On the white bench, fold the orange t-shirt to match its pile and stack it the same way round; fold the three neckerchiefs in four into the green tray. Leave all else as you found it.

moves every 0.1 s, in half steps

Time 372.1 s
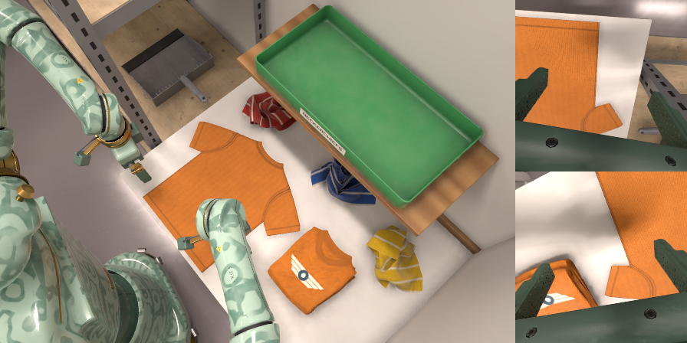C568 R473731296500600500448500585110e490667226 L415722346499600499448500586110e364643390

hold
R500494498 L498496499e498484490
R498484499e496484499 L498486499e493452473
R498472499e489470499 L498472499e490428459
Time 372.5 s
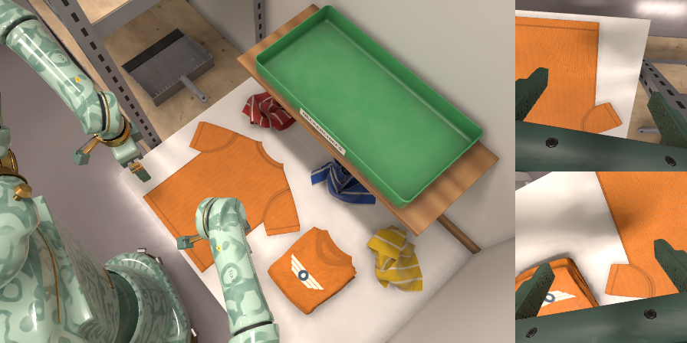C568 R473729296500600500448500585110e489665225 L415719346499600499448500585110e364638388

R498462499501500498500e487460497 L498460499e489420455
R498452499e484454496 L498452499501500498500e487420456
R498444499e483448496 L498444499e486424458
R500450500e483450498 L500448498e490436469
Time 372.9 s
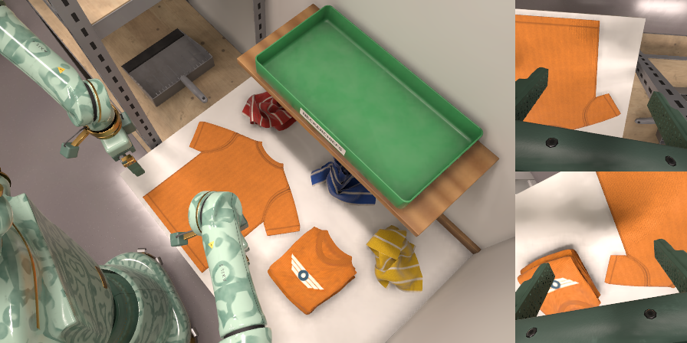C568 R473718296501600500448500585110e486655225 L415708345501600500448500586110e360621378

R500456500e485454498 L500456500e496450483
R500456500e485456498 L500458500e496460493
R500456498e487456497 L498458500e495462495
R500458498e487456497 L500456500e495462495
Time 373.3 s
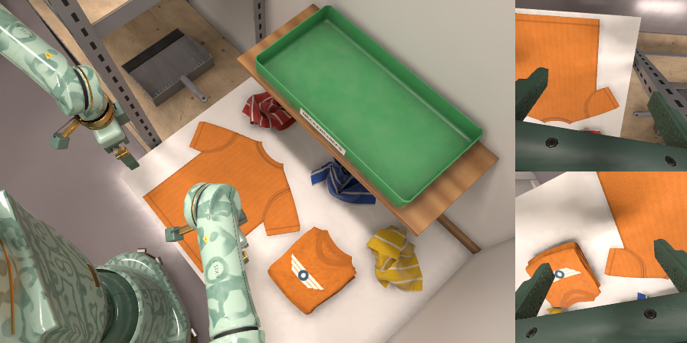C568 R473709296501600500448500585110e483645224 L415699345500600500448500585110e359611375

R498462499e487458499 L500460498e499466496
R500462500e488458501 L500462498e498466499
R500458500e487456499 L500458500e498464499
R500456500e487454499 L500456500e497462497
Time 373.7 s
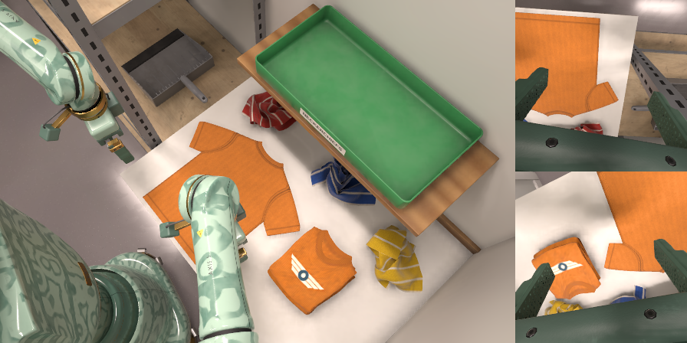C568 R473700296501600500448500585110e480636224 L415690345500600500448500585110e358603375

R500458500e488456501 L498460500e497464497
R500460500e490458500 L500460500e498466499
R500462500e490460500 L500460500e500466498
R500466500e490460500 L500464500499500502500e502466500
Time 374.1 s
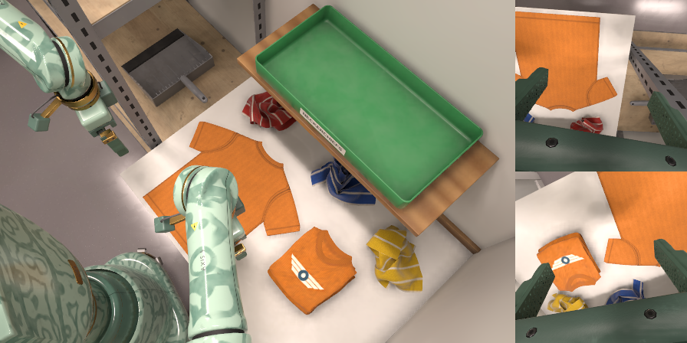C568 R473691296501600500448500585110e477626224 L415681346500600500448500585110e358595374

R500474500500500500500e492468502 L500474500e506472499
R500488500e497482503 L500488500e504484501
hold
hold
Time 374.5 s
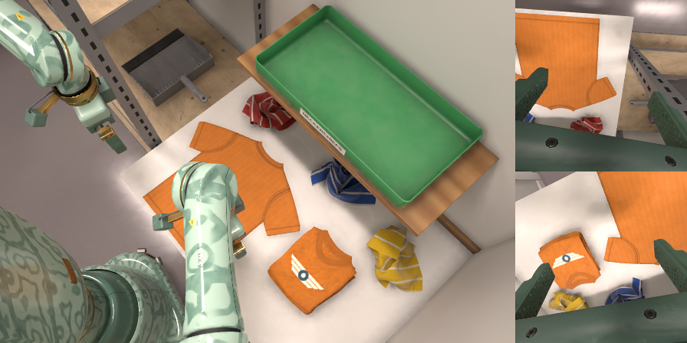C568 R473689296500600500448500585110e476622224 L415679346499600499448500585110e359591375

hold
R500496498500500500500
hold
B500496505
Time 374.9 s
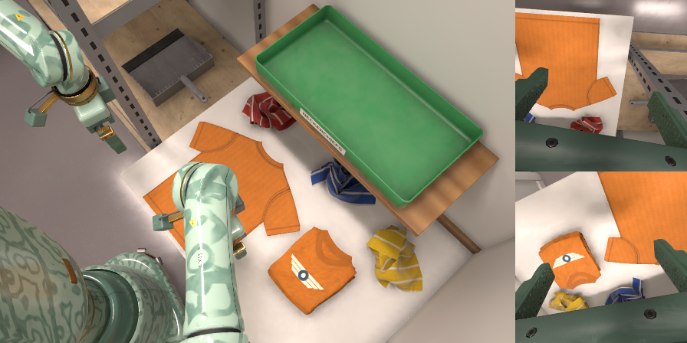C568 R473689296500600500448500585110e476622224 L415679346499600499448500585110e359591375

B502486519
R500498498 B504474536
B505466547
B505465547
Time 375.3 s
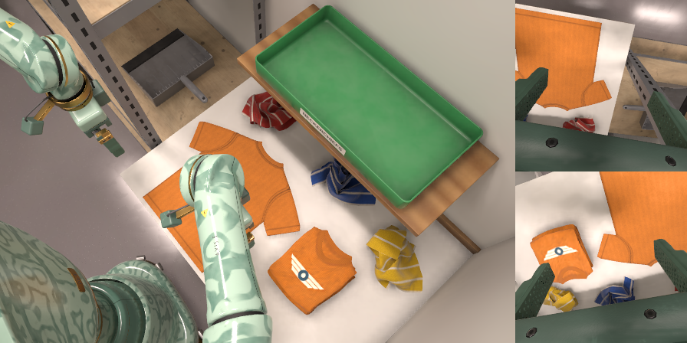C568 R476689300500600500439500579110e485622228 L413679342499600499439500579110e354591367

B503472538
B501486520
hold
hold
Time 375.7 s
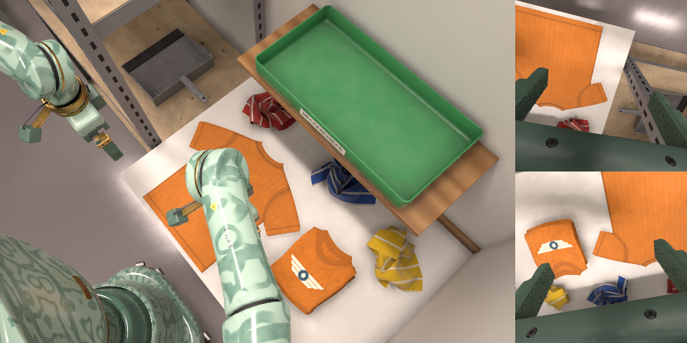C568 R477689301500600500435500576110e492622231 L412679341499600499435500576110e351591360

hold
hold
hold
hold
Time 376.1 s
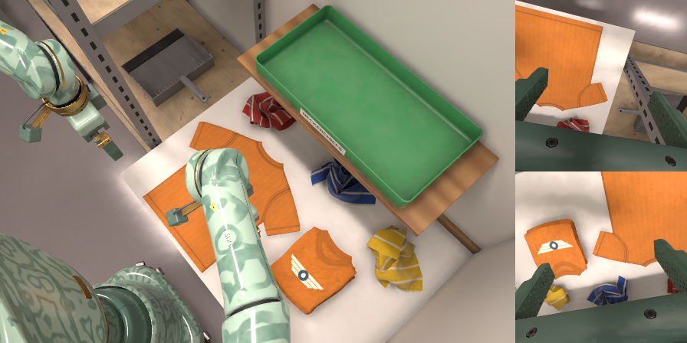C568 R477689301500600500435500576110e492622231 L412679341499600499435500576110e351591360

hold
L487506491500500500476e494508508
L476514479500500500460e488518517
L471518474500500500467e486522520
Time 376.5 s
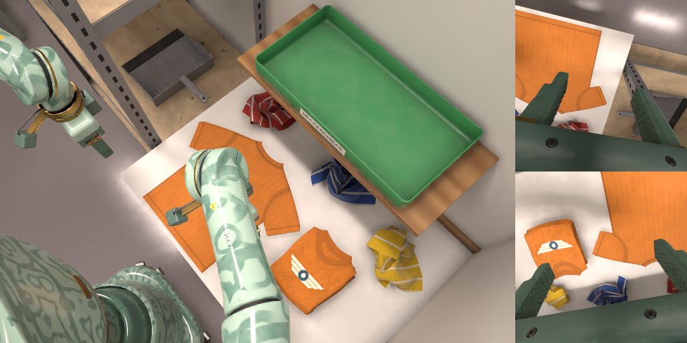C568 R477689301500600500435500576110e492622231 L409681338499600499435500576062e350593362

L471518476500500500468e489524521
L473516476e491524521
L476514477e492524518
L484508485
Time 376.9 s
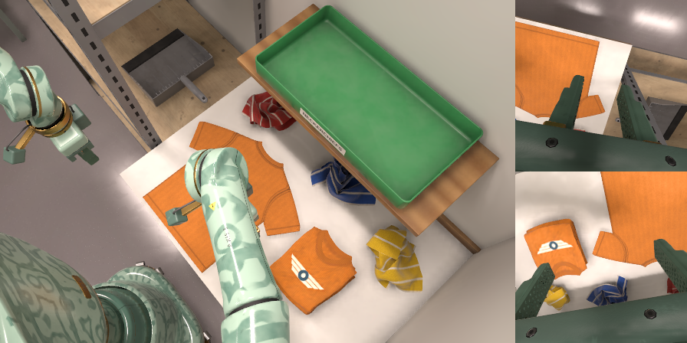C568 R477689301500600500435500576110e492622231 L403685333499600499435500576038e348598366

hold
hold
L500500500
hold
L499498504500502498500
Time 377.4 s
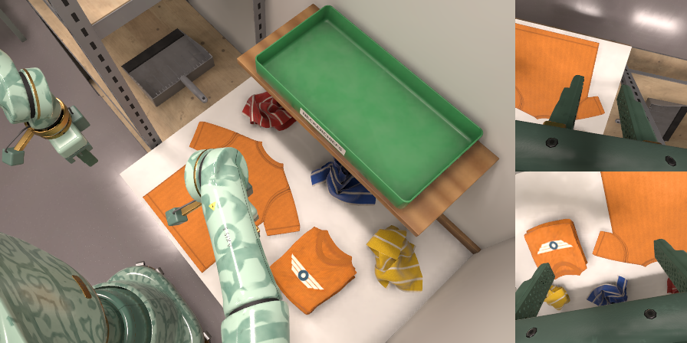C568 R477689301500600500435500576110e492622231 L403685333499600499435500576038e348599366

L498498515501506496500
L497496528502510493500
L494494543504516491500
L489496556505524488500
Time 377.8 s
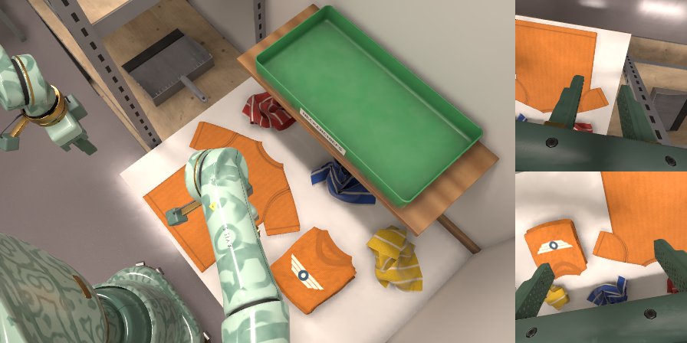C568 R477689301500600500435500576110e492622231 L402684341506600501443503582038e341602369

L483498566507528488500e429534513
L477500574511532487500e420540510
L472504577513536486500e411554508
L466510579515540486500e406568503
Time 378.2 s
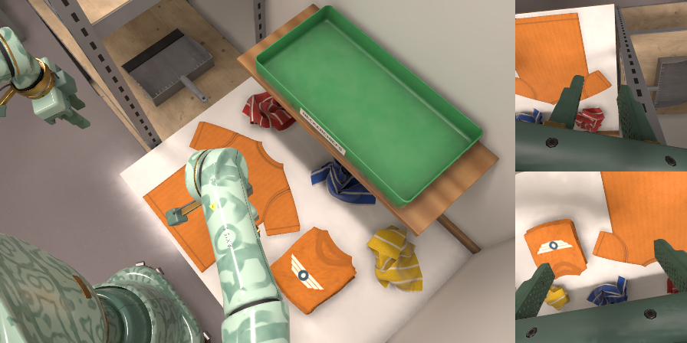C568 R477689301500600500435500576110e492622231 L397685356517598505466501594038e323612372

L461518576517540487500e407582498
L457526568520542489500e409588490
L455534561520544491500
L459542549521544493500
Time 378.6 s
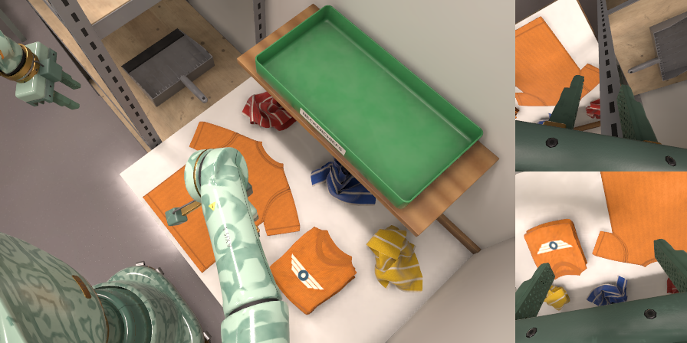C568 R477689301500600500435500576110e492622231 L389692370529595510498490600038e303632369

L462546538519540493500
L467550527519540495500e447606462
L475550516520538497500e464602462
L483546506518534498500e476594461
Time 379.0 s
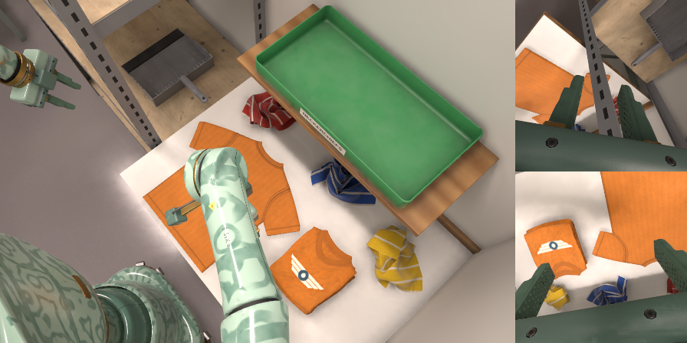C568 R477689301500600500435500576110e492622231 L383702375537592513527476593038e292655362

L488542501514530499500e485582463
L493536498512526499500e492566467
L497530497510520500500e498552474
L499520496508514500500e499538480
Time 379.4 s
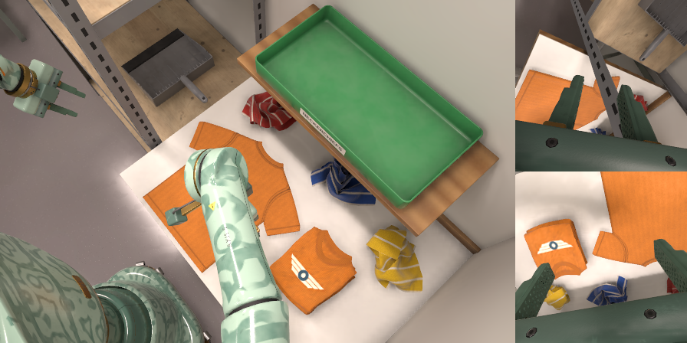C568 R477689301500600500435500576110e492622231 L382710375540590514543468585038e290670354

L501512496506510499500
hold
L500500498500500500500
hold
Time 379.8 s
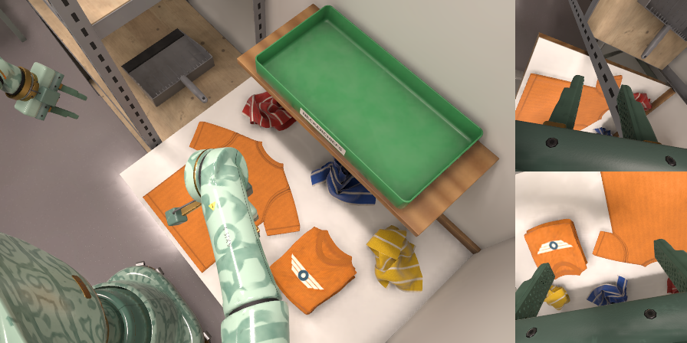C568 R477689301500600500435500576110e492622231 L382711374541590514545466583038e290673353

hold
L498500500
L496508501503502503500e501510496
L492524502506508507500e505528488
L490544502511516512500e514548480
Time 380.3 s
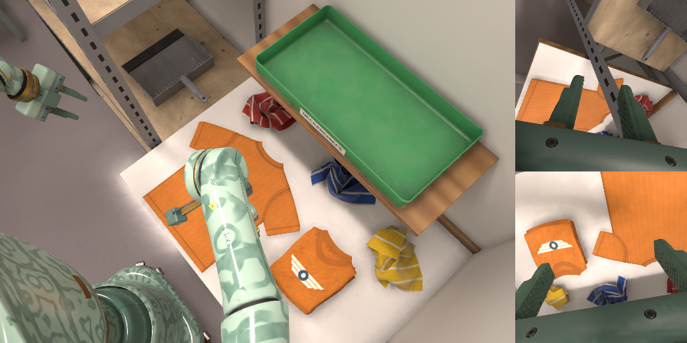C568 R477689301500600500435500576110e492622231 L382713375539591515548466581038e290676351

L491562498515526519500e522566472
L497576488518536524500e536582464
L513582476521544528500e553594458
L532580463522554532500e573598453
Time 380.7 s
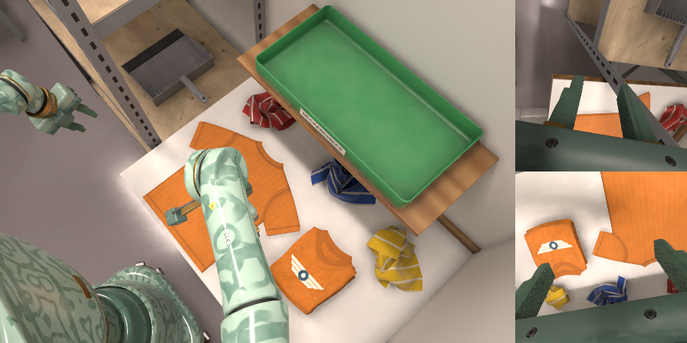C568 R477689301500600500435500576110e492622231 L382729372529594519572466560038e298693344

L553568450525562533500e593596450
L576548440526568531500e605586449
L591526436528572530500e615572449
L598502439530570528500e618554452
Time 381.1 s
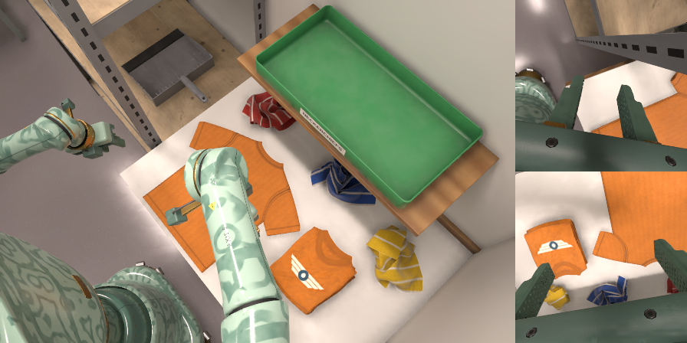C568 R477689301500600500435500576110e492622231 L398740360518595526597479509038e320712333

L599482440531564523500e611538456
L588468447530556519500e598526461
L570462458524544515500e577514471
L550468469519530510500e553506481
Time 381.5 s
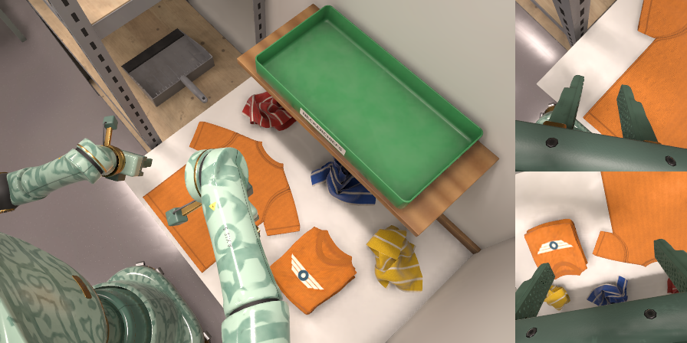C568 R477689301500600500435500576110e492622231 L417734349518590540593496465038e342718324

L527482483511516503500e527502491
L509494494
hold
L498498500500500500500
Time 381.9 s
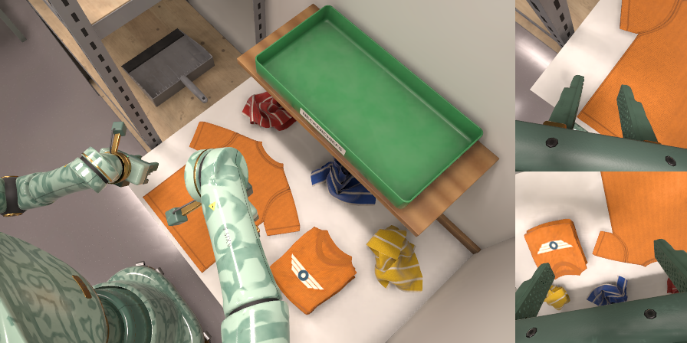C568 R477689301500600500435500576110e492622231 L421731346520588543591500458038e346718323

hold
hold
R497502503502500501500
R488510511506498507500
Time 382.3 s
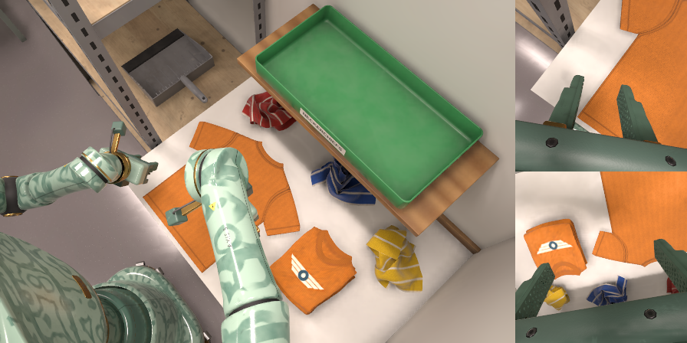C568 R477689302500600501435499576110e492622231 L420731346520588543591500458038e346718323

R477520522510498514500e504522507
R467528535515498519500e505528505
R456532546521500526500e506536507
R446534555527502533500e508552506
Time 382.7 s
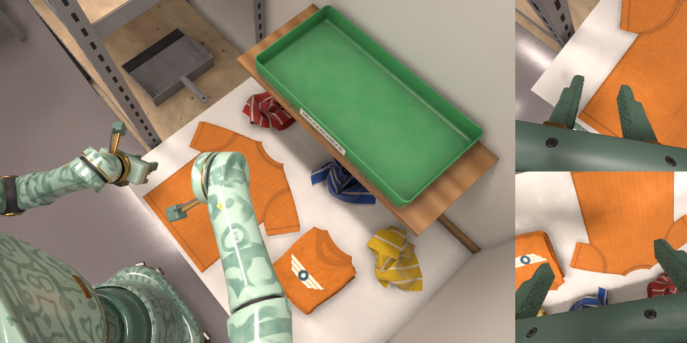C568 R470695309486598511435482574110e493628232 L420731346520588543591500458038e346718323

R439532562532506537500e509562502
R437530569535510543500e506568500
R437522578541518548500e504574499
R442514582542526551500e501582496
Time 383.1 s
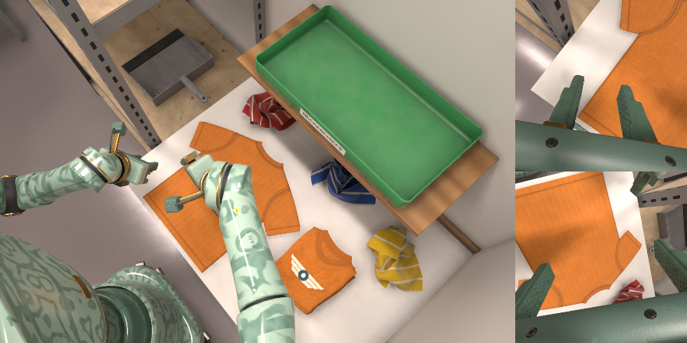C568 R457701324459583537452446569110e494642233 L420731346520588543591500458038e346718323

R459508582542534553500e498588490
R479504580542542553500e493590487
R503502571540550552500e488590484
R526506562535556551500e485588479
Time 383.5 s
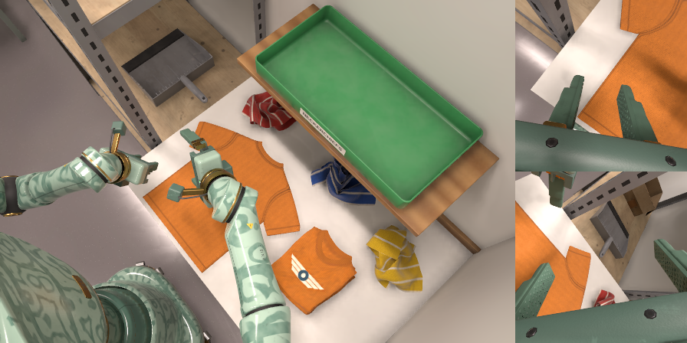C568 R451702341449548571499417556110e492660232 L420731346520588543591500458038e346718323

R549516550529562549500e480586476
R570530532523564542500
R580542515517566537500
R586554497512566532500e473566474
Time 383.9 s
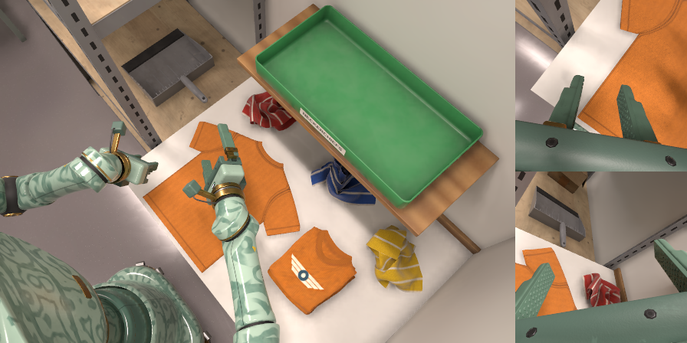C568 R465708349477521595547417530110e487677227 L420731346520588543591500458038e346718323

R584562483507562529500
R579568470502556524500
R567564465500550518500
R554558462497542513500
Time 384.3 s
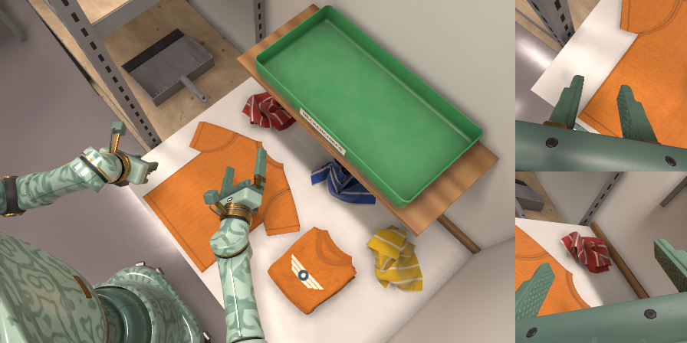C568 R482722344514518597569427503110e481689222 L420731346520588543591500458038e346718323

R539548466496532509500
R527536475498522507500
R513520486499512504500
R505506495
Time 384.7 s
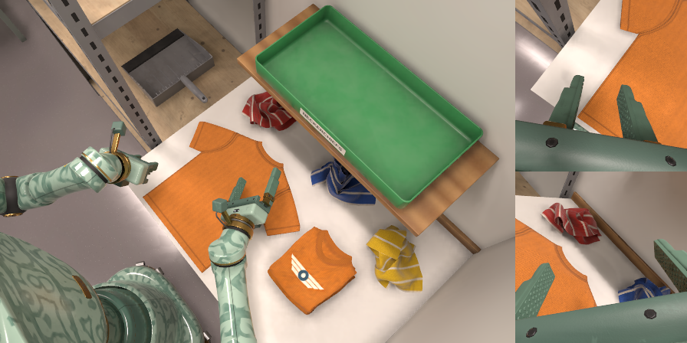C568 R488730339530521593572432492110e479693219 L420731346520588543591500458038e346718323

hold
hold
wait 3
R498496500
hold
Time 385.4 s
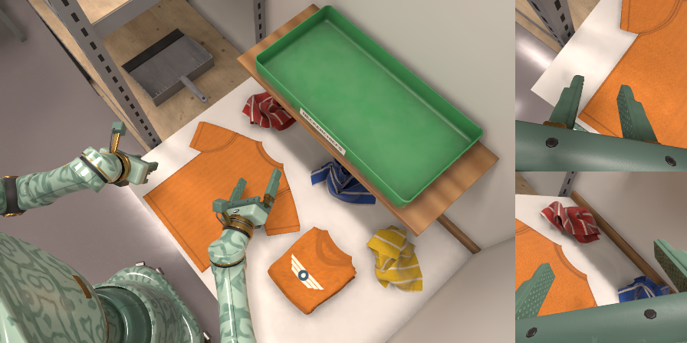C568 R488730339530521593572432492110e479693219 L420731346520588543591500458038e346718323

hold
hold
R500498498500502500500
R502490500503508505500
R504478501509518512500
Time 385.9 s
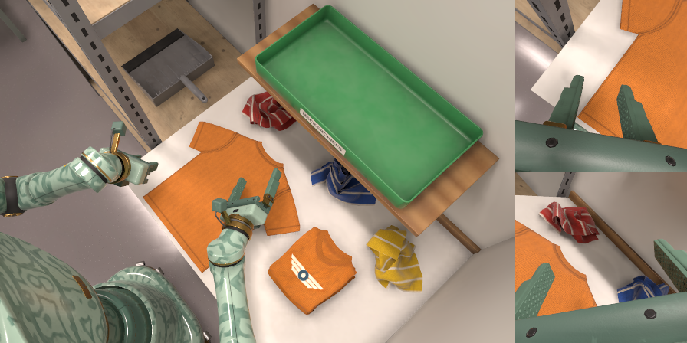C568 R489729339532521592573433490110e478694219 L420731346520588543591500458038e346718323

R510468498514528521500
R516464488514538532500e470532495
R524466471514548540500e459540492
R528476454511554545500e452544489
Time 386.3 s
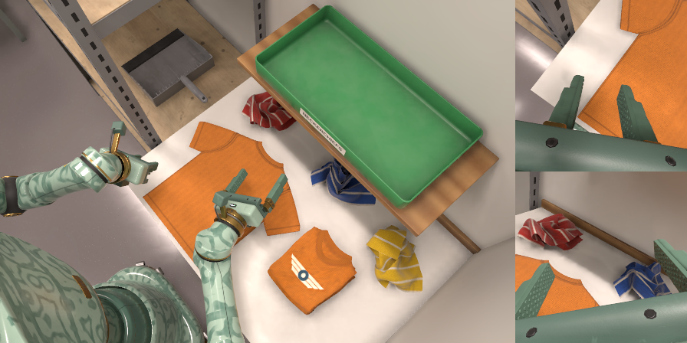C568 R492722336551521583580452463110e472700218 L420731346520588543591500458038e346718323

R529490433505558552500e445546487
R524508414498558556500e440548484
R516524397492554558500e436546481
R505534387487548557500e433542478
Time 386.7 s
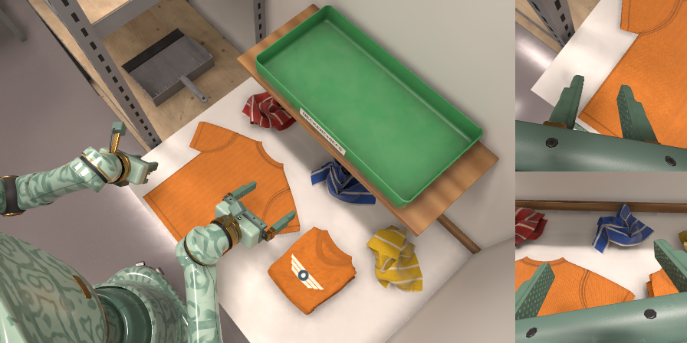C568 R497723318567547558571484431110e460709214 L420731346520588543591500458038e346718323

R493536380483540556500e433538478
R483536381482532550500e435532477
R478532388482524544500e439524478
R479526398482518535500e448518482
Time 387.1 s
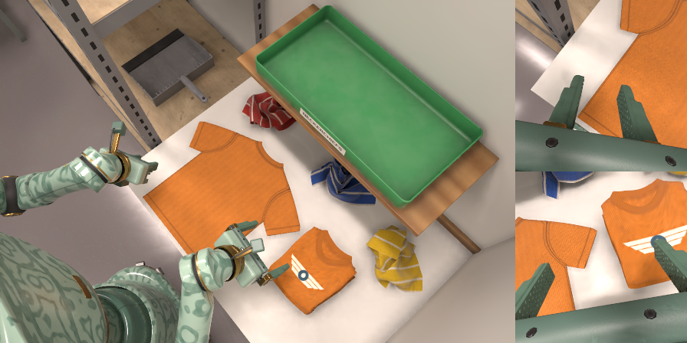C568 R494731293554576535556499417110e447716209 L420731346520588543591500458038e346718323

R481518416484514527500e457514486
R485512438488508519500e467510492
R491508463492504510500
R496504484497502505500
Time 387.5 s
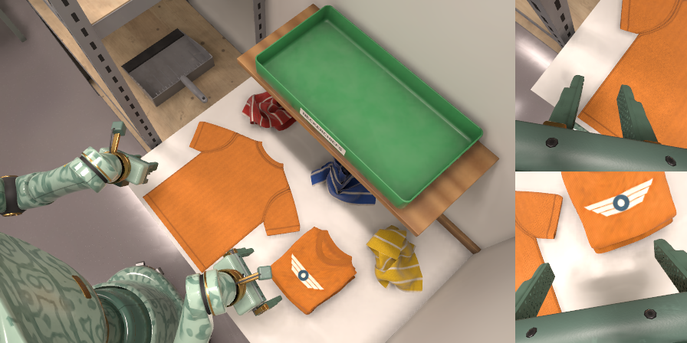C568 R491734279544586526551500414110e440718206 L420731346520588543591500458038e346718323

R499500496
hold
hold
L516510513498498500500
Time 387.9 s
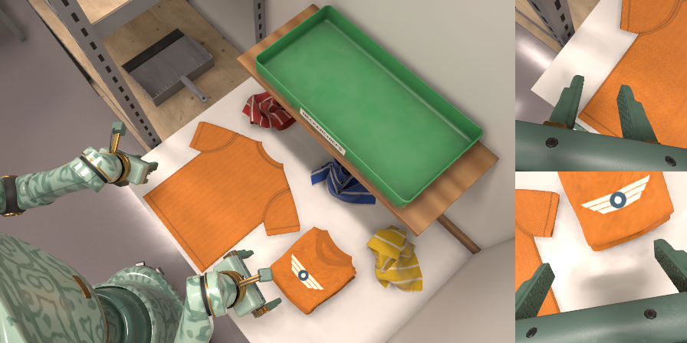C568 R491734278543587525550500414110e440718206 L421731347520588543591500458038e346718323

L533520527
L541522533498496500500
L539522534498496500500
L537522532496498499500
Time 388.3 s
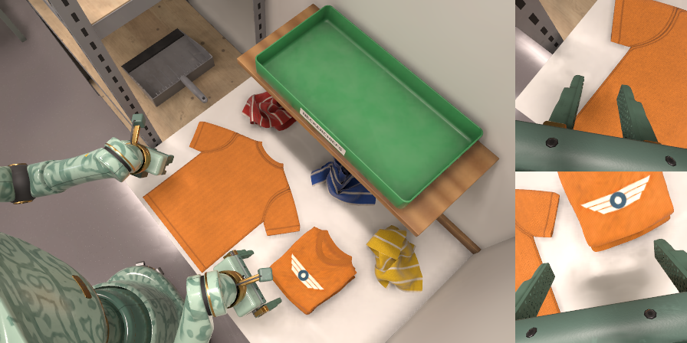C568 R491734278543587525550500413110e440718206 L430737354518589542592501460038e352716329

L537524532496498499503
L537526532498496500500
L537526532498496500500
L535526533498496499500
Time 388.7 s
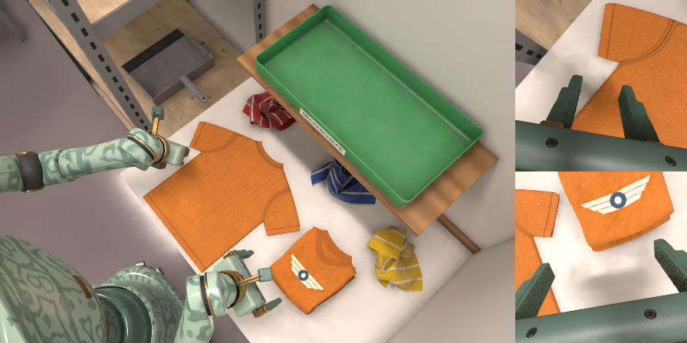C568 R491734278543587525550500413110e440718206 L438743361516590540593500463041e358712335

L531528535498496499500
L527528541498496500500
L524528546498496500500
L520530549498496499500
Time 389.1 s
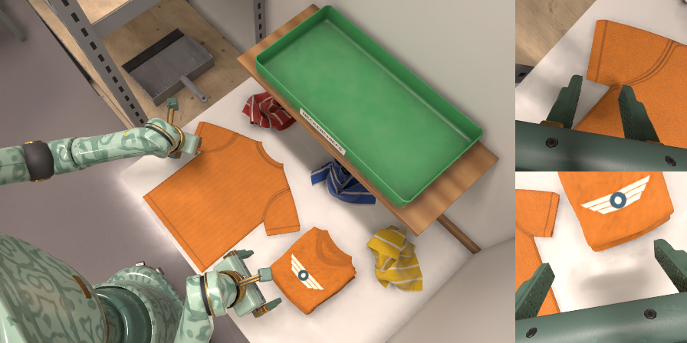C568 R491734279543587525550500413110e440718206 L444749370514591539594500466041e364708340

L516532549498496499500
L513532552498496500500
L512530549498496500500
L507518529
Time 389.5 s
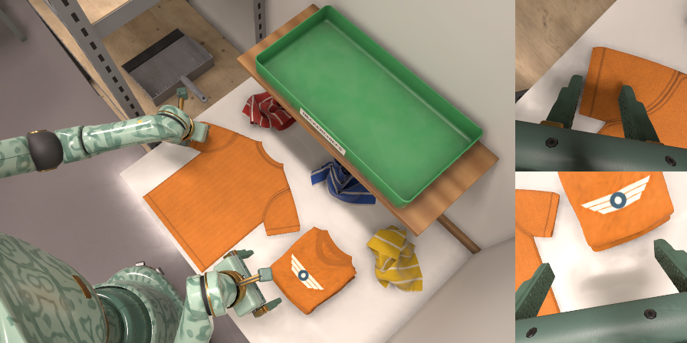C568 R491734279543587525550500413110e440718206 L447756380512592538595501469041e369703344

hold
hold
hold
L500500500
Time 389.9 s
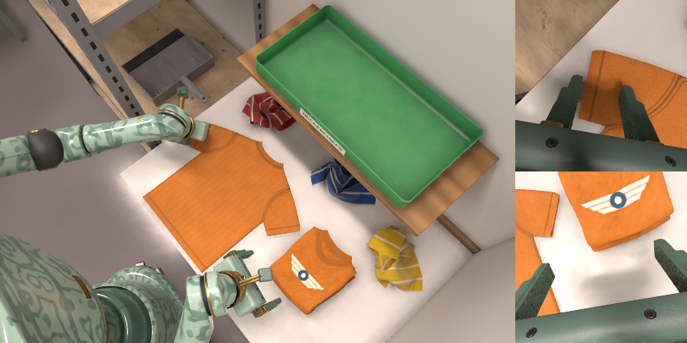C568 R491734279543587525550500413110e440718206 L447756381512592538595500469041e369703344

L502504500
L506506499
L507508496
L505508497
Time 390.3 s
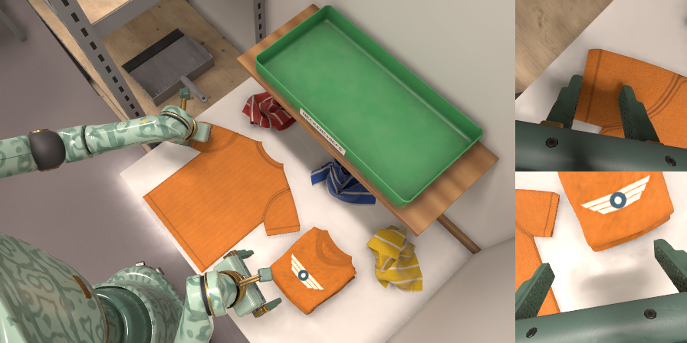C568 R491734279543587525550500413110e440718206 L448758380512592538595500469041e370702344

L504508499
L504510499
L503510497
L501510498
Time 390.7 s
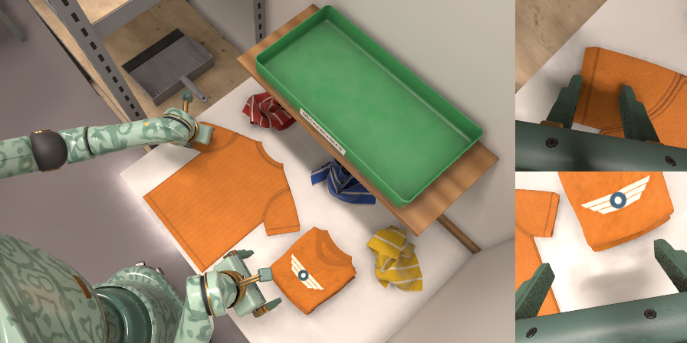C568 R491734279543587525550500413110e440718206 L449760380512592538595500469041e371702343

L500510500
L500510500
L500510500
L500510500
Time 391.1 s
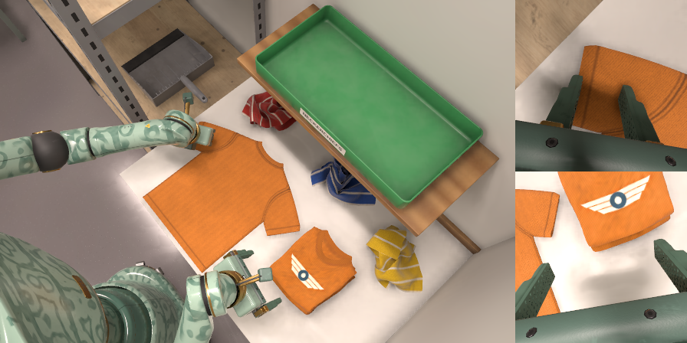C568 R491734279543587525550500413110e440718206 L449763380512592538595500469041e372702343

L500510498500500500497
L500500500
L498498500
L498500500
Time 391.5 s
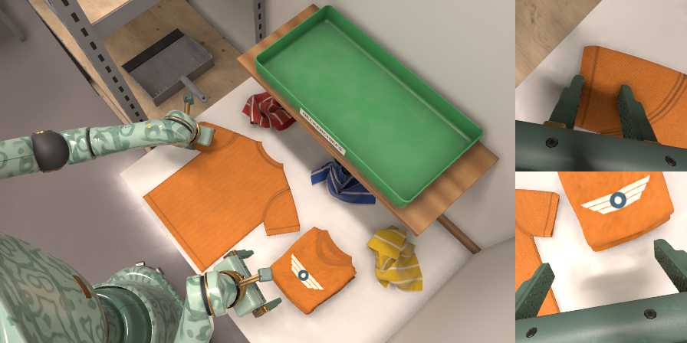C568 R491734279543587525550500413110e440718206 L450763380512592538595500469038e372702343

hold
hold
hold
L500500500500500500503
L498502499
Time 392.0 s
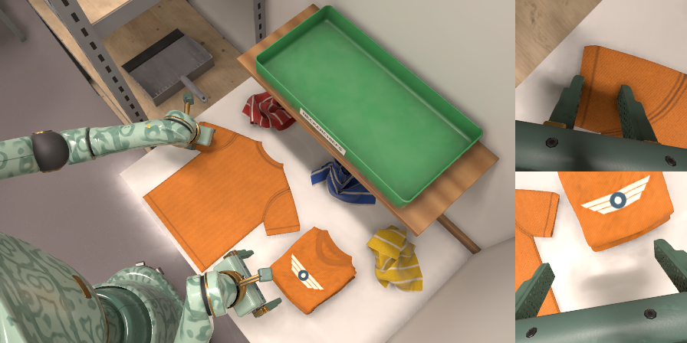C568 R491734279543587525550500413110e440718206 L449763380512592538595500469041e372702343

L498502499500500500497
L500504500
L500504500
hold
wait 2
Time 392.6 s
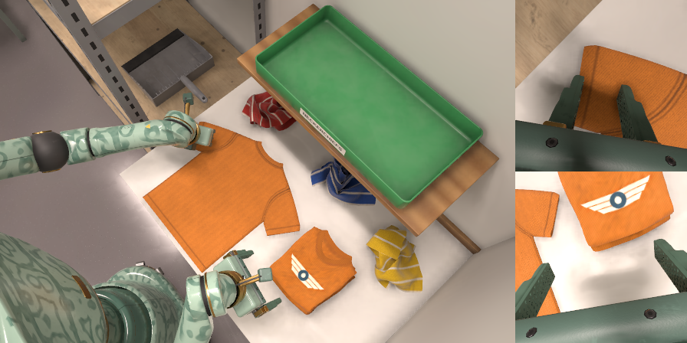C568 R491734278543587525550500413110e440718206 L449763380513591538595500469038e372702343

L498506500500500500493
L500506500
L501506498500500500496
L505504497
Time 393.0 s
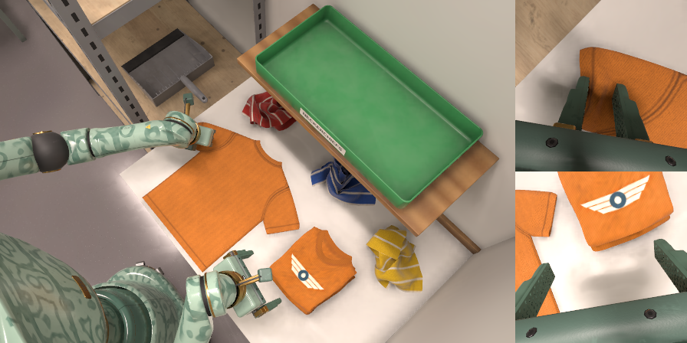C568 R491734278543587525550500413110e440718206 L450763380513591539595500469027e372702343

L505506497498500500495
L505506497
L505504497500500500495
L507504496
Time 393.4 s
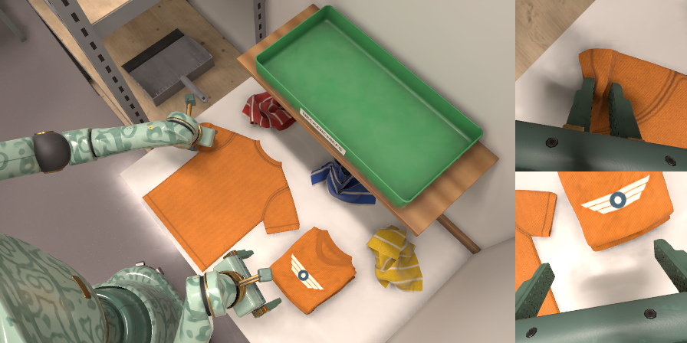C568 R491734278543587525550500413110e440718206 L451763379512591539595500469017e374701343

L505504497500500500495
L505504497
L506504499498500499494
L508504498498500499494
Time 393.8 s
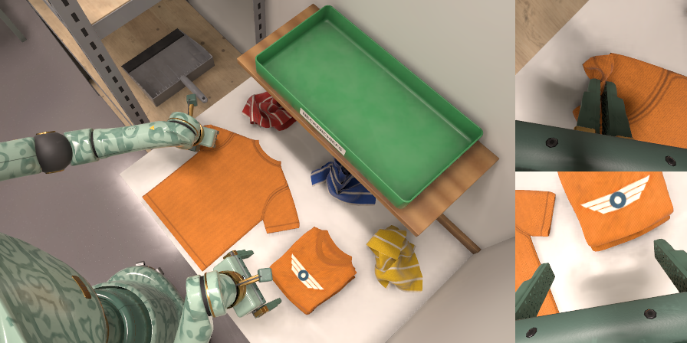C568 R491734278543587525550500413110e440718206 L452763379513591538595500469005e375701342

L510504498
hold
hold
L500504498500500500500
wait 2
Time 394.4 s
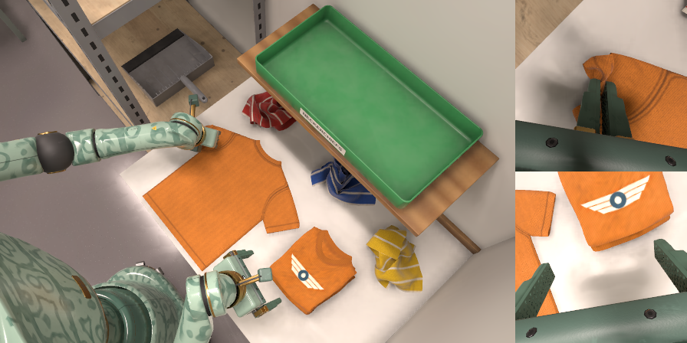C568 R491734278543587525550500413110e440718206 L453763379513591539595500469005e376701342

L501490498500508502500
L505482495501516506500
L507474494503520505500
L506470492503520505500
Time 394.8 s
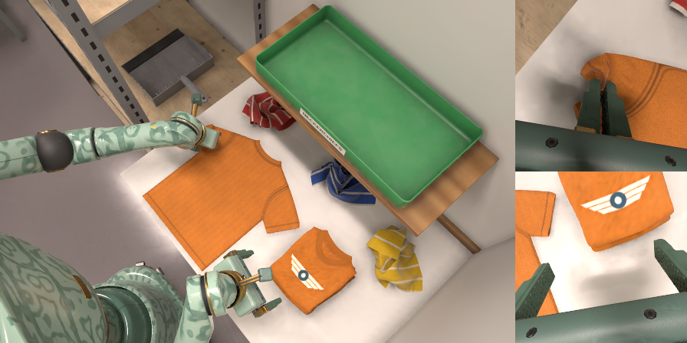C568 R491734279543587525550500413110e440718206 L454759378514591539591503460004e375700343

L508468490503518505500
L511466487501518506500
L515466484501520506500
L518466481503520505500
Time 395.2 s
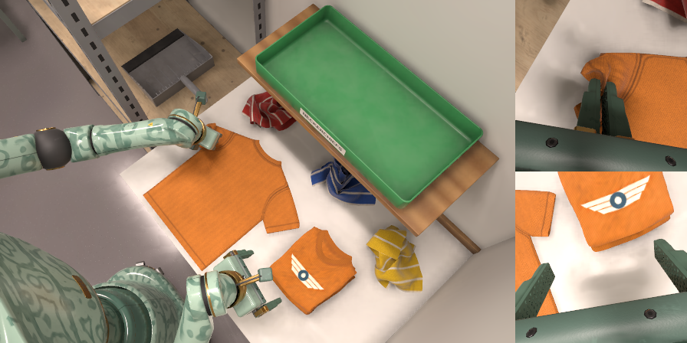C568 R491734279543587525550500413110e440718206 L456752375515591538584508447004e375700344

L521466476503518505500
L524468471501518506500
L527474469501518506500
L531480466503520505500
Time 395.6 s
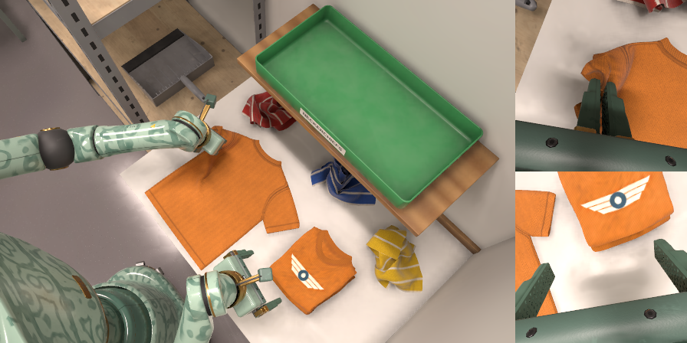C568 R491734279543587525550500413110e440718206 L461746369517591538576513436004e379698343

L532486463503520505500
L530494464503518505500
L530502464501518506500
L530510464501518506500
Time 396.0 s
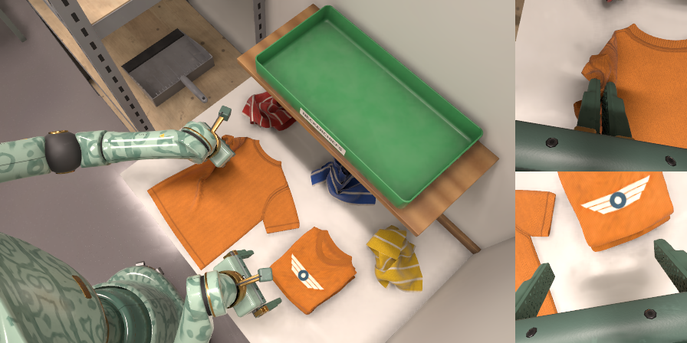C568 R491734279543587525550500413110e440718206 L468744361519591538565517426004e385696340

L527518467503520505500
L526522471503520503500
L521524476503518505500
L517528477503518505500
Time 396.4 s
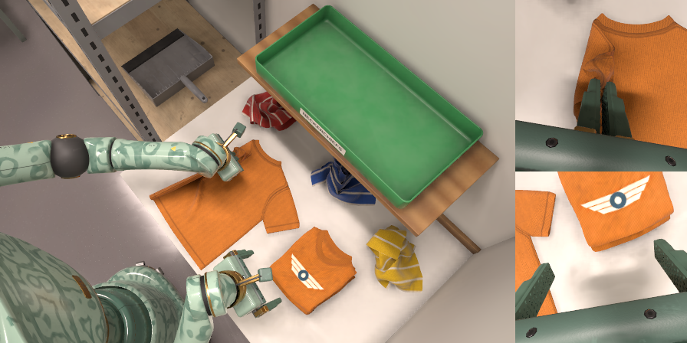C568 R491734279543587525550500413110e440718206 L473749355520590538553522418004e390694336

L514530482501520504500
L511528485501520504500
L508526490503520505500
L506526492503518505500
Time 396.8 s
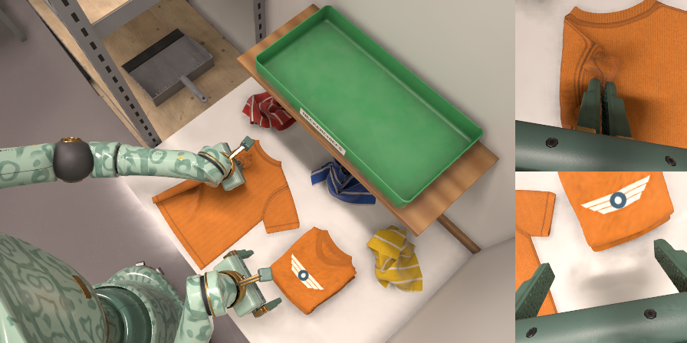C568 R491734279543587525550500413110e440718206 L476756352522590536540526412004e392693334

L506526492503518505500
L502524493501518506500
L501514496500512502500
L500504498500504500500
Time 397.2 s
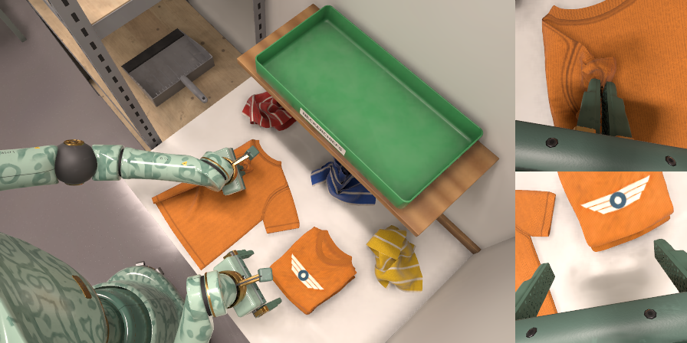C568 R491734279543587525550500413110e440718206 L477760350523591535528529408004e393693332

hold
hold
L499500504
L498500509
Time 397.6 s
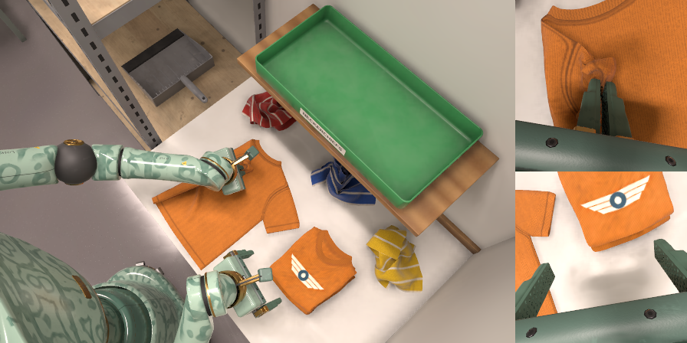C568 R491734278543587525550500413110e440718206 L477761351523591535528529408004e393693332

L498498509
L497498505500500500513
hold
L500500498
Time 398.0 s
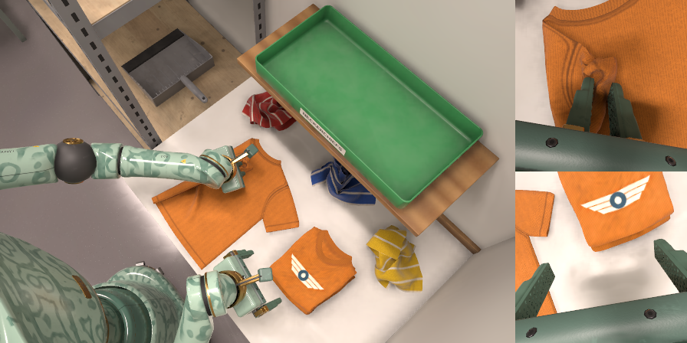C568 R491734279543587525550500413110e440718206 L477760352523591535528529408017e393693333

L503500495
L504500491500500500508
L503498489
L501500489
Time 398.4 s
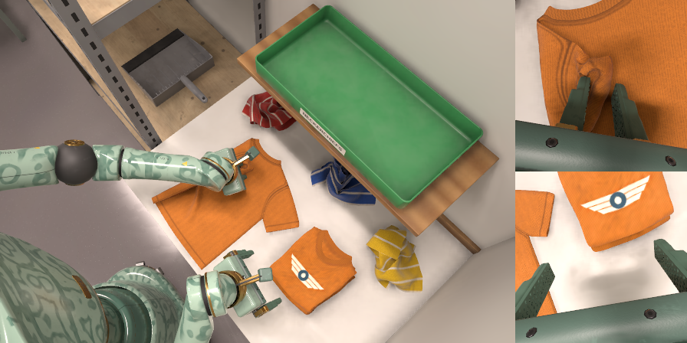C568 R491734279543587525550500413110e440718206 L477760350523591535528529408025e394693332

L503500489497498497500
L507500486494498493500
L508500484492498492500
L508500482490498492500
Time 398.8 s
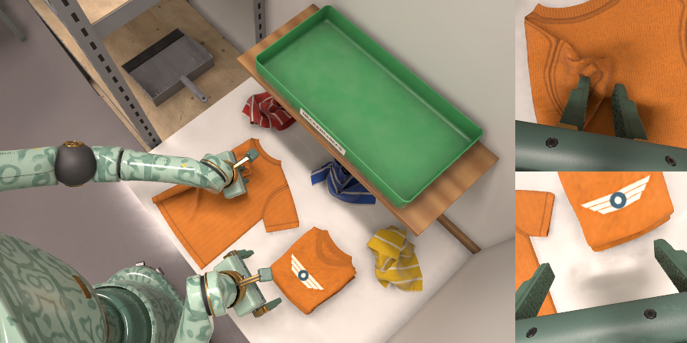C568 R491734279543587525550500413110e440718206 L479761347527591531530523407025e393693332

L508500482492498492500
L506500482492498492500
L504500484492498492500
L499498488492496492503
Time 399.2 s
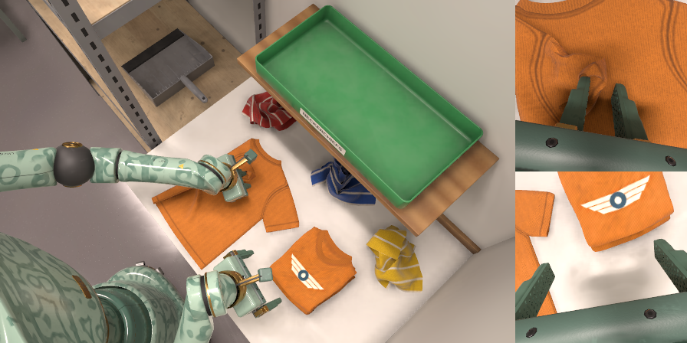C568 R491734279543587525550500413110e440718206 L480761343532591526533515407026e392695332

L493486487492494492500
L489472488490492492500
L484456487490492494500
L480448484490492494504
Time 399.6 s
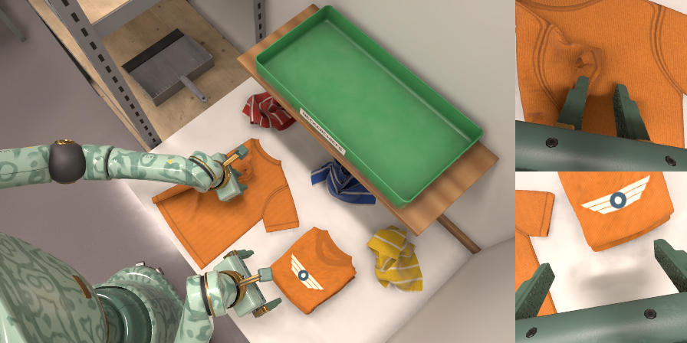C568 R491734279543587525550500414110e440718206 L477753340535591521539506408032e386698335

L476452485490490494500
L476464485491490496500
L485480489
hold
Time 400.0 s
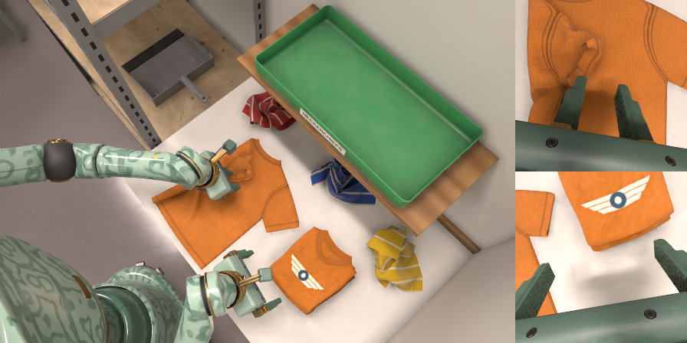C568 R491734278543587525550500414110e440718206 L473747338537591518544500410032e380701337

hold
hold
hold
L484500494498494500500
L468500487497490503500
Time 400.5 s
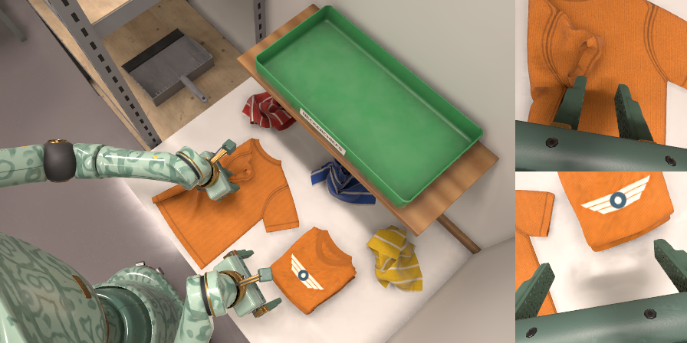C568 R491734279543587525550500413110e440718206 L472747337536592518545500411032e380702337

L457502484495488505500
L453500487496488507500
L450502490498488507500
L446502491497486505500
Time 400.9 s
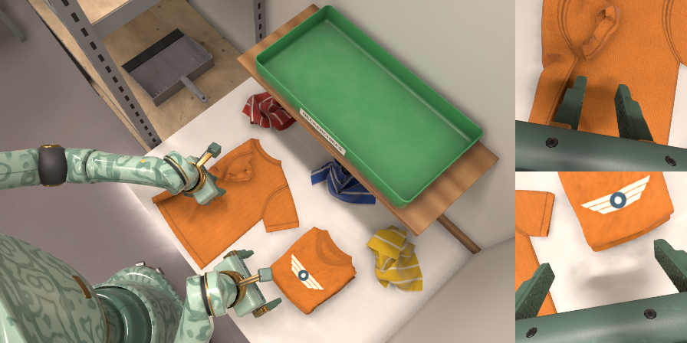C568 R491734279543587525550500414110e440718206 L462748335530593518553499415032e373706336

L438502491495486505500
L432504492496488507500
L430504493498488507500
L424506492498488507503
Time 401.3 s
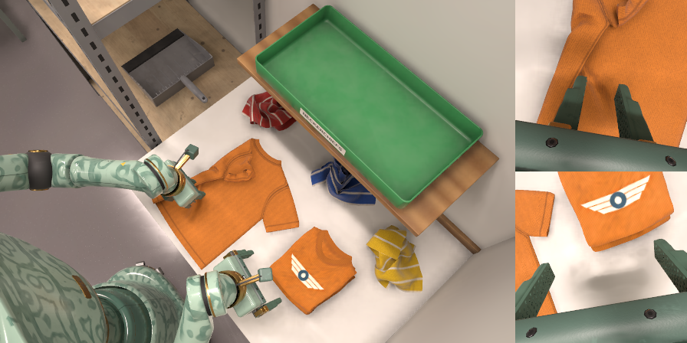C568 R491734279543587525550500414110e440718206 L448748333525595518561499421032e363710335

L420508493495488505500
L416508494495488505500e435520487
L412510493498488507500
L414510493498488507500
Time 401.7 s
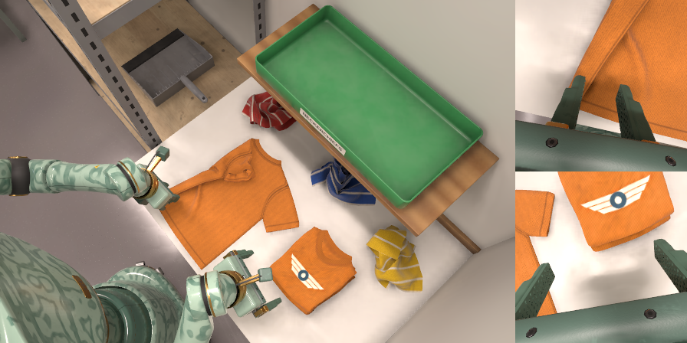C568 R491734279543587525550500414110e440719206 L429750332520596517568499427035e348714333

L446506497497492505500
hold
hold
hold
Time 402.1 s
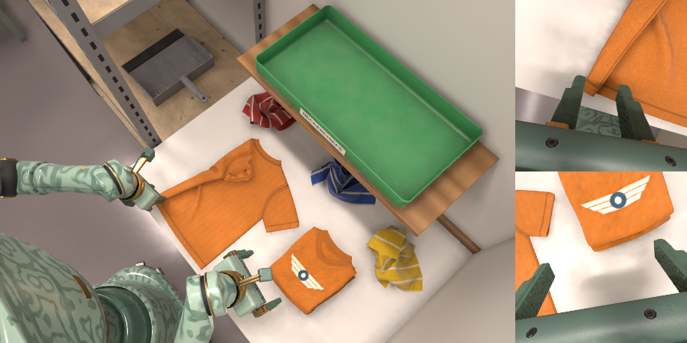C568 R491734279543587525550500413110e440718206 L423751332517597517571500429035e343715333

L497512497495512503500
L493524498491522506500
L491528498490526509500
L493526496487526507500
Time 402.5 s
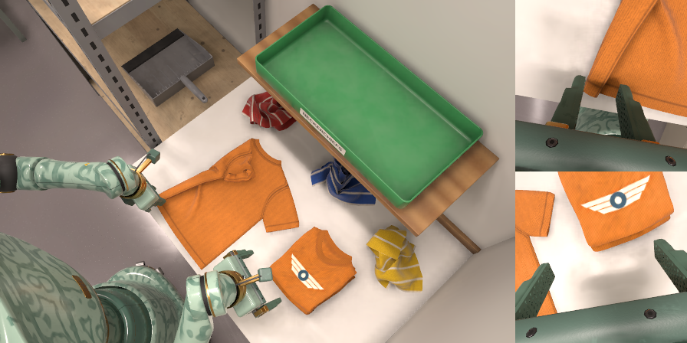C568 R491734279543587525550500413110e440718206 L422755331515598510561499421035e342714336

L493524498487526507500
L493522498489524507500
L495514497493516504500
hold
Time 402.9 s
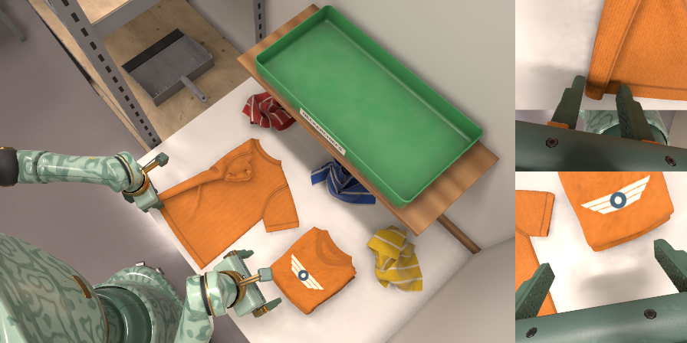C568 R491734279543587525550500413110e440718206 L420760330511599500547495412035e342712339

hold
hold
L500502500
L500506500
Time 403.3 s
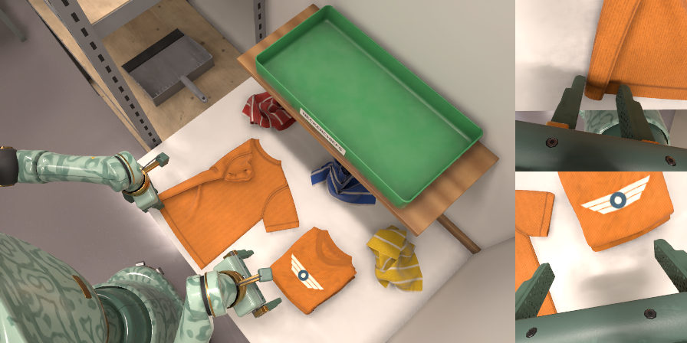C568 R491734279543587525550500413110e440718206 L420760330511599500547495412035e342712339

L500506500
L500506500
L500506498
L498508499
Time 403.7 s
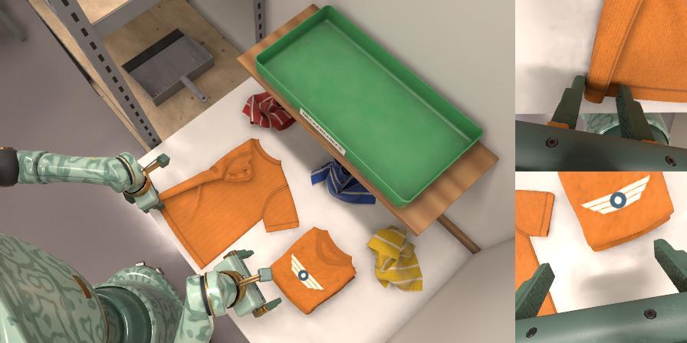C568 R491734279543587525550500413110e440718206 L420762330511599500547495412035e342712339

L498508500
L500506500
L500506500
L500506500
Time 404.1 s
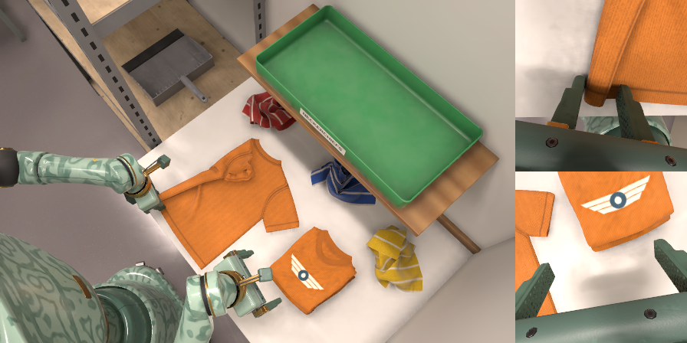C568 R491734279543587525550500413110e440718206 L420764330511599500547495412035e342712338

L498508500
L500500500
hold
L500500500
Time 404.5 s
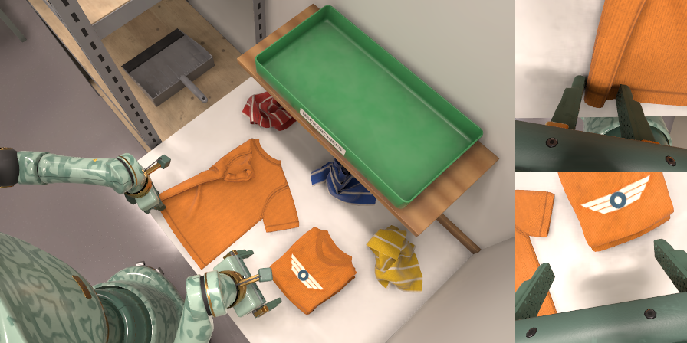C568 R491734278543587525550500413110e440718206 L420764330511599500547494412035e342712338

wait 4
L500498500
L498498500
L497498503502500500495
L497500505
L497500505500500500494
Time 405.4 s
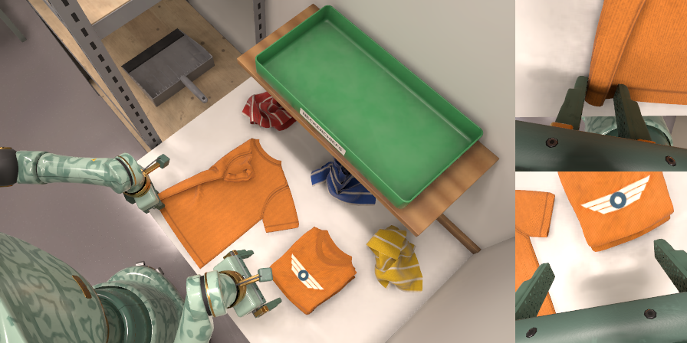C568 R491734279543587525550500413110e440718206 L420763331511599501547495412030e341712339

L497500505
L497500505500500500490
L497500505500500500490
L497500505500500500497
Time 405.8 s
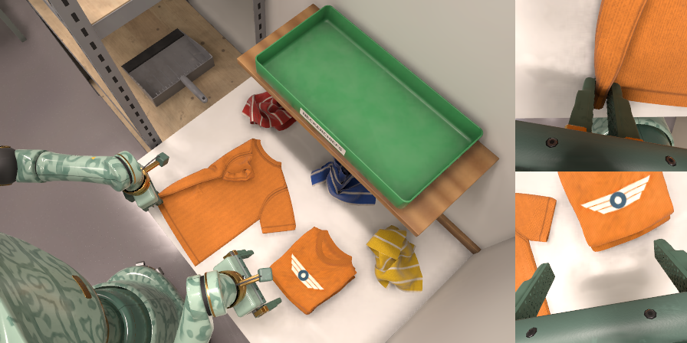C568 R491734279543587525550500413110e440718206 L419763332511599500547495412015e341712339

L497500505
L497500505
L497500503
hold
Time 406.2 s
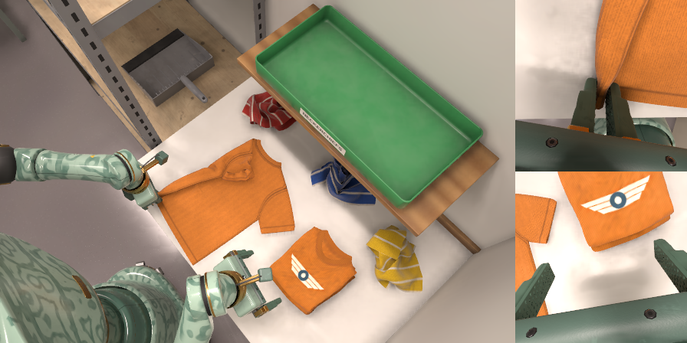C568 R491734279543587525550500413110e440718206 L419763333511599500547495412012e340711340

hold
L500500500500500500494
L500500500500500500494
hold
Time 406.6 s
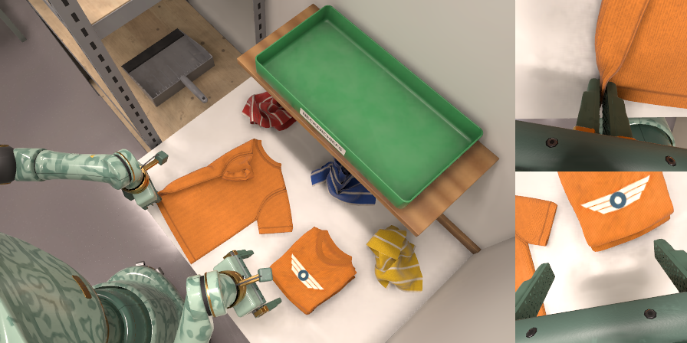C568 R491734278543587525550500413110e440718206 L419763333511599500547495412005e340711340

L498500500
hold
hold
L500500500500500500490
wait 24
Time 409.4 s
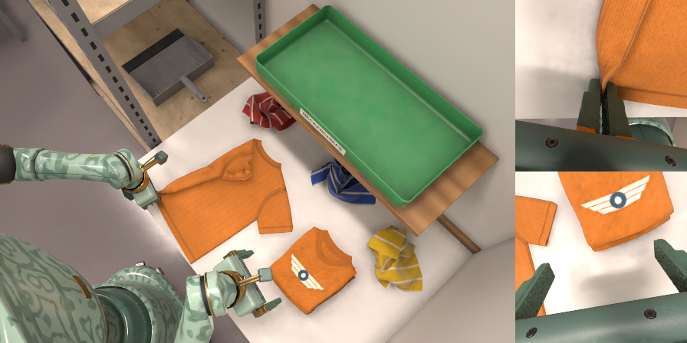C568 R491734279543587525550500413110e440718206 L419763333511599500547495412004e340711340

L496496501500494502500
L494492500500490502500
L494492500500488500500
L496494499500488500526
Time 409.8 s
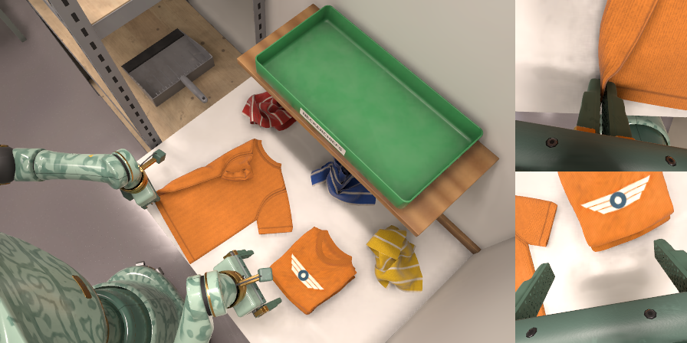C568 R491734279543587525550500413110e440718206 L418762333511599501552495415004e339712340

L501498496500492502500
L504500491
L507500488
L509498487
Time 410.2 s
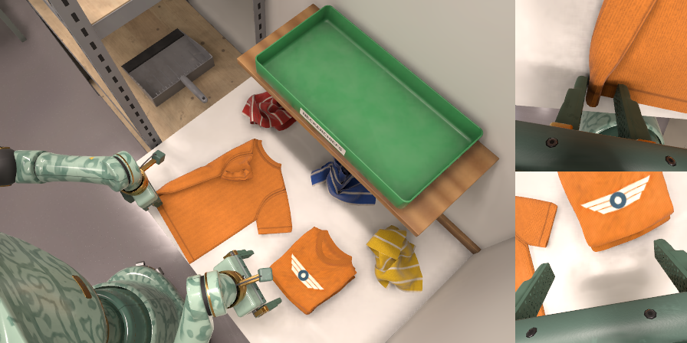C568 R491734279543587525550500413110e440718206 L419762332510600501555496417030e341712339

L509498487
L507500488
L507500488
L507500488
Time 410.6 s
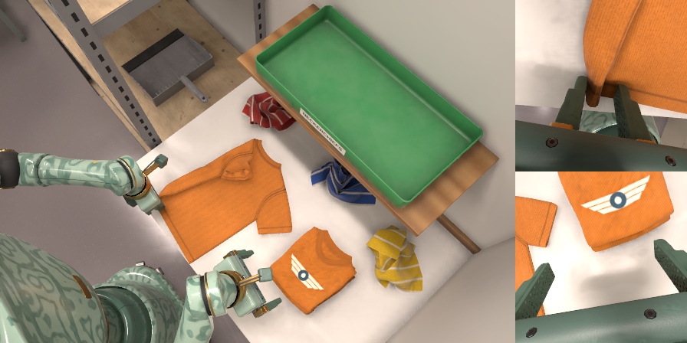C568 R491734279543587525550500413110e440718206 L420762329510600501555496417030e343713337

L506498490
L506498490
L506500490
L506500490
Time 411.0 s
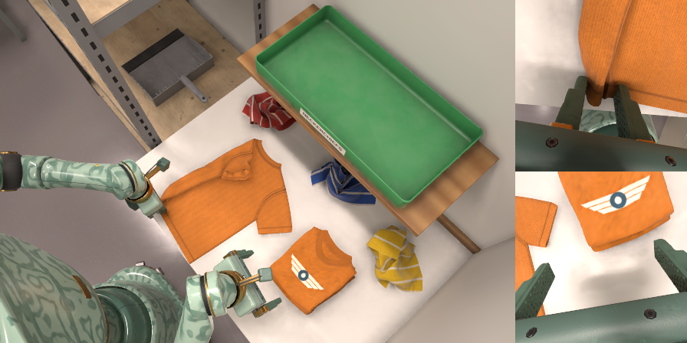C568 R491734279543587525550500413110e440718206 L422762327510600501555496417030e344713336

L504498493
hold
hold
hold
L498494500500500498500
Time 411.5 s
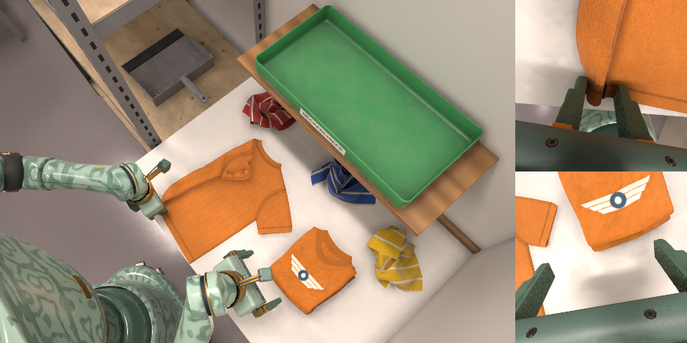C568 R491734279543587525550500413110e440718206 L422762326510600501555496417030e345713336

L494490501
L494490501
L496494501498498499500
L499496502
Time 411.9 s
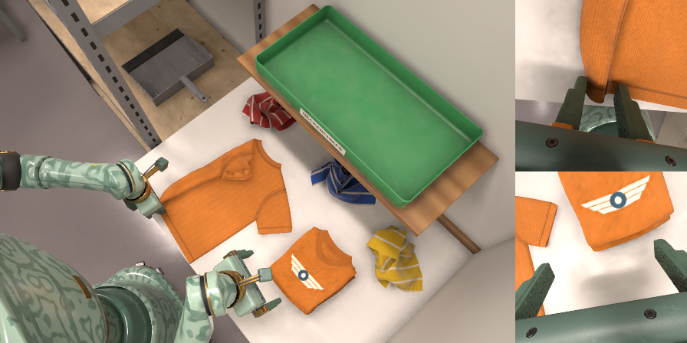C568 R491734279543587525550500413110e440718206 L421760326511599500556494417030e343713337

L500498500500500500500
hold
L500500500500500500494
hold
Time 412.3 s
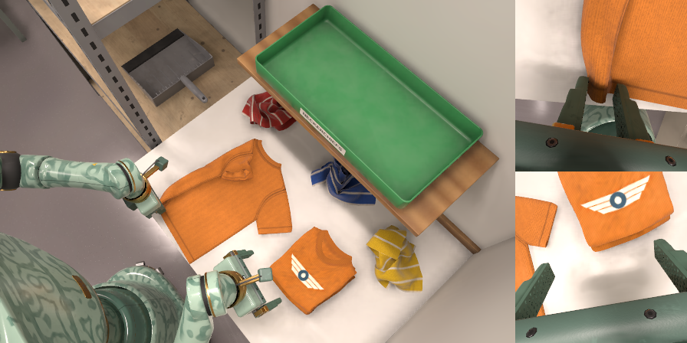C568 R491734278543587525550500413110e440718206 L422760326511599500556494417024e343713337

hold
L500498500500500500494
hold
hold
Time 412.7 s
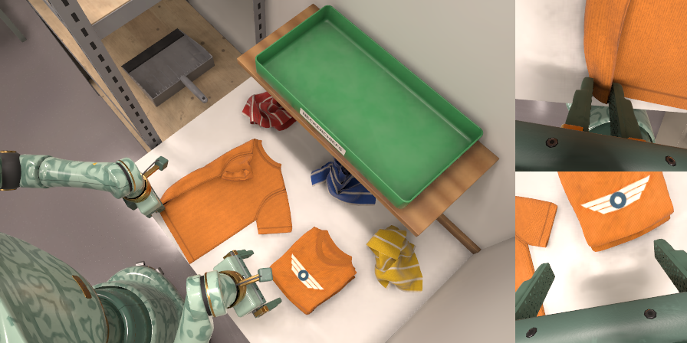C568 R491734279543587525550500413110e440718206 L422760327511599500556494417018e344713337

hold
L498500499500500500492
hold
L500500500
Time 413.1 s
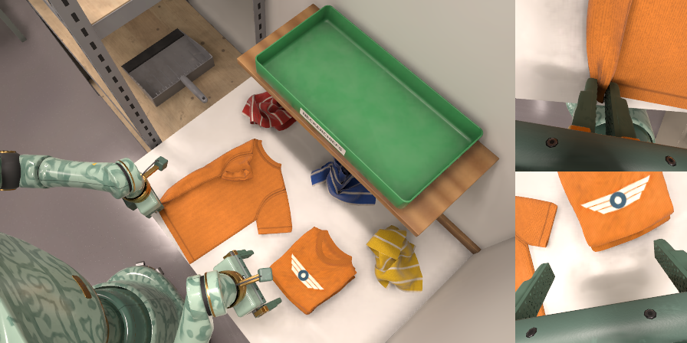C568 R491734279543587525550500413110e440718206 L421760326511599500556494417011e343713337

hold
hold
L500500500500500500495
L500500500500500500495
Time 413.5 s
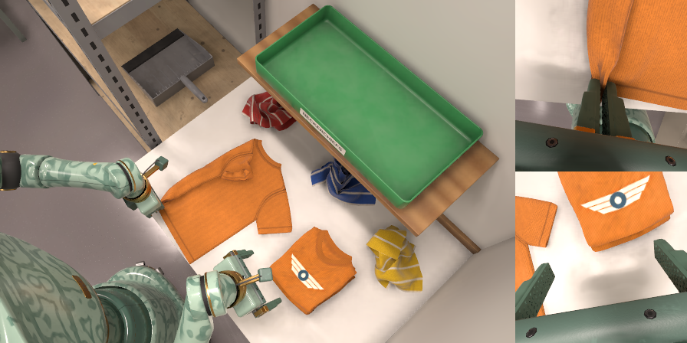C568 R491734279543587525550500413110e440718206 L422760327511599500556494417005e344713337

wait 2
L498498499
L498498499500500500490e500504492
hold
L500500500
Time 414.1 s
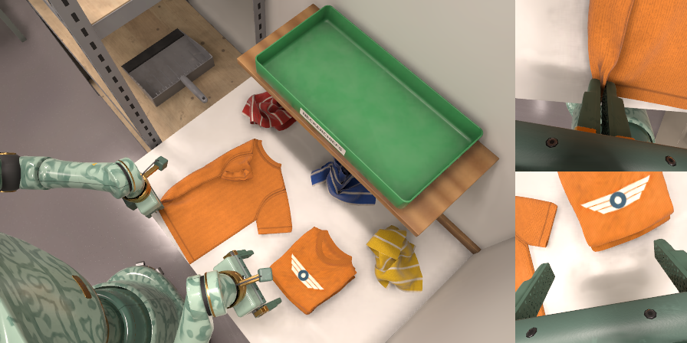C568 R491734278543587525550500413110e440719206 L421760327511599500556494417004e343714336

hold
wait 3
L495496505
L491492513
L487492516
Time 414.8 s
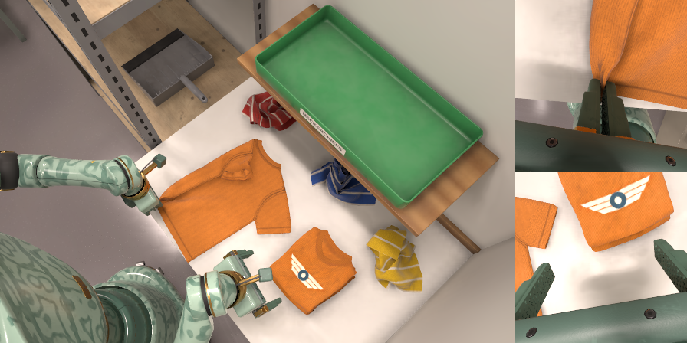C568 R491734279543587525550500413110e440719206 L420759328511599500556494417004e342713337

L487492516
L488492517502500501500
L488492517
L489490515
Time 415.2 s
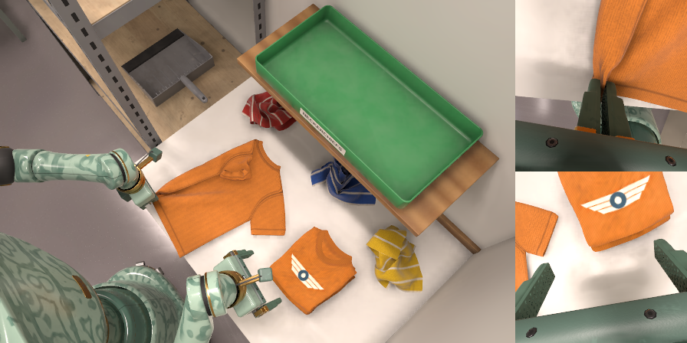C568 R491734279543587525550500413110e440719206 L418757332511599501556495417004e340712339

L489490515
L487492516
L489494515
L494496510
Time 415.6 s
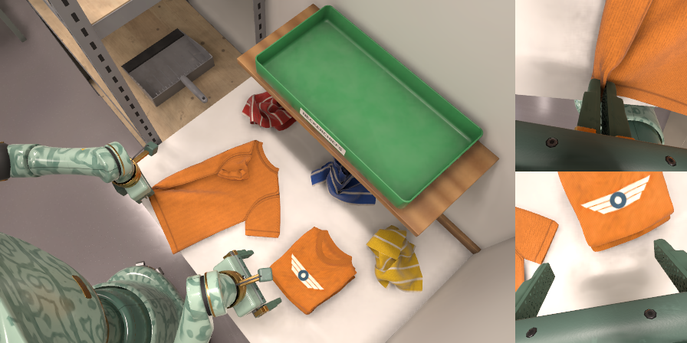C568 R491734279543587525550500413110e440719206 L416756335510599501556495417004e338711341

hold
hold
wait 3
L500500498500502500500
L501506498502506501500
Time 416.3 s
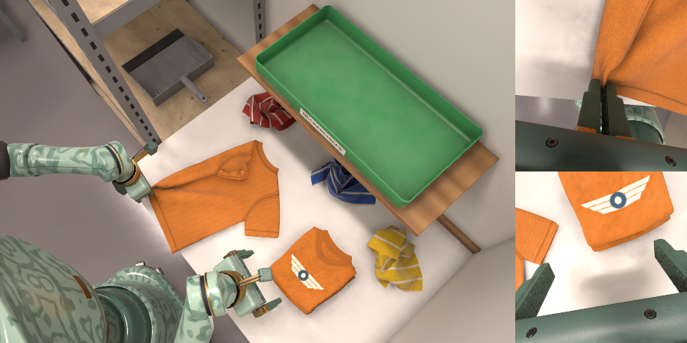C568 R491734279543587525550500413110e440719206 L416756335510599501555495417004e338710342

L501510498502508501500
L501510498502510501500
L501510498502510501500
L503510495503510503500
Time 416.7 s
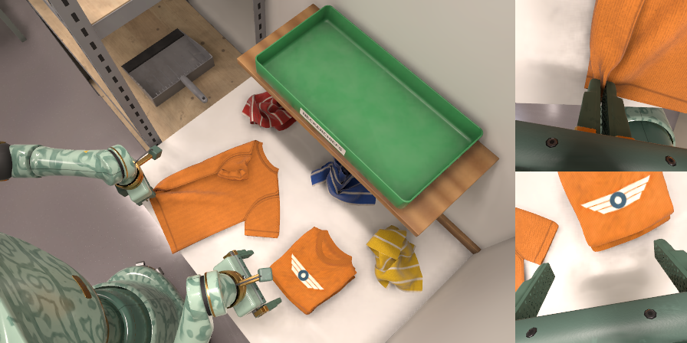C568 R491734279543587525550500413110e440719206 L416759335509600502549498413004e339711341

L503508497503510503500
L501508498504510501500
L501510498502506501500
L501510498
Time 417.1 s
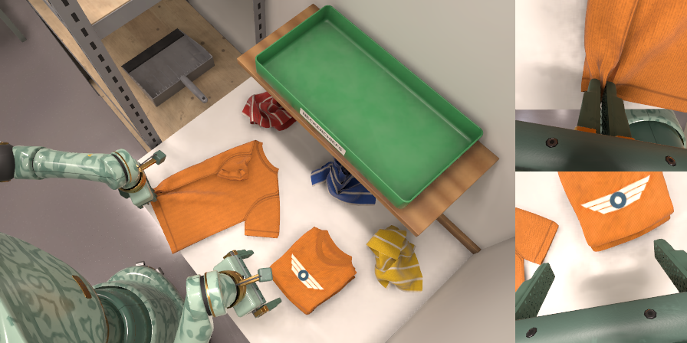C568 R491734279543587525550500413110e440719206 L417761334507600504544500410004e340711341

L501508498
L500508498
L500510498
L500510498
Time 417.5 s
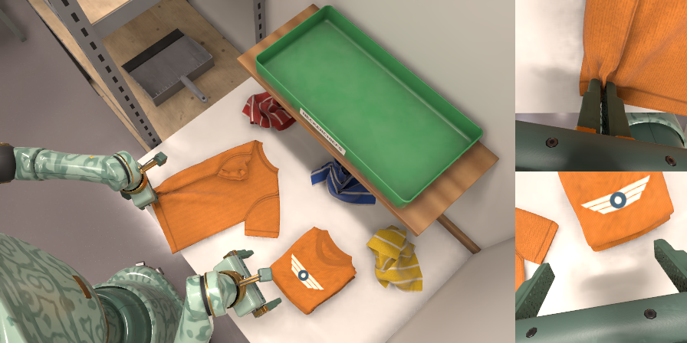C568 R491734278543587525550500413110e440718206 L417762334508600504544500410004e340711341

L500498500
hold
hold
hold
hold
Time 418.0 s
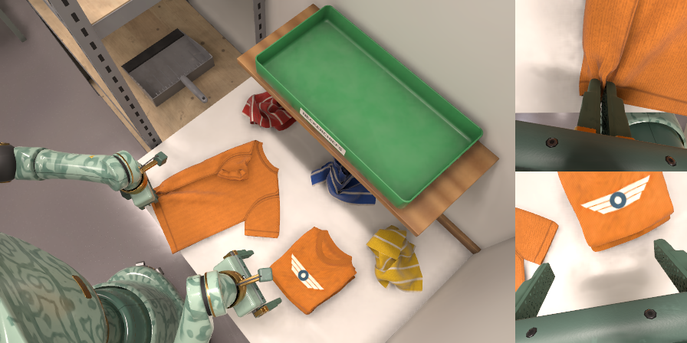C568 R491734278543587525550500413110e440719206 L417762334508600504544500410004e340711341

hold
L497500505
L496502507500502500510
L496502507
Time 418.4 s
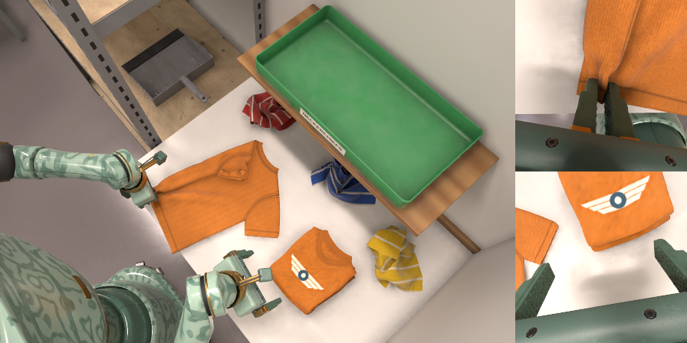C568 R491734278543587525550500413110e440719206 L416762335507600504543500410014e340711341

L496500507500500500510
L498498507
L497498505500500500506
L498500507
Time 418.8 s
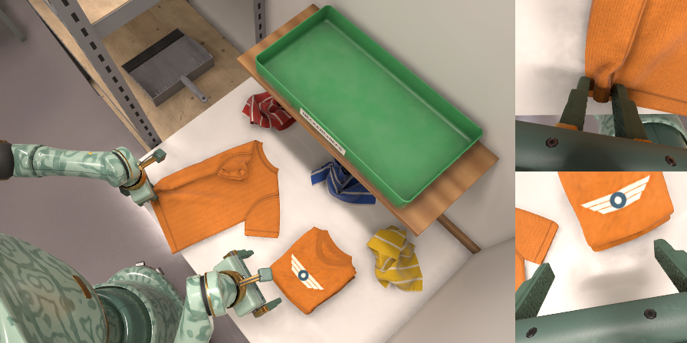C568 R491734279543587525550500413110e440719206 L416762336507600504543500410026e339710342

L495500505500500500506
hold
hold
L500500500
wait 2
R497500513500506502490 L500494500
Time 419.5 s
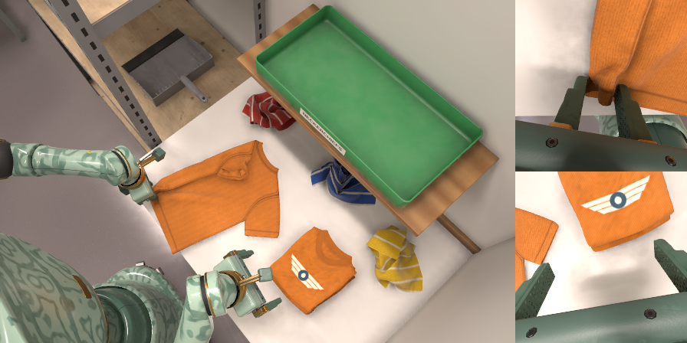C568 R491734279543587525550500413110e440719206 L415763337507600504543500410032e339710342

R494502526499512502480 L500490500
R494504532499514502500 L500492502
R494504532499512502490 L500494500
R495506530499512504500 L501496496
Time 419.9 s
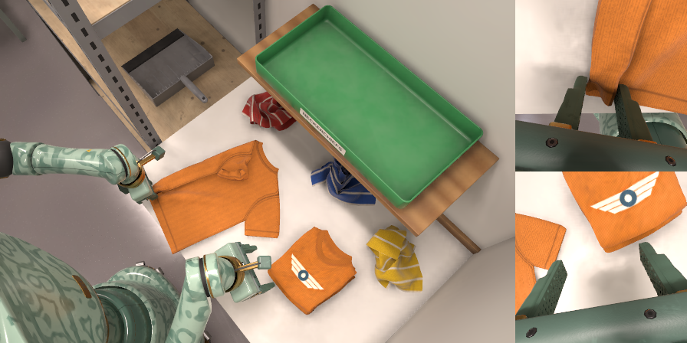C568 R490735285543588521542501409080e438719215 L415761337507600504543500410032e339710343

R495508528499514504490 L502498493
R494508526499514502500 L505500488
R495508528499512502490 L506500484
R497510528499514504500 L507500480
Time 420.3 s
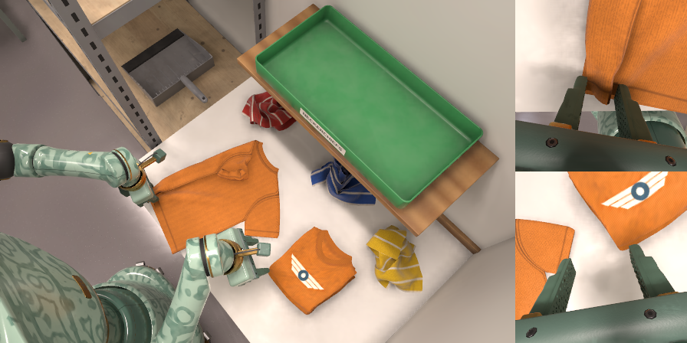C568 R489737291542589515533501406060e436718224 L416761335507600504543500410032e340710342

R496510526499514504490 L511500477
R496510524499512502500 L512500474
R498512523499512502490 L514502472
R499512523499514502500 L514500472
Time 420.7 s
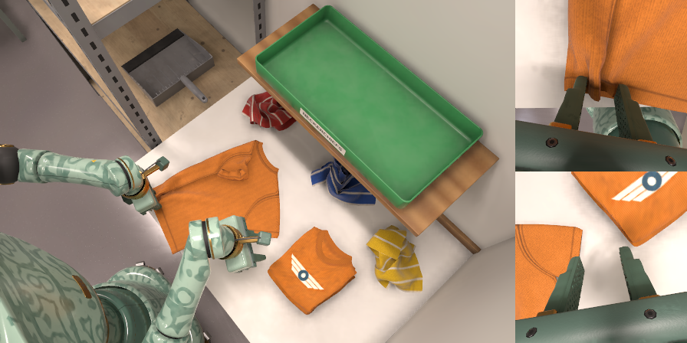C568 R488739297541591510523500403040e435717231 L419761329507600504543500410032e343712339

R498512523499514504500 L516498471501500498496
R497512521499512504500 L517490469502500493500
R499514519501510504495 L520478466505500488496e505510478
R499516521501510504500 L524474465507502486500e506510476
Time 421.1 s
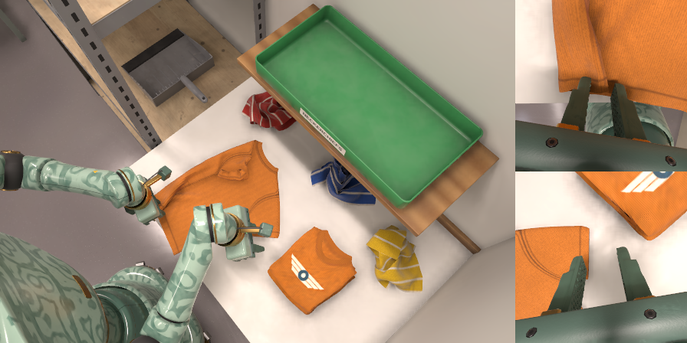C568 R488743302539592506514500401035e435714237 L423759323512599506543500410024e345714336

R499518521501510504500 L526476465507502486500
R499520521499510504500 L526484465507502486500
R499520519499510504496 L526494465507500486500
R500522516501512504500 L526500465507500486500
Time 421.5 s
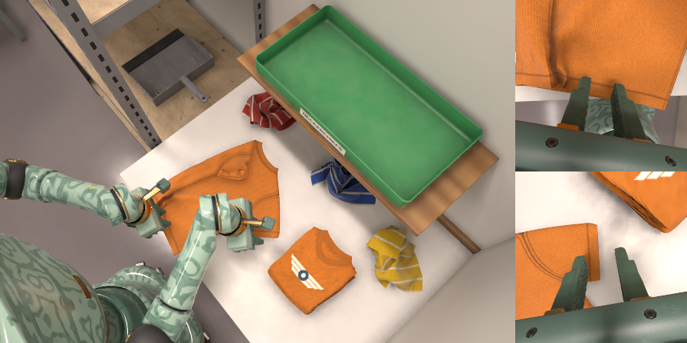C568 R488747306536593502506500400031e436712242 L429755315523597511543500410024e348715331

R500524516501512504497 L526502465505500488500
R500526518501510504500 L526502465505500488500
R500526518501510504500 L528502464507500488500
R501526514501510504500 L527506467507500488500
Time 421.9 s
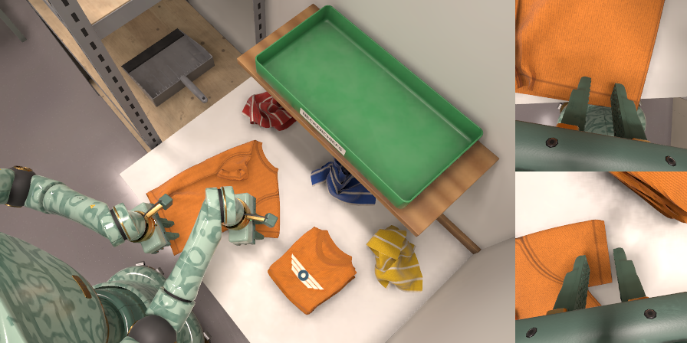C568 R488753310533594499497500400028e438710246 L434756307531594515543500410024e351716327

R501526514501510504500 L527508467505500486500
R500516508 L516506480
R500504502500502502497 L504500493
hold
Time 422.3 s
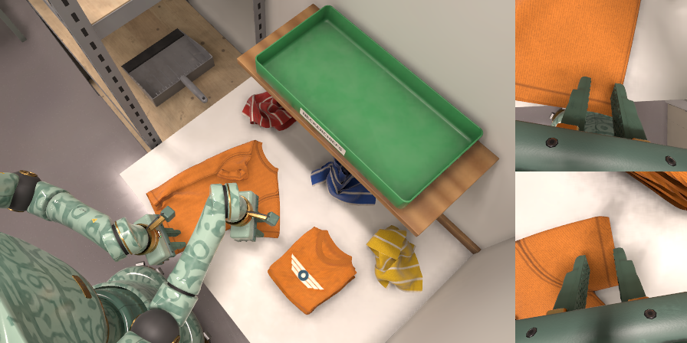C568 R488757312531595498492500400025e440708248 L438757303537591518543500410024e353717325

hold
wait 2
R500500500 L502502500
R500506500 L503506497
R500510500 L503508495
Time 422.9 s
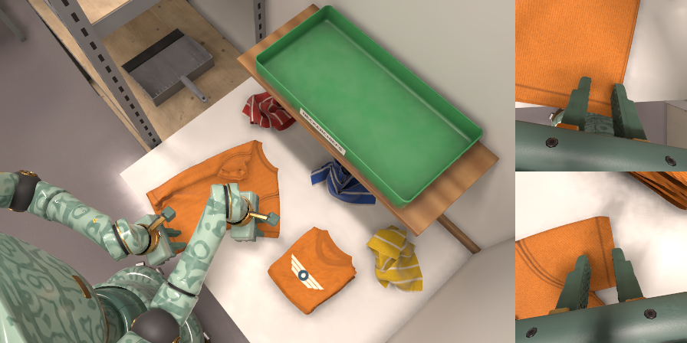C568 R488757312531595498492500400025e440708248 L438757302537591517543500410024e353717325

R500510500 L503508495
R500508500500498498500 L503508495
R498508500 L503510495
R498510500 L503510495502502500500
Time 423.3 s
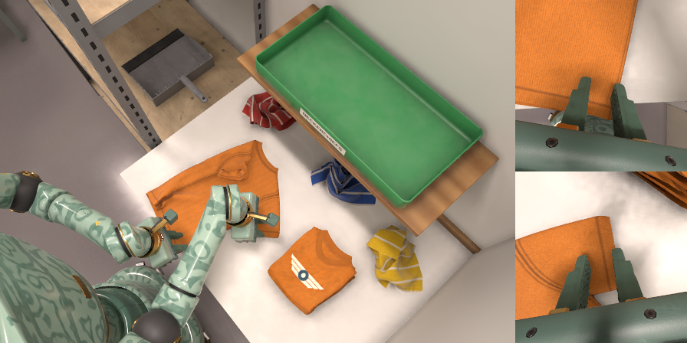C568 R488759313531595498493500400025e440708248 L439760301537591517543500410024e354717325

R500510500 L505510497
R500508500 L505508497500500500500
R500506500 L501506496
hold
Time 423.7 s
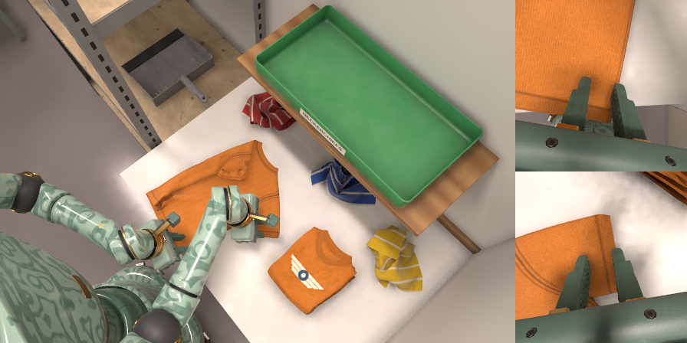C568 R488762313531595498493500400025e441708248 L440761301537591518543500410024e355717324

hold
L500498500
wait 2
L500500500
R500502500 L500502500
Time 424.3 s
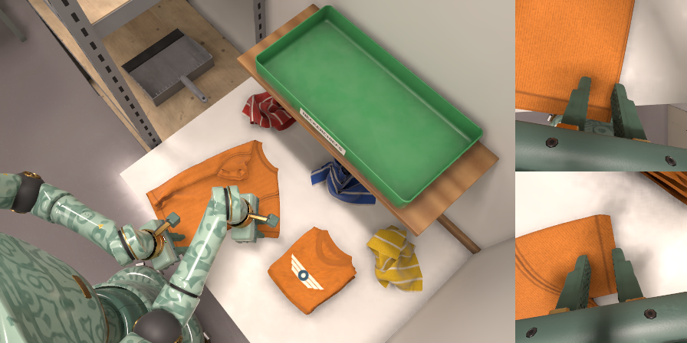C568 R488762313531595498493500400025e441708248 L440762301537591518543500410024e355717324

R500504500 L500504500
R500506500 L500506500
R500506500 L500506500
R500506498 L498506499
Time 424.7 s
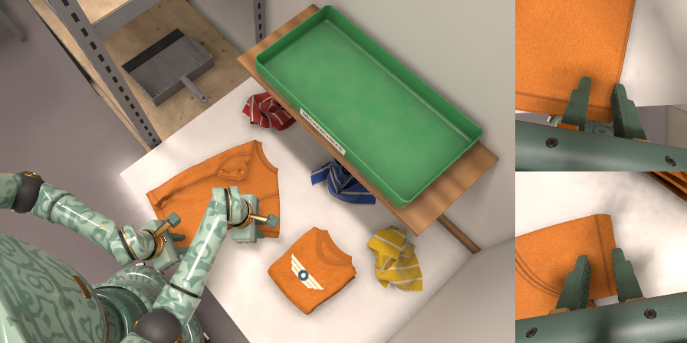C568 R488763313531595498493500400025e441707248 L440762301537591518543500410024e355717324

R500506498
R500506500
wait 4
L498506500
R500504502 L499506502
R501504504500500500495 L497506503500500502496
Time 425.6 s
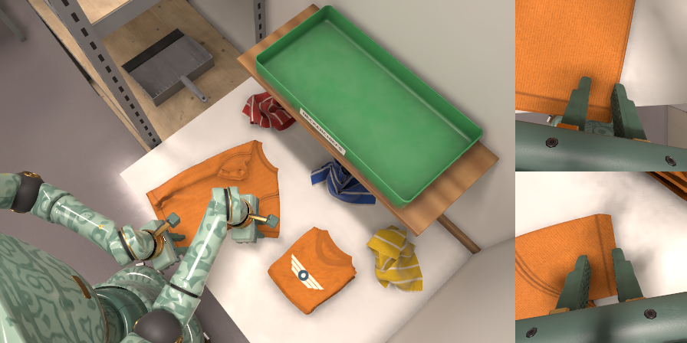C568 R488763313532595498493500400025e441707248 L440762301538591518543500410024e355717325

R499506504 L497506505
R499506504500500502490 L497506505500500502496
R499504504 L496506507
R500504506498500500497 L496506507500500500496
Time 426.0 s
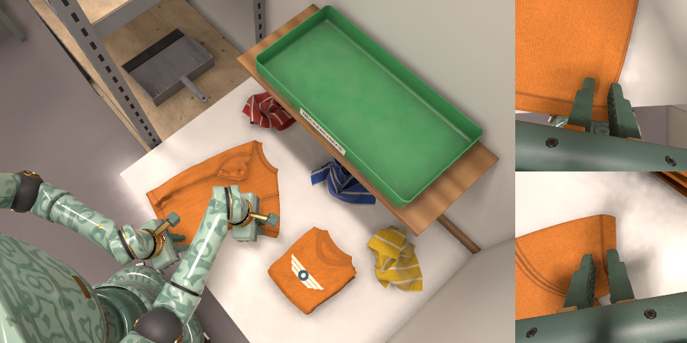C568 R489763314531595498493500400015e442707249 L440762301537591518543500410016e354717325

R500506508 L496506509
R500506506500500500494 L494506510500500502494
R500506502500500502494 L496506507500500502494
L499506502500500500495
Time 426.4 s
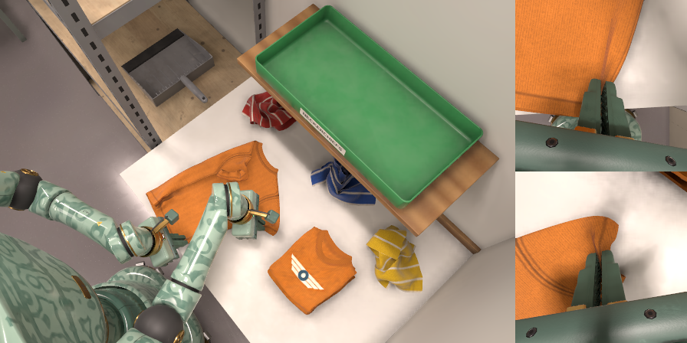C568 R489763315531595498493500400004e442706250 L439762303537591518543500410004e354716326

R500504500
hold
R500506500
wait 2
R500504500 L498504500499500502500
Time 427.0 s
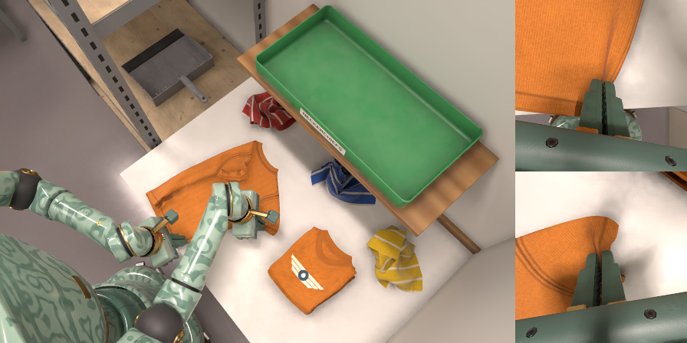C568 R488763315531595498493500400004e442706251 L439762303538591518543500410002e353716326

hold
L500506500
R500506500
hold
hold
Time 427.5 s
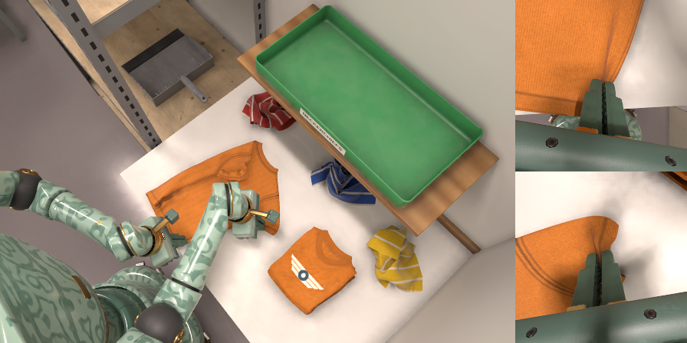C568 R488763315531595498493500400004e442705251 L439762303537591517543500410002e353716326

hold
hold
R500504498
hold
R502506500
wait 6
R500504498
hold
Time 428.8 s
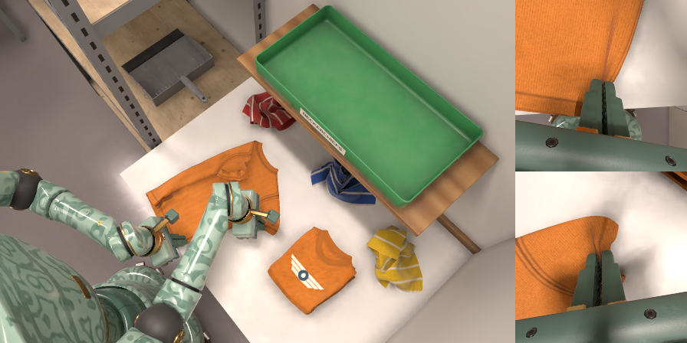C568 R488763315531595498493500400004e442706251 L439762303537591517543500410002e353716326

L498504500
R500506498
hold
L500506500
R501506498500500500500
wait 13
L498504500
hold
L500506500
hold
hold
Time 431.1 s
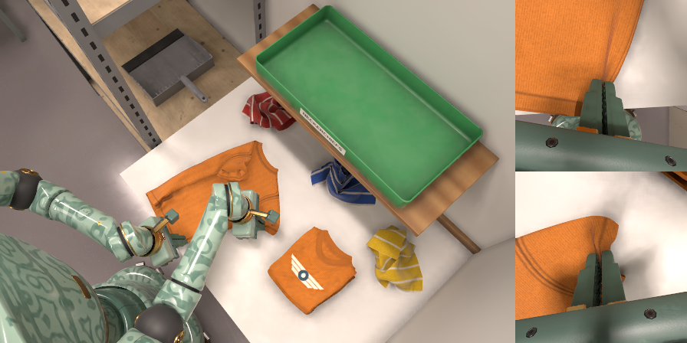C568 R489763315531595498494500400004e442706250 L439762303537591517543500410002e353716326

hold
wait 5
R498494500500494498500 L499502502498500499500
R497484503501488498500 L499498502493500498500
R498476507501486496500 L499494502491500496500
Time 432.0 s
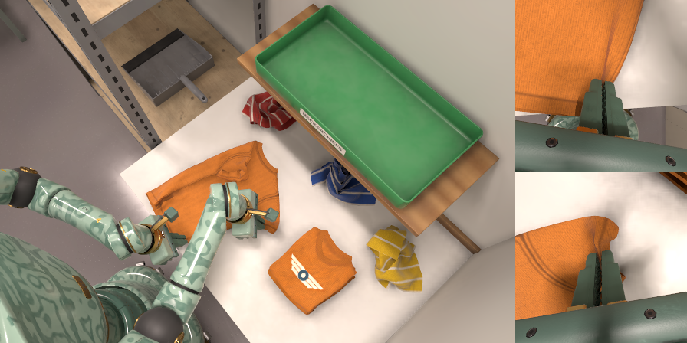C568 R488761316533595500499501400004e442707249 L439762303538591514542496410002e353716327

R496474507501484496500 L497490505491500496500
R494472510501484496500 L497488505491500496500
R495472512501484496500 L497488505491500496500
R494470516501486498500 L497488505493500496500
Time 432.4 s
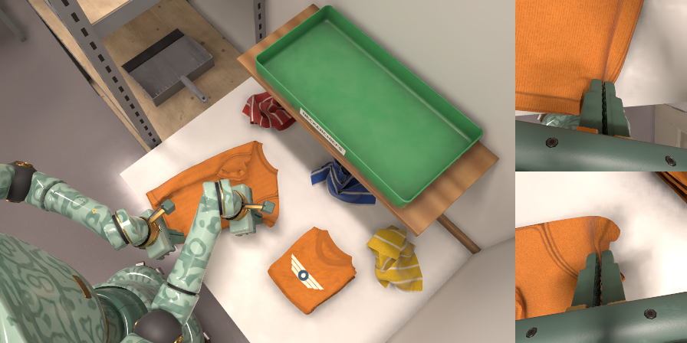C568 R487755318536593505511501401004e441708248 L438759304541591508542489410002e350715330

R492468518501486498500 L498488507493500496500
R489466521503484495500 L496488509491500496500
R486468526503484495500 L494488510490500494500
R484472529501486496500 L493490512491500496500
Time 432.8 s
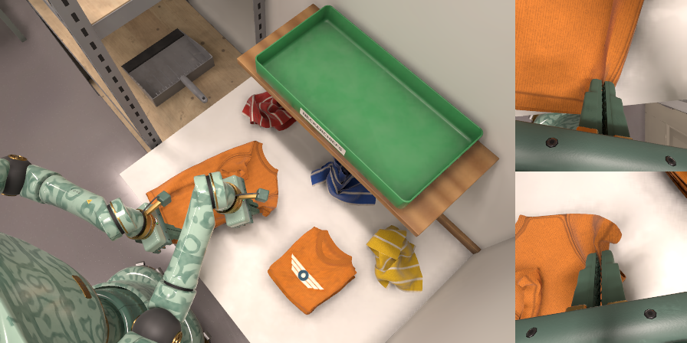C568 R485748323538592511522502403004e441707249 L437757306544590502542482411002e347714334

R483474533501486496500 L493490514491500496500
R482478535501484498500 L493492514491500496500
R482482537501484498500 L493494514493500496500
R481486540501486496500 L493498514493500496500
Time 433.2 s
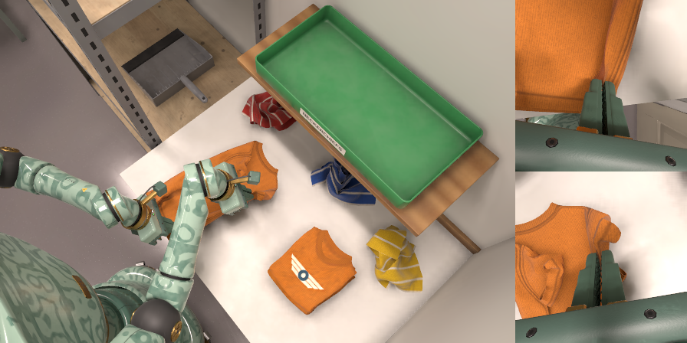C568 R481743331539591516534502406004e441705253 L436756309547588497541475412002e343712338

R480494542501486496500 L493500514491498496500
R480500542503484495500 L493504514491500496500
R481506538503484497500 L493506512491500496500
R482512535501486498500 L494506510490500494500
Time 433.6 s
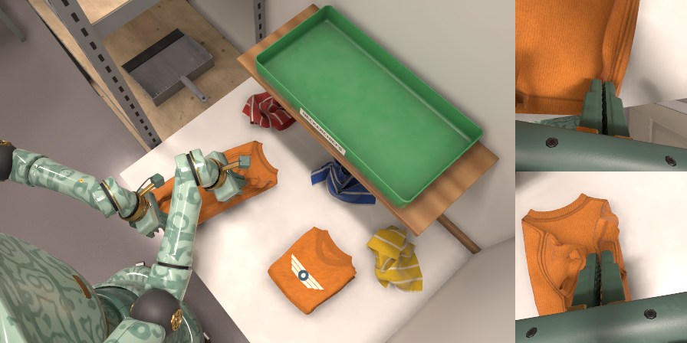C568 R477744340539589521544502410004e441701257 L435757312549587491541468414002e339710342

R483518533501484496500 L494508510490500494500
R487522530503484495500 L494508510493500496500
R488524526503486497500 L496508507493500496500
R489524521503486497500 L499508502491500496500
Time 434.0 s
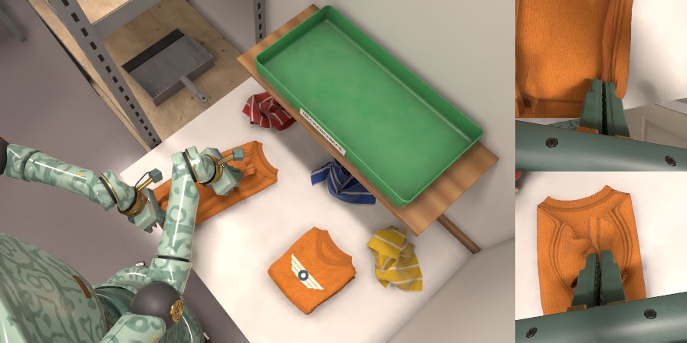C568 R474749347539588527554502416004e442698260 L434759314552584485539461417002e336709344

R490526519501484496500 L499508502491500496500
R492526516501484496500 L497508505491500496500
R493524512503484497500 L499508502493500496500
R494524510503484497500 L498506500493500496500
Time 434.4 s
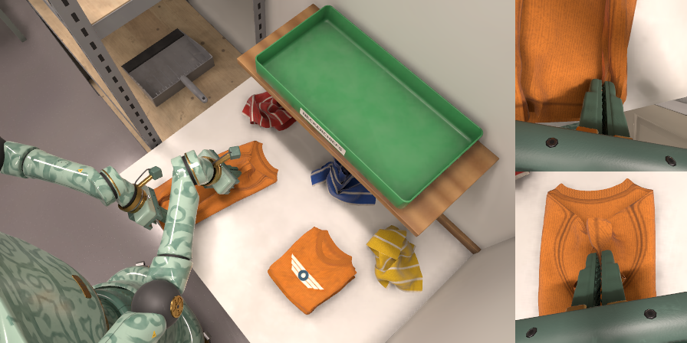C568 R472755350539586533563501423004e443697261 L433760315554582480538455419002e334708345

R496526507501484496500 L498504500495500497500
R497524505501484496500
R497520503501486498500 L500500500
R500512500502492500500
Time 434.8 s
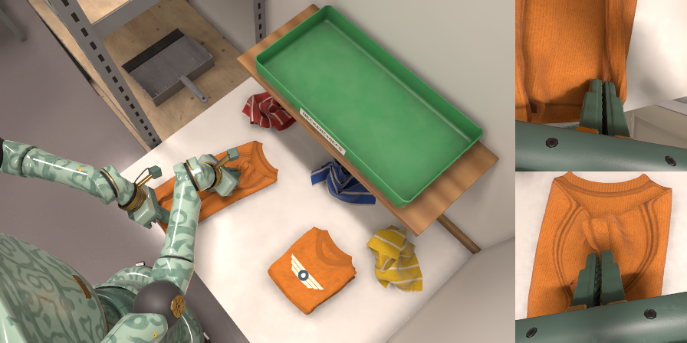C568 R471759352537585537571500430004e443697260 L433761315555581479538454420002e333707345

hold
hold
hold
R499500502500500500516
R497500505
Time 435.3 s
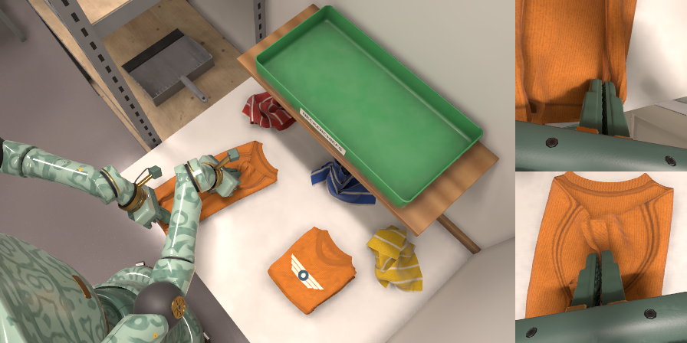C568 R471760352537585538572500430009e443697260 L433761315555581479538454420002e333707345

R496500507
R496500509
R495498512
R493498514
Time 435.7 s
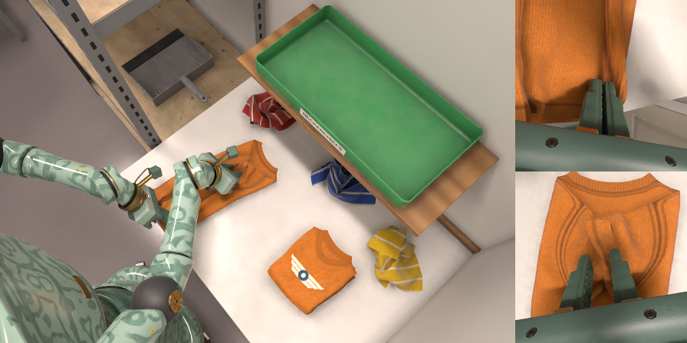C568 R470760354537585538572500430020e442695263 L433761315555581479538454420002e333707345

R493500514
R493500514 L500500500500500500515
R493496514 L498500500
R494496510 L497502503
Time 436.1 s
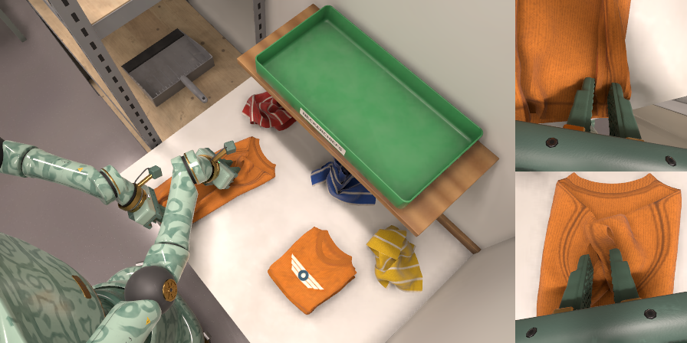C568 R469760357537585538572500430020e440691267 L433761315555581479538454420016e333707345

R496490501501502498500 L497502505
R500482492501504498500 L496502507
R500470484501504498500 L496502507510500508500
R497462480501504498500 L496504507522500513500
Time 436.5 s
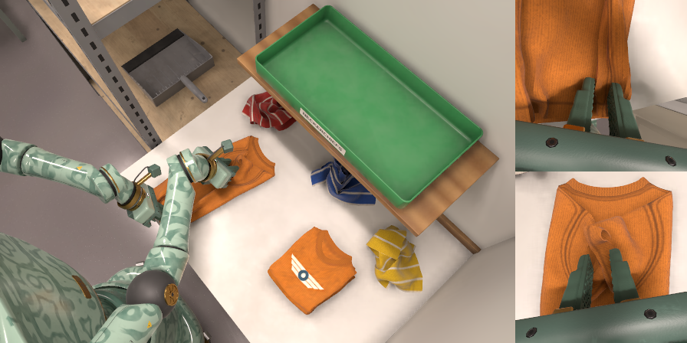C568 R468756356539584538570500429020e441695264 L433761316553582481539456419017e333707346

R500460475503504497500 L496504507527500516500
R504462474501504498512 L496502507527500516500
R511470468500506500500 L496502507525502517500
R518476463499508502500 L496500507523502517500e527514483
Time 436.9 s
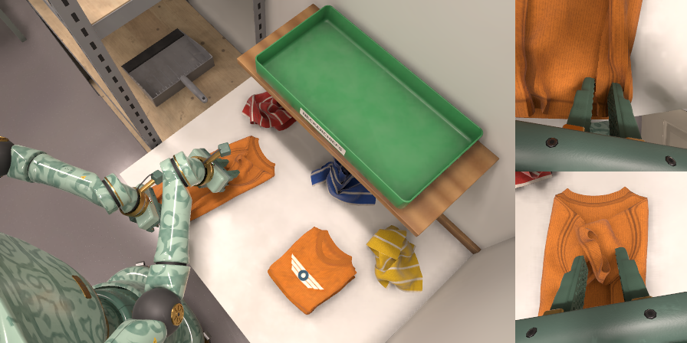C568 R470748350541583538568500426032e443701257 L432762318543590498542478412017e339709343

R524480455499508502500 L496498507515500511500
R527480452499508502500 L496498507
R527482452496508501500 L495500512
R524486455496508501500 L493500514
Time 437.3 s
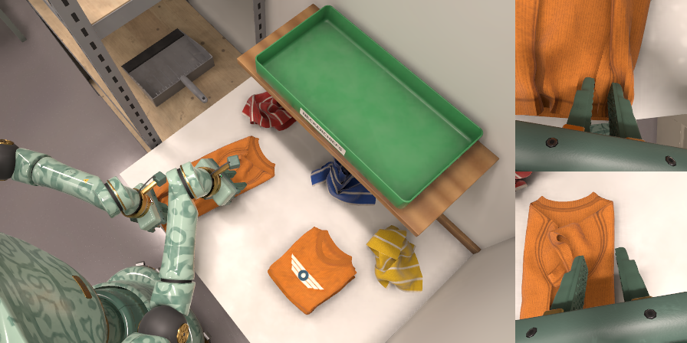C568 R475743340542584534563500422032e444706249 L431761320539592504542486411017e340710342

R521488460499508502500 L492500516
R518492465499510502500 L492498516
R513492468498510500500 L491492515499494502500
R511492468498510500500 L491484515497488505515
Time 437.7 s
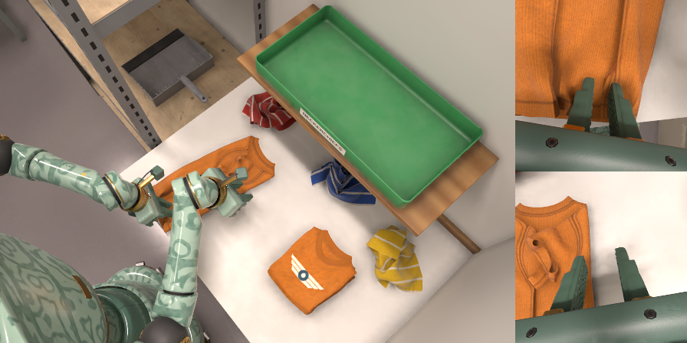C568 R479741332543585530558500418032e444709244 L429761323538592504544486411017e339709345

R509492471499510502500 L491474515498486507500
R509494471499510502500 L491462515496486507500
R506496474498508500500 L492454516496486507500
R504498476498508500500 L494452516498488507500
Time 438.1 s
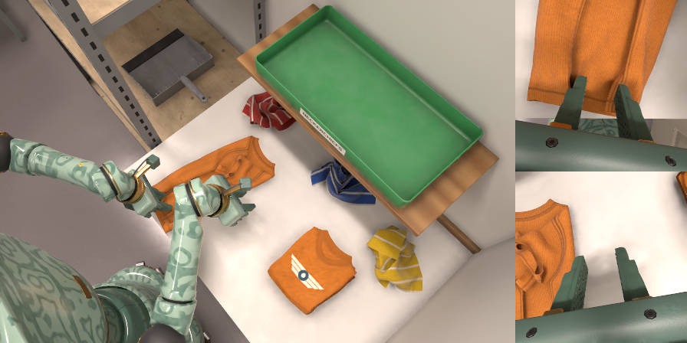C568 R481740325543586526552500415032e443711242 L427753327533594505554486417032e340708346

L496470509499492504500
R499500496
hold
hold
R500498500
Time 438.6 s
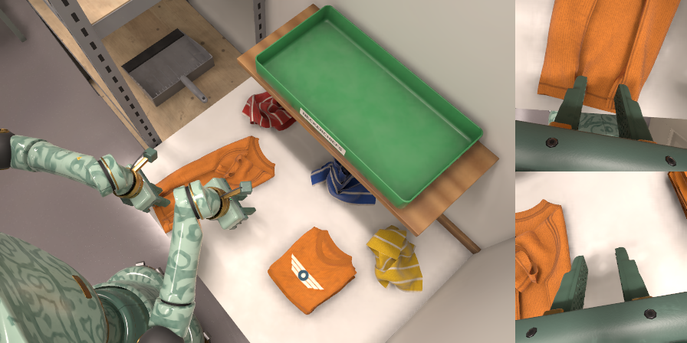C568 R481740324544586525550500413032e442711241 L427750328531595506557486419032e341707347

L500498500498496500500
L501498504494482501500e503506489
L499498511489464505500e507514478
L495500514483448508500e511520470
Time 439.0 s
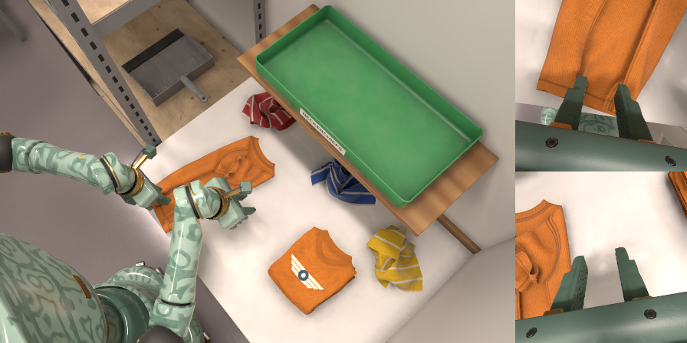C568 R481740324544586525550500414032e442711241 L427749330529596506568484429032e341708345

L494502516480436509500e514522464
L487504516478426512500e514524457
L481508515479418515500e517524452
L476512512480418517500e517522451
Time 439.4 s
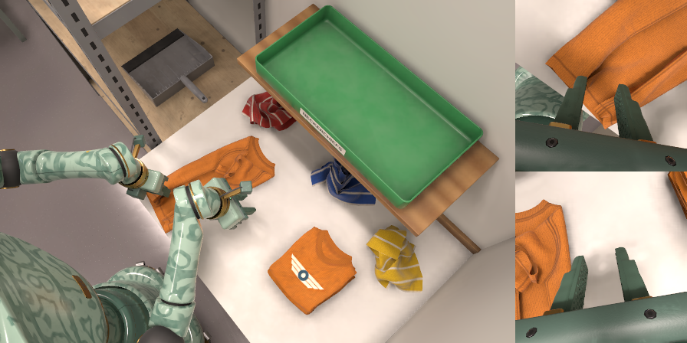C568 R481740324544586525550500414032e442711241 L425750333517599502596484477032e344713336

L473512509480424517500e513520453
L473512507482434517500e510516458
L476512504487448514500e508512465
L482510500492462510500e506508476
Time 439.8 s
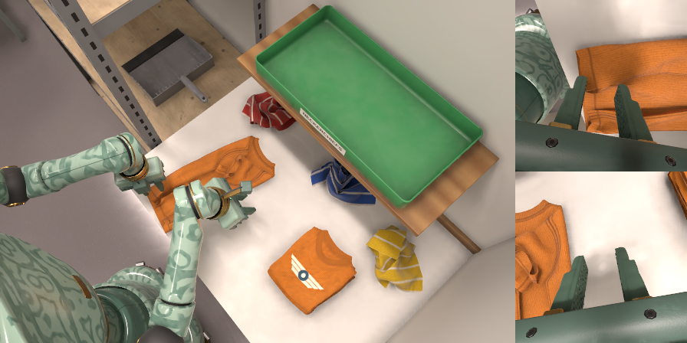C568 R481740324544586525550500414032e442711241 L419753335506600493596496528032e347717327

L489506499496480507500e505504486
hold
hold
L500498500
hold
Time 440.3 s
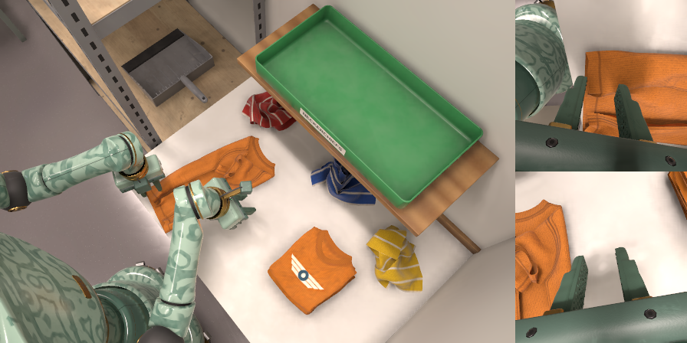C568 R481740324544586525550500414032e442711241 L418754335503600492593500536032e347717325

R500498500500502500500
R497498503502504501500
R492494510509506504500e506500499
R484492518518510508500e517498494
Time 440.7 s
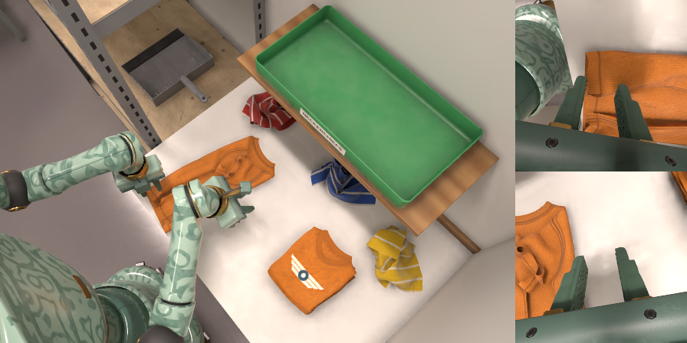C568 R480739325543586528547505412032e443711241 L418754335503600492593500536032e347717325

R476488527526514512500e523496492
R468488531531520517500e528494489
R459488533535524524500e534492487
R448492531537528534500e539490484
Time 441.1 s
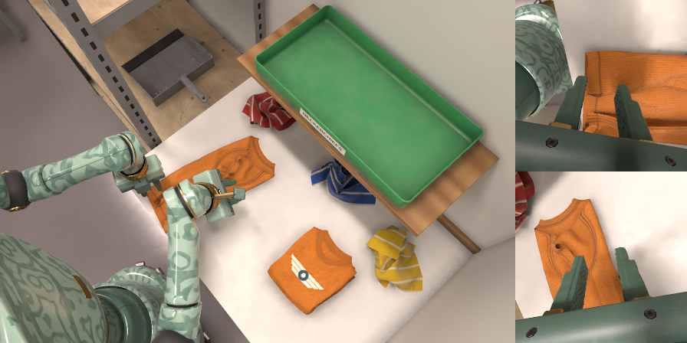C568 R472737332536584542529532410032e448710239 L418754335503600492593500536032e347717325

R436498526537530542500e543486481
R428506516533532550500e546484478
R422512503526536555500e548482478 L500500498500498500500
R421520489519538561500e548482476
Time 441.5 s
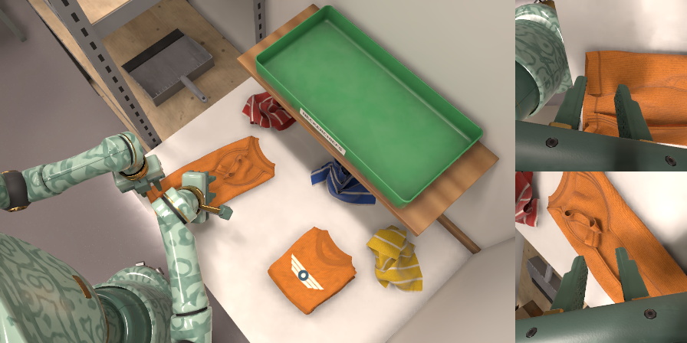C568 R457739335517583554489556418032e458706235 L418754335503600492593500537032e347717325

R422526476510540565500e547480474
R425532463502542565500e545478474
R433534453495542563500e543476475
R439534447488542561500e539476476
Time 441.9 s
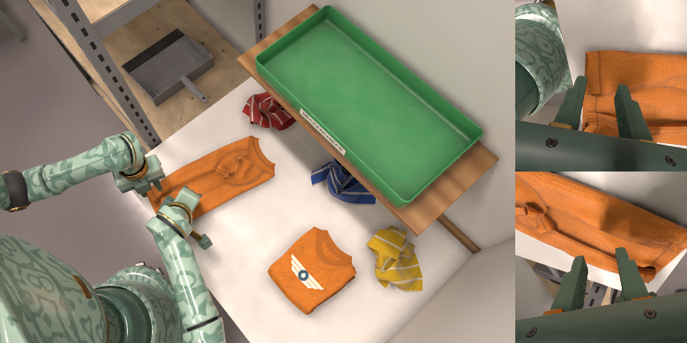C568 R441745327494585553441540430032e467702229 L418754335503600492593500537032e347718325

R448530447485540555500e532478478
R458526447483538548500e528480481
R468522452482532537500e523484484
R476516463484524529500e518488489
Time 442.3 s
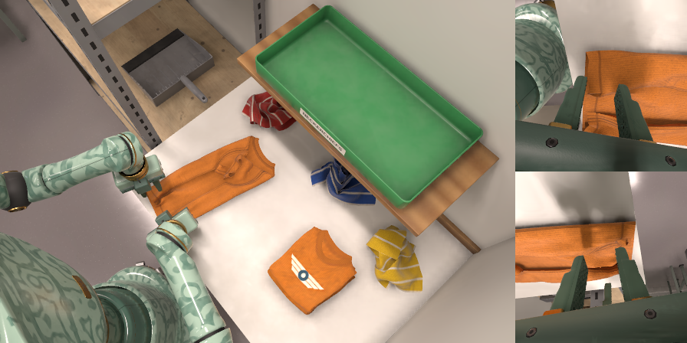C568 R432751316479586546416508446032e473698225 L418754335503600492593500537032e347718325

R484510475488516519500e511490493
R492504485492508510500e505494497
Re502498500
R500500500500500500500
hold
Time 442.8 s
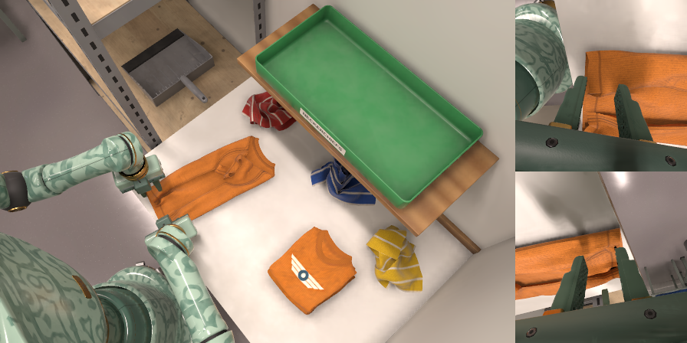C568 R431752314476587544413500451032e474697224 L418754335503600492593500537032e347718325

hold
L523482509503500495500
L548464517506500492500
L560460518506502490500
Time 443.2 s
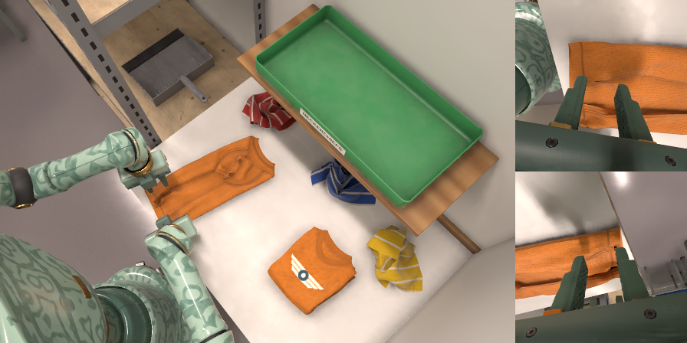C568 R431752314476587544413500451032e474697224 L425749337507600495593495536032e351717327

L560466516506500490500
L557472513506500490500
L557476513506500490500
L559482512505500488500
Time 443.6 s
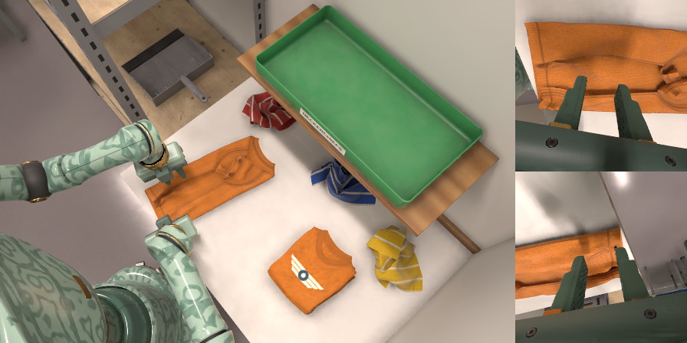C568 R431752314476587544413500451032e474697224 L438743340514599498592487536032e361714329

L558488510505500488500
L558494508504498491500
L559498506502494493500
L559502504502492493500
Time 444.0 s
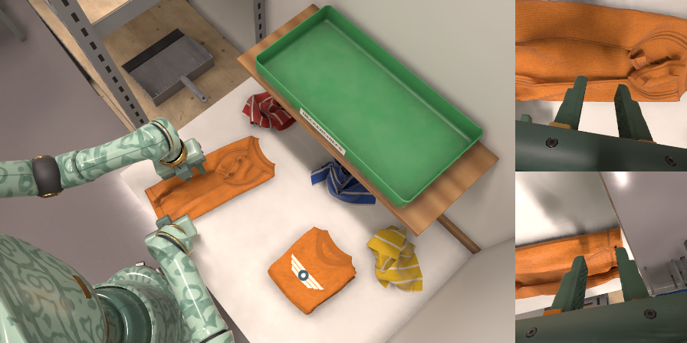C568 R431752314476587544413500451032e474697224 L451742342520598501591481538032e370710331

L559504504502492493500
L558508502502492493500
L560510500502492493500
L560514500502494493500
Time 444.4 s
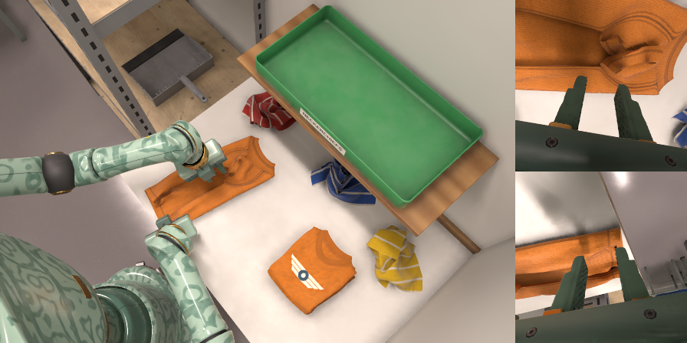C568 R431752314476587544413500451032e474697224 L464744342524597504587477543032e379705331

L559518498500494492500
L561524497500492492500
L557526496502492493500
L534516498
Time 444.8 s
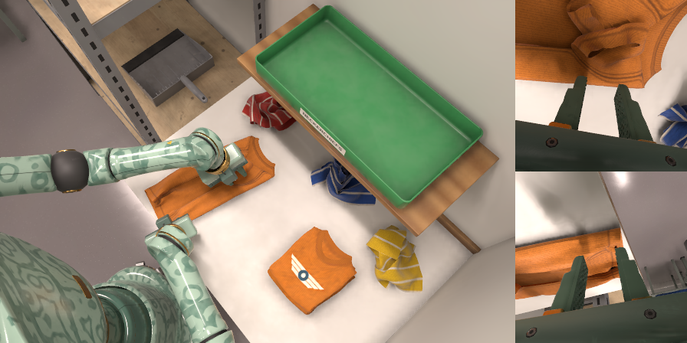C568 R431752314476587544413500451032e474697224 L476749341527596506584473547032e388699330

L512506497
hold
hold
L506516509
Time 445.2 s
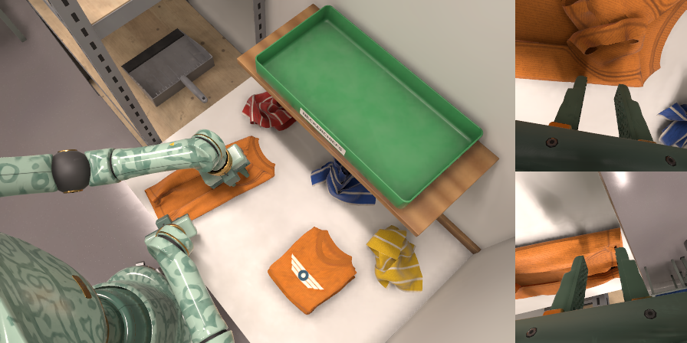C568 R431752314476587544413500451032e474697224 L477750341528596506584472547032e389699329

L516532515498498499500
L516530513
L509520510
L502508508
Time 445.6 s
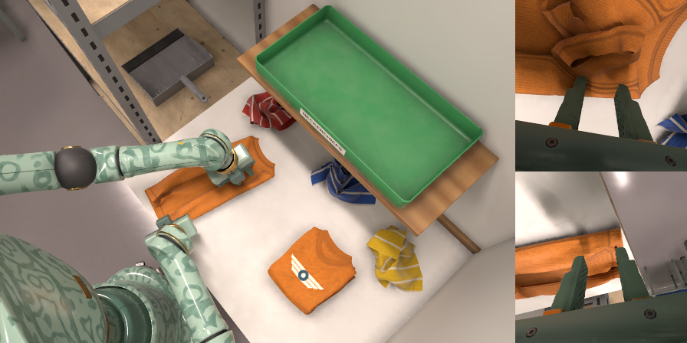C568 R431752314476587544413500451032e474697224 L480756344528596506584473548032e393695330

L495504505
L488502509
L483500513
L479500515
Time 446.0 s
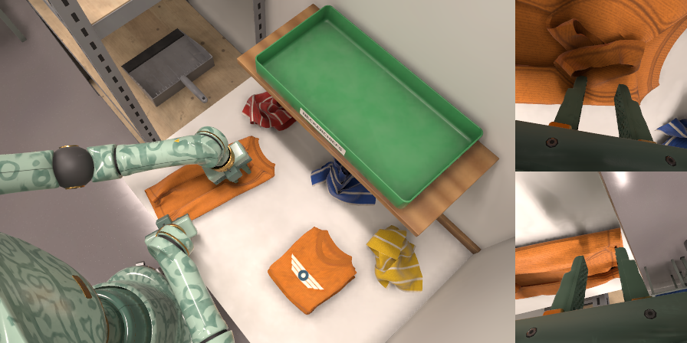C568 R431752314476587544413500451032e474697224 L477756347528596506584472548032e391696331

L478498518
L476500518
L476500518
L477500516
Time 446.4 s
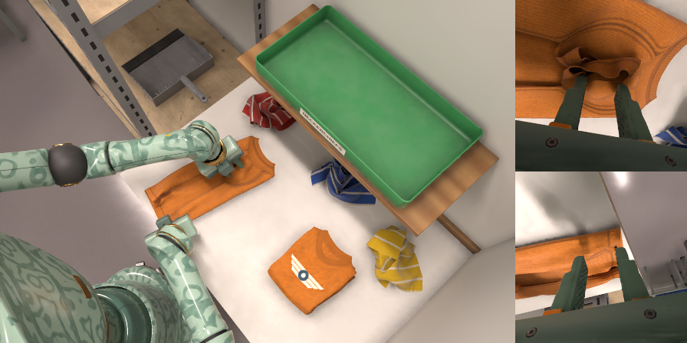C568 R431752314476587544413500451032e474697224 L472757351529596505583472548032e386699333

L475500516
L477500516
L480502517
L480504517
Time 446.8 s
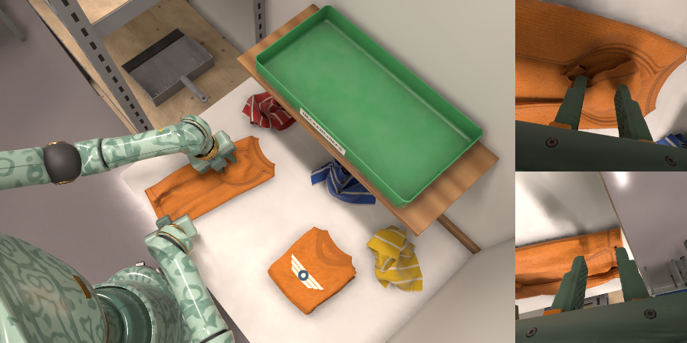C568 R431752314476587544413500451032e474697224 L468757354528596505584472548032e381701336

L478502518
L477502516
L479504514
L482504511
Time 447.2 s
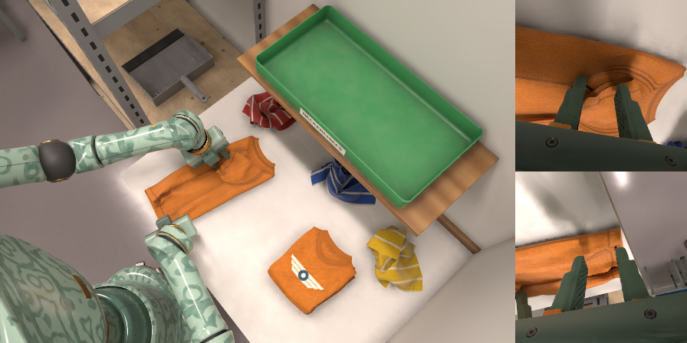C568 R431752314476587544413500451032e474697224 L463758358528596505584473548032e377703337

L483500506
L484492504
L485486499
L486476495
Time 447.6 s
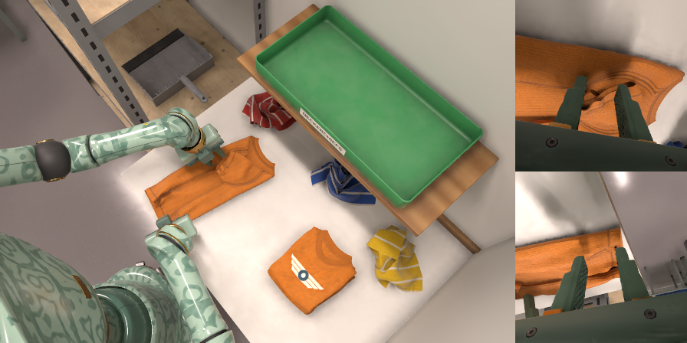C568 R431752314476587544413500451032e474697224 L460756358529596505583472548032e374704338

L486466493
L484458494
L485458491
L492474494
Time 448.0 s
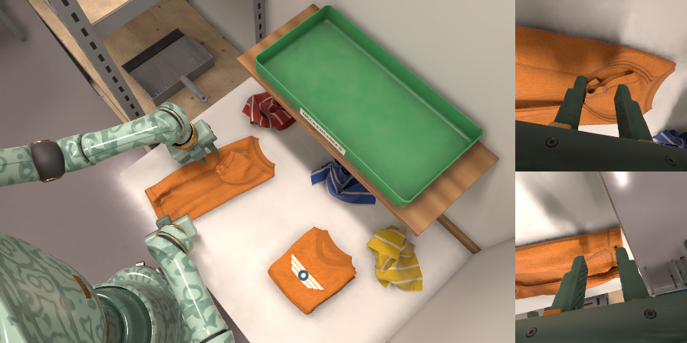C568 R431752314476587544413500451032e474697224 L457748357529596505583472548032e371706339

hold
hold
L469500485501504504500
L440502467500506506500e455528484
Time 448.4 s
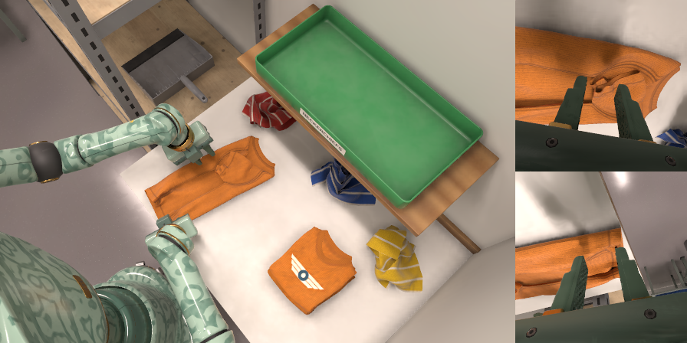C568 R431752314476587544413500451032e474697224 L452748355527596505585474546032e368707339

L431506462498508507500e448528482
L436506465498508507500e451522485
L441508469498508509500
L443510469498508509500
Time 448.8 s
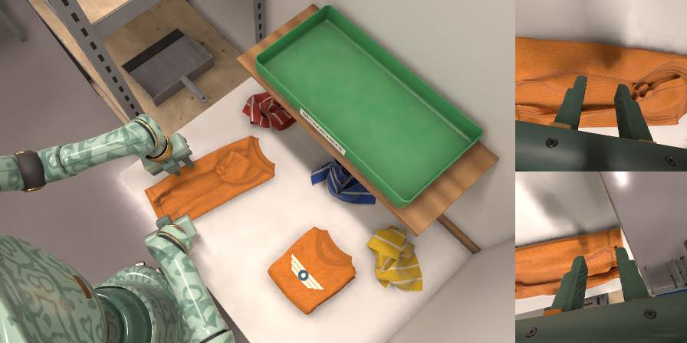C568 R431752314476587544413500451032e474697224 L439749348522597502588479542032e357712335

L448510472498506509500
L454512472498506509500
L459512477498508509500
L464512478496508509500
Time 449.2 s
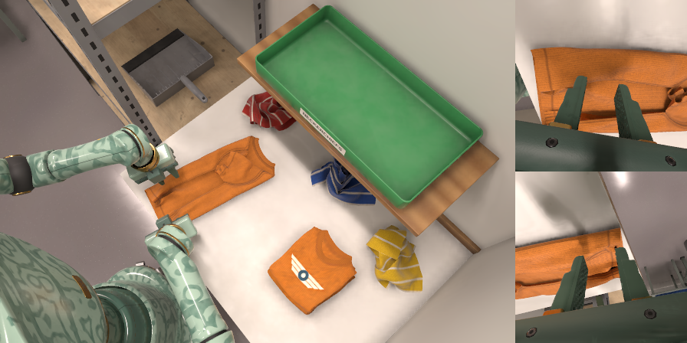C568 R431752314476587544413500451032e474697224 L429752342516599500592485537032e350714334

R498502500 L470512481496504507500
R497506503 L473514482496502507500
R495510505 L473516484496500509500
R494514508 L475518483494500510500
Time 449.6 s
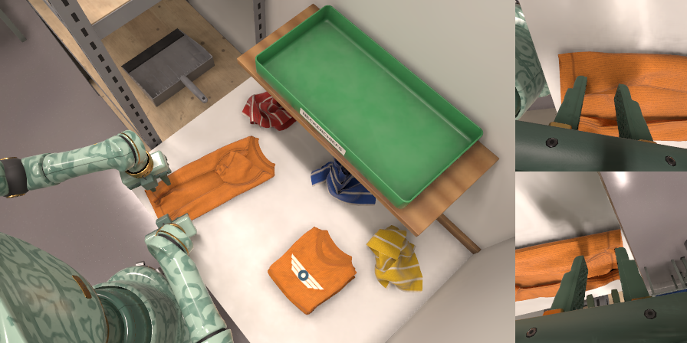C568 R430754315476587544413500451032e473698224 L423755339510599497593491536032e346715333

R492520510 L480520484494500508500
R492524510 L483522488496500507500
R490524511 L485522489496500507500
R491524513 L488520493496500507500e501504489
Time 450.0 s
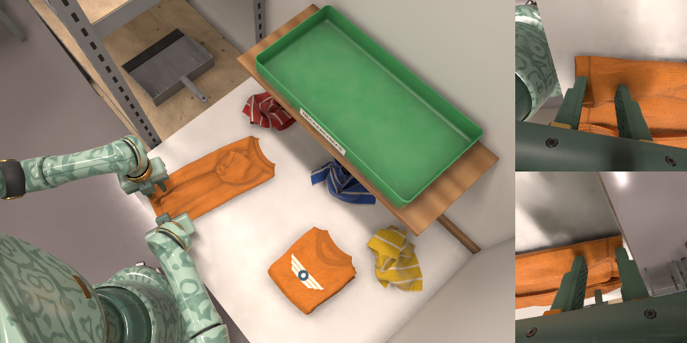C568 R429759317476587543413500451032e471700227 L419760336505600493593498536032e345715332

R496514507 L493512496497500505500
R499504502 L498504499
hold
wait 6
R500500498500500502500
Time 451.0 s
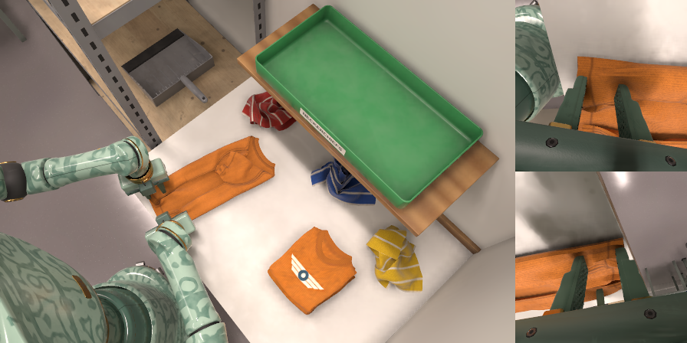C568 R428760318476587544413500451032e469700228 L419761336503600492593500536032e345716331

hold
hold
R498498500
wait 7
R500500500
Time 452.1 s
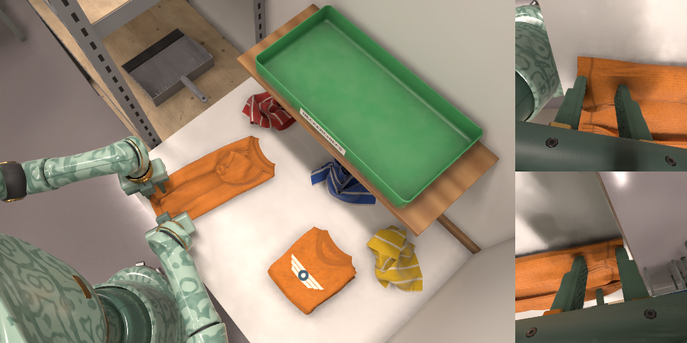C568 R428760318475586544413500451032e469700227 L419761336503600492593500536032e345716331

R500502500 L500502500
R500504500 L500504500
R500506498 L500506500
R500506498 L500506498
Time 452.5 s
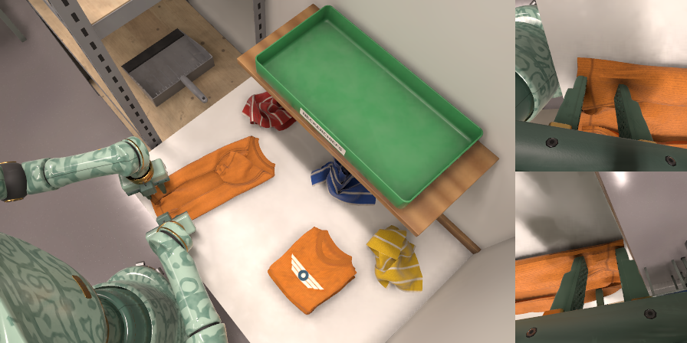C568 R428761318475586544413500451032e469701227 L419762336503600492593500536032e345716331

R500506500 L500504498
R500506500 L500504500
L498506500
L498506500
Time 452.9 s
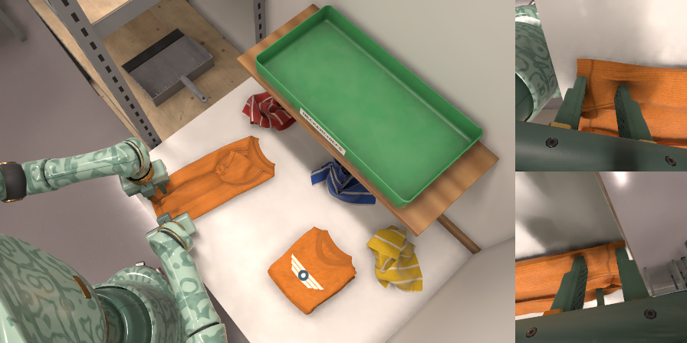C568 R428762318475586544413500451032e469701227 L419763336503600493593500536032e345716330

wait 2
L500506500
hold
R502506500 L500504500
R504506501500500498493 L502504501500500500493
R505504503 L505504503
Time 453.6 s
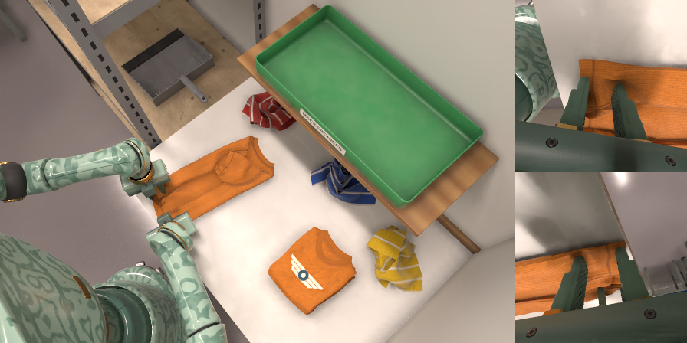C568 R428762318475586544413500451025e469701227 L419763336504600493593499536025e345716330

R507506502498500500490 L505504503498500500497
R507504502 L505504503
R507504502500502498494 L505504503500500500494
R507506502 L505504503
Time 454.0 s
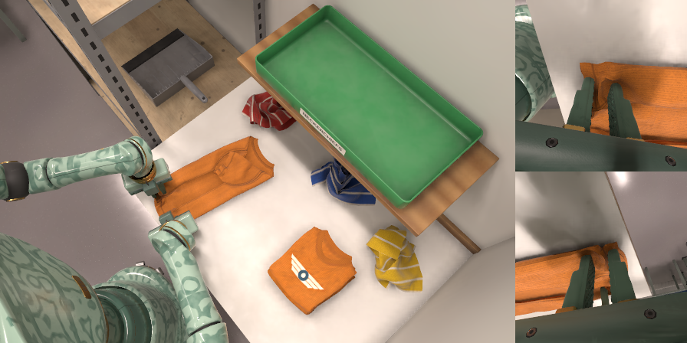C568 R429762319475586544413500451016e469701228 L420763337503600492593500536017e347716331

R507504502500500500496 L505504503500500500495
R509504504 L507504504
R509506504500500498494 L507504504500500500494
R507506502500500498494 L505506503500500500494
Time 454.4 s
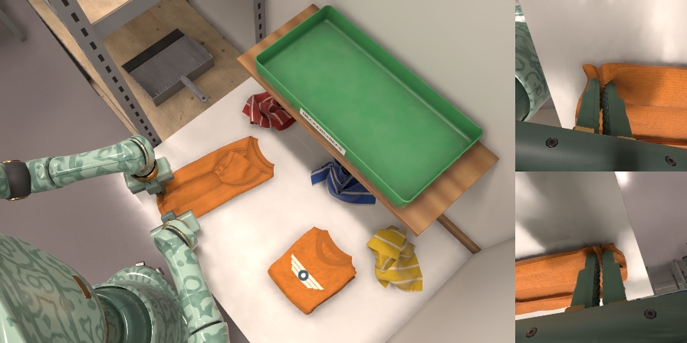C568 R431762319475586544413500451005e469700228 L422763337503600492593500536005e348715331

hold
R502504501 L500504500
hold
L500504500500500500490
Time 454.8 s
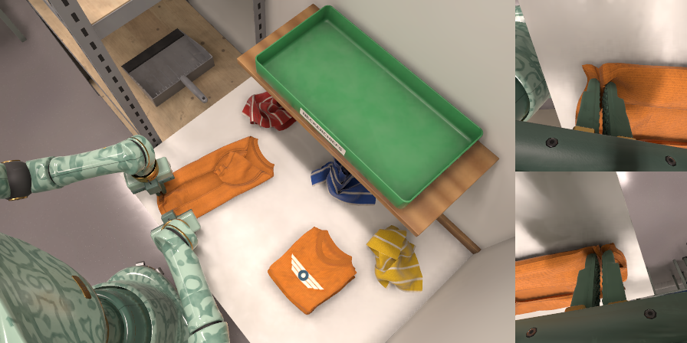C568 R431762320475586544413500451005e469700228 L422763337503600492593500536004e348715331

R502506500
hold
R502504500
hold
hold
hold
R502506500
hold
hold
hold
R502504500
L500506500
hold
R502506500 L500504500
hold
L500504500
hold
R502504500
hold
hold
R502506500
hold
hold
hold
R502504500
hold
hold
R502506500
L500506500
hold
L500504500
hold
R502504500
hold
hold
R502506500
hold
L500504500
hold
R502504500
hold
hold
R502506500
hold
hold
hold
hold
R502504500 L500506500
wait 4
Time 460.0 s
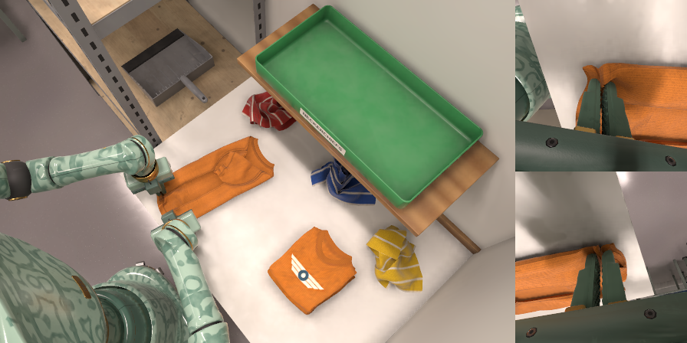C568 R431762320475586544413500451005e470700228 L422763337503600493593499536004e348715331

R502494501501500496500 L502494501501498496500
R505484503504500491500 L502484501504498491500
R505476503505500488500 L502476501506500490500
R505472503507500488500 L504472501508500490500
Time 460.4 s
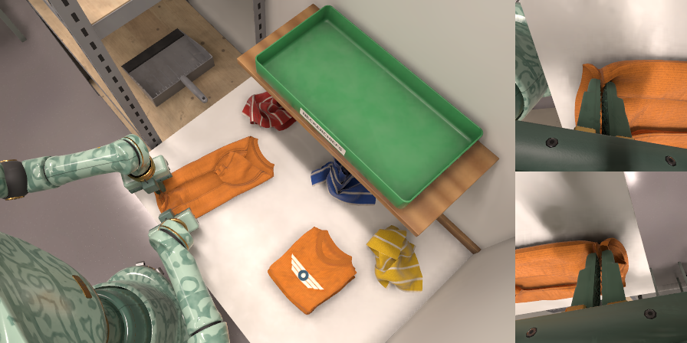C568 R432758320481586547413507451004e470700228 L422759338510599496593493537004e346715331

R507472502507500488500 L507472504505498488500
R507472504506500490500 L509474504505500488500
R508472506506500490500 L510472506505500488500
R510470508505500488500 L510470506505500488500
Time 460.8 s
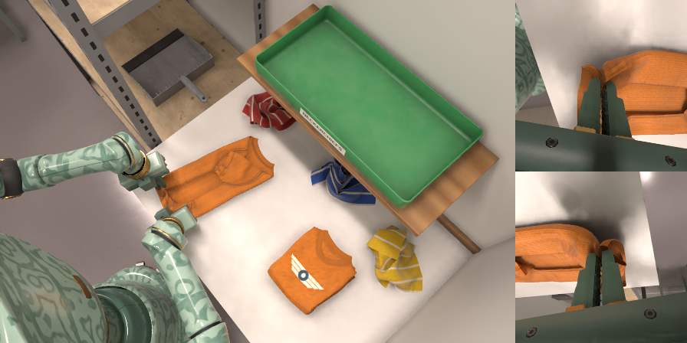C568 R434752321488585551414517452004e471699227 L424753339518598500591483537004e344715332

R512468507505500488500 L512468507505498488500
R515468509505500488500 L516468508505498488500
R519468510505500488500 L519468510505500488500
R521468511506500490500 L519468512506500490500
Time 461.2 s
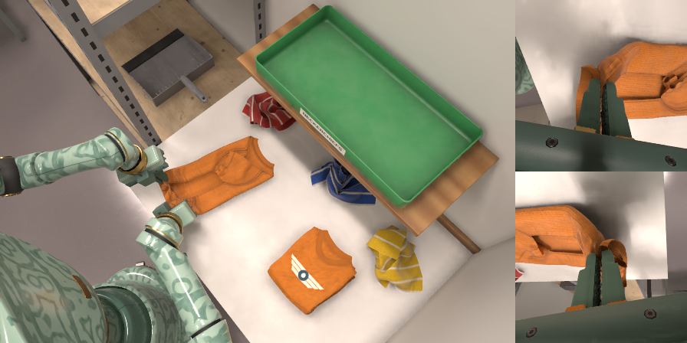C568 R437745323495584554416526452004e473697228 L428746341526596504589474537004e343715333

R524466513508500490500 L524466513507498488500
R526468514505500488500 L526468514505498488500e515500501
R529468516505500488500 L531468515505500488500
R531470517506500490500 L533470518505500488500
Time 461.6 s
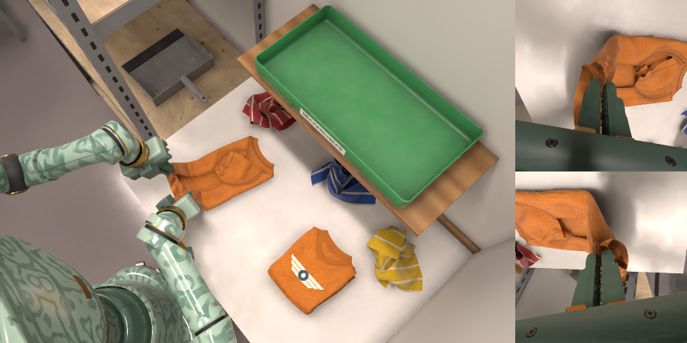C568 R443738326502581558418535454004e475695229 L434739344535594508586465537004e347714334

R536472520508500490500 L536472520505498488500
R538474521507500488500 L538472519505498488500
R541476523505502488500 L538476521507500488500
R541480523505500488500 L541480525507500488500
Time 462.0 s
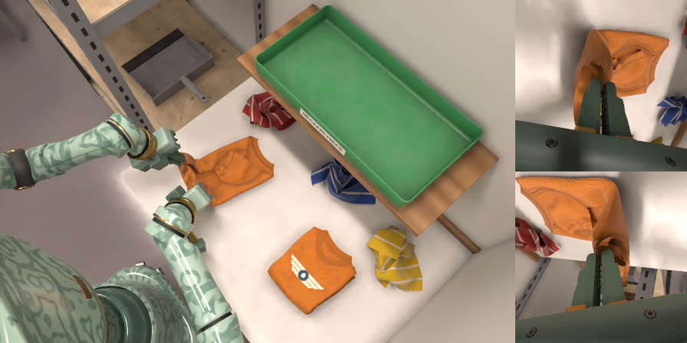C568 R452733331509578562421544456004e477691230 L443734349542590512583456536004e352712337

R543486524505500488500 L543486524505498488500
R545488524506500490500 L545488524505498488500
R545494524505500495500 L546492526
R545498524 L544498526
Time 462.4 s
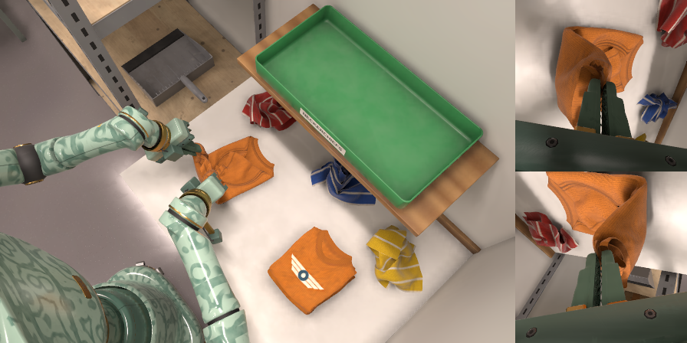C568 R462731336513575564424549457004e479689232 L453732354547587515580451535004e358710339

R545502524 L543504524
R543508522 L541508523
R540512521 L541510523
R538514521 L538514521
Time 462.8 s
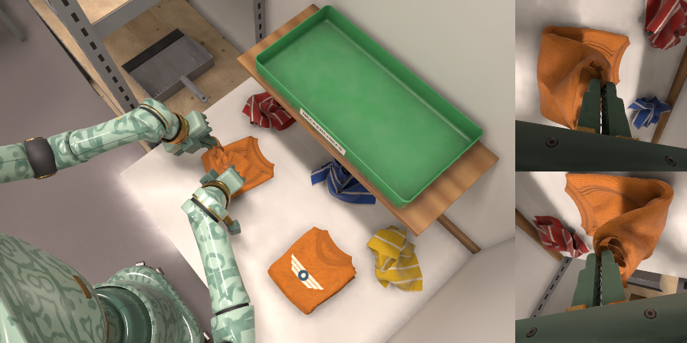C568 R471733342513575564424550457004e480686235 L462734359547587515580451535004e366706341

R536518520 L533518518
R533522517 L532522519
R531524515 L529524518
R528526514e496494516 L526526514
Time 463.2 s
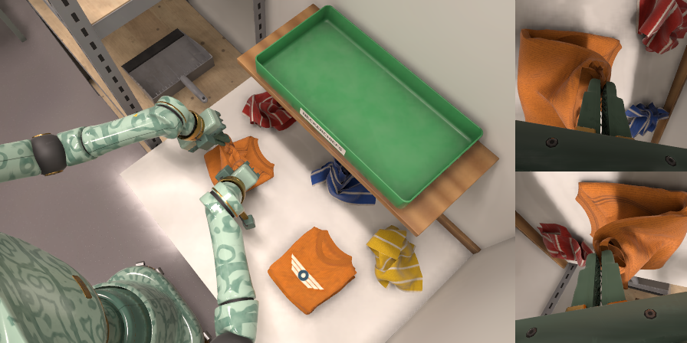C568 R478738346513575564424549457004e479686238 L469739363547587515580451535004e372703342

R523526511 L521526511500500498500
R521526509 L519526512
R516528508 L517528510
R515528509 L515526509
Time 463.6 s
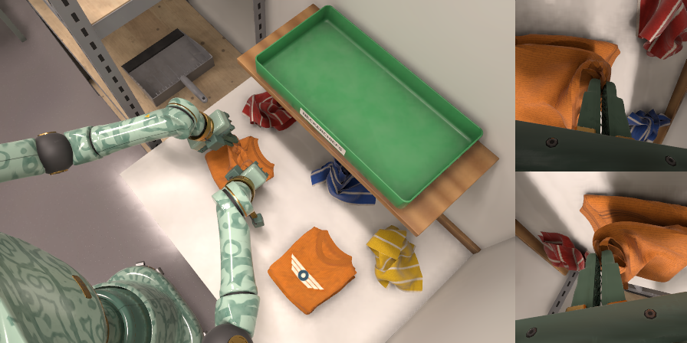C568 R483744348513575564424549457004e477686241 L474746366547587515580451535004e376701341

R514528507 L512526507
R512524505 L510526506
R509524504 L507526504
R507524504 L507524504
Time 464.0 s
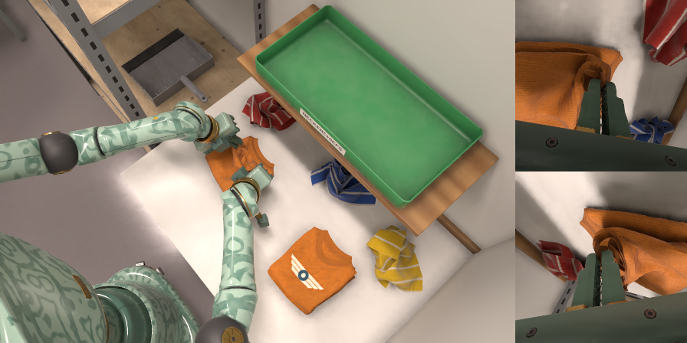C568 R485750349513575565424549457004e474687244 L476752367548587515580450535004e379699341

R507526502 L507524502
R506524500 L504524501
R504524501 L502524501
R502522501 L502520501
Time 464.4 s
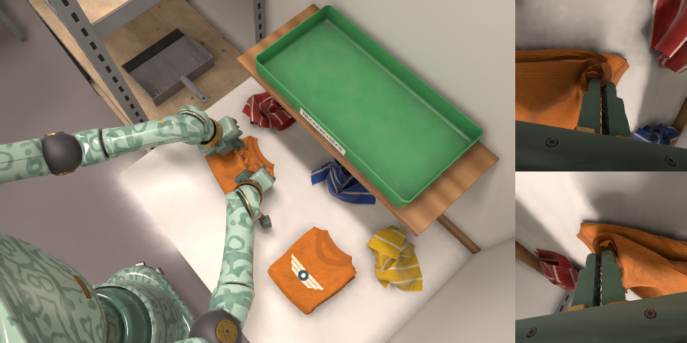C568 R487756350513575565424550458004e472688247 L477757368548587515580450535004e382698340

R500512500 L500512500
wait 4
L500500500
hold
hold
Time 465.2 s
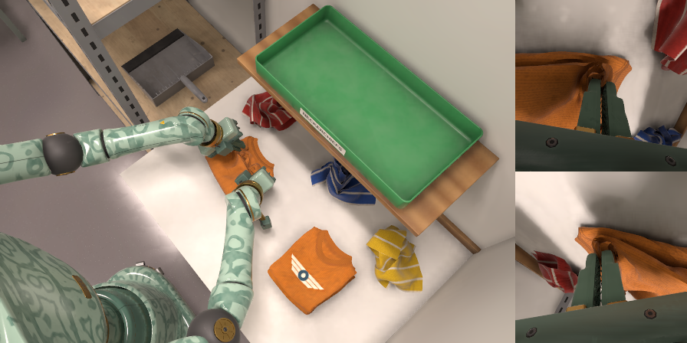C568 R487757350513575565424550458004e471688247 L477758368548587515579450535004e382698339

hold
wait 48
R500492500500500500516 L500492500500500500516
R502486501 L502486501
R504486501 L505486503
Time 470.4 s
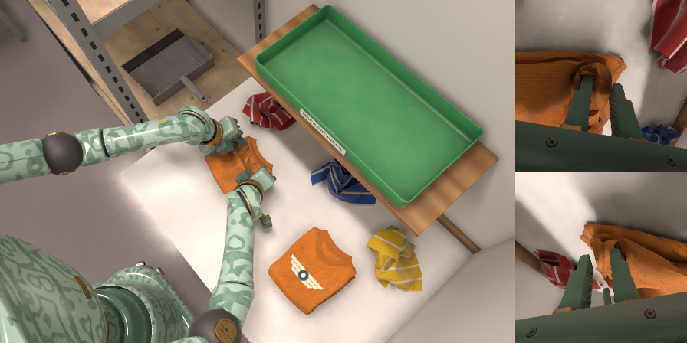C568 R487755350513575565424550458020e471688247 L478756368548587515580450535020e382698340

R505490503 L507488502
R507494504501500498500 L509492504501500498500
R510496508503500495500 L512496505505500495500
R515498509502500493500 L515500509504500493500
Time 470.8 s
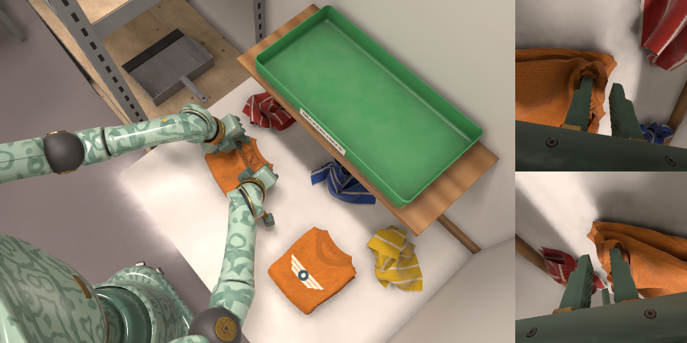C568 R489754352515574565425552458020e471687248 L480755369550585517578448534020e384697340

R519498512502500493500 L517500510504500493500
R522500513503500495500 L521498511504500493500
R520498514505500495500 L523498511504500491500
R521498511504500493500 L521500511504500493500
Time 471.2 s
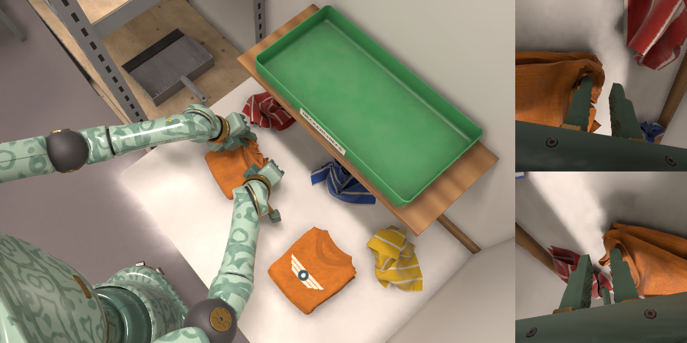C568 R494754354518572567428556459020e469686252 L485755372555582519575442532020e387694340

R518498508502500493500 L517498510504500493500
R514498507503500495500 L512498507504500493500
R511498503503500495500 L507498504504500493500
R505492497 L504490501
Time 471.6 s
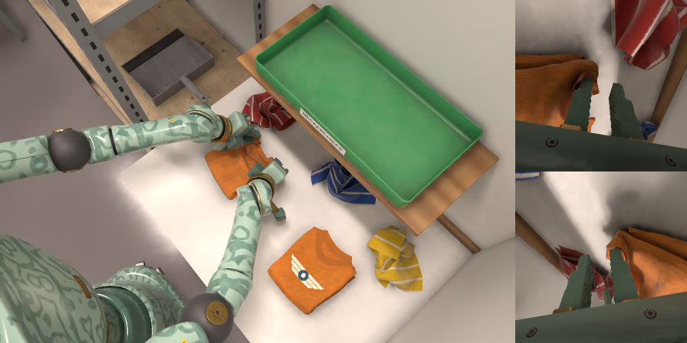C568 R497754355521570569430559460020e468686254 L487755373558578521572438531020e389693339

R502482493 L498480500
R501468489 L494468500
R499460488 L489462499
R499460486 L487460499
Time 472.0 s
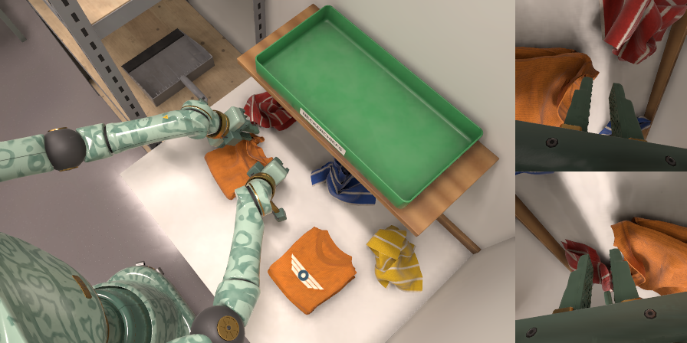C568 R497747353521570569430560460020e473685249 L486748373559578521572438531020e385695341

R495462487 L487462497
R490468486 L484468496
R486476485 L480474493
R479478481 L472478488
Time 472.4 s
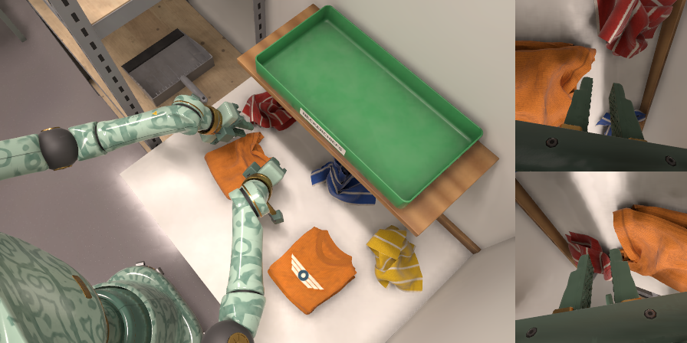C568 R495741350521570568430560460020e477684242 L482742372559578521572438531020e380698343

R473480476 L467480483
R466482469e516504465 L458482480e457530494
R461484466 L453482477502500500500
R458486465 L451486475
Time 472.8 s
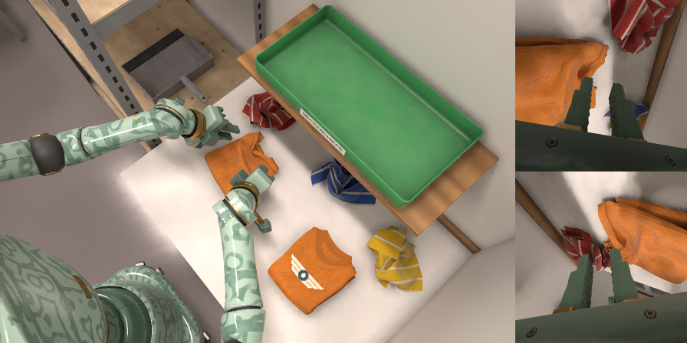C568 R487737343521570569430560461020e480686235 L473738367559578522572437530020e370704342

R458488465 L451488475
R474494478 L469494485
hold
L500502500
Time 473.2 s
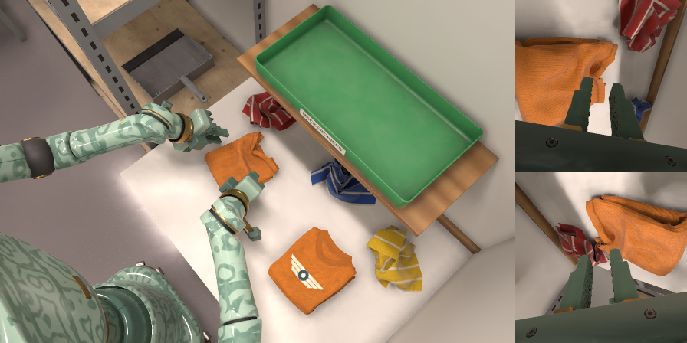C568 R483736339521570569430560461020e481687230 L467737365559578522572437530020e364707341

hold
L495498495
L478496485504506507500
L461494475510514514503
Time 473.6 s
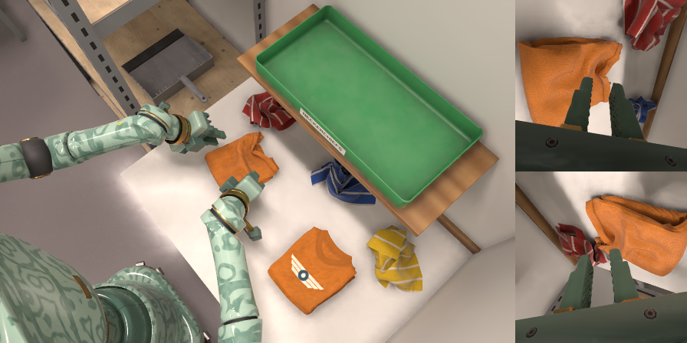C568 R483736340521570569430560460020e481687230 L464736363557580521575439527022e362707341

L452494471511516518500
L449494469511516520500
L449494469513516519500
L448496474513516517504
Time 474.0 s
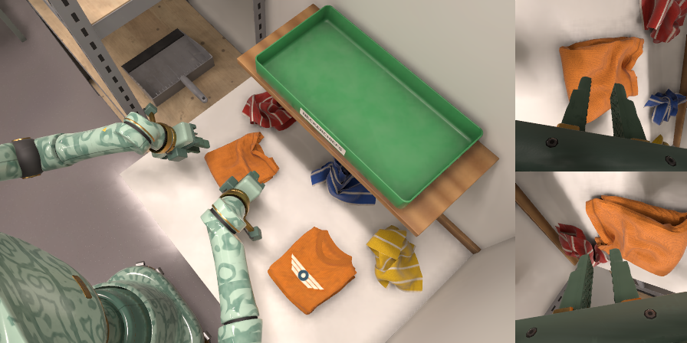C568 R483736340521570569430560460020e481687230 L453735357549584523585448512027e357709342

L449498476511516518500
L449496476511516520500
L449498476511516520500
L449498478511516520503
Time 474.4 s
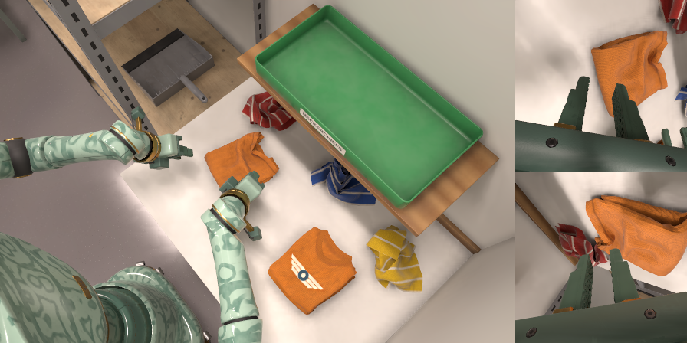C568 R483736340521570569430560460020e481687230 L442735352540588525591460497030e351709343

L450498480511516520500e480506493
L450500480511516518500
L450500480511522518500
L449502478508528517504
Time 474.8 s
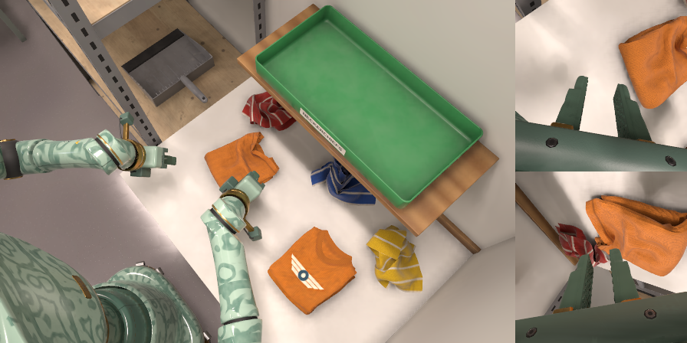C568 R483736339521570569430560460020e481687230 L431735348532590527594472480034e346710342

L450502480508528517500
L450502480508528517500
L450504480506528517500
L448504482506530517504
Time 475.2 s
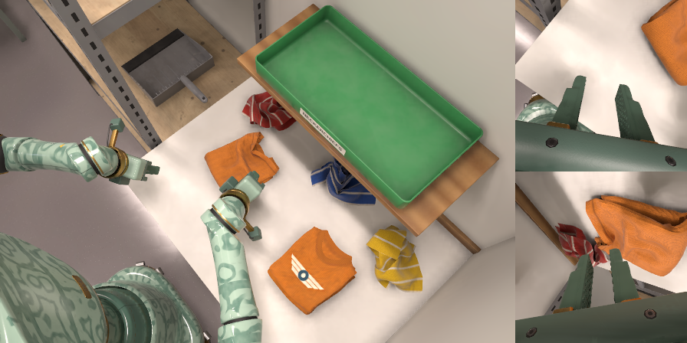C568 R483736339521570569430560460020e481687230 L420736343528592527590485459038e338708345

L448506488506530515500
L451506492506528515500
L453504495506528517500
L453504501508528515500
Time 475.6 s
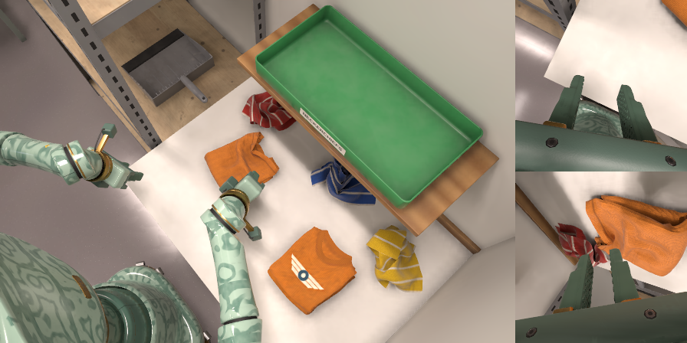C568 R483736340521570569430560460020e481687230 L409737342523594526580498439038e330705349

L453506510504528509500
L453506518500528506503
L449506527497528503500e430450526
L445506534497528503500e422436526
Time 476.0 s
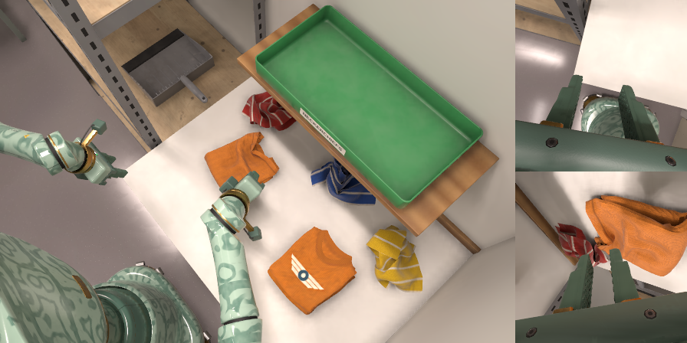C568 R483736340521570569430560460020e481687230 L398739347524595521565500424041e317696354

L442506539499528502500
L447504542499526502500
L467502527498516500500
L490500509
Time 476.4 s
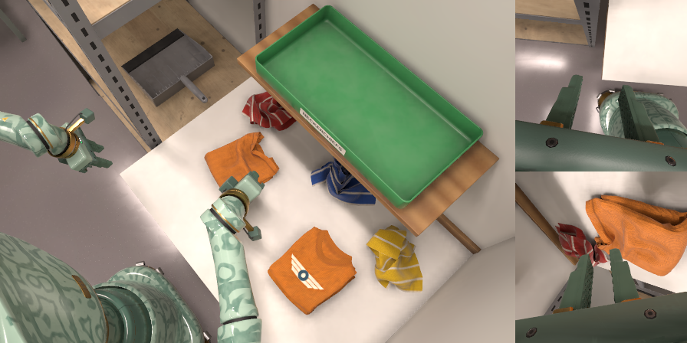C568 R483736340521570569430560460020e481687230 L389740354526595516553500415041e304681359

hold
hold
hold
R498500500500498498500
R496504501496494493500
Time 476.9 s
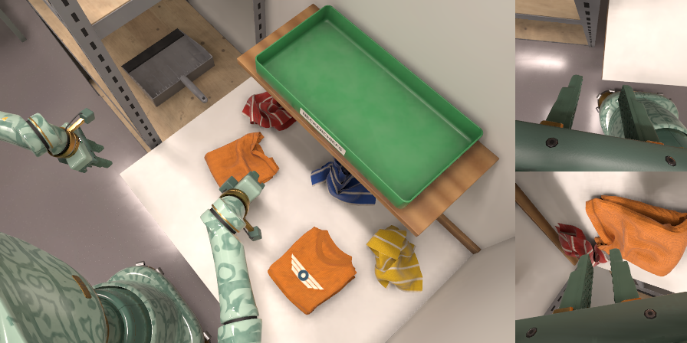C568 R483736340521570569431560460020e480687230 L389740354526595516553500415041e304680359

R492508502492486483500e494504510
R488514503486478477500e491508513
R484518502482472469500e488508517
R480520503478464462500e485506522
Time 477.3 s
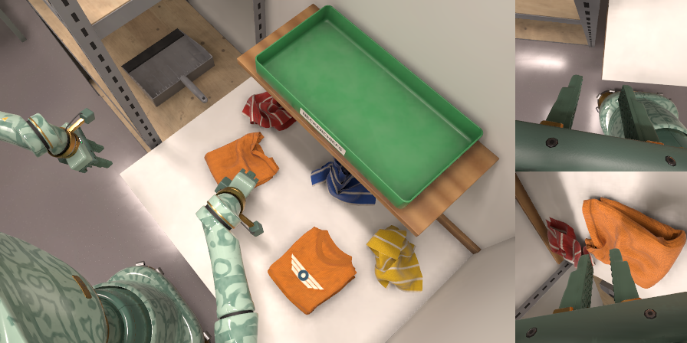C568 R480739340523572565449566445020e479688233 L389740354526595516553500415041e304681359

R479522505472456455500e482506527
R475524506469450450500e479508532
R473524507464444447500e478508534
R470524505462438446500e474508535
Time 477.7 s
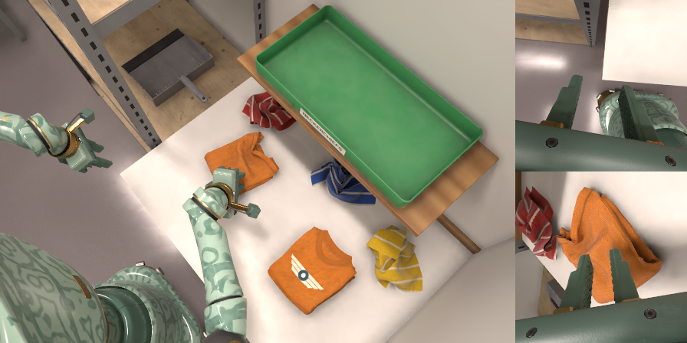C568 R475744342528578557499559419020e474690240 L389740354526595516553500415041e304681359

R468520506459434444500e472506536
R468518504457430443500e468506537
R466516504453428442500e466506537
R466512504451426442500e464504538
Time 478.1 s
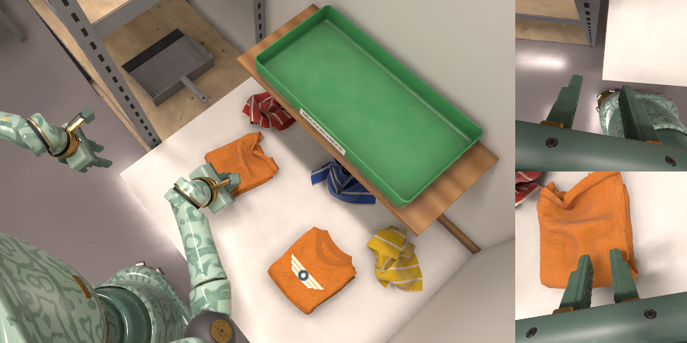C568 R468749343535581547560519423020e468691248 L389740354526595516553500415041e304681359

R468508506451426444500e466504535
R470504505452430448500e467502533
R470500503451434452500e466502531
R470496505452436456500e466500529
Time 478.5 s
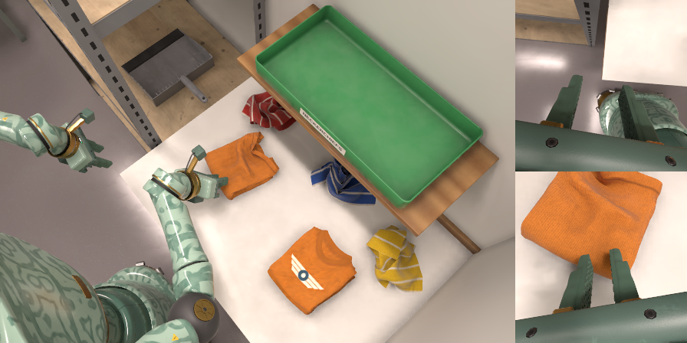C568 R461750344545581538588466468020e460692255 L389740354526595516553500415041e304681359

R474494504457442459500e469498524
R476492504460448465500e472498521
R480492503464456470500e476500518
R484494502469464477500e481500515
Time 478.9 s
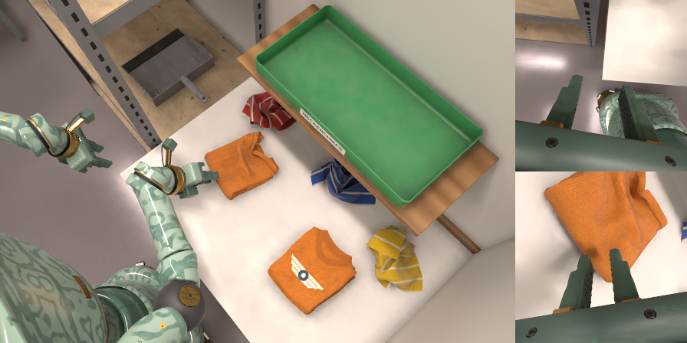C568 R456749345553578533578440517020e454692260 L389740354526595516553500415041e304681359

R488494501477472481500e484498510
R490494502484480485500e487498507
R496496499490488492500
R498498500
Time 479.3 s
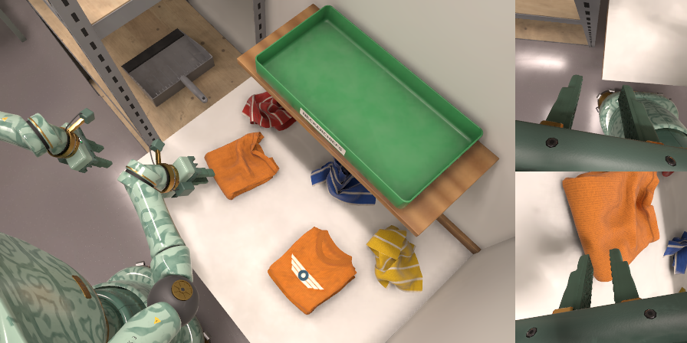C568 R454748345556577532567436538020e452691262 L389740354526595516553500415041e304681359

hold
hold
R500500498502500500526
R500504498
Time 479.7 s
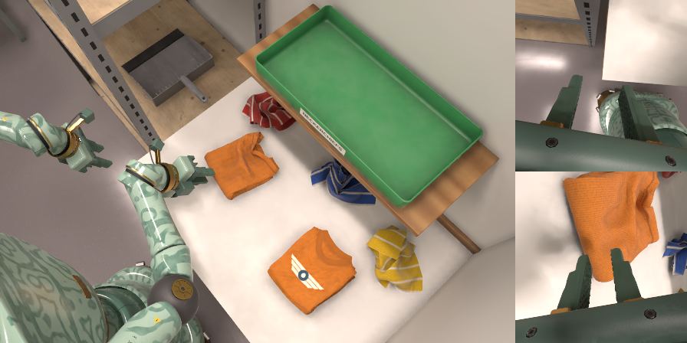C568 R454748345556576532567436538038e452691262 L389740354526595516553500415041e304681359

R502508500501500498500
R502508501
R500510500501500498500
R500510500
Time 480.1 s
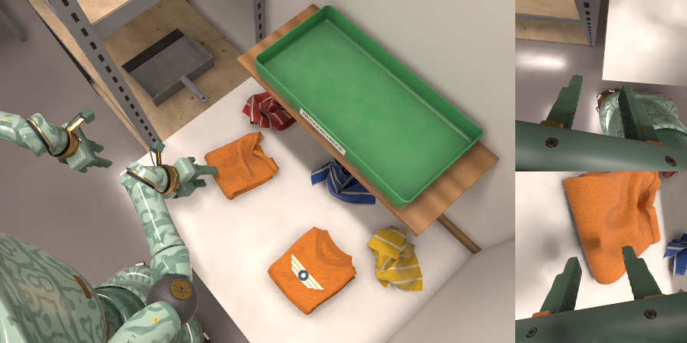C568 R454750346557575532565434537046e451692262 L389740354526595516553500415041e304681359

R502510500501500498500
R502508501501500498500
R502510501501500498500
R502510500501500498500
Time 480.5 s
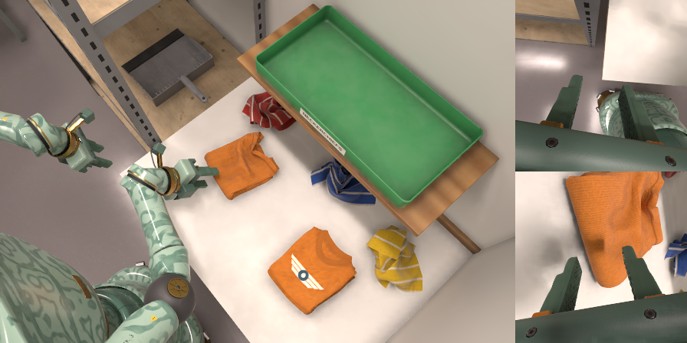C568 R455752346558574533564433537046e450692263 L389740354526595516553500415041e304681359

R502508500501500498500
R502508501501500498500
R502510501503500497500
R502510501503500497500
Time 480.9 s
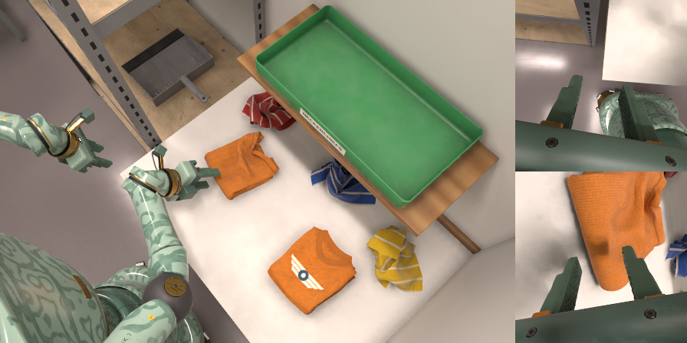C568 R455755346560572534563431535046e448692263 L389740354526595516553500415041e304681359

R504508501501500498500
R505508503503498495500
R507508504503498495500
R509506504501500498500
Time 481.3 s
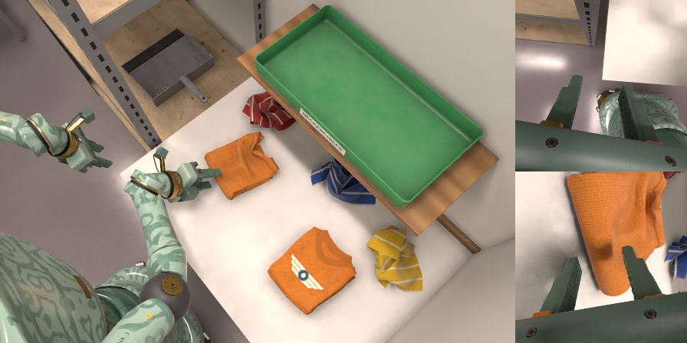C568 R457757347562570536561428535046e447693263 L389740354526595516553500415041e304681359

R509502504
R509502504
R510502506
R510502506
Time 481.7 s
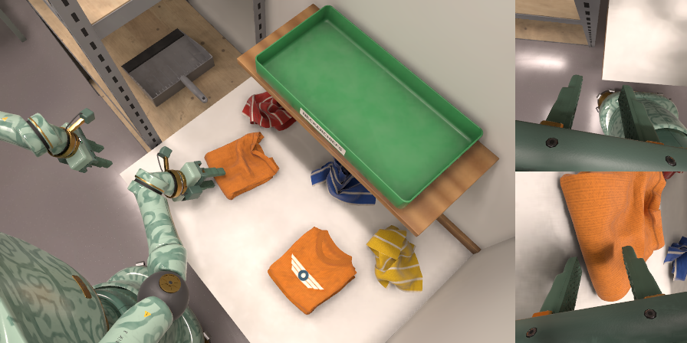C568 R459758348562570536561428534046e447692264 L389740354526595516553500415041e304681359

R508500506
R509500504
R507500502
R504498501
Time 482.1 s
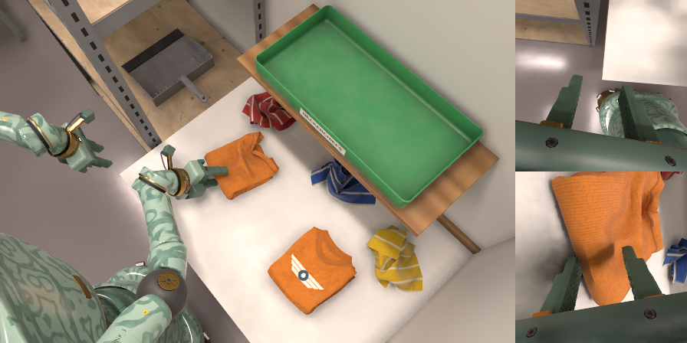C568 R461758349562570536561428534046e446691265 L389740354526595516553500415041e304681359

hold
hold
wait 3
R500502498
hold
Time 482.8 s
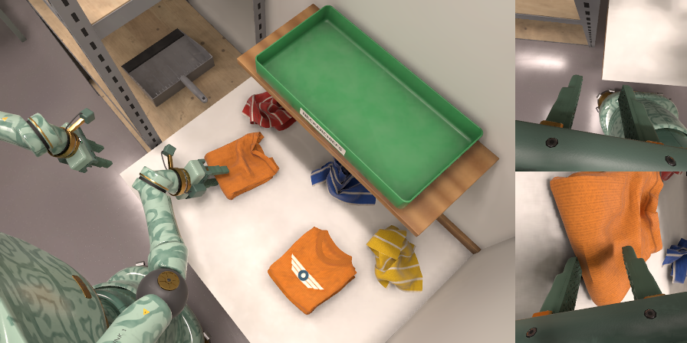C568 R461758349562570536561428534046e446691265 L389740354526595516553500415041e304681359

hold
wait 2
R500502498
R498504499500500500492
R498504499
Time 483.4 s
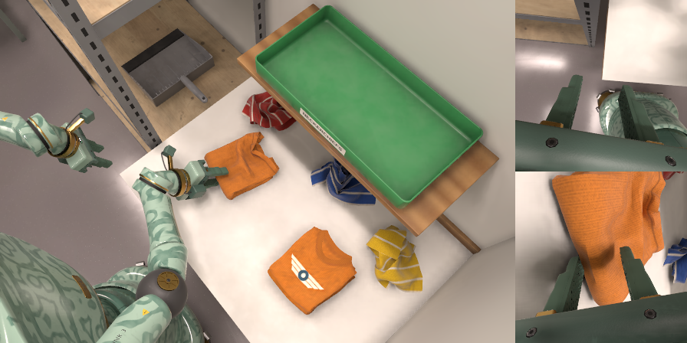C568 R461758349562570536561428534038e446691265 L389740354526595516553500415041e304681359

R497506497500500500492
R495506497
R495506497500500500492
R495506497
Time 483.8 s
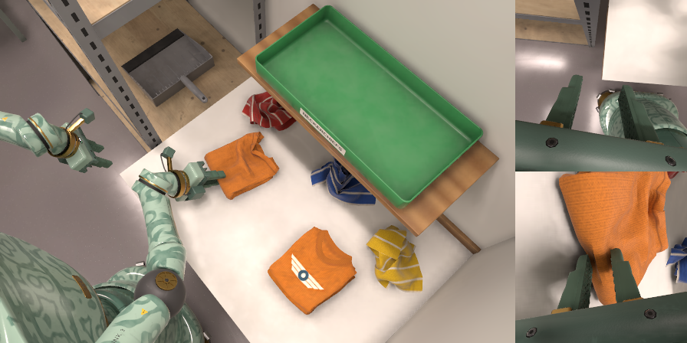C568 R460760348562570536561428534022e445692265 L389740354526595516553500415041e304681359

R497506497500500500490
R495504497502500500490
R495504497
R497504497
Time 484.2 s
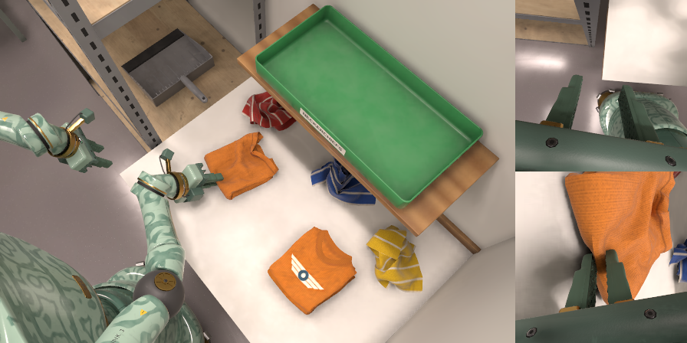C568 R459761348562569536560428534012e444693265 L389740354526595516553500415041e304681359

hold
hold
R500500500498500500494
R500500500498500500494
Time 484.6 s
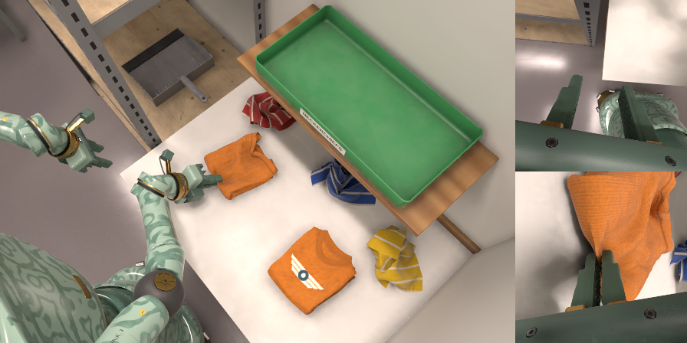C568 R459762348562569536560428534004e444693265 L389740354526595516553500415041e304681359

R500500500
hold
hold
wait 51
R500486502500500502500
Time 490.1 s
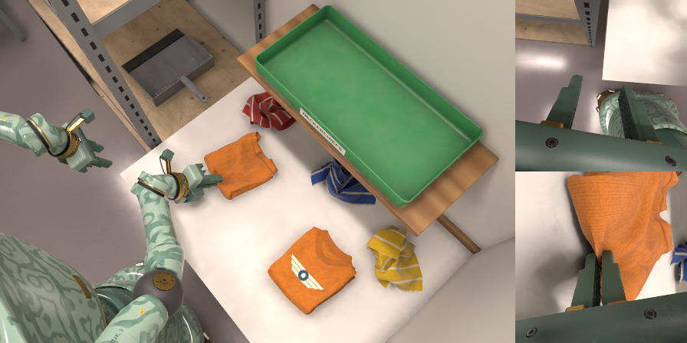C568 R459762348562570536560428534004e444693265 L389740354526595516553500415041e304681359

R503474503499500504500
R507470502497500505500
R507470502497500503500
R505468505497500505500
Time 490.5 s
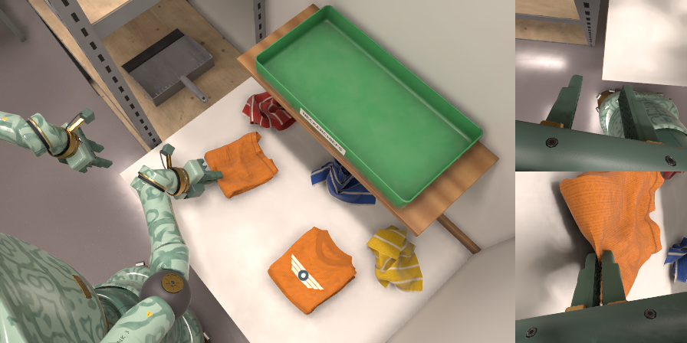C568 R460756349560572535563430535004e448691264 L389740354526595516553500415041e304681359

R507470504497500505500
R507468502497500505500
R507468502497500505500
R507466502497500505500
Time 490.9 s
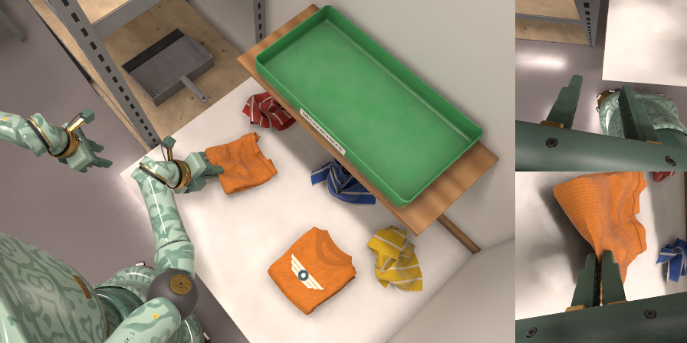C568 R461749349557575533565434537004e452689264 L389740354526595516553500415041e304681359

R507466504497500505500
R507468504497502505500
R507466502500504506500
R506466500500504508500
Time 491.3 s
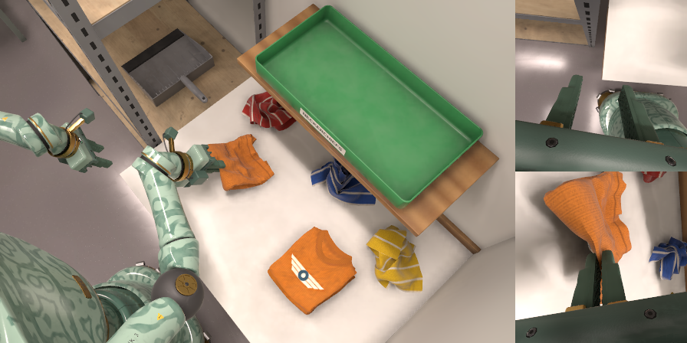C568 R463742350554578531568437537004e455686264 L389740354526595516553500415041e304681359

R509464502500504508500
R511464501498506509500
R510466500498506509500
R510464500500504508500
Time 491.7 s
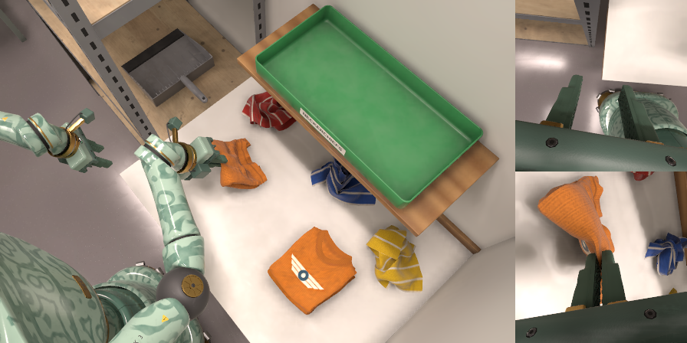C568 R465734350550582529574442535004e458683265 L389740354526595516553500415041e304681359

R510464500500504508500
R510464500498504509500
R510462500498504509500
R512460499500504508500
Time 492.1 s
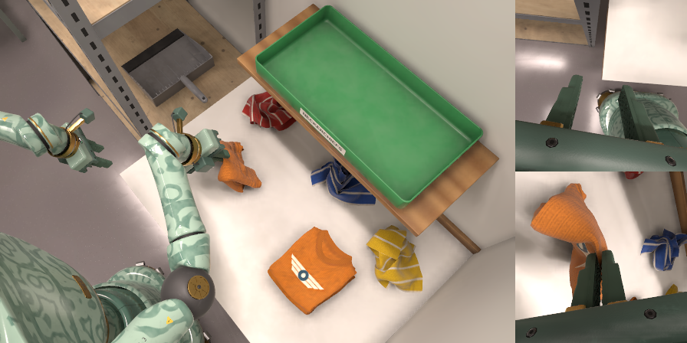C568 R467726351545585527578448534004e460680265 L389740354526595516553500415041e304681359

R512462497500504508500
R512462497498504509500
R512464499498504509500
R506478499
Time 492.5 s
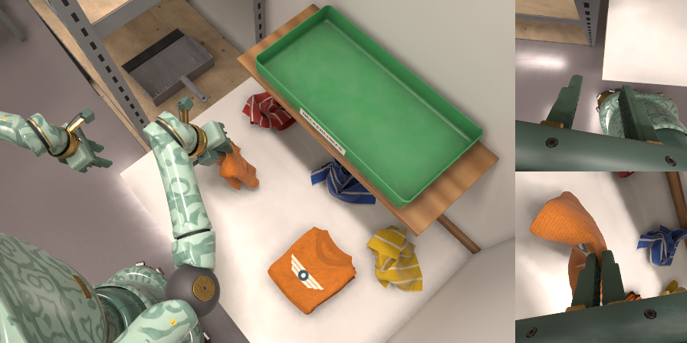C568 R470718350540588525583453532004e463677265 L389740354526595516553500415041e304681359

R502492500
hold
hold
hold
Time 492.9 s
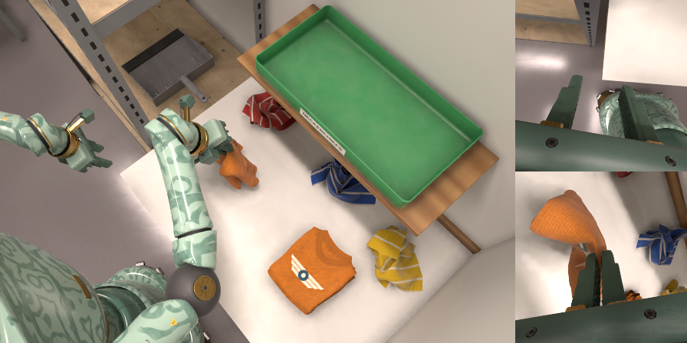C568 R470717350540588525583454532004e463676265 L389740354526595516553500415041e304681359

R500498498
hold
hold
hold
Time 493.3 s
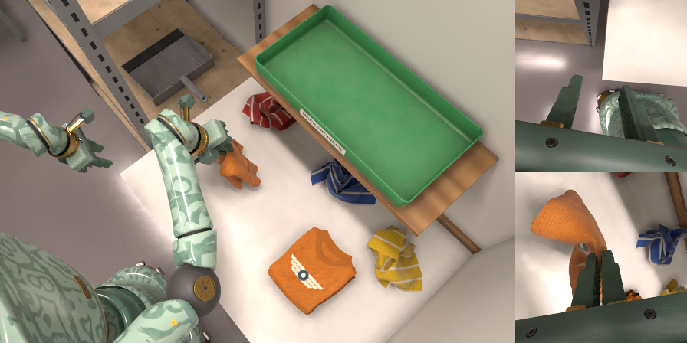C568 R470717350540588525583454532004e463676265 L389740354526595516553500415041e304681359

hold
hold
hold
hold
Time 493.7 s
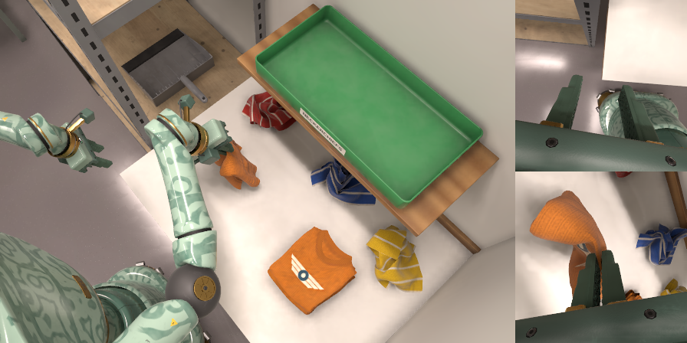C568 R470717350540588525583454532004e463676265 L389740354526595516553500415041e304681359

hold
hold
hold
hold
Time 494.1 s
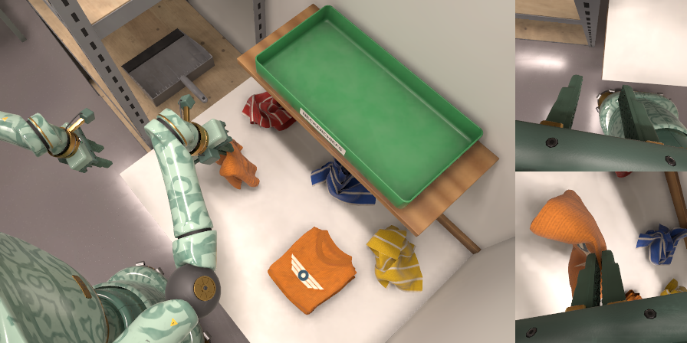C568 R470717350540588525583454532004e463676265 L389740354526595516553500415041e304681359

hold
hold
hold
hold
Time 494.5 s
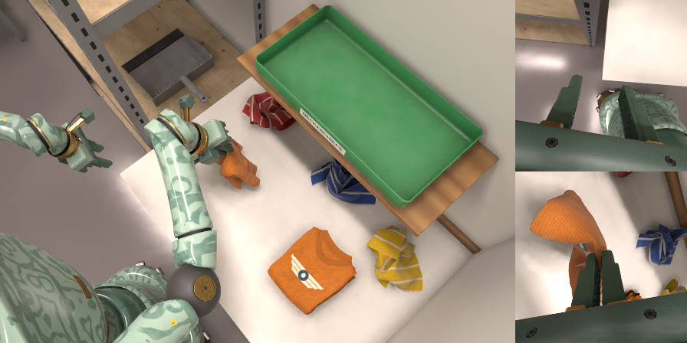C568 R470717350540588525583454532004e463676265 L389740354526595516553500415041e304681359

hold
R498494492505512505500
R499490486509524510500
R500490484511528510500
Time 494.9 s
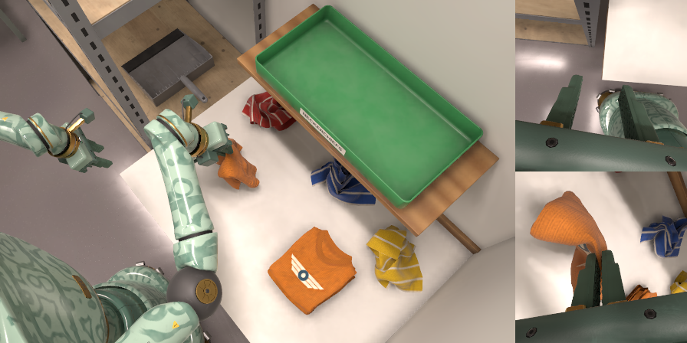C568 R470716348539589524588457520004e464677264 L389740354526595516553500415041e304681359

R500490484511528510500
R501490481509528510500
R501490481509526510500
R503492481509526512500
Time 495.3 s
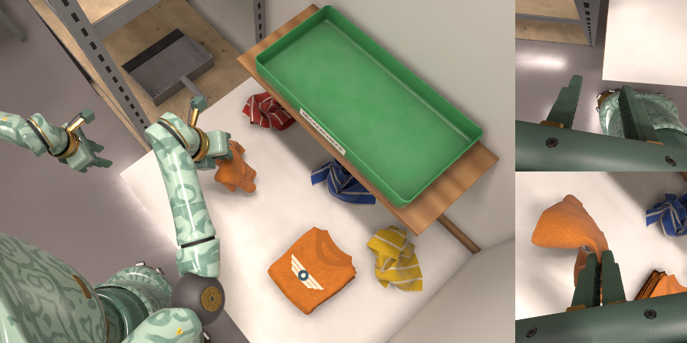C568 R470714344536590523593463498004e465679262 L389740354526595516553500415041e304681359

R503490481511526512500
R503490481511526510500
R506490482509526510500
R508492482509528510500
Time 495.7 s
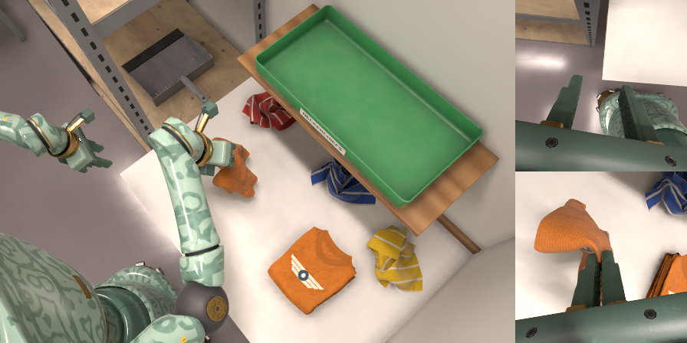C568 R472712340533591523593472477004e466682259 L389740354526595516553500415041e304681359

R508492482509528510500
R510492481509526510500
R510492481511526512500
R510492483511526510500
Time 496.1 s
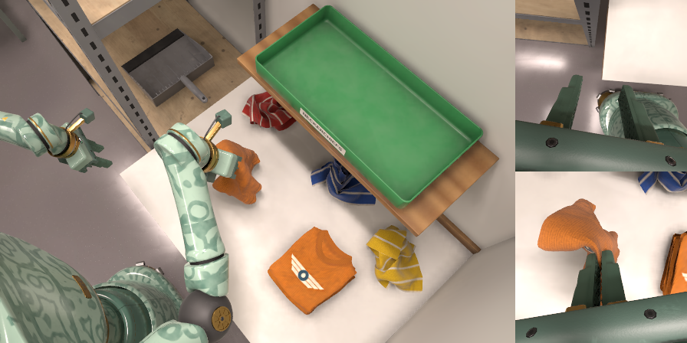C568 R474710336530592524588482456004e468684256 L389740354526595516553500415041e304681359

R512492483509528510500
R512492483509528510500
R516492480510528508500
R517492479510528506500
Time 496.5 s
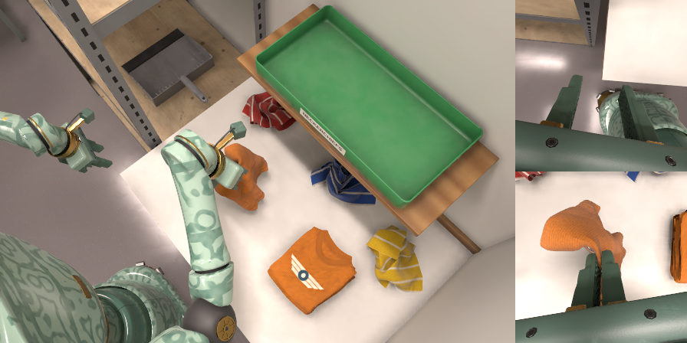C568 R477709332529593524578492438004e469685253 L389740354526595516553500415041e304681359

R517492479510528506500
R518492481510528506500
R520492481510530508500
R521492478510530508500
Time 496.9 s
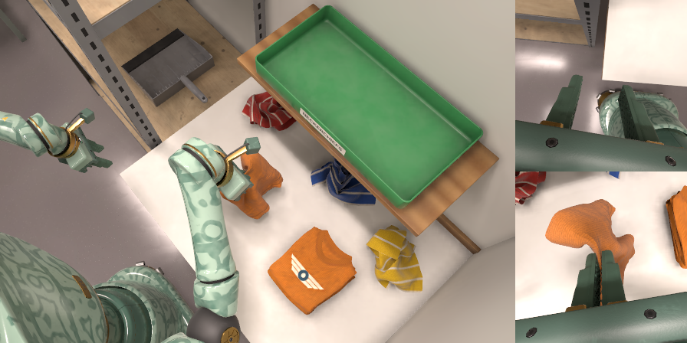C568 R481707328529592525562501422004e471687249 L389740354526595516553500415041e304681359

R521492476510528506500
R521492476510528506500
R523492476510530506500
R525494475510530506500
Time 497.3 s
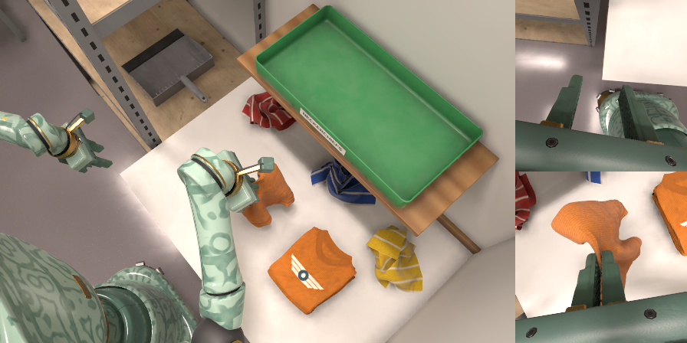C568 R486706323530592525543510410004e473688245 L389740354526595516553500415041e304681359

R525494475510528508500
R525494475510528508500
R525496475510528506500
R525498475510530506500
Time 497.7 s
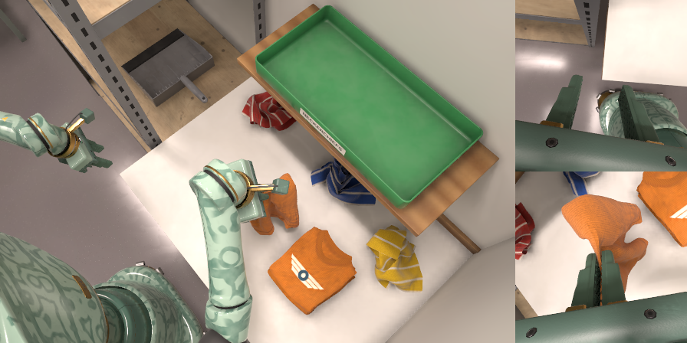C568 R492705318531592526522519404004e475689240 L389740354526595516553500415041e304681359

R525496475510530506500
R529498474512528505500
R529498476514526505500e501512477
R530498478514526505500
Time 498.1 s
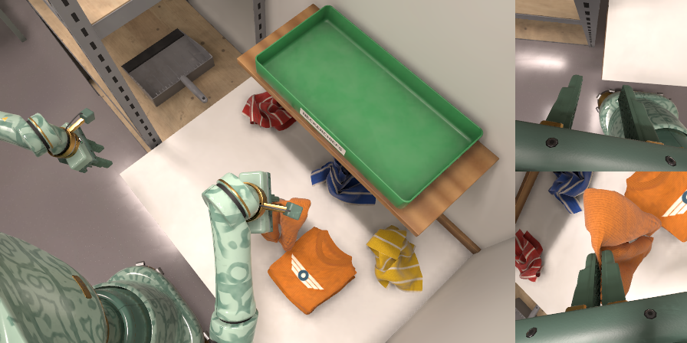C568 R498705312532591528501529404004e476691235 L389740354526595516553500415041e304681359

R532498478514526507500
R536498479516526504500
R538500478516528504500
R538498480516528504500
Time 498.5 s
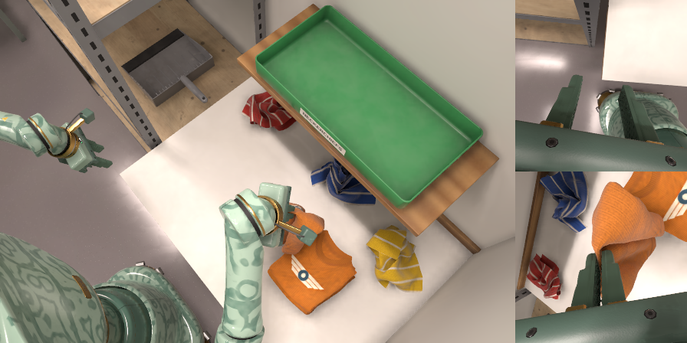C568 R506705308534589531480539410004e476693230 L389740354526595516553500415041e304681359

R540498480516526504500
R540500480516526504500
R542498479516526504500
R545498481514526505500
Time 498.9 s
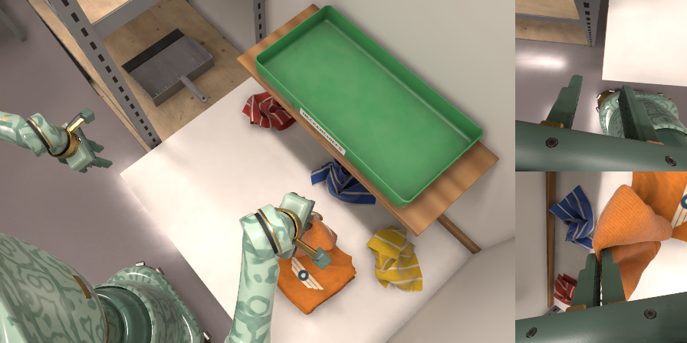C568 R516704304538586534462548421004e477694225 L389740354526595516553500415041e304681359

R545500481514526505500
R547500480516526504500e499504488
R547498480516526504500e500504490
R549498480516528504500e502500491
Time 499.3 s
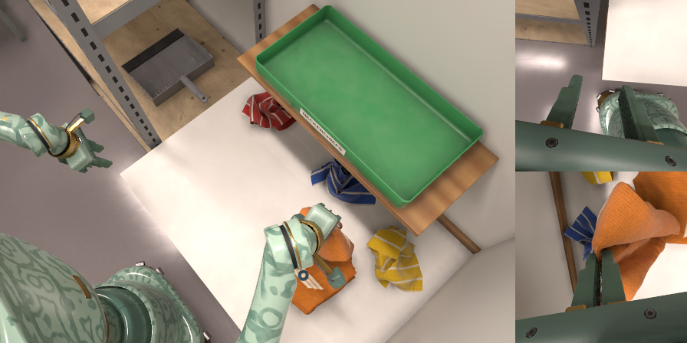C568 R526705299541584535445554436004e477694222 L389740354526595516553500415041e304681359

R547498480514526505500e502500491
R528500487509514502500
R507500496502504500500
hold
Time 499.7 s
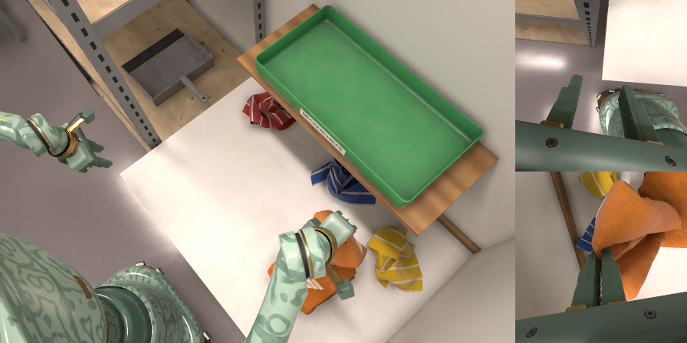C568 R531705297543583536438556444004e478694221 L389740354526595516553500415041e304681359

hold
hold
hold
hold
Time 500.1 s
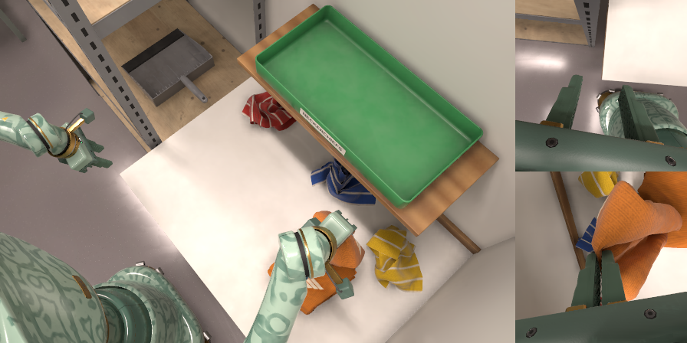C568 R531705297543583535439556444004e478694221 L389740354526595516553500415041e304681359

hold
hold
hold
hold
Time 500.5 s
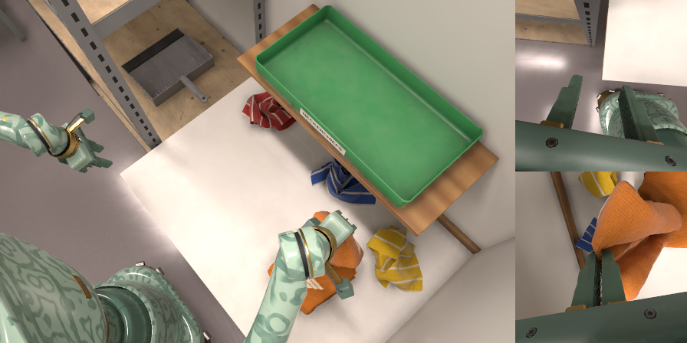C568 R531705297543583535439556444004e478694221 L389740354526595516553500415041e304681359

hold
hold
hold
hold
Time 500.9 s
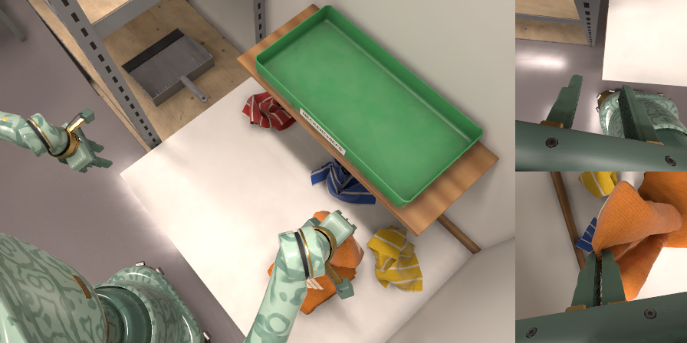C568 R531705297543583535439556444004e478694221 L389740354526595516553500415041e304681359

hold
hold
hold
hold
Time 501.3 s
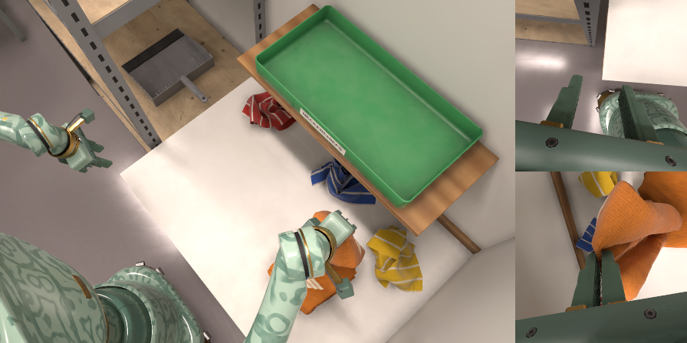C568 R531705297543583535439556444004e478694221 L389740354526595516553500415041e304681359

hold
hold
hold
hold
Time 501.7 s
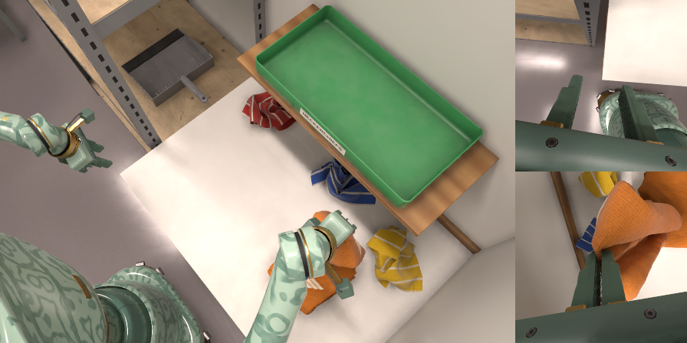C568 R531705297543583535439556444004e478694221 L389740354526595516553500415041e304681359

hold
hold
hold
R517498512507502494500
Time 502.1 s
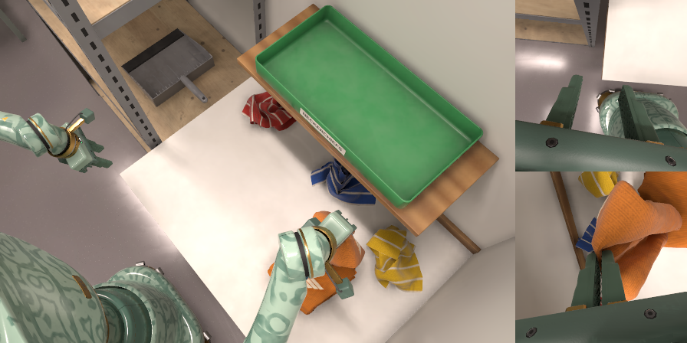C568 R531705298543583536439556444004e478694221 L389740354526595516553500415041e304681359

R535496524514502488500
R537496526517502485500
R532498521517502484500
R522500515517502484500
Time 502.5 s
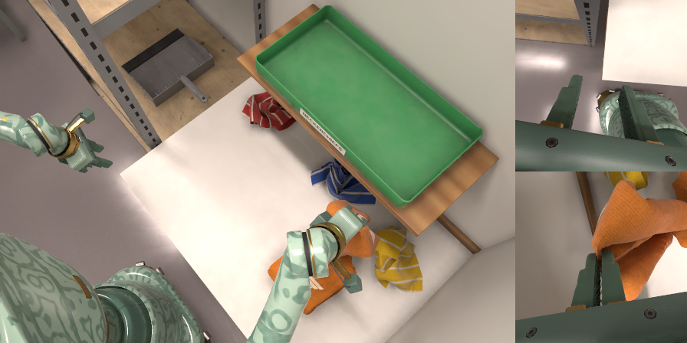C568 R539705303552573544444568453004e478694221 L389740354526595516553500415041e304681359

R515500509517502484500
R505506503510500489500
R498514499
R495518495
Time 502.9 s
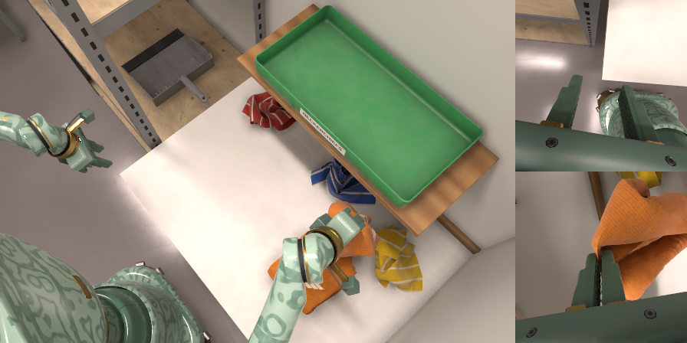C568 R540707303557567548449574457004e476696218 L389740354526595516553500415041e304681359

R492520492
R487520489
R482518486
R477514481
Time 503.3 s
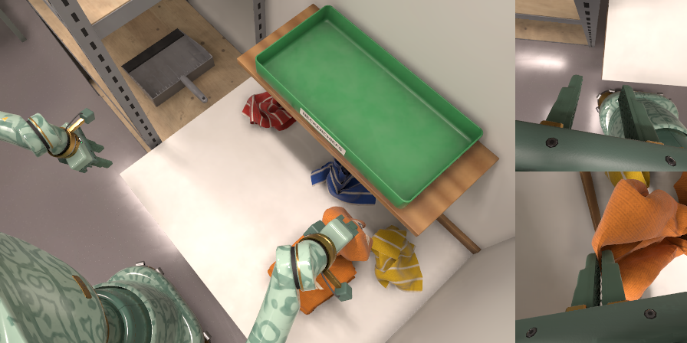C568 R537711301557567548449574457004e474699214 L389740354526595516553500415041e304681359

R472514478
R471516476
R471518476502500500500
R474518478503500497500
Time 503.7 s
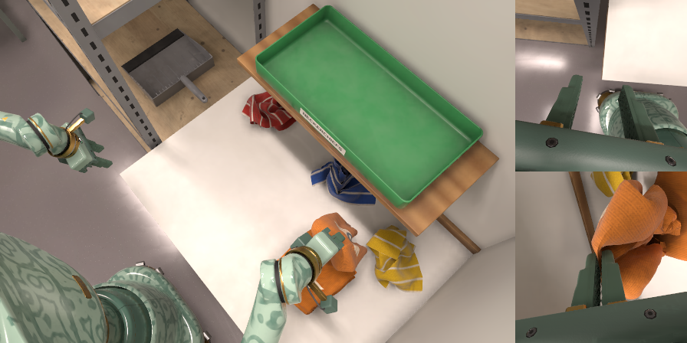C568 R530715296557566548449575458004e471702208 L389740354526595516553500415041e304681359

R476518479503500495500
R476518479503500495500
R474520480505500495500
R476520479505500495500
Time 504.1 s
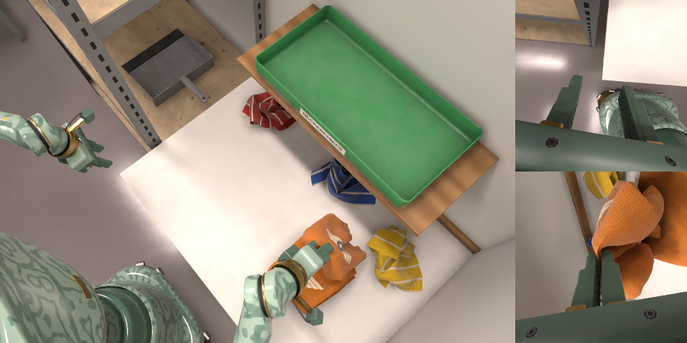C568 R525719291560563550452578460004e466705200 L389740354526595516553500415041e304681359

R476522479505500495500e471514468
R476522479505500495500e469514468
R477522481503498495500e474512471
R485514489501500498500e485506481
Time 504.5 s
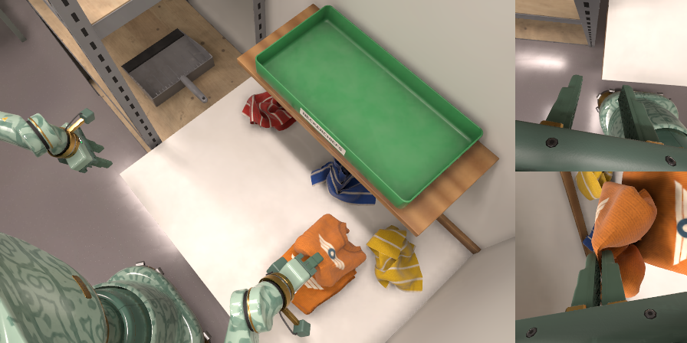C568 R520724287562559552455581462004e460708193 L389740354526595516553500415041e304681359

R495504497502500500500e495502495
Re498500499
hold
hold
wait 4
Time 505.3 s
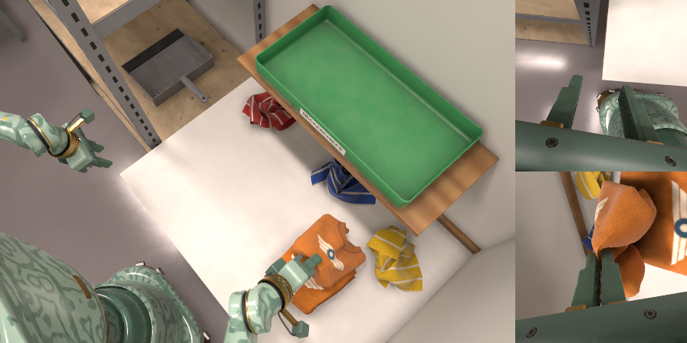C568 R520724287562559552455581463004e459708193 L389740354526595516553500415041e304681359

R489512490503500495500
R479524483506500492500
R474528478508500492500
R474530478508500492500
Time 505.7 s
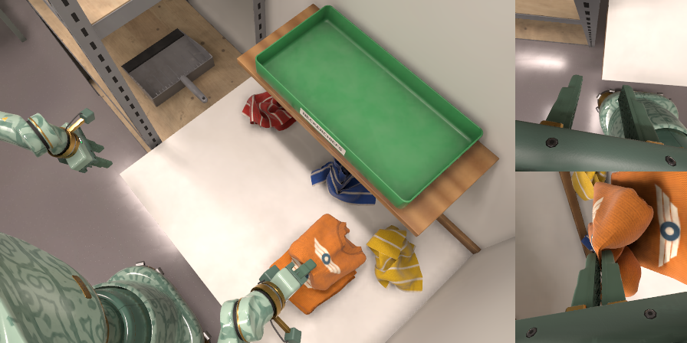C568 R517728284564554554458584466004e454709187 L389740354526595516553500415041e304681359

R474532480508500490500
R475530482508500490500
R477528483508500492500
R482526484506500492500
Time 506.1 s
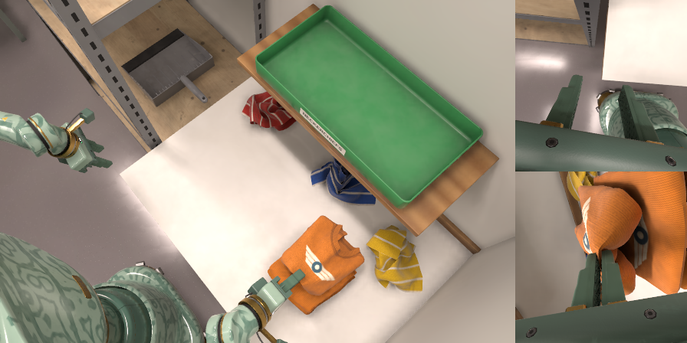C568 R511735280568546557464589471004e445711182 L389740354526595516553500415041e304681359

R484526485506500492500
R484524487505500495500
R487522489505500495500
R489520490505500495500
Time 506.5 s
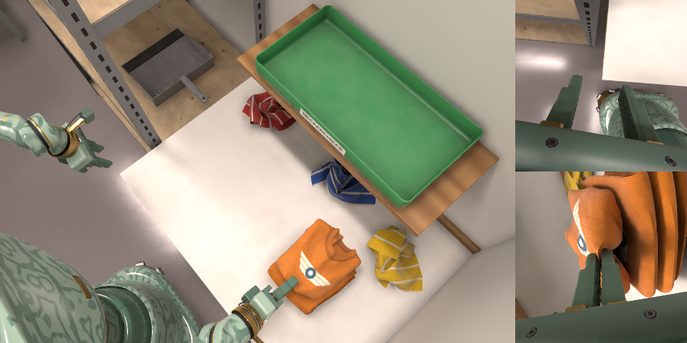C568 R508741277570541559469591474004e438713179 L389740354526595516553500415041e304681359

R490518492505500495500
R490518492505500495500
R492516494505500495500
R492514494503500495500
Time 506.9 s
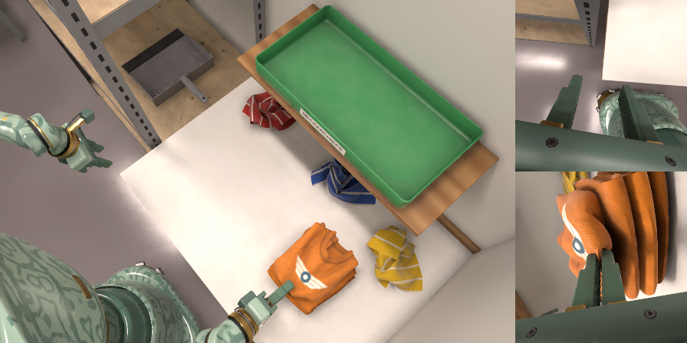C568 R506745275571536560472593478004e432714180 L389740354526595516553500415041e304681359

R495508497
hold
hold
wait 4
R502502501
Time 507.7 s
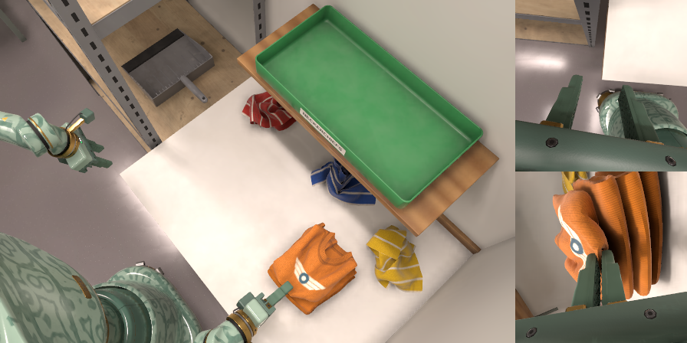C568 R506746275572535560473594478004e430715180 L389740354526595516553500415041e304681359

R503506503
R503506503
R505502503
R505498503
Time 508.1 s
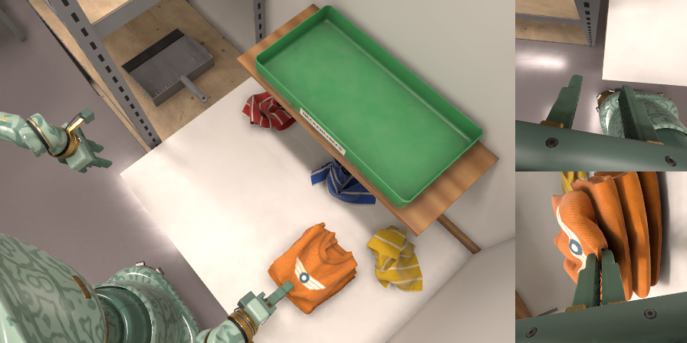C568 R506746275572535560473594478004e430715181 L389740354526595516553500415041e304681359

R505492505500500500526
R505486503
R500496500
R497496497
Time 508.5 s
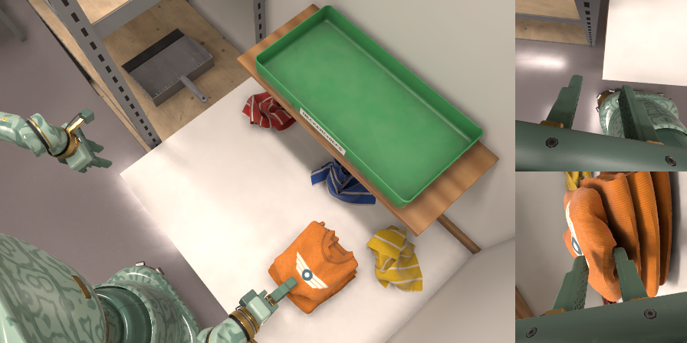C568 R507744276572534560473594478030e432715181 L389740354526595516553500415041e304681359

R492498494
R484498487
R479498483
R479500481
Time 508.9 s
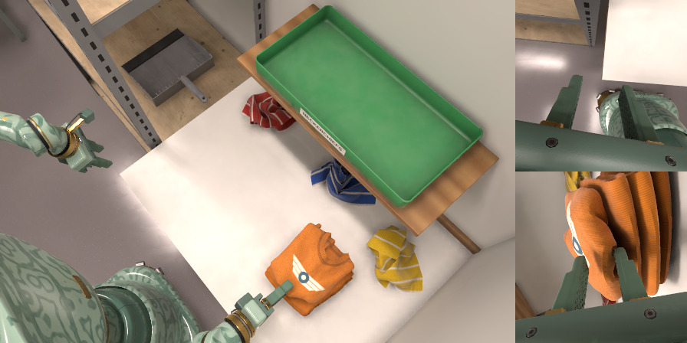C568 R504744274572535560473594478030e429714178 L389740354526595516553500415041e304681359

R479500481
R482500486
R485498491
R489484497
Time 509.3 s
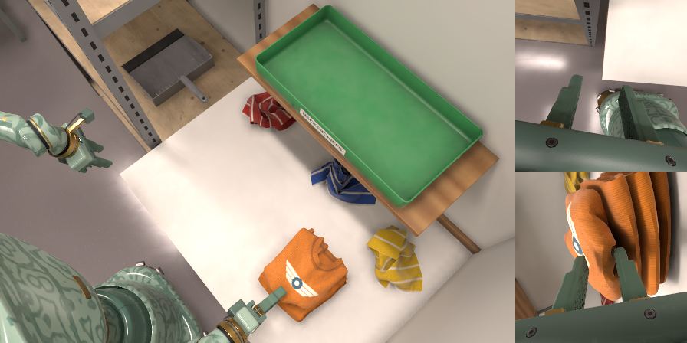C568 R501743271572534560473594478030e425713175 L389740354526595516553500415041e304681359

R488470503
R489464505
R491466504
R495478503
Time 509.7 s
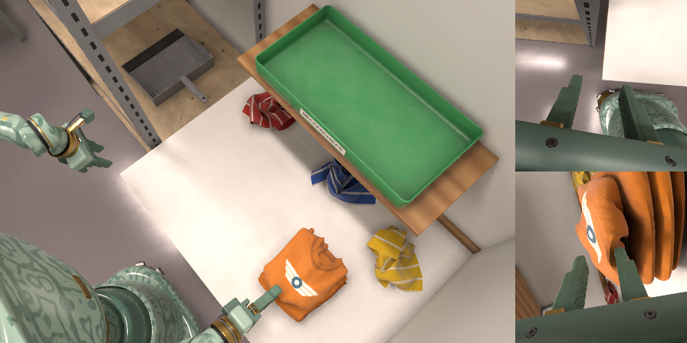C568 R498737271572535560473594478030e426712174 L389740354526595516553500415041e304681359

hold
hold
R500500500
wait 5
R502498500500500498500
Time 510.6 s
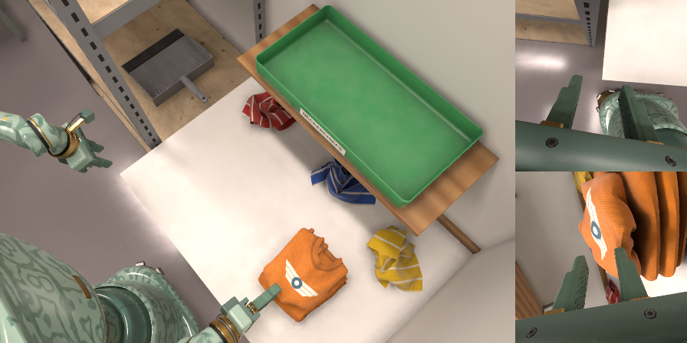C568 R498736272572535560473594478030e426712174 L389740354526595516553500415041e304681359

R510496498493502498500e501502506
R521492493484504494500e505506513
R531490490473504492500e509510520
R534488489463504493500e514514530
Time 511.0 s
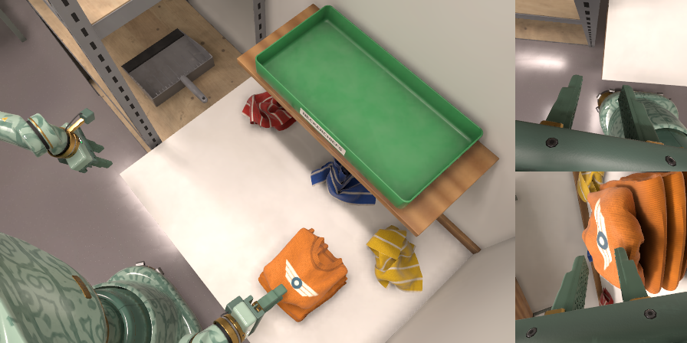C568 R502734270575538555477592468030e427713176 L389740354526595516553500415041e304681359

R534486489453500493500e518514539
R529486491445492495500e519514545
R517484494440482498500e523514550
R506480499436470501500e526514553
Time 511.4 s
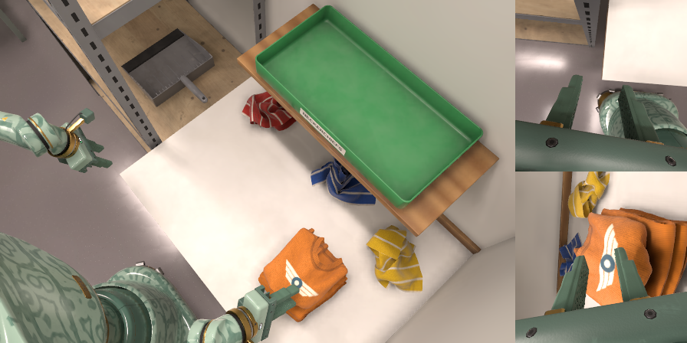C568 R508731268573555541483572433030e432716185 L389740354526595516553500415041e304681359

R497478503435458504500e527510557
R487474507436446501500e527508557
R482468509442438500500e526504553
R478466510448436497500e523502552
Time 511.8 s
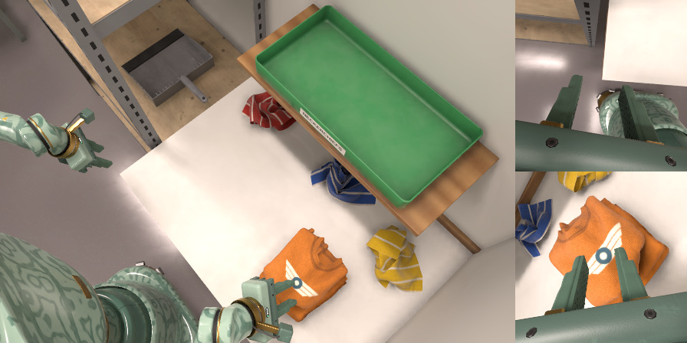C568 R506726270558573536515534407030e437718197 L389740354526595516553500415041e304681359

R479464507453434493500e522500546
R483468506463440493500e518500541
R486472503471450493500e515498533
R490480502480464493500e510498522
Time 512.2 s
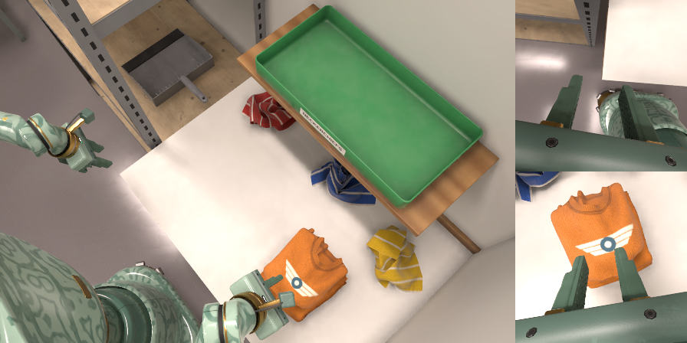C568 R502719272546581537556506417030e442718205 L389740354526595516553500415041e304681359

R496486501488478495500e507498513
R498494500496492499500
hold
R500500498500500500500
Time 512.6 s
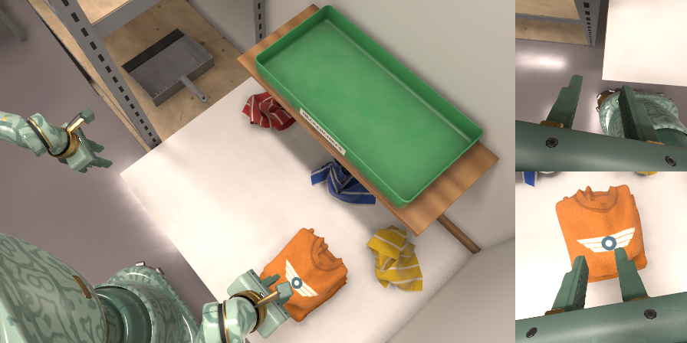C568 R501717272544582537564500423030e443718207 L389740354526595516553500415041e304681359

hold
R500502500500500500503
R505516503
R512534507
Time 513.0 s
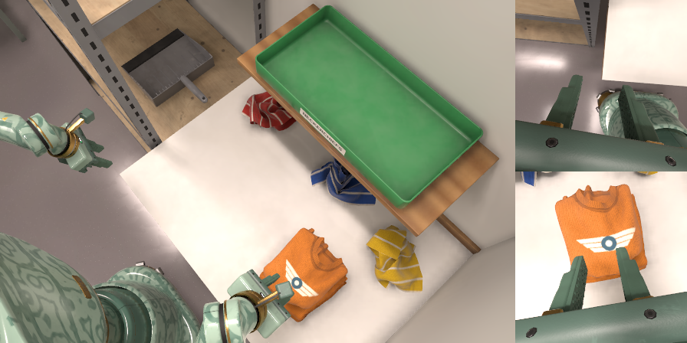C568 R502719272544582537564500424033e443718206 L389740354526595516553500415041e304681359

R516544508
R516546508500500500504
R514546507e497500488
R514544507500500500503
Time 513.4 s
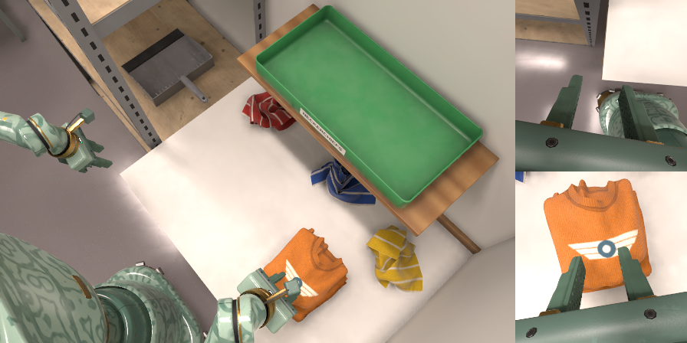C568 R505728274544582537564500423037e443717202 L389740354526595516553500415041e304681359

R515544509
R515540509
R509526504
hold
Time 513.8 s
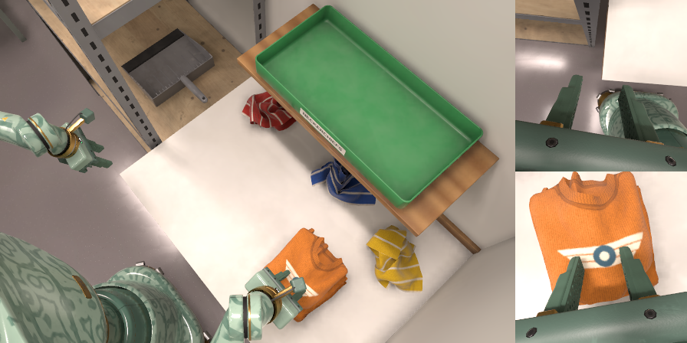C568 R508737276544582537564500423040e444717201 L389740354526595516553500415041e304681359

hold
hold
hold
R500504500
R500508500
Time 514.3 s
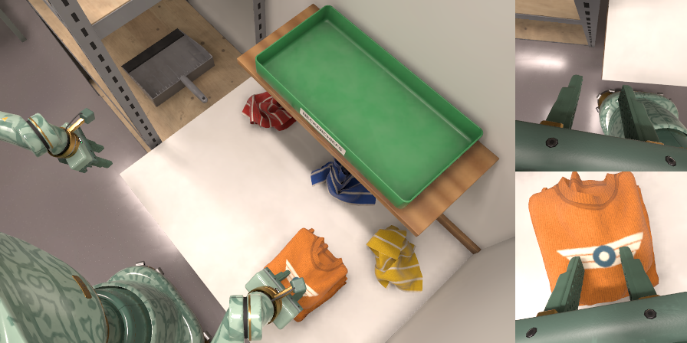C568 R508737276544582537564500423040e444717201 L389740354526595516553500415041e304681359

R498510500
R498510500
R500510500
R500512498
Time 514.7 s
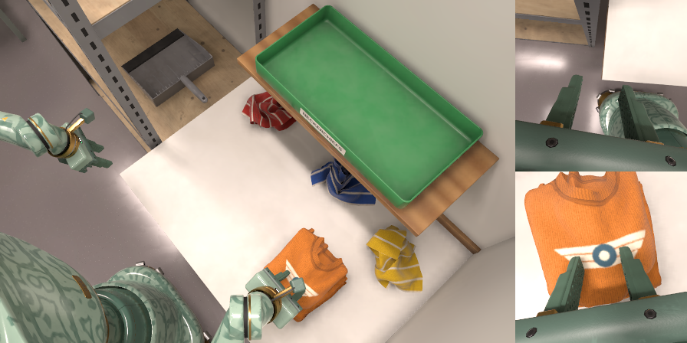C568 R508740276544582537564500423040e444717200 L389740354526595516553500415041e304681359

R500512498
R500510500500502500500
R500510500e491502504
R498510500
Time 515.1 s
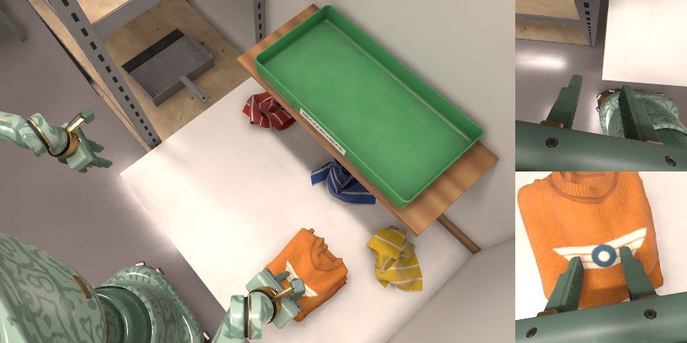C568 R508742276544582536564500423040e443717200 L389740354526595516553500415041e304681359

R498510500
R500510498
R501512498
R500512500
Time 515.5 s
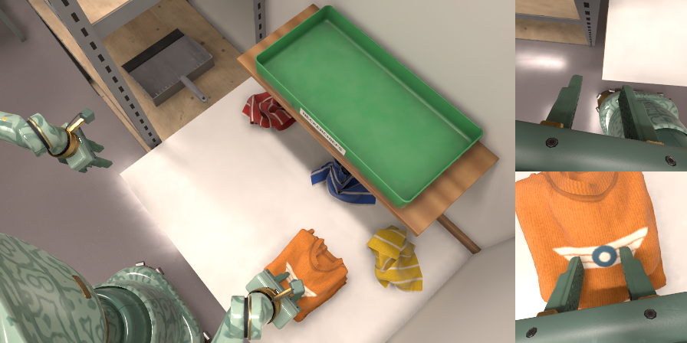C568 R508745276544582536564500423040e442717199 L389740354526595516553500415041e304681359

R498512500
R500500500
hold
hold
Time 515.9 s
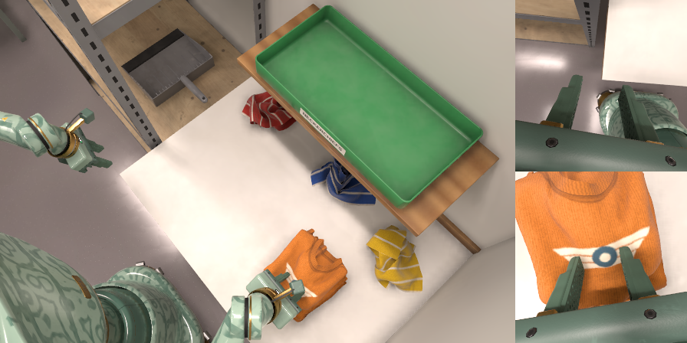C568 R508745276544582536564500423040e442717199 L389740354526595516553500415041e304681359

hold
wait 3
R500498500500500500505
hold
R498500500500500500505
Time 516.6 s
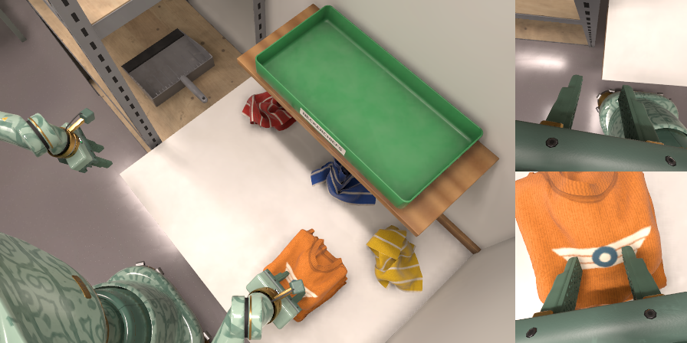C568 R508745276544582536564500423050e442717199 L389740354526595516553500415041e304681359

hold
R500500500502498500505
hold
R500500498500500500505
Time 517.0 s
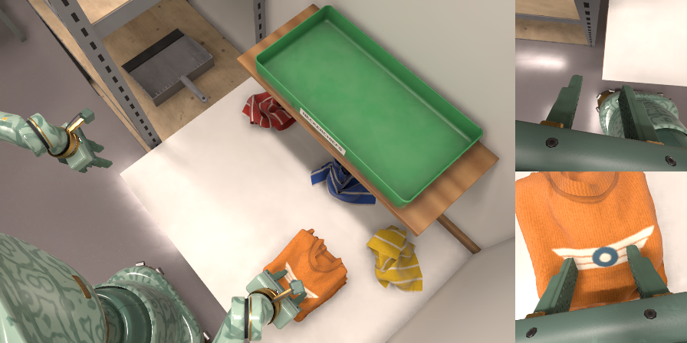C568 R508745276544582537564500423059e442717199 L389740354526595516553500415041e304681359

hold
R500498500
R500488500
R498478500500500500504
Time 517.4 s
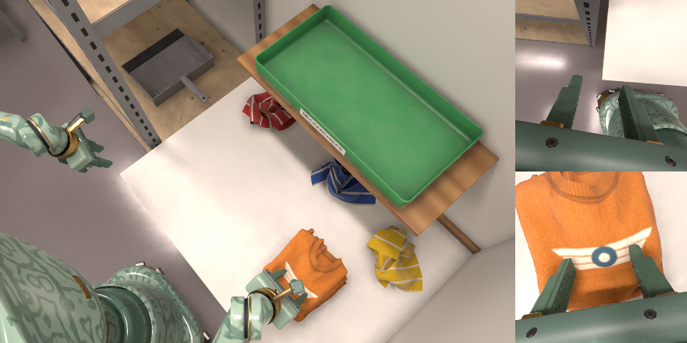C568 R508743276544582537564500423063e442717199 L389740354526595516553500415041e304681359

R498468499
R497462497
R497466497
R495474495500500500506
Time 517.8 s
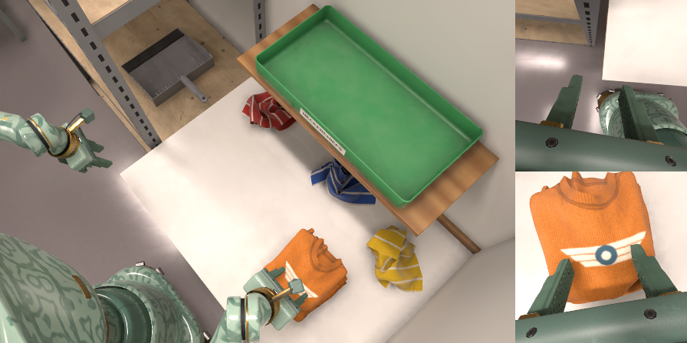C568 R507736275544582537564500423069e443717200 L389740354526595516553500415041e304681359

R485488489503500497500e483504488
R472502480507498494506e467504465
R459510469506498492500e455502445
R453514462506500492504e447498437
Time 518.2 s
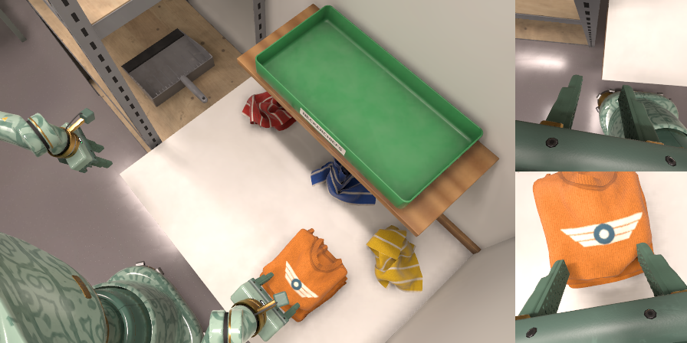C568 R500737270548578540565500424079e437717193 L389740354526595516553500415041e304681359

R456518466508500492500e448494439
R464520470506500492500e454490446
R474524480503500495500
R484526487
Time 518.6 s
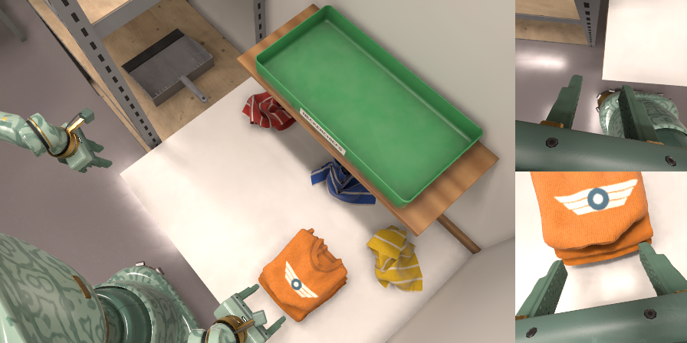C568 R494741265551574543564500423079e427716182 L389740354526595516553500415041e304680359

R489532490
R490534492
R490536492
R492540494e484498494
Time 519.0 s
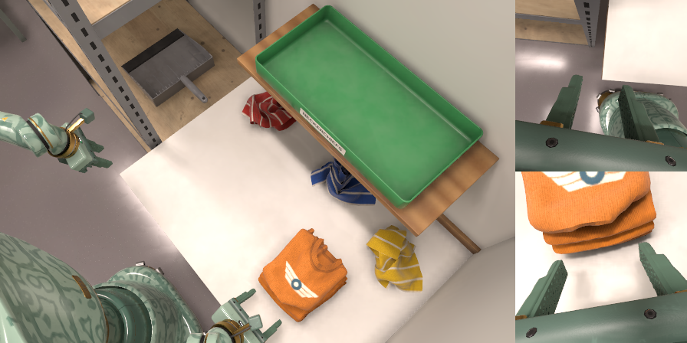C568 R492749263551574543564500424079e425714178 L389740354526595516553500415041e304681359

R495544495e487500497
R497544497e491500498
R500528498
hold
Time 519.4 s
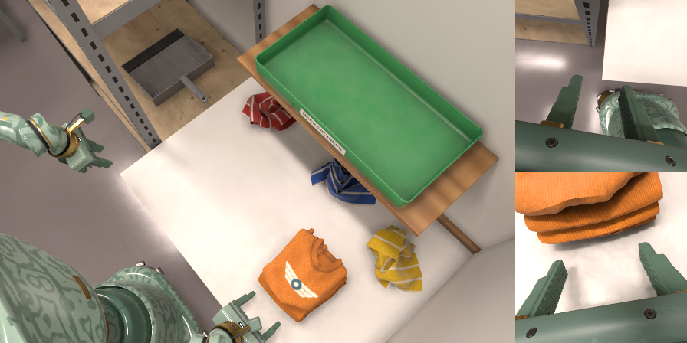C568 R491757262551574543564500423079e423714178 L389740354526595516553500415041e304680359

hold
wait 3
R502500501
R507500504
R508502508
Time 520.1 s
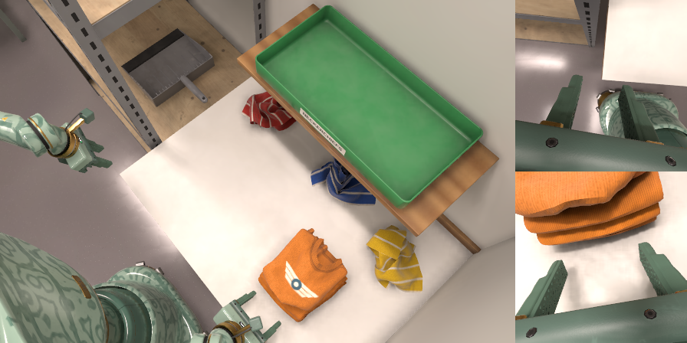C568 R492757263551574543564500423079e424715179 L389740354526595516553500415041e304680359

R508502508
R508500506
R510500506
R510500506
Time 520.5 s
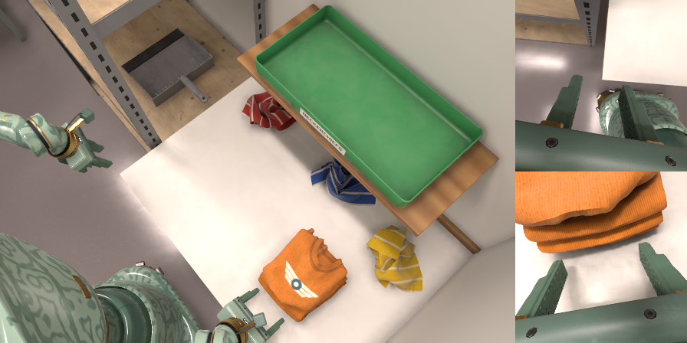C568 R494757265551574543564500423079e425715181 L389740354526595516553500415041e304680359

R508500506
R508500506
R508500508
R510500508
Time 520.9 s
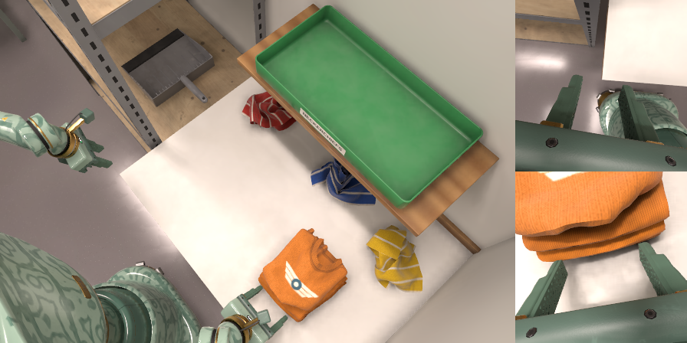C568 R496757266551574543564500423079e427716182 L389740354526595516553500415041e304680359

R508498506
R508498506
R508500506
R508500506
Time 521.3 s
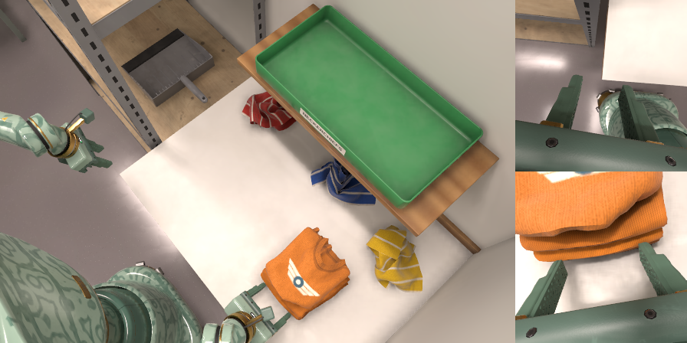C568 R498757268551574543564500424079e429716184 L389740354526595516553500415041e304680359

R508500506
R508500506
R508500506e499504511
R508500506
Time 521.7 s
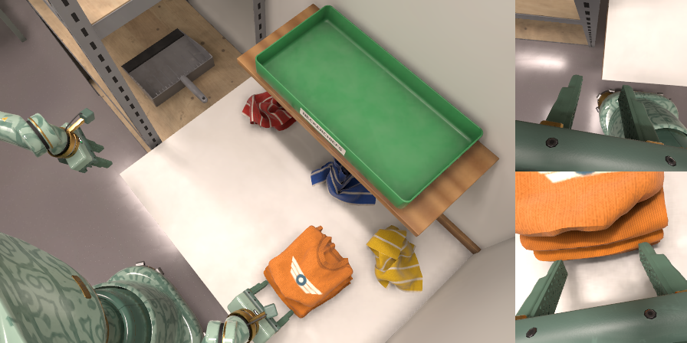C568 R499757269551574543564500424079e430716185 L389740354526595516553500415041e304680359

R505500505
R502500501
hold
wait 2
R490498492
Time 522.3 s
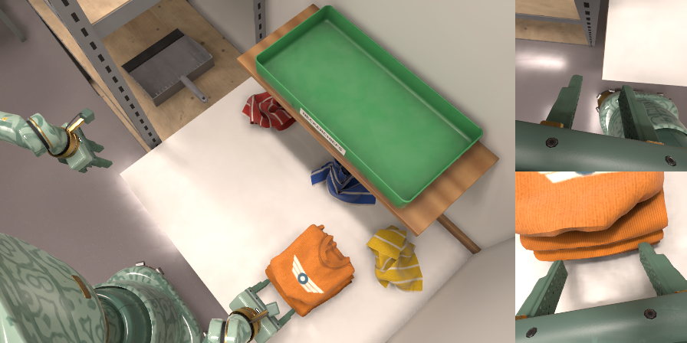C568 R500757270551574543564500424079e430717186 L389740354526595516553500415041e304680359

R482496486
R481494488
R484492494500502500494
R487488499
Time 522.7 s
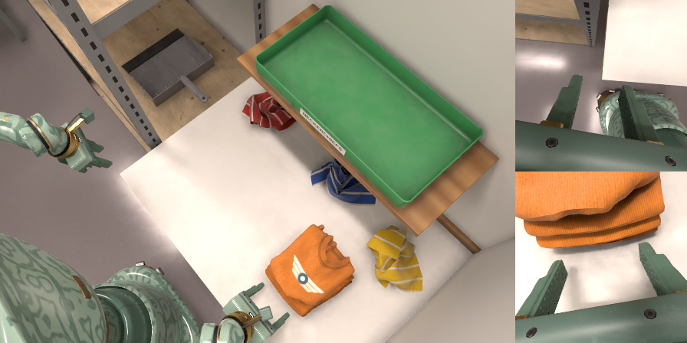C568 R496756267551574543564500423074e427716184 L389740354526595516553500415041e304680359

R491482506500500502493
R490478511499500502500
R487470516499500502493
R484464520499500502500
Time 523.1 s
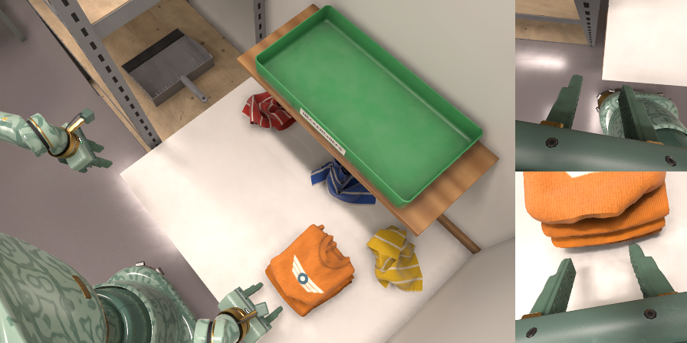C568 R494751269550575542564501423060e427717186 L389740354526595516553500415041e304680359

R482458525497500503494e490512535
R479452530e489514546
R477446532499500502493e490512550
R476442537499500502500e492512560
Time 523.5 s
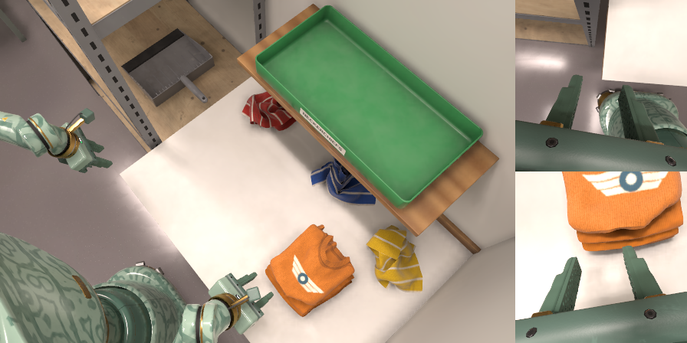C568 R489741276549577541564500423047e425719195 L389740354526595516553500415041e304681359

R477436541499500502493e491510570
R474432544497500503500e490506583
R476434543e489502587
R484456529
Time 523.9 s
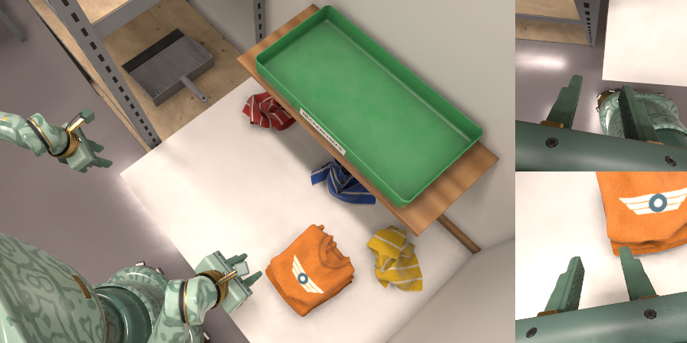C568 R484727285548578540564500423040e423721212 L389740354526595516553500415041e304680359

hold
hold
hold
hold
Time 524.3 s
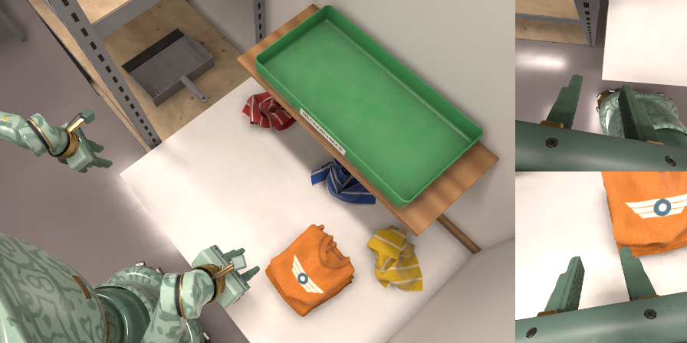C568 R483725286548578540564500423040e422721214 L389740354526595516553500415041e304681359

L507500496500502498500
L528496487500510492500e510524489
L554492476502518485500e517546477
L576488465503524479500e528566464
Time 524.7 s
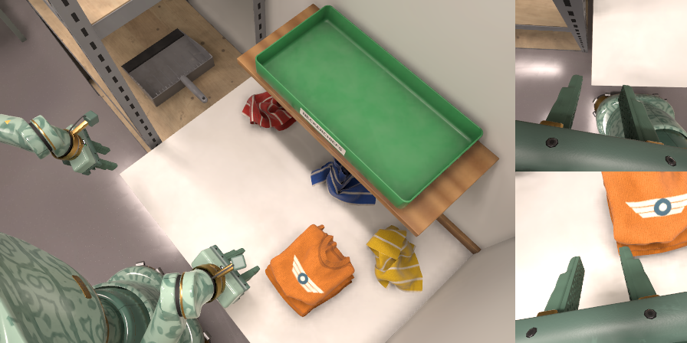C568 R483725286548579540564500423040e422721214 L395739351533593515547497412041e306686357

L593478460505528472500e535578452
L599470459509530469500e542582438
L596462464513526468500e546580429
L587460468513520470500e548572426
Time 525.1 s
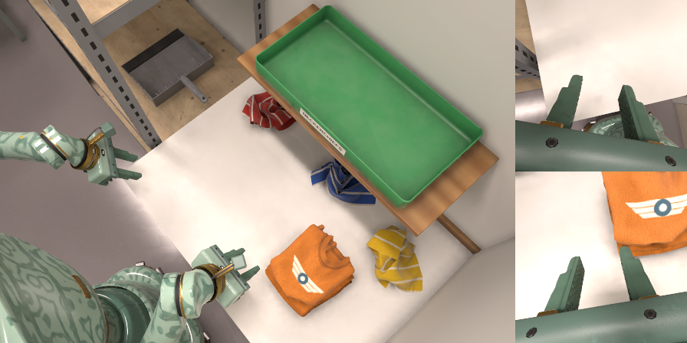C568 R483725286548578540564500423040e422721214 L416733342555583511527495404041e315703344

L572462476512516474500e544560429
L554466486511512479500e536544437
L537474491510506483500e525530451
L519486495e514516472
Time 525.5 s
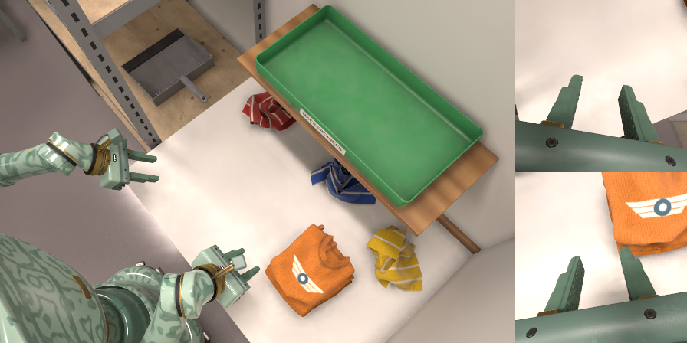C568 R483725286548579540564500423040e422721214 L428725339569572512518500402041e323713331

L506494499501502498500e505506488
Le499502496
hold
hold
hold
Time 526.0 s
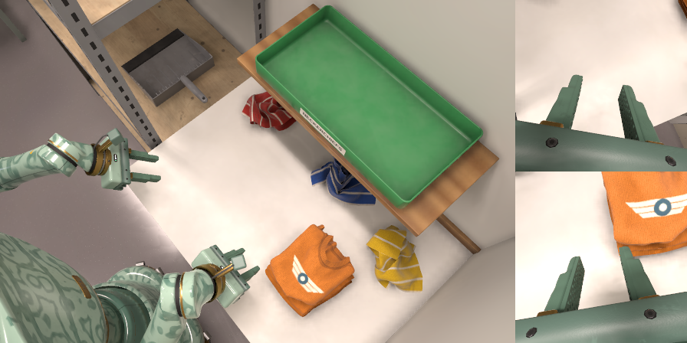C568 R483725286548579540564500423040e422721214 L429725339570571512517500401041e324714330

hold
B503500500
B509500500
B516500499
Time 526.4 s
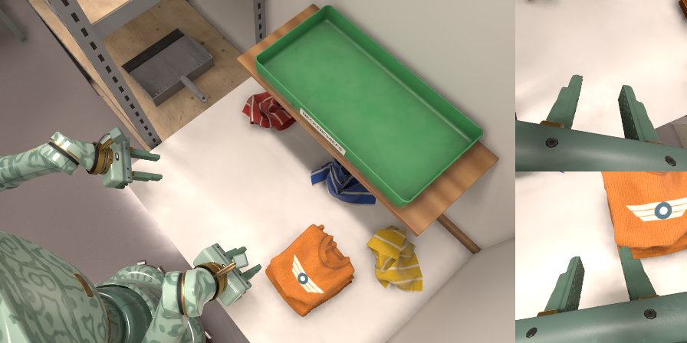C568 R485725287548578540564500423040e424721215 L431724340570571512517500401041e325714331

B521500499
B523500499
B521499500
B515499500
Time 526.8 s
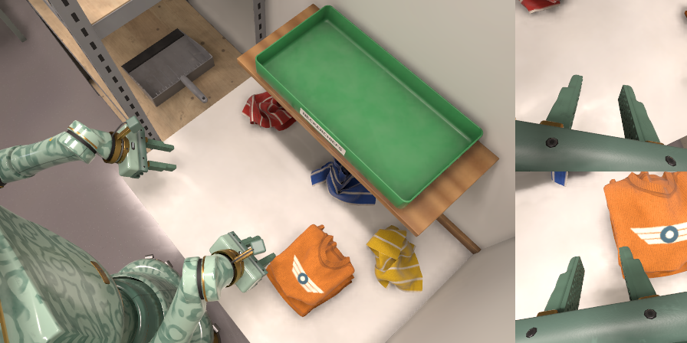C568 R493725293548579540564500423040e431721221 L439725346570571512517500401041e333714337

B507500500
hold
hold
hold
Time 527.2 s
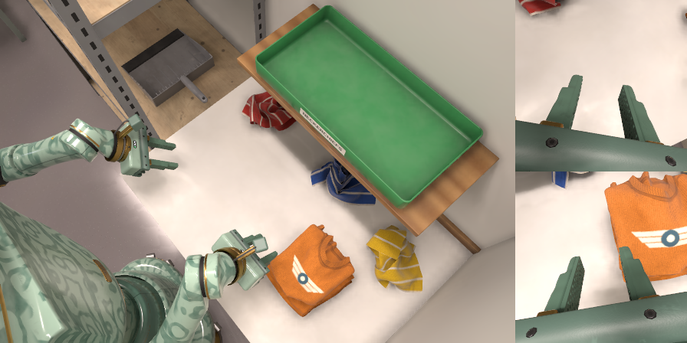C568 R493725294548578540564500423040e432721222 L439725347570571512517500401041e334714338

L502500500
hold
hold
R511510520501498498500
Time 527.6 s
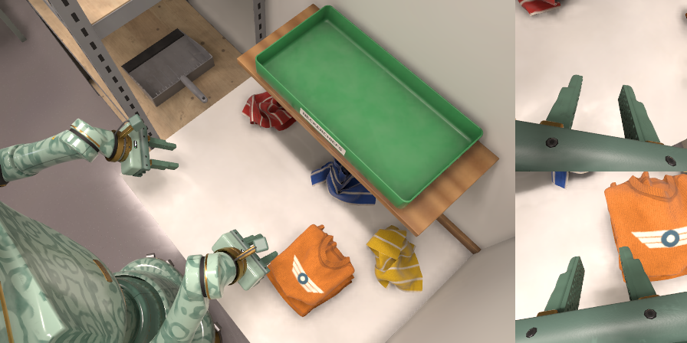C568 R494725294548578540564500423040e432721222 L439725347570571512517500401041e334714338

R523522542503494497497
R529528549505492495500
R529526549507492494500
R529526549507492494500
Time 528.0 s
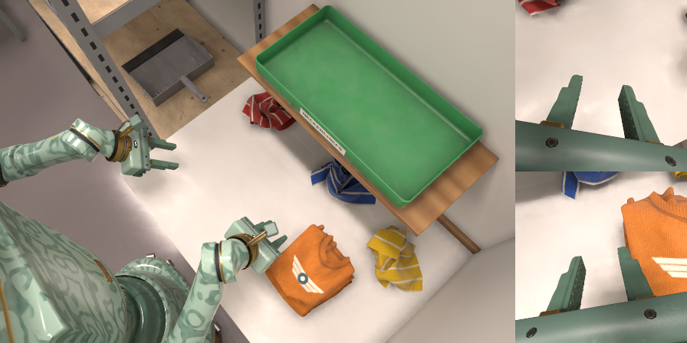C568 R500731305548575545568500427037e440720222 L439725347570571512517500401041e334714338

R527526549505492497500e532494513
R527526549505492497500e529494516
R527526549507494494497e531492515
R528526547507494494500e531490515
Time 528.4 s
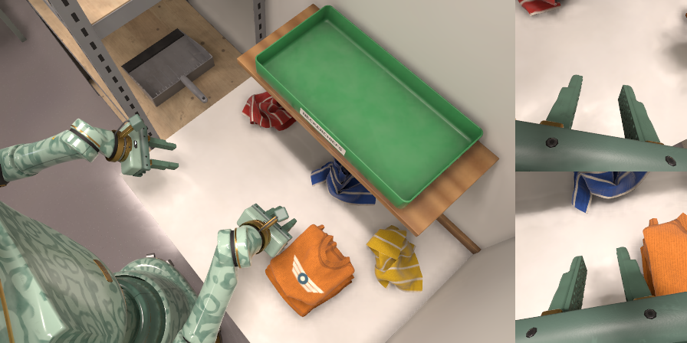C568 R506737316548572550572501430034e447719225 L439725347570571512517500401041e334714338

R528526547505492495500
R527526549505492495500
R527526549505492495500
R527526549505492495500
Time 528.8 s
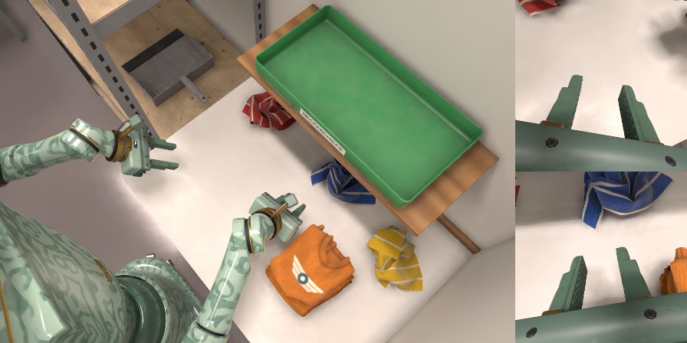C568 R512743326548568555575500434034e454716230 L439725347570571512517500401041e334714338

R529524549507492496496
R529524549507492496500
R525522543505494495500
R515514527
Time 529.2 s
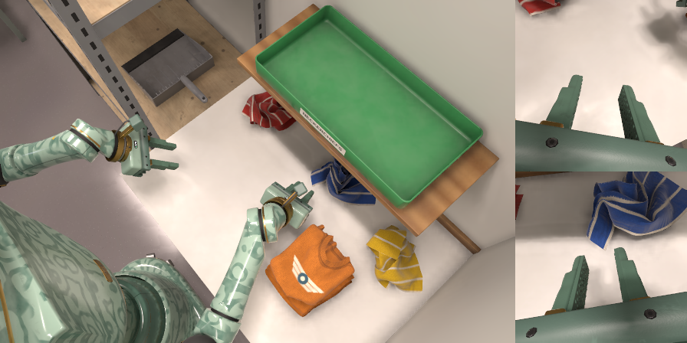C568 R517748336548565560578500438030e461712237 L439725347570571512517500401041e334714338

R504504509502498500500
hold
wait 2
R498498500
hold
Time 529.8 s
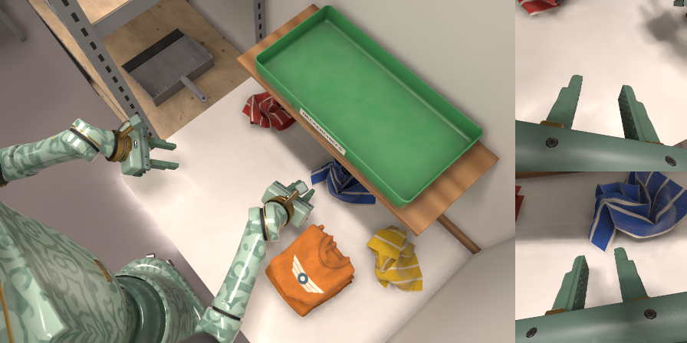C568 R517748337547564560579500438030e461711237 L439725347570571512517500401041e334714338

hold
hold
R502500501
R503504503
R503506505
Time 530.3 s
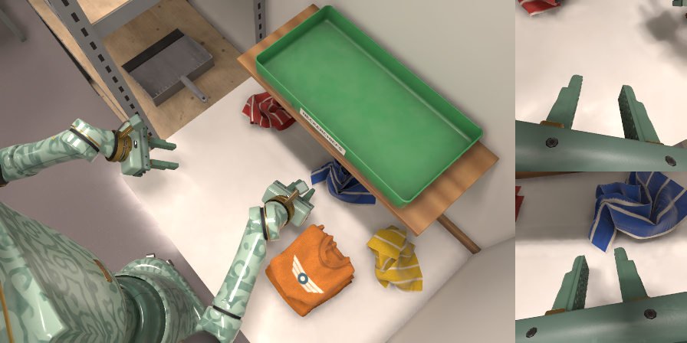C568 R518749337547564560579500438030e462711238 L439725347570571512517500401041e334714338

R506506507
R506506507e499498511
R505508505e499498511
R505506505500498500497e502496508
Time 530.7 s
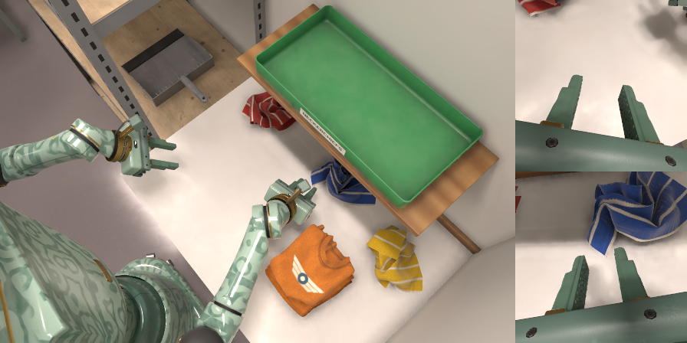C568 R519751339547564560579500439030e462710240 L439725347570571512517500401041e334714338

R504506507e504494507
R504506507
R506506507
R505506505
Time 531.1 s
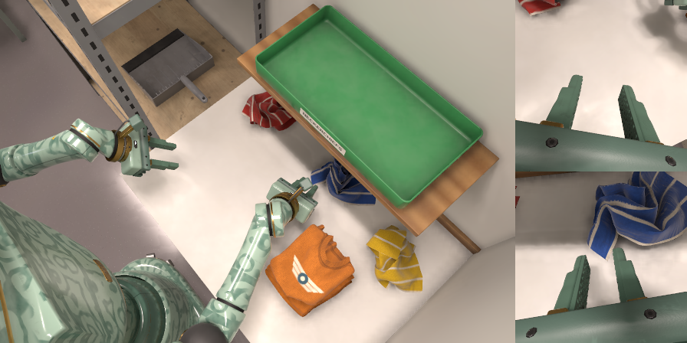C568 R520752340547564561579500439027e463709242 L439725347570571512517500401041e334714338

R503506505
R504506507
R506506507
R505506505
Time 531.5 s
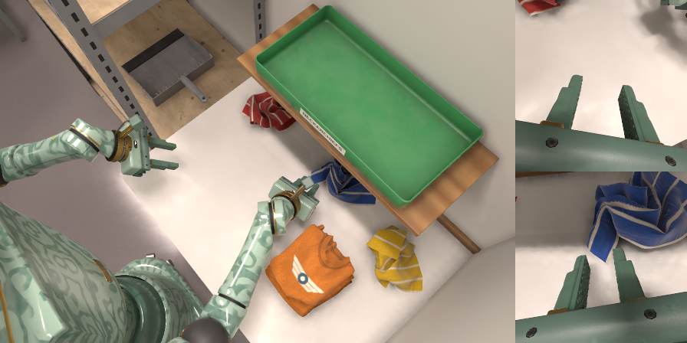C568 R522754342547564561579500439027e464708244 L439725347570571512517500401041e334714338

R505506505
R505506505500498500500
R506506507
R506506507500500500497
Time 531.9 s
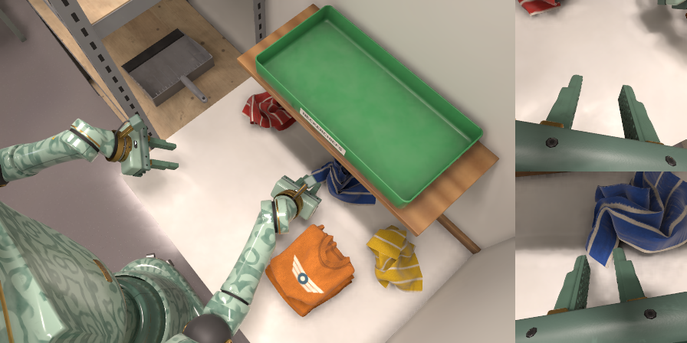C568 R523756343546564561580500440026e465706246 L439725347570571512517500401041e334714338

R503506505500500500500
R503504505
R506506507
R506508507
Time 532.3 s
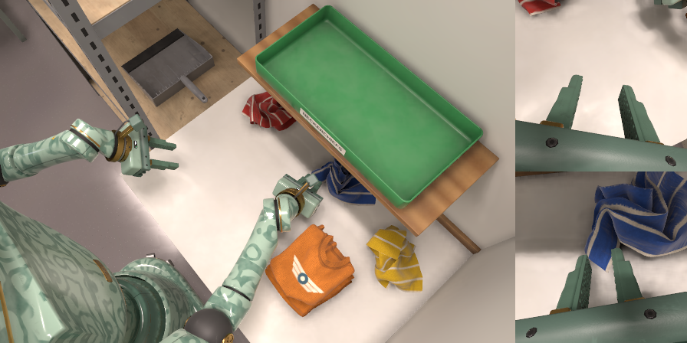C568 R524757345546564561580500440024e466705248 L439725347570571512517500401041e334714338

R506506507
R504504507500498500500
R503506505
R505506505
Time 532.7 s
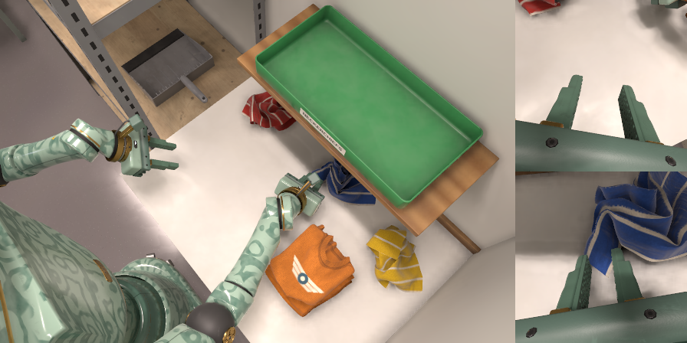C568 R525759346545564562581500441024e467703251 L439725347570571512517500401041e334714338

R506506507
R504506507
R504506507
R505506505
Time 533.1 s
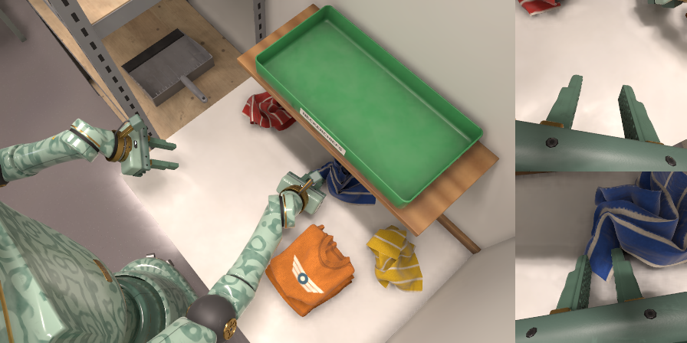C568 R526760348545564562581500441024e468700254 L439725347570571512517500401041e334714338

hold
R500500500500500500497
R500500498500500500509
hold
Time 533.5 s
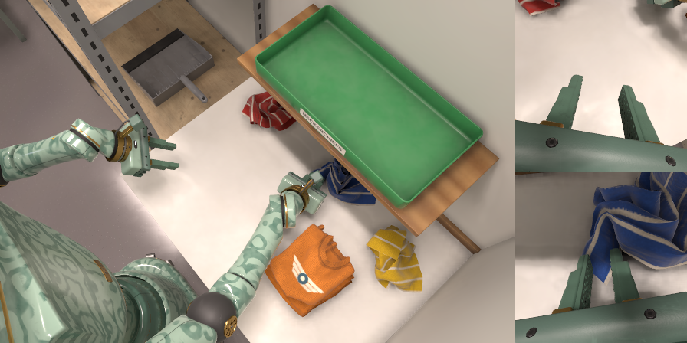C568 R527761348545564562581500441023e468699255 L439725347570571512517500401041e334714338

R500498500
hold
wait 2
R500502500
R500504500
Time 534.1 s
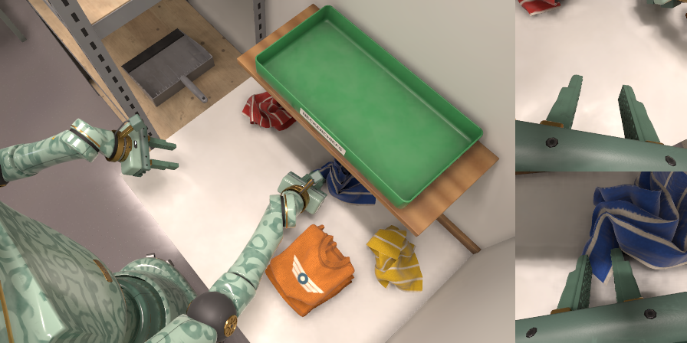C568 R527761348545564562581500441023e468699256 L439725347570571512517500401041e334714338

R498504500
R498504499
R500506498
R501506498
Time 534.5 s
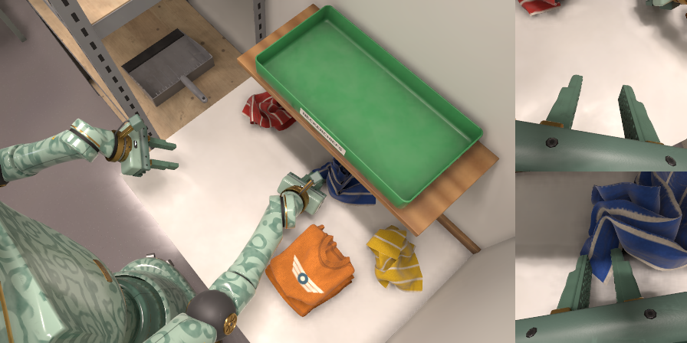C568 R526762348545564562581500441023e468699256 L439725347570571512517500401041e334714338

R500506498
hold
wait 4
R500506498498500500494
hold
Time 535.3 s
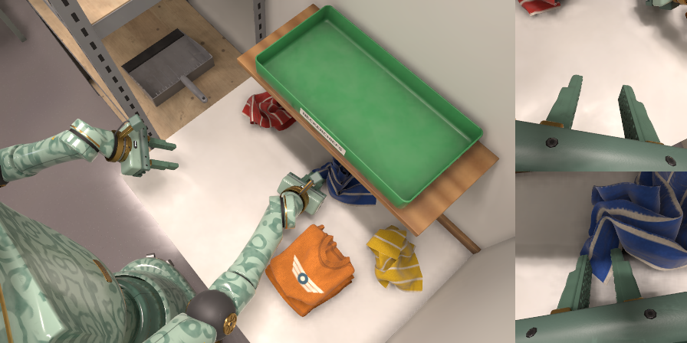C568 R526762348545564562581500441017e468698257 L439725347570571512517500401041e334714338

R500506498498500500494
R501506498
R501506498500500500495
hold
hold
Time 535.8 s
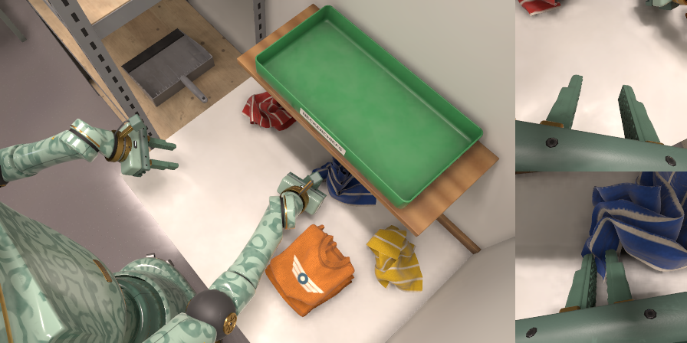C568 R526762349545563563581501441012e468698257 L439725347570571512517500401041e334714338

hold
R501504496498500500494
R501506496498500500494
R501506498498500500495
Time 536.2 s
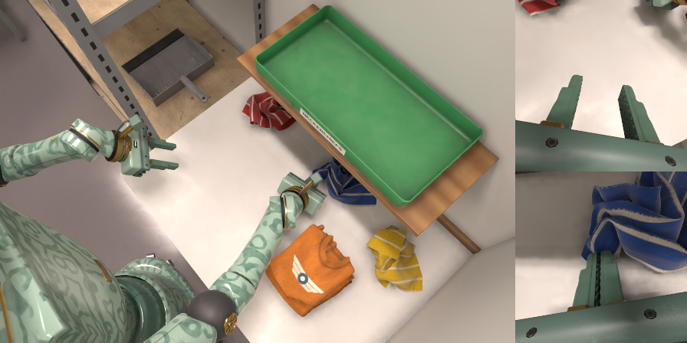C568 R526762348545563563581501441002e468699256 L439725347570571512517500401041e334714338

hold
hold
hold
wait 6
R493496498 L498498499501500496500
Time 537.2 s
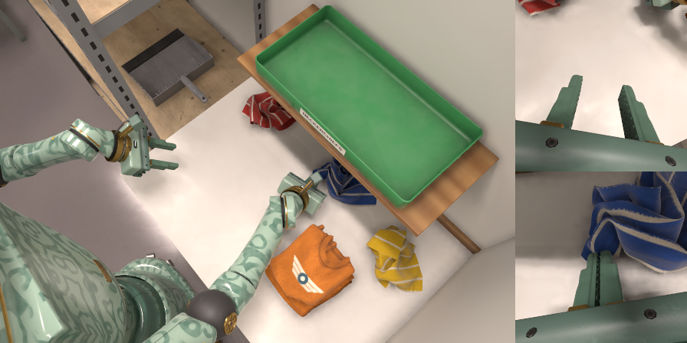C568 R526762348545564562581500441002e468698257 L439724347570571512517500401041e334714338

R487484497 L496494499502500493500
R479472497 L496492499502500493500
R472468497 L495494497502498491500
R464466495500496498500 L495494497502498491500
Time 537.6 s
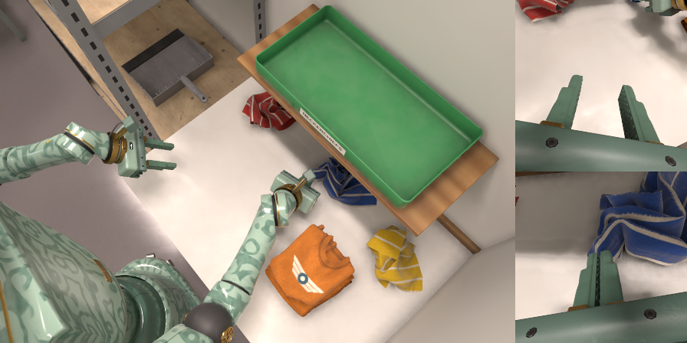C568 R521756348545564562581500441002e466703251 L438723346574566513518500402041e330713337

R453462495501494498500 L493494498502500491500
R441458496502492500500 L493494498502500491500
R431454495502492500500 L495494497502498491500
R424452494502492500500e460528473 L495494497502498493500
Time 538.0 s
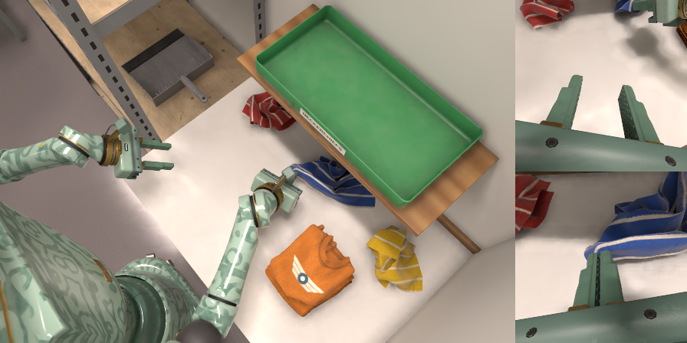C568 R508747346542563565584500446002e461710243 L437722346578561515518500402041e326713335

R424448492502492500500 L495492497502500493500
R428444493502492500500 L493494498502500491500
R436444493501492498500 L495494497502498491500
R447438493505492497500 L495494497500498492500
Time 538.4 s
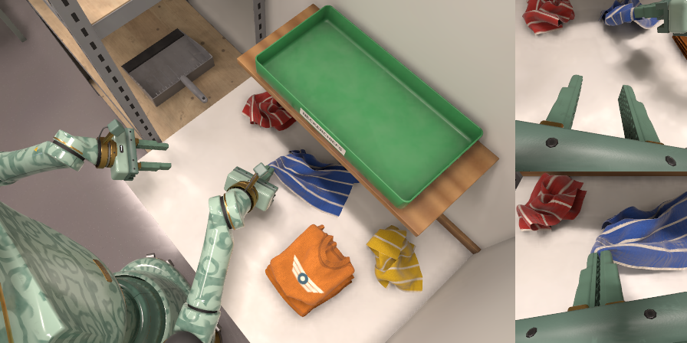C568 R493734344539561568587499450002e453714238 L436721345581556516519500402041e322712333

R454430491509490496500 L496494499502500491500e482492502
R459420492511490495500 L494494500502500491500e480488509
R461416493513490495500 L493494498502500491500e481488507
R464412495513490495500 L495494497502500493500
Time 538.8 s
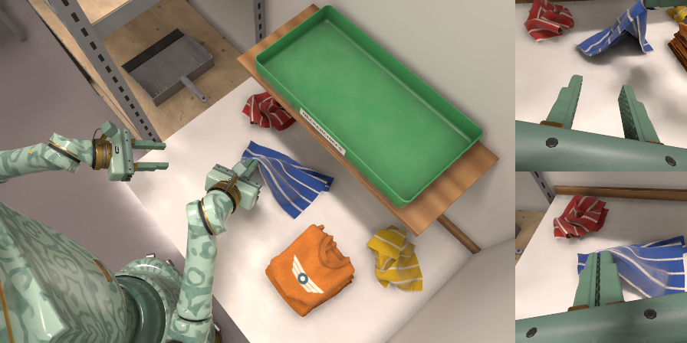C568 R485717342537553576590500457002e451716235 L435720345585551517519500402041e318710334

R468412494513490495500e496500501 L495494497502498493500
R474414494511490495500e500498506 L495492497502498491500e484492496
R480418495511490495500e506496509 L495492497502500491500e483488504
R486422495511490495500e511494512 L493494498502500491500e483488506
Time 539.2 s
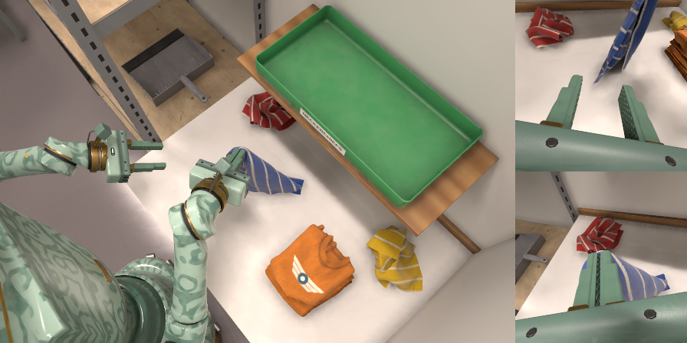C568 R479698340533545583593500463002e451716236 L434718345587545518520501402041e315708333

R490426494511492495500e512494514 L493494498502498491500
R492428494512494497500e513492517 L495494497502498491500
R492428494510494498500e513490519 L495492497502500491500
R495430495510494498500e515488519 L493494498502500493500
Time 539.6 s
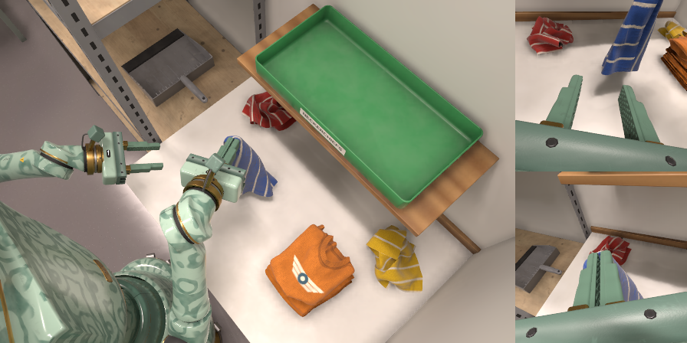C568 R478683339530538588595500468002e453714240 L432717344590539520521500402041e311707332

R497434495510494498500e515488519 L493494498502500493500
R500434492510494498500e517486518 L495494497500498492500
R501434489511494495500e521486517 L495494497500498492500
R504438491511494495500e522486515 L495494497502500491500e487492497
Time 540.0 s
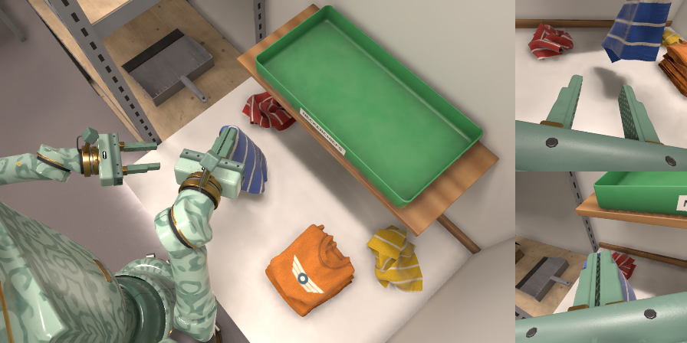C568 R478669337527530592596500472002e457711244 L431716344592534521522500402041e309706329

R506444490510496498500 L495494497502500491500
R502466493 L496496499
R501488498502498500500 L498498499
hold
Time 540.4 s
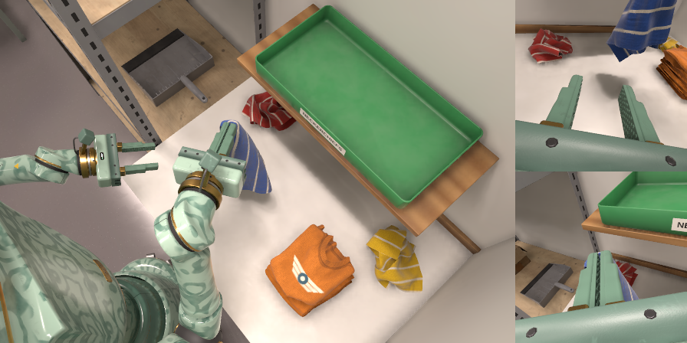C568 R479662336525527593597500474002e460709246 L430715344593531521522500403041e307705328

hold
hold
hold
hold
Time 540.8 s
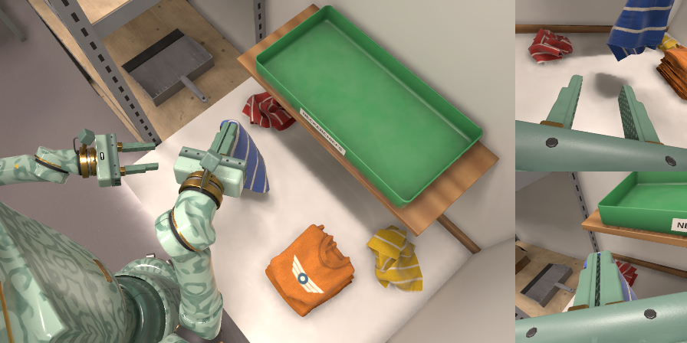C568 R479663336525527593597500474002e461709246 L430715344593531521522500403041e307705328

hold
hold
hold
hold
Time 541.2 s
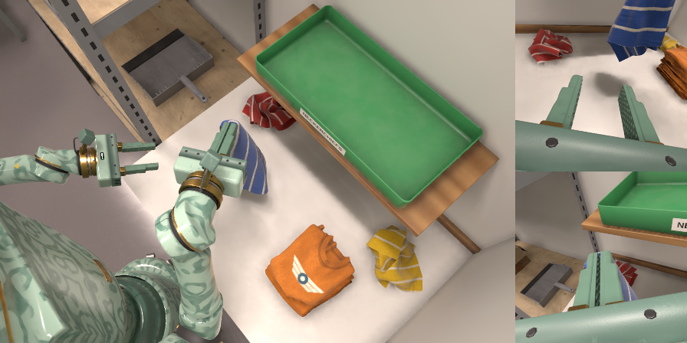C568 R479663336525527593597500474002e460709246 L430715344593531521522500403041e307705328

hold
hold
hold
hold
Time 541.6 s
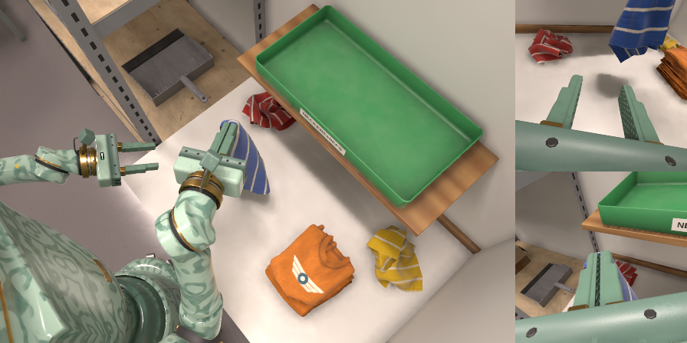C568 R479663336525527593597500474002e460709246 L430715344593531521522500403041e307705328

hold
hold
hold
hold
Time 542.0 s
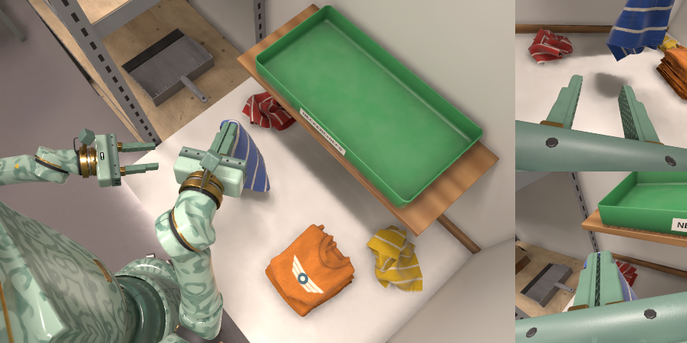C568 R479663336525527593597500474002e460709246 L430715344593531521522500403041e307705328

hold
hold
hold
hold
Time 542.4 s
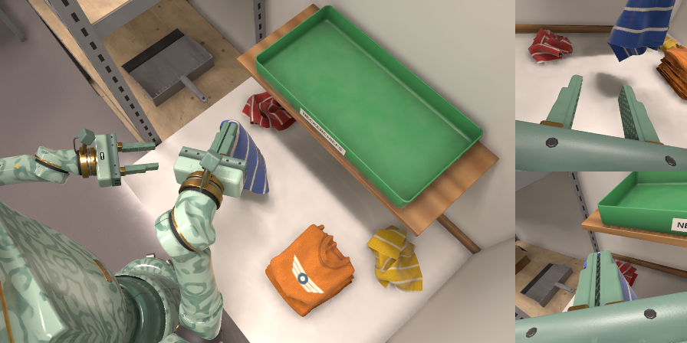C568 R479663336525527593597500474002e460709246 L430715344593531521522500403041e307705328

hold
hold
hold
hold
hold
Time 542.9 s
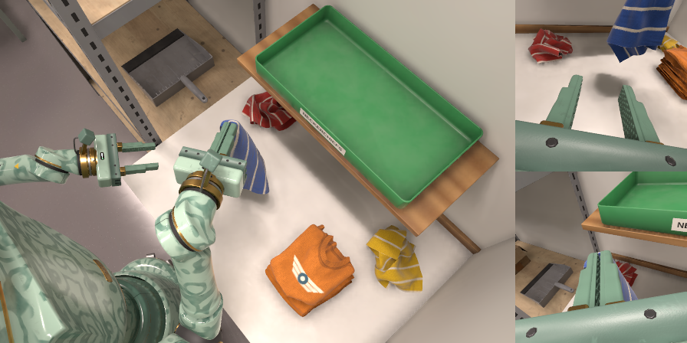C568 R479663336525527593597500474002e460709246 L430715344593531521522500403041e307705328

hold
hold
hold
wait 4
R495498503499498502500
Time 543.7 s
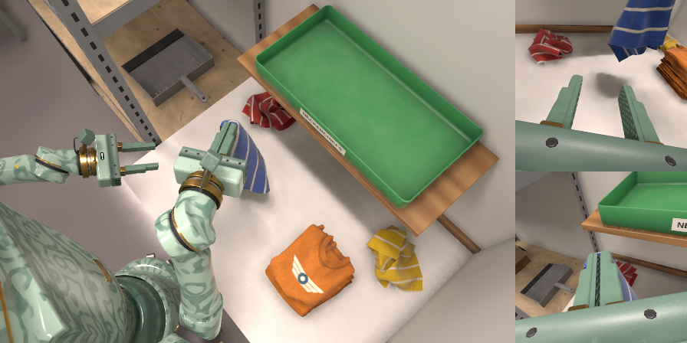C568 R478663336525527593597500474002e460709246 L430715344593531521522500403041e307705328

R486494510497496505500e516488513
R476492518494494508500e533476517
R469492526489492515500e547462523
R462492530484492520500e557448529
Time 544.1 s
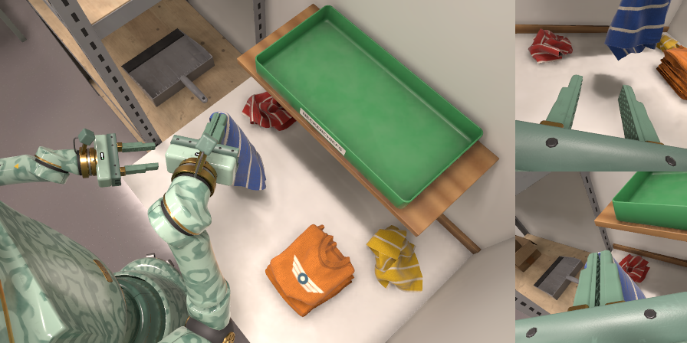C568 R473661341518534592597507479002e466704249 L430715344593531521522500403041e307705328

R456494531482494525500e564434532
R458498529478498528500e565422531
R463502524473504533500e565412531
R469506518470512538500e563404528
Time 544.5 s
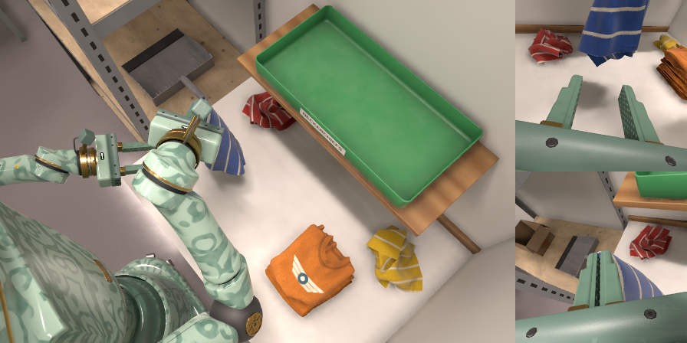C568 R464661347508553584593525475002e480688256 L430715344593531521522500403041e307705328

R481510513471522542500e556402519
R493510506473532548500e550402510
R508510500474542552500e542408502
R521506495480548550500e535418493
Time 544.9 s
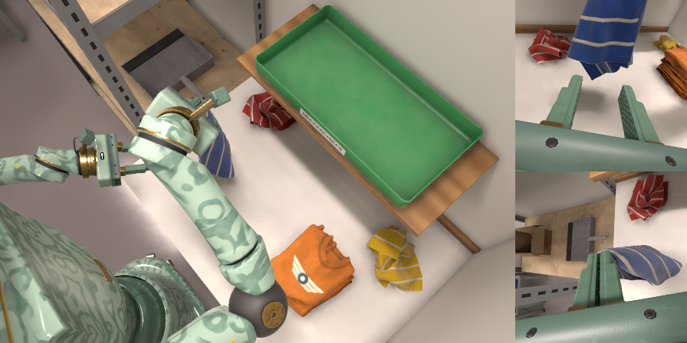C568 R463664349506571570570547446002e491667259 L430715344593531521522500403041e307705328

R533500490484550545500e532430486
R536494487491548537500e526444481
R533492485497544530500e522456480
R528492487499534523500e516470482
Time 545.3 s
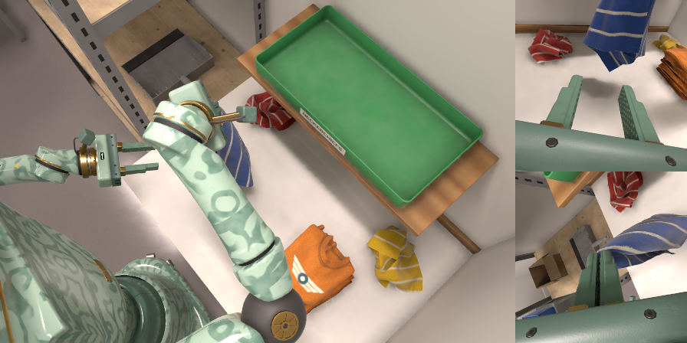C568 R471663346509577563533557425002e497654255 L430715344593531521522500403041e307705328

R518492491499522515500e510480489
R511494495500512506500e505486495
R504498499
R500498500500502500500
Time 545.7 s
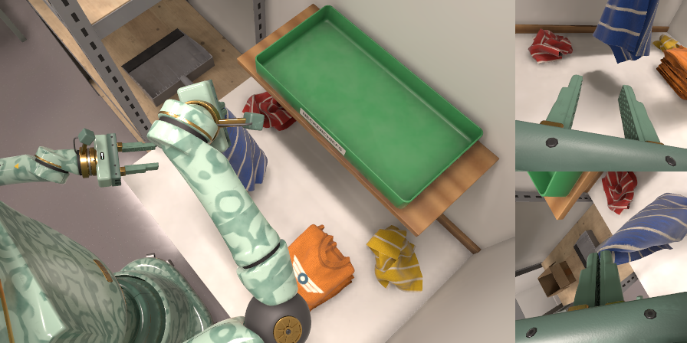C568 R473662345510578562525558423002e498651253 L430715344593531521522500403041e307705328

hold
hold
hold
hold
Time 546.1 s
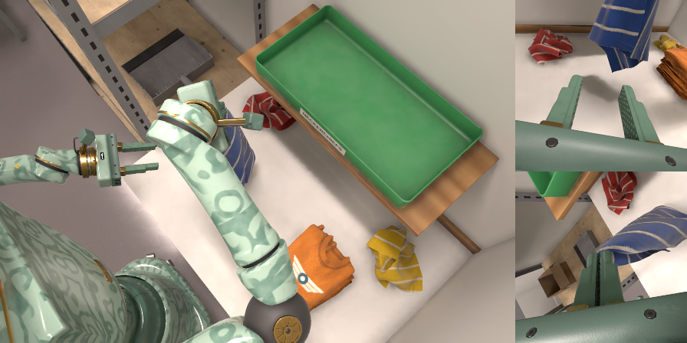C568 R473662345510578562524558423002e498651253 L430715344593531521522500403041e307705328

hold
hold
hold
hold
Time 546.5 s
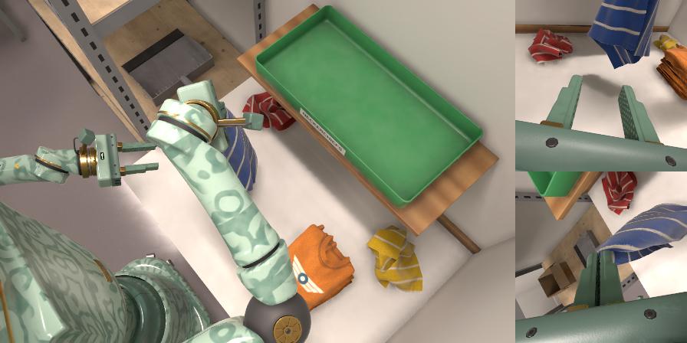C568 R473662345510578562524558423002e498651253 L430715344593531521522500403041e307705328

hold
hold
hold
hold
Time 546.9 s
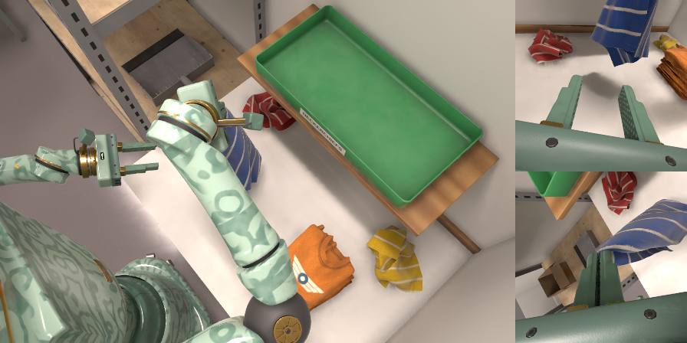C568 R473662345510578562524558423002e498651253 L430715344593531521522500403041e307705328

hold
hold
hold
hold
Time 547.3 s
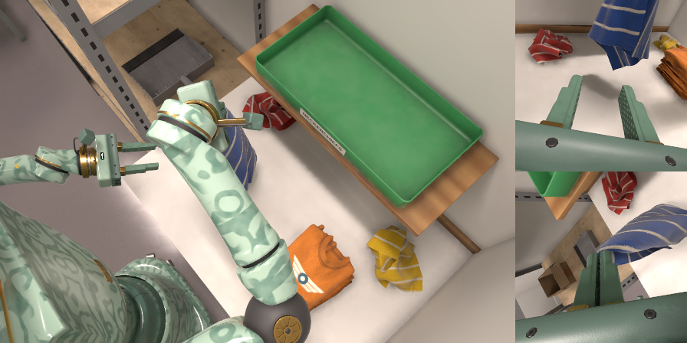C568 R473662345510578562524558423002e498651253 L430715344593531521522500403041e307705328

hold
hold
hold
hold
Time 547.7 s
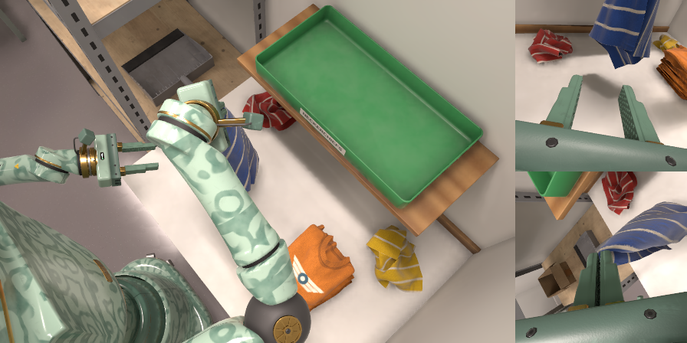C568 R473662345510578562524558423002e498651253 L430715344593531521522500403041e307705328

hold
hold
hold
hold
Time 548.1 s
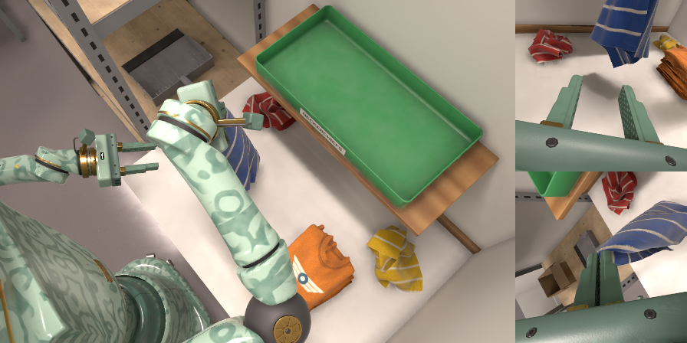C568 R473662345510578562524558423002e498651253 L430715344593531521522500403041e307705328

hold
hold
hold
hold
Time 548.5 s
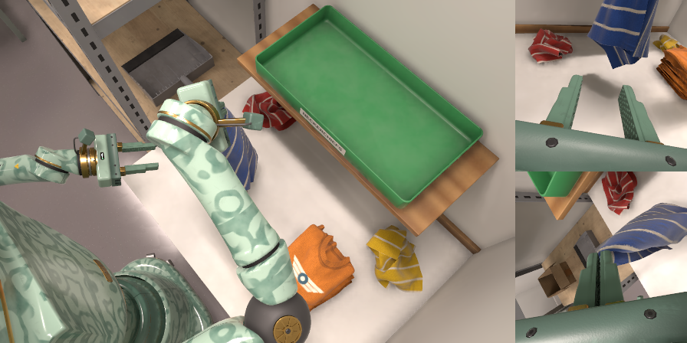C568 R473662345510578562524558423002e498651253 L430715344593531521522500403041e307705328

hold
hold
hold
hold
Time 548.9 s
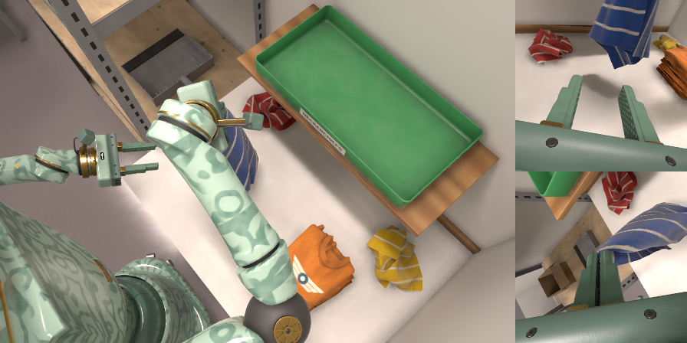C568 R473662345510578562524558423002e498651253 L430715344593531521522500403041e307705328

hold
hold
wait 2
R498502500499502502500
R497508505491510513500
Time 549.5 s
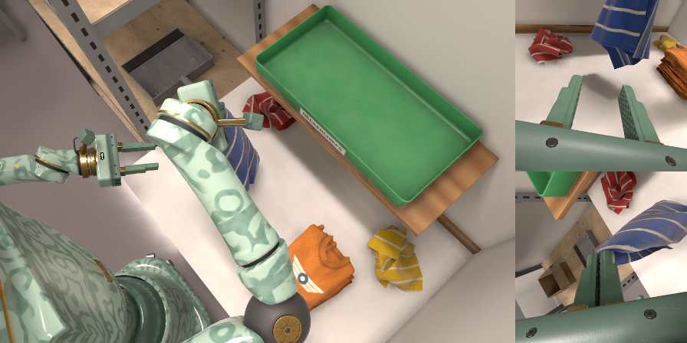C568 R472663345510579561522558422002e498651254 L430715344593531521522500403041e307705328

R494514510482522527500
R489514515475534541500e485460531
R483510516472544552500e482454533
R482502517475548558500e482462529
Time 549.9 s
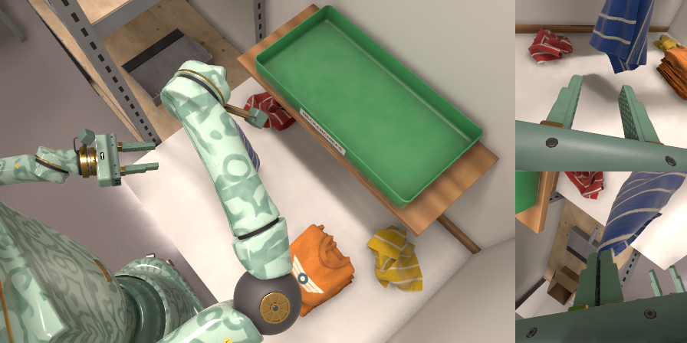C568 R470666349495590544482542411002e495644260 L430715344593531521522500403041e307705328

R483496516482546554500e486476520
R488492511491534537500e494486508
R493494506496516517500
hold
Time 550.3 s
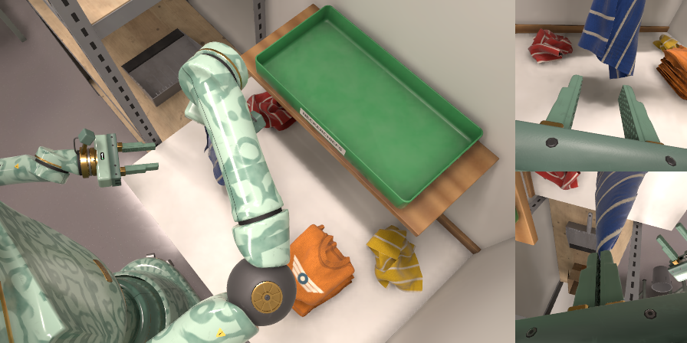C568 R468665351483590540456529415002e493640263 L430715344593531521522500403041e307705328

hold
hold
hold
hold
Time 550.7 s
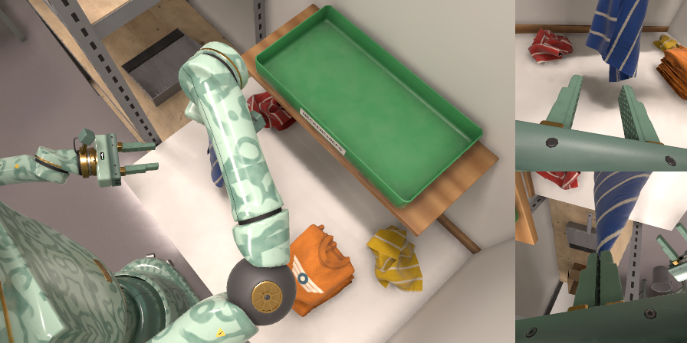C568 R468665351483590540456529415002e493640263 L430715344593531521522500403041e307705328

hold
hold
hold
hold
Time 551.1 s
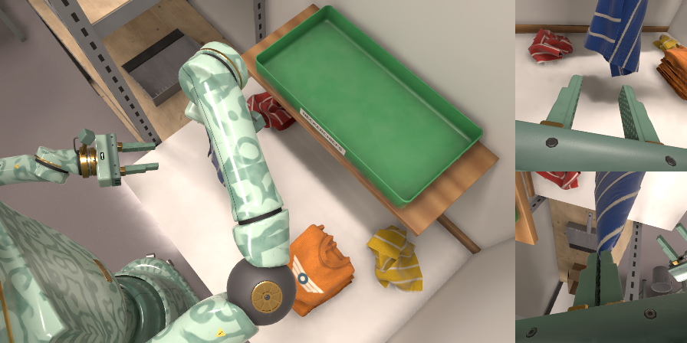C568 R468665351483590540456529415002e493640263 L430715344593531521522500403041e307705328

hold
hold
hold
hold
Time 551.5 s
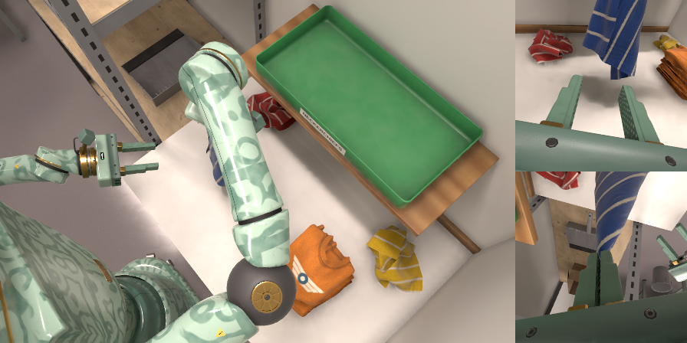C568 R468665351483590540456529415002e493640263 L430715344593531521522500403041e307705328

hold
hold
hold
hold
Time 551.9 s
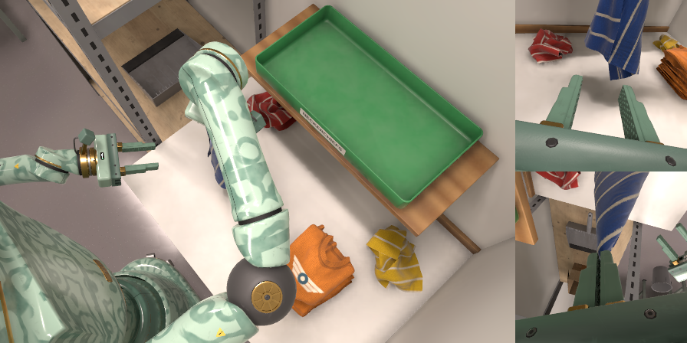C568 R468665351483590540456529415002e493640263 L430715344593531521522500403041e307705328

hold
hold
hold
hold
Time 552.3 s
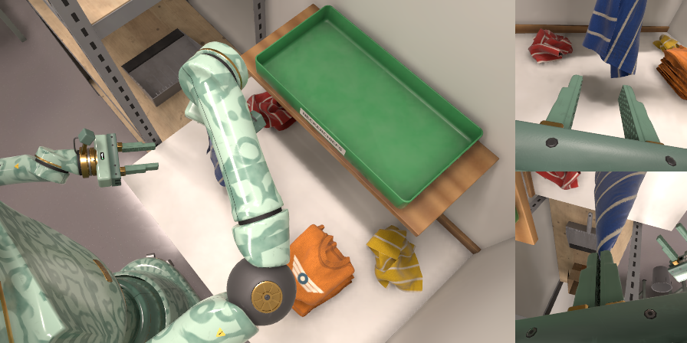C568 R468665351483590540456529415002e493640263 L430715344593531521522500403041e307705328

hold
hold
hold
hold
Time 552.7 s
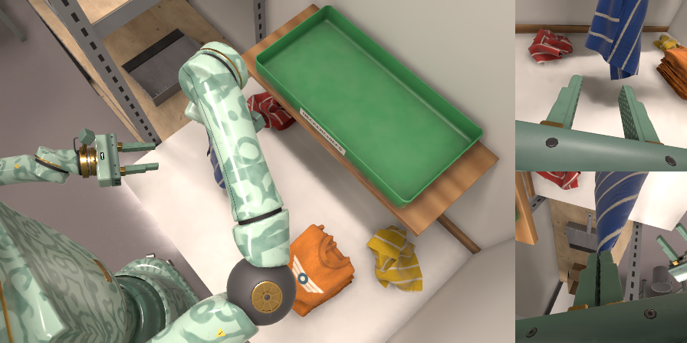C568 R468665351483590540456529415002e493640263 L430715344593531521522500403041e307705328

hold
hold
hold
L505504497498500500500e506502509
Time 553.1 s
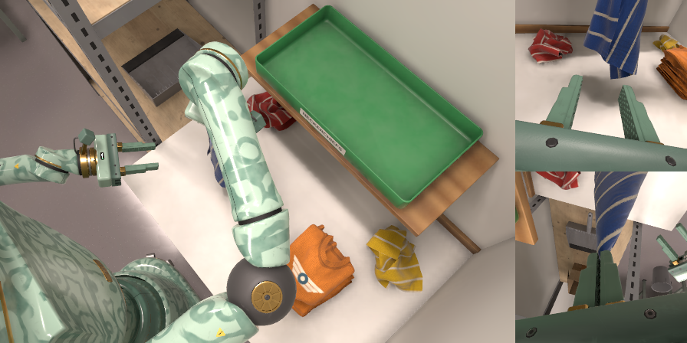C568 R468665351483590540456529415002e493640263 L431715344593531521522499403041e307705328

L515512492495498503500e516508517
L523522486490496509500e532514521
L533530482484492512500e546518528
L538534478485488514500e559520539
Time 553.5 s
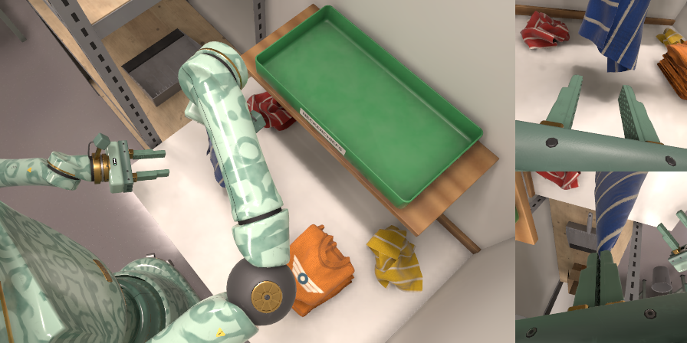C568 R468665351483590540456529415002e493640263 L437720340589539522527493404041e314708333

L540532480487486516500e569518547
L538526486491482515500e577512553
L536518495499476511500e582504558
L532506506505472505500e584498557
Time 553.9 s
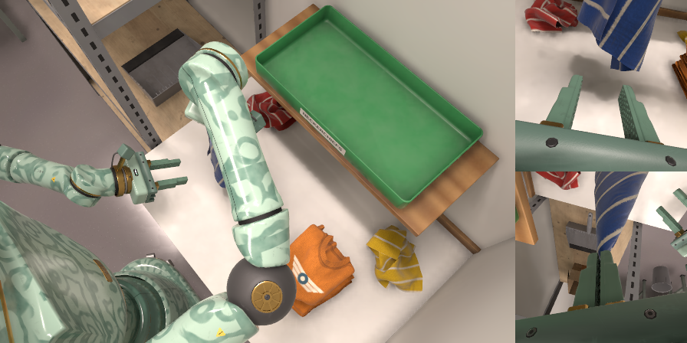C568 R468665351483590540456529415002e493640263 L445726338581548533542493409041e330711343

L527494516510472498500e579490554
L520484522515474492500e570484551
L514474523517478487500e560480543
L509470520517482485500e550480535
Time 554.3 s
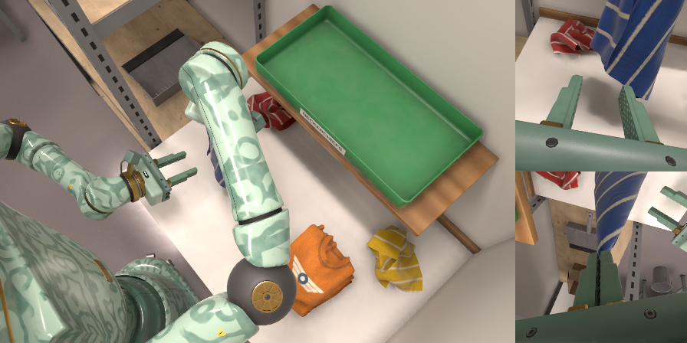C568 R468665351483590540456529415002e493640263 L449722342576538553557499418041e346708354

L506474515514486488500e537484526
L504484509508492492500e522490515
L503492503
hold
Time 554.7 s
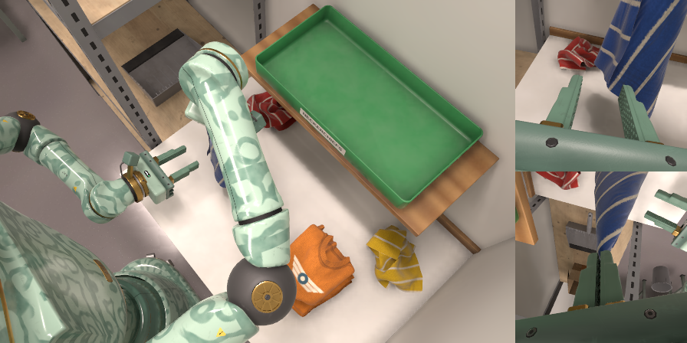C568 R468665351483590540456529415002e493640263 L450719344575531558561500421041e351705358

L500498500500500500500
hold
hold
L506502507
L516506515
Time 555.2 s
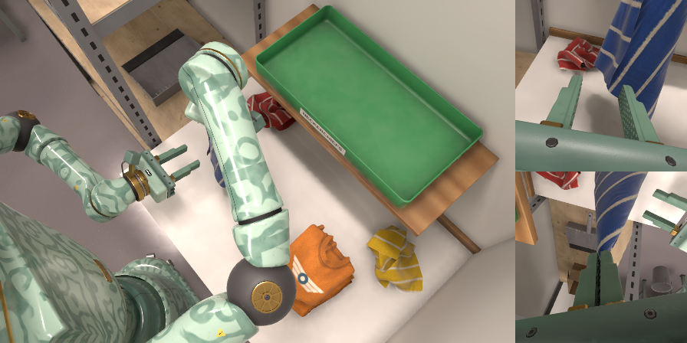C568 R468665351483590540456529415002e493640263 L451719345575531558561500421041e352705358

L521506519
L521506517
L516504517
L516504515
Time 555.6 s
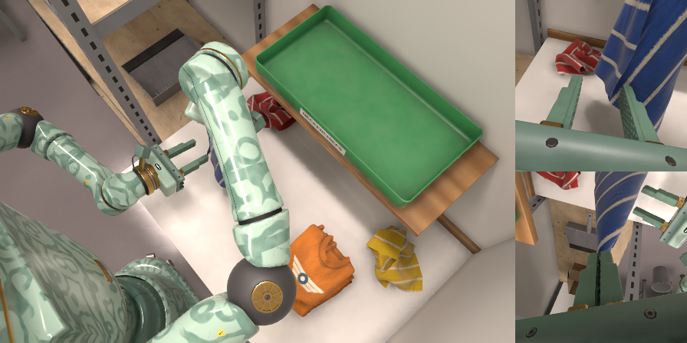C568 R468665351483590540456529415002e493640263 L456721349575531558561500421041e354704359

L514506513
L513504511
L513504509
L510504508
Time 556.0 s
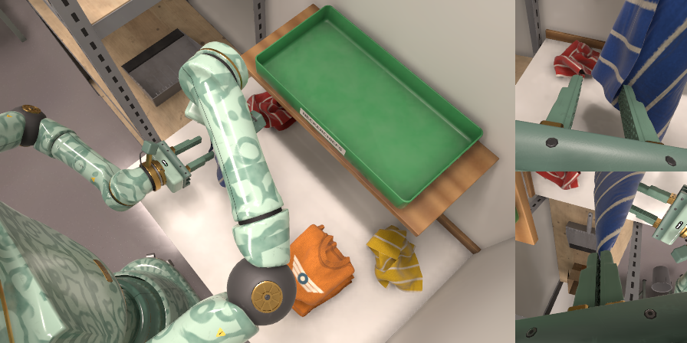C568 R468665351483590540456529415002e493640263 L459722352575531558561500421041e356703360

L510504508
L508504506
L505502503
hold
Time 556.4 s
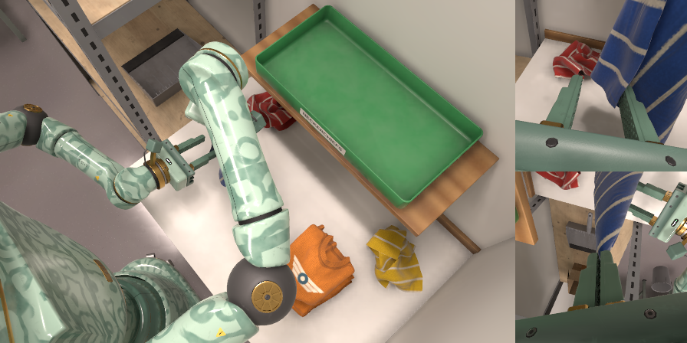C568 R468665351483590540456529415002e493640263 L460723353575531558561500421041e358703360

hold
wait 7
L503498495500500500491
L506498492500500500483
L508500490
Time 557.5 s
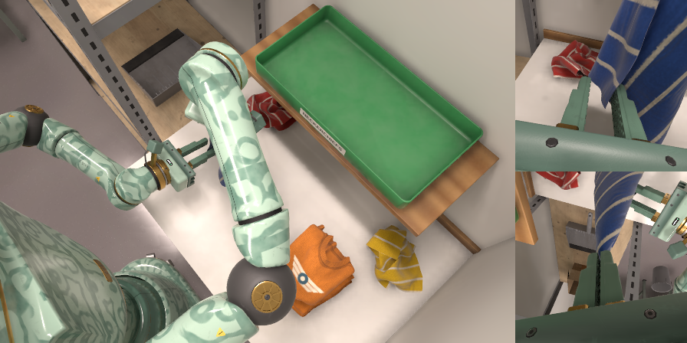C568 R468665351483590540456529415002e493640263 L461723352575531558561500421024e358703360

L506500490500500500492
L502500493
L503498495500500500493
L503498495
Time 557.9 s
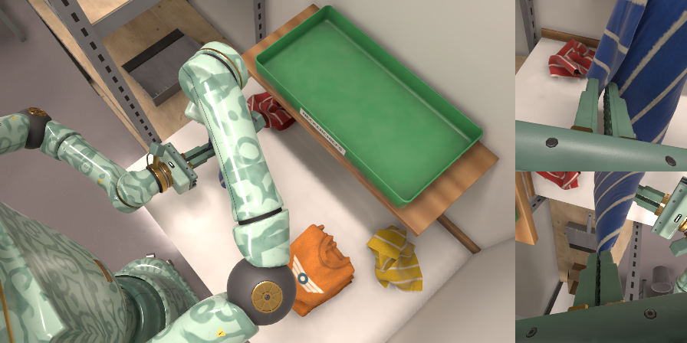C568 R468665351483590540456529415002e493640263 L462723350575531558561500421008e360704359

hold
hold
L500500500500500500492
hold
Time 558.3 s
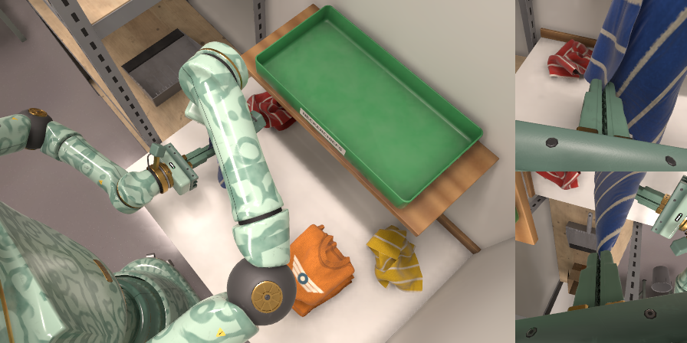C568 R468665351483590540456529415002e493640263 L462723350575531558561500421002e360704358

hold
hold
hold
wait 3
L498498500
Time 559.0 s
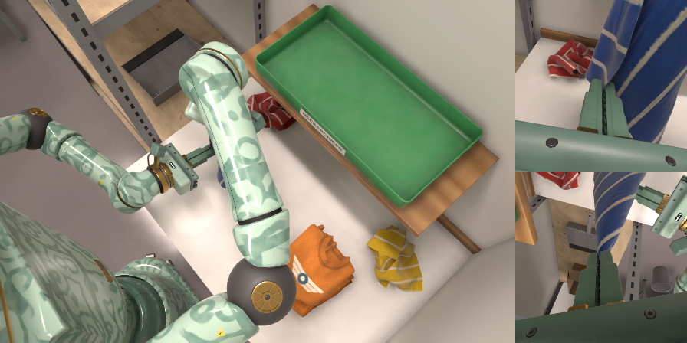C568 R468665351483590540456529415002e493640263 L463723350575531558561500421002e360704358

L498496507499498502500e503494505
L496490517497494505500e507490511
L494484526494492510500e506486517
L490478535491492515500e505482521
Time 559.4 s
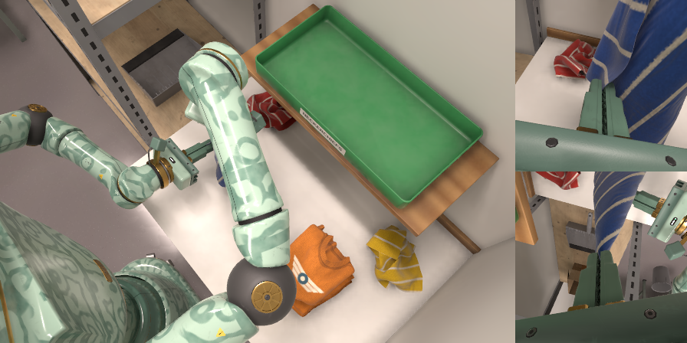C568 R468665351483590540456529415002e493640263 L462721354572535560564501423002e361702361

L487470540490492519500e506474525
L485462539489494521500e507470529
L482456533487498524500e508466531
L478452526488502526500e506464532
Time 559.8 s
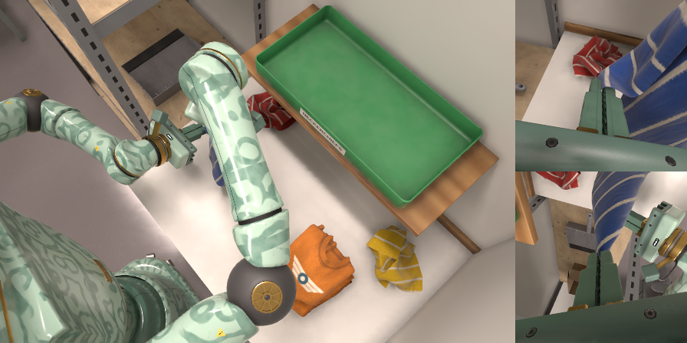C568 R468665351483590540456529415002e493640263 L459714362563551559566505425002e362695367

L475446516488506528500e508462531
L471444509490510527500e505462530
L471442501492516525500
L470444497495518522500
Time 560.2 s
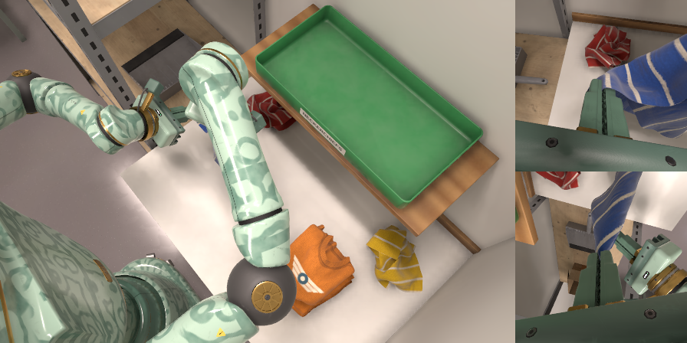C568 R468665351483590540456529415002e493640263 L453702365556566550558513419002e363687374

L473450492497520519500
L475458492498518517500
L481468490499514515500e503482512
L486478493500510510500e501492506
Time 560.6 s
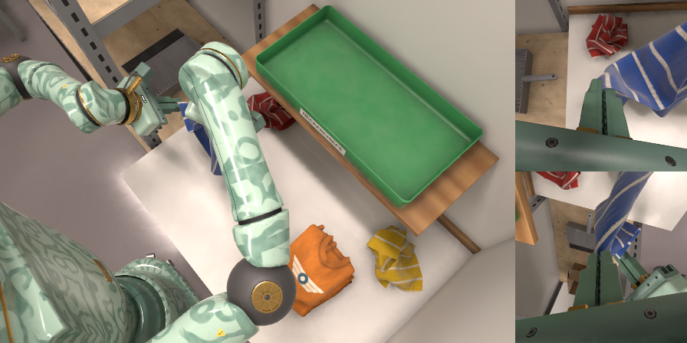C568 R468665351483590540456529415002e493640263 L447693363553573542544518412002e363681378

L493488496501506504500
hold
hold
hold
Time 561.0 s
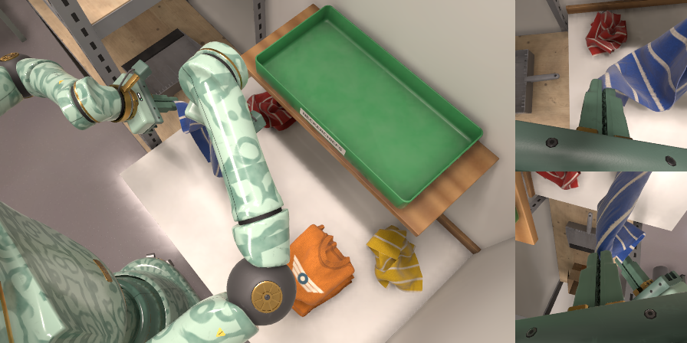C568 R468665351483590540456529415002e493640263 L446691363553574541542520411002e362680378

hold
hold
R501504496498498499500
R503516487494488493500
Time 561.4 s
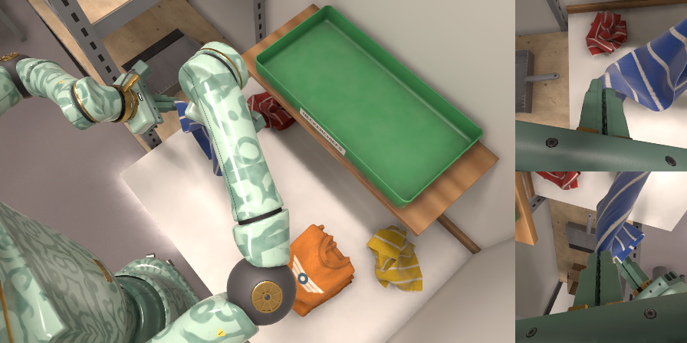C568 R468665351483591539457529414002e493640263 L446691363553574541542519411002e362680378

R510536473490470484500
R518558456483448471500e501530498
R529574441480426453500e503542495
R533576434483414440500e508548484
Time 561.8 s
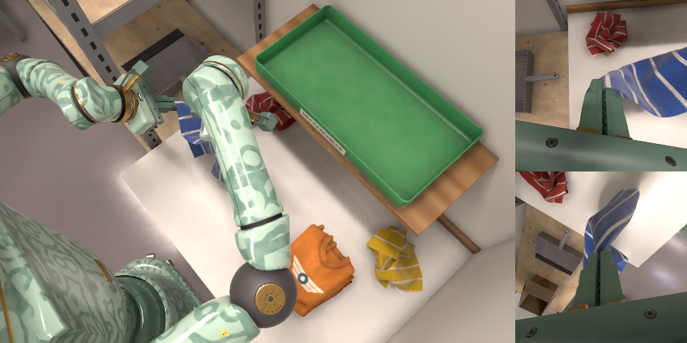C568 R472677342492597525497524403002e494646262 L447691363553574541542519411002e363680378

R532564436490414436500e515556468
R528546446500424440500e517562459
R523534451507434447500e514570449
R518524456512442456500e510576440 L500498500
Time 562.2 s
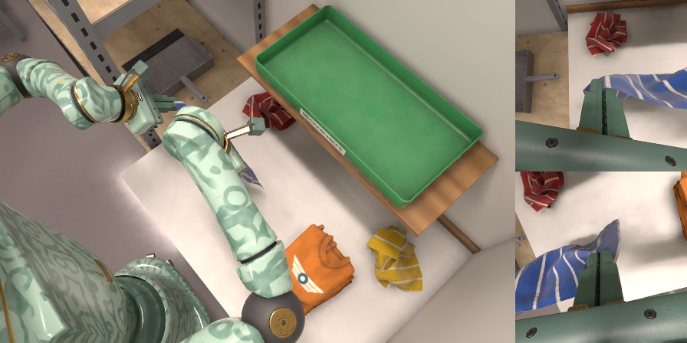C568 R478688330522594528559510420002e497660253 L446691363553574541542519411002e363680378

R513516460516450463500e504578435
R510510465515462469500e500570440
R507506471513472476500e496556450
R504502483509482485500e493538465
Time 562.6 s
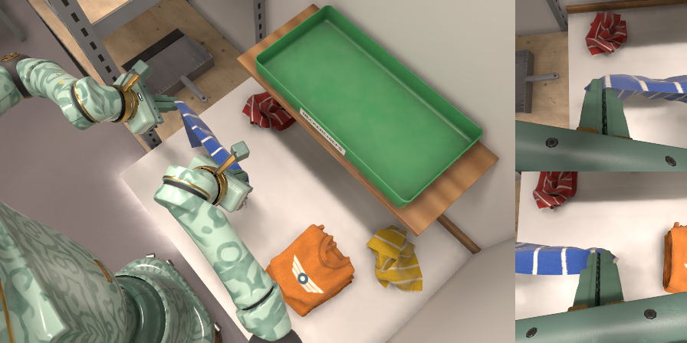C568 R481691323532583546581501442002e497675240 L447691363553574541542519411002e363680378

R502500491504490493500
R499500496
hold
hold
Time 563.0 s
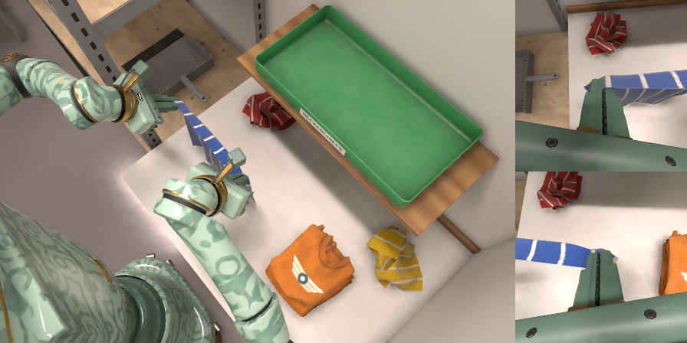C568 R481691321532581549584500446002e496677237 L447691363553574541542519411002e363680378

hold
hold
hold
hold
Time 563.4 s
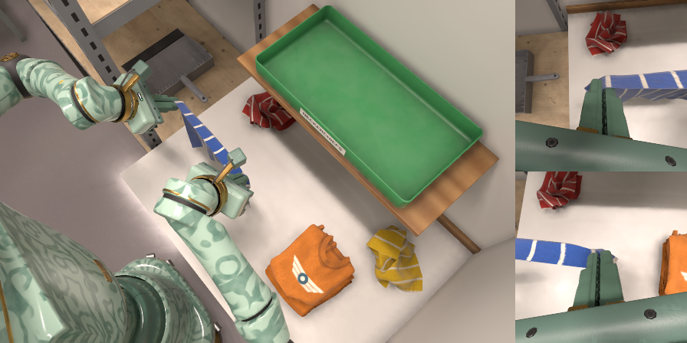C568 R481691321532581549584500446002e496677237 L447691363553574541542519411002e363680378

hold
hold
hold
hold
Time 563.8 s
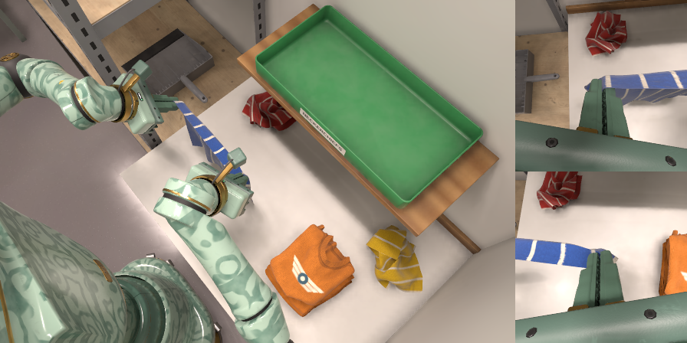C568 R481691321532581549584500446002e496677237 L447691363553574541542519411002e363680378

hold
hold
hold
hold
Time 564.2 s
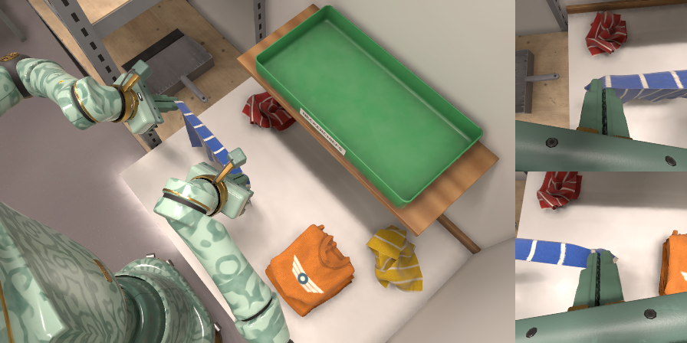C568 R481691321532581549584500446002e496677237 L447691363553574541542519411002e363680378

hold
hold
hold
hold
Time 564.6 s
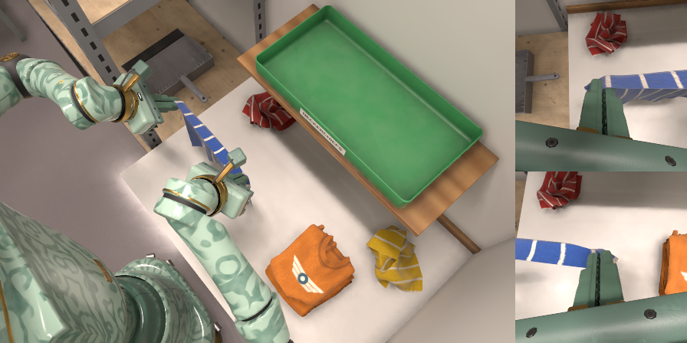C568 R481691321532581549584500446002e496677237 L447691363553574541542519411002e363680378

hold
hold
R489506488 L488506486
R480514476 L480512476502500500500
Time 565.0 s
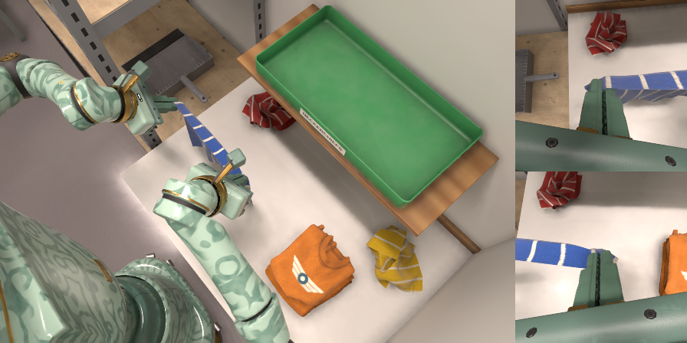C568 R480692321532581549584500445002e496678237 L446692362553574541542519411002e362680378

R479516474 L481514474
R482516478 L484516475
R485516483500500500500 L487516481502500501500
R488516486 L490516484
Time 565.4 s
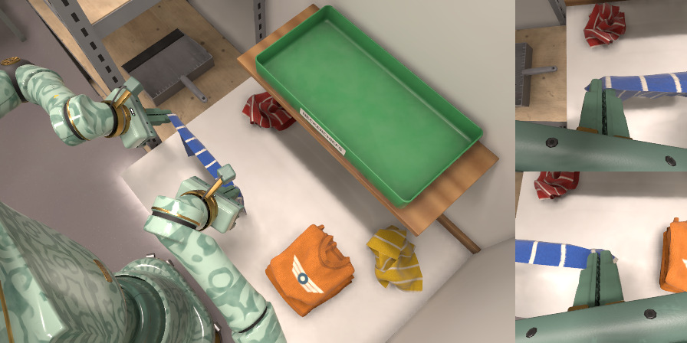C568 R476695316532581550584500445002e496680233 L442695357553573542542521412002e361683377

R492516492 L493516489502502500500
R495516495502498500500 L497516495
R500516500 L500516500502500500500
R505516503 L505516503504500499500
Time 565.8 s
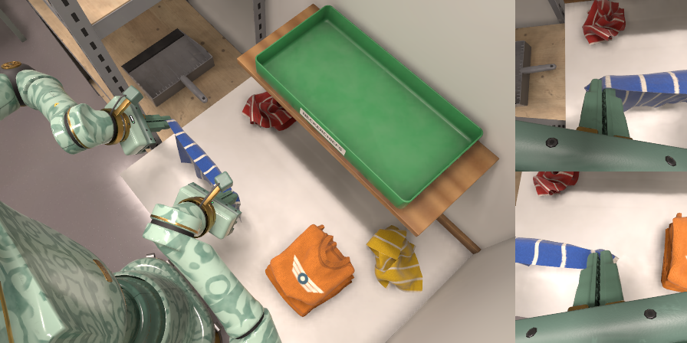C568 R475699315532580550584500446002e495683231 L441699356553573543542521412002e359685376

R512516507501498498500e490516494 L511516510506500499500
R516516513 L516516513506500499500
R518516516 L518514514503500497500
R520514516502500500500 L519514518503500497500
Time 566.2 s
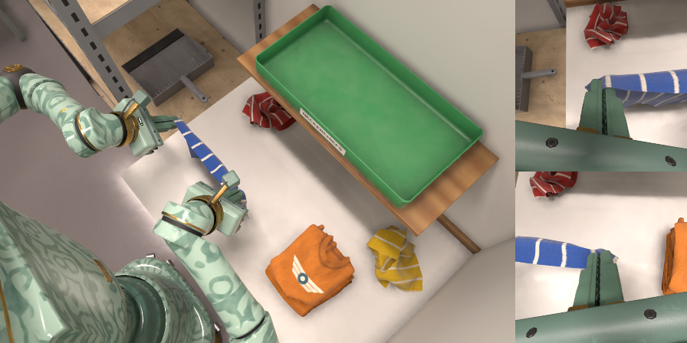C568 R479703317533580551585500447002e494685230 L445702358554571546542524413002e359686375

R518516516 L519516518
R518518516502498500500 L518518516504502499500
R516520515504498499500 L516520515506502499500
R516520513 L516522513506500499500
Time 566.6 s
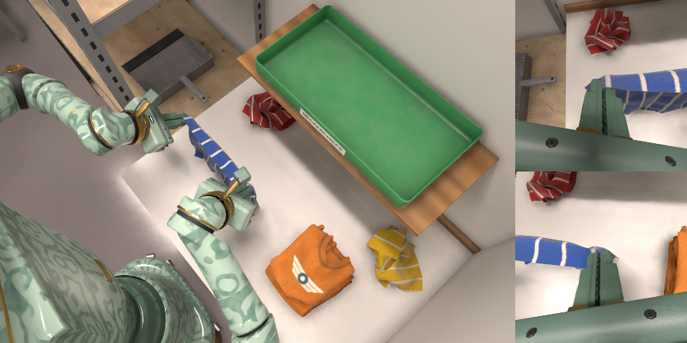C568 R483707321533579553585500447002e493687229 L449707362555569547542526413002e359686375

R515522511501498498500 L516522513505500497500
R516524513501498498500 L514524513505500497500
R516526513 L514524513506500499500
R516526513504498499500 L514526513506500499500
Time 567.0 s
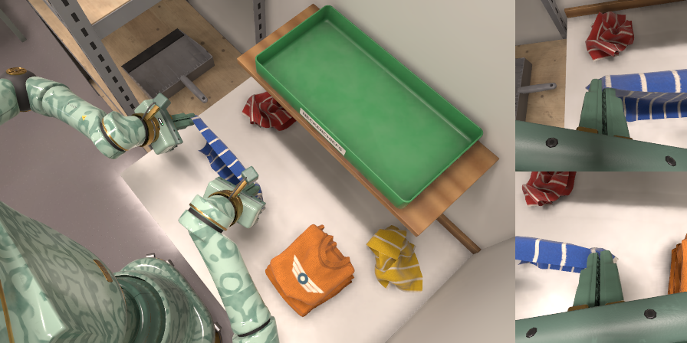C568 R487712324533578554585500448002e492688228 L452712365556566550543529414002e359688374

R516528513 L514528515506500499500
R515528511501498498500 L514528513506500499500
R515530511501498498500 L516530513505500497500
R516532513 L516532513505502497500
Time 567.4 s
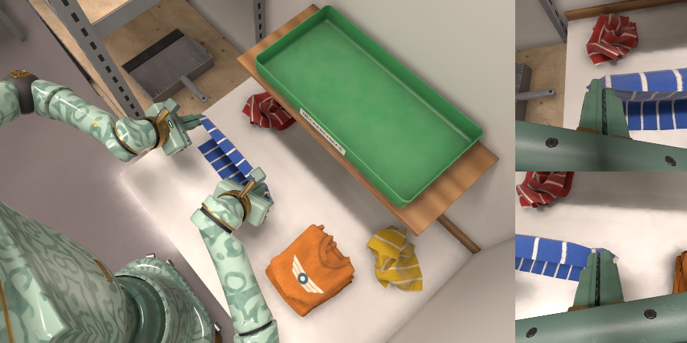C568 R490719327533576555586500449002e491690227 L456719368557563553544532416002e360689373

R516532513504500499500 L516532513506502499500
R516532513 L514532513506500499500
R515534511501498498500 L514534513505500497500
R513534511501498498500 L513534511505500497500
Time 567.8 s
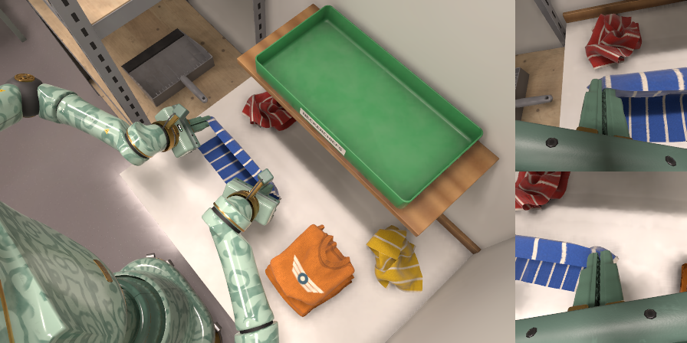C568 R494726330534575557586500449002e490691228 L459726371559559555544534417002e361690372

R508520506 L508520506504500499500
R502506501
hold
hold
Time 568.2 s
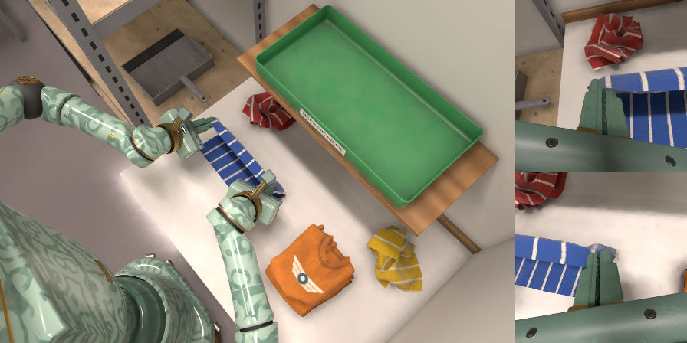C568 R495729331534575557586500449002e489692228 L461729372559558556544535417002e362691371

hold
hold
hold
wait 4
R489506497502498500500 L491508498
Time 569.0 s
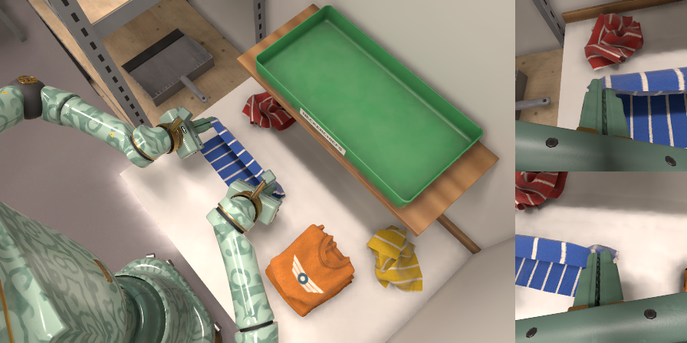C568 R495729331534575557586500449002e489692228 L461729372559558556544535417002e362691371

R478514495502496500500 L485516498500502502500
R474518494502494500500 L483518496501504504500
R474518496502494500500 L483518496
R478520495504494499500 L483522496500502502500
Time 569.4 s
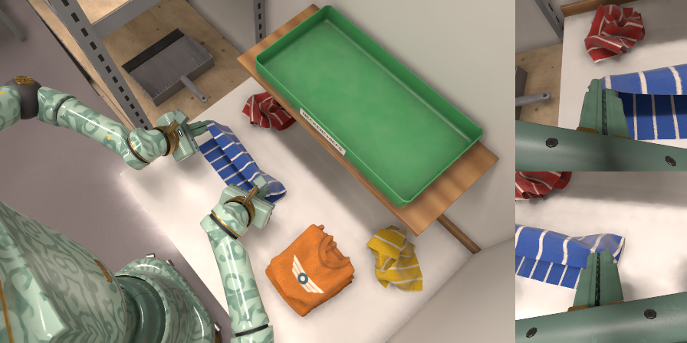C568 R490733330532574559588500452002e488694226 L457733371559559555542536417002e359691371

R481522497 L484522496500502502500
R481524497502494500500 L486522495503502503500
R483524498502494500500 L486524495501502504500
R487524497502496500500 L489526497500504502500
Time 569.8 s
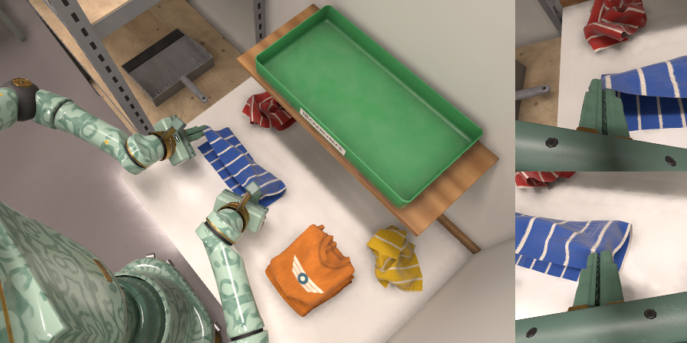C568 R486738330530572562590500456002e486696224 L454738370558560555540538416002e357692371

R487526497502496500500 L489528497500504502500
R489528497503494497500 L489528497
R491530496503494497500e487514491 L489530499500502502500
R491532496502494500500e485514491 L491532498501502504500
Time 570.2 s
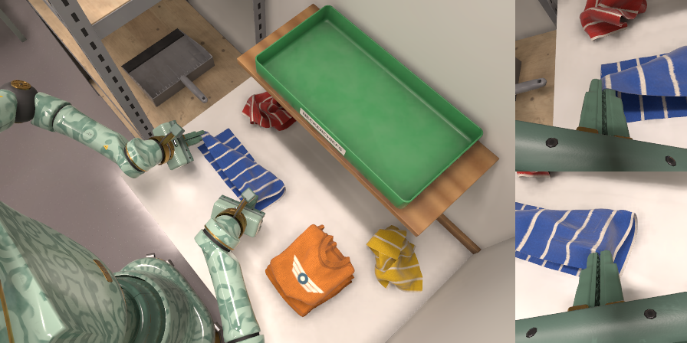C568 R484744329529571564591500459002e484699223 L452745370559560554538538416002e355693370

R491534498502496500500e488510495 L491532496501502504500
R491534498502496500500e491508496 L493534498500504502500
R493534498502494500500 L495534497500504502500
R498520499502496500500 L498520499
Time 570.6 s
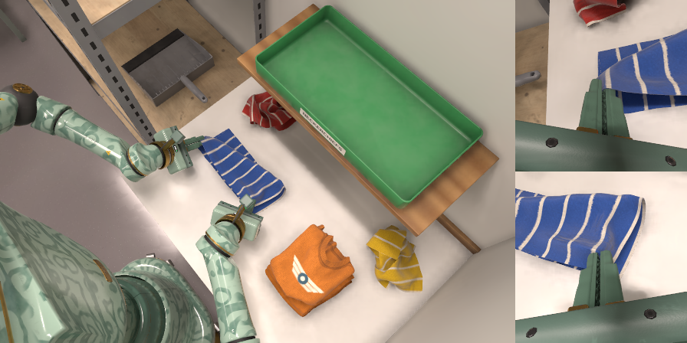C568 R482752329527570566593500462002e481701222 L451752369559561553535539415002e355695369

hold
hold
hold
hold
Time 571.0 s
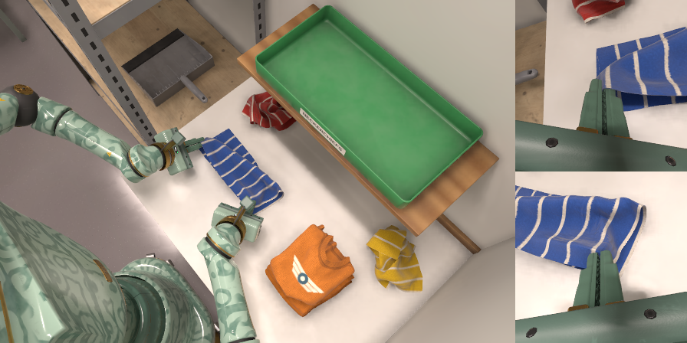C568 R482753329527569567593500463002e481701221 L450753369559562552535539415002e355695368

hold
hold
Le494512491
Le482528476
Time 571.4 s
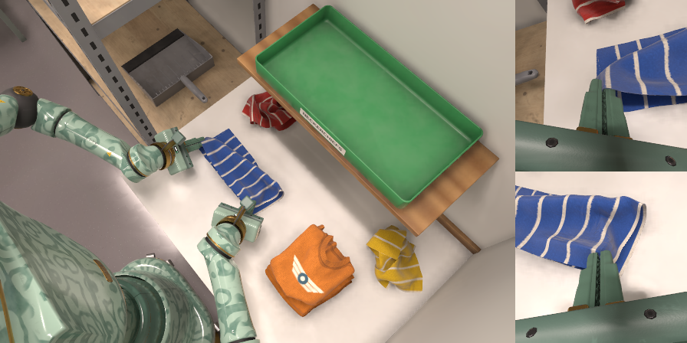C568 R482753329527570567593500463002e481701221 L451753369559562552535539415002e354696368

Le476536463
L498500499e475538459
Le479538456
L498502499e480538451
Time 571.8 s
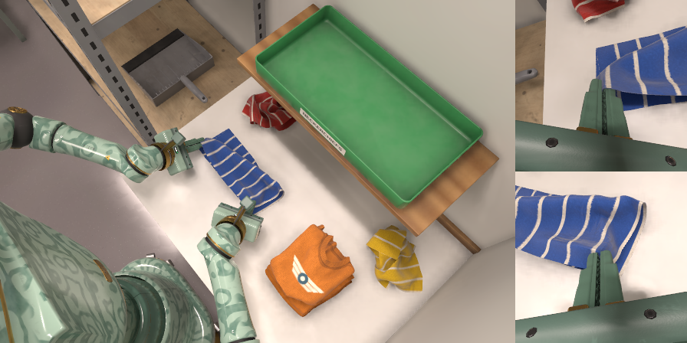C568 R482753329527570567593500463002e481701221 L451753369559562552535539415002e349704359

Le483536449
Le487530456
hold
hold
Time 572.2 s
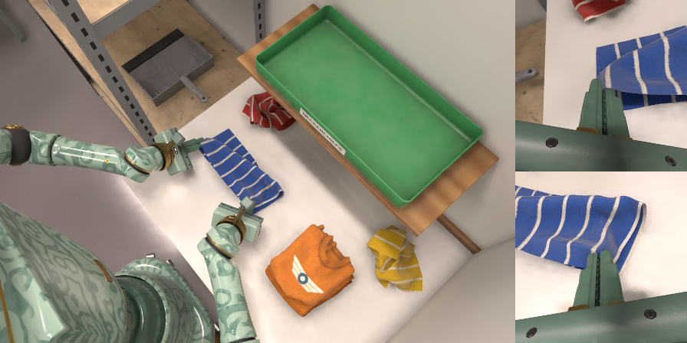C568 R482753329527570567593500463002e481701221 L451753369559561553535539415002e346710351

hold
L500500498500500502500
hold
hold
R500496500 L500496502
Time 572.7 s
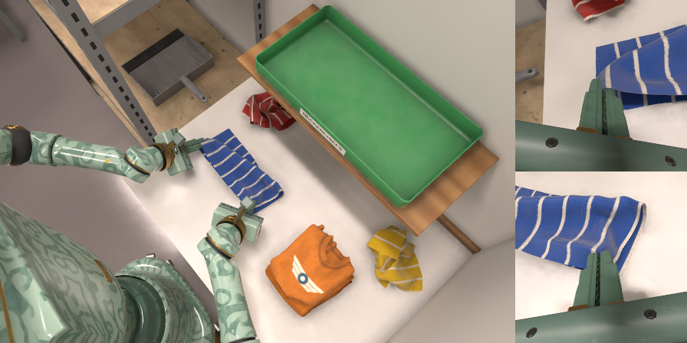C568 R482753329527569567593500463002e481701221 L451753369558562553535540415002e347710351

R505476505502502500500 L505476505499496496500
R513456511504504499500 L513456509500494492500
R518450514503504497500 L517450512500492492500
R518452514503504497500 L517452512500492492500
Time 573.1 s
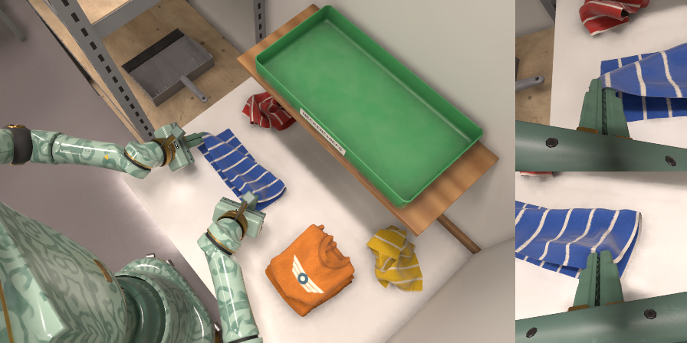C568 R485745331529568568592500461002e483699222 L453746371559559555540538416002e348709351

R518454514504504499500 L517454512500492492500
R520456514504504499500 L517458512500492492500
R520464514503504497500 L518464514500492492500
R518472514503504497500 L518470516500492492500
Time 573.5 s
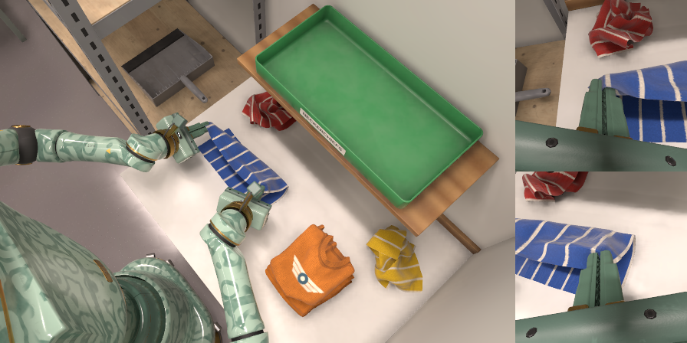C568 R489736333532566568591500458002e486697224 L457736374559556558547534419002e352710351

R518480514503504497500 L520480514500492492500
R520486516503504497500 L520486514500492492500
R522492515504504499500 L520492516500492494500
R522498515504504499500 L520498516499494494500
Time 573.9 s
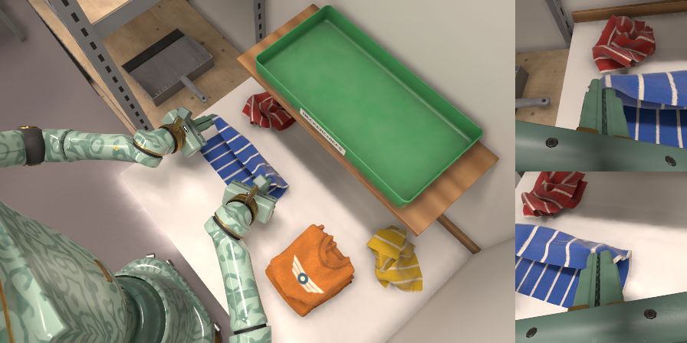C568 R493733337535564569589500455002e486696227 L462733377558553561554531422002e357710350

R520500516 L518500516499494494500
R520500516501502498500 L518498516500494494500
R520500516501502498500 L520500516500494494500
R521500517504504499500 L523500517500494494500
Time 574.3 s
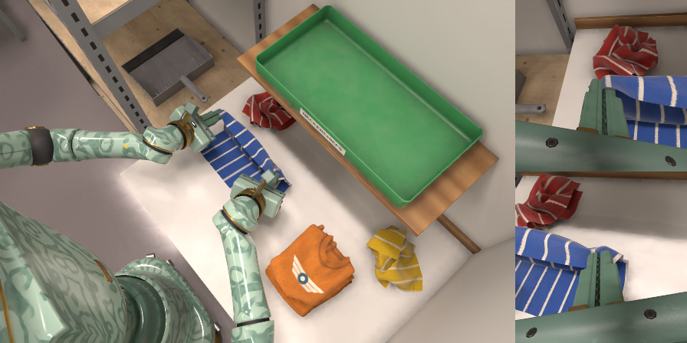C568 R498733340537562569588500453002e486695230 L466734381558551564558529424002e361710350

R523500517504504499500 L523500519499494494500
R523500517 L523500519499496496500
R525502518501502498500 L523502517501496496500
R523502519503502497500 L523504517500494494500
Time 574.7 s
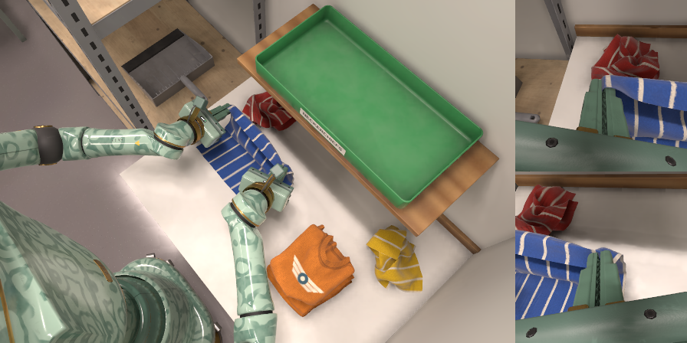C568 R504734345539561569587500451002e486694234 L472734385557549566562526426002e367708350

R523502519504502499500 L521504519499494494500
R523504517502504500500 L521502517499494494500
R515502511 L513502511
hold
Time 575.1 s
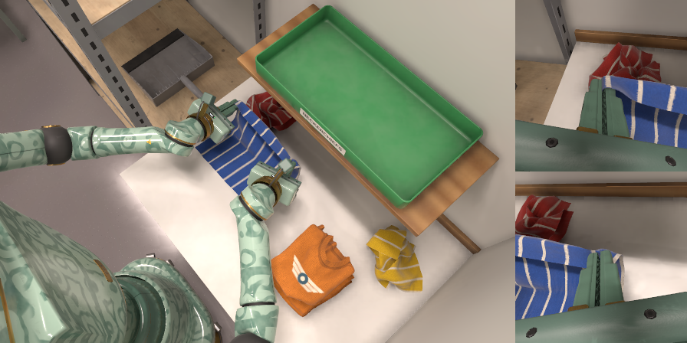C568 R508735348541559570586500450002e486693237 L476735389556547568566523429002e372707349

hold
hold
hold
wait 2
R500510500 L495508497
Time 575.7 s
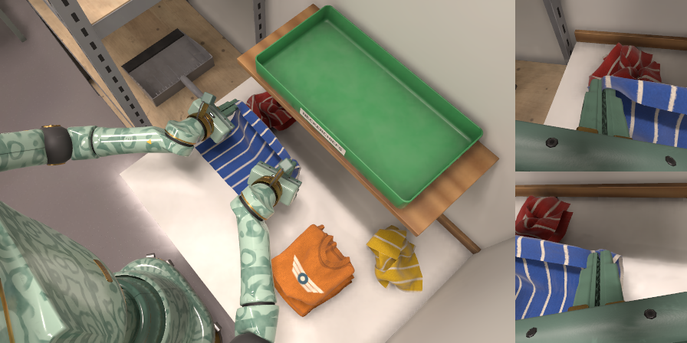C568 R508735348541559570586500449002e486693237 L476735388557547568566523428002e372707350

R500520502 L493518496
R499520502 L490520494
R494516500 L488516495
R491516496500498500500 L488514493500502502500
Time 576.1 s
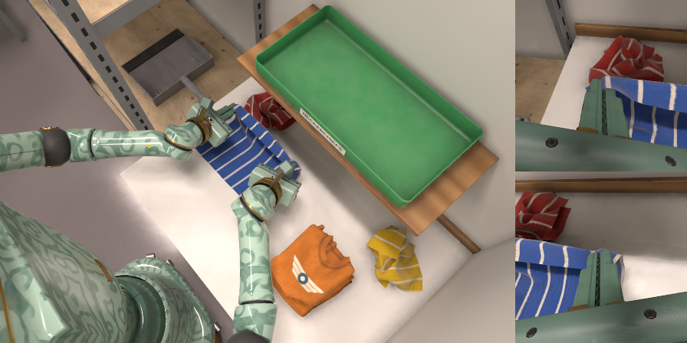C568 R508739349541559570586500449002e484694238 L474739387557547567566523428002e370708349

R488512493498496500500 L485512491499504504500
R483510488 L483510490499504504500
R478508485498498500500 L480508486499504504500
R477508483498496500500 L477508483499504504500
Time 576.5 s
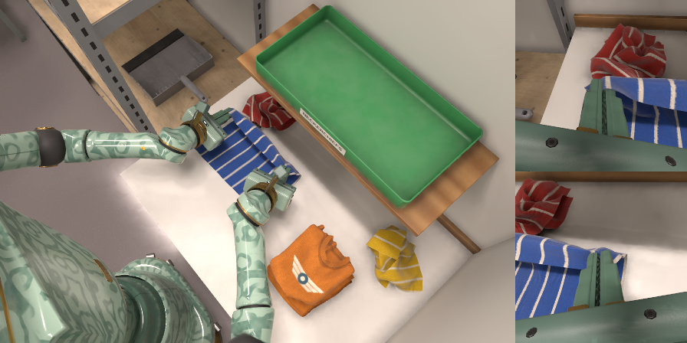C568 R504742346539560570587500451002e484696236 L471742385557550565563525426002e366709349

R477508481496496501500 L475508482501504504500
R472508480497496503500 L474508480501504504500
R470508481 L472508480499504504500e473508492
R475510482498498500500 L473508482499504504500
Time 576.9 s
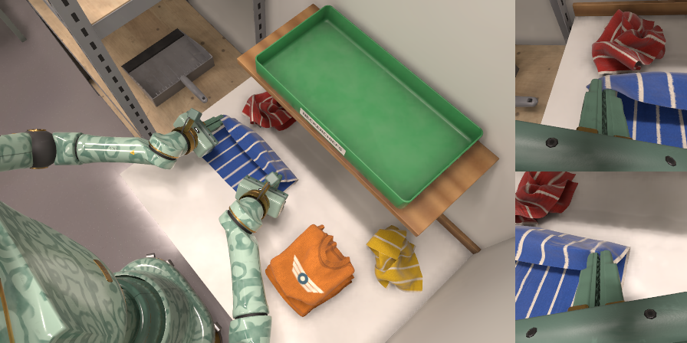C568 R499743342536562570589500454002e483697232 L465743381558551563560527424002e360711348

R475512482496496501500 L475510482500504506500
R475512483496496501500 L479512483500506506500
R477514483496496501500 L479514483500506506500
R477516483497496503500 L477516483500506506500
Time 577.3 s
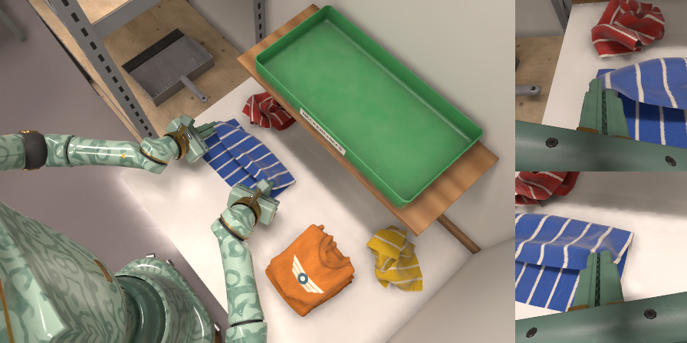C568 R493746338534564569590499456002e483699229 L460746377558554561555529422002e355711348

R479518483497494503500e492508485 L477518483500506508500
R480518484496494501500e493510487 L480518484500506508500
R477520483496496501500 L479520483500506508500
R477522483497496503500 L477522483500506506500
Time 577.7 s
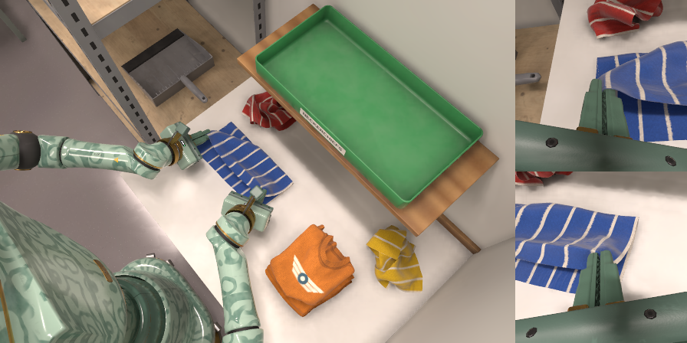C568 R489751335531566568591500459002e481701226 L455751373557558558550532419002e351711348

R477522483497496503500 L477522483500508506500
R477524483496496501500 L479524483498508509500
R480524484496496501500 L482524484498506509500
R487514491 L487516491
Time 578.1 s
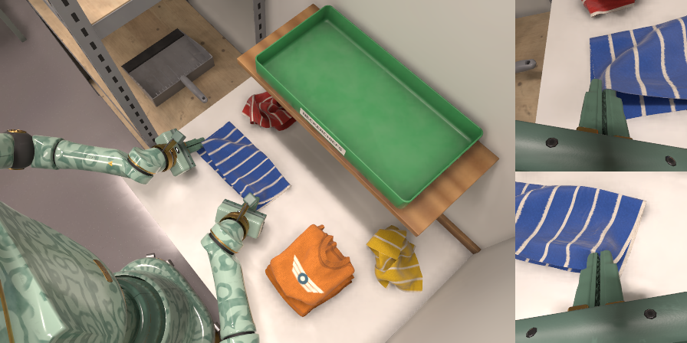C568 R484756331528569567592500462002e480702224 L450756370557561555543534417002e347711349

R495504495498498500500
hold
R500500500
L500500498
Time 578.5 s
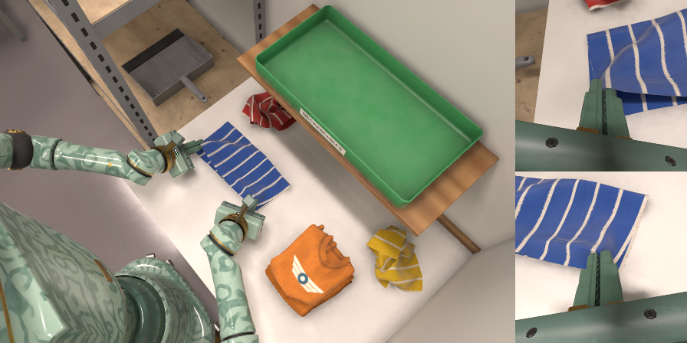C568 R483757331527569567593500463002e480702224 L450757370557562554543534416002e347711349

R500506500 L497504497
R500510500 L495506495
R498512500 L495508495
R500510498 L495508497
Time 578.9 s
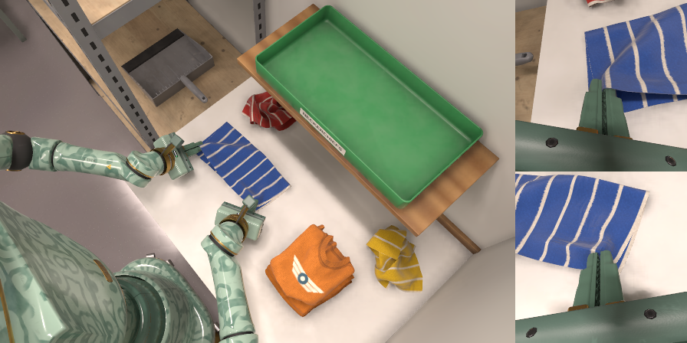C568 R483759331527569567593500463002e479702224 L449758369557562554543534416002e346711348

R500508498 L495504497
L497502497
hold
R500500500
hold
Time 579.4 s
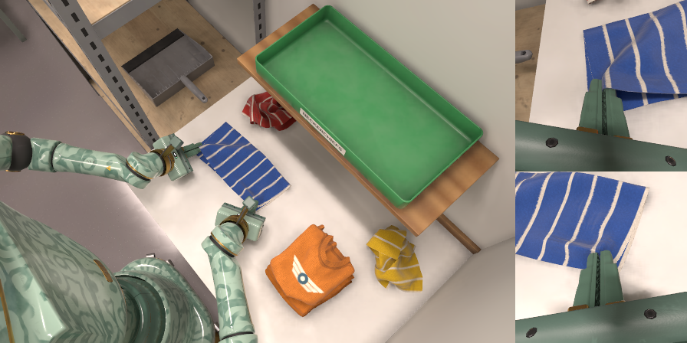C568 R483760331527569567593500463002e479703224 L449759368557562554543534416002e346711348

hold
R498498500500500500510 L498500500500502500510
L498500500500502500508
L500498500500500500497
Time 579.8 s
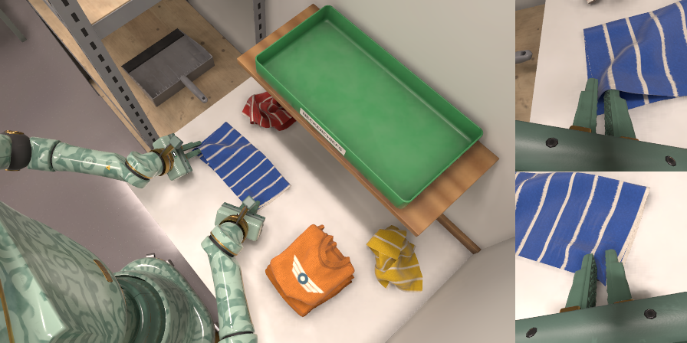C568 R483760331527569567593500463012e479703225 L448759369557562554542534416007e346711348

R500500500
R500500500500500500511 L500498498500500500511
L500500498
hold
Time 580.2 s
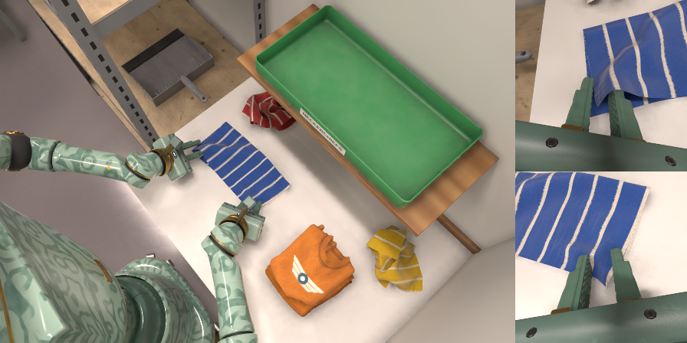C568 R483760331527569567593500463023e479703225 L448759368557562554543534416018e346711348

L500500500
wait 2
R500498498
R499496494 L495498497
R498496490 L490498494
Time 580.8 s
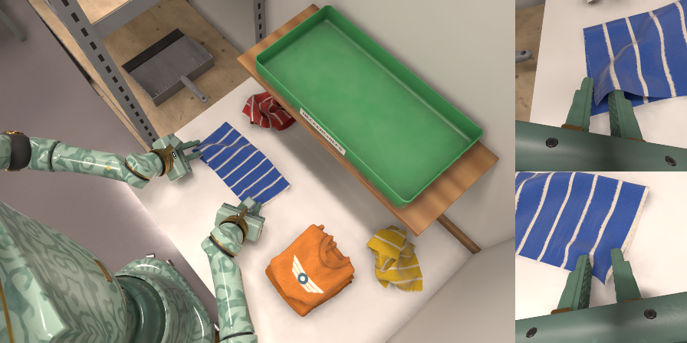C568 R483760330527569567593500463023e479703224 L448759368557562554543534416018e345711348

R496492484 L483496490
R495488479 L478494487
R492484477 L474494486
R489482480500500500503 L474492486502500500503
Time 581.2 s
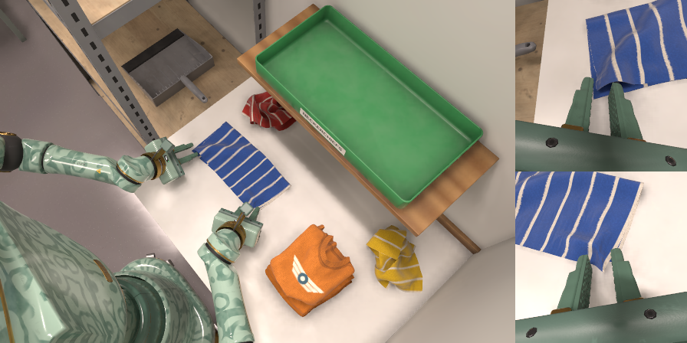C568 R482757326527569567593500463023e480702220 L443758365557562554543534416018e341711347

R485478481 L476486485
R482470484500500500504 L476480485500500500505
R480460484 L477468483
R475450483 L477458481500500500504
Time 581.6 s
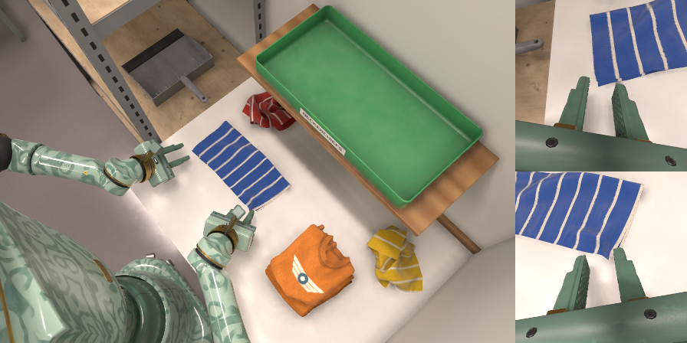C568 R478749322527569567593500463028e481702216 L438752362557561554543534416030e336710347

R475442482 L475450482
R475442483 L475448482
R484464492 L485468489
R495486497500500500503 L497488497
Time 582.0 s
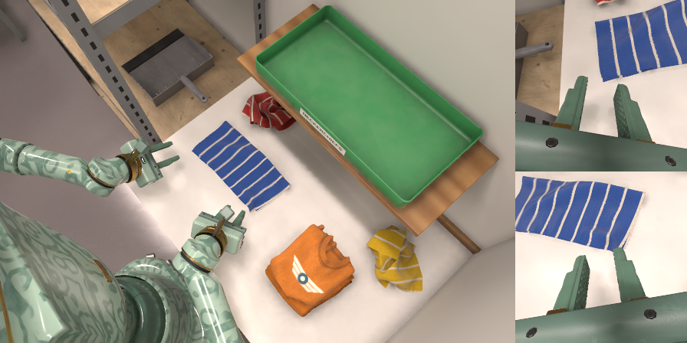C568 R473740319527569567593500463028e482701214 L433744359557562554543534416030e331709347

L502498500
hold
hold
hold
L502502500
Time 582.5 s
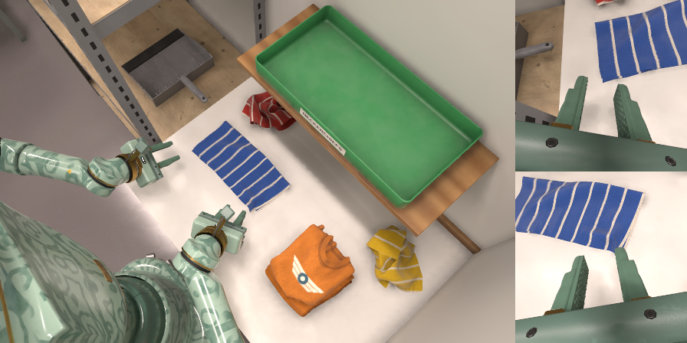C568 R473740319527569567593500463031e482701213 L433744359557562554543534416030e331709347

L509508504497498503500
L521520509493494504500
L535532516487490505500e550510502
R500500500 L552538518482488509500e572508509
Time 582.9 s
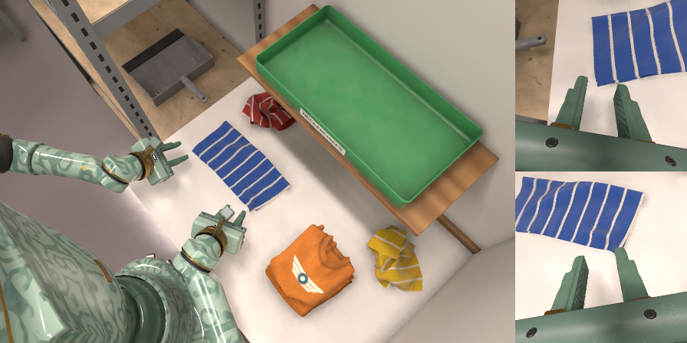C568 R473740319527569567593500463031e482701214 L440749362552567552546530416030e337711347

L566540519476484512500e594504512
L580536515472484513500e610498512
L589526511470484512500e618488512
L596512503468484512500e626476510
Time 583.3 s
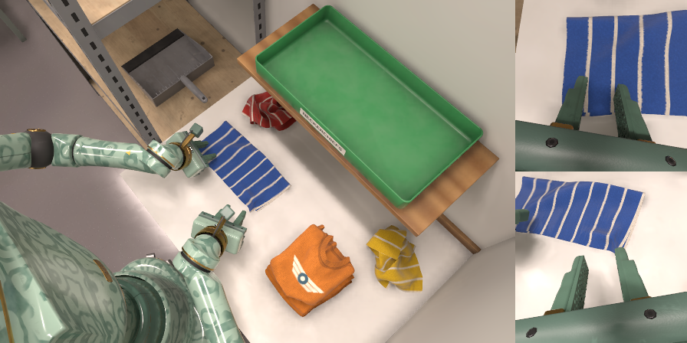C568 R473740319527569567593500463031e482700214 L458756364539582543553518417030e360710349

L597494492468484512500e628462509
L593478485470486512500e623450505
L583468479472488511500e610444502
L572460476474490511500e597442499
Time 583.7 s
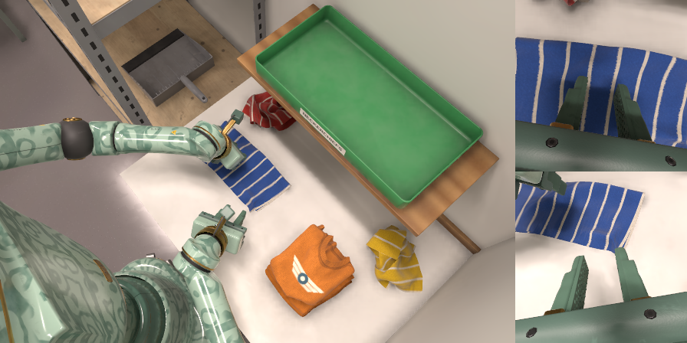C568 R474740319527569567593500463031e482700214 L478752361527592527560506421030e387700350

L558458477479490507500e577446495
L545462481483492506500e558452494
L529470485489496505500e540466494
L514482490494498501500e520482497
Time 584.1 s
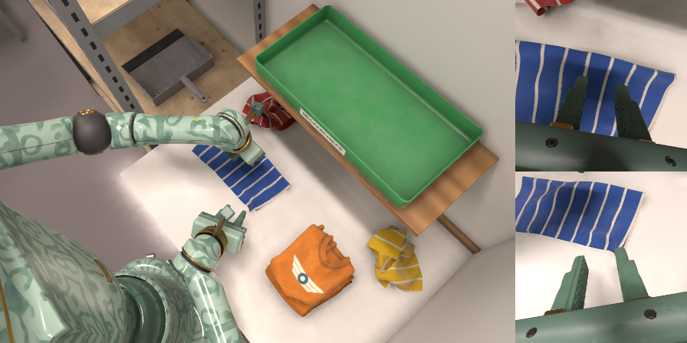C568 R474740319527569567593500463031e482701214 L486744357521596518564501423030e401690348

L505492497
hold
hold
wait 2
R498500500500502502500
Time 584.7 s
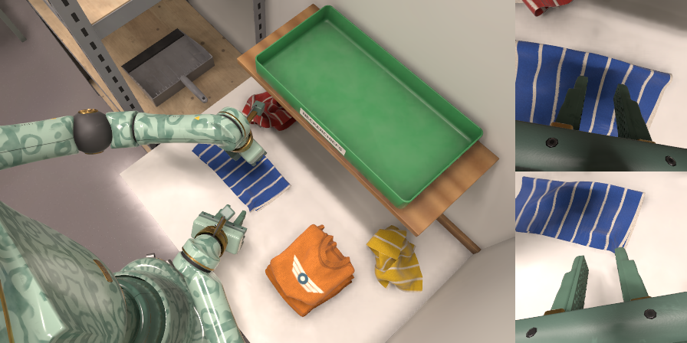C568 R474740319527569567593500463031e482700214 L487744357521596518564500423030e402689348

R499502502501508506500
R499502502503512512500e497502505
R497504505506516515500e502500508
R498506507507522519500e501500512
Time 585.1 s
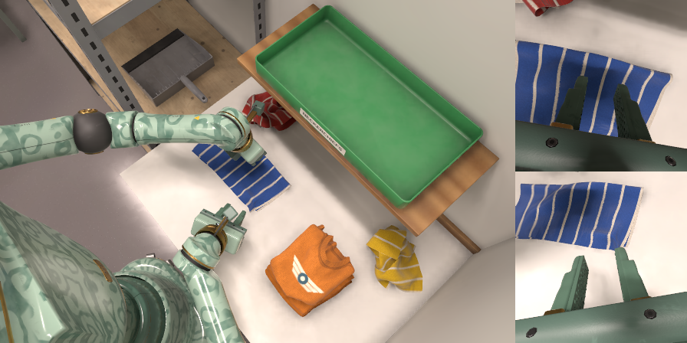C568 R473741320527570566589508455031e481701215 L487744357521596518564500423030e402689348

R498506507505526521500e499502515
R496506507506530525500e500500516
R496508509509534529500e500500516
R497508511510538531500e499500519
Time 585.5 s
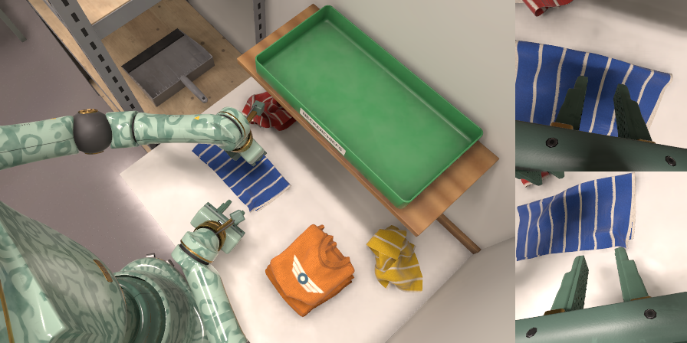C568 R473742322528572564573527438031e481701218 L486744357521596518564500423030e402689348

R495508512510542533500e499500521
R495508512513546536500e499500523
R493510514514550538500e500500525
R495510514514552540500e499498527
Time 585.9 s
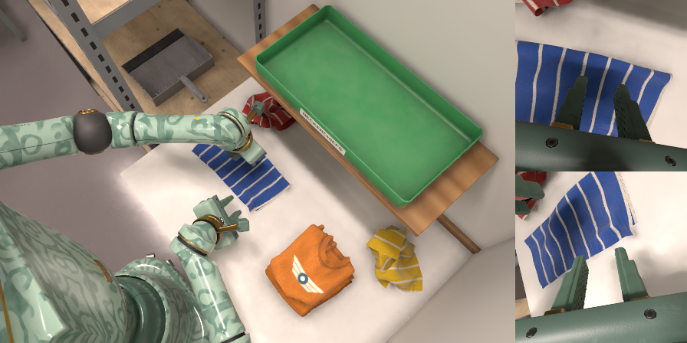C568 R472745325530574560538549422031e481701223 L487744357521596518564500423030e402689348

R495508514516554539500e499498527
R493508514516558539500e497498530
R493508514518560539500e496498532
R496508516518562539500e498496532
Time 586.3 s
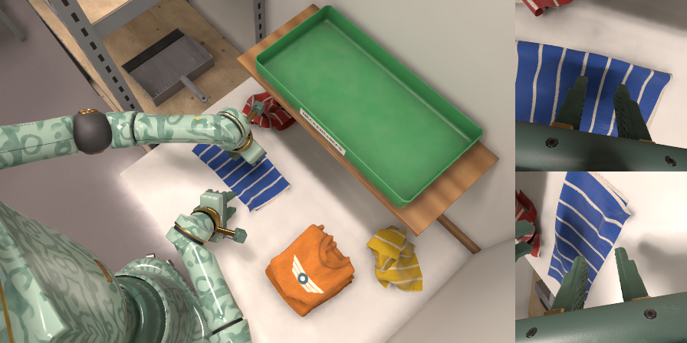C568 R471747328532576556487563423031e480701230 L487744357521596518564500423030e402689348

R496508516520564540500e498494532
R498504515522564538500e497494530
R495504514521564536500e495494530
R495504514521564536500e496494532
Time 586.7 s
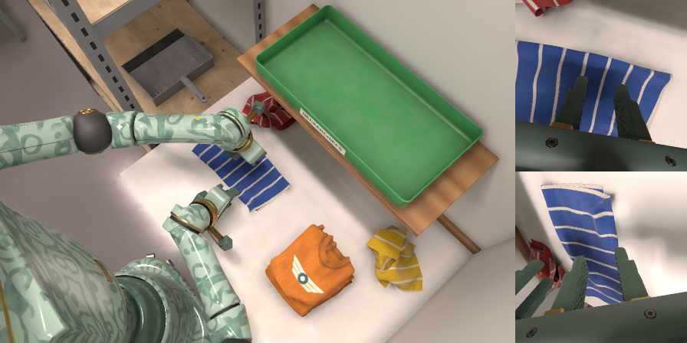C568 R470748332536578552438561451031e480700236 L487744357521596518564500423030e402689348

R498502515523564533500e495492530
R498500515524562531500e495492530
R497498513524560531500e497492528
R497500513524558529500e494492526
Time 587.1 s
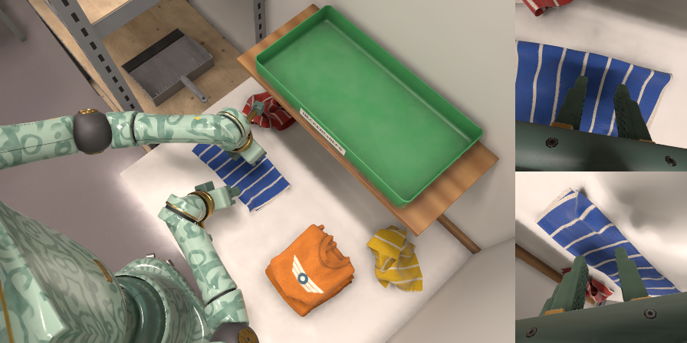C568 R469749335540578548411546497031e479698243 L486744357521596518564500423030e402689348

R499498513523556525500e494492526
R499498513524552523500e496490526
R499498511524548521500e495492522
R500496510521544519500e495492520
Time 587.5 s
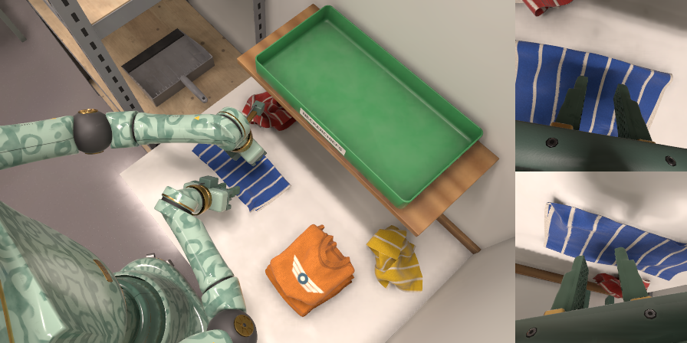C568 R469749338544578545412527539031e477696248 L487744357521596518564500423030e402689348

R500496508519542518500e495492520
R498496507518536514500e496494517
R500496506517532512500e498494515
R500496506515528511500e497494513
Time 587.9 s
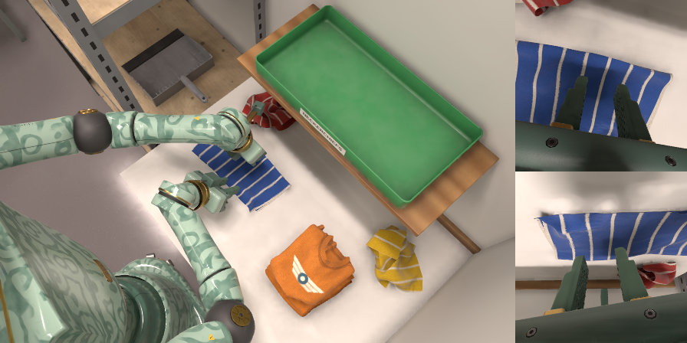C568 R469748339547577543425510566031e477695252 L486744357521596518564500423030e402689348

R499496504512522507500e497496511
R501498504510518506500
R500498502507512504500e497498505
R500498500505506503500
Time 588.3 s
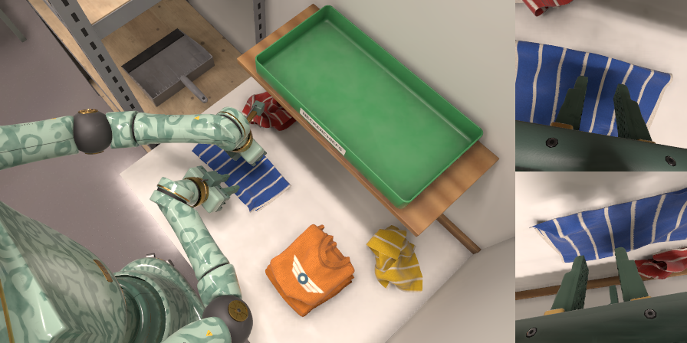C568 R469748340549576541435501576031e476694254 L487744357521596518564500423030e402689348

hold
R500500500500502500500
hold
hold
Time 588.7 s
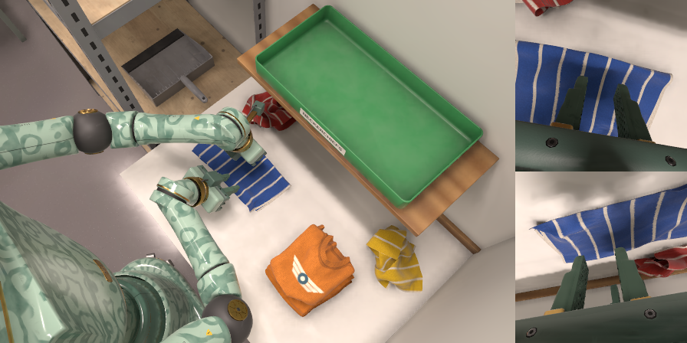C568 R470748340550576541436500577031e476694254 L487744357521596518564500423030e402689348

R492504518 L496512509
R488512536 L495526520
R487516540 L492530525
R488516536 L493528520
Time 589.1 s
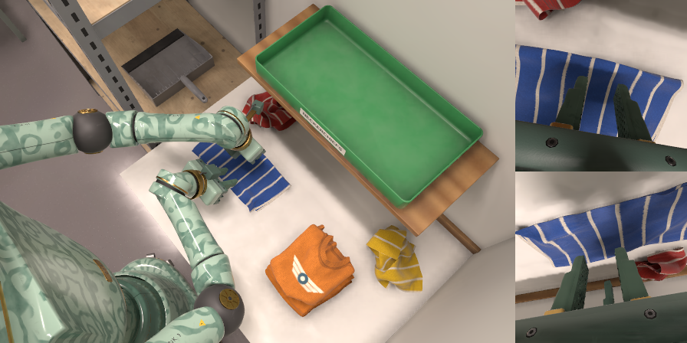C568 R468750347550576541436500577031e471694259 L486749361521596518564500423030e401689348

R491514529 L494526516
R494516524 L495524514
R496518517e488492519 L498524509
R496518509500498500500e493494512 L499524504
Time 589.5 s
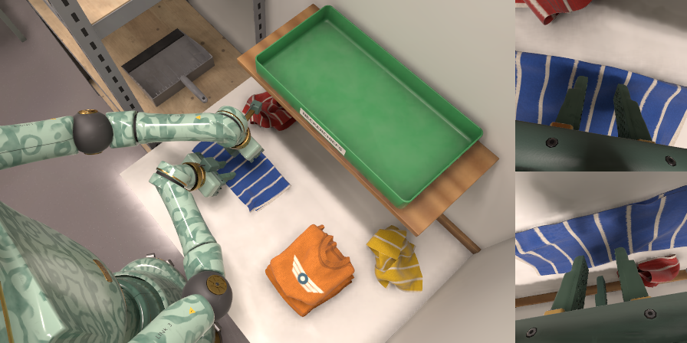C568 R466754352550576541436500577031e466693265 L485755364521596518564500423030e402689348

R499518504 L499522502
R498518500 L498522500
R498520499 L498522499
R500520498 L500518498
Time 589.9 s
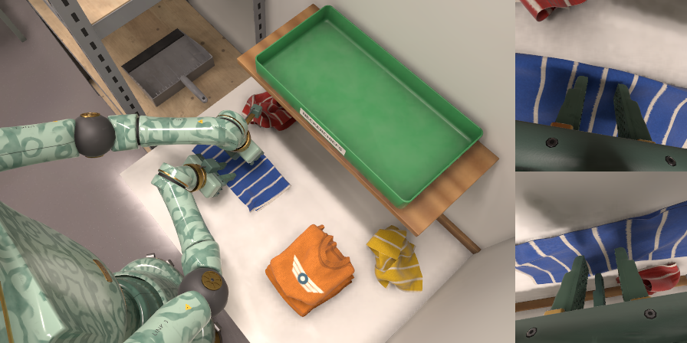C568 R466759353549576541436500576031e464693266 L485760364521596518564500423030e403689346

R500512500 L500510500
hold
hold
hold
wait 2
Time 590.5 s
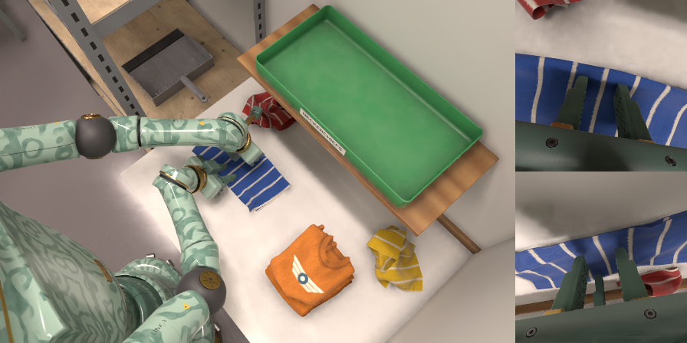C568 R466760353549576541436500576031e463694266 L485761364521596518564500423030e403689345

R500502498 L500502498
R500504498 L500504498
R500504498 L500506498
R498504500 L498506500
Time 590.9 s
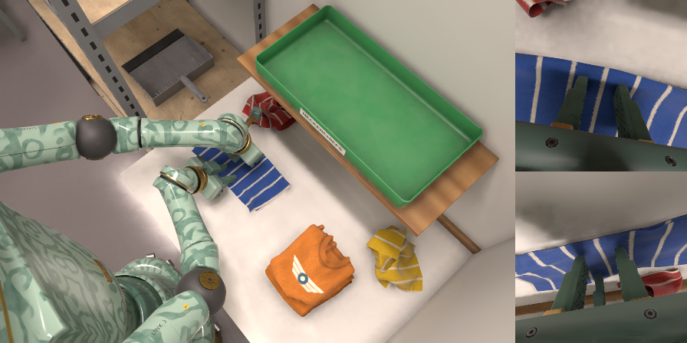C568 R466761353549576541436500576031e463694266 L485762364521596518564500423030e404689345

R500504500 L498504500
R500504500 L500504500
R500504498 L500506498
R500504498 L500506498
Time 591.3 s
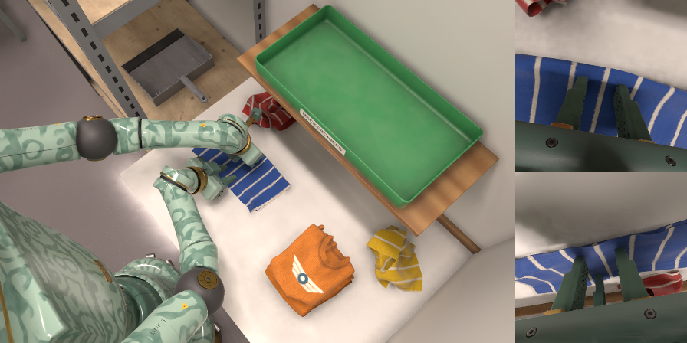C568 R466762353549576542436500576031e463694266 L485763364522596518564500423030e404689344

R500506500500500500497
R500506500498500500490 L500506500499500502492
R501506498498500500495
R501506498499500502503 L498506499500500500500
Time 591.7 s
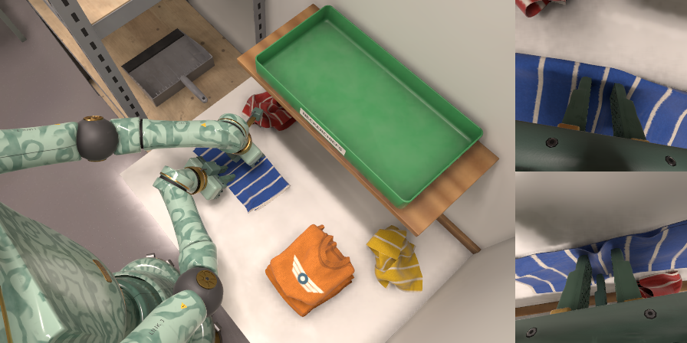C568 R466762353549576542435500576024e462694266 L485763364521596517564500423022e405688344

hold
R502506500498500500493 L498506500500500500495
hold
R501504498
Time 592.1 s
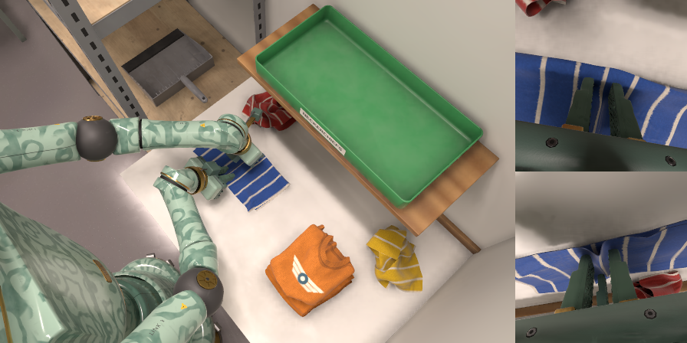C568 R466762353549577542435500576018e462694266 L485763364521596518564500423018e404689344

R501504498
R502504500500500500494 L498506500500500500493
hold
R500506498498500500494 L498506500500500502494
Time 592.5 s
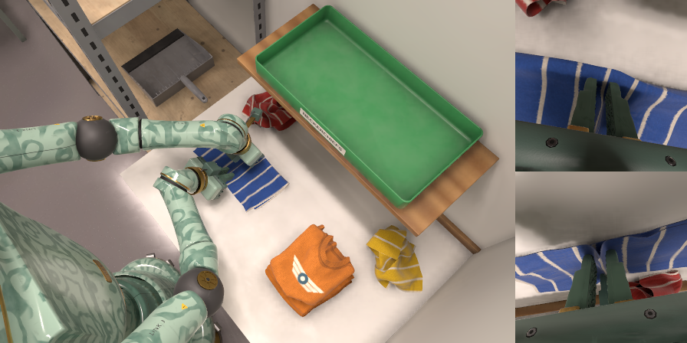C568 R466762353549576542435500576003e463694266 L485763364521596518564500423008e404689344

R500506498498502500494 L498506500500500502494
hold
hold
R500504498499500502495
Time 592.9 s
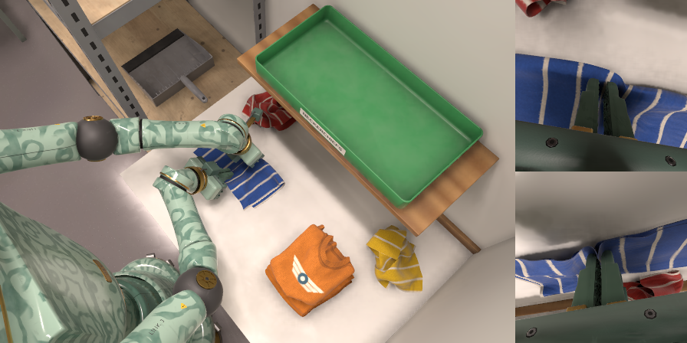C568 R466762353550576541436500577002e462694266 L485763364521596518564500423008e405689344

hold
R500506500
hold
hold
R500504498
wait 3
R500506500
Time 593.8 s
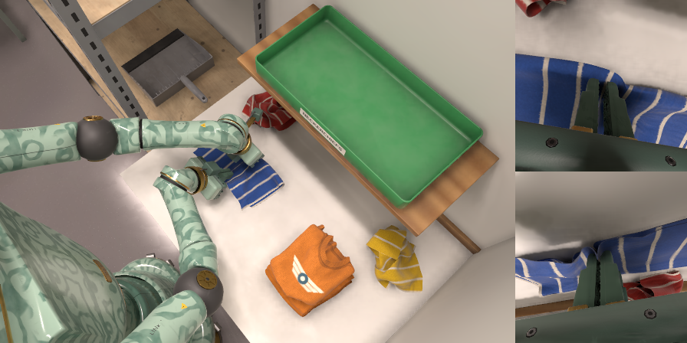C568 R466762353549577541436500577002e462694266 L485763364521596518564500423008e405689344

hold
hold
hold
R500504498
hold
hold
hold
R500506498
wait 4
R500504498
hold
R500506500
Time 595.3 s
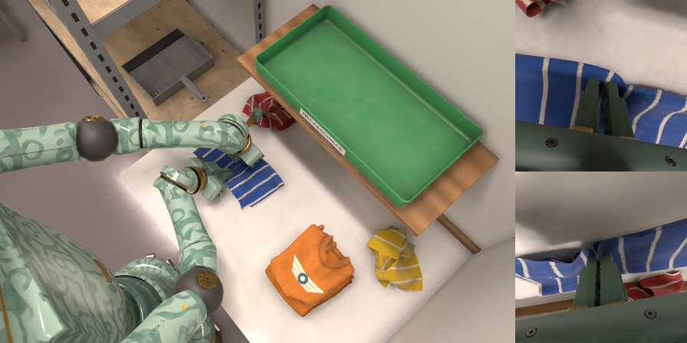C568 R466762353549577541436500577002e462694266 L485763364521596518564500423008e405689344

hold
hold
R500504498
hold
hold
R500506498
hold
hold
hold
hold
R500504498
hold
hold
R500506498
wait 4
R500504498
hold
R500506500
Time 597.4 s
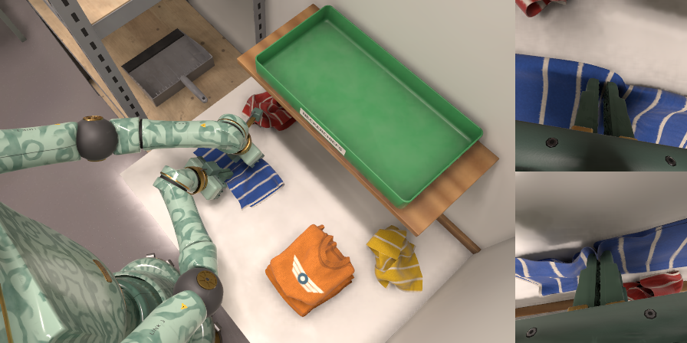C568 R466762353549577541436500577002e462695266 L485763364521596518564500423008e405689344

hold
hold
R500504498
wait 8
R497498497 L498500499
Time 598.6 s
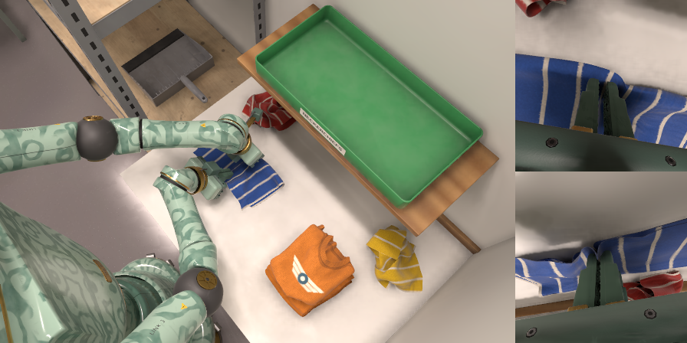C568 R466762353549577541436500577002e462695266 L485763364521596518564500423007e405689344

R497488495 L495492497
R497482495500500500500 L495484495
R495480497 L495478495
R493480496 L495480497500500500495
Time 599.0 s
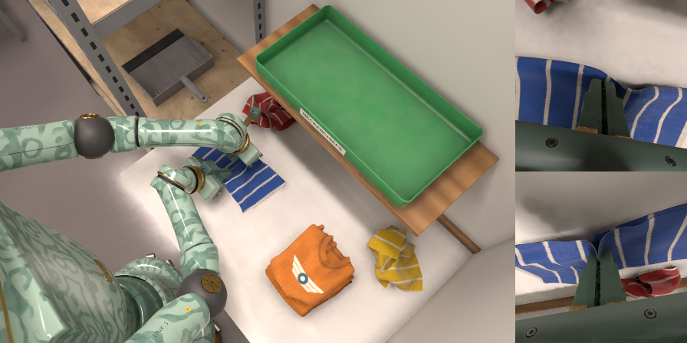C568 R465759352549577541436500577002e464695265 L484760363521596518564500423002e402690346

R495482497 L495482497
R498488499 L495488497
hold
hold
hold
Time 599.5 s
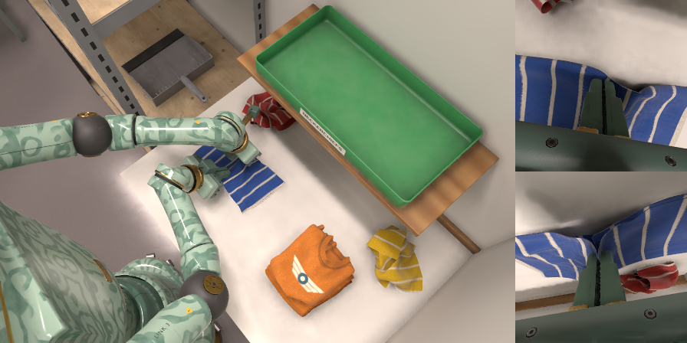C568 R464757352549577541436500577002e465695264 L483758363521596518564500423001e400691347

R500500498
L500500500
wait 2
R500502498 L502494491500500498520
R499504496 L504490483500500498540
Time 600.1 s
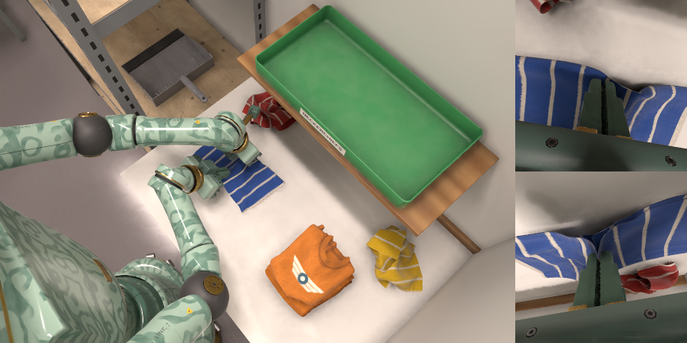C568 R464757351549577541436500577002e465695264 L484757362521596518564500423016e400691347

R499504496 L502492485
R499502496 L501496489
R499504496 L500498494
R499504496
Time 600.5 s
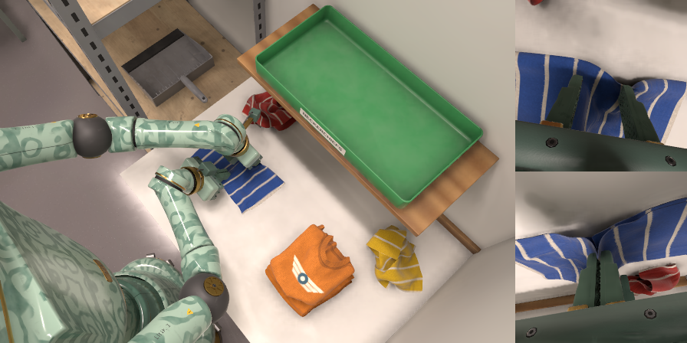C568 R464758351549577541436500577002e465695263 L484756360521596518564500423041e400692347

R499504496 L500502500
R500504498 L500506500
R500504498 L500510500
R498504499 L500514500
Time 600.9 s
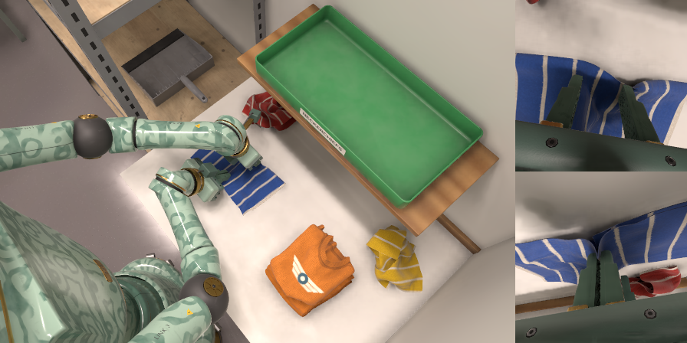C568 R464759350549577541436500577002e464696263 L484758360521596517564500423041e401692346

R500504498 L500520500
R500504498 L498522500
hold
L500504498
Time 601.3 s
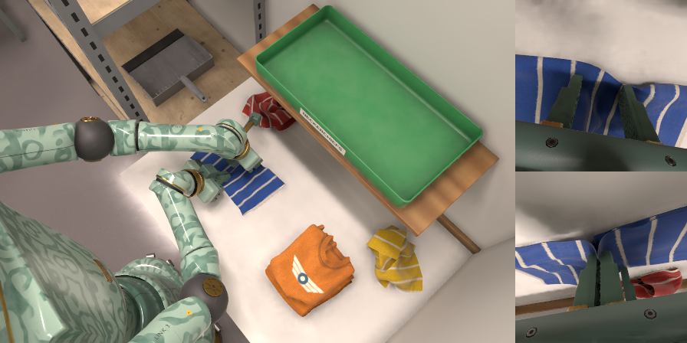C568 R464760350549577541436500577002e464696263 L484762360521596518564500423041e401692345

hold
hold
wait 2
L498502500
L498506500
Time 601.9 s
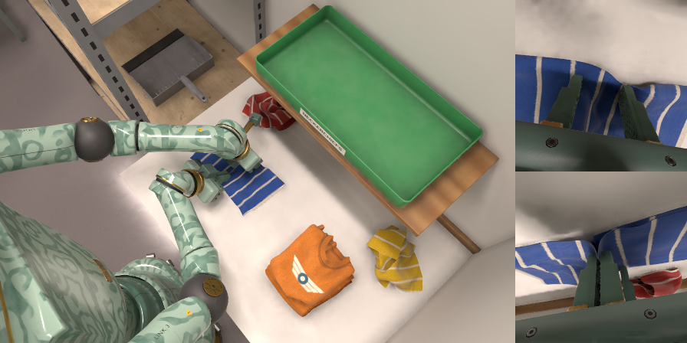C568 R464760350549577541436500577002e464696263 L484762360522596517564500423041e402692345

L500508500
L500506498
L500506498
L498508500
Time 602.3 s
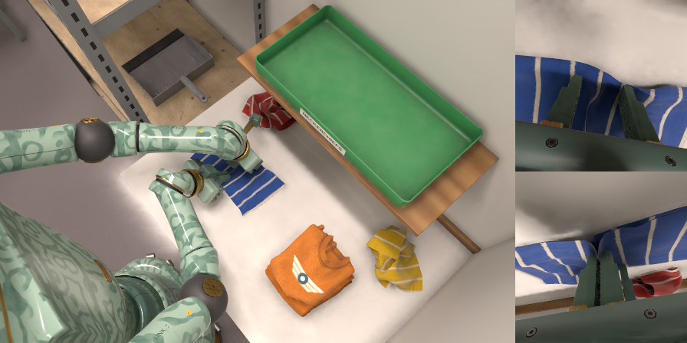C568 R464760350549577541436500577002e464696263 L484763360522596518564500423041e402692344

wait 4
L498506499
hold
hold
L498506500500500500494
hold
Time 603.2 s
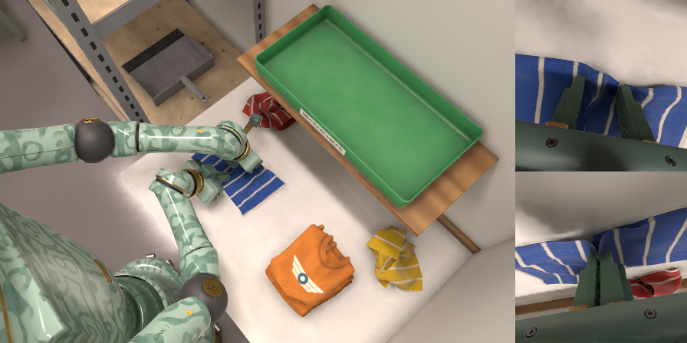C568 R464760350549577541436500577002e464696263 L484763360522596518564499423035e402692344

hold
hold
L498508500500498500496
hold
L498506499
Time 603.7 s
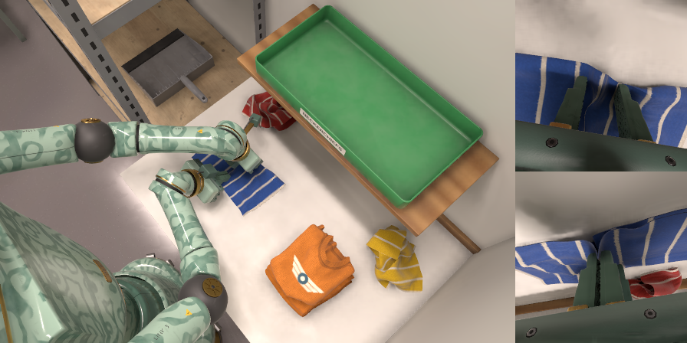C568 R464760350549577541436500577002e464696263 L484763360522596518564499424032e402692344

hold
L498506500499500502494
hold
L498506500500500500500
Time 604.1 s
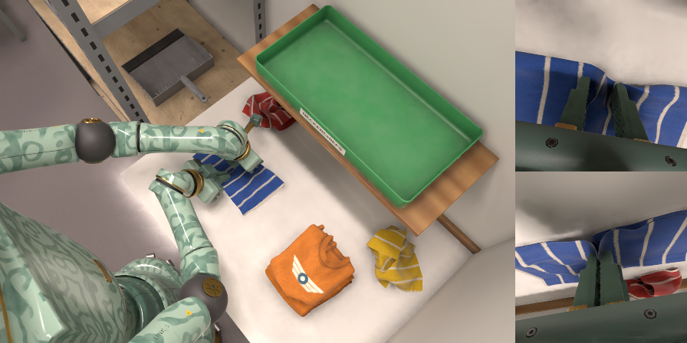C568 R464760350549577541436500577002e464696263 L484763360521596517564500424026e403691344

hold
L496506501500500500496
hold
hold
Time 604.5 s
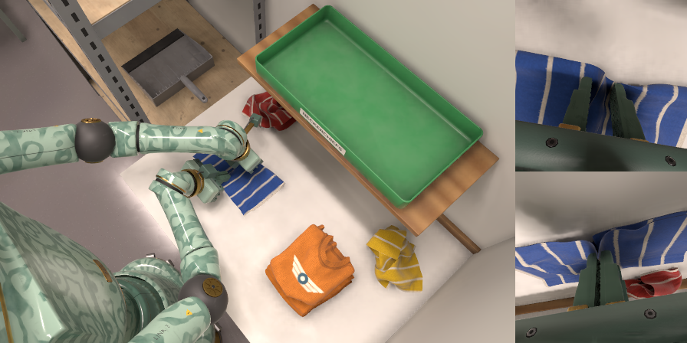C568 R464760350549577541436500577002e464696263 L484763360522596518564499423022e402692344

L498508500
L498508500500500500495
hold
L496506501
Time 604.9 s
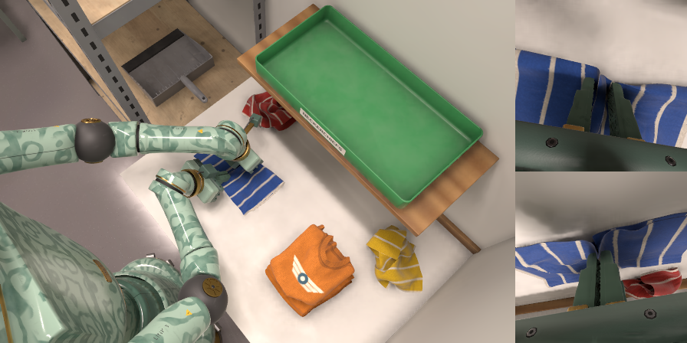C568 R464760350549577541436500577002e464696263 L484763360522596518564499423017e402691344

hold
L496506501500500502495
hold
L498508499
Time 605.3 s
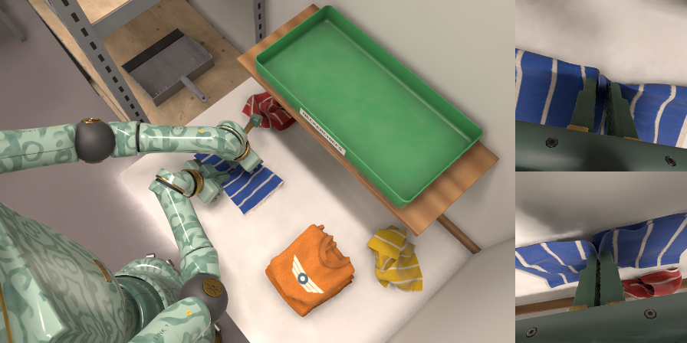C568 R464760350549577541436500577002e464696263 L484763360521596518564500423013e402691344

hold
L498506500500500500494
L498506500498500500494
hold
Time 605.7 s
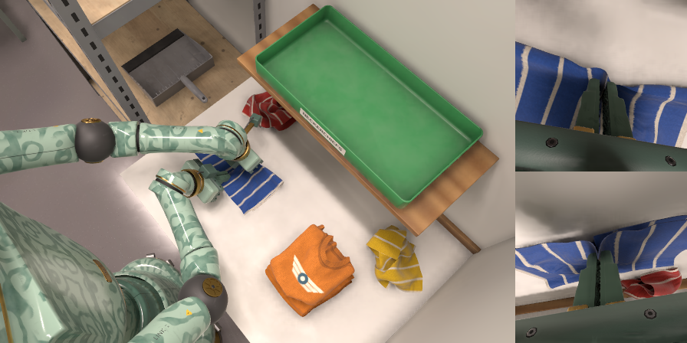C568 R464760350549577541436500577002e464696263 L484763360522596517564499423006e402691344

L498508500500500500500
hold
L496506499500500500490
hold
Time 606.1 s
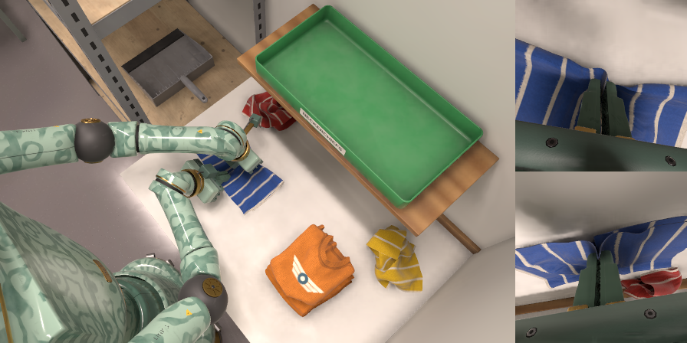C568 R464760350549577541436500577002e464696263 L484763360522596518564499423004e402692344

hold
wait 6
R484470483502496500500 L479478489502496500500
R467442467503492497500e532506469 L461448475505492497500
R461432460503492495500e529504468 L454430472507492494500
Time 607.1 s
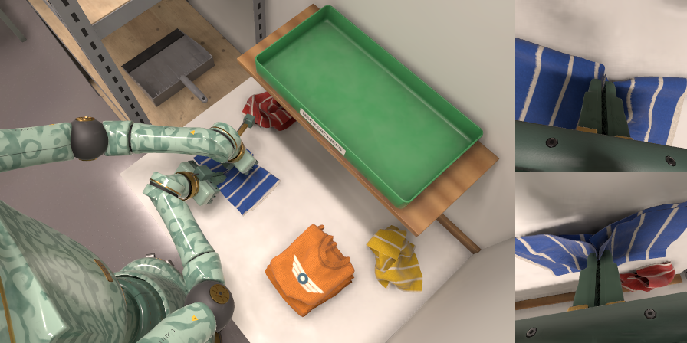C568 R461753347548576544433499574002e468697259 L480758357523595520566500425002e395696348

R461432460503492495500e520506472 L454428472507490494500
R471438466503492495500 L462436481507490494500
R482446476503492495500 L472446488507490494500
R492456485499488494500 L484454496500486494500
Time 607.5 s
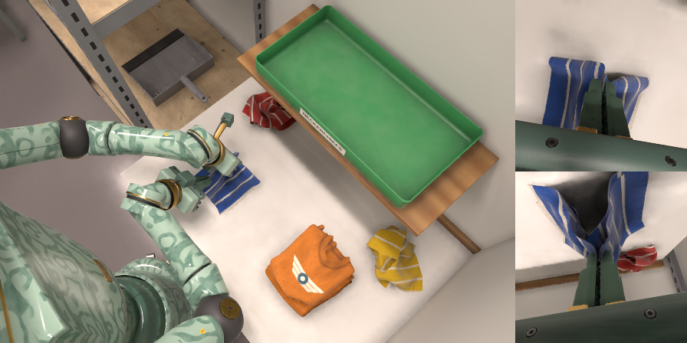C568 R455740340548573549429500570002e472698254 L472744352526593526571499430002e386700351

R500464490494484491500 L492462500494482493500
R507468494489480490500 L497468503488482493500
R509472494487480491500e526474504 L497472505487482491500
R507472494489480490500 L497472505487480491500
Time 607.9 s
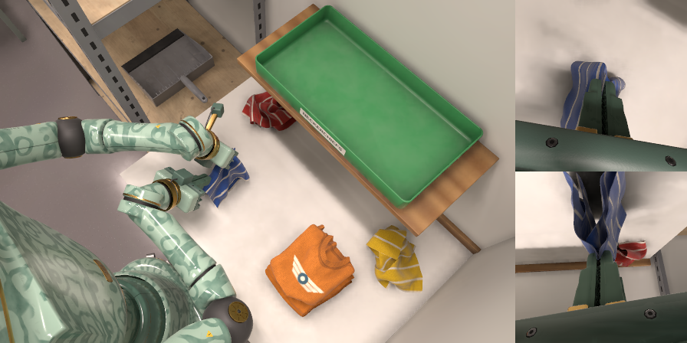C568 R456733338546573551420509559002e476694253 L471737352528593522579490440002e384701351

R509474494489482490500 L497474503485480491500
R511476493487482491500 L497476503485480491500
R511476493487480491500 L499478502487480491500
R513478493489480490500 L499478502488480493500
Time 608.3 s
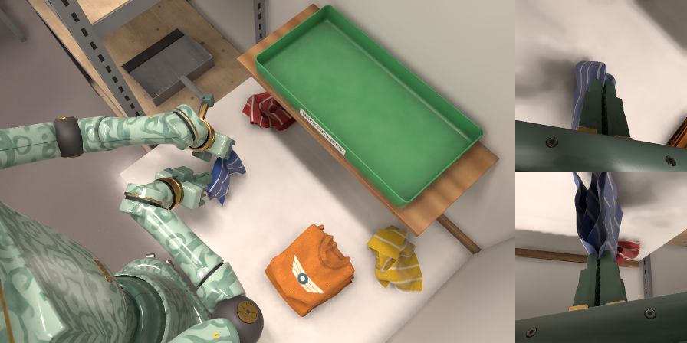C568 R458728337544574552413520545002e481689253 L470731353532593516586479454002e383701351

R515480494489482490500 L498480500488482493500
R513482495489482490500 L498480500487482491500
R513480495489480490500 L498482500485480491500
R513482495487480491500e524468498 L498484499485480491500
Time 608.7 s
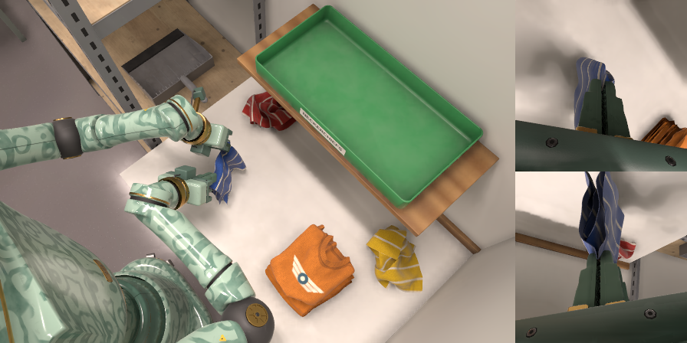C568 R461724336542574552409529530002e486684252 L470727353535593511590470469002e382702351

R513482495487480491500 L498482499487482491500
R514484497489482490500 L498482500487482491500
R514484497489482490500 L500484500487482491500
R512482497489480490500 L500484498485482491500
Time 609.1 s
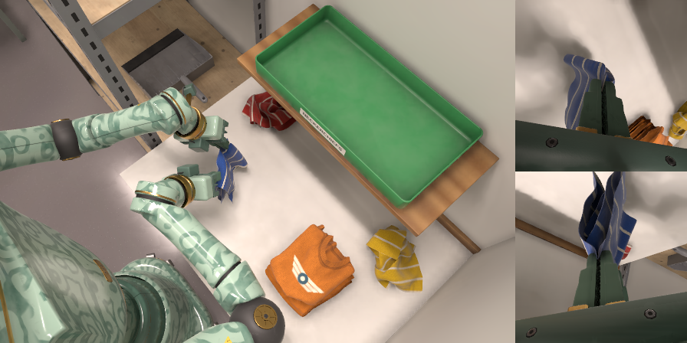C568 R464720335540576552409538514002e490678251 L469724353540591507591461486002e381703350

R512482497489480490500 L500482498488482493500e500508490
R512482499492484485500 L500482500493484487500
R512482499500486482500 L502482500498486482500
R512484499503486479500 L500482500501488479500
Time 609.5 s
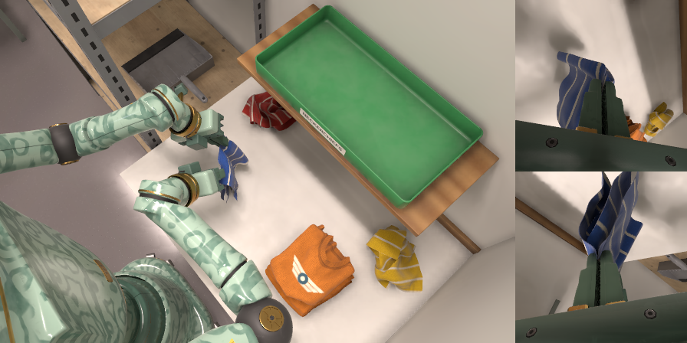C568 R467716335540574554412548500002e493674251 L470720353548588506588452500002e379705349

R512486499503486479500 L500484502502488477500
R515486501503486479500 L499486502502490477500
R515486502504486476500 L498486500502490477500
R515486502504486476500 L500486500502488477500
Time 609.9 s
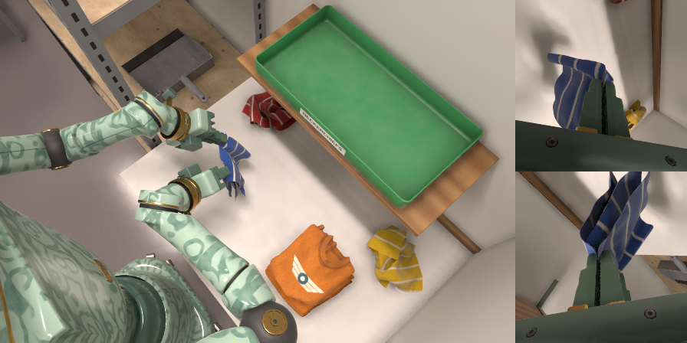C568 R470713335546565561422562492002e495672249 L470717353561578511578438506002e372709347

R515488502503488479500 L500486502503488479500
R517488502503488479500e511482493 L500486500503488479500
R517490504503486479500 L498488500502488477500
R517488504503486479500 L498488500504490476500
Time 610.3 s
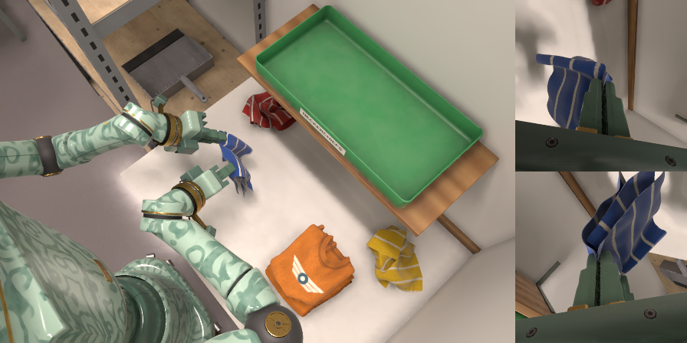C568 R473711336549555567434574487002e497669248 L470714353572567518566425512002e366712344

R517488504504488476500 L500486500504490476500
R517486504504488476500 L502486500503488479500
R517486504503486479500 L502486500503488479500
R516484504503486479500 L502484500502488477500
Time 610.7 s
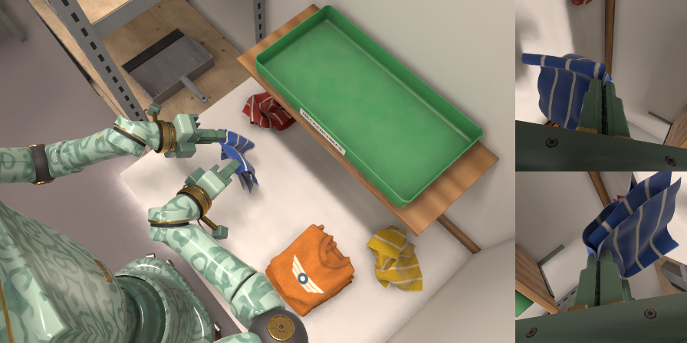C568 R476708337550545574449584483002e498666246 L470711353581553526551415516002e361715340

R516484504503488479500 L502482500502490477500
R516482504505488478500 L502482500503490479500
R516480504504488476500e509476496 L504480501502488477500
R513478503502488477500 L506478500502488477500
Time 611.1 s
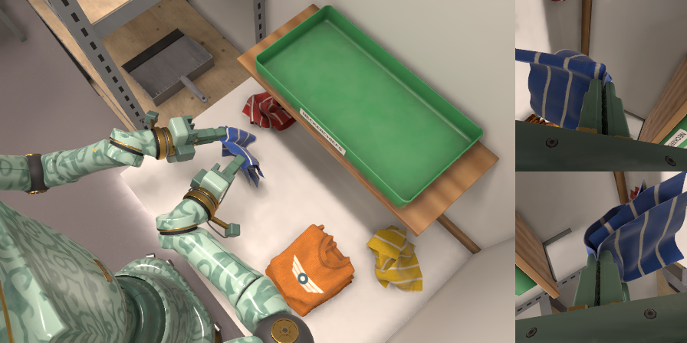C568 R479705339548535580466592481002e500662245 L471706353586538533534408518002e358717335

R513478501503488479500 L506478500503490479500
R508484500502492485500 L504484499501492485500
L500494500500496494500
hold
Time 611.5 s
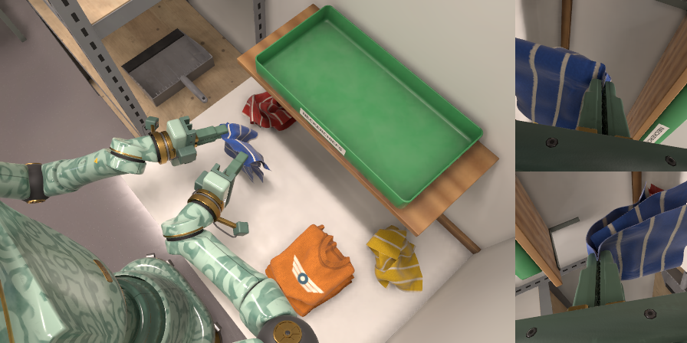C568 R481702339546528584478595480002e501658244 L472703353588529539523405519002e358718330

hold
R502498500
hold
hold
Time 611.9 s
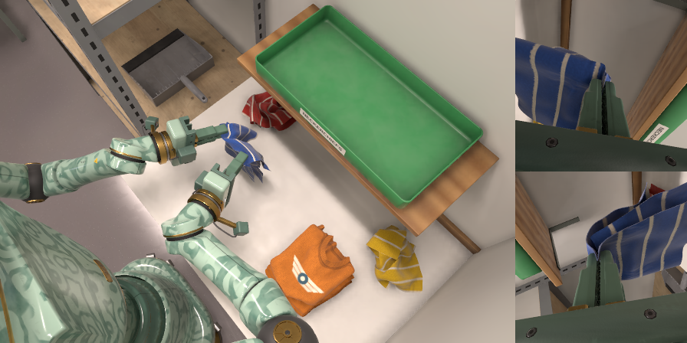C568 R481702339546528584478595480002e501658244 L472703353588528539523404519002e358718330

hold
hold
hold
hold
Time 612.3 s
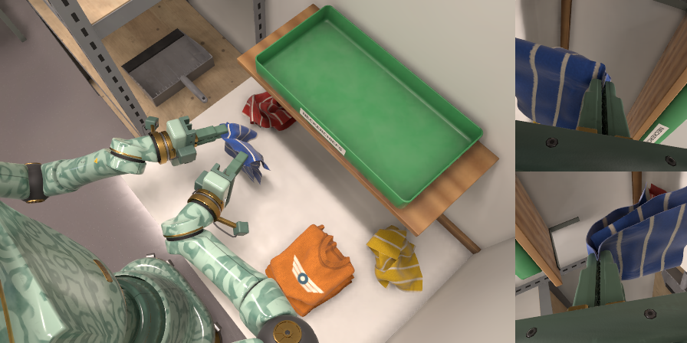C568 R481702339546528584478595480002e501658244 L472703353588528539523404519002e358718330

hold
hold
hold
hold
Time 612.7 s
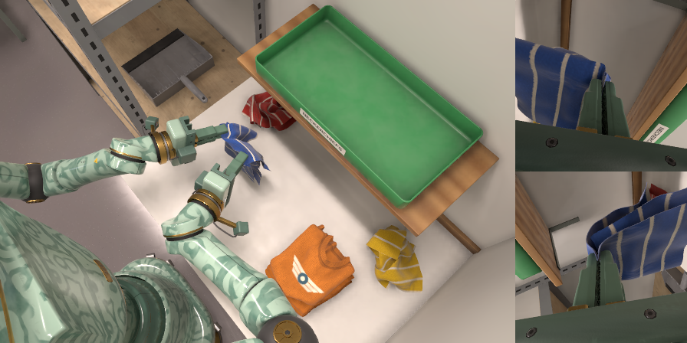C568 R481702339546528584478595480002e501658244 L472703353588528539523404519002e358718330

R502492500 L500494498
R502484500502502500500 L501484498
R504470499502504500500 L501470498
R504458501 L503460497
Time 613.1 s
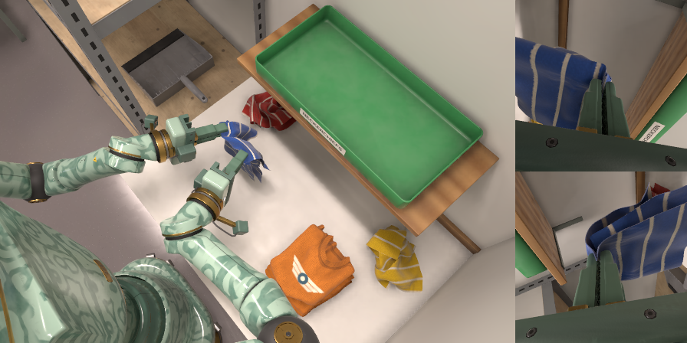C568 R481698339547528584478596481002e502657243 L473700353588529539523404519002e360718331

R504448501500504498500e504468501 L504448499e533496494
R504438499500504498500e504462501 L504438499500498500500e542494494
R504430499500504500500e505460497 L505428497e549490498
R506422500e507456494 L507420496e558486500
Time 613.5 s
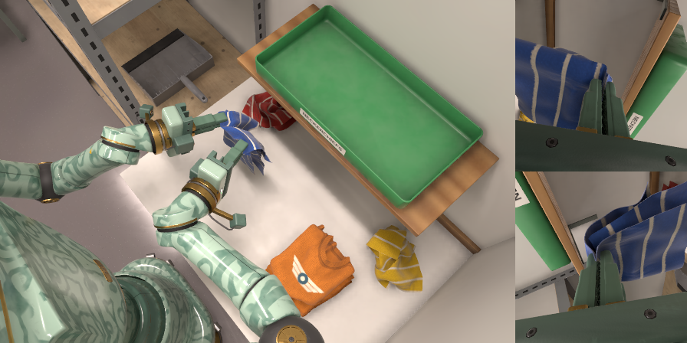C568 R482685339549528582478596481002e503650243 L474687353587529539523405519002e369716330

R506416500502502500500e505450495 L508416498e565482498
R506414500501504498500e501448498 L508414500
R506412500e499446496 L508412498501498498500
R509410502e500444490 L510412498
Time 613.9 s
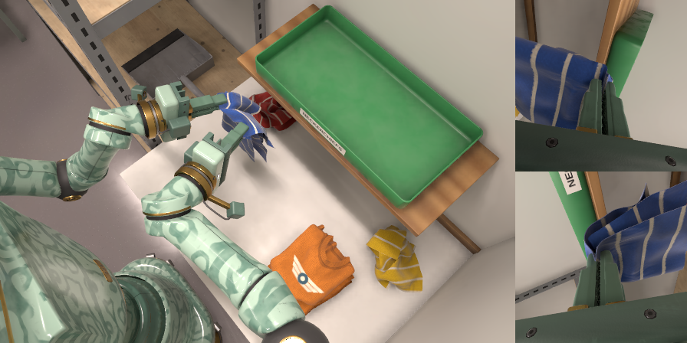C568 R483667339551527582478596482002e504638241 L475668353587528540522404518002e384711329

R508414500500502500500e499448488 L510414498
R508418500e496452491 L508418500
R509422502501504498500e494452493 L509422502e560450518
R507430504e492456494 L509428502e547448530
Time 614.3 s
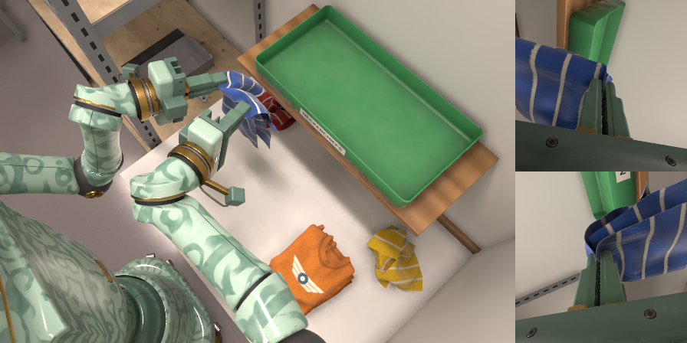C568 R485649339553527581478596482002e503627239 L478651352587528540522404518002e400702330

R508436506 L507436504e538450530
R507448504500502500500 L507446504500500498500e530458528
R509460504 L509460504e521468519
R508470506501502498500 L510470506501498498500
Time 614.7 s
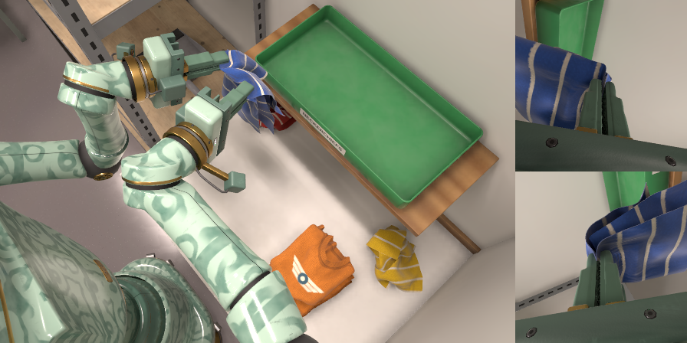C568 R487638340554527580478596483002e501620238 L480639353587527540522404518002e407692335

R513482511502500500500 L512480514502496500500
R517488518502496500500 L515486521500494500500
R528490528500494500500 L524490529500494500500
R534490537500494500500 L532492537502494500500
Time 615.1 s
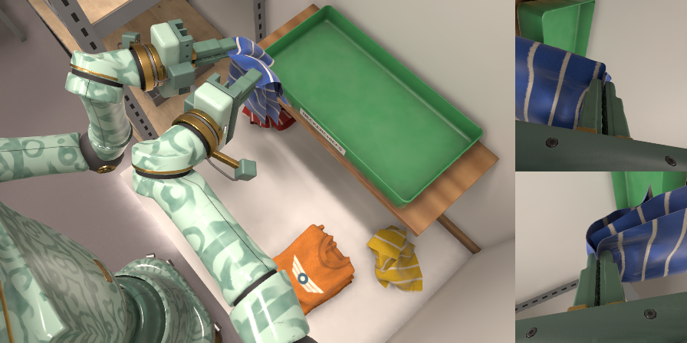C568 R491635345552526581479596483002e501620238 L484636358586527544521404518002e409688338

R538492544502494501500 L537492549502494501500
R543494549502494501500 L540490554502494501500
R546492552502494500500 L543490555502494500500
R546494554502494500500 L543492557502494500500
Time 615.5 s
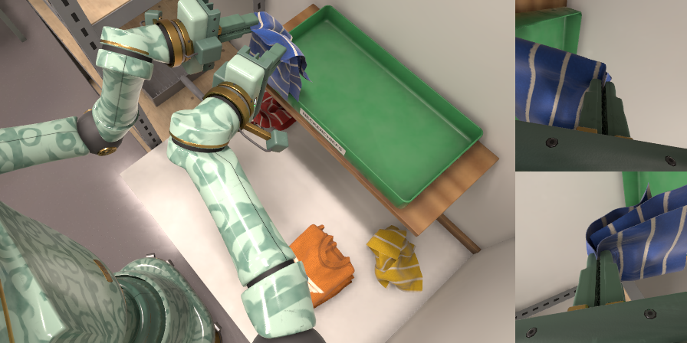C568 R501633356548526584479596483002e501623242 L493634369583528548522404518002e410681345

R546494552502494501500 L541494556502494500500
R543494549502494501500 L540494552502494500500
R539496542502494500500e490500525 L534496545502494500500
R531498534502494500500 L528496538502494500500
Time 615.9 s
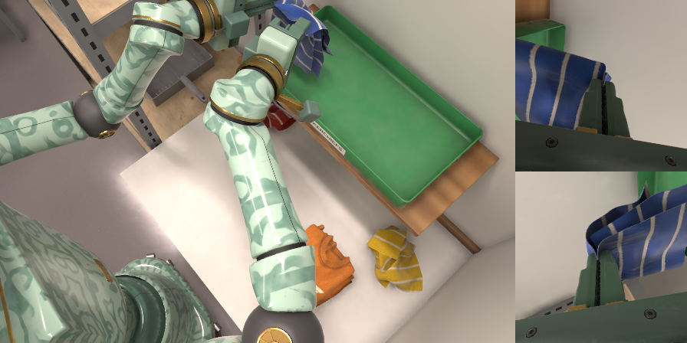C568 R510632367544525586479596483002e499624248 L502633380581528552521404518002e411674350

R523496525502494500500 L519496528502494500500
R514498515 L511496518502494501500
R508498506500498500500 L504498509
L500498502500498500500
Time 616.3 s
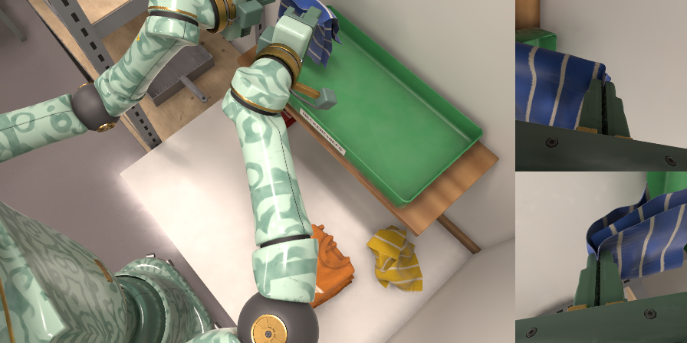C568 R514632371541524588479596483002e498624250 L506633385578528556522404518002e412670351

hold
R500500498 L498500499
hold
hold
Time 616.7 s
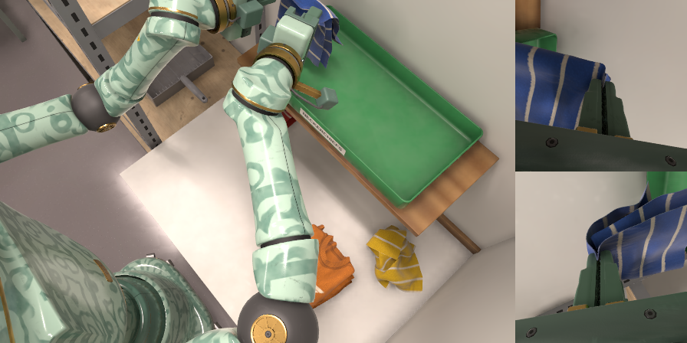C568 R514632371541524588479596483002e498624250 L506633385578528556521404518002e412670351

hold
hold
hold
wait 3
R504502499497498505500 L502502501497498505500
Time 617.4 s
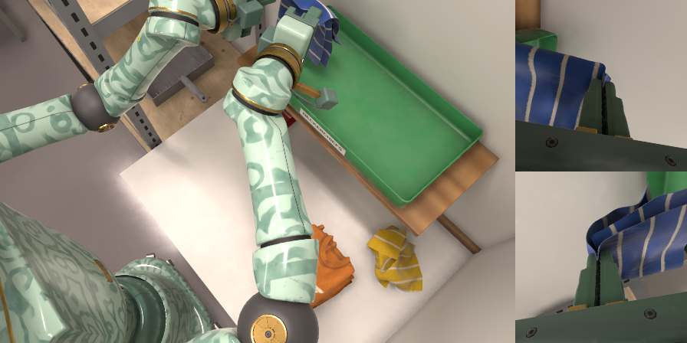C568 R514632371541524588479596483002e498624250 L506633385578528556521404518002e412670351

R511506501494498510500 L509506502494494510500
R517510504493498512500 L516510504495492512500
R524514504491496513500 L522514505495494512500
R531518507491496513500 L529520507493494512500
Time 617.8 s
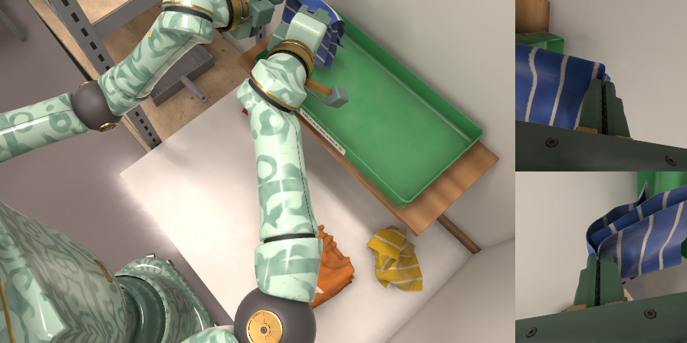C568 R518634372537533587471593477002e497623251 L510635386573536558528407523002e416664349

R534520506492496510500 L533522508493494512500
R534520506492498510500 L535522508493494512500
R537518507493498512500 L533520508493494512500
R532518506493498512500 L531518507493494512500
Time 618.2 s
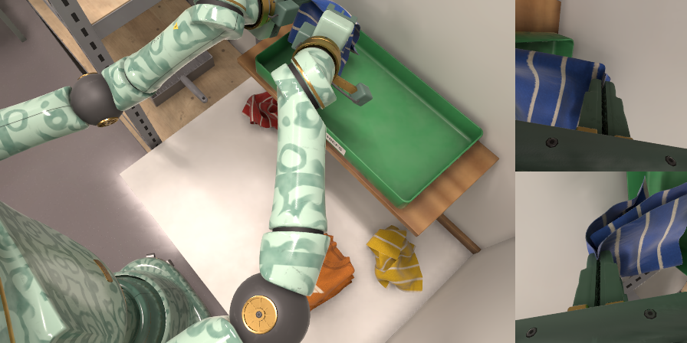C568 R526639374531541586464589471002e495625255 L517640388566546559536411529002e420654346

R528518505492496510500 L526516504495494512500
R521512503492496510500 L519512501495494512500
R513506501492498510500 L511508501492494510500
R504502499
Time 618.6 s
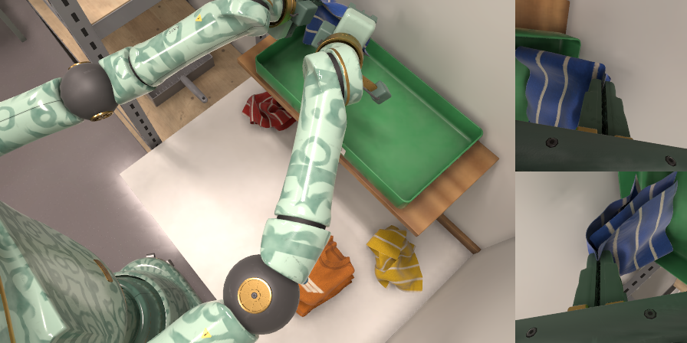C568 R531642375525548584457583465002e493628261 L522644389559554560542416535002e423639341

R500500500499500502500
hold
hold
hold
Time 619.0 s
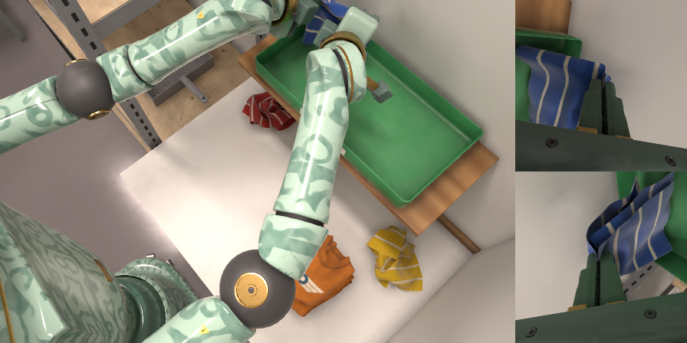C568 R531642375525549584457583464002e492629262 L522644389558555560542417536002e423638340

L498498499
R497496497
hold
L498498500500500502500
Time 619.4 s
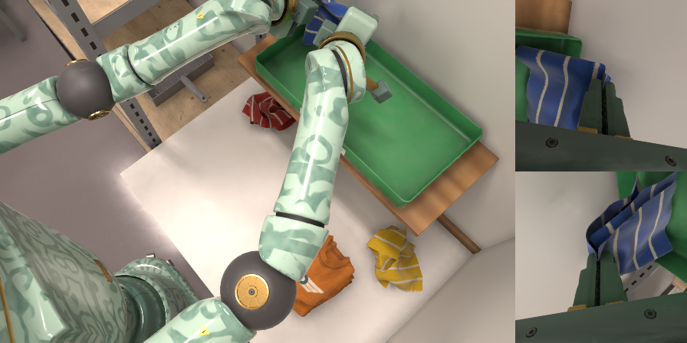C568 R531642375525549584457583465002e492628261 L522644389558555560542417536002e423638340

hold
L498498499
hold
hold
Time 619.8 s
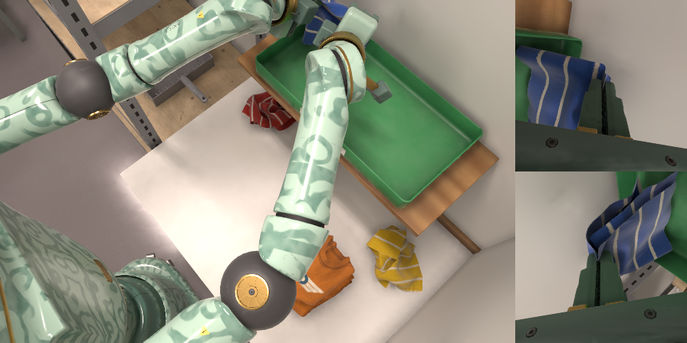C568 R531642375525549584457583465002e492628261 L522644389558555560543417536002e423637340

hold
hold
hold
hold
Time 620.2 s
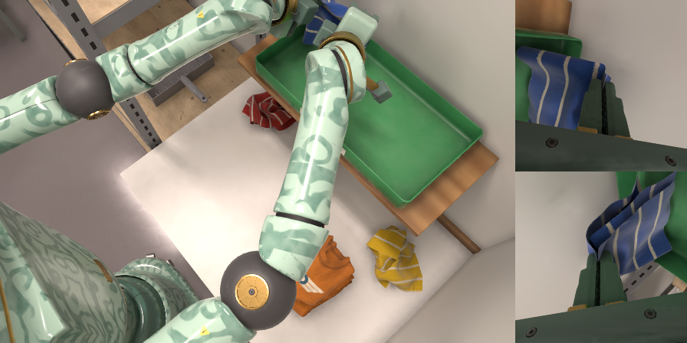C568 R531642375525549584457583465002e492628261 L522644389558555560543417536002e423637340

hold
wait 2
R500500500503500495500 L500500502505498495500
R502502501508500490500 L503502503508498490500
R503506503509500487500 L505506505510498489500
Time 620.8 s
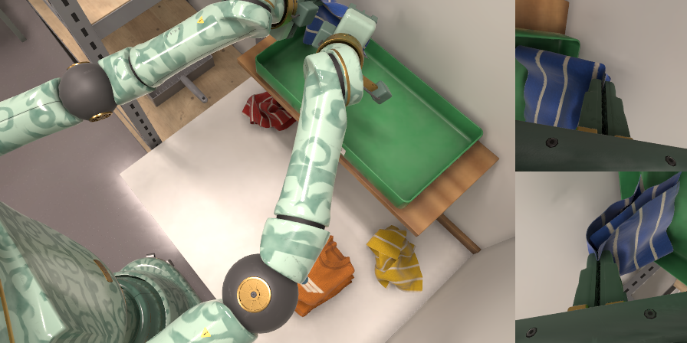C568 R531642375526546585460585467002e493629260 L522644389559552562539414534002e423641341

R505508505509500487500 L507508504510498489500
R505510505509500487500e506506490 L507510504510498489500
R505512505509500487500e505502495 L505510505512500489500
R503512503509500487500e506506492 L503510505512500489500
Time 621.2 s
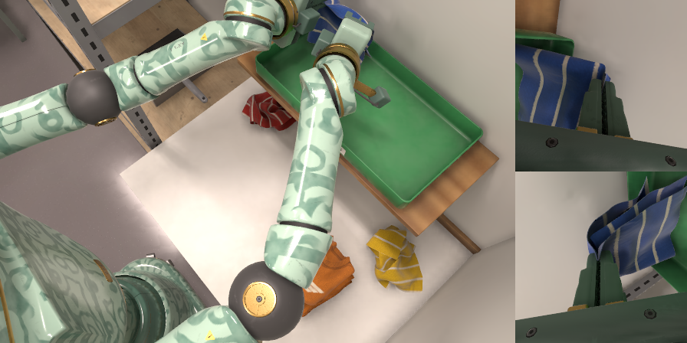C568 R532645376530537588468591473002e495630258 L524646390563542566532409527002e422648343

R500512502508500490500 L503512503510498489500
R500514500 L500514498503498495500
R497514497499500502500 L497514495497500503500
R492518494495500505500 L492516494495500505500
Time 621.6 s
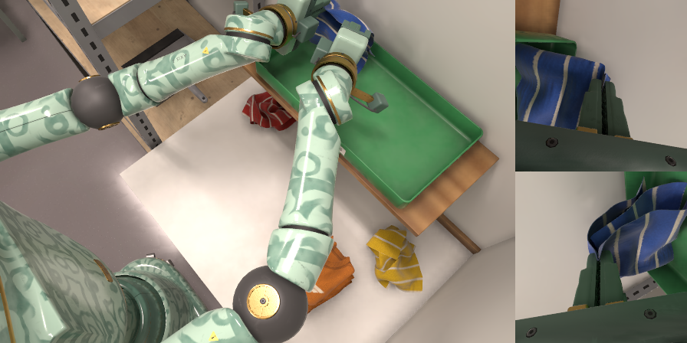C568 R533648377531533589471593476002e496632257 L524649390564538567529408525002e421653343

R490518494495500505500 L490518494495500505500
R490518494495500505500 L490520494496500507500
R490518492494500508500 L490520492494500508500
R489518488492500508500 L489520488492500508500
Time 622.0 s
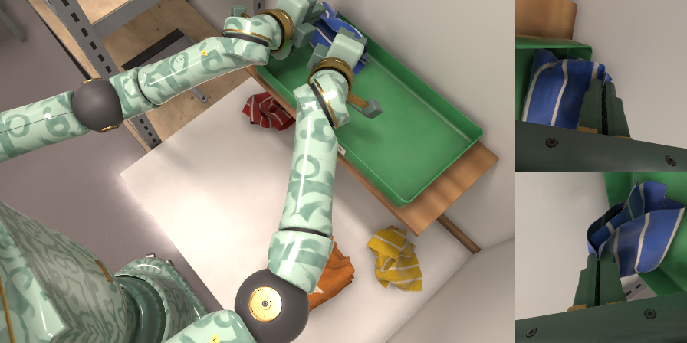C568 R531652375530538587467590472002e496633256 L522654389562544566533410528002e421656343

R486516487492500508500 L486520487492500508500
R484518485492500510500 L484518485492500510500
R482518486490500511500 L482520484490502511500
R480518484490500511500 L481520482490502511500
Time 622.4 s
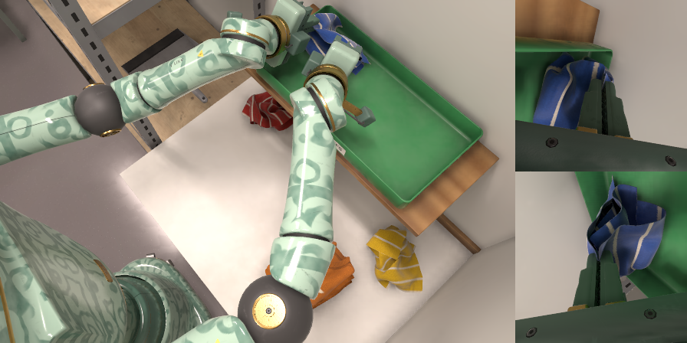C568 R528657372527546585460585466002e497633255 L519658386559552562540415534002e421659343

R479518483490500511500 L479518483490500511500
R479518483490500511500 L479518483490500511500
R480516484490500511500 L481518482490500511500
R482512486490500511500e500490494 L482514486490500511500
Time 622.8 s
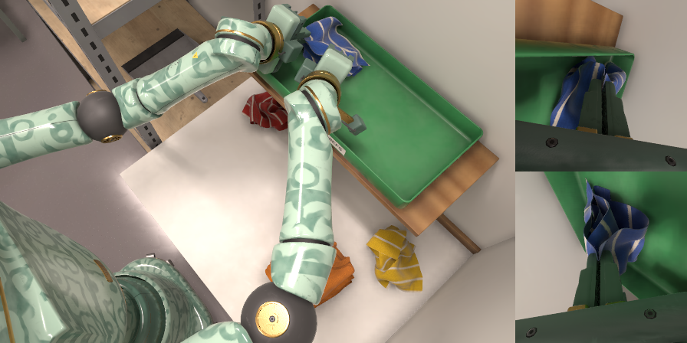C568 R523661369523554581454579461002e498632253 L515662383554561558547421539002e421662341

R484510487490500511500e499490496 L484512485490500511500
R489508490490502511500 L487508489490500511500
R492504494492502508500 L492506492490500509500
R495502497495500505500 L495502497493500506500
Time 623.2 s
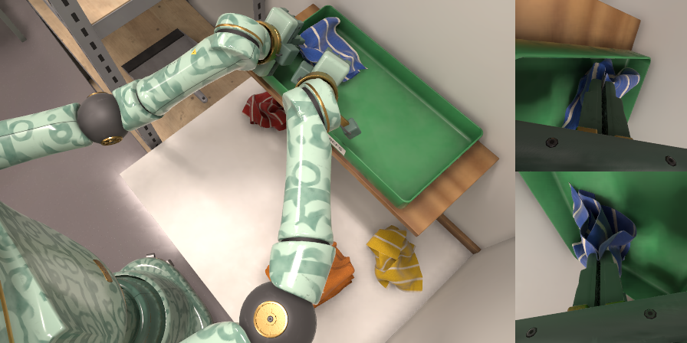C568 R521663367519561577448573456002e498631253 L512665381550569553553428545002e422660340

R498500499
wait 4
R498500500
L498498499
hold
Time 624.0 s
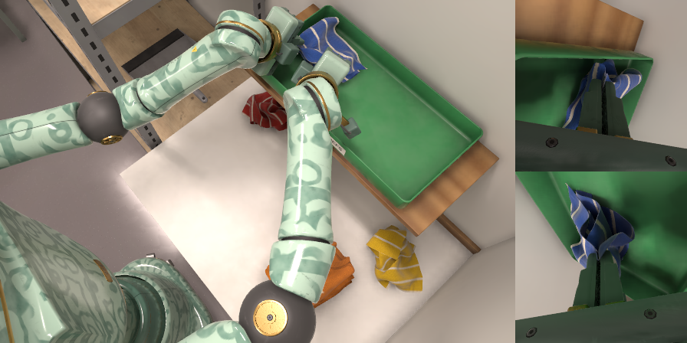C568 R521663367519561577447572455002e498631253 L512665381549570552553428545002e422660340

hold
R500498500
R500498500498500500500
R495500497495500503500 L497502497497502503500
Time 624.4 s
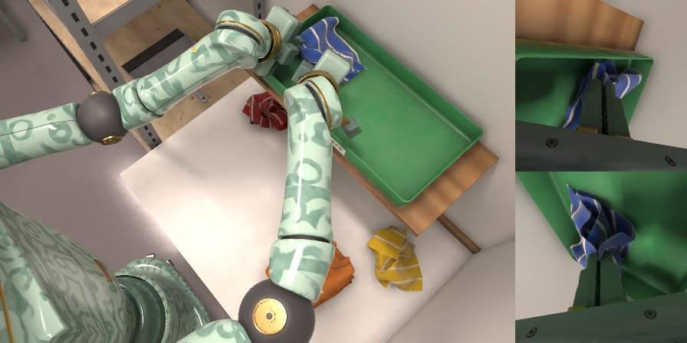C568 R521663367518562576447571454002e498631253 L512665380549570552554429545002e422660340

R492502494494500508500 L492504494493502506500
R492504492496502507500 L492504492495500505500
R492506492495502505500 L492506492495500505500
R492504492495500503500 L492508492495500505500e499500504
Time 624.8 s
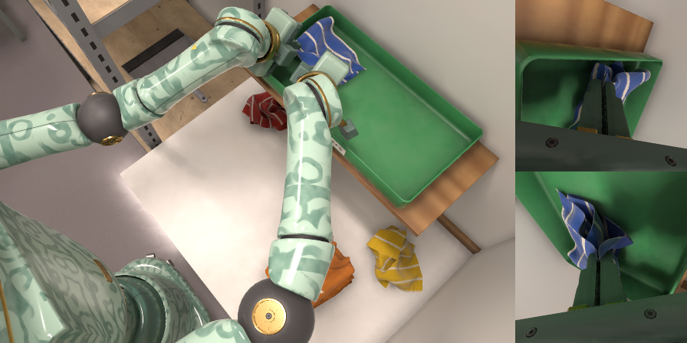C568 R519664366516566573443567452002e498630254 L511666379546574549557433548002e422659339

R492504492495500503500 L490506492495500505500e497500505
R492506492497500505500 L490506494e497504503
R492506492497500505500 L490506494497502503500e498506500
R490506492497500503500 L492506492497502505500e498506500
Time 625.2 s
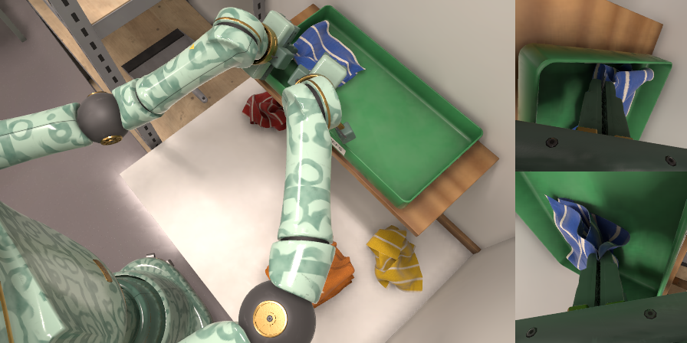C568 R518666364514568572441564450002e498630253 L509668378544577547559436549002e422660340

R490506494495500503500 L492506492497500505500e499502502
R492506494495500503500 L490506494495500503500
R492506494497500505500 L490506494495500503500
R492508492497502505500 L492508492495500505500
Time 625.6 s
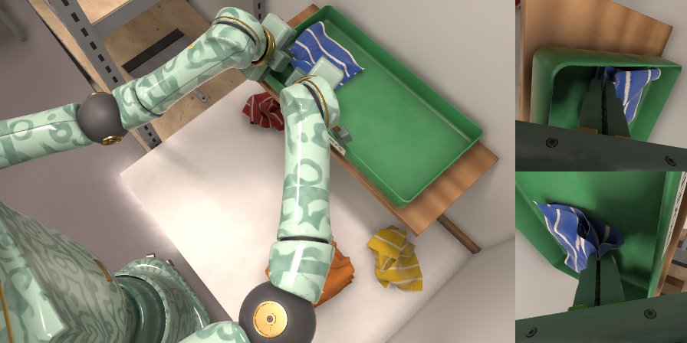C568 R516667363512571570439560449002e498630253 L507670376542579544561439551002e421661340

R492506492495502503500 L492508492497500505500
R494506493495500503500 L492508494497500503500
R493508496495500505500 L492510494495502505500e498500507
R493510496495500505500 L494510493493502506500e496496507
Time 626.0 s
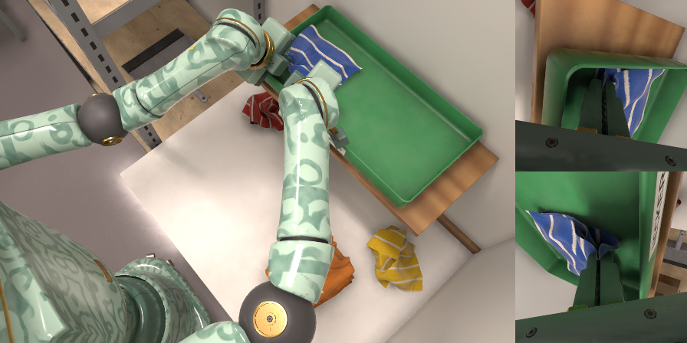C568 R515669362510574567437556447002e498630253 L506672375539582542564443552002e421662340

R493510496495500505500 L493510496493500506500e499494504
R494508493493500506500 L492508494495500505500
R494510493493500506500 L492510494495500505500
R495510495495500505500 L495512495493500506500
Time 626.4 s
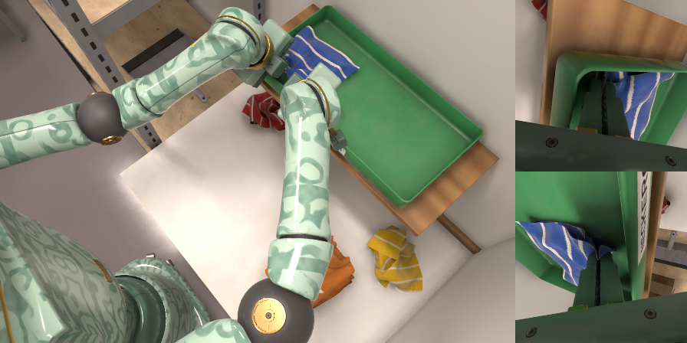C568 R513672361507577564435551445002e498631254 L504673374537585539565447554002e421661340

R500496500500500500500 L500498500500500500500
L502498501500500500500
hold
hold
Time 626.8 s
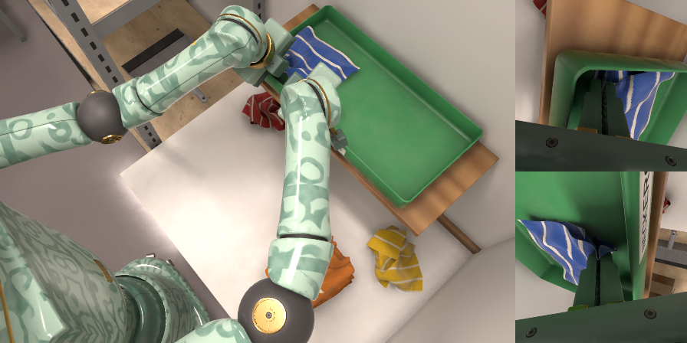C568 R514671361507577564435552445002e498631254 L505673374536585538566448554002e422660340

hold
L498500500
R500500500498500500510 L498500500498500500510
R500498500499502502508 L500496500499500502507
R500496500499502502515 L500492502499500502507
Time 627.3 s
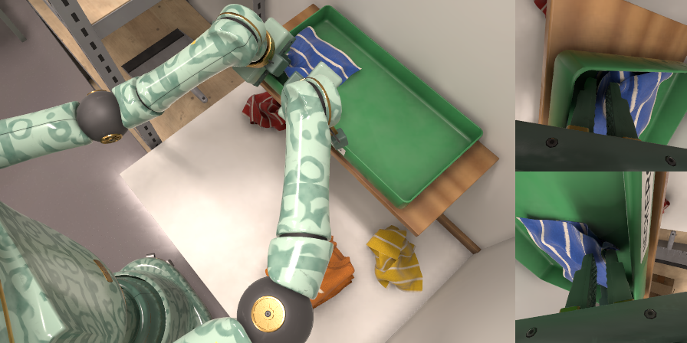C568 R514671361507577563434551445010e497631254 L505673374536586538566448555011e422659340

R500494500 L500490502
L500492500
hold
R500496500 L500496498
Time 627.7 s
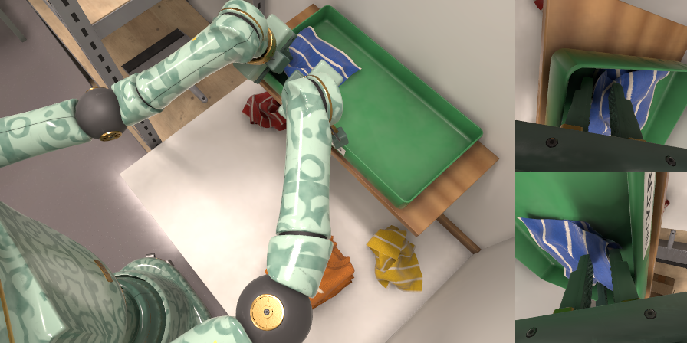C568 R514670361506577563434550445019e497631255 L505672374535586537566449555019e422657340

R500492498 L498492499
R499486494 L495484497
R498478490 L494474493
R497470486 L492468492
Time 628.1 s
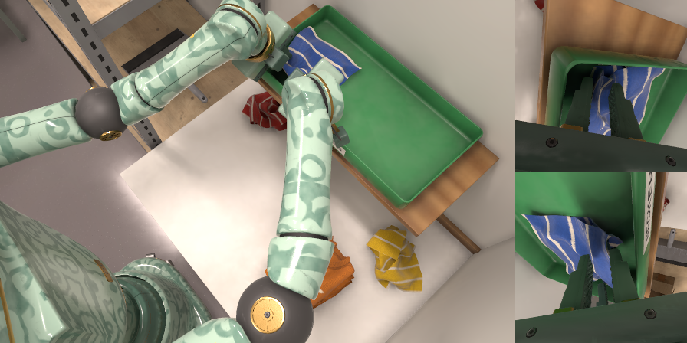C568 R514667360506577563434551445019e497629254 L504669374536586537566449555019e423656340

R498468482 L489468490e498490507
R497470480501500498500 L487468489500500498500e496496509
R500470475504500493500 L487468491504502493500e492514510
R503472470507502488500 L485470491507504486500e487532514
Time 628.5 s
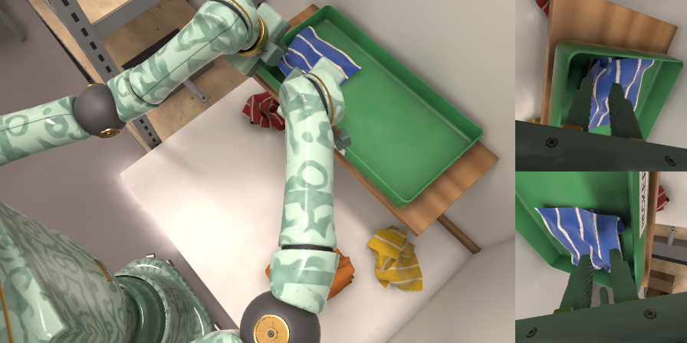C568 R514661356509576564435553446019e499625248 L502662372538584538565446554019e422656341

R503470462511502485500 L483472488508504482500e486542512
R503472454511502485500 L478472487508504482500
R505472445511502485500 L472472486508504484500
R505472437511502485500 L469472485508504484500
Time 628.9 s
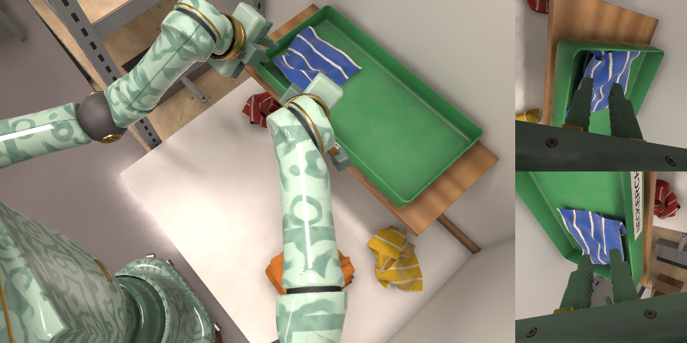C568 R515655346518569570441565452019e503622235 L497656369550576541559435548019e419666343

R505472431510500483500 L465472484508504484500
R504472433509500485500e505490422 L465474484506504484500
R502484456506502492500 L477484489504502491500
L493494498501500498500
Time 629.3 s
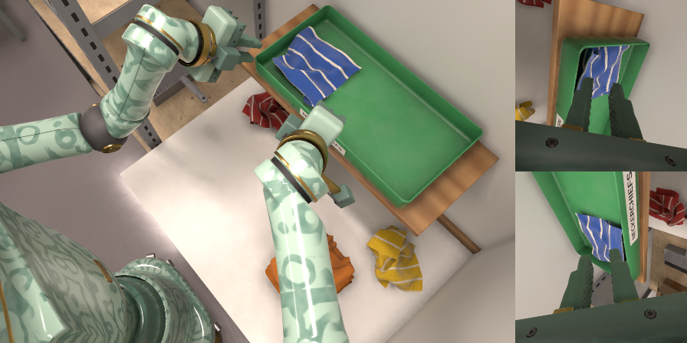C568 R516650333526562574447574457019e504620219 L491650366560568543552427543019e416673341

R500500502
hold
hold
hold
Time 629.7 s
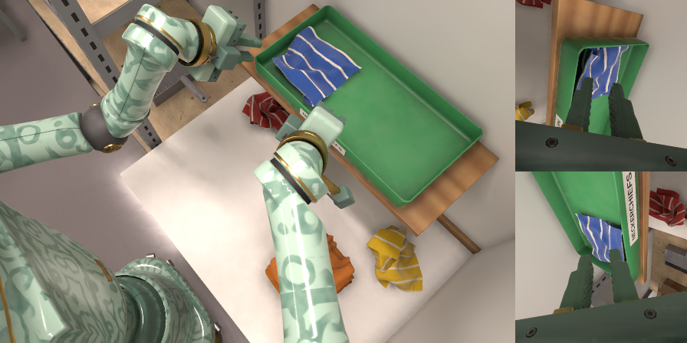C568 R516650333526562574447573457019e504620219 L491651366560568543552427544019e416673341

R500498498
L498500499
hold
R500498498
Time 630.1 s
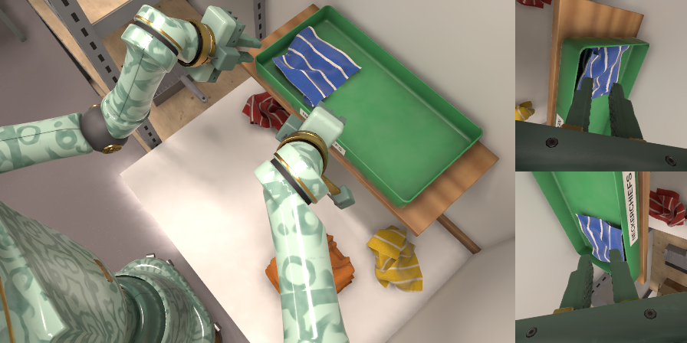C568 R516650333526562574447573457019e504620219 L491651366560568543552427544019e417673341

hold
hold
R498500500500498498500
R494504501
R489512505497494497500
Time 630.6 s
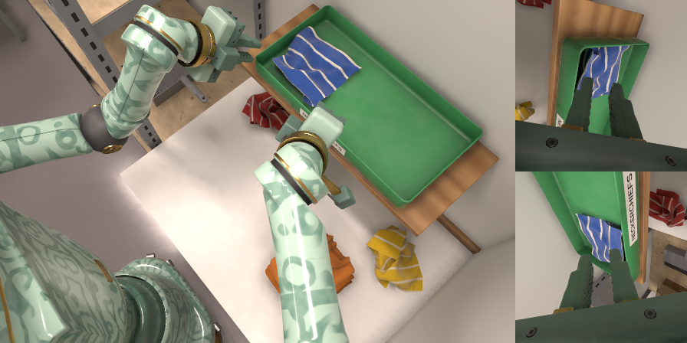C568 R516650333526562574448574457019e504620219 L491651366559568543552427544019e417673341

R483524508496488493500e505518511
R478532512496484491500e508532508
R470540514495480489500e509536510
R463550515497476486500e507544513
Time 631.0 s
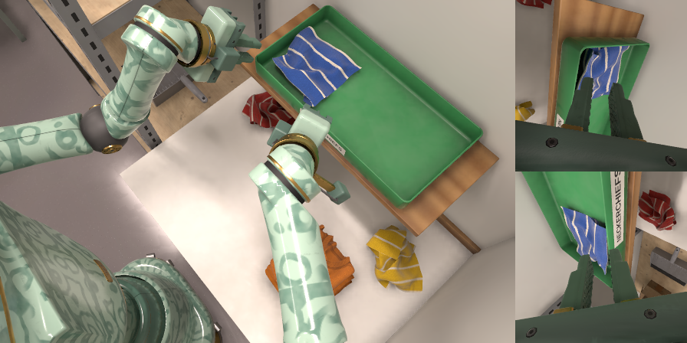C568 R511657335521563575459575449019e505626222 L491651366559568543552427544019e417673341

R455554517498472484500e508550515
R449558517498468482500e507560513
R444562514499464480500e505568513
R439562513501464479500e502574510
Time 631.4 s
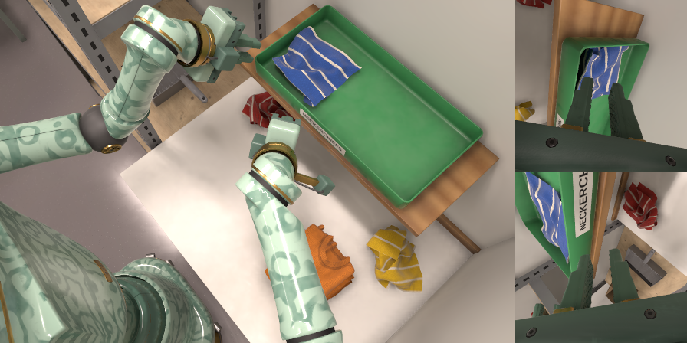C568 R501670339512562578483578440019e507639224 L491651366559568543552427544019e416673341

R435562510504464476500e498582509
R432558507508462475500e493588504
R431556505510462475500e487594499
R432552500512466474500e480598495
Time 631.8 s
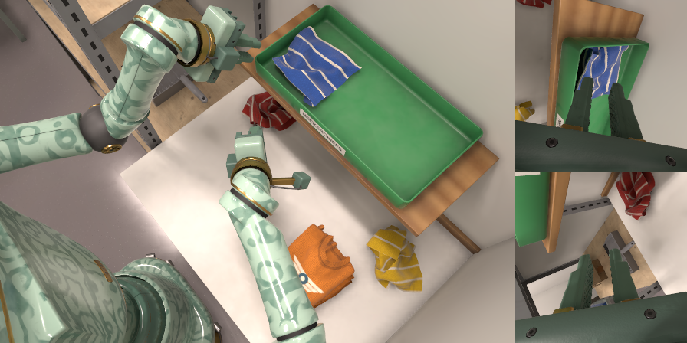C568 R486683341500557582514582444019e506658226 L491651366560568543552427544019e416673341

R435546496516468473500e474598488
R438540491519470470500e466600480
R447534484521476468500e457600476
R456530480521480468500e451596469
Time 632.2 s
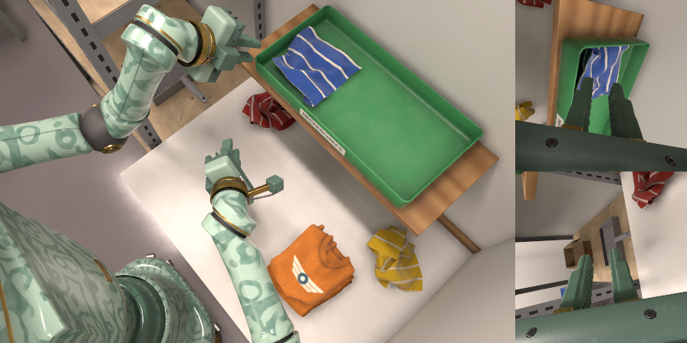C568 R474692339493546589543581461019e498679222 L491651366560568543552427544019e416673341

R465528476518486467500e443590463
R472524472518492467500e438584458
R481522466518496465500e430578451
R492524461516500463500e427570448
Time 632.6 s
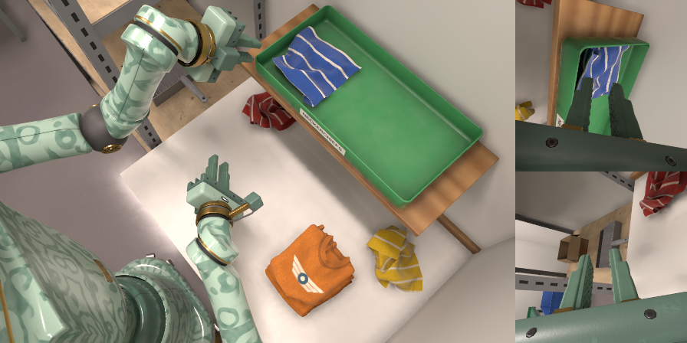C568 R468697333497534594566572476019e485697213 L491651366559568543552427544019e416673341

R502524456511504462500e427558446
R507522453507506461500e424550445
R510522448503508462500e422540445
R513524445499510463500e422532445
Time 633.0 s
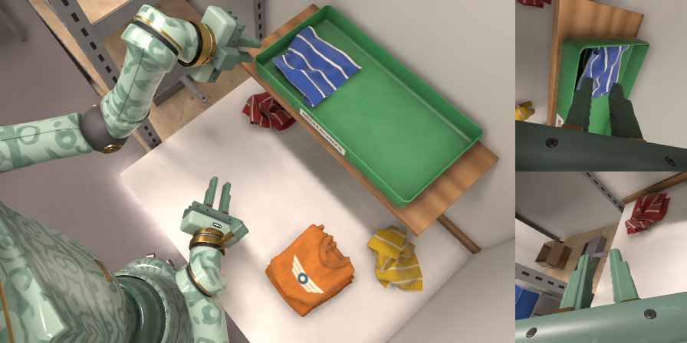C568 R470702322511528595582551476019e469708201 L491651366560568543552427544019e416673341

R515524445495512464500e427524448
R517522444493512465500e430516451
R516522447492510467500e435510452
R514520449491510471500e442504459
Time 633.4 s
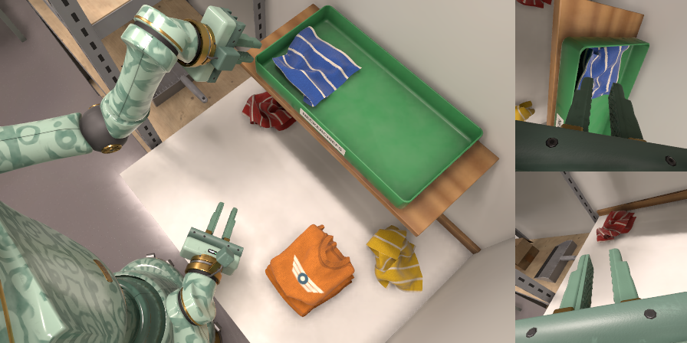C568 R474707310526528592591526467019e454711189 L491651366560568543552427544019e416673341

R513516452489510474500e448500464
R512514456488508476500e455498468
R509512463489506480500e463498474
R507510471492506485500e470498481
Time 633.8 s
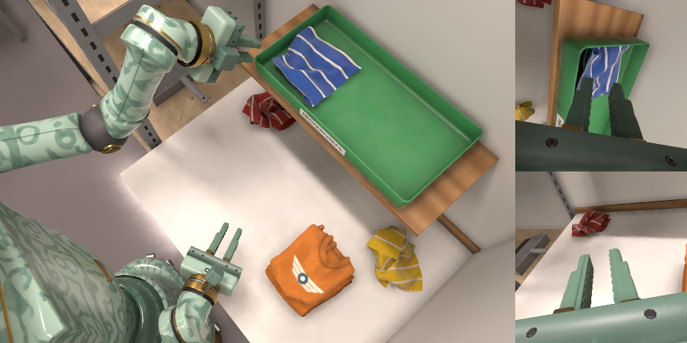C568 R476711300537530588591506460019e445711182 L491651366559568543552427544019e416673341

R505506478493504489500e478498487
R502502485496502493500e485498491 L500498500
R500502494e493498496
hold
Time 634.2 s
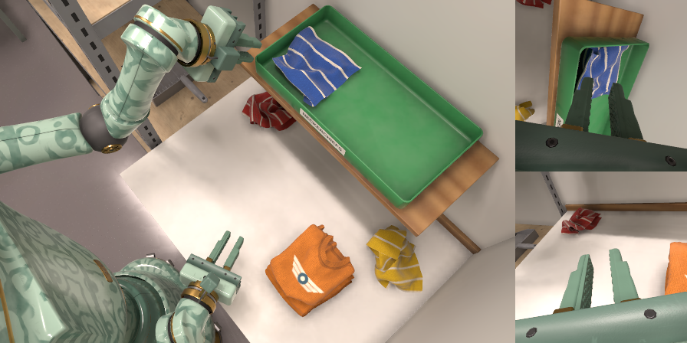C568 R477712297540531586591500458019e441710180 L491650366560568543552427544019e417673341

hold
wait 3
R499500502
hold
hold
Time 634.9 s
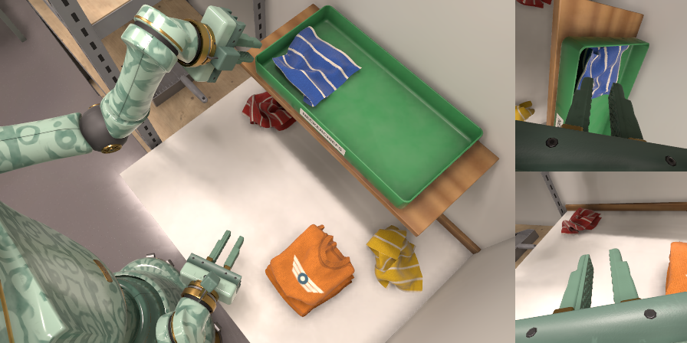C568 R477712297540531586591500458019e441710180 L491651366559568543552427544019e416673341

L500500498500502500500
L501500498506512507500
L505500497513524511503
L507500496516528515500
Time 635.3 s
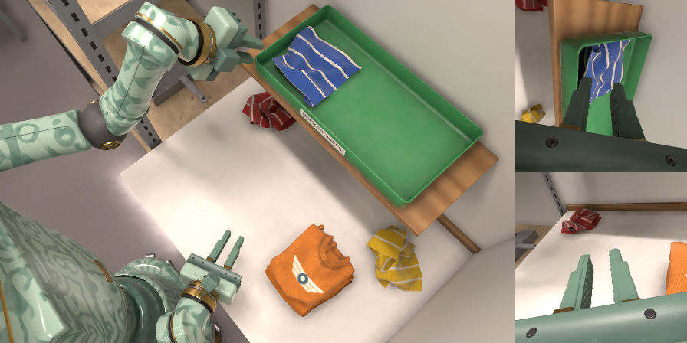C568 R477712297540531586591500458019e441710180 L492651365560569540561427532022e416672343

L505500495516528515500
L505498497516528515500
L507500496514528515500
L508502498514528515500
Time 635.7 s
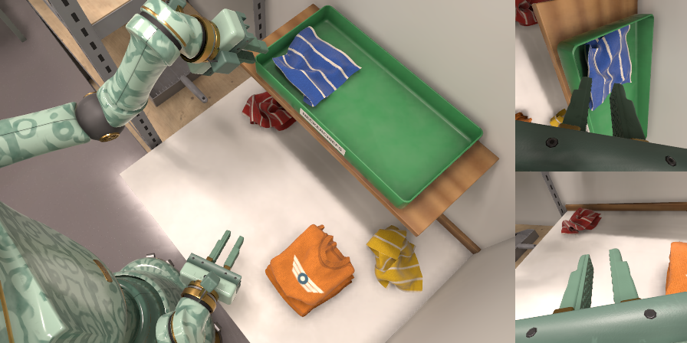C568 R477712297540531586591500458019e441710180 L493651365560571536574433509022e415670346

L508502498516528515503
L508502500516528515500
L510502500514528515500
L508502500514528515500
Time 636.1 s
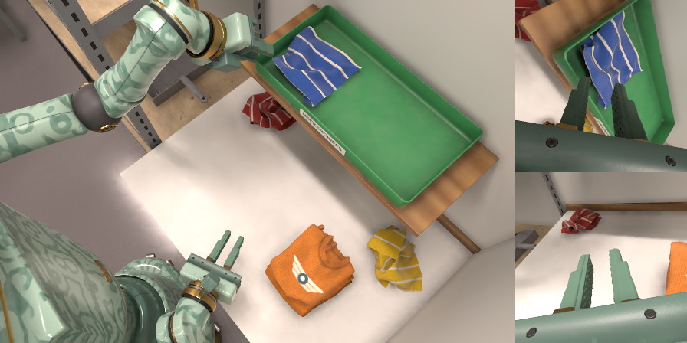C568 R477712297540531586591500458019e441710180 L495652365559574532580442485025e415667349

L508504500514528513500
L509504502516528513500
L509504502516528515503
L509504502514528515500
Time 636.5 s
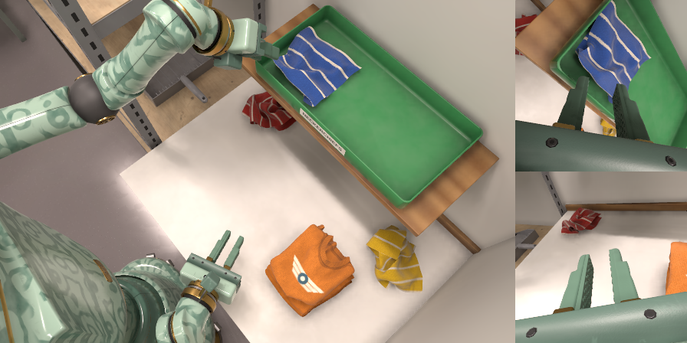C568 R477712297540531586591500458019e441710180 L497653365557577529580455462028e414663352

L511504501514528515500
L509504504516528513500
L509504504516528513500
L509506504514528515500
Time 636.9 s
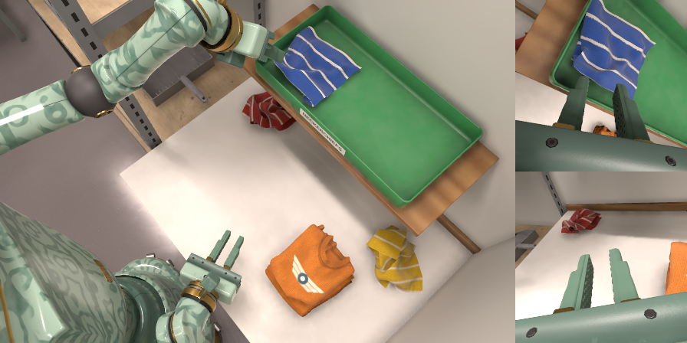C568 R477712297540531586591500458019e441710180 L500655366554580526574469441028e415659353

L509504504514528515503
L509506504516528515500
L509506504516526513500
L512508505511522512500
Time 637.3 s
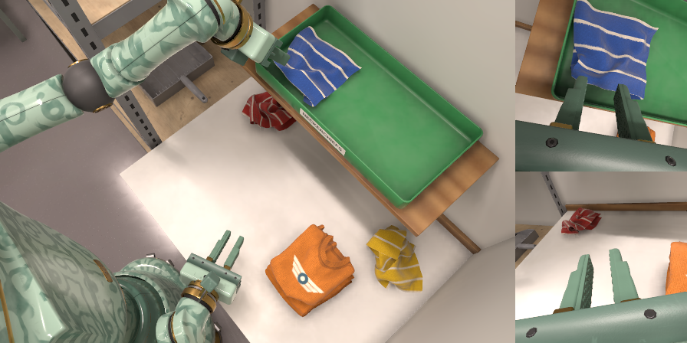C568 R477712297540531586591500458019e441710180 L502656367551583525563484424031e416655353

L512510507508516508500
L512514507508514506500
L513516509508514506500
L513518511508514506500
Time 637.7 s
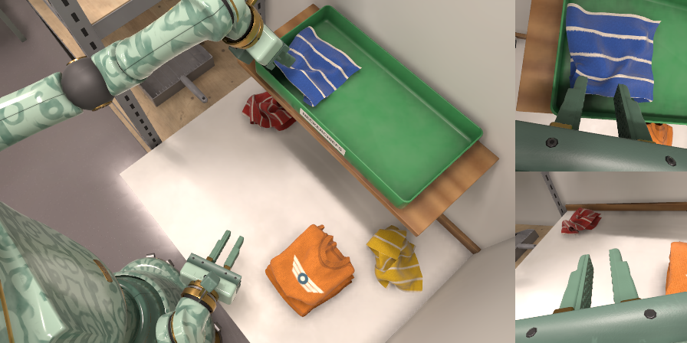C568 R477712297540531586591500458019e441710180 L505660369548584525555493417031e416652353

L515520511508514506500
L516522513508512506500
L516522513508512506500
L508512506
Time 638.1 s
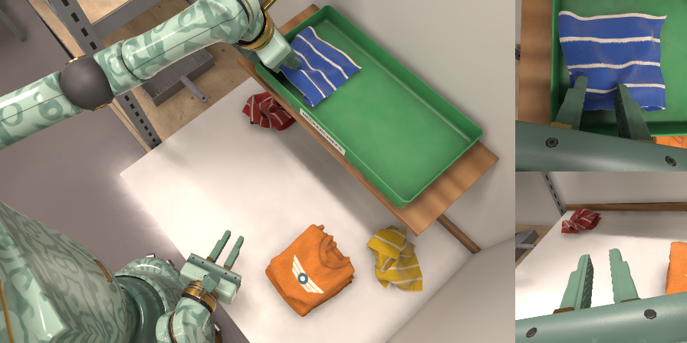C568 R477712297540531586591500458019e441710180 L509665372546585525547500412031e418649351

hold
hold
L500498500500500500500
L500500500
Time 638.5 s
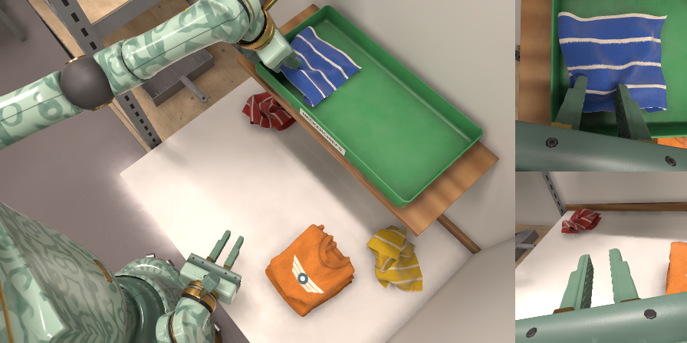C568 R477712297540531586591500458019e441710180 L509665372547585525547500412031e418649351

L500504498
L497508497
L495510497
L496510499
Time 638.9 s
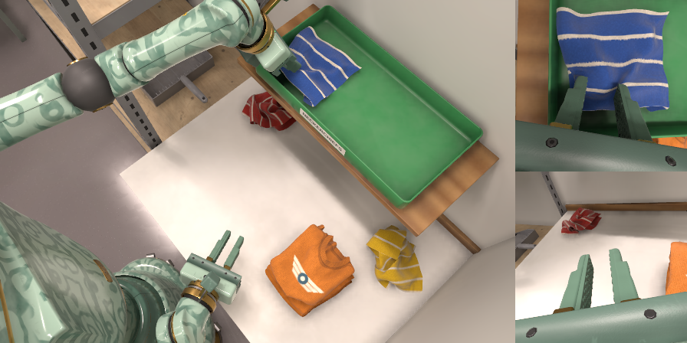C568 R477712297540531586591500458019e441710180 L508667371547585525547500412031e417651351

L498510499
L498510499
L497510497
L497510497
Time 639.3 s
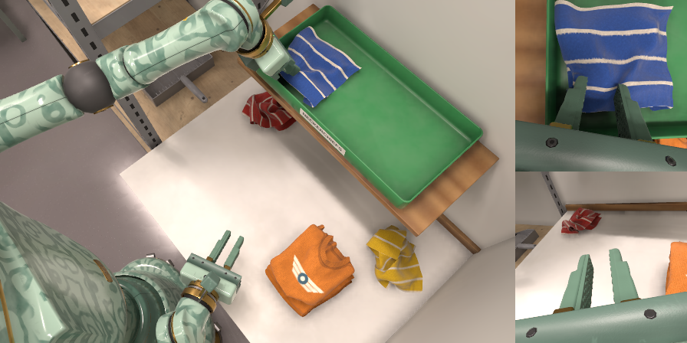C568 R477712297540531586591500458019e441710180 L508669371547585525547500412031e417653352

L498510499
L496510499
L495510497
L497510497500500500497
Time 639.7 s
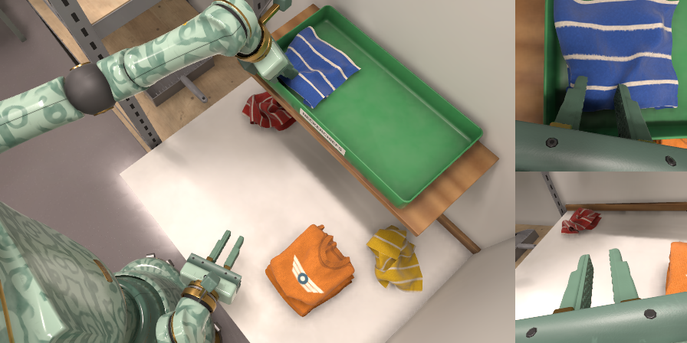C568 R477712297540531586591500458019e441710180 L507671370547585525547500412030e416656352

L497510497500500500509
L498508499
hold
L500500500
hold
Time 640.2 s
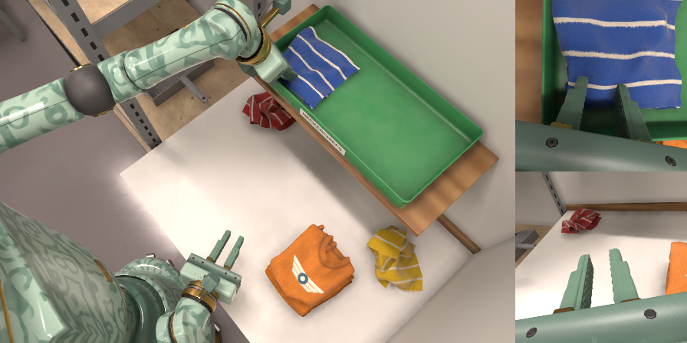C568 R477712297540531586591500458019e441710180 L507673370547585525547500412030e416657352

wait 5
L500500500
hold
hold
L500472498
L499446496
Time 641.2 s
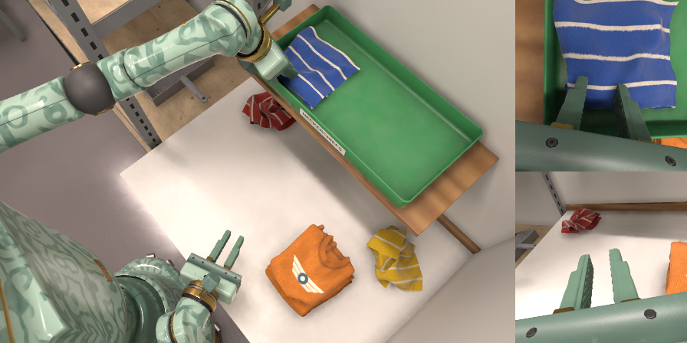C568 R477712297540531586591500458019e441710180 L507669370547585525547500412030e416655352

L499440494
L499446494
L499458494
L498472492
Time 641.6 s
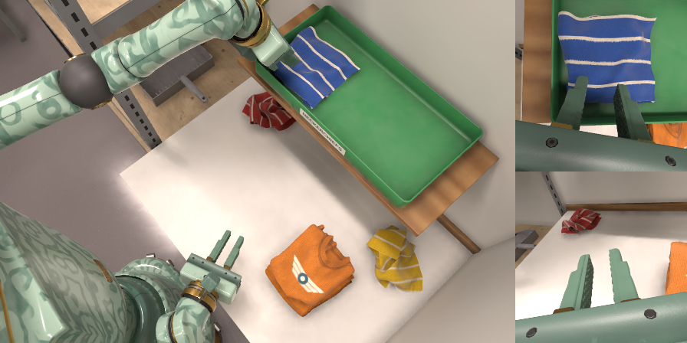C568 R477712297540531586591500458019e441710180 L507659369547585525547500412030e418648351

L493488489503498497500
L491494488505496495500
L486500485504494493500
L483500480504494493500
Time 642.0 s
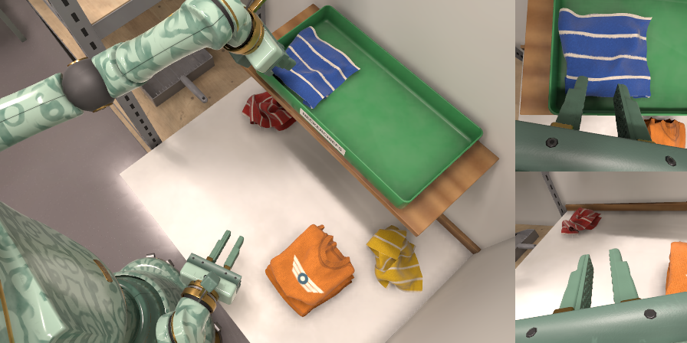C568 R477712297540531586591500458019e441710180 L505658366550582529550500413030e417652352

L475502475505494495500
L472502470503494495500
L469504466503492495500
L464506464505492495500
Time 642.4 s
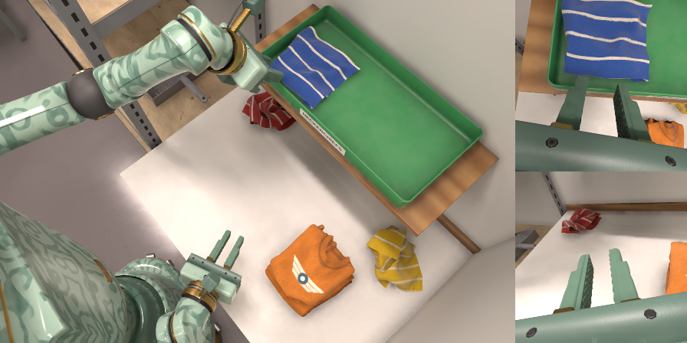C568 R477712297540531586591500458019e441710180 L498658359552579534554500416030e415660352

L461510460505494495500
L456512457505494495500
L453516454503494495500
L455516453503494495500
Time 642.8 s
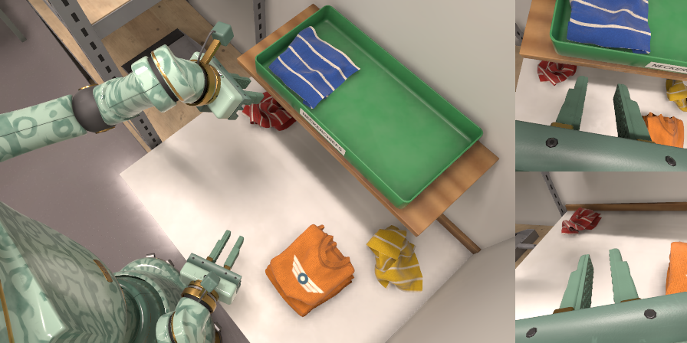C568 R477712297540531586591500458019e441710180 L488661350554575538558500418030e412671351

L472510472
Le496504501
hold
L500500500
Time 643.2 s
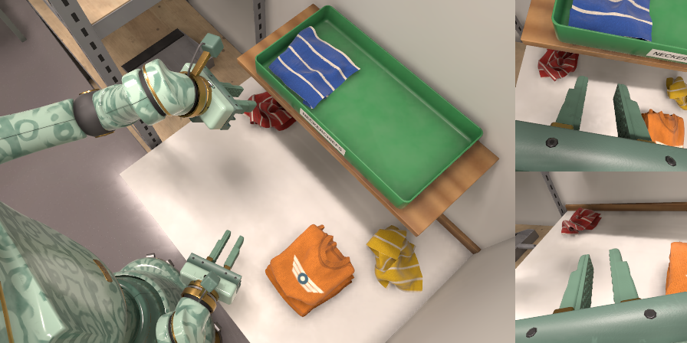C568 R477712297540531586591500458019e441710180 L486662347554574539558500419030e411673350

L500500498500500500500
hold
hold
hold
L499504502500498500500
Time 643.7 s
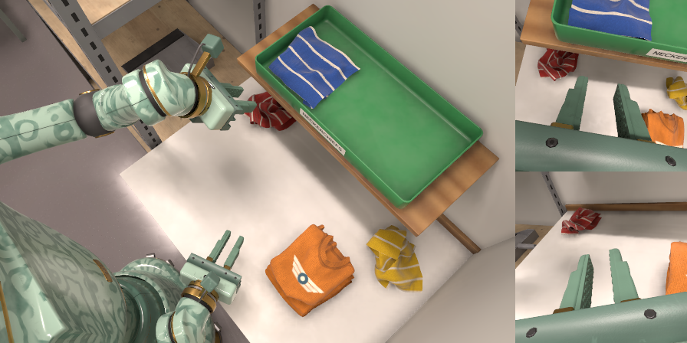C568 R477712297540531586591500458019e441710180 L486662347554574539559500419030e411674350

L500520506496496499500
L501542512491492498500
L503566520487488499500e479538499
L504584526485486498500e472550495
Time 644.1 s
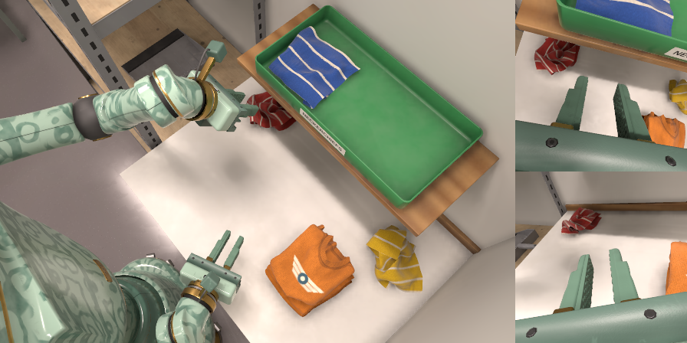C568 R477712297540531586591500458019e441710180 L487674351552577537564493424030e408678350

L504602532486484495500e460560496
R500498500 L499612539489482490500e451564496
L497624544493484489500e442570492
L491628548499486488500e435568487
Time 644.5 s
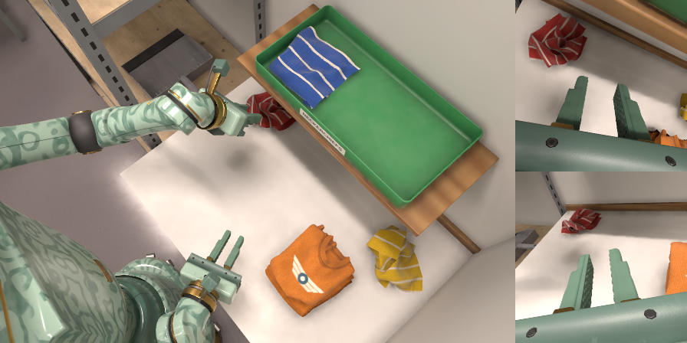C568 R477712297540531586591500458019e441710180 L488699359552576538572484433030e398692349

L484628551507488488500e428568485
L475624549516494488500e423564482
L469616543520500489500e420558479
L463606534525506492500e420550479
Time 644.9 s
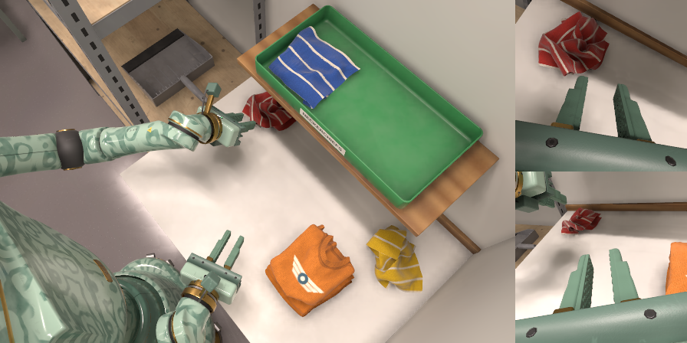C568 R477712297540531586591500458019e441710180 L483725370557567547573484434030e383705345

L458596523527512493500e422542478
L460582512526514496500e431534478
L464568503524516498500e441526480
L470552497520516499500e452518483
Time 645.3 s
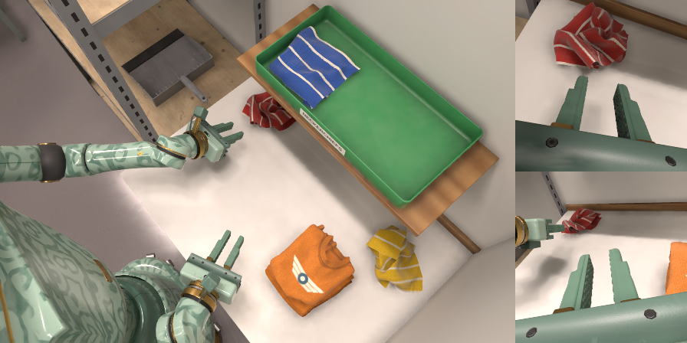C568 R477712297540531586591500458019e441710180 L475742372564556552565496424030e367713341

L478536495515512501500e466512488
L484522496508508500500e480506493
L493512498
L498502499
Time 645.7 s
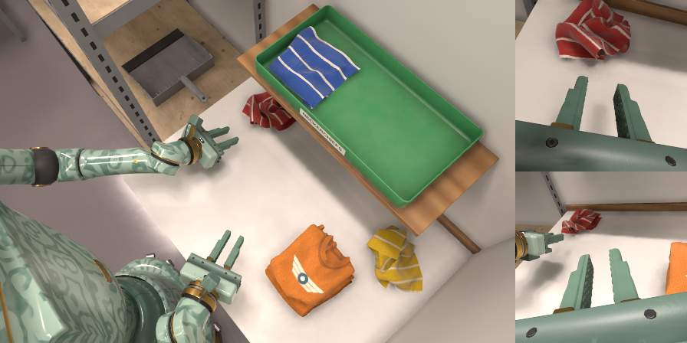C568 R477712297540531586591500458019e441710180 L472747371567553552561500421030e362715339

hold
hold
L506516509502496500497
L513532517502494500495
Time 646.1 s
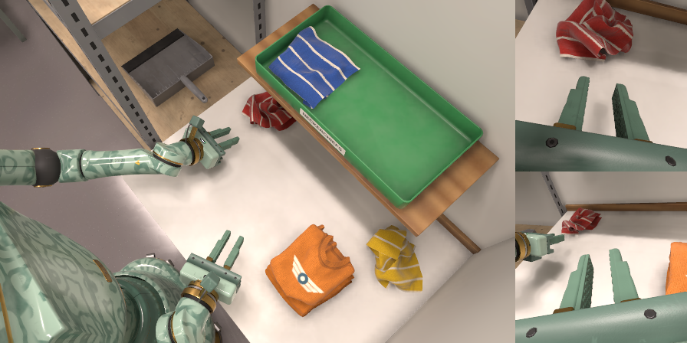C568 R477712297540531586591500458019e441710180 L473749372566552554563500422025e363715339

L515536519501494498500
L515534519501492498500
L513530519502492500500
L514524521502494500500
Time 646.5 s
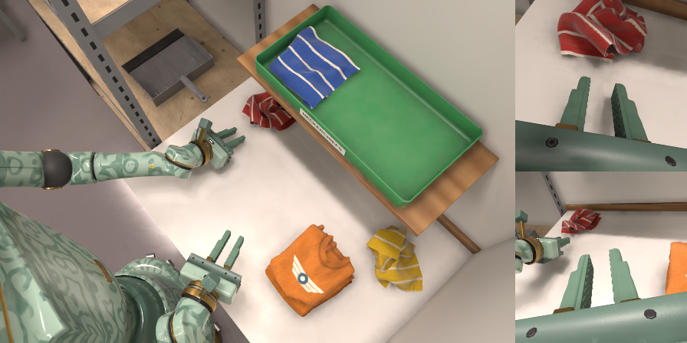C568 R477712297540531586591500458019e441710180 L477756377564551558567501426025e370714337

L515516521501494498500
L517512520500494498497
L520506522500496500500
L522504521500498500500
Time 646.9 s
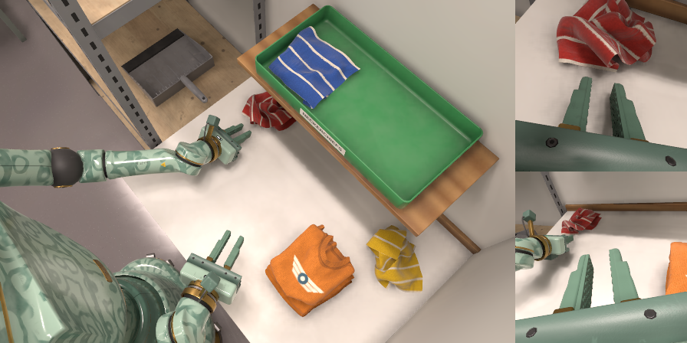C568 R477712297540531586591500458019e441710180 L481759382562550560569500428022e377712337

L524502523
L527500526
L525500525
L522500521
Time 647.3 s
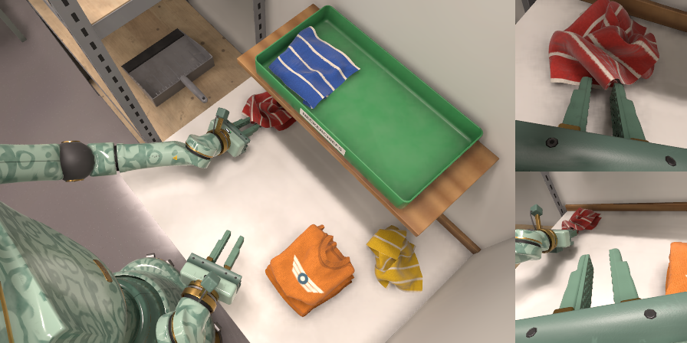C568 R477712297540531586591500458019e441710180 L487759387562550560569501428022e385707339

L516500517
L511500512
L508502506
L505504503
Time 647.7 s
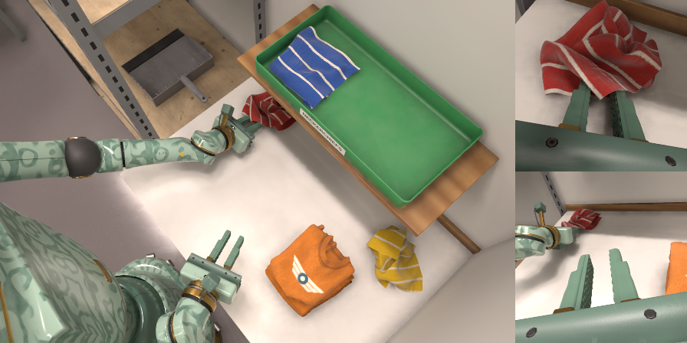C568 R477712297540531586591500458019e441710180 L489760389562550560569500428022e390704340

L500506500
L500506500
L500504500
hold
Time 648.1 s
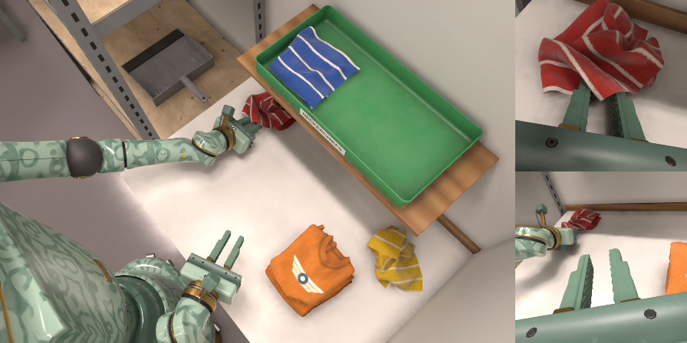C568 R477712297540531586591500458019e441710180 L490761389562550560569500428022e391703339

hold
L501500504
L503500505
L503498503
hold
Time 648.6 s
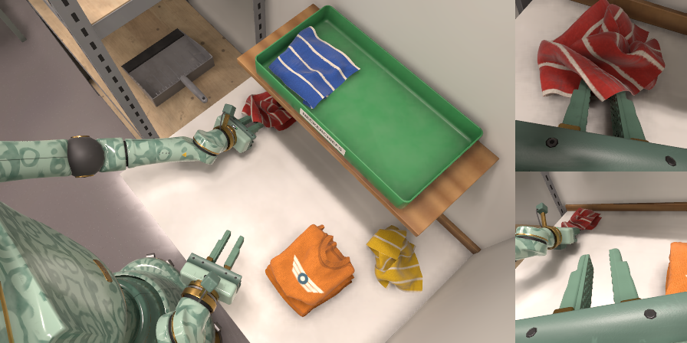C568 R477712297540531586591500458019e441710180 L490761390562550560569501428022e392702340

hold
hold
L500504500
L500506500
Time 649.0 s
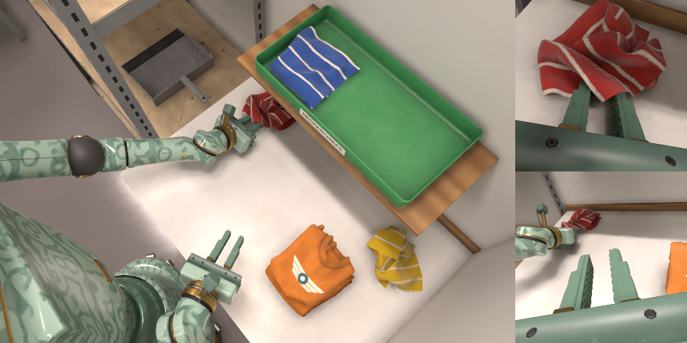C568 R477712297540531586591500458019e441710180 L490761390562550560569500428022e393702340

L500506500
hold
hold
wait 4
L498506499498500500495
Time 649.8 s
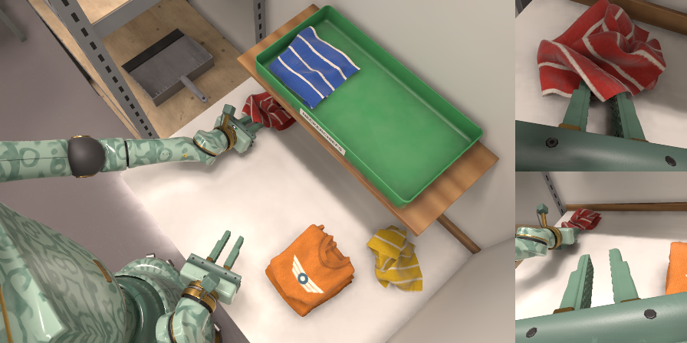C568 R477712297540531586591500458019e441710180 L490761390563549560569500428022e393702339

hold
hold
L498504500
L498506500500500502495
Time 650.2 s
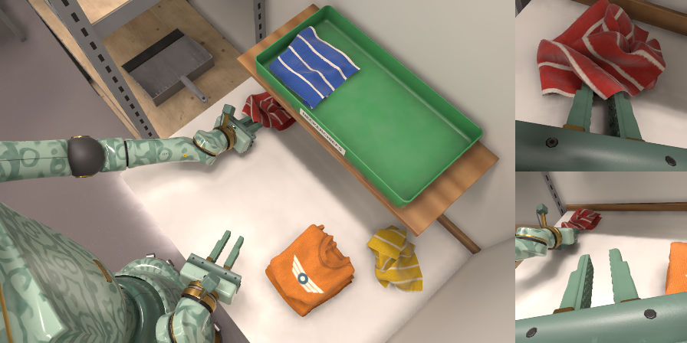C568 R477712297540531586591500458019e441710180 L490761390563549560569500428017e393702340

hold
hold
hold
L498506499499500502494
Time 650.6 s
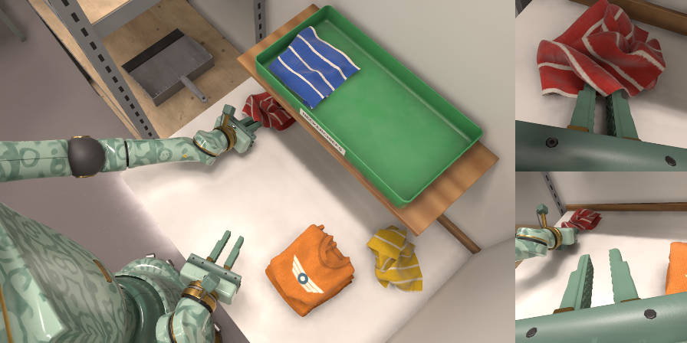C568 R477712297540531586591500458019e441710180 L490761390563549560569500428013e393702339

L498506499499500502494
L500506498498500500495
hold
hold
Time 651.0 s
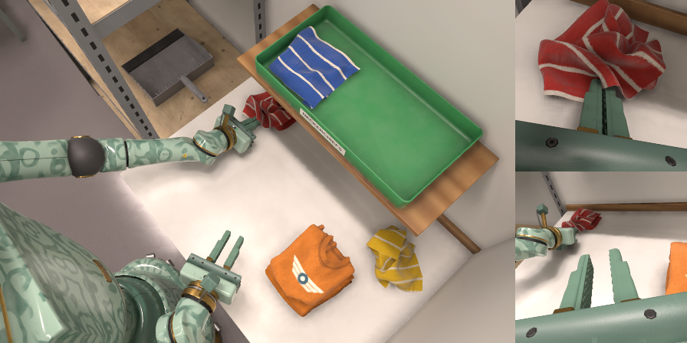C568 R477712297540531586591500458019e441710180 L490761390563549560569500428002e393702339

L498506500
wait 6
L495496497
L490492492
L487486489
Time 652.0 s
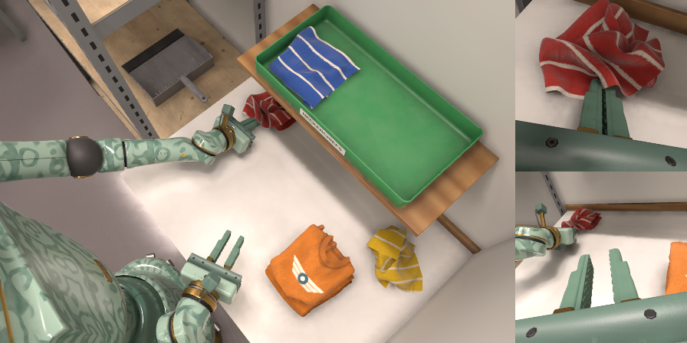C568 R477712297540531586591500458019e441710180 L489761390562550560569500428002e390704340

L484480487
L484476483499500502500
L480476478
L479476472497502503500
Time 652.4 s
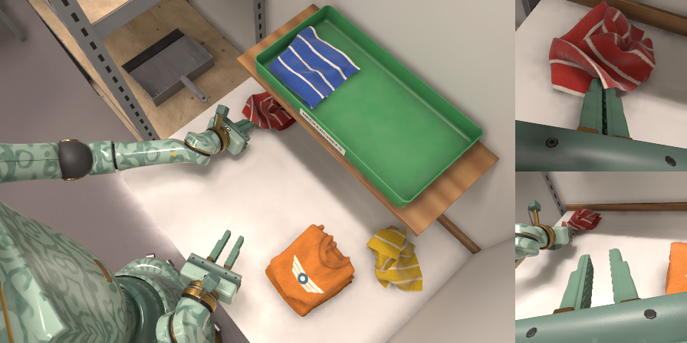C568 R477712297540531586591500458019e441710180 L485756386562551559569500428002e382708340

L478472468497504503500
L477470465497504505500
L475468459497502505500
L472466453497502503500
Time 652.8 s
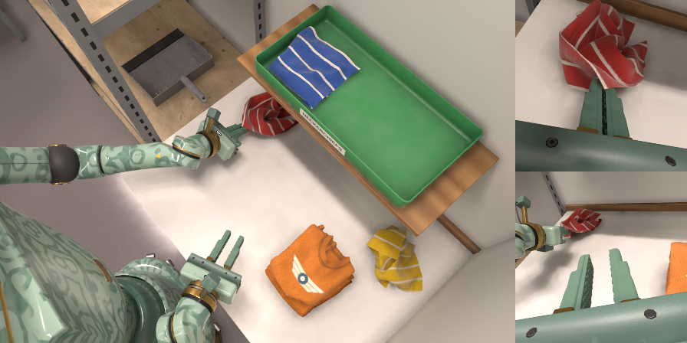C568 R477712297540531586591500458019e441710180 L480750378562555556567500426002e374712339

L472466455497502503500
L483478471
hold
hold
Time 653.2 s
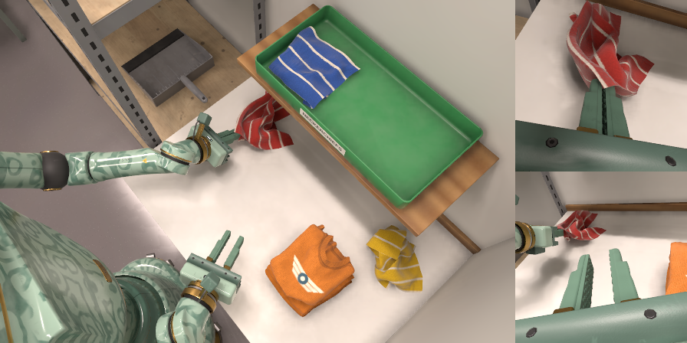C568 R477712297540531586591500458019e441710180 L476745372561557555567500426002e369714336

hold
hold
hold
L495496472
L488494445499500502500
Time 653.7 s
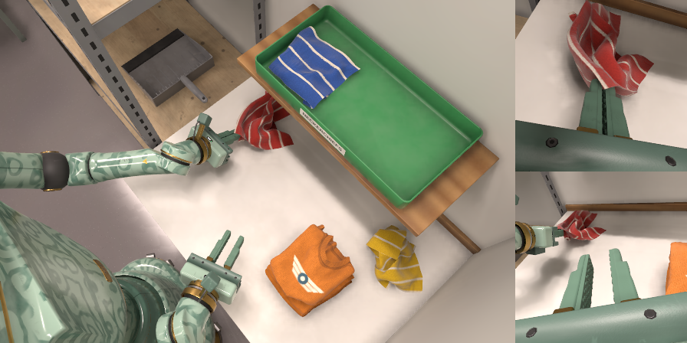C568 R477712297540531586591500458019e441710180 L476745370561557555567500425002e369715335

L482494436
L480494445499500502500
L480496453497500503500
L479496456
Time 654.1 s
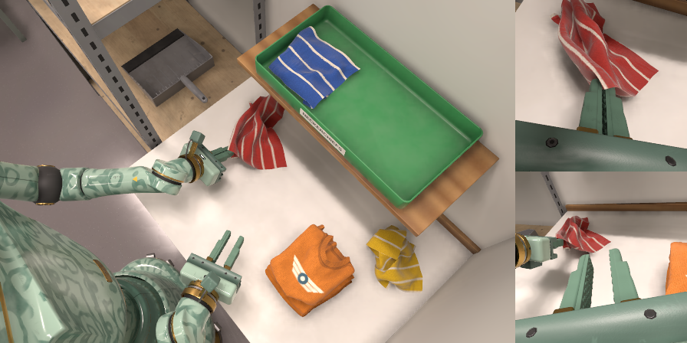C568 R477712297540531586591500458019e441710180 L471743357560559554567500426002e365718328

L478496460499500502500
L477496465499500502500
L476498471497500503500
L475500475
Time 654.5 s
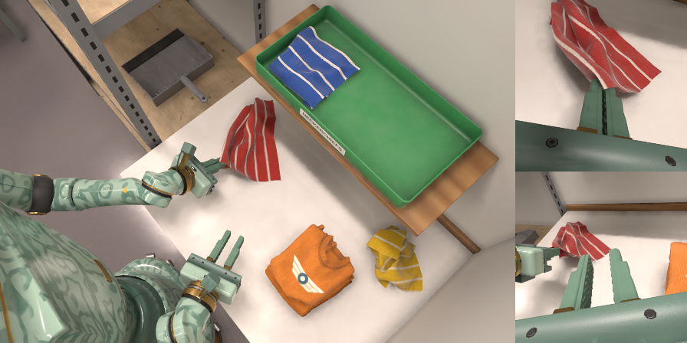C568 R477712297540531586591500458019e441710180 L466743350559561553567500426002e361719323

L474498478497506503500
L469498483497512505500e465502500
L467500490497516505500
L464498497497516505500
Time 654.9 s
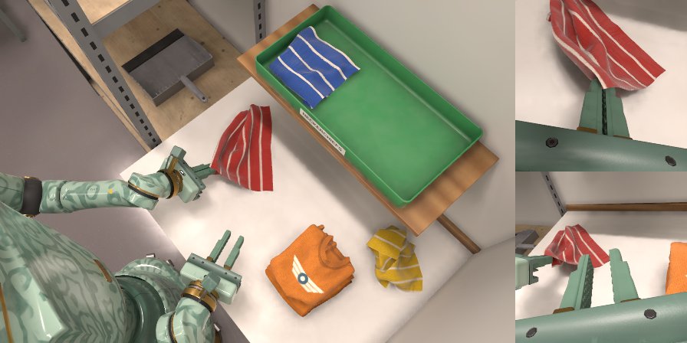C568 R477712297540531586591500458019e441710180 L459743346561564547561500421002e354720323

L466500502495516505500
L471500509495514505500
L477500516497512503500
L479500522499508502500
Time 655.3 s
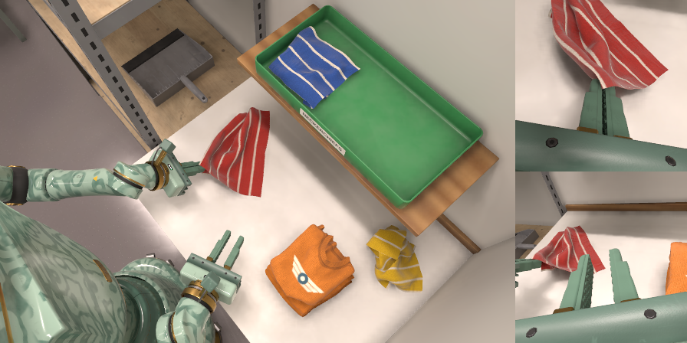C568 R477712297540531586591500458019e441710180 L453743348563567539552500415001e346718330

L479498524499506502500
L479500524499506502500
L476500529499508502500
L475500531499508502500
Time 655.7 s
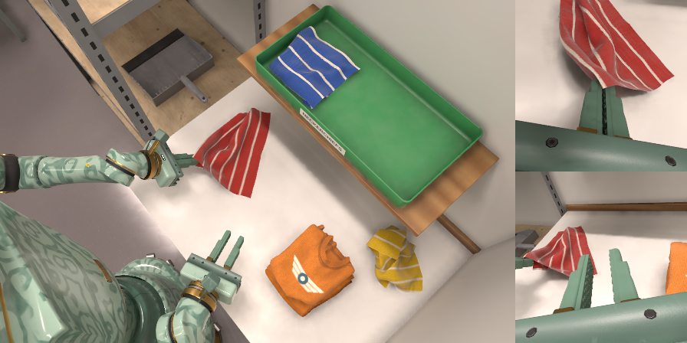C568 R477712297540531586591500458019e441710180 L448743353564568535548500412001e340715337

L473500533499508502500
L475500531
L484500520500504500500
hold
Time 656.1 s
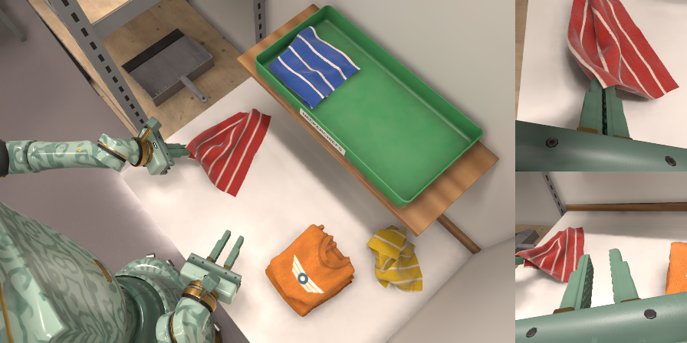C568 R477712297540531586591500458019e441710180 L443743360565569532544500410001e335711344

hold
hold
hold
R494520524492496502500
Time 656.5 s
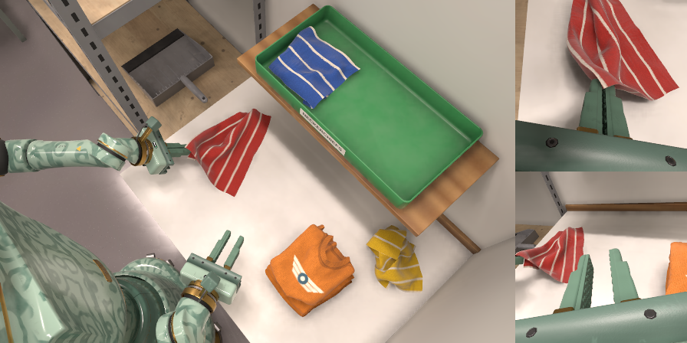C568 R477712298540531586591500458019e441710180 L443743360565569532544500410001e335711344

R487540548486490503500
R487546557482488502500
R487546555483486504500
R488544550484486504500e530512554
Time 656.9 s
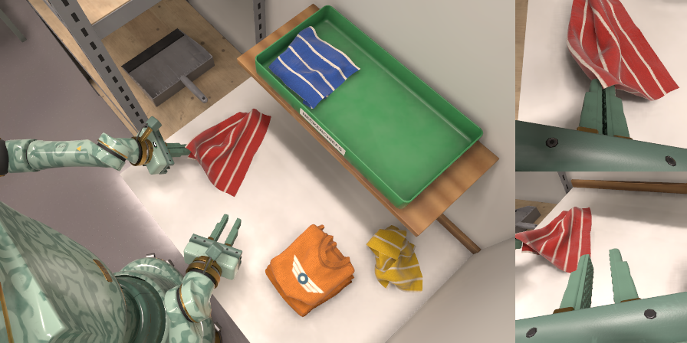C568 R474722310531543585594498467019e448714191 L443744360565569532544500410001e335711344

R488546550483488504500
R487546548483488504500 L498498500
R488544544483486504503
R492544541484486504500
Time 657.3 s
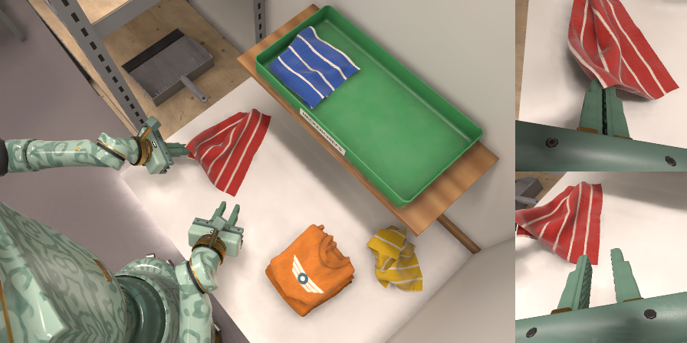C568 R472733321521554581597497477022e454715203 L443743360565569532544500410001e335711344

R492544541484488504500
R491542537483488504500
R492542535483488504500
R494542534487490505500e534486545
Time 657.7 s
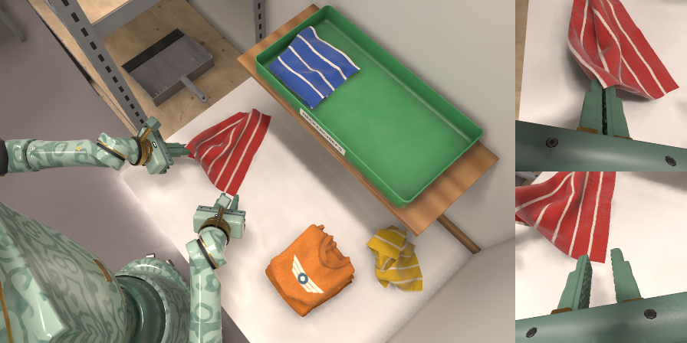C568 R470742330512564576599498486022e460715214 L443743360565569532544500410001e335711344

R494542534490492502500e535484541
R495540530492494502500e524488537
R495540530492494502500e520486538
R497540528492494502500e522484540
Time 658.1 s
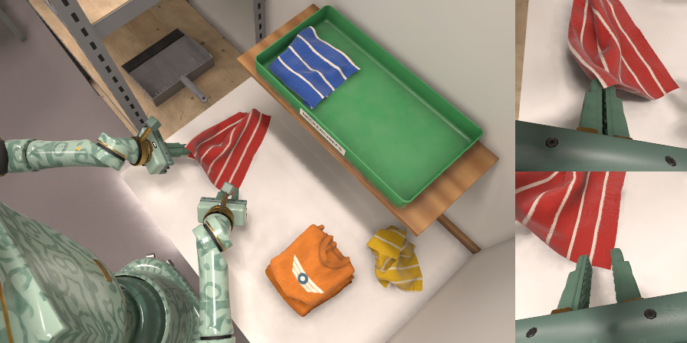C568 R469752337507569572600499491022e466711223 L443743360565569532544500410001e335711344

R499536523492494502500e517486535
R499522513e507494521
hold
hold
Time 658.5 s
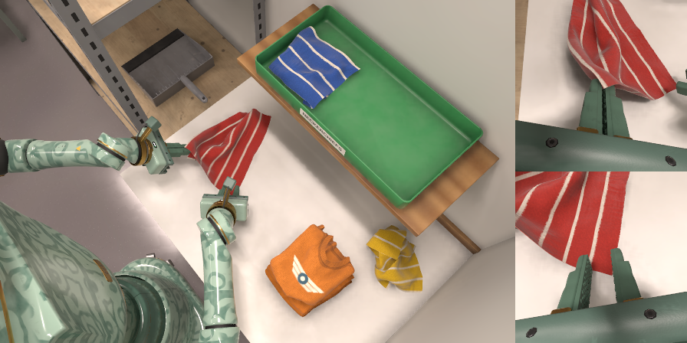C568 R469756340505571570600500493022e468710228 L443743360565569532544500410001e335711344

hold
R498508509
R498518517e501494520
R497522519e508490525
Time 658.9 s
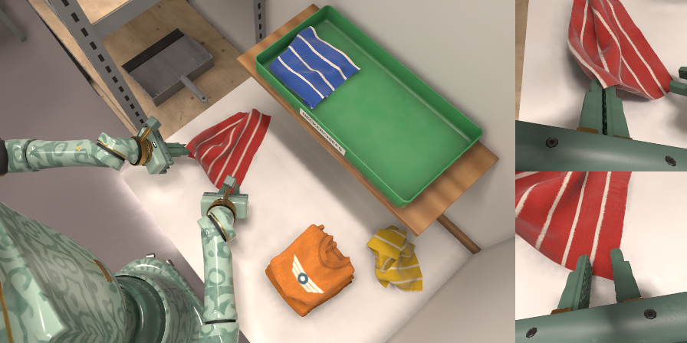C568 R468758342505571570600500493022e468709231 L443743360565569532544500410001e335711344

R496520517e503494522
R498512509
hold
hold
R498500500
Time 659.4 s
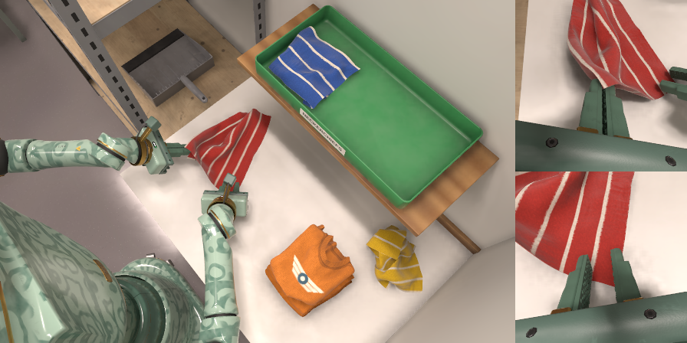C568 R468761344505571570600500493022e468709233 L443743360565569532544500410001e335711344

R498502500
R500504500
R500506500
R500506500
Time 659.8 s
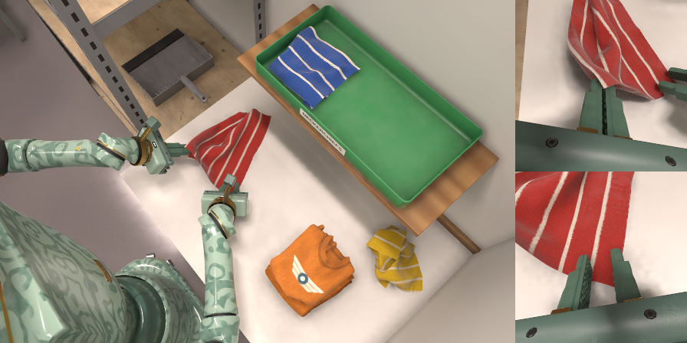C568 R468762344505571570600500493022e468709234 L443743360565569532544500410001e335711344

R500506498
R500508498
hold
hold
R500506498
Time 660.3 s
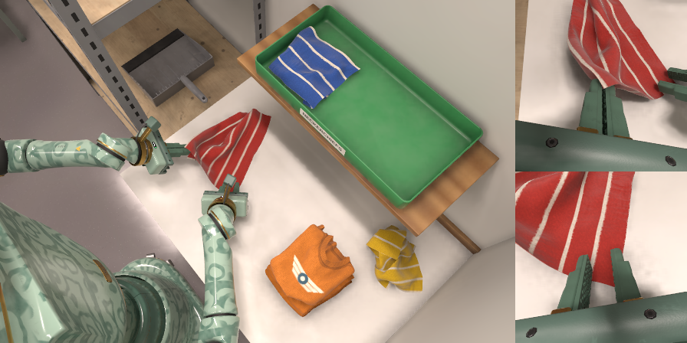C568 R468762344505570571600500493022e468709234 L443743360565569532544500410001e335711344

R500506498498500500494
hold
hold
hold
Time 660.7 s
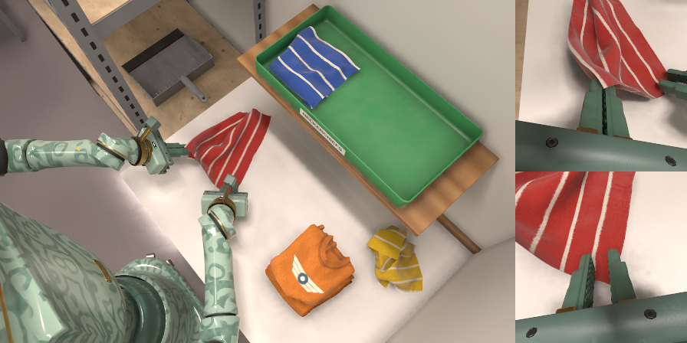C568 R468762344505570571600500493016e468709234 L443743360565569532544500410001e335711344

R501506498498502500496
hold
R501506498500500500494
R501506498500500500494
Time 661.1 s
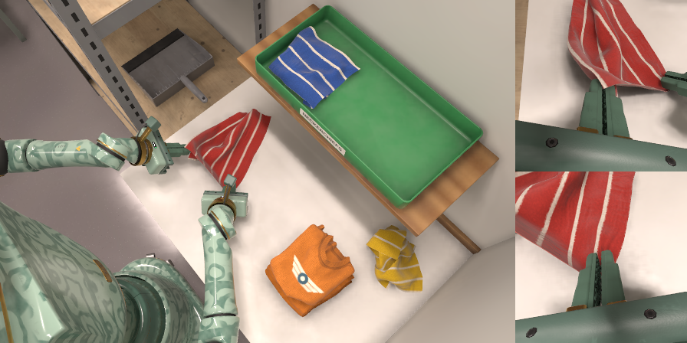C568 R468762344505570571600500493003e468709234 L443743360565569532544500410001e335711344

R500506498498500500495
hold
R500508498
hold
R500506498
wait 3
R501502496498502499500 L500510502507504504500
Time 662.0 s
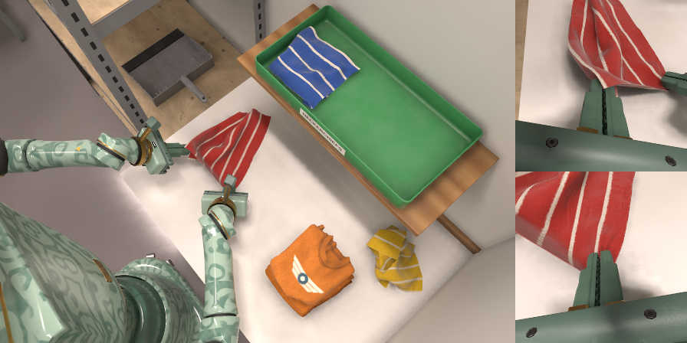C568 R468762344505570571600500493002e468709234 L443743360565569532544500410001e335711344

R502498493498506499500 L501522504512508507500e507504494
R504494491498508500500 L503524503515508509500e507504496
R503492489500508500500 L501522504515508509500e508500500
R505492488500506500500 L501520504515508511500
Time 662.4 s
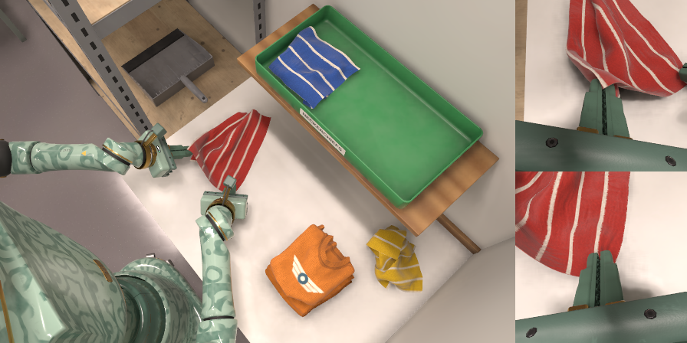C568 R469761342509571570599500488002e467710232 L443748361562570535538512408001e336712344

R505494486500506500500 L500520502515508511500
R507496486500508500500 L499520502515510509500
R508496484500508500500 L500516500515510509500
R510498481500510500500 L503514495514508507500
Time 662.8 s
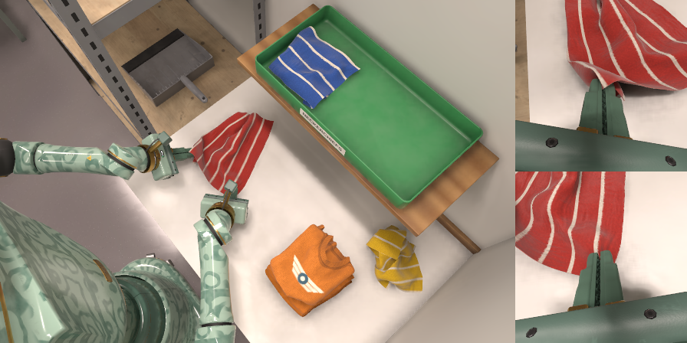C568 R470760339512571569598500483002e466711229 L444753361560570539531525408001e338712344

R513500478500514498500 L509514487511506503500
R515498476500516500500 L516514482509504502500
R516498473500516500500 L520512474509504504500
R518500473500514500500 L520512472509506504500
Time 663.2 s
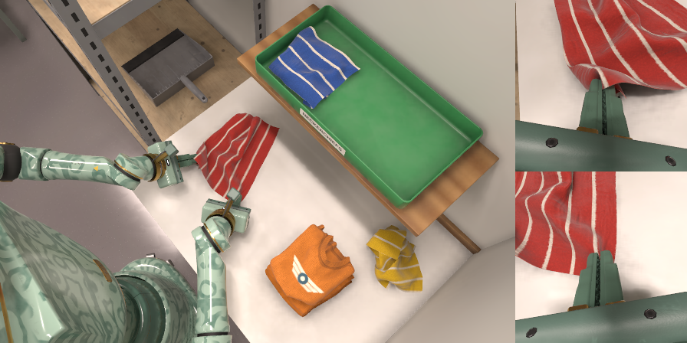C568 R473760334520571567596500472002e463713224 L447756357560568542526533409001e341714341

R518500473500514498500 L520510474509506502500
R515500476 L519508479
R513500478500504500500 L517508479
R511502479 L516508480
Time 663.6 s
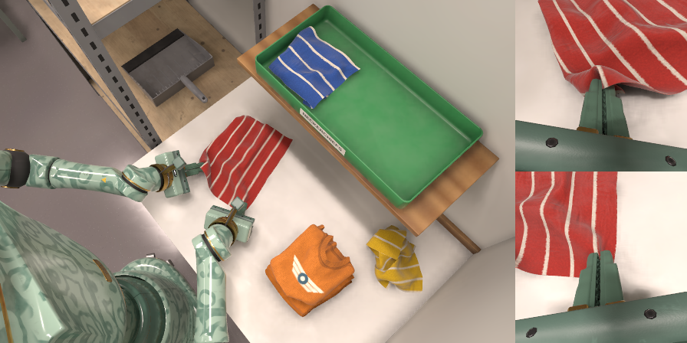C568 R477760329524571566594500466002e463713220 L451758352560567543524537410001e346715338

R512502481 L514506482
R512500483e504500483 L512506483
R512500483 L513504484
R506500490 L508502490
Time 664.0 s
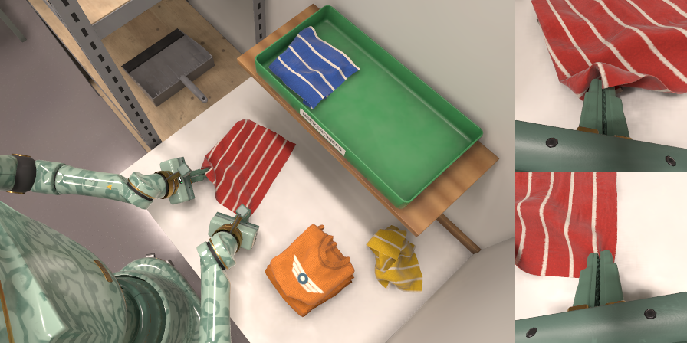C568 R479760324524571566594500466002e464713216 L454759349560567543524537410001e349717336

hold
hold
hold
R503486503500498510500 L502500508499498496500
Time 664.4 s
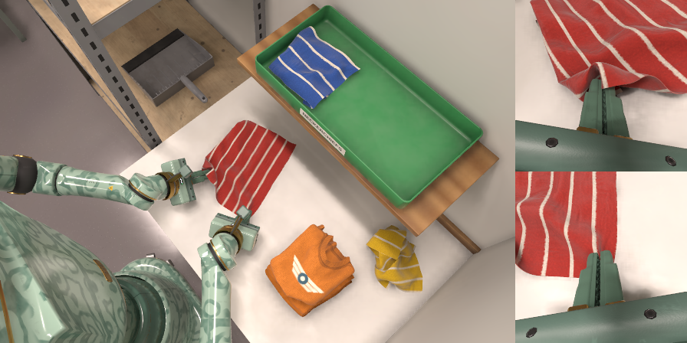C568 R479760324524571566594500466002e464713216 L454759348560567543524537410001e349717335

R509470510501496520500 L504498516498496492500
R514458521502496524500 L508488525498496490500
R516448531502496524500 L512478530498496490500
R517438537502494524500 L515468535497494488500
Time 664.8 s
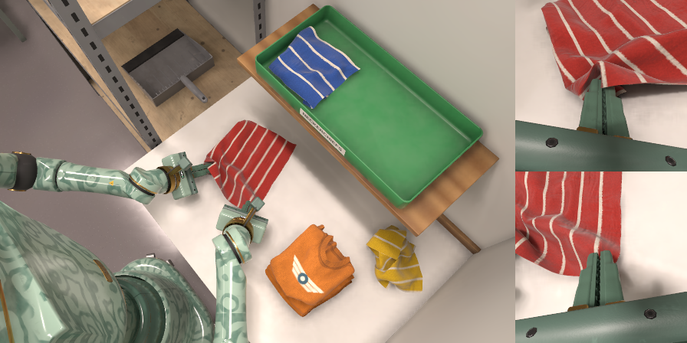C568 R482752328510573567594516469002e473708219 L456757353563564544529533410001e349716338

R516432539502494524500 L518464539497494488500
R516430539502496524500e534468537 L517462537500496490500
R513432536502496524500e528470536 L516460533500496490500
R509438529502494524500 L512462524497496488500
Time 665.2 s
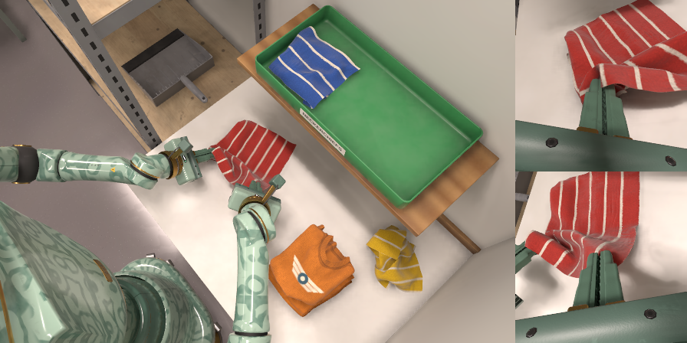C568 R486737337494573568591533473002e481700227 L460749361567559546535529411001e351714341

R505444519502496524500 L509468512497496488500
R500448510497506521500 L505472503500496492500e500506490
R494456501490514517500 L501478496500496494500
R489458499487516514500 L497480488499496494500
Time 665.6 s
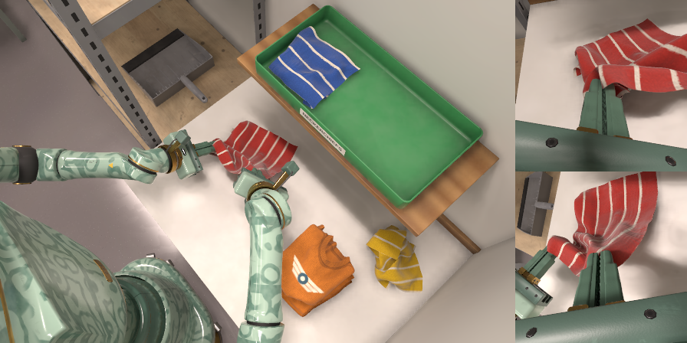C568 R486726339485573567583546469002e486695231 L461743362569555547539525412001e350715340

R487460497487516514500 L495480487499496494500
R484462496487516514500 L492482483499498494500
R484462494485516514500 L491484482499498494500
R482462494485516516500 L489484480500498494500
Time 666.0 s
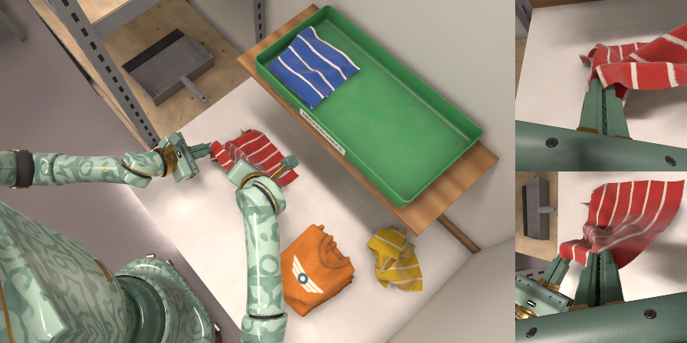C568 R483717338485578561573550454002e489691234 L460739359570553547542522412001e348716338

R482464492487516516500 L488484478499498494500
R480464493487516514500 L488484476499496494500
R480466493487516514500 L488484478499496494500
R480466493487518514500 L488486478499498494500
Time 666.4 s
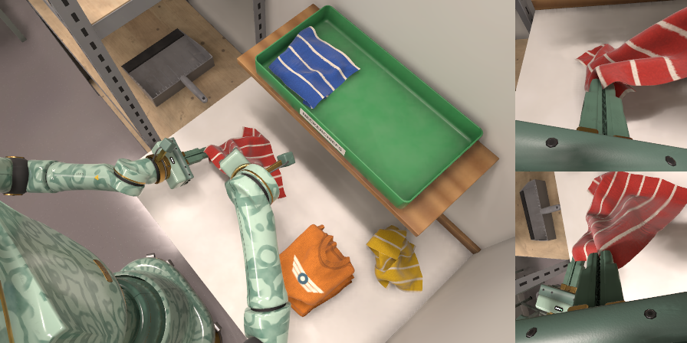C568 R478710337483582555561552441002e492686237 L457736354571550548545519413001e346717334

R480466493485518514500 L490484478500498494500
R480466495485516516500 L490482478499498494500
R482466494487516516500 L491482480499496494500
R484466496487516516500 L493482481499496494500
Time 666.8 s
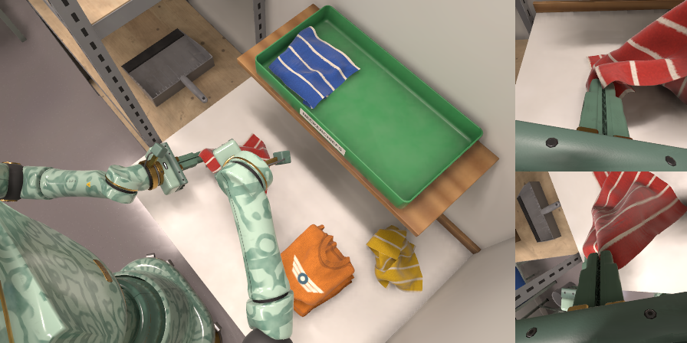C568 R474703336481585549547552428002e494680240 L455732350573548549548516414001e343718331

R485466499487516514500 L496482483499498494500
R488466501485516514500 L499480486499498494500
R490466502487518514500 L501480489499496494500
R494464508491520513500 L504476493499496494500
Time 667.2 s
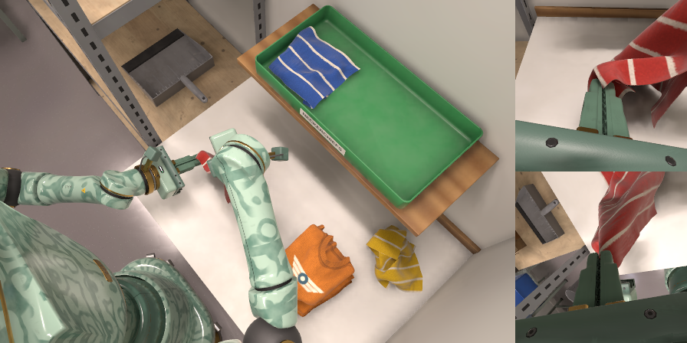C568 R472696336477588542532548418002e496672245 L454728347574545550550513415001e343719327

R494462510492522510500 L507474496499498494500
R495460514494524510500 L508470500499498494500
R498458517494524508500 L509468502499498494500
R499456519494524508500 L512466505500498494500
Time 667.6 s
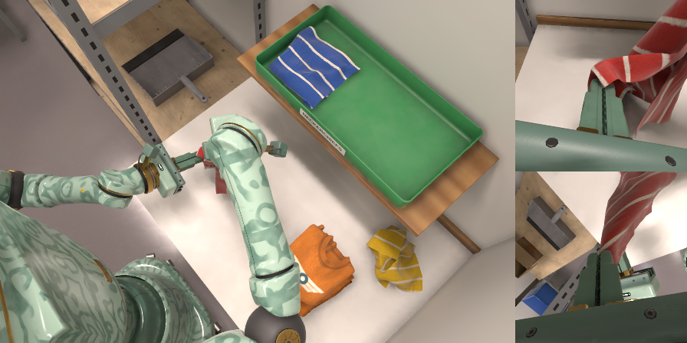C568 R471687339478588541514545412002e497665249 L456722347575543551552510415001e346719326

R499454521496524507500 L512466507500496494500
R499454523496524509500 L510464508499496494500
R500454525494524510500 L513464509499498494500
R500458525494522508500 L513468509499498494500
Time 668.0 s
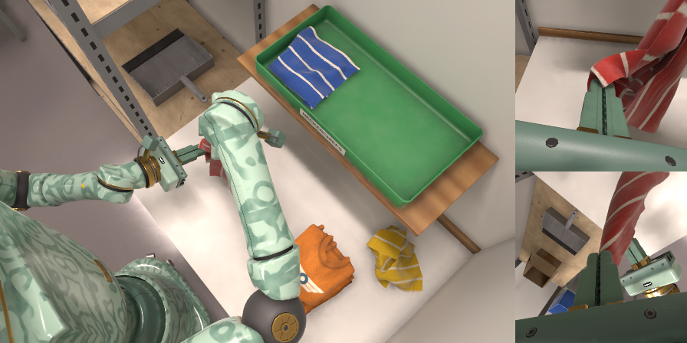C568 R471677343479589541494541409002e497656255 L459714348575540552554507416001e350719326

R498458525496524507500 L513468509499496494500
R499462523496524507500 L512470507499496494500
R499464523494524508500 L512472505499498494500e519500493
R497470521494524510500 L510478506499498494500
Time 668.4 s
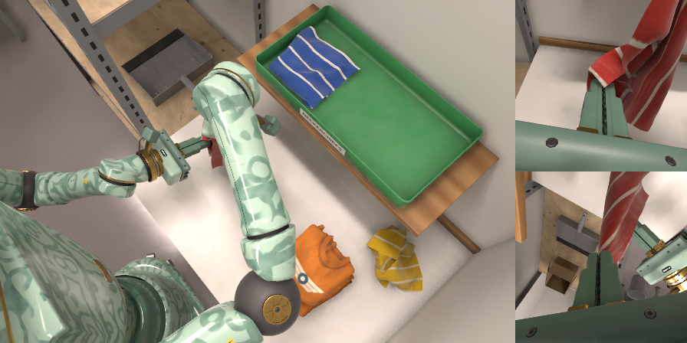C568 R471669349481590540476536410002e494648260 L462708350576537554556504417001e355719326

R497474519496524509500 L509482504499498494500
R496482516496524507500 L510488500499498494500
R495486512496522507500 L509492496499496494500
R496492507497514505500
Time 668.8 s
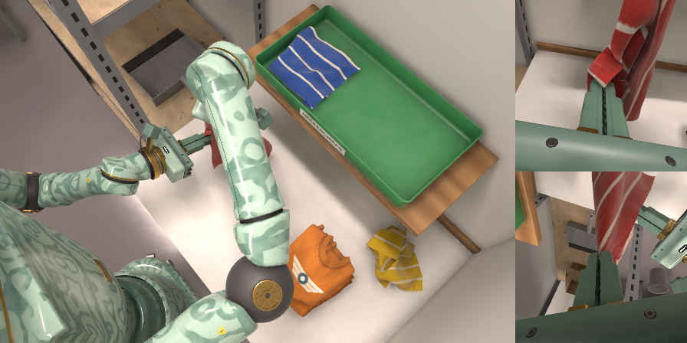C568 R470665353483590540458530414002e492642264 L464705350576535555558501419001e357719324

L501500498500500498500
L500500498
hold
hold
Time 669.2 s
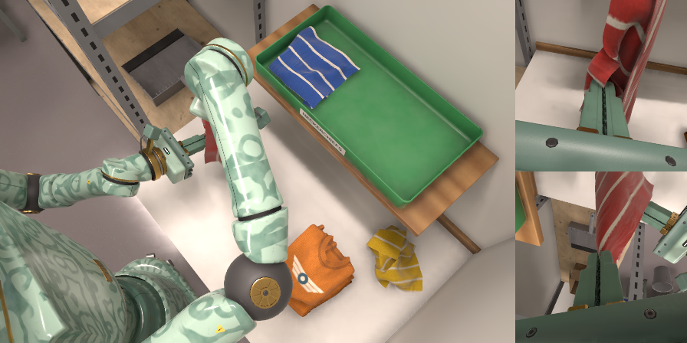C568 R470665353483590540456529415002e492642264 L464705350576534555558500419001e357719324

hold
hold
hold
hold
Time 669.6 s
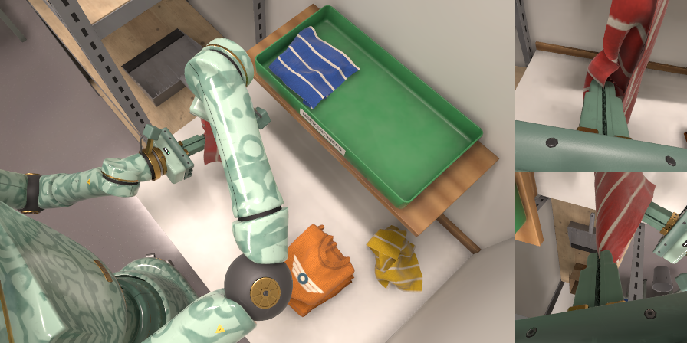C568 R470665353483590540456529415002e492642264 L464705350577534555558500419001e357719324

hold
hold
hold
hold
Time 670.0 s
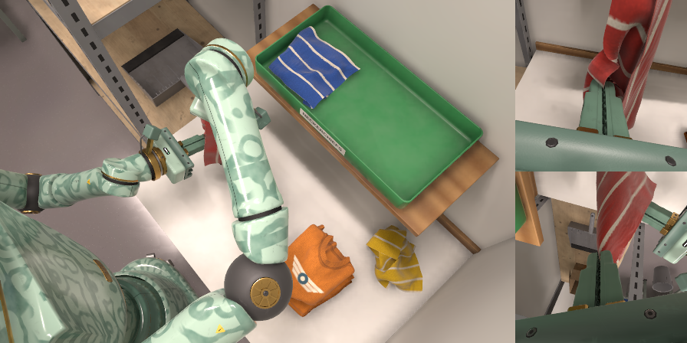C568 R470665353483590540456529415002e492642264 L464705350577534555558500419001e357719324

hold
hold
hold
hold
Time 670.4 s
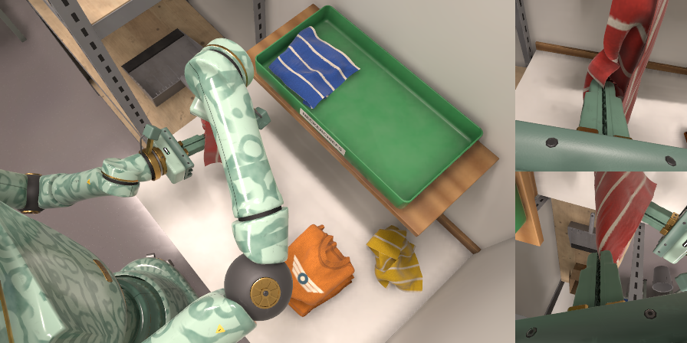C568 R470665353483590540456529415002e492642264 L464705350577534555558500419001e357719324

hold
hold
hold
hold
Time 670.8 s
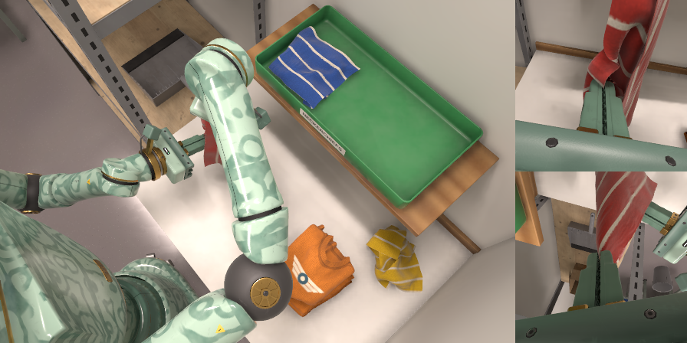C568 R470665353483590540456529415002e492642264 L464705350577534555558500419001e357719324

hold
hold
hold
hold
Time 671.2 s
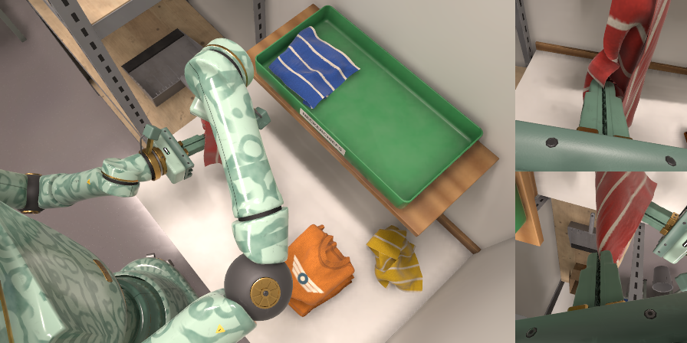C568 R470665353483590540456529415002e492642264 L464705350577534555558500419001e357719324

hold
L500498502500500500510
L503498503500500500516
L505500505
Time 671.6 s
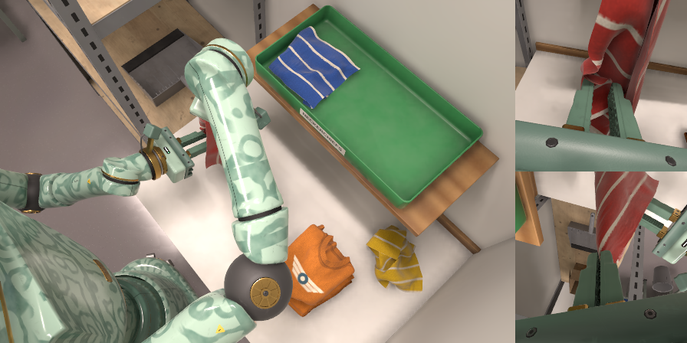C568 R470665353483590540456529415002e492642264 L464705351576534555558500419017e357719325

L505500505500500500508
hold
hold
L500502500
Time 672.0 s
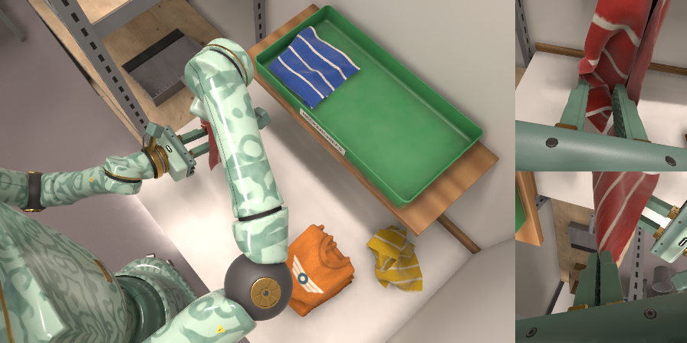C568 R470665353483590540456529415002e492642264 L465705351576534555558500419025e358719325

L500506500500498502500
L500512500
L498518500
L496522501498500500500
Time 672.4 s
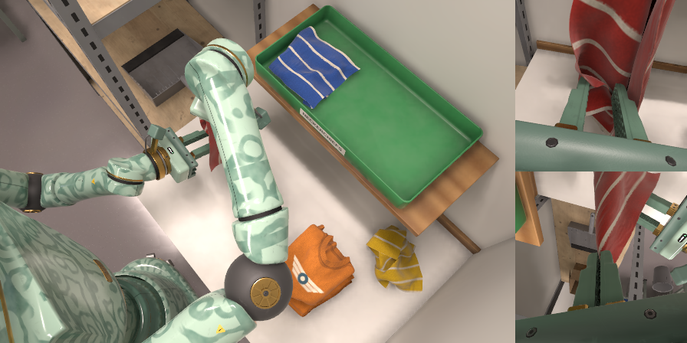C568 R470665353483590540456529415002e492642264 L465708351576535555559501419025e358719325

L496526499498498500503
L498532499499498502500
L498536499
L496538499
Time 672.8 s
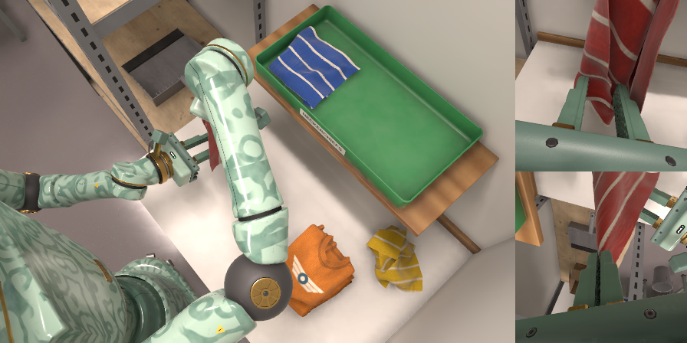C568 R470665353483590540456529415002e492642264 L465715351575536556559500420028e355719325

L494538500499498502500
L496524499
L497508497500500500497
hold
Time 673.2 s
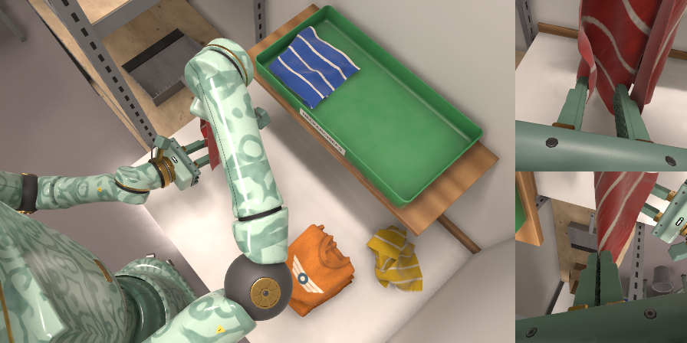C568 R470665353483590540456529415002e492642264 L464720351574537556560501420026e353720324

hold
hold
hold
hold
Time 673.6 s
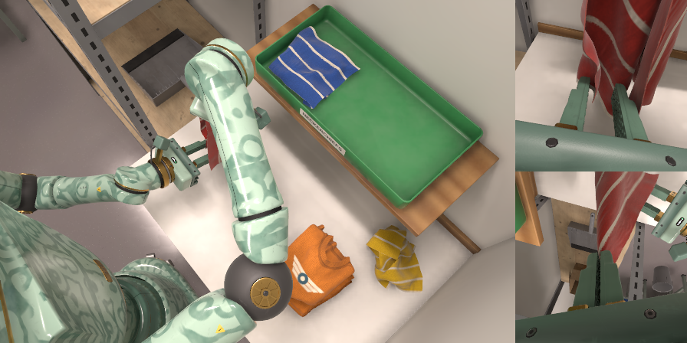C568 R470665353483590540456529415002e492642264 L464720351574537556560501420025e353720324

L500500500500500500503
hold
L500498500500500500497
hold
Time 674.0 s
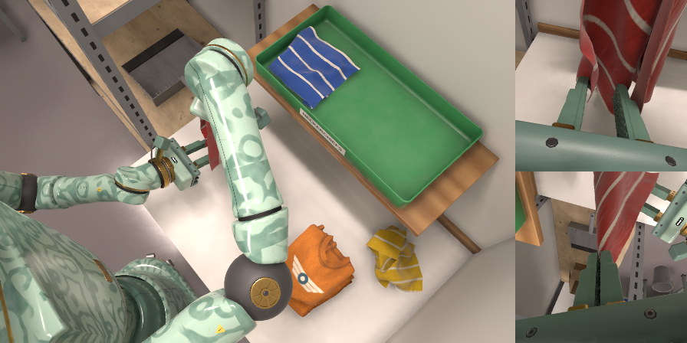C568 R470665353483590540456529415002e492642264 L464720351574537556560501420027e353720324

hold
hold
hold
hold
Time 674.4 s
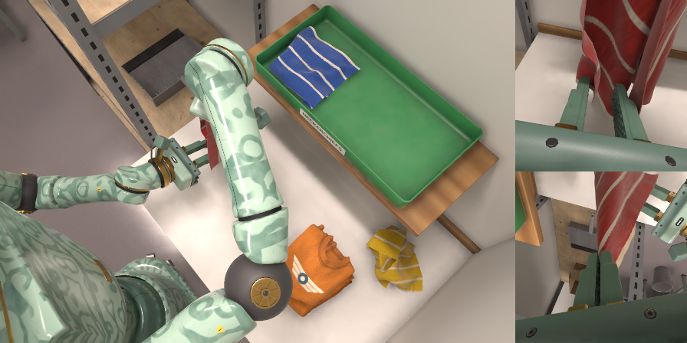C568 R470665353483590540456529415002e492642264 L464720351574537556560501420025e353720325

hold
L500500498500500500503
hold
hold
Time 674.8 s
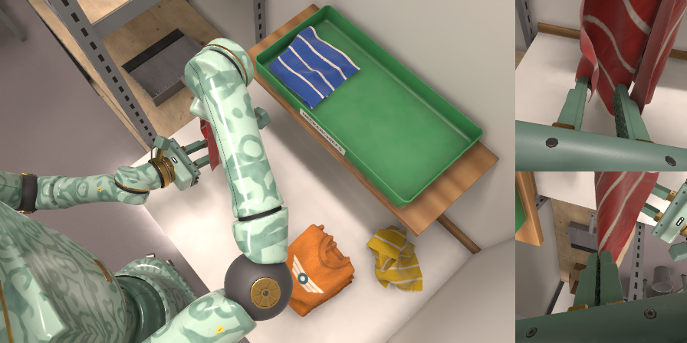C568 R470665353483590540456529415002e492642264 L464720351574537556560501420028e353720324

L498498500500500500497
hold
L500500500
hold
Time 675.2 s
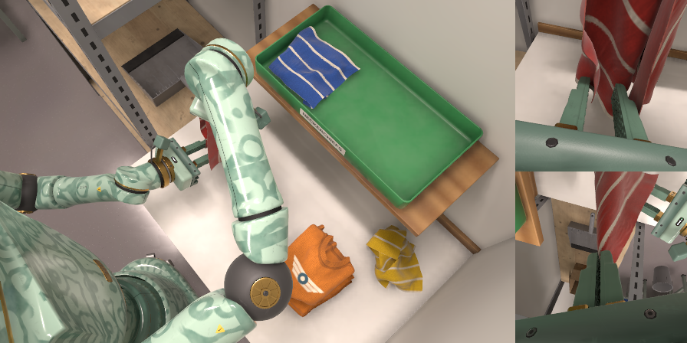C568 R470665353483590540456529415002e492642264 L464720351574537556560501420025e353720324

hold
hold
L498498500500500500503
hold
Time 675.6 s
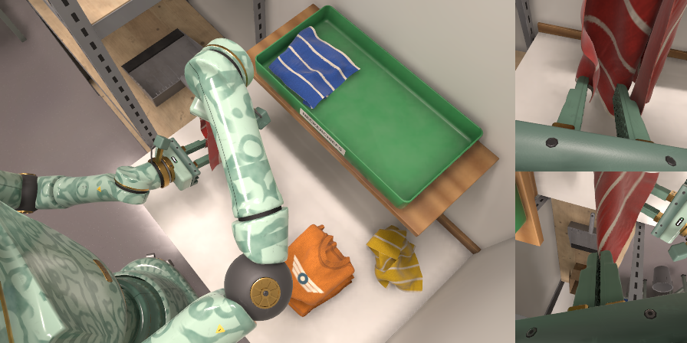C568 R470665353483590540456529415002e492642264 L464720351574537556560501420028e353720325

L500500498500500500497
L500500498
hold
hold
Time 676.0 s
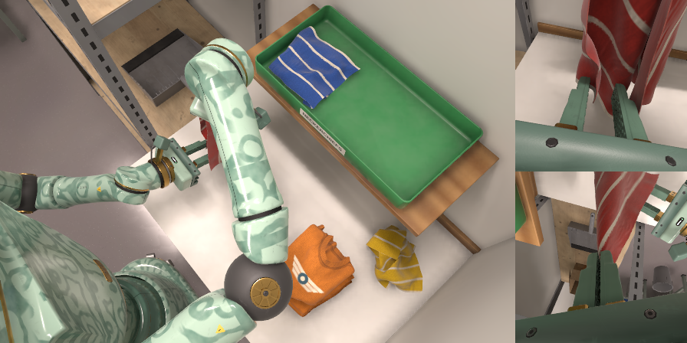C568 R470665353483590540456529415002e492642264 L464720351574537556560500420025e353720324

hold
hold
hold
L499498502500500500493
L497500505500500500490
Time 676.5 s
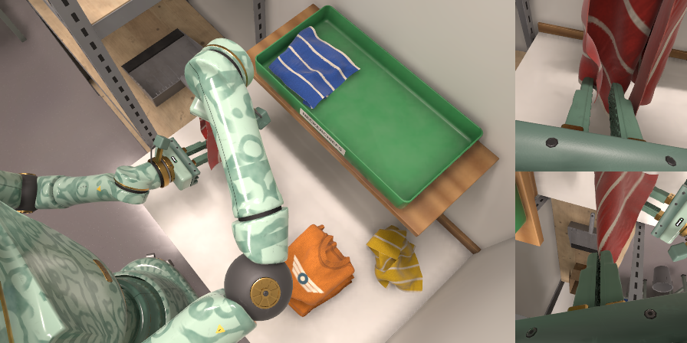C568 R470665353483590540456529415002e492642264 L464720352574537556560501420015e353720325

L495500505500500500492
L495500503
hold
hold
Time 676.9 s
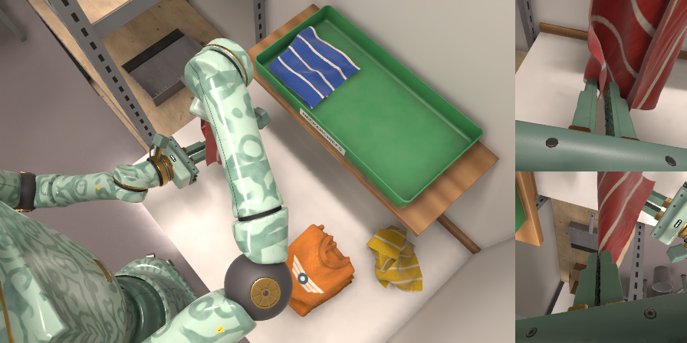C568 R470665353483590540456529415002e492642264 L463720352574538556560500420010e352719325

L500500500500500500495
L498500500500500500495
hold
hold
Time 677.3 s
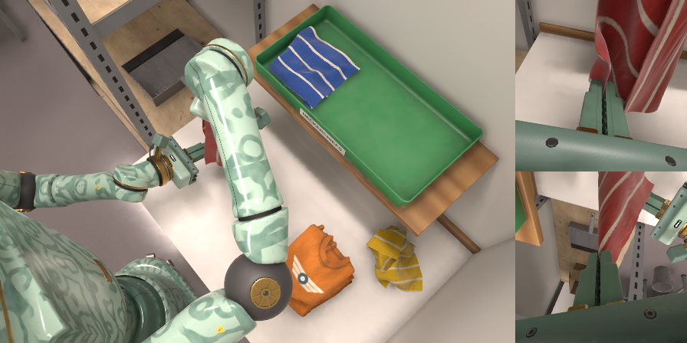C568 R470665353483590540456529415002e492642264 L463720352574538556560500420002e352719325

hold
hold
hold
hold
hold
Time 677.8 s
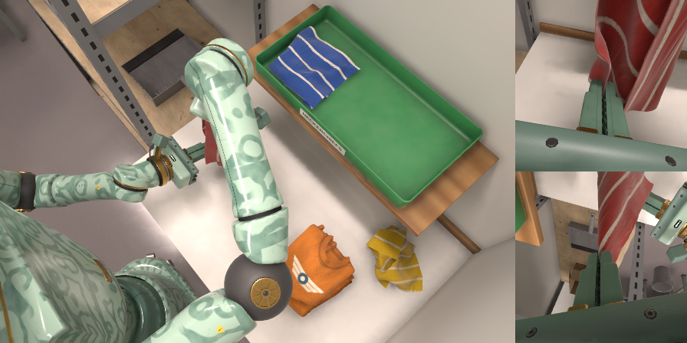C568 R470665353483590540456529415002e492642264 L463720352574538556560500420002e352719325

hold
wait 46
L500498500
L502494501
L507486502499502504500e513496519
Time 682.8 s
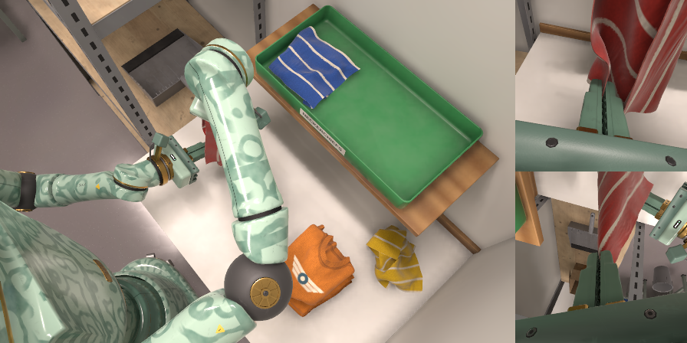C568 R470665353483590540456529415002e492642264 L464720353574538556560501420002e352719326

L511476503498504507500e522490540
L516468504497506511500e530482556
L516464504497508513500e536474571
L511458503496510516500e539464581
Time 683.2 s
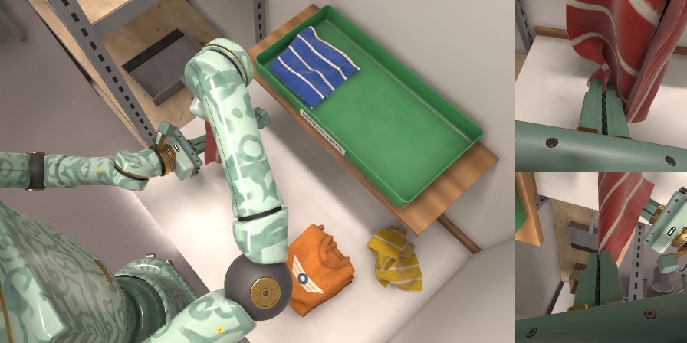C568 R470665353483590540456529415002e492642264 L466713353573545551555504417002e359716337

L505454503495510520500e541454589
L497454505495510522500e537442592
Re497506505 L487456507497508521500e529434594
L476456510497508521500e521424592
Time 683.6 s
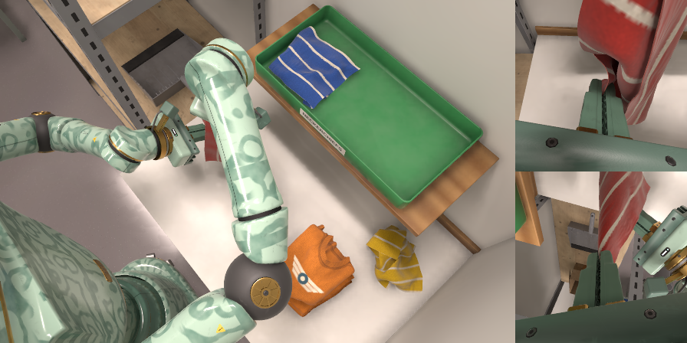C568 R470665353483590540456529415002e492643264 L465704354568557545548511413002e366704356

L465458515495506522500e511420586
L457460517495504522500e500418576
L451462518497502521500e490418568
L450466521497502519500e483424556
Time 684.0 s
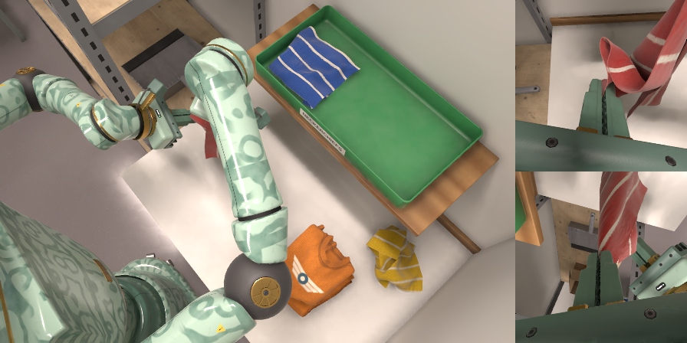C568 R470665353483590540456529415002e492643265 L455696359560568542543517411002e367686373

L452470522496500516500e478434545
L457474519497500513500e478444534
L468480512498500509500e483460521
L479488507500498506500e489476513
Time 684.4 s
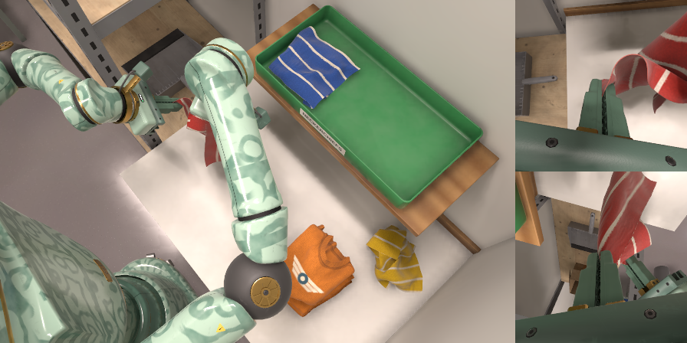C568 R470665353483590540456529415002e492643265 L447691363554574541541519411002e362674381

hold
hold
hold
hold
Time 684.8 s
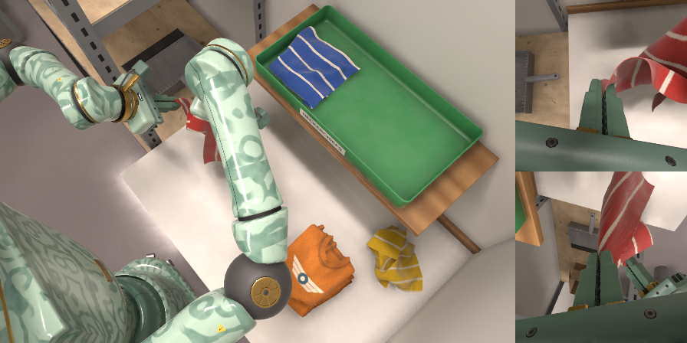C568 R470665353483590540456529415002e492643265 L446691363553574541542520411002e362673381

hold
hold
hold
R501504496498498499500
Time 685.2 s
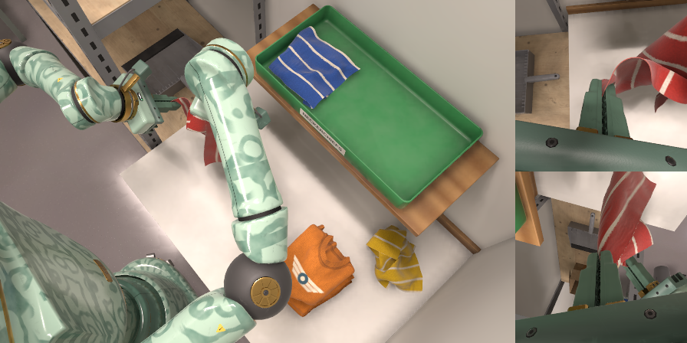C568 R470665353483590540456529415002e492643265 L446691363553574541542520411002e362673381

R505516486494488493500
R514534474487472483500
R522552457482452469500
R529568441479432456500
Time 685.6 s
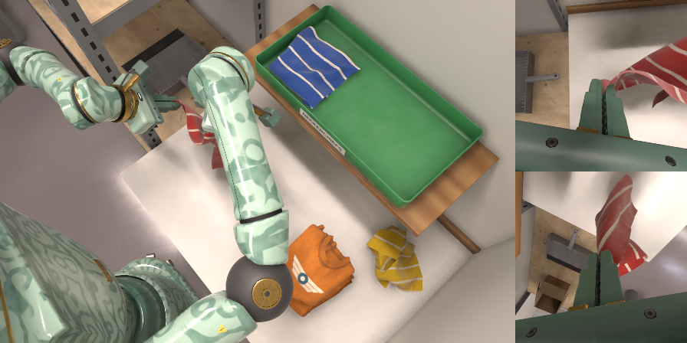C568 R474674346490596527486525404002e492645264 L446691363553574541542520411002e362673381

R533572434482420443500
R532562436489418439500
R521544445499428445500
R515534451504436451500e520554450
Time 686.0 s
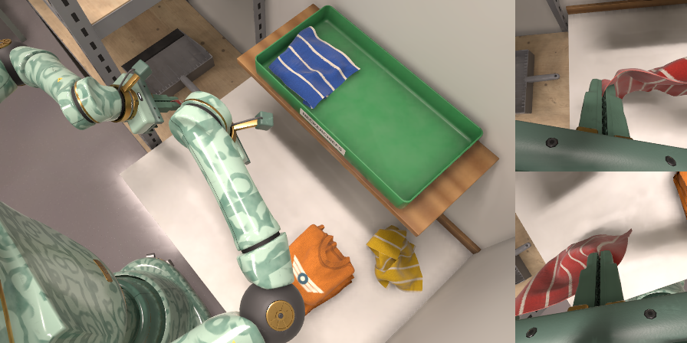C568 R479686333519595525549513414002e496652256 L446691363553574541542520411002e362673381

R510526456510444456500e516562447
R505520462514450464500e512564441
R500514467513458470500e508558440
R499510469513466476500e503550446
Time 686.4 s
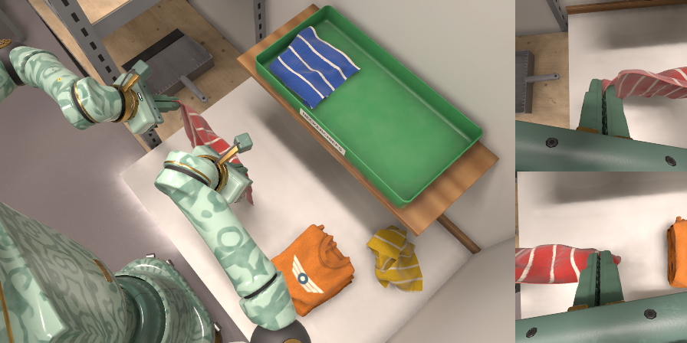C568 R481690325531585543578503438002e499666244 L447691363553574541542520411002e362673381

R498506476510474483500e502540456
R499502486506486490500
hold
R498500500500498500500
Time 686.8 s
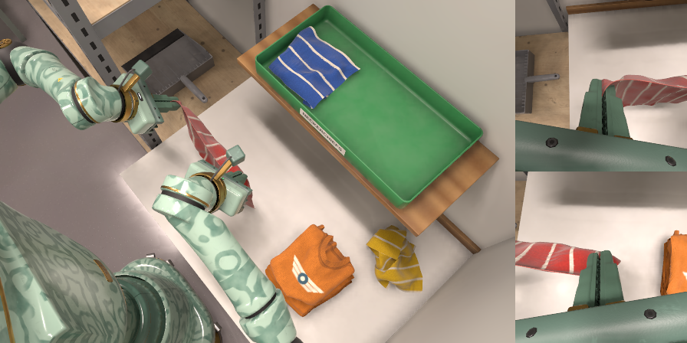C568 R480691323532581549584500445002e499671238 L447691363553574541542520411002e362673382

hold
hold
hold
hold
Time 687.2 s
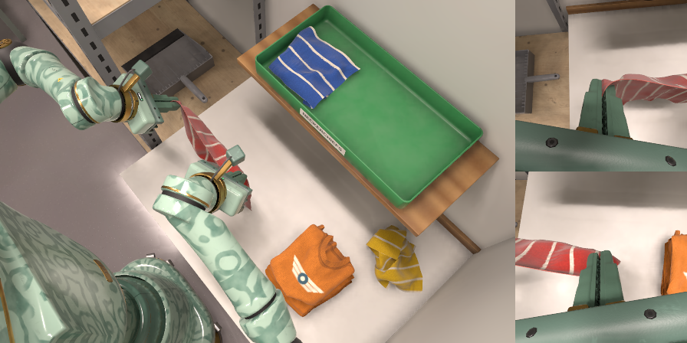C568 R480691323532581549584500446002e499671238 L447691363553574542542520411002e362673381

hold
hold
hold
hold
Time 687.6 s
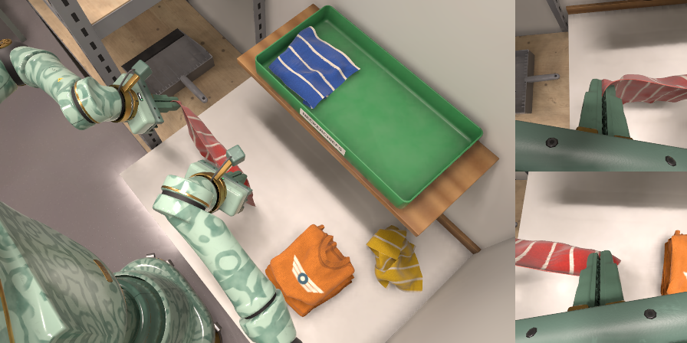C568 R480691323532581549584500446002e499671238 L446691363553574542542520411002e362673381

hold
hold
hold
hold
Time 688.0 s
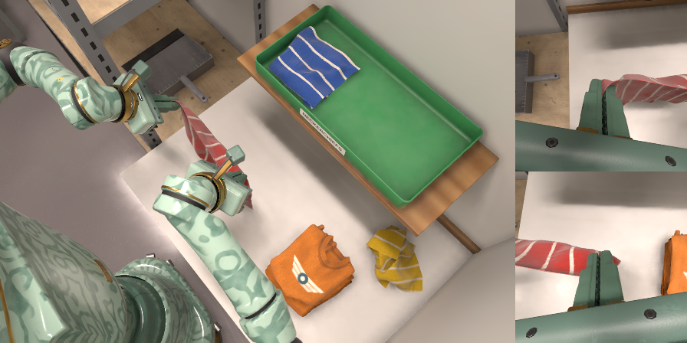C568 R480691323532581549584500446002e499671238 L446691363553574542542520411002e362673381

hold
hold
hold
hold
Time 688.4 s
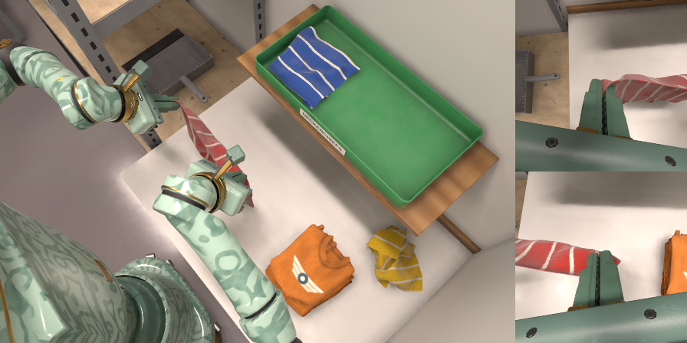C568 R480691323532581549584500446002e499671238 L446691363553574542542520411002e362673381

hold
hold
hold
hold
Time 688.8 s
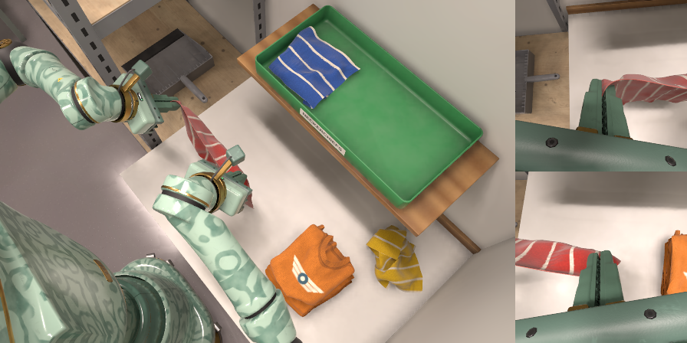C568 R480691323532581549584500446002e499671238 L446691363553574542542520411002e362673381

hold
hold
hold
hold
hold
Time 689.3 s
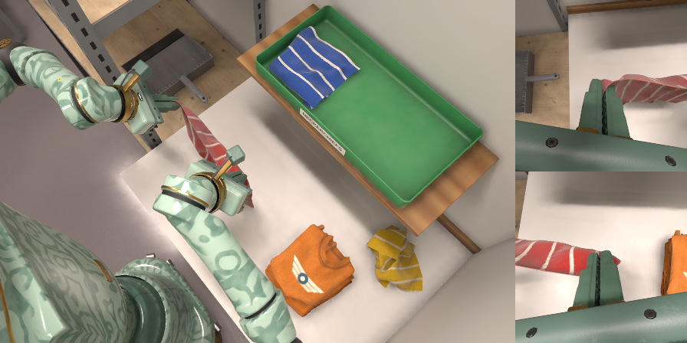C568 R480691323532581549584500446002e499671238 L446691363553574542542520411002e362673381

Le502532483
Le506564466
Le512574456
L498502499500500500500e515574451
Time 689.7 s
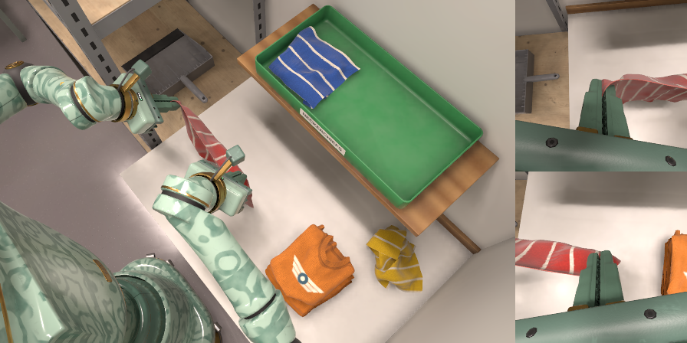C568 R480691323532581549584500446002e499671237 L447691363553574541542519411002e363684375

Le519572444
Le523568436
L500500498e523554443
L500502498500500502500e513528468
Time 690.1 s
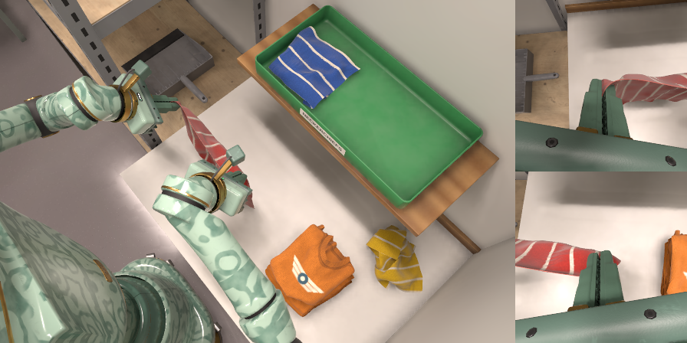C568 R480691323532581549584500446002e499671238 L446691363553574541542519411002e367698363

Le504508491
hold
hold
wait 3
R495502495 L495502497
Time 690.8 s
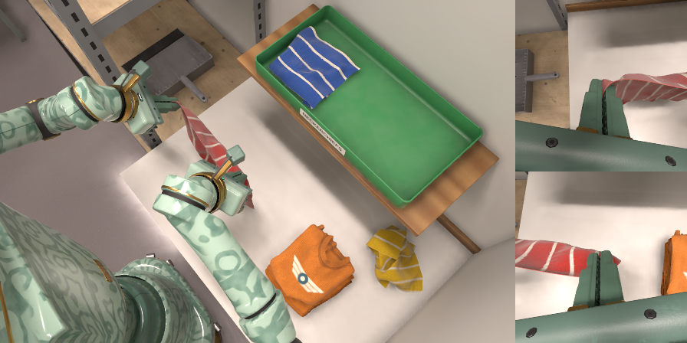C568 R480691323532581549584500446002e499671237 L446691363553574541542519411002e368699362

R490506492 L490506492
R484510487 L484510487502500500500
R482514484 L482514484
R479518481 L479518483
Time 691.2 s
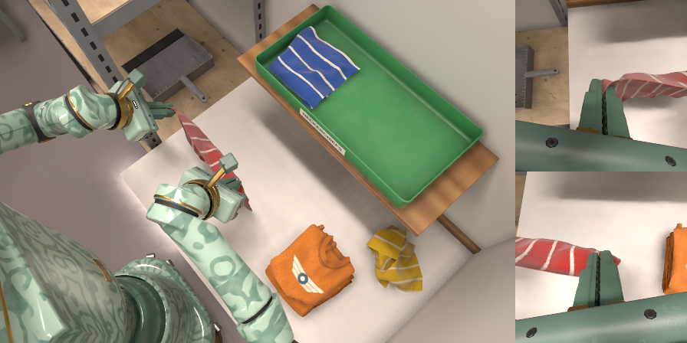C568 R477694320532581549584500446002e499672236 L443694360553574542542520411002e365701361

R479520483 L481518482
R484520485 L484520485
R489520490 L489520490
R497518497501500498500 L497520497501498498500
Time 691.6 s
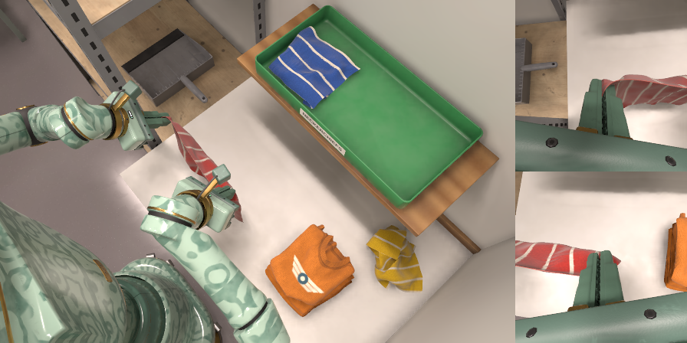C568 R474698317532581549584500445002e498675235 L440698358553574542542520411002e360703360

R503518503503500497500 L503516503503496497500
R510518508505498497500 L508516508503496497500
R515518511 L514518513503496497500e492502500
R518516514503498497500 L518518516503496495500e494500501
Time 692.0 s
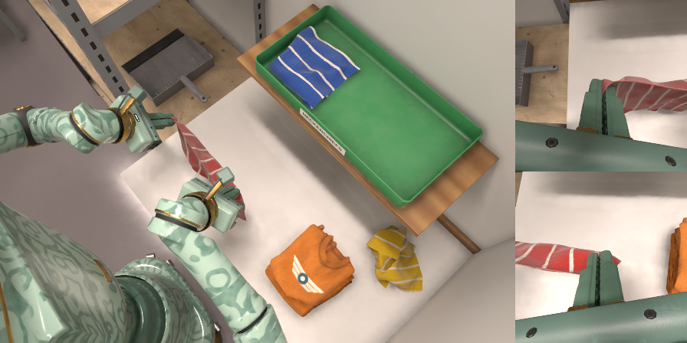C568 R477702319533579552584500446002e497678233 L443702360553571545545521413002e358703360

R521518517505498497500 L521518517e495496505
R521518517 L519516518501498496500
R520518516505500497500 L518518516503496495500
R518520516505500497500 L518520516505496495500
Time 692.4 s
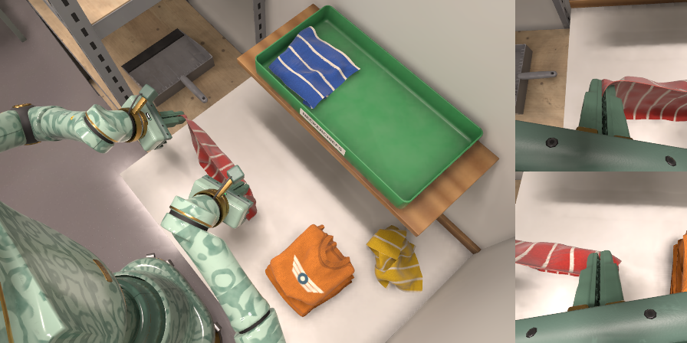C568 R481707323535576554584500446002e496681231 L447707363554569548548521415002e357702361

R518522516505498497500 L519522518505496495500
R523526519507498496500 L521526519507496494500
R526528520507498496500 L524528521506496492500
R526530520507498496500 L526528522504496493500
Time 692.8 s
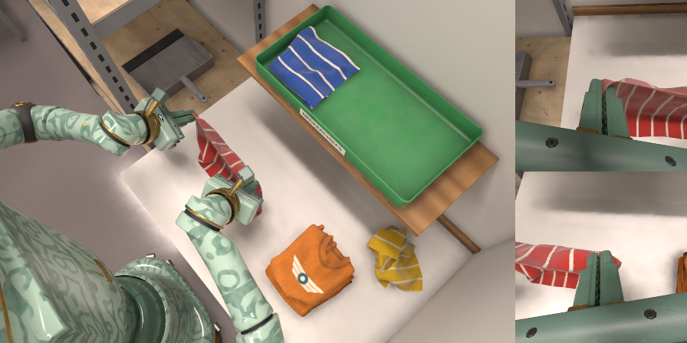C568 R486713328536573558585500447002e495683229 L452713368556564552552522418002e357702361

R526530522507498496500 L527530524504494493500
R526532522507498496500 L527532524506494492500
R526534522507500496500 L526532522507496494500
R528532522507500496500 L526532522505496495500
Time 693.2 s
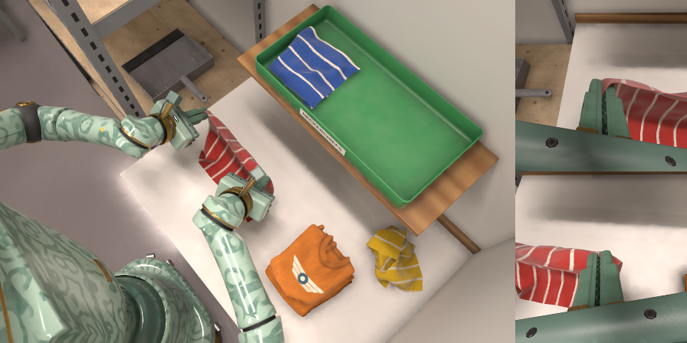C568 R493720333538569562585500448002e494685229 L459720373556560557556523421002e358701361

R528530522505498497500 L526532522504496493500
R526530522505498497500 L524530523506496492500
R524528521507498496500 L524528521507496494500
R521526517507498496500 L521526517505494495500
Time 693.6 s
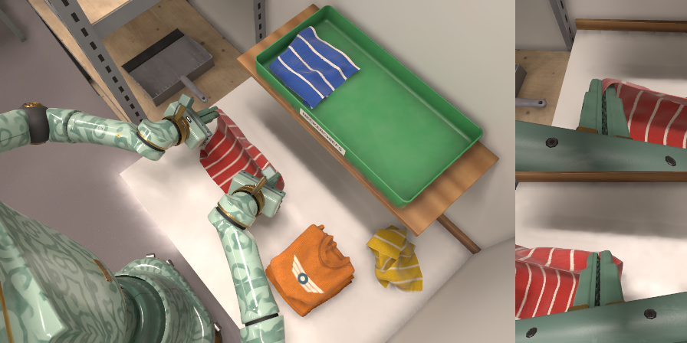C568 R499727338539565566586500449002e492687230 L465727378557554562560523424002e362702361

R518524516507500496500 L518522516504494493500
R516520513505500497500 L516518515506496492500
R513514509505498497500 L513516511507496494500
R508510508507498496500 L508510506505496495500
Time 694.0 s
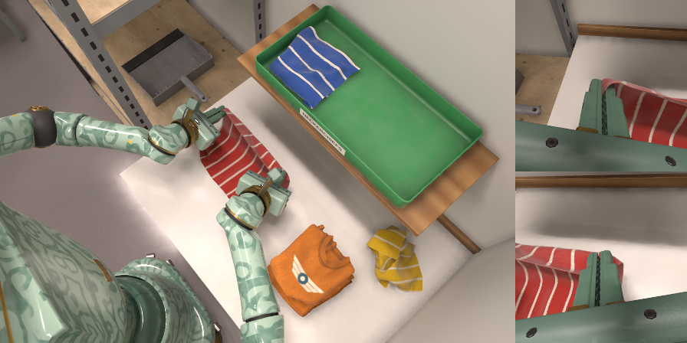C568 R502731341540561569586500449002e491688231 L468731381557549566564523427002e365702359

R505506505507498496500 L505506503505496495500
hold
L500500500501498498500
hold
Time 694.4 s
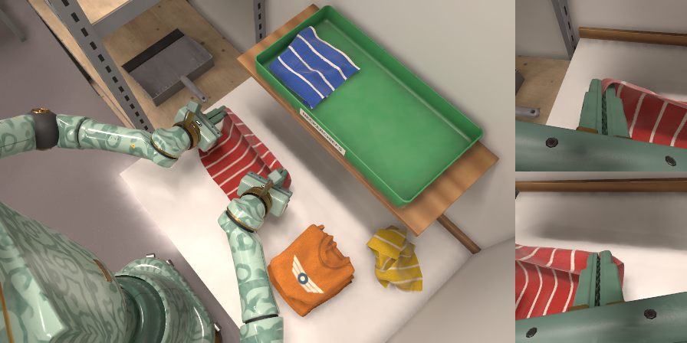C568 R502732341540558570587500450002e490689231 L469732381557546568566523429002e366703358

hold
hold
hold
hold
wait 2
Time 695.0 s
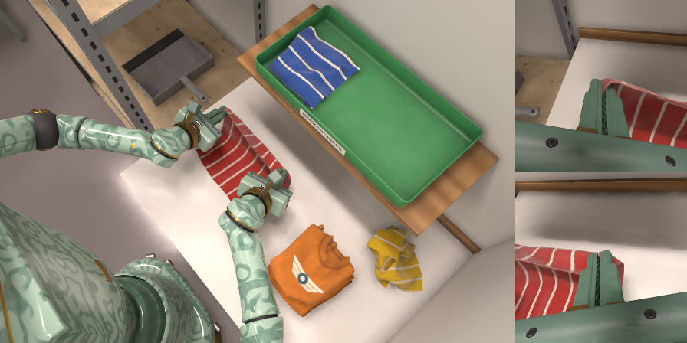C568 R502732341540559570587500450002e491689231 L469732381557546568566523429002e366703357

hold
hold
hold
hold
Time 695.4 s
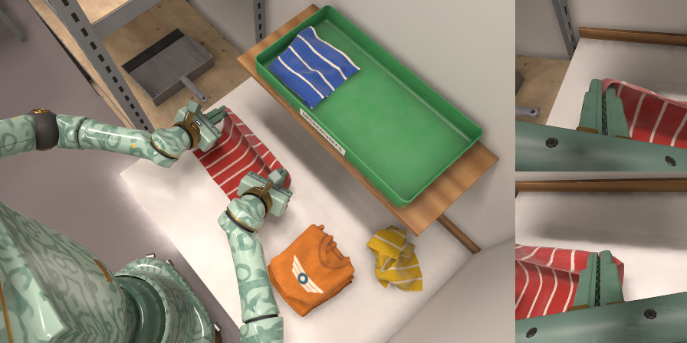C568 R502732341540559570587500450002e491689231 L469731381557546568566523429002e366703357

hold
R503506505 L501506506
R508514508 L505514511
R507520513 L507520513498500500500
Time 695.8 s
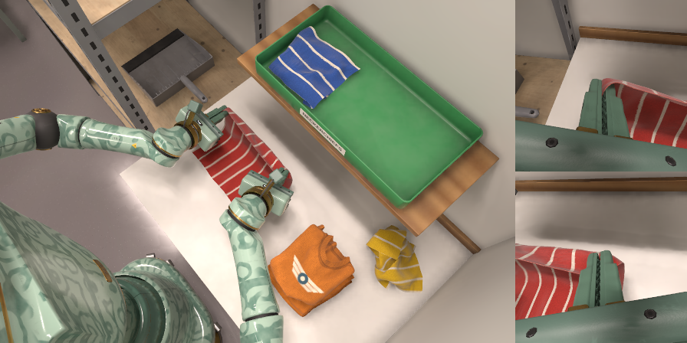C568 R503733342540559570587500450002e490689232 L469733383557546568566523429002e366703358

R507522511 L505522511498500500495
R500522506 L500522506
R492520500 L494520501
R489518497 L489518497
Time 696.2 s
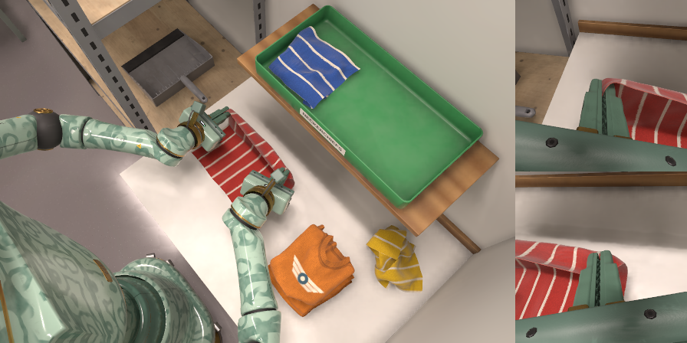C568 R503738344540559570587500450002e488691234 L470738384557547568566523429002e367703357

R488516493 L486516493
R485514491496500501500 L484514492501504504500
R481514488494498501500 L481512488500506508500
R476510485496496501500 L476510485498506509500
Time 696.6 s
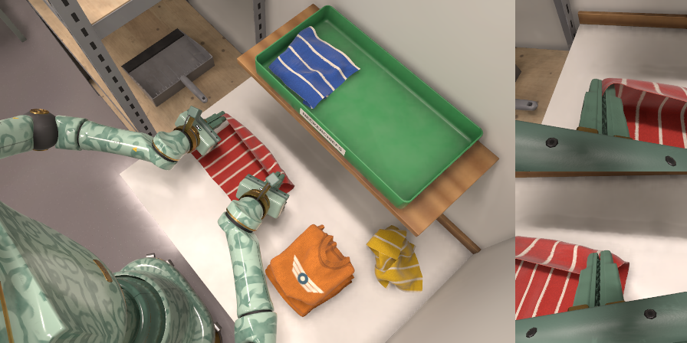C568 R500742342540560569587500450002e487693233 L466741382557549566564525427002e363704358

R475510482496494501500 L473510482500506506500
R472510478496494501500 L472508480500506506500
R470508479497494503500 L472510480500506508500
R472508480495496503500 L474510480500508508500
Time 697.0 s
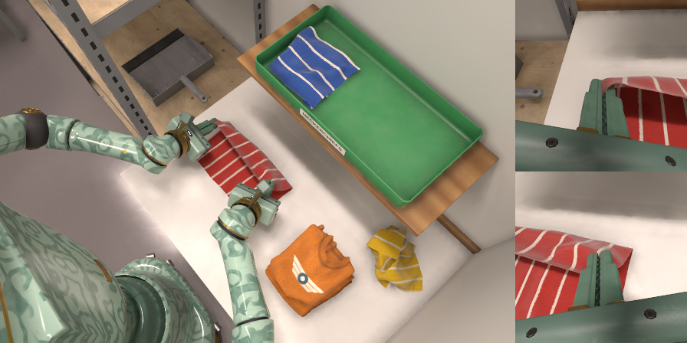C568 R494744338536562569589500454002e487694230 L460744378557552563559527424002e358704358

R475510482494496501500 L475510482500508508500
R475514483496496501500 L475512483500506506500
R477516483499496502500 L477514483500504506500
R475518482497496503500 L477518481500504506500
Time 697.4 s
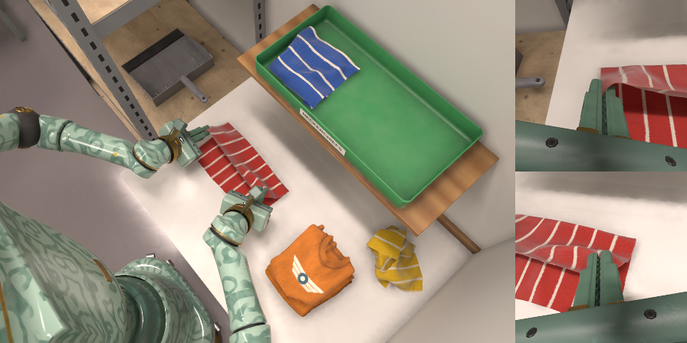C568 R489747334533565568590500456002e487695227 L455747375558555560553530421002e353704359

R475520482e488514486 L477520481500504506500
R475520482498496500500e488516486 L475522482499504504500
R475520482498496500500 L475520483499506504500
R479520483496496501500 L477520483500506506500
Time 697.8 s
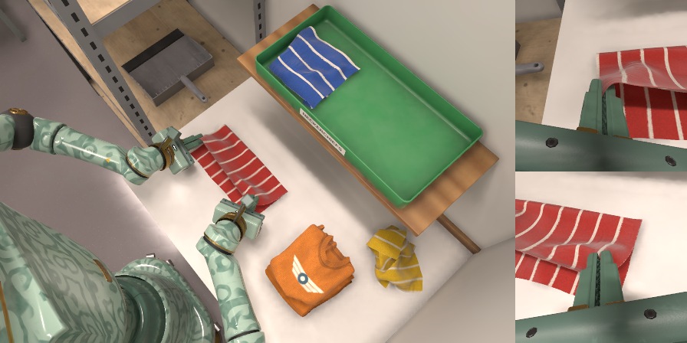C568 R483751330531567568591500459002e484698224 L450751371558558558549532419002e349704359

R480520484 L480520484500504506500
R483518488496498501500 L483518488501504506500
R485514489496496501500 L485514489501504504500
R490510492 L490510492499504504500
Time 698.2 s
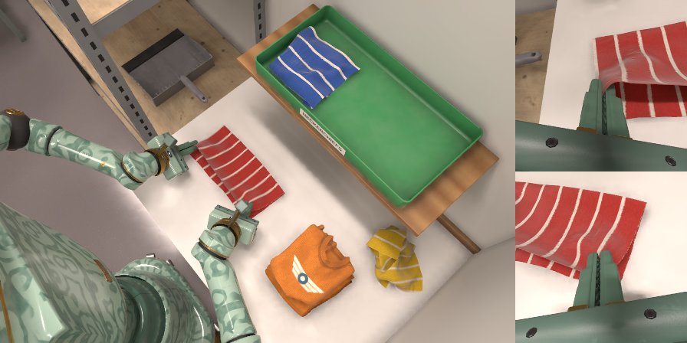C568 R480755327529569567592499461002e483699223 L446755368557560556545534418002e347704358

R492506494499498502500 L495506495499504504500
R495504497499498502500 L497502497499504504500
hold
L500498500500500500500
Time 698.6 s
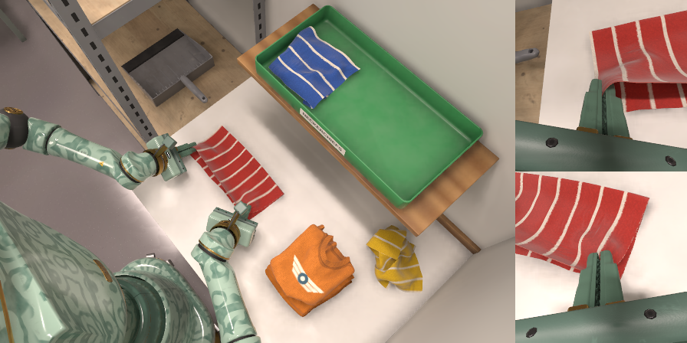C568 R479756327527570566593500462002e484699223 L445756367557562554543534416002e346704359

R500498500
hold
L500502498
R498506499 L498506499
R497512497 L493512498
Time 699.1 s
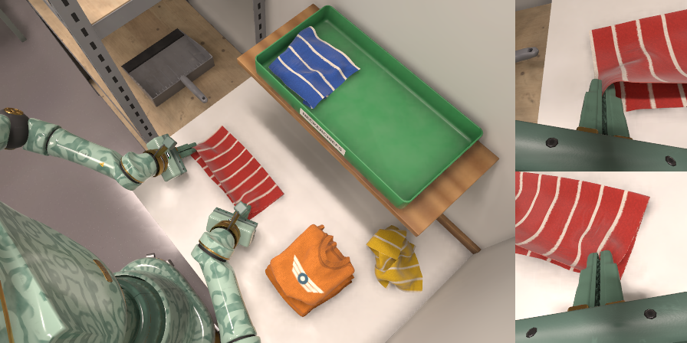C568 R479757327527570566593500462002e483699223 L445757367557562555543534416002e346704359

R497512497 L493512498
R500506498500500500510 L496508499500500500510
R500502498 L498502500500500500508
L498500500
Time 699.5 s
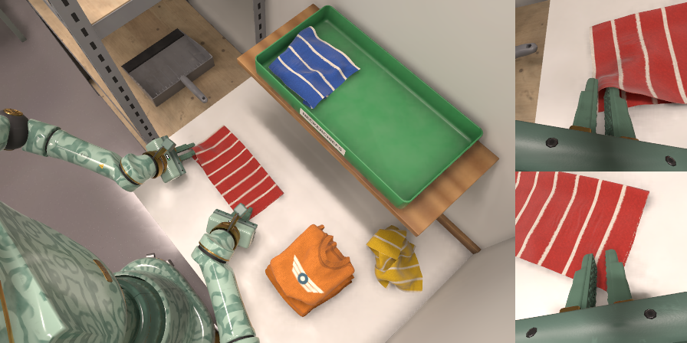C568 R478759326527570566592500462012e483699222 L444759367557562554543534416009e346704358

hold
R500500500500500500511 L498498499500500500510
hold
R500498500
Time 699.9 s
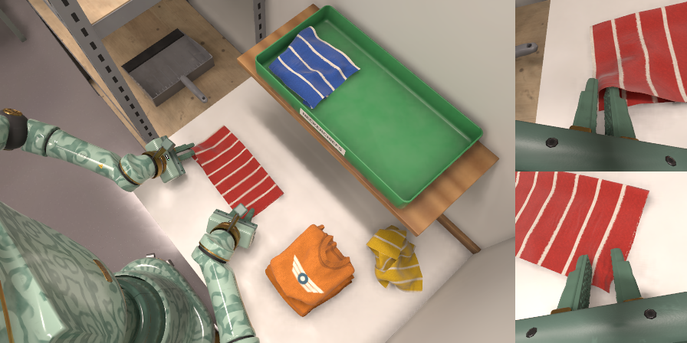C568 R479759326527570566592500462023e483700222 L443759367557562554543534416009e345704358

hold
hold
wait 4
R497496497 L495498497
R494492491 L490496494
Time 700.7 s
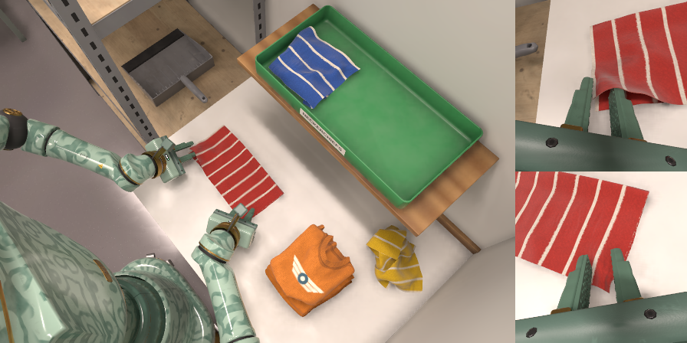C568 R478758326527570566593500462023e483699222 L443759367557562554543534416019e345704358

R490488484 L483492490
R485482479 L478490485
R481476472 L470488481
R478476470 L468486479
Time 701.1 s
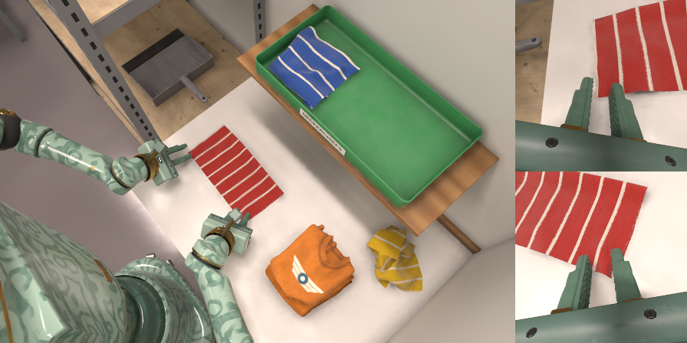C568 R475755322527570566593500462023e483699218 L438757364557562554543534416019e341704358

R487484481 L478492485
hold
R500500500
hold
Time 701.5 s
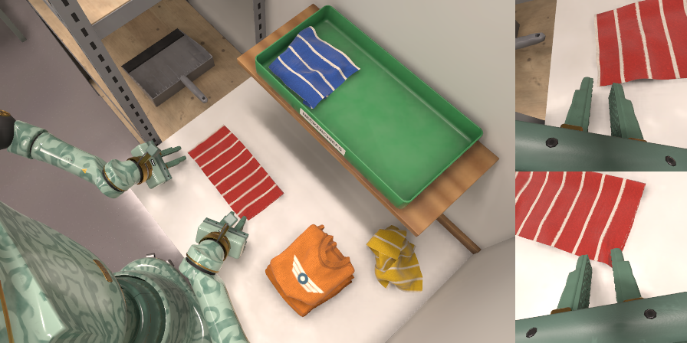C568 R474753319527570566592500462023e484699216 L436756362557562554543534416019e338703358

hold
L505500503498498500500
L517504512495492503500
L536506522491484506500e549508500
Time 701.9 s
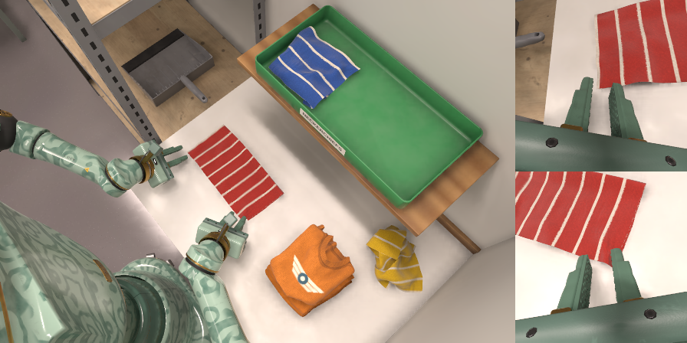C568 R474753319527570566592500462023e483699216 L437756363555563555545533417019e340704358

L556506527483478508500e577506502
L574502523476474510500e597504499
L585492512470472512500e612496495
L594478495464474513500e624484492
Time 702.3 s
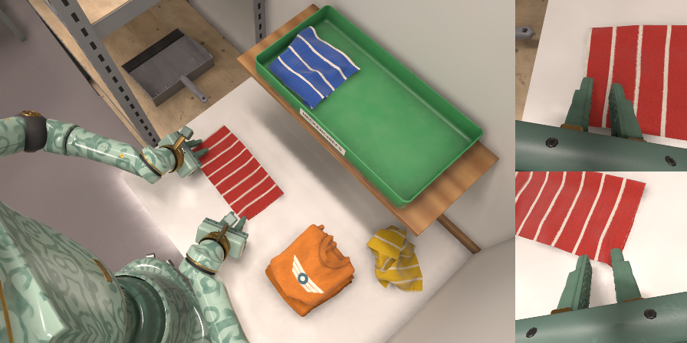C568 R474753319527570566592500462023e483699216 L453757368539576552557524422019e361705357

L597466474460480514500e625472489
L594454456458486513500e620464485
L585448444460490512500e607458482
L570446441466496511500e589458484
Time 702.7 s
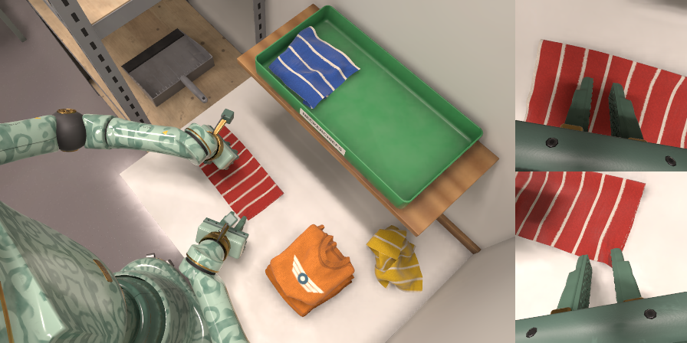C568 R474753319527570566592500462023e483699216 L473748360525592531565508424019e386697354

L552452446473500507500e565464486
L530468464483502504500
L512482483490500502500
L503494495
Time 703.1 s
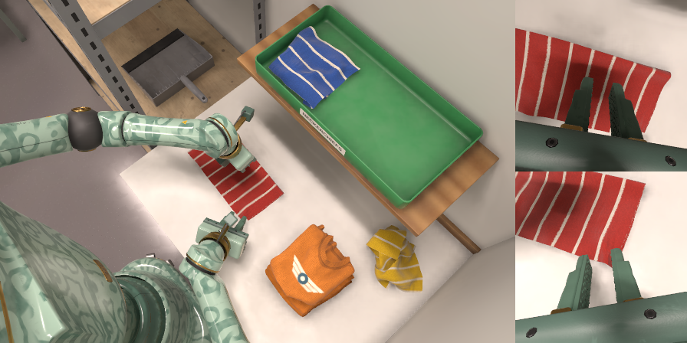C568 R474753319527570566592500462023e483699216 L480740352521596518564500423019e396692351

hold
hold
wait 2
R500498500500502502500
R498500500501508506500
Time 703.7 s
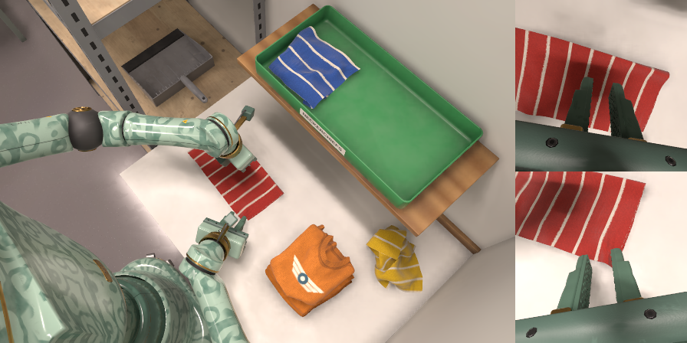C568 R474753319527570566592501461023e483699216 L480740352521596518564500424019e397692351

R497500503504512509500e497502505
R497500505505518513500e500500510
R500500506507522519500e501500512
R498500507508528523500e499502513
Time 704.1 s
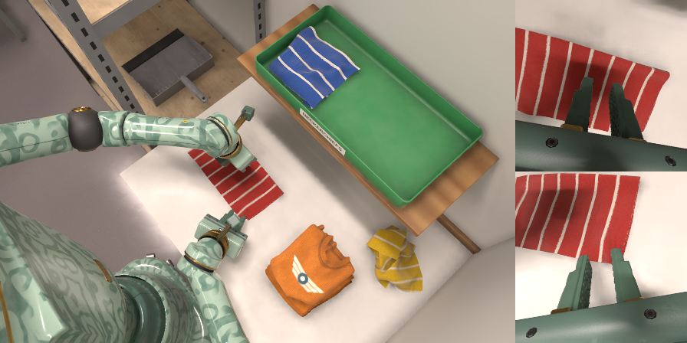C568 R473753320528570565586512450023e483699217 L480740352521596518564500424019e397692351

R498500507508532525500e498500515
R498500507509536529500e498500517
R496500509512540532500e499502519
R497500511512544532500e497502521
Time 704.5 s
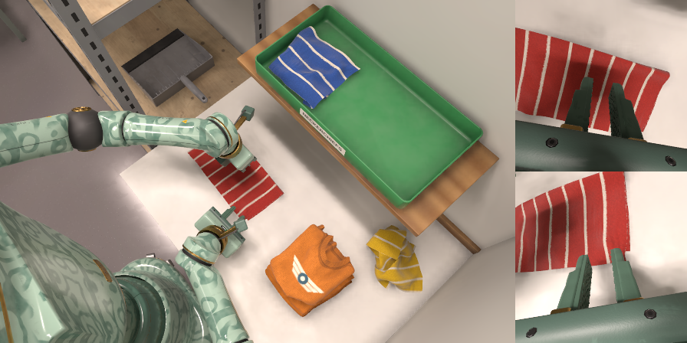C568 R473753322530572563565533431023e483700221 L480740352521596518564500424019e397692351

R497500511515548535500e496502524
R495498512515552537500e496500524
R495498512516554539500e496500526
R493498514518556539500e497500528
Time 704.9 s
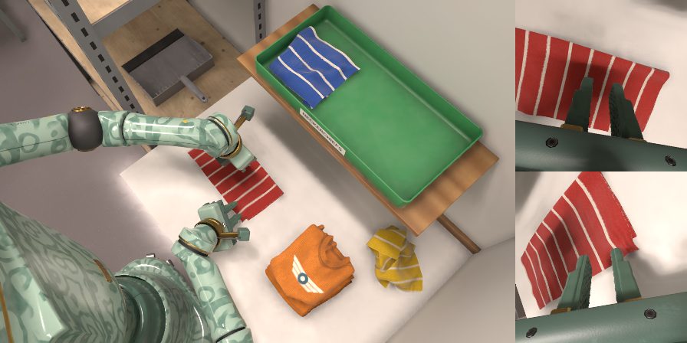C568 R472753325533574559523554419023e482700226 L480740352521596518564500424019e397692351

R493498514520560540500e495500528
R493496514522562540500e495498528
R493494514522564540500e495498528
R493494512522562538500e495498528
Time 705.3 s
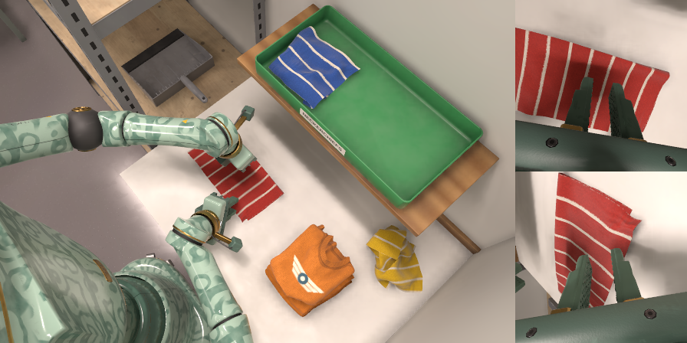C568 R470753328536576555469565431023e481700232 L480740352521596518564500424019e397692351

R493494512524564537500e495496528
R493494514526564537500e495496528
R493494514526564537500e493496529
R493492512525562533500e492496527
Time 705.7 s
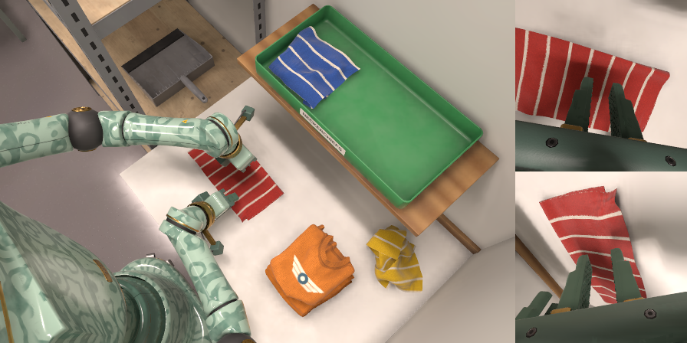C568 R469752331540577550426559469023e479699238 L480740352521596518564500424019e397692351

R493490512526560531500e494496526
R493490512526560531500e494496526
R492492510526556529500e494494524
R492490510525554527500e493494522
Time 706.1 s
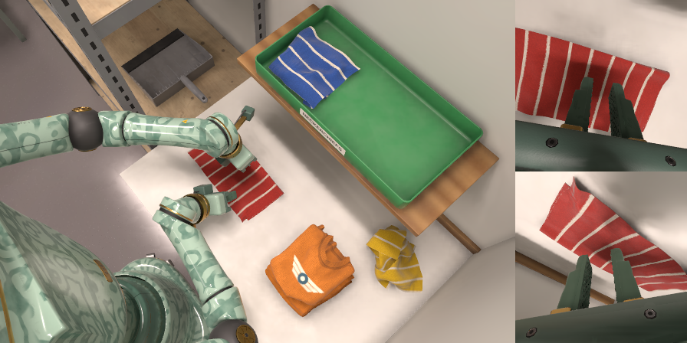C568 R468750333543577547410541516023e478698244 L480740352521596518564500424019e397692351

R494490510525550525500e493494522
R494490510522546521500e495494520
R494490508521542519500e495496520
R496492507521538517500e494496516
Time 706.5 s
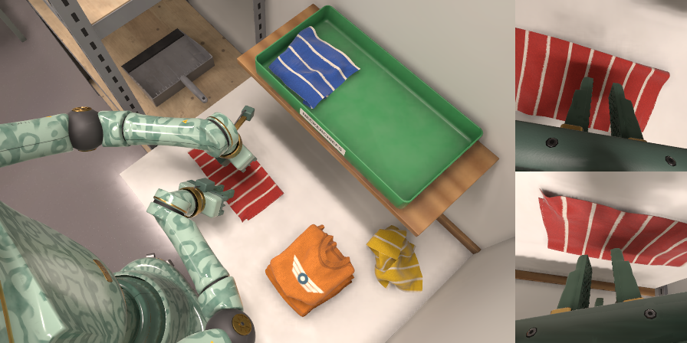C568 R466748335546577544417520552023e477697248 L480740352521596518564500424019e397692351

R496492507518534514500e494496516
R495492505516530513500e495496514
R497494503513524511500e497496511
R497496503510518508500
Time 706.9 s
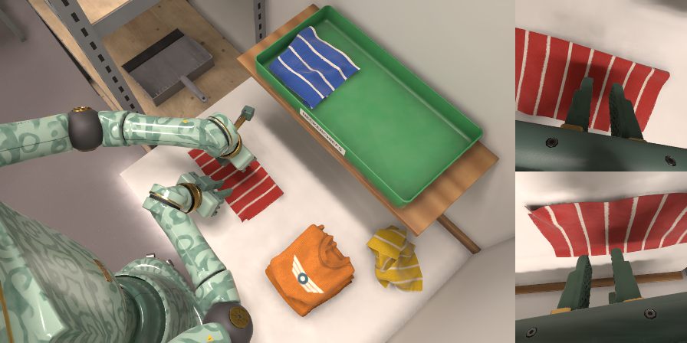C568 R466746337548577542430505572023e476696251 L480740352521596518564500424019e397692351

R497496503507514504500e498498507
R498496500505510503500
R500498500
hold
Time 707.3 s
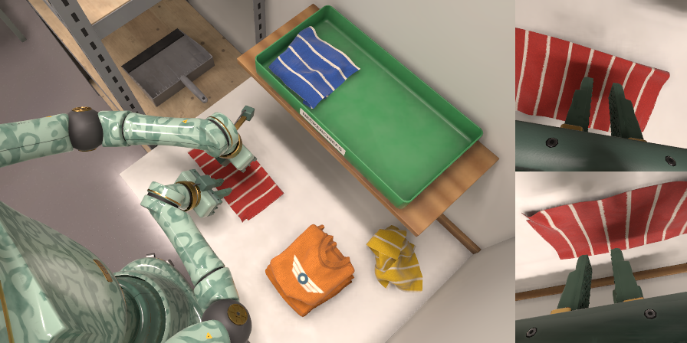C568 R465746337550576541436500577023e475696252 L480740352521596518564500424019e397692351

hold
R494508518500500500503 L498518509500500500505
R490518535 L497534519500500500511
R489520540 L496540524
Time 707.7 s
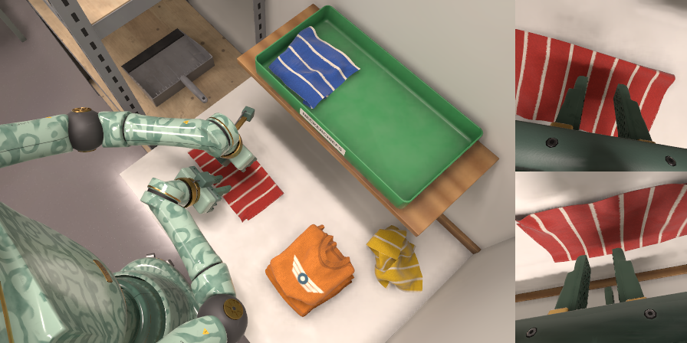C568 R464748341550577541436500577026e472696255 L480744353521596518564500424030e396692351

R490520535500500500503 L497538521501502498506
R491520529 L499534515
R492520525e483492525 L499532511500500500505
R494520516 L498532509
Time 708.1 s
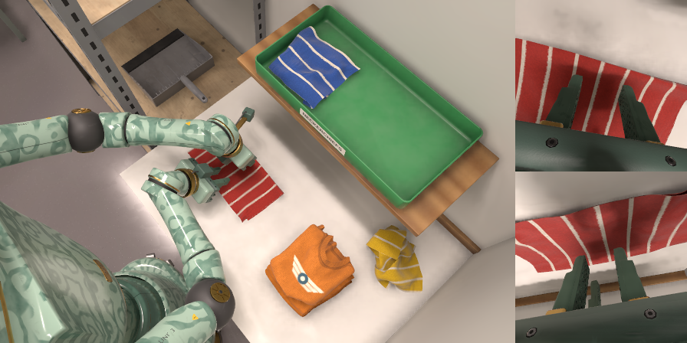C568 R462753348550577541436500577029e467695262 L480752357521596518564500423041e396693351

R499520511 L497530505
R497520505500498502500 L498526500
R498518500 L500524500
R500520498 L500524500
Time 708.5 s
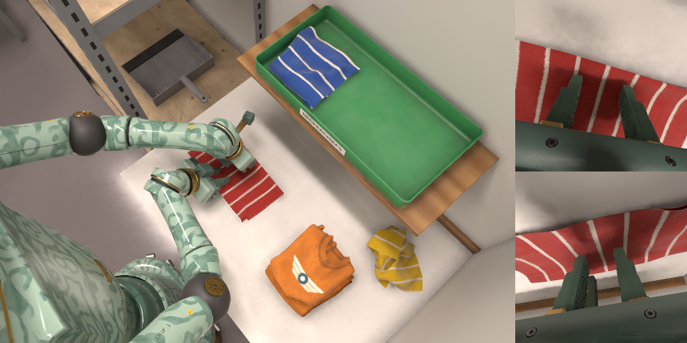C568 R462758349549577541436500577029e465695263 L480758358521596518564500423041e396694349

R500520498 L500520498
L498512499
hold
R500500500 L500498500
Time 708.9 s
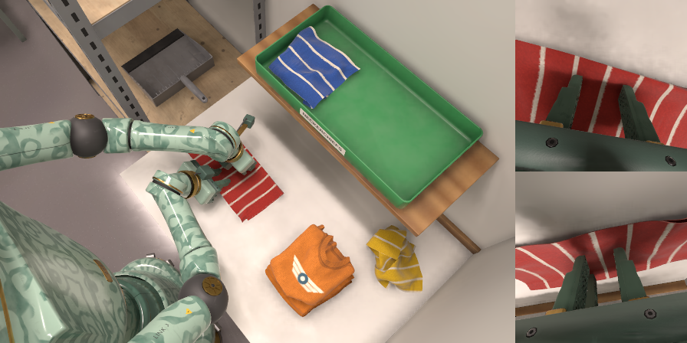C568 R462760349549577541436500576029e464696263 L480761358521596518564500423041e397694348

R500500500
hold
R500502498 L500502500
R500504498 L500506500
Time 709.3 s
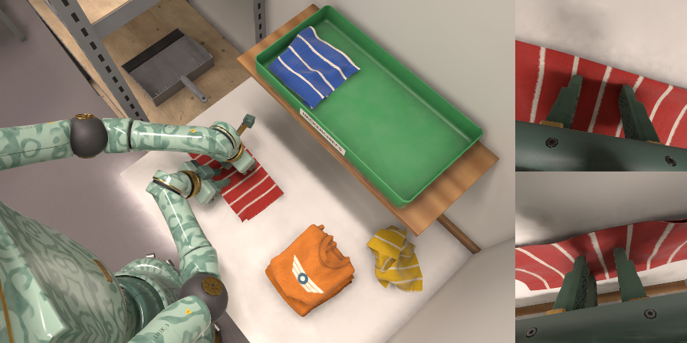C568 R462760349549577541436500576029e464696263 L480761358521596518564500423041e397694348

R500506500 L500506500
R498506500 L500506498
R498506499 L498506499
R500504498 L498506499
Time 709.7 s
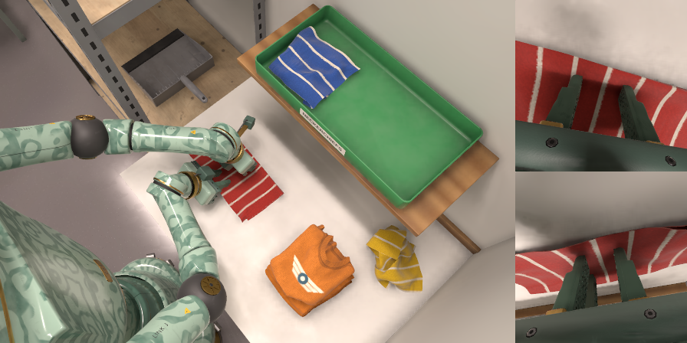C568 R462762349549577541436500576029e463696263 L480763358521596518564500423041e397694347

R500504500 L500506500
R500506500 L500508500
R502508500
R502508500500500500497 L500506500500500500494
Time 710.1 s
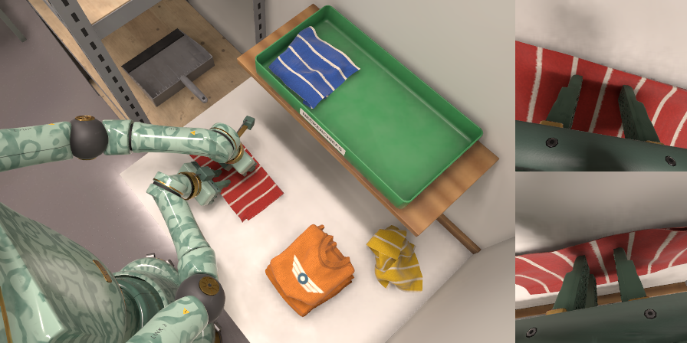C568 R462762349549576542436500576028e463696264 L480763358522596518564500423041e397694347

R501506498
R501506498
hold
R501506498498500500497 L498508500500500502496
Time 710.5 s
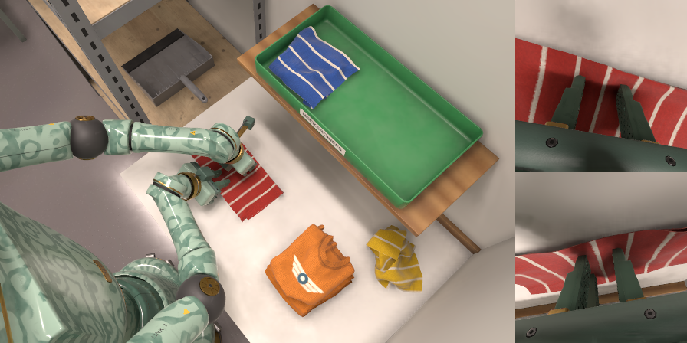C568 R462762349549576542435499576026e463697263 L480763358522596518564499423035e397694347

R502506500498500500508 L498506500
R502506500498500500497 L498506500500500500494
hold
hold
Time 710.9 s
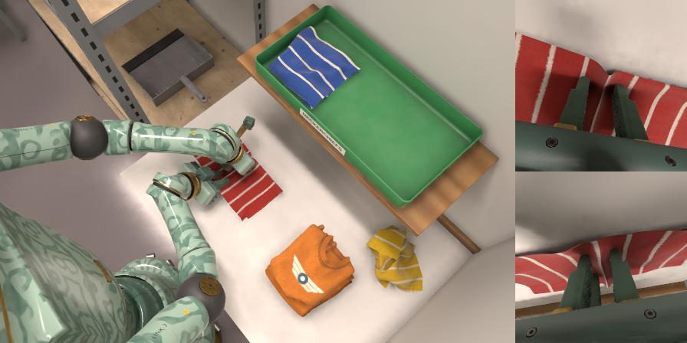C568 R462762350549576542435499576020e463696263 L480763358522596517564499423026e397694347

hold
R501506498498502500497 L499508502500500502496
hold
R501506498498500500497 L497506503500500500494
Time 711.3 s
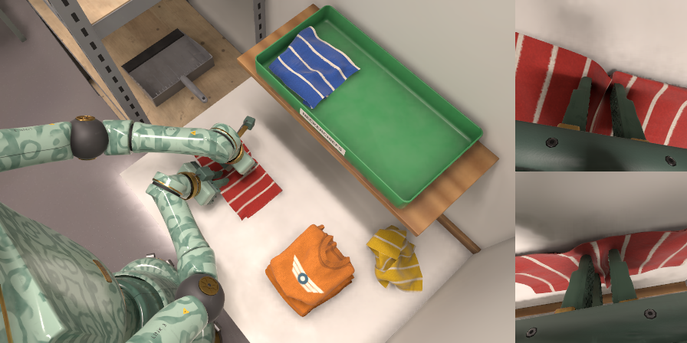C568 R462762349550576542436500577017e463697264 L480763358522596518564500423022e397694347

hold
R501506498498500500497 L498506500500500502495
hold
R503508497499500502494 L499506502500500500494
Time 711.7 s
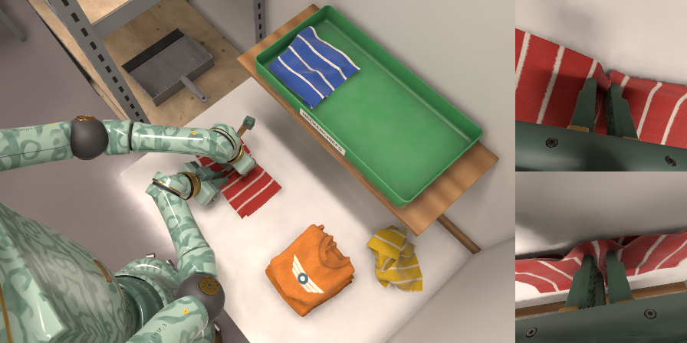C568 R462762350549576542436500576013e463697264 L480763358521596518564500423012e397694347

R503506497499500502494 L498506500500500500494
R501506498
R502506500498500500495
L498508500
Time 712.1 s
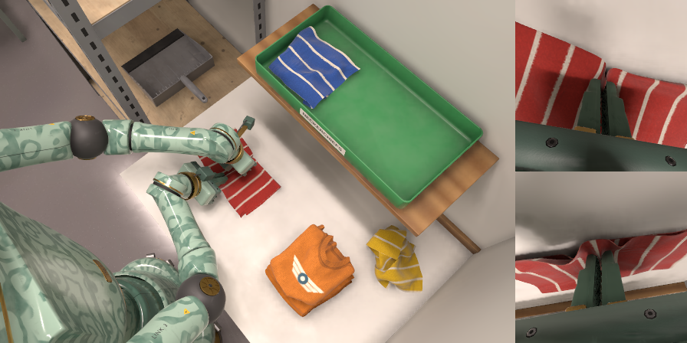C568 R462762349549576542435500576003e463696263 L480763358522596518564500423004e397694347

hold
hold
L500506500
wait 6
R501508498
R501506498
hold
hold
hold
R501508498
hold
R501506498
L498508500
hold
L498506500
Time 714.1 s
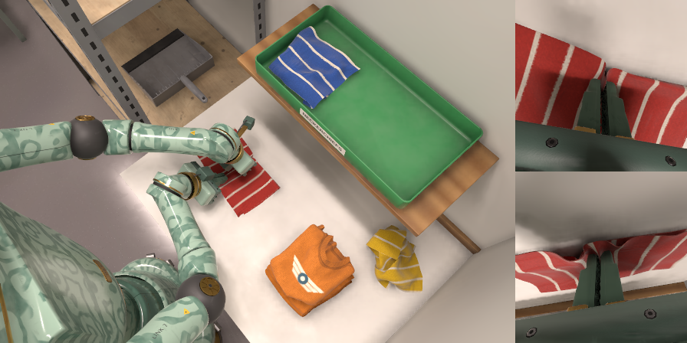C568 R462762349549576542435500576002e463697263 L480763358522596518564500423004e397694347

R501508498
hold
R501506498
L500508500
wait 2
L498506500
R501508498
hold
R501506498
hold
L500508500
hold
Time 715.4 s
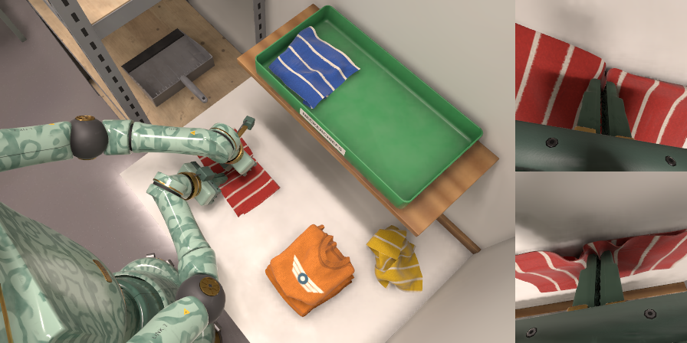C568 R462762349549576542435500576002e463697263 L480763358522596518564500423004e397694347

L498506500
R501508498
hold
R501506498
hold
L500508500
hold
hold
R501508498 L498506500
hold
R501506498
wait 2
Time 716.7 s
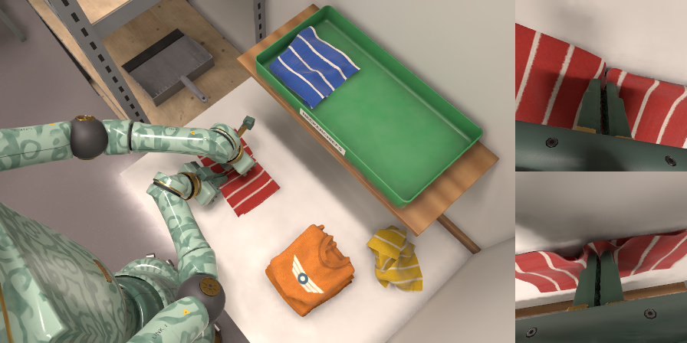C568 R462762349549576542435500576002e463697263 L480763358522596518564500423004e397694347

hold
L500508500
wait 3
R496496491500498500500 L491496498503498497500
R487480483501496498500 L484484492505494497500
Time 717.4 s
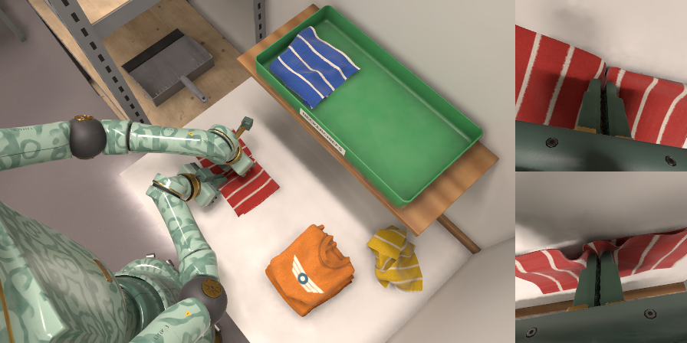C568 R461761348549576543434500575002e464697262 L479762358522596519565500424004e396695348

R478458477503494497500 L473462484507492494500
R469442468503494497500 L465444476507492494500
R465434467501494496500e518504475 L460436473505492495500
R468432469501494496500e514502480 L463434474505492495500
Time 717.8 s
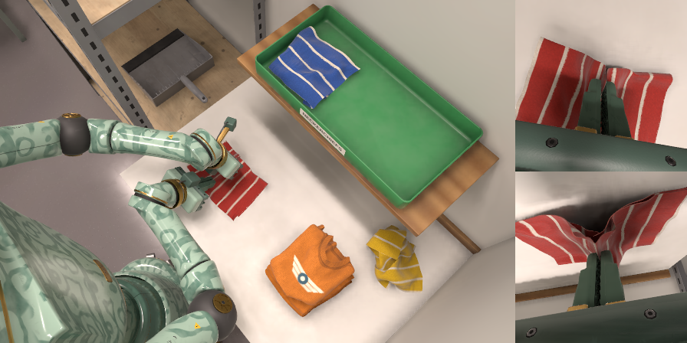C568 R455749342548574547430500572002e468699256 L471751352526594524569500428003e386699352

R475436475503496497500e510502483 L470440481507494496500
R485448479503496495500e509502487 L479448489507494496500
R493470489 L488470495
hold
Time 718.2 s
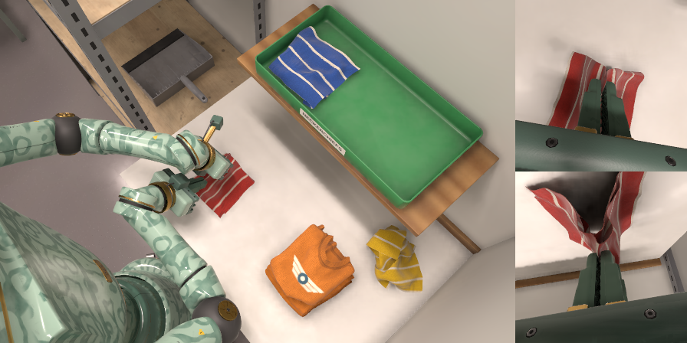C568 R452739338549572549429500570002e470699254 L467742350527592528572500430003e382700353

L500500502500498500500
L500500500
hold
R498498499500498500500 L498498500
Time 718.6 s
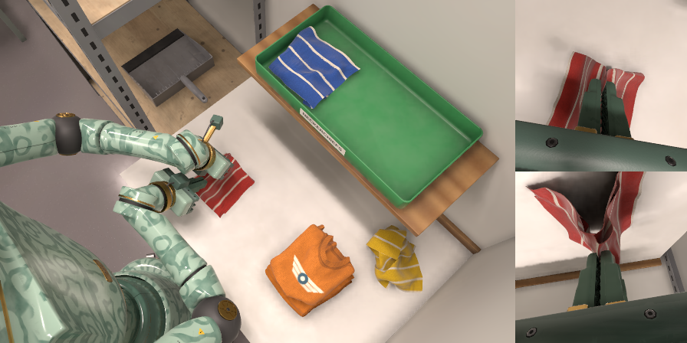C568 R452740338549572549429500570002e470699254 L467742350527592528572500431003e382701353

R500486498495490497500 L498488500495492497500
R503474497490484492500 L498476500488484493500
R507472496489482490500 L498472500485482491500
R507472494489480490500 L499472502487482491500
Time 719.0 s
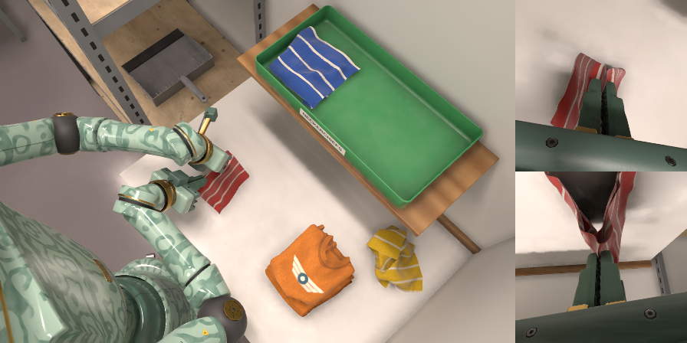C568 R453735338547573550421509561002e473697254 L467737351529593524579491439003e382701353

R509472494489480490500 L499474502487482491500
R511476495489482490500 L500476500486482493500
R513476495489482490500 L500476502485480491500
R513478495489480490500e527472501 L500478502487480491500
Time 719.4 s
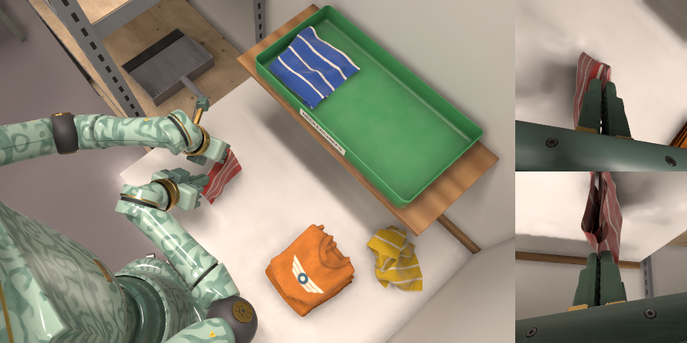C568 R456729337545573551414519548002e478693253 L467732351532593518586480453003e381701354

R515478494489480490500 L500480500487482491500
R516478496487480491500 L500480500485482491500
R516480496487482491500 L500480500486482493500
R514482497489482490500 L500480500488482493500
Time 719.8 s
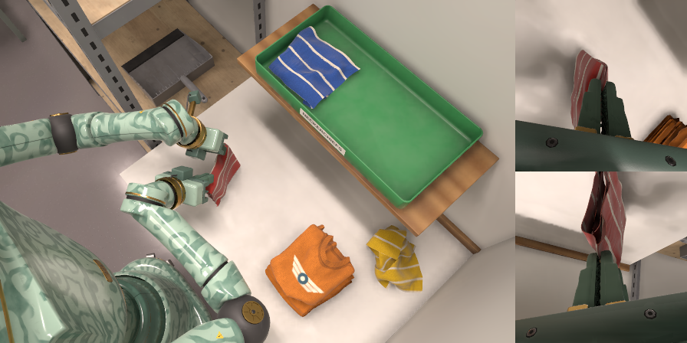C568 R459725336542575551410529532002e484686253 L467727351535593513590471468003e380701354

R514482497489480490500 L502482500487482491500
R516482496489480490500 L502484500485480491500
R516482496489480490500 L500482500485480491500
R514482499489480490500 L502482500487482491500
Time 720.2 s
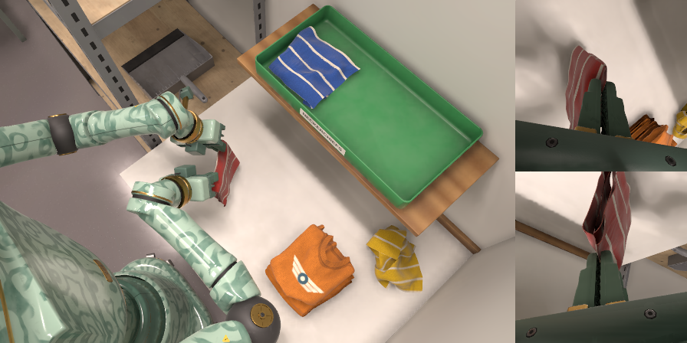C568 R462721335540576552409538516002e488681252 L467723351539592508591462485003e379702353

R514482499489482490500 L502482500487482491500
R512482499491482490500 L502482500487482491500
R512480499494482485500e514474499 L502480500492484485500
R512482499499486480500e512480499 L504482499500488482500e483516488
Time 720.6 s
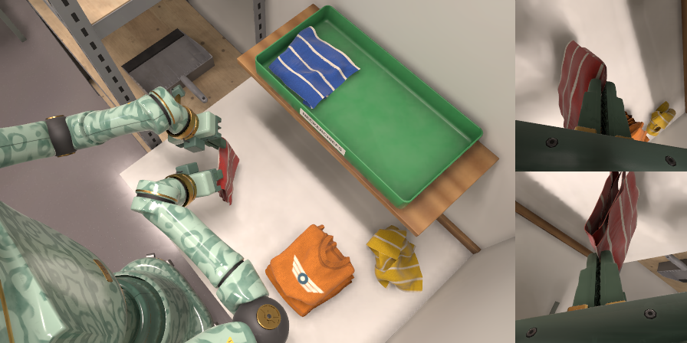C568 R465717335541574553412547501002e491676252 L468720351547588507588453499003e377703353

R515480501503486479500 L504480501503490479500
R515480502505486478500 L506480500502490477500
R517478504505486478500 L507478502502488477500
R517480502503486479500 L505480503503488479500
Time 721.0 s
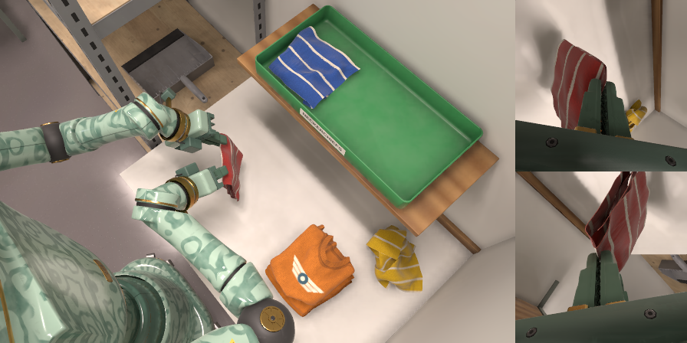C568 R469713335546565560421561494002e493673250 L470715352560579512579439506003e373706351

R517480502503486479500 L507480502503490479500
R517480504504486476500 L507480502502490477500
R517480504504486476500 L507478502502488477500
R517480504505486478500 L506480500502488477500
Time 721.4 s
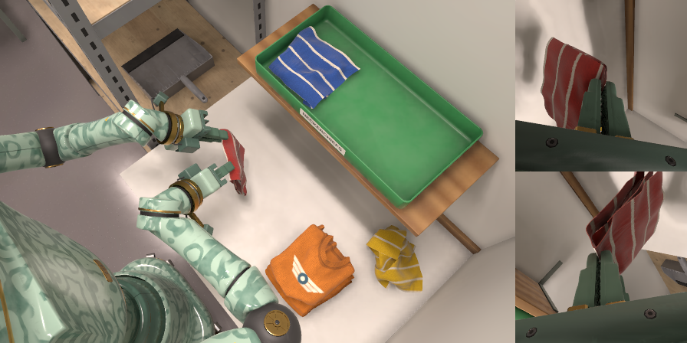C568 R473709336550555567434574488002e496670249 L471711352571567519567426511003e369709349

R517480504505486478500 L506482500502488477500
R516482504503486479500 L506482500503490479500
R516484506503486479500e509476496 L506482500503490479500
R516486504503486479500e509476496 L504482501502488477500
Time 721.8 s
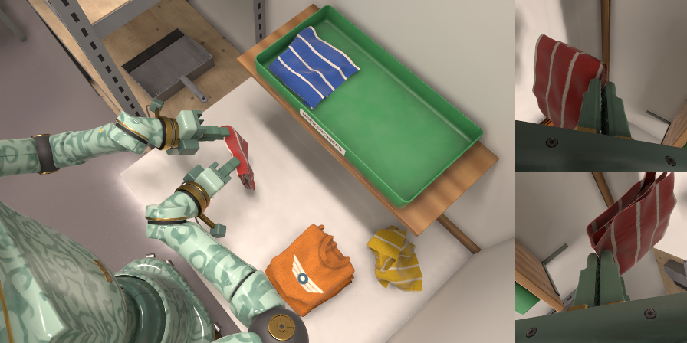C568 R476705338551545573449584484002e498665247 L473707353580554526552416515003e365711345

R514486505505486478500 L502486500502488477500
R514488505505486478500 L502488500502490477500
R514490505503486479500 L501488498502490477500
R511492503503486479500 L500490498503488479500
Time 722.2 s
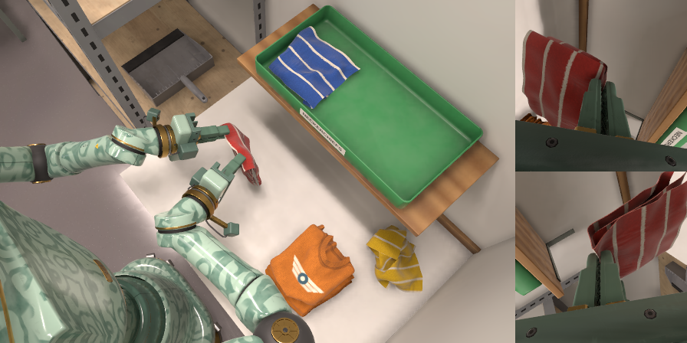C568 R479703339549534580465592482002e500662245 L473704353585540534536408518003e361714341

R507492504503486479500 L499492496503488479500
R507496504503488479500 L497496497503490479500
R504498501503492487500 L497498497501494487500
hold
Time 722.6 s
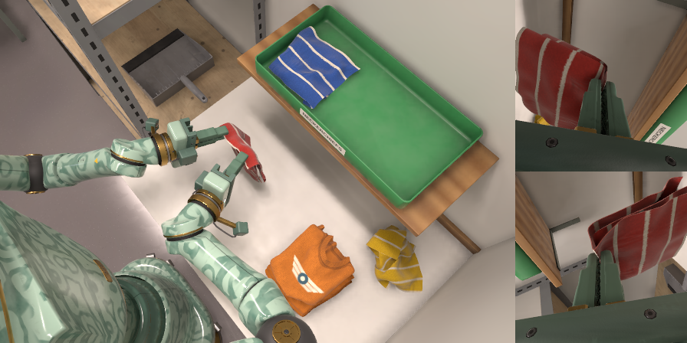C568 R481703339547527584478596482002e501660244 L473703352587529539523405519003e358717335

hold
hold
hold
hold
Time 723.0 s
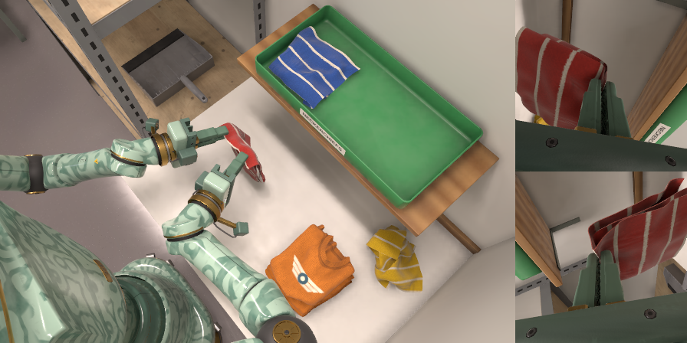C568 R481702339547527584478596482002e501660243 L473703352587529539523405519003e358717335

hold
hold
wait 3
R498500500e496532484
Re491570463
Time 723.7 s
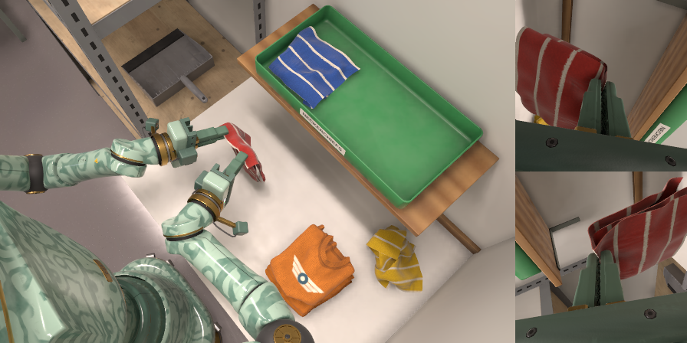C568 R480702340547527584477596482002e501663242 L473703352587529539524405519003e358717335

Re483586455
R500500498e475584457
Re468582461
R498500499e460582465
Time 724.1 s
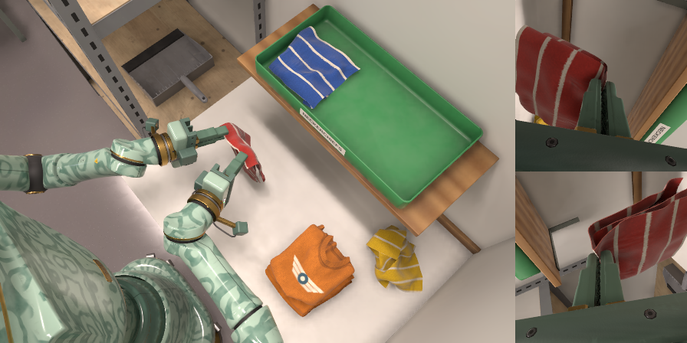C568 R481702339547527584477596482002e496681233 L473703352587529539524405519003e358716335

Re453580468
R498500500e446576474
R498500500500500498500e439574478
Re432570482
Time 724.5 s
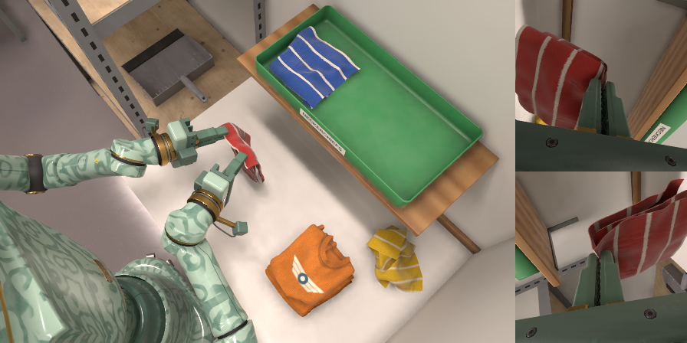C568 R481703339547527584477596481002e484697227 L473703352587529539524405519003e358716335

R496498499e424566486
Re419562489
Re414556495
R498498500e407550500
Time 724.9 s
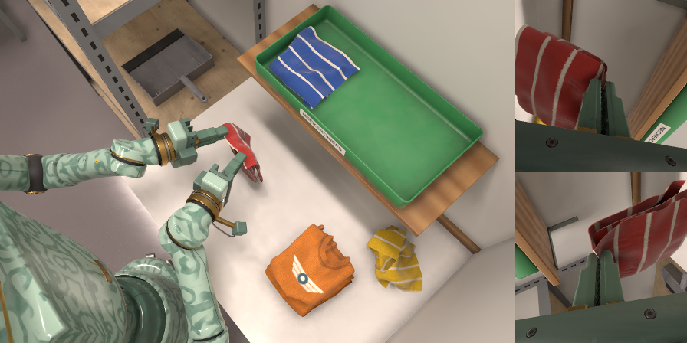C568 R481702339547527584477596482002e467711225 L473703352587529539524405519003e358716335

R498500500e425534504
Re462516503
hold
R500498500500498500500
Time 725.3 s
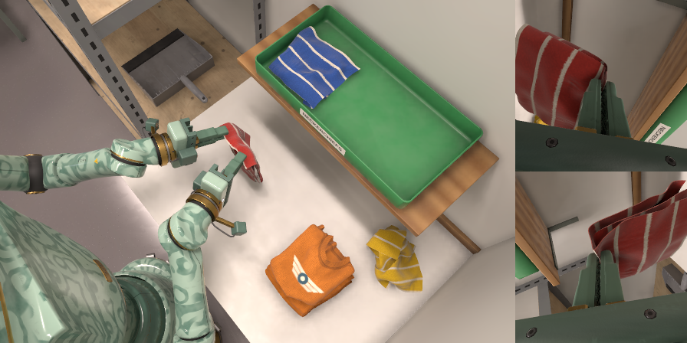C568 R481703339548527584478596482002e457715226 L473703352587529539524405519003e358716335

hold
hold
hold
hold
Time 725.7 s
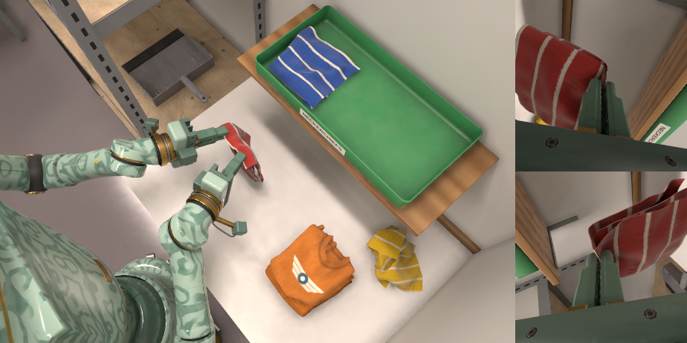C568 R481702339547527584478596482002e458715226 L473703352587529539524405519003e358716335

B501493497
B503480492
B505467486
B506458483
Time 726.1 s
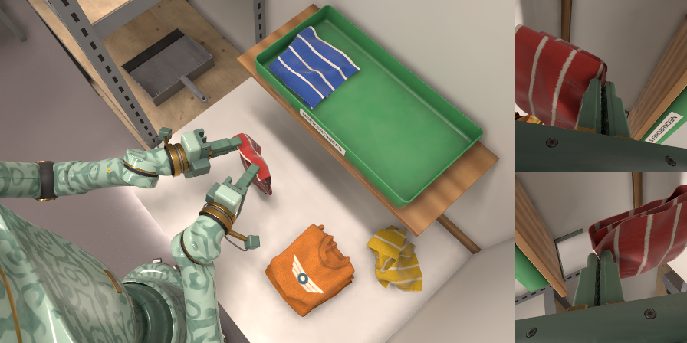C568 R491702330550527583477596482002e463715219 L483703343588529537524405518003e366716331

B506457483
B505463485
L496500501500500498500 B503477490
L495500503 B501491496
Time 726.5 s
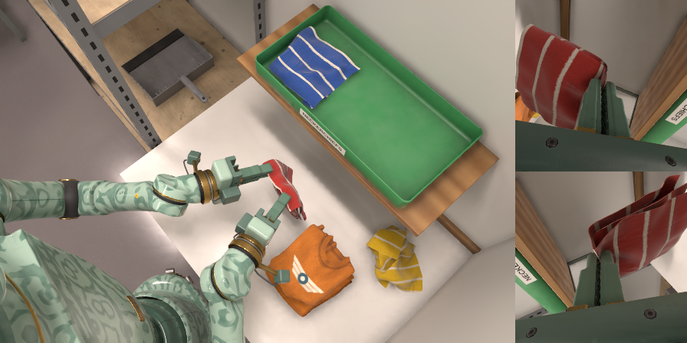C568 R504703315552527581476596484002e473715204 L497703328590529533524405517003e381717320

hold
hold
hold
hold
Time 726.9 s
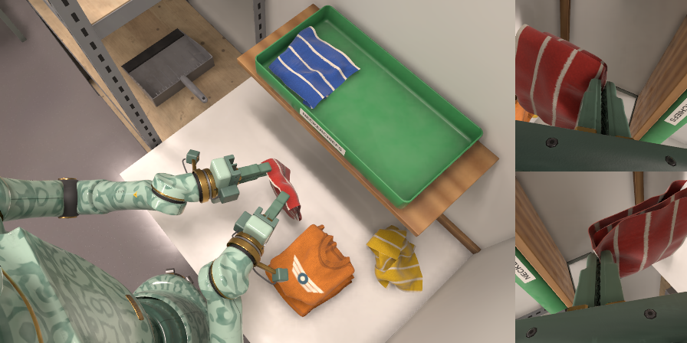C568 R503702316553527581476596483002e473715204 L496703329590529533524405518003e380716320

hold
hold
hold
hold
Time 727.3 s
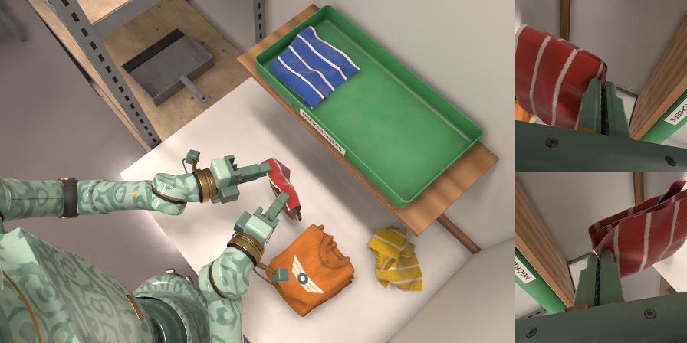C568 R503702316552527581476596483002e473715204 L496703329590529533524405518003e381717320

hold
hold
hold
hold
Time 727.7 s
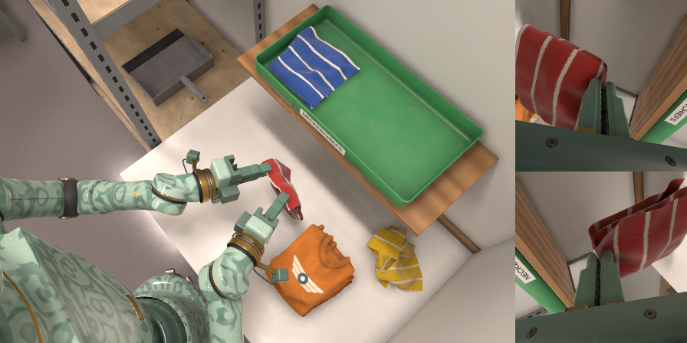C568 R503702316552527581476596483002e473715204 L496703329590529533524405518003e381717320

hold
hold
hold
hold
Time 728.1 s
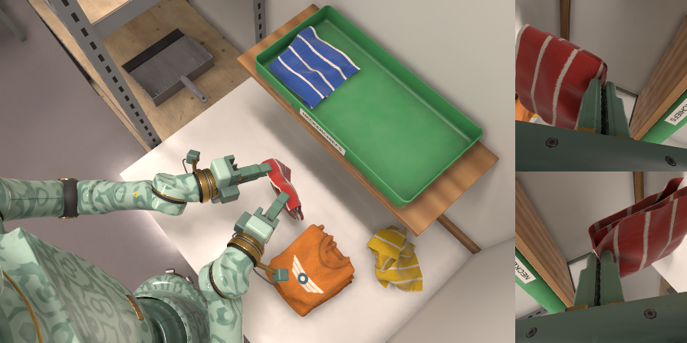C568 R503702316552527581476596483002e473715204 L496703329590529533524405518003e381717320

hold
hold
hold
hold
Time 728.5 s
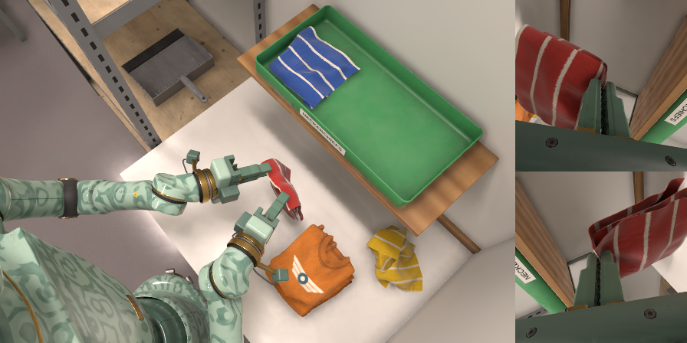C568 R503702316552527581476596483002e473715204 L496703329590529533524405518003e381717320

hold
hold
hold
hold
hold
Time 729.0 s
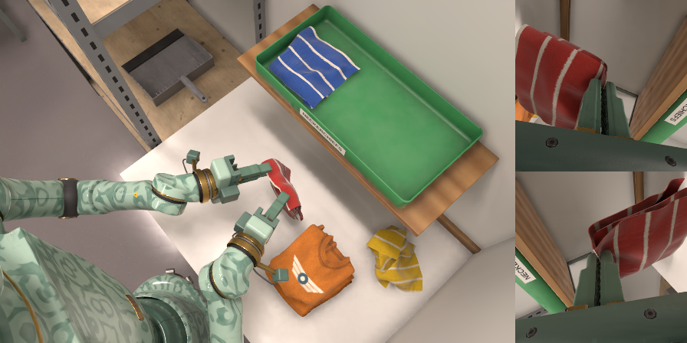C568 R503702316552527581476596483002e473715204 L496703329590529533524405518003e381717320

R500490500 L500490500
R500480500501498498500 L501478498501502498500
R500464502 L503464497501504496500
R500448502501496498500 L504448499
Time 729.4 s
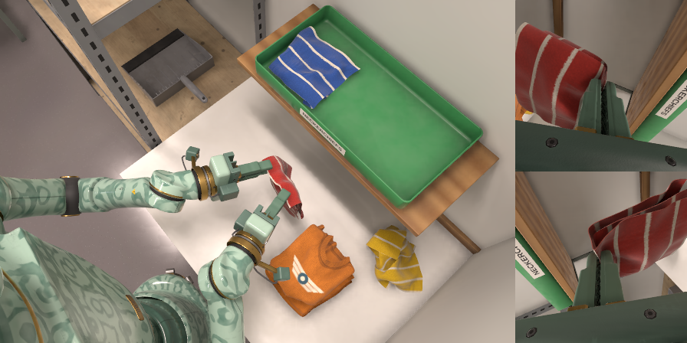C568 R504697316552526581478596484002e474714205 L497698329591527532523404517003e382716321

R500434502501496498500 L504434499501502498500
R502422501503498497500 L506422499501502496500
R504412501 L506412499501504496500
R505404503502498500500 L506404500
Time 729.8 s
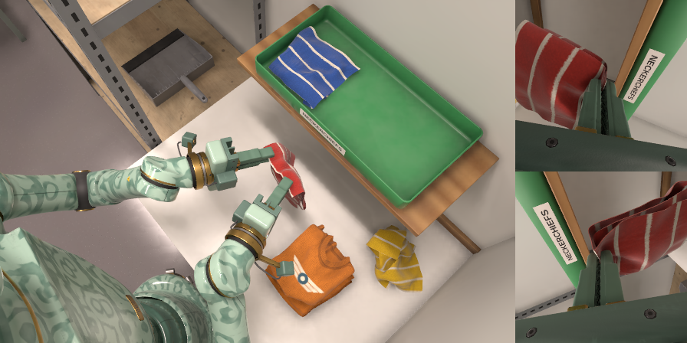C568 R504679317551524583479597485002e478711212 L498680329592525530521403515003e390714324

R505400503501498498500 L506400500501502498500
R507398502503498497500 L508396500501502496500
R507396502503498497500 L508396500499502496500
R507398504 L509398502499502496500
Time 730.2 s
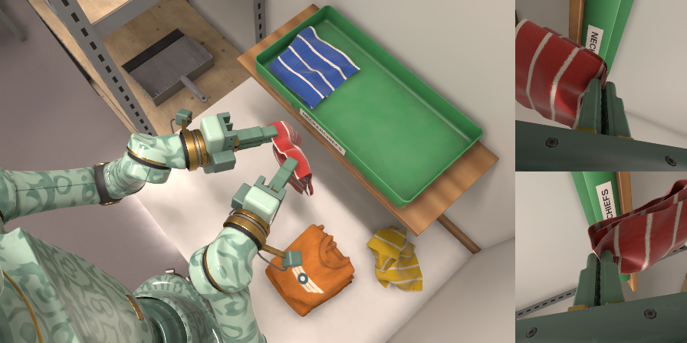C568 R506657317550522584481597486002e483704225 L499658329593523529519403515003e406707325

R507404504501498498500 L509404502501502498500
R507414504503498497500 L509412502501504498500
R509422504503498497500 L509422502501504496500
R509432504 L509432504501502496500
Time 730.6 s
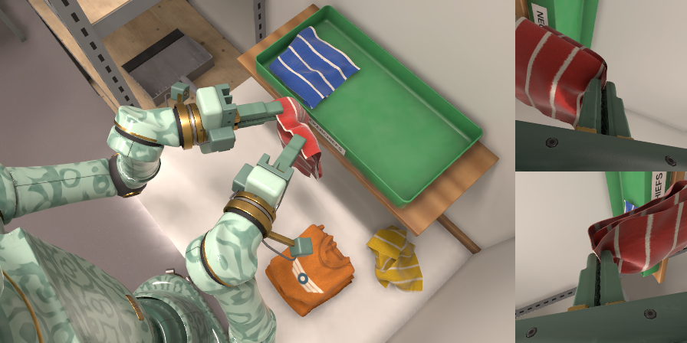C568 R508639318548520585483598487002e487694238 L502640330594520527517402513003e421696326

R509448504501498498500 L510448506501502496500
R512462505503496497500 L512462505
R519474512 L517474512502492500500
R530484519502498500500 L526482520504482501500
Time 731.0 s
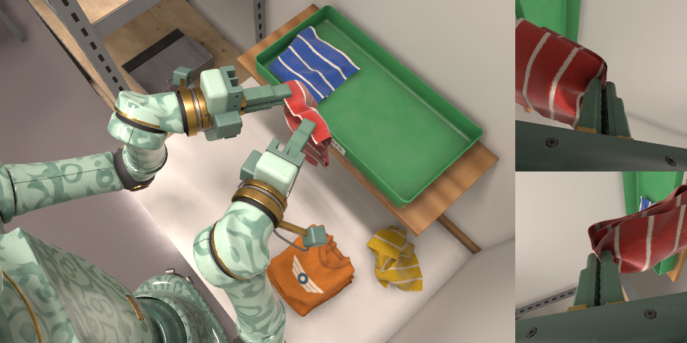C568 R511632320547518586484598488002e491688241 L505632332593519530516402512003e427689327

R540488529500496500500 L537488532504478501500
R551488539500496500500 L547490542502478501500
R559490545502496500500 L553490549502478501500
R563492548502496500500 L558492551504478501500
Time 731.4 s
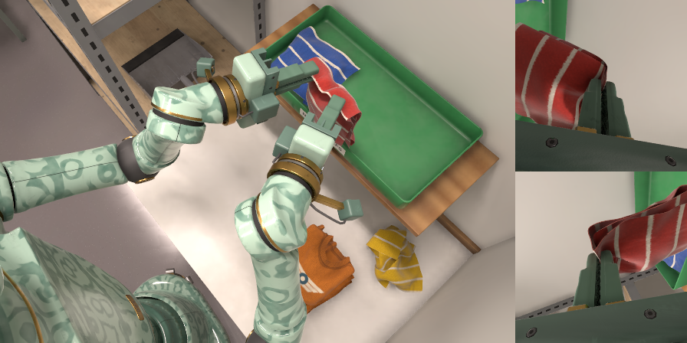C568 R523630330544518588484598487002e496681241 L516630341587520545516402513003e431682329

R563494548502496500500 L558494551504478501500
R559496545501496498500 L555498548502480501500
R556504542 L552504545502488500500
R558510541 L552510545
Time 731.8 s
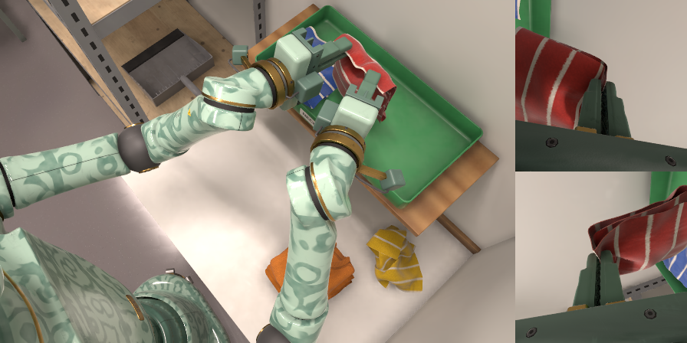C568 R536630340542518589485598487002e501674242 L529631352581519556515402513003e435673331

R560520543e503476512 L557520548
R561526545 L559526547500500498500
R558528541 L554528544
R550528535 L547526538
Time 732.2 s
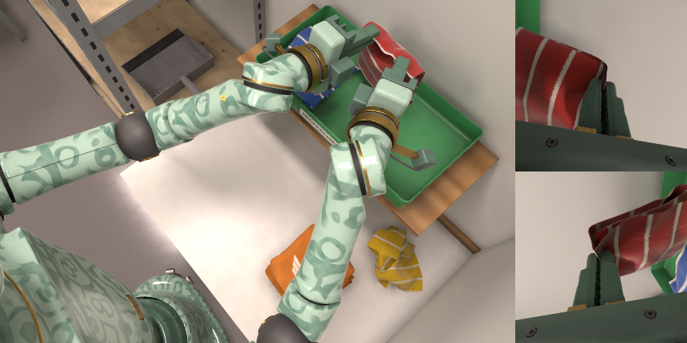C568 R549635349542518589485598488002e502667245 L542636361580519556514402513003e437666333

R535522526 L533522527
R521516517 L523516517
R510508508 L510508508
hold
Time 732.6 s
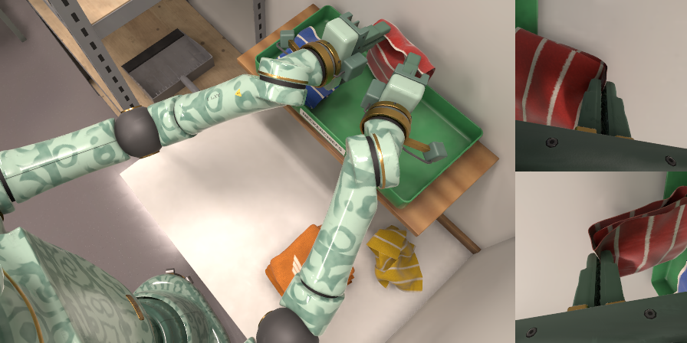C568 R554639353542517589485598488002e502663246 L546639365581519556514402513003e438663334

hold
hold
hold
hold
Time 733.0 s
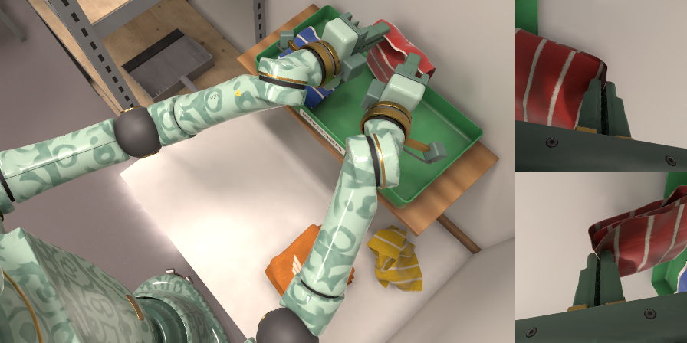C568 R554639353542517589486598488002e502663246 L546639365581519556514402513003e438663334

hold
hold
hold
hold
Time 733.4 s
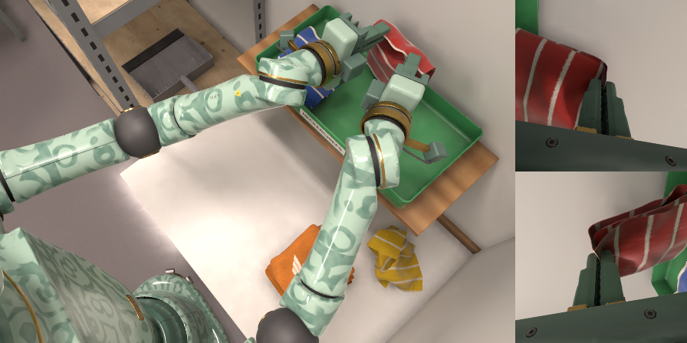C568 R554639353542517589486598488002e502663246 L546639365581519556514402513003e438663334

hold
hold
hold
hold
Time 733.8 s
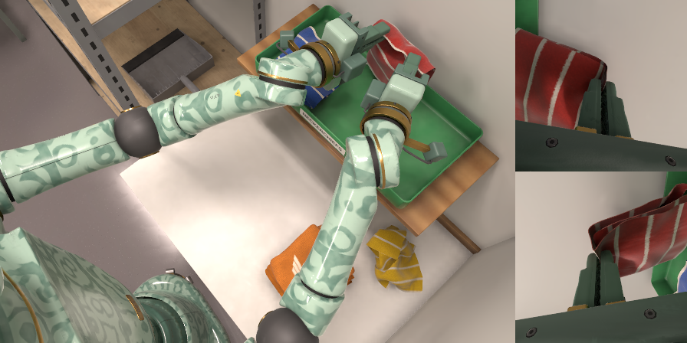C568 R554639353542517589486598488002e502663246 L546639365581519556514402513003e438663334

R502506501499500502500 L505506503499500502500
R507516504495500505500 L510516506495500505500
R510522506494500508500 L512522505496500507500
R510526506494500508500 L509526504494500508500
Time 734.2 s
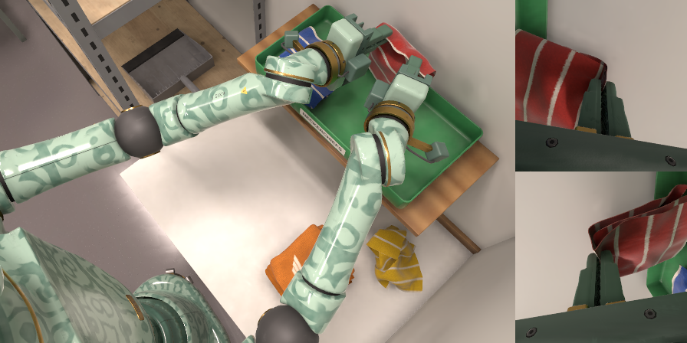C568 R555643354541522588481597484002e501662247 L549643366580524556519403515003e439661333

R504524501492500510500 L504524501490500511500
R498518499489500513500 L497520497489500513500
R495516495485500516500 L494518493487500516500
R492516494485500516500 L492516494485500516500
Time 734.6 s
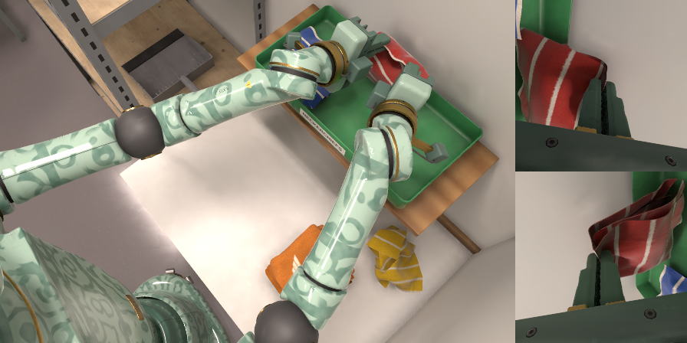C568 R555647354538534586471593476002e501659249 L548648366576537553528407523003e440659331

R492514494485502516500 L492516492485500516500
R492514492485500516500 L490518492485500516500
R492514492485500516500 L489518490485500516500
R490516492487500516500 L491516490487500516500
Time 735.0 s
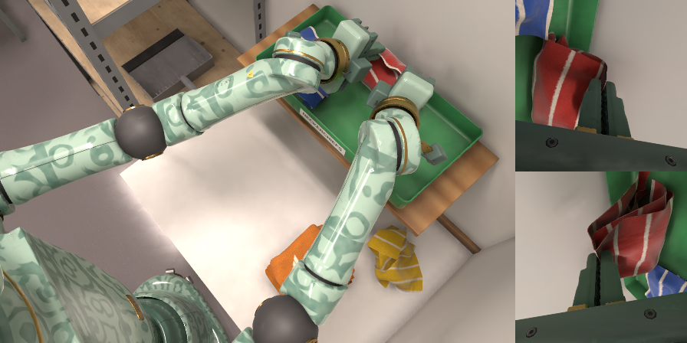C568 R554651352534547581460586467002e501655250 L547652364571551548539414533003e442655329

R487516491487500516500 L489516490487500516500
R489516488487500514500 L487518489487500516500
R486518487487502514500 L484518485487500516500
R484518485487502514500 L482520486487500516500
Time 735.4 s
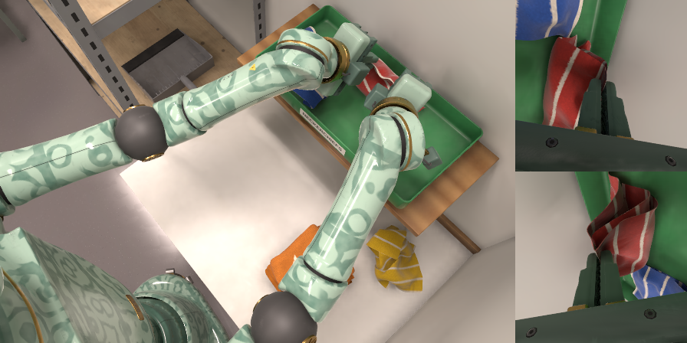C568 R551655350529558576451577459002e500652251 L544656362564563543549423540003e443652327

R482518486487500514500 L482518484487500516500
R482518486487500516500 L482518484487498516500
R482518484485500516500 L482520484487498516500
R482516484485500514500 L481520482489500513500
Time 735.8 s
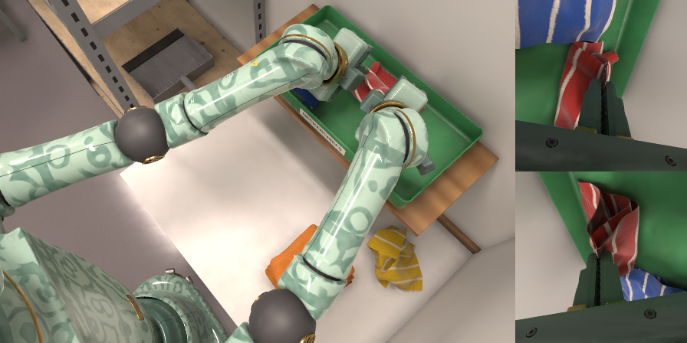C568 R547659347521568570443567452002e500651252 L540661359556574537557433547003e444650326

R482516486487500514500 L480518484489500513500
R484518485487502514500 L480518484487500516500
R484518485490502511500 L482518486491498513500
R484518483494500508500 L484520483494498510500
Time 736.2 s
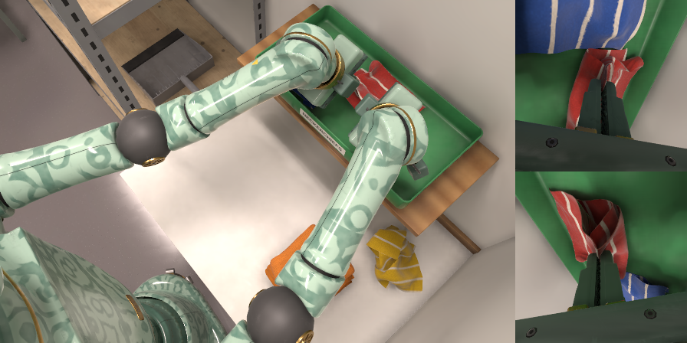C568 R544663344516575564437558448002e499650253 L536665356548582532563442553003e445650324

R482520484495500505500 L482520484496500507500
R484518485495500505500 L482518486496500507500
R487516489493500506500 L485516489496498507500
R490508492493500506500 L490508492497498505500
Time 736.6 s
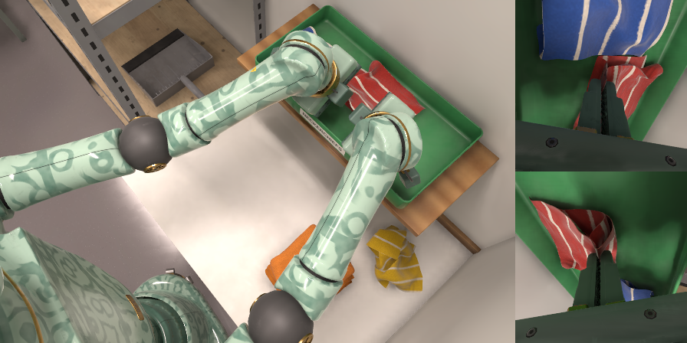C568 R541667341513579561435553445002e499655252 L533669353544585530565447555003e445654323

R493504496 L495504495499500502500
L498502499499500502500
hold
hold
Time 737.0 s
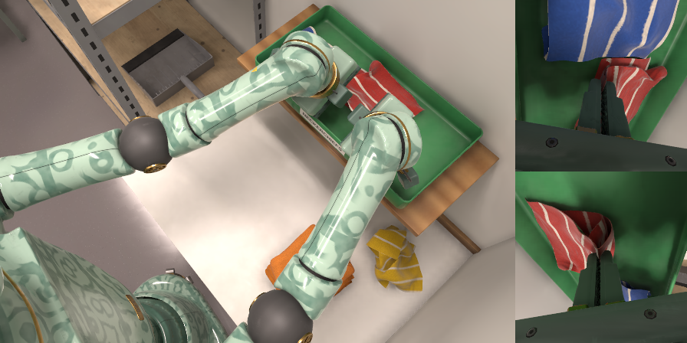C568 R541667341512579560434551445002e499655252 L532670353543586529566449555003e445654323

hold
L498498499
R495500497 L495498495
R492500494499500502500 L492500494499500502500
R492502492497500503500 L492502492497500503500
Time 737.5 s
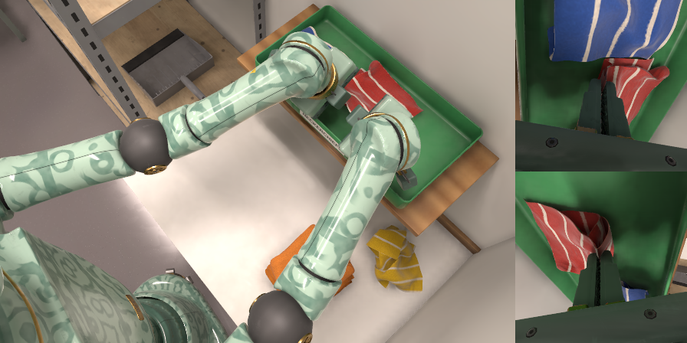C568 R540668340511580559434551444002e499655252 L531670352542586529566450555003e445655323

R492500492497500503500 L490500492
R490502492 L489500490499500502500
R490500492498500500500 L490500492
R492500492498500500500 L490502492499500502500
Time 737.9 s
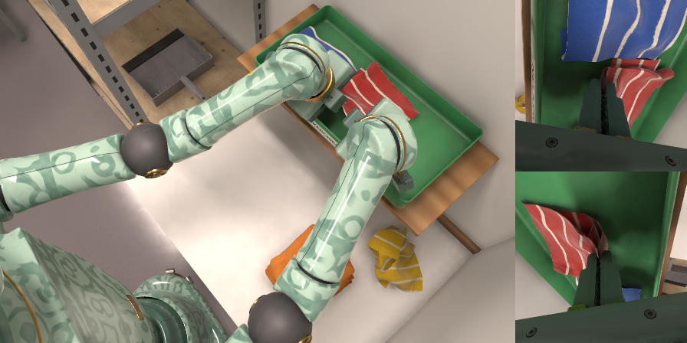C568 R538668338511581558433549444002e499657252 L529670350541587528567451556003e445657322

R492502492499500502500 L490502492
R490502492499500502500 L490502492499500502500
R489502490497500503500 L490502492e497508505
R490502492497500503500 L490504492497500503500e496506507
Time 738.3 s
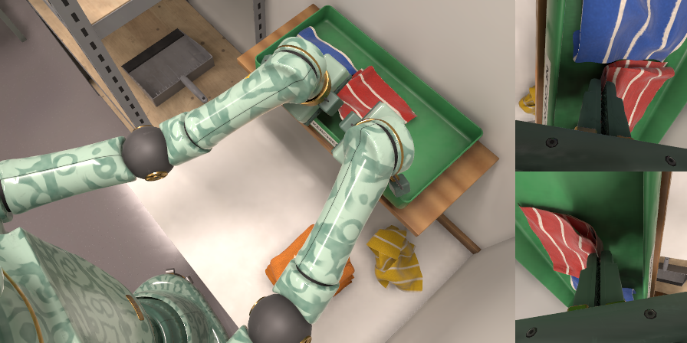C568 R536669337509582557432547443002e499659251 L527671349539588527568453557003e444659321

R490504492497500503500 L490504492497500503500e499504502
R490504492497500505500 L492504492497500503500e500504498
R490504492495500505500 L491504490495500505500e500500498
R490504492495500505500 L489504490495500505500e500498502
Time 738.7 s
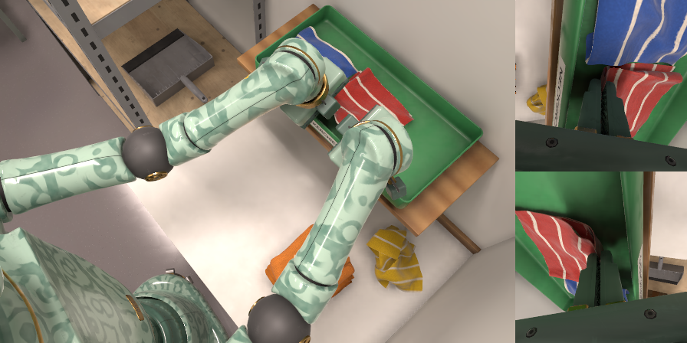C568 R534670335506584554431543442002e499660251 L526672347536590524569457558003e444660322

R492504494495500505500 L492502494495500505500e499496502
R495502497
L498500499
hold
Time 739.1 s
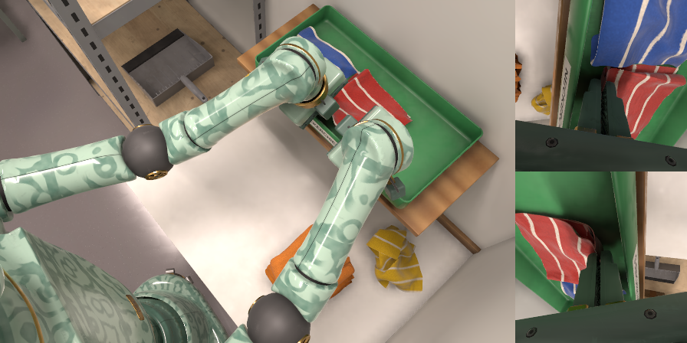C568 R534670335505585553430541441002e498660252 L525673346535591522570459559003e444659322

hold
hold
R502498500500500500510 L500496500500500500506
R504498499500500500515 L500494502500500500513
R504496499 L501494504
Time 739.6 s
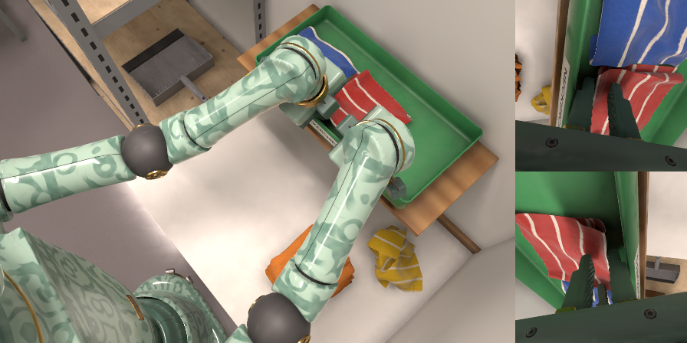C568 R534670335505585553430541441017e499659252 L525672347535591522570459559016e444659322

R503494497 L499494504
R503492495 L497492503
R503490495 L496492501
R502486493503500497500 L496486499501500498500
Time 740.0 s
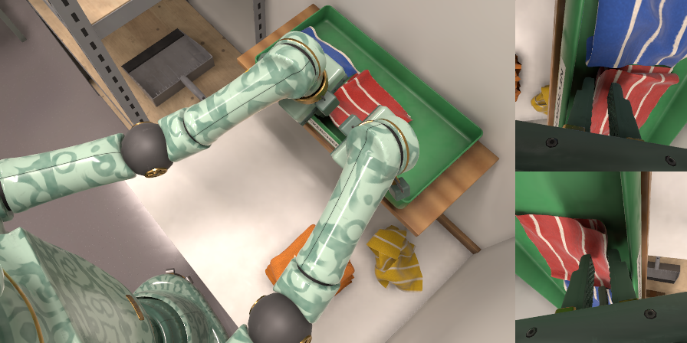C568 R535669334505585553430541441017e499658251 L525671348535591522570459559016e444658322

R502484491505500495500 L494482500503500495500
R500480490505500495500 L493478498505502495500
R497476488503500495500 L493474496505502495500e497504505
R497476488503502497500 L491472496503500495500e496500509
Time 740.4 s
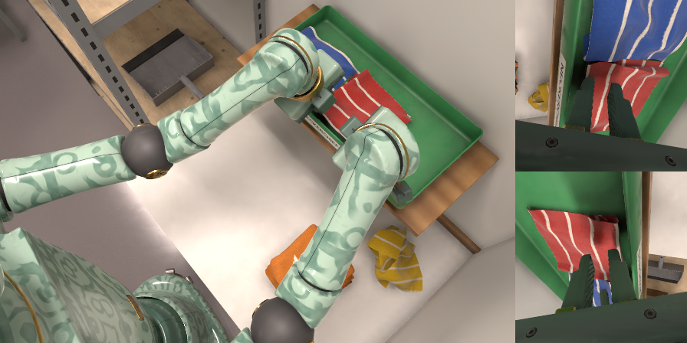C568 R535665332508583555432545443017e500660250 L524666347538589524569455557016e444659323

R497474488505502495500 L491472496502500493500e496504507
R498474490506500492500 L493472498506500492500
R498476490508498490500 L493474498508500492500
R498476490510500489500 L491474496510500489500
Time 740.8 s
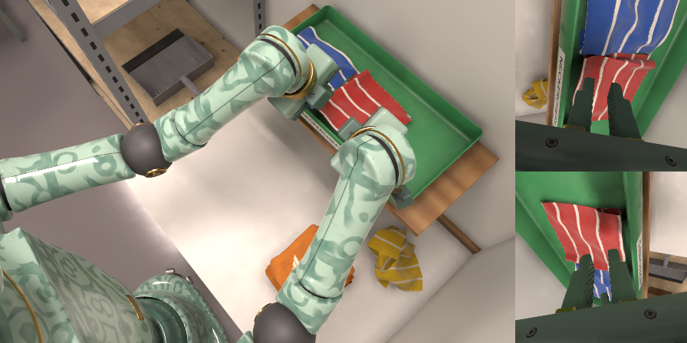C568 R535659330513579559434551445017e501662248 L522660346543586528566449555016e443660323

R495474489510500489500 L488474495511500487500
R493474489510500489500 L486474495510500489500
R493476489510500489500 L487476497510500489500
R496486493506500492500 L493486496
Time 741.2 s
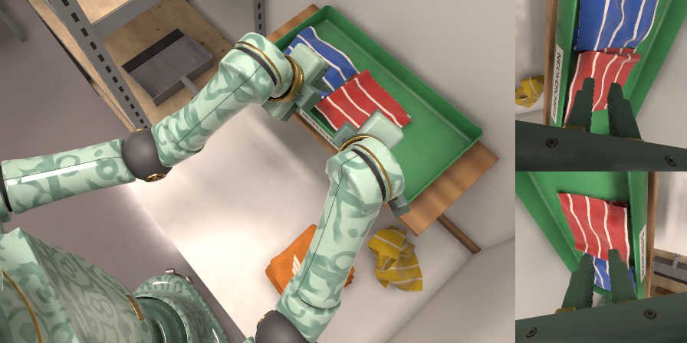C568 R534654328519573565439561450017e501666246 L519655346551579534561439551016e442665323

hold
hold
hold
R486498485504500493500e493526496 L480496493506500492503
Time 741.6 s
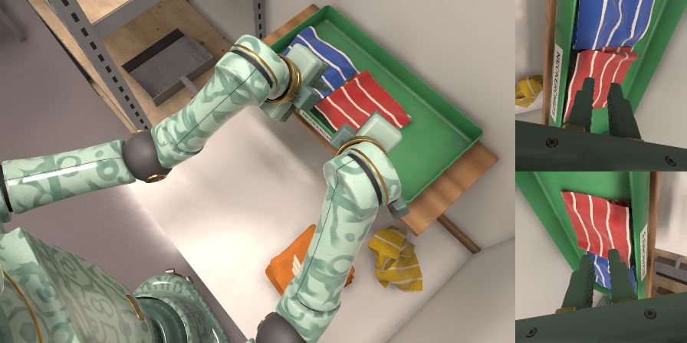C568 R534654327520573566439562450017e501666246 L519655345552579534560438550016e442665323

R472496472509500485503 L462496487513500486505
R465496466512500483500 L452496483515500484500
R467494465512502483500 L452494483515500484500
R469496466512502483500 L455496484515500484500
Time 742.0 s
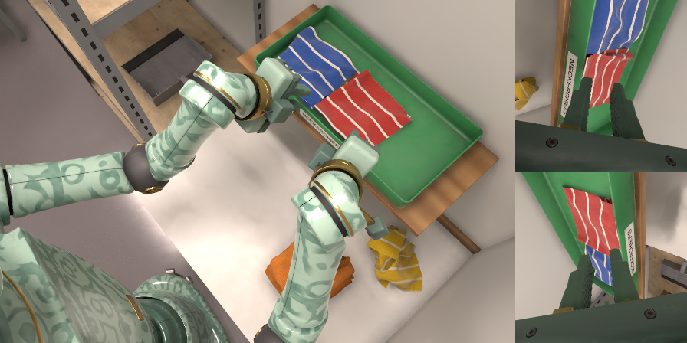C568 R528653320529564571447573456020e499677241 L510654342561568541552427544021e438678321

R467496467512500483504 L455496484515500484504
R467496465512500483500 L452494483515500484500
R468496469511500485500 L457494484513500486500
R481498480506500490500 L473496490508500492500
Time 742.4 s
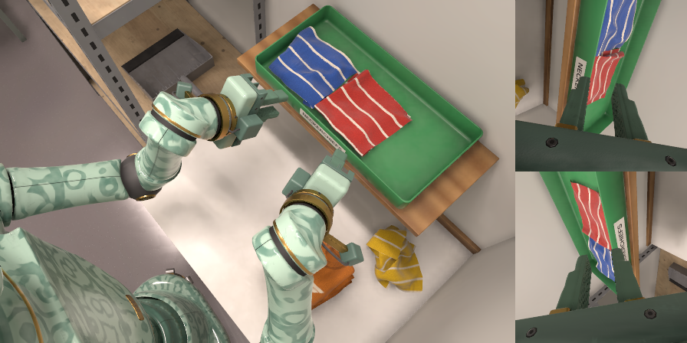C568 R521652313537553576457583464024e498686235 L500653339568556547543417536025e432687321

hold
R500500500500500500500
hold
hold
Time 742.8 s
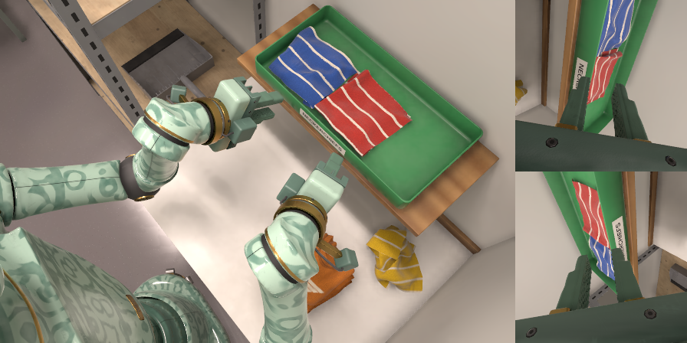C568 R520652313538552577458584465024e497687234 L499653339569554548542416535025e431688321

R500506500497500497500e493506504
R508522500491498490500e490514500 Le498500509
R514546499481496480500e486522493
R519568495472494470500e482530486
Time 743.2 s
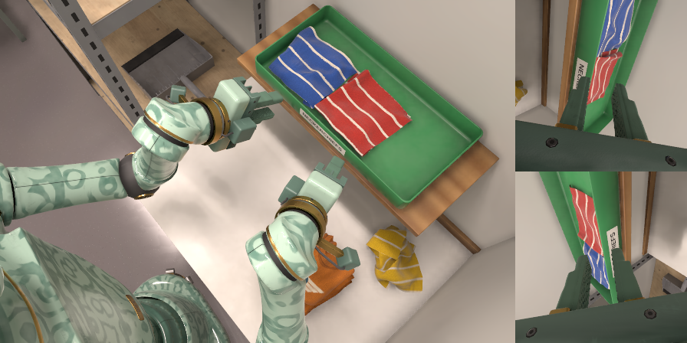C568 R522657312541554573465584458024e495689234 L499653339569554548542416535025e431688322

R522586490462490462500e476538479
R525602484452484454500e471544476
R521610478444480450500e467546473
R514614474438478449500e462546470
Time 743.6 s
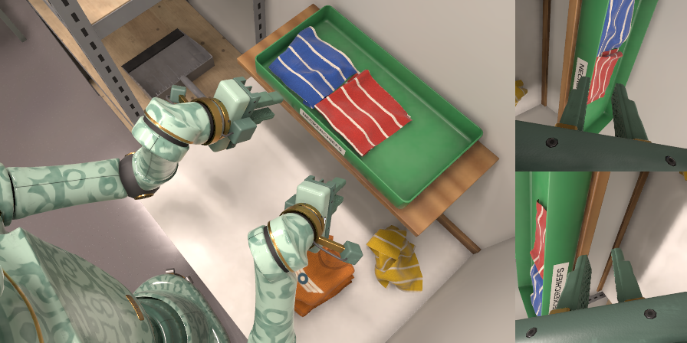C568 R527679310553561558497570429024e489698229 L499653339569555548542416535025e431688322

R507610469434474450500e462542470
R502602467436472456500e462540470 L498500499
R498588467441474463500e465534474
R495570470449476469500e468526477
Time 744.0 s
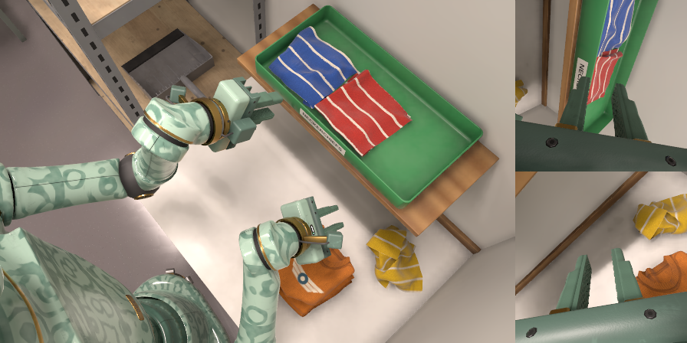C568 R528701303565565540531525408024e481707222 L499653339569554548542416535025e431688322

R492552477459480475500e475520482
R492532485473488484500e485512489
R496516493486494493500e493506496
hold
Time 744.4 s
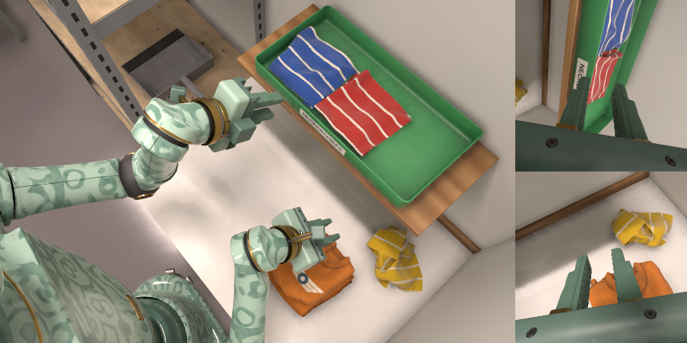C568 R527710299570564532542500409024e478710219 L499653339569554548542416535025e431688322

hold
hold
L498500500
L497510505505502503500e490510502
L491530513510504508500e477522508
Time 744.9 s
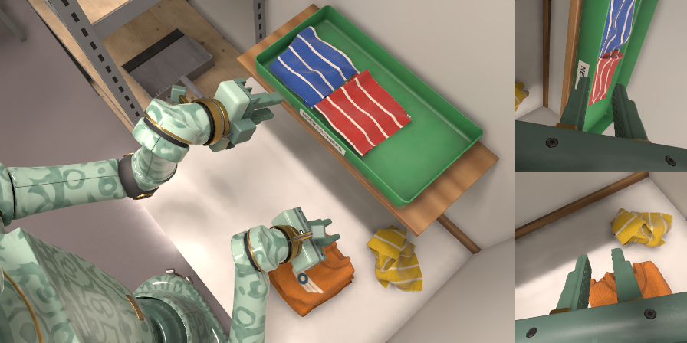C568 R527710299570564532542500409024e478710219 L499655339568554549544416532025e430689322

L484550520517508512500e460538514
L476566527525512517500e443550518
L468580529534516520500e426558518
L461590526541522525500e407562517
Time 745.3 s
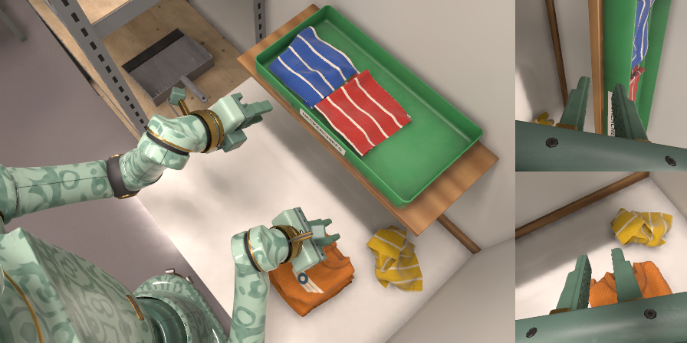C568 R527710299569564532542500409024e478710219 L494670345567552553557418509025e418699326

L454594522547528530500e392560514
L446594514554532534500e382554513
L441590502558536535500e373546511
L440584490561542536500e370534506
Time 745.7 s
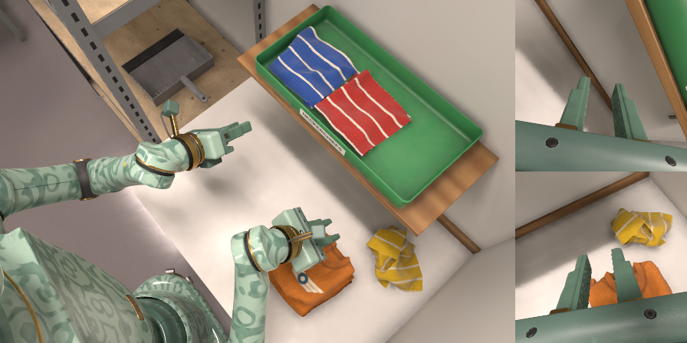C568 R527710299569564532542500409024e478710219 L482691347569545557571440462025e392711329

L441572480561544536500e373520503
L443560469558544535500e383506502
L447550462553542530500e395498501
L455538462546538526500e412492501
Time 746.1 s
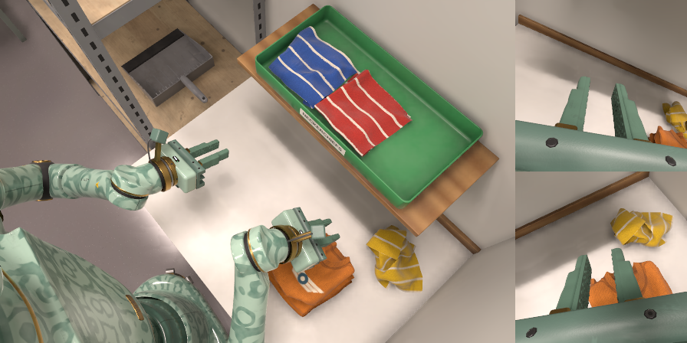C568 R527710299570564532542500409024e478710219 L470704341576539552561481423025e366713330

L464528464536532520500e433488502
L474518471526524514500e451488502
L485510481515514509500e473492500
L494504493e490498500
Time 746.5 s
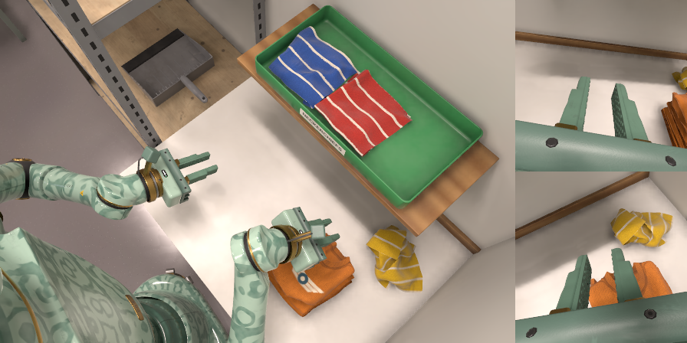C568 R527709299570564532542500409024e478710219 L465707335580537546550500413025e355711330

Le498500500
L500500500500500500500
hold
hold
R500500500502502500500
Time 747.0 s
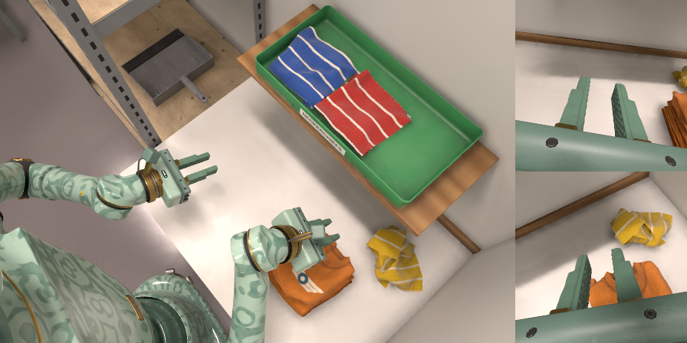C568 R527710299570564532542500409024e478710219 L465707335580537546550500413025e355710331

R504500499505504503500
R506500499510510506500
R510502498516516508500e500500502
R514504499521522509500e506498499
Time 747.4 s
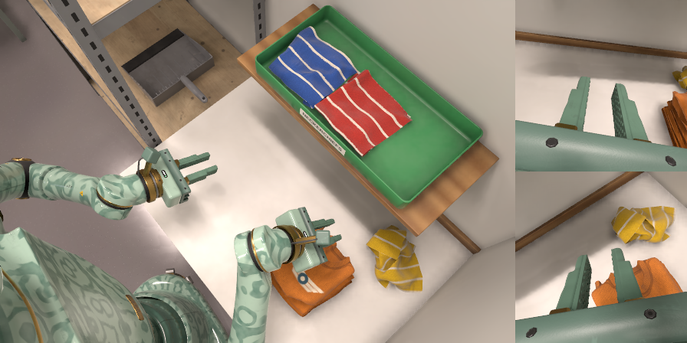C568 R529710299569565532533511406024e477710220 L465707335580537546550500413025e355710331

R520506497528528512500e504498501
R522506497533532517500e500498502
R522508497538538519500e500498502
R526508496542542520500e502498501
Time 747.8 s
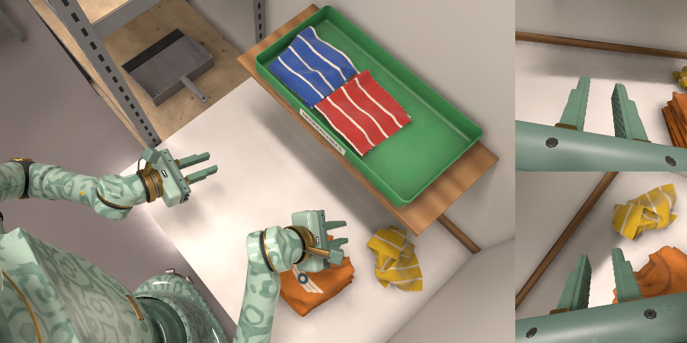C568 R534712299569565530504538408024e478709220 L465707335580537546550500413025e355710331

R529510493547546521500e502500501 L500500500
R533510492551552522500e502498501
R533512492553556524500e503498503
R535514491558560525500e503498503
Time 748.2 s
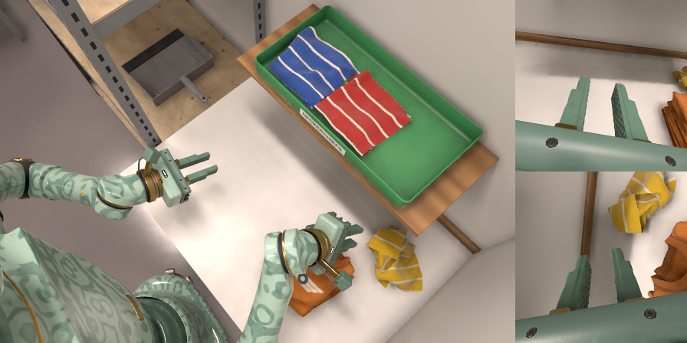C568 R541715297569566528462567436024e478709221 L465707335580537546550500413025e355710331

R537516491562562526500e503498503
R538516488564566527500e503496503
R538518486565568529500e503496503
R538518486567568529500e503498503
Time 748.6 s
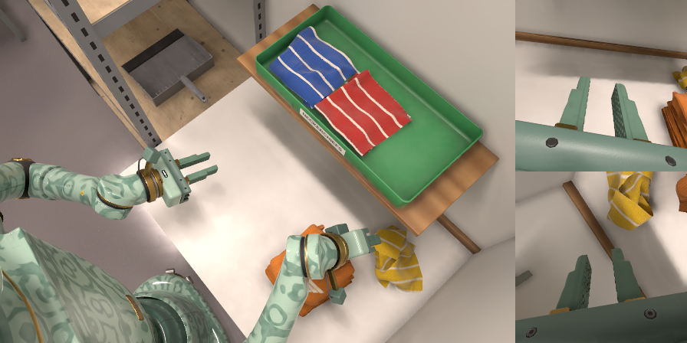C568 R550719295568568526430571498024e479708221 L465707335580537546550500413025e355710331

R537518485568570526500e500498502
R537520483568572526500e500498502
R535520483566570527500e503498503
R533522484566570527500e503498503
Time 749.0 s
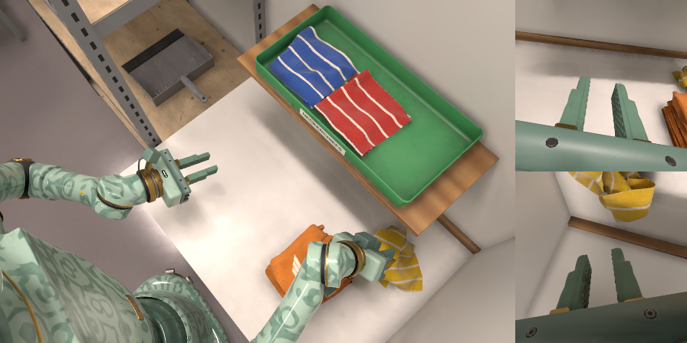C568 R558724291568569525436539566024e479708222 L465707335580537546550500413025e355710331

R533522482566570525500e502498501
R530520480564568523500e502498501
R528520481562564524500e502498501
R527522483559562522500e502498501
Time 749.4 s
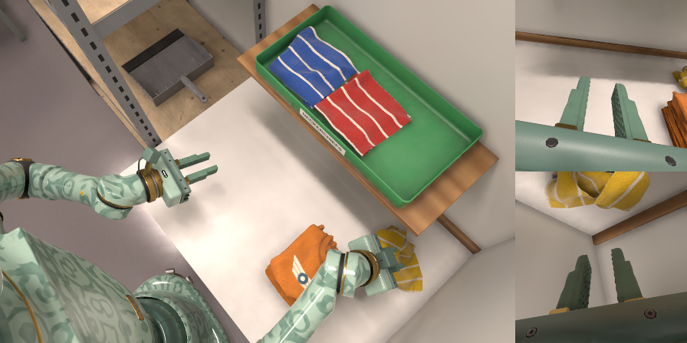C568 R565729287567570524476490597024e480708222 L465707335580537546550500413025e355710331

R523522484554560519500e502498501
R521520485550556518500e500500502
R517518485548552517500e500500502
R515516486543546516500e500500502
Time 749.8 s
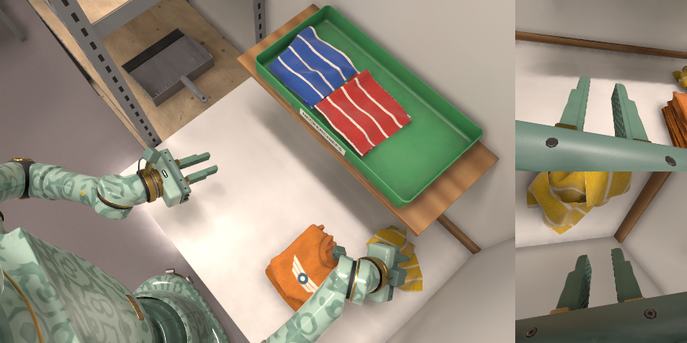C568 R569733284567571522520454587024e480707223 L465707335580537546550500413025e355711331

R513514486539542515500e500498500
R512514489534538512500e502498501
R510512491527532510500
R506508492522524507500e500500500
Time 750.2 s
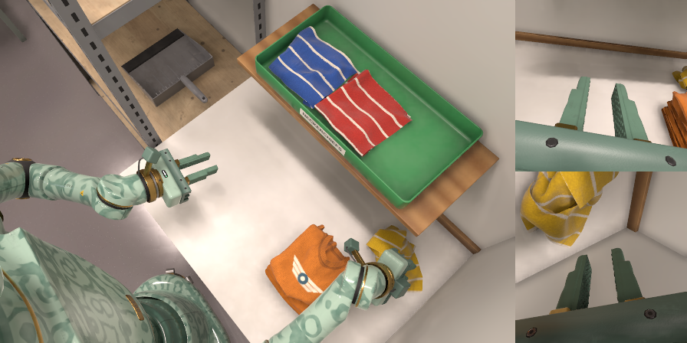C568 R572736282566572522545439565024e480707224 L465707335580537546550500413025e355710331

R505506495518518506500e501500498
R503504495511512503500
R501502498505506503500
hold
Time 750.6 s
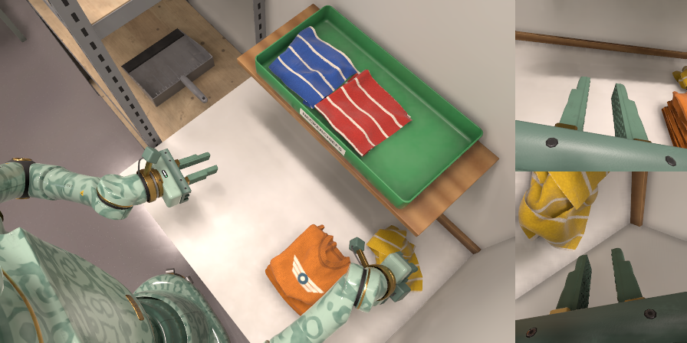C568 R572737281566572522552436557024e480707224 L465707335580537546550500413025e355710331

hold
hold
R499498494500502498500 B500500501
R499498486 B501501503
R501500477500502500500 B503501507
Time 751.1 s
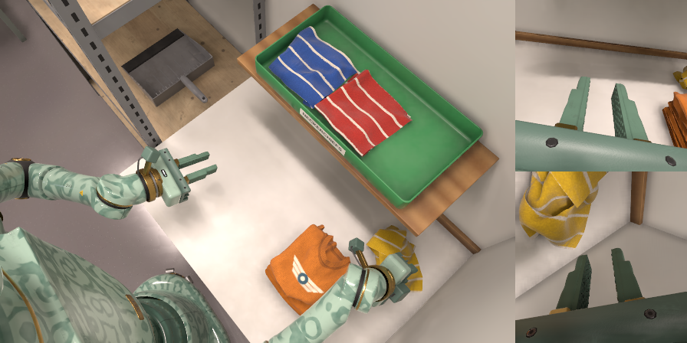C568 R572737280566572522551436557024e480707224 L464707336580537547550500414025e354710331

R501500469500504500500 B505501510
R501500461500506500500 B506502513
R500500451500506500500e493514471 B507503515
R501498444500506500500e493514465 B507503517
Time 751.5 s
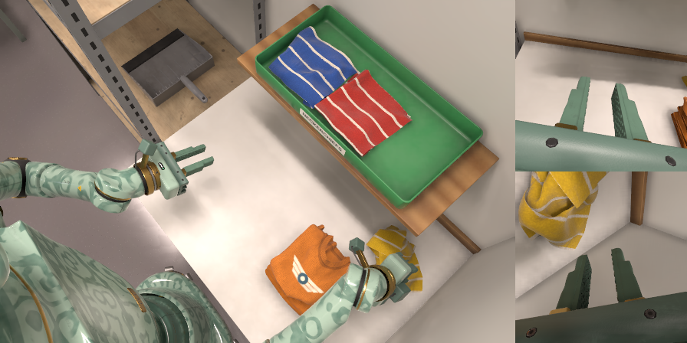C568 R572737281566572522551436557024e480710224 L462707341578537550554500416025e353710331

R501498438500508500500e489516466 B508503519
R500500434500508500500 B509503521
R502500432500510500500 B509504522
R500500432500510500500 B509504522
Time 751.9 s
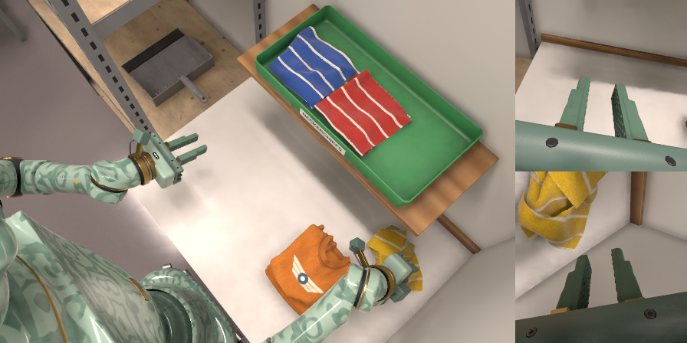C568 R572737281566572522552436556024e481714225 L457707349575537555559500419025e349711332

R499498430500508500500 B510504522
R501498430500508500500 B509503522
R502500432500508500500 B509503521
R501500436500508500500e489508464 B509503520
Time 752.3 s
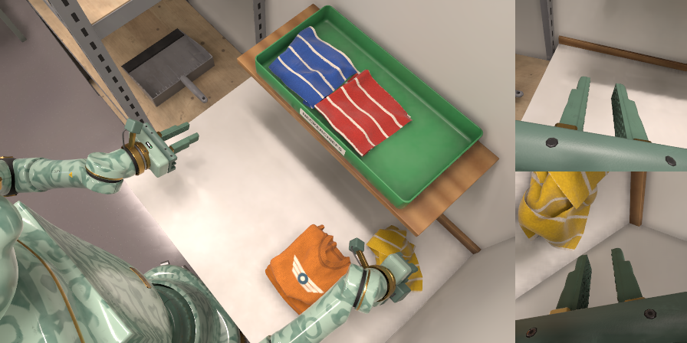C568 R572737281566572522551435557024e480716226 L452707356571537560564500423025e345711332

R501498444500508500500e492506467 B508503518
R500498451498508500500e491504473 B507503516
R500500459498506500500 B505503513
R500500467500504500500 B504502511
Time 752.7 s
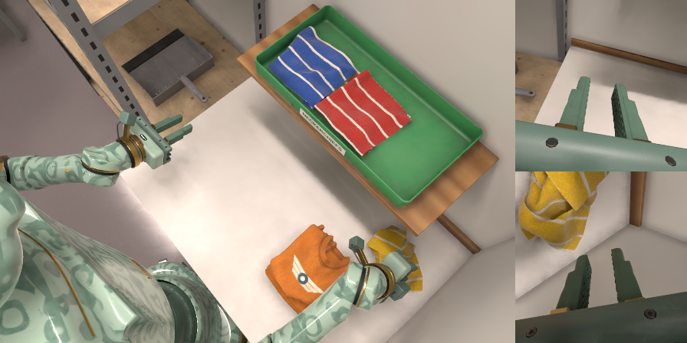C568 R572737281566572522552436557024e481717227 L448707361568537563568500426025e342710332

R500500475 B503501508
R501498485500502500500 B502500504
R500500494
hold
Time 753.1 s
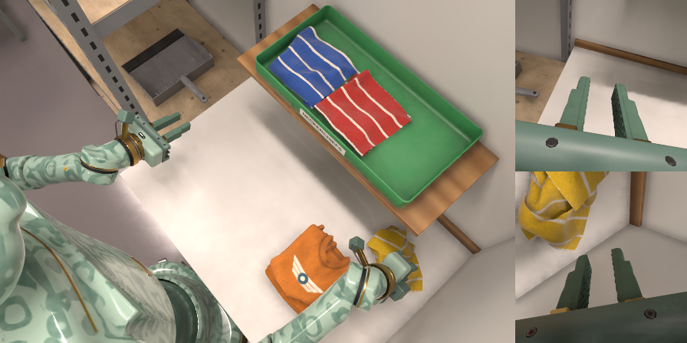C568 R572737281566572522552436557024e481718227 L447707362567537564569500427025e342710332

hold
hold
R507512496491502504500
R513522493482502509500
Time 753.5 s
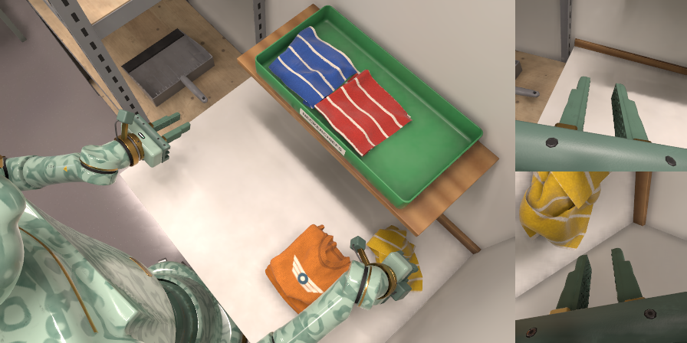C568 R573739280564575518553440559024e481717228 L447707362567537564569500427025e342710332

R517526494480502511500
R517526494480502511500
R517526492478504512500
R515526492478504512500
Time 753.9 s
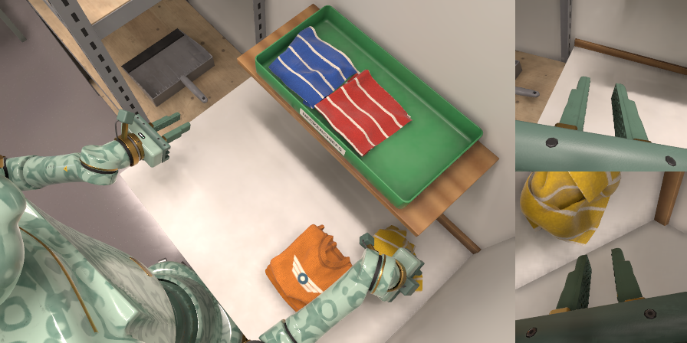C568 R577745279558582504559455567024e487715234 L447707362567537564569500427025e342710332

R515526492480502511500
R515524492480502509500
R515524492480502509500
R515524492480504511500
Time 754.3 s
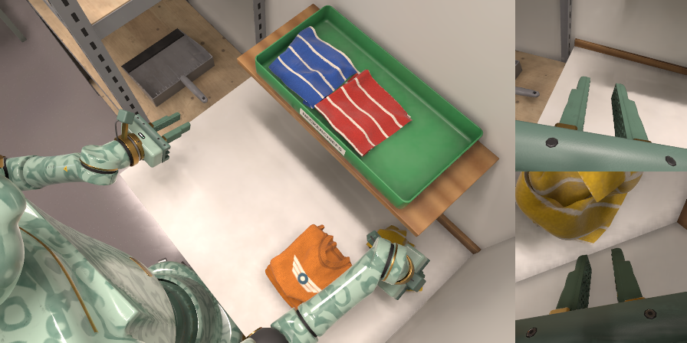C568 R580751278551586490563470572024e493711240 L447707362567537564569500427025e342710332

R517524492478504512500
R515522494482502511500
R507512496489502507500
R501502498
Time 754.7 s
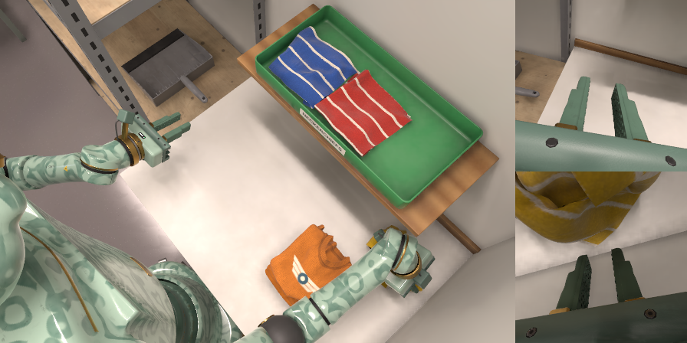C568 R583755277545587480566483573024e499706245 L448707362567537564569500427025e342710332

hold
hold
R501506498497500503500
R501512498493500506500
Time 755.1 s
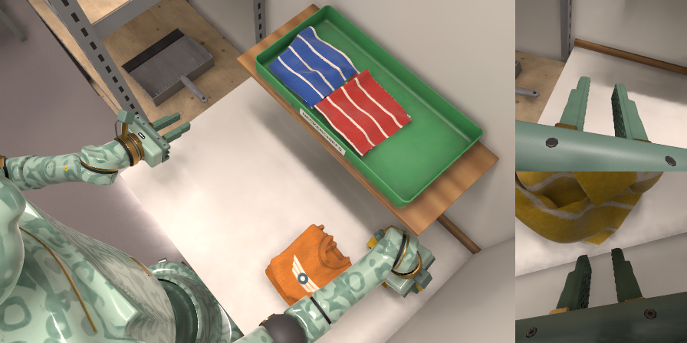C568 R583756276544587478567485573024e500706246 L447707362567537564569500427025e342710332

R502512500491502506500
R504512499492502508500
R503512497492502508500
R501512498492502508500
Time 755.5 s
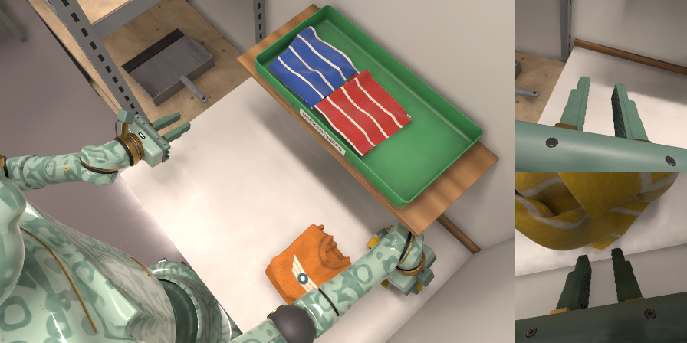C568 R584759276538588472568494573024e504701249 L447707362567537564569500427025e342710332

R502512500491502506500
R502510500491502506500
hold
hold
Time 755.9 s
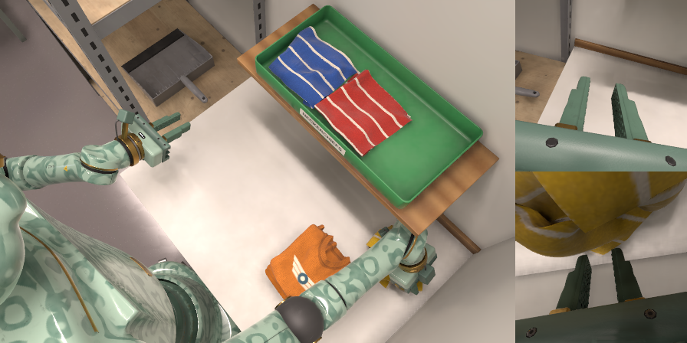C568 R584761276534588467569500572024e507697253 L447707362567537564569500427025e342710332

hold
R500502498
R500504500
R500504500
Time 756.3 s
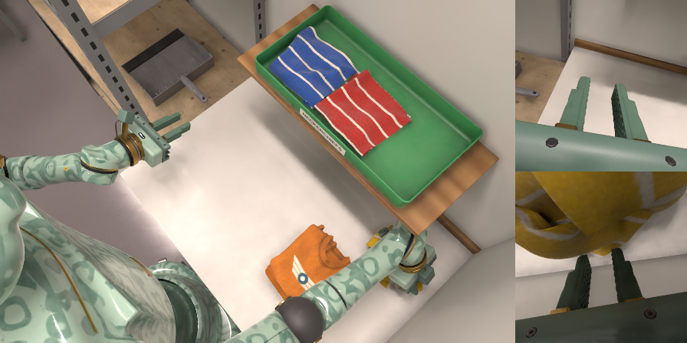C568 R584761276534588468569500572024e508696253 L447707362567537564569500427025e342710332

R500504500
R500506500
R500506500
R500506498
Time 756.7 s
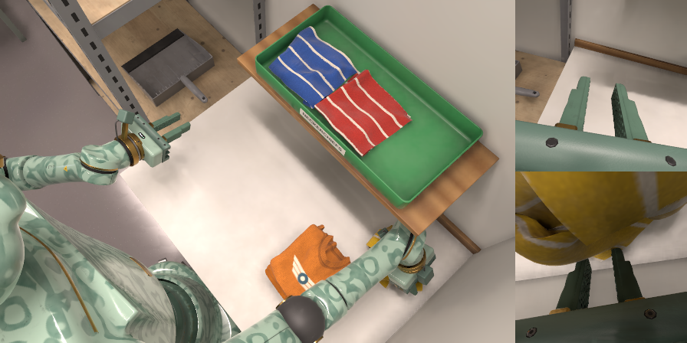C568 R584763276534588467569500572024e508696253 L447707362567537564569500427025e342710332

R500504498
R498506500
R498506500
R498506500500500502493
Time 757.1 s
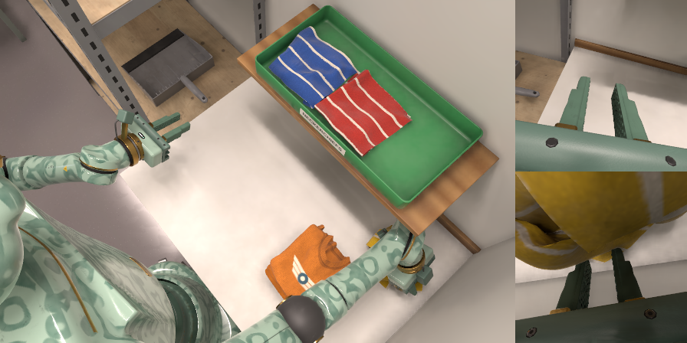C568 R584764276535588467569500572024e508696253 L447707362567537564569500427025e342710332

hold
hold
R500506498
R500506498500500500495
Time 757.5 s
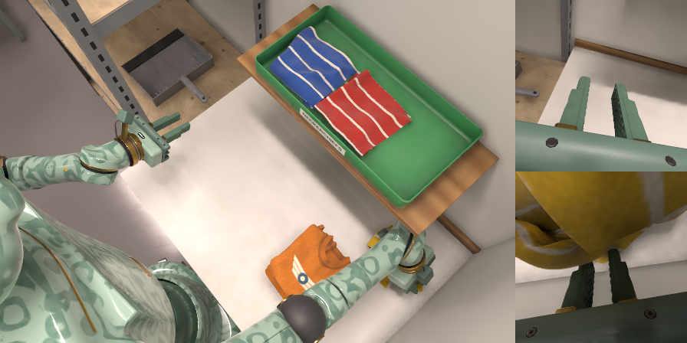C568 R584764276534588468569500572012e509695254 L447707362567537564569500427025e342710332

hold
R498506499
hold
R498506499500500502494
R498506499500500502494
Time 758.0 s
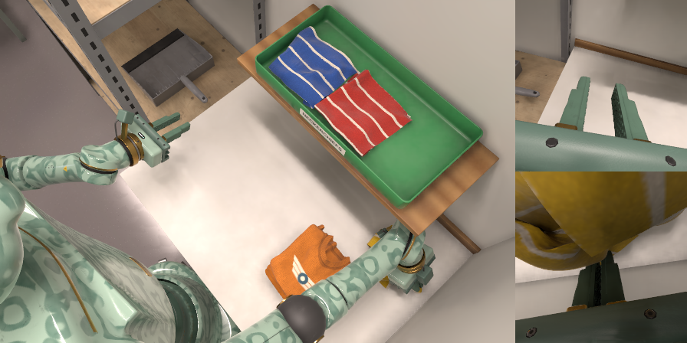C568 R584764276535588467569500573003e508695254 L447707362567537564569500427025e342710332

R498506499500502502495
hold
R500504498500500500500
hold
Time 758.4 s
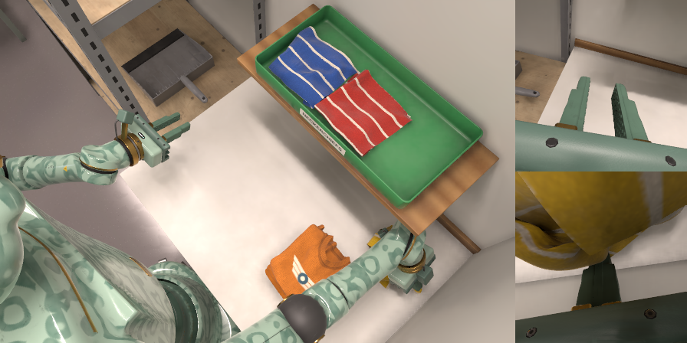C568 R584764276534588467569500572000e509695254 L447707362567537564569500427025e342710332

R498506499
hold
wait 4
R498494500
R496488501
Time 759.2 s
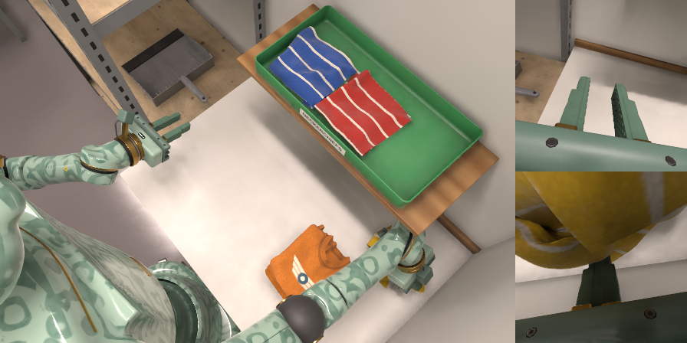C568 R584763276534588467569500572000e508696254 L447707362567537564569500427025e342710332

R498484500
R498484500500500500513
R499484502504500499500
R500486502507500496514
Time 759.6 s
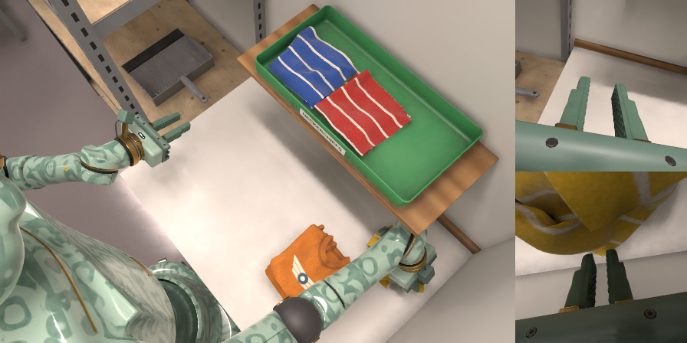C568 R583760277535589469569498572025e507697253 L447707362567537564569500427025e342710332

R500488500507500494500
R498490500505500495500
R500494500503500497500
hold
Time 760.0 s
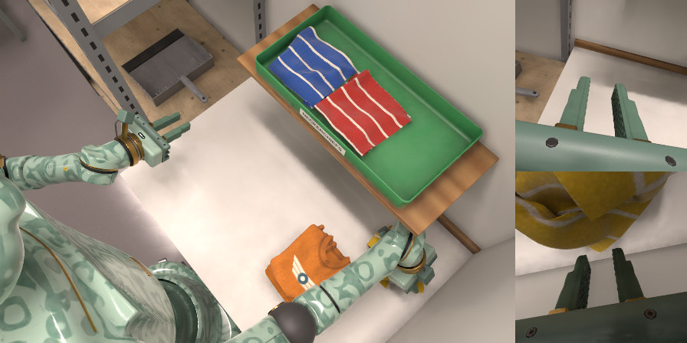C568 R584758277537588472569493572026e504700251 L447707362567537564569500427025e342710332

hold
R500498500
R500498500500502500500
R500504498499502502500
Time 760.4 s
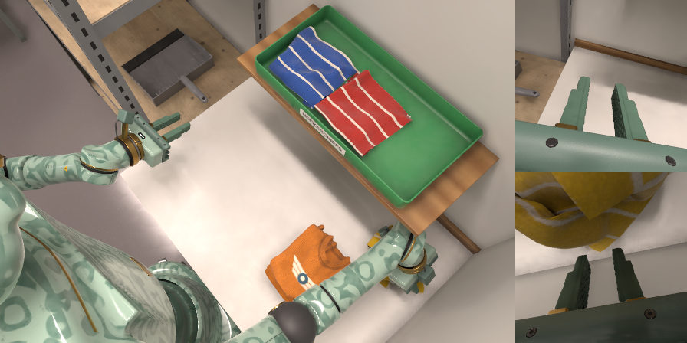C568 R584758277537588472570494571026e504700251 L447707362567537564569500427025e342710332

R500512498497502503500
R501514498497504503500
R501514498497504505500
R501514498497504505500
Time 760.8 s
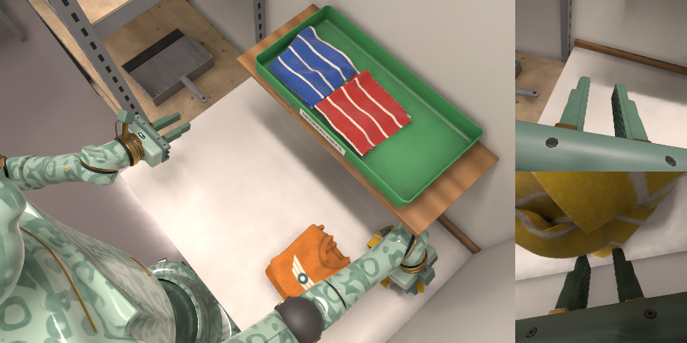C568 R584761276533589468572498570026e507697253 L447707362567537564569500427025e342710332

R500512498497502505500
hold
hold
R500500500
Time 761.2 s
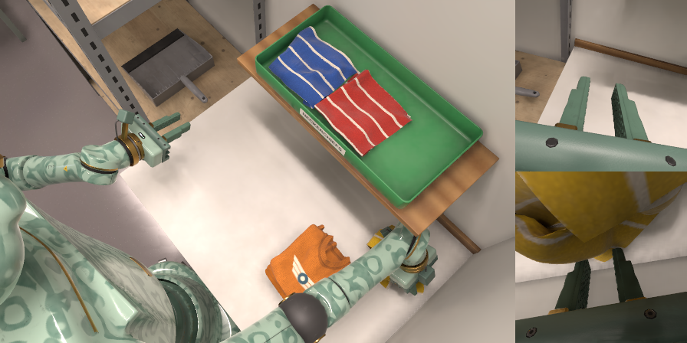C568 R584763276532589467572500569026e509694254 L447707362567537564569500427025e342710332

hold
hold
hold
R500502498
R500506498
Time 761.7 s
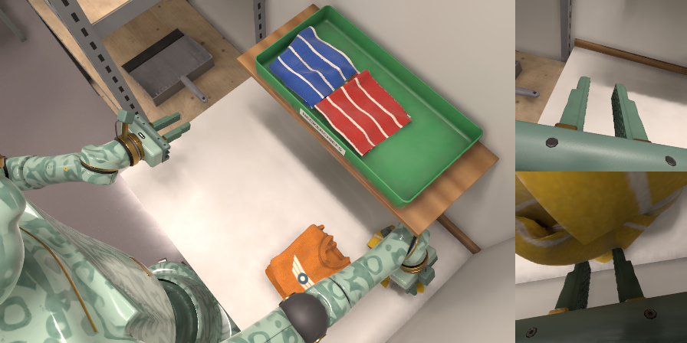C568 R584763276532589467572500570026e509694254 L447707362567537564569500427025e342710332

R500506500
R500506500
R498508500500502500500
hold
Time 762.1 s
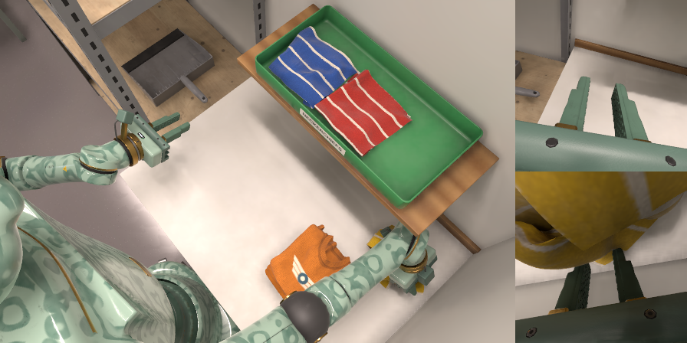C568 R584764276532589467573500569026e510693255 L447707362568537564569500427025e342710332

hold
R500506498
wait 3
R498508499
hold
R498506499
hold
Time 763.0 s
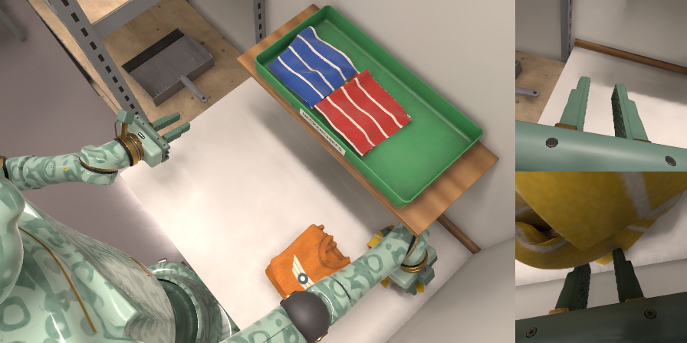C568 R584764276532589467573500569025e510693255 L447707362567537564569500427025e342710332

R498508499500500500494
hold
hold
hold
R498506499500500502497
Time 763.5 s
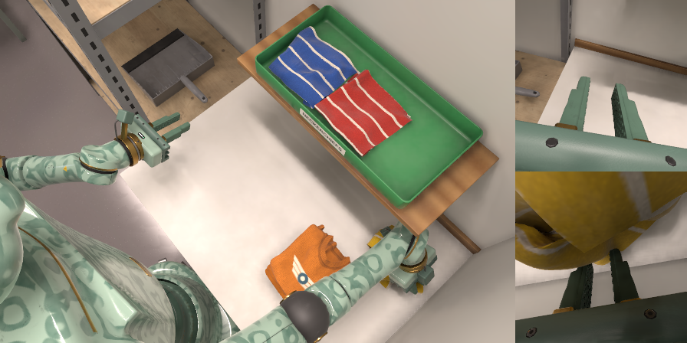C568 R584764276532589467573499569020e510693255 L447707362567537564569500427025e342710332

hold
R500508498
hold
R498506499500500500495
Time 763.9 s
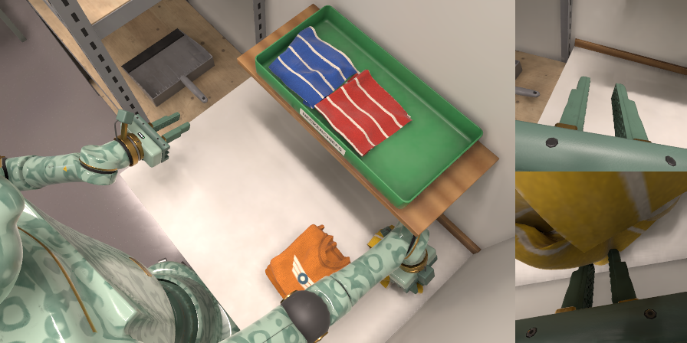C568 R584764276532589467573500569017e510692255 L447707362567537564569500427025e342710332

hold
hold
R497508497
R500508498500500502494
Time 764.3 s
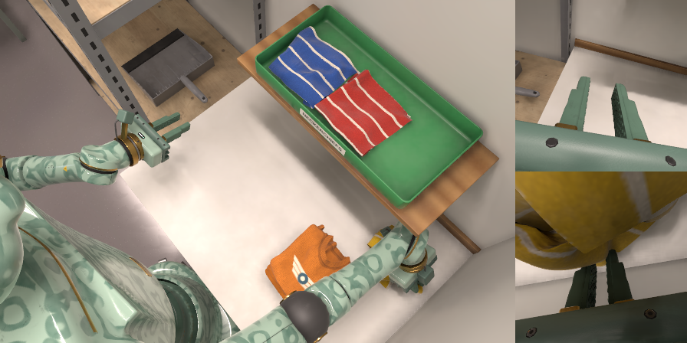C568 R584764276532589467573499569012e510693255 L447707362567537564569500427025e342710332

R500508498500500502494
R497506497500500502495
hold
R498508499
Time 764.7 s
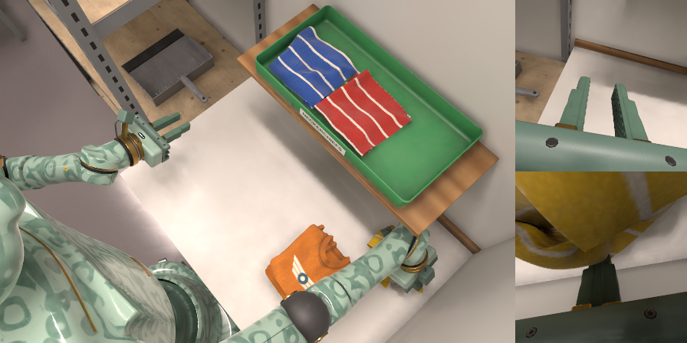C568 R584764276532589467573500569000e510693255 L447707362567537564569500427025e342710332

hold
hold
hold
R497506497
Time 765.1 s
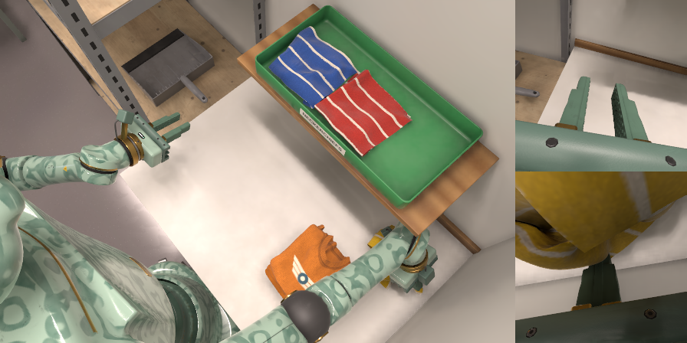C568 R584764276532589467573500569000e510692255 L447707362567537564569500427025e342710332

hold
hold
hold
R500494498500500500500
R498490499
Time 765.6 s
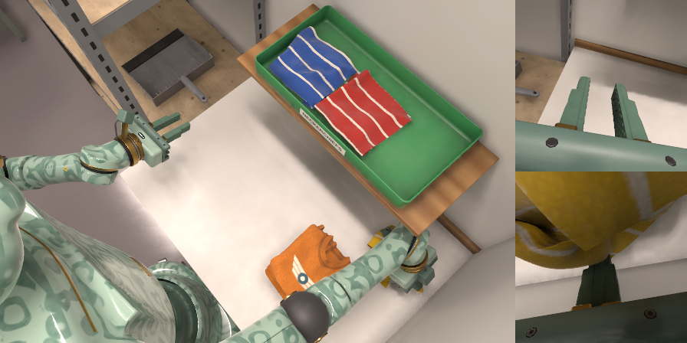C568 R584763276531589467573500569000e510693255 L447707362567537564569500427025e342710332

R498486499
R498486499500500500512
R496486501503500503500
R495488505505500505512
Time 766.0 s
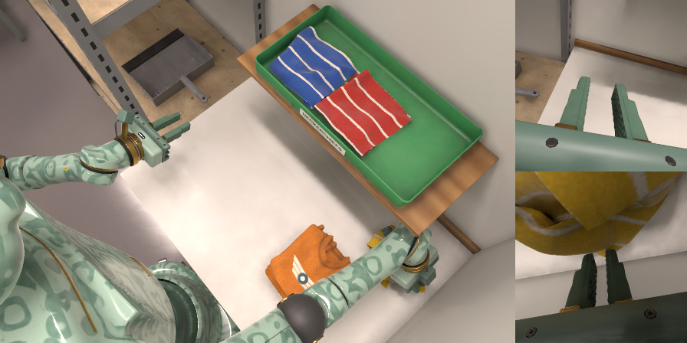C568 R584760276531590468573500569012e508695254 L447707362567537564569500427025e342710332

R495488505506500507500
R494490508506500507512
R494492508506502507500
R493494506506502507500
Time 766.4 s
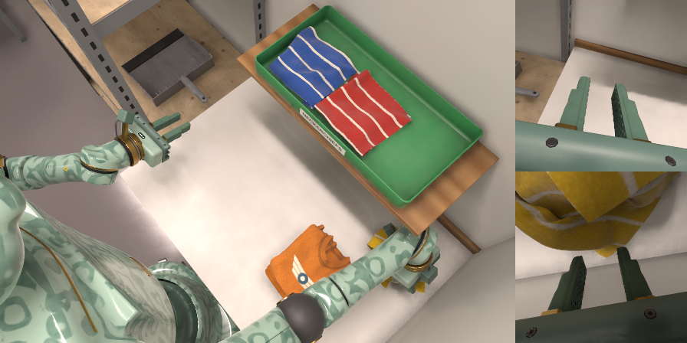C568 R582758278526592472573500569035e508695254 L447707362567537564569500427025e342710332

hold
hold
R500504498
R500506500
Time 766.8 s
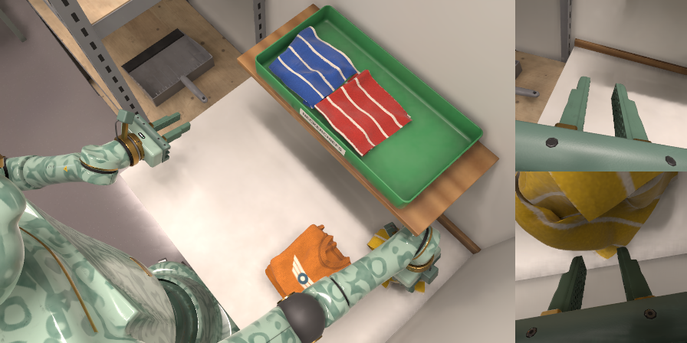C568 R582758278524593473573500568035e508695255 L447707362567537564569500427025e342710332

R500512500
R500516498
R500522498
R500524498
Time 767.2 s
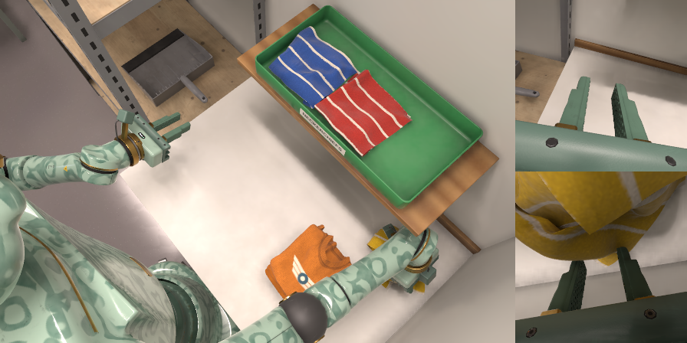C568 R582762278524593473573500568035e509694255 L447707362567537564569500427025e342710332

R500516500
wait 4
R498506499
hold
hold
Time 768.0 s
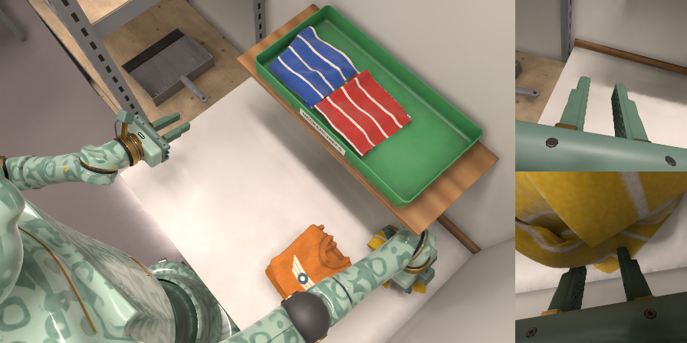C568 R582764278525593473573500568035e510693255 L447707362567537564569500427025e342710332

hold
hold
R498508500
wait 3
R498506499
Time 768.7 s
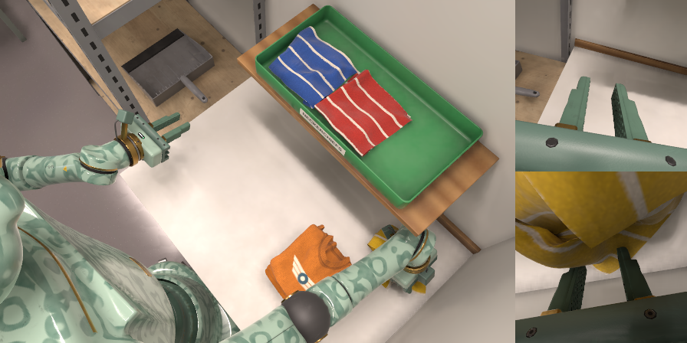C568 R582764278525593473573500568035e510693255 L447707362567537564569500427025e342710332

hold
R498506499500500502493
hold
R498508499500500500490
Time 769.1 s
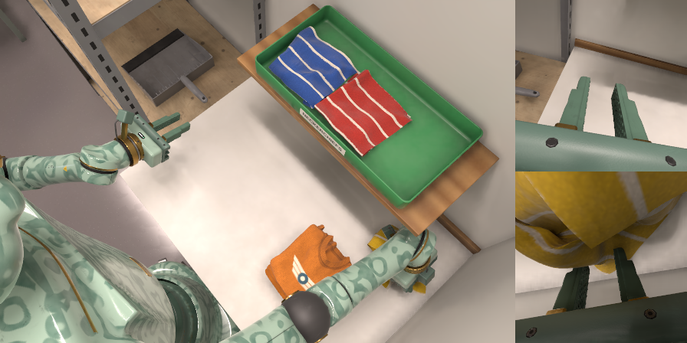C568 R582764278524593473573500568028e510693255 L447707362567537564569500427025e342710332

hold
R498506499500500502510
hold
hold
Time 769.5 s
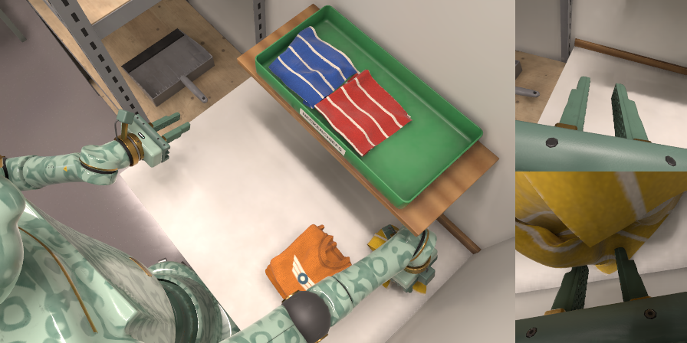C568 R582764278524593474573500568031e510693255 L447707362567537564569500427025e342710332

hold
R498506499500500500494
hold
hold
R500508498
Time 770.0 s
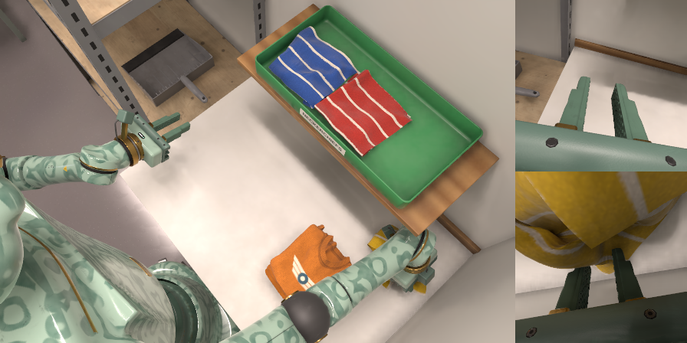C568 R582764278525593474573500568025e510693255 L447707362567537564569500427025e342710332

R500508498500500500496
hold
R497506497
hold
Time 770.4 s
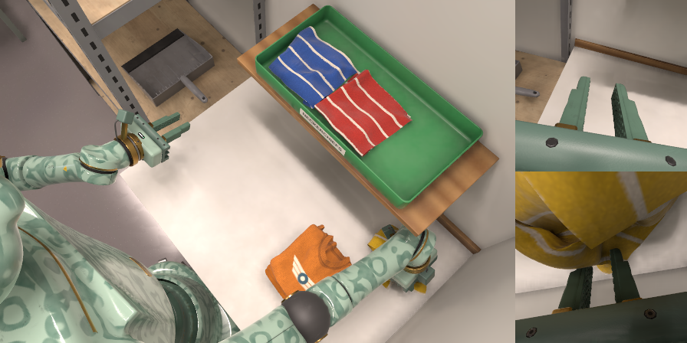C568 R582764278525593474573500568021e510693255 L447707362567537564569500427025e342710332

R498506499500500502495
hold
hold
R498508499
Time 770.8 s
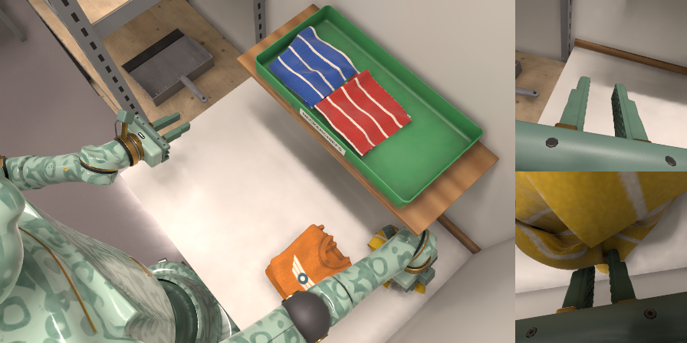C568 R582764278524593474573500568016e510693255 L447707362567537564569500427025e342710332

R498508499500500500496
hold
R500506498
hold
R498506499500500500494
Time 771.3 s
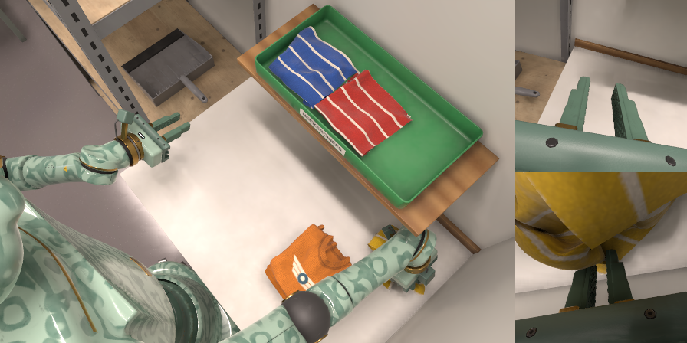C568 R582764278525593473573500568004e510693255 L447707362567537564569500427025e342710332

R498506499500500500494
R498506499500500502495
hold
hold
R500508498500500500500
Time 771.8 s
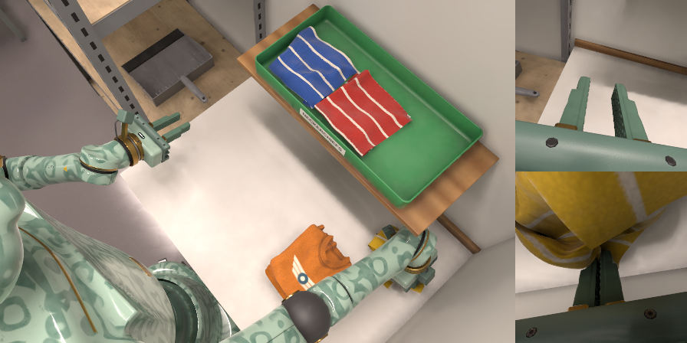C568 R582764278524593474573500568002e510693255 L447707362567537564569500427025e342710332

hold
R498506499
hold
hold
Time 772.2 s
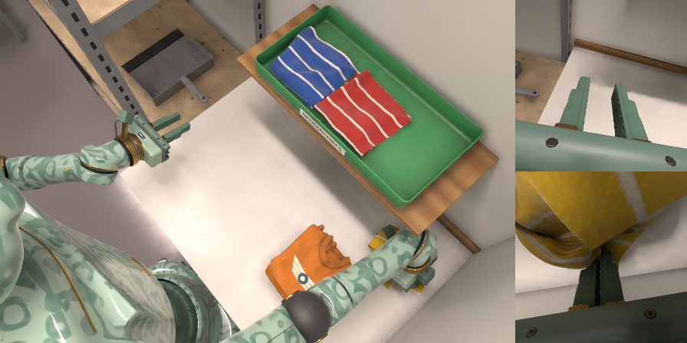C568 R582764278525593473573500568002e510693255 L447707362567537564569500427025e342710332

hold
hold
R499494502506500492500
R495488503513500484500
R493482504514500482500
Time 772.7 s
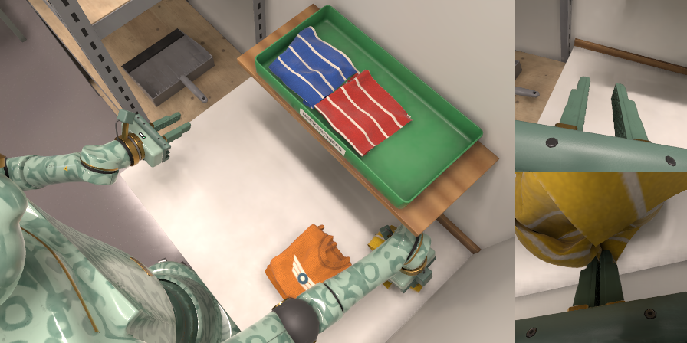C568 R582762279531593479573491568002e506699252 L448707362567537564569500427025e342710332

R493478506514500480500
R494474508514500480500
R494474510514500482500
R493474512517498484500
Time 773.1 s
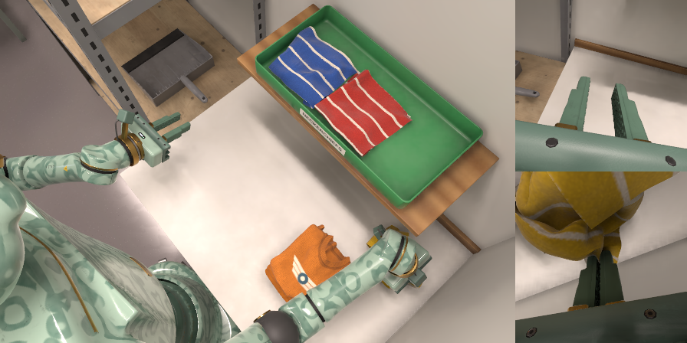C568 R580757281544589489570474566002e497707247 L447707362567537564569500427025e342710332

R492472516518496483500
R492468516520496483500
R492466518521496485500
R489466521521496485500
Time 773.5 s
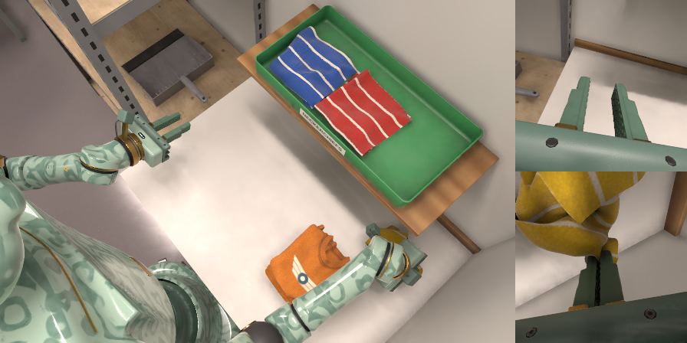C568 R579750284555584503564456563002e490712243 L447707362567537564569500427025e342710332

R487466524521494485500
R486466526521494485500e477514475
R484466527520496483500e479514474
R484466527520496483500e476512479
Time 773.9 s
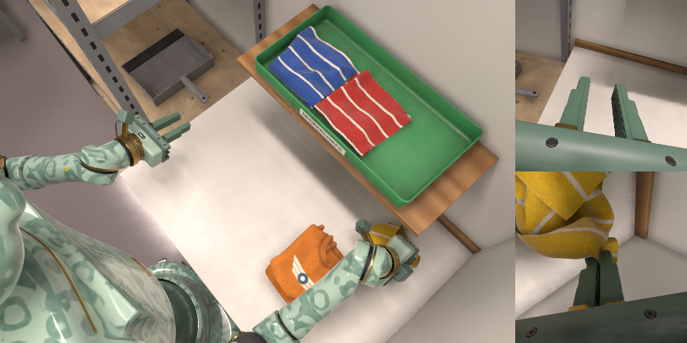C568 R575742290564574517556439556002e484715238 L447707362567537564569500427025e342710332

R481468530521494485500
R478470534517492487500
R475470539517492492500
R470472547517492492500
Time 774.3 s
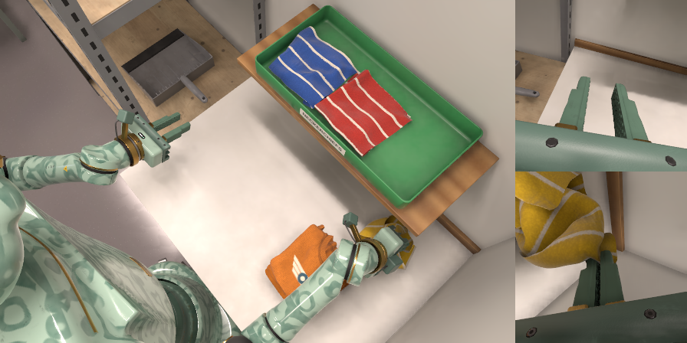C568 R570735298569565531547427550002e479717236 L447707362567537564569500427025e342710332

R465472552517490492500
R464472554517490492500e484504504
R464474554515492492500e487502505
R478484534509496496500e491502504
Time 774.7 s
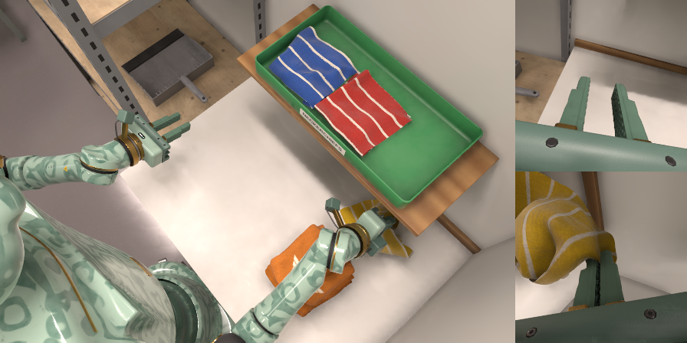C568 R563730309571558541540420544002e475718237 L447707362567537564569500427025e342710332

R493494512504498499500e497500503
hold
hold
R500500498
hold
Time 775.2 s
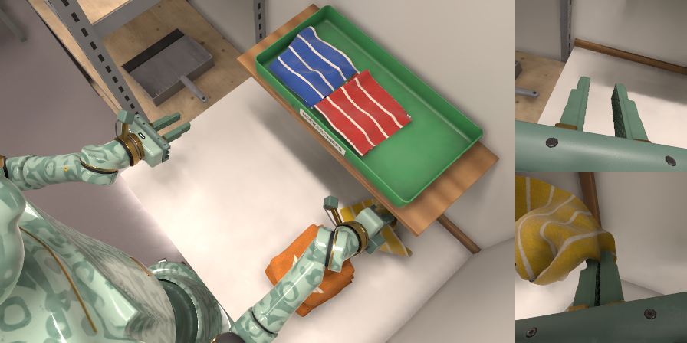C568 R563729310570557542539419544002e475718238 L447707362567537564569500427025e342710332

hold
R501500498
hold
hold
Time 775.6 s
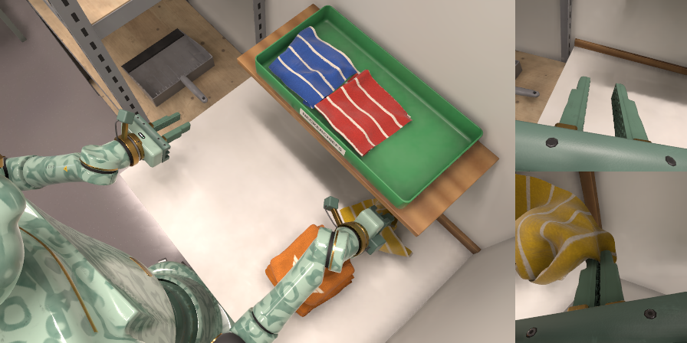C568 R563730310570557542539419544002e475718237 L447707362567537564569500427025e342710332

hold
R497498503498498500500
R487494522493490498500
R467486551482474494500
R443478578467458490500
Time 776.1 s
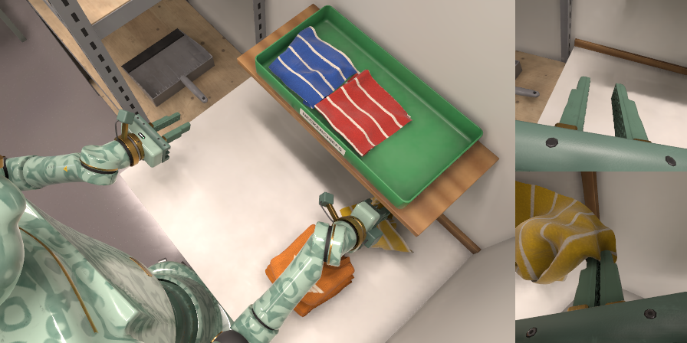C568 R560728315567559545533422553002e476717239 L447707362567537564569500427025e342710332

R421476596454444482500
R404478602446434472500e526484537
R396482596440428459500e528484528
R393490582444426450500
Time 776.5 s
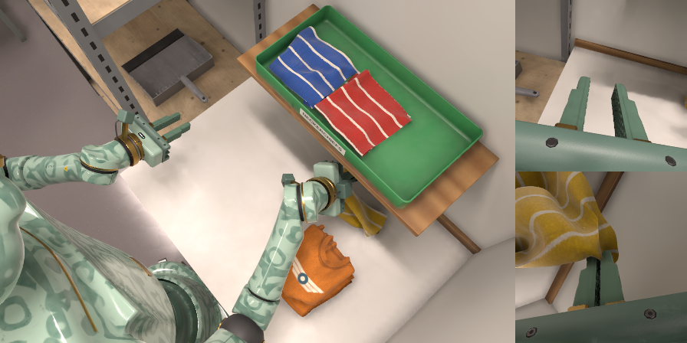C568 R540723337558564550485448584002e481714247 L447707362567537564569500427025e342710332

R393496568453428444500
R394504555462432439500
R400510544473438443500
R407514533484446451500e525498477
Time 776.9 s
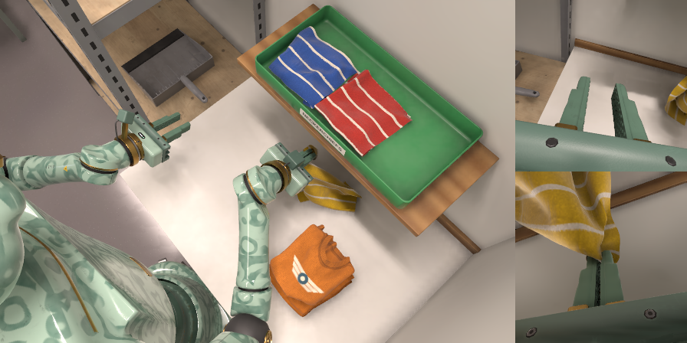C568 R517724350558555561431493572002e484713246 L447707362567537564569500427025e342710332

R421516522490456461500e526496479
R435516512494466468500e520498481
R456514505499476480500
R476508502500488490500
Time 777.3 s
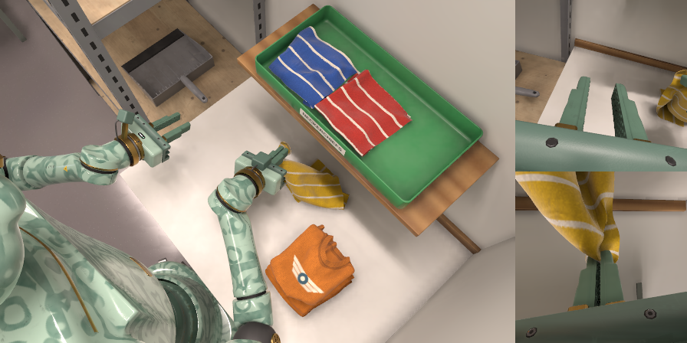C568 R503727353553544573416515552002e488713242 L447707362567537564569500427025e342710332

R492502500500496498500
R500500500
hold
hold
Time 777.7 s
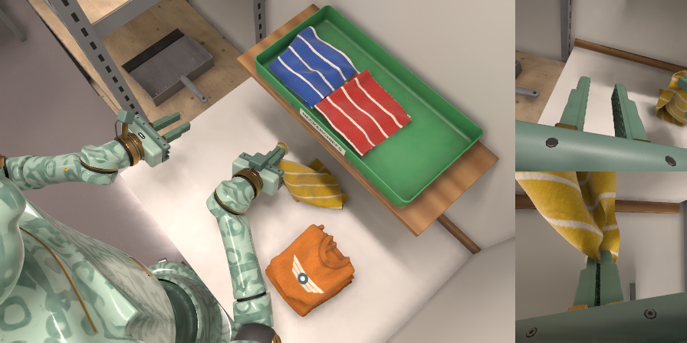C568 R502727353552544573415515550002e488713242 L447707362567537564569500427025e342710332

hold
hold
B497504495
B491511485
B484519474
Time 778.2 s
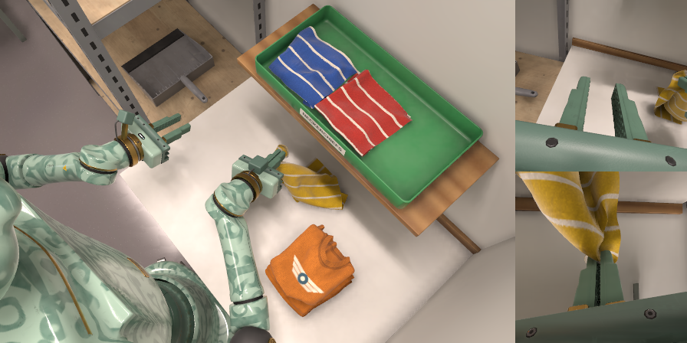C568 R502727351554544572417515553002e485713241 L447707361569538562566500425025e341710333

B478526466
B476529462
B477528463
B480524468
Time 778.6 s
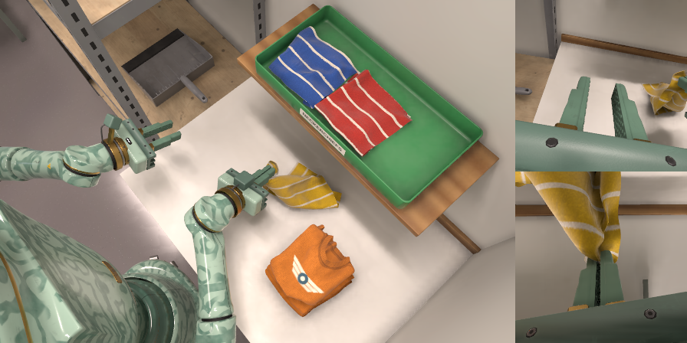C568 R495727340561544566423515562002e468713232 L442707356576537554558500418025e334710340

B486517476
B493508488
hold
hold
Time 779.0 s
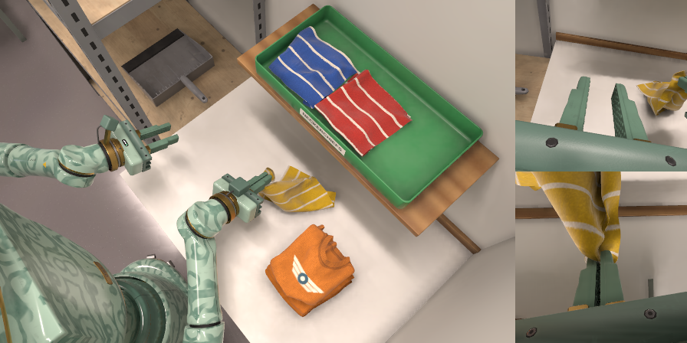C568 R494727336563544563425515564002e461713229 L442707355577537551555500417025e332710343

hold
hold
hold
hold
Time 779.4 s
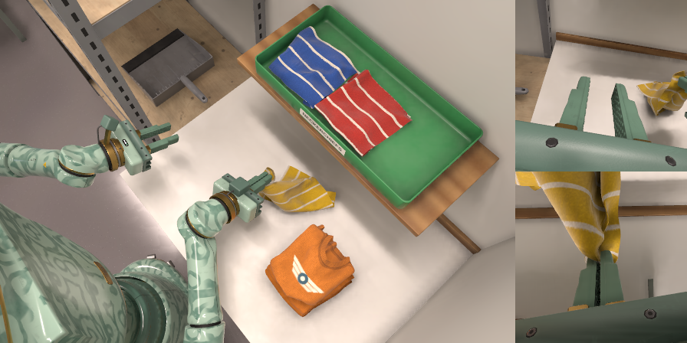C568 R494727337563544564425515564002e461713229 L442707355577537551555500417025e332710343

hold
R500498500
R500496506498498500500
R501494514494494501500
R503492522493488504500
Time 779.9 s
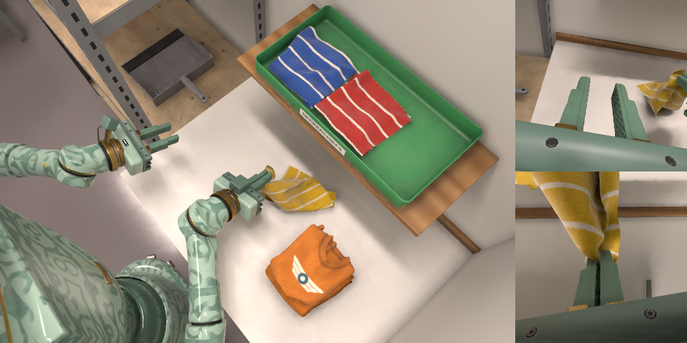C568 R494727338562546564424516562002e462712231 L442707355577537551555500417025e332710343

R503488530489484505500e536476522
R500482535487480505500
R497476538485474506500
R496470540483468504500
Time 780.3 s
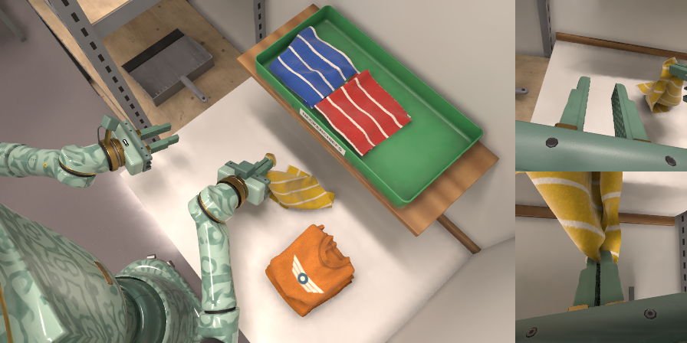C568 R494723346550554568415518549002e470706236 L442707355577537551555500417025e332710343

R491462539479464505500
R486456536478460503500
R482448533478456501500
R478442528475452500500
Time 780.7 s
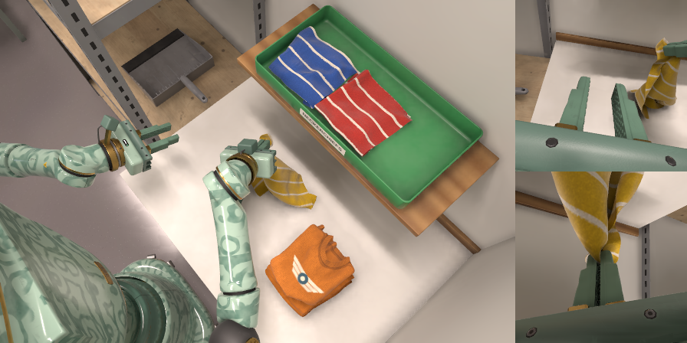C568 R492714354529565570404523518002e480695244 L442707355577537551555500417025e332710343

R473434523475448498500
R469428516474446496500
R465422509476444494500e533414541
R461416501477442491500e529408540
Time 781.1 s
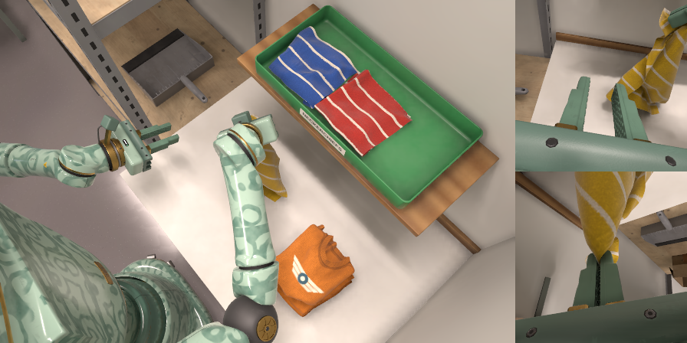C568 R485698358504577563407526474002e488678254 L442707355577537551555500417025e332710343

R460414496479442489500e522408538
R461414491481444488500e515410533
R462414487484446487500e509410529
R461418485488450486500e503416522
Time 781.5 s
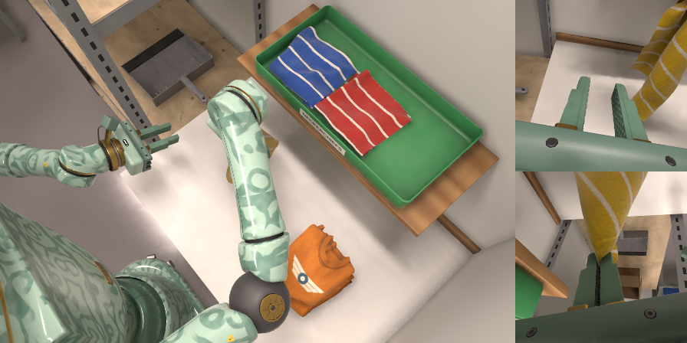C568 R477680356488586550430528435002e492658261 L442707355577537551555500417025e332711343

R465430484491458488500e500426516
R471442484492466492500e499440511
R478454487494474493500e498454509
R485468491497482495500e497470505
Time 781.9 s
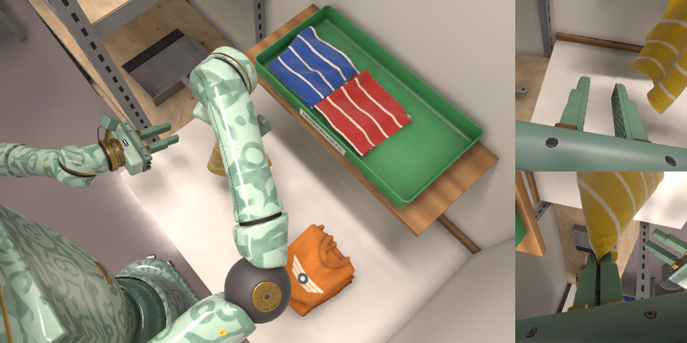C568 R471667353483590541452529417002e492645264 L442707355577537551555500417025e332711343

R490482494e499484502
hold
R500500498500500500500
hold
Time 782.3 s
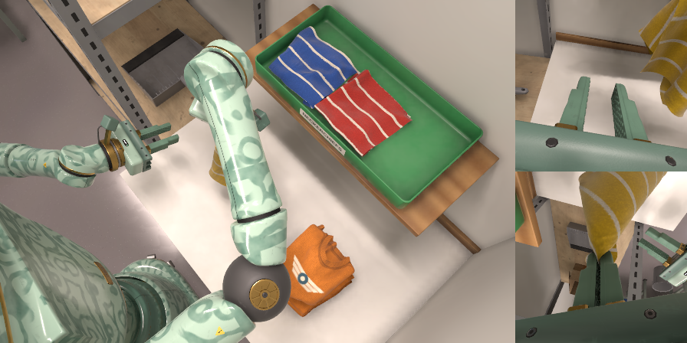C568 R470665352483590540456529415002e491643264 L442707355577537551555500417025e332711343

hold
R500498500
hold
hold
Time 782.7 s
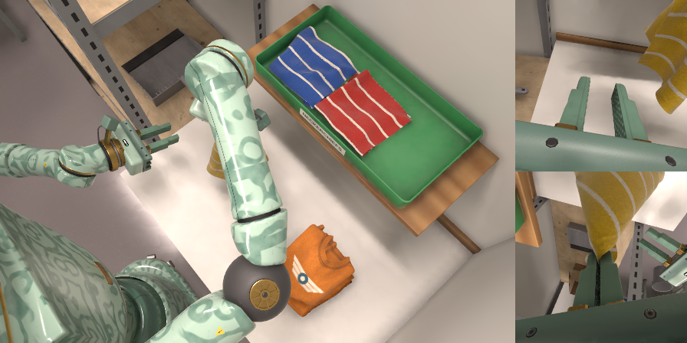C568 R470665352483590540456529415002e491643264 L442707355577537551555500417025e332711343

hold
hold
hold
hold
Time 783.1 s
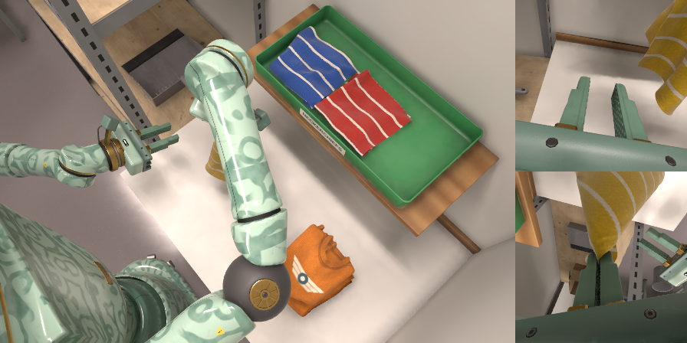C568 R470665352483590540456529415002e491643264 L442707355577537551555500417025e332711343

hold
hold
hold
hold
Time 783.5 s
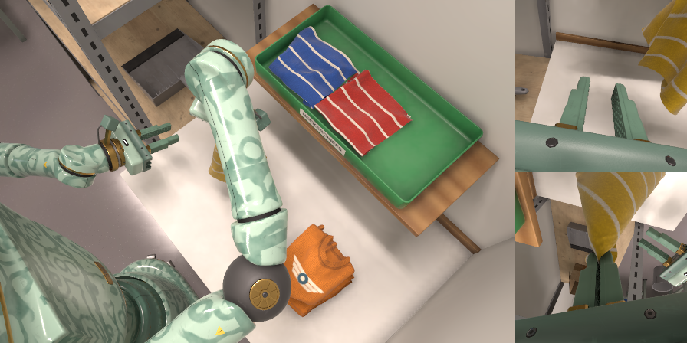C568 R470665352483590540456529415002e491643264 L442707355577537551555500417025e332711343

hold
hold
hold
hold
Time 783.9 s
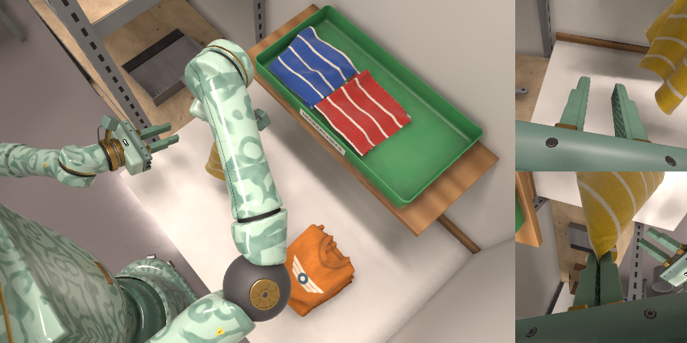C568 R470665352483590540456529415002e491643264 L442707355577537551555500417025e332711343

hold
hold
hold
hold
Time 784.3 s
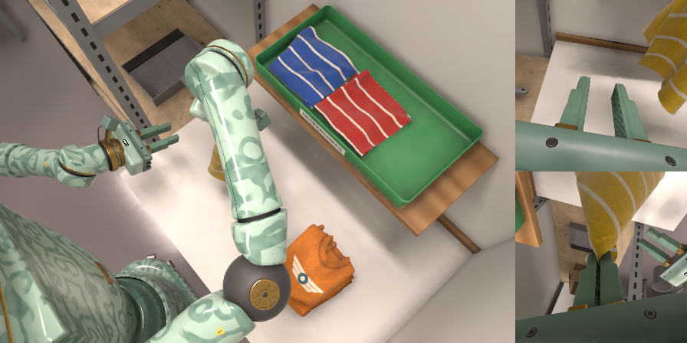C568 R470665352483590540456529415002e491643264 L442707355577537551555500417025e332711343

hold
hold
hold
hold
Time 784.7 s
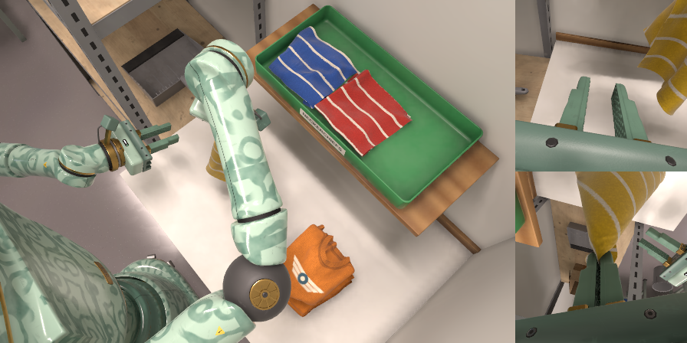C568 R470665352483590540456529415002e491643264 L442707355577537551555500417025e332711343

hold
hold
hold
hold
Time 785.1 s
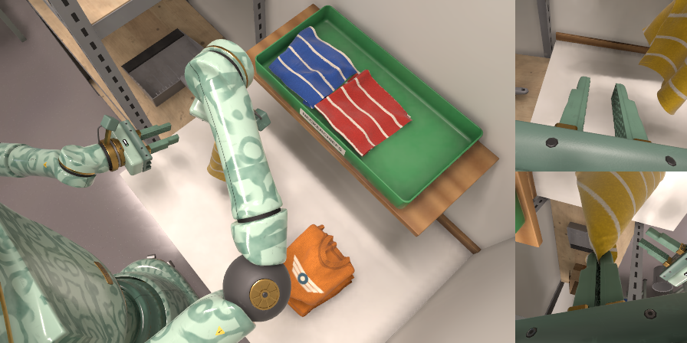C568 R470665352483590540456529415002e491643264 L442707355577537551555500417025e332711343

hold
hold
hold
R504498491501492498500 L509502494500510500500
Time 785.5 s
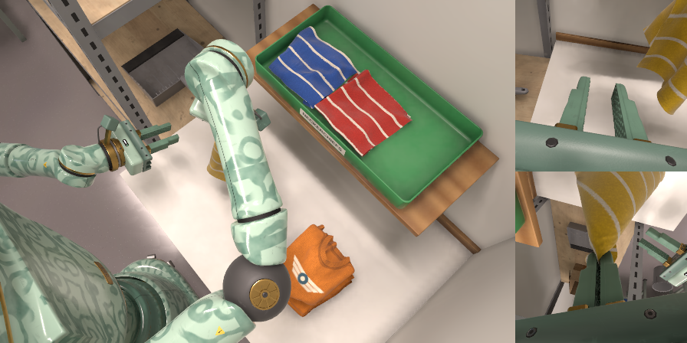C568 R470665352483590540456529415002e491643264 L442707355577537551555500417025e332711343

R508498484502486493500 L519504487500518500500
R512498481502486493500 L523504484500522498500
R512498481502486493500 L525504484500522498500
R510498481502486493500 L523504484501522498500
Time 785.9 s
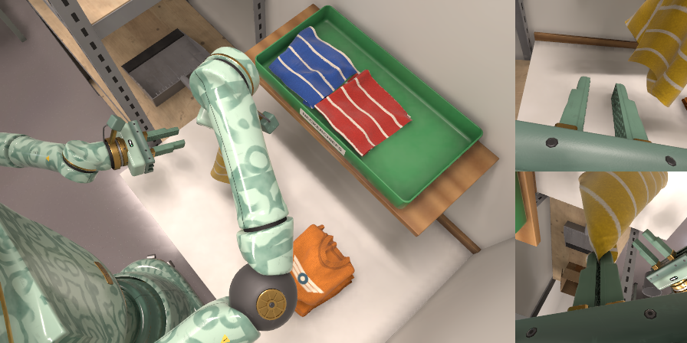C568 R472665348483590540466533412002e494644261 L447708351584537539542500409025e332707349

R510498481503486495500 L523504484500522500503
R510498481503484495500 L523504484500524500500
R512498481500484494500 L523504484500522498500
R512498481500486494500 L520504483500522498500
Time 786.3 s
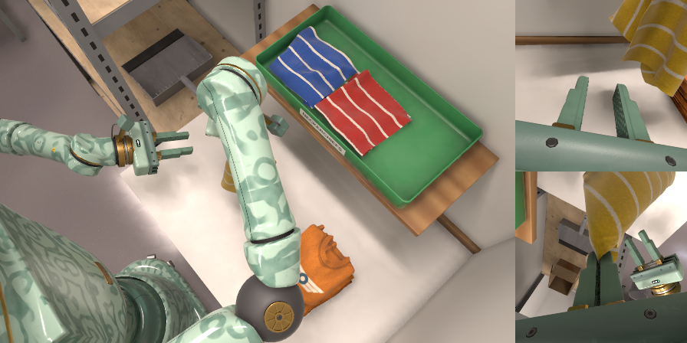C568 R474664344483590539478535409002e496645257 L452709348590536524526500404028e333703356

R510496481502486493500 L521504485500522498500
R510498481502486493500 L521504485500522500500
R512498481502486493500 L521504485500522500500
R512498481503486495500 L521502485500524498500
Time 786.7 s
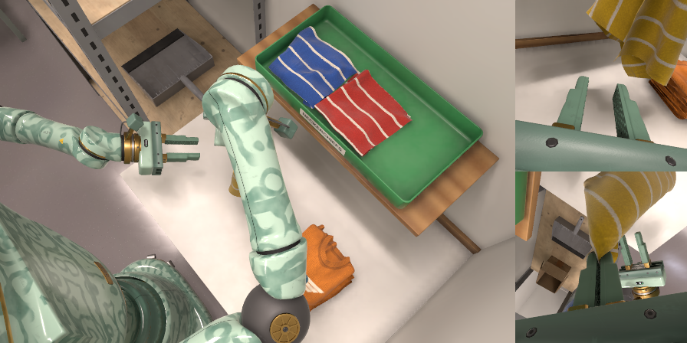C568 R477664340483590539489538408002e498646254 L456711344593535509510500401028e336698362

R510498481503486495500 L522504482500524498500
R510498483502484493500 L522504482500522498500
R510498483502486493500 L519504485500520500500
R505498488501492496500 L510502489500514500500
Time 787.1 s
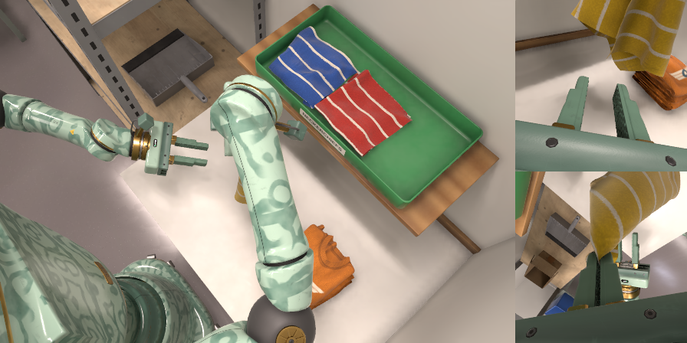C568 R479664337483590540501540409002e499647251 L461712341594534494493500400028e340693368

hold
hold
hold
hold
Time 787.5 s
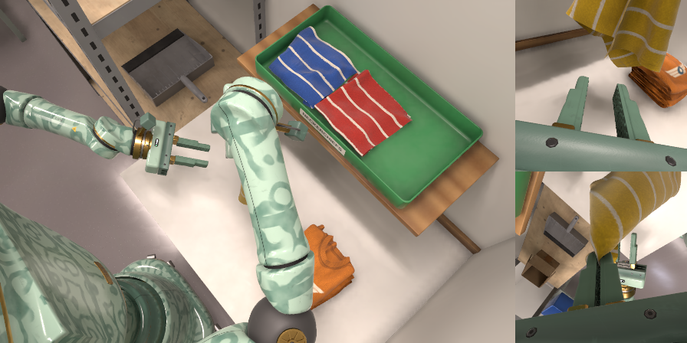C568 R479664336483590539502540409002e500647250 L461712340594534491491500400028e341692369

hold
hold
hold
hold
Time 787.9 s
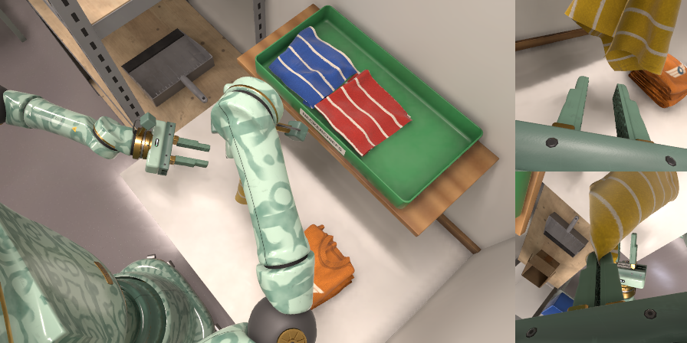C568 R480664336483590539502540409002e500647250 L461712340594534491491500400028e341692369

hold
hold
hold
hold
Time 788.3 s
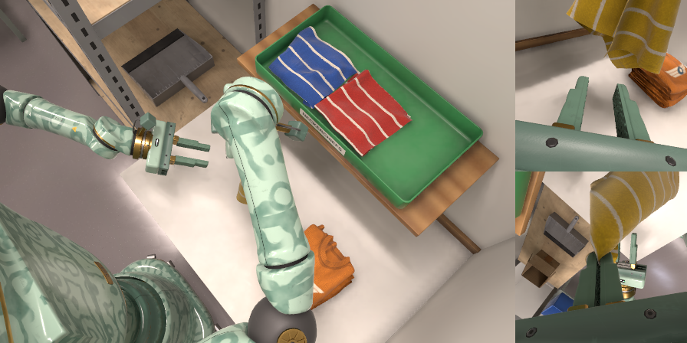C568 R480664336483590539502540409002e500647250 L461712340594534491491500400028e341692369

hold
hold
hold
hold
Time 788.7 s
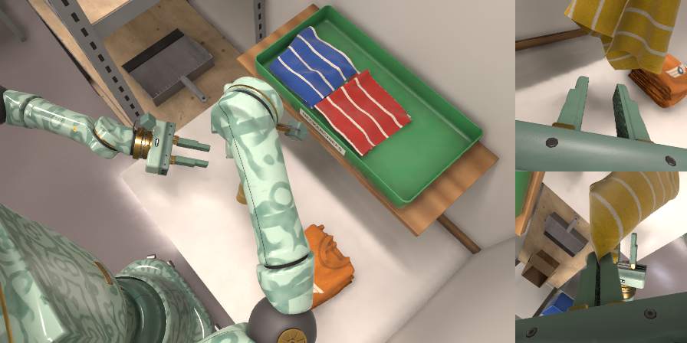C568 R480664336483590539502540409002e500647250 L461712340594534491491500400028e341692369

hold
hold
hold
hold
hold
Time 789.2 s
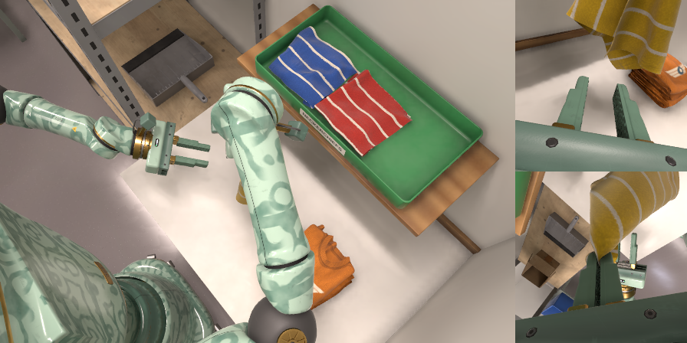C568 R480664336483590539502540409002e500647250 L461712340594534491491500400028e341692369

L522502497
L544506495
L550510494
L546508495
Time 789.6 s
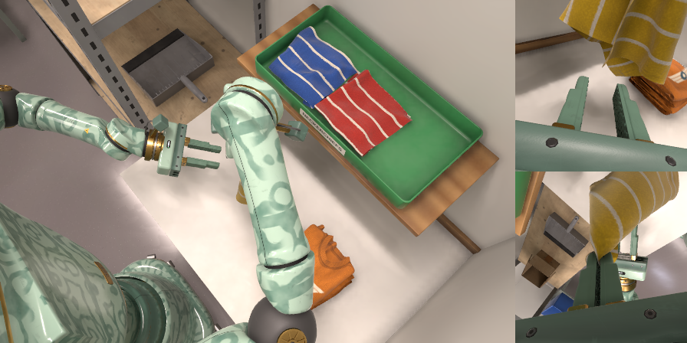C568 R480664336483590539502540409002e500647250 L469713339594534491491500400028e348695368

L540508494
L536506495
L532506496
L530506497
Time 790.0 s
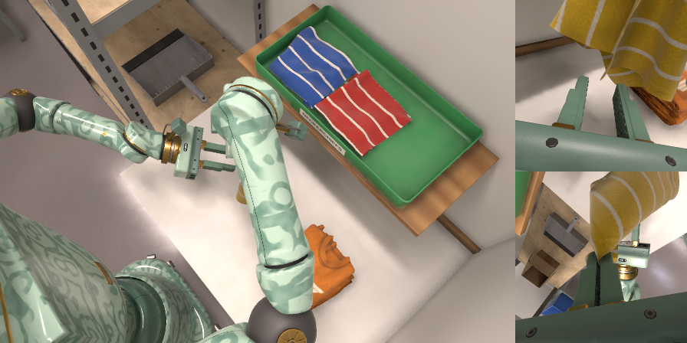C568 R480664336483590539502540409002e500647250 L477715338594534491491500400028e356696366

L528506497
L524506498500498500497
L520506497
L518504498500500500500
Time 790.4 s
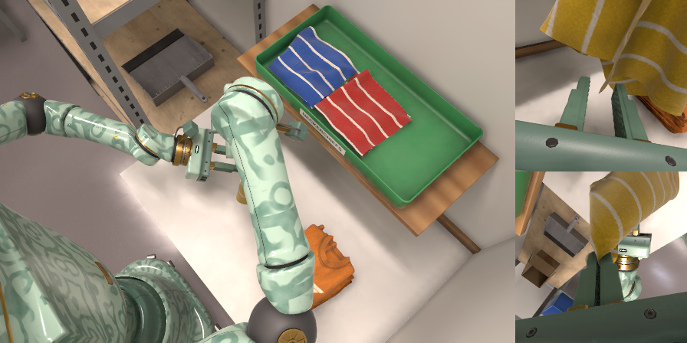C568 R480664336483590539502540409002e500647250 L483716337594534492491500400025e362698364

L510502498
L502500500
hold
hold
L502502500500500500490
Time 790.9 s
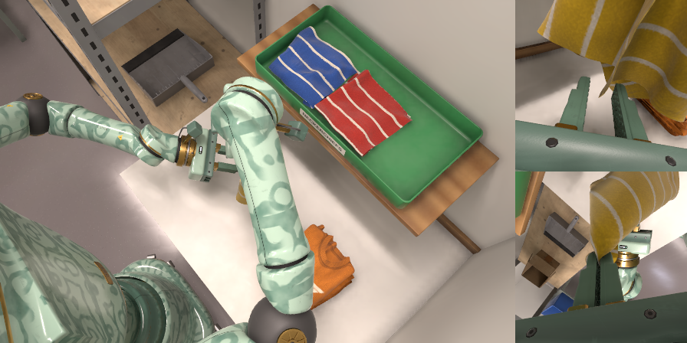C568 R480664336483590539502540409002e500647250 L484717337594534491491500400025e363697364

L501504498500500500475
L501502498
Le498506492
hold
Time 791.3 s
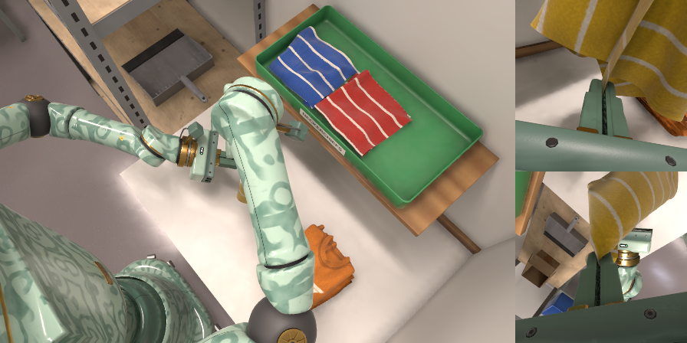C568 R480664336483590539502540409002e500647250 L485717337594534491491500400002e363698363

hold
hold
hold
hold
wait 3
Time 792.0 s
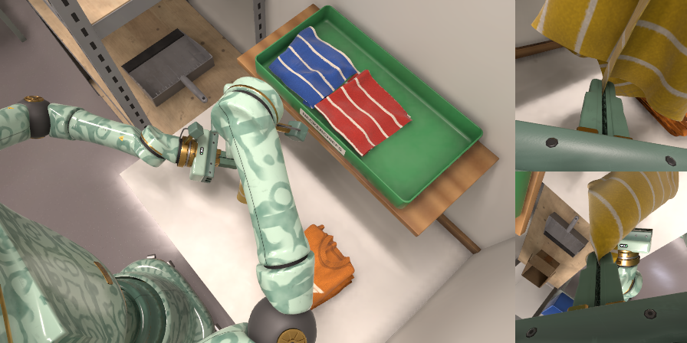C568 R480664336483590539502540409002e500647250 L485717337594534491491500400002e363698363

R501506498505508503500 L489494505500494502500
R503514495507516504500 L478488512499488504500
R502516493509518504500 L474484513499486504500
R503514495509518504500 L477484514499486504500
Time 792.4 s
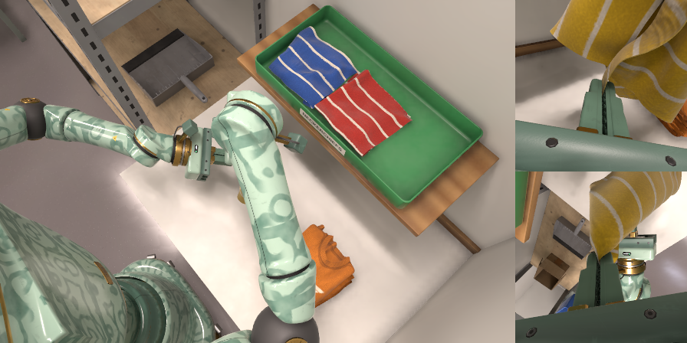C568 R480666336485588545493544411002e501651247 L481715339593536498498499400002e360700362

R503516495507520504500 L479486514500486506500
R503516495507520504500 L478486512500486506500
R502516493509518504500 L476488512499486504500
R502514493509518504500 L479486514499488504500
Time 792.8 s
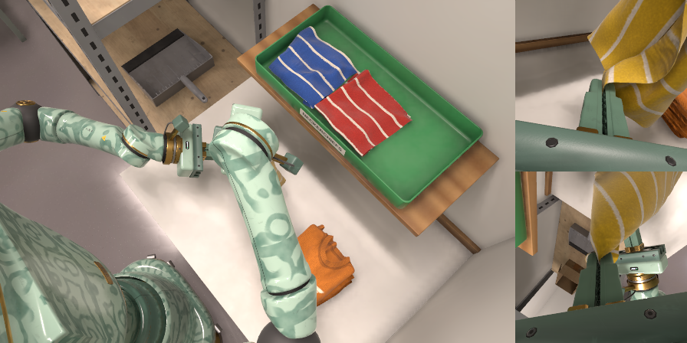C568 R481670335489584552479549416002e502656242 L476713342591540507508498400002e357701361

R503514495509518504500 L479486514501488504500
R503514495507518504500 L478486512499486504500
R503514495507520504500 L478488512500486506500
R501514496509520504500 L480486511500486506500
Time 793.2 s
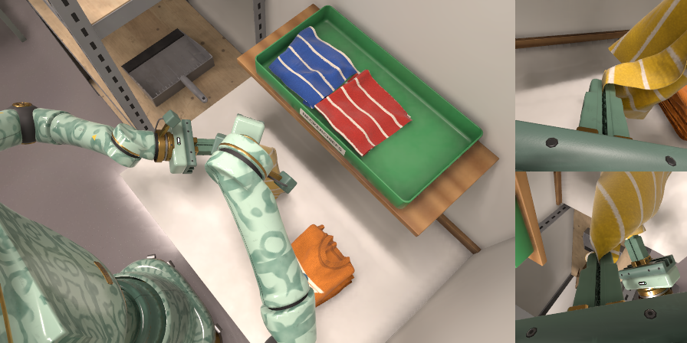C568 R482673334494581558465553423002e502660238 L472710345589544515518499402002e356701361

R501514496510518506500 L480486511499486504500
R500514494508518506500 L480488511499486504500
R501512496507520504500 L480488511499486504500
R501512496509520504500 L480486511500486506500
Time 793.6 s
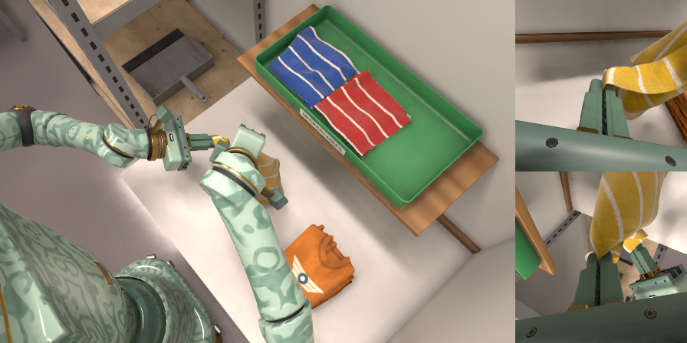C568 R482676333500577564452556432002e502664234 L468707348585547524528499404002e355702359

R501512496509518504500 L483486513500486506500
R499512496507518504500e494526491 L484488510501486504500
R499514496507520504500e493524496 L482488511501486504500
R498512499507520504500 L482488511500488506500
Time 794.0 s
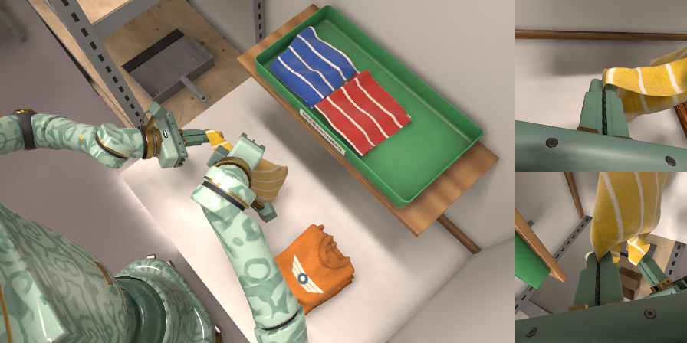C568 R482679332507573568441558444002e501669232 L464704350580550532537500407002e356704358

R499512496506522509500 L484488510500492508500
R499512496505526513500 L485488508502496508500
R497514497504528516500 L485488508502498508500e503502497
R497514497502530516500 L485488508500498508500e506500499
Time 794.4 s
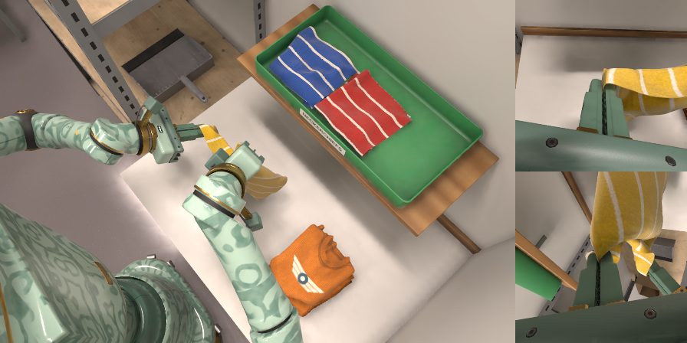C568 R482682331513571569427554458002e500672232 L460702353576554536541503409002e358704357

R497512495502530516500 L485488508500498508500e507498502
R497512495501528514500 L485488508502498508500
R497512495501528514500 L485490508502498508500
R497512495502528516500 L485488508502498508500
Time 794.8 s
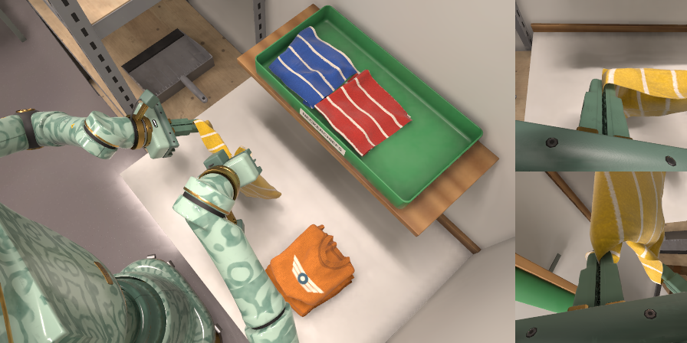C568 R482685330520572566414545477002e499674233 L457700355572558537541506409002e359703358

R497514495502528516500 L486488510502498508500
R497514495502528516500 L487488507502498508500
R497512495504528516500 L487490507502498510500
R496510493504528516500 L487490507502498510500
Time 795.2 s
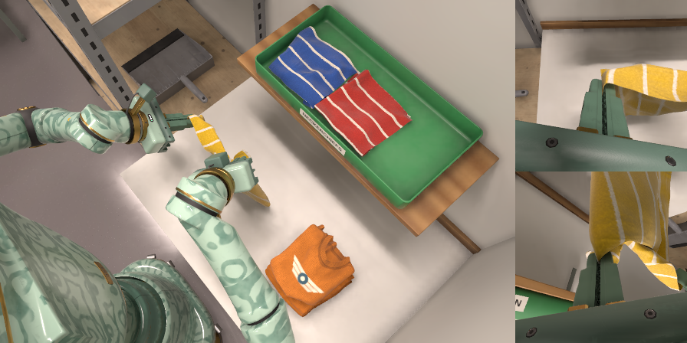C568 R481688329525574563406534497002e498676235 L455698356568562539542510410002e360702359

R496512493502528516500 L487488507500498508500
R494512493502528516500 L487488507500498508500
R494512493502530516500 L487490507502498508500
R494512493502528516500 L487490507502498508500
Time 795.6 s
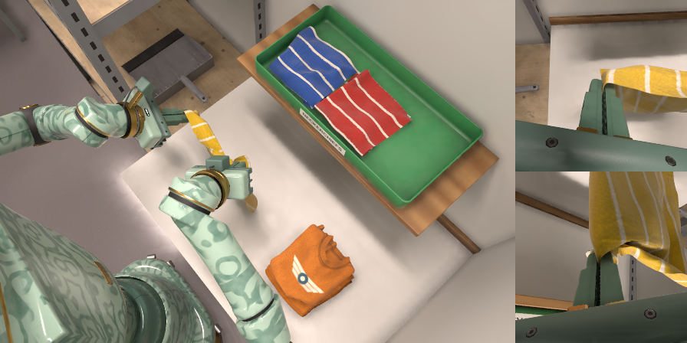C568 R480691328529576559404522518002e496677237 L452695358564566540542514410002e362702360

R494512493502528516500 L489490507502498508500
R494510493504528516500 L489488507502498508500
R494510493504528516500 L489488507502498510500
R494510493502528516500 L489490507502498510500
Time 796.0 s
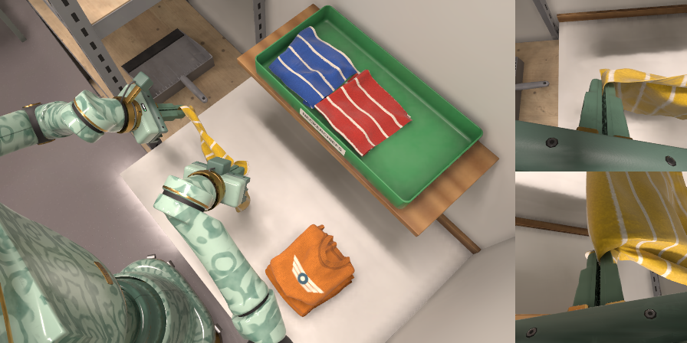C568 R479693327531578554408510539002e495679239 L450693360559569542542518411002e365701360

R494510491502528516500 L491492506500498508500
R494510491501526514500 L491492506500498508500
R497506495500518508500 L495494503
R500502498
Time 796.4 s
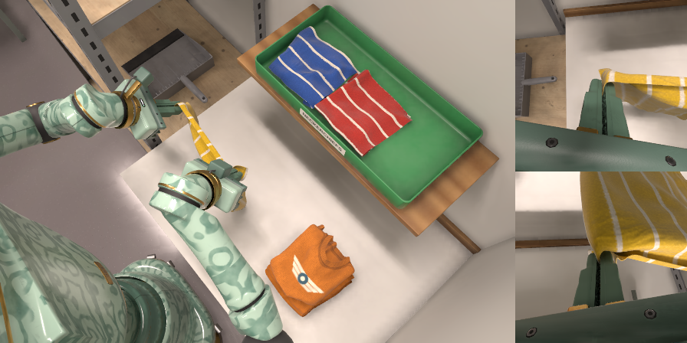C568 R478695325532581549416501554002e494679241 L448692361555572542542520411002e368700360

hold
hold
hold
hold
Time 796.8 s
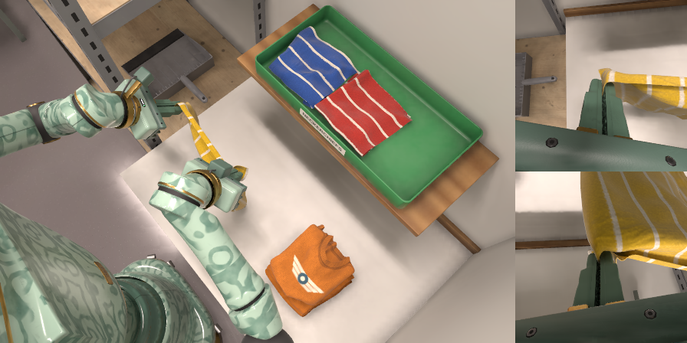C568 R478695325533581549416501555002e494679241 L448692361555572542542520412002e368700360

hold
hold
hold
hold
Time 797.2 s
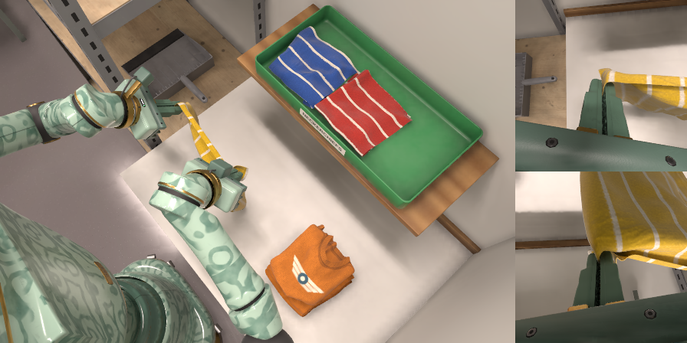C568 R478695325533581549416501555002e494679241 L448692361555572542542520412002e368700360

R498500499507510504500 L498498499e500506494
R496500499513520509500 L497498497
R495500497515524511500
R498498499515524511500 L497500497
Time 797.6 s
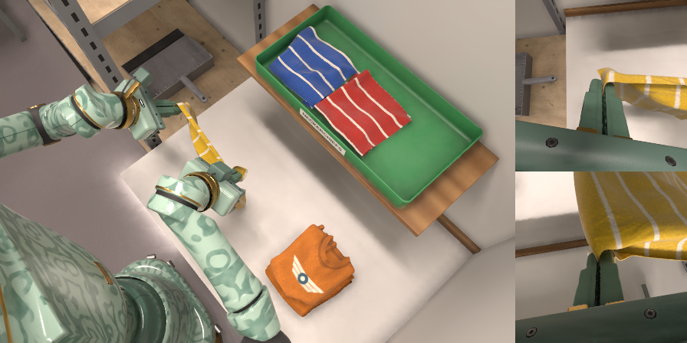C568 R477695325534579551424492564002e493681240 L448692361555572543542520412002e368701359

R496500499515524511500e488520501 L497500497
R496500499515524509500 L497500497
R495498497515526509500 L499498496
R495498497515524511500 L499498496
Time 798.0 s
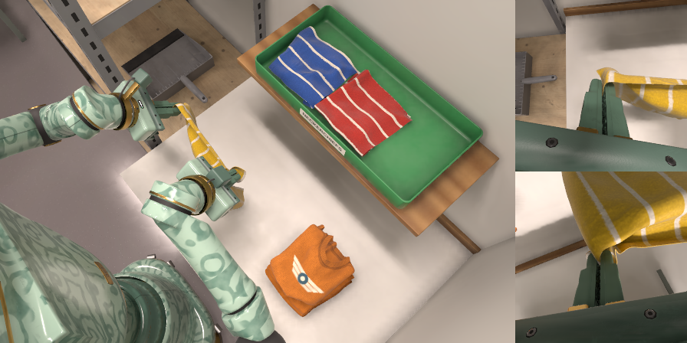C568 R477695325538576553438479576002e491685240 L447692360555572543542520412002e368701359

R498500499515524511500 L497500497502500500500
R498500499515524511500 L497500497
R495500497513524509500 L497500497
R495500497513524509500 L497498497
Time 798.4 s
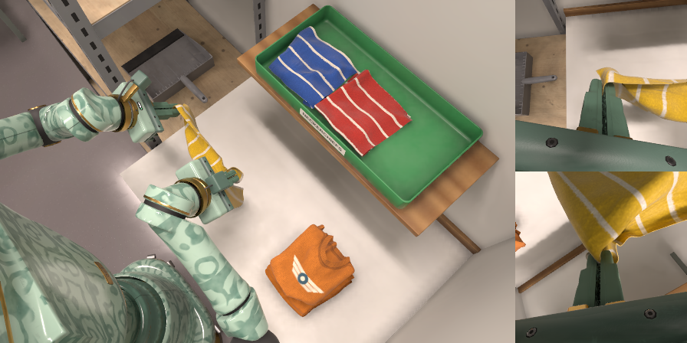C568 R476695325541574554455466582002e488688241 L447692360555572543542521412002e368701359

R496500499515526511500 L497498497
R498498499515524511500
L500500498
R498500499502504501500
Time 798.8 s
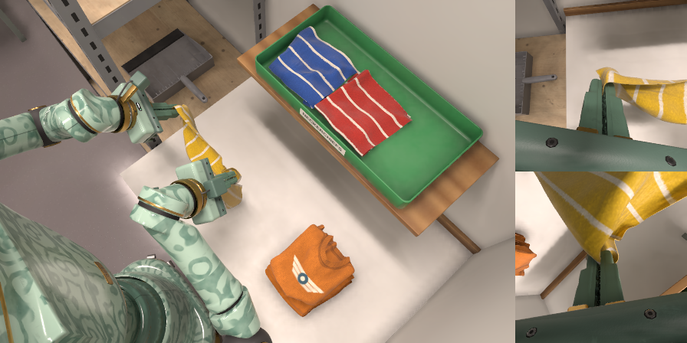C568 R476695324545572553471455585002e485692241 L447692359555572543542521412002e368702358

hold
hold
hold
hold
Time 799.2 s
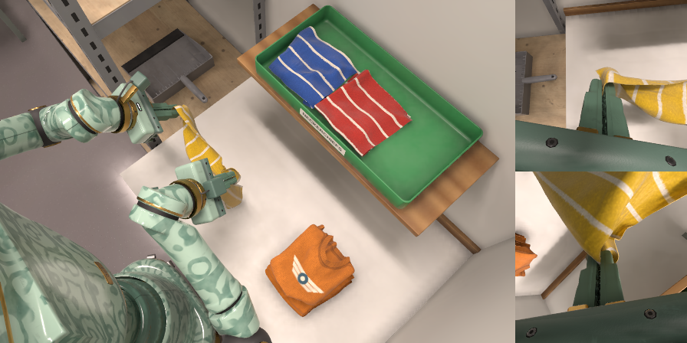C568 R475696324545572553471455585002e485692241 L447692359555572543542521412002e368702358

hold
hold
hold
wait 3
R502502493495498497500 L500500494
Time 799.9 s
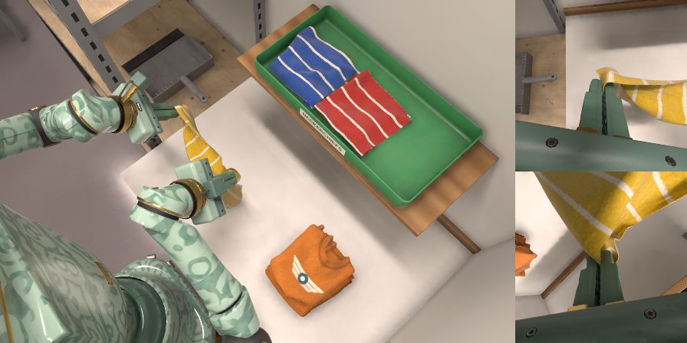C568 R476696324545572553471455585002e485692241 L447692359555572543542521412002e368702358

R505506486488494495500 L503502487500502500500
R506508484486492493500 L506504484498502500500
R507510486486494493500 L506504484498502500500
R505510486488494493500 L505504486
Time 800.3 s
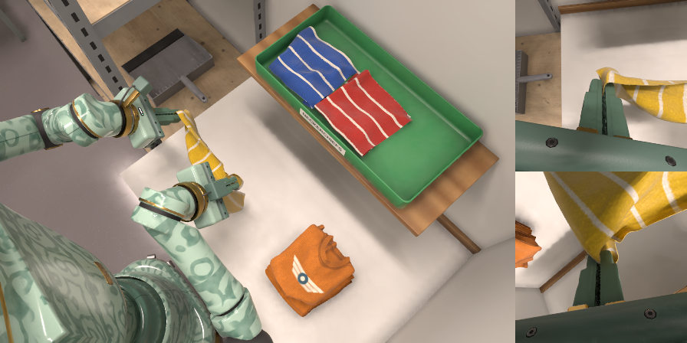C568 R477698321546574549465465587002e486691241 L448692356555572542541520411002e369702357

R504508484488492493500 L503504487500502500500
R504508484486492493500 L504504484499502502500
R505510486485494491500 L504504484499502502500
R507510486485494491500 L505504486500502500500
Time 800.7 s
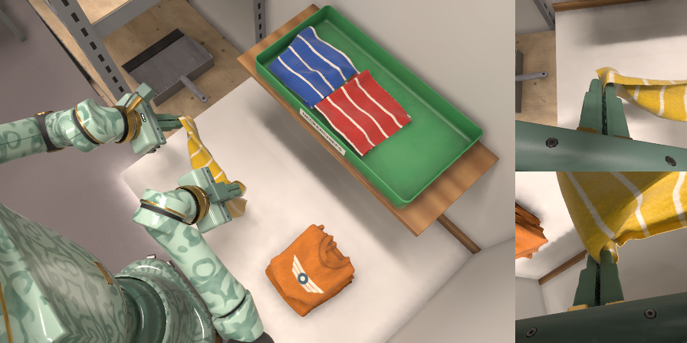C568 R478700318548576544458476588002e487691240 L449693353555573540539520410002e371703356

R506508484486494493500 L505506486500504500500
R504508484486494493500 L504504484
R504510484486492493500 L504504484498502500500
R507510486486492493500 L506504484499502502500
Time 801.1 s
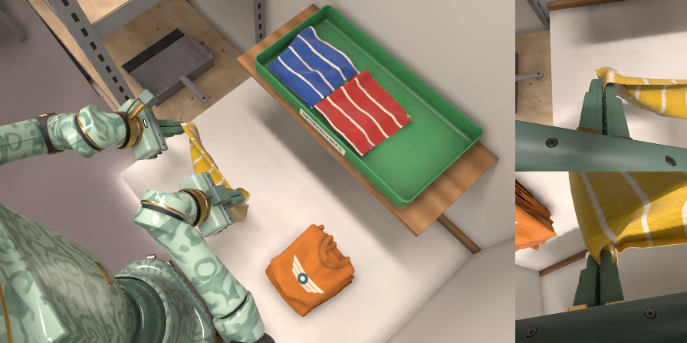C568 R479702315550578538452487587002e488690239 L450695350556573539538519409002e372703355

R505508486486492493500 L507504486
R505508486486494493500e512484497 L505504486500502500500
R505508486488494493500e517478496 L503504487e501504489
R502504491493496496500 L502502491500502500500
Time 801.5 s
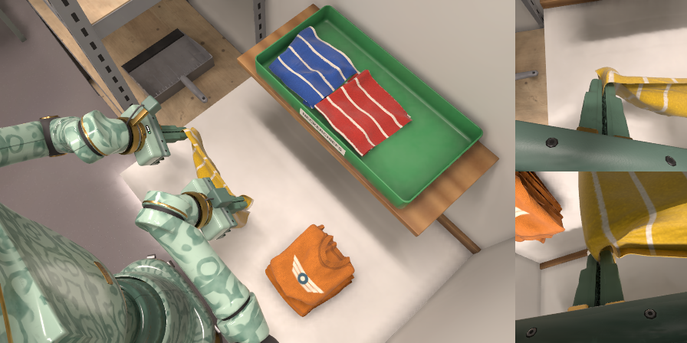C568 R480704312552579533447499585002e490687238 L451696347556574538536519409002e373704353

R501500496
hold
hold
hold
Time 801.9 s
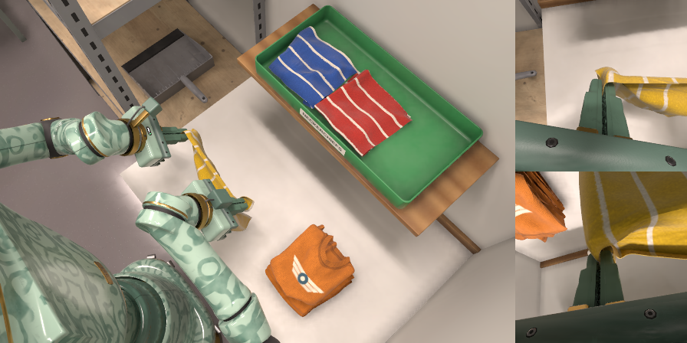C568 R481704312552579533447500585002e490687238 L451696347556574537536519409002e373704352

hold
hold
hold
hold
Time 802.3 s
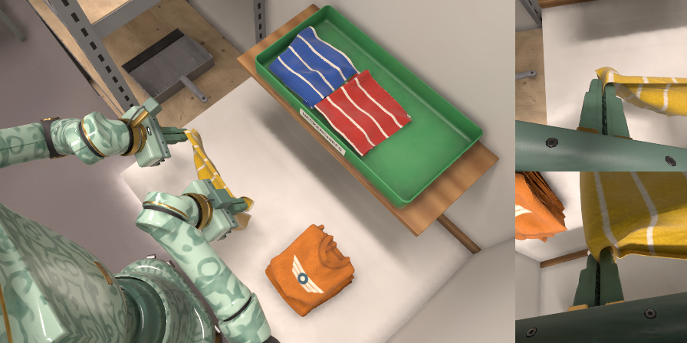C568 R481704312552579533447500585002e490687238 L451696347556574537536519409002e373704353

hold
hold
hold
hold
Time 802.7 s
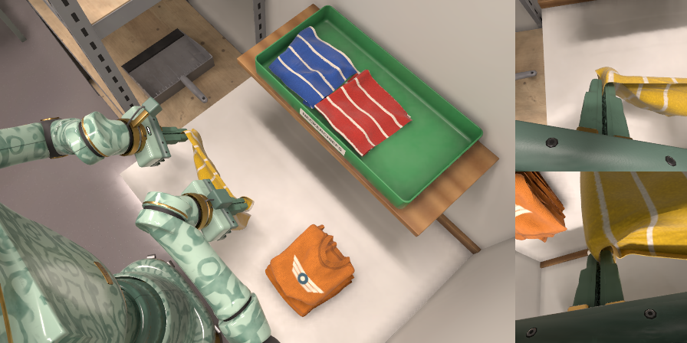C568 R481704312552579533447500585002e490687238 L451696347556574537536519409002e373704353

hold
hold
hold
hold
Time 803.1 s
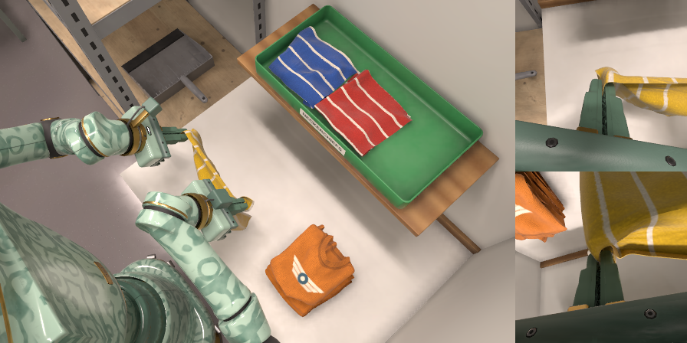C568 R481704312552579533447500585002e490687238 L451696347556574537536519409002e373704353

hold
hold
R498512500 L498504500
R497524503 L498508500
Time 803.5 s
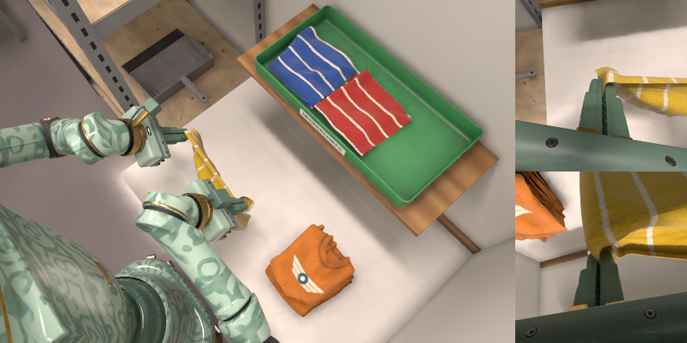C568 R481705312552579533447500585002e490687237 L451696347556574537536519409002e373704353

R497526503 L499510502500500502500
R497524505 L497508505
R495522505 L497508505
R493518506 L497510505
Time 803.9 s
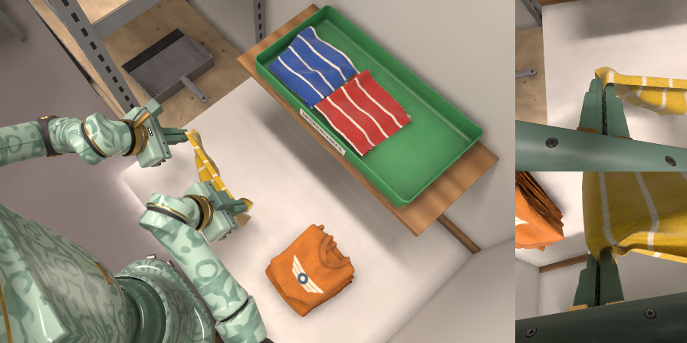C568 R480710313552579533447500585002e488690237 L451698348555574537535520409002e371704354

R496516507 L498510507
R496516509500498498500 L496508509501498498500
R497514511500496498500 L497508511
R497514513501496498500 L497508513501498498500
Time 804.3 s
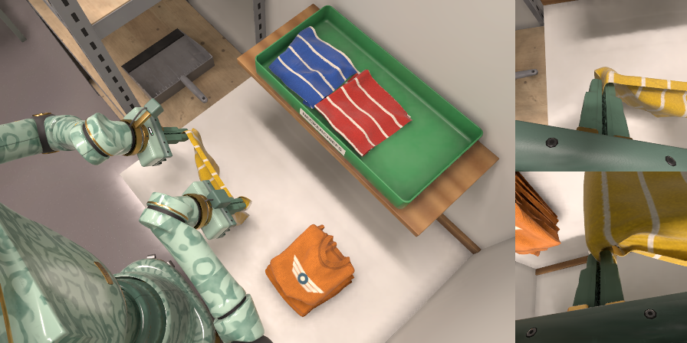C568 R479714316552578533446500584002e487691238 L451701349556574538536520409002e368704356

R498512515 L496508516501496498500
R496512516501498498500 L496510517503496497500
R496512517 L497508521
R497510519501496498500 L495508522501498498500
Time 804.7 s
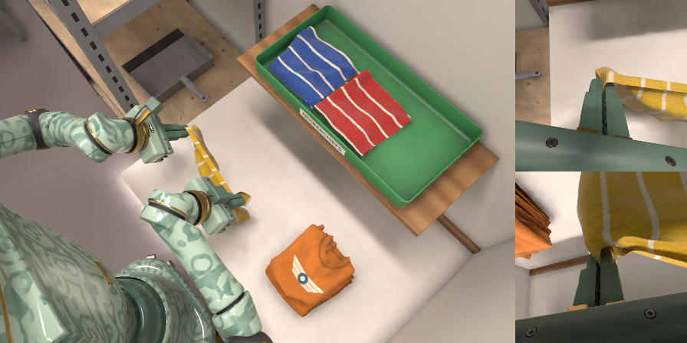C568 R478717319553577535445500583002e486691240 L450703353556572540538520410002e364702358

R499508523 L494508524501496498500
R498508523 L494508526
R498506525500496498500 L495508528501498498500
R498506525501496498500 L495508528503498497500
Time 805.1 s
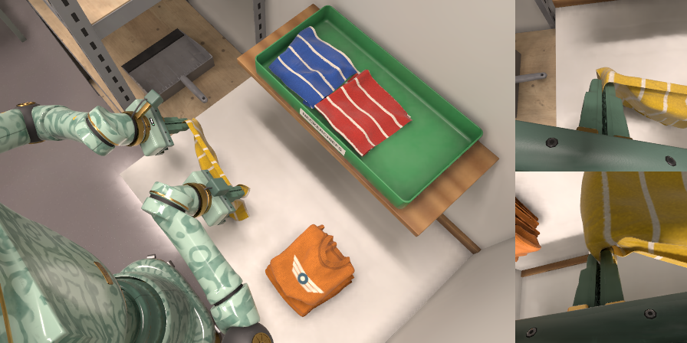C568 R478719325553576537443500582002e485690243 L449705359556571542540520411002e359701361

R499504527 L493510531503496497500
R498502525500498498500 L495508530
R500500516500498498500 L497504519
hold
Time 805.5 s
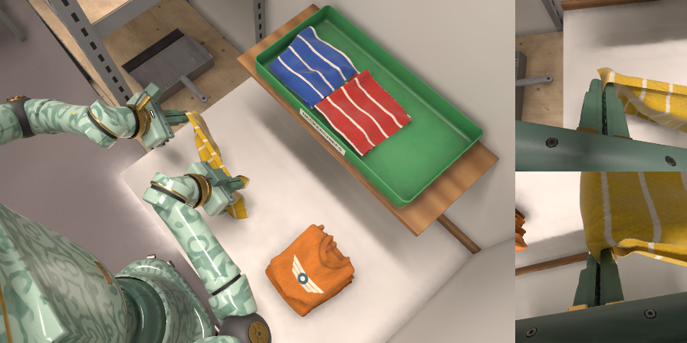C568 R477719330553576538441500581002e484690247 L449707364557570544542521412002e355699364

hold
hold
hold
R500500498
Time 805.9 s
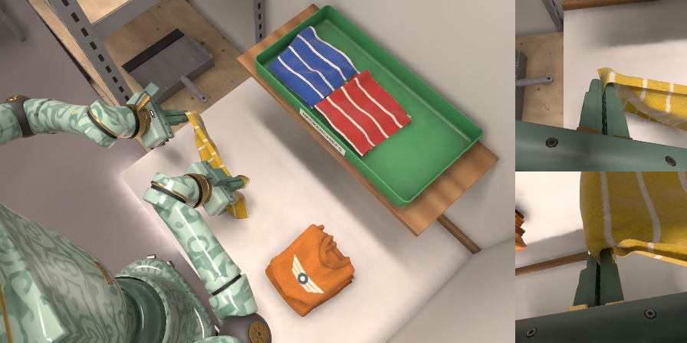C568 R477719330553576538441500581002e484689247 L449707364557570544542521412002e355699364

hold
hold
R507504504501496498500 L505504505503496497500
R516508513503494497500 L513510509505494495500
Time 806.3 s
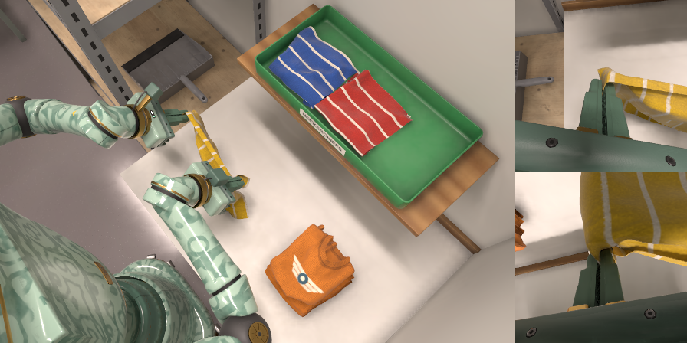C568 R478720330553575539441500580002e484689246 L449708365557569545543522412002e356699363

R520510516503494497500 L516514513504494493500
R518512516503492497500 L516514515504494493500
R518514514503492495500 L518516514506494492500
R520514516503492495500 L518518514506494492500
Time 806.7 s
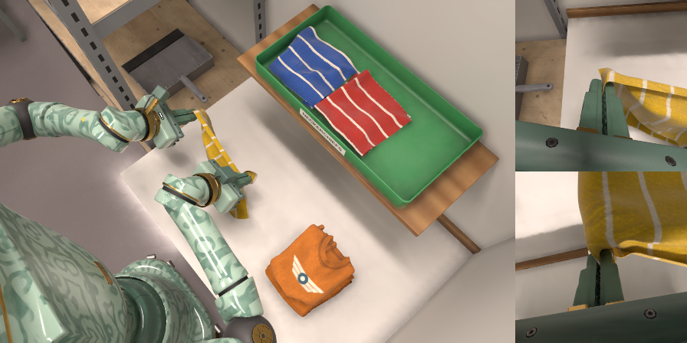C568 R482722334553573544437499577002e486688245 L453711368558565550548522415002e356700362

R522516515503492495500 L518518514504494493500
R520516516503490495500 L518520514504494493500
R518518516505490497500 L518520516506494492500
R520518516505490497500e511488495 L518522516506494492500
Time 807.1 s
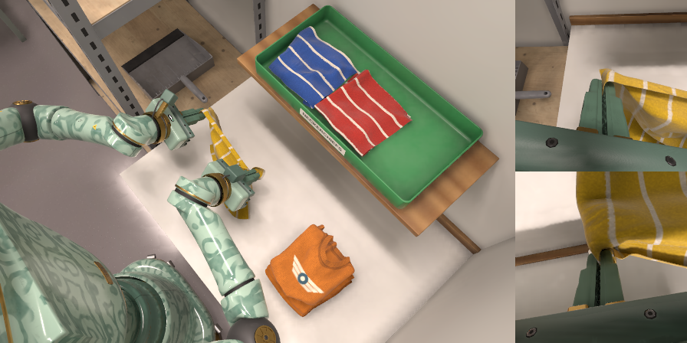C568 R486726338552570549432499573002e488686244 L458716371559560554553523418002e357701361

R522520515505490495500 L521522517506494492500
R522522515503492495500 L521524517505494495500
R520524516503492497500 L519524518505494495500
R522524515505490497500 L519526518506494492500
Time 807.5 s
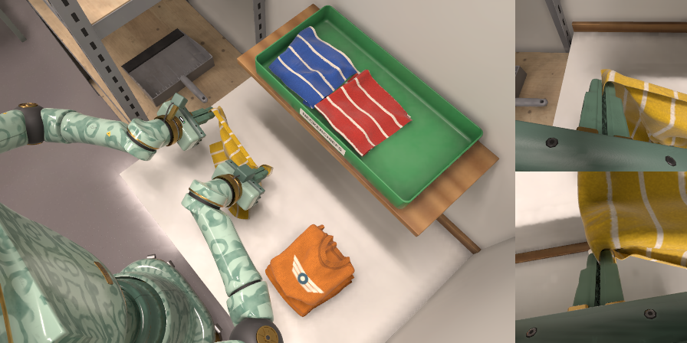C568 R491731341551567554428499569002e489685244 L463721375559555559557523421002e360701360

R524526515505490495500 L521528517506494492500
R522526513503490495500 L521528517506494492500
R522528515503490495500 L521528519506494492500
R522528513503492495500 L522528521504494493500
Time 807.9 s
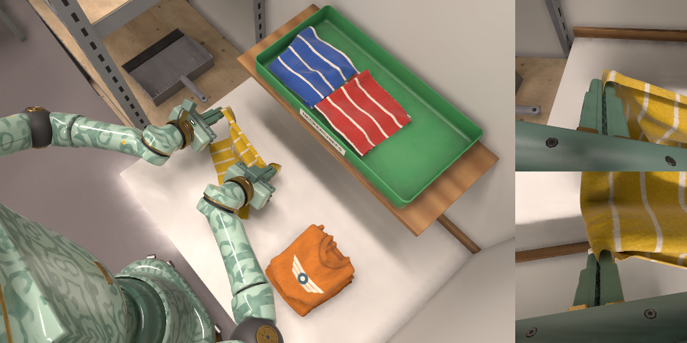C568 R496737345549563560423500564002e489685244 L468728378559549564562523425002e363703358

R514518507503494497500 L514518513503496495500
hold
hold
hold
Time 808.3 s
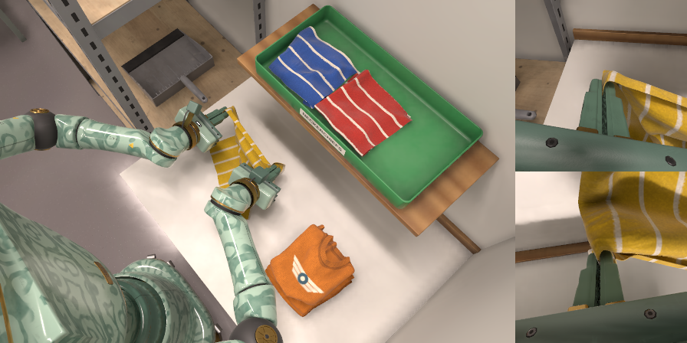C568 R498739346549561562421500562002e489685244 L470730380559546566563523426002e365703357

hold
hold
hold
hold
R507496504 L500496502
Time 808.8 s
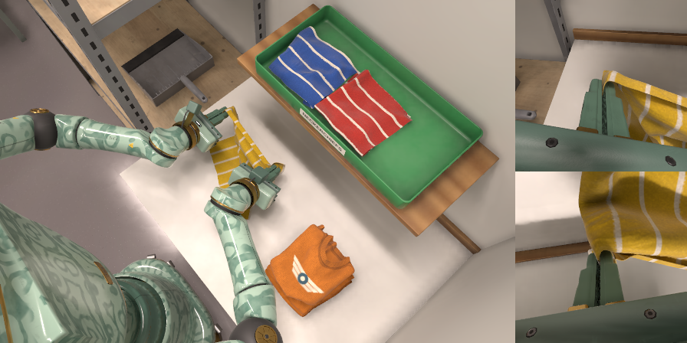C568 R498739346549561562421500562002e489685244 L470730380559546566563523426002e365703357

R515492509500498498500e508486506 L505492503
R517490510501496498500e510484506 L509492504500498498500
R517490510502496500500 L509492502
R517488510502496500500 L506490500
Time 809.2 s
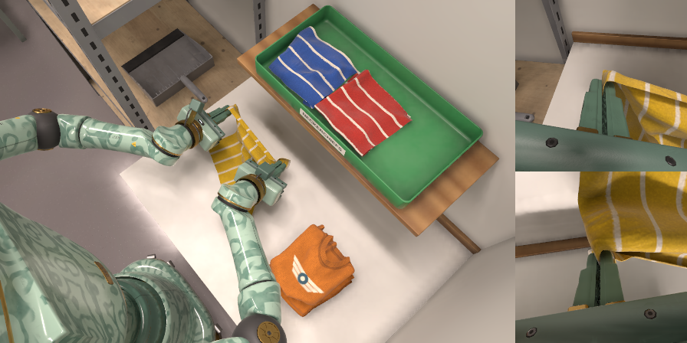C568 R502737348547560564420500560002e490683245 L472729380559546566564522427002e367703357

R515486511501496498500 L506492500
R515488509501496498500 L509494502502500500500
R516490508501496498500 L509494502
R517488510503496497500 L507492502
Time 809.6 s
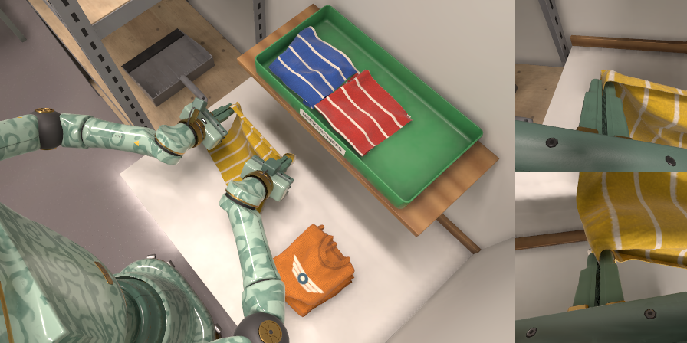C568 R506735351547559566418500557002e491681245 L474728381560546566564523427002e368702357

R515488511504496499500 L506492500501498498500
R515488511502496500500 L508492500
R517488510501496498500 L508494500
R515488511501496498500 L509494502
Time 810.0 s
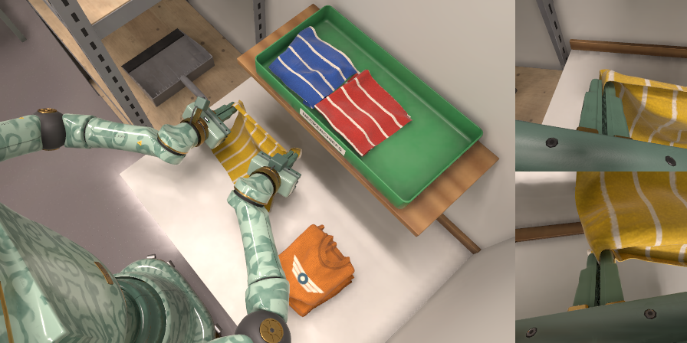C568 R509733353545557569416500555002e492679246 L475727381559545567565523427002e370702357

R513490509502496500500 L507494502
R510492506 L504496499
hold
hold
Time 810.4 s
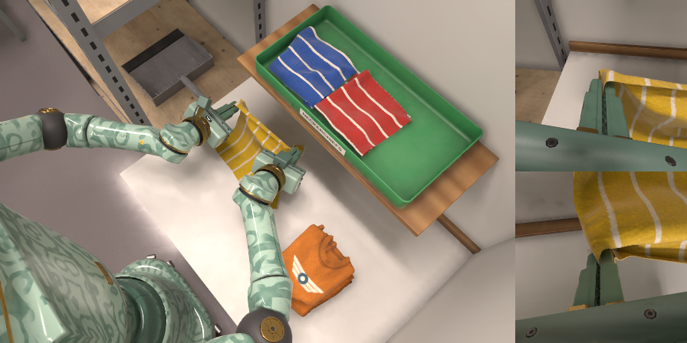C568 R511731354544556570416500554002e492678247 L476726381559545567565523427002e371702357

R498500499 L498498500
hold
hold
hold
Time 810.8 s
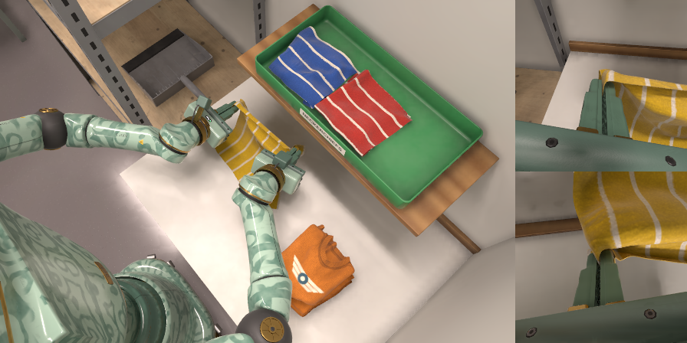C568 R511731354544556570416500554002e492678247 L476726381560545567565523427002e371702357

hold
R499494496506508509500 L501494498
R500490494513518519500e500506490 L503490495
R502488491516522525500e501508487 L504486493
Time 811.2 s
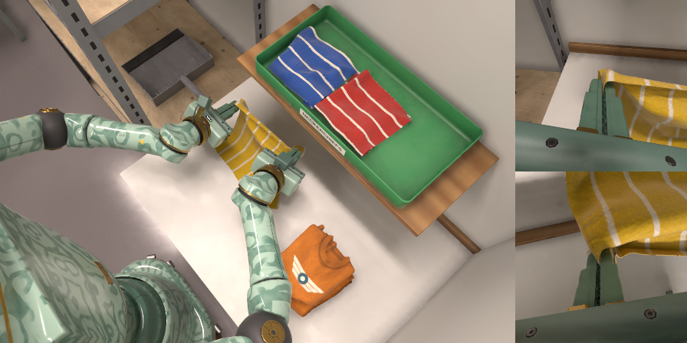C568 R511730353545556569421489560002e492679246 L477725381559545567565523427002e372702357

R502490491516520525500e499512486 L502486493500502500500
R502490491516520525500e497514486 L502488493
R502488493516522525500e497514488 L502488493
R500488492516522525500e496516491 L504486493
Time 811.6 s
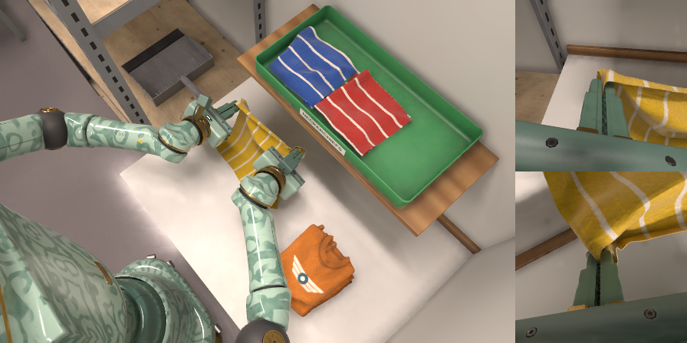C568 R511728352545557569436467569002e492681243 L477722379560545566564523427002e372701357

R500488492516522523500e495514489 L505486495
R500488492516522523500 L505486495498500500500
R500490494516522525500 L502488493
R502490493516522525500 L502486493500502502500
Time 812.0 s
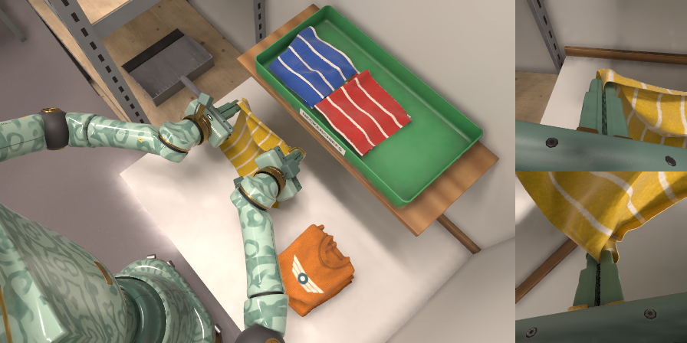C568 R512726350546557568456448573002e491684241 L478719378560546566564522426002e374701356

R502490491516522525500 L503486495
R500490492516522523500 L503488495500500500500
R502488491516522523500 L502488493
R500488492516522525500e496510493 L502486493
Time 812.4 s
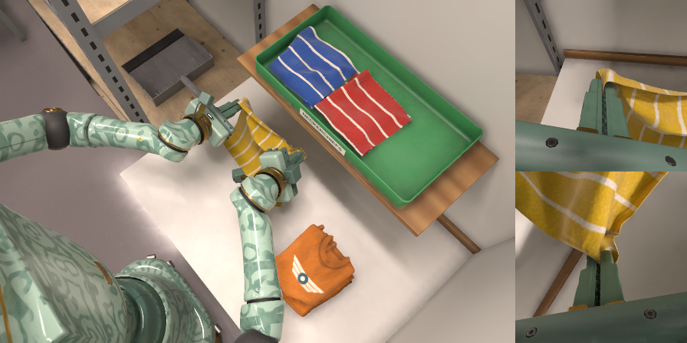C568 R512723348547557567479433571002e489688239 L479717377560546565563523426002e375701356

R500488492516522525500 L505486495
R500490494514520523500 L505488495498502500500
R500490494514520523500 L502488493
R500490494516522525500 L502488493
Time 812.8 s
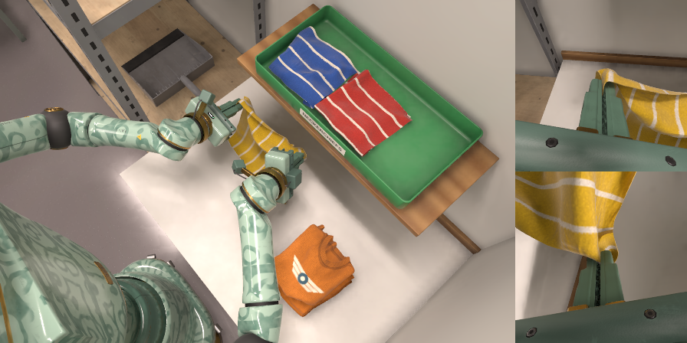C568 R513721347547558567504424564002e487690237 L480714376561546564562522425002e376700356

R500490492516522523500 L503488495
R500492494509512512500 L501492498
R500496498503504503500 L500496498
hold
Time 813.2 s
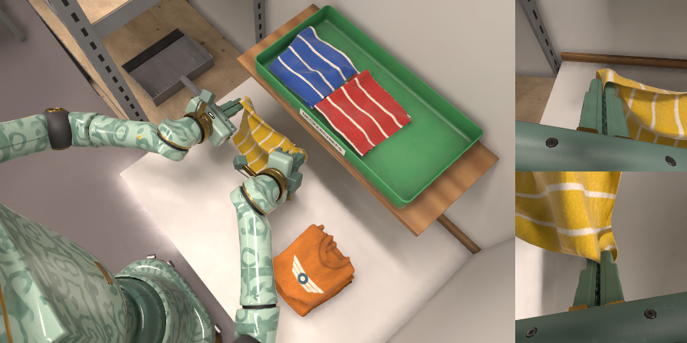C568 R513720346547558566515421559002e486693237 L480713375561546564562522425002e377700356

hold
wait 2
R497470495500498500500 L501468496499500502500
R493442487500496500500e522480488 L500440494
R492438485500496500500 L500434492499500502500
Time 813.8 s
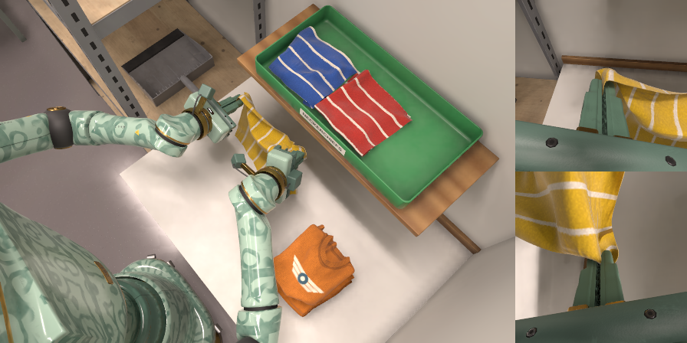C568 R512714345546558567514421559002e488691235 L480706375560547564562523425002e378699356

R493448487498496500500 L500444490499502502500
R491456490498494500500 L498452492499502502500
R491466490500494498500 L497462495499500502500
R489478490500496498500 L497476495499500502500
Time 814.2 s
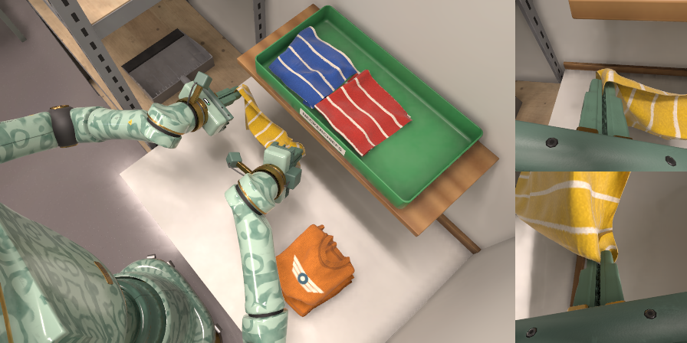C568 R510705342544559568511421561002e491688233 L480696373560549563561523424002e382698356

R489486490500496500500 L496484493
R494492493
hold
hold
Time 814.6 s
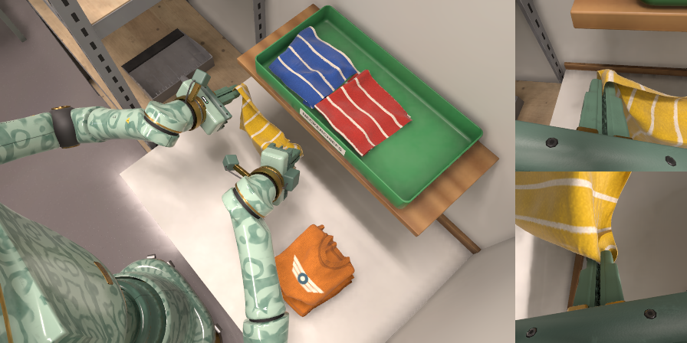C568 R509703341542559569510421561002e491688232 L480694372560550563560523424002e383698356

hold
hold
hold
R499498502
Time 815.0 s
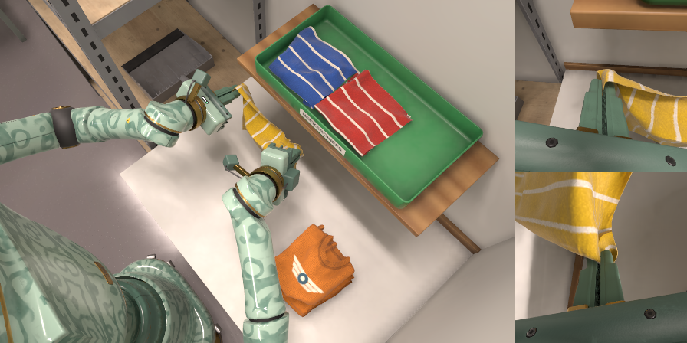C568 R509703341542559569510421561002e491688232 L480694372560550563560523424002e383698356

hold
hold
hold
hold
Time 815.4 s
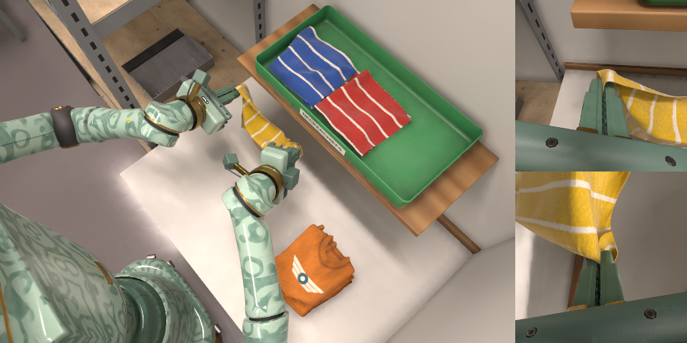C568 R509703341542559569510421561002e491688233 L480694372560550563560523424002e383698356

hold
hold
hold
hold
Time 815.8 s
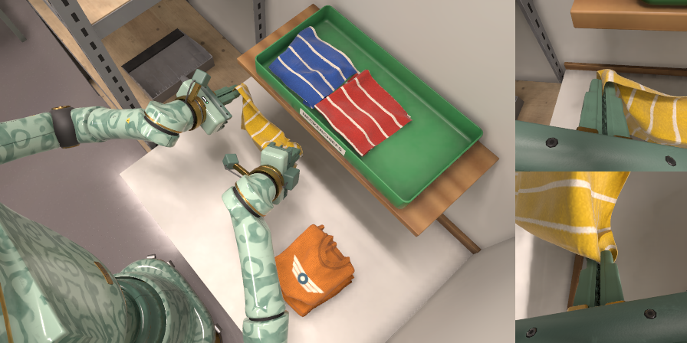C568 R509703341542559569510421561002e491688232 L480694372560550563560523424002e383698356

hold
hold
hold
hold
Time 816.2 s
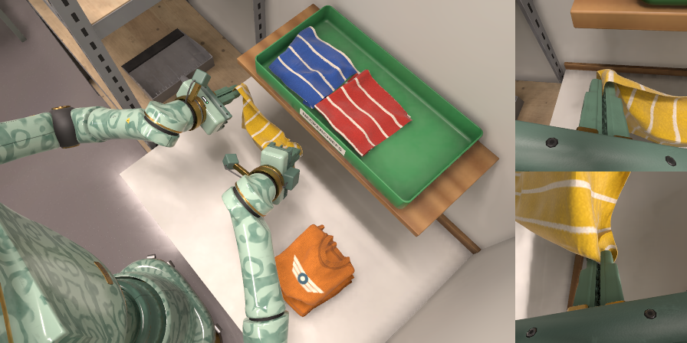C568 R509703341542559569510421561002e491688232 L480694372560550563560523424002e383698356

hold
R495506497 L496502499499500502500
R490514494 L493508498497500503500
R488524495 L491516496
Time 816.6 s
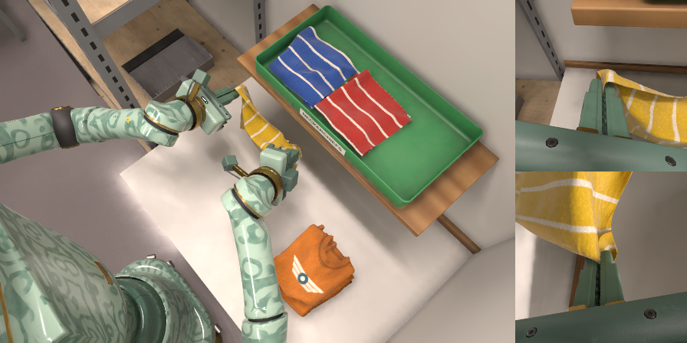C568 R508704341542559569510421561002e491688232 L479695372560551562560523423002e382698356

R486530495e494508493 L487522497499500502500
R487532497 L487524497499500502500e484512494
R484530496 L487522497e484512494
R481524497498498500500 L483520498498500500500e483512498
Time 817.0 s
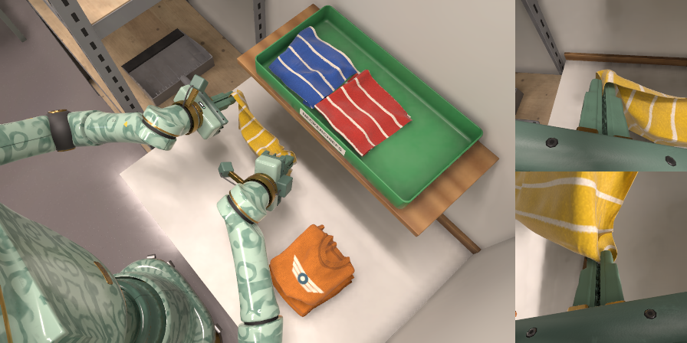C568 R505711340543559569510421561002e489691230 L476700372559553561560523423002e379700355

R477518499498498499500 L478516501497500503500
R472516503498498499500 L472516505
R470514503498498500500 L470514503499500502500
R467512502498498500500 L468514504
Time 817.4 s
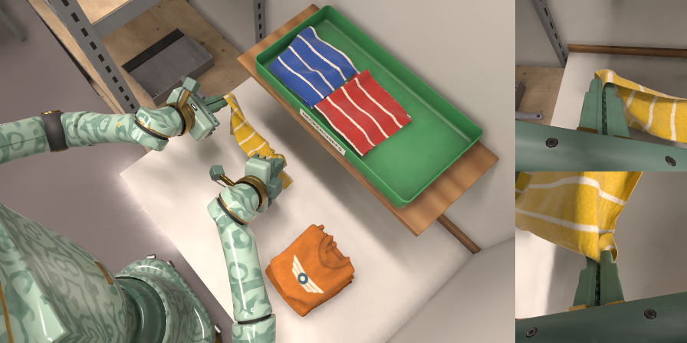C568 R500715340542560569509422562002e487694231 L471704373558555560559522423002e374702356

R464510503498498499500 L466514502499500502500
R464512503496498499500 L466514502
R465514500 L467516500497498503500
R470514495498498500500 L470516497
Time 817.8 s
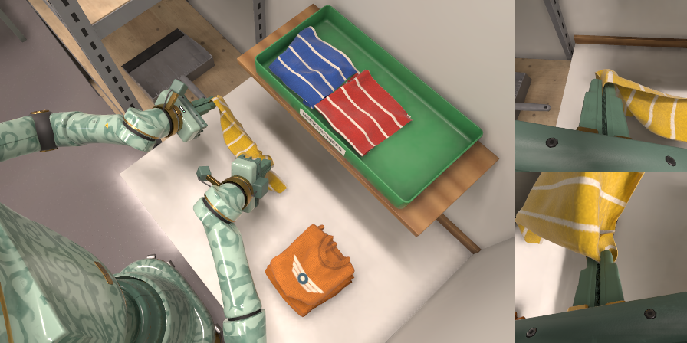C568 R492718341541561568508424564002e484697233 L464707373557557559559522422002e367703357

R473514490498498500500 L471518493499500502500
R476516487496498501500e496506493 L474520488497502503500
R476518485496498501500e496504493 L478522485495502503500
R477522483496498501500 L480524484495502505500
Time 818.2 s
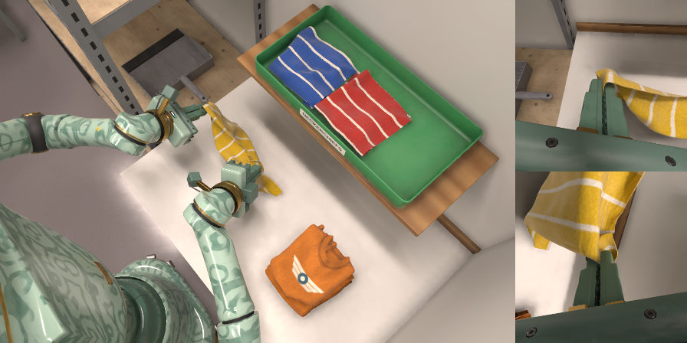C568 R487721338540563567507425566002e482698232 L458712371556559557558521421002e361705356

R477524481496498501500 L479524483495502505500
R477522483494500501500 L477524483495502505500
R475524482494500501500 L477524483497502505500
R475524482497498503500 L477526483497502505500
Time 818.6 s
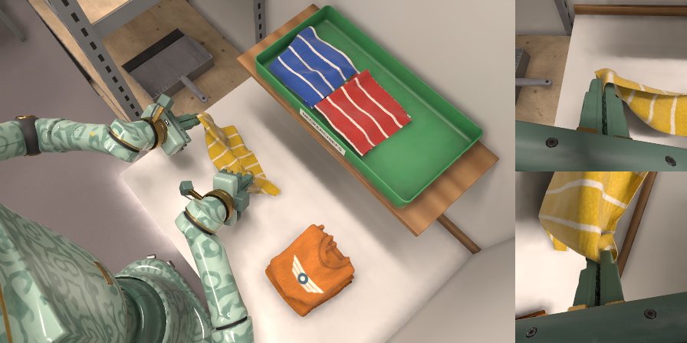C568 R482727335538566565507428569002e479701229 L453717367555563555556521420002e356706355

R476526479496498501500 L477528481495504503500
R474528480494498501500e493508489 L476528479495504503500
R474528480494498501500e495506489 L477528481495502505500
R474528480 L477530481495502505500
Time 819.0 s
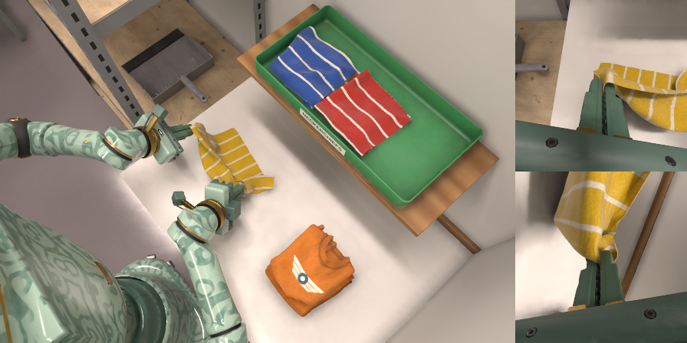C568 R476733330537568563507430571002e478703226 L448724363554567551553520418002e351707354

R474530478496498501500 L476532479495502505500
R474532478494498501500 L474532478495502505500
R476530479 L476530479497502505500
R484518485497500503500e485512489 L484520487497502503500
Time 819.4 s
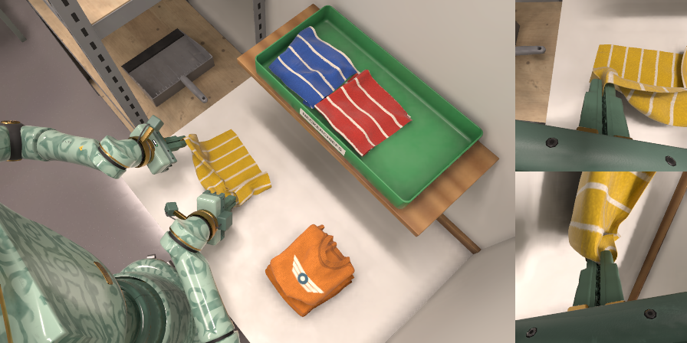C568 R471740326535570562507432573002e475706223 L443731359552571548551519416002e346707353

R495504495
hold
hold
hold
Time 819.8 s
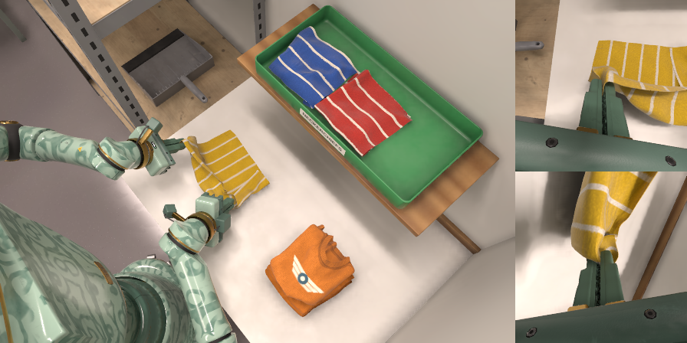C568 R470740325535571561508433574002e473707222 L442732358552571547551518416002e345707353

hold
R493506496495494495500 L493508496500502502500
R485514491489488490500 L484516494500504502500
R481516490489484488500 L480518493500504502500
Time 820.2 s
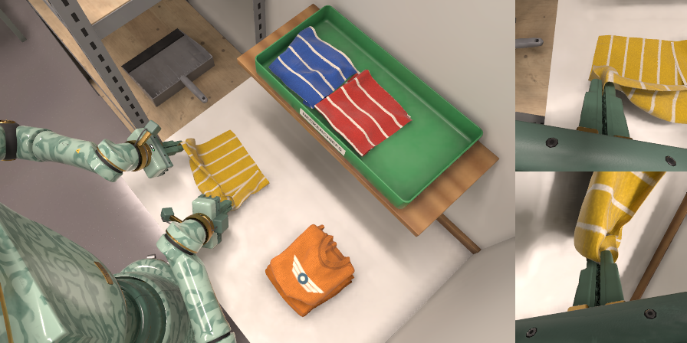C568 R468742324534573560500437577002e473707223 L440734358552572546549519415002e343707353

R481514490489484488500 L482518492
R483514490487486491500 L484520492499502502500
R483514490487486491500 L482520492499504504500
R483514490487484489500 L482518492499504504500
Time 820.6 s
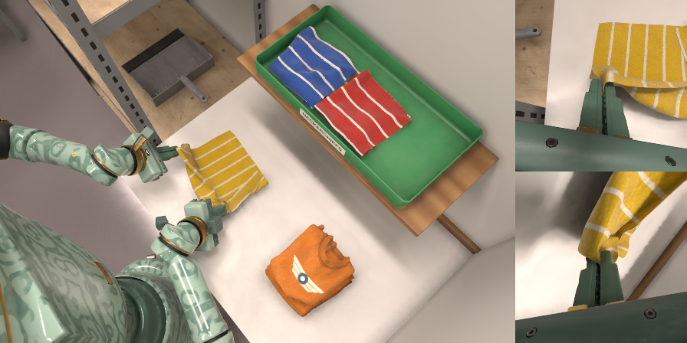C568 R464746322534575557486444582002e473707223 L436738356551573545547520414002e339706353

R481514490487484489500 L481518490499504504500
R481514490487486491500 L481520490
R483514490487486491500e504496509 L481520490499504502500
R484514492487484489500 L482520492499504504500
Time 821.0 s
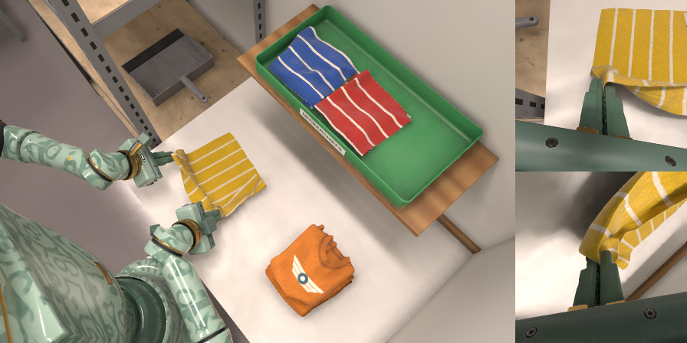C568 R460749320534577554472454584002e474707225 L432743354551575543544520413002e335705353

R485514491487484489500 L482520492
R483514490487484491500 L482520492499504504500
R483512490490484492500 L481518490
R483512490489484490500 L482518492499504504500
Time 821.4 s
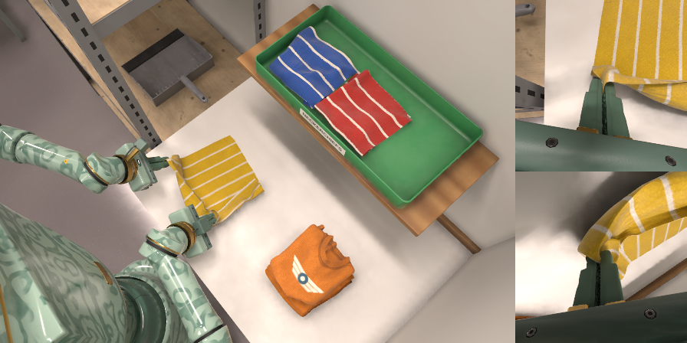C568 R457752318533580551459464584002e474706226 L428747352550576541542521411002e332704354

R484512492487482491500 L484518492499504504500
R484512492487482491500 L483520490499504504500
R484512492488482493500 L481520490499504504500
R483512490488482493500 L482520492499504504500
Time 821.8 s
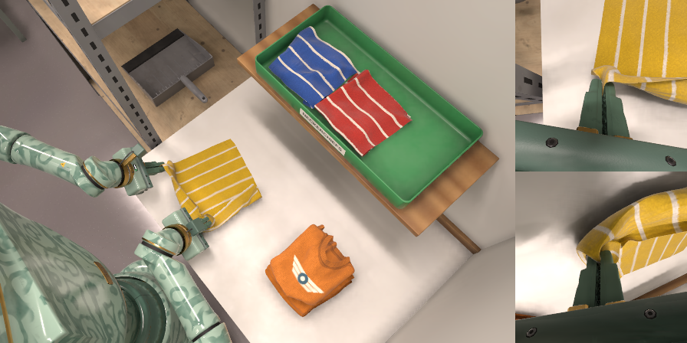C568 R453755316532582548445475580002e473706227 L424752350548578539538522410002e330703354

R484512492489482490500e505494511 L484518492499504504500
R484512492489482490500 L483520490499504504500
R484512492488482493500 L481520490499504504500
R484512492488482493500 L481520490499504504500
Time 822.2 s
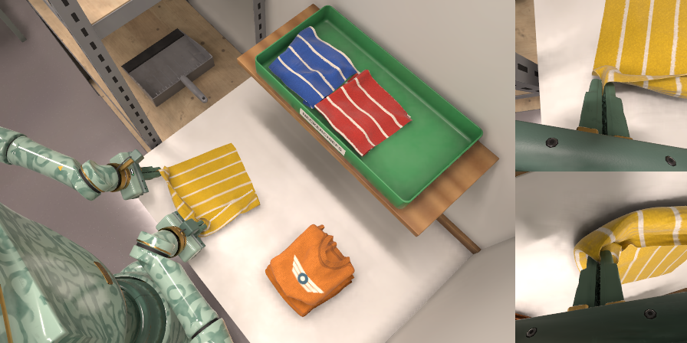C568 R450758315531584545433485573002e474705230 L420756348547580537535522409002e327702354

R485510491487484491500 L484518492499504504500
R492506494492490494500 L490510494
L497502497500502500500
hold
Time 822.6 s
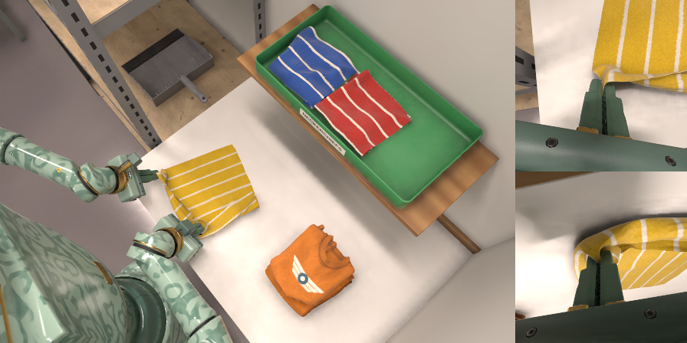C568 R448759314531585543429491569002e474705231 L419758347547581536533522408002e326701354

hold
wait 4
B496503496
B489510488
R496498499 B482518479
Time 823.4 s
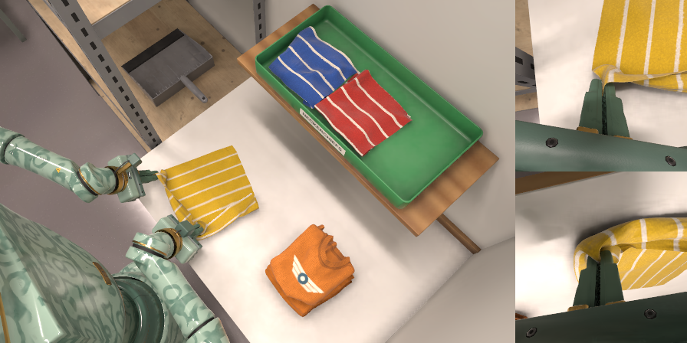C568 R447759313531585543430491571002e470705230 L418758347547581536532522408002e325701355

B477524473
L496500501 B475525471
B477523473
B482518479
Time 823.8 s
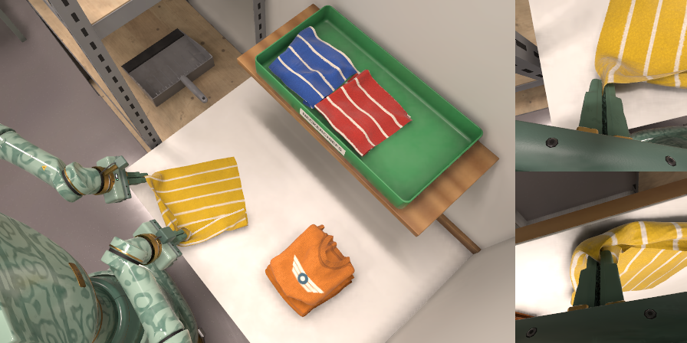C568 R436759309535585540436491576002e454705224 L411758345550581532524522405002e319701361

B490510488
hold
hold
hold
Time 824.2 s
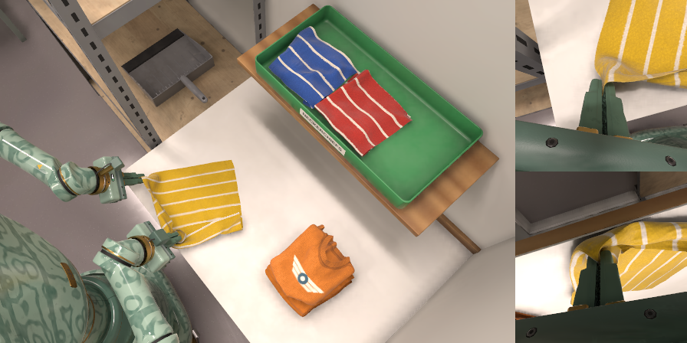C568 R434759308536585539437491577002e449705223 L409758345551581531522522405002e318701362

hold
hold
hold
hold
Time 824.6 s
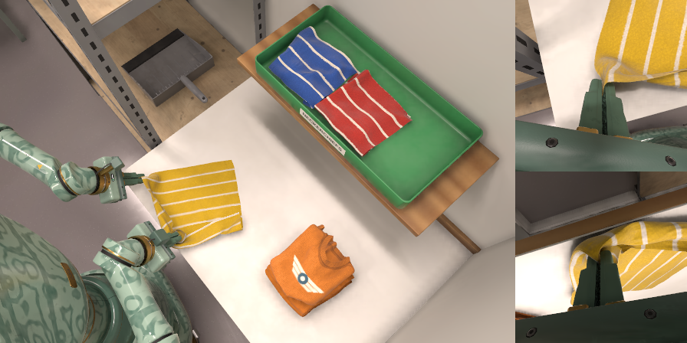C568 R434759308536585539437491577002e449705223 L409758345551581531522522405002e318701362

R500500500500500500510
R500500500500500500509
hold
hold
hold
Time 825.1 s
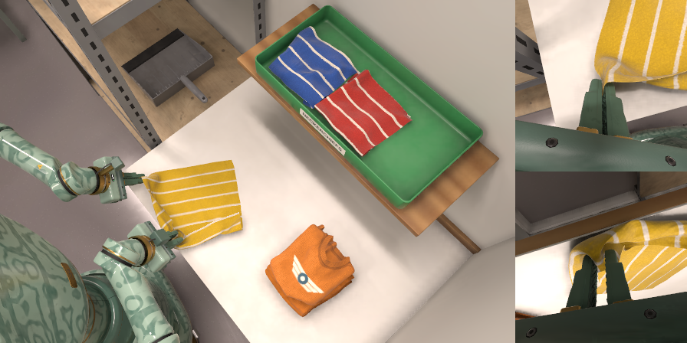C568 R434759308536585539437491577011e449705223 L409758345551581531522522405002e318701362

hold
R500498498500500500511
hold
hold
R498500500
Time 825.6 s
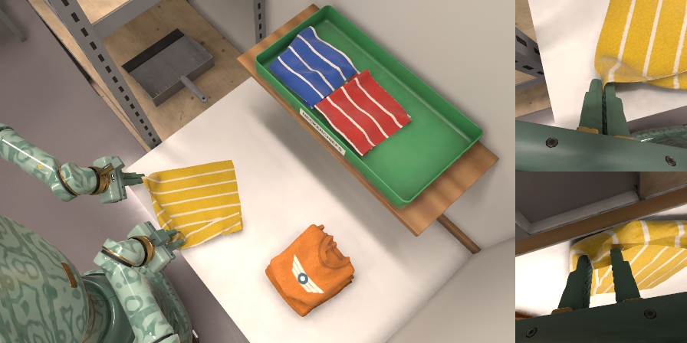C568 R434759308536585539437491577022e450705222 L409758345551581531522522405002e318701362

hold
hold
R499494496500500500503
R494486493
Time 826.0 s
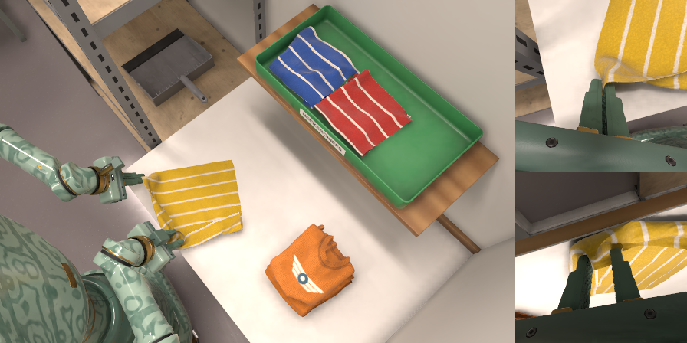C568 R434758307536585539437491577023e449706222 L409758345551581531522522405002e318701362

R493476489
R493468487
R502462483496494501500
R515456478492484502500e535476483
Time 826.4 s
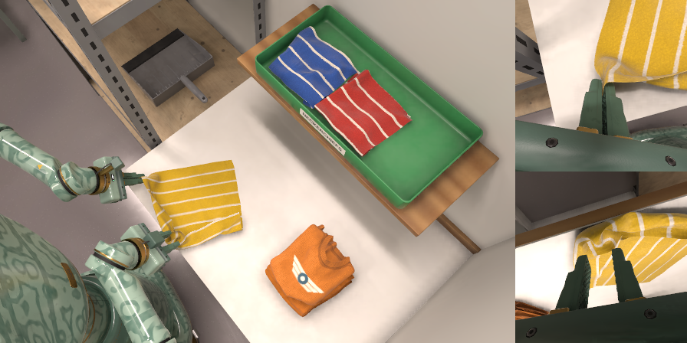C568 R433752304535585539436491576025e450705220 L409758345551581531522522405002e318701362

R528454472488478503503e550462479
R537456468485476506500
R542462471487474505500
R542468477490472502500
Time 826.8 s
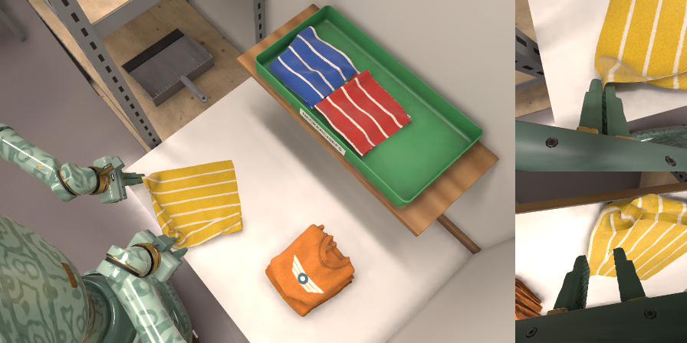C568 R440742298525589537423496564028e461696214 L409758345551581531522522405002e318701362

R539474482492472500503
R542474486492472500500
R543478491490472502500
R546480493490472502500
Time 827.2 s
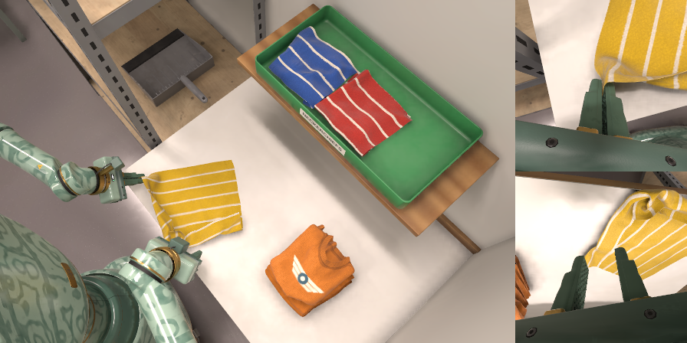C568 R449737295517592536411499546031e468687208 L409758345551581531522522405002e318701362

R547484497492472502500
R548488501494470501500
R538494503494478500503
R517498502496490499500
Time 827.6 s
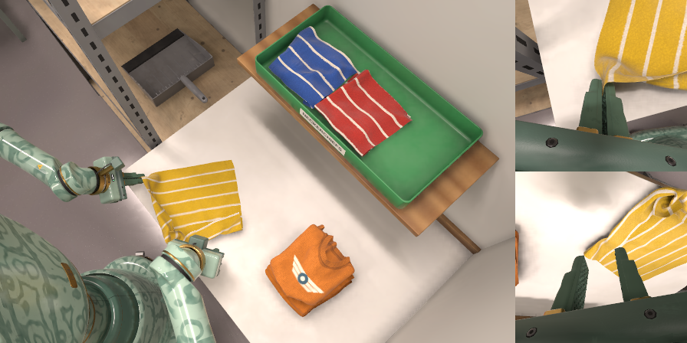C568 R459735295509594533404500527032e472680206 L409758345551581531522522405002e318701362

hold
hold
R500500498
hold
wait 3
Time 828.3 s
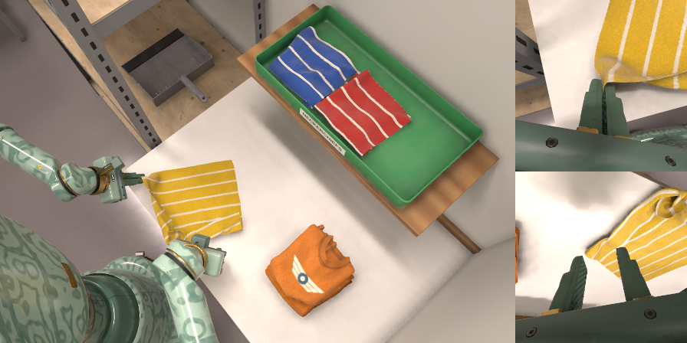C568 R459735295509594533403500526034e472680206 L409758345551581531522522405002e318702362

L503500497500502500500 B501500502
L505500495 B501500506
L508500492500504500500 B501500509
L510498489500506500500 B502500511
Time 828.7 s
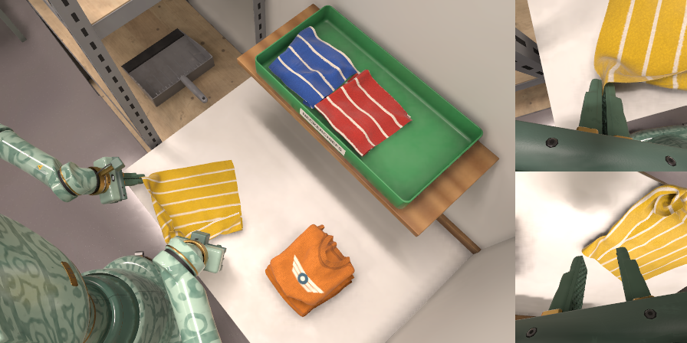C568 R459735297509594533403500524034e473680208 L409758345551581531521522405002e317702362

L511498487500506500500 B503500513
L515500486500506500500 B503500516
L517500484500506500500 B503500518
L516500482500508500500 B504501519
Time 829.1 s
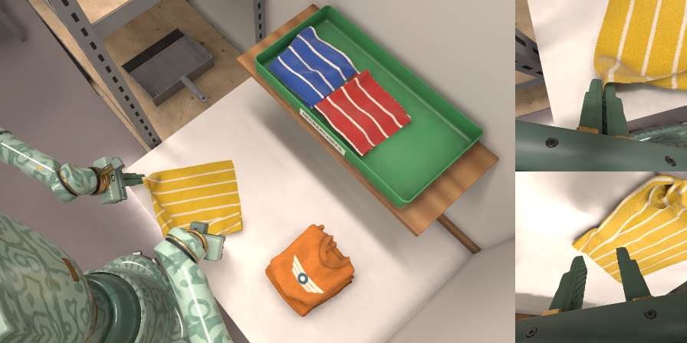C568 R458735303507594533402500519034e477680214 L409758344551581531522523405002e316704359

L518500481500508500500 B504501520
L520500481498510500500 B504500522
L519500479498510500500 B504500523
L521498478500510500500 B504500523
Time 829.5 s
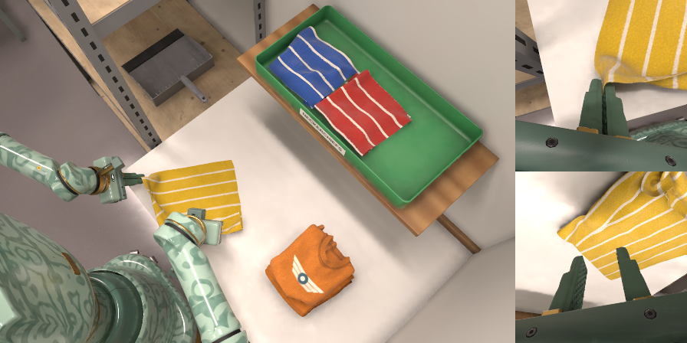C568 R456735310505594534401500513034e481680223 L409758345551581530521522405002e315705357

L521500478500508500500 B504500523
L519500479500508500500 B505500523
L518500481500510500500 B505501522
L518500481500510500500 B504501520
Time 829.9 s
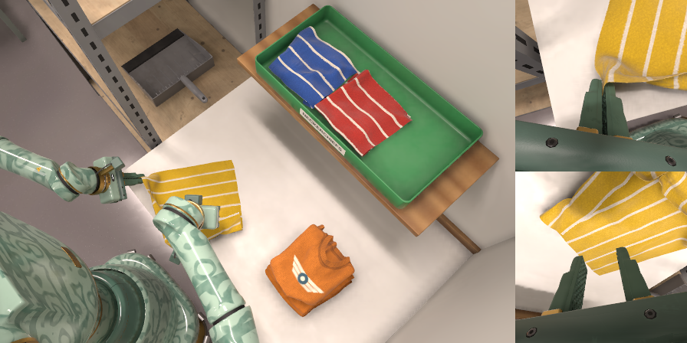C568 R454735318502594534400500506034e484680233 L409758345551581531521523405002e313707354

L516500482500508500500 B503500519
L517498484500506500500 B503500517
L515498486500506500500 B503500515
L512500489500506500500 B503500513
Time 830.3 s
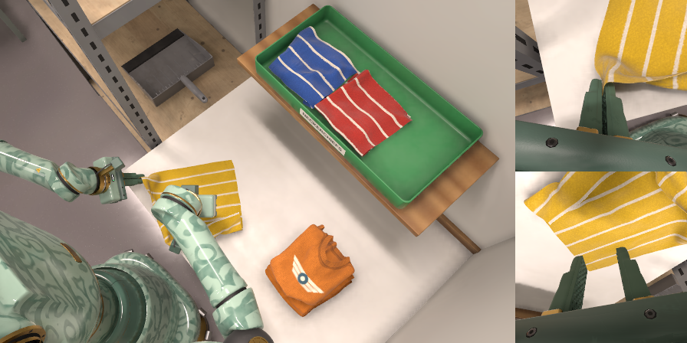C568 R452735323501594534400500501034e486680240 L409758345550581531522523405002e313708352

L508500490 B502500511
L506498492500502500500 B501500508
L503498495500502500500 B501500505
L501500498
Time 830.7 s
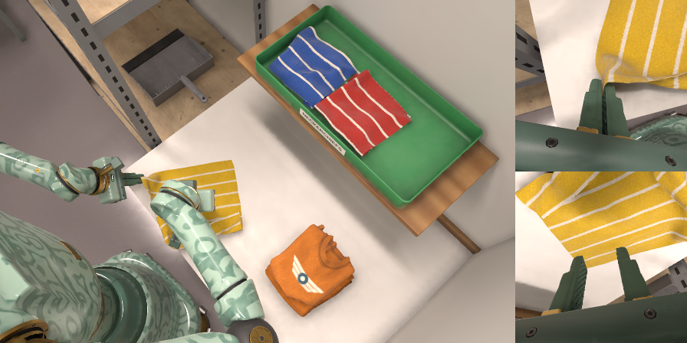C568 R450735326500594534400500499034e487680244 L409758345550581531522523405002e312709351

hold
hold
hold
R500500500
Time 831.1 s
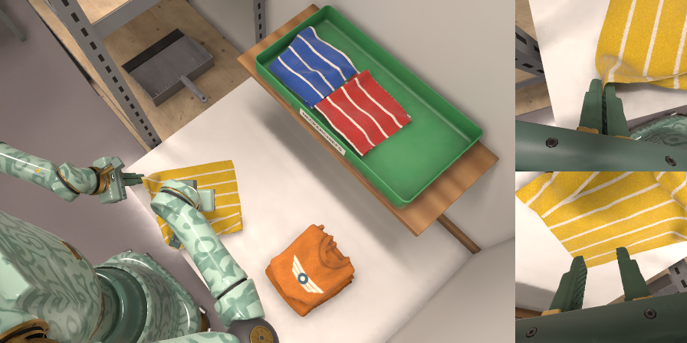C568 R451735326500594534400500499034e487680244 L409758345550581531522523405002e312709351

R503502503500496498500
R507504511498488492500
R513508519497480488500e492506518
R517510529496470484500e489512523
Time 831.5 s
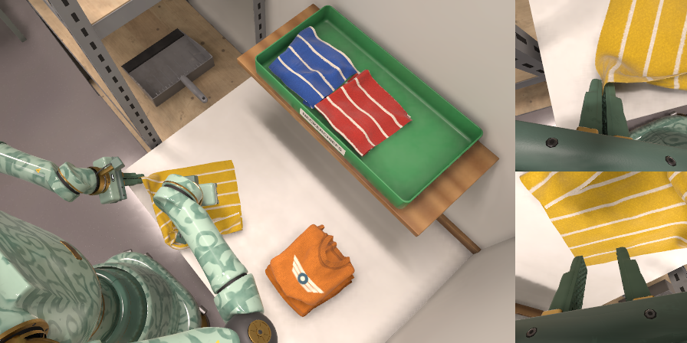C568 R453736329502594533401506488034e487680246 L409758345550581531522523405002e312709351

R523514533495462479500e485512531
R526516539492456475500e482512537
R527518543489450474500e480512542
R527520543487444472500e476512545
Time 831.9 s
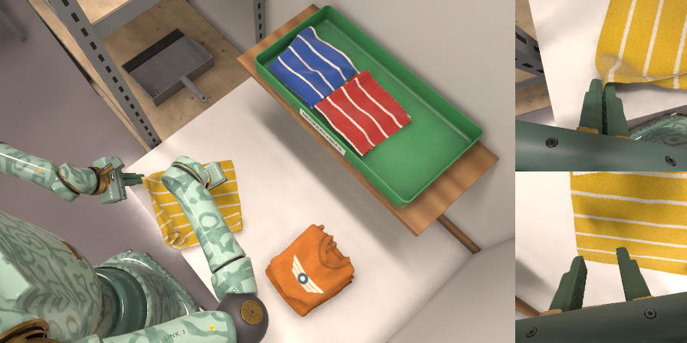C568 R458740338509596528414522453034e483683254 L409758345550581531522523405002e312709351

R527520543483438473500e473512548
R524522539481436474500e469510549
R521522536479436474500e466510547
R516520533476436479500e466508547
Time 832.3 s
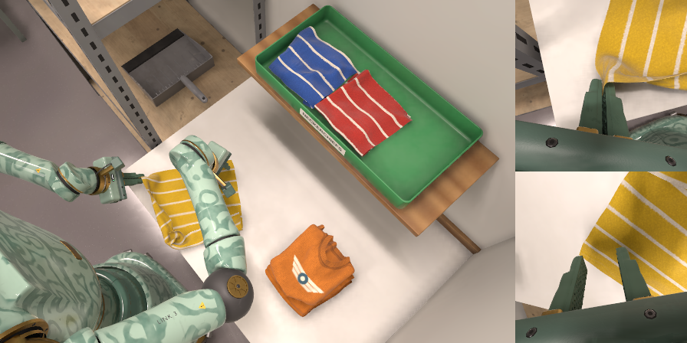C568 R463745346516597519451525416034e476685264 L409758345550581531522523405002e312708351

R513520528475438482500e466508546
R510518522476440485500e466506539
R504516516479444489500e469504534
R501514512479452491500e472502530
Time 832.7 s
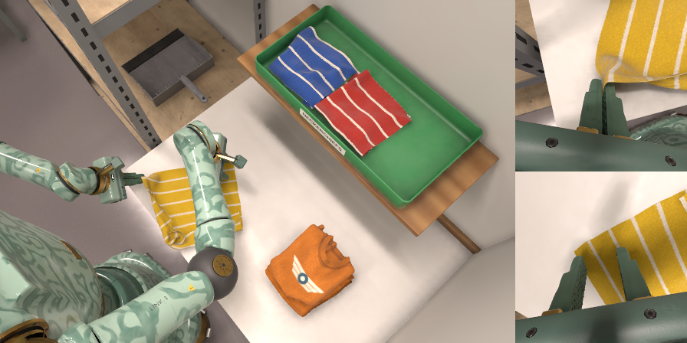C568 R465750351519598510494511401034e469686274 L409758345550581531522523405002e312709351

R500512508482458492500e476502527
R500508506484466496500e480502519
R500504502489476499500e487500514
R498502500494488500500
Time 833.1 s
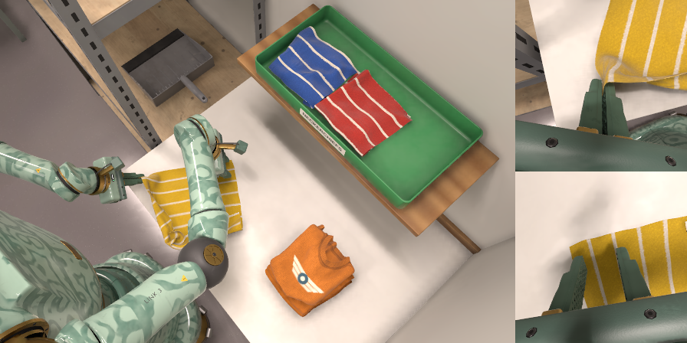C568 R465751352520598504516500401034e465687278 L409758345550581531522523405002e312709351

hold
hold
hold
R501512504
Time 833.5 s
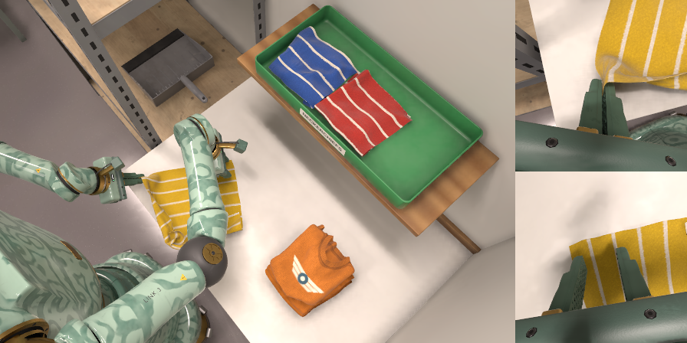C568 R465752352520598503517500401034e465686279 L409758345550581531522523405002e312709351

R500524510502500500497
R501530512
R501528512
R501528512
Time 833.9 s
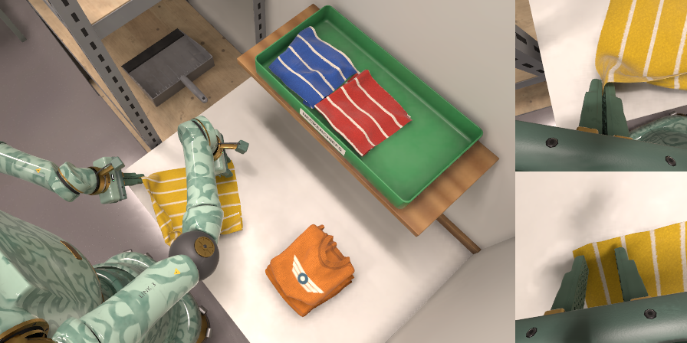C568 R465758355520598504517500401031e461687282 L409758345550581531522523405002e312709351

R501526512
R500516506
hold
hold
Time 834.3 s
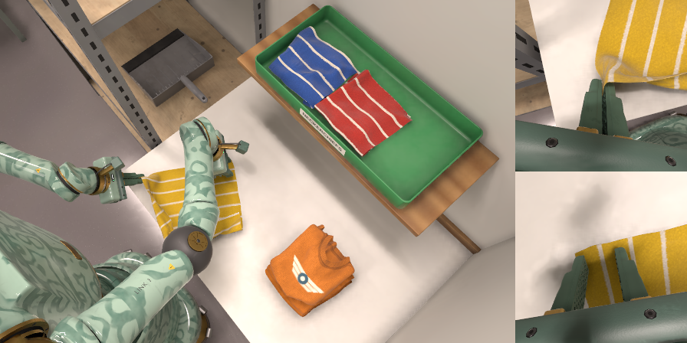C568 R465761356520598504517500401031e457687284 L409758345550581531522523405002e312709351

R502498500
hold
R500502500
R500504500
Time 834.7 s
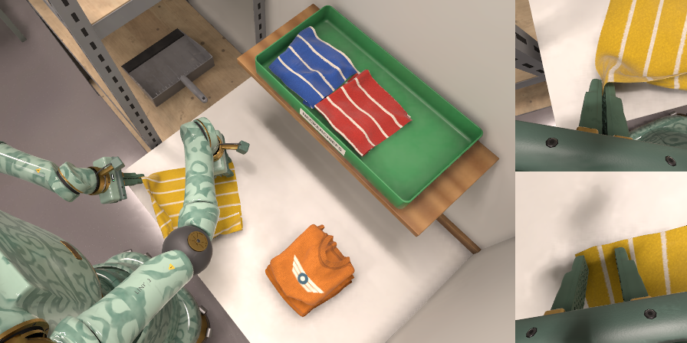C568 R466762356520598504517500401031e457687284 L409758345550581531522523405002e312709351

R500506498
R500506500
R500506500
R498504500
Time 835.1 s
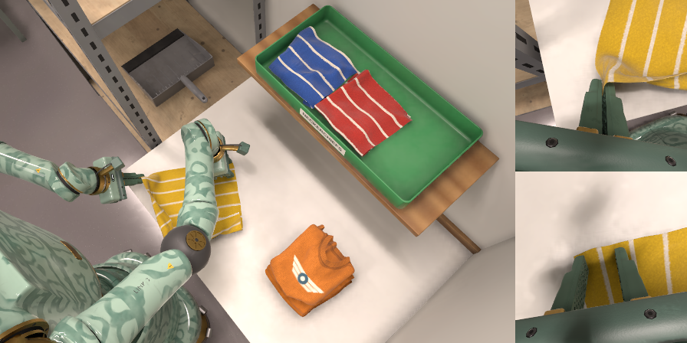C568 R466763356521598504517500401031e456688285 L409758345550581531522523405002e312709351

R498506499
R500506498
R500508498500498500497
R499508496500498500493
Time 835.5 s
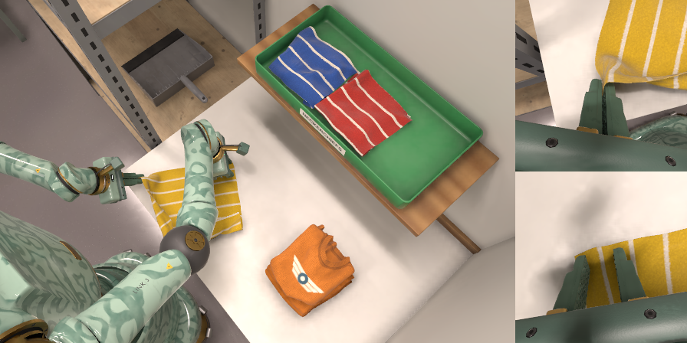C568 R465764356521598505518501402024e456688285 L409758345550581531522523405002e312709351

R500506494
R502506493498500500497
R502506493
R502506493498500500495
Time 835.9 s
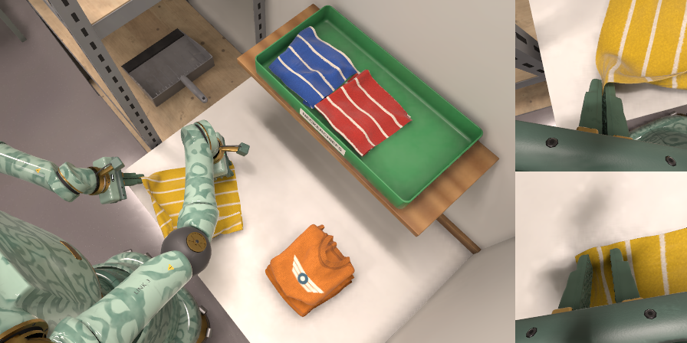C568 R465764356520598505518501402016e457688284 L409758345550581531522523405002e312709351

hold
R502506493500502498496
R502506491
R501506489498500500494
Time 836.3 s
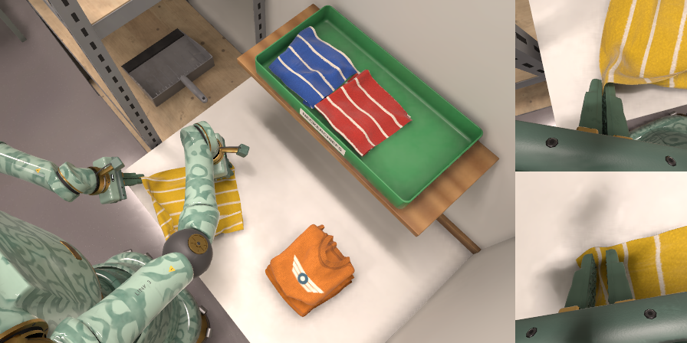C568 R466763355521598505517501401004e457688283 L409758345550581531522523405002e312709351

R502506491498500500494
R501506496498500500495
hold
R501508496500500500500
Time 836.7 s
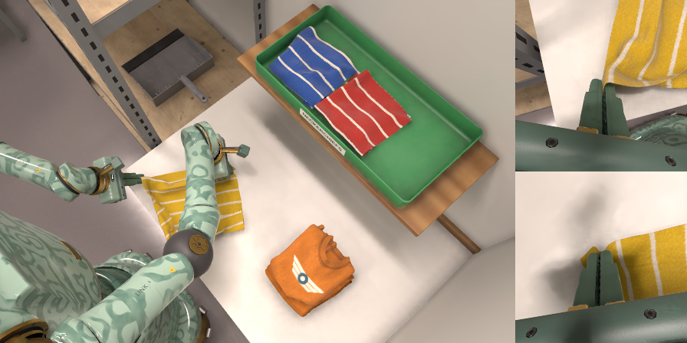C568 R466764355521598504517501402002e458688283 L409758345550581531522523405002e312709351

hold
R501506496
hold
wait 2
R506482490500504502500 L509474496500506500500
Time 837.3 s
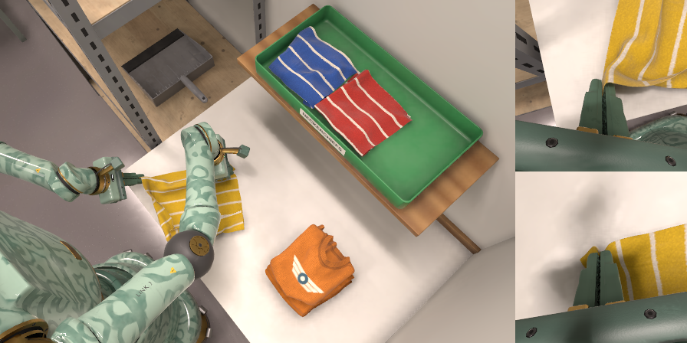C568 R466764355521598505517501402002e458689282 L409758345550581531522523405002e312709351

R511456485501506504500 L517448492500510500500
R513442484503506503500 L520438491500512502500
R511442485503508503500 L520438491500512500500
R513444484503508505500 L518442491498512500500
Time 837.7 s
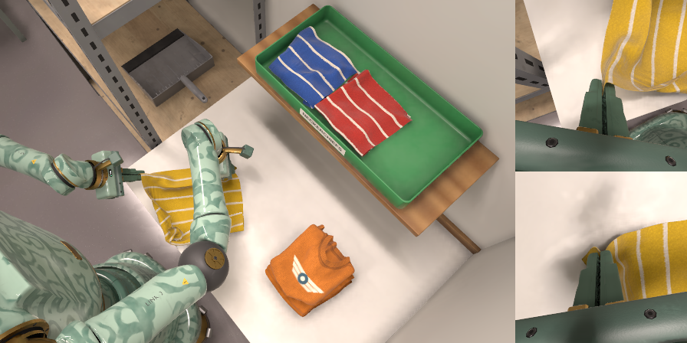C568 R468753351519598506512504401002e466687277 L413746343553581527514523404002e316707354

R513444484503506505500 L521442493498510500500
R515446486503506503500 L523444494498508500500
R517446487504506501500 L523444494498506500500
R520446489508504500500 L522442497498506499500
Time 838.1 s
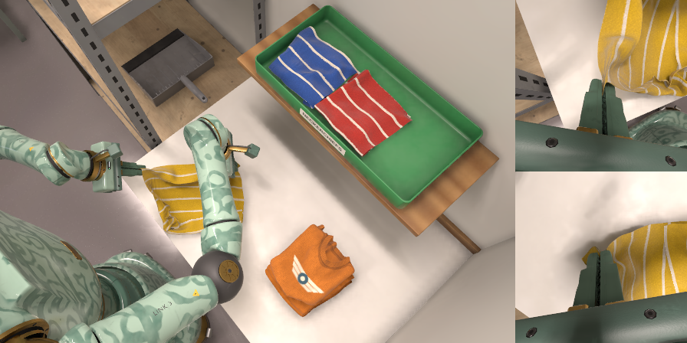C568 R472741348517598508508507401002e473684271 L417734342554581522508522403002e322707357

R522448490508504500500 L524444496498504499500e536500505
R525448492508504500500 L526444498498504499500e542500502
R525450494507504502500 L527446500496504499500
R527450493507504502500 L525446502496504499500
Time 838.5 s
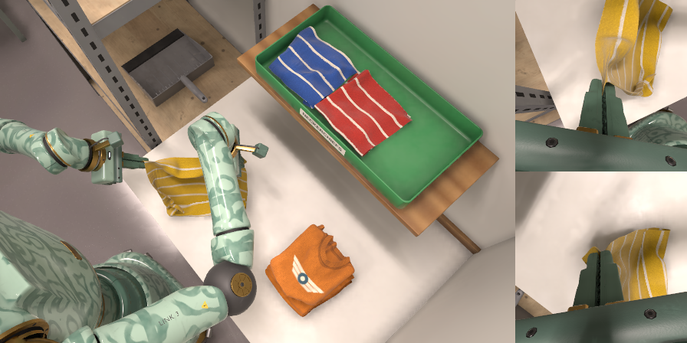C568 R477729346517598514505513401002e479681267 L423721342556581519505519402002e331706358

R527450493508506500500 L525448502498504499500
R527454493508506500500 L527452501498504499500
R530454495508504500500 L526454506496504501500
R530456495510506500500 L527456508496508501500e540482513
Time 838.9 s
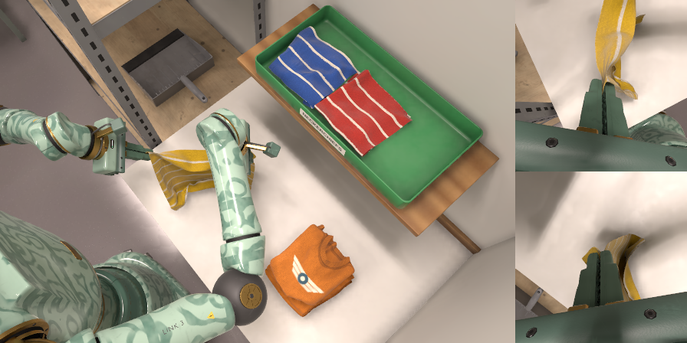C568 R483719345517597520502520402002e483676263 L428711342556581515502517401002e340702361

R528458495512510499500 L529456509496510499500
R530458495514510499500 L530458511496510499500
R530462497514510499500 L530460513496510499500
R532462496515510501500 L533460517496510499500
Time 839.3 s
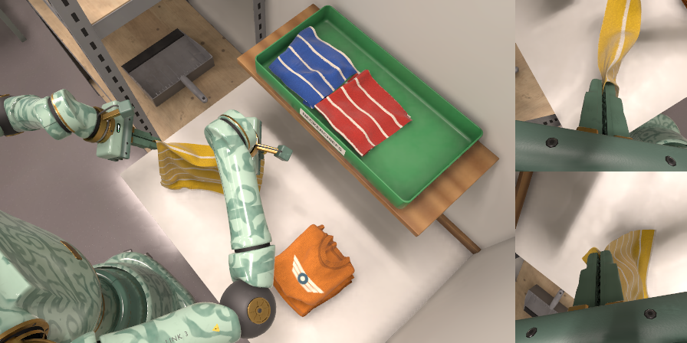C568 R490710344519594528495529405002e487674258 L435702345557582508494514401002e348697365

R532464496514510499500 L535462518495510497500
R533464498514510499500 L536466520495512497500
R530470497512510499500 L532468521498510499500e528480505
R518480498508506500500 L519480512498506499500
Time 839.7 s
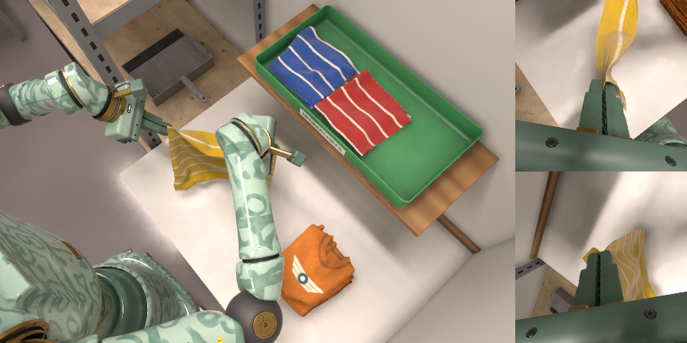C568 R497703344522591536488539409002e489672254 L443694349558581501486511402002e354692367

hold
L498498500500500500500
R498500500 L498498500
hold
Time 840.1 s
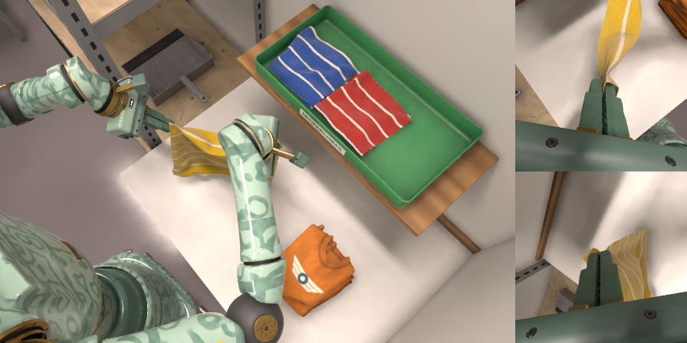C568 R498702343523590536487540409002e489672253 L444693350558581501486511402002e355691367

hold
hold
hold
hold
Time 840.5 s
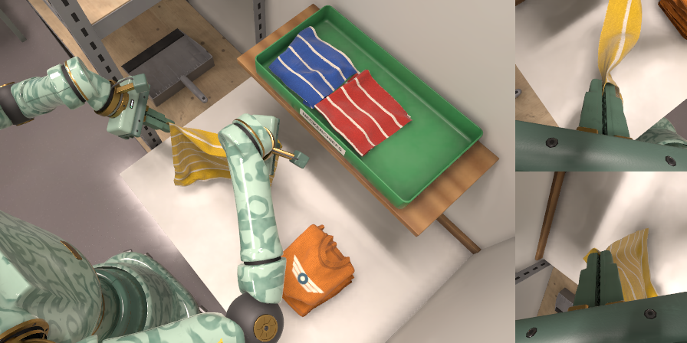C568 R498702343523590536487540409002e489672253 L444693350558581501486511402002e355691367

hold
hold
hold
hold
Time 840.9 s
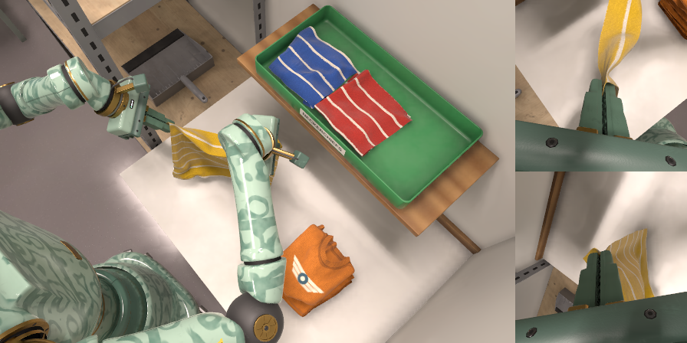C568 R498702343523590536487540409002e489672253 L444693350558581501486511402002e355691367

hold
hold
hold
hold
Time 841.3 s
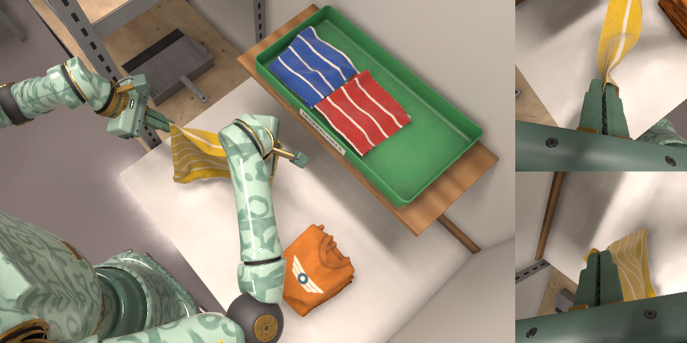C568 R498702343523590536487540409002e489672253 L444693350558581501486511402002e355691367

hold
hold
hold
hold
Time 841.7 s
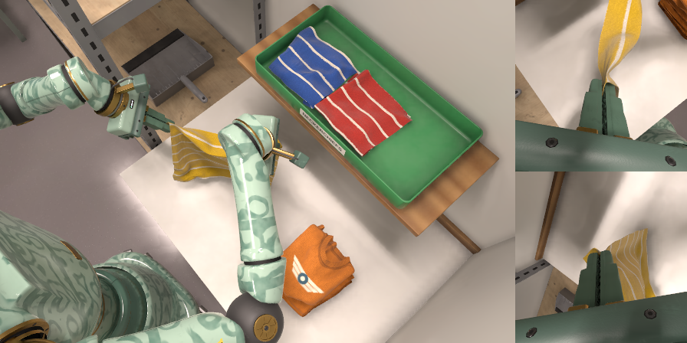C568 R498702343523590536487540409002e489672253 L444693350558581501486511402002e355691367

hold
hold
hold
hold
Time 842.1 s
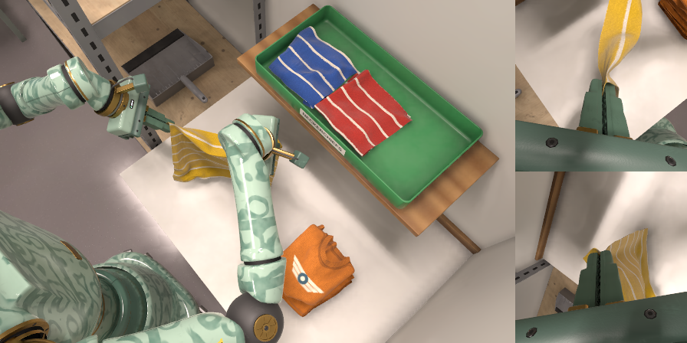C568 R498702343523590536487540409002e489672253 L444693350558581501486511402002e355691367

hold
hold
R498510484498500500500 L496514484
R488566404488500503500 L485580405499500504500
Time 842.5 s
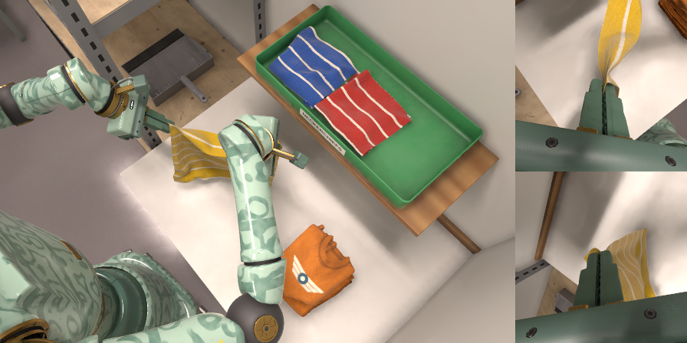C568 R498703342523591536487539409002e489672252 L443695349558581501486511402002e355692367

R479626326477500508500 L474648327498500507500e478596402
R482660327472500511500 L472670330495500505500e459598393
R487662380470498512500 L479654382493500504500e450566422
R490606445479498507500 L487596450e468530461
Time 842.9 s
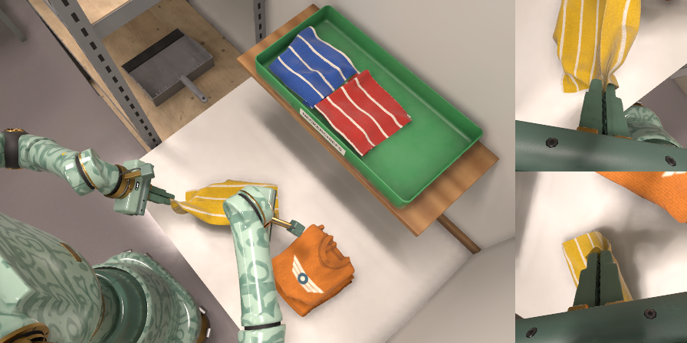C568 R494734310516597519486521403002e488681228 L438727317555584498486507401002e347710347

R496536484 L493532489
L498504500
hold
hold
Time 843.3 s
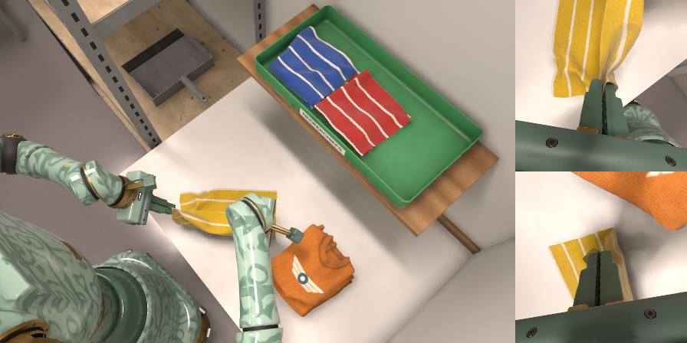C568 R494739308515598516486518403002e487682227 L438732315555584497486506401002e345711346

hold
hold
R500500502 L500498502
R500500502
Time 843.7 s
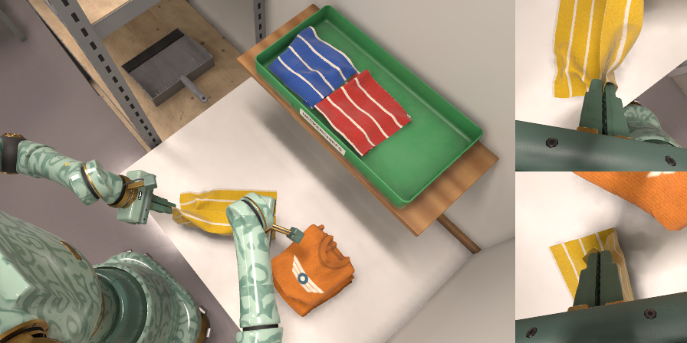C568 R494739309515598516486518403002e487682227 L438732316555584497486506401002e346711346

hold
hold
hold
R499510513498500500500 L498514515494498501500
R501522529494498500500 L499530529490496500500
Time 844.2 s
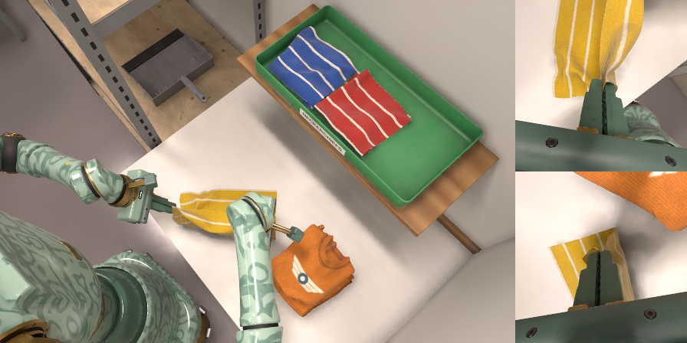C568 R494740310515598515486517403002e487682229 L438733317554584496486504401002e345711347

R500528535494496500500 L498534533487496499500
R500526533496496499500 L498534532487496499500
R499524529496498499500 L497534528490494500500
R500526527496498499500 L499532527490494500500
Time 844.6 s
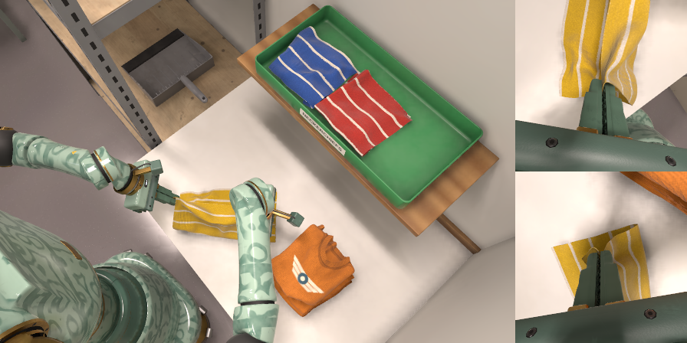C568 R494746317515598511488513402002e485686239 L438741323554583491490495401002e340710350

R500526527495498497500 L497534528487496499500
R499526527495496497500 L496534524487496499500
R500524527495496497500 L496532524489494499500
R502524524496498499500 L497532521489494499500e484504496
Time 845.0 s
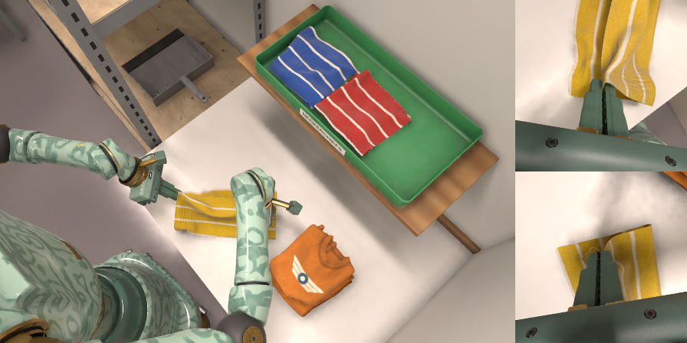C568 R494752323516598507491509401002e482688247 L437748329555582485494487401002e336709352

R501524520496498499500 L497532519489494499500
R500522516495498497500 L496530517489494499500
R499522515495496497500 L497530513489496499500
R500522510 L497530511492496500500
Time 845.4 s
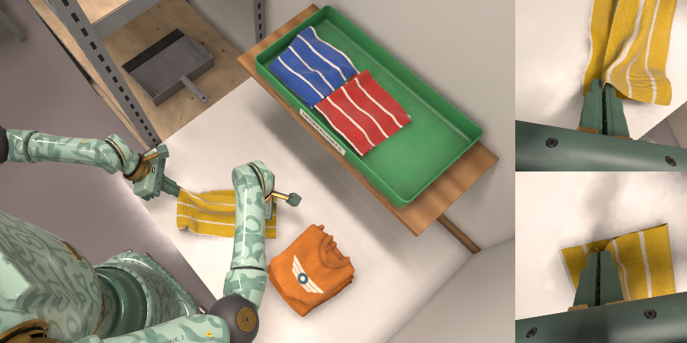C568 R494757327517599504493505400002e478689254 L437755333556580481497479402002e333710352

R501520506498498499500 L498528509492496500500
R499518502496498499500 L498526507494496500500
R500510502 L499516504496498499500
hold
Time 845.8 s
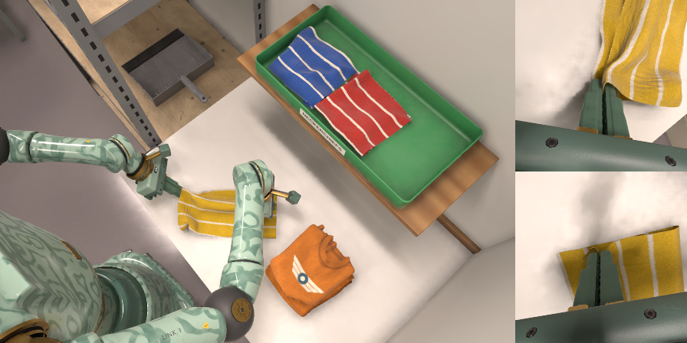C568 R495761329517598502494503400002e476690257 L437761335557579478499474403002e333710351

hold
hold
hold
L498500499
R499500496 L497500497
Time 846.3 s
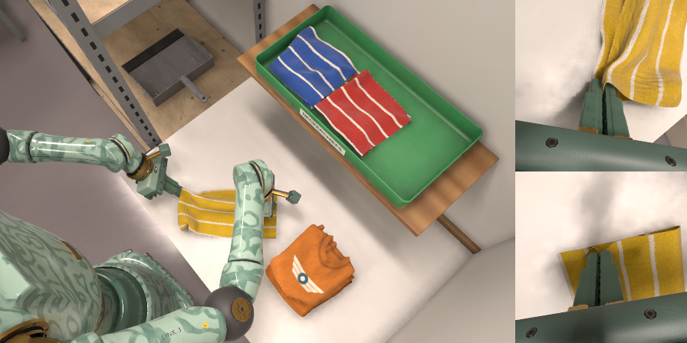C568 R495761329517598502494503400002e476690257 L437761335557579478499474403002e333710351

L499498496
L499498496
hold
hold
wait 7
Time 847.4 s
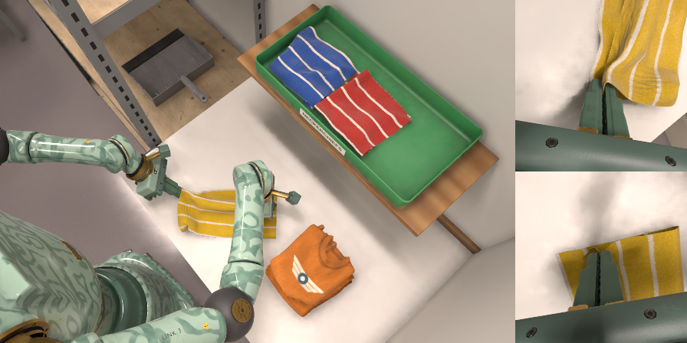C568 R495761328517598502494503400002e477690257 L437761334557579478499474403002e333710351

R500500500 L498500509
R499502502 L494502518
R499504502 L493502522
R500502502 L495500522
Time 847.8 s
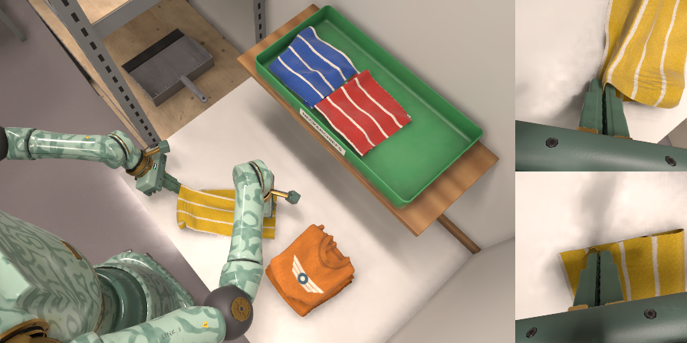C568 R494762329517598502494503400002e476690257 L436761338557579478499474404002e332709353

L497500513
R502500500 L497500505
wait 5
R500500498
R500502498
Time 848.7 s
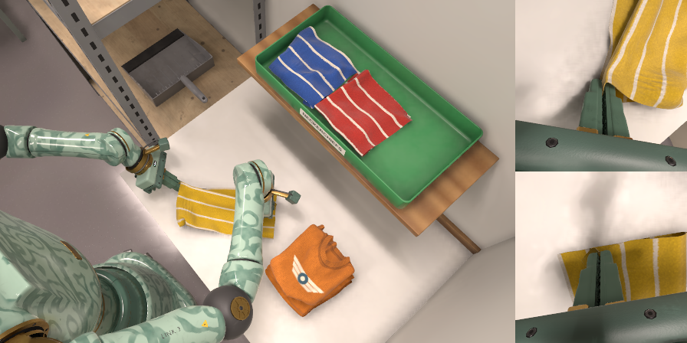C568 R494762329517598502494503400002e476691257 L436761339557579478499474403002e332709354

R502502500500500500510
R500500502500500500507
R500500506
R500500508500500500506
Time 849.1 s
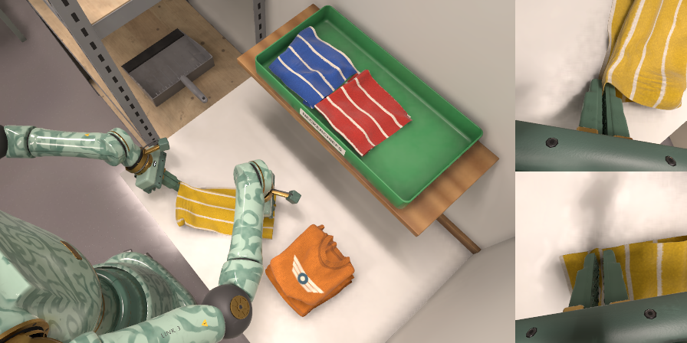C568 R495763329517598502494503400007e476691258 L436761339557579478499474403002e332709354

R500500508500500500512
R500502506
R500502506500500500506
R500502506
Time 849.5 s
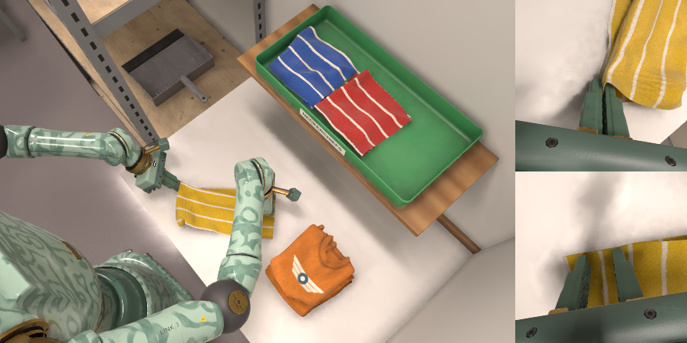C568 R495763331517599502494503400025e475690260 L436761339557579478499474403002e332709354

R500500506
R499500504
R500502502
hold
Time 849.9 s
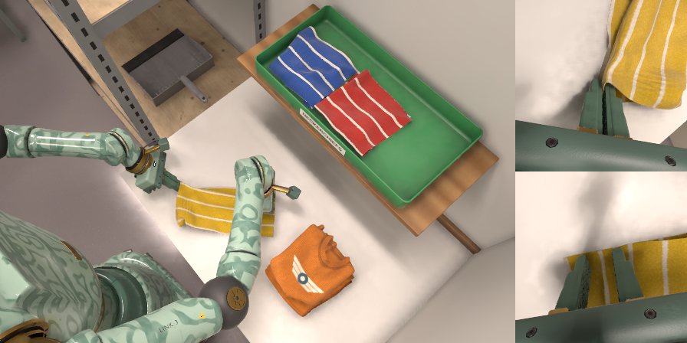C568 R495764332517599502494503400025e474690262 L436761339557579478499474403002e332709354

hold
L503484495515500502500
L504470493528502503500
L505466495534502504500e511508485
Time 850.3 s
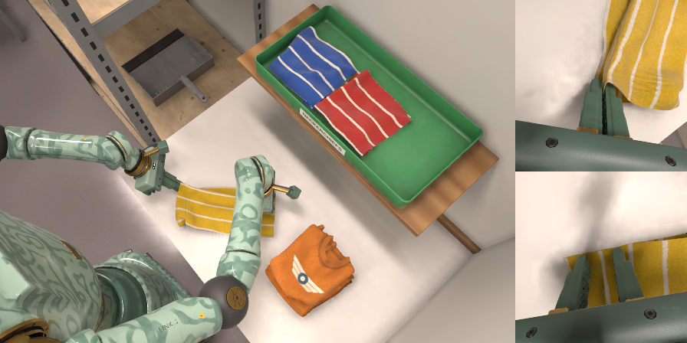C568 R495764332517599502494503400025e474690262 L436758338556582486499484401002e333709353

L505468497534502504500
L506472499534502504500
L504476501536502503500
L502484501534502504500
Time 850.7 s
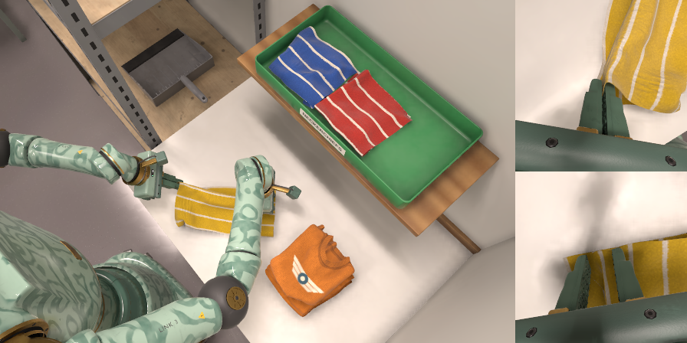C568 R495764332517599502494503400025e474690262 L437752338554584507498510401002e336711350

L501490504534502504500
L500494506534500504500
L500498508536498503500
L498502509536498503500
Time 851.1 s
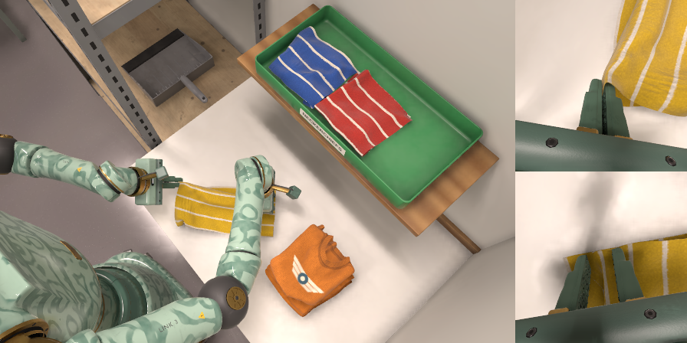C568 R495764332517599502494503400025e474690262 L437751339552580529497535407002e339712346

L498504509536500503500
L499506511534500504500
L499506511533498502500
L498506509535498502500
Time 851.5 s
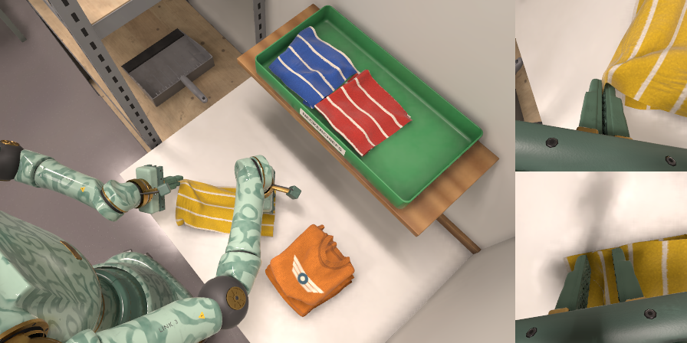C568 R495764332517599502494503400025e474690262 L437752342551571549497558419002e341714343

L500504506533498502500
L499502504519498501500
L498500500506500500500
hold
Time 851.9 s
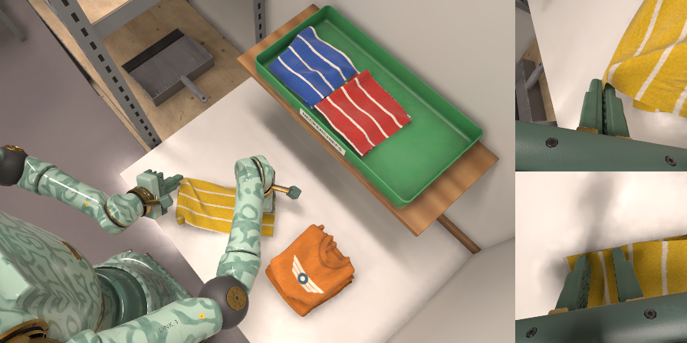C568 R495764332517599502494503400025e474690262 L437752343550562560498571429002e343714340

hold
hold
L501490496
L500478492
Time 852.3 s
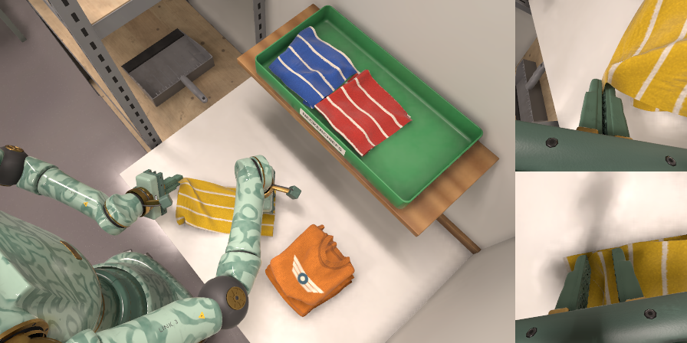C568 R495764332517599502494503400025e474690262 L437751342550562560498571429002e343714340

L501474489
L501474489
L501476489
L502476491
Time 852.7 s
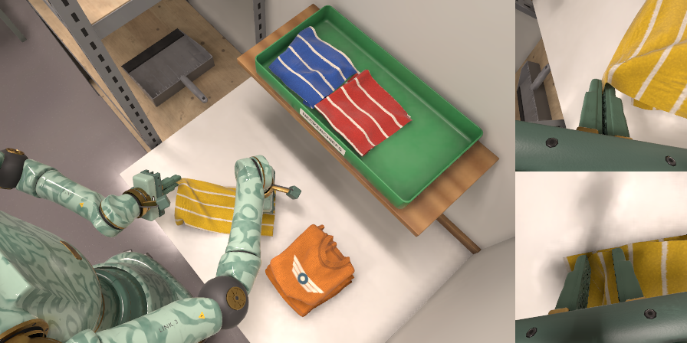C568 R495764332517599502494503400025e474690262 L437745340550562560498570429002e344715338

L501484496
hold
hold
hold
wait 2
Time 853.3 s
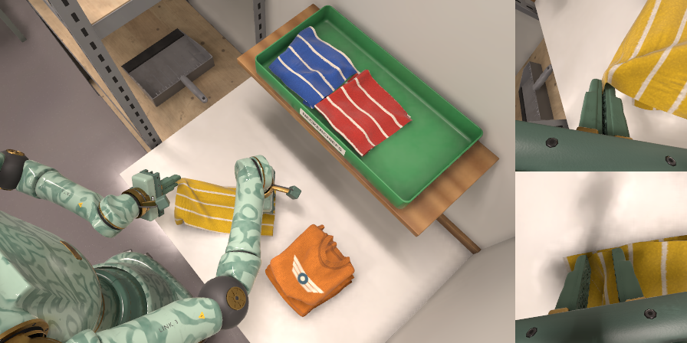C568 R495764332517599502494503400025e474690262 L437744340550562560498571429002e344715338

R500500498492500500500
R500498498482500500500
R500498500477500499500
R500498502477500499500
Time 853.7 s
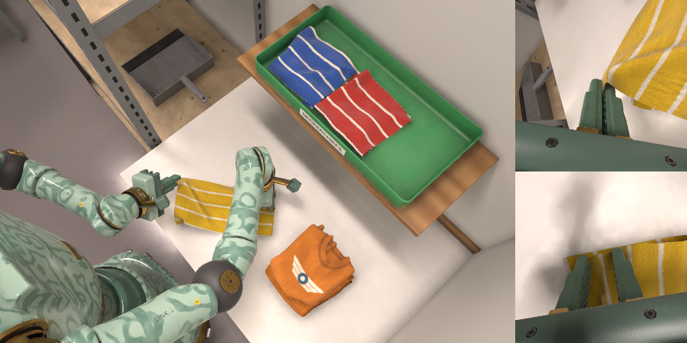C568 R495763332517598489494490401025e471688268 L437744340550562560498571429002e344715338

R502500501486500501500
R507502502
R509502502 L500500498
R509502504
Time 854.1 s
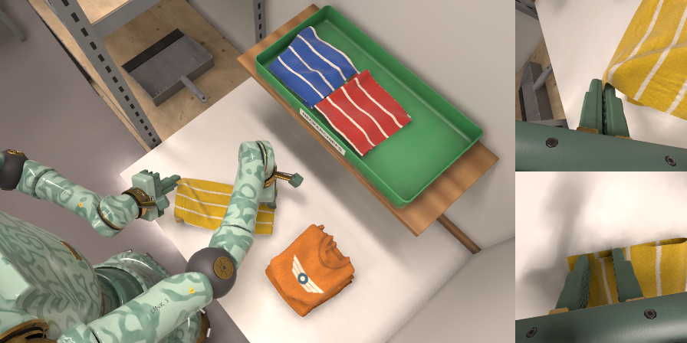C568 R496763333516598485494486401025e469686274 L437744339550562560498571429002e344715338

R509500504
R507500502
hold
hold
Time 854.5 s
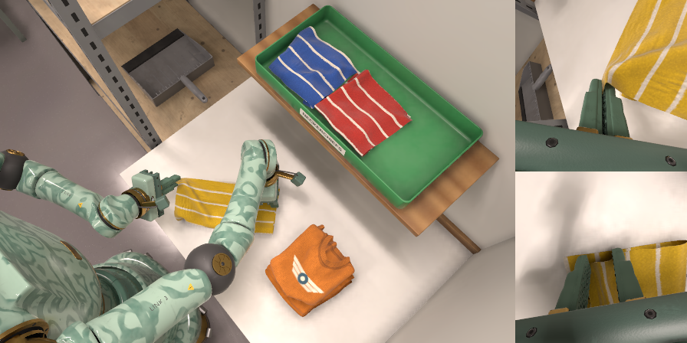C568 R497763333516598485494486401025e468686276 L437744339550562560498571429002e344715338

R500500500
hold
L500502502
R500500500 L499514513496502501500
L497528521492504502500
L497534521490504500500
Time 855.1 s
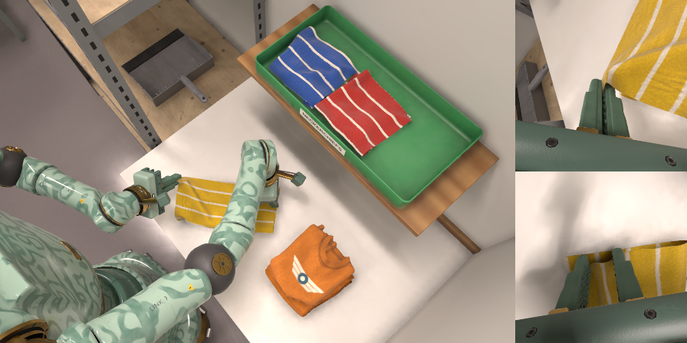C568 R497763333516598485494486401025e468686276 L437748342550564558496568427002e343714340

L499532513488504501500
L500530506
L498528500
L498528499
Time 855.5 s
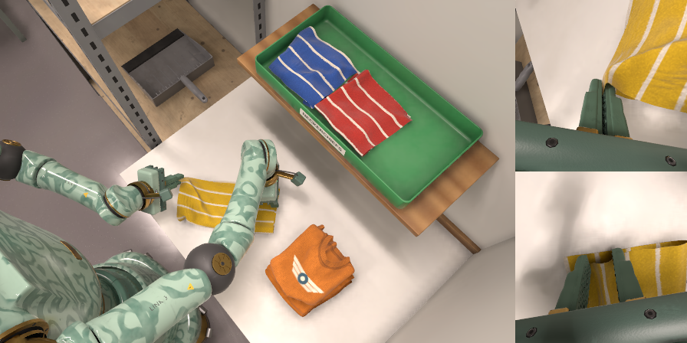C568 R497763333516598485494486401025e468686276 L437755344551568554495564424002e342713343

L498526499
L498518499
L500512498
hold
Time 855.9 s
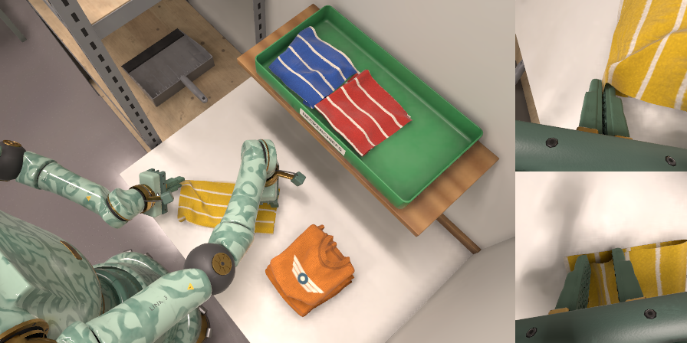C568 R497763333516598485494486401025e468686276 L437759343551568554494564424002e342713343

hold
hold
hold
L499500504
L498500509500500500510
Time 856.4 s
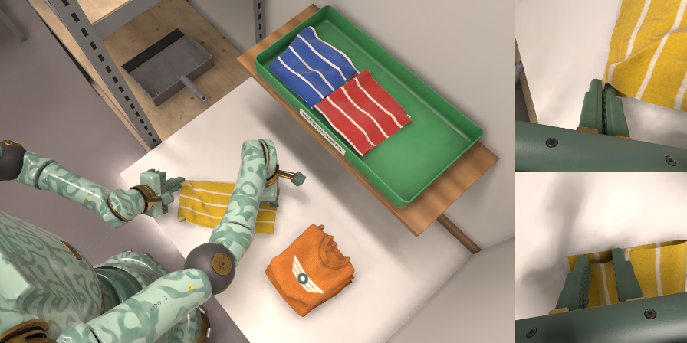C568 R497763333516598485494486401025e468686276 L437759344551568553494564424002e342713343

L500498508500500500507
hold
hold
L498500499500500500509
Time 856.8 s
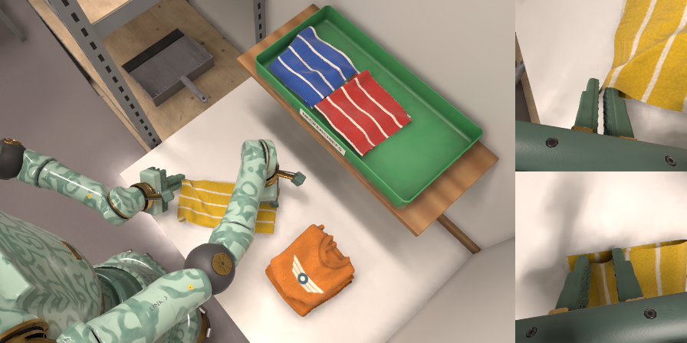C568 R497763333516598485494486401025e468686276 L437759345551568553494564424007e342713344

hold
hold
hold
hold
L490498500
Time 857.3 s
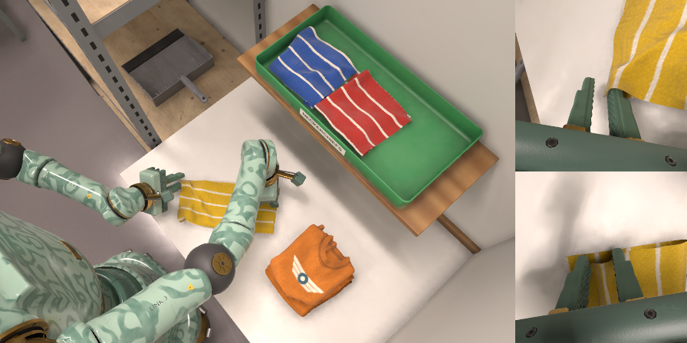C568 R497763333516598485494486401025e468686276 L436759345551568553494564424016e342713344

L477496499
L471494501
R500498500 L474490502500500500503
R498486500511500501500 L483480504
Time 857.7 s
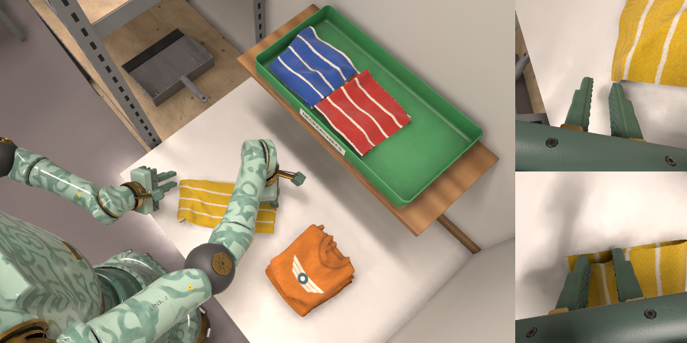C568 R497763334516598486494487401025e468686276 L431758345551568553494564423019e337713345

R496470501521500503500 L493468504500500500503
R497452497526500504500 L499452504
R497444495524500506500 L501446504
R497462497516500504500 L500464502
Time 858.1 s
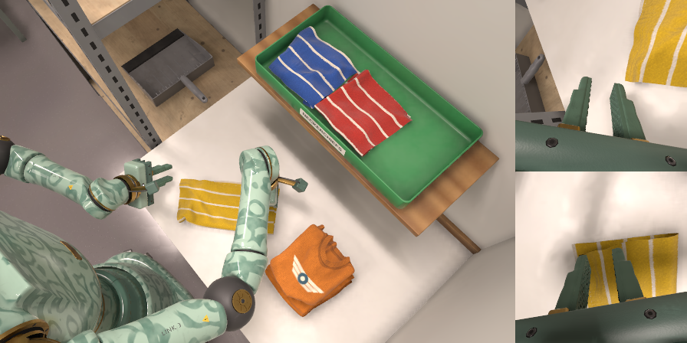C568 R497752333513599504494505400025e477687261 L430748346551568553494564423022e335713346

R498486499
hold
hold
hold
R494502500502502501500
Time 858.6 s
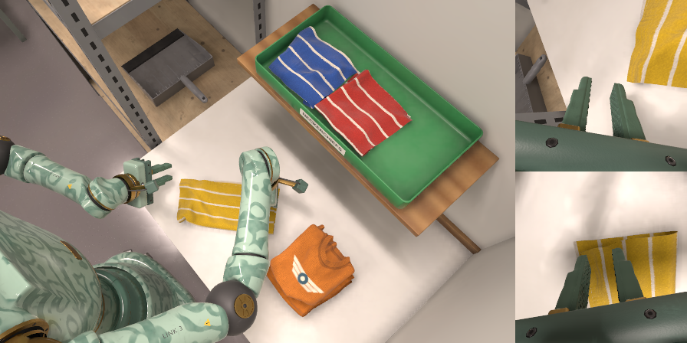C568 R496752333513599505494505400025e478687259 L430747346551568553494564424022e335713346

R477510499507512504500
R456518498513526509500e488528476
R438522499520538516500e480544462
R427520496526552520500e472552447
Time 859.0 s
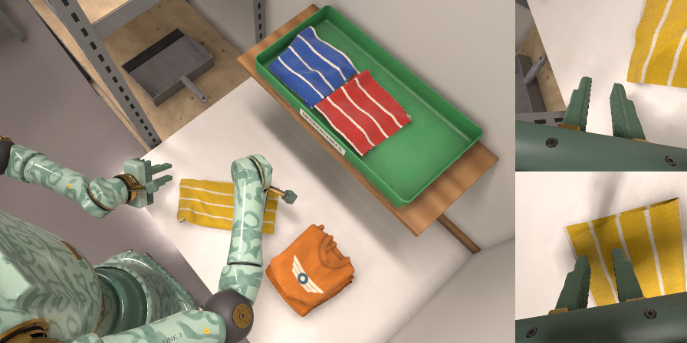C568 R488755333507599512476514404025e476693254 L430747346551568553494564424022e335713346

R421514489531564525500e467556434 L498498500
R421502482532572529500e460556423
R430490474533578533500e455552417
R445478470531580535500e454544413 Le499504494
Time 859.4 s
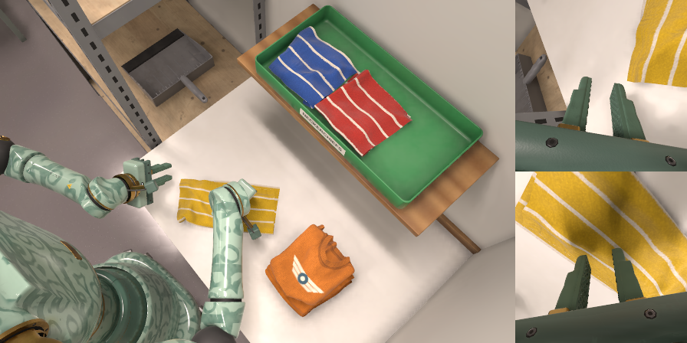C568 R472756329499594534427523435025e467704238 L430747346551568553494564424022e335713346

R458468465529578534500e454534415
R470462462527574533500e455526418
R481460466524564531500
R488466470519550526500
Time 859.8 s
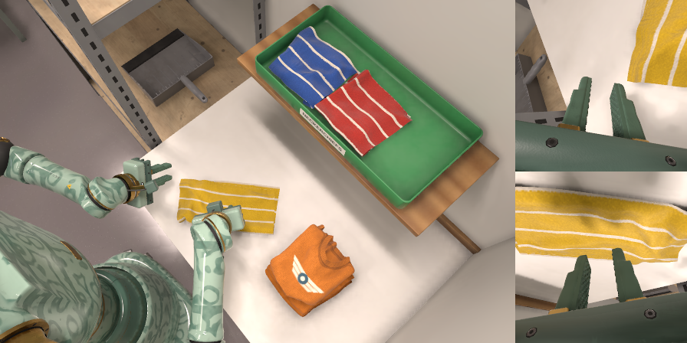C568 R465748321500585553401508487025e458710221 L430747346551568553494564424022e335713346

R494474477513534517500
R497484486506520509500
R499494494503508503500
hold
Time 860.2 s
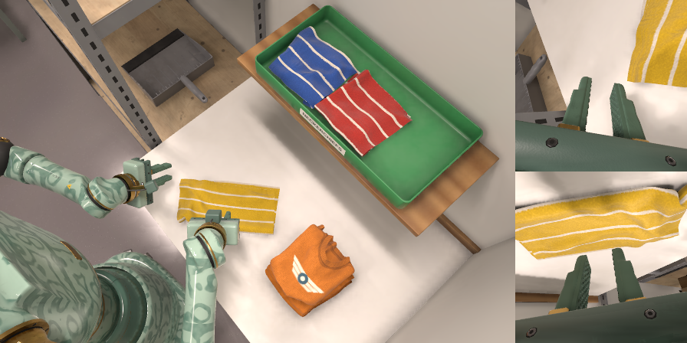C568 R464744318503581558400500505025e454711215 L430747346551568553494564424022e335713346

hold
hold
R499498502 L498500500
R497498505 L495500503 B500499498
R494500508500498500500 L491500506500498500500 B500498495
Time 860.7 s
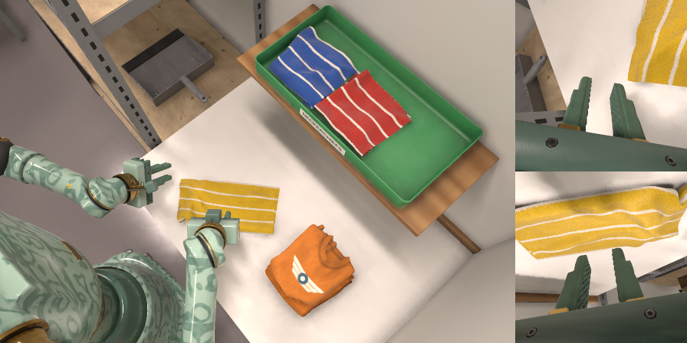C568 R464744318503581558400500505025e454711215 L430747346551568553494564424022e335713346

R488500511500496500500 L487498507500496500500 B500498493
R485500516500496500500 L484498510500496500500 B500497491
R483500521500496500500 L477500516500496500500 B501496489
R482500525500494500500 L474500519500494500500 B501495486
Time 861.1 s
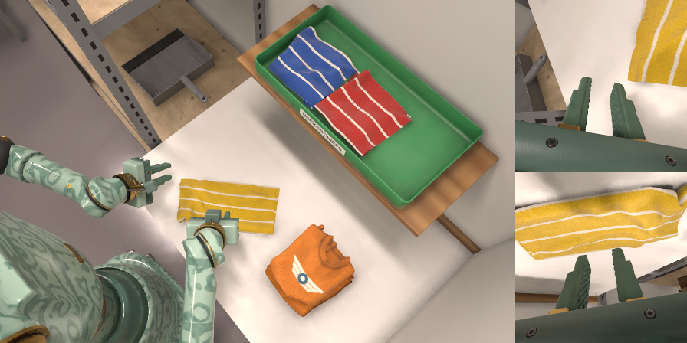C568 R464744318503581558400500504025e453712215 L430747346551568553494564423022e335713347

R480500528500494500500 L474500519500494500500 B500495484
R476498529500494500500 L470498522502492500500 B500494483
R471498532500492500500 L465498523502492500500 B501493482
R471500534500492500500 L463500526500492500500 B501493480
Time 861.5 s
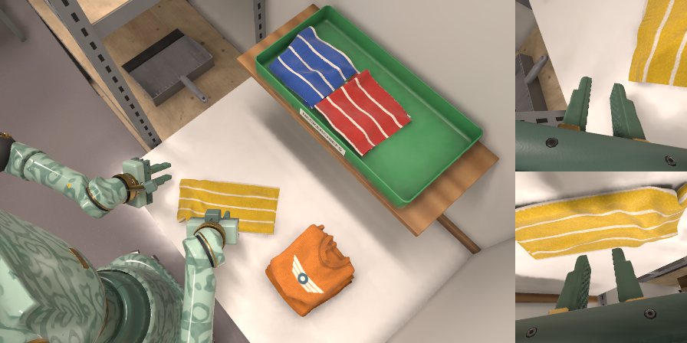C568 R464744318502581558400500504025e452714216 L430747346551568554495564424022e336712348

R472500538500492500500 L464500528500492500500 B500493479
R468498539500490500500 L459498527500492500500 B500492478
R466498539502490500500 L457498527500490500500 B501492477
R468500539502492500500 L460498529500490500500 B501492477
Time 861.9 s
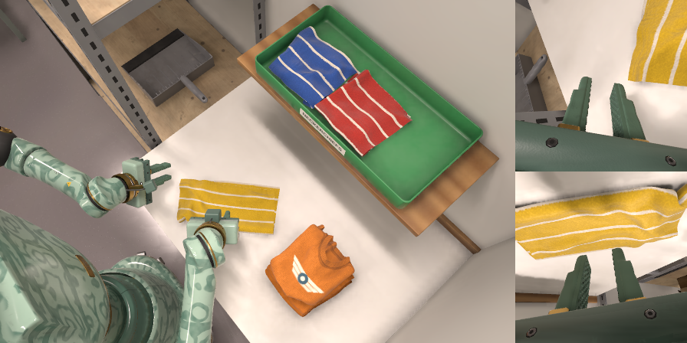C568 R464744318502581558400500504025e451715216 L430747346551568553495564423022e337710351

R467500541500492500500 L458500531500490500500 B501492476
R466498539500490500500 L456500530502490500500 B500492476
R466498539500490500500 L458498529502490500500 B500492477
R466500539500490500500 L460498529500492500500 B501492478
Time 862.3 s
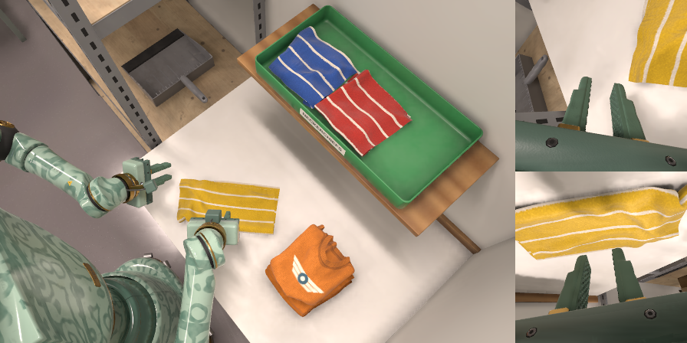C568 R464744318503581558400500504025e449715216 L430747347551568553495564424022e338708354

R470500538500492500500 L462498528500492500500 B501492478
R472500536500492500500 L463500526500492502500 B500493479
R473498533500492500500 L465498523500492500500 B500493481
R473498531500492500500 L466498521500492500500 B501493482
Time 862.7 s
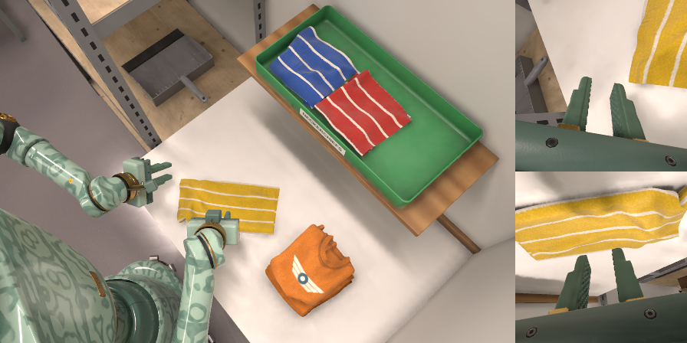C568 R464744318503581558400500504025e448715217 L430747346551568553494564423022e340704356

R476500529500494500500 L472498521502492500500 B501494484
R482498525500496500500 L476500518502494500500 B500495485
R483498521500496500500 L477500516500496500500 B500496487
R483498516500496500500 L481498513500496500500 B500497490
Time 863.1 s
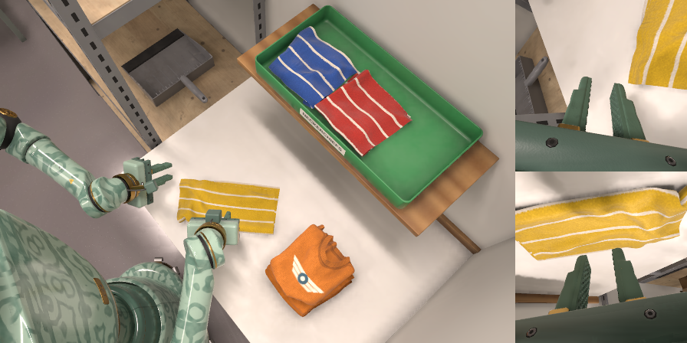C568 R464744318503581558400500505025e447715217 L430747346551568553495564423022e342702358

R489500513500496500500 L486500510 B500497492
R492500510 L491500506500498500500 B501498494
L495498503
hold
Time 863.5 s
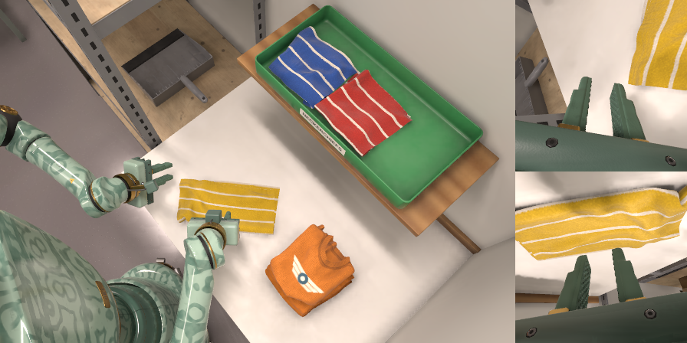C568 R464744318503581558400500505025e447714217 L430747346551568553494564423022e343700359

L498500500
hold
R500500500
hold
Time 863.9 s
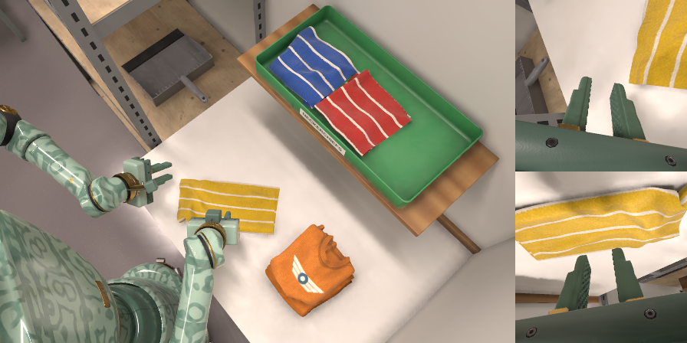C568 R464744318503581558400500505025e447714217 L430747347551568553494564423022e343700359

hold
hold
hold
L505502505498494499500
L516508515490480494500e519512493
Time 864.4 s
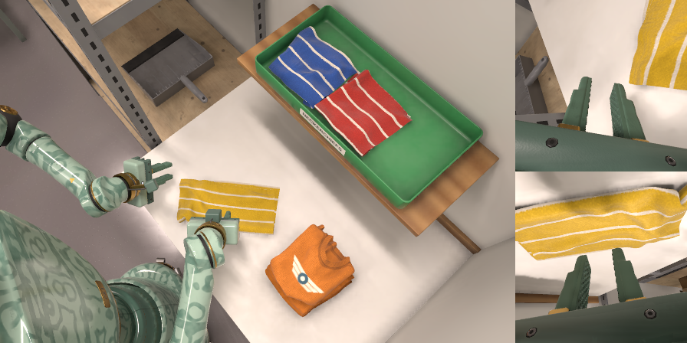C568 R464744319503581558400500505025e447714217 L430748347550568553496563423022e343701359

L531514523483462488500e538520486
L542520529473446484500e554528478
L553522530466432480500e569530472
L560522524461420477500e584530467
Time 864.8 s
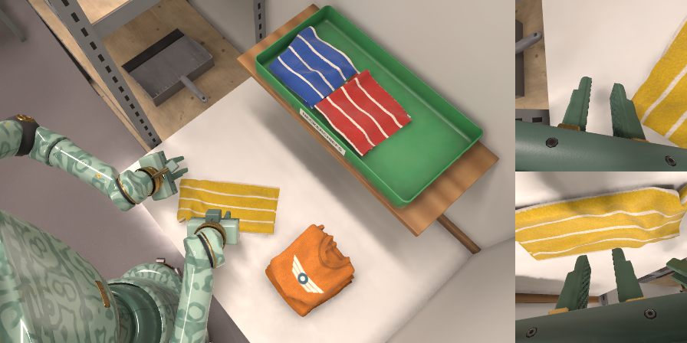C568 R464744319503581558400500505025e447714217 L440752353537574557534546418022e354706354

L565516511457416478500e596526464
L569512495451412477500e603518460
L568506477452412481500e603508458
L566500459453418485500e600498456
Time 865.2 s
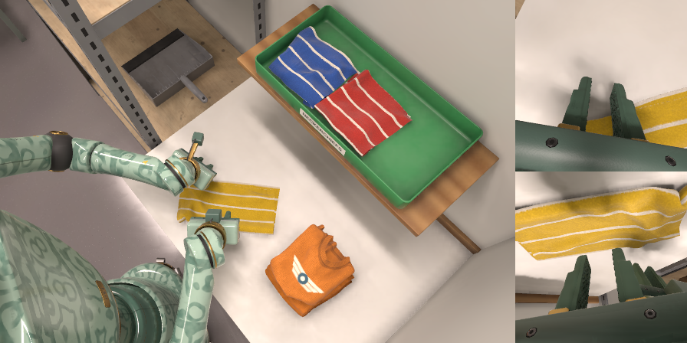C568 R464744319503581558400500505025e447714217 L455755353514588544584513448022e376710346

L559494448456428490500e589492459
L551490446462442495500e574488465
L539488451468456498500e559488471
L526488465479470499500e538490480
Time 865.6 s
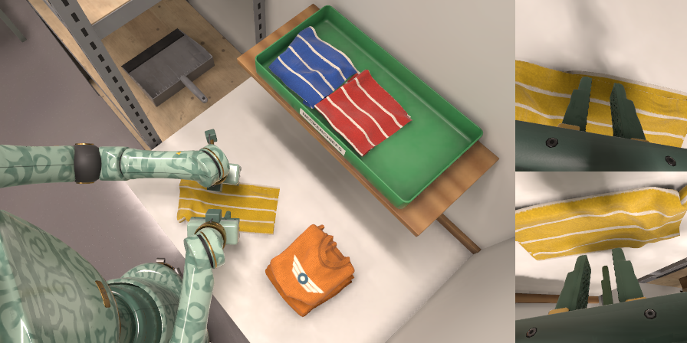C568 R464744319503581558400500505025e447714217 L466753341502598520599500489022e392708337

L514492480490486500500e518494491
hold
hold
hold
hold
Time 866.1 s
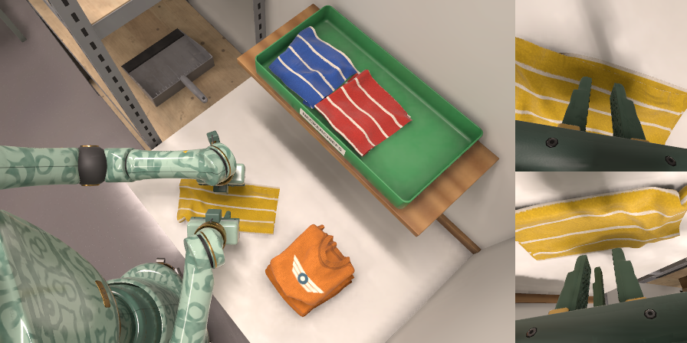C568 R464744319503581558400500505025e447714217 L468752339501599516600500495022e395707336

R499516504500500500506 L500506498500498500504
R498532509500500500511 L500512498500498500508
R499536511 L500514498
R498534509500500500505 L498514499502500500505
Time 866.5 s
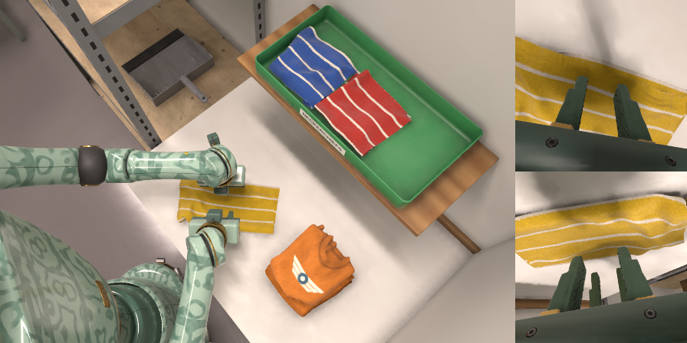C568 R464750320503582558400500505036e446714218 L468754339500599516600500496030e395707336

R500532506 L497516497
R499528504 L498516499
R499524504 L500516500
R499522502 L500516500
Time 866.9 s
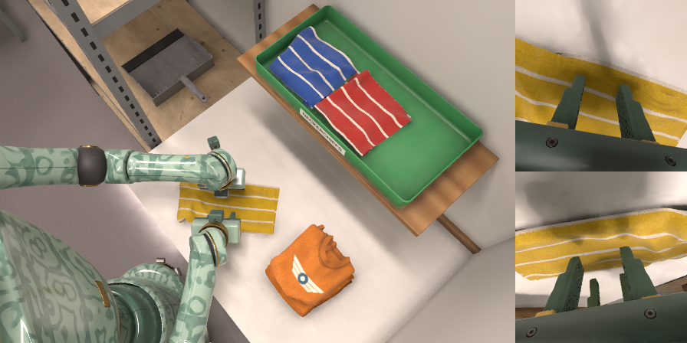C568 R464756322503582558400500505041e445714219 L467758338501599516600500496035e395708336

R500520500 L500516500
R500516500 L500516500
R500508500
R500504500
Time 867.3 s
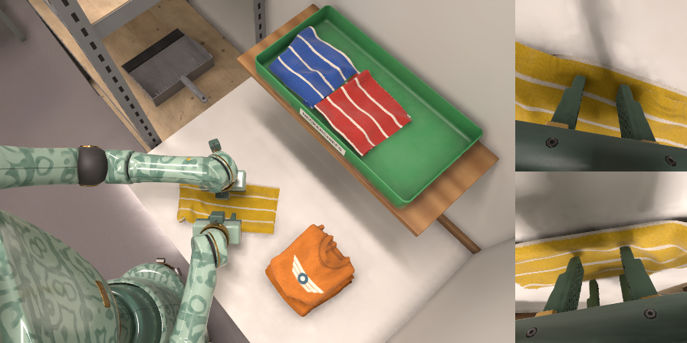C568 R464760322503582558400500505041e445714219 L468761338500599516600500496035e395708336

L500500498
hold
hold
R500500500 L498502500
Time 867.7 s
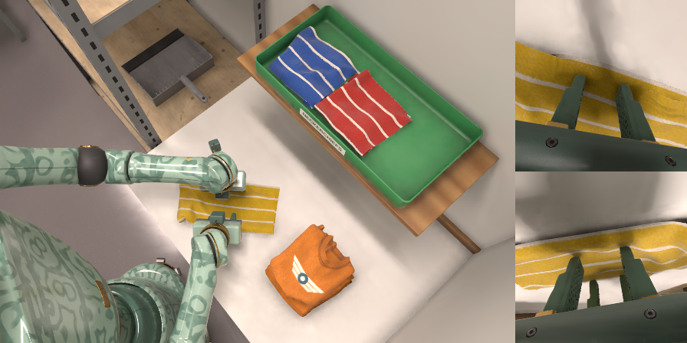C568 R464760322503582558400500505041e445714219 L468761338501599516600500496035e394708336

R500504500 L498504500
R498506500 L500506500
R498506499 L500506500
R500508498 L500504498
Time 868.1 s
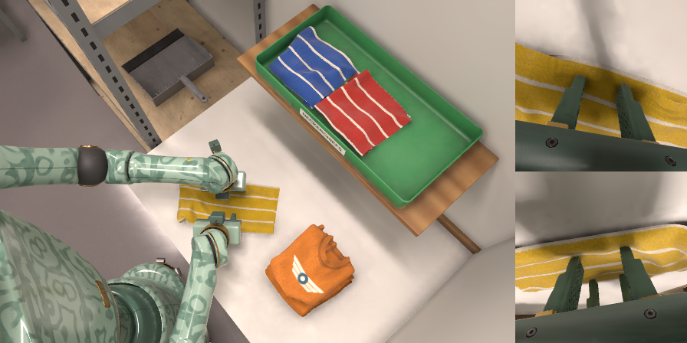C568 R464761322503581558400500505041e445715219 L468763338501599516600500496035e394708336

R501508498 L500504498
R500508500 L500506500
L500506500
L498508500
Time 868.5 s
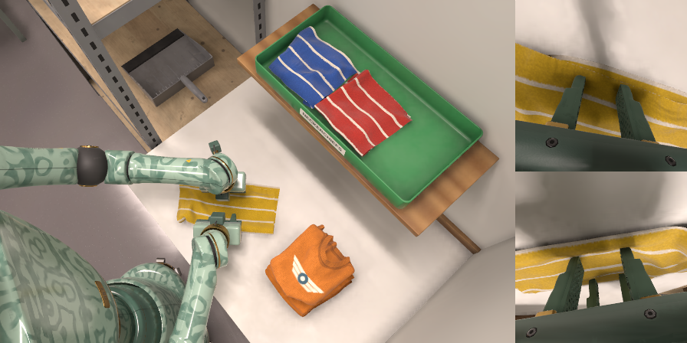C568 R464762322503581558400500505041e445714220 L468763338501599517600500496035e394707336

R500508498500500500494 L498508500498500500495
hold
R500506500 L498506500
L498506500500500502500
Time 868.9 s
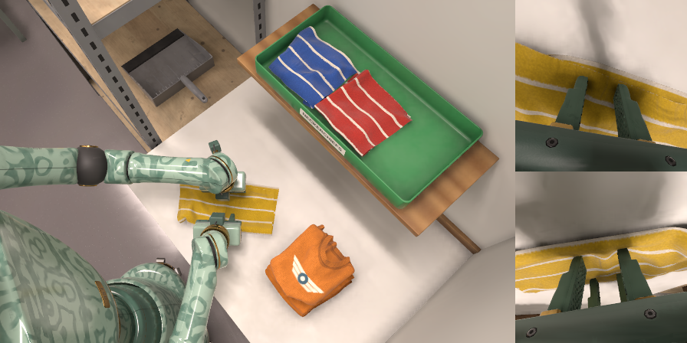C568 R464762322503581559400500505035e445715219 L468763338502599516600499496030e394708337

R502508500498500499496 L498506500500500502496
hold
R501506498498500500494 L498506500500500502497
hold
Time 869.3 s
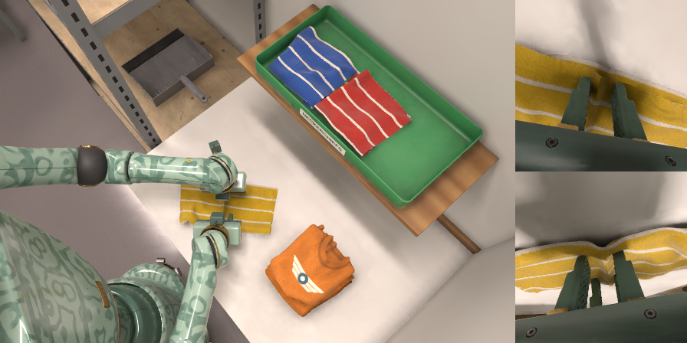C568 R464762322502581559400500505026e445715219 L468763338501599516600499495024e394708336

R501508498498500499495 L496506501500500502496
hold
R500506498498500500495 L496506501500500502496
hold
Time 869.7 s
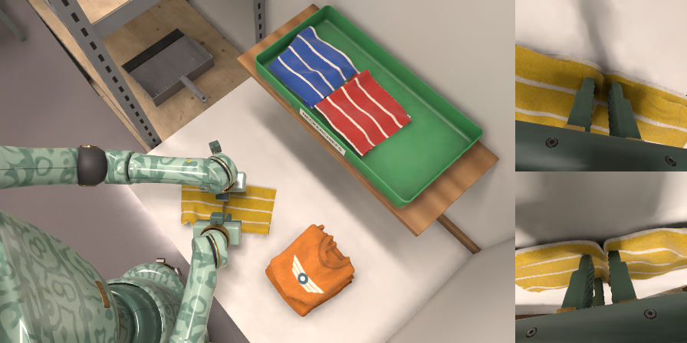C568 R464762322503581559400500505017e445715219 L468763338501599516600499495016e394708336

R501508498498500500495 L498506500500500500496
hold
R501508498498500499494 L496506501500500502494
R501508498498500499494 L496506501500500502494
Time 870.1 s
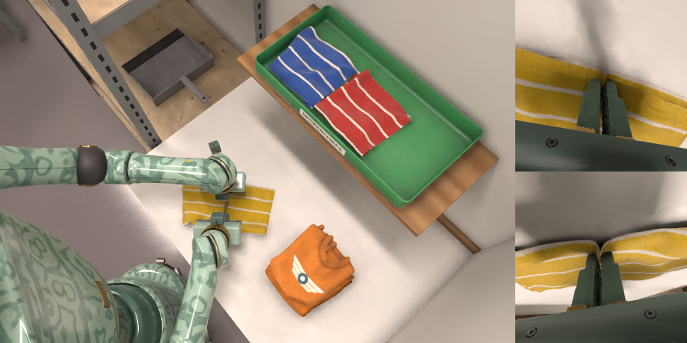C568 R464762322503581559400500504004e445714219 L468763338502599516600499495005e394708336

hold
R500506498
hold
R500508498498500500495 L498508500
hold
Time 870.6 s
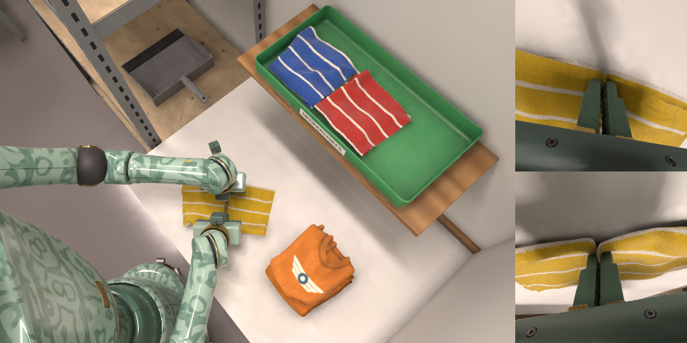C568 R464762322503581558400500504002e445714219 L468763338502599516600499495005e394708336

L498506500
hold
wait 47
R501490498498498500500 L496492501496496501500
R503470497498494500500 L494474501492492502500
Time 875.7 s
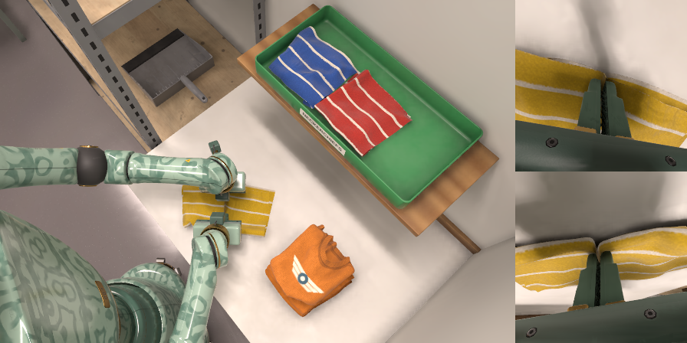C568 R464761322502581558400500504002e445714219 L467763338501599515600500496003e394708336

R504442501500492500500 L496448499490492500495
R504426501500492500500 L495430497490492500500
R504424501500492500500 L495428497490492502500
R502434501499492502500 L498436499492494502500
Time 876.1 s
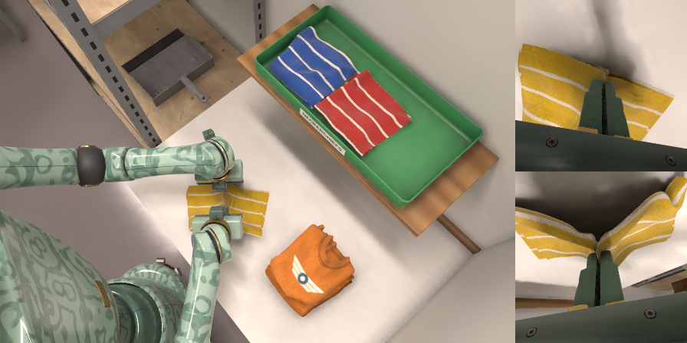C568 R465747322499581558400501498002e449713220 L466749338500600508600500503002e395708336

R502462500 L500462500496496501500
R500486500 L500486500
hold
hold
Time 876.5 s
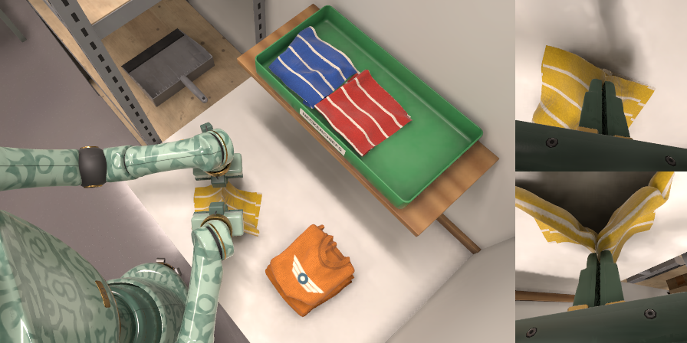C568 R465742322497582557400499496002e451712221 L466744338499600506600501504002e396707335

hold
hold
R502482501502496491500 L500482500500494492500
R507464502504490483500 L500464500500490484500
R509456502503486481500 L500456502501488481500
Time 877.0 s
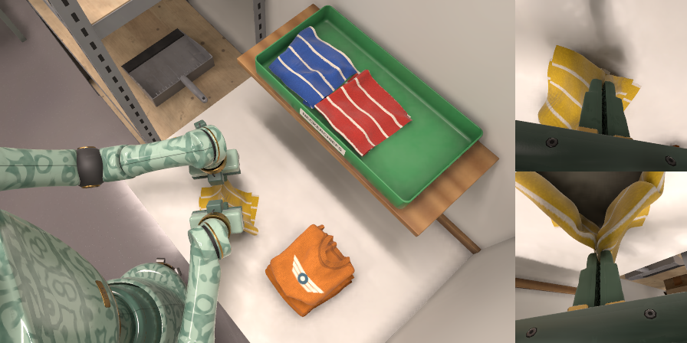C568 R466737322501581559401508491002e452711220 L466739338507600506599493509002e394708335

R511460503504486483500 L505460503501488481500
R514462507504488483500 L509462504501488481500
R516464508504488483500 L510464506501488481500
R516464508504488483500 L510466508500490484500
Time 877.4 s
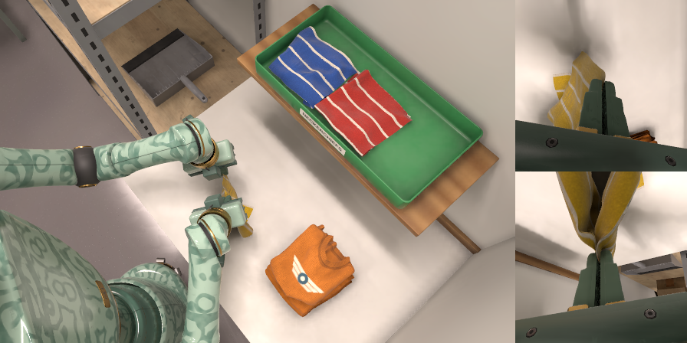C568 R470729324506579561404521482002e457709221 L468731339520598508596479518002e391709336

R516468506504488483500 L512468505500490484500
R511480503 L507480502501494487500
R504494501501498496500 L502494500501498496500
R500498500500500498500
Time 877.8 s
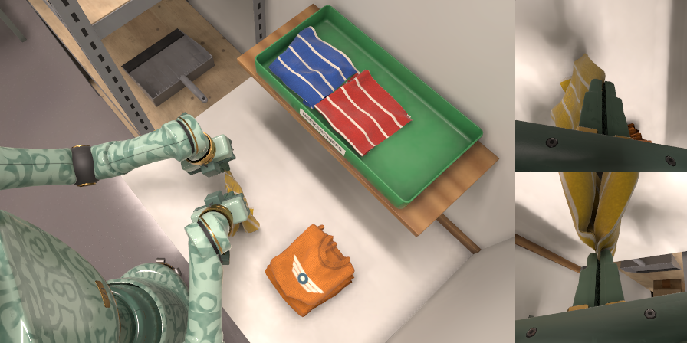C568 R472725324509577563406528478002e459707221 L469728340526596509594472522002e391709337

hold
hold
hold
hold
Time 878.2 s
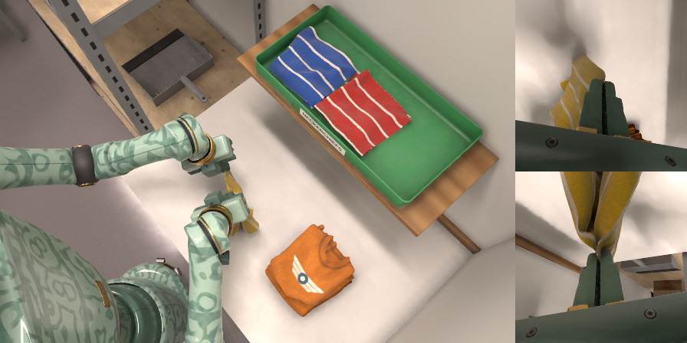C568 R472725324509578562406528478002e459707222 L470728340526596509594473521002e391709337

hold
hold
hold
R502496500496494491500 L500502500491496498500
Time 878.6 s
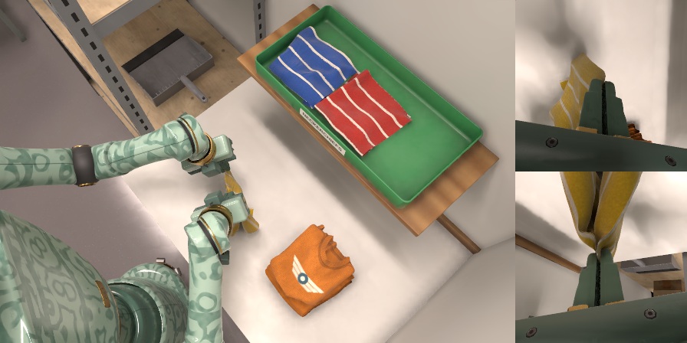C568 R472725324509578562407529478002e459707222 L470728340526596508594473522002e391709337

R504494501490486484500 L500504498481490497500
R509492502487484481500 L501504498479490497500
R511490503486486479500 L505502497479490497500e504502493
R513488503486486479500 L509502496479490497500
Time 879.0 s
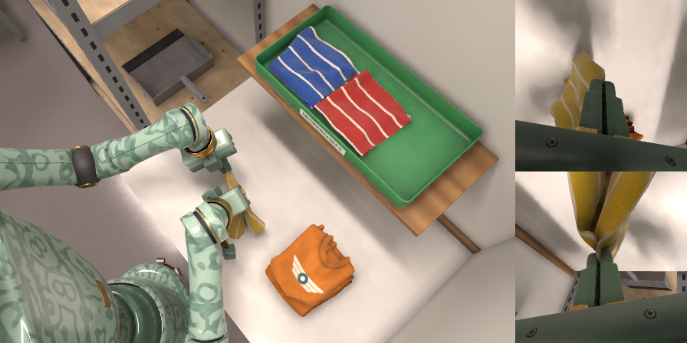C568 R474724325515582556415539465002e462704225 L471729339528596494591476533002e391709336

R515488502487484481500 L509504496479490497500
R516488504487484481500 L512502497479490497500
R516490504487484481500 L514500497479490497500
R517490502488486478500 L513500495478490495500
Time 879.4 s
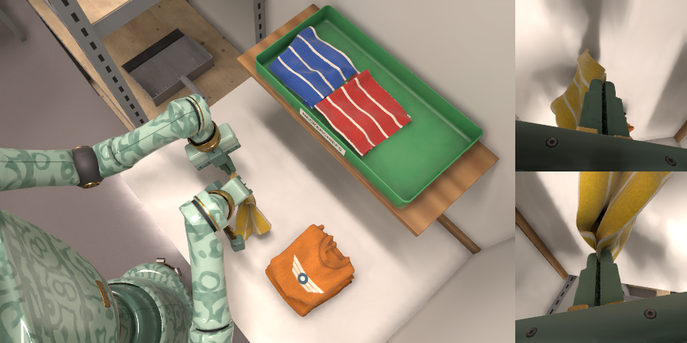C568 R477721326521584550427547451002e466699229 L473729339530593481588480544002e392709336

R517490502488486478500 L513502495478490495500
R515490502487484481500 L511504495481490497500
R516492504487484481500 L513502495481490497500
R517494502484486483500 L513504493480488493500
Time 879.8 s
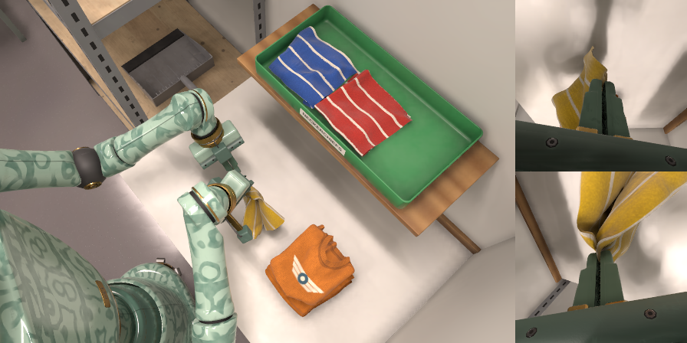C568 R481720326529585544441552438002e469695232 L476730338535588469584486553002e393709335

R517492502481488488500 L515504492479488491500
R517492502479488489500 L517504492481486488500e497508480
R518494500479486489500 L518506489481486488500e498510476
R518494500479486489500 L517506487481486488500
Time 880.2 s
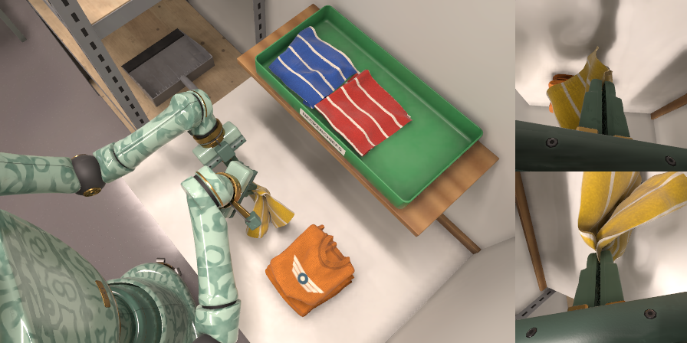C568 R485719327532589533452545425002e470690238 L480732336545580460577489563002e392711332

R518494500479488489500 L518506489481486488500
R517492502479488489500 L518506489481488488500
R515494502479488491500 L517506487481488488500
R513492503479488491500 L517504487481486488500
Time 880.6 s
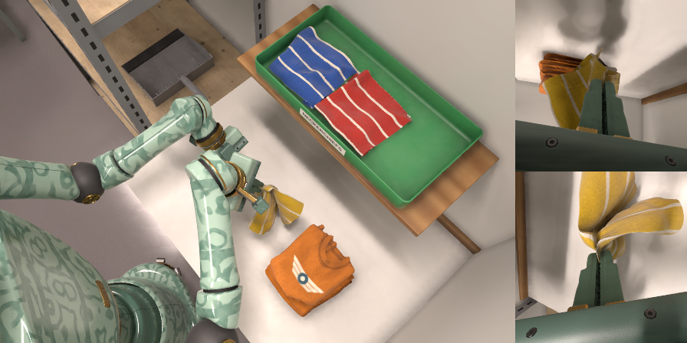C568 R489718327536591522463535414002e471685243 L484733333555569453570493571002e391712328

R511494503479486489500 L514506488481486490500
R505494505479486489500 L510504489481486488500
R503494505479488491500 L508502490483488488500
L504502493490492494500
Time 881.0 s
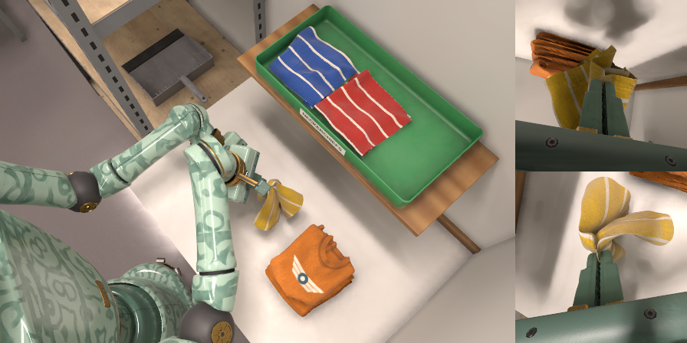C568 R490717328541590511473524407002e469680250 L486734331564558450562498578002e389714323

R500496500497498497500
R500498500
hold
hold
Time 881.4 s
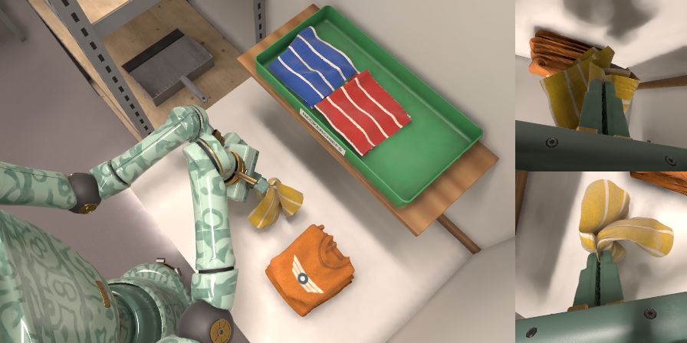C568 R490717329542590511474524406002e469679251 L487734331565558450562498579002e389714322

hold
hold
hold
hold
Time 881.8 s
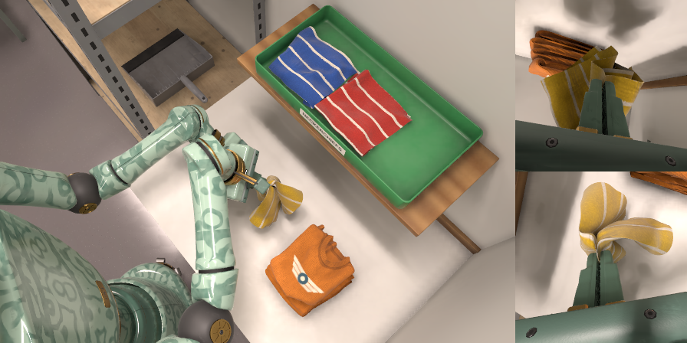C568 R490717329542590511474524407002e469679251 L487734331565558450562498579002e389714323

hold
hold
hold
hold
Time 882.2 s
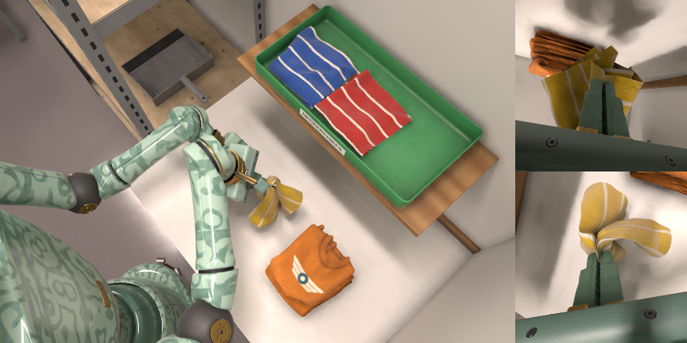C568 R490717329542590511474524407002e469679251 L487734331565558450562498579002e389714323

hold
hold
hold
hold
R499500496507502502500 L497496503503506505500
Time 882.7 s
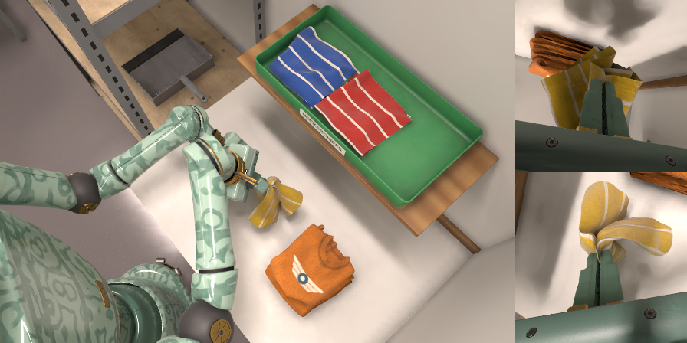C568 R490717329542590511474524407002e469679251 L487734331565558450562498579002e389714323

R497500497514504507500 L495494505509512510500
R497498497516506508500 L493492506511514512500
R495496497514506507500 L490490509512514514500e517486520
R494494500516506506500 L490486509510514514500
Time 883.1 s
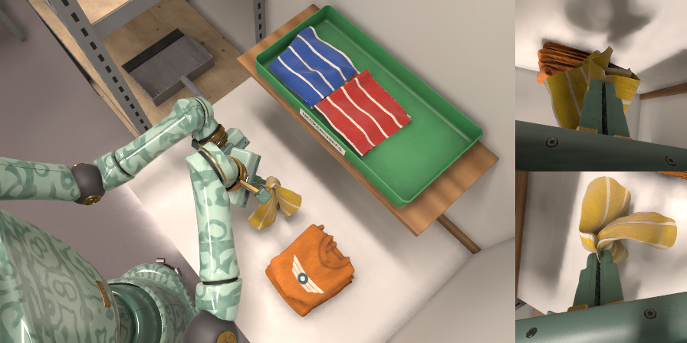C568 R489716328538590519469532411002e471682246 L485732332555567449569498572002e392712328

R494492500516506506500 L490486509509512512500
R492494500516506506500 L490486511511512512500
R492494500516506506500 L490486509511514512500
R494494500516506506500 L490486509512514514500
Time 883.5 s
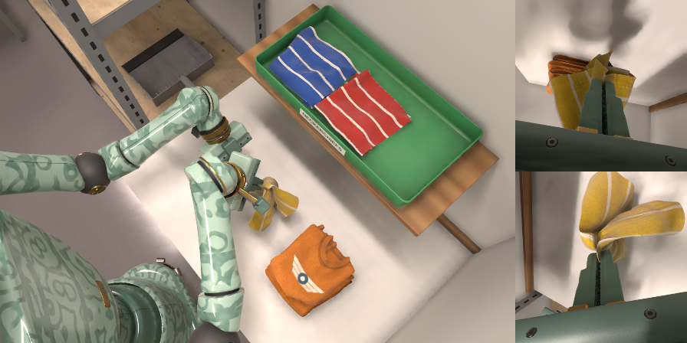C568 R488715328535589529463541417002e472685242 L483730334543575451576499565002e396708333

R496496499516506506500 L490488509510514514500
R496500499516506506500 L493488506509514512500
R496500499516506506500 L495490505511512512500
R499500496509504504500 L497494503506508509500
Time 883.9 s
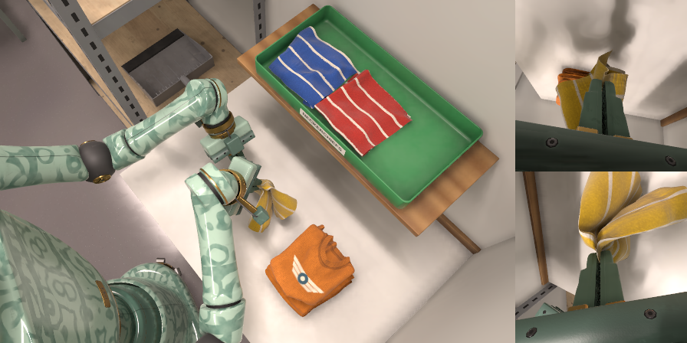C568 R487715328532587538457549424002e472688237 L482728336531583454582501557002e399704338

L498498500
R498498500 L498500500500500500500
hold
hold
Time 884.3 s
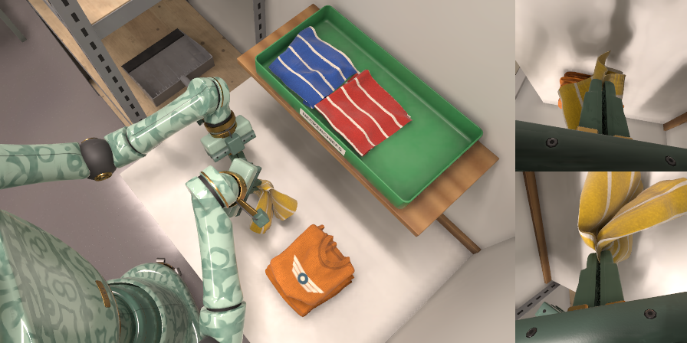C568 R487715328532587538456549425002e472688237 L481728336529584454583502556002e400703338

hold
hold
hold
hold
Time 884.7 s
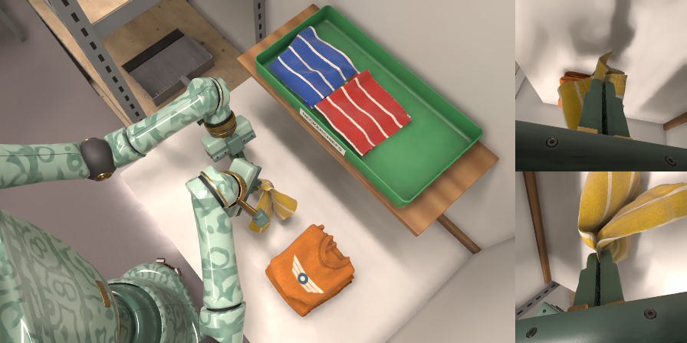C568 R487715328532587538456549425002e472688237 L481728336529584454583502556002e400703338

hold
hold
hold
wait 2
L500498500500500500510
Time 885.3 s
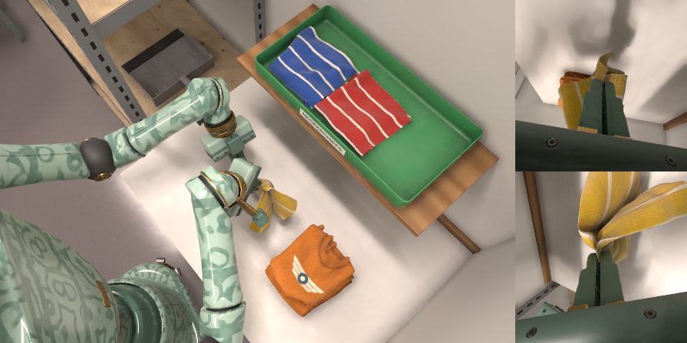C568 R487715328532587538456549425002e472688237 L481728336529584454583502556002e400703338

hold
hold
L500500498
L500500498500500500512
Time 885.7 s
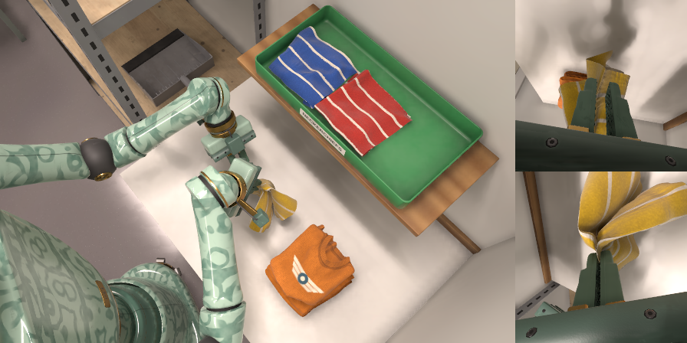C568 R487715328532587538456549425002e472688237 L481728336529584454583502556023e400703338

hold
L496496501501500498503
L489486507506500490500
L481476513511500485503
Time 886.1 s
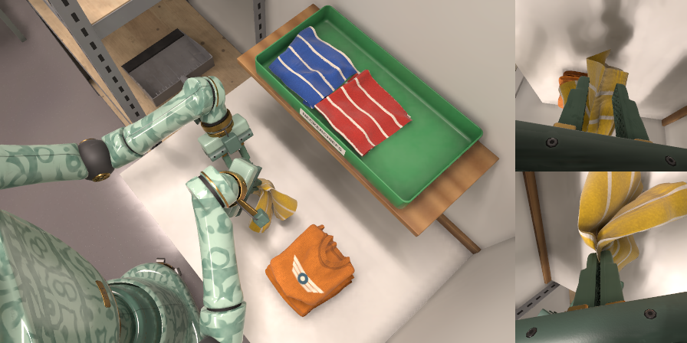C568 R487715328532587538456549425002e472688237 L480726337533584456583496556030e398704338

L475474515510500483500
L476476510510500483500
L479484499512500483500e469524483
L483494490510500483504e470526470
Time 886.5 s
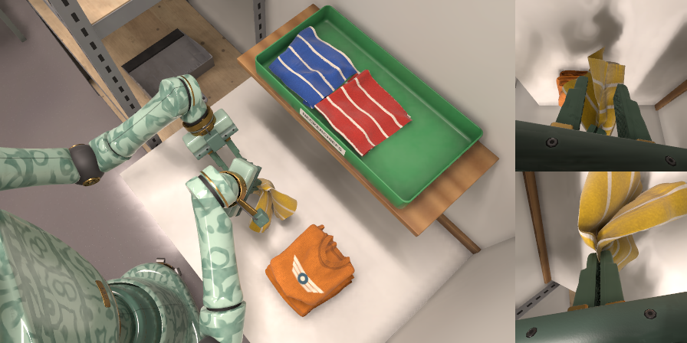C568 R487715328532587538456549425002e472688237 L475721339545582463581481555034e391709337

L484500483510502483500
R500496500 L483500480510502483500
R500494500 L482500476510500483500
R500490500 L481500474510500483504
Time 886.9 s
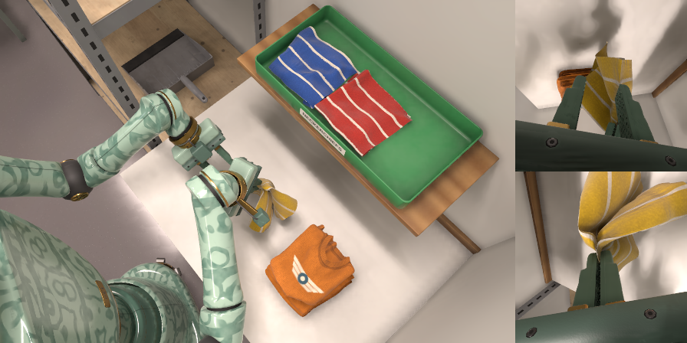C568 R487714328532587538456549425002e472688237 L471721334555578469578466553038e383714330

R498490499 L480502468510500483500
R498488499 L478504462510500483500
R500488500 L477504458511502485500e456520447
R500488500 L482504459511502485500
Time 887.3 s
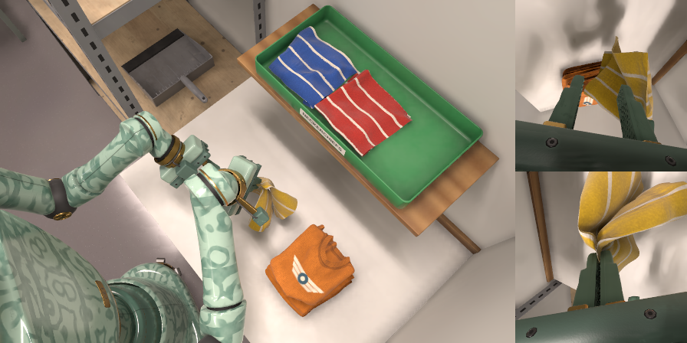C568 R487712328532587538456549425002e473687237 L467722326565572475573453550038e373719321

L489502474
L496500491501500498503
hold
hold
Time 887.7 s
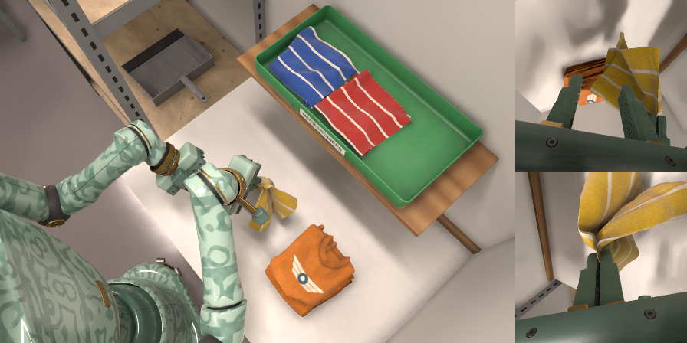C568 R487711328532587538456549425002e473687238 L466722324566571476571450549041e370720317

hold
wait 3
L502500500498496499500
L505500497491490498500e493500504
L510502491483482498500e485500514
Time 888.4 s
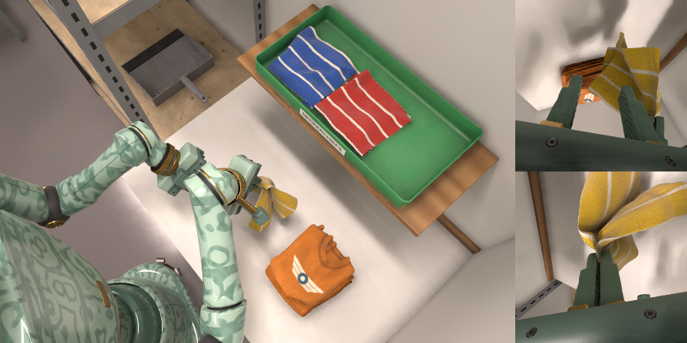C568 R487711328532587538456549425002e473687238 L466722324568570476569451553041e369720317

L516504488476474496500e478500518
L519504487469468493500e472500519
L521504485460464489500e467498523
L520504483456462488500e461498524
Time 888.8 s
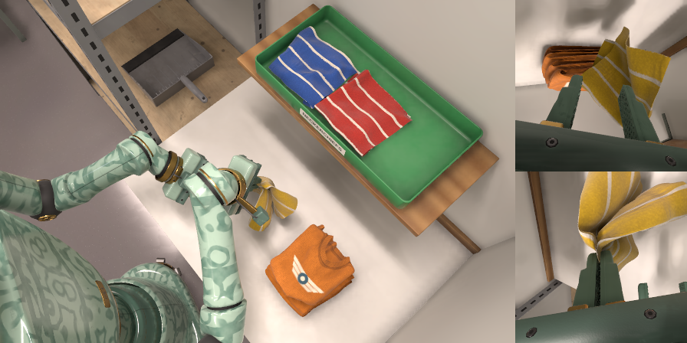C568 R487711328532587538456549425002e473687238 L471723321576561477552464577041e364720321

L516506482452462487500e457496527
L512504481449464484500e455494528
L505502480448468482500e455492528
L501500479449472484500e460490529
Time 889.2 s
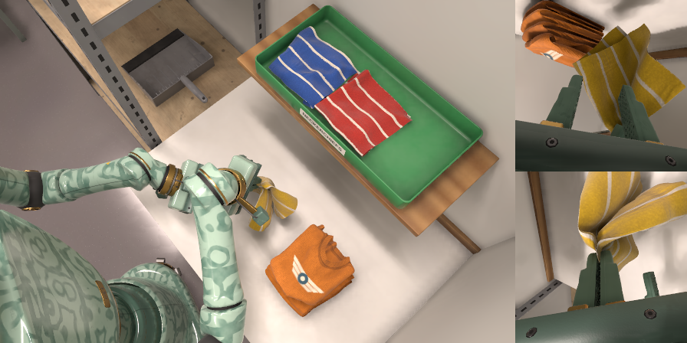C568 R487711328532587538456549425002e473687238 L473724317587544478527494596041e355719327

L495500479453478485500e463490526
L491500480457484486500e468490522
L489500482464490488500e474492519
L490498486473494490500e481492515
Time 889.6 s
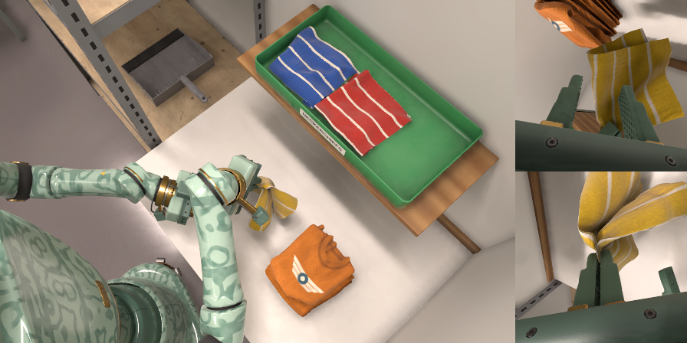C568 R487711328532587538456549425002e473687238 L472725312593529478515525596041e348717331

L494498491484496494500e488494509
L497498495e495498505
Le499500502
hold
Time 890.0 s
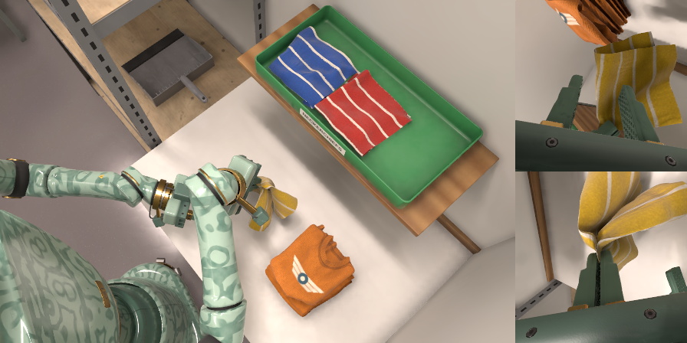C568 R487711328532587538456549425002e473687238 L471725311594525478514531594041e347716333

hold
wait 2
R511504512500506500500 L508504508502498501500
R522508523500512500500 L518508516505498503504
R528510528502516500500 L523510519507496504500
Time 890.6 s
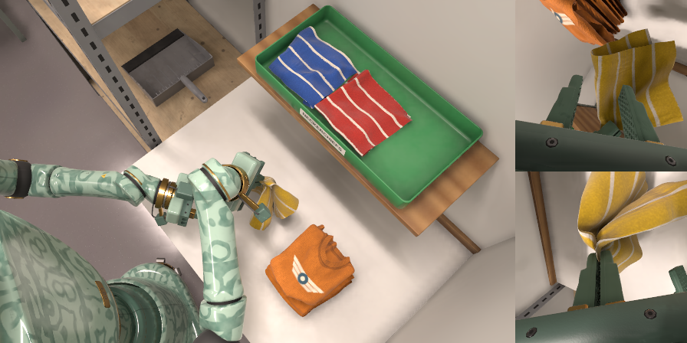C568 R490712330533587537453549427002e472686240 L473725313594526479513530595045e349716333

R525510527502516500500 L523510519507496504500
R522508521501516498500 L522510515507496504500
R519506518501516498500 L522510513508496506505
R516504515500514500500 L522510513505494505500
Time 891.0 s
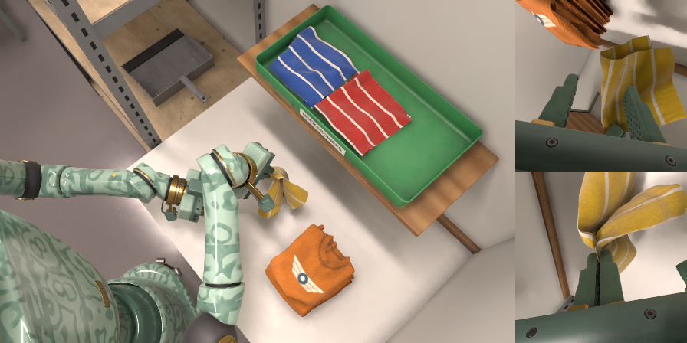C568 R495714335538587533444550434002e470683246 L478728316594531483509525597050e354717332

R515504511500514500500 L522510513505494505500
R510502508500516500500 L521512511507496504500
R505500505500514498500 L521512509507496504500
R502500501500508498500
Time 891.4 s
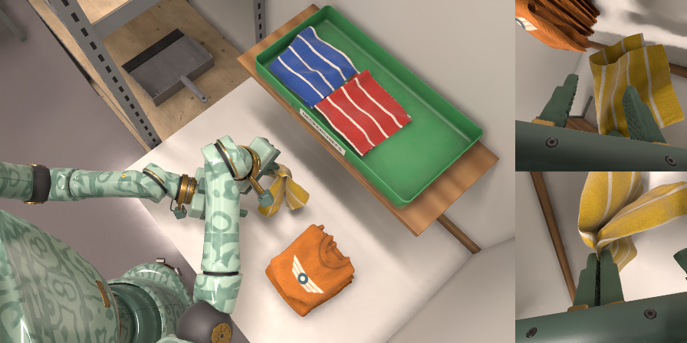C568 R497715338541587528437549440002e468680250 L483731319593534488505520598050e359718329

L502500501502500501503
hold
R498498500 L500498500500500500500
hold
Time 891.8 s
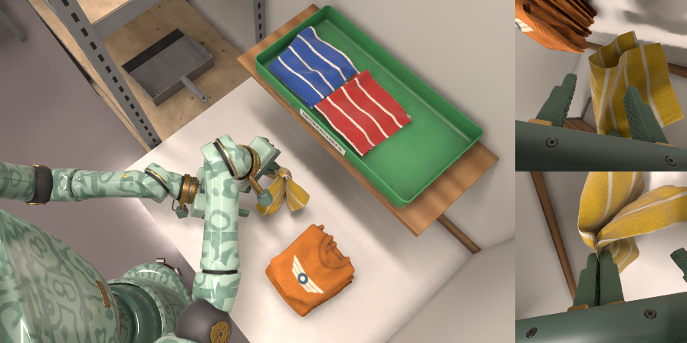C568 R497715338542587528437550440002e468680251 L484731319593535489505519598053e360718329

hold
hold
hold
hold
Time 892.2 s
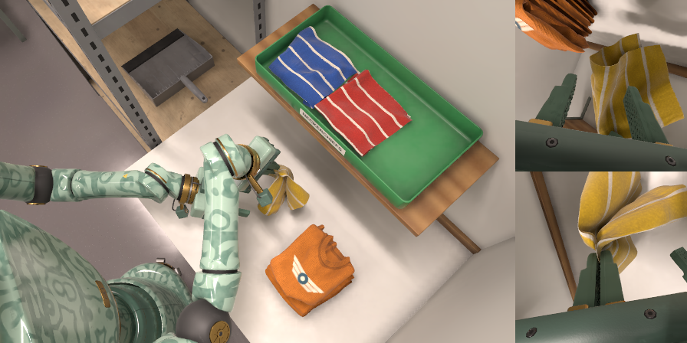C568 R497715338542587528437550440002e468680251 L484731319593535489505519598053e360718329

hold
hold
hold
hold
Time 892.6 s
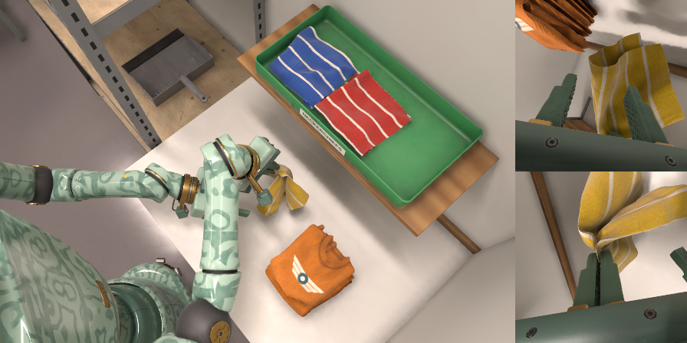C568 R497715338542587528437550440002e468680251 L484731319593535489505519598053e360718329

hold
hold
hold
hold
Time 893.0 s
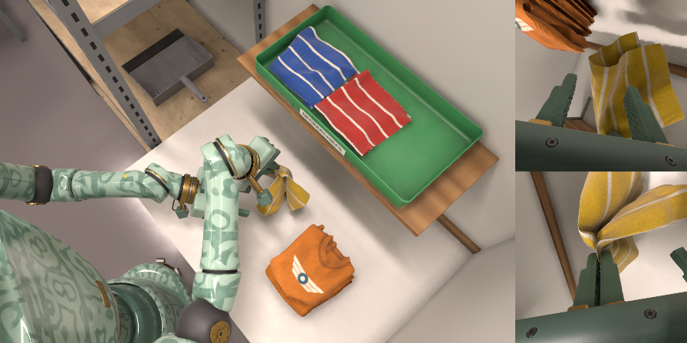C568 R497715338542587528437550440002e468680251 L484731319593535489505519598053e360718329

hold
hold
hold
hold
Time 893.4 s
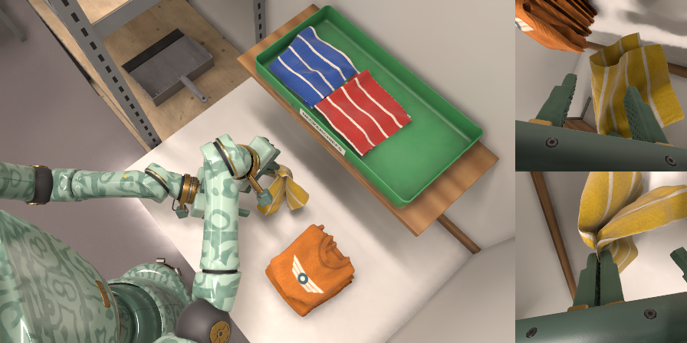C568 R497715338542587528437550440002e468680251 L484731319593535489505519598053e360718329

hold
hold
hold
L516508498
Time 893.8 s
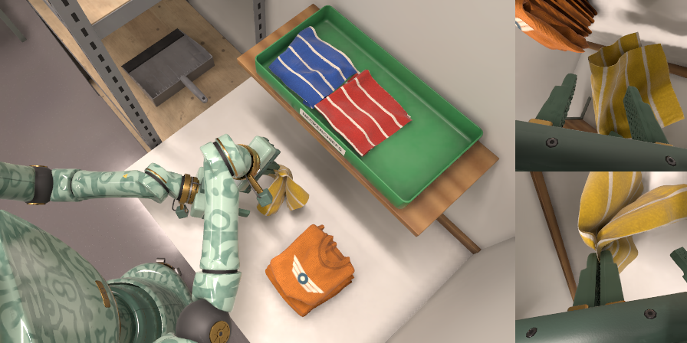C568 R497715338542587528437550440002e468680251 L484731319593535489505519598053e360718329

L534514498
L540514496
L534512496500500500497
L524510498
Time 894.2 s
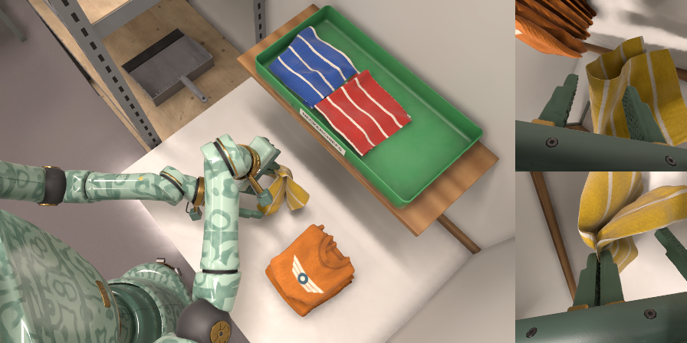C568 R497715338542587528437549440002e468680251 L492734318593535489505519598050e367718328

L516504498
L506502499
L502500500
hold
L500498500500500500493
hold
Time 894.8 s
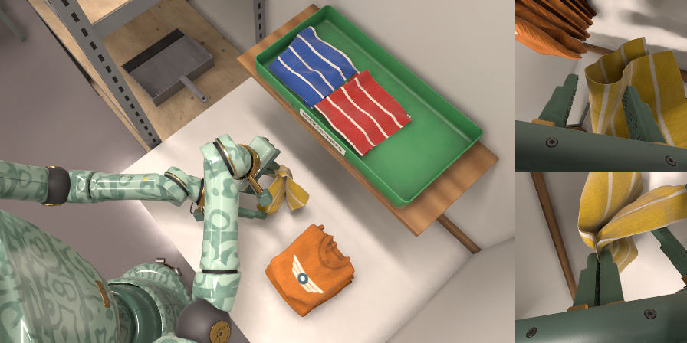C568 R497715338542587528437550440002e468680251 L494735318593535488505519598050e370718328

hold
hold
hold
hold
L498500499500500500493
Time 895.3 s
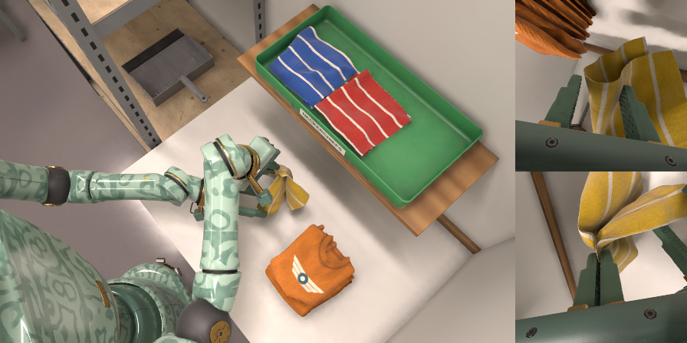C568 R497715338542587528437550440002e468680251 L494735318593535488505519598043e370718328

hold
hold
L500498500
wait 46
L500500500500500500490
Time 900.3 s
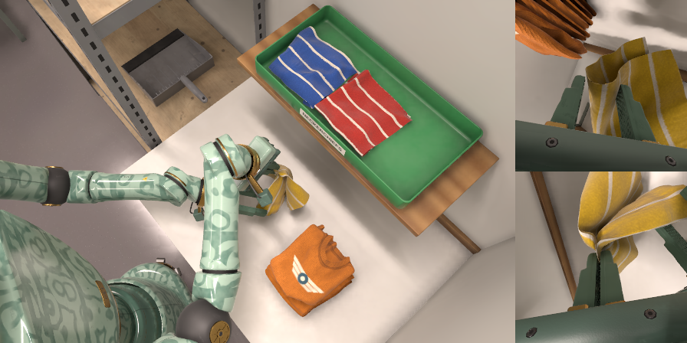C568 R497715338542587528437550440002e468680251 L494735318593535488505519598036e370718328

L500500500500500500490
L500498500500500500490
hold
L498498499500500500495
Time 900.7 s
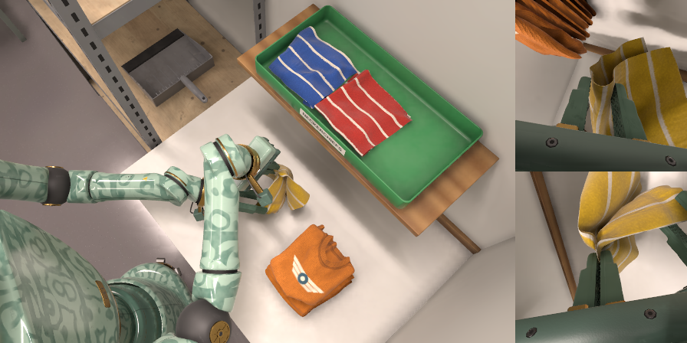C568 R497715338542587528437550440002e468680251 L494735318593535488505519598019e370718328

L498500499
L500500500
hold
hold
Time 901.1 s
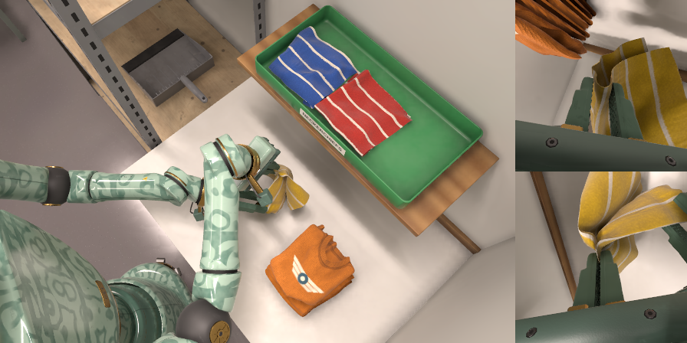C568 R497715338542587528437550440002e468680251 L494735318593535488505519598019e370718328

L498500499500500500491
hold
L500498500500500500503
hold
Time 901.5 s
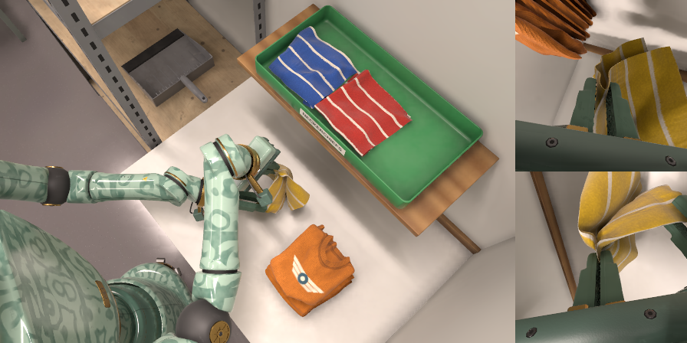C568 R497715338542587528437550440002e468680251 L494735318593535488505519598013e370718328

hold
L500500498500500500493
L500500498500500500493
L498498500500500500506
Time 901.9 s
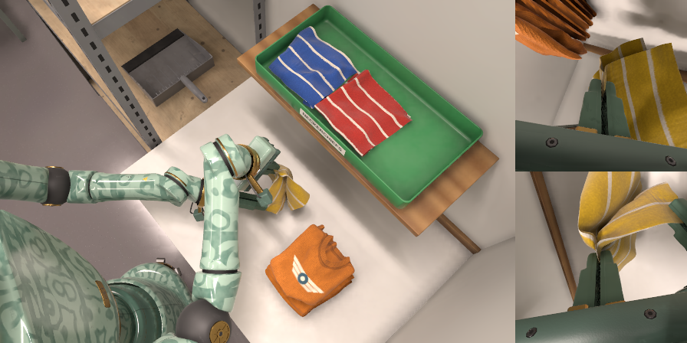C568 R497715338542587528437550440002e468680251 L494735318593535488505519598003e370718328

L498498500
hold
L500500498500500500495
hold
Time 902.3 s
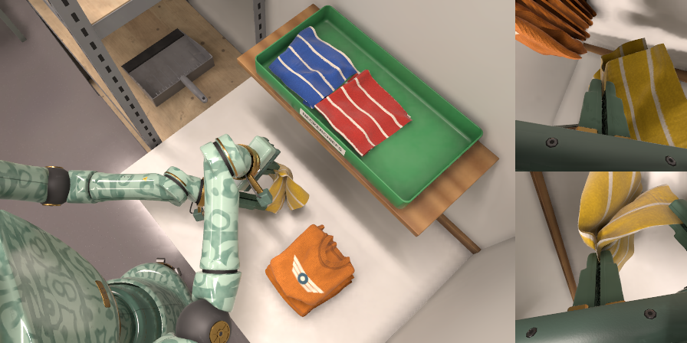C568 R497715338542587528437550440002e468680251 L494735318593535488505520598002e370718328

hold
hold
hold
hold
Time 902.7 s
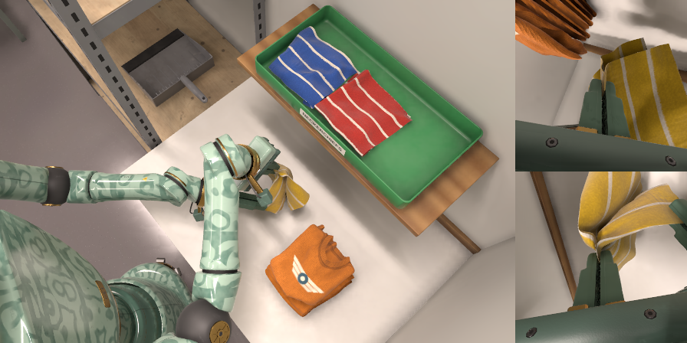C568 R497715338542587528437550440002e468680251 L494735318593535488505520598002e370718328

hold
hold
hold
hold
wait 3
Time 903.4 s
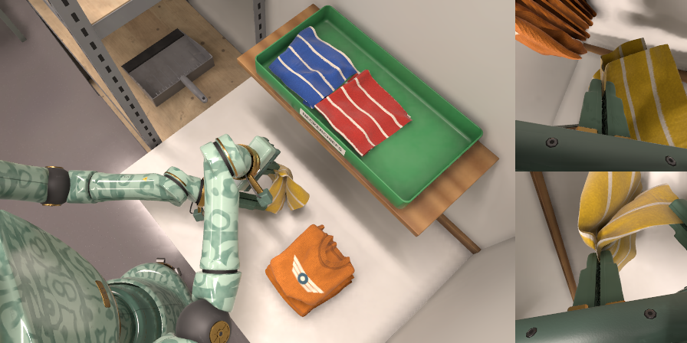C568 R497715338542587528437550440002e468680251 L494735318593535488505520598002e370718328

R504494493504500501500 L500498506513504503500
R509488485507500502500 L499496513524508504500
R510486481507498504500 L498492515529510507500
R508484482507498504500 L498492515529510507500
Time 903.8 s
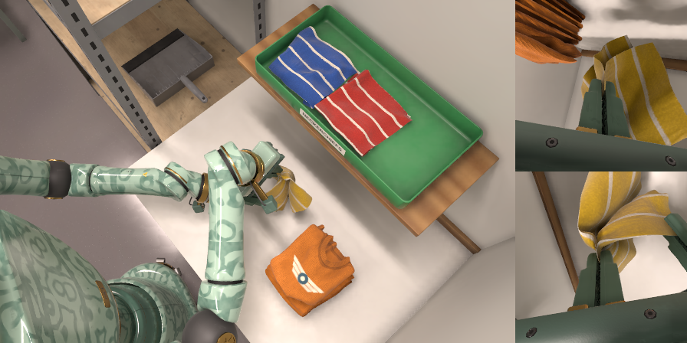C568 R499713334540586532436551442002e470682247 L493734321591541490510503599002e371717332

R506484484507498502500 L497492513527510508500
R506486484507498502500 L495492514529510507500
R504486484507498504500 L495490514529510507500
R504486483507498502500 L495488512529510507500
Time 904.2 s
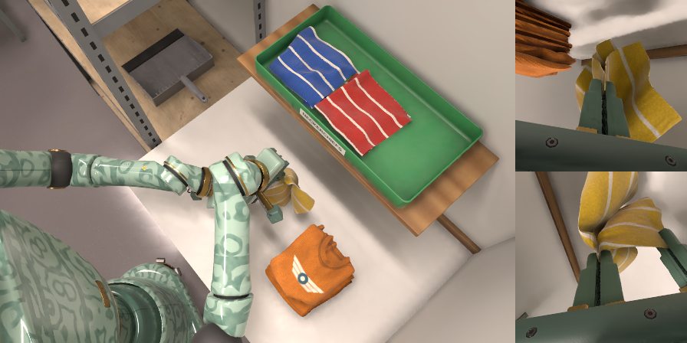C568 R500710331537585537436552444002e473684242 L493732324588547492518482597002e372715338

R502486483507498502500 L495488512529510507500
R502488485507498502500 L493488512527510508500
R502488485507498502500 L493486512529510507500
R501486485507498502500 L492488510529510507500
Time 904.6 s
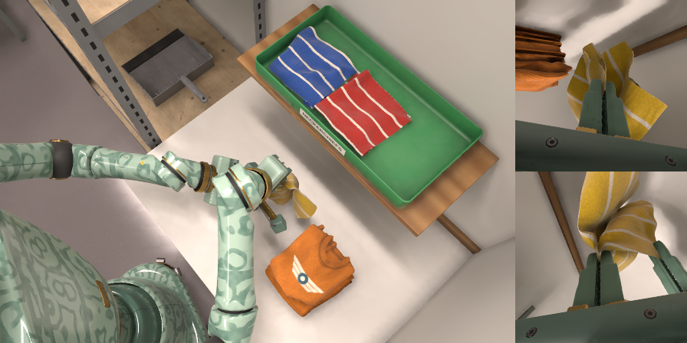C568 R501707328535584542436554446002e475686237 L491730326585552497526463589002e374712343

R499486486507498502500 L492486510527510508500
R497486486507498502500 L493486512527510508500
R497488488507500502500 L493486512529510507500
R497488488507500502500 L490486511529510507500
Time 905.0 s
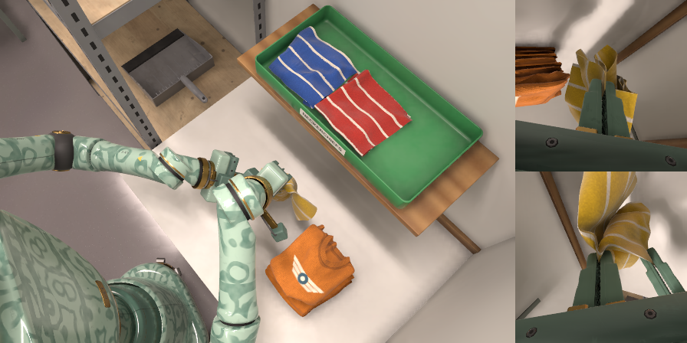C568 R500705325532582547435556448002e476687232 L490726329582557502535447577002e375710347

R495486489507498502500 L490486511529510507500
R495486489507498502500 L490484511529510507500
R495486489507498502500 L491484513529510509500
R494486491507498502500 L489486513529508509500
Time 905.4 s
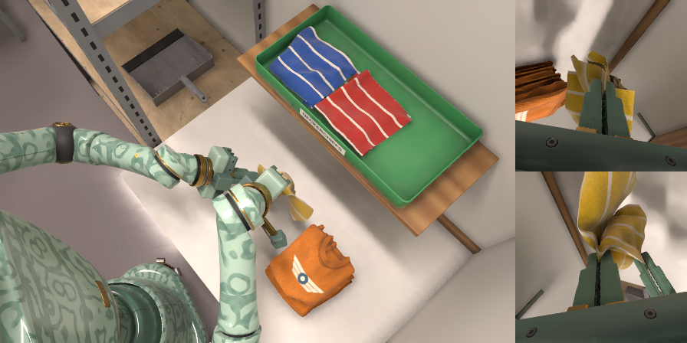C568 R498703323529580553434557450002e476689229 L488723331580559508543433561002e377707351

R494488491506498500500 L489486513527508510500
R491488490506500500500 L489484513529510509500
R491486490504500501500 L488482511529510509500
R491488490505498503500 L486480512529508507500
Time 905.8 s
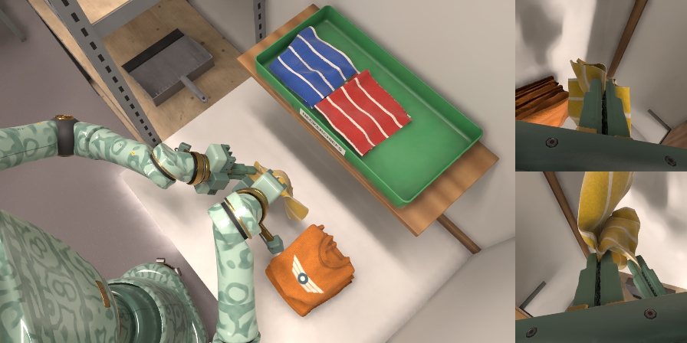C568 R496701322527578557434558452002e476690226 L486718333578561515550425542002e379704354

R489488488507498502500 L486480512529508507500
R488488486506500500500 L486478512529508509500
R489488488504500501500 L484476510529508509500
R487488489504498501500 L484474510529510509500
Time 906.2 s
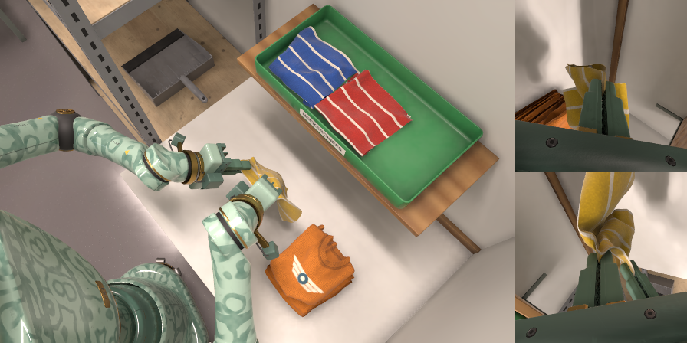C568 R493699320524575561433559455002e476692223 L483713334577560523556420522002e380702356

R486490487506498500500 L484474510529510509500
R486490485507500502500 L483472508529508509500
R484490485505500503500 L483470508529508509500
R482490486504498501500 L482470509529508509500
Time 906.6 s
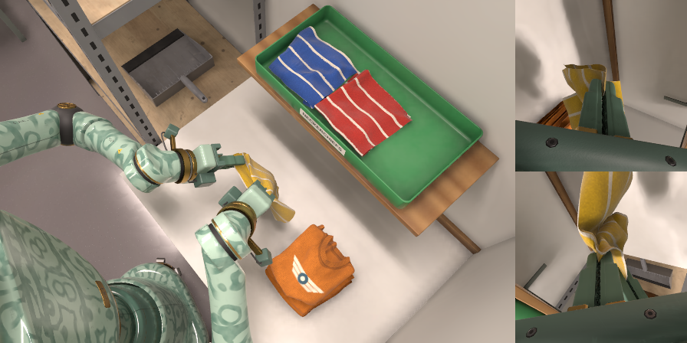C568 R488697318521572566432559457002e475694220 L480707335575559529561421500002e382699358

R483492488504498501500 L482468509531508507500
R483492488504500501500 L482466509531508507500
R480492486504500501500 L482464509531508509500
R478494487504500501500 L480462509529508509500
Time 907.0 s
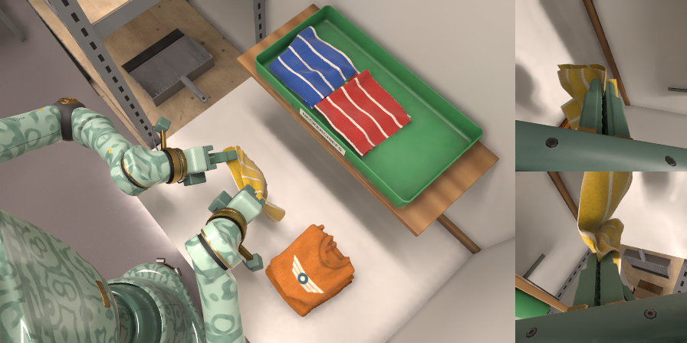C568 R483695317519568570431561460002e474696217 L476699336575555536564426479002e384697360

R478494487504500501500 L480462509529508507500
R478496485504498501500 L480462509531508507500
R478496485502498501500 L480460509531506507500
R480498486502500501500 L482460511529504507500
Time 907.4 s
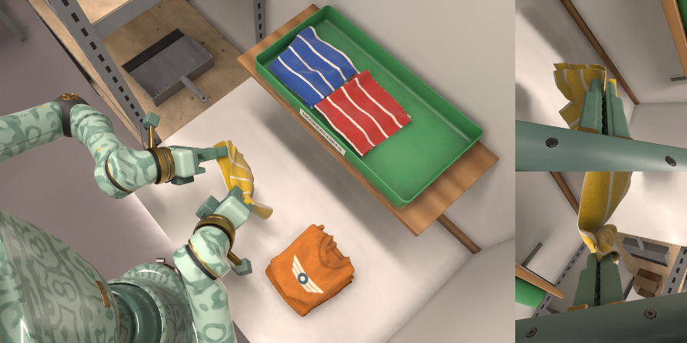C568 R477693316516564575431561462002e472699215 L472692335576551540565436460002e386695362

R489502488e493508496 L489472513519502503500
Re498504499 L493486514
L498492515506496499500
hold
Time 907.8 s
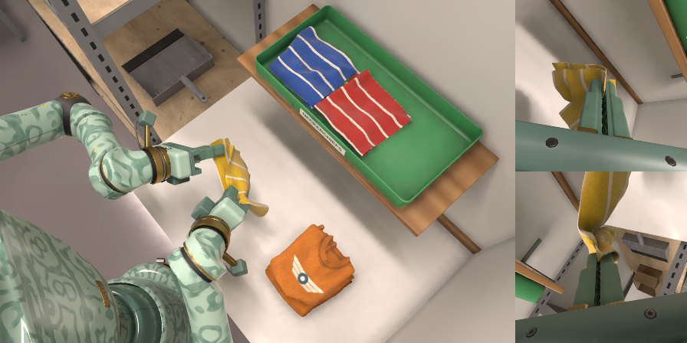C568 R476693316515563576430562463002e470700215 L472690335576550542565439455002e386694362

hold
L497494513
hold
hold
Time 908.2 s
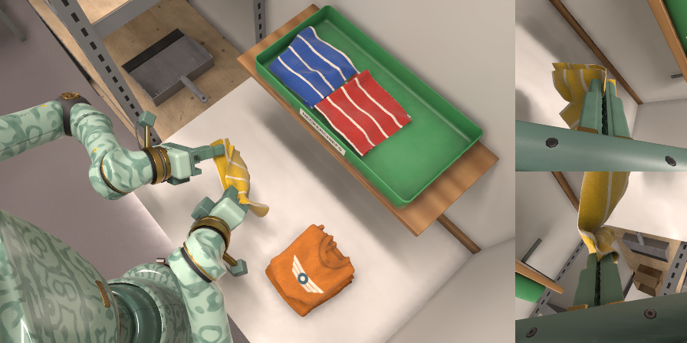C568 R476693316515563576430562463002e470700215 L472690335576550542565439455002e387694362

hold
R503508497
R501510506
R499510511
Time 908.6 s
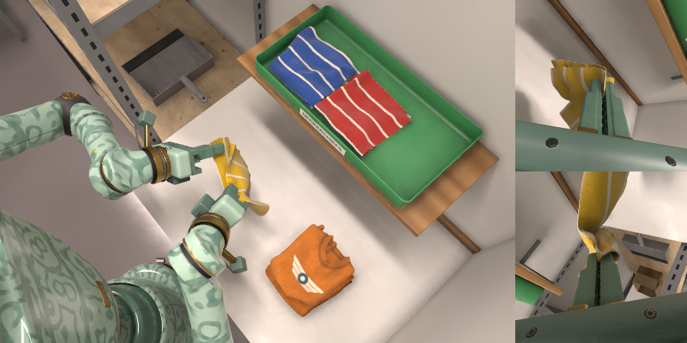C568 R476694318516564575431562463002e470700216 L471690336576549543565439455002e386694362

R499508511
R498506507
R499504504498500499510
hold
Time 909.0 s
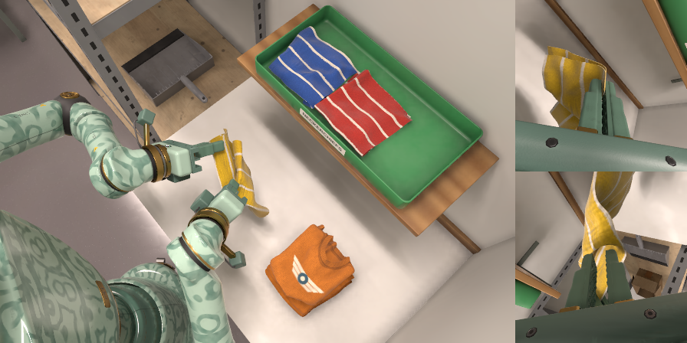C568 R475695319517565574431561462012e470700218 L471689337575549544566439455002e386694362

R498500500498500500512
hold
hold
hold
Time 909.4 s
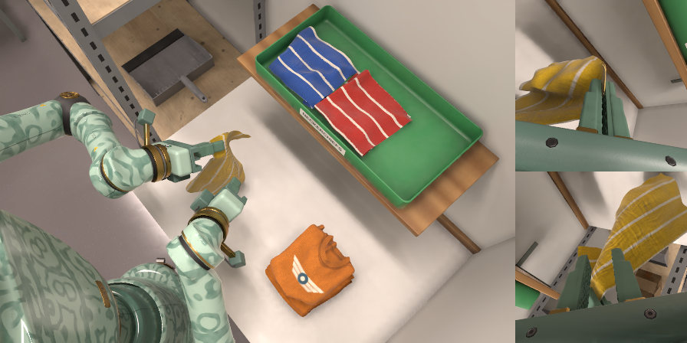C568 R475695320516565574431561462024e470700218 L471689337575549544566439455002e386694362

R500498498500500500504
R499494486
R495488472
R492486461 L501496498503498503500
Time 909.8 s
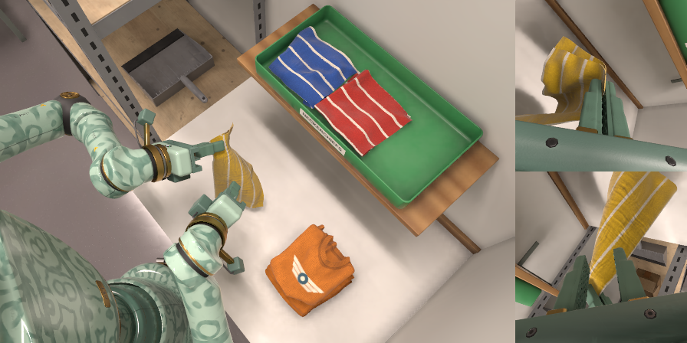C568 R475693316517565574431561462028e471700216 L471689337575549544566439455002e386694362

R493488456500500500504 L503492495506498507500
R492496459500502500500 L504488493506496509500
R491504465500506500500 L508486490508496508500
R490514469500506500500e483516473 L511482485508496506500
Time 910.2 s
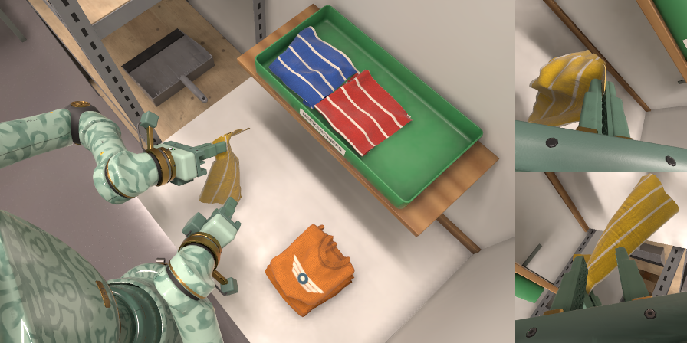C568 R473693307519565574430561464032e471700209 L473687335571551549570446454002e392696357

R491522473500506500503 L512478483508496506500
R491530473500506500500 L512476483506498509500
R490532478500506500500 L512476483506498507500
R493522487 L507484488505498503500
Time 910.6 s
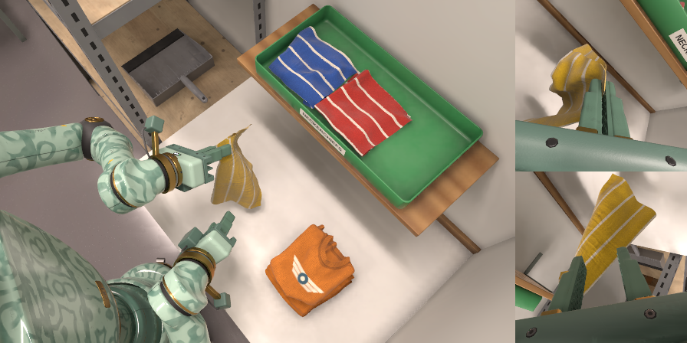C568 R471700302522565573428561467035e466705203 L476682331568552552574452453002e400697348

hold
hold
L500500502
hold
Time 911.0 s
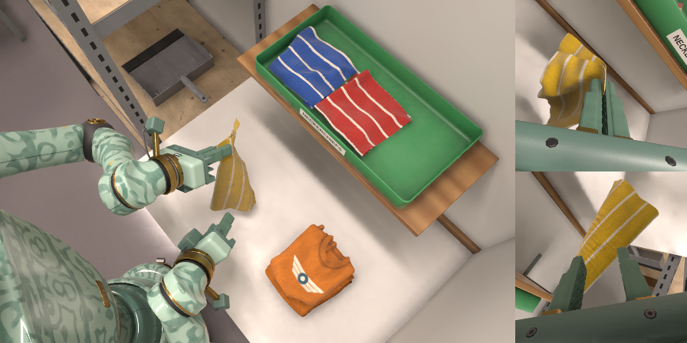C568 R471700302522565573428561467035e465705202 L476682332567551553574452453002e401698347

hold
hold
hold
hold
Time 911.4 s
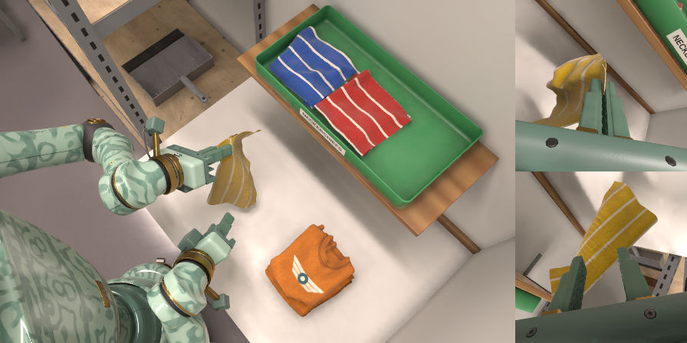C568 R471700302522565573428561467035e466705202 L476682332568551553574452453002e401697347

hold
hold
hold
hold
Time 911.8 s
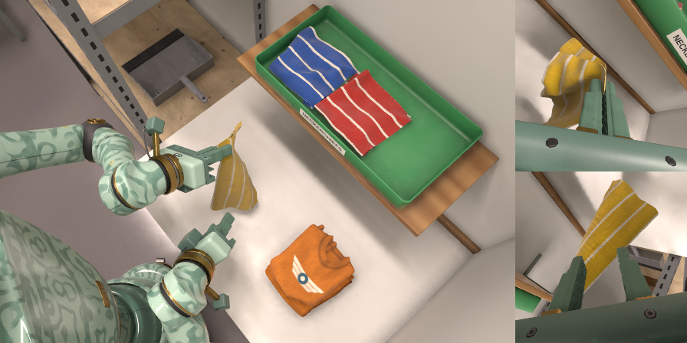C568 R471700302522565573428561467035e466705202 L476682332568551553574452453002e401697347

hold
hold
hold
hold
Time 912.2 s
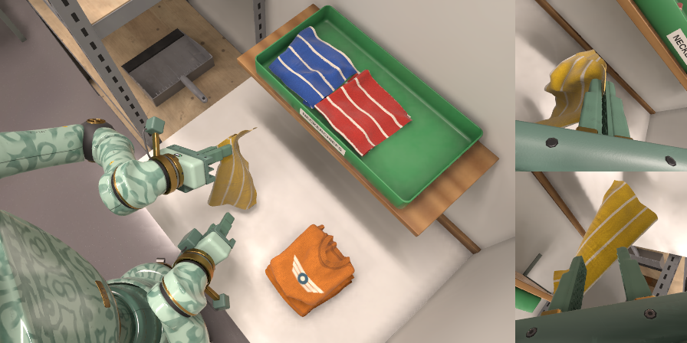C568 R471700302522565573428561467035e466705202 L476682332568551553574452453002e401697347

hold
hold
hold
hold
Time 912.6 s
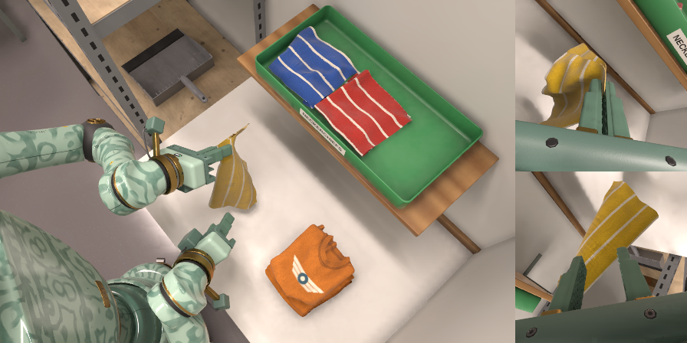C568 R471700302522565573428561467035e466705202 L476682332568551553574452453002e401697347

hold
hold
hold
hold
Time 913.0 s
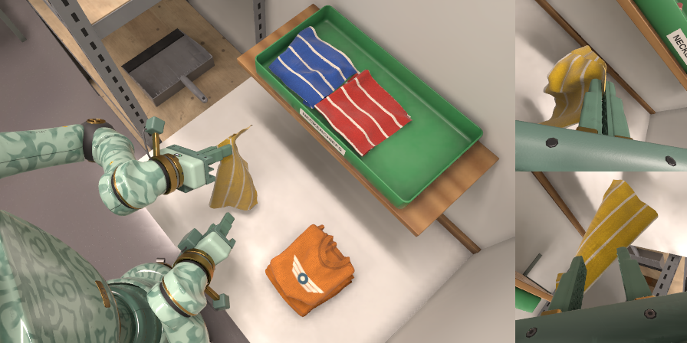C568 R471700302522565573428561467035e466705202 L476682332568551553574452453002e401697347

hold
hold
hold
hold
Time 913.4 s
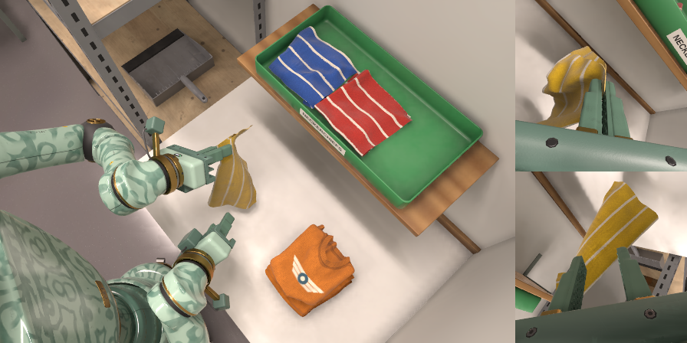C568 R471700302522565573428561467035e466705202 L476682332568551553574452453002e401697347

hold
hold
hold
hold
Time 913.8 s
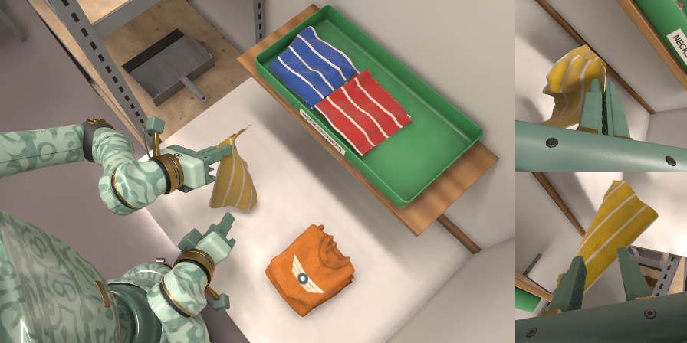C568 R471700302522565573428561467035e466705202 L476682332568551553574452453002e401697347

hold
R500500500500500500504 L500500500
L507500502500494502500
R500498498500500500504 L516502504500490502500
R500498498 L522502505500488500500
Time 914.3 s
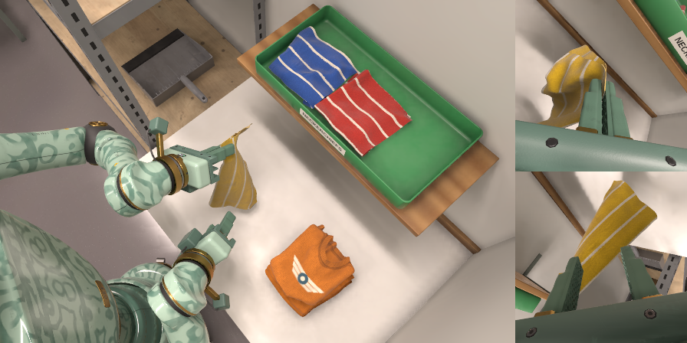C568 R471700302522565573428561467043e466705202 L478682332565552555576453456002e403697345

R500498500500500500503 L522502505500486498500
L520502505500488500500
R498500500500500500504 L520502505500488500500
L520502505500488500500
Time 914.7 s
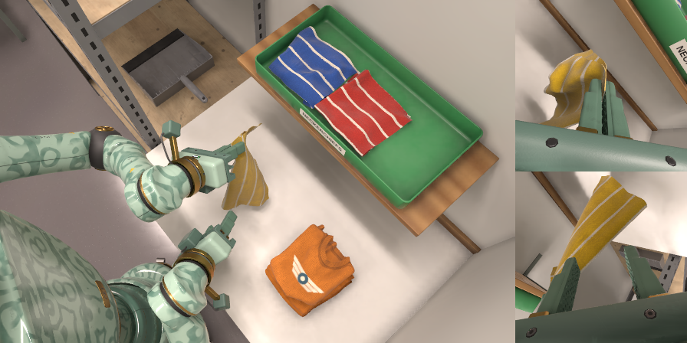C568 R471700302522565573428561467050e466705202 L483683333559552561580452463002e407696341

L517502504502488500500
L511500501
L502500500500498500500
hold
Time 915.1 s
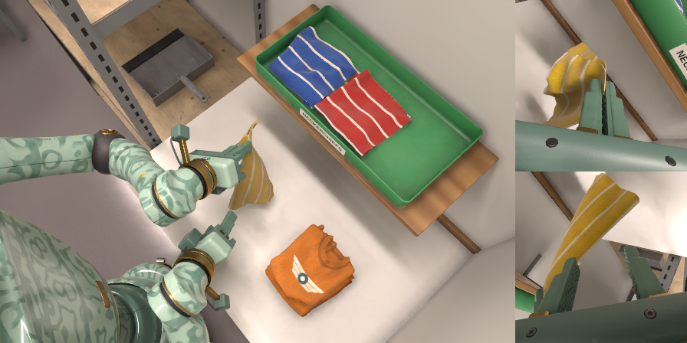C568 R471700302522565573428561467050e466705202 L485683334556552565582452467002e410695339

hold
L500498500
hold
hold
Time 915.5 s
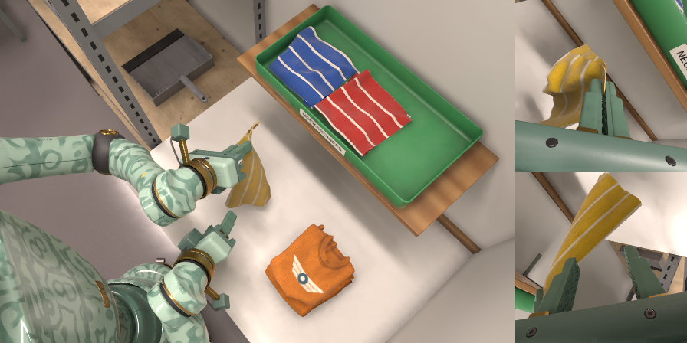C568 R471700302522565573428561467050e466705202 L485683334556552565582452467002e410695339

R500502500500504502500
R505510503501510506500
R508522508503522512500e491508506
R510536514504534516500e490508509
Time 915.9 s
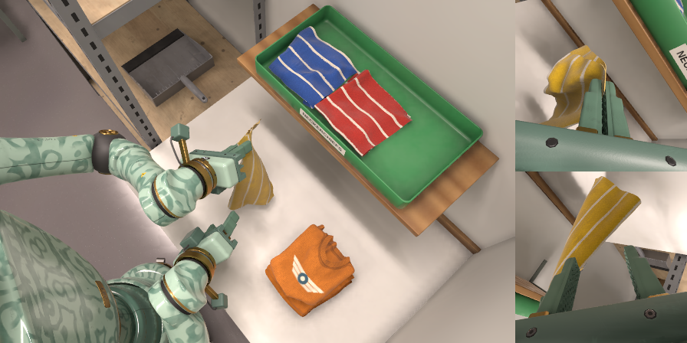C568 R472703303525565572423558474050e464706203 L485683334556552565582452467002e410696339

R510546516507542519500e484510512
R510552516510550522500e479514514
R508556517514556523500e473516517
R502560518519558520500e471518517
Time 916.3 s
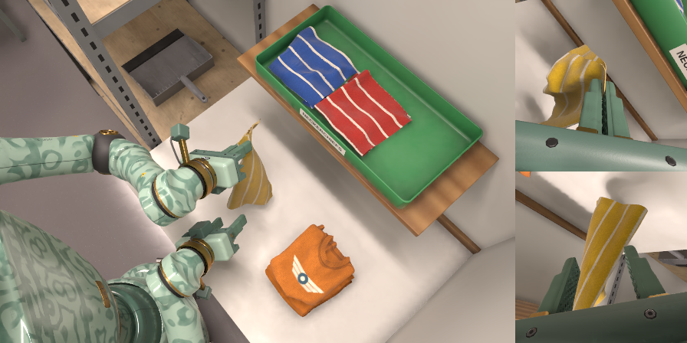C568 R475714307539566564411544509050e460709206 L485683334556552565582452467002e410695339

R496558517523558519500e469518518
R490554517529558516500e467516518
R483546516534554512500e467514518
R478538518539546509500e467514516
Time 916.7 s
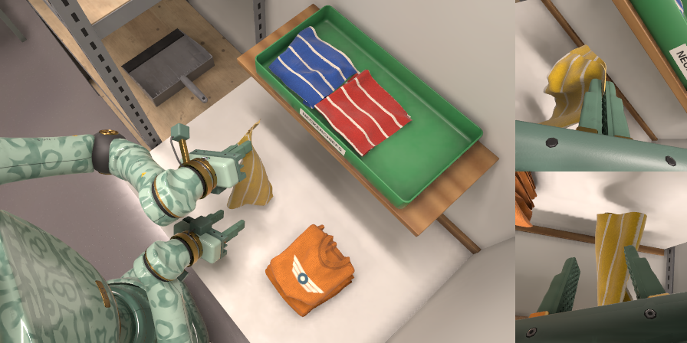C568 R473726311557559557420527553050e453713210 L485683334556552565582452468002e410695339

R471530517541538506500e468514514
R467522516538530505500e470512514
R467512515536522503500e474508513
R470508512532516502500e480506509
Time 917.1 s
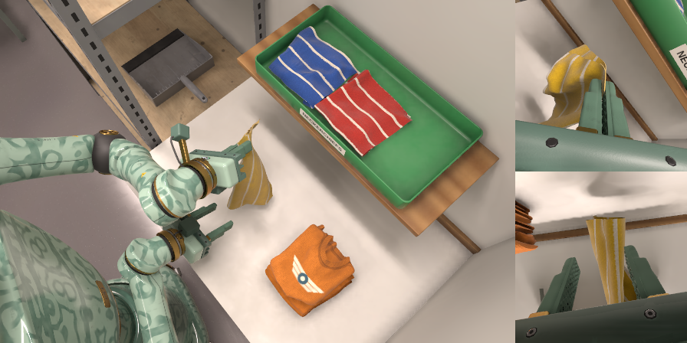C568 R466731315569545557435504576050e446715213 L485683334556552565582452467002e410695339

R476504510525510502500e485504506
R483502506517506502500e491504504
R491500504508502500500
hold
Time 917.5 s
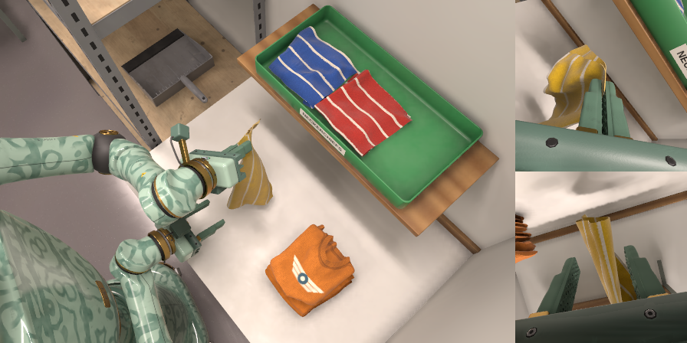C568 R463732316572538558439493579050e444716214 L485683334556552565582452467002e410696339

hold
hold
R511510510
R521520519500500500497
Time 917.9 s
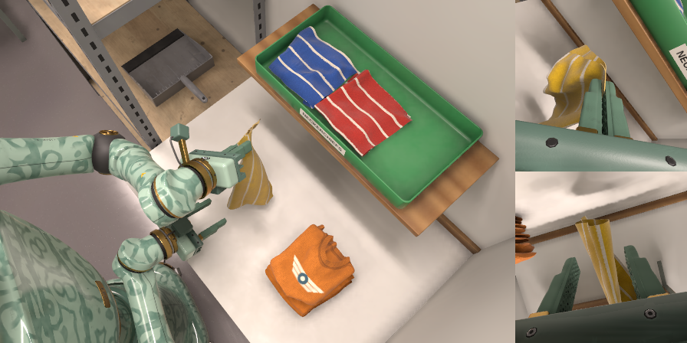C568 R464734318572538559439494579050e444716215 L485683334556552565582452467002e410696339

R527522524
R526520522
R528520522
R528516522
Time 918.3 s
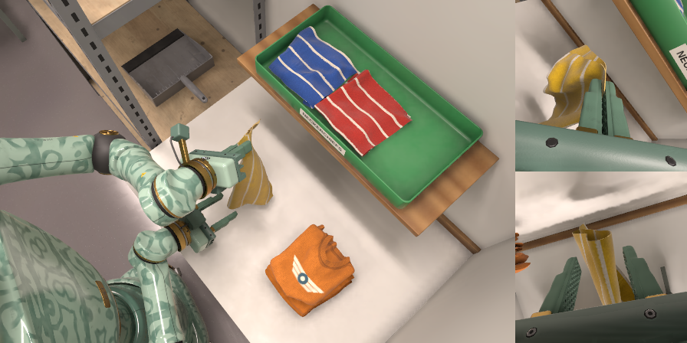C568 R470738323572538559439494579047e447714219 L485683334556552565582452467002e410696339

R523514519500500502497
R518510514e514490515
R510504508
hold
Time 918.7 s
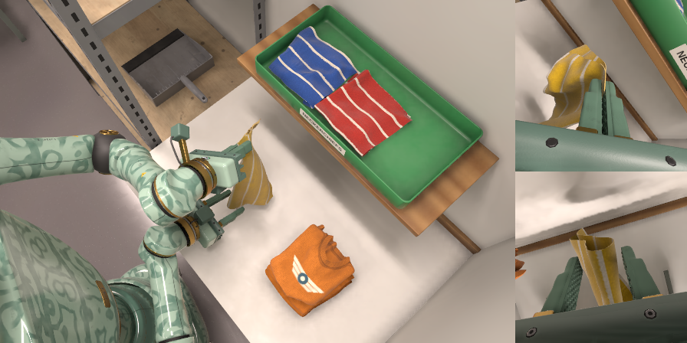C568 R474740326571538559439493579044e449712222 L485683334556552565582452467002e410696339

hold
R498498500500500498492
hold
hold
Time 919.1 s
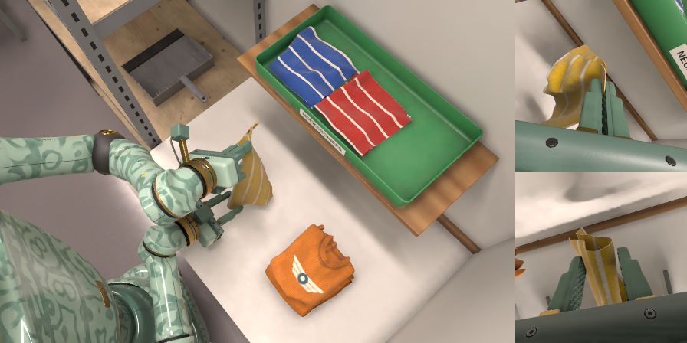C568 R474740326572538559439493579036e449712223 L485683334556552565582452467002e410696339

R500500498500500500492
hold
R500500500500500500490
R500500500500500500492
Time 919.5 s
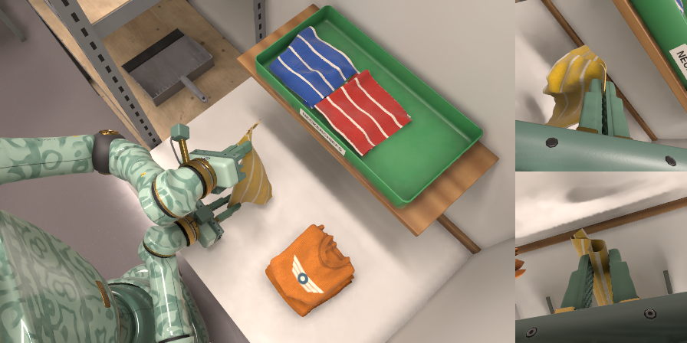C568 R474740326572538559439493579018e449712223 L485683334556552565582452467002e410696339

hold
hold
R498498500500500500490
R498498500500500500490
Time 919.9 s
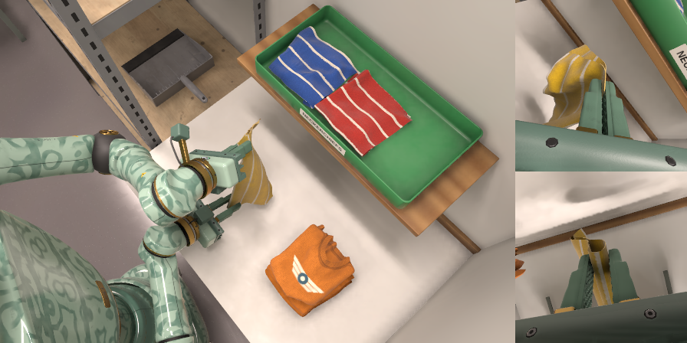C568 R474740326572538559439493579010e449712223 L485683334556552565582452467002e410696339

hold
R500500498500500500503
R500500498500500500497
hold
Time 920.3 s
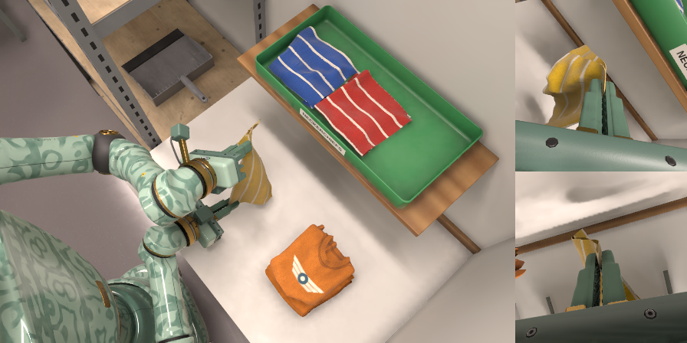C568 R474740326572538558439493579004e449712223 L485683334556552565582452467002e410696339

R500498500
R500498500500500500504
R500498500500500500495
hold
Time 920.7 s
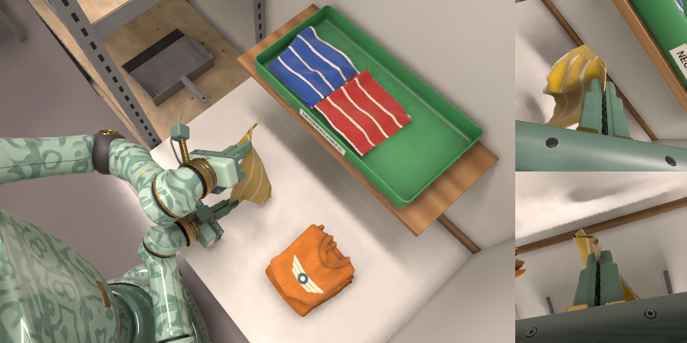C568 R474740326572538558439493579002e449712223 L485683334556552565582452467002e410696339

hold
hold
hold
hold
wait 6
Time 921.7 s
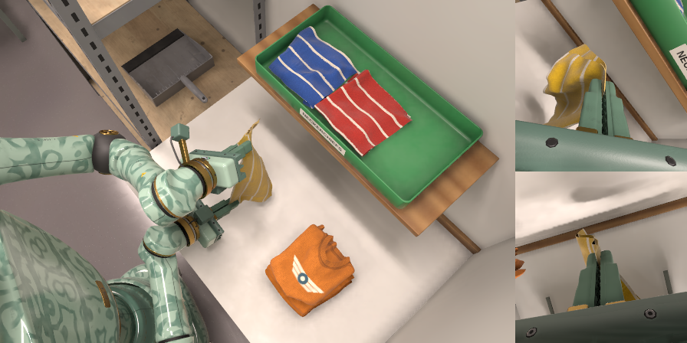C568 R474740326572538559439493579002e449712223 L485683334556552565582452467002e410696339

R504492493492496494500 L484502512499500496500
R511484487486492485500 L469506524500502492500
R513482486483490482500 L462508530500502490500
R514484488483490480500 L464510528498502492500e454502548
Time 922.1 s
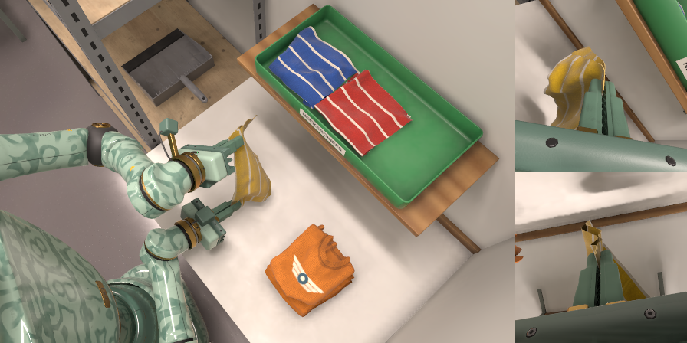C568 R475738324572537559435506576002e452711220 L480684338559549564579448467002e403697345

R516482488483490482500 L466510527498502492500
R514482490483490482500 L467512527500502492500
R512484491483490482500 L469512526500502492500
R513484493483492482500 L470512528500502490500
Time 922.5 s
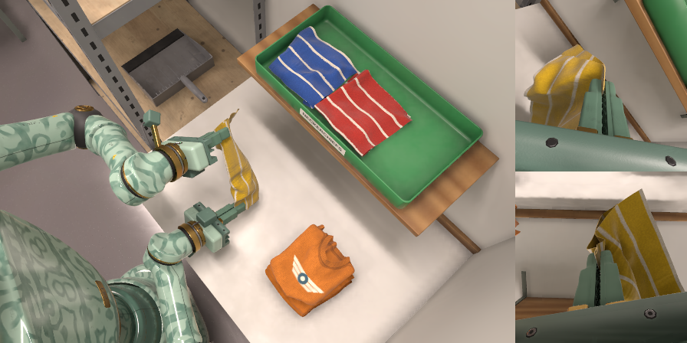C568 R479734322572534560432525569002e457709218 L473687344563546562575443466002e393696356

R511486495483492482500e527484500 L471512526500502490500
R512486497483490482500e529482499 L473514525498502492500
R512486497483490482500 L473516525498504492500
R510488498483490482500 L475514525500504492500
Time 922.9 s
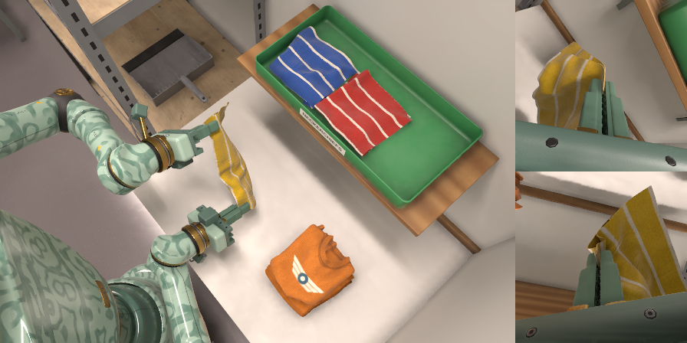C568 R481731321573532561432542559002e462706218 L467691350568542560570438465002e382693365

R510488500483490482500 L477514524500502490500
R510488500483490482500 L479516522500502490500
R511488501483490482500 L481518521500502492500
R509490504483490482500 L481518521500504492500
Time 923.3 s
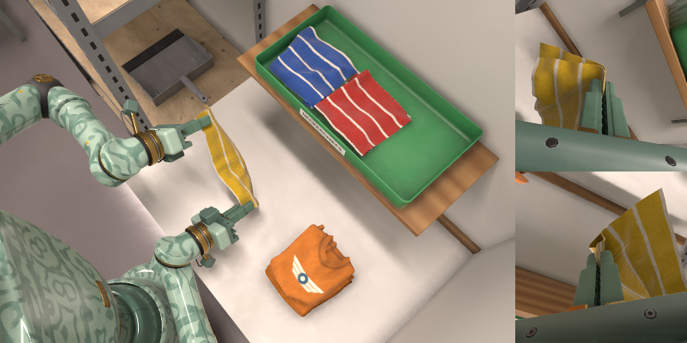C568 R483729321572530562435559548002e466703218 L463694355572538559565433464002e371689371

R507492504483490482500 L482518519498504490500
R507494504484490483500e521480509 L484518518498502490500
R508494508482490484500 L484520518493494489500
R509494510480488484500 L484522518486486487500
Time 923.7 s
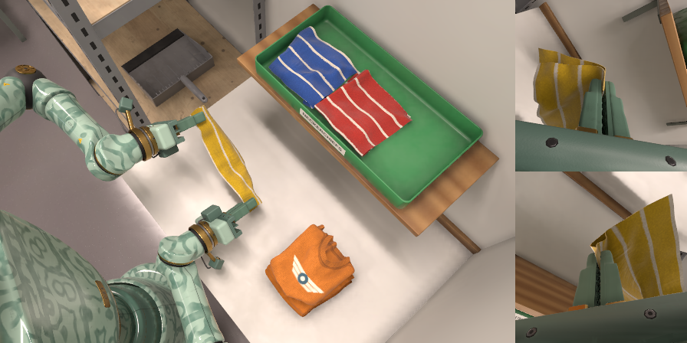C568 R485727322571528564441573534002e470699219 L459699359574534558560427467002e362686374

R509496512480486486500 L486524520482484486500
R512496516480486486500 L486524520482484484500
R513496519480488486500 L486526520484484483500e486506495
R514496521480488486500 L489528521484484485500
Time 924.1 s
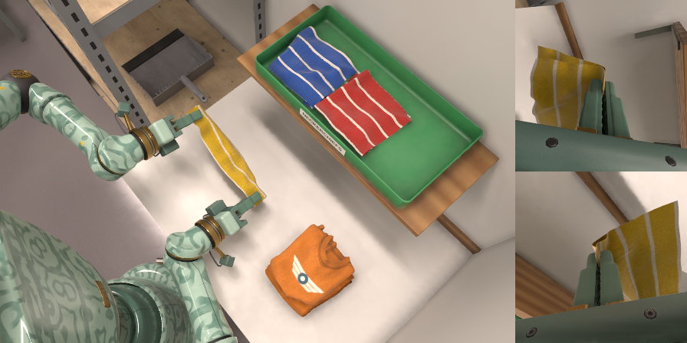C568 R488727326568531567447583516002e475694222 L456705364571534562554417484002e359688373

R514496523480486486500 L489528521482484486500
R517494527480486486500e519464526 L491530521482482486500
R515496529480486486500e516464531 L493530520482482486500
R518498531480486486500e512466530 L495532520482484486500
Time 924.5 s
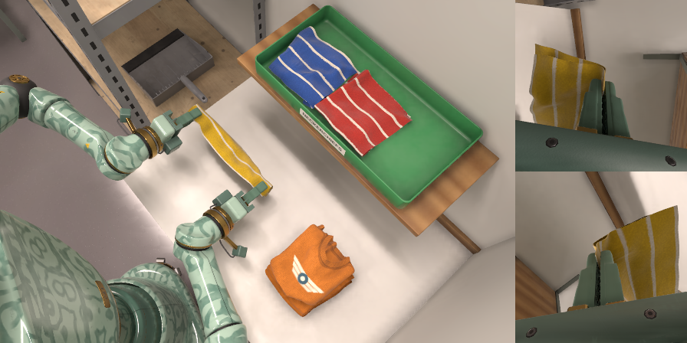C568 R491726332565534569455590498002e478687228 L455711369566536566545411503002e356690371

R518498533480486486500e508468533 L494534518482484486500
R519496534480488486500e505466536 L494534518482484484500
R517498537480488486500e501468539 L497536519482484484500
R518498539480486486500e499468539 L499534519484484485500
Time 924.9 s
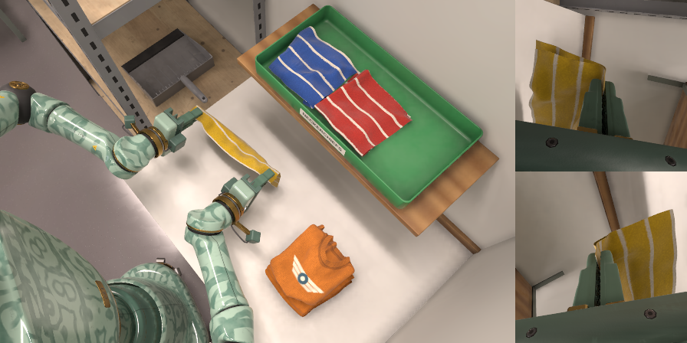C568 R495726340562537569466592480002e479680235 L454719373562538569534408521002e355693369

R518500539480486486500e496468540 L500536516484484485500
R515498537483488488500 L502534516484484487500
R510498524488492493500 L500522508490490492500
hold
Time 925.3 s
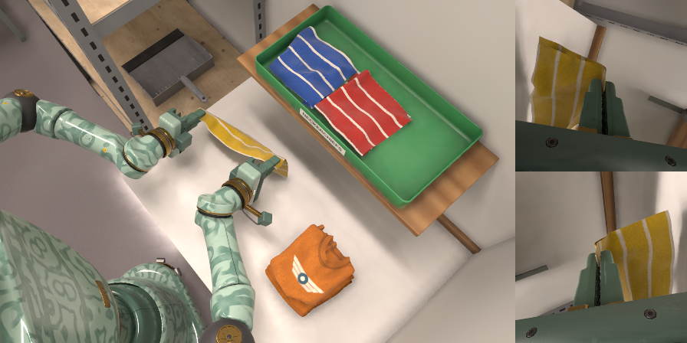C568 R499726347559541570477591466002e478674243 L454726376558540571523409533002e356697366

L500498498
hold
hold
hold
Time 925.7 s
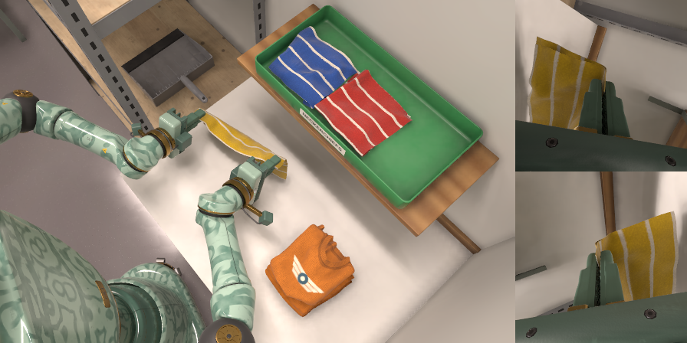C568 R499726347559541570477591466002e478674243 L454726376558541571523409534002e356697366

hold
hold
R500498498500500498500
hold
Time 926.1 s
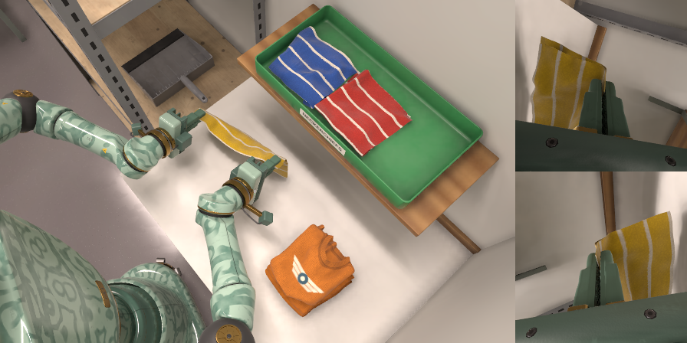C568 R499726347559541570477591466002e478674243 L454726376558540571523409533002e356697366

hold
hold
hold
L500500500498500499500
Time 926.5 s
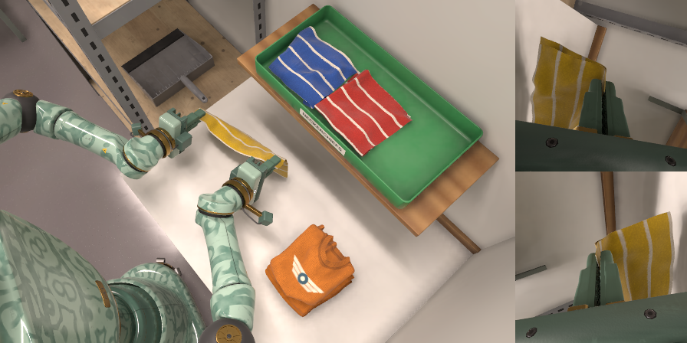C568 R499726347559541570477591466002e478674243 L454726376558540571523409533002e356697366

hold
L498498500500500500500
hold
hold
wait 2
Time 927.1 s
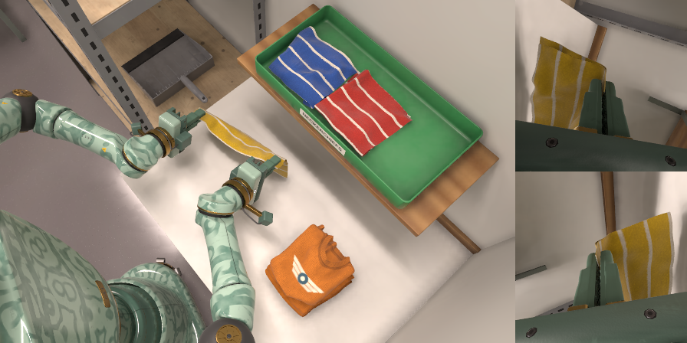C568 R499726347559541570477591466002e478674243 L454726376558541571523409534002e356696366

R500540500484500510500 L500540500484500510500
R493580489470500520500 L491582490468500520500
R457604436465500525500e503512487 L455606437463500524500e485516483
R421612382465500525500e522524449 L422614383465500523500e467530465
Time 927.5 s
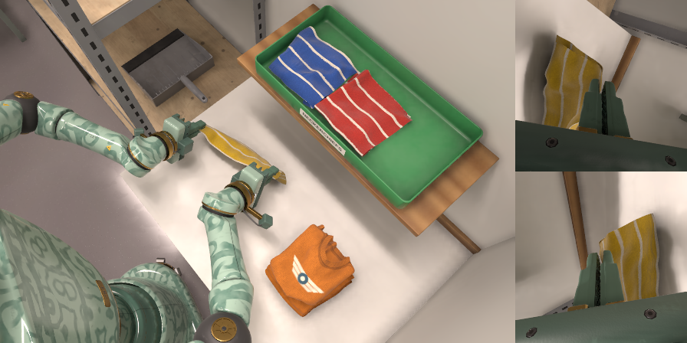C568 R495741342553559561467580451002e477675244 L450741371552560561534420550002e355698364

R423592379470500520500e518524448 L423592381472500519500e468530463
R440568410475500516500e508518467 L441568412475500516500
R471536458486500510500e503506487 L471536458484500510500
R491512488495500503500e501502498
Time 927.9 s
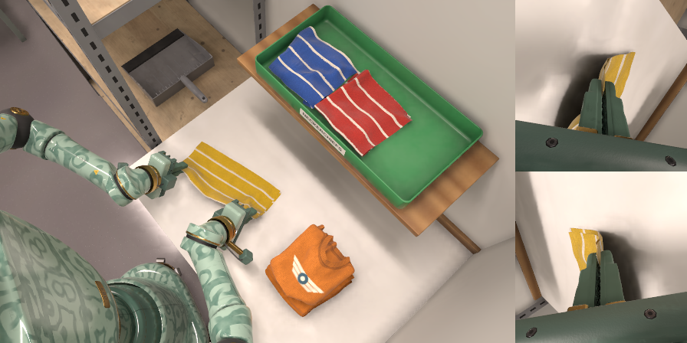C568 R482756323545574550458567438002e479679236 L438756352544575549542434563002e350703358

hold
L500498500
hold
hold
R497504495498500500500 L495504495
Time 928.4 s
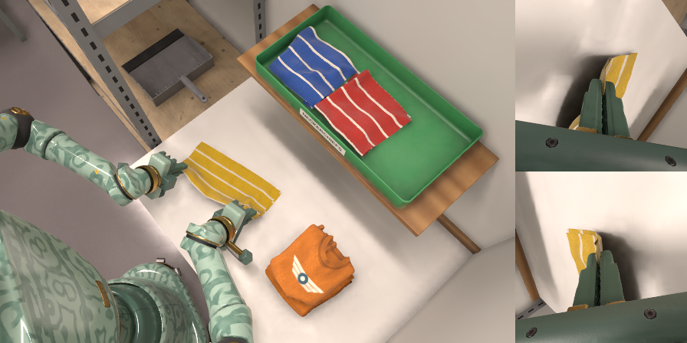C568 R482756322545575549458566438002e479679236 L438756352544575549542435563002e350703358

R493510489497500503500 L491510490498500500500
R491512488 L491512488499500502500
R491512488499502502500 L493510487499500502500
R493512487497502503500 L493510487499500502500
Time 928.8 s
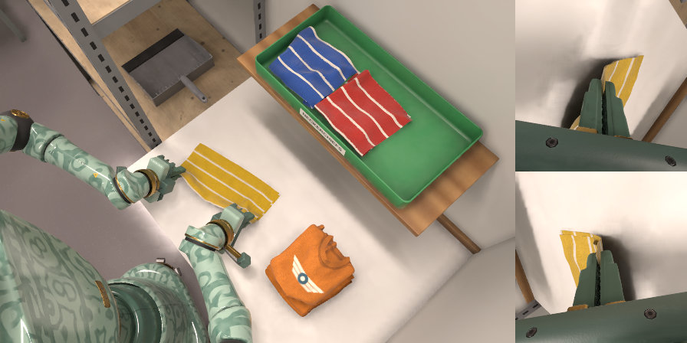C568 R481759320544576548457564437002e479680235 L436759350543576548543436564002e349704357

R493510489 L493510489
R494506493 L494506493498500500500
R497502497498500500500
hold
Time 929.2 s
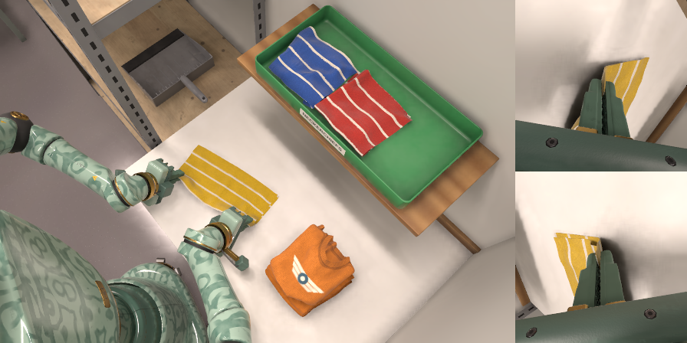C568 R480760319543577546456563436002e479681234 L435760348542577547544437564002e348704356

R500498500
hold
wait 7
R500498500500500500510 L500496500500500500510
R500494500500500500516 L500494500500500500516
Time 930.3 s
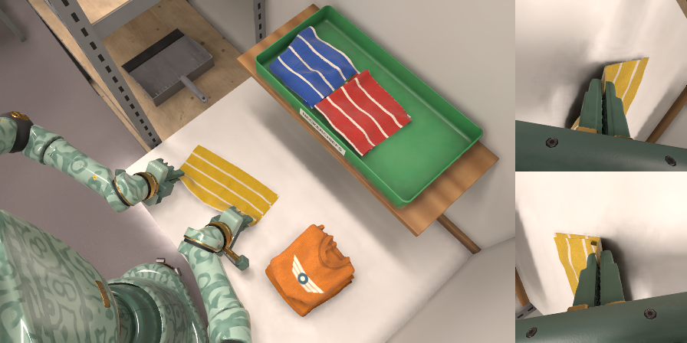C568 R480760319543578546456563436004e479681234 L435760348542577547544437564004e348704357

hold
hold
R500498498 L500498500
L500498498
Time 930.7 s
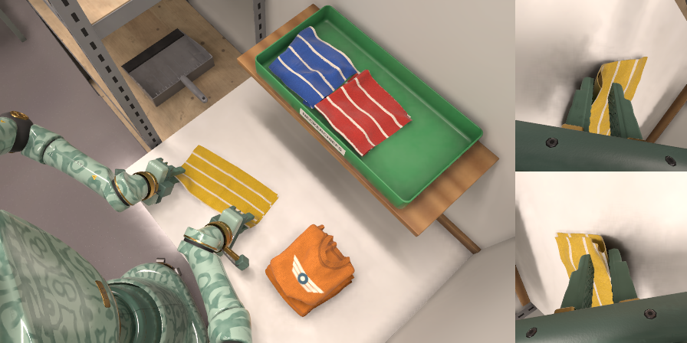C568 R480759319543578546456563436018e479681234 L435759348542577547544437564018e348704357

R497494495 L496494493500504498500
R491488488 L493490487500506498500
R485482481 L487482483500508498500
R484476475 L484478477499508496500
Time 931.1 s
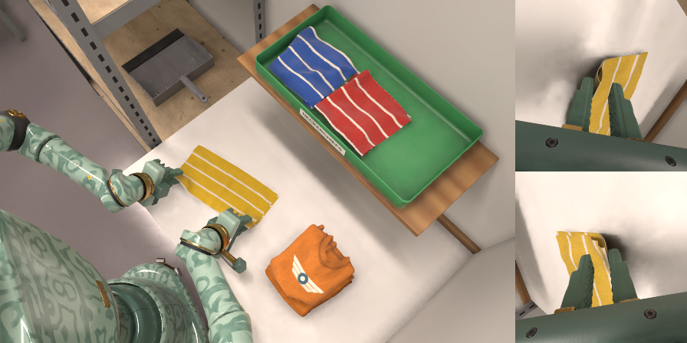C568 R478757316543578546456563436018e481680232 L433757346545577545545437563018e346703358

R486474479 L486476479499508496500
R488474486500500502506 L490476486499508496506
R492474494502504508500 L496480493498508499500
R494474500501506514505 L501482498498506499507
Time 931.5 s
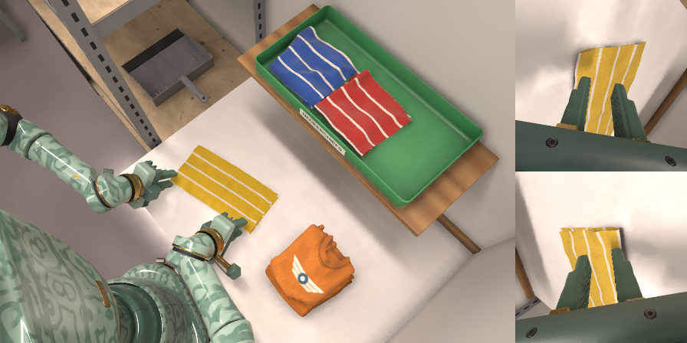C568 R475751313542578546454562437024e483678229 L431752343550576541547436561024e343700359

R494476501500508516500e512478499 L505482503499506496500
R493474506500508518505 L508482506499506496505
R490472511502508518500 L511482510500506498500
R488472511502508516500 L513482511500506498500
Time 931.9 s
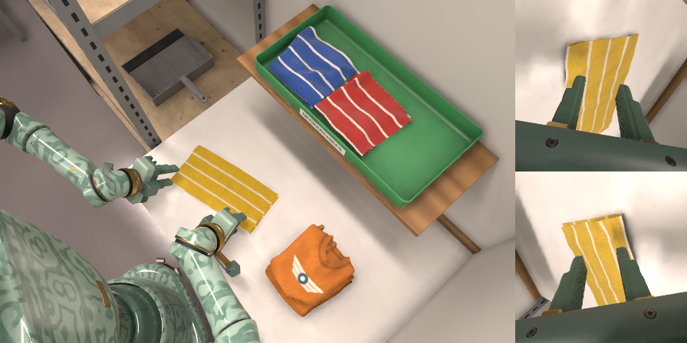C568 R474746314534583545443556440034e486674228 L433749344553576539549436559034e343698362

R491482506500504510500 L508488508
R496494501
hold
hold
L502500500
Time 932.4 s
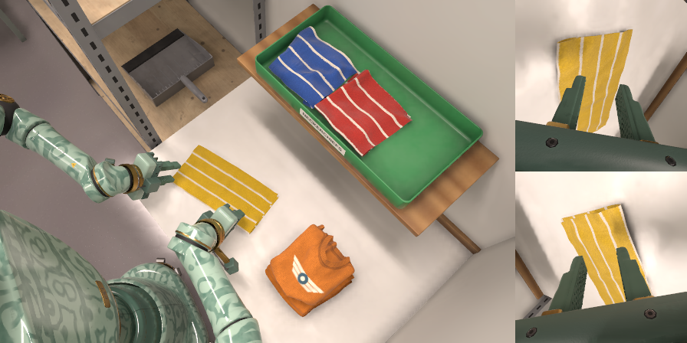C568 R473743315531584545439553441034e486673229 L434747345554575538549436559034e343696364

L505502505503504503500
L514504513508508508500
L524506521516512515500e525514492
L533508527520516522500e533524484
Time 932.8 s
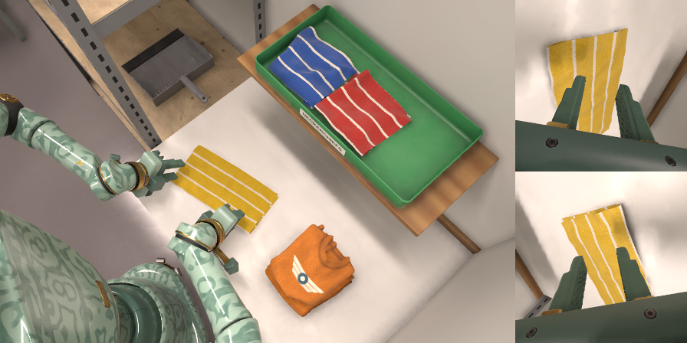C568 R473743315531584544439553441034e486673228 L437748348552576540556435551034e346698363

L541508531524522529500e543526481
L545508532523528535500e552528479
L550508529522532540500e560528475
L551508524517536543500e567524471
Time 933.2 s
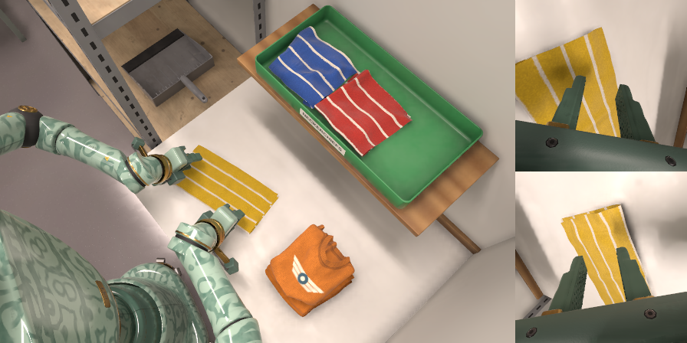C568 R473744315531584544439553441034e486673229 L447750354541580544579445526034e357704359

L554506518514542546500e573520470
L553504507508548548500e575518469
L551502498501550545500e574512467
L547500488498552542500e570506468
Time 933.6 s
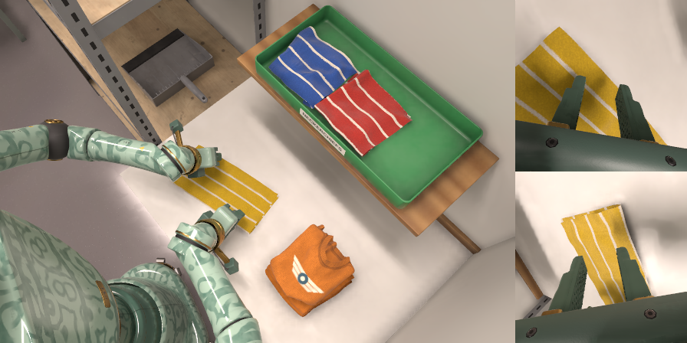C568 R473744315531584544439553441034e486673229 L459752357526589538597475492034e373707352

L544498479495554536500e566502469
L539496474489552532500e559500471
L533494473489546523500e549496473
L527494475490538517500e540494478
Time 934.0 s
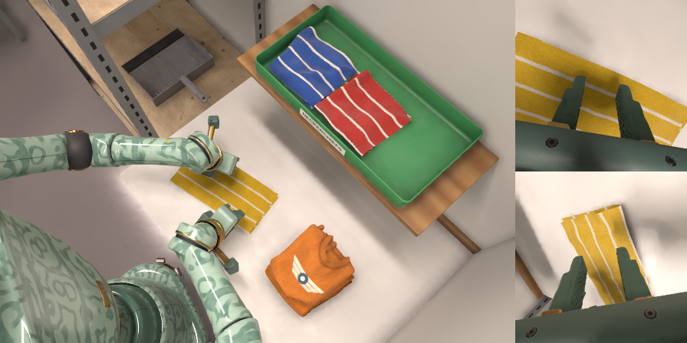C568 R473743315531584544439553441034e486673228 L468751352516595525590496456034e387707345

L517496479491528513500e529496485
L511496487496518507500e518498491
L505498495499508502500
hold
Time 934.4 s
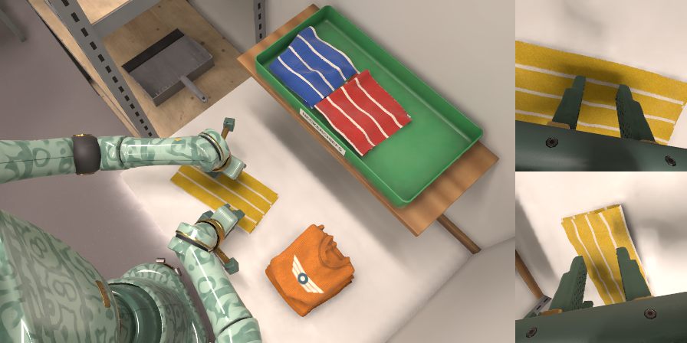C568 R473744315531584544439553441034e486673229 L471750348513597519582500443034e391706343

L498498500500500500500
hold
hold
R497498503502504501500
R486498518508512506500
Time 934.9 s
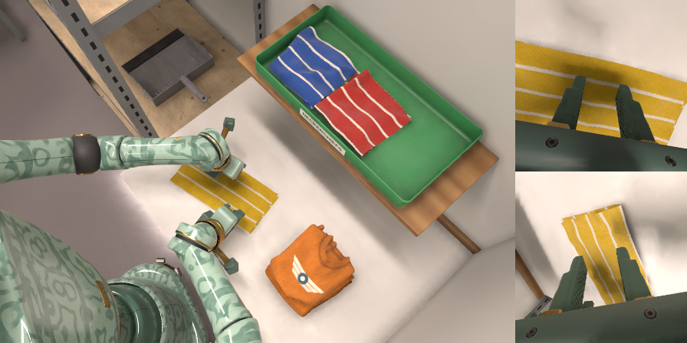C568 R473743315531584545438553442034e486673229 L471750349513597519582500443034e391706343

R470498538518522514500e476538512
R456498556529538524500e460562514
R452498563537554534500e444578516
R453500561541566539500e429586513
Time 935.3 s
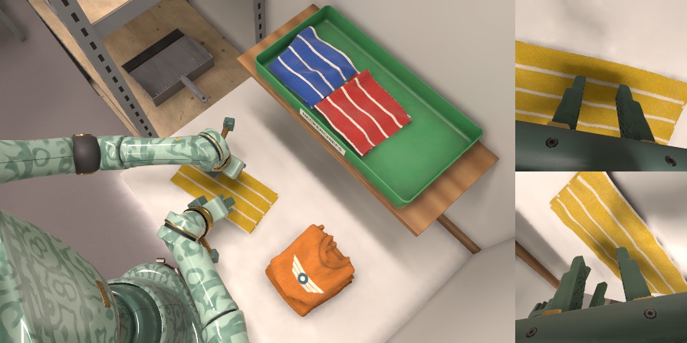C568 R465743326530580552417549472034e478685232 L471750349513597519582500443034e391706343

R459504551540574546500e416588511
R470512536536578547500e411580508
R480520519530576544500e412570503
R487524505522566538500e424554500
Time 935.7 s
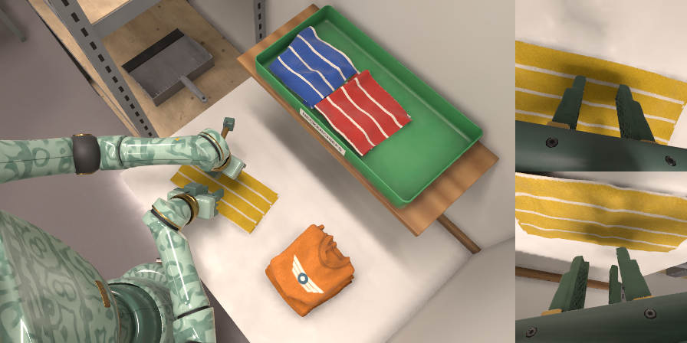C568 R458745335533577554407516533034e459702234 L471750349513597519582500443034e391706343

R493524496515552529500e442538498
R496518493508532517500e462522497
R497508497503512505500
hold
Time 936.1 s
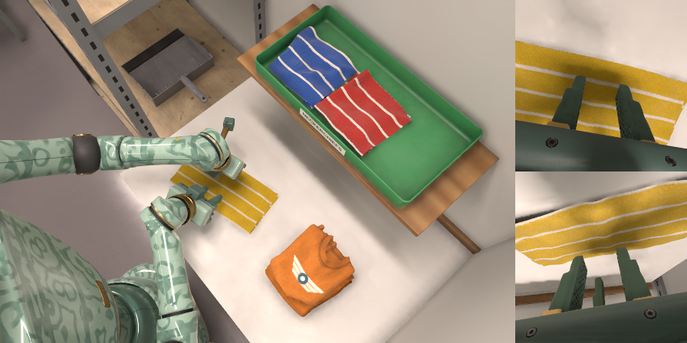C568 R458749334536578551418500557034e451707234 L471750349513597519582500443034e391706343

hold
hold
R498506500500500500506 L500508498500500500506
R499514502500500500513 L500518498500500500513
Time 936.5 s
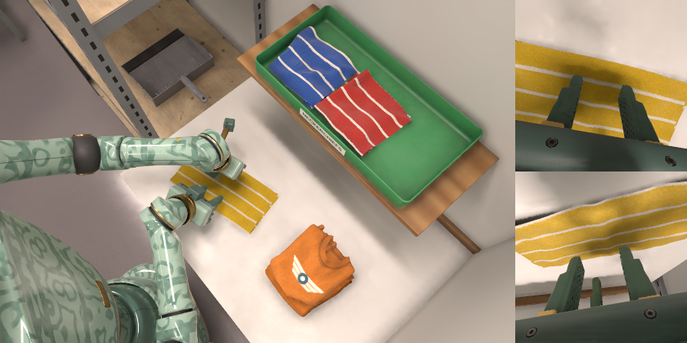C568 R457750334536578551418500557047e451707234 L471752348513597519582500443047e391706343

R497518503 L500522500
R497518503500500500507 L500520500500500500506
R499518502 L500518500
R500516502 L500518500
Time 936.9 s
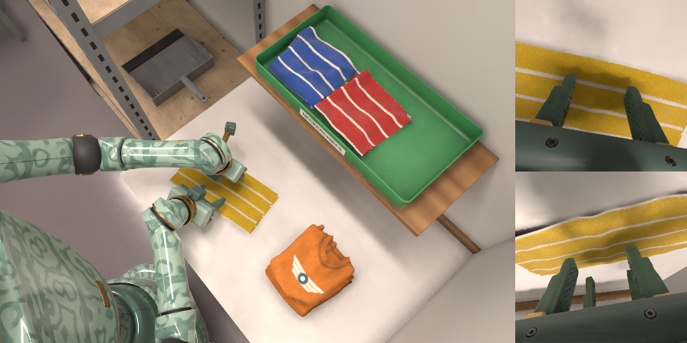C568 R457754335536578551418500557054e449707235 L471756348513597519582500443053e391706343

R500518502 L500518500
R500518500 L500516498
R500518500 L500516498
R500516500 L500514500
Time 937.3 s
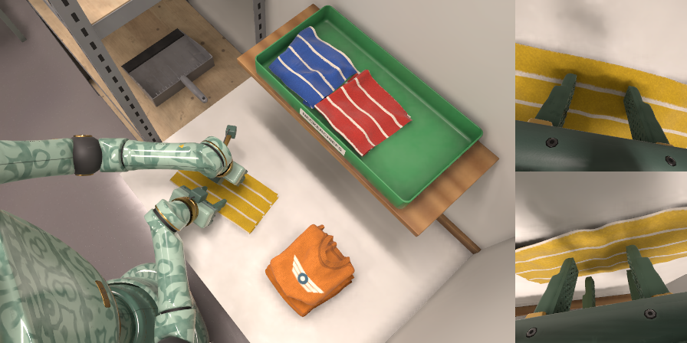C568 R457759335536578551418500557054e449707236 L471760348513597519582500443053e391707342

R500510500 L500508500
hold
R500500500
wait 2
R500502500 L498502500
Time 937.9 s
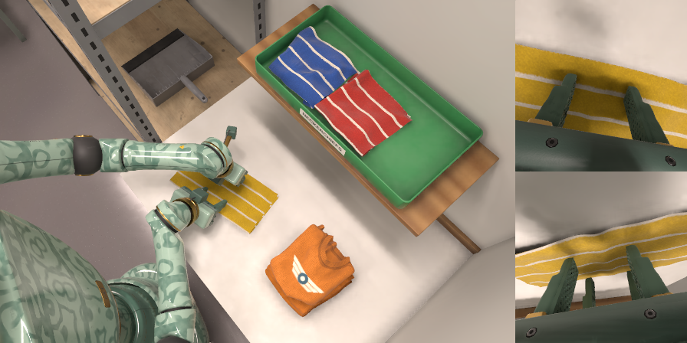C568 R457760336536578551418500557054e448707236 L471761348513597519582500443053e391707342

R500504500 L498504500
R500506500 L500506500
R498506500 L500506500
R498506499 L500506498
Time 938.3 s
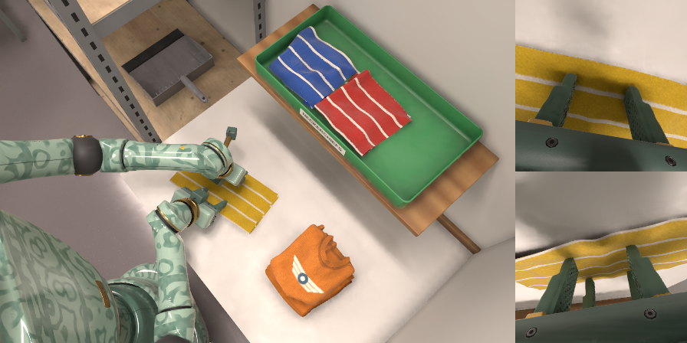C568 R457761336536578551418500557054e448707236 L471762348513597519582500443053e391707342

R500506498 L500506498
R500506500 L500506500
R500506500 L500506500
L500506500
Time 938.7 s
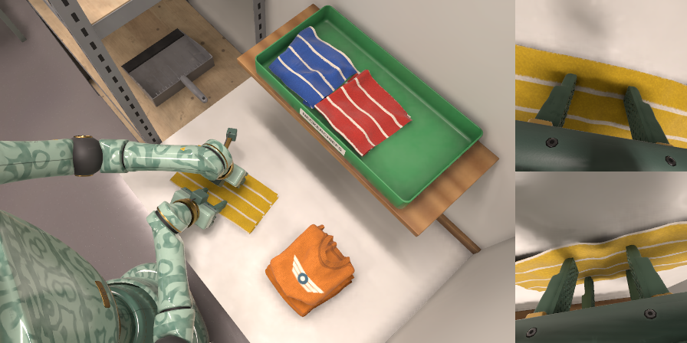C568 R457762336536578551418500557054e448707236 L471763348513597519582500443053e391707342

L498508500
hold
hold
hold
L498508500500500500500
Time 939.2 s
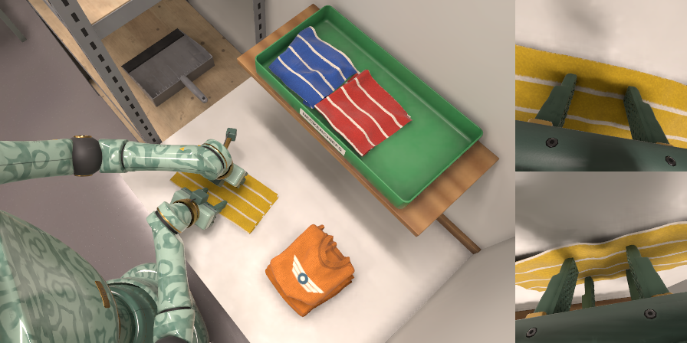C568 R457762336536578552418499557054e448707236 L471763348514597519582499443053e391707342

R501506498500500502500 L498506500
L498506500498500500500
hold
L498506500500500500500
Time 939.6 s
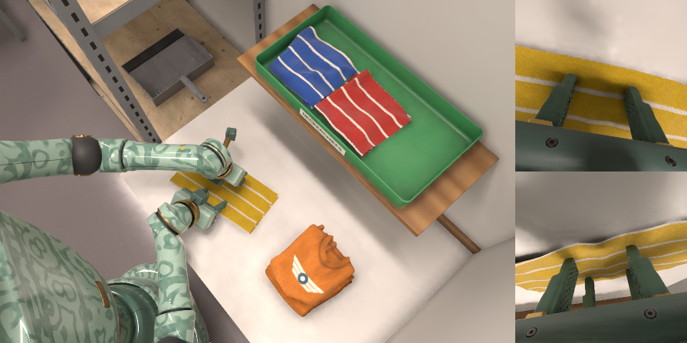C568 R457762336535578552418499557054e448707236 L471763348514597518582499443053e390707343

R500508500
hold
R501506498
hold
hold
L498508500
hold
L498506500
hold
R500508498
hold
L498508500
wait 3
L498506500500500502500
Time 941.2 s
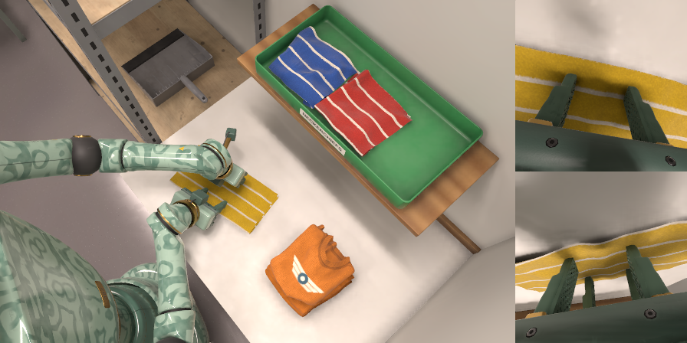C568 R457762336535577552418499557054e448707236 L471763348514597519582499443053e390707343

R502506500
hold
hold
L498508500
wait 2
R500508498499500502494 L498508500500500502495
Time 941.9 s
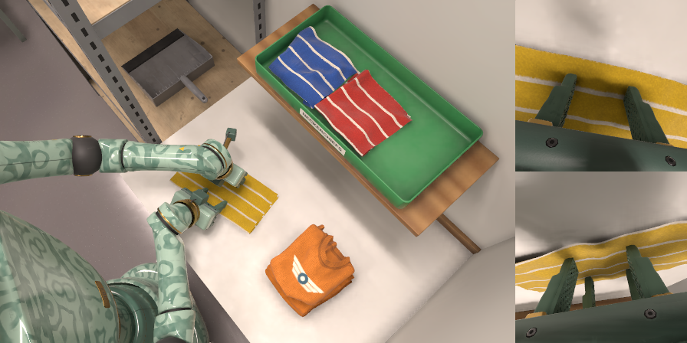C568 R457762336535578552418499557054e448707236 L471763348514597519582499443053e390707342

hold
hold
hold
R502508500498500500495 L498508500500500502495
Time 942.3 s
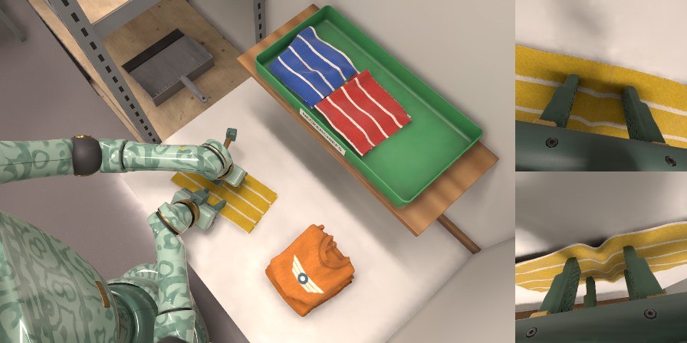C568 R457762336535578552418498557048e448707236 L471763348514597519582499443048e391707342

hold
hold
hold
R502508500500500500496 L498506500500500502496
hold
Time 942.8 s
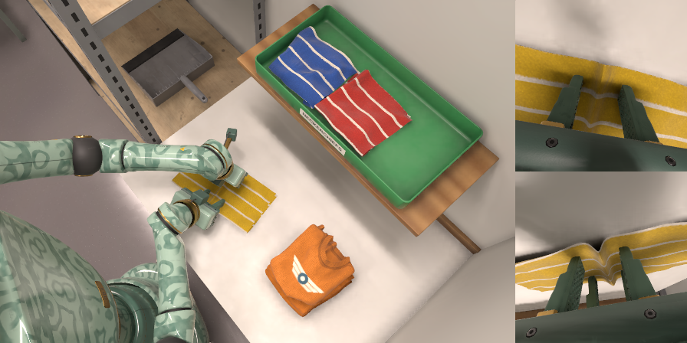C568 R457762336535578552418499557039e448707236 L471763348514597519582500443040e391707342

R500508498 L499508502
hold
R501508498499500502495 L496508501500500500494
hold
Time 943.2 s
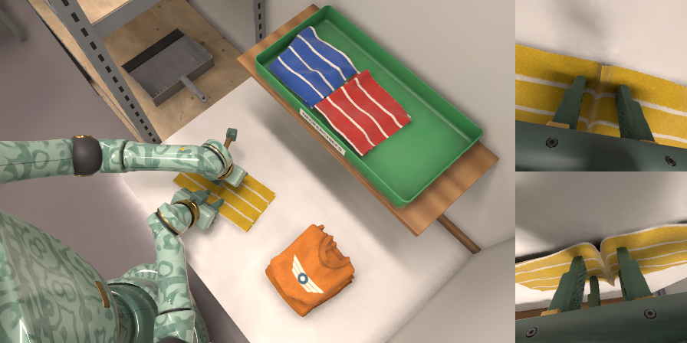C568 R457762336535577553418498557035e448707235 L471763348514597519582499442034e391707342

hold
hold
R502508500498500500496 L498508500500500502497
hold
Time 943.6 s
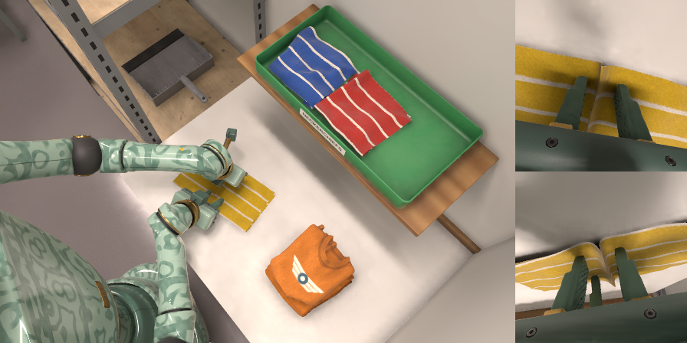C568 R457762336535578553418498557031e448707236 L471763348514597519582499442031e391707342

hold
hold
R500508498498500500495 L498508500500500502495
hold
hold
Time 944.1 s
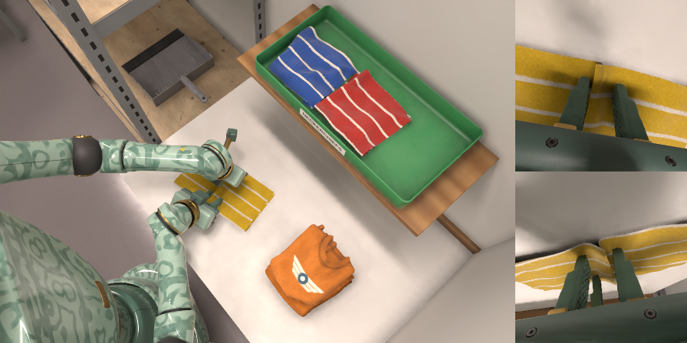C568 R457762336535578553418499557026e448707236 L471763348514597519582500442026e391707342

hold
R502508500499500502495 L496508501498498500495
hold
L499508502500500502500
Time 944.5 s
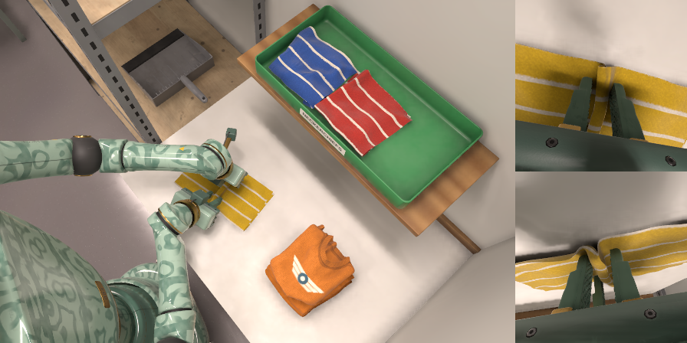C568 R457762336534578553418498557021e448707236 L471763348514597519582499443021e390707342

hold
R501508498498502500496 L498508500500500502496
hold
hold
hold
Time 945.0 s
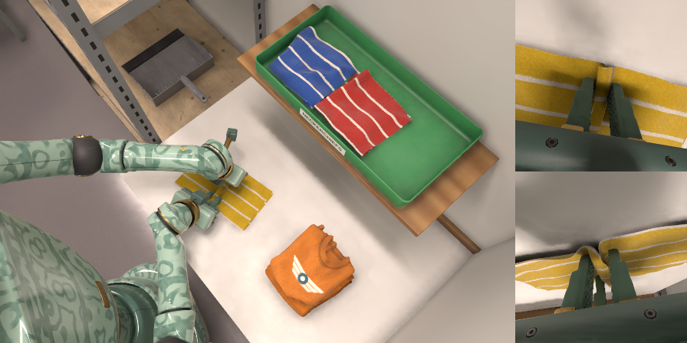C568 R457762336535578552418498557018e448707236 L471763348514597519582500443018e391707342

R500508500498500500494 L496508501500500500494
hold
hold
hold
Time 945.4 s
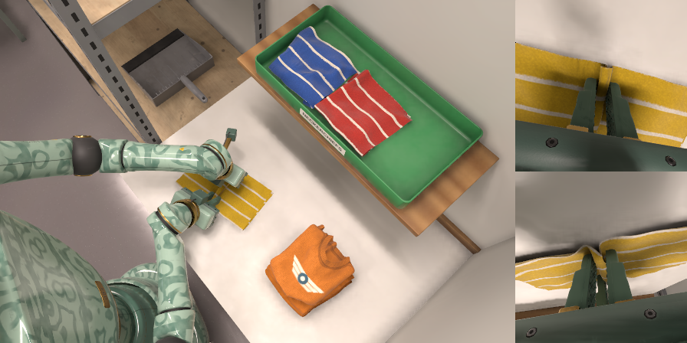C568 R457762336535578552418499557012e448707236 L471763348514597519582499442012e390707342

R501508498500500502494 L498508500500500502494
R501508498500500502494 L498508500500500502494
R501508498498500500500 L498508500500500502495
L498508500500500500495
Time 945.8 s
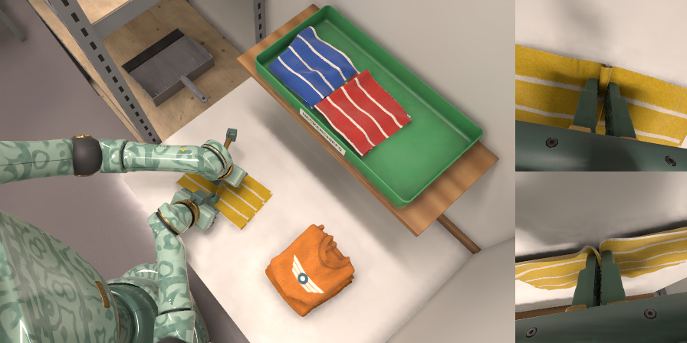C568 R457762336535578553418498557004e448708236 L471763348514597519582500442008e391707342

L498508500498500500495
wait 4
L498506500
hold
R501510498 L499508502
hold
R501508498
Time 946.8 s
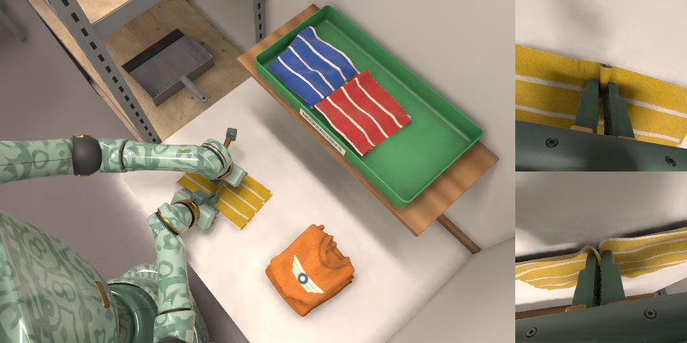C568 R457762336535578553418498557004e448708236 L471763348514597519582499442008e391707342

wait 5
R501510498
hold
R501508498
hold
hold
hold
hold
R501510498
hold
R501508498
hold
hold
hold
hold
R501510498
hold
R501508498
hold
hold
hold
hold
R501510498
hold
R501508498
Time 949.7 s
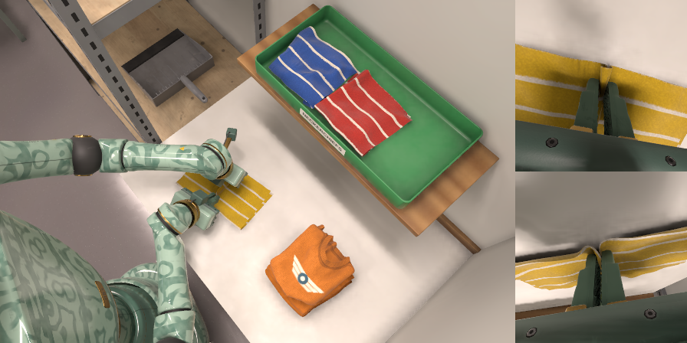C568 R457762336535578553418498557004e448708236 L471763348514597519582499442008e391707342

hold
hold
hold
hold
R501510498
hold
R501508498
hold
hold
hold
R501510498
hold
R501508498
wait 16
L498506500
R501506498
hold
R500506498498500500495 L498504500
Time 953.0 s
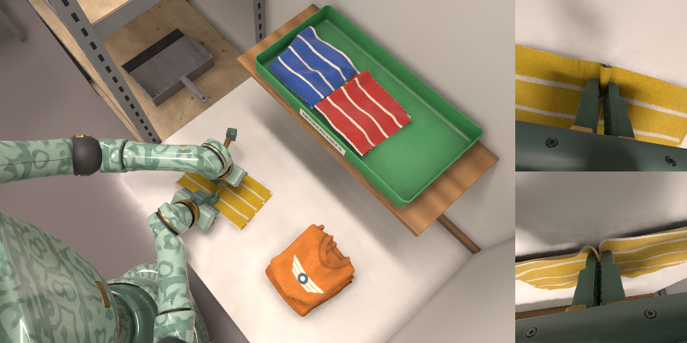C568 R457762336535578552418498557004e448708235 L471763348514597519582499442008e391707342

hold
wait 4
R500504500
R500502500 L499502502
R500500498
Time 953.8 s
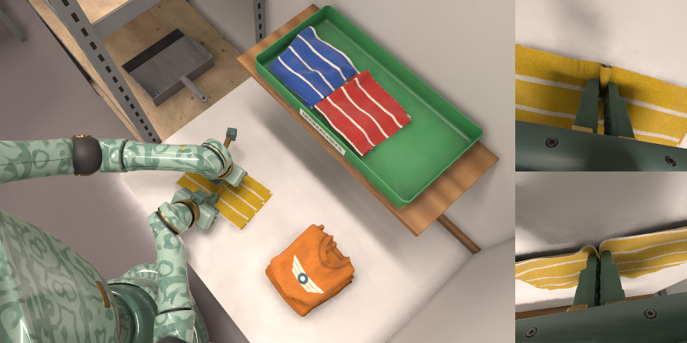C568 R457762336535578552418499557002e448708236 L471763348514597519582499442008e391707343

R500498498 L498500500
R500496500 L498496500
R500494500 L500496500
R500492500 L500494500
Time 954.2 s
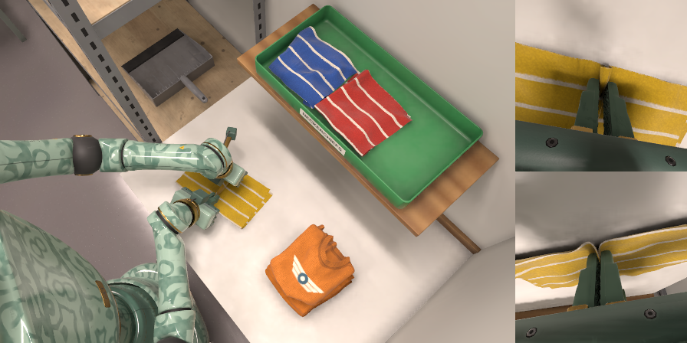C568 R457761336535578552418498557002e448708235 L471762348514597519582500442007e390707343

R500492498 L500492500
R500492500 L500490500
R500490500 L500490500
R500488500 L500488500
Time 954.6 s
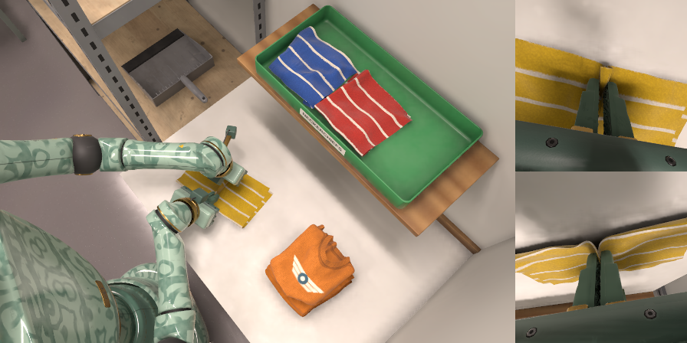C568 R457759336535578552418498557002e448708235 L471760348514597518582500442007e390707343

R500488498 L500488500
R498488499 L500486500
R498486500 L500486500
R500484500 L500484500
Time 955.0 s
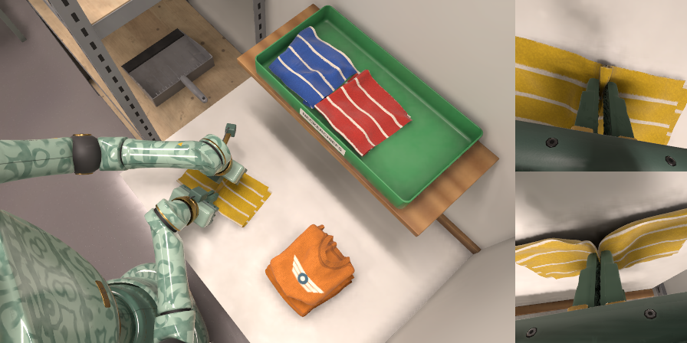C568 R457756336535578552418498557002e448708235 L471758348514597519582500442007e390706343

R500484498 L500486500
L500490500
hold
hold
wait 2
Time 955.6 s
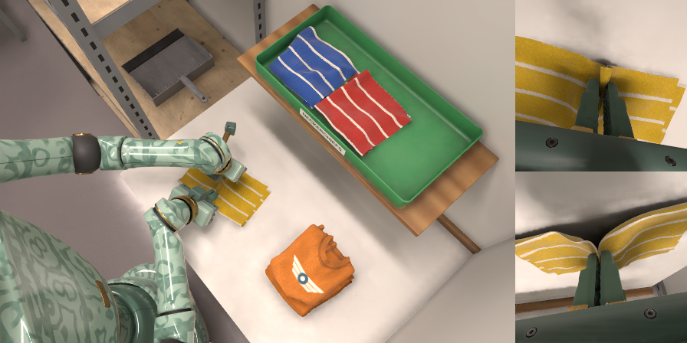C568 R457755335535578552418499557002e449708235 L471756348513597518582500442007e391706343

hold
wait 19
R500490500500496500500 L498492500502494500500
R501478498498490500500 L496480501500490500500
R503466497498488500500 L496466501500490500500
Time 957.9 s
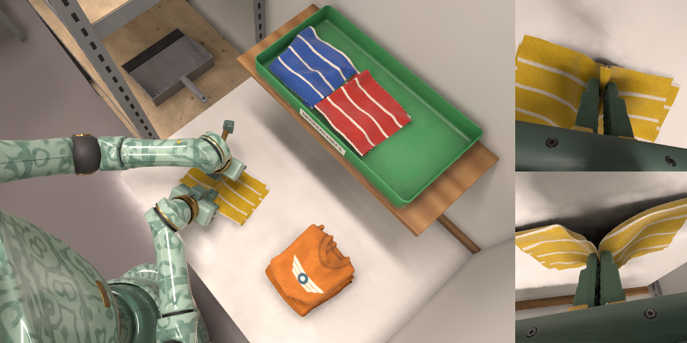C568 R458752335532578553415499553002e450707234 L470753349513597519584500446007e391706343

R504454499498490500500e524490496 L496456501500490502500
R504448499498490500500e524488498 L494448501500488502500
R504446499498490500500e522488499 L496446501498488500500
R501448498500490498500 L496448501498490500500
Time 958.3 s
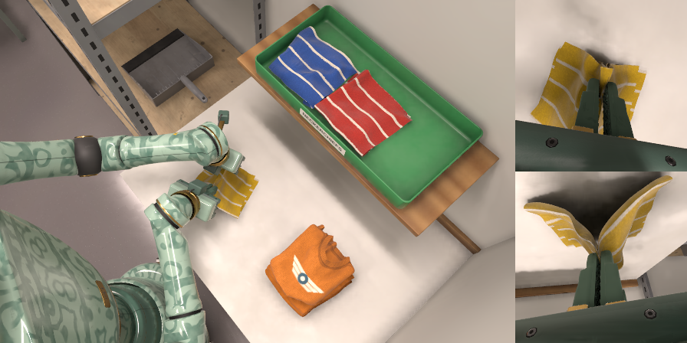C568 R458740335528579555411499546002e455705233 L469742349511598519589500454007e393706342

R503452497500490498500 L496454501500488500500
R506462499497486495500 L496462501499486496500
R508466498495484489500 L498466500498484490500
R507468496497484486500 L498470499497484486500
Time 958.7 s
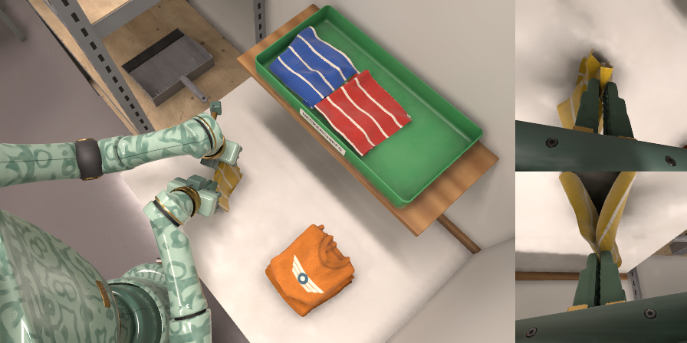C568 R460732334527578556407506537002e459703233 L469734349514597519593494464007e394707340

R507472496497484488500 L498474499497484488500
R505484497498490492500 L500484500498490492500
L500496500
R500500500
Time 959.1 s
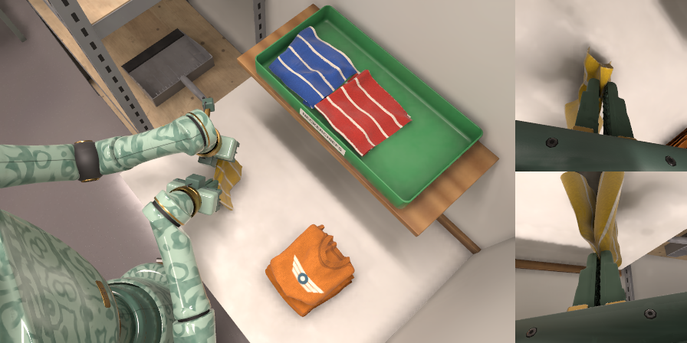C568 R461729334527578557405511531002e461701233 L469731349517597518595489469007e393707339

hold
hold
hold
hold
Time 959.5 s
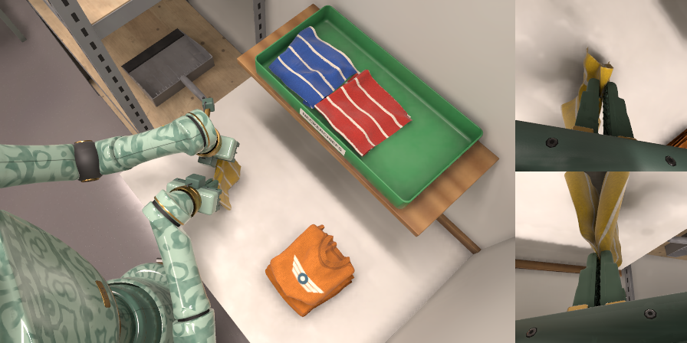C568 R461729334527578557406511531002e461701233 L469731349517597518595489469007e393707339

hold
hold
hold
hold
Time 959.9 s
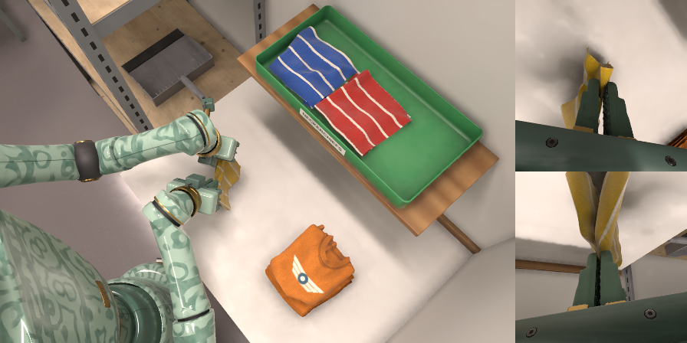C568 R461729334527578557406510531002e461701233 L469731349517597518595489469007e393707339

hold
hold
hold
hold
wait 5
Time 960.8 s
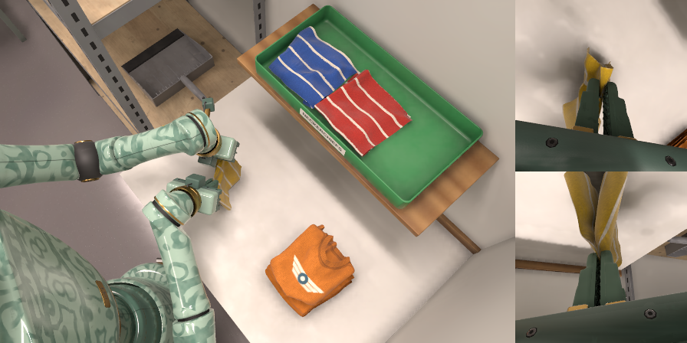C568 R461729334527578557406510531002e461701233 L469731349517597518595489469007e393707339

R505488497499492494500 L500488498499492494500
R511476495497484488500 L501476498497484488500
R513472495497482486500 L503474497499482486500
R513474495497482486500 L503474495499482486500
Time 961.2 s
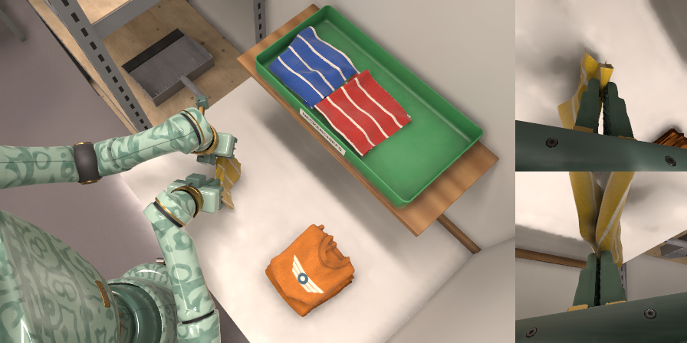C568 R463726333527577558404518522002e464699232 L469727349522596519596482478007e392708338

R515476494497482486500 L503476495497482486500
R515476494497482486500 L503478495497484486500
R515478494497484486500 L503478497497484486500
R515478494497484486500e526476496 L503478497497482486500e500506484
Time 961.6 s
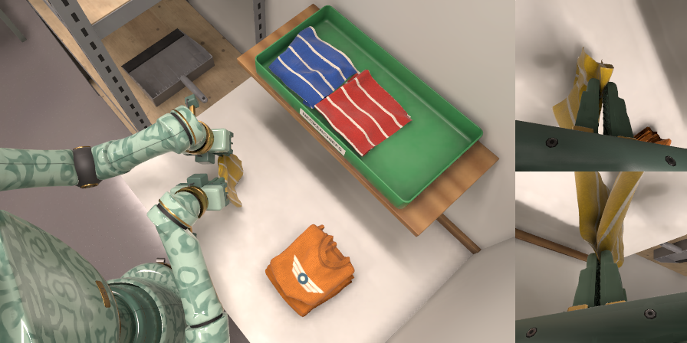C568 R466721332528575559404528509002e469695231 L470722348530594519595472491007e392709336

R514478497497482486500 L503480497497482486500
R514480497496482484500 L505480497499484486500
R512480497500484484500 L503480497500486484500
R512478499501486481500 L503478497503486481500
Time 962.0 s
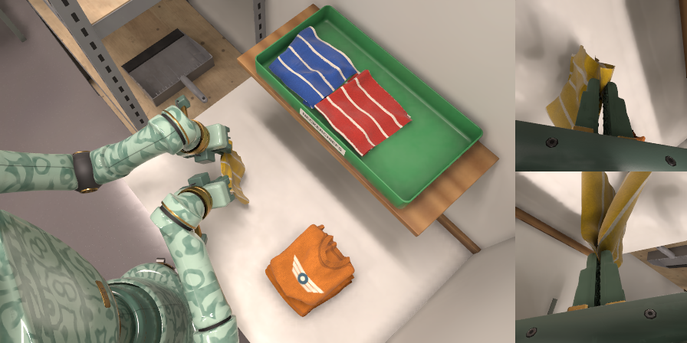C568 R469716331529573562408539496002e474691229 L471718348537590522592461504007e391710334

R514478499503488481500 L504478499505486480500
R512478499505488480500 L506478499505488480500
R512478499505486480500 L506478499505488480500
R514478499505488480500 L506478499505488480500
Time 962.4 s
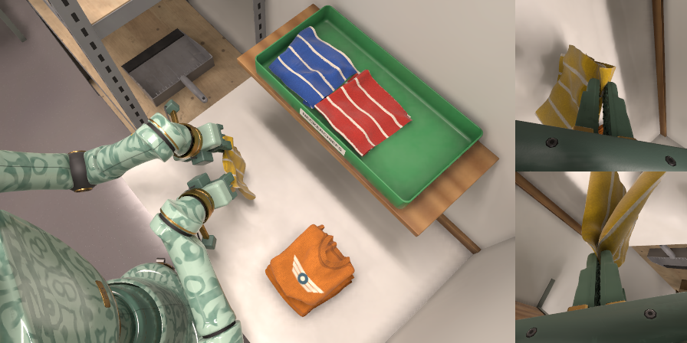C568 R472712331533566567416553489002e477689226 L472713347548583529584447511006e388712335

R514478499505488480500 L506478499505488480500
R515478501505488478500 L506478499505488480500
R515480501505486478500 L506480499507488480500
R512480499505486480500 L506480499507488480500
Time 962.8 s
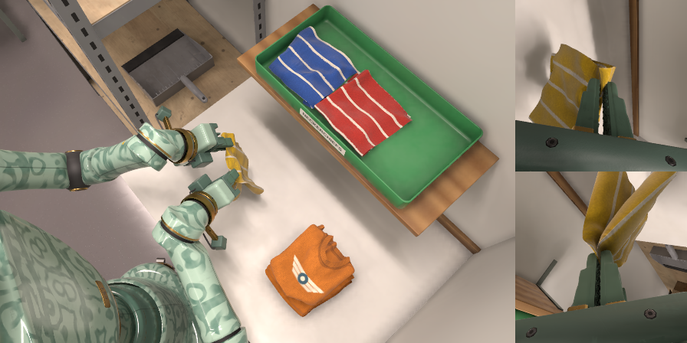C568 R475707331536558573426566484002e480686224 L473709347557573537574435516006e385712335

R512482499505488480500 L506482499505488480500
R513482501505488480500 L504482499505488480500
R513484501505486480500 L502484500505488478500
R511486501503486481500 L502486500505488478500
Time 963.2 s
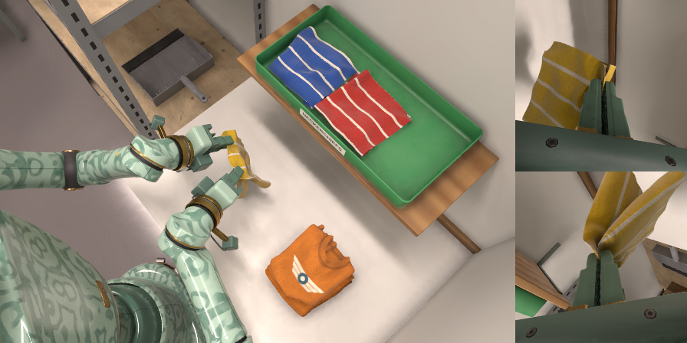C568 R478704332537550578439577480002e483684220 L474705347564563545561423520003e382713336

R508488500503488481500 L502488500505488480500
R508490500505488480500 L501488498505488480500
R506494500505488480500 L500492498505488480500
R504496501505488480500 L498494499506488482500
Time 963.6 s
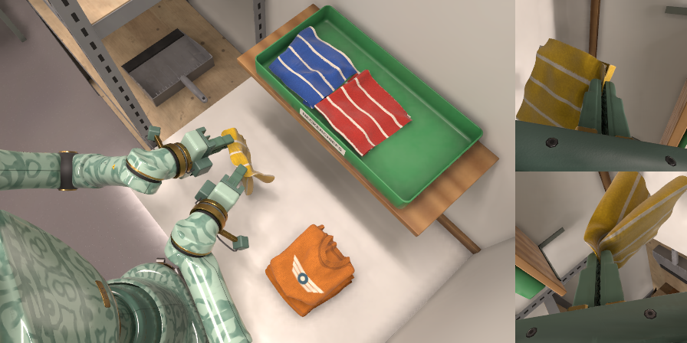C568 R480702332536542583453585478002e484682217 L475703346568551553547415523003e379714336

R502496501503492487500 L498496499505494488500
L498498500503498495500
hold
hold
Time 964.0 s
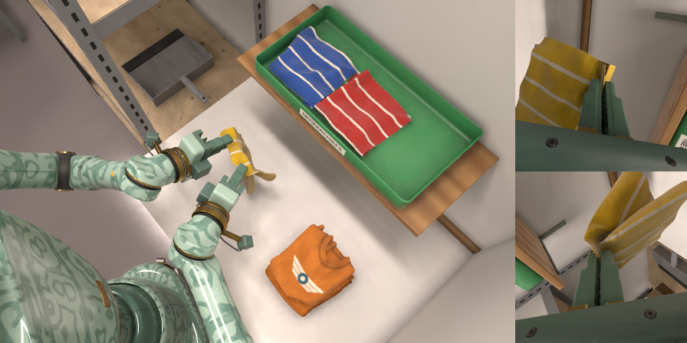C568 R480701332536538585459588477002e485682216 L474702346569546556541412522003e377714336

hold
hold
hold
hold
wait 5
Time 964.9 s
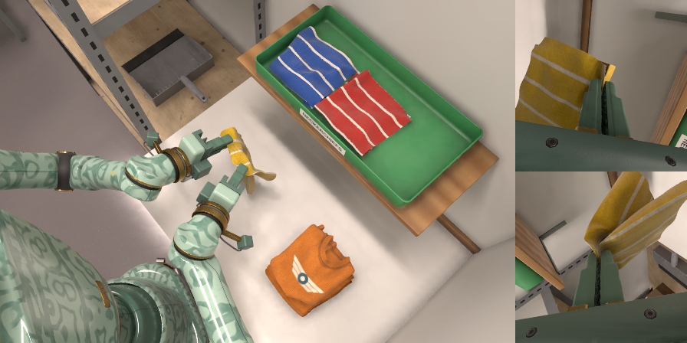C568 R480701332536539585459588477002e485682216 L474702346569546556541412522003e377714336

R498500500e491516498
Re469548493
Re452570491
R498500499e441574496
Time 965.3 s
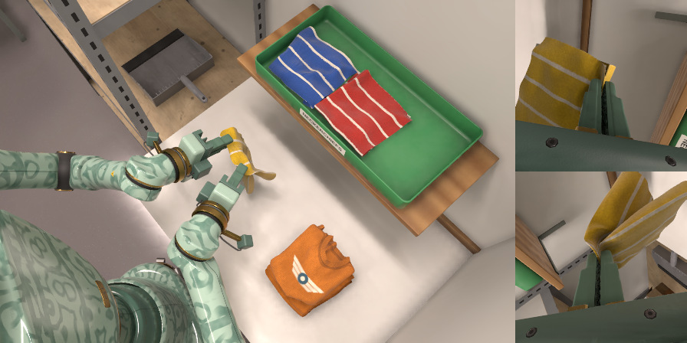C568 R480702332536539585459588477002e479690216 L474702346569546556541412522003e377714336

R498500499e434572500
R496498501e429568505
Re422562511
R498500500500500500500e418556516
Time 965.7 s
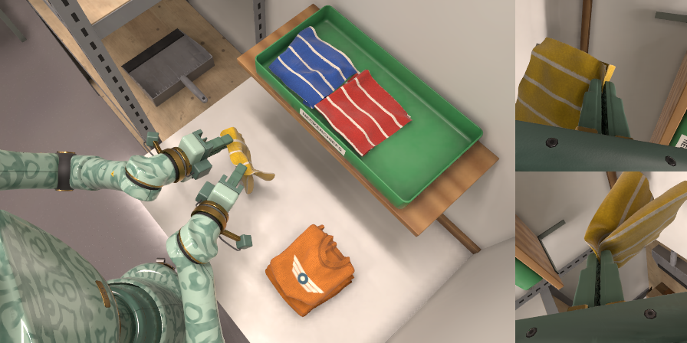C568 R480701332536539585458588477002e464705217 L474702346569546556541412522003e377714336

Re414548519
Re436532516
hold
hold
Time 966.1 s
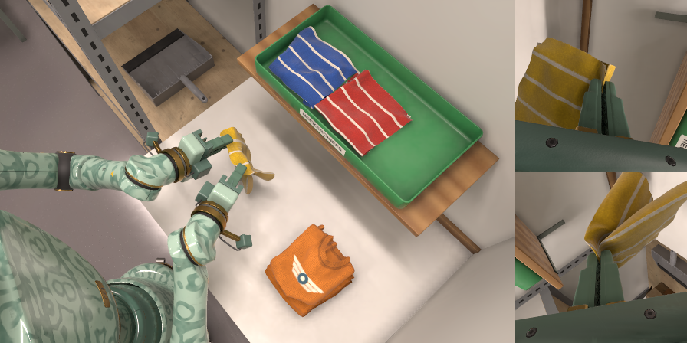C568 R480702332536539585458588478002e452711220 L474702346569546556541412522003e377714336

hold
hold
hold
B502497501
B507487504
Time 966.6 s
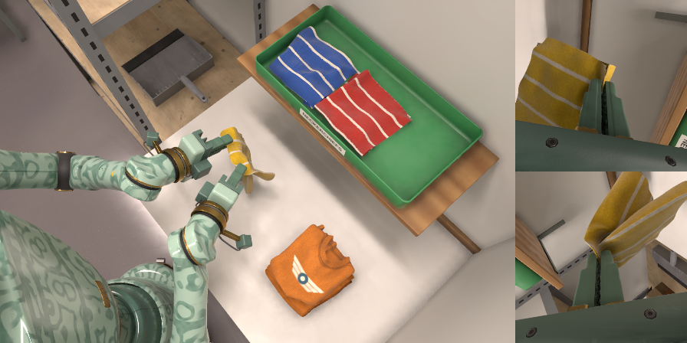C568 R480701332536539585458588478002e452711220 L475702346569546556541412522003e378714336

R501500498 B514475508
B519466510
B521464511
B519467510
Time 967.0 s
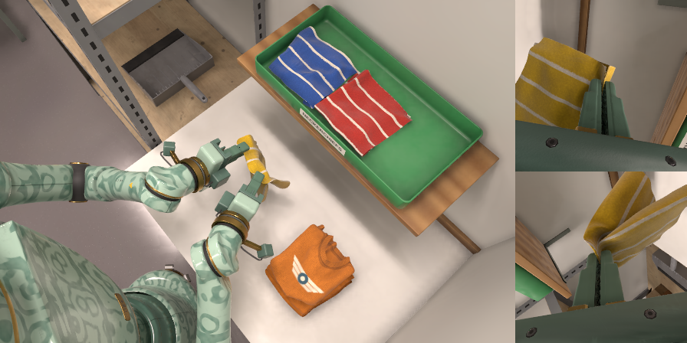C568 R491702327533539586459588477002e466711214 L485702341567546558541412523003e388714328

B513477507
B506489503
L494498501
hold
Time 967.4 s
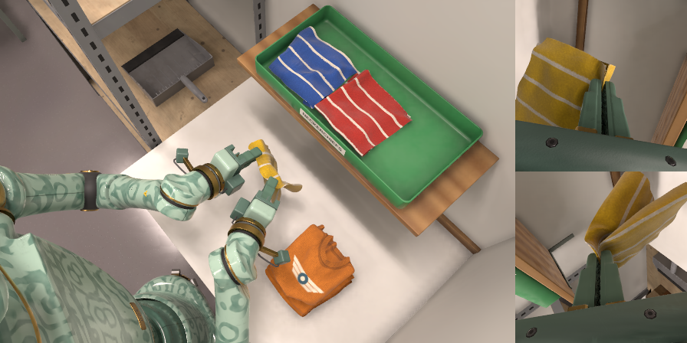C568 R496702324532539586459588476002e473711211 L490702339566546559540412524003e393714324

hold
hold
hold
hold
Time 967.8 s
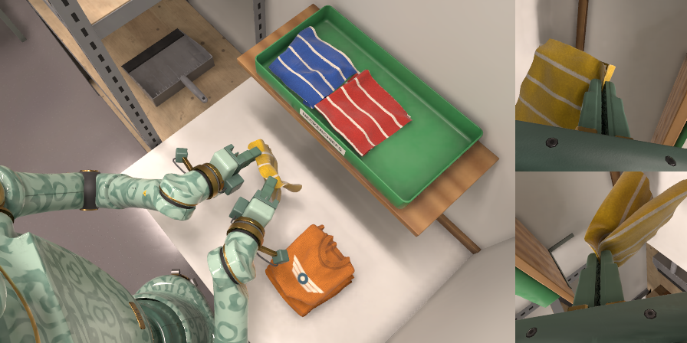C568 R496702325532539586459588476002e472711211 L490702339566546559540412524003e393714324

hold
hold
hold
hold
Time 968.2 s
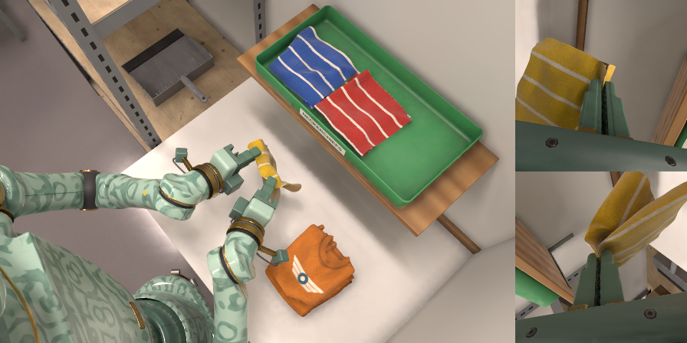C568 R496702325532539586459588476002e472711211 L490702339566546559540412524003e393714324

hold
hold
hold
hold
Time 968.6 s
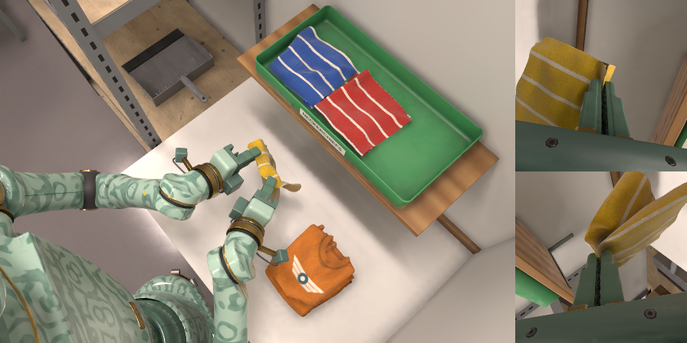C568 R496702325532539586459588476002e472711211 L490702339566546559540412524003e393714324

hold
hold
R500488498501500498500 L498488499501498498500
R498476499502498493500 L497476497503498495500
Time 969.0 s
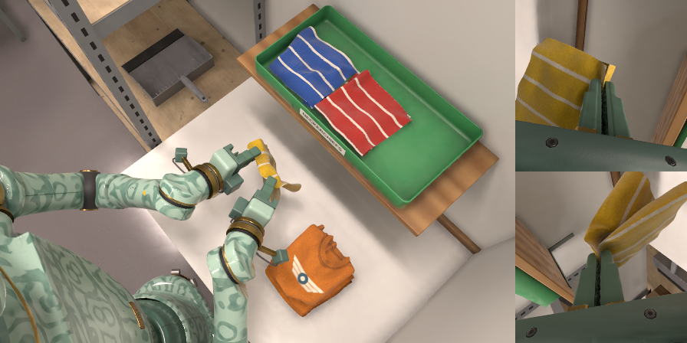C568 R496701325533538587460588476002e472711211 L490702339566546559540411524003e393714324

R497460497504498493500 L496458493504498493500
R497444495504498493500 L494444491504498493500
R496428493502498493500 L494428491502498493500
R496420493502498493500 L493420489502498493500
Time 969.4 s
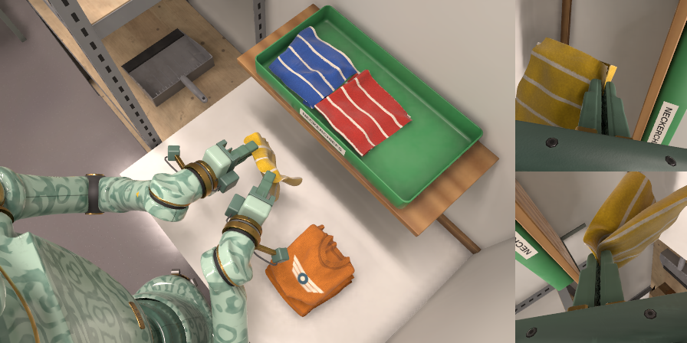C568 R495689323533534588465591478002e475709214 L488690337568541561535409522003e398714321

R496416493504498493500 L495416489504498493500
R497412495504498493500 L496414491504496493500
R499416496502498493500 L496416493502496493500e561480481
R499420496502498493500 L497418495502498493500
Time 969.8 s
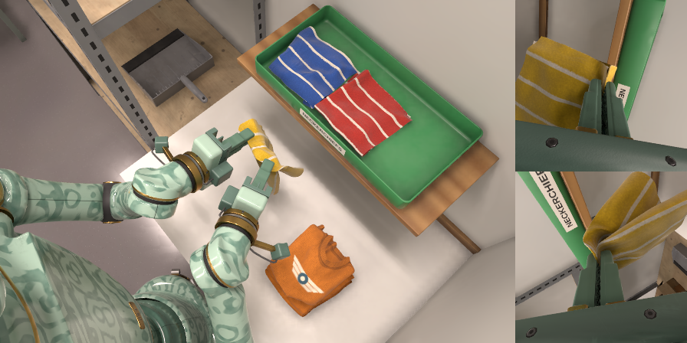C568 R495671322534530589470593479002e479704220 L487671335568536564530407521003e410711316

R500424500505496495500 L500424498503498495500
R504422501505498495500 L502424500503496495500
R507420502503498495500 L504422499505496495500
R508416506503498495500e517456543 L504418501505498495500
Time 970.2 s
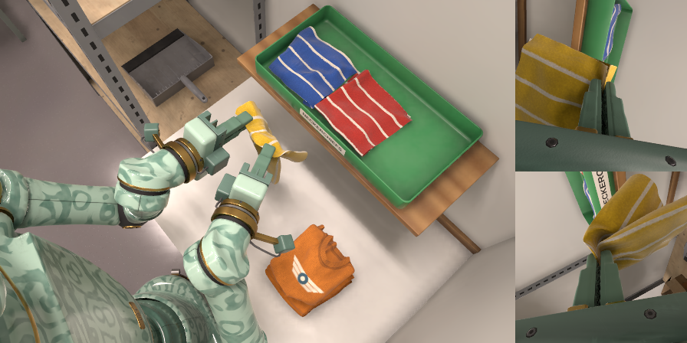C568 R496654322533527591474595481002e484697228 L488655335568532566526405519003e424704311

R508418508503498495500 L507416504503498495500
R510420508503498495500 L510418506502498493500
R512428507503498495500 L510428506502496493500
R514436507505498495500 L510438506503496495500
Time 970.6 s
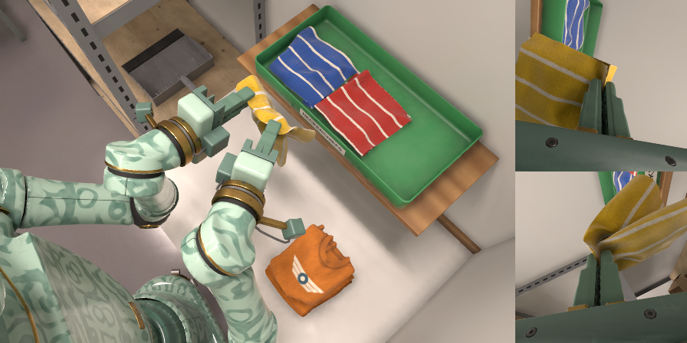C568 R498637324532524592478596483002e489686236 L489637336568528568522404518003e436693308

R513452509505498495500 L512452507505498495500
R515464509503498495500 L515464509505498495500
R520478507 L518478508
R528488503501500498500 L526488506500502498500
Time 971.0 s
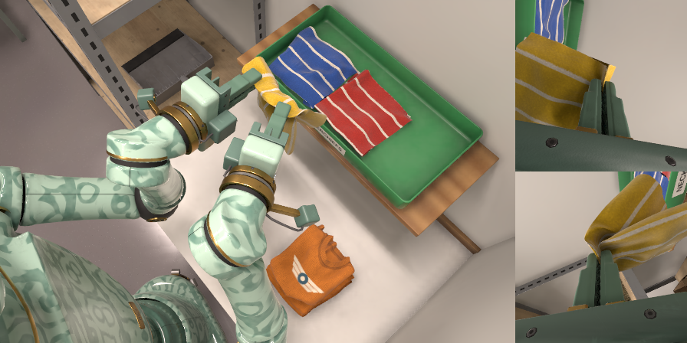C568 R502629326531521592481597484002e492680238 L493629338568524569519403516003e440686310

R539490501 L540492502e505484521
R549492498e514492490 L549492500500504498500
R559494496e517490487 L557494498
R565494494e520488483 L565494496500504500500
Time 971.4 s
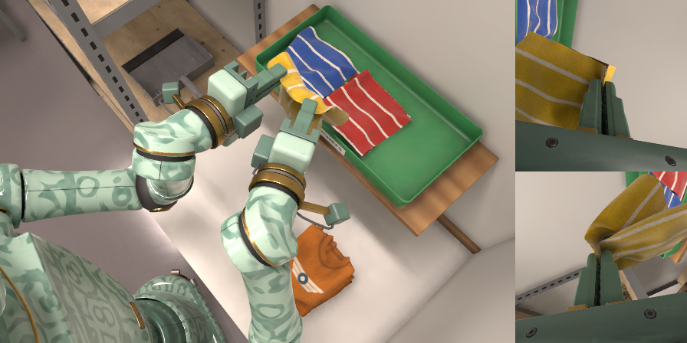C568 R512628326532521593482597484002e495678236 L504628338569524568519403516003e442682314

R570494493e524484482 L571492495
R574496492500498500500e522484482 L573494494500504498500
R575496494 L575496496
R571494495 L573498496500504498500
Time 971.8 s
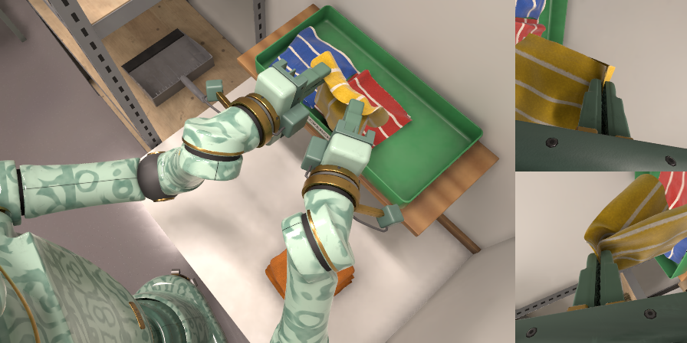C568 R528627325530521593482597484002e500674232 L520627337571524566519403516003e445675317

R567496496 L567498498
R563498497502500500500 L564498499500504498500
R562502499 L562500499500506498500
R562504501502500500500 L562502501501506498500
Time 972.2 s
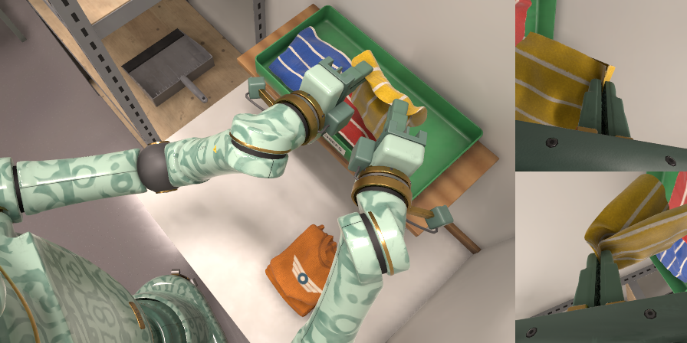C568 R543627324530520593482597485002e504669230 L535627337572524565519403516003e448667319

R565506503503500497500 L563506505501504496500
R567508504 L565510506501504496500
R567512504 L567512504501506498500
R563514503501500498500 L565512503503506497500
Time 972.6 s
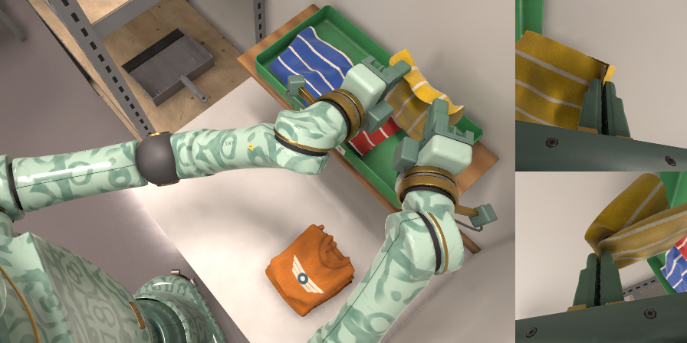C568 R558629326530519594483598486002e506664229 L549629338575522563517403514003e450659319

R554512503503500497500 L557512504
R546510503503502497500 L547512505501504496500
R533508502503502497500 L533508502501506496500
R521506501501500498500 L519504501
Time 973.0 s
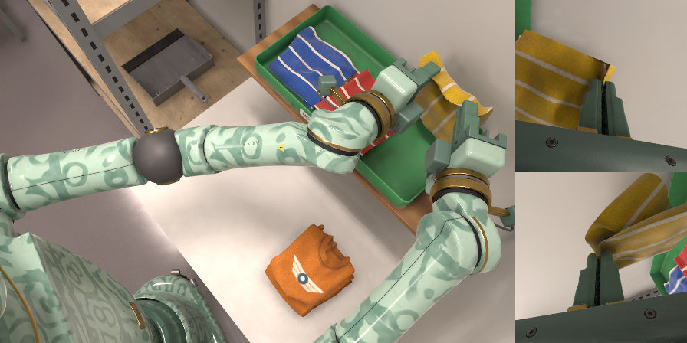C568 R568632326530516594484598488002e506659231 L560632339577520561515402512003e452651317

L508502500501504498500
hold
L498500500500500500500
hold
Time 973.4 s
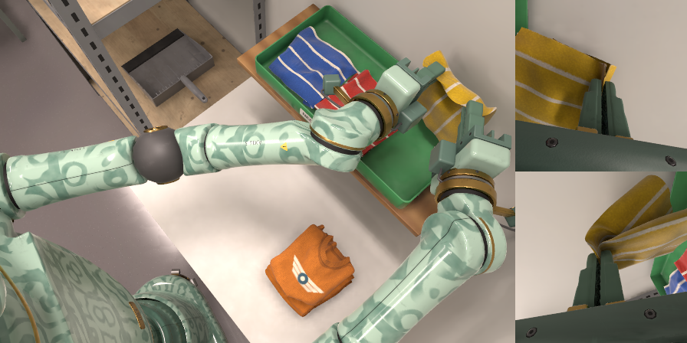C568 R569632327530516594485598488002e506658231 L561632339578519560515402512003e452650317

hold
hold
R500498500
hold
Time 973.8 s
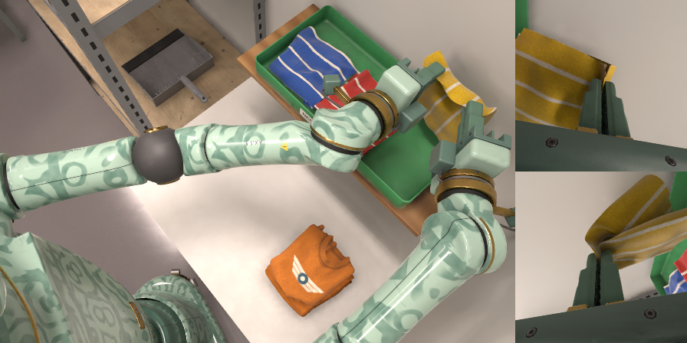C568 R569632327530516594485598488002e506658231 L561632339578519560515402512003e452650317

hold
hold
hold
hold
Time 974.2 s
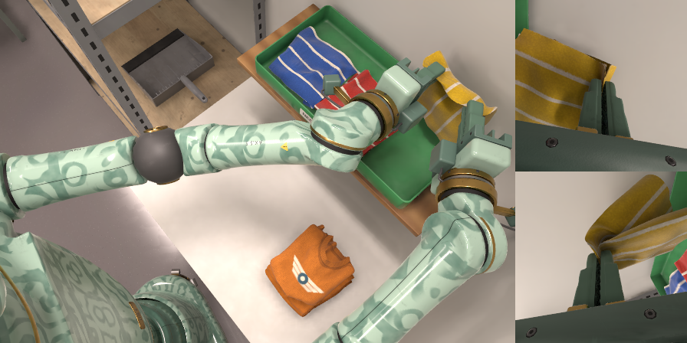C568 R569632327530516594485598488002e506658231 L561632339578519560515402512003e452650317

hold
hold
R502504501498502500500 L502504500498504500500
R505510505495504503500 L507510502495506503500
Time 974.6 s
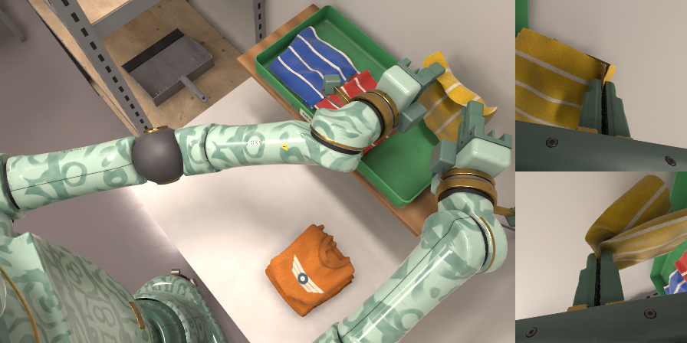C568 R570632327531516594485598488002e506657231 L562633339578519559515402512003e452651317

R510516508495504505500 L510518508493508506500
R515522511493504506500 L515522509493508506500
R517526512493504506500 L515524511493508504500
R516526513493506506500 L515524511493510504500
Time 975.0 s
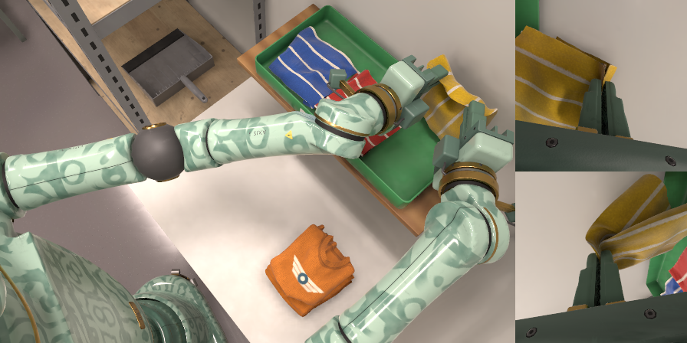C568 R573637329532522592480597484002e506653234 L565637341581526553520403516003e452648317

R511518510495506505500 L511520510493508504500
R507512504495504503500 L507512504495508503500
R504504501496502501500 L502504500497506503500
hold
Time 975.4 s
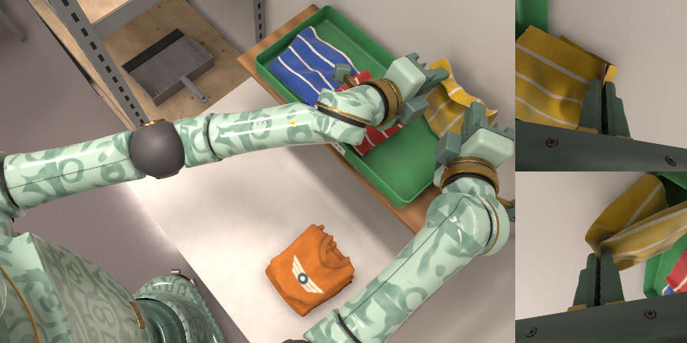C568 R575640331534526590477595481002e505650235 L567641342583530548524405519003e452647318

hold
hold
hold
hold
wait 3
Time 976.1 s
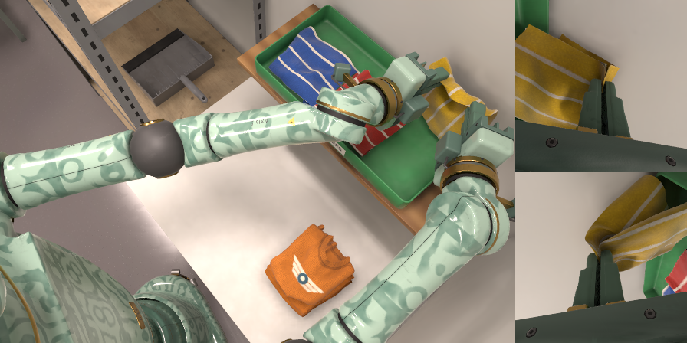C568 R575640331534526590477595481002e505650236 L567641343583530548524405519003e452647318

R458546471476498535500 L460548471472502530500
R420590444450496566500 L423594441447504559500
R420600435445496569500 L419602431442506564500
R435586446455496559500 L434588442449506554500
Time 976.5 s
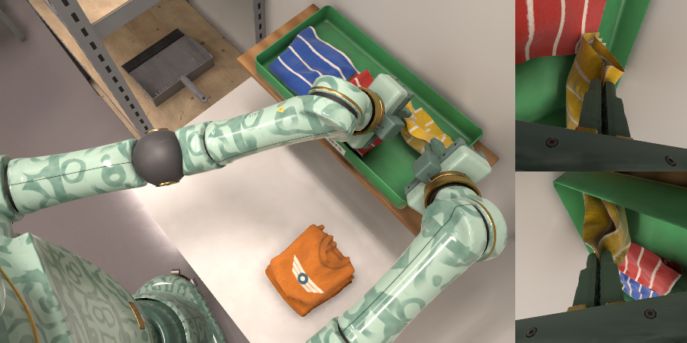C568 R561657321514562577443569455002e506654233 L553658332564571528556431546003e452651316

R451570461467496543500 L453572458462504538500
R465554474480496528500 L464556472477502522500e499518502
R480530484491498513500 L479530483488500511500e496514507
hold
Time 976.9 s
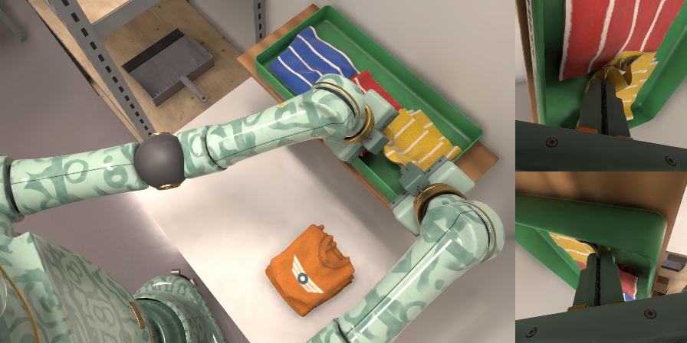C568 R555667316501572569434552446002e506656232 L547668327553583516566447554003e452654315

hold
hold
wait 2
L498498499
R495500497497500503500 L493500498499500504500
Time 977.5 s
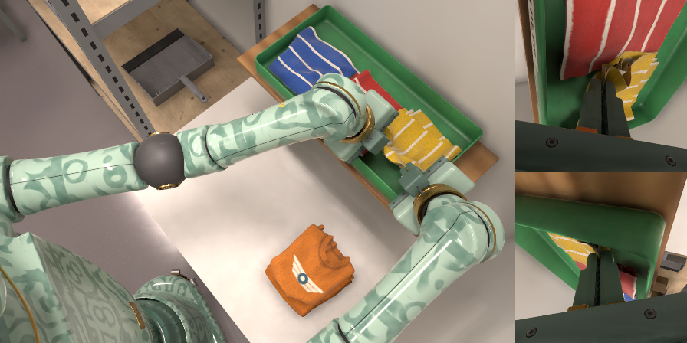C568 R555667316501572569434552446002e506656232 L547668327553583516566448554003e452653315

R491504496494500508500 L489500499498498509500
R489504499494500508500 L489500499497498511500
R489504499495500505500 L487502497498498509500
R487502497495500503500 L487502497500498506500
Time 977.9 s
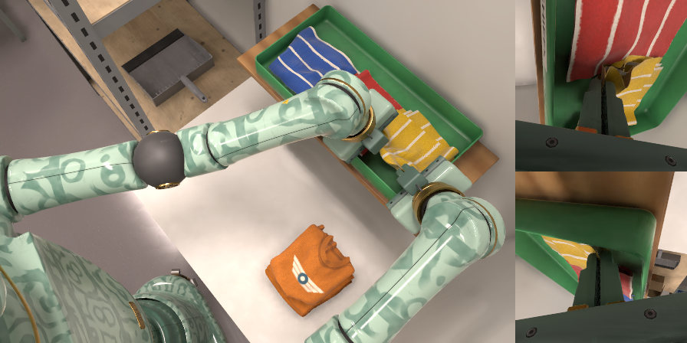C568 R553668316497575566431547444002e506654233 L545668327547587515568453556003e453650314

R487504497495500503500 L487502497500498506500
R487504497495500505500 L485500498498500509500
R487504497495500505500 L485500498498500509500
R487504499495500505500 L487502499498498509500
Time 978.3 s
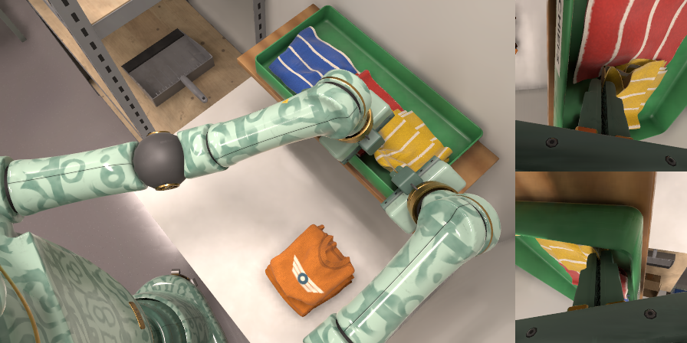C568 R551669315495577563430542443002e505654234 L542669327542590515571458557003e453650314

R489504499493500506500 L487502499498496509500e501484504
R491504496493500506500 L489500497498498509500e501480504
R493502498 L492500500498498507500
L496498499
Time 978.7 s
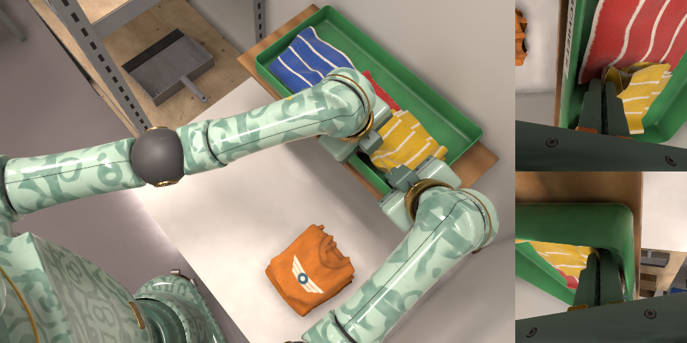C568 R549670315492579560428537441002e505653235 L540670327536592514572463559003e453646314

hold
hold
hold
R500498500498500500510 L500498500500500500506
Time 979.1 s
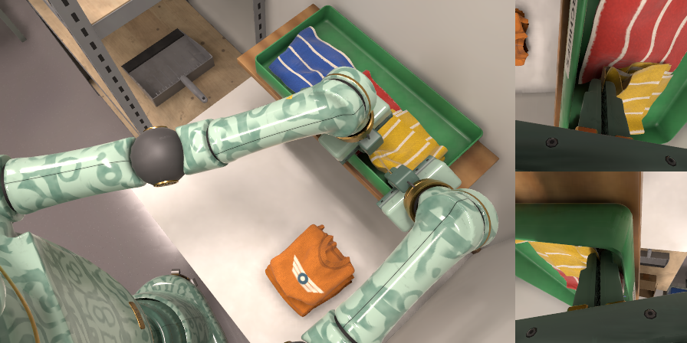C568 R549670315492579560428537441002e505653235 L540670326536592514572463559004e453646314

R502498501500500500507 L500498502
R505496503500500500508 L503498505500500500508
R505496503 L503496505
R502494501
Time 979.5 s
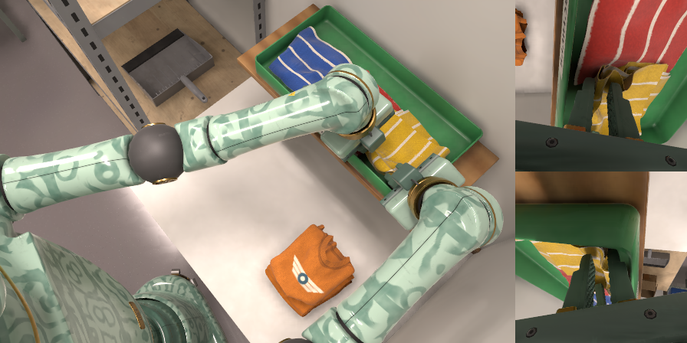C568 R550670316492580560428537441015e505650236 L541669327536592514572463559015e453643314

R502494500 L498494500
R501492498 L498492500501502498500
R500486498501500496500 L499488502501502496500
R500482498502502491500 L497484503502500493500
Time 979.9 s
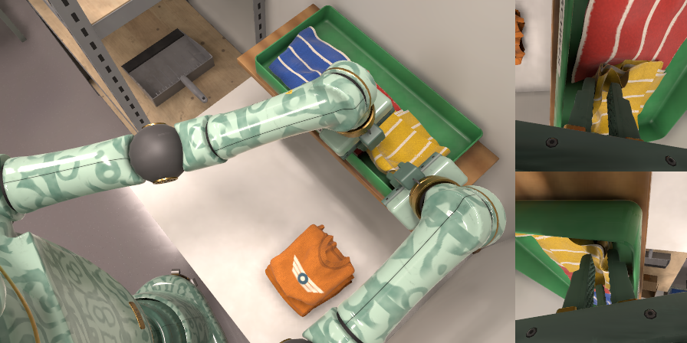C568 R551668316493580560429539441015e505649236 L541667328538591515572461558015e453644314

R500478498501502489500 L496476501504500493500
R499476496500502490500 L494472500504500491500
R499472494500502490500 L492470500502500491500
R497472495501502489500 L490474502502502491500
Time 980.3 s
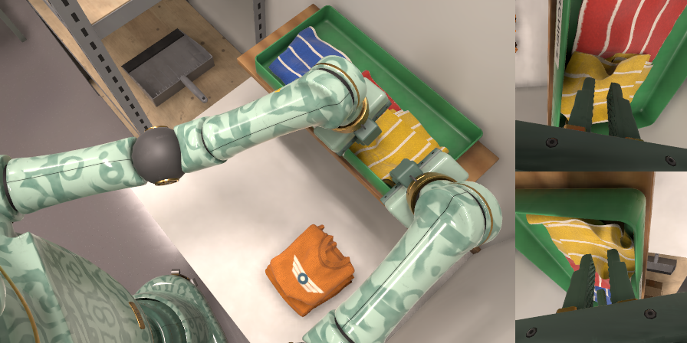C568 R551662315501580560431544443015e506651235 L540661328544588516569455557015e453649315

R493472498503502487500 L491472504505504488500
R492472502506504484503 L487472507506504484503
R487470507508504482500 L484470512507504480500
R484470510507504480500 L479470515507504480500
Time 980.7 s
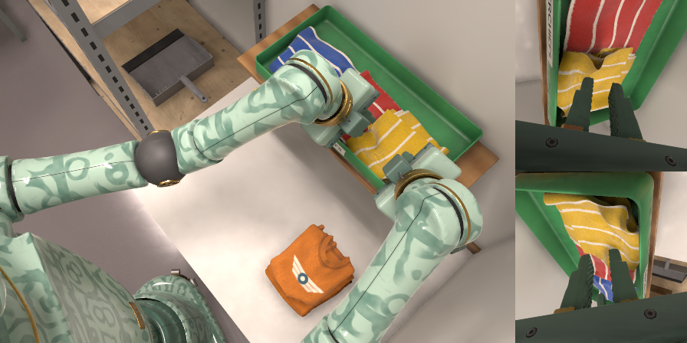C568 R549656316513576564436555447018e506655233 L537655330556581519564444553018e451657318

R481470513508504482500 L477470516507504480500
R481472513508504484500 L475472516508504482500
R487480507505502488500 L484482510
L495494503501502498500
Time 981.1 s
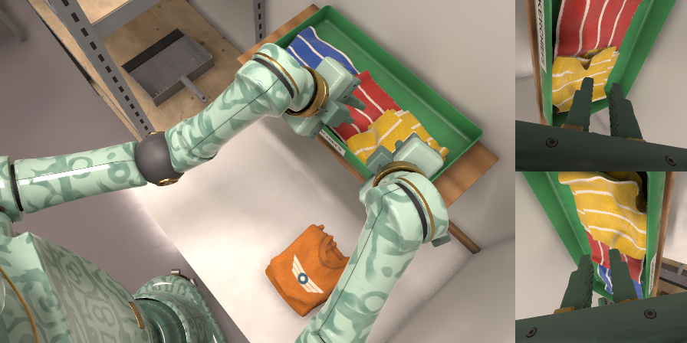C568 R545651318522571567441564451018e505658232 L533650333564574520559436549018e449664320

hold
hold
R509510502492502502496 L513510495495500503497
R520520505483506504491 L527522491490500509491
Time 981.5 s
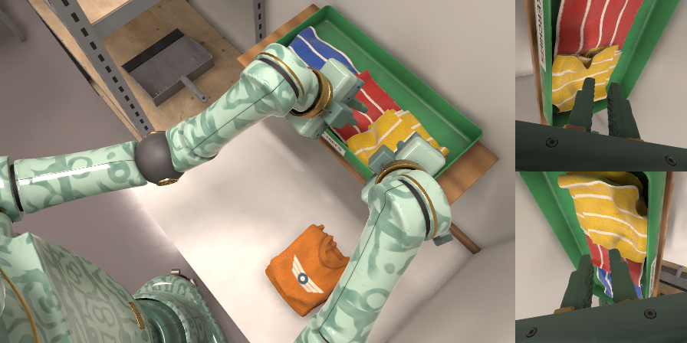C568 R547653318522574563440561449018e505657233 L535652332563576518561438550009e449663321

R526524506479508505500 L531526492488500511500
R523524502481508505489 L527526493488500511500
R518522500481508505500 L521524493488500509500
R516522498481508505495 L517522494488502509491
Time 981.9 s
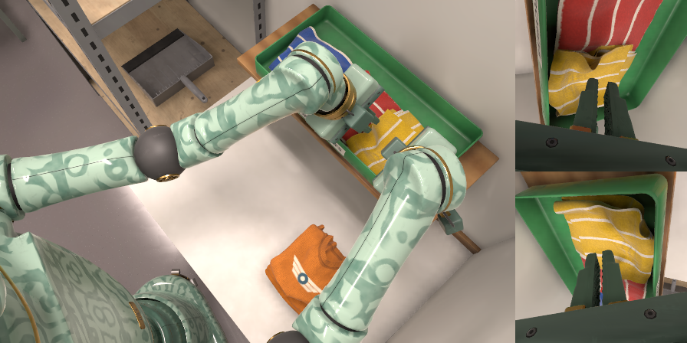C568 R552659319522584550434550444000e503648238 L541659331556582511566448555000e451656320

R514522499478510503500 L516522498488502511500
R512522497480508503500 L512520499490500509500
R505512497488504503500 L504512499493500506500
R501502496496502501500
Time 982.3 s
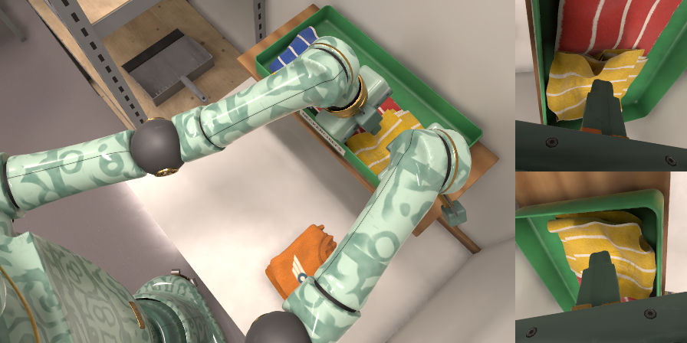C568 R554663319521590539430542442000e499637244 L543662331551586505569456558000e452649319

hold
hold
R498500500
R500504500 L500502502
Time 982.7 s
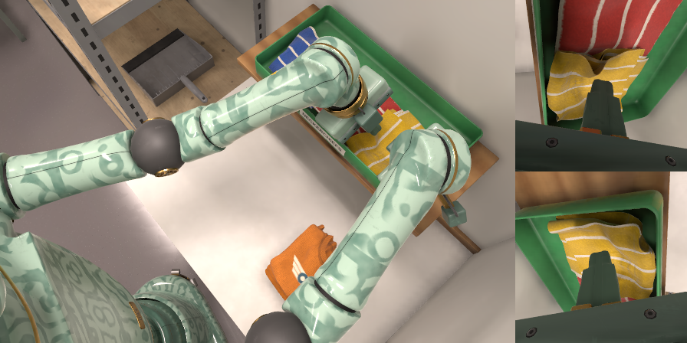C568 R554663318522590539430542442000e499637244 L543662331551586505569456557000e452649319

R502508500 L500506502
R504510499 L502508501
R502508500 L503508503
R502508500 L501508504
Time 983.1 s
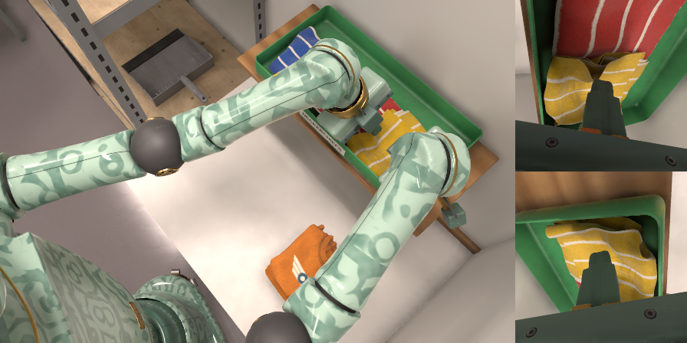C568 R555665318522590539430542442000e499638244 L544664332551586506569456557000e452649320

R502508500 L500508502
R501510498 L500508502
R501510498 L500508502
R504510499 L500508502
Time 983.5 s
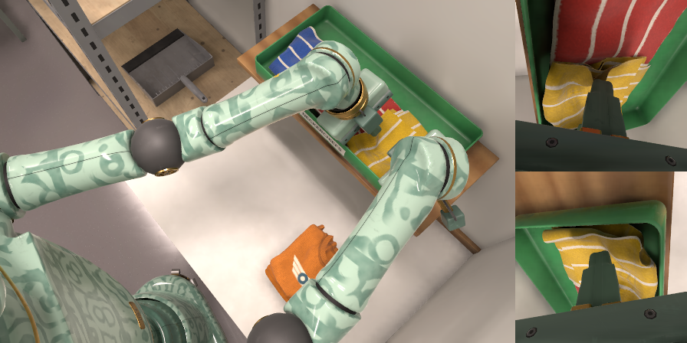C568 R556668318522590539430542442000e499639244 L544666332551586505569456557000e451650320

R502510500 L500506502
R500508498 L500506502
R501510498 L499506502
R501510498 L499508502
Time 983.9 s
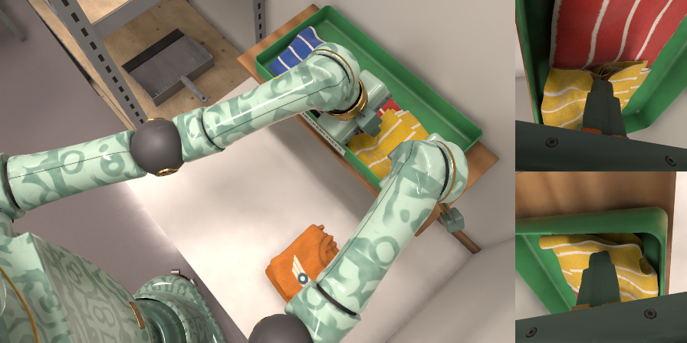C568 R557670318522590539430542442000e500640243 L545668333551586505569456557000e451651320

hold
hold
R498500500
hold
hold
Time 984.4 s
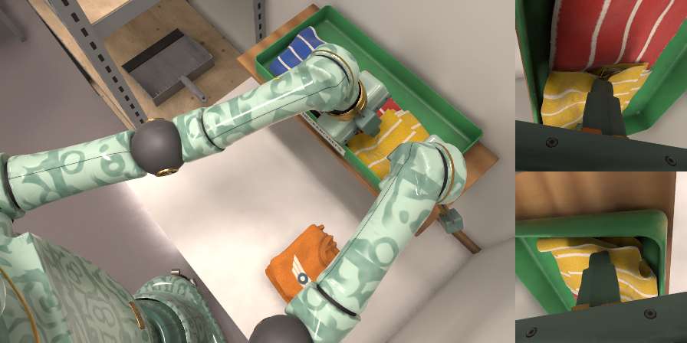C568 R557671318522590539430542442000e500641243 L545669333551586505569456557000e451651320

hold
L498500500
L498502499
R500500498 L500502498
R500502498 L500502500
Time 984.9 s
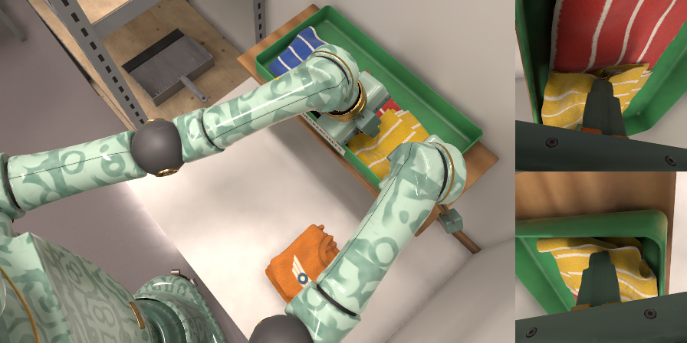C568 R557671318522590539430542442000e500642243 L545669333551586505569456557000e451651320

L500502500
R498502500 L498502499
R498502500 L498502499
L498502500
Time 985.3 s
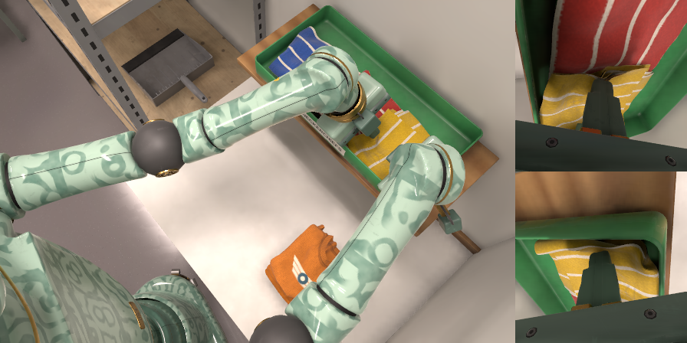C568 R557672318522590539430542442000e500642243 L545670333551586505569456557000e451652320

R500500498 L498504500
R500502498
R498502500 L500502498
R498502500 L500502498
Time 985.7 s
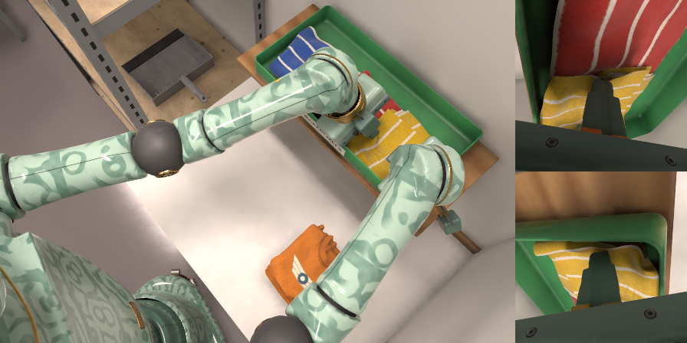C568 R557672318522590539430542442000e500643243 L545671333551586505569456557000e451653320

hold
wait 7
R500500498 L498500500
R500502498 L498502500
R498502500 L500504500
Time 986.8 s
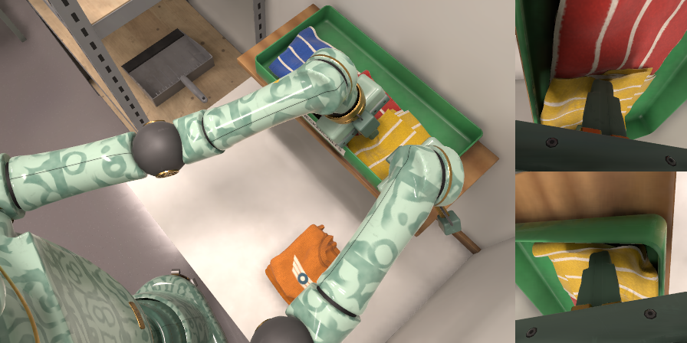C568 R557673318522590539430542442000e500643243 L545671333551586505569456557000e451653320

R498502500
R498502500 L498502499
R500502498 L498502499
R500502498
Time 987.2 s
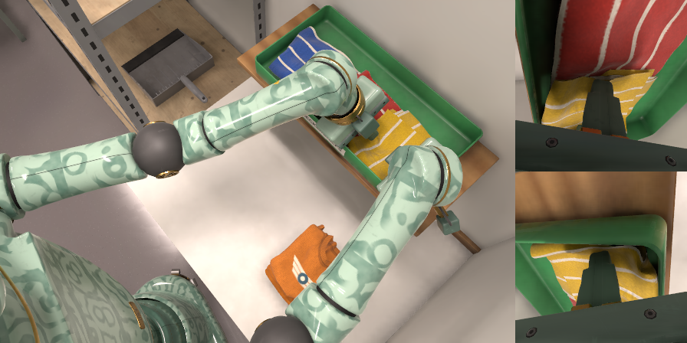C568 R557674318522590539430542442000e500644243 L545672333551586505569456557000e451654320

R500502498 L500502500
R498502500
R498502500 L498502499
L498504499
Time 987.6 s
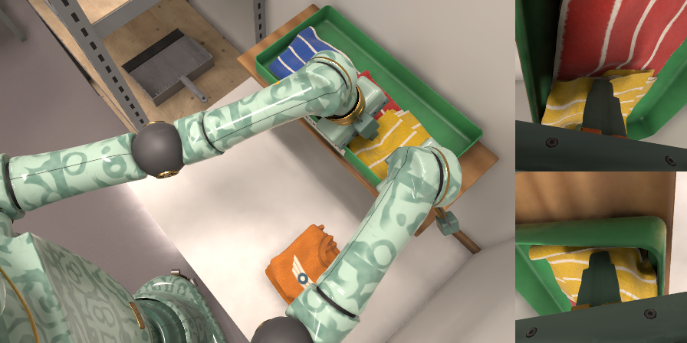C568 R557674318522590539430542442000e500644243 L545672333551586505569456557000e451654320

hold
R500502500 L500502500
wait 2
R500492500 L500492500
R500482500 L500482500
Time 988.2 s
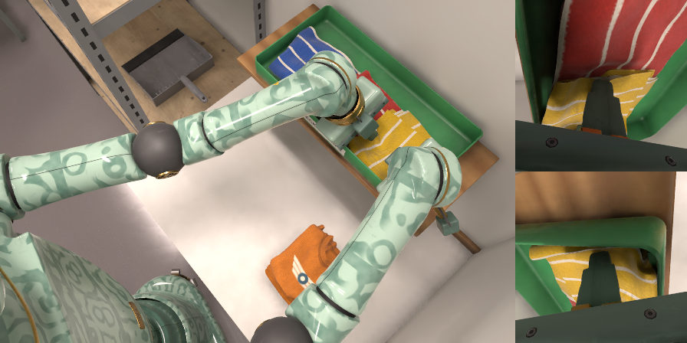C568 R557674318522590539430542442000e500644243 L545672333551586505569456557000e451654320

R498474500 L500474498
R496470499 L498470499
R496464499504498499500 L496466499501500498500
R494462501508498498500 L494462501505500497500
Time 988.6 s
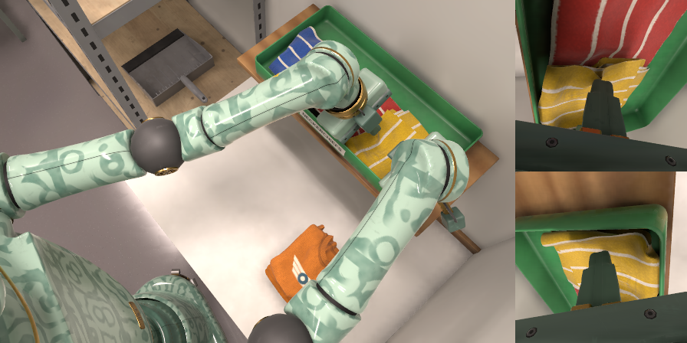C568 R556667318522589540431543442000e500640243 L544666333551586506569455557000e451650320

R492460500510498498500 L490462502505500497500
R488460501510496498500 L486462503505498495500
R484464502514494497500 L481466505508498492500
R480468503519492495500 L477468506512500489500
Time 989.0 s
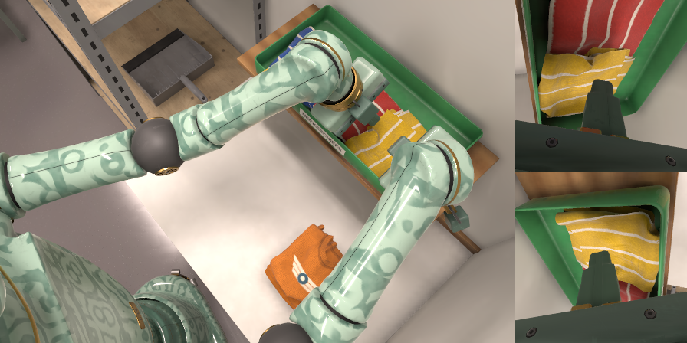C568 R554659319522585548434549444000e502644240 L542658334555583510566449555000e451652321

R477472499521492495500 L472472503512500489500
R474474496521492495500 L467474502512498489500
R468476498521492495500 L461478501512498489500
R467480498519492495500 L457480502512500491500
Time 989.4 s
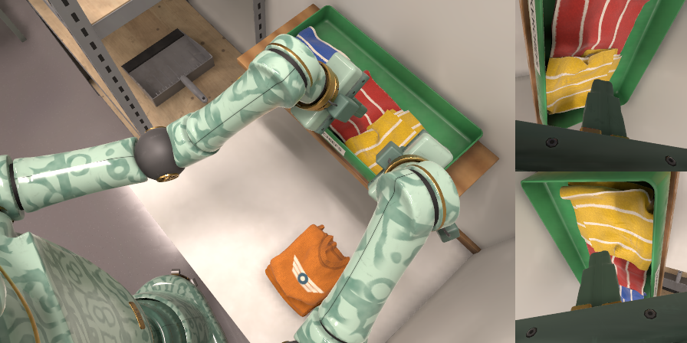C568 R549653318523575562439561449000e505655235 L535652335562576518560439551000e449662321

R477488498512494497500 L473488500507500494500
L490496500
hold
L500500500
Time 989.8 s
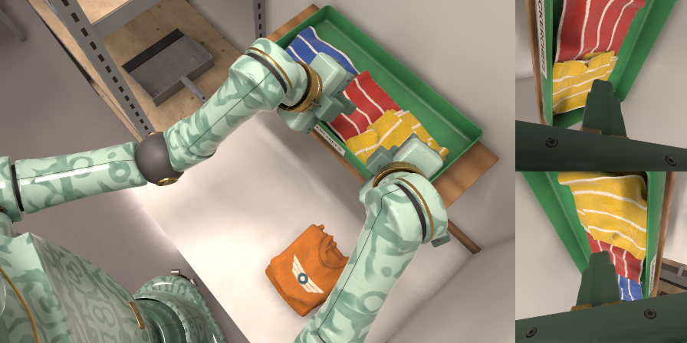C568 R546652318522571567441564451000e505659233 L531651335564574520559436549000e448665321

R496496499502500500522 L496498499502500500522
R483492498505500495500 L480494501505500497500
R470490497506500492525 L462490505506500492540
R462488497508498490500 L455490509508500490522
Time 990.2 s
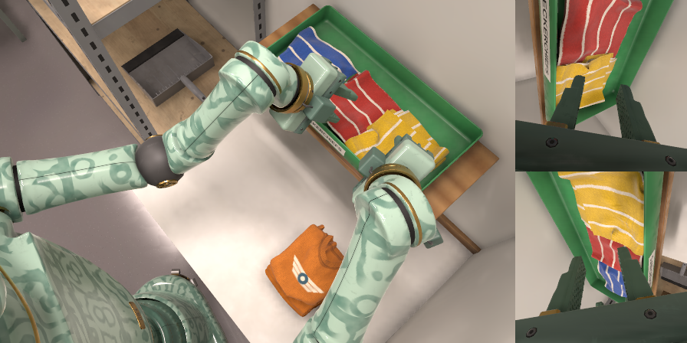C568 R543651317524568569443567453043e505662232 L527650335567571522557432547040e447669321

R462486497510498489522 L453488512510500489526
R464486497510500489500 L453488510510500491500
R464486497508500490522 L454488507508500492522
R462486497508500490500 L452488508510500489500
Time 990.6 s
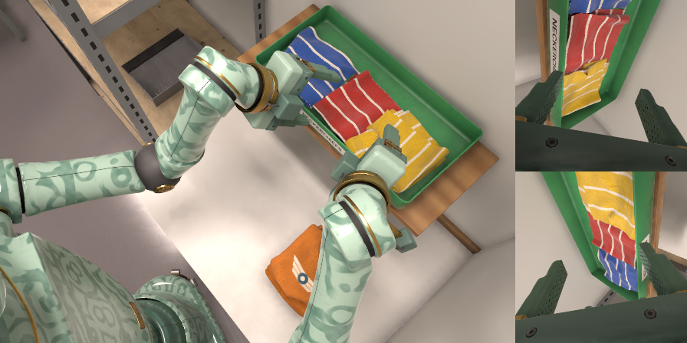C568 R535648317529561573449575458087e504668230 L517647338572564526551425542088e443676321

R463488499508500490522 L453490510510500489522
R463486499510498489500 L453490510508500492500
R467486498508498492500 L456490507508500492500
R479492497505500495500 L474492502
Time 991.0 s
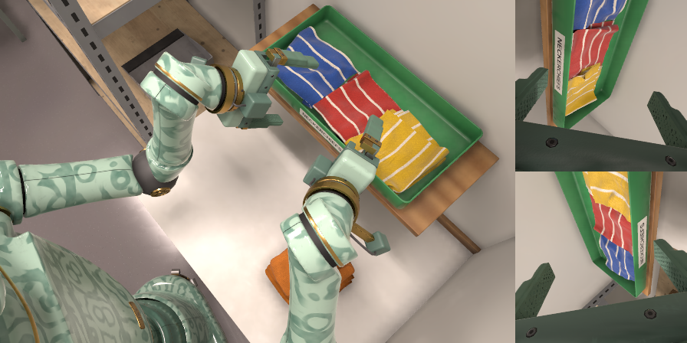C568 R527645316533554577455581463109e503672229 L507645340577556530545419537110e440682322

hold
hold
hold
B499500500
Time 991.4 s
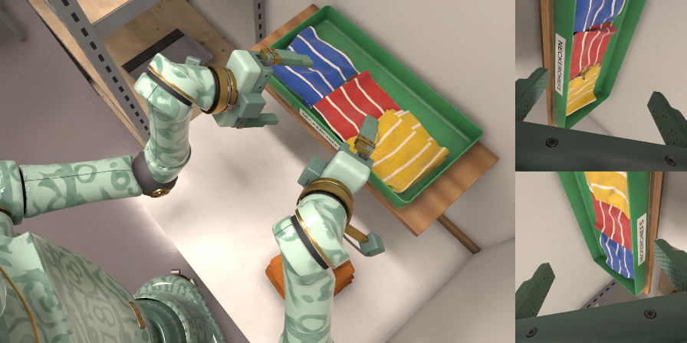C568 R526645316534553578456582463109e503672229 L506645340577556530545418537110e440683322

B492502500
B478506500
B464509501
B453512501
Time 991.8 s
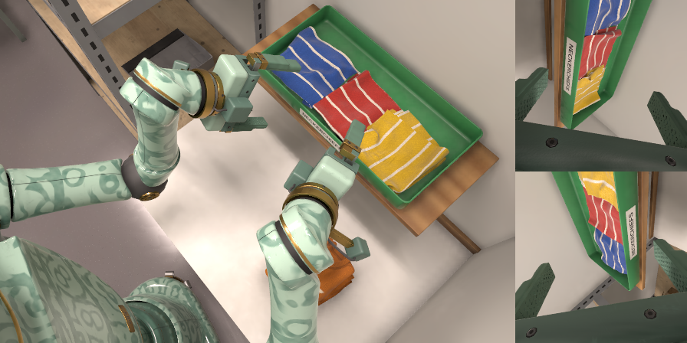C568 R519645314534553578456582463109e494672226 L499646338577556530545419537110e431683319

B448513500
B448513500
B452512501
B462510501
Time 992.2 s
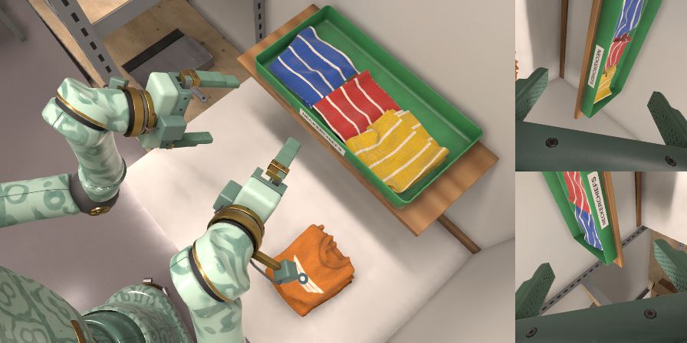C568 R496645307534553578456582463109e472672220 L476645331577556531545418537110e409683312

B475506500
hold
hold
hold
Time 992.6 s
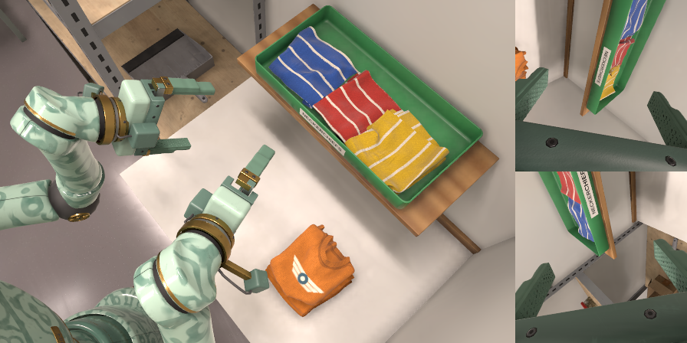C568 R489645305534553578456582463109e466672218 L469645329577556531545418537110e403683310

hold
hold
hold
hold
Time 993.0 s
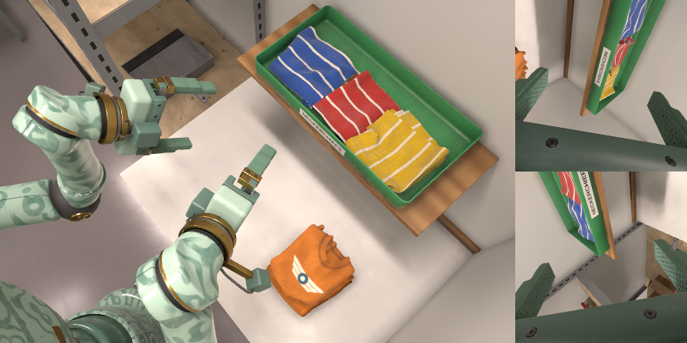C568 R489645305534553578456582463109e466672218 L469645329577556531544418537110e403683310

hold
hold
hold
hold
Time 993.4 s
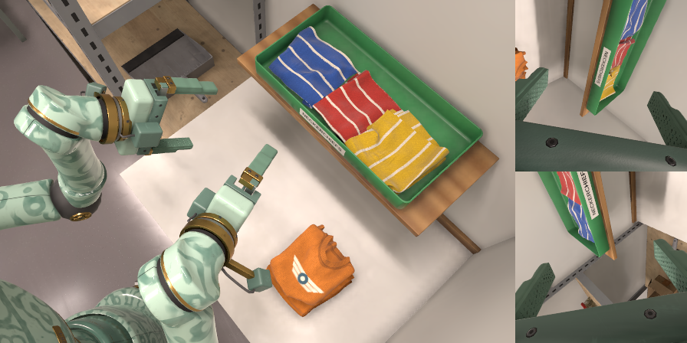C568 R489645305534553578456582463109e466672218 L469645329577556531545418537110e403683310

hold
hold
hold
hold
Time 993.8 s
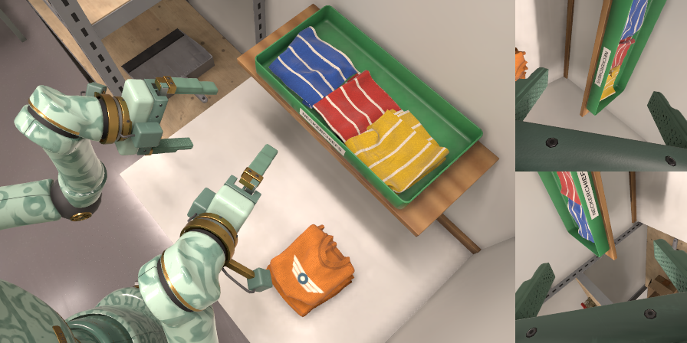C568 R490645305534553578456582463109e466672218 L470645329577556531545418537110e403683310

hold
hold
hold
hold
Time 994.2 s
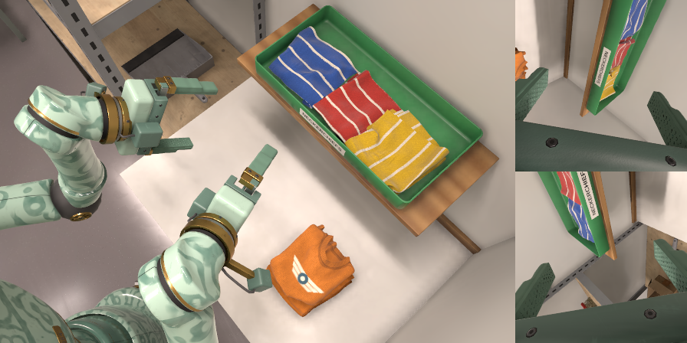C568 R490645305534553578456582463109e466672218 L470645329577556531545418537110e403683310

done
